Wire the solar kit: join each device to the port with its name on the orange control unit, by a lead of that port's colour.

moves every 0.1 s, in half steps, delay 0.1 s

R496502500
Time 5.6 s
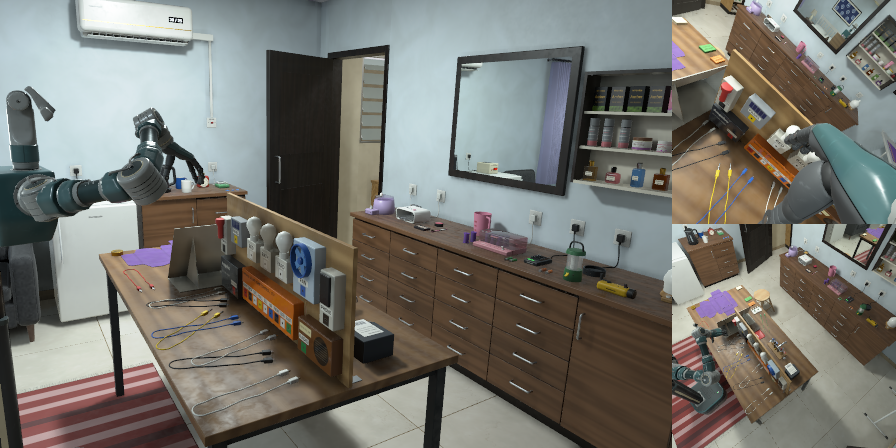C513 R372561662500600500574500568096t515488623i521606624m504606625r487607622l472604602e374549572

Rm500498500
Ri498500500m500481499r500489501l500498501
Ri496500500m500456485r500458494l502476507
Ri495500500m502444462r502436467l506446496
Rm502457456r503448447l507438468
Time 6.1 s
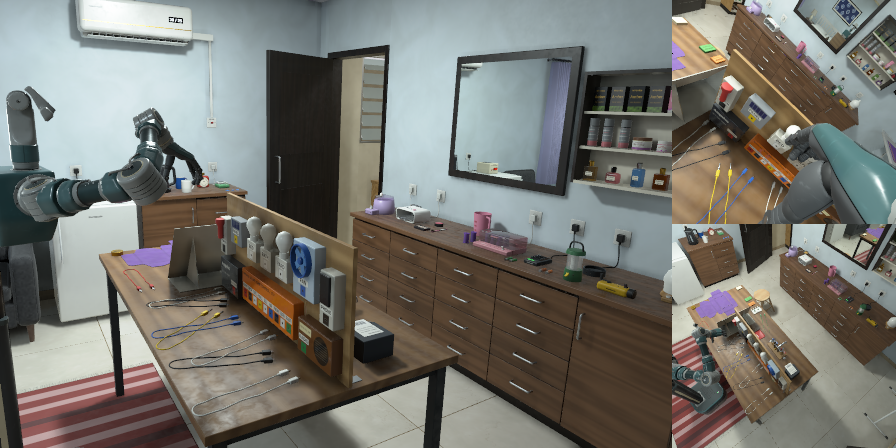C513 R372561662500600500574500568081t515488623i518606624m504563610r488564615l474579609e374549572

R497500501i498500500m502481468r502475456l504461454
Rl502488462
Rm500499494
Rm500500495r500501495l501500494
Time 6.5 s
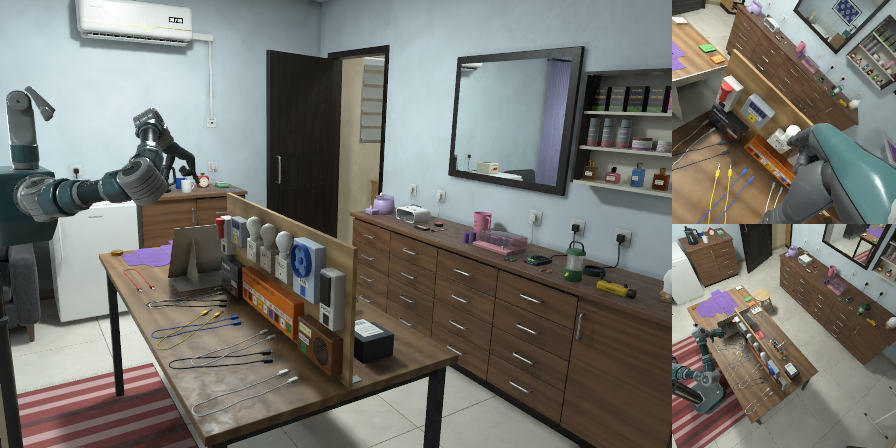C513 R372561662500600500574500568072t515488623i516605624m506543578r490539571l479539562e374549572

Rl500500498
R494502503502502501500
R492502507506504506500
R489504512507504511500
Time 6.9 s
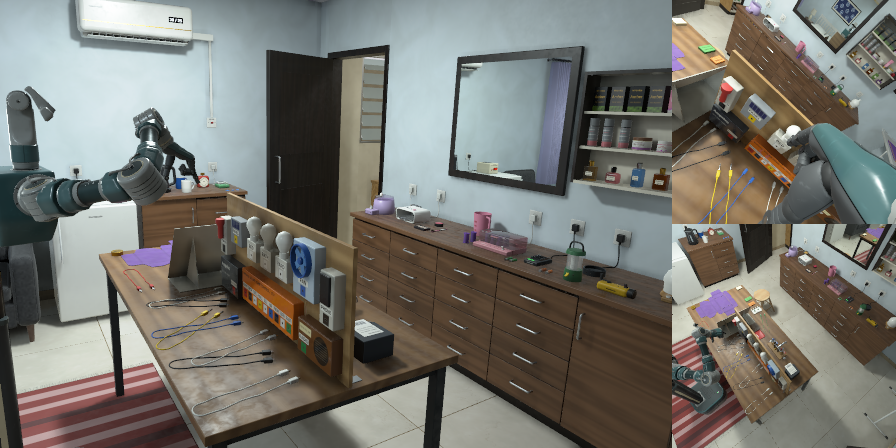C513 R371561662498600502575500567072t515488623i516605624m506544574r490540567l478539560e375549572

R487504515512508516500
R483504518516510521500e497498494
R481502521517512526500e498500492
R478500527519516531500e499500497
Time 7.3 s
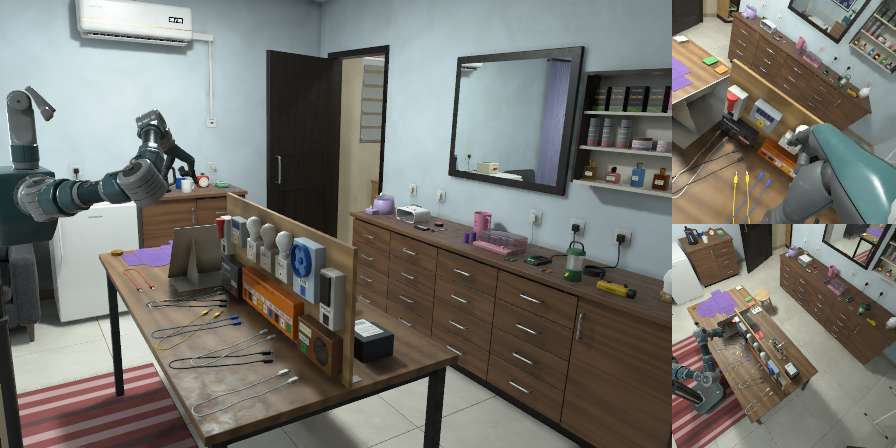C513 R368562666484598513578505562072t515488623i516605624m506544574r490540567l478539560e375549571

R476500530522520538500e498502495
R474498534525522542500e498502492
R474492534526524547500e498504492
R473486535527528554500e498504495
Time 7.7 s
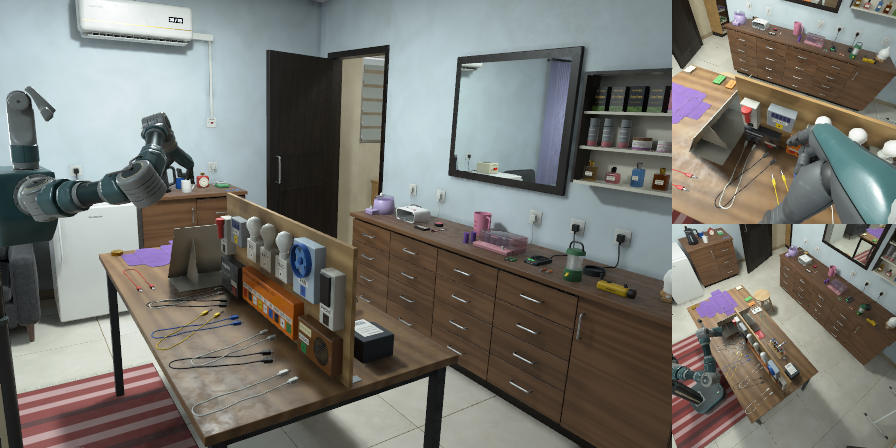C513 R362560674459585533584521551072t515488623i516605624m506544574r490540567l478539560e374550570

R477482537526532560500e499506493
R480476539524534567500e500506496
R486470538525536574500e498504492
R493464537525538578500e497504489
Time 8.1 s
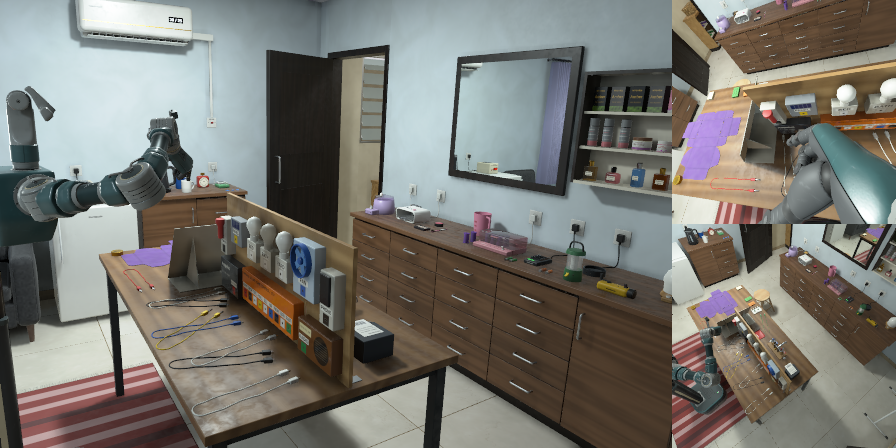C513 R358553683437550559576553537072t515488623i516605624m506544574r490540567l478539560e374552569

R501458535523540584500e499510493
R512456532521542590500e499510493
R523454529519542596500e498506492
R534452526518542602500e498506492
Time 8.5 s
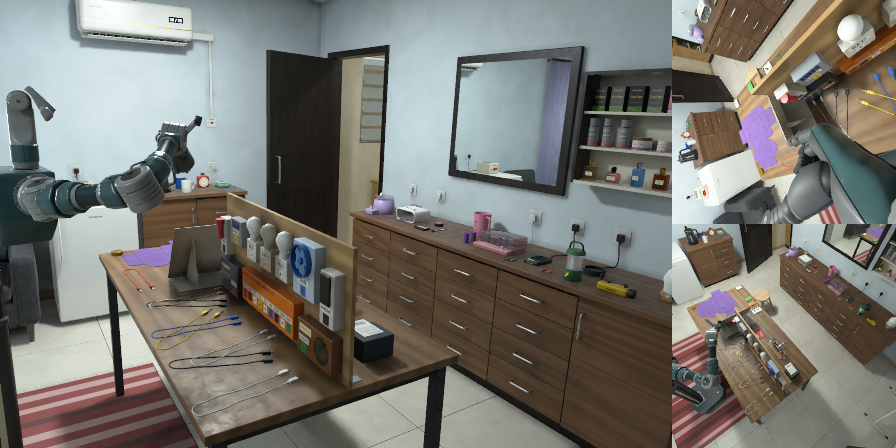C513 R361542691443497582538588530072t515488623i516605624m506544574r490540567l478539560e374553567

R546454519516542606500e498506492
R558458515516540610500e498506492
R569464509516538615500
R579470503516536617500
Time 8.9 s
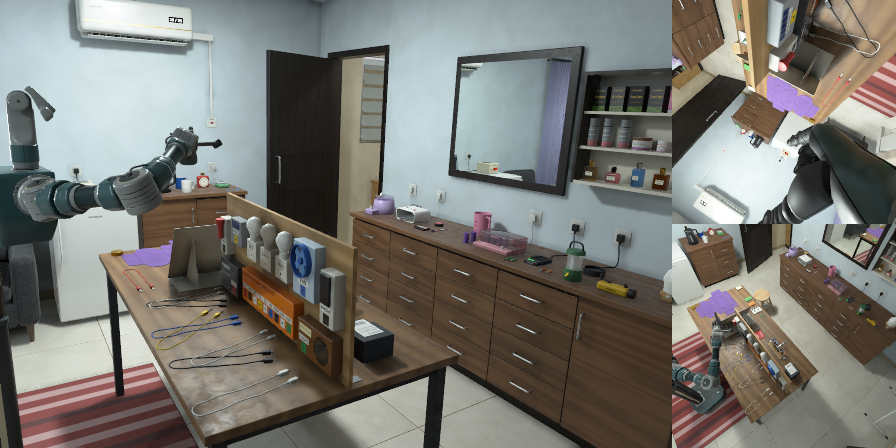C513 R376531695491458590472588538072t515488623i516605624m506544574r490540567l478539560e374555565

R587474496520534619500
R589476488526532620500
R591474480531528623500
R594468473539526626500
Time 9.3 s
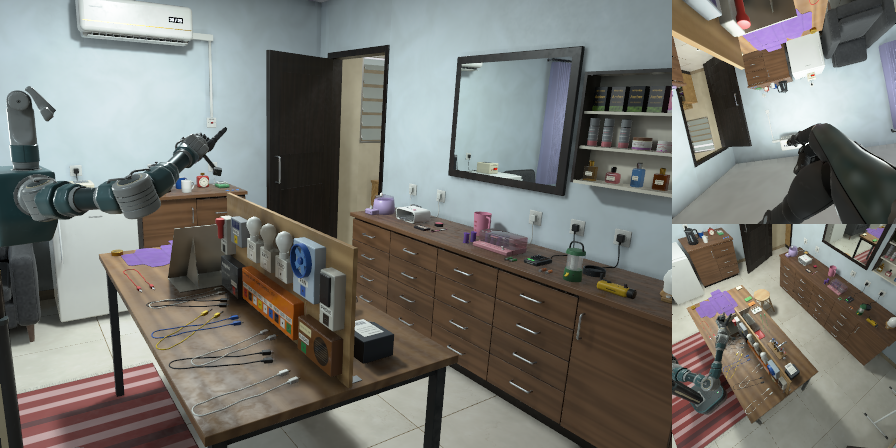C513 R398525693550463578427529561072t515488623i516605624m506544574r490540567l478539560e373557563

R597464463547526628500
R592466455555524626500
R586476450558524620500
R581490447559524616500e496488495
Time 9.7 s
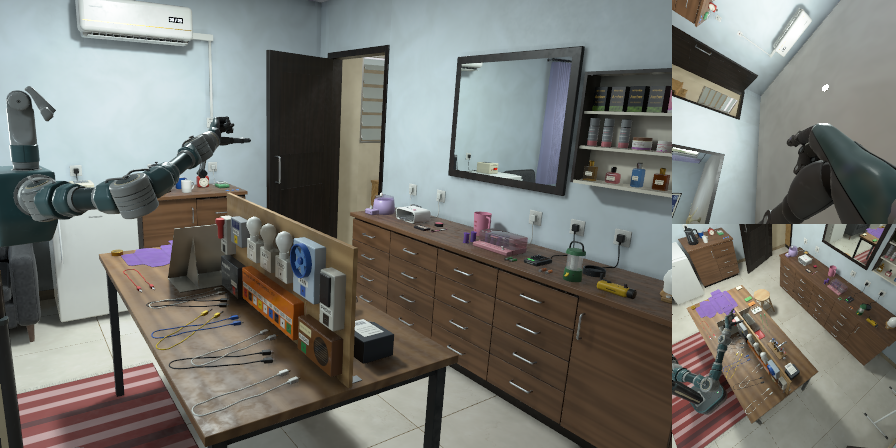C513 R420520683581502559453442567072t515488623i516605624m506544574r490540567l478539560e372556562

R574504446558524609500e496488495
R565518445558526601500e496488495
R557530445556526596500e496490495
R544538447555528591500e496490495
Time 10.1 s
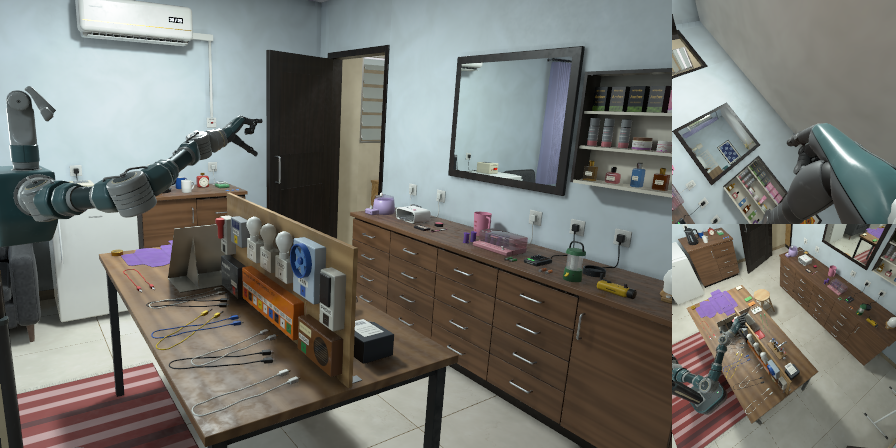C513 R436525671573541554525410535072t515488623i516605624m506544574r490540567l478539560e371555560

R534546448550530586500e498494496
R523552451545530578500e498494496
R514554455540530571500e496490495
R505552459535530564500e497490498
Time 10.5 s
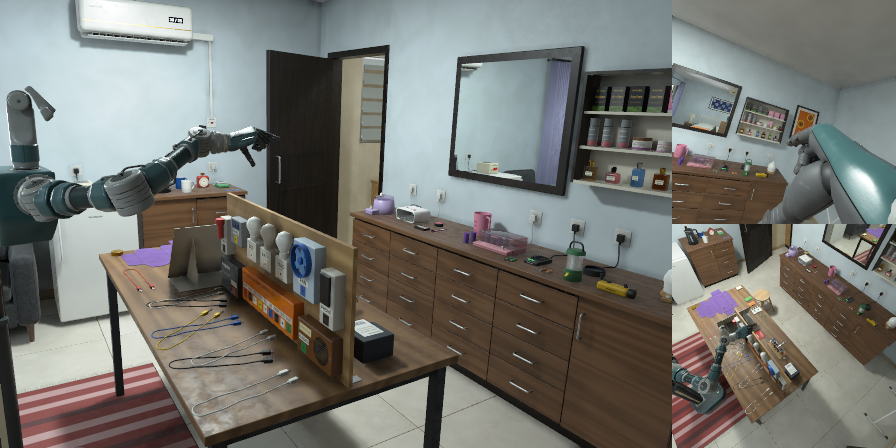C513 R442536660554561558576436495072t515488623i516605624m506544574r490540567l478539560e371553559

R498548462531530559500e498494499
R492546466525530553500e499492502
R489542471522526547500e498492499
R486538476517524539500e498494499
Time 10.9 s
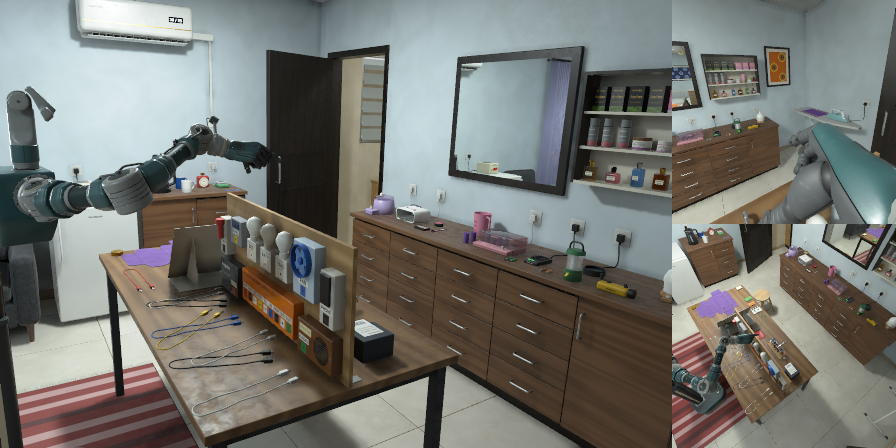C513 R441546653541568561591474468072t515488623i516605624m506544574r490540567l478539560e370553558

R485530478514520533500e498494499
R485524482510516526500
R487520486507514520500
R490516490506510515500
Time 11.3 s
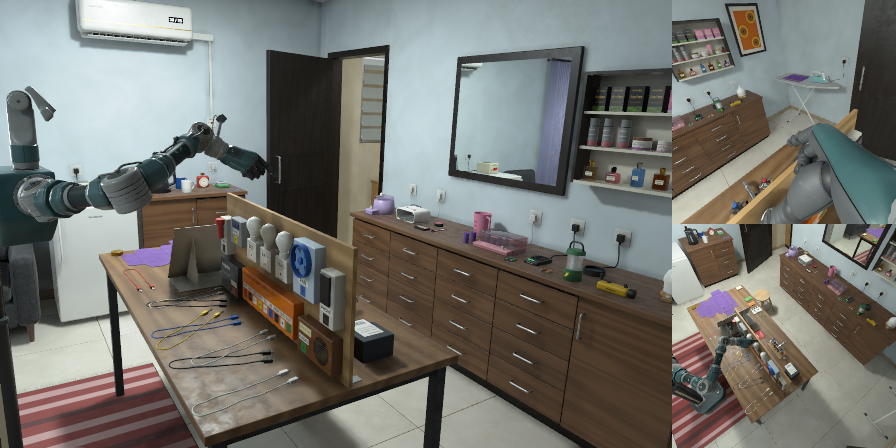C513 R438552649535570562589496454072t515488623i516605624m506544574r490540567l478539560e370552558

R491508495502506508500
R495502497
R496500500
R496500500500500500500
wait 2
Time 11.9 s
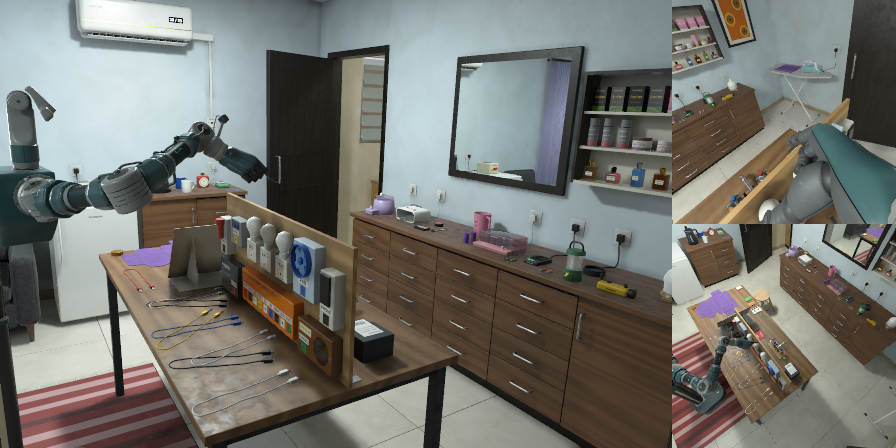C513 R438553648534571562588500452072t515488623i516605624m506544574r490540567l478539560e370552558

hold
hold
R493502501
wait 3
R495526502500502500500t500504501i500496501
R495554502500504500500t500510501i499491501
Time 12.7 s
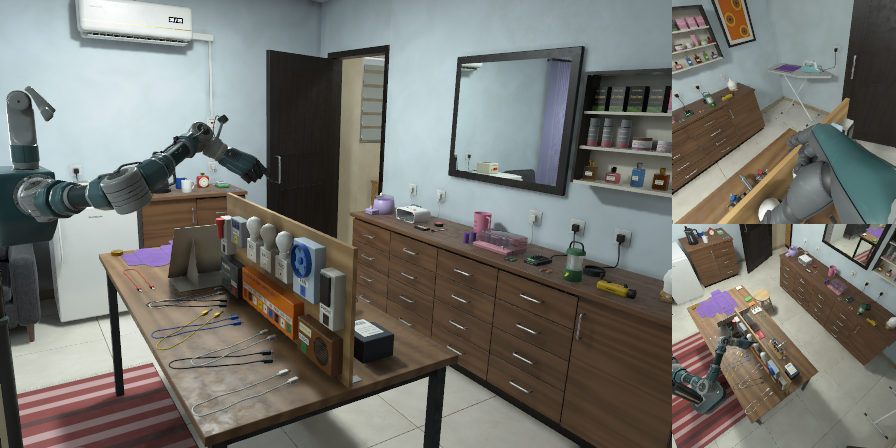C513 R437554648534571562588500452072t515488623i516605624m506544574r490540567l478539560e370553558

R496580500500504500500t500511501i500489501
R496594500500506500500t500513500i500487500
R496604500500506500500t500512500i500487500e497520489
R495604502500506500500t500513500i500487500
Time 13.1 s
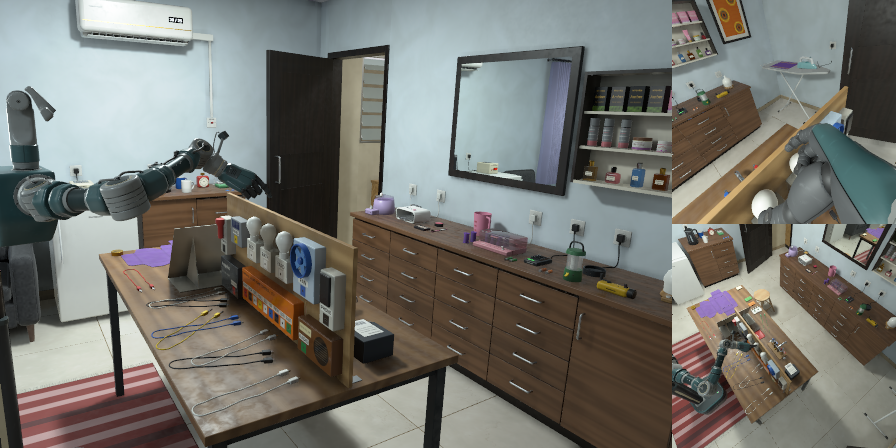C513 R437572648536571560586500448050t515502624i515591625m506544574r490540567l478539560e369558555

R496602500500506500500t500514500i500487500
R496602500500508500500t500513500i500487500
R497604501500508500500t500510500i500495500
R496604502498506499500t500503500i500496500
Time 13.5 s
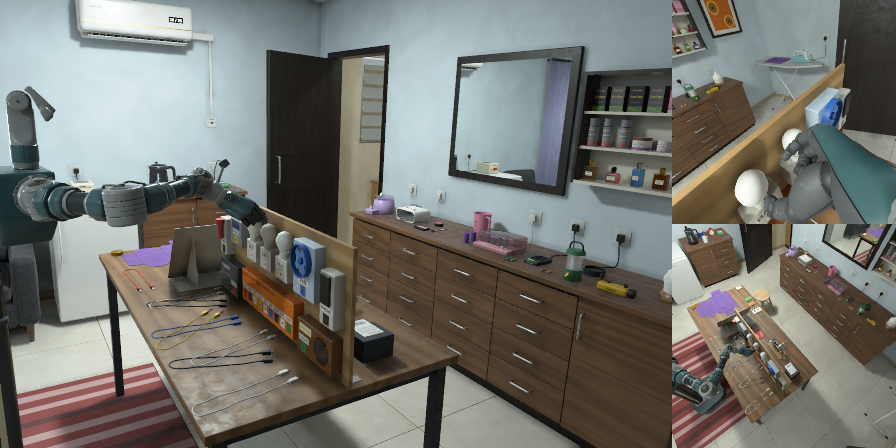C513 R437593648539571559583500444026t515518624i515575625m506544574r490540567l478539560e370563556

R495602502498506499500t500501500i500497500e508516514
R496602500500506500500t500499500i500499500e509514517
R496602500500506500500t501511498i501489498m500500499r500500498l501500499e510514519
R496604500500506500500t500502500i500499500m501500500r500500499l501500500
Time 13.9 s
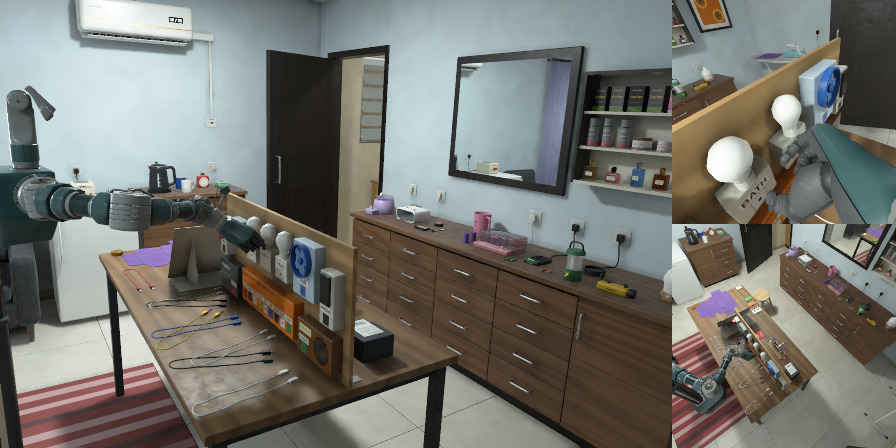C513 R437616648542571557580500441023t515520624i516573625m506544574r490540567l478539560e372567559

R496602500500508500500t501510498i501490498m500500499r500500499l500500499
R496602500500508500500t499497501i499504501m500500501r500500501l500500501
R497600501500506500500
R497602501498506499500
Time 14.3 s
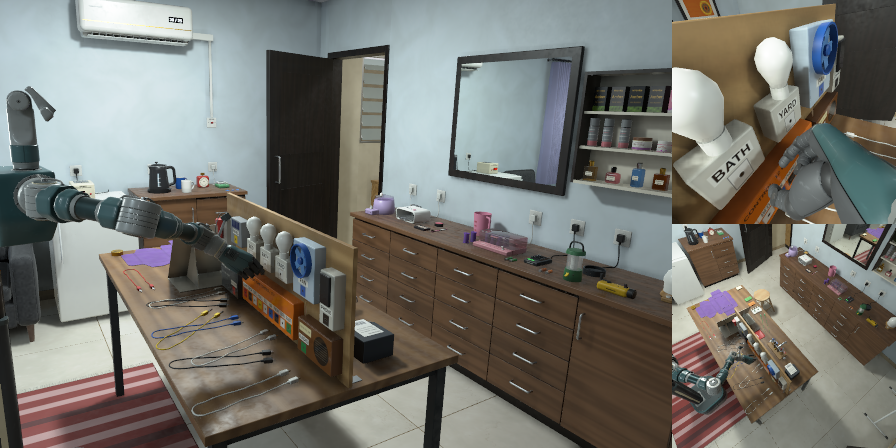C513 R437638648545571555577500436014t516526624i516567625m506543574r490540566l479539560e375574566

R496602500498506499500e501562526
R495600502500506500500e495572520
R497596498500506500500e491572520
R497586501501506498500e487568518
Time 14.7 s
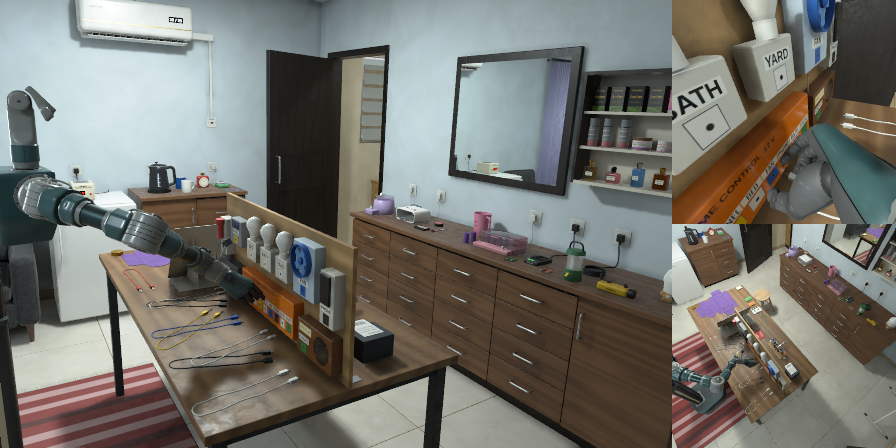C513 R437659648547571553574500433019t515523624i515571625m506543575r490540567l479539560e374589572

R497570498e490552517
R497552498500504500500e490538510
R497526501e494522506
hold
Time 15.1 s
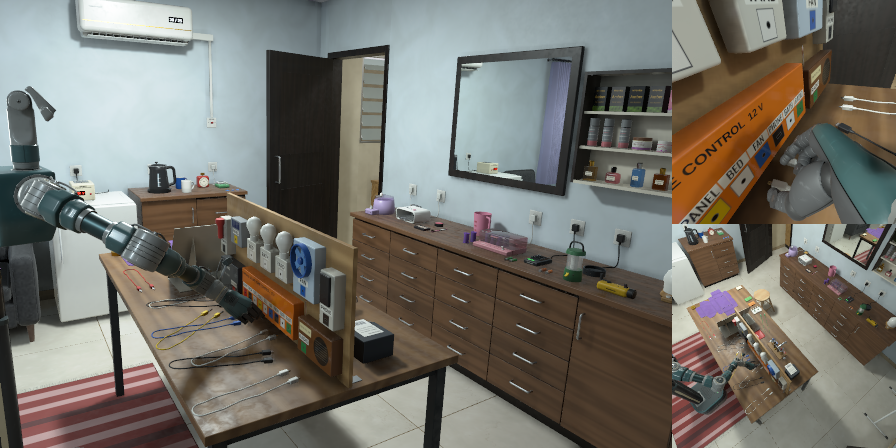C513 R437673648549571551572500431019t515523624i515571625m506543575r490540567l479539560e372598575

hold
hold
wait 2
R498500499
R500500500
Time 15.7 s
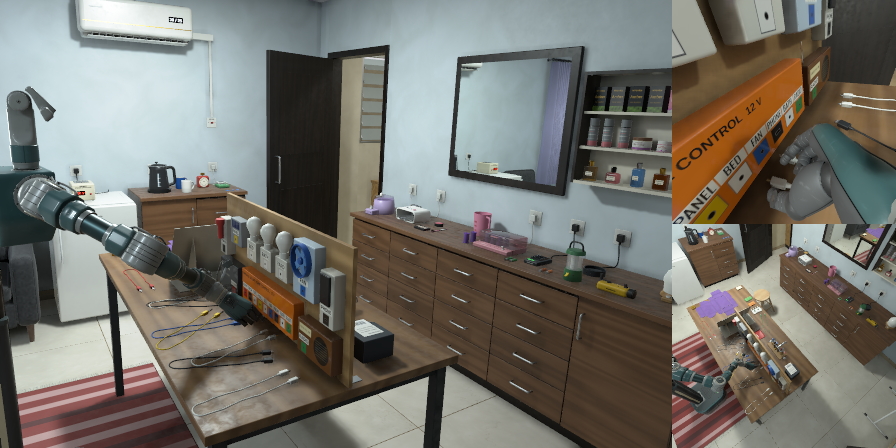C513 R437673648549571551572500431019t515523624i515571625m506543575r490540567l479539560e372598575

hold
hold
hold
R498502499
R498504499
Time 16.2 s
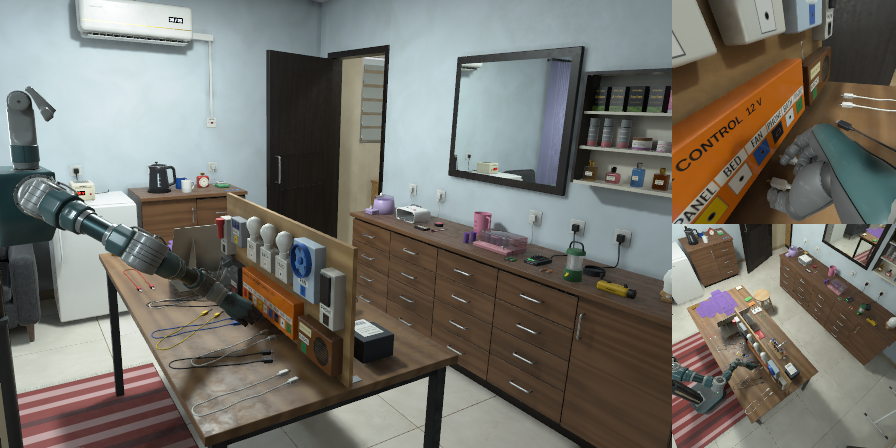C513 R437673648549571551572500431019t515523624i515571625m506543575r490540567l479539560e372598575

R498508499e495510497
R498510499e493514496
R498512499e495512497
R500510500e496512500
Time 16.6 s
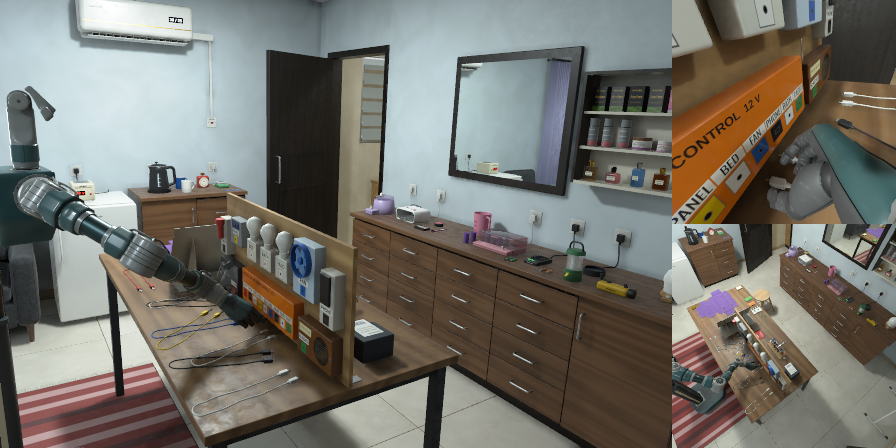C513 R437675648549571551572501431019t515523624i515571625m506543575r490540567l479539560e371601575

R501512498498502499500e494512499
R501512498e494512499
R498512499e496510500
R498510499e495510497
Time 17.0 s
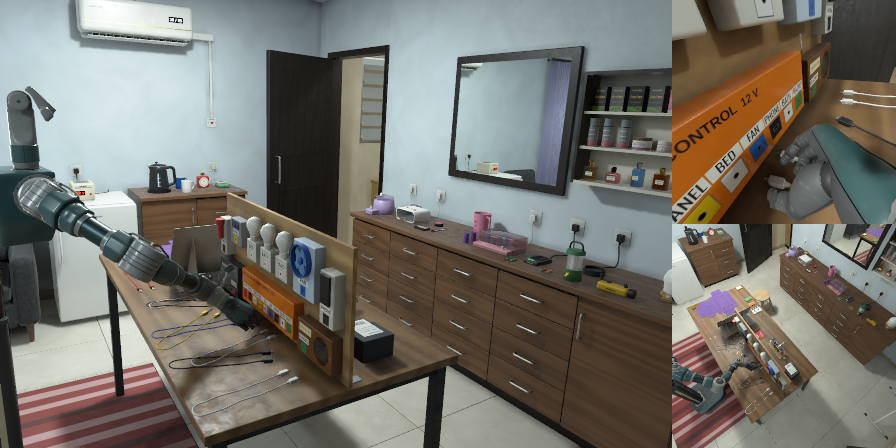C513 R438678648549571550571500430019t515523624i515571625m506543575r490540567l479539560e370604575

R501510498e496510500
R501512498e494510499
R498512499501502498500e494510499
R498512499e494512499
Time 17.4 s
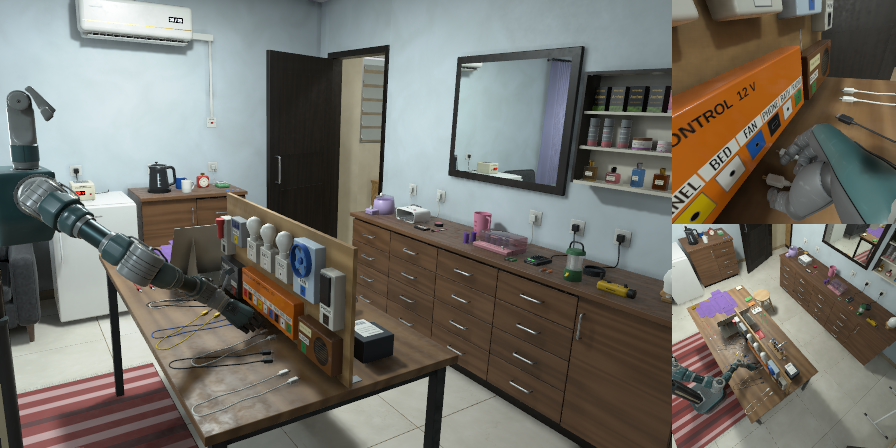C513 R438680647550571550571500430019t515523624i515571625m506543575r490540567l479539560e368607576

R498512499e494512499
R500510500e494510499
R500512500e493510501
R501510498e495510502
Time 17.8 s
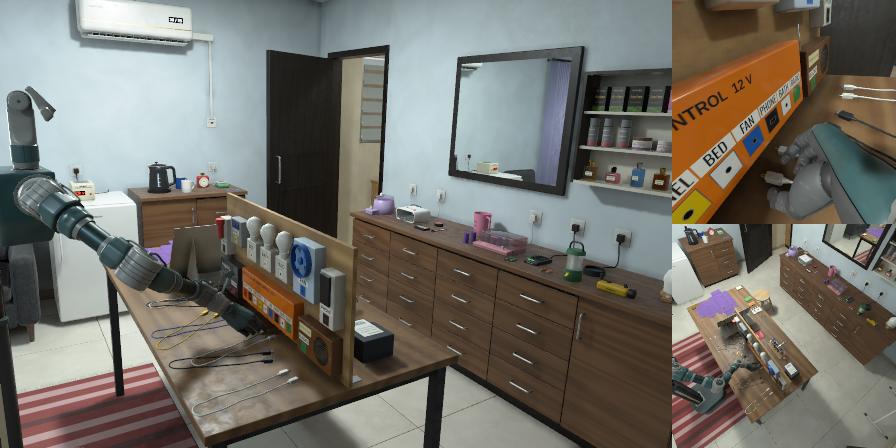C513 R439682647550571550571500429019t515523624i515571625m506543575r490540567l479539560e366611576

R500512500e495510502
R501512503e495512502
R501510503e494512503
R499508502e495510502
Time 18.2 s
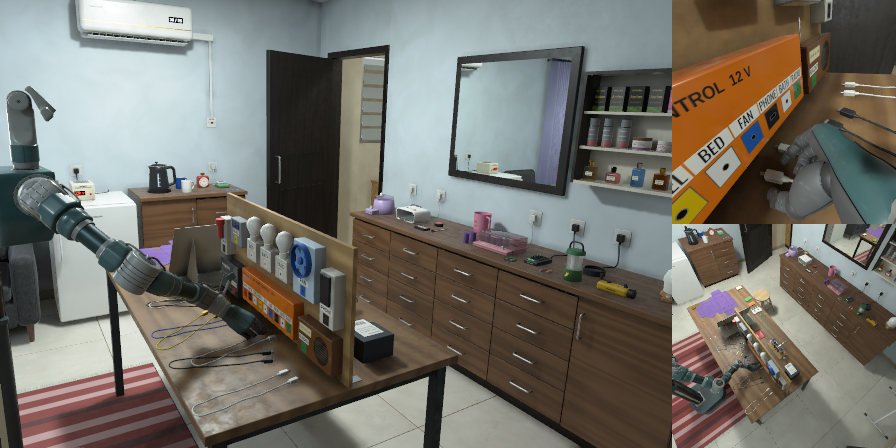C513 R439685648550571550571500429019t515523624i515571625m506543575r490540567l479539560e365614577

R499508502e495508502
R499510502e495510502
R500508500e494510499
R497500501e504494498
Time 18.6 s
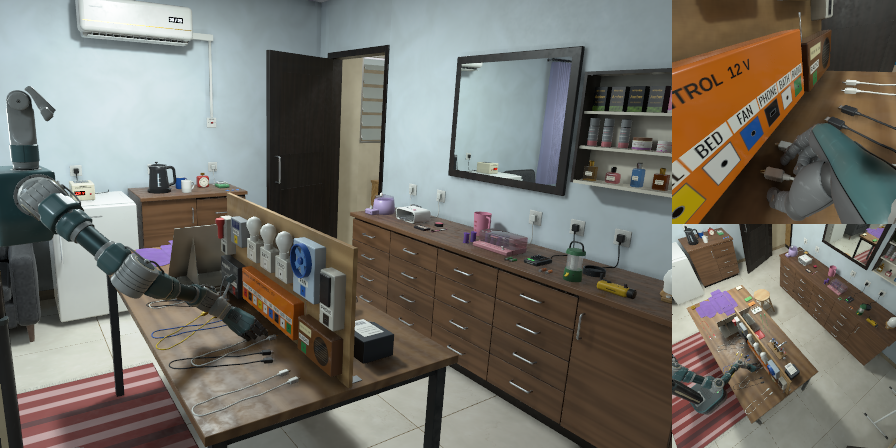C513 R440686648550570550571500429019t516523625i515571625m506543575r490540567l479539560e363616577

Re505490498
hold
R498500499
hold
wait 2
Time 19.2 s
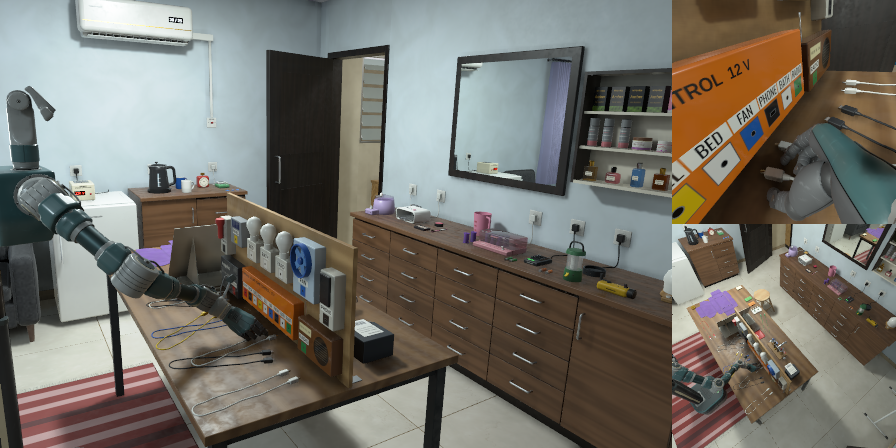C513 R440686648550571550571500429019t515523625i515571625m506543575r490540567l479539560e364616577

R498502499e497504498
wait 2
R497502501
hold
Rt499504500i500498500
Rt499506500i500495500
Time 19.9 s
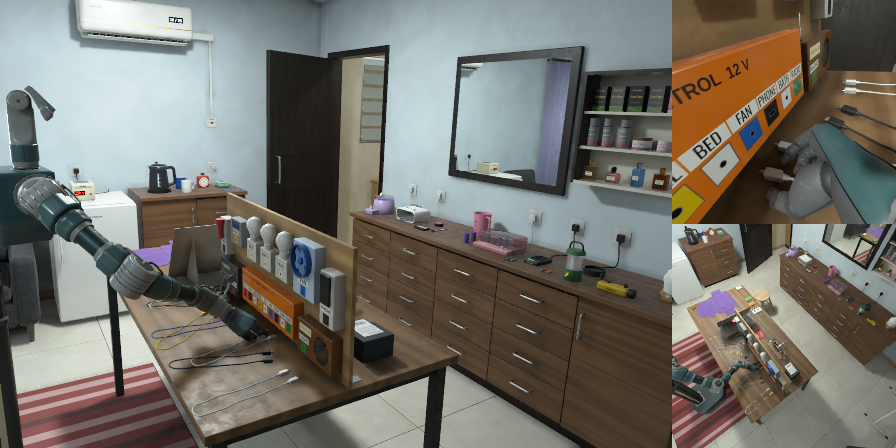C513 R440686648550570550571500429019t516523625i515571625m506543575r490540567l479539560e363616577

hold
Rt499506500i500495500
Rt499505500i500495500
Rt499505500i500495500
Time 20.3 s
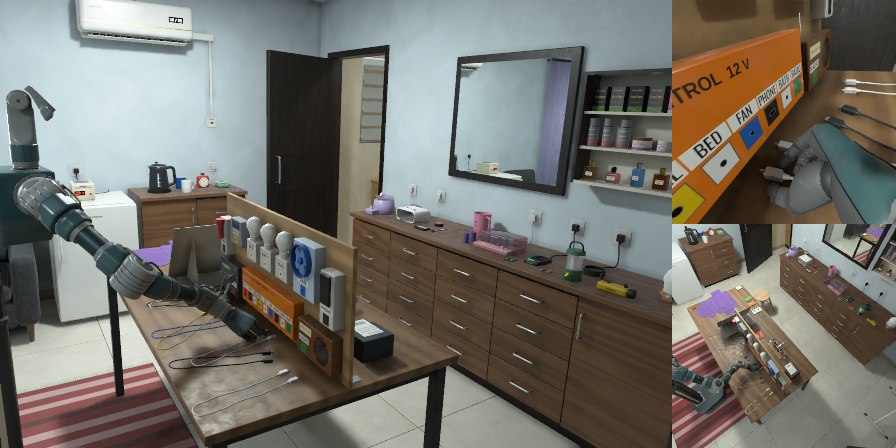C513 R440686648550570550571500429010t517529625i516565625m506543574r490540567l479539560e363617577

Rt498506500i500495500
Rt498506499i500495500
Rt498506499i500495500
hold
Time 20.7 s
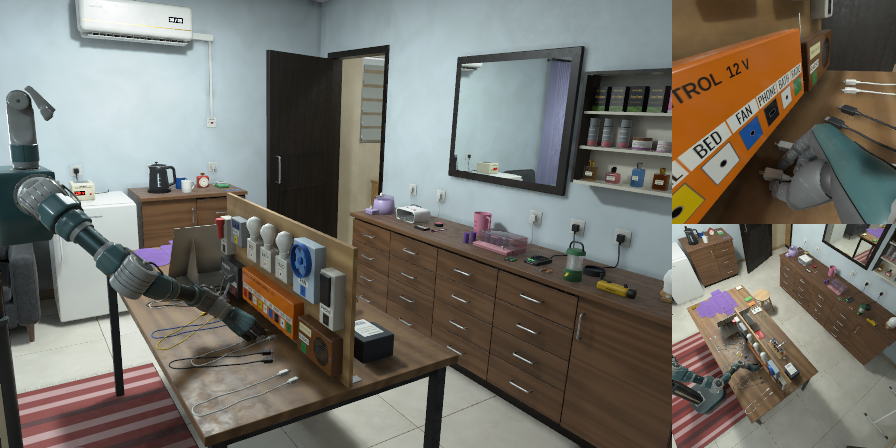C513 R440686648550570550571500429003t516534625i515560626m506543575r490540567l479539560e363616577

Rt499505498i501495498m500500499r500500499l500500499
Rt500509497i502491497m500500497r500500497l500500497
Rt500510497l501500497
R490500497t500506498i501495498m500500497r500500497
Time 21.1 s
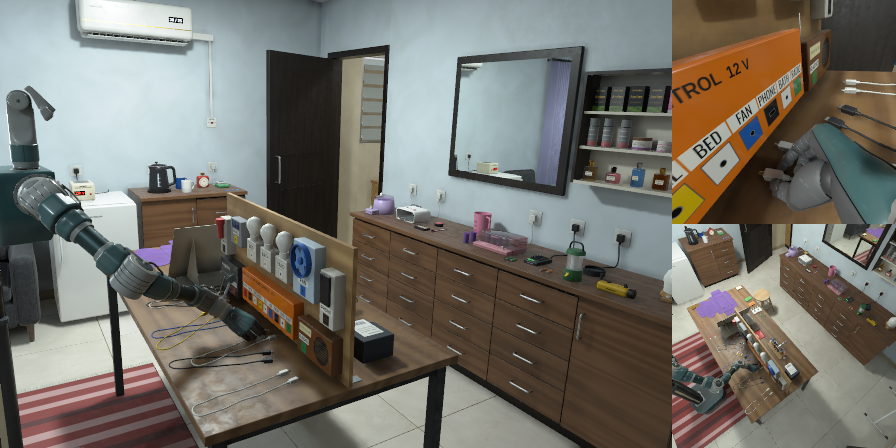C513 R440686648550571550571500429002t516534624i516559626m506544572r490540564l479539558e363617577

R484496491t499505499i500496499m500500497r500500497l501501498e495502481
R486486492m500500497l500500498e494500478
R493474496m500500497r500501497l500501498e499494481
R499452502t501505499
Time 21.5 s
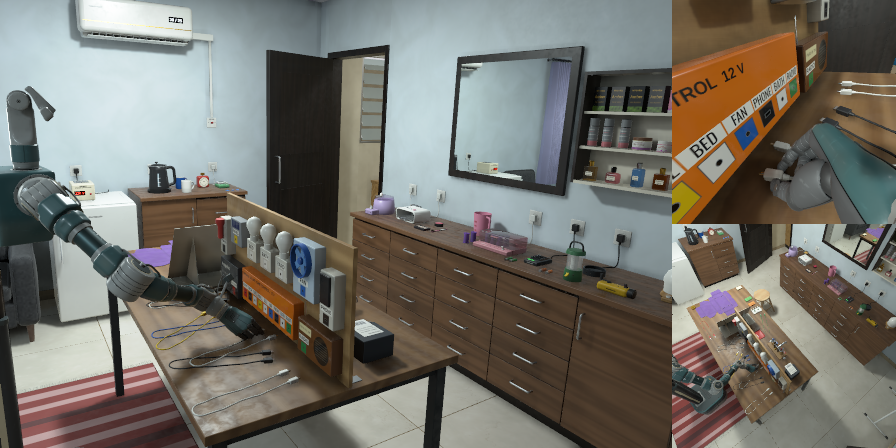C513 R438683646550570550571500429002t515534625i516560626m506544569r490540561l479540555e362617574

R499442502
R497458501
R497484501
hold
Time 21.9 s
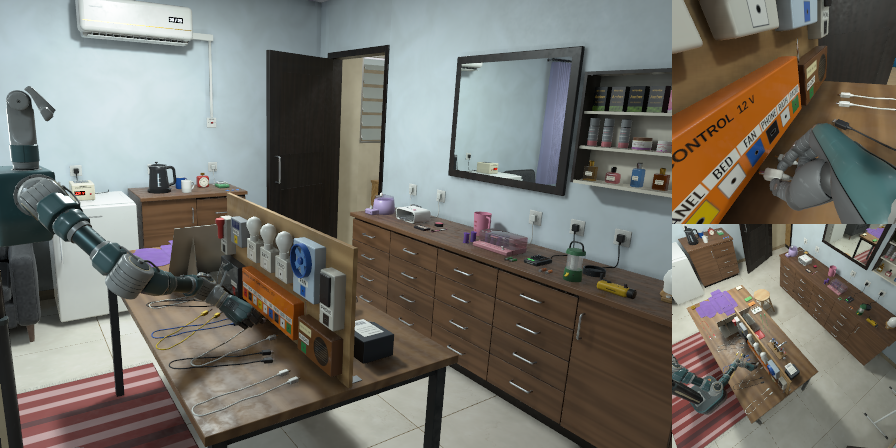C513 R438675646550571550571500429002t516534625i516560626m506544568r490541560l479540555e363614571

hold
hold
hold
R497490501t501507498i501493498m500500499l500500499
R497476501t501508497i501492497m500500498r500501498l500500498
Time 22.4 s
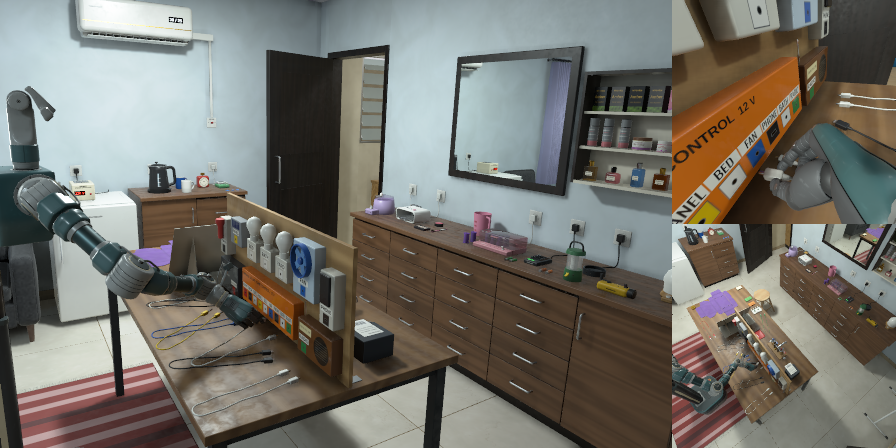C513 R438674647550571550571500429002t516534625i516560626m506544568r490541560l479540555e363613570

R498462499t501509497i501491497m500500497l500501498
R497454498501498498500r500501498
R496450495503496495500m500501498r500501498l500501499
R495450493505494491500
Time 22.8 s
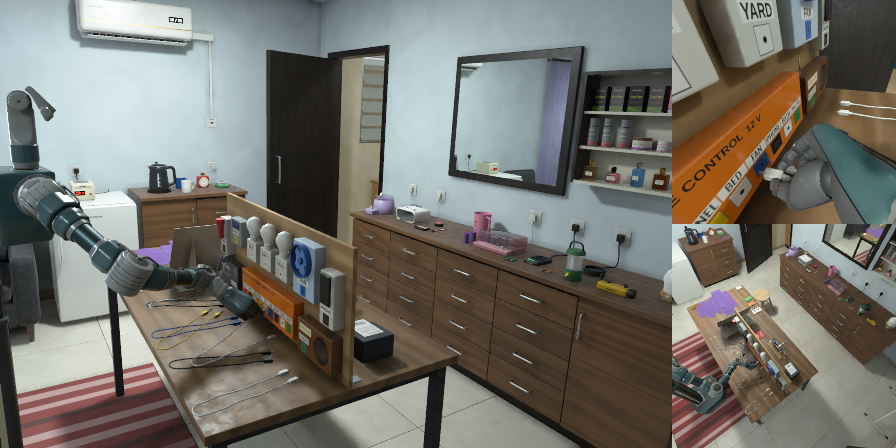C513 R438665646551569551572499430002t516535624i516559625m506544565r490542558l478541553e364610567

R495448488509492489500e503464463
R496444486509492489500e502460460
R496436486510490487500e500456459
R495426488511488488500
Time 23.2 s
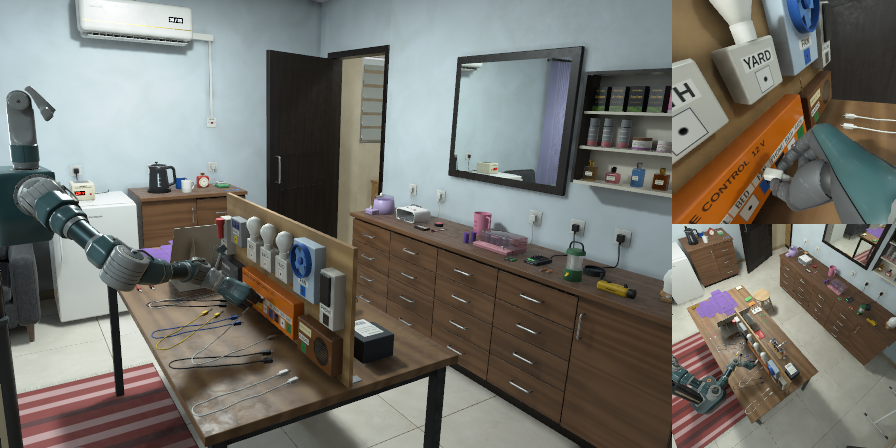C513 R437652644553562558576497435002t516535624i516559625m506545564r490543557l478542552e364602559

R497412485512488486500
R496404482513486485500
R493402480516484484500
R494406478519482483500
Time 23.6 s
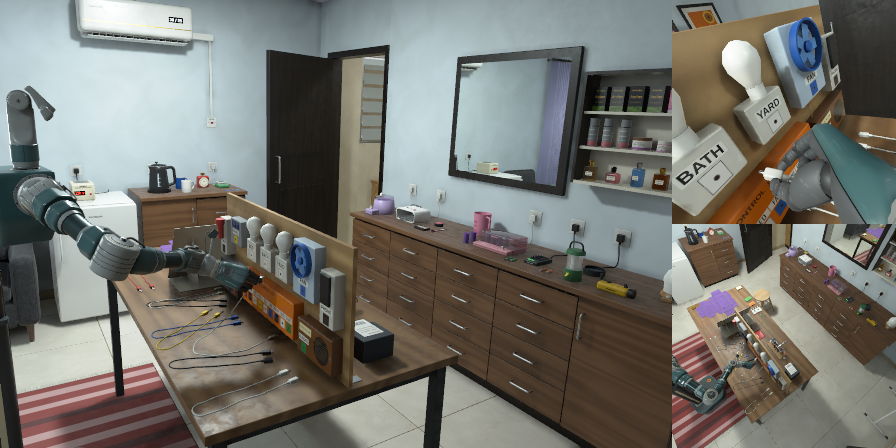C513 R437632640552549569581495442002t516535624i516559625m506545564r490543557l478542552e362591548

R495428484515486486500
R496452486510490490500t501510497m500500499
R496466491509490492500t501509498e486474476
R498464492509490492500e482492479
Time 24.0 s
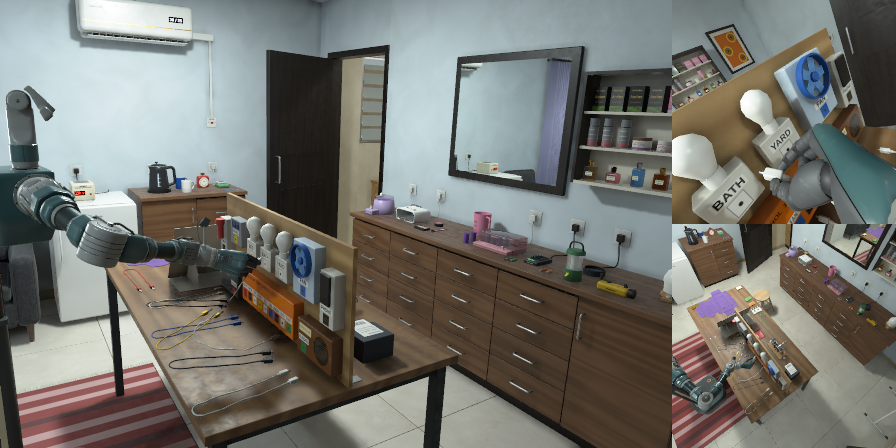C513 R437619637549538578586493449002t517535624i516559625m506545564r490543557l478542552e359582541

R495464493509492492500e479502477
R496462491509492492500e478506478
R496458491510490490500e476506477
R496456491510490490500e477508480
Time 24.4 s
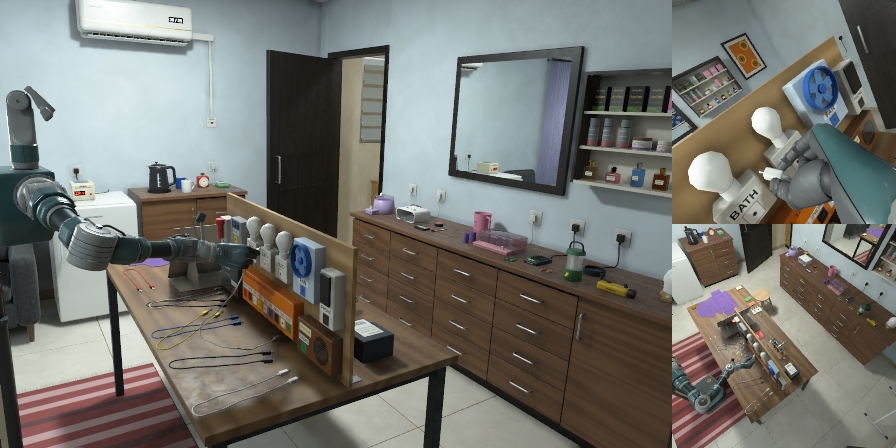C513 R436611635546530584589491454002t517535625i516559625m507545564r490543557l478542552e354584537

R496456491512490491500e475510479
R496446491515488490500e471524482
R498426487520486486500e461550483
R497410485523484483500e461564492
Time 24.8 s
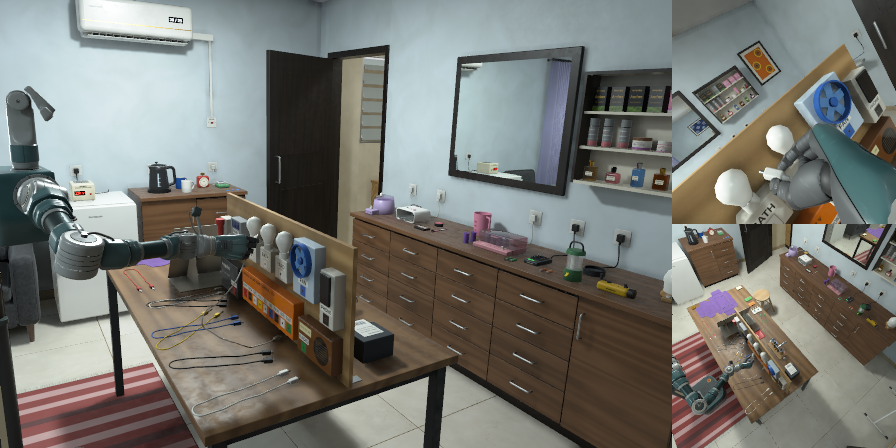C513 R436598633540517590591489461002t517535625i516559625m507545564r490543557l478542552e347591533

R497402485525486484500i502491497e471558502
R496400491526488487500t501511496i502489496r500500499l500500499e487544511
R498402496525488489500t501513496i502487496e500532516
R496402500525490489500t501511497i502489497m500500499e510522519
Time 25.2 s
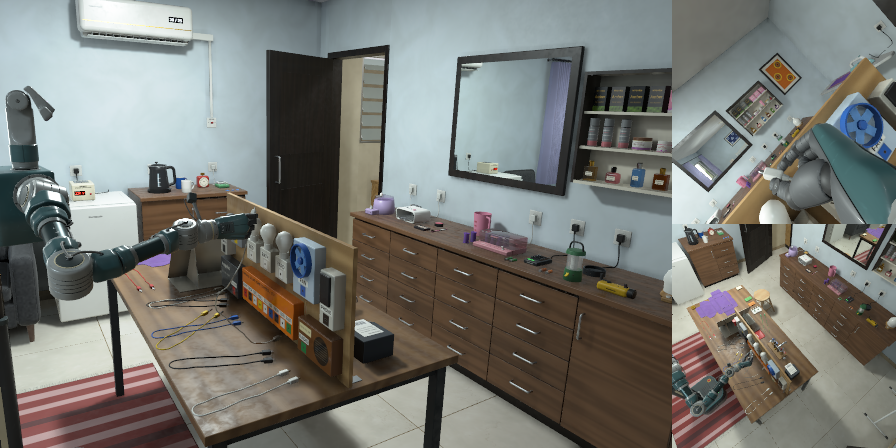C513 R436576631532497595594486468002t517535625i516559625m507545564r490543557l478542551e344602535

R495402502525490489500t500508498i501492498e519506520
R495400504526492491500e525500521
R496400507525494493500e532496525
R496400511524496495500m500500501e538492531
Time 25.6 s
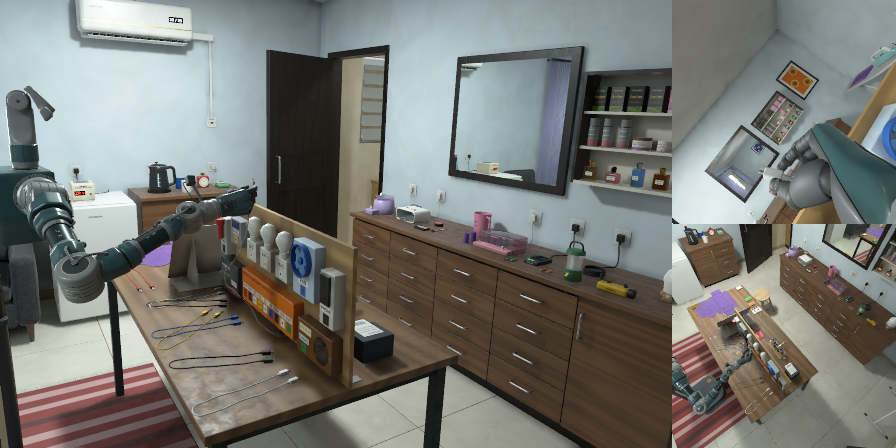C513 R435554631525478594595486471002t517535625i516559626m507545563r490543556l478542551e348604540

R494398515524500495500
R488398514523500497500
R482404508522498498500
R476412498519496499500
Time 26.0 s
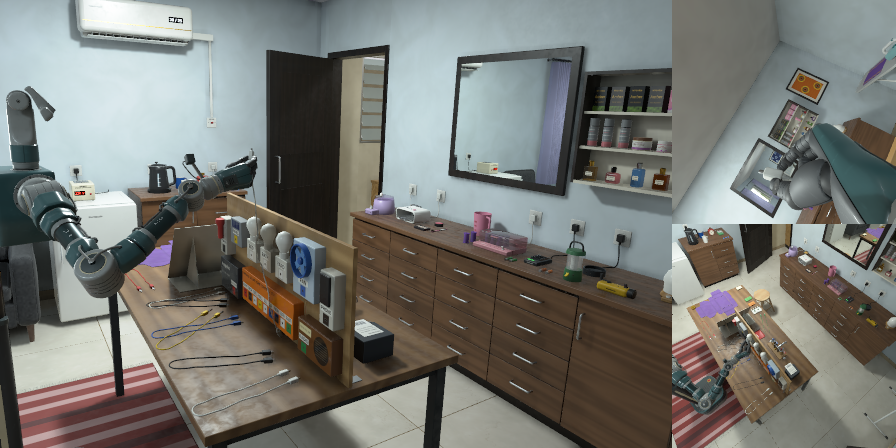C513 R434533634524462589595489470002t515535625i516559626m507545564r490543556l478542551e356603548

R468420487516494500500t503510497i501490497e519480511
R463434479514494503500t500507498i501494498e511482501
R463444477513492505500t500508497i501493497m500500499
R469456478510492503500t499499501i500501501m500499511r500498510l501497509
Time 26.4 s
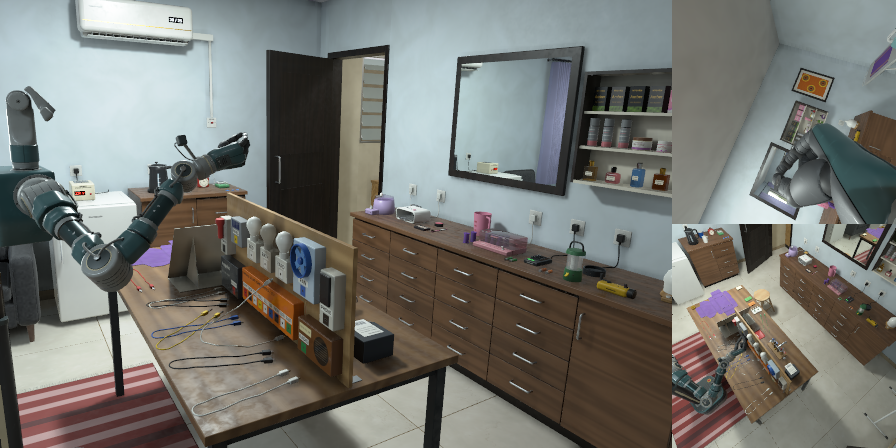C513 R427517630520453586596494474000t516541623i517553624m507545563r490543556l478542551e358599548

R482478487t499500502i500500502
Rt499501501l501498507
Rt499503500i500497500
R494504499t500502499i500497499
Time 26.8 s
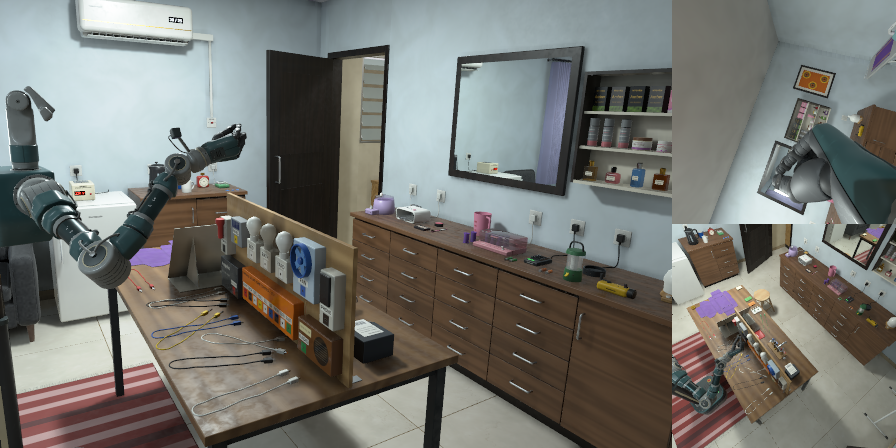C513 R426514628519451585597495475000t515541625i516554626m507544574r490540566l479539560e358598547

R481522489495504502500t500496500i500503500
R468544480489508503500t500488500i499512500
R456564473486512504500t500483500i499517500
R449576469485514506500t500485500i499515500
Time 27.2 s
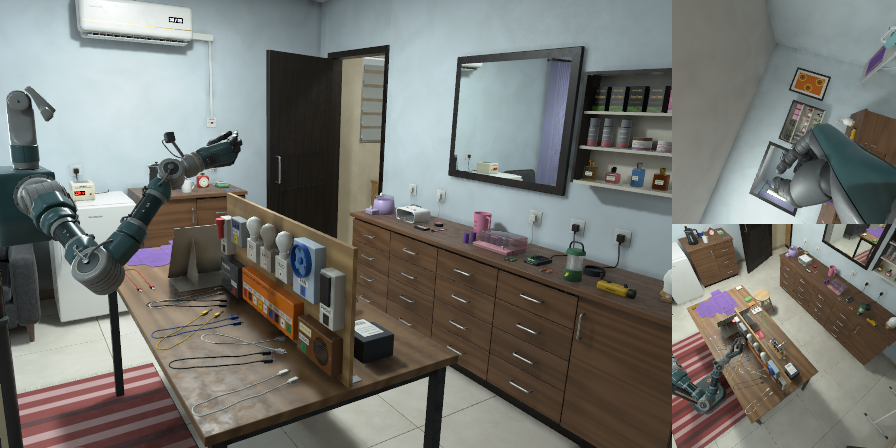C513 R420522624525457587595495471007t515531625i516563626m507544575r490541566l479539560e352605544

R450584467483516506500e435556477
R451586468483516506500e430550477
R457590474482516508500e429548483
R466594479481518510500e432544489
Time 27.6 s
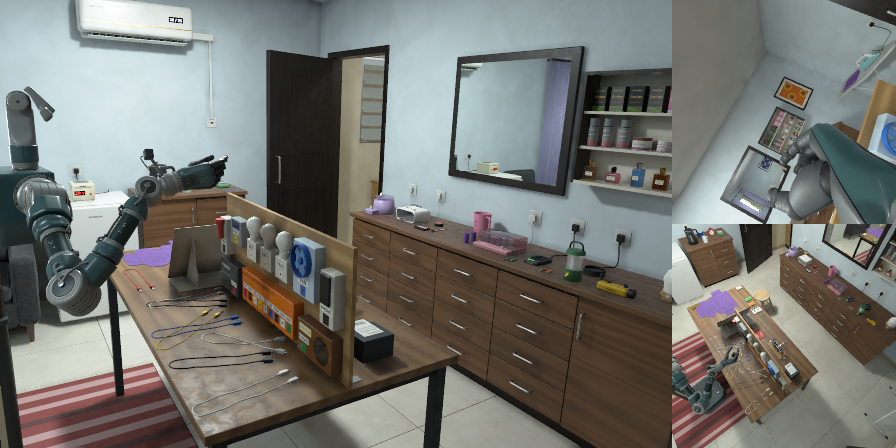C513 R411541617537470588591496460020t515522625i515571626m507544575r490541566l479539560e337618540

R482598487481518510500e438538495
R493600496481518510500e449534501
R502600504480518512500e461530508
R508600507481518512500e469528515
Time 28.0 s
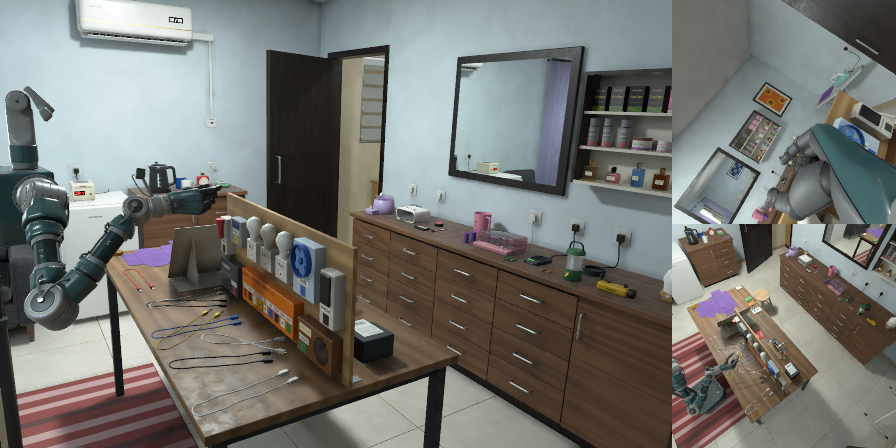C513 R410563615551486585585496448020t515522625i515571626m507544575r490541566l479539560e324627541

R511602509481520512500e474526517
R513602510483520513500e478526519
R513600510483518513500
R511600509482518515500
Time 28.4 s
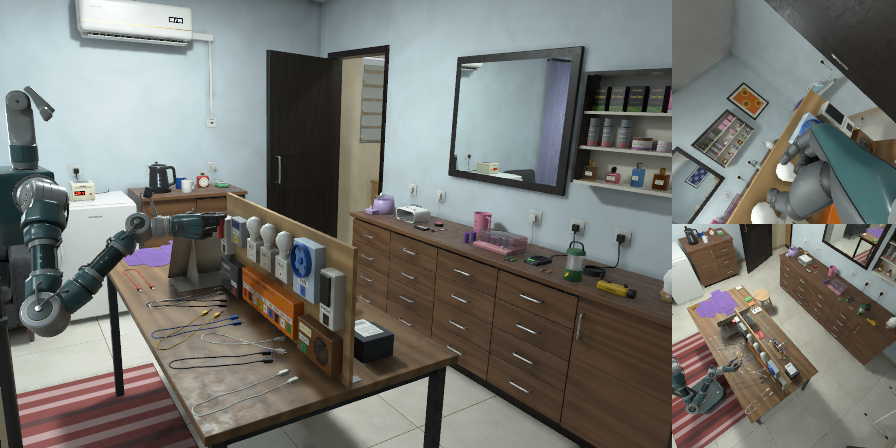C513 R413584617563502578578497437020t515522625i515571626m507544575r490541566l479539560e318634547

R511600509484518516500e487524527
R511600509484518516500e491522527
R514598508484518516500e491522532
R514600508486518517500e493522537
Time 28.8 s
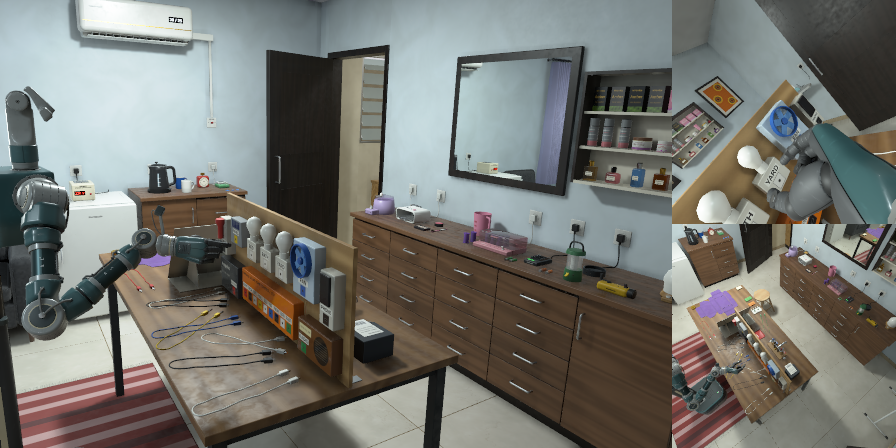C513 R417606618572519567569497427020t515522625i515571626m507544575r490541566l479539560e313640554

R513600510487520518500e496522539
R513600510487520518500e500522541
R515598511487518518500e503520543
R520596514487518518500e510518547
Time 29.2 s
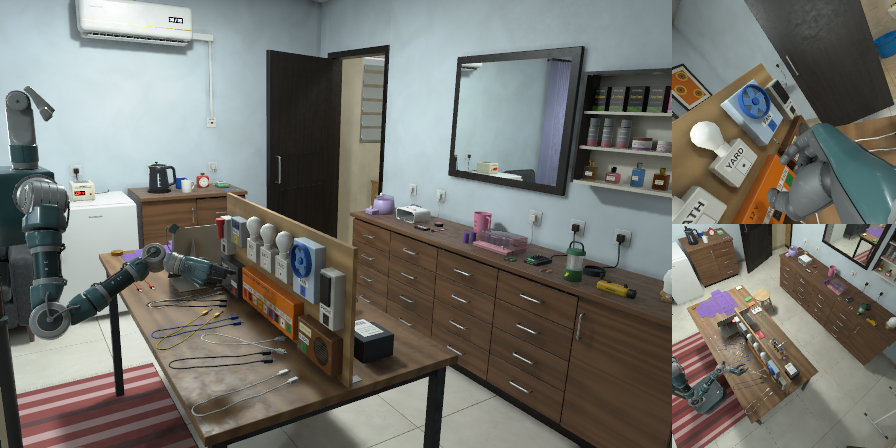C513 R420628619577534554558499419020t515522625i515571626m507544575r490541566l479539560e312645563

R529594518487518518500e522516554
R537590523490516517500e532512562
R547582531493514517500e541508567
R554576535493514517500e550502570
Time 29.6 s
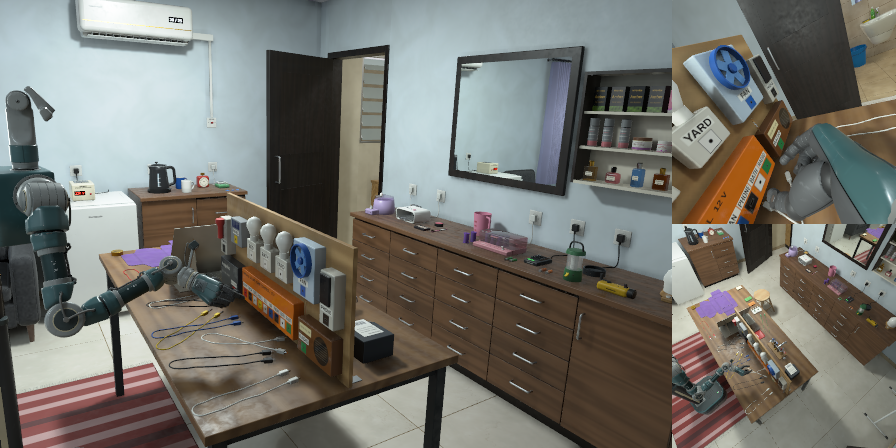C513 R429648624577548542548499412020t515522625i515571626m507544575r490541566l479539560e317648576

R559574538491514516500e557496574
R559570538492514514500e558490576
R559570538494514515500e558484576
R555572536497512514500
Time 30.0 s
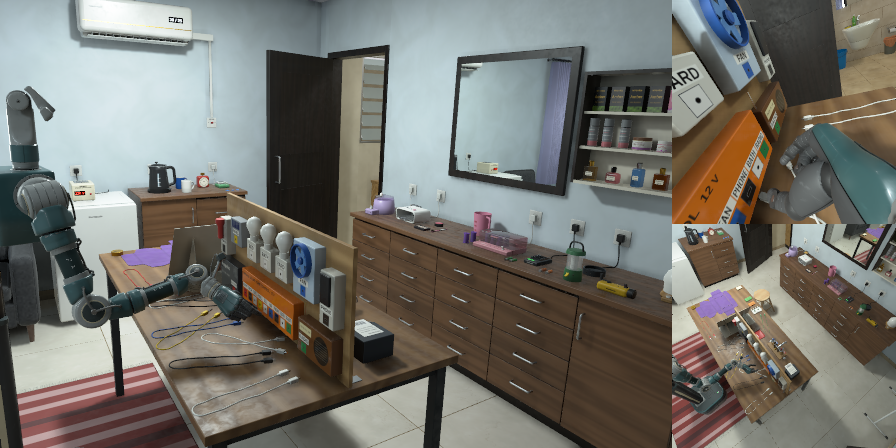C513 R442664632575558532539500408020t515522625i515571626m507544575r490541566l479539560e329647593

R548572529496510511500
R535572524497508510500
R518562513
R503548502
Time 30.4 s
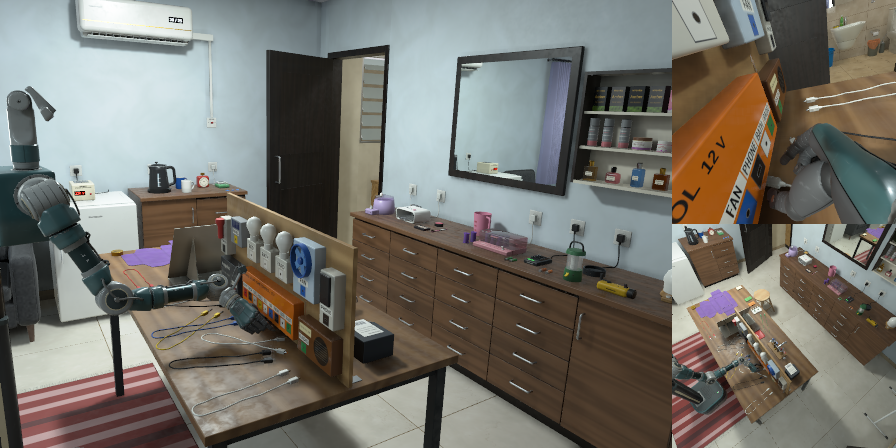C513 R450678637572564526534500406020t515522625i515571626m507544575r490541566l479539560e337642604

R497526498
hold
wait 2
R500500500
R503500499499502502500
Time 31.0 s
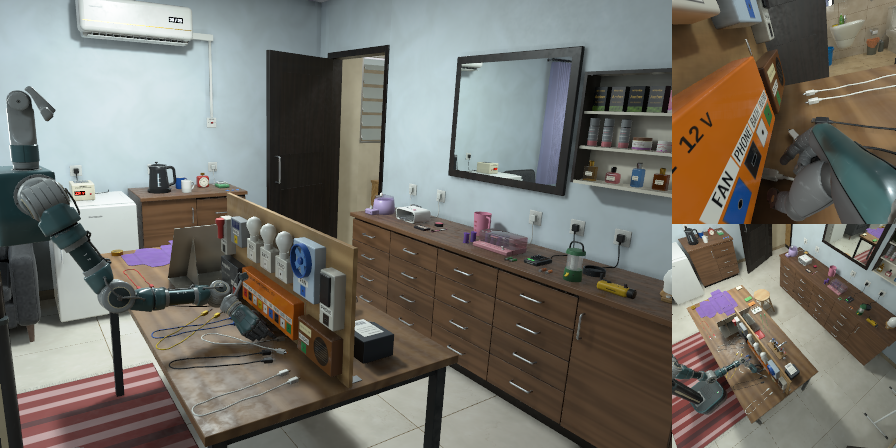C513 R450682637572564526534500406020t515522625i515571626m507544575r490541566l479539560e337642605

R505500498
R507500499
R508502498500502500500
R508500498
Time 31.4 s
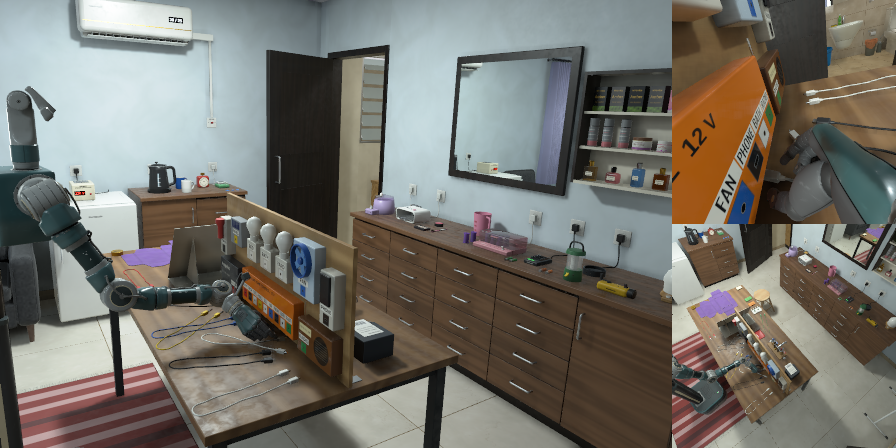C513 R452682637572565525533500406020t515522625i515571626m507544575r490541566l479539560e339641606

R508502498500502500500
R505506498
R504508500
R502510501
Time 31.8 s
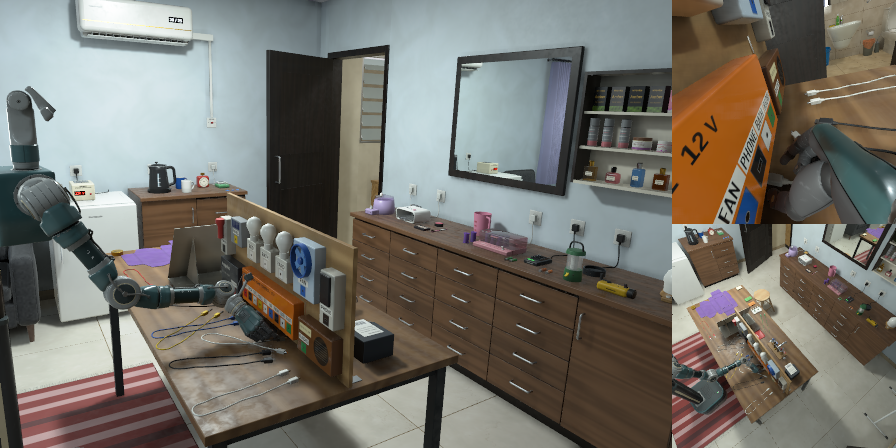C513 R454683637572565524532500405020t515522625i515571626m507544575r490541566l479539560e341640607

R500510500
R500510500
R500510500
R500510500
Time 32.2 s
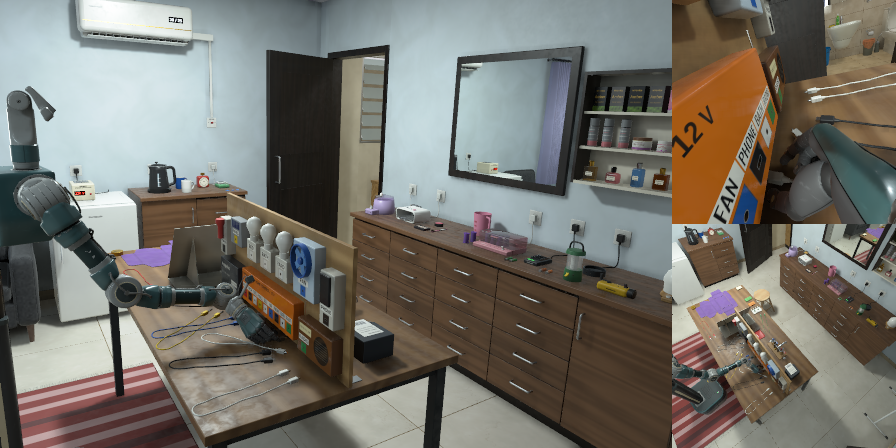C513 R455685637572565524532500405020t515522625i515571626m507544575r490541566l479539560e341639608

R499510502
R499508502
R497500501
hold
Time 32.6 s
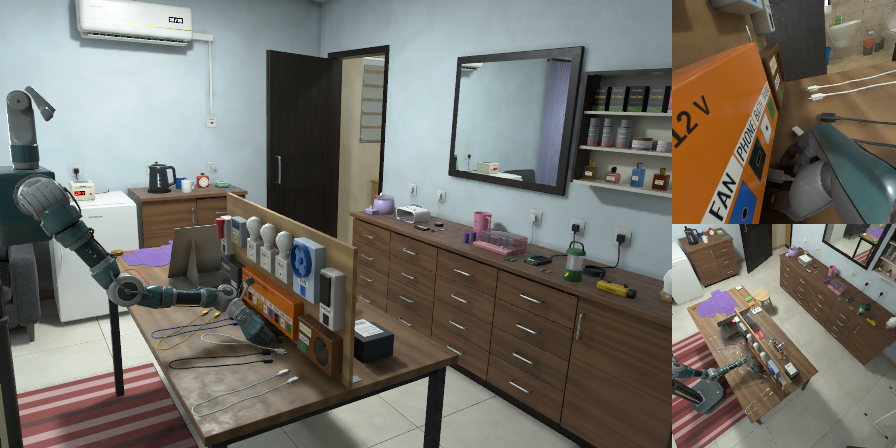C513 R455686637572565524532500405020t515522625i515571626m507544575r490541566l479539560e342639609

hold
hold
Rl500501500
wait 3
R498502499
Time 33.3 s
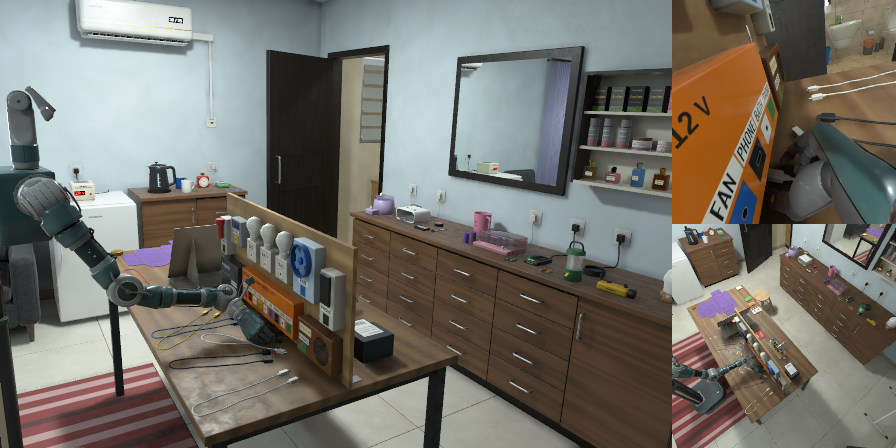C513 R455686637572565524532500405020t515522625i515571626m507544575r490541566l479540559e342639609

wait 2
Rt500505500i500493500
Rt500506500
Rt500506500i500493500
R497502501t500505500i501492500
Rt500505500i501493500
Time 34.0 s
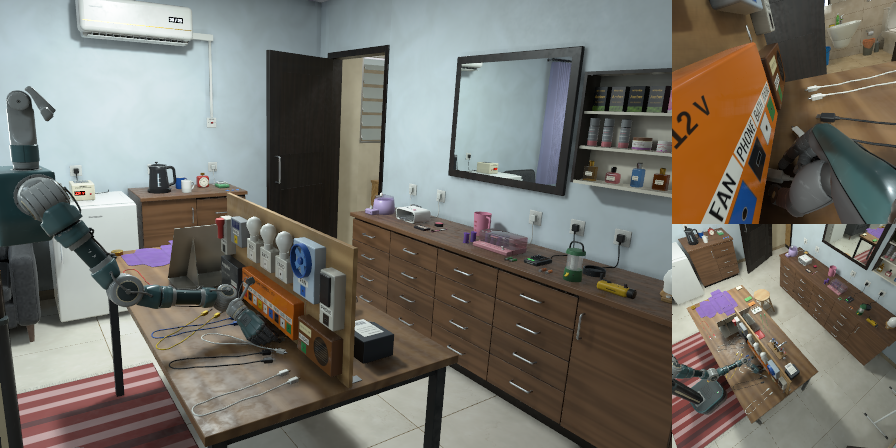C513 R455686637572565524532500405010t515528625i516563626m507544575r490541566l479540559e342639609

Rt500505500i501492500
Rt500505500i501492500
Rt500501499i500496499
Rt500507498i501491497m500500499r500500499
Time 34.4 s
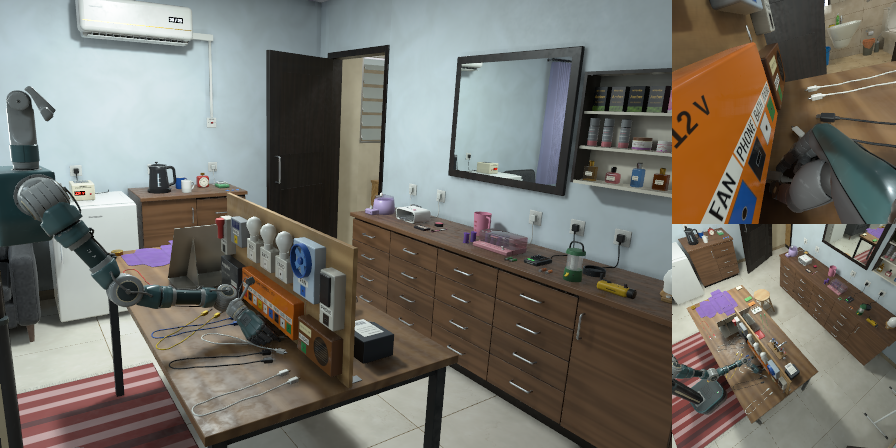C513 R455686637572565524532500405004t515531625i516557627m507544575r490541566l479540559e342639609

Rt501512497i502487496m500500497r500500497l500500497
R490502494t501514497i502486496
R464500478m500500497r500500497
R450494470i502486495m500500497r500500497l500500498
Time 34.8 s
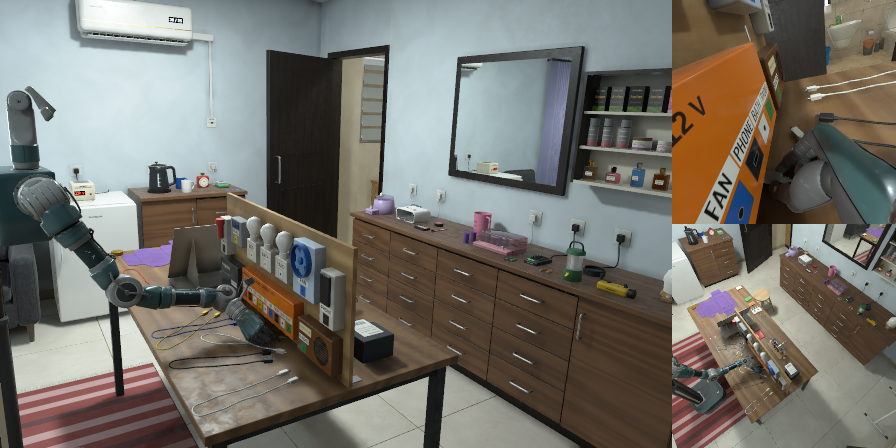C513 R452686635572565524532500405003t516532625i516556627m507544572r490540563l479540557e339641606

R465484480t500514496m500500497l500501498
R490468494t501513497i502488496m500500497r500500497l501501498
R499448502t500510498i501491497m500500497r500500497l500501498
R499444502t501508498i501492498m500500497r500501498l500501498
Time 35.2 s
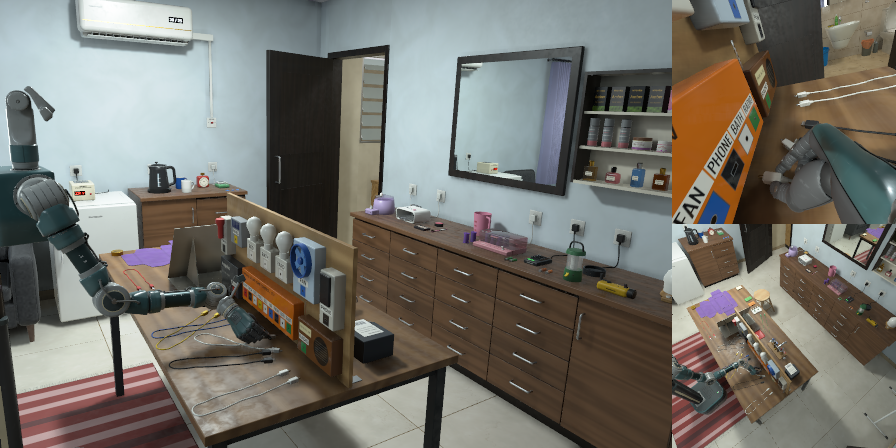C513 R448679632572565524532500405003t515532625i516556627m507544568r490540560l479541554e334644602

R497466501l500500499
R498490499i501491497m499500500
R498500499m500500501r499500501l500499501
hold
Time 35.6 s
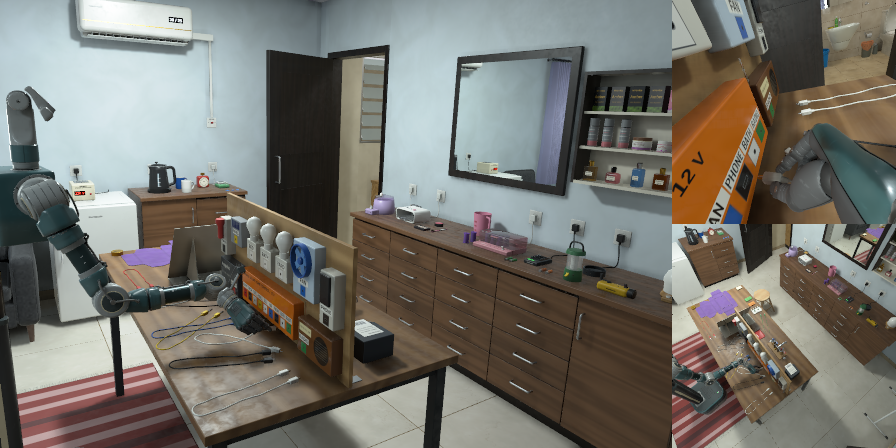C513 R448675632572565524532500405004t515531625i516555626m506544566r490541559l479541553e334644601

R497496501t501512497i502489497
R497484501m500500499r500501499l500501499
R497472501t501512497i502488496m500500498r500501498
R496460500501500498500l500501498
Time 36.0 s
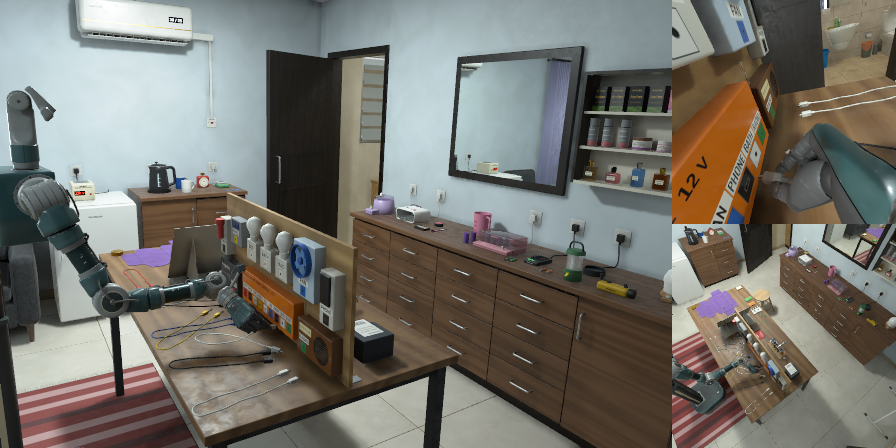C513 R448672632572565524532500405003t514531625i516555627m507544566r490542559l478541553e334644601

R494454499502498497500m500500498r500501498e504498489
R490450497503496495500e502500480
R489448496502496492500
R485448494505494491500
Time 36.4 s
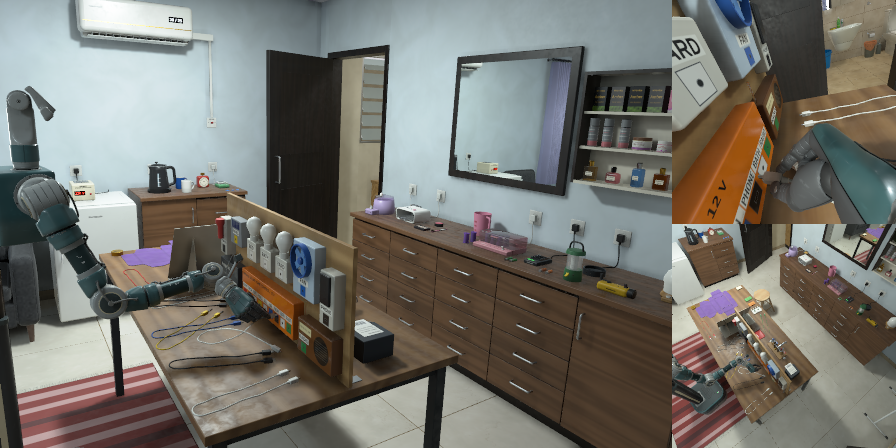C513 R446661631574562527534501406003t514532625i516555626m507544564r490542557l478541552e333645598

R485442494507492488500
R483432493507492488500
R482418492509492489500e499500474
R479408493510490487500e502498471
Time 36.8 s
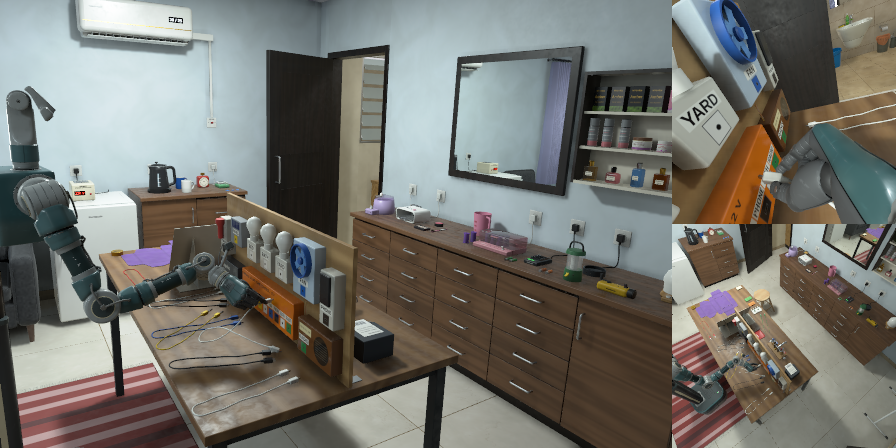C513 R443646630577554535539503408003t514532625i516555626m507544564r490543557l478541552e330646593

R478402490512490484500e502496471
R476402489513488482500e502496471
R474400490514488480500e503496470
R470402488515486481500e503496467
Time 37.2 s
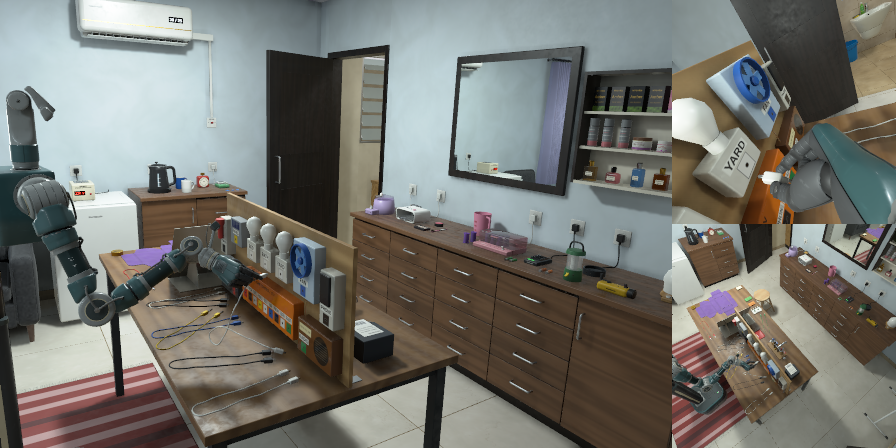C513 R439625628579541545547506412003t514532625i516555626m507544564r490543557l478541552e330646586

R468402487516486479500e503494467
R469402485517486478500e503492470
R469402485519484479500m500501499e509490473
R471402486518484480500e515488474
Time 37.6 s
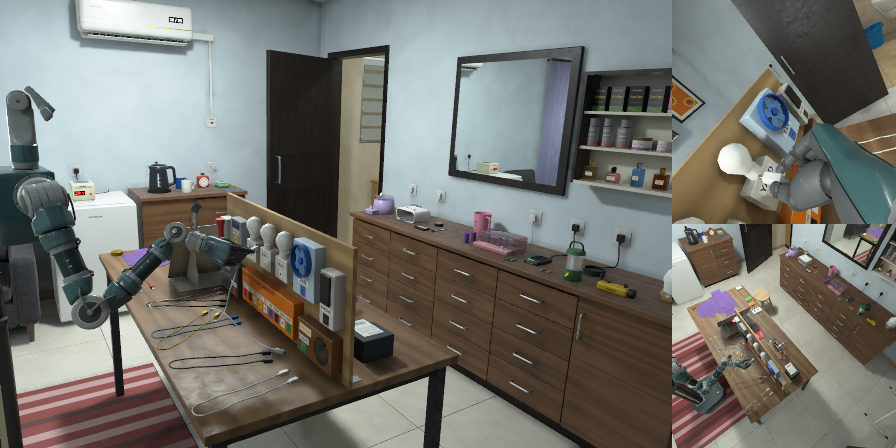C513 R433603625578522558558509419003t514532625i516555626m507544564r490543557l478541552e329645580

R473402487518484480500t501513497i502488496e523484476
R477400487518486480500t501512497e529480477
R480400486517484482500t502514496i502487495
R485400487514484483500t502512497i502488496
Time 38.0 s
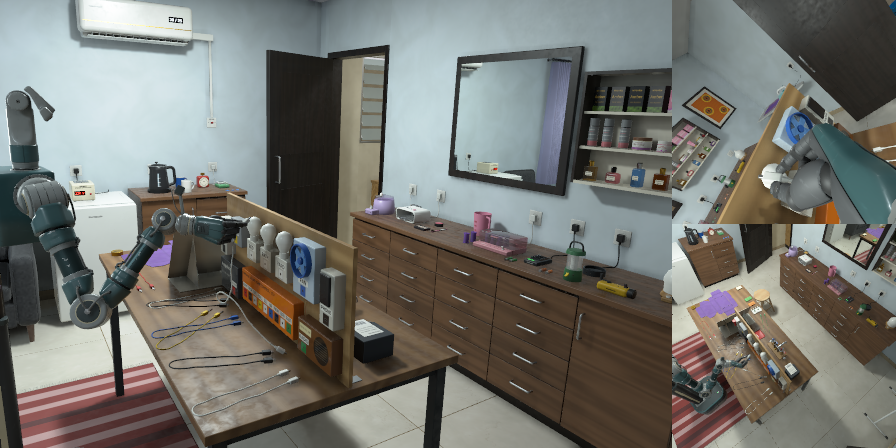C513 R428581623573504568568510427004t514532625i516555626m507545563r490543557l478541552e334641575

R487400486514484483500l501500499e546468480
R489400487514484483500e550462477
R492400486513484482500e551458478
R493398487512484484500e553452479
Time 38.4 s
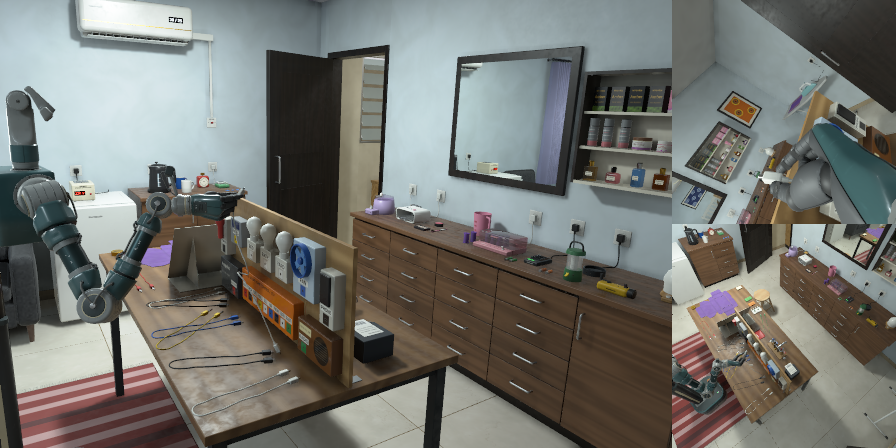C513 R426559620564488576577508437004t514532625i516556627m507545563r490543557l479541551e343634571

R498398487512482484500i502487496e555446480
R501398487512482484500i502488496e554442478
R501402487511480485500t502513496i503486495
R498406487508478486500t502512497i502488496
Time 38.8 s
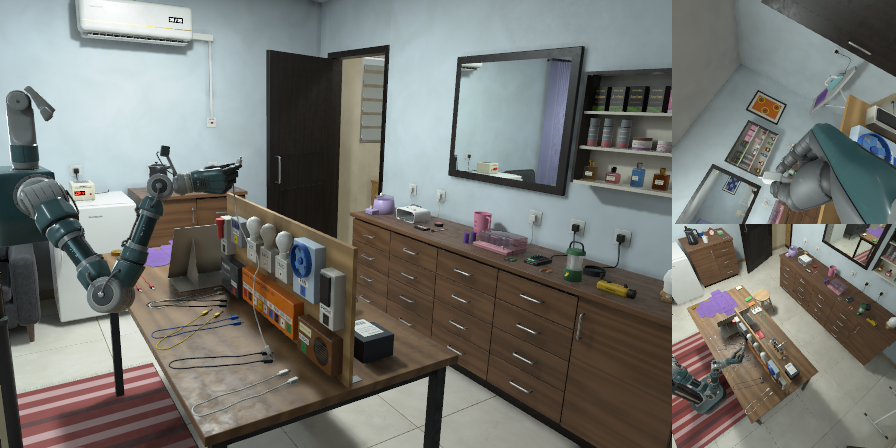C513 R427536618551475582586503448003t514532625i516555627m507545563r490543557l479541551e353624567

R494412490506476490500
R490424490507474492500i501488496
R486436492506474494500t502514496i502486495r500501499
R482444495505474496500
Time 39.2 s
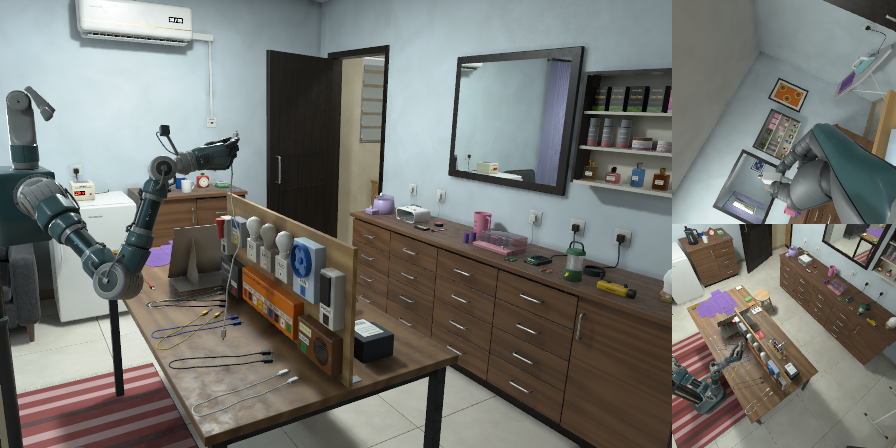C513 R425520616533468589594500465003t514532625i516556627m507545563r490543557l479541551e359612562

R480448495504472498500t502512497i502488496e514448467
R477452496503472499500
R474456497503470499500
R468464500503468502500
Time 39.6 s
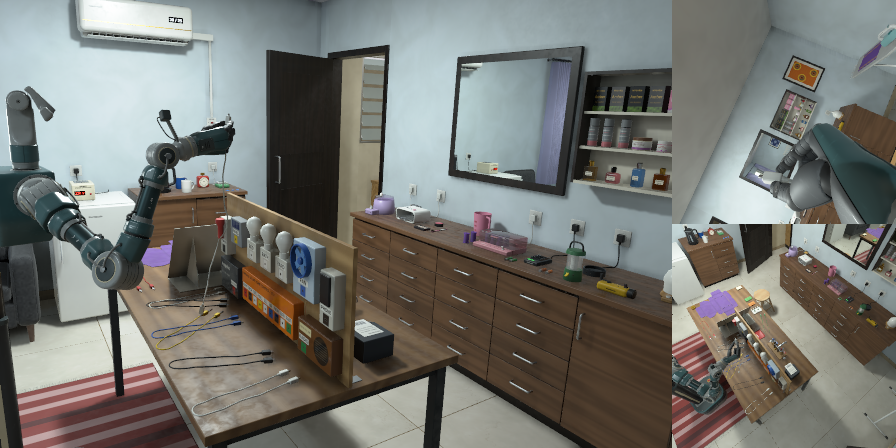C513 R420509616513466593599499486004t515532625i516555626m507545563r490543556l479541551e362603556

R462474502502466505500
R455484502499466506500
R450498504498466508500
R446512506499466506500
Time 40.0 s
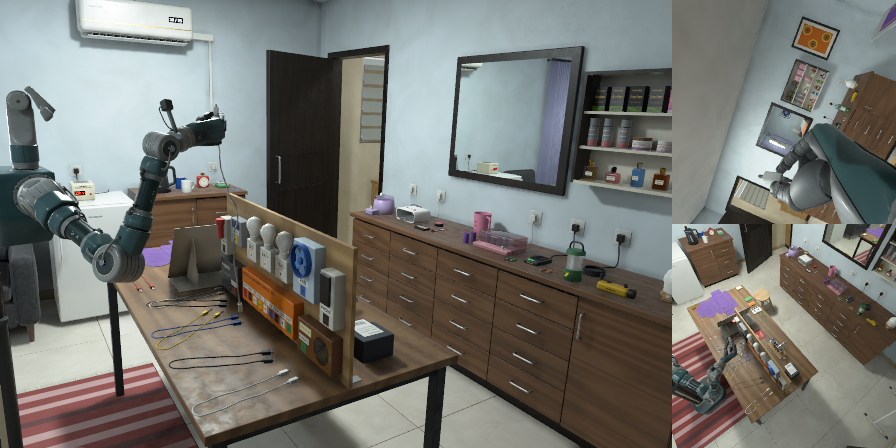C513 R411505616492466594599504511004t515532625i516555626m507545563r490543556l479541551e363600555

R448526507500466504500
R452540507502472501500t502515496i503486495
R457550508505478498500t502516495i503484494
R462554506506482497500t502518494i503482493
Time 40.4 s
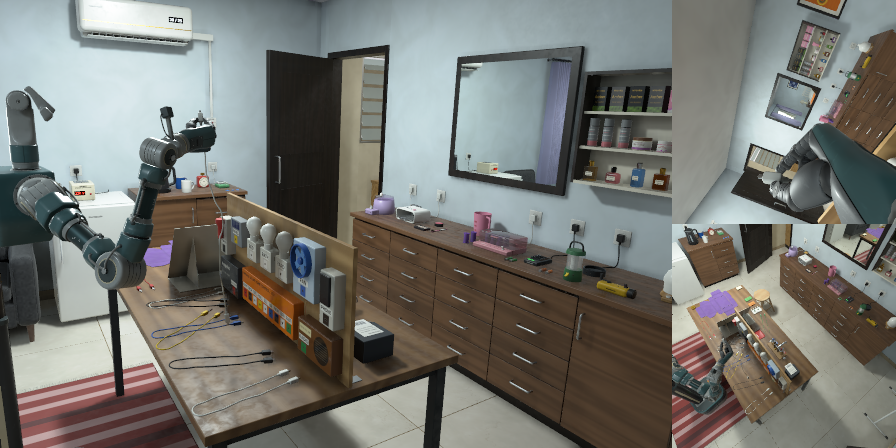C513 R401513617473464589595505531003t514532625i517555627m507545563r490543556l479541551e362608561

R468556500503486495500t502520493i502481492
R473558494500488496500t503521493i503479491
R478556490499490497500
R483554490499494497500
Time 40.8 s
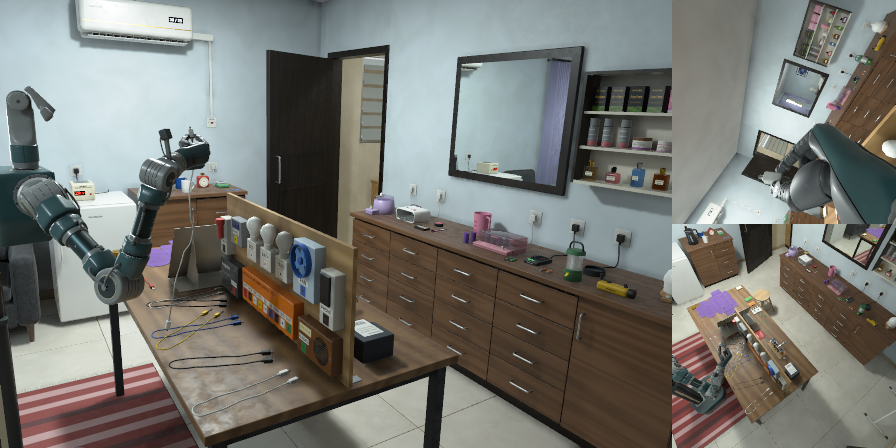C513 R395524616465463586592503539003t514532625i516555626m507545563r490543556l479541551e356620567

R485548494500496496500t503519494i503481493m500500499
R488536498t503514496i503486495l500501500
R492522498499498497500t502511497i502489496
R494514499i502488496
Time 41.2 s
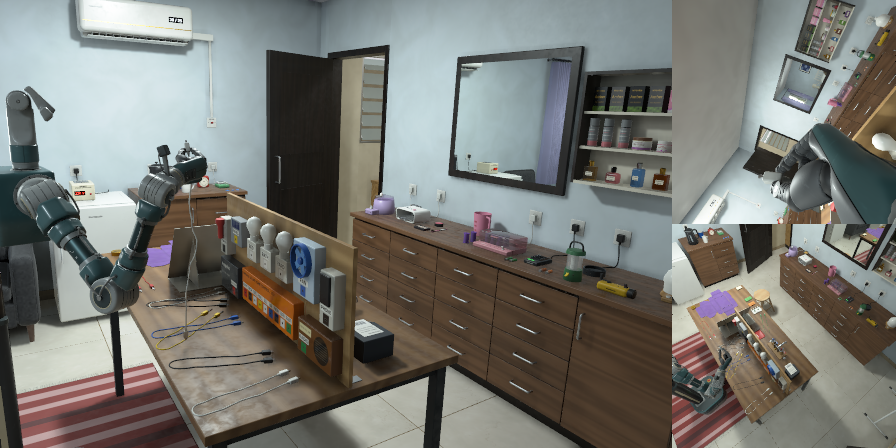C513 R393532615462464585591501541003t514532625i516556627m507545562r490543556l478542551e352626570

R496510500501498498500m500500501l500499501
R496510500
R496510500
R494508499
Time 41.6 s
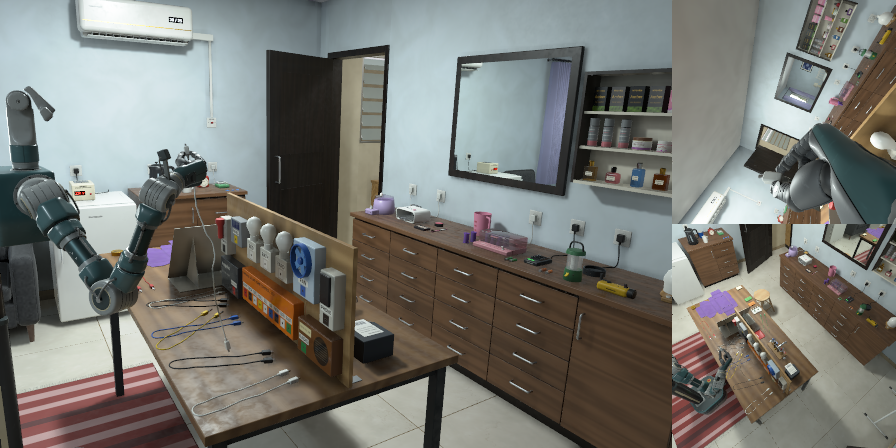C513 R393534615461464585591500542003t514532625i516556627m507545563r490543556l478541552e351628571

R494508499
R494508499501500498500
R496508500
R497508501
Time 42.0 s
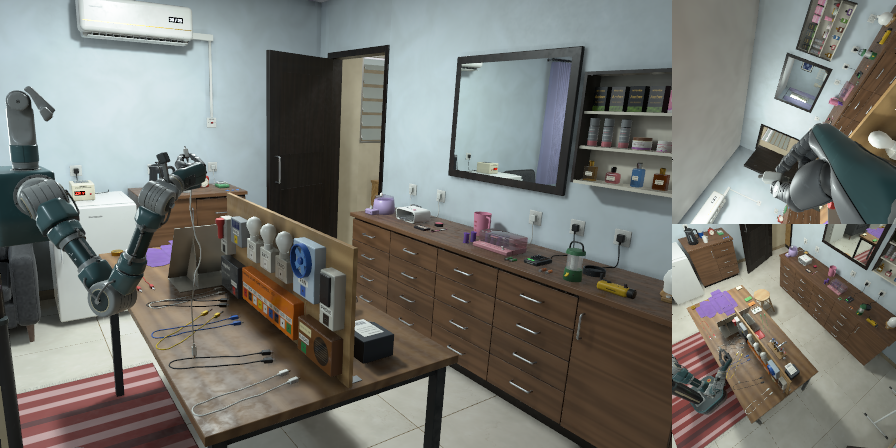C513 R393536615461464585591499542003t514532625i516556627m507545563r490543556l478541552e350629571

R498510499501502498500
R497510498
R497508498
R497508498
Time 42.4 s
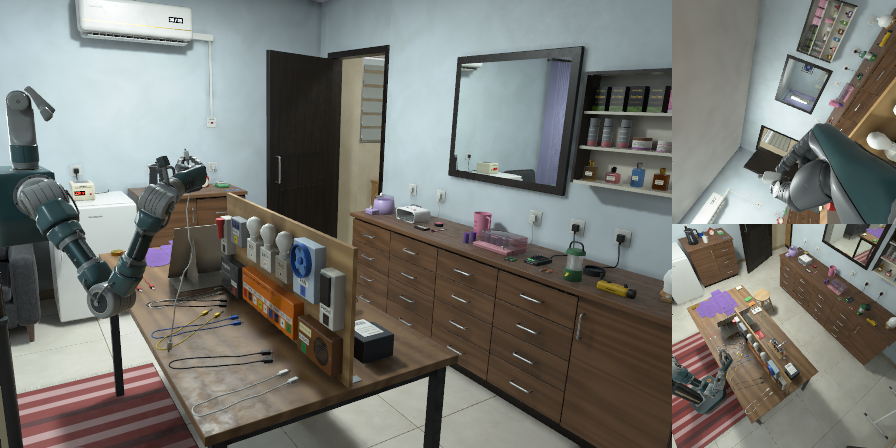C513 R393538614462463585591498541003t514532625i516556627m507545563r490543556l478541552e349630572

R498512496501502498500
R498516496501504498500
R498526495500504496500
R502542488498508495500
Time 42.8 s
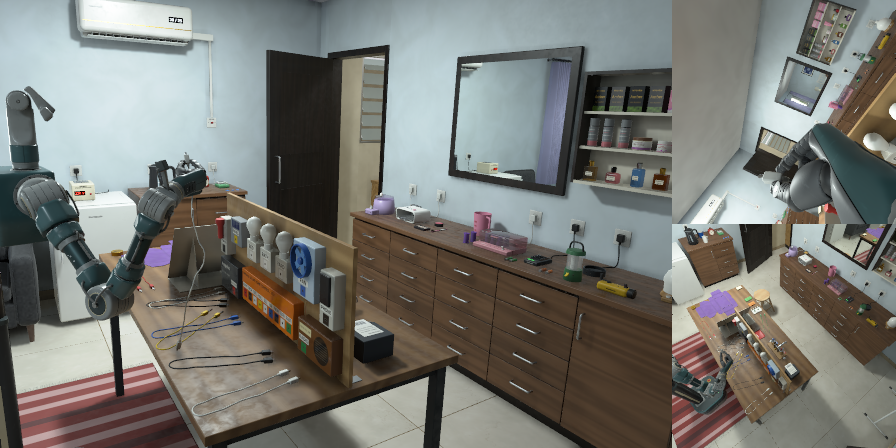C513 R393541613463464585592497539003t514532625i516556627m507545563r490543556l478541552e346633573

R511560476496512495500
R520572461490518497500
R529578450484522500500
R534578444478524502500t502512497i502487496r500499500
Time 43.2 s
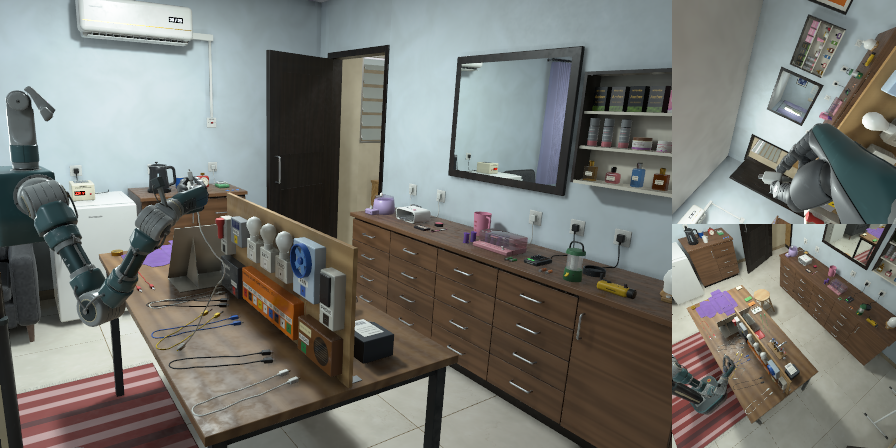C513 R399556606473470592596497527003t514532625i516556627m507545563r490543556l478541552e338638572

R536574440475524504500t503514496i503485495
R535570442472524505500t503516496i503483494l501501500
R534570448474524506500t503518495i503482493
R531572462474526506500t503519494i503480492m500500499r500501499
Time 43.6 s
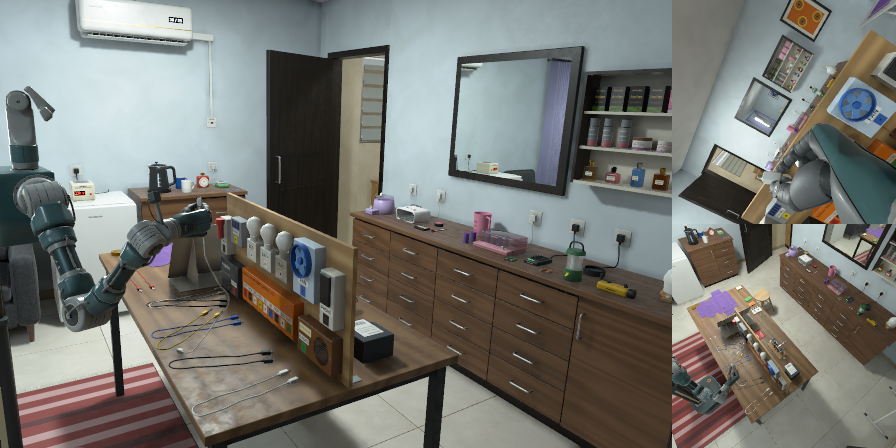C513 R408572594491488599599504510003t515532625i516555627m507545563r490543556l478542551e333638565

R523560476477522503500t503521493i504479491l500500499
R510532490
Rt503519494i504481493
R497502501500502500500t502514496i503486495
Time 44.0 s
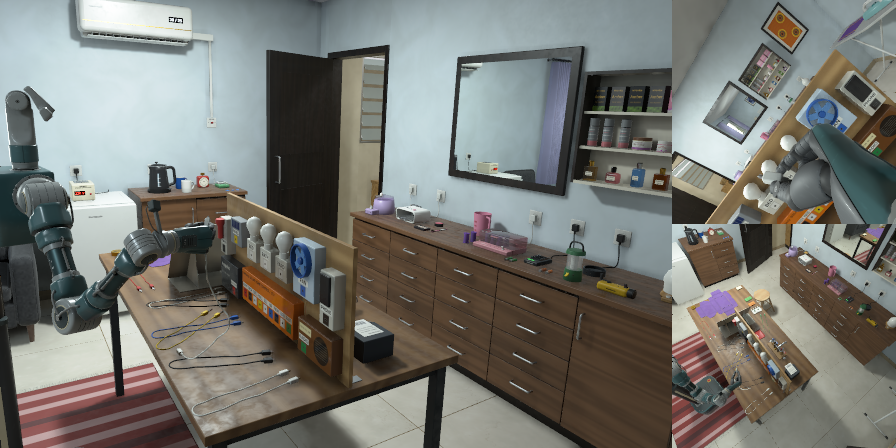C513 R412581590501498600600506499003t515532625i517555626m507545563r490543556l478542551e329639563

Rt502511497i501489496
Rt504511497i494489495m500500501l500500501
Rt505511497r500500501
Ri500488496
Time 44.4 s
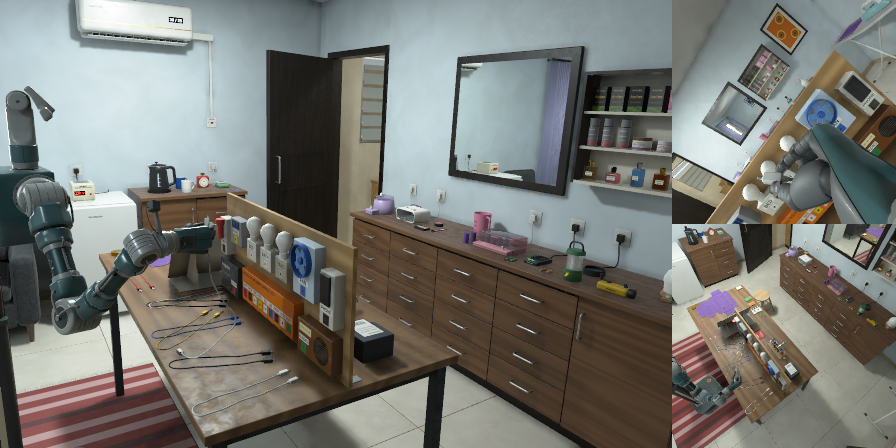C513 R412581590502498600600506498004t515532625i516555626m507545563r490543556l478542551e329639563

R501510503496504500500
R508536507487512499500
R510560515478520499500
R510570526474526497500
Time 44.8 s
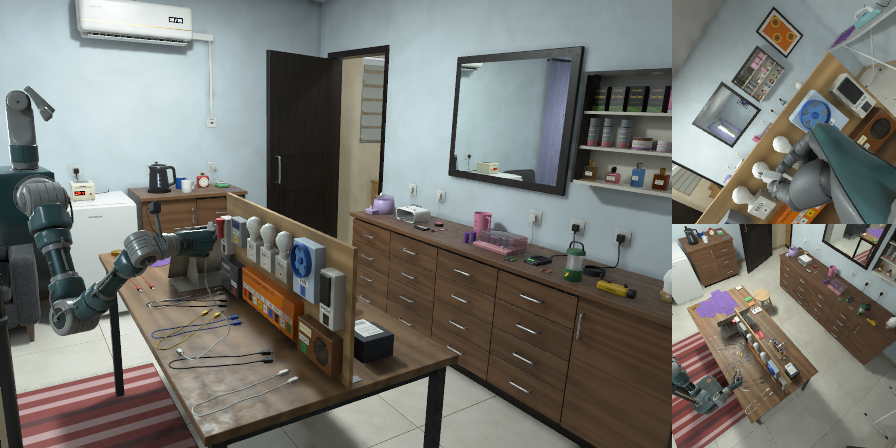C513 R414588592510507599599506490004t516532625i516556627m507545563r490543557l478542551e325641564

R506570538475526495500t500512497i502488496
R505568544474526497500e462526534
R506568547474526497500
R506568547475528500500
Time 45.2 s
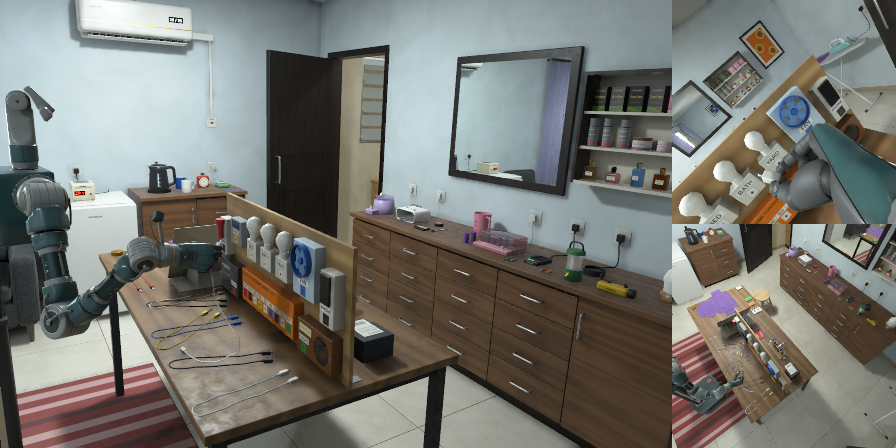C513 R416603600529524593596499470004t515532625i516556626m507545563r490543557l478542551e316647571

R503568548475528500500
R502570549476528502500e466518548
R502574554476528505500e466512531
R500578557477530508500e468508521
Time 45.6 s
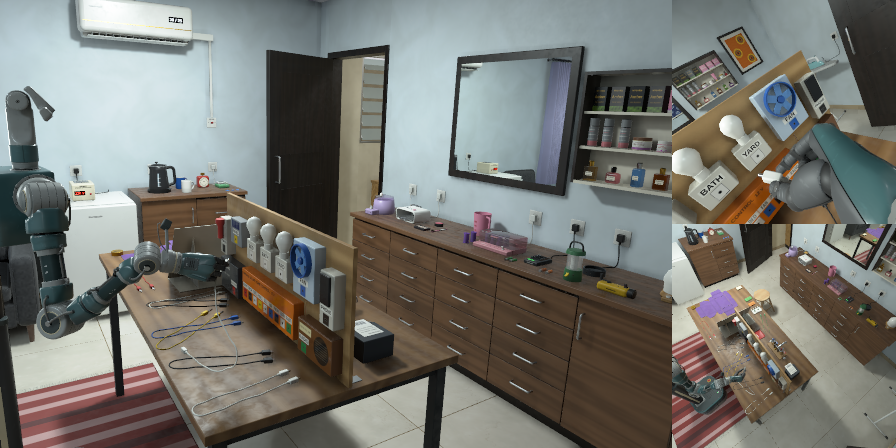C513 R418618610546540579588494452004t515532625i516556627m507545563r490543557l478542551e307651580

R496582560481532510500e473508528
R494582563484532512500e479508541
R495584566488532514500e486506549
R495584566489530515500e495504550
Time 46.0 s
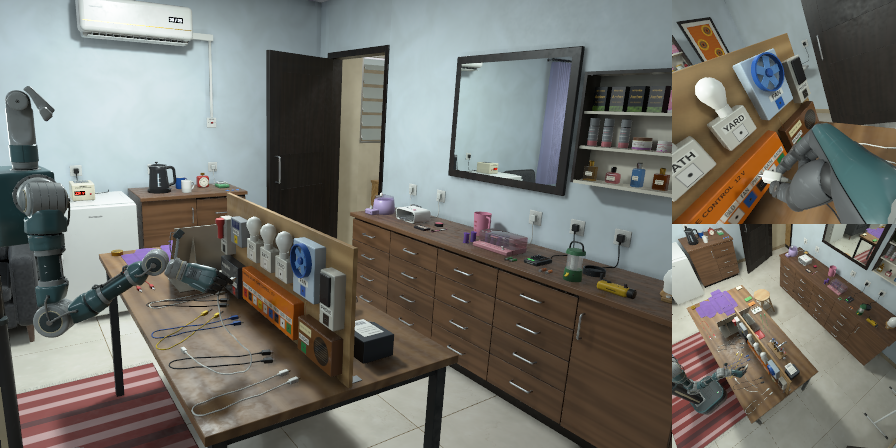C513 R418636623558553562575495434004t515532625i516556627m507545563r490543557l478542551e300653589

R495584566492530514500e505504544
R495584566492530514500e519502536
R499582566494528515500e536498530
R511578566495526513500e557492525
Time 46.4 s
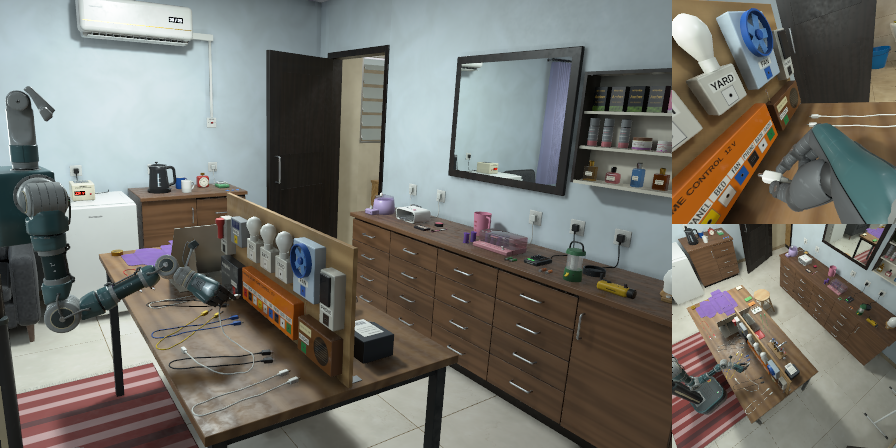C513 R418654637563562546560498420004t515532625i516556627m507545563r490543557l478542551e303653597

R528570564496520511500e578488516
R545554558498512508500t500512497i502487496e596480506
R552538546t500514496i502485495e594476500
R546526533500502500500t501516495i503483494e578476500
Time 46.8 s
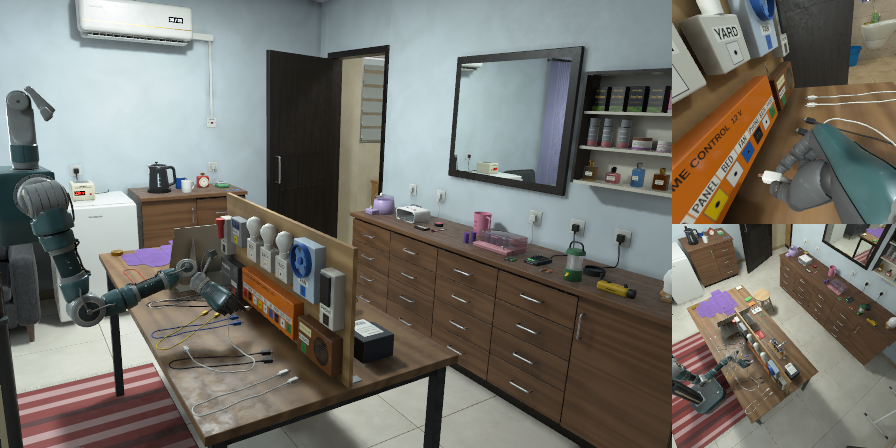C513 R427667650564567538551500414003t514532625i516556627m507545563r490543557l478542551e321650599

R531516522t502518495i503482493r499500499e555480501
R513506510t503519494i504480492m500500499l501500499e530488501
R501500503i503481492
Rt502513496i502487495
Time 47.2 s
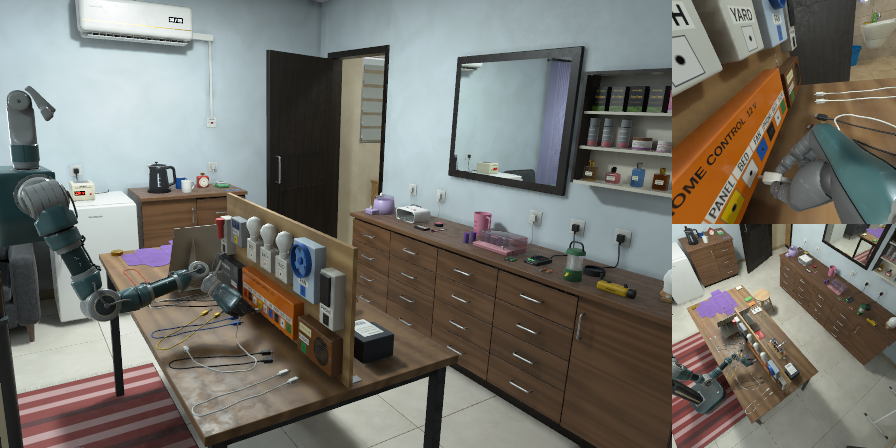C513 R431669653564567538551499414003t514532625i516555626m507545563r490543556l478542551e327647599

Rt502511497i502489496
R500502500t502512497m500500501
R505500503502504501500t502512497r500500501l500500501
R509500505502506501500
R509500508503506499500
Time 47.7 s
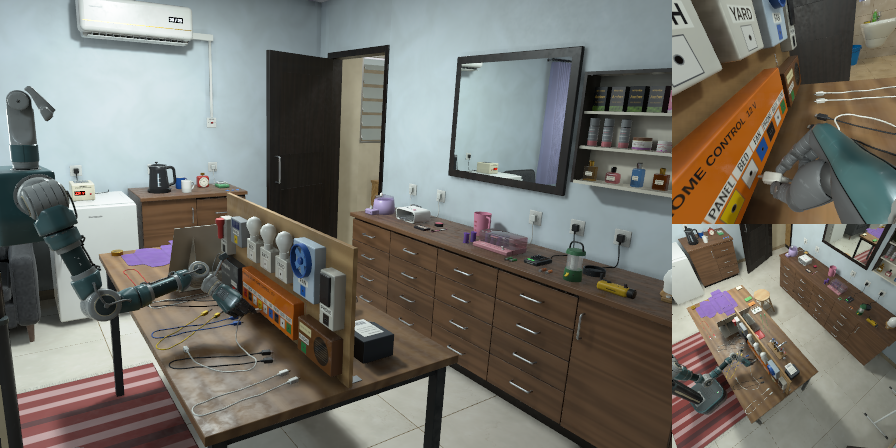C513 R432669653565567537550501413004t514532625i516555626m507545563r490543556l478542551e328647601

R509500505503504499500
R503500502
hold
hold
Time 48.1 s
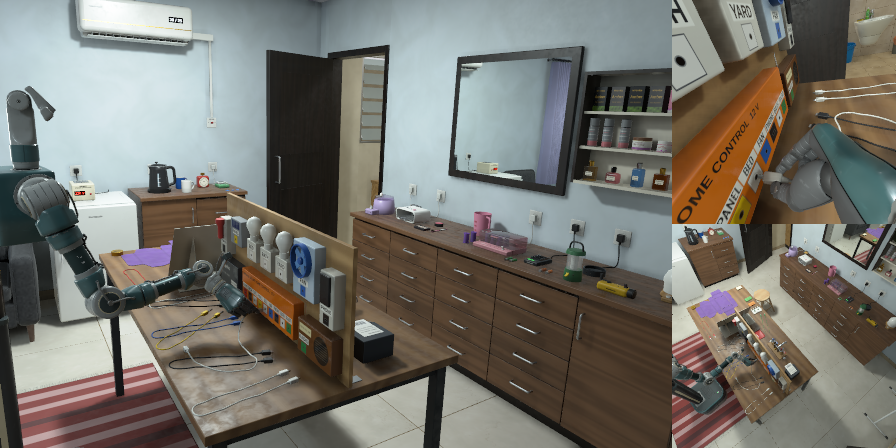C513 R434669654565566537548502412004t514532625i516555626m507545563r490543557l478542552e329646602

R497498501499500502500
R499498502497498505500
R500496504494498506500
R502498504
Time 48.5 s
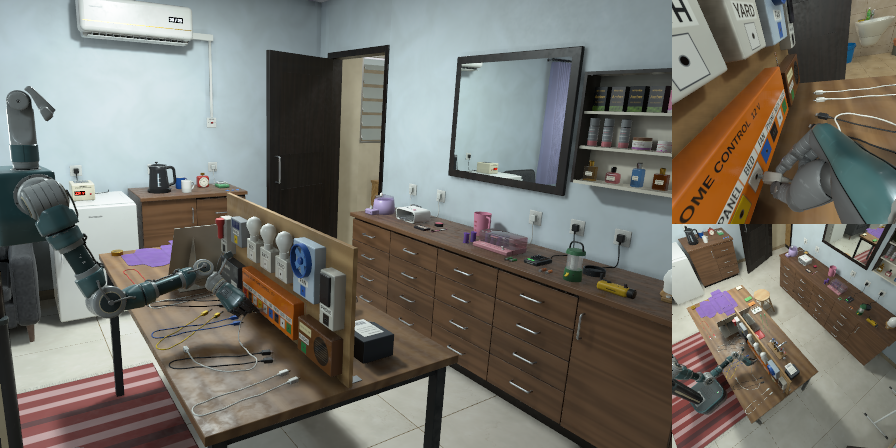C513 R434668654563569536548501412004t514532625i516555626m507545564r490543557l478542552e330646603

R502500504
R501500503
R502500504
R502500504
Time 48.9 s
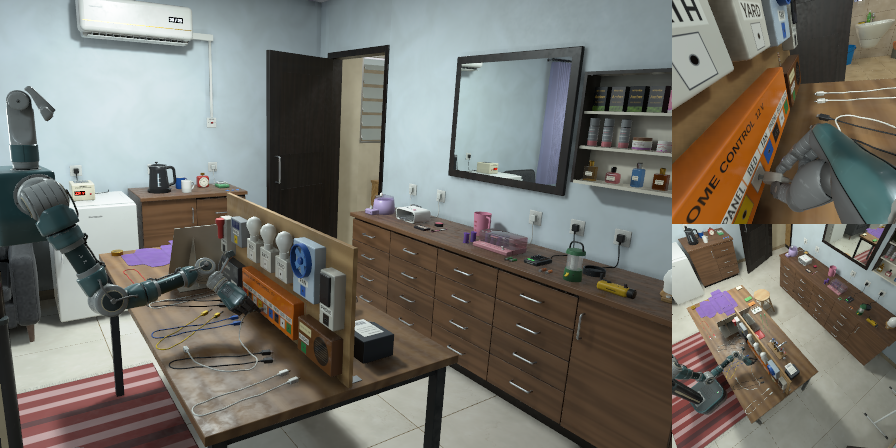C513 R435668654563569535548501412004t514532625i516555626m507545564r490543557l478542552e331645604

R503500506t503513497i502487496
R503500506t503514496i502486495
R497500501t504516495i503483494r500500499
Rt504516495i503482493m500500499l500500499
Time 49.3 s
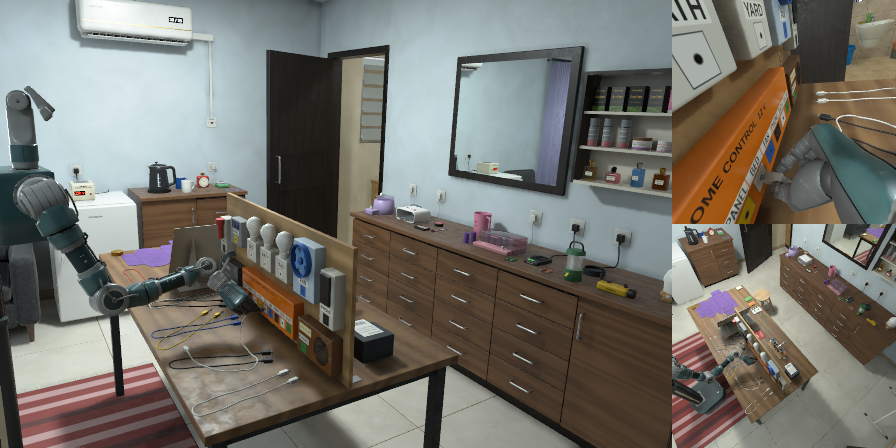C513 R435668655563569535548501412003t514532625i516556627m507545564r490543557l478542552e331645605

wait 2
Ri503483494
hold
Rl501500500
R497502501500502500500t504520493i504479491
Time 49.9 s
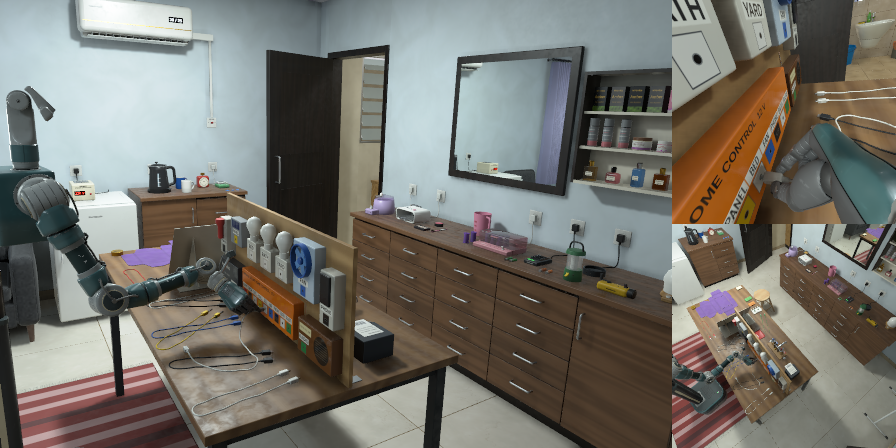C513 R435668655563569535548501412003t514532625i516555627m507545563r490543556l478542551e331645604

R498504503500504500500t504521493i504478491
R501502507500506500500t504522493
R503500511500508500500e518490513
R506502515500510500500t505525491i505474489e526484515
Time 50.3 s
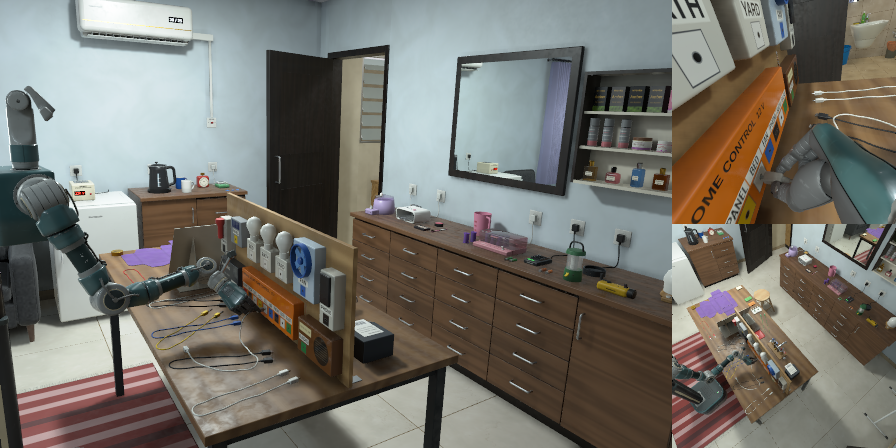C513 R435668655564570532544501410003t514533625i516555627m507545563r490543556l478542551e332644607

R510502515500512500500t505528489i506470486e528482520
R510502519500512500500t507532486i507466482e525482525
R509500521500512500500t507535484i508463479e525482525
R508502523503512499500t509537482i509460476e524480527
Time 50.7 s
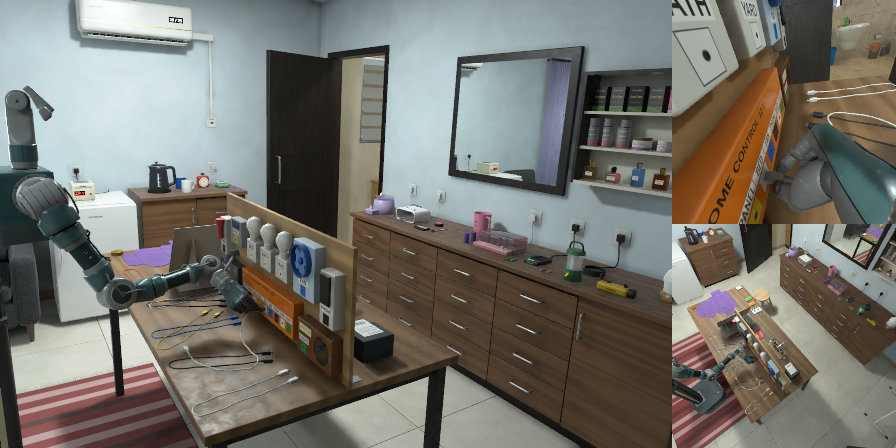C513 R436668657567570526536500407001t512535624i516556627m507545563r490543556l478542551e336641610

R512502523503510499500t510537481i510457473e524480527
Rt508537481i509458475e518486517
R513502514
R512502511501498498500
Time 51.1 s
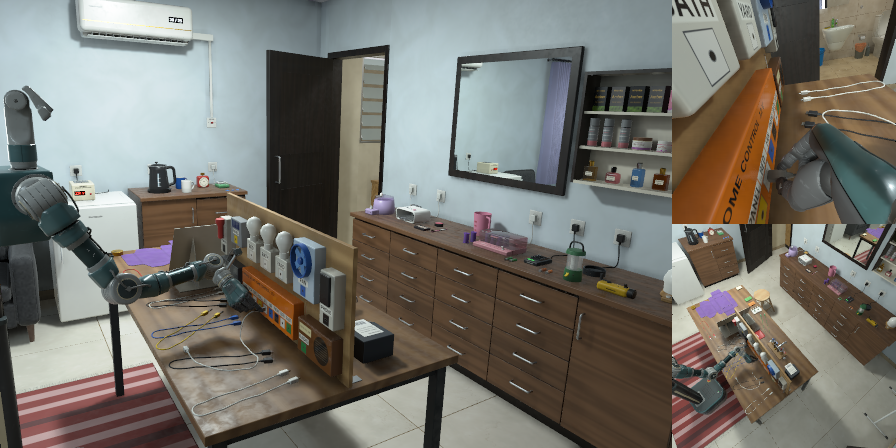C513 R437668658568570523531501405000t509539622i515560627m507545563r490543556l478542551e339639613

hold
hold
R507504504500490500500t510530485i509457476
R503504495500484500500t510525489i508461481
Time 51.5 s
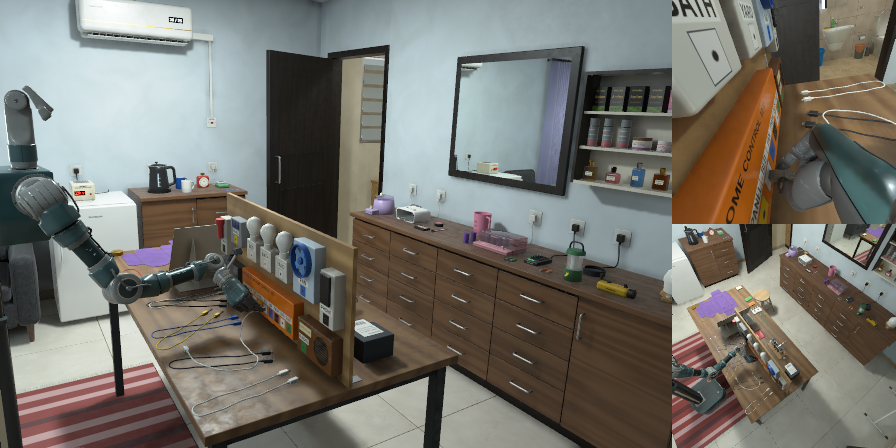C513 R437668658567570524532501405000t509540622i515560627m507545563r490543556l478542551e339640612

R498506487501480498500t509522491i507465484
R494504485501480498500t507521492i506469487
R494504490t506521492i505472488
Rt504521492i504475490
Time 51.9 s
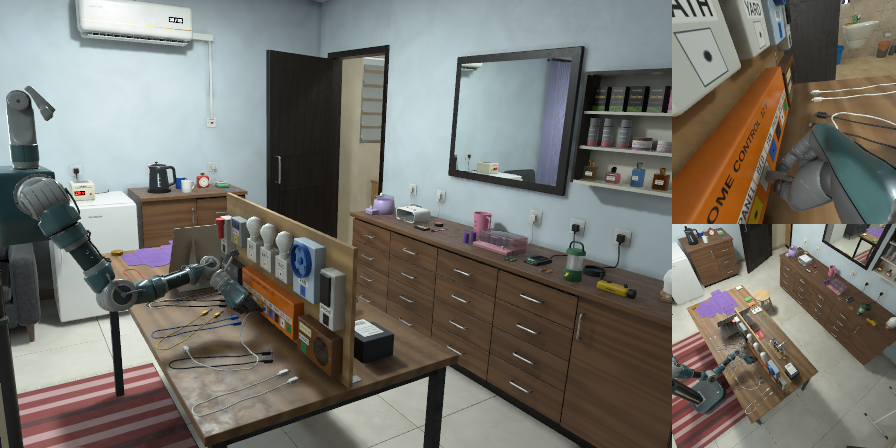C513 R437669656565570532543501410001t512535624i516557627m507545563r490543556l478542551e337642604

Ri504477491
Rt503520492i503478491
Rt503520493
R496500500t503520493
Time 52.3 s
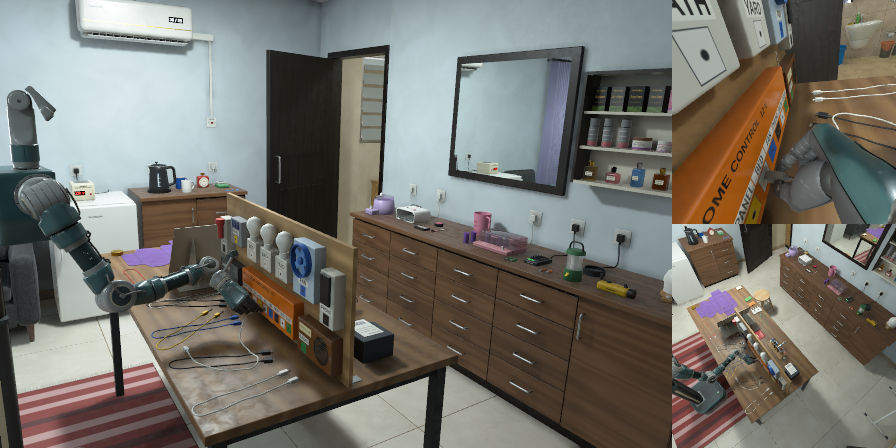C513 R437669656565569532543501410002t511534624i516556627m507545563r490543556l478542551e337642604

R496500500i504480492
hold
hold
hold
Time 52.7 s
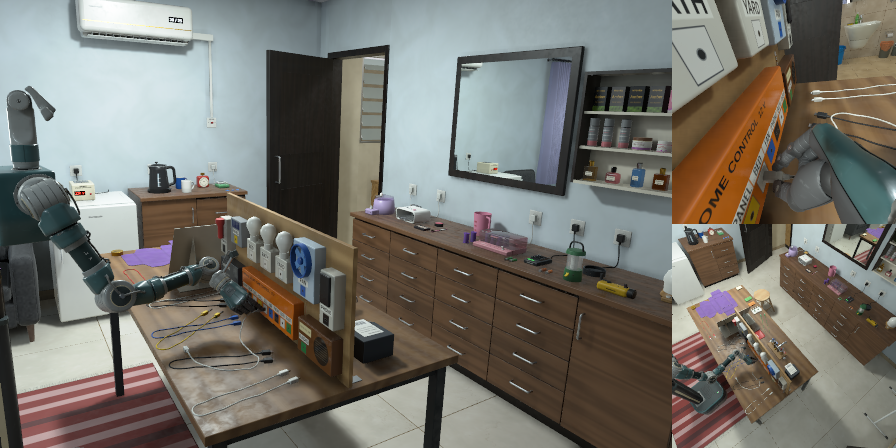C513 R436669656564570531543501410001t513534624i525555627m507545563r490543556l478542551e336642604

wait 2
R497500501
Rt503521492
hold
Rt504522492
Rt502513496i494484494
R497500501500500500500t500502500i498498500
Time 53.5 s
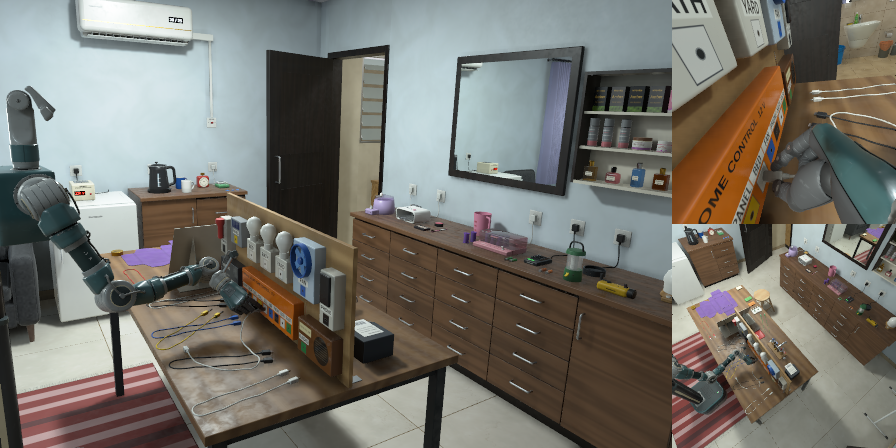C513 R436669656565570531543501410001t513534624i525555627m507545563r490543556l478542551e336642604

Rt500499500i501500500
Rt501499500i504500500
Rt501498499i502501499
Rt500498499i501502499
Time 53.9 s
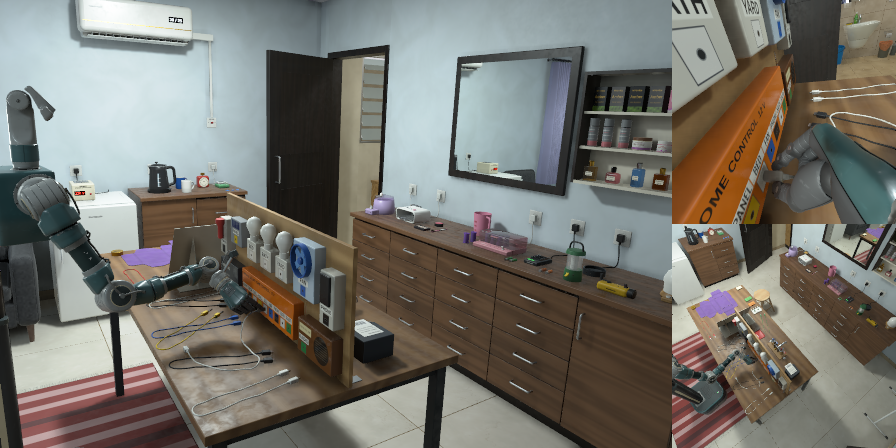C513 R436669656565570531543501410004t512532625i525557627m507545563r490543556l478542551e336642604

Rt501493500i498509499m500499505r500499502l500499501
Rt502489500i494515498m500499506r500498506l501498505
Ri493513499m500500506r500499505l500498504
Rt501496500i495507500m500500506r500499503l501498504
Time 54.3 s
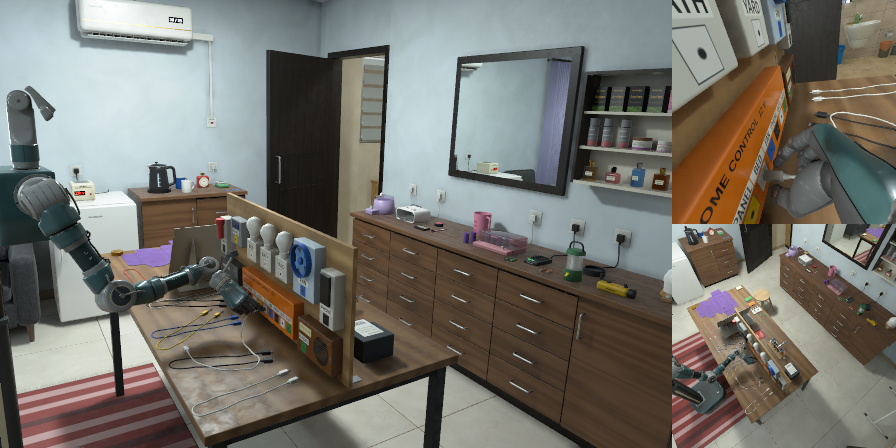C513 R436669656565570531543501410017t514524624i522567626m507544567r490541559l478540554e336642604

Ri496502500m500499505r500498504l501499504
Ri497500500m500499504l501500504
hold
Rr500500502
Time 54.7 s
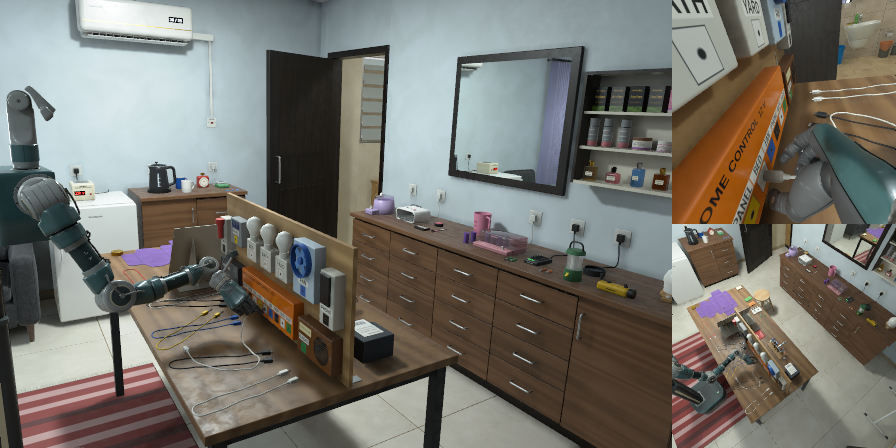C513 R436669656565570531543501410020t514522624i516572625m507543573r490539564l479539558e336642604

R493494496m500500501l500500501
R479478488500498500500i499499500r500501501
R459470486r500501501
R434476499
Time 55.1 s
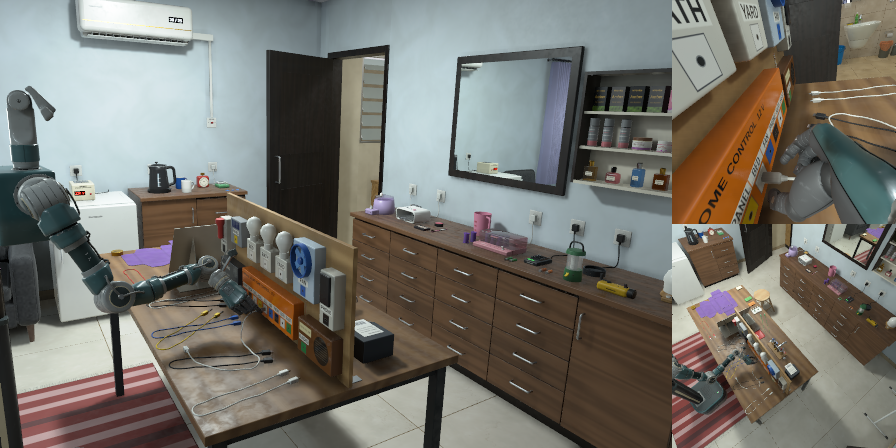C513 R434666654564570532543501410020t515522624i515572625m507543574r490540566l478539560e334644601

R417492517
R414510534497500501500e462516506
R420526540e473510508
R434540536e488504500
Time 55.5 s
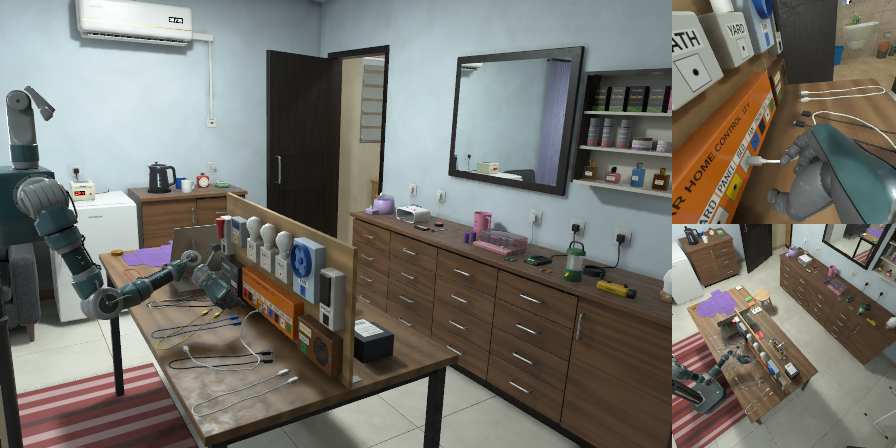C513 R417665659564570531544501410020t515522624i515571625m507543574r490540566l478539560e326647601

R451548525e492504498
R475548511e495502502
R491540504
hold
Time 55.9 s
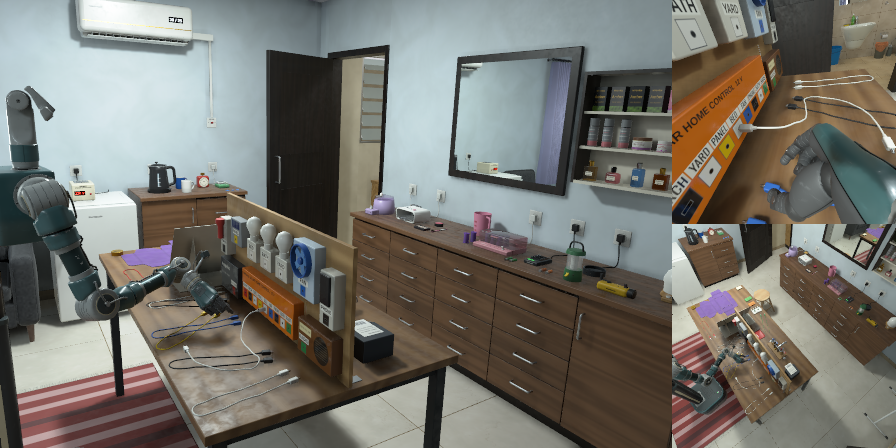C513 R409674663564570531543500410020t515522624i515571625m507543574r490540566l478539560e324648601

R497506501
hold
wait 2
R500504500
R502506501
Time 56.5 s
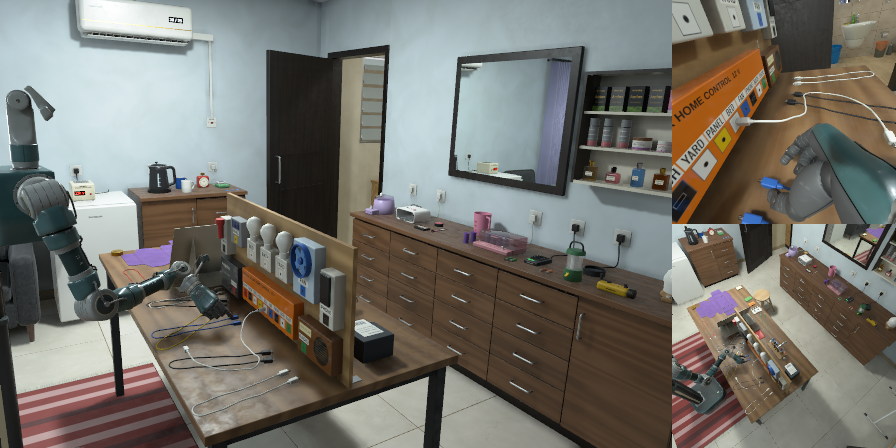C513 R409676663564570531543501410020t515522624i515571625m507543574r490540566l478539560e324648601

R502508501
R502510501
R502510501
R503510502497500501500
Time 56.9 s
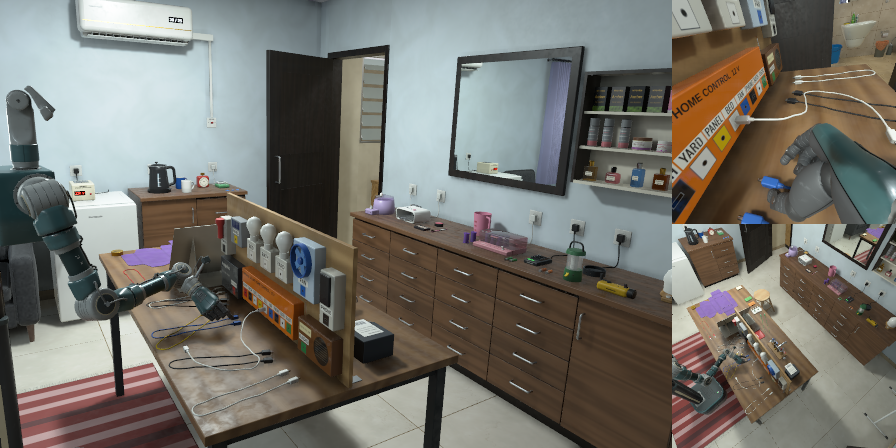C513 R410678663564570531543501410020t515522624i515571625m507543574r490540566l478539560e324648601

R503510502
R501510503500502500500
R499510502
R502510501
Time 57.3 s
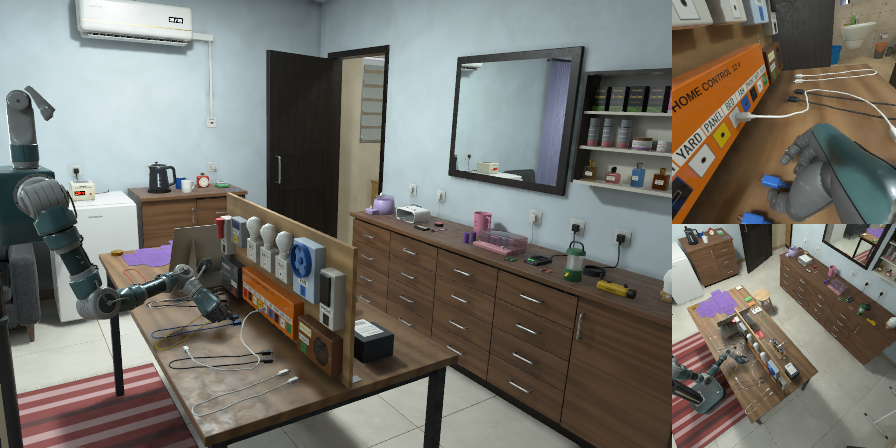C513 R410680664564571530543500410020t515522624i515571625m507543574r490540566l478539560e324648603

R502510501
R502510501
R502510501
R502510501
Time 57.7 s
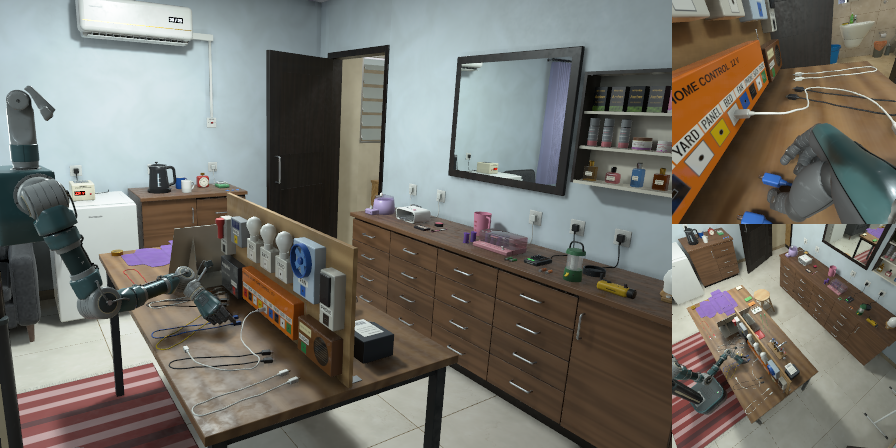C513 R411682664564571530543500409020t515522624i515571625m507543574r490540566l478539560e324648603

R501510503
R501510503
R502510501
R503510502
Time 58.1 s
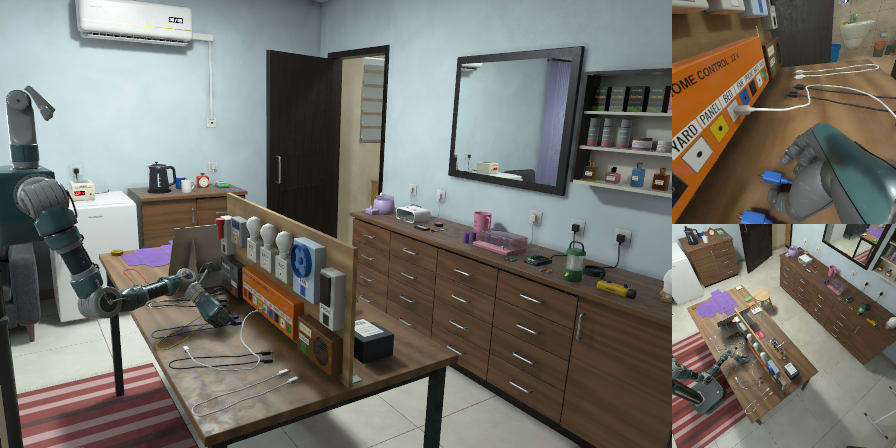C513 R412684664564571530543500409020t515522624i515571625m507543574r490540566l478539560e325648604

R503508502
R501508503
R497508501
R497508501
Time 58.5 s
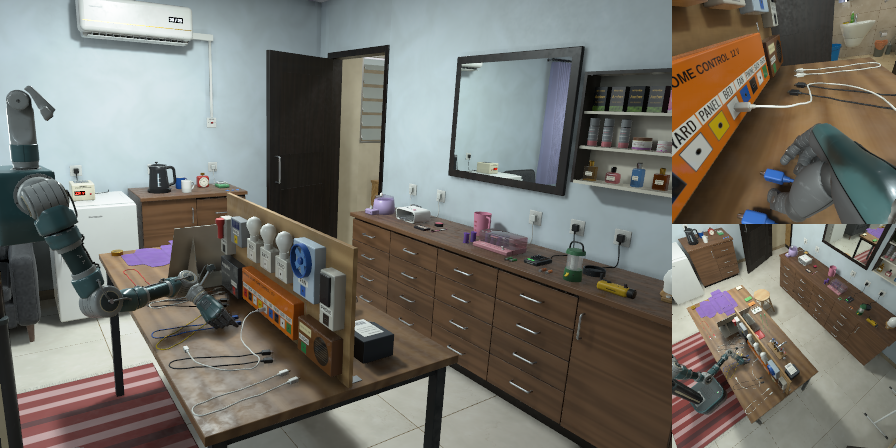C513 R413686664564571530543500410020t515522624i515571625m507543574r490540566l478539560e325647605

R498500499
hold
hold
hold
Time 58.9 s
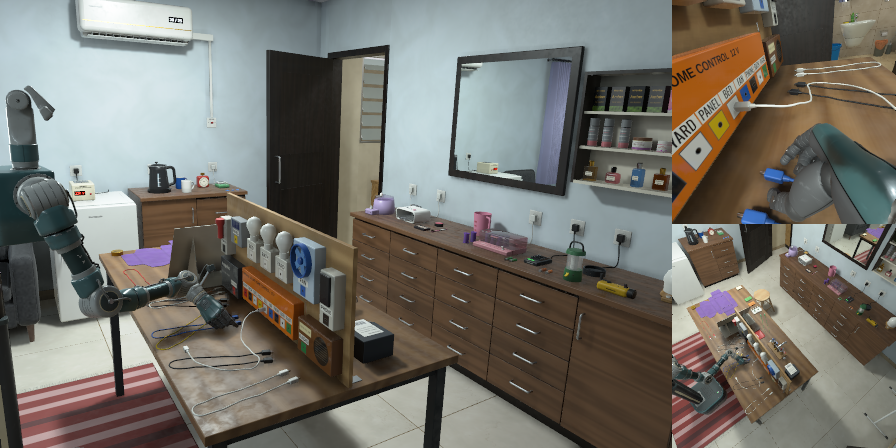C513 R413686664564571530543500410020t515522624i515571625m507543574r490540566l478539560e325647605

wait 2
R498502499498502499500
hold
R497502501500500500500
hold
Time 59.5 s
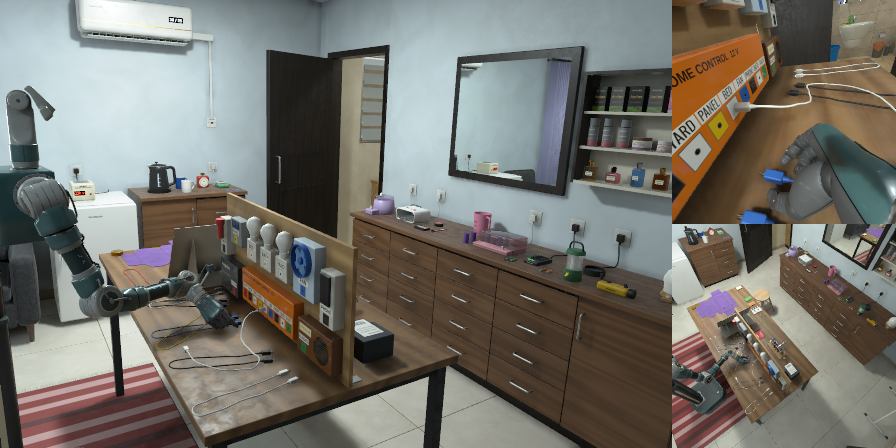C513 R413686664564571529542500409020t515522624i515571625m507543574r490540566l478539560e325647605

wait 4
R498504499
Rt499500501
hold
hold
hold
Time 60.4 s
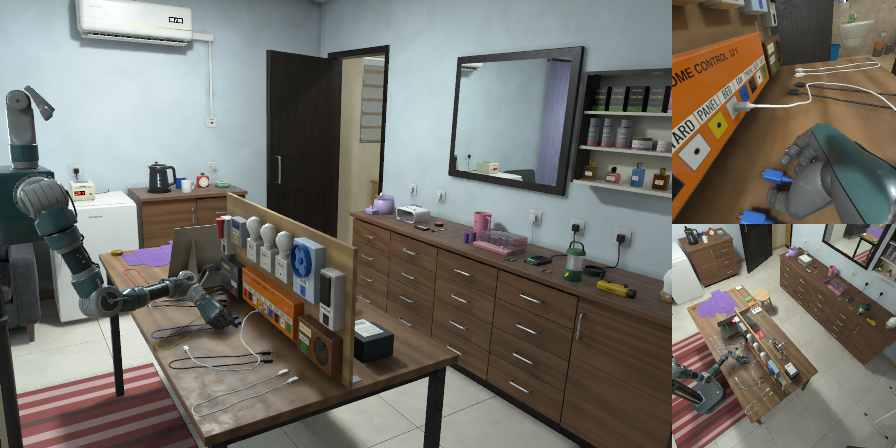C513 R413686664564571530542500409019t516523625i515571625m507543574r490540566l478539560e325647605

Rt499507500i500495500
Rt499507499
Rt499508499i500494500
Rt498507499i500494500
hold
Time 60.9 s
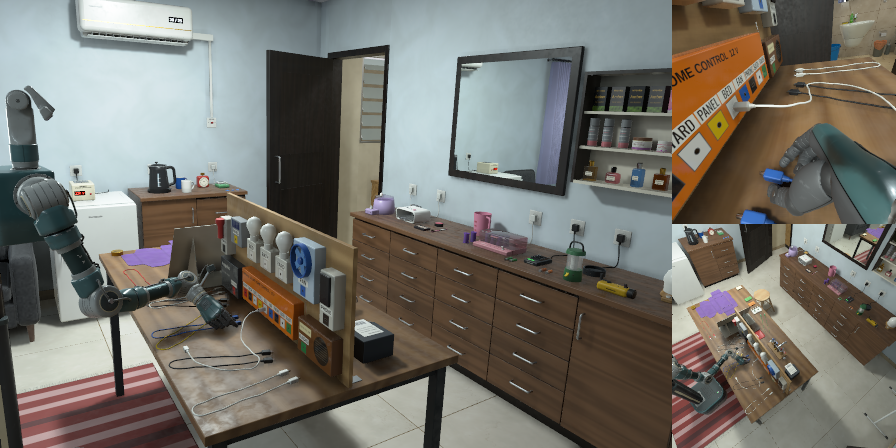C513 R413686664564571530542500409011t516529625i515567626m507543574r490540566l478539560e325647605

Rt499504500i501493500
Rt499504500i501493500
Rt499504500i501494500
Rt499503500
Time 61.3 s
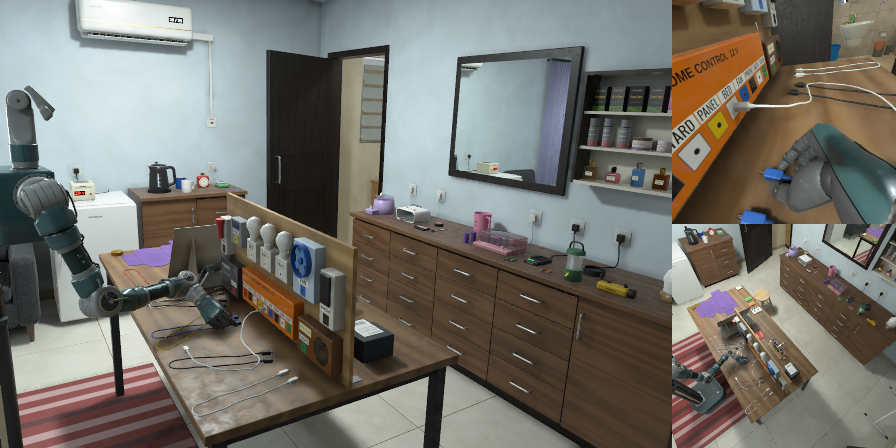C513 R413686664564571530542500409004t516533625i516560626m507543574r490540566l478539560e325647605

Rt499504498i501494498r500500499
Rt499509497i501490496m500500497r500500497l500500497
Rt500511496i502489496l501500497
R497496501m500500497r500500497
R497482501m500500497r500500497l501501497
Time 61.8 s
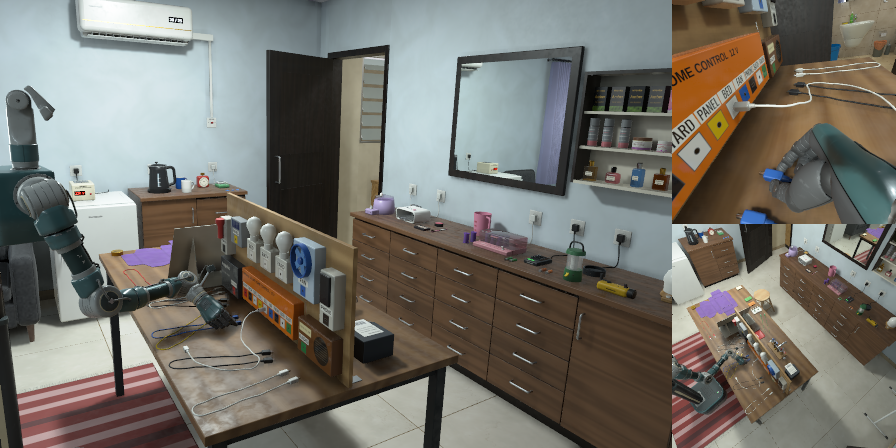C513 R413686664564571530542500409002t516533624i516557625m507544572r490540563l479539557e325647605

R497462501t500508498i501493498m500500497
R499442502t500505499i500496499m500500497r500500497e513496493
R497446501m500500497r500501498l500501498e521492491
R499470502l500500499
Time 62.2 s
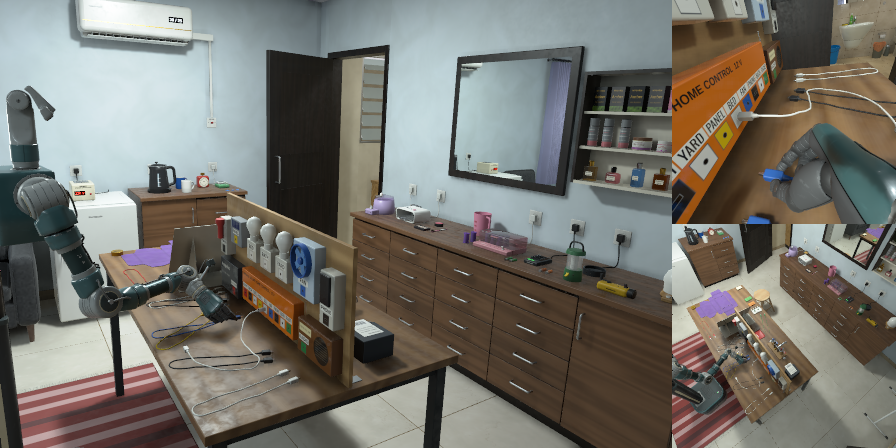C513 R413677664564571530542500409003t516533624i516558626m507544568r490540560l479540555e327647603

Rm500500499
hold
hold
hold
R493496475500502500500t501507498i501493498m500500501r500501501l500500501
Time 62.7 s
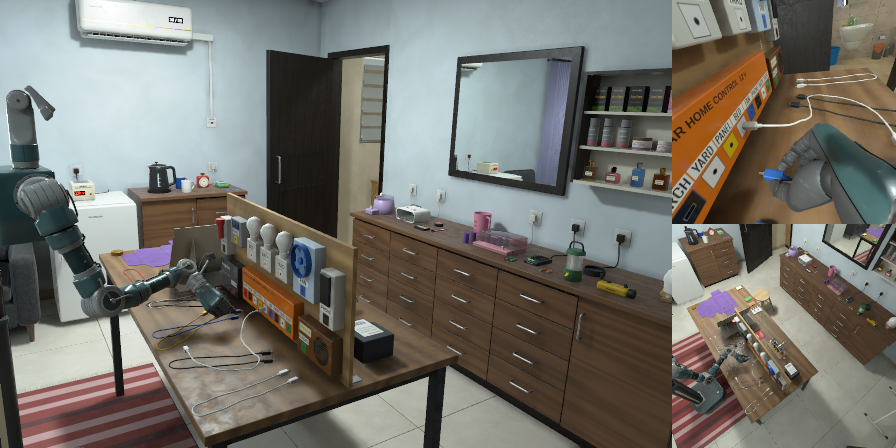C513 R413675664564571530542500409003t516533624i516559626m507544567r490541559l479540554e327647603

R493492448500504500500t501508497i501492497m500500499r500501499l500501500
R516488424497502501500t501509497i501491497m500501498l500501499
R542484413496500500500r500501498l500501498e522490437
R556480412497494501500m500501498r499501498e531484425
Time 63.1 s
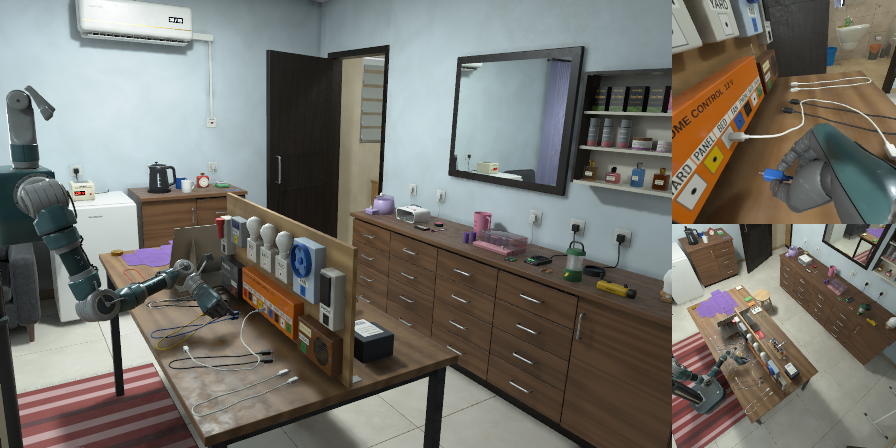C513 R415673652564572528541499409002t516534624i516558626m507544566r490542559l478541553e328647592

R559480421499488502500e531480425
R565484454501486503500
R570488494502488501500
R562494521
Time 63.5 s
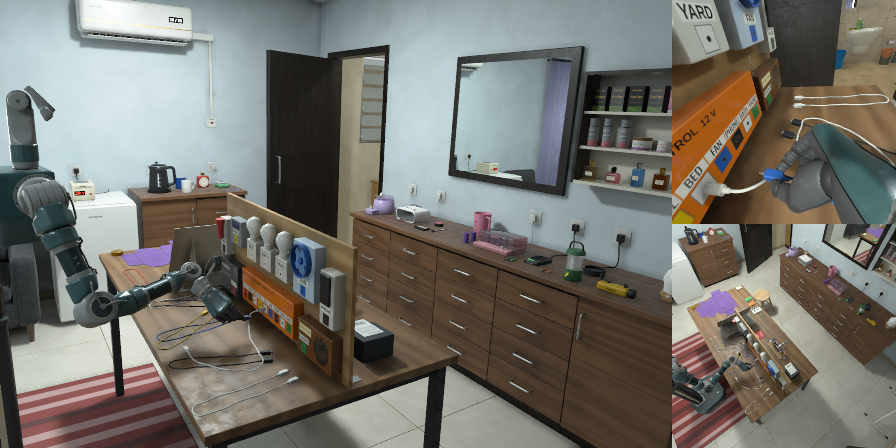C513 R429669639561573533548499412003t516534624i516558626m507545564r489543557l478542552e335642583

R543498526500498500500t501510498i502490497m500500499r500500499l500500499
R521498516t501512497i502488496
Rt501510497i502490497m500500498
Rt501509497i501491497m500500499
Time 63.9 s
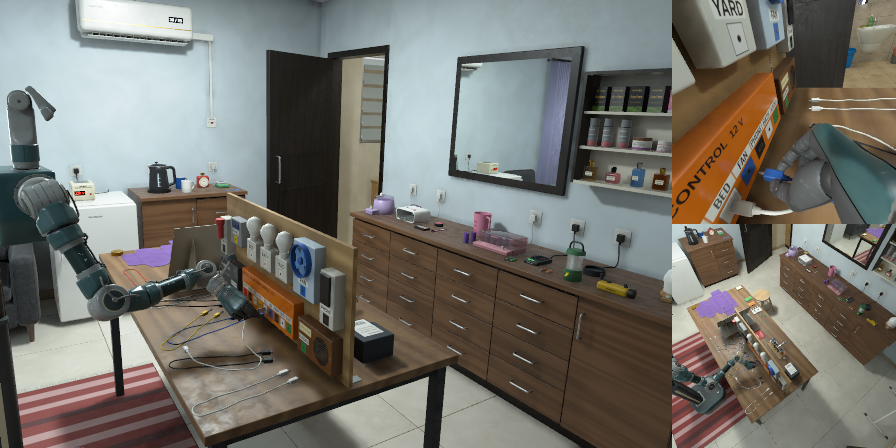C513 R437668644560573534550500413002t516534624i516558626m507545564r490542557l478542552e339641588

Rl501500500
Rt501508498
R501502503
R506502506503500499500
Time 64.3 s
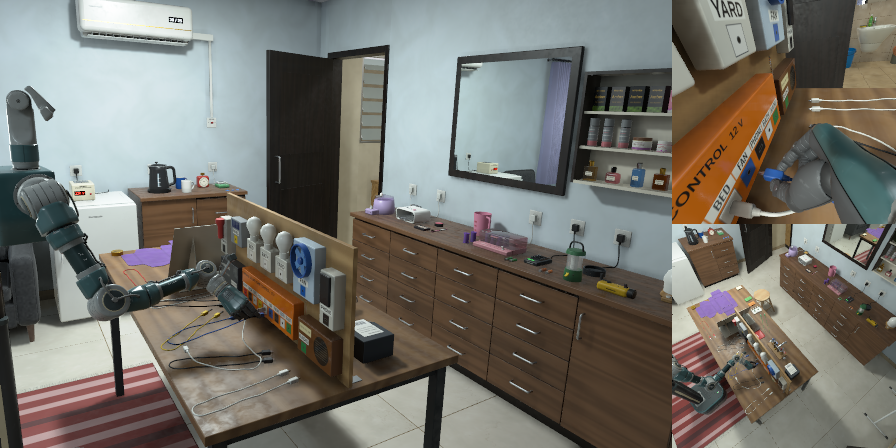C513 R437668643560573534550500413003t516534624i516558626m507545563r490542557l478542552e339641588

R508502509
R510500510503500499500
R509500508
hold
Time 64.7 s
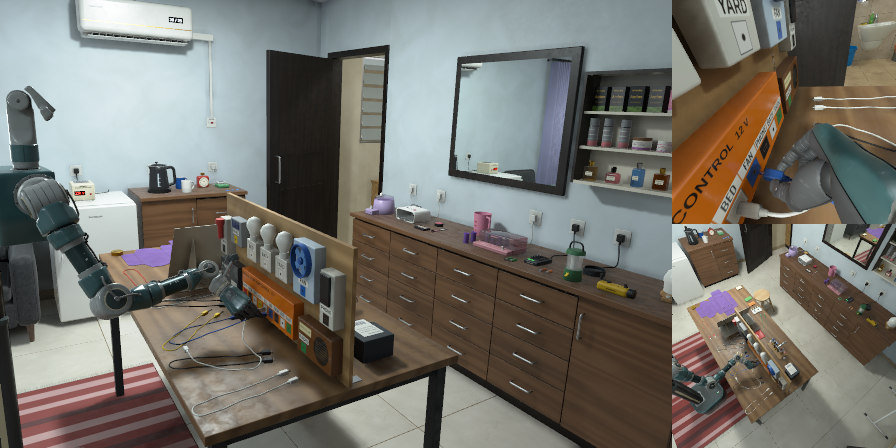C513 R440669645560572535550501413003t516533624i516558626m507545563r490542557l478542552e340640591

hold
hold
R497500501501500498500
R497500501501498498500
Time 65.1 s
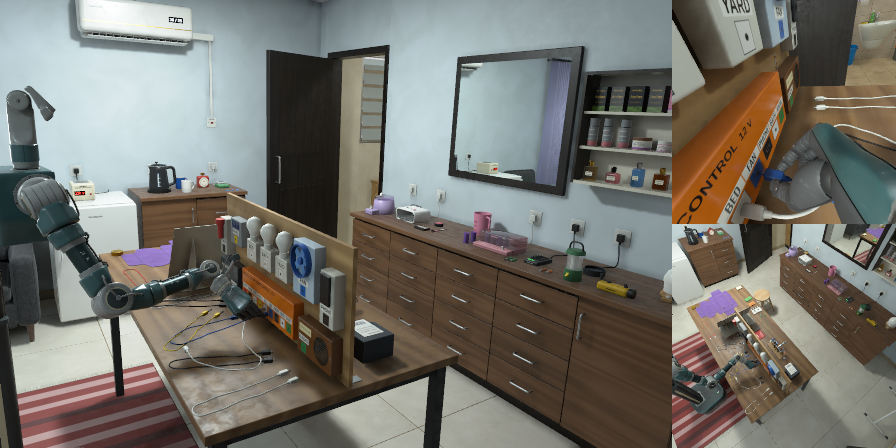C513 R440669645560571536550501413003t516533624i516558626m507545563r490542557l478542552e340640591

R498500499500496500500
R499500497500494500500
R500500500
R501500503500498500500
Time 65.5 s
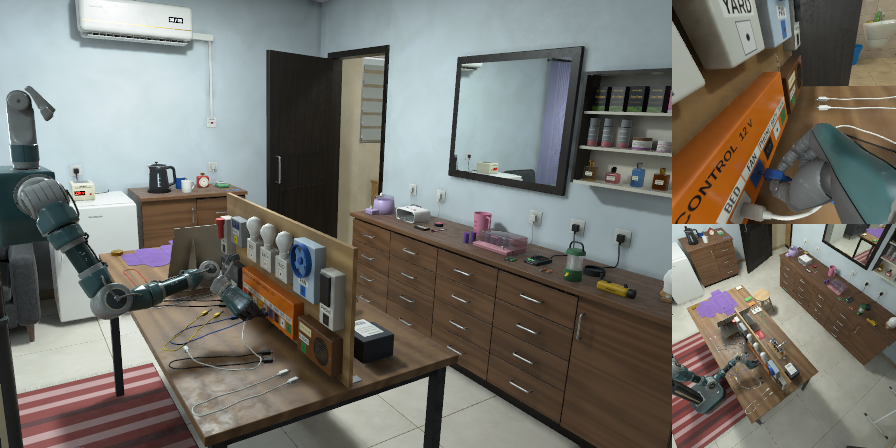C513 R440669645559571538553501415003t516533624i516558626m507545563r490542557l478542552e340640589

R502500505
R502502505
R502500504e511492501
R502500504t501511497i502490497
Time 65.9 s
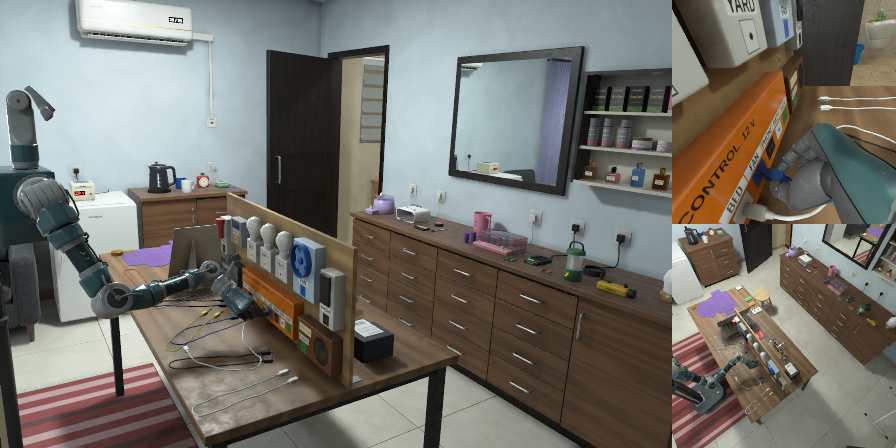C513 R441669646559571538553501415003t516534624i516558626m507545563r490542557l478542552e341640590

R504500505t501513496i502488496
R497500501t502515495i502486495
Rr500501499
Rl500500499
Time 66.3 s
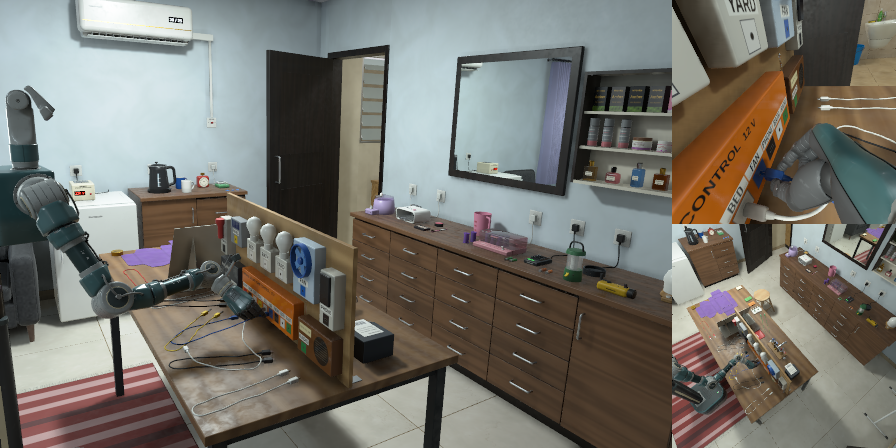C513 R441669646559571538553501415002t516534624i516558626m507545563r490543556l478542551e341640590

hold
hold
hold
R499502502500502500500i503485495
R500502504500506500500t503523491i504476490m500500501r500500501l501500501
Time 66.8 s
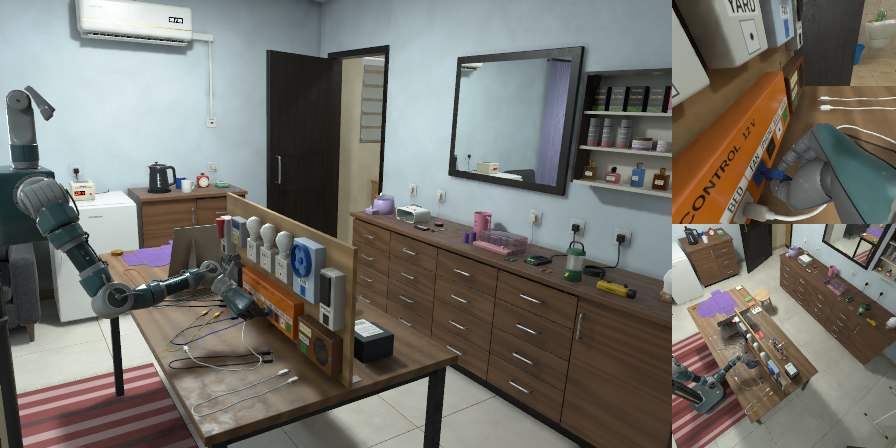C513 R441669646559571538553501415002t516535624i516558626m507545563r490543556l478542551e341640590

R502502508500508500500t505534484i507466482
R505500512500510500500t505537481i507463478
R507500516500512500500t506536481m500500499
R508500518500512500500r500500499
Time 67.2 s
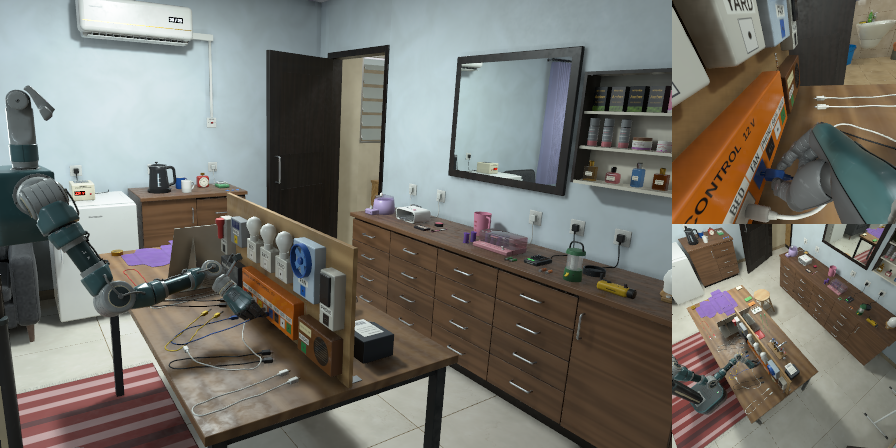C513 R441669646561572533547501412001t514536624i516558626m507545564r490543557l478542552e342639595

R510500519501512498500l500500499
R512500523501512498500
R512500527501510498500
R515500531501508498500t507534482
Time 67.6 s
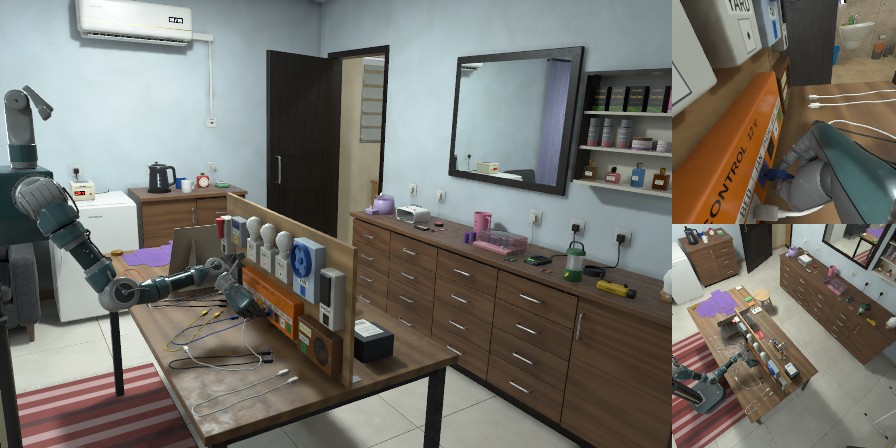C513 R442669648564572527538501407000t512538623i515560626m507545563r490543556l478542551e343638602

R516500525
R514502517
Rt509529485i509457477
hold
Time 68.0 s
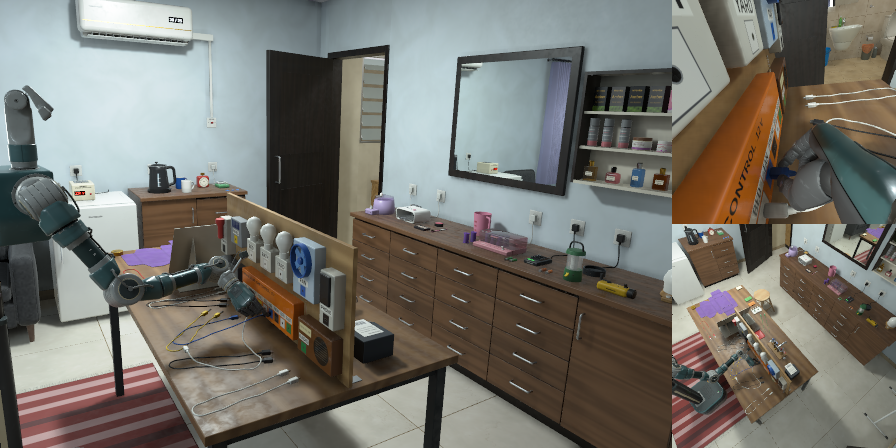C513 R443669649565572525534501406000t510542621i515563627m507545563r490543556l478542551e344637605

hold
R506504506501490498500t509523489i508462482
R502504497501482498500t508520491i507465484
R497504489500480500500t507517493i506469487
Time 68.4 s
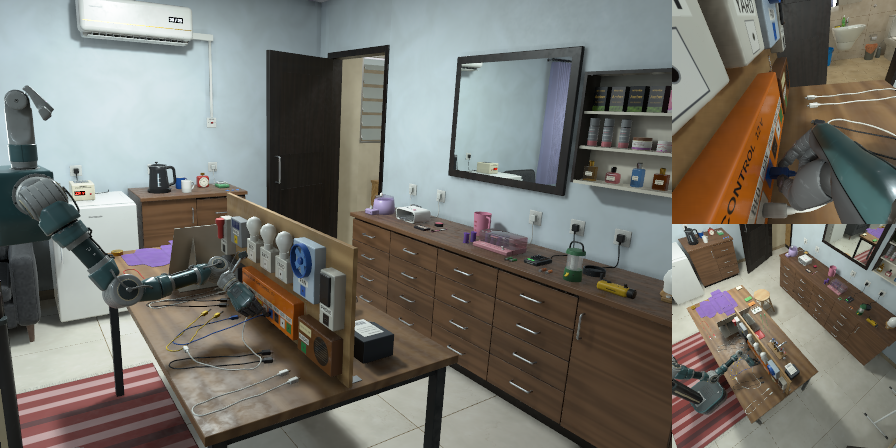C513 R443669649564572528539501408000t511541622i515562626m507545563r490543556l478542551e343638601

R496504486500482500500t505517493i505472489
R494502490500488500500t504517494i505475491
R496502495500494500500t503517494i504478492
Rt502517494i504480493
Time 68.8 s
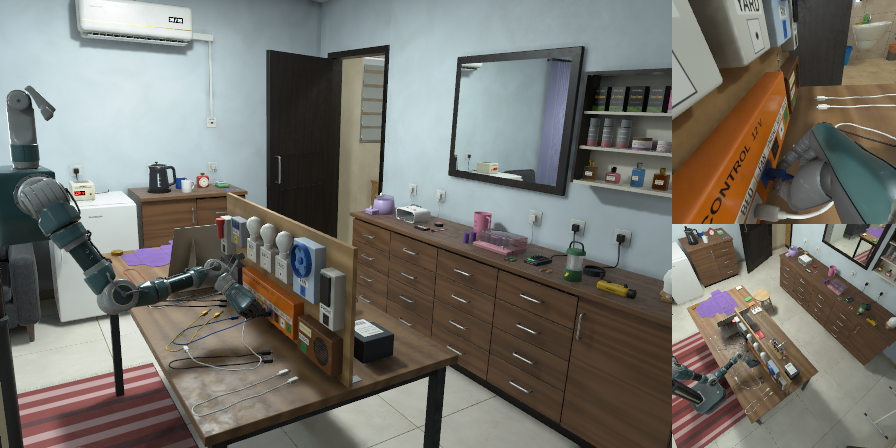C513 R443669648561572534547501412001t513536624i515559626m507545563r490543556l478542551e342639595

Ri503481493
Rt501513495i501486495
Rt500505499i500495499
R495502497t500499500i501501500
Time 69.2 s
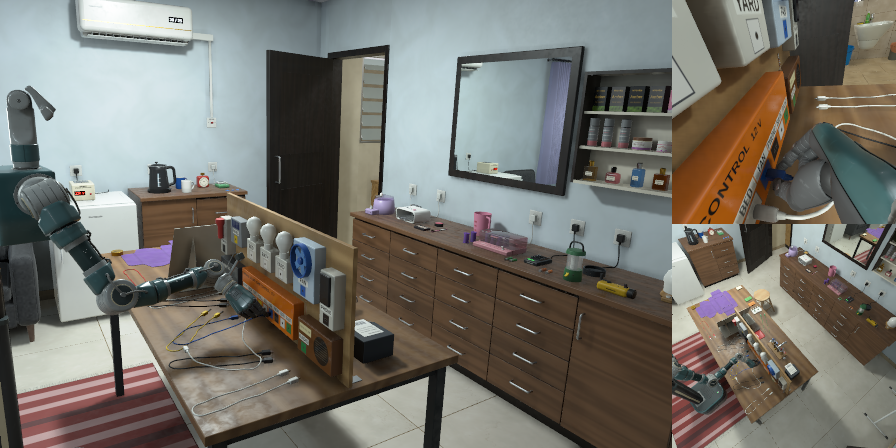C513 R443669648561572534548501412002t513536624i516559626m507545563r490543556l478542551e342639595

Rt500499500i500501500
Rt499499500i499502500
Rt499499500i499503500
Rt499495499i499506499m500500502r500499501l500499501
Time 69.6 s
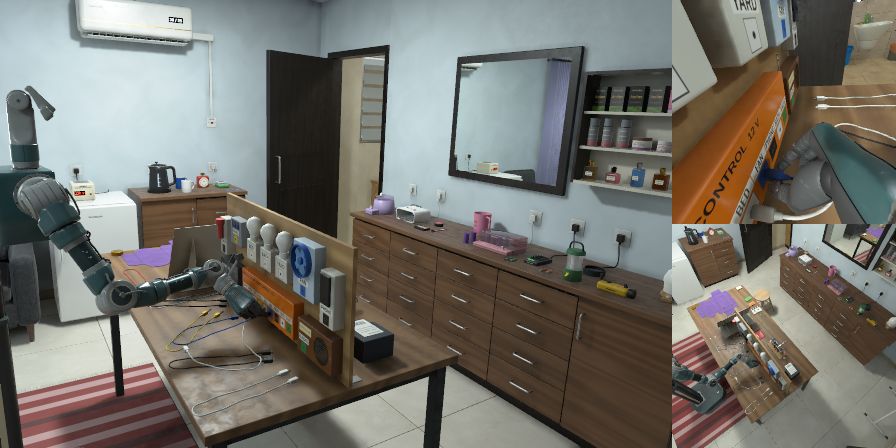C513 R442669647561572534547501412005t514533624i516562627m507545563r490543556l478542551e341639595

Rt500488499i499510499r500499502
Rt501488500m499499507r500498506l500499504
Rt502493501m500497506r500499504
Rt501499501m499499508l501499506
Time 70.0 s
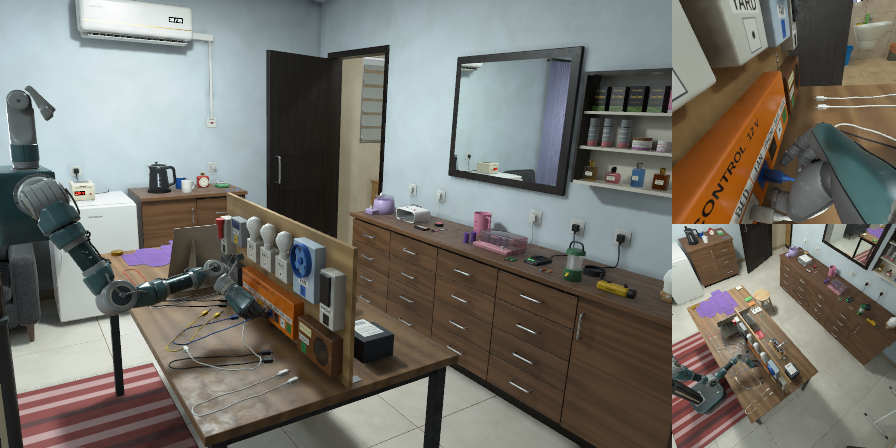C513 R442669647561572534547501412021t514521624i515571626m506544568r490541560l478540554e341639595

Rm500499504r500498503
Rr500498504l501499504
Rm500501502
R496498500i500499500m500501502r500500502
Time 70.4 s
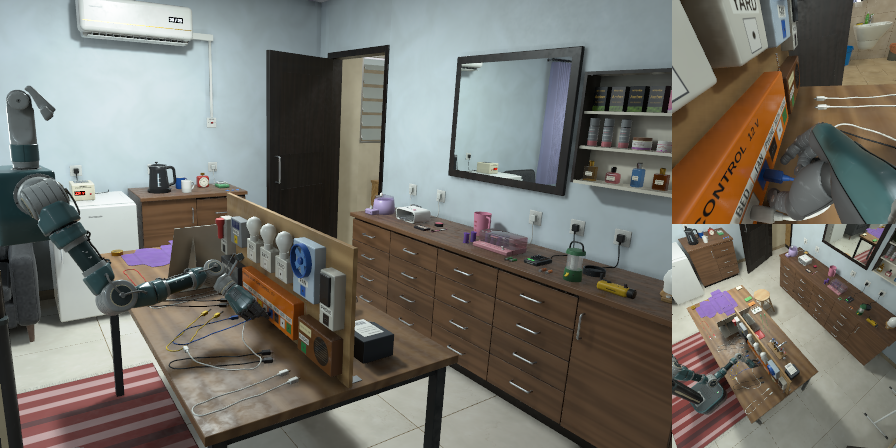C513 R442669647561572534547501412020t515522625i515572626m506543572r490539564l479539559e342639595

R483482490r500501501l500500501
R464468482500498500500r500501501
R436468480500492500500r500501501e474512444
R413480483500486500500e462514433
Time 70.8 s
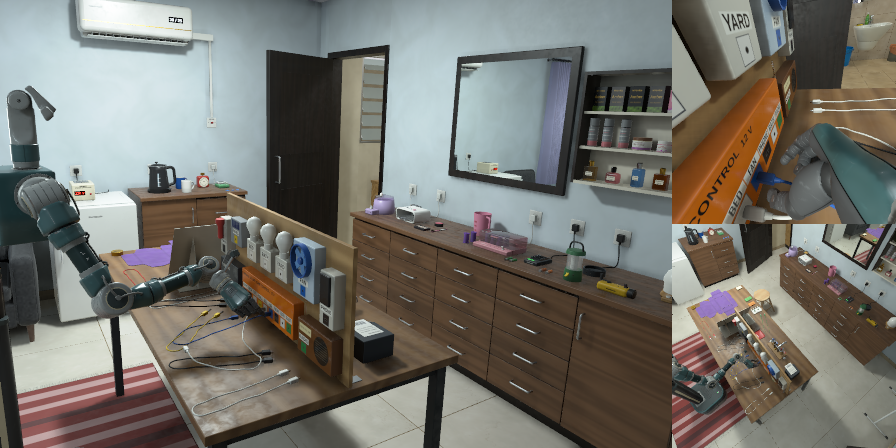C513 R435664644560572535550501413020t515523625i515572626m506543574r490540566l478539560e338641588

R404496494501480498500e453512432
R401508508501476498500e453510437
R407518523500470500500e458506444
R411520535500466500500e465502453
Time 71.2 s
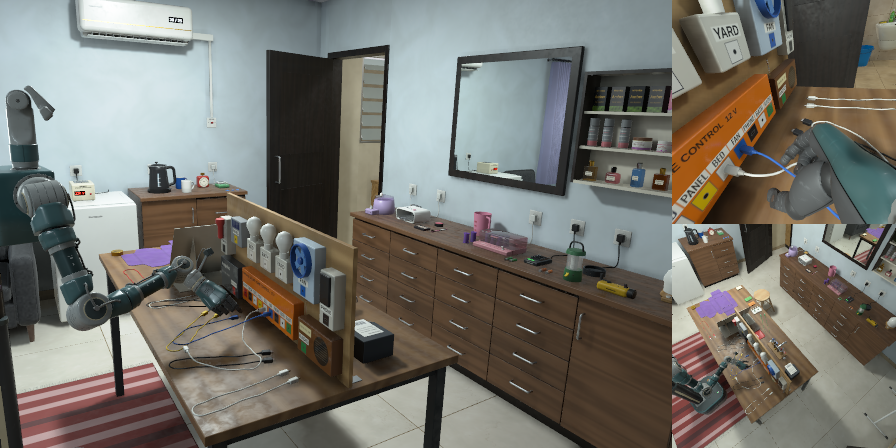C513 R415664645553571545564501423020t515523625i515571626m506543574r490540566l478539560e328644574

R419520542500466500500e473498462
R423520546499466497500e481496469
R430520550501464498500e490494474
R437520554500464500500e496494482
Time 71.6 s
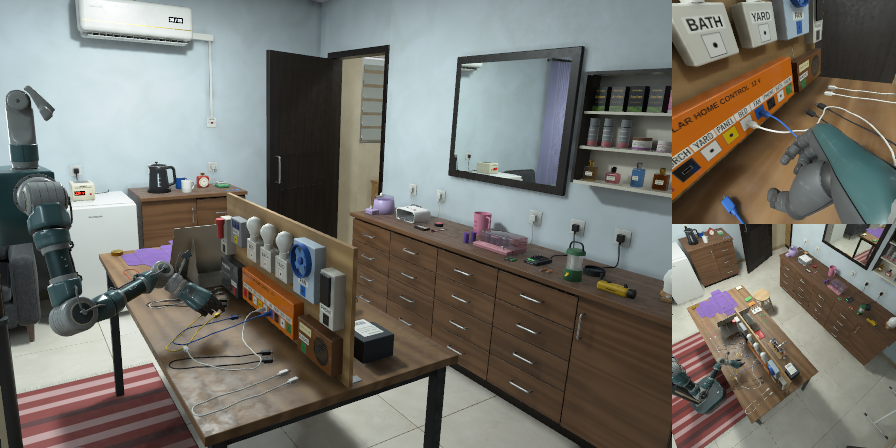C513 R398668655541571557581500442020t515523625i515571626m506543574r490540566l478539560e322644568

R449518561500464500500e507496495
R463522569500466500500e517496507
R484532569500470500500
R500540562500476500500
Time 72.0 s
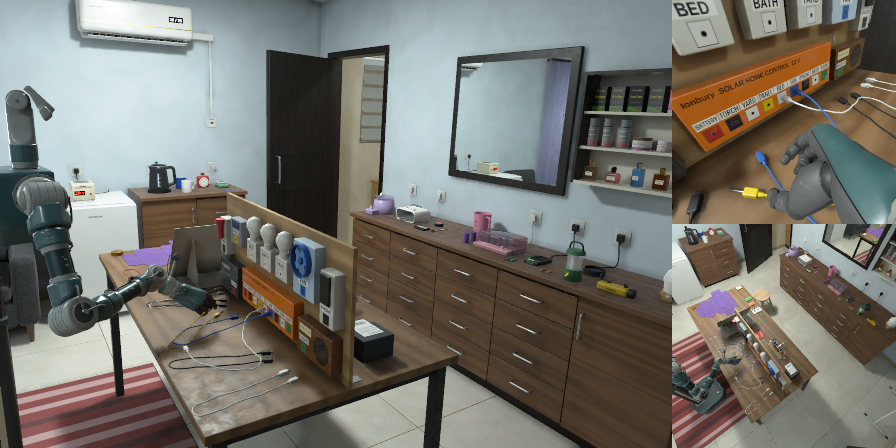C513 R390673670526571565593500463020t515523625i515571626m506543574r490540566l478539560e325643570

R503546536
R500544512
R498528499
hold
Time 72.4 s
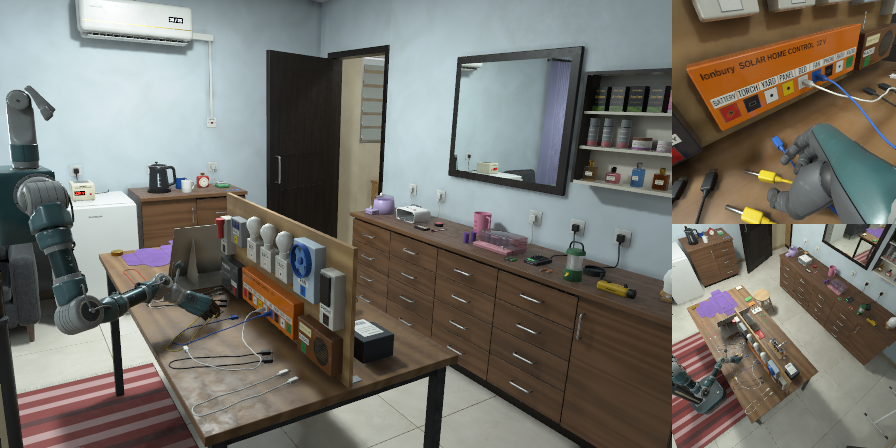C513 R391681675522571567595500468020t515523625i515571626m506543574r490540566l478539560e324645573

hold
hold
R497500501
hold
R497500501
R497500501
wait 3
R499500502
R502500505
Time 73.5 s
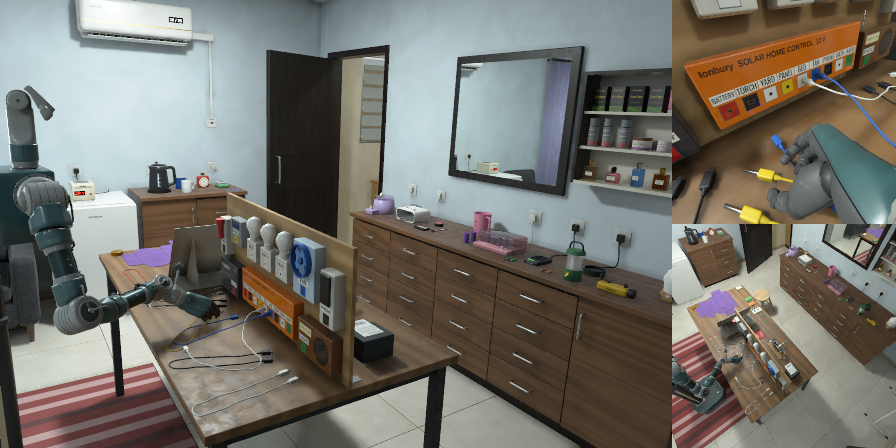C513 R391681675523571567595500468020t515523625i515571626m506543574r490540566l478539560e324645574

R503500506
R504500509501498498500
R504500509
R504502509
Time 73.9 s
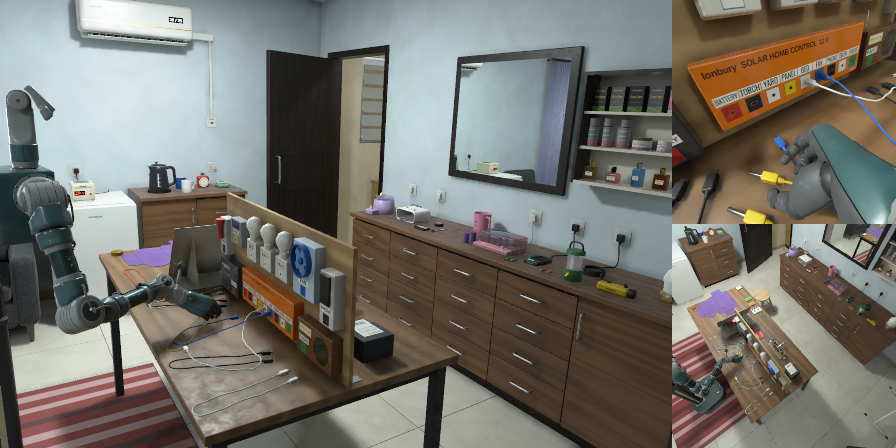C513 R392681676522571567595499469020t515523625i515571626m506543574r490540566l478539560e325645575

R503504506502502501500
R502508505e510498503
R500510504500500500500
R500510504
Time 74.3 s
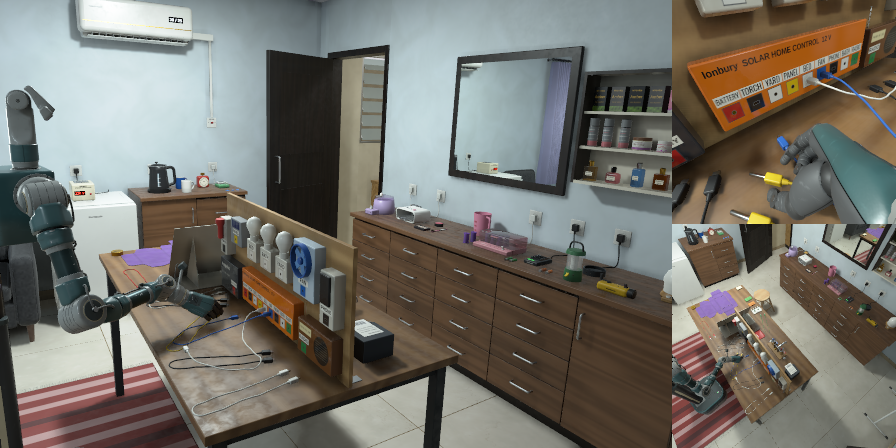C513 R393682678522570567595500468020t515523625i515571626m506543574r490540566l478539560e326645577

R498512503
R499512502
R499510502
R499510502
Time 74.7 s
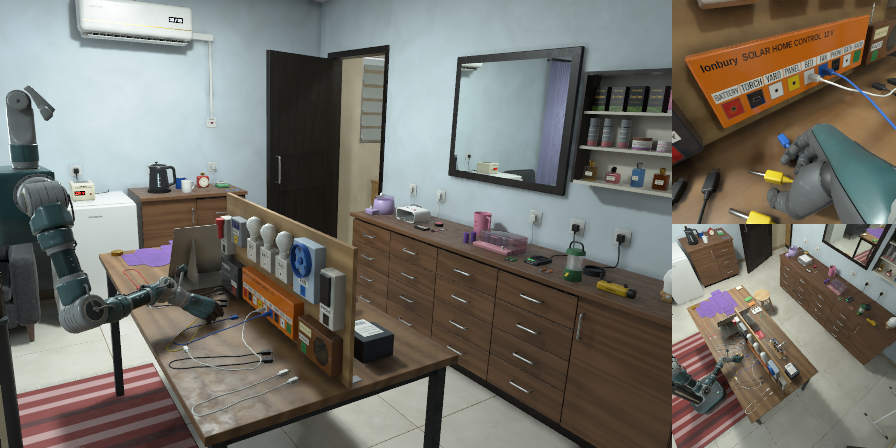C513 R393684678522570567595500469020t515523625i515571626m506543574r490540566l478539560e326645577

R497510501
R497508501
R497506501
R497500501
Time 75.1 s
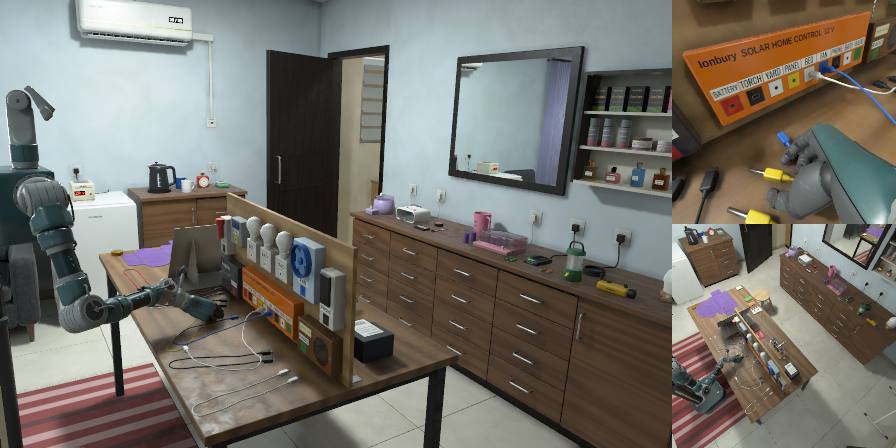C513 R393685678522570567595500469020t515523625i515571626m506543574r490540566l478539560e325646578

hold
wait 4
R498502499
R498504499
hold
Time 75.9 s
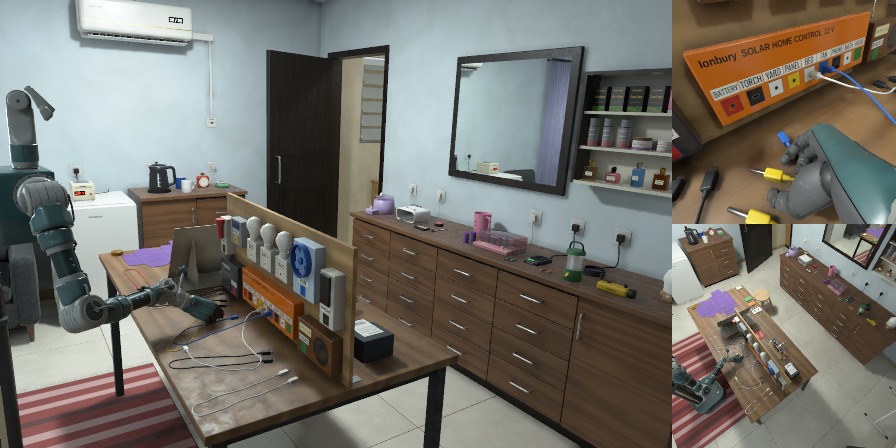C513 R393685678522570567595500469020t515523625i515571626m506543574r490540566l478539560e325646578

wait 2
R497502501
Rt499506500i500494500
hold
Rt499506500i500493500
Rt499506500i500493500
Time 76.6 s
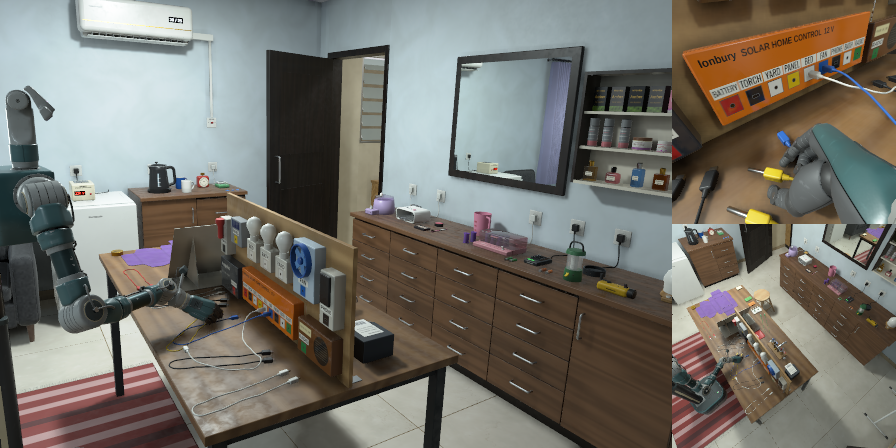C513 R393685678522570567595500469012t516527625i515566626m506543574r490540566l478539560e325646578

Rt499506500i501493500
Rt499506499i501493499
Rt499507499i501493499
Rt499506499i501494500
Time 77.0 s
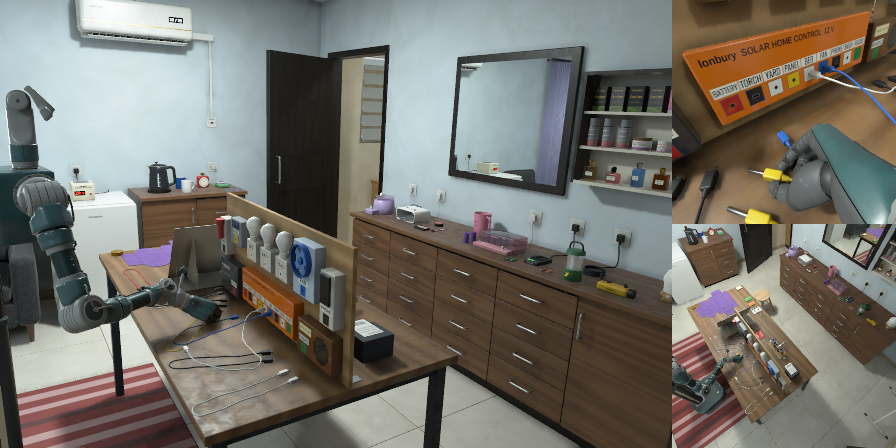C513 R393686678522571567595500468004t516532625i516559626m506544574r490540566l478539560e325646578

Rt499504499i500497499
Rt499508497i501492497m500500498r500500498l500500498
Rt500509497m500500497r500500497l501500497
Rt499506498i501495498
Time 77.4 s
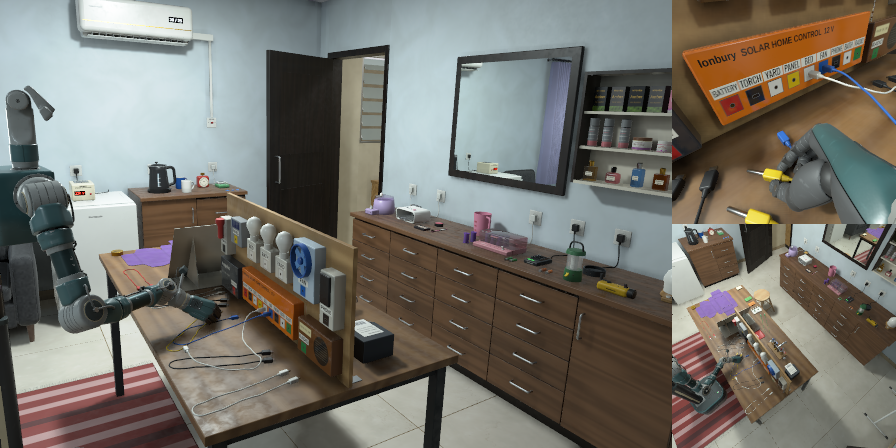C513 R393686678522571567595500468002t516533624i516558625m506544573r490540564l479539558e325646578

R497494501t499505499i500496499m500500497r500500497l501501497
R497482501t499504499m500500497r500500497
R499462502t500504499m500500497r500501498
R498442499l500500499
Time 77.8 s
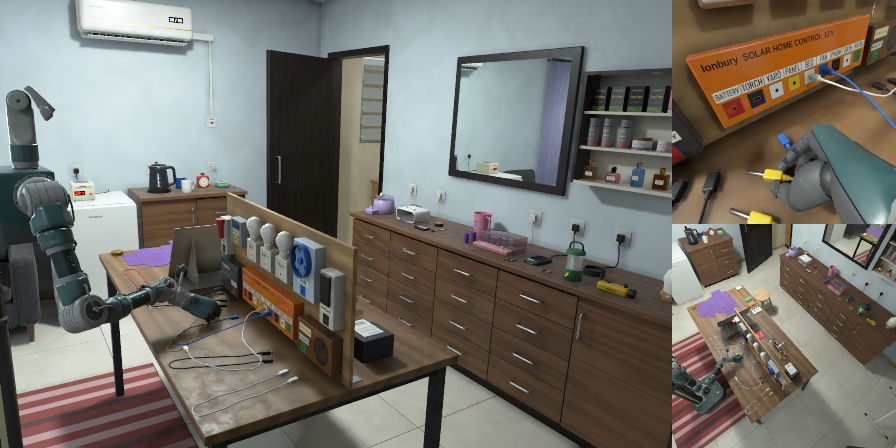C513 R393682678522571567595500468003t515533625i516558626m507544569r490540561l479540555e326645577

R497446501
R497472501
hold
hold
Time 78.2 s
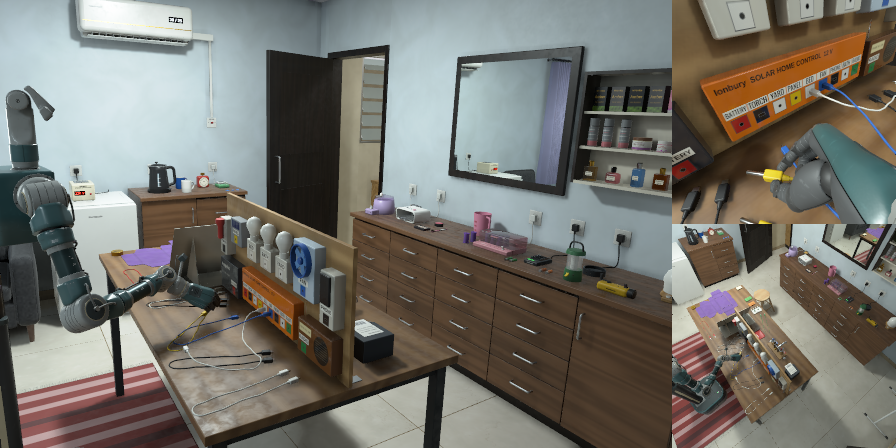C513 R393674678522571567595500469003t515533625i516558626m507544568r490541561l479540555e327645576

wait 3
R498502499
Rt502505499
hold
R497502501
hold
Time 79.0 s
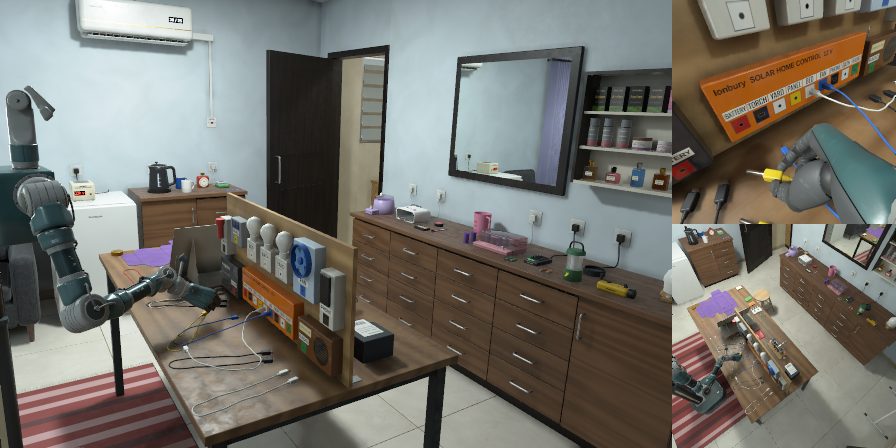C513 R393674678522571567595500468003t516533625i516558626m507544568r490541561l479540555e327645576

R498502499500502500500t500506498i501494498m500500499
R503498490500508500500t500507498i501493497m500500498r499501498l500501499e504498500
R509496480500516500500t500509498i501491497m500500497l500501498e499500502
R514494471498524499500r500501497e492506507
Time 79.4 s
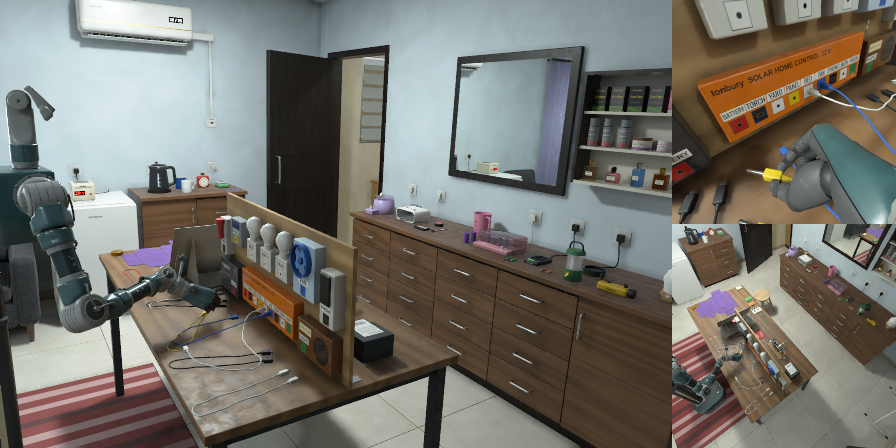C513 R394674677525571566594500465003t516533624i516558625m507544567r490541560l479541554e327645577

R518494464498532499500m500501498r500501498l500500498e488510514
R521492463498534499500m500501498r500501498e487508518
R521492463499534502500
R521492463499534502500
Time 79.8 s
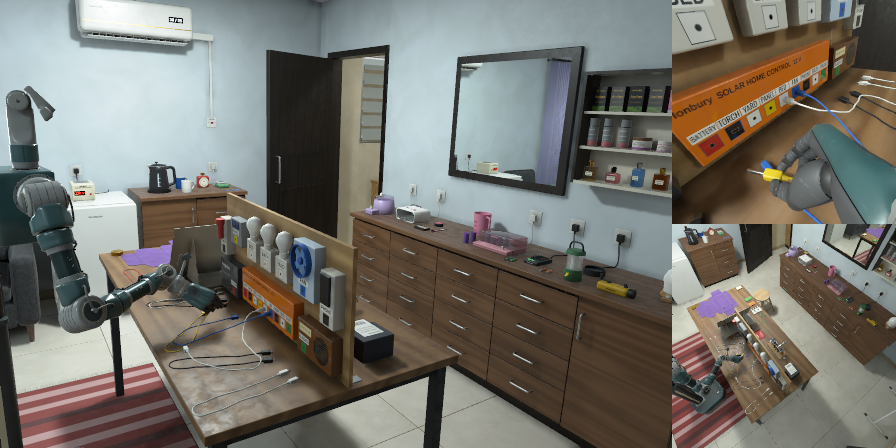C513 R399673669539571558583500445003t516534625i516558626m507545565r490542557l478541552e323647580

R521492463498532499500
R522492462498532499500
R522492462499534502500
R526492466499534502500e510502531
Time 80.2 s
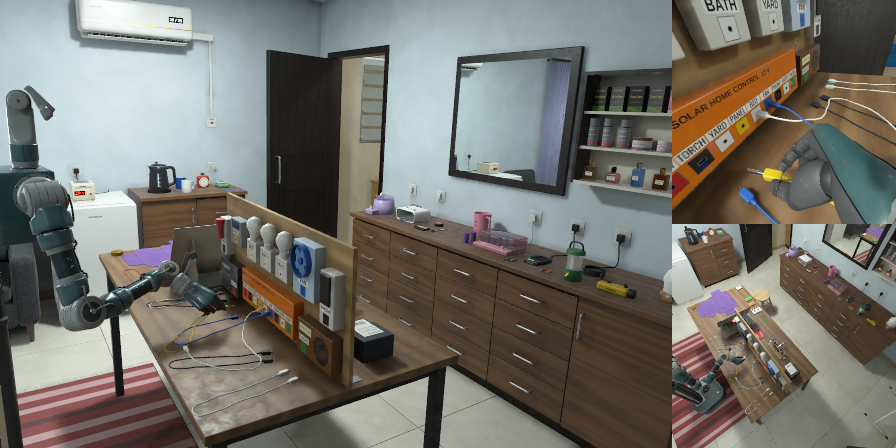C513 R404671660551572547568500426003t516534625i516558626m507545564r490542557l478541552e321648585

R534492473498532499500
R548494493498526499500
R558496512499518502500
R554498522
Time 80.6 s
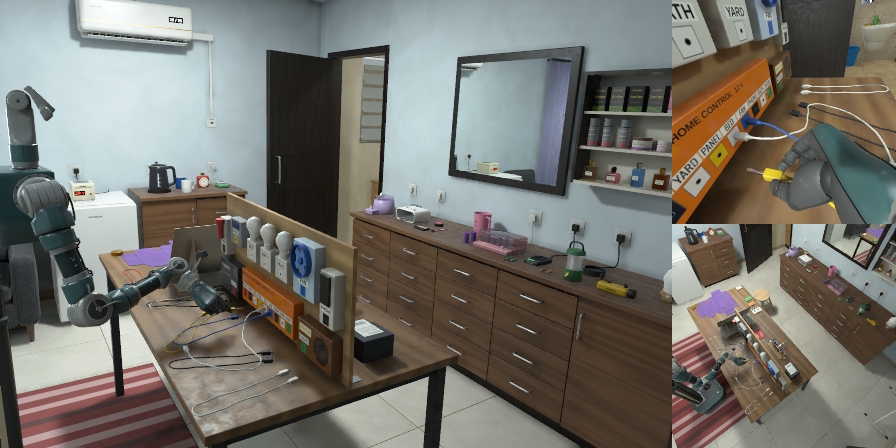C513 R414669656559573535551500414003t516534625i516558626m507545564r490542557l478541552e327647595

R538500522500502500500t501510497i501491497l500501499
R518498513t501509497m500500499
R504498505
hold
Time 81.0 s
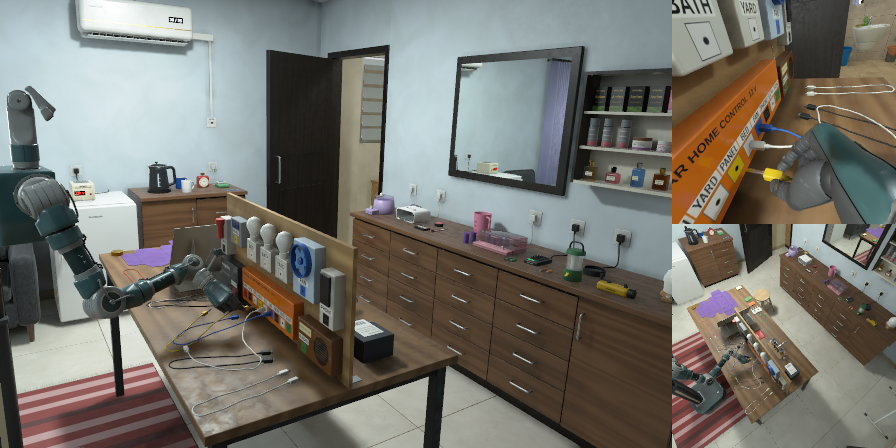C513 R421669660560573533549500413003t516534625i516558626m507545564r490543557l478542551e330646600

hold
R502502504
R508502507500498500500
R510500506
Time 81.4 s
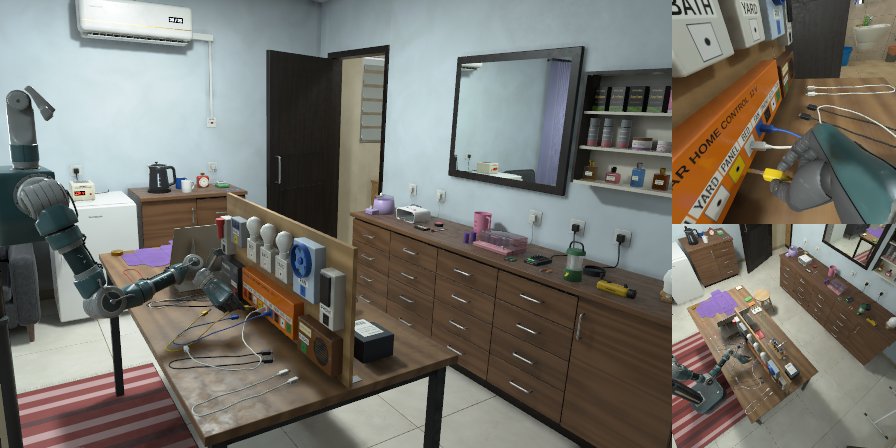C513 R422669660560573534549500413003t516534624i516558626m507545563r490543557l478542551e331645600

R510500506503498499500
hold
hold
hold
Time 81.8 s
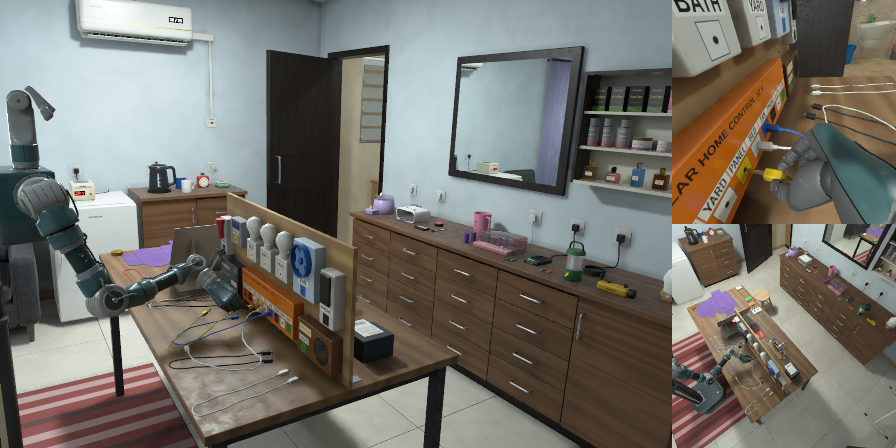C513 R424669661559572535550501413003t516534624i516558626m507545563r490543557l478542551e331645601

R498500499
hold
R498500499499498502500e510494494
R498498499
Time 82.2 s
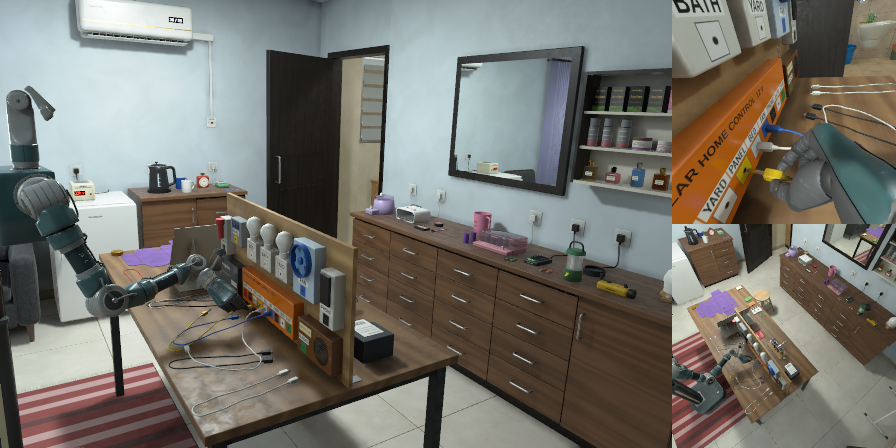C513 R424669661559573535550501414003t516534624i516558626m507545563r490543557l478542551e332645600

R502498501
R504500505
R505500507
R497500501t502510498i502490497
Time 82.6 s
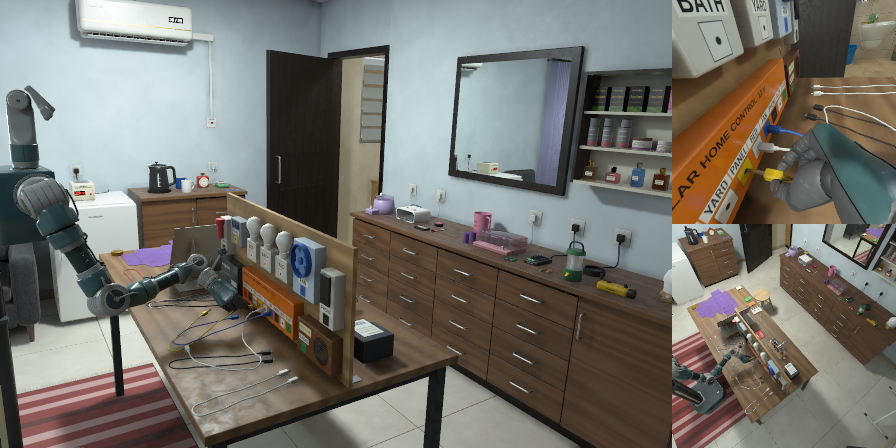C513 R424669661558573535551501414003t515534624i516558626m507545563r490543557l478542551e333644601

Rt503511497i502489496
Rt502511497r500501499
hold
hold
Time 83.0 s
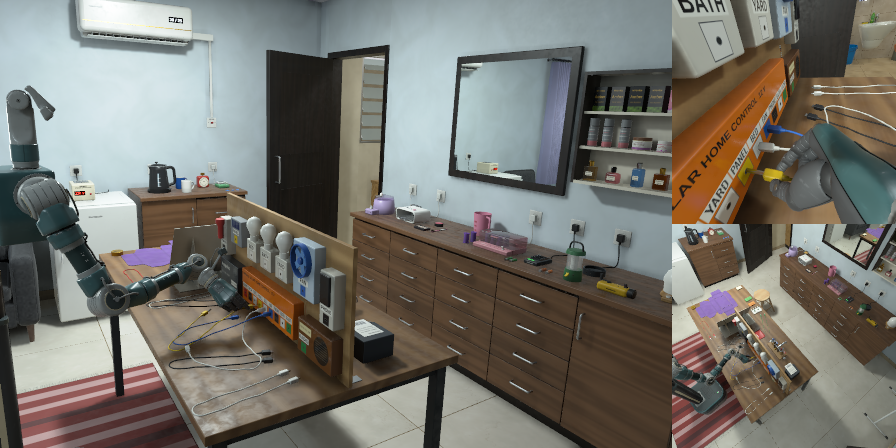C513 R424669661558573535551501414003t516534625i516558625m507545563r490543556l478542551e333644601

hold
Rt502509497i501491497m500500499
Ri501492498
Rm499500500
Rm500500501
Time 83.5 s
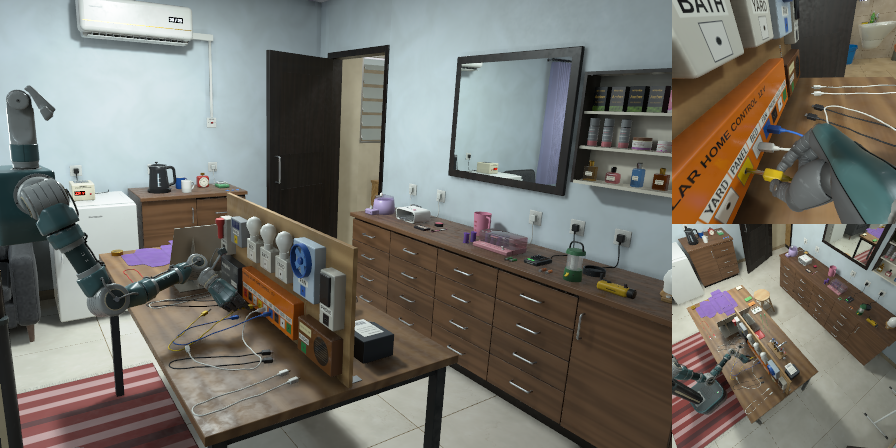C513 R424669661558573535551501414003t516534624i516558626m507545562r490543556l478542551e333644601

hold
R494500499t501507498i501490497r500499500
R490500494
R490502494
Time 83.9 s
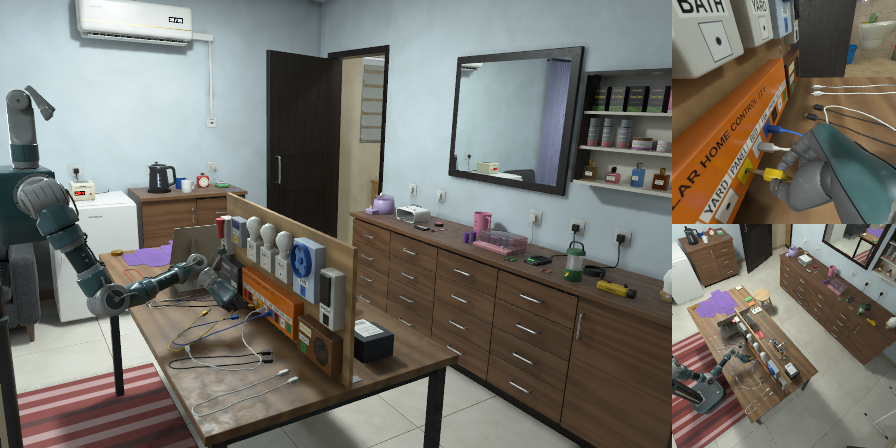C513 R424669661558573535551501414003t517534624i516558626m507545563r490543556l478542551e332645600

hold
hold
hold
R500500504499500502500
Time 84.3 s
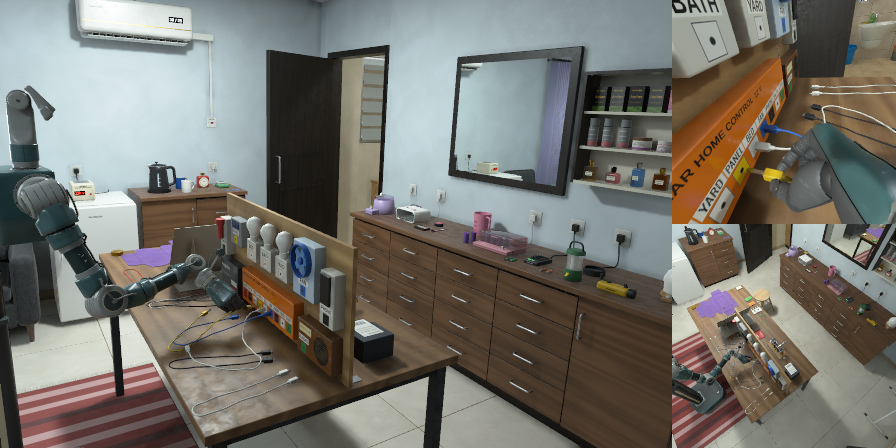C513 R423669660558573535551501414003t517533624i516558626m507545563r490542556l478542551e332645600

R503500506498500503500
R505500507
R506500506
R506500506
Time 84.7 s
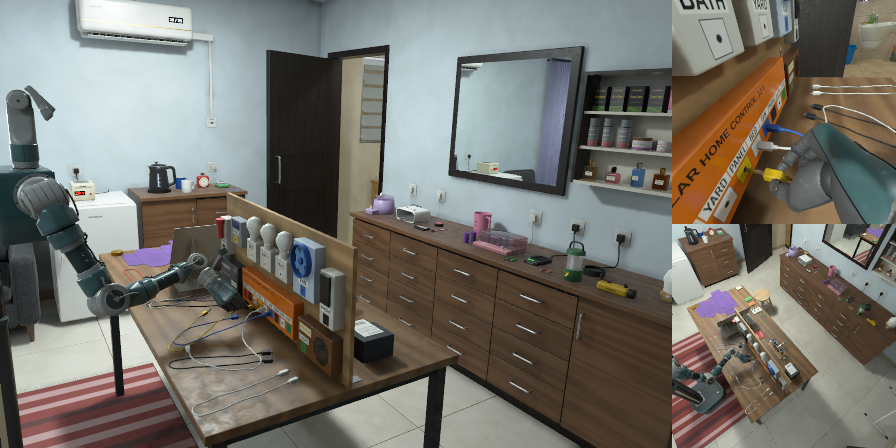C513 R424669662557574535551501414003t516533624i516558626m507545563r490542556l478542551e333644602

R506500506
R503500506
R503500506
R503500506
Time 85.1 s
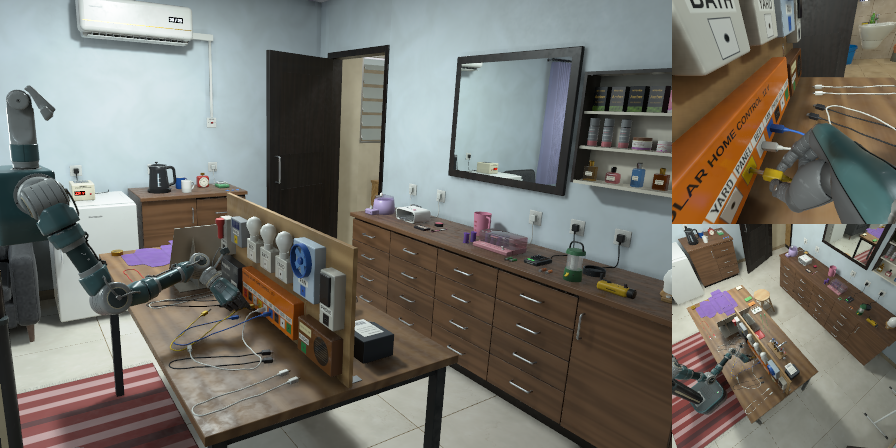C513 R426669663557574535551501414003t516533624i516558626m507545563r490542556l478542551e334644603

R504500505
R506500506t501509498
R497500501t501511497i502488495
Rt502512497r500501500
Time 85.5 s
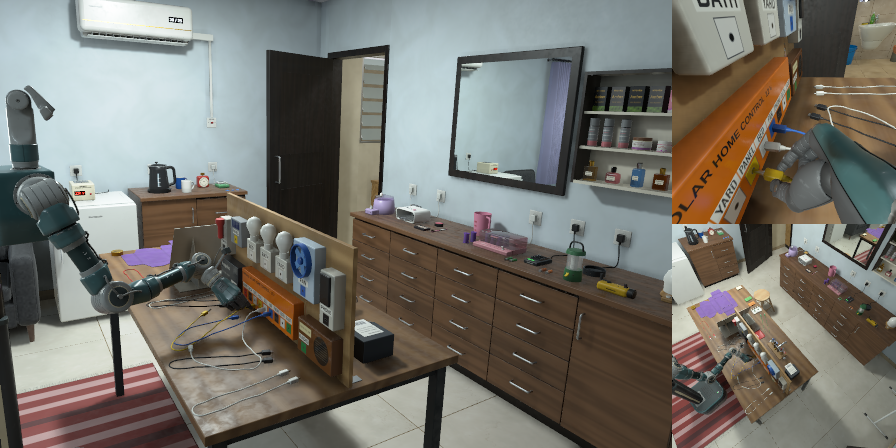C513 R427669663557574535551501414003t515534624i516558626m507545563r490542556l478542551e334643604

Rm500500499
hold
hold
hold
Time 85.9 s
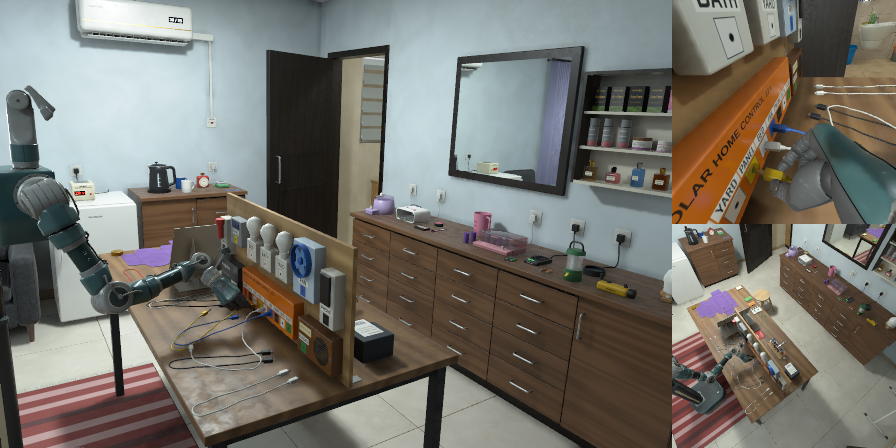C513 R426669663557574535551501414003t516533625i516557625m507545563r490543556l478542551e334643604

R500500500t501509497i501491497
R503500502t502514496i502486495m500500501
R505500503t502518494i503482493
R508500507500502500500t504522492i504478491
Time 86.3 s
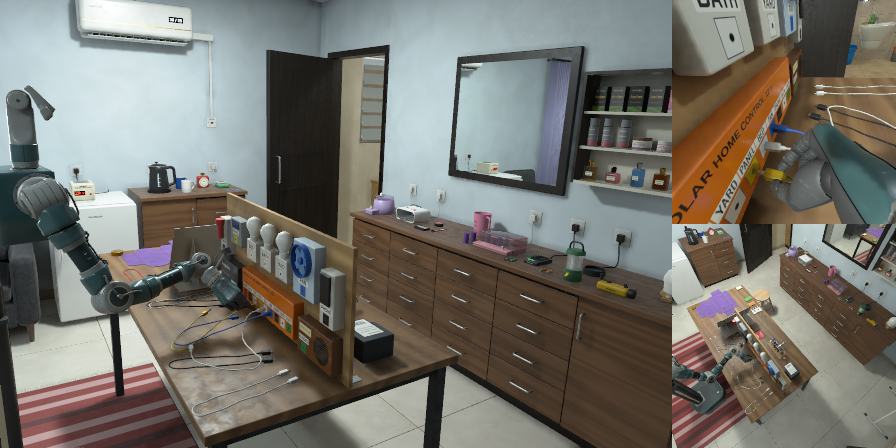C513 R427669663557574535551501414002t515534624i516557625m507545563r490543556l478542551e334643604

R507500511500506500500t505526490i505475488
R508502514500510500500t506530487i506471485m500500499
R506502515500512500500t506533485i507468483
R507500516500512500500t507536482i508466480
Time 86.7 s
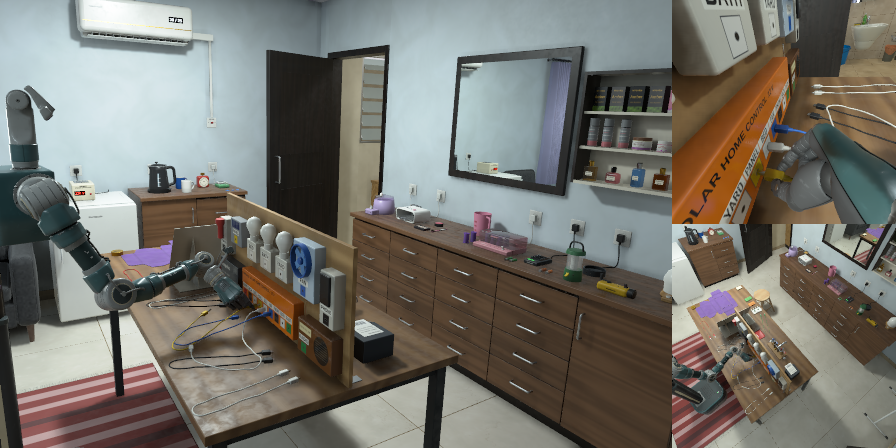C513 R428669665559575531545501411001t514535624i516557625m507545563r490543556l478542551e335642609

R511502518500512500500t508537481i508464478
R513500521501510498500e524480527
R514500524501506498500e527480517
R514502528t507535482i508463479e523482515
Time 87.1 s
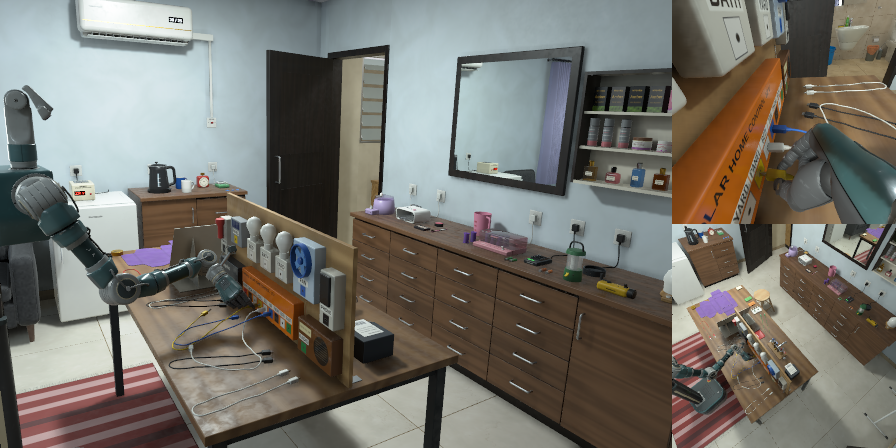C513 R429669666561575526538501408000t513537623i516559626m507545563r490543556l478542551e338639613

R508502530
R507502529
R507502525t507530484i508459477
Rt507527486i509457477
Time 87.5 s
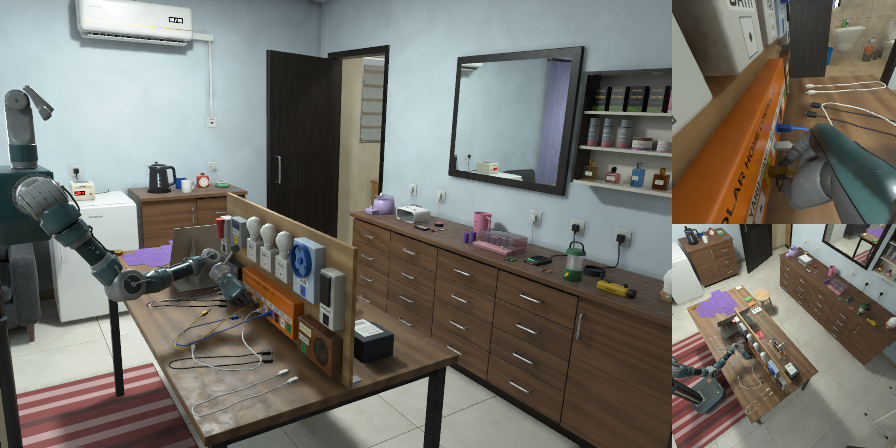C513 R430669669561575525537500407000t511543621i515564627m507545562r490543556l478542551e340637616

R507502516t508528485
hold
hold
R503504506501492498500t508522489i508461482
R500504496501486498500t507518492i507464485
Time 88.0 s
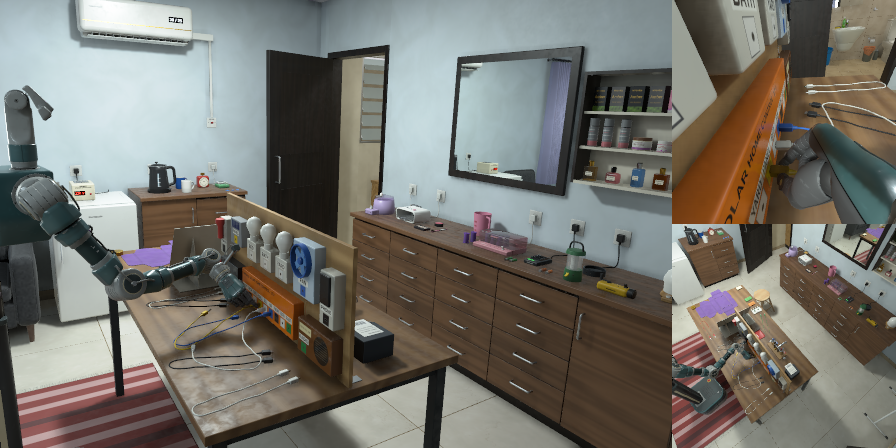C513 R430669669561575525538500408000t511543621i515565627m507545562r490543556l478542551e340638615

R498504487503484499500t506516493i506467487
R494502485502486501500t504515494i505471489
R494502490500490500500t503516494i504475491
Rt502514495i503481494
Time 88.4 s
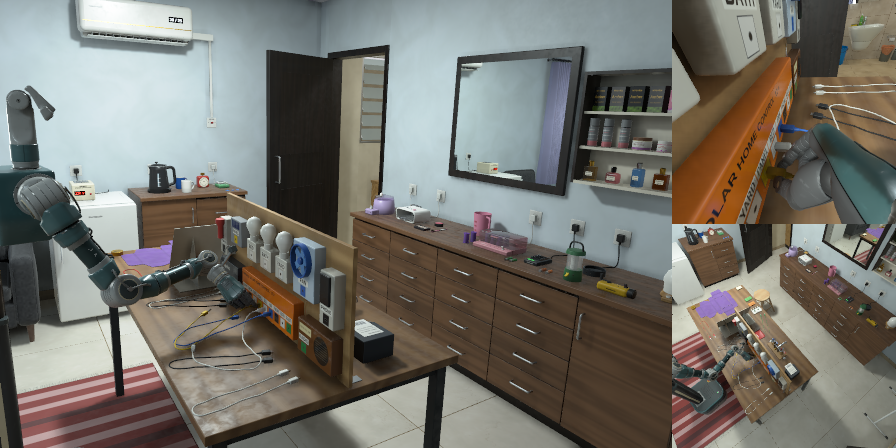C513 R430669667558575532547501412000t514538624i516560626m507545562r490543556l478542551e339640608

Rt500512496i502485495
Rt501514495i503484494
Rt501511496i502487496
Rt500504499i500496499
Rt500500499i500501500
Rt500499500i500501500
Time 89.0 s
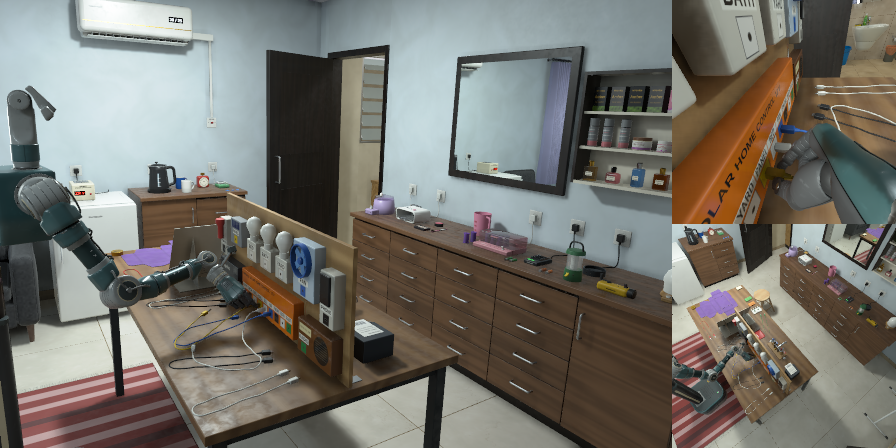C513 R430669667558575532547501412002t514536624i516561627m507545562r490543556l478542551e339640608

Rt500499500i500502500
Rt499499500i499503500
Rt500495500i499506500m500500502r500499501l500499501
Rt500488500i499509499r500500503l500500503
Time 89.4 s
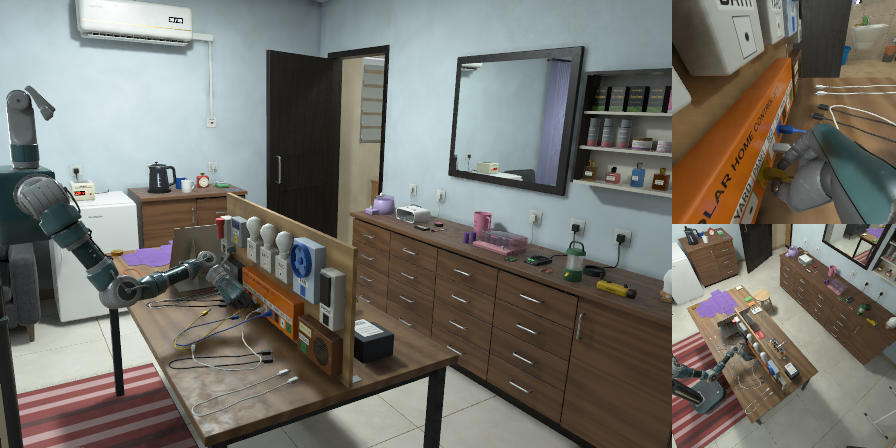C513 R430669666558575532547501412006t514533624i515564627m507545562r490543556l478542551e339640607

Rt501487500m500499507r500498506l500499504
Rt500492500m500497506r500499503l501497504
Rt500498500m499499508r500497504l501498505
Rr500499505l500500503
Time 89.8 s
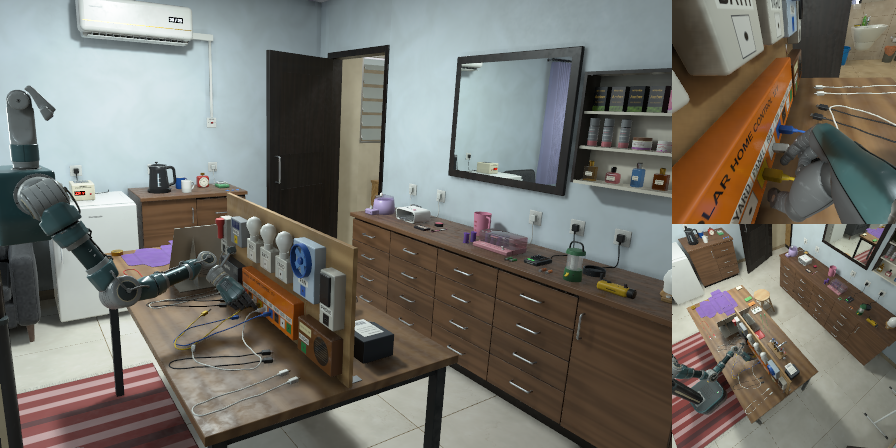C513 R430669666558575532547501412021t515522624i515572626m507543569r490541561l478539555e339640607

Ri500499500l500501503
Ri500499500m500500502r500500502l501500502
R494498499r500500501l501500501
R481482489l501499501
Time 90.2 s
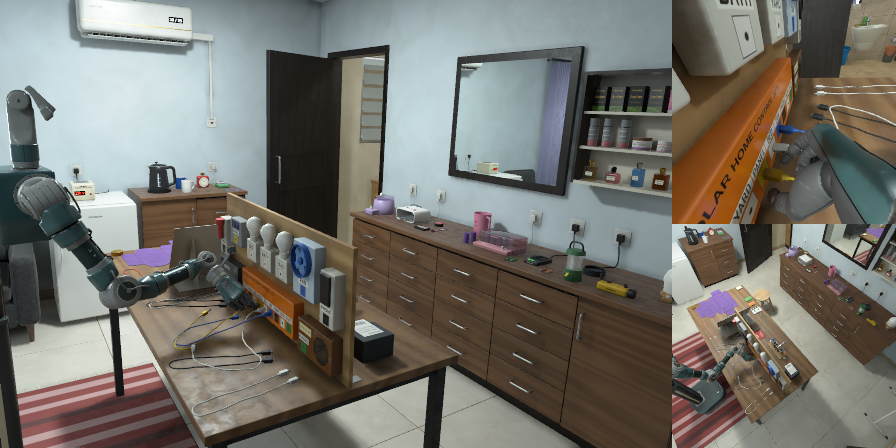C513 R430669666558575532547501412020t515522624i515572626m506543573r490540566l479540559e339640607

R466466474
R453468448500502500500e483514445
R451482424501506498500e477516427
R463498408501508498500
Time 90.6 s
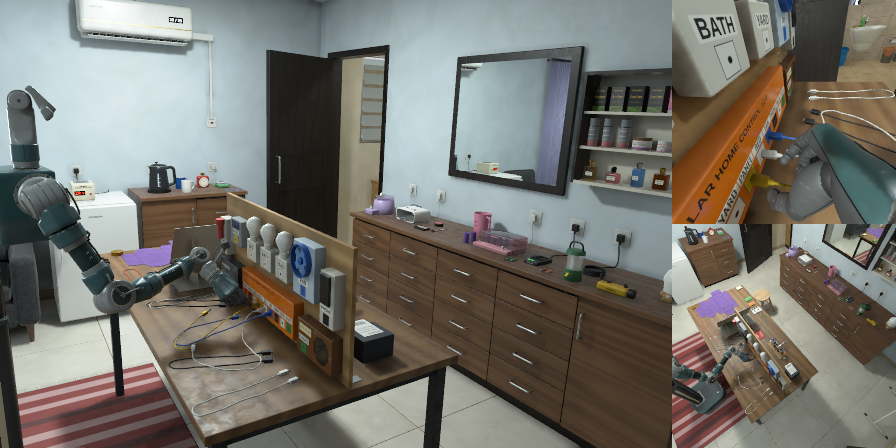C513 R422663658559575531546501411020t515522624i515572626m506543574r490540566l479539560e334644596

R481512400499510497500
R500520399499512497500
R516522399500512496500e489494434
R528520401502514497500e498488442
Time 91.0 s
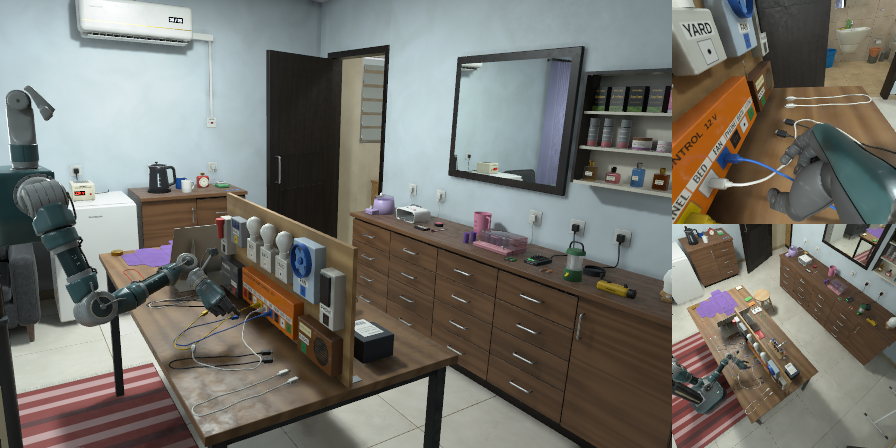C513 R420666636562574527539500408020t515522624i515572626m506543574r490540566l479539560e329645581

R538520404502514497500e503486454
R550522416500514496500e514486471
R564524428499512497500e526484487
R569530452499510497500e535486508
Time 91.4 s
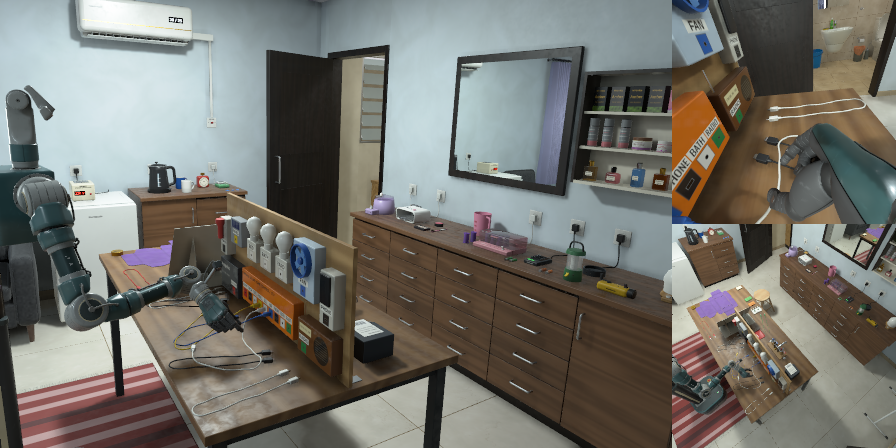C513 R430670617567572521530500405020t515522624i515572626m506543574r490540566l479539560e331642574

R564538472501508498500
R538546489
R513544498
R496528502
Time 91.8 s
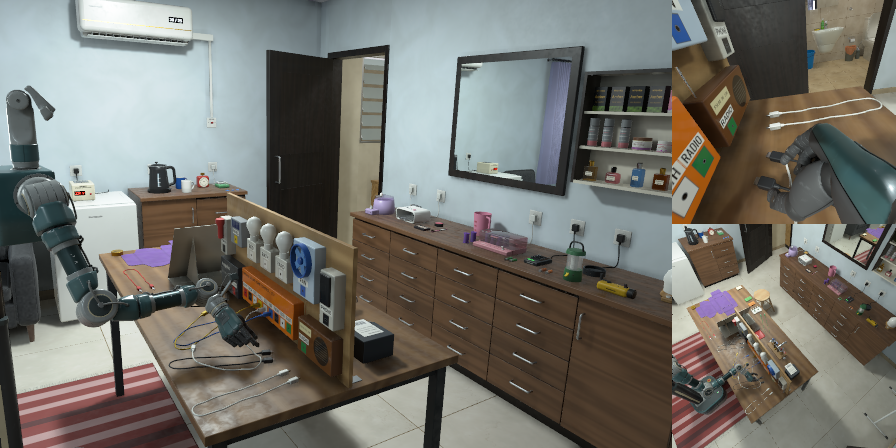C513 R442679611568571518526500403020t515522624i515572626m506543574r490540566l479539560e335641578

R495508502
hold
hold
hold
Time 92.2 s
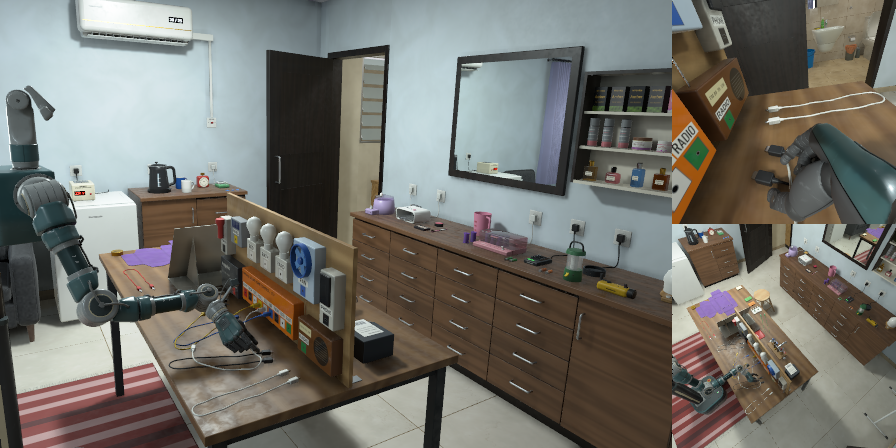C513 R441681611568571518526500403020t515522624i515572626m506543574r490540566l479539560e335641579

R500502500
R503504499
R506506501
R506506501
R506508501498502499500
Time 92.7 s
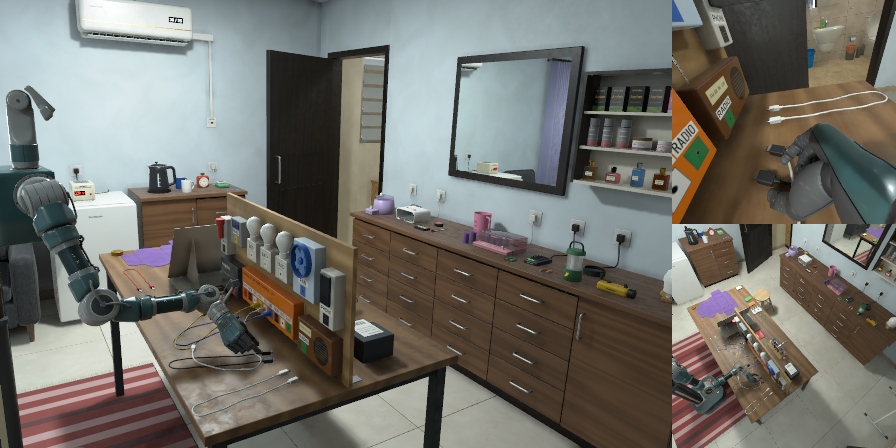C513 R443682611568571518526500403020t515522624i515572626m506543574r490540566l479539560e336641580

R506508501
R506508501
R506506501
R506506501
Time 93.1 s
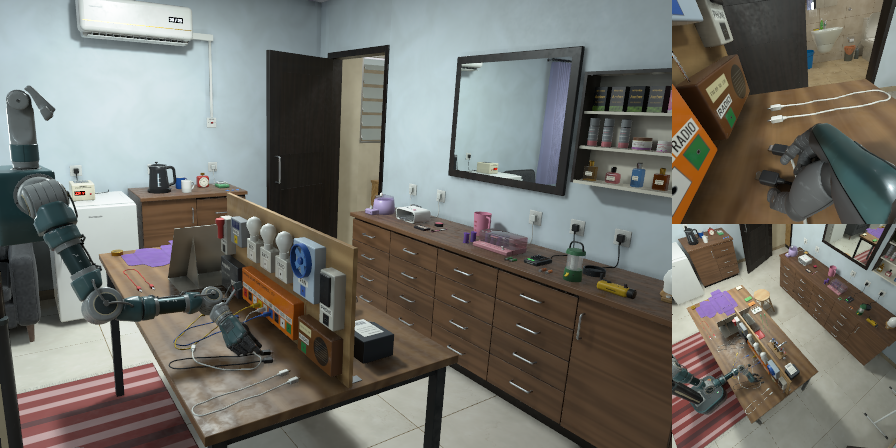C513 R445684611568571517525500403020t515522624i515572626m506543574r490540566l479539560e337641582

R504508500501500498500
R504510500
R503510502
R503508502
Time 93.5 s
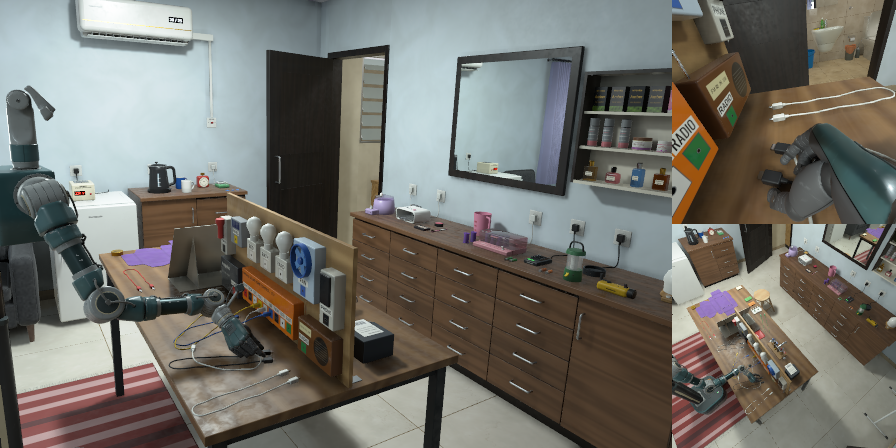C513 R446686612569571518525500403020t515522624i515572626m506543574r490540566l479539560e338640583

R502508501
R500508500
R497500501
hold
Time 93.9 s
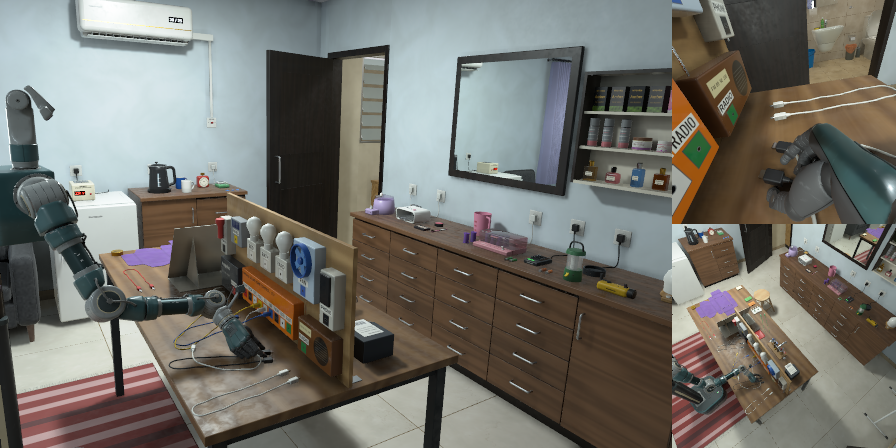C513 R447686612569570518525500403020t516523624i515572626m506543574r490540566l479539560e339640584

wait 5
R498502499
hold
hold
Rt499504500i500494500
hold
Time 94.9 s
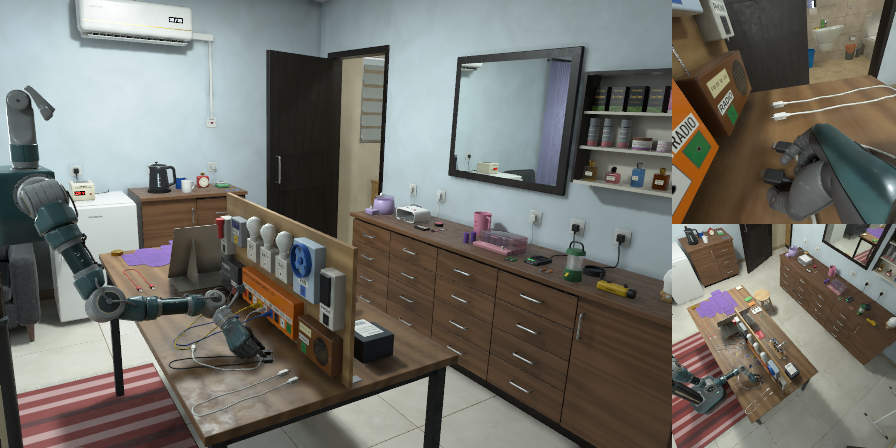C513 R447686612569570518525500403019t516523624i515571626m506543574r490540566l479539560e338640584

Rt499505500i500494500
Rt499505500i500493500
Ri500494500
Rt499505500i500493500
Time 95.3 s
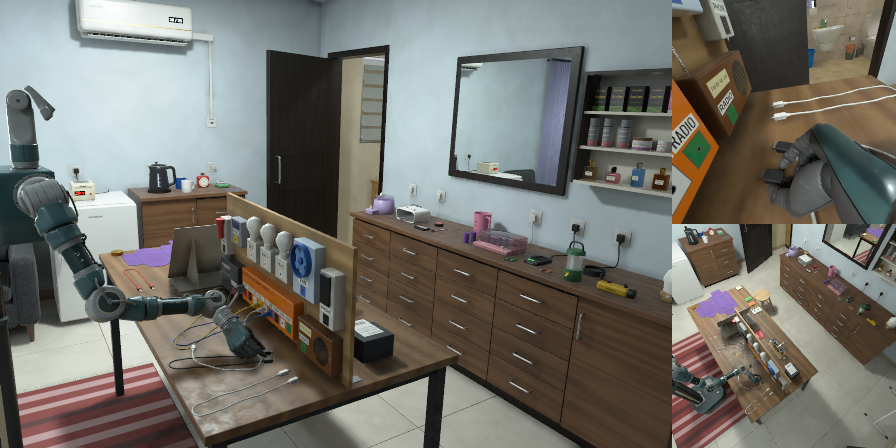C513 R447686612569571518525500403010t516528625i515563626m506543574r490540566l479539560e338640584

Rt499505500i501493500
Rt499505500i501493500
Rt499503499i501495498
Rt499507498i501492497m500500498r500500498l500500498
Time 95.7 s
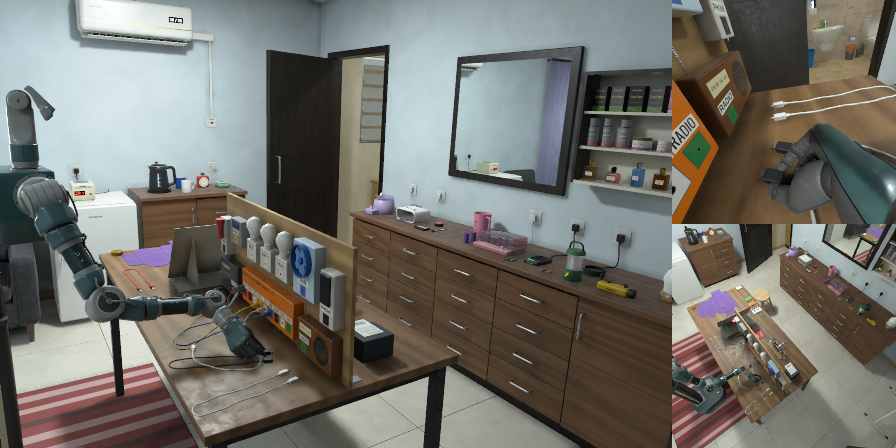C513 R447686612569570518525500403006t516529625i516559627m506543574r490540566l479539560e338640584

R499502502t500511496i502489495m500500497r500500497l500500497
Rl501500497
R497494501t500512497i502489497m500500497r500500497l501500497
R497482501t500508498i501492498m500500497r500500497
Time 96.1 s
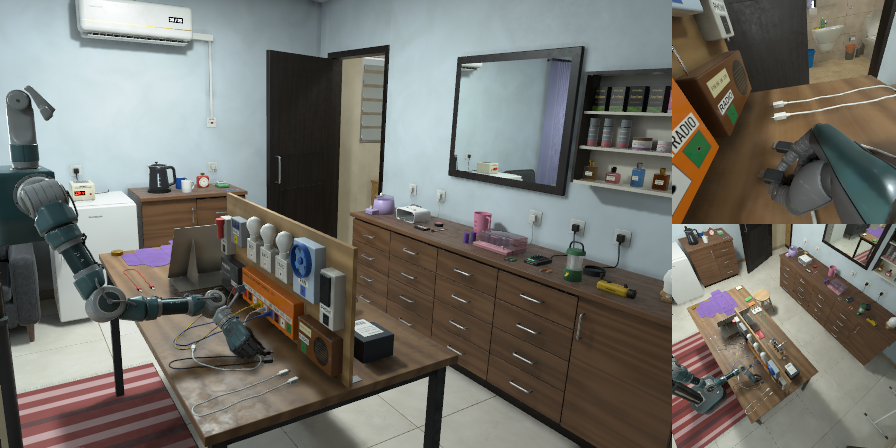C513 R447686612569571518525500403006t516530624i516558626m506543571r490540563l479539557e338640584

R498462499t500506499i501494499m500500497l500500498
R500440500m500500497r500501498l500501498
R499444502m500501498l500501499
R497470501
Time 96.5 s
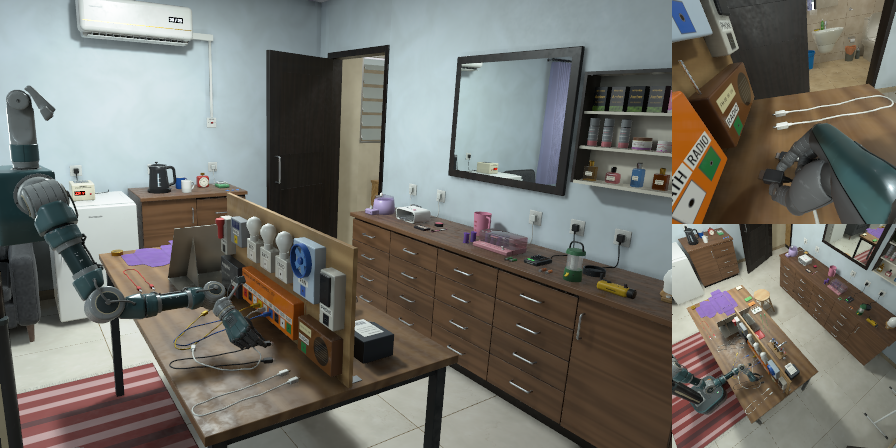C513 R447676612569571518525500403006t515530625i516558626m506544567r491541560l479540554e339640581

hold
hold
hold
R482494515500490500500
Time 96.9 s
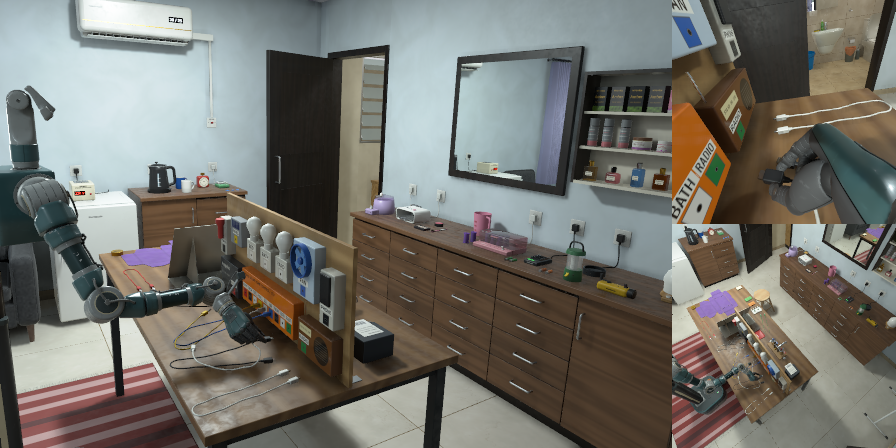C513 R447675612569571518525500403007t515530625i516558626m506544567r491541560l479540554e339640581

R465486533502480501500t502509498i501491497r499501499e484502471
R449478549503472502500t502510498m500500499l500501499e478502462
R448476560505468503500m500500498r499501498e482502467
R477480565503472502500i501491497r500501498l500501498e501498494
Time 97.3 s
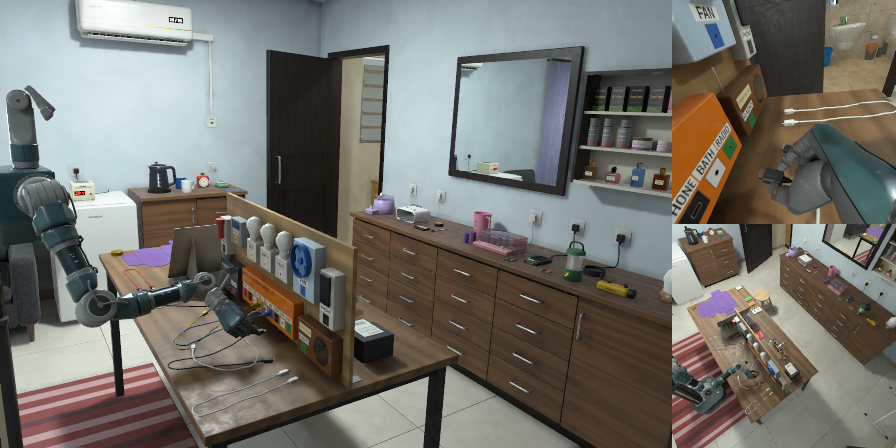C513 R438671622563571531542502409006t516530625i516558626m506544566r490541559l479541553e334641575

R512486564502480501500m500500498r500501498e525492521
R533492551m500500498r500501498e533490535
R534498533e531490534
R521498516
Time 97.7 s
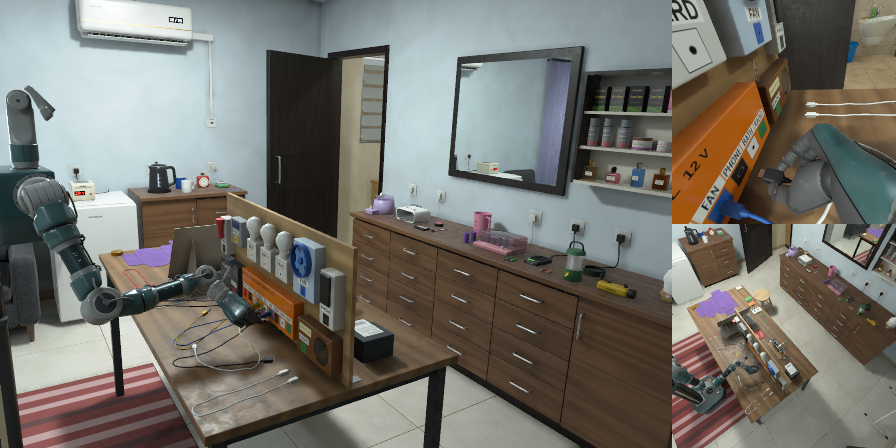C513 R443669633560571537550503414006t516530625i516558626m506545564r490542557l478541552e339639581

hold
hold
hold
hold
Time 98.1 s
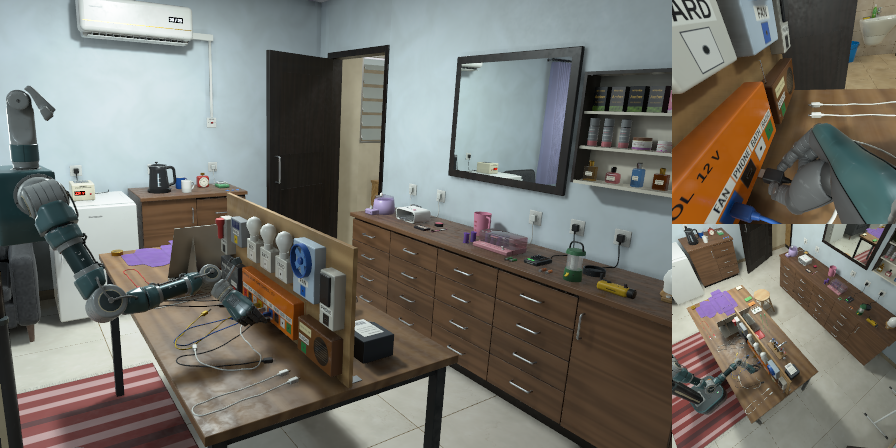C513 R444668633560571537550503414006t516530625i516558626m506545564r490542557l478541552e340639582

R502502504498498499500
R506502506498496499500
R508500507496496500500
R508500507496496500500
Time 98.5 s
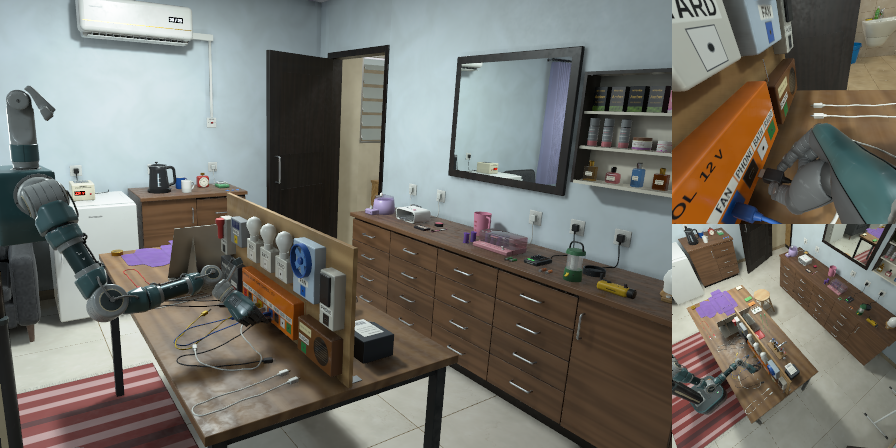C513 R445669634559572537552502415006t516530625i516558626m506545564r490542557l478541552e341639583

R508498507496496500500
R506500506496496500500
hold
R500500500498498499500
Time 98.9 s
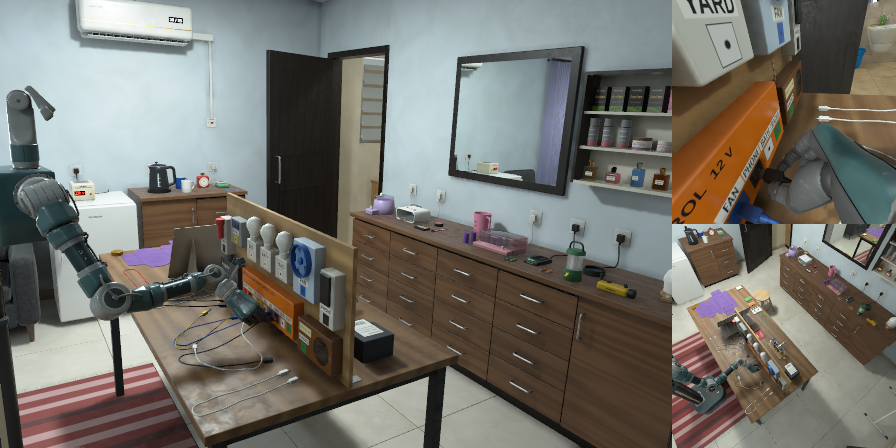C513 R447669635558573537554499416006t516530625i516558626m506545564r490542557l478541552e342638584

hold
R497500501
hold
hold
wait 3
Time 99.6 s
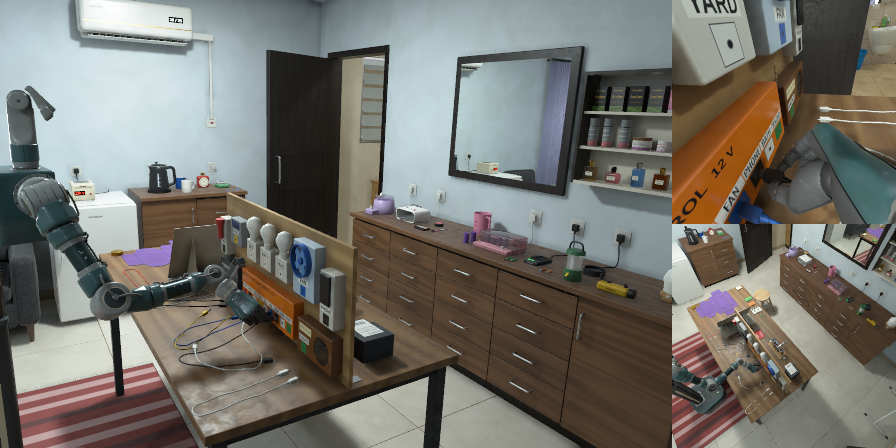C513 R447669636558573537555499416006t516530625i516558626m506545564r490542557l478541552e342638583

R497498501502502501500
R497498501502502504500
R499498502502502504500
hold
R501500503
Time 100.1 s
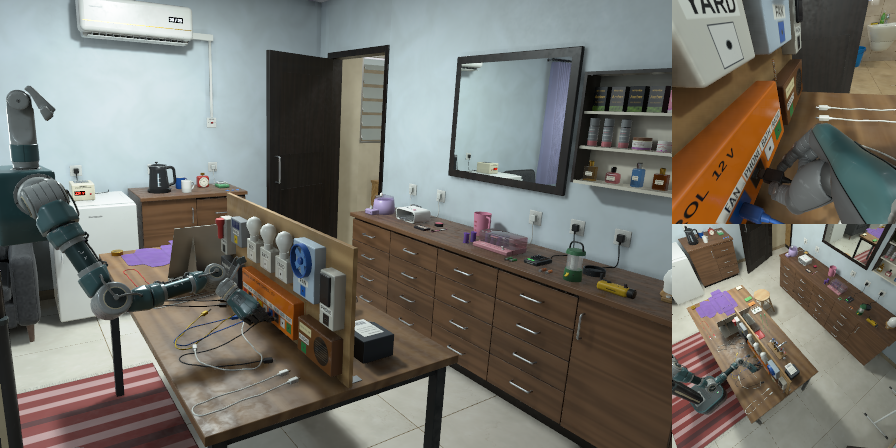C513 R447668636557573537554501416006t516530625i516558626m506545564r490542557l478541552e343638584

R502500504
R502500504
R502500504
R502500505t501511497i502489497l500500499
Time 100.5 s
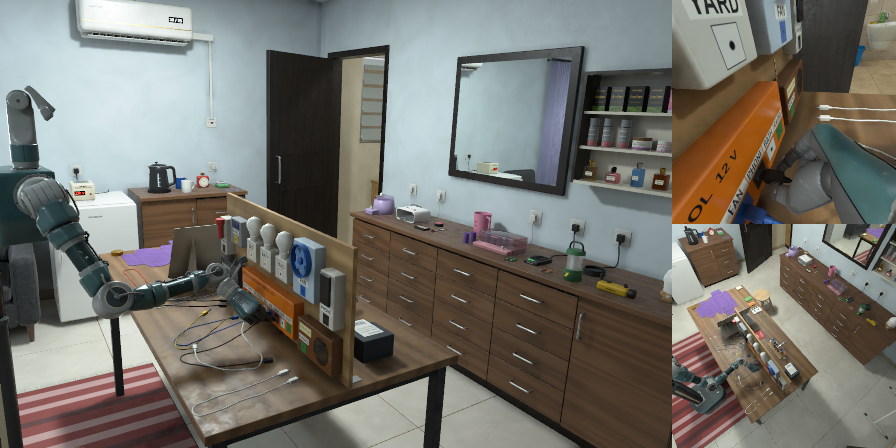C513 R448668636557573537554501416006t516530625i516558626m506545564r490542557l478541552e343637585

R503500506t502513496i502487496
R497500501t502515496i502486495
Rt503515496i503484494m500501499r500501499
Rl500501500
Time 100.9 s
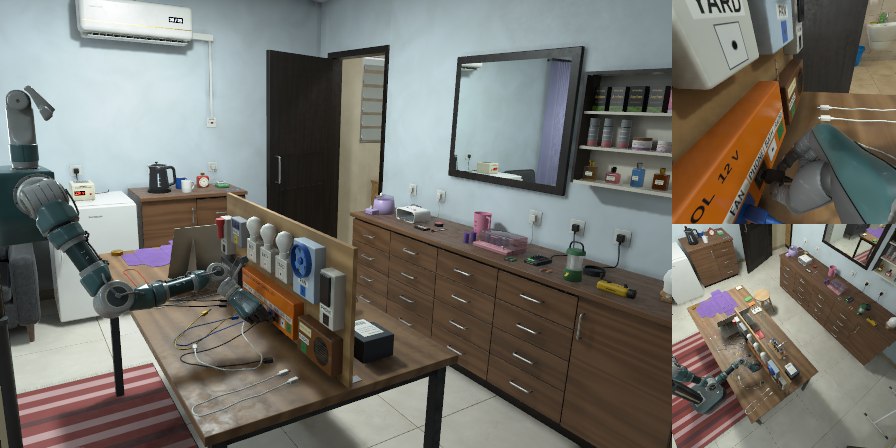C513 R448668636557573537554501416006t516531625i516558626m506545564r490543556l478541551e343637585

hold
hold
hold
R499502502500502500500t502520493i503481492
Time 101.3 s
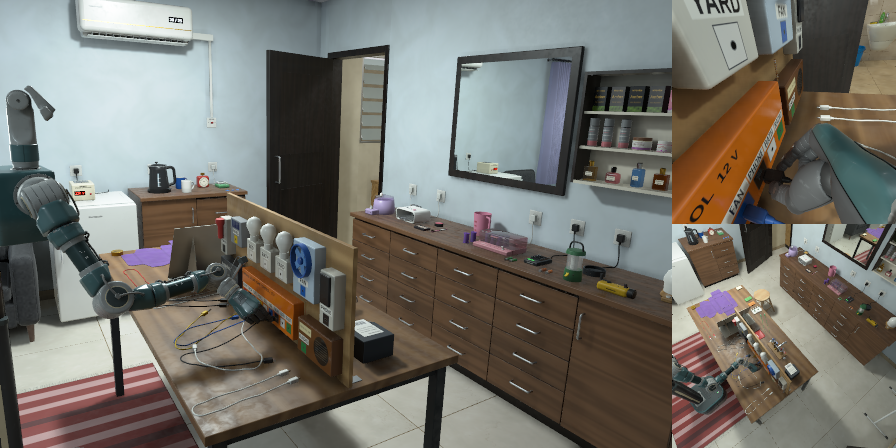C513 R448668636557573537554501416006t516530625i516558626m506546563r490543556l478542551e343637585

R498504503500504500500t504531487i506470485m500499501r500499501l501499501
R499504506500504500500t505539481i507463478
R502502505500504500500l501500500
R503500506500504500500i508462478m500500499r500501499
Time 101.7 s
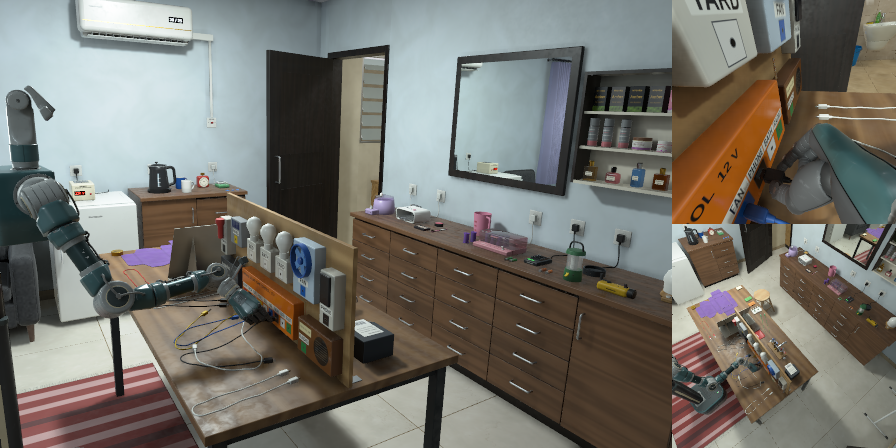C513 R448669637558574536551501414004t516532624i516558626m506545564r490542557l478541552e344638587

R504500509501506498500
R507500513501510498500
R507500516500512500500
R510500519500512500500
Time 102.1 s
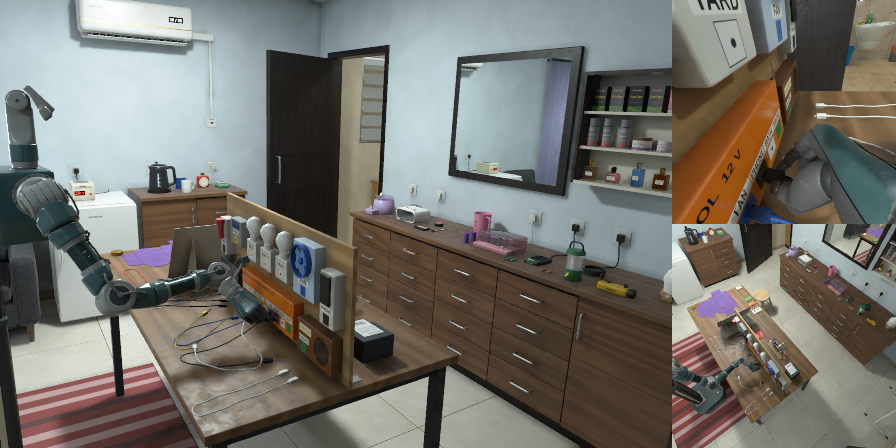C513 R448669637560574532546501411004t515533624i516558626m507545563r490543556l479542551e344637592

R511502522500512500500
R510502524500512500500
R510500524501510498500
R511502522t510533484i509459477
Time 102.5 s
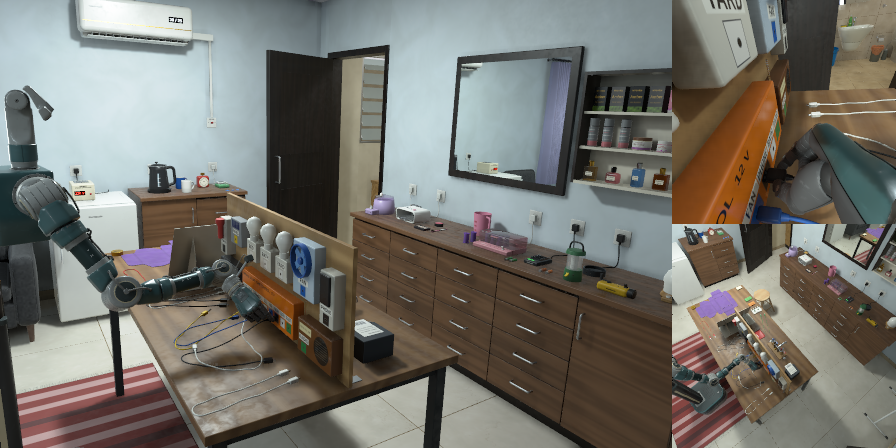C513 R449669639562574526537501407002t512536623i515561627m507545563r490543556l479542551e346636598

R512502516t508533484i509457476
hold
hold
R506504506503490499500t508526488i508461481
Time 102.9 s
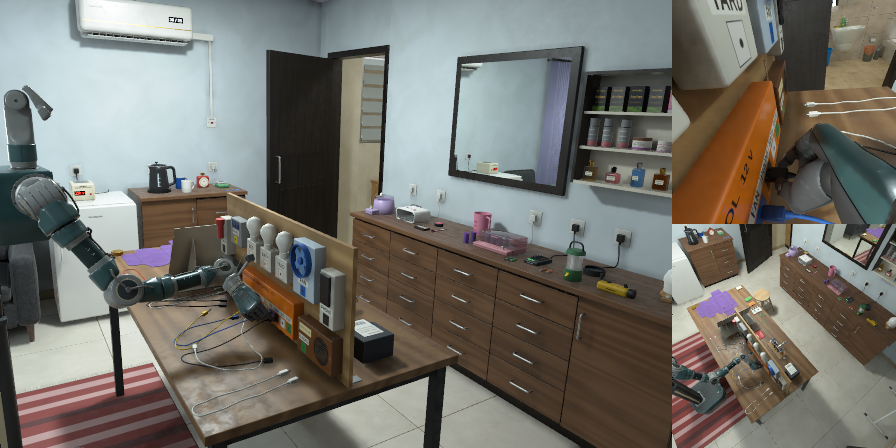C513 R449668640563574525536501407001t510538622i515563627m507545563r490543556l479542551e346636599

R502504497501484498500t508522491i507464484
R497504489501480498500t507519492i506467486
R494502487500480500500t505518493i505471488
Rt504518493i505474490
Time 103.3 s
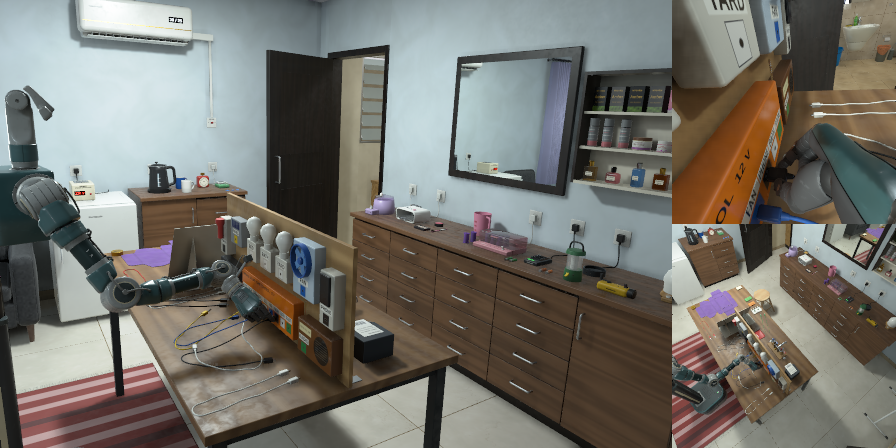C513 R449669638560573532545501411003t513534623i516561627m507545562r490543556l479542551e344638591

R495500497t501516495i503479493
Rt500510497i502486496
Rt500511497i503485496
Rt500511497i501488496
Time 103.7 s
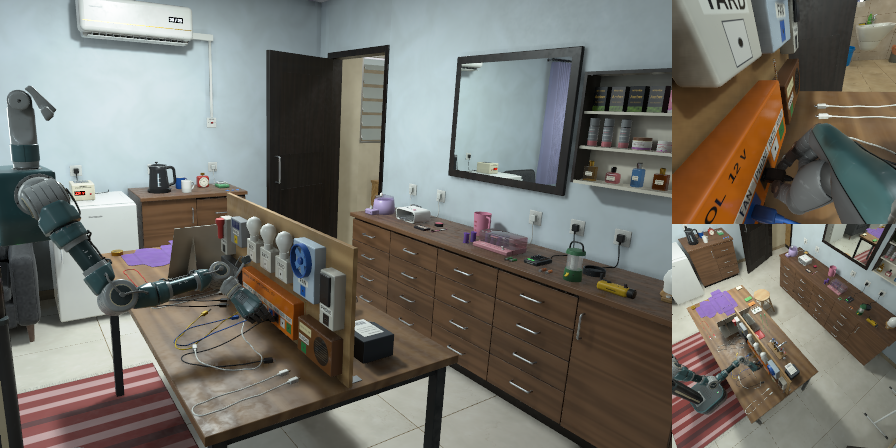C513 R449669638559574533548501412005t514532624i516560627m507545562r490543556l479542551e344638590

Rt500504499i500496499
Rt500500499i500501500
Rt500499500i500502500
Rt500499500i500502500
Rt500498500i500502500
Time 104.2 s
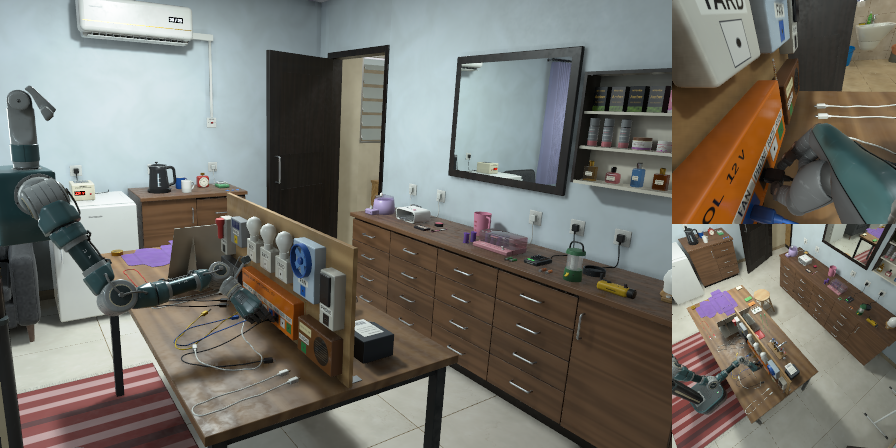C513 R448669638559574533548501412008t514530624i516562627m507545562r490543556l479542551e344638590

Rt500495500i499506499m500500502r500499501l500499501
Rt500489500i499510499r500500503l500500503
Rt500491500m500499507r500499504l500499503
Rt501496500i500505499m500499504r500497505l501498506
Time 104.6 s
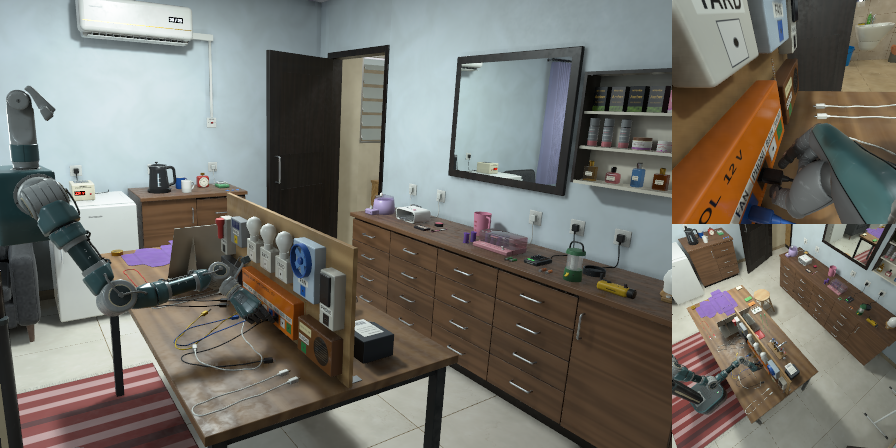C513 R448669637559574533548501412019t514523624i515569626m507545564r490543558l478541553e344638590

Rt501501500m500500506r500498506
Rm500500506l500500503
Ri500499500r500500502l500500502
Rr500500502
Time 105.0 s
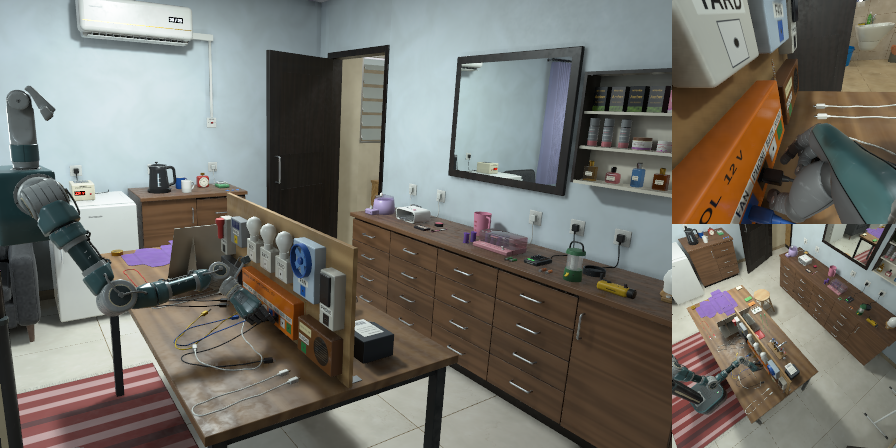C513 R448669637559574533548501412021t515522624i515572625m507544572r490541564l479540558e344638590

R495498497
R483484490l500499501
R469470478500498500500
R458470453e479502435
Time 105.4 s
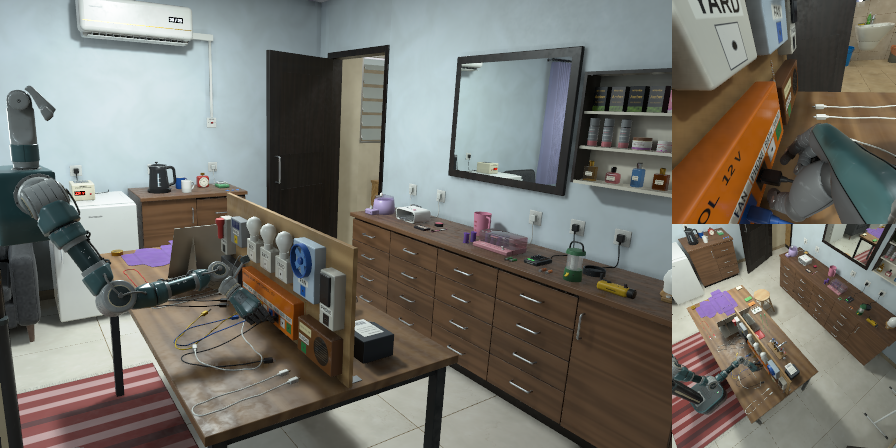C513 R446666636559574534548501412020t515522624i515571625m507544574r490541566l479539559e342639586

R454478431501496498500e472500415
R460494416501496498500e467494408
R473508409501494498500e466488410
R490514407501494498500e472480415
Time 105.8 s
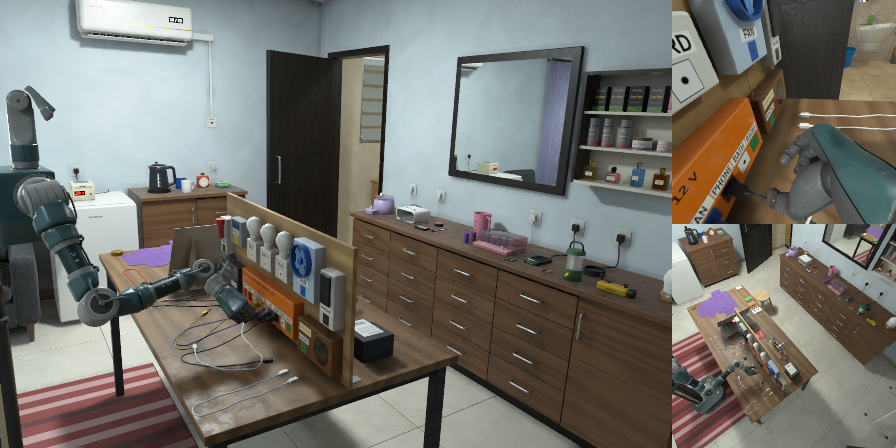C513 R438663620558573535551501414020t515522624i515571625m507544574r490541566l478539560e335638567

R505516406501492498500e480474422
R516518406499492497500e486468430
R525520406499492497500e493466439
R531518409501492498500e499464449
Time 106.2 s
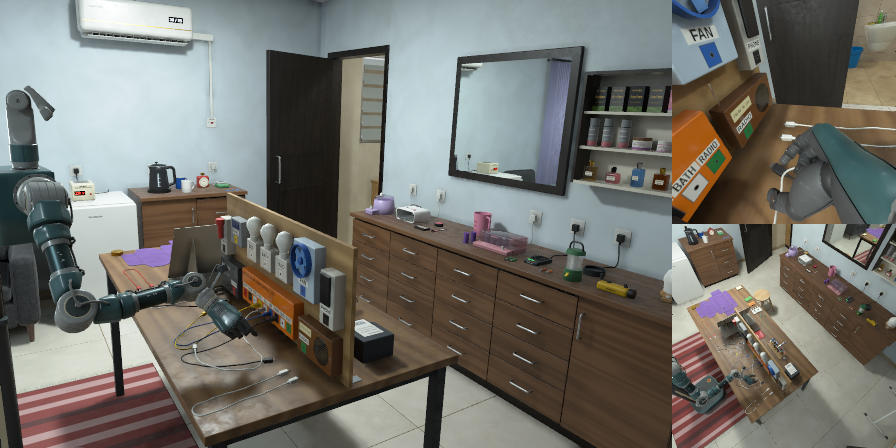C513 R440667600557572539556501417020t515522624i515571625m507544574r490541566l478539560e331632553

R538518413501492498500e507464458
R550518423499494497500e524466474
R563520437499494497500e539470492
R566528457501494498500
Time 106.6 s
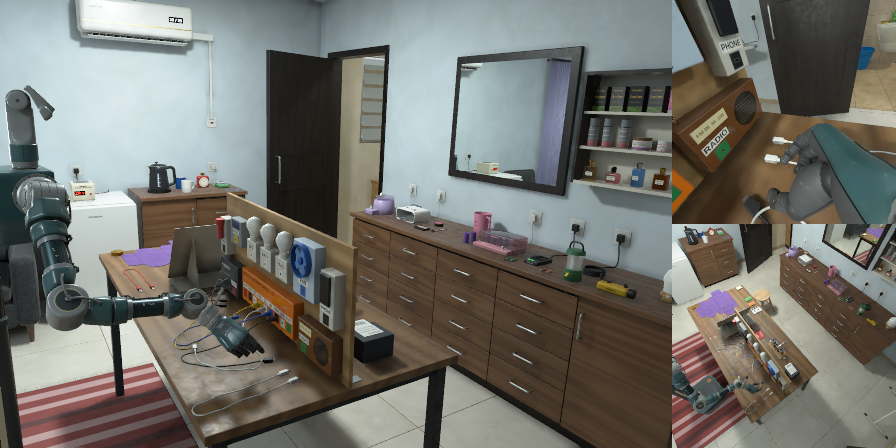C513 R450671583556571542560500420020t515522624i515571625m507544574r490541566l478539560e335626548

R556540474
R532544488
R508542498
R495528502
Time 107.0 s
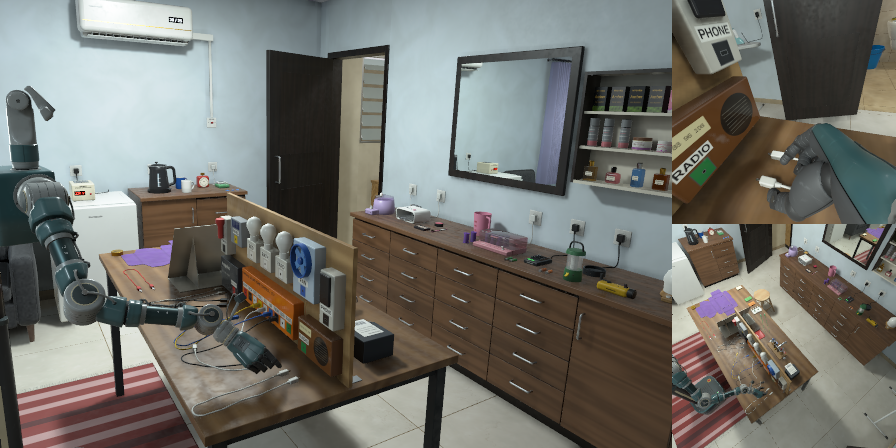C513 R461679578555571544562501422020t515522624i515571625m507544574r490541566l478539560e341627554

hold
hold
hold
hold
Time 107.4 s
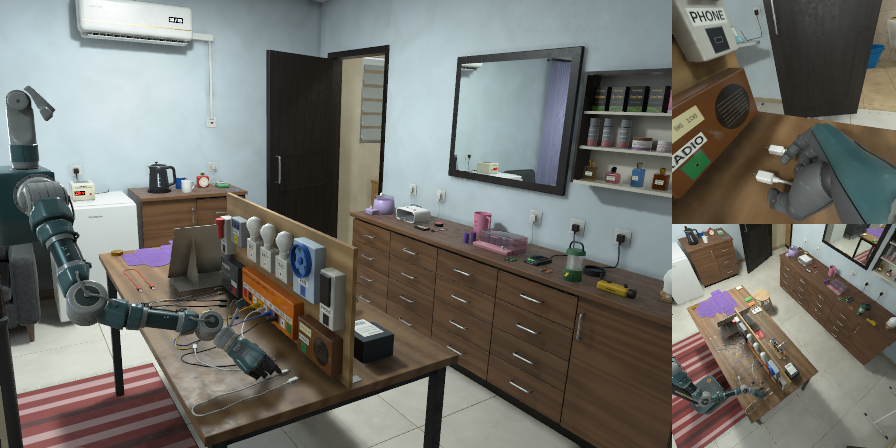C513 R460681578555571544562501422020t515522624i515571625m507544574r490541566l478539560e340627555

R499502502
R502504504
R505504503
R505506503
R504506505
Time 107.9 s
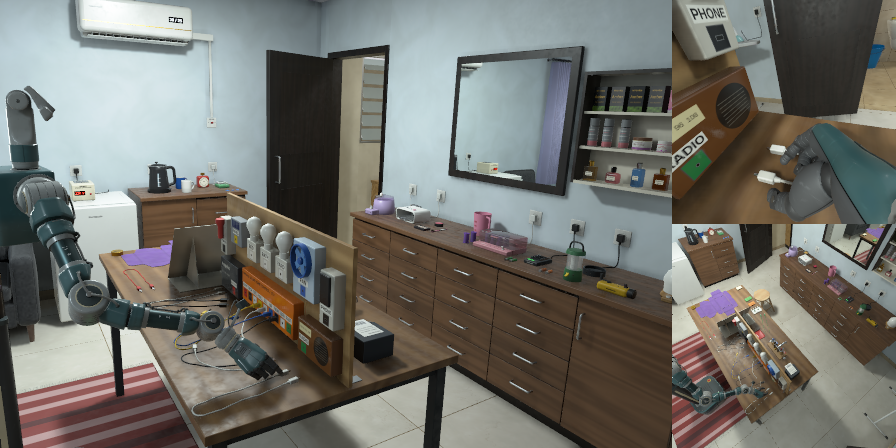C513 R461682579555571544562500422020t515522624i515571625m507544574r490541566l478539560e342628557

R503506506
R504506505499500497500
R504506505
R504506505
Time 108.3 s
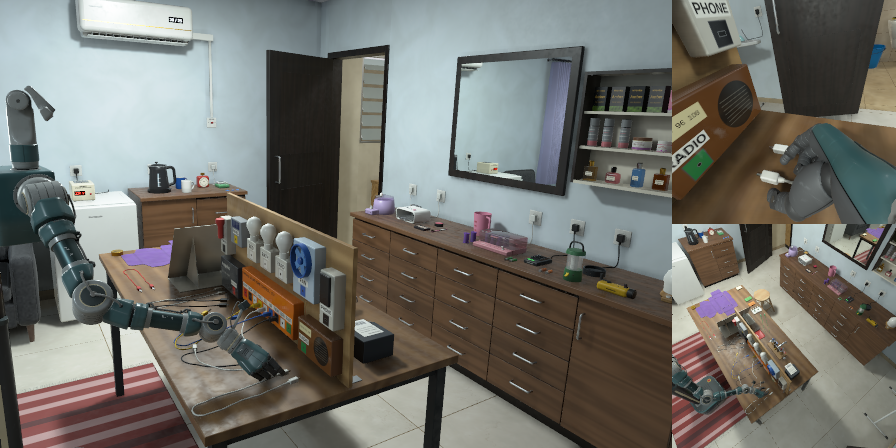C513 R463684580556571544562500422020t515522624i515571625m507544574r490541566l478539560e343629559

R504506505500502500500
R502508504
R502508504
R501508503
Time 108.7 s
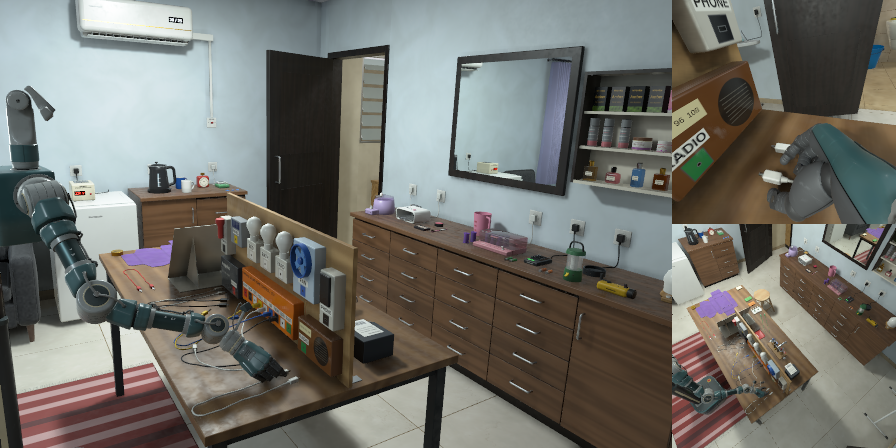C513 R464685581556571543561500421020t515522624i515571625m507544574r490541566l478539560e344629562

R500508500
R500506500
R499506502
R497506501
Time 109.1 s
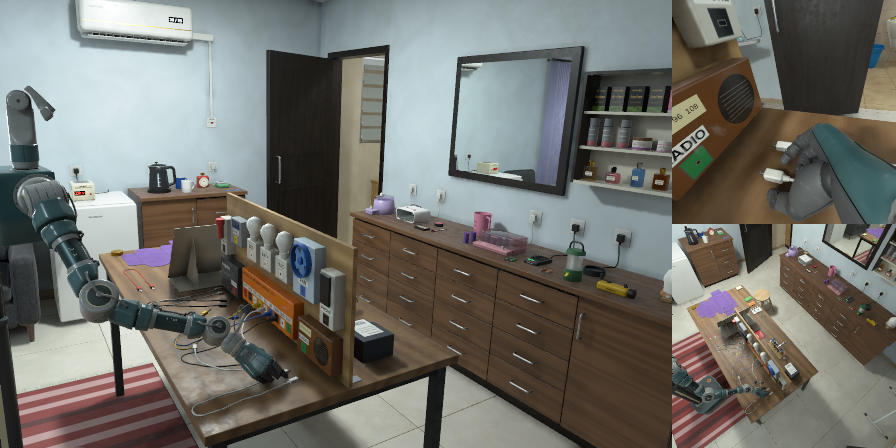C513 R465686581556571543561500421020t516522624i515571625m507544574r490541566l478539560e345629563

R497500501
Rt498500500
hold
hold
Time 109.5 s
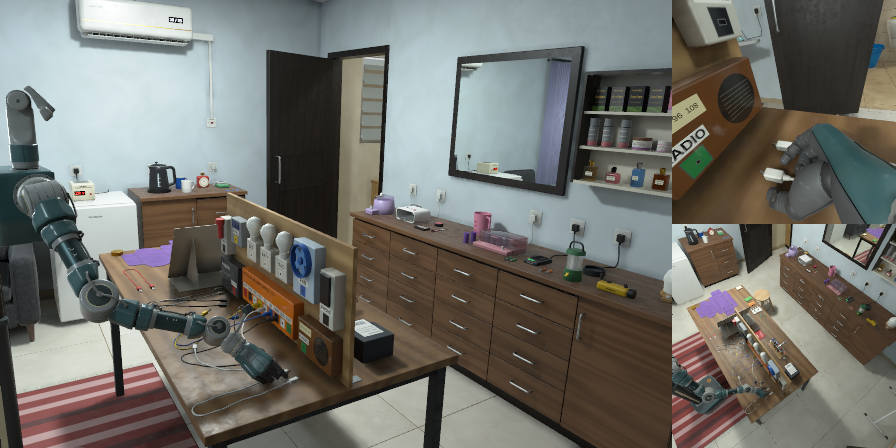C513 R465686581556571543561500421020t516522624i515571625m507544574r490541566l478539560e345629563

hold
hold
Rt498499500
R498502499
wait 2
R497502501t498502500i499498500
Rt499504500i500495500
Rt499505500i500495500
Rt499505500i500495500
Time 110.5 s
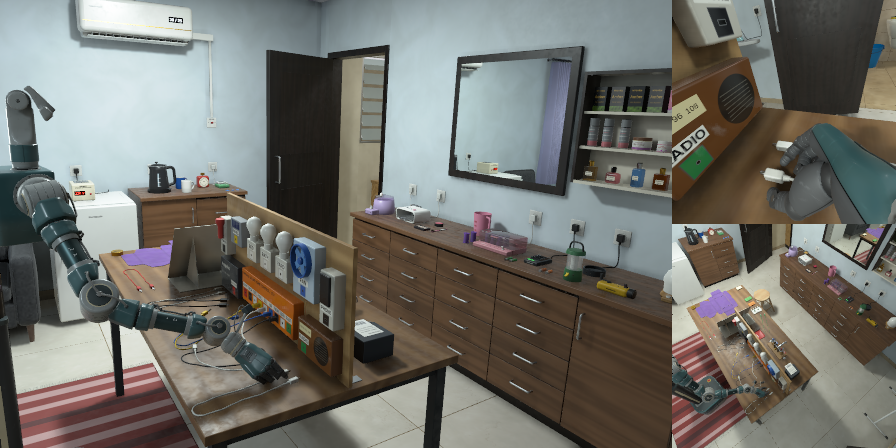C513 R465686581556571543561500421016t516524624i515567625m507544574r490541566l478539560e345629563

Rt499505500i500495500
Rt499505500i500495500
Rt499505500i501495500
Rt499505500i501494500
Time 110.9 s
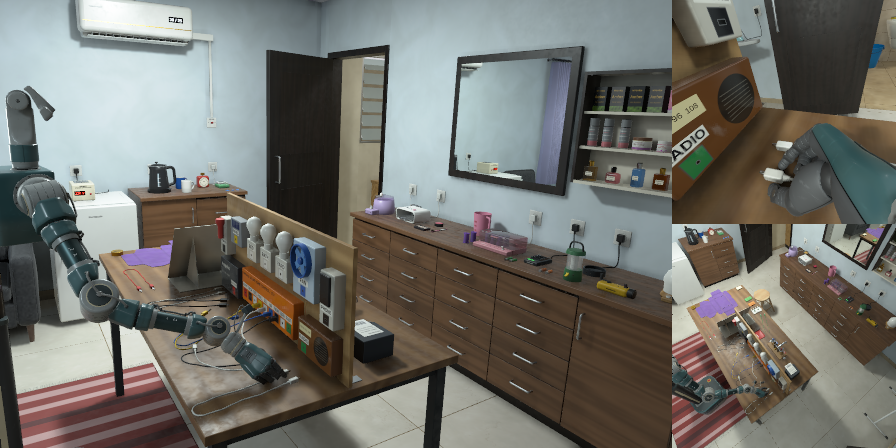C513 R465686581556571543561500421009t517529625i516562626m507544574r490541566l478539560e345629563

Rt498505500i500494500
Rt498506500i500494500
Rt498506500
Rt499505498i501495498
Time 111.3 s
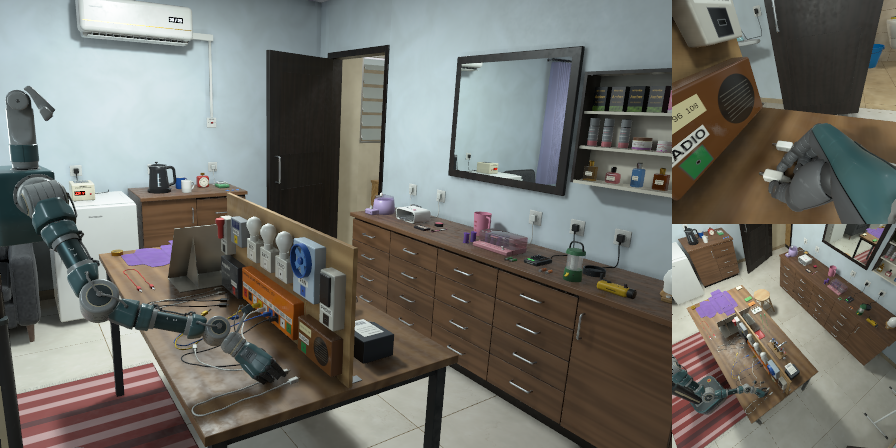C513 R465686581556571543561500421004t517532626i516558626m507544574r490541566l478539560e345629563

Rt499509496i501491496m500500498r500500498l501501498
Rt499511496i502489496m500500497r500500497
R497500501l501501497
R497488501t499512497m500500497r500500497
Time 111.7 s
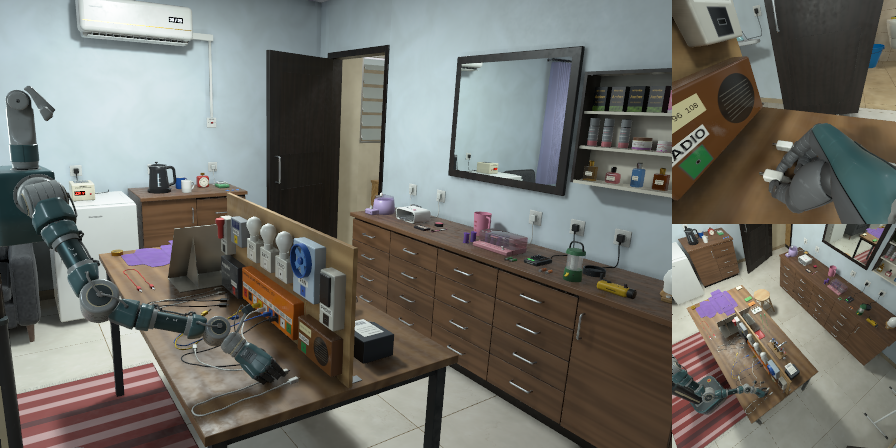C513 R465687581556571543561500421003t517533625i516557626m507544571r490541563l479540557e345629563

R498472499t499510497i501491497m500500497r500500497l500500498
R498448499t500506498i501494498m500500497l500500498
R496438502t501505499i501495499m500500497r500500497l500500498
R496456502r499501498l500501498
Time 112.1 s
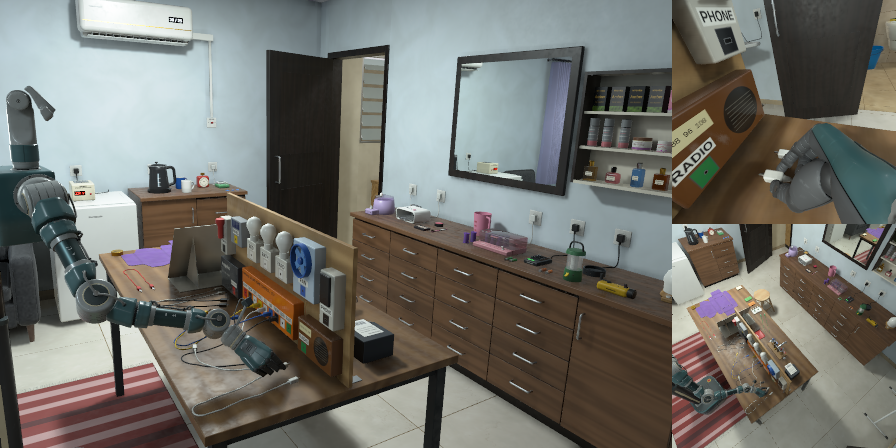C513 R465677581556571543561500421003t516532624i516557626m507544568r490540560l479540555e344627558

Rl500501499
Ri501494498r500501500
hold
hold
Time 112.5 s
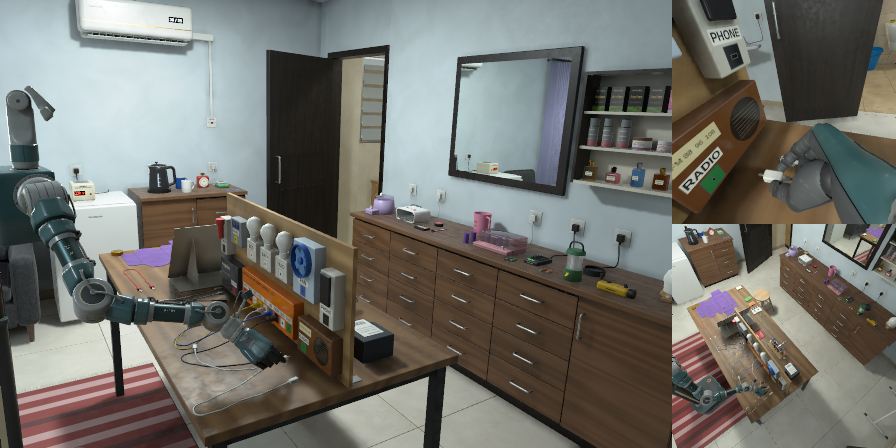C513 R465675581556571543561500421003t516532625i516557626m507544567r490541559l478541554e344626557

hold
hold
R498498499
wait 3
R481496521500502500500t501509497i501492497
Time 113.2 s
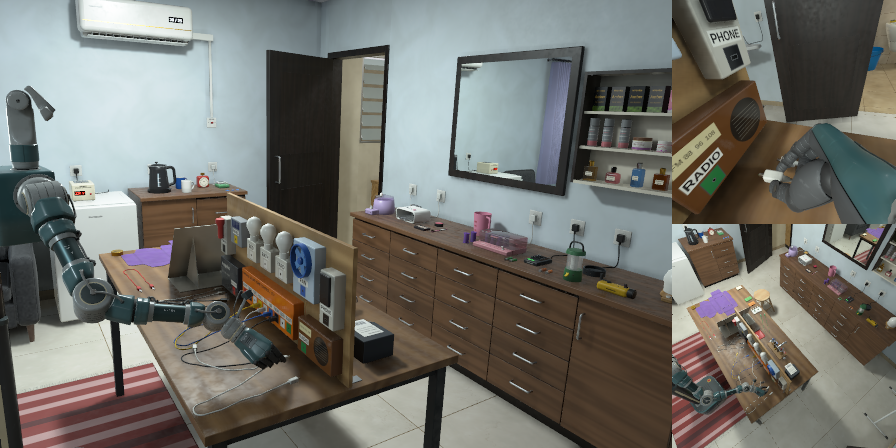C513 R465675581556571543561500421003t516532625i516557626m507544567r490541559l479541554e344626557

R464494547501504498500m500500499r499501499l500500499e479516500
R447492569501506498500m500501498r499501498e471526507
R438488582501508498500e468532516
R432486588501508498500t501510498i501491497m500500498l500501499e468534523
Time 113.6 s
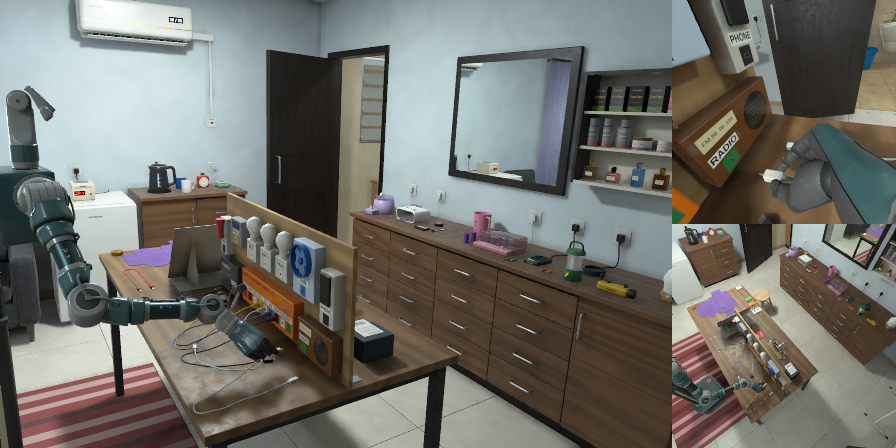C513 R455673594558570541558500418003t516533624i516557626m507545565r490542558l478541553e337632559

R434486589501508498500t502511497i502489496m500500498r500501498l500501499
R435488587500508500500t502513496i502487495l500501499
R445488586500506500500t502515496i502486495l500500499e483528543
R483490580501504498500t502516495i503484494m500500499e510516552
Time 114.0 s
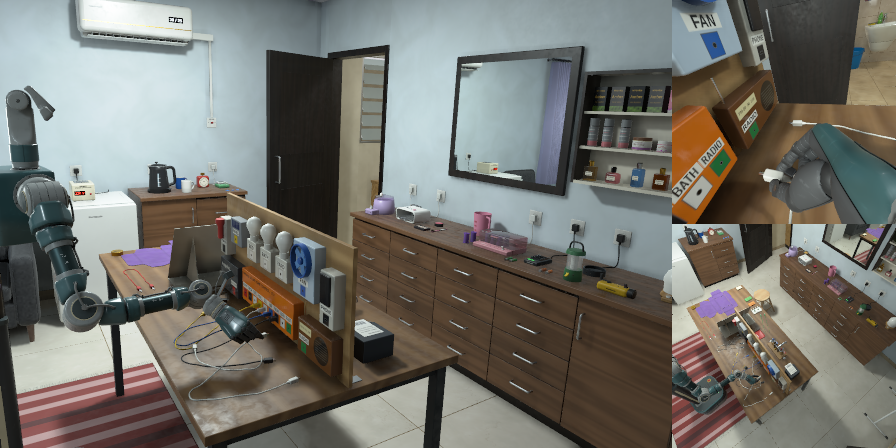C513 R442670612561570538553500415003t517533624i516557625m507545564r490543556l478542552e331640567

R522494570501504498500t501514495i502486495e535504561
R540500550t501509497i502491497r500500499e543494554
R539500533t501508498i501492497
R522498515
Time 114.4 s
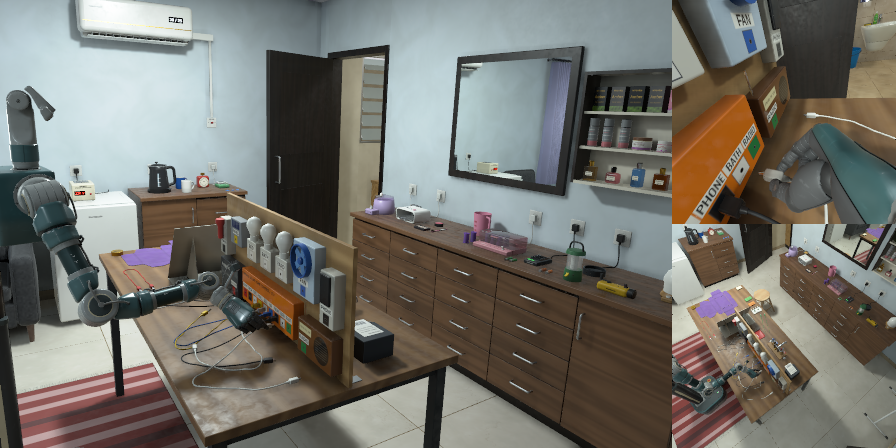C513 R449669624562569537551500414003t517533624i516557626m507545563r490543556l478542551e338640579

Rr500500501l501500500
hold
hold
hold
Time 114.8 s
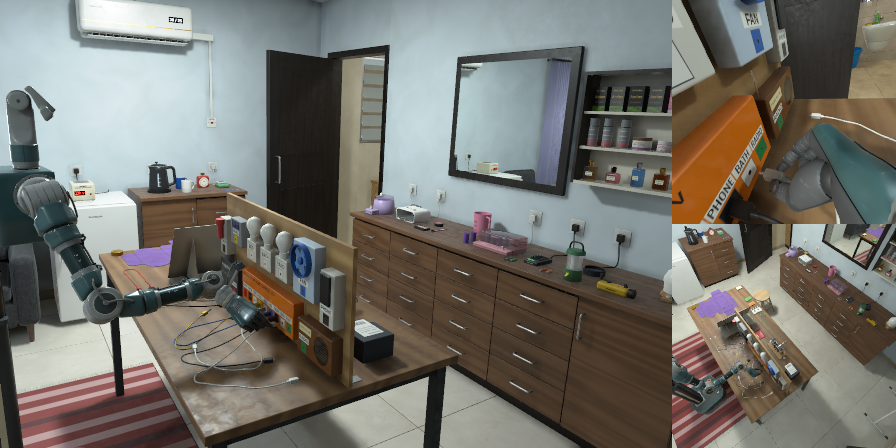C513 R450669624562569537552500414003t517533625i516557625m507545563r490543557l478542551e338640580

hold
R497502501
R497502501
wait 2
R502500504502498501500
R507500504501496503500
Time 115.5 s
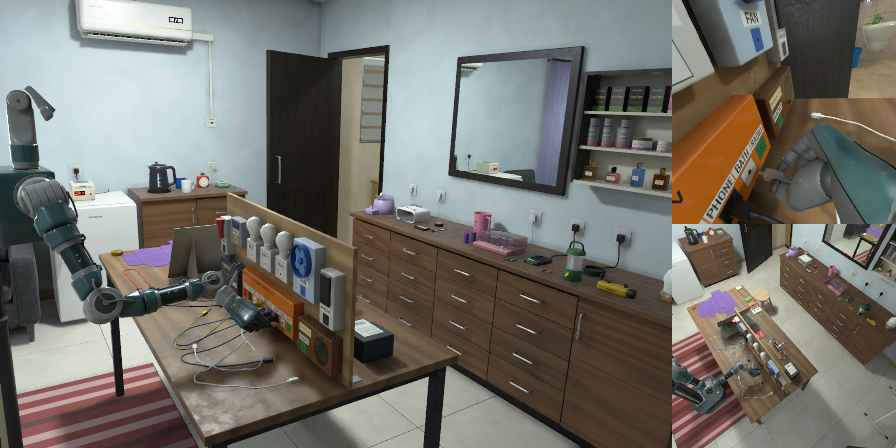C513 R450669624562569537552500414003t517533625i516557625m507545563r490543557l478542551e339640580

R509500505
R509500505499496502500
R508500507499496502500
R507498504501496503500
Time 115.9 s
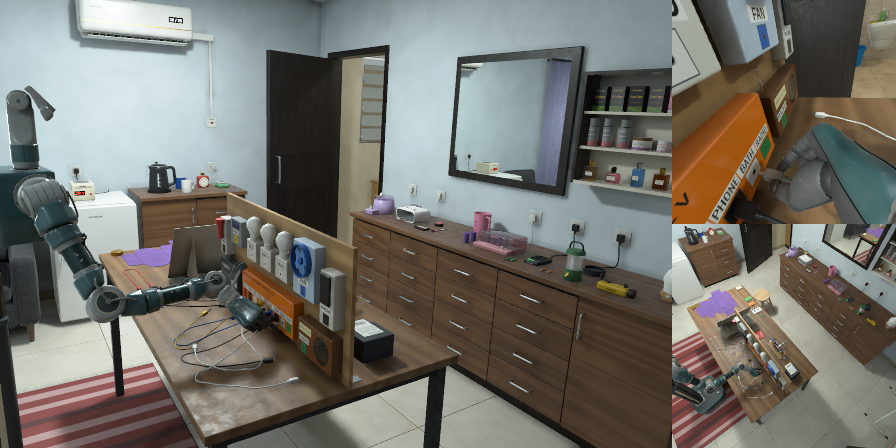C513 R452669626559570539554501416003t517533625i516557625m507545563r490543557l478542551e341638581

hold
R500500500500500500500
hold
R497500501
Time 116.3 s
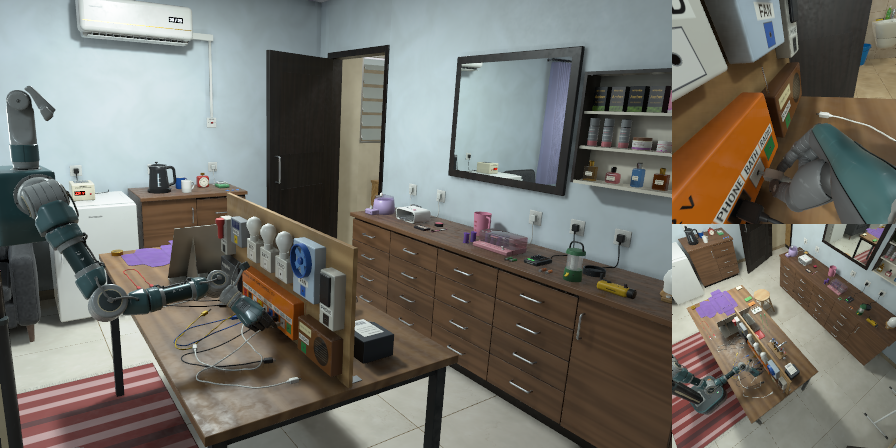C513 R453669626558571540555501417003t517533625i516557625m507545563r490543557l478542551e341638581

hold
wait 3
R497498501499500502500
R499498502
R502498504
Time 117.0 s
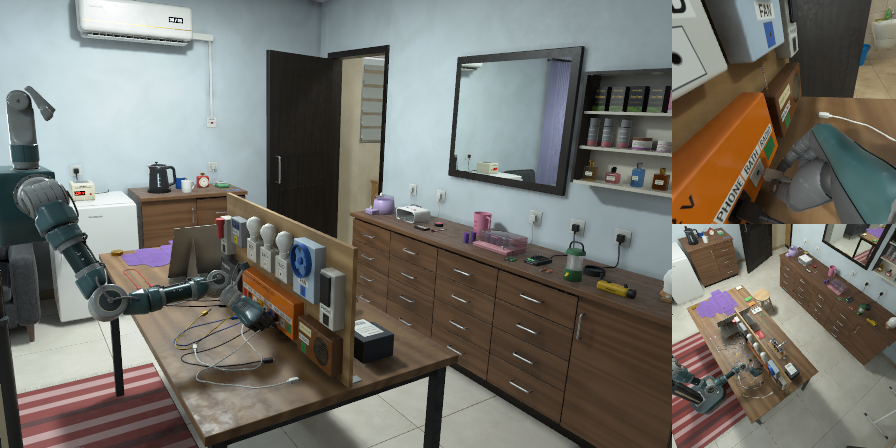C513 R453669626558571540555502417003t517533625i516557625m507545563r490543557l478542551e342638581

R502500504
R502500504
R502500504t500510497i501491497m500500501
R503500506t501511497i502489497r500500499
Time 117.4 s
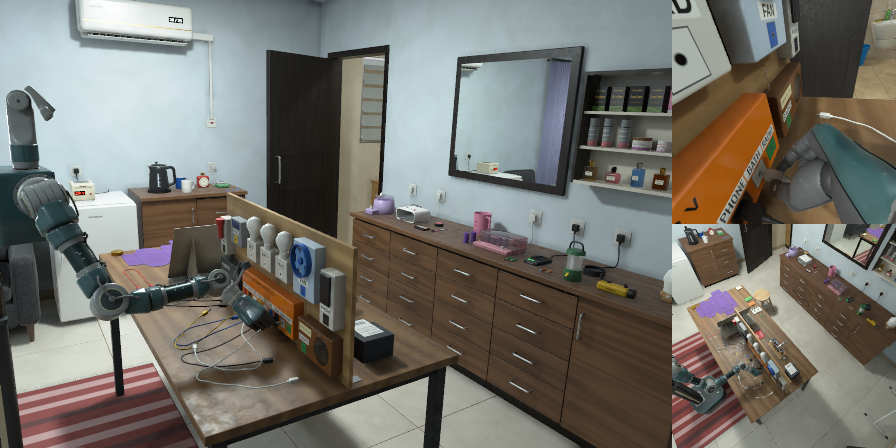C513 R453669627558572539555502416003t516533625i516557625m507545563r490543557l478542551e342638582

R497500501t502513496i502487496m499500500
Rt503513496i503486495m500500499
hold
Ri502486495
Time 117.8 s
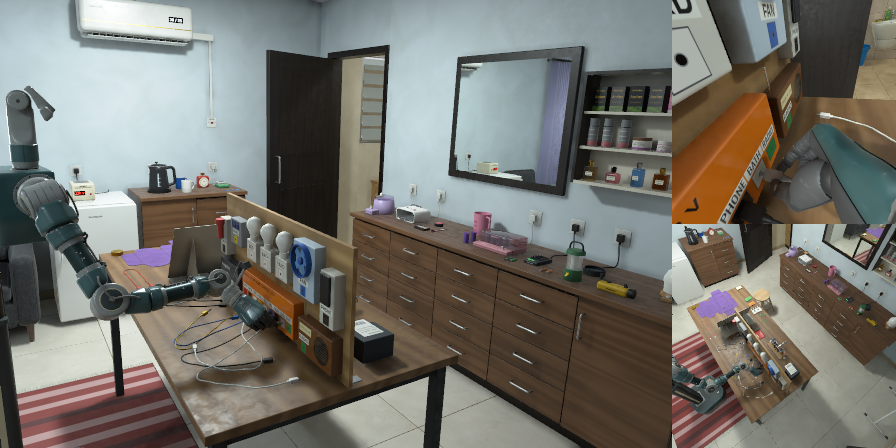C513 R453669627558572539555502417002t516533625i517557626m506545563r490543556l478542551e342638582

hold
hold
Rt501511497i502489496
R498500503500502500500t502519493i503481492m500500501
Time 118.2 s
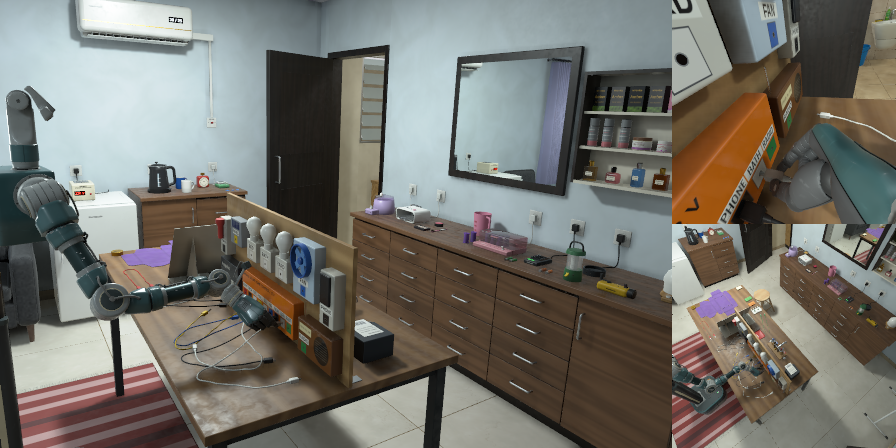C513 R453669627558571539555502417002t517533625i516557626m507545563r490543556l478542551e342638582

R497502505498504499500t503529488i506471486r500500501
R500502509498508499500t505536482i508465480
R503502511501508498500t505537481i508464478r500501500
R504500514501510498500m500500499
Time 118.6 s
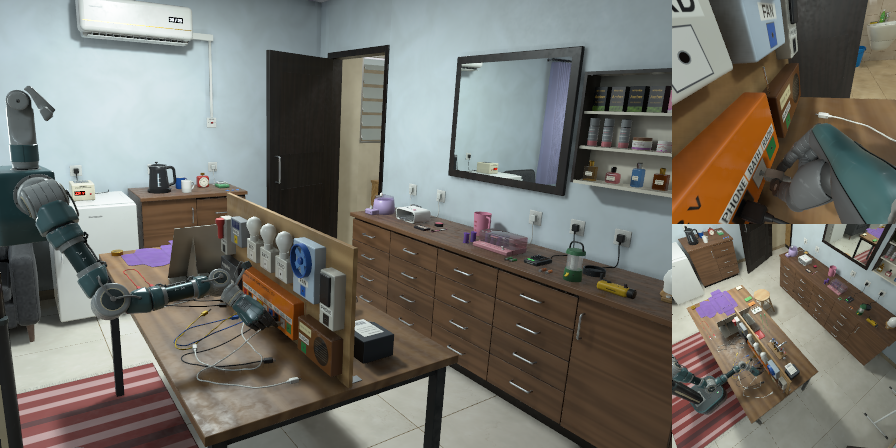C513 R453669627560572536552501414001t516535624i516557625m507545563r490543557l478542551e343638585

R507500516500512500500r500500499
R510500519500514500500
R511502522502514501500
R512502527501512498500
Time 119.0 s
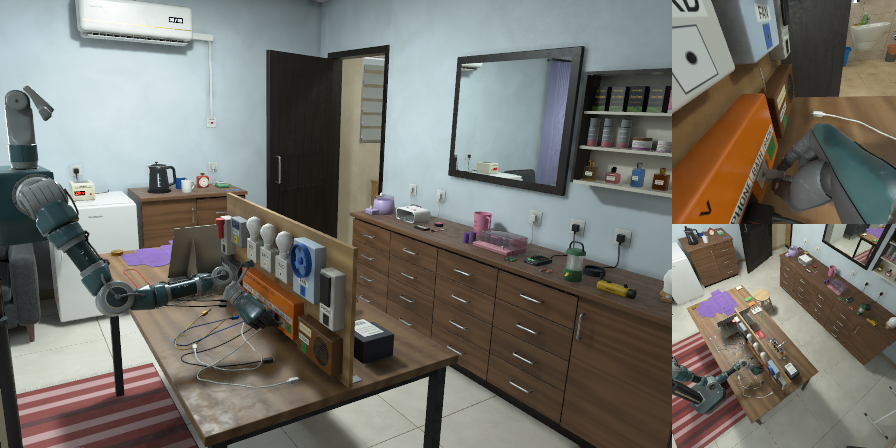C513 R454669628563572531543501410000t514536624i516557626m507545563r490543556l478542551e344638592

R513502530501508498500t506535482i508463478
R514502528501504498500
R515502522
R514504517
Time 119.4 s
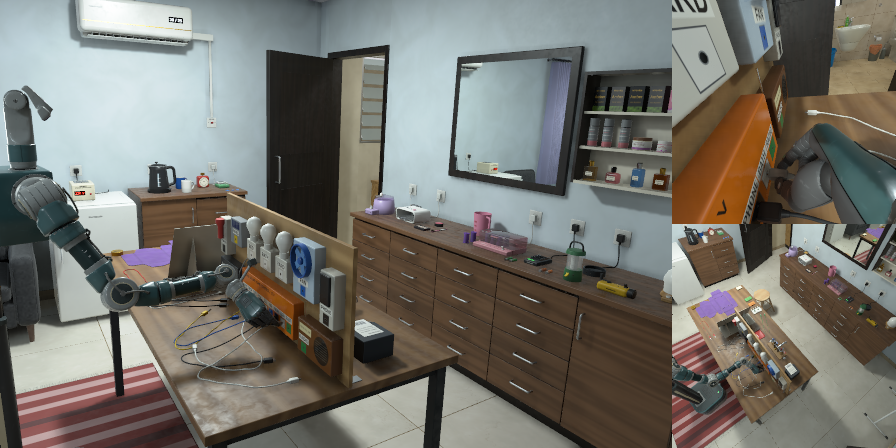C513 R455669630565572526537501407000t511539622i515561626m507545563r490543556l478542551e346637596

hold
hold
R504504509503490499500t508526488i507463482
R500504500501484498500t507522491i506467485
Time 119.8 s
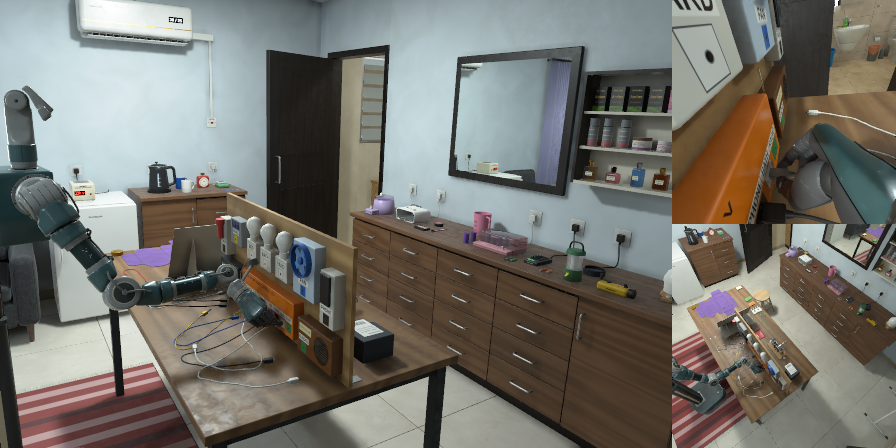C513 R455669630564572526537501407000t511540622i515561626m507545563r490543556l478542551e345637595

R498504492500480500500t507519492i506470487
R496504491500480500500t505518493i505473489
R494502494t504518493i504476490
R495502497t503517493i504478491
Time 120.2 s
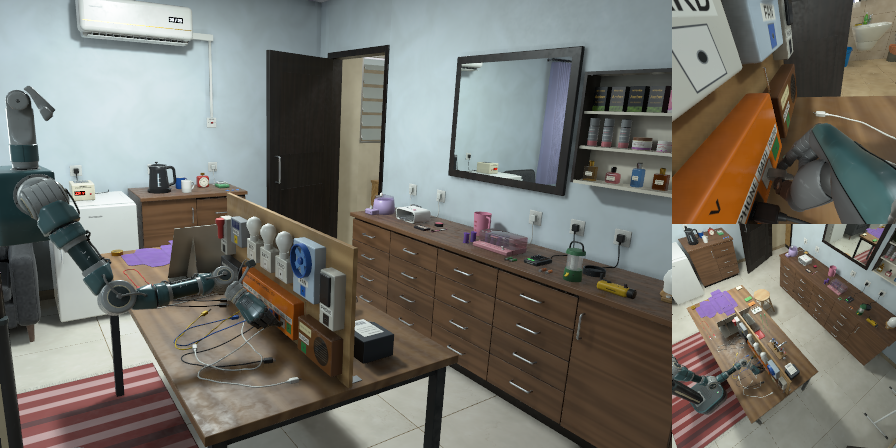C513 R455669629561571534549501413000t513537624i516559626m507545562r490543556l478542551e344638588

R496502500500498500500t502517493i504480492
Rt500511496i501486495
Rt500509497i501489496
Rt500503499i500496499
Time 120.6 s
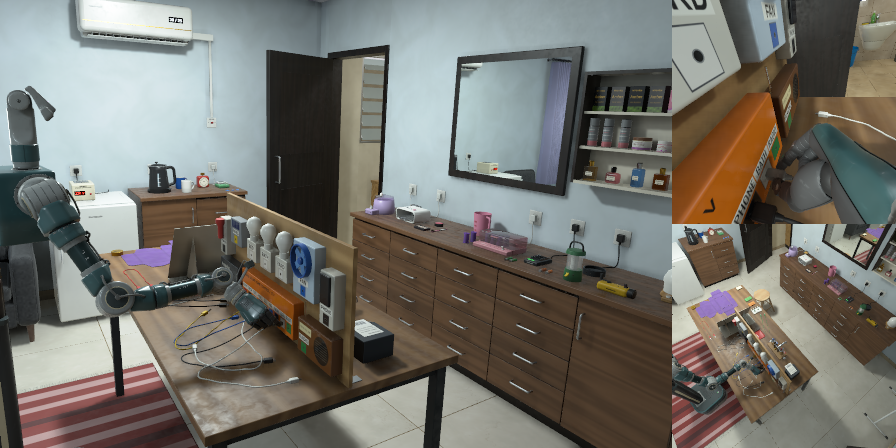C513 R455669629561571535549501413001t514535624i517559626m507545562r490543556l478542551e343638588

Rt500501500i500501500
Rt500499500i500501500
Rt500499500i500502500
Rt500498500i500502500
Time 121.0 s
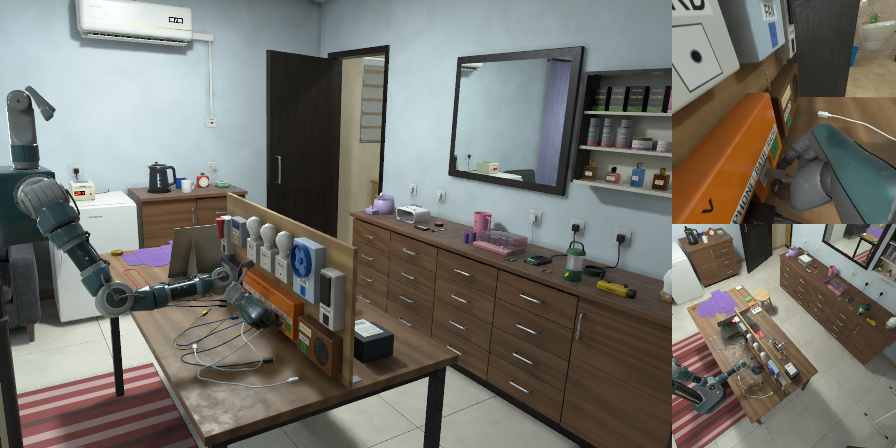C513 R455669628561571535549501413004t514533624i516561626m507545562r490543556l478542551e343638587

Rt500495500i499506500m500500502r500499501l500499501
Rt500488500i499510499r500498504l500498504
Rt500490500m500500505l500499503
Rt501494500m499498508r500499507l501499506
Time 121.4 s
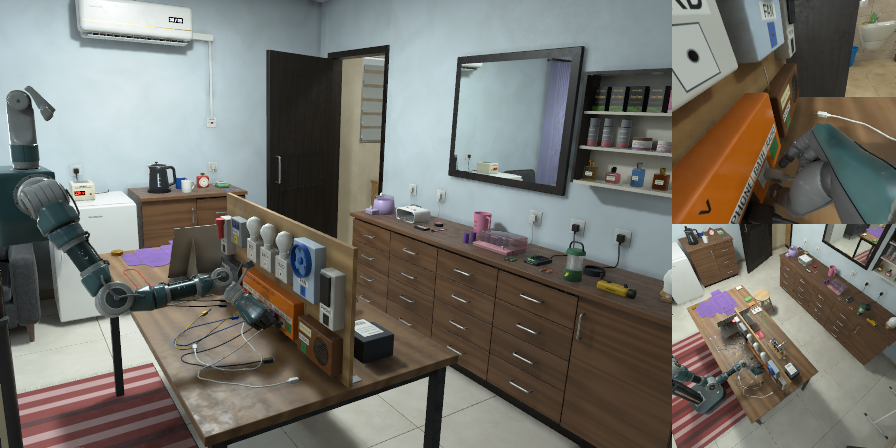C513 R455669628561571535549501413018t514524624i515570625m507545565r490541559l478540554e343638587

Rm499498508l501499504
Rm499500506l501499504
Rm500500502r500500502l500500502
Rm500501502r500500502
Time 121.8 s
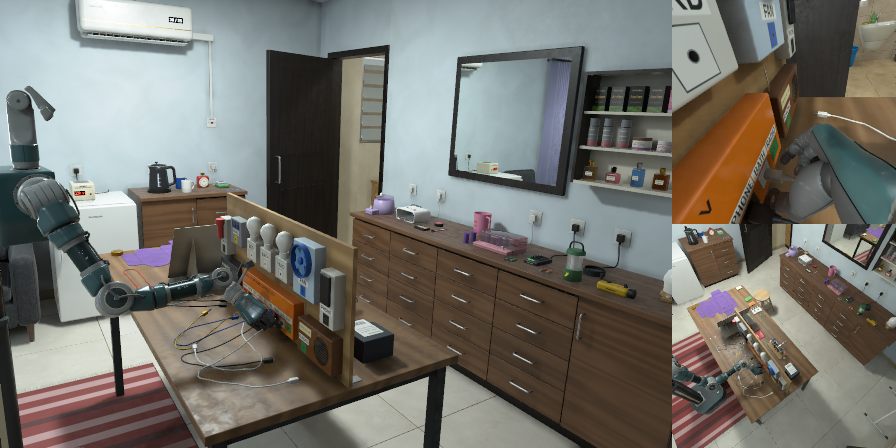C513 R455669628561571535549501413020t515523624i515572625m506543573r490541565l479539559e343638587

R496498500l500500501
R483484490
R469470478
R458468453e477502439
R454476431e470500423
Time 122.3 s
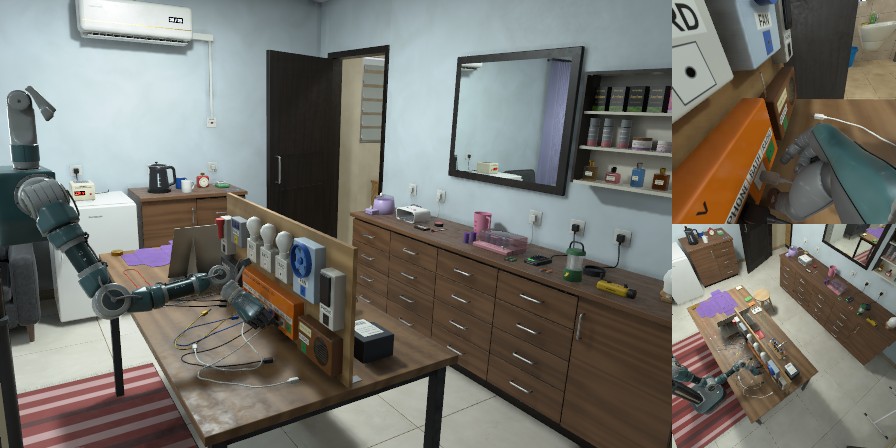C513 R451665625561571535549501413020t515523624i515572625m506544574r490541566l479539560e339639580

R463494415500502500500e468498422
R475508410500504500500e470494430
R493514407e477488439
R509516406501504498500e487482446
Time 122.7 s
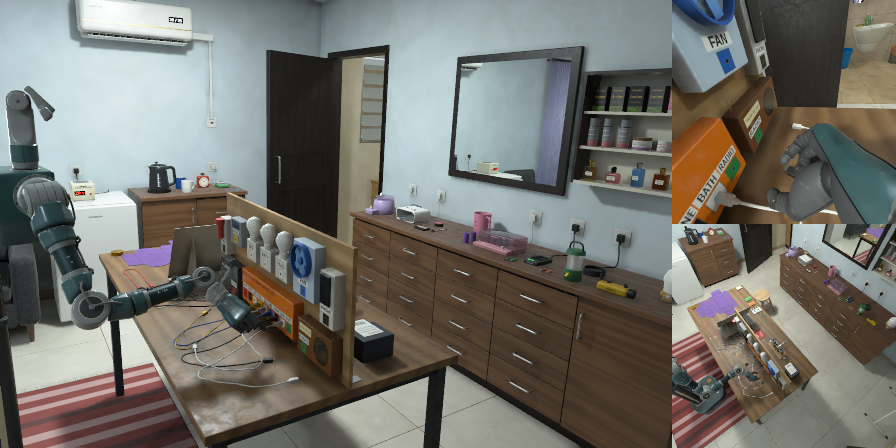C513 R444664606561571534548501412020t515523624i515572625m506544574r490541566l479539560e332638565

R520518408e498478455
R526520409498504499500e505478464
R532518410498504499500e511478472
R539518414500506500500e521476480
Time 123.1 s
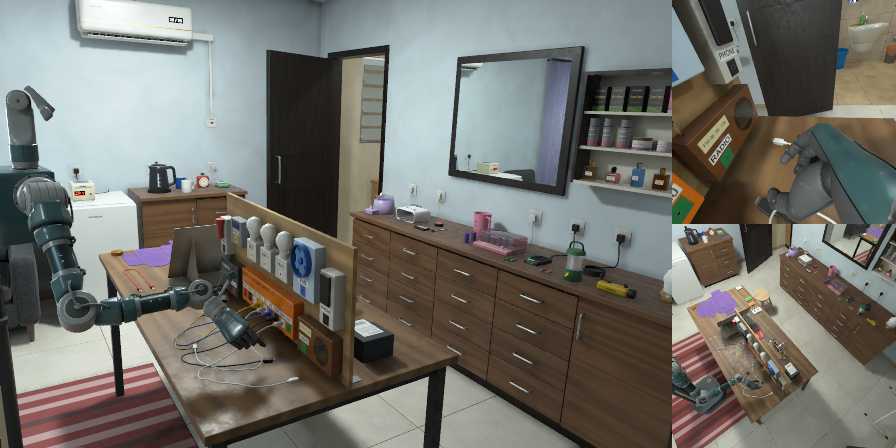C513 R449668587562571532546500411020t515523624i515572625m506544574r490541566l479539560e332634557

R553516427500506500500e537474496
R566518441e552474513
R565528458498504499500e556480531
R555540476e553484544
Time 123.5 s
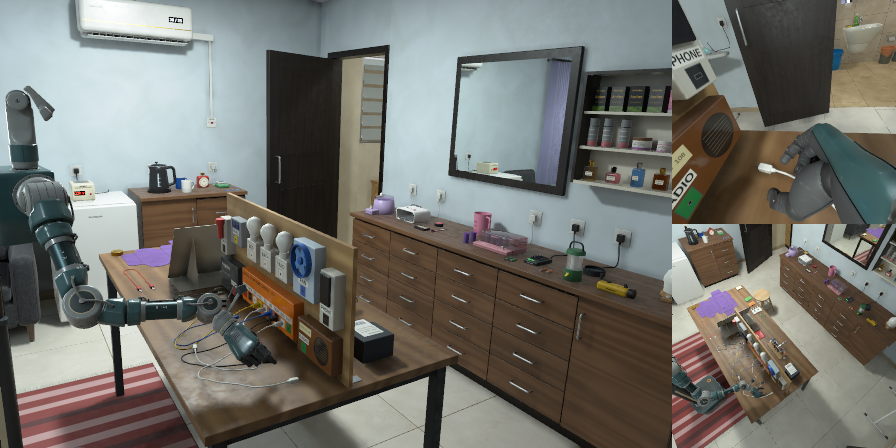C513 R462672572563571531543501410020t515523624i515572625m506544574r490541566l479539560e342630560

R531544490
R508542498
R496526502
hold
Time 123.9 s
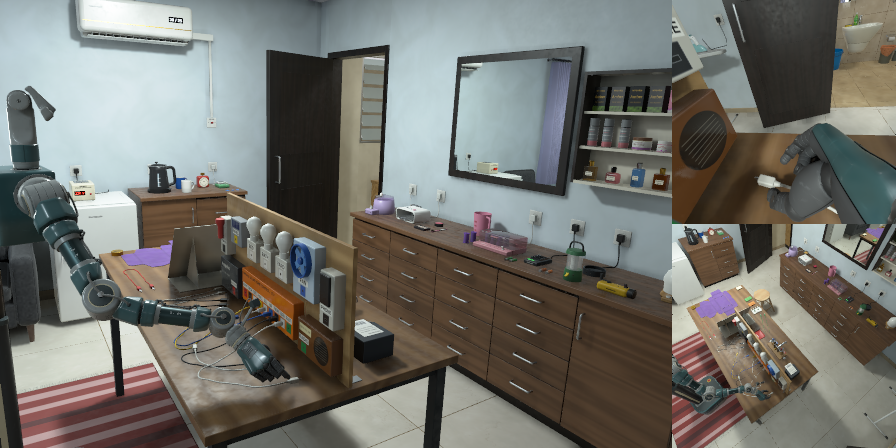C513 R468681570564571530542500409020t515523624i515572625m506544574r490541566l479539560e346630566

hold
hold
hold
R500502500
R502504501
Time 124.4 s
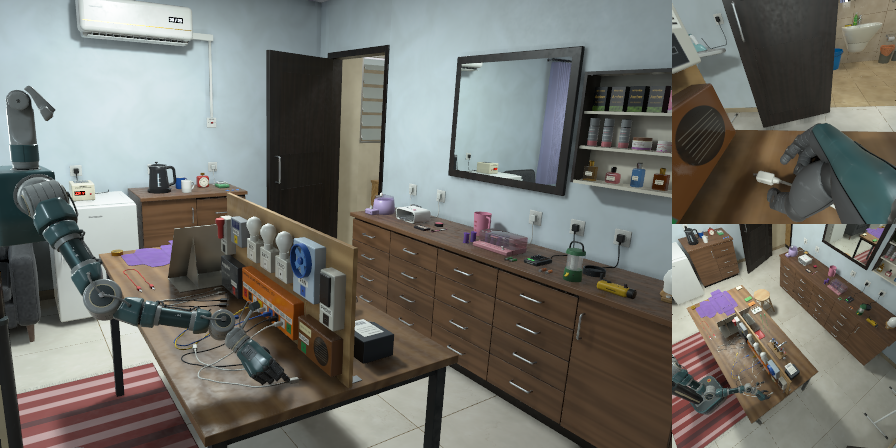C513 R468682570564571530542500409020t515523624i515572625m506544574r490541566l479539560e346630567

R503504502501500498500
R505504503
R505506503
R505506503500502500500
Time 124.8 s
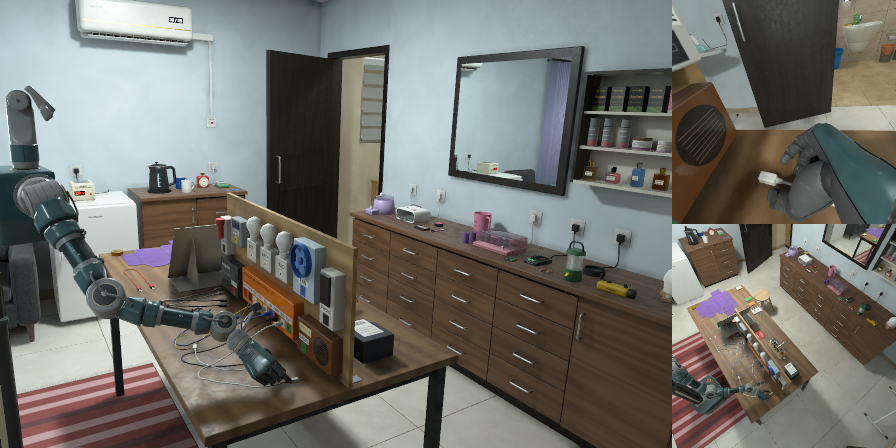C513 R470683570564571530542500409020t515523624i515572625m506544574r490541566l479539560e348629569

R505506503
R503506502
R503506502
R502506504
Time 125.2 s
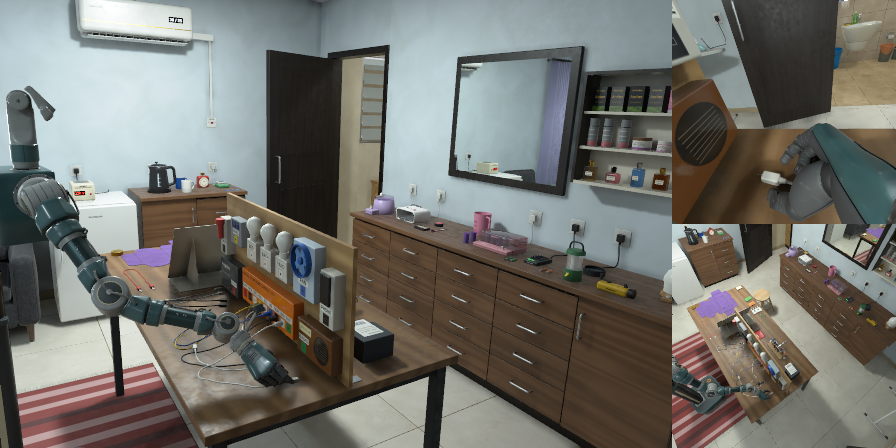C513 R471684571564571530542500409020t515523624i515572625m506544574r490541566l479539560e350629571

R502508504
R502508504
R502508501
R502506501
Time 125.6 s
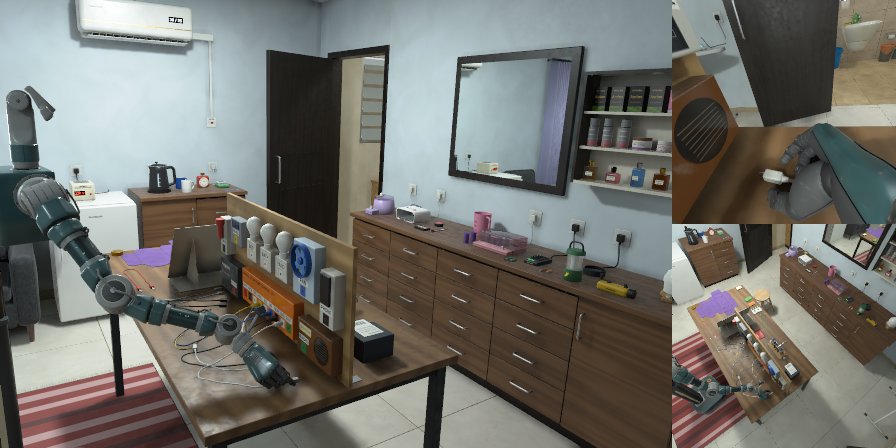C513 R472686571564571529542500409020t515523624i515572625m506544574r490541566l479539560e352628574

R499506502
R497506501
R497506501
R497500501
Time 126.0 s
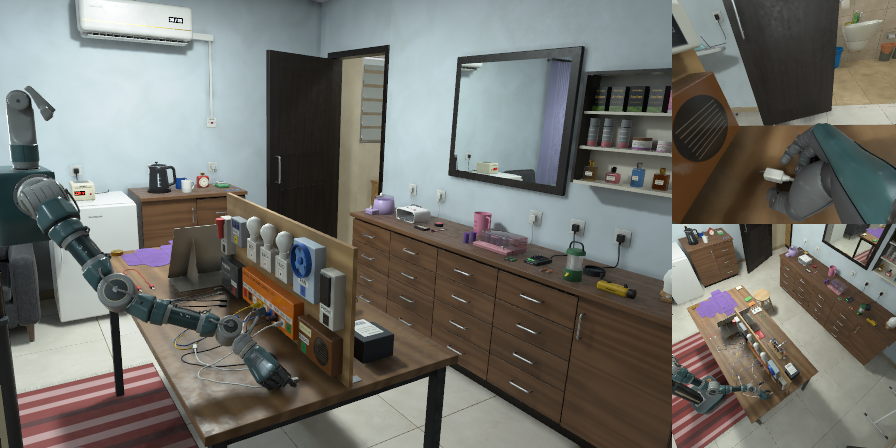C513 R473687571564570530542500409020t516523624i516572625m506544574r490541566l479539560e352628575

Rt499504500i500496500
Rt500510498i501490498m500500497r500500497l500500498
Rt500516496i501484496l501500497
Rt500515496i501485496m500500497
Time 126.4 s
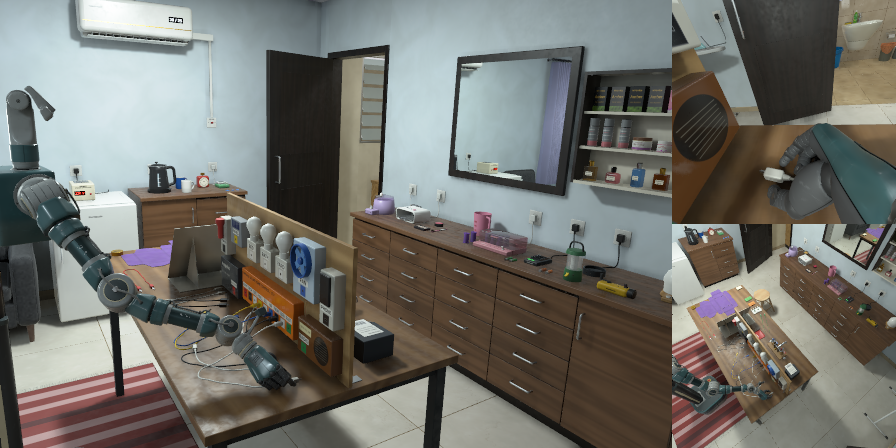C513 R473687572564571530542500409007t516531623i516563624m506544572r490541564l479539558e352628575

Rt500509498i501491498m500500497r500500497l501501497
Rt500505499i501495499m500500497
R498500499t500497501i500503501m500500497r500500497l500500498
Rt500493502i499508502m500500497r500500497l500500498
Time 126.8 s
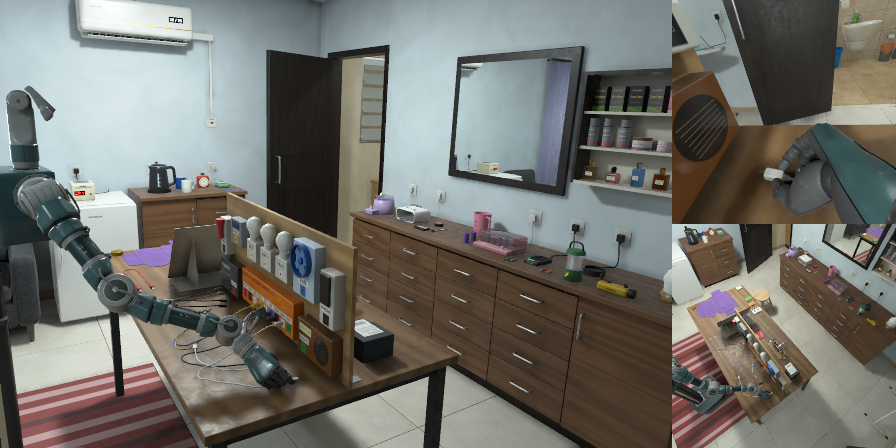C513 R473687572564571529542500409003t516534622i517560623m506544568r490541561l479540555e352628575

Rm500500499r499501499l500501500
R497502501t499493501i499506501m500501505r500500504l500500504
Rt499491501i499505501m500501505l500500504
Rt498491501r500500504
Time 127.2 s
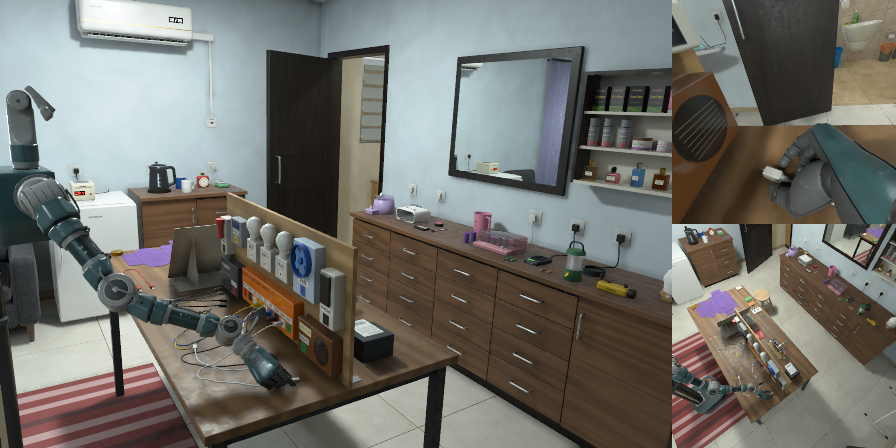C513 R473687571564571529542500409014t516527624i515568625m506544571r490541563l479540557e352628575

Rt498492501i499504501m500500502r500500502l500500502
R497502501t498494500i499503500m500500502r500500502
hold
R497500501t499498500i500499499m500500502l500499501
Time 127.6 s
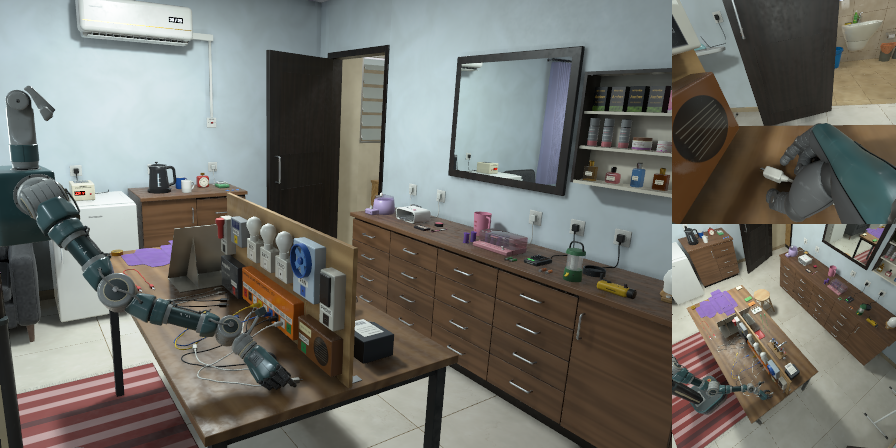C513 R473686571564570530542500409022t516520624i515571626m506544573r490541566l479540559e352628575

Rt499505500i500494500
Ri500495500
Ri500495500
Rt499505500i500494500
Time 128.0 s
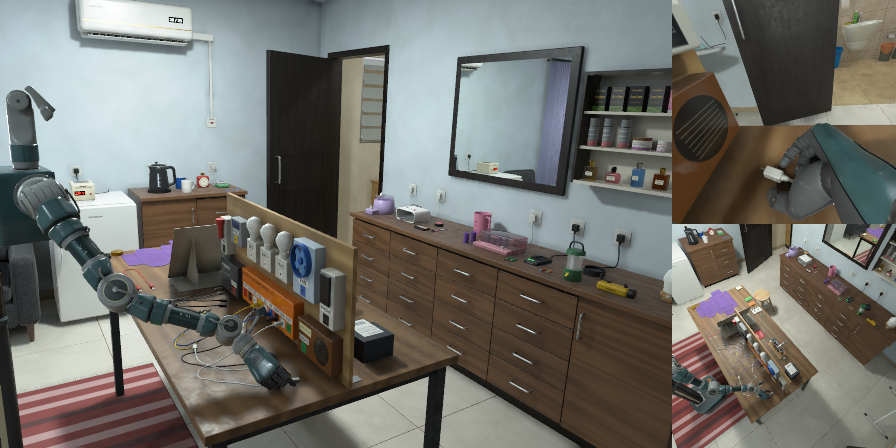C513 R473686572564571530542500409016t515524624i515567626m506544574r490541566l478539560e352628575

Rt499505500
Ri501495500
Rt500505500i501494500
Rt500505500i501494500
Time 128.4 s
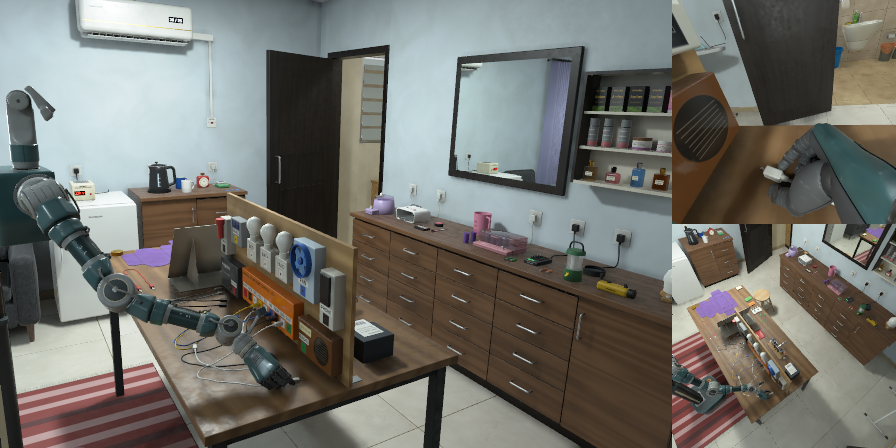C513 R473686572564571530542500409008t516529625i516560626m506544574r490541566l478539560e352628575

Rt499505500i500494500
Rt499501500
Rt500505498i501495498m500500499l501500499
Rt500508498i501492497m500500497r500500497l501500497
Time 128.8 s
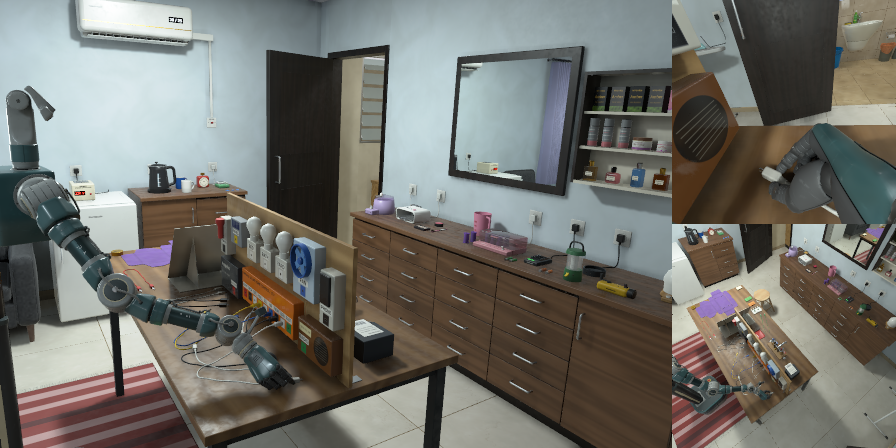C513 R473686571564571529541500409005t516530625i516557626m506544574r490541566l479539560e352628574

R497492501t500506498i501496498
R497480501t500507499i501494499m500500497
R500458500m500500497r500500497l500501498
R498440499m500500497
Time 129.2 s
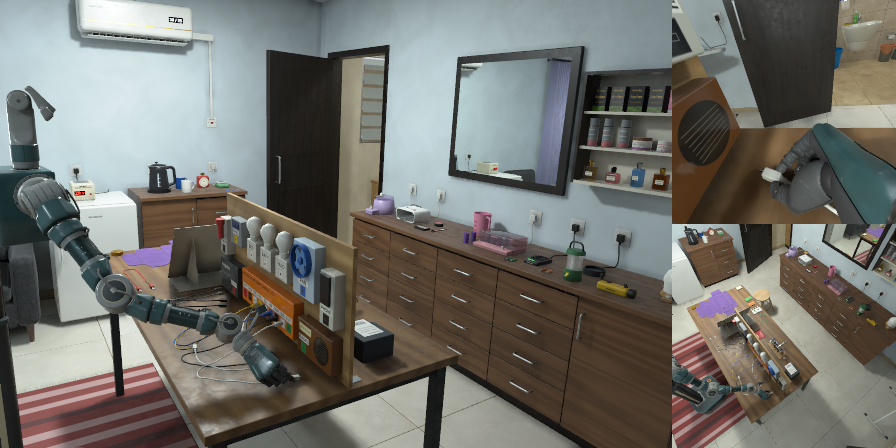C513 R473682571564571529541500409004t515532625i516557626m506544570r491540563l479539557e351628572

R497446501
R496474502
hold
hold
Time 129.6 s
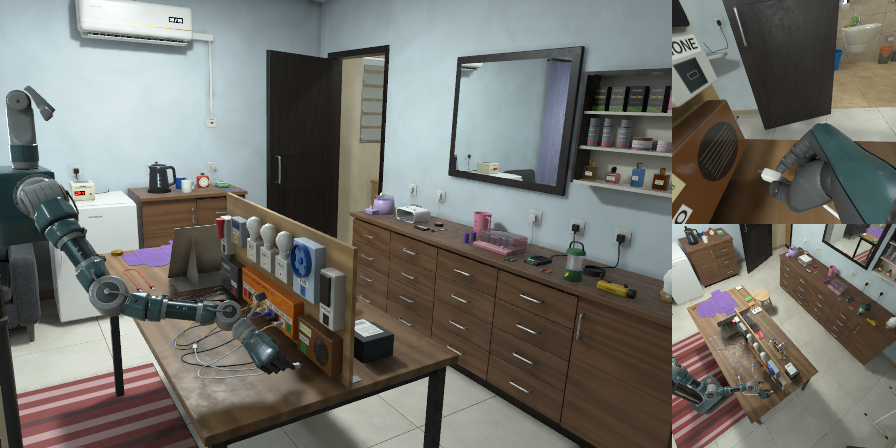C513 R473675572564571529541500409004t515532625i516557626m506544568r491540561l479540555e350628569

R497496501
R496474502t501508498i501491497m500500499r499501499l500501499
R494448503500498500500t501509497i501490496m500500497r499501498l500501498
R493422505500496500500e498482462
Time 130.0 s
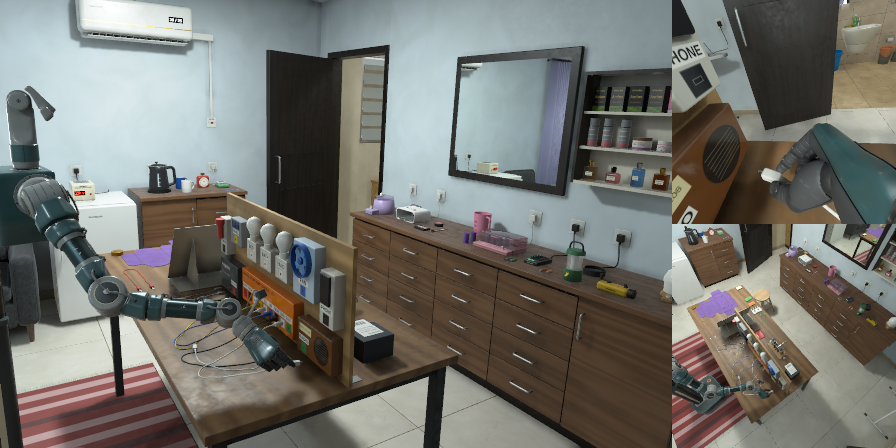C513 R472670572564571530542500409004t515531625i516556626m506544567r490541560l479541555e349627566

R491406508500496500500m500500497r500501498l500501498e500476459
R488400514500496500500t502510498r500501498l500501498e503474463
R484402521500496500500m500501498r500501498e504476468
R475408532500494500500t502512497i502489496r500501498
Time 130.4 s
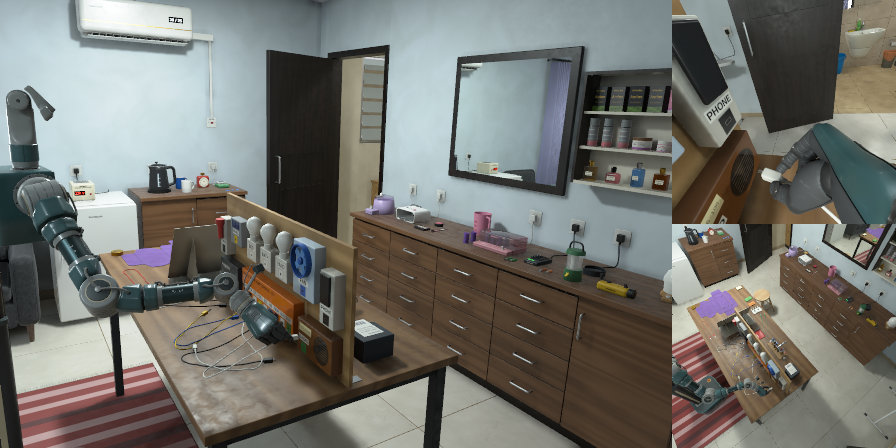C513 R470649575563571531544500410004t515531625i516556626m507544565r490542558l478542552e348623558

R465418545500494500500t501514496i502487495l500500499
R456434558500494500500t502515495i503485494m500500499
R449450570499492502500t502517495i503484494e498498496
R444466579499492502500t502518494i503482493e497502501
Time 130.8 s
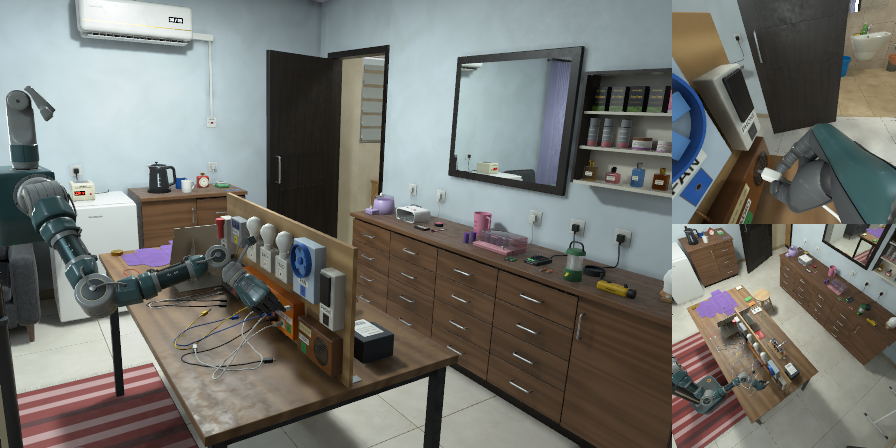C513 R461635586561571534548500413003t515532625i517556626m507545563r490543556l478542551e347623556

R441476579500492500500e496508507
R439486583500492500500t503518494e497514514
R439488583499492502500e499514518
R439490583499492502500e502514522
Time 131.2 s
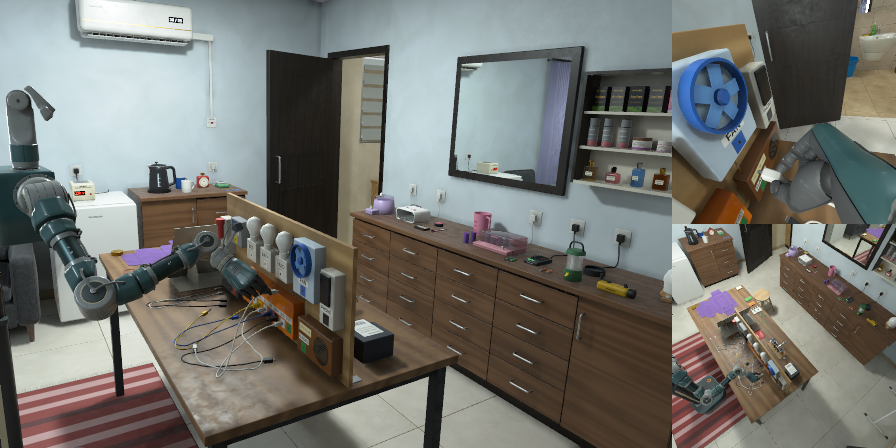C513 R449630604559572537553500415003t515533624i516556626m507545563r490543556l478542551e345626559

R439492583500492500500e502514524
R438494582500492500500e502514529
R439492583500494500500t503515495i503484494r500501499e505514535
R439496583499494502500t502513496i502486495e507514541
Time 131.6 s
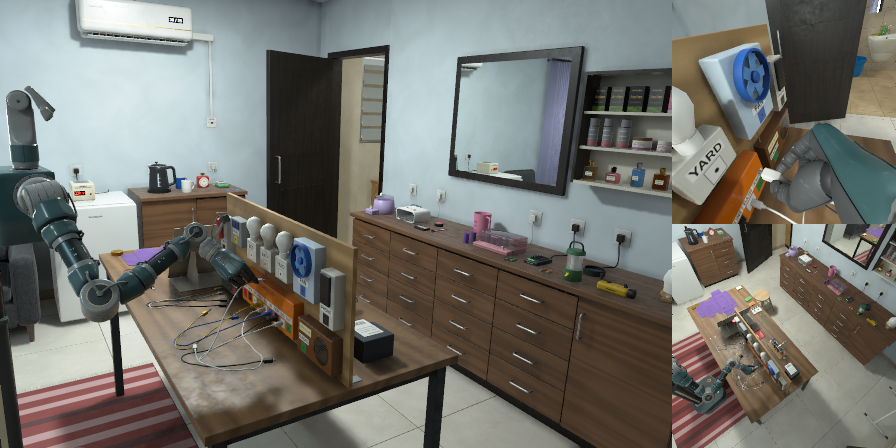C513 R436628622557572539557500418003t515533624i516556626m507545563r490543556l478542551e345630565

R439498583499494502500t502508498i502491497e507514545
R443500585499494502500e508514551
R454500586500494500500r500499500e511512557
R484500581500494500500
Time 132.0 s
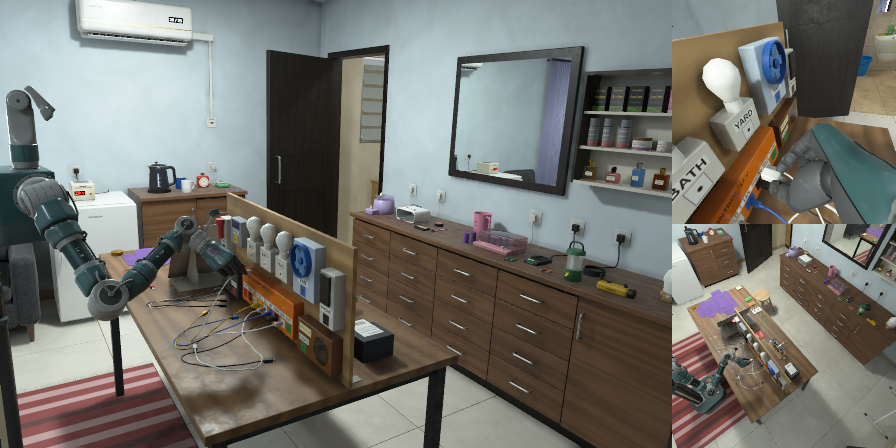C513 R425628640555573541561499420004t516532625i517556626m507545563r490543556l478542551e346633576

R515500571
R533500551
R533500530
R520500514
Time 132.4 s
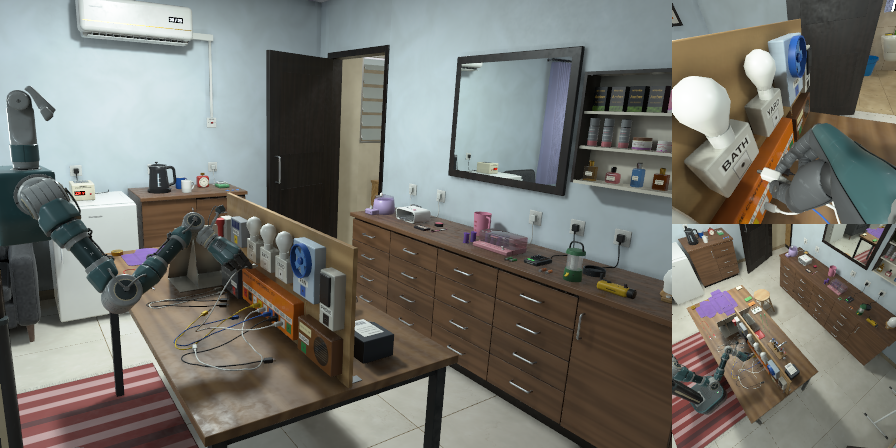C513 R430628652554573542562500421004t516532625i517556626m507545563r490543556l478542551e350633587

hold
hold
hold
hold
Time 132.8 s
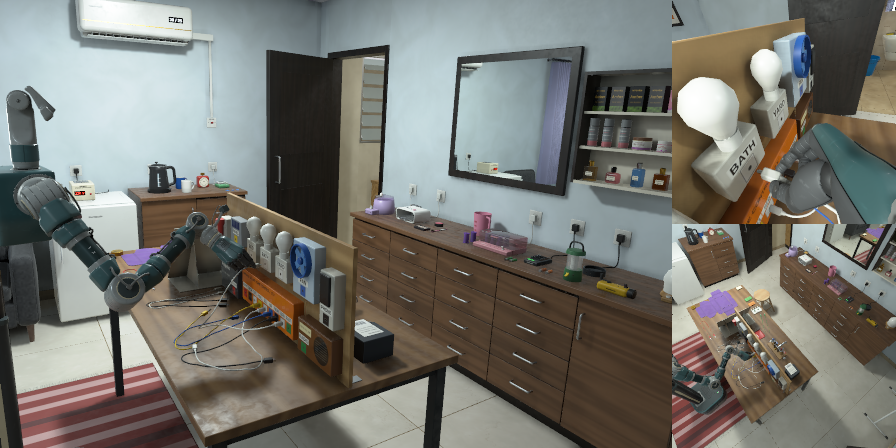C513 R431628652554573542562500422004t516532625i517556626m507545563r490543556l478542551e351632588

hold
hold
hold
hold
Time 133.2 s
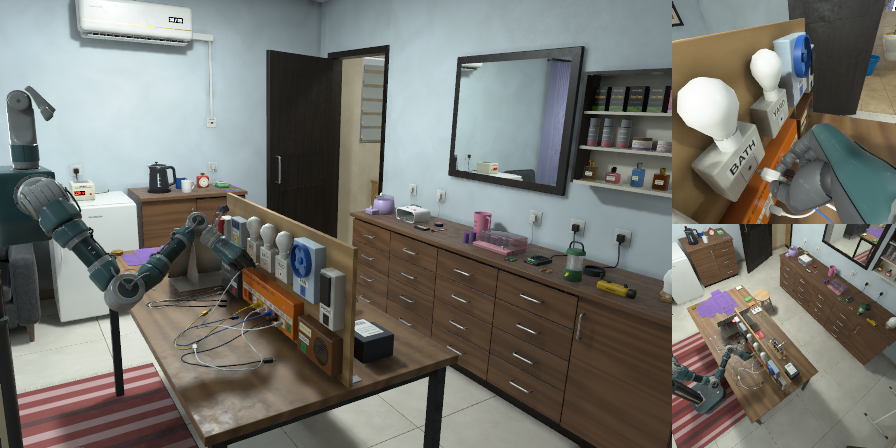C513 R431628652554573542562500422004t516532625i517556626m507545563r490543556l478542551e351632588

hold
hold
hold
hold
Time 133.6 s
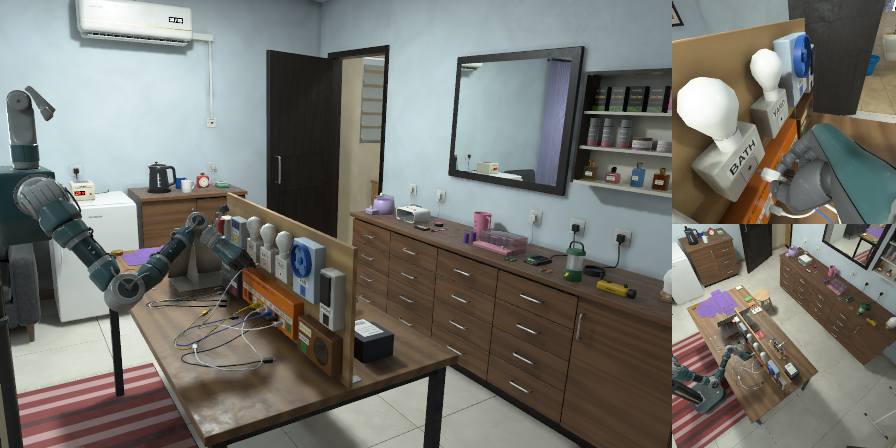C513 R431628652554573542562500422004t516532625i517556626m507545563r490543556l478542551e351632588

hold
hold
hold
R502498504502502501500
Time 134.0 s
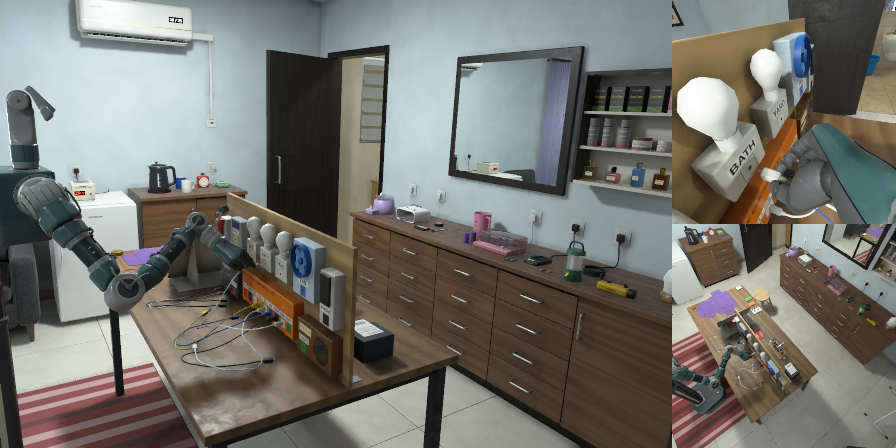C513 R431628652554573542562500422004t516532625i517556626m507545563r490543556l478542551e351632588

R508498507501504503500
R508498509501504503500
R507498508499504502500
hold
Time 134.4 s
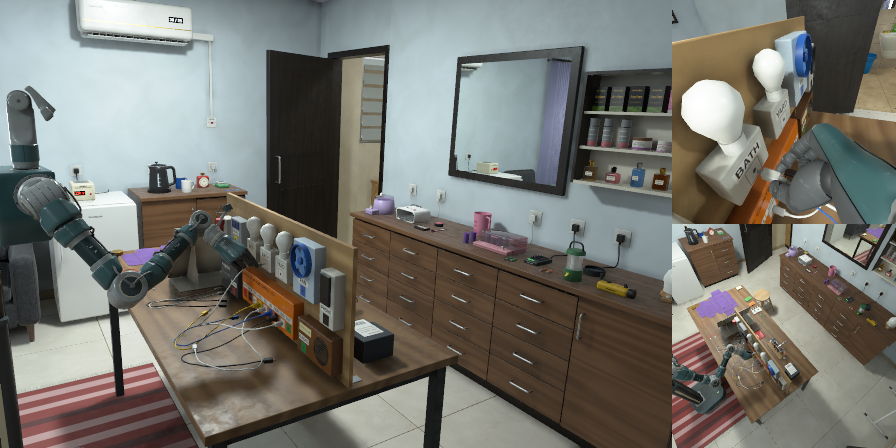C513 R433628653554574541560501420004t516532625i517556626m507545563r490543556l478542551e352631592

hold
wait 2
R497500501
R499500502499500502500
Rt503509498r500500501
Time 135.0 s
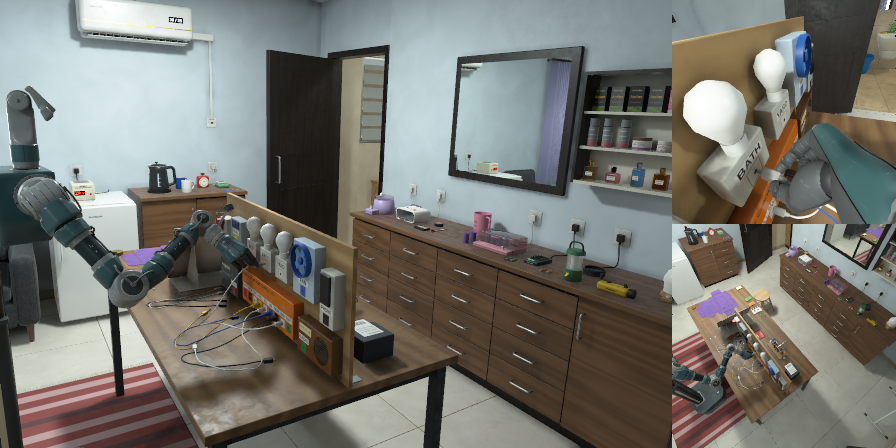C513 R434628654554574540559501420004t516532625i517556626m507545563r490543556l478542551e352631592

R499500502
R501502503
R502500504
R502500504
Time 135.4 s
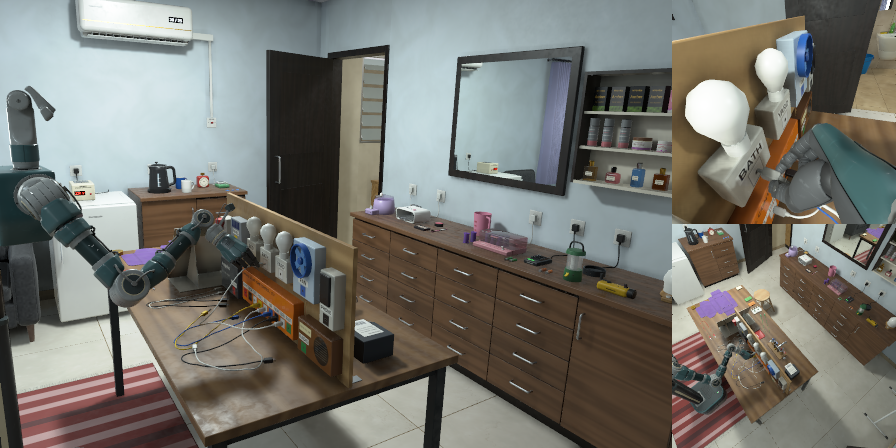C513 R434628654553575540559501420004t517532625i517556626m507545563r490543557l478542551e353631593

R502500504t502511497i501489496r500500499e511490501
R497500501t503514496i502487495e503496502
Ri502486495
hold
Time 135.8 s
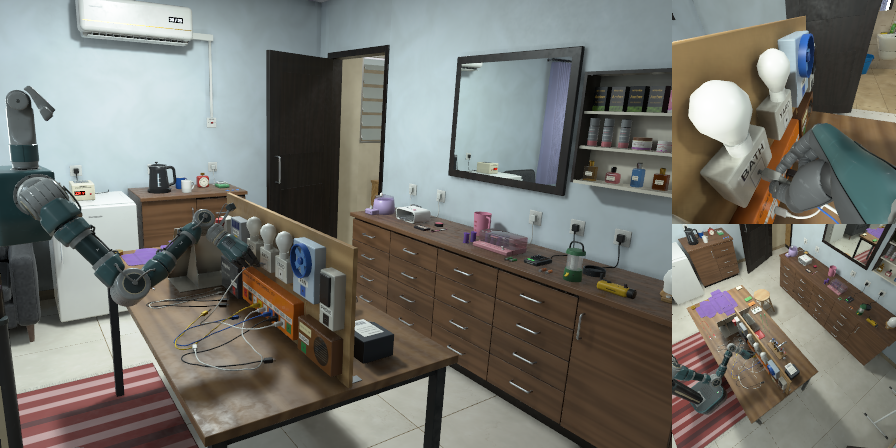C513 R434627654553575540559501420004t517532625i517556626m507545563r490543556l478542551e353631593

R498500499500500500500r499501500
hold
hold
Rt502512497i501489496
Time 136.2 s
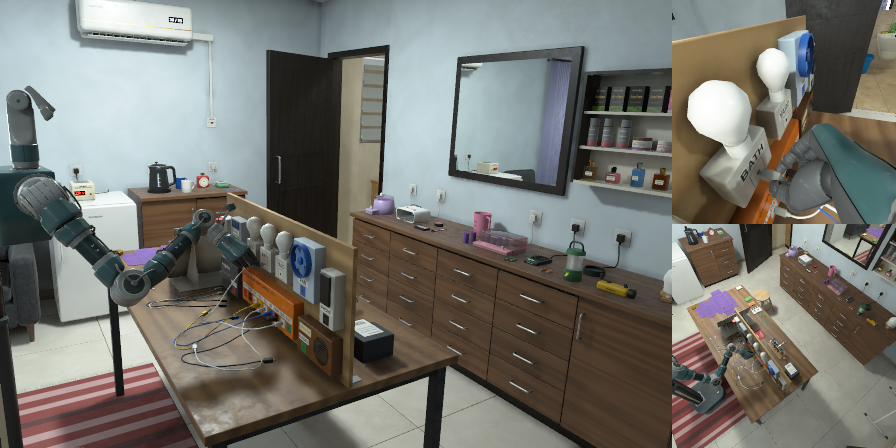C513 R435627654553575540560501420004t517532625i517556626m507545563r489543556l478542551e353631593

R497502501t502509497i500492497
Ri501492497
R498504499
R499504502
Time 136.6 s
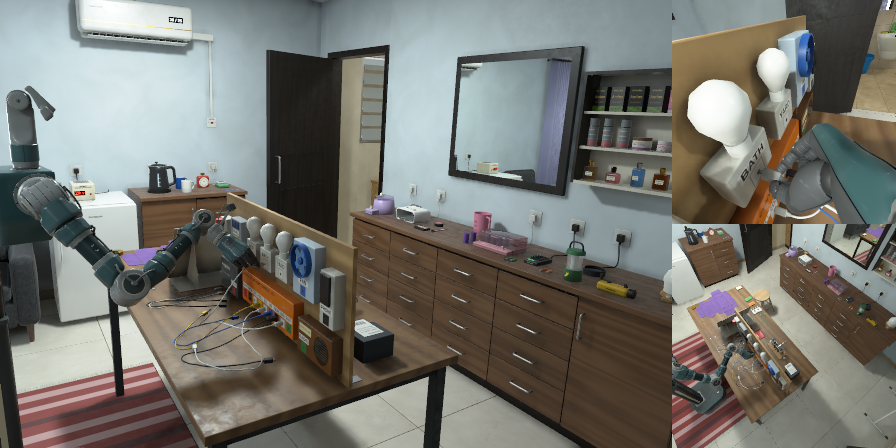C513 R435628654553575540560501420004t516532624i516556626m507545563r489543556l478542551e353631593

R498504503
hold
R499498502t502511497i501490496
Rt503513497i502488496
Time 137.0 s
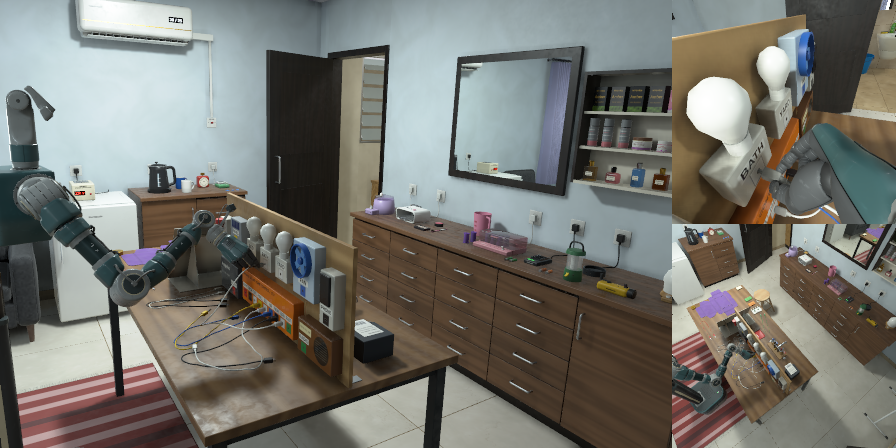C513 R435628654553575540559501420004t516532624i516556626m507545563r489543556l478542551e353631593

Rt503514496i502486495
Rt503516495i502485494
Rt503517494i503483493
Rt503518494i503482493
R501500503500502500500t505529488i506472486l501500500
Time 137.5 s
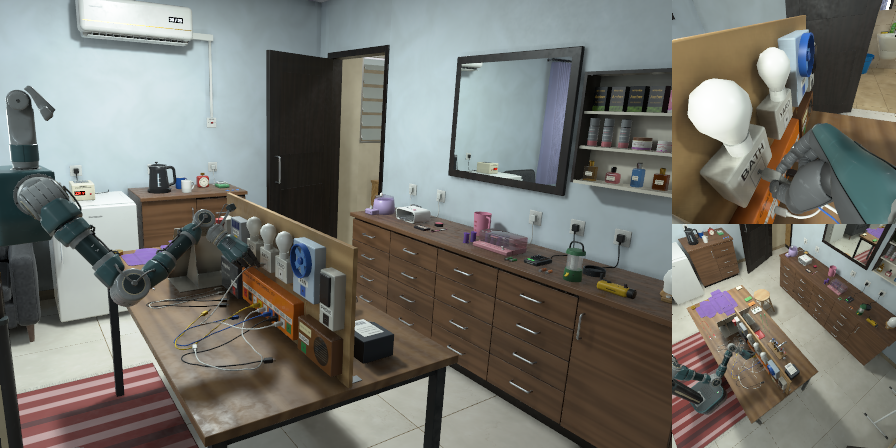C513 R435628654553575540559501420003t516532624i516556626m507545563r489543556l478542551e353631593

R500500504500506500500t506537482i508464479
R501500507500508500500t506538481i508464478
R504500509500510500500i508464478
R505500512500510500500
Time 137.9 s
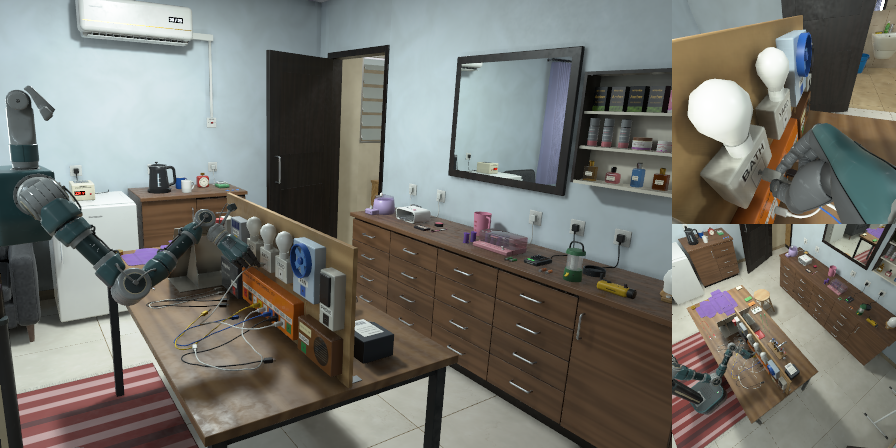C513 R435628655554575538556501417002t516533624i516555626m507545563r489543556l478542551e353630596

R508502514500512500500
R511502518501514498500
R509502521501514498500
R508500523500510500500
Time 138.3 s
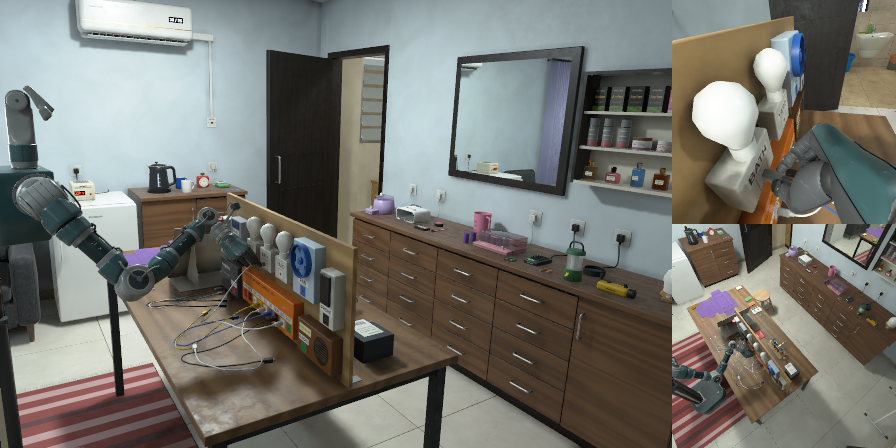C513 R436628656558575532548501412001t513534623i516556626m507545563r489543556l478542551e354629602

R510502526500508500500t510535483
R511502525t507535483i508461477
R513502521
R514504517
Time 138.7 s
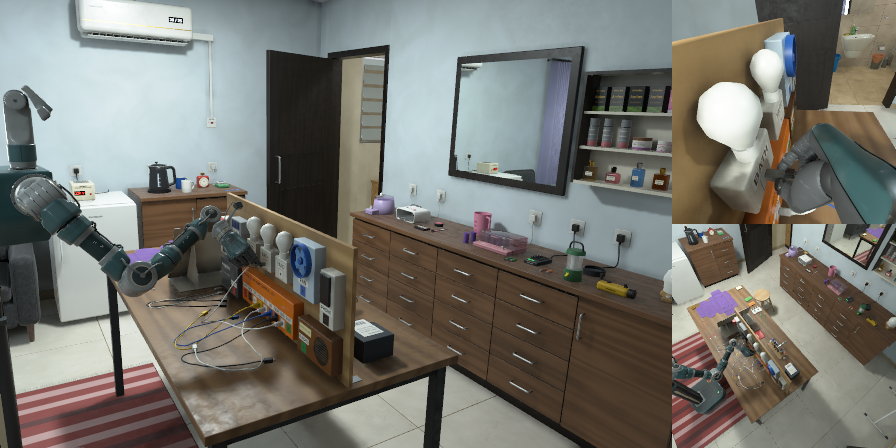C513 R436627657559576528542501409000t510538622i515559626m507545563r489543556l478542551e355628606

hold
R510504515503498499500
hold
hold
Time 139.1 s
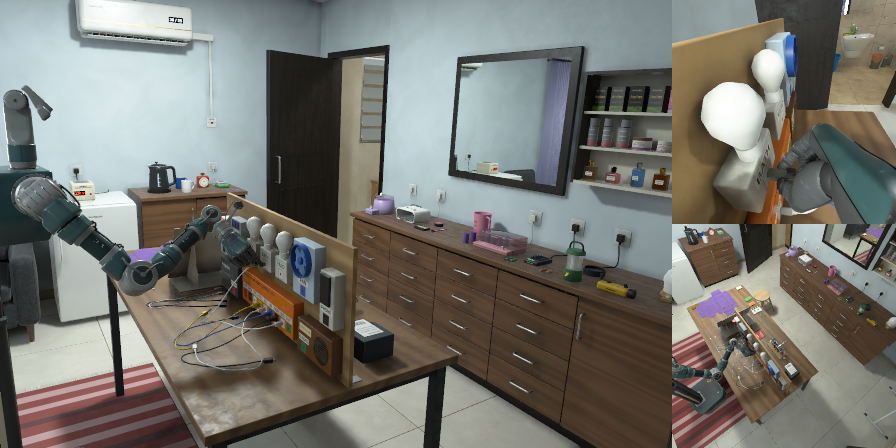C513 R437627658559576529542502409000t509539622i515560627m507545563r489543556l478542551e355628607

R508506509501492498500t510526488i508463481r500500499
R503506502501486498500t509522491i507466484
R501506494501482498500t508519492i506469486
R497504489500480500500t507518493i505472488
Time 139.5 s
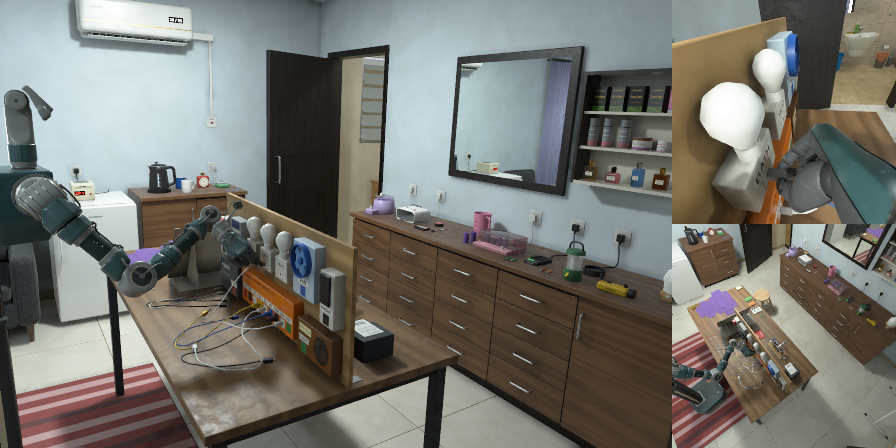C513 R436627657558575532547502412000t510538623i515560626m507545563r490543556l478542551e354629602

R496504491500484500500t506518494i505475490
R496502495t504518494i504478491
Rt503518494i504480492
R496502500i503481493
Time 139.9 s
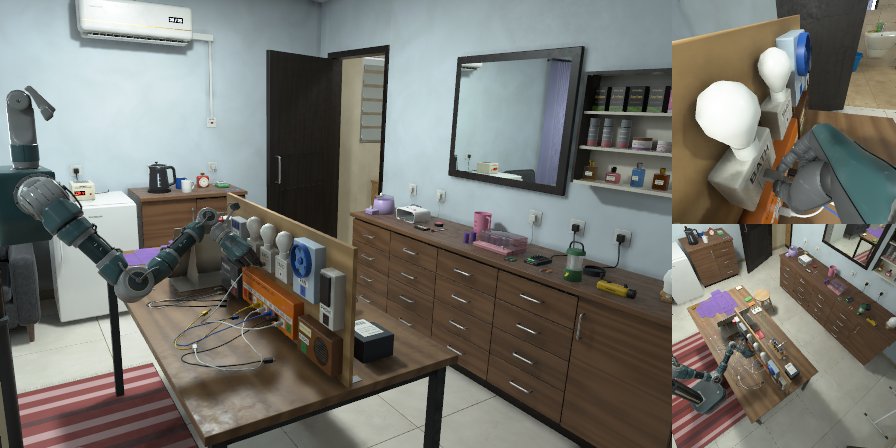C513 R436628656555575537554502416002t512534624i516557626m507545563r490543556l478542551e353630598

Rt502518494i502482493
Rt501517494
hold
hold
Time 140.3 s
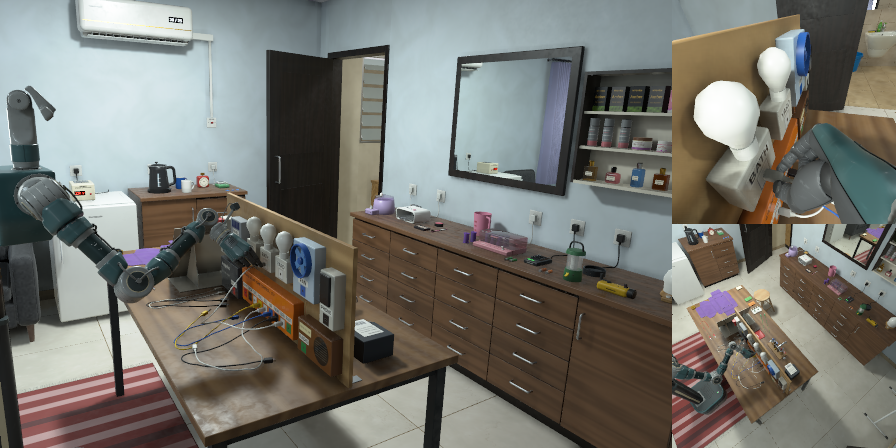C513 R436628656555575537554502416002t512534624i516557626m507545563r490543556l478542551e353630598

Ri503483493
Rt502517494
hold
hold
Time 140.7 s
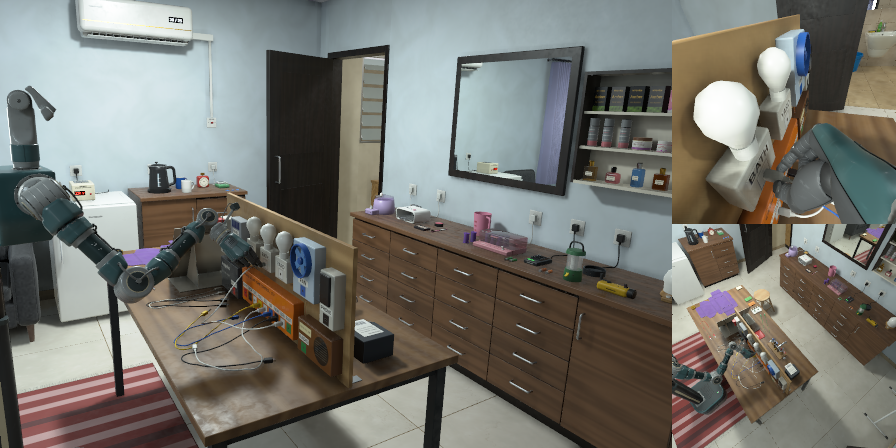C513 R436628656555575537554502416003t511534624i516558626m507545563r490543556l478542551e353630598

R496500500
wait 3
Rt501513496i502487496
Rt500504499i501496499
Rt500499500i500501500
Rt500499500
Rt500498500i499502500
Rt500498500
Rt500495500i499507499m500500502r500499501l500499501
Rt502490500i499512499m500501504r500499502l500500503
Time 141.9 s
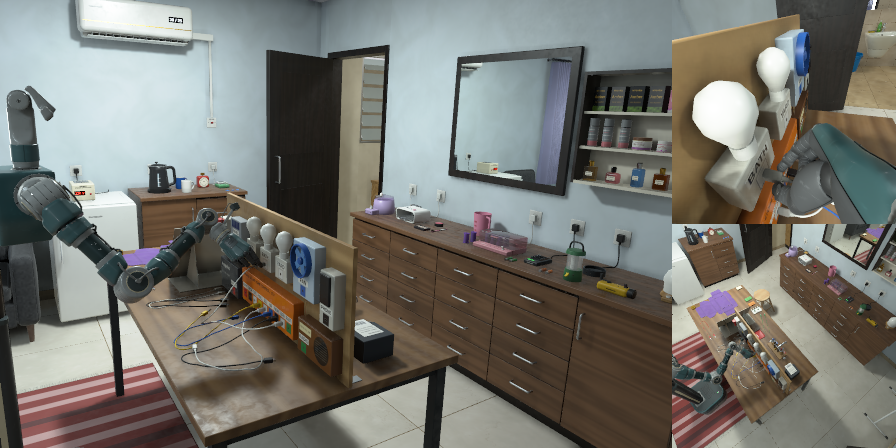C513 R436628656555575537554502416007t511531624i515560626m507545563r490543556l478542551e353630598

Rt503491500m500499506r500498506l500499503
Rt503495500i500507500m500499504r500499504l501498506
Rm500497505r500499507
Rm500499504r500499505l500500503
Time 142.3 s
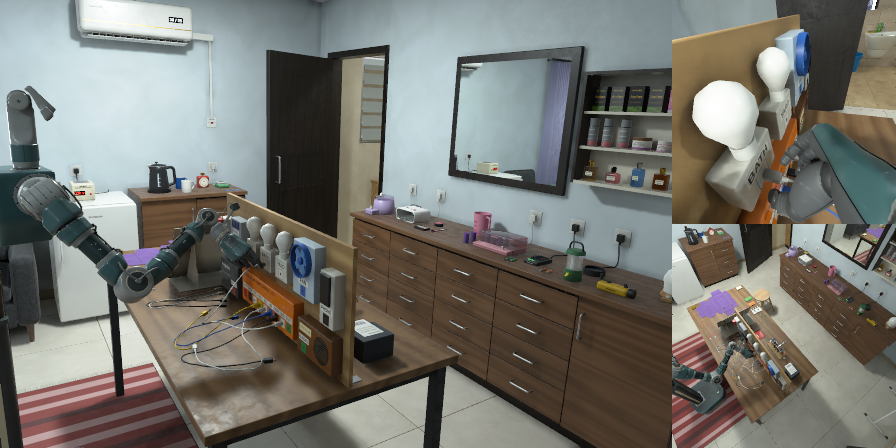C513 R436628656555575537554502416021t514522624i515571625m507544569r490541561l478540556e353630598

Rm500499504r500499503l500500502
Rr500500502
R497498498m500501502
R483484490l501500501
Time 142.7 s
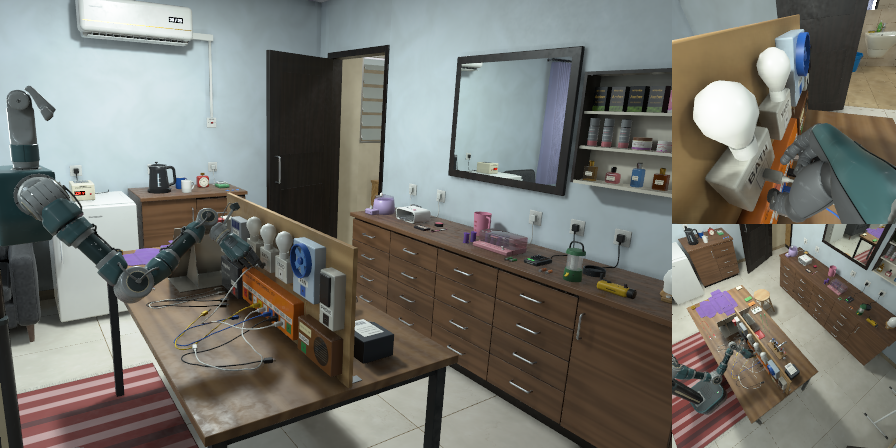C513 R436627656555575537554502416020t515522624i515572626m507543573r490540566l478539559e353630598

R465472476
R447476459499504497500
R437492444499508497500
R438516435501512498500e470520447
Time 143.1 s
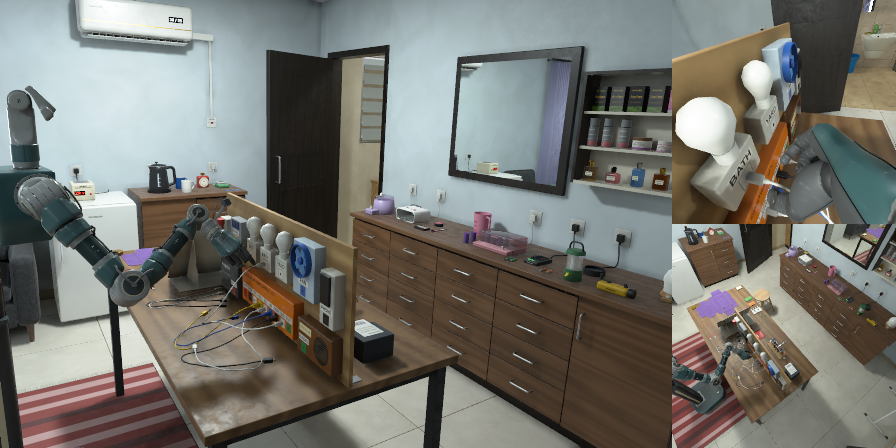C513 R427623647557574535552501414021t515522624i515572626m507544574r490540566l479539559e350633592

R445538435501516498500e464522443
R459554433499520497500e459522447
R472562436499522497500e458520456
R484568438500526496500e460518466
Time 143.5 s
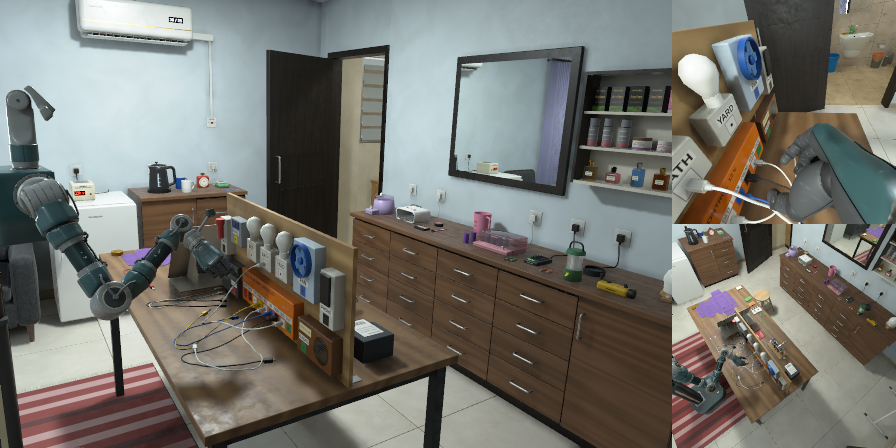C513 R418633633562573528540501408021t515522624i515572626m507544574r490540566l479539559e341638580

R496572442500528496500e464516478
R515570458498526495500e480512495
R531560474498522495500e498506512
R537546491499516497500e510500524
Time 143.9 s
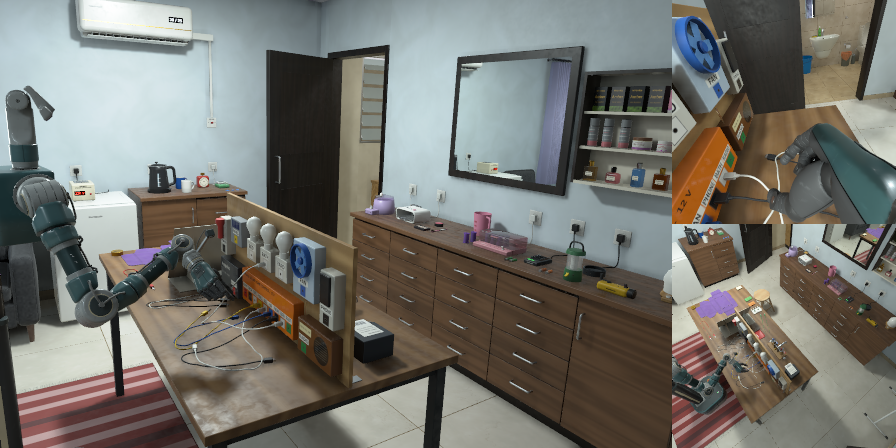C513 R422647623569571515522500402021t515522624i515572626m507544574r490540566l479539559e335641578

R534530501501512498500e516496525
R520512502e513496517
hold
hold
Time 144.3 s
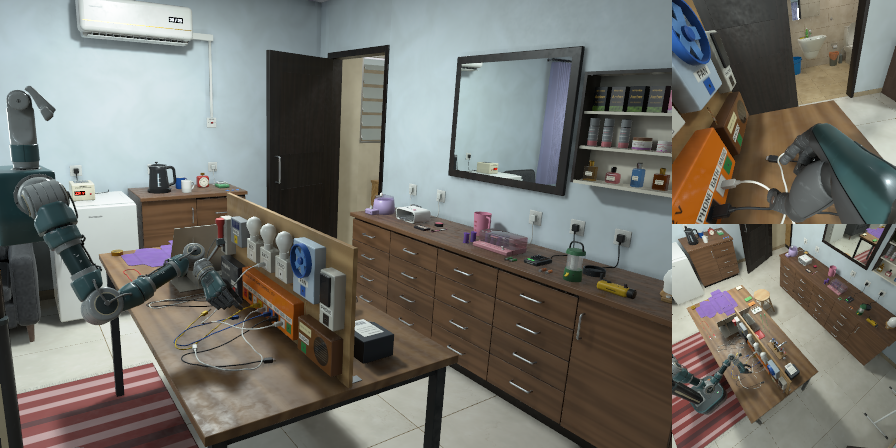C513 R427651623570570512517500401021t515522624i515572626m507544574r490540566l479539559e337641582

R496500500
hold
B498495502
B496485504
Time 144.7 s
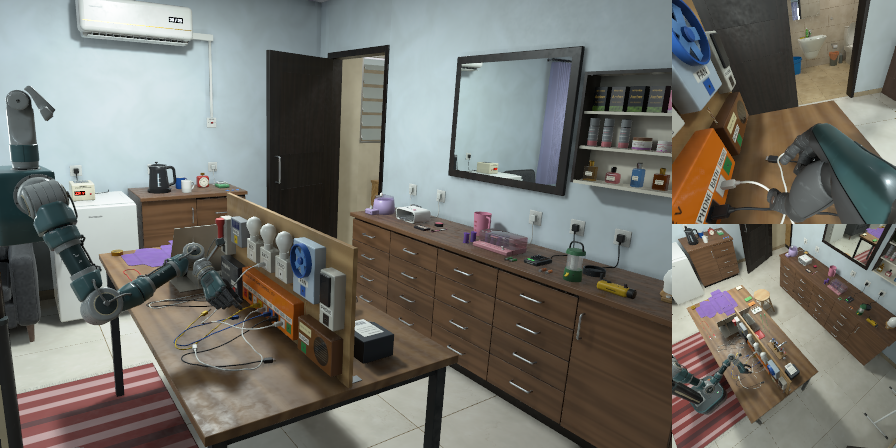C513 R427651623570570512517500401021t515522624i515572626m507544574r490540566l479539559e337641581

B493474507
B490465509
B488458511
B487454513
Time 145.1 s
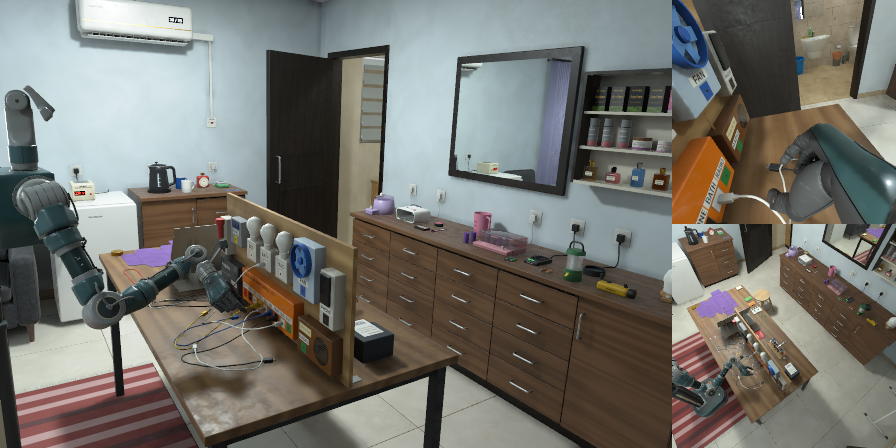C513 R433651614570570514520500402021t515522624i515572626m507544574r490540566l479539559e344641570

B487454513
B488456513
B489460511
B490465510
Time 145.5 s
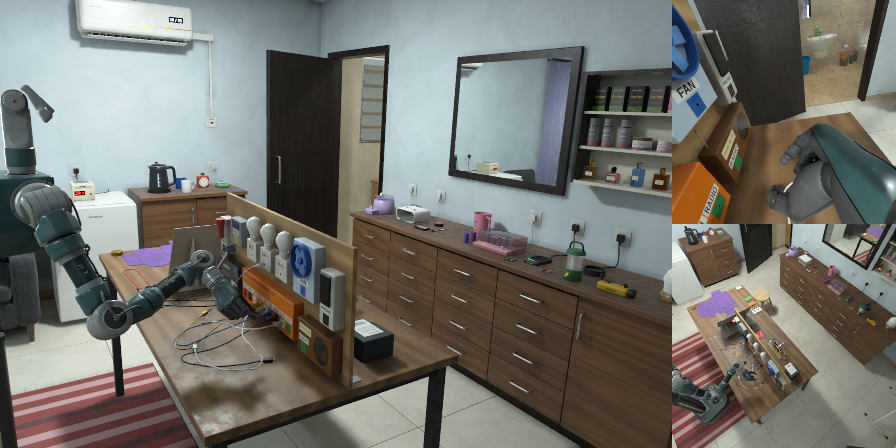C513 R442651603569570517523500403021t515522624i515572626m507544574r490540566l479539559e355641556

B492474507
B496484505
hold
hold
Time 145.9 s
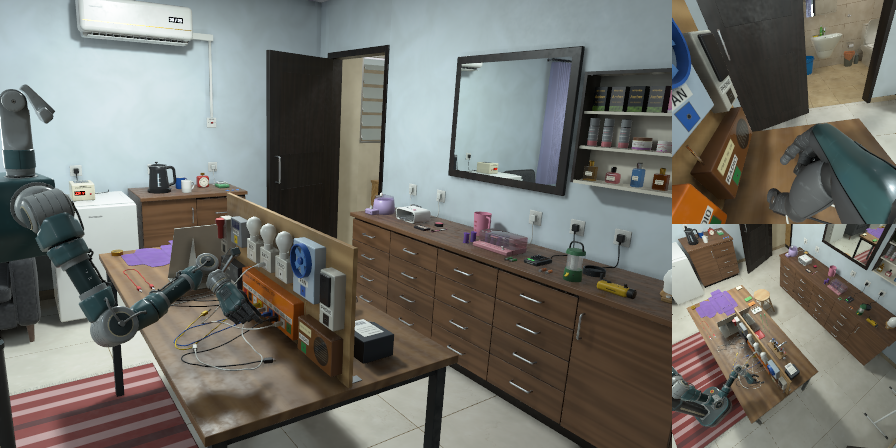C513 R446651598569570518525500403021t515522624i515572626m507544574r490540566l479539559e359641551

hold
hold
hold
hold
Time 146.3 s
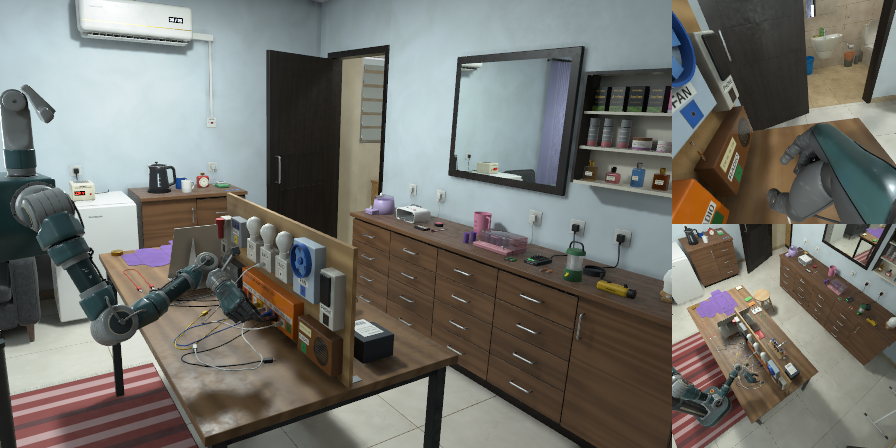C513 R445651599569570518525500403021t515522624i515572626m507544574r490540566l479539559e359641551

hold
hold
R497504501
R497524501
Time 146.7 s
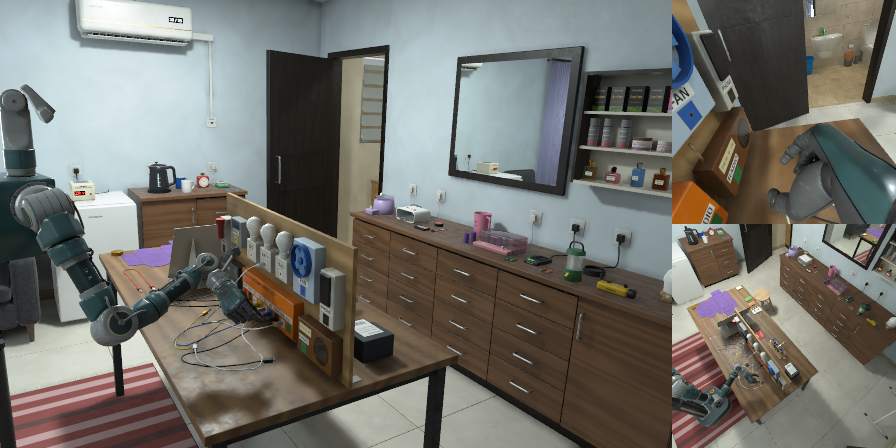C513 R446651599569570518525500403021t515522624i515572626m507544574r490540566l479539559e359641551

R497550501
R497574501
R497588501e486508503
R499590502e489506505
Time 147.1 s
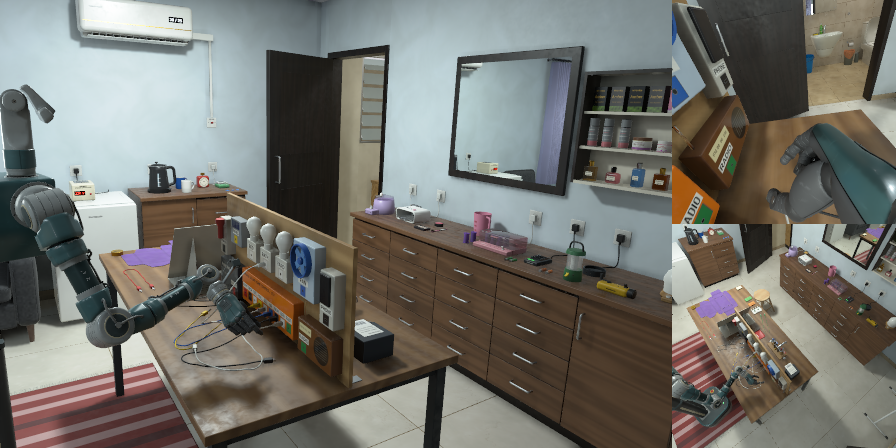C513 R446665599569570517525500403021t515522624i515572626m507544574r490540566l479539559e355643551

R499582502500502500500e492506509
R497566501
R497548501
R497526501
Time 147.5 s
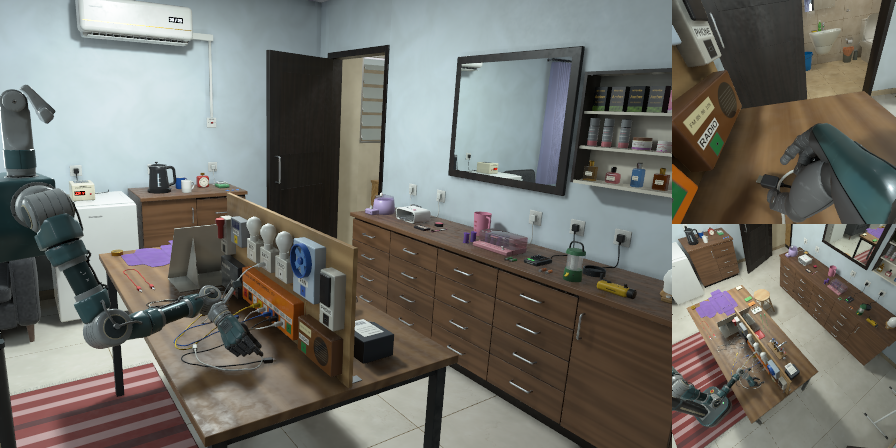C513 R446680599569570517524500403021t515522624i515572626m507544574r490540566l479539559e353645553

hold
hold
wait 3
R500502500
R500504500
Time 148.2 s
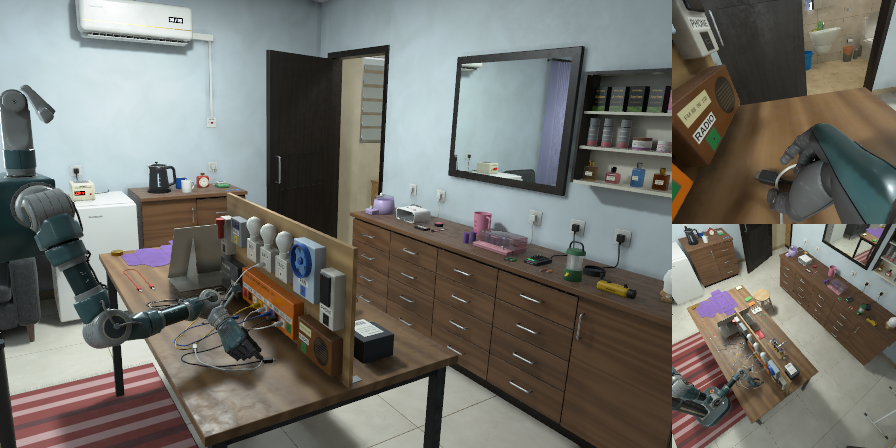C513 R446681599569571517524500403021t515522624i515572626m507544574r490540566l479539559e353645553

R503506499
R504506501
R506508499502498501500
R506508499
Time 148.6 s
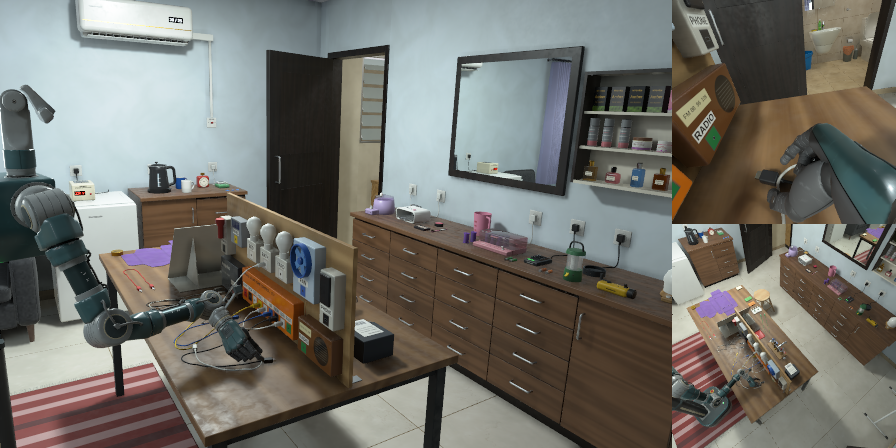C513 R447682600569571517524500403021t515522624i515572626m507544574r490540566l479539559e354645554

R504508498
R504508501
R504508501
R504508501
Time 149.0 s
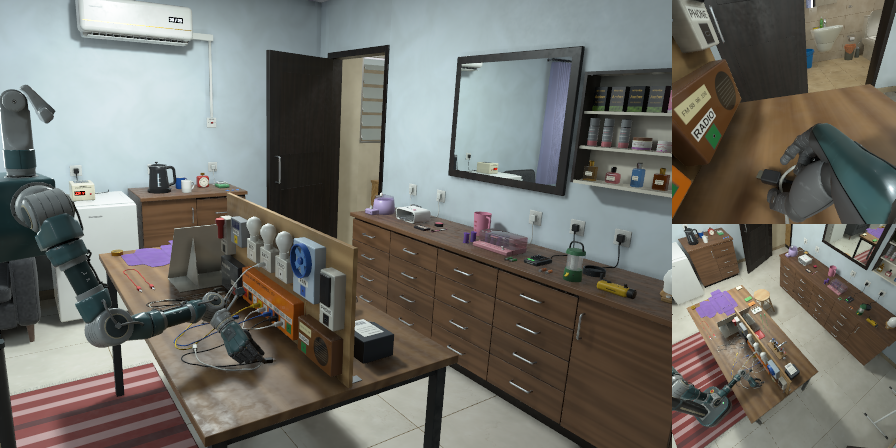C513 R449684599568571518525501403021t515522624i515572626m507544574r490540566l479539559e354644555

R503508499
R503508499
R503508499
R502508501
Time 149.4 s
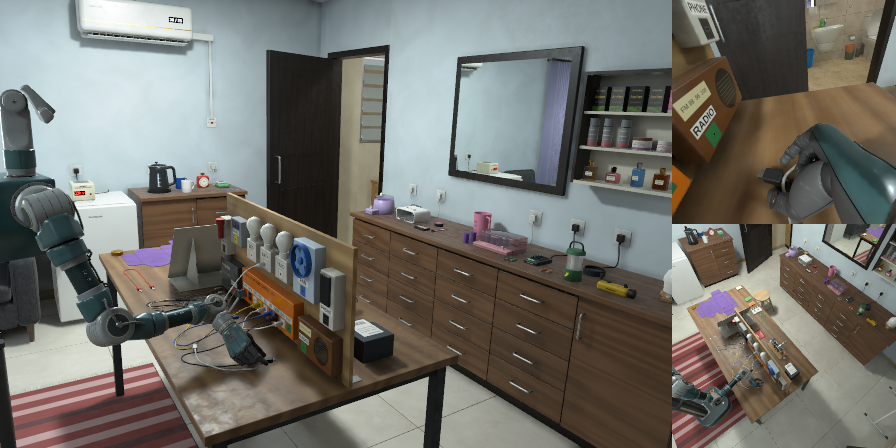C513 R450686599568571518525500403021t515522624i515572626m507544574r490540566l479539559e355644555

R499506502
R497500501
hold
Ri500499500
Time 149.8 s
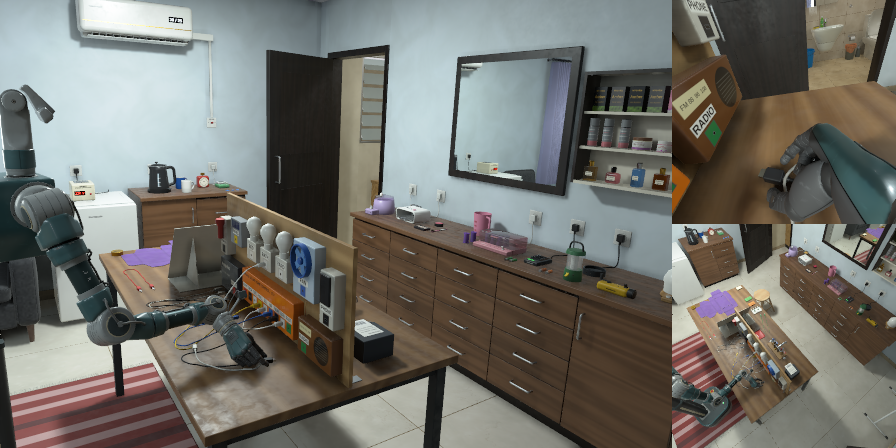C513 R450686599568571518525501403020t515522624i515572626m507544574r490540566l479539559e355644556

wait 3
R500502500
Rt499500501
hold
R497502501
hold
hold
Rt499507500i500495500
hold
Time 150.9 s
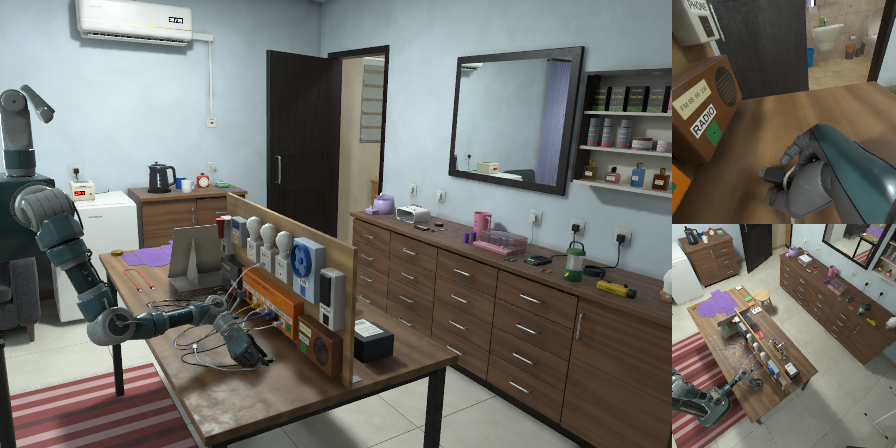C513 R450686599568571518525501403019t516523625i515571626m507544574r490540566l479539559e355644556

Rt499508499i500494500
Rt499507499i500494500
Rt499507499i500494500
Ri500494500
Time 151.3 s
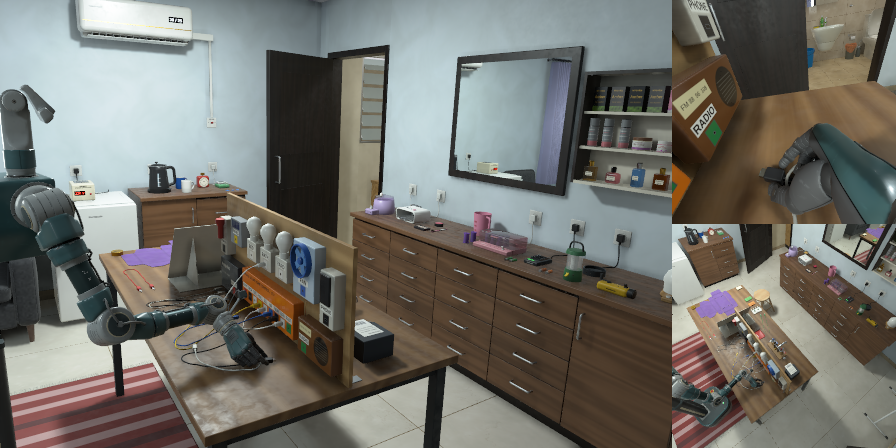C513 R450686599568571518525501403008t516531625i515564626m507544574r490540566l479539559e355644556

Rt499502500
Rt500505499i501493498r500500499
Rt500510497i502488496m500500497r500500497l500500498
Rt500512497i502487496
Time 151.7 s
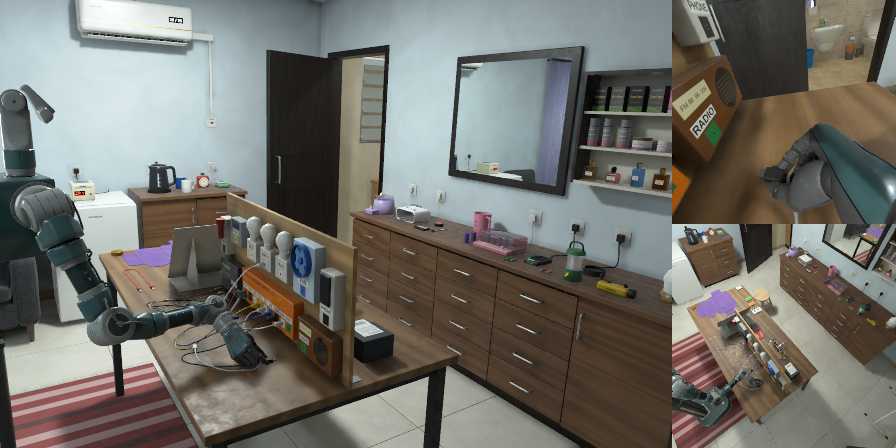C513 R450686599568571518525500403005t516532625i515561626m507544574r490541566l479539559e355644556

R499496502m500500497r500500497l501500497
R499482502m500500497r500500497
R500462500t500510497i501489497m500500497l501501498
R498442499t500507498i501492498m500500497r500500497l500500498
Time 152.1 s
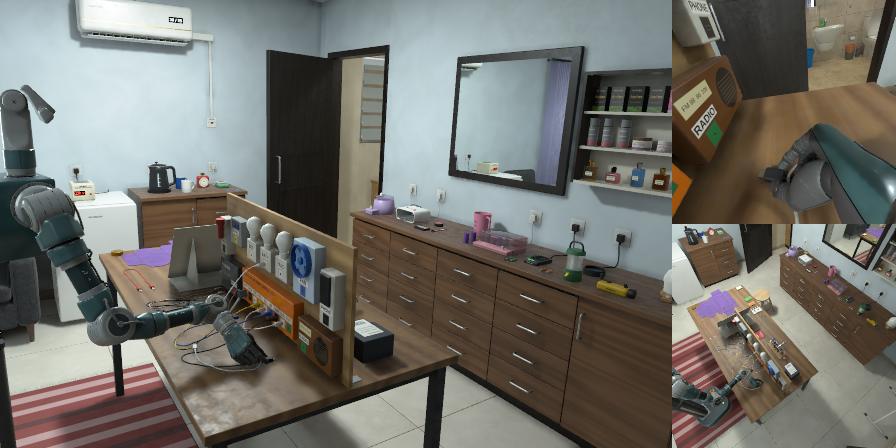C513 R450684600568571518525501403005t515533625i516561626m507544570r490540562l479540556e355644555

R496446499t500506498i501493498m500500497l500500498
R497470501r500501498l500501498
Rl500501499
Ri501494498r500501500
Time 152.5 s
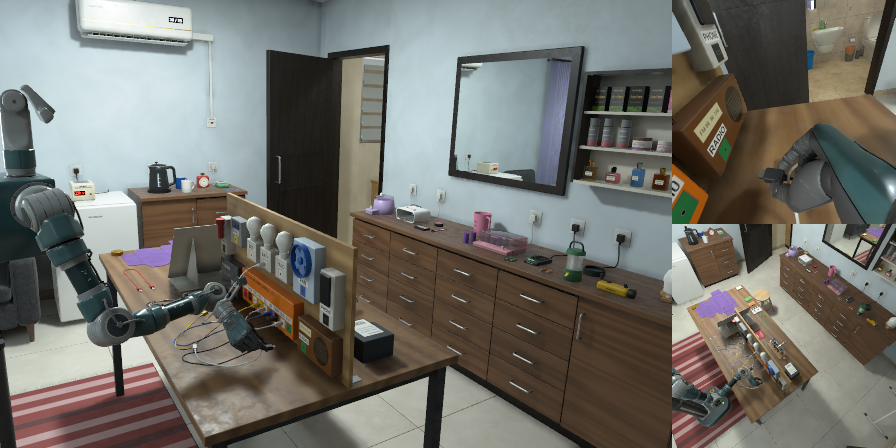C513 R450675599568571518525501403006t515532625i515560626m507544567r490541560l479540554e356644554

hold
R504492491500498500500t500510498i501491498
R513476473500494500500t501510497m500500499r500501499
R525458452501492498500i502490497m500500498r500501498l500500499e518482445
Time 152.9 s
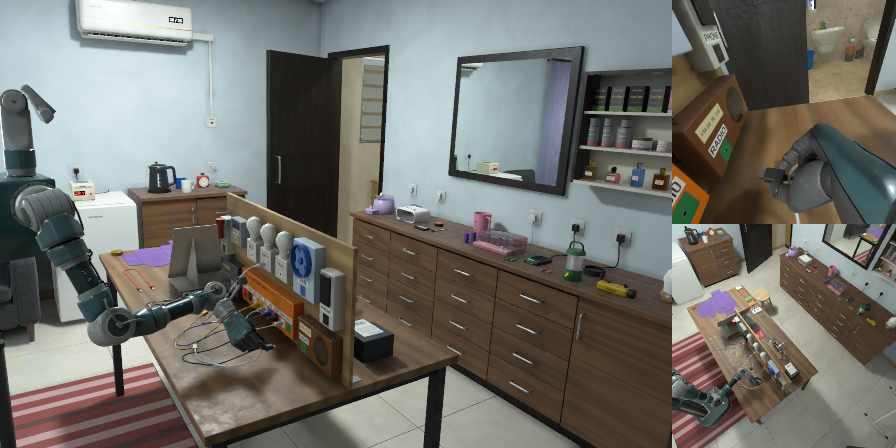C513 R451674598568571519526501403005t515532625i515561626m507544567r490541560l478541554e356643552

R536444435503488499500e524472429
R542436427503486499500t501510498i502489497m500500498r500501498l500501498e524466425
R543432425503486499500e522462425
R542432427503486499500
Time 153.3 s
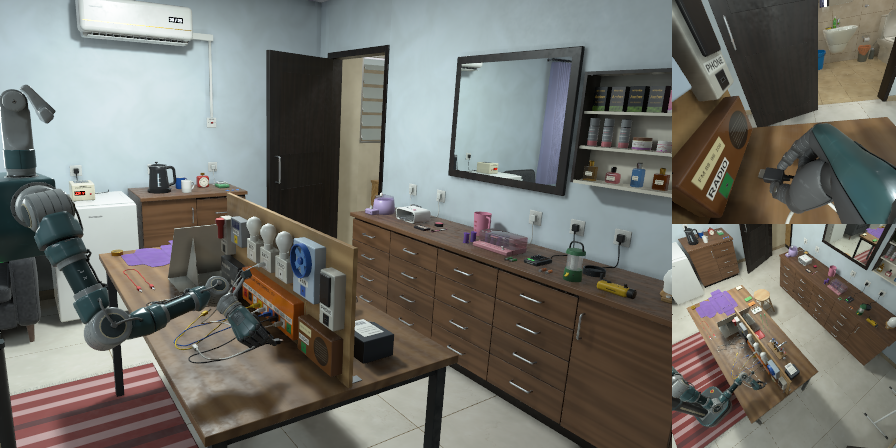C513 R459662584566570526534502406005t515532625i516560626m507544564r490543557l478541552e360637536

R542432427503486499500
R544434428503486499500
R550434430502486501500e525446442
R557442447502488501500e535448463
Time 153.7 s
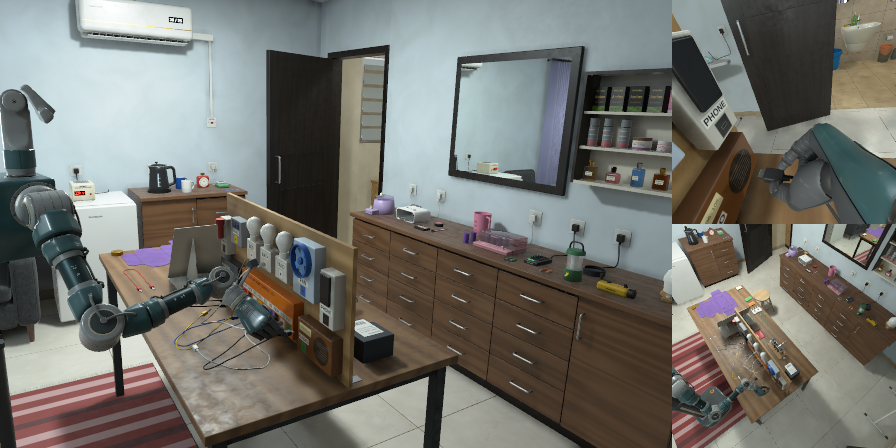C513 R469647569563570534544504410005t515532625i516560626m507544564r490543557l478542552e364628523

R566456477503490499500e546458497
R564474505e548472522
R553488519t500511496i501489496
R531496519t501513496i502487496m500501499r499500499
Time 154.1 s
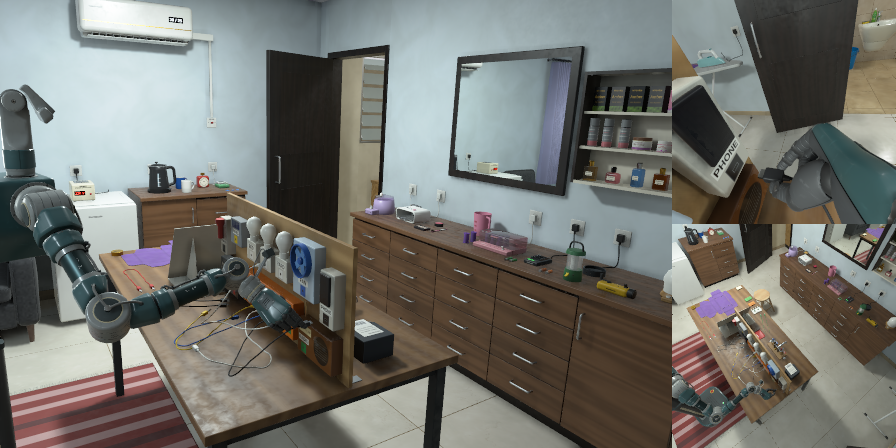C513 R483640566560570539549506413005t515532625i516560626m507544564r490543557l478542552e373622526

Rt500511496i501489496
R498500499t500511497i501490497
hold
Ri502490497
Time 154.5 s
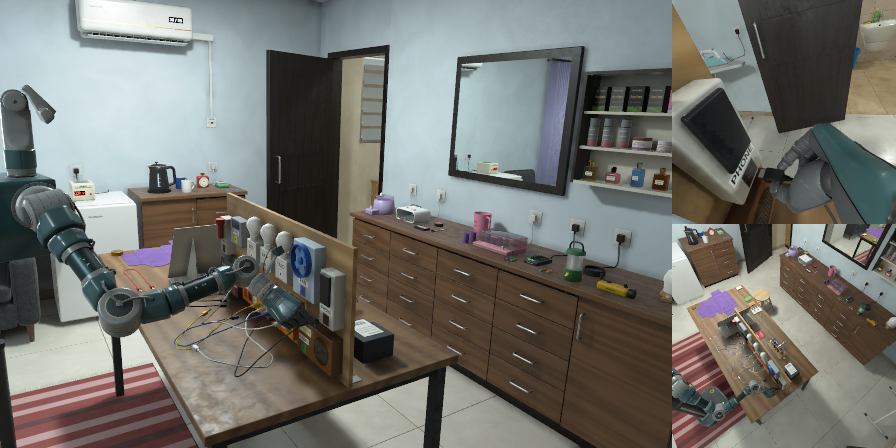C513 R486639568561570538549505413006t515532625i515560626m507545563r489543556l478542551e374621528

hold
R498500503497500501500
R501500506496500502500
R506500506494502501500
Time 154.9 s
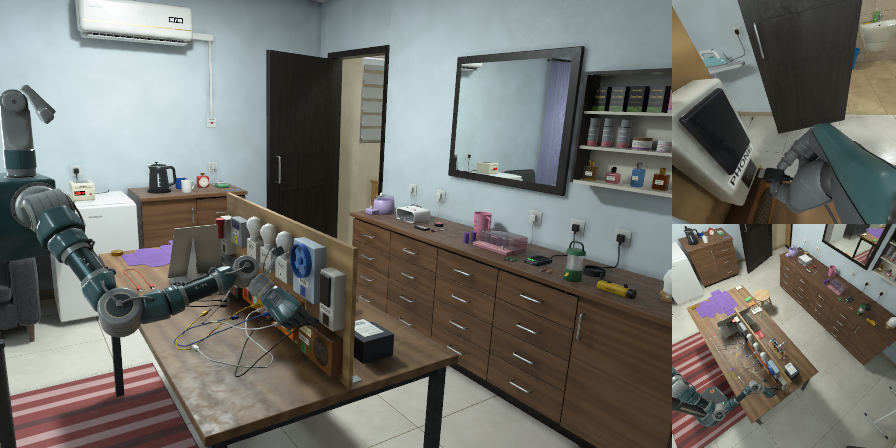C513 R486639568560570538549504413005t515532625i516560626m507545563r489543556l478542551e375621529

R507500507493502503500
R506498509493502503500
R506498509492502502500
R504500505
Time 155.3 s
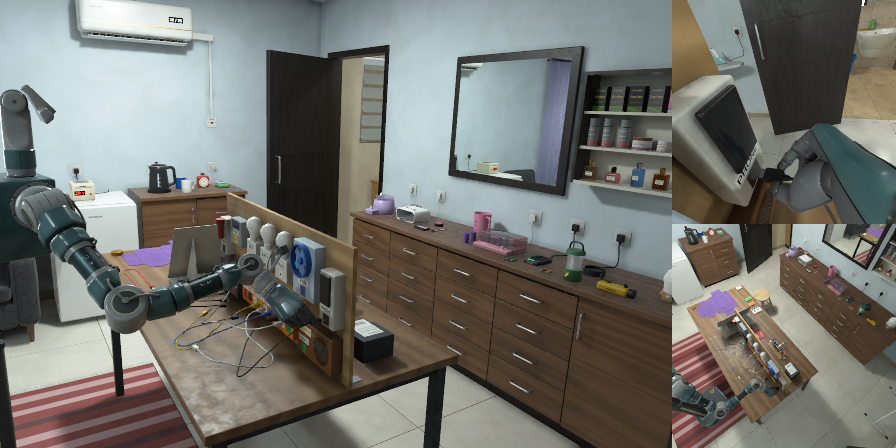C513 R488639569559573534548501412005t515532625i516560626m507545563r489543556l478542551e378620532

R501500503
hold
hold
hold
R497500501502504501500
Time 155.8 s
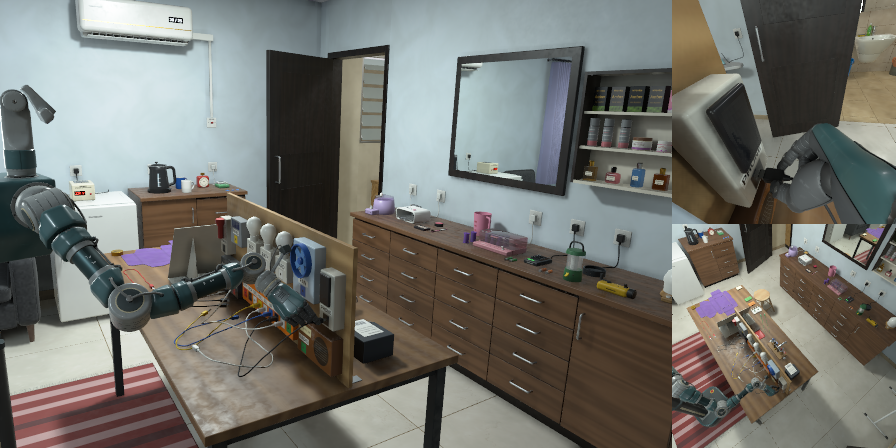C513 R489639570560574532548500412005t515532625i516560626m507545563r489543556l478542551e378620533

R497500501502506501500
R499500502502504501500
R501500503
R501500503
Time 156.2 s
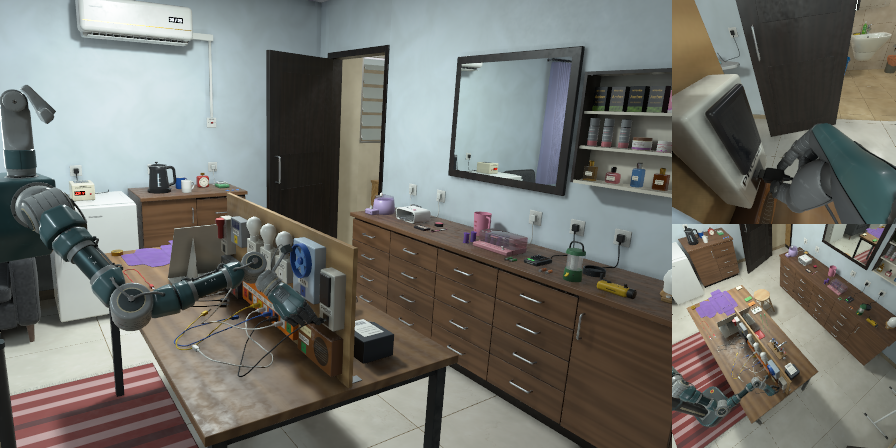C513 R489639570560574531545501411005t515532625i516560626m507545563r489543556l478542551e379620535

R501500503
R499498504t502510498
R501498506
R502500504t502511497i501489496
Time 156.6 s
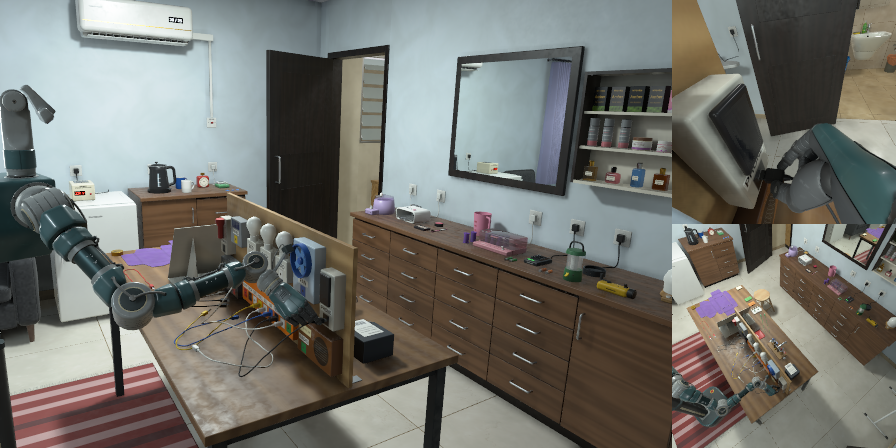C513 R490639571560574531545501411006t515532625i516560626m507545563r489543556l478542551e379620536

R497500501t502513496i501487496
Rt503515495i502486495
hold
Rt502514496
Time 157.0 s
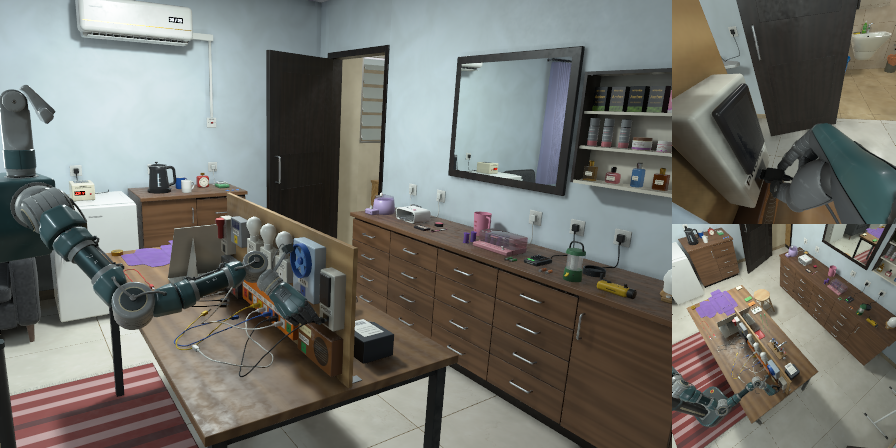C513 R490639571560574531545501411005t515533625i515560626m507545563r489543556l478542551e379620536

hold
hold
R498502499t501513496i502487496l500500499
R500504500t502516495i503484495
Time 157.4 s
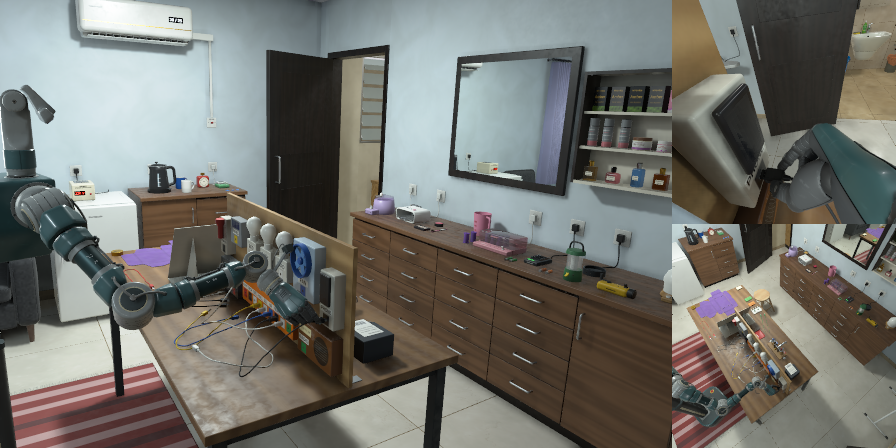C513 R490639571560574531545501411005t515532625i515560626m507545563r489543556l478542551e379620536

R501504503t502520494i503481493
R501502506t503522492i504478491
R503502507t504526490i505474489
R503502509t505529488i506471486
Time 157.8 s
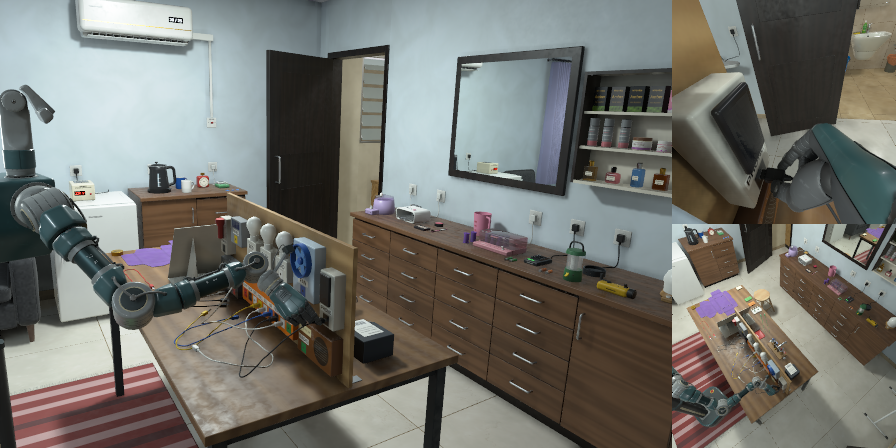C513 R490640571560574531545501411004t514533625i516560626m507545563r489543556l478542551e379620536

R505500513t506532486i507468484
R506500516t506535483i507464481
R508502520t507538481i508461478
R509504526
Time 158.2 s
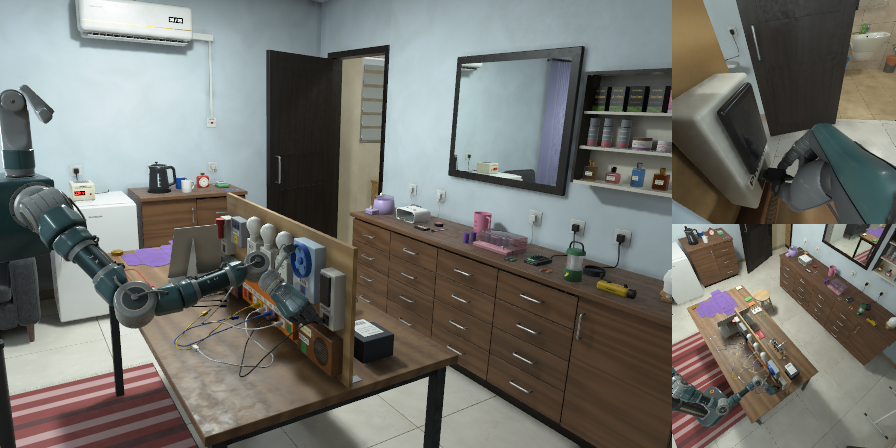C513 R491639572560574531544501410003t513534624i515560626m507545563r489543556l478542551e380620538

R509504530i508461478
R510504531t507537481
R509504526t506534482
R509502518
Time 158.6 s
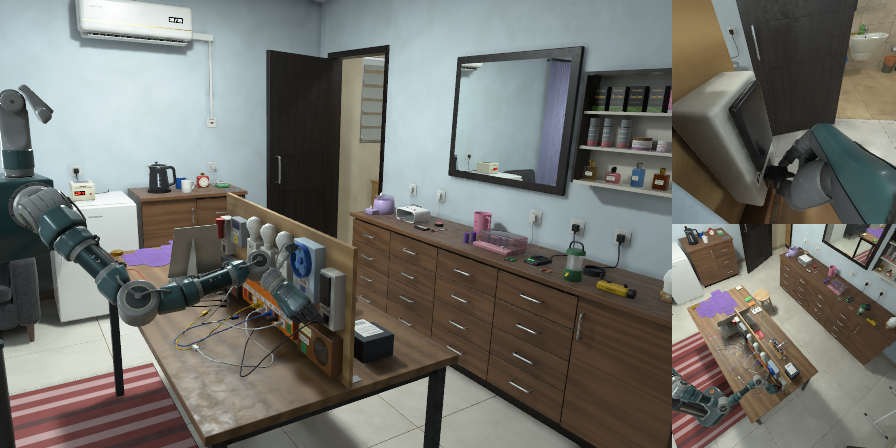C513 R492640574560574530544501410000t512540623i515566627m507545563r489543556l478542551e381620541

hold
hold
hold
R504502508t508528486i508457480
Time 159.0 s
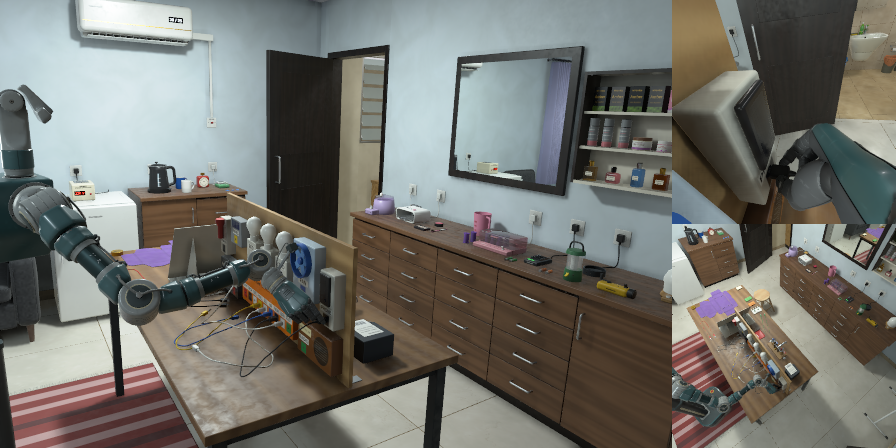C513 R492639574560574530544501410000t511541622i515566627m507545563r489543556l478542551e381620541

R501502498t507523489i507462483
R498502492500498500500t507520491i507465486
R498500489t506519492i506468488
R498500492t505519493i505473490
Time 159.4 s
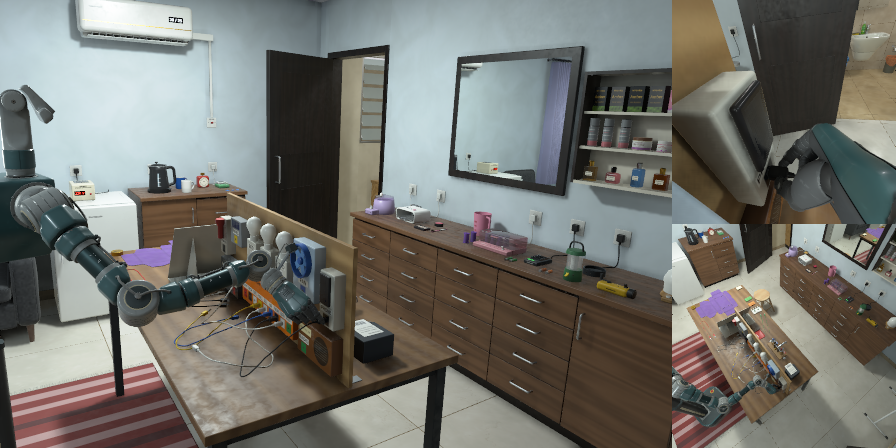C513 R492640573559574530544501410002t512537623i515563626m507545563r489543556l478542551e381620539

Rt504519493i504476491
R497500498t504519493i503478492
Rt502519493i500480492
Rt503514495i503485495
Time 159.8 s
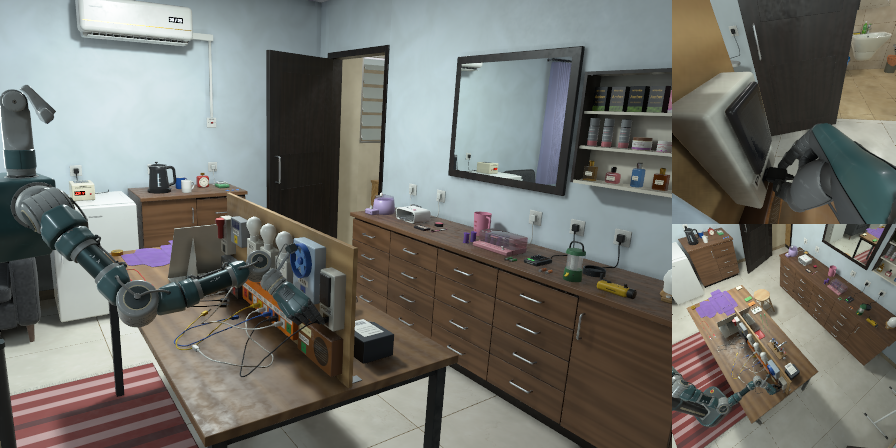C513 R492640573559574531545501411003t512535624i515562626m507545563r489543556l478542551e380620539

Rt501505499i501495499
Rt501500500i501501500
Rt500499500i500502500
Ri500502500
Rt500499499i499503500
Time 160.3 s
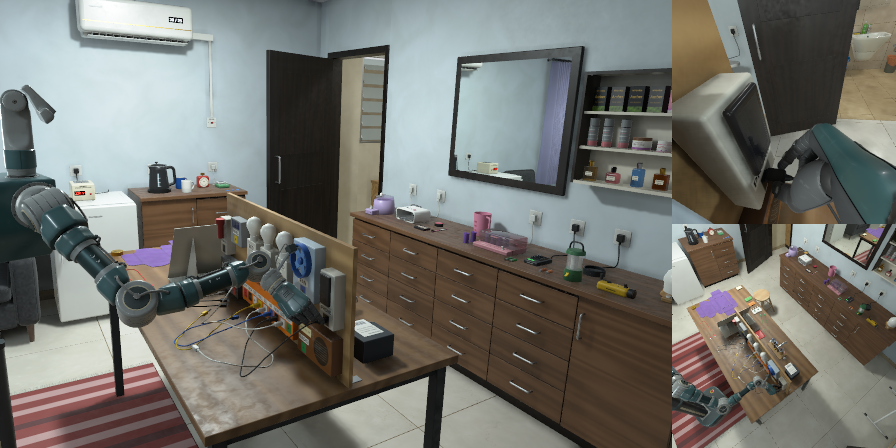C513 R492640572559574531545501411007t513532625i516563626m507545563r489543556l478542551e380620538

Rt500497500i499505500m500500502r500499501l500499501
Rt501490499i499508499m500501504r501497503
Rt502490499m499499506r500498506l500499504
Rt502493500i500504499m499500506r500499506l502497505
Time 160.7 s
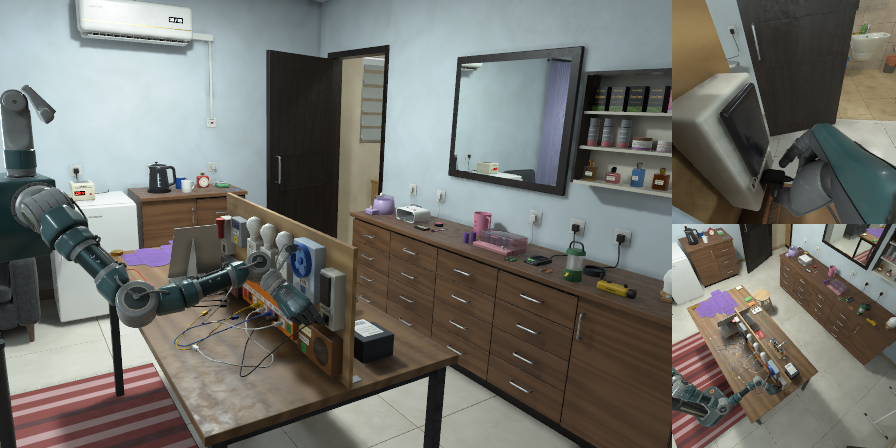C513 R492640571559574530545501410017t513525624i515569626m507545566r490541558l477541552e380620538

Rt501499501i500501500m499499505r500500503l501499506
Rm500500502r500500502l501500503
Rm500500502r500500502l500501503
Ri500499500m500500502
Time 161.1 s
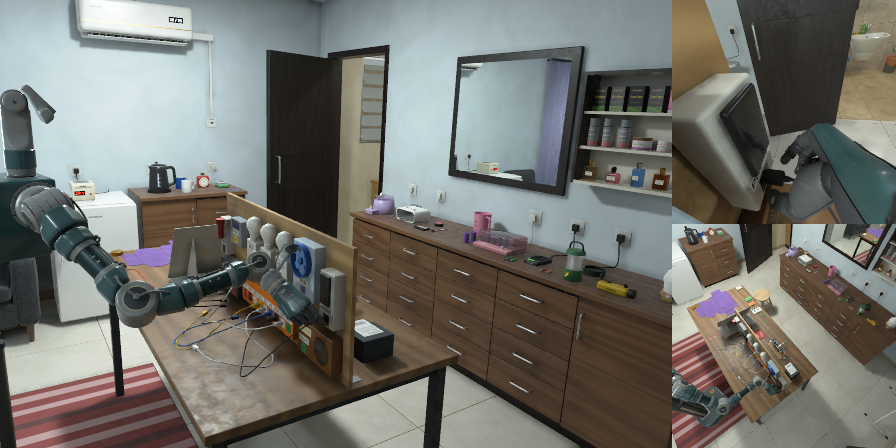C513 R492640572559574530545501410021t515522625i515572626m506544571r490540563l478540558e380620538

R494496498r500500502
R482482490m500500502r500500502
R465464484501498498500l501499501
R445446492502490497500m500500501e483488443
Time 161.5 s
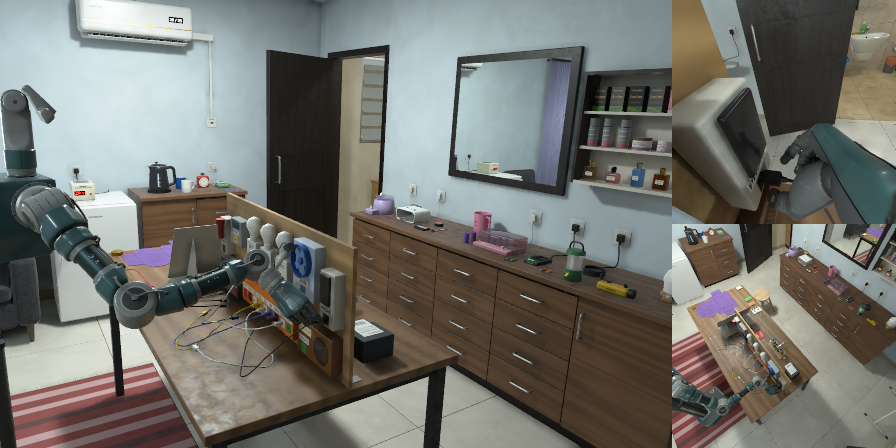C513 R489636570560574531545501411021t515522625i515572626m506544573r490540566l478539559e379620534

R429436508502480497500m500499501
R426436524503472495500
R425440536503466495500
R426442542503464495500
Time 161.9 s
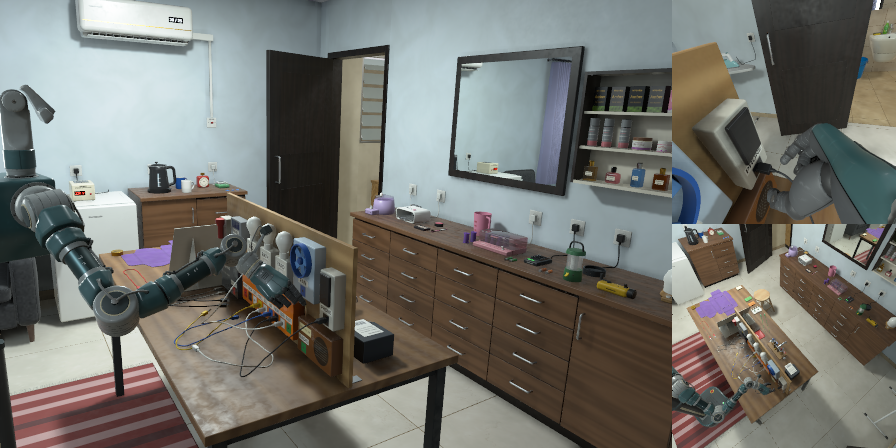C513 R474623574555571543561501420020t515522625i515572626m506543574r490540566l479539560e372619522

R426442542504464493500e479488459
R427442540506466494500e481488463
R427440540506466494500e485490473
R427440540506466494500e487494479
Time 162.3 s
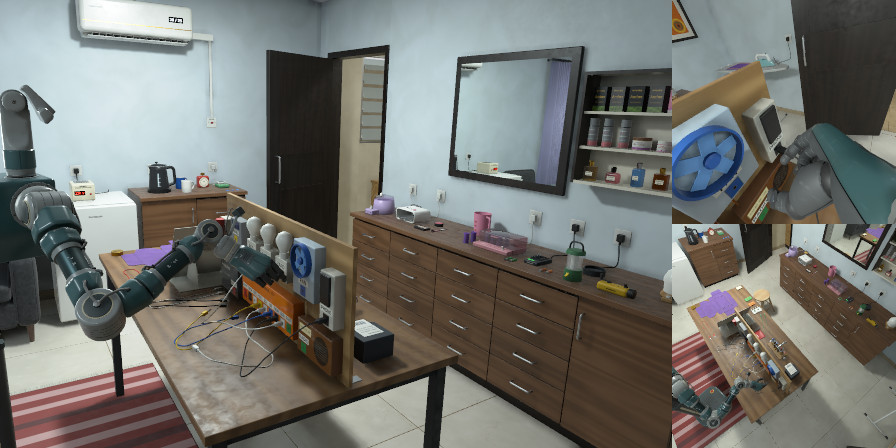C513 R458610583545567558578501438020t515522625i515572626m506543574r490540566l479539560e368617514

R427442540506464494500e490494483
R427444540507464497500e495492487
R427442540507466497500e500490490
R429440541508466496500e506488494
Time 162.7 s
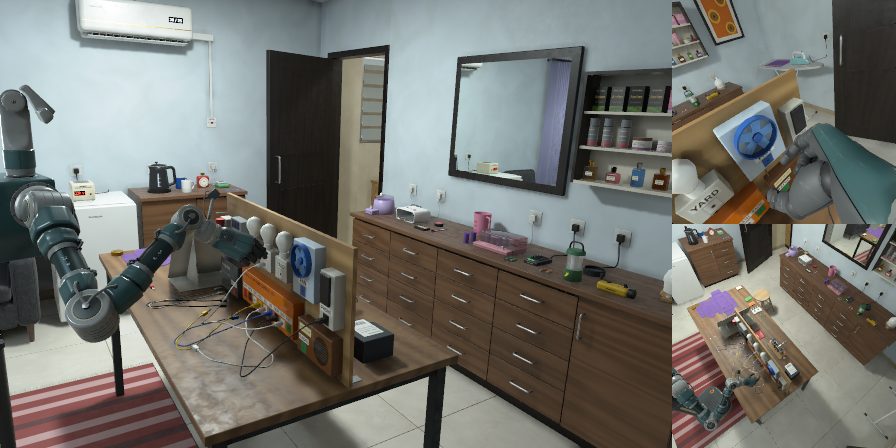C513 R442597592531563571592500460020t515522625i515572626m506543574r490540566l479539560e366616512

R429442541508466496500
R429442541508466498500
R429442541508464498500
R429442541508464498500
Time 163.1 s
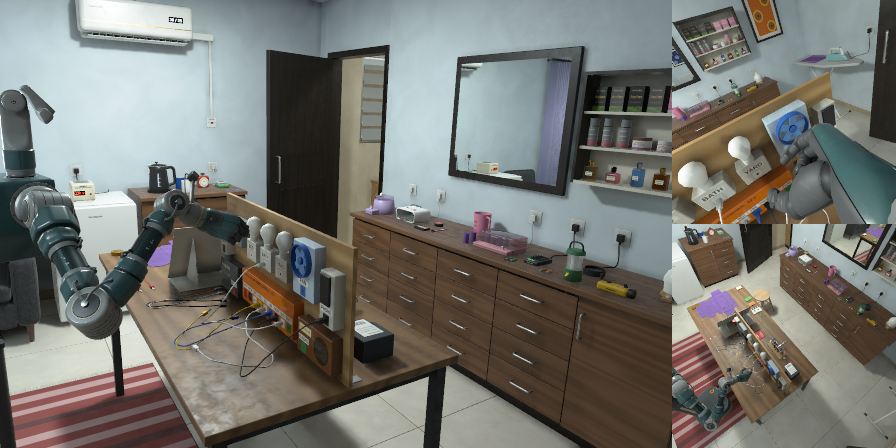C513 R427584601513558580599500484020t515522625i515572626m506543574r490540566l479539560e368614512

R430442539507466500500
R429442541507466500500
R429442541507466500500e532458500
R433446539507468500500
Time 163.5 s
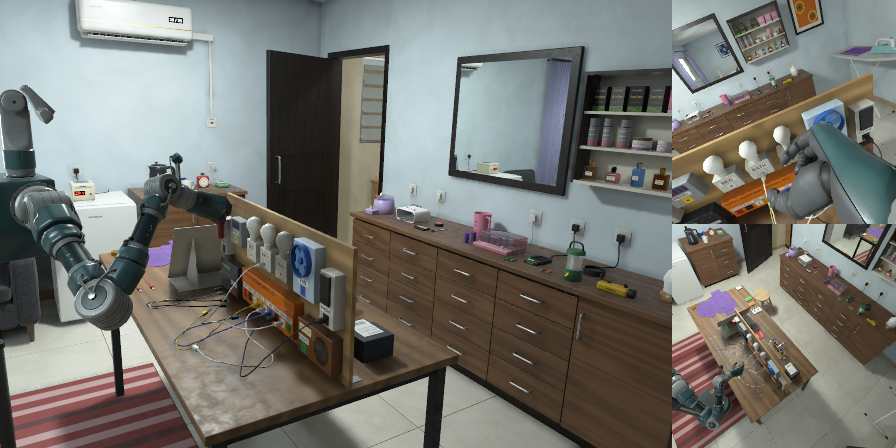C513 R411571610492554584600500509020t515522625i515572626m506543574r490540566l479539560e374608513

R438450535507470500500
R449460529506476502500
R464472521506482502500
R481486511504490501500
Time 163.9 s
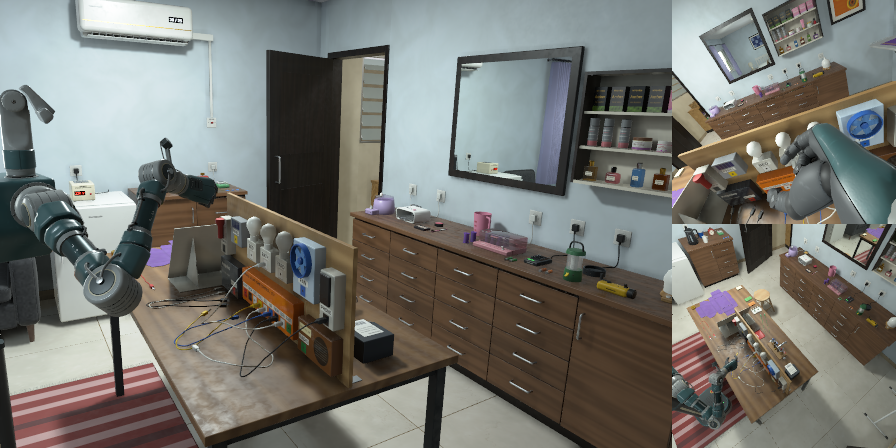C513 R400562616477550583596500527020t515522625i515572626m506543574r490540566l479539560e379601513

R491496503
hold
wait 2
B500498499
B499494498
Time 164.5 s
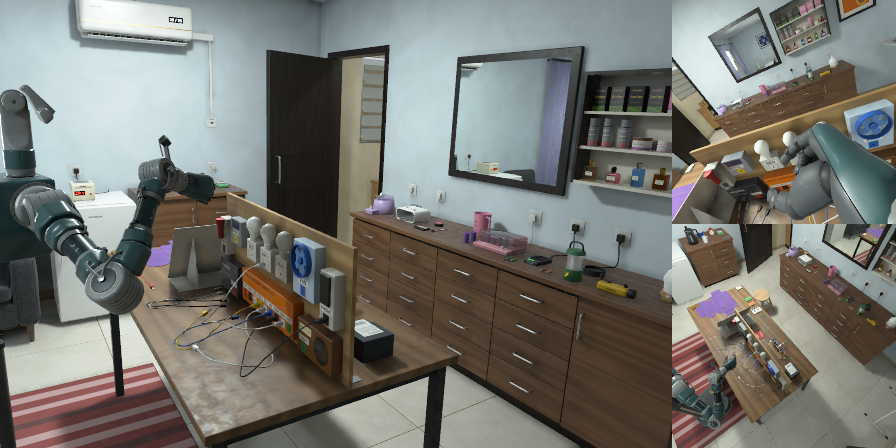C513 R400562617476550583596500528020t515522625i515572626m506543574r490540566l479539560e379600513

B499489497
B498484496
B498480495
B497476494
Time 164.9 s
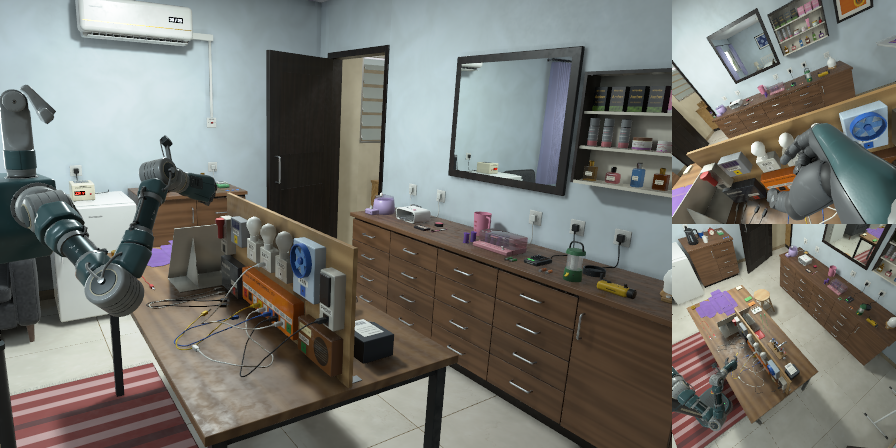C513 R403562612477550584596500527020t515522625i515572626m506543574r490540566l479539560e382601507

B497472493
B497468492
B496465491
B495462490
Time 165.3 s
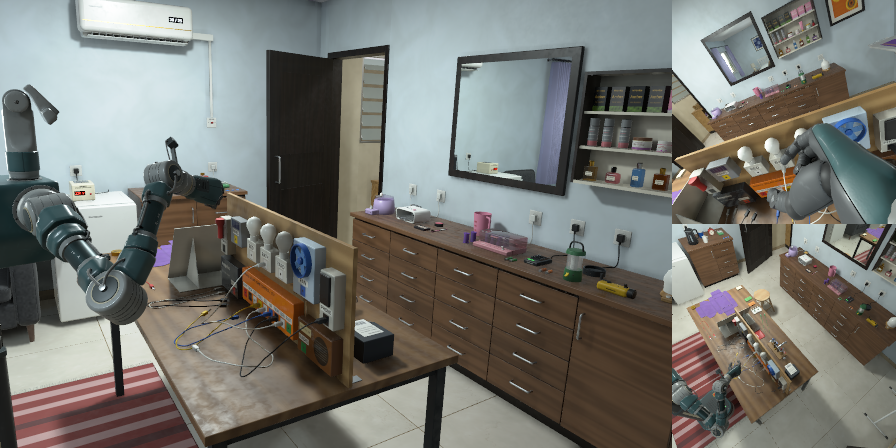C513 R412562599478550584597500525020t515522625i515572626m506543574r490540566l479539560e389601495

B495459489
B495457488
B495455488
B494453488
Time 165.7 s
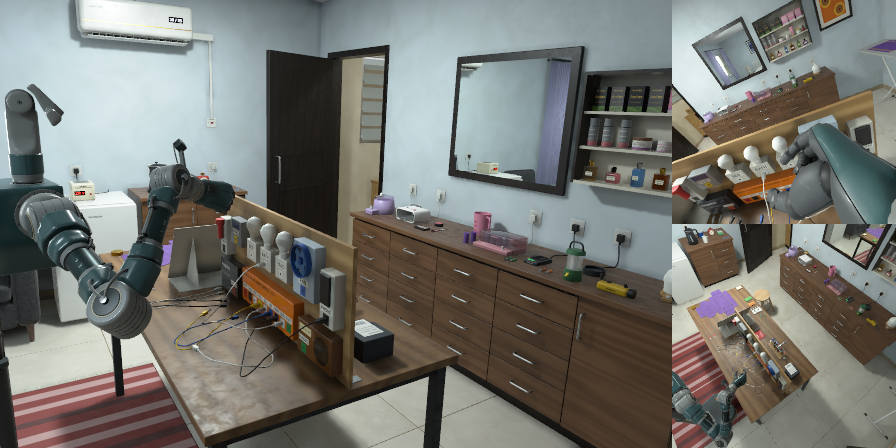C513 R424562581481550585598500522020t515522625i515572626m506543574r490540566l479539560e398601477

B494451487
B494449486
B494449486
B494449487
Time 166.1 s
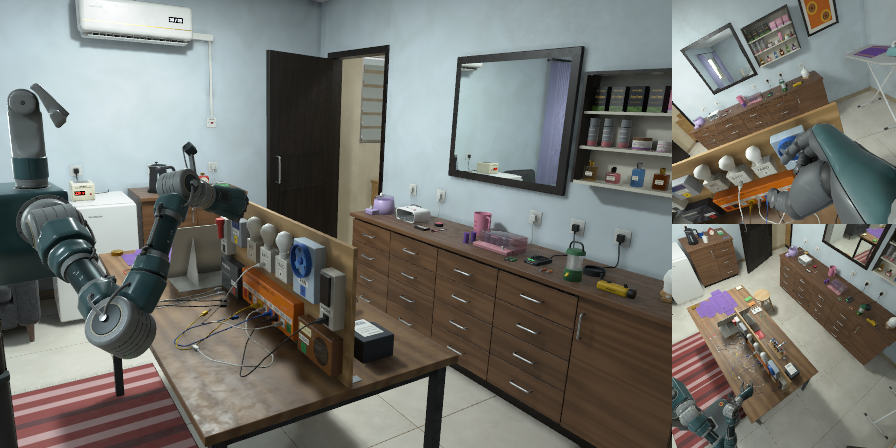C513 R437562558484549586598500518020t515522625i515572626m506543574r490540566l479539560e408600456

B493449486
B495449488
B495451488
R472484522 B494453487
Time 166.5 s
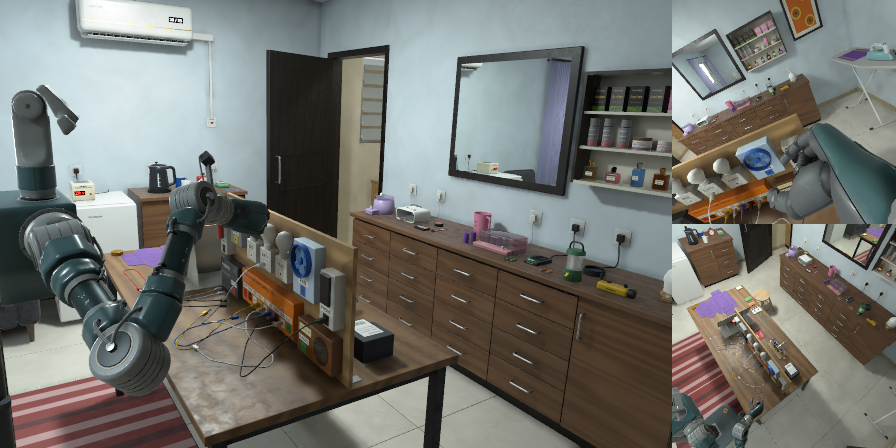C513 R453564534487549586599500514020t515522625i515572626m506543574r490540566l479539560e419593432

R490488511498500499500 B494454487
R502490510 B495454488
R507492514 B495456489
R502492516 B496459490
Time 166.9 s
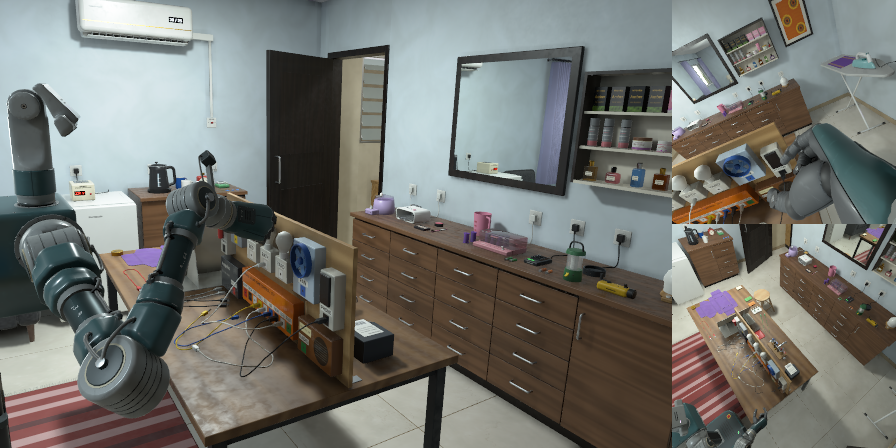C513 R461562513491550586599500511020t515522625i515572626m506543574r490540566l479539560e426590411

R496490518 B496463490
B496467491
B496471492
R497492514501500498500 B497474493
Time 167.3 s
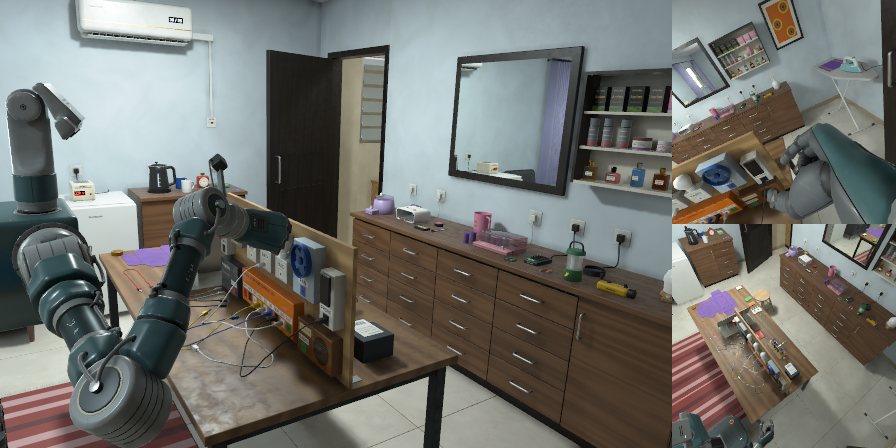C513 R470562496493550586600500508020t515522625i515572626m506543574r490540566l479539560e431589395

R498492514 B498478494
B498483495
B499489497
R528506479 B500493498
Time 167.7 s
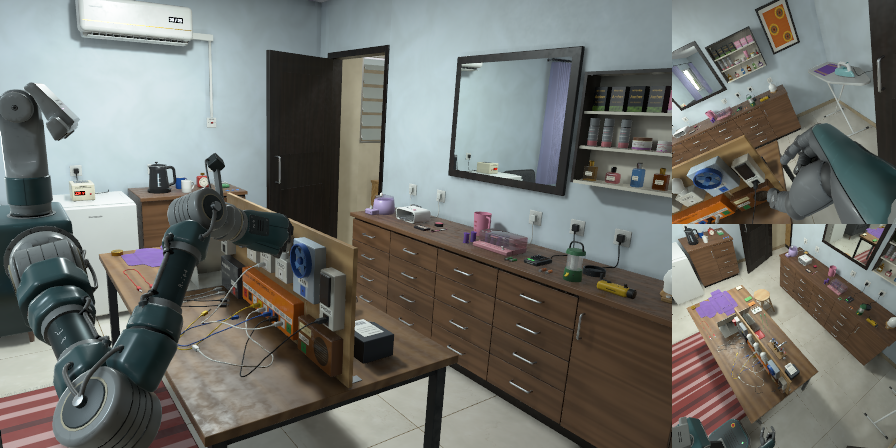C513 R471560490495551586600498506020t515522625i515572626m506543574r490540566l479539560e433594388

R518508475 B500495499
R504506484 B500497500
R494502493 B500497502
B501495504
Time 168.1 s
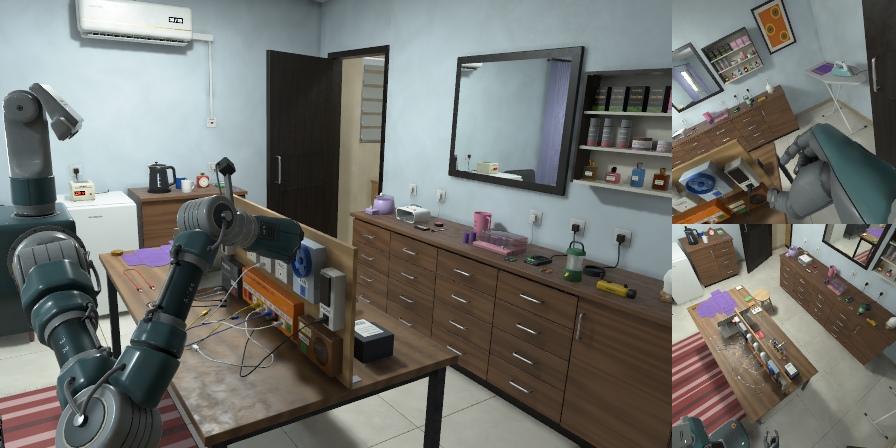C513 R476562485495550587600500506020t515522625i515572626m506543574r490540566l479539560e432599388

B502492507
B503489509
B503487511
R497500501 B504485512
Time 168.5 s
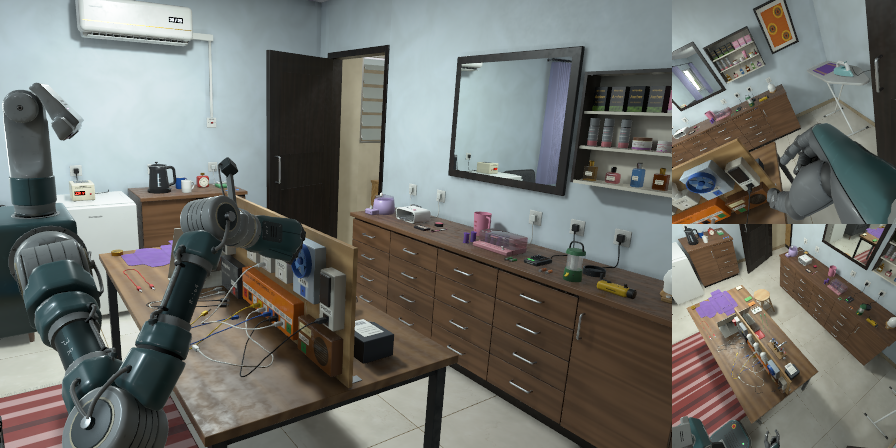C513 R478562485493550586600499508020t515522625i515572626m506543574r490540566l479539560e438599388

B504483514
B505481517
B506479519
B507477521
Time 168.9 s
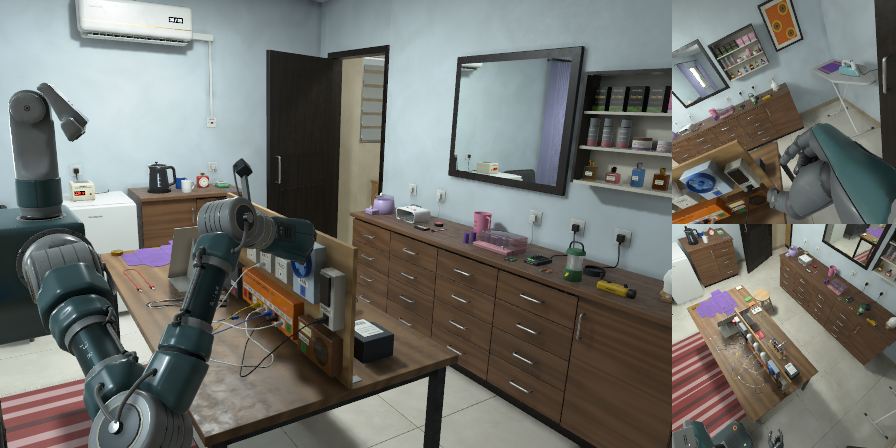C513 R483562486489550586599499513020t515522625i515572626m506543574r490540566l479539560e448599387

B507475523
B507473525
B508471526
B509469528
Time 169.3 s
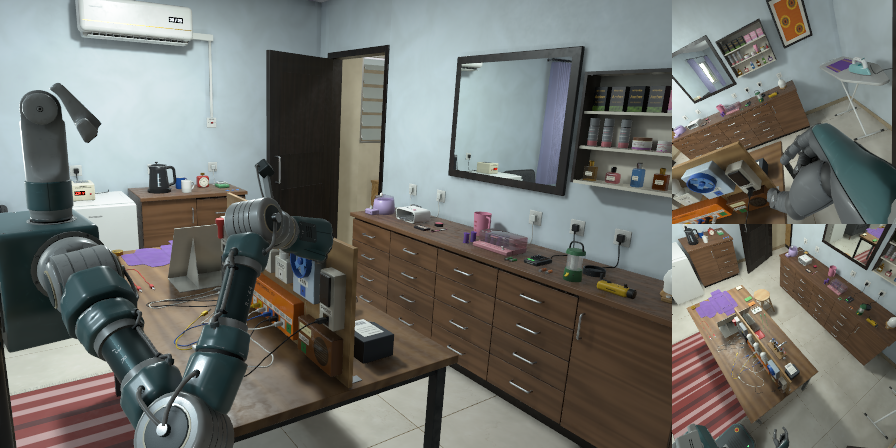C513 R491562488483550585598499520020t515522625i515572626m506543574r490540566l479539560e463599387

B510467530
B510465532
B511463533
B511461534
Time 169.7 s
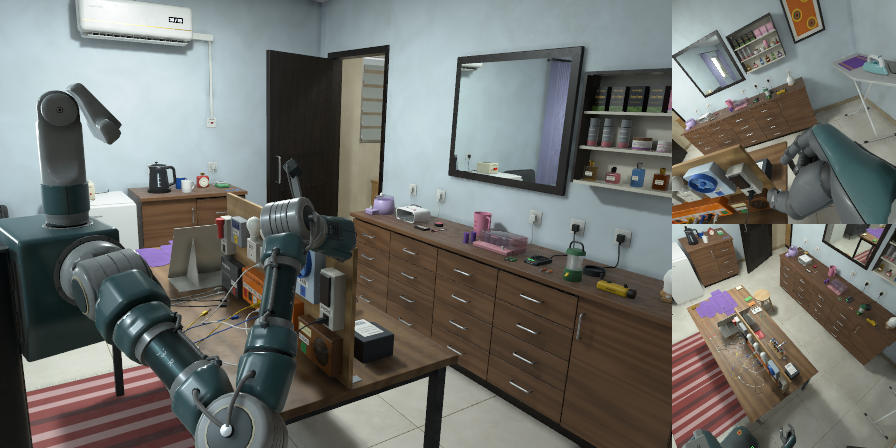C513 R501562492475550583596499529020t515522625i515572626m506543574r490540566l479539560e483599388

B512460536
B513459538
B513457539
B513455540
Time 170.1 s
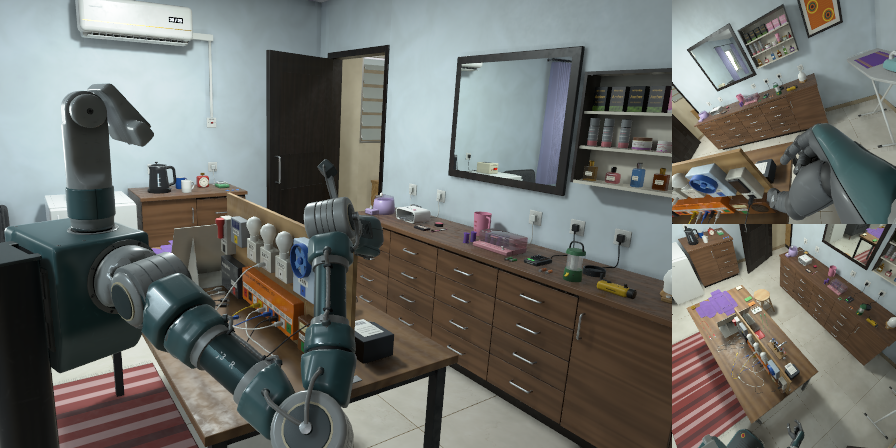C513 R512562497467550580592499539020t515522625i515572626m506543574r490540566l479539560e506599393

B514454541
B514453543
B515452544
B515451545
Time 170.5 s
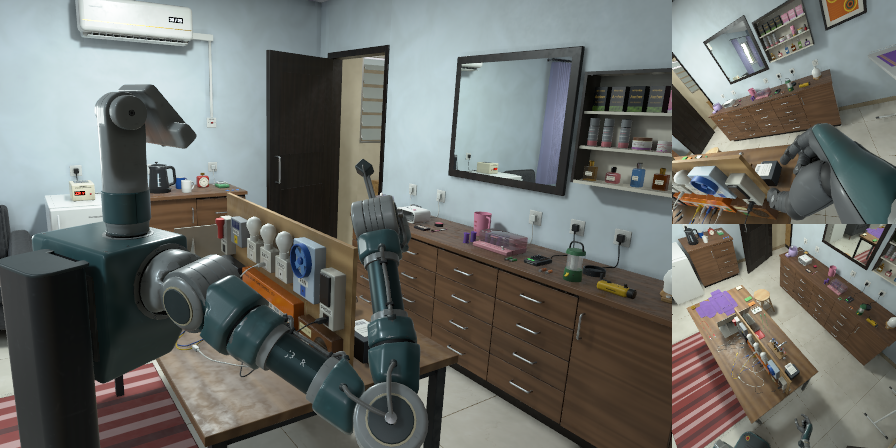C513 R524562504457550575587499550020t515522625i515572626m506543574r490540566l479539560e532599400

B515450545
B515450546
B516449546
B516448547
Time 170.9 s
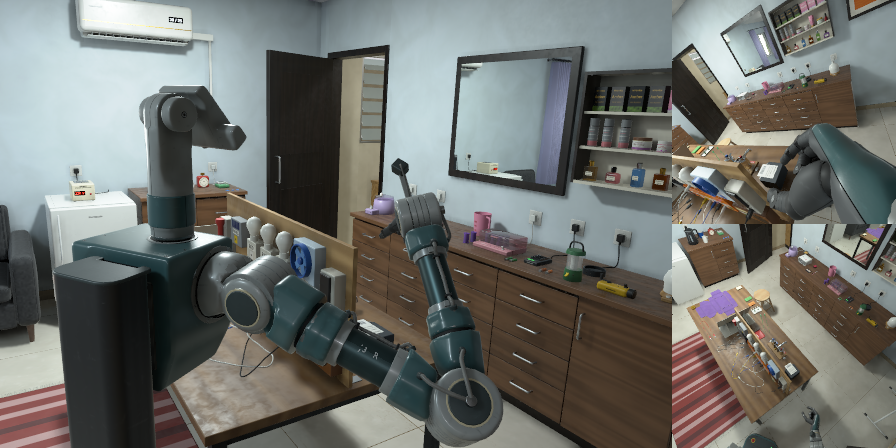C513 R536562514447550569579499561020t515522625i515572626m506543574r490540566l479539560e558599413

B516447548
B517447548
B517446548
B517446548
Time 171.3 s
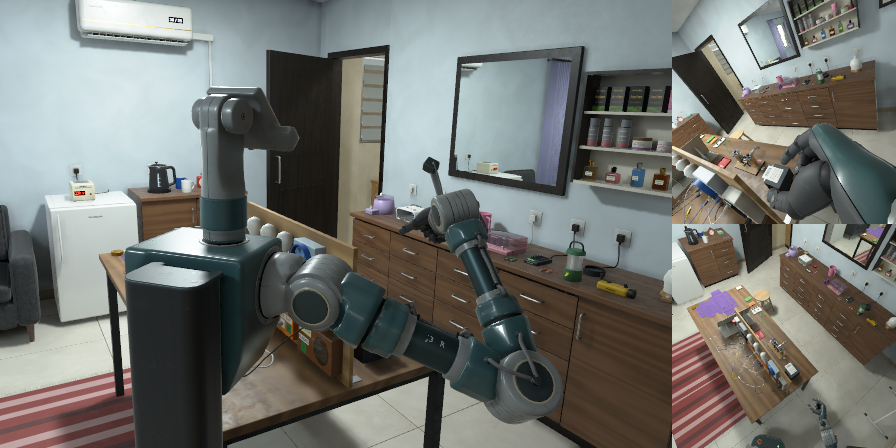C513 R548562527438550561569499572020t515522625i515572626m506543574r490540566l479539560e584599429

B516446549
B516447549
B516447549
B517447549
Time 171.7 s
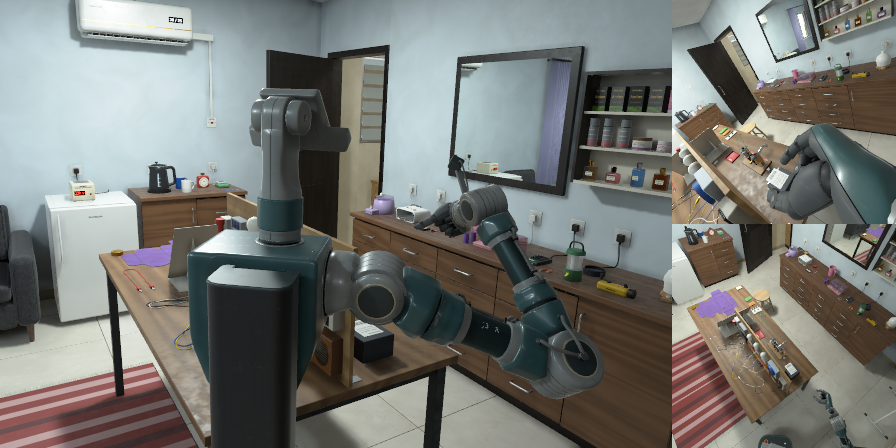C513 R557562541430550551558499581020t515522625i515572626m506543574r490540566l479539560e608599449

B517446548
B516447548
B516447547
B516448547
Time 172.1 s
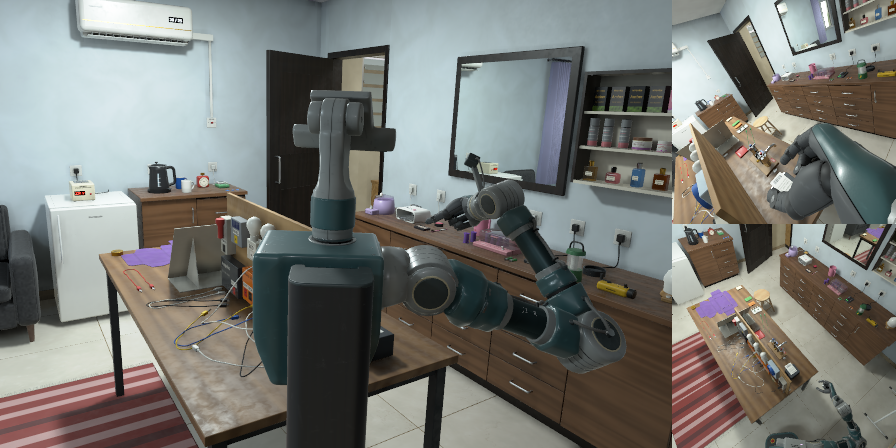C513 R565562556423550540546499589020t515522625i515572626m506543574r490540566l479539560e628599472

B516449546
B515450546
B515451545
B515452544
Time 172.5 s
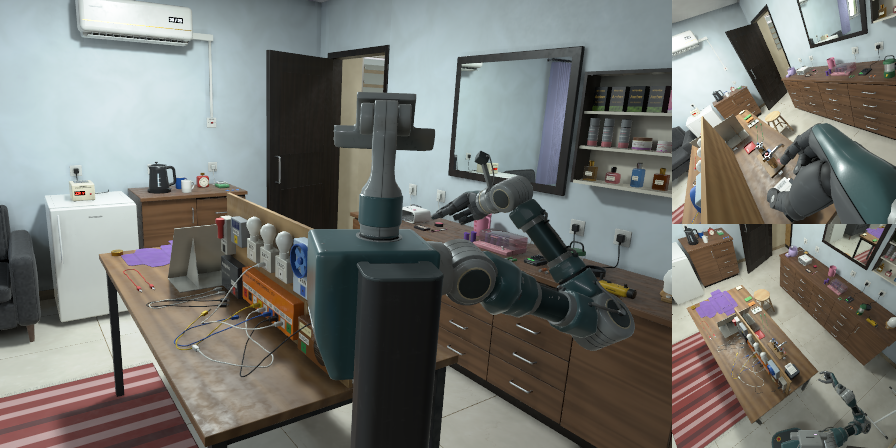C513 R570562571418550529533499594020t515522625i515572626m506543574r490540566l479539560e643599497

B515453542
B514454542
B513455541
B513456540
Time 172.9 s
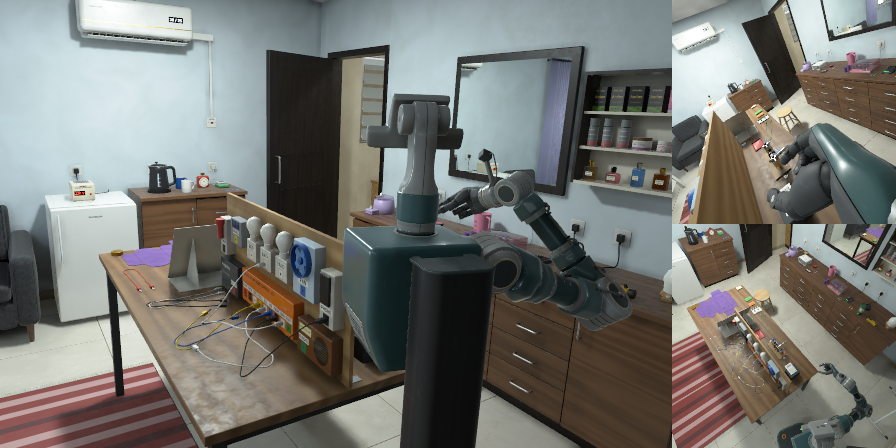C513 R572562586415550518521499598020t515522625i515572626m506543574r490540566l479539560e654599521

B512457538
B512459536
B511461535
B511463534
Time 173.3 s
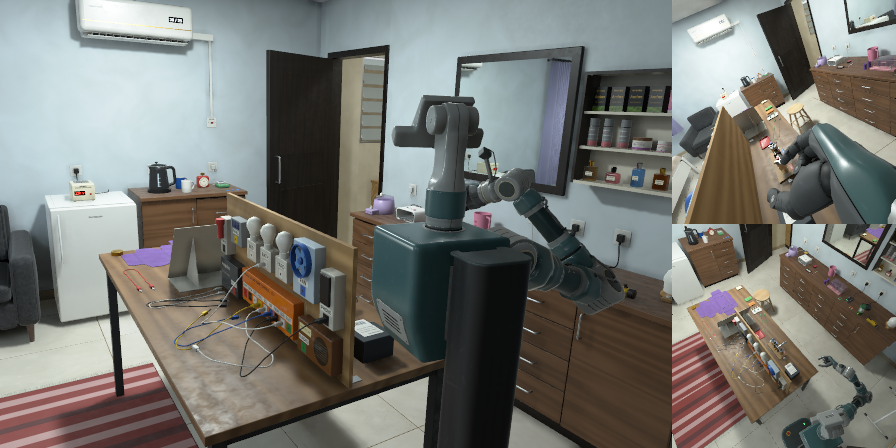C513 R573562599414550509510499600020t515522625i515572626m506543574r490540566l479539560e662599543

B511465533
B510466531
B509468529
R499498496 B508470527
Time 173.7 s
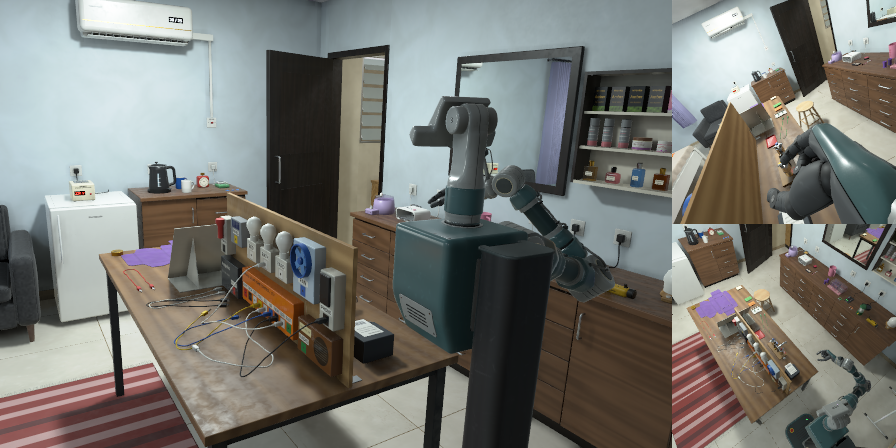C513 R572562610413550501500499600020t515522625i515572626m506543574r490540566l479539560e666599563

B508472525
B508474523
B507476521
B506478519
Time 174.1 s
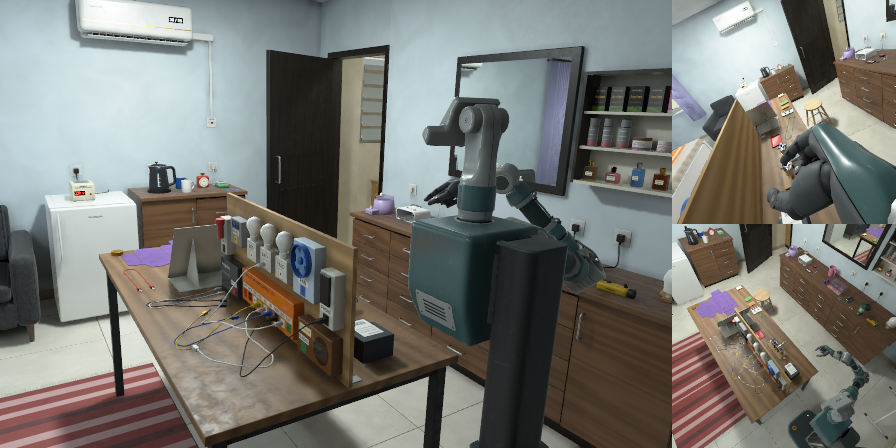C513 R571562618413550494493499600020t515522625i515572626m506543574r490540566l479539560e668599578

B505480518
B505482516
B504485514
B503487511
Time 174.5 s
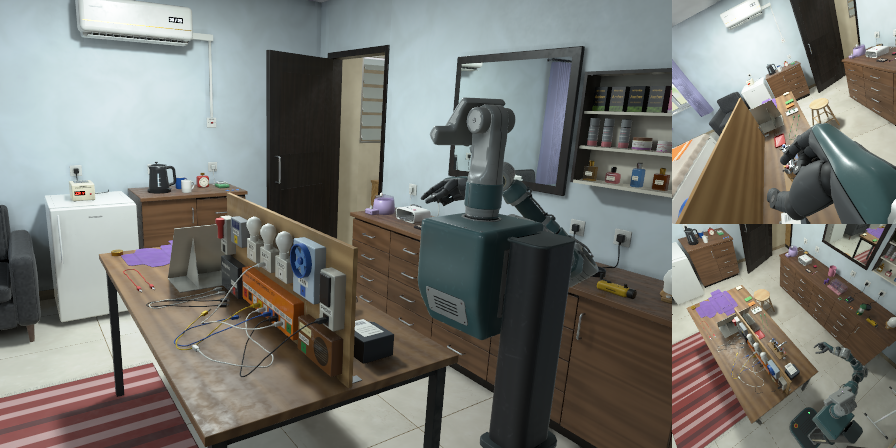C513 R570562624414550490488499599020t515522625i515572626m506543574r490540566l479539560e669599588

B503490509
B502492507
B502494505
B501496503
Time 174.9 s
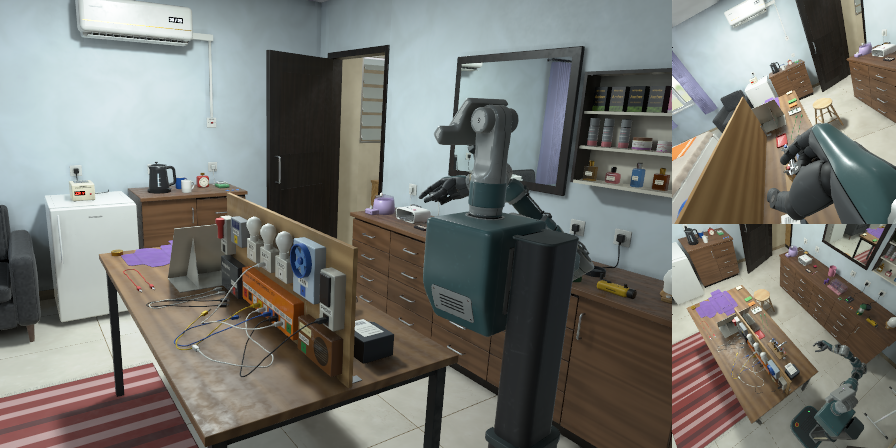C513 R570562627414550488485499599020t515522625i515572626m506543574r490540566l479539560e669599593

hold
hold
hold
R516500503501510498500
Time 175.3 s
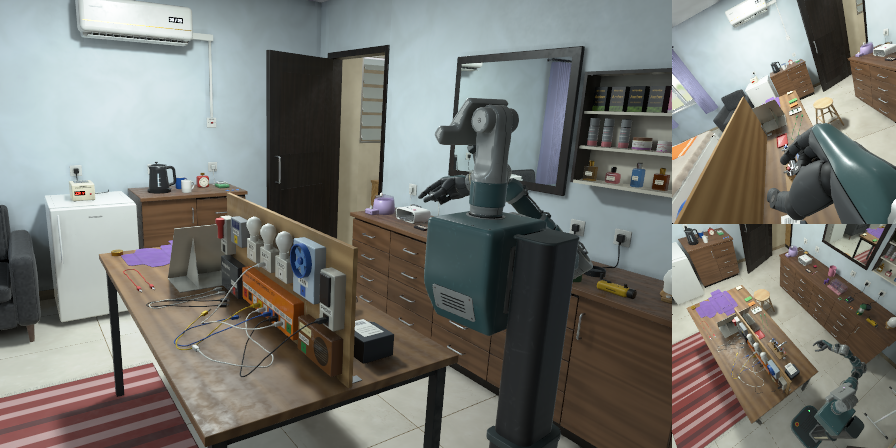C513 R570562628414550487485499599020t515522625i515572626m506543574r490540566l479539560e669599593

R537502511501520498500
R555502516502528496500
R564502520500532496500
R567504522501536494500
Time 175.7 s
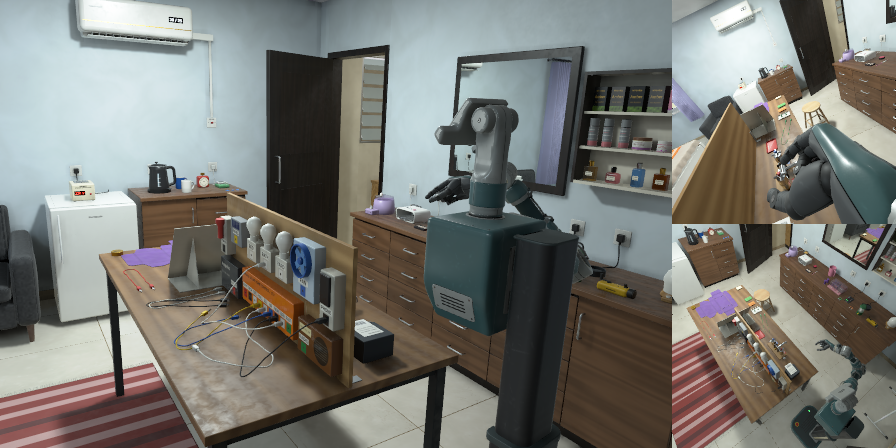C513 R578563631414551501501499600020t515522625i515572626m506543574r490540566l479539560e669604590

R567504522501536494500
R566504524501536494500
R566504524500536496500
R566504524500538496500
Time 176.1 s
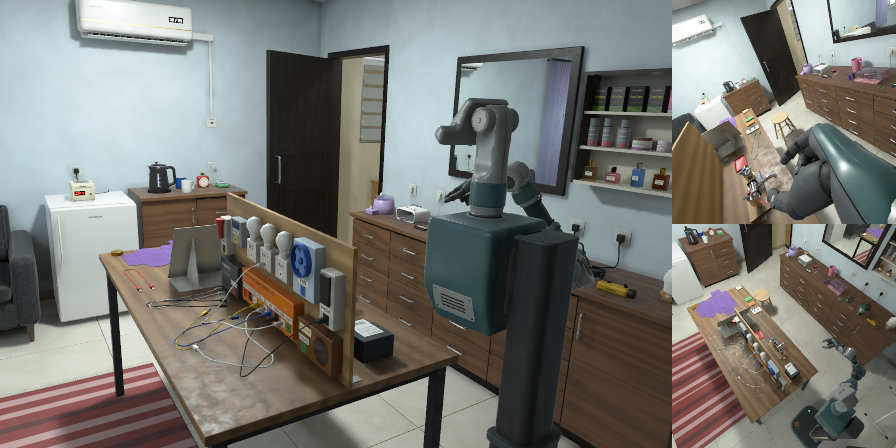C513 R593564638419554523527498596020t515522625i515572626m506543574r490540566l479539560e670607587

R565502523499538493500
R565506523499536493500
R565514521498536495500e510510480
R567526517497538496500
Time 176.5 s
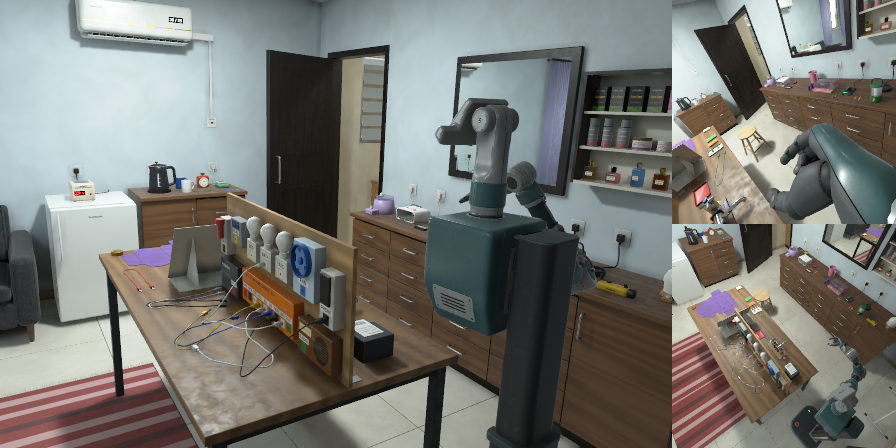C513 R608566644431558543551498586020t515522625i515572626m506543574r490540566l479539560e671608585

R568536516497538496500
R567548513497536496500
R568558511497536496500
R569564509497538496500
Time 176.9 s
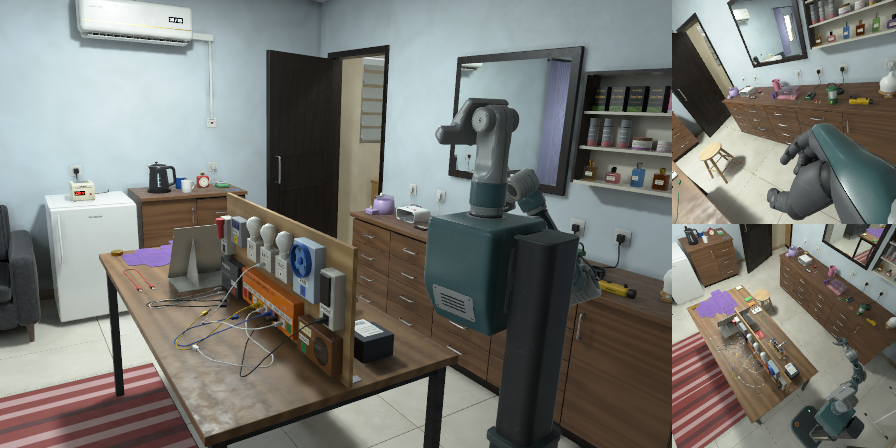C513 R624575649446560559573498569020t515522625i515572626m506543574r490540566l479539560e671616577

R569566509497538496500e501538443
R567568508496536498500e503532444
R568568507495536497500
R569570509495538497500
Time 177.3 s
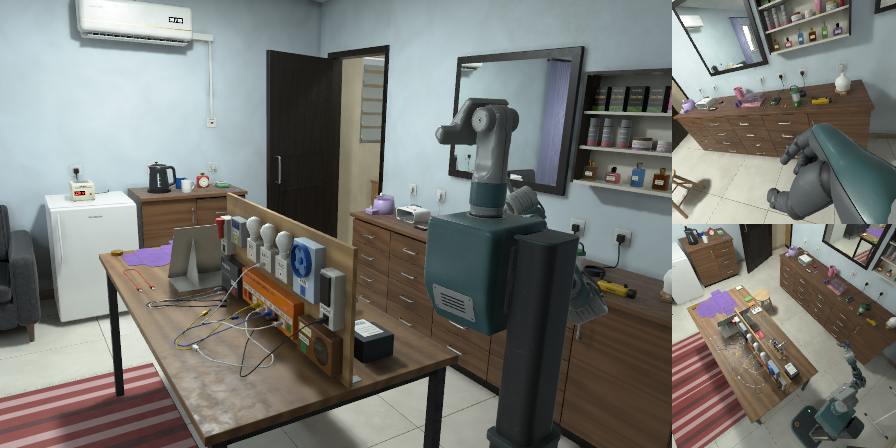C513 R640589651464563569588498547020t515522625i515572626m506543574r490540566l479539560e671624566

R568570511496538498500
R568568511496536498500e494520462
R569568509496536498500e495514469
R569568509496536500500e493514479
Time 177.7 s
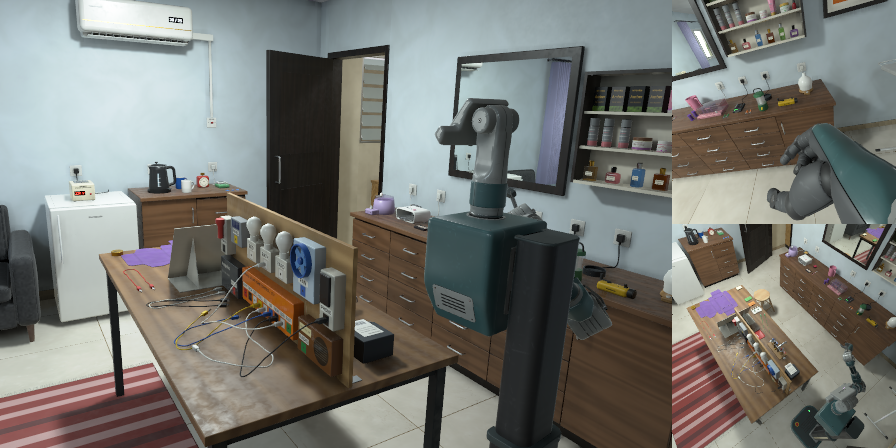C513 R656604654485565574598498521020t515522625i515572626m506543574r490540566l479539560e670628558

R568568511496538500500e490514488
R567566513496538500500e490510497
R567568513496536500500e488510501
R568568511496536500500e486510506
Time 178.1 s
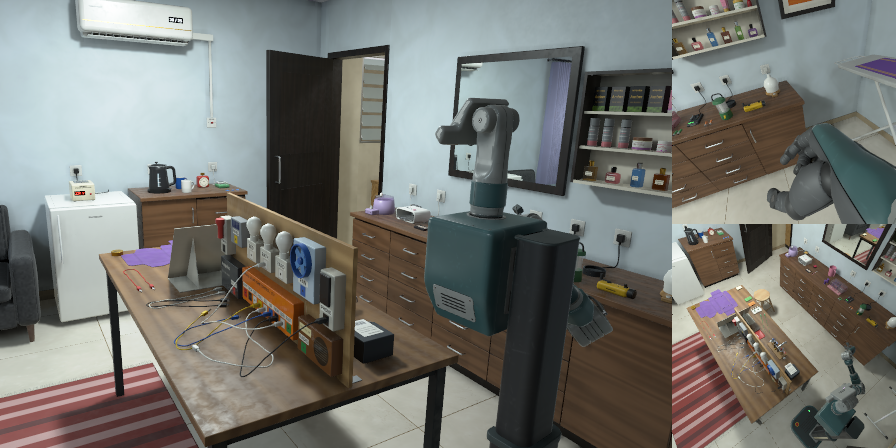C513 R671619657505568573600499494020t515522625i515572626m506543574r490540566l479539560e668631556

R568566511497538501500e484508514
R563564508497538501500e485508522
R558560504497536501500e483506525
R546552498496536503500e482506527
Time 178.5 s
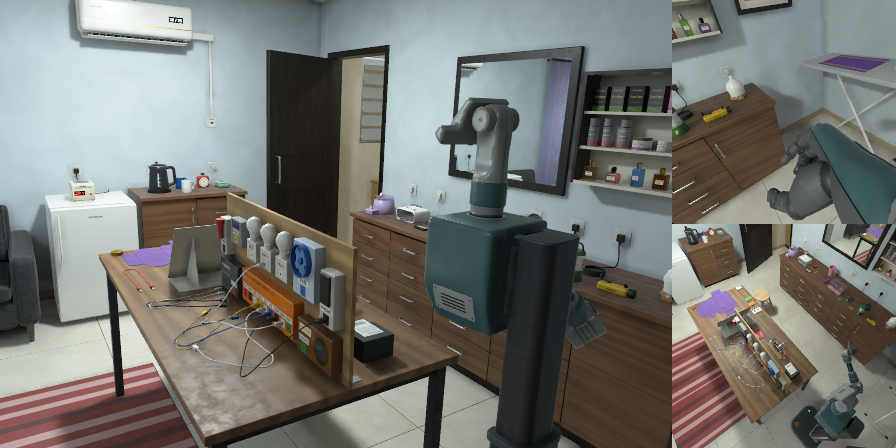C513 R686634659524570568595499468020t515522625i515572626m506543574r490540566l479539560e664633560

R536546491496536503500
R524540483495536502500
R516534477496538503500
R511532474496538503500
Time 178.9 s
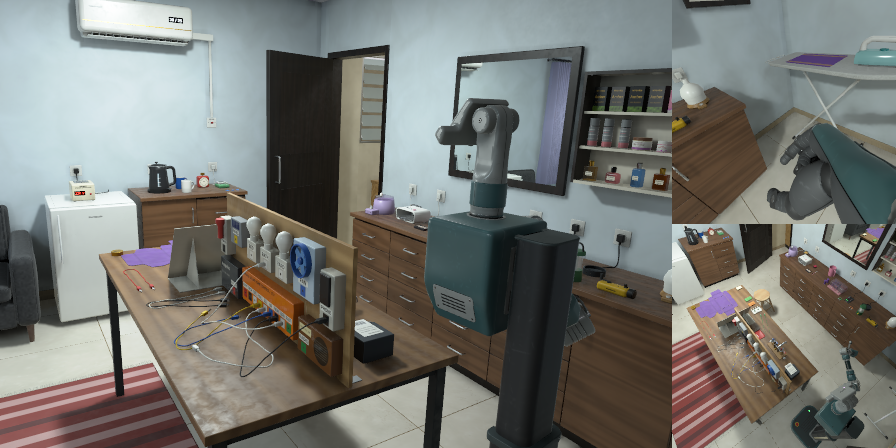C513 R694644657539572557583499444020t515522625i515572626m506543574r490540566l479539560e659634565

R509532473496536503500
R509530473496536503500
R509530473498536504500
R506528474498534504500e461508530
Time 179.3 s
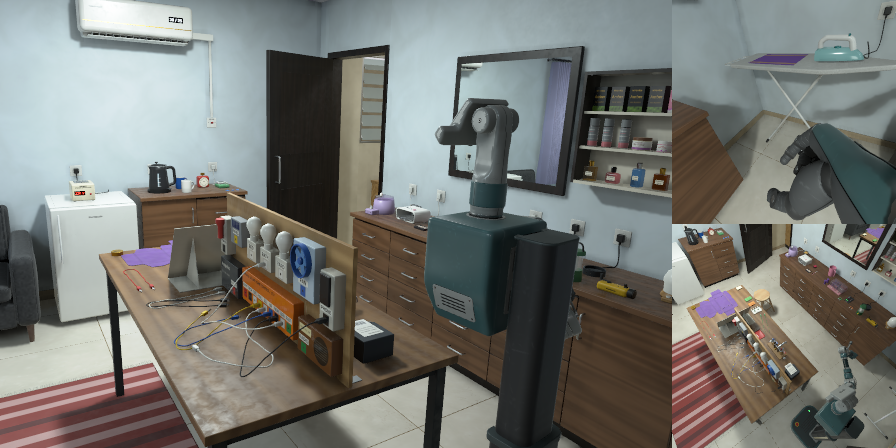C513 R697651651551574543564500424020t515522625i515572626m506543574r490540566l479539560e653636571

R505526476498532504500e454510531
R504520482498526504500e460506527
R503514486498518504500e474502521
R503506490e487500514
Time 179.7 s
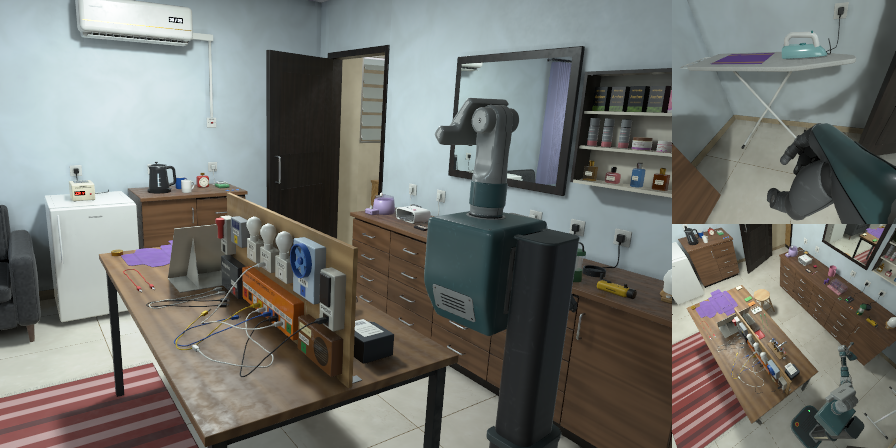C513 R698656647557576530547500412020t515522625i515572626m506543574r490540566l479539560e645637575

hold
hold
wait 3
R501496498
hold
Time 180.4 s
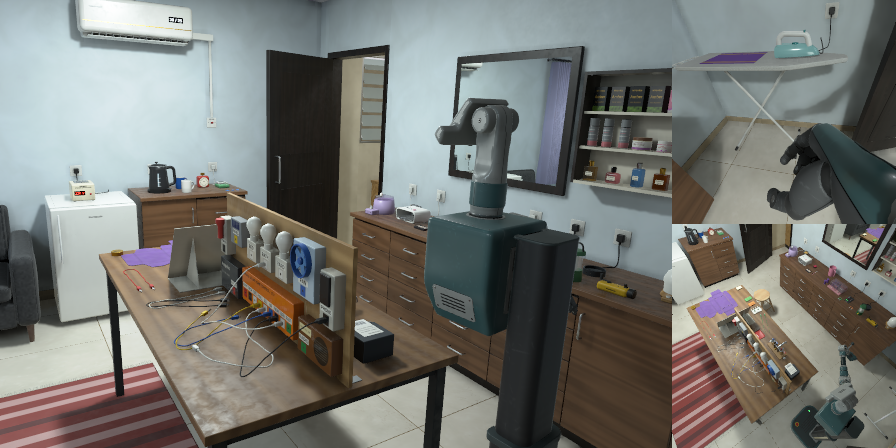C513 R699657646557577529545500411020t515522625i515572626m506543574r490540566l479539560e645638576

R500498496500502500500
R500498496
hold
hold
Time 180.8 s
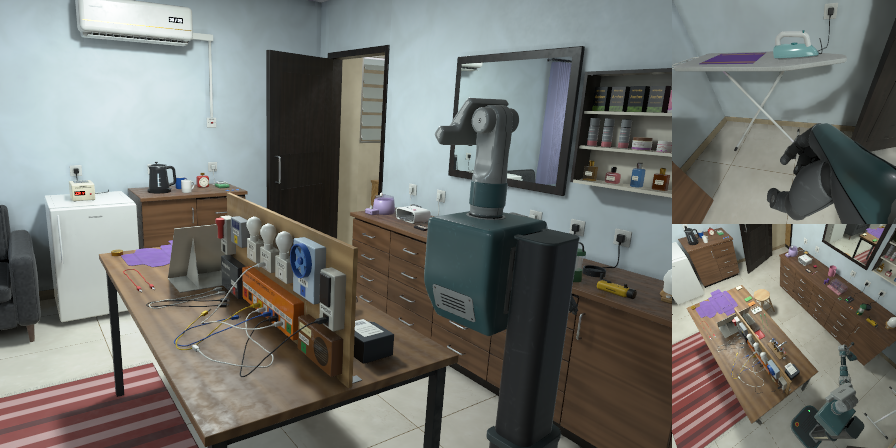C513 R699656646557577528544500410020t515522625i515572626m506543574r490540566l479539560e645637576

B500496499
B501490498
B501483497
B502477495
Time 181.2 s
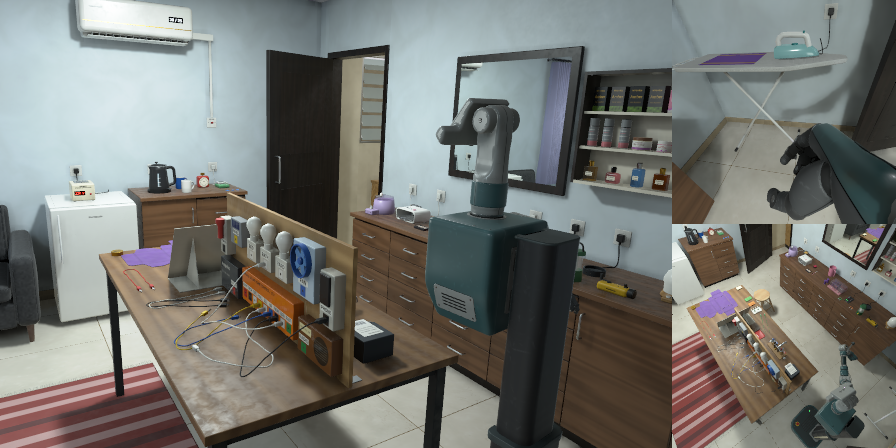C513 R702656648558577528544500410020t515522625i515572626m506543574r490540566l479539560e648637578

B502471494
B503465493
B502461492
B503458491
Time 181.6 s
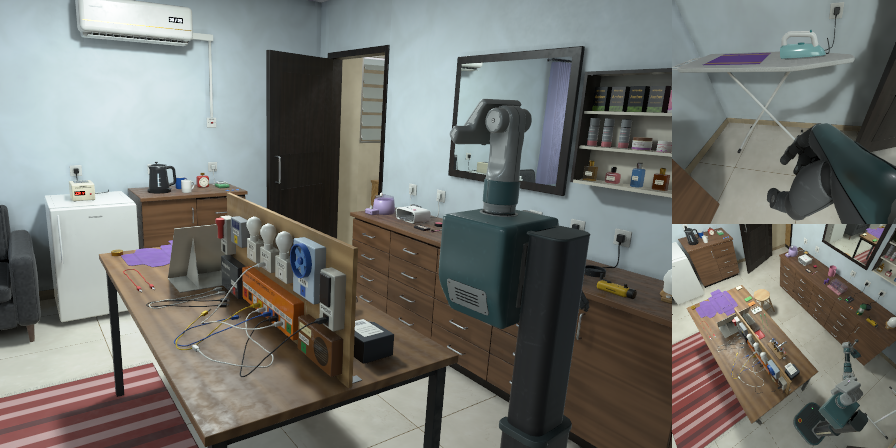C513 R716656655558577527542500409020t515522625i515572626m506543574r490540566l479539560e660637587

B503455490
B503453490
B503452490
B503452490
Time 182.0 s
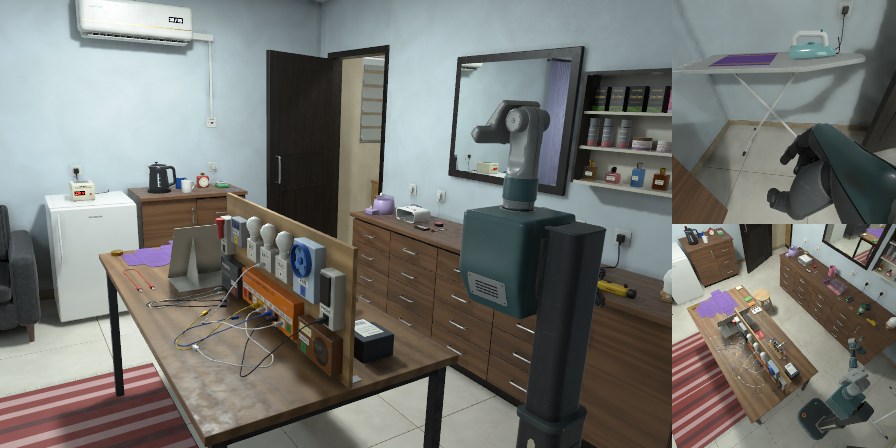C513 R735657665559577525539500408020t515522625i515572626m506543574r490540566l479539560e677637598

B503453490
B502456491
B502459491
B502463492
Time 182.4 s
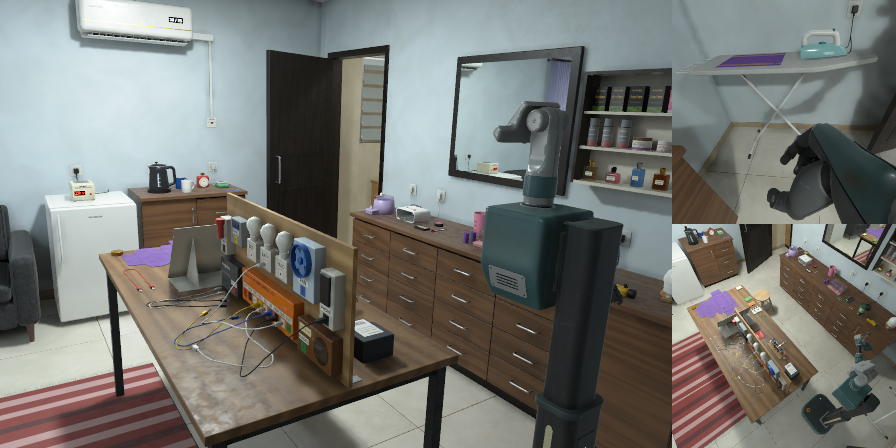C513 R754657673560577523537500407020t515522625i515572626m506543574r490540566l479539560e694637608

B503468493
B502473495
B502479496
B501486497
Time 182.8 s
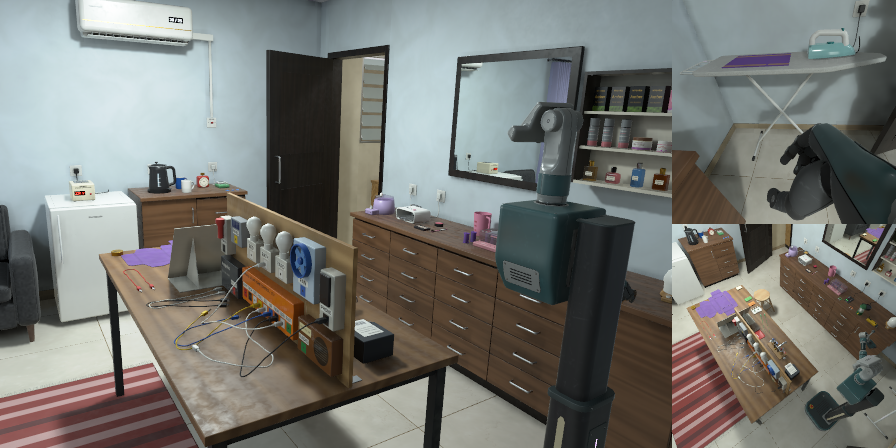C513 R766657679560577522535500406020t515522625i515572626m506543574r490540566l479539560e705638614

B501493498
B500497500
B500498503
B501495507
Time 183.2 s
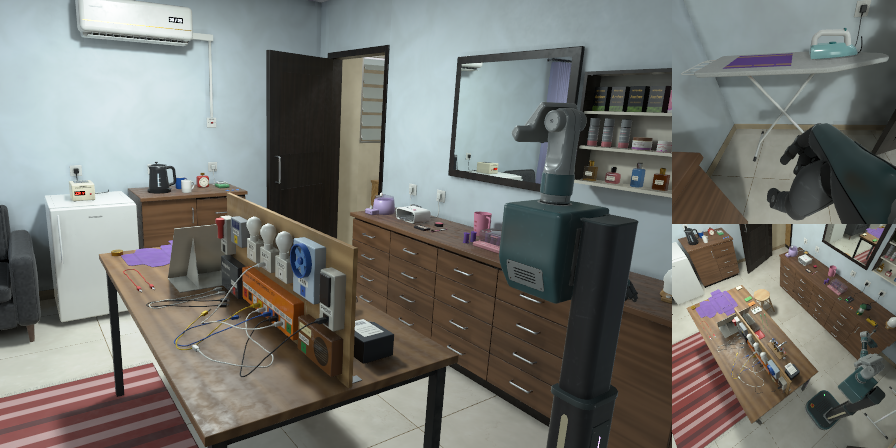C513 R767656680560577523535500406020t515522625i515572626m506543574r490540566l479539560e707638616

B503491511
B504487515
B504485519
B505482522
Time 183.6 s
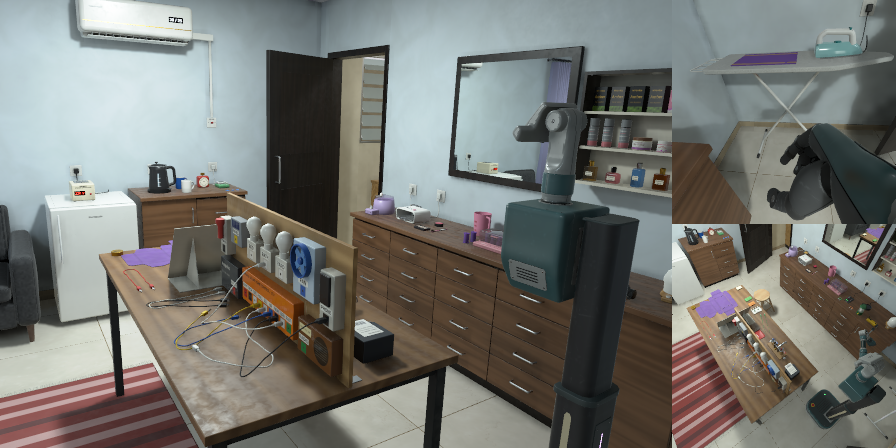C513 R765657689559577525539500408020t515522625i515572626m506543574r490540566l479539560e707637622

B506480526
B507477529
B507475533
B508472536
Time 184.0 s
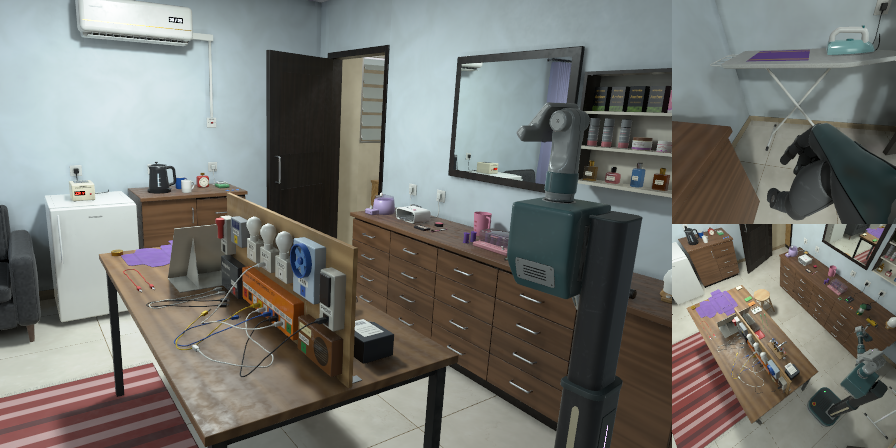C513 R759656706557577530547500412020t515522625i515572626m506543574r490540566l479539560e707637635

B509470539
B511468542
B511466545
B512463548
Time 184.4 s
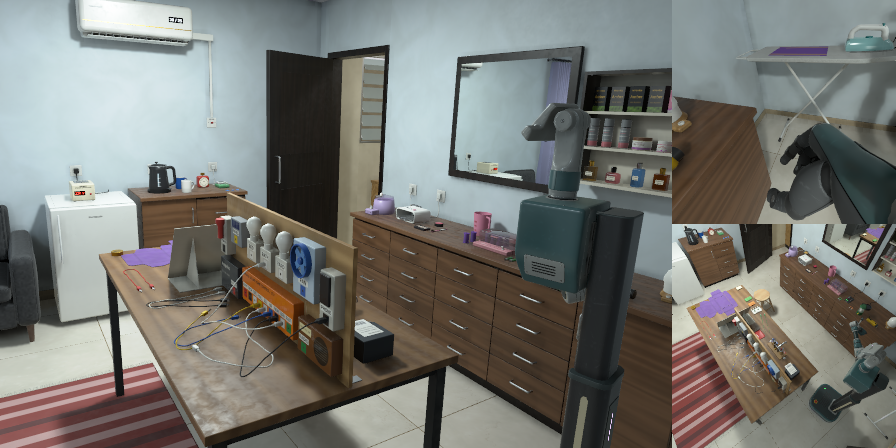C513 R747656730552577537557500418020t515522625i515572626m506543574r490540566l479539560e704637653

B512461550
B513459553
B514458555
B514456557
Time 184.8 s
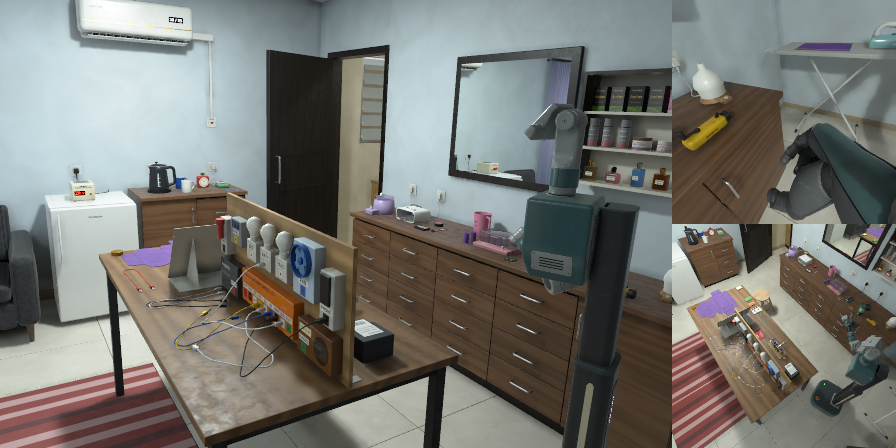C513 R728656758546577544569500428020t515522625i515572626m506543574r490540566l479539560e698637675

B515455559
B515453561
B516452563
B516451564
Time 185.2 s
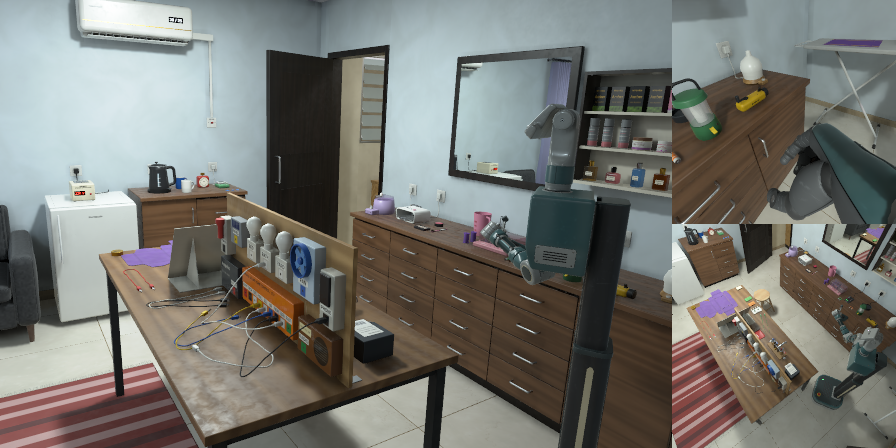C513 R701656787537577552581500442020t515522625i515572626m506543574r490540566l479539560e686637700

B517450565
B517450566
B517449567
B517449567
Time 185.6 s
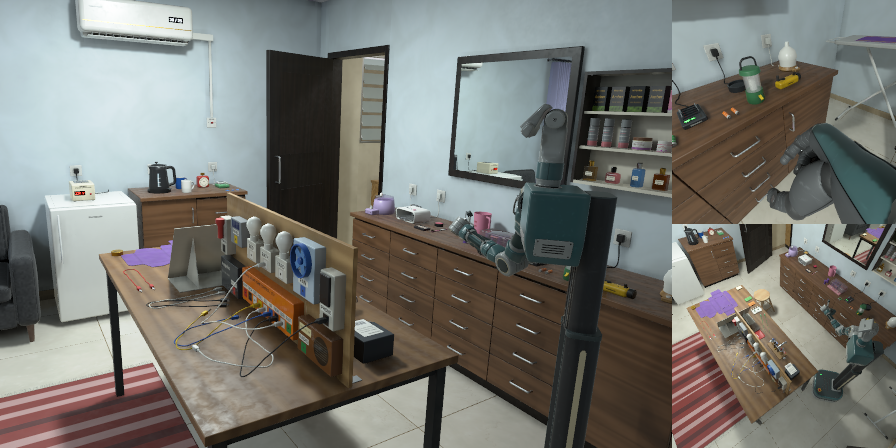C513 R667657811526577558591500459020t515522625i515572626m506543574r490540566l479539560e669637723

B517448567
B517449567
B517449567
B517449567
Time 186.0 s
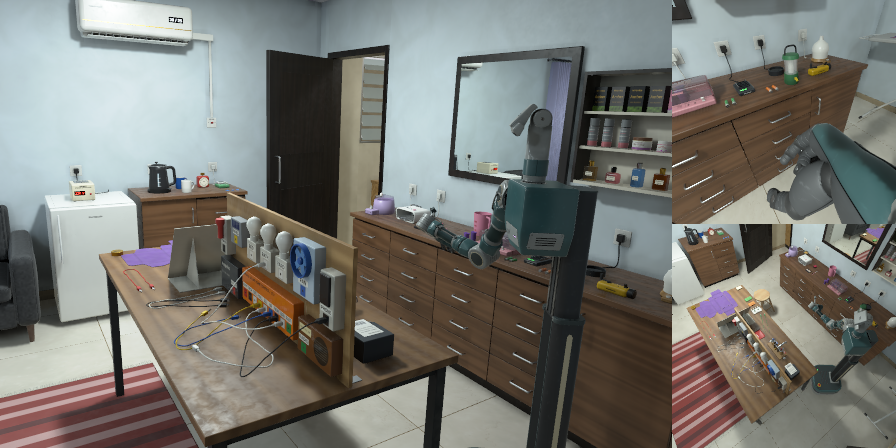C513 R627657829514577562597500478020t515522625i515572626m506543574r490540566l479539560e647637743

B517449566
B517450565
B517451564
B516452564
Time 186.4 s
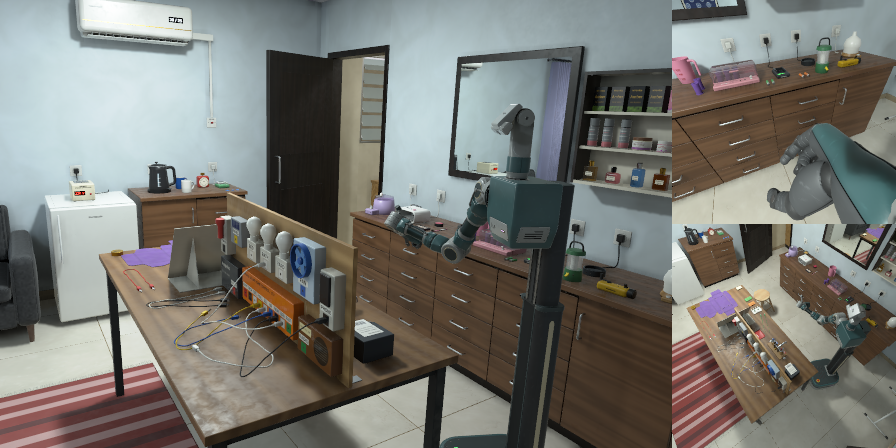C513 R586657839502577564600500497020t515522625i515572626m506543574r490540566l479539560e622637758

B516452562
B515454560
B514455558
B514457556
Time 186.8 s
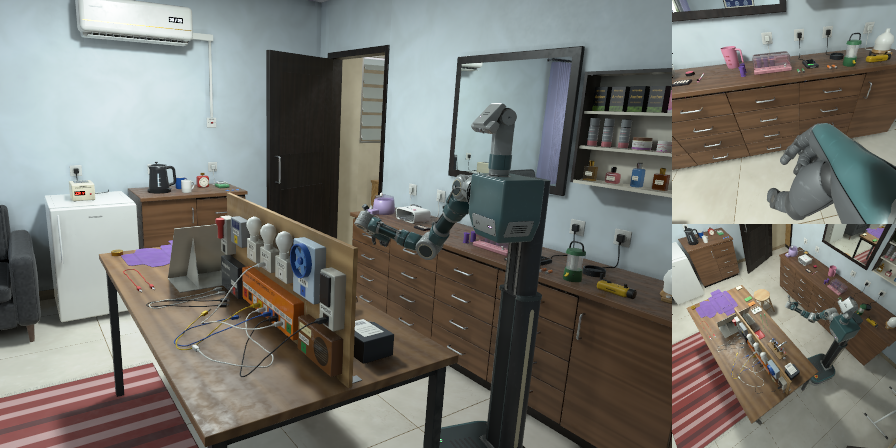C513 R547657840490577563599500515020t515522625i515572626m506543574r490540566l479539560e597637767

B514458554
B513460552
B512462550
B511465547
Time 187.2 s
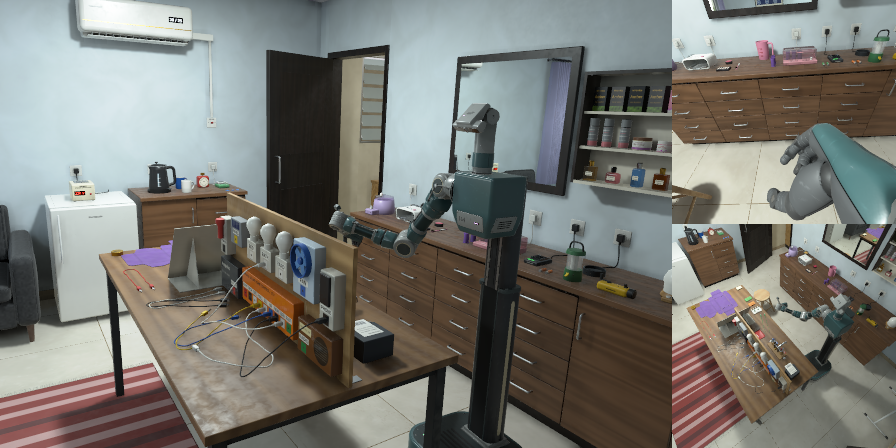C513 R513657836481577561595500530020t515522625i515572626m506543574r490540566l479539560e574637771

B510467543
B509469540
B509471537
B508473535
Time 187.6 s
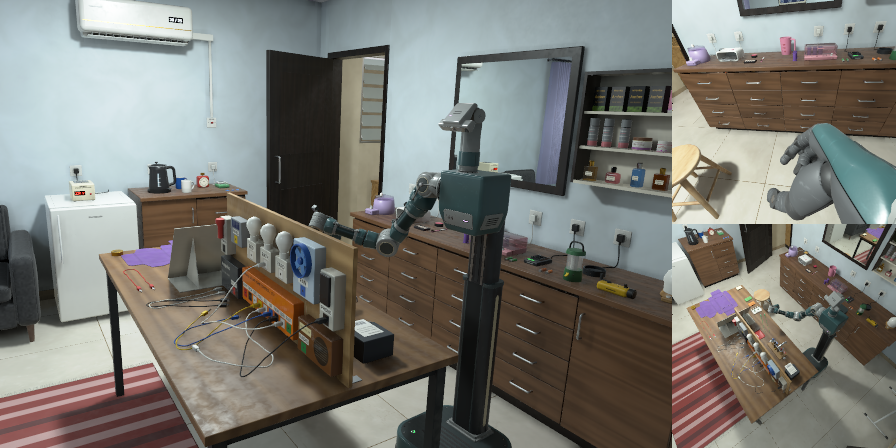C513 R487656828473577558591500542020t515522625i515572626m506543574r490540566l479539560e556637772

B507476531
R503498499 B506479528
B506482524
B505484520
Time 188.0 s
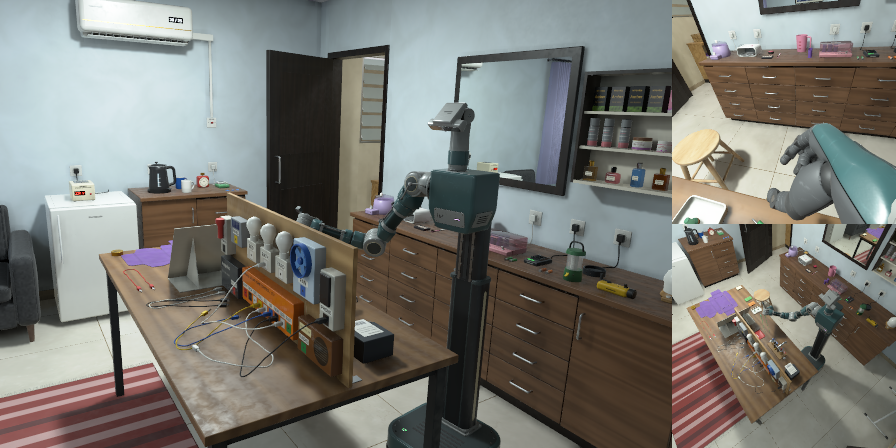C513 R470657821468577556587500550020t515522625i515572626m506543574r490540566l479539560e543637771

B503487516
B502490513
B502493510
B501495506
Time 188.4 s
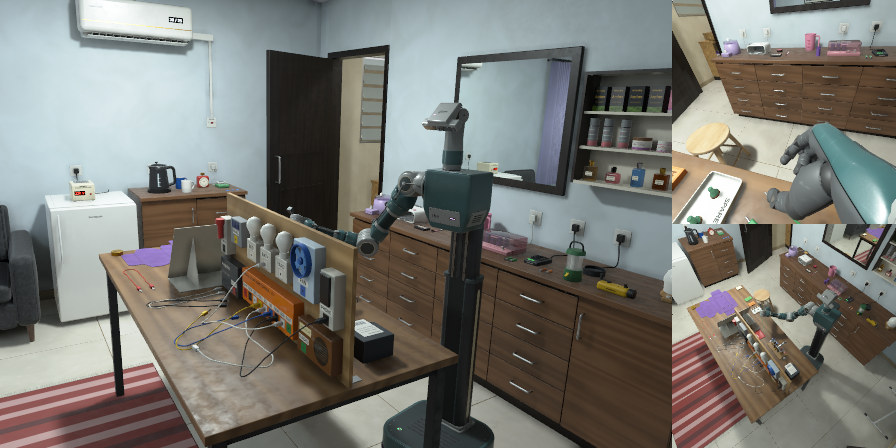C513 R462656818466577554585500553020t515522625i515572626m506543574r490540566l479539560e537637771

hold
hold
hold
hold
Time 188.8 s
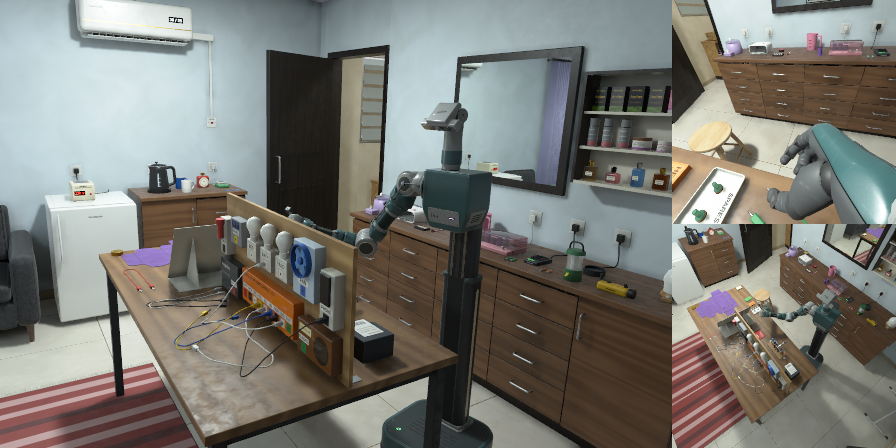C513 R461656817466577554585500553020t515522625i515572626m506543574r490540566l479539560e536637771

hold
R504518500e500506486
R506540501e503512469
R508560503e503516457
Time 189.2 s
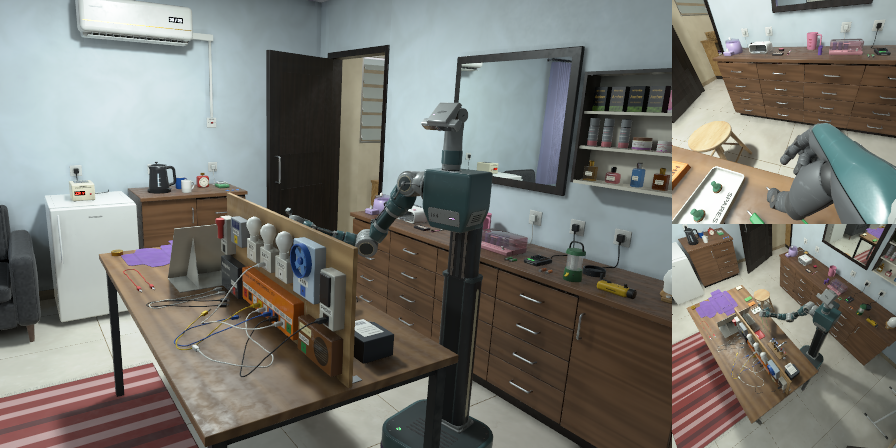C513 R462661818466577554585500553020t515522625i515572626m506543574r490540566l479539560e537639768

R508568503e504514463
R510570504
R510564504
R508552503
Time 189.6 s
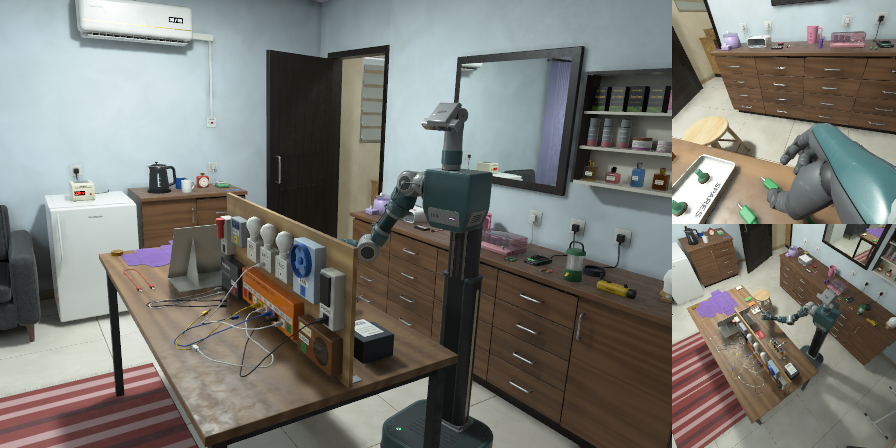C513 R463675818466577554585500553020t515522625i515572626m506543574r490540566l479539560e539641762

R506538501
R504518500
hold
hold
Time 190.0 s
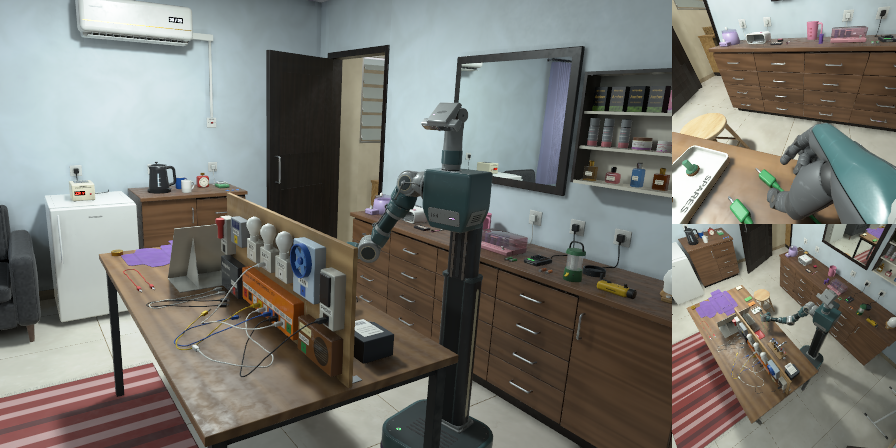C513 R463681819466577554585500553020t515522625i515572626m506543574r490540566l479539560e539642761

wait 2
R502500501
R501502503500502500500
R501502503
R500504504
R500506504
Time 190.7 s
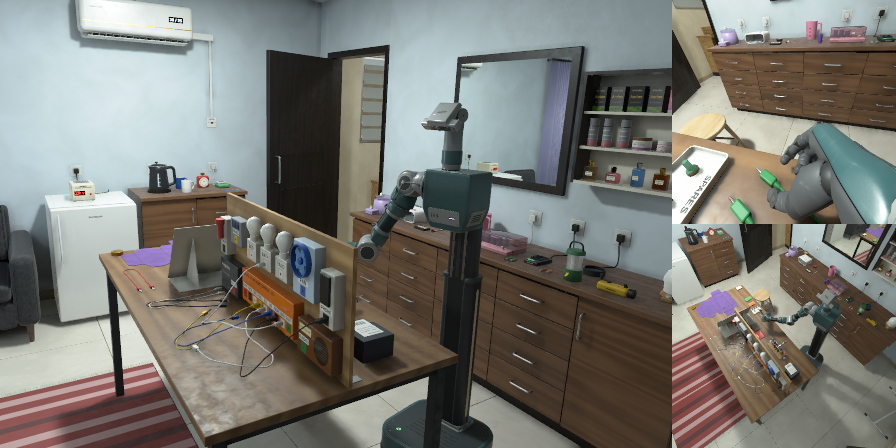C513 R463681819466577555585500553020t515522625i515572626m506543574r490540566l479539560e538641762

R499506506
R500506504501502503500
R501506506
R500506504500502500500
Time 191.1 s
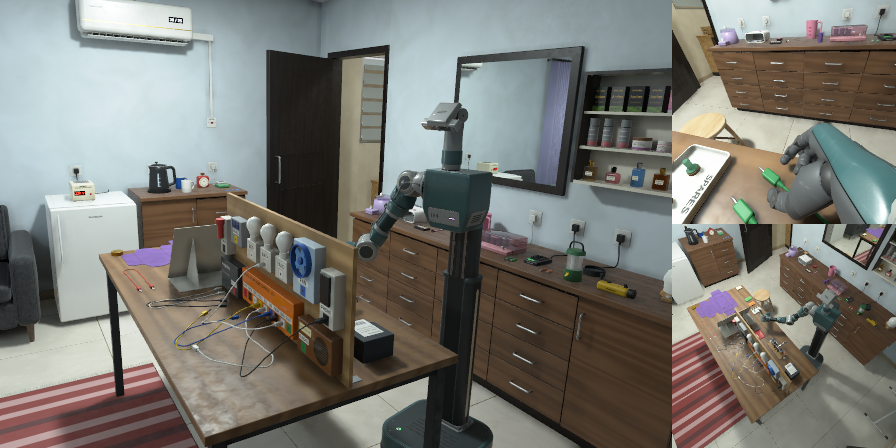C513 R462683820466576555585500552020t515522625i515572626m506543574r490540566l479539560e537641762

R500506504
R500506504
R500506504
R500506504
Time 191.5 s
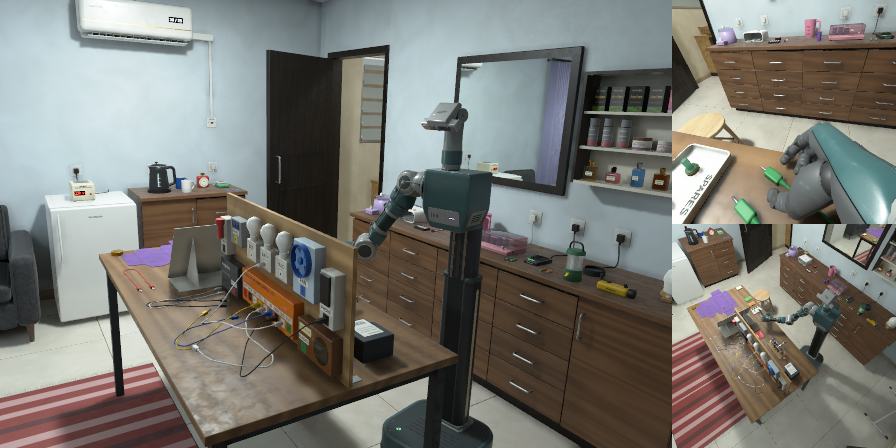C513 R462685821467576555586500551020t515522625i515572626m506543574r490540566l479539560e535640762

R501506503
R503506502
R503498499
hold
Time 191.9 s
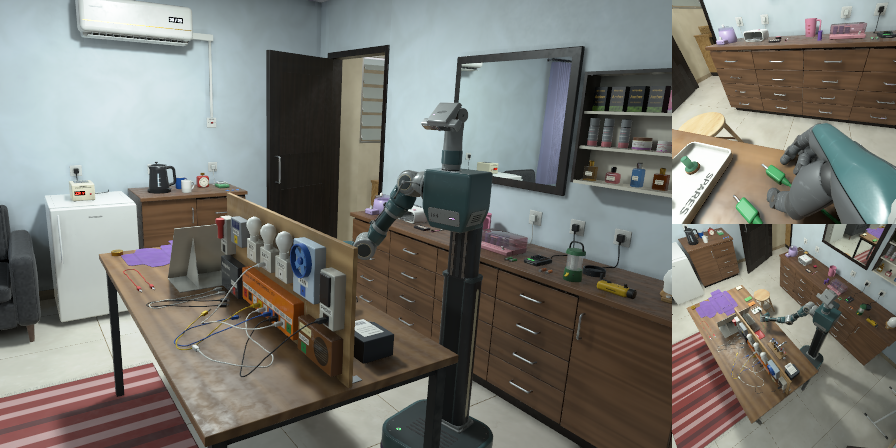C513 R461686822467576555586500551020t515522625i515572626m506543574r490540566l479539560e534639762

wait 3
Rt500500499
hold
R503498502
R503500502
hold
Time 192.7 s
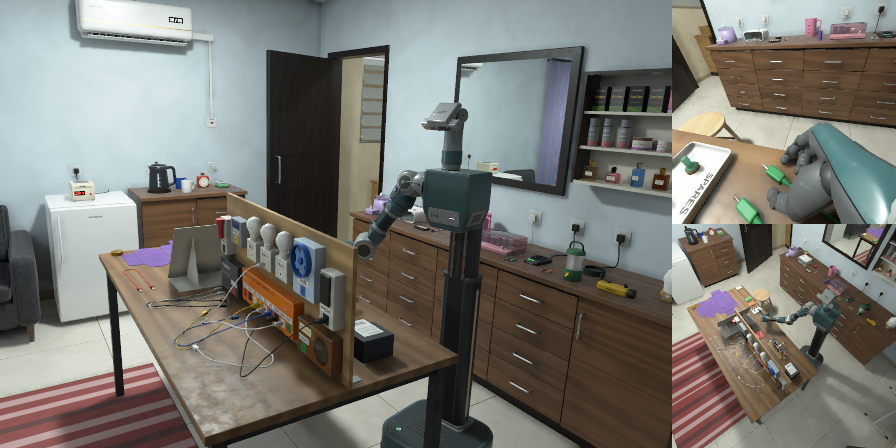C513 R461686822467577555586500551020t515523624i515572626m506543574r490540566l479539560e534639762

Rt500500501
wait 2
Rt500501500i500499500
Rt500506500i500494500
hold
Ri500494500
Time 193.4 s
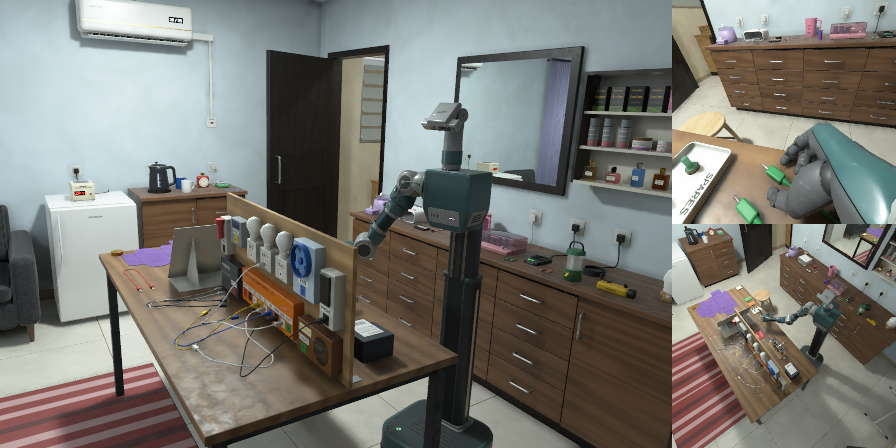C513 R461686822467576555586500551014t516526625i515568626m506543574r490540566l479539560e534639762

Rt499505500i500494500
Rt499505500i500494500
Rt499505500i500494500
Rt499506500i501494500
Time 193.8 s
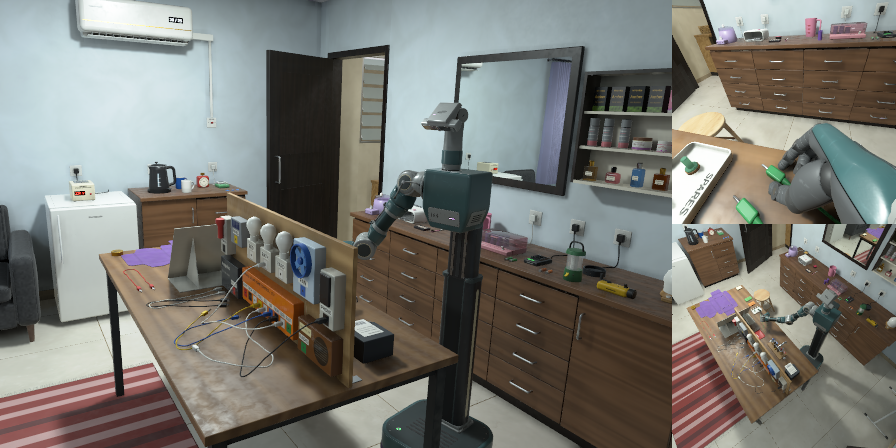C513 R461686822467576555586500551006t516531625i515561626m506543574r490540566l479539560e534639762

Rt499506500i501494500
Rt499504499i501496499
Rt500508497i501492497m500500498r500500499l500500498
Rt500512495i502489495m500500497r500500497l500500497
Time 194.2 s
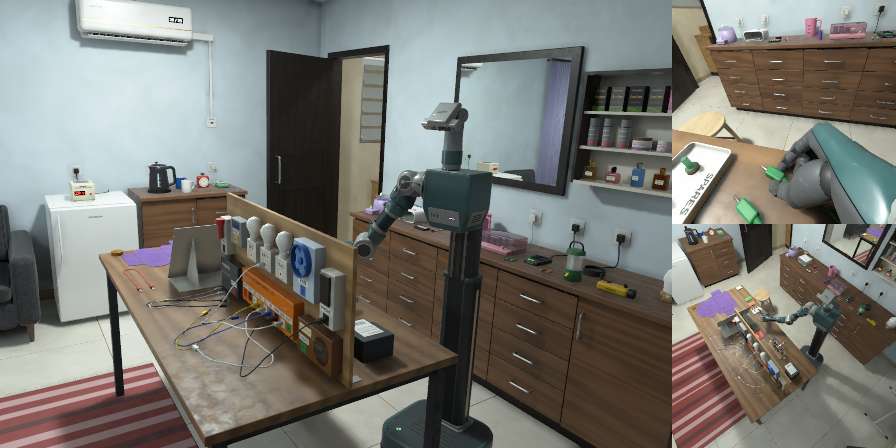C513 R461686822467576555586500551003t516533625i516559626m506543574r490540566l479539560e534639762

Rt500511496i501491496l501500497
R503490499t500507498i501494498m500500497r500500497l501500497
R503478499t500504499i500496499m500500497r500500497
R503458499i501495499m500500497l500501498
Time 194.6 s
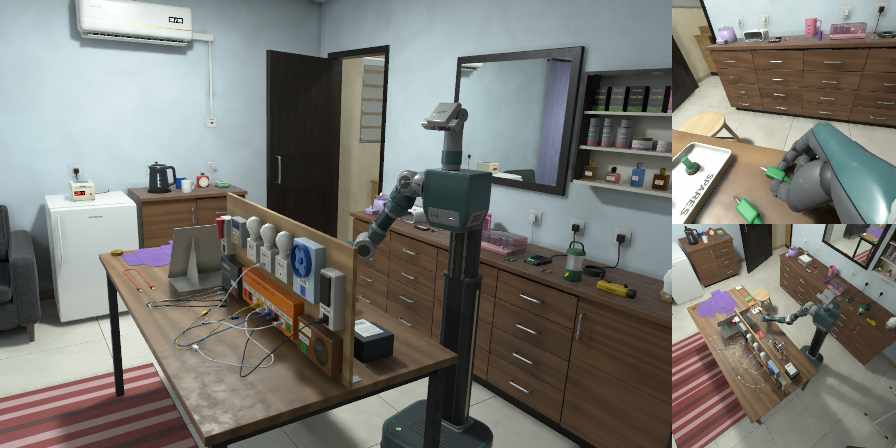C513 R461684822467576555586500551002t515534624i516559626m506543570r490540562l479539556e535639762

R504438500m500500497r500501498
R503444499
R503472499
hold
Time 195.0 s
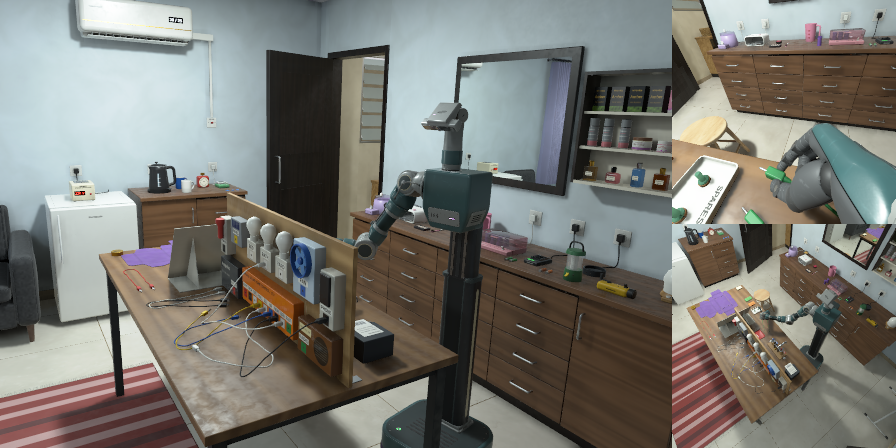C513 R461675822467577555586500551003t515533624i516559626m506544567r490541560l479540555e536640763

Rr500501500
Rt501504499
R503482499t502507498i501492497r500501499l500501499
R503456499t502508498m500501498r500501498
R504426500502498501500l500501498
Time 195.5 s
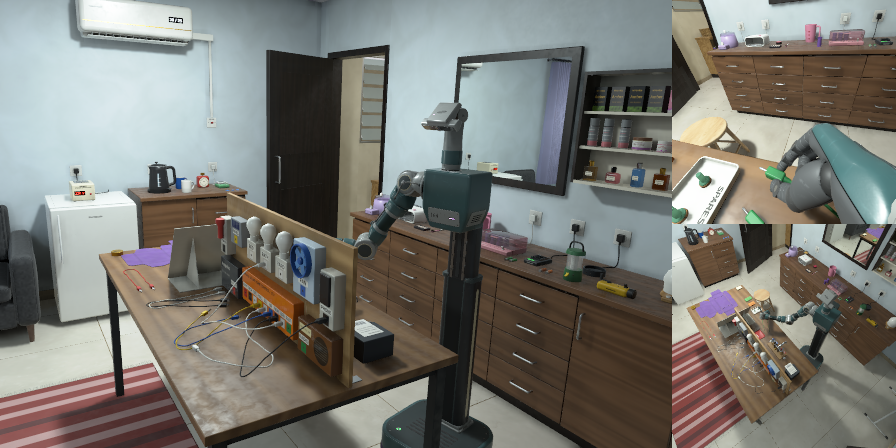C513 R461673822467577555586500551003t516533624i516559625m506544567r490542560l479540554e536639763

R506406499502494501500m500501498r499501498e498498503
R509396496502486501500m500500498r499501498e504504493
R513394494503476502500t502510497i501490497m500500498l500501499e512512484
R519398496507470504500t502512497i502489497r500500498l500501499e524514496
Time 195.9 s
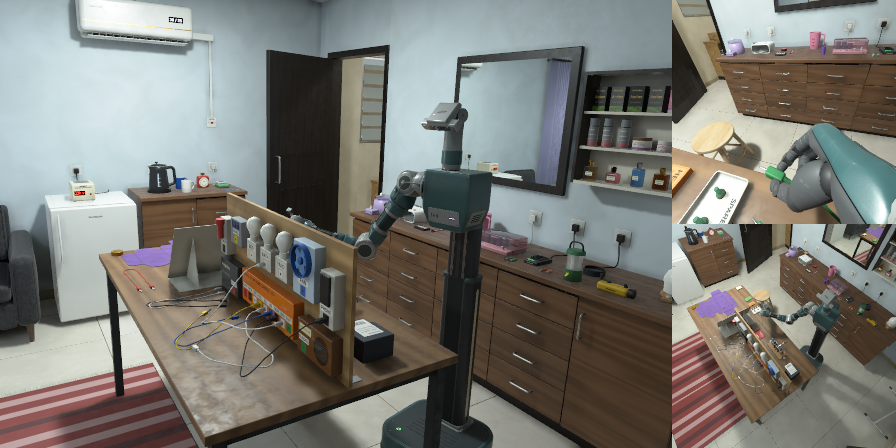C513 R462653821462576553582500558003t516533624i516559625m506545565r490543558l478541553e537641762

R522406495506466506500t502514496i502487496e531512515
R519412496506464506500t502515495i502485495m500500499r500500499l500500499e532508527
R518416494506464506500t502516495i502483494e529504530
R518418494506464506500t502517494i503483493e524500529
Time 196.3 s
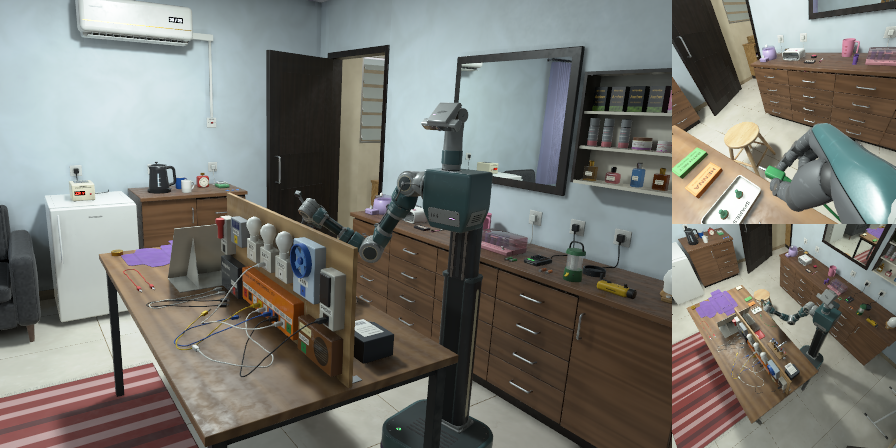C513 R465633820447572544564501577002t516535624i516559626m507545563r490543556l478542551e544643766

R519418493504464505500t502514495i503485494e517498529
R519418496503464507500t501509498i501490497r500501499e511494531
R519418496503464507500t501507498i500492498r500501500e505492529
R518418494503464507500e498488529
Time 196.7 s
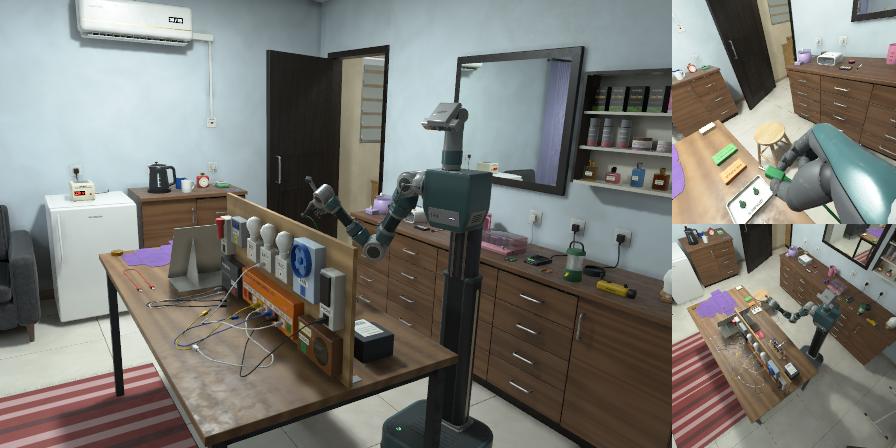C513 R468616818434569530542501591002t516534624i516559626m507545563r490543556l478542551e547642772

R518418494502464508500i501492497e492484528
R517418496502466508500m500500501e486480529
R518418494500466507500e478474528
R518418494500464507500e470470529
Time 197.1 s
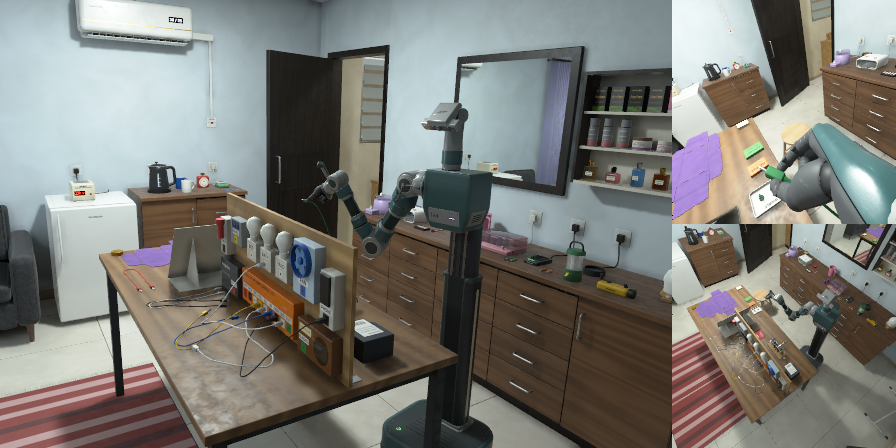C513 R471598817425564512516501599003t516534624i516559626m507545563r490543556l478542551e544638779

R517418496500464507500e469464535
R517418496500464507500e467458541
R515416495499464509500e462452538
R512418496496464510500e456448529
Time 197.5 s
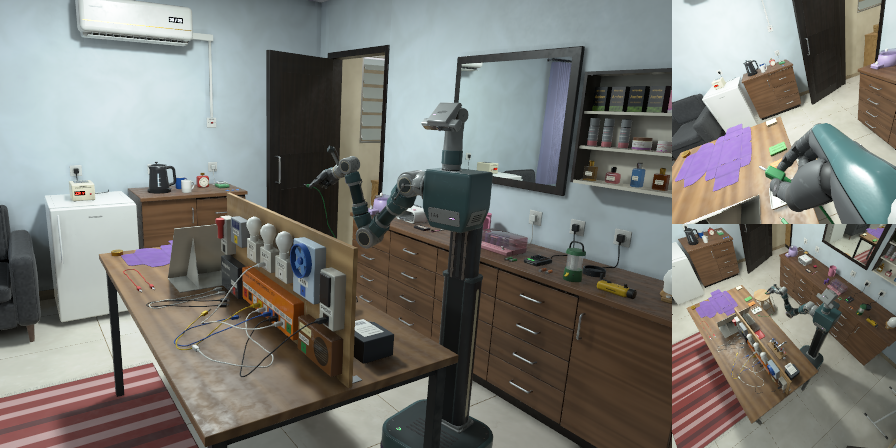C513 R474581815421561491490501599003t516534624i516559626m507545564r490543556l478542551e537629786

R509420496496466510500
R505422496497466512500
R500424496496466514500
R496424495494466513500e471442527
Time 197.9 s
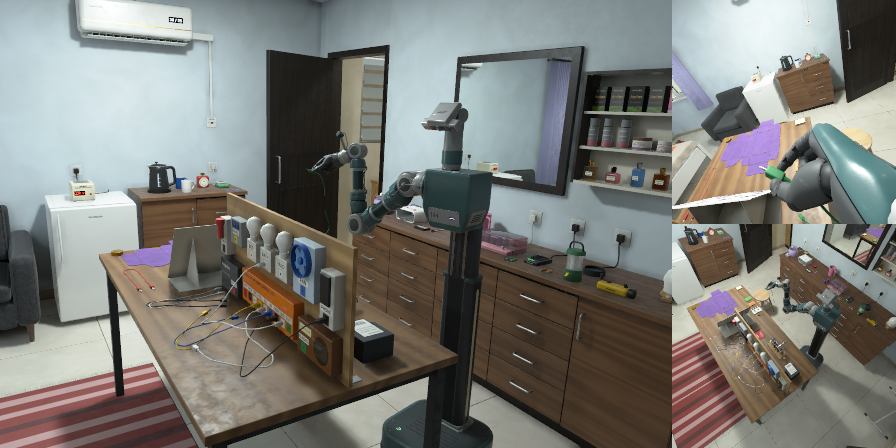C513 R475564814421553469464502593003t516534624i516559626m507545564r490543556l478542551e527617791

R493426496492468514500e488446538
R490428496490470515500e500452538
R488430497489470517500t502509497i502490497e504456535
R486430496488470516500t502508498i501492498e503456533
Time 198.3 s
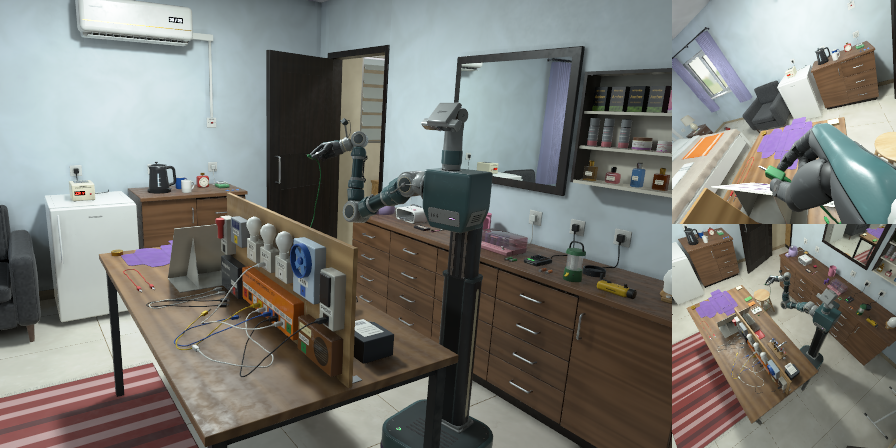C513 R473548813426543448443502582003t516534624i516559626m507545564r490543556l478542551e525605799

R484432495486470515500i501491497e493452522
R485430493486470515500t502510497i502489496m500500499e482448510
R485430493486470515500t501507498i501491497e478446505
R483430494485470512500i501492498e480444506
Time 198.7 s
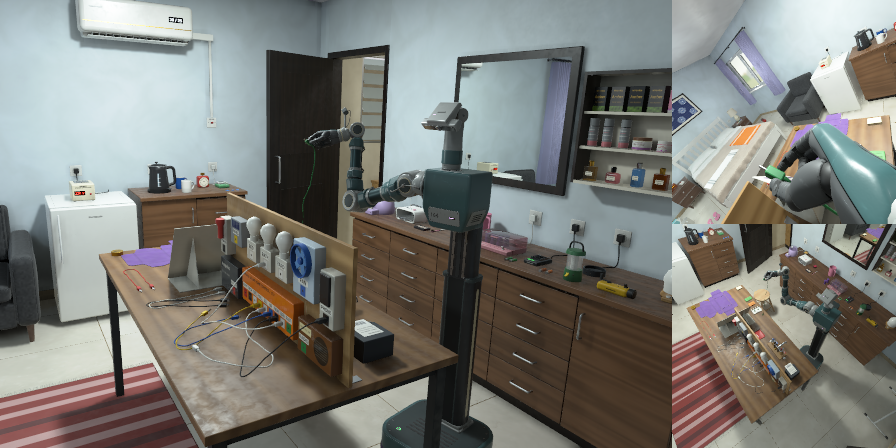C513 R470533811437530428426503567002t517534624i516558625m507545563r490543556l478542551e522594802

R483432494484470511500t501508498r500499500
R485432493484470511500
R486432492482470510500i501491497
R490438486481470507500i501492497m500500501
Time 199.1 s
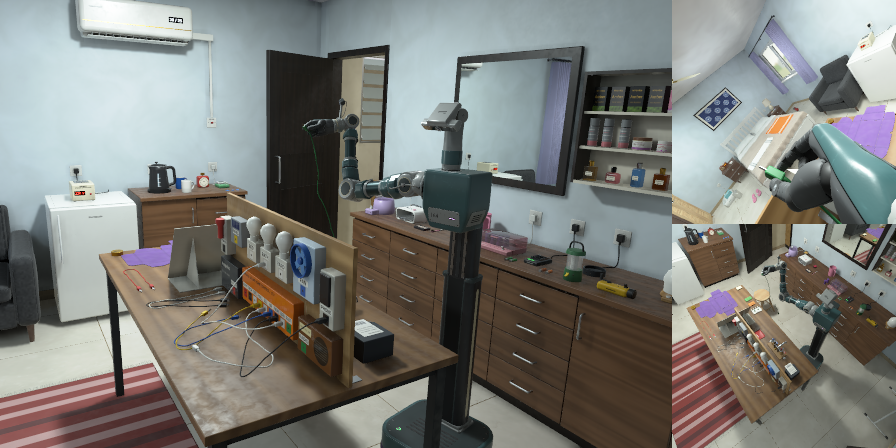C513 R466518810453516413412503548003t517534624i516559626m507544563r490543556l478542551e519581803

R496446481481472507500
R503456473480474506500
R511464464476474504500
R520472456476474501500
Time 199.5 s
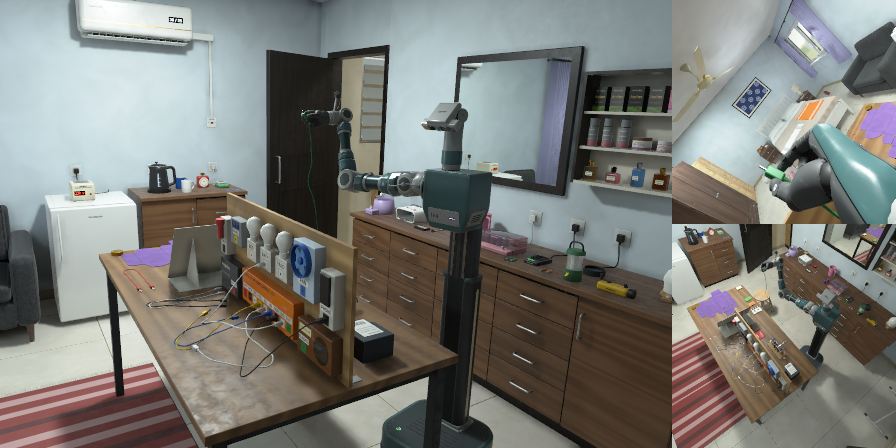C513 R466506805472500404404504528003t517534625i516559626m507544564r490542556l478542551e518576803

R527482449474474500500
R534492441475476499500
R540500436473476497500i501491497
R544502433474476496500t502510497i502489497r500501500
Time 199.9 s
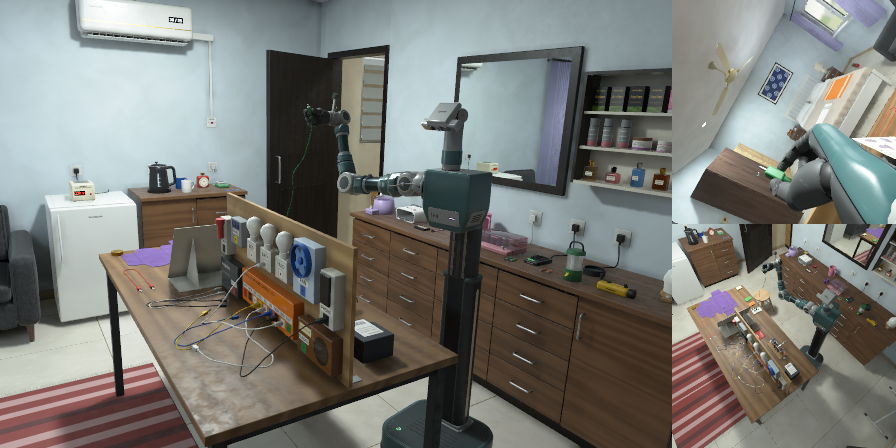C513 R472502794490482402401508508003t517534625i516559626m507544564r490542556l478542551e518584802

R547504433474478493500t502512496i502488496m500501499
R546504434476478492500t502514496i503486495
R542504437478480493500t502515495i503484494
R536504447481484493500t502516494i503483493
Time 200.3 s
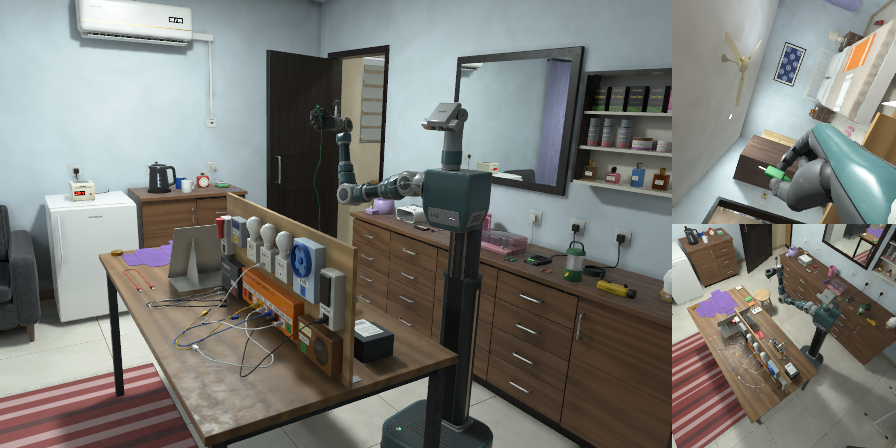C513 R482502780504464407401513490002t517534624i517558626m507545563r490543556l478542551e518594798

R528504459485488493500r500500499
R519500474492492497500t501511496i501488495
R509500489t501507498i500492497
R504500498500498500500
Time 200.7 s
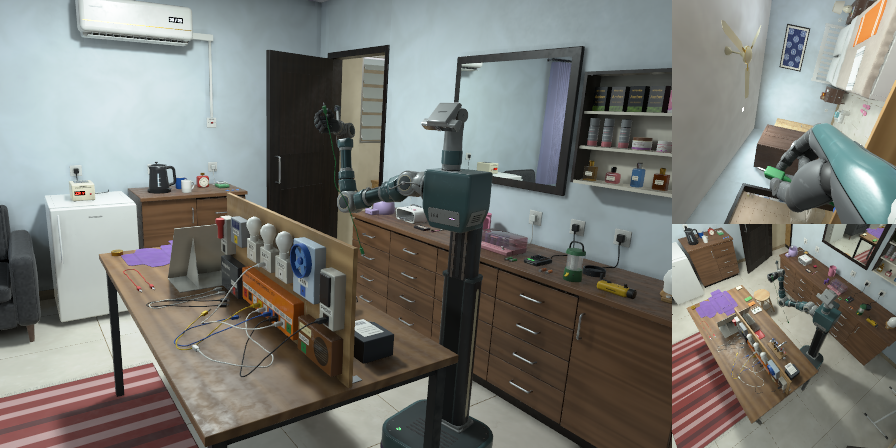C513 R487502773510455411403515482003t517534624i517558625m507545563r490543556l478542551e518599796

Rr500500501
Ri501492498m500499501
R504498498
hold
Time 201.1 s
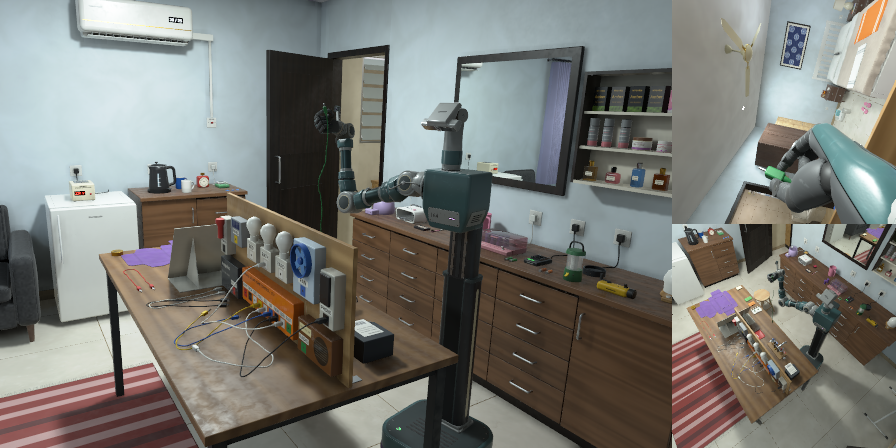C513 R487503773510455411403516481003t517534624i516558626m507545563r490543556l478542551e518599796

R505498496
hold
hold
hold
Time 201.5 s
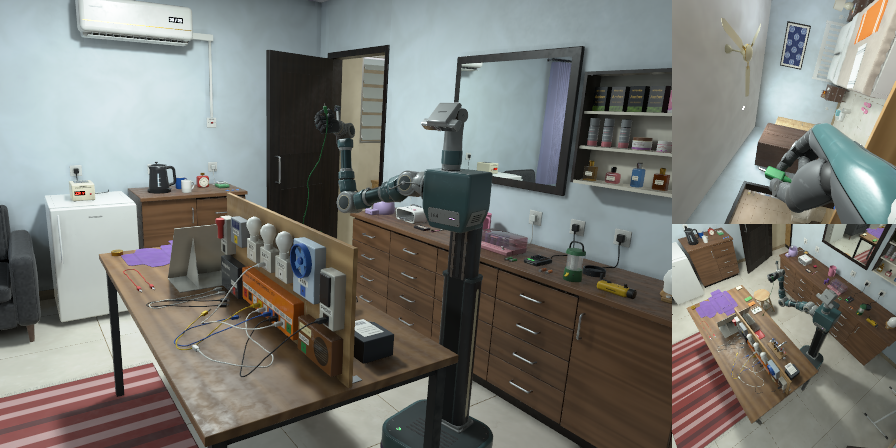C513 R487503773510455411403516481003t517534624i516558626m507544564r490543557l478542551e518599796

hold
hold
B500501499
B499504495
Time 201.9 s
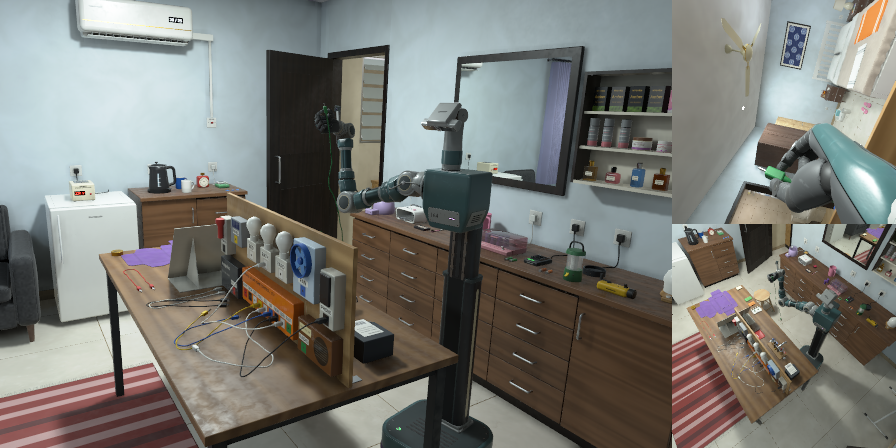C513 R487503773510455411403516481003t517534624i516558626m507544564r490543557l478542551e518599796

B498509489
B496514482
B495519476
B494524470
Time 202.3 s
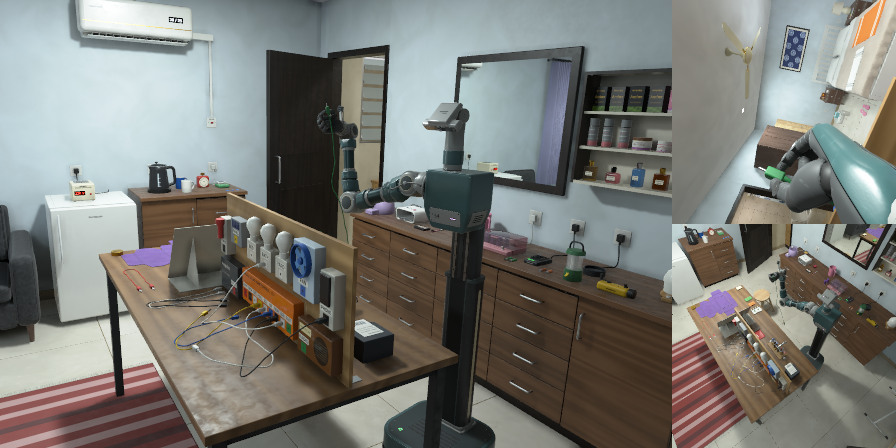C513 R493503775507455411402516485003t517534624i516558626m507544564r490543557l478542551e527599798

B494529465
B493533459
B492537454
B492541448
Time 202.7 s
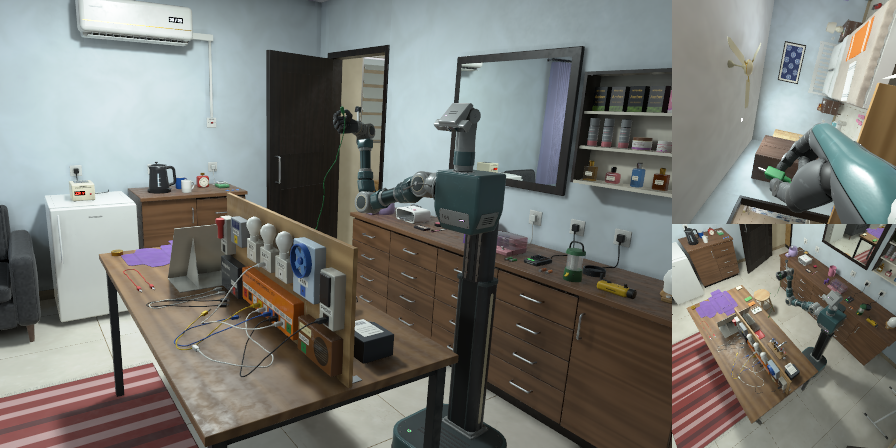C513 R510503781497455411401516496003t517534624i516558626m507544564r490543557l478542551e548599800

B491545444
B490549439
B490553435
B490556430
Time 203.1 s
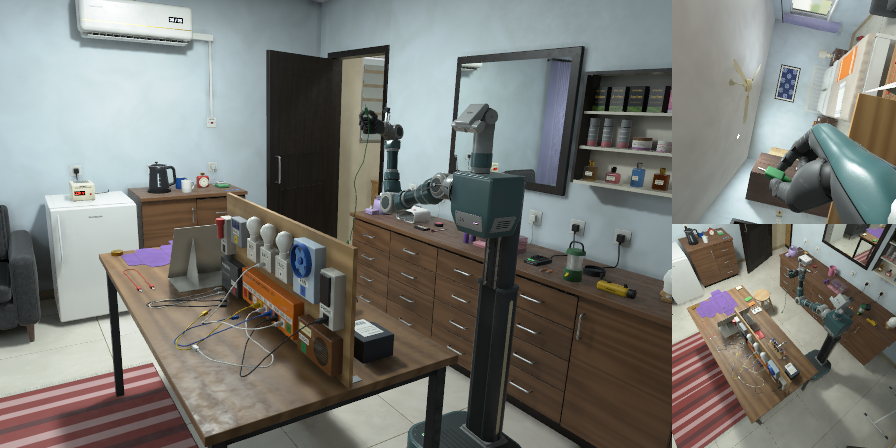C513 R538503787482455412402516513003t517534624i516558626m507544564r490543557l478542551e579599799

B489558427
B488561424
B488564421
B489566418
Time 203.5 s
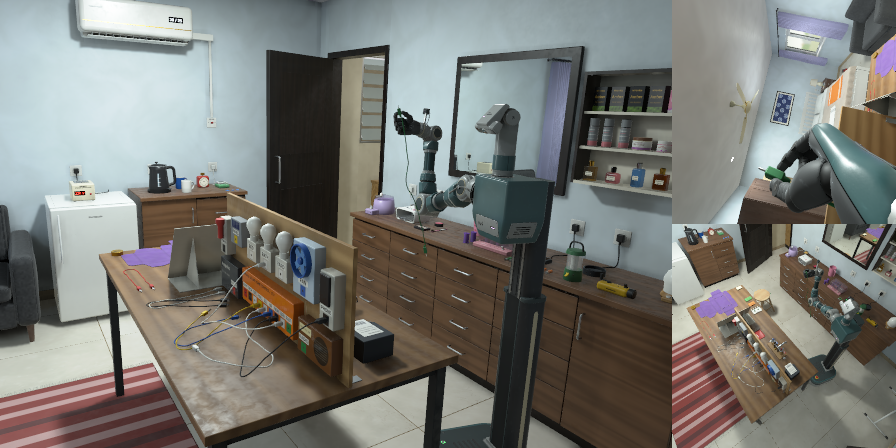C513 R575503788463455419407516534003t517534624i516558626m507544564r490543557l478542551e618599789

B489567416
B488568415
B488569414
B488570413
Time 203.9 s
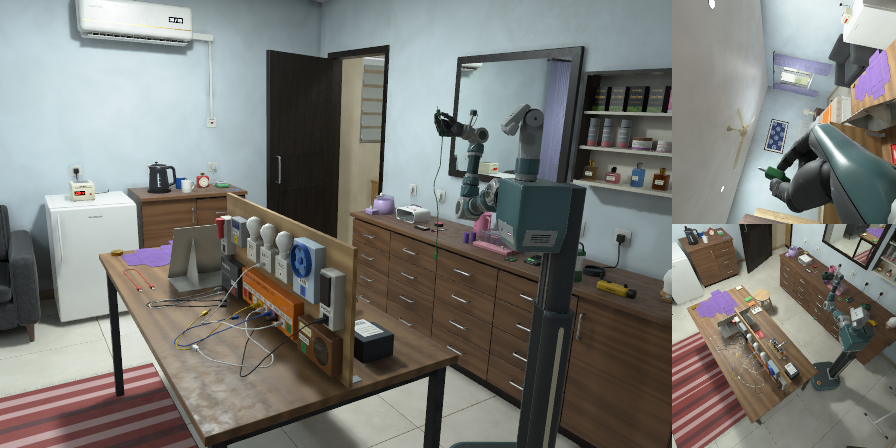C513 R615503778444455430419515556003t517534624i516558626m507544564r490543557l478542551e658599769

B488570413
B488570413
B488569414
B488568415
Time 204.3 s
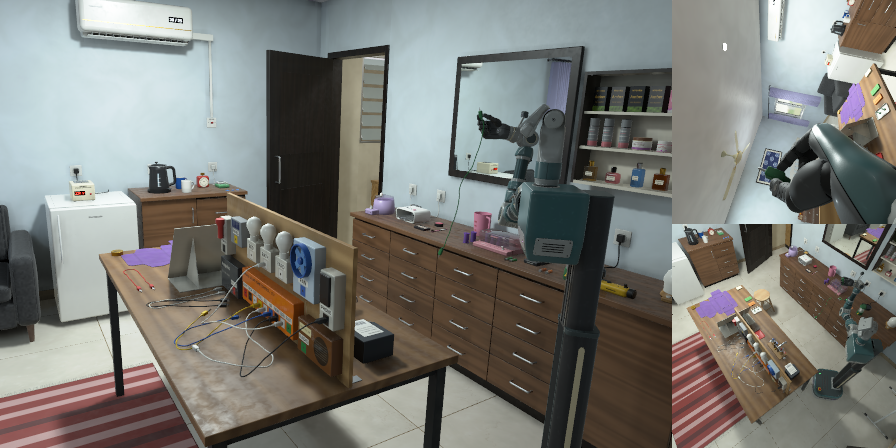C513 R653502758428455447436515575003t517534624i516558626m507544564r490543557l478542551e692599738

B488567417
B488566419
B489564421
B489561423
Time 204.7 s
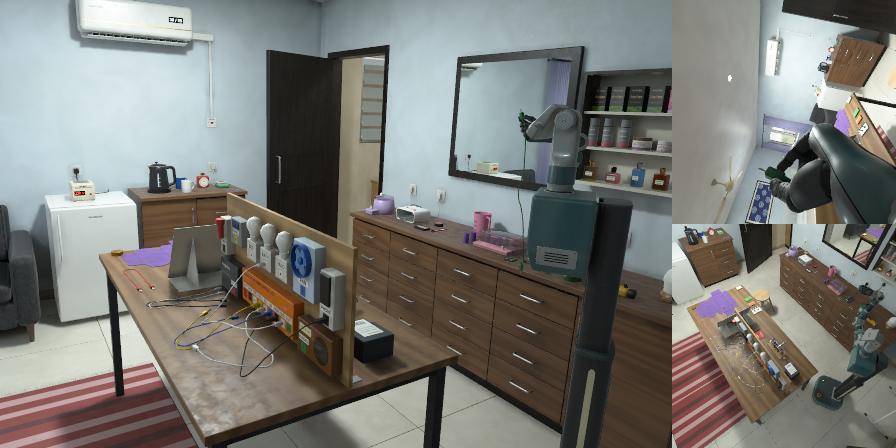C513 R683503730417455466456515588003t517534624i516558626m507544564r490543557l478542551e715599702

B489558427
B489555431
B490553435
B490549438
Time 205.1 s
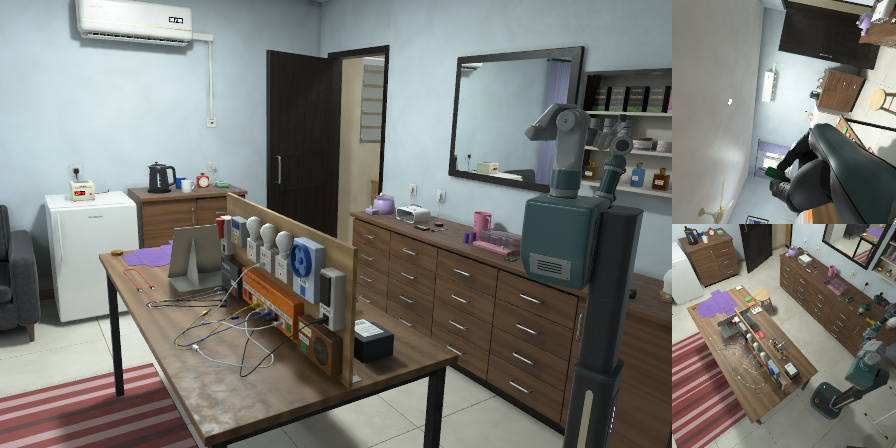C513 R703503701412455485476516596003t517534624i516558626m507544564r490543557l478542551e728599667

B491545443
B491541449
B492537454
B493533459
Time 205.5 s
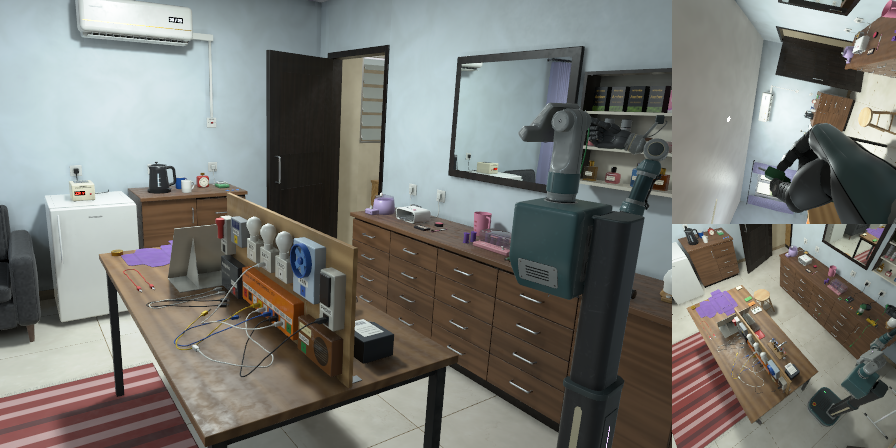C513 R713503676410455500492516598003t517534624i516558626m507544564r490543557l478542551e733599640

B494528464
B495523470
B495519477
B496514483
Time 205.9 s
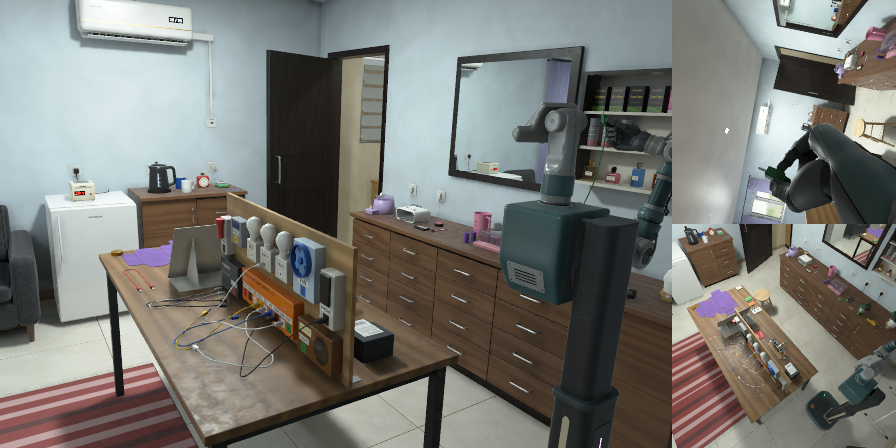C513 R718502660411455509502515599003t517534624i516558626m507544564r490543557l478542551e734599623

B498509489
hold
B500503499
B500507500
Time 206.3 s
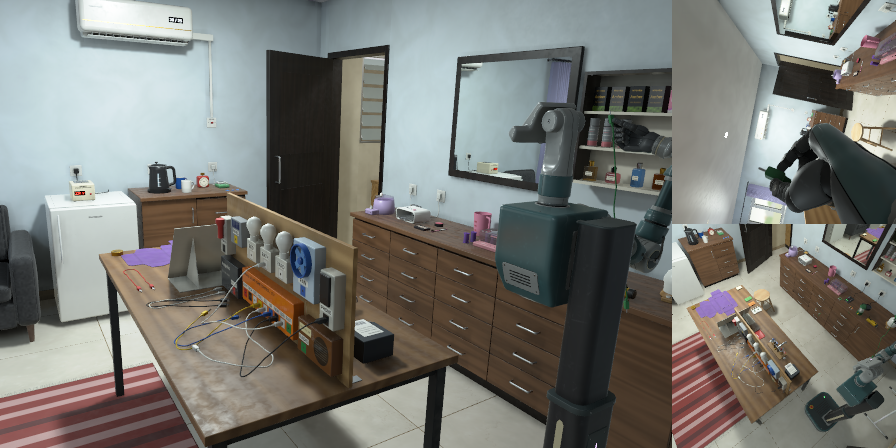C513 R719503655411455511505516599003t517534624i516558626m507544564r490543557l478542551e733599620

B500514500
B500520500
B499527500
B500532499
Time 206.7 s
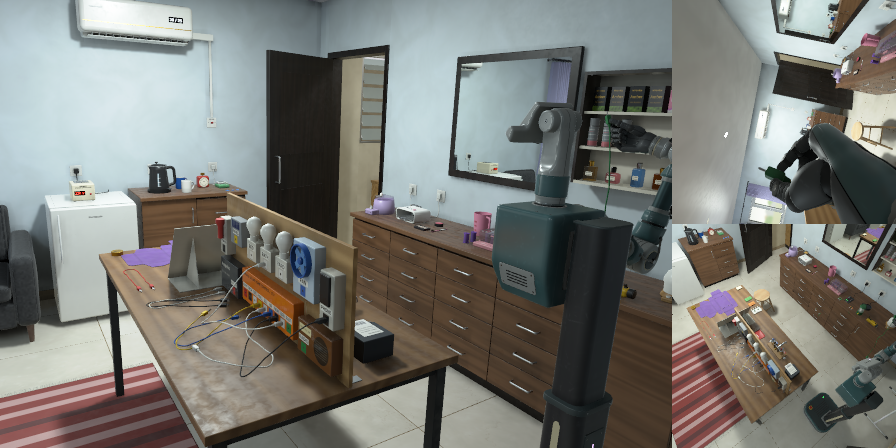C513 R713503652411455511505515599003t517534624i516558626m507544564r490543557l478542551e727599616

B500538499
B500542500
B500548500
B500552500
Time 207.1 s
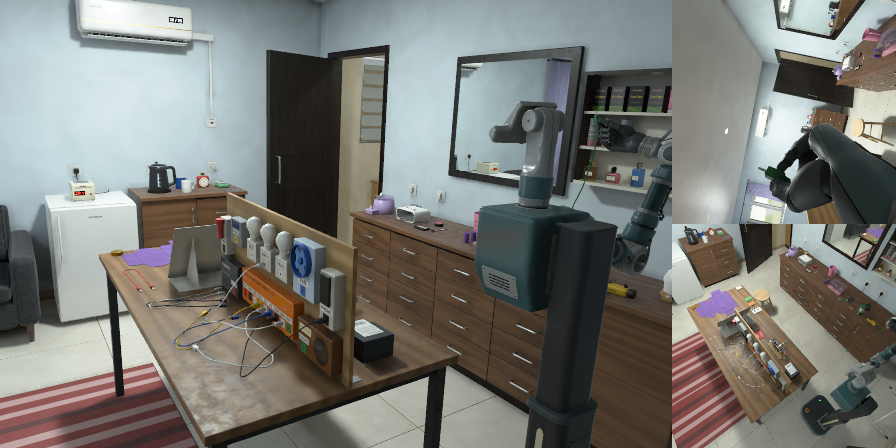C513 R699503644411455511505516599003t517534624i516558626m507544564r490543557l478542551e712599607

B500556500
B500560500
B500564500
B500567500
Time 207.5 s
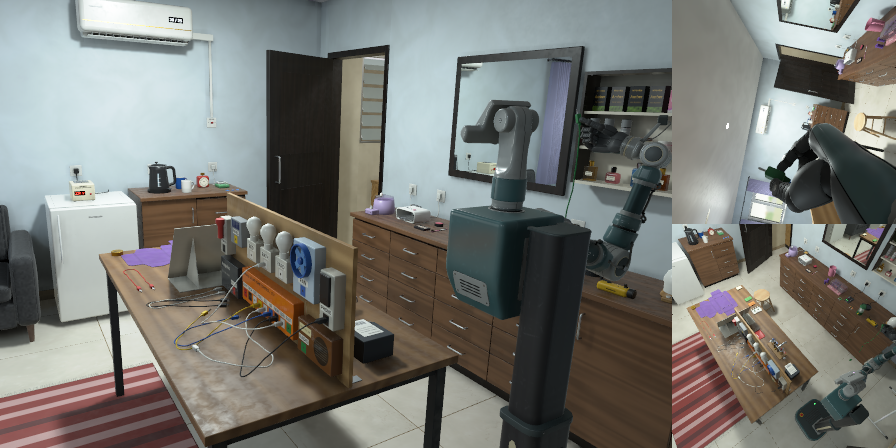C513 R678503631411455511505516599003t517534624i516558626m507544564r490543557l478542551e690599594

B500569500
B500571500
B500573500
B500574500
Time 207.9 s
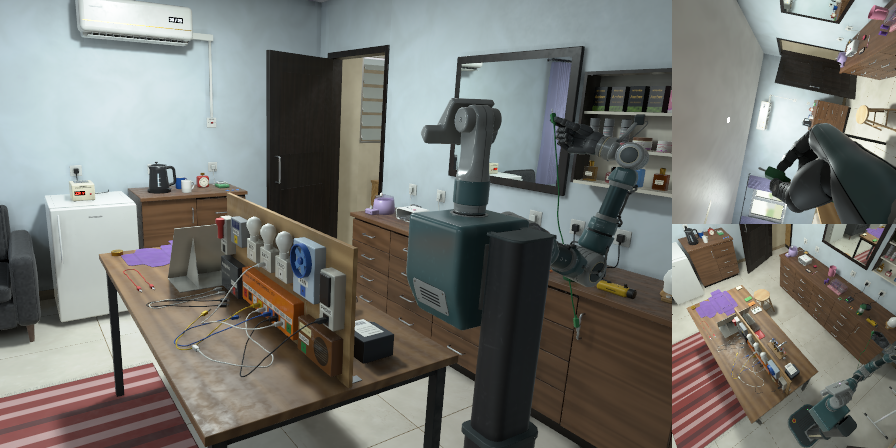C513 R652503616411455511505516599003t517534624i516558626m507544564r490543557l478542551e664599578

B500575499
B500575499
B500575500
B500573500
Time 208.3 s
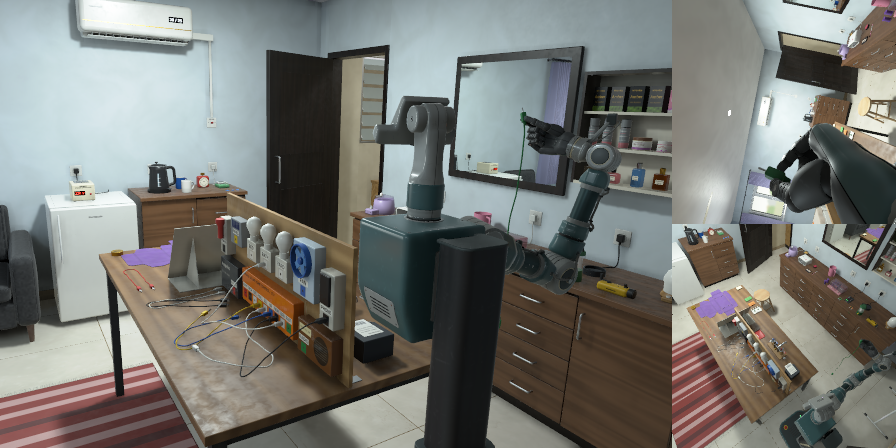C513 R625503599411455512505516599003t517534624i516558626m507544564r490543557l478542551e636599561

B500572500
B500570500
Rt500507499i501491497 B500568500
B500564500
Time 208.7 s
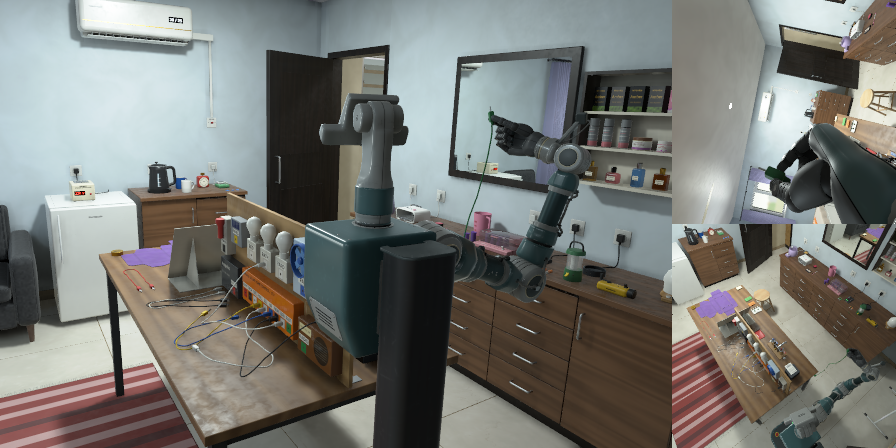C513 R598503583411455512505516599003t517534624i516558626m507544564r490543557l478542551e610599546

B500561500
B500557500
B500554500
B500549500
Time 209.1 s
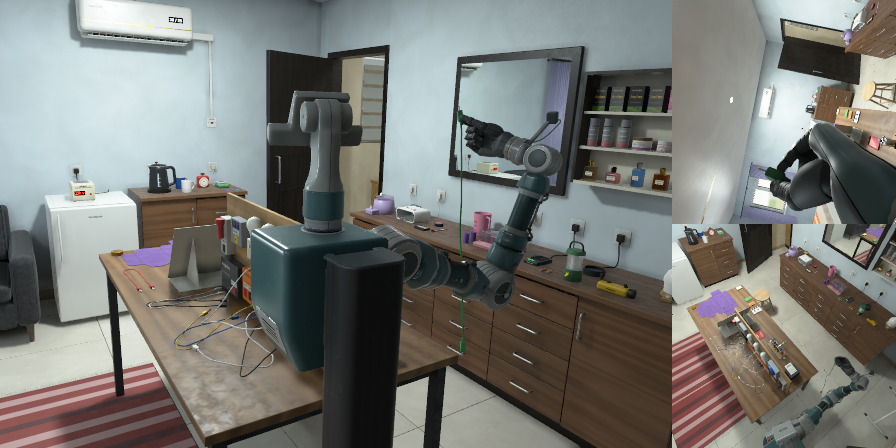C513 R576503570411455512505516599003t516533625i516558626m507544564r490543557l478542551e589599533

Rt502508497 B500544500
B500538500
B500533500
B500527500
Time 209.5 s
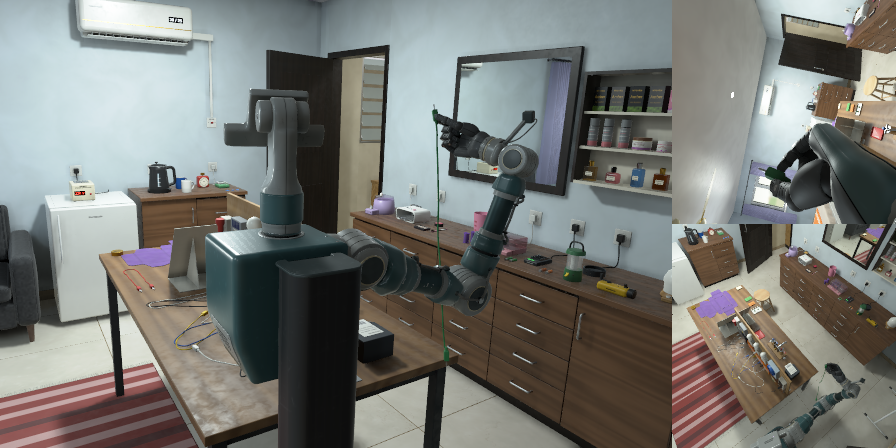C513 R560503561411455512505516599003t516533624i516558626m507544564r490543557l478542551e574599525

B500522500
B500516500
B500509500
B500504499
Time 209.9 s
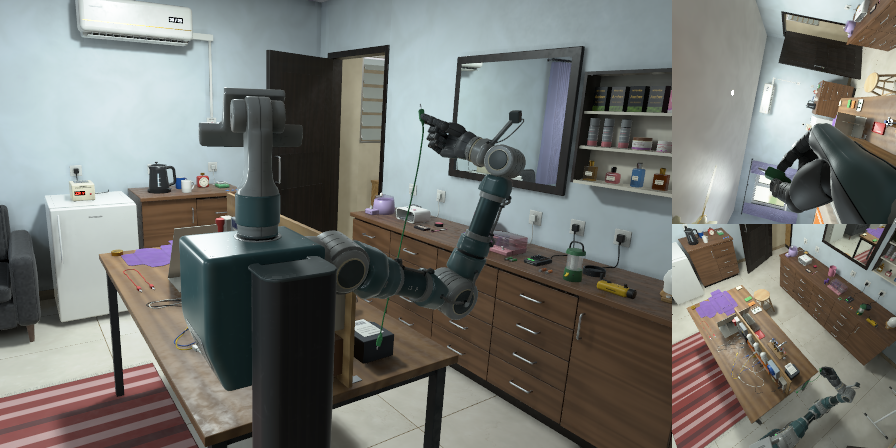C513 R553503556411455512505516599003t516533624i516558626m507544564r490543557l478542551e568599521

B501502498
B503505495
B505509492
B507514488
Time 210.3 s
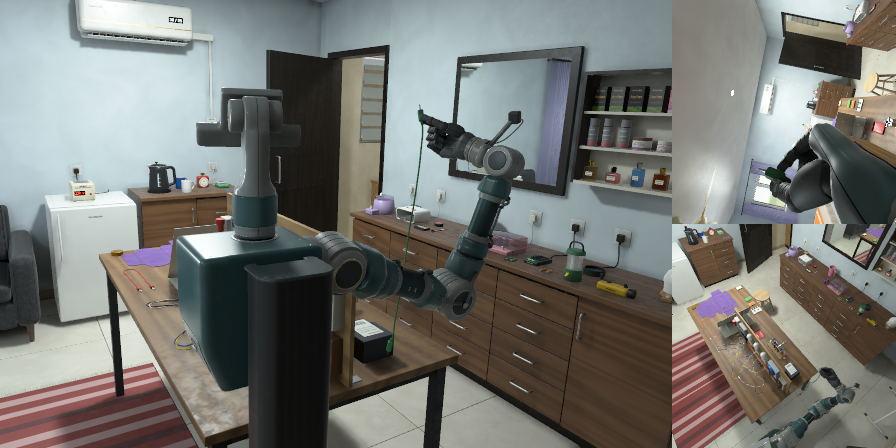C513 R554503556411455512506516599003t516533624i516558626m507544564r490543557l478542551e567599520

B509518485
B511522482
B513524479
B514527476
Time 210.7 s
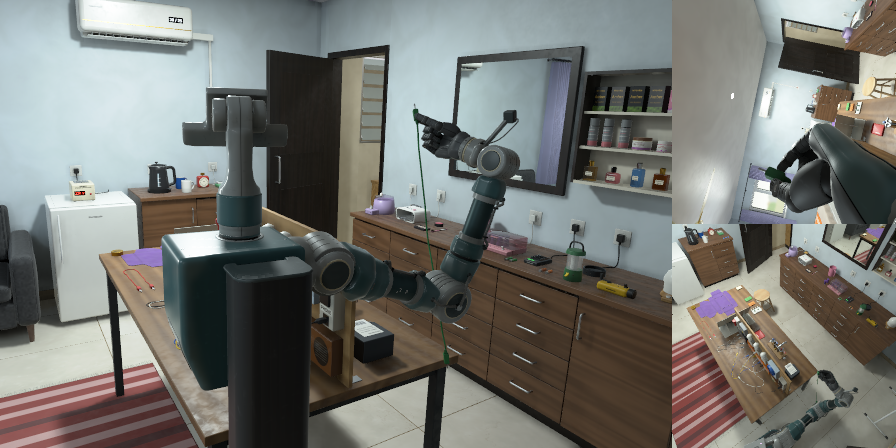C513 R549503551412455517511515598003t516533624i516558626m507544564r490543557l478542551e561599514

B516531473
B518534471
B520537468
B522540465
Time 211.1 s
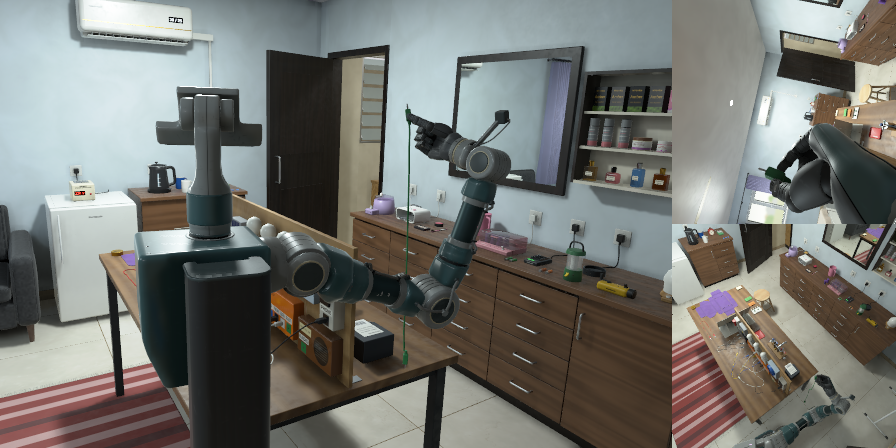C513 R542503544414455524519515597003t516533624i516558626m507544564r490543557l478542551e551599506

B524543461
B525546459
B527549457
B528551455
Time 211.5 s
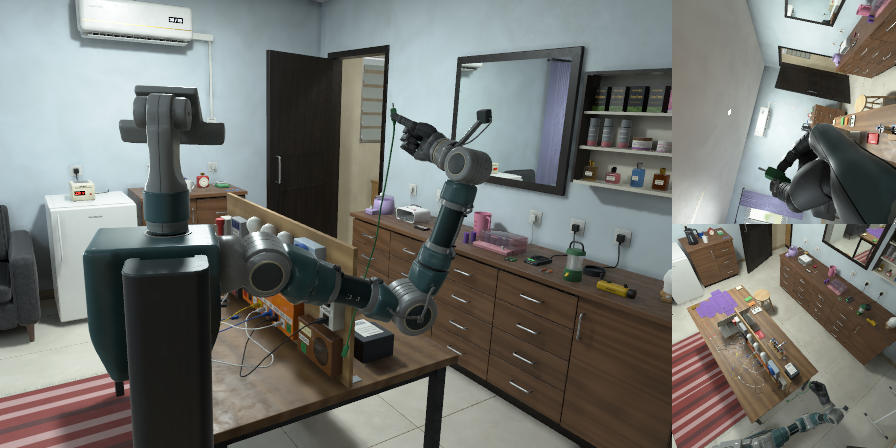C513 R532503535417455534530516594003t516533624i516558626m507544564r490543557l478542551e535599496

B530553453
B531555451
B532558449
B533559448
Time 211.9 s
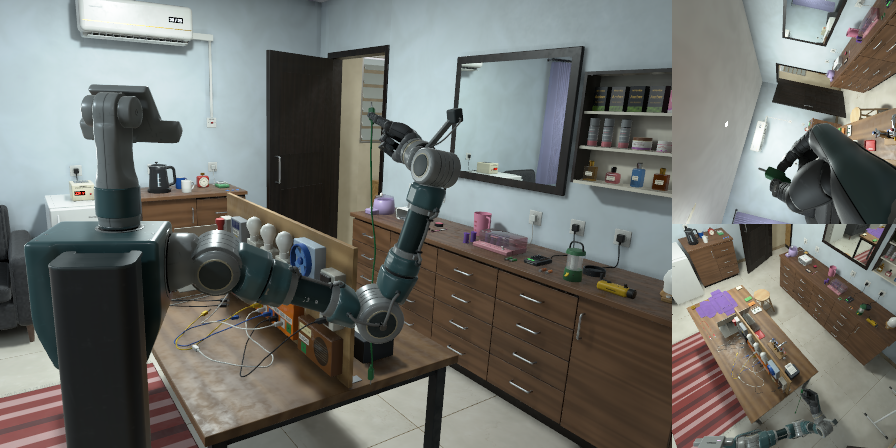C513 R519503526423455545543516589003t516533624i516558626m507544564r490543557l478542551e516599487

B534561446
B535562445
B536564443
B537564442
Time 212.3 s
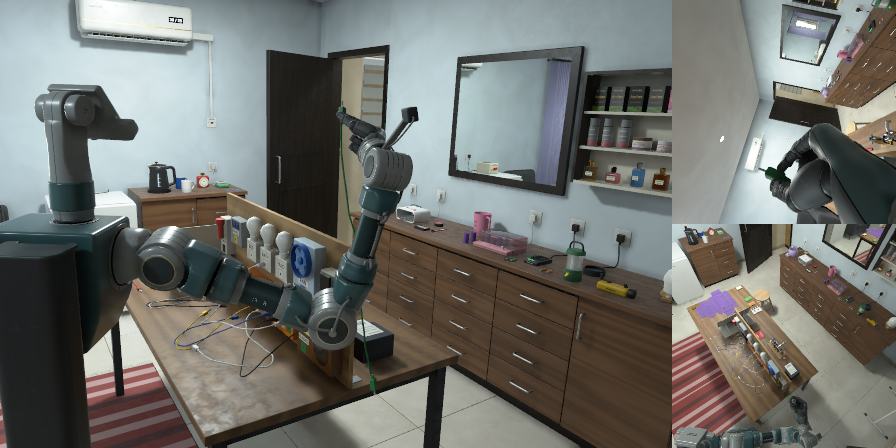C513 R501503518431455557557515581003t516533624i516558626m507544564r490543557l478542551e492599479

B538565441
B538566441
Rt501508498 B539568440
B542570435
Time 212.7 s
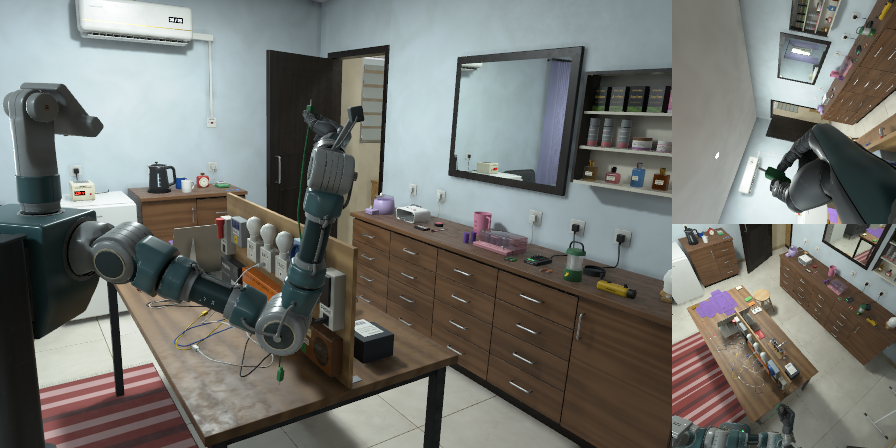C513 R487503507442453567569515571003t516533624i516558626m507544564r490543557l478542551e466599476

Rt501509498i501490497r500500499 B543571436
Rt501508498i501492497 B542571435
R510502501501502502500 B540568437
Ri501491497 B539566438
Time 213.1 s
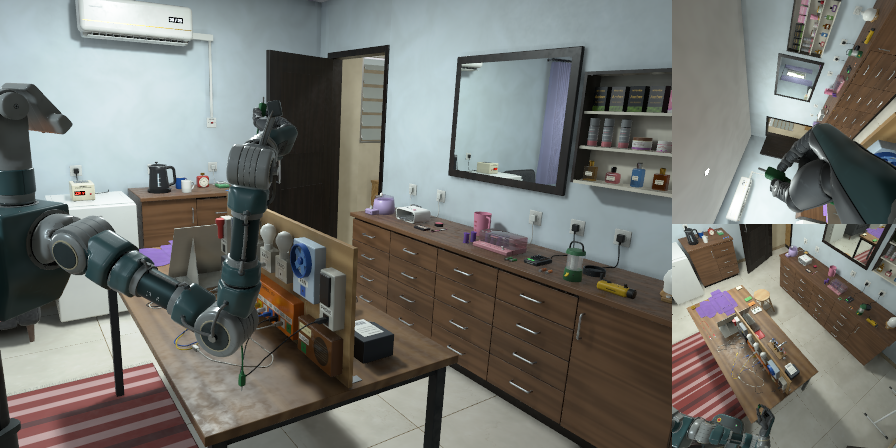C513 R463503513455456578581516556003t516533624i516558625m507544564r490543556l478542551e438599478

R462486481t502510497i502489496 B538564441
Rt502512497i502488496m500501499 B535569450
Rt502514496i502486495 B530569455
Rt502516495i503485494 B532564448
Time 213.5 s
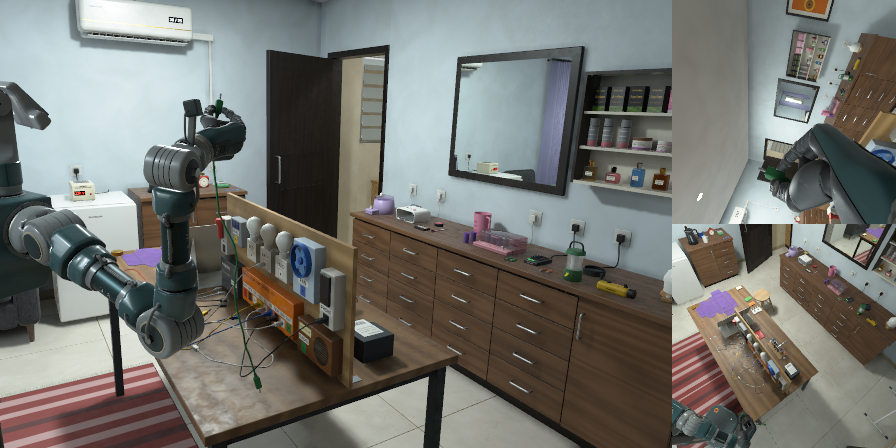C513 R439502509468454583590514542003t516534624i516558625m507545563r490543556l478542551e413600485

Rt502513496i502486495 B536558441
Rt502511497i502488496 B541559438
Rt502513496i502486495 B536555444
Rt502511497i502488496 B531552449
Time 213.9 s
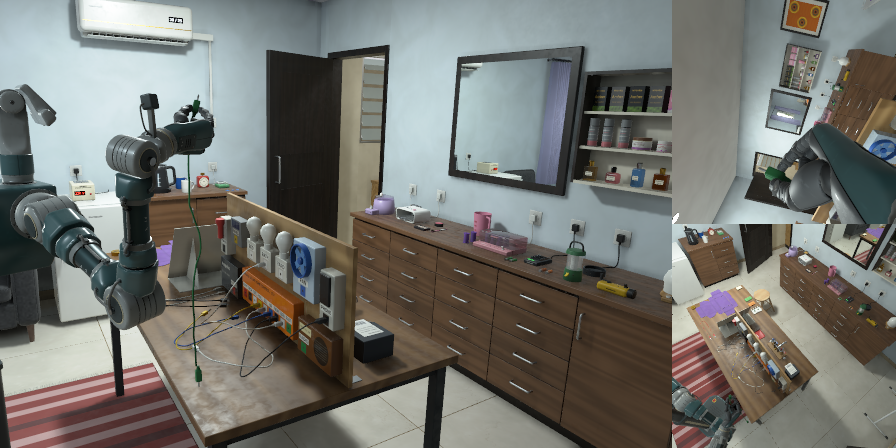C513 R422502521483456588595515526003t517534625i516558625m507545563r490543556l478542551e391600495

Rt502510497i502489496 B528550453
Rt501507498i501492497 B527549456
B526548458
Rm500499501 B525546460
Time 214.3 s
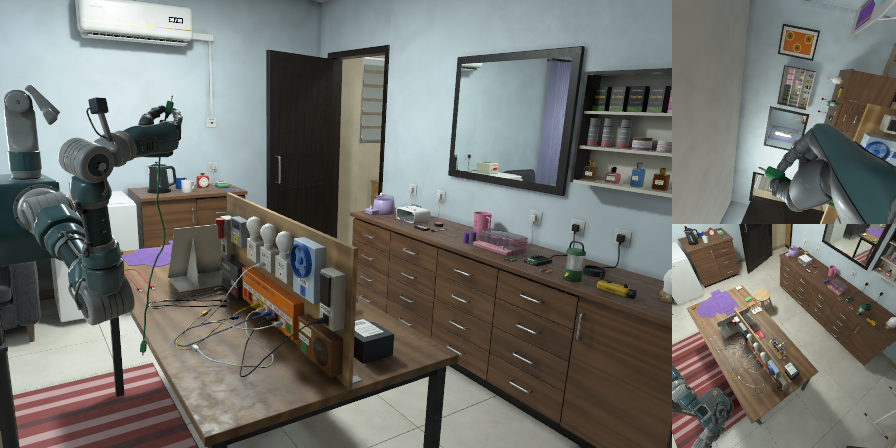C513 R408502524496455589598515512003t517533625i516558625m507545563r490543556l478542551e374600504

B523543462
B522540465
B520537467
B518534470
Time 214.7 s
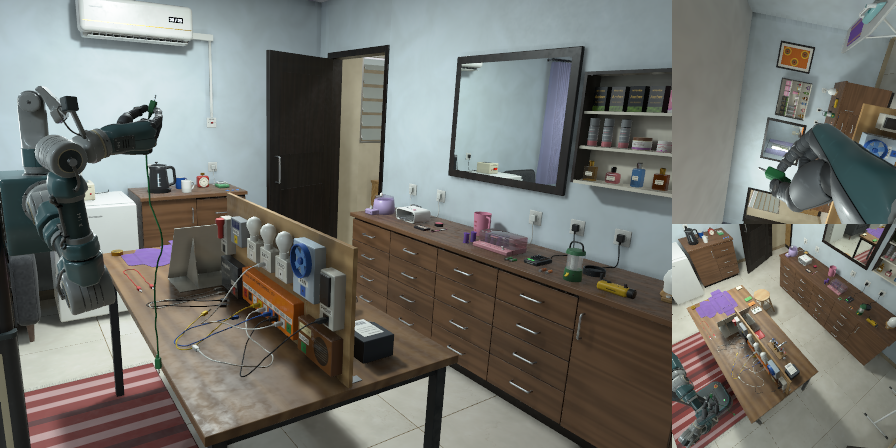C513 R397502530506455589599515501003t517533625i516558625m507544564r490543556l478542551e361600515

B516531473
B515528476
B513524479
B511520482
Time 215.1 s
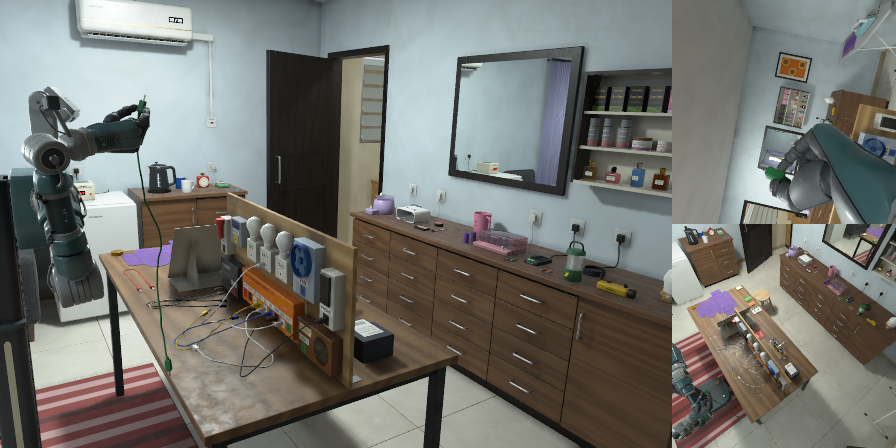C513 R390502536513455588599515494003t517533625i516558625m507544564r490543556l478542551e353600522

B508517486
B506513489
B505509492
B503506494
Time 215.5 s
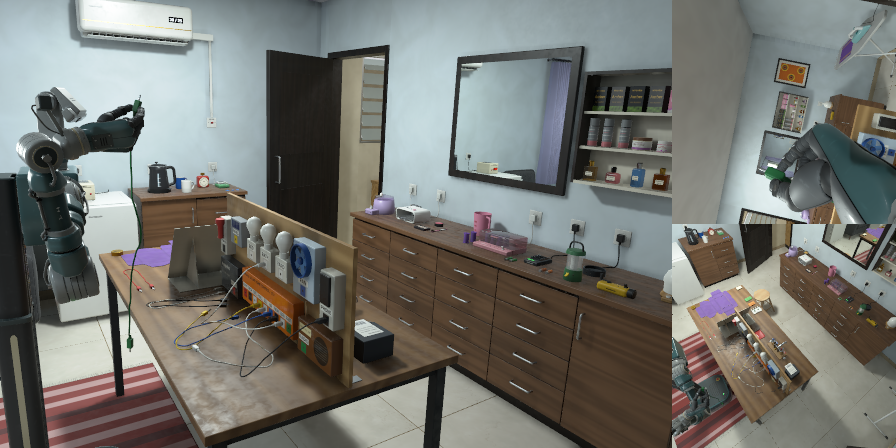C513 R386502539516455588598515490003t517533625i516558625m507544564r490543556l478542551e350600526

hold
hold
hold
hold
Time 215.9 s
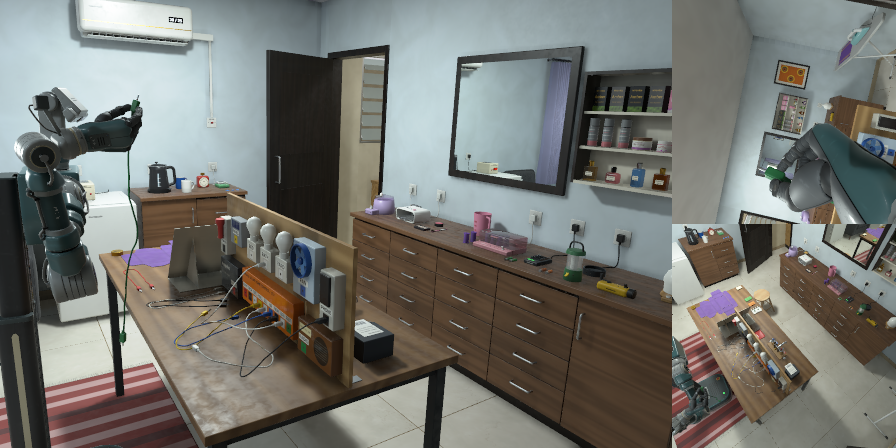C513 R385502539517455588598515489003t517533625i516558625m507544564r490543556l478542551e349600527

hold
hold
hold
hold
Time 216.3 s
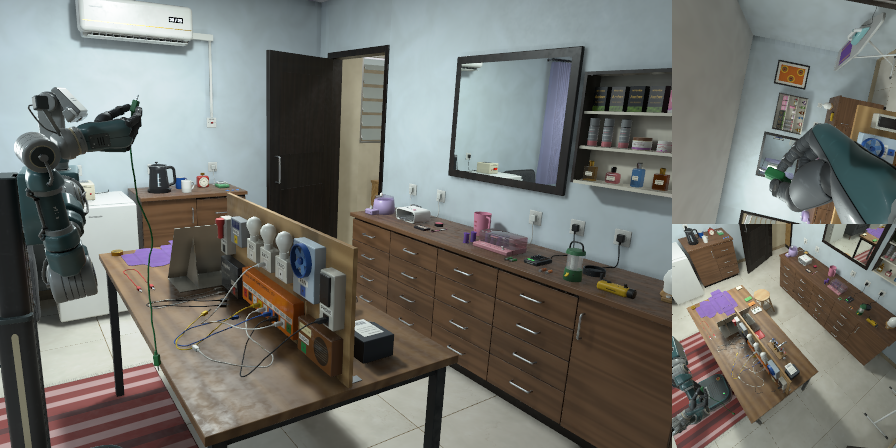C513 R385502539517455588598515489003t517533625i516558625m507544564r490543556l478542551e349600526

hold
hold
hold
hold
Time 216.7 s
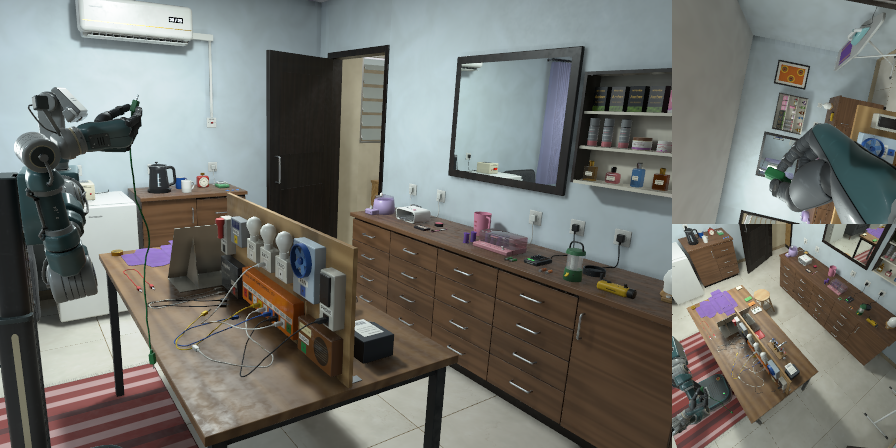C513 R385502539517455588598515489003t517533625i516558625m507544564r490543556l478542551e349600526

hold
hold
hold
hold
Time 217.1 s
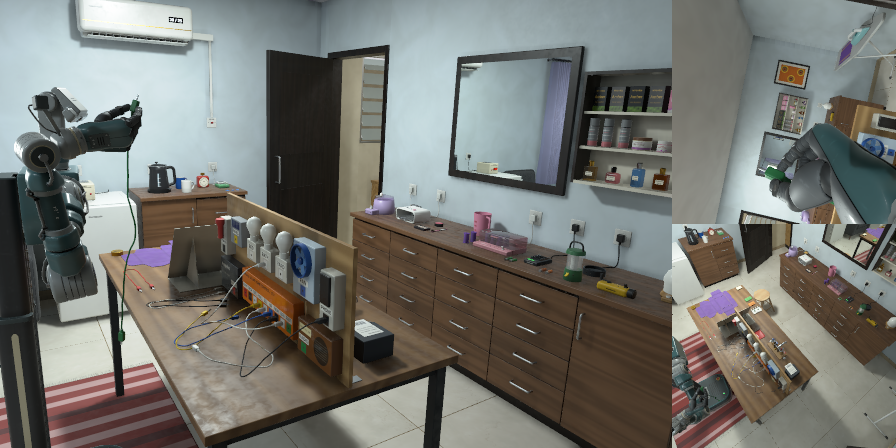C513 R385502539517455588598515489003t517533625i516558625m507544564r490543556l478542551e349600527

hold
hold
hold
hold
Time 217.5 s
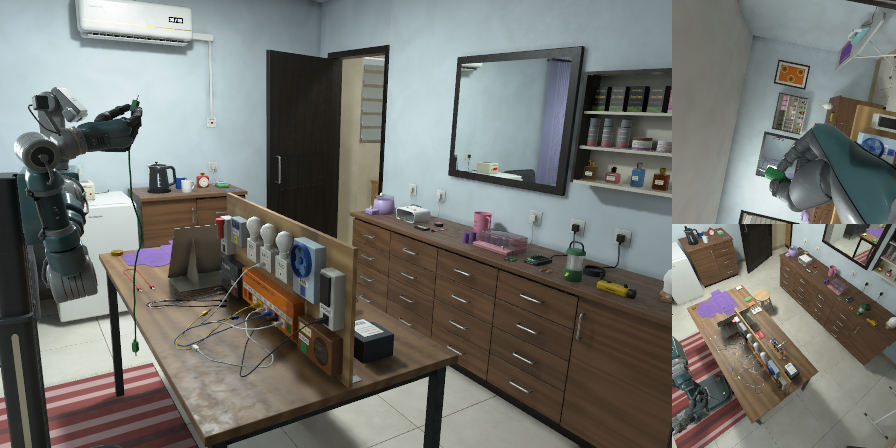C513 R385502539517455588598515489003t517533625i516558625m507544564r490543556l478542551e349600527

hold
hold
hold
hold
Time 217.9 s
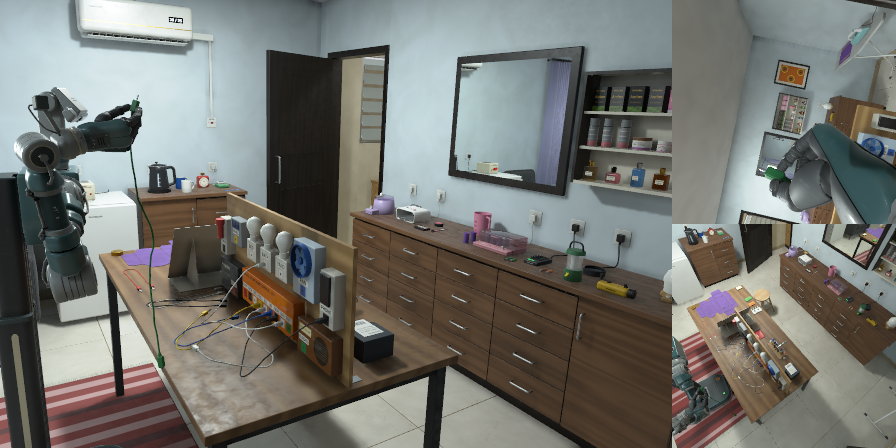C513 R385502539517455588598515489003t517533625i516558625m507544564r490543556l478542551e349600527

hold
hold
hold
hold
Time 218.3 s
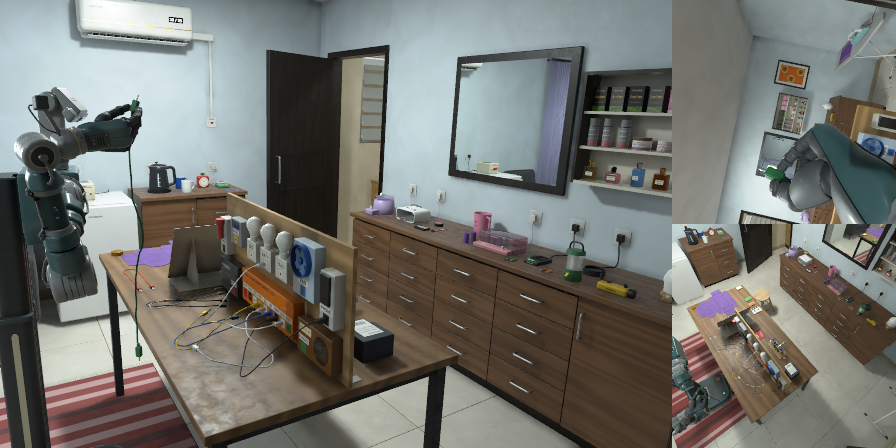C513 R385502539517455588598515489003t517533625i516558625m507544564r490543556l478542551e349600527

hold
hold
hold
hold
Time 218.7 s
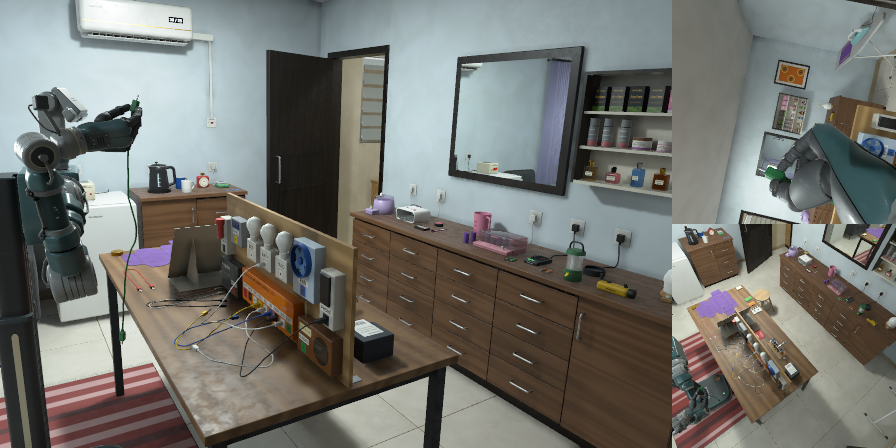C513 R385502539517455588598515489003t517533625i516558625m507544564r490543556l478542551e349600527

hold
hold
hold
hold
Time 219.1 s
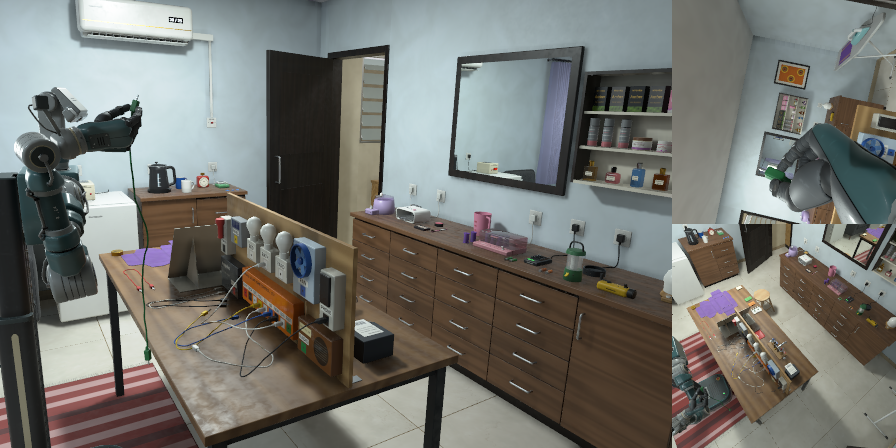C513 R385502539517455588598515489003t517533625i516558625m507544564r490543556l478542551e349600527

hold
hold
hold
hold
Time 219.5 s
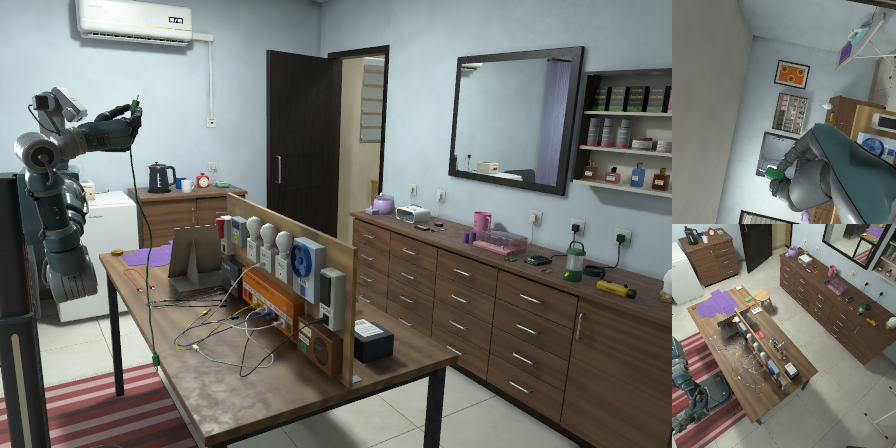C513 R385502539517455588598515489003t517533625i516558625m507544564r490543556l478542551e349600527

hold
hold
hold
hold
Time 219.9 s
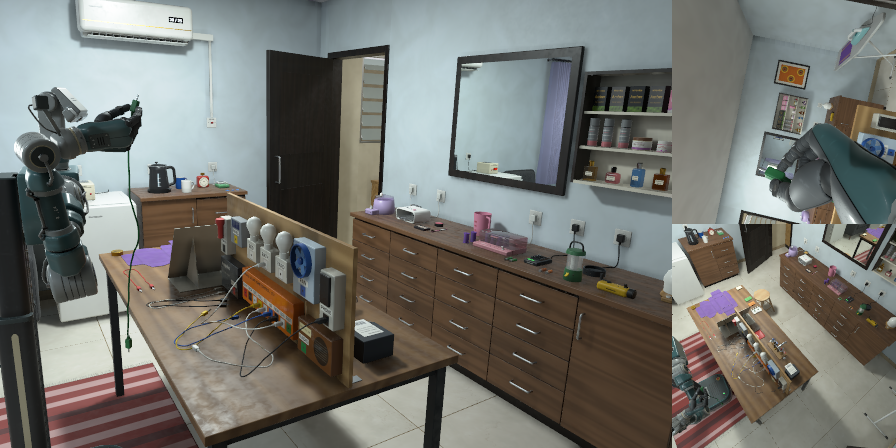C513 R385502539517455588598515489003t517533625i516558625m507544564r490543556l478542551e349600527

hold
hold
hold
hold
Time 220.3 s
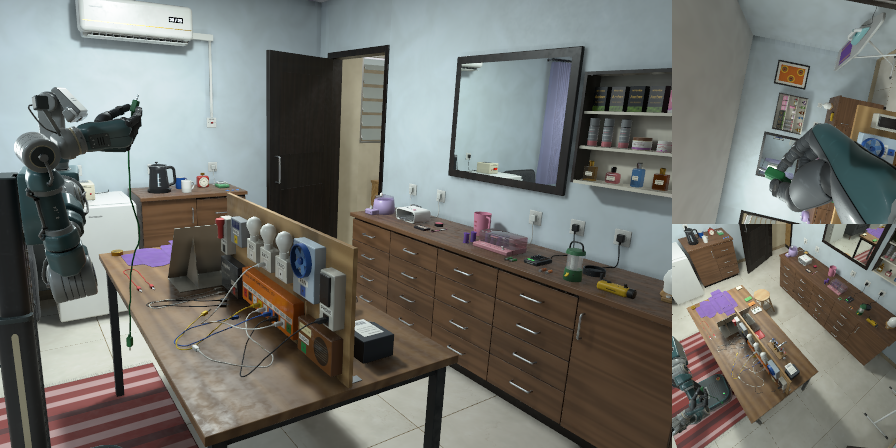C513 R385502539517455588598515489003t517533625i516558625m507544564r490543556l478542551e349600527

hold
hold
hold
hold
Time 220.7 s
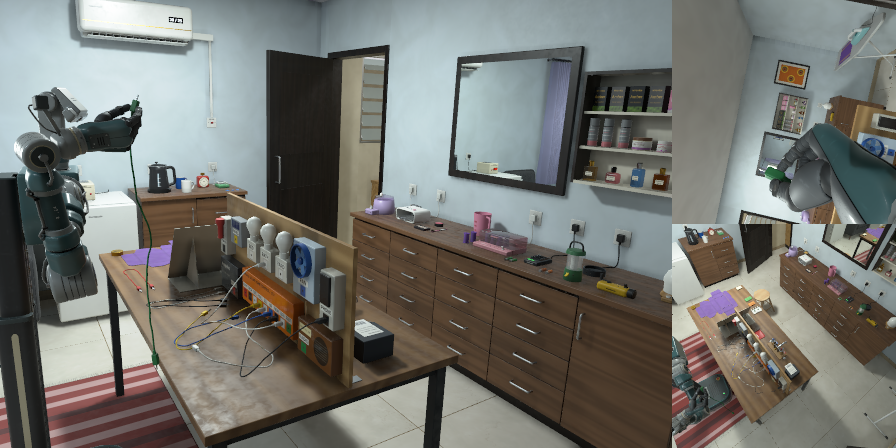C513 R385502539517455588598515489003t517533625i516558625m507544564r490543556l478542551e349600527

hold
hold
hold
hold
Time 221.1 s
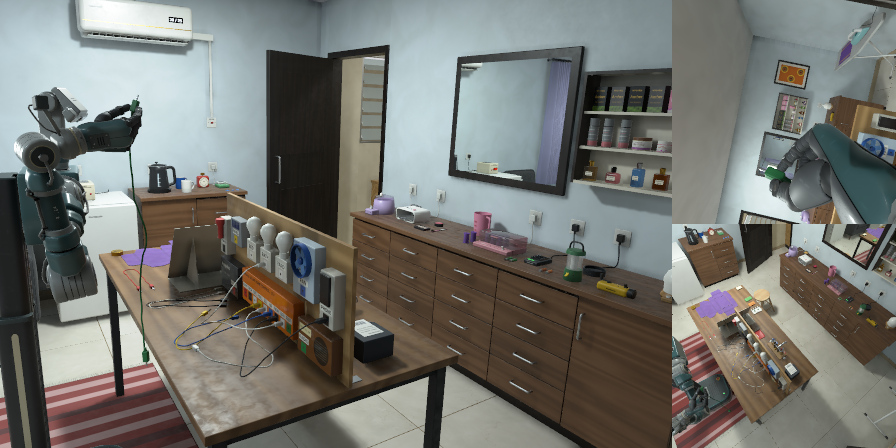C513 R385502539517455588598515489003t517533625i516558625m507544564r490543556l478542551e349600527

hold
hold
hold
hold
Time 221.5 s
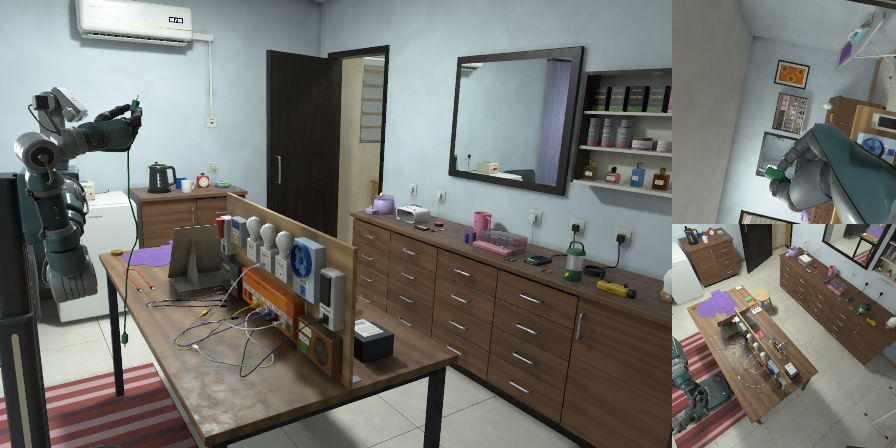C513 R385502539517455588598515489003t517533625i516558625m507544564r490543556l478542551e349600527

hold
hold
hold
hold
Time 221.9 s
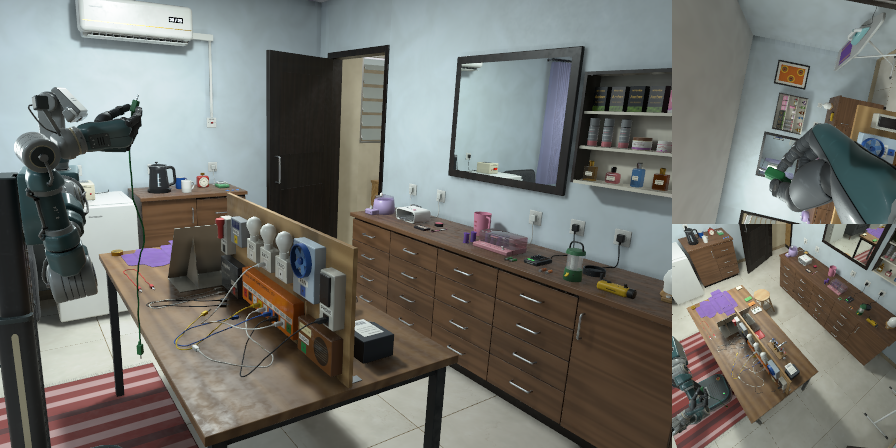C513 R385502539517455588598515489003t517533625i516558625m507544564r490543556l478542551e349600527

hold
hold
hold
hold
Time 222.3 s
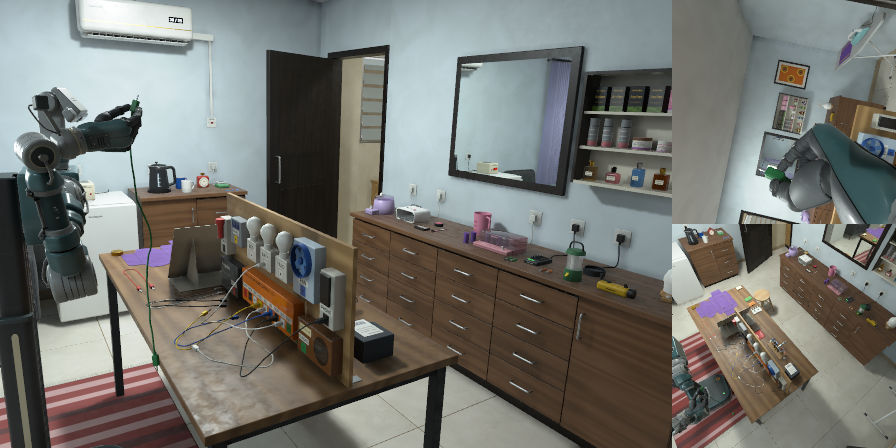C513 R385502539517455588598515489003t517533625i516558625m507544564r490543556l478542551e349600527

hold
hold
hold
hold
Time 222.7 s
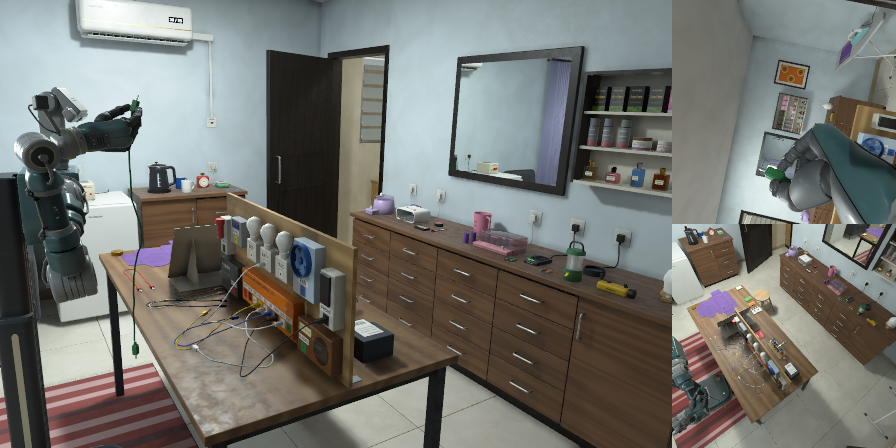C513 R385502539517455588598515489003t517533625i516558625m507544564r490543556l478542551e349600527

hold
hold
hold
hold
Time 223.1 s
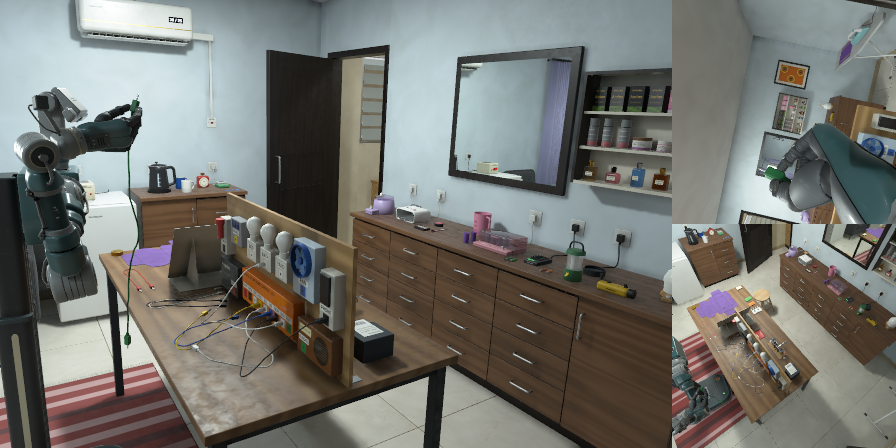C513 R385502539517455588598515489003t517533625i516558625m507544564r490543556l478542551e349600527

Rt500508498i501493498r500500501l501500501
hold
hold
hold
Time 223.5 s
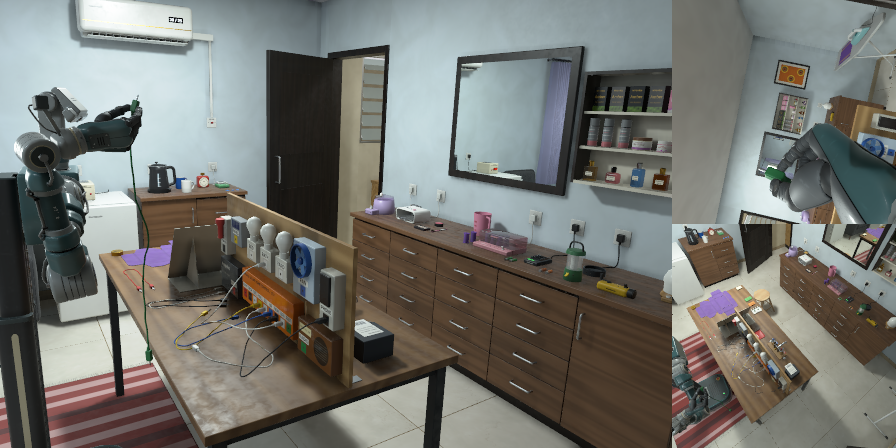C513 R385502539517455588598515489003t516534624i516558625m507544564r490543557l478542552e349600527

hold
hold
hold
hold
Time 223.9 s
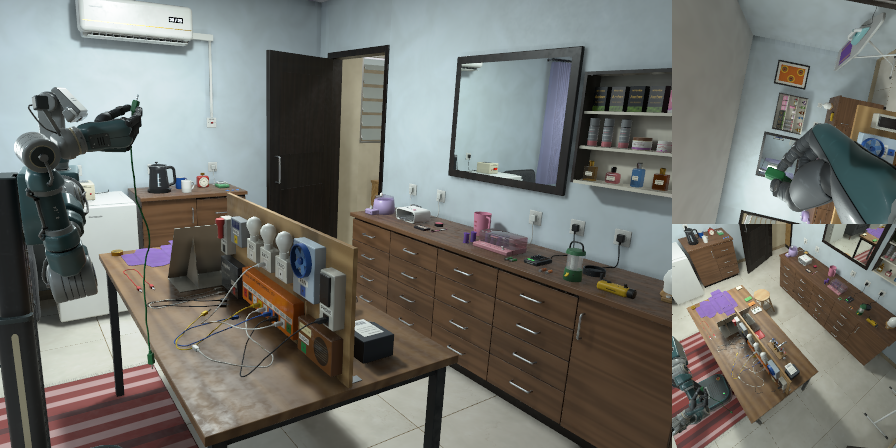C513 R385502539517455588598515489003t516534624i516559625m507544564r490543557l479542552e349600527

hold
hold
hold
Rt502508498
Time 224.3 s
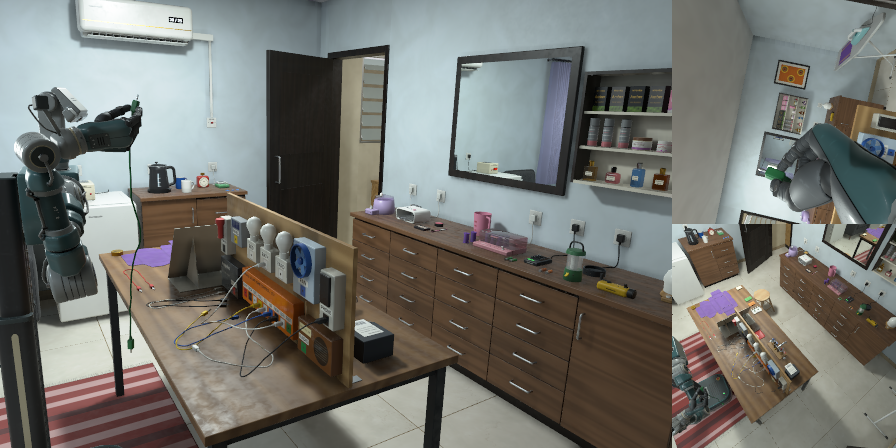C513 R385502539517455588598515489003t516534624i516559625m507544564r490543557l479542552e349600527

hold
hold
hold
hold
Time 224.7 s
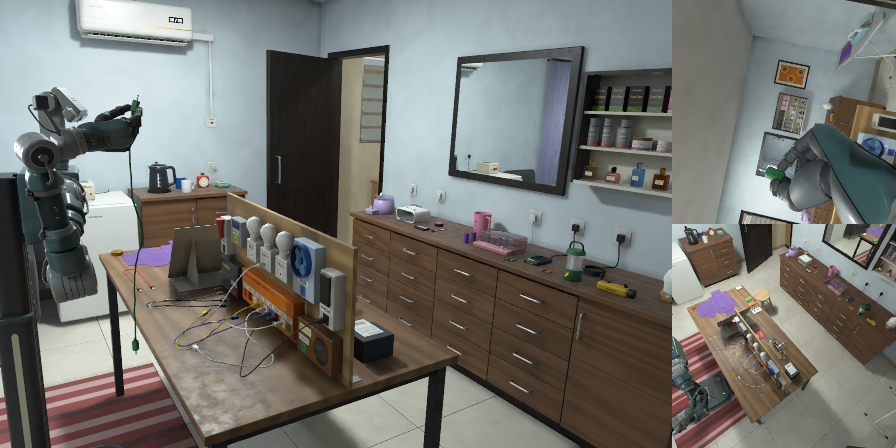C513 R385502539517455588598515489003t516534625i516559625m507544564r490543557l479542552e349600527

hold
R508502508501496498500
R518504517501492498500
R531506525501488498500
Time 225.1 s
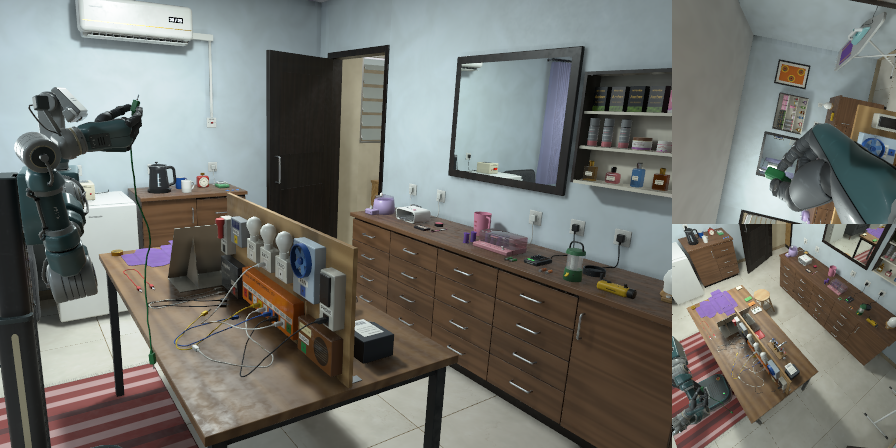C513 R387502540515455588599515491003t516534625i516559625m507544564r490543557l479542552e349601527

R537506531501486496500
R541506534500484494500
R543508534500484494500
R543508534502484494500
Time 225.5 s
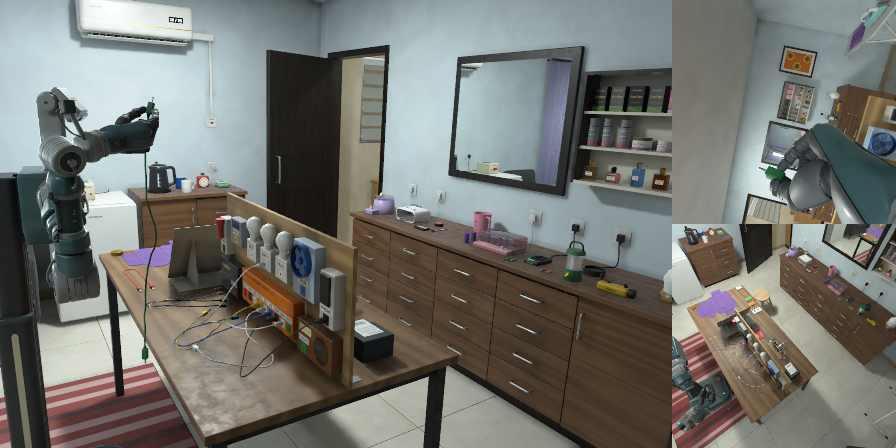C513 R395503546503454589599511502003t516534625i516559625m507544564r490543557l479542552e351602528

R546512537503482495500
R551520540502480494500
R557530544502480494500
R558540546502482494500
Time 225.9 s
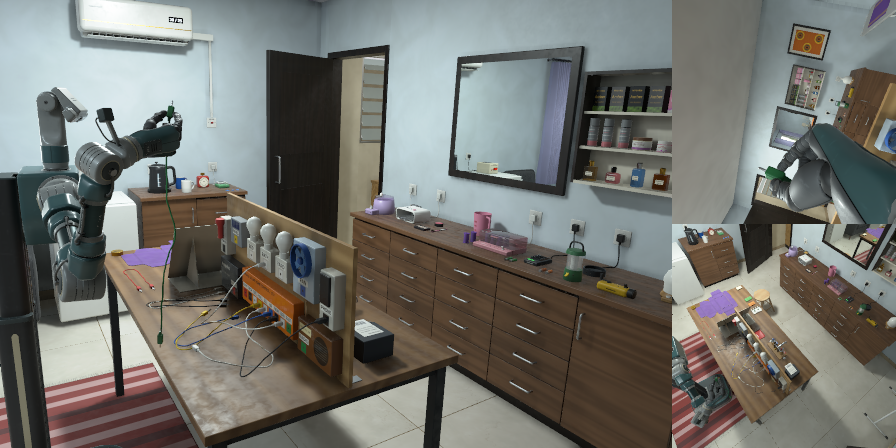C513 R405506554489454588598507516003t516534625i516559625m507544564r490543557l479542552e354603531

R555550543502484494500
R548556538499488496500
R546558531497490495500
R542558521497492495500t502509497i502490497e511504511
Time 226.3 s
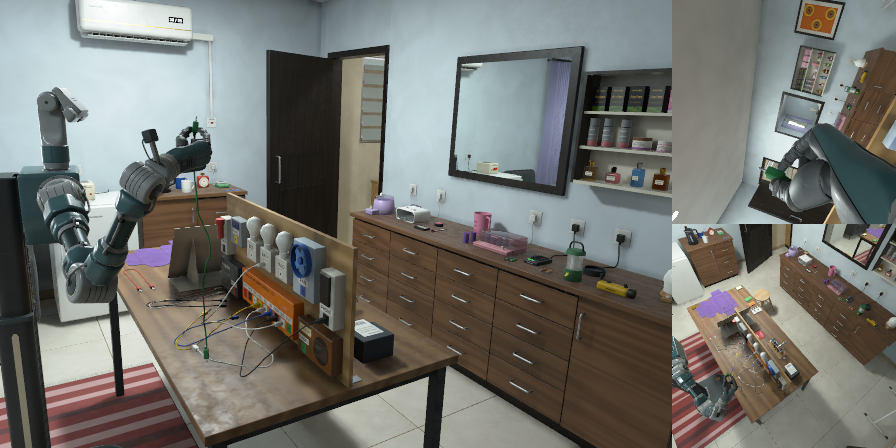C513 R417517562477454586596503527003t516534625i516559625m507544564r490543557l479542552e357607536

R542558513495494495500t501508498i501492498
R531552508
R521542508497500497500t501507498i501492497
R511530507
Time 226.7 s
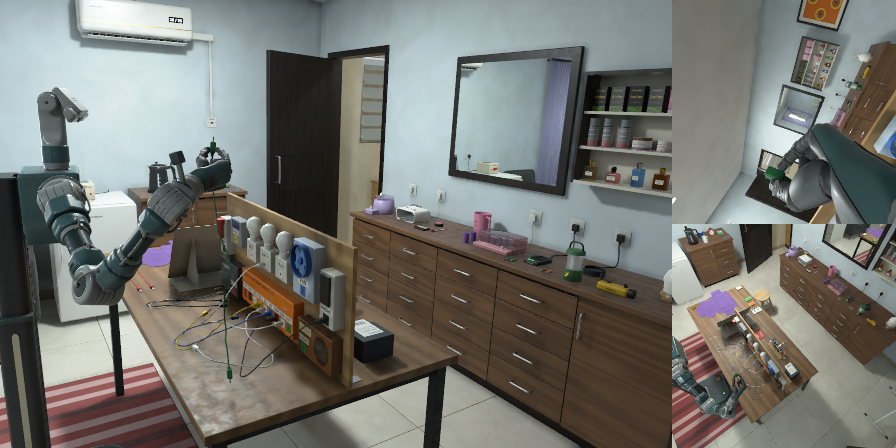C513 R425529565472456586595501531002t517534624i516559626m507544564r490543557l479542552e358609538

R503518503
R499512502
R499510502
R499508502
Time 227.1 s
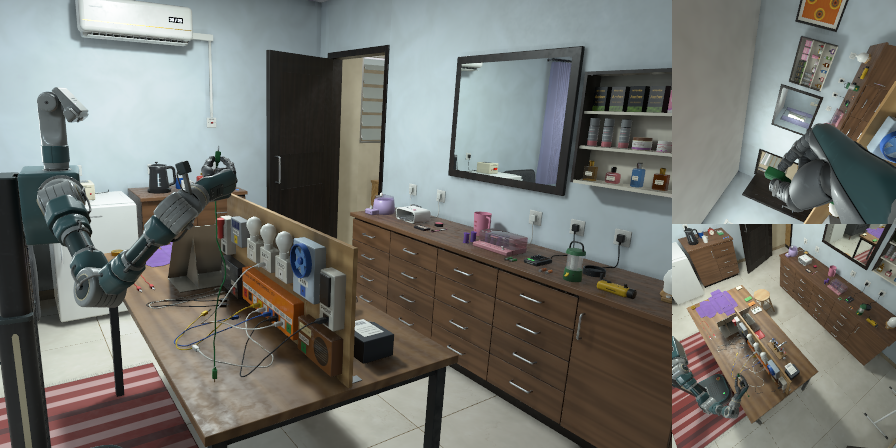C513 R427532565472457586595500531003t517534625i516558625m507545564r490543557l479542552e358610539

R499508502499500498500
R499508502
R499508502
R499508504
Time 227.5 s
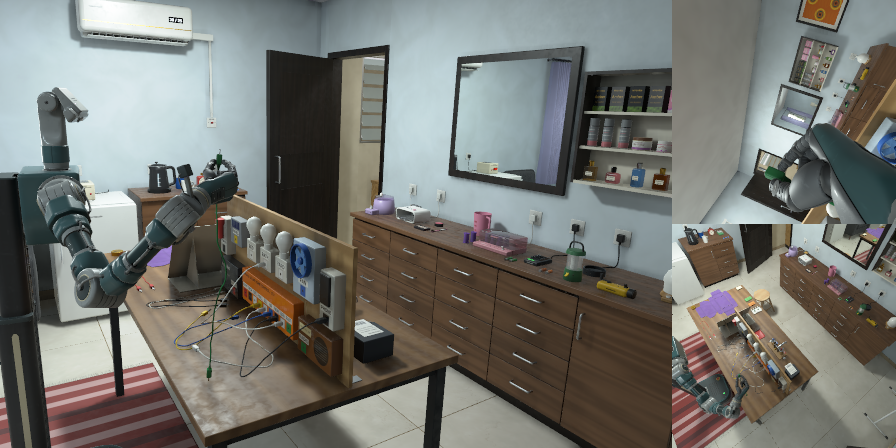C513 R428534565472458586595499531003t517534625i516558625m507545564r490543557l479542552e358611540

R499508504
R499508502
R498508501
R498508501
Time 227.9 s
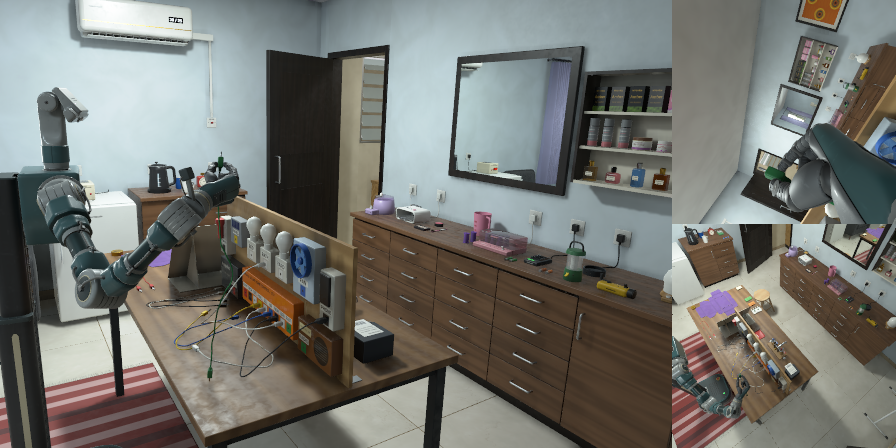C513 R428536565472458586595499531003t517534625i516558625m507545564r490543557l479542552e358611540

R498510501498500499500
R496510499498502499500
R497512497
R497518495498504499500
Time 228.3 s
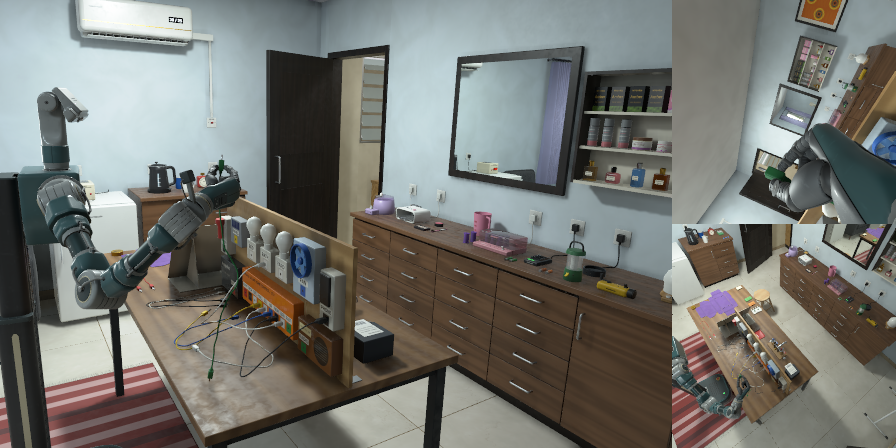C513 R429538565473459587595500530003t517534625i516558625m507545564r490543557l479542552e358612541

R500528492496506499500
R500548484494508498500
R503568472490512497500
R509578459486518496500
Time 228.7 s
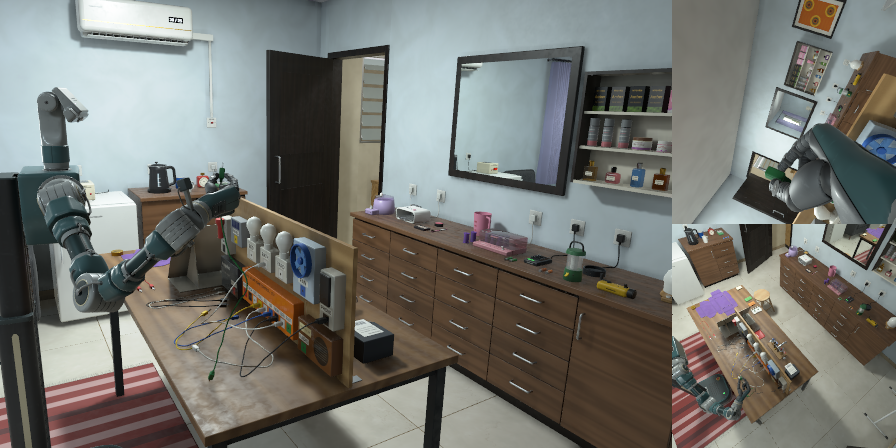C513 R430546562477462589597500525003t517534625i516558625m507545564r490543557l479542552e355616541

R512580447483522495500
R511582441480522497500t501510497i501491497
R512582439478522496500t501509497r499500499e479494478
R512580447476524498500t501511497i502490497m500500499l500500499
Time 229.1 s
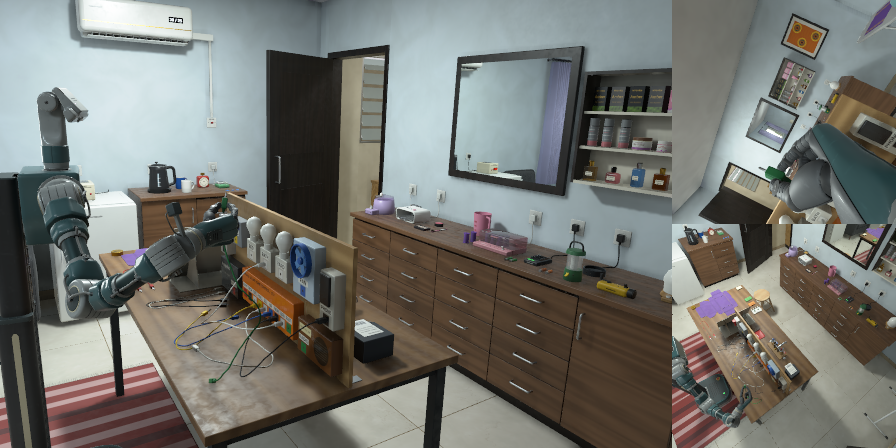C513 R433564551491474596600500510002t517534624i516558625m507545564r490543557l479542552e350618539

R511582457475526500500t501512496i502488496
R510582478475526500500t501514496i502486496r500500499
R506582500475524502500t501508498i501491497
R502580523472524503500t501507498i501492497
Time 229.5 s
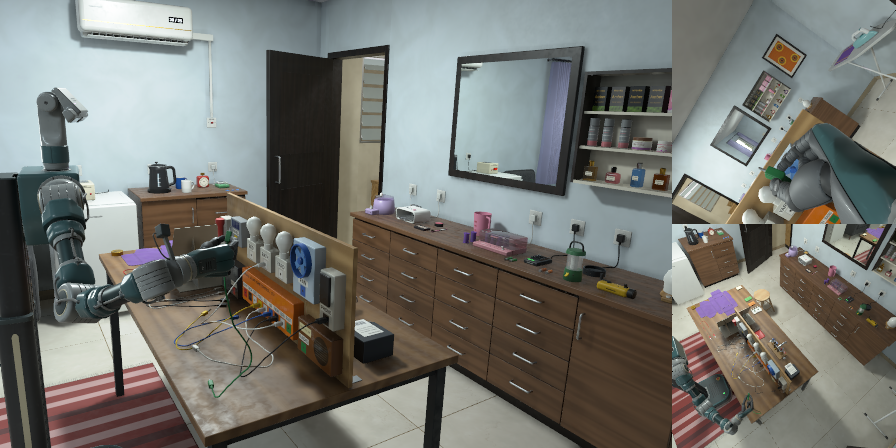C513 R437582543509492599600499491002t516534624i516558626m507544563r490543556l478542551e343623538

R499580543472524505500i501492497
R497578557474524505500
R497576565473524507500m500500501l500500501
R499576568473524509500
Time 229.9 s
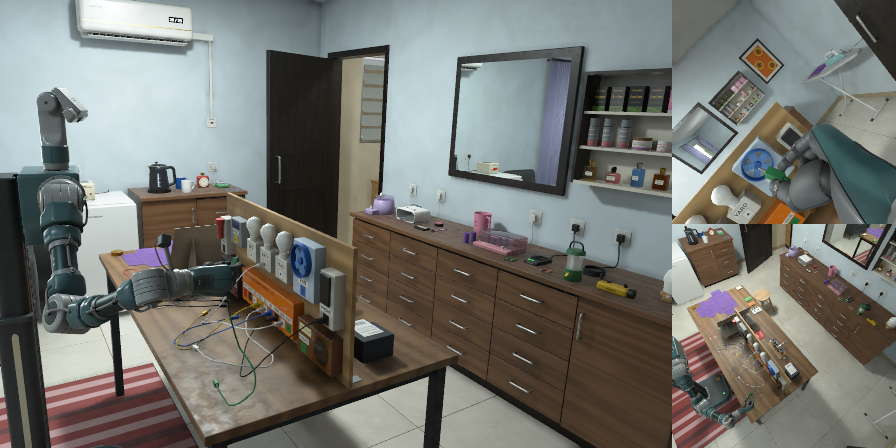C513 R438600552526512596596500474003t516534624i516558625m507544563r490543556l478542551e332633543

R498578570473524509500
R498578572475524510500
R498578572476522512500
R498580572476522512500
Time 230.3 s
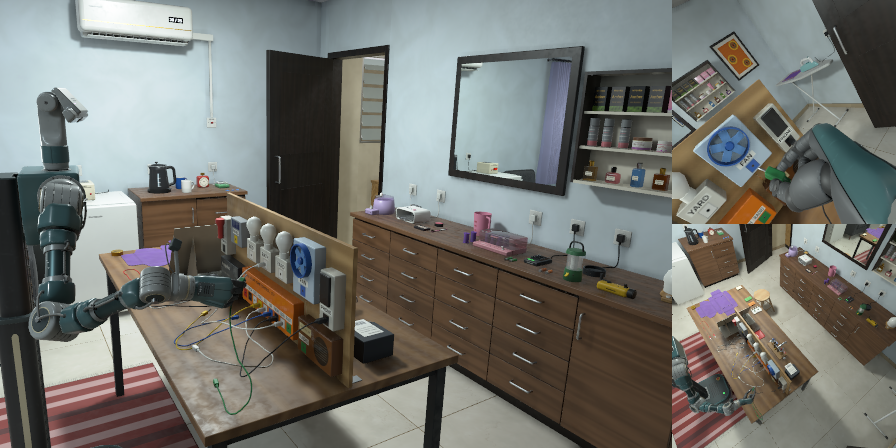C513 R439617567541533585590500457003t516534624i516558625m507544564r490543556l478542551e322639548

R500580572476522512500
R500580572478522513500
R500580572478522513500
R500580572479522515500
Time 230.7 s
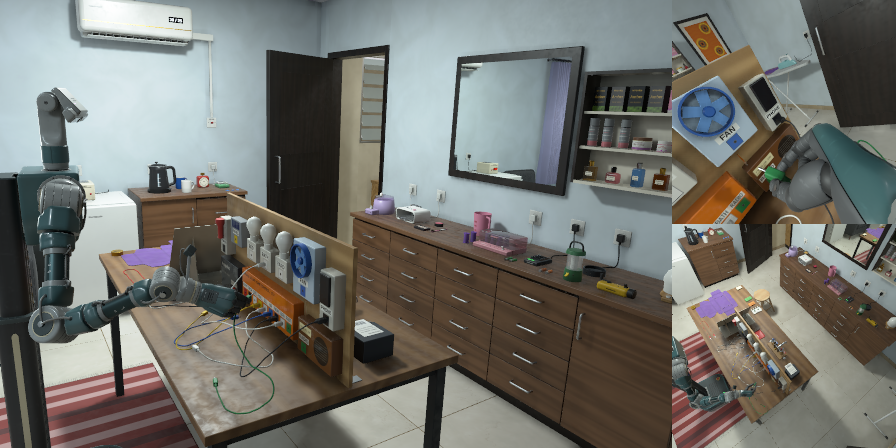C513 R439635582549550572582500443003t516534624i516558625m507544564r490543556l478542551e318647561

R502580571479522515500
R504578571481520516500e511520586
R508578572481520516500r500500501e517508552
R517576571483518516500e531500525
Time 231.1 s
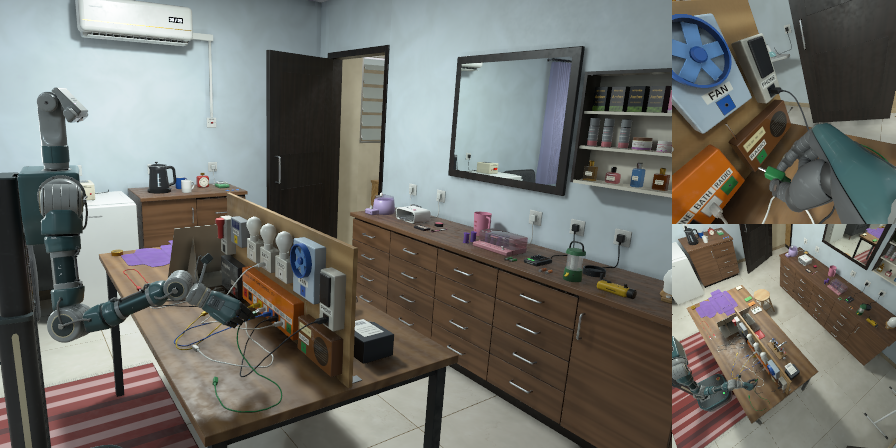C513 R440652597552564556573501431003t516534624i516558625m507544564r490543556l478542551e319651579

R528570567486516513500e548494515
R544556559490510508500t501509497e560490514
R553542551495506503500t501508498e564488523
R550528538t501509497i501491497r500500499
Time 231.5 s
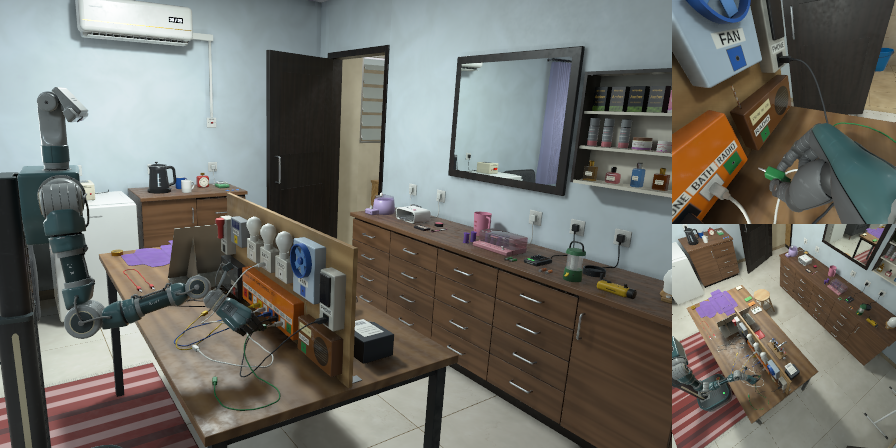C513 R448666610552573545566500425002t516534624i516558625m507544564r490543557l478542552e330650583

R536518528t501511497i502489496m500501499l501500499
R519510515t501513496i502487496
Rt502511497i502489496
Rt501507498i501492498
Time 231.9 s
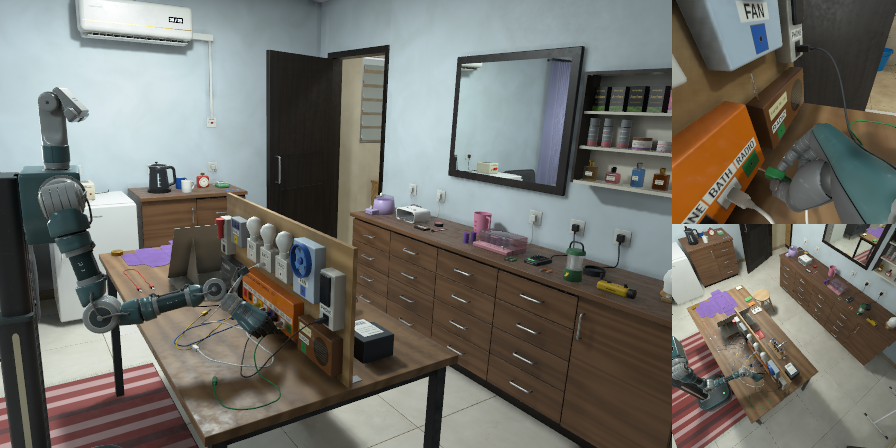C513 R455669615552573544565500424002t516534624i516558625m507545563r490543556l478542551e335649587

hold
Rm500499501
Rl500500501
R498502499
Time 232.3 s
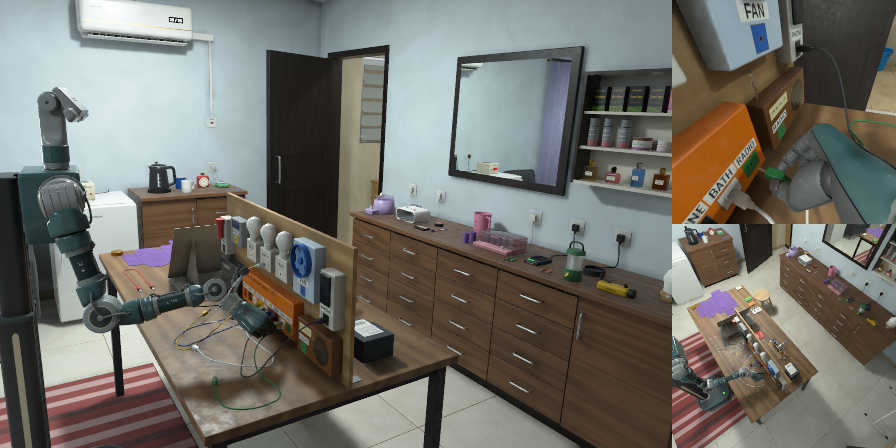C513 R455669615552573545565500424002t517534624i516559626m507545563r490543556l478542551e335649587

R499502498
R499502498
hold
hold
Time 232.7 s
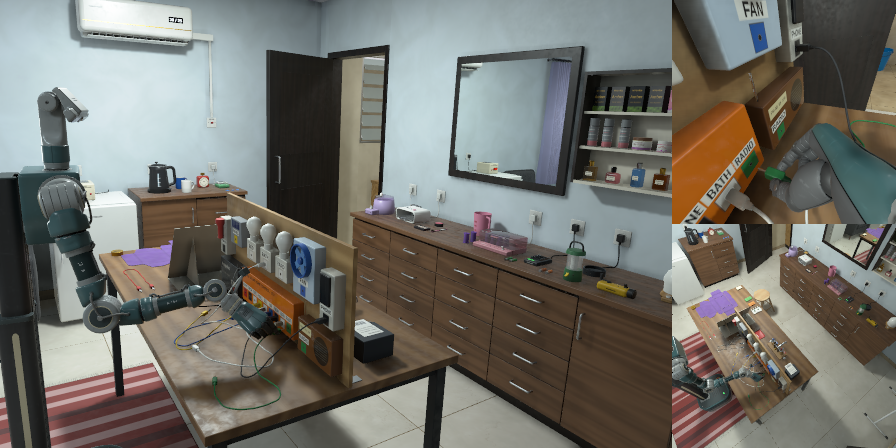C513 R455670615552573545565500424002t517534624i516559626m507544563r490543556l478542552e335649587

R498500501
R501500504497502503500
R506496508496504507500
R510494511496506507500
R511494511494508509500e532488511
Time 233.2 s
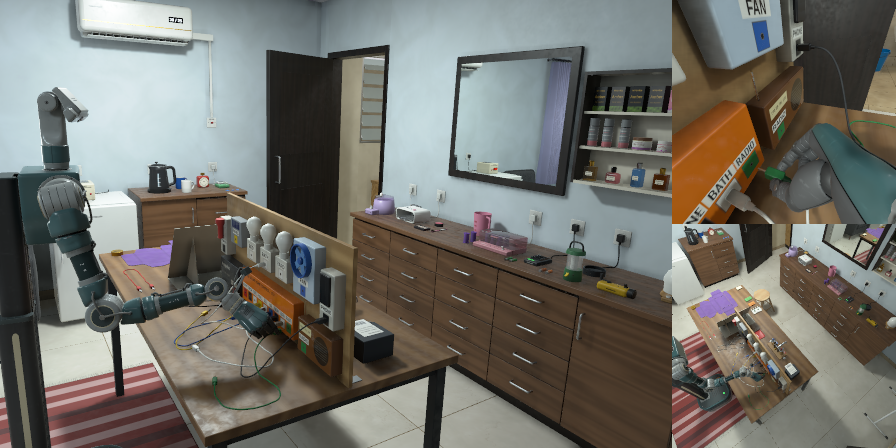C513 R457669615550575542564501423002t517534624i516559626m507544563r490543556l478542552e338648589

R508496508494508507500e530488504
hold
hold
hold
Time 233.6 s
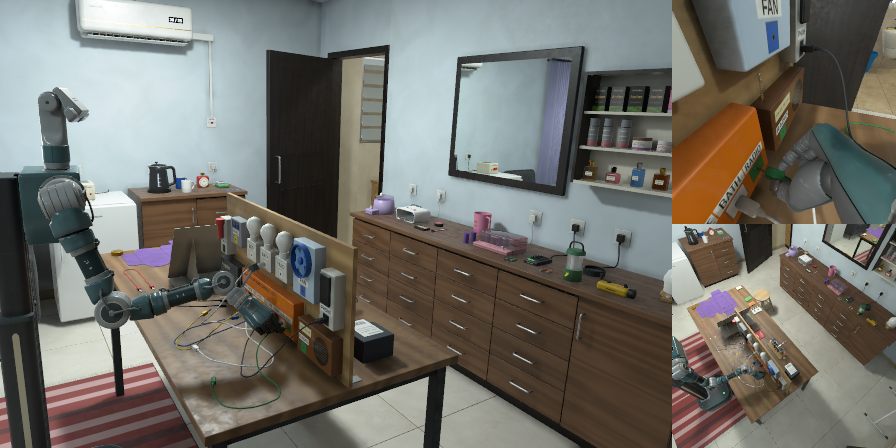C513 R458669617549578538560501420002t517534624i516559626m507544563r490543556l478542552e341647590

hold
hold
R498502499502498499500
hold
R500500500502498499500
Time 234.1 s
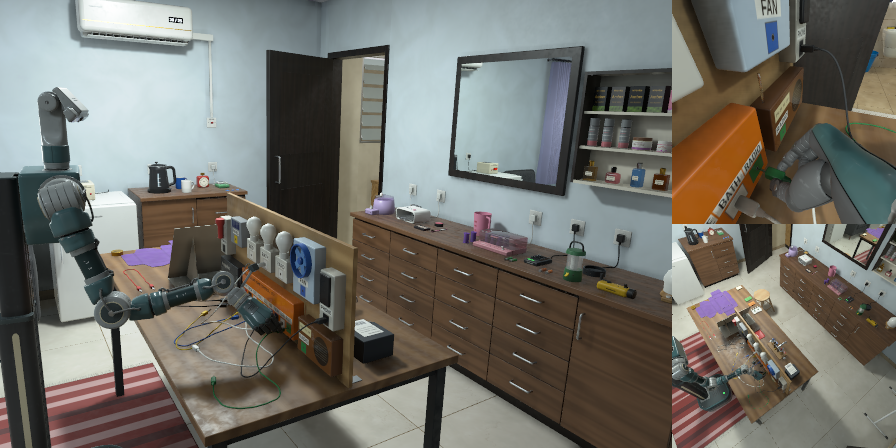C513 R458669616549578539561501421002t517534624i516559626m507544563r490543556l478542552e341647589

R503500503
R503500505
R503500505
R501500504
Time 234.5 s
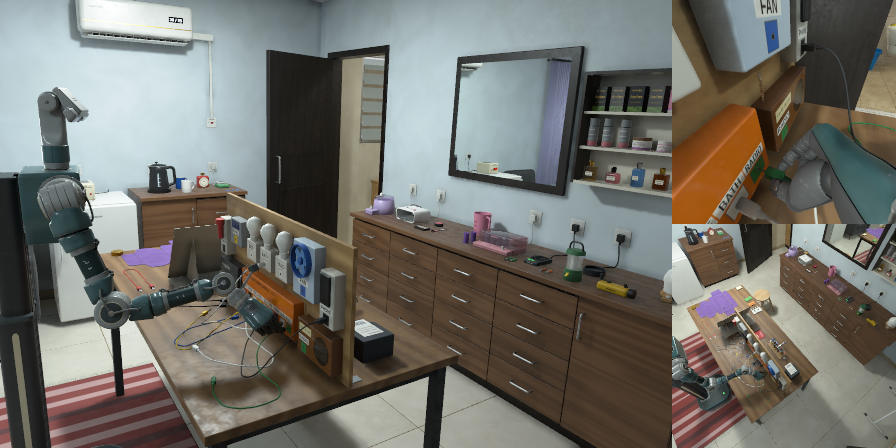C513 R459669617549577540562502421002t517534624i516559626m507544563r490543556l478542552e342647590

R501500504
R502500507
R502500507
R502500507i502490496
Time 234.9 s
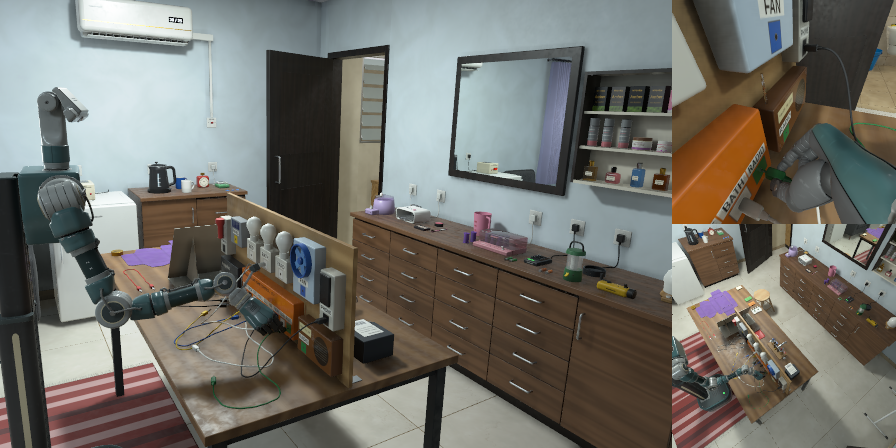C513 R460669618549577540561502421002t516534624i516559626m507544563r490543556l478542552e342646590

R502500507t502509498i502488496
R504500507t502511497i502487495l500500499
R504500507t502514496i502486495m500501499
R496500501t503516495i503485494
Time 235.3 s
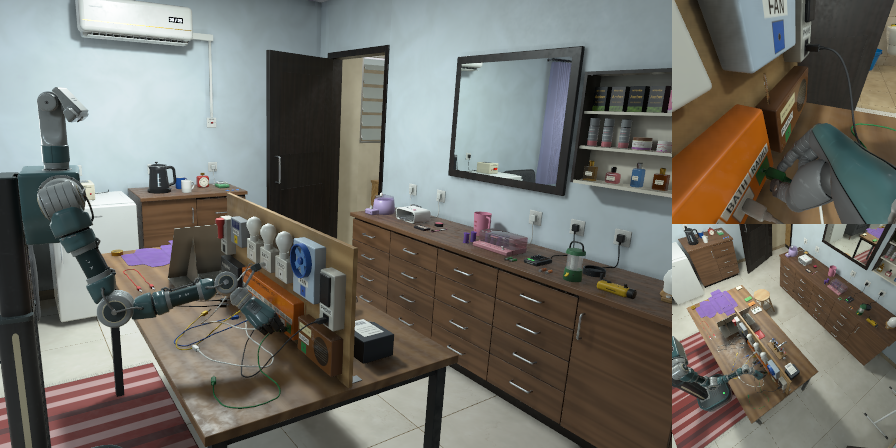C513 R461669618549577540561502421002t516534624i516558625m507544563r490543556l478542551e343646591

Ri503484494
hold
Rt501516495
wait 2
R499500504500502500500t501516494i502483493
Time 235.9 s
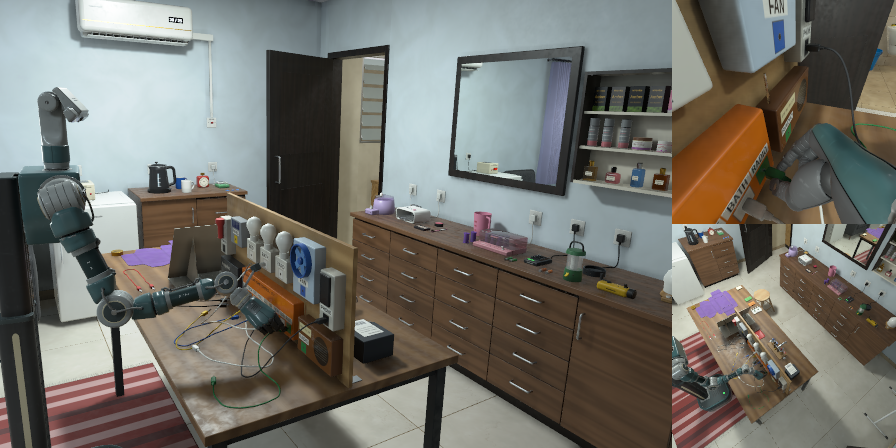C513 R460669618549577540562502421002t517534625i516558625m507545563r490543556l478542551e343646591

R501502504500506500500
R502502507500508500500t502517494
R504500509501508498500t503521492i504479491e514494504
R507500512501510498500t504525490i505475488e518492501
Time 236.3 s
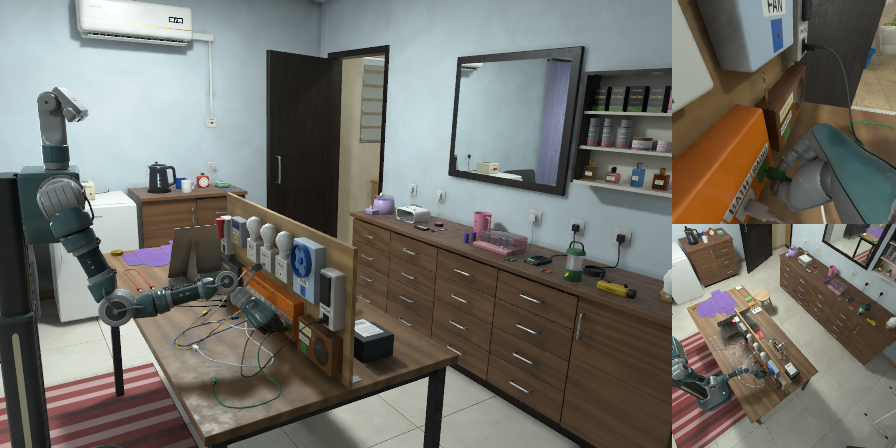C513 R461669619551577538557502418002t516534624i516558625m507545563r490543556l478542551e344646593

R509500515500512500500t505528488i506472486e521490506
R509500519500510500500t506531485i507469483e522488510
R511500521500508500500t507534483i508466480e522488510
R510502523t508535482i508464478e521490506
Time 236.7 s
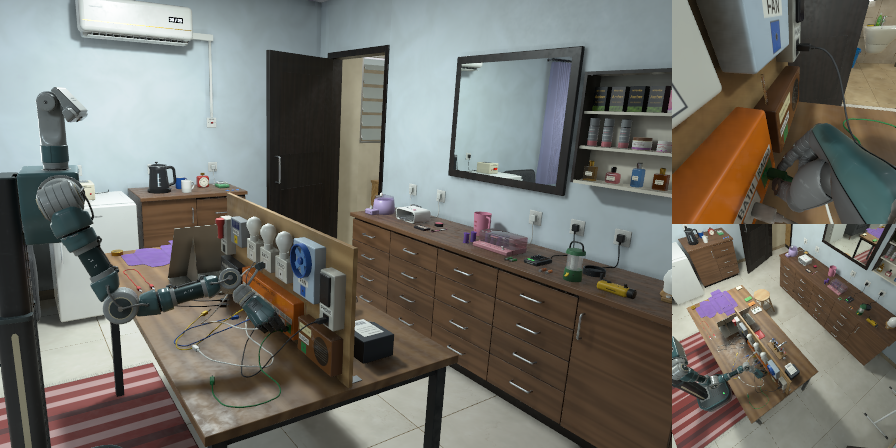C513 R462669620554578533550502414001t514536623i516558625m507545563r490543556l478542551e347644594

R510500525501502498500t508534483i508463479e518490501
R511500521t506534482i508463479
R512502518
R512502518
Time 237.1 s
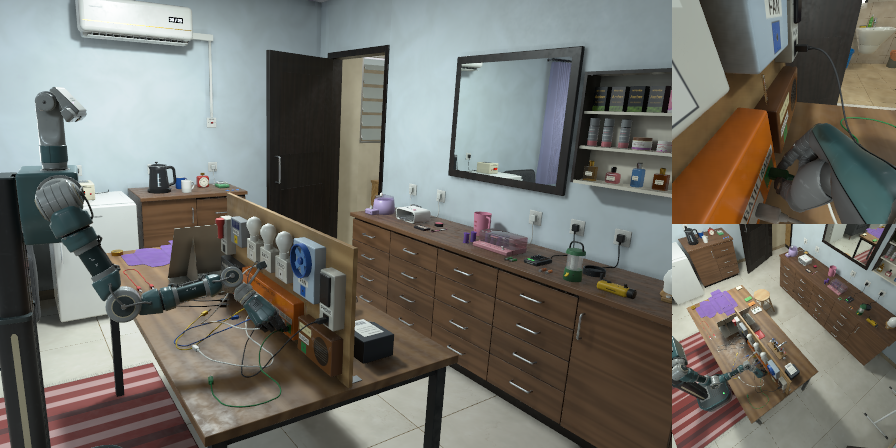C513 R462669620555578531548501413000t512538623i516560626m507545563r490543556l478542551e348643593

hold
hold
hold
R506502510501492498500t508527487i507466483
R501502502501486498500t507523490i506470486
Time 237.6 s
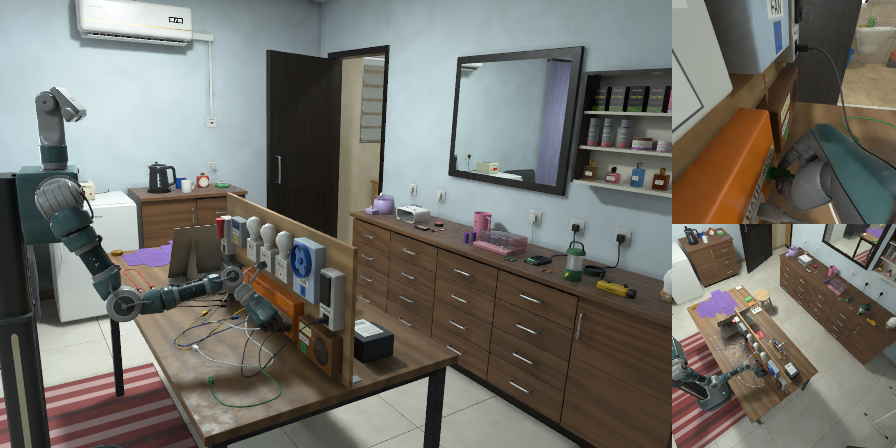C513 R462668621554578532549501413000t511539622i515561626m507545563r490543556l478542551e348644593

R497504495501484498500t506520492i505473488
R494502492502486499500t505518493i505475490
R493502494500490500500t504518493i504477491
Rt502517494i504479492
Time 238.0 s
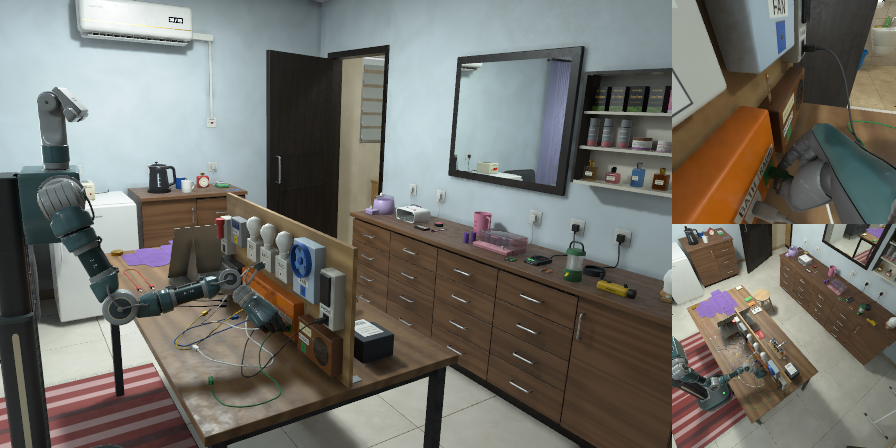C513 R462669620552577537557501418001t514537623i515560626m507545563r490543556l478542551e347644588

R496502499500498500500t501514495i503483494
Rt501515494i503481493
Rt500512496i501485495
Rt500505499i501495499
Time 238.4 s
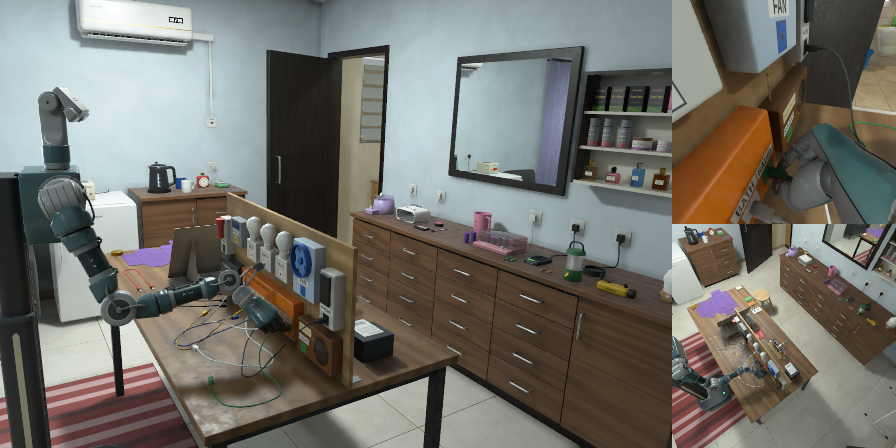C513 R462669619551577538558501418001t514536624i516559626m507545562r490543556l478542551e346644587

Rt500501500i501501500
Rt500499500i501502500
Ri500502500
R496500499t499498500i499502500
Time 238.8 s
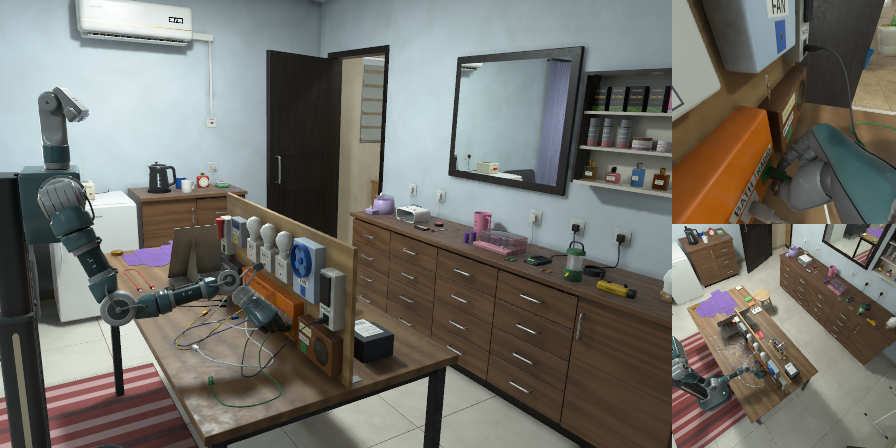C513 R461669619551577538558501418004t515534624i516561626m507545562r490543556l478542551e346644587

Rt499495500i499505500m500499502r500499502l500499501
Rt500488500i499509500m500500502r500497503
Rt501490500m499499507r500498506l501498505
Rr500499504l501499504
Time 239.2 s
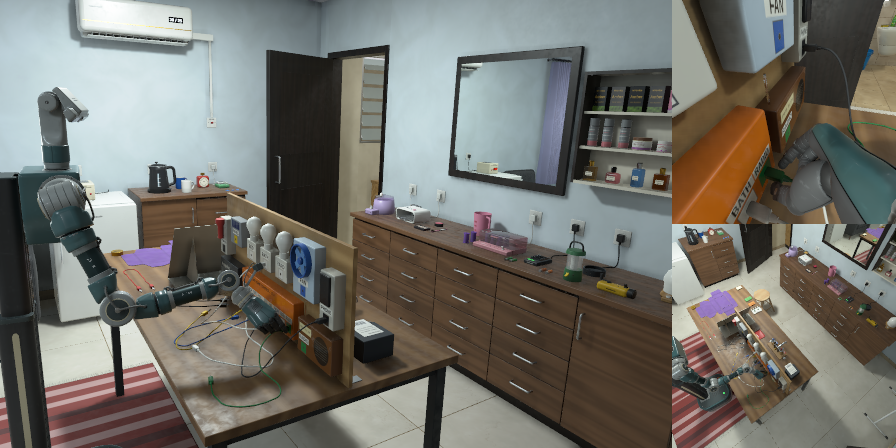C513 R461669619551577537558501418015t514526624i515568626m507545564r490541558l477541552e346644587

Rm499500506r500500503l501499506
Rr500500502
Ri500500499m500500502r500500502l501499504
Rm500500502r500500502l500500502
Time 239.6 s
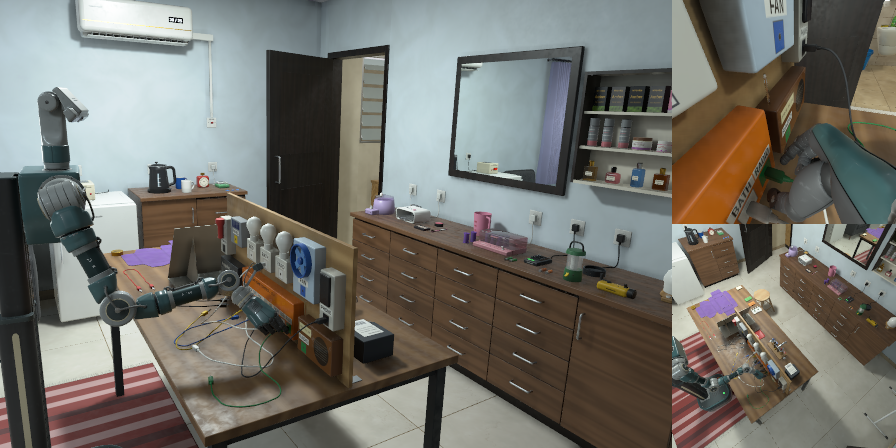C513 R461669619551577537558501418021t515522624i515571626m506544571r490540563l478539558e346644587

R496498499m500500502r500500502
R484482492m500500502r500500502
R468464479500498500500r500500502l501500500
R456444462501490498500m500500501
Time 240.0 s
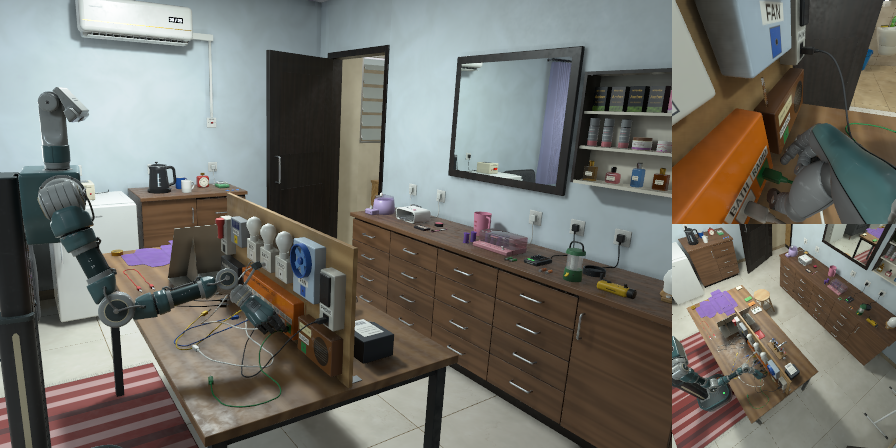C513 R458665617551577538558501419021t515522624i515571625m506544573r490540565l478539559e344645584

R452436448501480498500m500500501e475494415
R453440444501470498500
R459450446502464499500
R462466447502464499500
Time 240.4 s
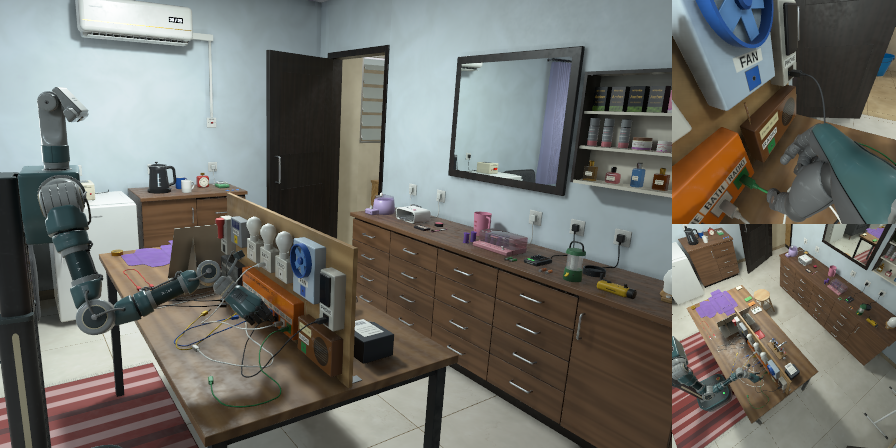C513 R449653605544576548573501431021t515522624i515572625m506544574r490540566l479539559e337643565

R462482447502464499500
R460496446502464499500
R460504446503464497500
R463510445503464497500
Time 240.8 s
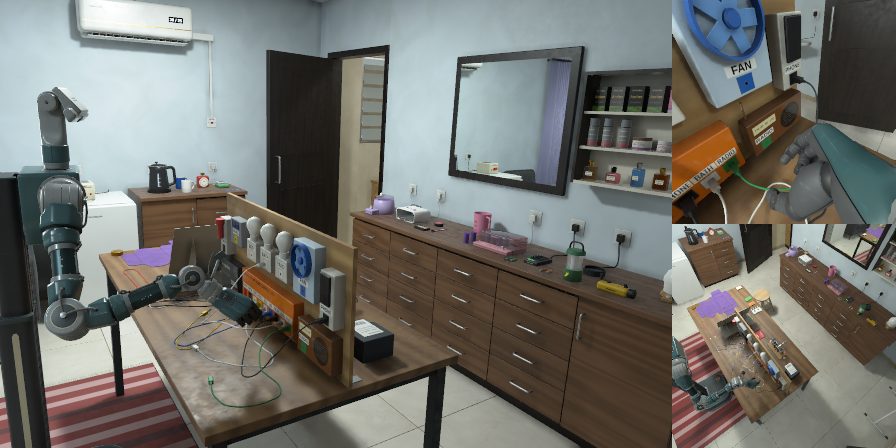C513 R440651594531575559588501453021t515522624i515572625m506544574r490540566l479539559e329634544

R463512445502464499500
R462512447504464499500
R462512447504464499500
R464514447502464501500
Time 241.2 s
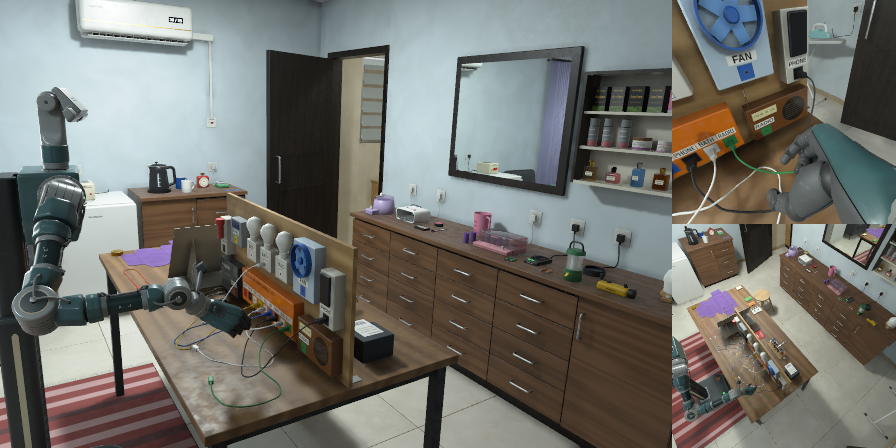C513 R432653582515573566598500478021t515522624i515572625m506544574r490540566l479539559e323618527

R464516447502464501500
R464526447504466499500
R464538449504464499500
R463556451504464501500
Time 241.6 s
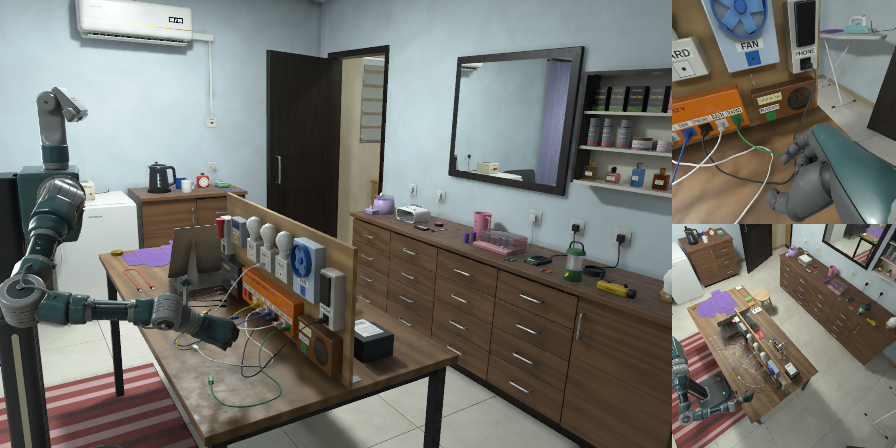C513 R424659571497572569600501504021t515522624i515572625m506544574r490540566l479539559e320615524

R465570453502464499500
R469580461502470499500
R477578471502478501500
R486568484500488500500
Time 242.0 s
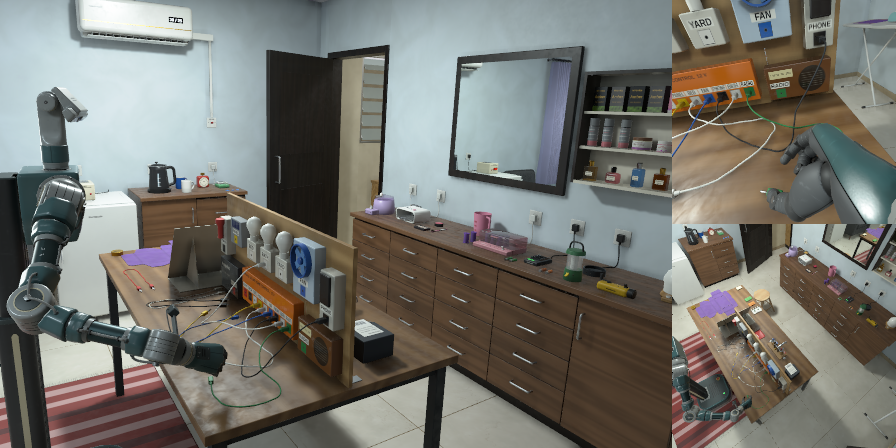C513 R417674562482570569597500525021t515522624i515572625m506544574r490540566l479539559e324623531

R495552497
R498530501
hold
hold
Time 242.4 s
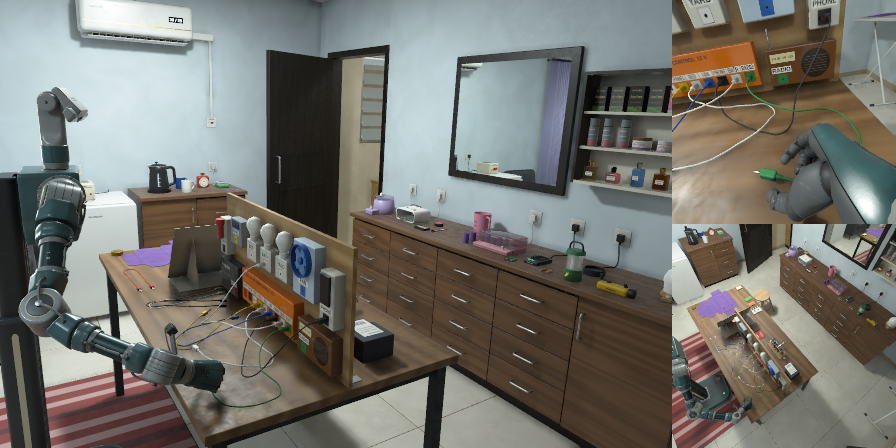C513 R417681562481570569596500527021t515522624i515572625m506544574r490540566l479539559e326625534

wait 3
R499502504
R499504504
R500506506
R500506508498498499500
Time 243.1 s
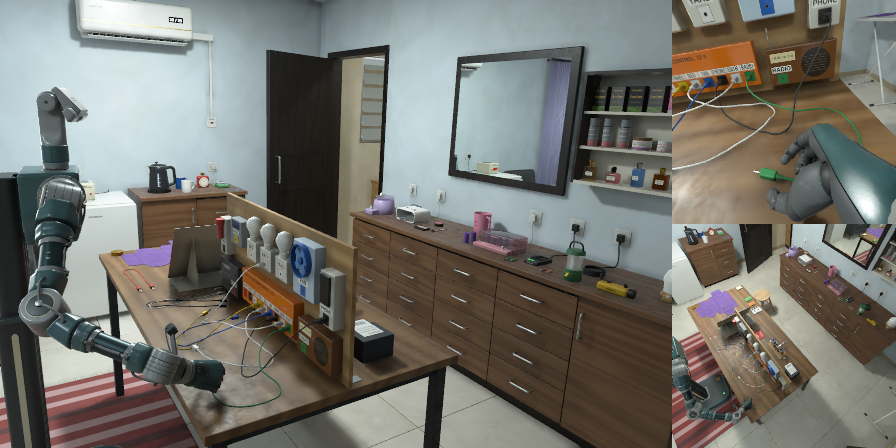C513 R417682562481570569596500527021t515522624i515572625m506544574r490540566l479539559e327626534

R501506511
R501506511
R499508510
R500508508
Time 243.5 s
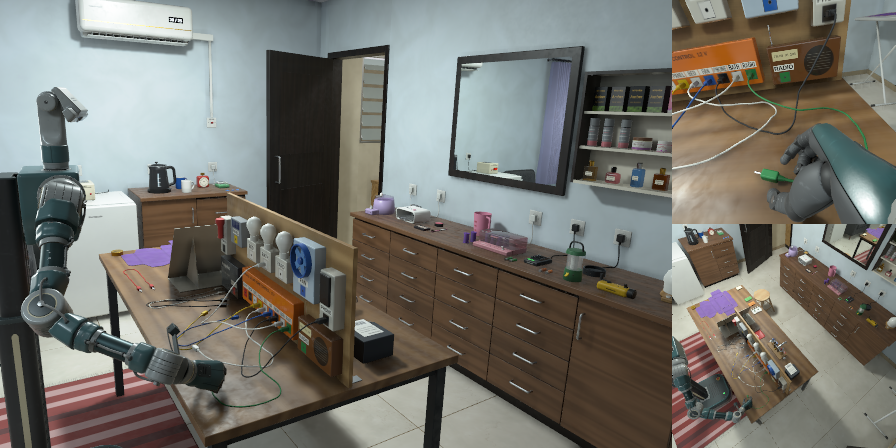C513 R417683564481571568596500528021t515522624i515572625m506544574r490540566l479539559e327626535

R500508508500498500500
R499508510
R499508510
R500508508
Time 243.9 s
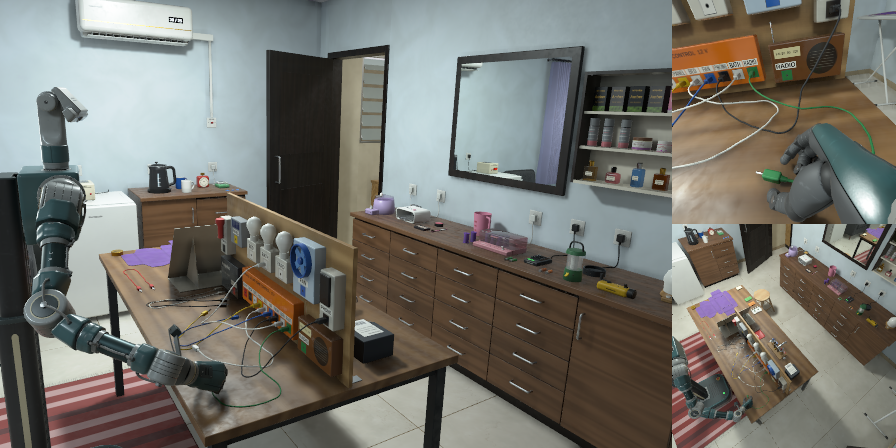C513 R418685566480571568596500528021t515522624i515572625m506544574r490540566l479539559e328627536

R498508506
R497508503
R498508501
R498508501
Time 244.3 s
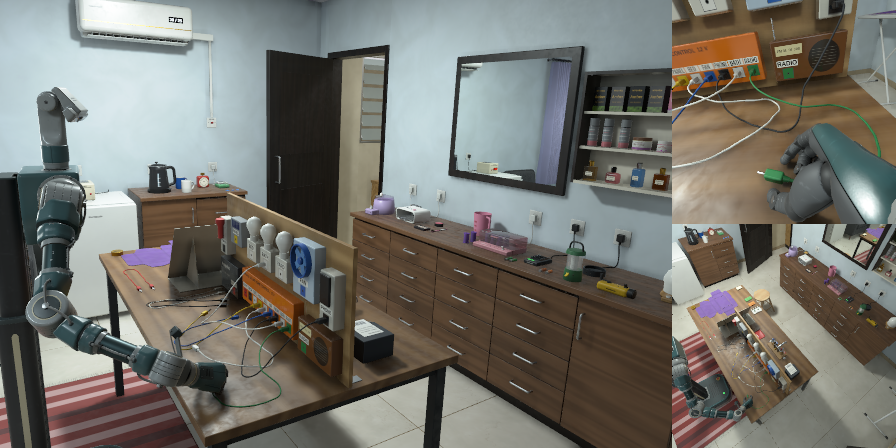C513 R418686566480571568596500528021t516522624i515572625m506544574r490540566l479539559e329628537

R498500501t499501500
Rt498501500
hold
hold
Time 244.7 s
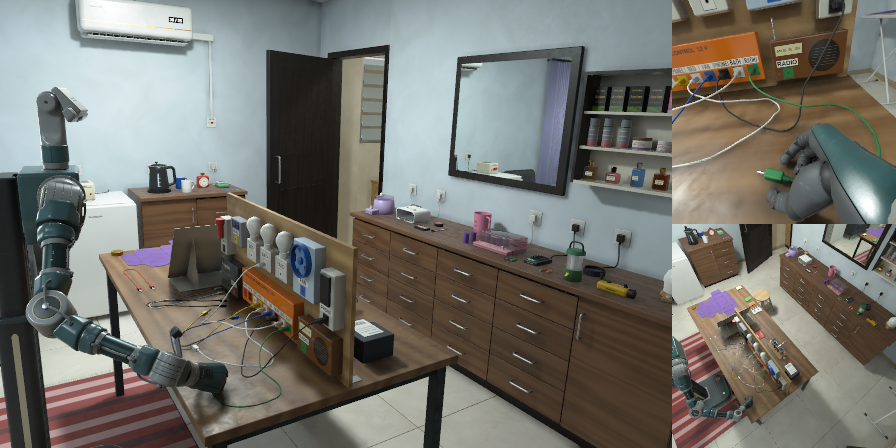C513 R418686566480571568596500528020t515523624i515572625m506544574r490540566l479539559e329628537

hold
hold
R498502501
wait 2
Rt499505500i499496500
Ri500496500
hold
Rt499505500i500496500
Rt499505500i500496500
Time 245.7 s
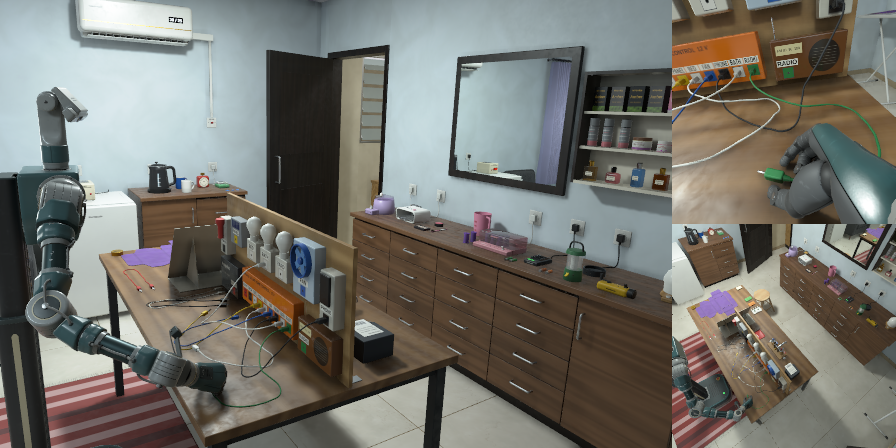C513 R418686567480571568596500528015t516526625i515568625m506544574r490540566l479539559e328628537

hold
Rt499505500i500496500
Rt499505499i500496500
Rt499505499i500496500
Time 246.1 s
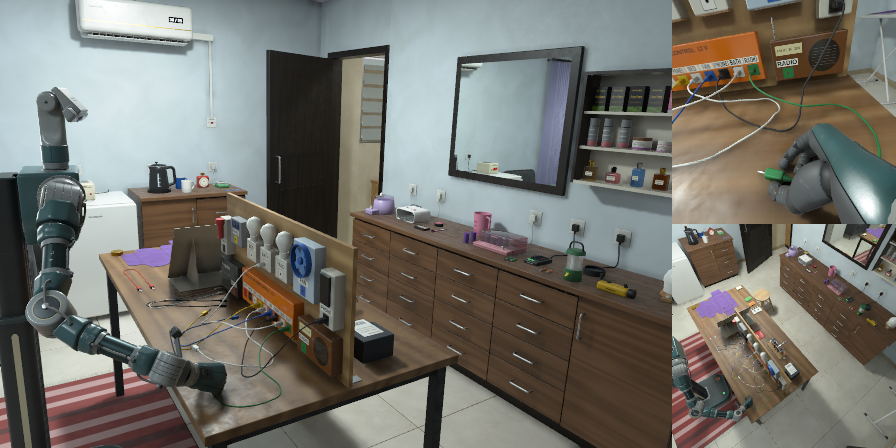C513 R418686566480571568596500528008t516531625i515564625m506544574r490540566l479539559e328628537

Rt499505500i500496500
Ri500496500
Rt499499500i500499500
Rt500503498i501495498m500500499r500500499
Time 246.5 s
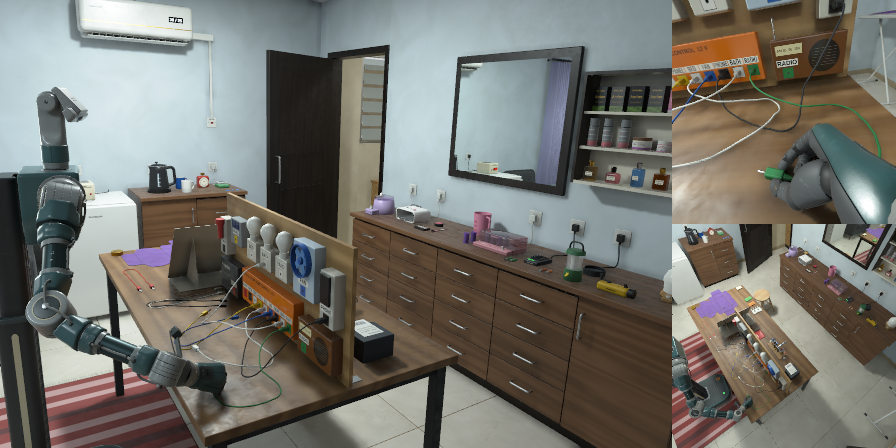C513 R418686566480571568596500528003t516534625i515561626m506544574r490540566l479539559e328628537

R498504501t500507497i502492497m500500497r500500497l500500497
R498496501t500505498i501496498
R498482501t499505499i500497500m500500497r500500497
R499462502m500500497r500500497l500500498
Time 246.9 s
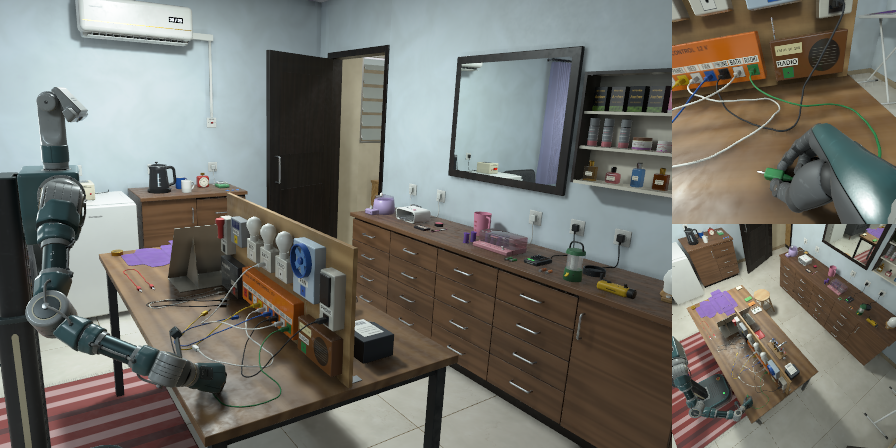C513 R418685567480571568596500528002t516534624i516560625m506544571r490540563l479539557e328627536

R499442502t500504499m500500497l500501498
R498446501t500503499r500501498
R498470501i501496498
hold
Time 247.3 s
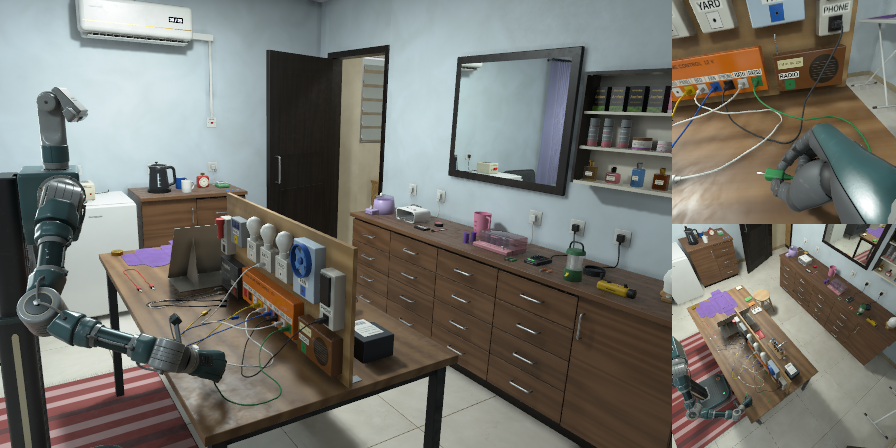C513 R418675567480571567596500528003t515534624i516560626m506544568r490541561l478540555e325624532

Rt501504499
Ri500497499
R503492503500504500500t501507498i500495499m500500499r500501499l500500499
R511474507500514500500i501494499m500500497r500501498l500501498
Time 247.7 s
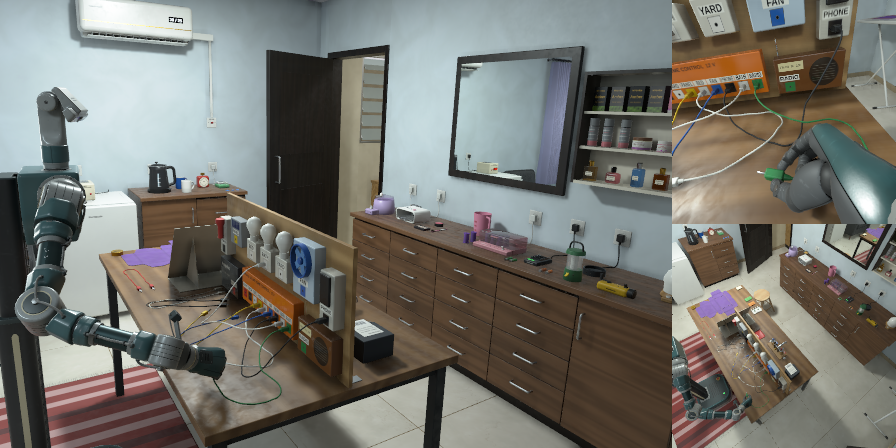C513 R418675567480571568596500528003t516534624i516560625m506544568r490541560l478540555e325624532

R520458511500524500500t501507498
R527446515500530500500i501493498m500500497r499501498l500501498
R530446518498534499500t501507498
R532458521498536499500e493466473
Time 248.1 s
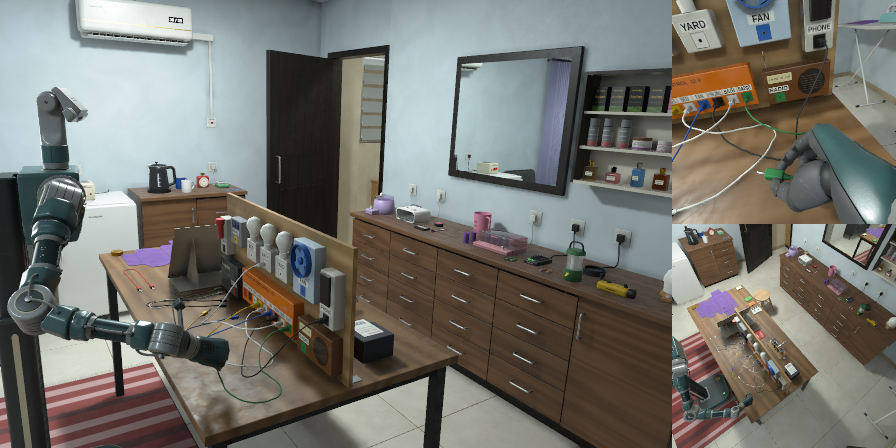C513 R423665569493571570599500510002t516535624i516560625m506544565r490542558l478541552e321620528

R532474521500538500500e500466475
R532486521500538500500
R532494521500538500500
R531498523502536499500
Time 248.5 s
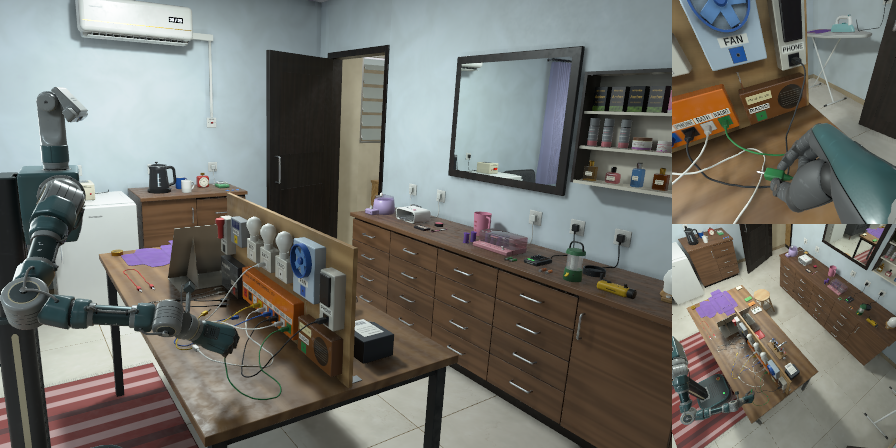C513 R431660573512572568599501483002t516535624i516560625m506544564r489542558l478541552e323614524

R529500522502536499500
R530500520500538500500
R532500521498538499500
R534500521498538499500
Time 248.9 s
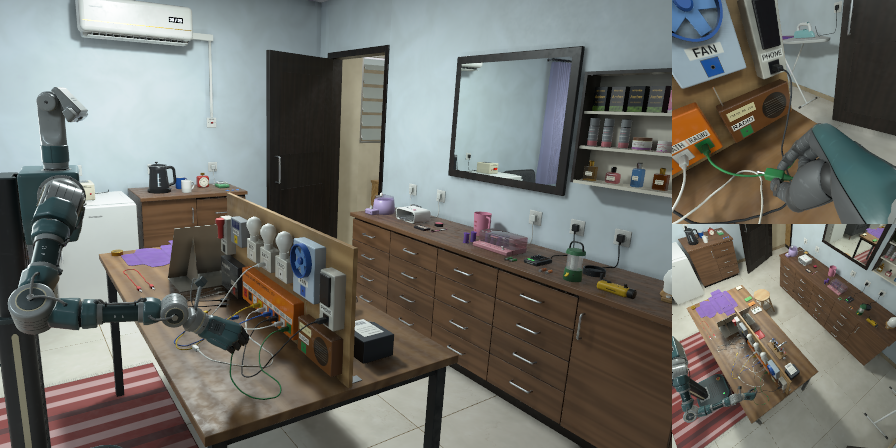C513 R439660577530571564590501457002t516535624i516559625m506544564r489542558l478541552e323628535

R534504521500538500500t501509497i501492497m500501499r500501499
R532508521500538500500t501511497i502490497l501500499
R532516521498536499500t501512496i502488496
R532528521498536499500t501514496i502487495m500500499r500500499e527542592
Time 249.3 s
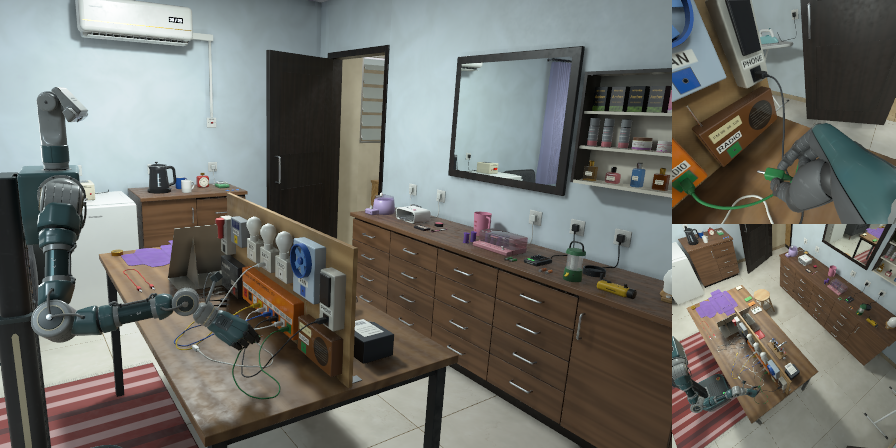C513 R447661581546571553575501434002t516535624i516560625m506545564r490543557l478541552e326642555

R536544522498538499500t501515495i502485494e530536597
R539556525498538499500t502516495i503484494
R545554533498532499500
R558542540500522500500
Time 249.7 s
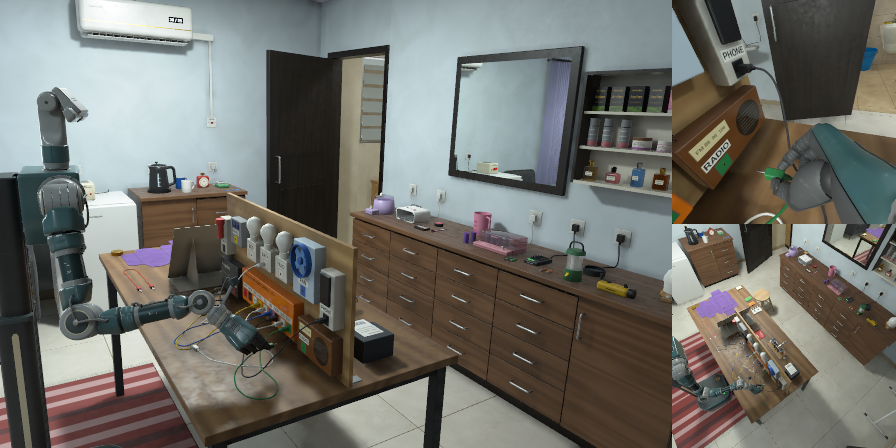C513 R456670586558572539555501417001t516536624i516559625m506545563r490543556l478541551e333648577

R560524539500512500500
R550510532498506499500
R530502520
Rt501513495i501487495
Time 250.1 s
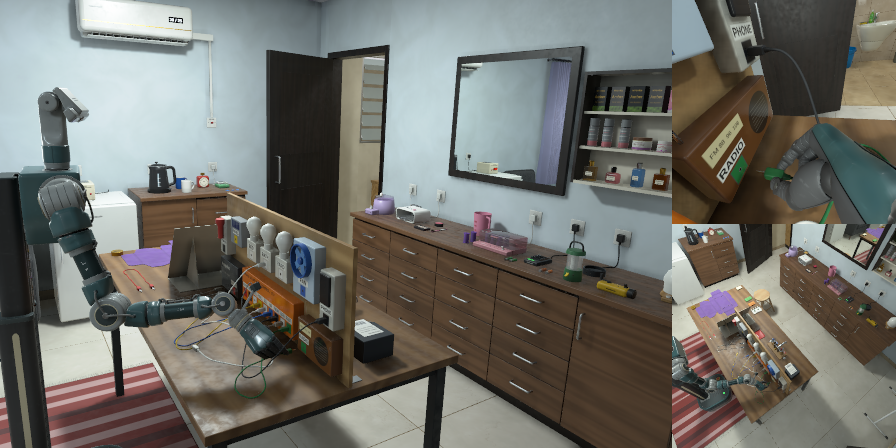C513 R468675593561572534548500412001t517536624i517559625m506545563r490543556l478541551e344646587

R499500502t500508497i500492497l500501500
Rt500506498i500494498
hold
R501500502500498500500i501493498l500499500
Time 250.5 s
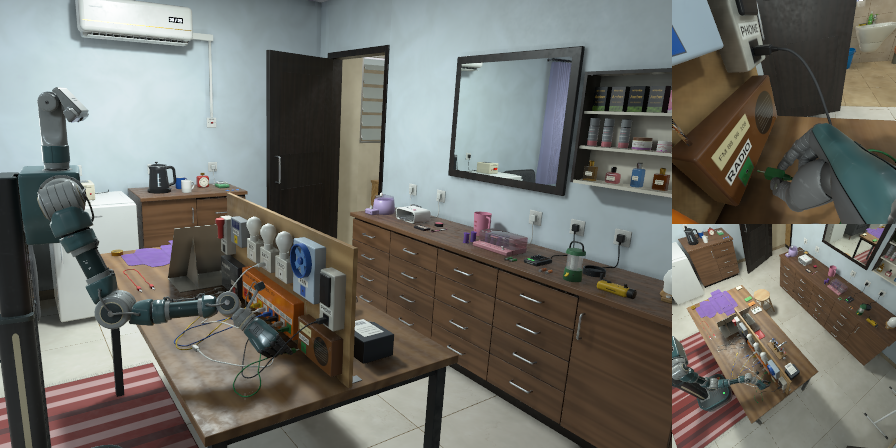C513 R469675594561572533548500412002t516535624i516560625m506545563r490543556l478542551e344645588

R503500503500496500500t501507498
R507500506501496498500
R507500506501496498500
R507500506500496500500
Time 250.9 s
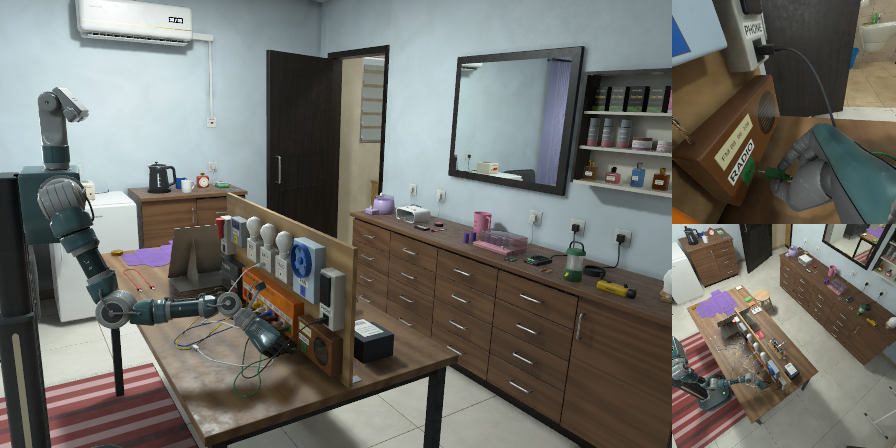C513 R470675595560571535550500413002t516535624i516560625m506545563r490543556l478541551e346645587

R507500504500494500500
R505500503
hold
hold
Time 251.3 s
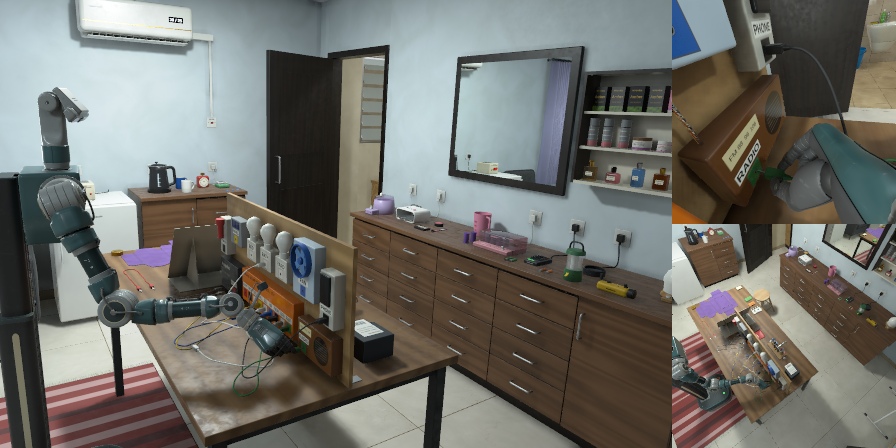C513 R472675595559571537553500415002t517535624i516560625m506545563r490543556l478541551e347644587

hold
R498500501500498500500
R495500503
R497500503502498499500
R499502504
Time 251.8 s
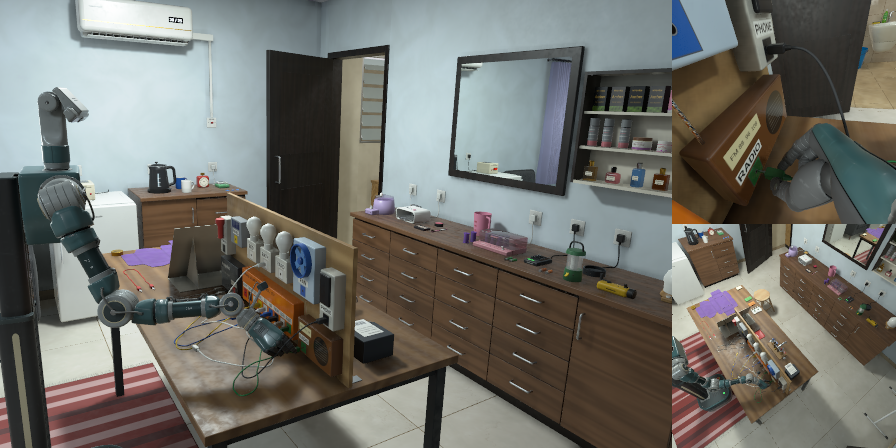C513 R471675596559571538554500416002t517535624i516560625m506545563r490543556l478541551e347644586

R501500502
R503500505
R503500505
R503500505
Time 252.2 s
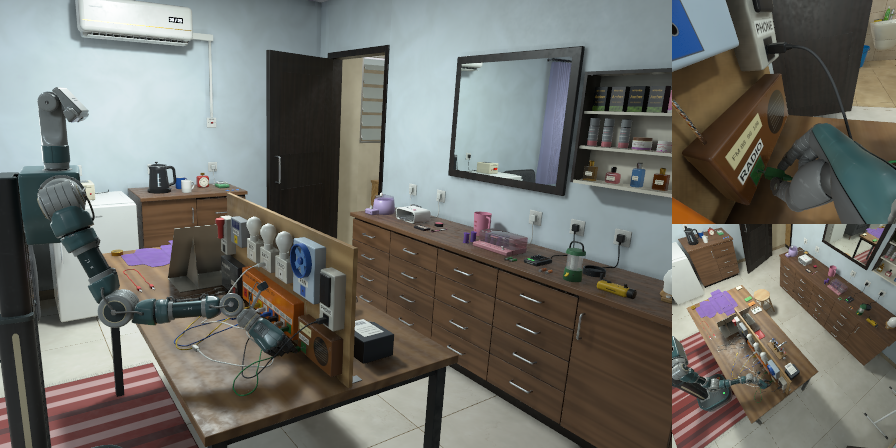C513 R472675596559571539554501416002t517535624i516560625m506545563r490543556l478541551e347644587

R503498505
R502500507t500507498i501492498m500500501
R504500507t501509497i502490497
R498500501t501511497i502488496m500499500
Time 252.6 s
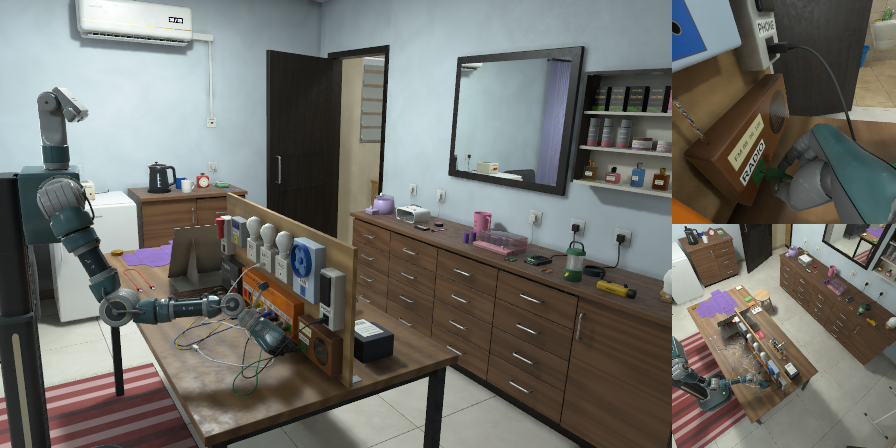C513 R473675597559571538554501416002t516535624i516560625m506545563r490543556l478541551e348643587

Rm500500499l501501500
hold
hold
R498500501
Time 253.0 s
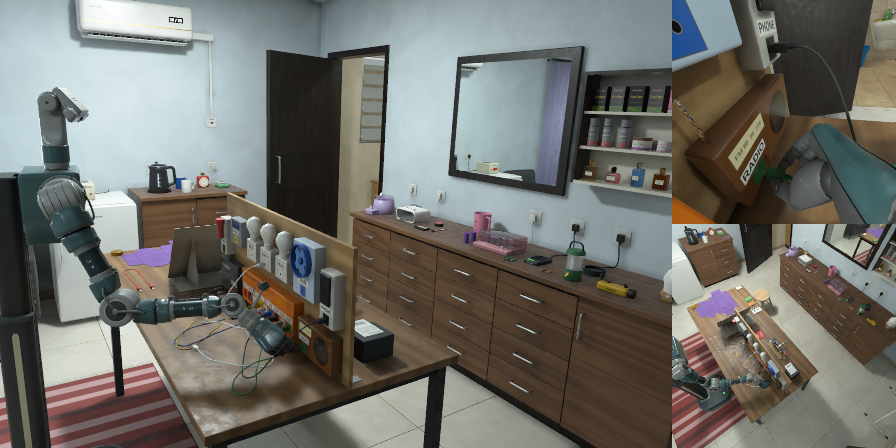C513 R473675597559571539554501416002t516536624i516560625m507545563r490543556l478542551e348644587

hold
Rt502514495i503486495
R499502504500504500500t502516494i503484494
R500502506500506500500i503483494
R501500511500508500500t502518493i503481492
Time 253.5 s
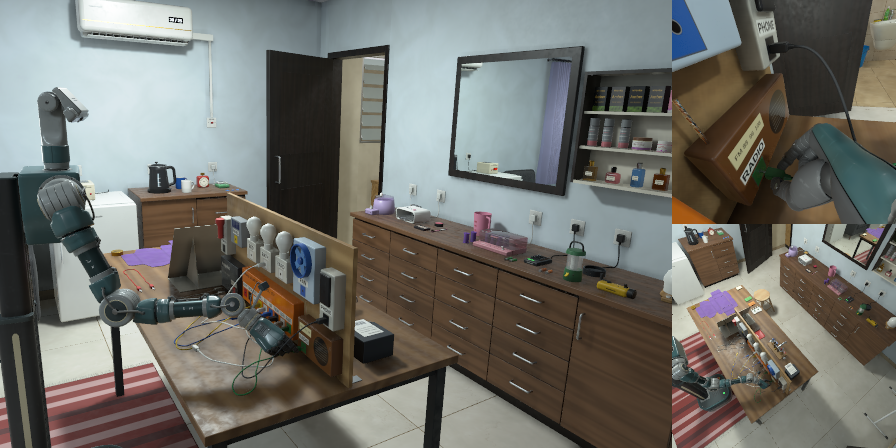C513 R473675597560571538552501415001t516536624i516560625m507545563r490543556l478542551e348644589

R505500512500510500500t503521491i504477490
R507500514500510500500t504525489i504473488
R510500517500512500500t505528487i506471486
R508502517500512500500t505531484i507468483e518490519
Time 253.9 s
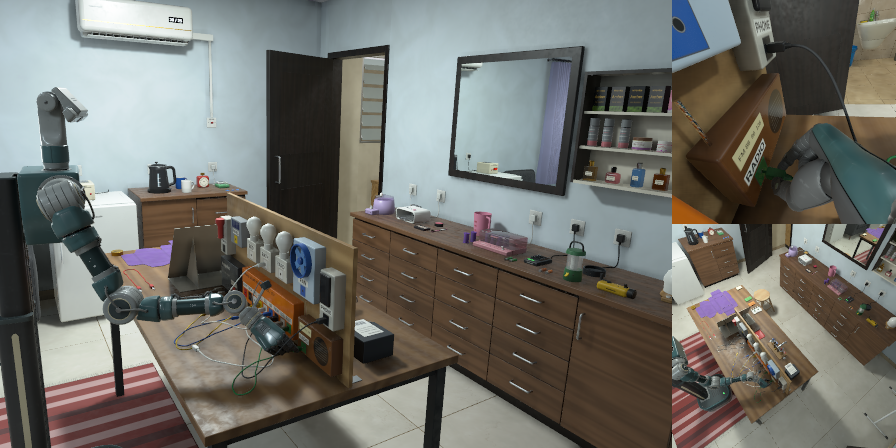C513 R473675598562571533546501411000t516537623i516559625m507545562r490543556l478542551e349643594

R509500521500512500500t506534482i508464480e519488513
R510500523499510498500e520488511
R511500528501508498500e520488511
R512502532t506533483e519490507
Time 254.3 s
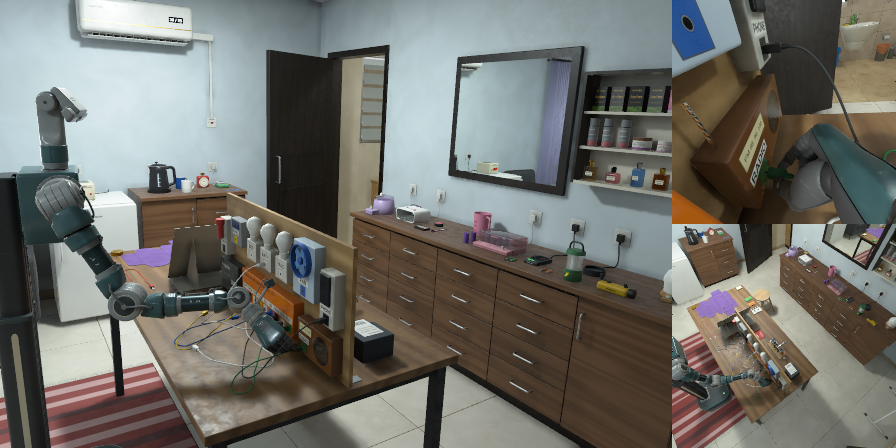C513 R474675599565572527538500407000t514539623i515561625m507545562r490543556l478542551e351642595

R515502531e517490505
R514502524e515492504
R513502520e514492504
Re512494503
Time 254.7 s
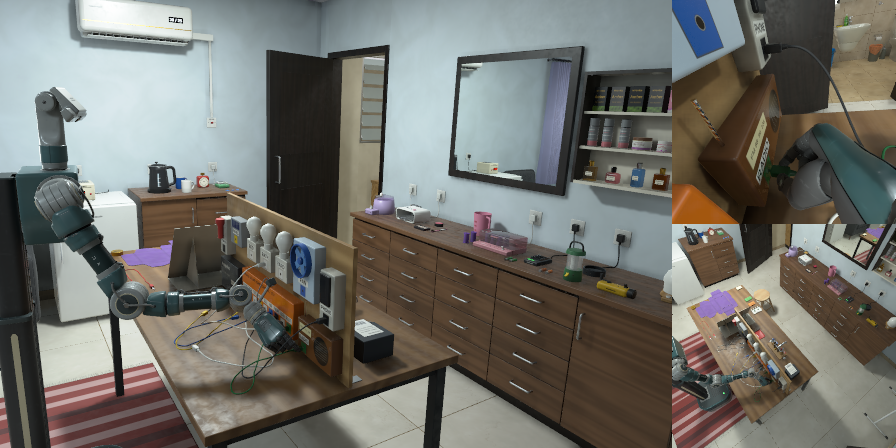C513 R474675600565572525536501407000t511544621i515565626m507545562r490543556l478542551e353641595

hold
Rt508526485i509457478
hold
R505504514500494500500t507520490i507462483
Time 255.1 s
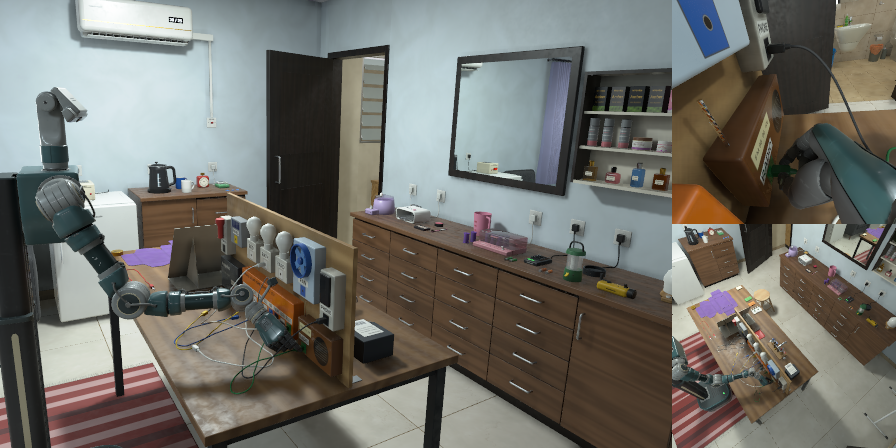C513 R475675601565571526536501407000t511545621i515566626m507545562r490543556l478542551e353641595

R501504502500486500500t507516493i506466486
R498504493502480499500t507514494i506468488
R495502486502478499500t505513495i504471490
R495502488500484500500t504513495i504475491
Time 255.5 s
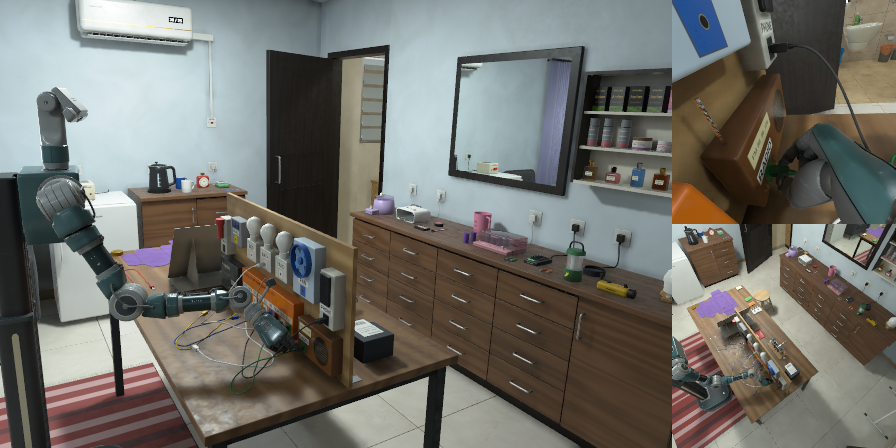C513 R475675600563571532544501410000t513542622i515564626m507545562r490543556l478542551e351642590

R497500495t502513495i500478492
Rt502516494i493482493
R496502501500498500500t503516494i498484494
Ri502485495
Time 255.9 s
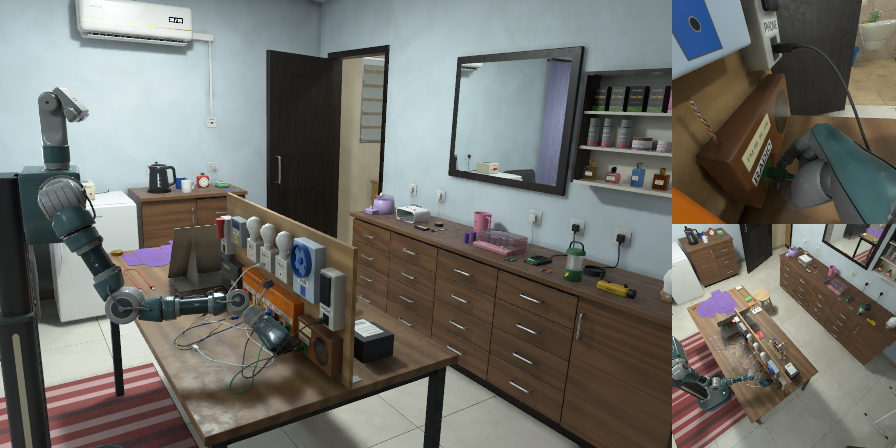C513 R475675599561571535549501413000t512538624i517561626m507545562r490543556l478542551e351642588

Rt505516493
R496500499500500500500i502485495 B500500500
hold
hold
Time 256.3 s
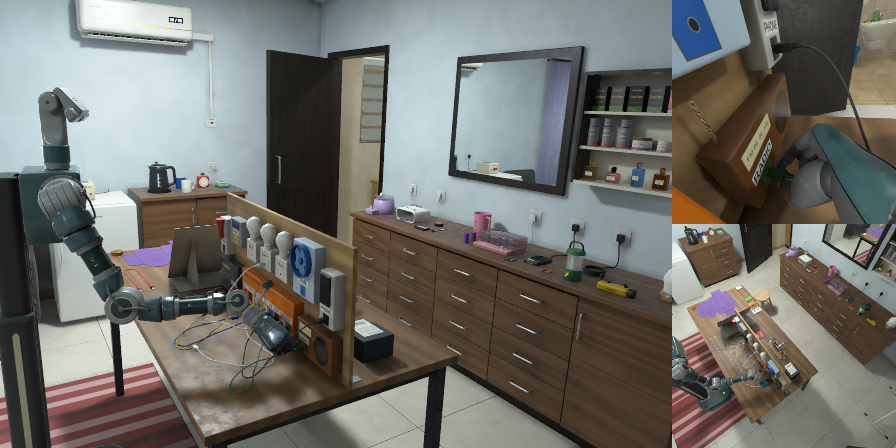C513 R475675599561571536549501413000t513538623i516562626m507545562r490543556l478542551e351642588

hold
R498500501
hold
hold
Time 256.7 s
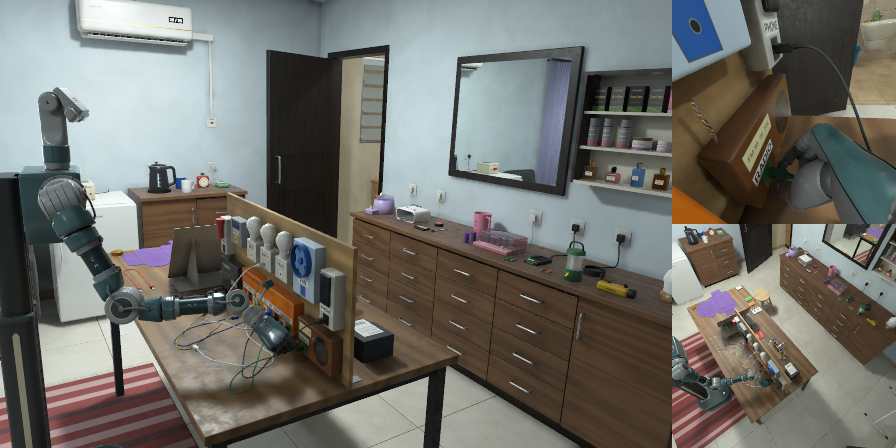C513 R475674599561571535549501413001t513538623i515562626m507545562r490543556l478542551e351642588

hold
Rt503516494
Rt501508498i501492498
Rt501500500i500499500
Rt500499500i500501500
Rt501498500i500501500
Ri500502500
Rt500498500i499502500
Rt501491500i500507499m500499504r500498503l500498502
Rt501488501i500507499r500497504l500499503
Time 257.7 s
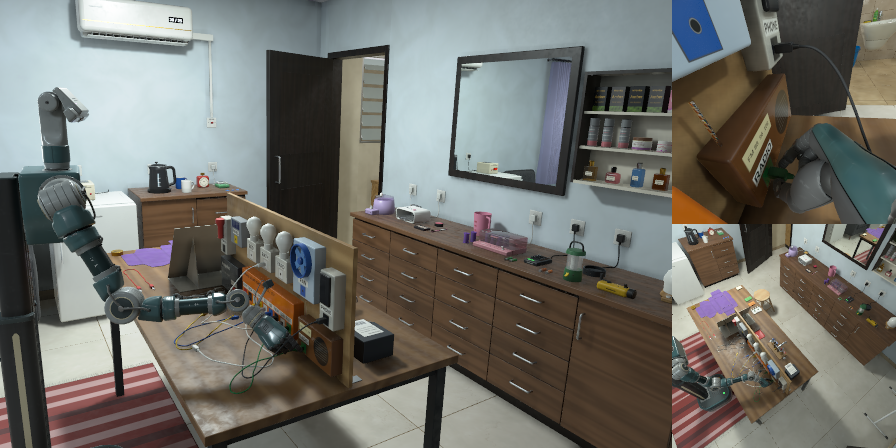C513 R475675599561571535549501413007t513534623i515566626m507545563r490543557l478542551e351642588

Rm500499508r500498507l501498506
Rt501494501i500502500m500499507l500500504
Rt501497500m500500506r500499503l500499502
Rt501498500m500500504r500500502l500500502
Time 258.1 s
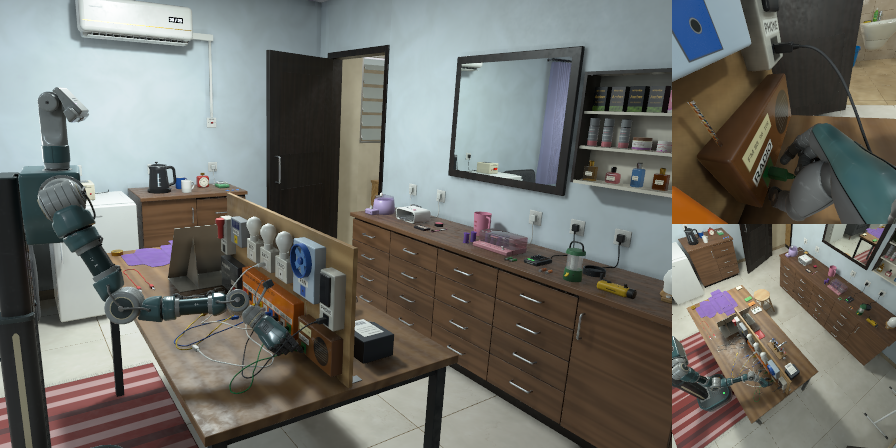C513 R475675599561571535549501413019t514524624i515572626m507543572r490540563l478540556e351642588

Rr500500502
hold
R488490493r500500502l500500501
R470474480
R451456475
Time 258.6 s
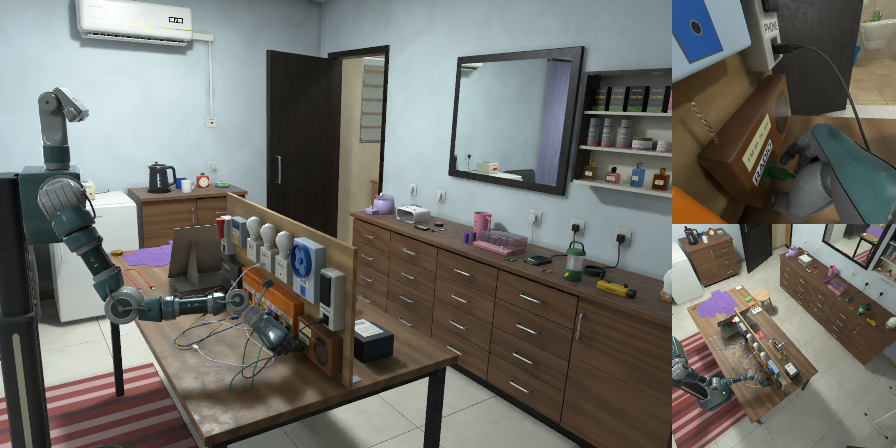C513 R473673598561571535549501413020t515523624i515572626m507543574r490540566l478540558e348643586

R435440481l501500501
R425432493
R421430502l501499501e453514475
R420430506e459512477
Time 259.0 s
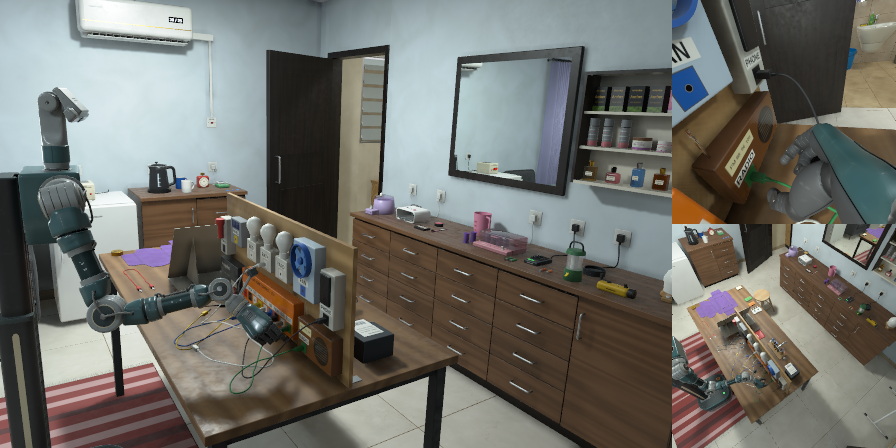C513 R459660594561571535549501413020t515523624i515572626m507543574r490540566l479540559e337647580

R418430505e461510481
R417434509498502499500e466508489
R417436515
R416444527
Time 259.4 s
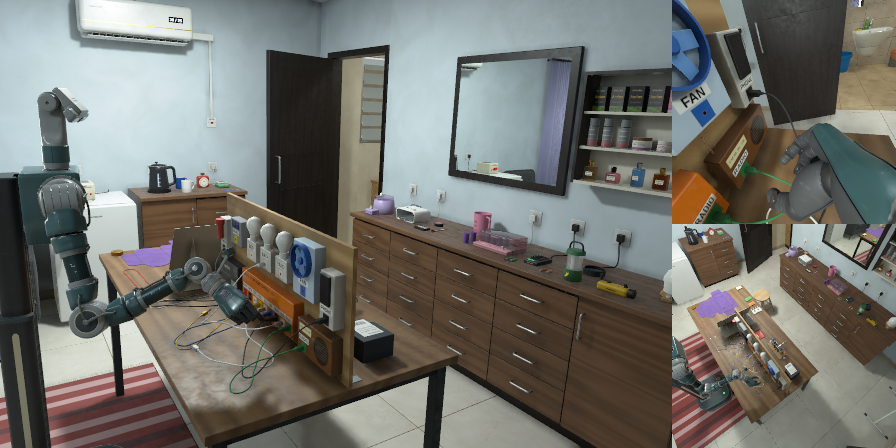C513 R442645595562571534548500412020t515523624i515572626m507543574r490540566l479539560e328650577

R414456541
R418472559e472508519
R425490573e482504504
R430502583500502500500e494500492
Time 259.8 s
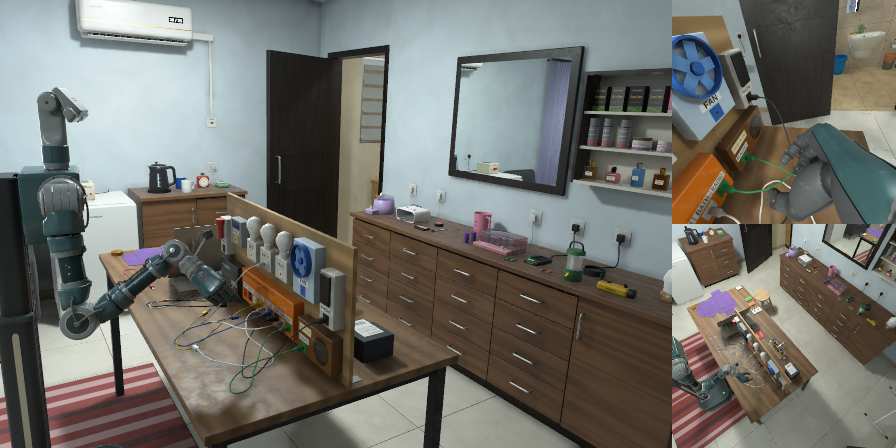C513 R425637605562571534548500412020t515523624i515572626m507543574r490540566l479539560e321652580

R432506585e500500500
R433508588e504500509
R431508587e506502518
R434510586500500500500e499506535
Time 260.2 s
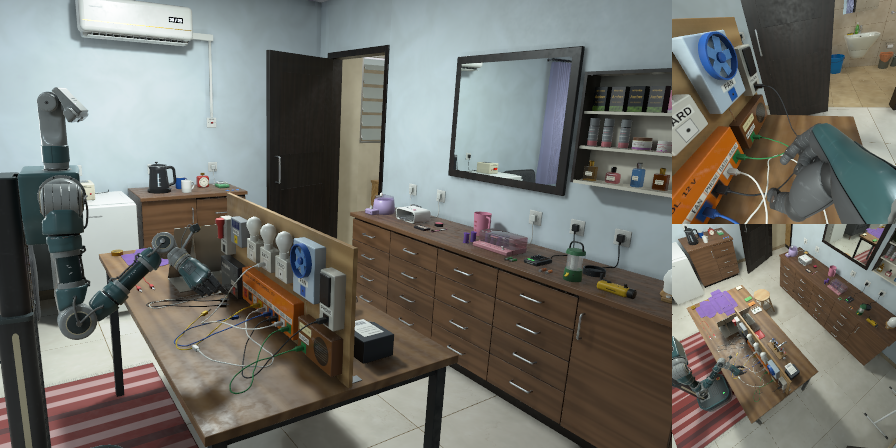C513 R411638622562571533547500412020t515523624i515572626m507543574r490540566l479539560e319652581

R435512588500502500500e490508553
R445520591e484506560
R457534590e485504558
R475550586e490504553
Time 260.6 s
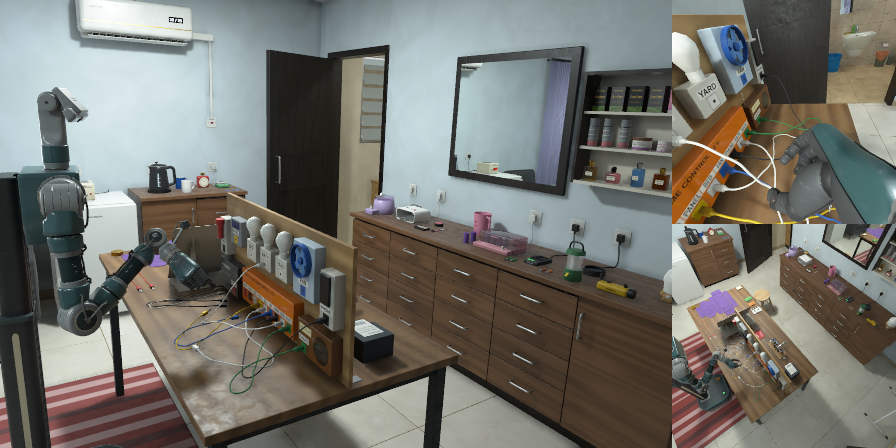C513 R399641641563571532546500411020t515522624i515572626m507543574r490540566l479539560e316653592

R495562581e497500549
R510570577e505498545
R518576573500500500500e511496544
R519578569e530494535
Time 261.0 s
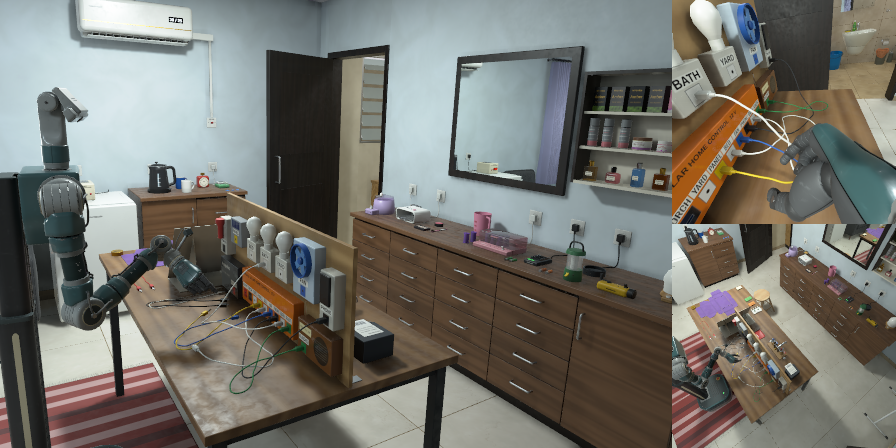C513 R399654658563571532546500411020t515522624i515572626m507543574r490540566l479539560e316653601

R519578567e543490532
R519578561e539490531
R515578552502500501500e541490525
R510570534e531492516
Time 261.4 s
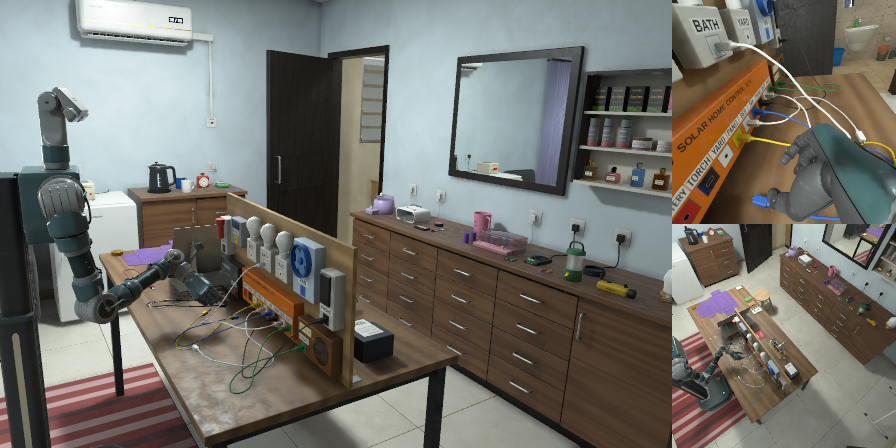C513 R403671672563571532545500411020t515522624i515572626m507543574r490540566l479539560e324651608

R505558514500500500500e514496508
R499540504
R496520499
hold
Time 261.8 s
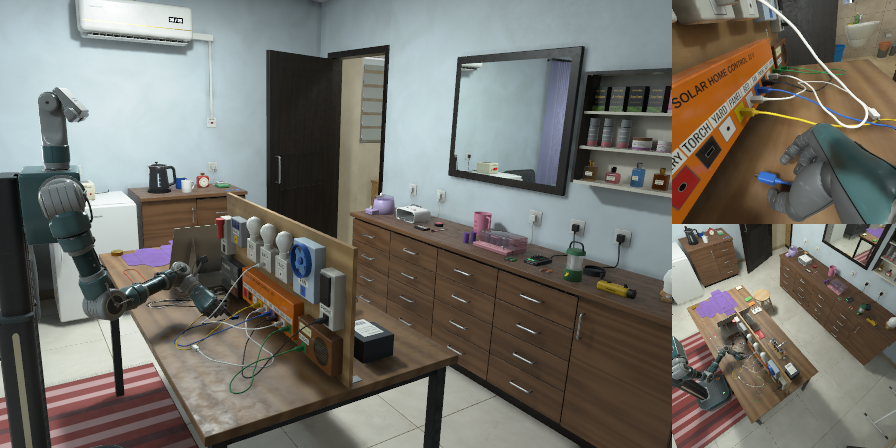C513 R404681675563571532545500411020t515522624i515572626m507543574r490540566l479539560e326651609

hold
hold
R499500502
R501500502
R505500503500502500500
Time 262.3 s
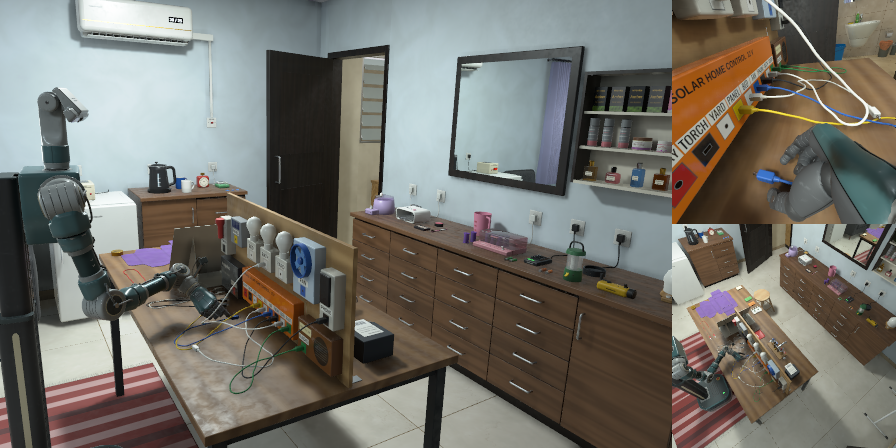C513 R404681675563571532545500411020t515522624i515572626m507543574r490540566l479539560e326651609

R507500504
R507500504500502500500
R507500504e518494503
R507502504500502500500e525494500
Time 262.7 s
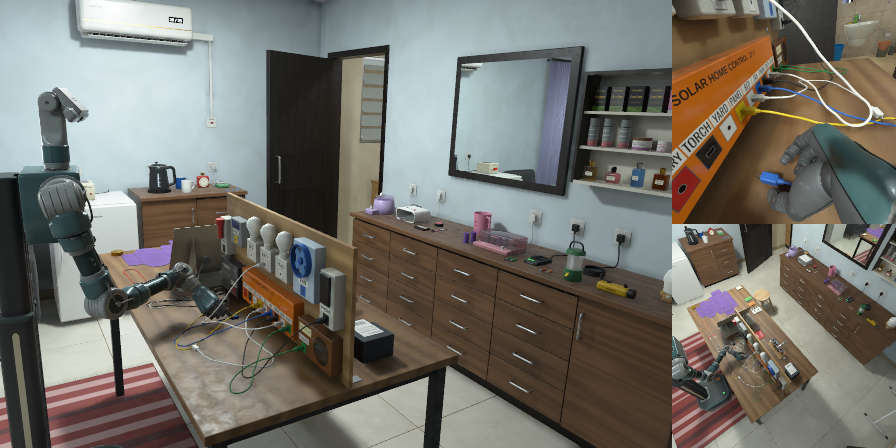C513 R406681676563571531544500410020t515522624i515572626m507543574r490540566l479539560e328650610

R507504504e525494500
R505508503e516496500
R503510503
R499512502
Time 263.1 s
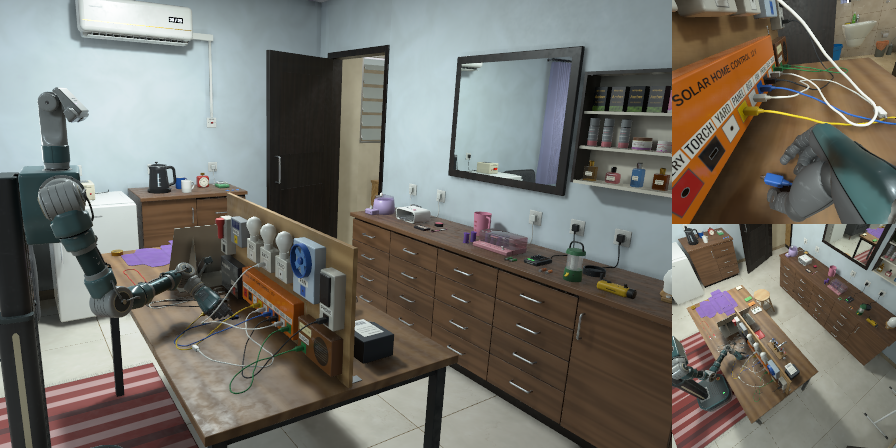C513 R408682676564571531543500410020t515522624i515572626m507543574r490540566l479539560e331649610

R499512502
R499512502
R499510502
R499510502
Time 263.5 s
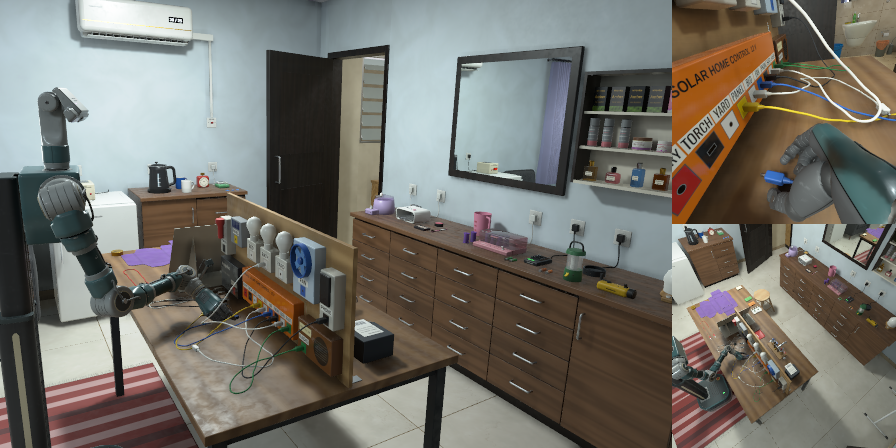C513 R409685677563571531544500410020t515522624i515572626m507543574r490540566l479539560e331649611

R498508499
R498506499
R498508499
R498502501
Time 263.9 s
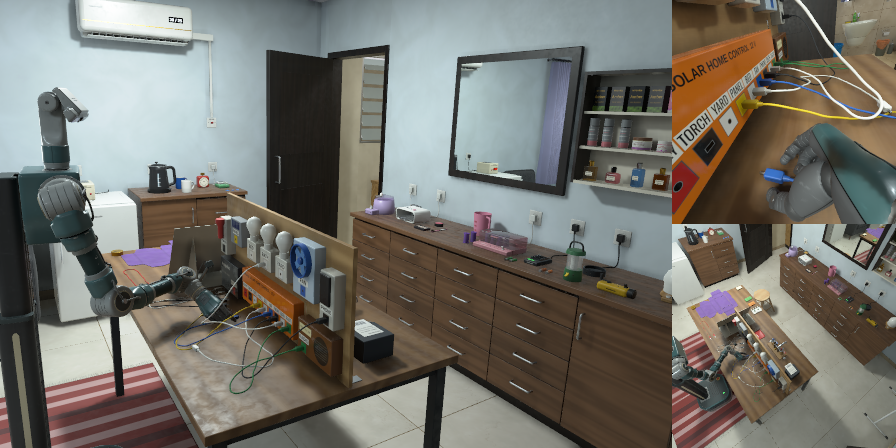C513 R409686677564571531544500410020t516522624i515571626m507543574r490540566l479539560e331649611

hold
Rt498500501
hold
Rt498500500
hold
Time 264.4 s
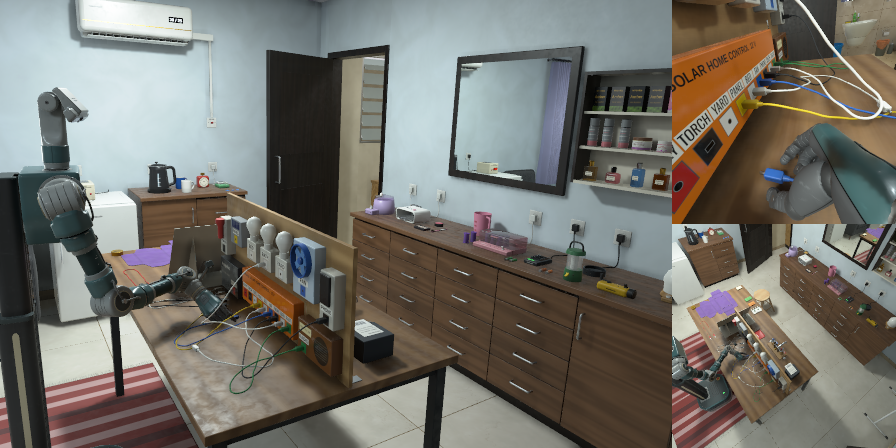C513 R408685677563571531544500410019t516523625i515571626m507543574r490540566l479539560e331649611

Rt497499500
Rt497499500
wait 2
Rt498504500i499495500
Rt499505500i500494500
Rt499506500i500494500
Rt499506500i500494500
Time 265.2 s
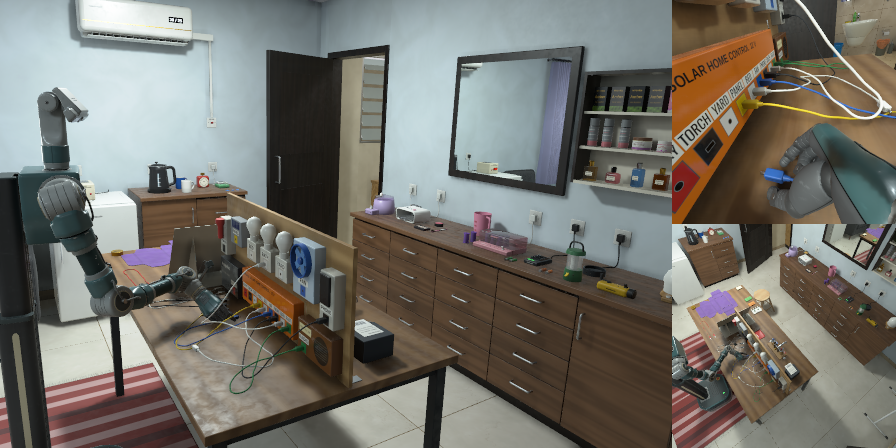C513 R408685677563571531544500410014t516526625i515566626m507543574r490540566l479539560e331649611

R500504500t499506500i500494500
Rt499506500i501494500
Rt499506499i501493499
Rt499506499i501493499
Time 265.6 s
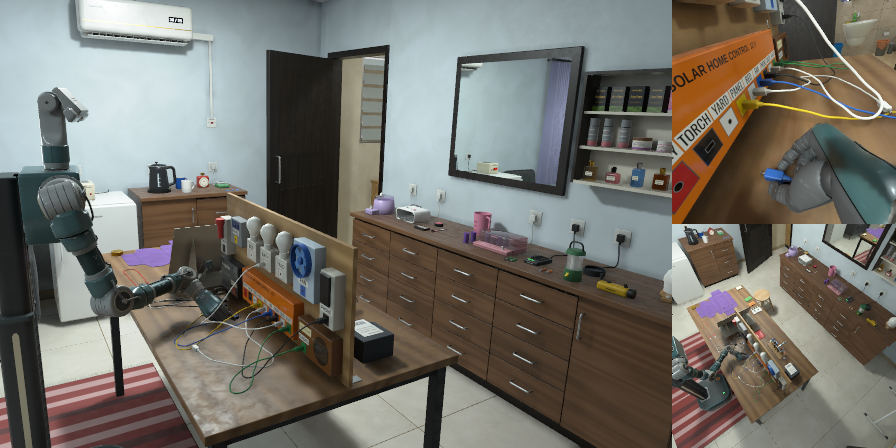C513 R409685677563571531544500410005t517532625i516560626m507543574r490540566l479539560e331649611

Rt498506499i500494500
Rt498504499i500497499r500500499
Rt499509497i501493497m500500498r500500497l500500498
Rt500512496i502491496m500500497
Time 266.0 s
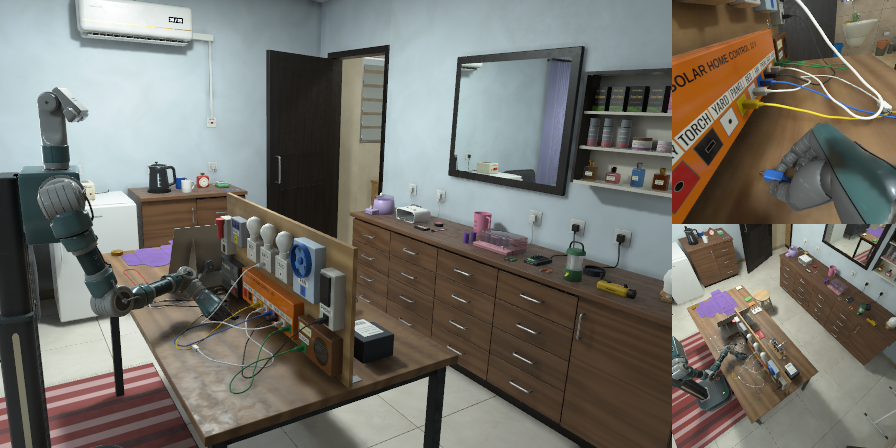C513 R409686677563571531544500410003t517532625i516558626m507543574r490540566l479539559e331649611

R498500499r500500497l501500497
R498488499i501490497m500500497r500500497l501501497
R498470501t499508498i501492498m500500497r500500497
R498448501t500505499i501494499m500500497r500500497l500500498
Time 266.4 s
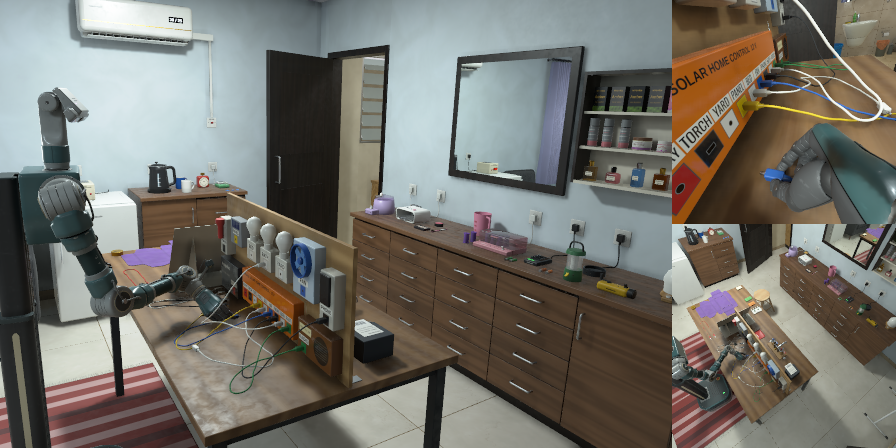C513 R409683677563571531544500410002t516534624i516558626m507544570r490540562l479540556e331649610

R498442501m500500497r500501498l500500498
R498462501l500501499
Rr500502499
Ri500495498r500501500
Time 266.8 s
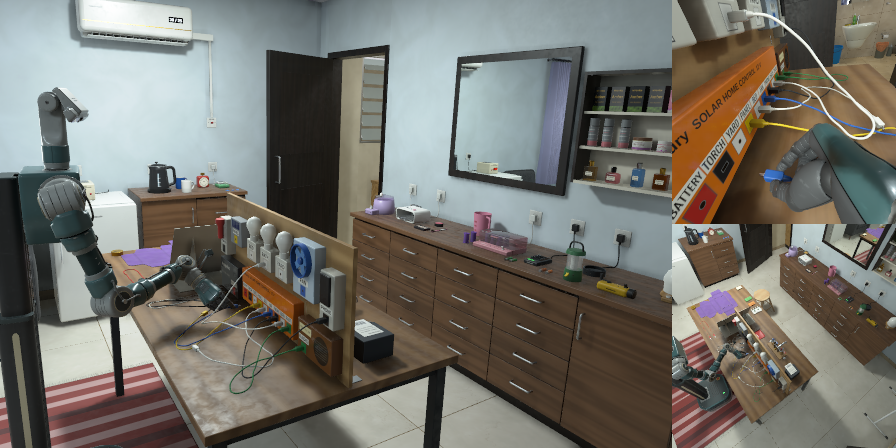C513 R408674677563571531544500410003t516533625i516558626m507544567r490541560l479540554e331649610

hold
R495496497t501508498i501493497
R486480484501500498500t501509497i501492497m500500499r500501499l500500499
R478460467501500496500m500501498r500501498e495508465
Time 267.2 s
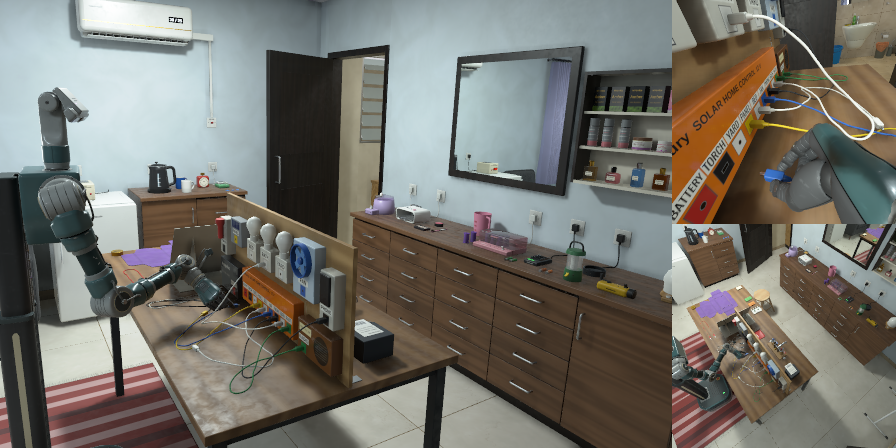C513 R408673675564571531544500410002t516533625i516558625m507544567r490541560l479541554e330650609

R467442452502500494500l500500498e492508452
R461432444502500494500t501510497i502490497m500501498r499501498l500501498e489508447
R460428442502498494500t501512497i502489496m500500498e489506449
R462428442501498496500t501513496i502487495r500501498e490504452
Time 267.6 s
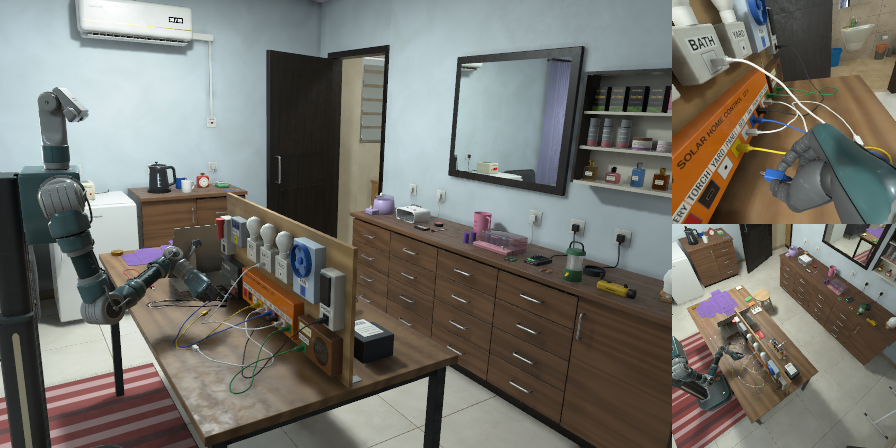C513 R400658664566568532544500410003t516534624i516558626m507545564r490543557l478542552e328651597

R462430442502500494500t502515495i502485494e493502455
R466430439502500494500t502517495i503484494m500500499e497500456
R479432432502500494500t502518494i503483493e493500457
R495438424503500497500e479500461
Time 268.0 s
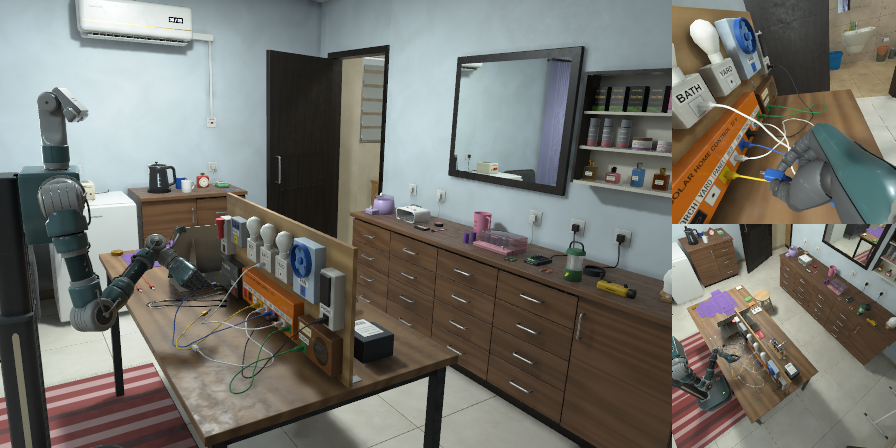C513 R394643650568565534545500411002t516534624i516557625m507545563r490543556l478542551e326652587

R515448419503500497500e467502468
R530458419501500496500t501514495i502486495l500500499e470502473
R541464418500500494500t501510497i502490497e478502475
R545468417t501512496i502488496
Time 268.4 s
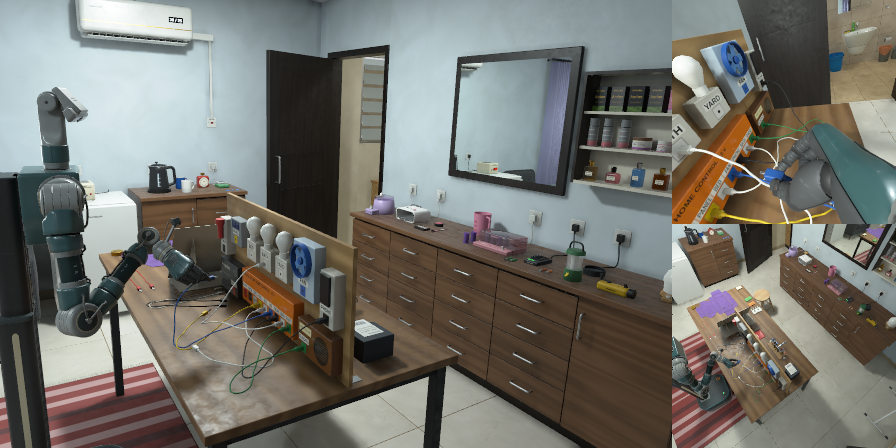C513 R400633632569563535545500411002t516534624i516558625m507545563r490543556l478542551e319652580

R547470415501500496500t501514496i502486495
R551470418t501510497i501489496
R554474421501500498500t501508498i501491497e532480451
R561480427l501500501e538478452
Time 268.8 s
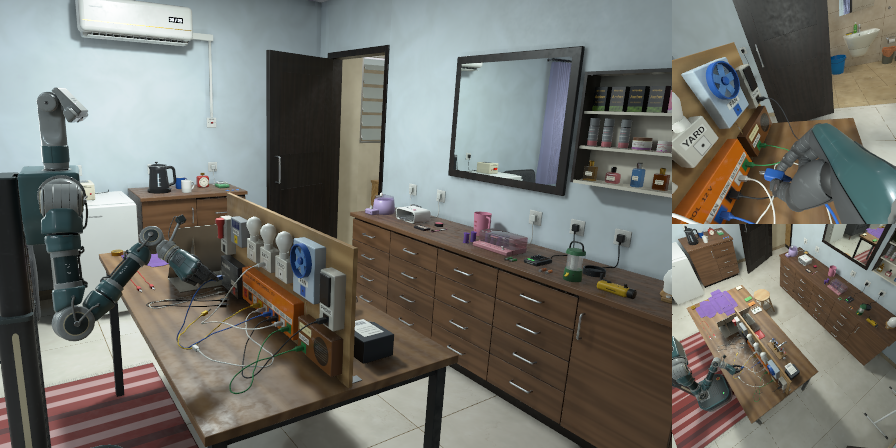C513 R411627614570562536546500411002t516534624i516558626m507545563r490543556l478542550e322649570

R572488432499500502500e545478462
R580494441497500503500e552478475
R586502450497500505500t501511497i502489497e558476482
R588508457496500507500t501513496i502488496e561474487
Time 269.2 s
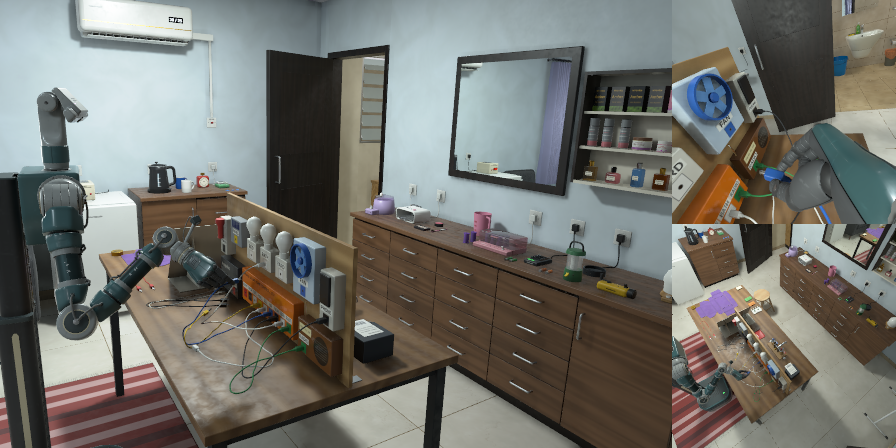C513 R429626601568564536547500412003t517533625i516558626m507545563r490543556l478542551e332644563

R590510458495500509500t501514496i502486495
R591510460494500509500t502516495i503484494
R594510467494500507500t502518494i503483493
R592510479496500507500e568466508
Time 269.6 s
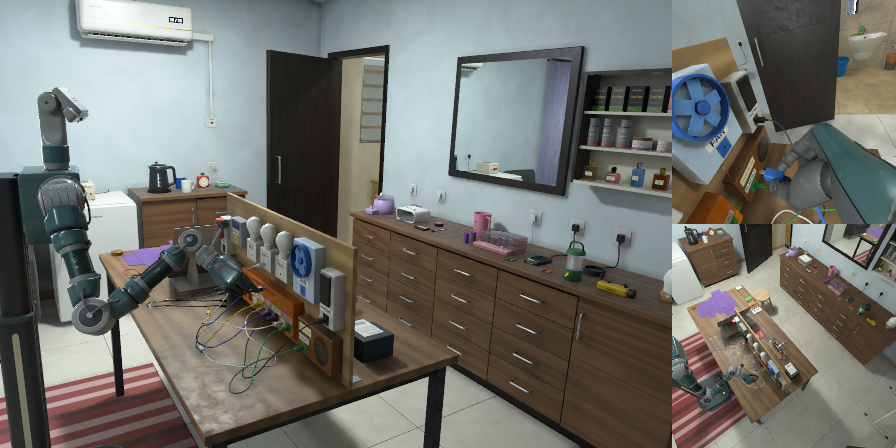C513 R449628593563570534547500412002t517534625i516557626m507545563r490543556l478542551e344639563

R587508498497500505500e570468519
R576504516t501518494e563472529
R557502526
R535500526
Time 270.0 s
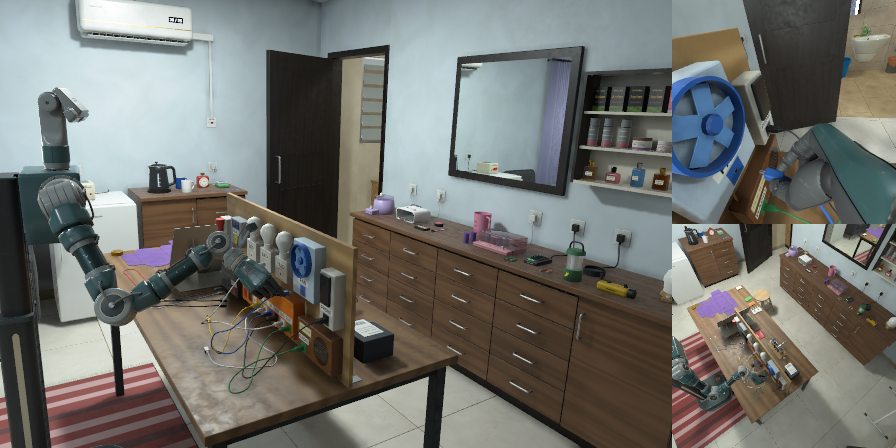C513 R466629595561572533547500412002t517534625i516557625m507545563r490543556l478542551e356634568

R514500516t501517494
Rt500512496i502489496
Rt500508498i501492498
hold
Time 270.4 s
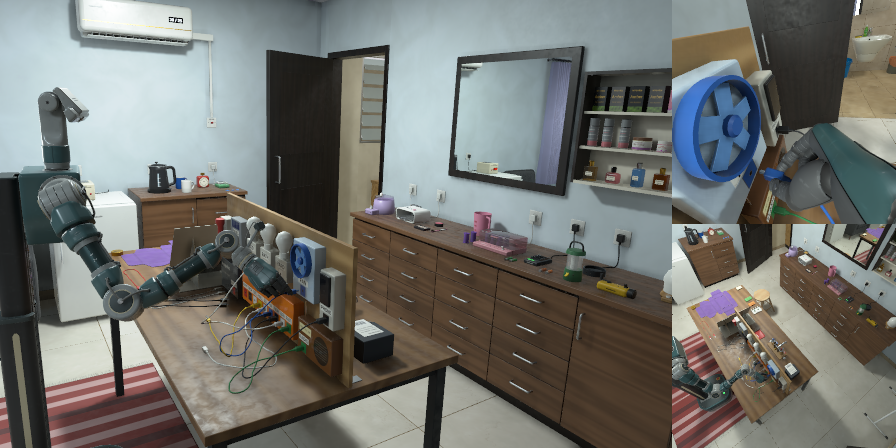C513 R468629596562572533547500412002t517534625i516558626m507545563r490543556l478542551e358633570

Ri501491497
R501502502499496502500
R507502504499490504500
R511500505499486504500
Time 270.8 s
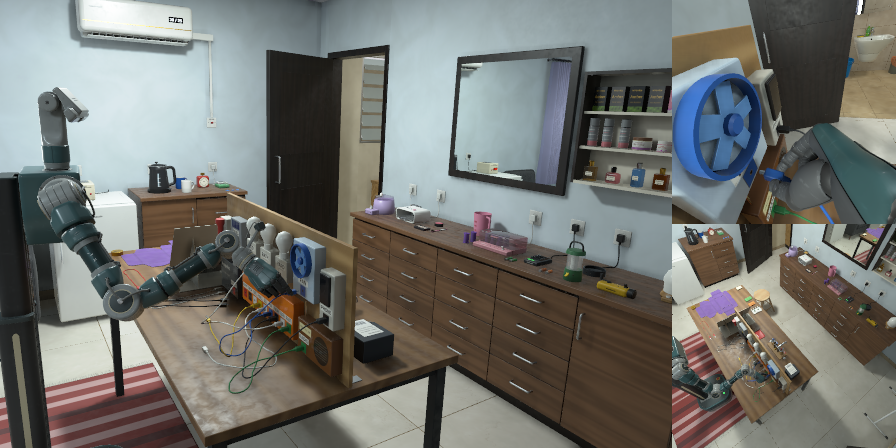C513 R469629597560573534550500413003t517533625i516557626m507545563r490543556l478542551e359632570

R511502505501486504500
R507500506501490502500
hold
R498500501
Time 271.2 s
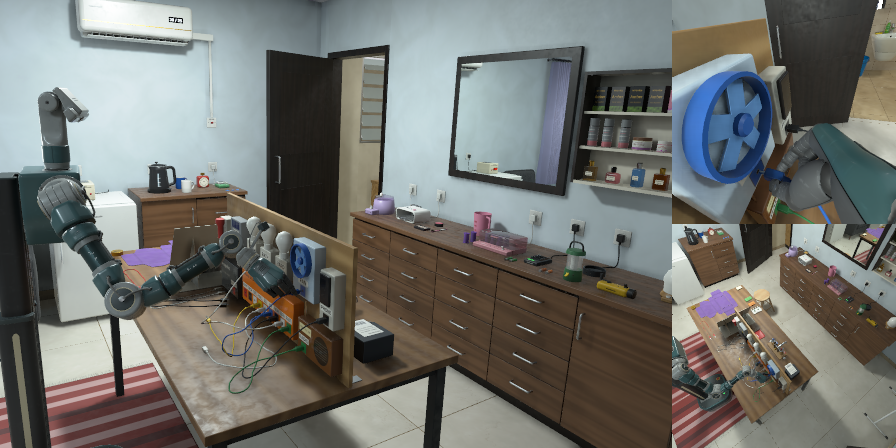C513 R471630598555574539556501417003t517533625i516557626m507545563r490543556l478542551e360631569

hold
hold
R498500499498500501500
R500500500495500503500
R499498502497500503500
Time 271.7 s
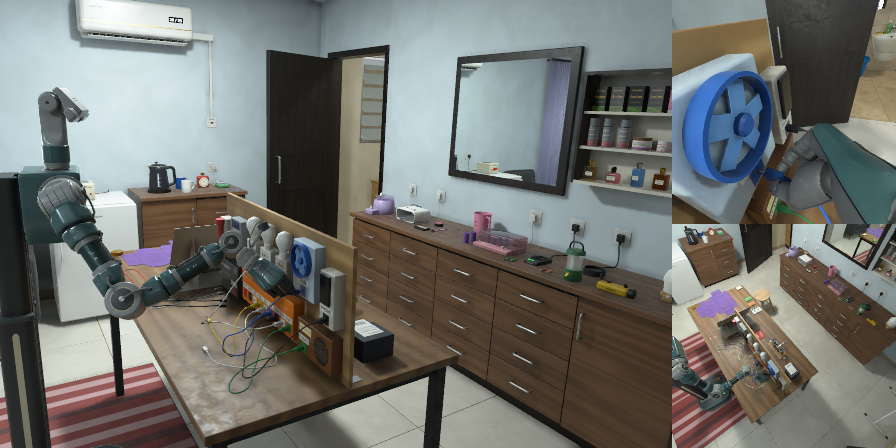C513 R471630598555574538556501417003t517533625i516557626m507545563r490543556l478542551e361630569

R501500502
R501500504
R501500504
R501500504
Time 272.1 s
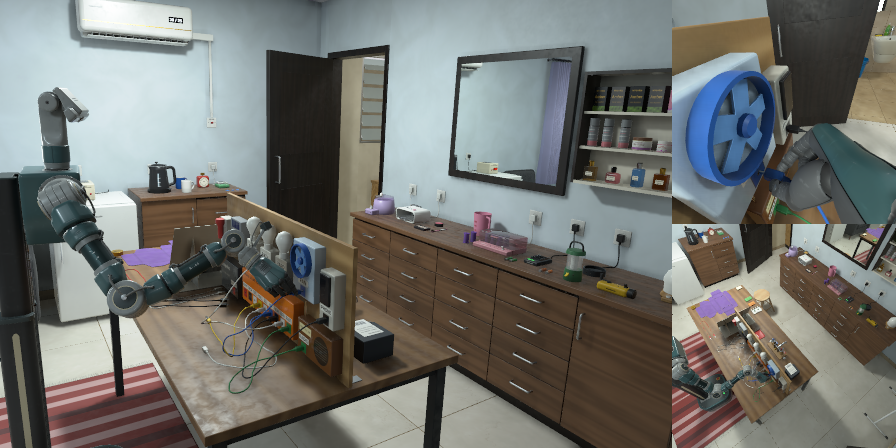C513 R472630598554575538556501417003t517533625i516557626m507545563r490543556l478542551e362630570

R502500507
R502500507
R498500501t501510497
Rt502512496i502489496
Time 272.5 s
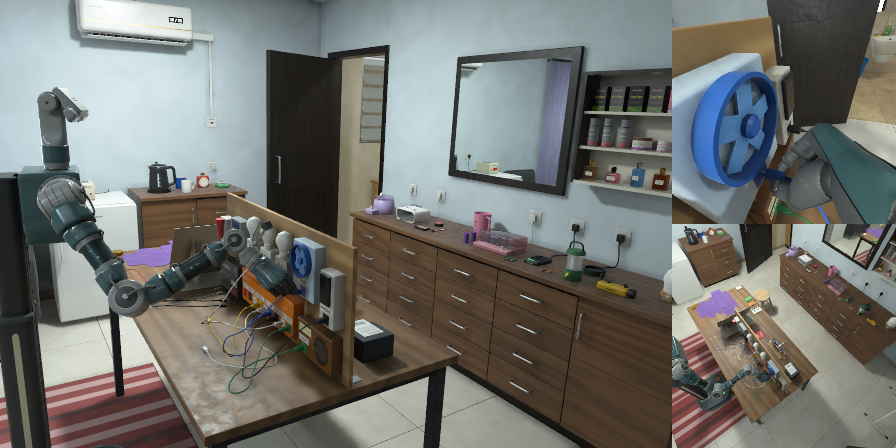C513 R472630599554575537556501417003t516533625i516557626m507545563r490543556l478542551e362630570

hold
hold
hold
hold
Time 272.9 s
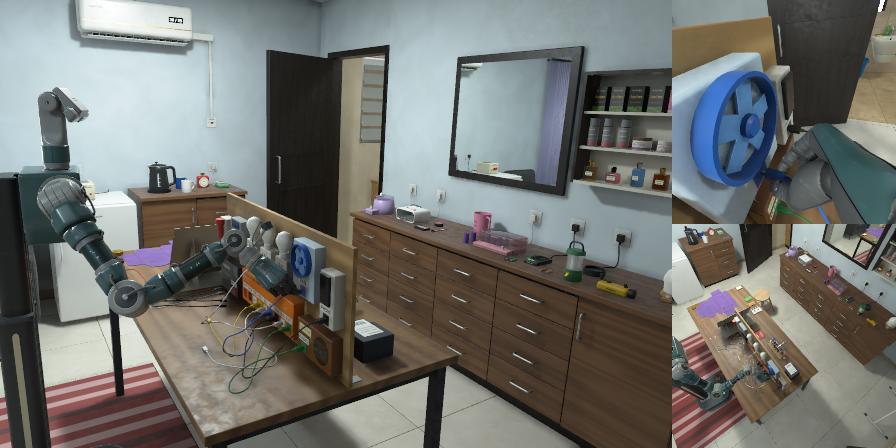C513 R472630599554575538556501417002t516533624i516557626m507545563r490543556l478542551e362630570

Rt501509498i501491497
Rt501511497i501489496
R497500503t502517495i503484494m500500501
R498502508t502519494i503482493
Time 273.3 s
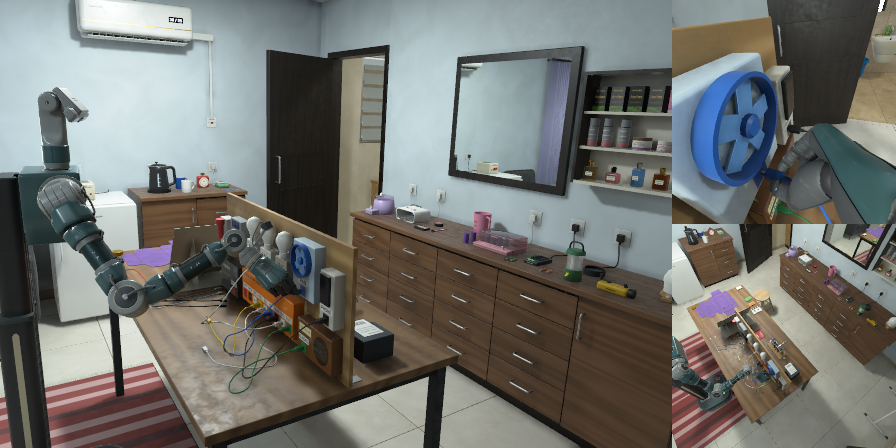C513 R472630599554575538556501417002t516534625i516557625m507545563r490543556l478542551e362630570

R501502511m499500500
R503500511t502520492i504479491m500500499
R506500516t503524491i505476489
R507502519t504527488i506472486
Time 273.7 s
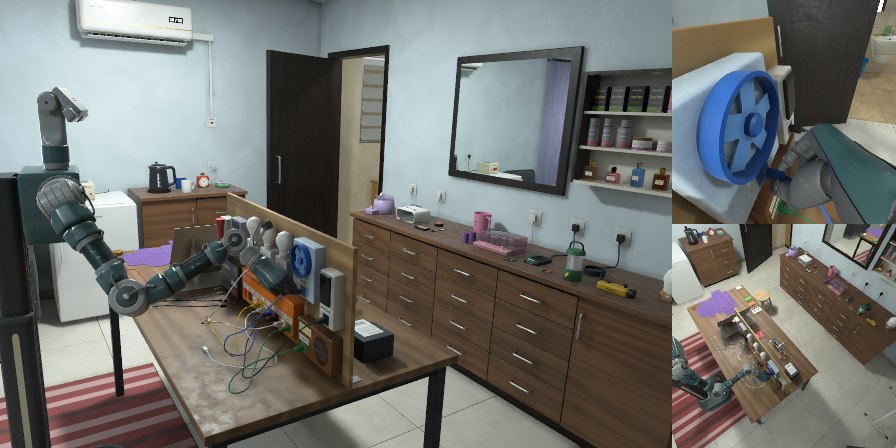C513 R473629600554576537556501417001t516535624i516558626m507545563r490543556l478542551e363630572

R508502523t504530486i506469483
R508502525t505534484i507466481
R509502529t505536482i508462478
R509502529
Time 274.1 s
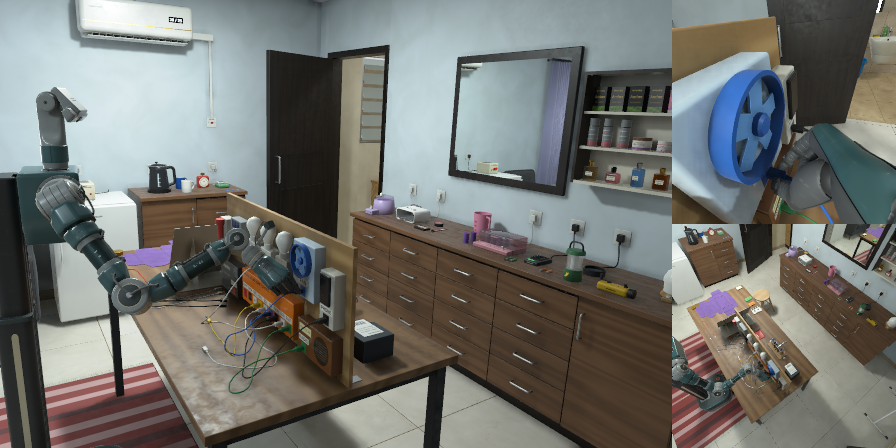C513 R474629601554576536555501416000t515537624i516559626m507545563r490543556l478542551e364629574

Rt505536481i508462478
R508504523
R509504521
hold
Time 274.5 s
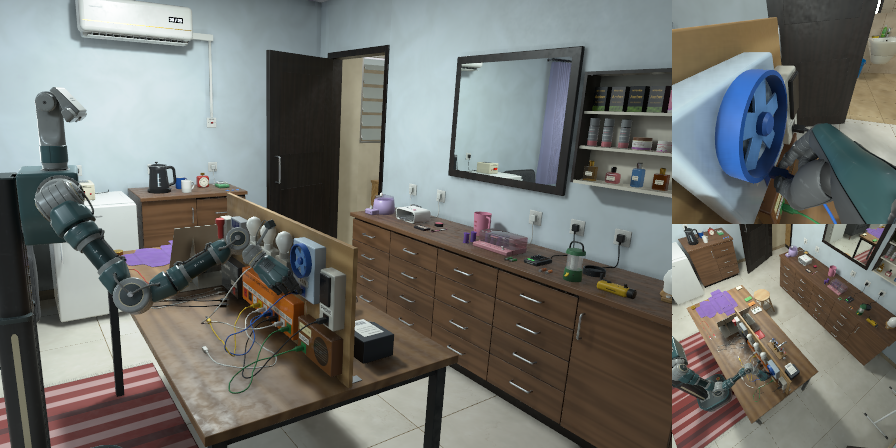C513 R474629602554576536555500416000t513539623i515562626m507545563r490543556l478542551e365629575

hold
R503504511t507530485i508461480
R499504502t506525488i507466483
R497502495500498500500t505522490i506469486
R494502490t504520491i505472488
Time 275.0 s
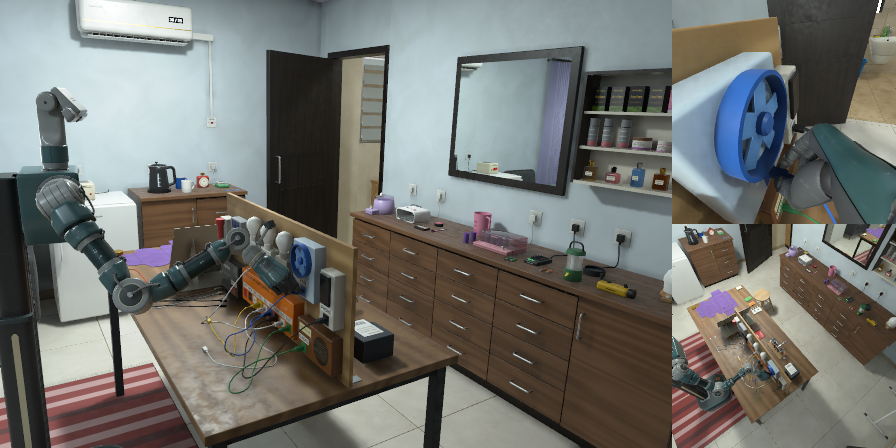C513 R474629601554576537555501417000t513539623i515561626m507545563r490543556l478542551e364629574

R494502492t504519493i505475490
Rt502518493i504476491
Rt501512496i503484495l500500499
Rt501514495i503483494
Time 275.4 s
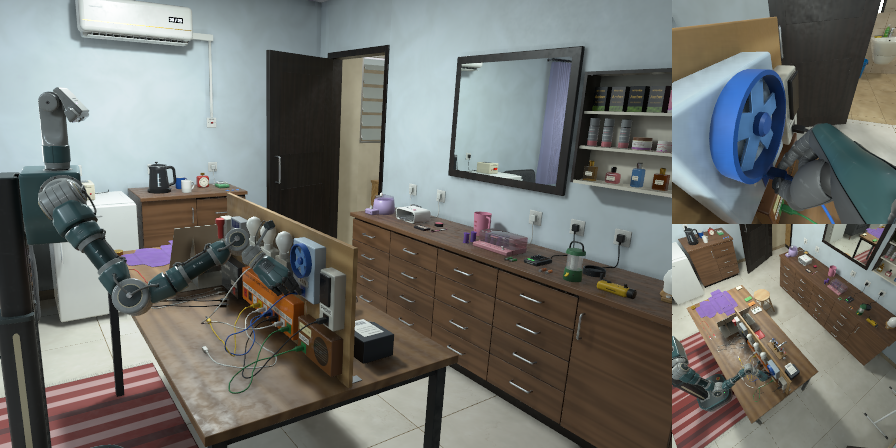C513 R474630601554576537556501417001t514537624i516560626m507545563r490543556l478542551e363630573

Rt500511496i501487495
Rt500504499i500495499l500500501
Rt499500500i500501500
Rt499499500i500502500
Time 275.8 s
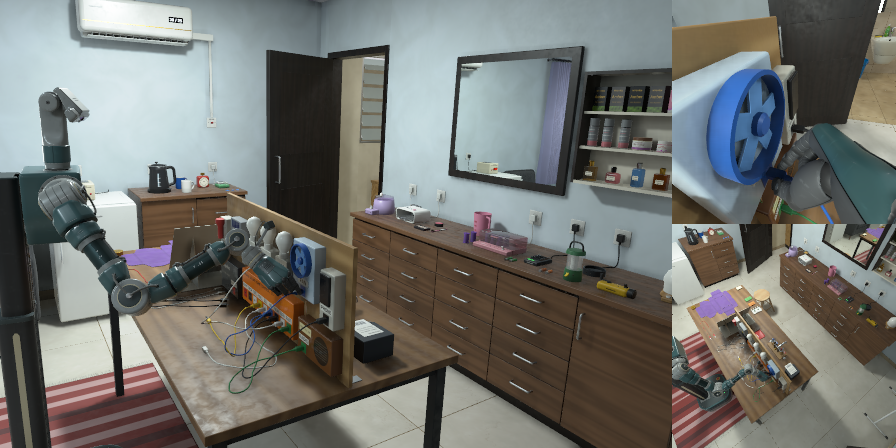C513 R474630600554576537556501417002t515535624i516560626m507545563r490543556l478542551e363630572

Ri500502500
R496500499t500499500i500503500
Rt500496499i500505499m500500502r500499501l501500501
Rt500489499i499509499r500500503l500500501
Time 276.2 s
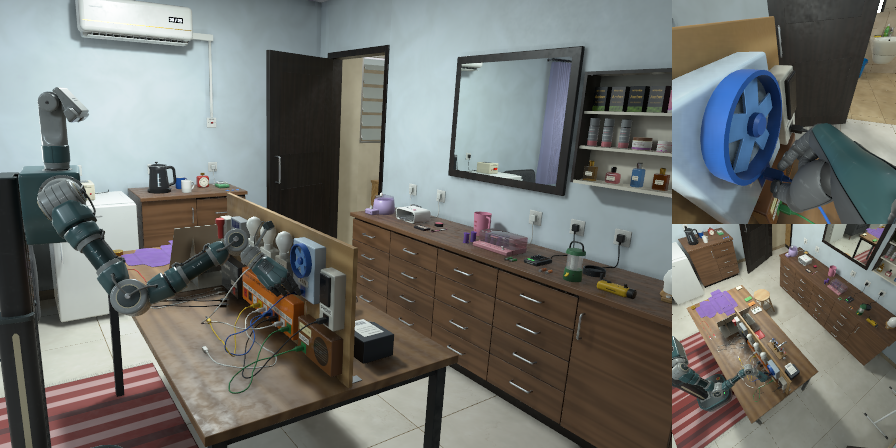C513 R473630600554576537556501417006t515532625i516563626m507545563r490543556l478542551e363630572

Rt500487499m500499507r500499504l501498504
Rt500492500m499500506r500499503l501498506
Rt500498501m499500506r500498506
Rm500500502l500500503
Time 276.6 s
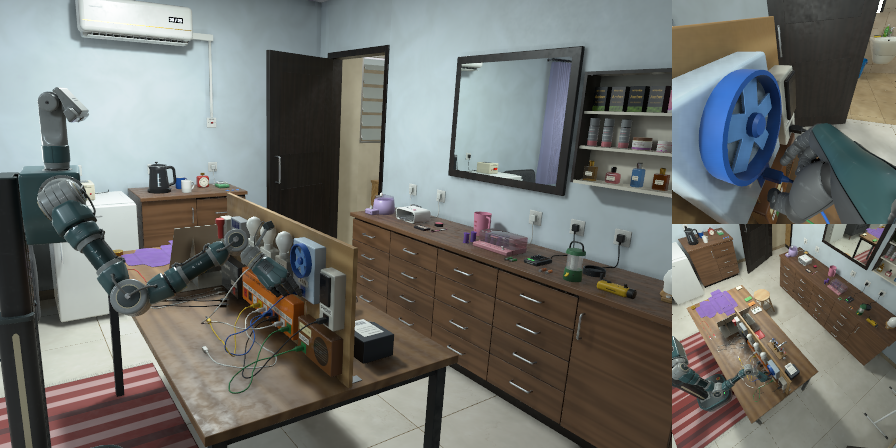C513 R473630600554576537556501417021t515521624i515571625m506544569r490542560l479540556e363630572

Rm500500502r500499504l500500502
Rm500500502
R494498500r500500502
R482482491m500500502l500499501
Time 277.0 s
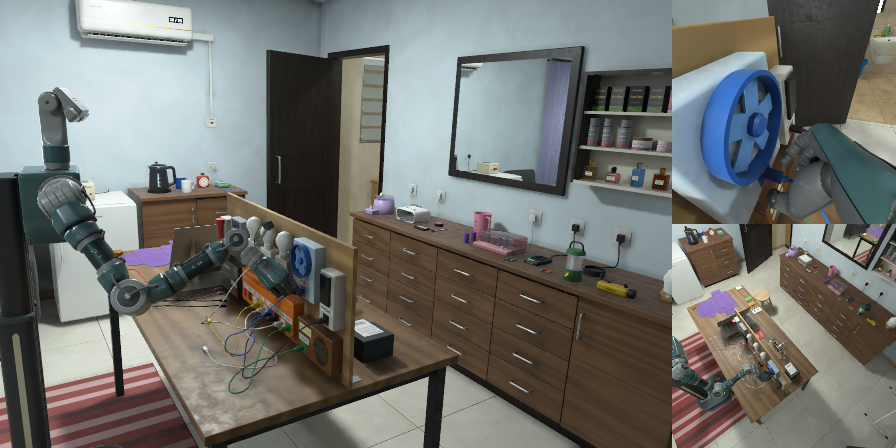C513 R473630600554576537556501417020t515522625i515572625m506544572r490540565l479540559e363630572

R463466484m500500502
R436460485501500498500e480502466
R415464494
R403472507501500498500
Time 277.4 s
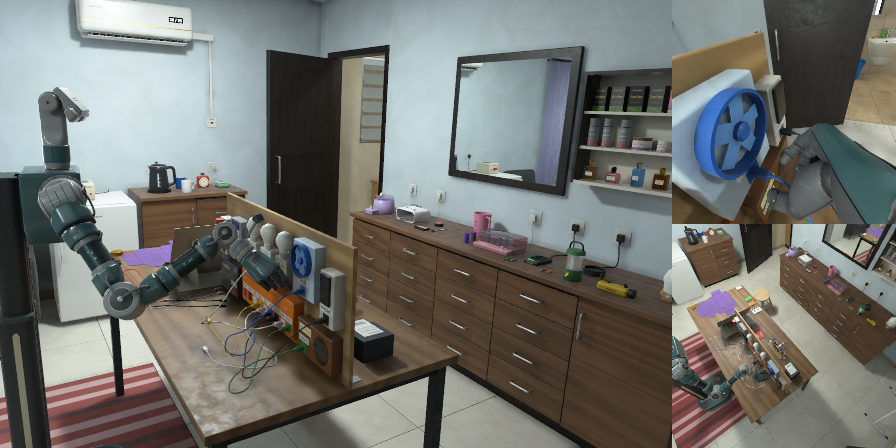C513 R461622597555575537556500417020t515522625i515572625m506544574r490541566l478539560e358631566

R399480521501500498500
R403482538503500497500
R410482551e481516507
R416482560502500499500e493512517
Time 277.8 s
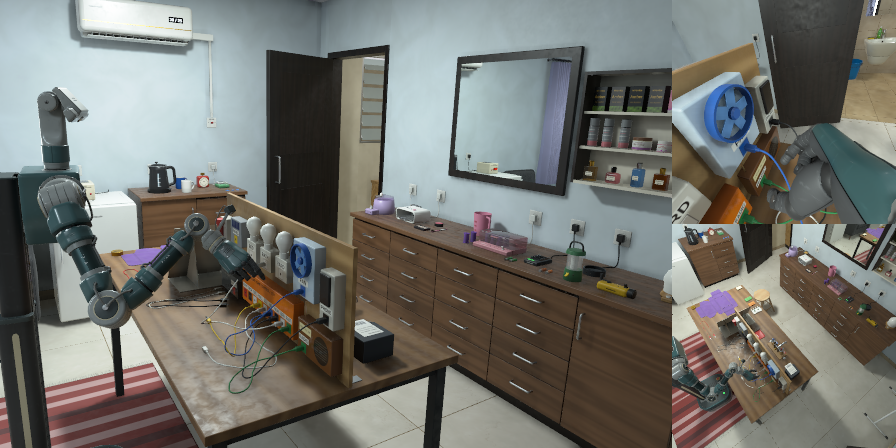C513 R441617603557573538555500417020t515522625i515572625m506544574r490541566l478539560e350637565

R418480565503500497500e501512527
R421480570503500497500e505510536
R423478573501500496500e511508544
R430478577501500496500e521504555
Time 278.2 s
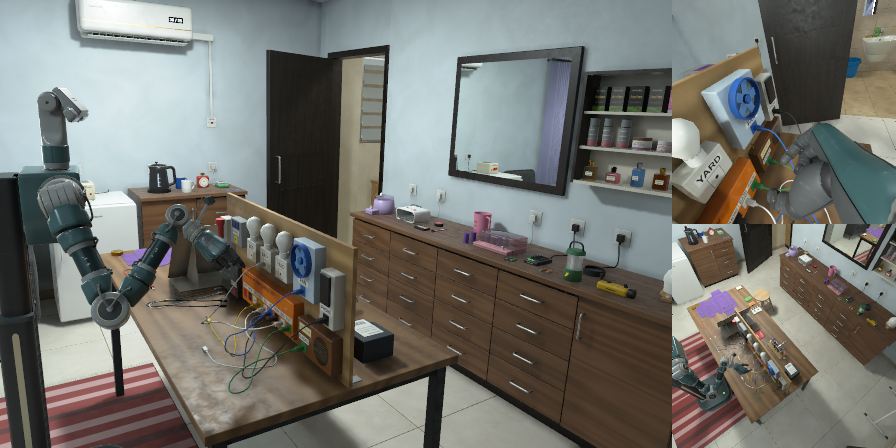C513 R425612617559571539555500417020t515522625i515572625m506544574r490541566l478539560e350639572

R439480581503500497500
R458480586503500497500e522504587
R477482585e514506603
R489486572501498498500e504504594
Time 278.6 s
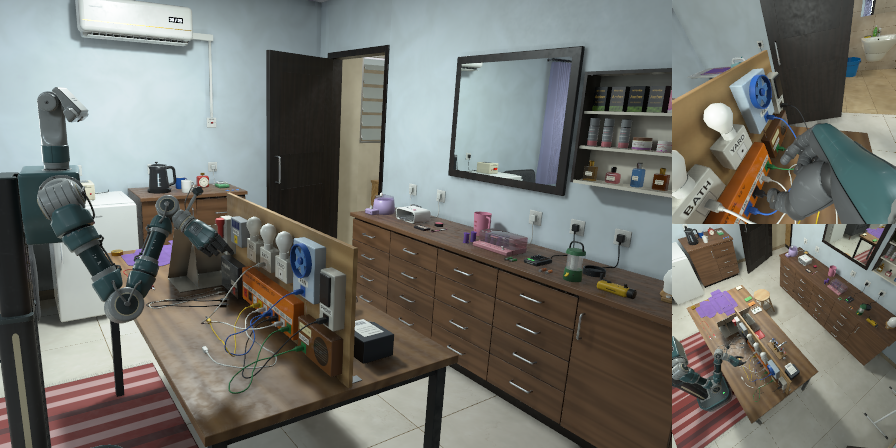C513 R416608634560569540555500416020t515522625i515572625m506544574r490541566l478539560e352641589

R494490552e503500565
R497496526501500498500
hold
hold
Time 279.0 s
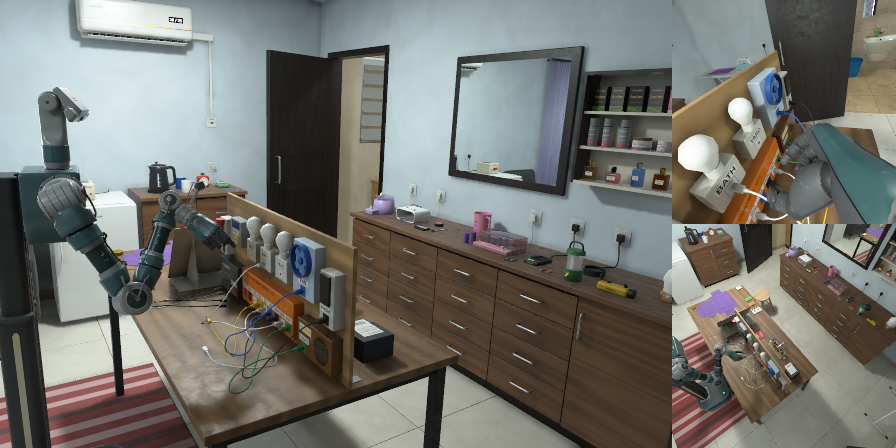C513 R416606641561569540555500417020t515522625i515572625m506544574r490541566l478539560e352641597

hold
B500501501
B496506508
B489516523
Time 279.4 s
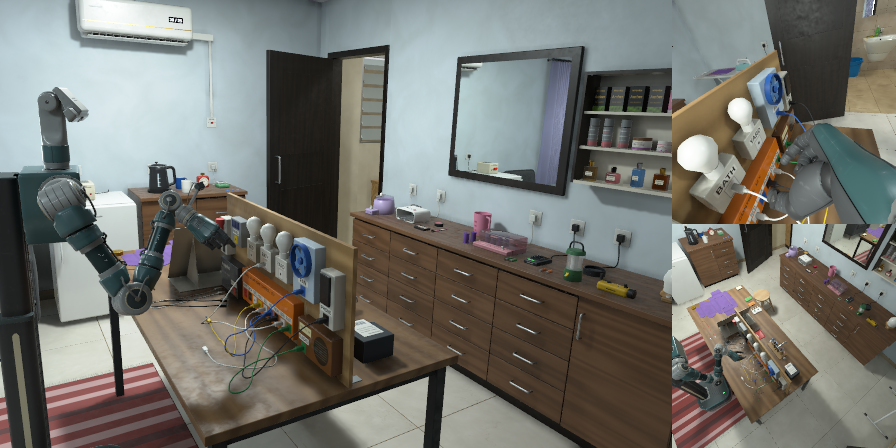C513 R415607642560569541556500417020t515522625i515572625m506544574r490541566l478539560e351641598

B480528540
B473538554
B468544564
B465548570
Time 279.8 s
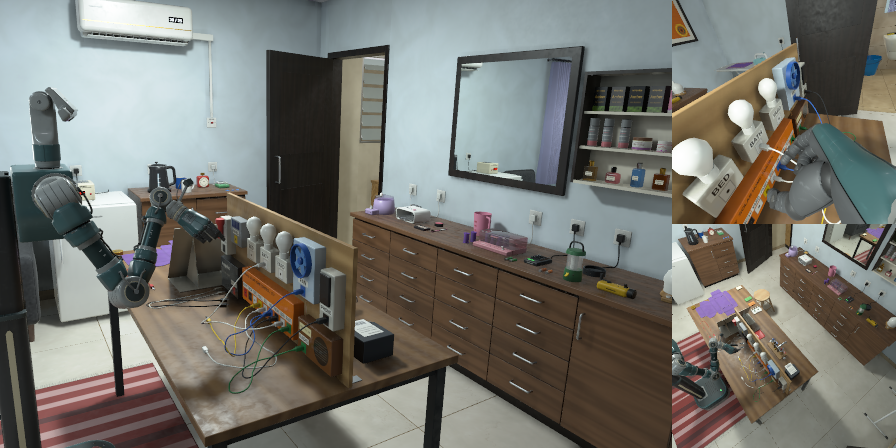C513 R394606671554568549567500426020t515522625i515572625m506544574r490541566l478539560e338641618

B465548571
B467545567
R501502498 B470540560
B476533548
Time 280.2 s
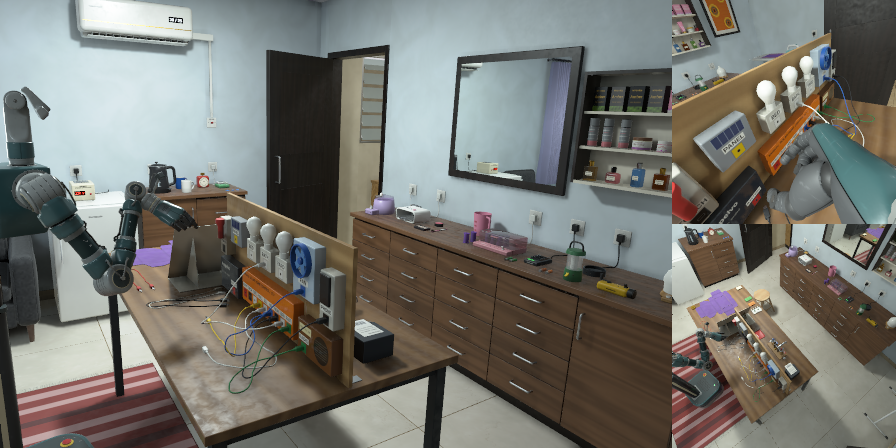C513 R360606704543569559581500441020t515522625i515572625m506544574r490541566l478539560e316641640

B484523534
B492511517
hold
hold
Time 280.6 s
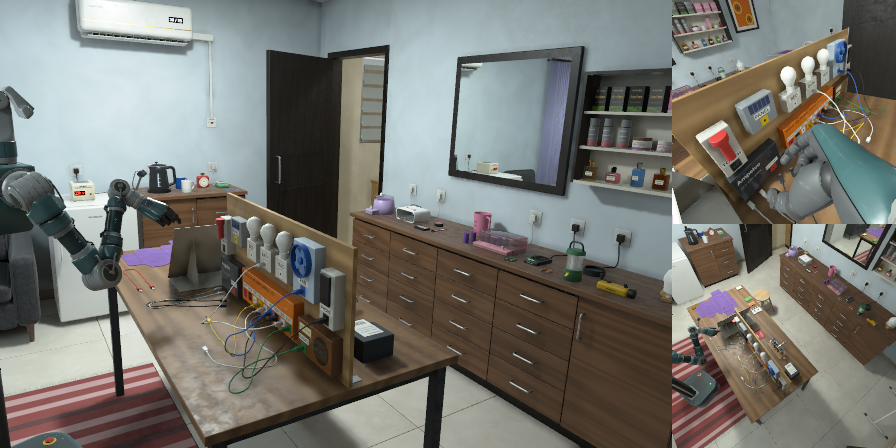C513 R348606713539569561584500446020t515522625i515572625m506544574r490541566l478539560e308641646

hold
hold
hold
hold
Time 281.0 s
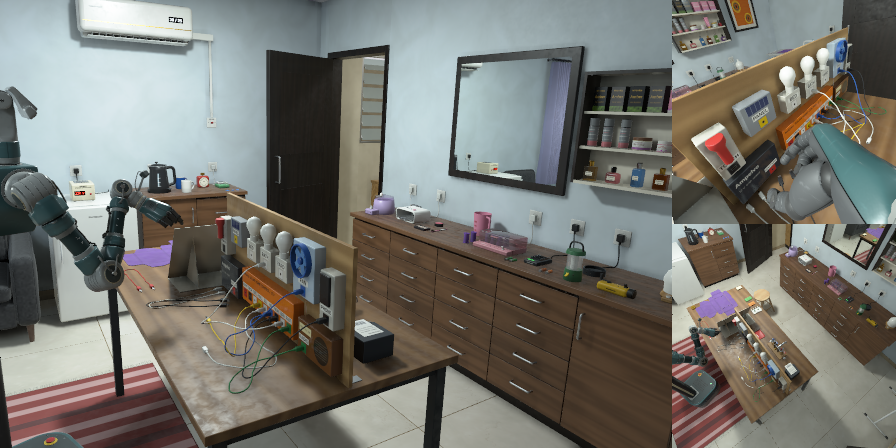C513 R349606712539568561584500446020t515522625i515572625m506544574r490541566l478539560e309641646

hold
hold
R499504502
R505522509
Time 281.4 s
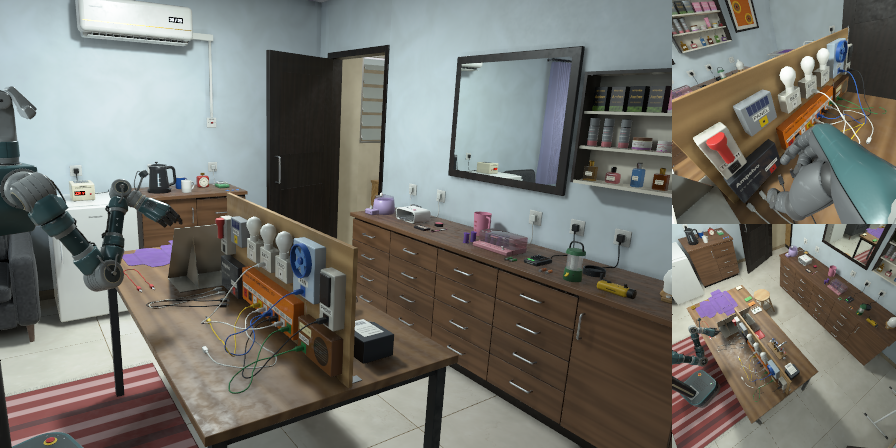C513 R349607712539568561584500446020t515522625i515572625m506544574r490541566l478539560e308641646

R512544520
R522568530
R528582538e488512477
R531588541e492508481
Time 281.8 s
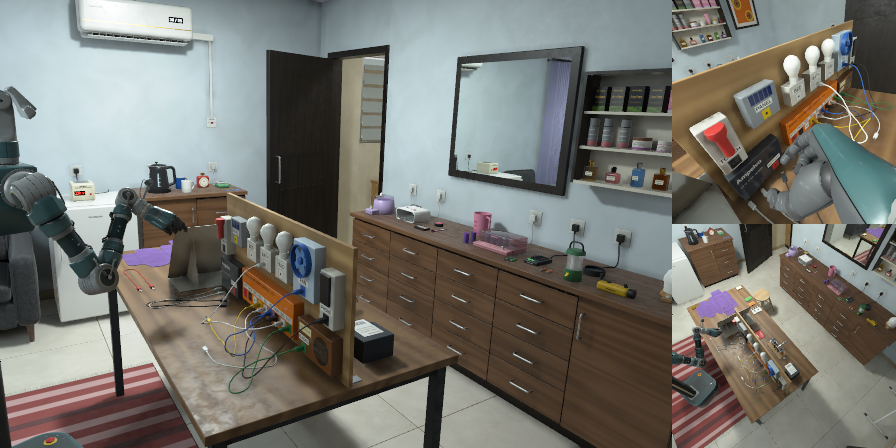C513 R354619718539569561584500446020t515522625i515572625m506544574r490541566l478539560e305644641

R533588539e492506488
R531588541e492504494
R530588539e496502502
R531586541e499500507
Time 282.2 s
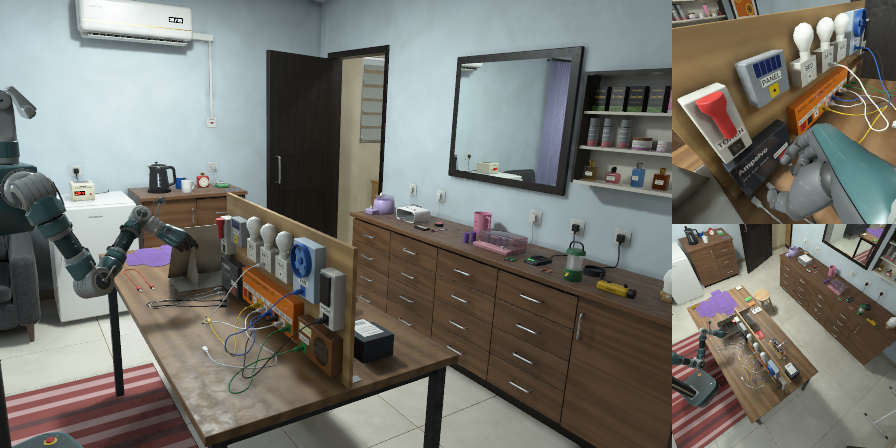C513 R361638727539569561584500446020t515522625i515572625m506544574r490541566l478539560e303646639

R531586541e500498513
R531586541e507494516
R531586541e520488516
R533586539e526482521
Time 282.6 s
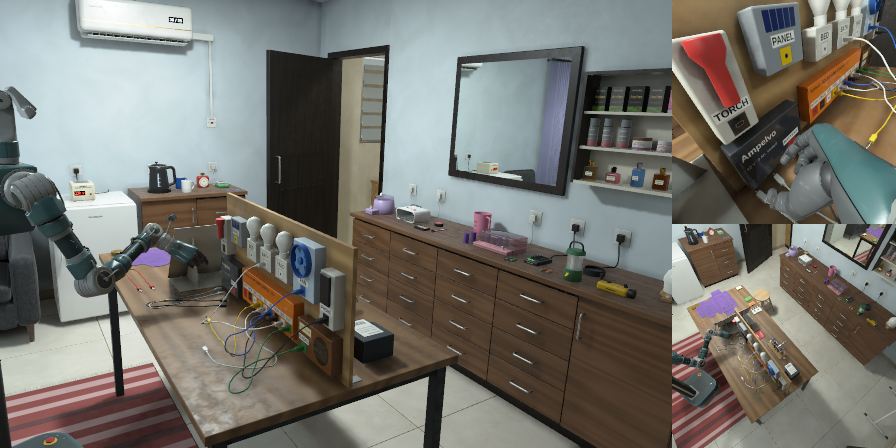C513 R368657736539569561584500446020t515522625i515572625m506544574r490541566l478539560e304645642

R531586538e519484528
R525586533e508488532
R518580525e500490531
R510564513
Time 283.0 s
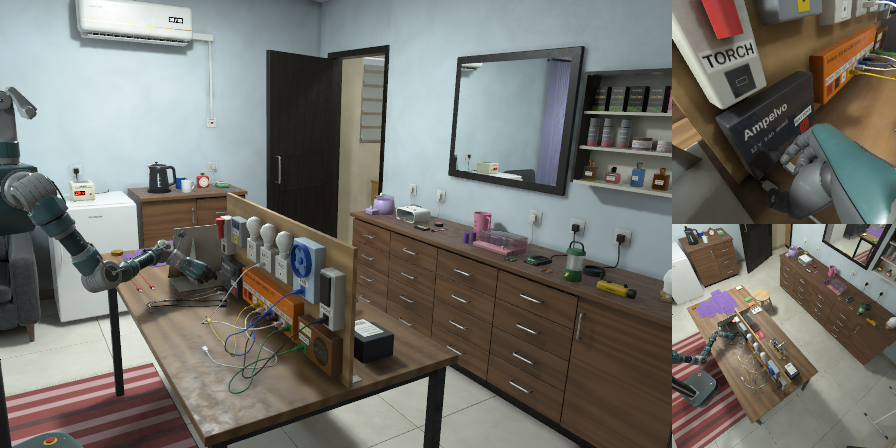C513 R374675743539568561584500446020t515522625i515572625m506544574r490541566l478539560e306642649

R502548504
R497526500
hold
hold
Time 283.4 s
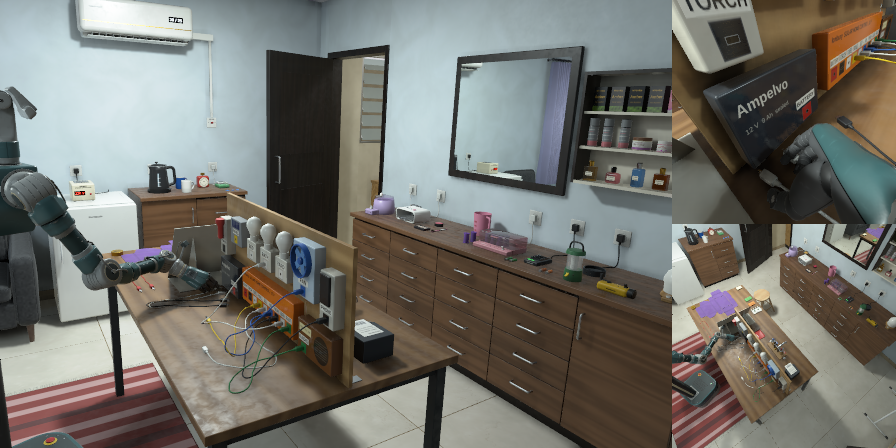C513 R374681744539568561584500446020t515522625i515572625m506544574r490541566l478539560e305642650

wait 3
R499500502
hold
R499500502
hold
hold
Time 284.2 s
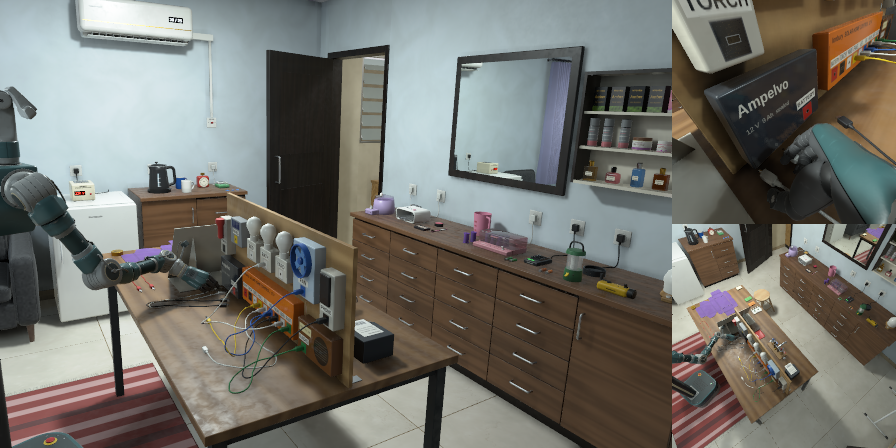C513 R375681744539568561584500446020t515522625i515572625m506544574r490541566l478539560e305642651

hold
R499500502
R502500504502498501500
R503500505
R503502505
R504502508
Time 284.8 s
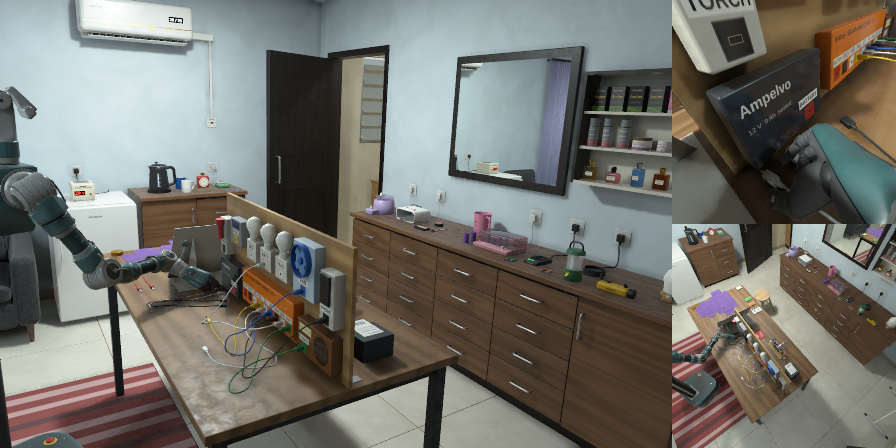C513 R375681745538568562585501447020t515522625i515572625m506544574r490541566l478539560e306641651

R504504508
R502506507501500498500
R500508503
R499508502
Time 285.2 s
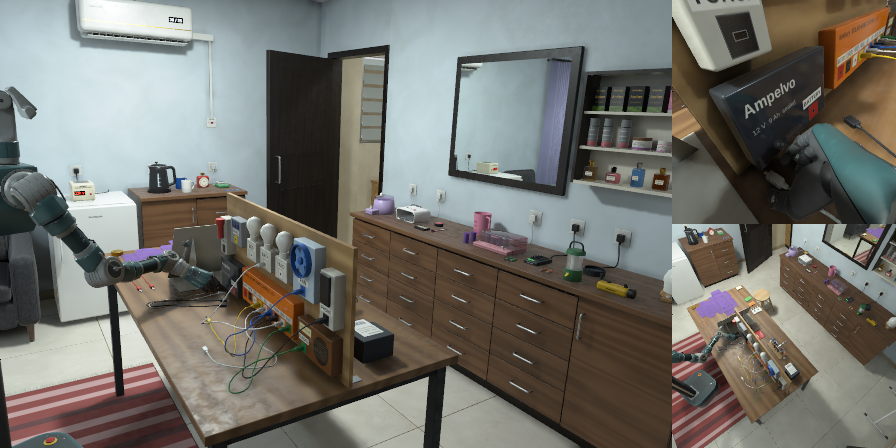C513 R377682746539568562585500447020t515522625i515572625m506544574r490541566l478539560e306640653

R499510502
R499510502
R499510502
R499510502
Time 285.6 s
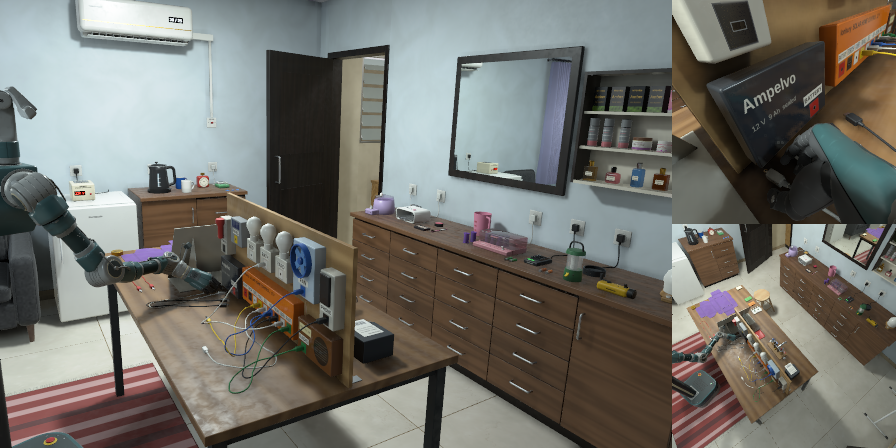C513 R377684747539568563585500447020t515522625i515572625m506544574r490541566l478539560e306640654

R499510502
R499508502
R499506502
R497500500l501501500
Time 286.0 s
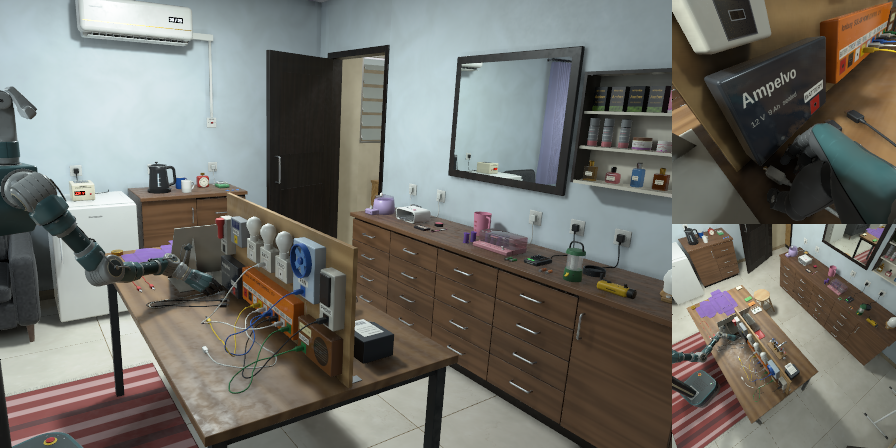C513 R377685747539568562585500447020t515522625i515572625m506544574r490541566l478539560e306640655

hold
hold
R498502499
R498502499
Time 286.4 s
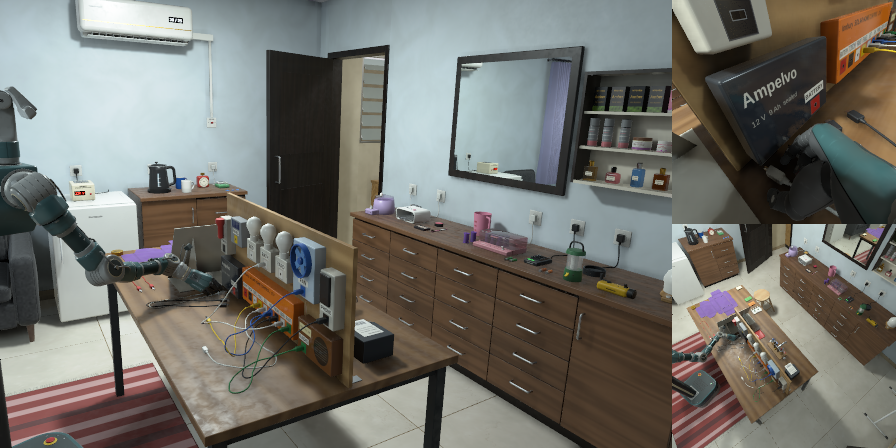C513 R377685747539568562585500447020t515522625i515572625m506544574r490541566l479539560e306640655

hold
hold
Rl499499500
R498504499
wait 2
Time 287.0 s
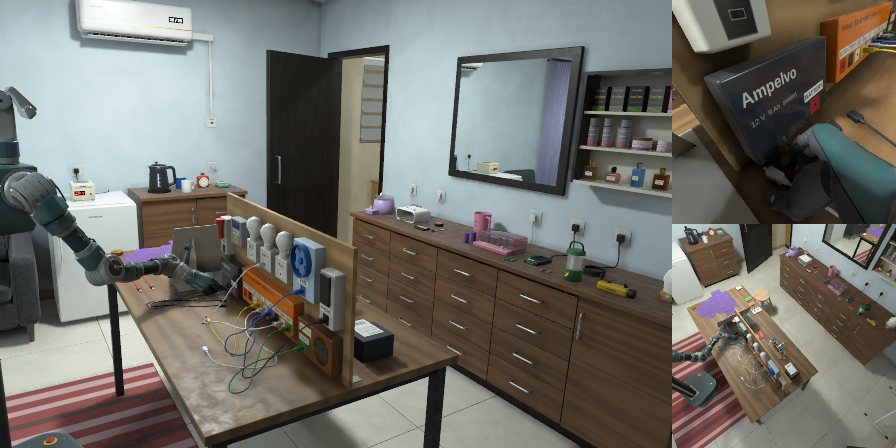C513 R377686747539568562585500447020t515522625i515572625m506544574r490541566l478539559e306640655

R499502502
hold
Rt499500499
Rt499506500i500495500
hold
Rt500505500i500495500
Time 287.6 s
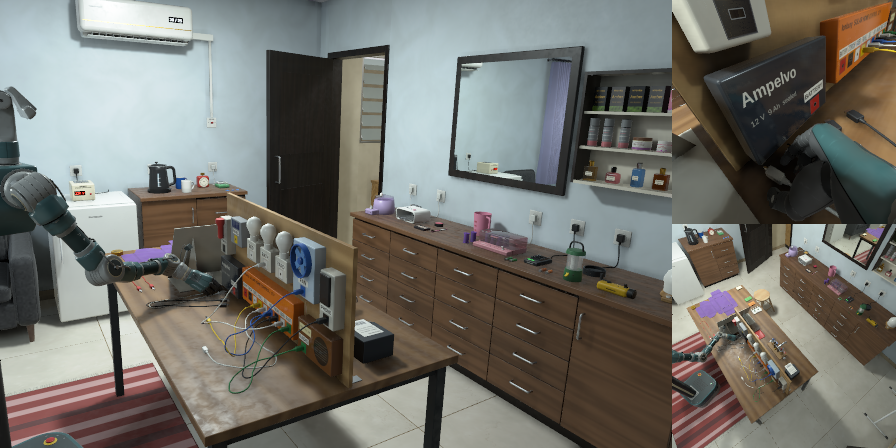C513 R377686747539568562585500447015t515525625i515568625m506544574r490541566l478538559e306640655

Rt499505500i500495500
Rt499505500i500495500
Rt499505500i500495500
Rt500506500i501495500
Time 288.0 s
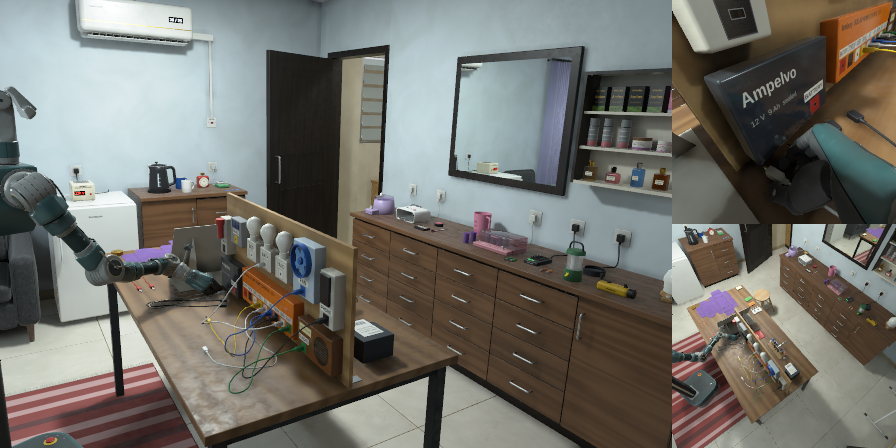C513 R377686747539568562585500447008t516530625i515563626m506544574r490541566l478538559e306640655

Rt500506500i501495500
Rt499506500i500495500
Rt499504499i500496499
Rt500510497i501490497m500500499r500500498l501501499
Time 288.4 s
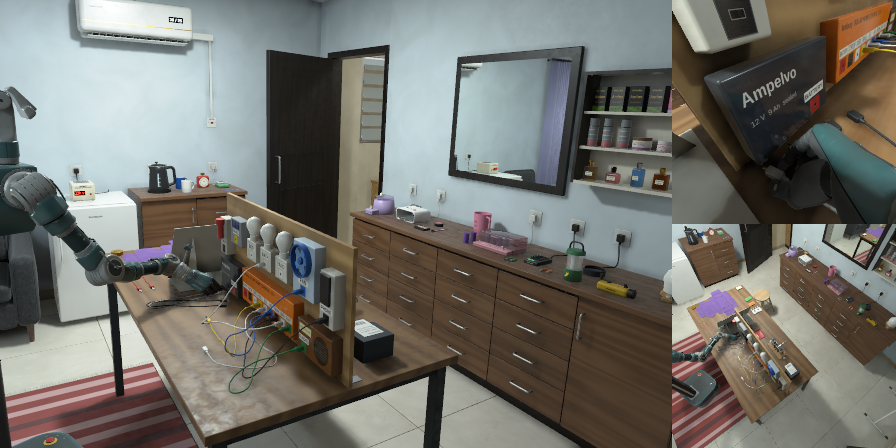C513 R377685747539568562585500447003t516534626i515560626m506544574r490541566l478538559e306640655

Rt500514496i502486496m500500497r500500497l501501497
R494502498t500514496
R483500492m500500497r500500497
R479494488m500500497r500500497l500500498
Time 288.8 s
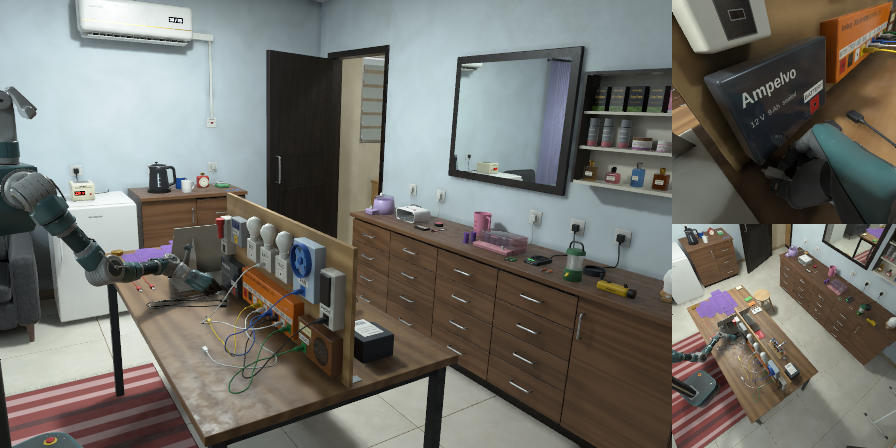C513 R376685746539568562585500447001t515535625i515559626m506544571r491541563l479540557e305641654

R485484493t501513496m500500497l500500498
R496466499t501510497i502490497m500500497r499500497l500501498
R499446502t501507498i501492498m500500497r499500497l500501498
R497446500r500501498
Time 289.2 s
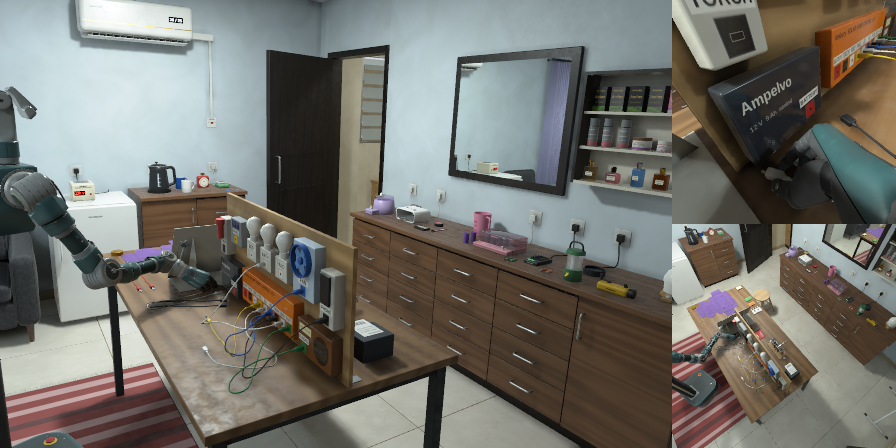C513 R375679745539568562585500447002t514535625i516560626m506544567r490541560l479540554e305642651

R497468500m500500499r500501499
Rt501508498r500501500
hold
hold
Rm500500501r500500501l500500501
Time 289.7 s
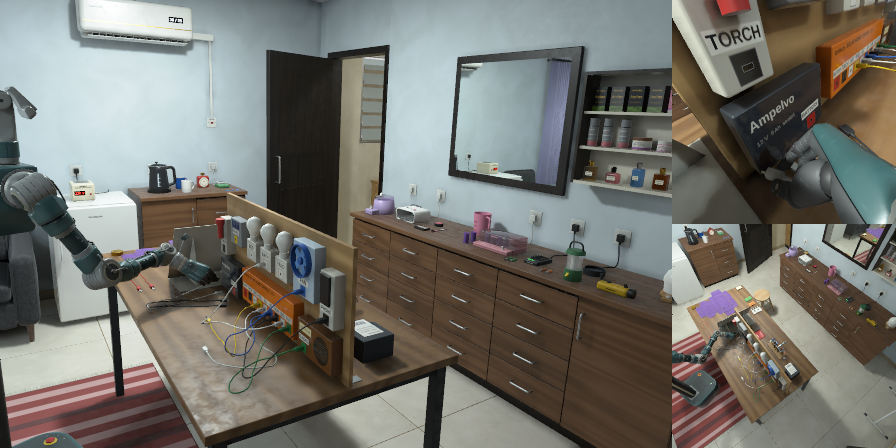C513 R375674745539568562585500447002t514535625i515560627m507544567r490541560l478541554e305642651

hold
hold
R496502499
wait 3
R491486482500502500500t502510497i502490497e515500479
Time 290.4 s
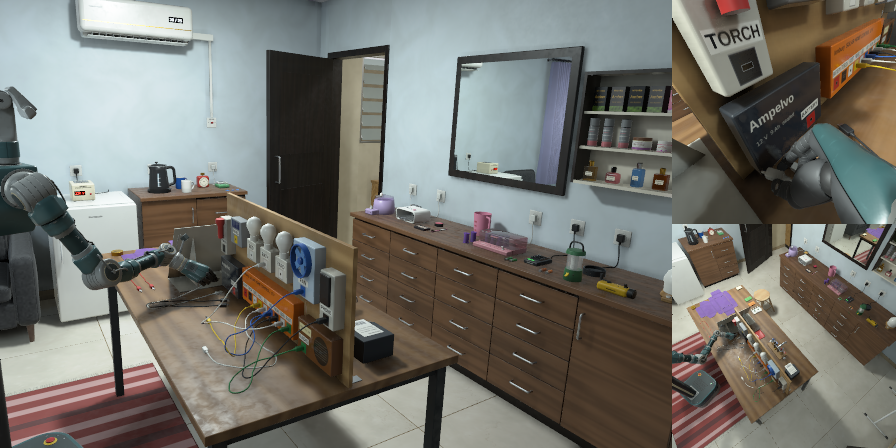C513 R374675745539568562585500447002t514535625i515560627m507544567r490541560l478541554e305642651

R483470461501504498500t502511497i502489496m500500499r500500499l501500499e512506456
R476458437501506498500t502512497i502488496m500500498r500501498e502514440
R469450426501506498500t502514496i502486495m500500497r500501497l500501498e494518434
R468446422503508497500t502516495i502485495e493516432
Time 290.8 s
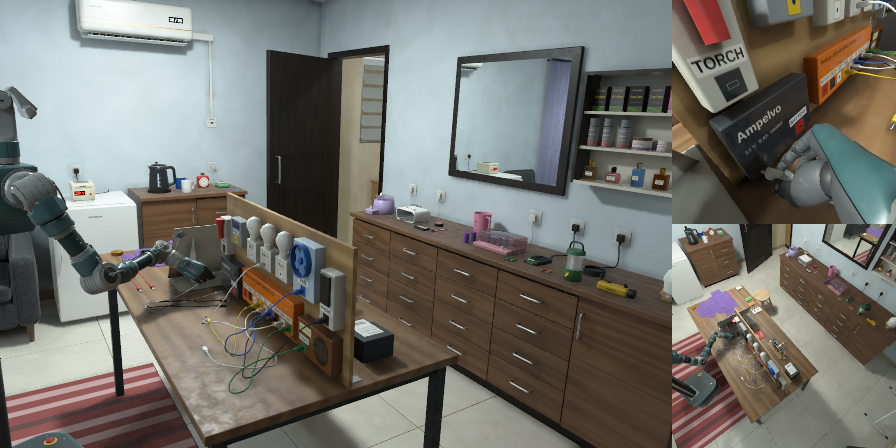C513 R371668735541567562583500444002t514535625i516559626m507544566r490542559l479541553e305645639

R470446422503508497500t502517494i503483494m500501498r499501498l500501498e492510437
R476450419501508498500t502519493i503482493m500501498e495506437
R484454412501510498500t503520493i504480492r500501499e497504433
R495462408503510497500e500500430
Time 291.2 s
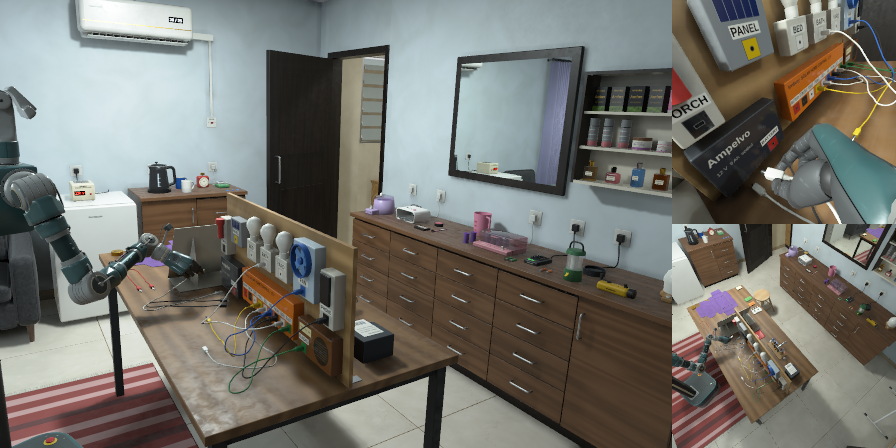C513 R366656718545566560580500440001t514536625i516559626m507545563r490543557l478542551e304647624

R504472406503508497500e501494426
R515482404501508498500i500480492e502488424
R524488404500508500500t505516494i498483493e503484423
R530494406500508500500t506511497i499488496r499500499e505480424
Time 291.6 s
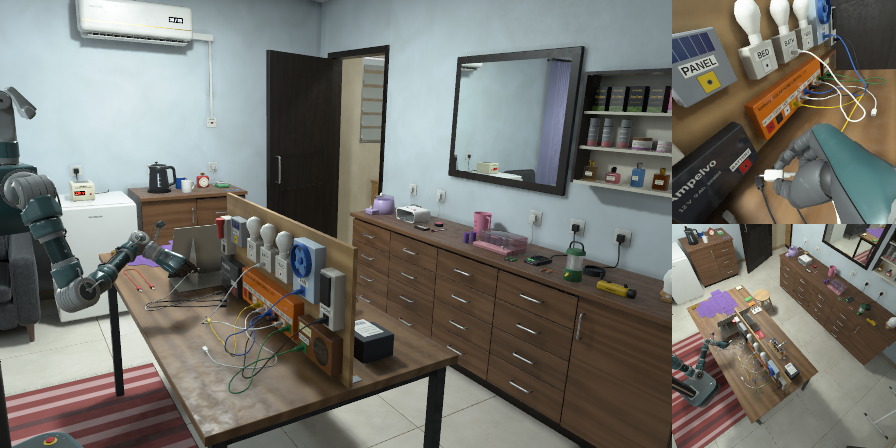C513 R368651697550564558576500435001t512536625i517559626m507545563r490543556l478542551e303645607

R533498408501510498500t506510497i501490497e503476426
R542506416501510498500e503474436
R553516422498510499500t502511497e506476448
R564530436497510500500m500500501r500500501e511480468
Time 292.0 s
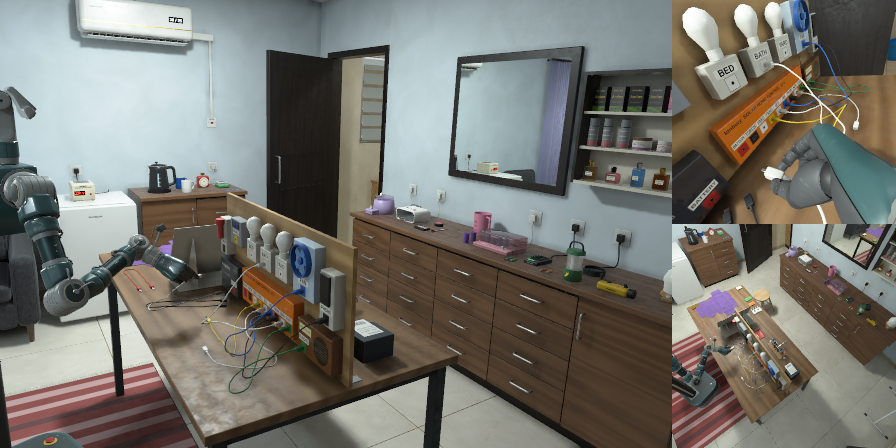C513 R377651678554564555571501430002t516535625i515559626m507545563r489543556l478542551e303640593

R573540451499512502500e517486488
R579546466499512502500t501512496i502488496e522490505
R580550474497510500500t501514496i502487496e527494517
R582548481497510500500t501516495i502485495m500500499r500500499e530496527
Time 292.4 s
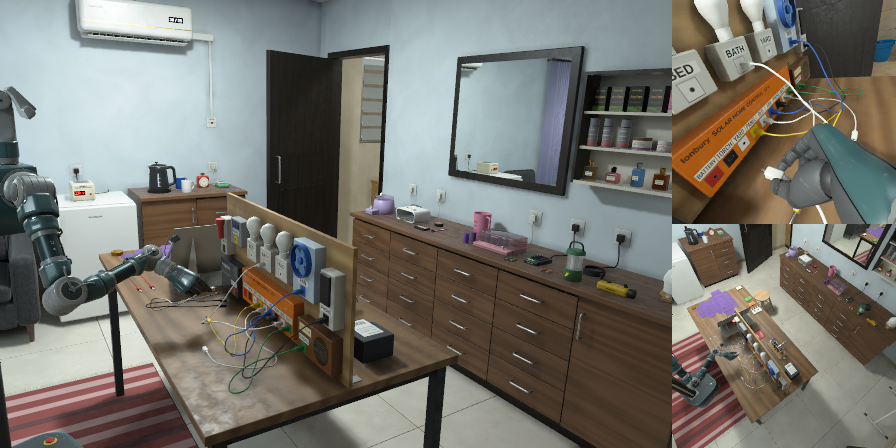C513 R393660669557565550566500425002t515535625i515559626m507545564r490543557l478542551e307638594

R584544488499508502500t501517494i503483494e534496538
R582532504499506502500t502518494i504481493e539494547
R573520518t502520493i504479492e541494554
R557508525500502500500e537492550
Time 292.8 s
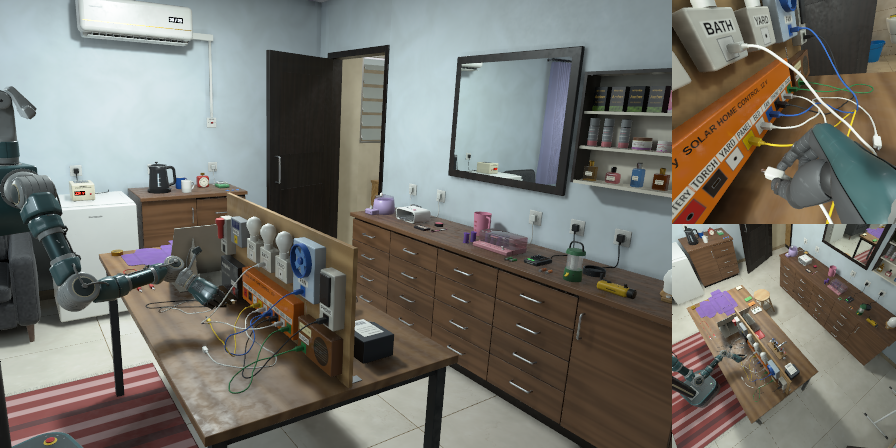C513 R411668668559566546562500421001t515536625i517559627m507545563r490543556l478542551e315637603

R540502524500502500500t503519493e530492540
R520498514
Rt505514496i500485495
R497500500t504509497i499489496
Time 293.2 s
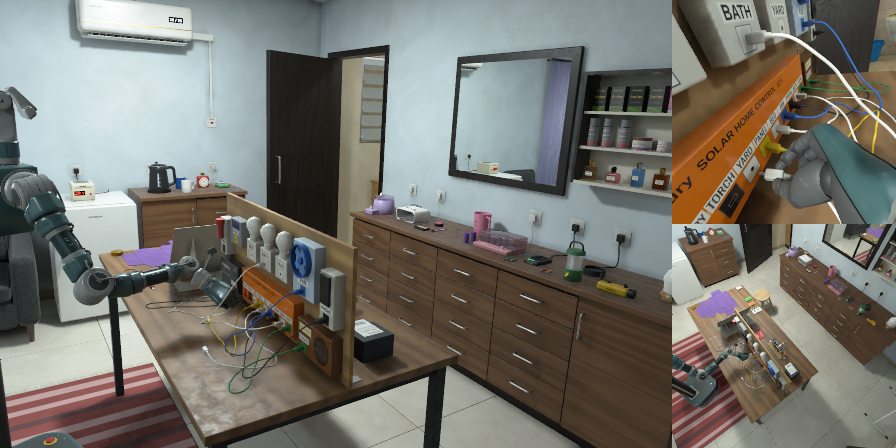C513 R419669672559567546561500421001t513537625i518559627m507545563r490543556l478542551e318637609

hold
Rm500500501
Rt502511497
hold
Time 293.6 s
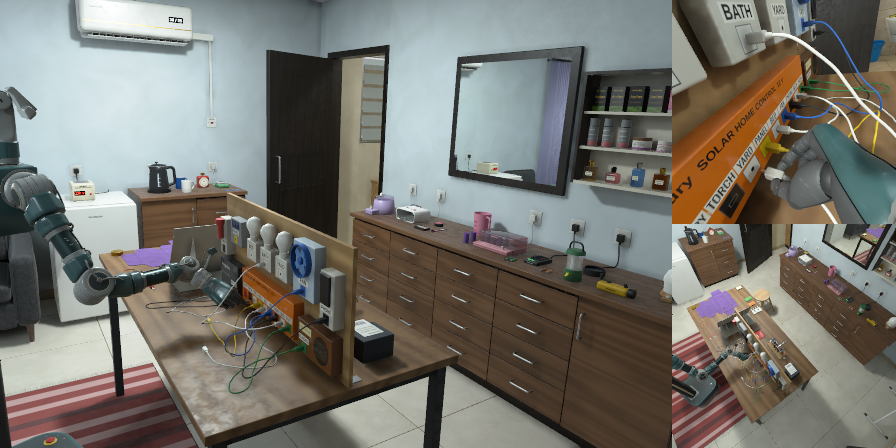C513 R419669672559567546561500421002t515535625i516559626m507545563r490543556l478542551e318637609

R502498501
R506498505499498502500
R511498509499498504500
R512500507498498506500
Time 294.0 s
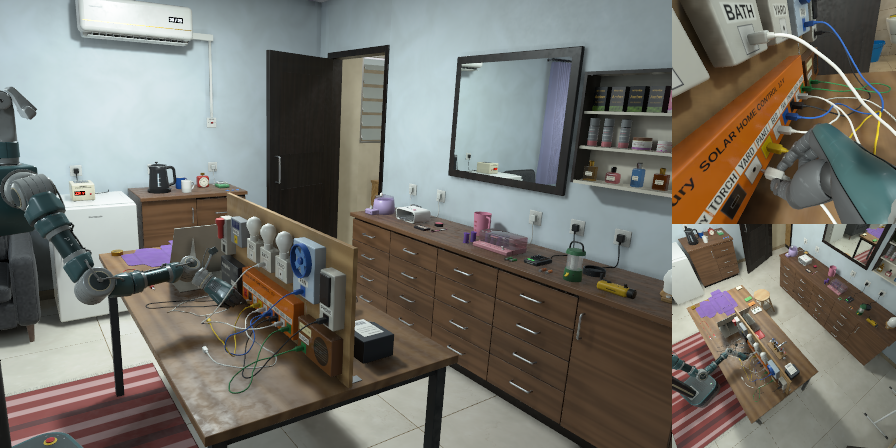C513 R420669672558567546562500421002t515535625i516559626m507545563r490543556l478542551e320636610

R509498505
hold
R497500500
hold
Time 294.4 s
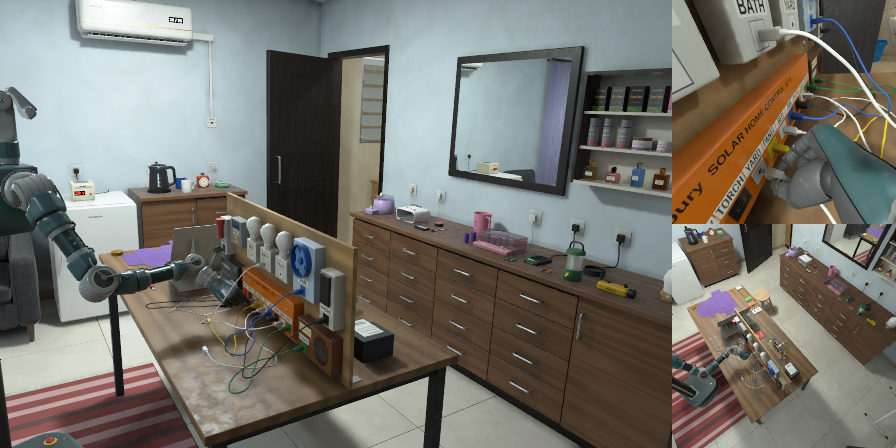C513 R422669673556569546562501422002t515535625i516559626m507545563r490543556l478542551e321635612

hold
R499500502497500503500
R499498502492500509500
R499496502492500509500
hold
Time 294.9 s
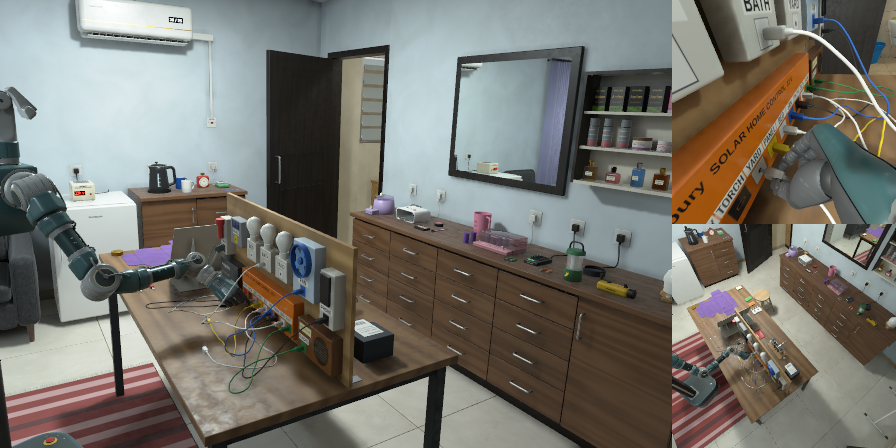C513 R422669674553573543562501422002t515535625i516559626m507545563r490543556l478542551e322634613

hold
Rt501511497
hold
R497502500500502500500
hold
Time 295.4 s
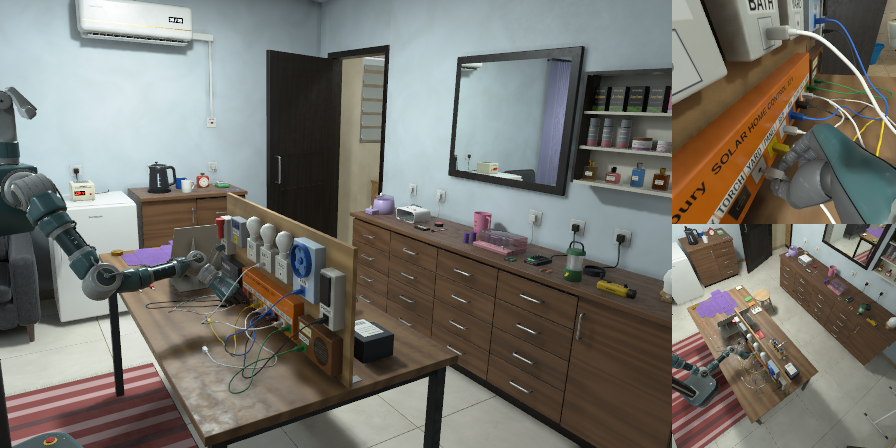C513 R422669674552574543562501422002t515535625i516559626m507545563r490543556l478542551e322634613

R500500503500502500500
hold
R502500504
R502500504
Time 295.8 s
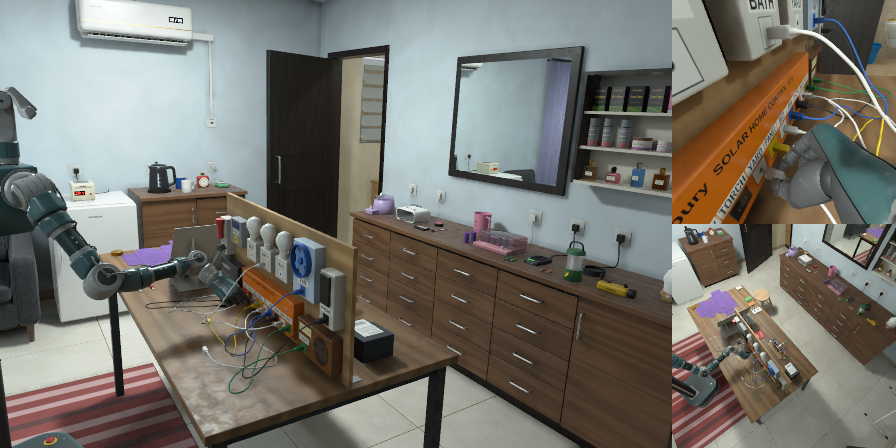C513 R422669674553574542561501421002t515535625i516559626m507545563r490543556l478542551e323634614

R502500504
R503500505t501513496i502488496
R497500500t502515495i503485495
Rt503516495i503484495m500500499
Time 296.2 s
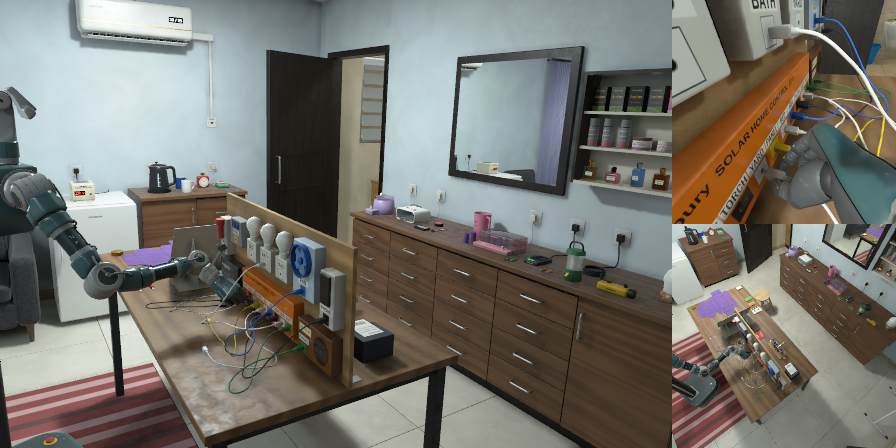C513 R423669674553574542561501421002t513535625i516559626m507545563r490543556l478542551e323634615

hold
hold
hold
hold
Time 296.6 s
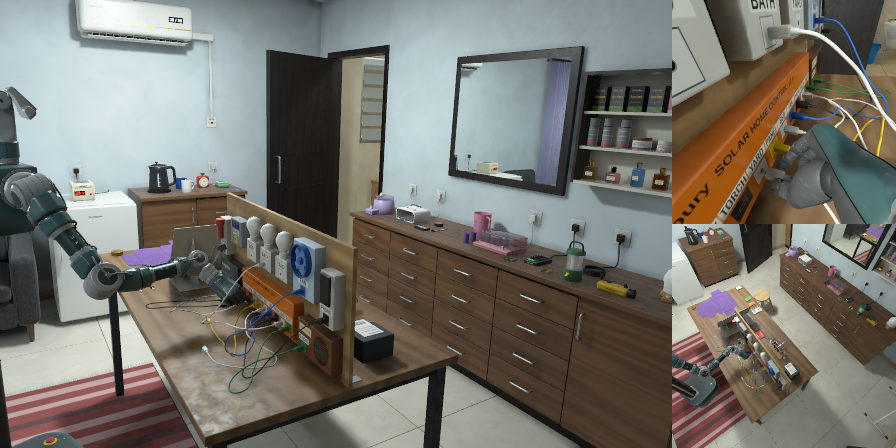C513 R423669674553574542561501421001t514536625i516559627m507545563r490543556l478542551e323634615

R499502504500504500500t502516495i502483494
R499504507500506500500t504525490i504474489m500500501
R501504511500508500500t506536482i507464480r500500501
R503502513500510500500t507539479i508461477
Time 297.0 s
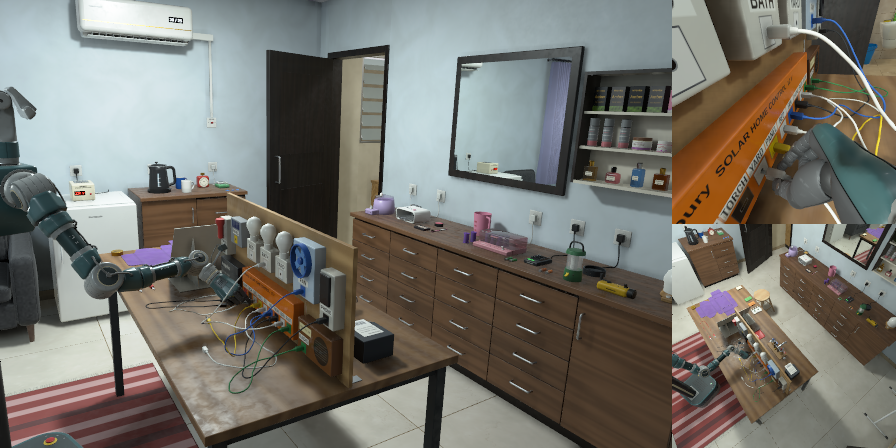C513 R423669675554574540559501419001t513536625i515559626m507545563r490543556l478542551e323635618

R507502516500512500500i509460477r500501500
R509502520500512500500i509461477
R508502525501512498500t511537480m500500499
R510502529501512498500
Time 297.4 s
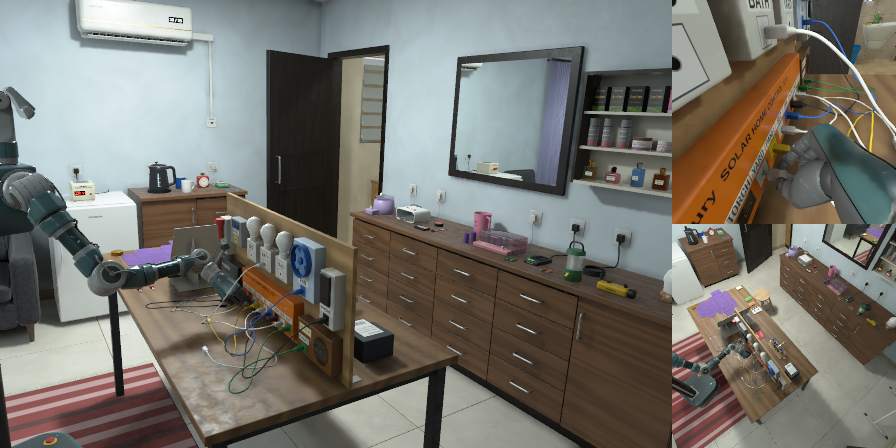C513 R424669675557574534550501414000t509540623i515561627m507545563r490543557l478542551e324634624

R511504534500508500500t511534482r500500499
R511502534501504498500
hold
R511504522503498500500
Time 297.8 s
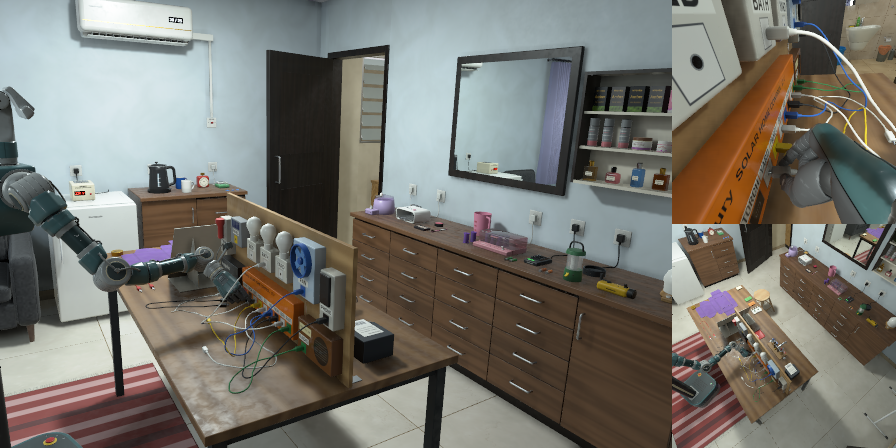C513 R425669678560574529544500410000t506547620i514567627m507545563r490543556l478542551e324634630

hold
hold
hold
R507504523
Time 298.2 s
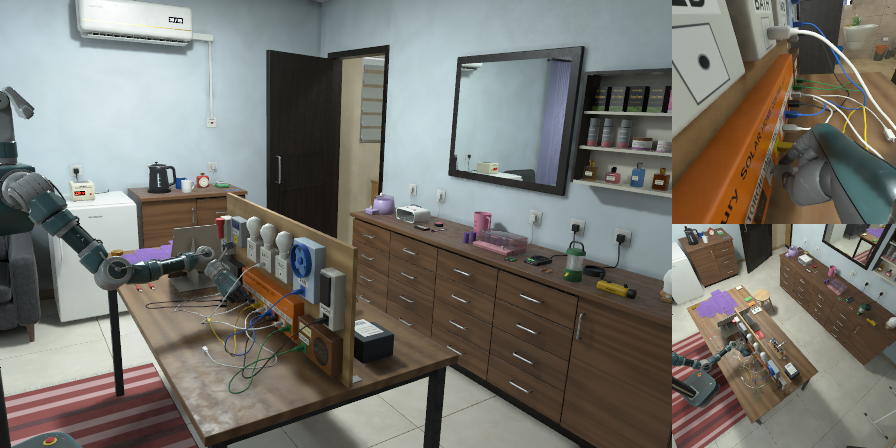C513 R425669678560574529543501410000t505548620i514568627m507545562r490543556l478542551e325633631

R505502529
R503502531t513525486i510451475
R503502531
hold
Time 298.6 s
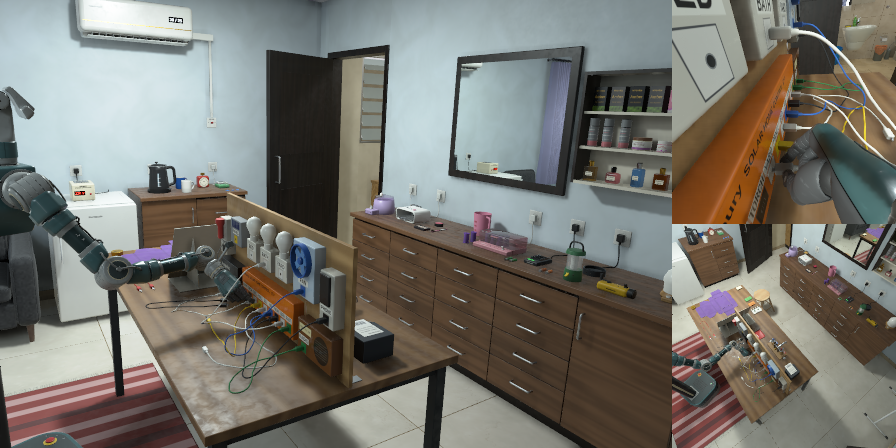C513 R424668679560574529543500410000t506552618i514571628m507545562r490543556l478542551e325633632

R504504527
R506504525
hold
hold
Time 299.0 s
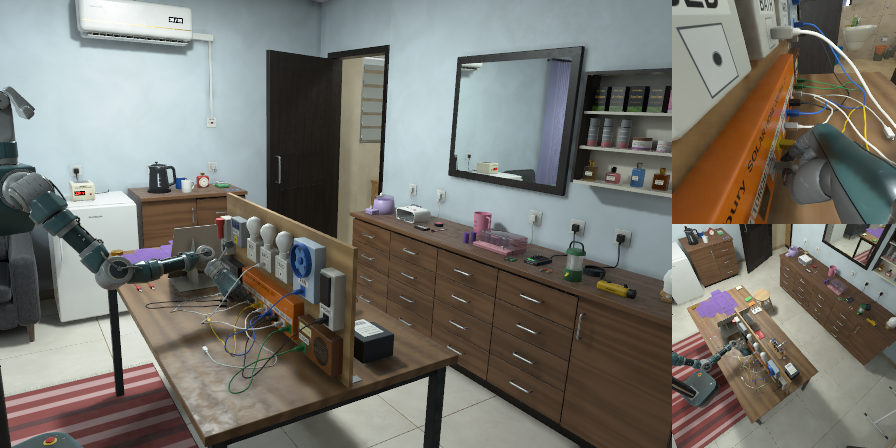C513 R425669680560574529543500410000t508552618i514573628m507545562r490543556l478542551e325633632

R502502510503490500500t510519490i510449478
R503502500501486498500t510514493i509453481
R502502491501484498500t508512495i508457485
R501502486501484498500t507511495i507461487
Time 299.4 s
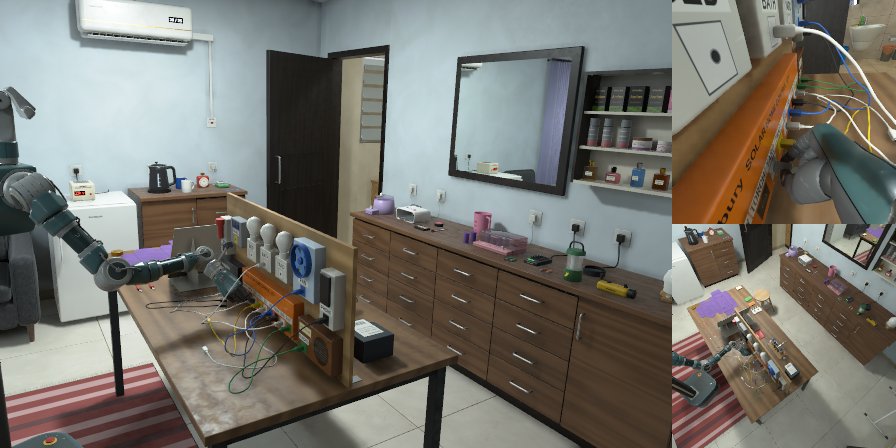C513 R424669679559574533548500412000t510548621i514570627m507545562r490543556l478542551e324634628

R501502483502484501500t506512495i506466489
R500502482500486500500i505471491
R499502486t505516494i504475492
Ri504477492
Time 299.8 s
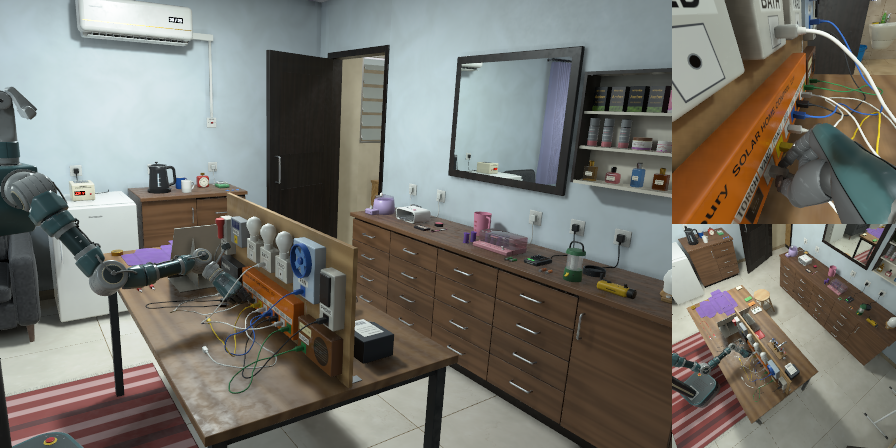C513 R424669677556574538556501417000t512540623i516563627m507545562r490543556l478542551e323635621

Rt504518493i503478492
Ri504479493
R498500499500500500500t503518493 B500500500
Ri503480493
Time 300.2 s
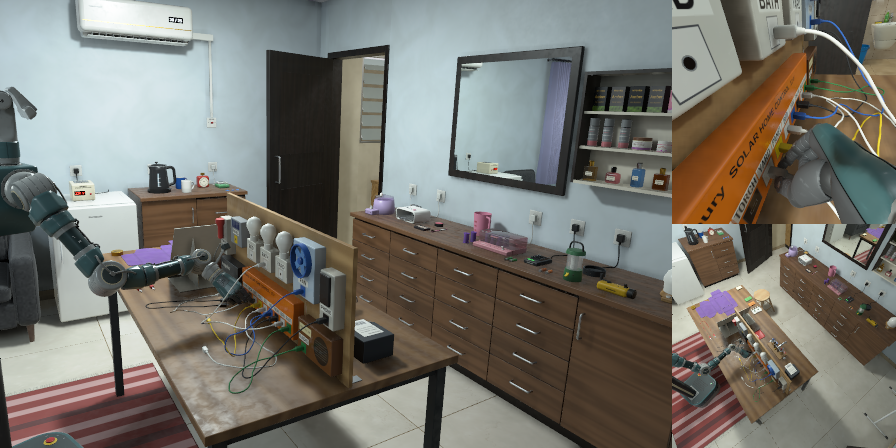C513 R424669677555574538556501417000t512539624i517563627m507545562r490543556l478542551e323635621

hold
hold
hold
R497500500
Rt504519492
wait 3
Rt502511496i502489497
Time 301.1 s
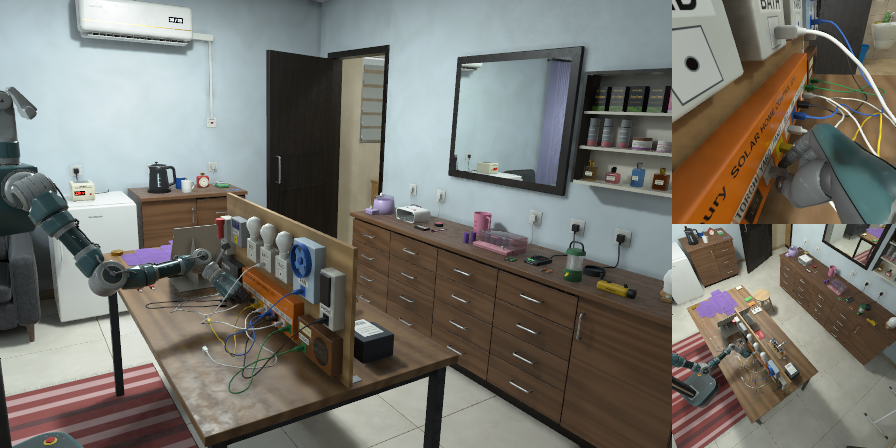C513 R424668677555574538556501417001t510539624i515565627m507545562r490543556l478542551e323635621

Rt500501500i500499500
Rt500499500i500501500
Rt500498500i499501500
Rt500498500i499501500
Rt500498500i499502499
Rt502491500i500505498m500500502r500499502l500499501
Rt503486500i500508498m500499507r500498506l500499503
Rt503487501i500506499m500499505r500499504l500499503
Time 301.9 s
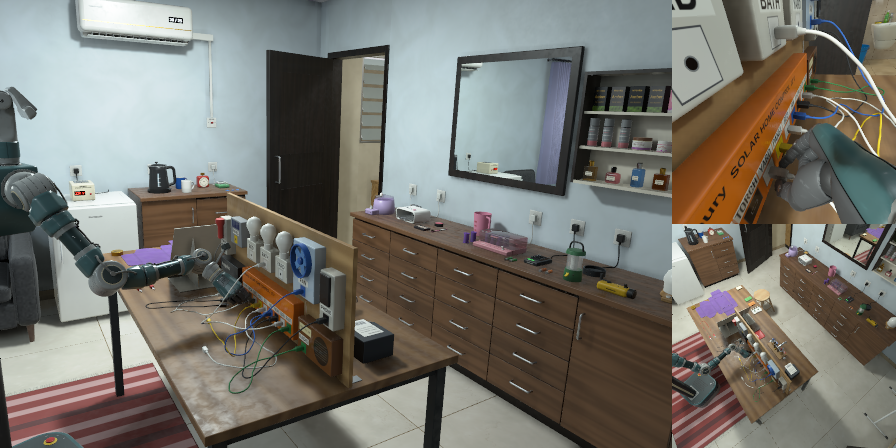C513 R425669677555574538556501417008t511533624i515568626m507545563r490543557l478541552e323635621

Rt502492501i500502500m499498508r500497504l501498506
Rt502497501m499500506r500498504l500499503
Rl500500503
Rt501500500m500500502l500500502
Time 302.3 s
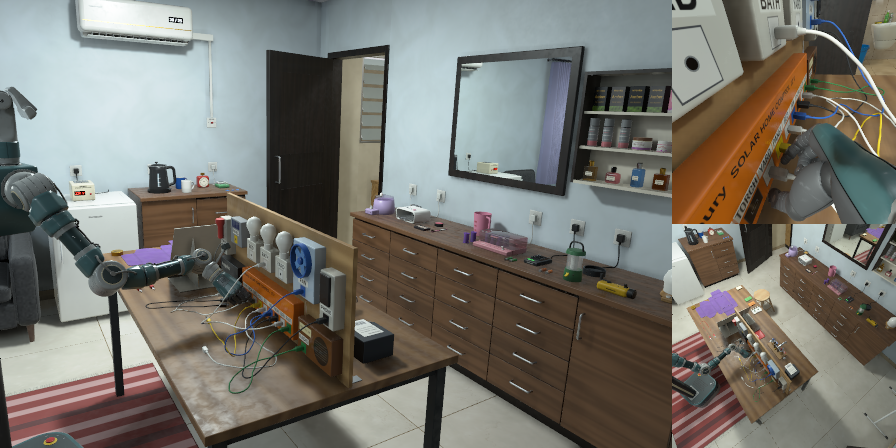C513 R424669677555574538556501417020t514522625i515572626m506543572r490540563l478539557e323635621

Rm500500501r500500502
R491492492m500500501
R474476479r500501501l501500501
R447470473500502500500r500501501
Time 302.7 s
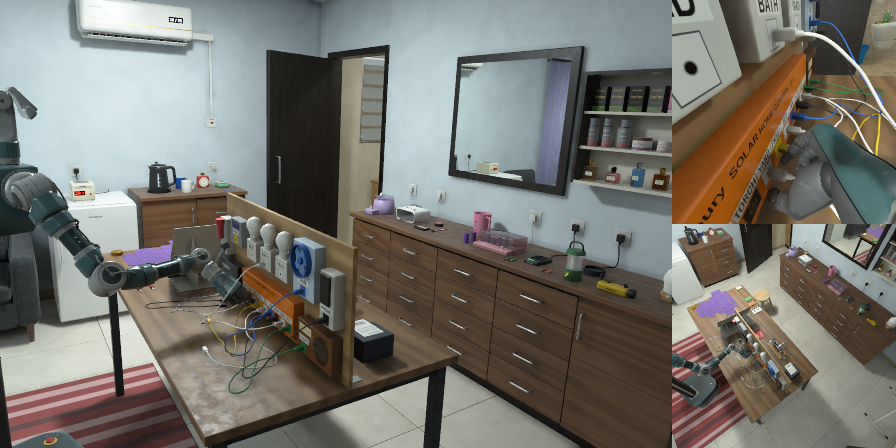C513 R422666675555574538556501417020t515523625i515572626m506543574r490540565l478539559e322635618

R419476483
R401490505498504499500e463522473
R398506531500508497500e462526503
R406520555501510498500e464528532
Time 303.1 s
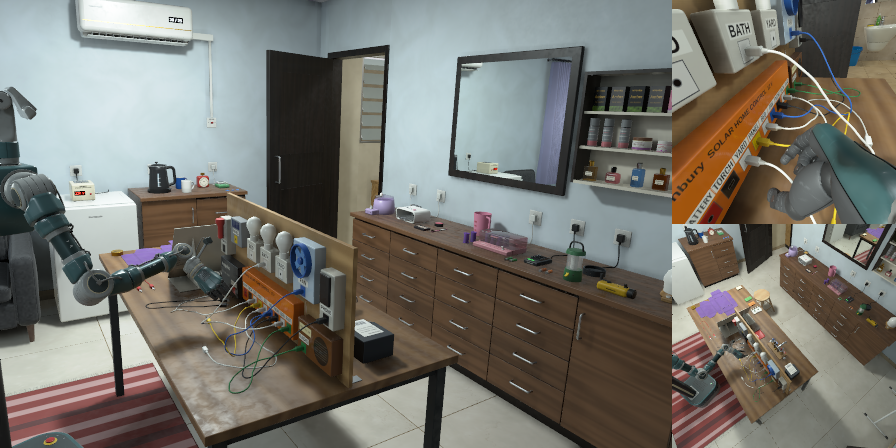C513 R404663675557574536553500415020t515523625i515572626m506543574r490540566l479539559e314640612

R418524573501510498500e467526556
R429524581498510499500e473520571
R434524588498510499500e477514579
R447522594501508498500
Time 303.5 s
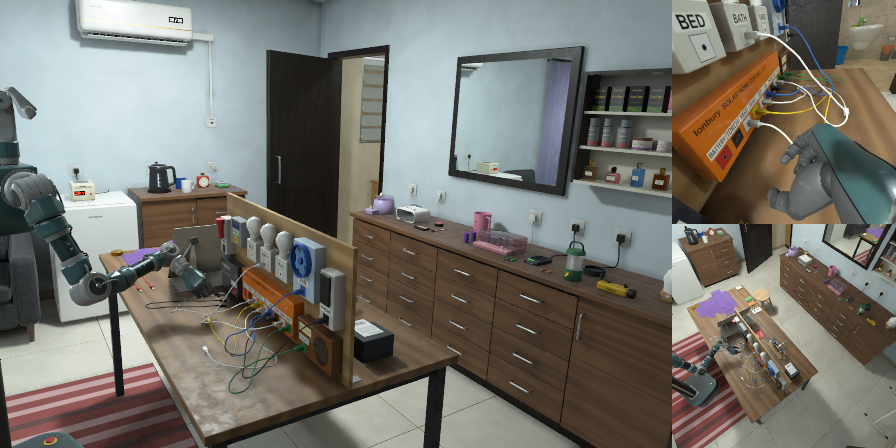C513 R388668691561573532547500412020t515523625i515572626m506543574r490540566l479539559e307645627

R463522599501508498500
R483526597501508498500
R502534587501506498500
R509542562500504500500
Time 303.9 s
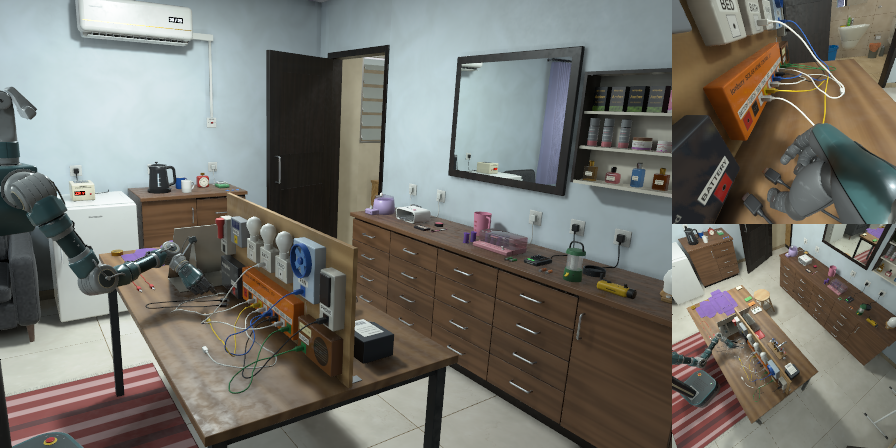C513 R384674712563572529542500409020t515523625i515572626m506543574r490540566l479539559e305643648

R506546528
R501540506
R497522497
hold
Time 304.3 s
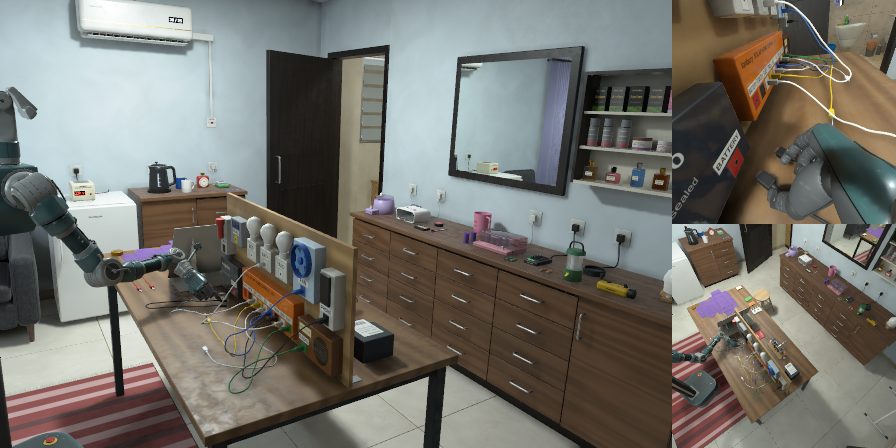C513 R385682715563572528541500409020t515523625i515572626m506543574r490540566l479539559e305641653

R497500500
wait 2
R500502500
R503504503
R505506504501502498500
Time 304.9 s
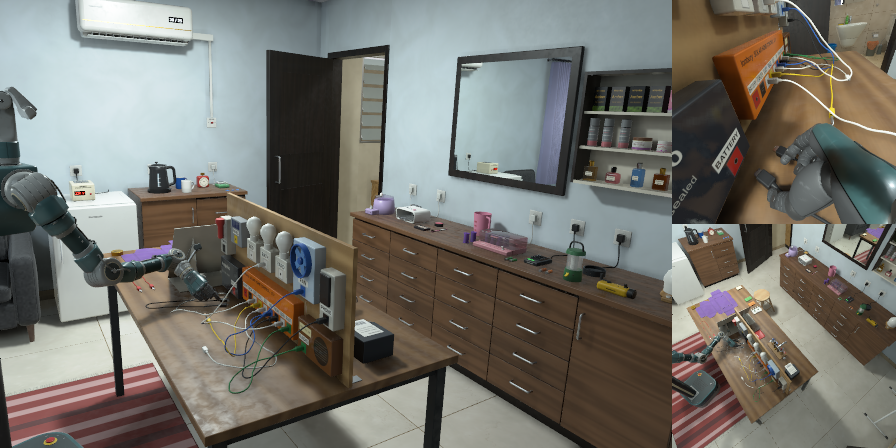C513 R386682716563572528541500409020t515523625i515572626m506543574r490540566l479539559e305641653

R503506505
R503506505500502500500
R503506505500502500500
R503508505
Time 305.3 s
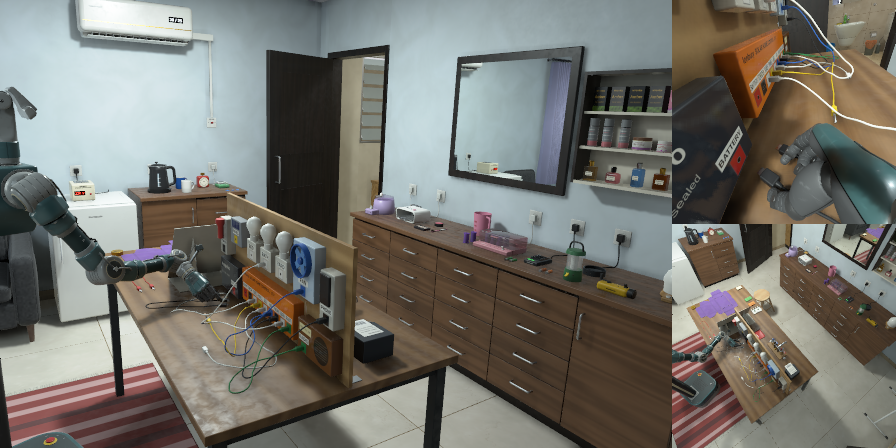C513 R387683717564572527539500408020t515523625i515572626m506543574r490540566l479539559e306640656

R503508505
R503506503500502500500
R503508503
R503508503
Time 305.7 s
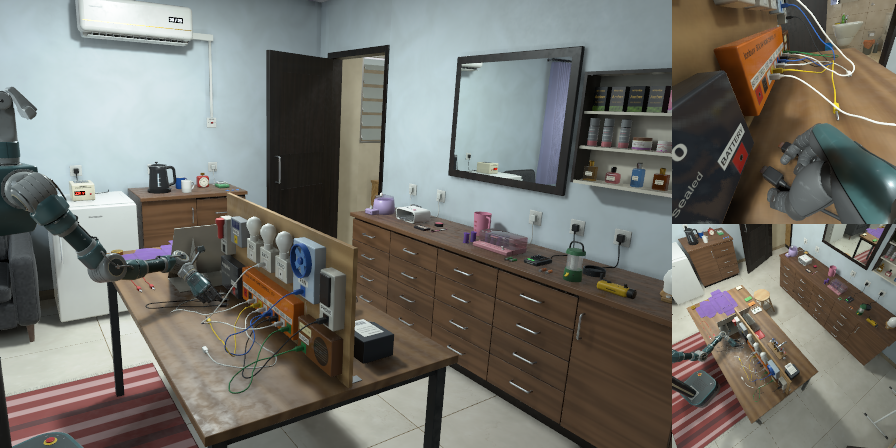C513 R388685717564572527538500408020t515523625i515572626m506543574r490540566l479539559e306638658

R503508503
R502506501
R500508500
R497500500
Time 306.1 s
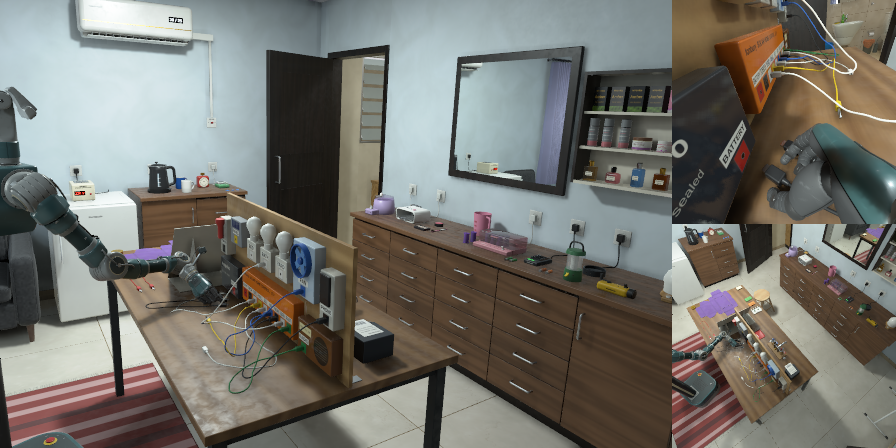C513 R389686718564572527538500408020t516523625i515572626m506543574r490540566l479539559e307637659

hold
R500500500
hold
hold
hold
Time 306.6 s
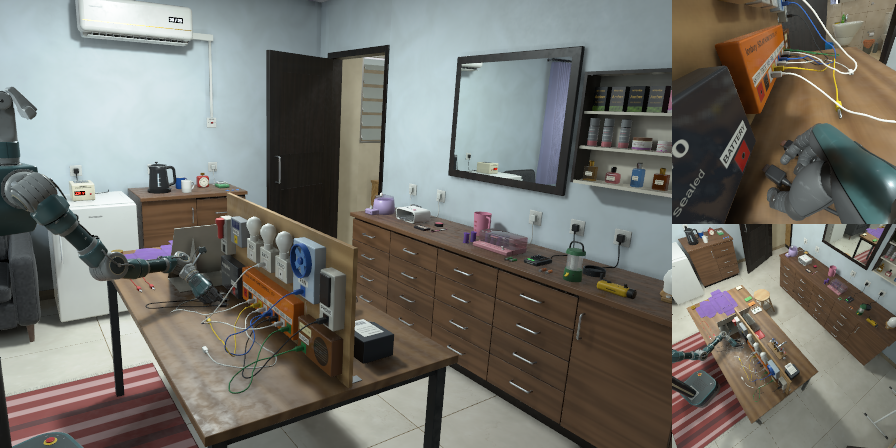C513 R389686718564572527538500408020t515523625i515572626m506543574r490540566l479539559e307638659

R498502499
hold
Rt499499500
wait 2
Rt499505500i500494500
hold
Ri500493500
Rt499505500i500493500
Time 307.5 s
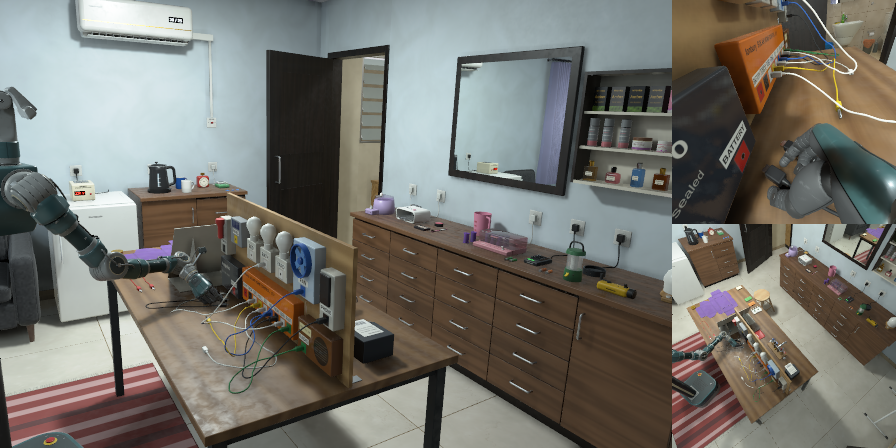C513 R389686718564572527538500408014t516526625i515567626m506543574r490540566l479539559e307638659

Rt499505500i500493500
Rt499505500i501493500
Rt499506500i501493500
Rt500503499i501496499
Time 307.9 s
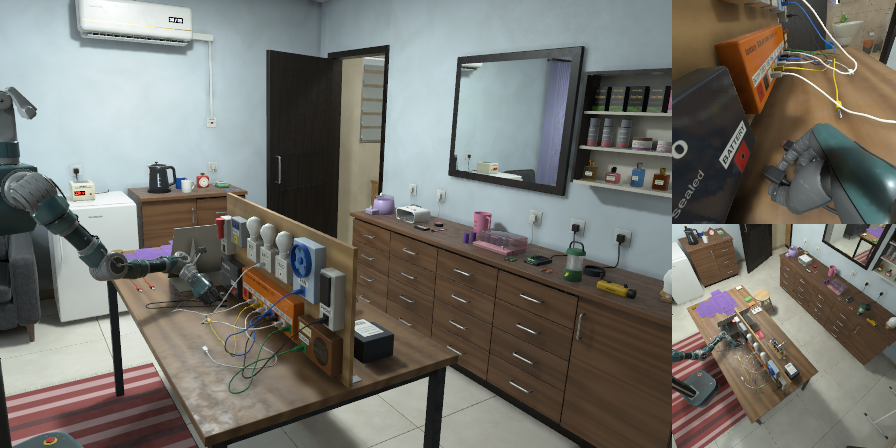C513 R389686718564572527538500408008t516529625i516561627m506544574r490540566l479539559e307638659

Rt500508497i501492497m500500499r500500499l500500499
Rt500512496i502489495m500500497r500500497l500500497
R499496502t500509497i501493497
R499482502t499505499i500496499m500500497r500500497
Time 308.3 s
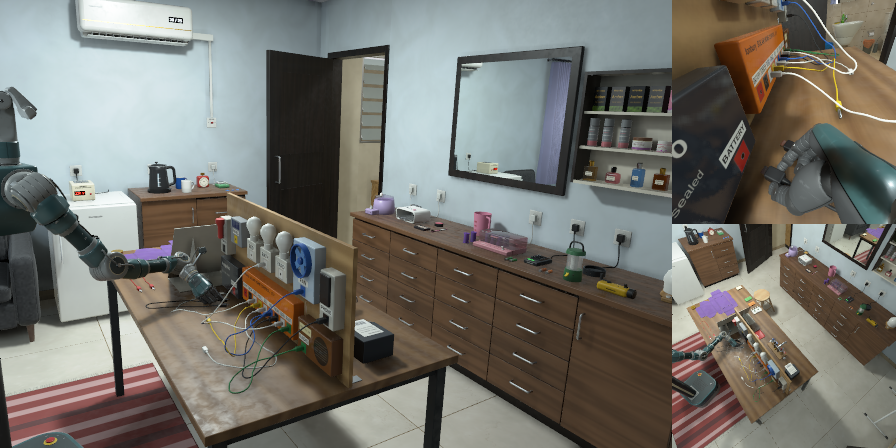C513 R389686718564572527538500408006t516530624i516559625m506544572r490540564l479540557e307638659

R497460500t500505499m500500497r500500497l500500498
R497442500i501495499m500500497l500501498
R497446500t501505499m500500497r500501498
R497472500
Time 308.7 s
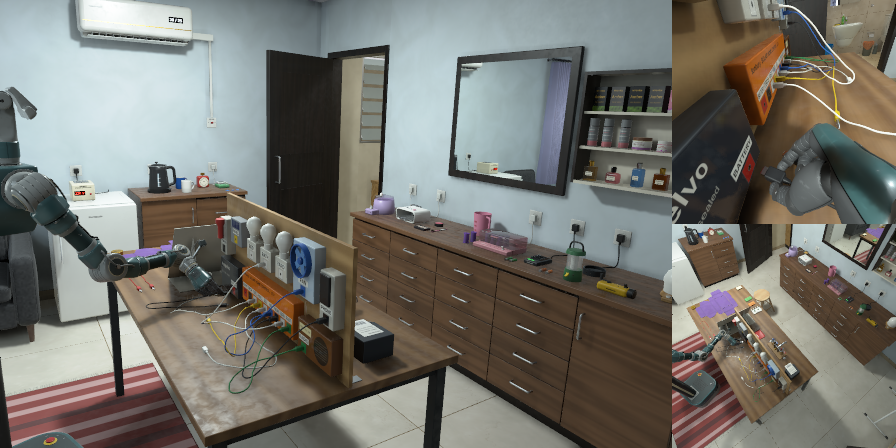C513 R389675718564572527538500408007t515530624i516560626m506544568r490540561l478540555e307638657

hold
hold
hold
R488478490501498498500t502507498i501492497r500501499
R475456477501496498500t502508498i501491497m500500498r500501498l500500499
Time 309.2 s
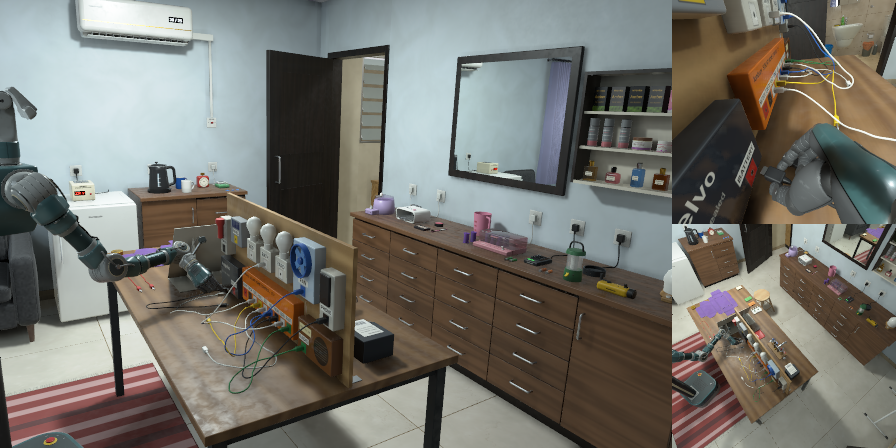C513 R389674718564572527539500408007t515530624i516560626m506544568r490541560l478541555e307639656

R465438461501492498500t502509498l500501498
R462432448501490498500t501511497i501490497m500500497r499501497e497522431
R477446427501486498500t502513497i502488496l500501498e503520410
R496468409501484498500t502514496i502486495m500501498e507516393
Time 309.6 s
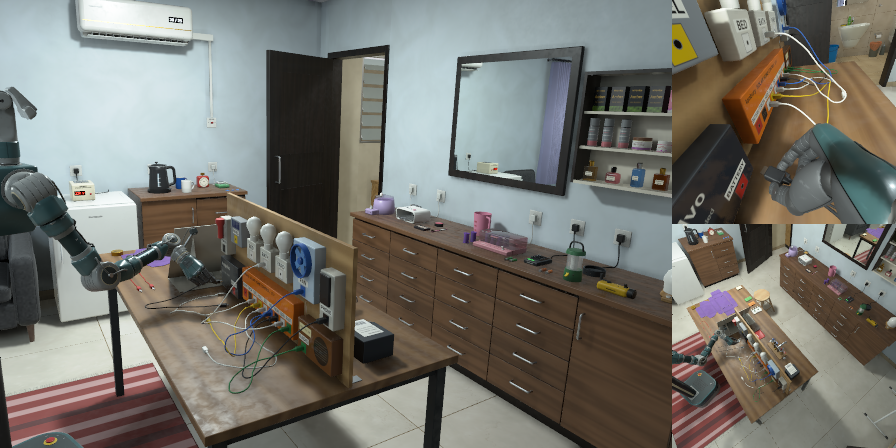C513 R382661709563571532544501410006t516530624i516559626m506544565r490542558l478541553e305644640

R515490399501482498500t502515496i502485495m500501498r500501499
R527504401501480498500t501510498i501490497r500501499l500500499
R539516408501480498500t501508498i501492497
R550526417501484498500e514478403
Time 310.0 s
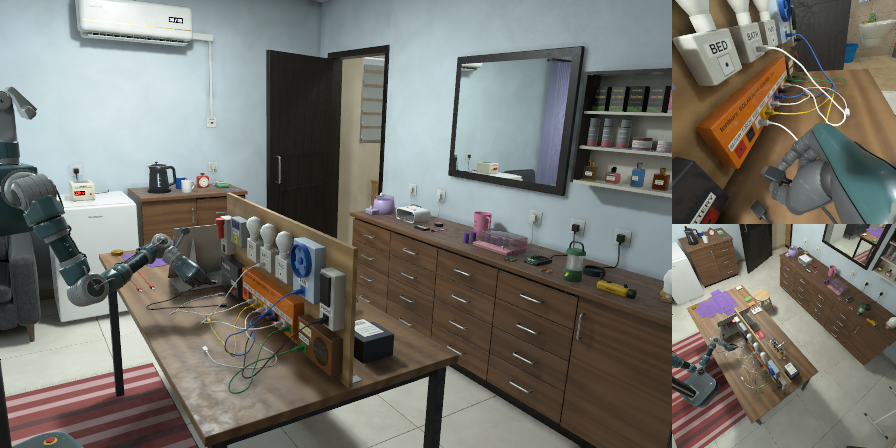C513 R386660688558571541556502417006t516531624i516559626m506545563r490543556l478542551e306645615

R564536436501486498500l501500500e523474431
R578540458501490498500i501491498m500500501e529476464
R581532489500494500500t502510497i502489497e537482505
R577518513500496500500t502512497i502487496m500499500e543484532
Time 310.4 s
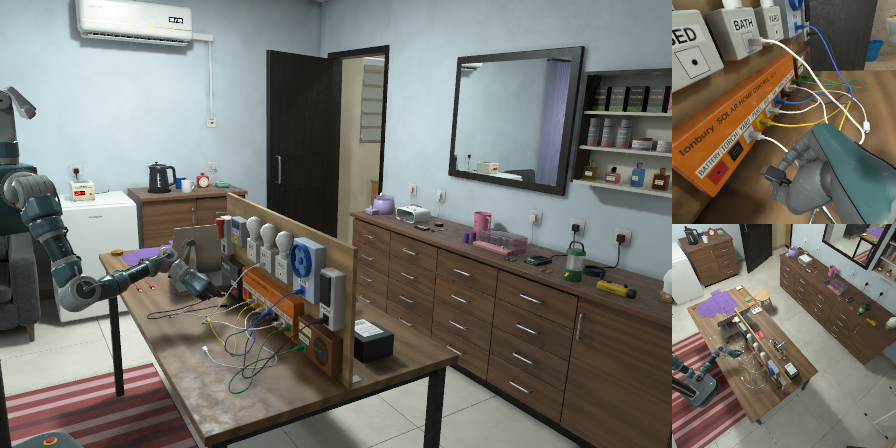C513 R401667676554570547564502423007t516531624i515560626m506545563r490543556l478542551e311641607

R561508526t502513496i503486495m500500499e538486541
R542502524t502515495i503484494
R521500515t502516495i503483494
Rt501511497i501488496
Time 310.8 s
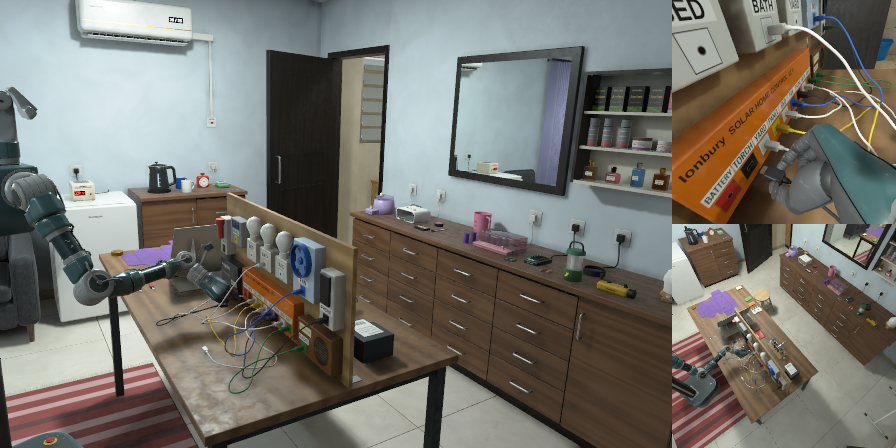C513 R413669681553570548565502424006t516531624i517559626m506545563r490543556l478542551e317639614

R497498500t501507498i500491497
hold
Rm500500501
hold
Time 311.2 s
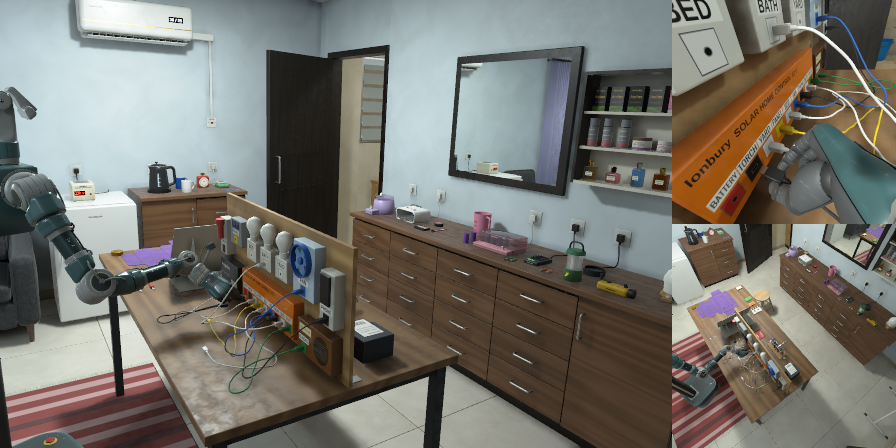C513 R414669681553570547565502424007t516530624i516559626m506545563r490543556l478542551e317639615

hold
hold
R503500503497498500500
R509500505493496502500
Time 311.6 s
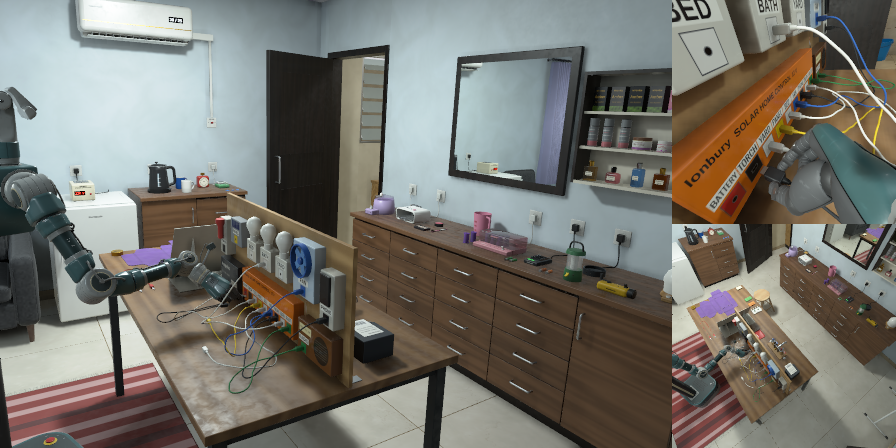C513 R414669682553570547565501424007t516530624i516559626m506545563r490543556l478542551e317638615

R512500507492496504500
R511500506492498504500
R505500504
hold
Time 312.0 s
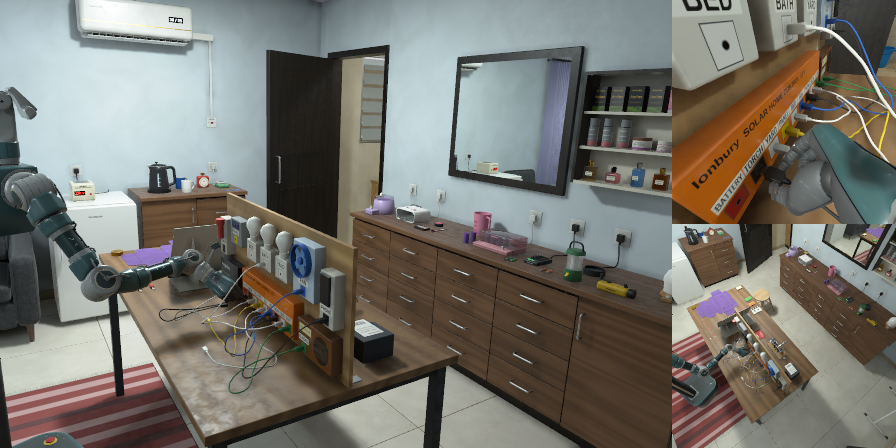C513 R416669683551574544567499425007t516530624i516559626m506545563r490543556l478542551e320637617

R497500500500498500500
hold
hold
hold
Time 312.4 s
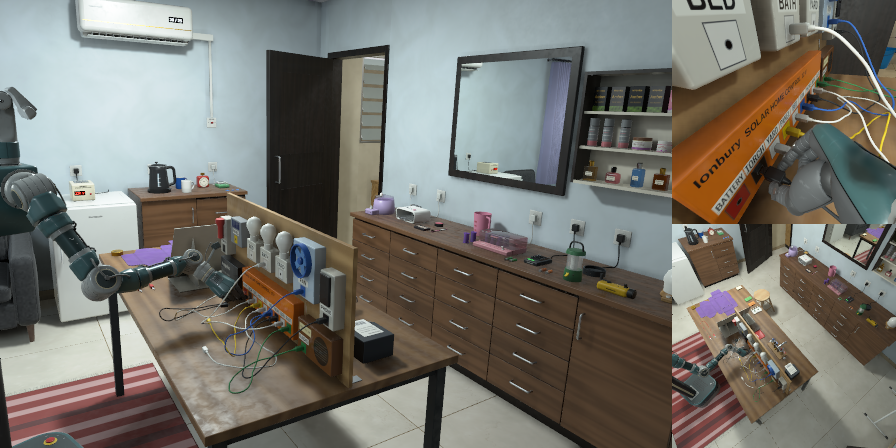C513 R416669683550574545567499426007t516530624i516559626m506545563r490543556l478542551e320637617

hold
hold
hold
hold
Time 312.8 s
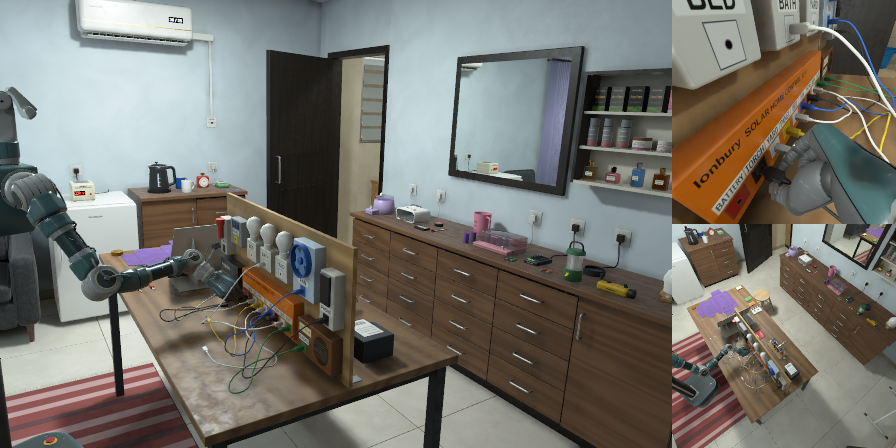C513 R416669683550574545567499426007t516530624i516559626m506545563r490543556l478542551e320637617

hold
hold
hold
hold
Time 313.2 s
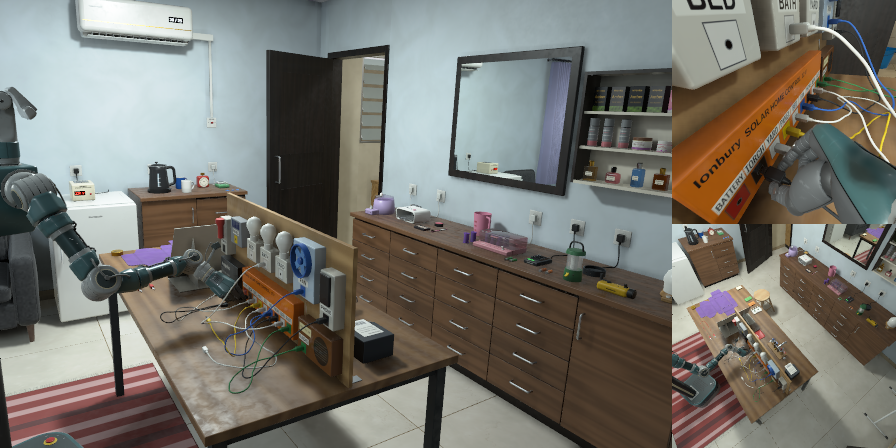C513 R416669683550574545567499426007t516530624i516559626m506545563r490543556l478542551e320637617

hold
hold
R497498500498500499500
R499498502
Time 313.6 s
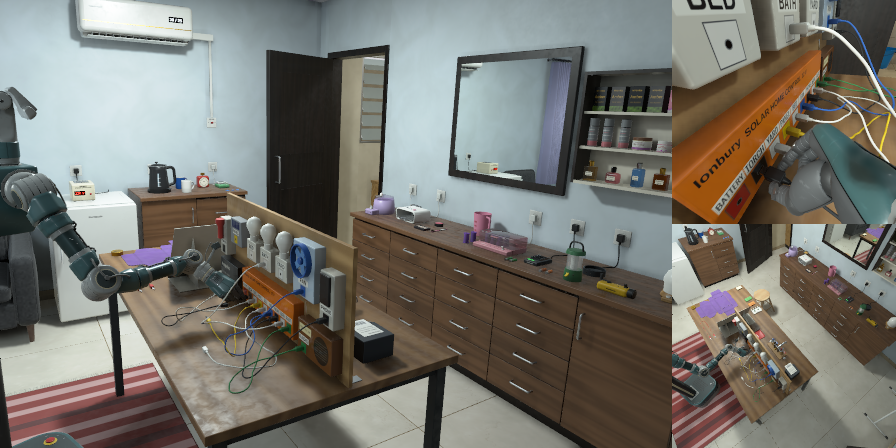C513 R416669683550574544567499426007t516530624i516559626m506545563r490543556l478542551e320637617

R500498503
R502500504
hold
R502502501
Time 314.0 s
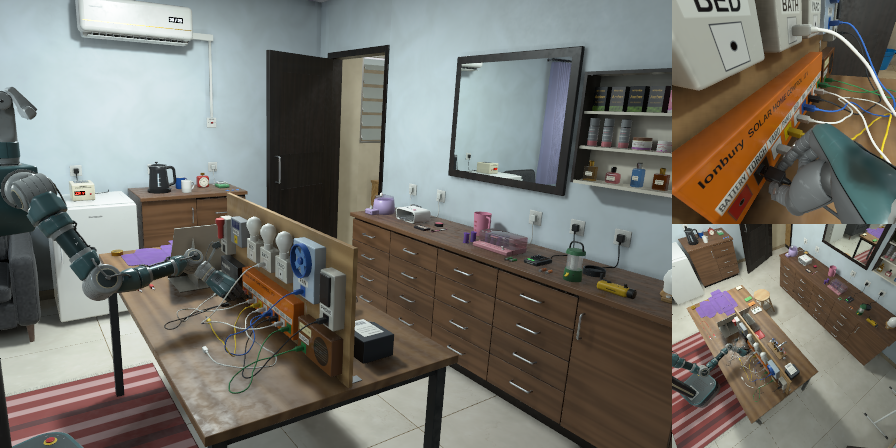C513 R417669684550574544567498426007t516530624i516559626m506545563r490543556l478542551e320637618

R503500503
R503500505t501509498
R503500505t502511497i501489496
R497500500t503513497i502487496
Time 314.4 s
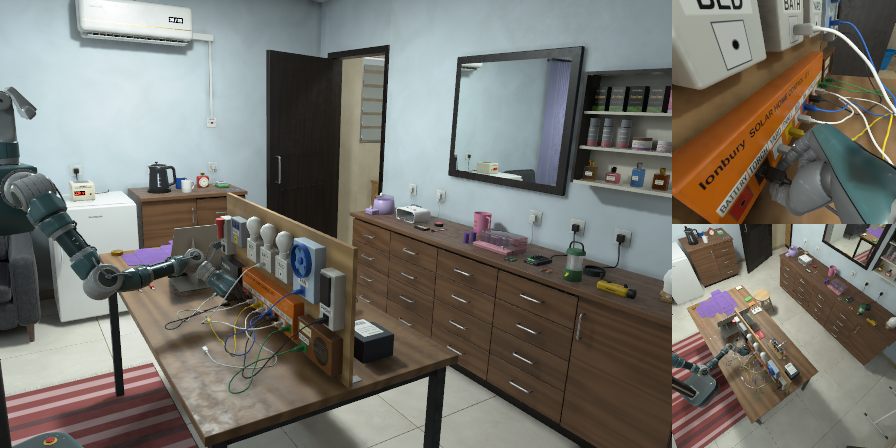C513 R418669684550574544567498426007t515530624i516559625m506545563r490543556l478542551e321637619

Ri502488496
Rm500500499
hold
hold
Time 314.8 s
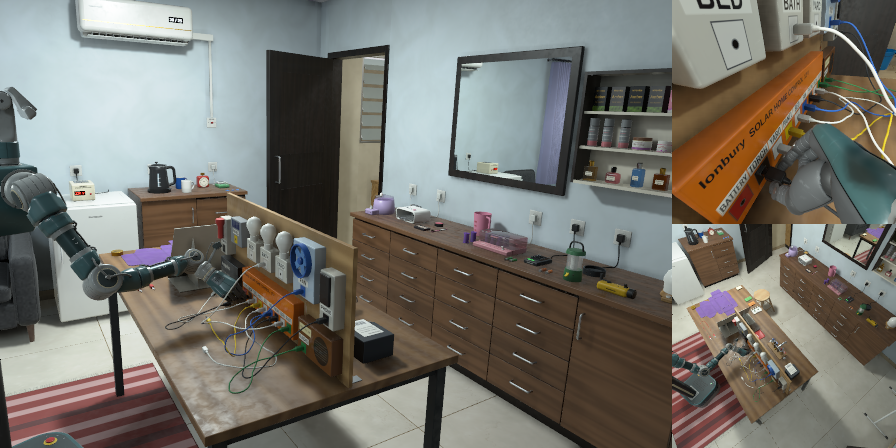C513 R417669684550574544567498426006t516531624i516559626m507545563r490543556l478542551e320637619

R498500499
R498500499500502500500t503515496i503485495
R499500502500508500500t503517495i503483494
R499500504500514500500t502511497i502488496
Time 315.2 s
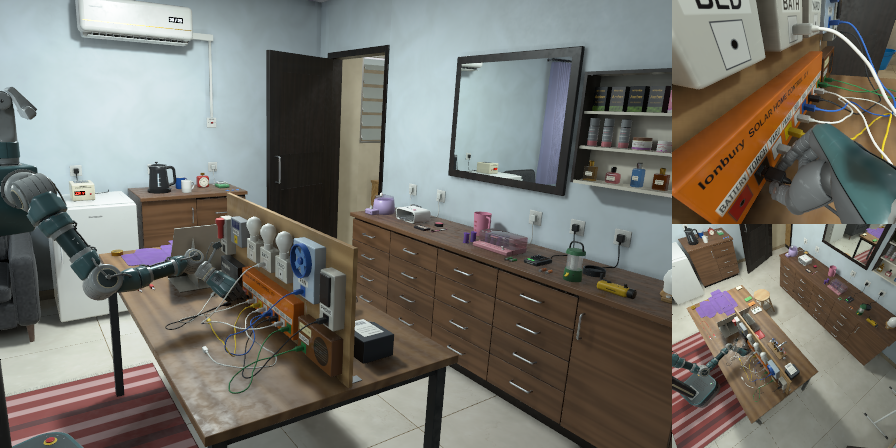C513 R417669684551574543566499424006t516531624i516559626m507545562r490543556l478542551e320637620

R499500504501518498500t502513496i501487495
R500502503501518498500t503515496i502485495
R502502501500512500500t504517495i503484494
Rt505518495i503483494
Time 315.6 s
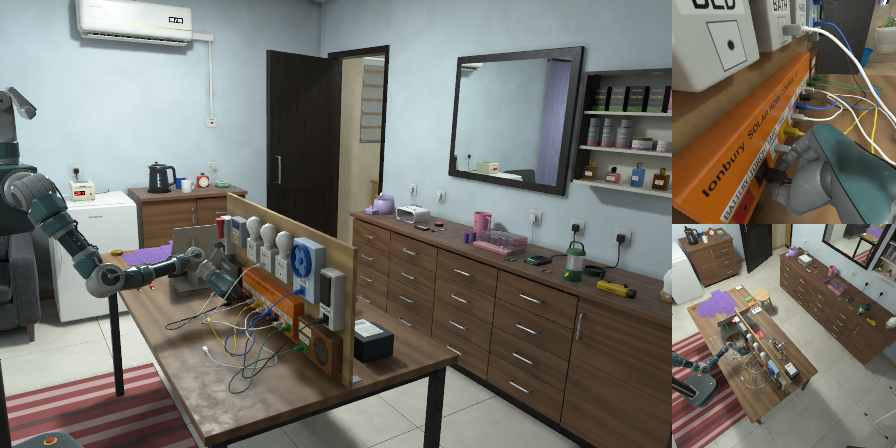C513 R417669684556574537557499418006t514531624i516558626m507545562r490543556l478542551e320637625

hold
hold
R500500503498504499500t506522492i503479491m500500501
R499500504500508497500t508533485i506469483
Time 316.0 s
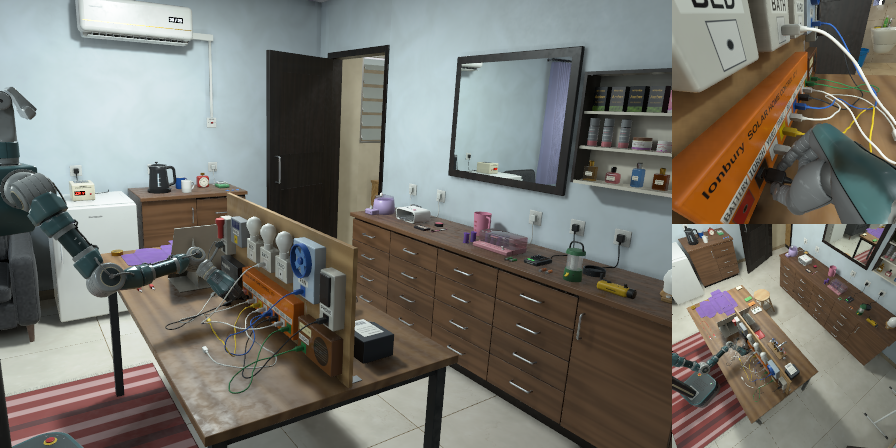C513 R417669684556574536556498417006t514531624i516558626m507545562r490543556l478542551e320637626

R501500506501508498500t509538482i508465480
R503502505500506500500t509538481i508464479
R505502507500508500500
R507502511500508500500
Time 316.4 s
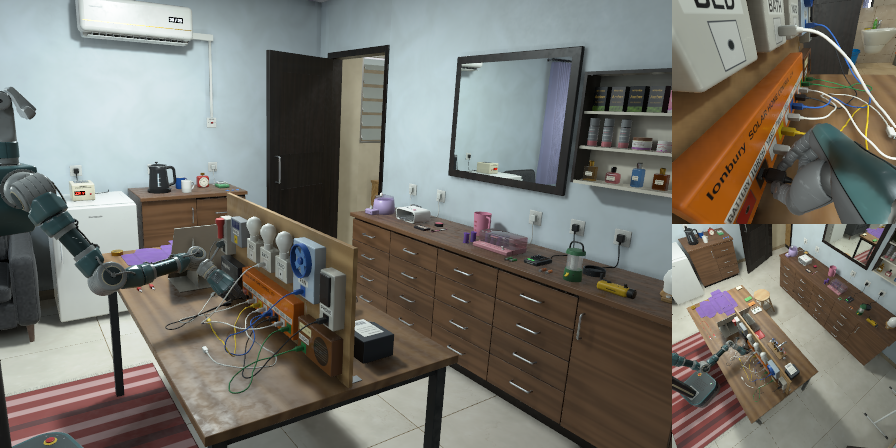C513 R417669684558574533551498414004t514532624i516558625m507545563r490543556l478542551e320637629

R510500516501512498500
R512502520501514498500
R514502524501514498500
R517502524501512498500t507536482i508462478m500500499
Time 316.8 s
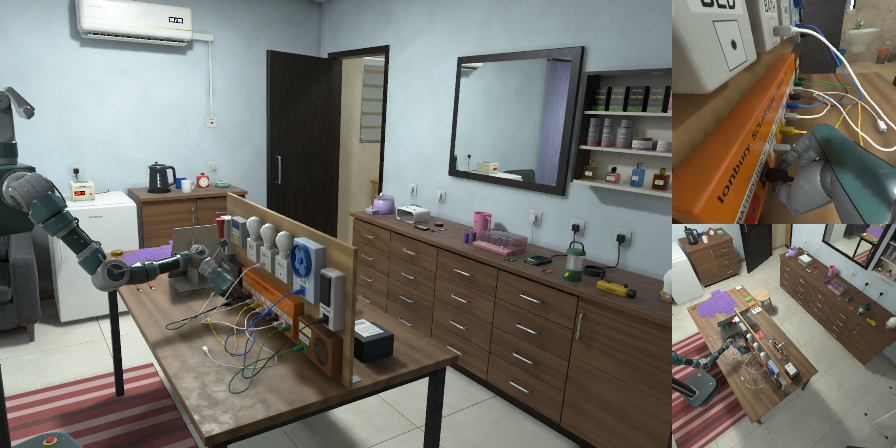C513 R418669686561574528543499410003t513534623i515560626m507545563r490543556l478542551e321636636

hold
R511502514501502498500
Rt509532484
hold
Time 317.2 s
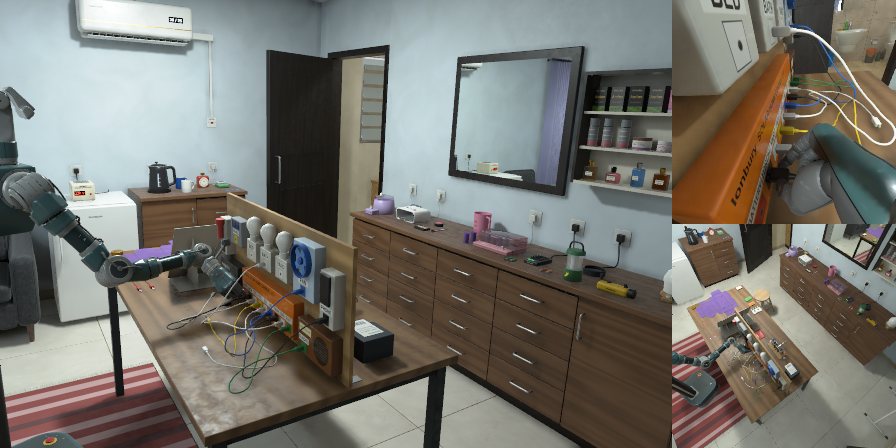C513 R419669687562574525539499408001t509537622i515562626m507545562r490543556l478542551e322635639

R511504512
hold
Rt510529487i508462480
R507504503500490500500t509525490i507466484
R503504497498482499500t508521492i506469486
R499504492500480497500t507520493i505472488
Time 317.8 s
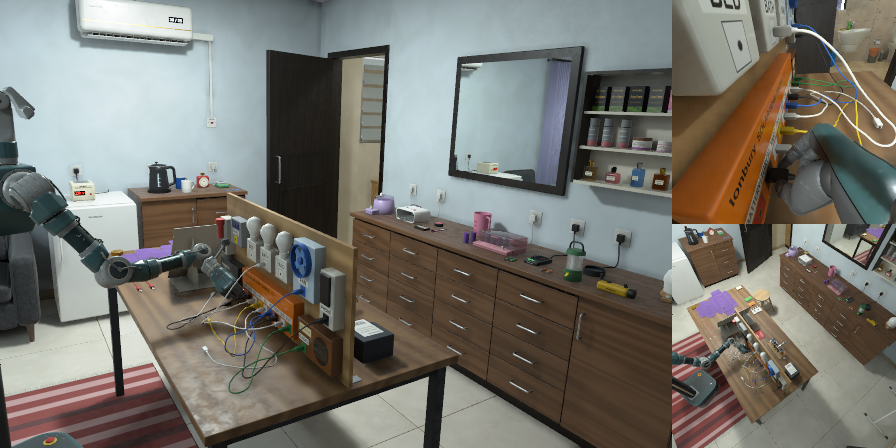C513 R419669686561574528544498410003t511535623i515561626m507545562r490543556l478542551e321636636

R496502489501482498500t506519494i505475490
R496502492500488500500t504518494i504477491
Ri504479492
Rt502519494i504481493
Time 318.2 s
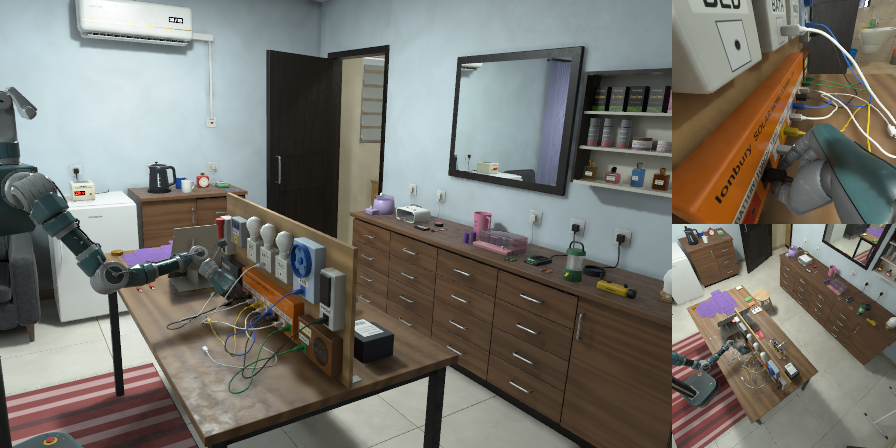C513 R419669685558574534551498414005t513532624i516559626m507545562r490543556l478542551e320637630

Rt501518494i503481493
Rt500514496i501486495
Rt500505499i500495499
Rt499500500i500501500
Rt500499500i500502500
Rt500499499i500502499
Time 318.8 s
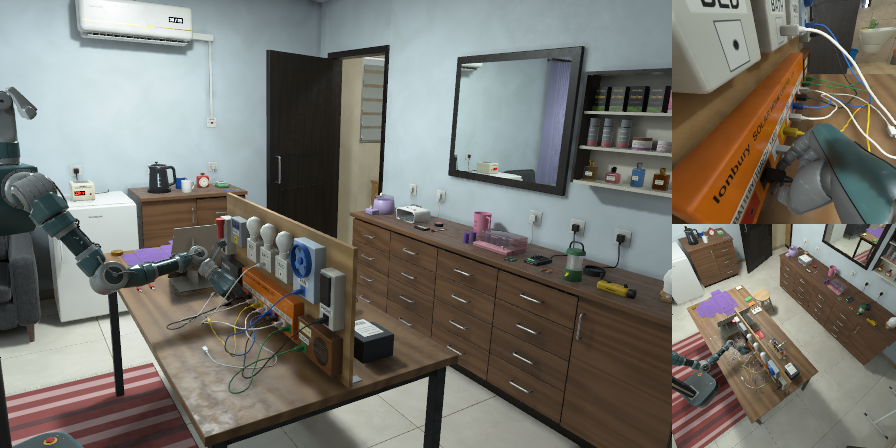C513 R418669685558574533551498414007t514530624i517560626m507545562r490543556l478542551e320637630

Rt500499499i500503499
Rt500496500i499507500m500499502r500499501l500499501
Rt500491500i499510500m500499506r500500503l500500503
Rt501490500i499508500m500499509r500499504l501498505
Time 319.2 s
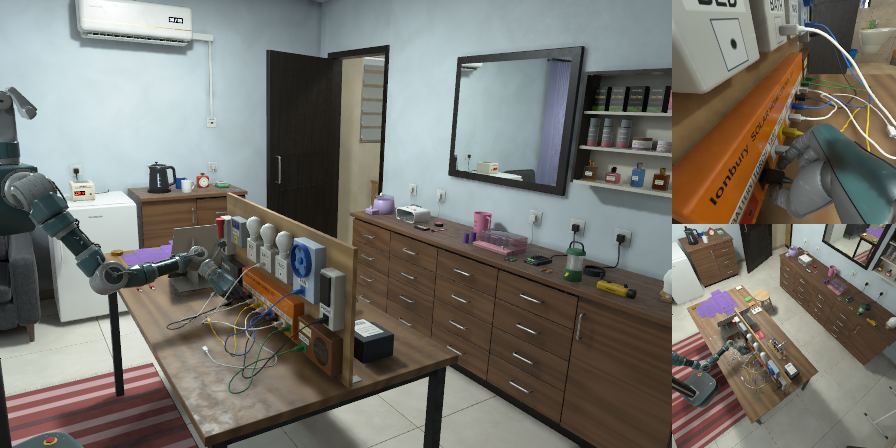C513 R419669684558574533551498414013t514527624i516565626m507544563r490543557l478541552e320637630

Rt501496500i499504500m500500508r500497505l500499503
Rt501501500m500500506r500498505l501498505
Rr500499504
R494498501r500500504l501499503
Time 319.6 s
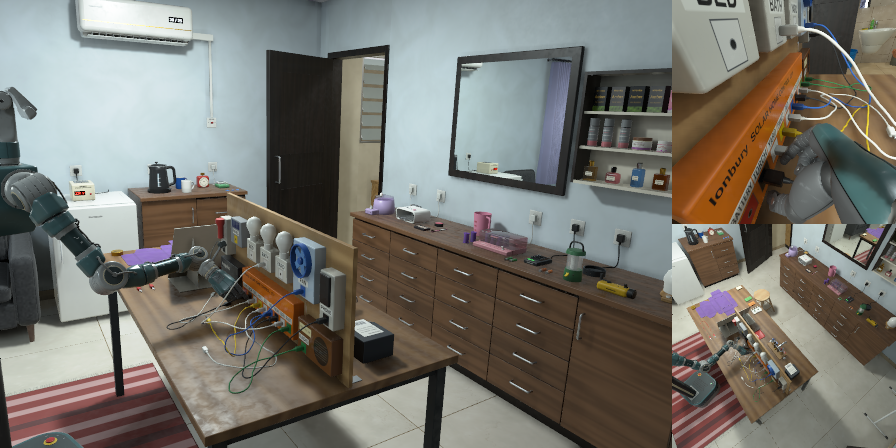C513 R419669684558574533551498414021t515521624i515571626m507543573r490540563l478539557e320637630

R481482492r500500502l500500502
R463468483500498500500e492506462
R436468484501490498500m500500501r500500501e481512441
R414480495501480498500
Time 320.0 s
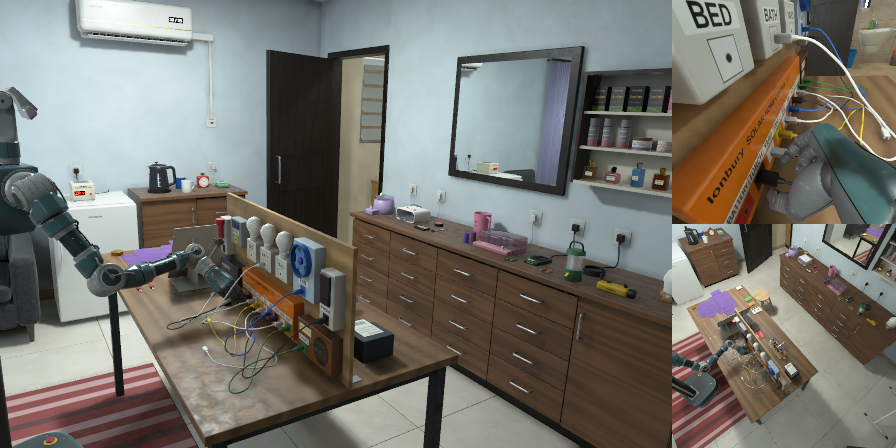C513 R413664682558574534552498415020t515522624i515571626m507543573r490540565l478539560e317639622

R407498510501472498500
R413510522501468498500
R424516536500466500500e478504457
R437516546500464500500e491498467
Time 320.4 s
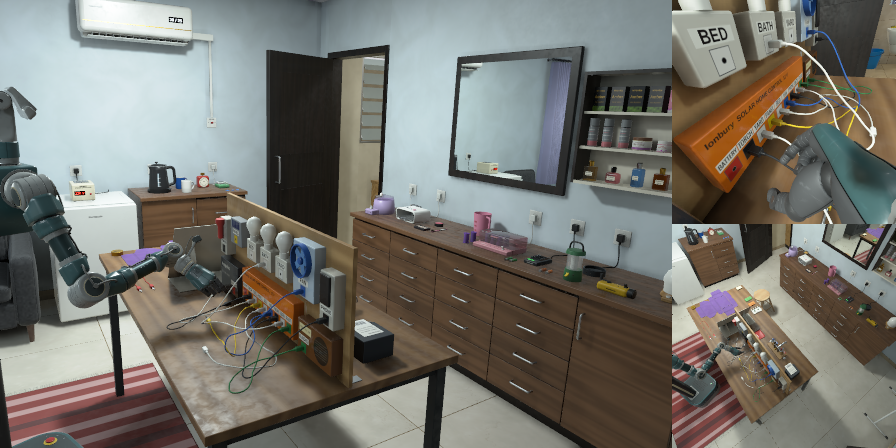C513 R394664685550573546569499427020t515522624i515571626m507543574r490540566l478539560e309642610

R448516551503464500500e498496477
R453518555503464500500e501496483
R455516556503464500500e504494488
R455516556503464500500e508494491
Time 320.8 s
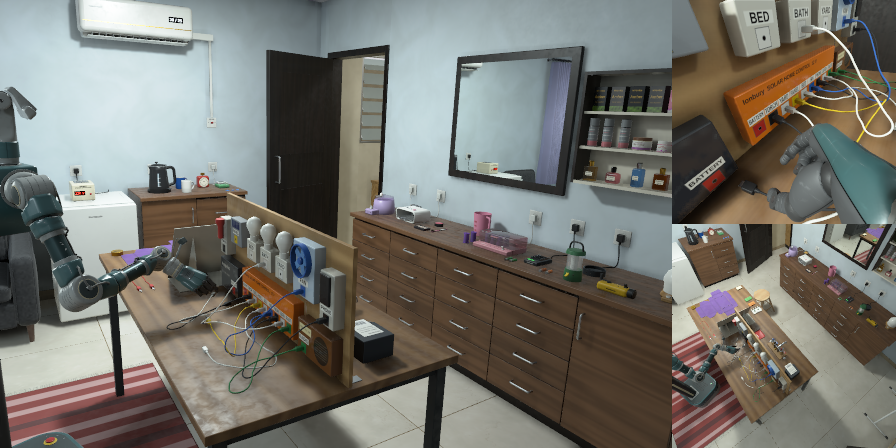C513 R383667697537572558585499448020t515522624i515571626m507543574r490540566l478539560e309642607

R461514558503466500500e513492497
R467514563501466498500
R480514569501464498500
R492518576502466501500
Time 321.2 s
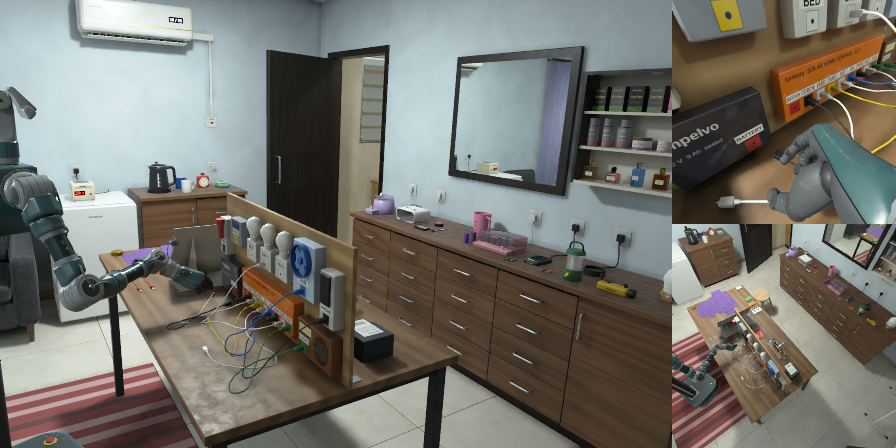C513 R375670711521572567596499471020t515522624i515571626m507543574r490540566l478539560e311641609

R506528575502470501500
R512538564502476501500
R509544536502486501500
R501542511e503500513
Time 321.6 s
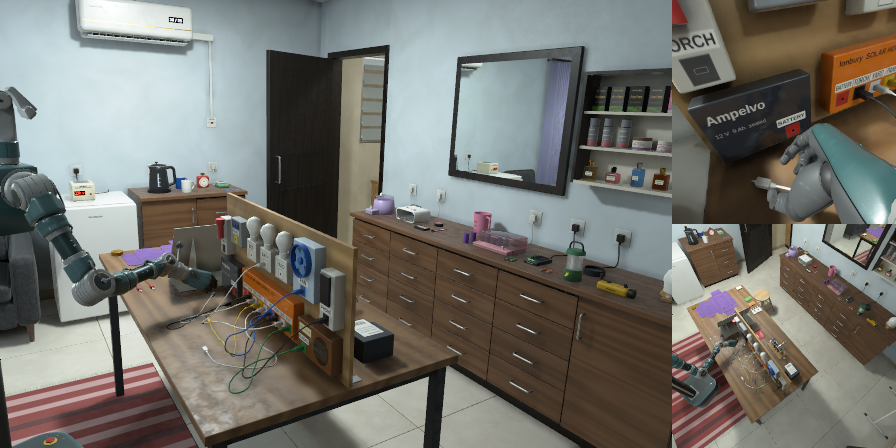C513 R376677726506571570600500491020t515522624i515571626m507543574r490540566l478539560e316640617

R496528499e502500501
hold
hold
R500500500
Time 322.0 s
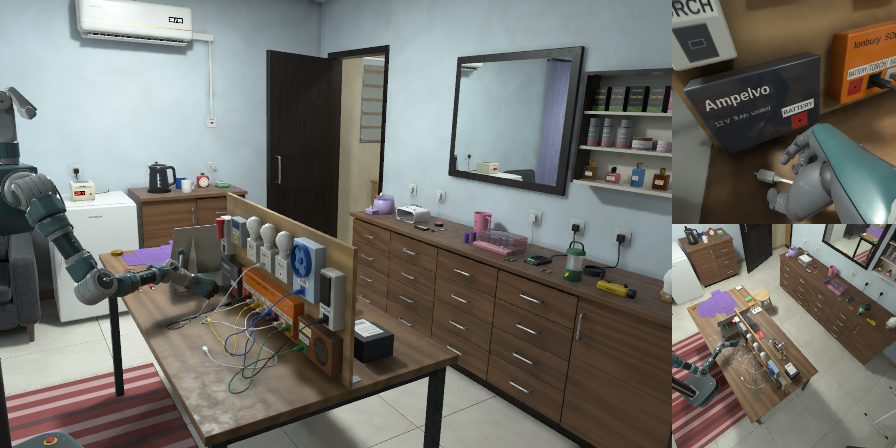C513 R376681726505571571600500492020t515522624i515571626m507543574r490540566l478539560e315640618

hold
hold
hold
R498500499
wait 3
R499500502
R499500504
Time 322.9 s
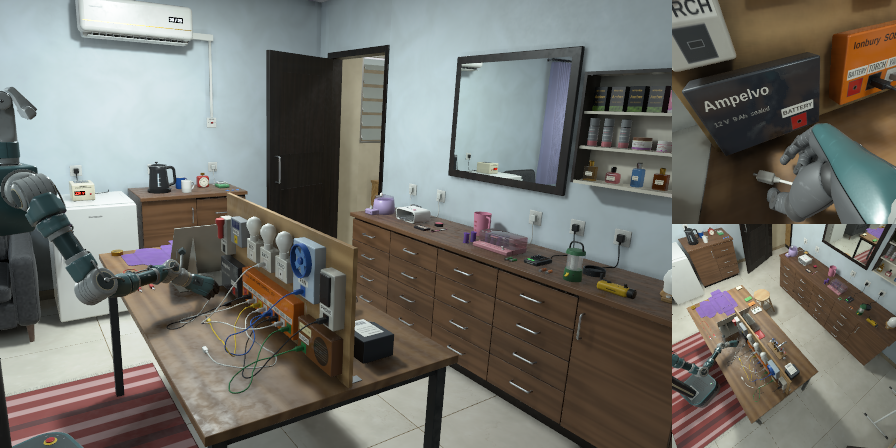C513 R376681726505571570600500492020t515522624i515571626m507543574r490540566l478539560e315640618

R499502507
R500502510500500497500
R501502511
R500502510
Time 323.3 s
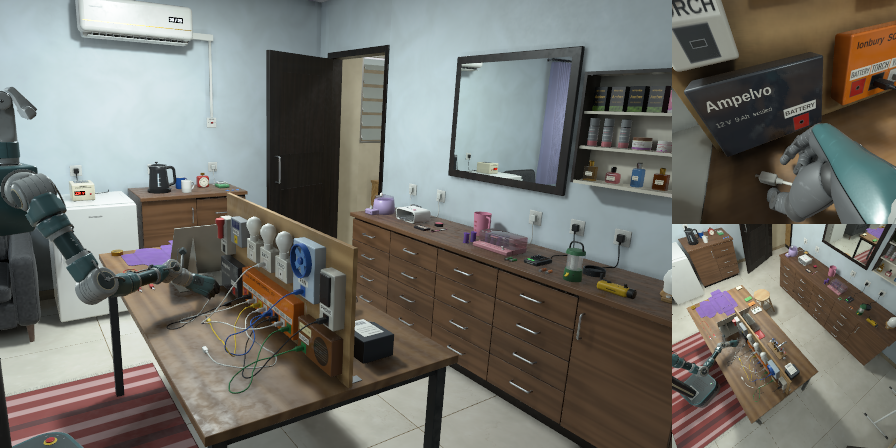C513 R377681728506571570600499492020t515522624i515571626m507543574r490540566l478539560e315640620

R500502510
R500504510
R499508507
R499510504
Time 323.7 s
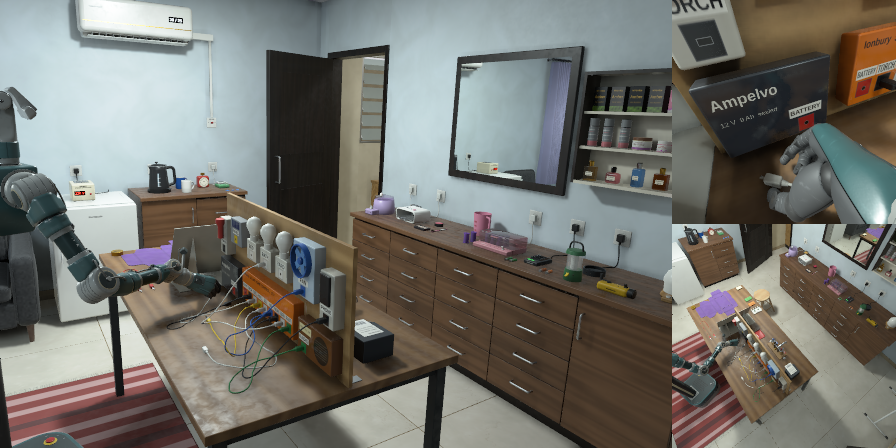C513 R377682730506571570600499492020t515522624i515571626m507543574r490540566l478539560e315641622

R499512502
R499512502
R497512500
R497510503
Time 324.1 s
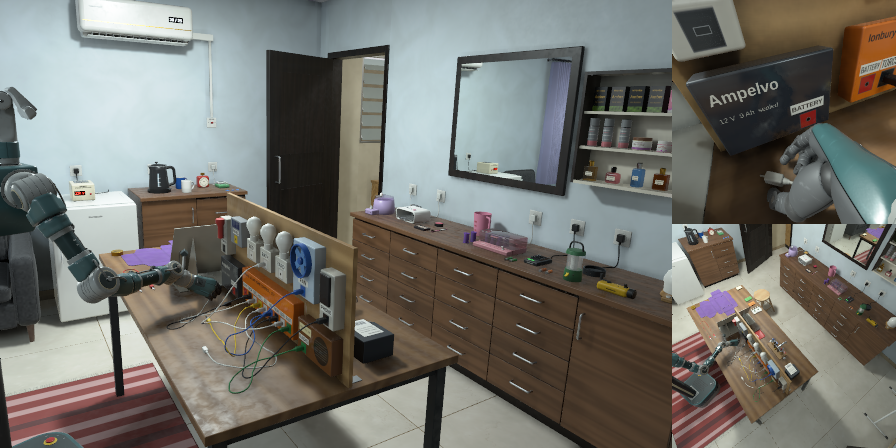C513 R377684730506571570600499492020t515522624i515571626m507543574r490540566l478539560e314641624

R499510502
R497508500
R497500500
R497500500
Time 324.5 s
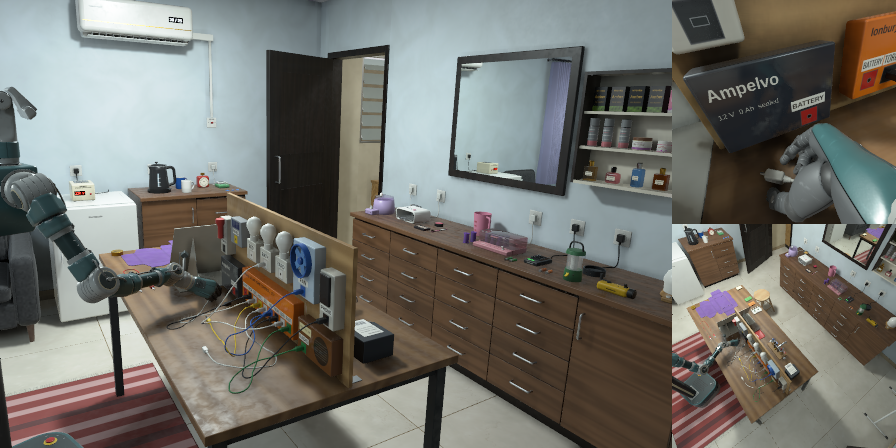C513 R377686731506571571600499492020t516523624i515571626m507543574r490540566l478539560e314641624

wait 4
R498502499t499500501
hold
hold
hold
Rt498499500
hold
Rt499504500i500496500
Rt499507500i500494500
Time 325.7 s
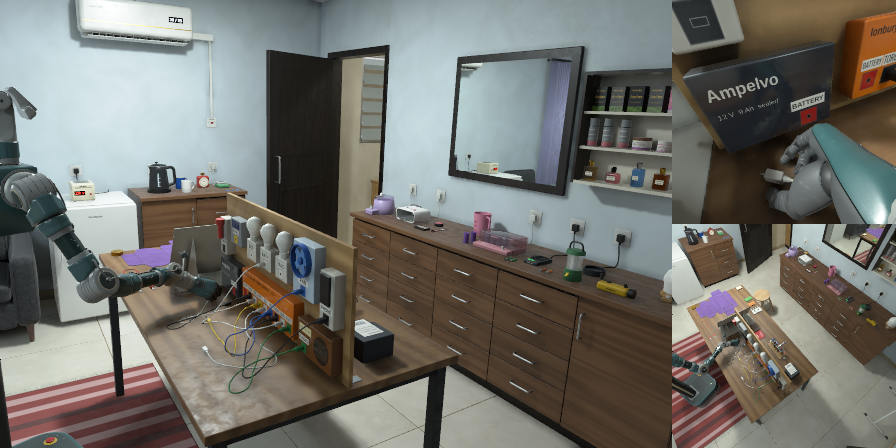C513 R377686731506571570600499492019t516523625i515571626m507543574r490540566l478539560e314641624

Ri500494500
Rt499507499i500494500
Rt498507499i500494500
Rt498506499i500494500
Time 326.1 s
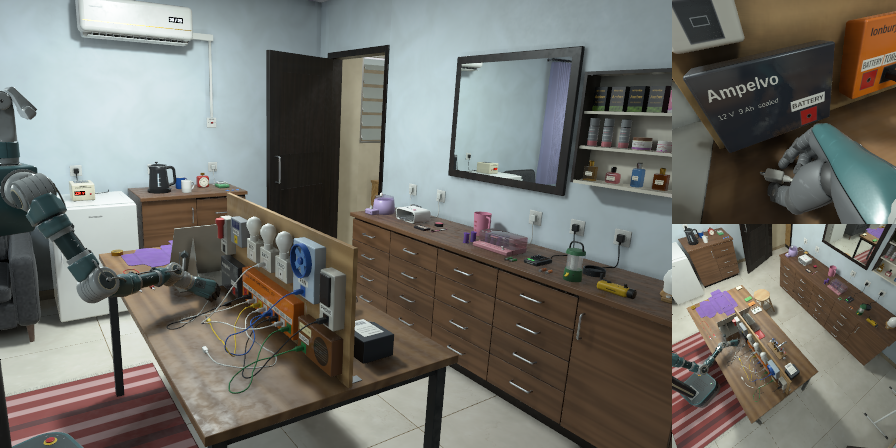C513 R377686731506571570600499492008t516530625i515563626m507543574r490540566l478539560e314641624

Rt499505500i501494500
Rt499505500i501494500
Rt499501499i500497499
Rt499505498i501493498m500500499r500500499l501500499
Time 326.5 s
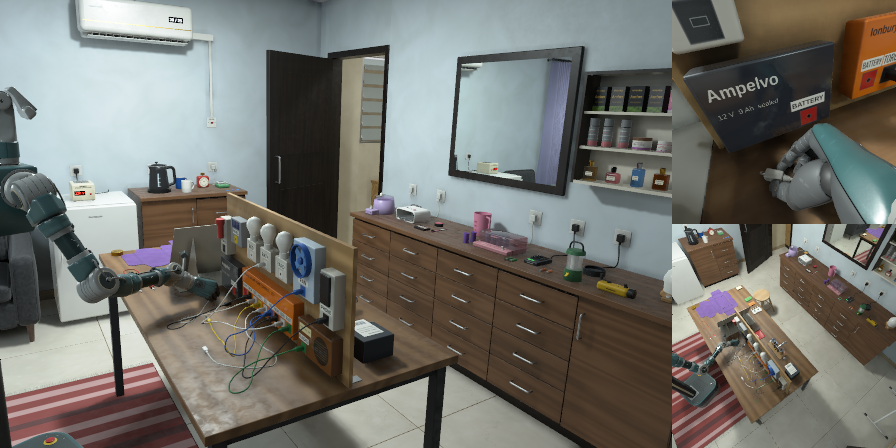C513 R377686731506571570600499492003t516533625i516559626m507543574r490540566l478539560e314641624

Rt500510496i502490496m500500497r500500497l501500497
R497502500t499508498i501493498
R497500500t499506498i500495498m500500497r500500497
R497488500t499504499i500496499m500500497r500500497l500500498
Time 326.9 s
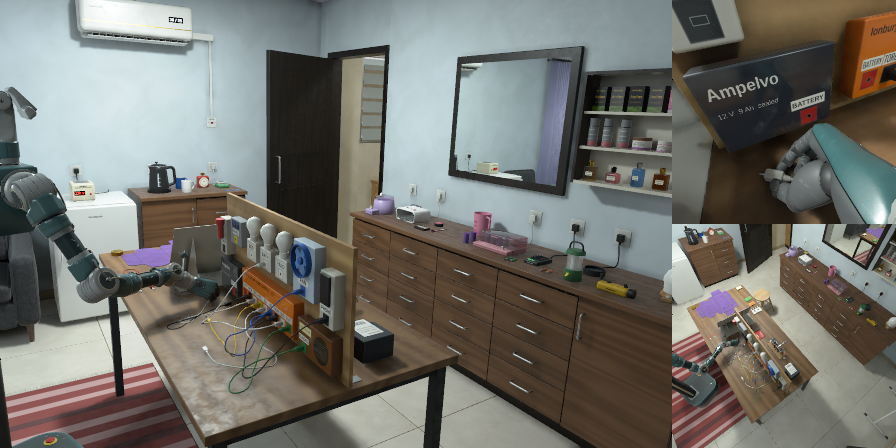C513 R377686731506571570600499492002t516534624i516558626m507543571r490540563l479539557e314641624

R497472500m500500497l500500498
R497450500m500500497r500501498l500501498
R497440500
R497458500
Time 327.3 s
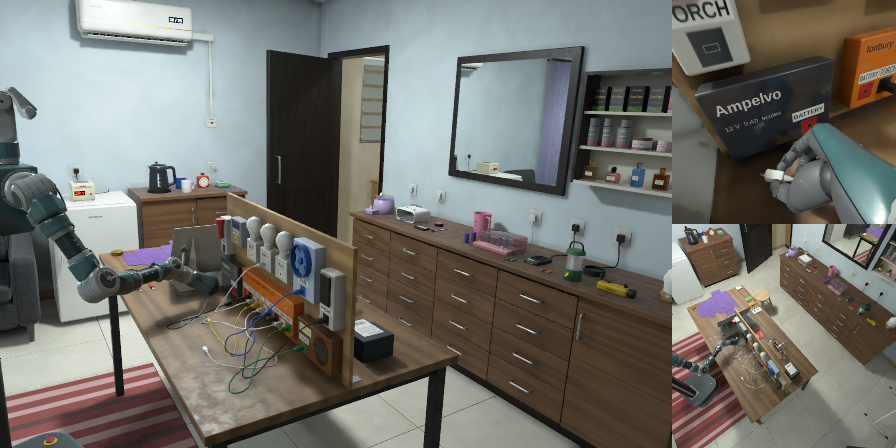C513 R377677731506571570600499492003t515533624i516559626m507544568r490541561l479540555e316640622

hold
R499500502
hold
hold
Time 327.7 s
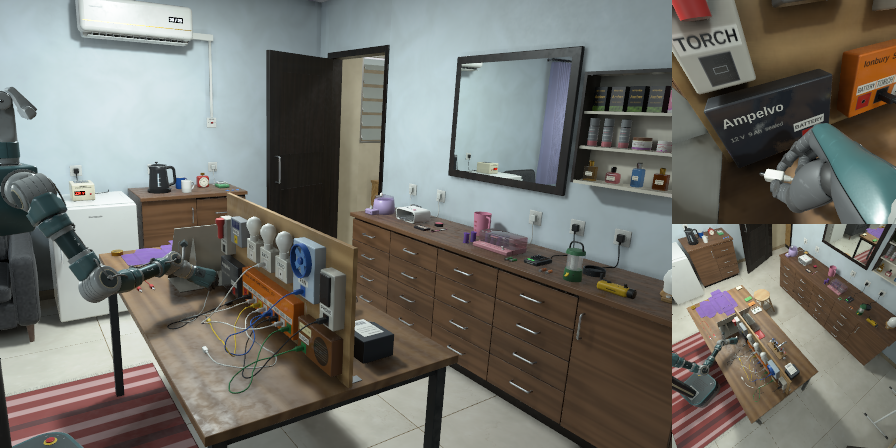C513 R377675731506571570600499492003t515533624i516559626m507544568r490541561l479540555e317640622

hold
hold
hold
Rt502504499
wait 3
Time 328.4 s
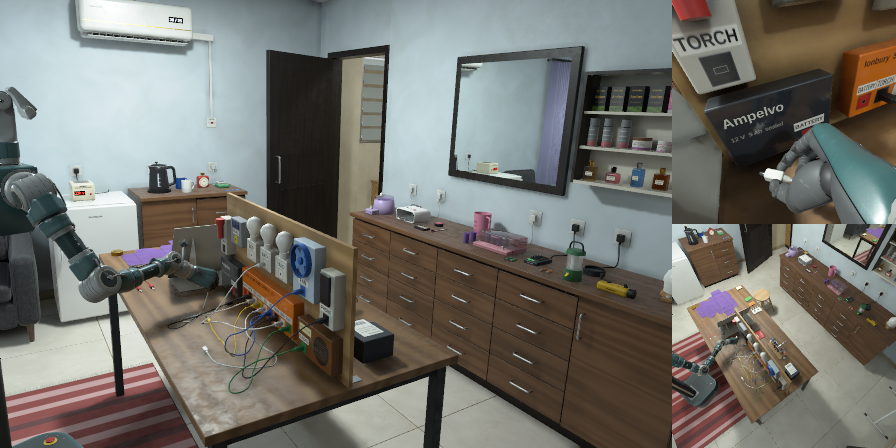C513 R377675731506571570600499492003t517533624i516558626m507544568r490541561l479540555e317640622

R486492479500504500500t500506498i501494498
R475480451500508500500t500508498i501493498m500500499r500501498l500500499e495498449
R466470428503510500500t500509498i501492498m500501498l500501498e491496426
R463466416503510500500t500510497i501490497m500500497r500501497
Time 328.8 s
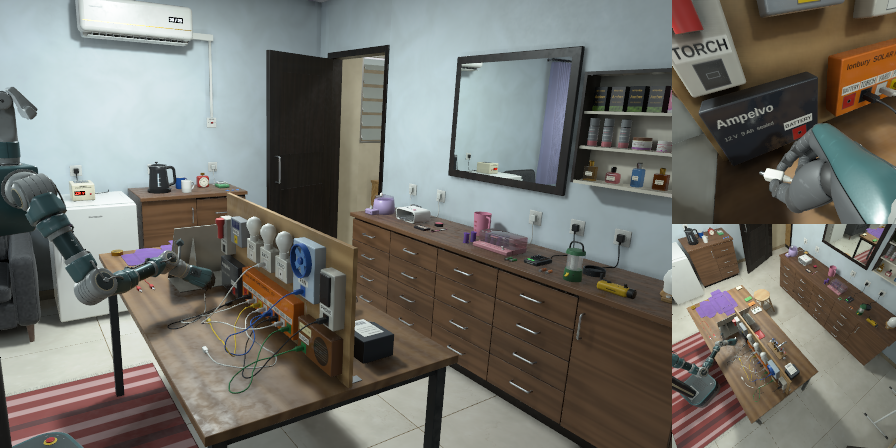C513 R373671722510570570599499487002t516534624i516558626m507544567r490542559l478540554e315640613

R459464410501510498500t501512497i502488496l500501498
R459462410500512500500t501513496i502486495m500500497r500501498
R461464412500512500500t501515495i502485494e478478416
R465464410501512498500t501516494i503483493m500501498l500500499e480470414
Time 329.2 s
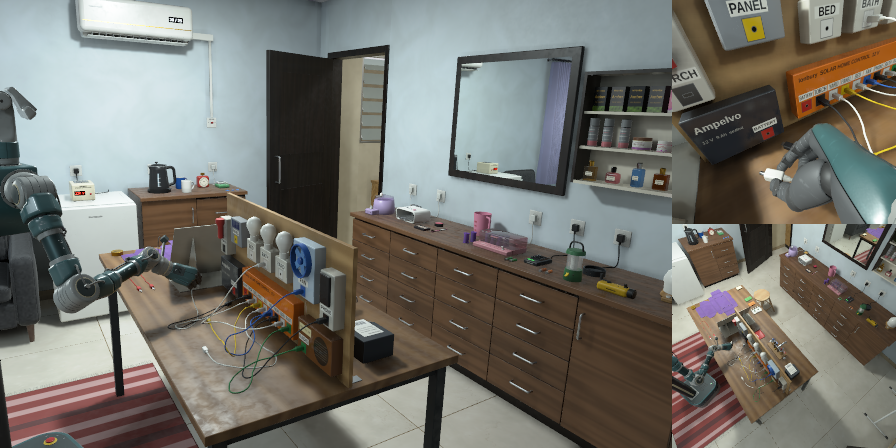C513 R366663702516570570598499479002t516534624i516558626m507544564r490543557l478541552e309638595

R473462406503512500500t501517494r499501499e480466414
R484462405503512500500e480460417
R499460406503512500500e483452419
R513460408504512498500e485444423
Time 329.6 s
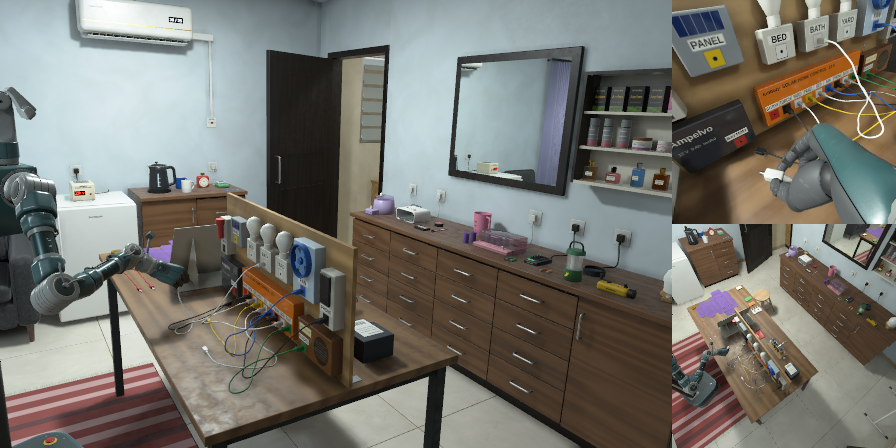C513 R363654682522568569595500470002t516534624i516558626m507545563r489543556l478541551e304630577

R523462408504512498500e484442428
R529462410504514498500e480442435
R532460413504514498500t501512496i502488496
R532462413503512500500t501510497i502490497
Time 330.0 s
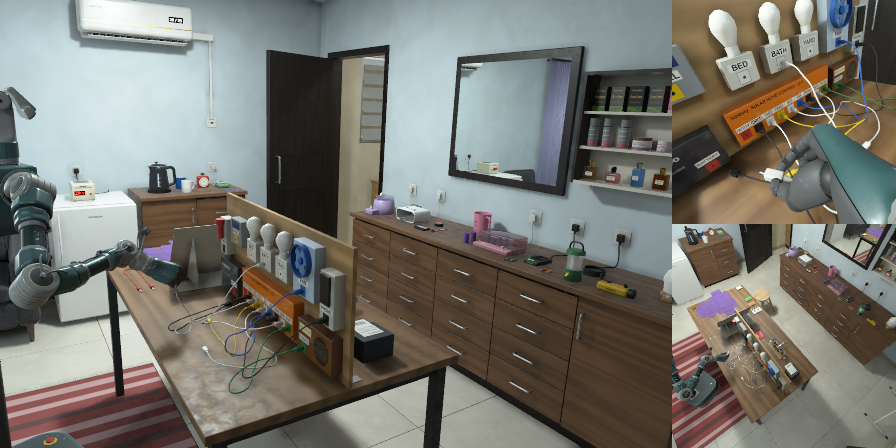C513 R369646662529566569592500461002t516534624i516558626m507545563r489543556l478541551e299618563

R533462411501512498500t501508498i501492498
R533462411503512497500i501492497e464454455
R535464412504512498500m500500501r500499500e457472468
R538464412504514498500e447500486
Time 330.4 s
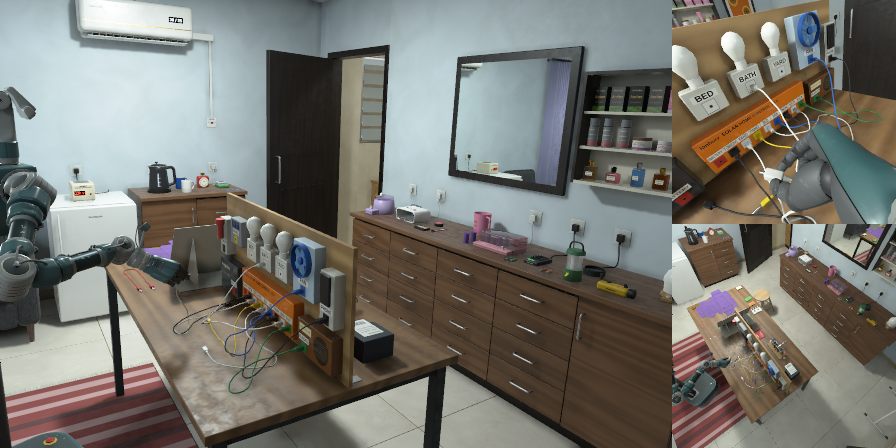C513 R377637643535564568589500454003t517534624i516558626m507545563r489543556l478541551e290611554

R542466413503514497500e453512495
R545468416503514497500e468514502
R554472418503512497500t500508498e485516506
R559474421503512497500e501510506
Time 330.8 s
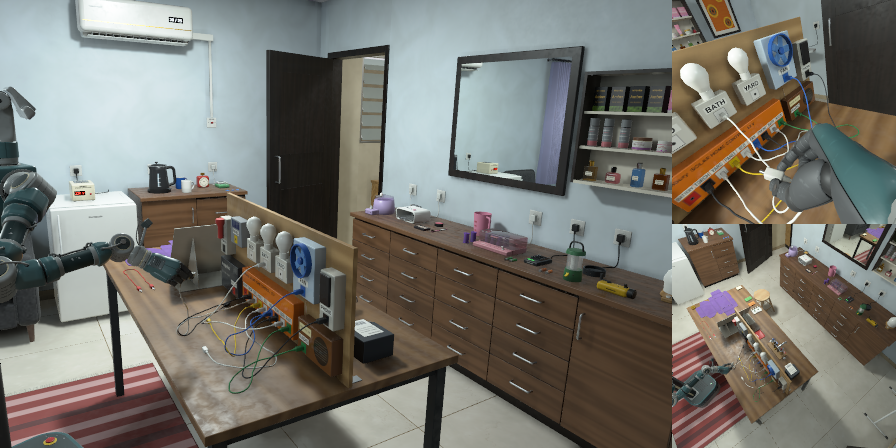C513 R388630624543562566584500445003t517534624i516558626m507545564r490542556l478541551e282614555

R562476424501514498500
R563476425501514498500
R563478425501512498500e528488500
R563478425503512497500e531498507
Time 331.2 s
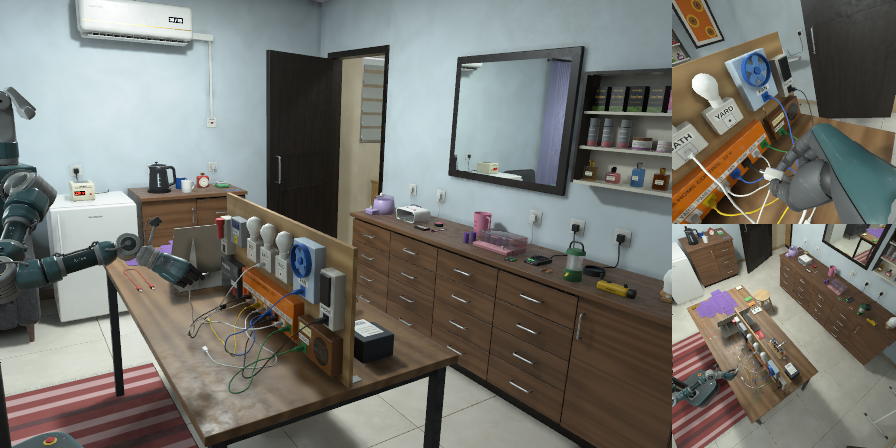C513 R402625607549561562579500438003t517534625i516558625m507545564r490542556l478541551e286613555

R563476425503514497500
R565478426501514498500
R570480439500516500500
R576486461499520502500e570476513
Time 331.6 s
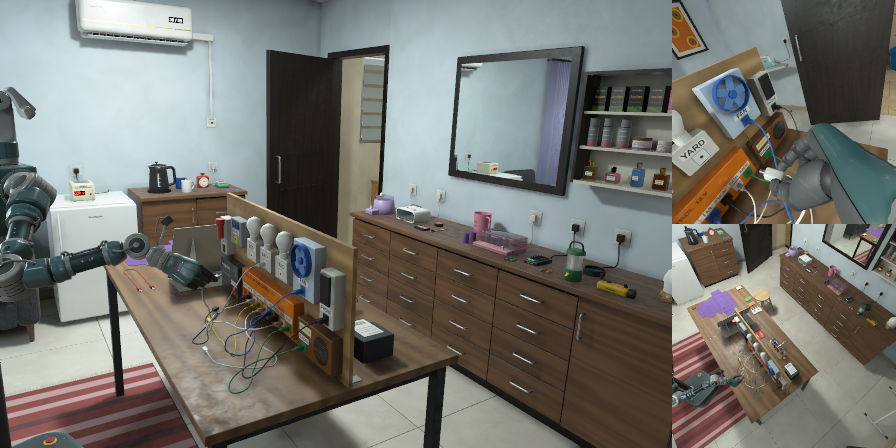C513 R416620591555560558572500431003t517534625i516558625m507545564r490542556l478541551e294611556

R568502514493520505500t500510497i501490497e581482524
R554518567490520510500t500512496i502489496m500500499e588486535
R541524595490520510500t500514496i502487496r500501500e588482541
R533524602491518511500t501511496i502488496e588470541
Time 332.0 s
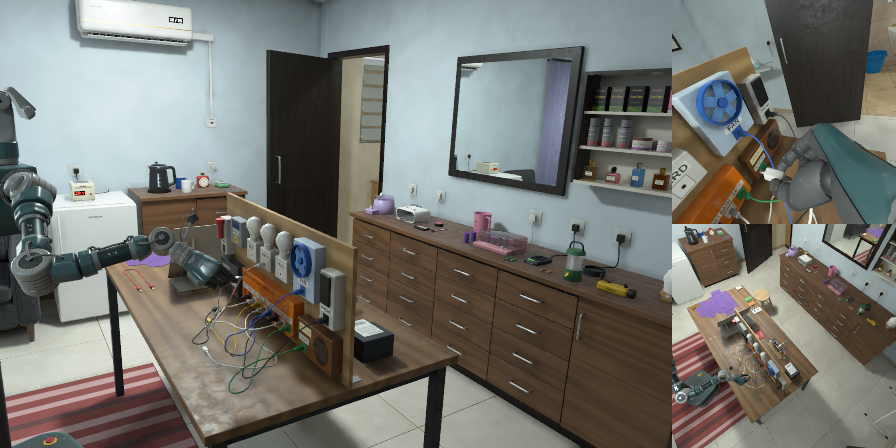C513 R429623600559566547562500421002t516534624i516558626m507545563r490543556l478541551e311608562

R532524600491516511500t500507498i501492498e591454543
R535522593492514509500t500508498i501491497
R539514576495510506500t501510497i502489496
R540510556t501512496i502487495
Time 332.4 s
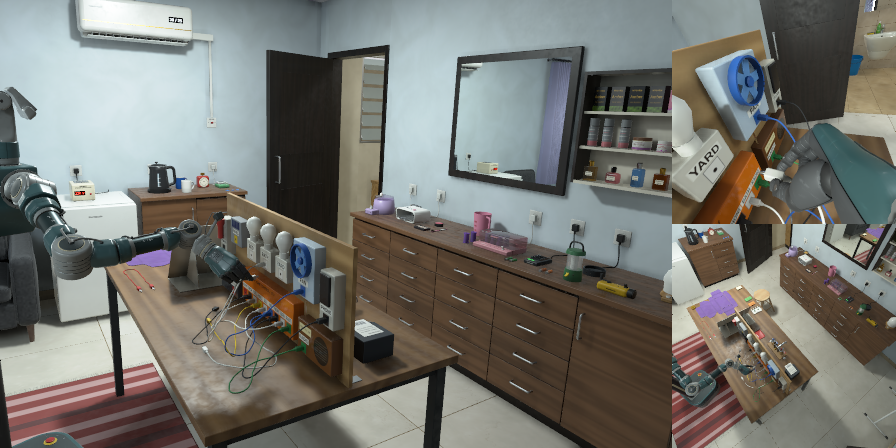C513 R438627620559571537553500415003t516534624i516558626m507545563r490543556l478541551e329598572

R540506540497502503500t501515495i502485495
R539502529t501517494i503484494
R529498521i503483494
R513502513t501513496i502487495r500500499
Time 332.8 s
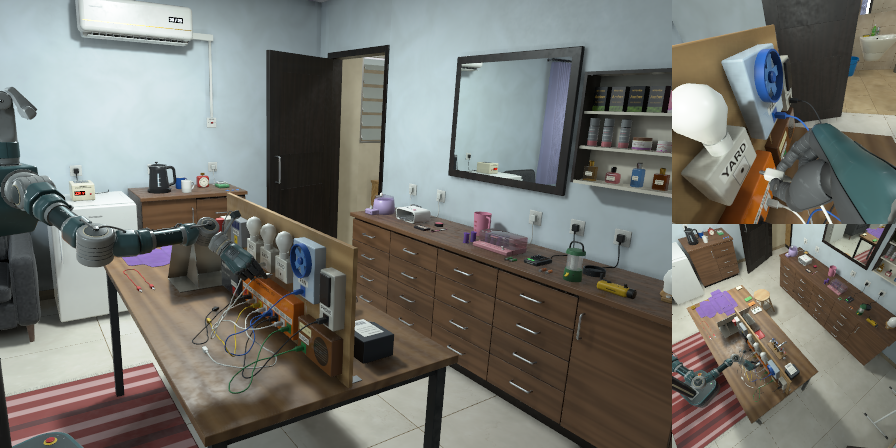C513 R446628627559573536552500415002t517534624i516558626m507545563r490543556l478541551e337596581

Rt500507498i501492497
hold
Rt500508498
Rm499500501r500500501
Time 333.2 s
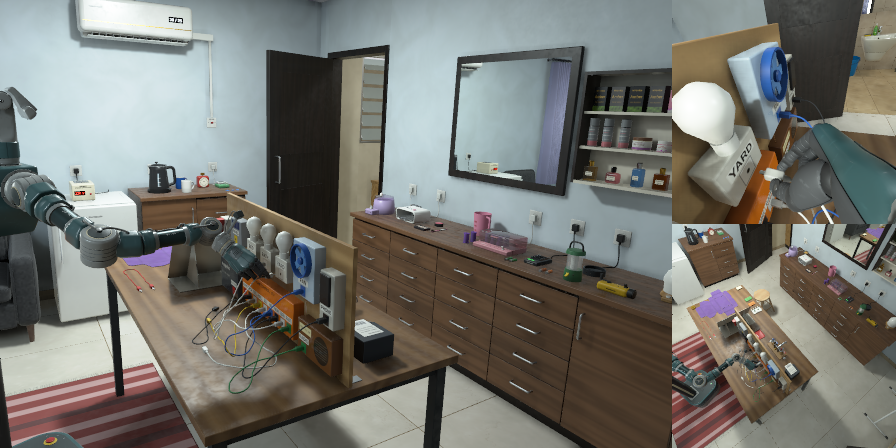C513 R447628627558573536553500415003t516534624i516558626m507545563r490543556l478541551e338596582

hold
hold
R494498501
hold
hold
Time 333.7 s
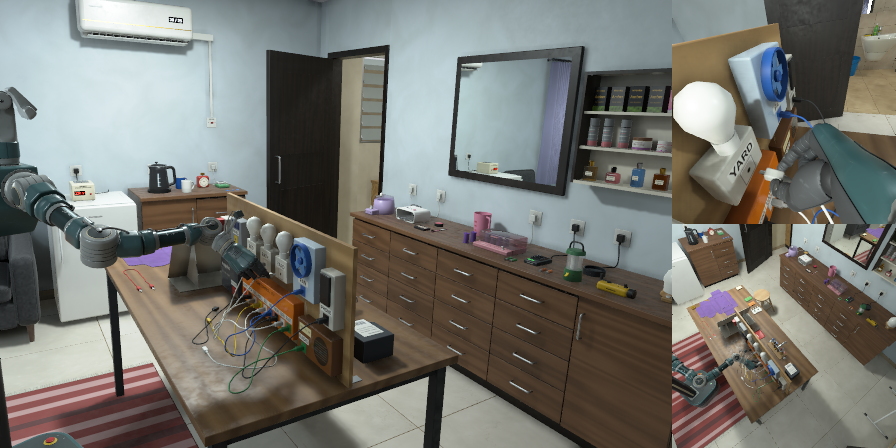C513 R447628628558573536553500415003t516534624i516558625m506545564r490543557l478541551e338596582

hold
R502502501502500501500
R507502503500500503500
R511502506499498504500
R511500506
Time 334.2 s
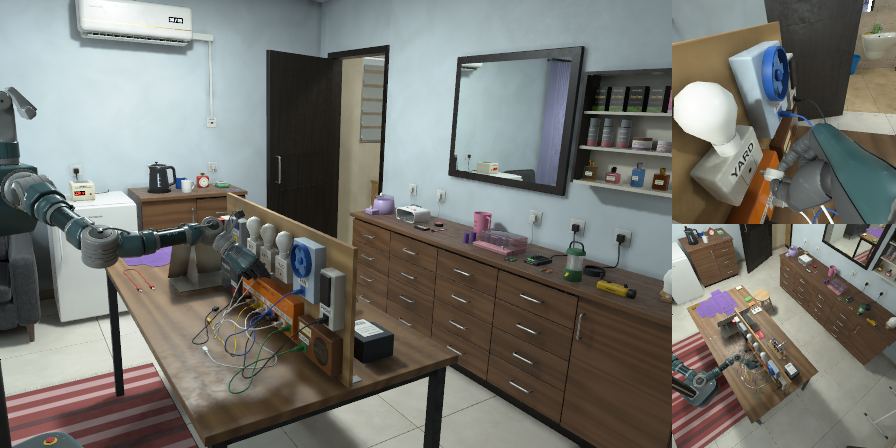C513 R448628628557574536553501415003t516534624i516558625m506545564r490543557l478541551e339597585

R509500505499498502500
R507500503497498503500
R503500503
hold
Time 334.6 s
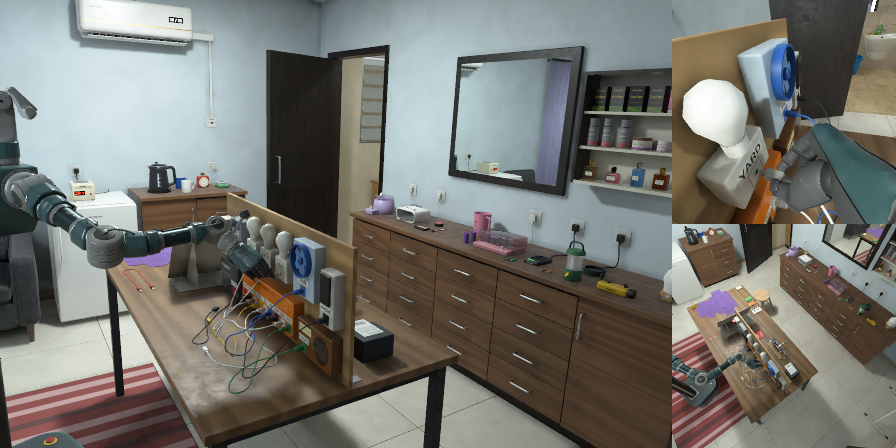C513 R451628629555575536554501416003t516534624i516558625m506545564r490543557l478541551e340598588

hold
hold
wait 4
R496498499499502502500
R497498500498502506500
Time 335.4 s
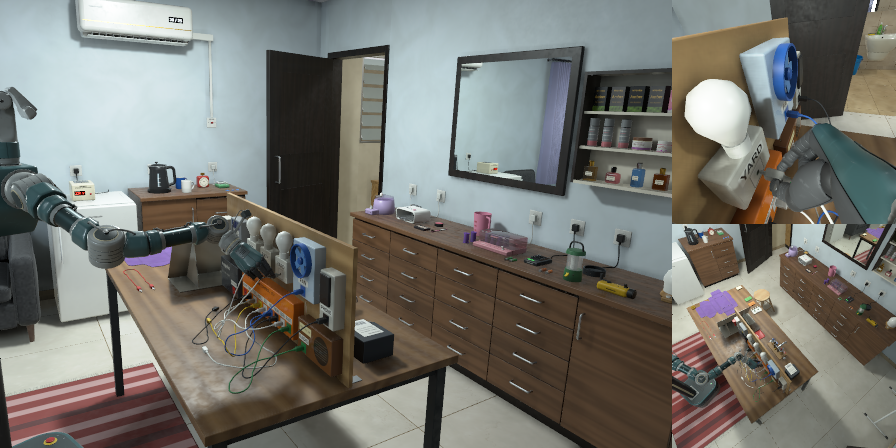C513 R451629629555576536554501416003t516534624i516558625m506545564r490543557l478541551e340598588

R500498503497502507500
R502498504
R500498503
R500498503
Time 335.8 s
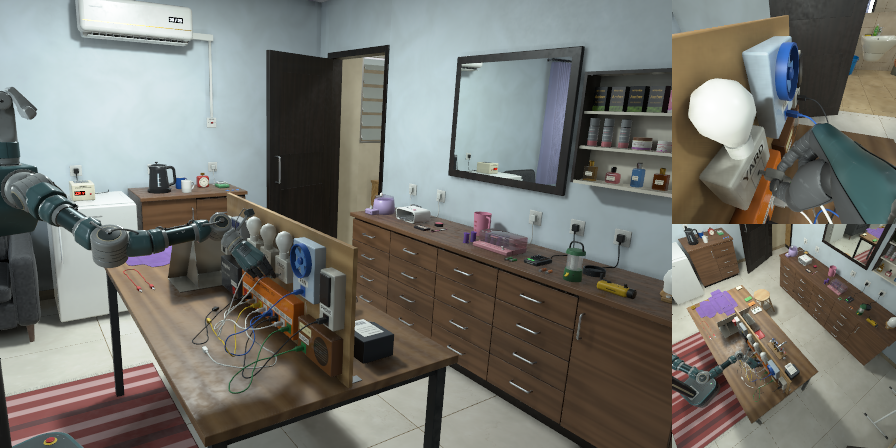C513 R451628630552578534553502415003t516534624i516558625m506545564r490543557l478541551e341598591

R500500503
R501502506t501509497
R497500500t502512497i502489497
Rt503512496m500500499r500500499
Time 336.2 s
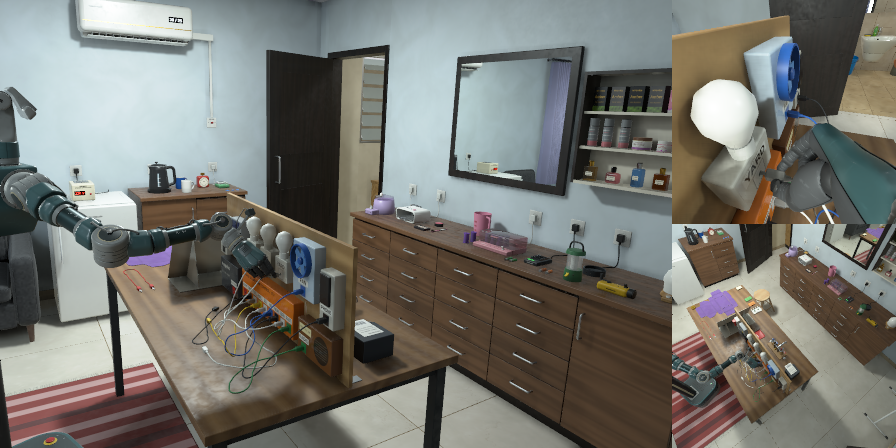C513 R452628630552578534553502415002t515534624i516558626m506545564r490543557l478541551e342599592

hold
hold
Rt502510497i502487496
hold
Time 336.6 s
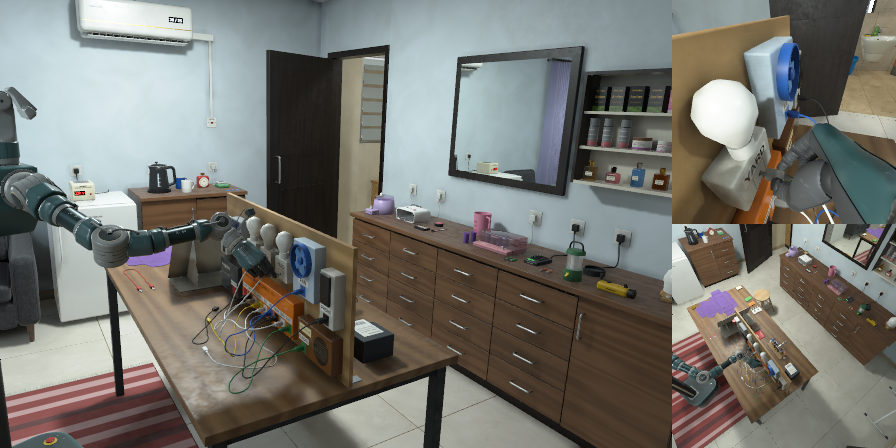C513 R452628630552578534553502415002t516535624i516559626m506545563r490543556l478541551e342599591

R496500502t502515495i502482493m500500501
R495502506500504500500t504526489i505473487r500500501l501500501
R495504509500508500500t505534483i508465480
R500502510500510500500t504533484i507467482l501500500
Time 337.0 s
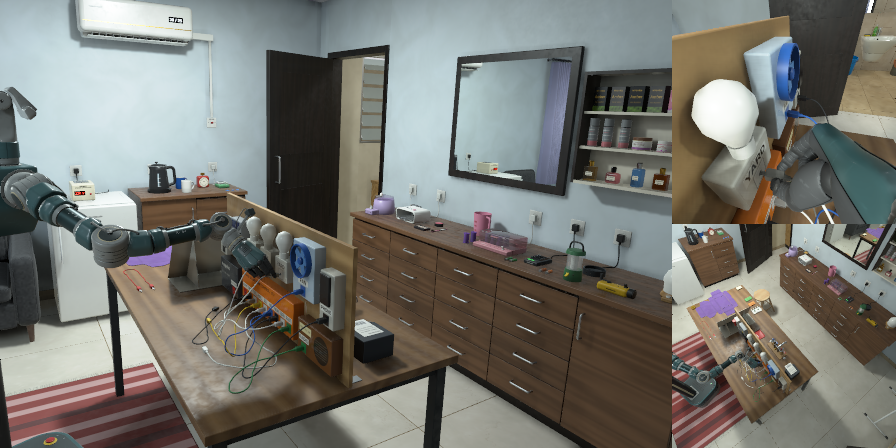C513 R451628631553578533551502414001t516535624i516558626m506545563r490543556l478541551e342600593

R504502511500510500500t505536481i508465479m500500499r500500499
R507502513500512500500i508464479
R509504518500512500500
R509506520500512500500
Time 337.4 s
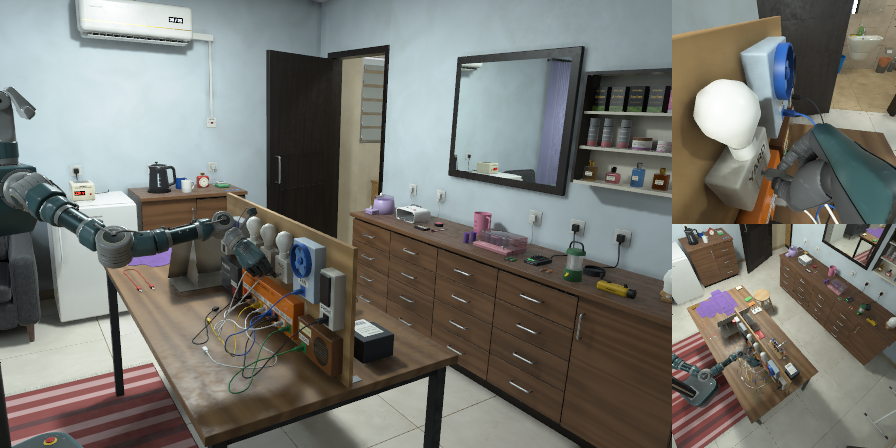C513 R452628632555578528544502410000t515536624i516558626m506545563r490543556l478541551e344601599

R511504522501512498500
R511504527501510498500
R510506526500506500500
R508504522t506532483i508461478
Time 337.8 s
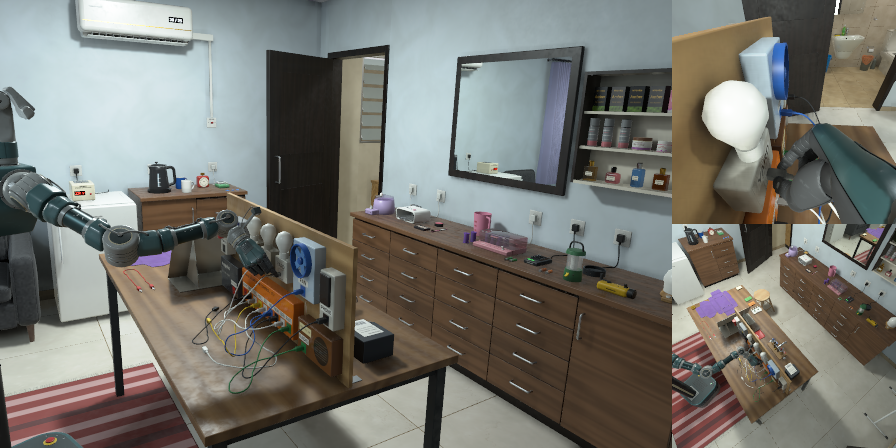C513 R453628633557579523535501406000t513539622i515561626m506545563r490543556l478541551e345602605

R509504518
hold
hold
hold
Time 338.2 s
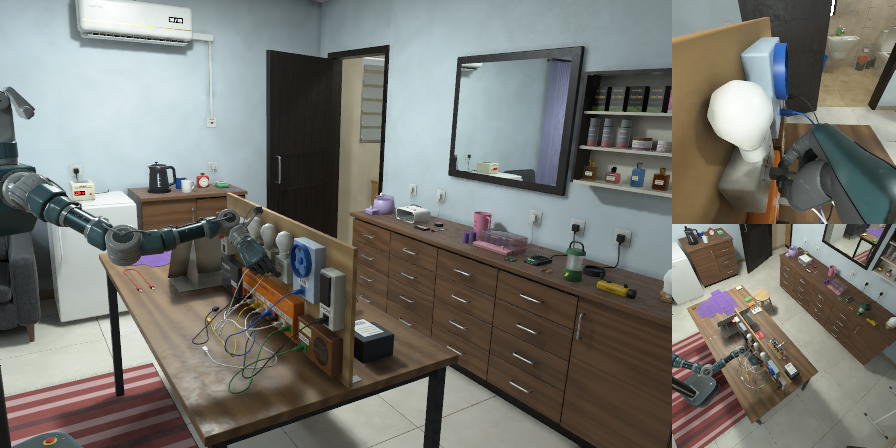C513 R454628634557579522535501406000t511541621i515562626m506545563r490543556l478541551e346602606

R503504505501490498500
R498504496501482498500t508524489i508463482
R496502489501480498500t507520491i507467485
R494500488500482500500t505518493i506470488
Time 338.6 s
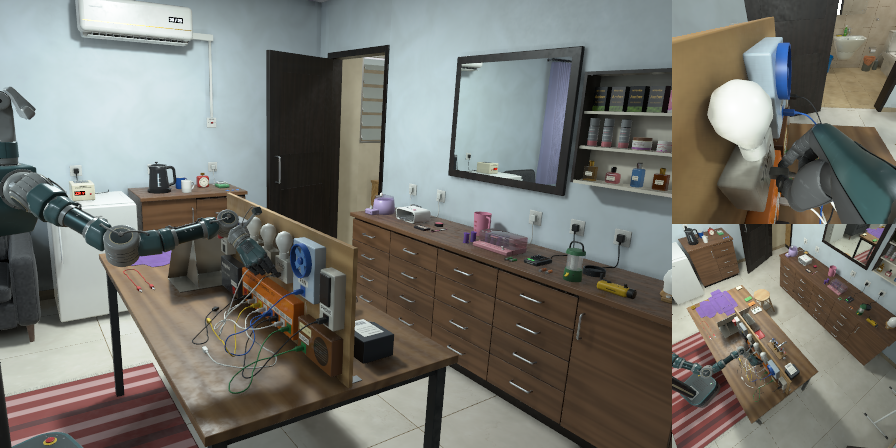C513 R453628633556578527541501409000t512540622i515562626m506545563r490543556l478541551e344601600

R495500491500488500500t504517493i505474489
Rt502517494i504477491
Rt501511496i503485495l500501500
Rt500506498i502490497
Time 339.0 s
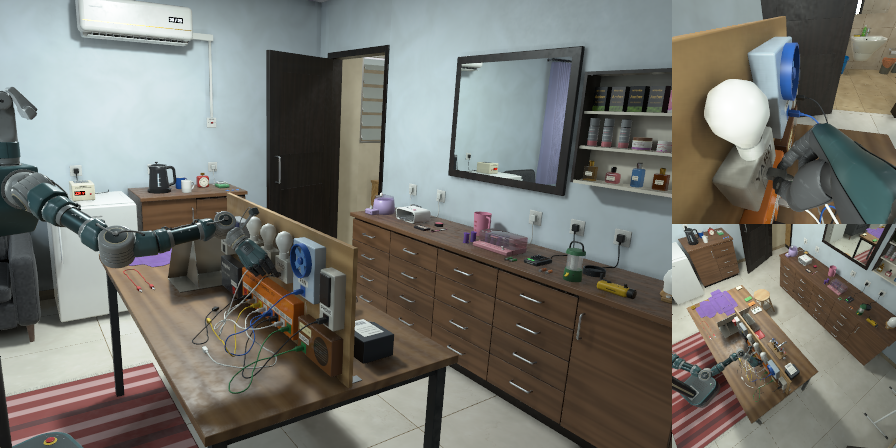C513 R453628632554578531548501412001t514537623i515560626m506545562r490543556l478542551e343601597

Rt500505499i501493498
Rt500502499i500497499l500499500
Rt499501500i499500500
Rt500500499i500502500
Rt499500500i499502500
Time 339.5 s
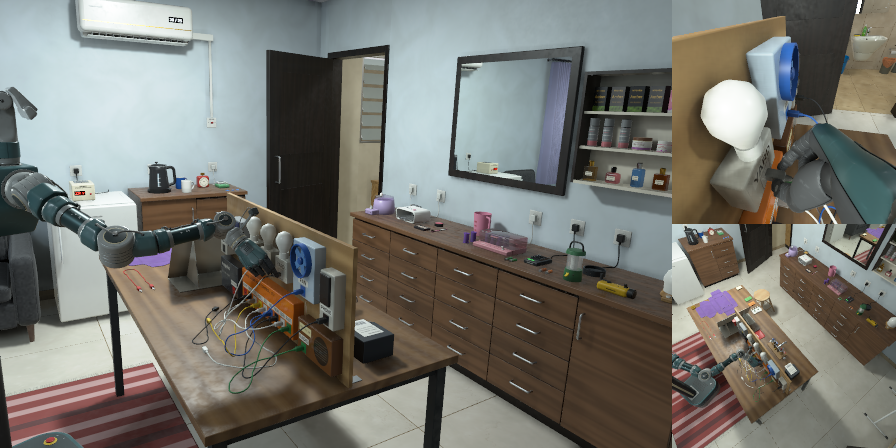C513 R453628632554578531548501412004t514534624i515561626m506545562r490543556l478541551e343601596

Rt500499500i500503500
Rt499496500i499506500m500500502r500499502l501500501
Rt500489500i499510500l501499503
Rt501487499i500508499m500499507r500498506
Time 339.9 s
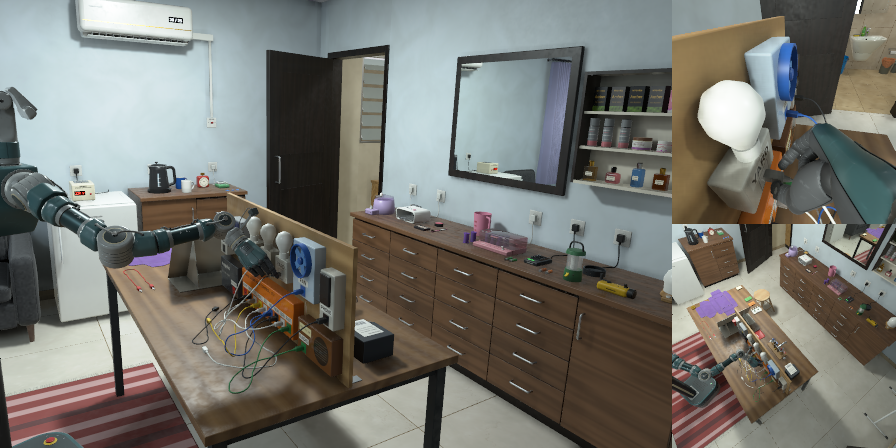C513 R453628631554579530547501412012t514529624i515567626m506545564r490542557l478541552e343601596

Rt501493500m500499504r500499504l500499506
Rm500499507
Rm500500506r500500502l500500502
Rr500500502l500500502
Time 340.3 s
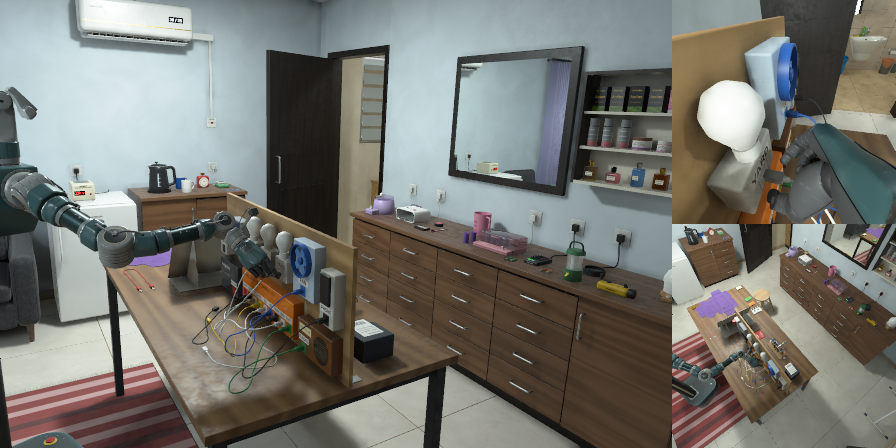C513 R453628631554578530547501412021t515522624i515572625m506543571r490541562l478540557e343601596

hold
R493496499r500500502
R481482492r500500502l501500501
R465466482500498500500
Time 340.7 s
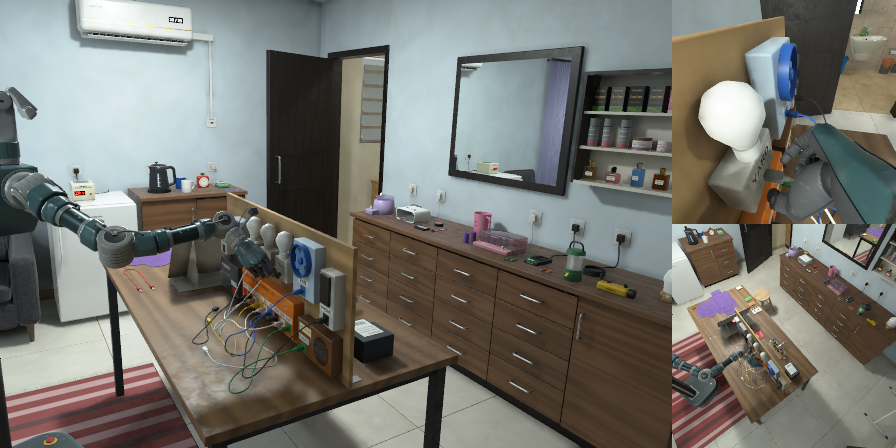C513 R452627631554578530547501412021t515522624i515572625m506544574r490541564l478540559e342600594

R444462483500494500500r500500502e483456432
R430464494501488498500r500499501e477452424
R419472511500484500500e469478436
R410482525500478500500e461512450
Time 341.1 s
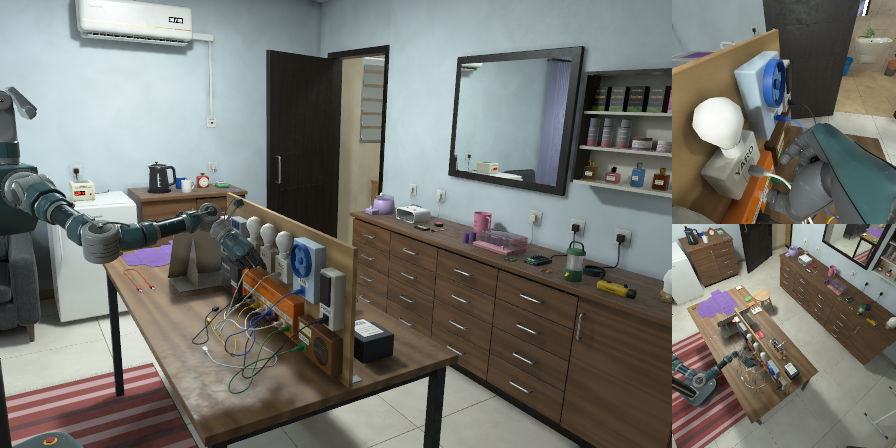C513 R438619630552578534554501416021t515522624i515572625m506544574r490540566l479540559e337593580

R405498534500474500500e456534459
R409514539500474500500e457542470
R418530547500474500500e462542480
R429542556500472500500e469534488
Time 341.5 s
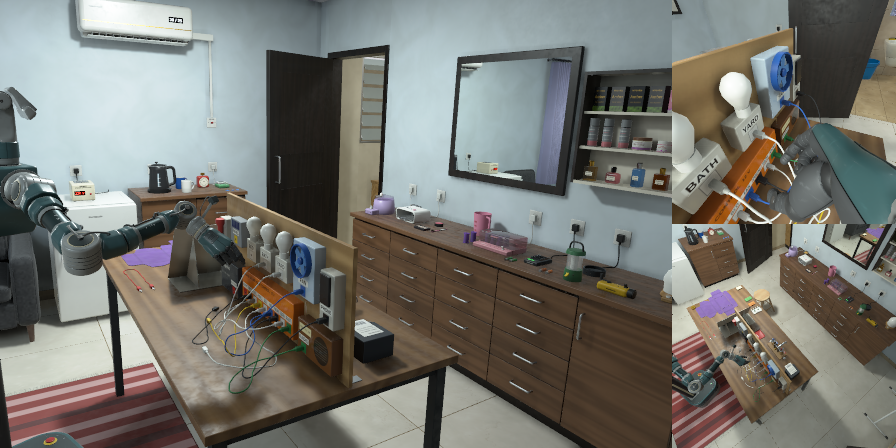C513 R420621638545578543569501427021t515522624i515572625m506544574r490540566l479540559e328601573

R435550558500472500500e473528489
R438554560501472498500e478524492
R438556560501472498500e481522495
R438554560500472500500e484520497
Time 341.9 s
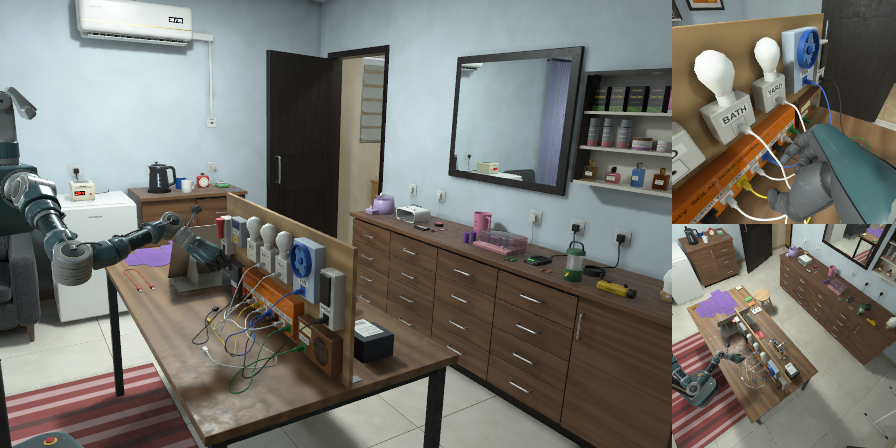C513 R406632651536578552582500443021t515522624i515572625m506544574r490540566l479540559e323607571

R440554562500472500500e487518500
R441556563503474500500e489518504
R447560562503474500500e492518507
R455566562501474498500e496522515
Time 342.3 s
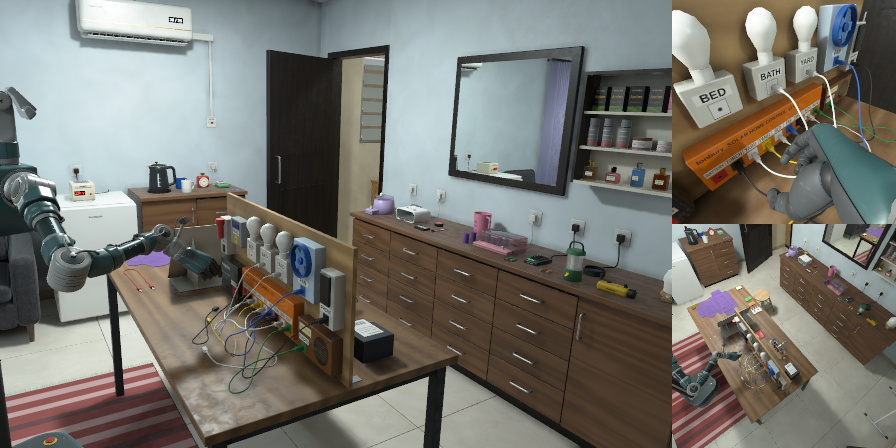C513 R394644665525577559592500460021t515522624i515572625m506544574r490540566l479540559e321612573

R465572562500476500500
R476576561500480500500
R485578560500482500500
R489582558501482498500
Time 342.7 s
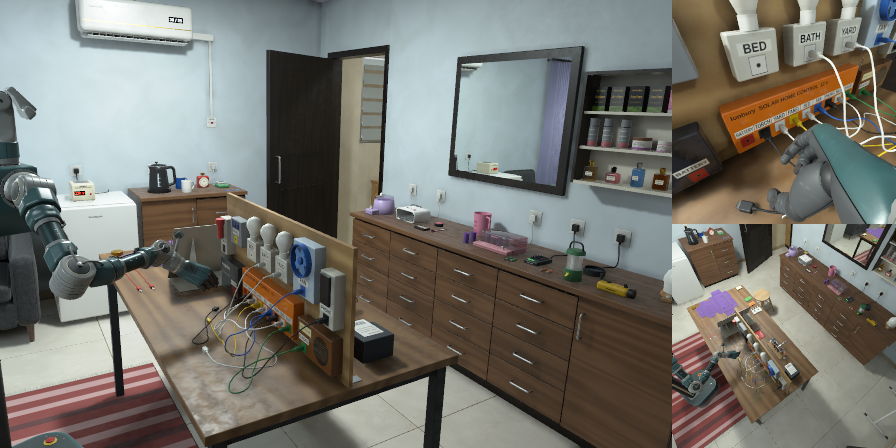C513 R388660679516577562597500475021t515522624i515572625m506544574r490540566l479540559e320621580

R494582552501484498500e498532540
R496580540500488500500
R497572526500492500500
R496560512
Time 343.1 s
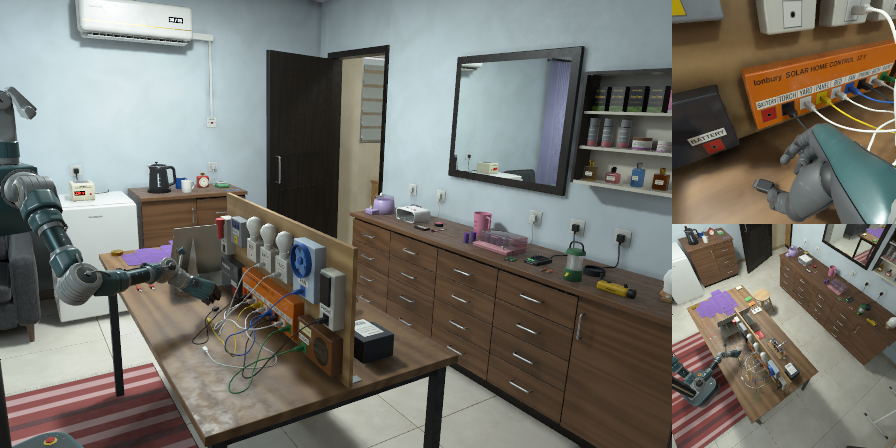C513 R387676688510577563599500484021t515522624i515572625m506544574r490540566l479540559e318629589

R497538500
R498516499
R498504499
hold
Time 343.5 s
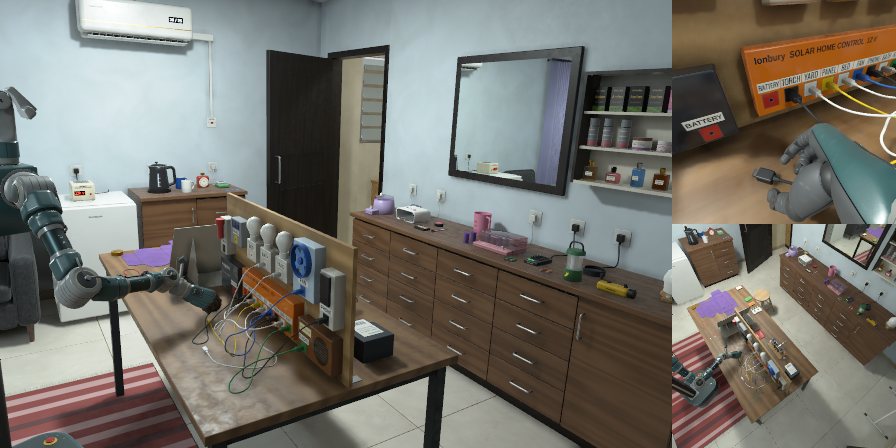C513 R387681688510577563599500485021t515522624i515572625m506544574r490540566l479540559e316631591

hold
hold
R498500499
R500500500
hold
hold
R498500499
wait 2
R499502502
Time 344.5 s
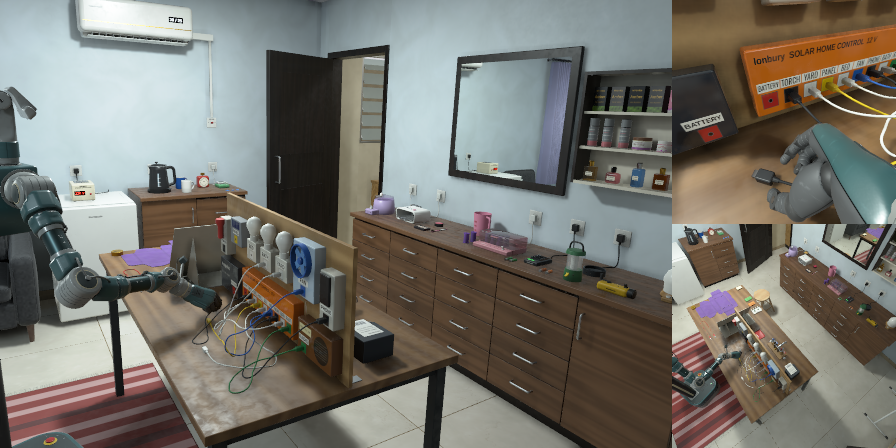C513 R388681688510577563599500484021t515522624i515572625m506544574r490540566l479540559e316631591

R499504504
R498506506500502500500
R499506507
R501506506
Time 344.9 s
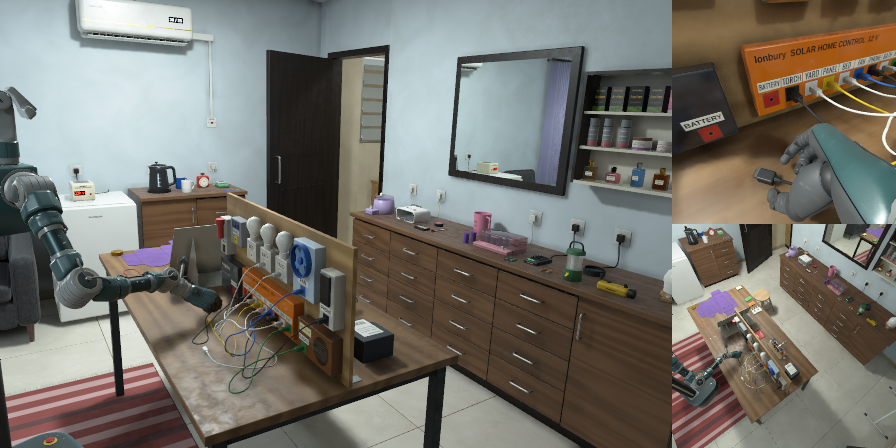C513 R388682689510577563599500484021t515522624i515572625m506544574r490540566l479540559e316632593

R501508506500502500500
R501508506
R501508508501502498500
R501506508501502498500
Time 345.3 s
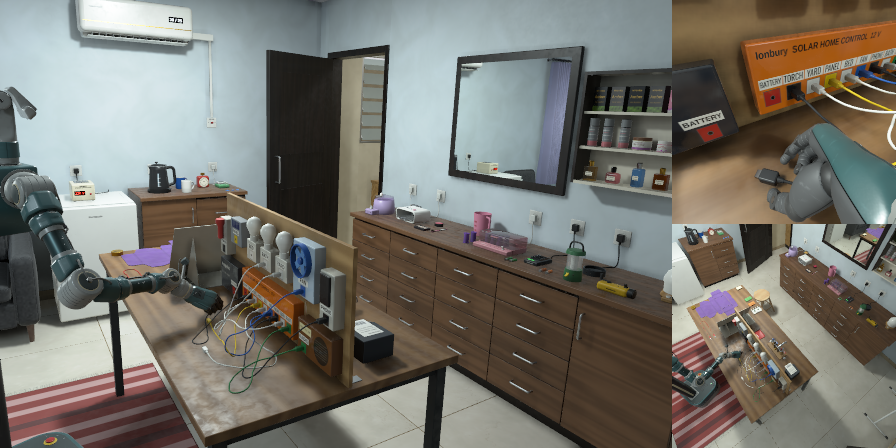C513 R389684691511577563598500483021t515522624i515572625m506544574r490540566l479540559e315633595

R499508507500502500500
R499508504
R499508504
R499508504
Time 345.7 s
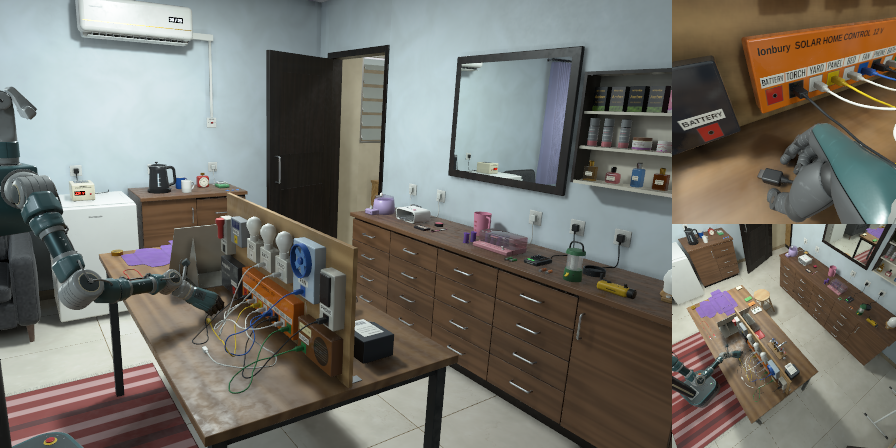C513 R389685692512577563598500482021t515522624i515572625m506544574r490540566l479540559e315635597

R497508503
R497508500
R497500500
hold
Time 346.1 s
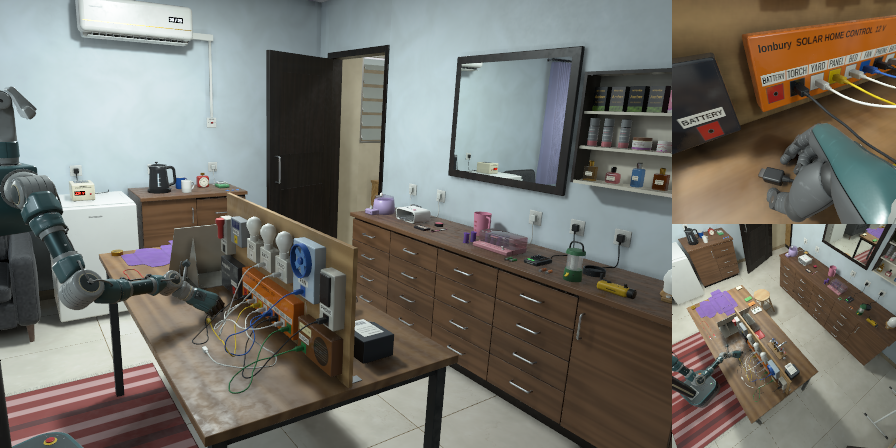C513 R389686692512576563598500482020t516522624i515572625m506544574r490540566l479540559e315635597

hold
hold
hold
hold
R498502499
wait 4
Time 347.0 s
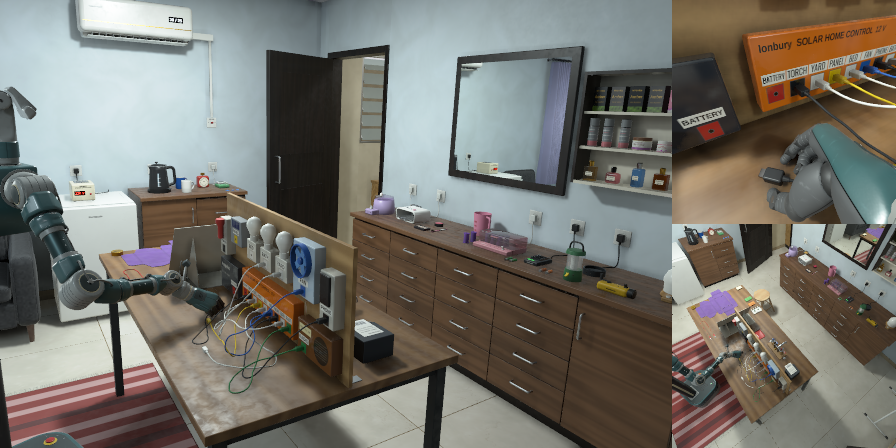C513 R389686692512576563598500482021t516522624i515572625m506544574r490540566l479540559e315635597

R497504500
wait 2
Rt499504500i500496500
hold
Ri500496500
Rt499504500i500496500
Rt499504500i500496500
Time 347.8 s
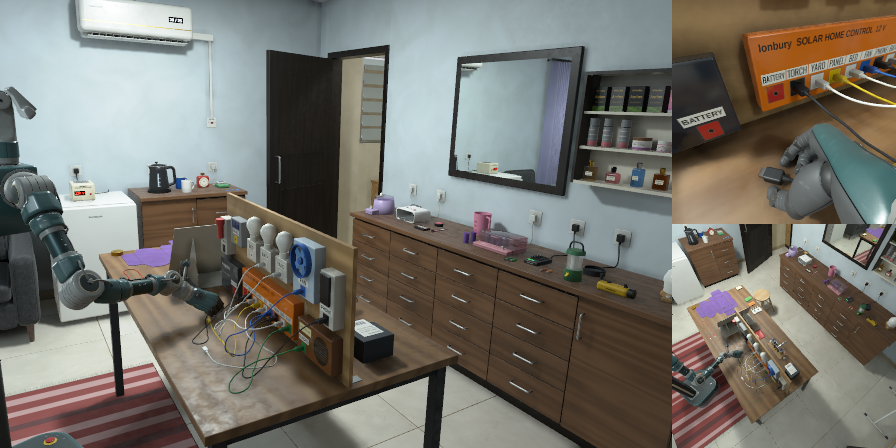C513 R389686693512576563598500482016t516525624i516568625m506544574r490540566l479540559e315635598

Rt499504500i500495500
Rt499505500i500495500
Ri500495500
Rt498505500i500495500
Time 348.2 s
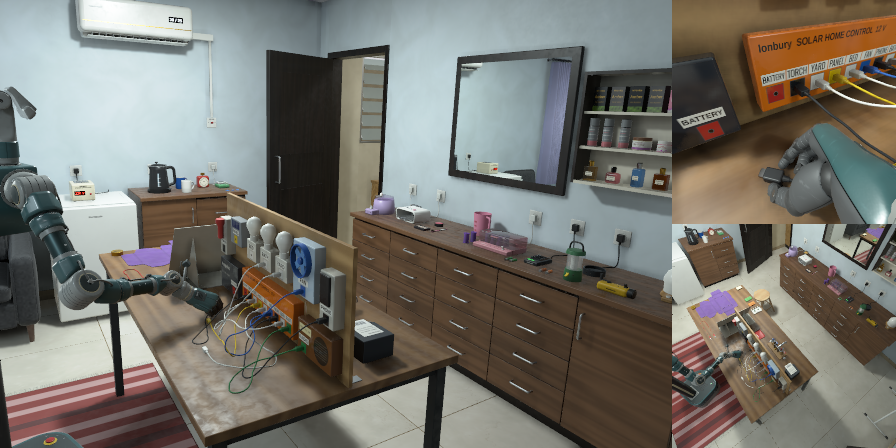C513 R389686693512576563598500482009t517529625i516563626m506544574r490540566l479540559e315635598

Rt498505500i500494500
Rt498505500i500494500
Rt499504499i501496499
Rt499508497i501492497m500500498r500501498l500500499
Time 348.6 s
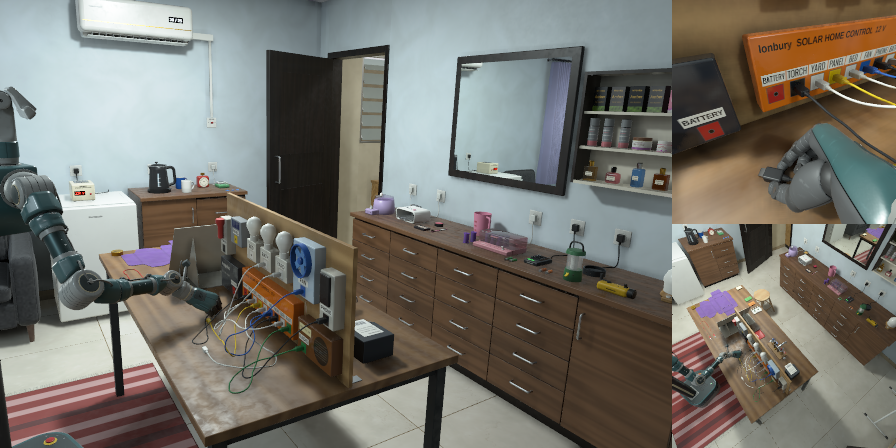C513 R389686693512576563598500482006t516530625i516560627m506544574r490540566l479540559e315635598

Rt500511496i502490496m500500497r500500497l500500497
R497496500
R497484500t500513497i502489497m500500497r500500497
R500462500t500511497i501490497m500500497r500500497l501501498
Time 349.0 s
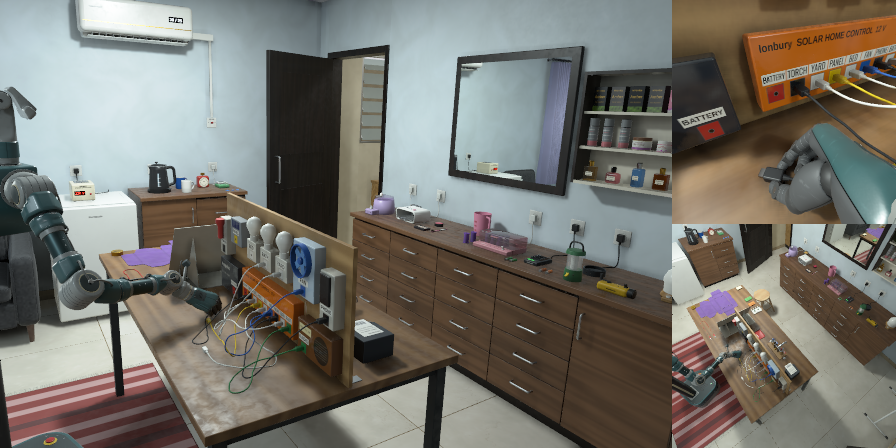C513 R389685693512577563598500482005t516531624i516560626m506544571r490540563l479540556e315635597

R497442500t500507498i501493498m500500497l501501498
R497446500t500506499i501494498m500500497r500501497l500501498
R497472500i501494498
Rr499501499
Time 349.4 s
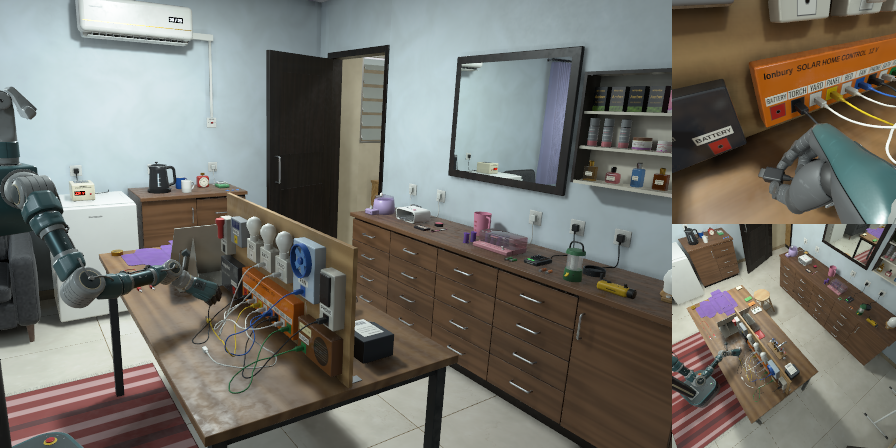C513 R389675692512577563598500482006t516531625i516560626m506544567r490541559l479541554e317632595

hold
hold
R497474500500502500500t501509498i501491498
R496446502501504498500t501510497i501491497m500500499r500501499l500500499e517480488
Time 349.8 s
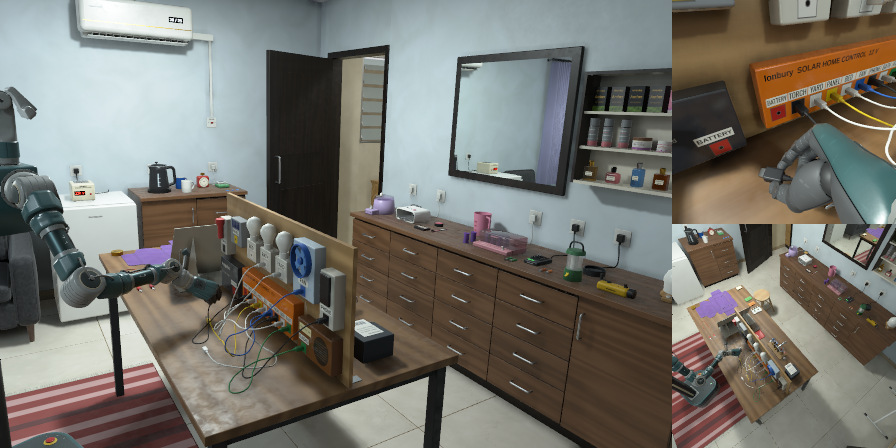C513 R389673693512577563598500481006t516531625i516560626m506544567r490541559l478541554e318631594

R496422502501506498500m500500498e526474487
R495408503500508500500r500501498l500500498e528472491
R495398503502508501500m500500498e529472496
R495398503502508501500t501510497i501490497e531472500
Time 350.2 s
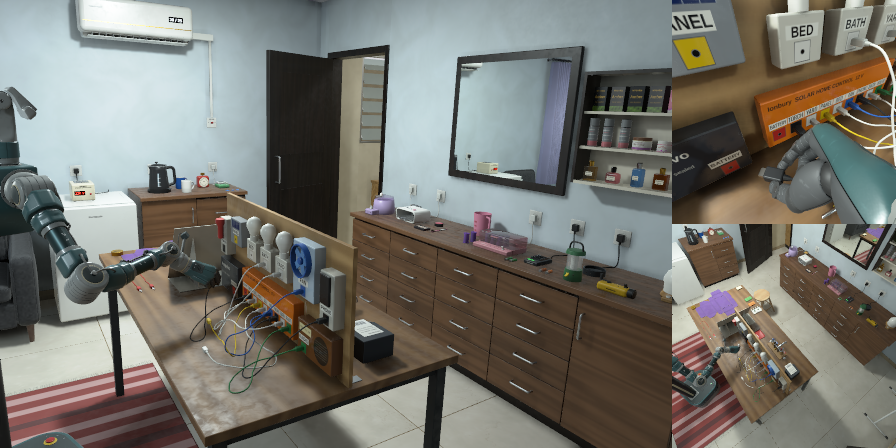C513 R389654693515576563597500476005t516532625i516560626m507544565r490542558l478541552e323627593

R495398503500508500500t501509497r500501499e532472505
R493398505501508498500t501509498e534472512
R491400508503508500500
R488400511503512500500l501501500
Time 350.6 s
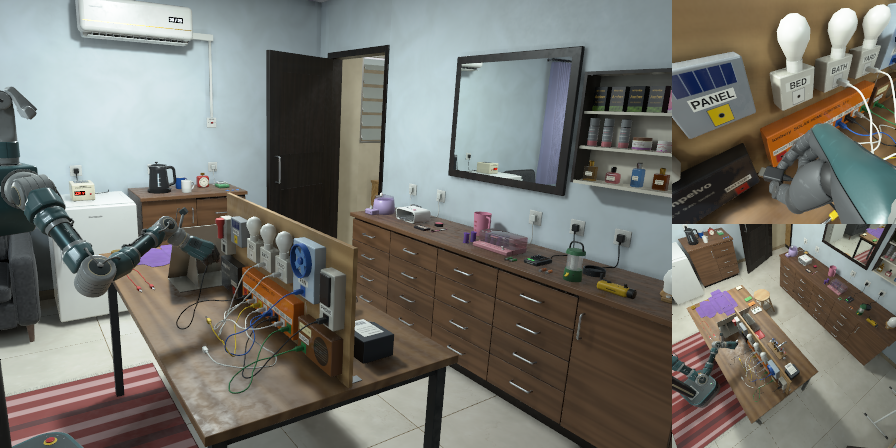C513 R388632694519575563595501470005t516531625i516560626m507544564r490543557l478541552e329622595

R482404522503518500500i501491497
R475416534503524500500t501511497i501490497m500501499
R468442546503530500500t502512496i502488496l500500499e525502600
R462470554504532498500t501511497i501490497r500500499e512508605
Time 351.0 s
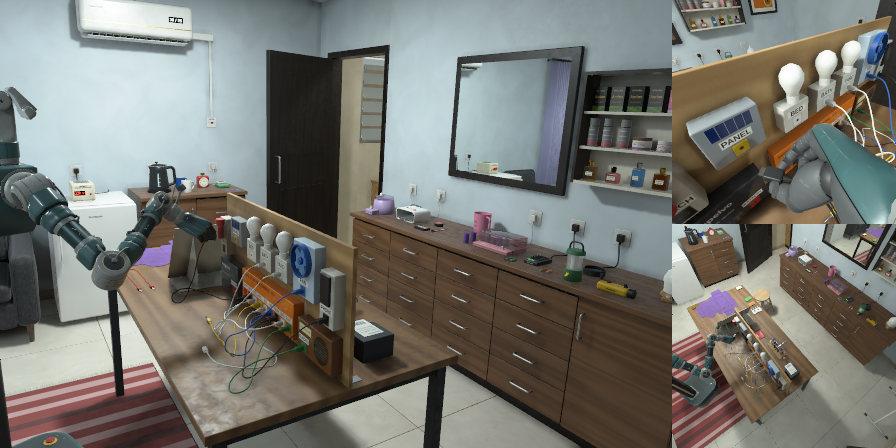C513 R384615701530574560589501454006t516532625i516560626m507545564r490543557l478542552e334622612

R459498560504534498500t501512496i502488496e498516607
R458516561504536498500t500509498i501491498e487518605
R457530563505536497500t501509498e476518602
R455540564505534497500e469518596
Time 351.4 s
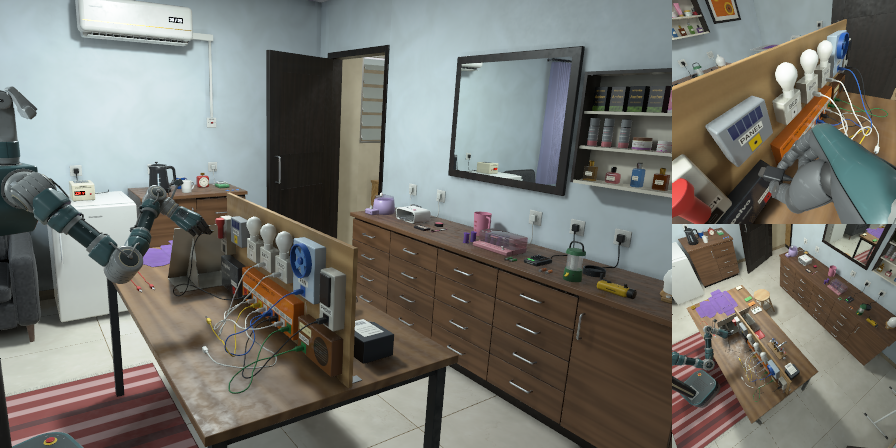C513 R376617713546571553574502433006t516532625i515560626m507545563r490543556l478542551e331626634

R457556563504532498500i502490497l500500501e462520588
R459570560504528498500e457518576
R467582556503524497500e447522565
R480582553503520497500
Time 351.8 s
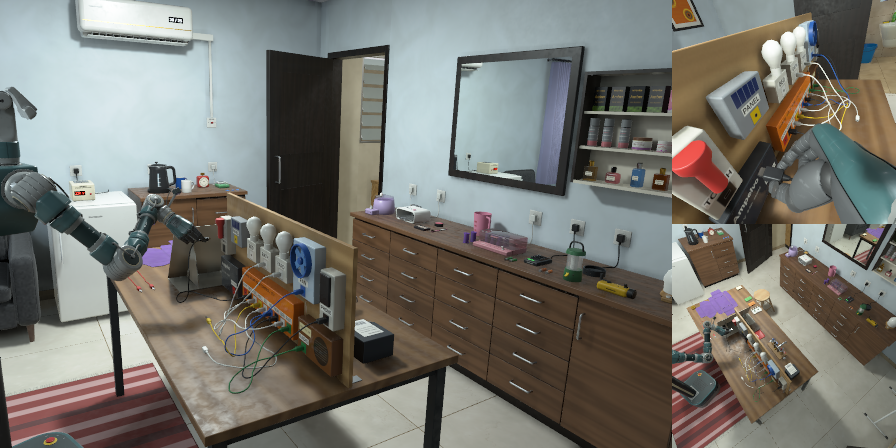C513 R369630726558569544558503419006t517532625i516560626m507545563r490543556l478542552e321631650

R505566551501514498500
R532542549501508498500t501511497i501489496l501500500
R543520540t501513496i502487495
R535506526502500501500t501515496i502485495
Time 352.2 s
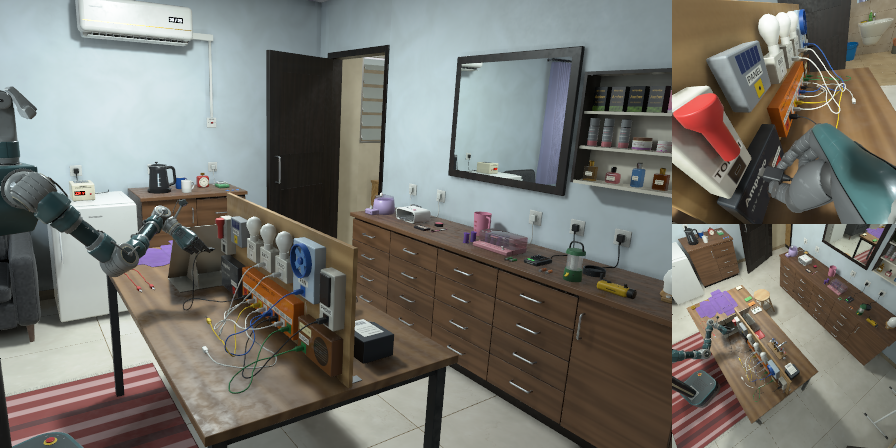C513 R374641736562568540552503415006t517532625i516560626m507545563r490543556l478542551e317630661

R520498514t501516495i502484495
Rt501514495i502486495m500500499l500500499
Rt501509497i502491497
hold
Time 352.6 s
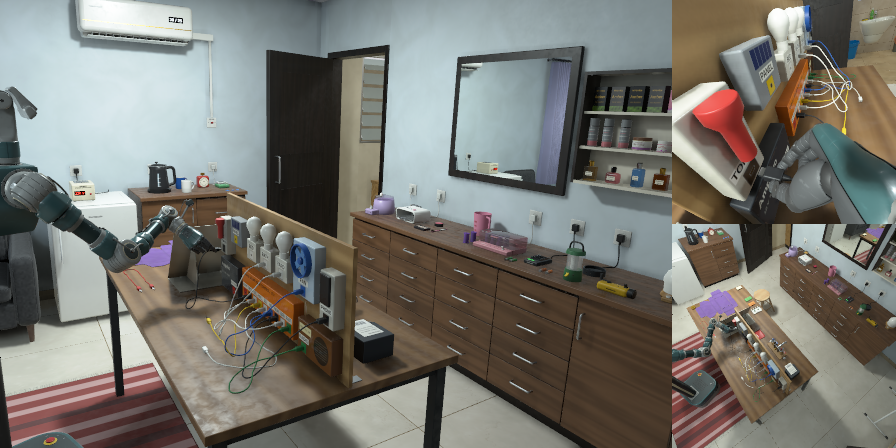C513 R377640738561568540552504415005t517532625i516560626m507545563r490543556l478542551e317629662

Ri501491497m500500501
R502498501494500501500l501500501
R506496505490498502500
R507496508489498501500
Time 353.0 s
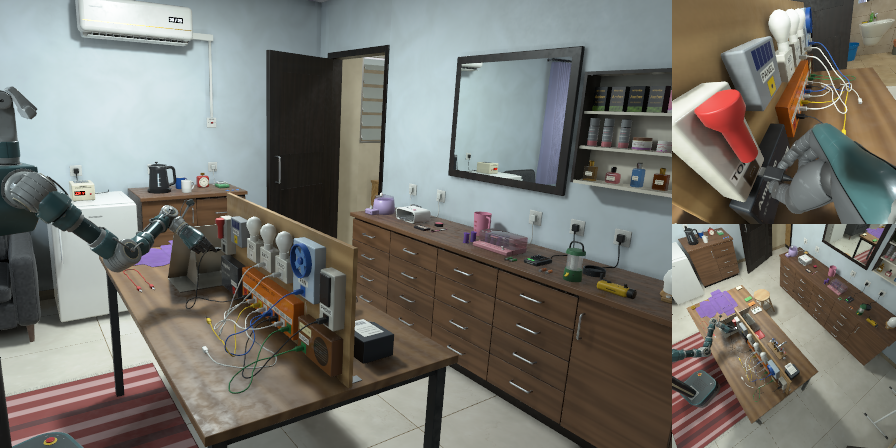C513 R378640739560570538553501415006t517532624i515560626m507545563r490543556l478542551e318628664

R508498506489498501500
hold
hold
R496498499
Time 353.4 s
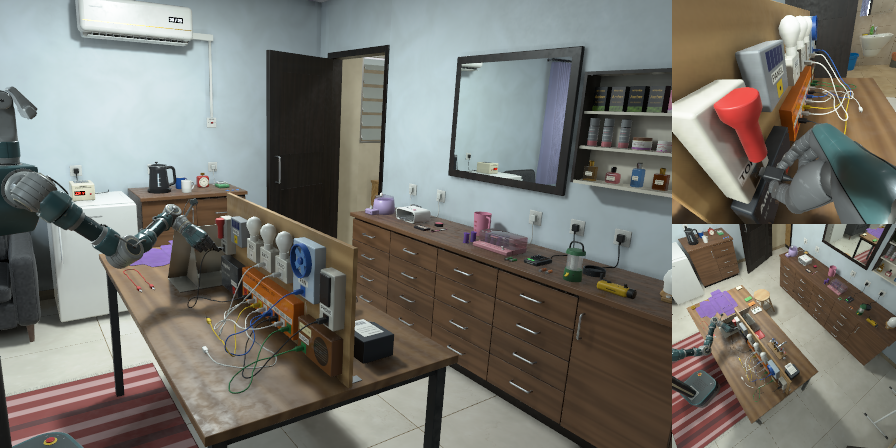C513 R379640739559572535553497416006t517532624i515560626m507545563r490543556l478542551e318626665

hold
hold
hold
R499500502
R499502502499500502500
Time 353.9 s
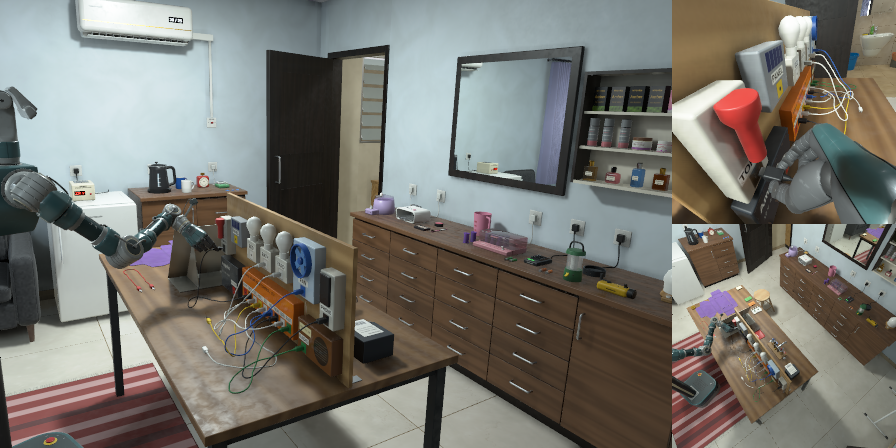C513 R379640740559572535553497416006t517532624i515560626m507545563r490543556l478542551e319626665

R500502503
R500500503
R500500503
R500500503
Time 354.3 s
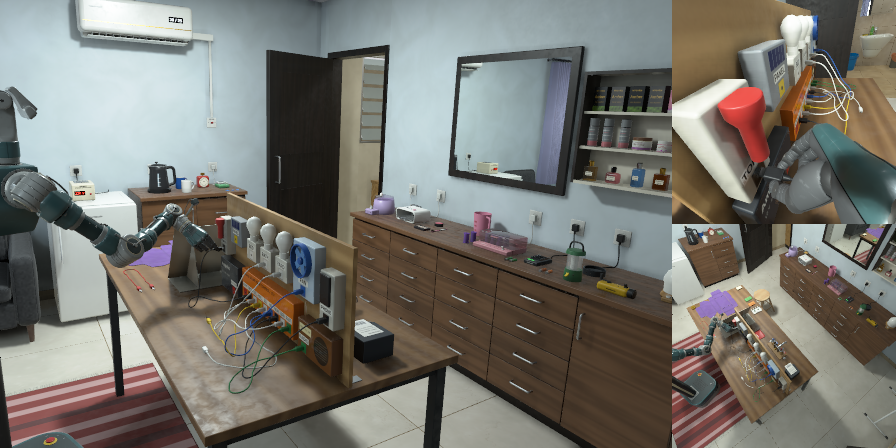C513 R379640740559573535553497416006t517532624i515560626m507545563r490543556l478542551e319625666

R502500504
R503500505
R503502505t501510497i502488496
R496502499t501512497i502486496
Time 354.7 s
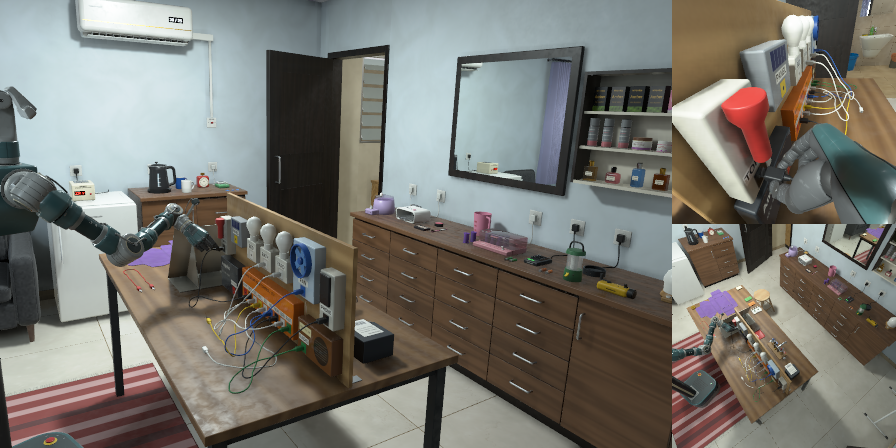C513 R380640741559573535553497415005t516532624i515560626m507545563r490543556l478542551e319625667

Rm500500499
hold
hold
hold
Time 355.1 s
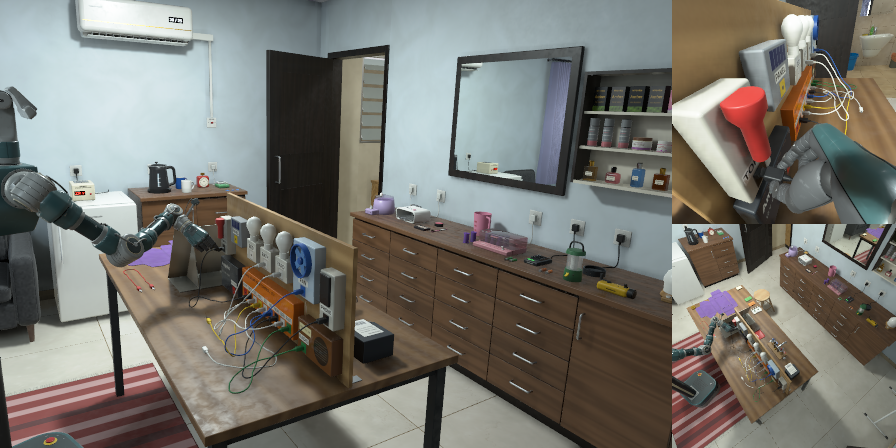C513 R380640740559573535553497416005t516532625i515560626m507545562r490543556l478542551e318625667

hold
R499500502t502516495i503483493
R499498502t503518494i504481492
R499498504t503521493i504479491
R501500506t503525490i504475489
R502500507t504528489i504472487
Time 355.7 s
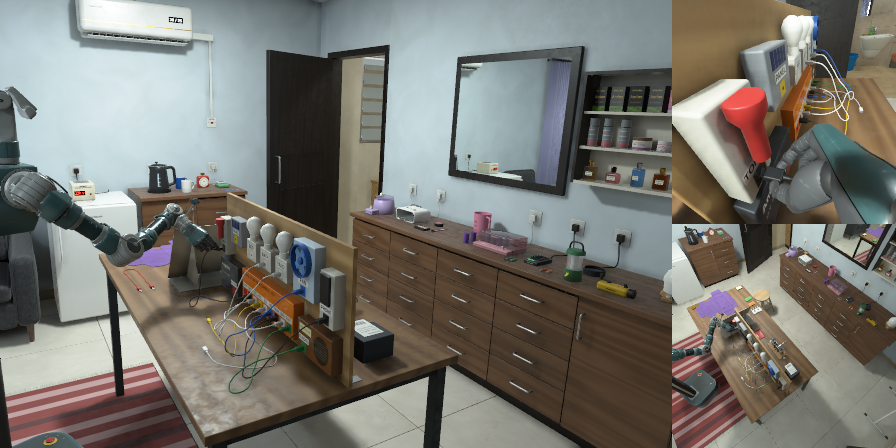C513 R380640741559573535553497415005t516532625i517559626m507545562r490543556l478542551e318625667

R504500511t504532486i505469484
R506500515t505534484i506465481l500500499
R509500518t506537481i508463478
R511500522i508462478
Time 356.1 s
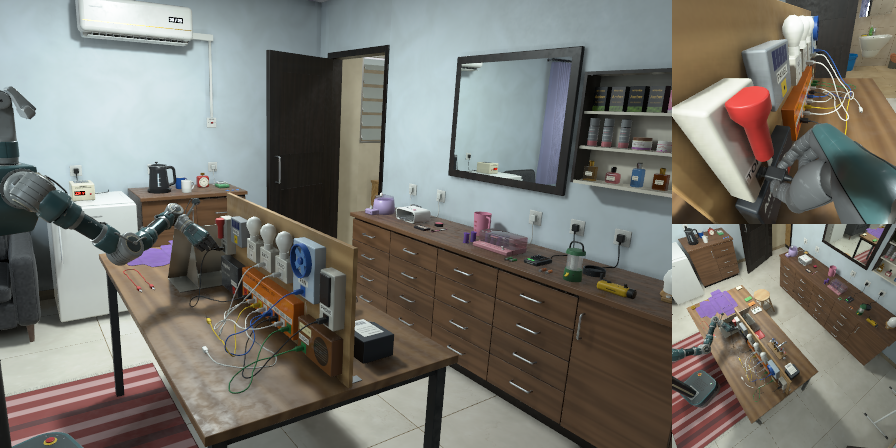C513 R380640741559573534553497415004t516534624i516560626m507545562r490543556l478542551e318623669

R510500526t506536482i508462479
R510502529t504535482
R509500530
hold
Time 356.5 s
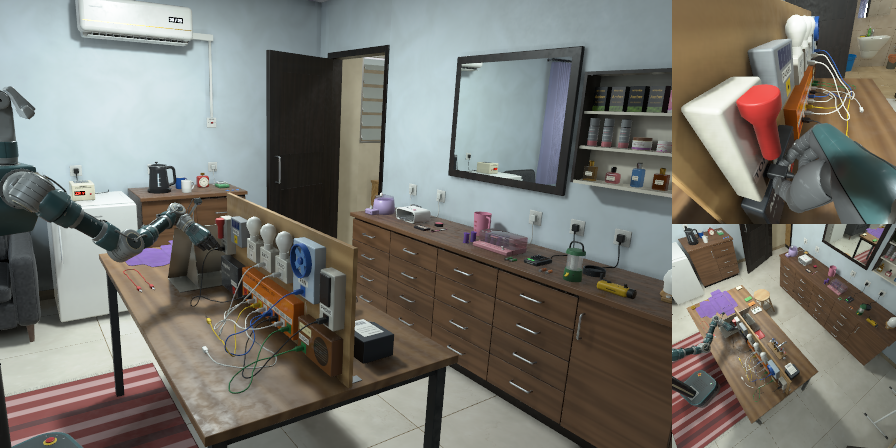C513 R381640744559574533552497415001t513540622i515566627m507545562r490543556l478542551e317621672

R509500518
hold
hold
R506500505501496498500t507522489i508458481
R501500496t507518492i507462485
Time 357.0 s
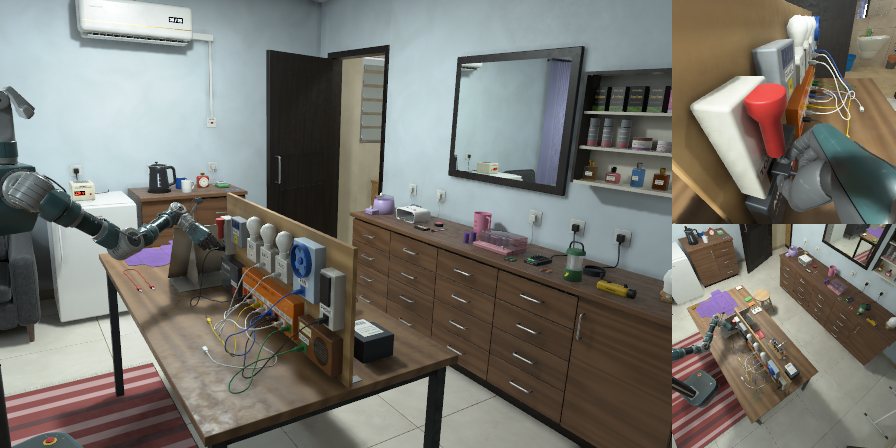C513 R382640745559574533552497415000t511542621i514568627m507545562r490543556l478542551e318621672

R500500487t506516494i506465487
R497500485t505515494i506469489
R494500488t504516494i504474491
Rt503515495i504480494
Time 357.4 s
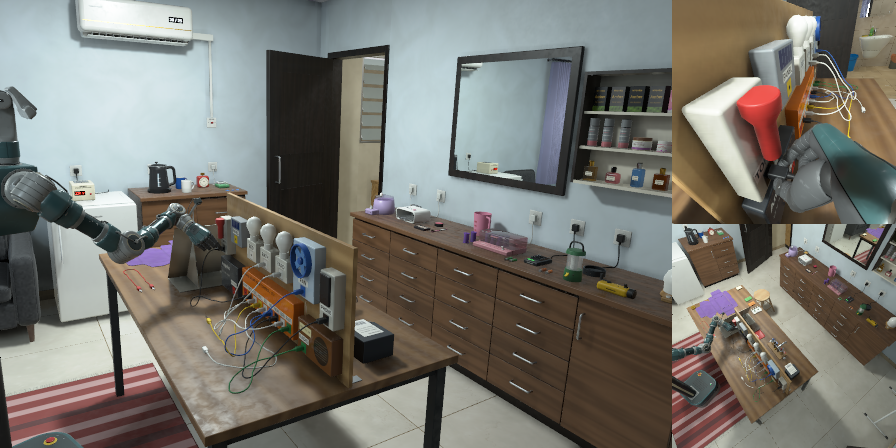C513 R382640743559573535554497416003t513536623i515562626m507545562r490543556l478542551e318624669

Rt502513496i503484495
Rt502514495i503483494
Rt501512496i501487496
Rt500504499i500496499
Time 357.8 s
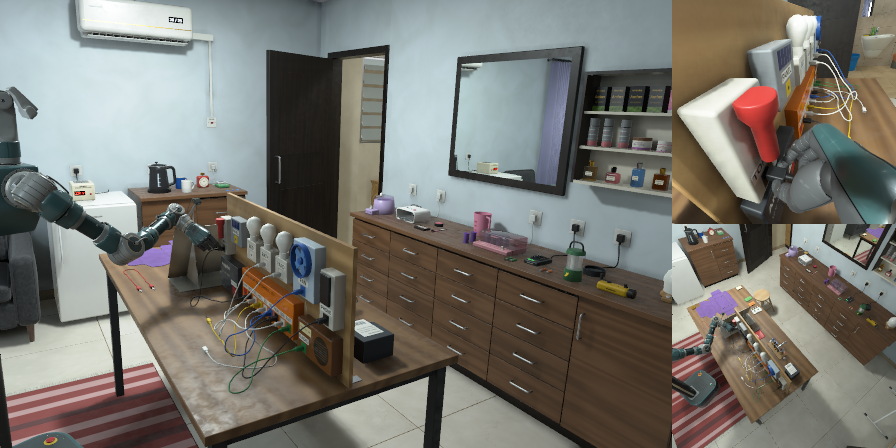C513 R382640742559573535554497416004t514534624i516562626m507545562r490543556l478542551e318624668

Rt499500500i500501500
Rt500499500i500502500
Rt500499500i500502500
Rt500499499i500503500
Rt500496499i500506499m500500502r500499501l500499501
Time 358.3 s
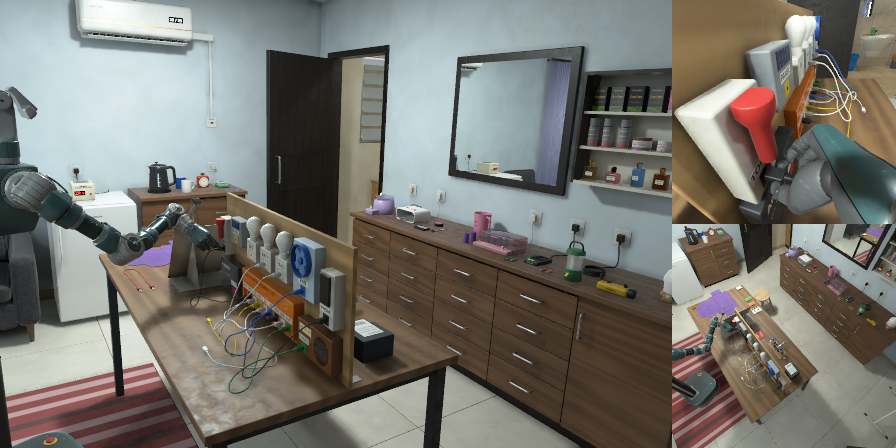C513 R381640742559573535554497416008t514531624i516564627m507545562r490543556l478542551e318624668

Rt500489499i499509499r500499502l501497503
Rt501489500i499506499m500498507r500498506l500499504
Rt501494501m500498508r500499504l501499503
Rt501500501m500499508l501500506
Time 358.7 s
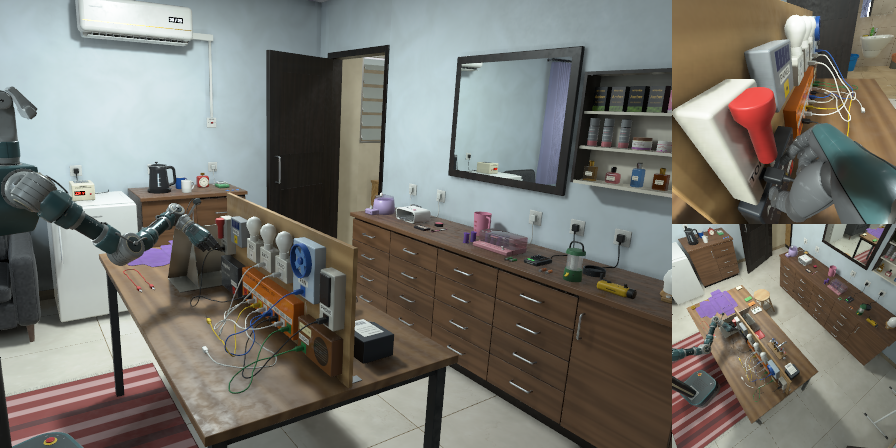C513 R381640741559573535553497416022t514521624i515572625m507544567r490541560l478540554e318624668

Ri500499500r500498503
R494498498r500498503
R482484491m499500502r500499503l500500502
R468470476500502500500r500500502
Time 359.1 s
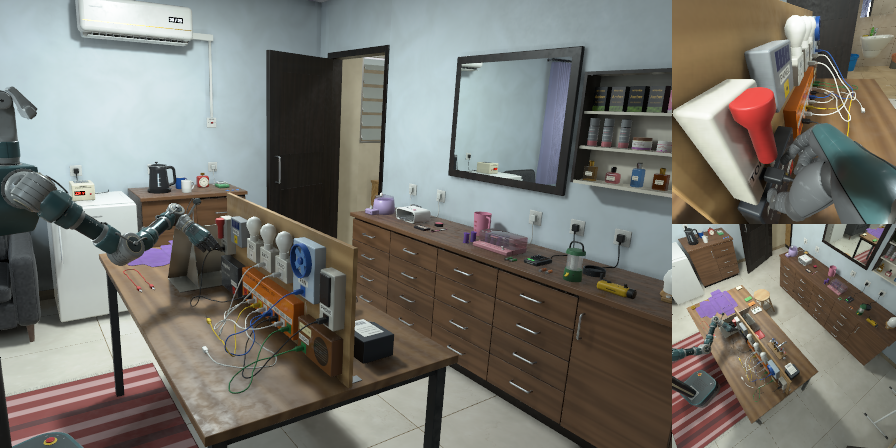C513 R381639741559573534553497416020t515522624i515571625m507543573r490539563l479539559e318625667

R463470447500506500500e511514468
R465484420500510500500r500501501e502530453
R473500406500514500500r500501501e478546451
R480510401500516500500r500501501e464550453
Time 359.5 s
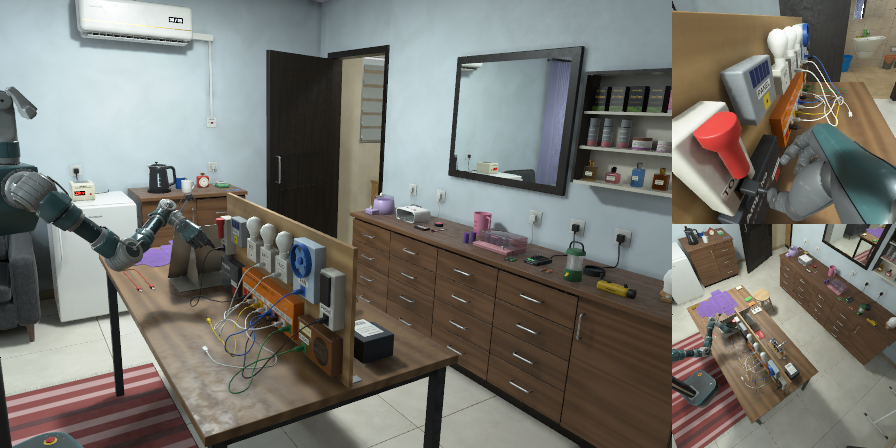C513 R374634728560573532549497413020t515522625i515571625m506543574r490540565l479539560e317632658

R485516401498516499500e455548453
R488518400498518499500e451546455
R491520400500518500500e454540458
R497520399500518500500e464532455
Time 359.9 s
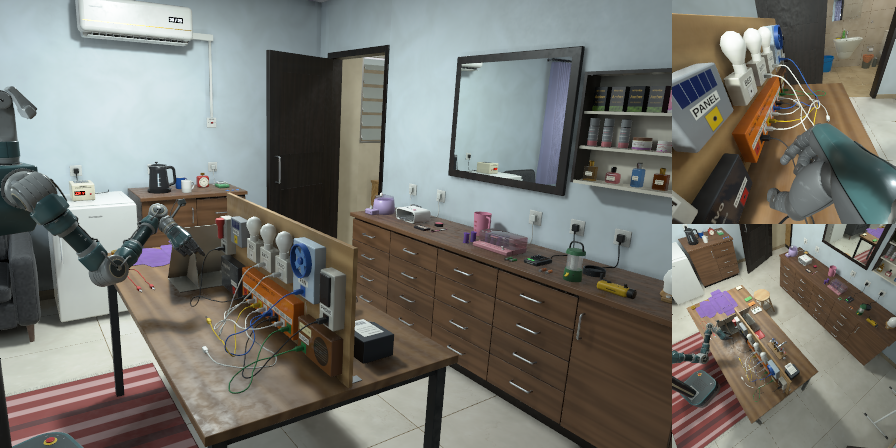C513 R372637707563573525538498408020t515522625i515571625m506543574r490540566l479539560e307642647

R504518400500518500500e475524451
R508520401500520500500e480518455
R513520402498520499500e469518465
R516520405498520499500e474514466
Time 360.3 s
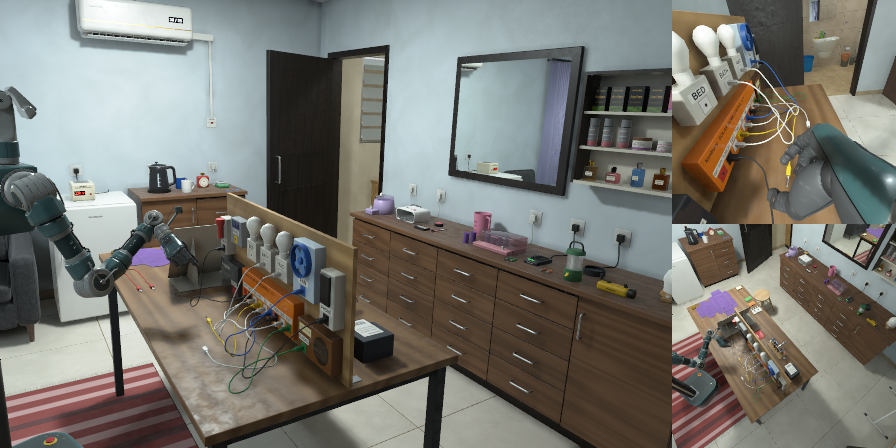C513 R373641685566574516526498403020t515522625i515571625m506543574r490540566l479539560e300647636

R516520405500520500500e485510462
R517518403500520500500e477510471
R517520403500518500500e476510473
R516520405500518500500e488506464
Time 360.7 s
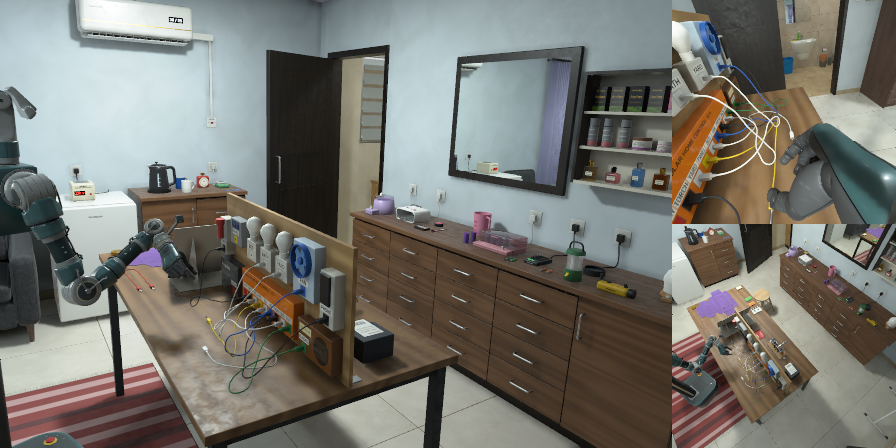C513 R378645664567574507512498401020t515522625i515571625m506543574r490540566l479539560e294650629

R517520403500520500500e497502459
R517518403500520500500e496500463
R517518403500520500500e489502478
R516518405500520500500e486502489
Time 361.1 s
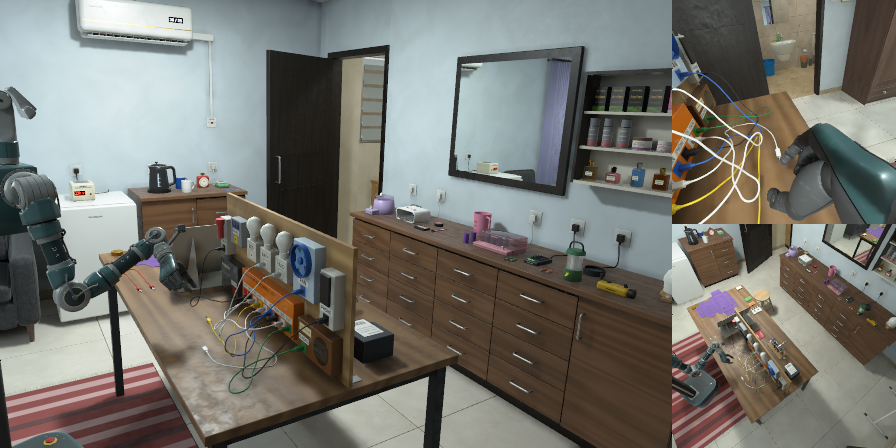C513 R382649643567574498498499400020t515522625i515571625m506543574r490540566l479539560e291651621

R516520405500520500500
R517520403500518500500
R520520403500518500500
R521520404500520500500
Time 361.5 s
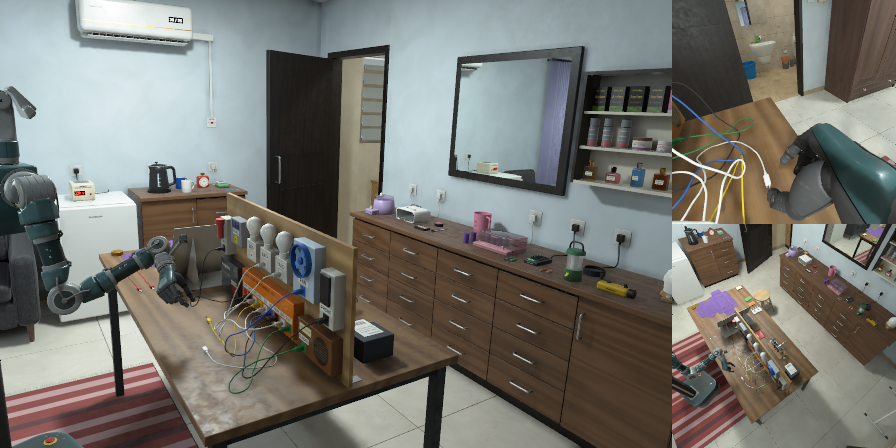C513 R386653622566574489484499401020t515522625i515571625m506543574r490540566l479539560e290651617

R527520406500520500500e524490473
R533520408500520500500e534488474
R541520412501520498500e544484481
R545518416501520498500e549482488
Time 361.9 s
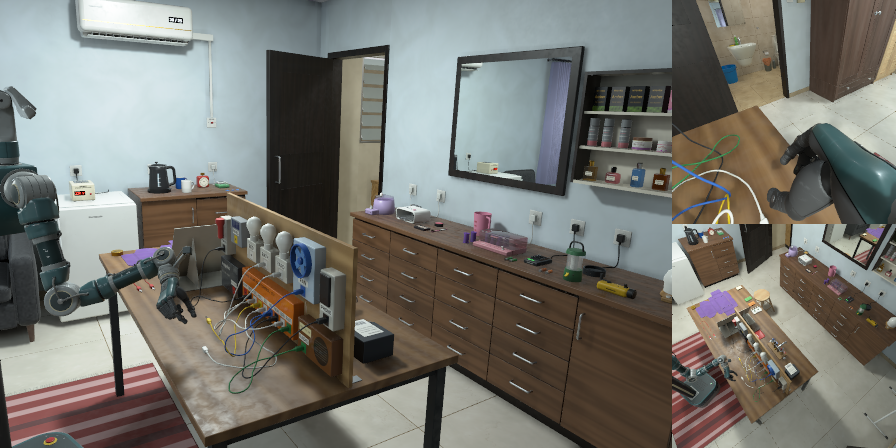C513 R393658601563574479470499405020t515522625i515571625m506543574r490540566l479539560e295648612

R546516421500520500500e554478490
R544516430500518500500e556476491
R537514445500514500500
R526510459500510500500
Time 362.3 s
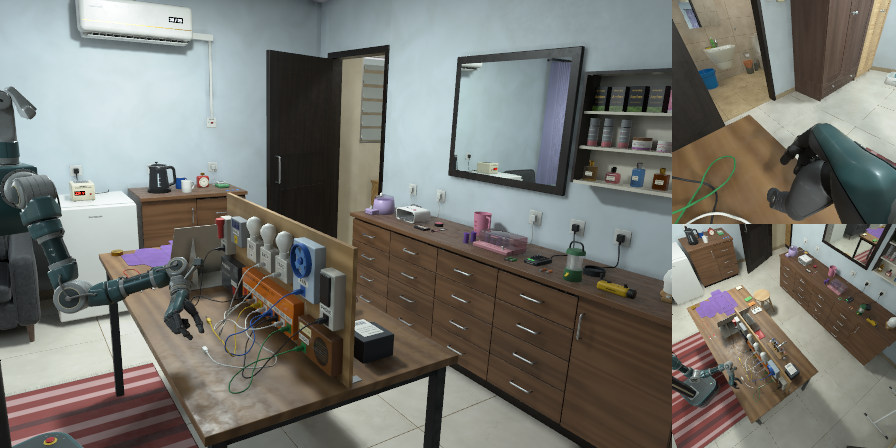C513 R403662585560575471457500410020t515522625i515571625m506543574r490540566l479539560e305644610

R512504479
R501500493
hold
hold
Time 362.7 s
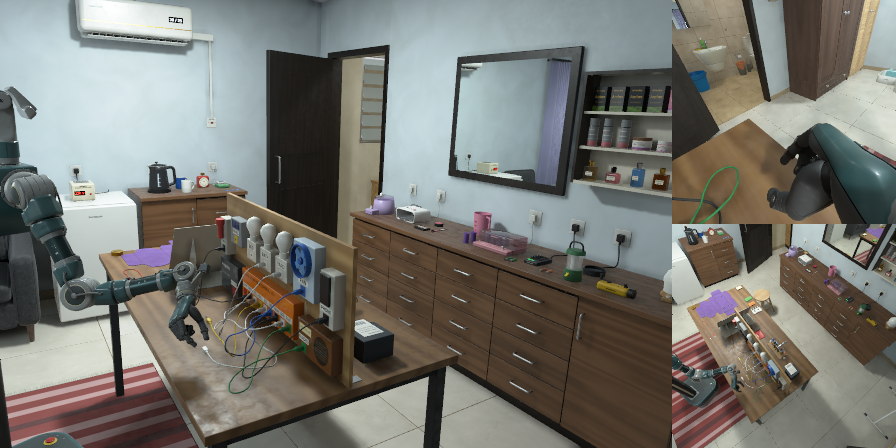C513 R406663581559575469454500411020t515522625i515571625m506543574r490540566l479539560e308643610

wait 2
B500501500
B502504499
B504509499
B506515498
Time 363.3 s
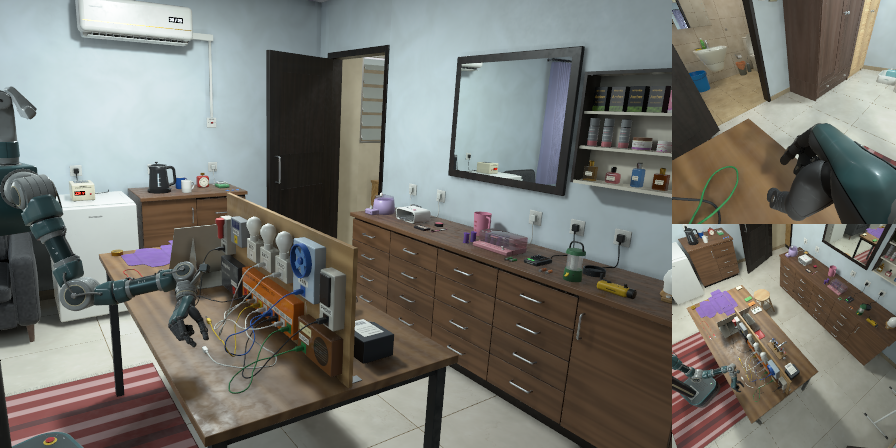C513 R405663581559575469454500411020t515522625i515571625m506543574r490540566l479539560e307643611

B507520497
B509525496
B511530496
B513534495
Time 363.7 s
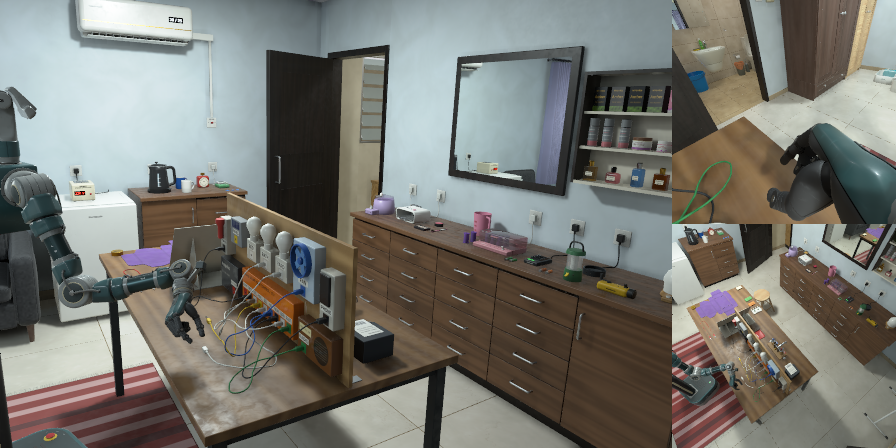C513 R399663588559575469453499411020t515522625i515571625m506543574r490540566l479539560e300643620

B514538494
B516542494
B517546493
B519549493
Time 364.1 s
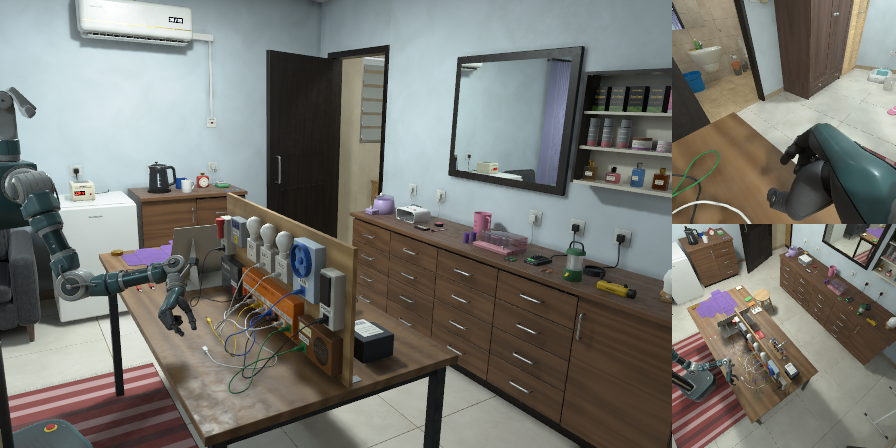C513 R389663601558575468452499412020t515522625i515571625m506543574r490540566l479539560e290643635

B520553492
B521556492
B522559491
B524562491
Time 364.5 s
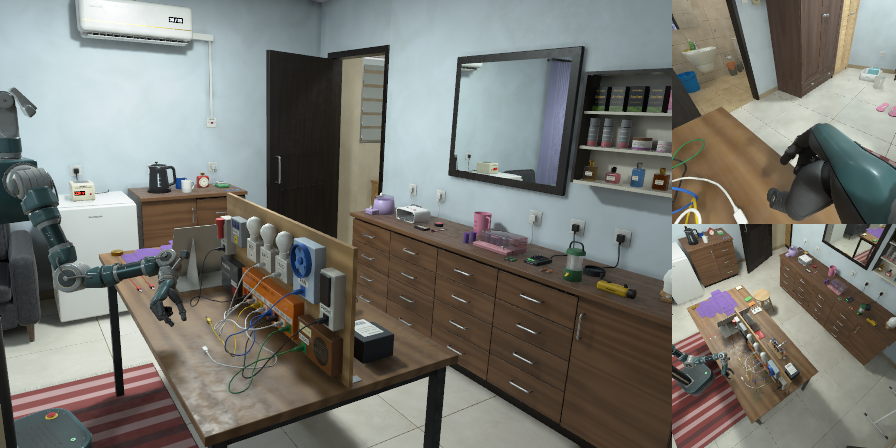C513 R376663618557575466450499413020t515522625i515571625m506543574r490540566l479539560e277643655

B525565491
B525566490
B525568490
B526569490
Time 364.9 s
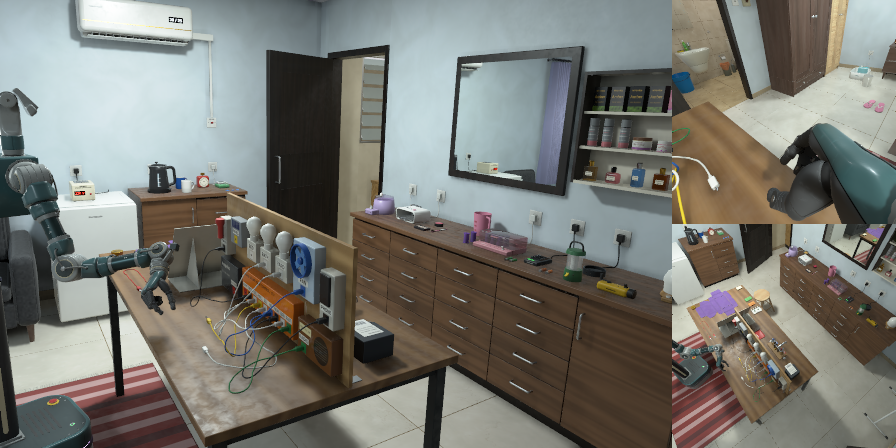C513 R360662639556575464447499415020t515522625i515571625m506543574r490540566l479539560e262643679

B527570490
B527570489
B527571489
B527571489
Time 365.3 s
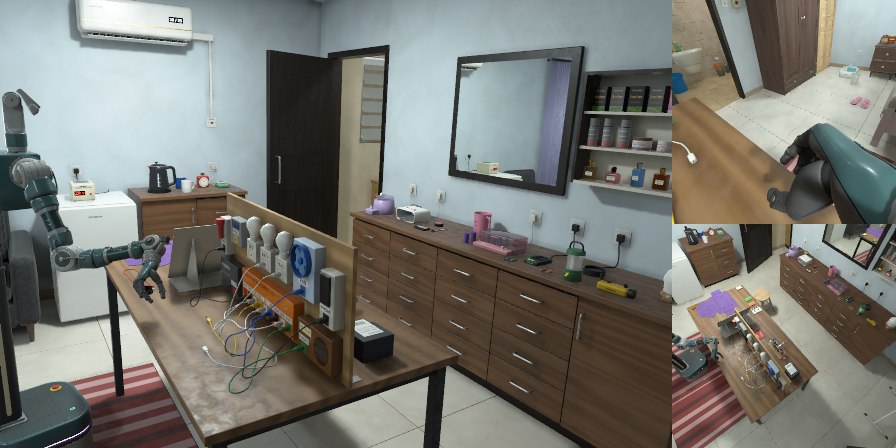C513 R344663663555575463445499417020t515522625i515571625m506543574r490540566l479539560e247643706

B527571490
B527570490
B526568490
B525566490
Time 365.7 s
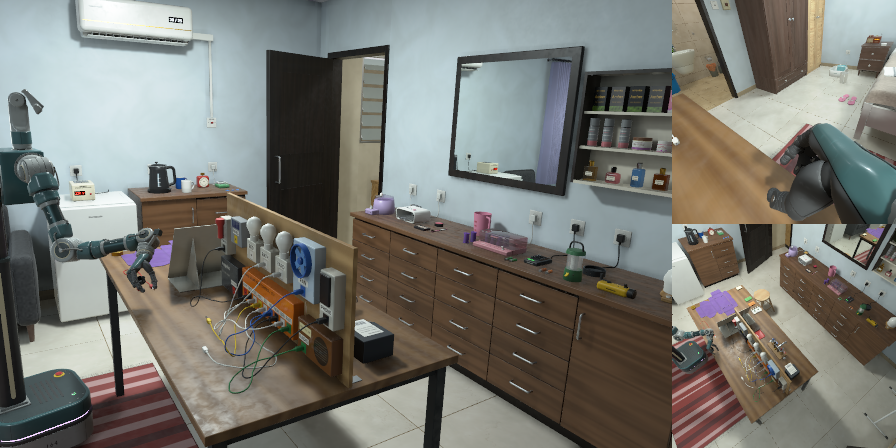C513 R328663687554575461442499418020t515522625i515571625m506543574r490540566l479539560e233643733

B525565490
B524563491
B523561491
B522558492
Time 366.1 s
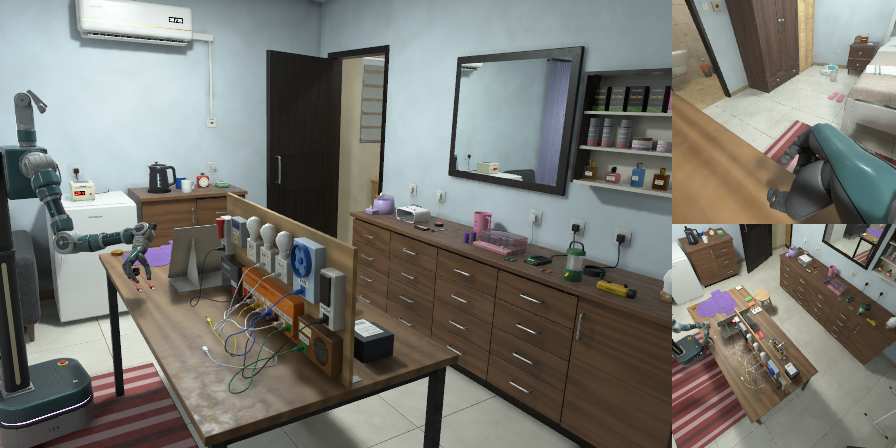C513 R314663710553575460440499420020t515522625i515571625m506543574r490540566l479539560e221643758

B521554492
B519551492
B518547493
B516544493
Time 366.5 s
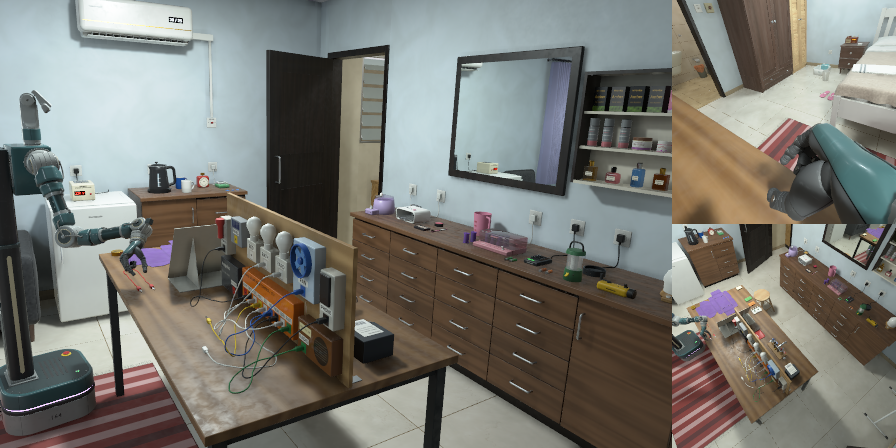C513 R303663729552575458438499422020t515522625i515571625m506543574r490540566l479539560e212643779

B515539494
B513535495
B512531496
B510527496
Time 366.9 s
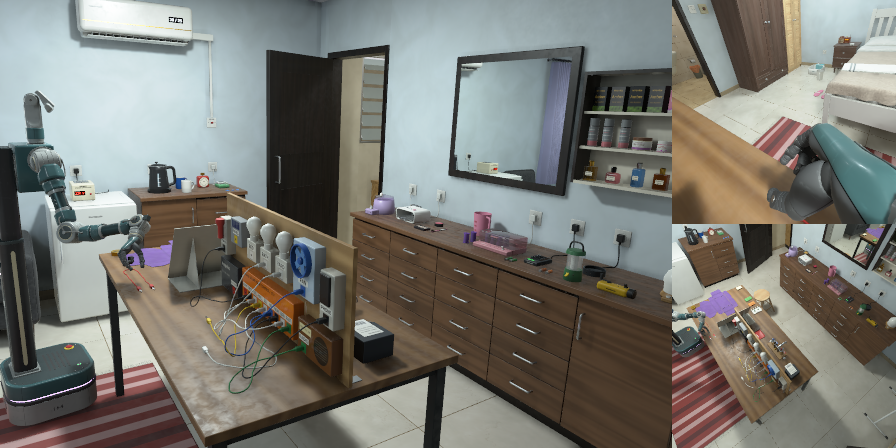C513 R296663743551575457437499423020t515522625i515571625m506543574r490540566l479539560e205643793

B508522496
B506516497
B504511499
B502506499
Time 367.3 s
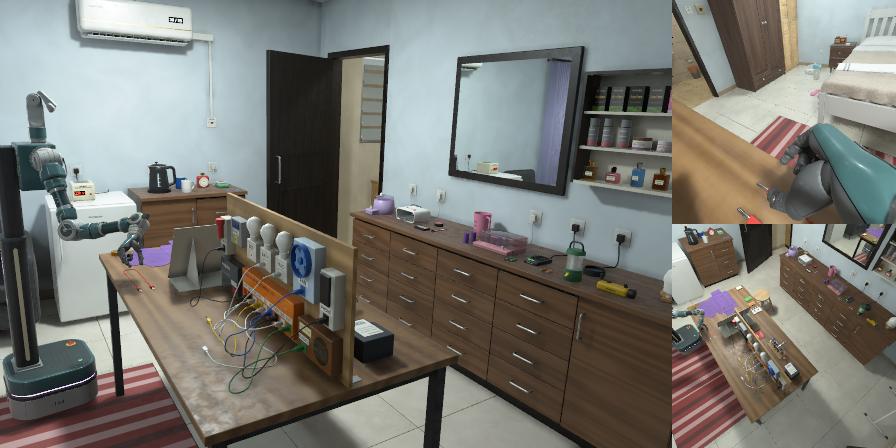C513 R292662750551574457436499423020t515522625i515571625m506543574r490540566l479539560e202643800

hold
hold
hold
hold
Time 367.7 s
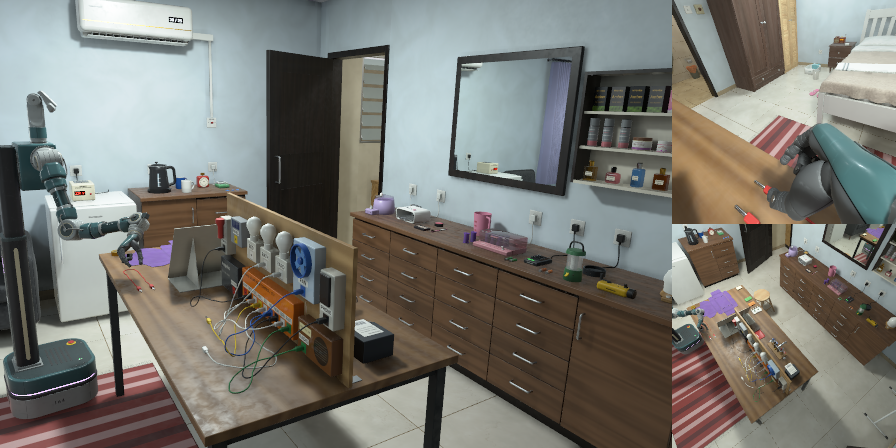C513 R292663750551575457436499423020t515522625i515571625m506543574r490540566l479539560e202643801

hold
R497520496
R498544490
R498564486
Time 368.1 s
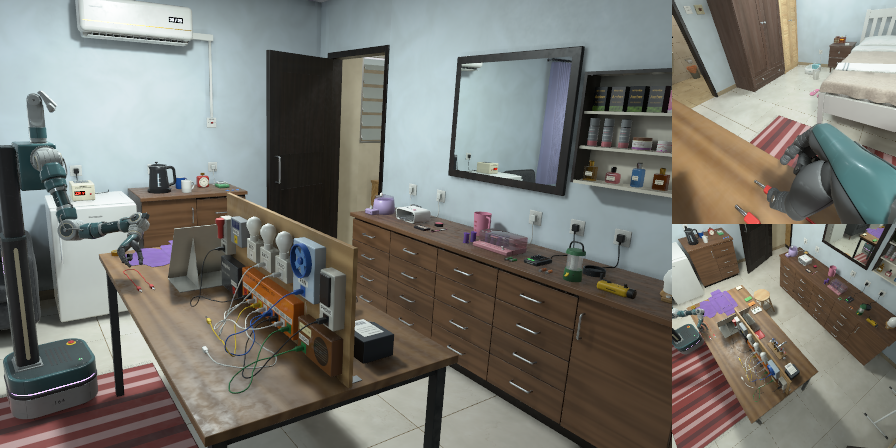C513 R292665750551575457436499423020t515522625i515571625m506543574r490540566l479539560e202643801

R496572485501502498500
R497562487
R497542492
R497520496
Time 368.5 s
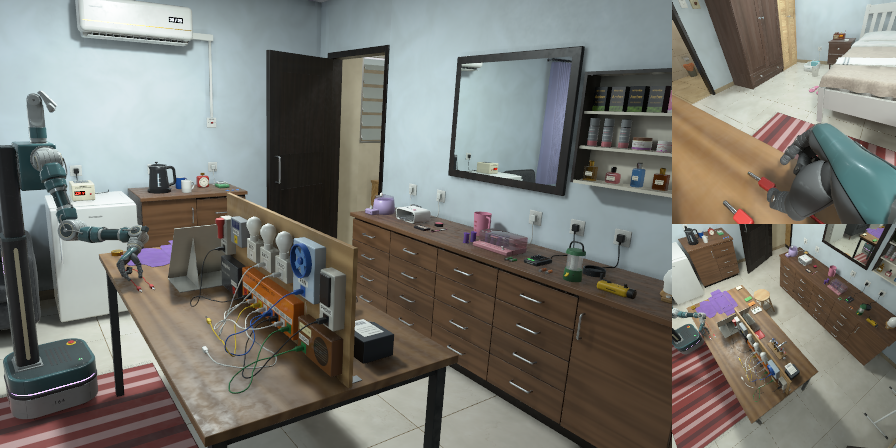C513 R292679747551574457435500424020t515522625i515571625m506543574r490540566l479539560e202644802

hold
hold
R498500499
hold
R500502500
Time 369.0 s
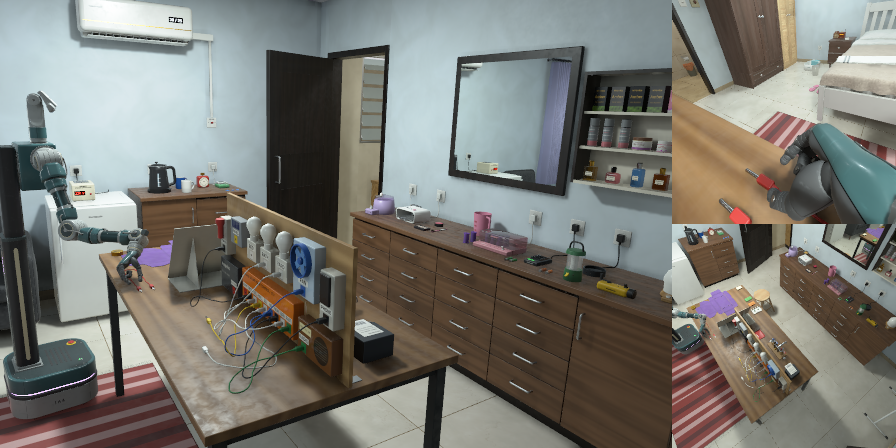C513 R291680747551574457435500424020t515522625i515571625m506543574r490540566l479539560e202644802

R501504498
R503506499
R504508497
R504508497500498500500
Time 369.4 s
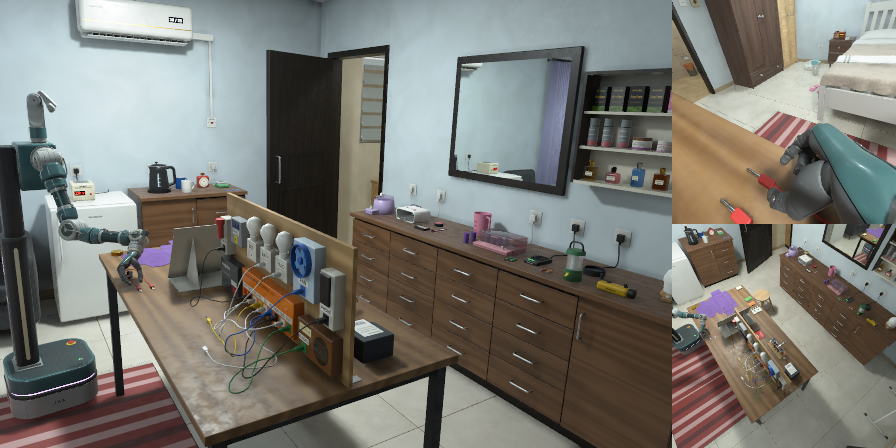C513 R292681746551574457435500424020t515522625i515571625m506543574r490540566l479539560e203643802

R504508497
R504508497
R504508497
R504508497
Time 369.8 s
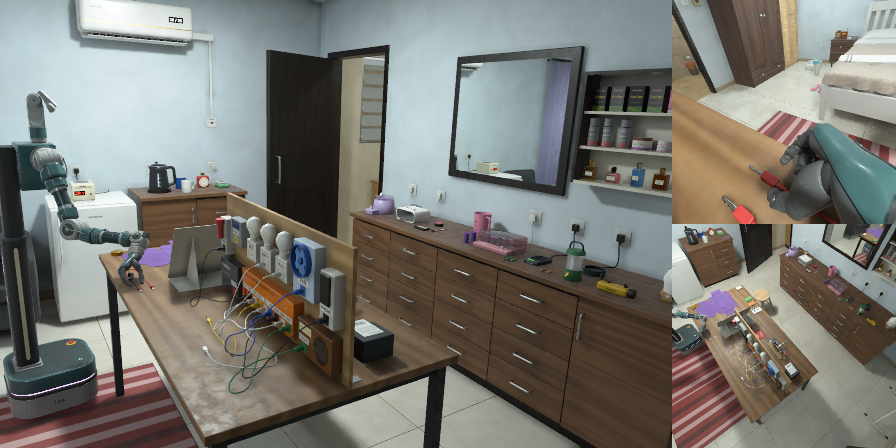C513 R294683746551574457436500423020t515522625i515571625m506543574r490540566l479539560e204642802

R504510497500498500500
R504510497
R503508499
R501508498
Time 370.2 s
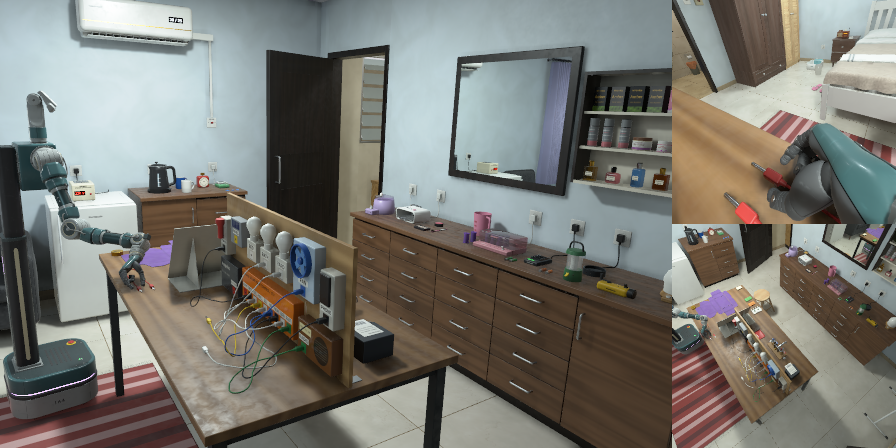C513 R295685745551574458437500423020t515522625i515571625m506543574r490540566l479539560e206642801

R501508498
R499508497
R497500501
R497500501
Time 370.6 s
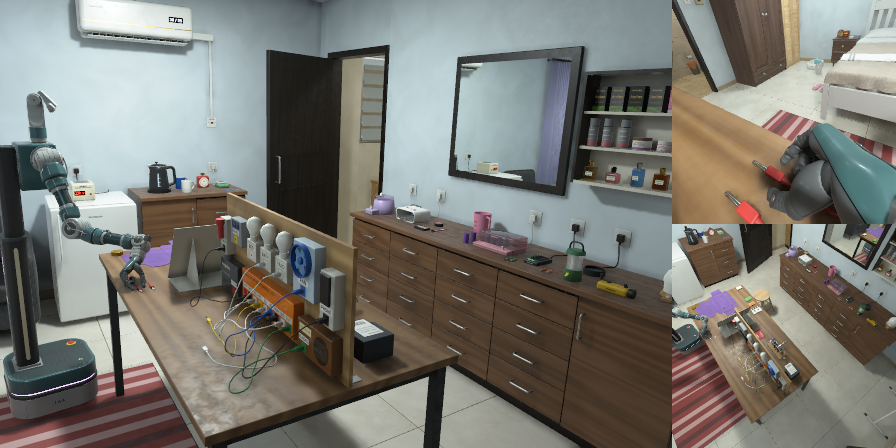C513 R295686745552574458437500423019t516523625i515571625m506543574r490540566l479539560e206641801

R498500499
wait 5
R497502501
hold
hold
Rt499505500i500495500
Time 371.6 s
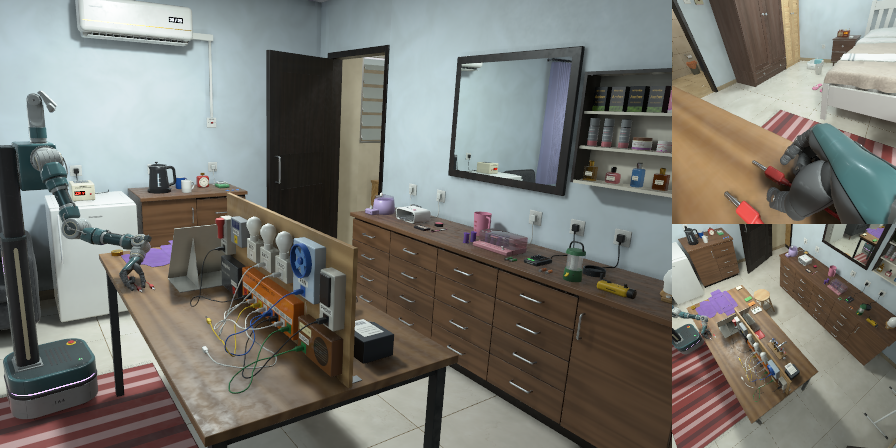C513 R295686745552574458437500423019t516523625i515571625m506543574r490540566l479539560e206641801

hold
Rt499505500i500495500
R498502499t499505500i500494500
Rt499505500i500495500
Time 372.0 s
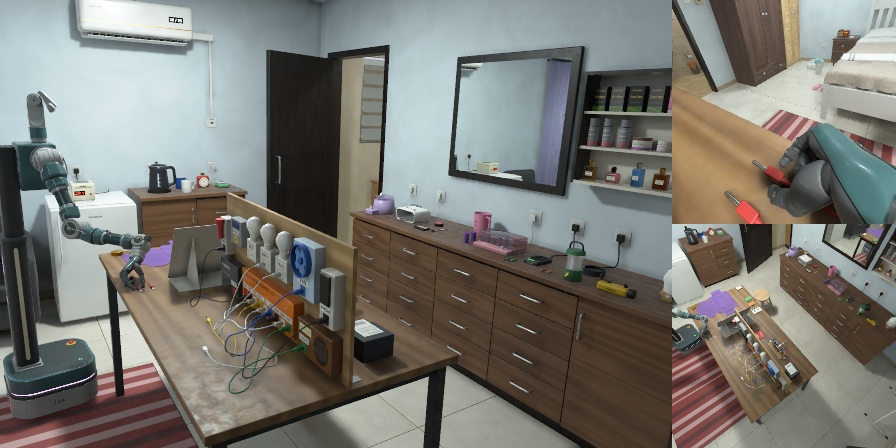C513 R295686745552574458437500423012t516527625i515566626m506543574r490540566l479539560e206641801

Rt499505500i500494500
Rt499506500i501494500
Rt499506500i501494500
Rt498506500i500494500
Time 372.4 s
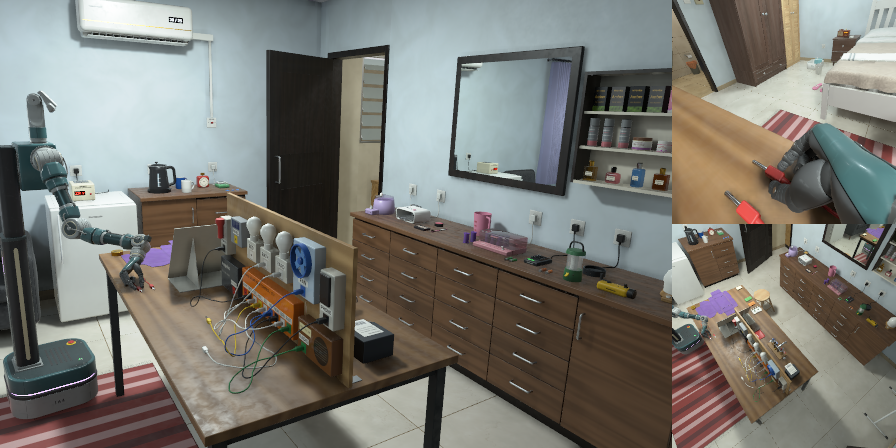C513 R295686745552574458437500423005t517532625i516560626m506543574r490540566l479539560e206641801

Rt499504499i500496499
Rt499508497i501492497m500500498r500500499l500500498
Rt500512495i502489495m501500497r500500497
R497494501i502490496l501500497
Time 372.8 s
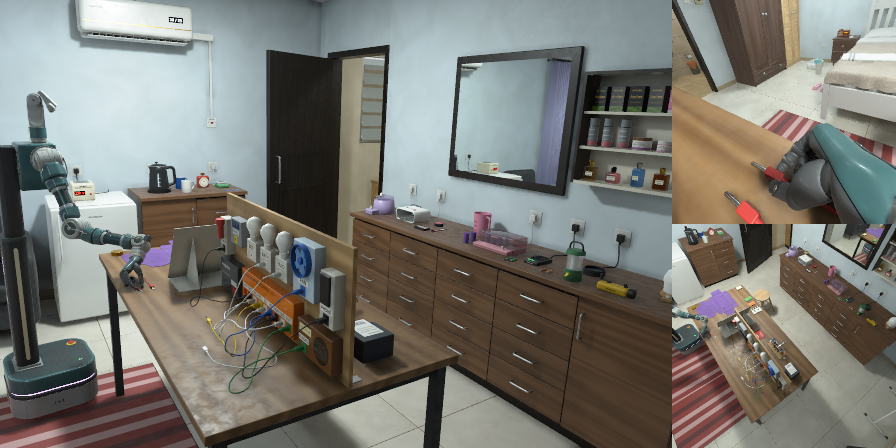C513 R295686745552574458437500423003t517533625i516558626m506543573r490540565l479539558e206641801

R497482501t500513496i502489496m500500497r500500497
R497462501t500509498i501492498m500500497r500500497l501501497
R497442501t500506499i500494499m500500497
R497446501m500500497r500501498
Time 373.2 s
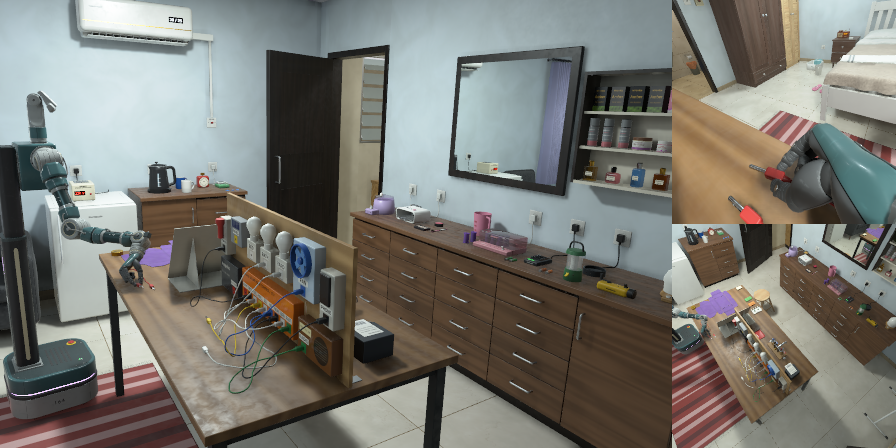C513 R295679745552575458436500423002t515534624i516559626m506544569r490540561l479540555e205642801

R498470499t501506499i501493498l500501499
Rl500500499
hold
Rt502507498i501494498
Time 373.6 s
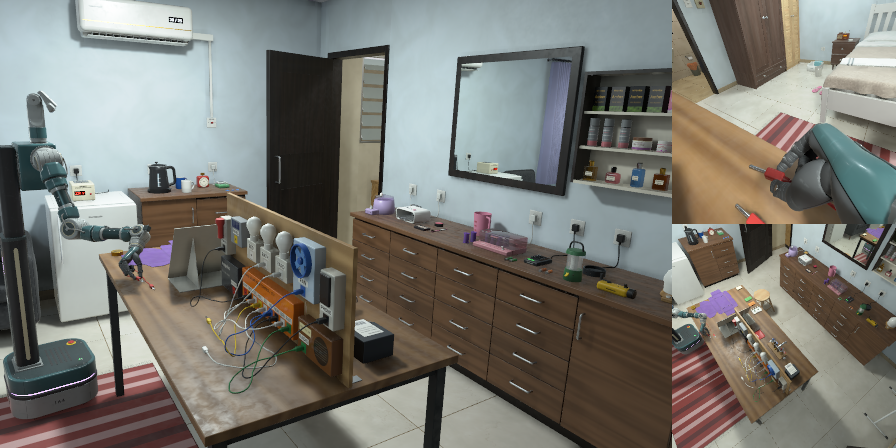C513 R295675745551575458436500423003t515533625i516558626m506544568r490541560l479540554e205642801

R496496504498496499500t502509497i501492497r499501499
R491488513498488499500t502510497i502491497m500501498r499501498l500501499
R487478522499478497500
R482470527499470497500m500500497r500501498l500501498
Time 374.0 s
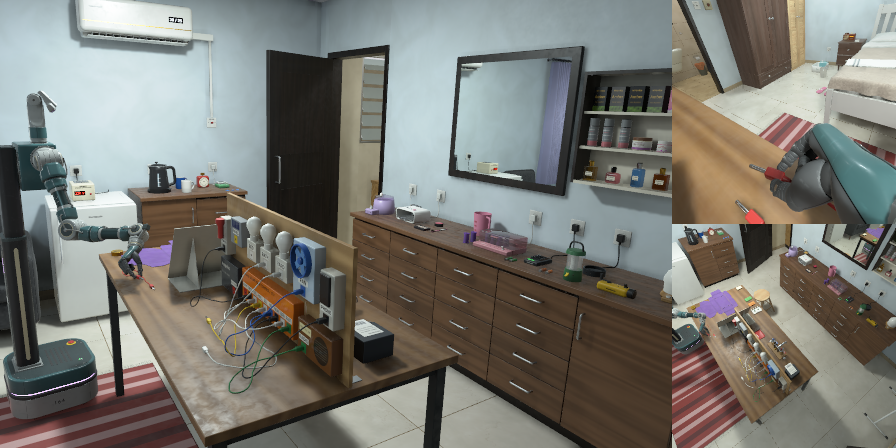C513 R294672747556574462443500418003t516534625i516558626m506545566r490542559l478541553e200644800

R481468529499466497500i501490497m500500498
R482466531497464496500e441508471
R482466531497464496500
R482466531499464497500
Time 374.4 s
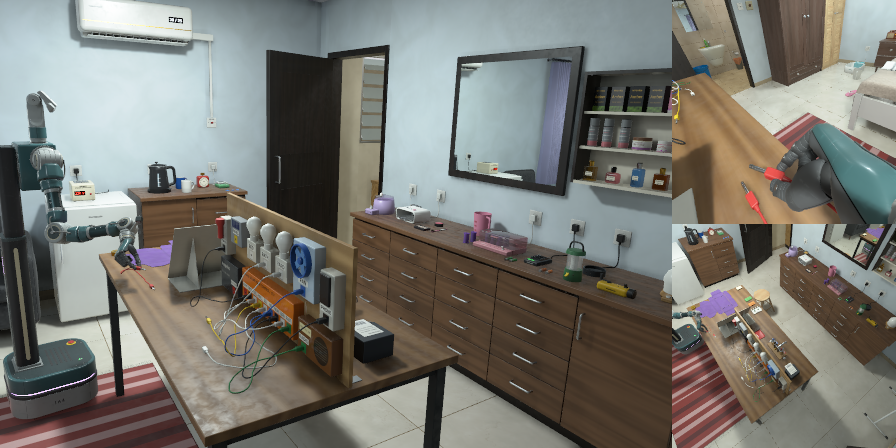C513 R291665754565572476466499406003t516534625i516558626m506544564r490542557l478541552e186646795

R483468530499466497500
R483468530499468497500
R485474526499472497500
R488480519499478497500e474490471
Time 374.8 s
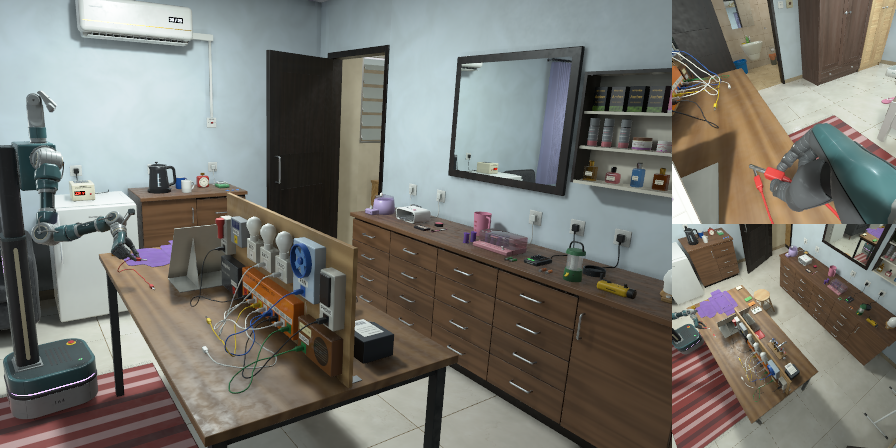C513 R288658761570571492489499401003t516534625i516558626m506544564r490542557l478541552e176646790

R495488511501486498500
hold
R499500502
hold
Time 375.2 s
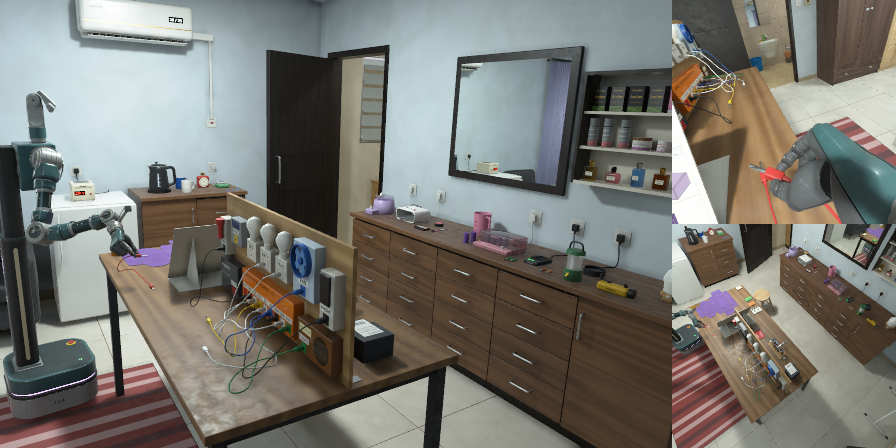C513 R288656762571571496495500400003t516534625i516558626m506544564r490542557l478541552e174645788

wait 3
B499499500
B499496500
B498493501
B496490502
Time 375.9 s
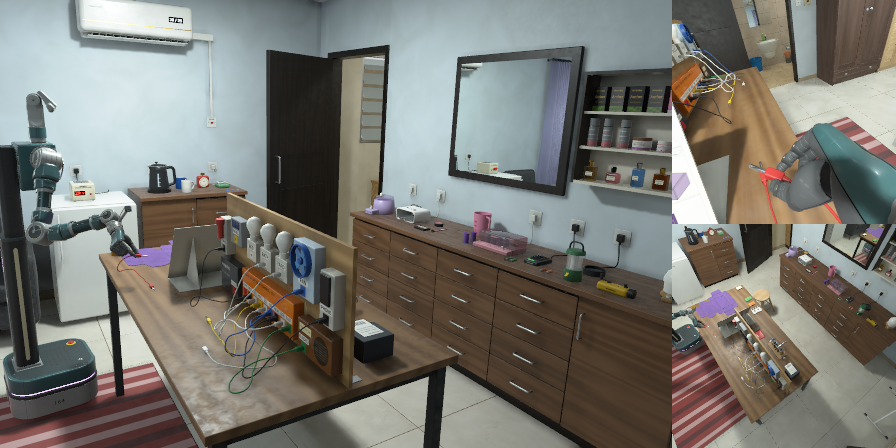C513 R288656762571571496495500400003t516534625i516558626m506544564r490542557l478541552e174645787

Rt503509498m500500499r500500499 B495487502
B494484502
B493482502
R497500501 B492479502
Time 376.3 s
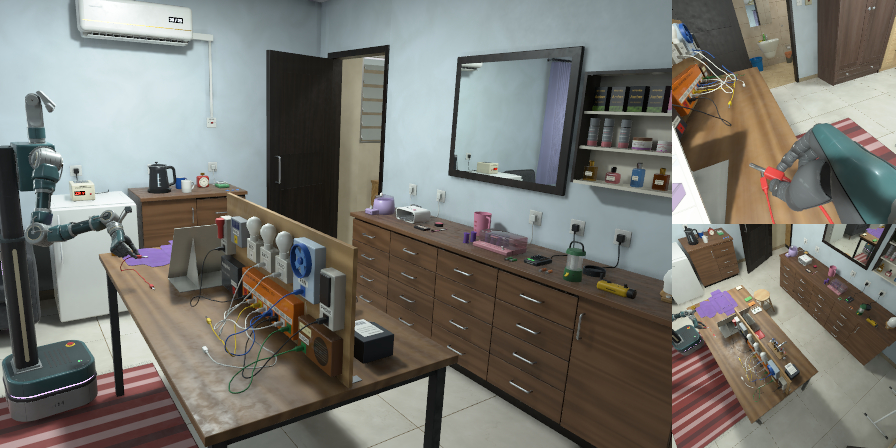C513 R290657756571571497496500400003t517533625i516558626m506545564r490542557l478541552e177645780

B492477503
B491474503
B490472504
B488469504
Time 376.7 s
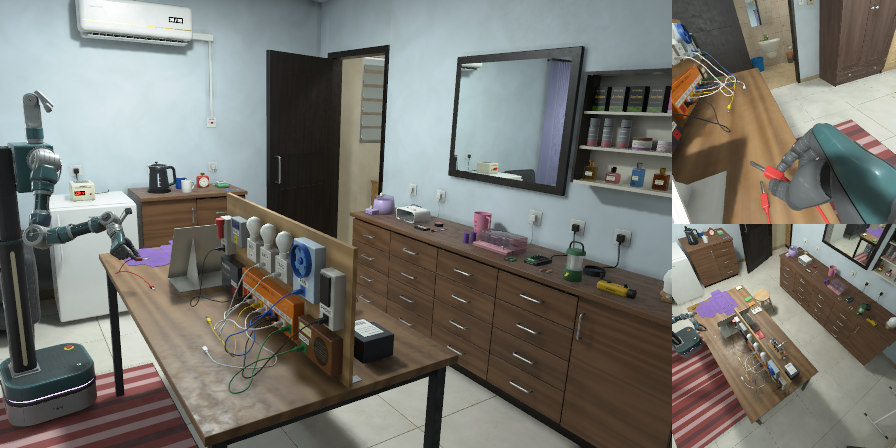C513 R295656747571571497497500400003t518533625i516558626m506545564r490542557l478541552e181645770

B487467504
Rt500509497 B487464504
B487462505
B486460505
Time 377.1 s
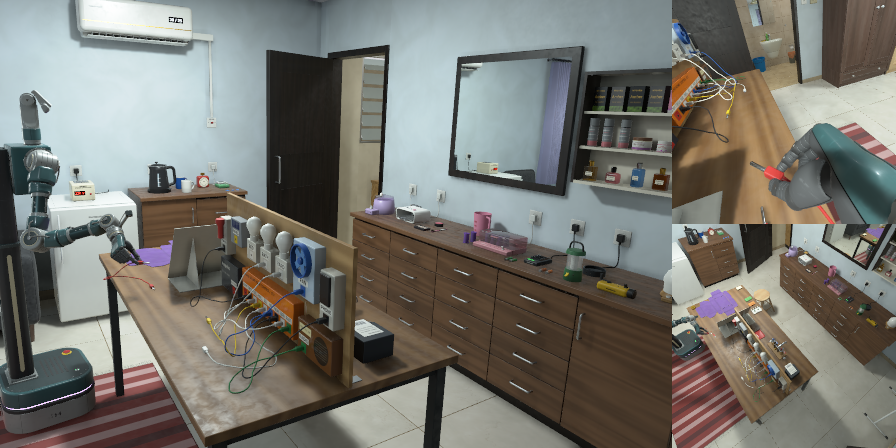C513 R301656735571571498498500400003t517533625i516558626m506545564r490542557l478541552e187645755

B485459505
B484457505
B483455506
B482453506
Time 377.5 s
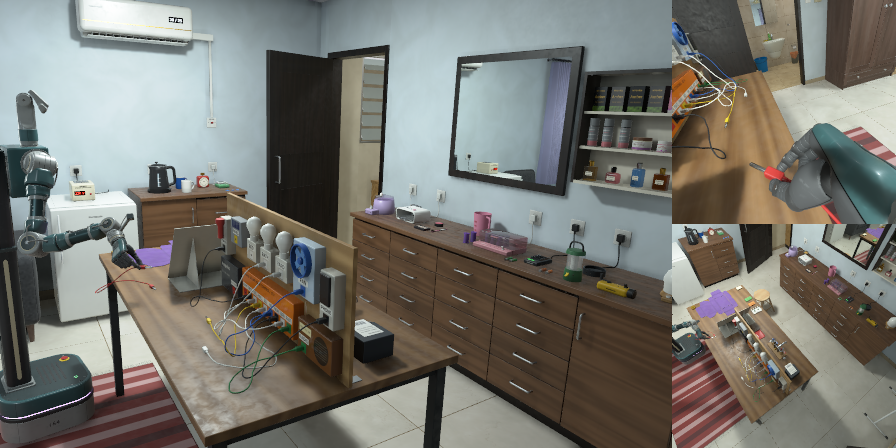C513 R309656719571571499499500400003t517533625i516558626m506545564r490542557l478541552e195645738

B482451506
B482450506
B482449507
B481449507
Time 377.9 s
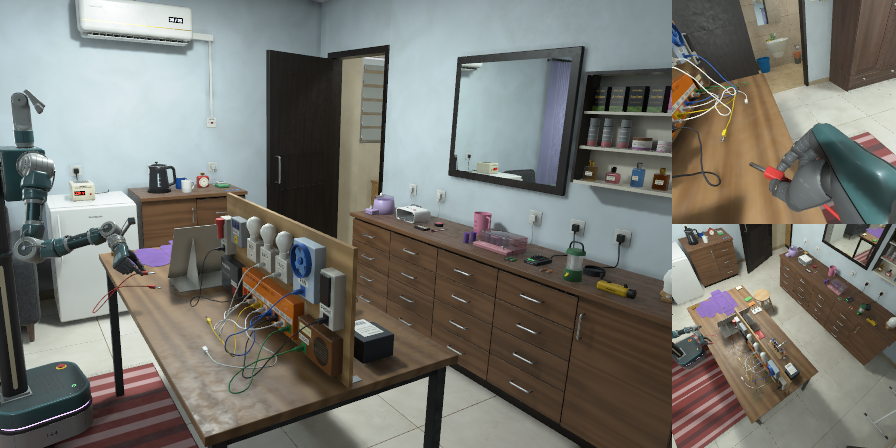C513 R318657701571571501501500400003t517533625i516558626m506545564r490542557l478541552e205645717

B481447507
B481446507
B480446507
B480446507
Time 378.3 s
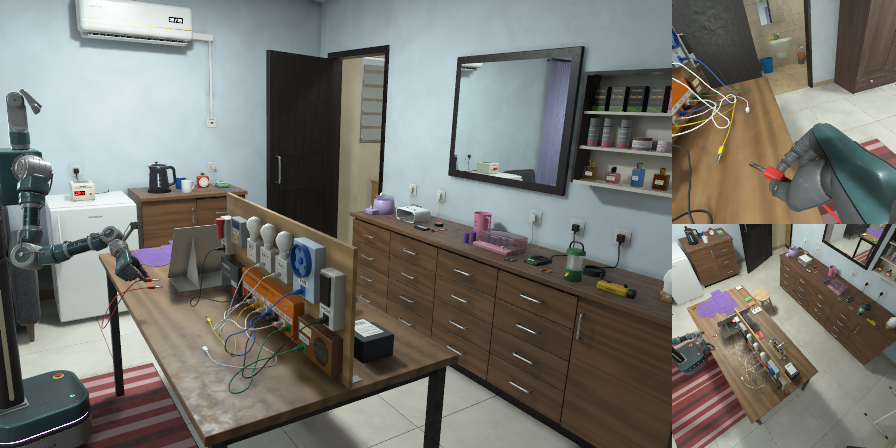C513 R329656683571571502503500400003t517533625i516558626m506545564r490542557l478541552e215645696

B480445507
B480444507
B480444507
B480445507
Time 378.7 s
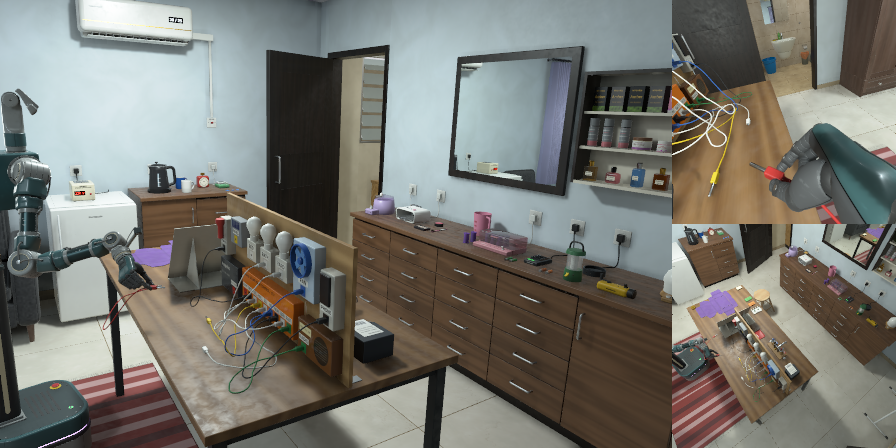C513 R341656663571571504506500400003t517533625i516558626m506545564r490542557l478541552e227645674

B480445507
B480446507
B480446507
B480447506
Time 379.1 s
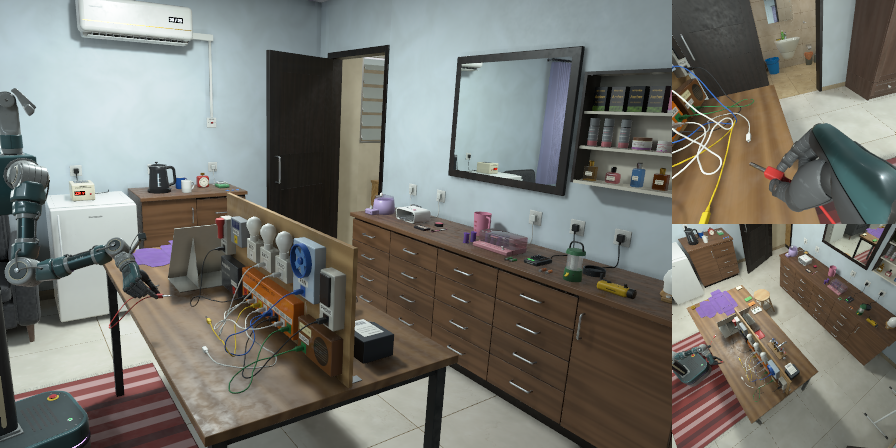C513 R353656644571571505508500400003t517533625i516558626m506545564r490542557l478541552e238645653

B480447506
B481448506
B482449507
B482451507
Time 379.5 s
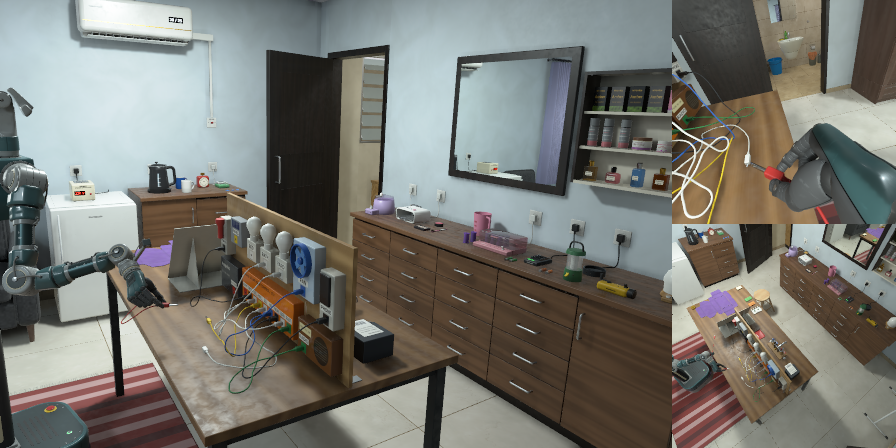C513 R365656625571571507509500400003t517533625i516558626m506545564r490542557l478541552e250645632

B483452506
B483454506
B484456505
B484457505
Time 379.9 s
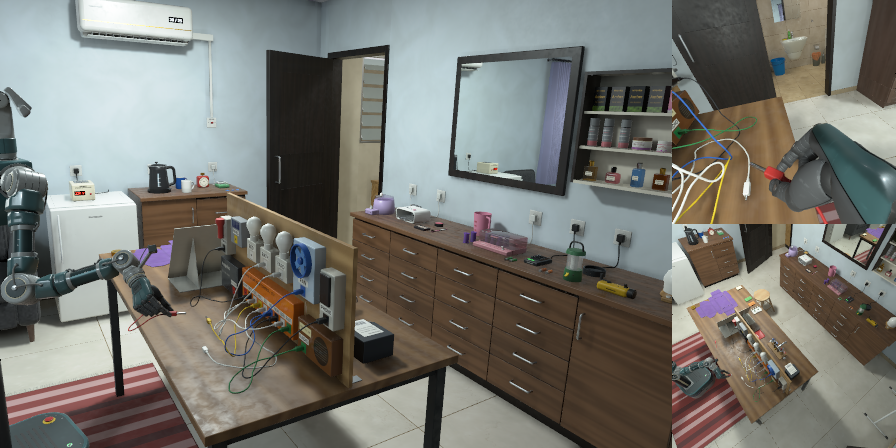C513 R376656609570571508511500401003t517533625i516558626m506545564r490542557l478541552e260645614

B485459505
Rt500509498 B486461505
B486463505
B487465505
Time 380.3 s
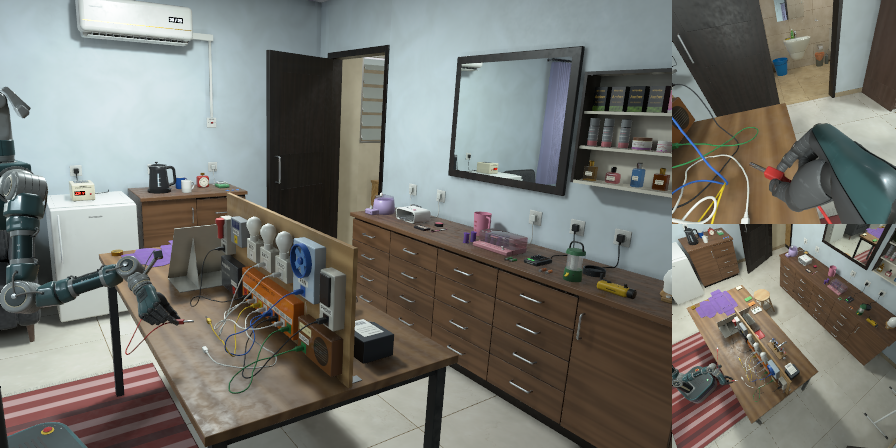C513 R385656595570571509513500401003t517533625i516558626m506545563r490542557l478541552e270645599

B488467504
B489470504
B490472503
B491475503
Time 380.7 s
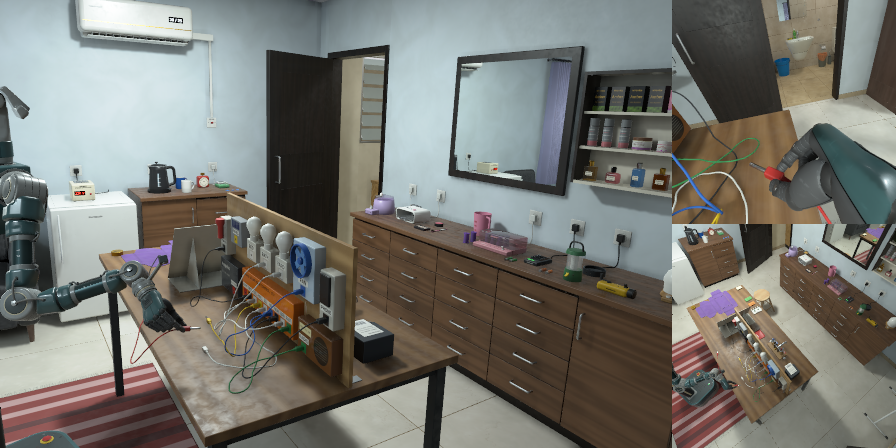C513 R393657585570571510514500401003t516533625i516558626m506545563r490542557l478541552e277645587

B492477503
B492480503
B493483502
B495486502
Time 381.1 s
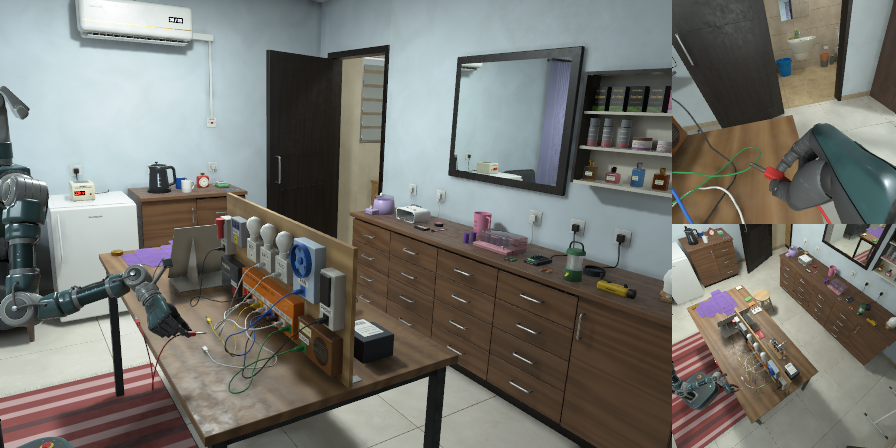C513 R399656578570571510515500401003t516533625i516558626m506545563r490542557l478541552e282645580

B496488502
B497491501
B498494500
hold
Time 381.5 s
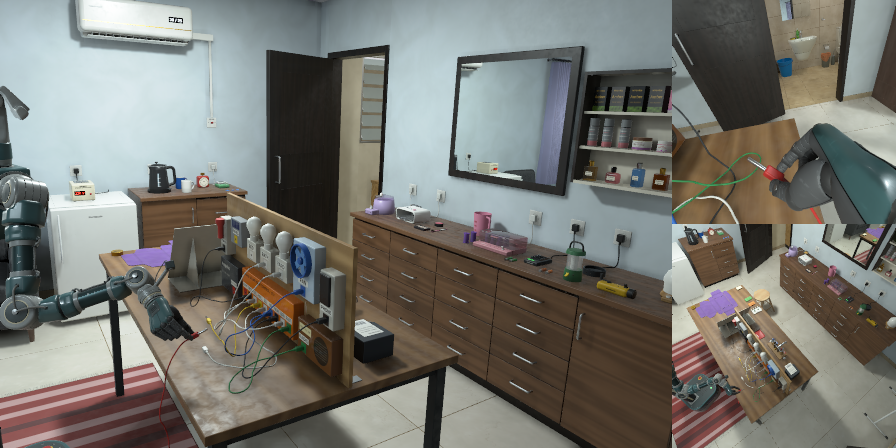C513 R401657574570571511515500401003t516533625i516558626m506545563r490542557l478541552e285645576

hold
hold
hold
hold
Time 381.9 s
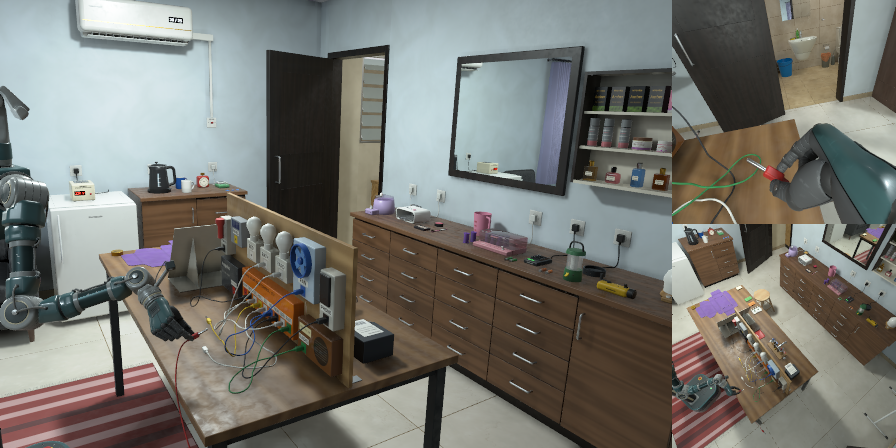C513 R401656574570571511515500401003t516533625i516558626m506545563r490542557l478541552e285645576

hold
hold
hold
hold
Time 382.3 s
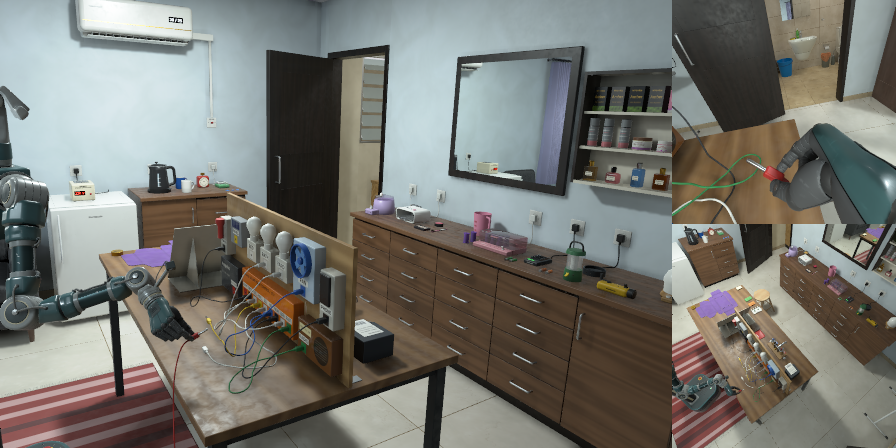C513 R401656574570571511515500401003t516533625i516558626m506545563r490542557l478541552e285645576

hold
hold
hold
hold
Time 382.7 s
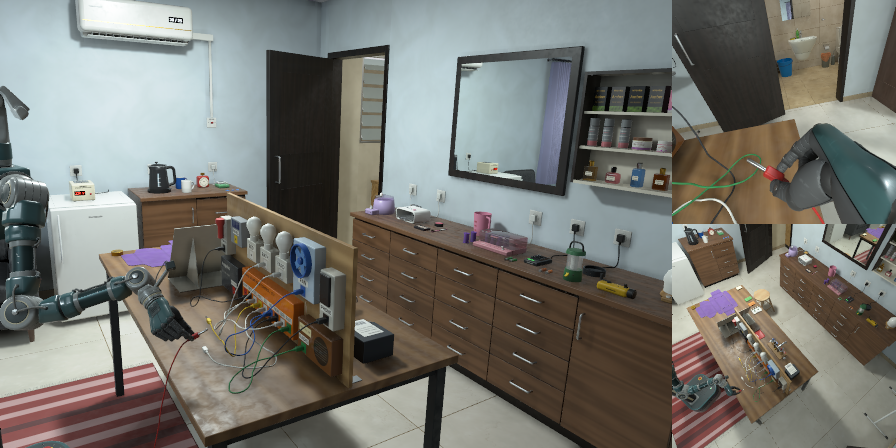C513 R401656574570571511515500401003t516533625i516558626m506545563r490542557l478541552e285645576

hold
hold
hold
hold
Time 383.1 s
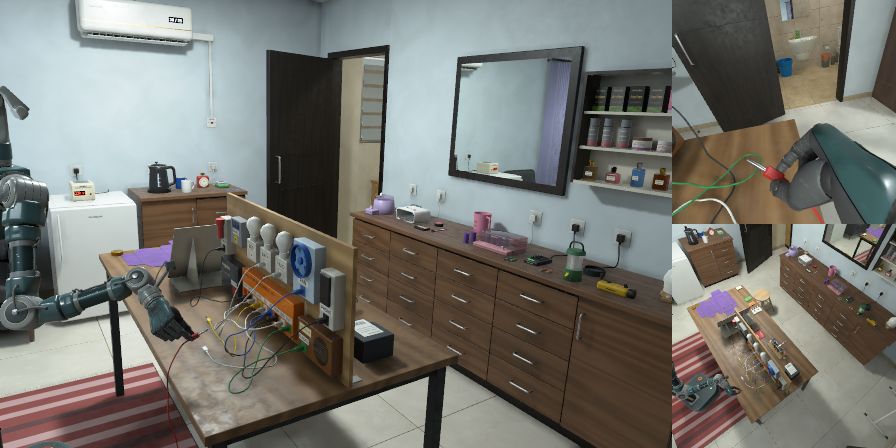C513 R401656574570571511515500401003t516533625i516558626m506545563r490542557l478541552e285645576

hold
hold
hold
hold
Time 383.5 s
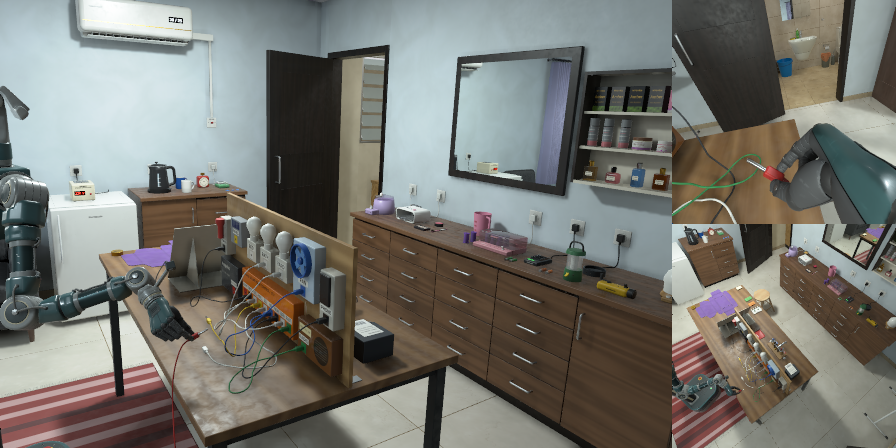C513 R401656574570571511515500401003t516533625i516558626m506545563r490542557l478541552e285645576

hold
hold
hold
Rt502509498
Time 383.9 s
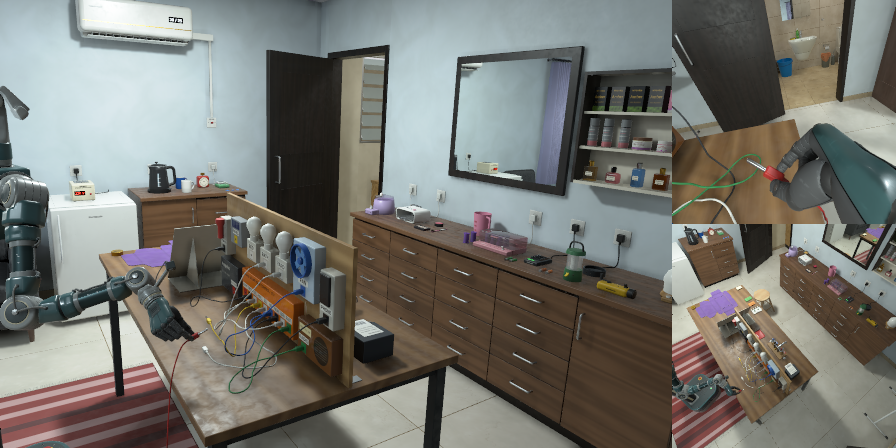C513 R401656574570571511515500401003t516533625i516558626m506545563r490542557l478541552e285645576

hold
hold
hold
hold
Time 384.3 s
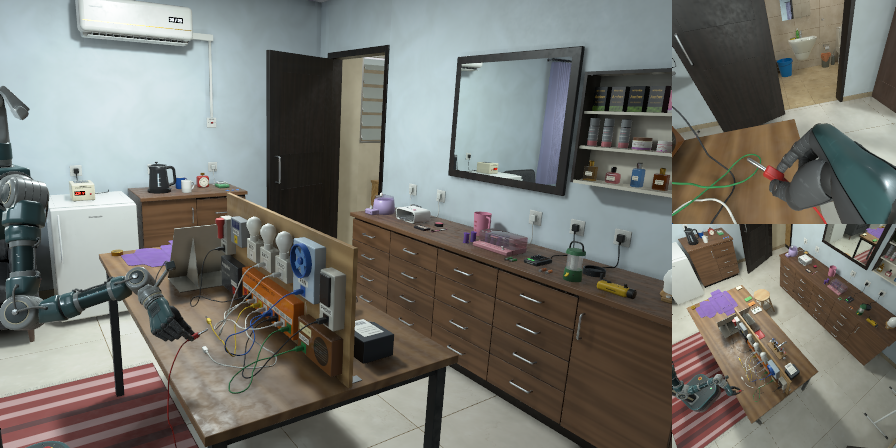C513 R401656574570571511515500401003t516533625i516558626m506545563r490542557l478541552e285645576

hold
hold
hold
hold
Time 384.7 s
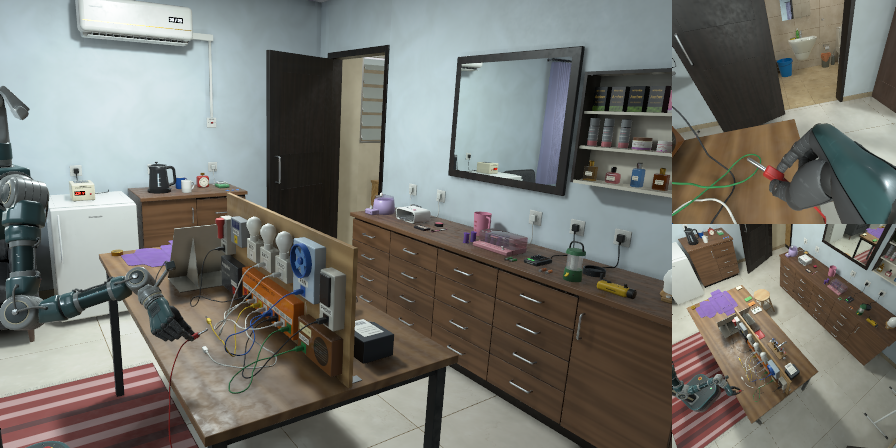C513 R401656574570571511515500401003t516533625i516558626m506545563r490542557l478541552e285645576

hold
hold
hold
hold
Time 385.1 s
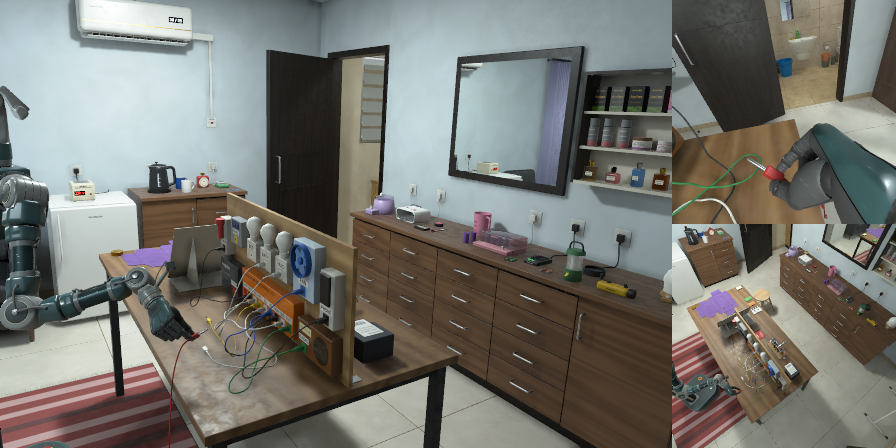C513 R401656574570571511515500401003t516533625i516558626m506545563r490542557l478541552e285645576

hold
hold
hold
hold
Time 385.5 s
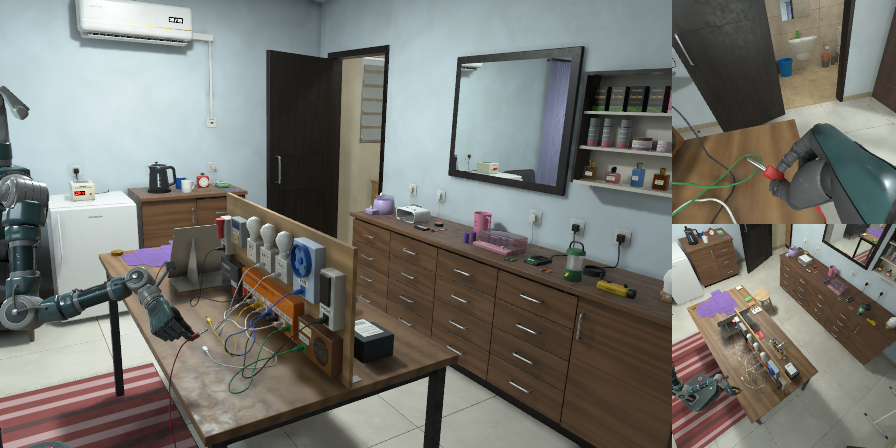C513 R401656574570571511515500401003t516533625i516558626m506545563r490542557l478541552e285645576

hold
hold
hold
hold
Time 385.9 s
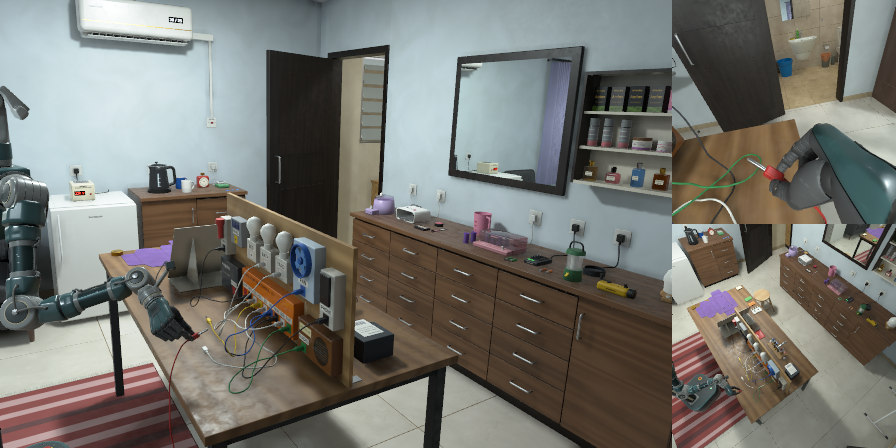C513 R401656574570571511515500401003t516533625i516558626m506545563r490542557l478541552e285645576

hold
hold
Rt502510497
hold
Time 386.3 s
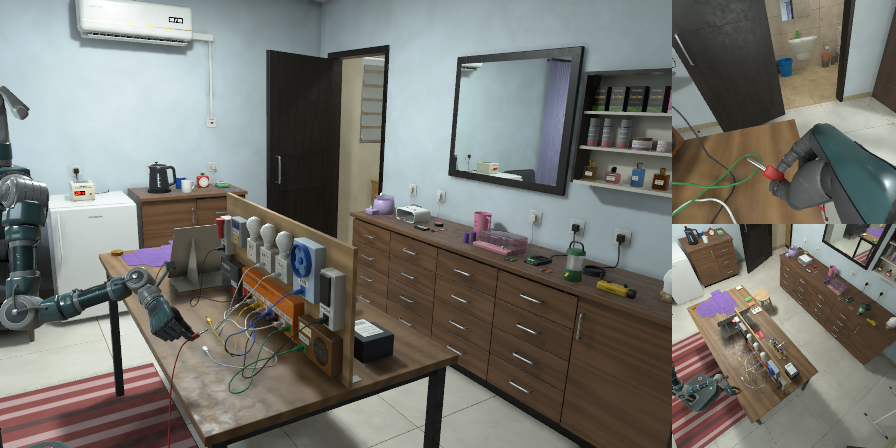C513 R401656574570571511515500401003t516533625i516558626m506545563r490542557l478541552e285645576

hold
hold
hold
hold
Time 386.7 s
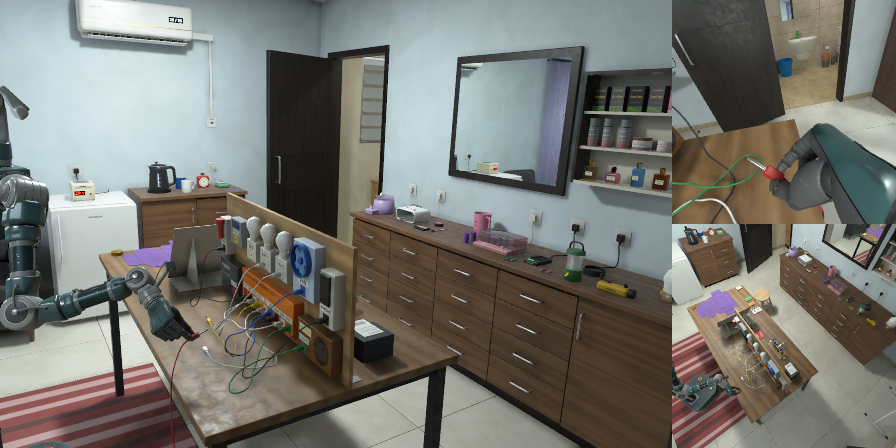C513 R401656574570571511515500401003t517533625i516558626m506545563r490542557l478541552e285645576

hold
hold
hold
hold
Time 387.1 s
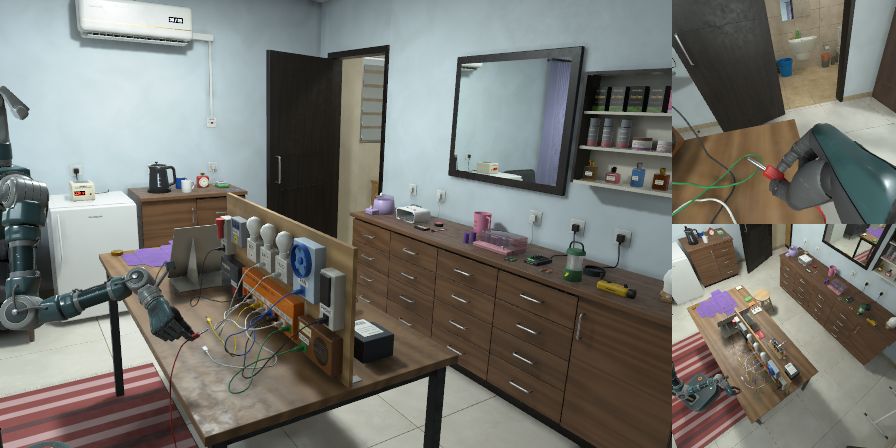C513 R401656574570571511515500401003t517533625i516558626m506545563r490542557l478541552e285645576

hold
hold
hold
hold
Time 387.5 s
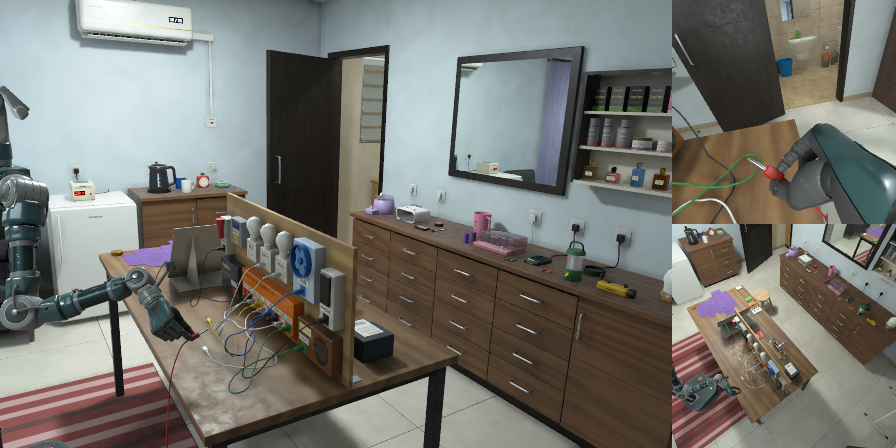C513 R401656574570571511515500401003t517533625i516558626m506545563r490542557l478541552e285645576

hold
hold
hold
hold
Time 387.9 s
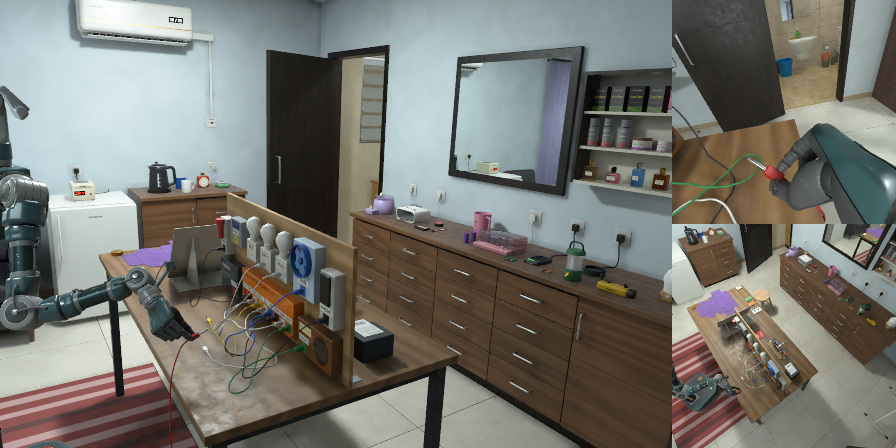C513 R401656574570571511515500401003t517533625i516558626m506545563r490542557l478541552e285645576

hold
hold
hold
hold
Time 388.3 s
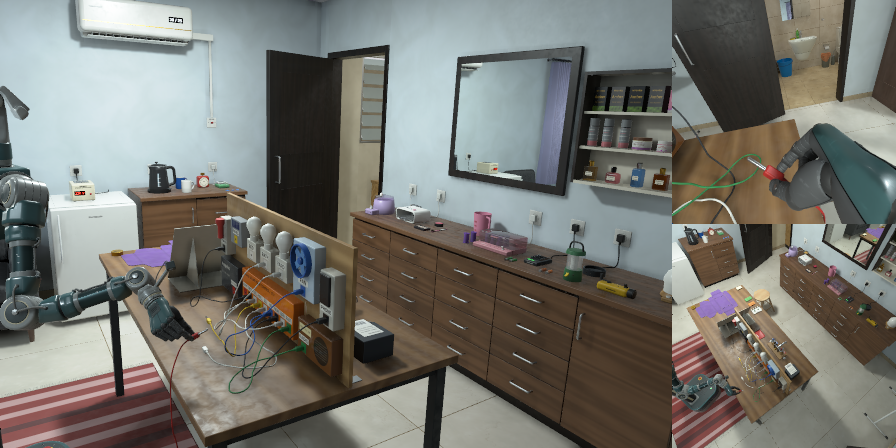C513 R401656574570571511515500401003t517533625i516558626m506545563r490542557l478541552e285645576

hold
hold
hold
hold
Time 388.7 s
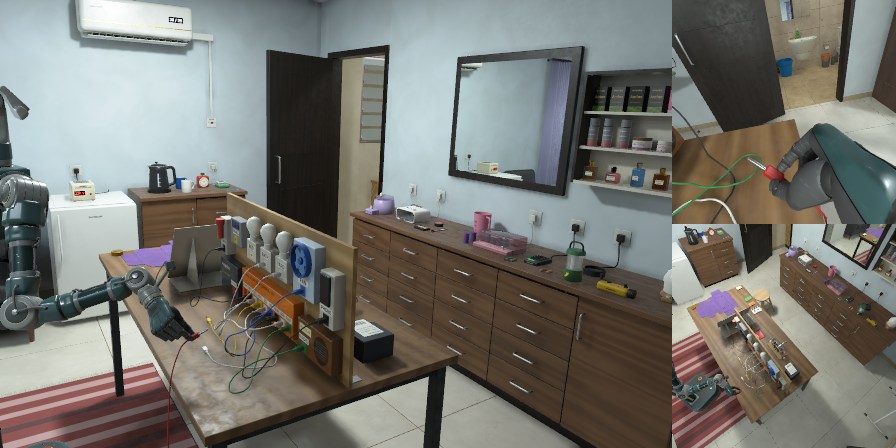C513 R401656574570571511515500401003t517533625i516558626m506545563r490542557l478541552e285645576

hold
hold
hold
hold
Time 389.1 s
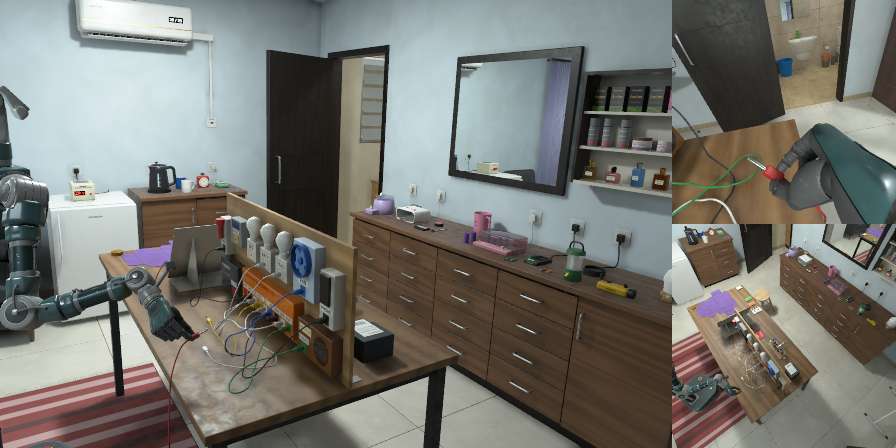C513 R401656574570571511515500401003t517533625i516558626m506545563r490542557l478541552e285645576

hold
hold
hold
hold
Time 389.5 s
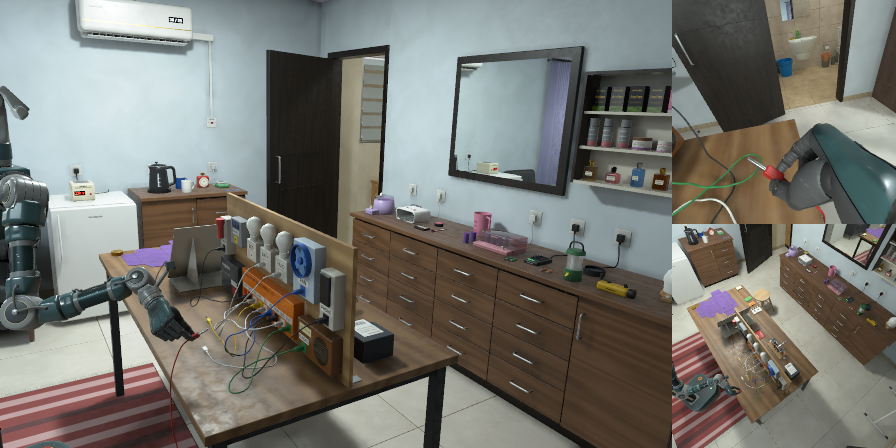C513 R401656574570571511515500401003t517533625i516558626m506545563r490542557l478541552e285645576

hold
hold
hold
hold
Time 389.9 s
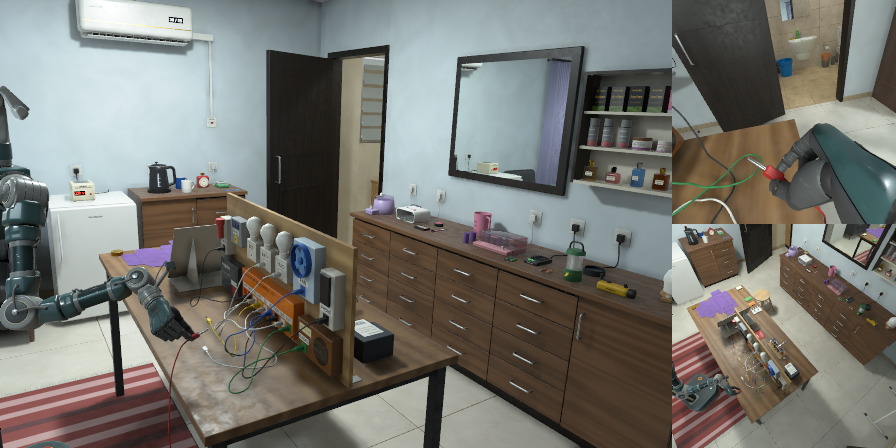C513 R401656574570571511515500401003t517533625i516558626m506545563r490542557l478541552e285645576

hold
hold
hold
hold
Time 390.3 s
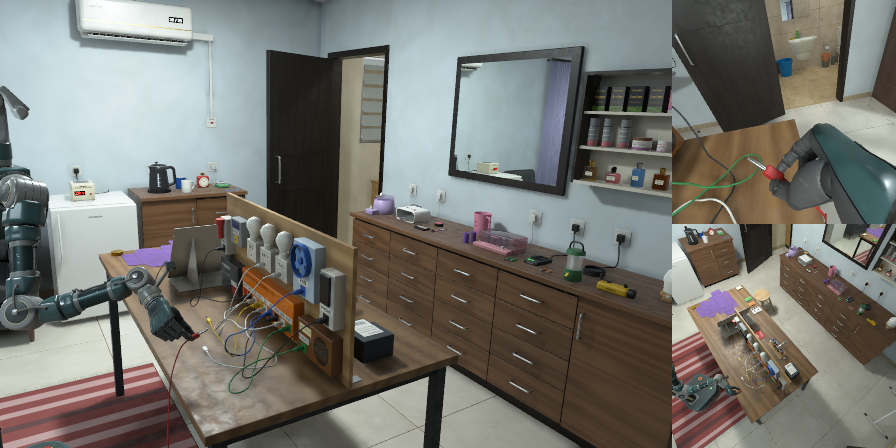C513 R401656574570571511515500401003t517533625i516558626m506545563r490542557l478541552e285645576

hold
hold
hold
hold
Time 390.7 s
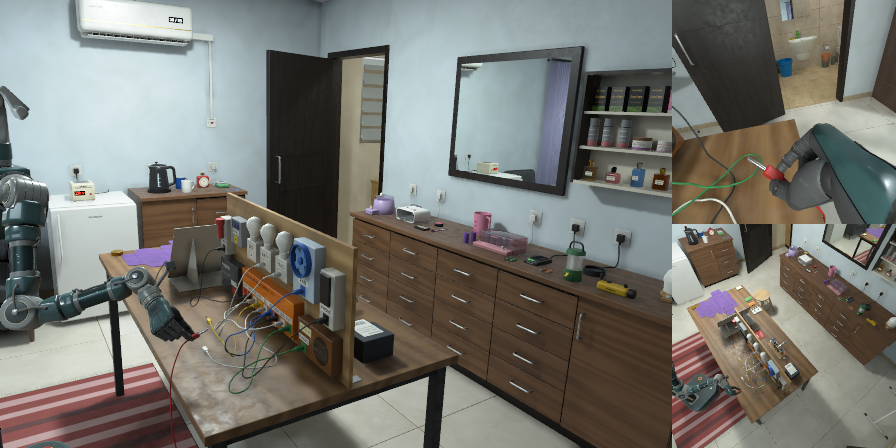C513 R401656574570571511515500401003t517533625i516558626m506545563r490542557l478541552e285645576

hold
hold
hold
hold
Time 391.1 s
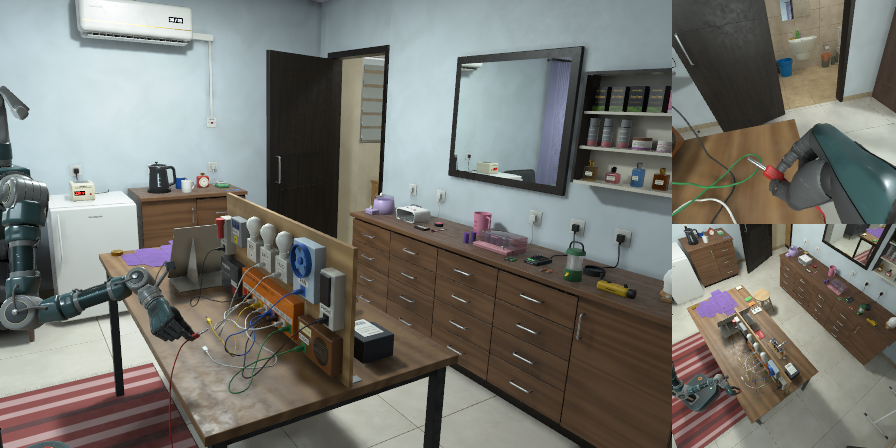C513 R401656574570571511515500401003t517533625i516558626m506545563r490542557l478541552e285645576

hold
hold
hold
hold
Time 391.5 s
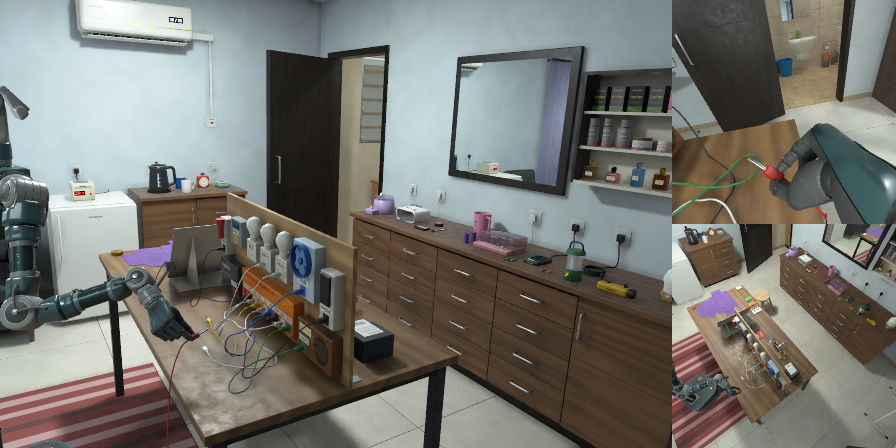C513 R401656574570571511515500401003t517533625i516558626m506545563r490542557l478541552e285645576

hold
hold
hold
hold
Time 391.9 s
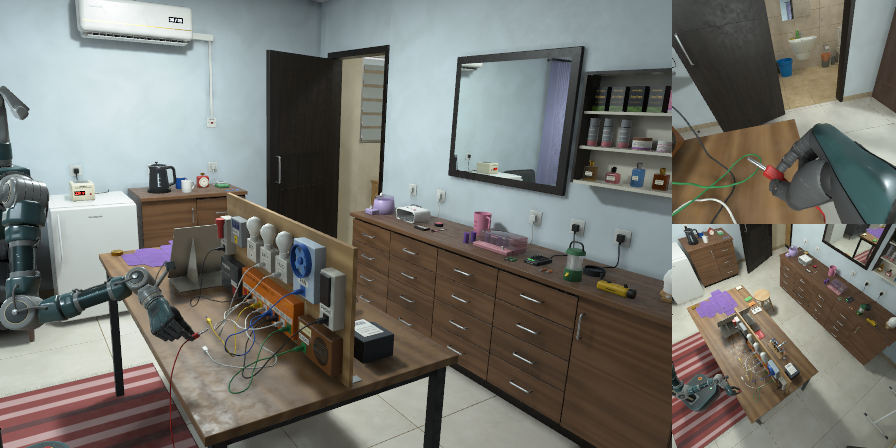C513 R401656574570571511515500401003t517533625i516558626m506545563r490542557l478541552e285645576

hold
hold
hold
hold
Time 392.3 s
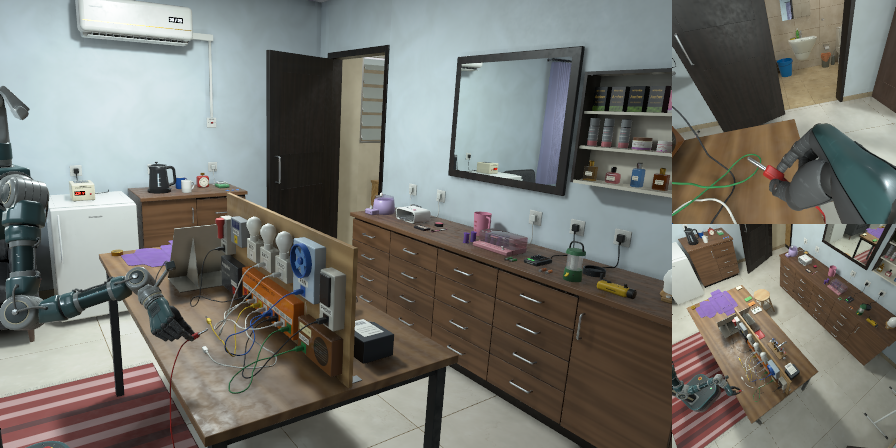C513 R401656574570571511515500401003t517533625i516558626m506545563r490542557l478541552e285645576

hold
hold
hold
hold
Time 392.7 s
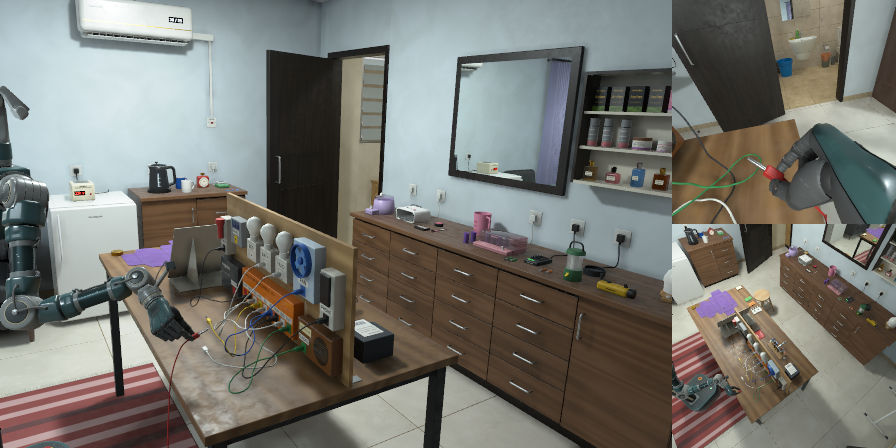C513 R401656574570571511515500401003t517533625i516558626m506545563r490542557l478541552e285645576

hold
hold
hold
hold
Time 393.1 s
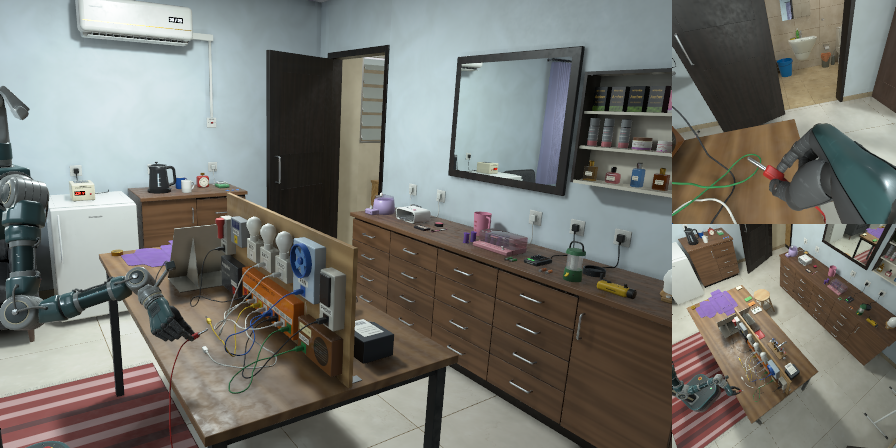C513 R401656574570571511515500401003t517533625i516558626m506545563r490542557l478541552e285645576

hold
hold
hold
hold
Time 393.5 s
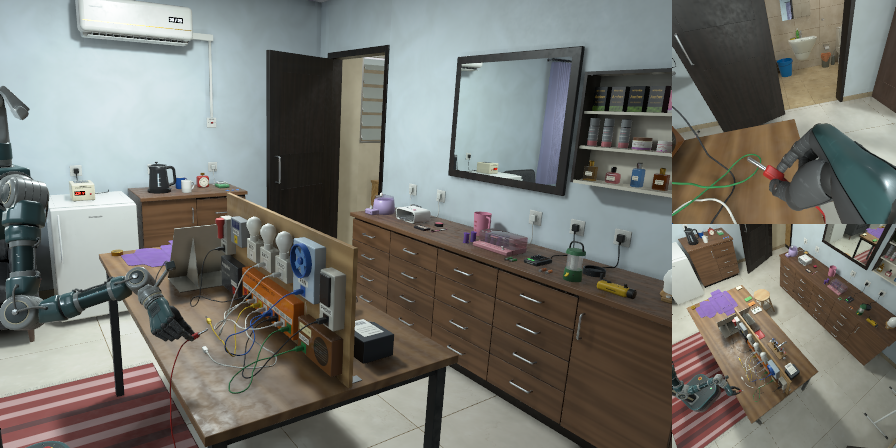C513 R401656574570571511515500401003t517533625i516558626m506545563r490542557l478541552e285645576

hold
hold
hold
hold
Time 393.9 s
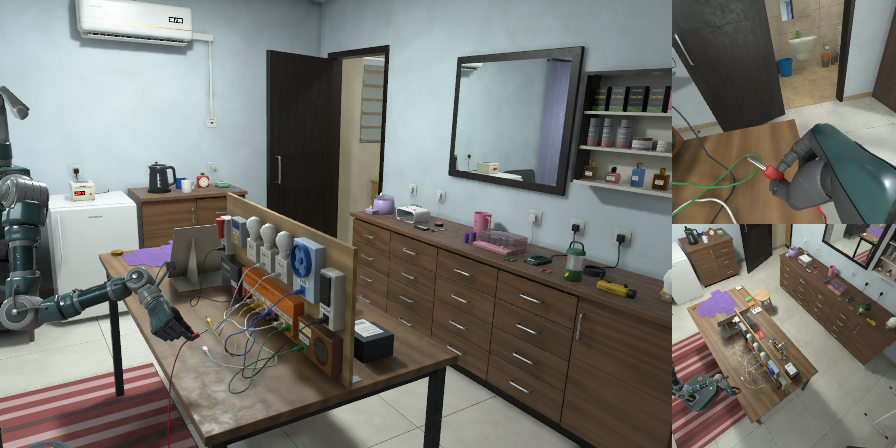C513 R401656574570571511515500401003t517533625i516558626m506545563r490542557l478541552e285645576

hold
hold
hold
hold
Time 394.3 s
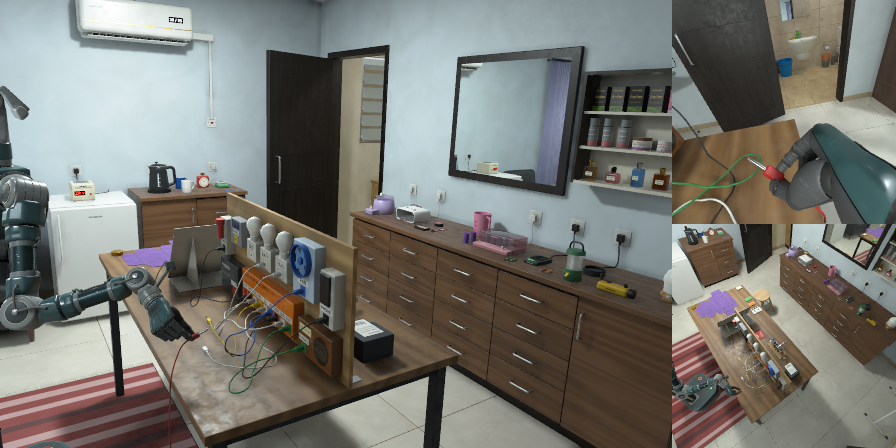C513 R401656574570571511515500401003t517533625i516558626m506545563r490542557l478541552e285645576

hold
Rt501509498
hold
hold
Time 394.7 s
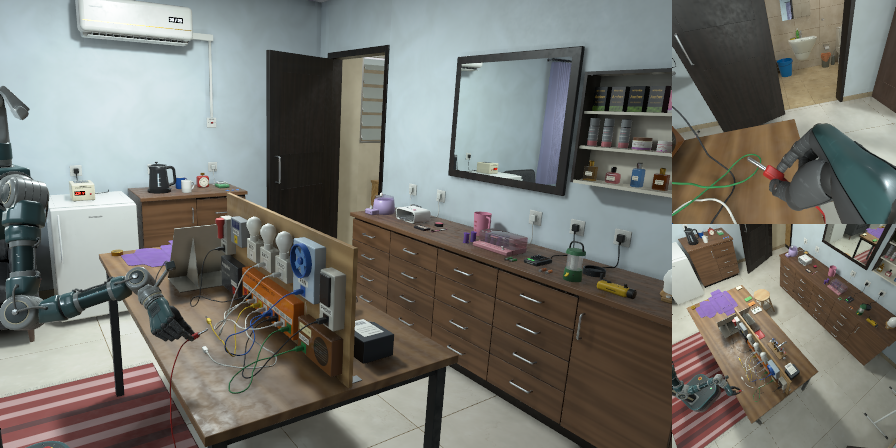C513 R401656574570571511515500401003t517533625i516558626m506545563r490542557l478541552e285645576

hold
hold
hold
hold
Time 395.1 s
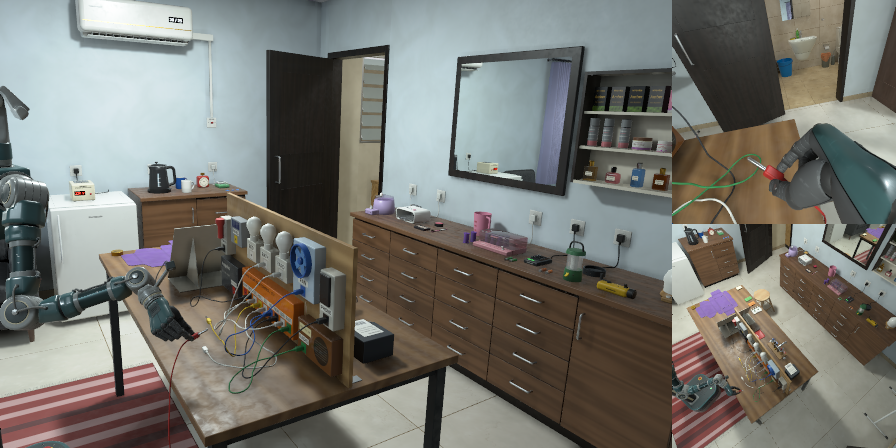C513 R401656574570571511515500401003t517533625i516558626m506545563r490542557l478541552e285645576

hold
hold
hold
hold
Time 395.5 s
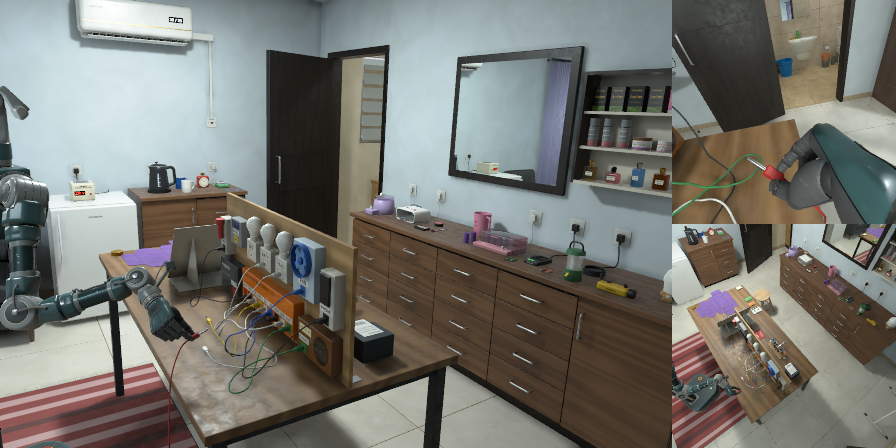C513 R401656574570571511515500401003t517533625i516558626m506545563r490542557l478541552e285645576

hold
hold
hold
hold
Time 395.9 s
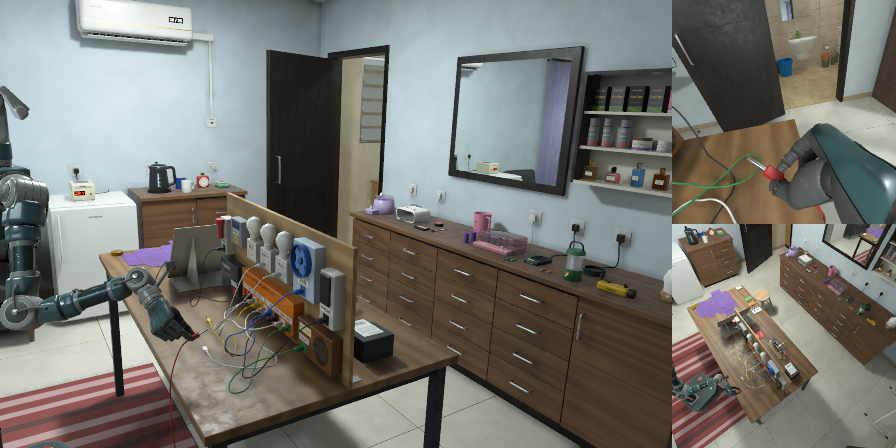C513 R401656574570571511515500401003t517533625i516558626m506545563r490542557l478541552e285645576

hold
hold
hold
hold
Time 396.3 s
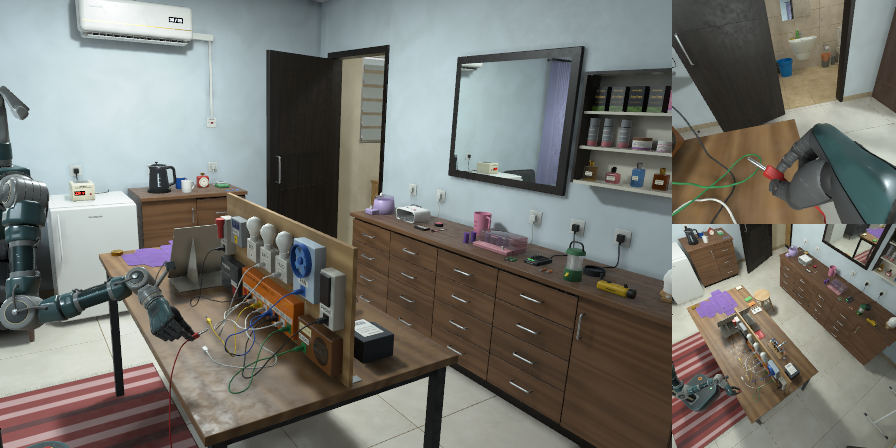C513 R401656574570571511515500401003t517533625i516558626m506545563r490542557l478541552e285645576

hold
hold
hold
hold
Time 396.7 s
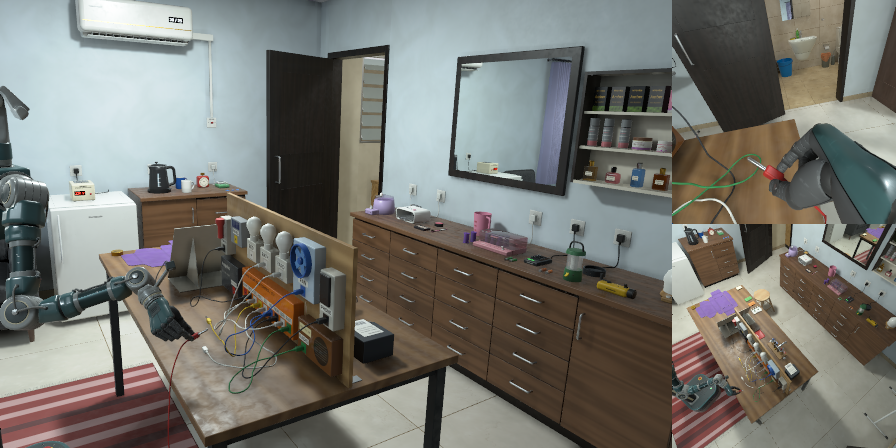C513 R401656574570571511515500401003t517533625i516558626m506545563r490542557l478541552e285645576

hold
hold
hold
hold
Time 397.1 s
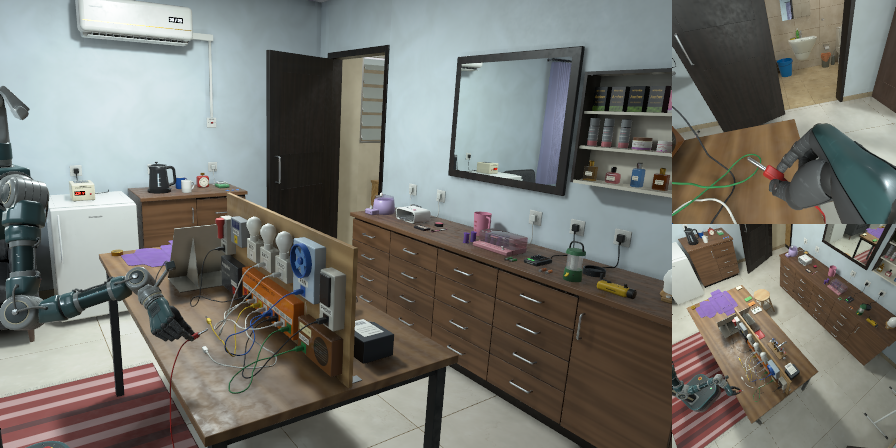C513 R401656574570571511515500401003t517533625i516558626m506545563r490542557l478541552e285645576

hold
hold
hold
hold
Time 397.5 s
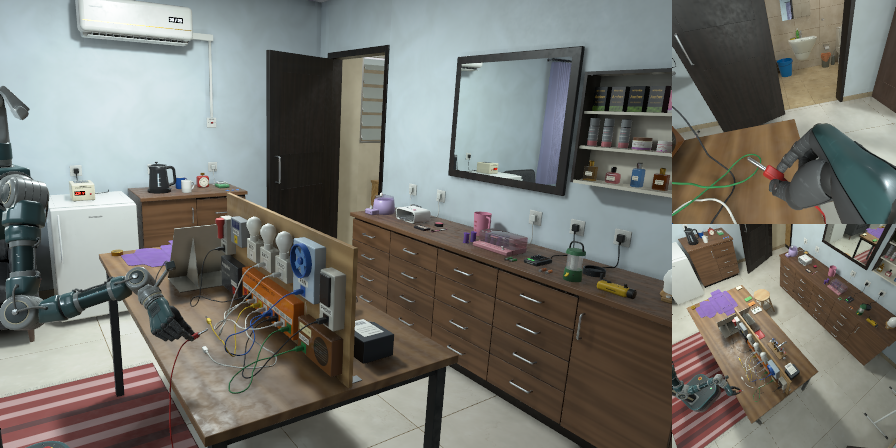C513 R401656574570571511515500401003t517533625i516558626m506545563r490542557l478541552e285645576

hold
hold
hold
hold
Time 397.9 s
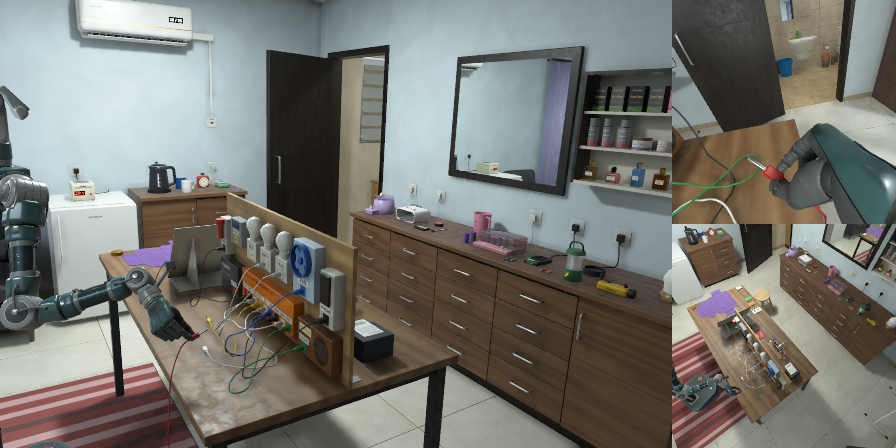C513 R401656574570571511515500401003t517533625i516558626m506545563r490542557l478541552e285645576

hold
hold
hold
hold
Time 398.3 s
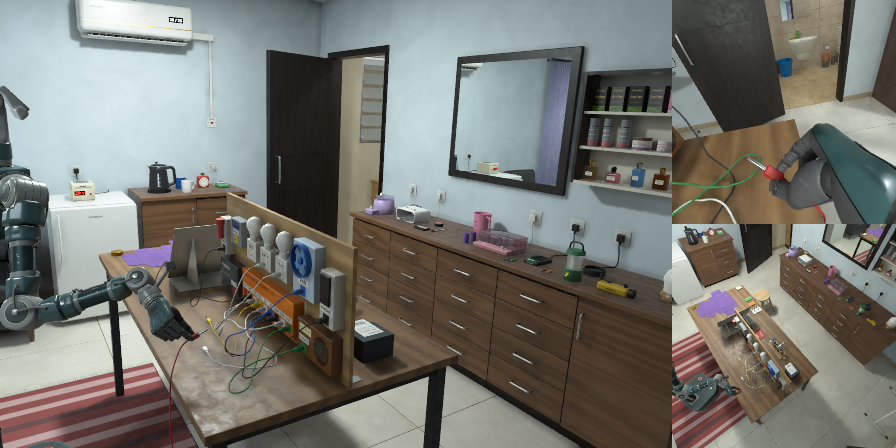C513 R401656574570571511515500401003t517533625i516558626m506545563r490542557l478541552e285645576

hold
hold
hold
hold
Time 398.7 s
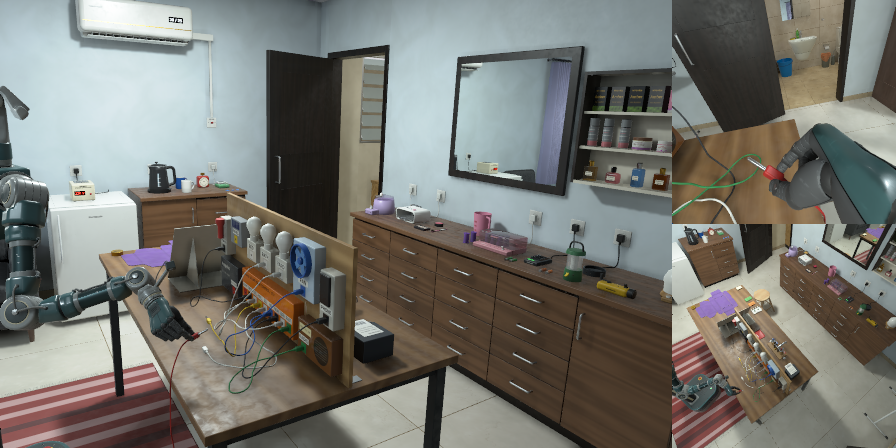C513 R401656574570571511515500401003t517533625i516558626m506545563r490542557l478541552e285645576

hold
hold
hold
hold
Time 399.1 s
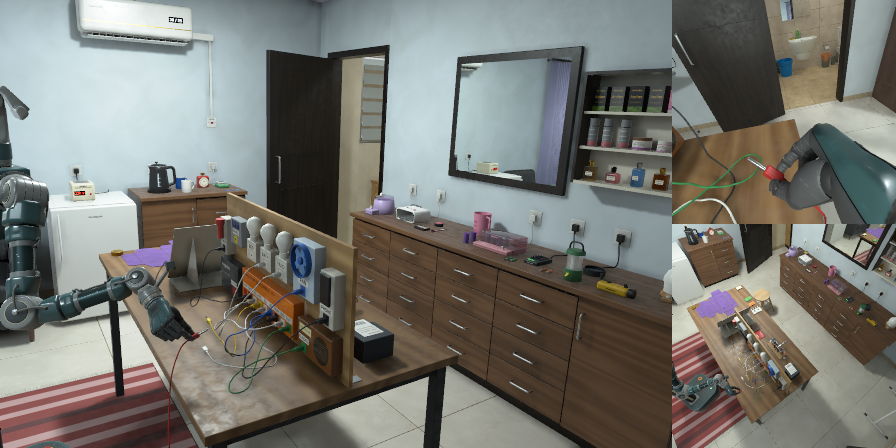C513 R401656574570571511515500401003t517533625i516558626m506545563r490542557l478541552e285645576

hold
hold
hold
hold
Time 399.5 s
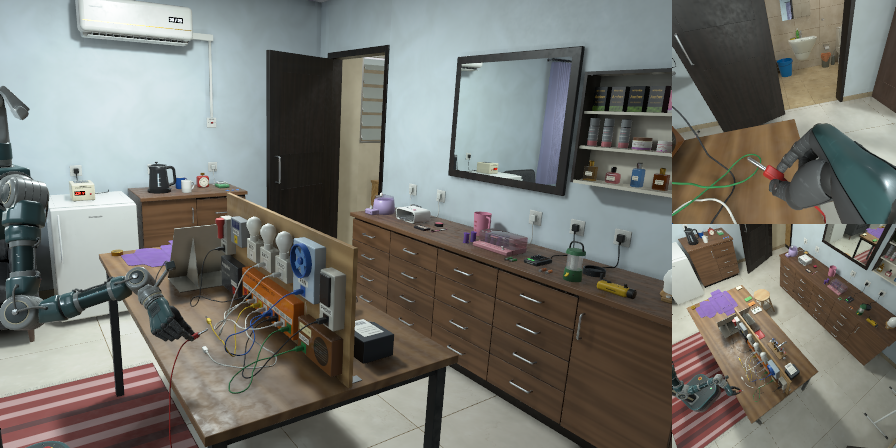C513 R401656574570571511515500401003t517533625i516558626m506545563r490542557l478541552e285645576

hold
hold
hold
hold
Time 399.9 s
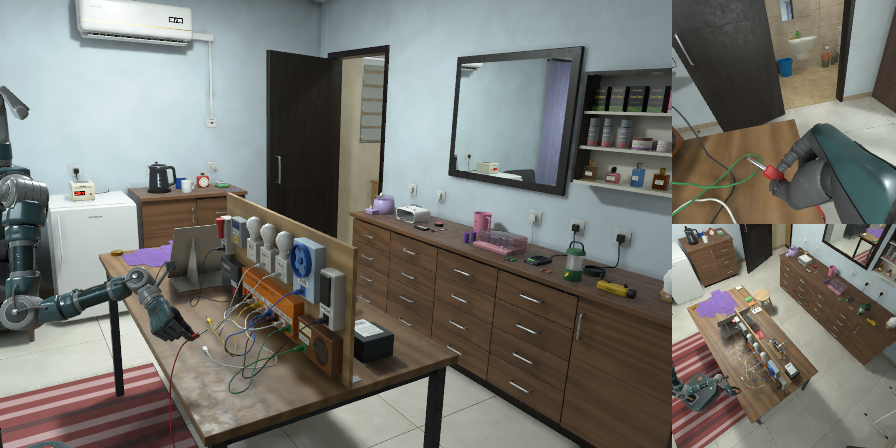C513 R401656574570571511515500401003t517533625i516558626m506545563r490542557l478541552e285645576

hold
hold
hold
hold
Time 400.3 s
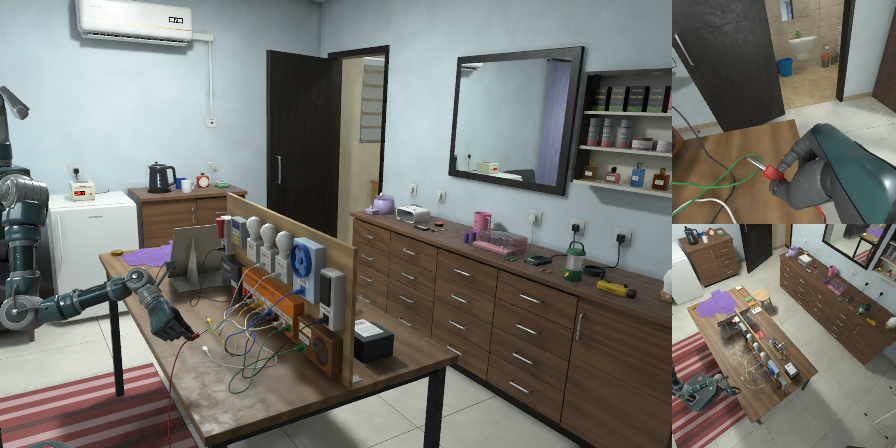C513 R401656574570571511515500401003t517533625i516558626m506545563r490542557l478541552e285645576

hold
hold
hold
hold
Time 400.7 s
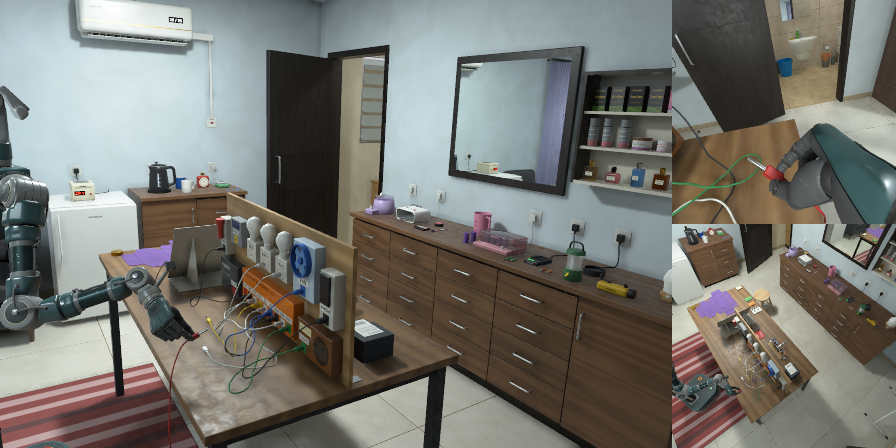C513 R401656574570571511515500401003t517533625i516558626m506545563r490542557l478541552e285645576

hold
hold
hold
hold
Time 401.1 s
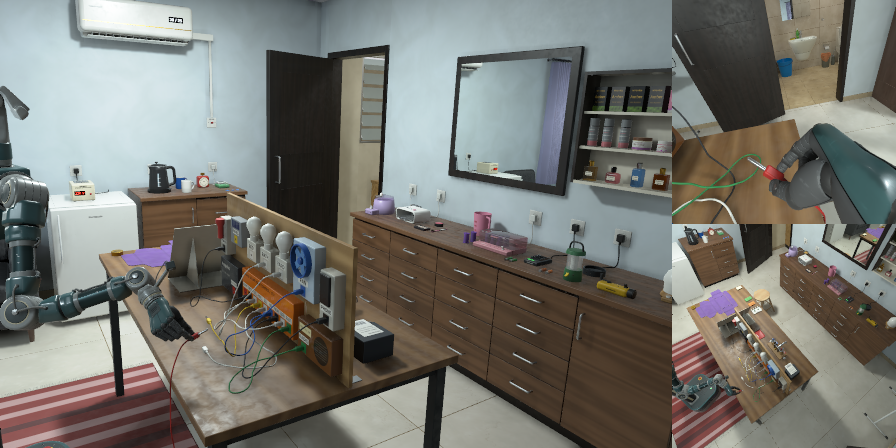C513 R401656574570571511515500401003t517533625i516558626m506545563r490542557l478541552e285645576

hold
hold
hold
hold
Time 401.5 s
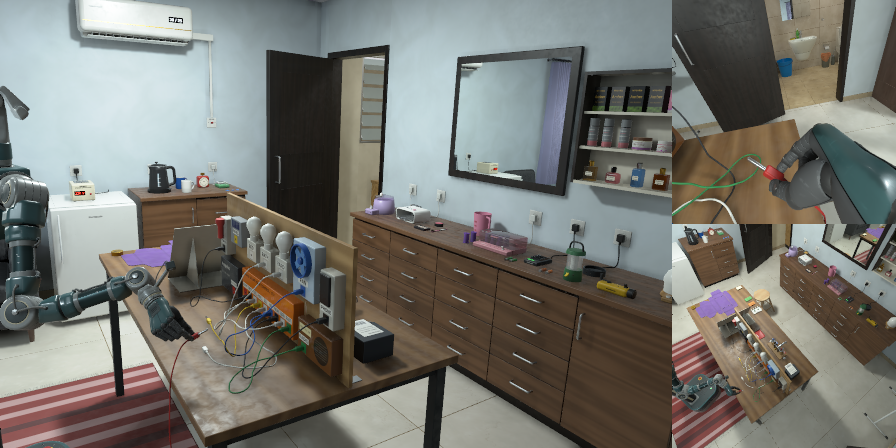C513 R401656574570571511515500401003t517533625i516558626m506545563r490542557l478541552e285645576

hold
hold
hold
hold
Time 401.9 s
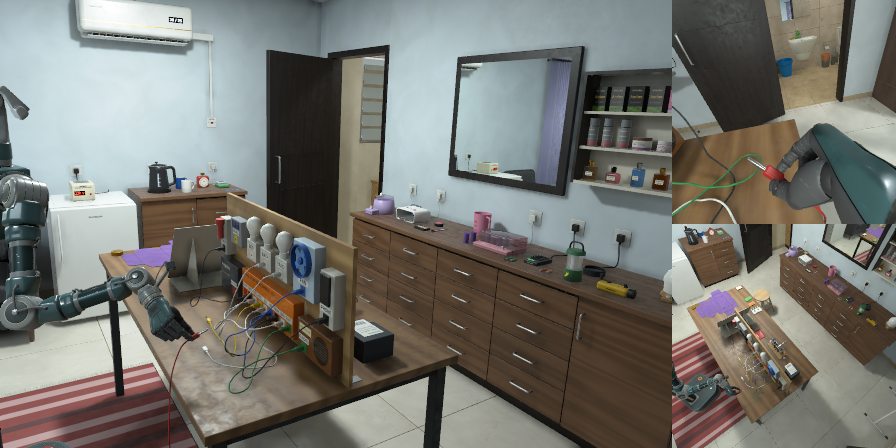C513 R401656574570571511515500401003t517533625i516558626m506545563r490542557l478541552e285645576

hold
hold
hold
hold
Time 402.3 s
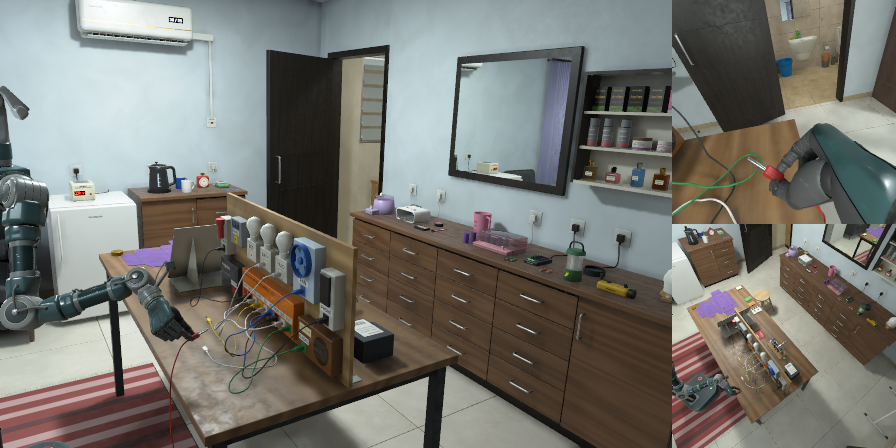C513 R401656574570571511515500401003t517533625i516558626m506545563r490542557l478541552e285645576

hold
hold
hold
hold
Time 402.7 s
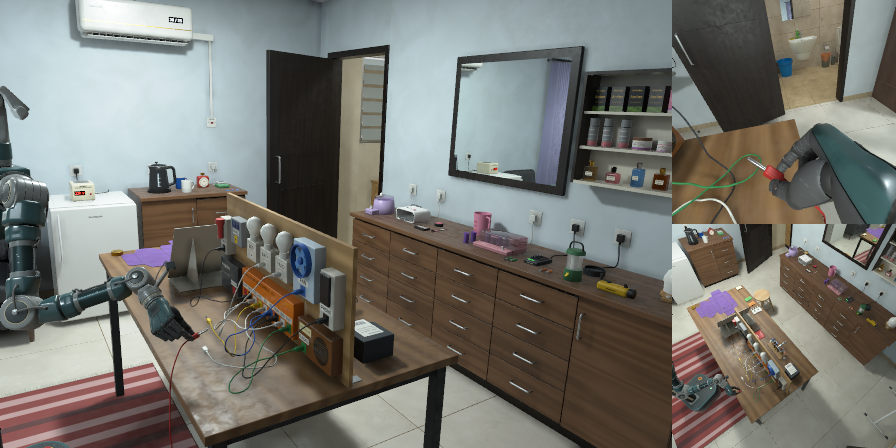C513 R401656574570571511515500401003t517533625i516558626m506545563r490542557l478541552e285645576

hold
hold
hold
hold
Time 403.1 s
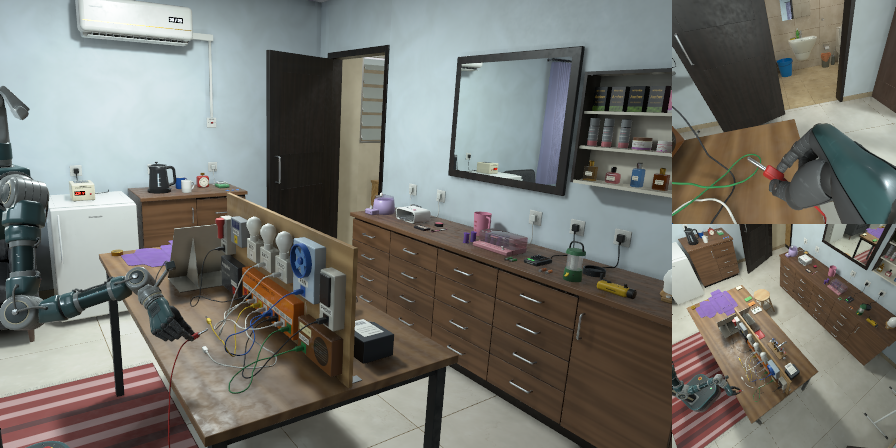C513 R401656574570571511515500401003t517533625i516558626m506545563r490542557l478541552e285645576

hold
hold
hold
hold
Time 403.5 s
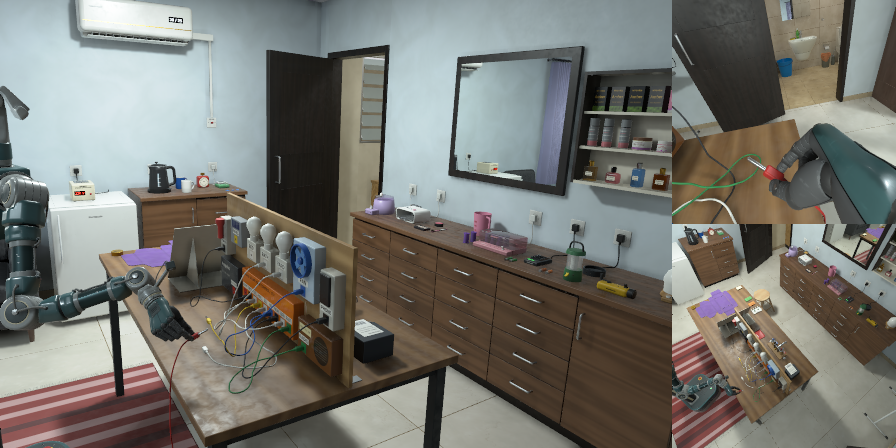C513 R401656574570571511515500401003t517533625i516558626m506545563r490542557l478541552e285645576

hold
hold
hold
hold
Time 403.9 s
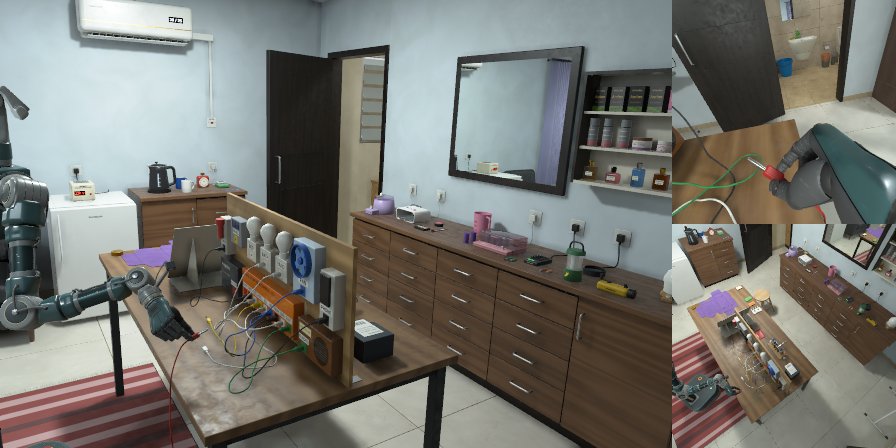C513 R401656574570571511515500401003t517533625i516558626m506545563r490542557l478541552e285645576

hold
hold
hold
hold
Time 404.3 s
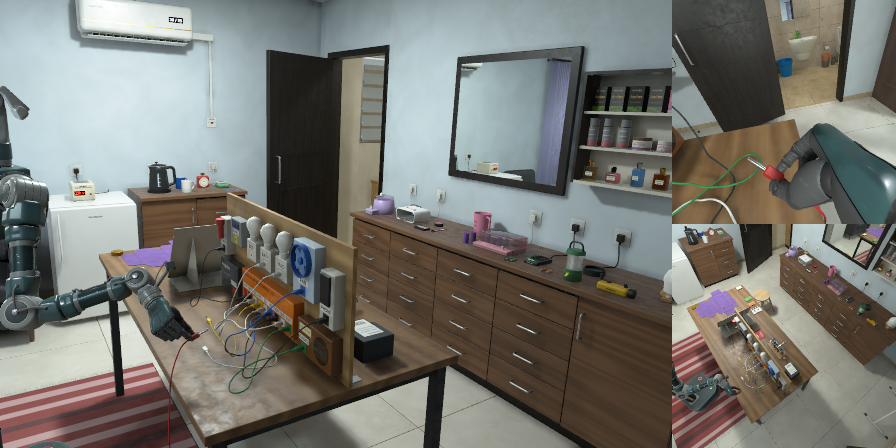C513 R401656574570571511515500401003t517533625i516558626m506545563r490542557l478541552e285645576

Rt500510497
hold
hold
hold
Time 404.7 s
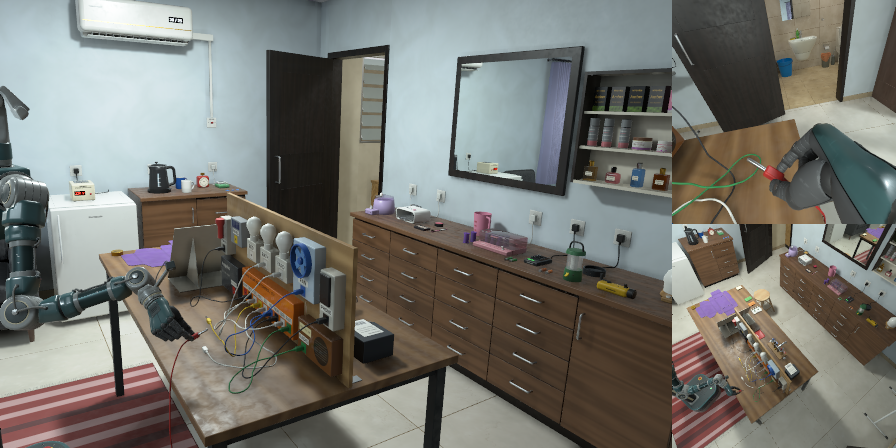C513 R401656574570571511515500401003t516533625i516558626m506545563r490542557l478541552e285645576

hold
hold
hold
hold
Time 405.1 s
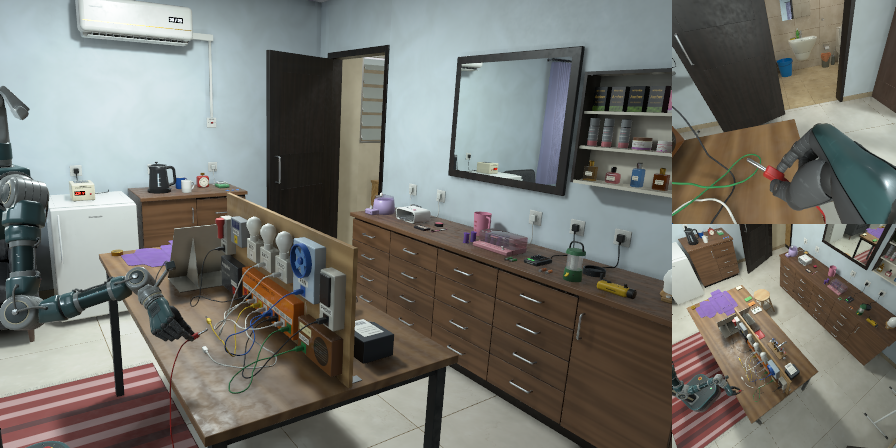C513 R401656574570571511515500401003t516533625i516558626m506545563r490542557l478541552e285645576

hold
hold
hold
hold
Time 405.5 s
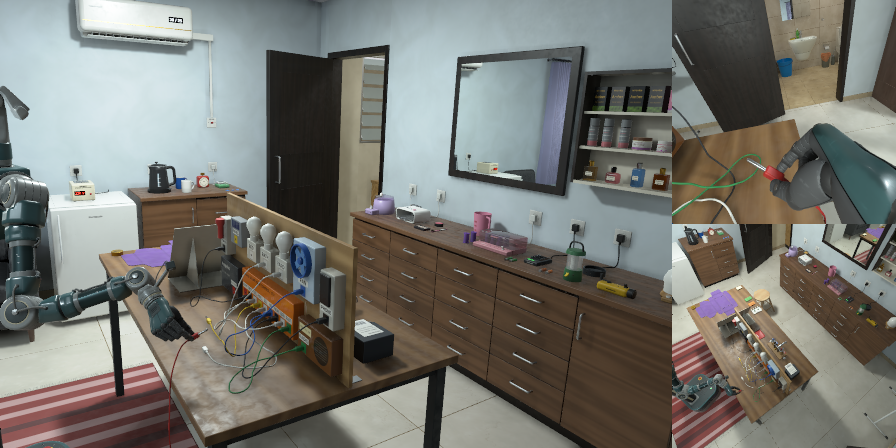C513 R401656574570571511515500401003t516533625i516558626m506545563r490542557l478541552e285645576

hold
R494476498501500493500t502509497
R488448496502502484500
R481422495503504477500e488500496
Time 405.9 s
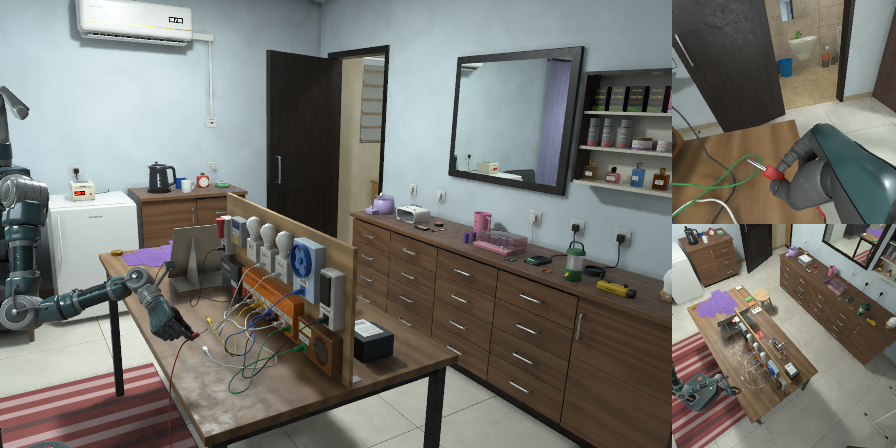C513 R401653573572568511515500401003t516533625i516558626m506545563r490542557l478541552e283646576

R477406497504506472500e490500497
R475402503505510468500e491504508
R473406509504512465500t502511497i502489496e495508519
R473410515501512466500t502513496i502488495r500501499e500512526
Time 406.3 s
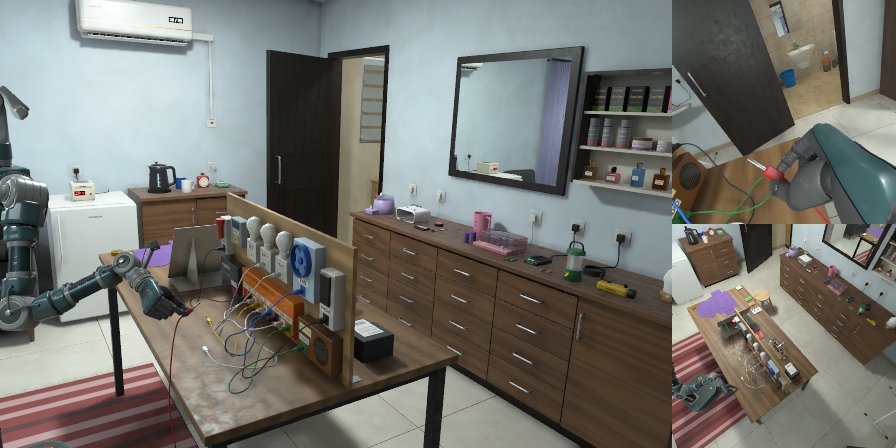C513 R397633573586551508509500400003t516533625i516558626m506545563r490542557l478541552e280647578

R474414520501514466500t502515496i502486495l500500499e507512531
R476416522501514466500t502517495i503485495e511510534
R476418522500514464500t502518494i503483494e515510537
R476420522499514466500t502518494i503481493m500501499e520510536
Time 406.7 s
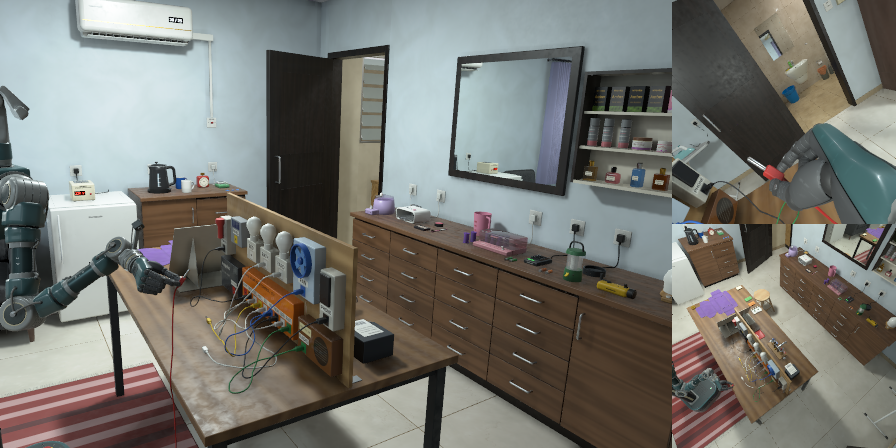C513 R392613576596528499499500400002t517534625i517558626m506545563r490543556l478541551e281649585

R476420522499514466500e527508534
R476420522497514465500e531504532
R476418522497514465500e537502531
R477416523496514466500e545500530
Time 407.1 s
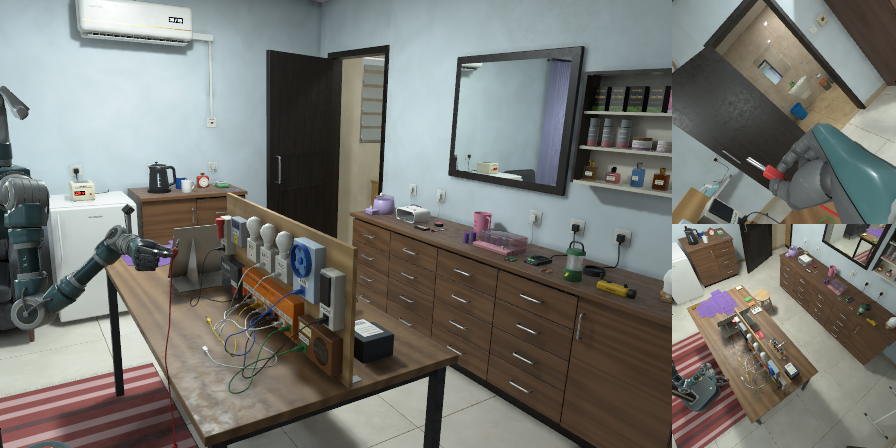C513 R387594580599503489489500401002t517534625i516557626m507545563r490543556l478541551e285651593

R476412524493514467500e552496528
R476408524493514469500e563490526
R476404524495514471500e574484525
R476402524494512475500e583478527
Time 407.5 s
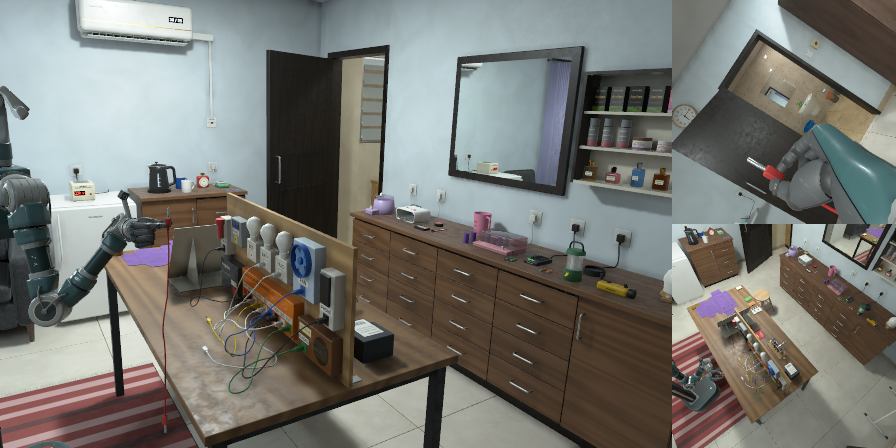C513 R382574585596480479478500402002t517534625i516557626m507545562r490543556l478541551e297649599

R477400523495510481500e589470529
R479398524495510484500e595460531
R478398526495508486500e597452535
R478400526497508490500e599444536
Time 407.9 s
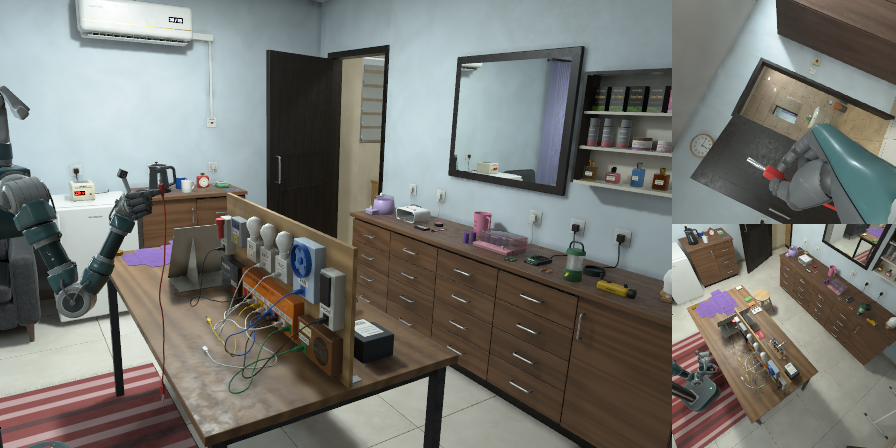C513 R378552590590466472470500404002t517534625i516557626m507545562r490543556l478541551e315642606

R477398523496508492500e597434538
R479396524496508492500e593426537
R479400524496506492500e586420539
R479400524497506490500e579414539
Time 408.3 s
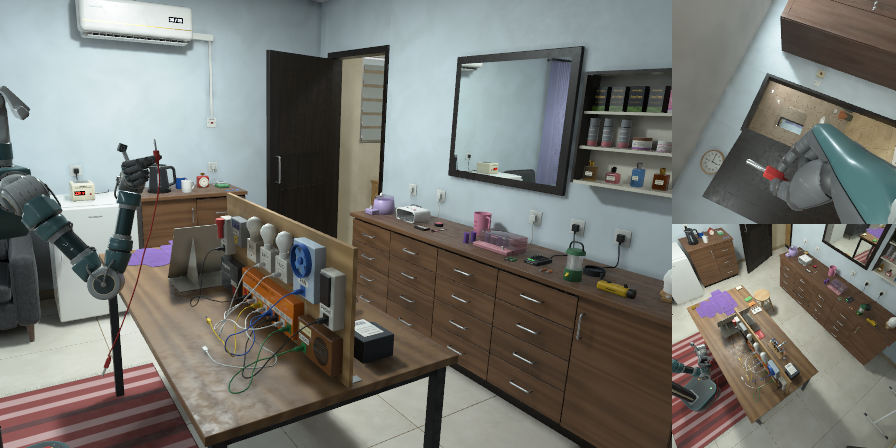C513 R374530595586461468465500406002t516534625i516557626m507545562r490543556l478541551e334628614

R479400524497506490500e570410537
R480404522496506492500e560412534
R480414520495506494500e547418531
R483432515496506495500e534432524
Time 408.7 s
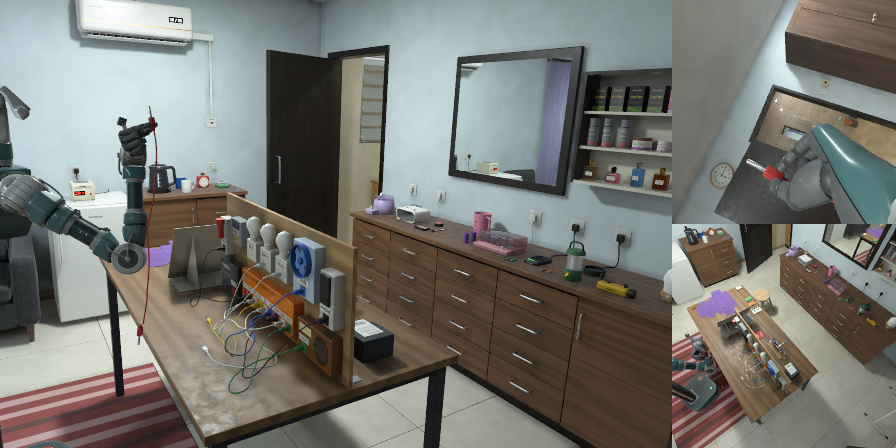C513 R371509600582456465461500408002t516534625i516557626m507545562r490543556l478541551e346610622

R486450512498504496500
R491474505
hold
R497500500
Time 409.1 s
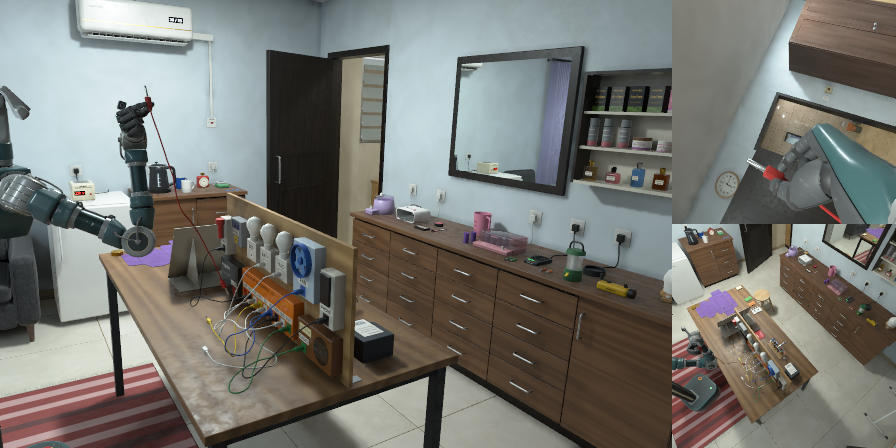C513 R369500602581454463458500409002t516534625i516557626m507545562r490543556l478541551e349604625

hold
R496502499500500497500
hold
hold
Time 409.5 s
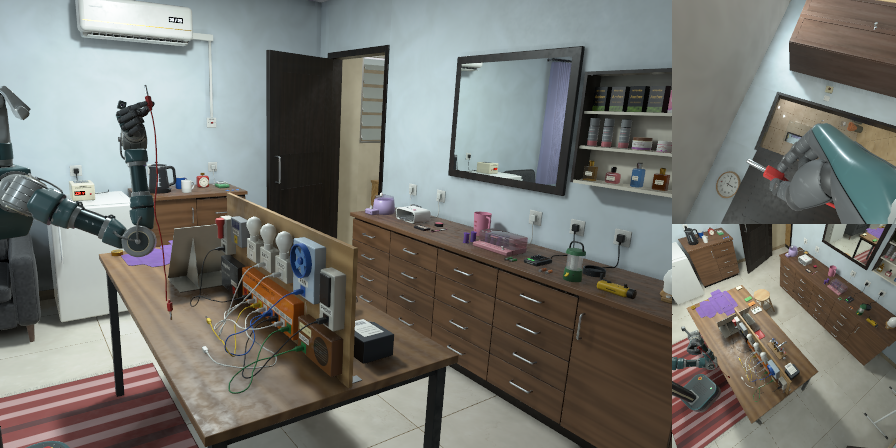C513 R369500602580453463458500409002t516534625i516557626m507545562r490543556l478541551e349604624

hold
hold
hold
hold
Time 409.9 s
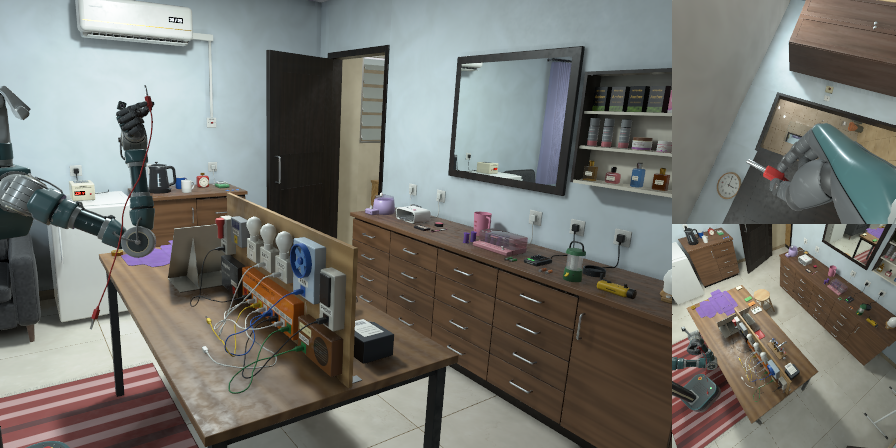C513 R369500602580453463458500409002t516534625i516557626m507545562r490543556l478541551e349604624

hold
hold
hold
hold
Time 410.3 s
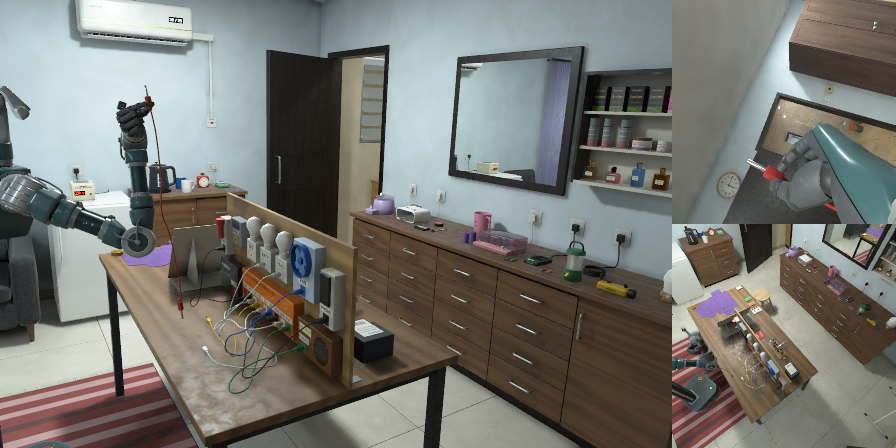C513 R369500602580453463459500409002t516534625i516557626m507545562r490543556l478541551e349604624

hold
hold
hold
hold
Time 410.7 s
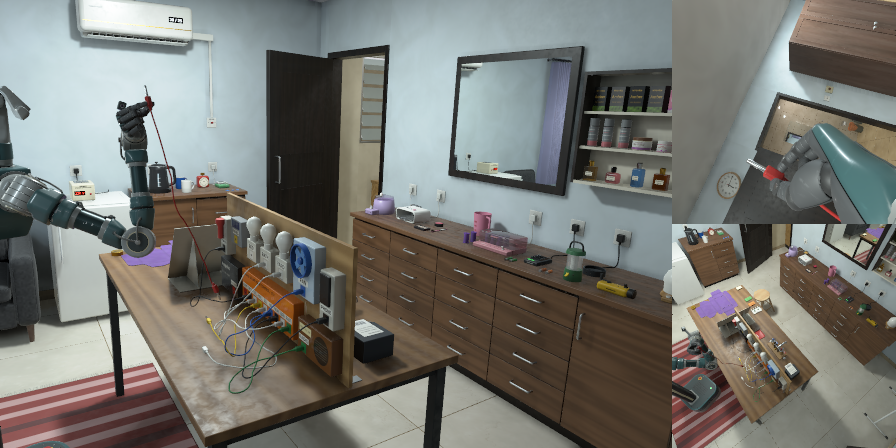C513 R369500602580453463459500409002t516534625i516557626m507545562r490543556l478541551e349604624

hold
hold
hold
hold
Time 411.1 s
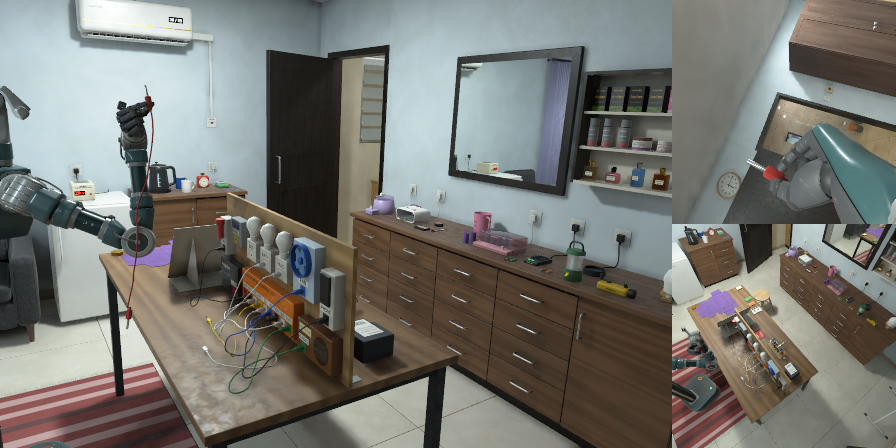C513 R369500602580453463459500409002t516534625i516557626m507545562r490543556l478541551e349604624

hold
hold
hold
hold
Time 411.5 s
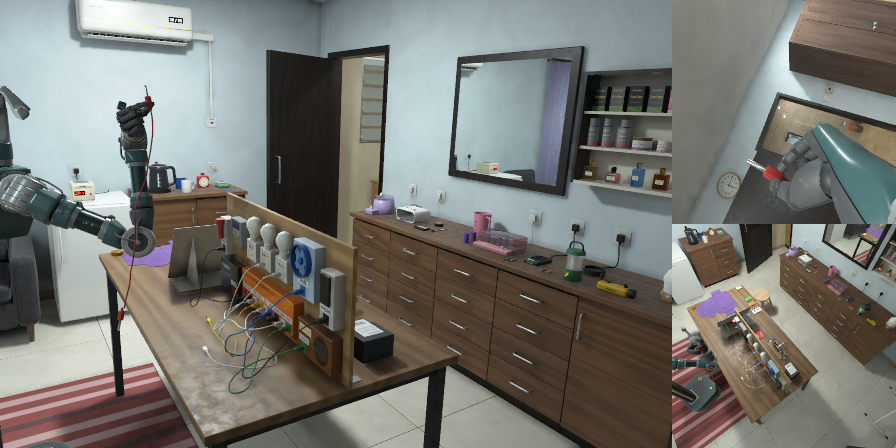C513 R369500602580453463459500409002t516534625i516557626m507545562r490543556l478541551e349604624

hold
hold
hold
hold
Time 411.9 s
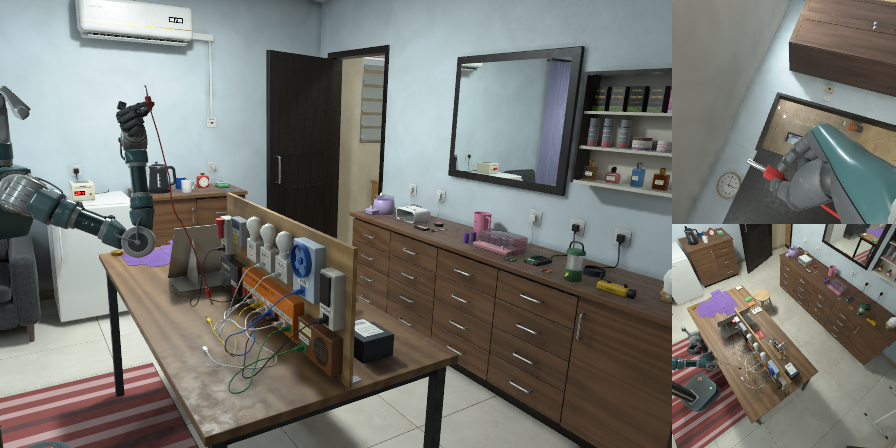C513 R369500602580453463459500409002t516534625i516557626m507545562r490543556l478541551e349604624

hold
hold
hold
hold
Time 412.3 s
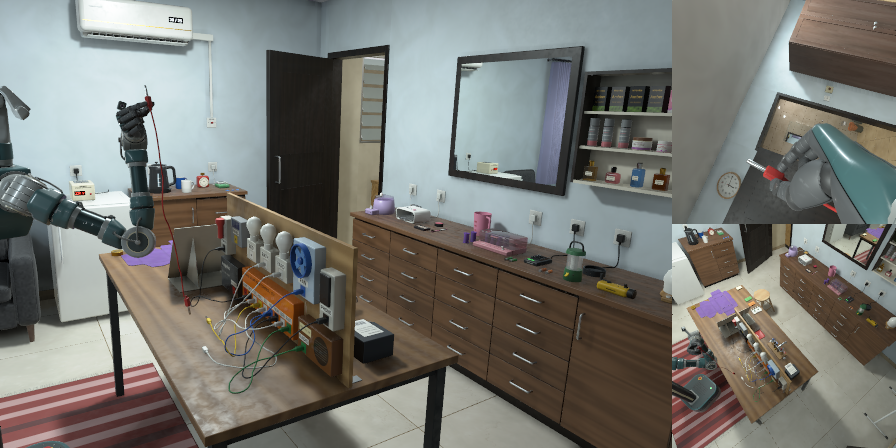C513 R369500602580453463459500409002t516534625i516557626m507545562r490543556l478541551e349604624

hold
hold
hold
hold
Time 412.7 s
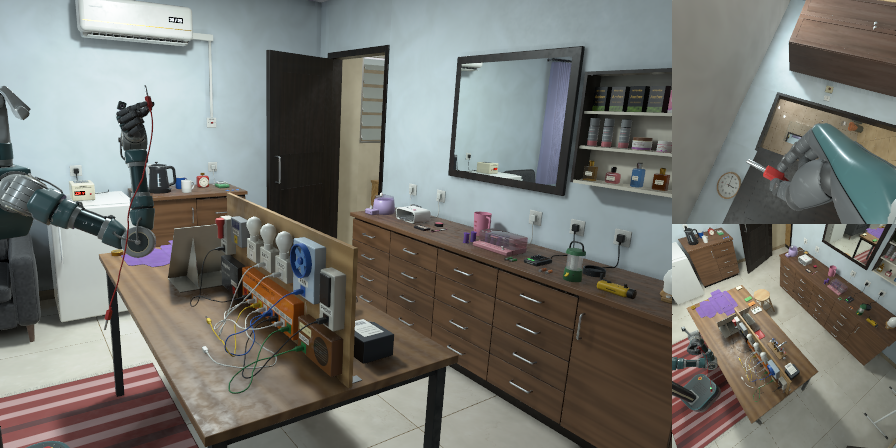C513 R369500602580453463459500409002t516534625i516557626m507545562r490543556l478541551e349604624

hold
R494500508500496500500
R489502517500492500500
R485502526500488500500
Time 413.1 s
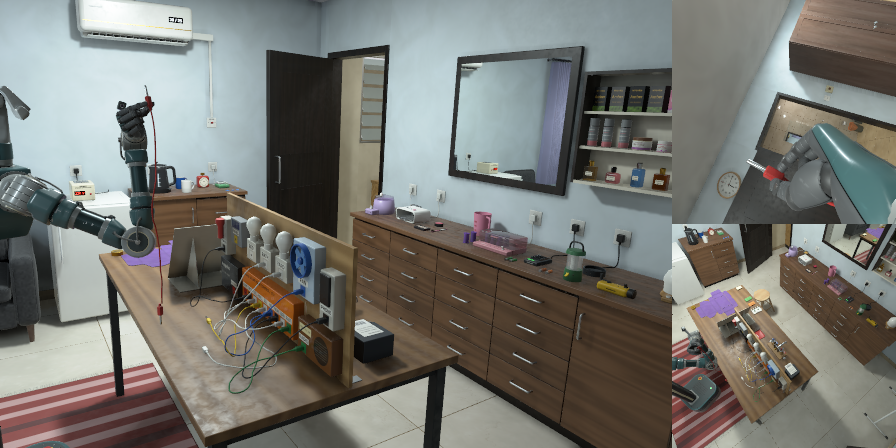C513 R369500603581453465460500408002t516534625i516557626m507545562r490543556l478541551e348605626

R482502529501484498500
R483502532503482500500t503512496i502486494
R481504534503482500500t502508498i502491497
R480504535501482498500e496490528
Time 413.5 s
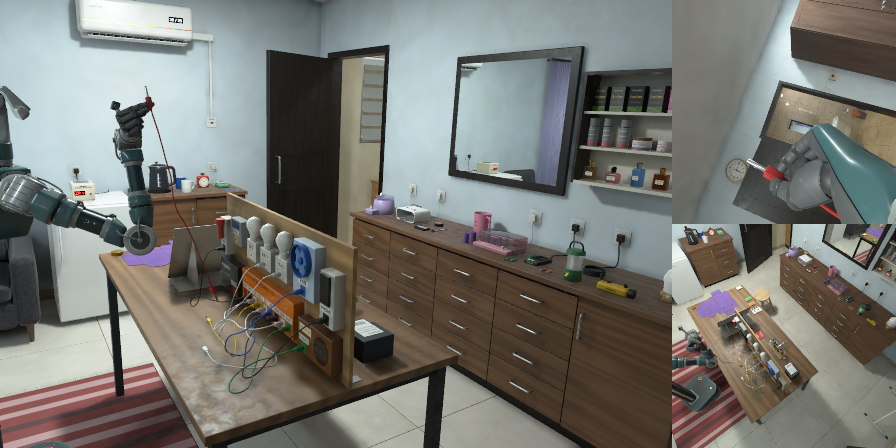C513 R366500610584453474471501404003t517533625i516557626m507545562r490543556l478541551e347604632

R481504538501480498500m500499501e495490529
R478504544503476500500i501491497l500500501e492488539
R475504554503472500500
R472504562503468500500
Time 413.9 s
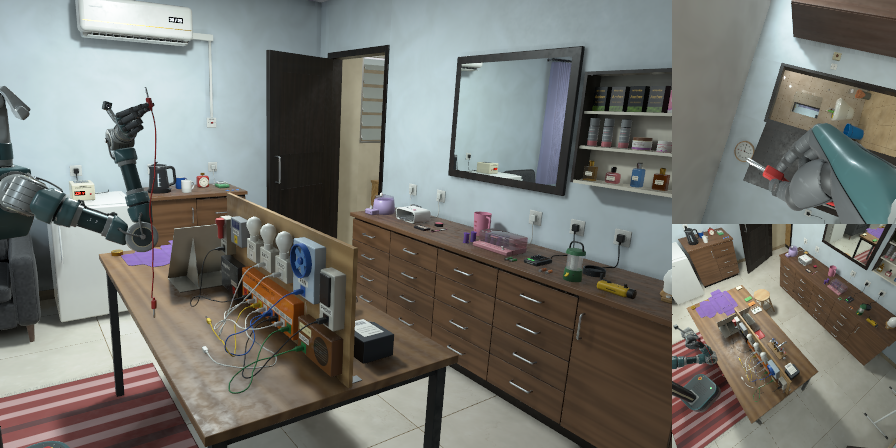C513 R363501619587453487487503401003t517533625i516557626m507545563r490543556l478541551e344604640

R470506565503464500500
R470506568503462500500
R470506568503464500500e475488552
R470506568503464500500e475488549
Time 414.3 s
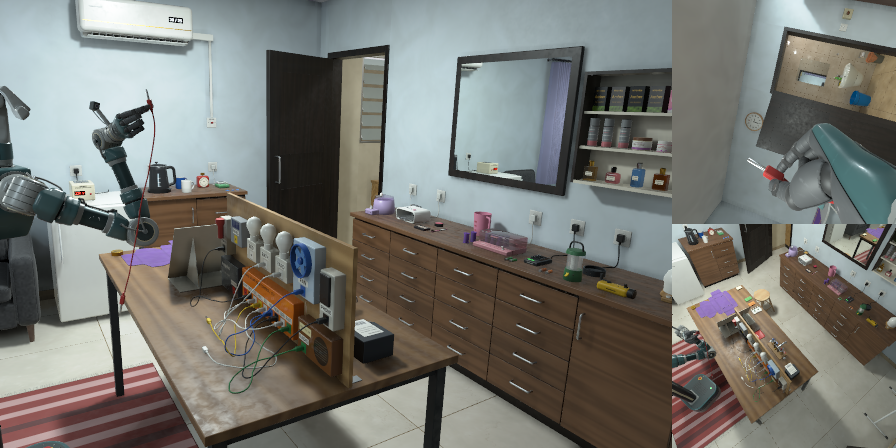C513 R357502635588453510514505401003t517533625i516557626m507544563r490543556l478541551e338603653

R473508568503464502500e474488546
R473506568503464502500e489482530
R472506569503464500500e491480521
R473506568503462500500t500511497i501490497l501500500e482488529
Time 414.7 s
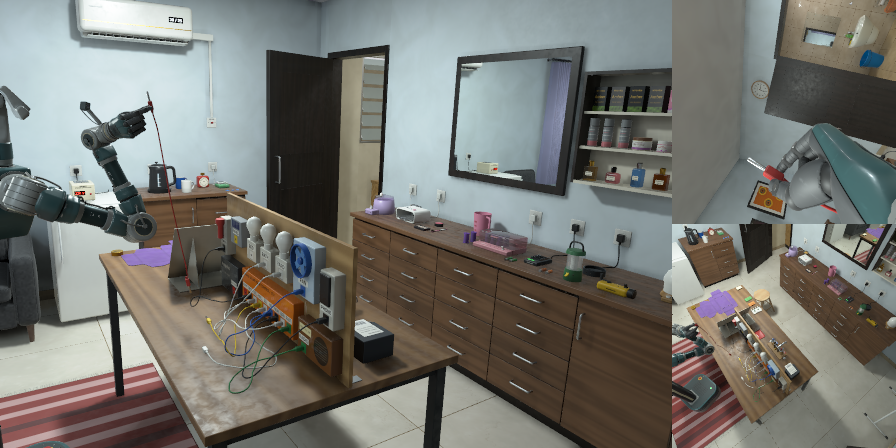C513 R352503651583453531539508408003t517533625i516557626m507544563r490543556l478541551e334601659

R472506569503462502500t500510497i501491497e472492539
R472506569503464502500
R472506569502464501500
R474508569500462503500
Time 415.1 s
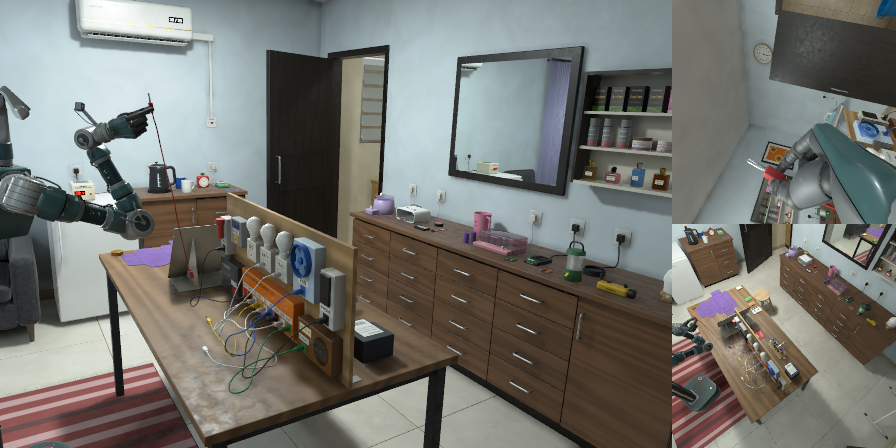C513 R346504666572453551562511422003t516533625i516558626m507544563r490543556l478541551e327602667

R474508569502462504500e469500529
R474506569503464502500e470500525
R473506570503464502500e487496513
R473508570500464503500e500494503
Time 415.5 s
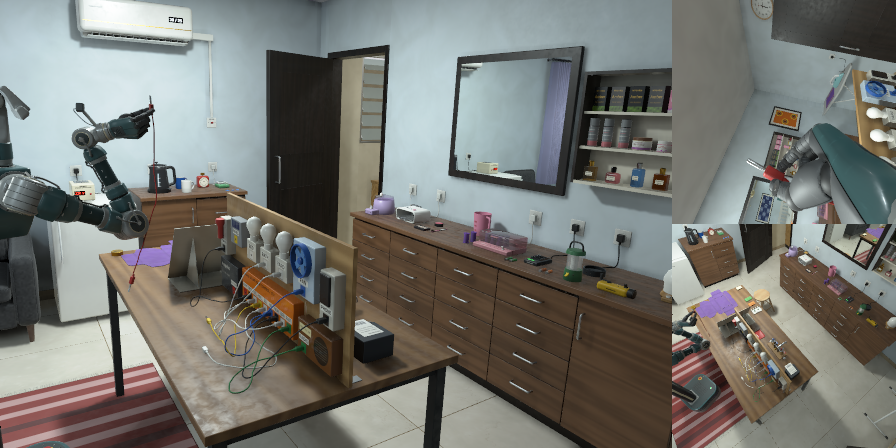C513 R341505682557453568580514442003t516533625i516558626m507544563r490543556l478541551e321604671

R476508567500464503500i502489496e511492496
R477512566500462503500t502512497i502488496e520494488
R478516564500462503500t502514496i503486495e530498478
R479524557502464501500t502516495i503485494m500501499e535504464
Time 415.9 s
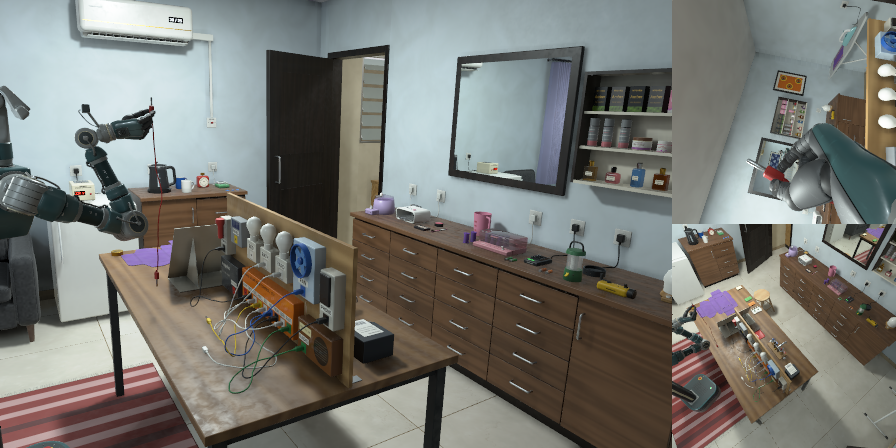C513 R336507697537454580593516466003t516533625i516557626m507544563r490543556l478541551e325604668

R482532549500464500500t502517494i503483493e536514454
R485544542498462499500t502519493i502481492e520534452
R489550534497464498500e504548455
R492554527495466496500t502516495i503485494l500500499e501552450
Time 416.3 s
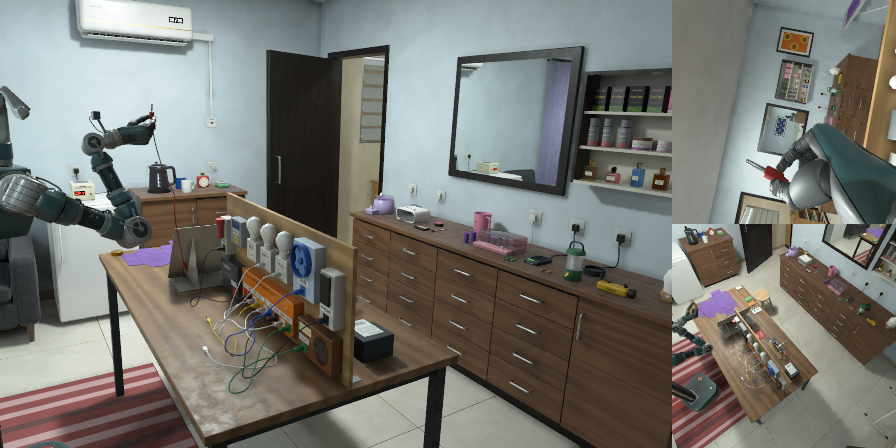C513 R332515708515454587598516492002t517534625i516557625m507545563r490543556l478541551e328612658

R497552520495470494500t502510497i502490496e504548442
R497548513495474494500t501509498i501491497e507540442
R498542509495478496500m500499501e506532449
R498532506497484498500l501500501e505518464
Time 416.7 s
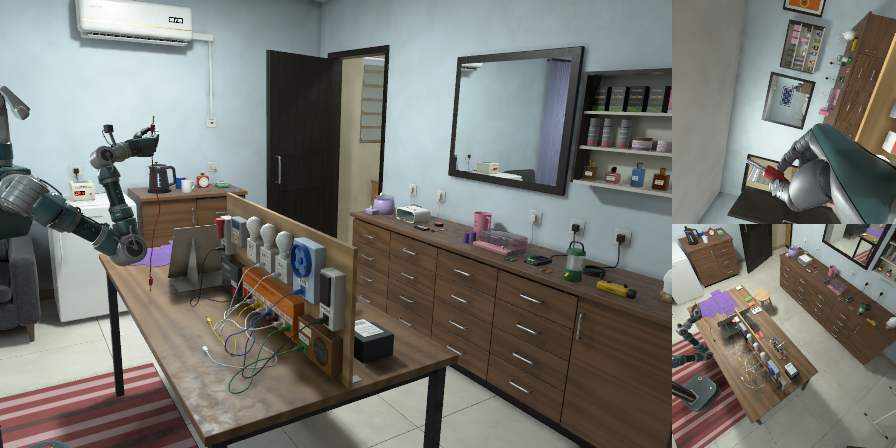C513 R331525712495457590598513512003t517533625i516558625m507545562r490543556l478541551e328623646

R496520505498490496500
R496514505500494497500
R496510502498496499500
R498510499
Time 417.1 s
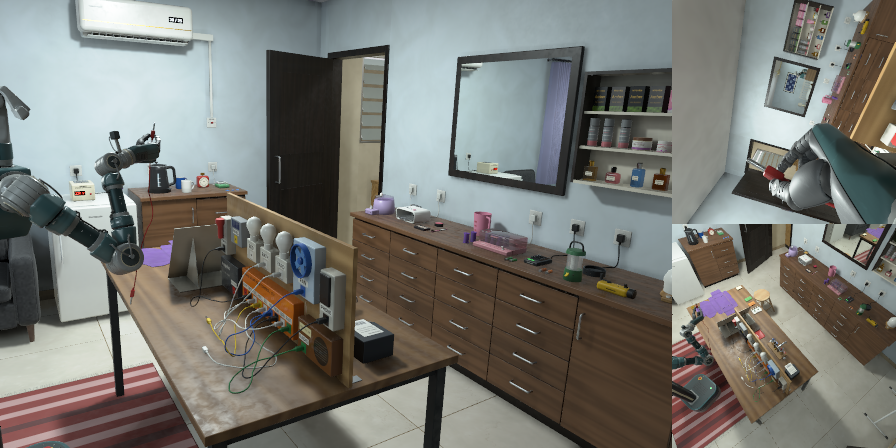C513 R331529713488458590598512519003t517533625i516558626m507544563r490543556l479541551e328625641

R497508498498498499500
R497508498
R498510499501498498500
R498510499501496498500
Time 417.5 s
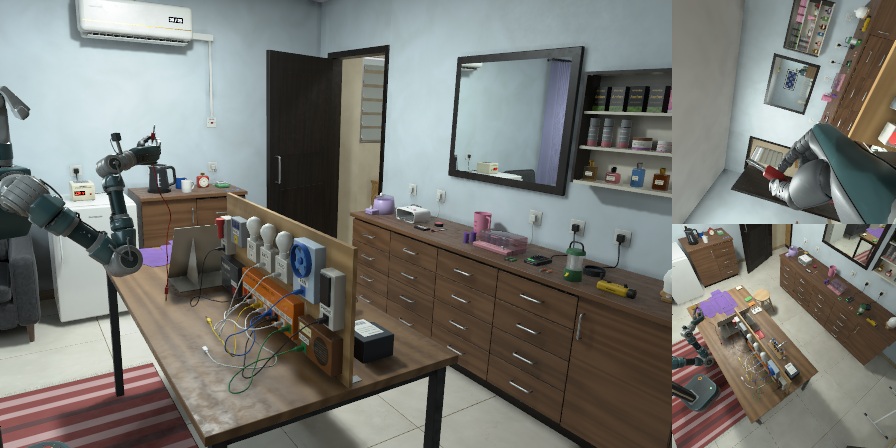C513 R331531713486459590597511520003t517533625i516558626m507544563r490543556l479541551e328627639

R497510498498496499500
R497510498
R497510498498498499500
R497508498
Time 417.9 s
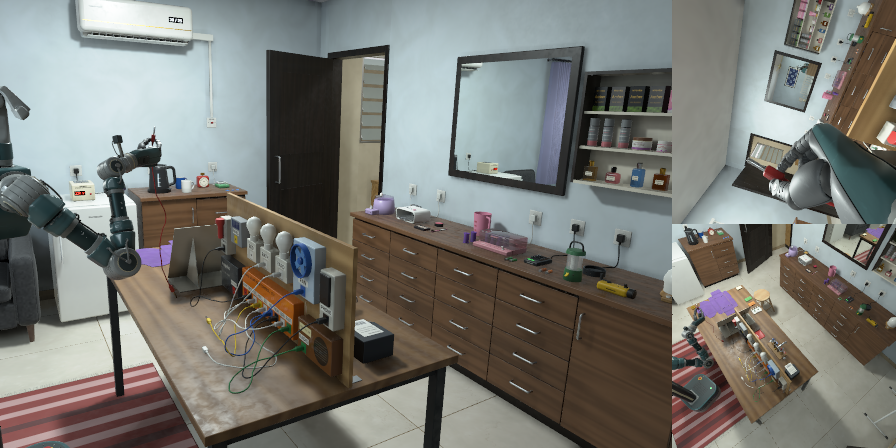C513 R331533712484459590597511522003t517533625i516558626m507544563r490543556l479541551e328628636

R497508498500498497500
R498510499500496497500
R500516497
R501524493500494497500
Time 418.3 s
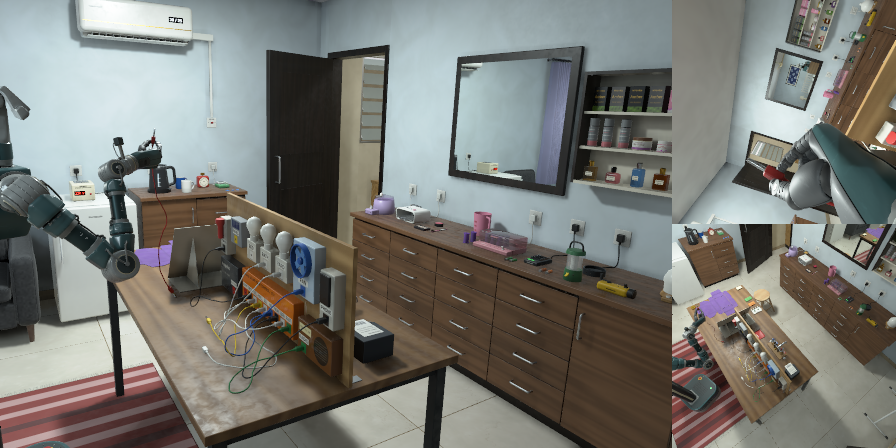C513 R332534712481460590597509524003t517533625i516558626m507544563r490543556l479541551e328629632

R504536488496490495500e512506436
R516556469491490488500e519506388
R525572451489490481500
R532576439487492477500
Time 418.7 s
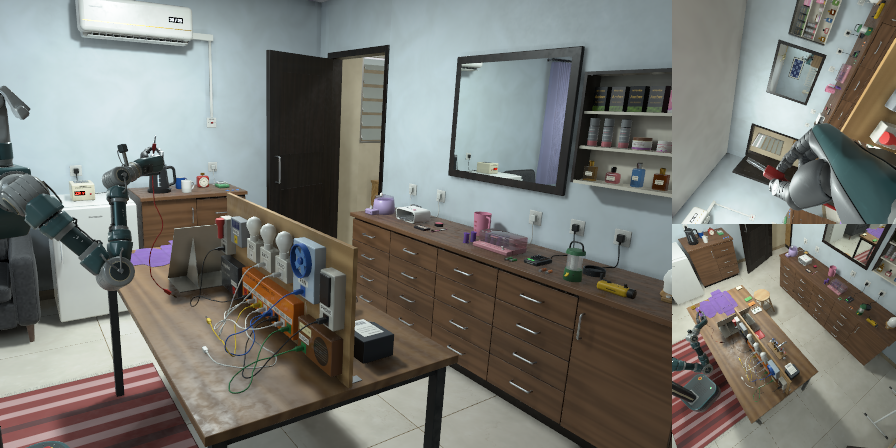C513 R334544708474465590595505530003t517533625i516558626m507544563r490543556l479541551e329632610

R534572433484496475500
R534570433484498475500
R533568435485500473500
R531572438485502473500
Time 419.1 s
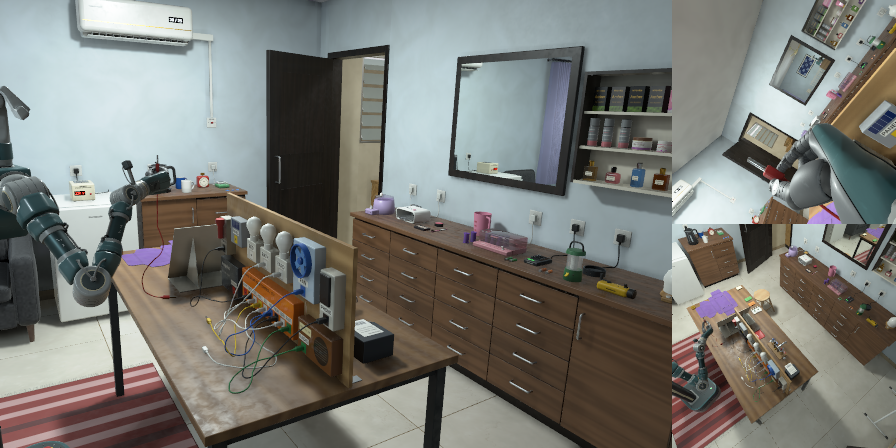C513 R342560693466481592594491533003t517533625i516558626m507544563r490543556l479541551e326623573

R527578442483506477500
R520586455482512481500t501510497i502490497
R512596471481520485500t501512496i502488496
R502602491480526490500t501510497i502490497e428562502
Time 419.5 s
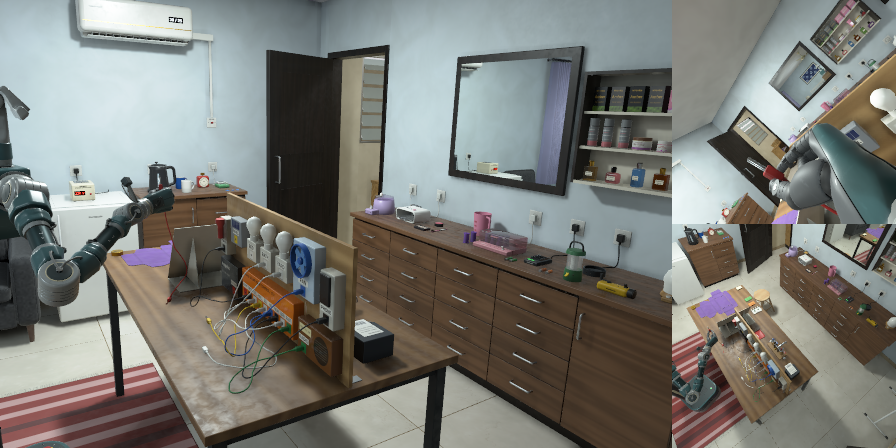C513 R348578682470498596594480529002t517534625i516558626m507544563r490543556l479541551e316618556

R492604507481532495500t500509498e416590533
R485604519483534499500
R480602525483536502500
R481600528484536505500t501510497
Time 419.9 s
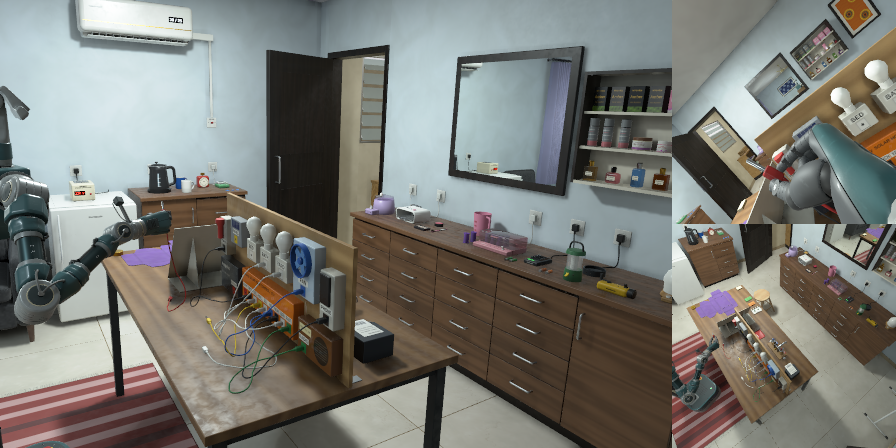C513 R348600684494512599598480509003t516533625i516558626m507544563r490543556l479541551e293639568

R482600526482534506500i501491497e378564588
R484596523484534508500e400540574
R491590518484534508500t502509497e425522558
R499582512483534509500e446514549
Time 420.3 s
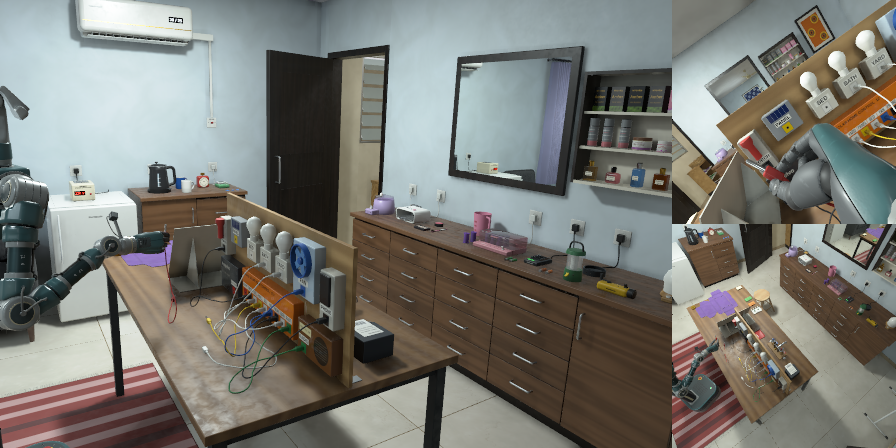C513 R346621689518524595598485485002t516534625i516558626m507544563r490543556l479541551e270650585

R505574506483534509500e464510546
R511566499483534509500t501510497i501490496e486510537
R518560494483532512500t501509498i501491497e508508529
R521554489482532514500e526508525
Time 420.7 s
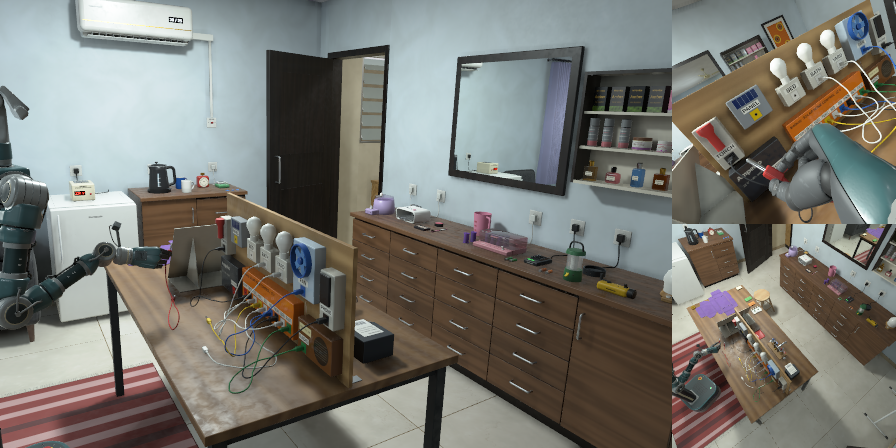C513 R348637689538537585592489463003t517533625i516557626m507544563r490543556l479541551e265651593

R521548489485530513500e536506523
R513530493491520508500e527504514
Re512502507
hold
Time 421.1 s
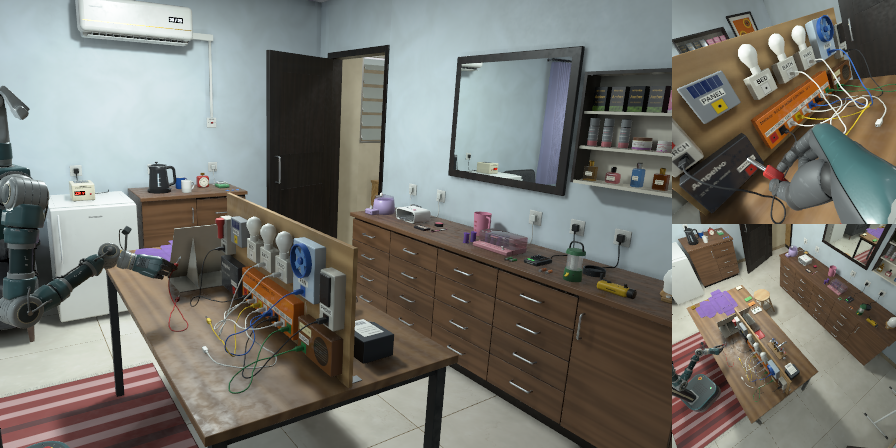C513 R353645687549547573585492449003t517533625i516558626m507544563r490543556l479541551e269652596

hold
hold
R509522495492512507500e523502510
R521542489487526513500e544504522
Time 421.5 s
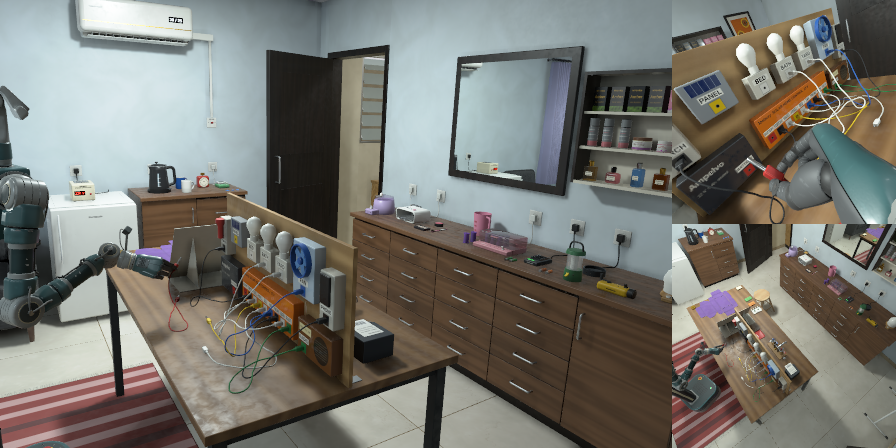C513 R353645687549548573585492448003t517533625i516558626m507544563r490543556l479541551e271652596

R528552486488530516500t501510497i502490497e555504527
R528554486488530519500t501512496i502488496e556502529
R525558487488530519500t501510497i502490497m500501499e558498530
R525562487489530517500t501511497i502488496e560494527
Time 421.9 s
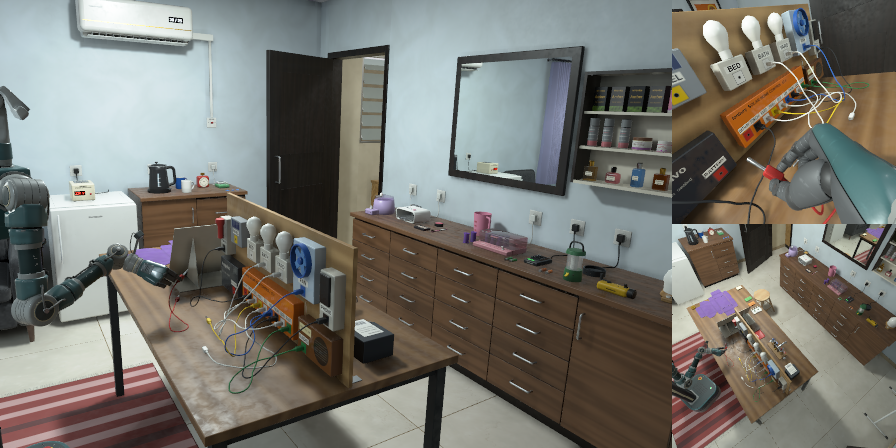C513 R359657683556561556573497431002t517534625i516558626m507544563r490543556l479541551e282653602

R520574488492524514500t500509497i501489496e546494518
R515580491494516511500t500511497i501488496e532496507
R505570494498508506500t500510497i501490496l500500499e517498501
R500552497t500512496i502488496e506498499
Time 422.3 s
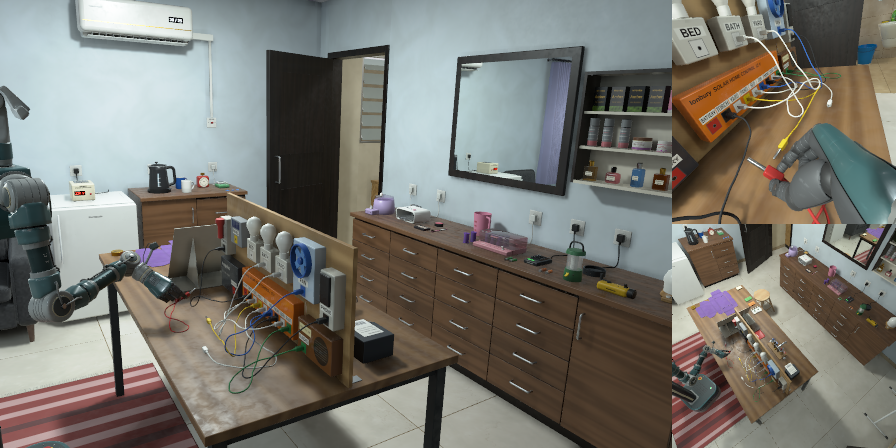C513 R364673681558569544561499421003t517533625i516557626m507545562r490543556l479541551e289652604

R496530499t501510497i502490497
Ri501491497
Rt501509498m500499501l500500501
hold
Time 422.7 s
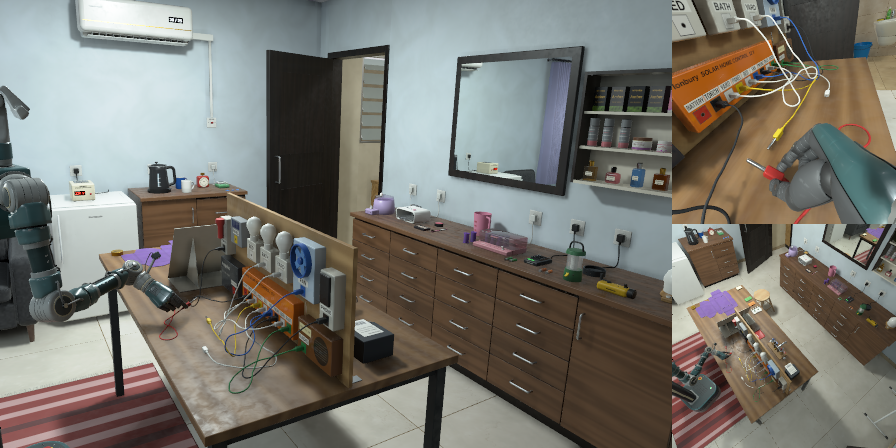C513 R363678681558569544561499421003t517534625i516558626m507545562r490543556l478541550e289652603

hold
R499504502
R497508500
R497510500
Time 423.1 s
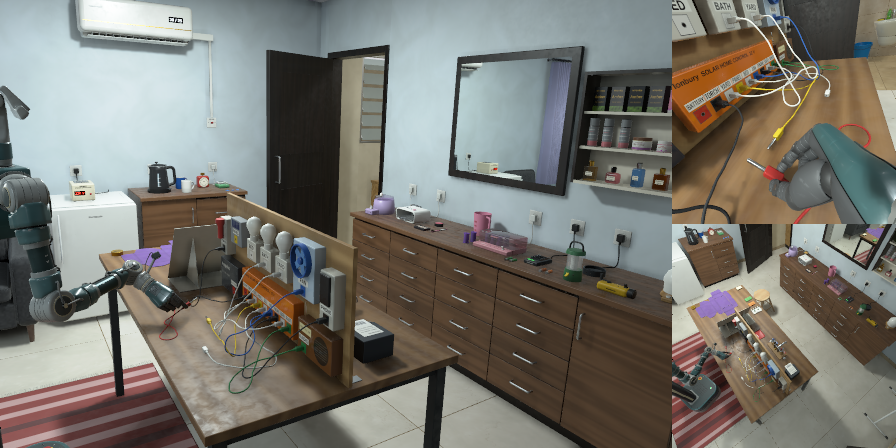C513 R364678681558569544561499421003t517533625i516558626m507544563r490543556l478541551e289652604

R497512500
R496512502
R496512502499500502500
R497510500
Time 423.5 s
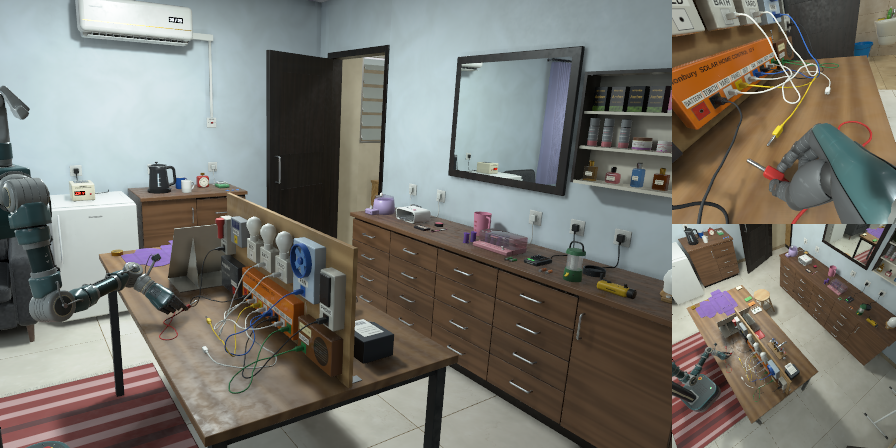C513 R363681681558569544561499421003t517533625i516558626m507544563r490543556l478541551e288652604

R497510500
R496512499
R496512499
R497512500
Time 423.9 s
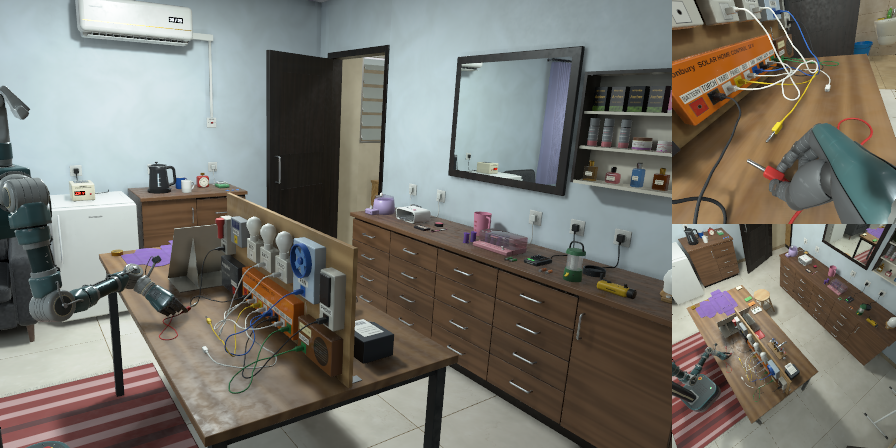C513 R363683681557570543561499421003t517533625i516558626m507544563r490543556l478541551e288652604

R496512502
R496510502502500501500
R497510500
R497512500
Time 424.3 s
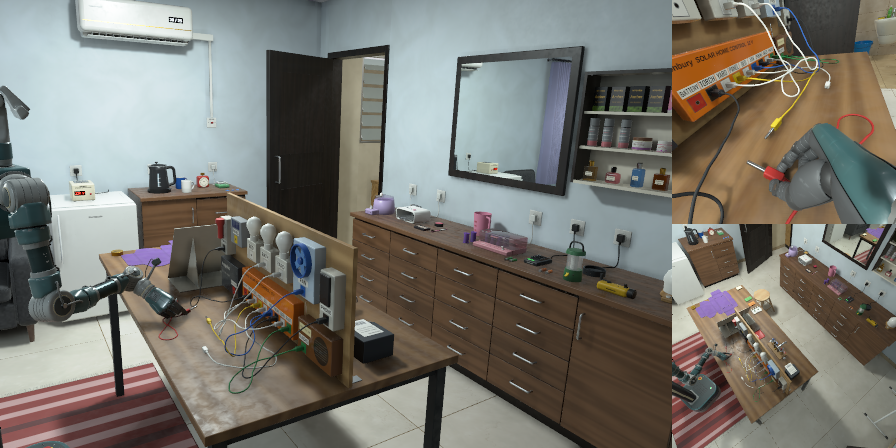C513 R363685681557570544561500421003t517533625i516558626m507544563r490543556l478541551e287652605

R497500500t499510497r500500501
R498498499t499512496i502490497
R498500499t499512496r499500500
hold
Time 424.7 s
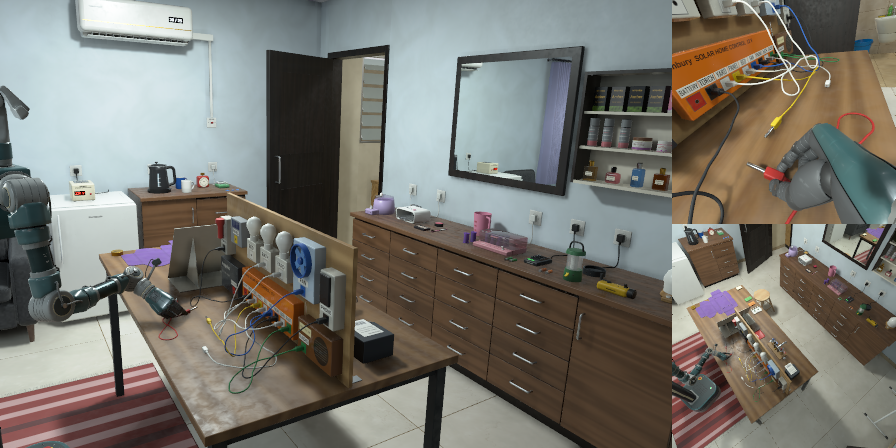C513 R363685681557570544561500421002t516534625i516558626m507544563r490543557l478541551e287652605

Rm500501499r500500499
hold
Rt500510497
R498486499t500509498i501490497
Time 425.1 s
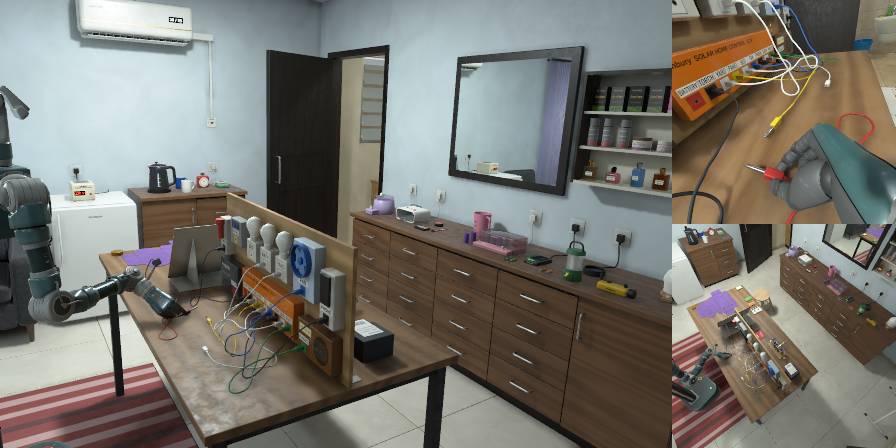C513 R363685681557570544561500421002t516534625i516558626m507545563r490543556l478541551e287652605

R498462499m500499501
R517446498498502499500
R546442500497504500500t500510497
R571452500499506502500e552490528
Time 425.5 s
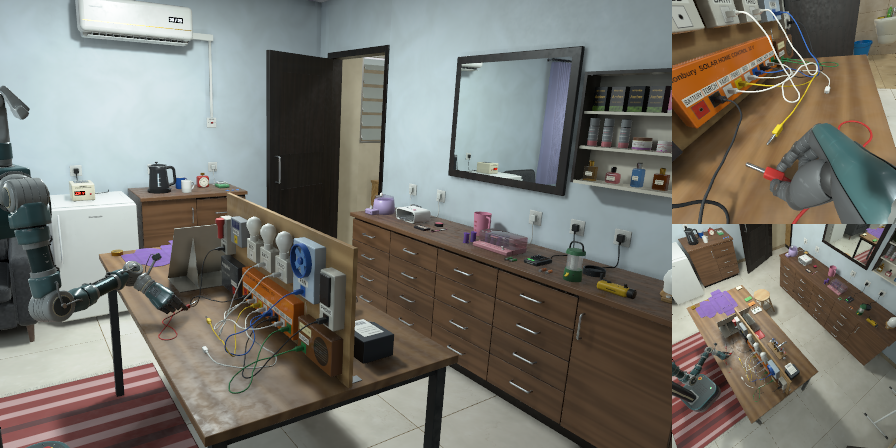C513 R366677681557570543560500420002t516534625i516558626m507544563r490543556l478541551e290652606

R587466499498508503500e559486531
R591476500498508503500e560482537
R592480506498508503500e561478542
R586486513499506502500t501511496i502488496
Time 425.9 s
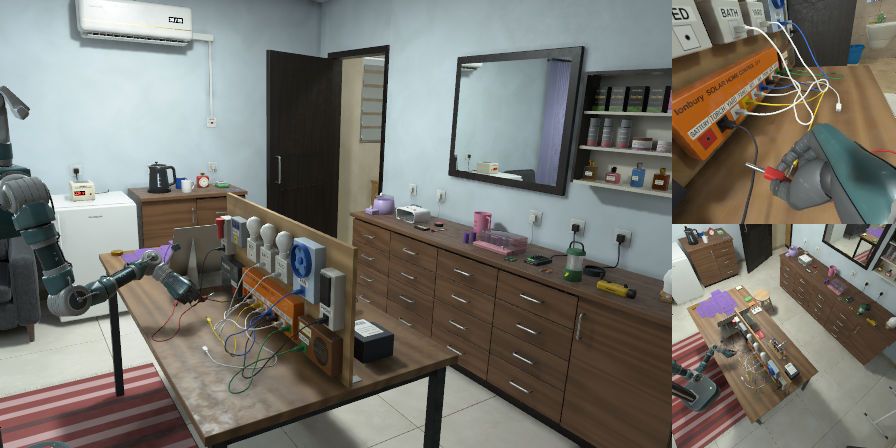C513 R384670681557572539556500417002t515534625i516558626m507544563r490543556l478541551e302648614

R577490525500504500500t501513496i502487495
R562494528500502500500t501515495i502485494
R546498526t502516495i503484494m500501499
R526500518t502518494i503482493
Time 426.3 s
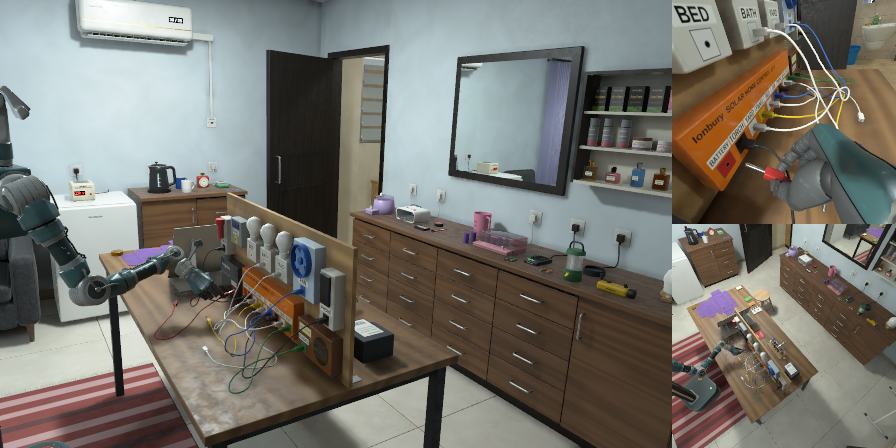C513 R400668686558573537554500416002t515534625i516558626m507544563r490543556l478541551e311643624

Rt501513496i502488496l500500499
Rt501509497i501491497
Rm500500501l501500500
hold
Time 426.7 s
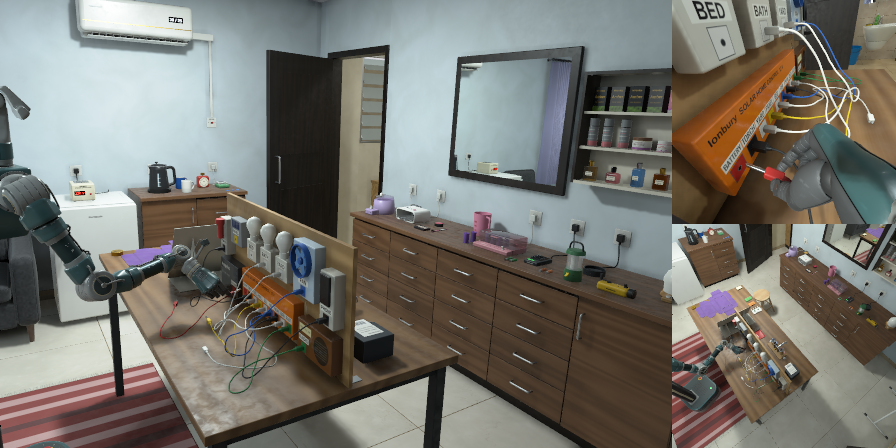C513 R403668688558573537554500416003t515534625i516558626m507545562r490543556l478541551e312643625

R502500501498500503500
R505502504495502509500
R505502506493502512500
R505502506493502512500
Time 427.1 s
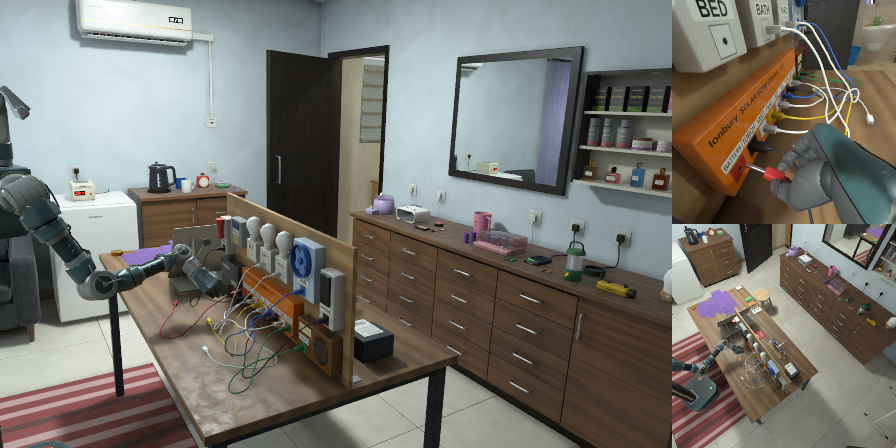C513 R404669688555576535553500415003t515534624i516558626m507545563r490543556l478541551e313641628

R506500505493502512500
R505500504495502514500
R505500506495502514500
R505502506492502514500
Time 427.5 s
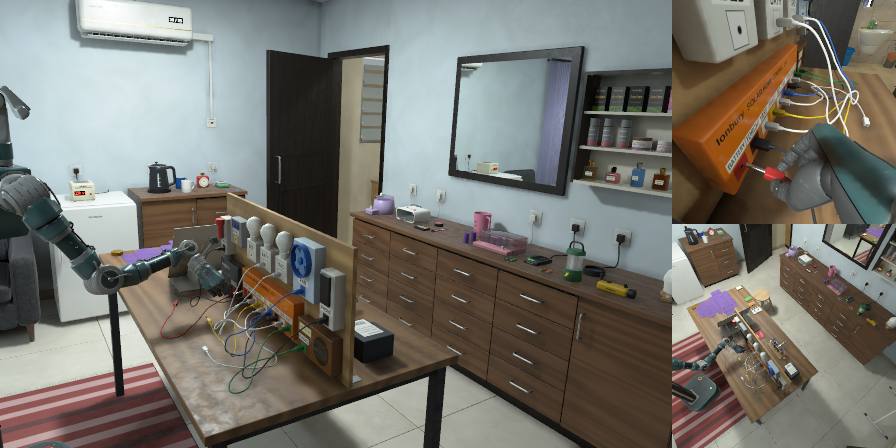C513 R405669689547583530552501415003t515534624i516558626m507545563r490543556l478541551e316638633

R504500505494500511500
hold
hold
R497500498
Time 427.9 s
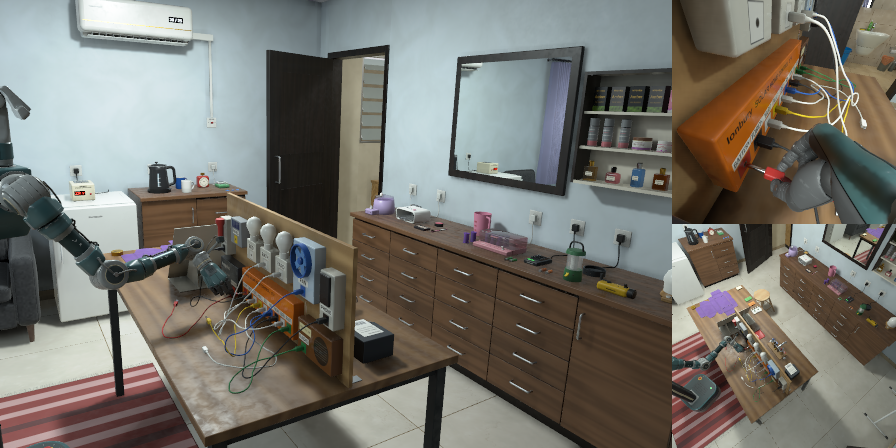C513 R406669690542586528552502415003t515534624i516558626m507545563r490543556l478541551e318636635

hold
R498502499
R498502499498502499500
R498504499
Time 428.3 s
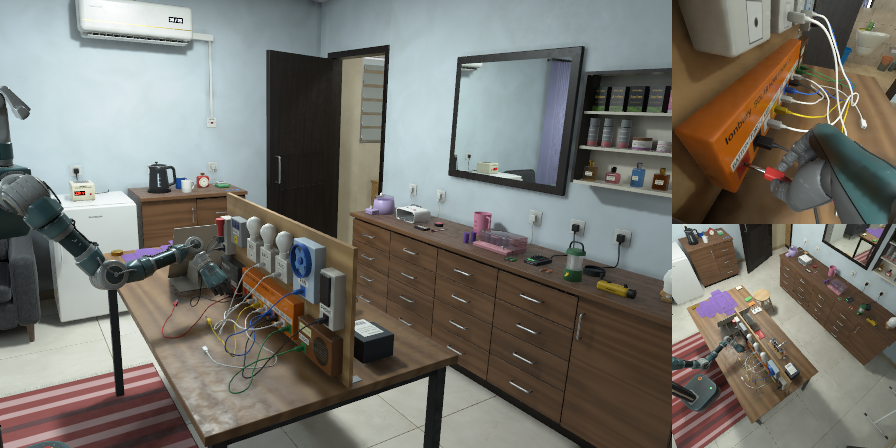C513 R406670690543586527552501414003t515534624i516558626m507545563r490543556l478541551e318636635

R499502502
R500500503
R502498504
R502498504
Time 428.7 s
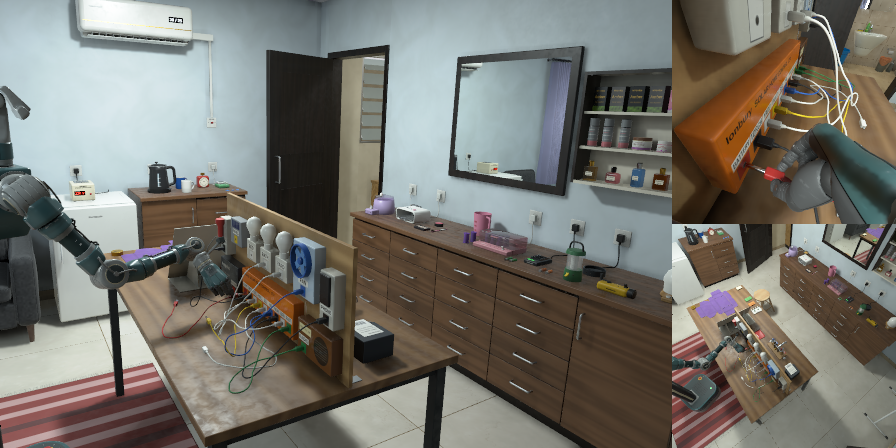C513 R406670690543586527551501414003t515534624i516558626m507545563r490543556l478541551e318636636

R502498504
R500500503
R500500503
R500500503
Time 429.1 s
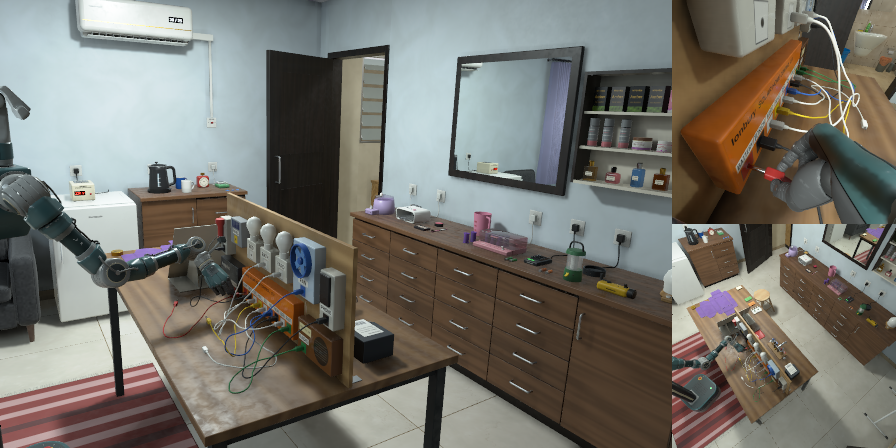C513 R407670691543586527551501414003t515534624i516558626m507545563r490543556l478541551e319635637

hold
hold
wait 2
R503496502t501512497i502489497m500499501r500500501l500500501
R506492505t502517495i503483494
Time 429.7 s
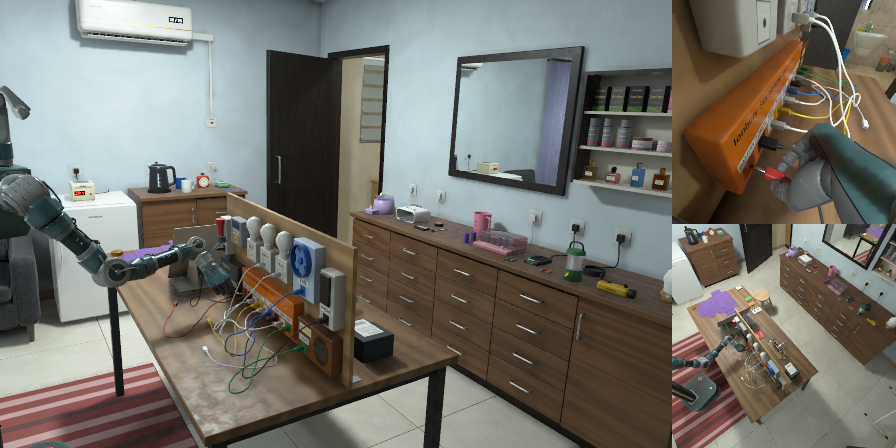C513 R407670691543586527551501414003t515534624i516558626m507545563r490543556l478541551e319635637

R509492507t502520493i504481492
R511496509i503480492m500500499r500500499
R513498513t503523491i503476489l500500499
R512500517501500498500t505526489i504473487
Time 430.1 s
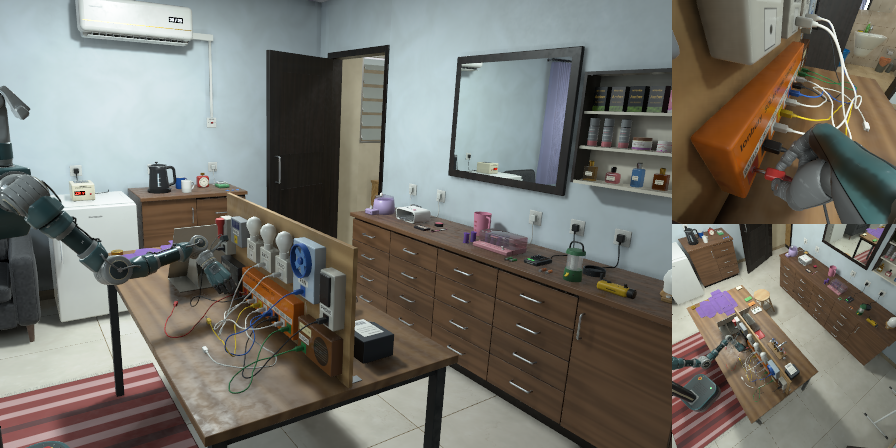C513 R409668692543587526551501414001t514535624i516558626m507544564r490543557l478541552e321632640

R511502516t506530487i506470485
R509498517t506533484i505466482
R511498519t508536481i508463479
R513500523t509537480i509462477
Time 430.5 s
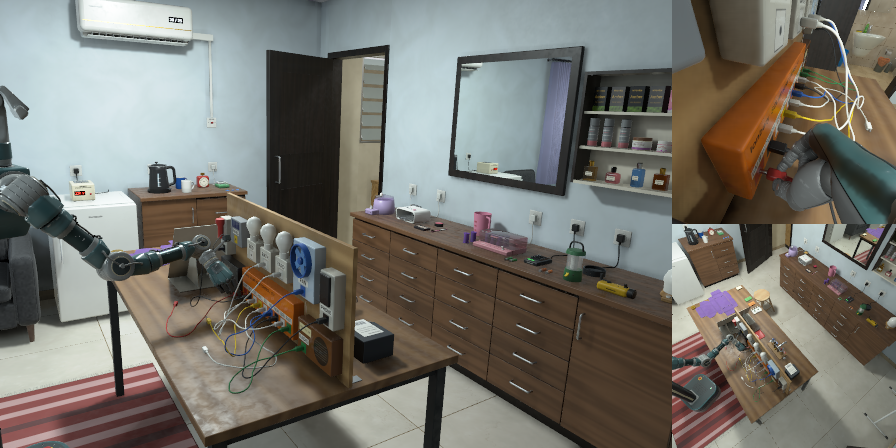C513 R411668694543587526550501414000t513536624i516558626m507544563r490543556l478541551e322630642

R513500525t507537481
R509500525t506536481i508461477
R505500526
R508500529
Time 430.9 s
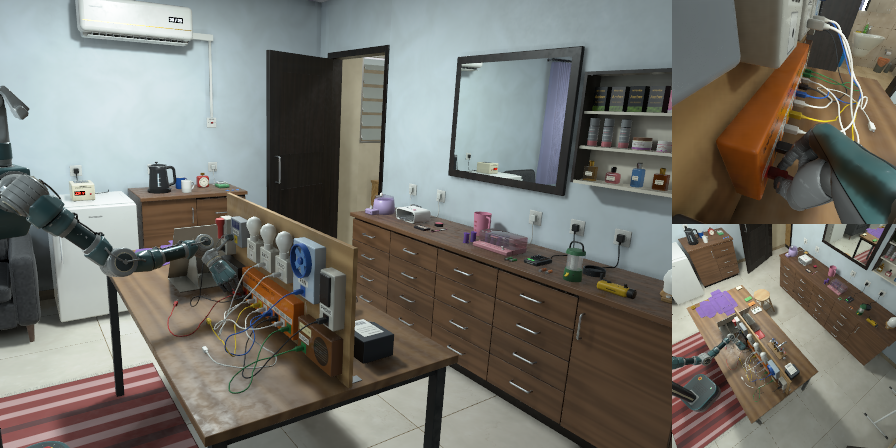C513 R413668696543587525550500413000t512539623i515561626m507544563r490543556l478541551e323628645

hold
R508500519
hold
hold
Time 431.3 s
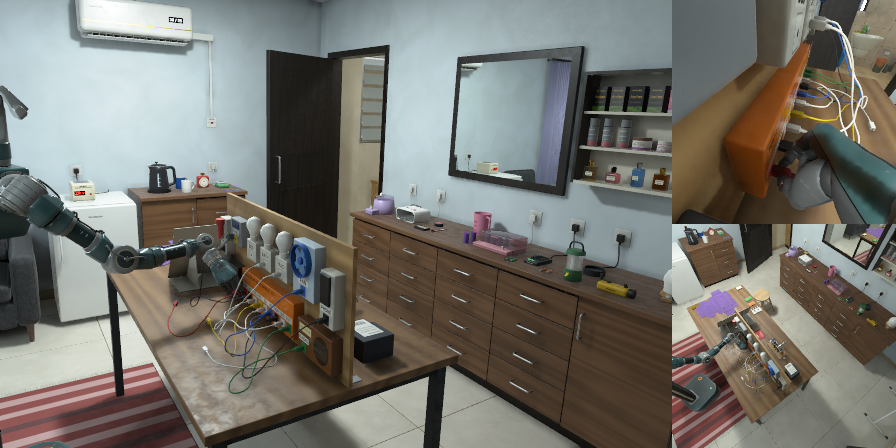C513 R413668697543587525549500413000t510543622i515564627m507544563r490543556l478541551e323627647

R504500508t509525488i508460481
R501500498t508521491i507464484
R497500490501498498500t507518492i506467486e504510478
R495500486t506517493i505470489
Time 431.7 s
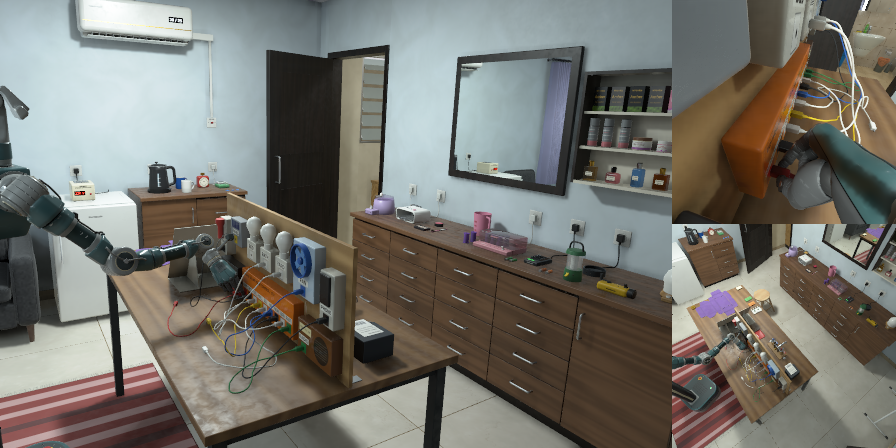C513 R413668696543586526550500413000t511540623i515562627m507544563r490543556l478541551e323628644

R495500491t505517493i504474490
Rt504517493i503477491
R497498498t502517493i499478491m500501500
Rt501518493
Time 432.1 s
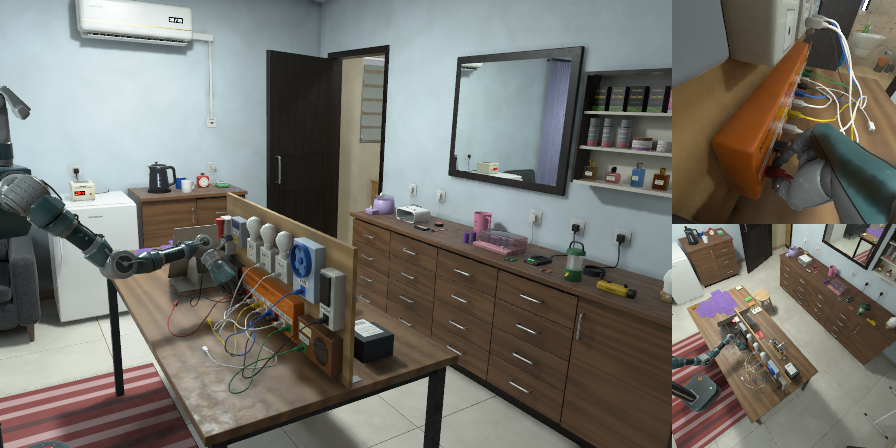C513 R413668695543586526550501414000t513537624i517560626m507545563r490543556l478541551e323630642

Ri502481493
Rt505518494i503482494
R496498499
hold
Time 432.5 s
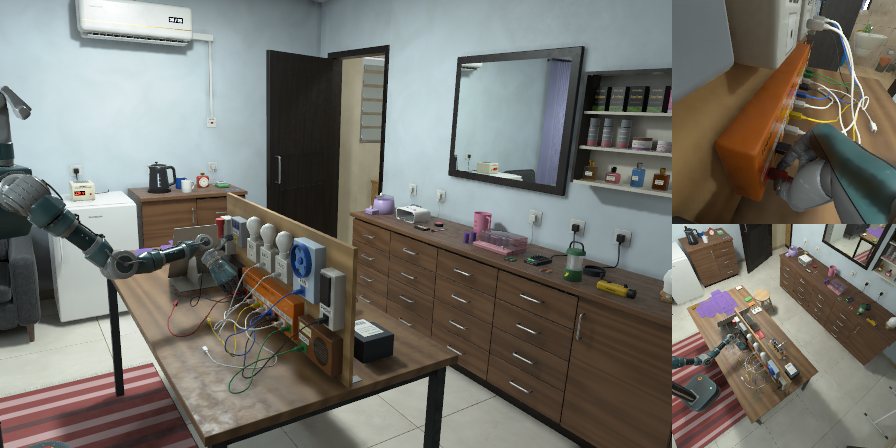C513 R413668695543586526551501414001t512536624i516559626m507545563r490543556l478541551e323630642

hold
Rt504518493
Rt503514495i502487495
Rt501505499i501495499
Rt500499500i500501500
Rt500499500
Rt500498500i499502500
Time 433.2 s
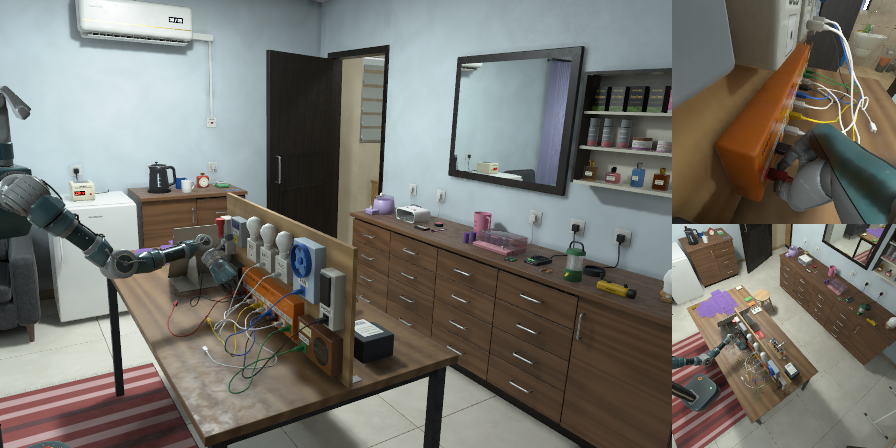C513 R413668695543586526551501414004t511534624i516561627m507545563r490543556l478541551e323630642

Rt500498500i499502500
Rt501495500i499506499m500499502r500499501l500499501
Rt502490500i500509499m500501504r500499502
Rt503490500i500509499m499500505r500498506l501498505
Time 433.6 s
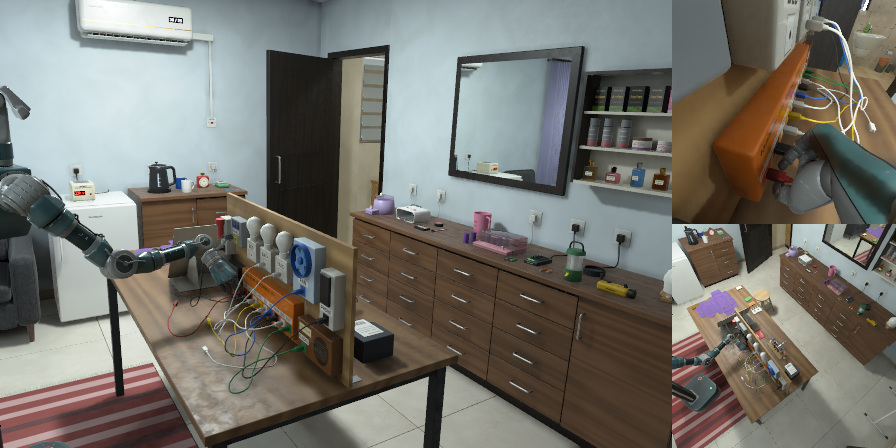C513 R413668695543586526550501414011t512529624i515566626m507545565r490542557l478541552e323630642

Rm500497505r500499504l501499504
Ri500502500m500498505r500498504
Rm500500503r500498503l500500502
Rm499501504r500498503
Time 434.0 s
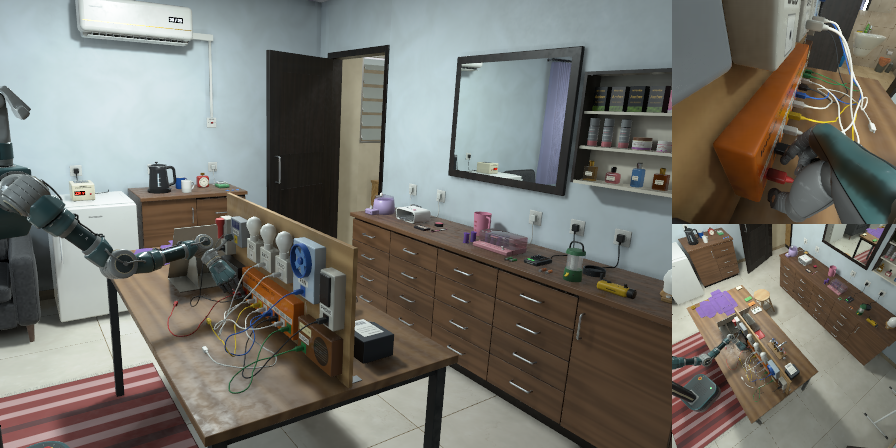C513 R413668695543586526550501414020t514522624i515572626m507543571r490540562l478539556e323629642

Rm499500502r500500502l500500502
R495498496m500500502r500500502
R481484488m500500502r500501501l501500502
R464470477500498500500r500501501
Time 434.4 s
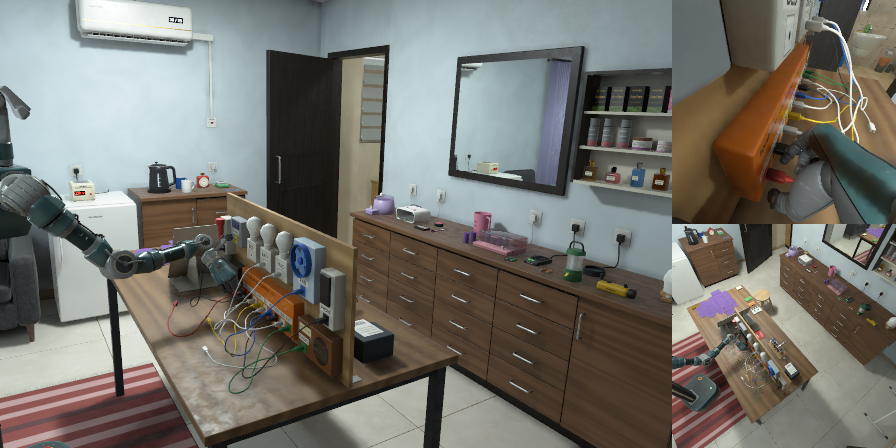C513 R411667694543586526550501414021t514522624i515572626m506544573r490539565l478539558e322631641

R442472477501486498500m500500501r500501501
R427482486504474495500l500500501
R424498497505468494500
R431508504505464494500
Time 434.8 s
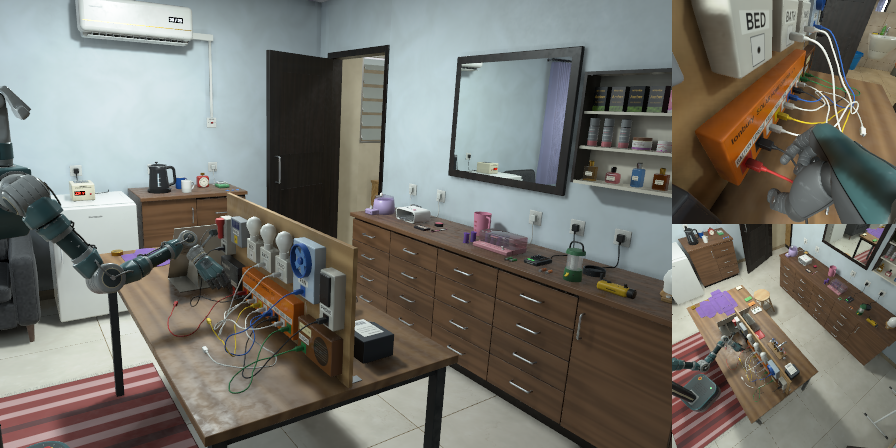C513 R398662691541584535563501423020t514522624i515572626m506544574r490540566l479539559e314641627

R435514508505464494500
R437514507505464494500e478520434
R435514505506466495500e482514432
R438514505506466495500
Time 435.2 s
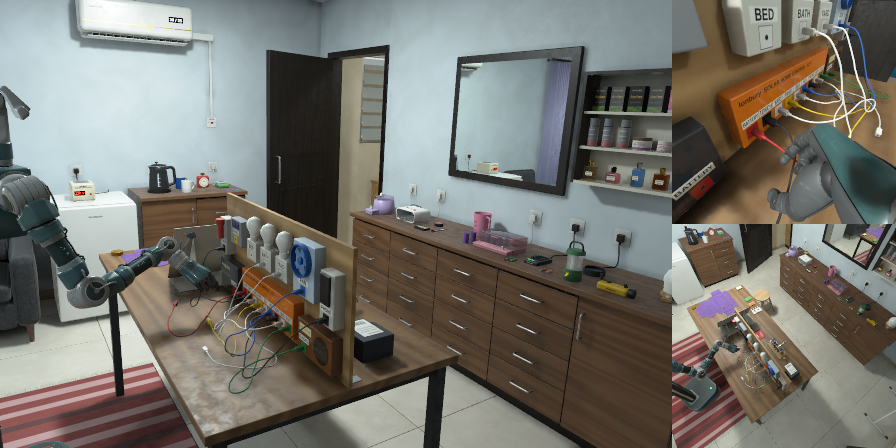C513 R384665693534581548581500442020t514522624i515572626m506544574r490540566l479539559e308646613

R437516507508464496500
R437514507507464498500
R437514507507464498500
R439514506508464496500
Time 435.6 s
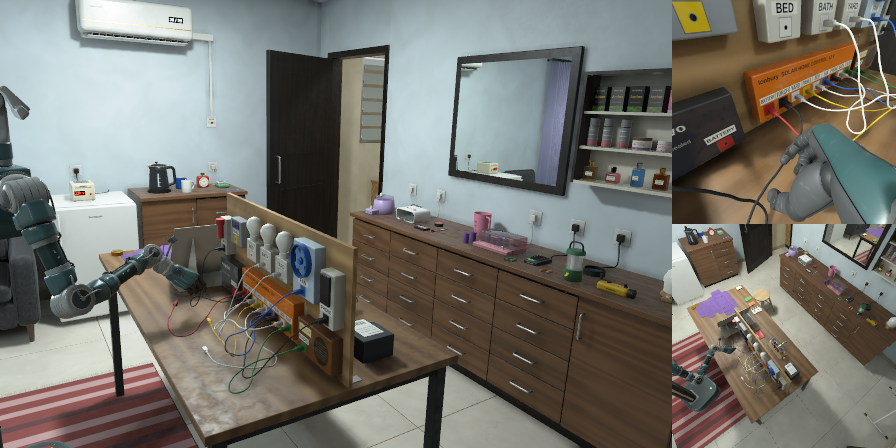C513 R371667695522578559594501465020t514522624i515572626m506544574r490540566l479539559e304647600

R439514506507466498500e499488439
R439514506507466498500
R439516506508464499500
R438518505510464500500
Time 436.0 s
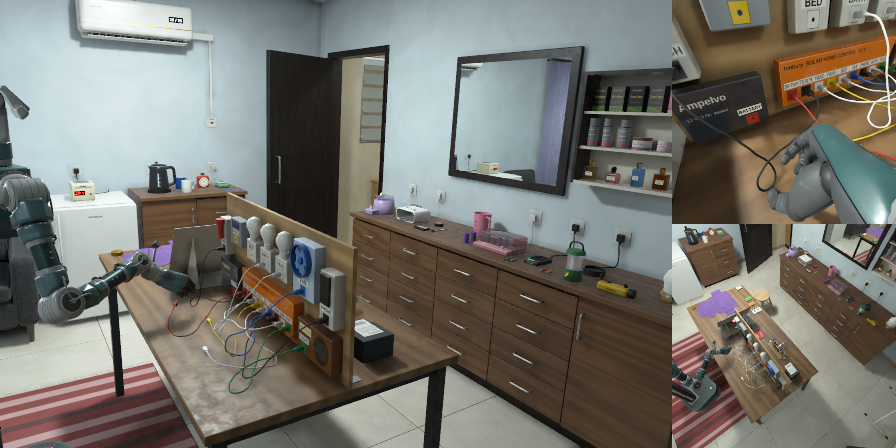C513 R358670697507574567599500490020t514522624i515572626m506544574r490540566l479539559e303645588

R444526504507468501500
R451538505506474499500
R471546505504484501500
R489546501
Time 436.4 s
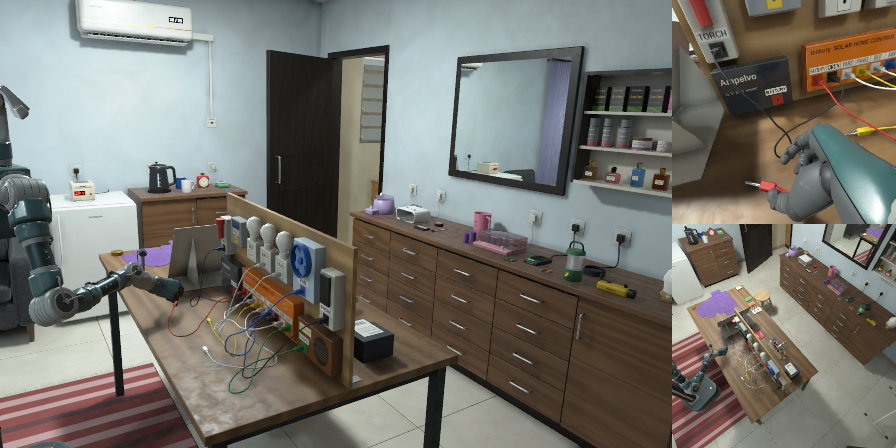C513 R348677698494571570600500509020t514522624i515572626m506544574r490540566l479539559e302643582

R497528500500498500500
R498510499
R498502499
hold
hold
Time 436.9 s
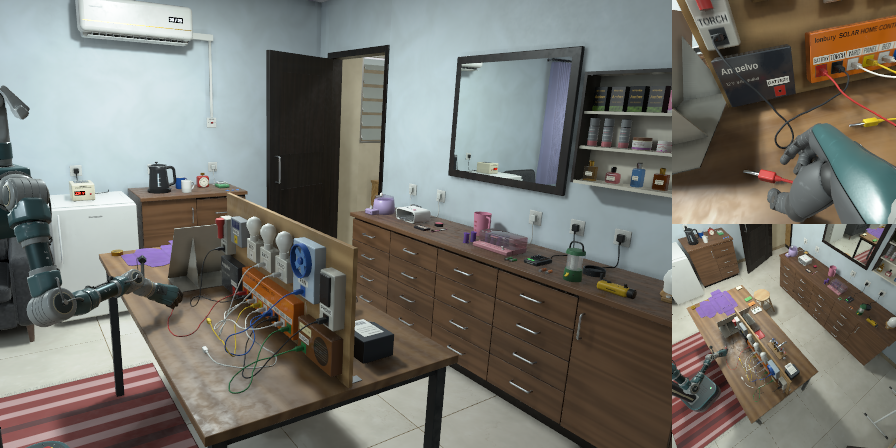C513 R347681698493571570600500510020t514522624i515572626m506544574r490540566l479539559e301643582

hold
Re510496497
R498500503
hold
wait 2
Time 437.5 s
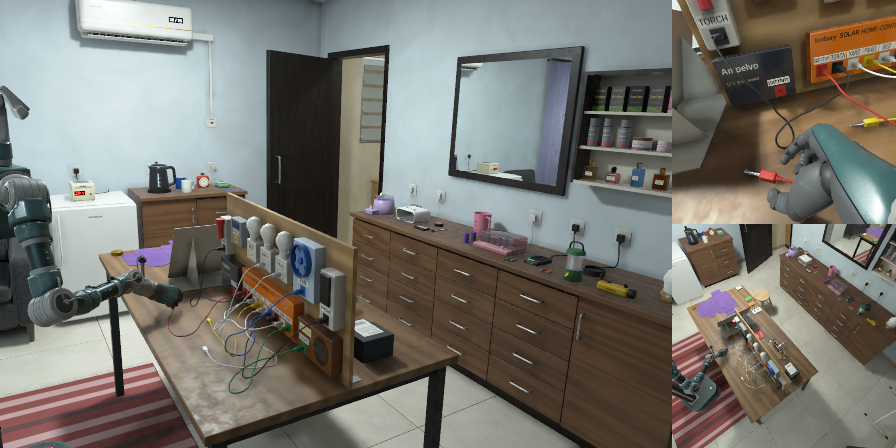C513 R347681698493571570600500510020t514522624i515572626m506544574r490540566l479539559e301643582

hold
R499504502
R499506504
R499506507
R499506507
R499508507501498498500
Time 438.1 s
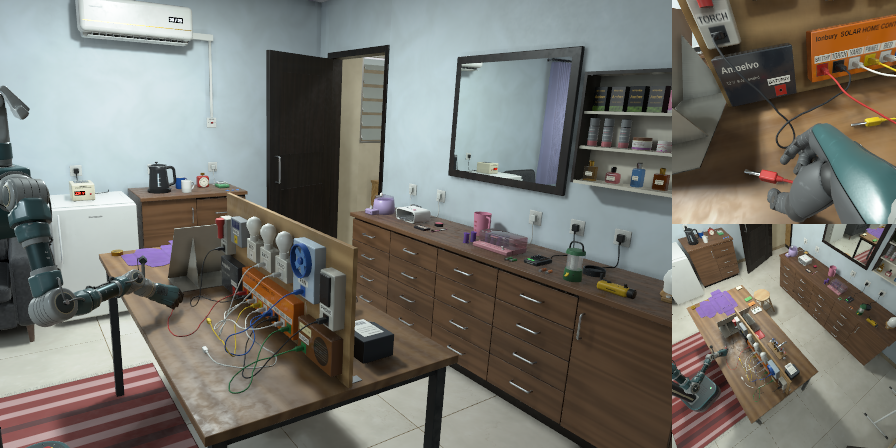C513 R348681699493571570600500510020t514522624i515572626m506544574r490540566l479539559e301644584

R499508507
R499508507
R499508507
R499508507
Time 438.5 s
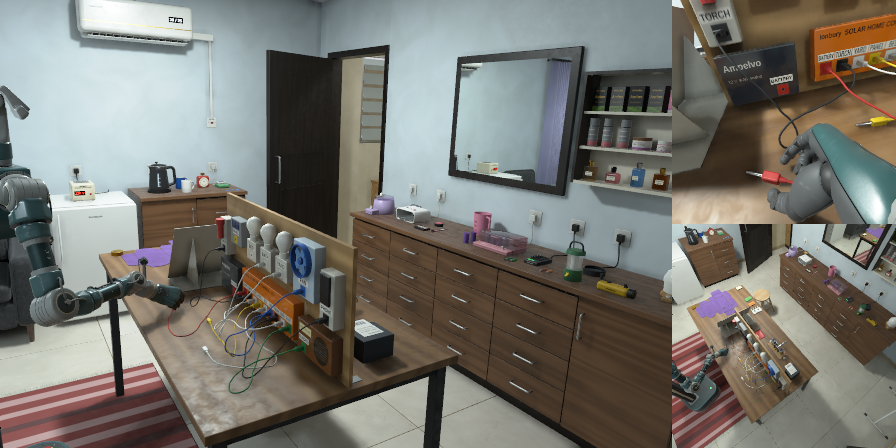C513 R348683701493570571599500511020t514522624i515572626m506544574r490540566l479539559e301644585

R501508506
R499508504
R496508505
R496510505
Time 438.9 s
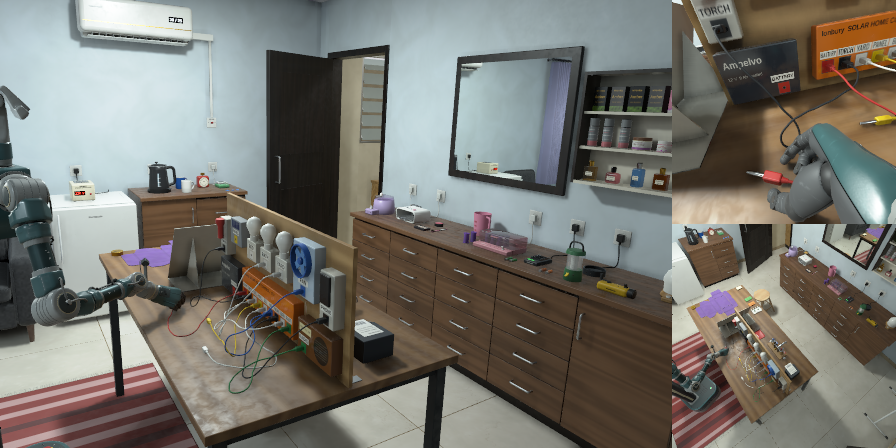C513 R349684702493570571599500511020t514522624i515572626m506544574r490540566l479539559e301645587

R498508503
R499508502
R498508499
R497500500
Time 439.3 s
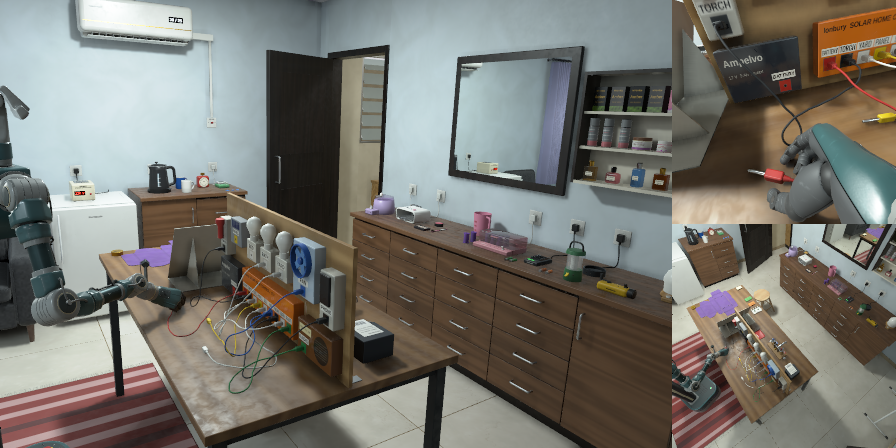C513 R348686703493570571599500511021t516522624i515572626m506544574r490540566l479539559e300645587

hold
Rt499500500
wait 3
R497502500
R497504500500498500500
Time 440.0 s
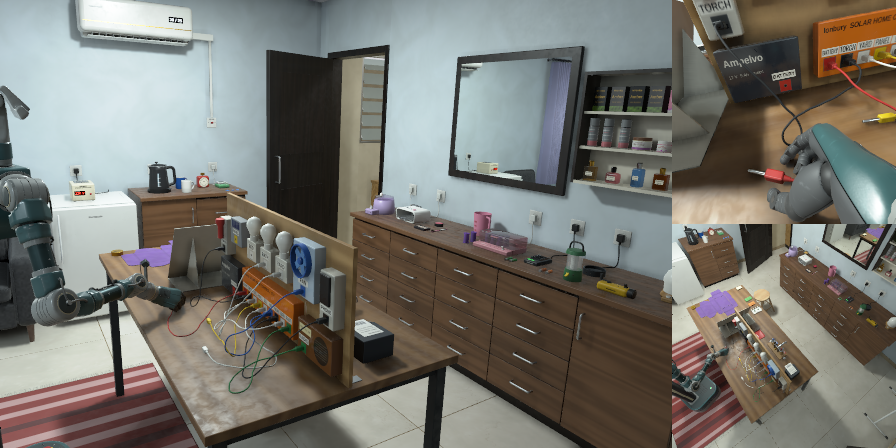C513 R348685703493570571599500511020t515522624i515572626m506544574r490540566l479539559e300645588

hold
hold
hold
Rt500504500i500494499
Ri500494500
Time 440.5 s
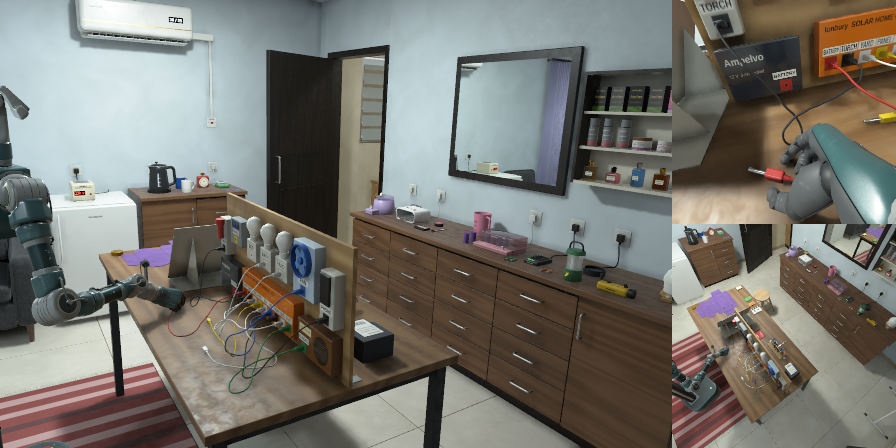C513 R348686703492570571599500511019t516523624i515571626m506544574r490540566l479539559e301645587

Rt499504500
Rt499504500i500496500
Rt499504500i500494500
Rt499504500i500494500
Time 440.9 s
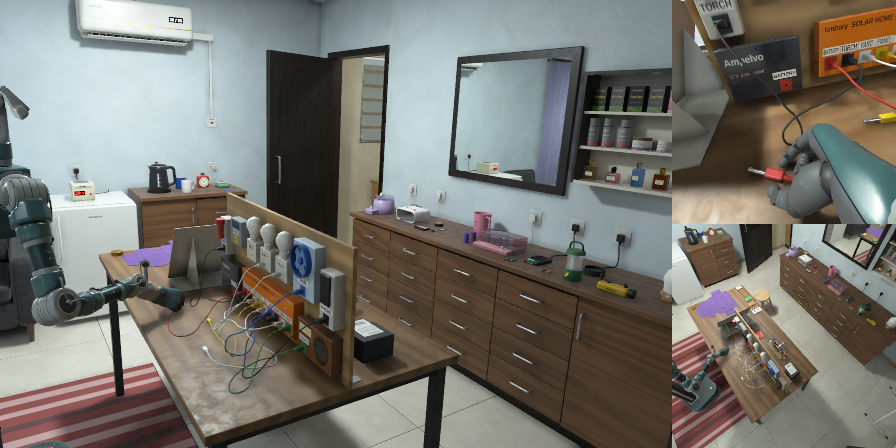C513 R348686703492570571599500511012t516527624i516564626m506544574r490540566l479539559e301645587

Rt499504500i500494500
Rt499504500i501494500
Rt499504500i501494500
Rt499505500i501494500
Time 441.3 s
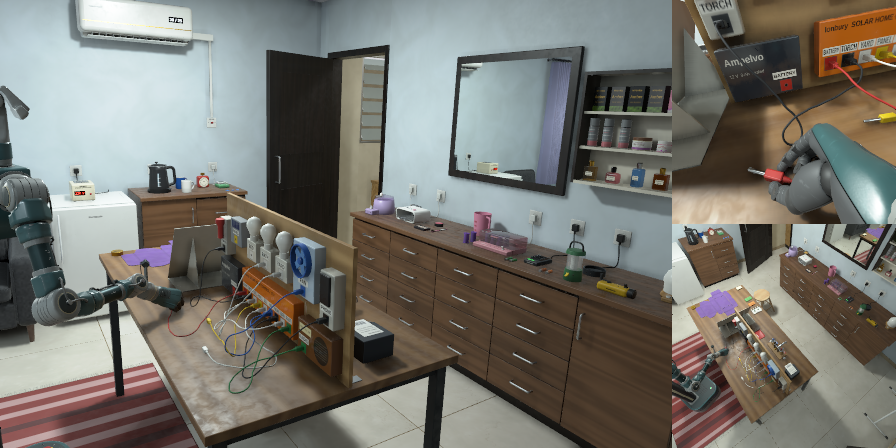C513 R348686703492570571599500511005t516531625i516558626m506544574r490540566l479539559e301645587

Rt499502499i500497499
Rt499506498i501493497m500500499r500500499l500500499
Rt499510497i501489496m500500497r500500497l500500497
Ri501491497l501500497
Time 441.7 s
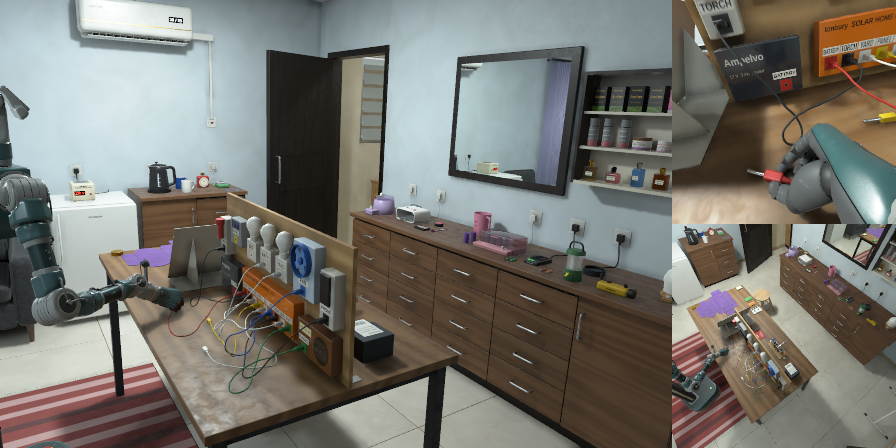C513 R348686703492570571599500511004t516531624i516556626m506544573r490540565l478539558e301645587

R500494500t500511497i502491497m500500497r500500497
R500482500m500500497r500500497l501501498
R499462502t500508498i501494498m500500497l500500498
R496442502t500504499i500496499m500500497r500500497l500500498
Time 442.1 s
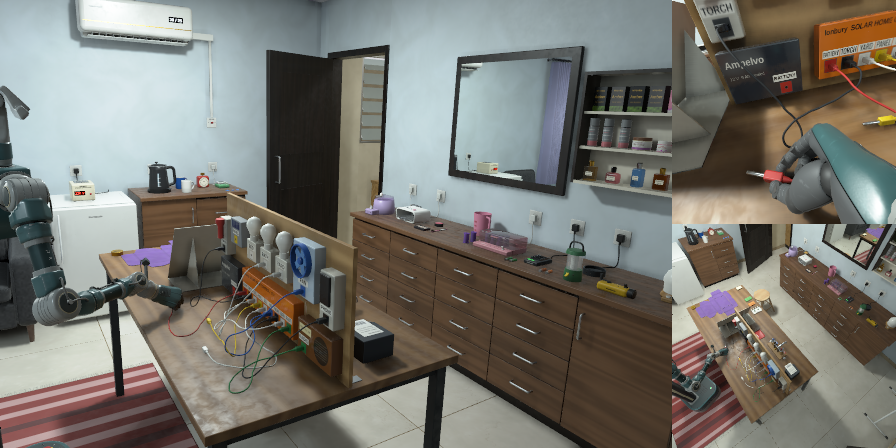C513 R348682703492571570599500511003t516532624i517556626m506544569r491540561l479540555e302645587

R497446500m500500497r499501498l500501498
R497472500l500501499
Rt501504499i501495498m500500499
hold
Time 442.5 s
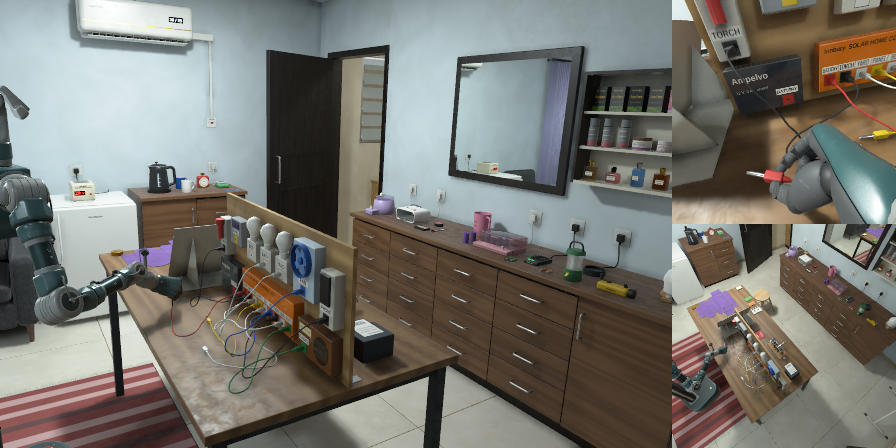C513 R348674703492571570599500511004t515531624i516557626m506544567r490541559l479541554e304643586

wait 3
R498502499
hold
hold
R498500499
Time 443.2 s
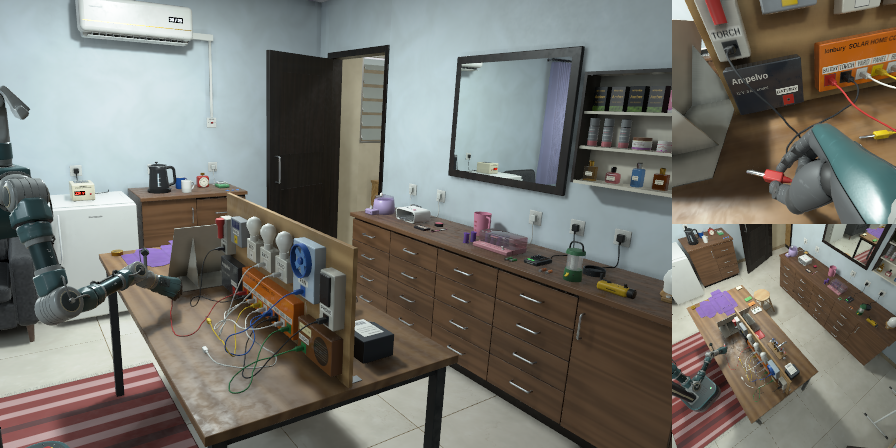C513 R348675703492570570599500511004t516531624i516557626m506544567r490541559l479541554e304643586

hold
R496496499500502500500t501507498i500494498m500500501r500501501l500500501
R488476503503506500500t501508498i501493498m500500499r500501500l501500500
R478450506506510499500i501492498r500501499l500500499e491506505
R469426511506514499500t501508498m500501498r500501498e485510516
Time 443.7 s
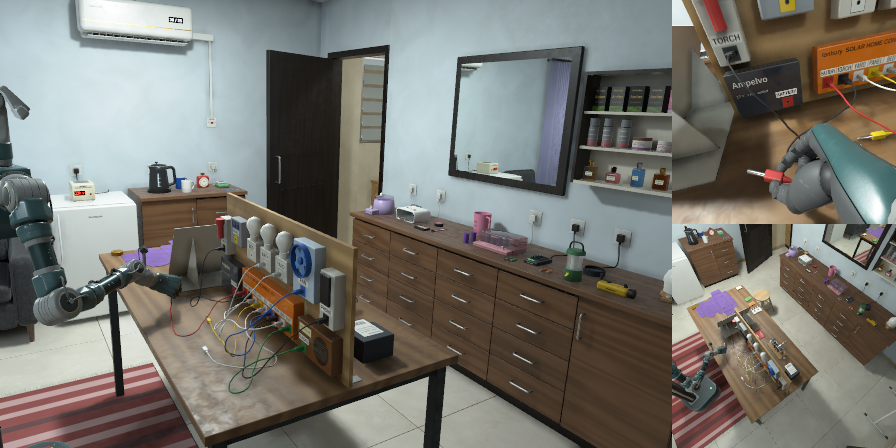C513 R347669703495569572600500507003t516532624i516557626m506544566r490542559l479541554e302644586

R462410513507518501500m500501498r500501498l500501498e477516530
R459402517508520499500t501509498i501491497r500501498e471520544
R459400517508518499500t502511497i502489496m500500498e474522553
R461400515508518499500t502512496i502487495l500500499e475520564
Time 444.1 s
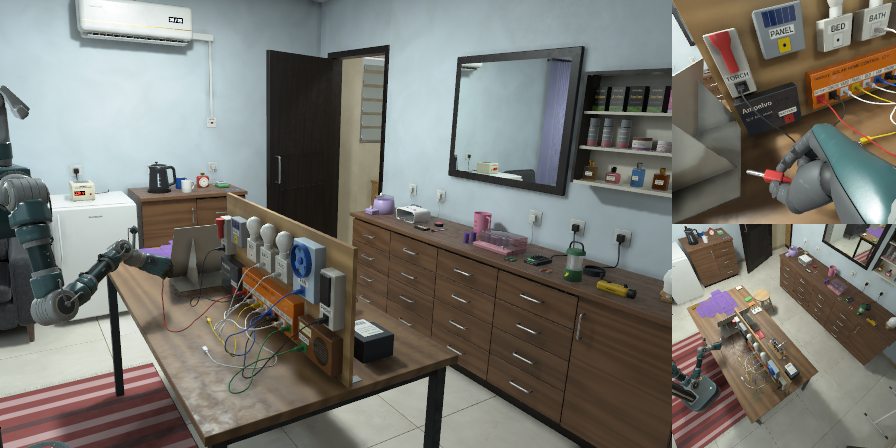C513 R339648706505565576600500494003t516532624i516556626m506545564r490543557l478542552e296649594

R461402515508520499500t502514496i503486495r500500499e477518576
R459402517508520499500t502516495i503485494e485512585
R459400517510518497500t502518494i503483493e518498588
R459400517510518497500e548486591
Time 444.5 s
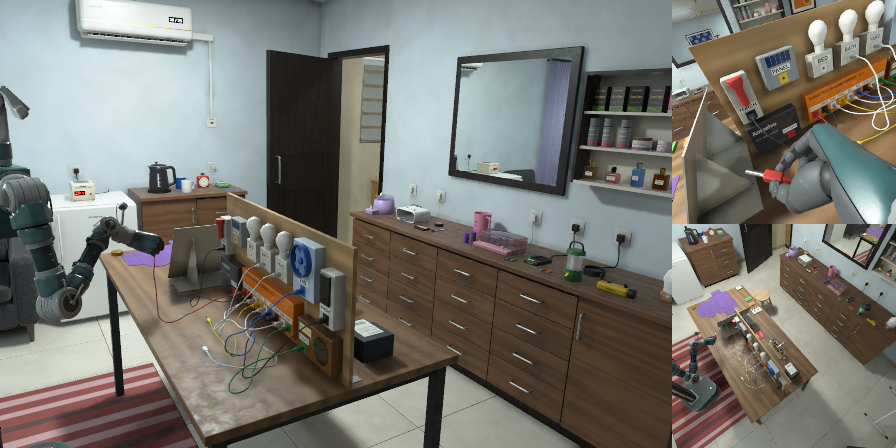C513 R331627709516560578598500480003t516532624i517556626m506545563r490543556l478541551e294651611

R463402515508520496500e539480606
R471410515507524498500e510480617
R482428514506528499500e494478612
R514482508500530500500e495484565
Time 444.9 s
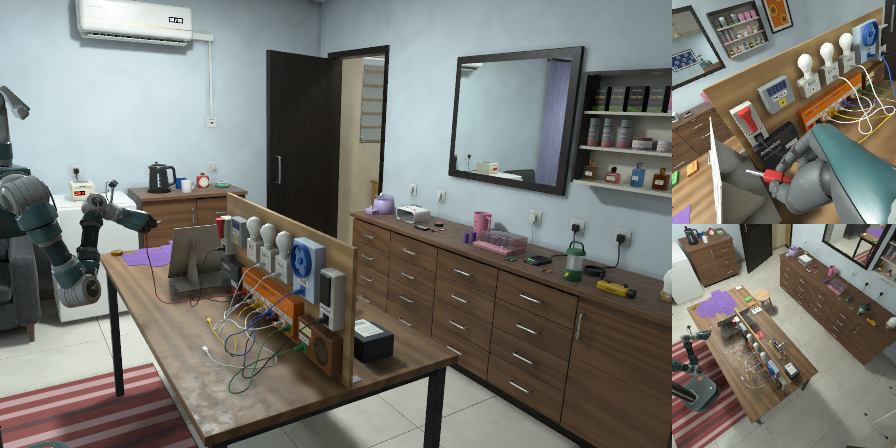C513 R327608712531555577593500463003t516533624i516556626m506545563r490543556l478541551e297647632

R546536500496530502500t501512497i502488496m500501499e502496514
R566570493493528502500t501507498i501493497e504504485
R569580493493524502500e503504480
R566582493494522505500t501509498i501491497m500499501e504504482
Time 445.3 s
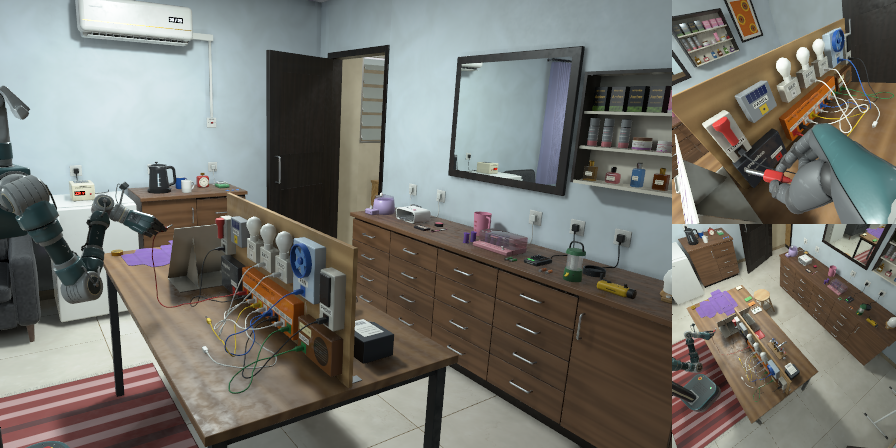C513 R340619711545559567583500445004t516532624i516556626m506546562r490543556l478541551e297647631

R563582493494522505500t501511497i501489496m500499500e506500489
R565582495494522505500t501512497i502488496e505498496
R566582493494524505500t501514496i502486495e508496503
R566582493494524505500t502515495i503484494e510496510
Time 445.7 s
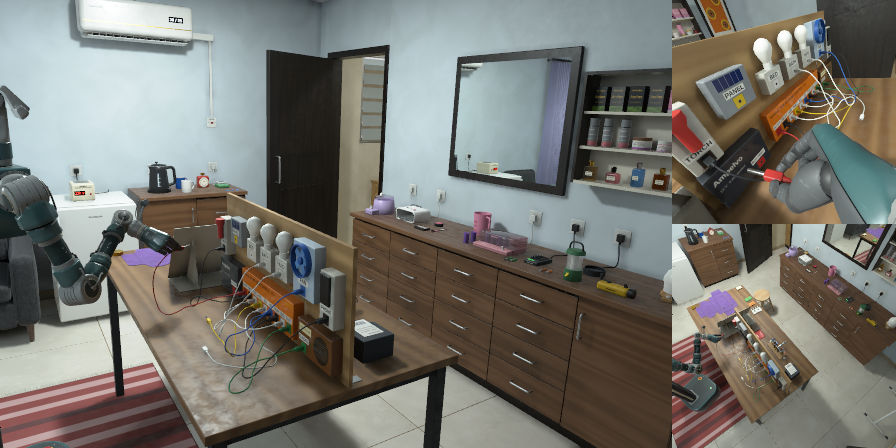C513 R354637710553564556573500431003t517533624i516556626m507545563r490543556l478541551e298648628

R566580493494522505500t501517494i503483493e511494516
R566580493495522506500e511490521
R566580493495522506500e515488527
R565580498495520506500i503483493e520484533
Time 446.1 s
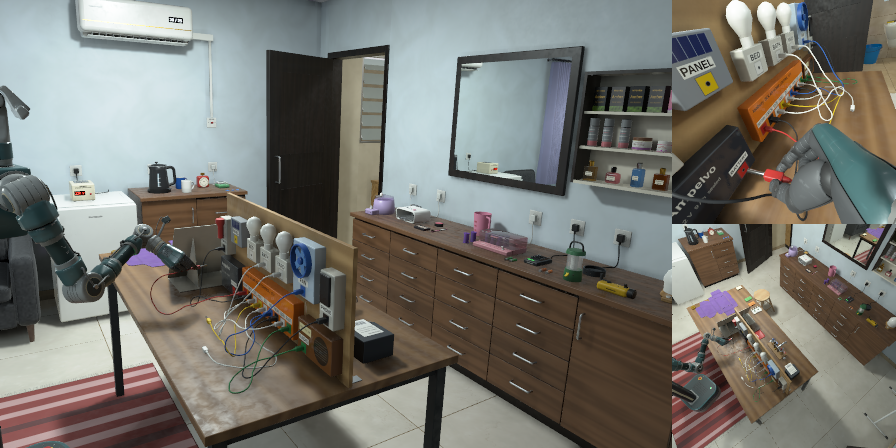C513 R370654708558569544560500420002t517533624i516556626m507545563r490543556l478541551e300646632

R563582503496518505500e523480536
R557578511498512503500
R551572516499506502500
R538556519
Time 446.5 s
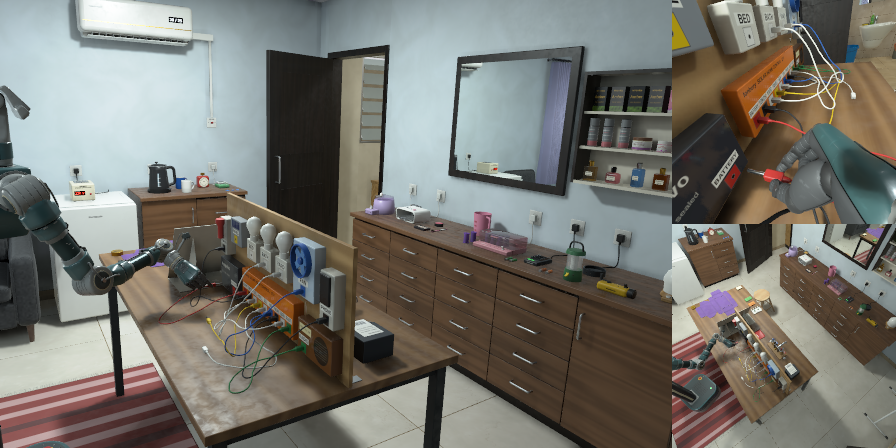C513 R383671710560571537553499415002t516533624i516556626m507545563r490543556l478541551e304642640

R526540515
R511522509502500501500
Rt500514495i503484494
R497500500500500500500t500509498i502489497r500501499
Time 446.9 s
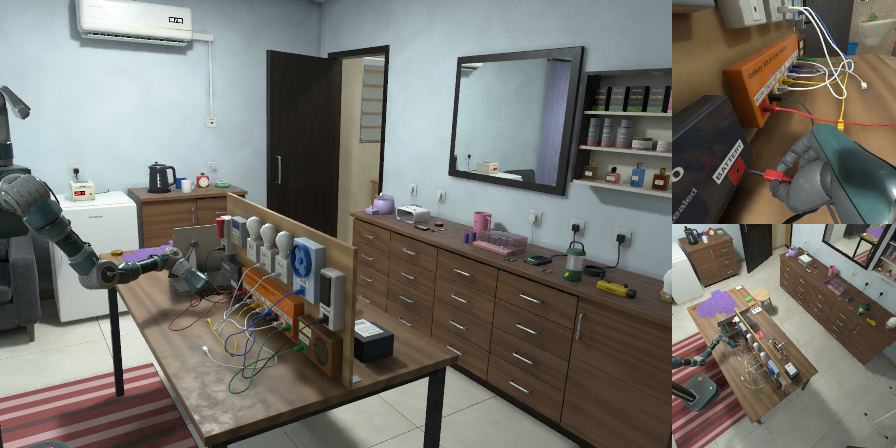C513 R387677712560571537552500415003t516533624i516556626m507545563r490543556l478541551e306640643

Rt499508498i501491497
Rt500508498i501491497
R499500502t500509498i501490497m500500501r500500501
R504500505501502498500
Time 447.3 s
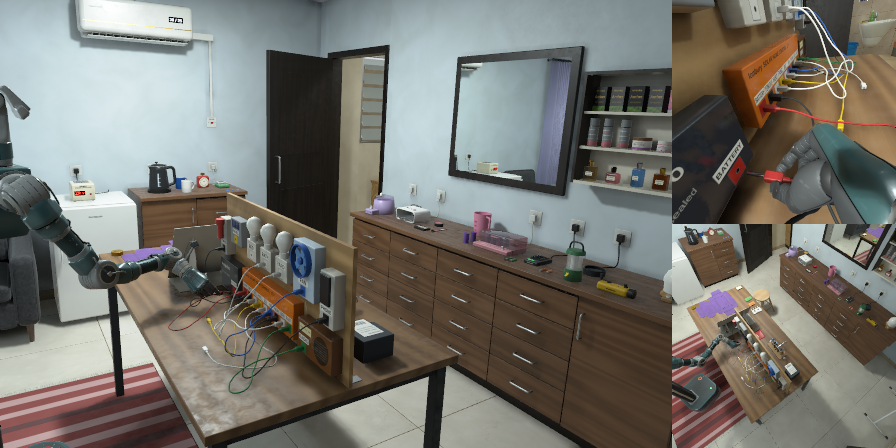C513 R387677712560571537552500415004t515532624i516556626m507545563r490543556l478541551e306640643

R508500509502502497500
R511500511502502497500
R508502509
hold
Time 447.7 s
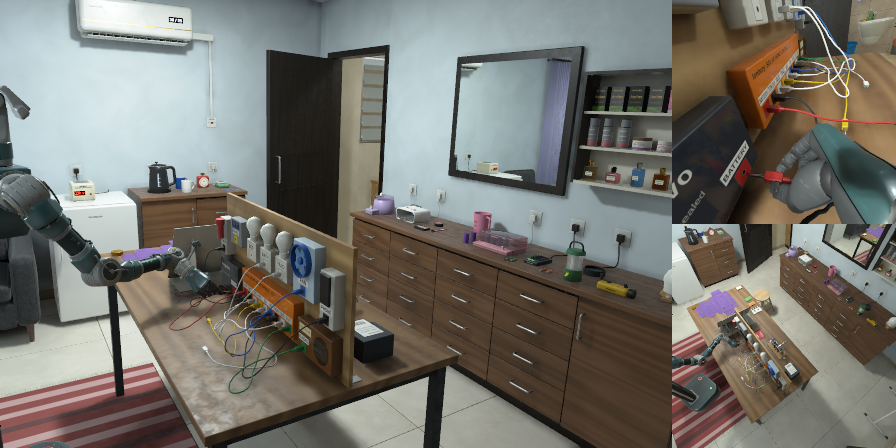C513 R389677714561570537551500414004t515532625i516556626m507545563r490543557l478542551e307638646

R499500502501500498500
hold
hold
R496500499500502500500
R496500499502506501500
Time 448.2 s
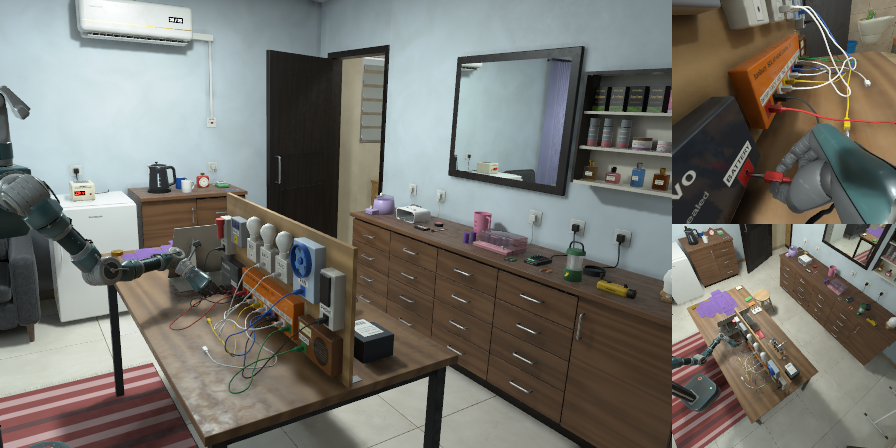C513 R389677715562569537551501414004t515532625i516556626m507545563r490543557l478542551e307637646

R499500502502508501500
R503500502500506500500
R505500504
R505500504
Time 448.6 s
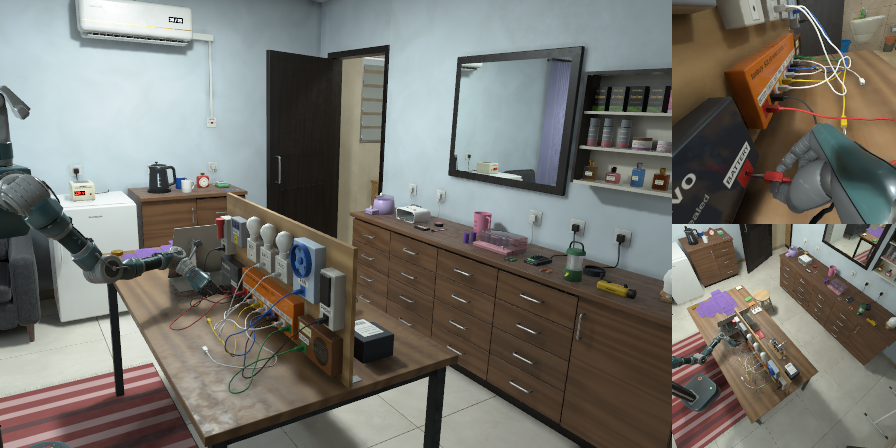C513 R390677715563569535547501412004t515532625i516556626m507545563r490543557l478542551e307636649

R504500505
R505500506
R505500506
R505500506
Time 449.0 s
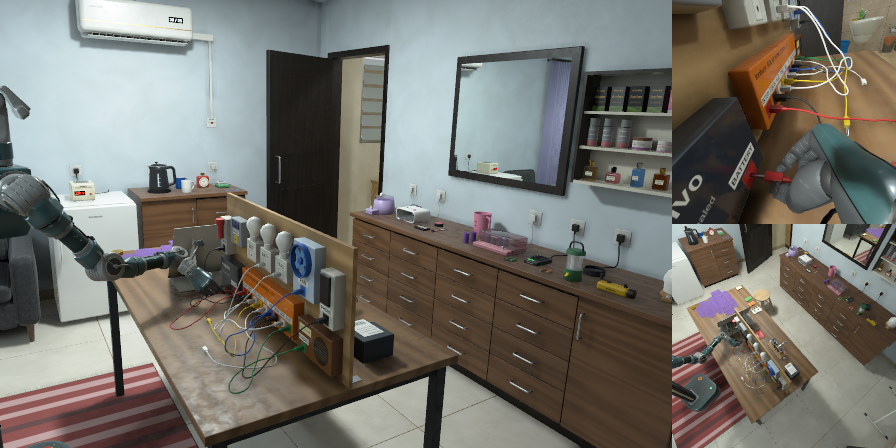C513 R391677716563570534547501412004t515532625i516556626m507545563r490543557l478542551e308634651

R504500505
R504500505t502511497i502489496
R505500506t502512497i502487496
R497500500t502514496i502486495r500500499
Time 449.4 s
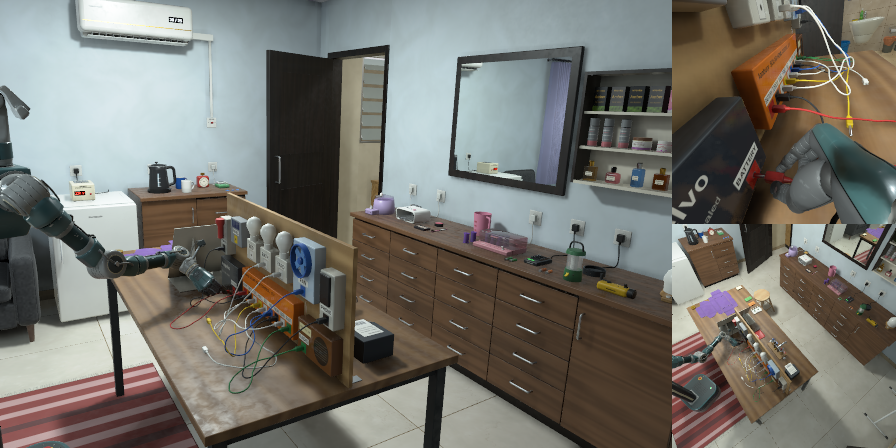C513 R392677717563570534547501412003t514532625i516556626m507545563r490543557l478542551e309633652

Rm500500499
hold
hold
hold
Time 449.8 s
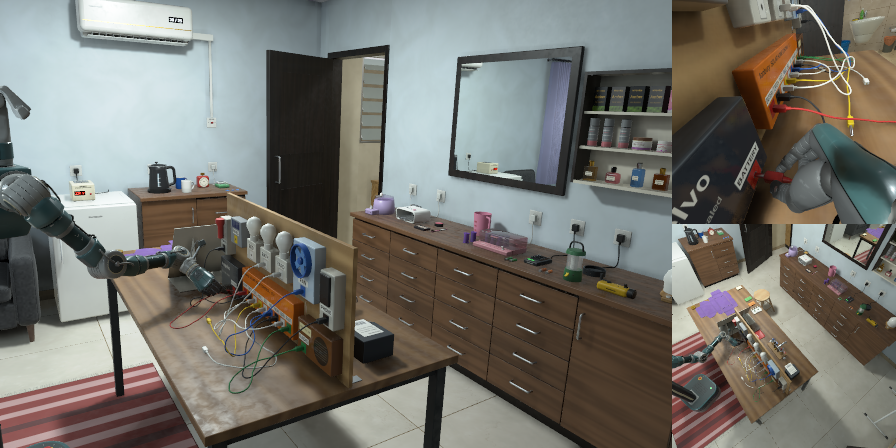C513 R392677717563569535547501412003t515532625i516556626m507545563r490543556l478541551e309633652

hold
R497502500t502523492i504478490m500500501r500500501
R500502500t504534485i507467482l501500501
R502500501t504536483i507465480r499500500l501500500
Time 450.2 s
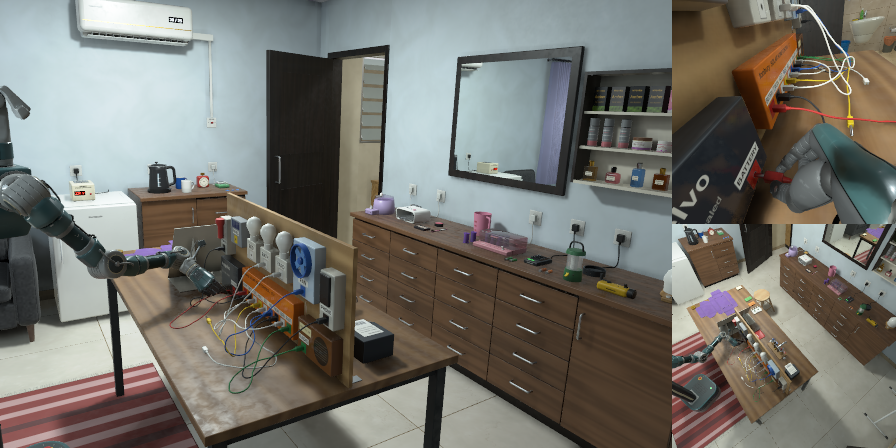C513 R392677717563570534547501412002t515532625i517555626m507545563r490543557l478541551e309633652

R505500504t503528488i505472486m500501499r499500499
R507500508t502520493i503480491m500501498r500501498l500501499
R507500513t503523491i504477489m500500499r500500499
R508500516t504526490i504473487
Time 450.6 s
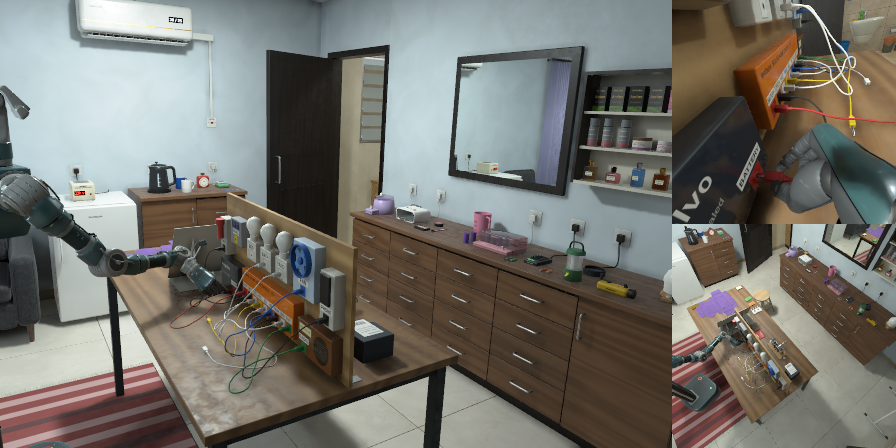C513 R393677717563570534547501412002t514533624i519555626m507546562r490544556l478542550e310632654

R507498521t504531487i503469484
R508498522t505534485i506465481
R510500523t506537482i508462478
R512500527t507537481i509459475
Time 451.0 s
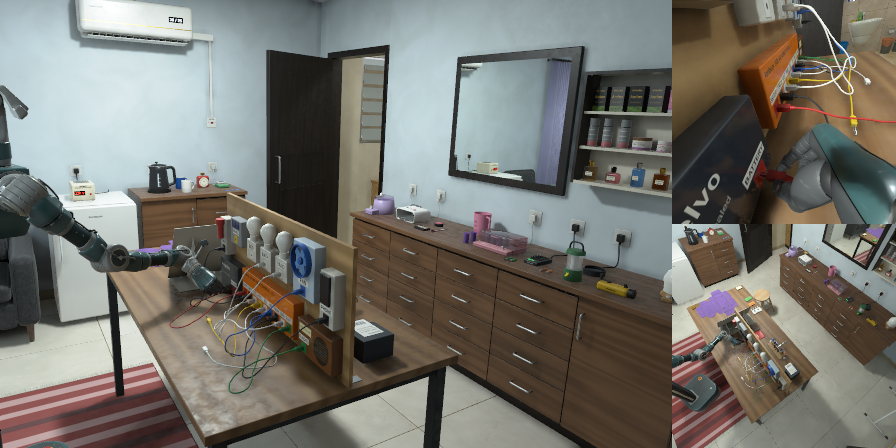C513 R394677719563570533546501411000t511536624i516558627m507545562r490543556l478542550e311628657

R513500533503498500500
R510502536
R507502533t507532484
Rt506527487
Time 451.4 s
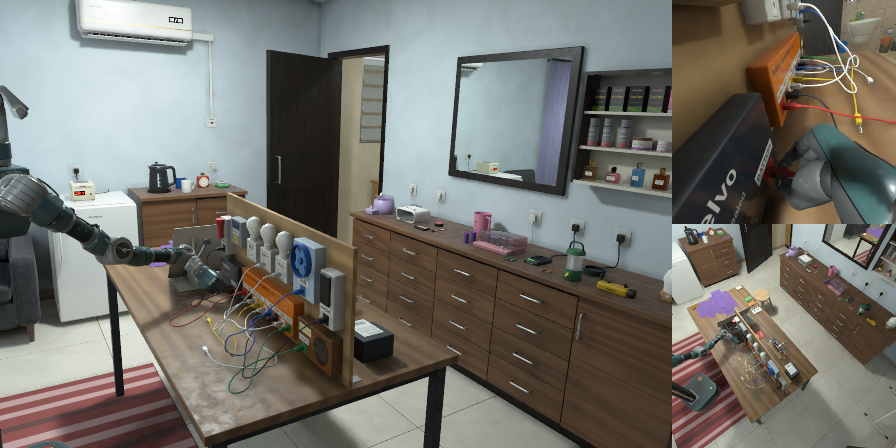C513 R396677722563570533545501411000t512545621i514566628m507545562r490543556l478542550e312623663

R507500518t507526485
hold
hold
R505500509t506519490i509453478
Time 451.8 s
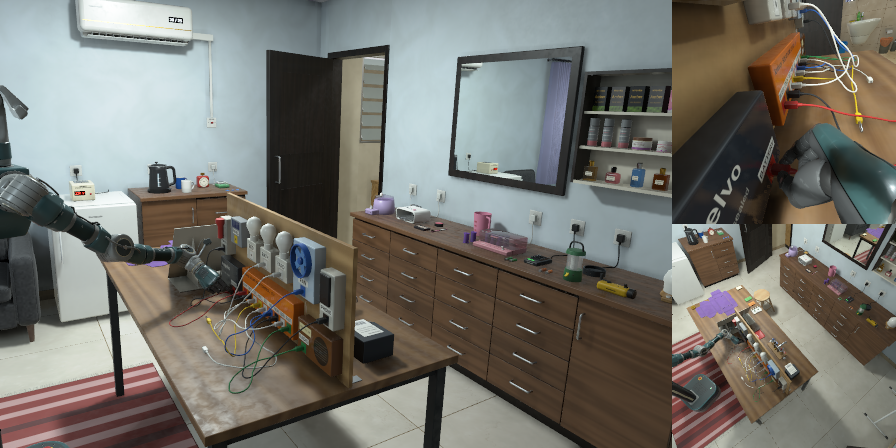C513 R396677723563570533545501411000t512546620i514568628m507545562r490543556l478542550e312622663

R503500502t505515493i508457482
R501502496t505513494i507460484
R499502492t504512495i506464487
R496502489500498500500t504513495i506468489
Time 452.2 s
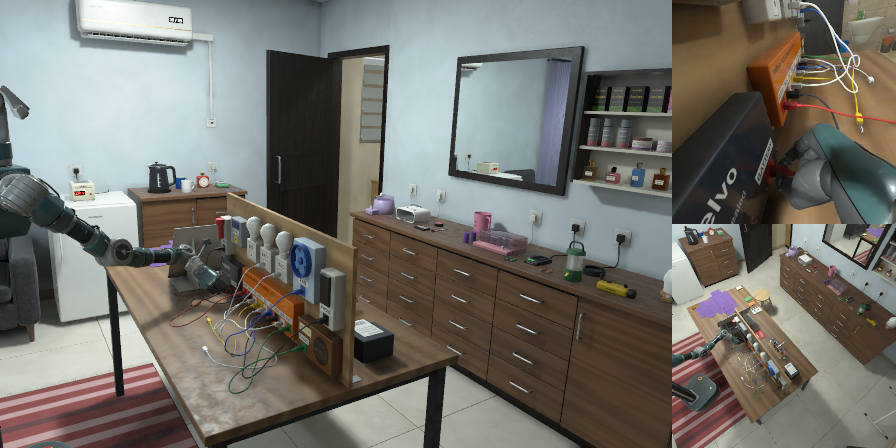C513 R396677721563570534546501411000t514541622i516563628m507545562r490543556l478542550e311627659

R495502486t503514494i504472490
Rt502515494i504475491
Rt502516494i504477492
R495502494t502516494
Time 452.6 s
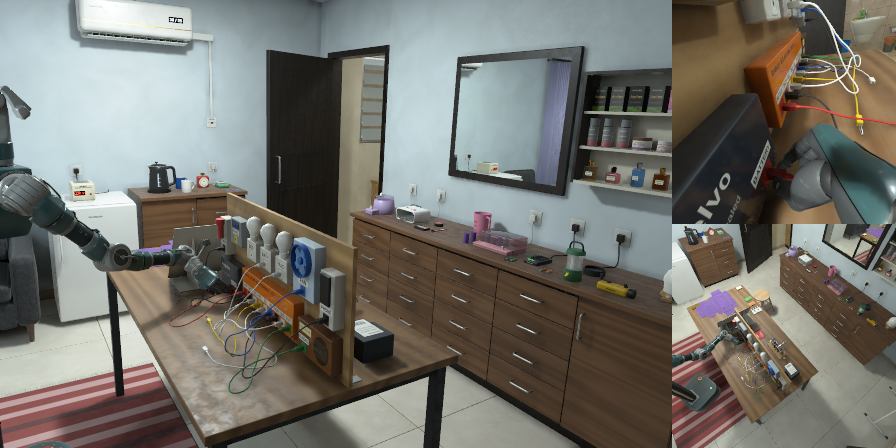C513 R396677720563570534547501412000t514538623i516560627m507545562r490543556l478542550e311629657

Ri503478492
R497500500500500500500 B500500500
Ri504479493
hold
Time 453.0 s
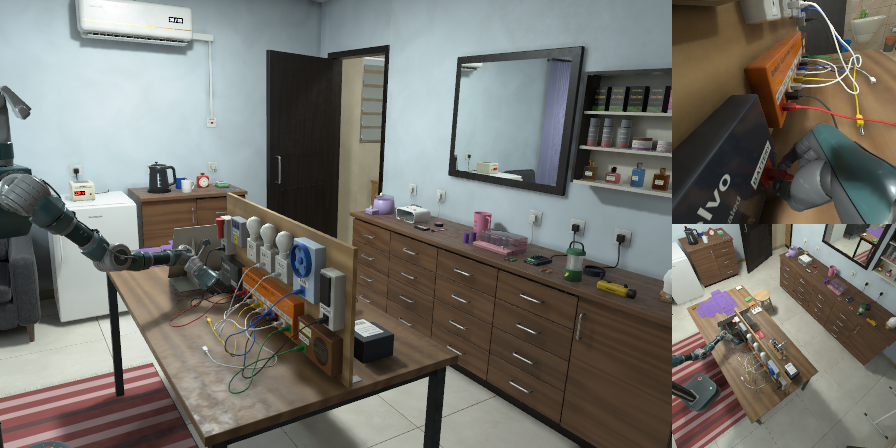C513 R396677720563570535547502412000t514537623i515560627m507545562r490543556l478542550e311629657

R497500498
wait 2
Rt501513496i500484495
Rt501504499i500495499
Rt500499500i500501500
Rt500499500i501501500
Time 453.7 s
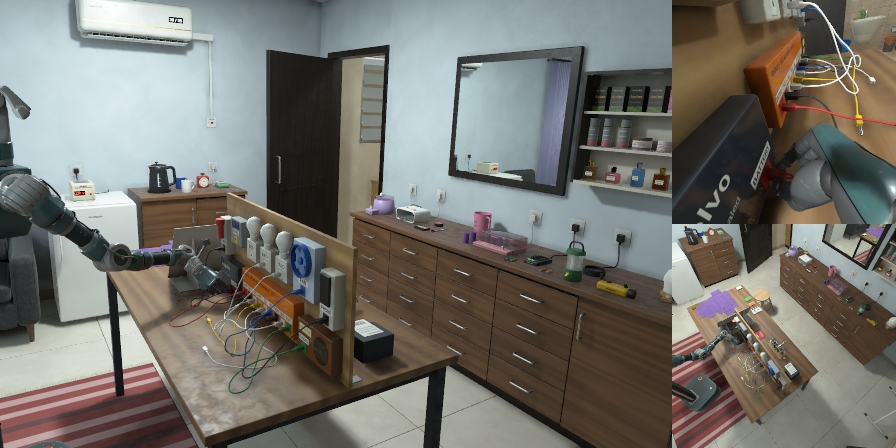C513 R396677720563570535547501412002t514536624i517561628m507545562r490543556l478542550e311629657

Rt500498500i500501500
Rt500498500i500502500
Rt501494500i500506499m500499502r500499501l500499501
Rt501488500i499510498m500499506r500499502l501497503
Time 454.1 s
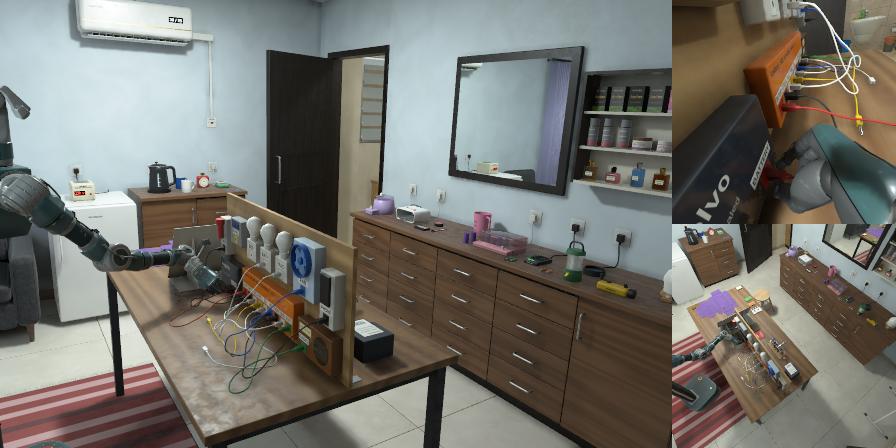C513 R396677720563570534547501412006t514533624i517564628m507545563r490543556l478542551e311629657

Rt501487501i498509498m500499509r500498506l500499504
Rt500492501m500499507r500499504l501498506
Rt500498500i498501499m500500506r500499507l501499505
Rr500499505l500500503
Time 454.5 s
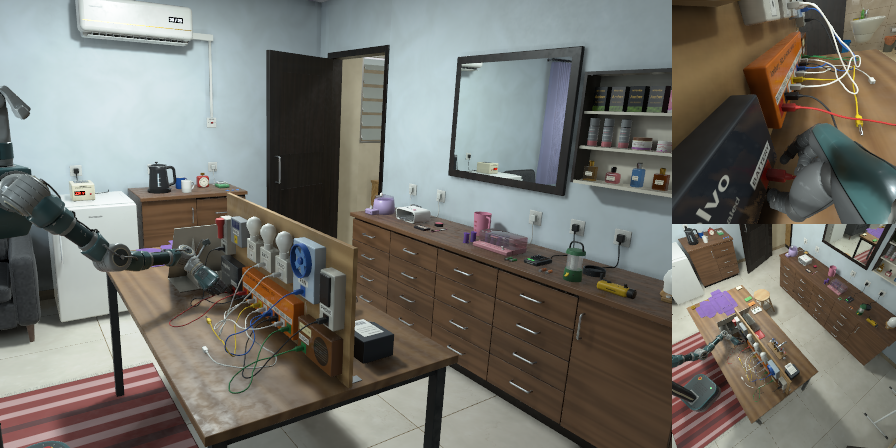C513 R396677720563570535547501412021t515522624i515572626m507543572r490541562l479539557e311629657

Rr500499504l500500502
Rl500500502
R494498498r500500501
R481484488
R470464474
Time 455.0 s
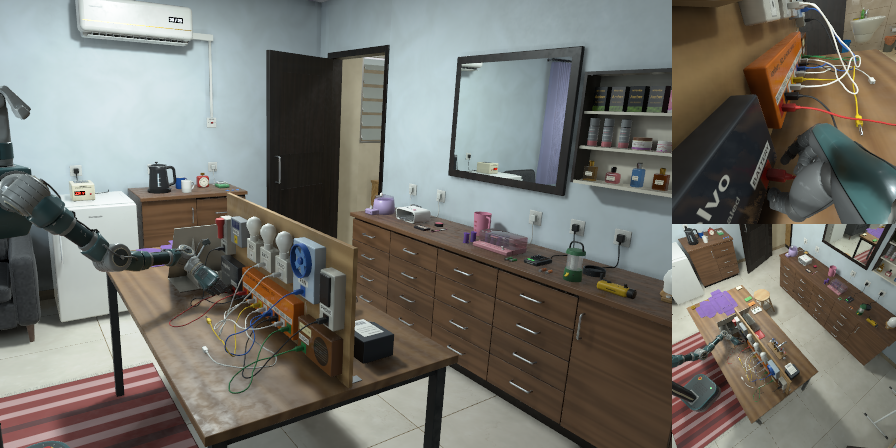C513 R395676720563570534547501412020t515523624i515572625m507543574r490540566l478539559e310631655

R472432468496488502500
R483410469494476505500e512532433
R498404470491468505500e530514435
R507414475491466505500e536504444
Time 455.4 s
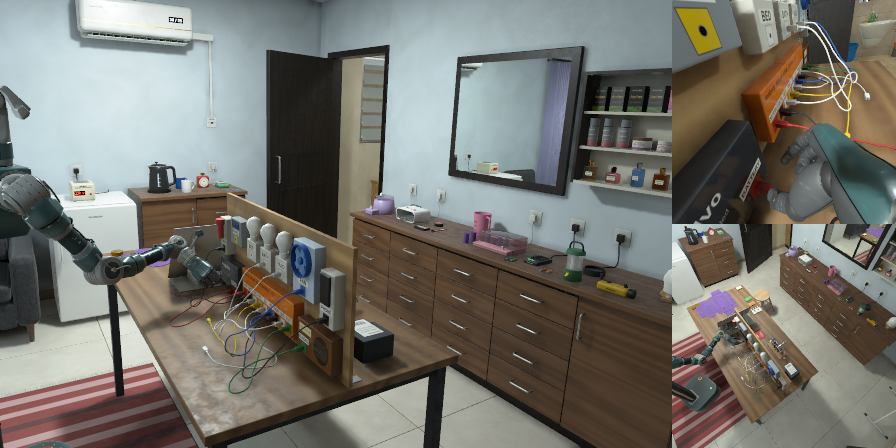C513 R390661713557573539557500418020t515523624i515572625m507543574r490540566l478539559e311638641

R509430472494464505500
R509448466496464505500
R507466455498462503500
R507484449500462503500
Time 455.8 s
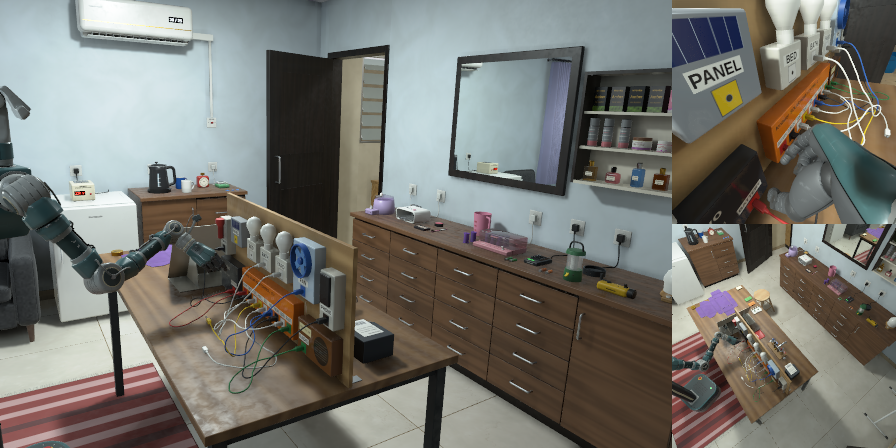C513 R392647707542576549576500435020t515523624i515572625m507543574r490540566l478539559e316640627

R505496445503462502500
R506500444504464501500e519494401
R506502444503464502500
R506504444505462504500
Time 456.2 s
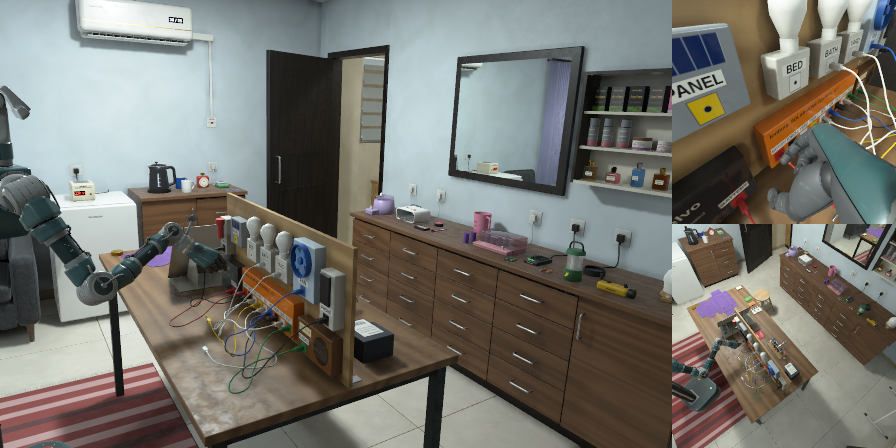C513 R393646696526576560591502459020t515523624i515572625m507543574r490540566l478539559e319639606

R505504445505462504500
R505504445503464502500
R505502445502464504500
R505504445504462505500
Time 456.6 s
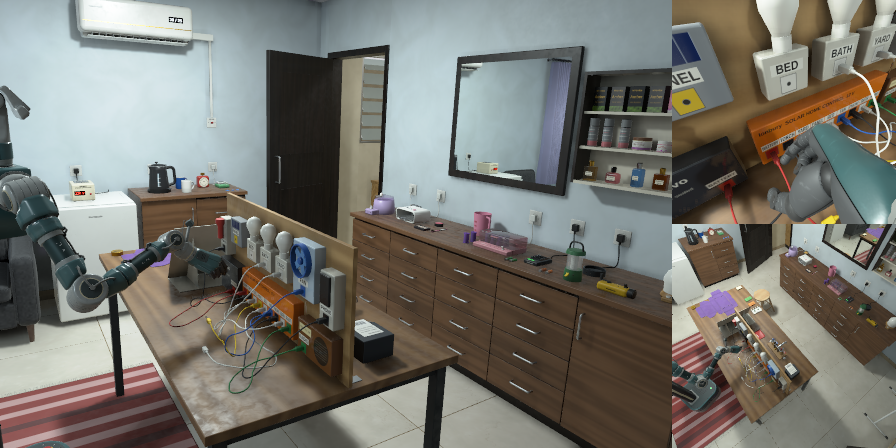C513 R394647684506575566599505485020t515523624i515572625m507543574r490540566l478539559e322633586

R505512445504462505500
R501522447503464502500
R497538449503464500500
R494554452505464496500
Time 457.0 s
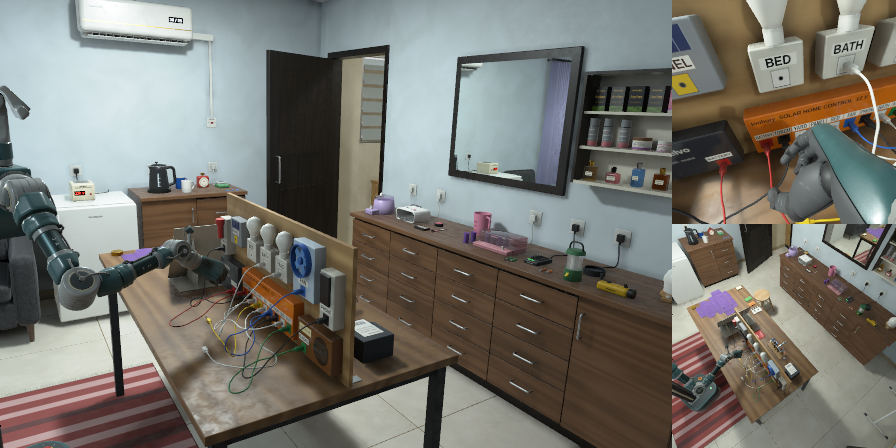C513 R394651673486574566599507513020t515523624i515572625m507543574r490540566l478539559e325622570

R491572453506464495500
R490584454506466495500
R490588461505472494500
R489588471505476494500
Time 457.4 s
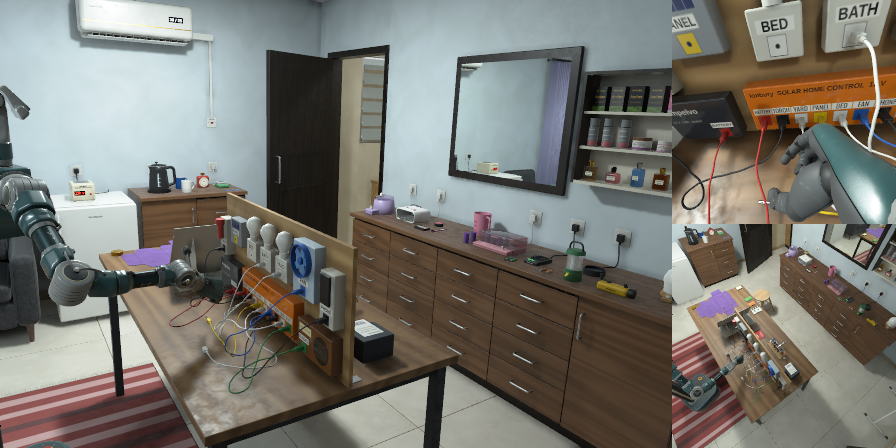C513 R393666663472572564593503538020t515523624i515572625m507543574r490540566l478539559e324620567

R491574485
R494556495501494498500
R496532499
hold
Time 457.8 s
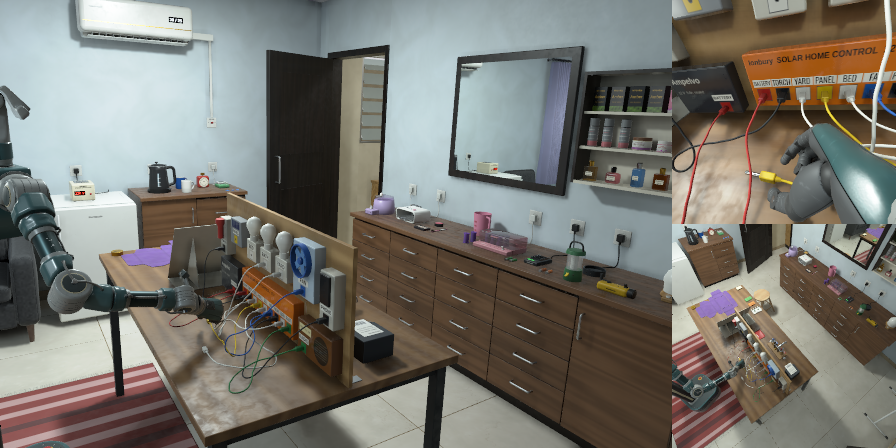C513 R391680660468571563589500546020t515523624i515572625m507543574r490540566l478539559e320628573

hold
hold
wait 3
R498502503
R499502504
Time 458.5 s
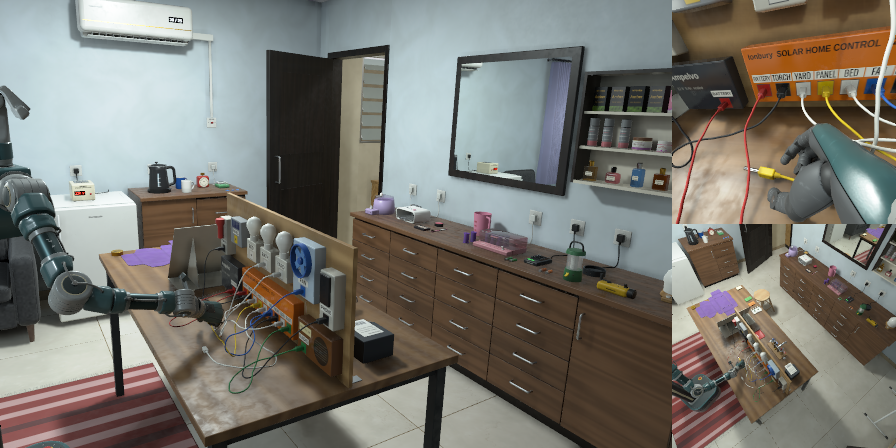C513 R391681660468571563589500546020t515523624i515572625m507543574r490540566l478539559e320628573

R499504507
R498506509
R497508510500498500500
R498506509
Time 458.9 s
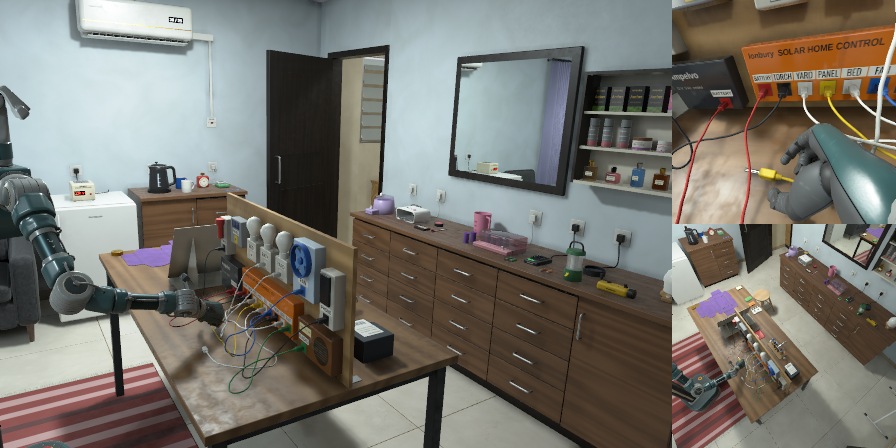C513 R391682661468571563589500546020t515523624i515572625m507543574r490540566l478539559e321629575

R498506509
R497506508
R497506508
R498506509
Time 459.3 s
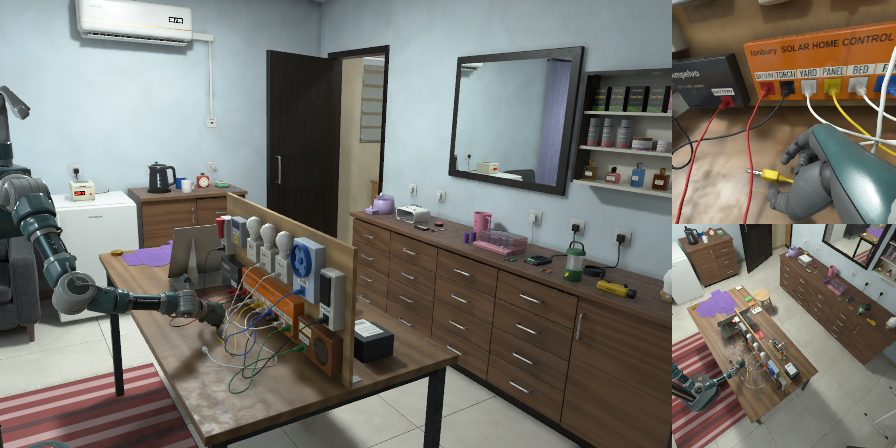C513 R391683663467571562589500547020t515523624i515572625m507543574r490540566l478539559e321629576

R498508509
R497508508
R495510506
R495510504
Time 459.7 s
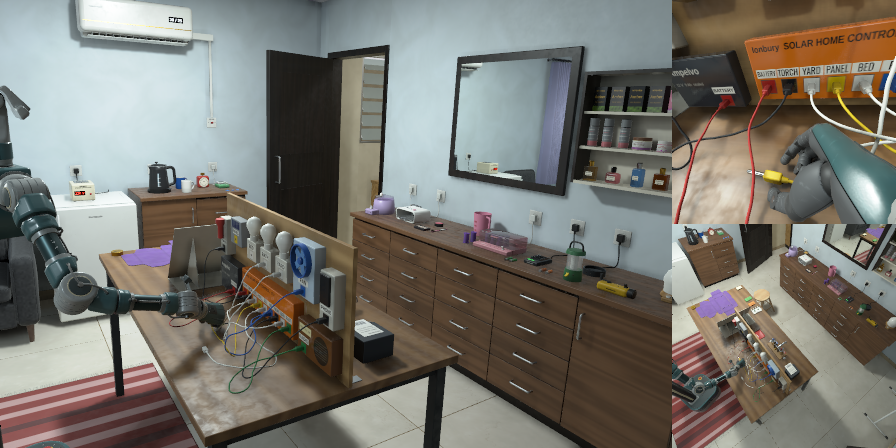C513 R391685665467571562588500547020t515523624i515572625m507543574r490540566l478539559e321630578

R496508502
R497506500l501500500
R497508500
R497500500
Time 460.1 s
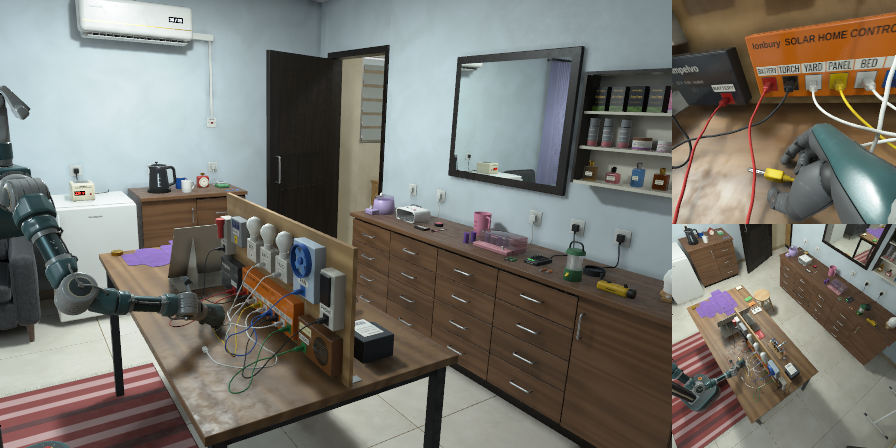C513 R391686665467571562589500547020t515523624i515572625m507543574r490540566l479539559e321631579

hold
Rt499499501
hold
hold
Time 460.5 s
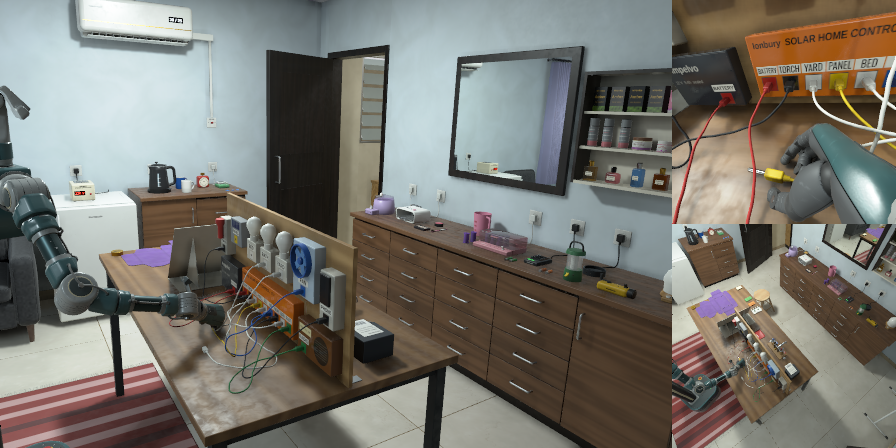C513 R391686666467571562588500547020t515523625i515572625m507543574r490540566l479538560e321631579

Rl500499501
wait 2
R497504500
hold
Rl501500499
Rt499499499
Rl501501499
R497502500t499505499i500496500l500501500
Rt499504500
Ri500496500
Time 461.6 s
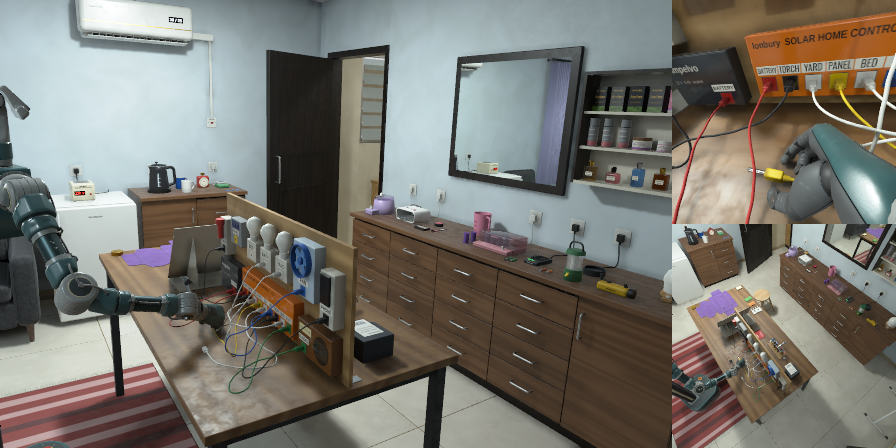C513 R391686666467571562588500547016t515525624i515569625m507543574r490540566l479539560e321631579

Rt499503500i500495500
Rt499503500
Rt499503500i500495500
Rt499504500i500495500
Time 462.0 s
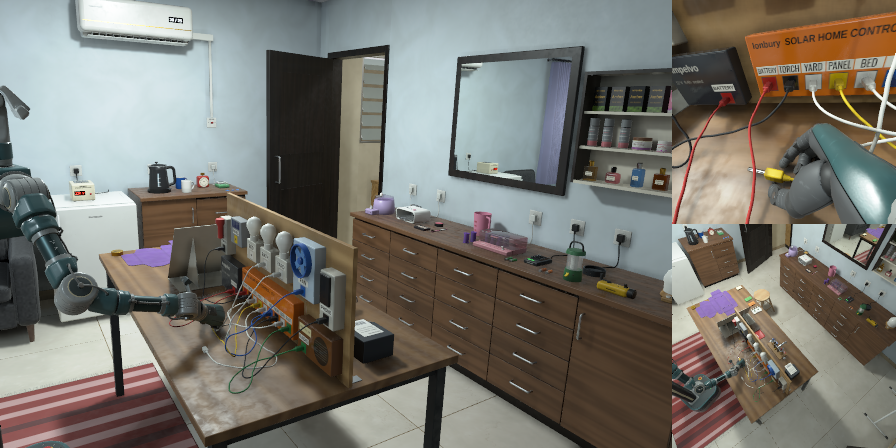C513 R391686666467571562588500547012t516527624i515565625m507543574r490540566l479539560e321631579

Rt499504500i500495500
Rt499504500i500495500
Rt499504500i500495500
Rt499504500i501495500
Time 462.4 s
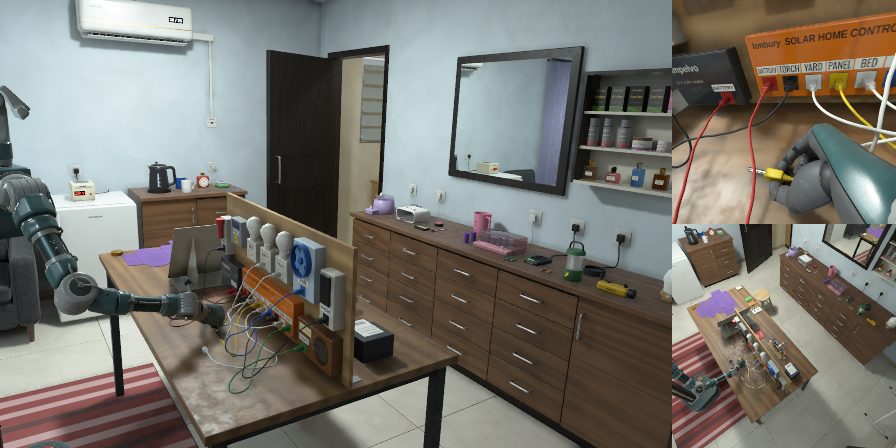C513 R391686666467571562588500547005t516531624i516559626m507544574r490540566l479539560e321631579

Rt499505500i501494500
Rt499501499i500498499
Rt499507498i501493498r500500499l500500499
Rt500512497i502488496m500500497r500500497l500500497
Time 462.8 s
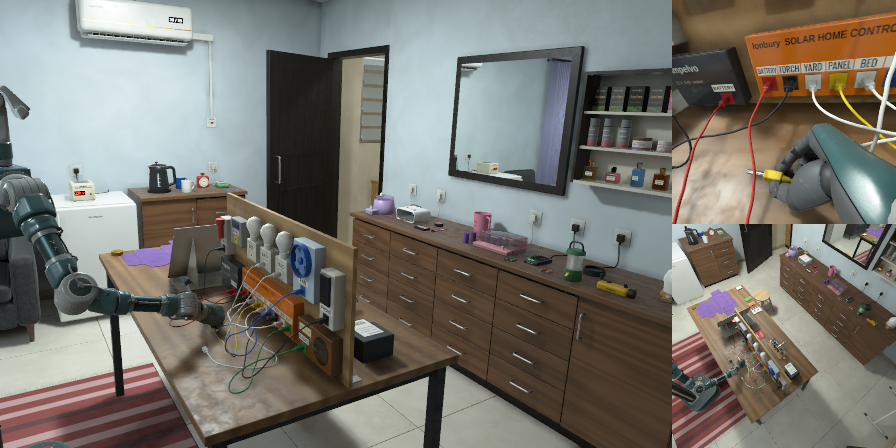C513 R391686666467571562588500547003t516532625i516557626m507544574r490540566l479539560e321631579

hold
R504500488t500513497i502488496m500500497r500500497
R516498467m500500497r500500497l501501498
R518492464t500511497i502489497m500500497l501501498
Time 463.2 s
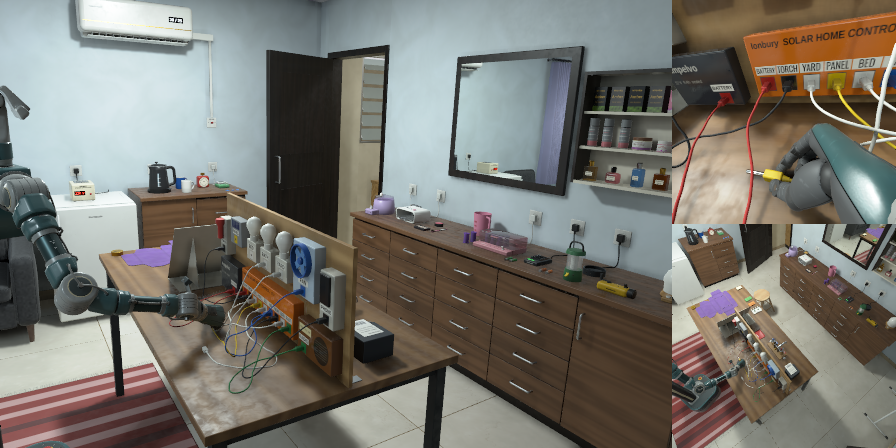C513 R393686663467571562588500547002t516533625i516556626m507544570r490540562l479540557e321631578

R509482479t500508498i501492498m500500497r500500497l501501498
R499464494t500507498i501493498m500500497r500501498l500500498
R497444500
R499446502i501492497m499500500
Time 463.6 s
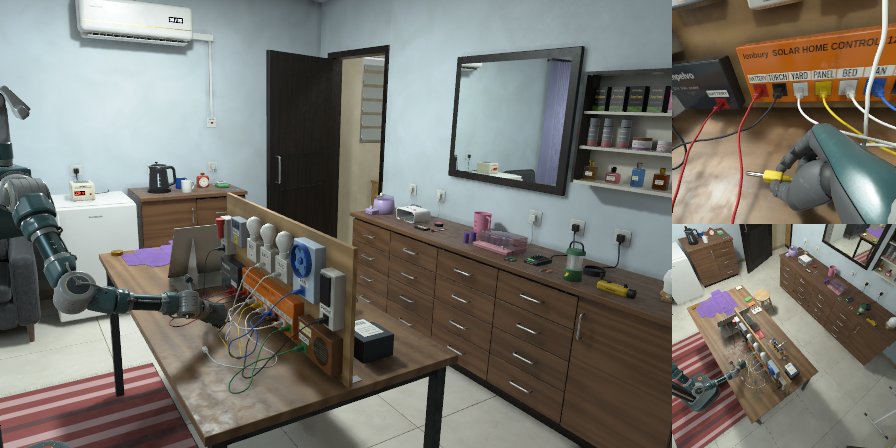C513 R394679660467571562589500546002t515533625i516557626m507544566r490541560l479540554e322627574

R497472500m500500501
R497494500i501492498
Rl500500501
hold
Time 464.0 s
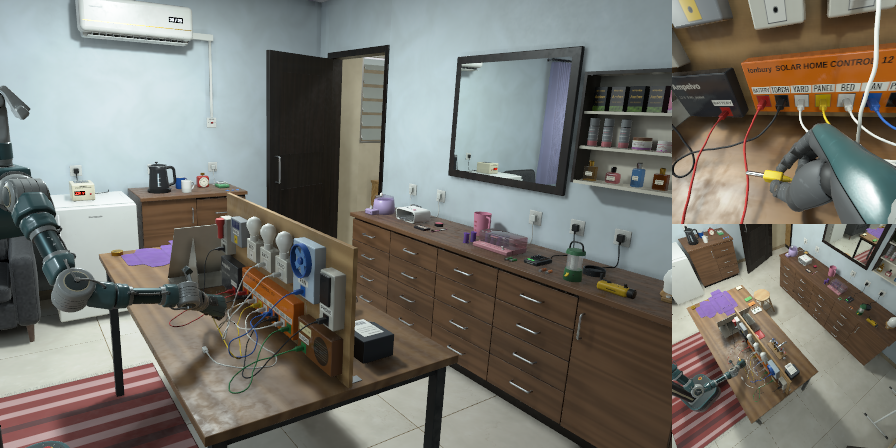C513 R394675660467571562589500546002t515533625i516557627m507544567r490541560l478540554e323625572

Rr500500501
R491494498502504501500t501510497i502489496r500501500l501500500
R481486495502512501500t501511497m500500499r500501499l501501499
R469474494499522502500m500501498r500501498l500501498
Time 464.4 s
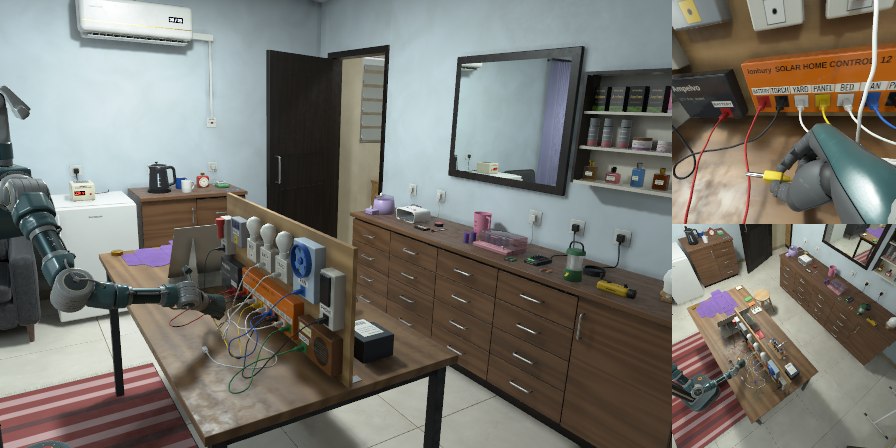C513 R393674659469570564590501543002t515533625i516556626m507544567r490542560l479540554e321624569

R458466495500530503500r499501498
R448460498502532504500m500501498r499501498l500500498e466480446
R446460498502534504500m500500498e435524470
R450462499503536502500t501512497i502489496
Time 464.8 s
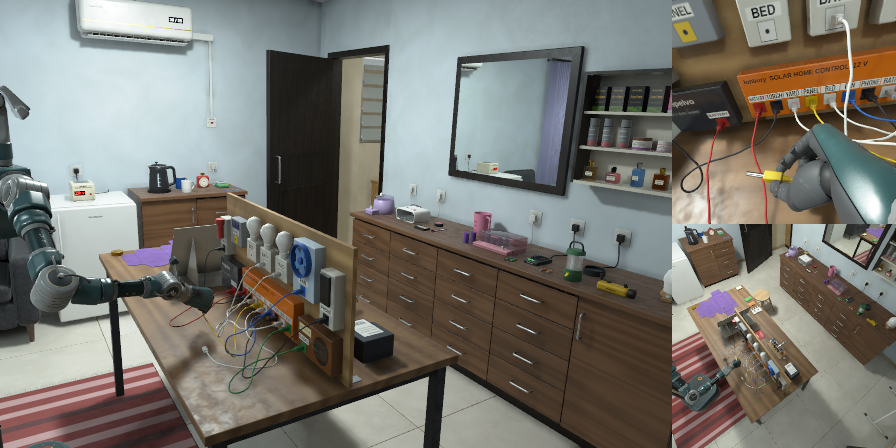C513 R384665658483570569598503521003t515533625i516556626m507545565r490543557l478541552e313622559

R453464499503536502500t501514496i502487495r500500499l500501499
R458470502504536501500t501516496i502485495m500500499
R460480512504536498500t502517495i503483494
R468484525504536495500t502518494i503481493
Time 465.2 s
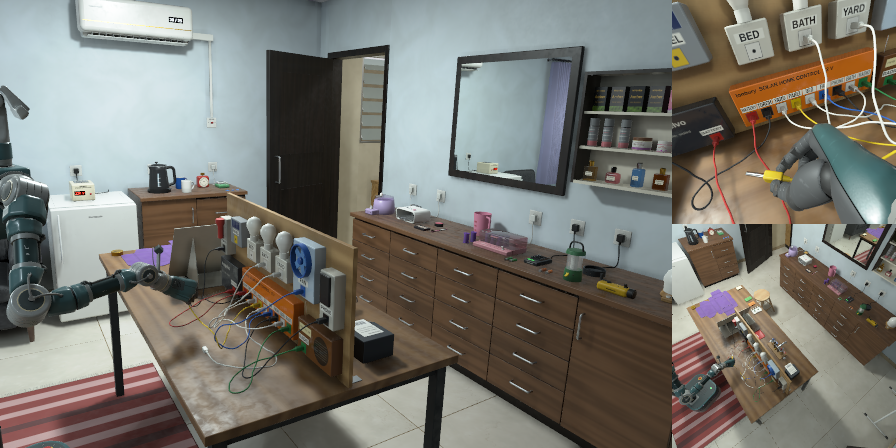C513 R376658659502568573600503494002t515534625i516556626m507545563r490543557l478542551e292638566

R478482541504534495500t502519493i503479491r500501499
R486474550501534496500
R495464552498536499500t502517495i502482493e481540609
R498454552497536500500t505514495m500500499e514524592
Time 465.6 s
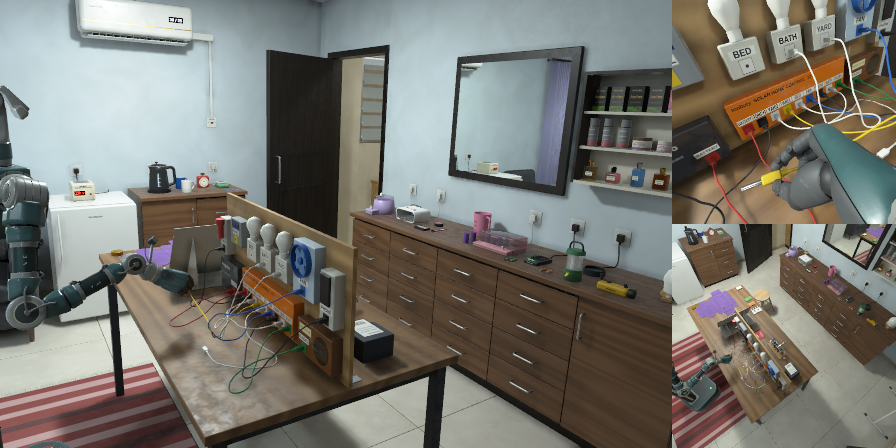C513 R373652668523567571595501469000t510536624i525553626m507545563r490543556l478542551e281650588

R502448550497534500500t510512497i494486494e543512579
R502448550497534500500t509509498i499490497e559504574
R502446550497536500500t506511497m500500501e571496575
R502446550497536500500e569490587
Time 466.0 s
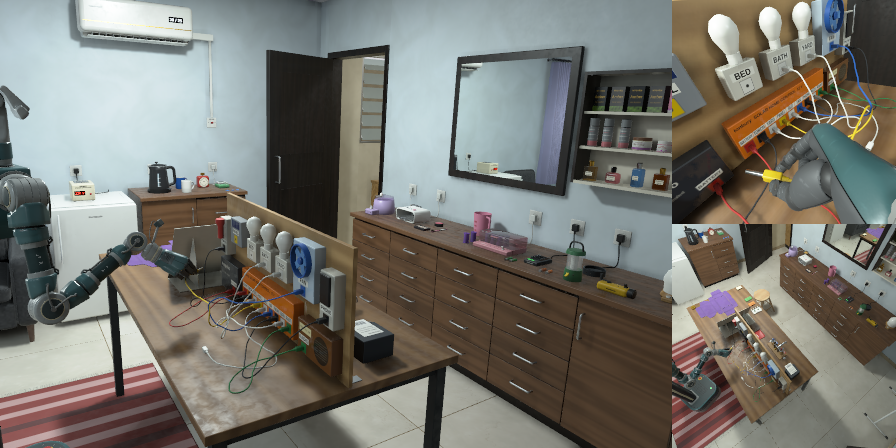C513 R375641679540568562584501445002t517533625i516556627m507545562r490543556l478542551e291651604

R502446550497536500500t501511497i502489496e567482593
R502448552498536503500t501510497e573472592
R503450551498536503500e573462592
R508454552499534502500t501511497i502488496e554460603
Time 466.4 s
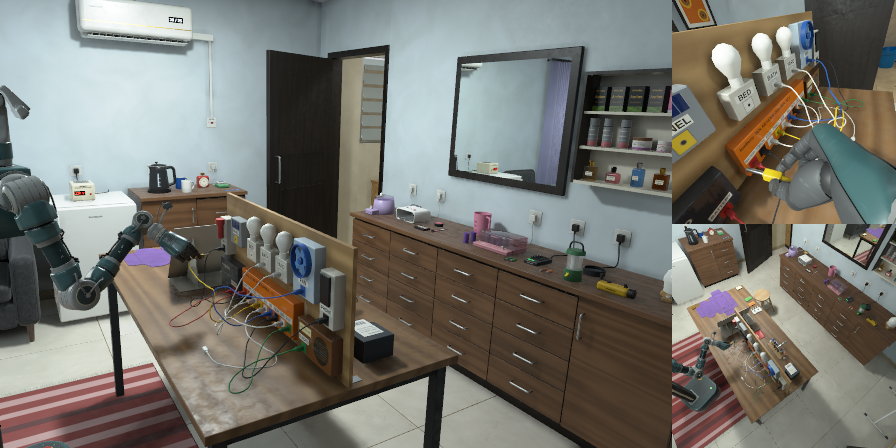C513 R376630689554570548566501425002t517533625i516556626m507545563r490543556l478542551e305646623

R511458557500534500500t501510497i502489496e534456613
R523464561500530500500t500510497r500499501e529450606
R543476559498520499500
R552488548500510500500
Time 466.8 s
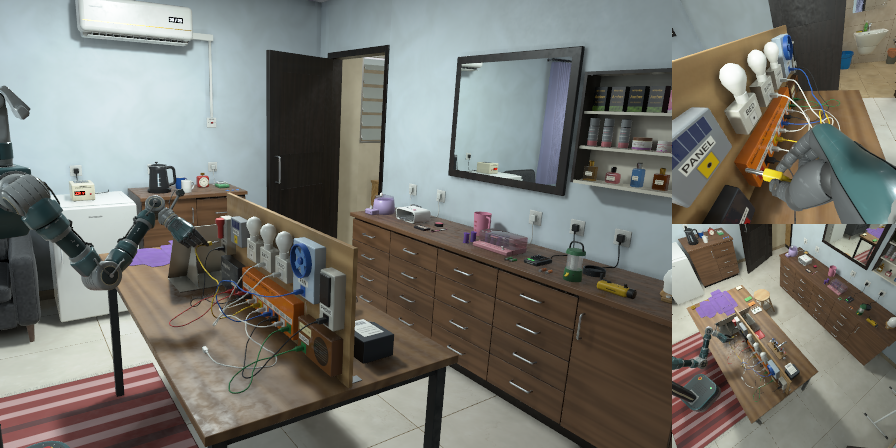C513 R383622701562570535549500413002t516533625i516556626m507545563r490543557l478542551e311637644

R547496534500504500500t501511497i501488496
R530500521t502513496i502486495r500501499
R511500509t502511497i502488496m500500499
Rt502510497i502489496
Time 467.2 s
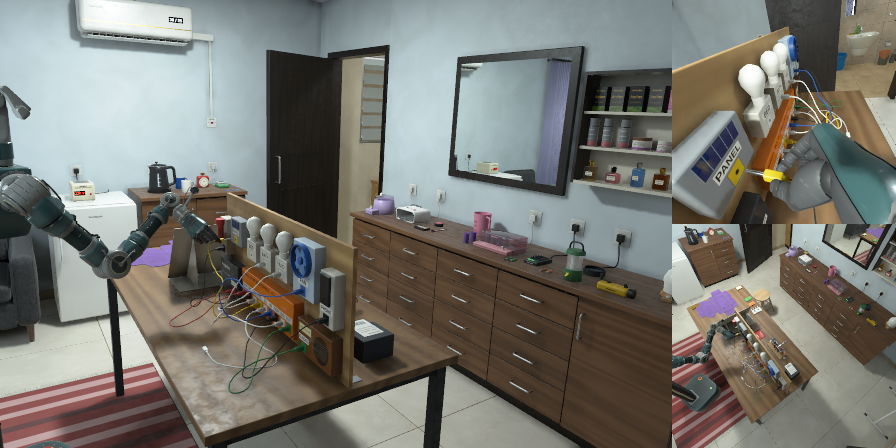C513 R390622707563570534547500412002t516534625i516556626m507545563r490543556l478542551e314632649

hold
hold
R503502502499498504500m500500501
R509502505498498509500
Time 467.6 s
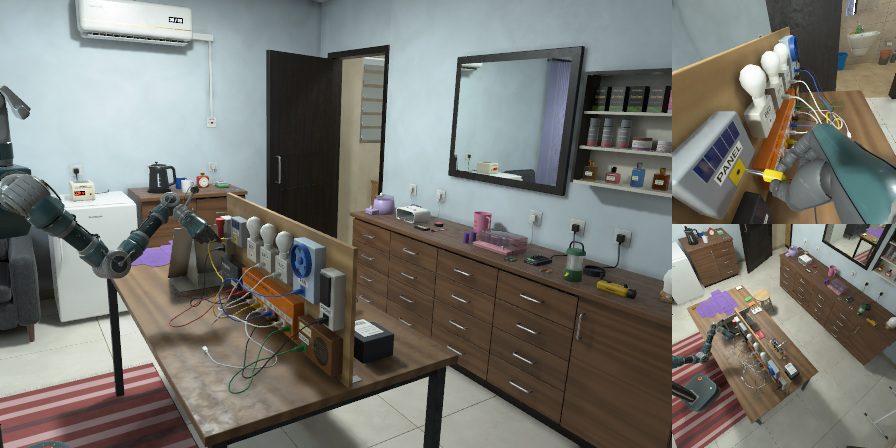C513 R390622707562571534548500412002t516533625i516556626m507545563r490543556l478542551e314632650

R512502507498498509500
R509500507497498508500
hold
R499500502
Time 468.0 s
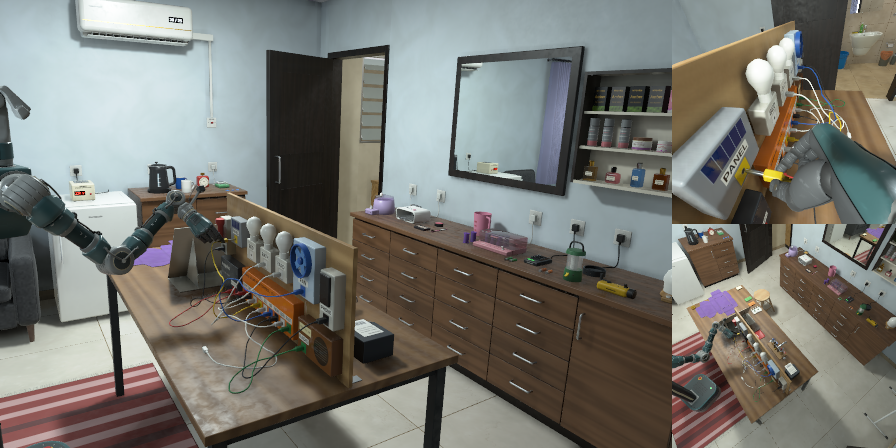C513 R393622708558575533549501413002t516533625i516556626m507545564r490543556l478542551e316629652

hold
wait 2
R498500499500498500500
hold
R502500501
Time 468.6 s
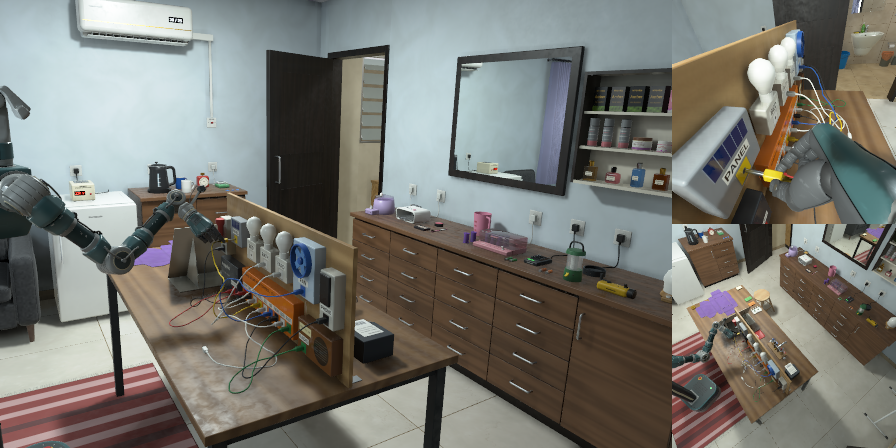C513 R393622708557575534549502413002t516533625i516556626m507545564r490543556l478542551e316629651

R502498504
R504498505
R504500505
R504500505
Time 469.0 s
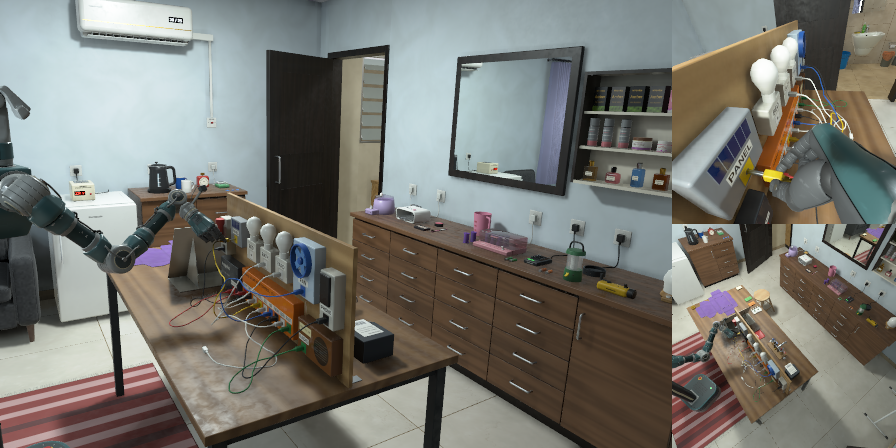C513 R394622709557575534550501413002t516533625i516556626m507545564r490543556l478542551e317628652

R504500505
R502500507
R502500507
R505500506
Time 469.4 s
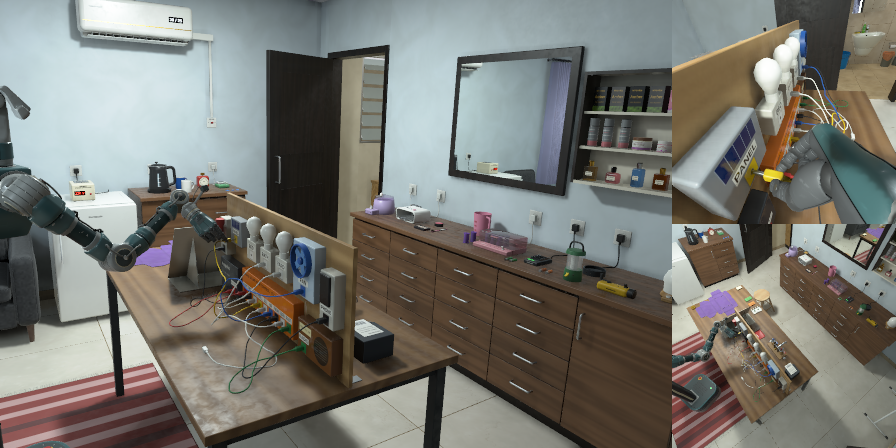C513 R396622710557575534549501413002t516534625i516557626m507545564r490543556l478542551e317627654

R505500506t501511497i502486496
R496502499t502514496i503484494m500500499
R494502498
hold
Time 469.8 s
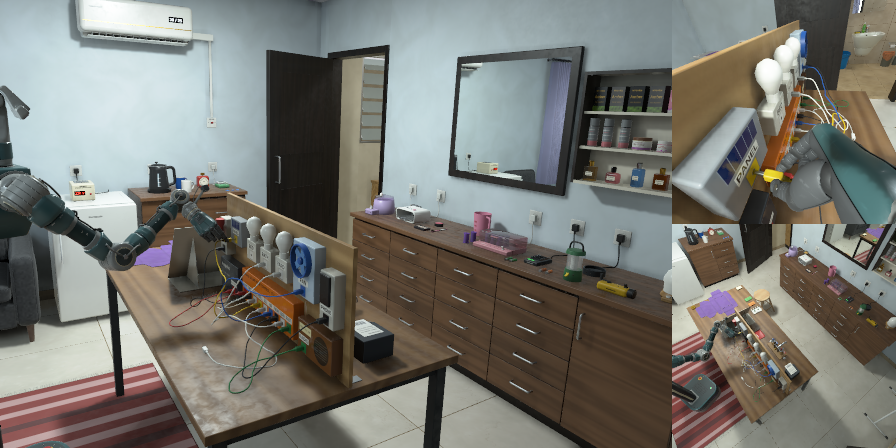C513 R396622710557575534549502413002t516533625i517556626m507545563r490543556l478542551e317627654

hold
hold
hold
R502502501t502519494i502480492
R503504502t503529488i504471485m500500501r500499501
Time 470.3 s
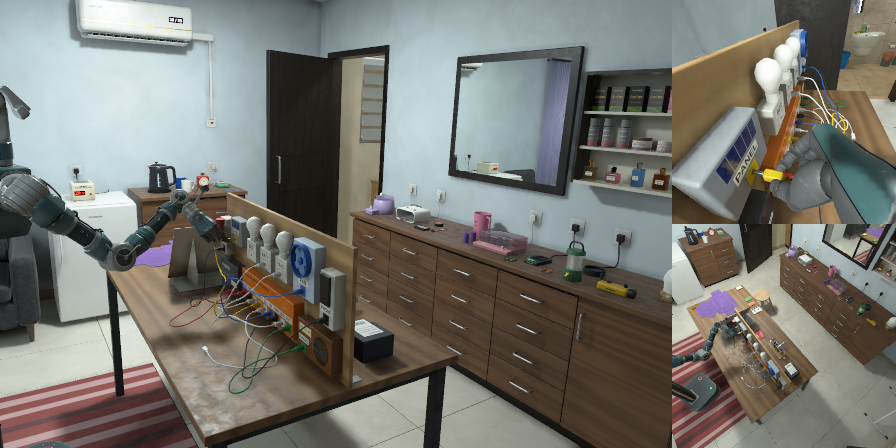C513 R396622710557575534549501413002t516533625i517556626m507545563r490543556l478542551e317627654

R506502505500500500500t505539480i506461476
R508502509500502500500i504460475
R509502512500506500500t507538480i507460475r500501499
R507502513500510500500i508460476m500500499
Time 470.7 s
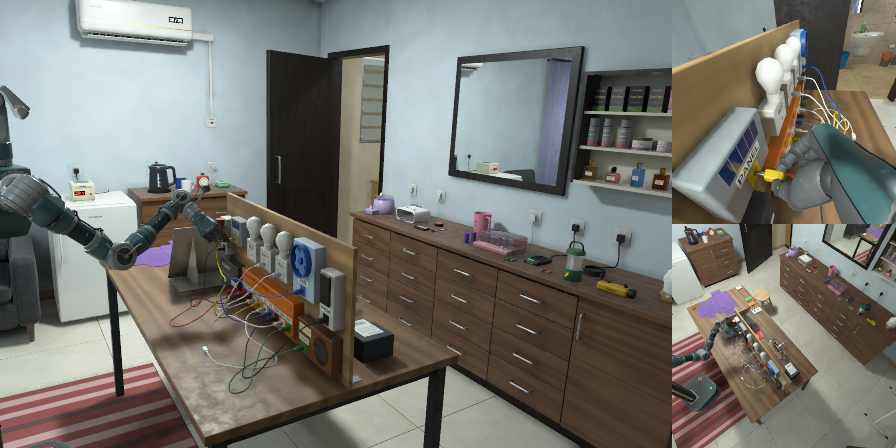C513 R397622711558575533548501412000t514535624i517556626m507545564r490542557l478542551e318625655

R509502515500512500500i508461476
R511502516500512500500
R512502517500512500500
R512504520500512500500t511535482
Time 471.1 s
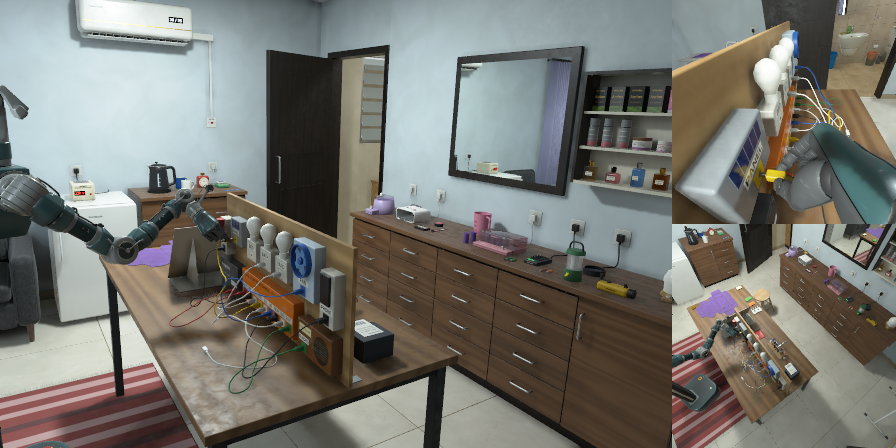C513 R398622712560575527540501408000t512537623i516558626m507545563r490543556l478542551e318621660

R511506521500512500500t508536481
R507504523500510500500
R506504525
R508504526t508531484i509456475
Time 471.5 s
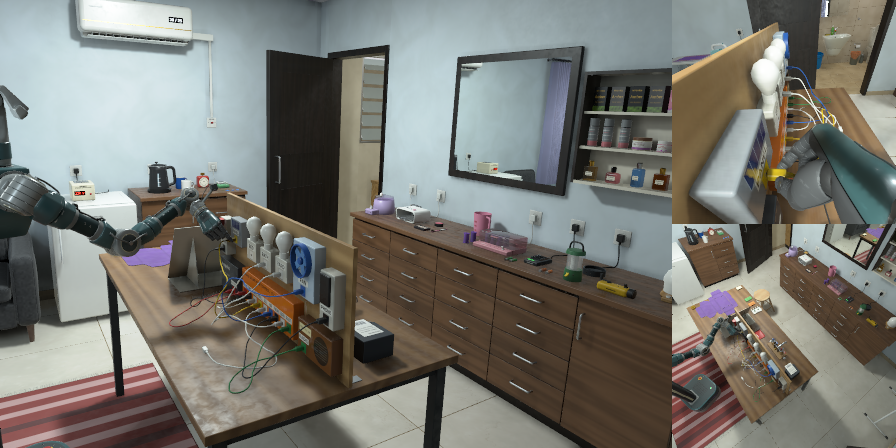C513 R400622715562575521531501405000t511541622i515561627m507545563r490543556l478542551e319615665

hold
R507504513t509528484i510452474
hold
hold
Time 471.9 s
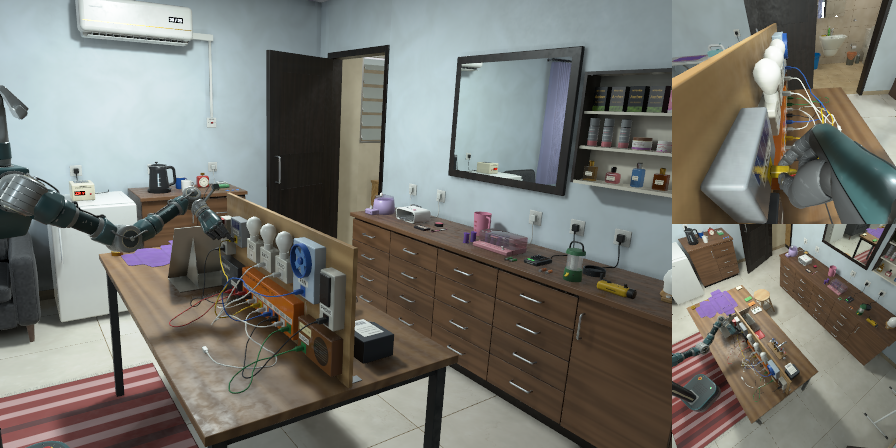C513 R400622716562576521531501405000t510545621i515565628m507545563r490543556l478542551e319614666

R503504502501490498500t509524487i509453477
R501504493501482498500t508519491i508458481
R498502483501480498500t507516493i507461484
R495500481500480500500t506515493i506465486
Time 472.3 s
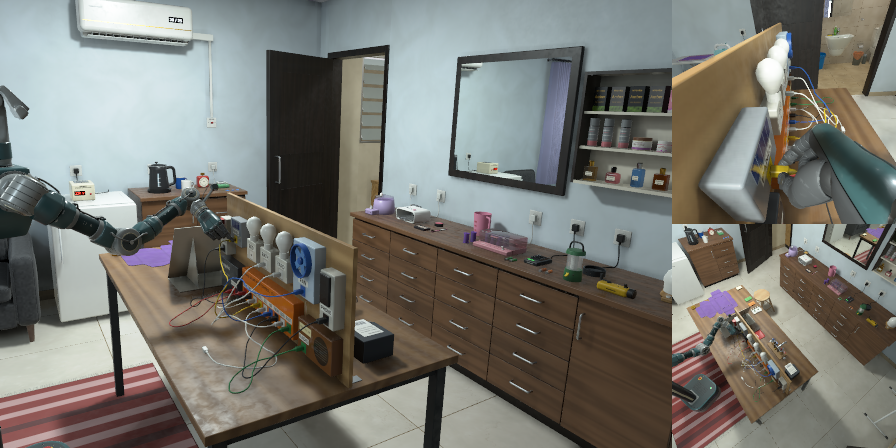C513 R400622715561575525538501407000t511543622i515563627m507545563r490543556l478542551e319619661

R495500486t505517493i505470489
Rt503518493i504475491
Rt502513496i502483494
Rt502511497i503485495
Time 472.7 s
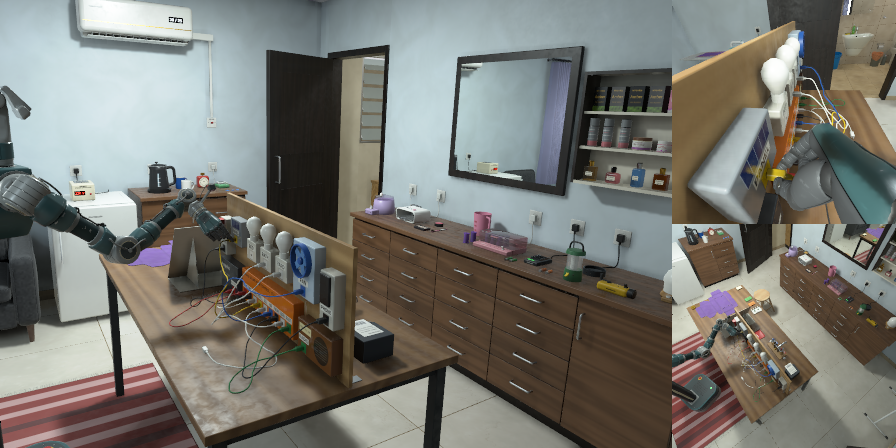C513 R400622714559575530544501410000t513537624i515559627m507545563r490543556l478542551e318622659

Rt501509497i502488496
Rt500504499i500496499
R495500496500500500500t500501499i499501500
Rt500500499i500502500
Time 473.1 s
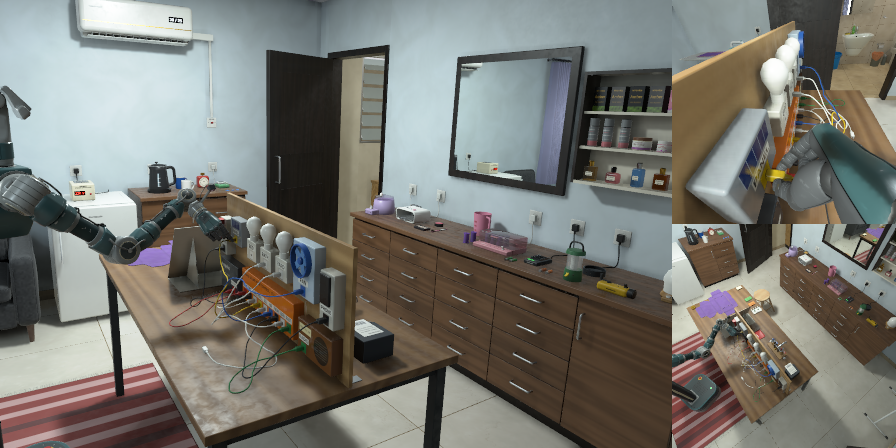C513 R400622713559575530544501410002t513535624i515559627m507545563r490543556l478542551e318622658

Rt500499500i500502500
Rt500499500i500503500
Rt500496500i499506500m500500502r500499501l500499501
Rt501489500i499510499r500500503l500500503
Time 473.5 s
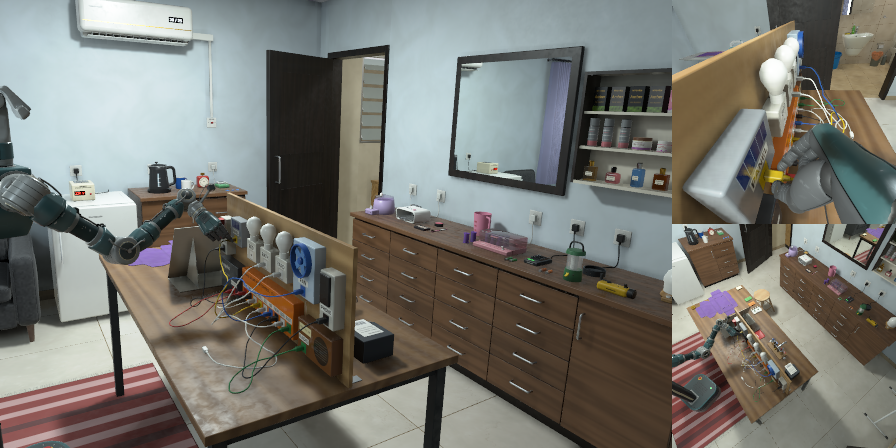C513 R400622713559575530544501410006t513532624i515563627m507545563r490543556l478542551e318622658

Rt501485500i499510499m500499507r500499504l500499504
Rt502491500m499499504r500497505l501498506
Rt501498500i500502499m499499507r500498506
Rm499500505l500499502
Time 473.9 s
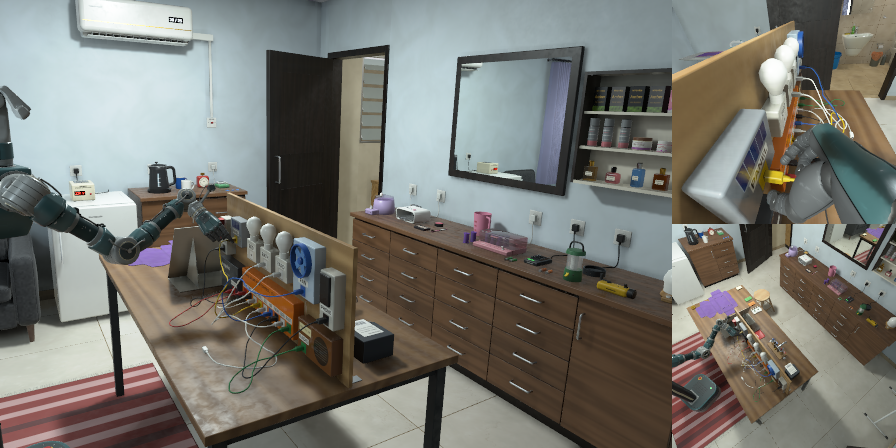C513 R400622713559575530544501410022t515521624i515572626m506544569r490540562l478540557e318622658

Rm500500505l500500502
Rr500500502
R493498499
R480482490
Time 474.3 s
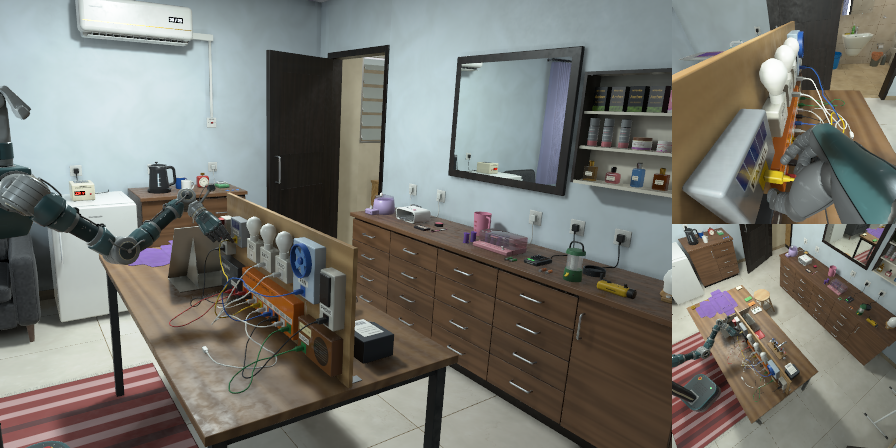C513 R399622713559575530544501410020t515522624i515572625m506543574r490541565l478540559e318622658

R464466475500498500500
R450462451500492500500
R441468429500486500500e497542445
R441480413498482499500
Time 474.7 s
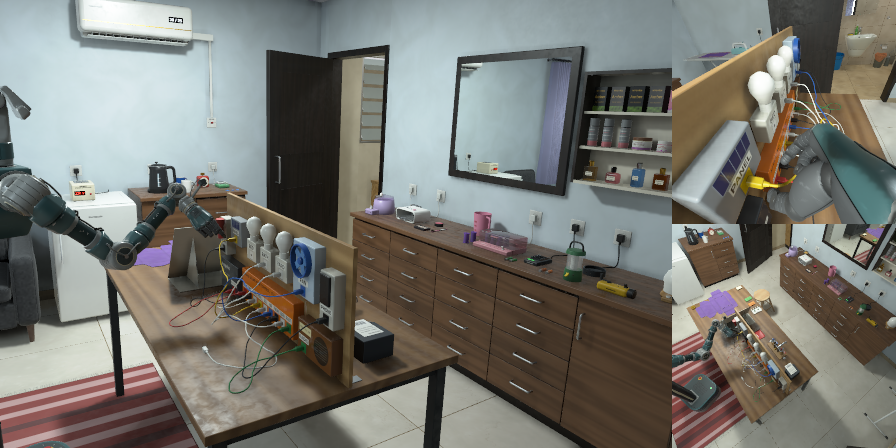C513 R390614703557575533549502413020t515522624i515572625m506543574r490540566l478540559e317629651

R443488407500478497500
R443492407500476500500
R446496407500476500500
R453504405500472500500e469542423
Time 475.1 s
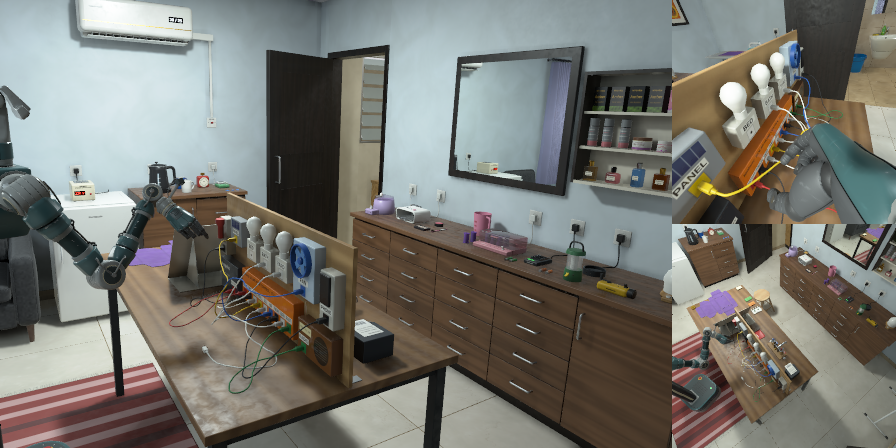C513 R378612684551575543563501422020t515522624i515572625m506543574r490540566l478540559e313640634

R463514401500468500500e461540414
R478526402498466499500
R490536406500466497500
R499542410501464498500
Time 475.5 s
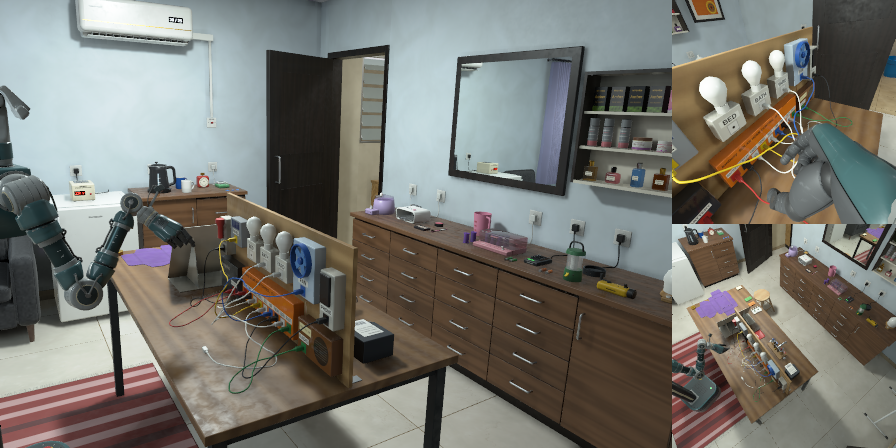C513 R373617663539574554580501440020t515522624i515572625m506543574r490540566l478540559e302648611

R504546414500464500500
R507546417500464500500
R508548418501464498500
R507548417503464500500
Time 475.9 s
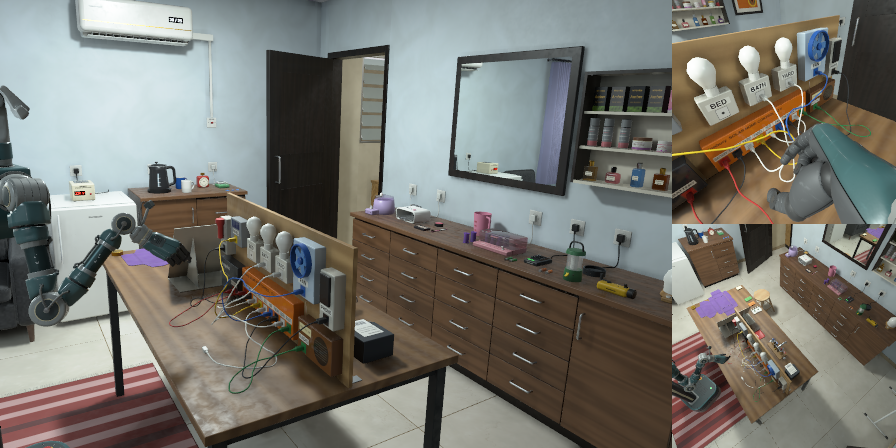C513 R374627645524574563593500464020t515522624i515572625m506543574r490540566l478540559e289648587

R507546417503464500500
R508546418503464500500
R508548418501464498500
R511550420501464498500
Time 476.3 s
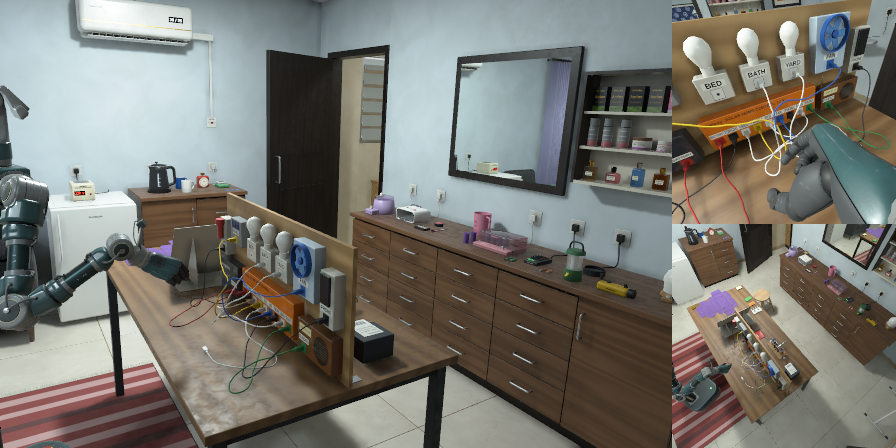C513 R376637628506573568600501490020t515522624i515572625m506543574r490540566l478540559e280641568

R516552424503464500500
R529558434502464501500
R541566444500464500500
R556574460501466498500
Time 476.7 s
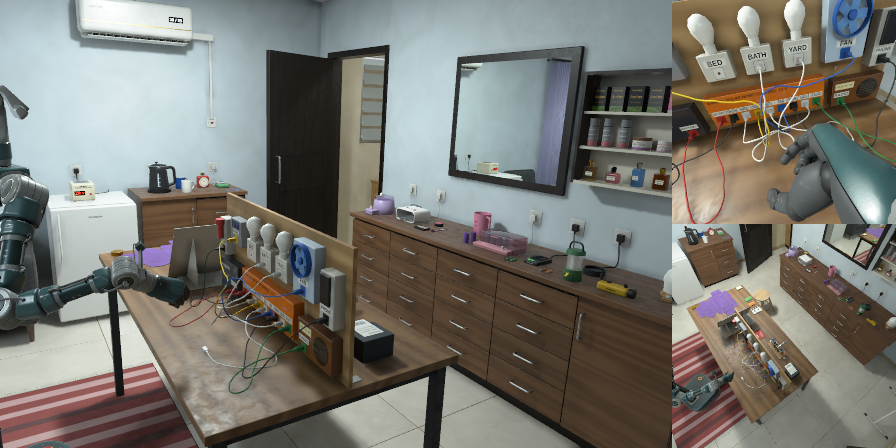C513 R381649612488572568599501517020t515522624i515572625m506543574r490540566l478540559e285634558

R567578473501470498500
R570580481500474500500
R568582484497476500500
R558580487498478499500
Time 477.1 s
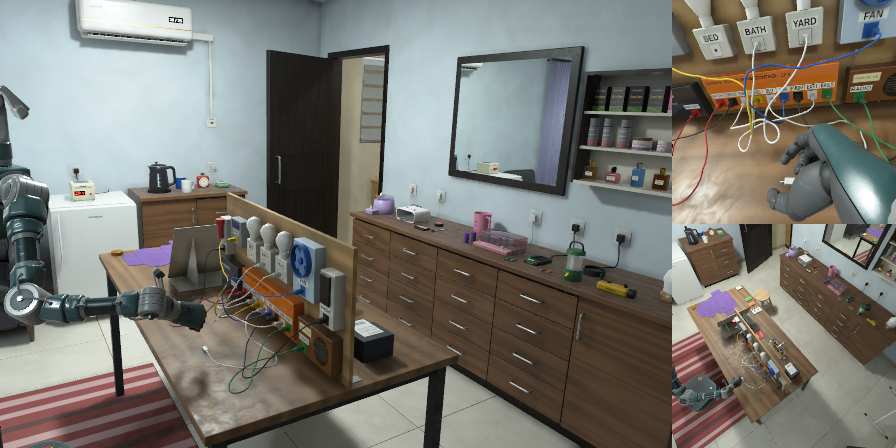C513 R396666608474571565593500537020t515522624i515572625m506543574r490540566l478540559e305631563

R547578488498484499500
R523568493498492499500
R505552496
R497530498
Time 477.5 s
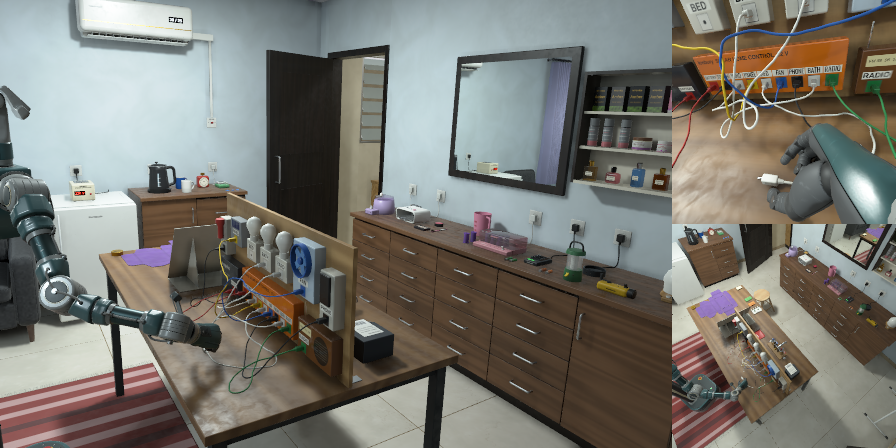C513 R402680606469571563589500545020t515522624i515572625m506543574r490540566l478540559e317629571

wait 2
R497502500
hold
R498502503
R498504503
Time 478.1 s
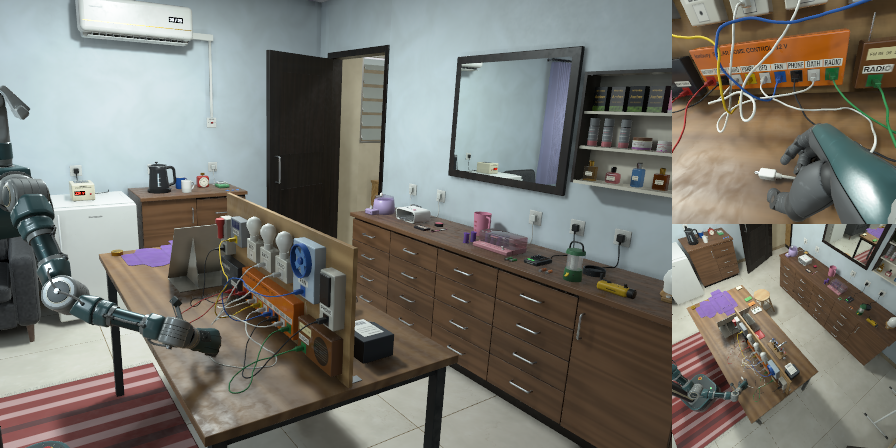C513 R402681606469572562590500545020t515522624i515572625m506543574r490540566l478540559e317629572

R498506506
R498506509
R498506509
R498506509
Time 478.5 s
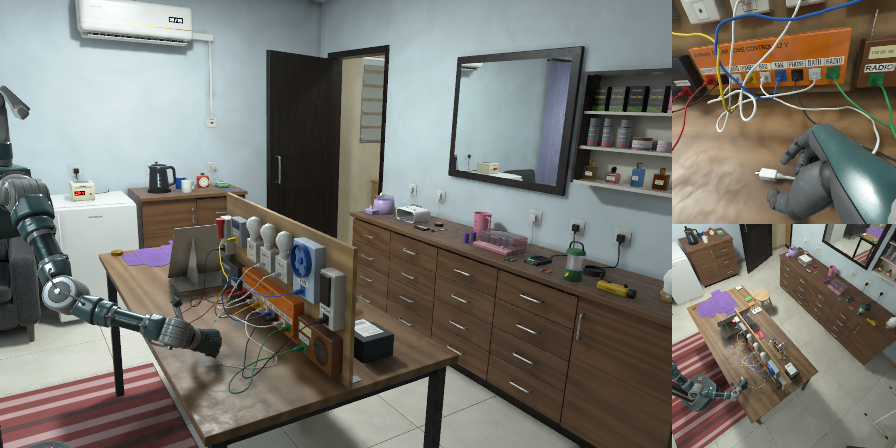C513 R402682608469572562590500544020t515522624i515572625m506543574r490540566l478540559e318630573

R498508509500502500500
R498508509
R498506509
R498506509
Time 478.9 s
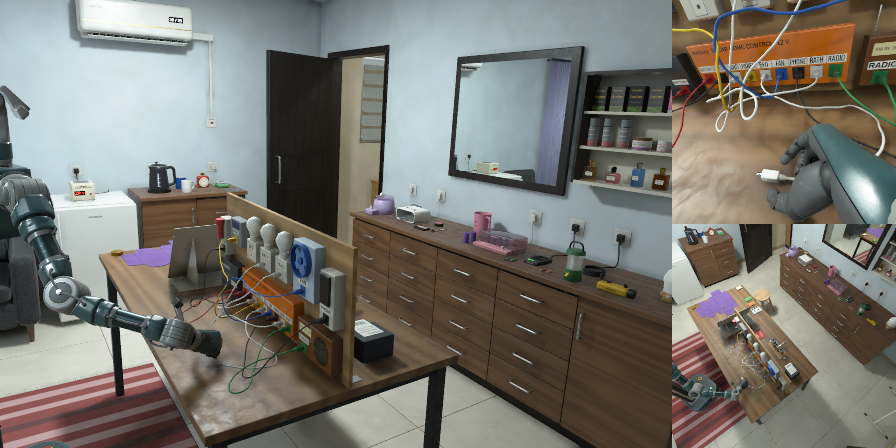C513 R402684609470572563590500544020t515522624i515572625m506543574r490540566l478540559e318631574

R497508508
R496510505
R496508505
R496508505
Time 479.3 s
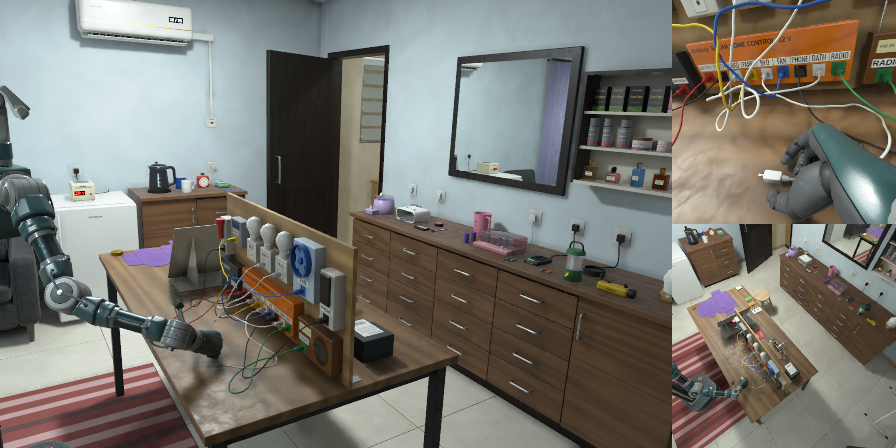C513 R402685611470572563590500544020t515522624i515572625m506543574r490540566l478540559e318631575

R498506503
R497506500
R497508500
R497500500
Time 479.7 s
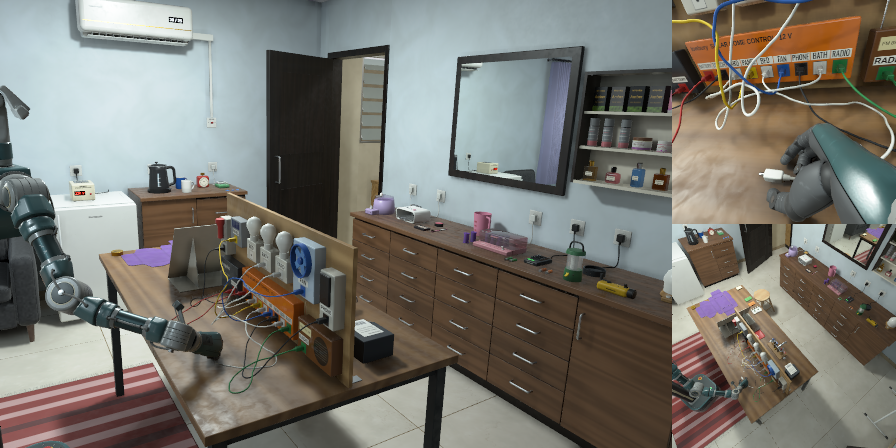C513 R402686611470572563590500544020t516522624i515572625m506543574r490540566l478540559e318631576

hold
hold
hold
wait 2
R497502500
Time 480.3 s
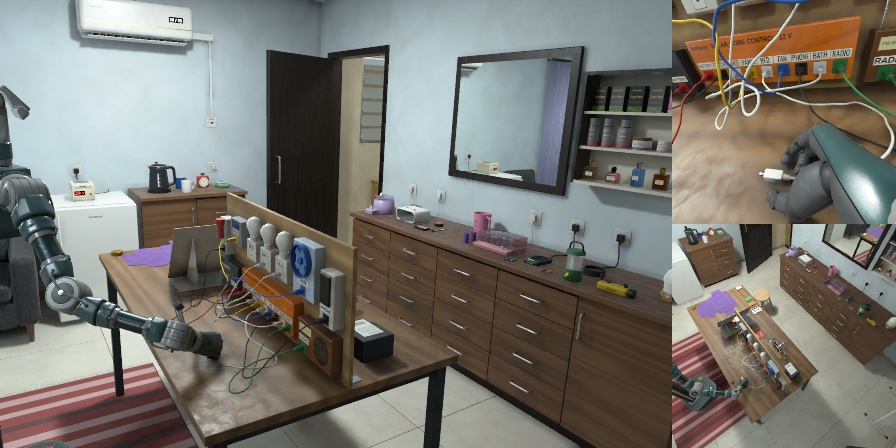C513 R402686611470572563590500544020t516523624i515571625m506543574r490540566l478540559e318631576

hold
Rt499501500
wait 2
Rt499505500i500496500
hold
Ri500495500
Rt499504500i500495500
Rt499504500i500495500
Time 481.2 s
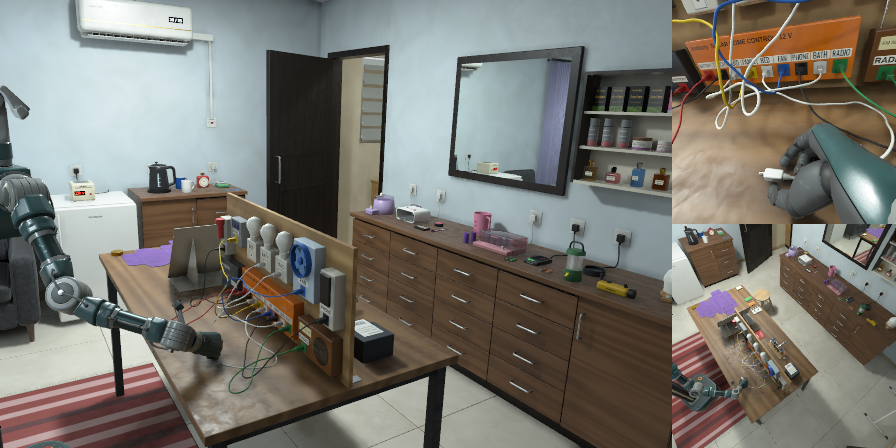C513 R402686611470572563590500544014t516526624i515568625m506543574r490540566l478540559e318631576

Rt499504500i500495500
Rt499505500i500495500
Rt499505500i501495500
Rt499505500i501495500
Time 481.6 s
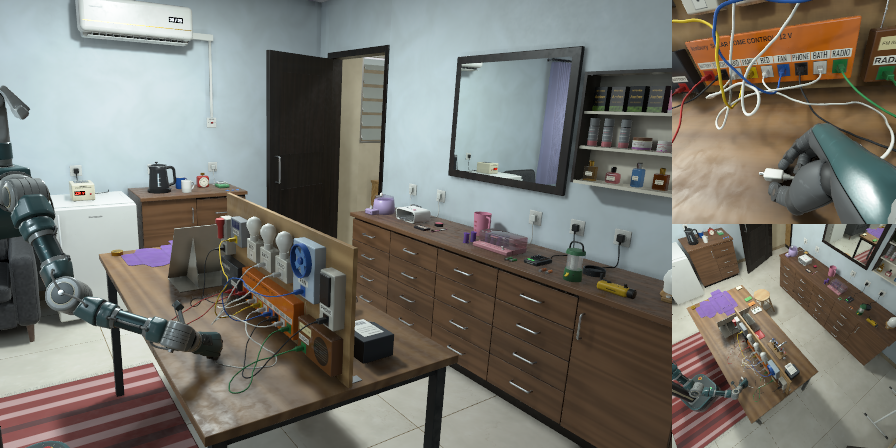C513 R402686611470572563590500544007t516531625i515562626m506544574r490540566l478540559e318631576

Rt499506500i501495500
Rt499502500i500498500
Rt499506498i500495498
Rt499510496i501491496m500500497r500500497l501500498
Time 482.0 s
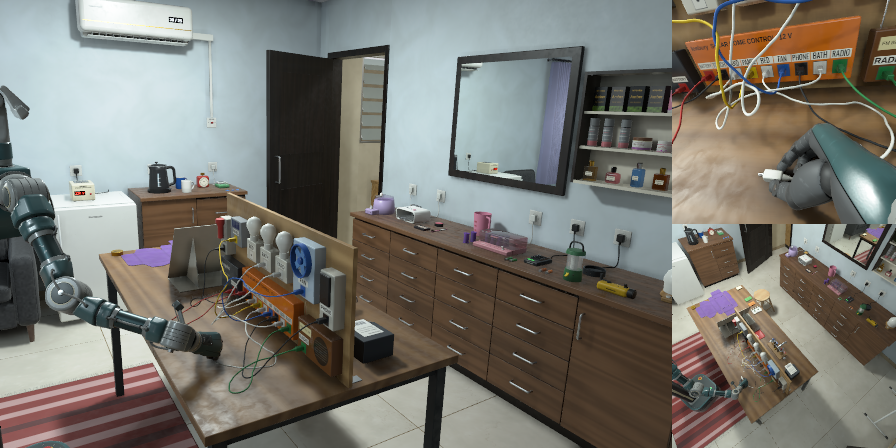C513 R402686611470572563590500544004t516533625i516559626m506544574r490540566l478540559e318631576

Rt500511496i502490496
R499494502t499508497i501494498m500500497r500500497l501501497
R499482502t499504499i501497499m500500497r500500497
R497462500m500500497l500500498
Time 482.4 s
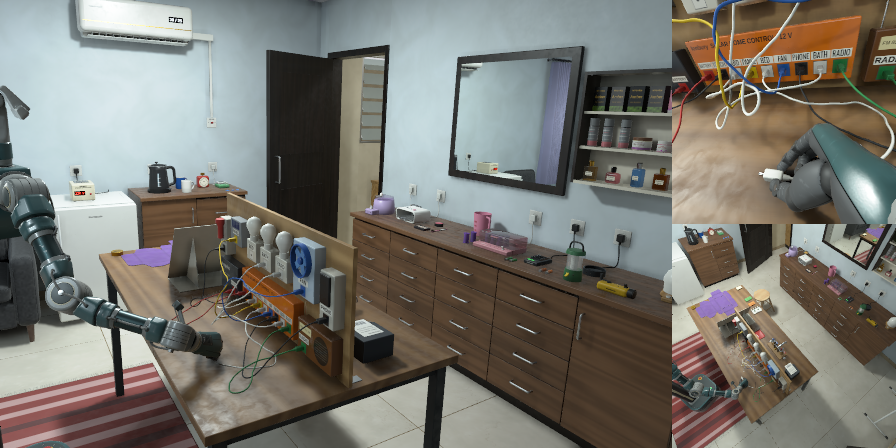C513 R402685612470572563590500544002t516534624i516558625m506544571r490540563l479540556e317631575

R497442500i500496499m500500497r500501498l500500498
R497446500
R497472500
hold
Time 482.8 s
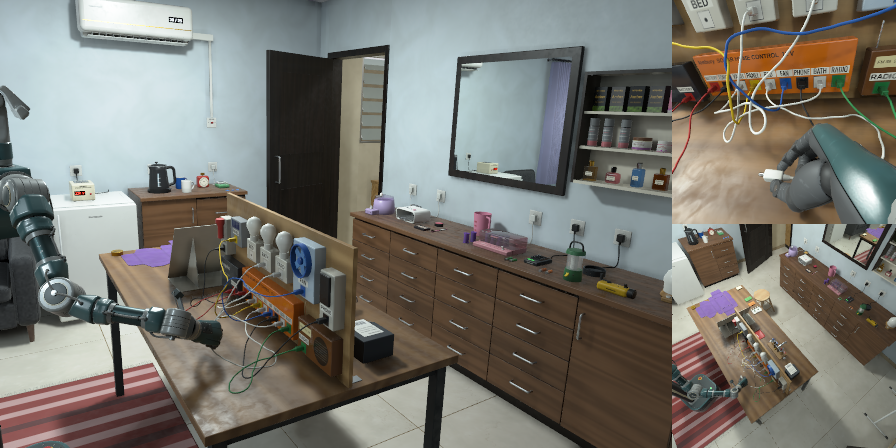C513 R402675611470572562590500544003t516533625i516559625m506544568r490541560l479540554e315631571

hold
R485482506500508500500t501507498i501494498
R467464513502518501500t501508498i501493498m500500499r500501499l500500499
R450446519502528501500m500500498r499501498
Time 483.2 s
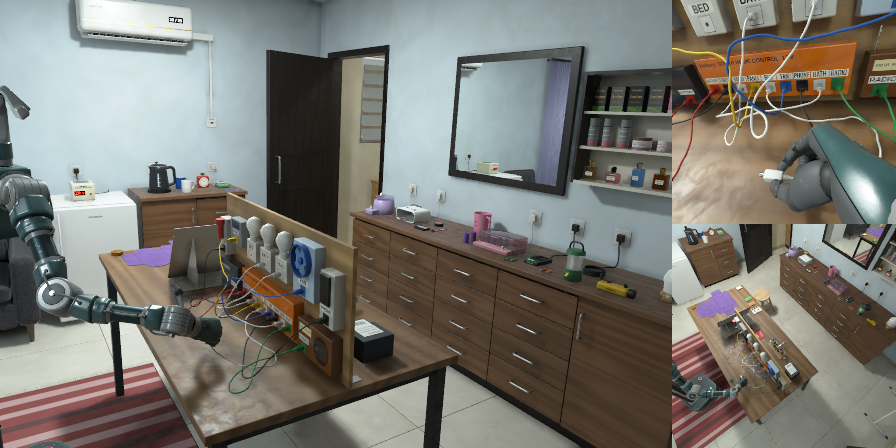C513 R401673612472572563592500540003t516533624i516559625m506544568r490541560l479540554e309632568

R442436523504534501500t501508498i501493498m500500497r499501497l500501498
R441430530506536499500t501509497i501491497
R449430536506536499500t501510497i502490497m500501498r500501498l500501498
R458430544507534501500t501512496i502488496m500501498
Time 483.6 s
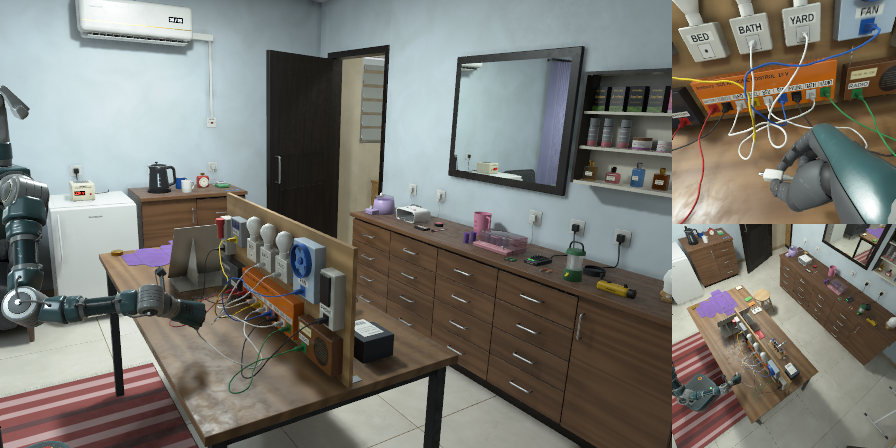C513 R390659617489571570599500516002t516534624i516559625m507544565r490542558l478541552e289636563

R468430548509534502500t501513496i502486495
R474432553507534501500t501515495i502485494r500500499e475528536
R480432558507536501500t502517494i503483493
R482432562508536499500i503484494
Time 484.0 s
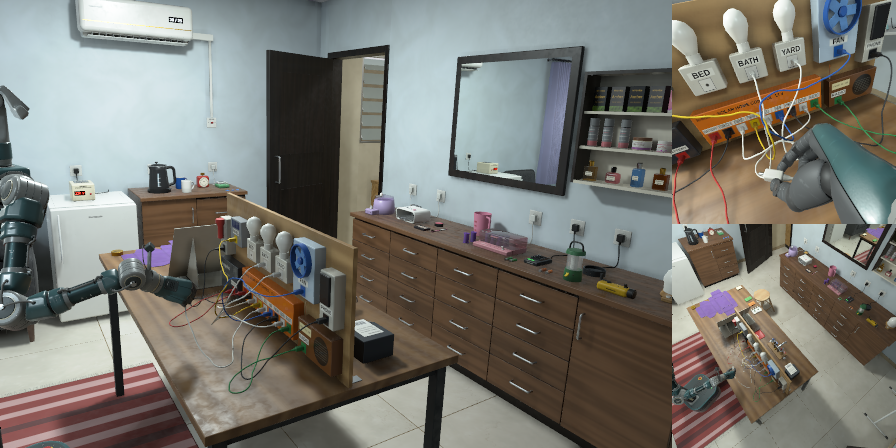C513 R384644628507567574600500490002t516534624i516558625m507545563r490543556l478542551e282642570

R483432561508534499500
R487436559507534498500
R494442559504536498500
R503454558501536498500
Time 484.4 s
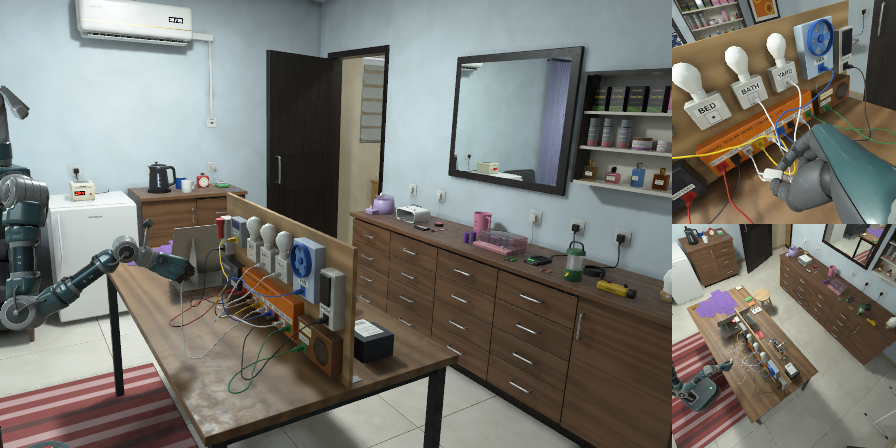C513 R382629640528563573593500465002t516535624i516558625m507545563r490543556l478542551e284649588

R513464555499536502500t501515495i502485494m500500499
R522476553496536502500t501513496i501487495e563498582
R531484552495536504500t501508498i501492498e574488565
R536490548492536504500t501507498i501493498e573482569
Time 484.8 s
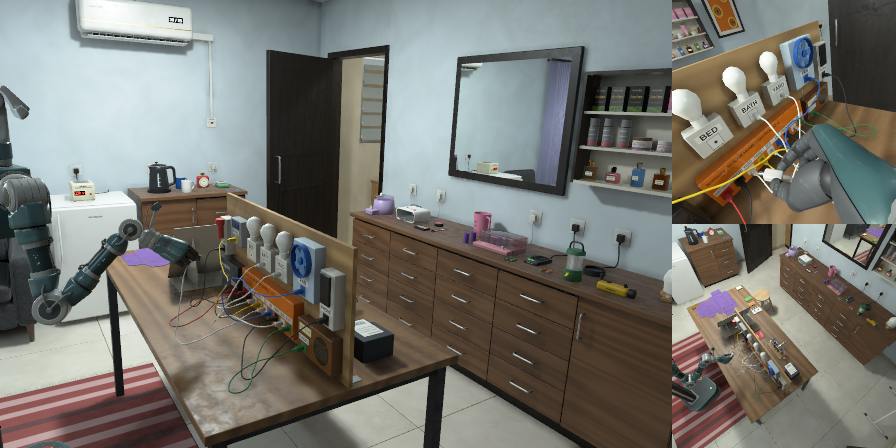C513 R386622652545564562581501441002t516534624i516558625m507545562r490543556l478542551e295650605

R537492547492536507500m500500501e565478586
R537492549494536505500e557474593
R538492552494534505500e556466587
R544498557495534506500e566456574
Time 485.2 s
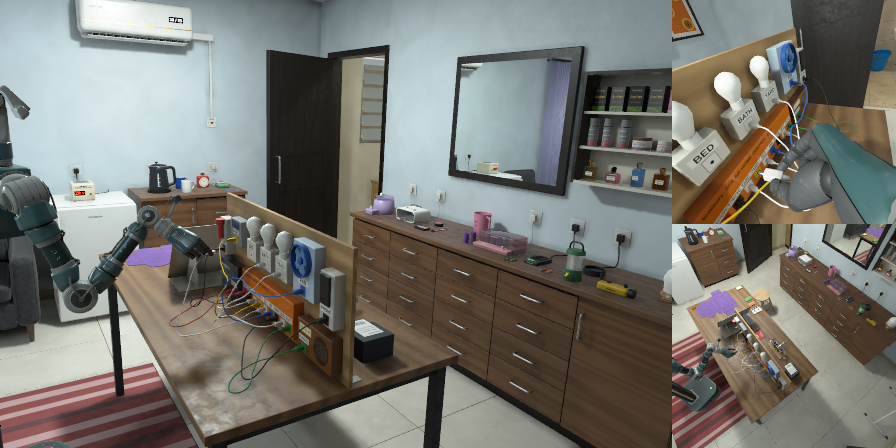C513 R396620662556569545562500422003t516534624i516559626m507545563r490543556l478542551e307645623

R554506557495532506500e569450564
R561520552496522505500t500508498i501491497e554456555
R561532545499512502500t501510497i502490496e535464543
R549534535t501512497i502488496
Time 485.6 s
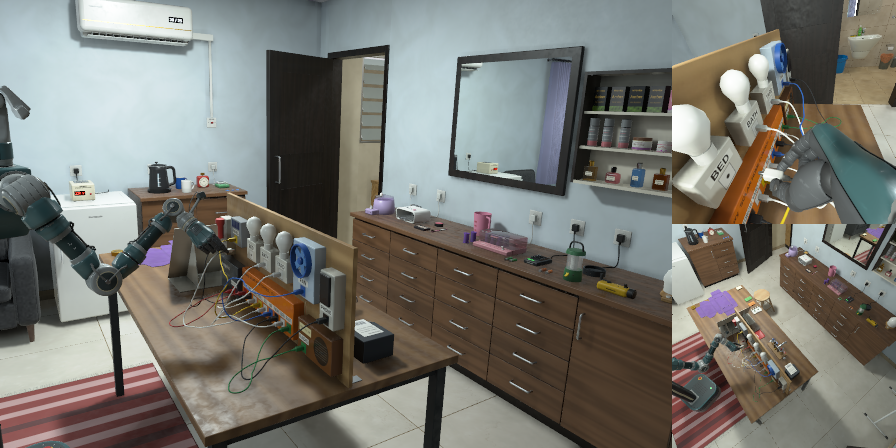C513 R408623674561573531546500411003t516534624i516558625m507545563r490543556l478542551e317637635

R534526524t501514495i502487495
R516514512t501516495i502485495m500500499
Rt501513495i502487495
Rt500508498i501492497
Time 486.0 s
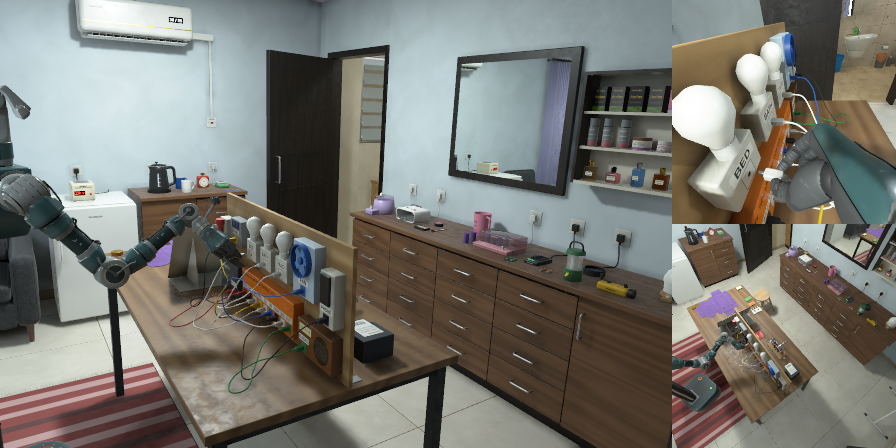C513 R415627678562573531545500411002t516535624i516558625m507545563r490543556l478542551e319635637

Rt500507498
Ri501493498m500500501
R497502500
hold
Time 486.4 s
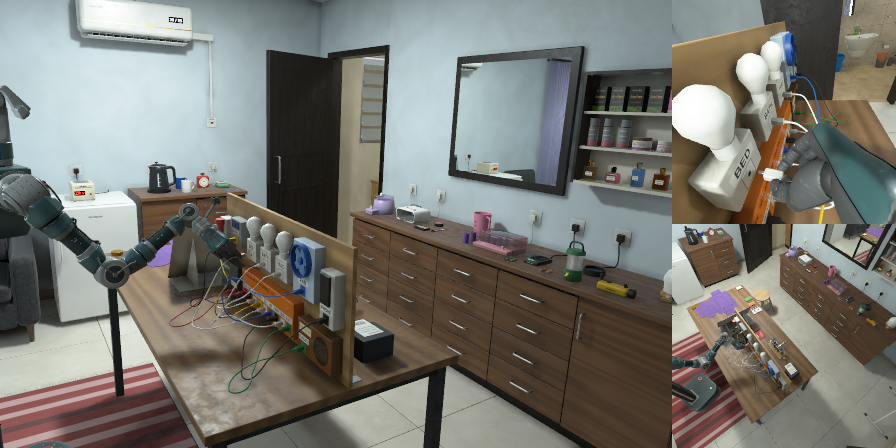C513 R415627678562572531545500411003t516534624i516559625m507545563r490543556l478542551e319635637

hold
hold
R503500502499498504500
R509498505497496508500
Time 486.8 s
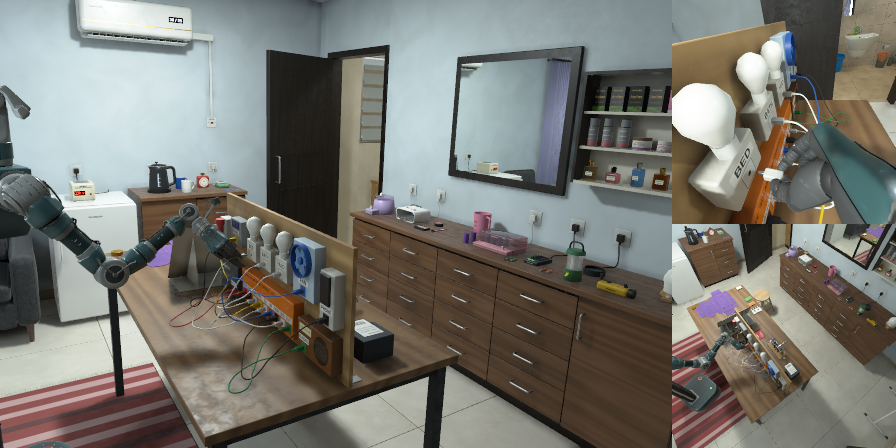C513 R415628678561573531545500411003t516534624i516559625m507545563r490543556l478542551e319634637

R512498507495494509500
R511500506498494509500
R505500504
hold
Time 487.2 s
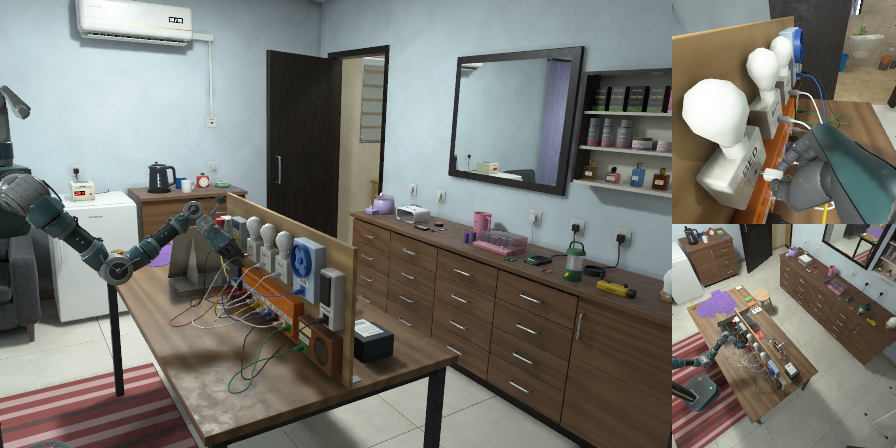C513 R418628680555577532549501413003t516534624i516559625m507545563r490543556l478542551e322632639

hold
hold
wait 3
R497498500498502499500
R499498502
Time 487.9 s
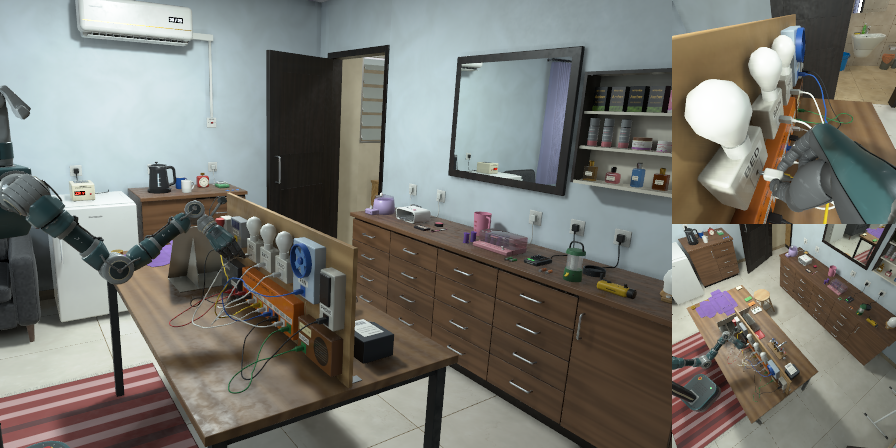C513 R418628680556577531548501412003t516534624i516559625m507545563r490543556l478542551e322632639

R500500503500500500500
R503500502
R503500502
R502500504
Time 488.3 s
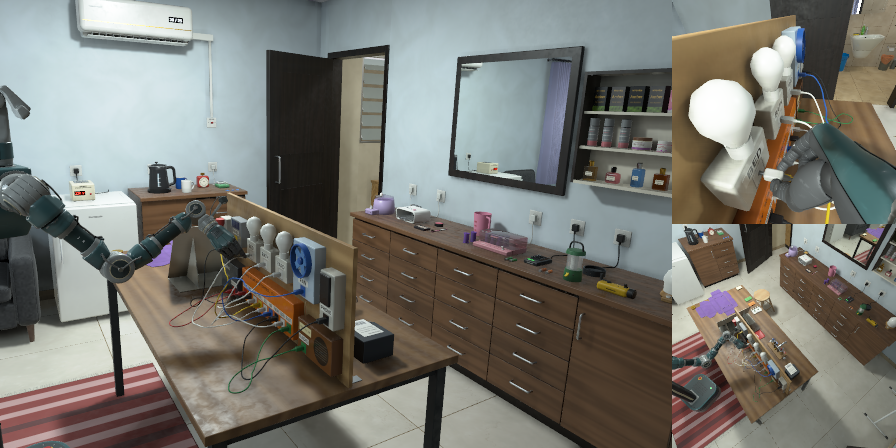C513 R419628680555577531548501412003t516534624i516559625m507545563r490543556l478542551e323631640

R502500504
R502500504t502508498i502491497
R504500505t502510497i502489496
R497500500t502512496i502487495
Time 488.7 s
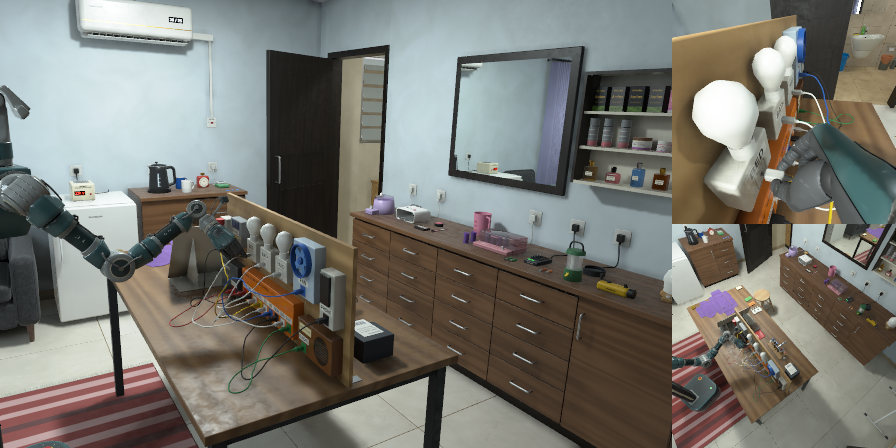C513 R419627681555577531548501412003t515534624i516558625m507545563r490543556l478542551e323630640

Rt503512496
R496502499m500500499
Ri502488496
hold
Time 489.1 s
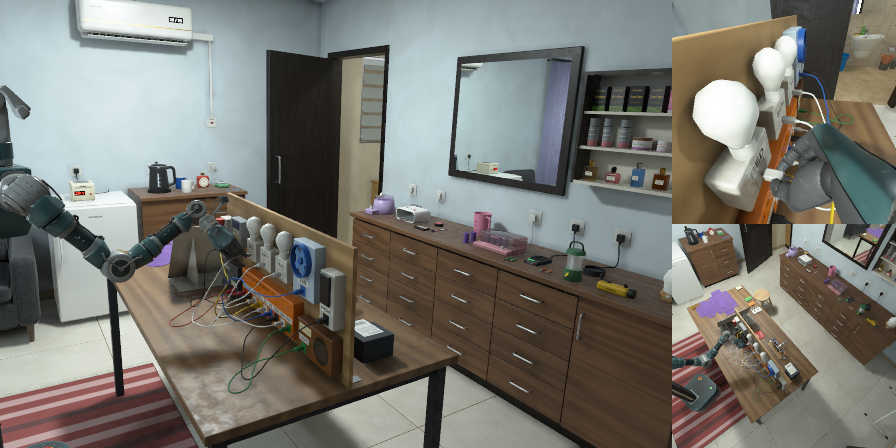C513 R419628681555577531548501412002t516534624i516558625m507545563r490543556l478542551e323631640

hold
R497500500500502500500
R499502502500504500500t502516495i503484494
R501502506500506500500t502517494i503483493
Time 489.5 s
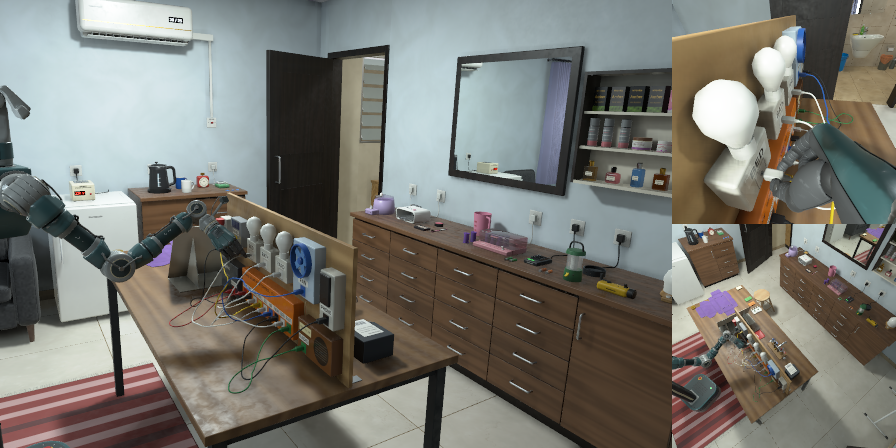C513 R419628681556577531547501412002t516534624i516558625m507545562r490543556l478542551e323630641

R504502508500508500500t502519493i503481492
R506502512500512500500t503523491i504478490
R509502515500512500500t505526489i505474488
R509502517500512500500t506529487i506471485
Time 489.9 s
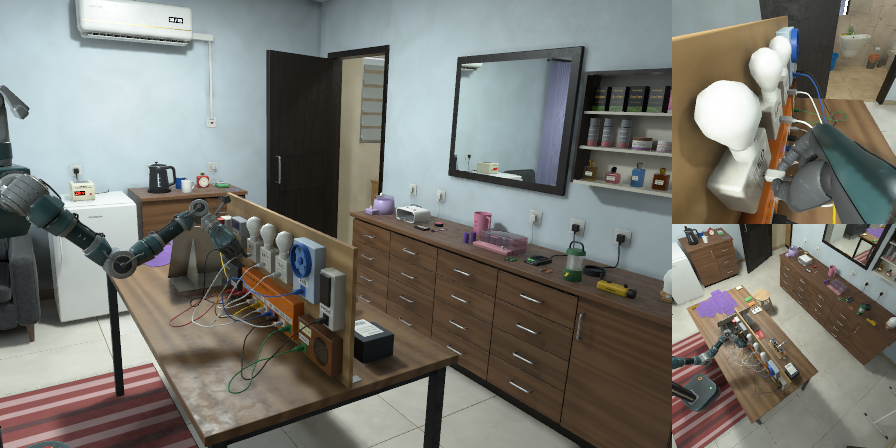C513 R420628682558577526540501408001t514535624i516558625m507545562r490543556l478542551e324627644

R510502520500512500500t507532484i507468482
R510502520501512498500t508535482i508464479
R511502521501510498500t509533483
R511502519501506498500t508533483i508463479
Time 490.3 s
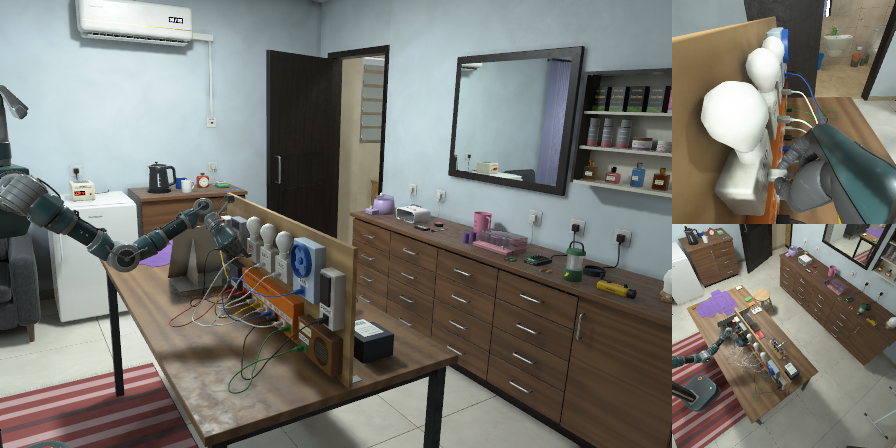C513 R421628683560578520531501405000t511539622i516560625m507545562r490543556l478542551e325623649

R512502514
hold
hold
hold
R504504505500490500500t510527486i508464481
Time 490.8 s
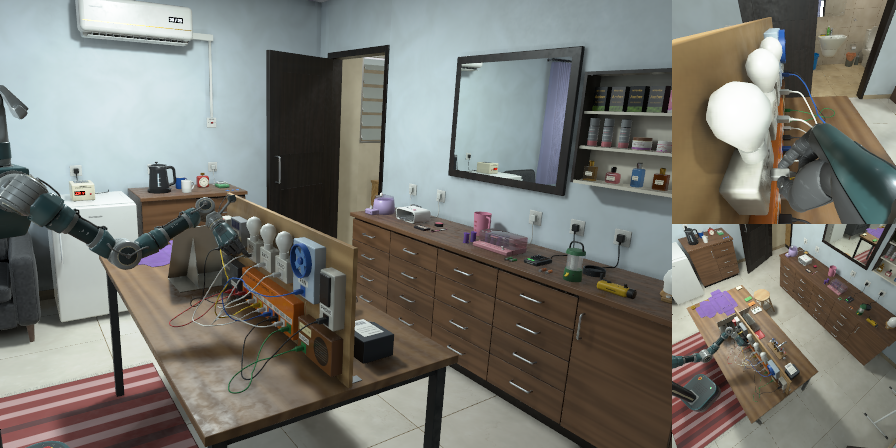C513 R421627684560578519529501404000t509541621i515561626m507545562r490543556l478542551e326622650

R500502497500482500500t509523490i506468485
R495502491501480498500t508520492i505471488
R491502488501482498500t507518493i505474489
R492500491500488500500t505517494i504477491
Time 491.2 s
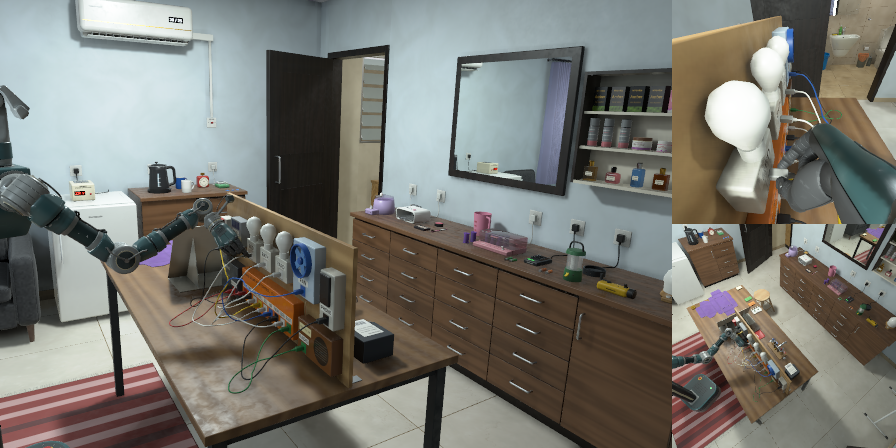C513 R421628683558577526539501408000t512538623i517560626m507545562r490543556l478542551e324627645

Rt503517494i503479492
Rt502514495i500484494
Rt502516494i494484493
Rt503518493
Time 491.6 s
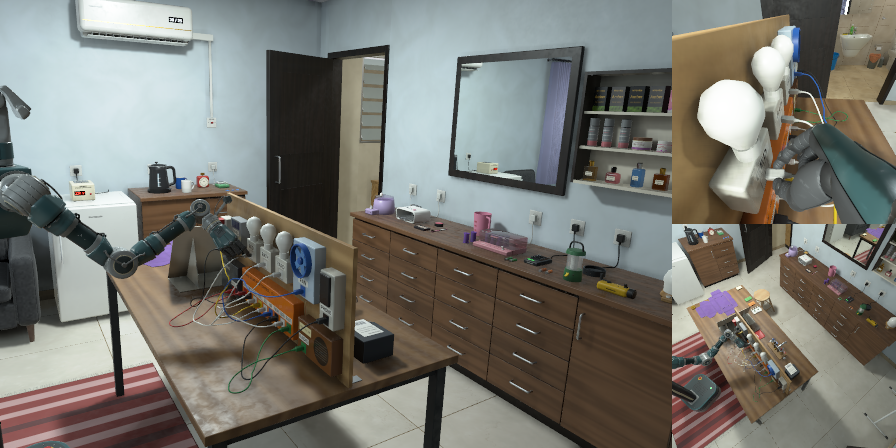C513 R421628682557578528543501410001t512536624i519559626m507545562r490543556l478542551e324628644

Rt504517494i501484494
Ri502485494
hold
hold
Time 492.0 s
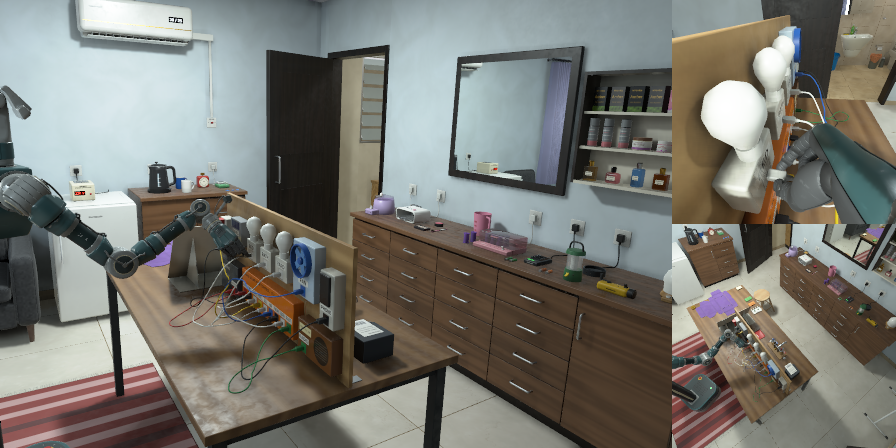C513 R420628682557577528543501410001t512536624i517559626m507545562r490543556l478542551e324628644

hold
hold
R494500495
Rt502517494i501486495
R496500499500500500500
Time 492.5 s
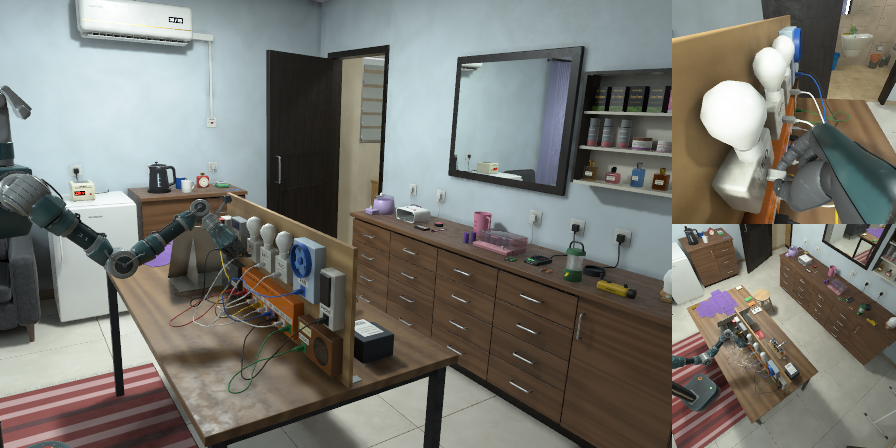C513 R420628682557577528543501410001t512536624i517559625m507545562r490543556l478542551e323628643

hold
Rt503518493
hold
Rt503517494i502486495
Rt502508498i501493498
Rt500499500i500499500
Rt500499500i500501500
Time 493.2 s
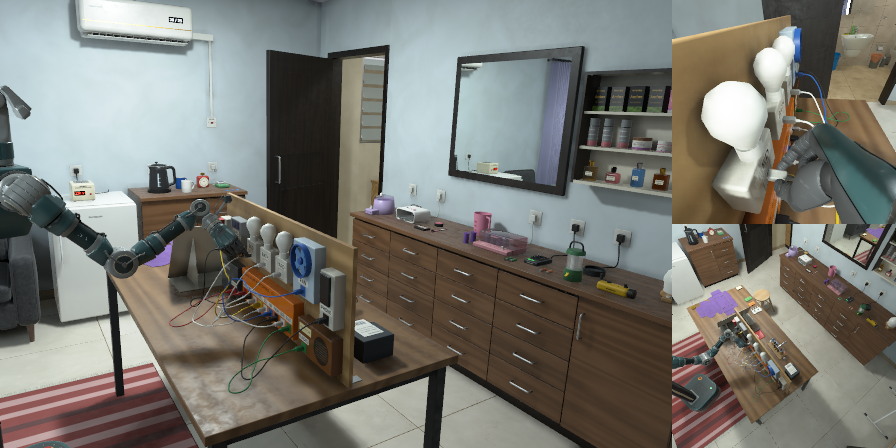C513 R421627682557577528543501410002t511535624i516560626m507545562r490543556l478542551e324628643

Rt500498500i500502500
Ri500502500
Rt500497500i499503500
Rt502492500i499508499m500500502r500499504l500499503
Rt503486500i499513499m500499507
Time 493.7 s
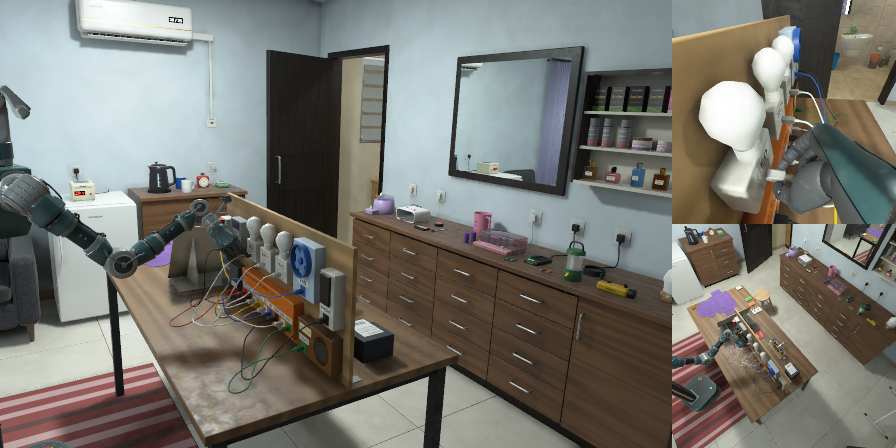C513 R420628682557577528543501410007t511532624i516563626m507545562r490543556l478542551e324628643

Rt503483501i500517500m500499505r500497504l501498506
Rt502482500i500517500m500498508r500499505
Rm499500506r500499505l500500503
Rt501493500r500500504l500500502
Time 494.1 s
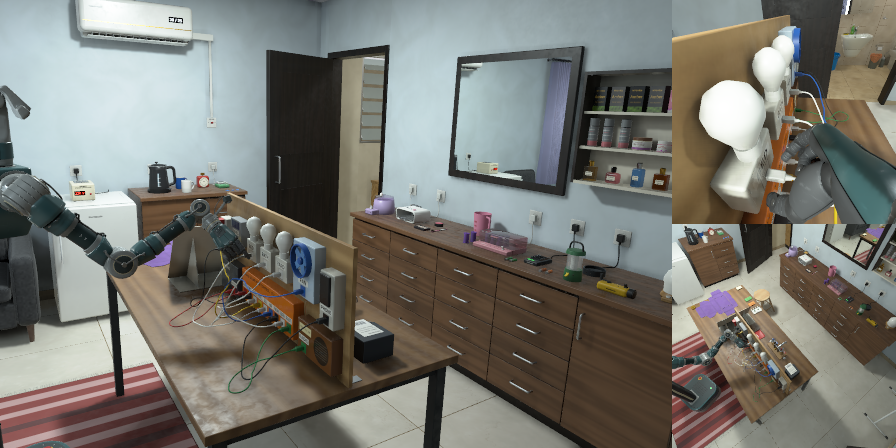C513 R420628682557577528543501410035t514513624i515582625m507543570r490540562l479539557e324628643

Rl500500502
Rm500500501r500500501
Rr500500501
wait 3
R486488492
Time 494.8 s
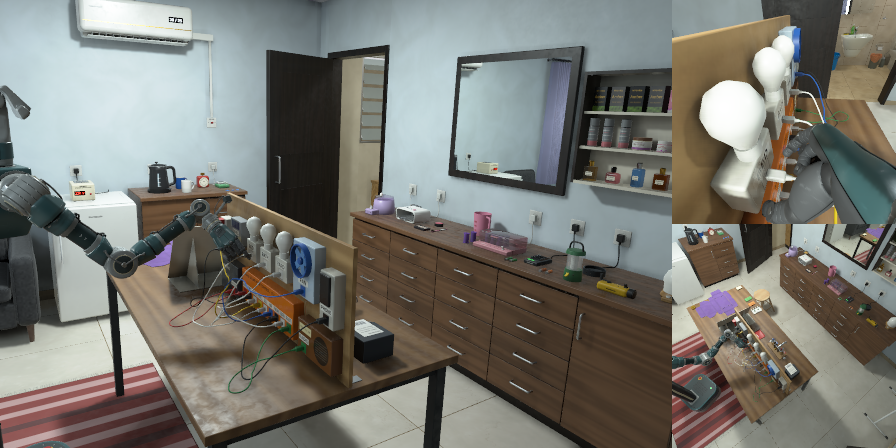C513 R420628682557577528543501410041t515508625i515585625m506544574r490540566l478539559e324628644

R472472481
R452458468
R435450460
R426448452
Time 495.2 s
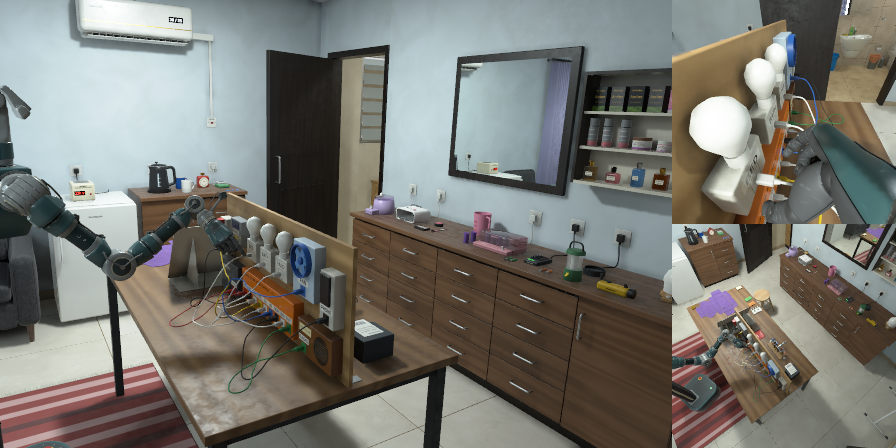C513 R413621677557577528543501410041t515508625i515585625m506544574r490540566l478539559e321632641

R422454447
R431474436503494500500e484526459
R443498423508488499500e477536439
R459520410513484500500e467542426
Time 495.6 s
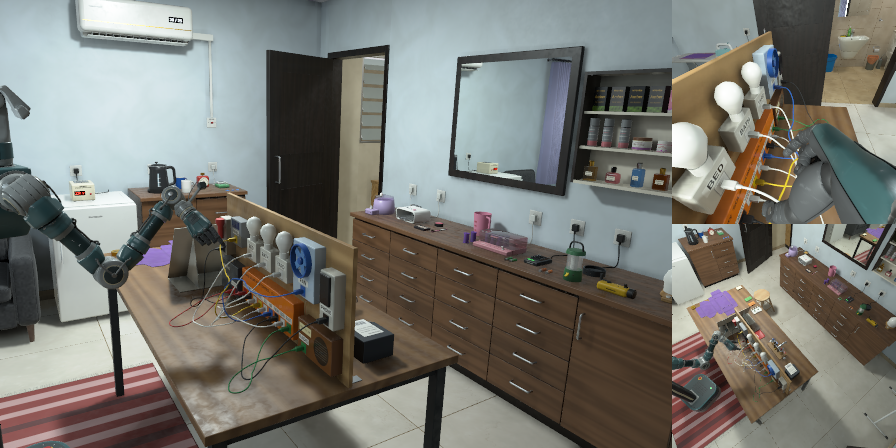C513 R399613665556576532546503411041t515508625i515585625m506544574r490540566l478539559e315639632

R470536405514482498500e455542422
R477544406514484495500e444540419
R477546409512488494500e436534420
R477546409511490493500e429528419
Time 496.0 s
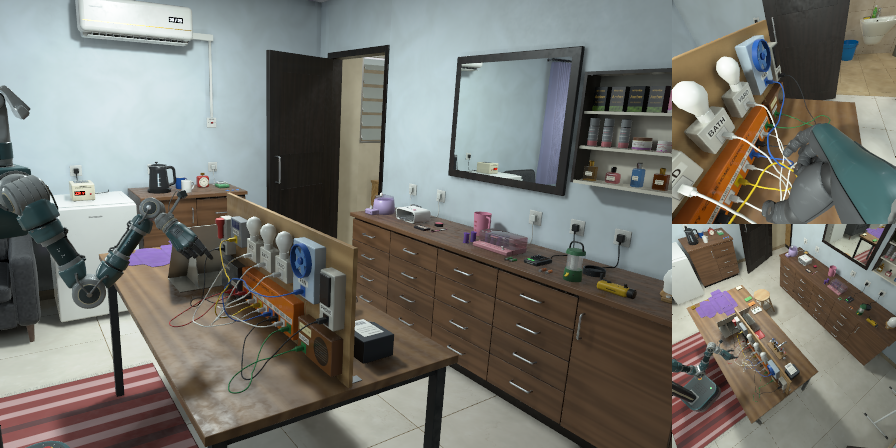C513 R393621645553571546556511418041t515508625i515585625m506544574r490540566l478539559e302648614

R476546408510490490500e427518398
R476546408510490490500e425508388
R477544406510490490500e420498394
R476546408512492491500e416482389
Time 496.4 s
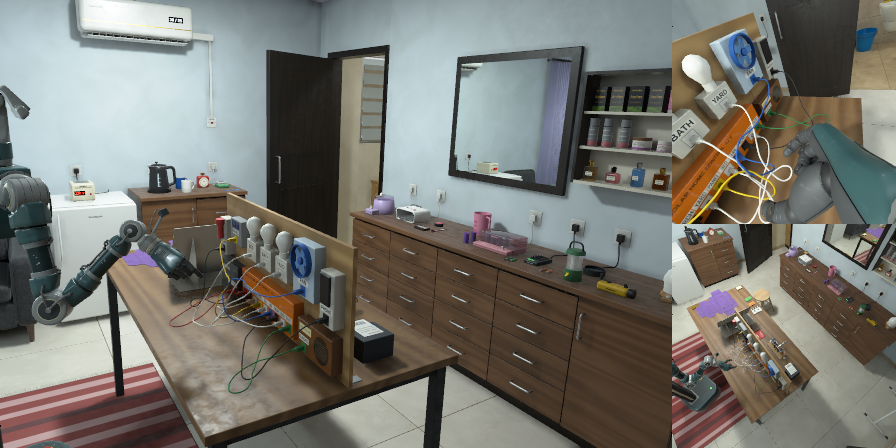C513 R388630626553564555563513424041t515508625i515585625m506544574r490540566l478539559e284650592

R476546410512492491500e414480415
R477544409512492491500e416478439
R477546409512492491500
R477546409512490491500
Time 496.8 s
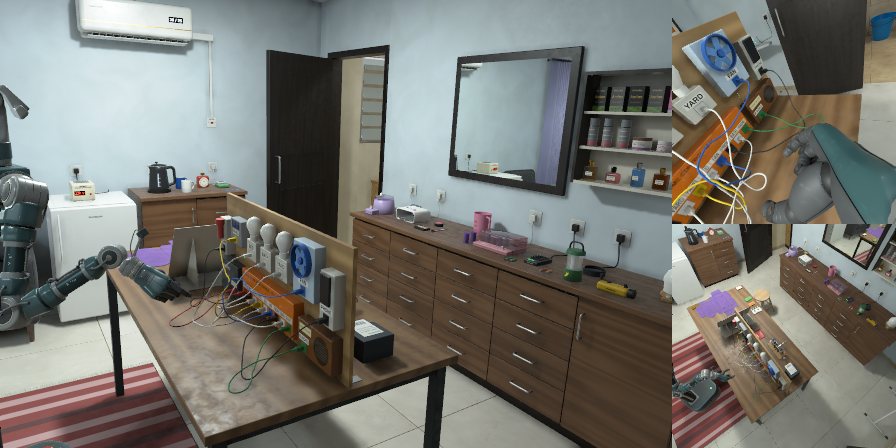C513 R384639606553556564569515429041t515508625i515585625m506544574r490540566l478539559e265645576

R477546409512490491500
R477546406512492491500
R476544408510494490500
R475538415509494489500
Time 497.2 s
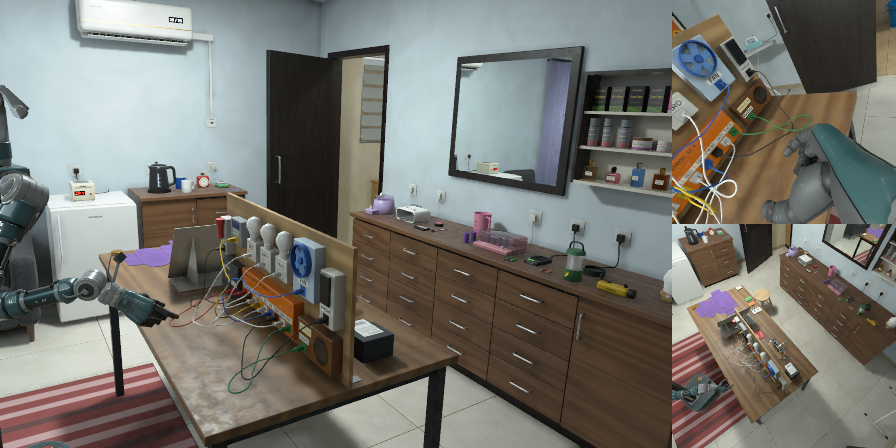C513 R379648586552547572574517435041t515508625i515585625m506544574r490540566l478539559e252634562

R476530423504496488500
R477526426501498486500e478446453
R474524429501500483500e477480490
R476520430498502480500e478520528
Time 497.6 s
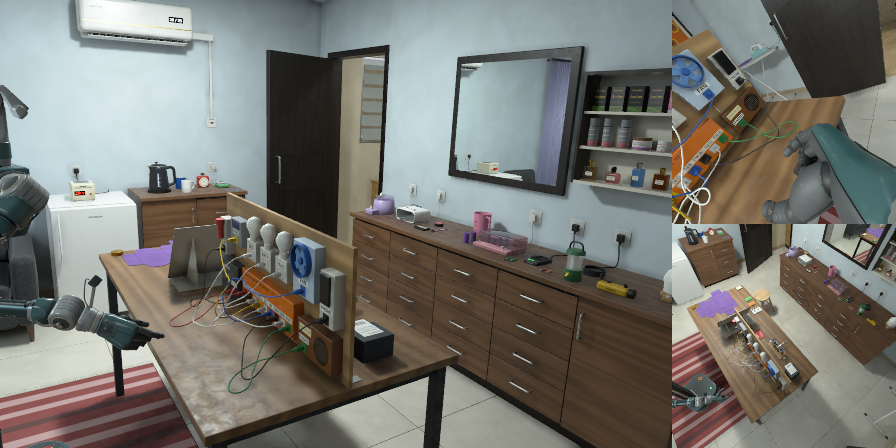C513 R374654569554540574578511438041t515508625i515585625m506544574r490540566l478539559e246624552

R477514442496502482500e486542550
R480512457497500485500e496540548
R488508476497500490500
R496504492
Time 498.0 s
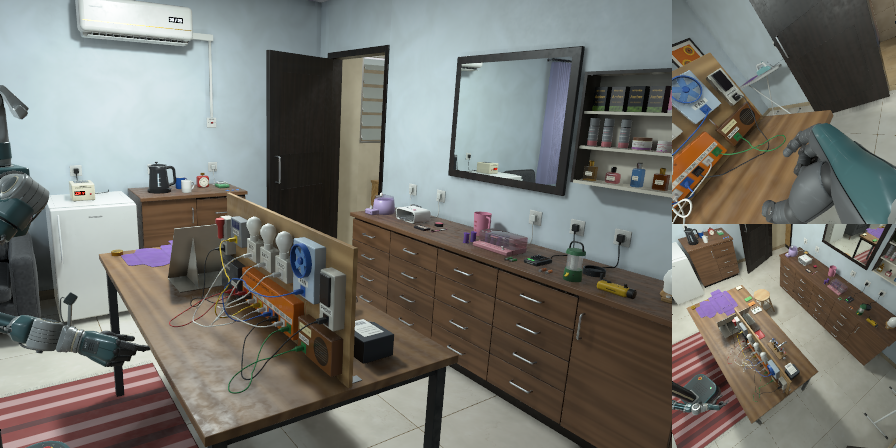C513 R370656557559534573578500437041t515508625i515585625m506544574r490540566l478539559e245632562

hold
hold
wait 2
R501502506
hold
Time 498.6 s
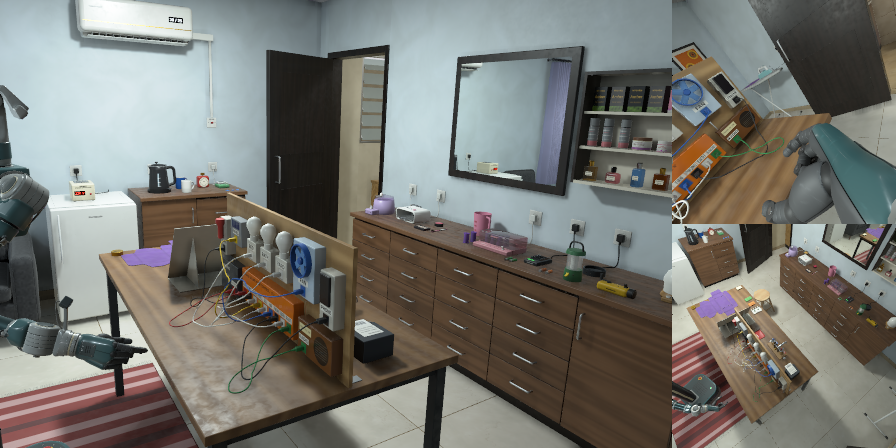C513 R370657557559534573578500437041t515508625i515585625m506544574r490540566l478539559e245632562

hold
hold
R500502503
hold
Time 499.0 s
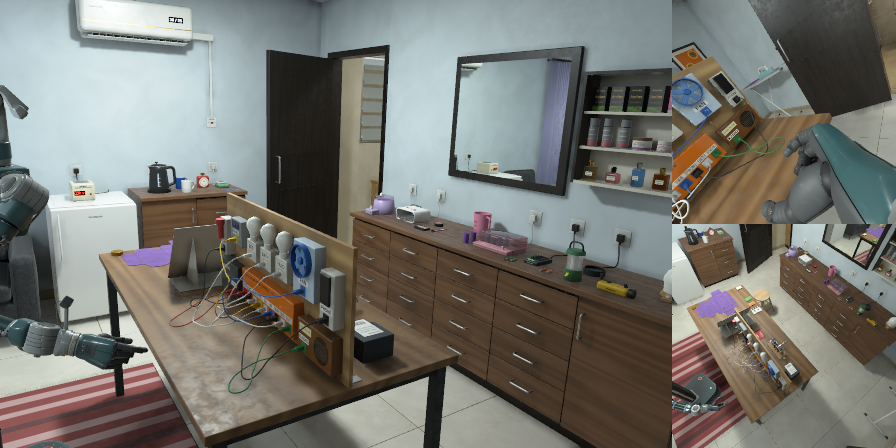C513 R370657557559534573578500437041t515508625i515585625m506544574r490540566l478539559e245632562

hold
hold
hold
hold
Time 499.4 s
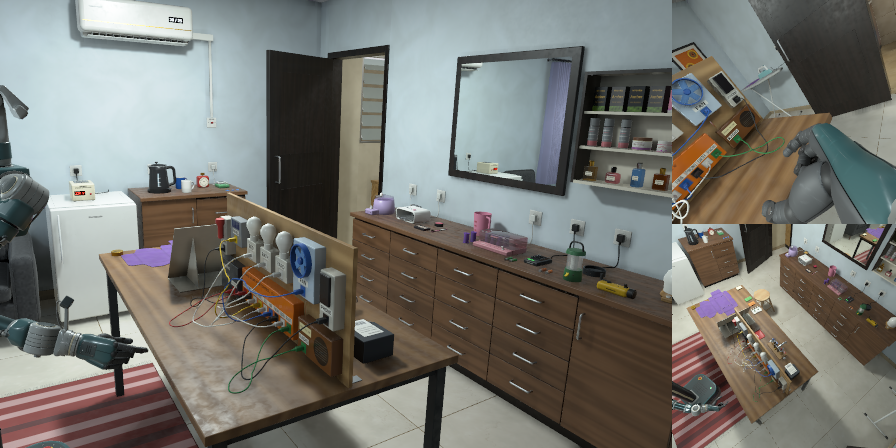C513 R370657557559534573578500437041t515508625i515585625m506544574r490540566l478539559e245632563

done
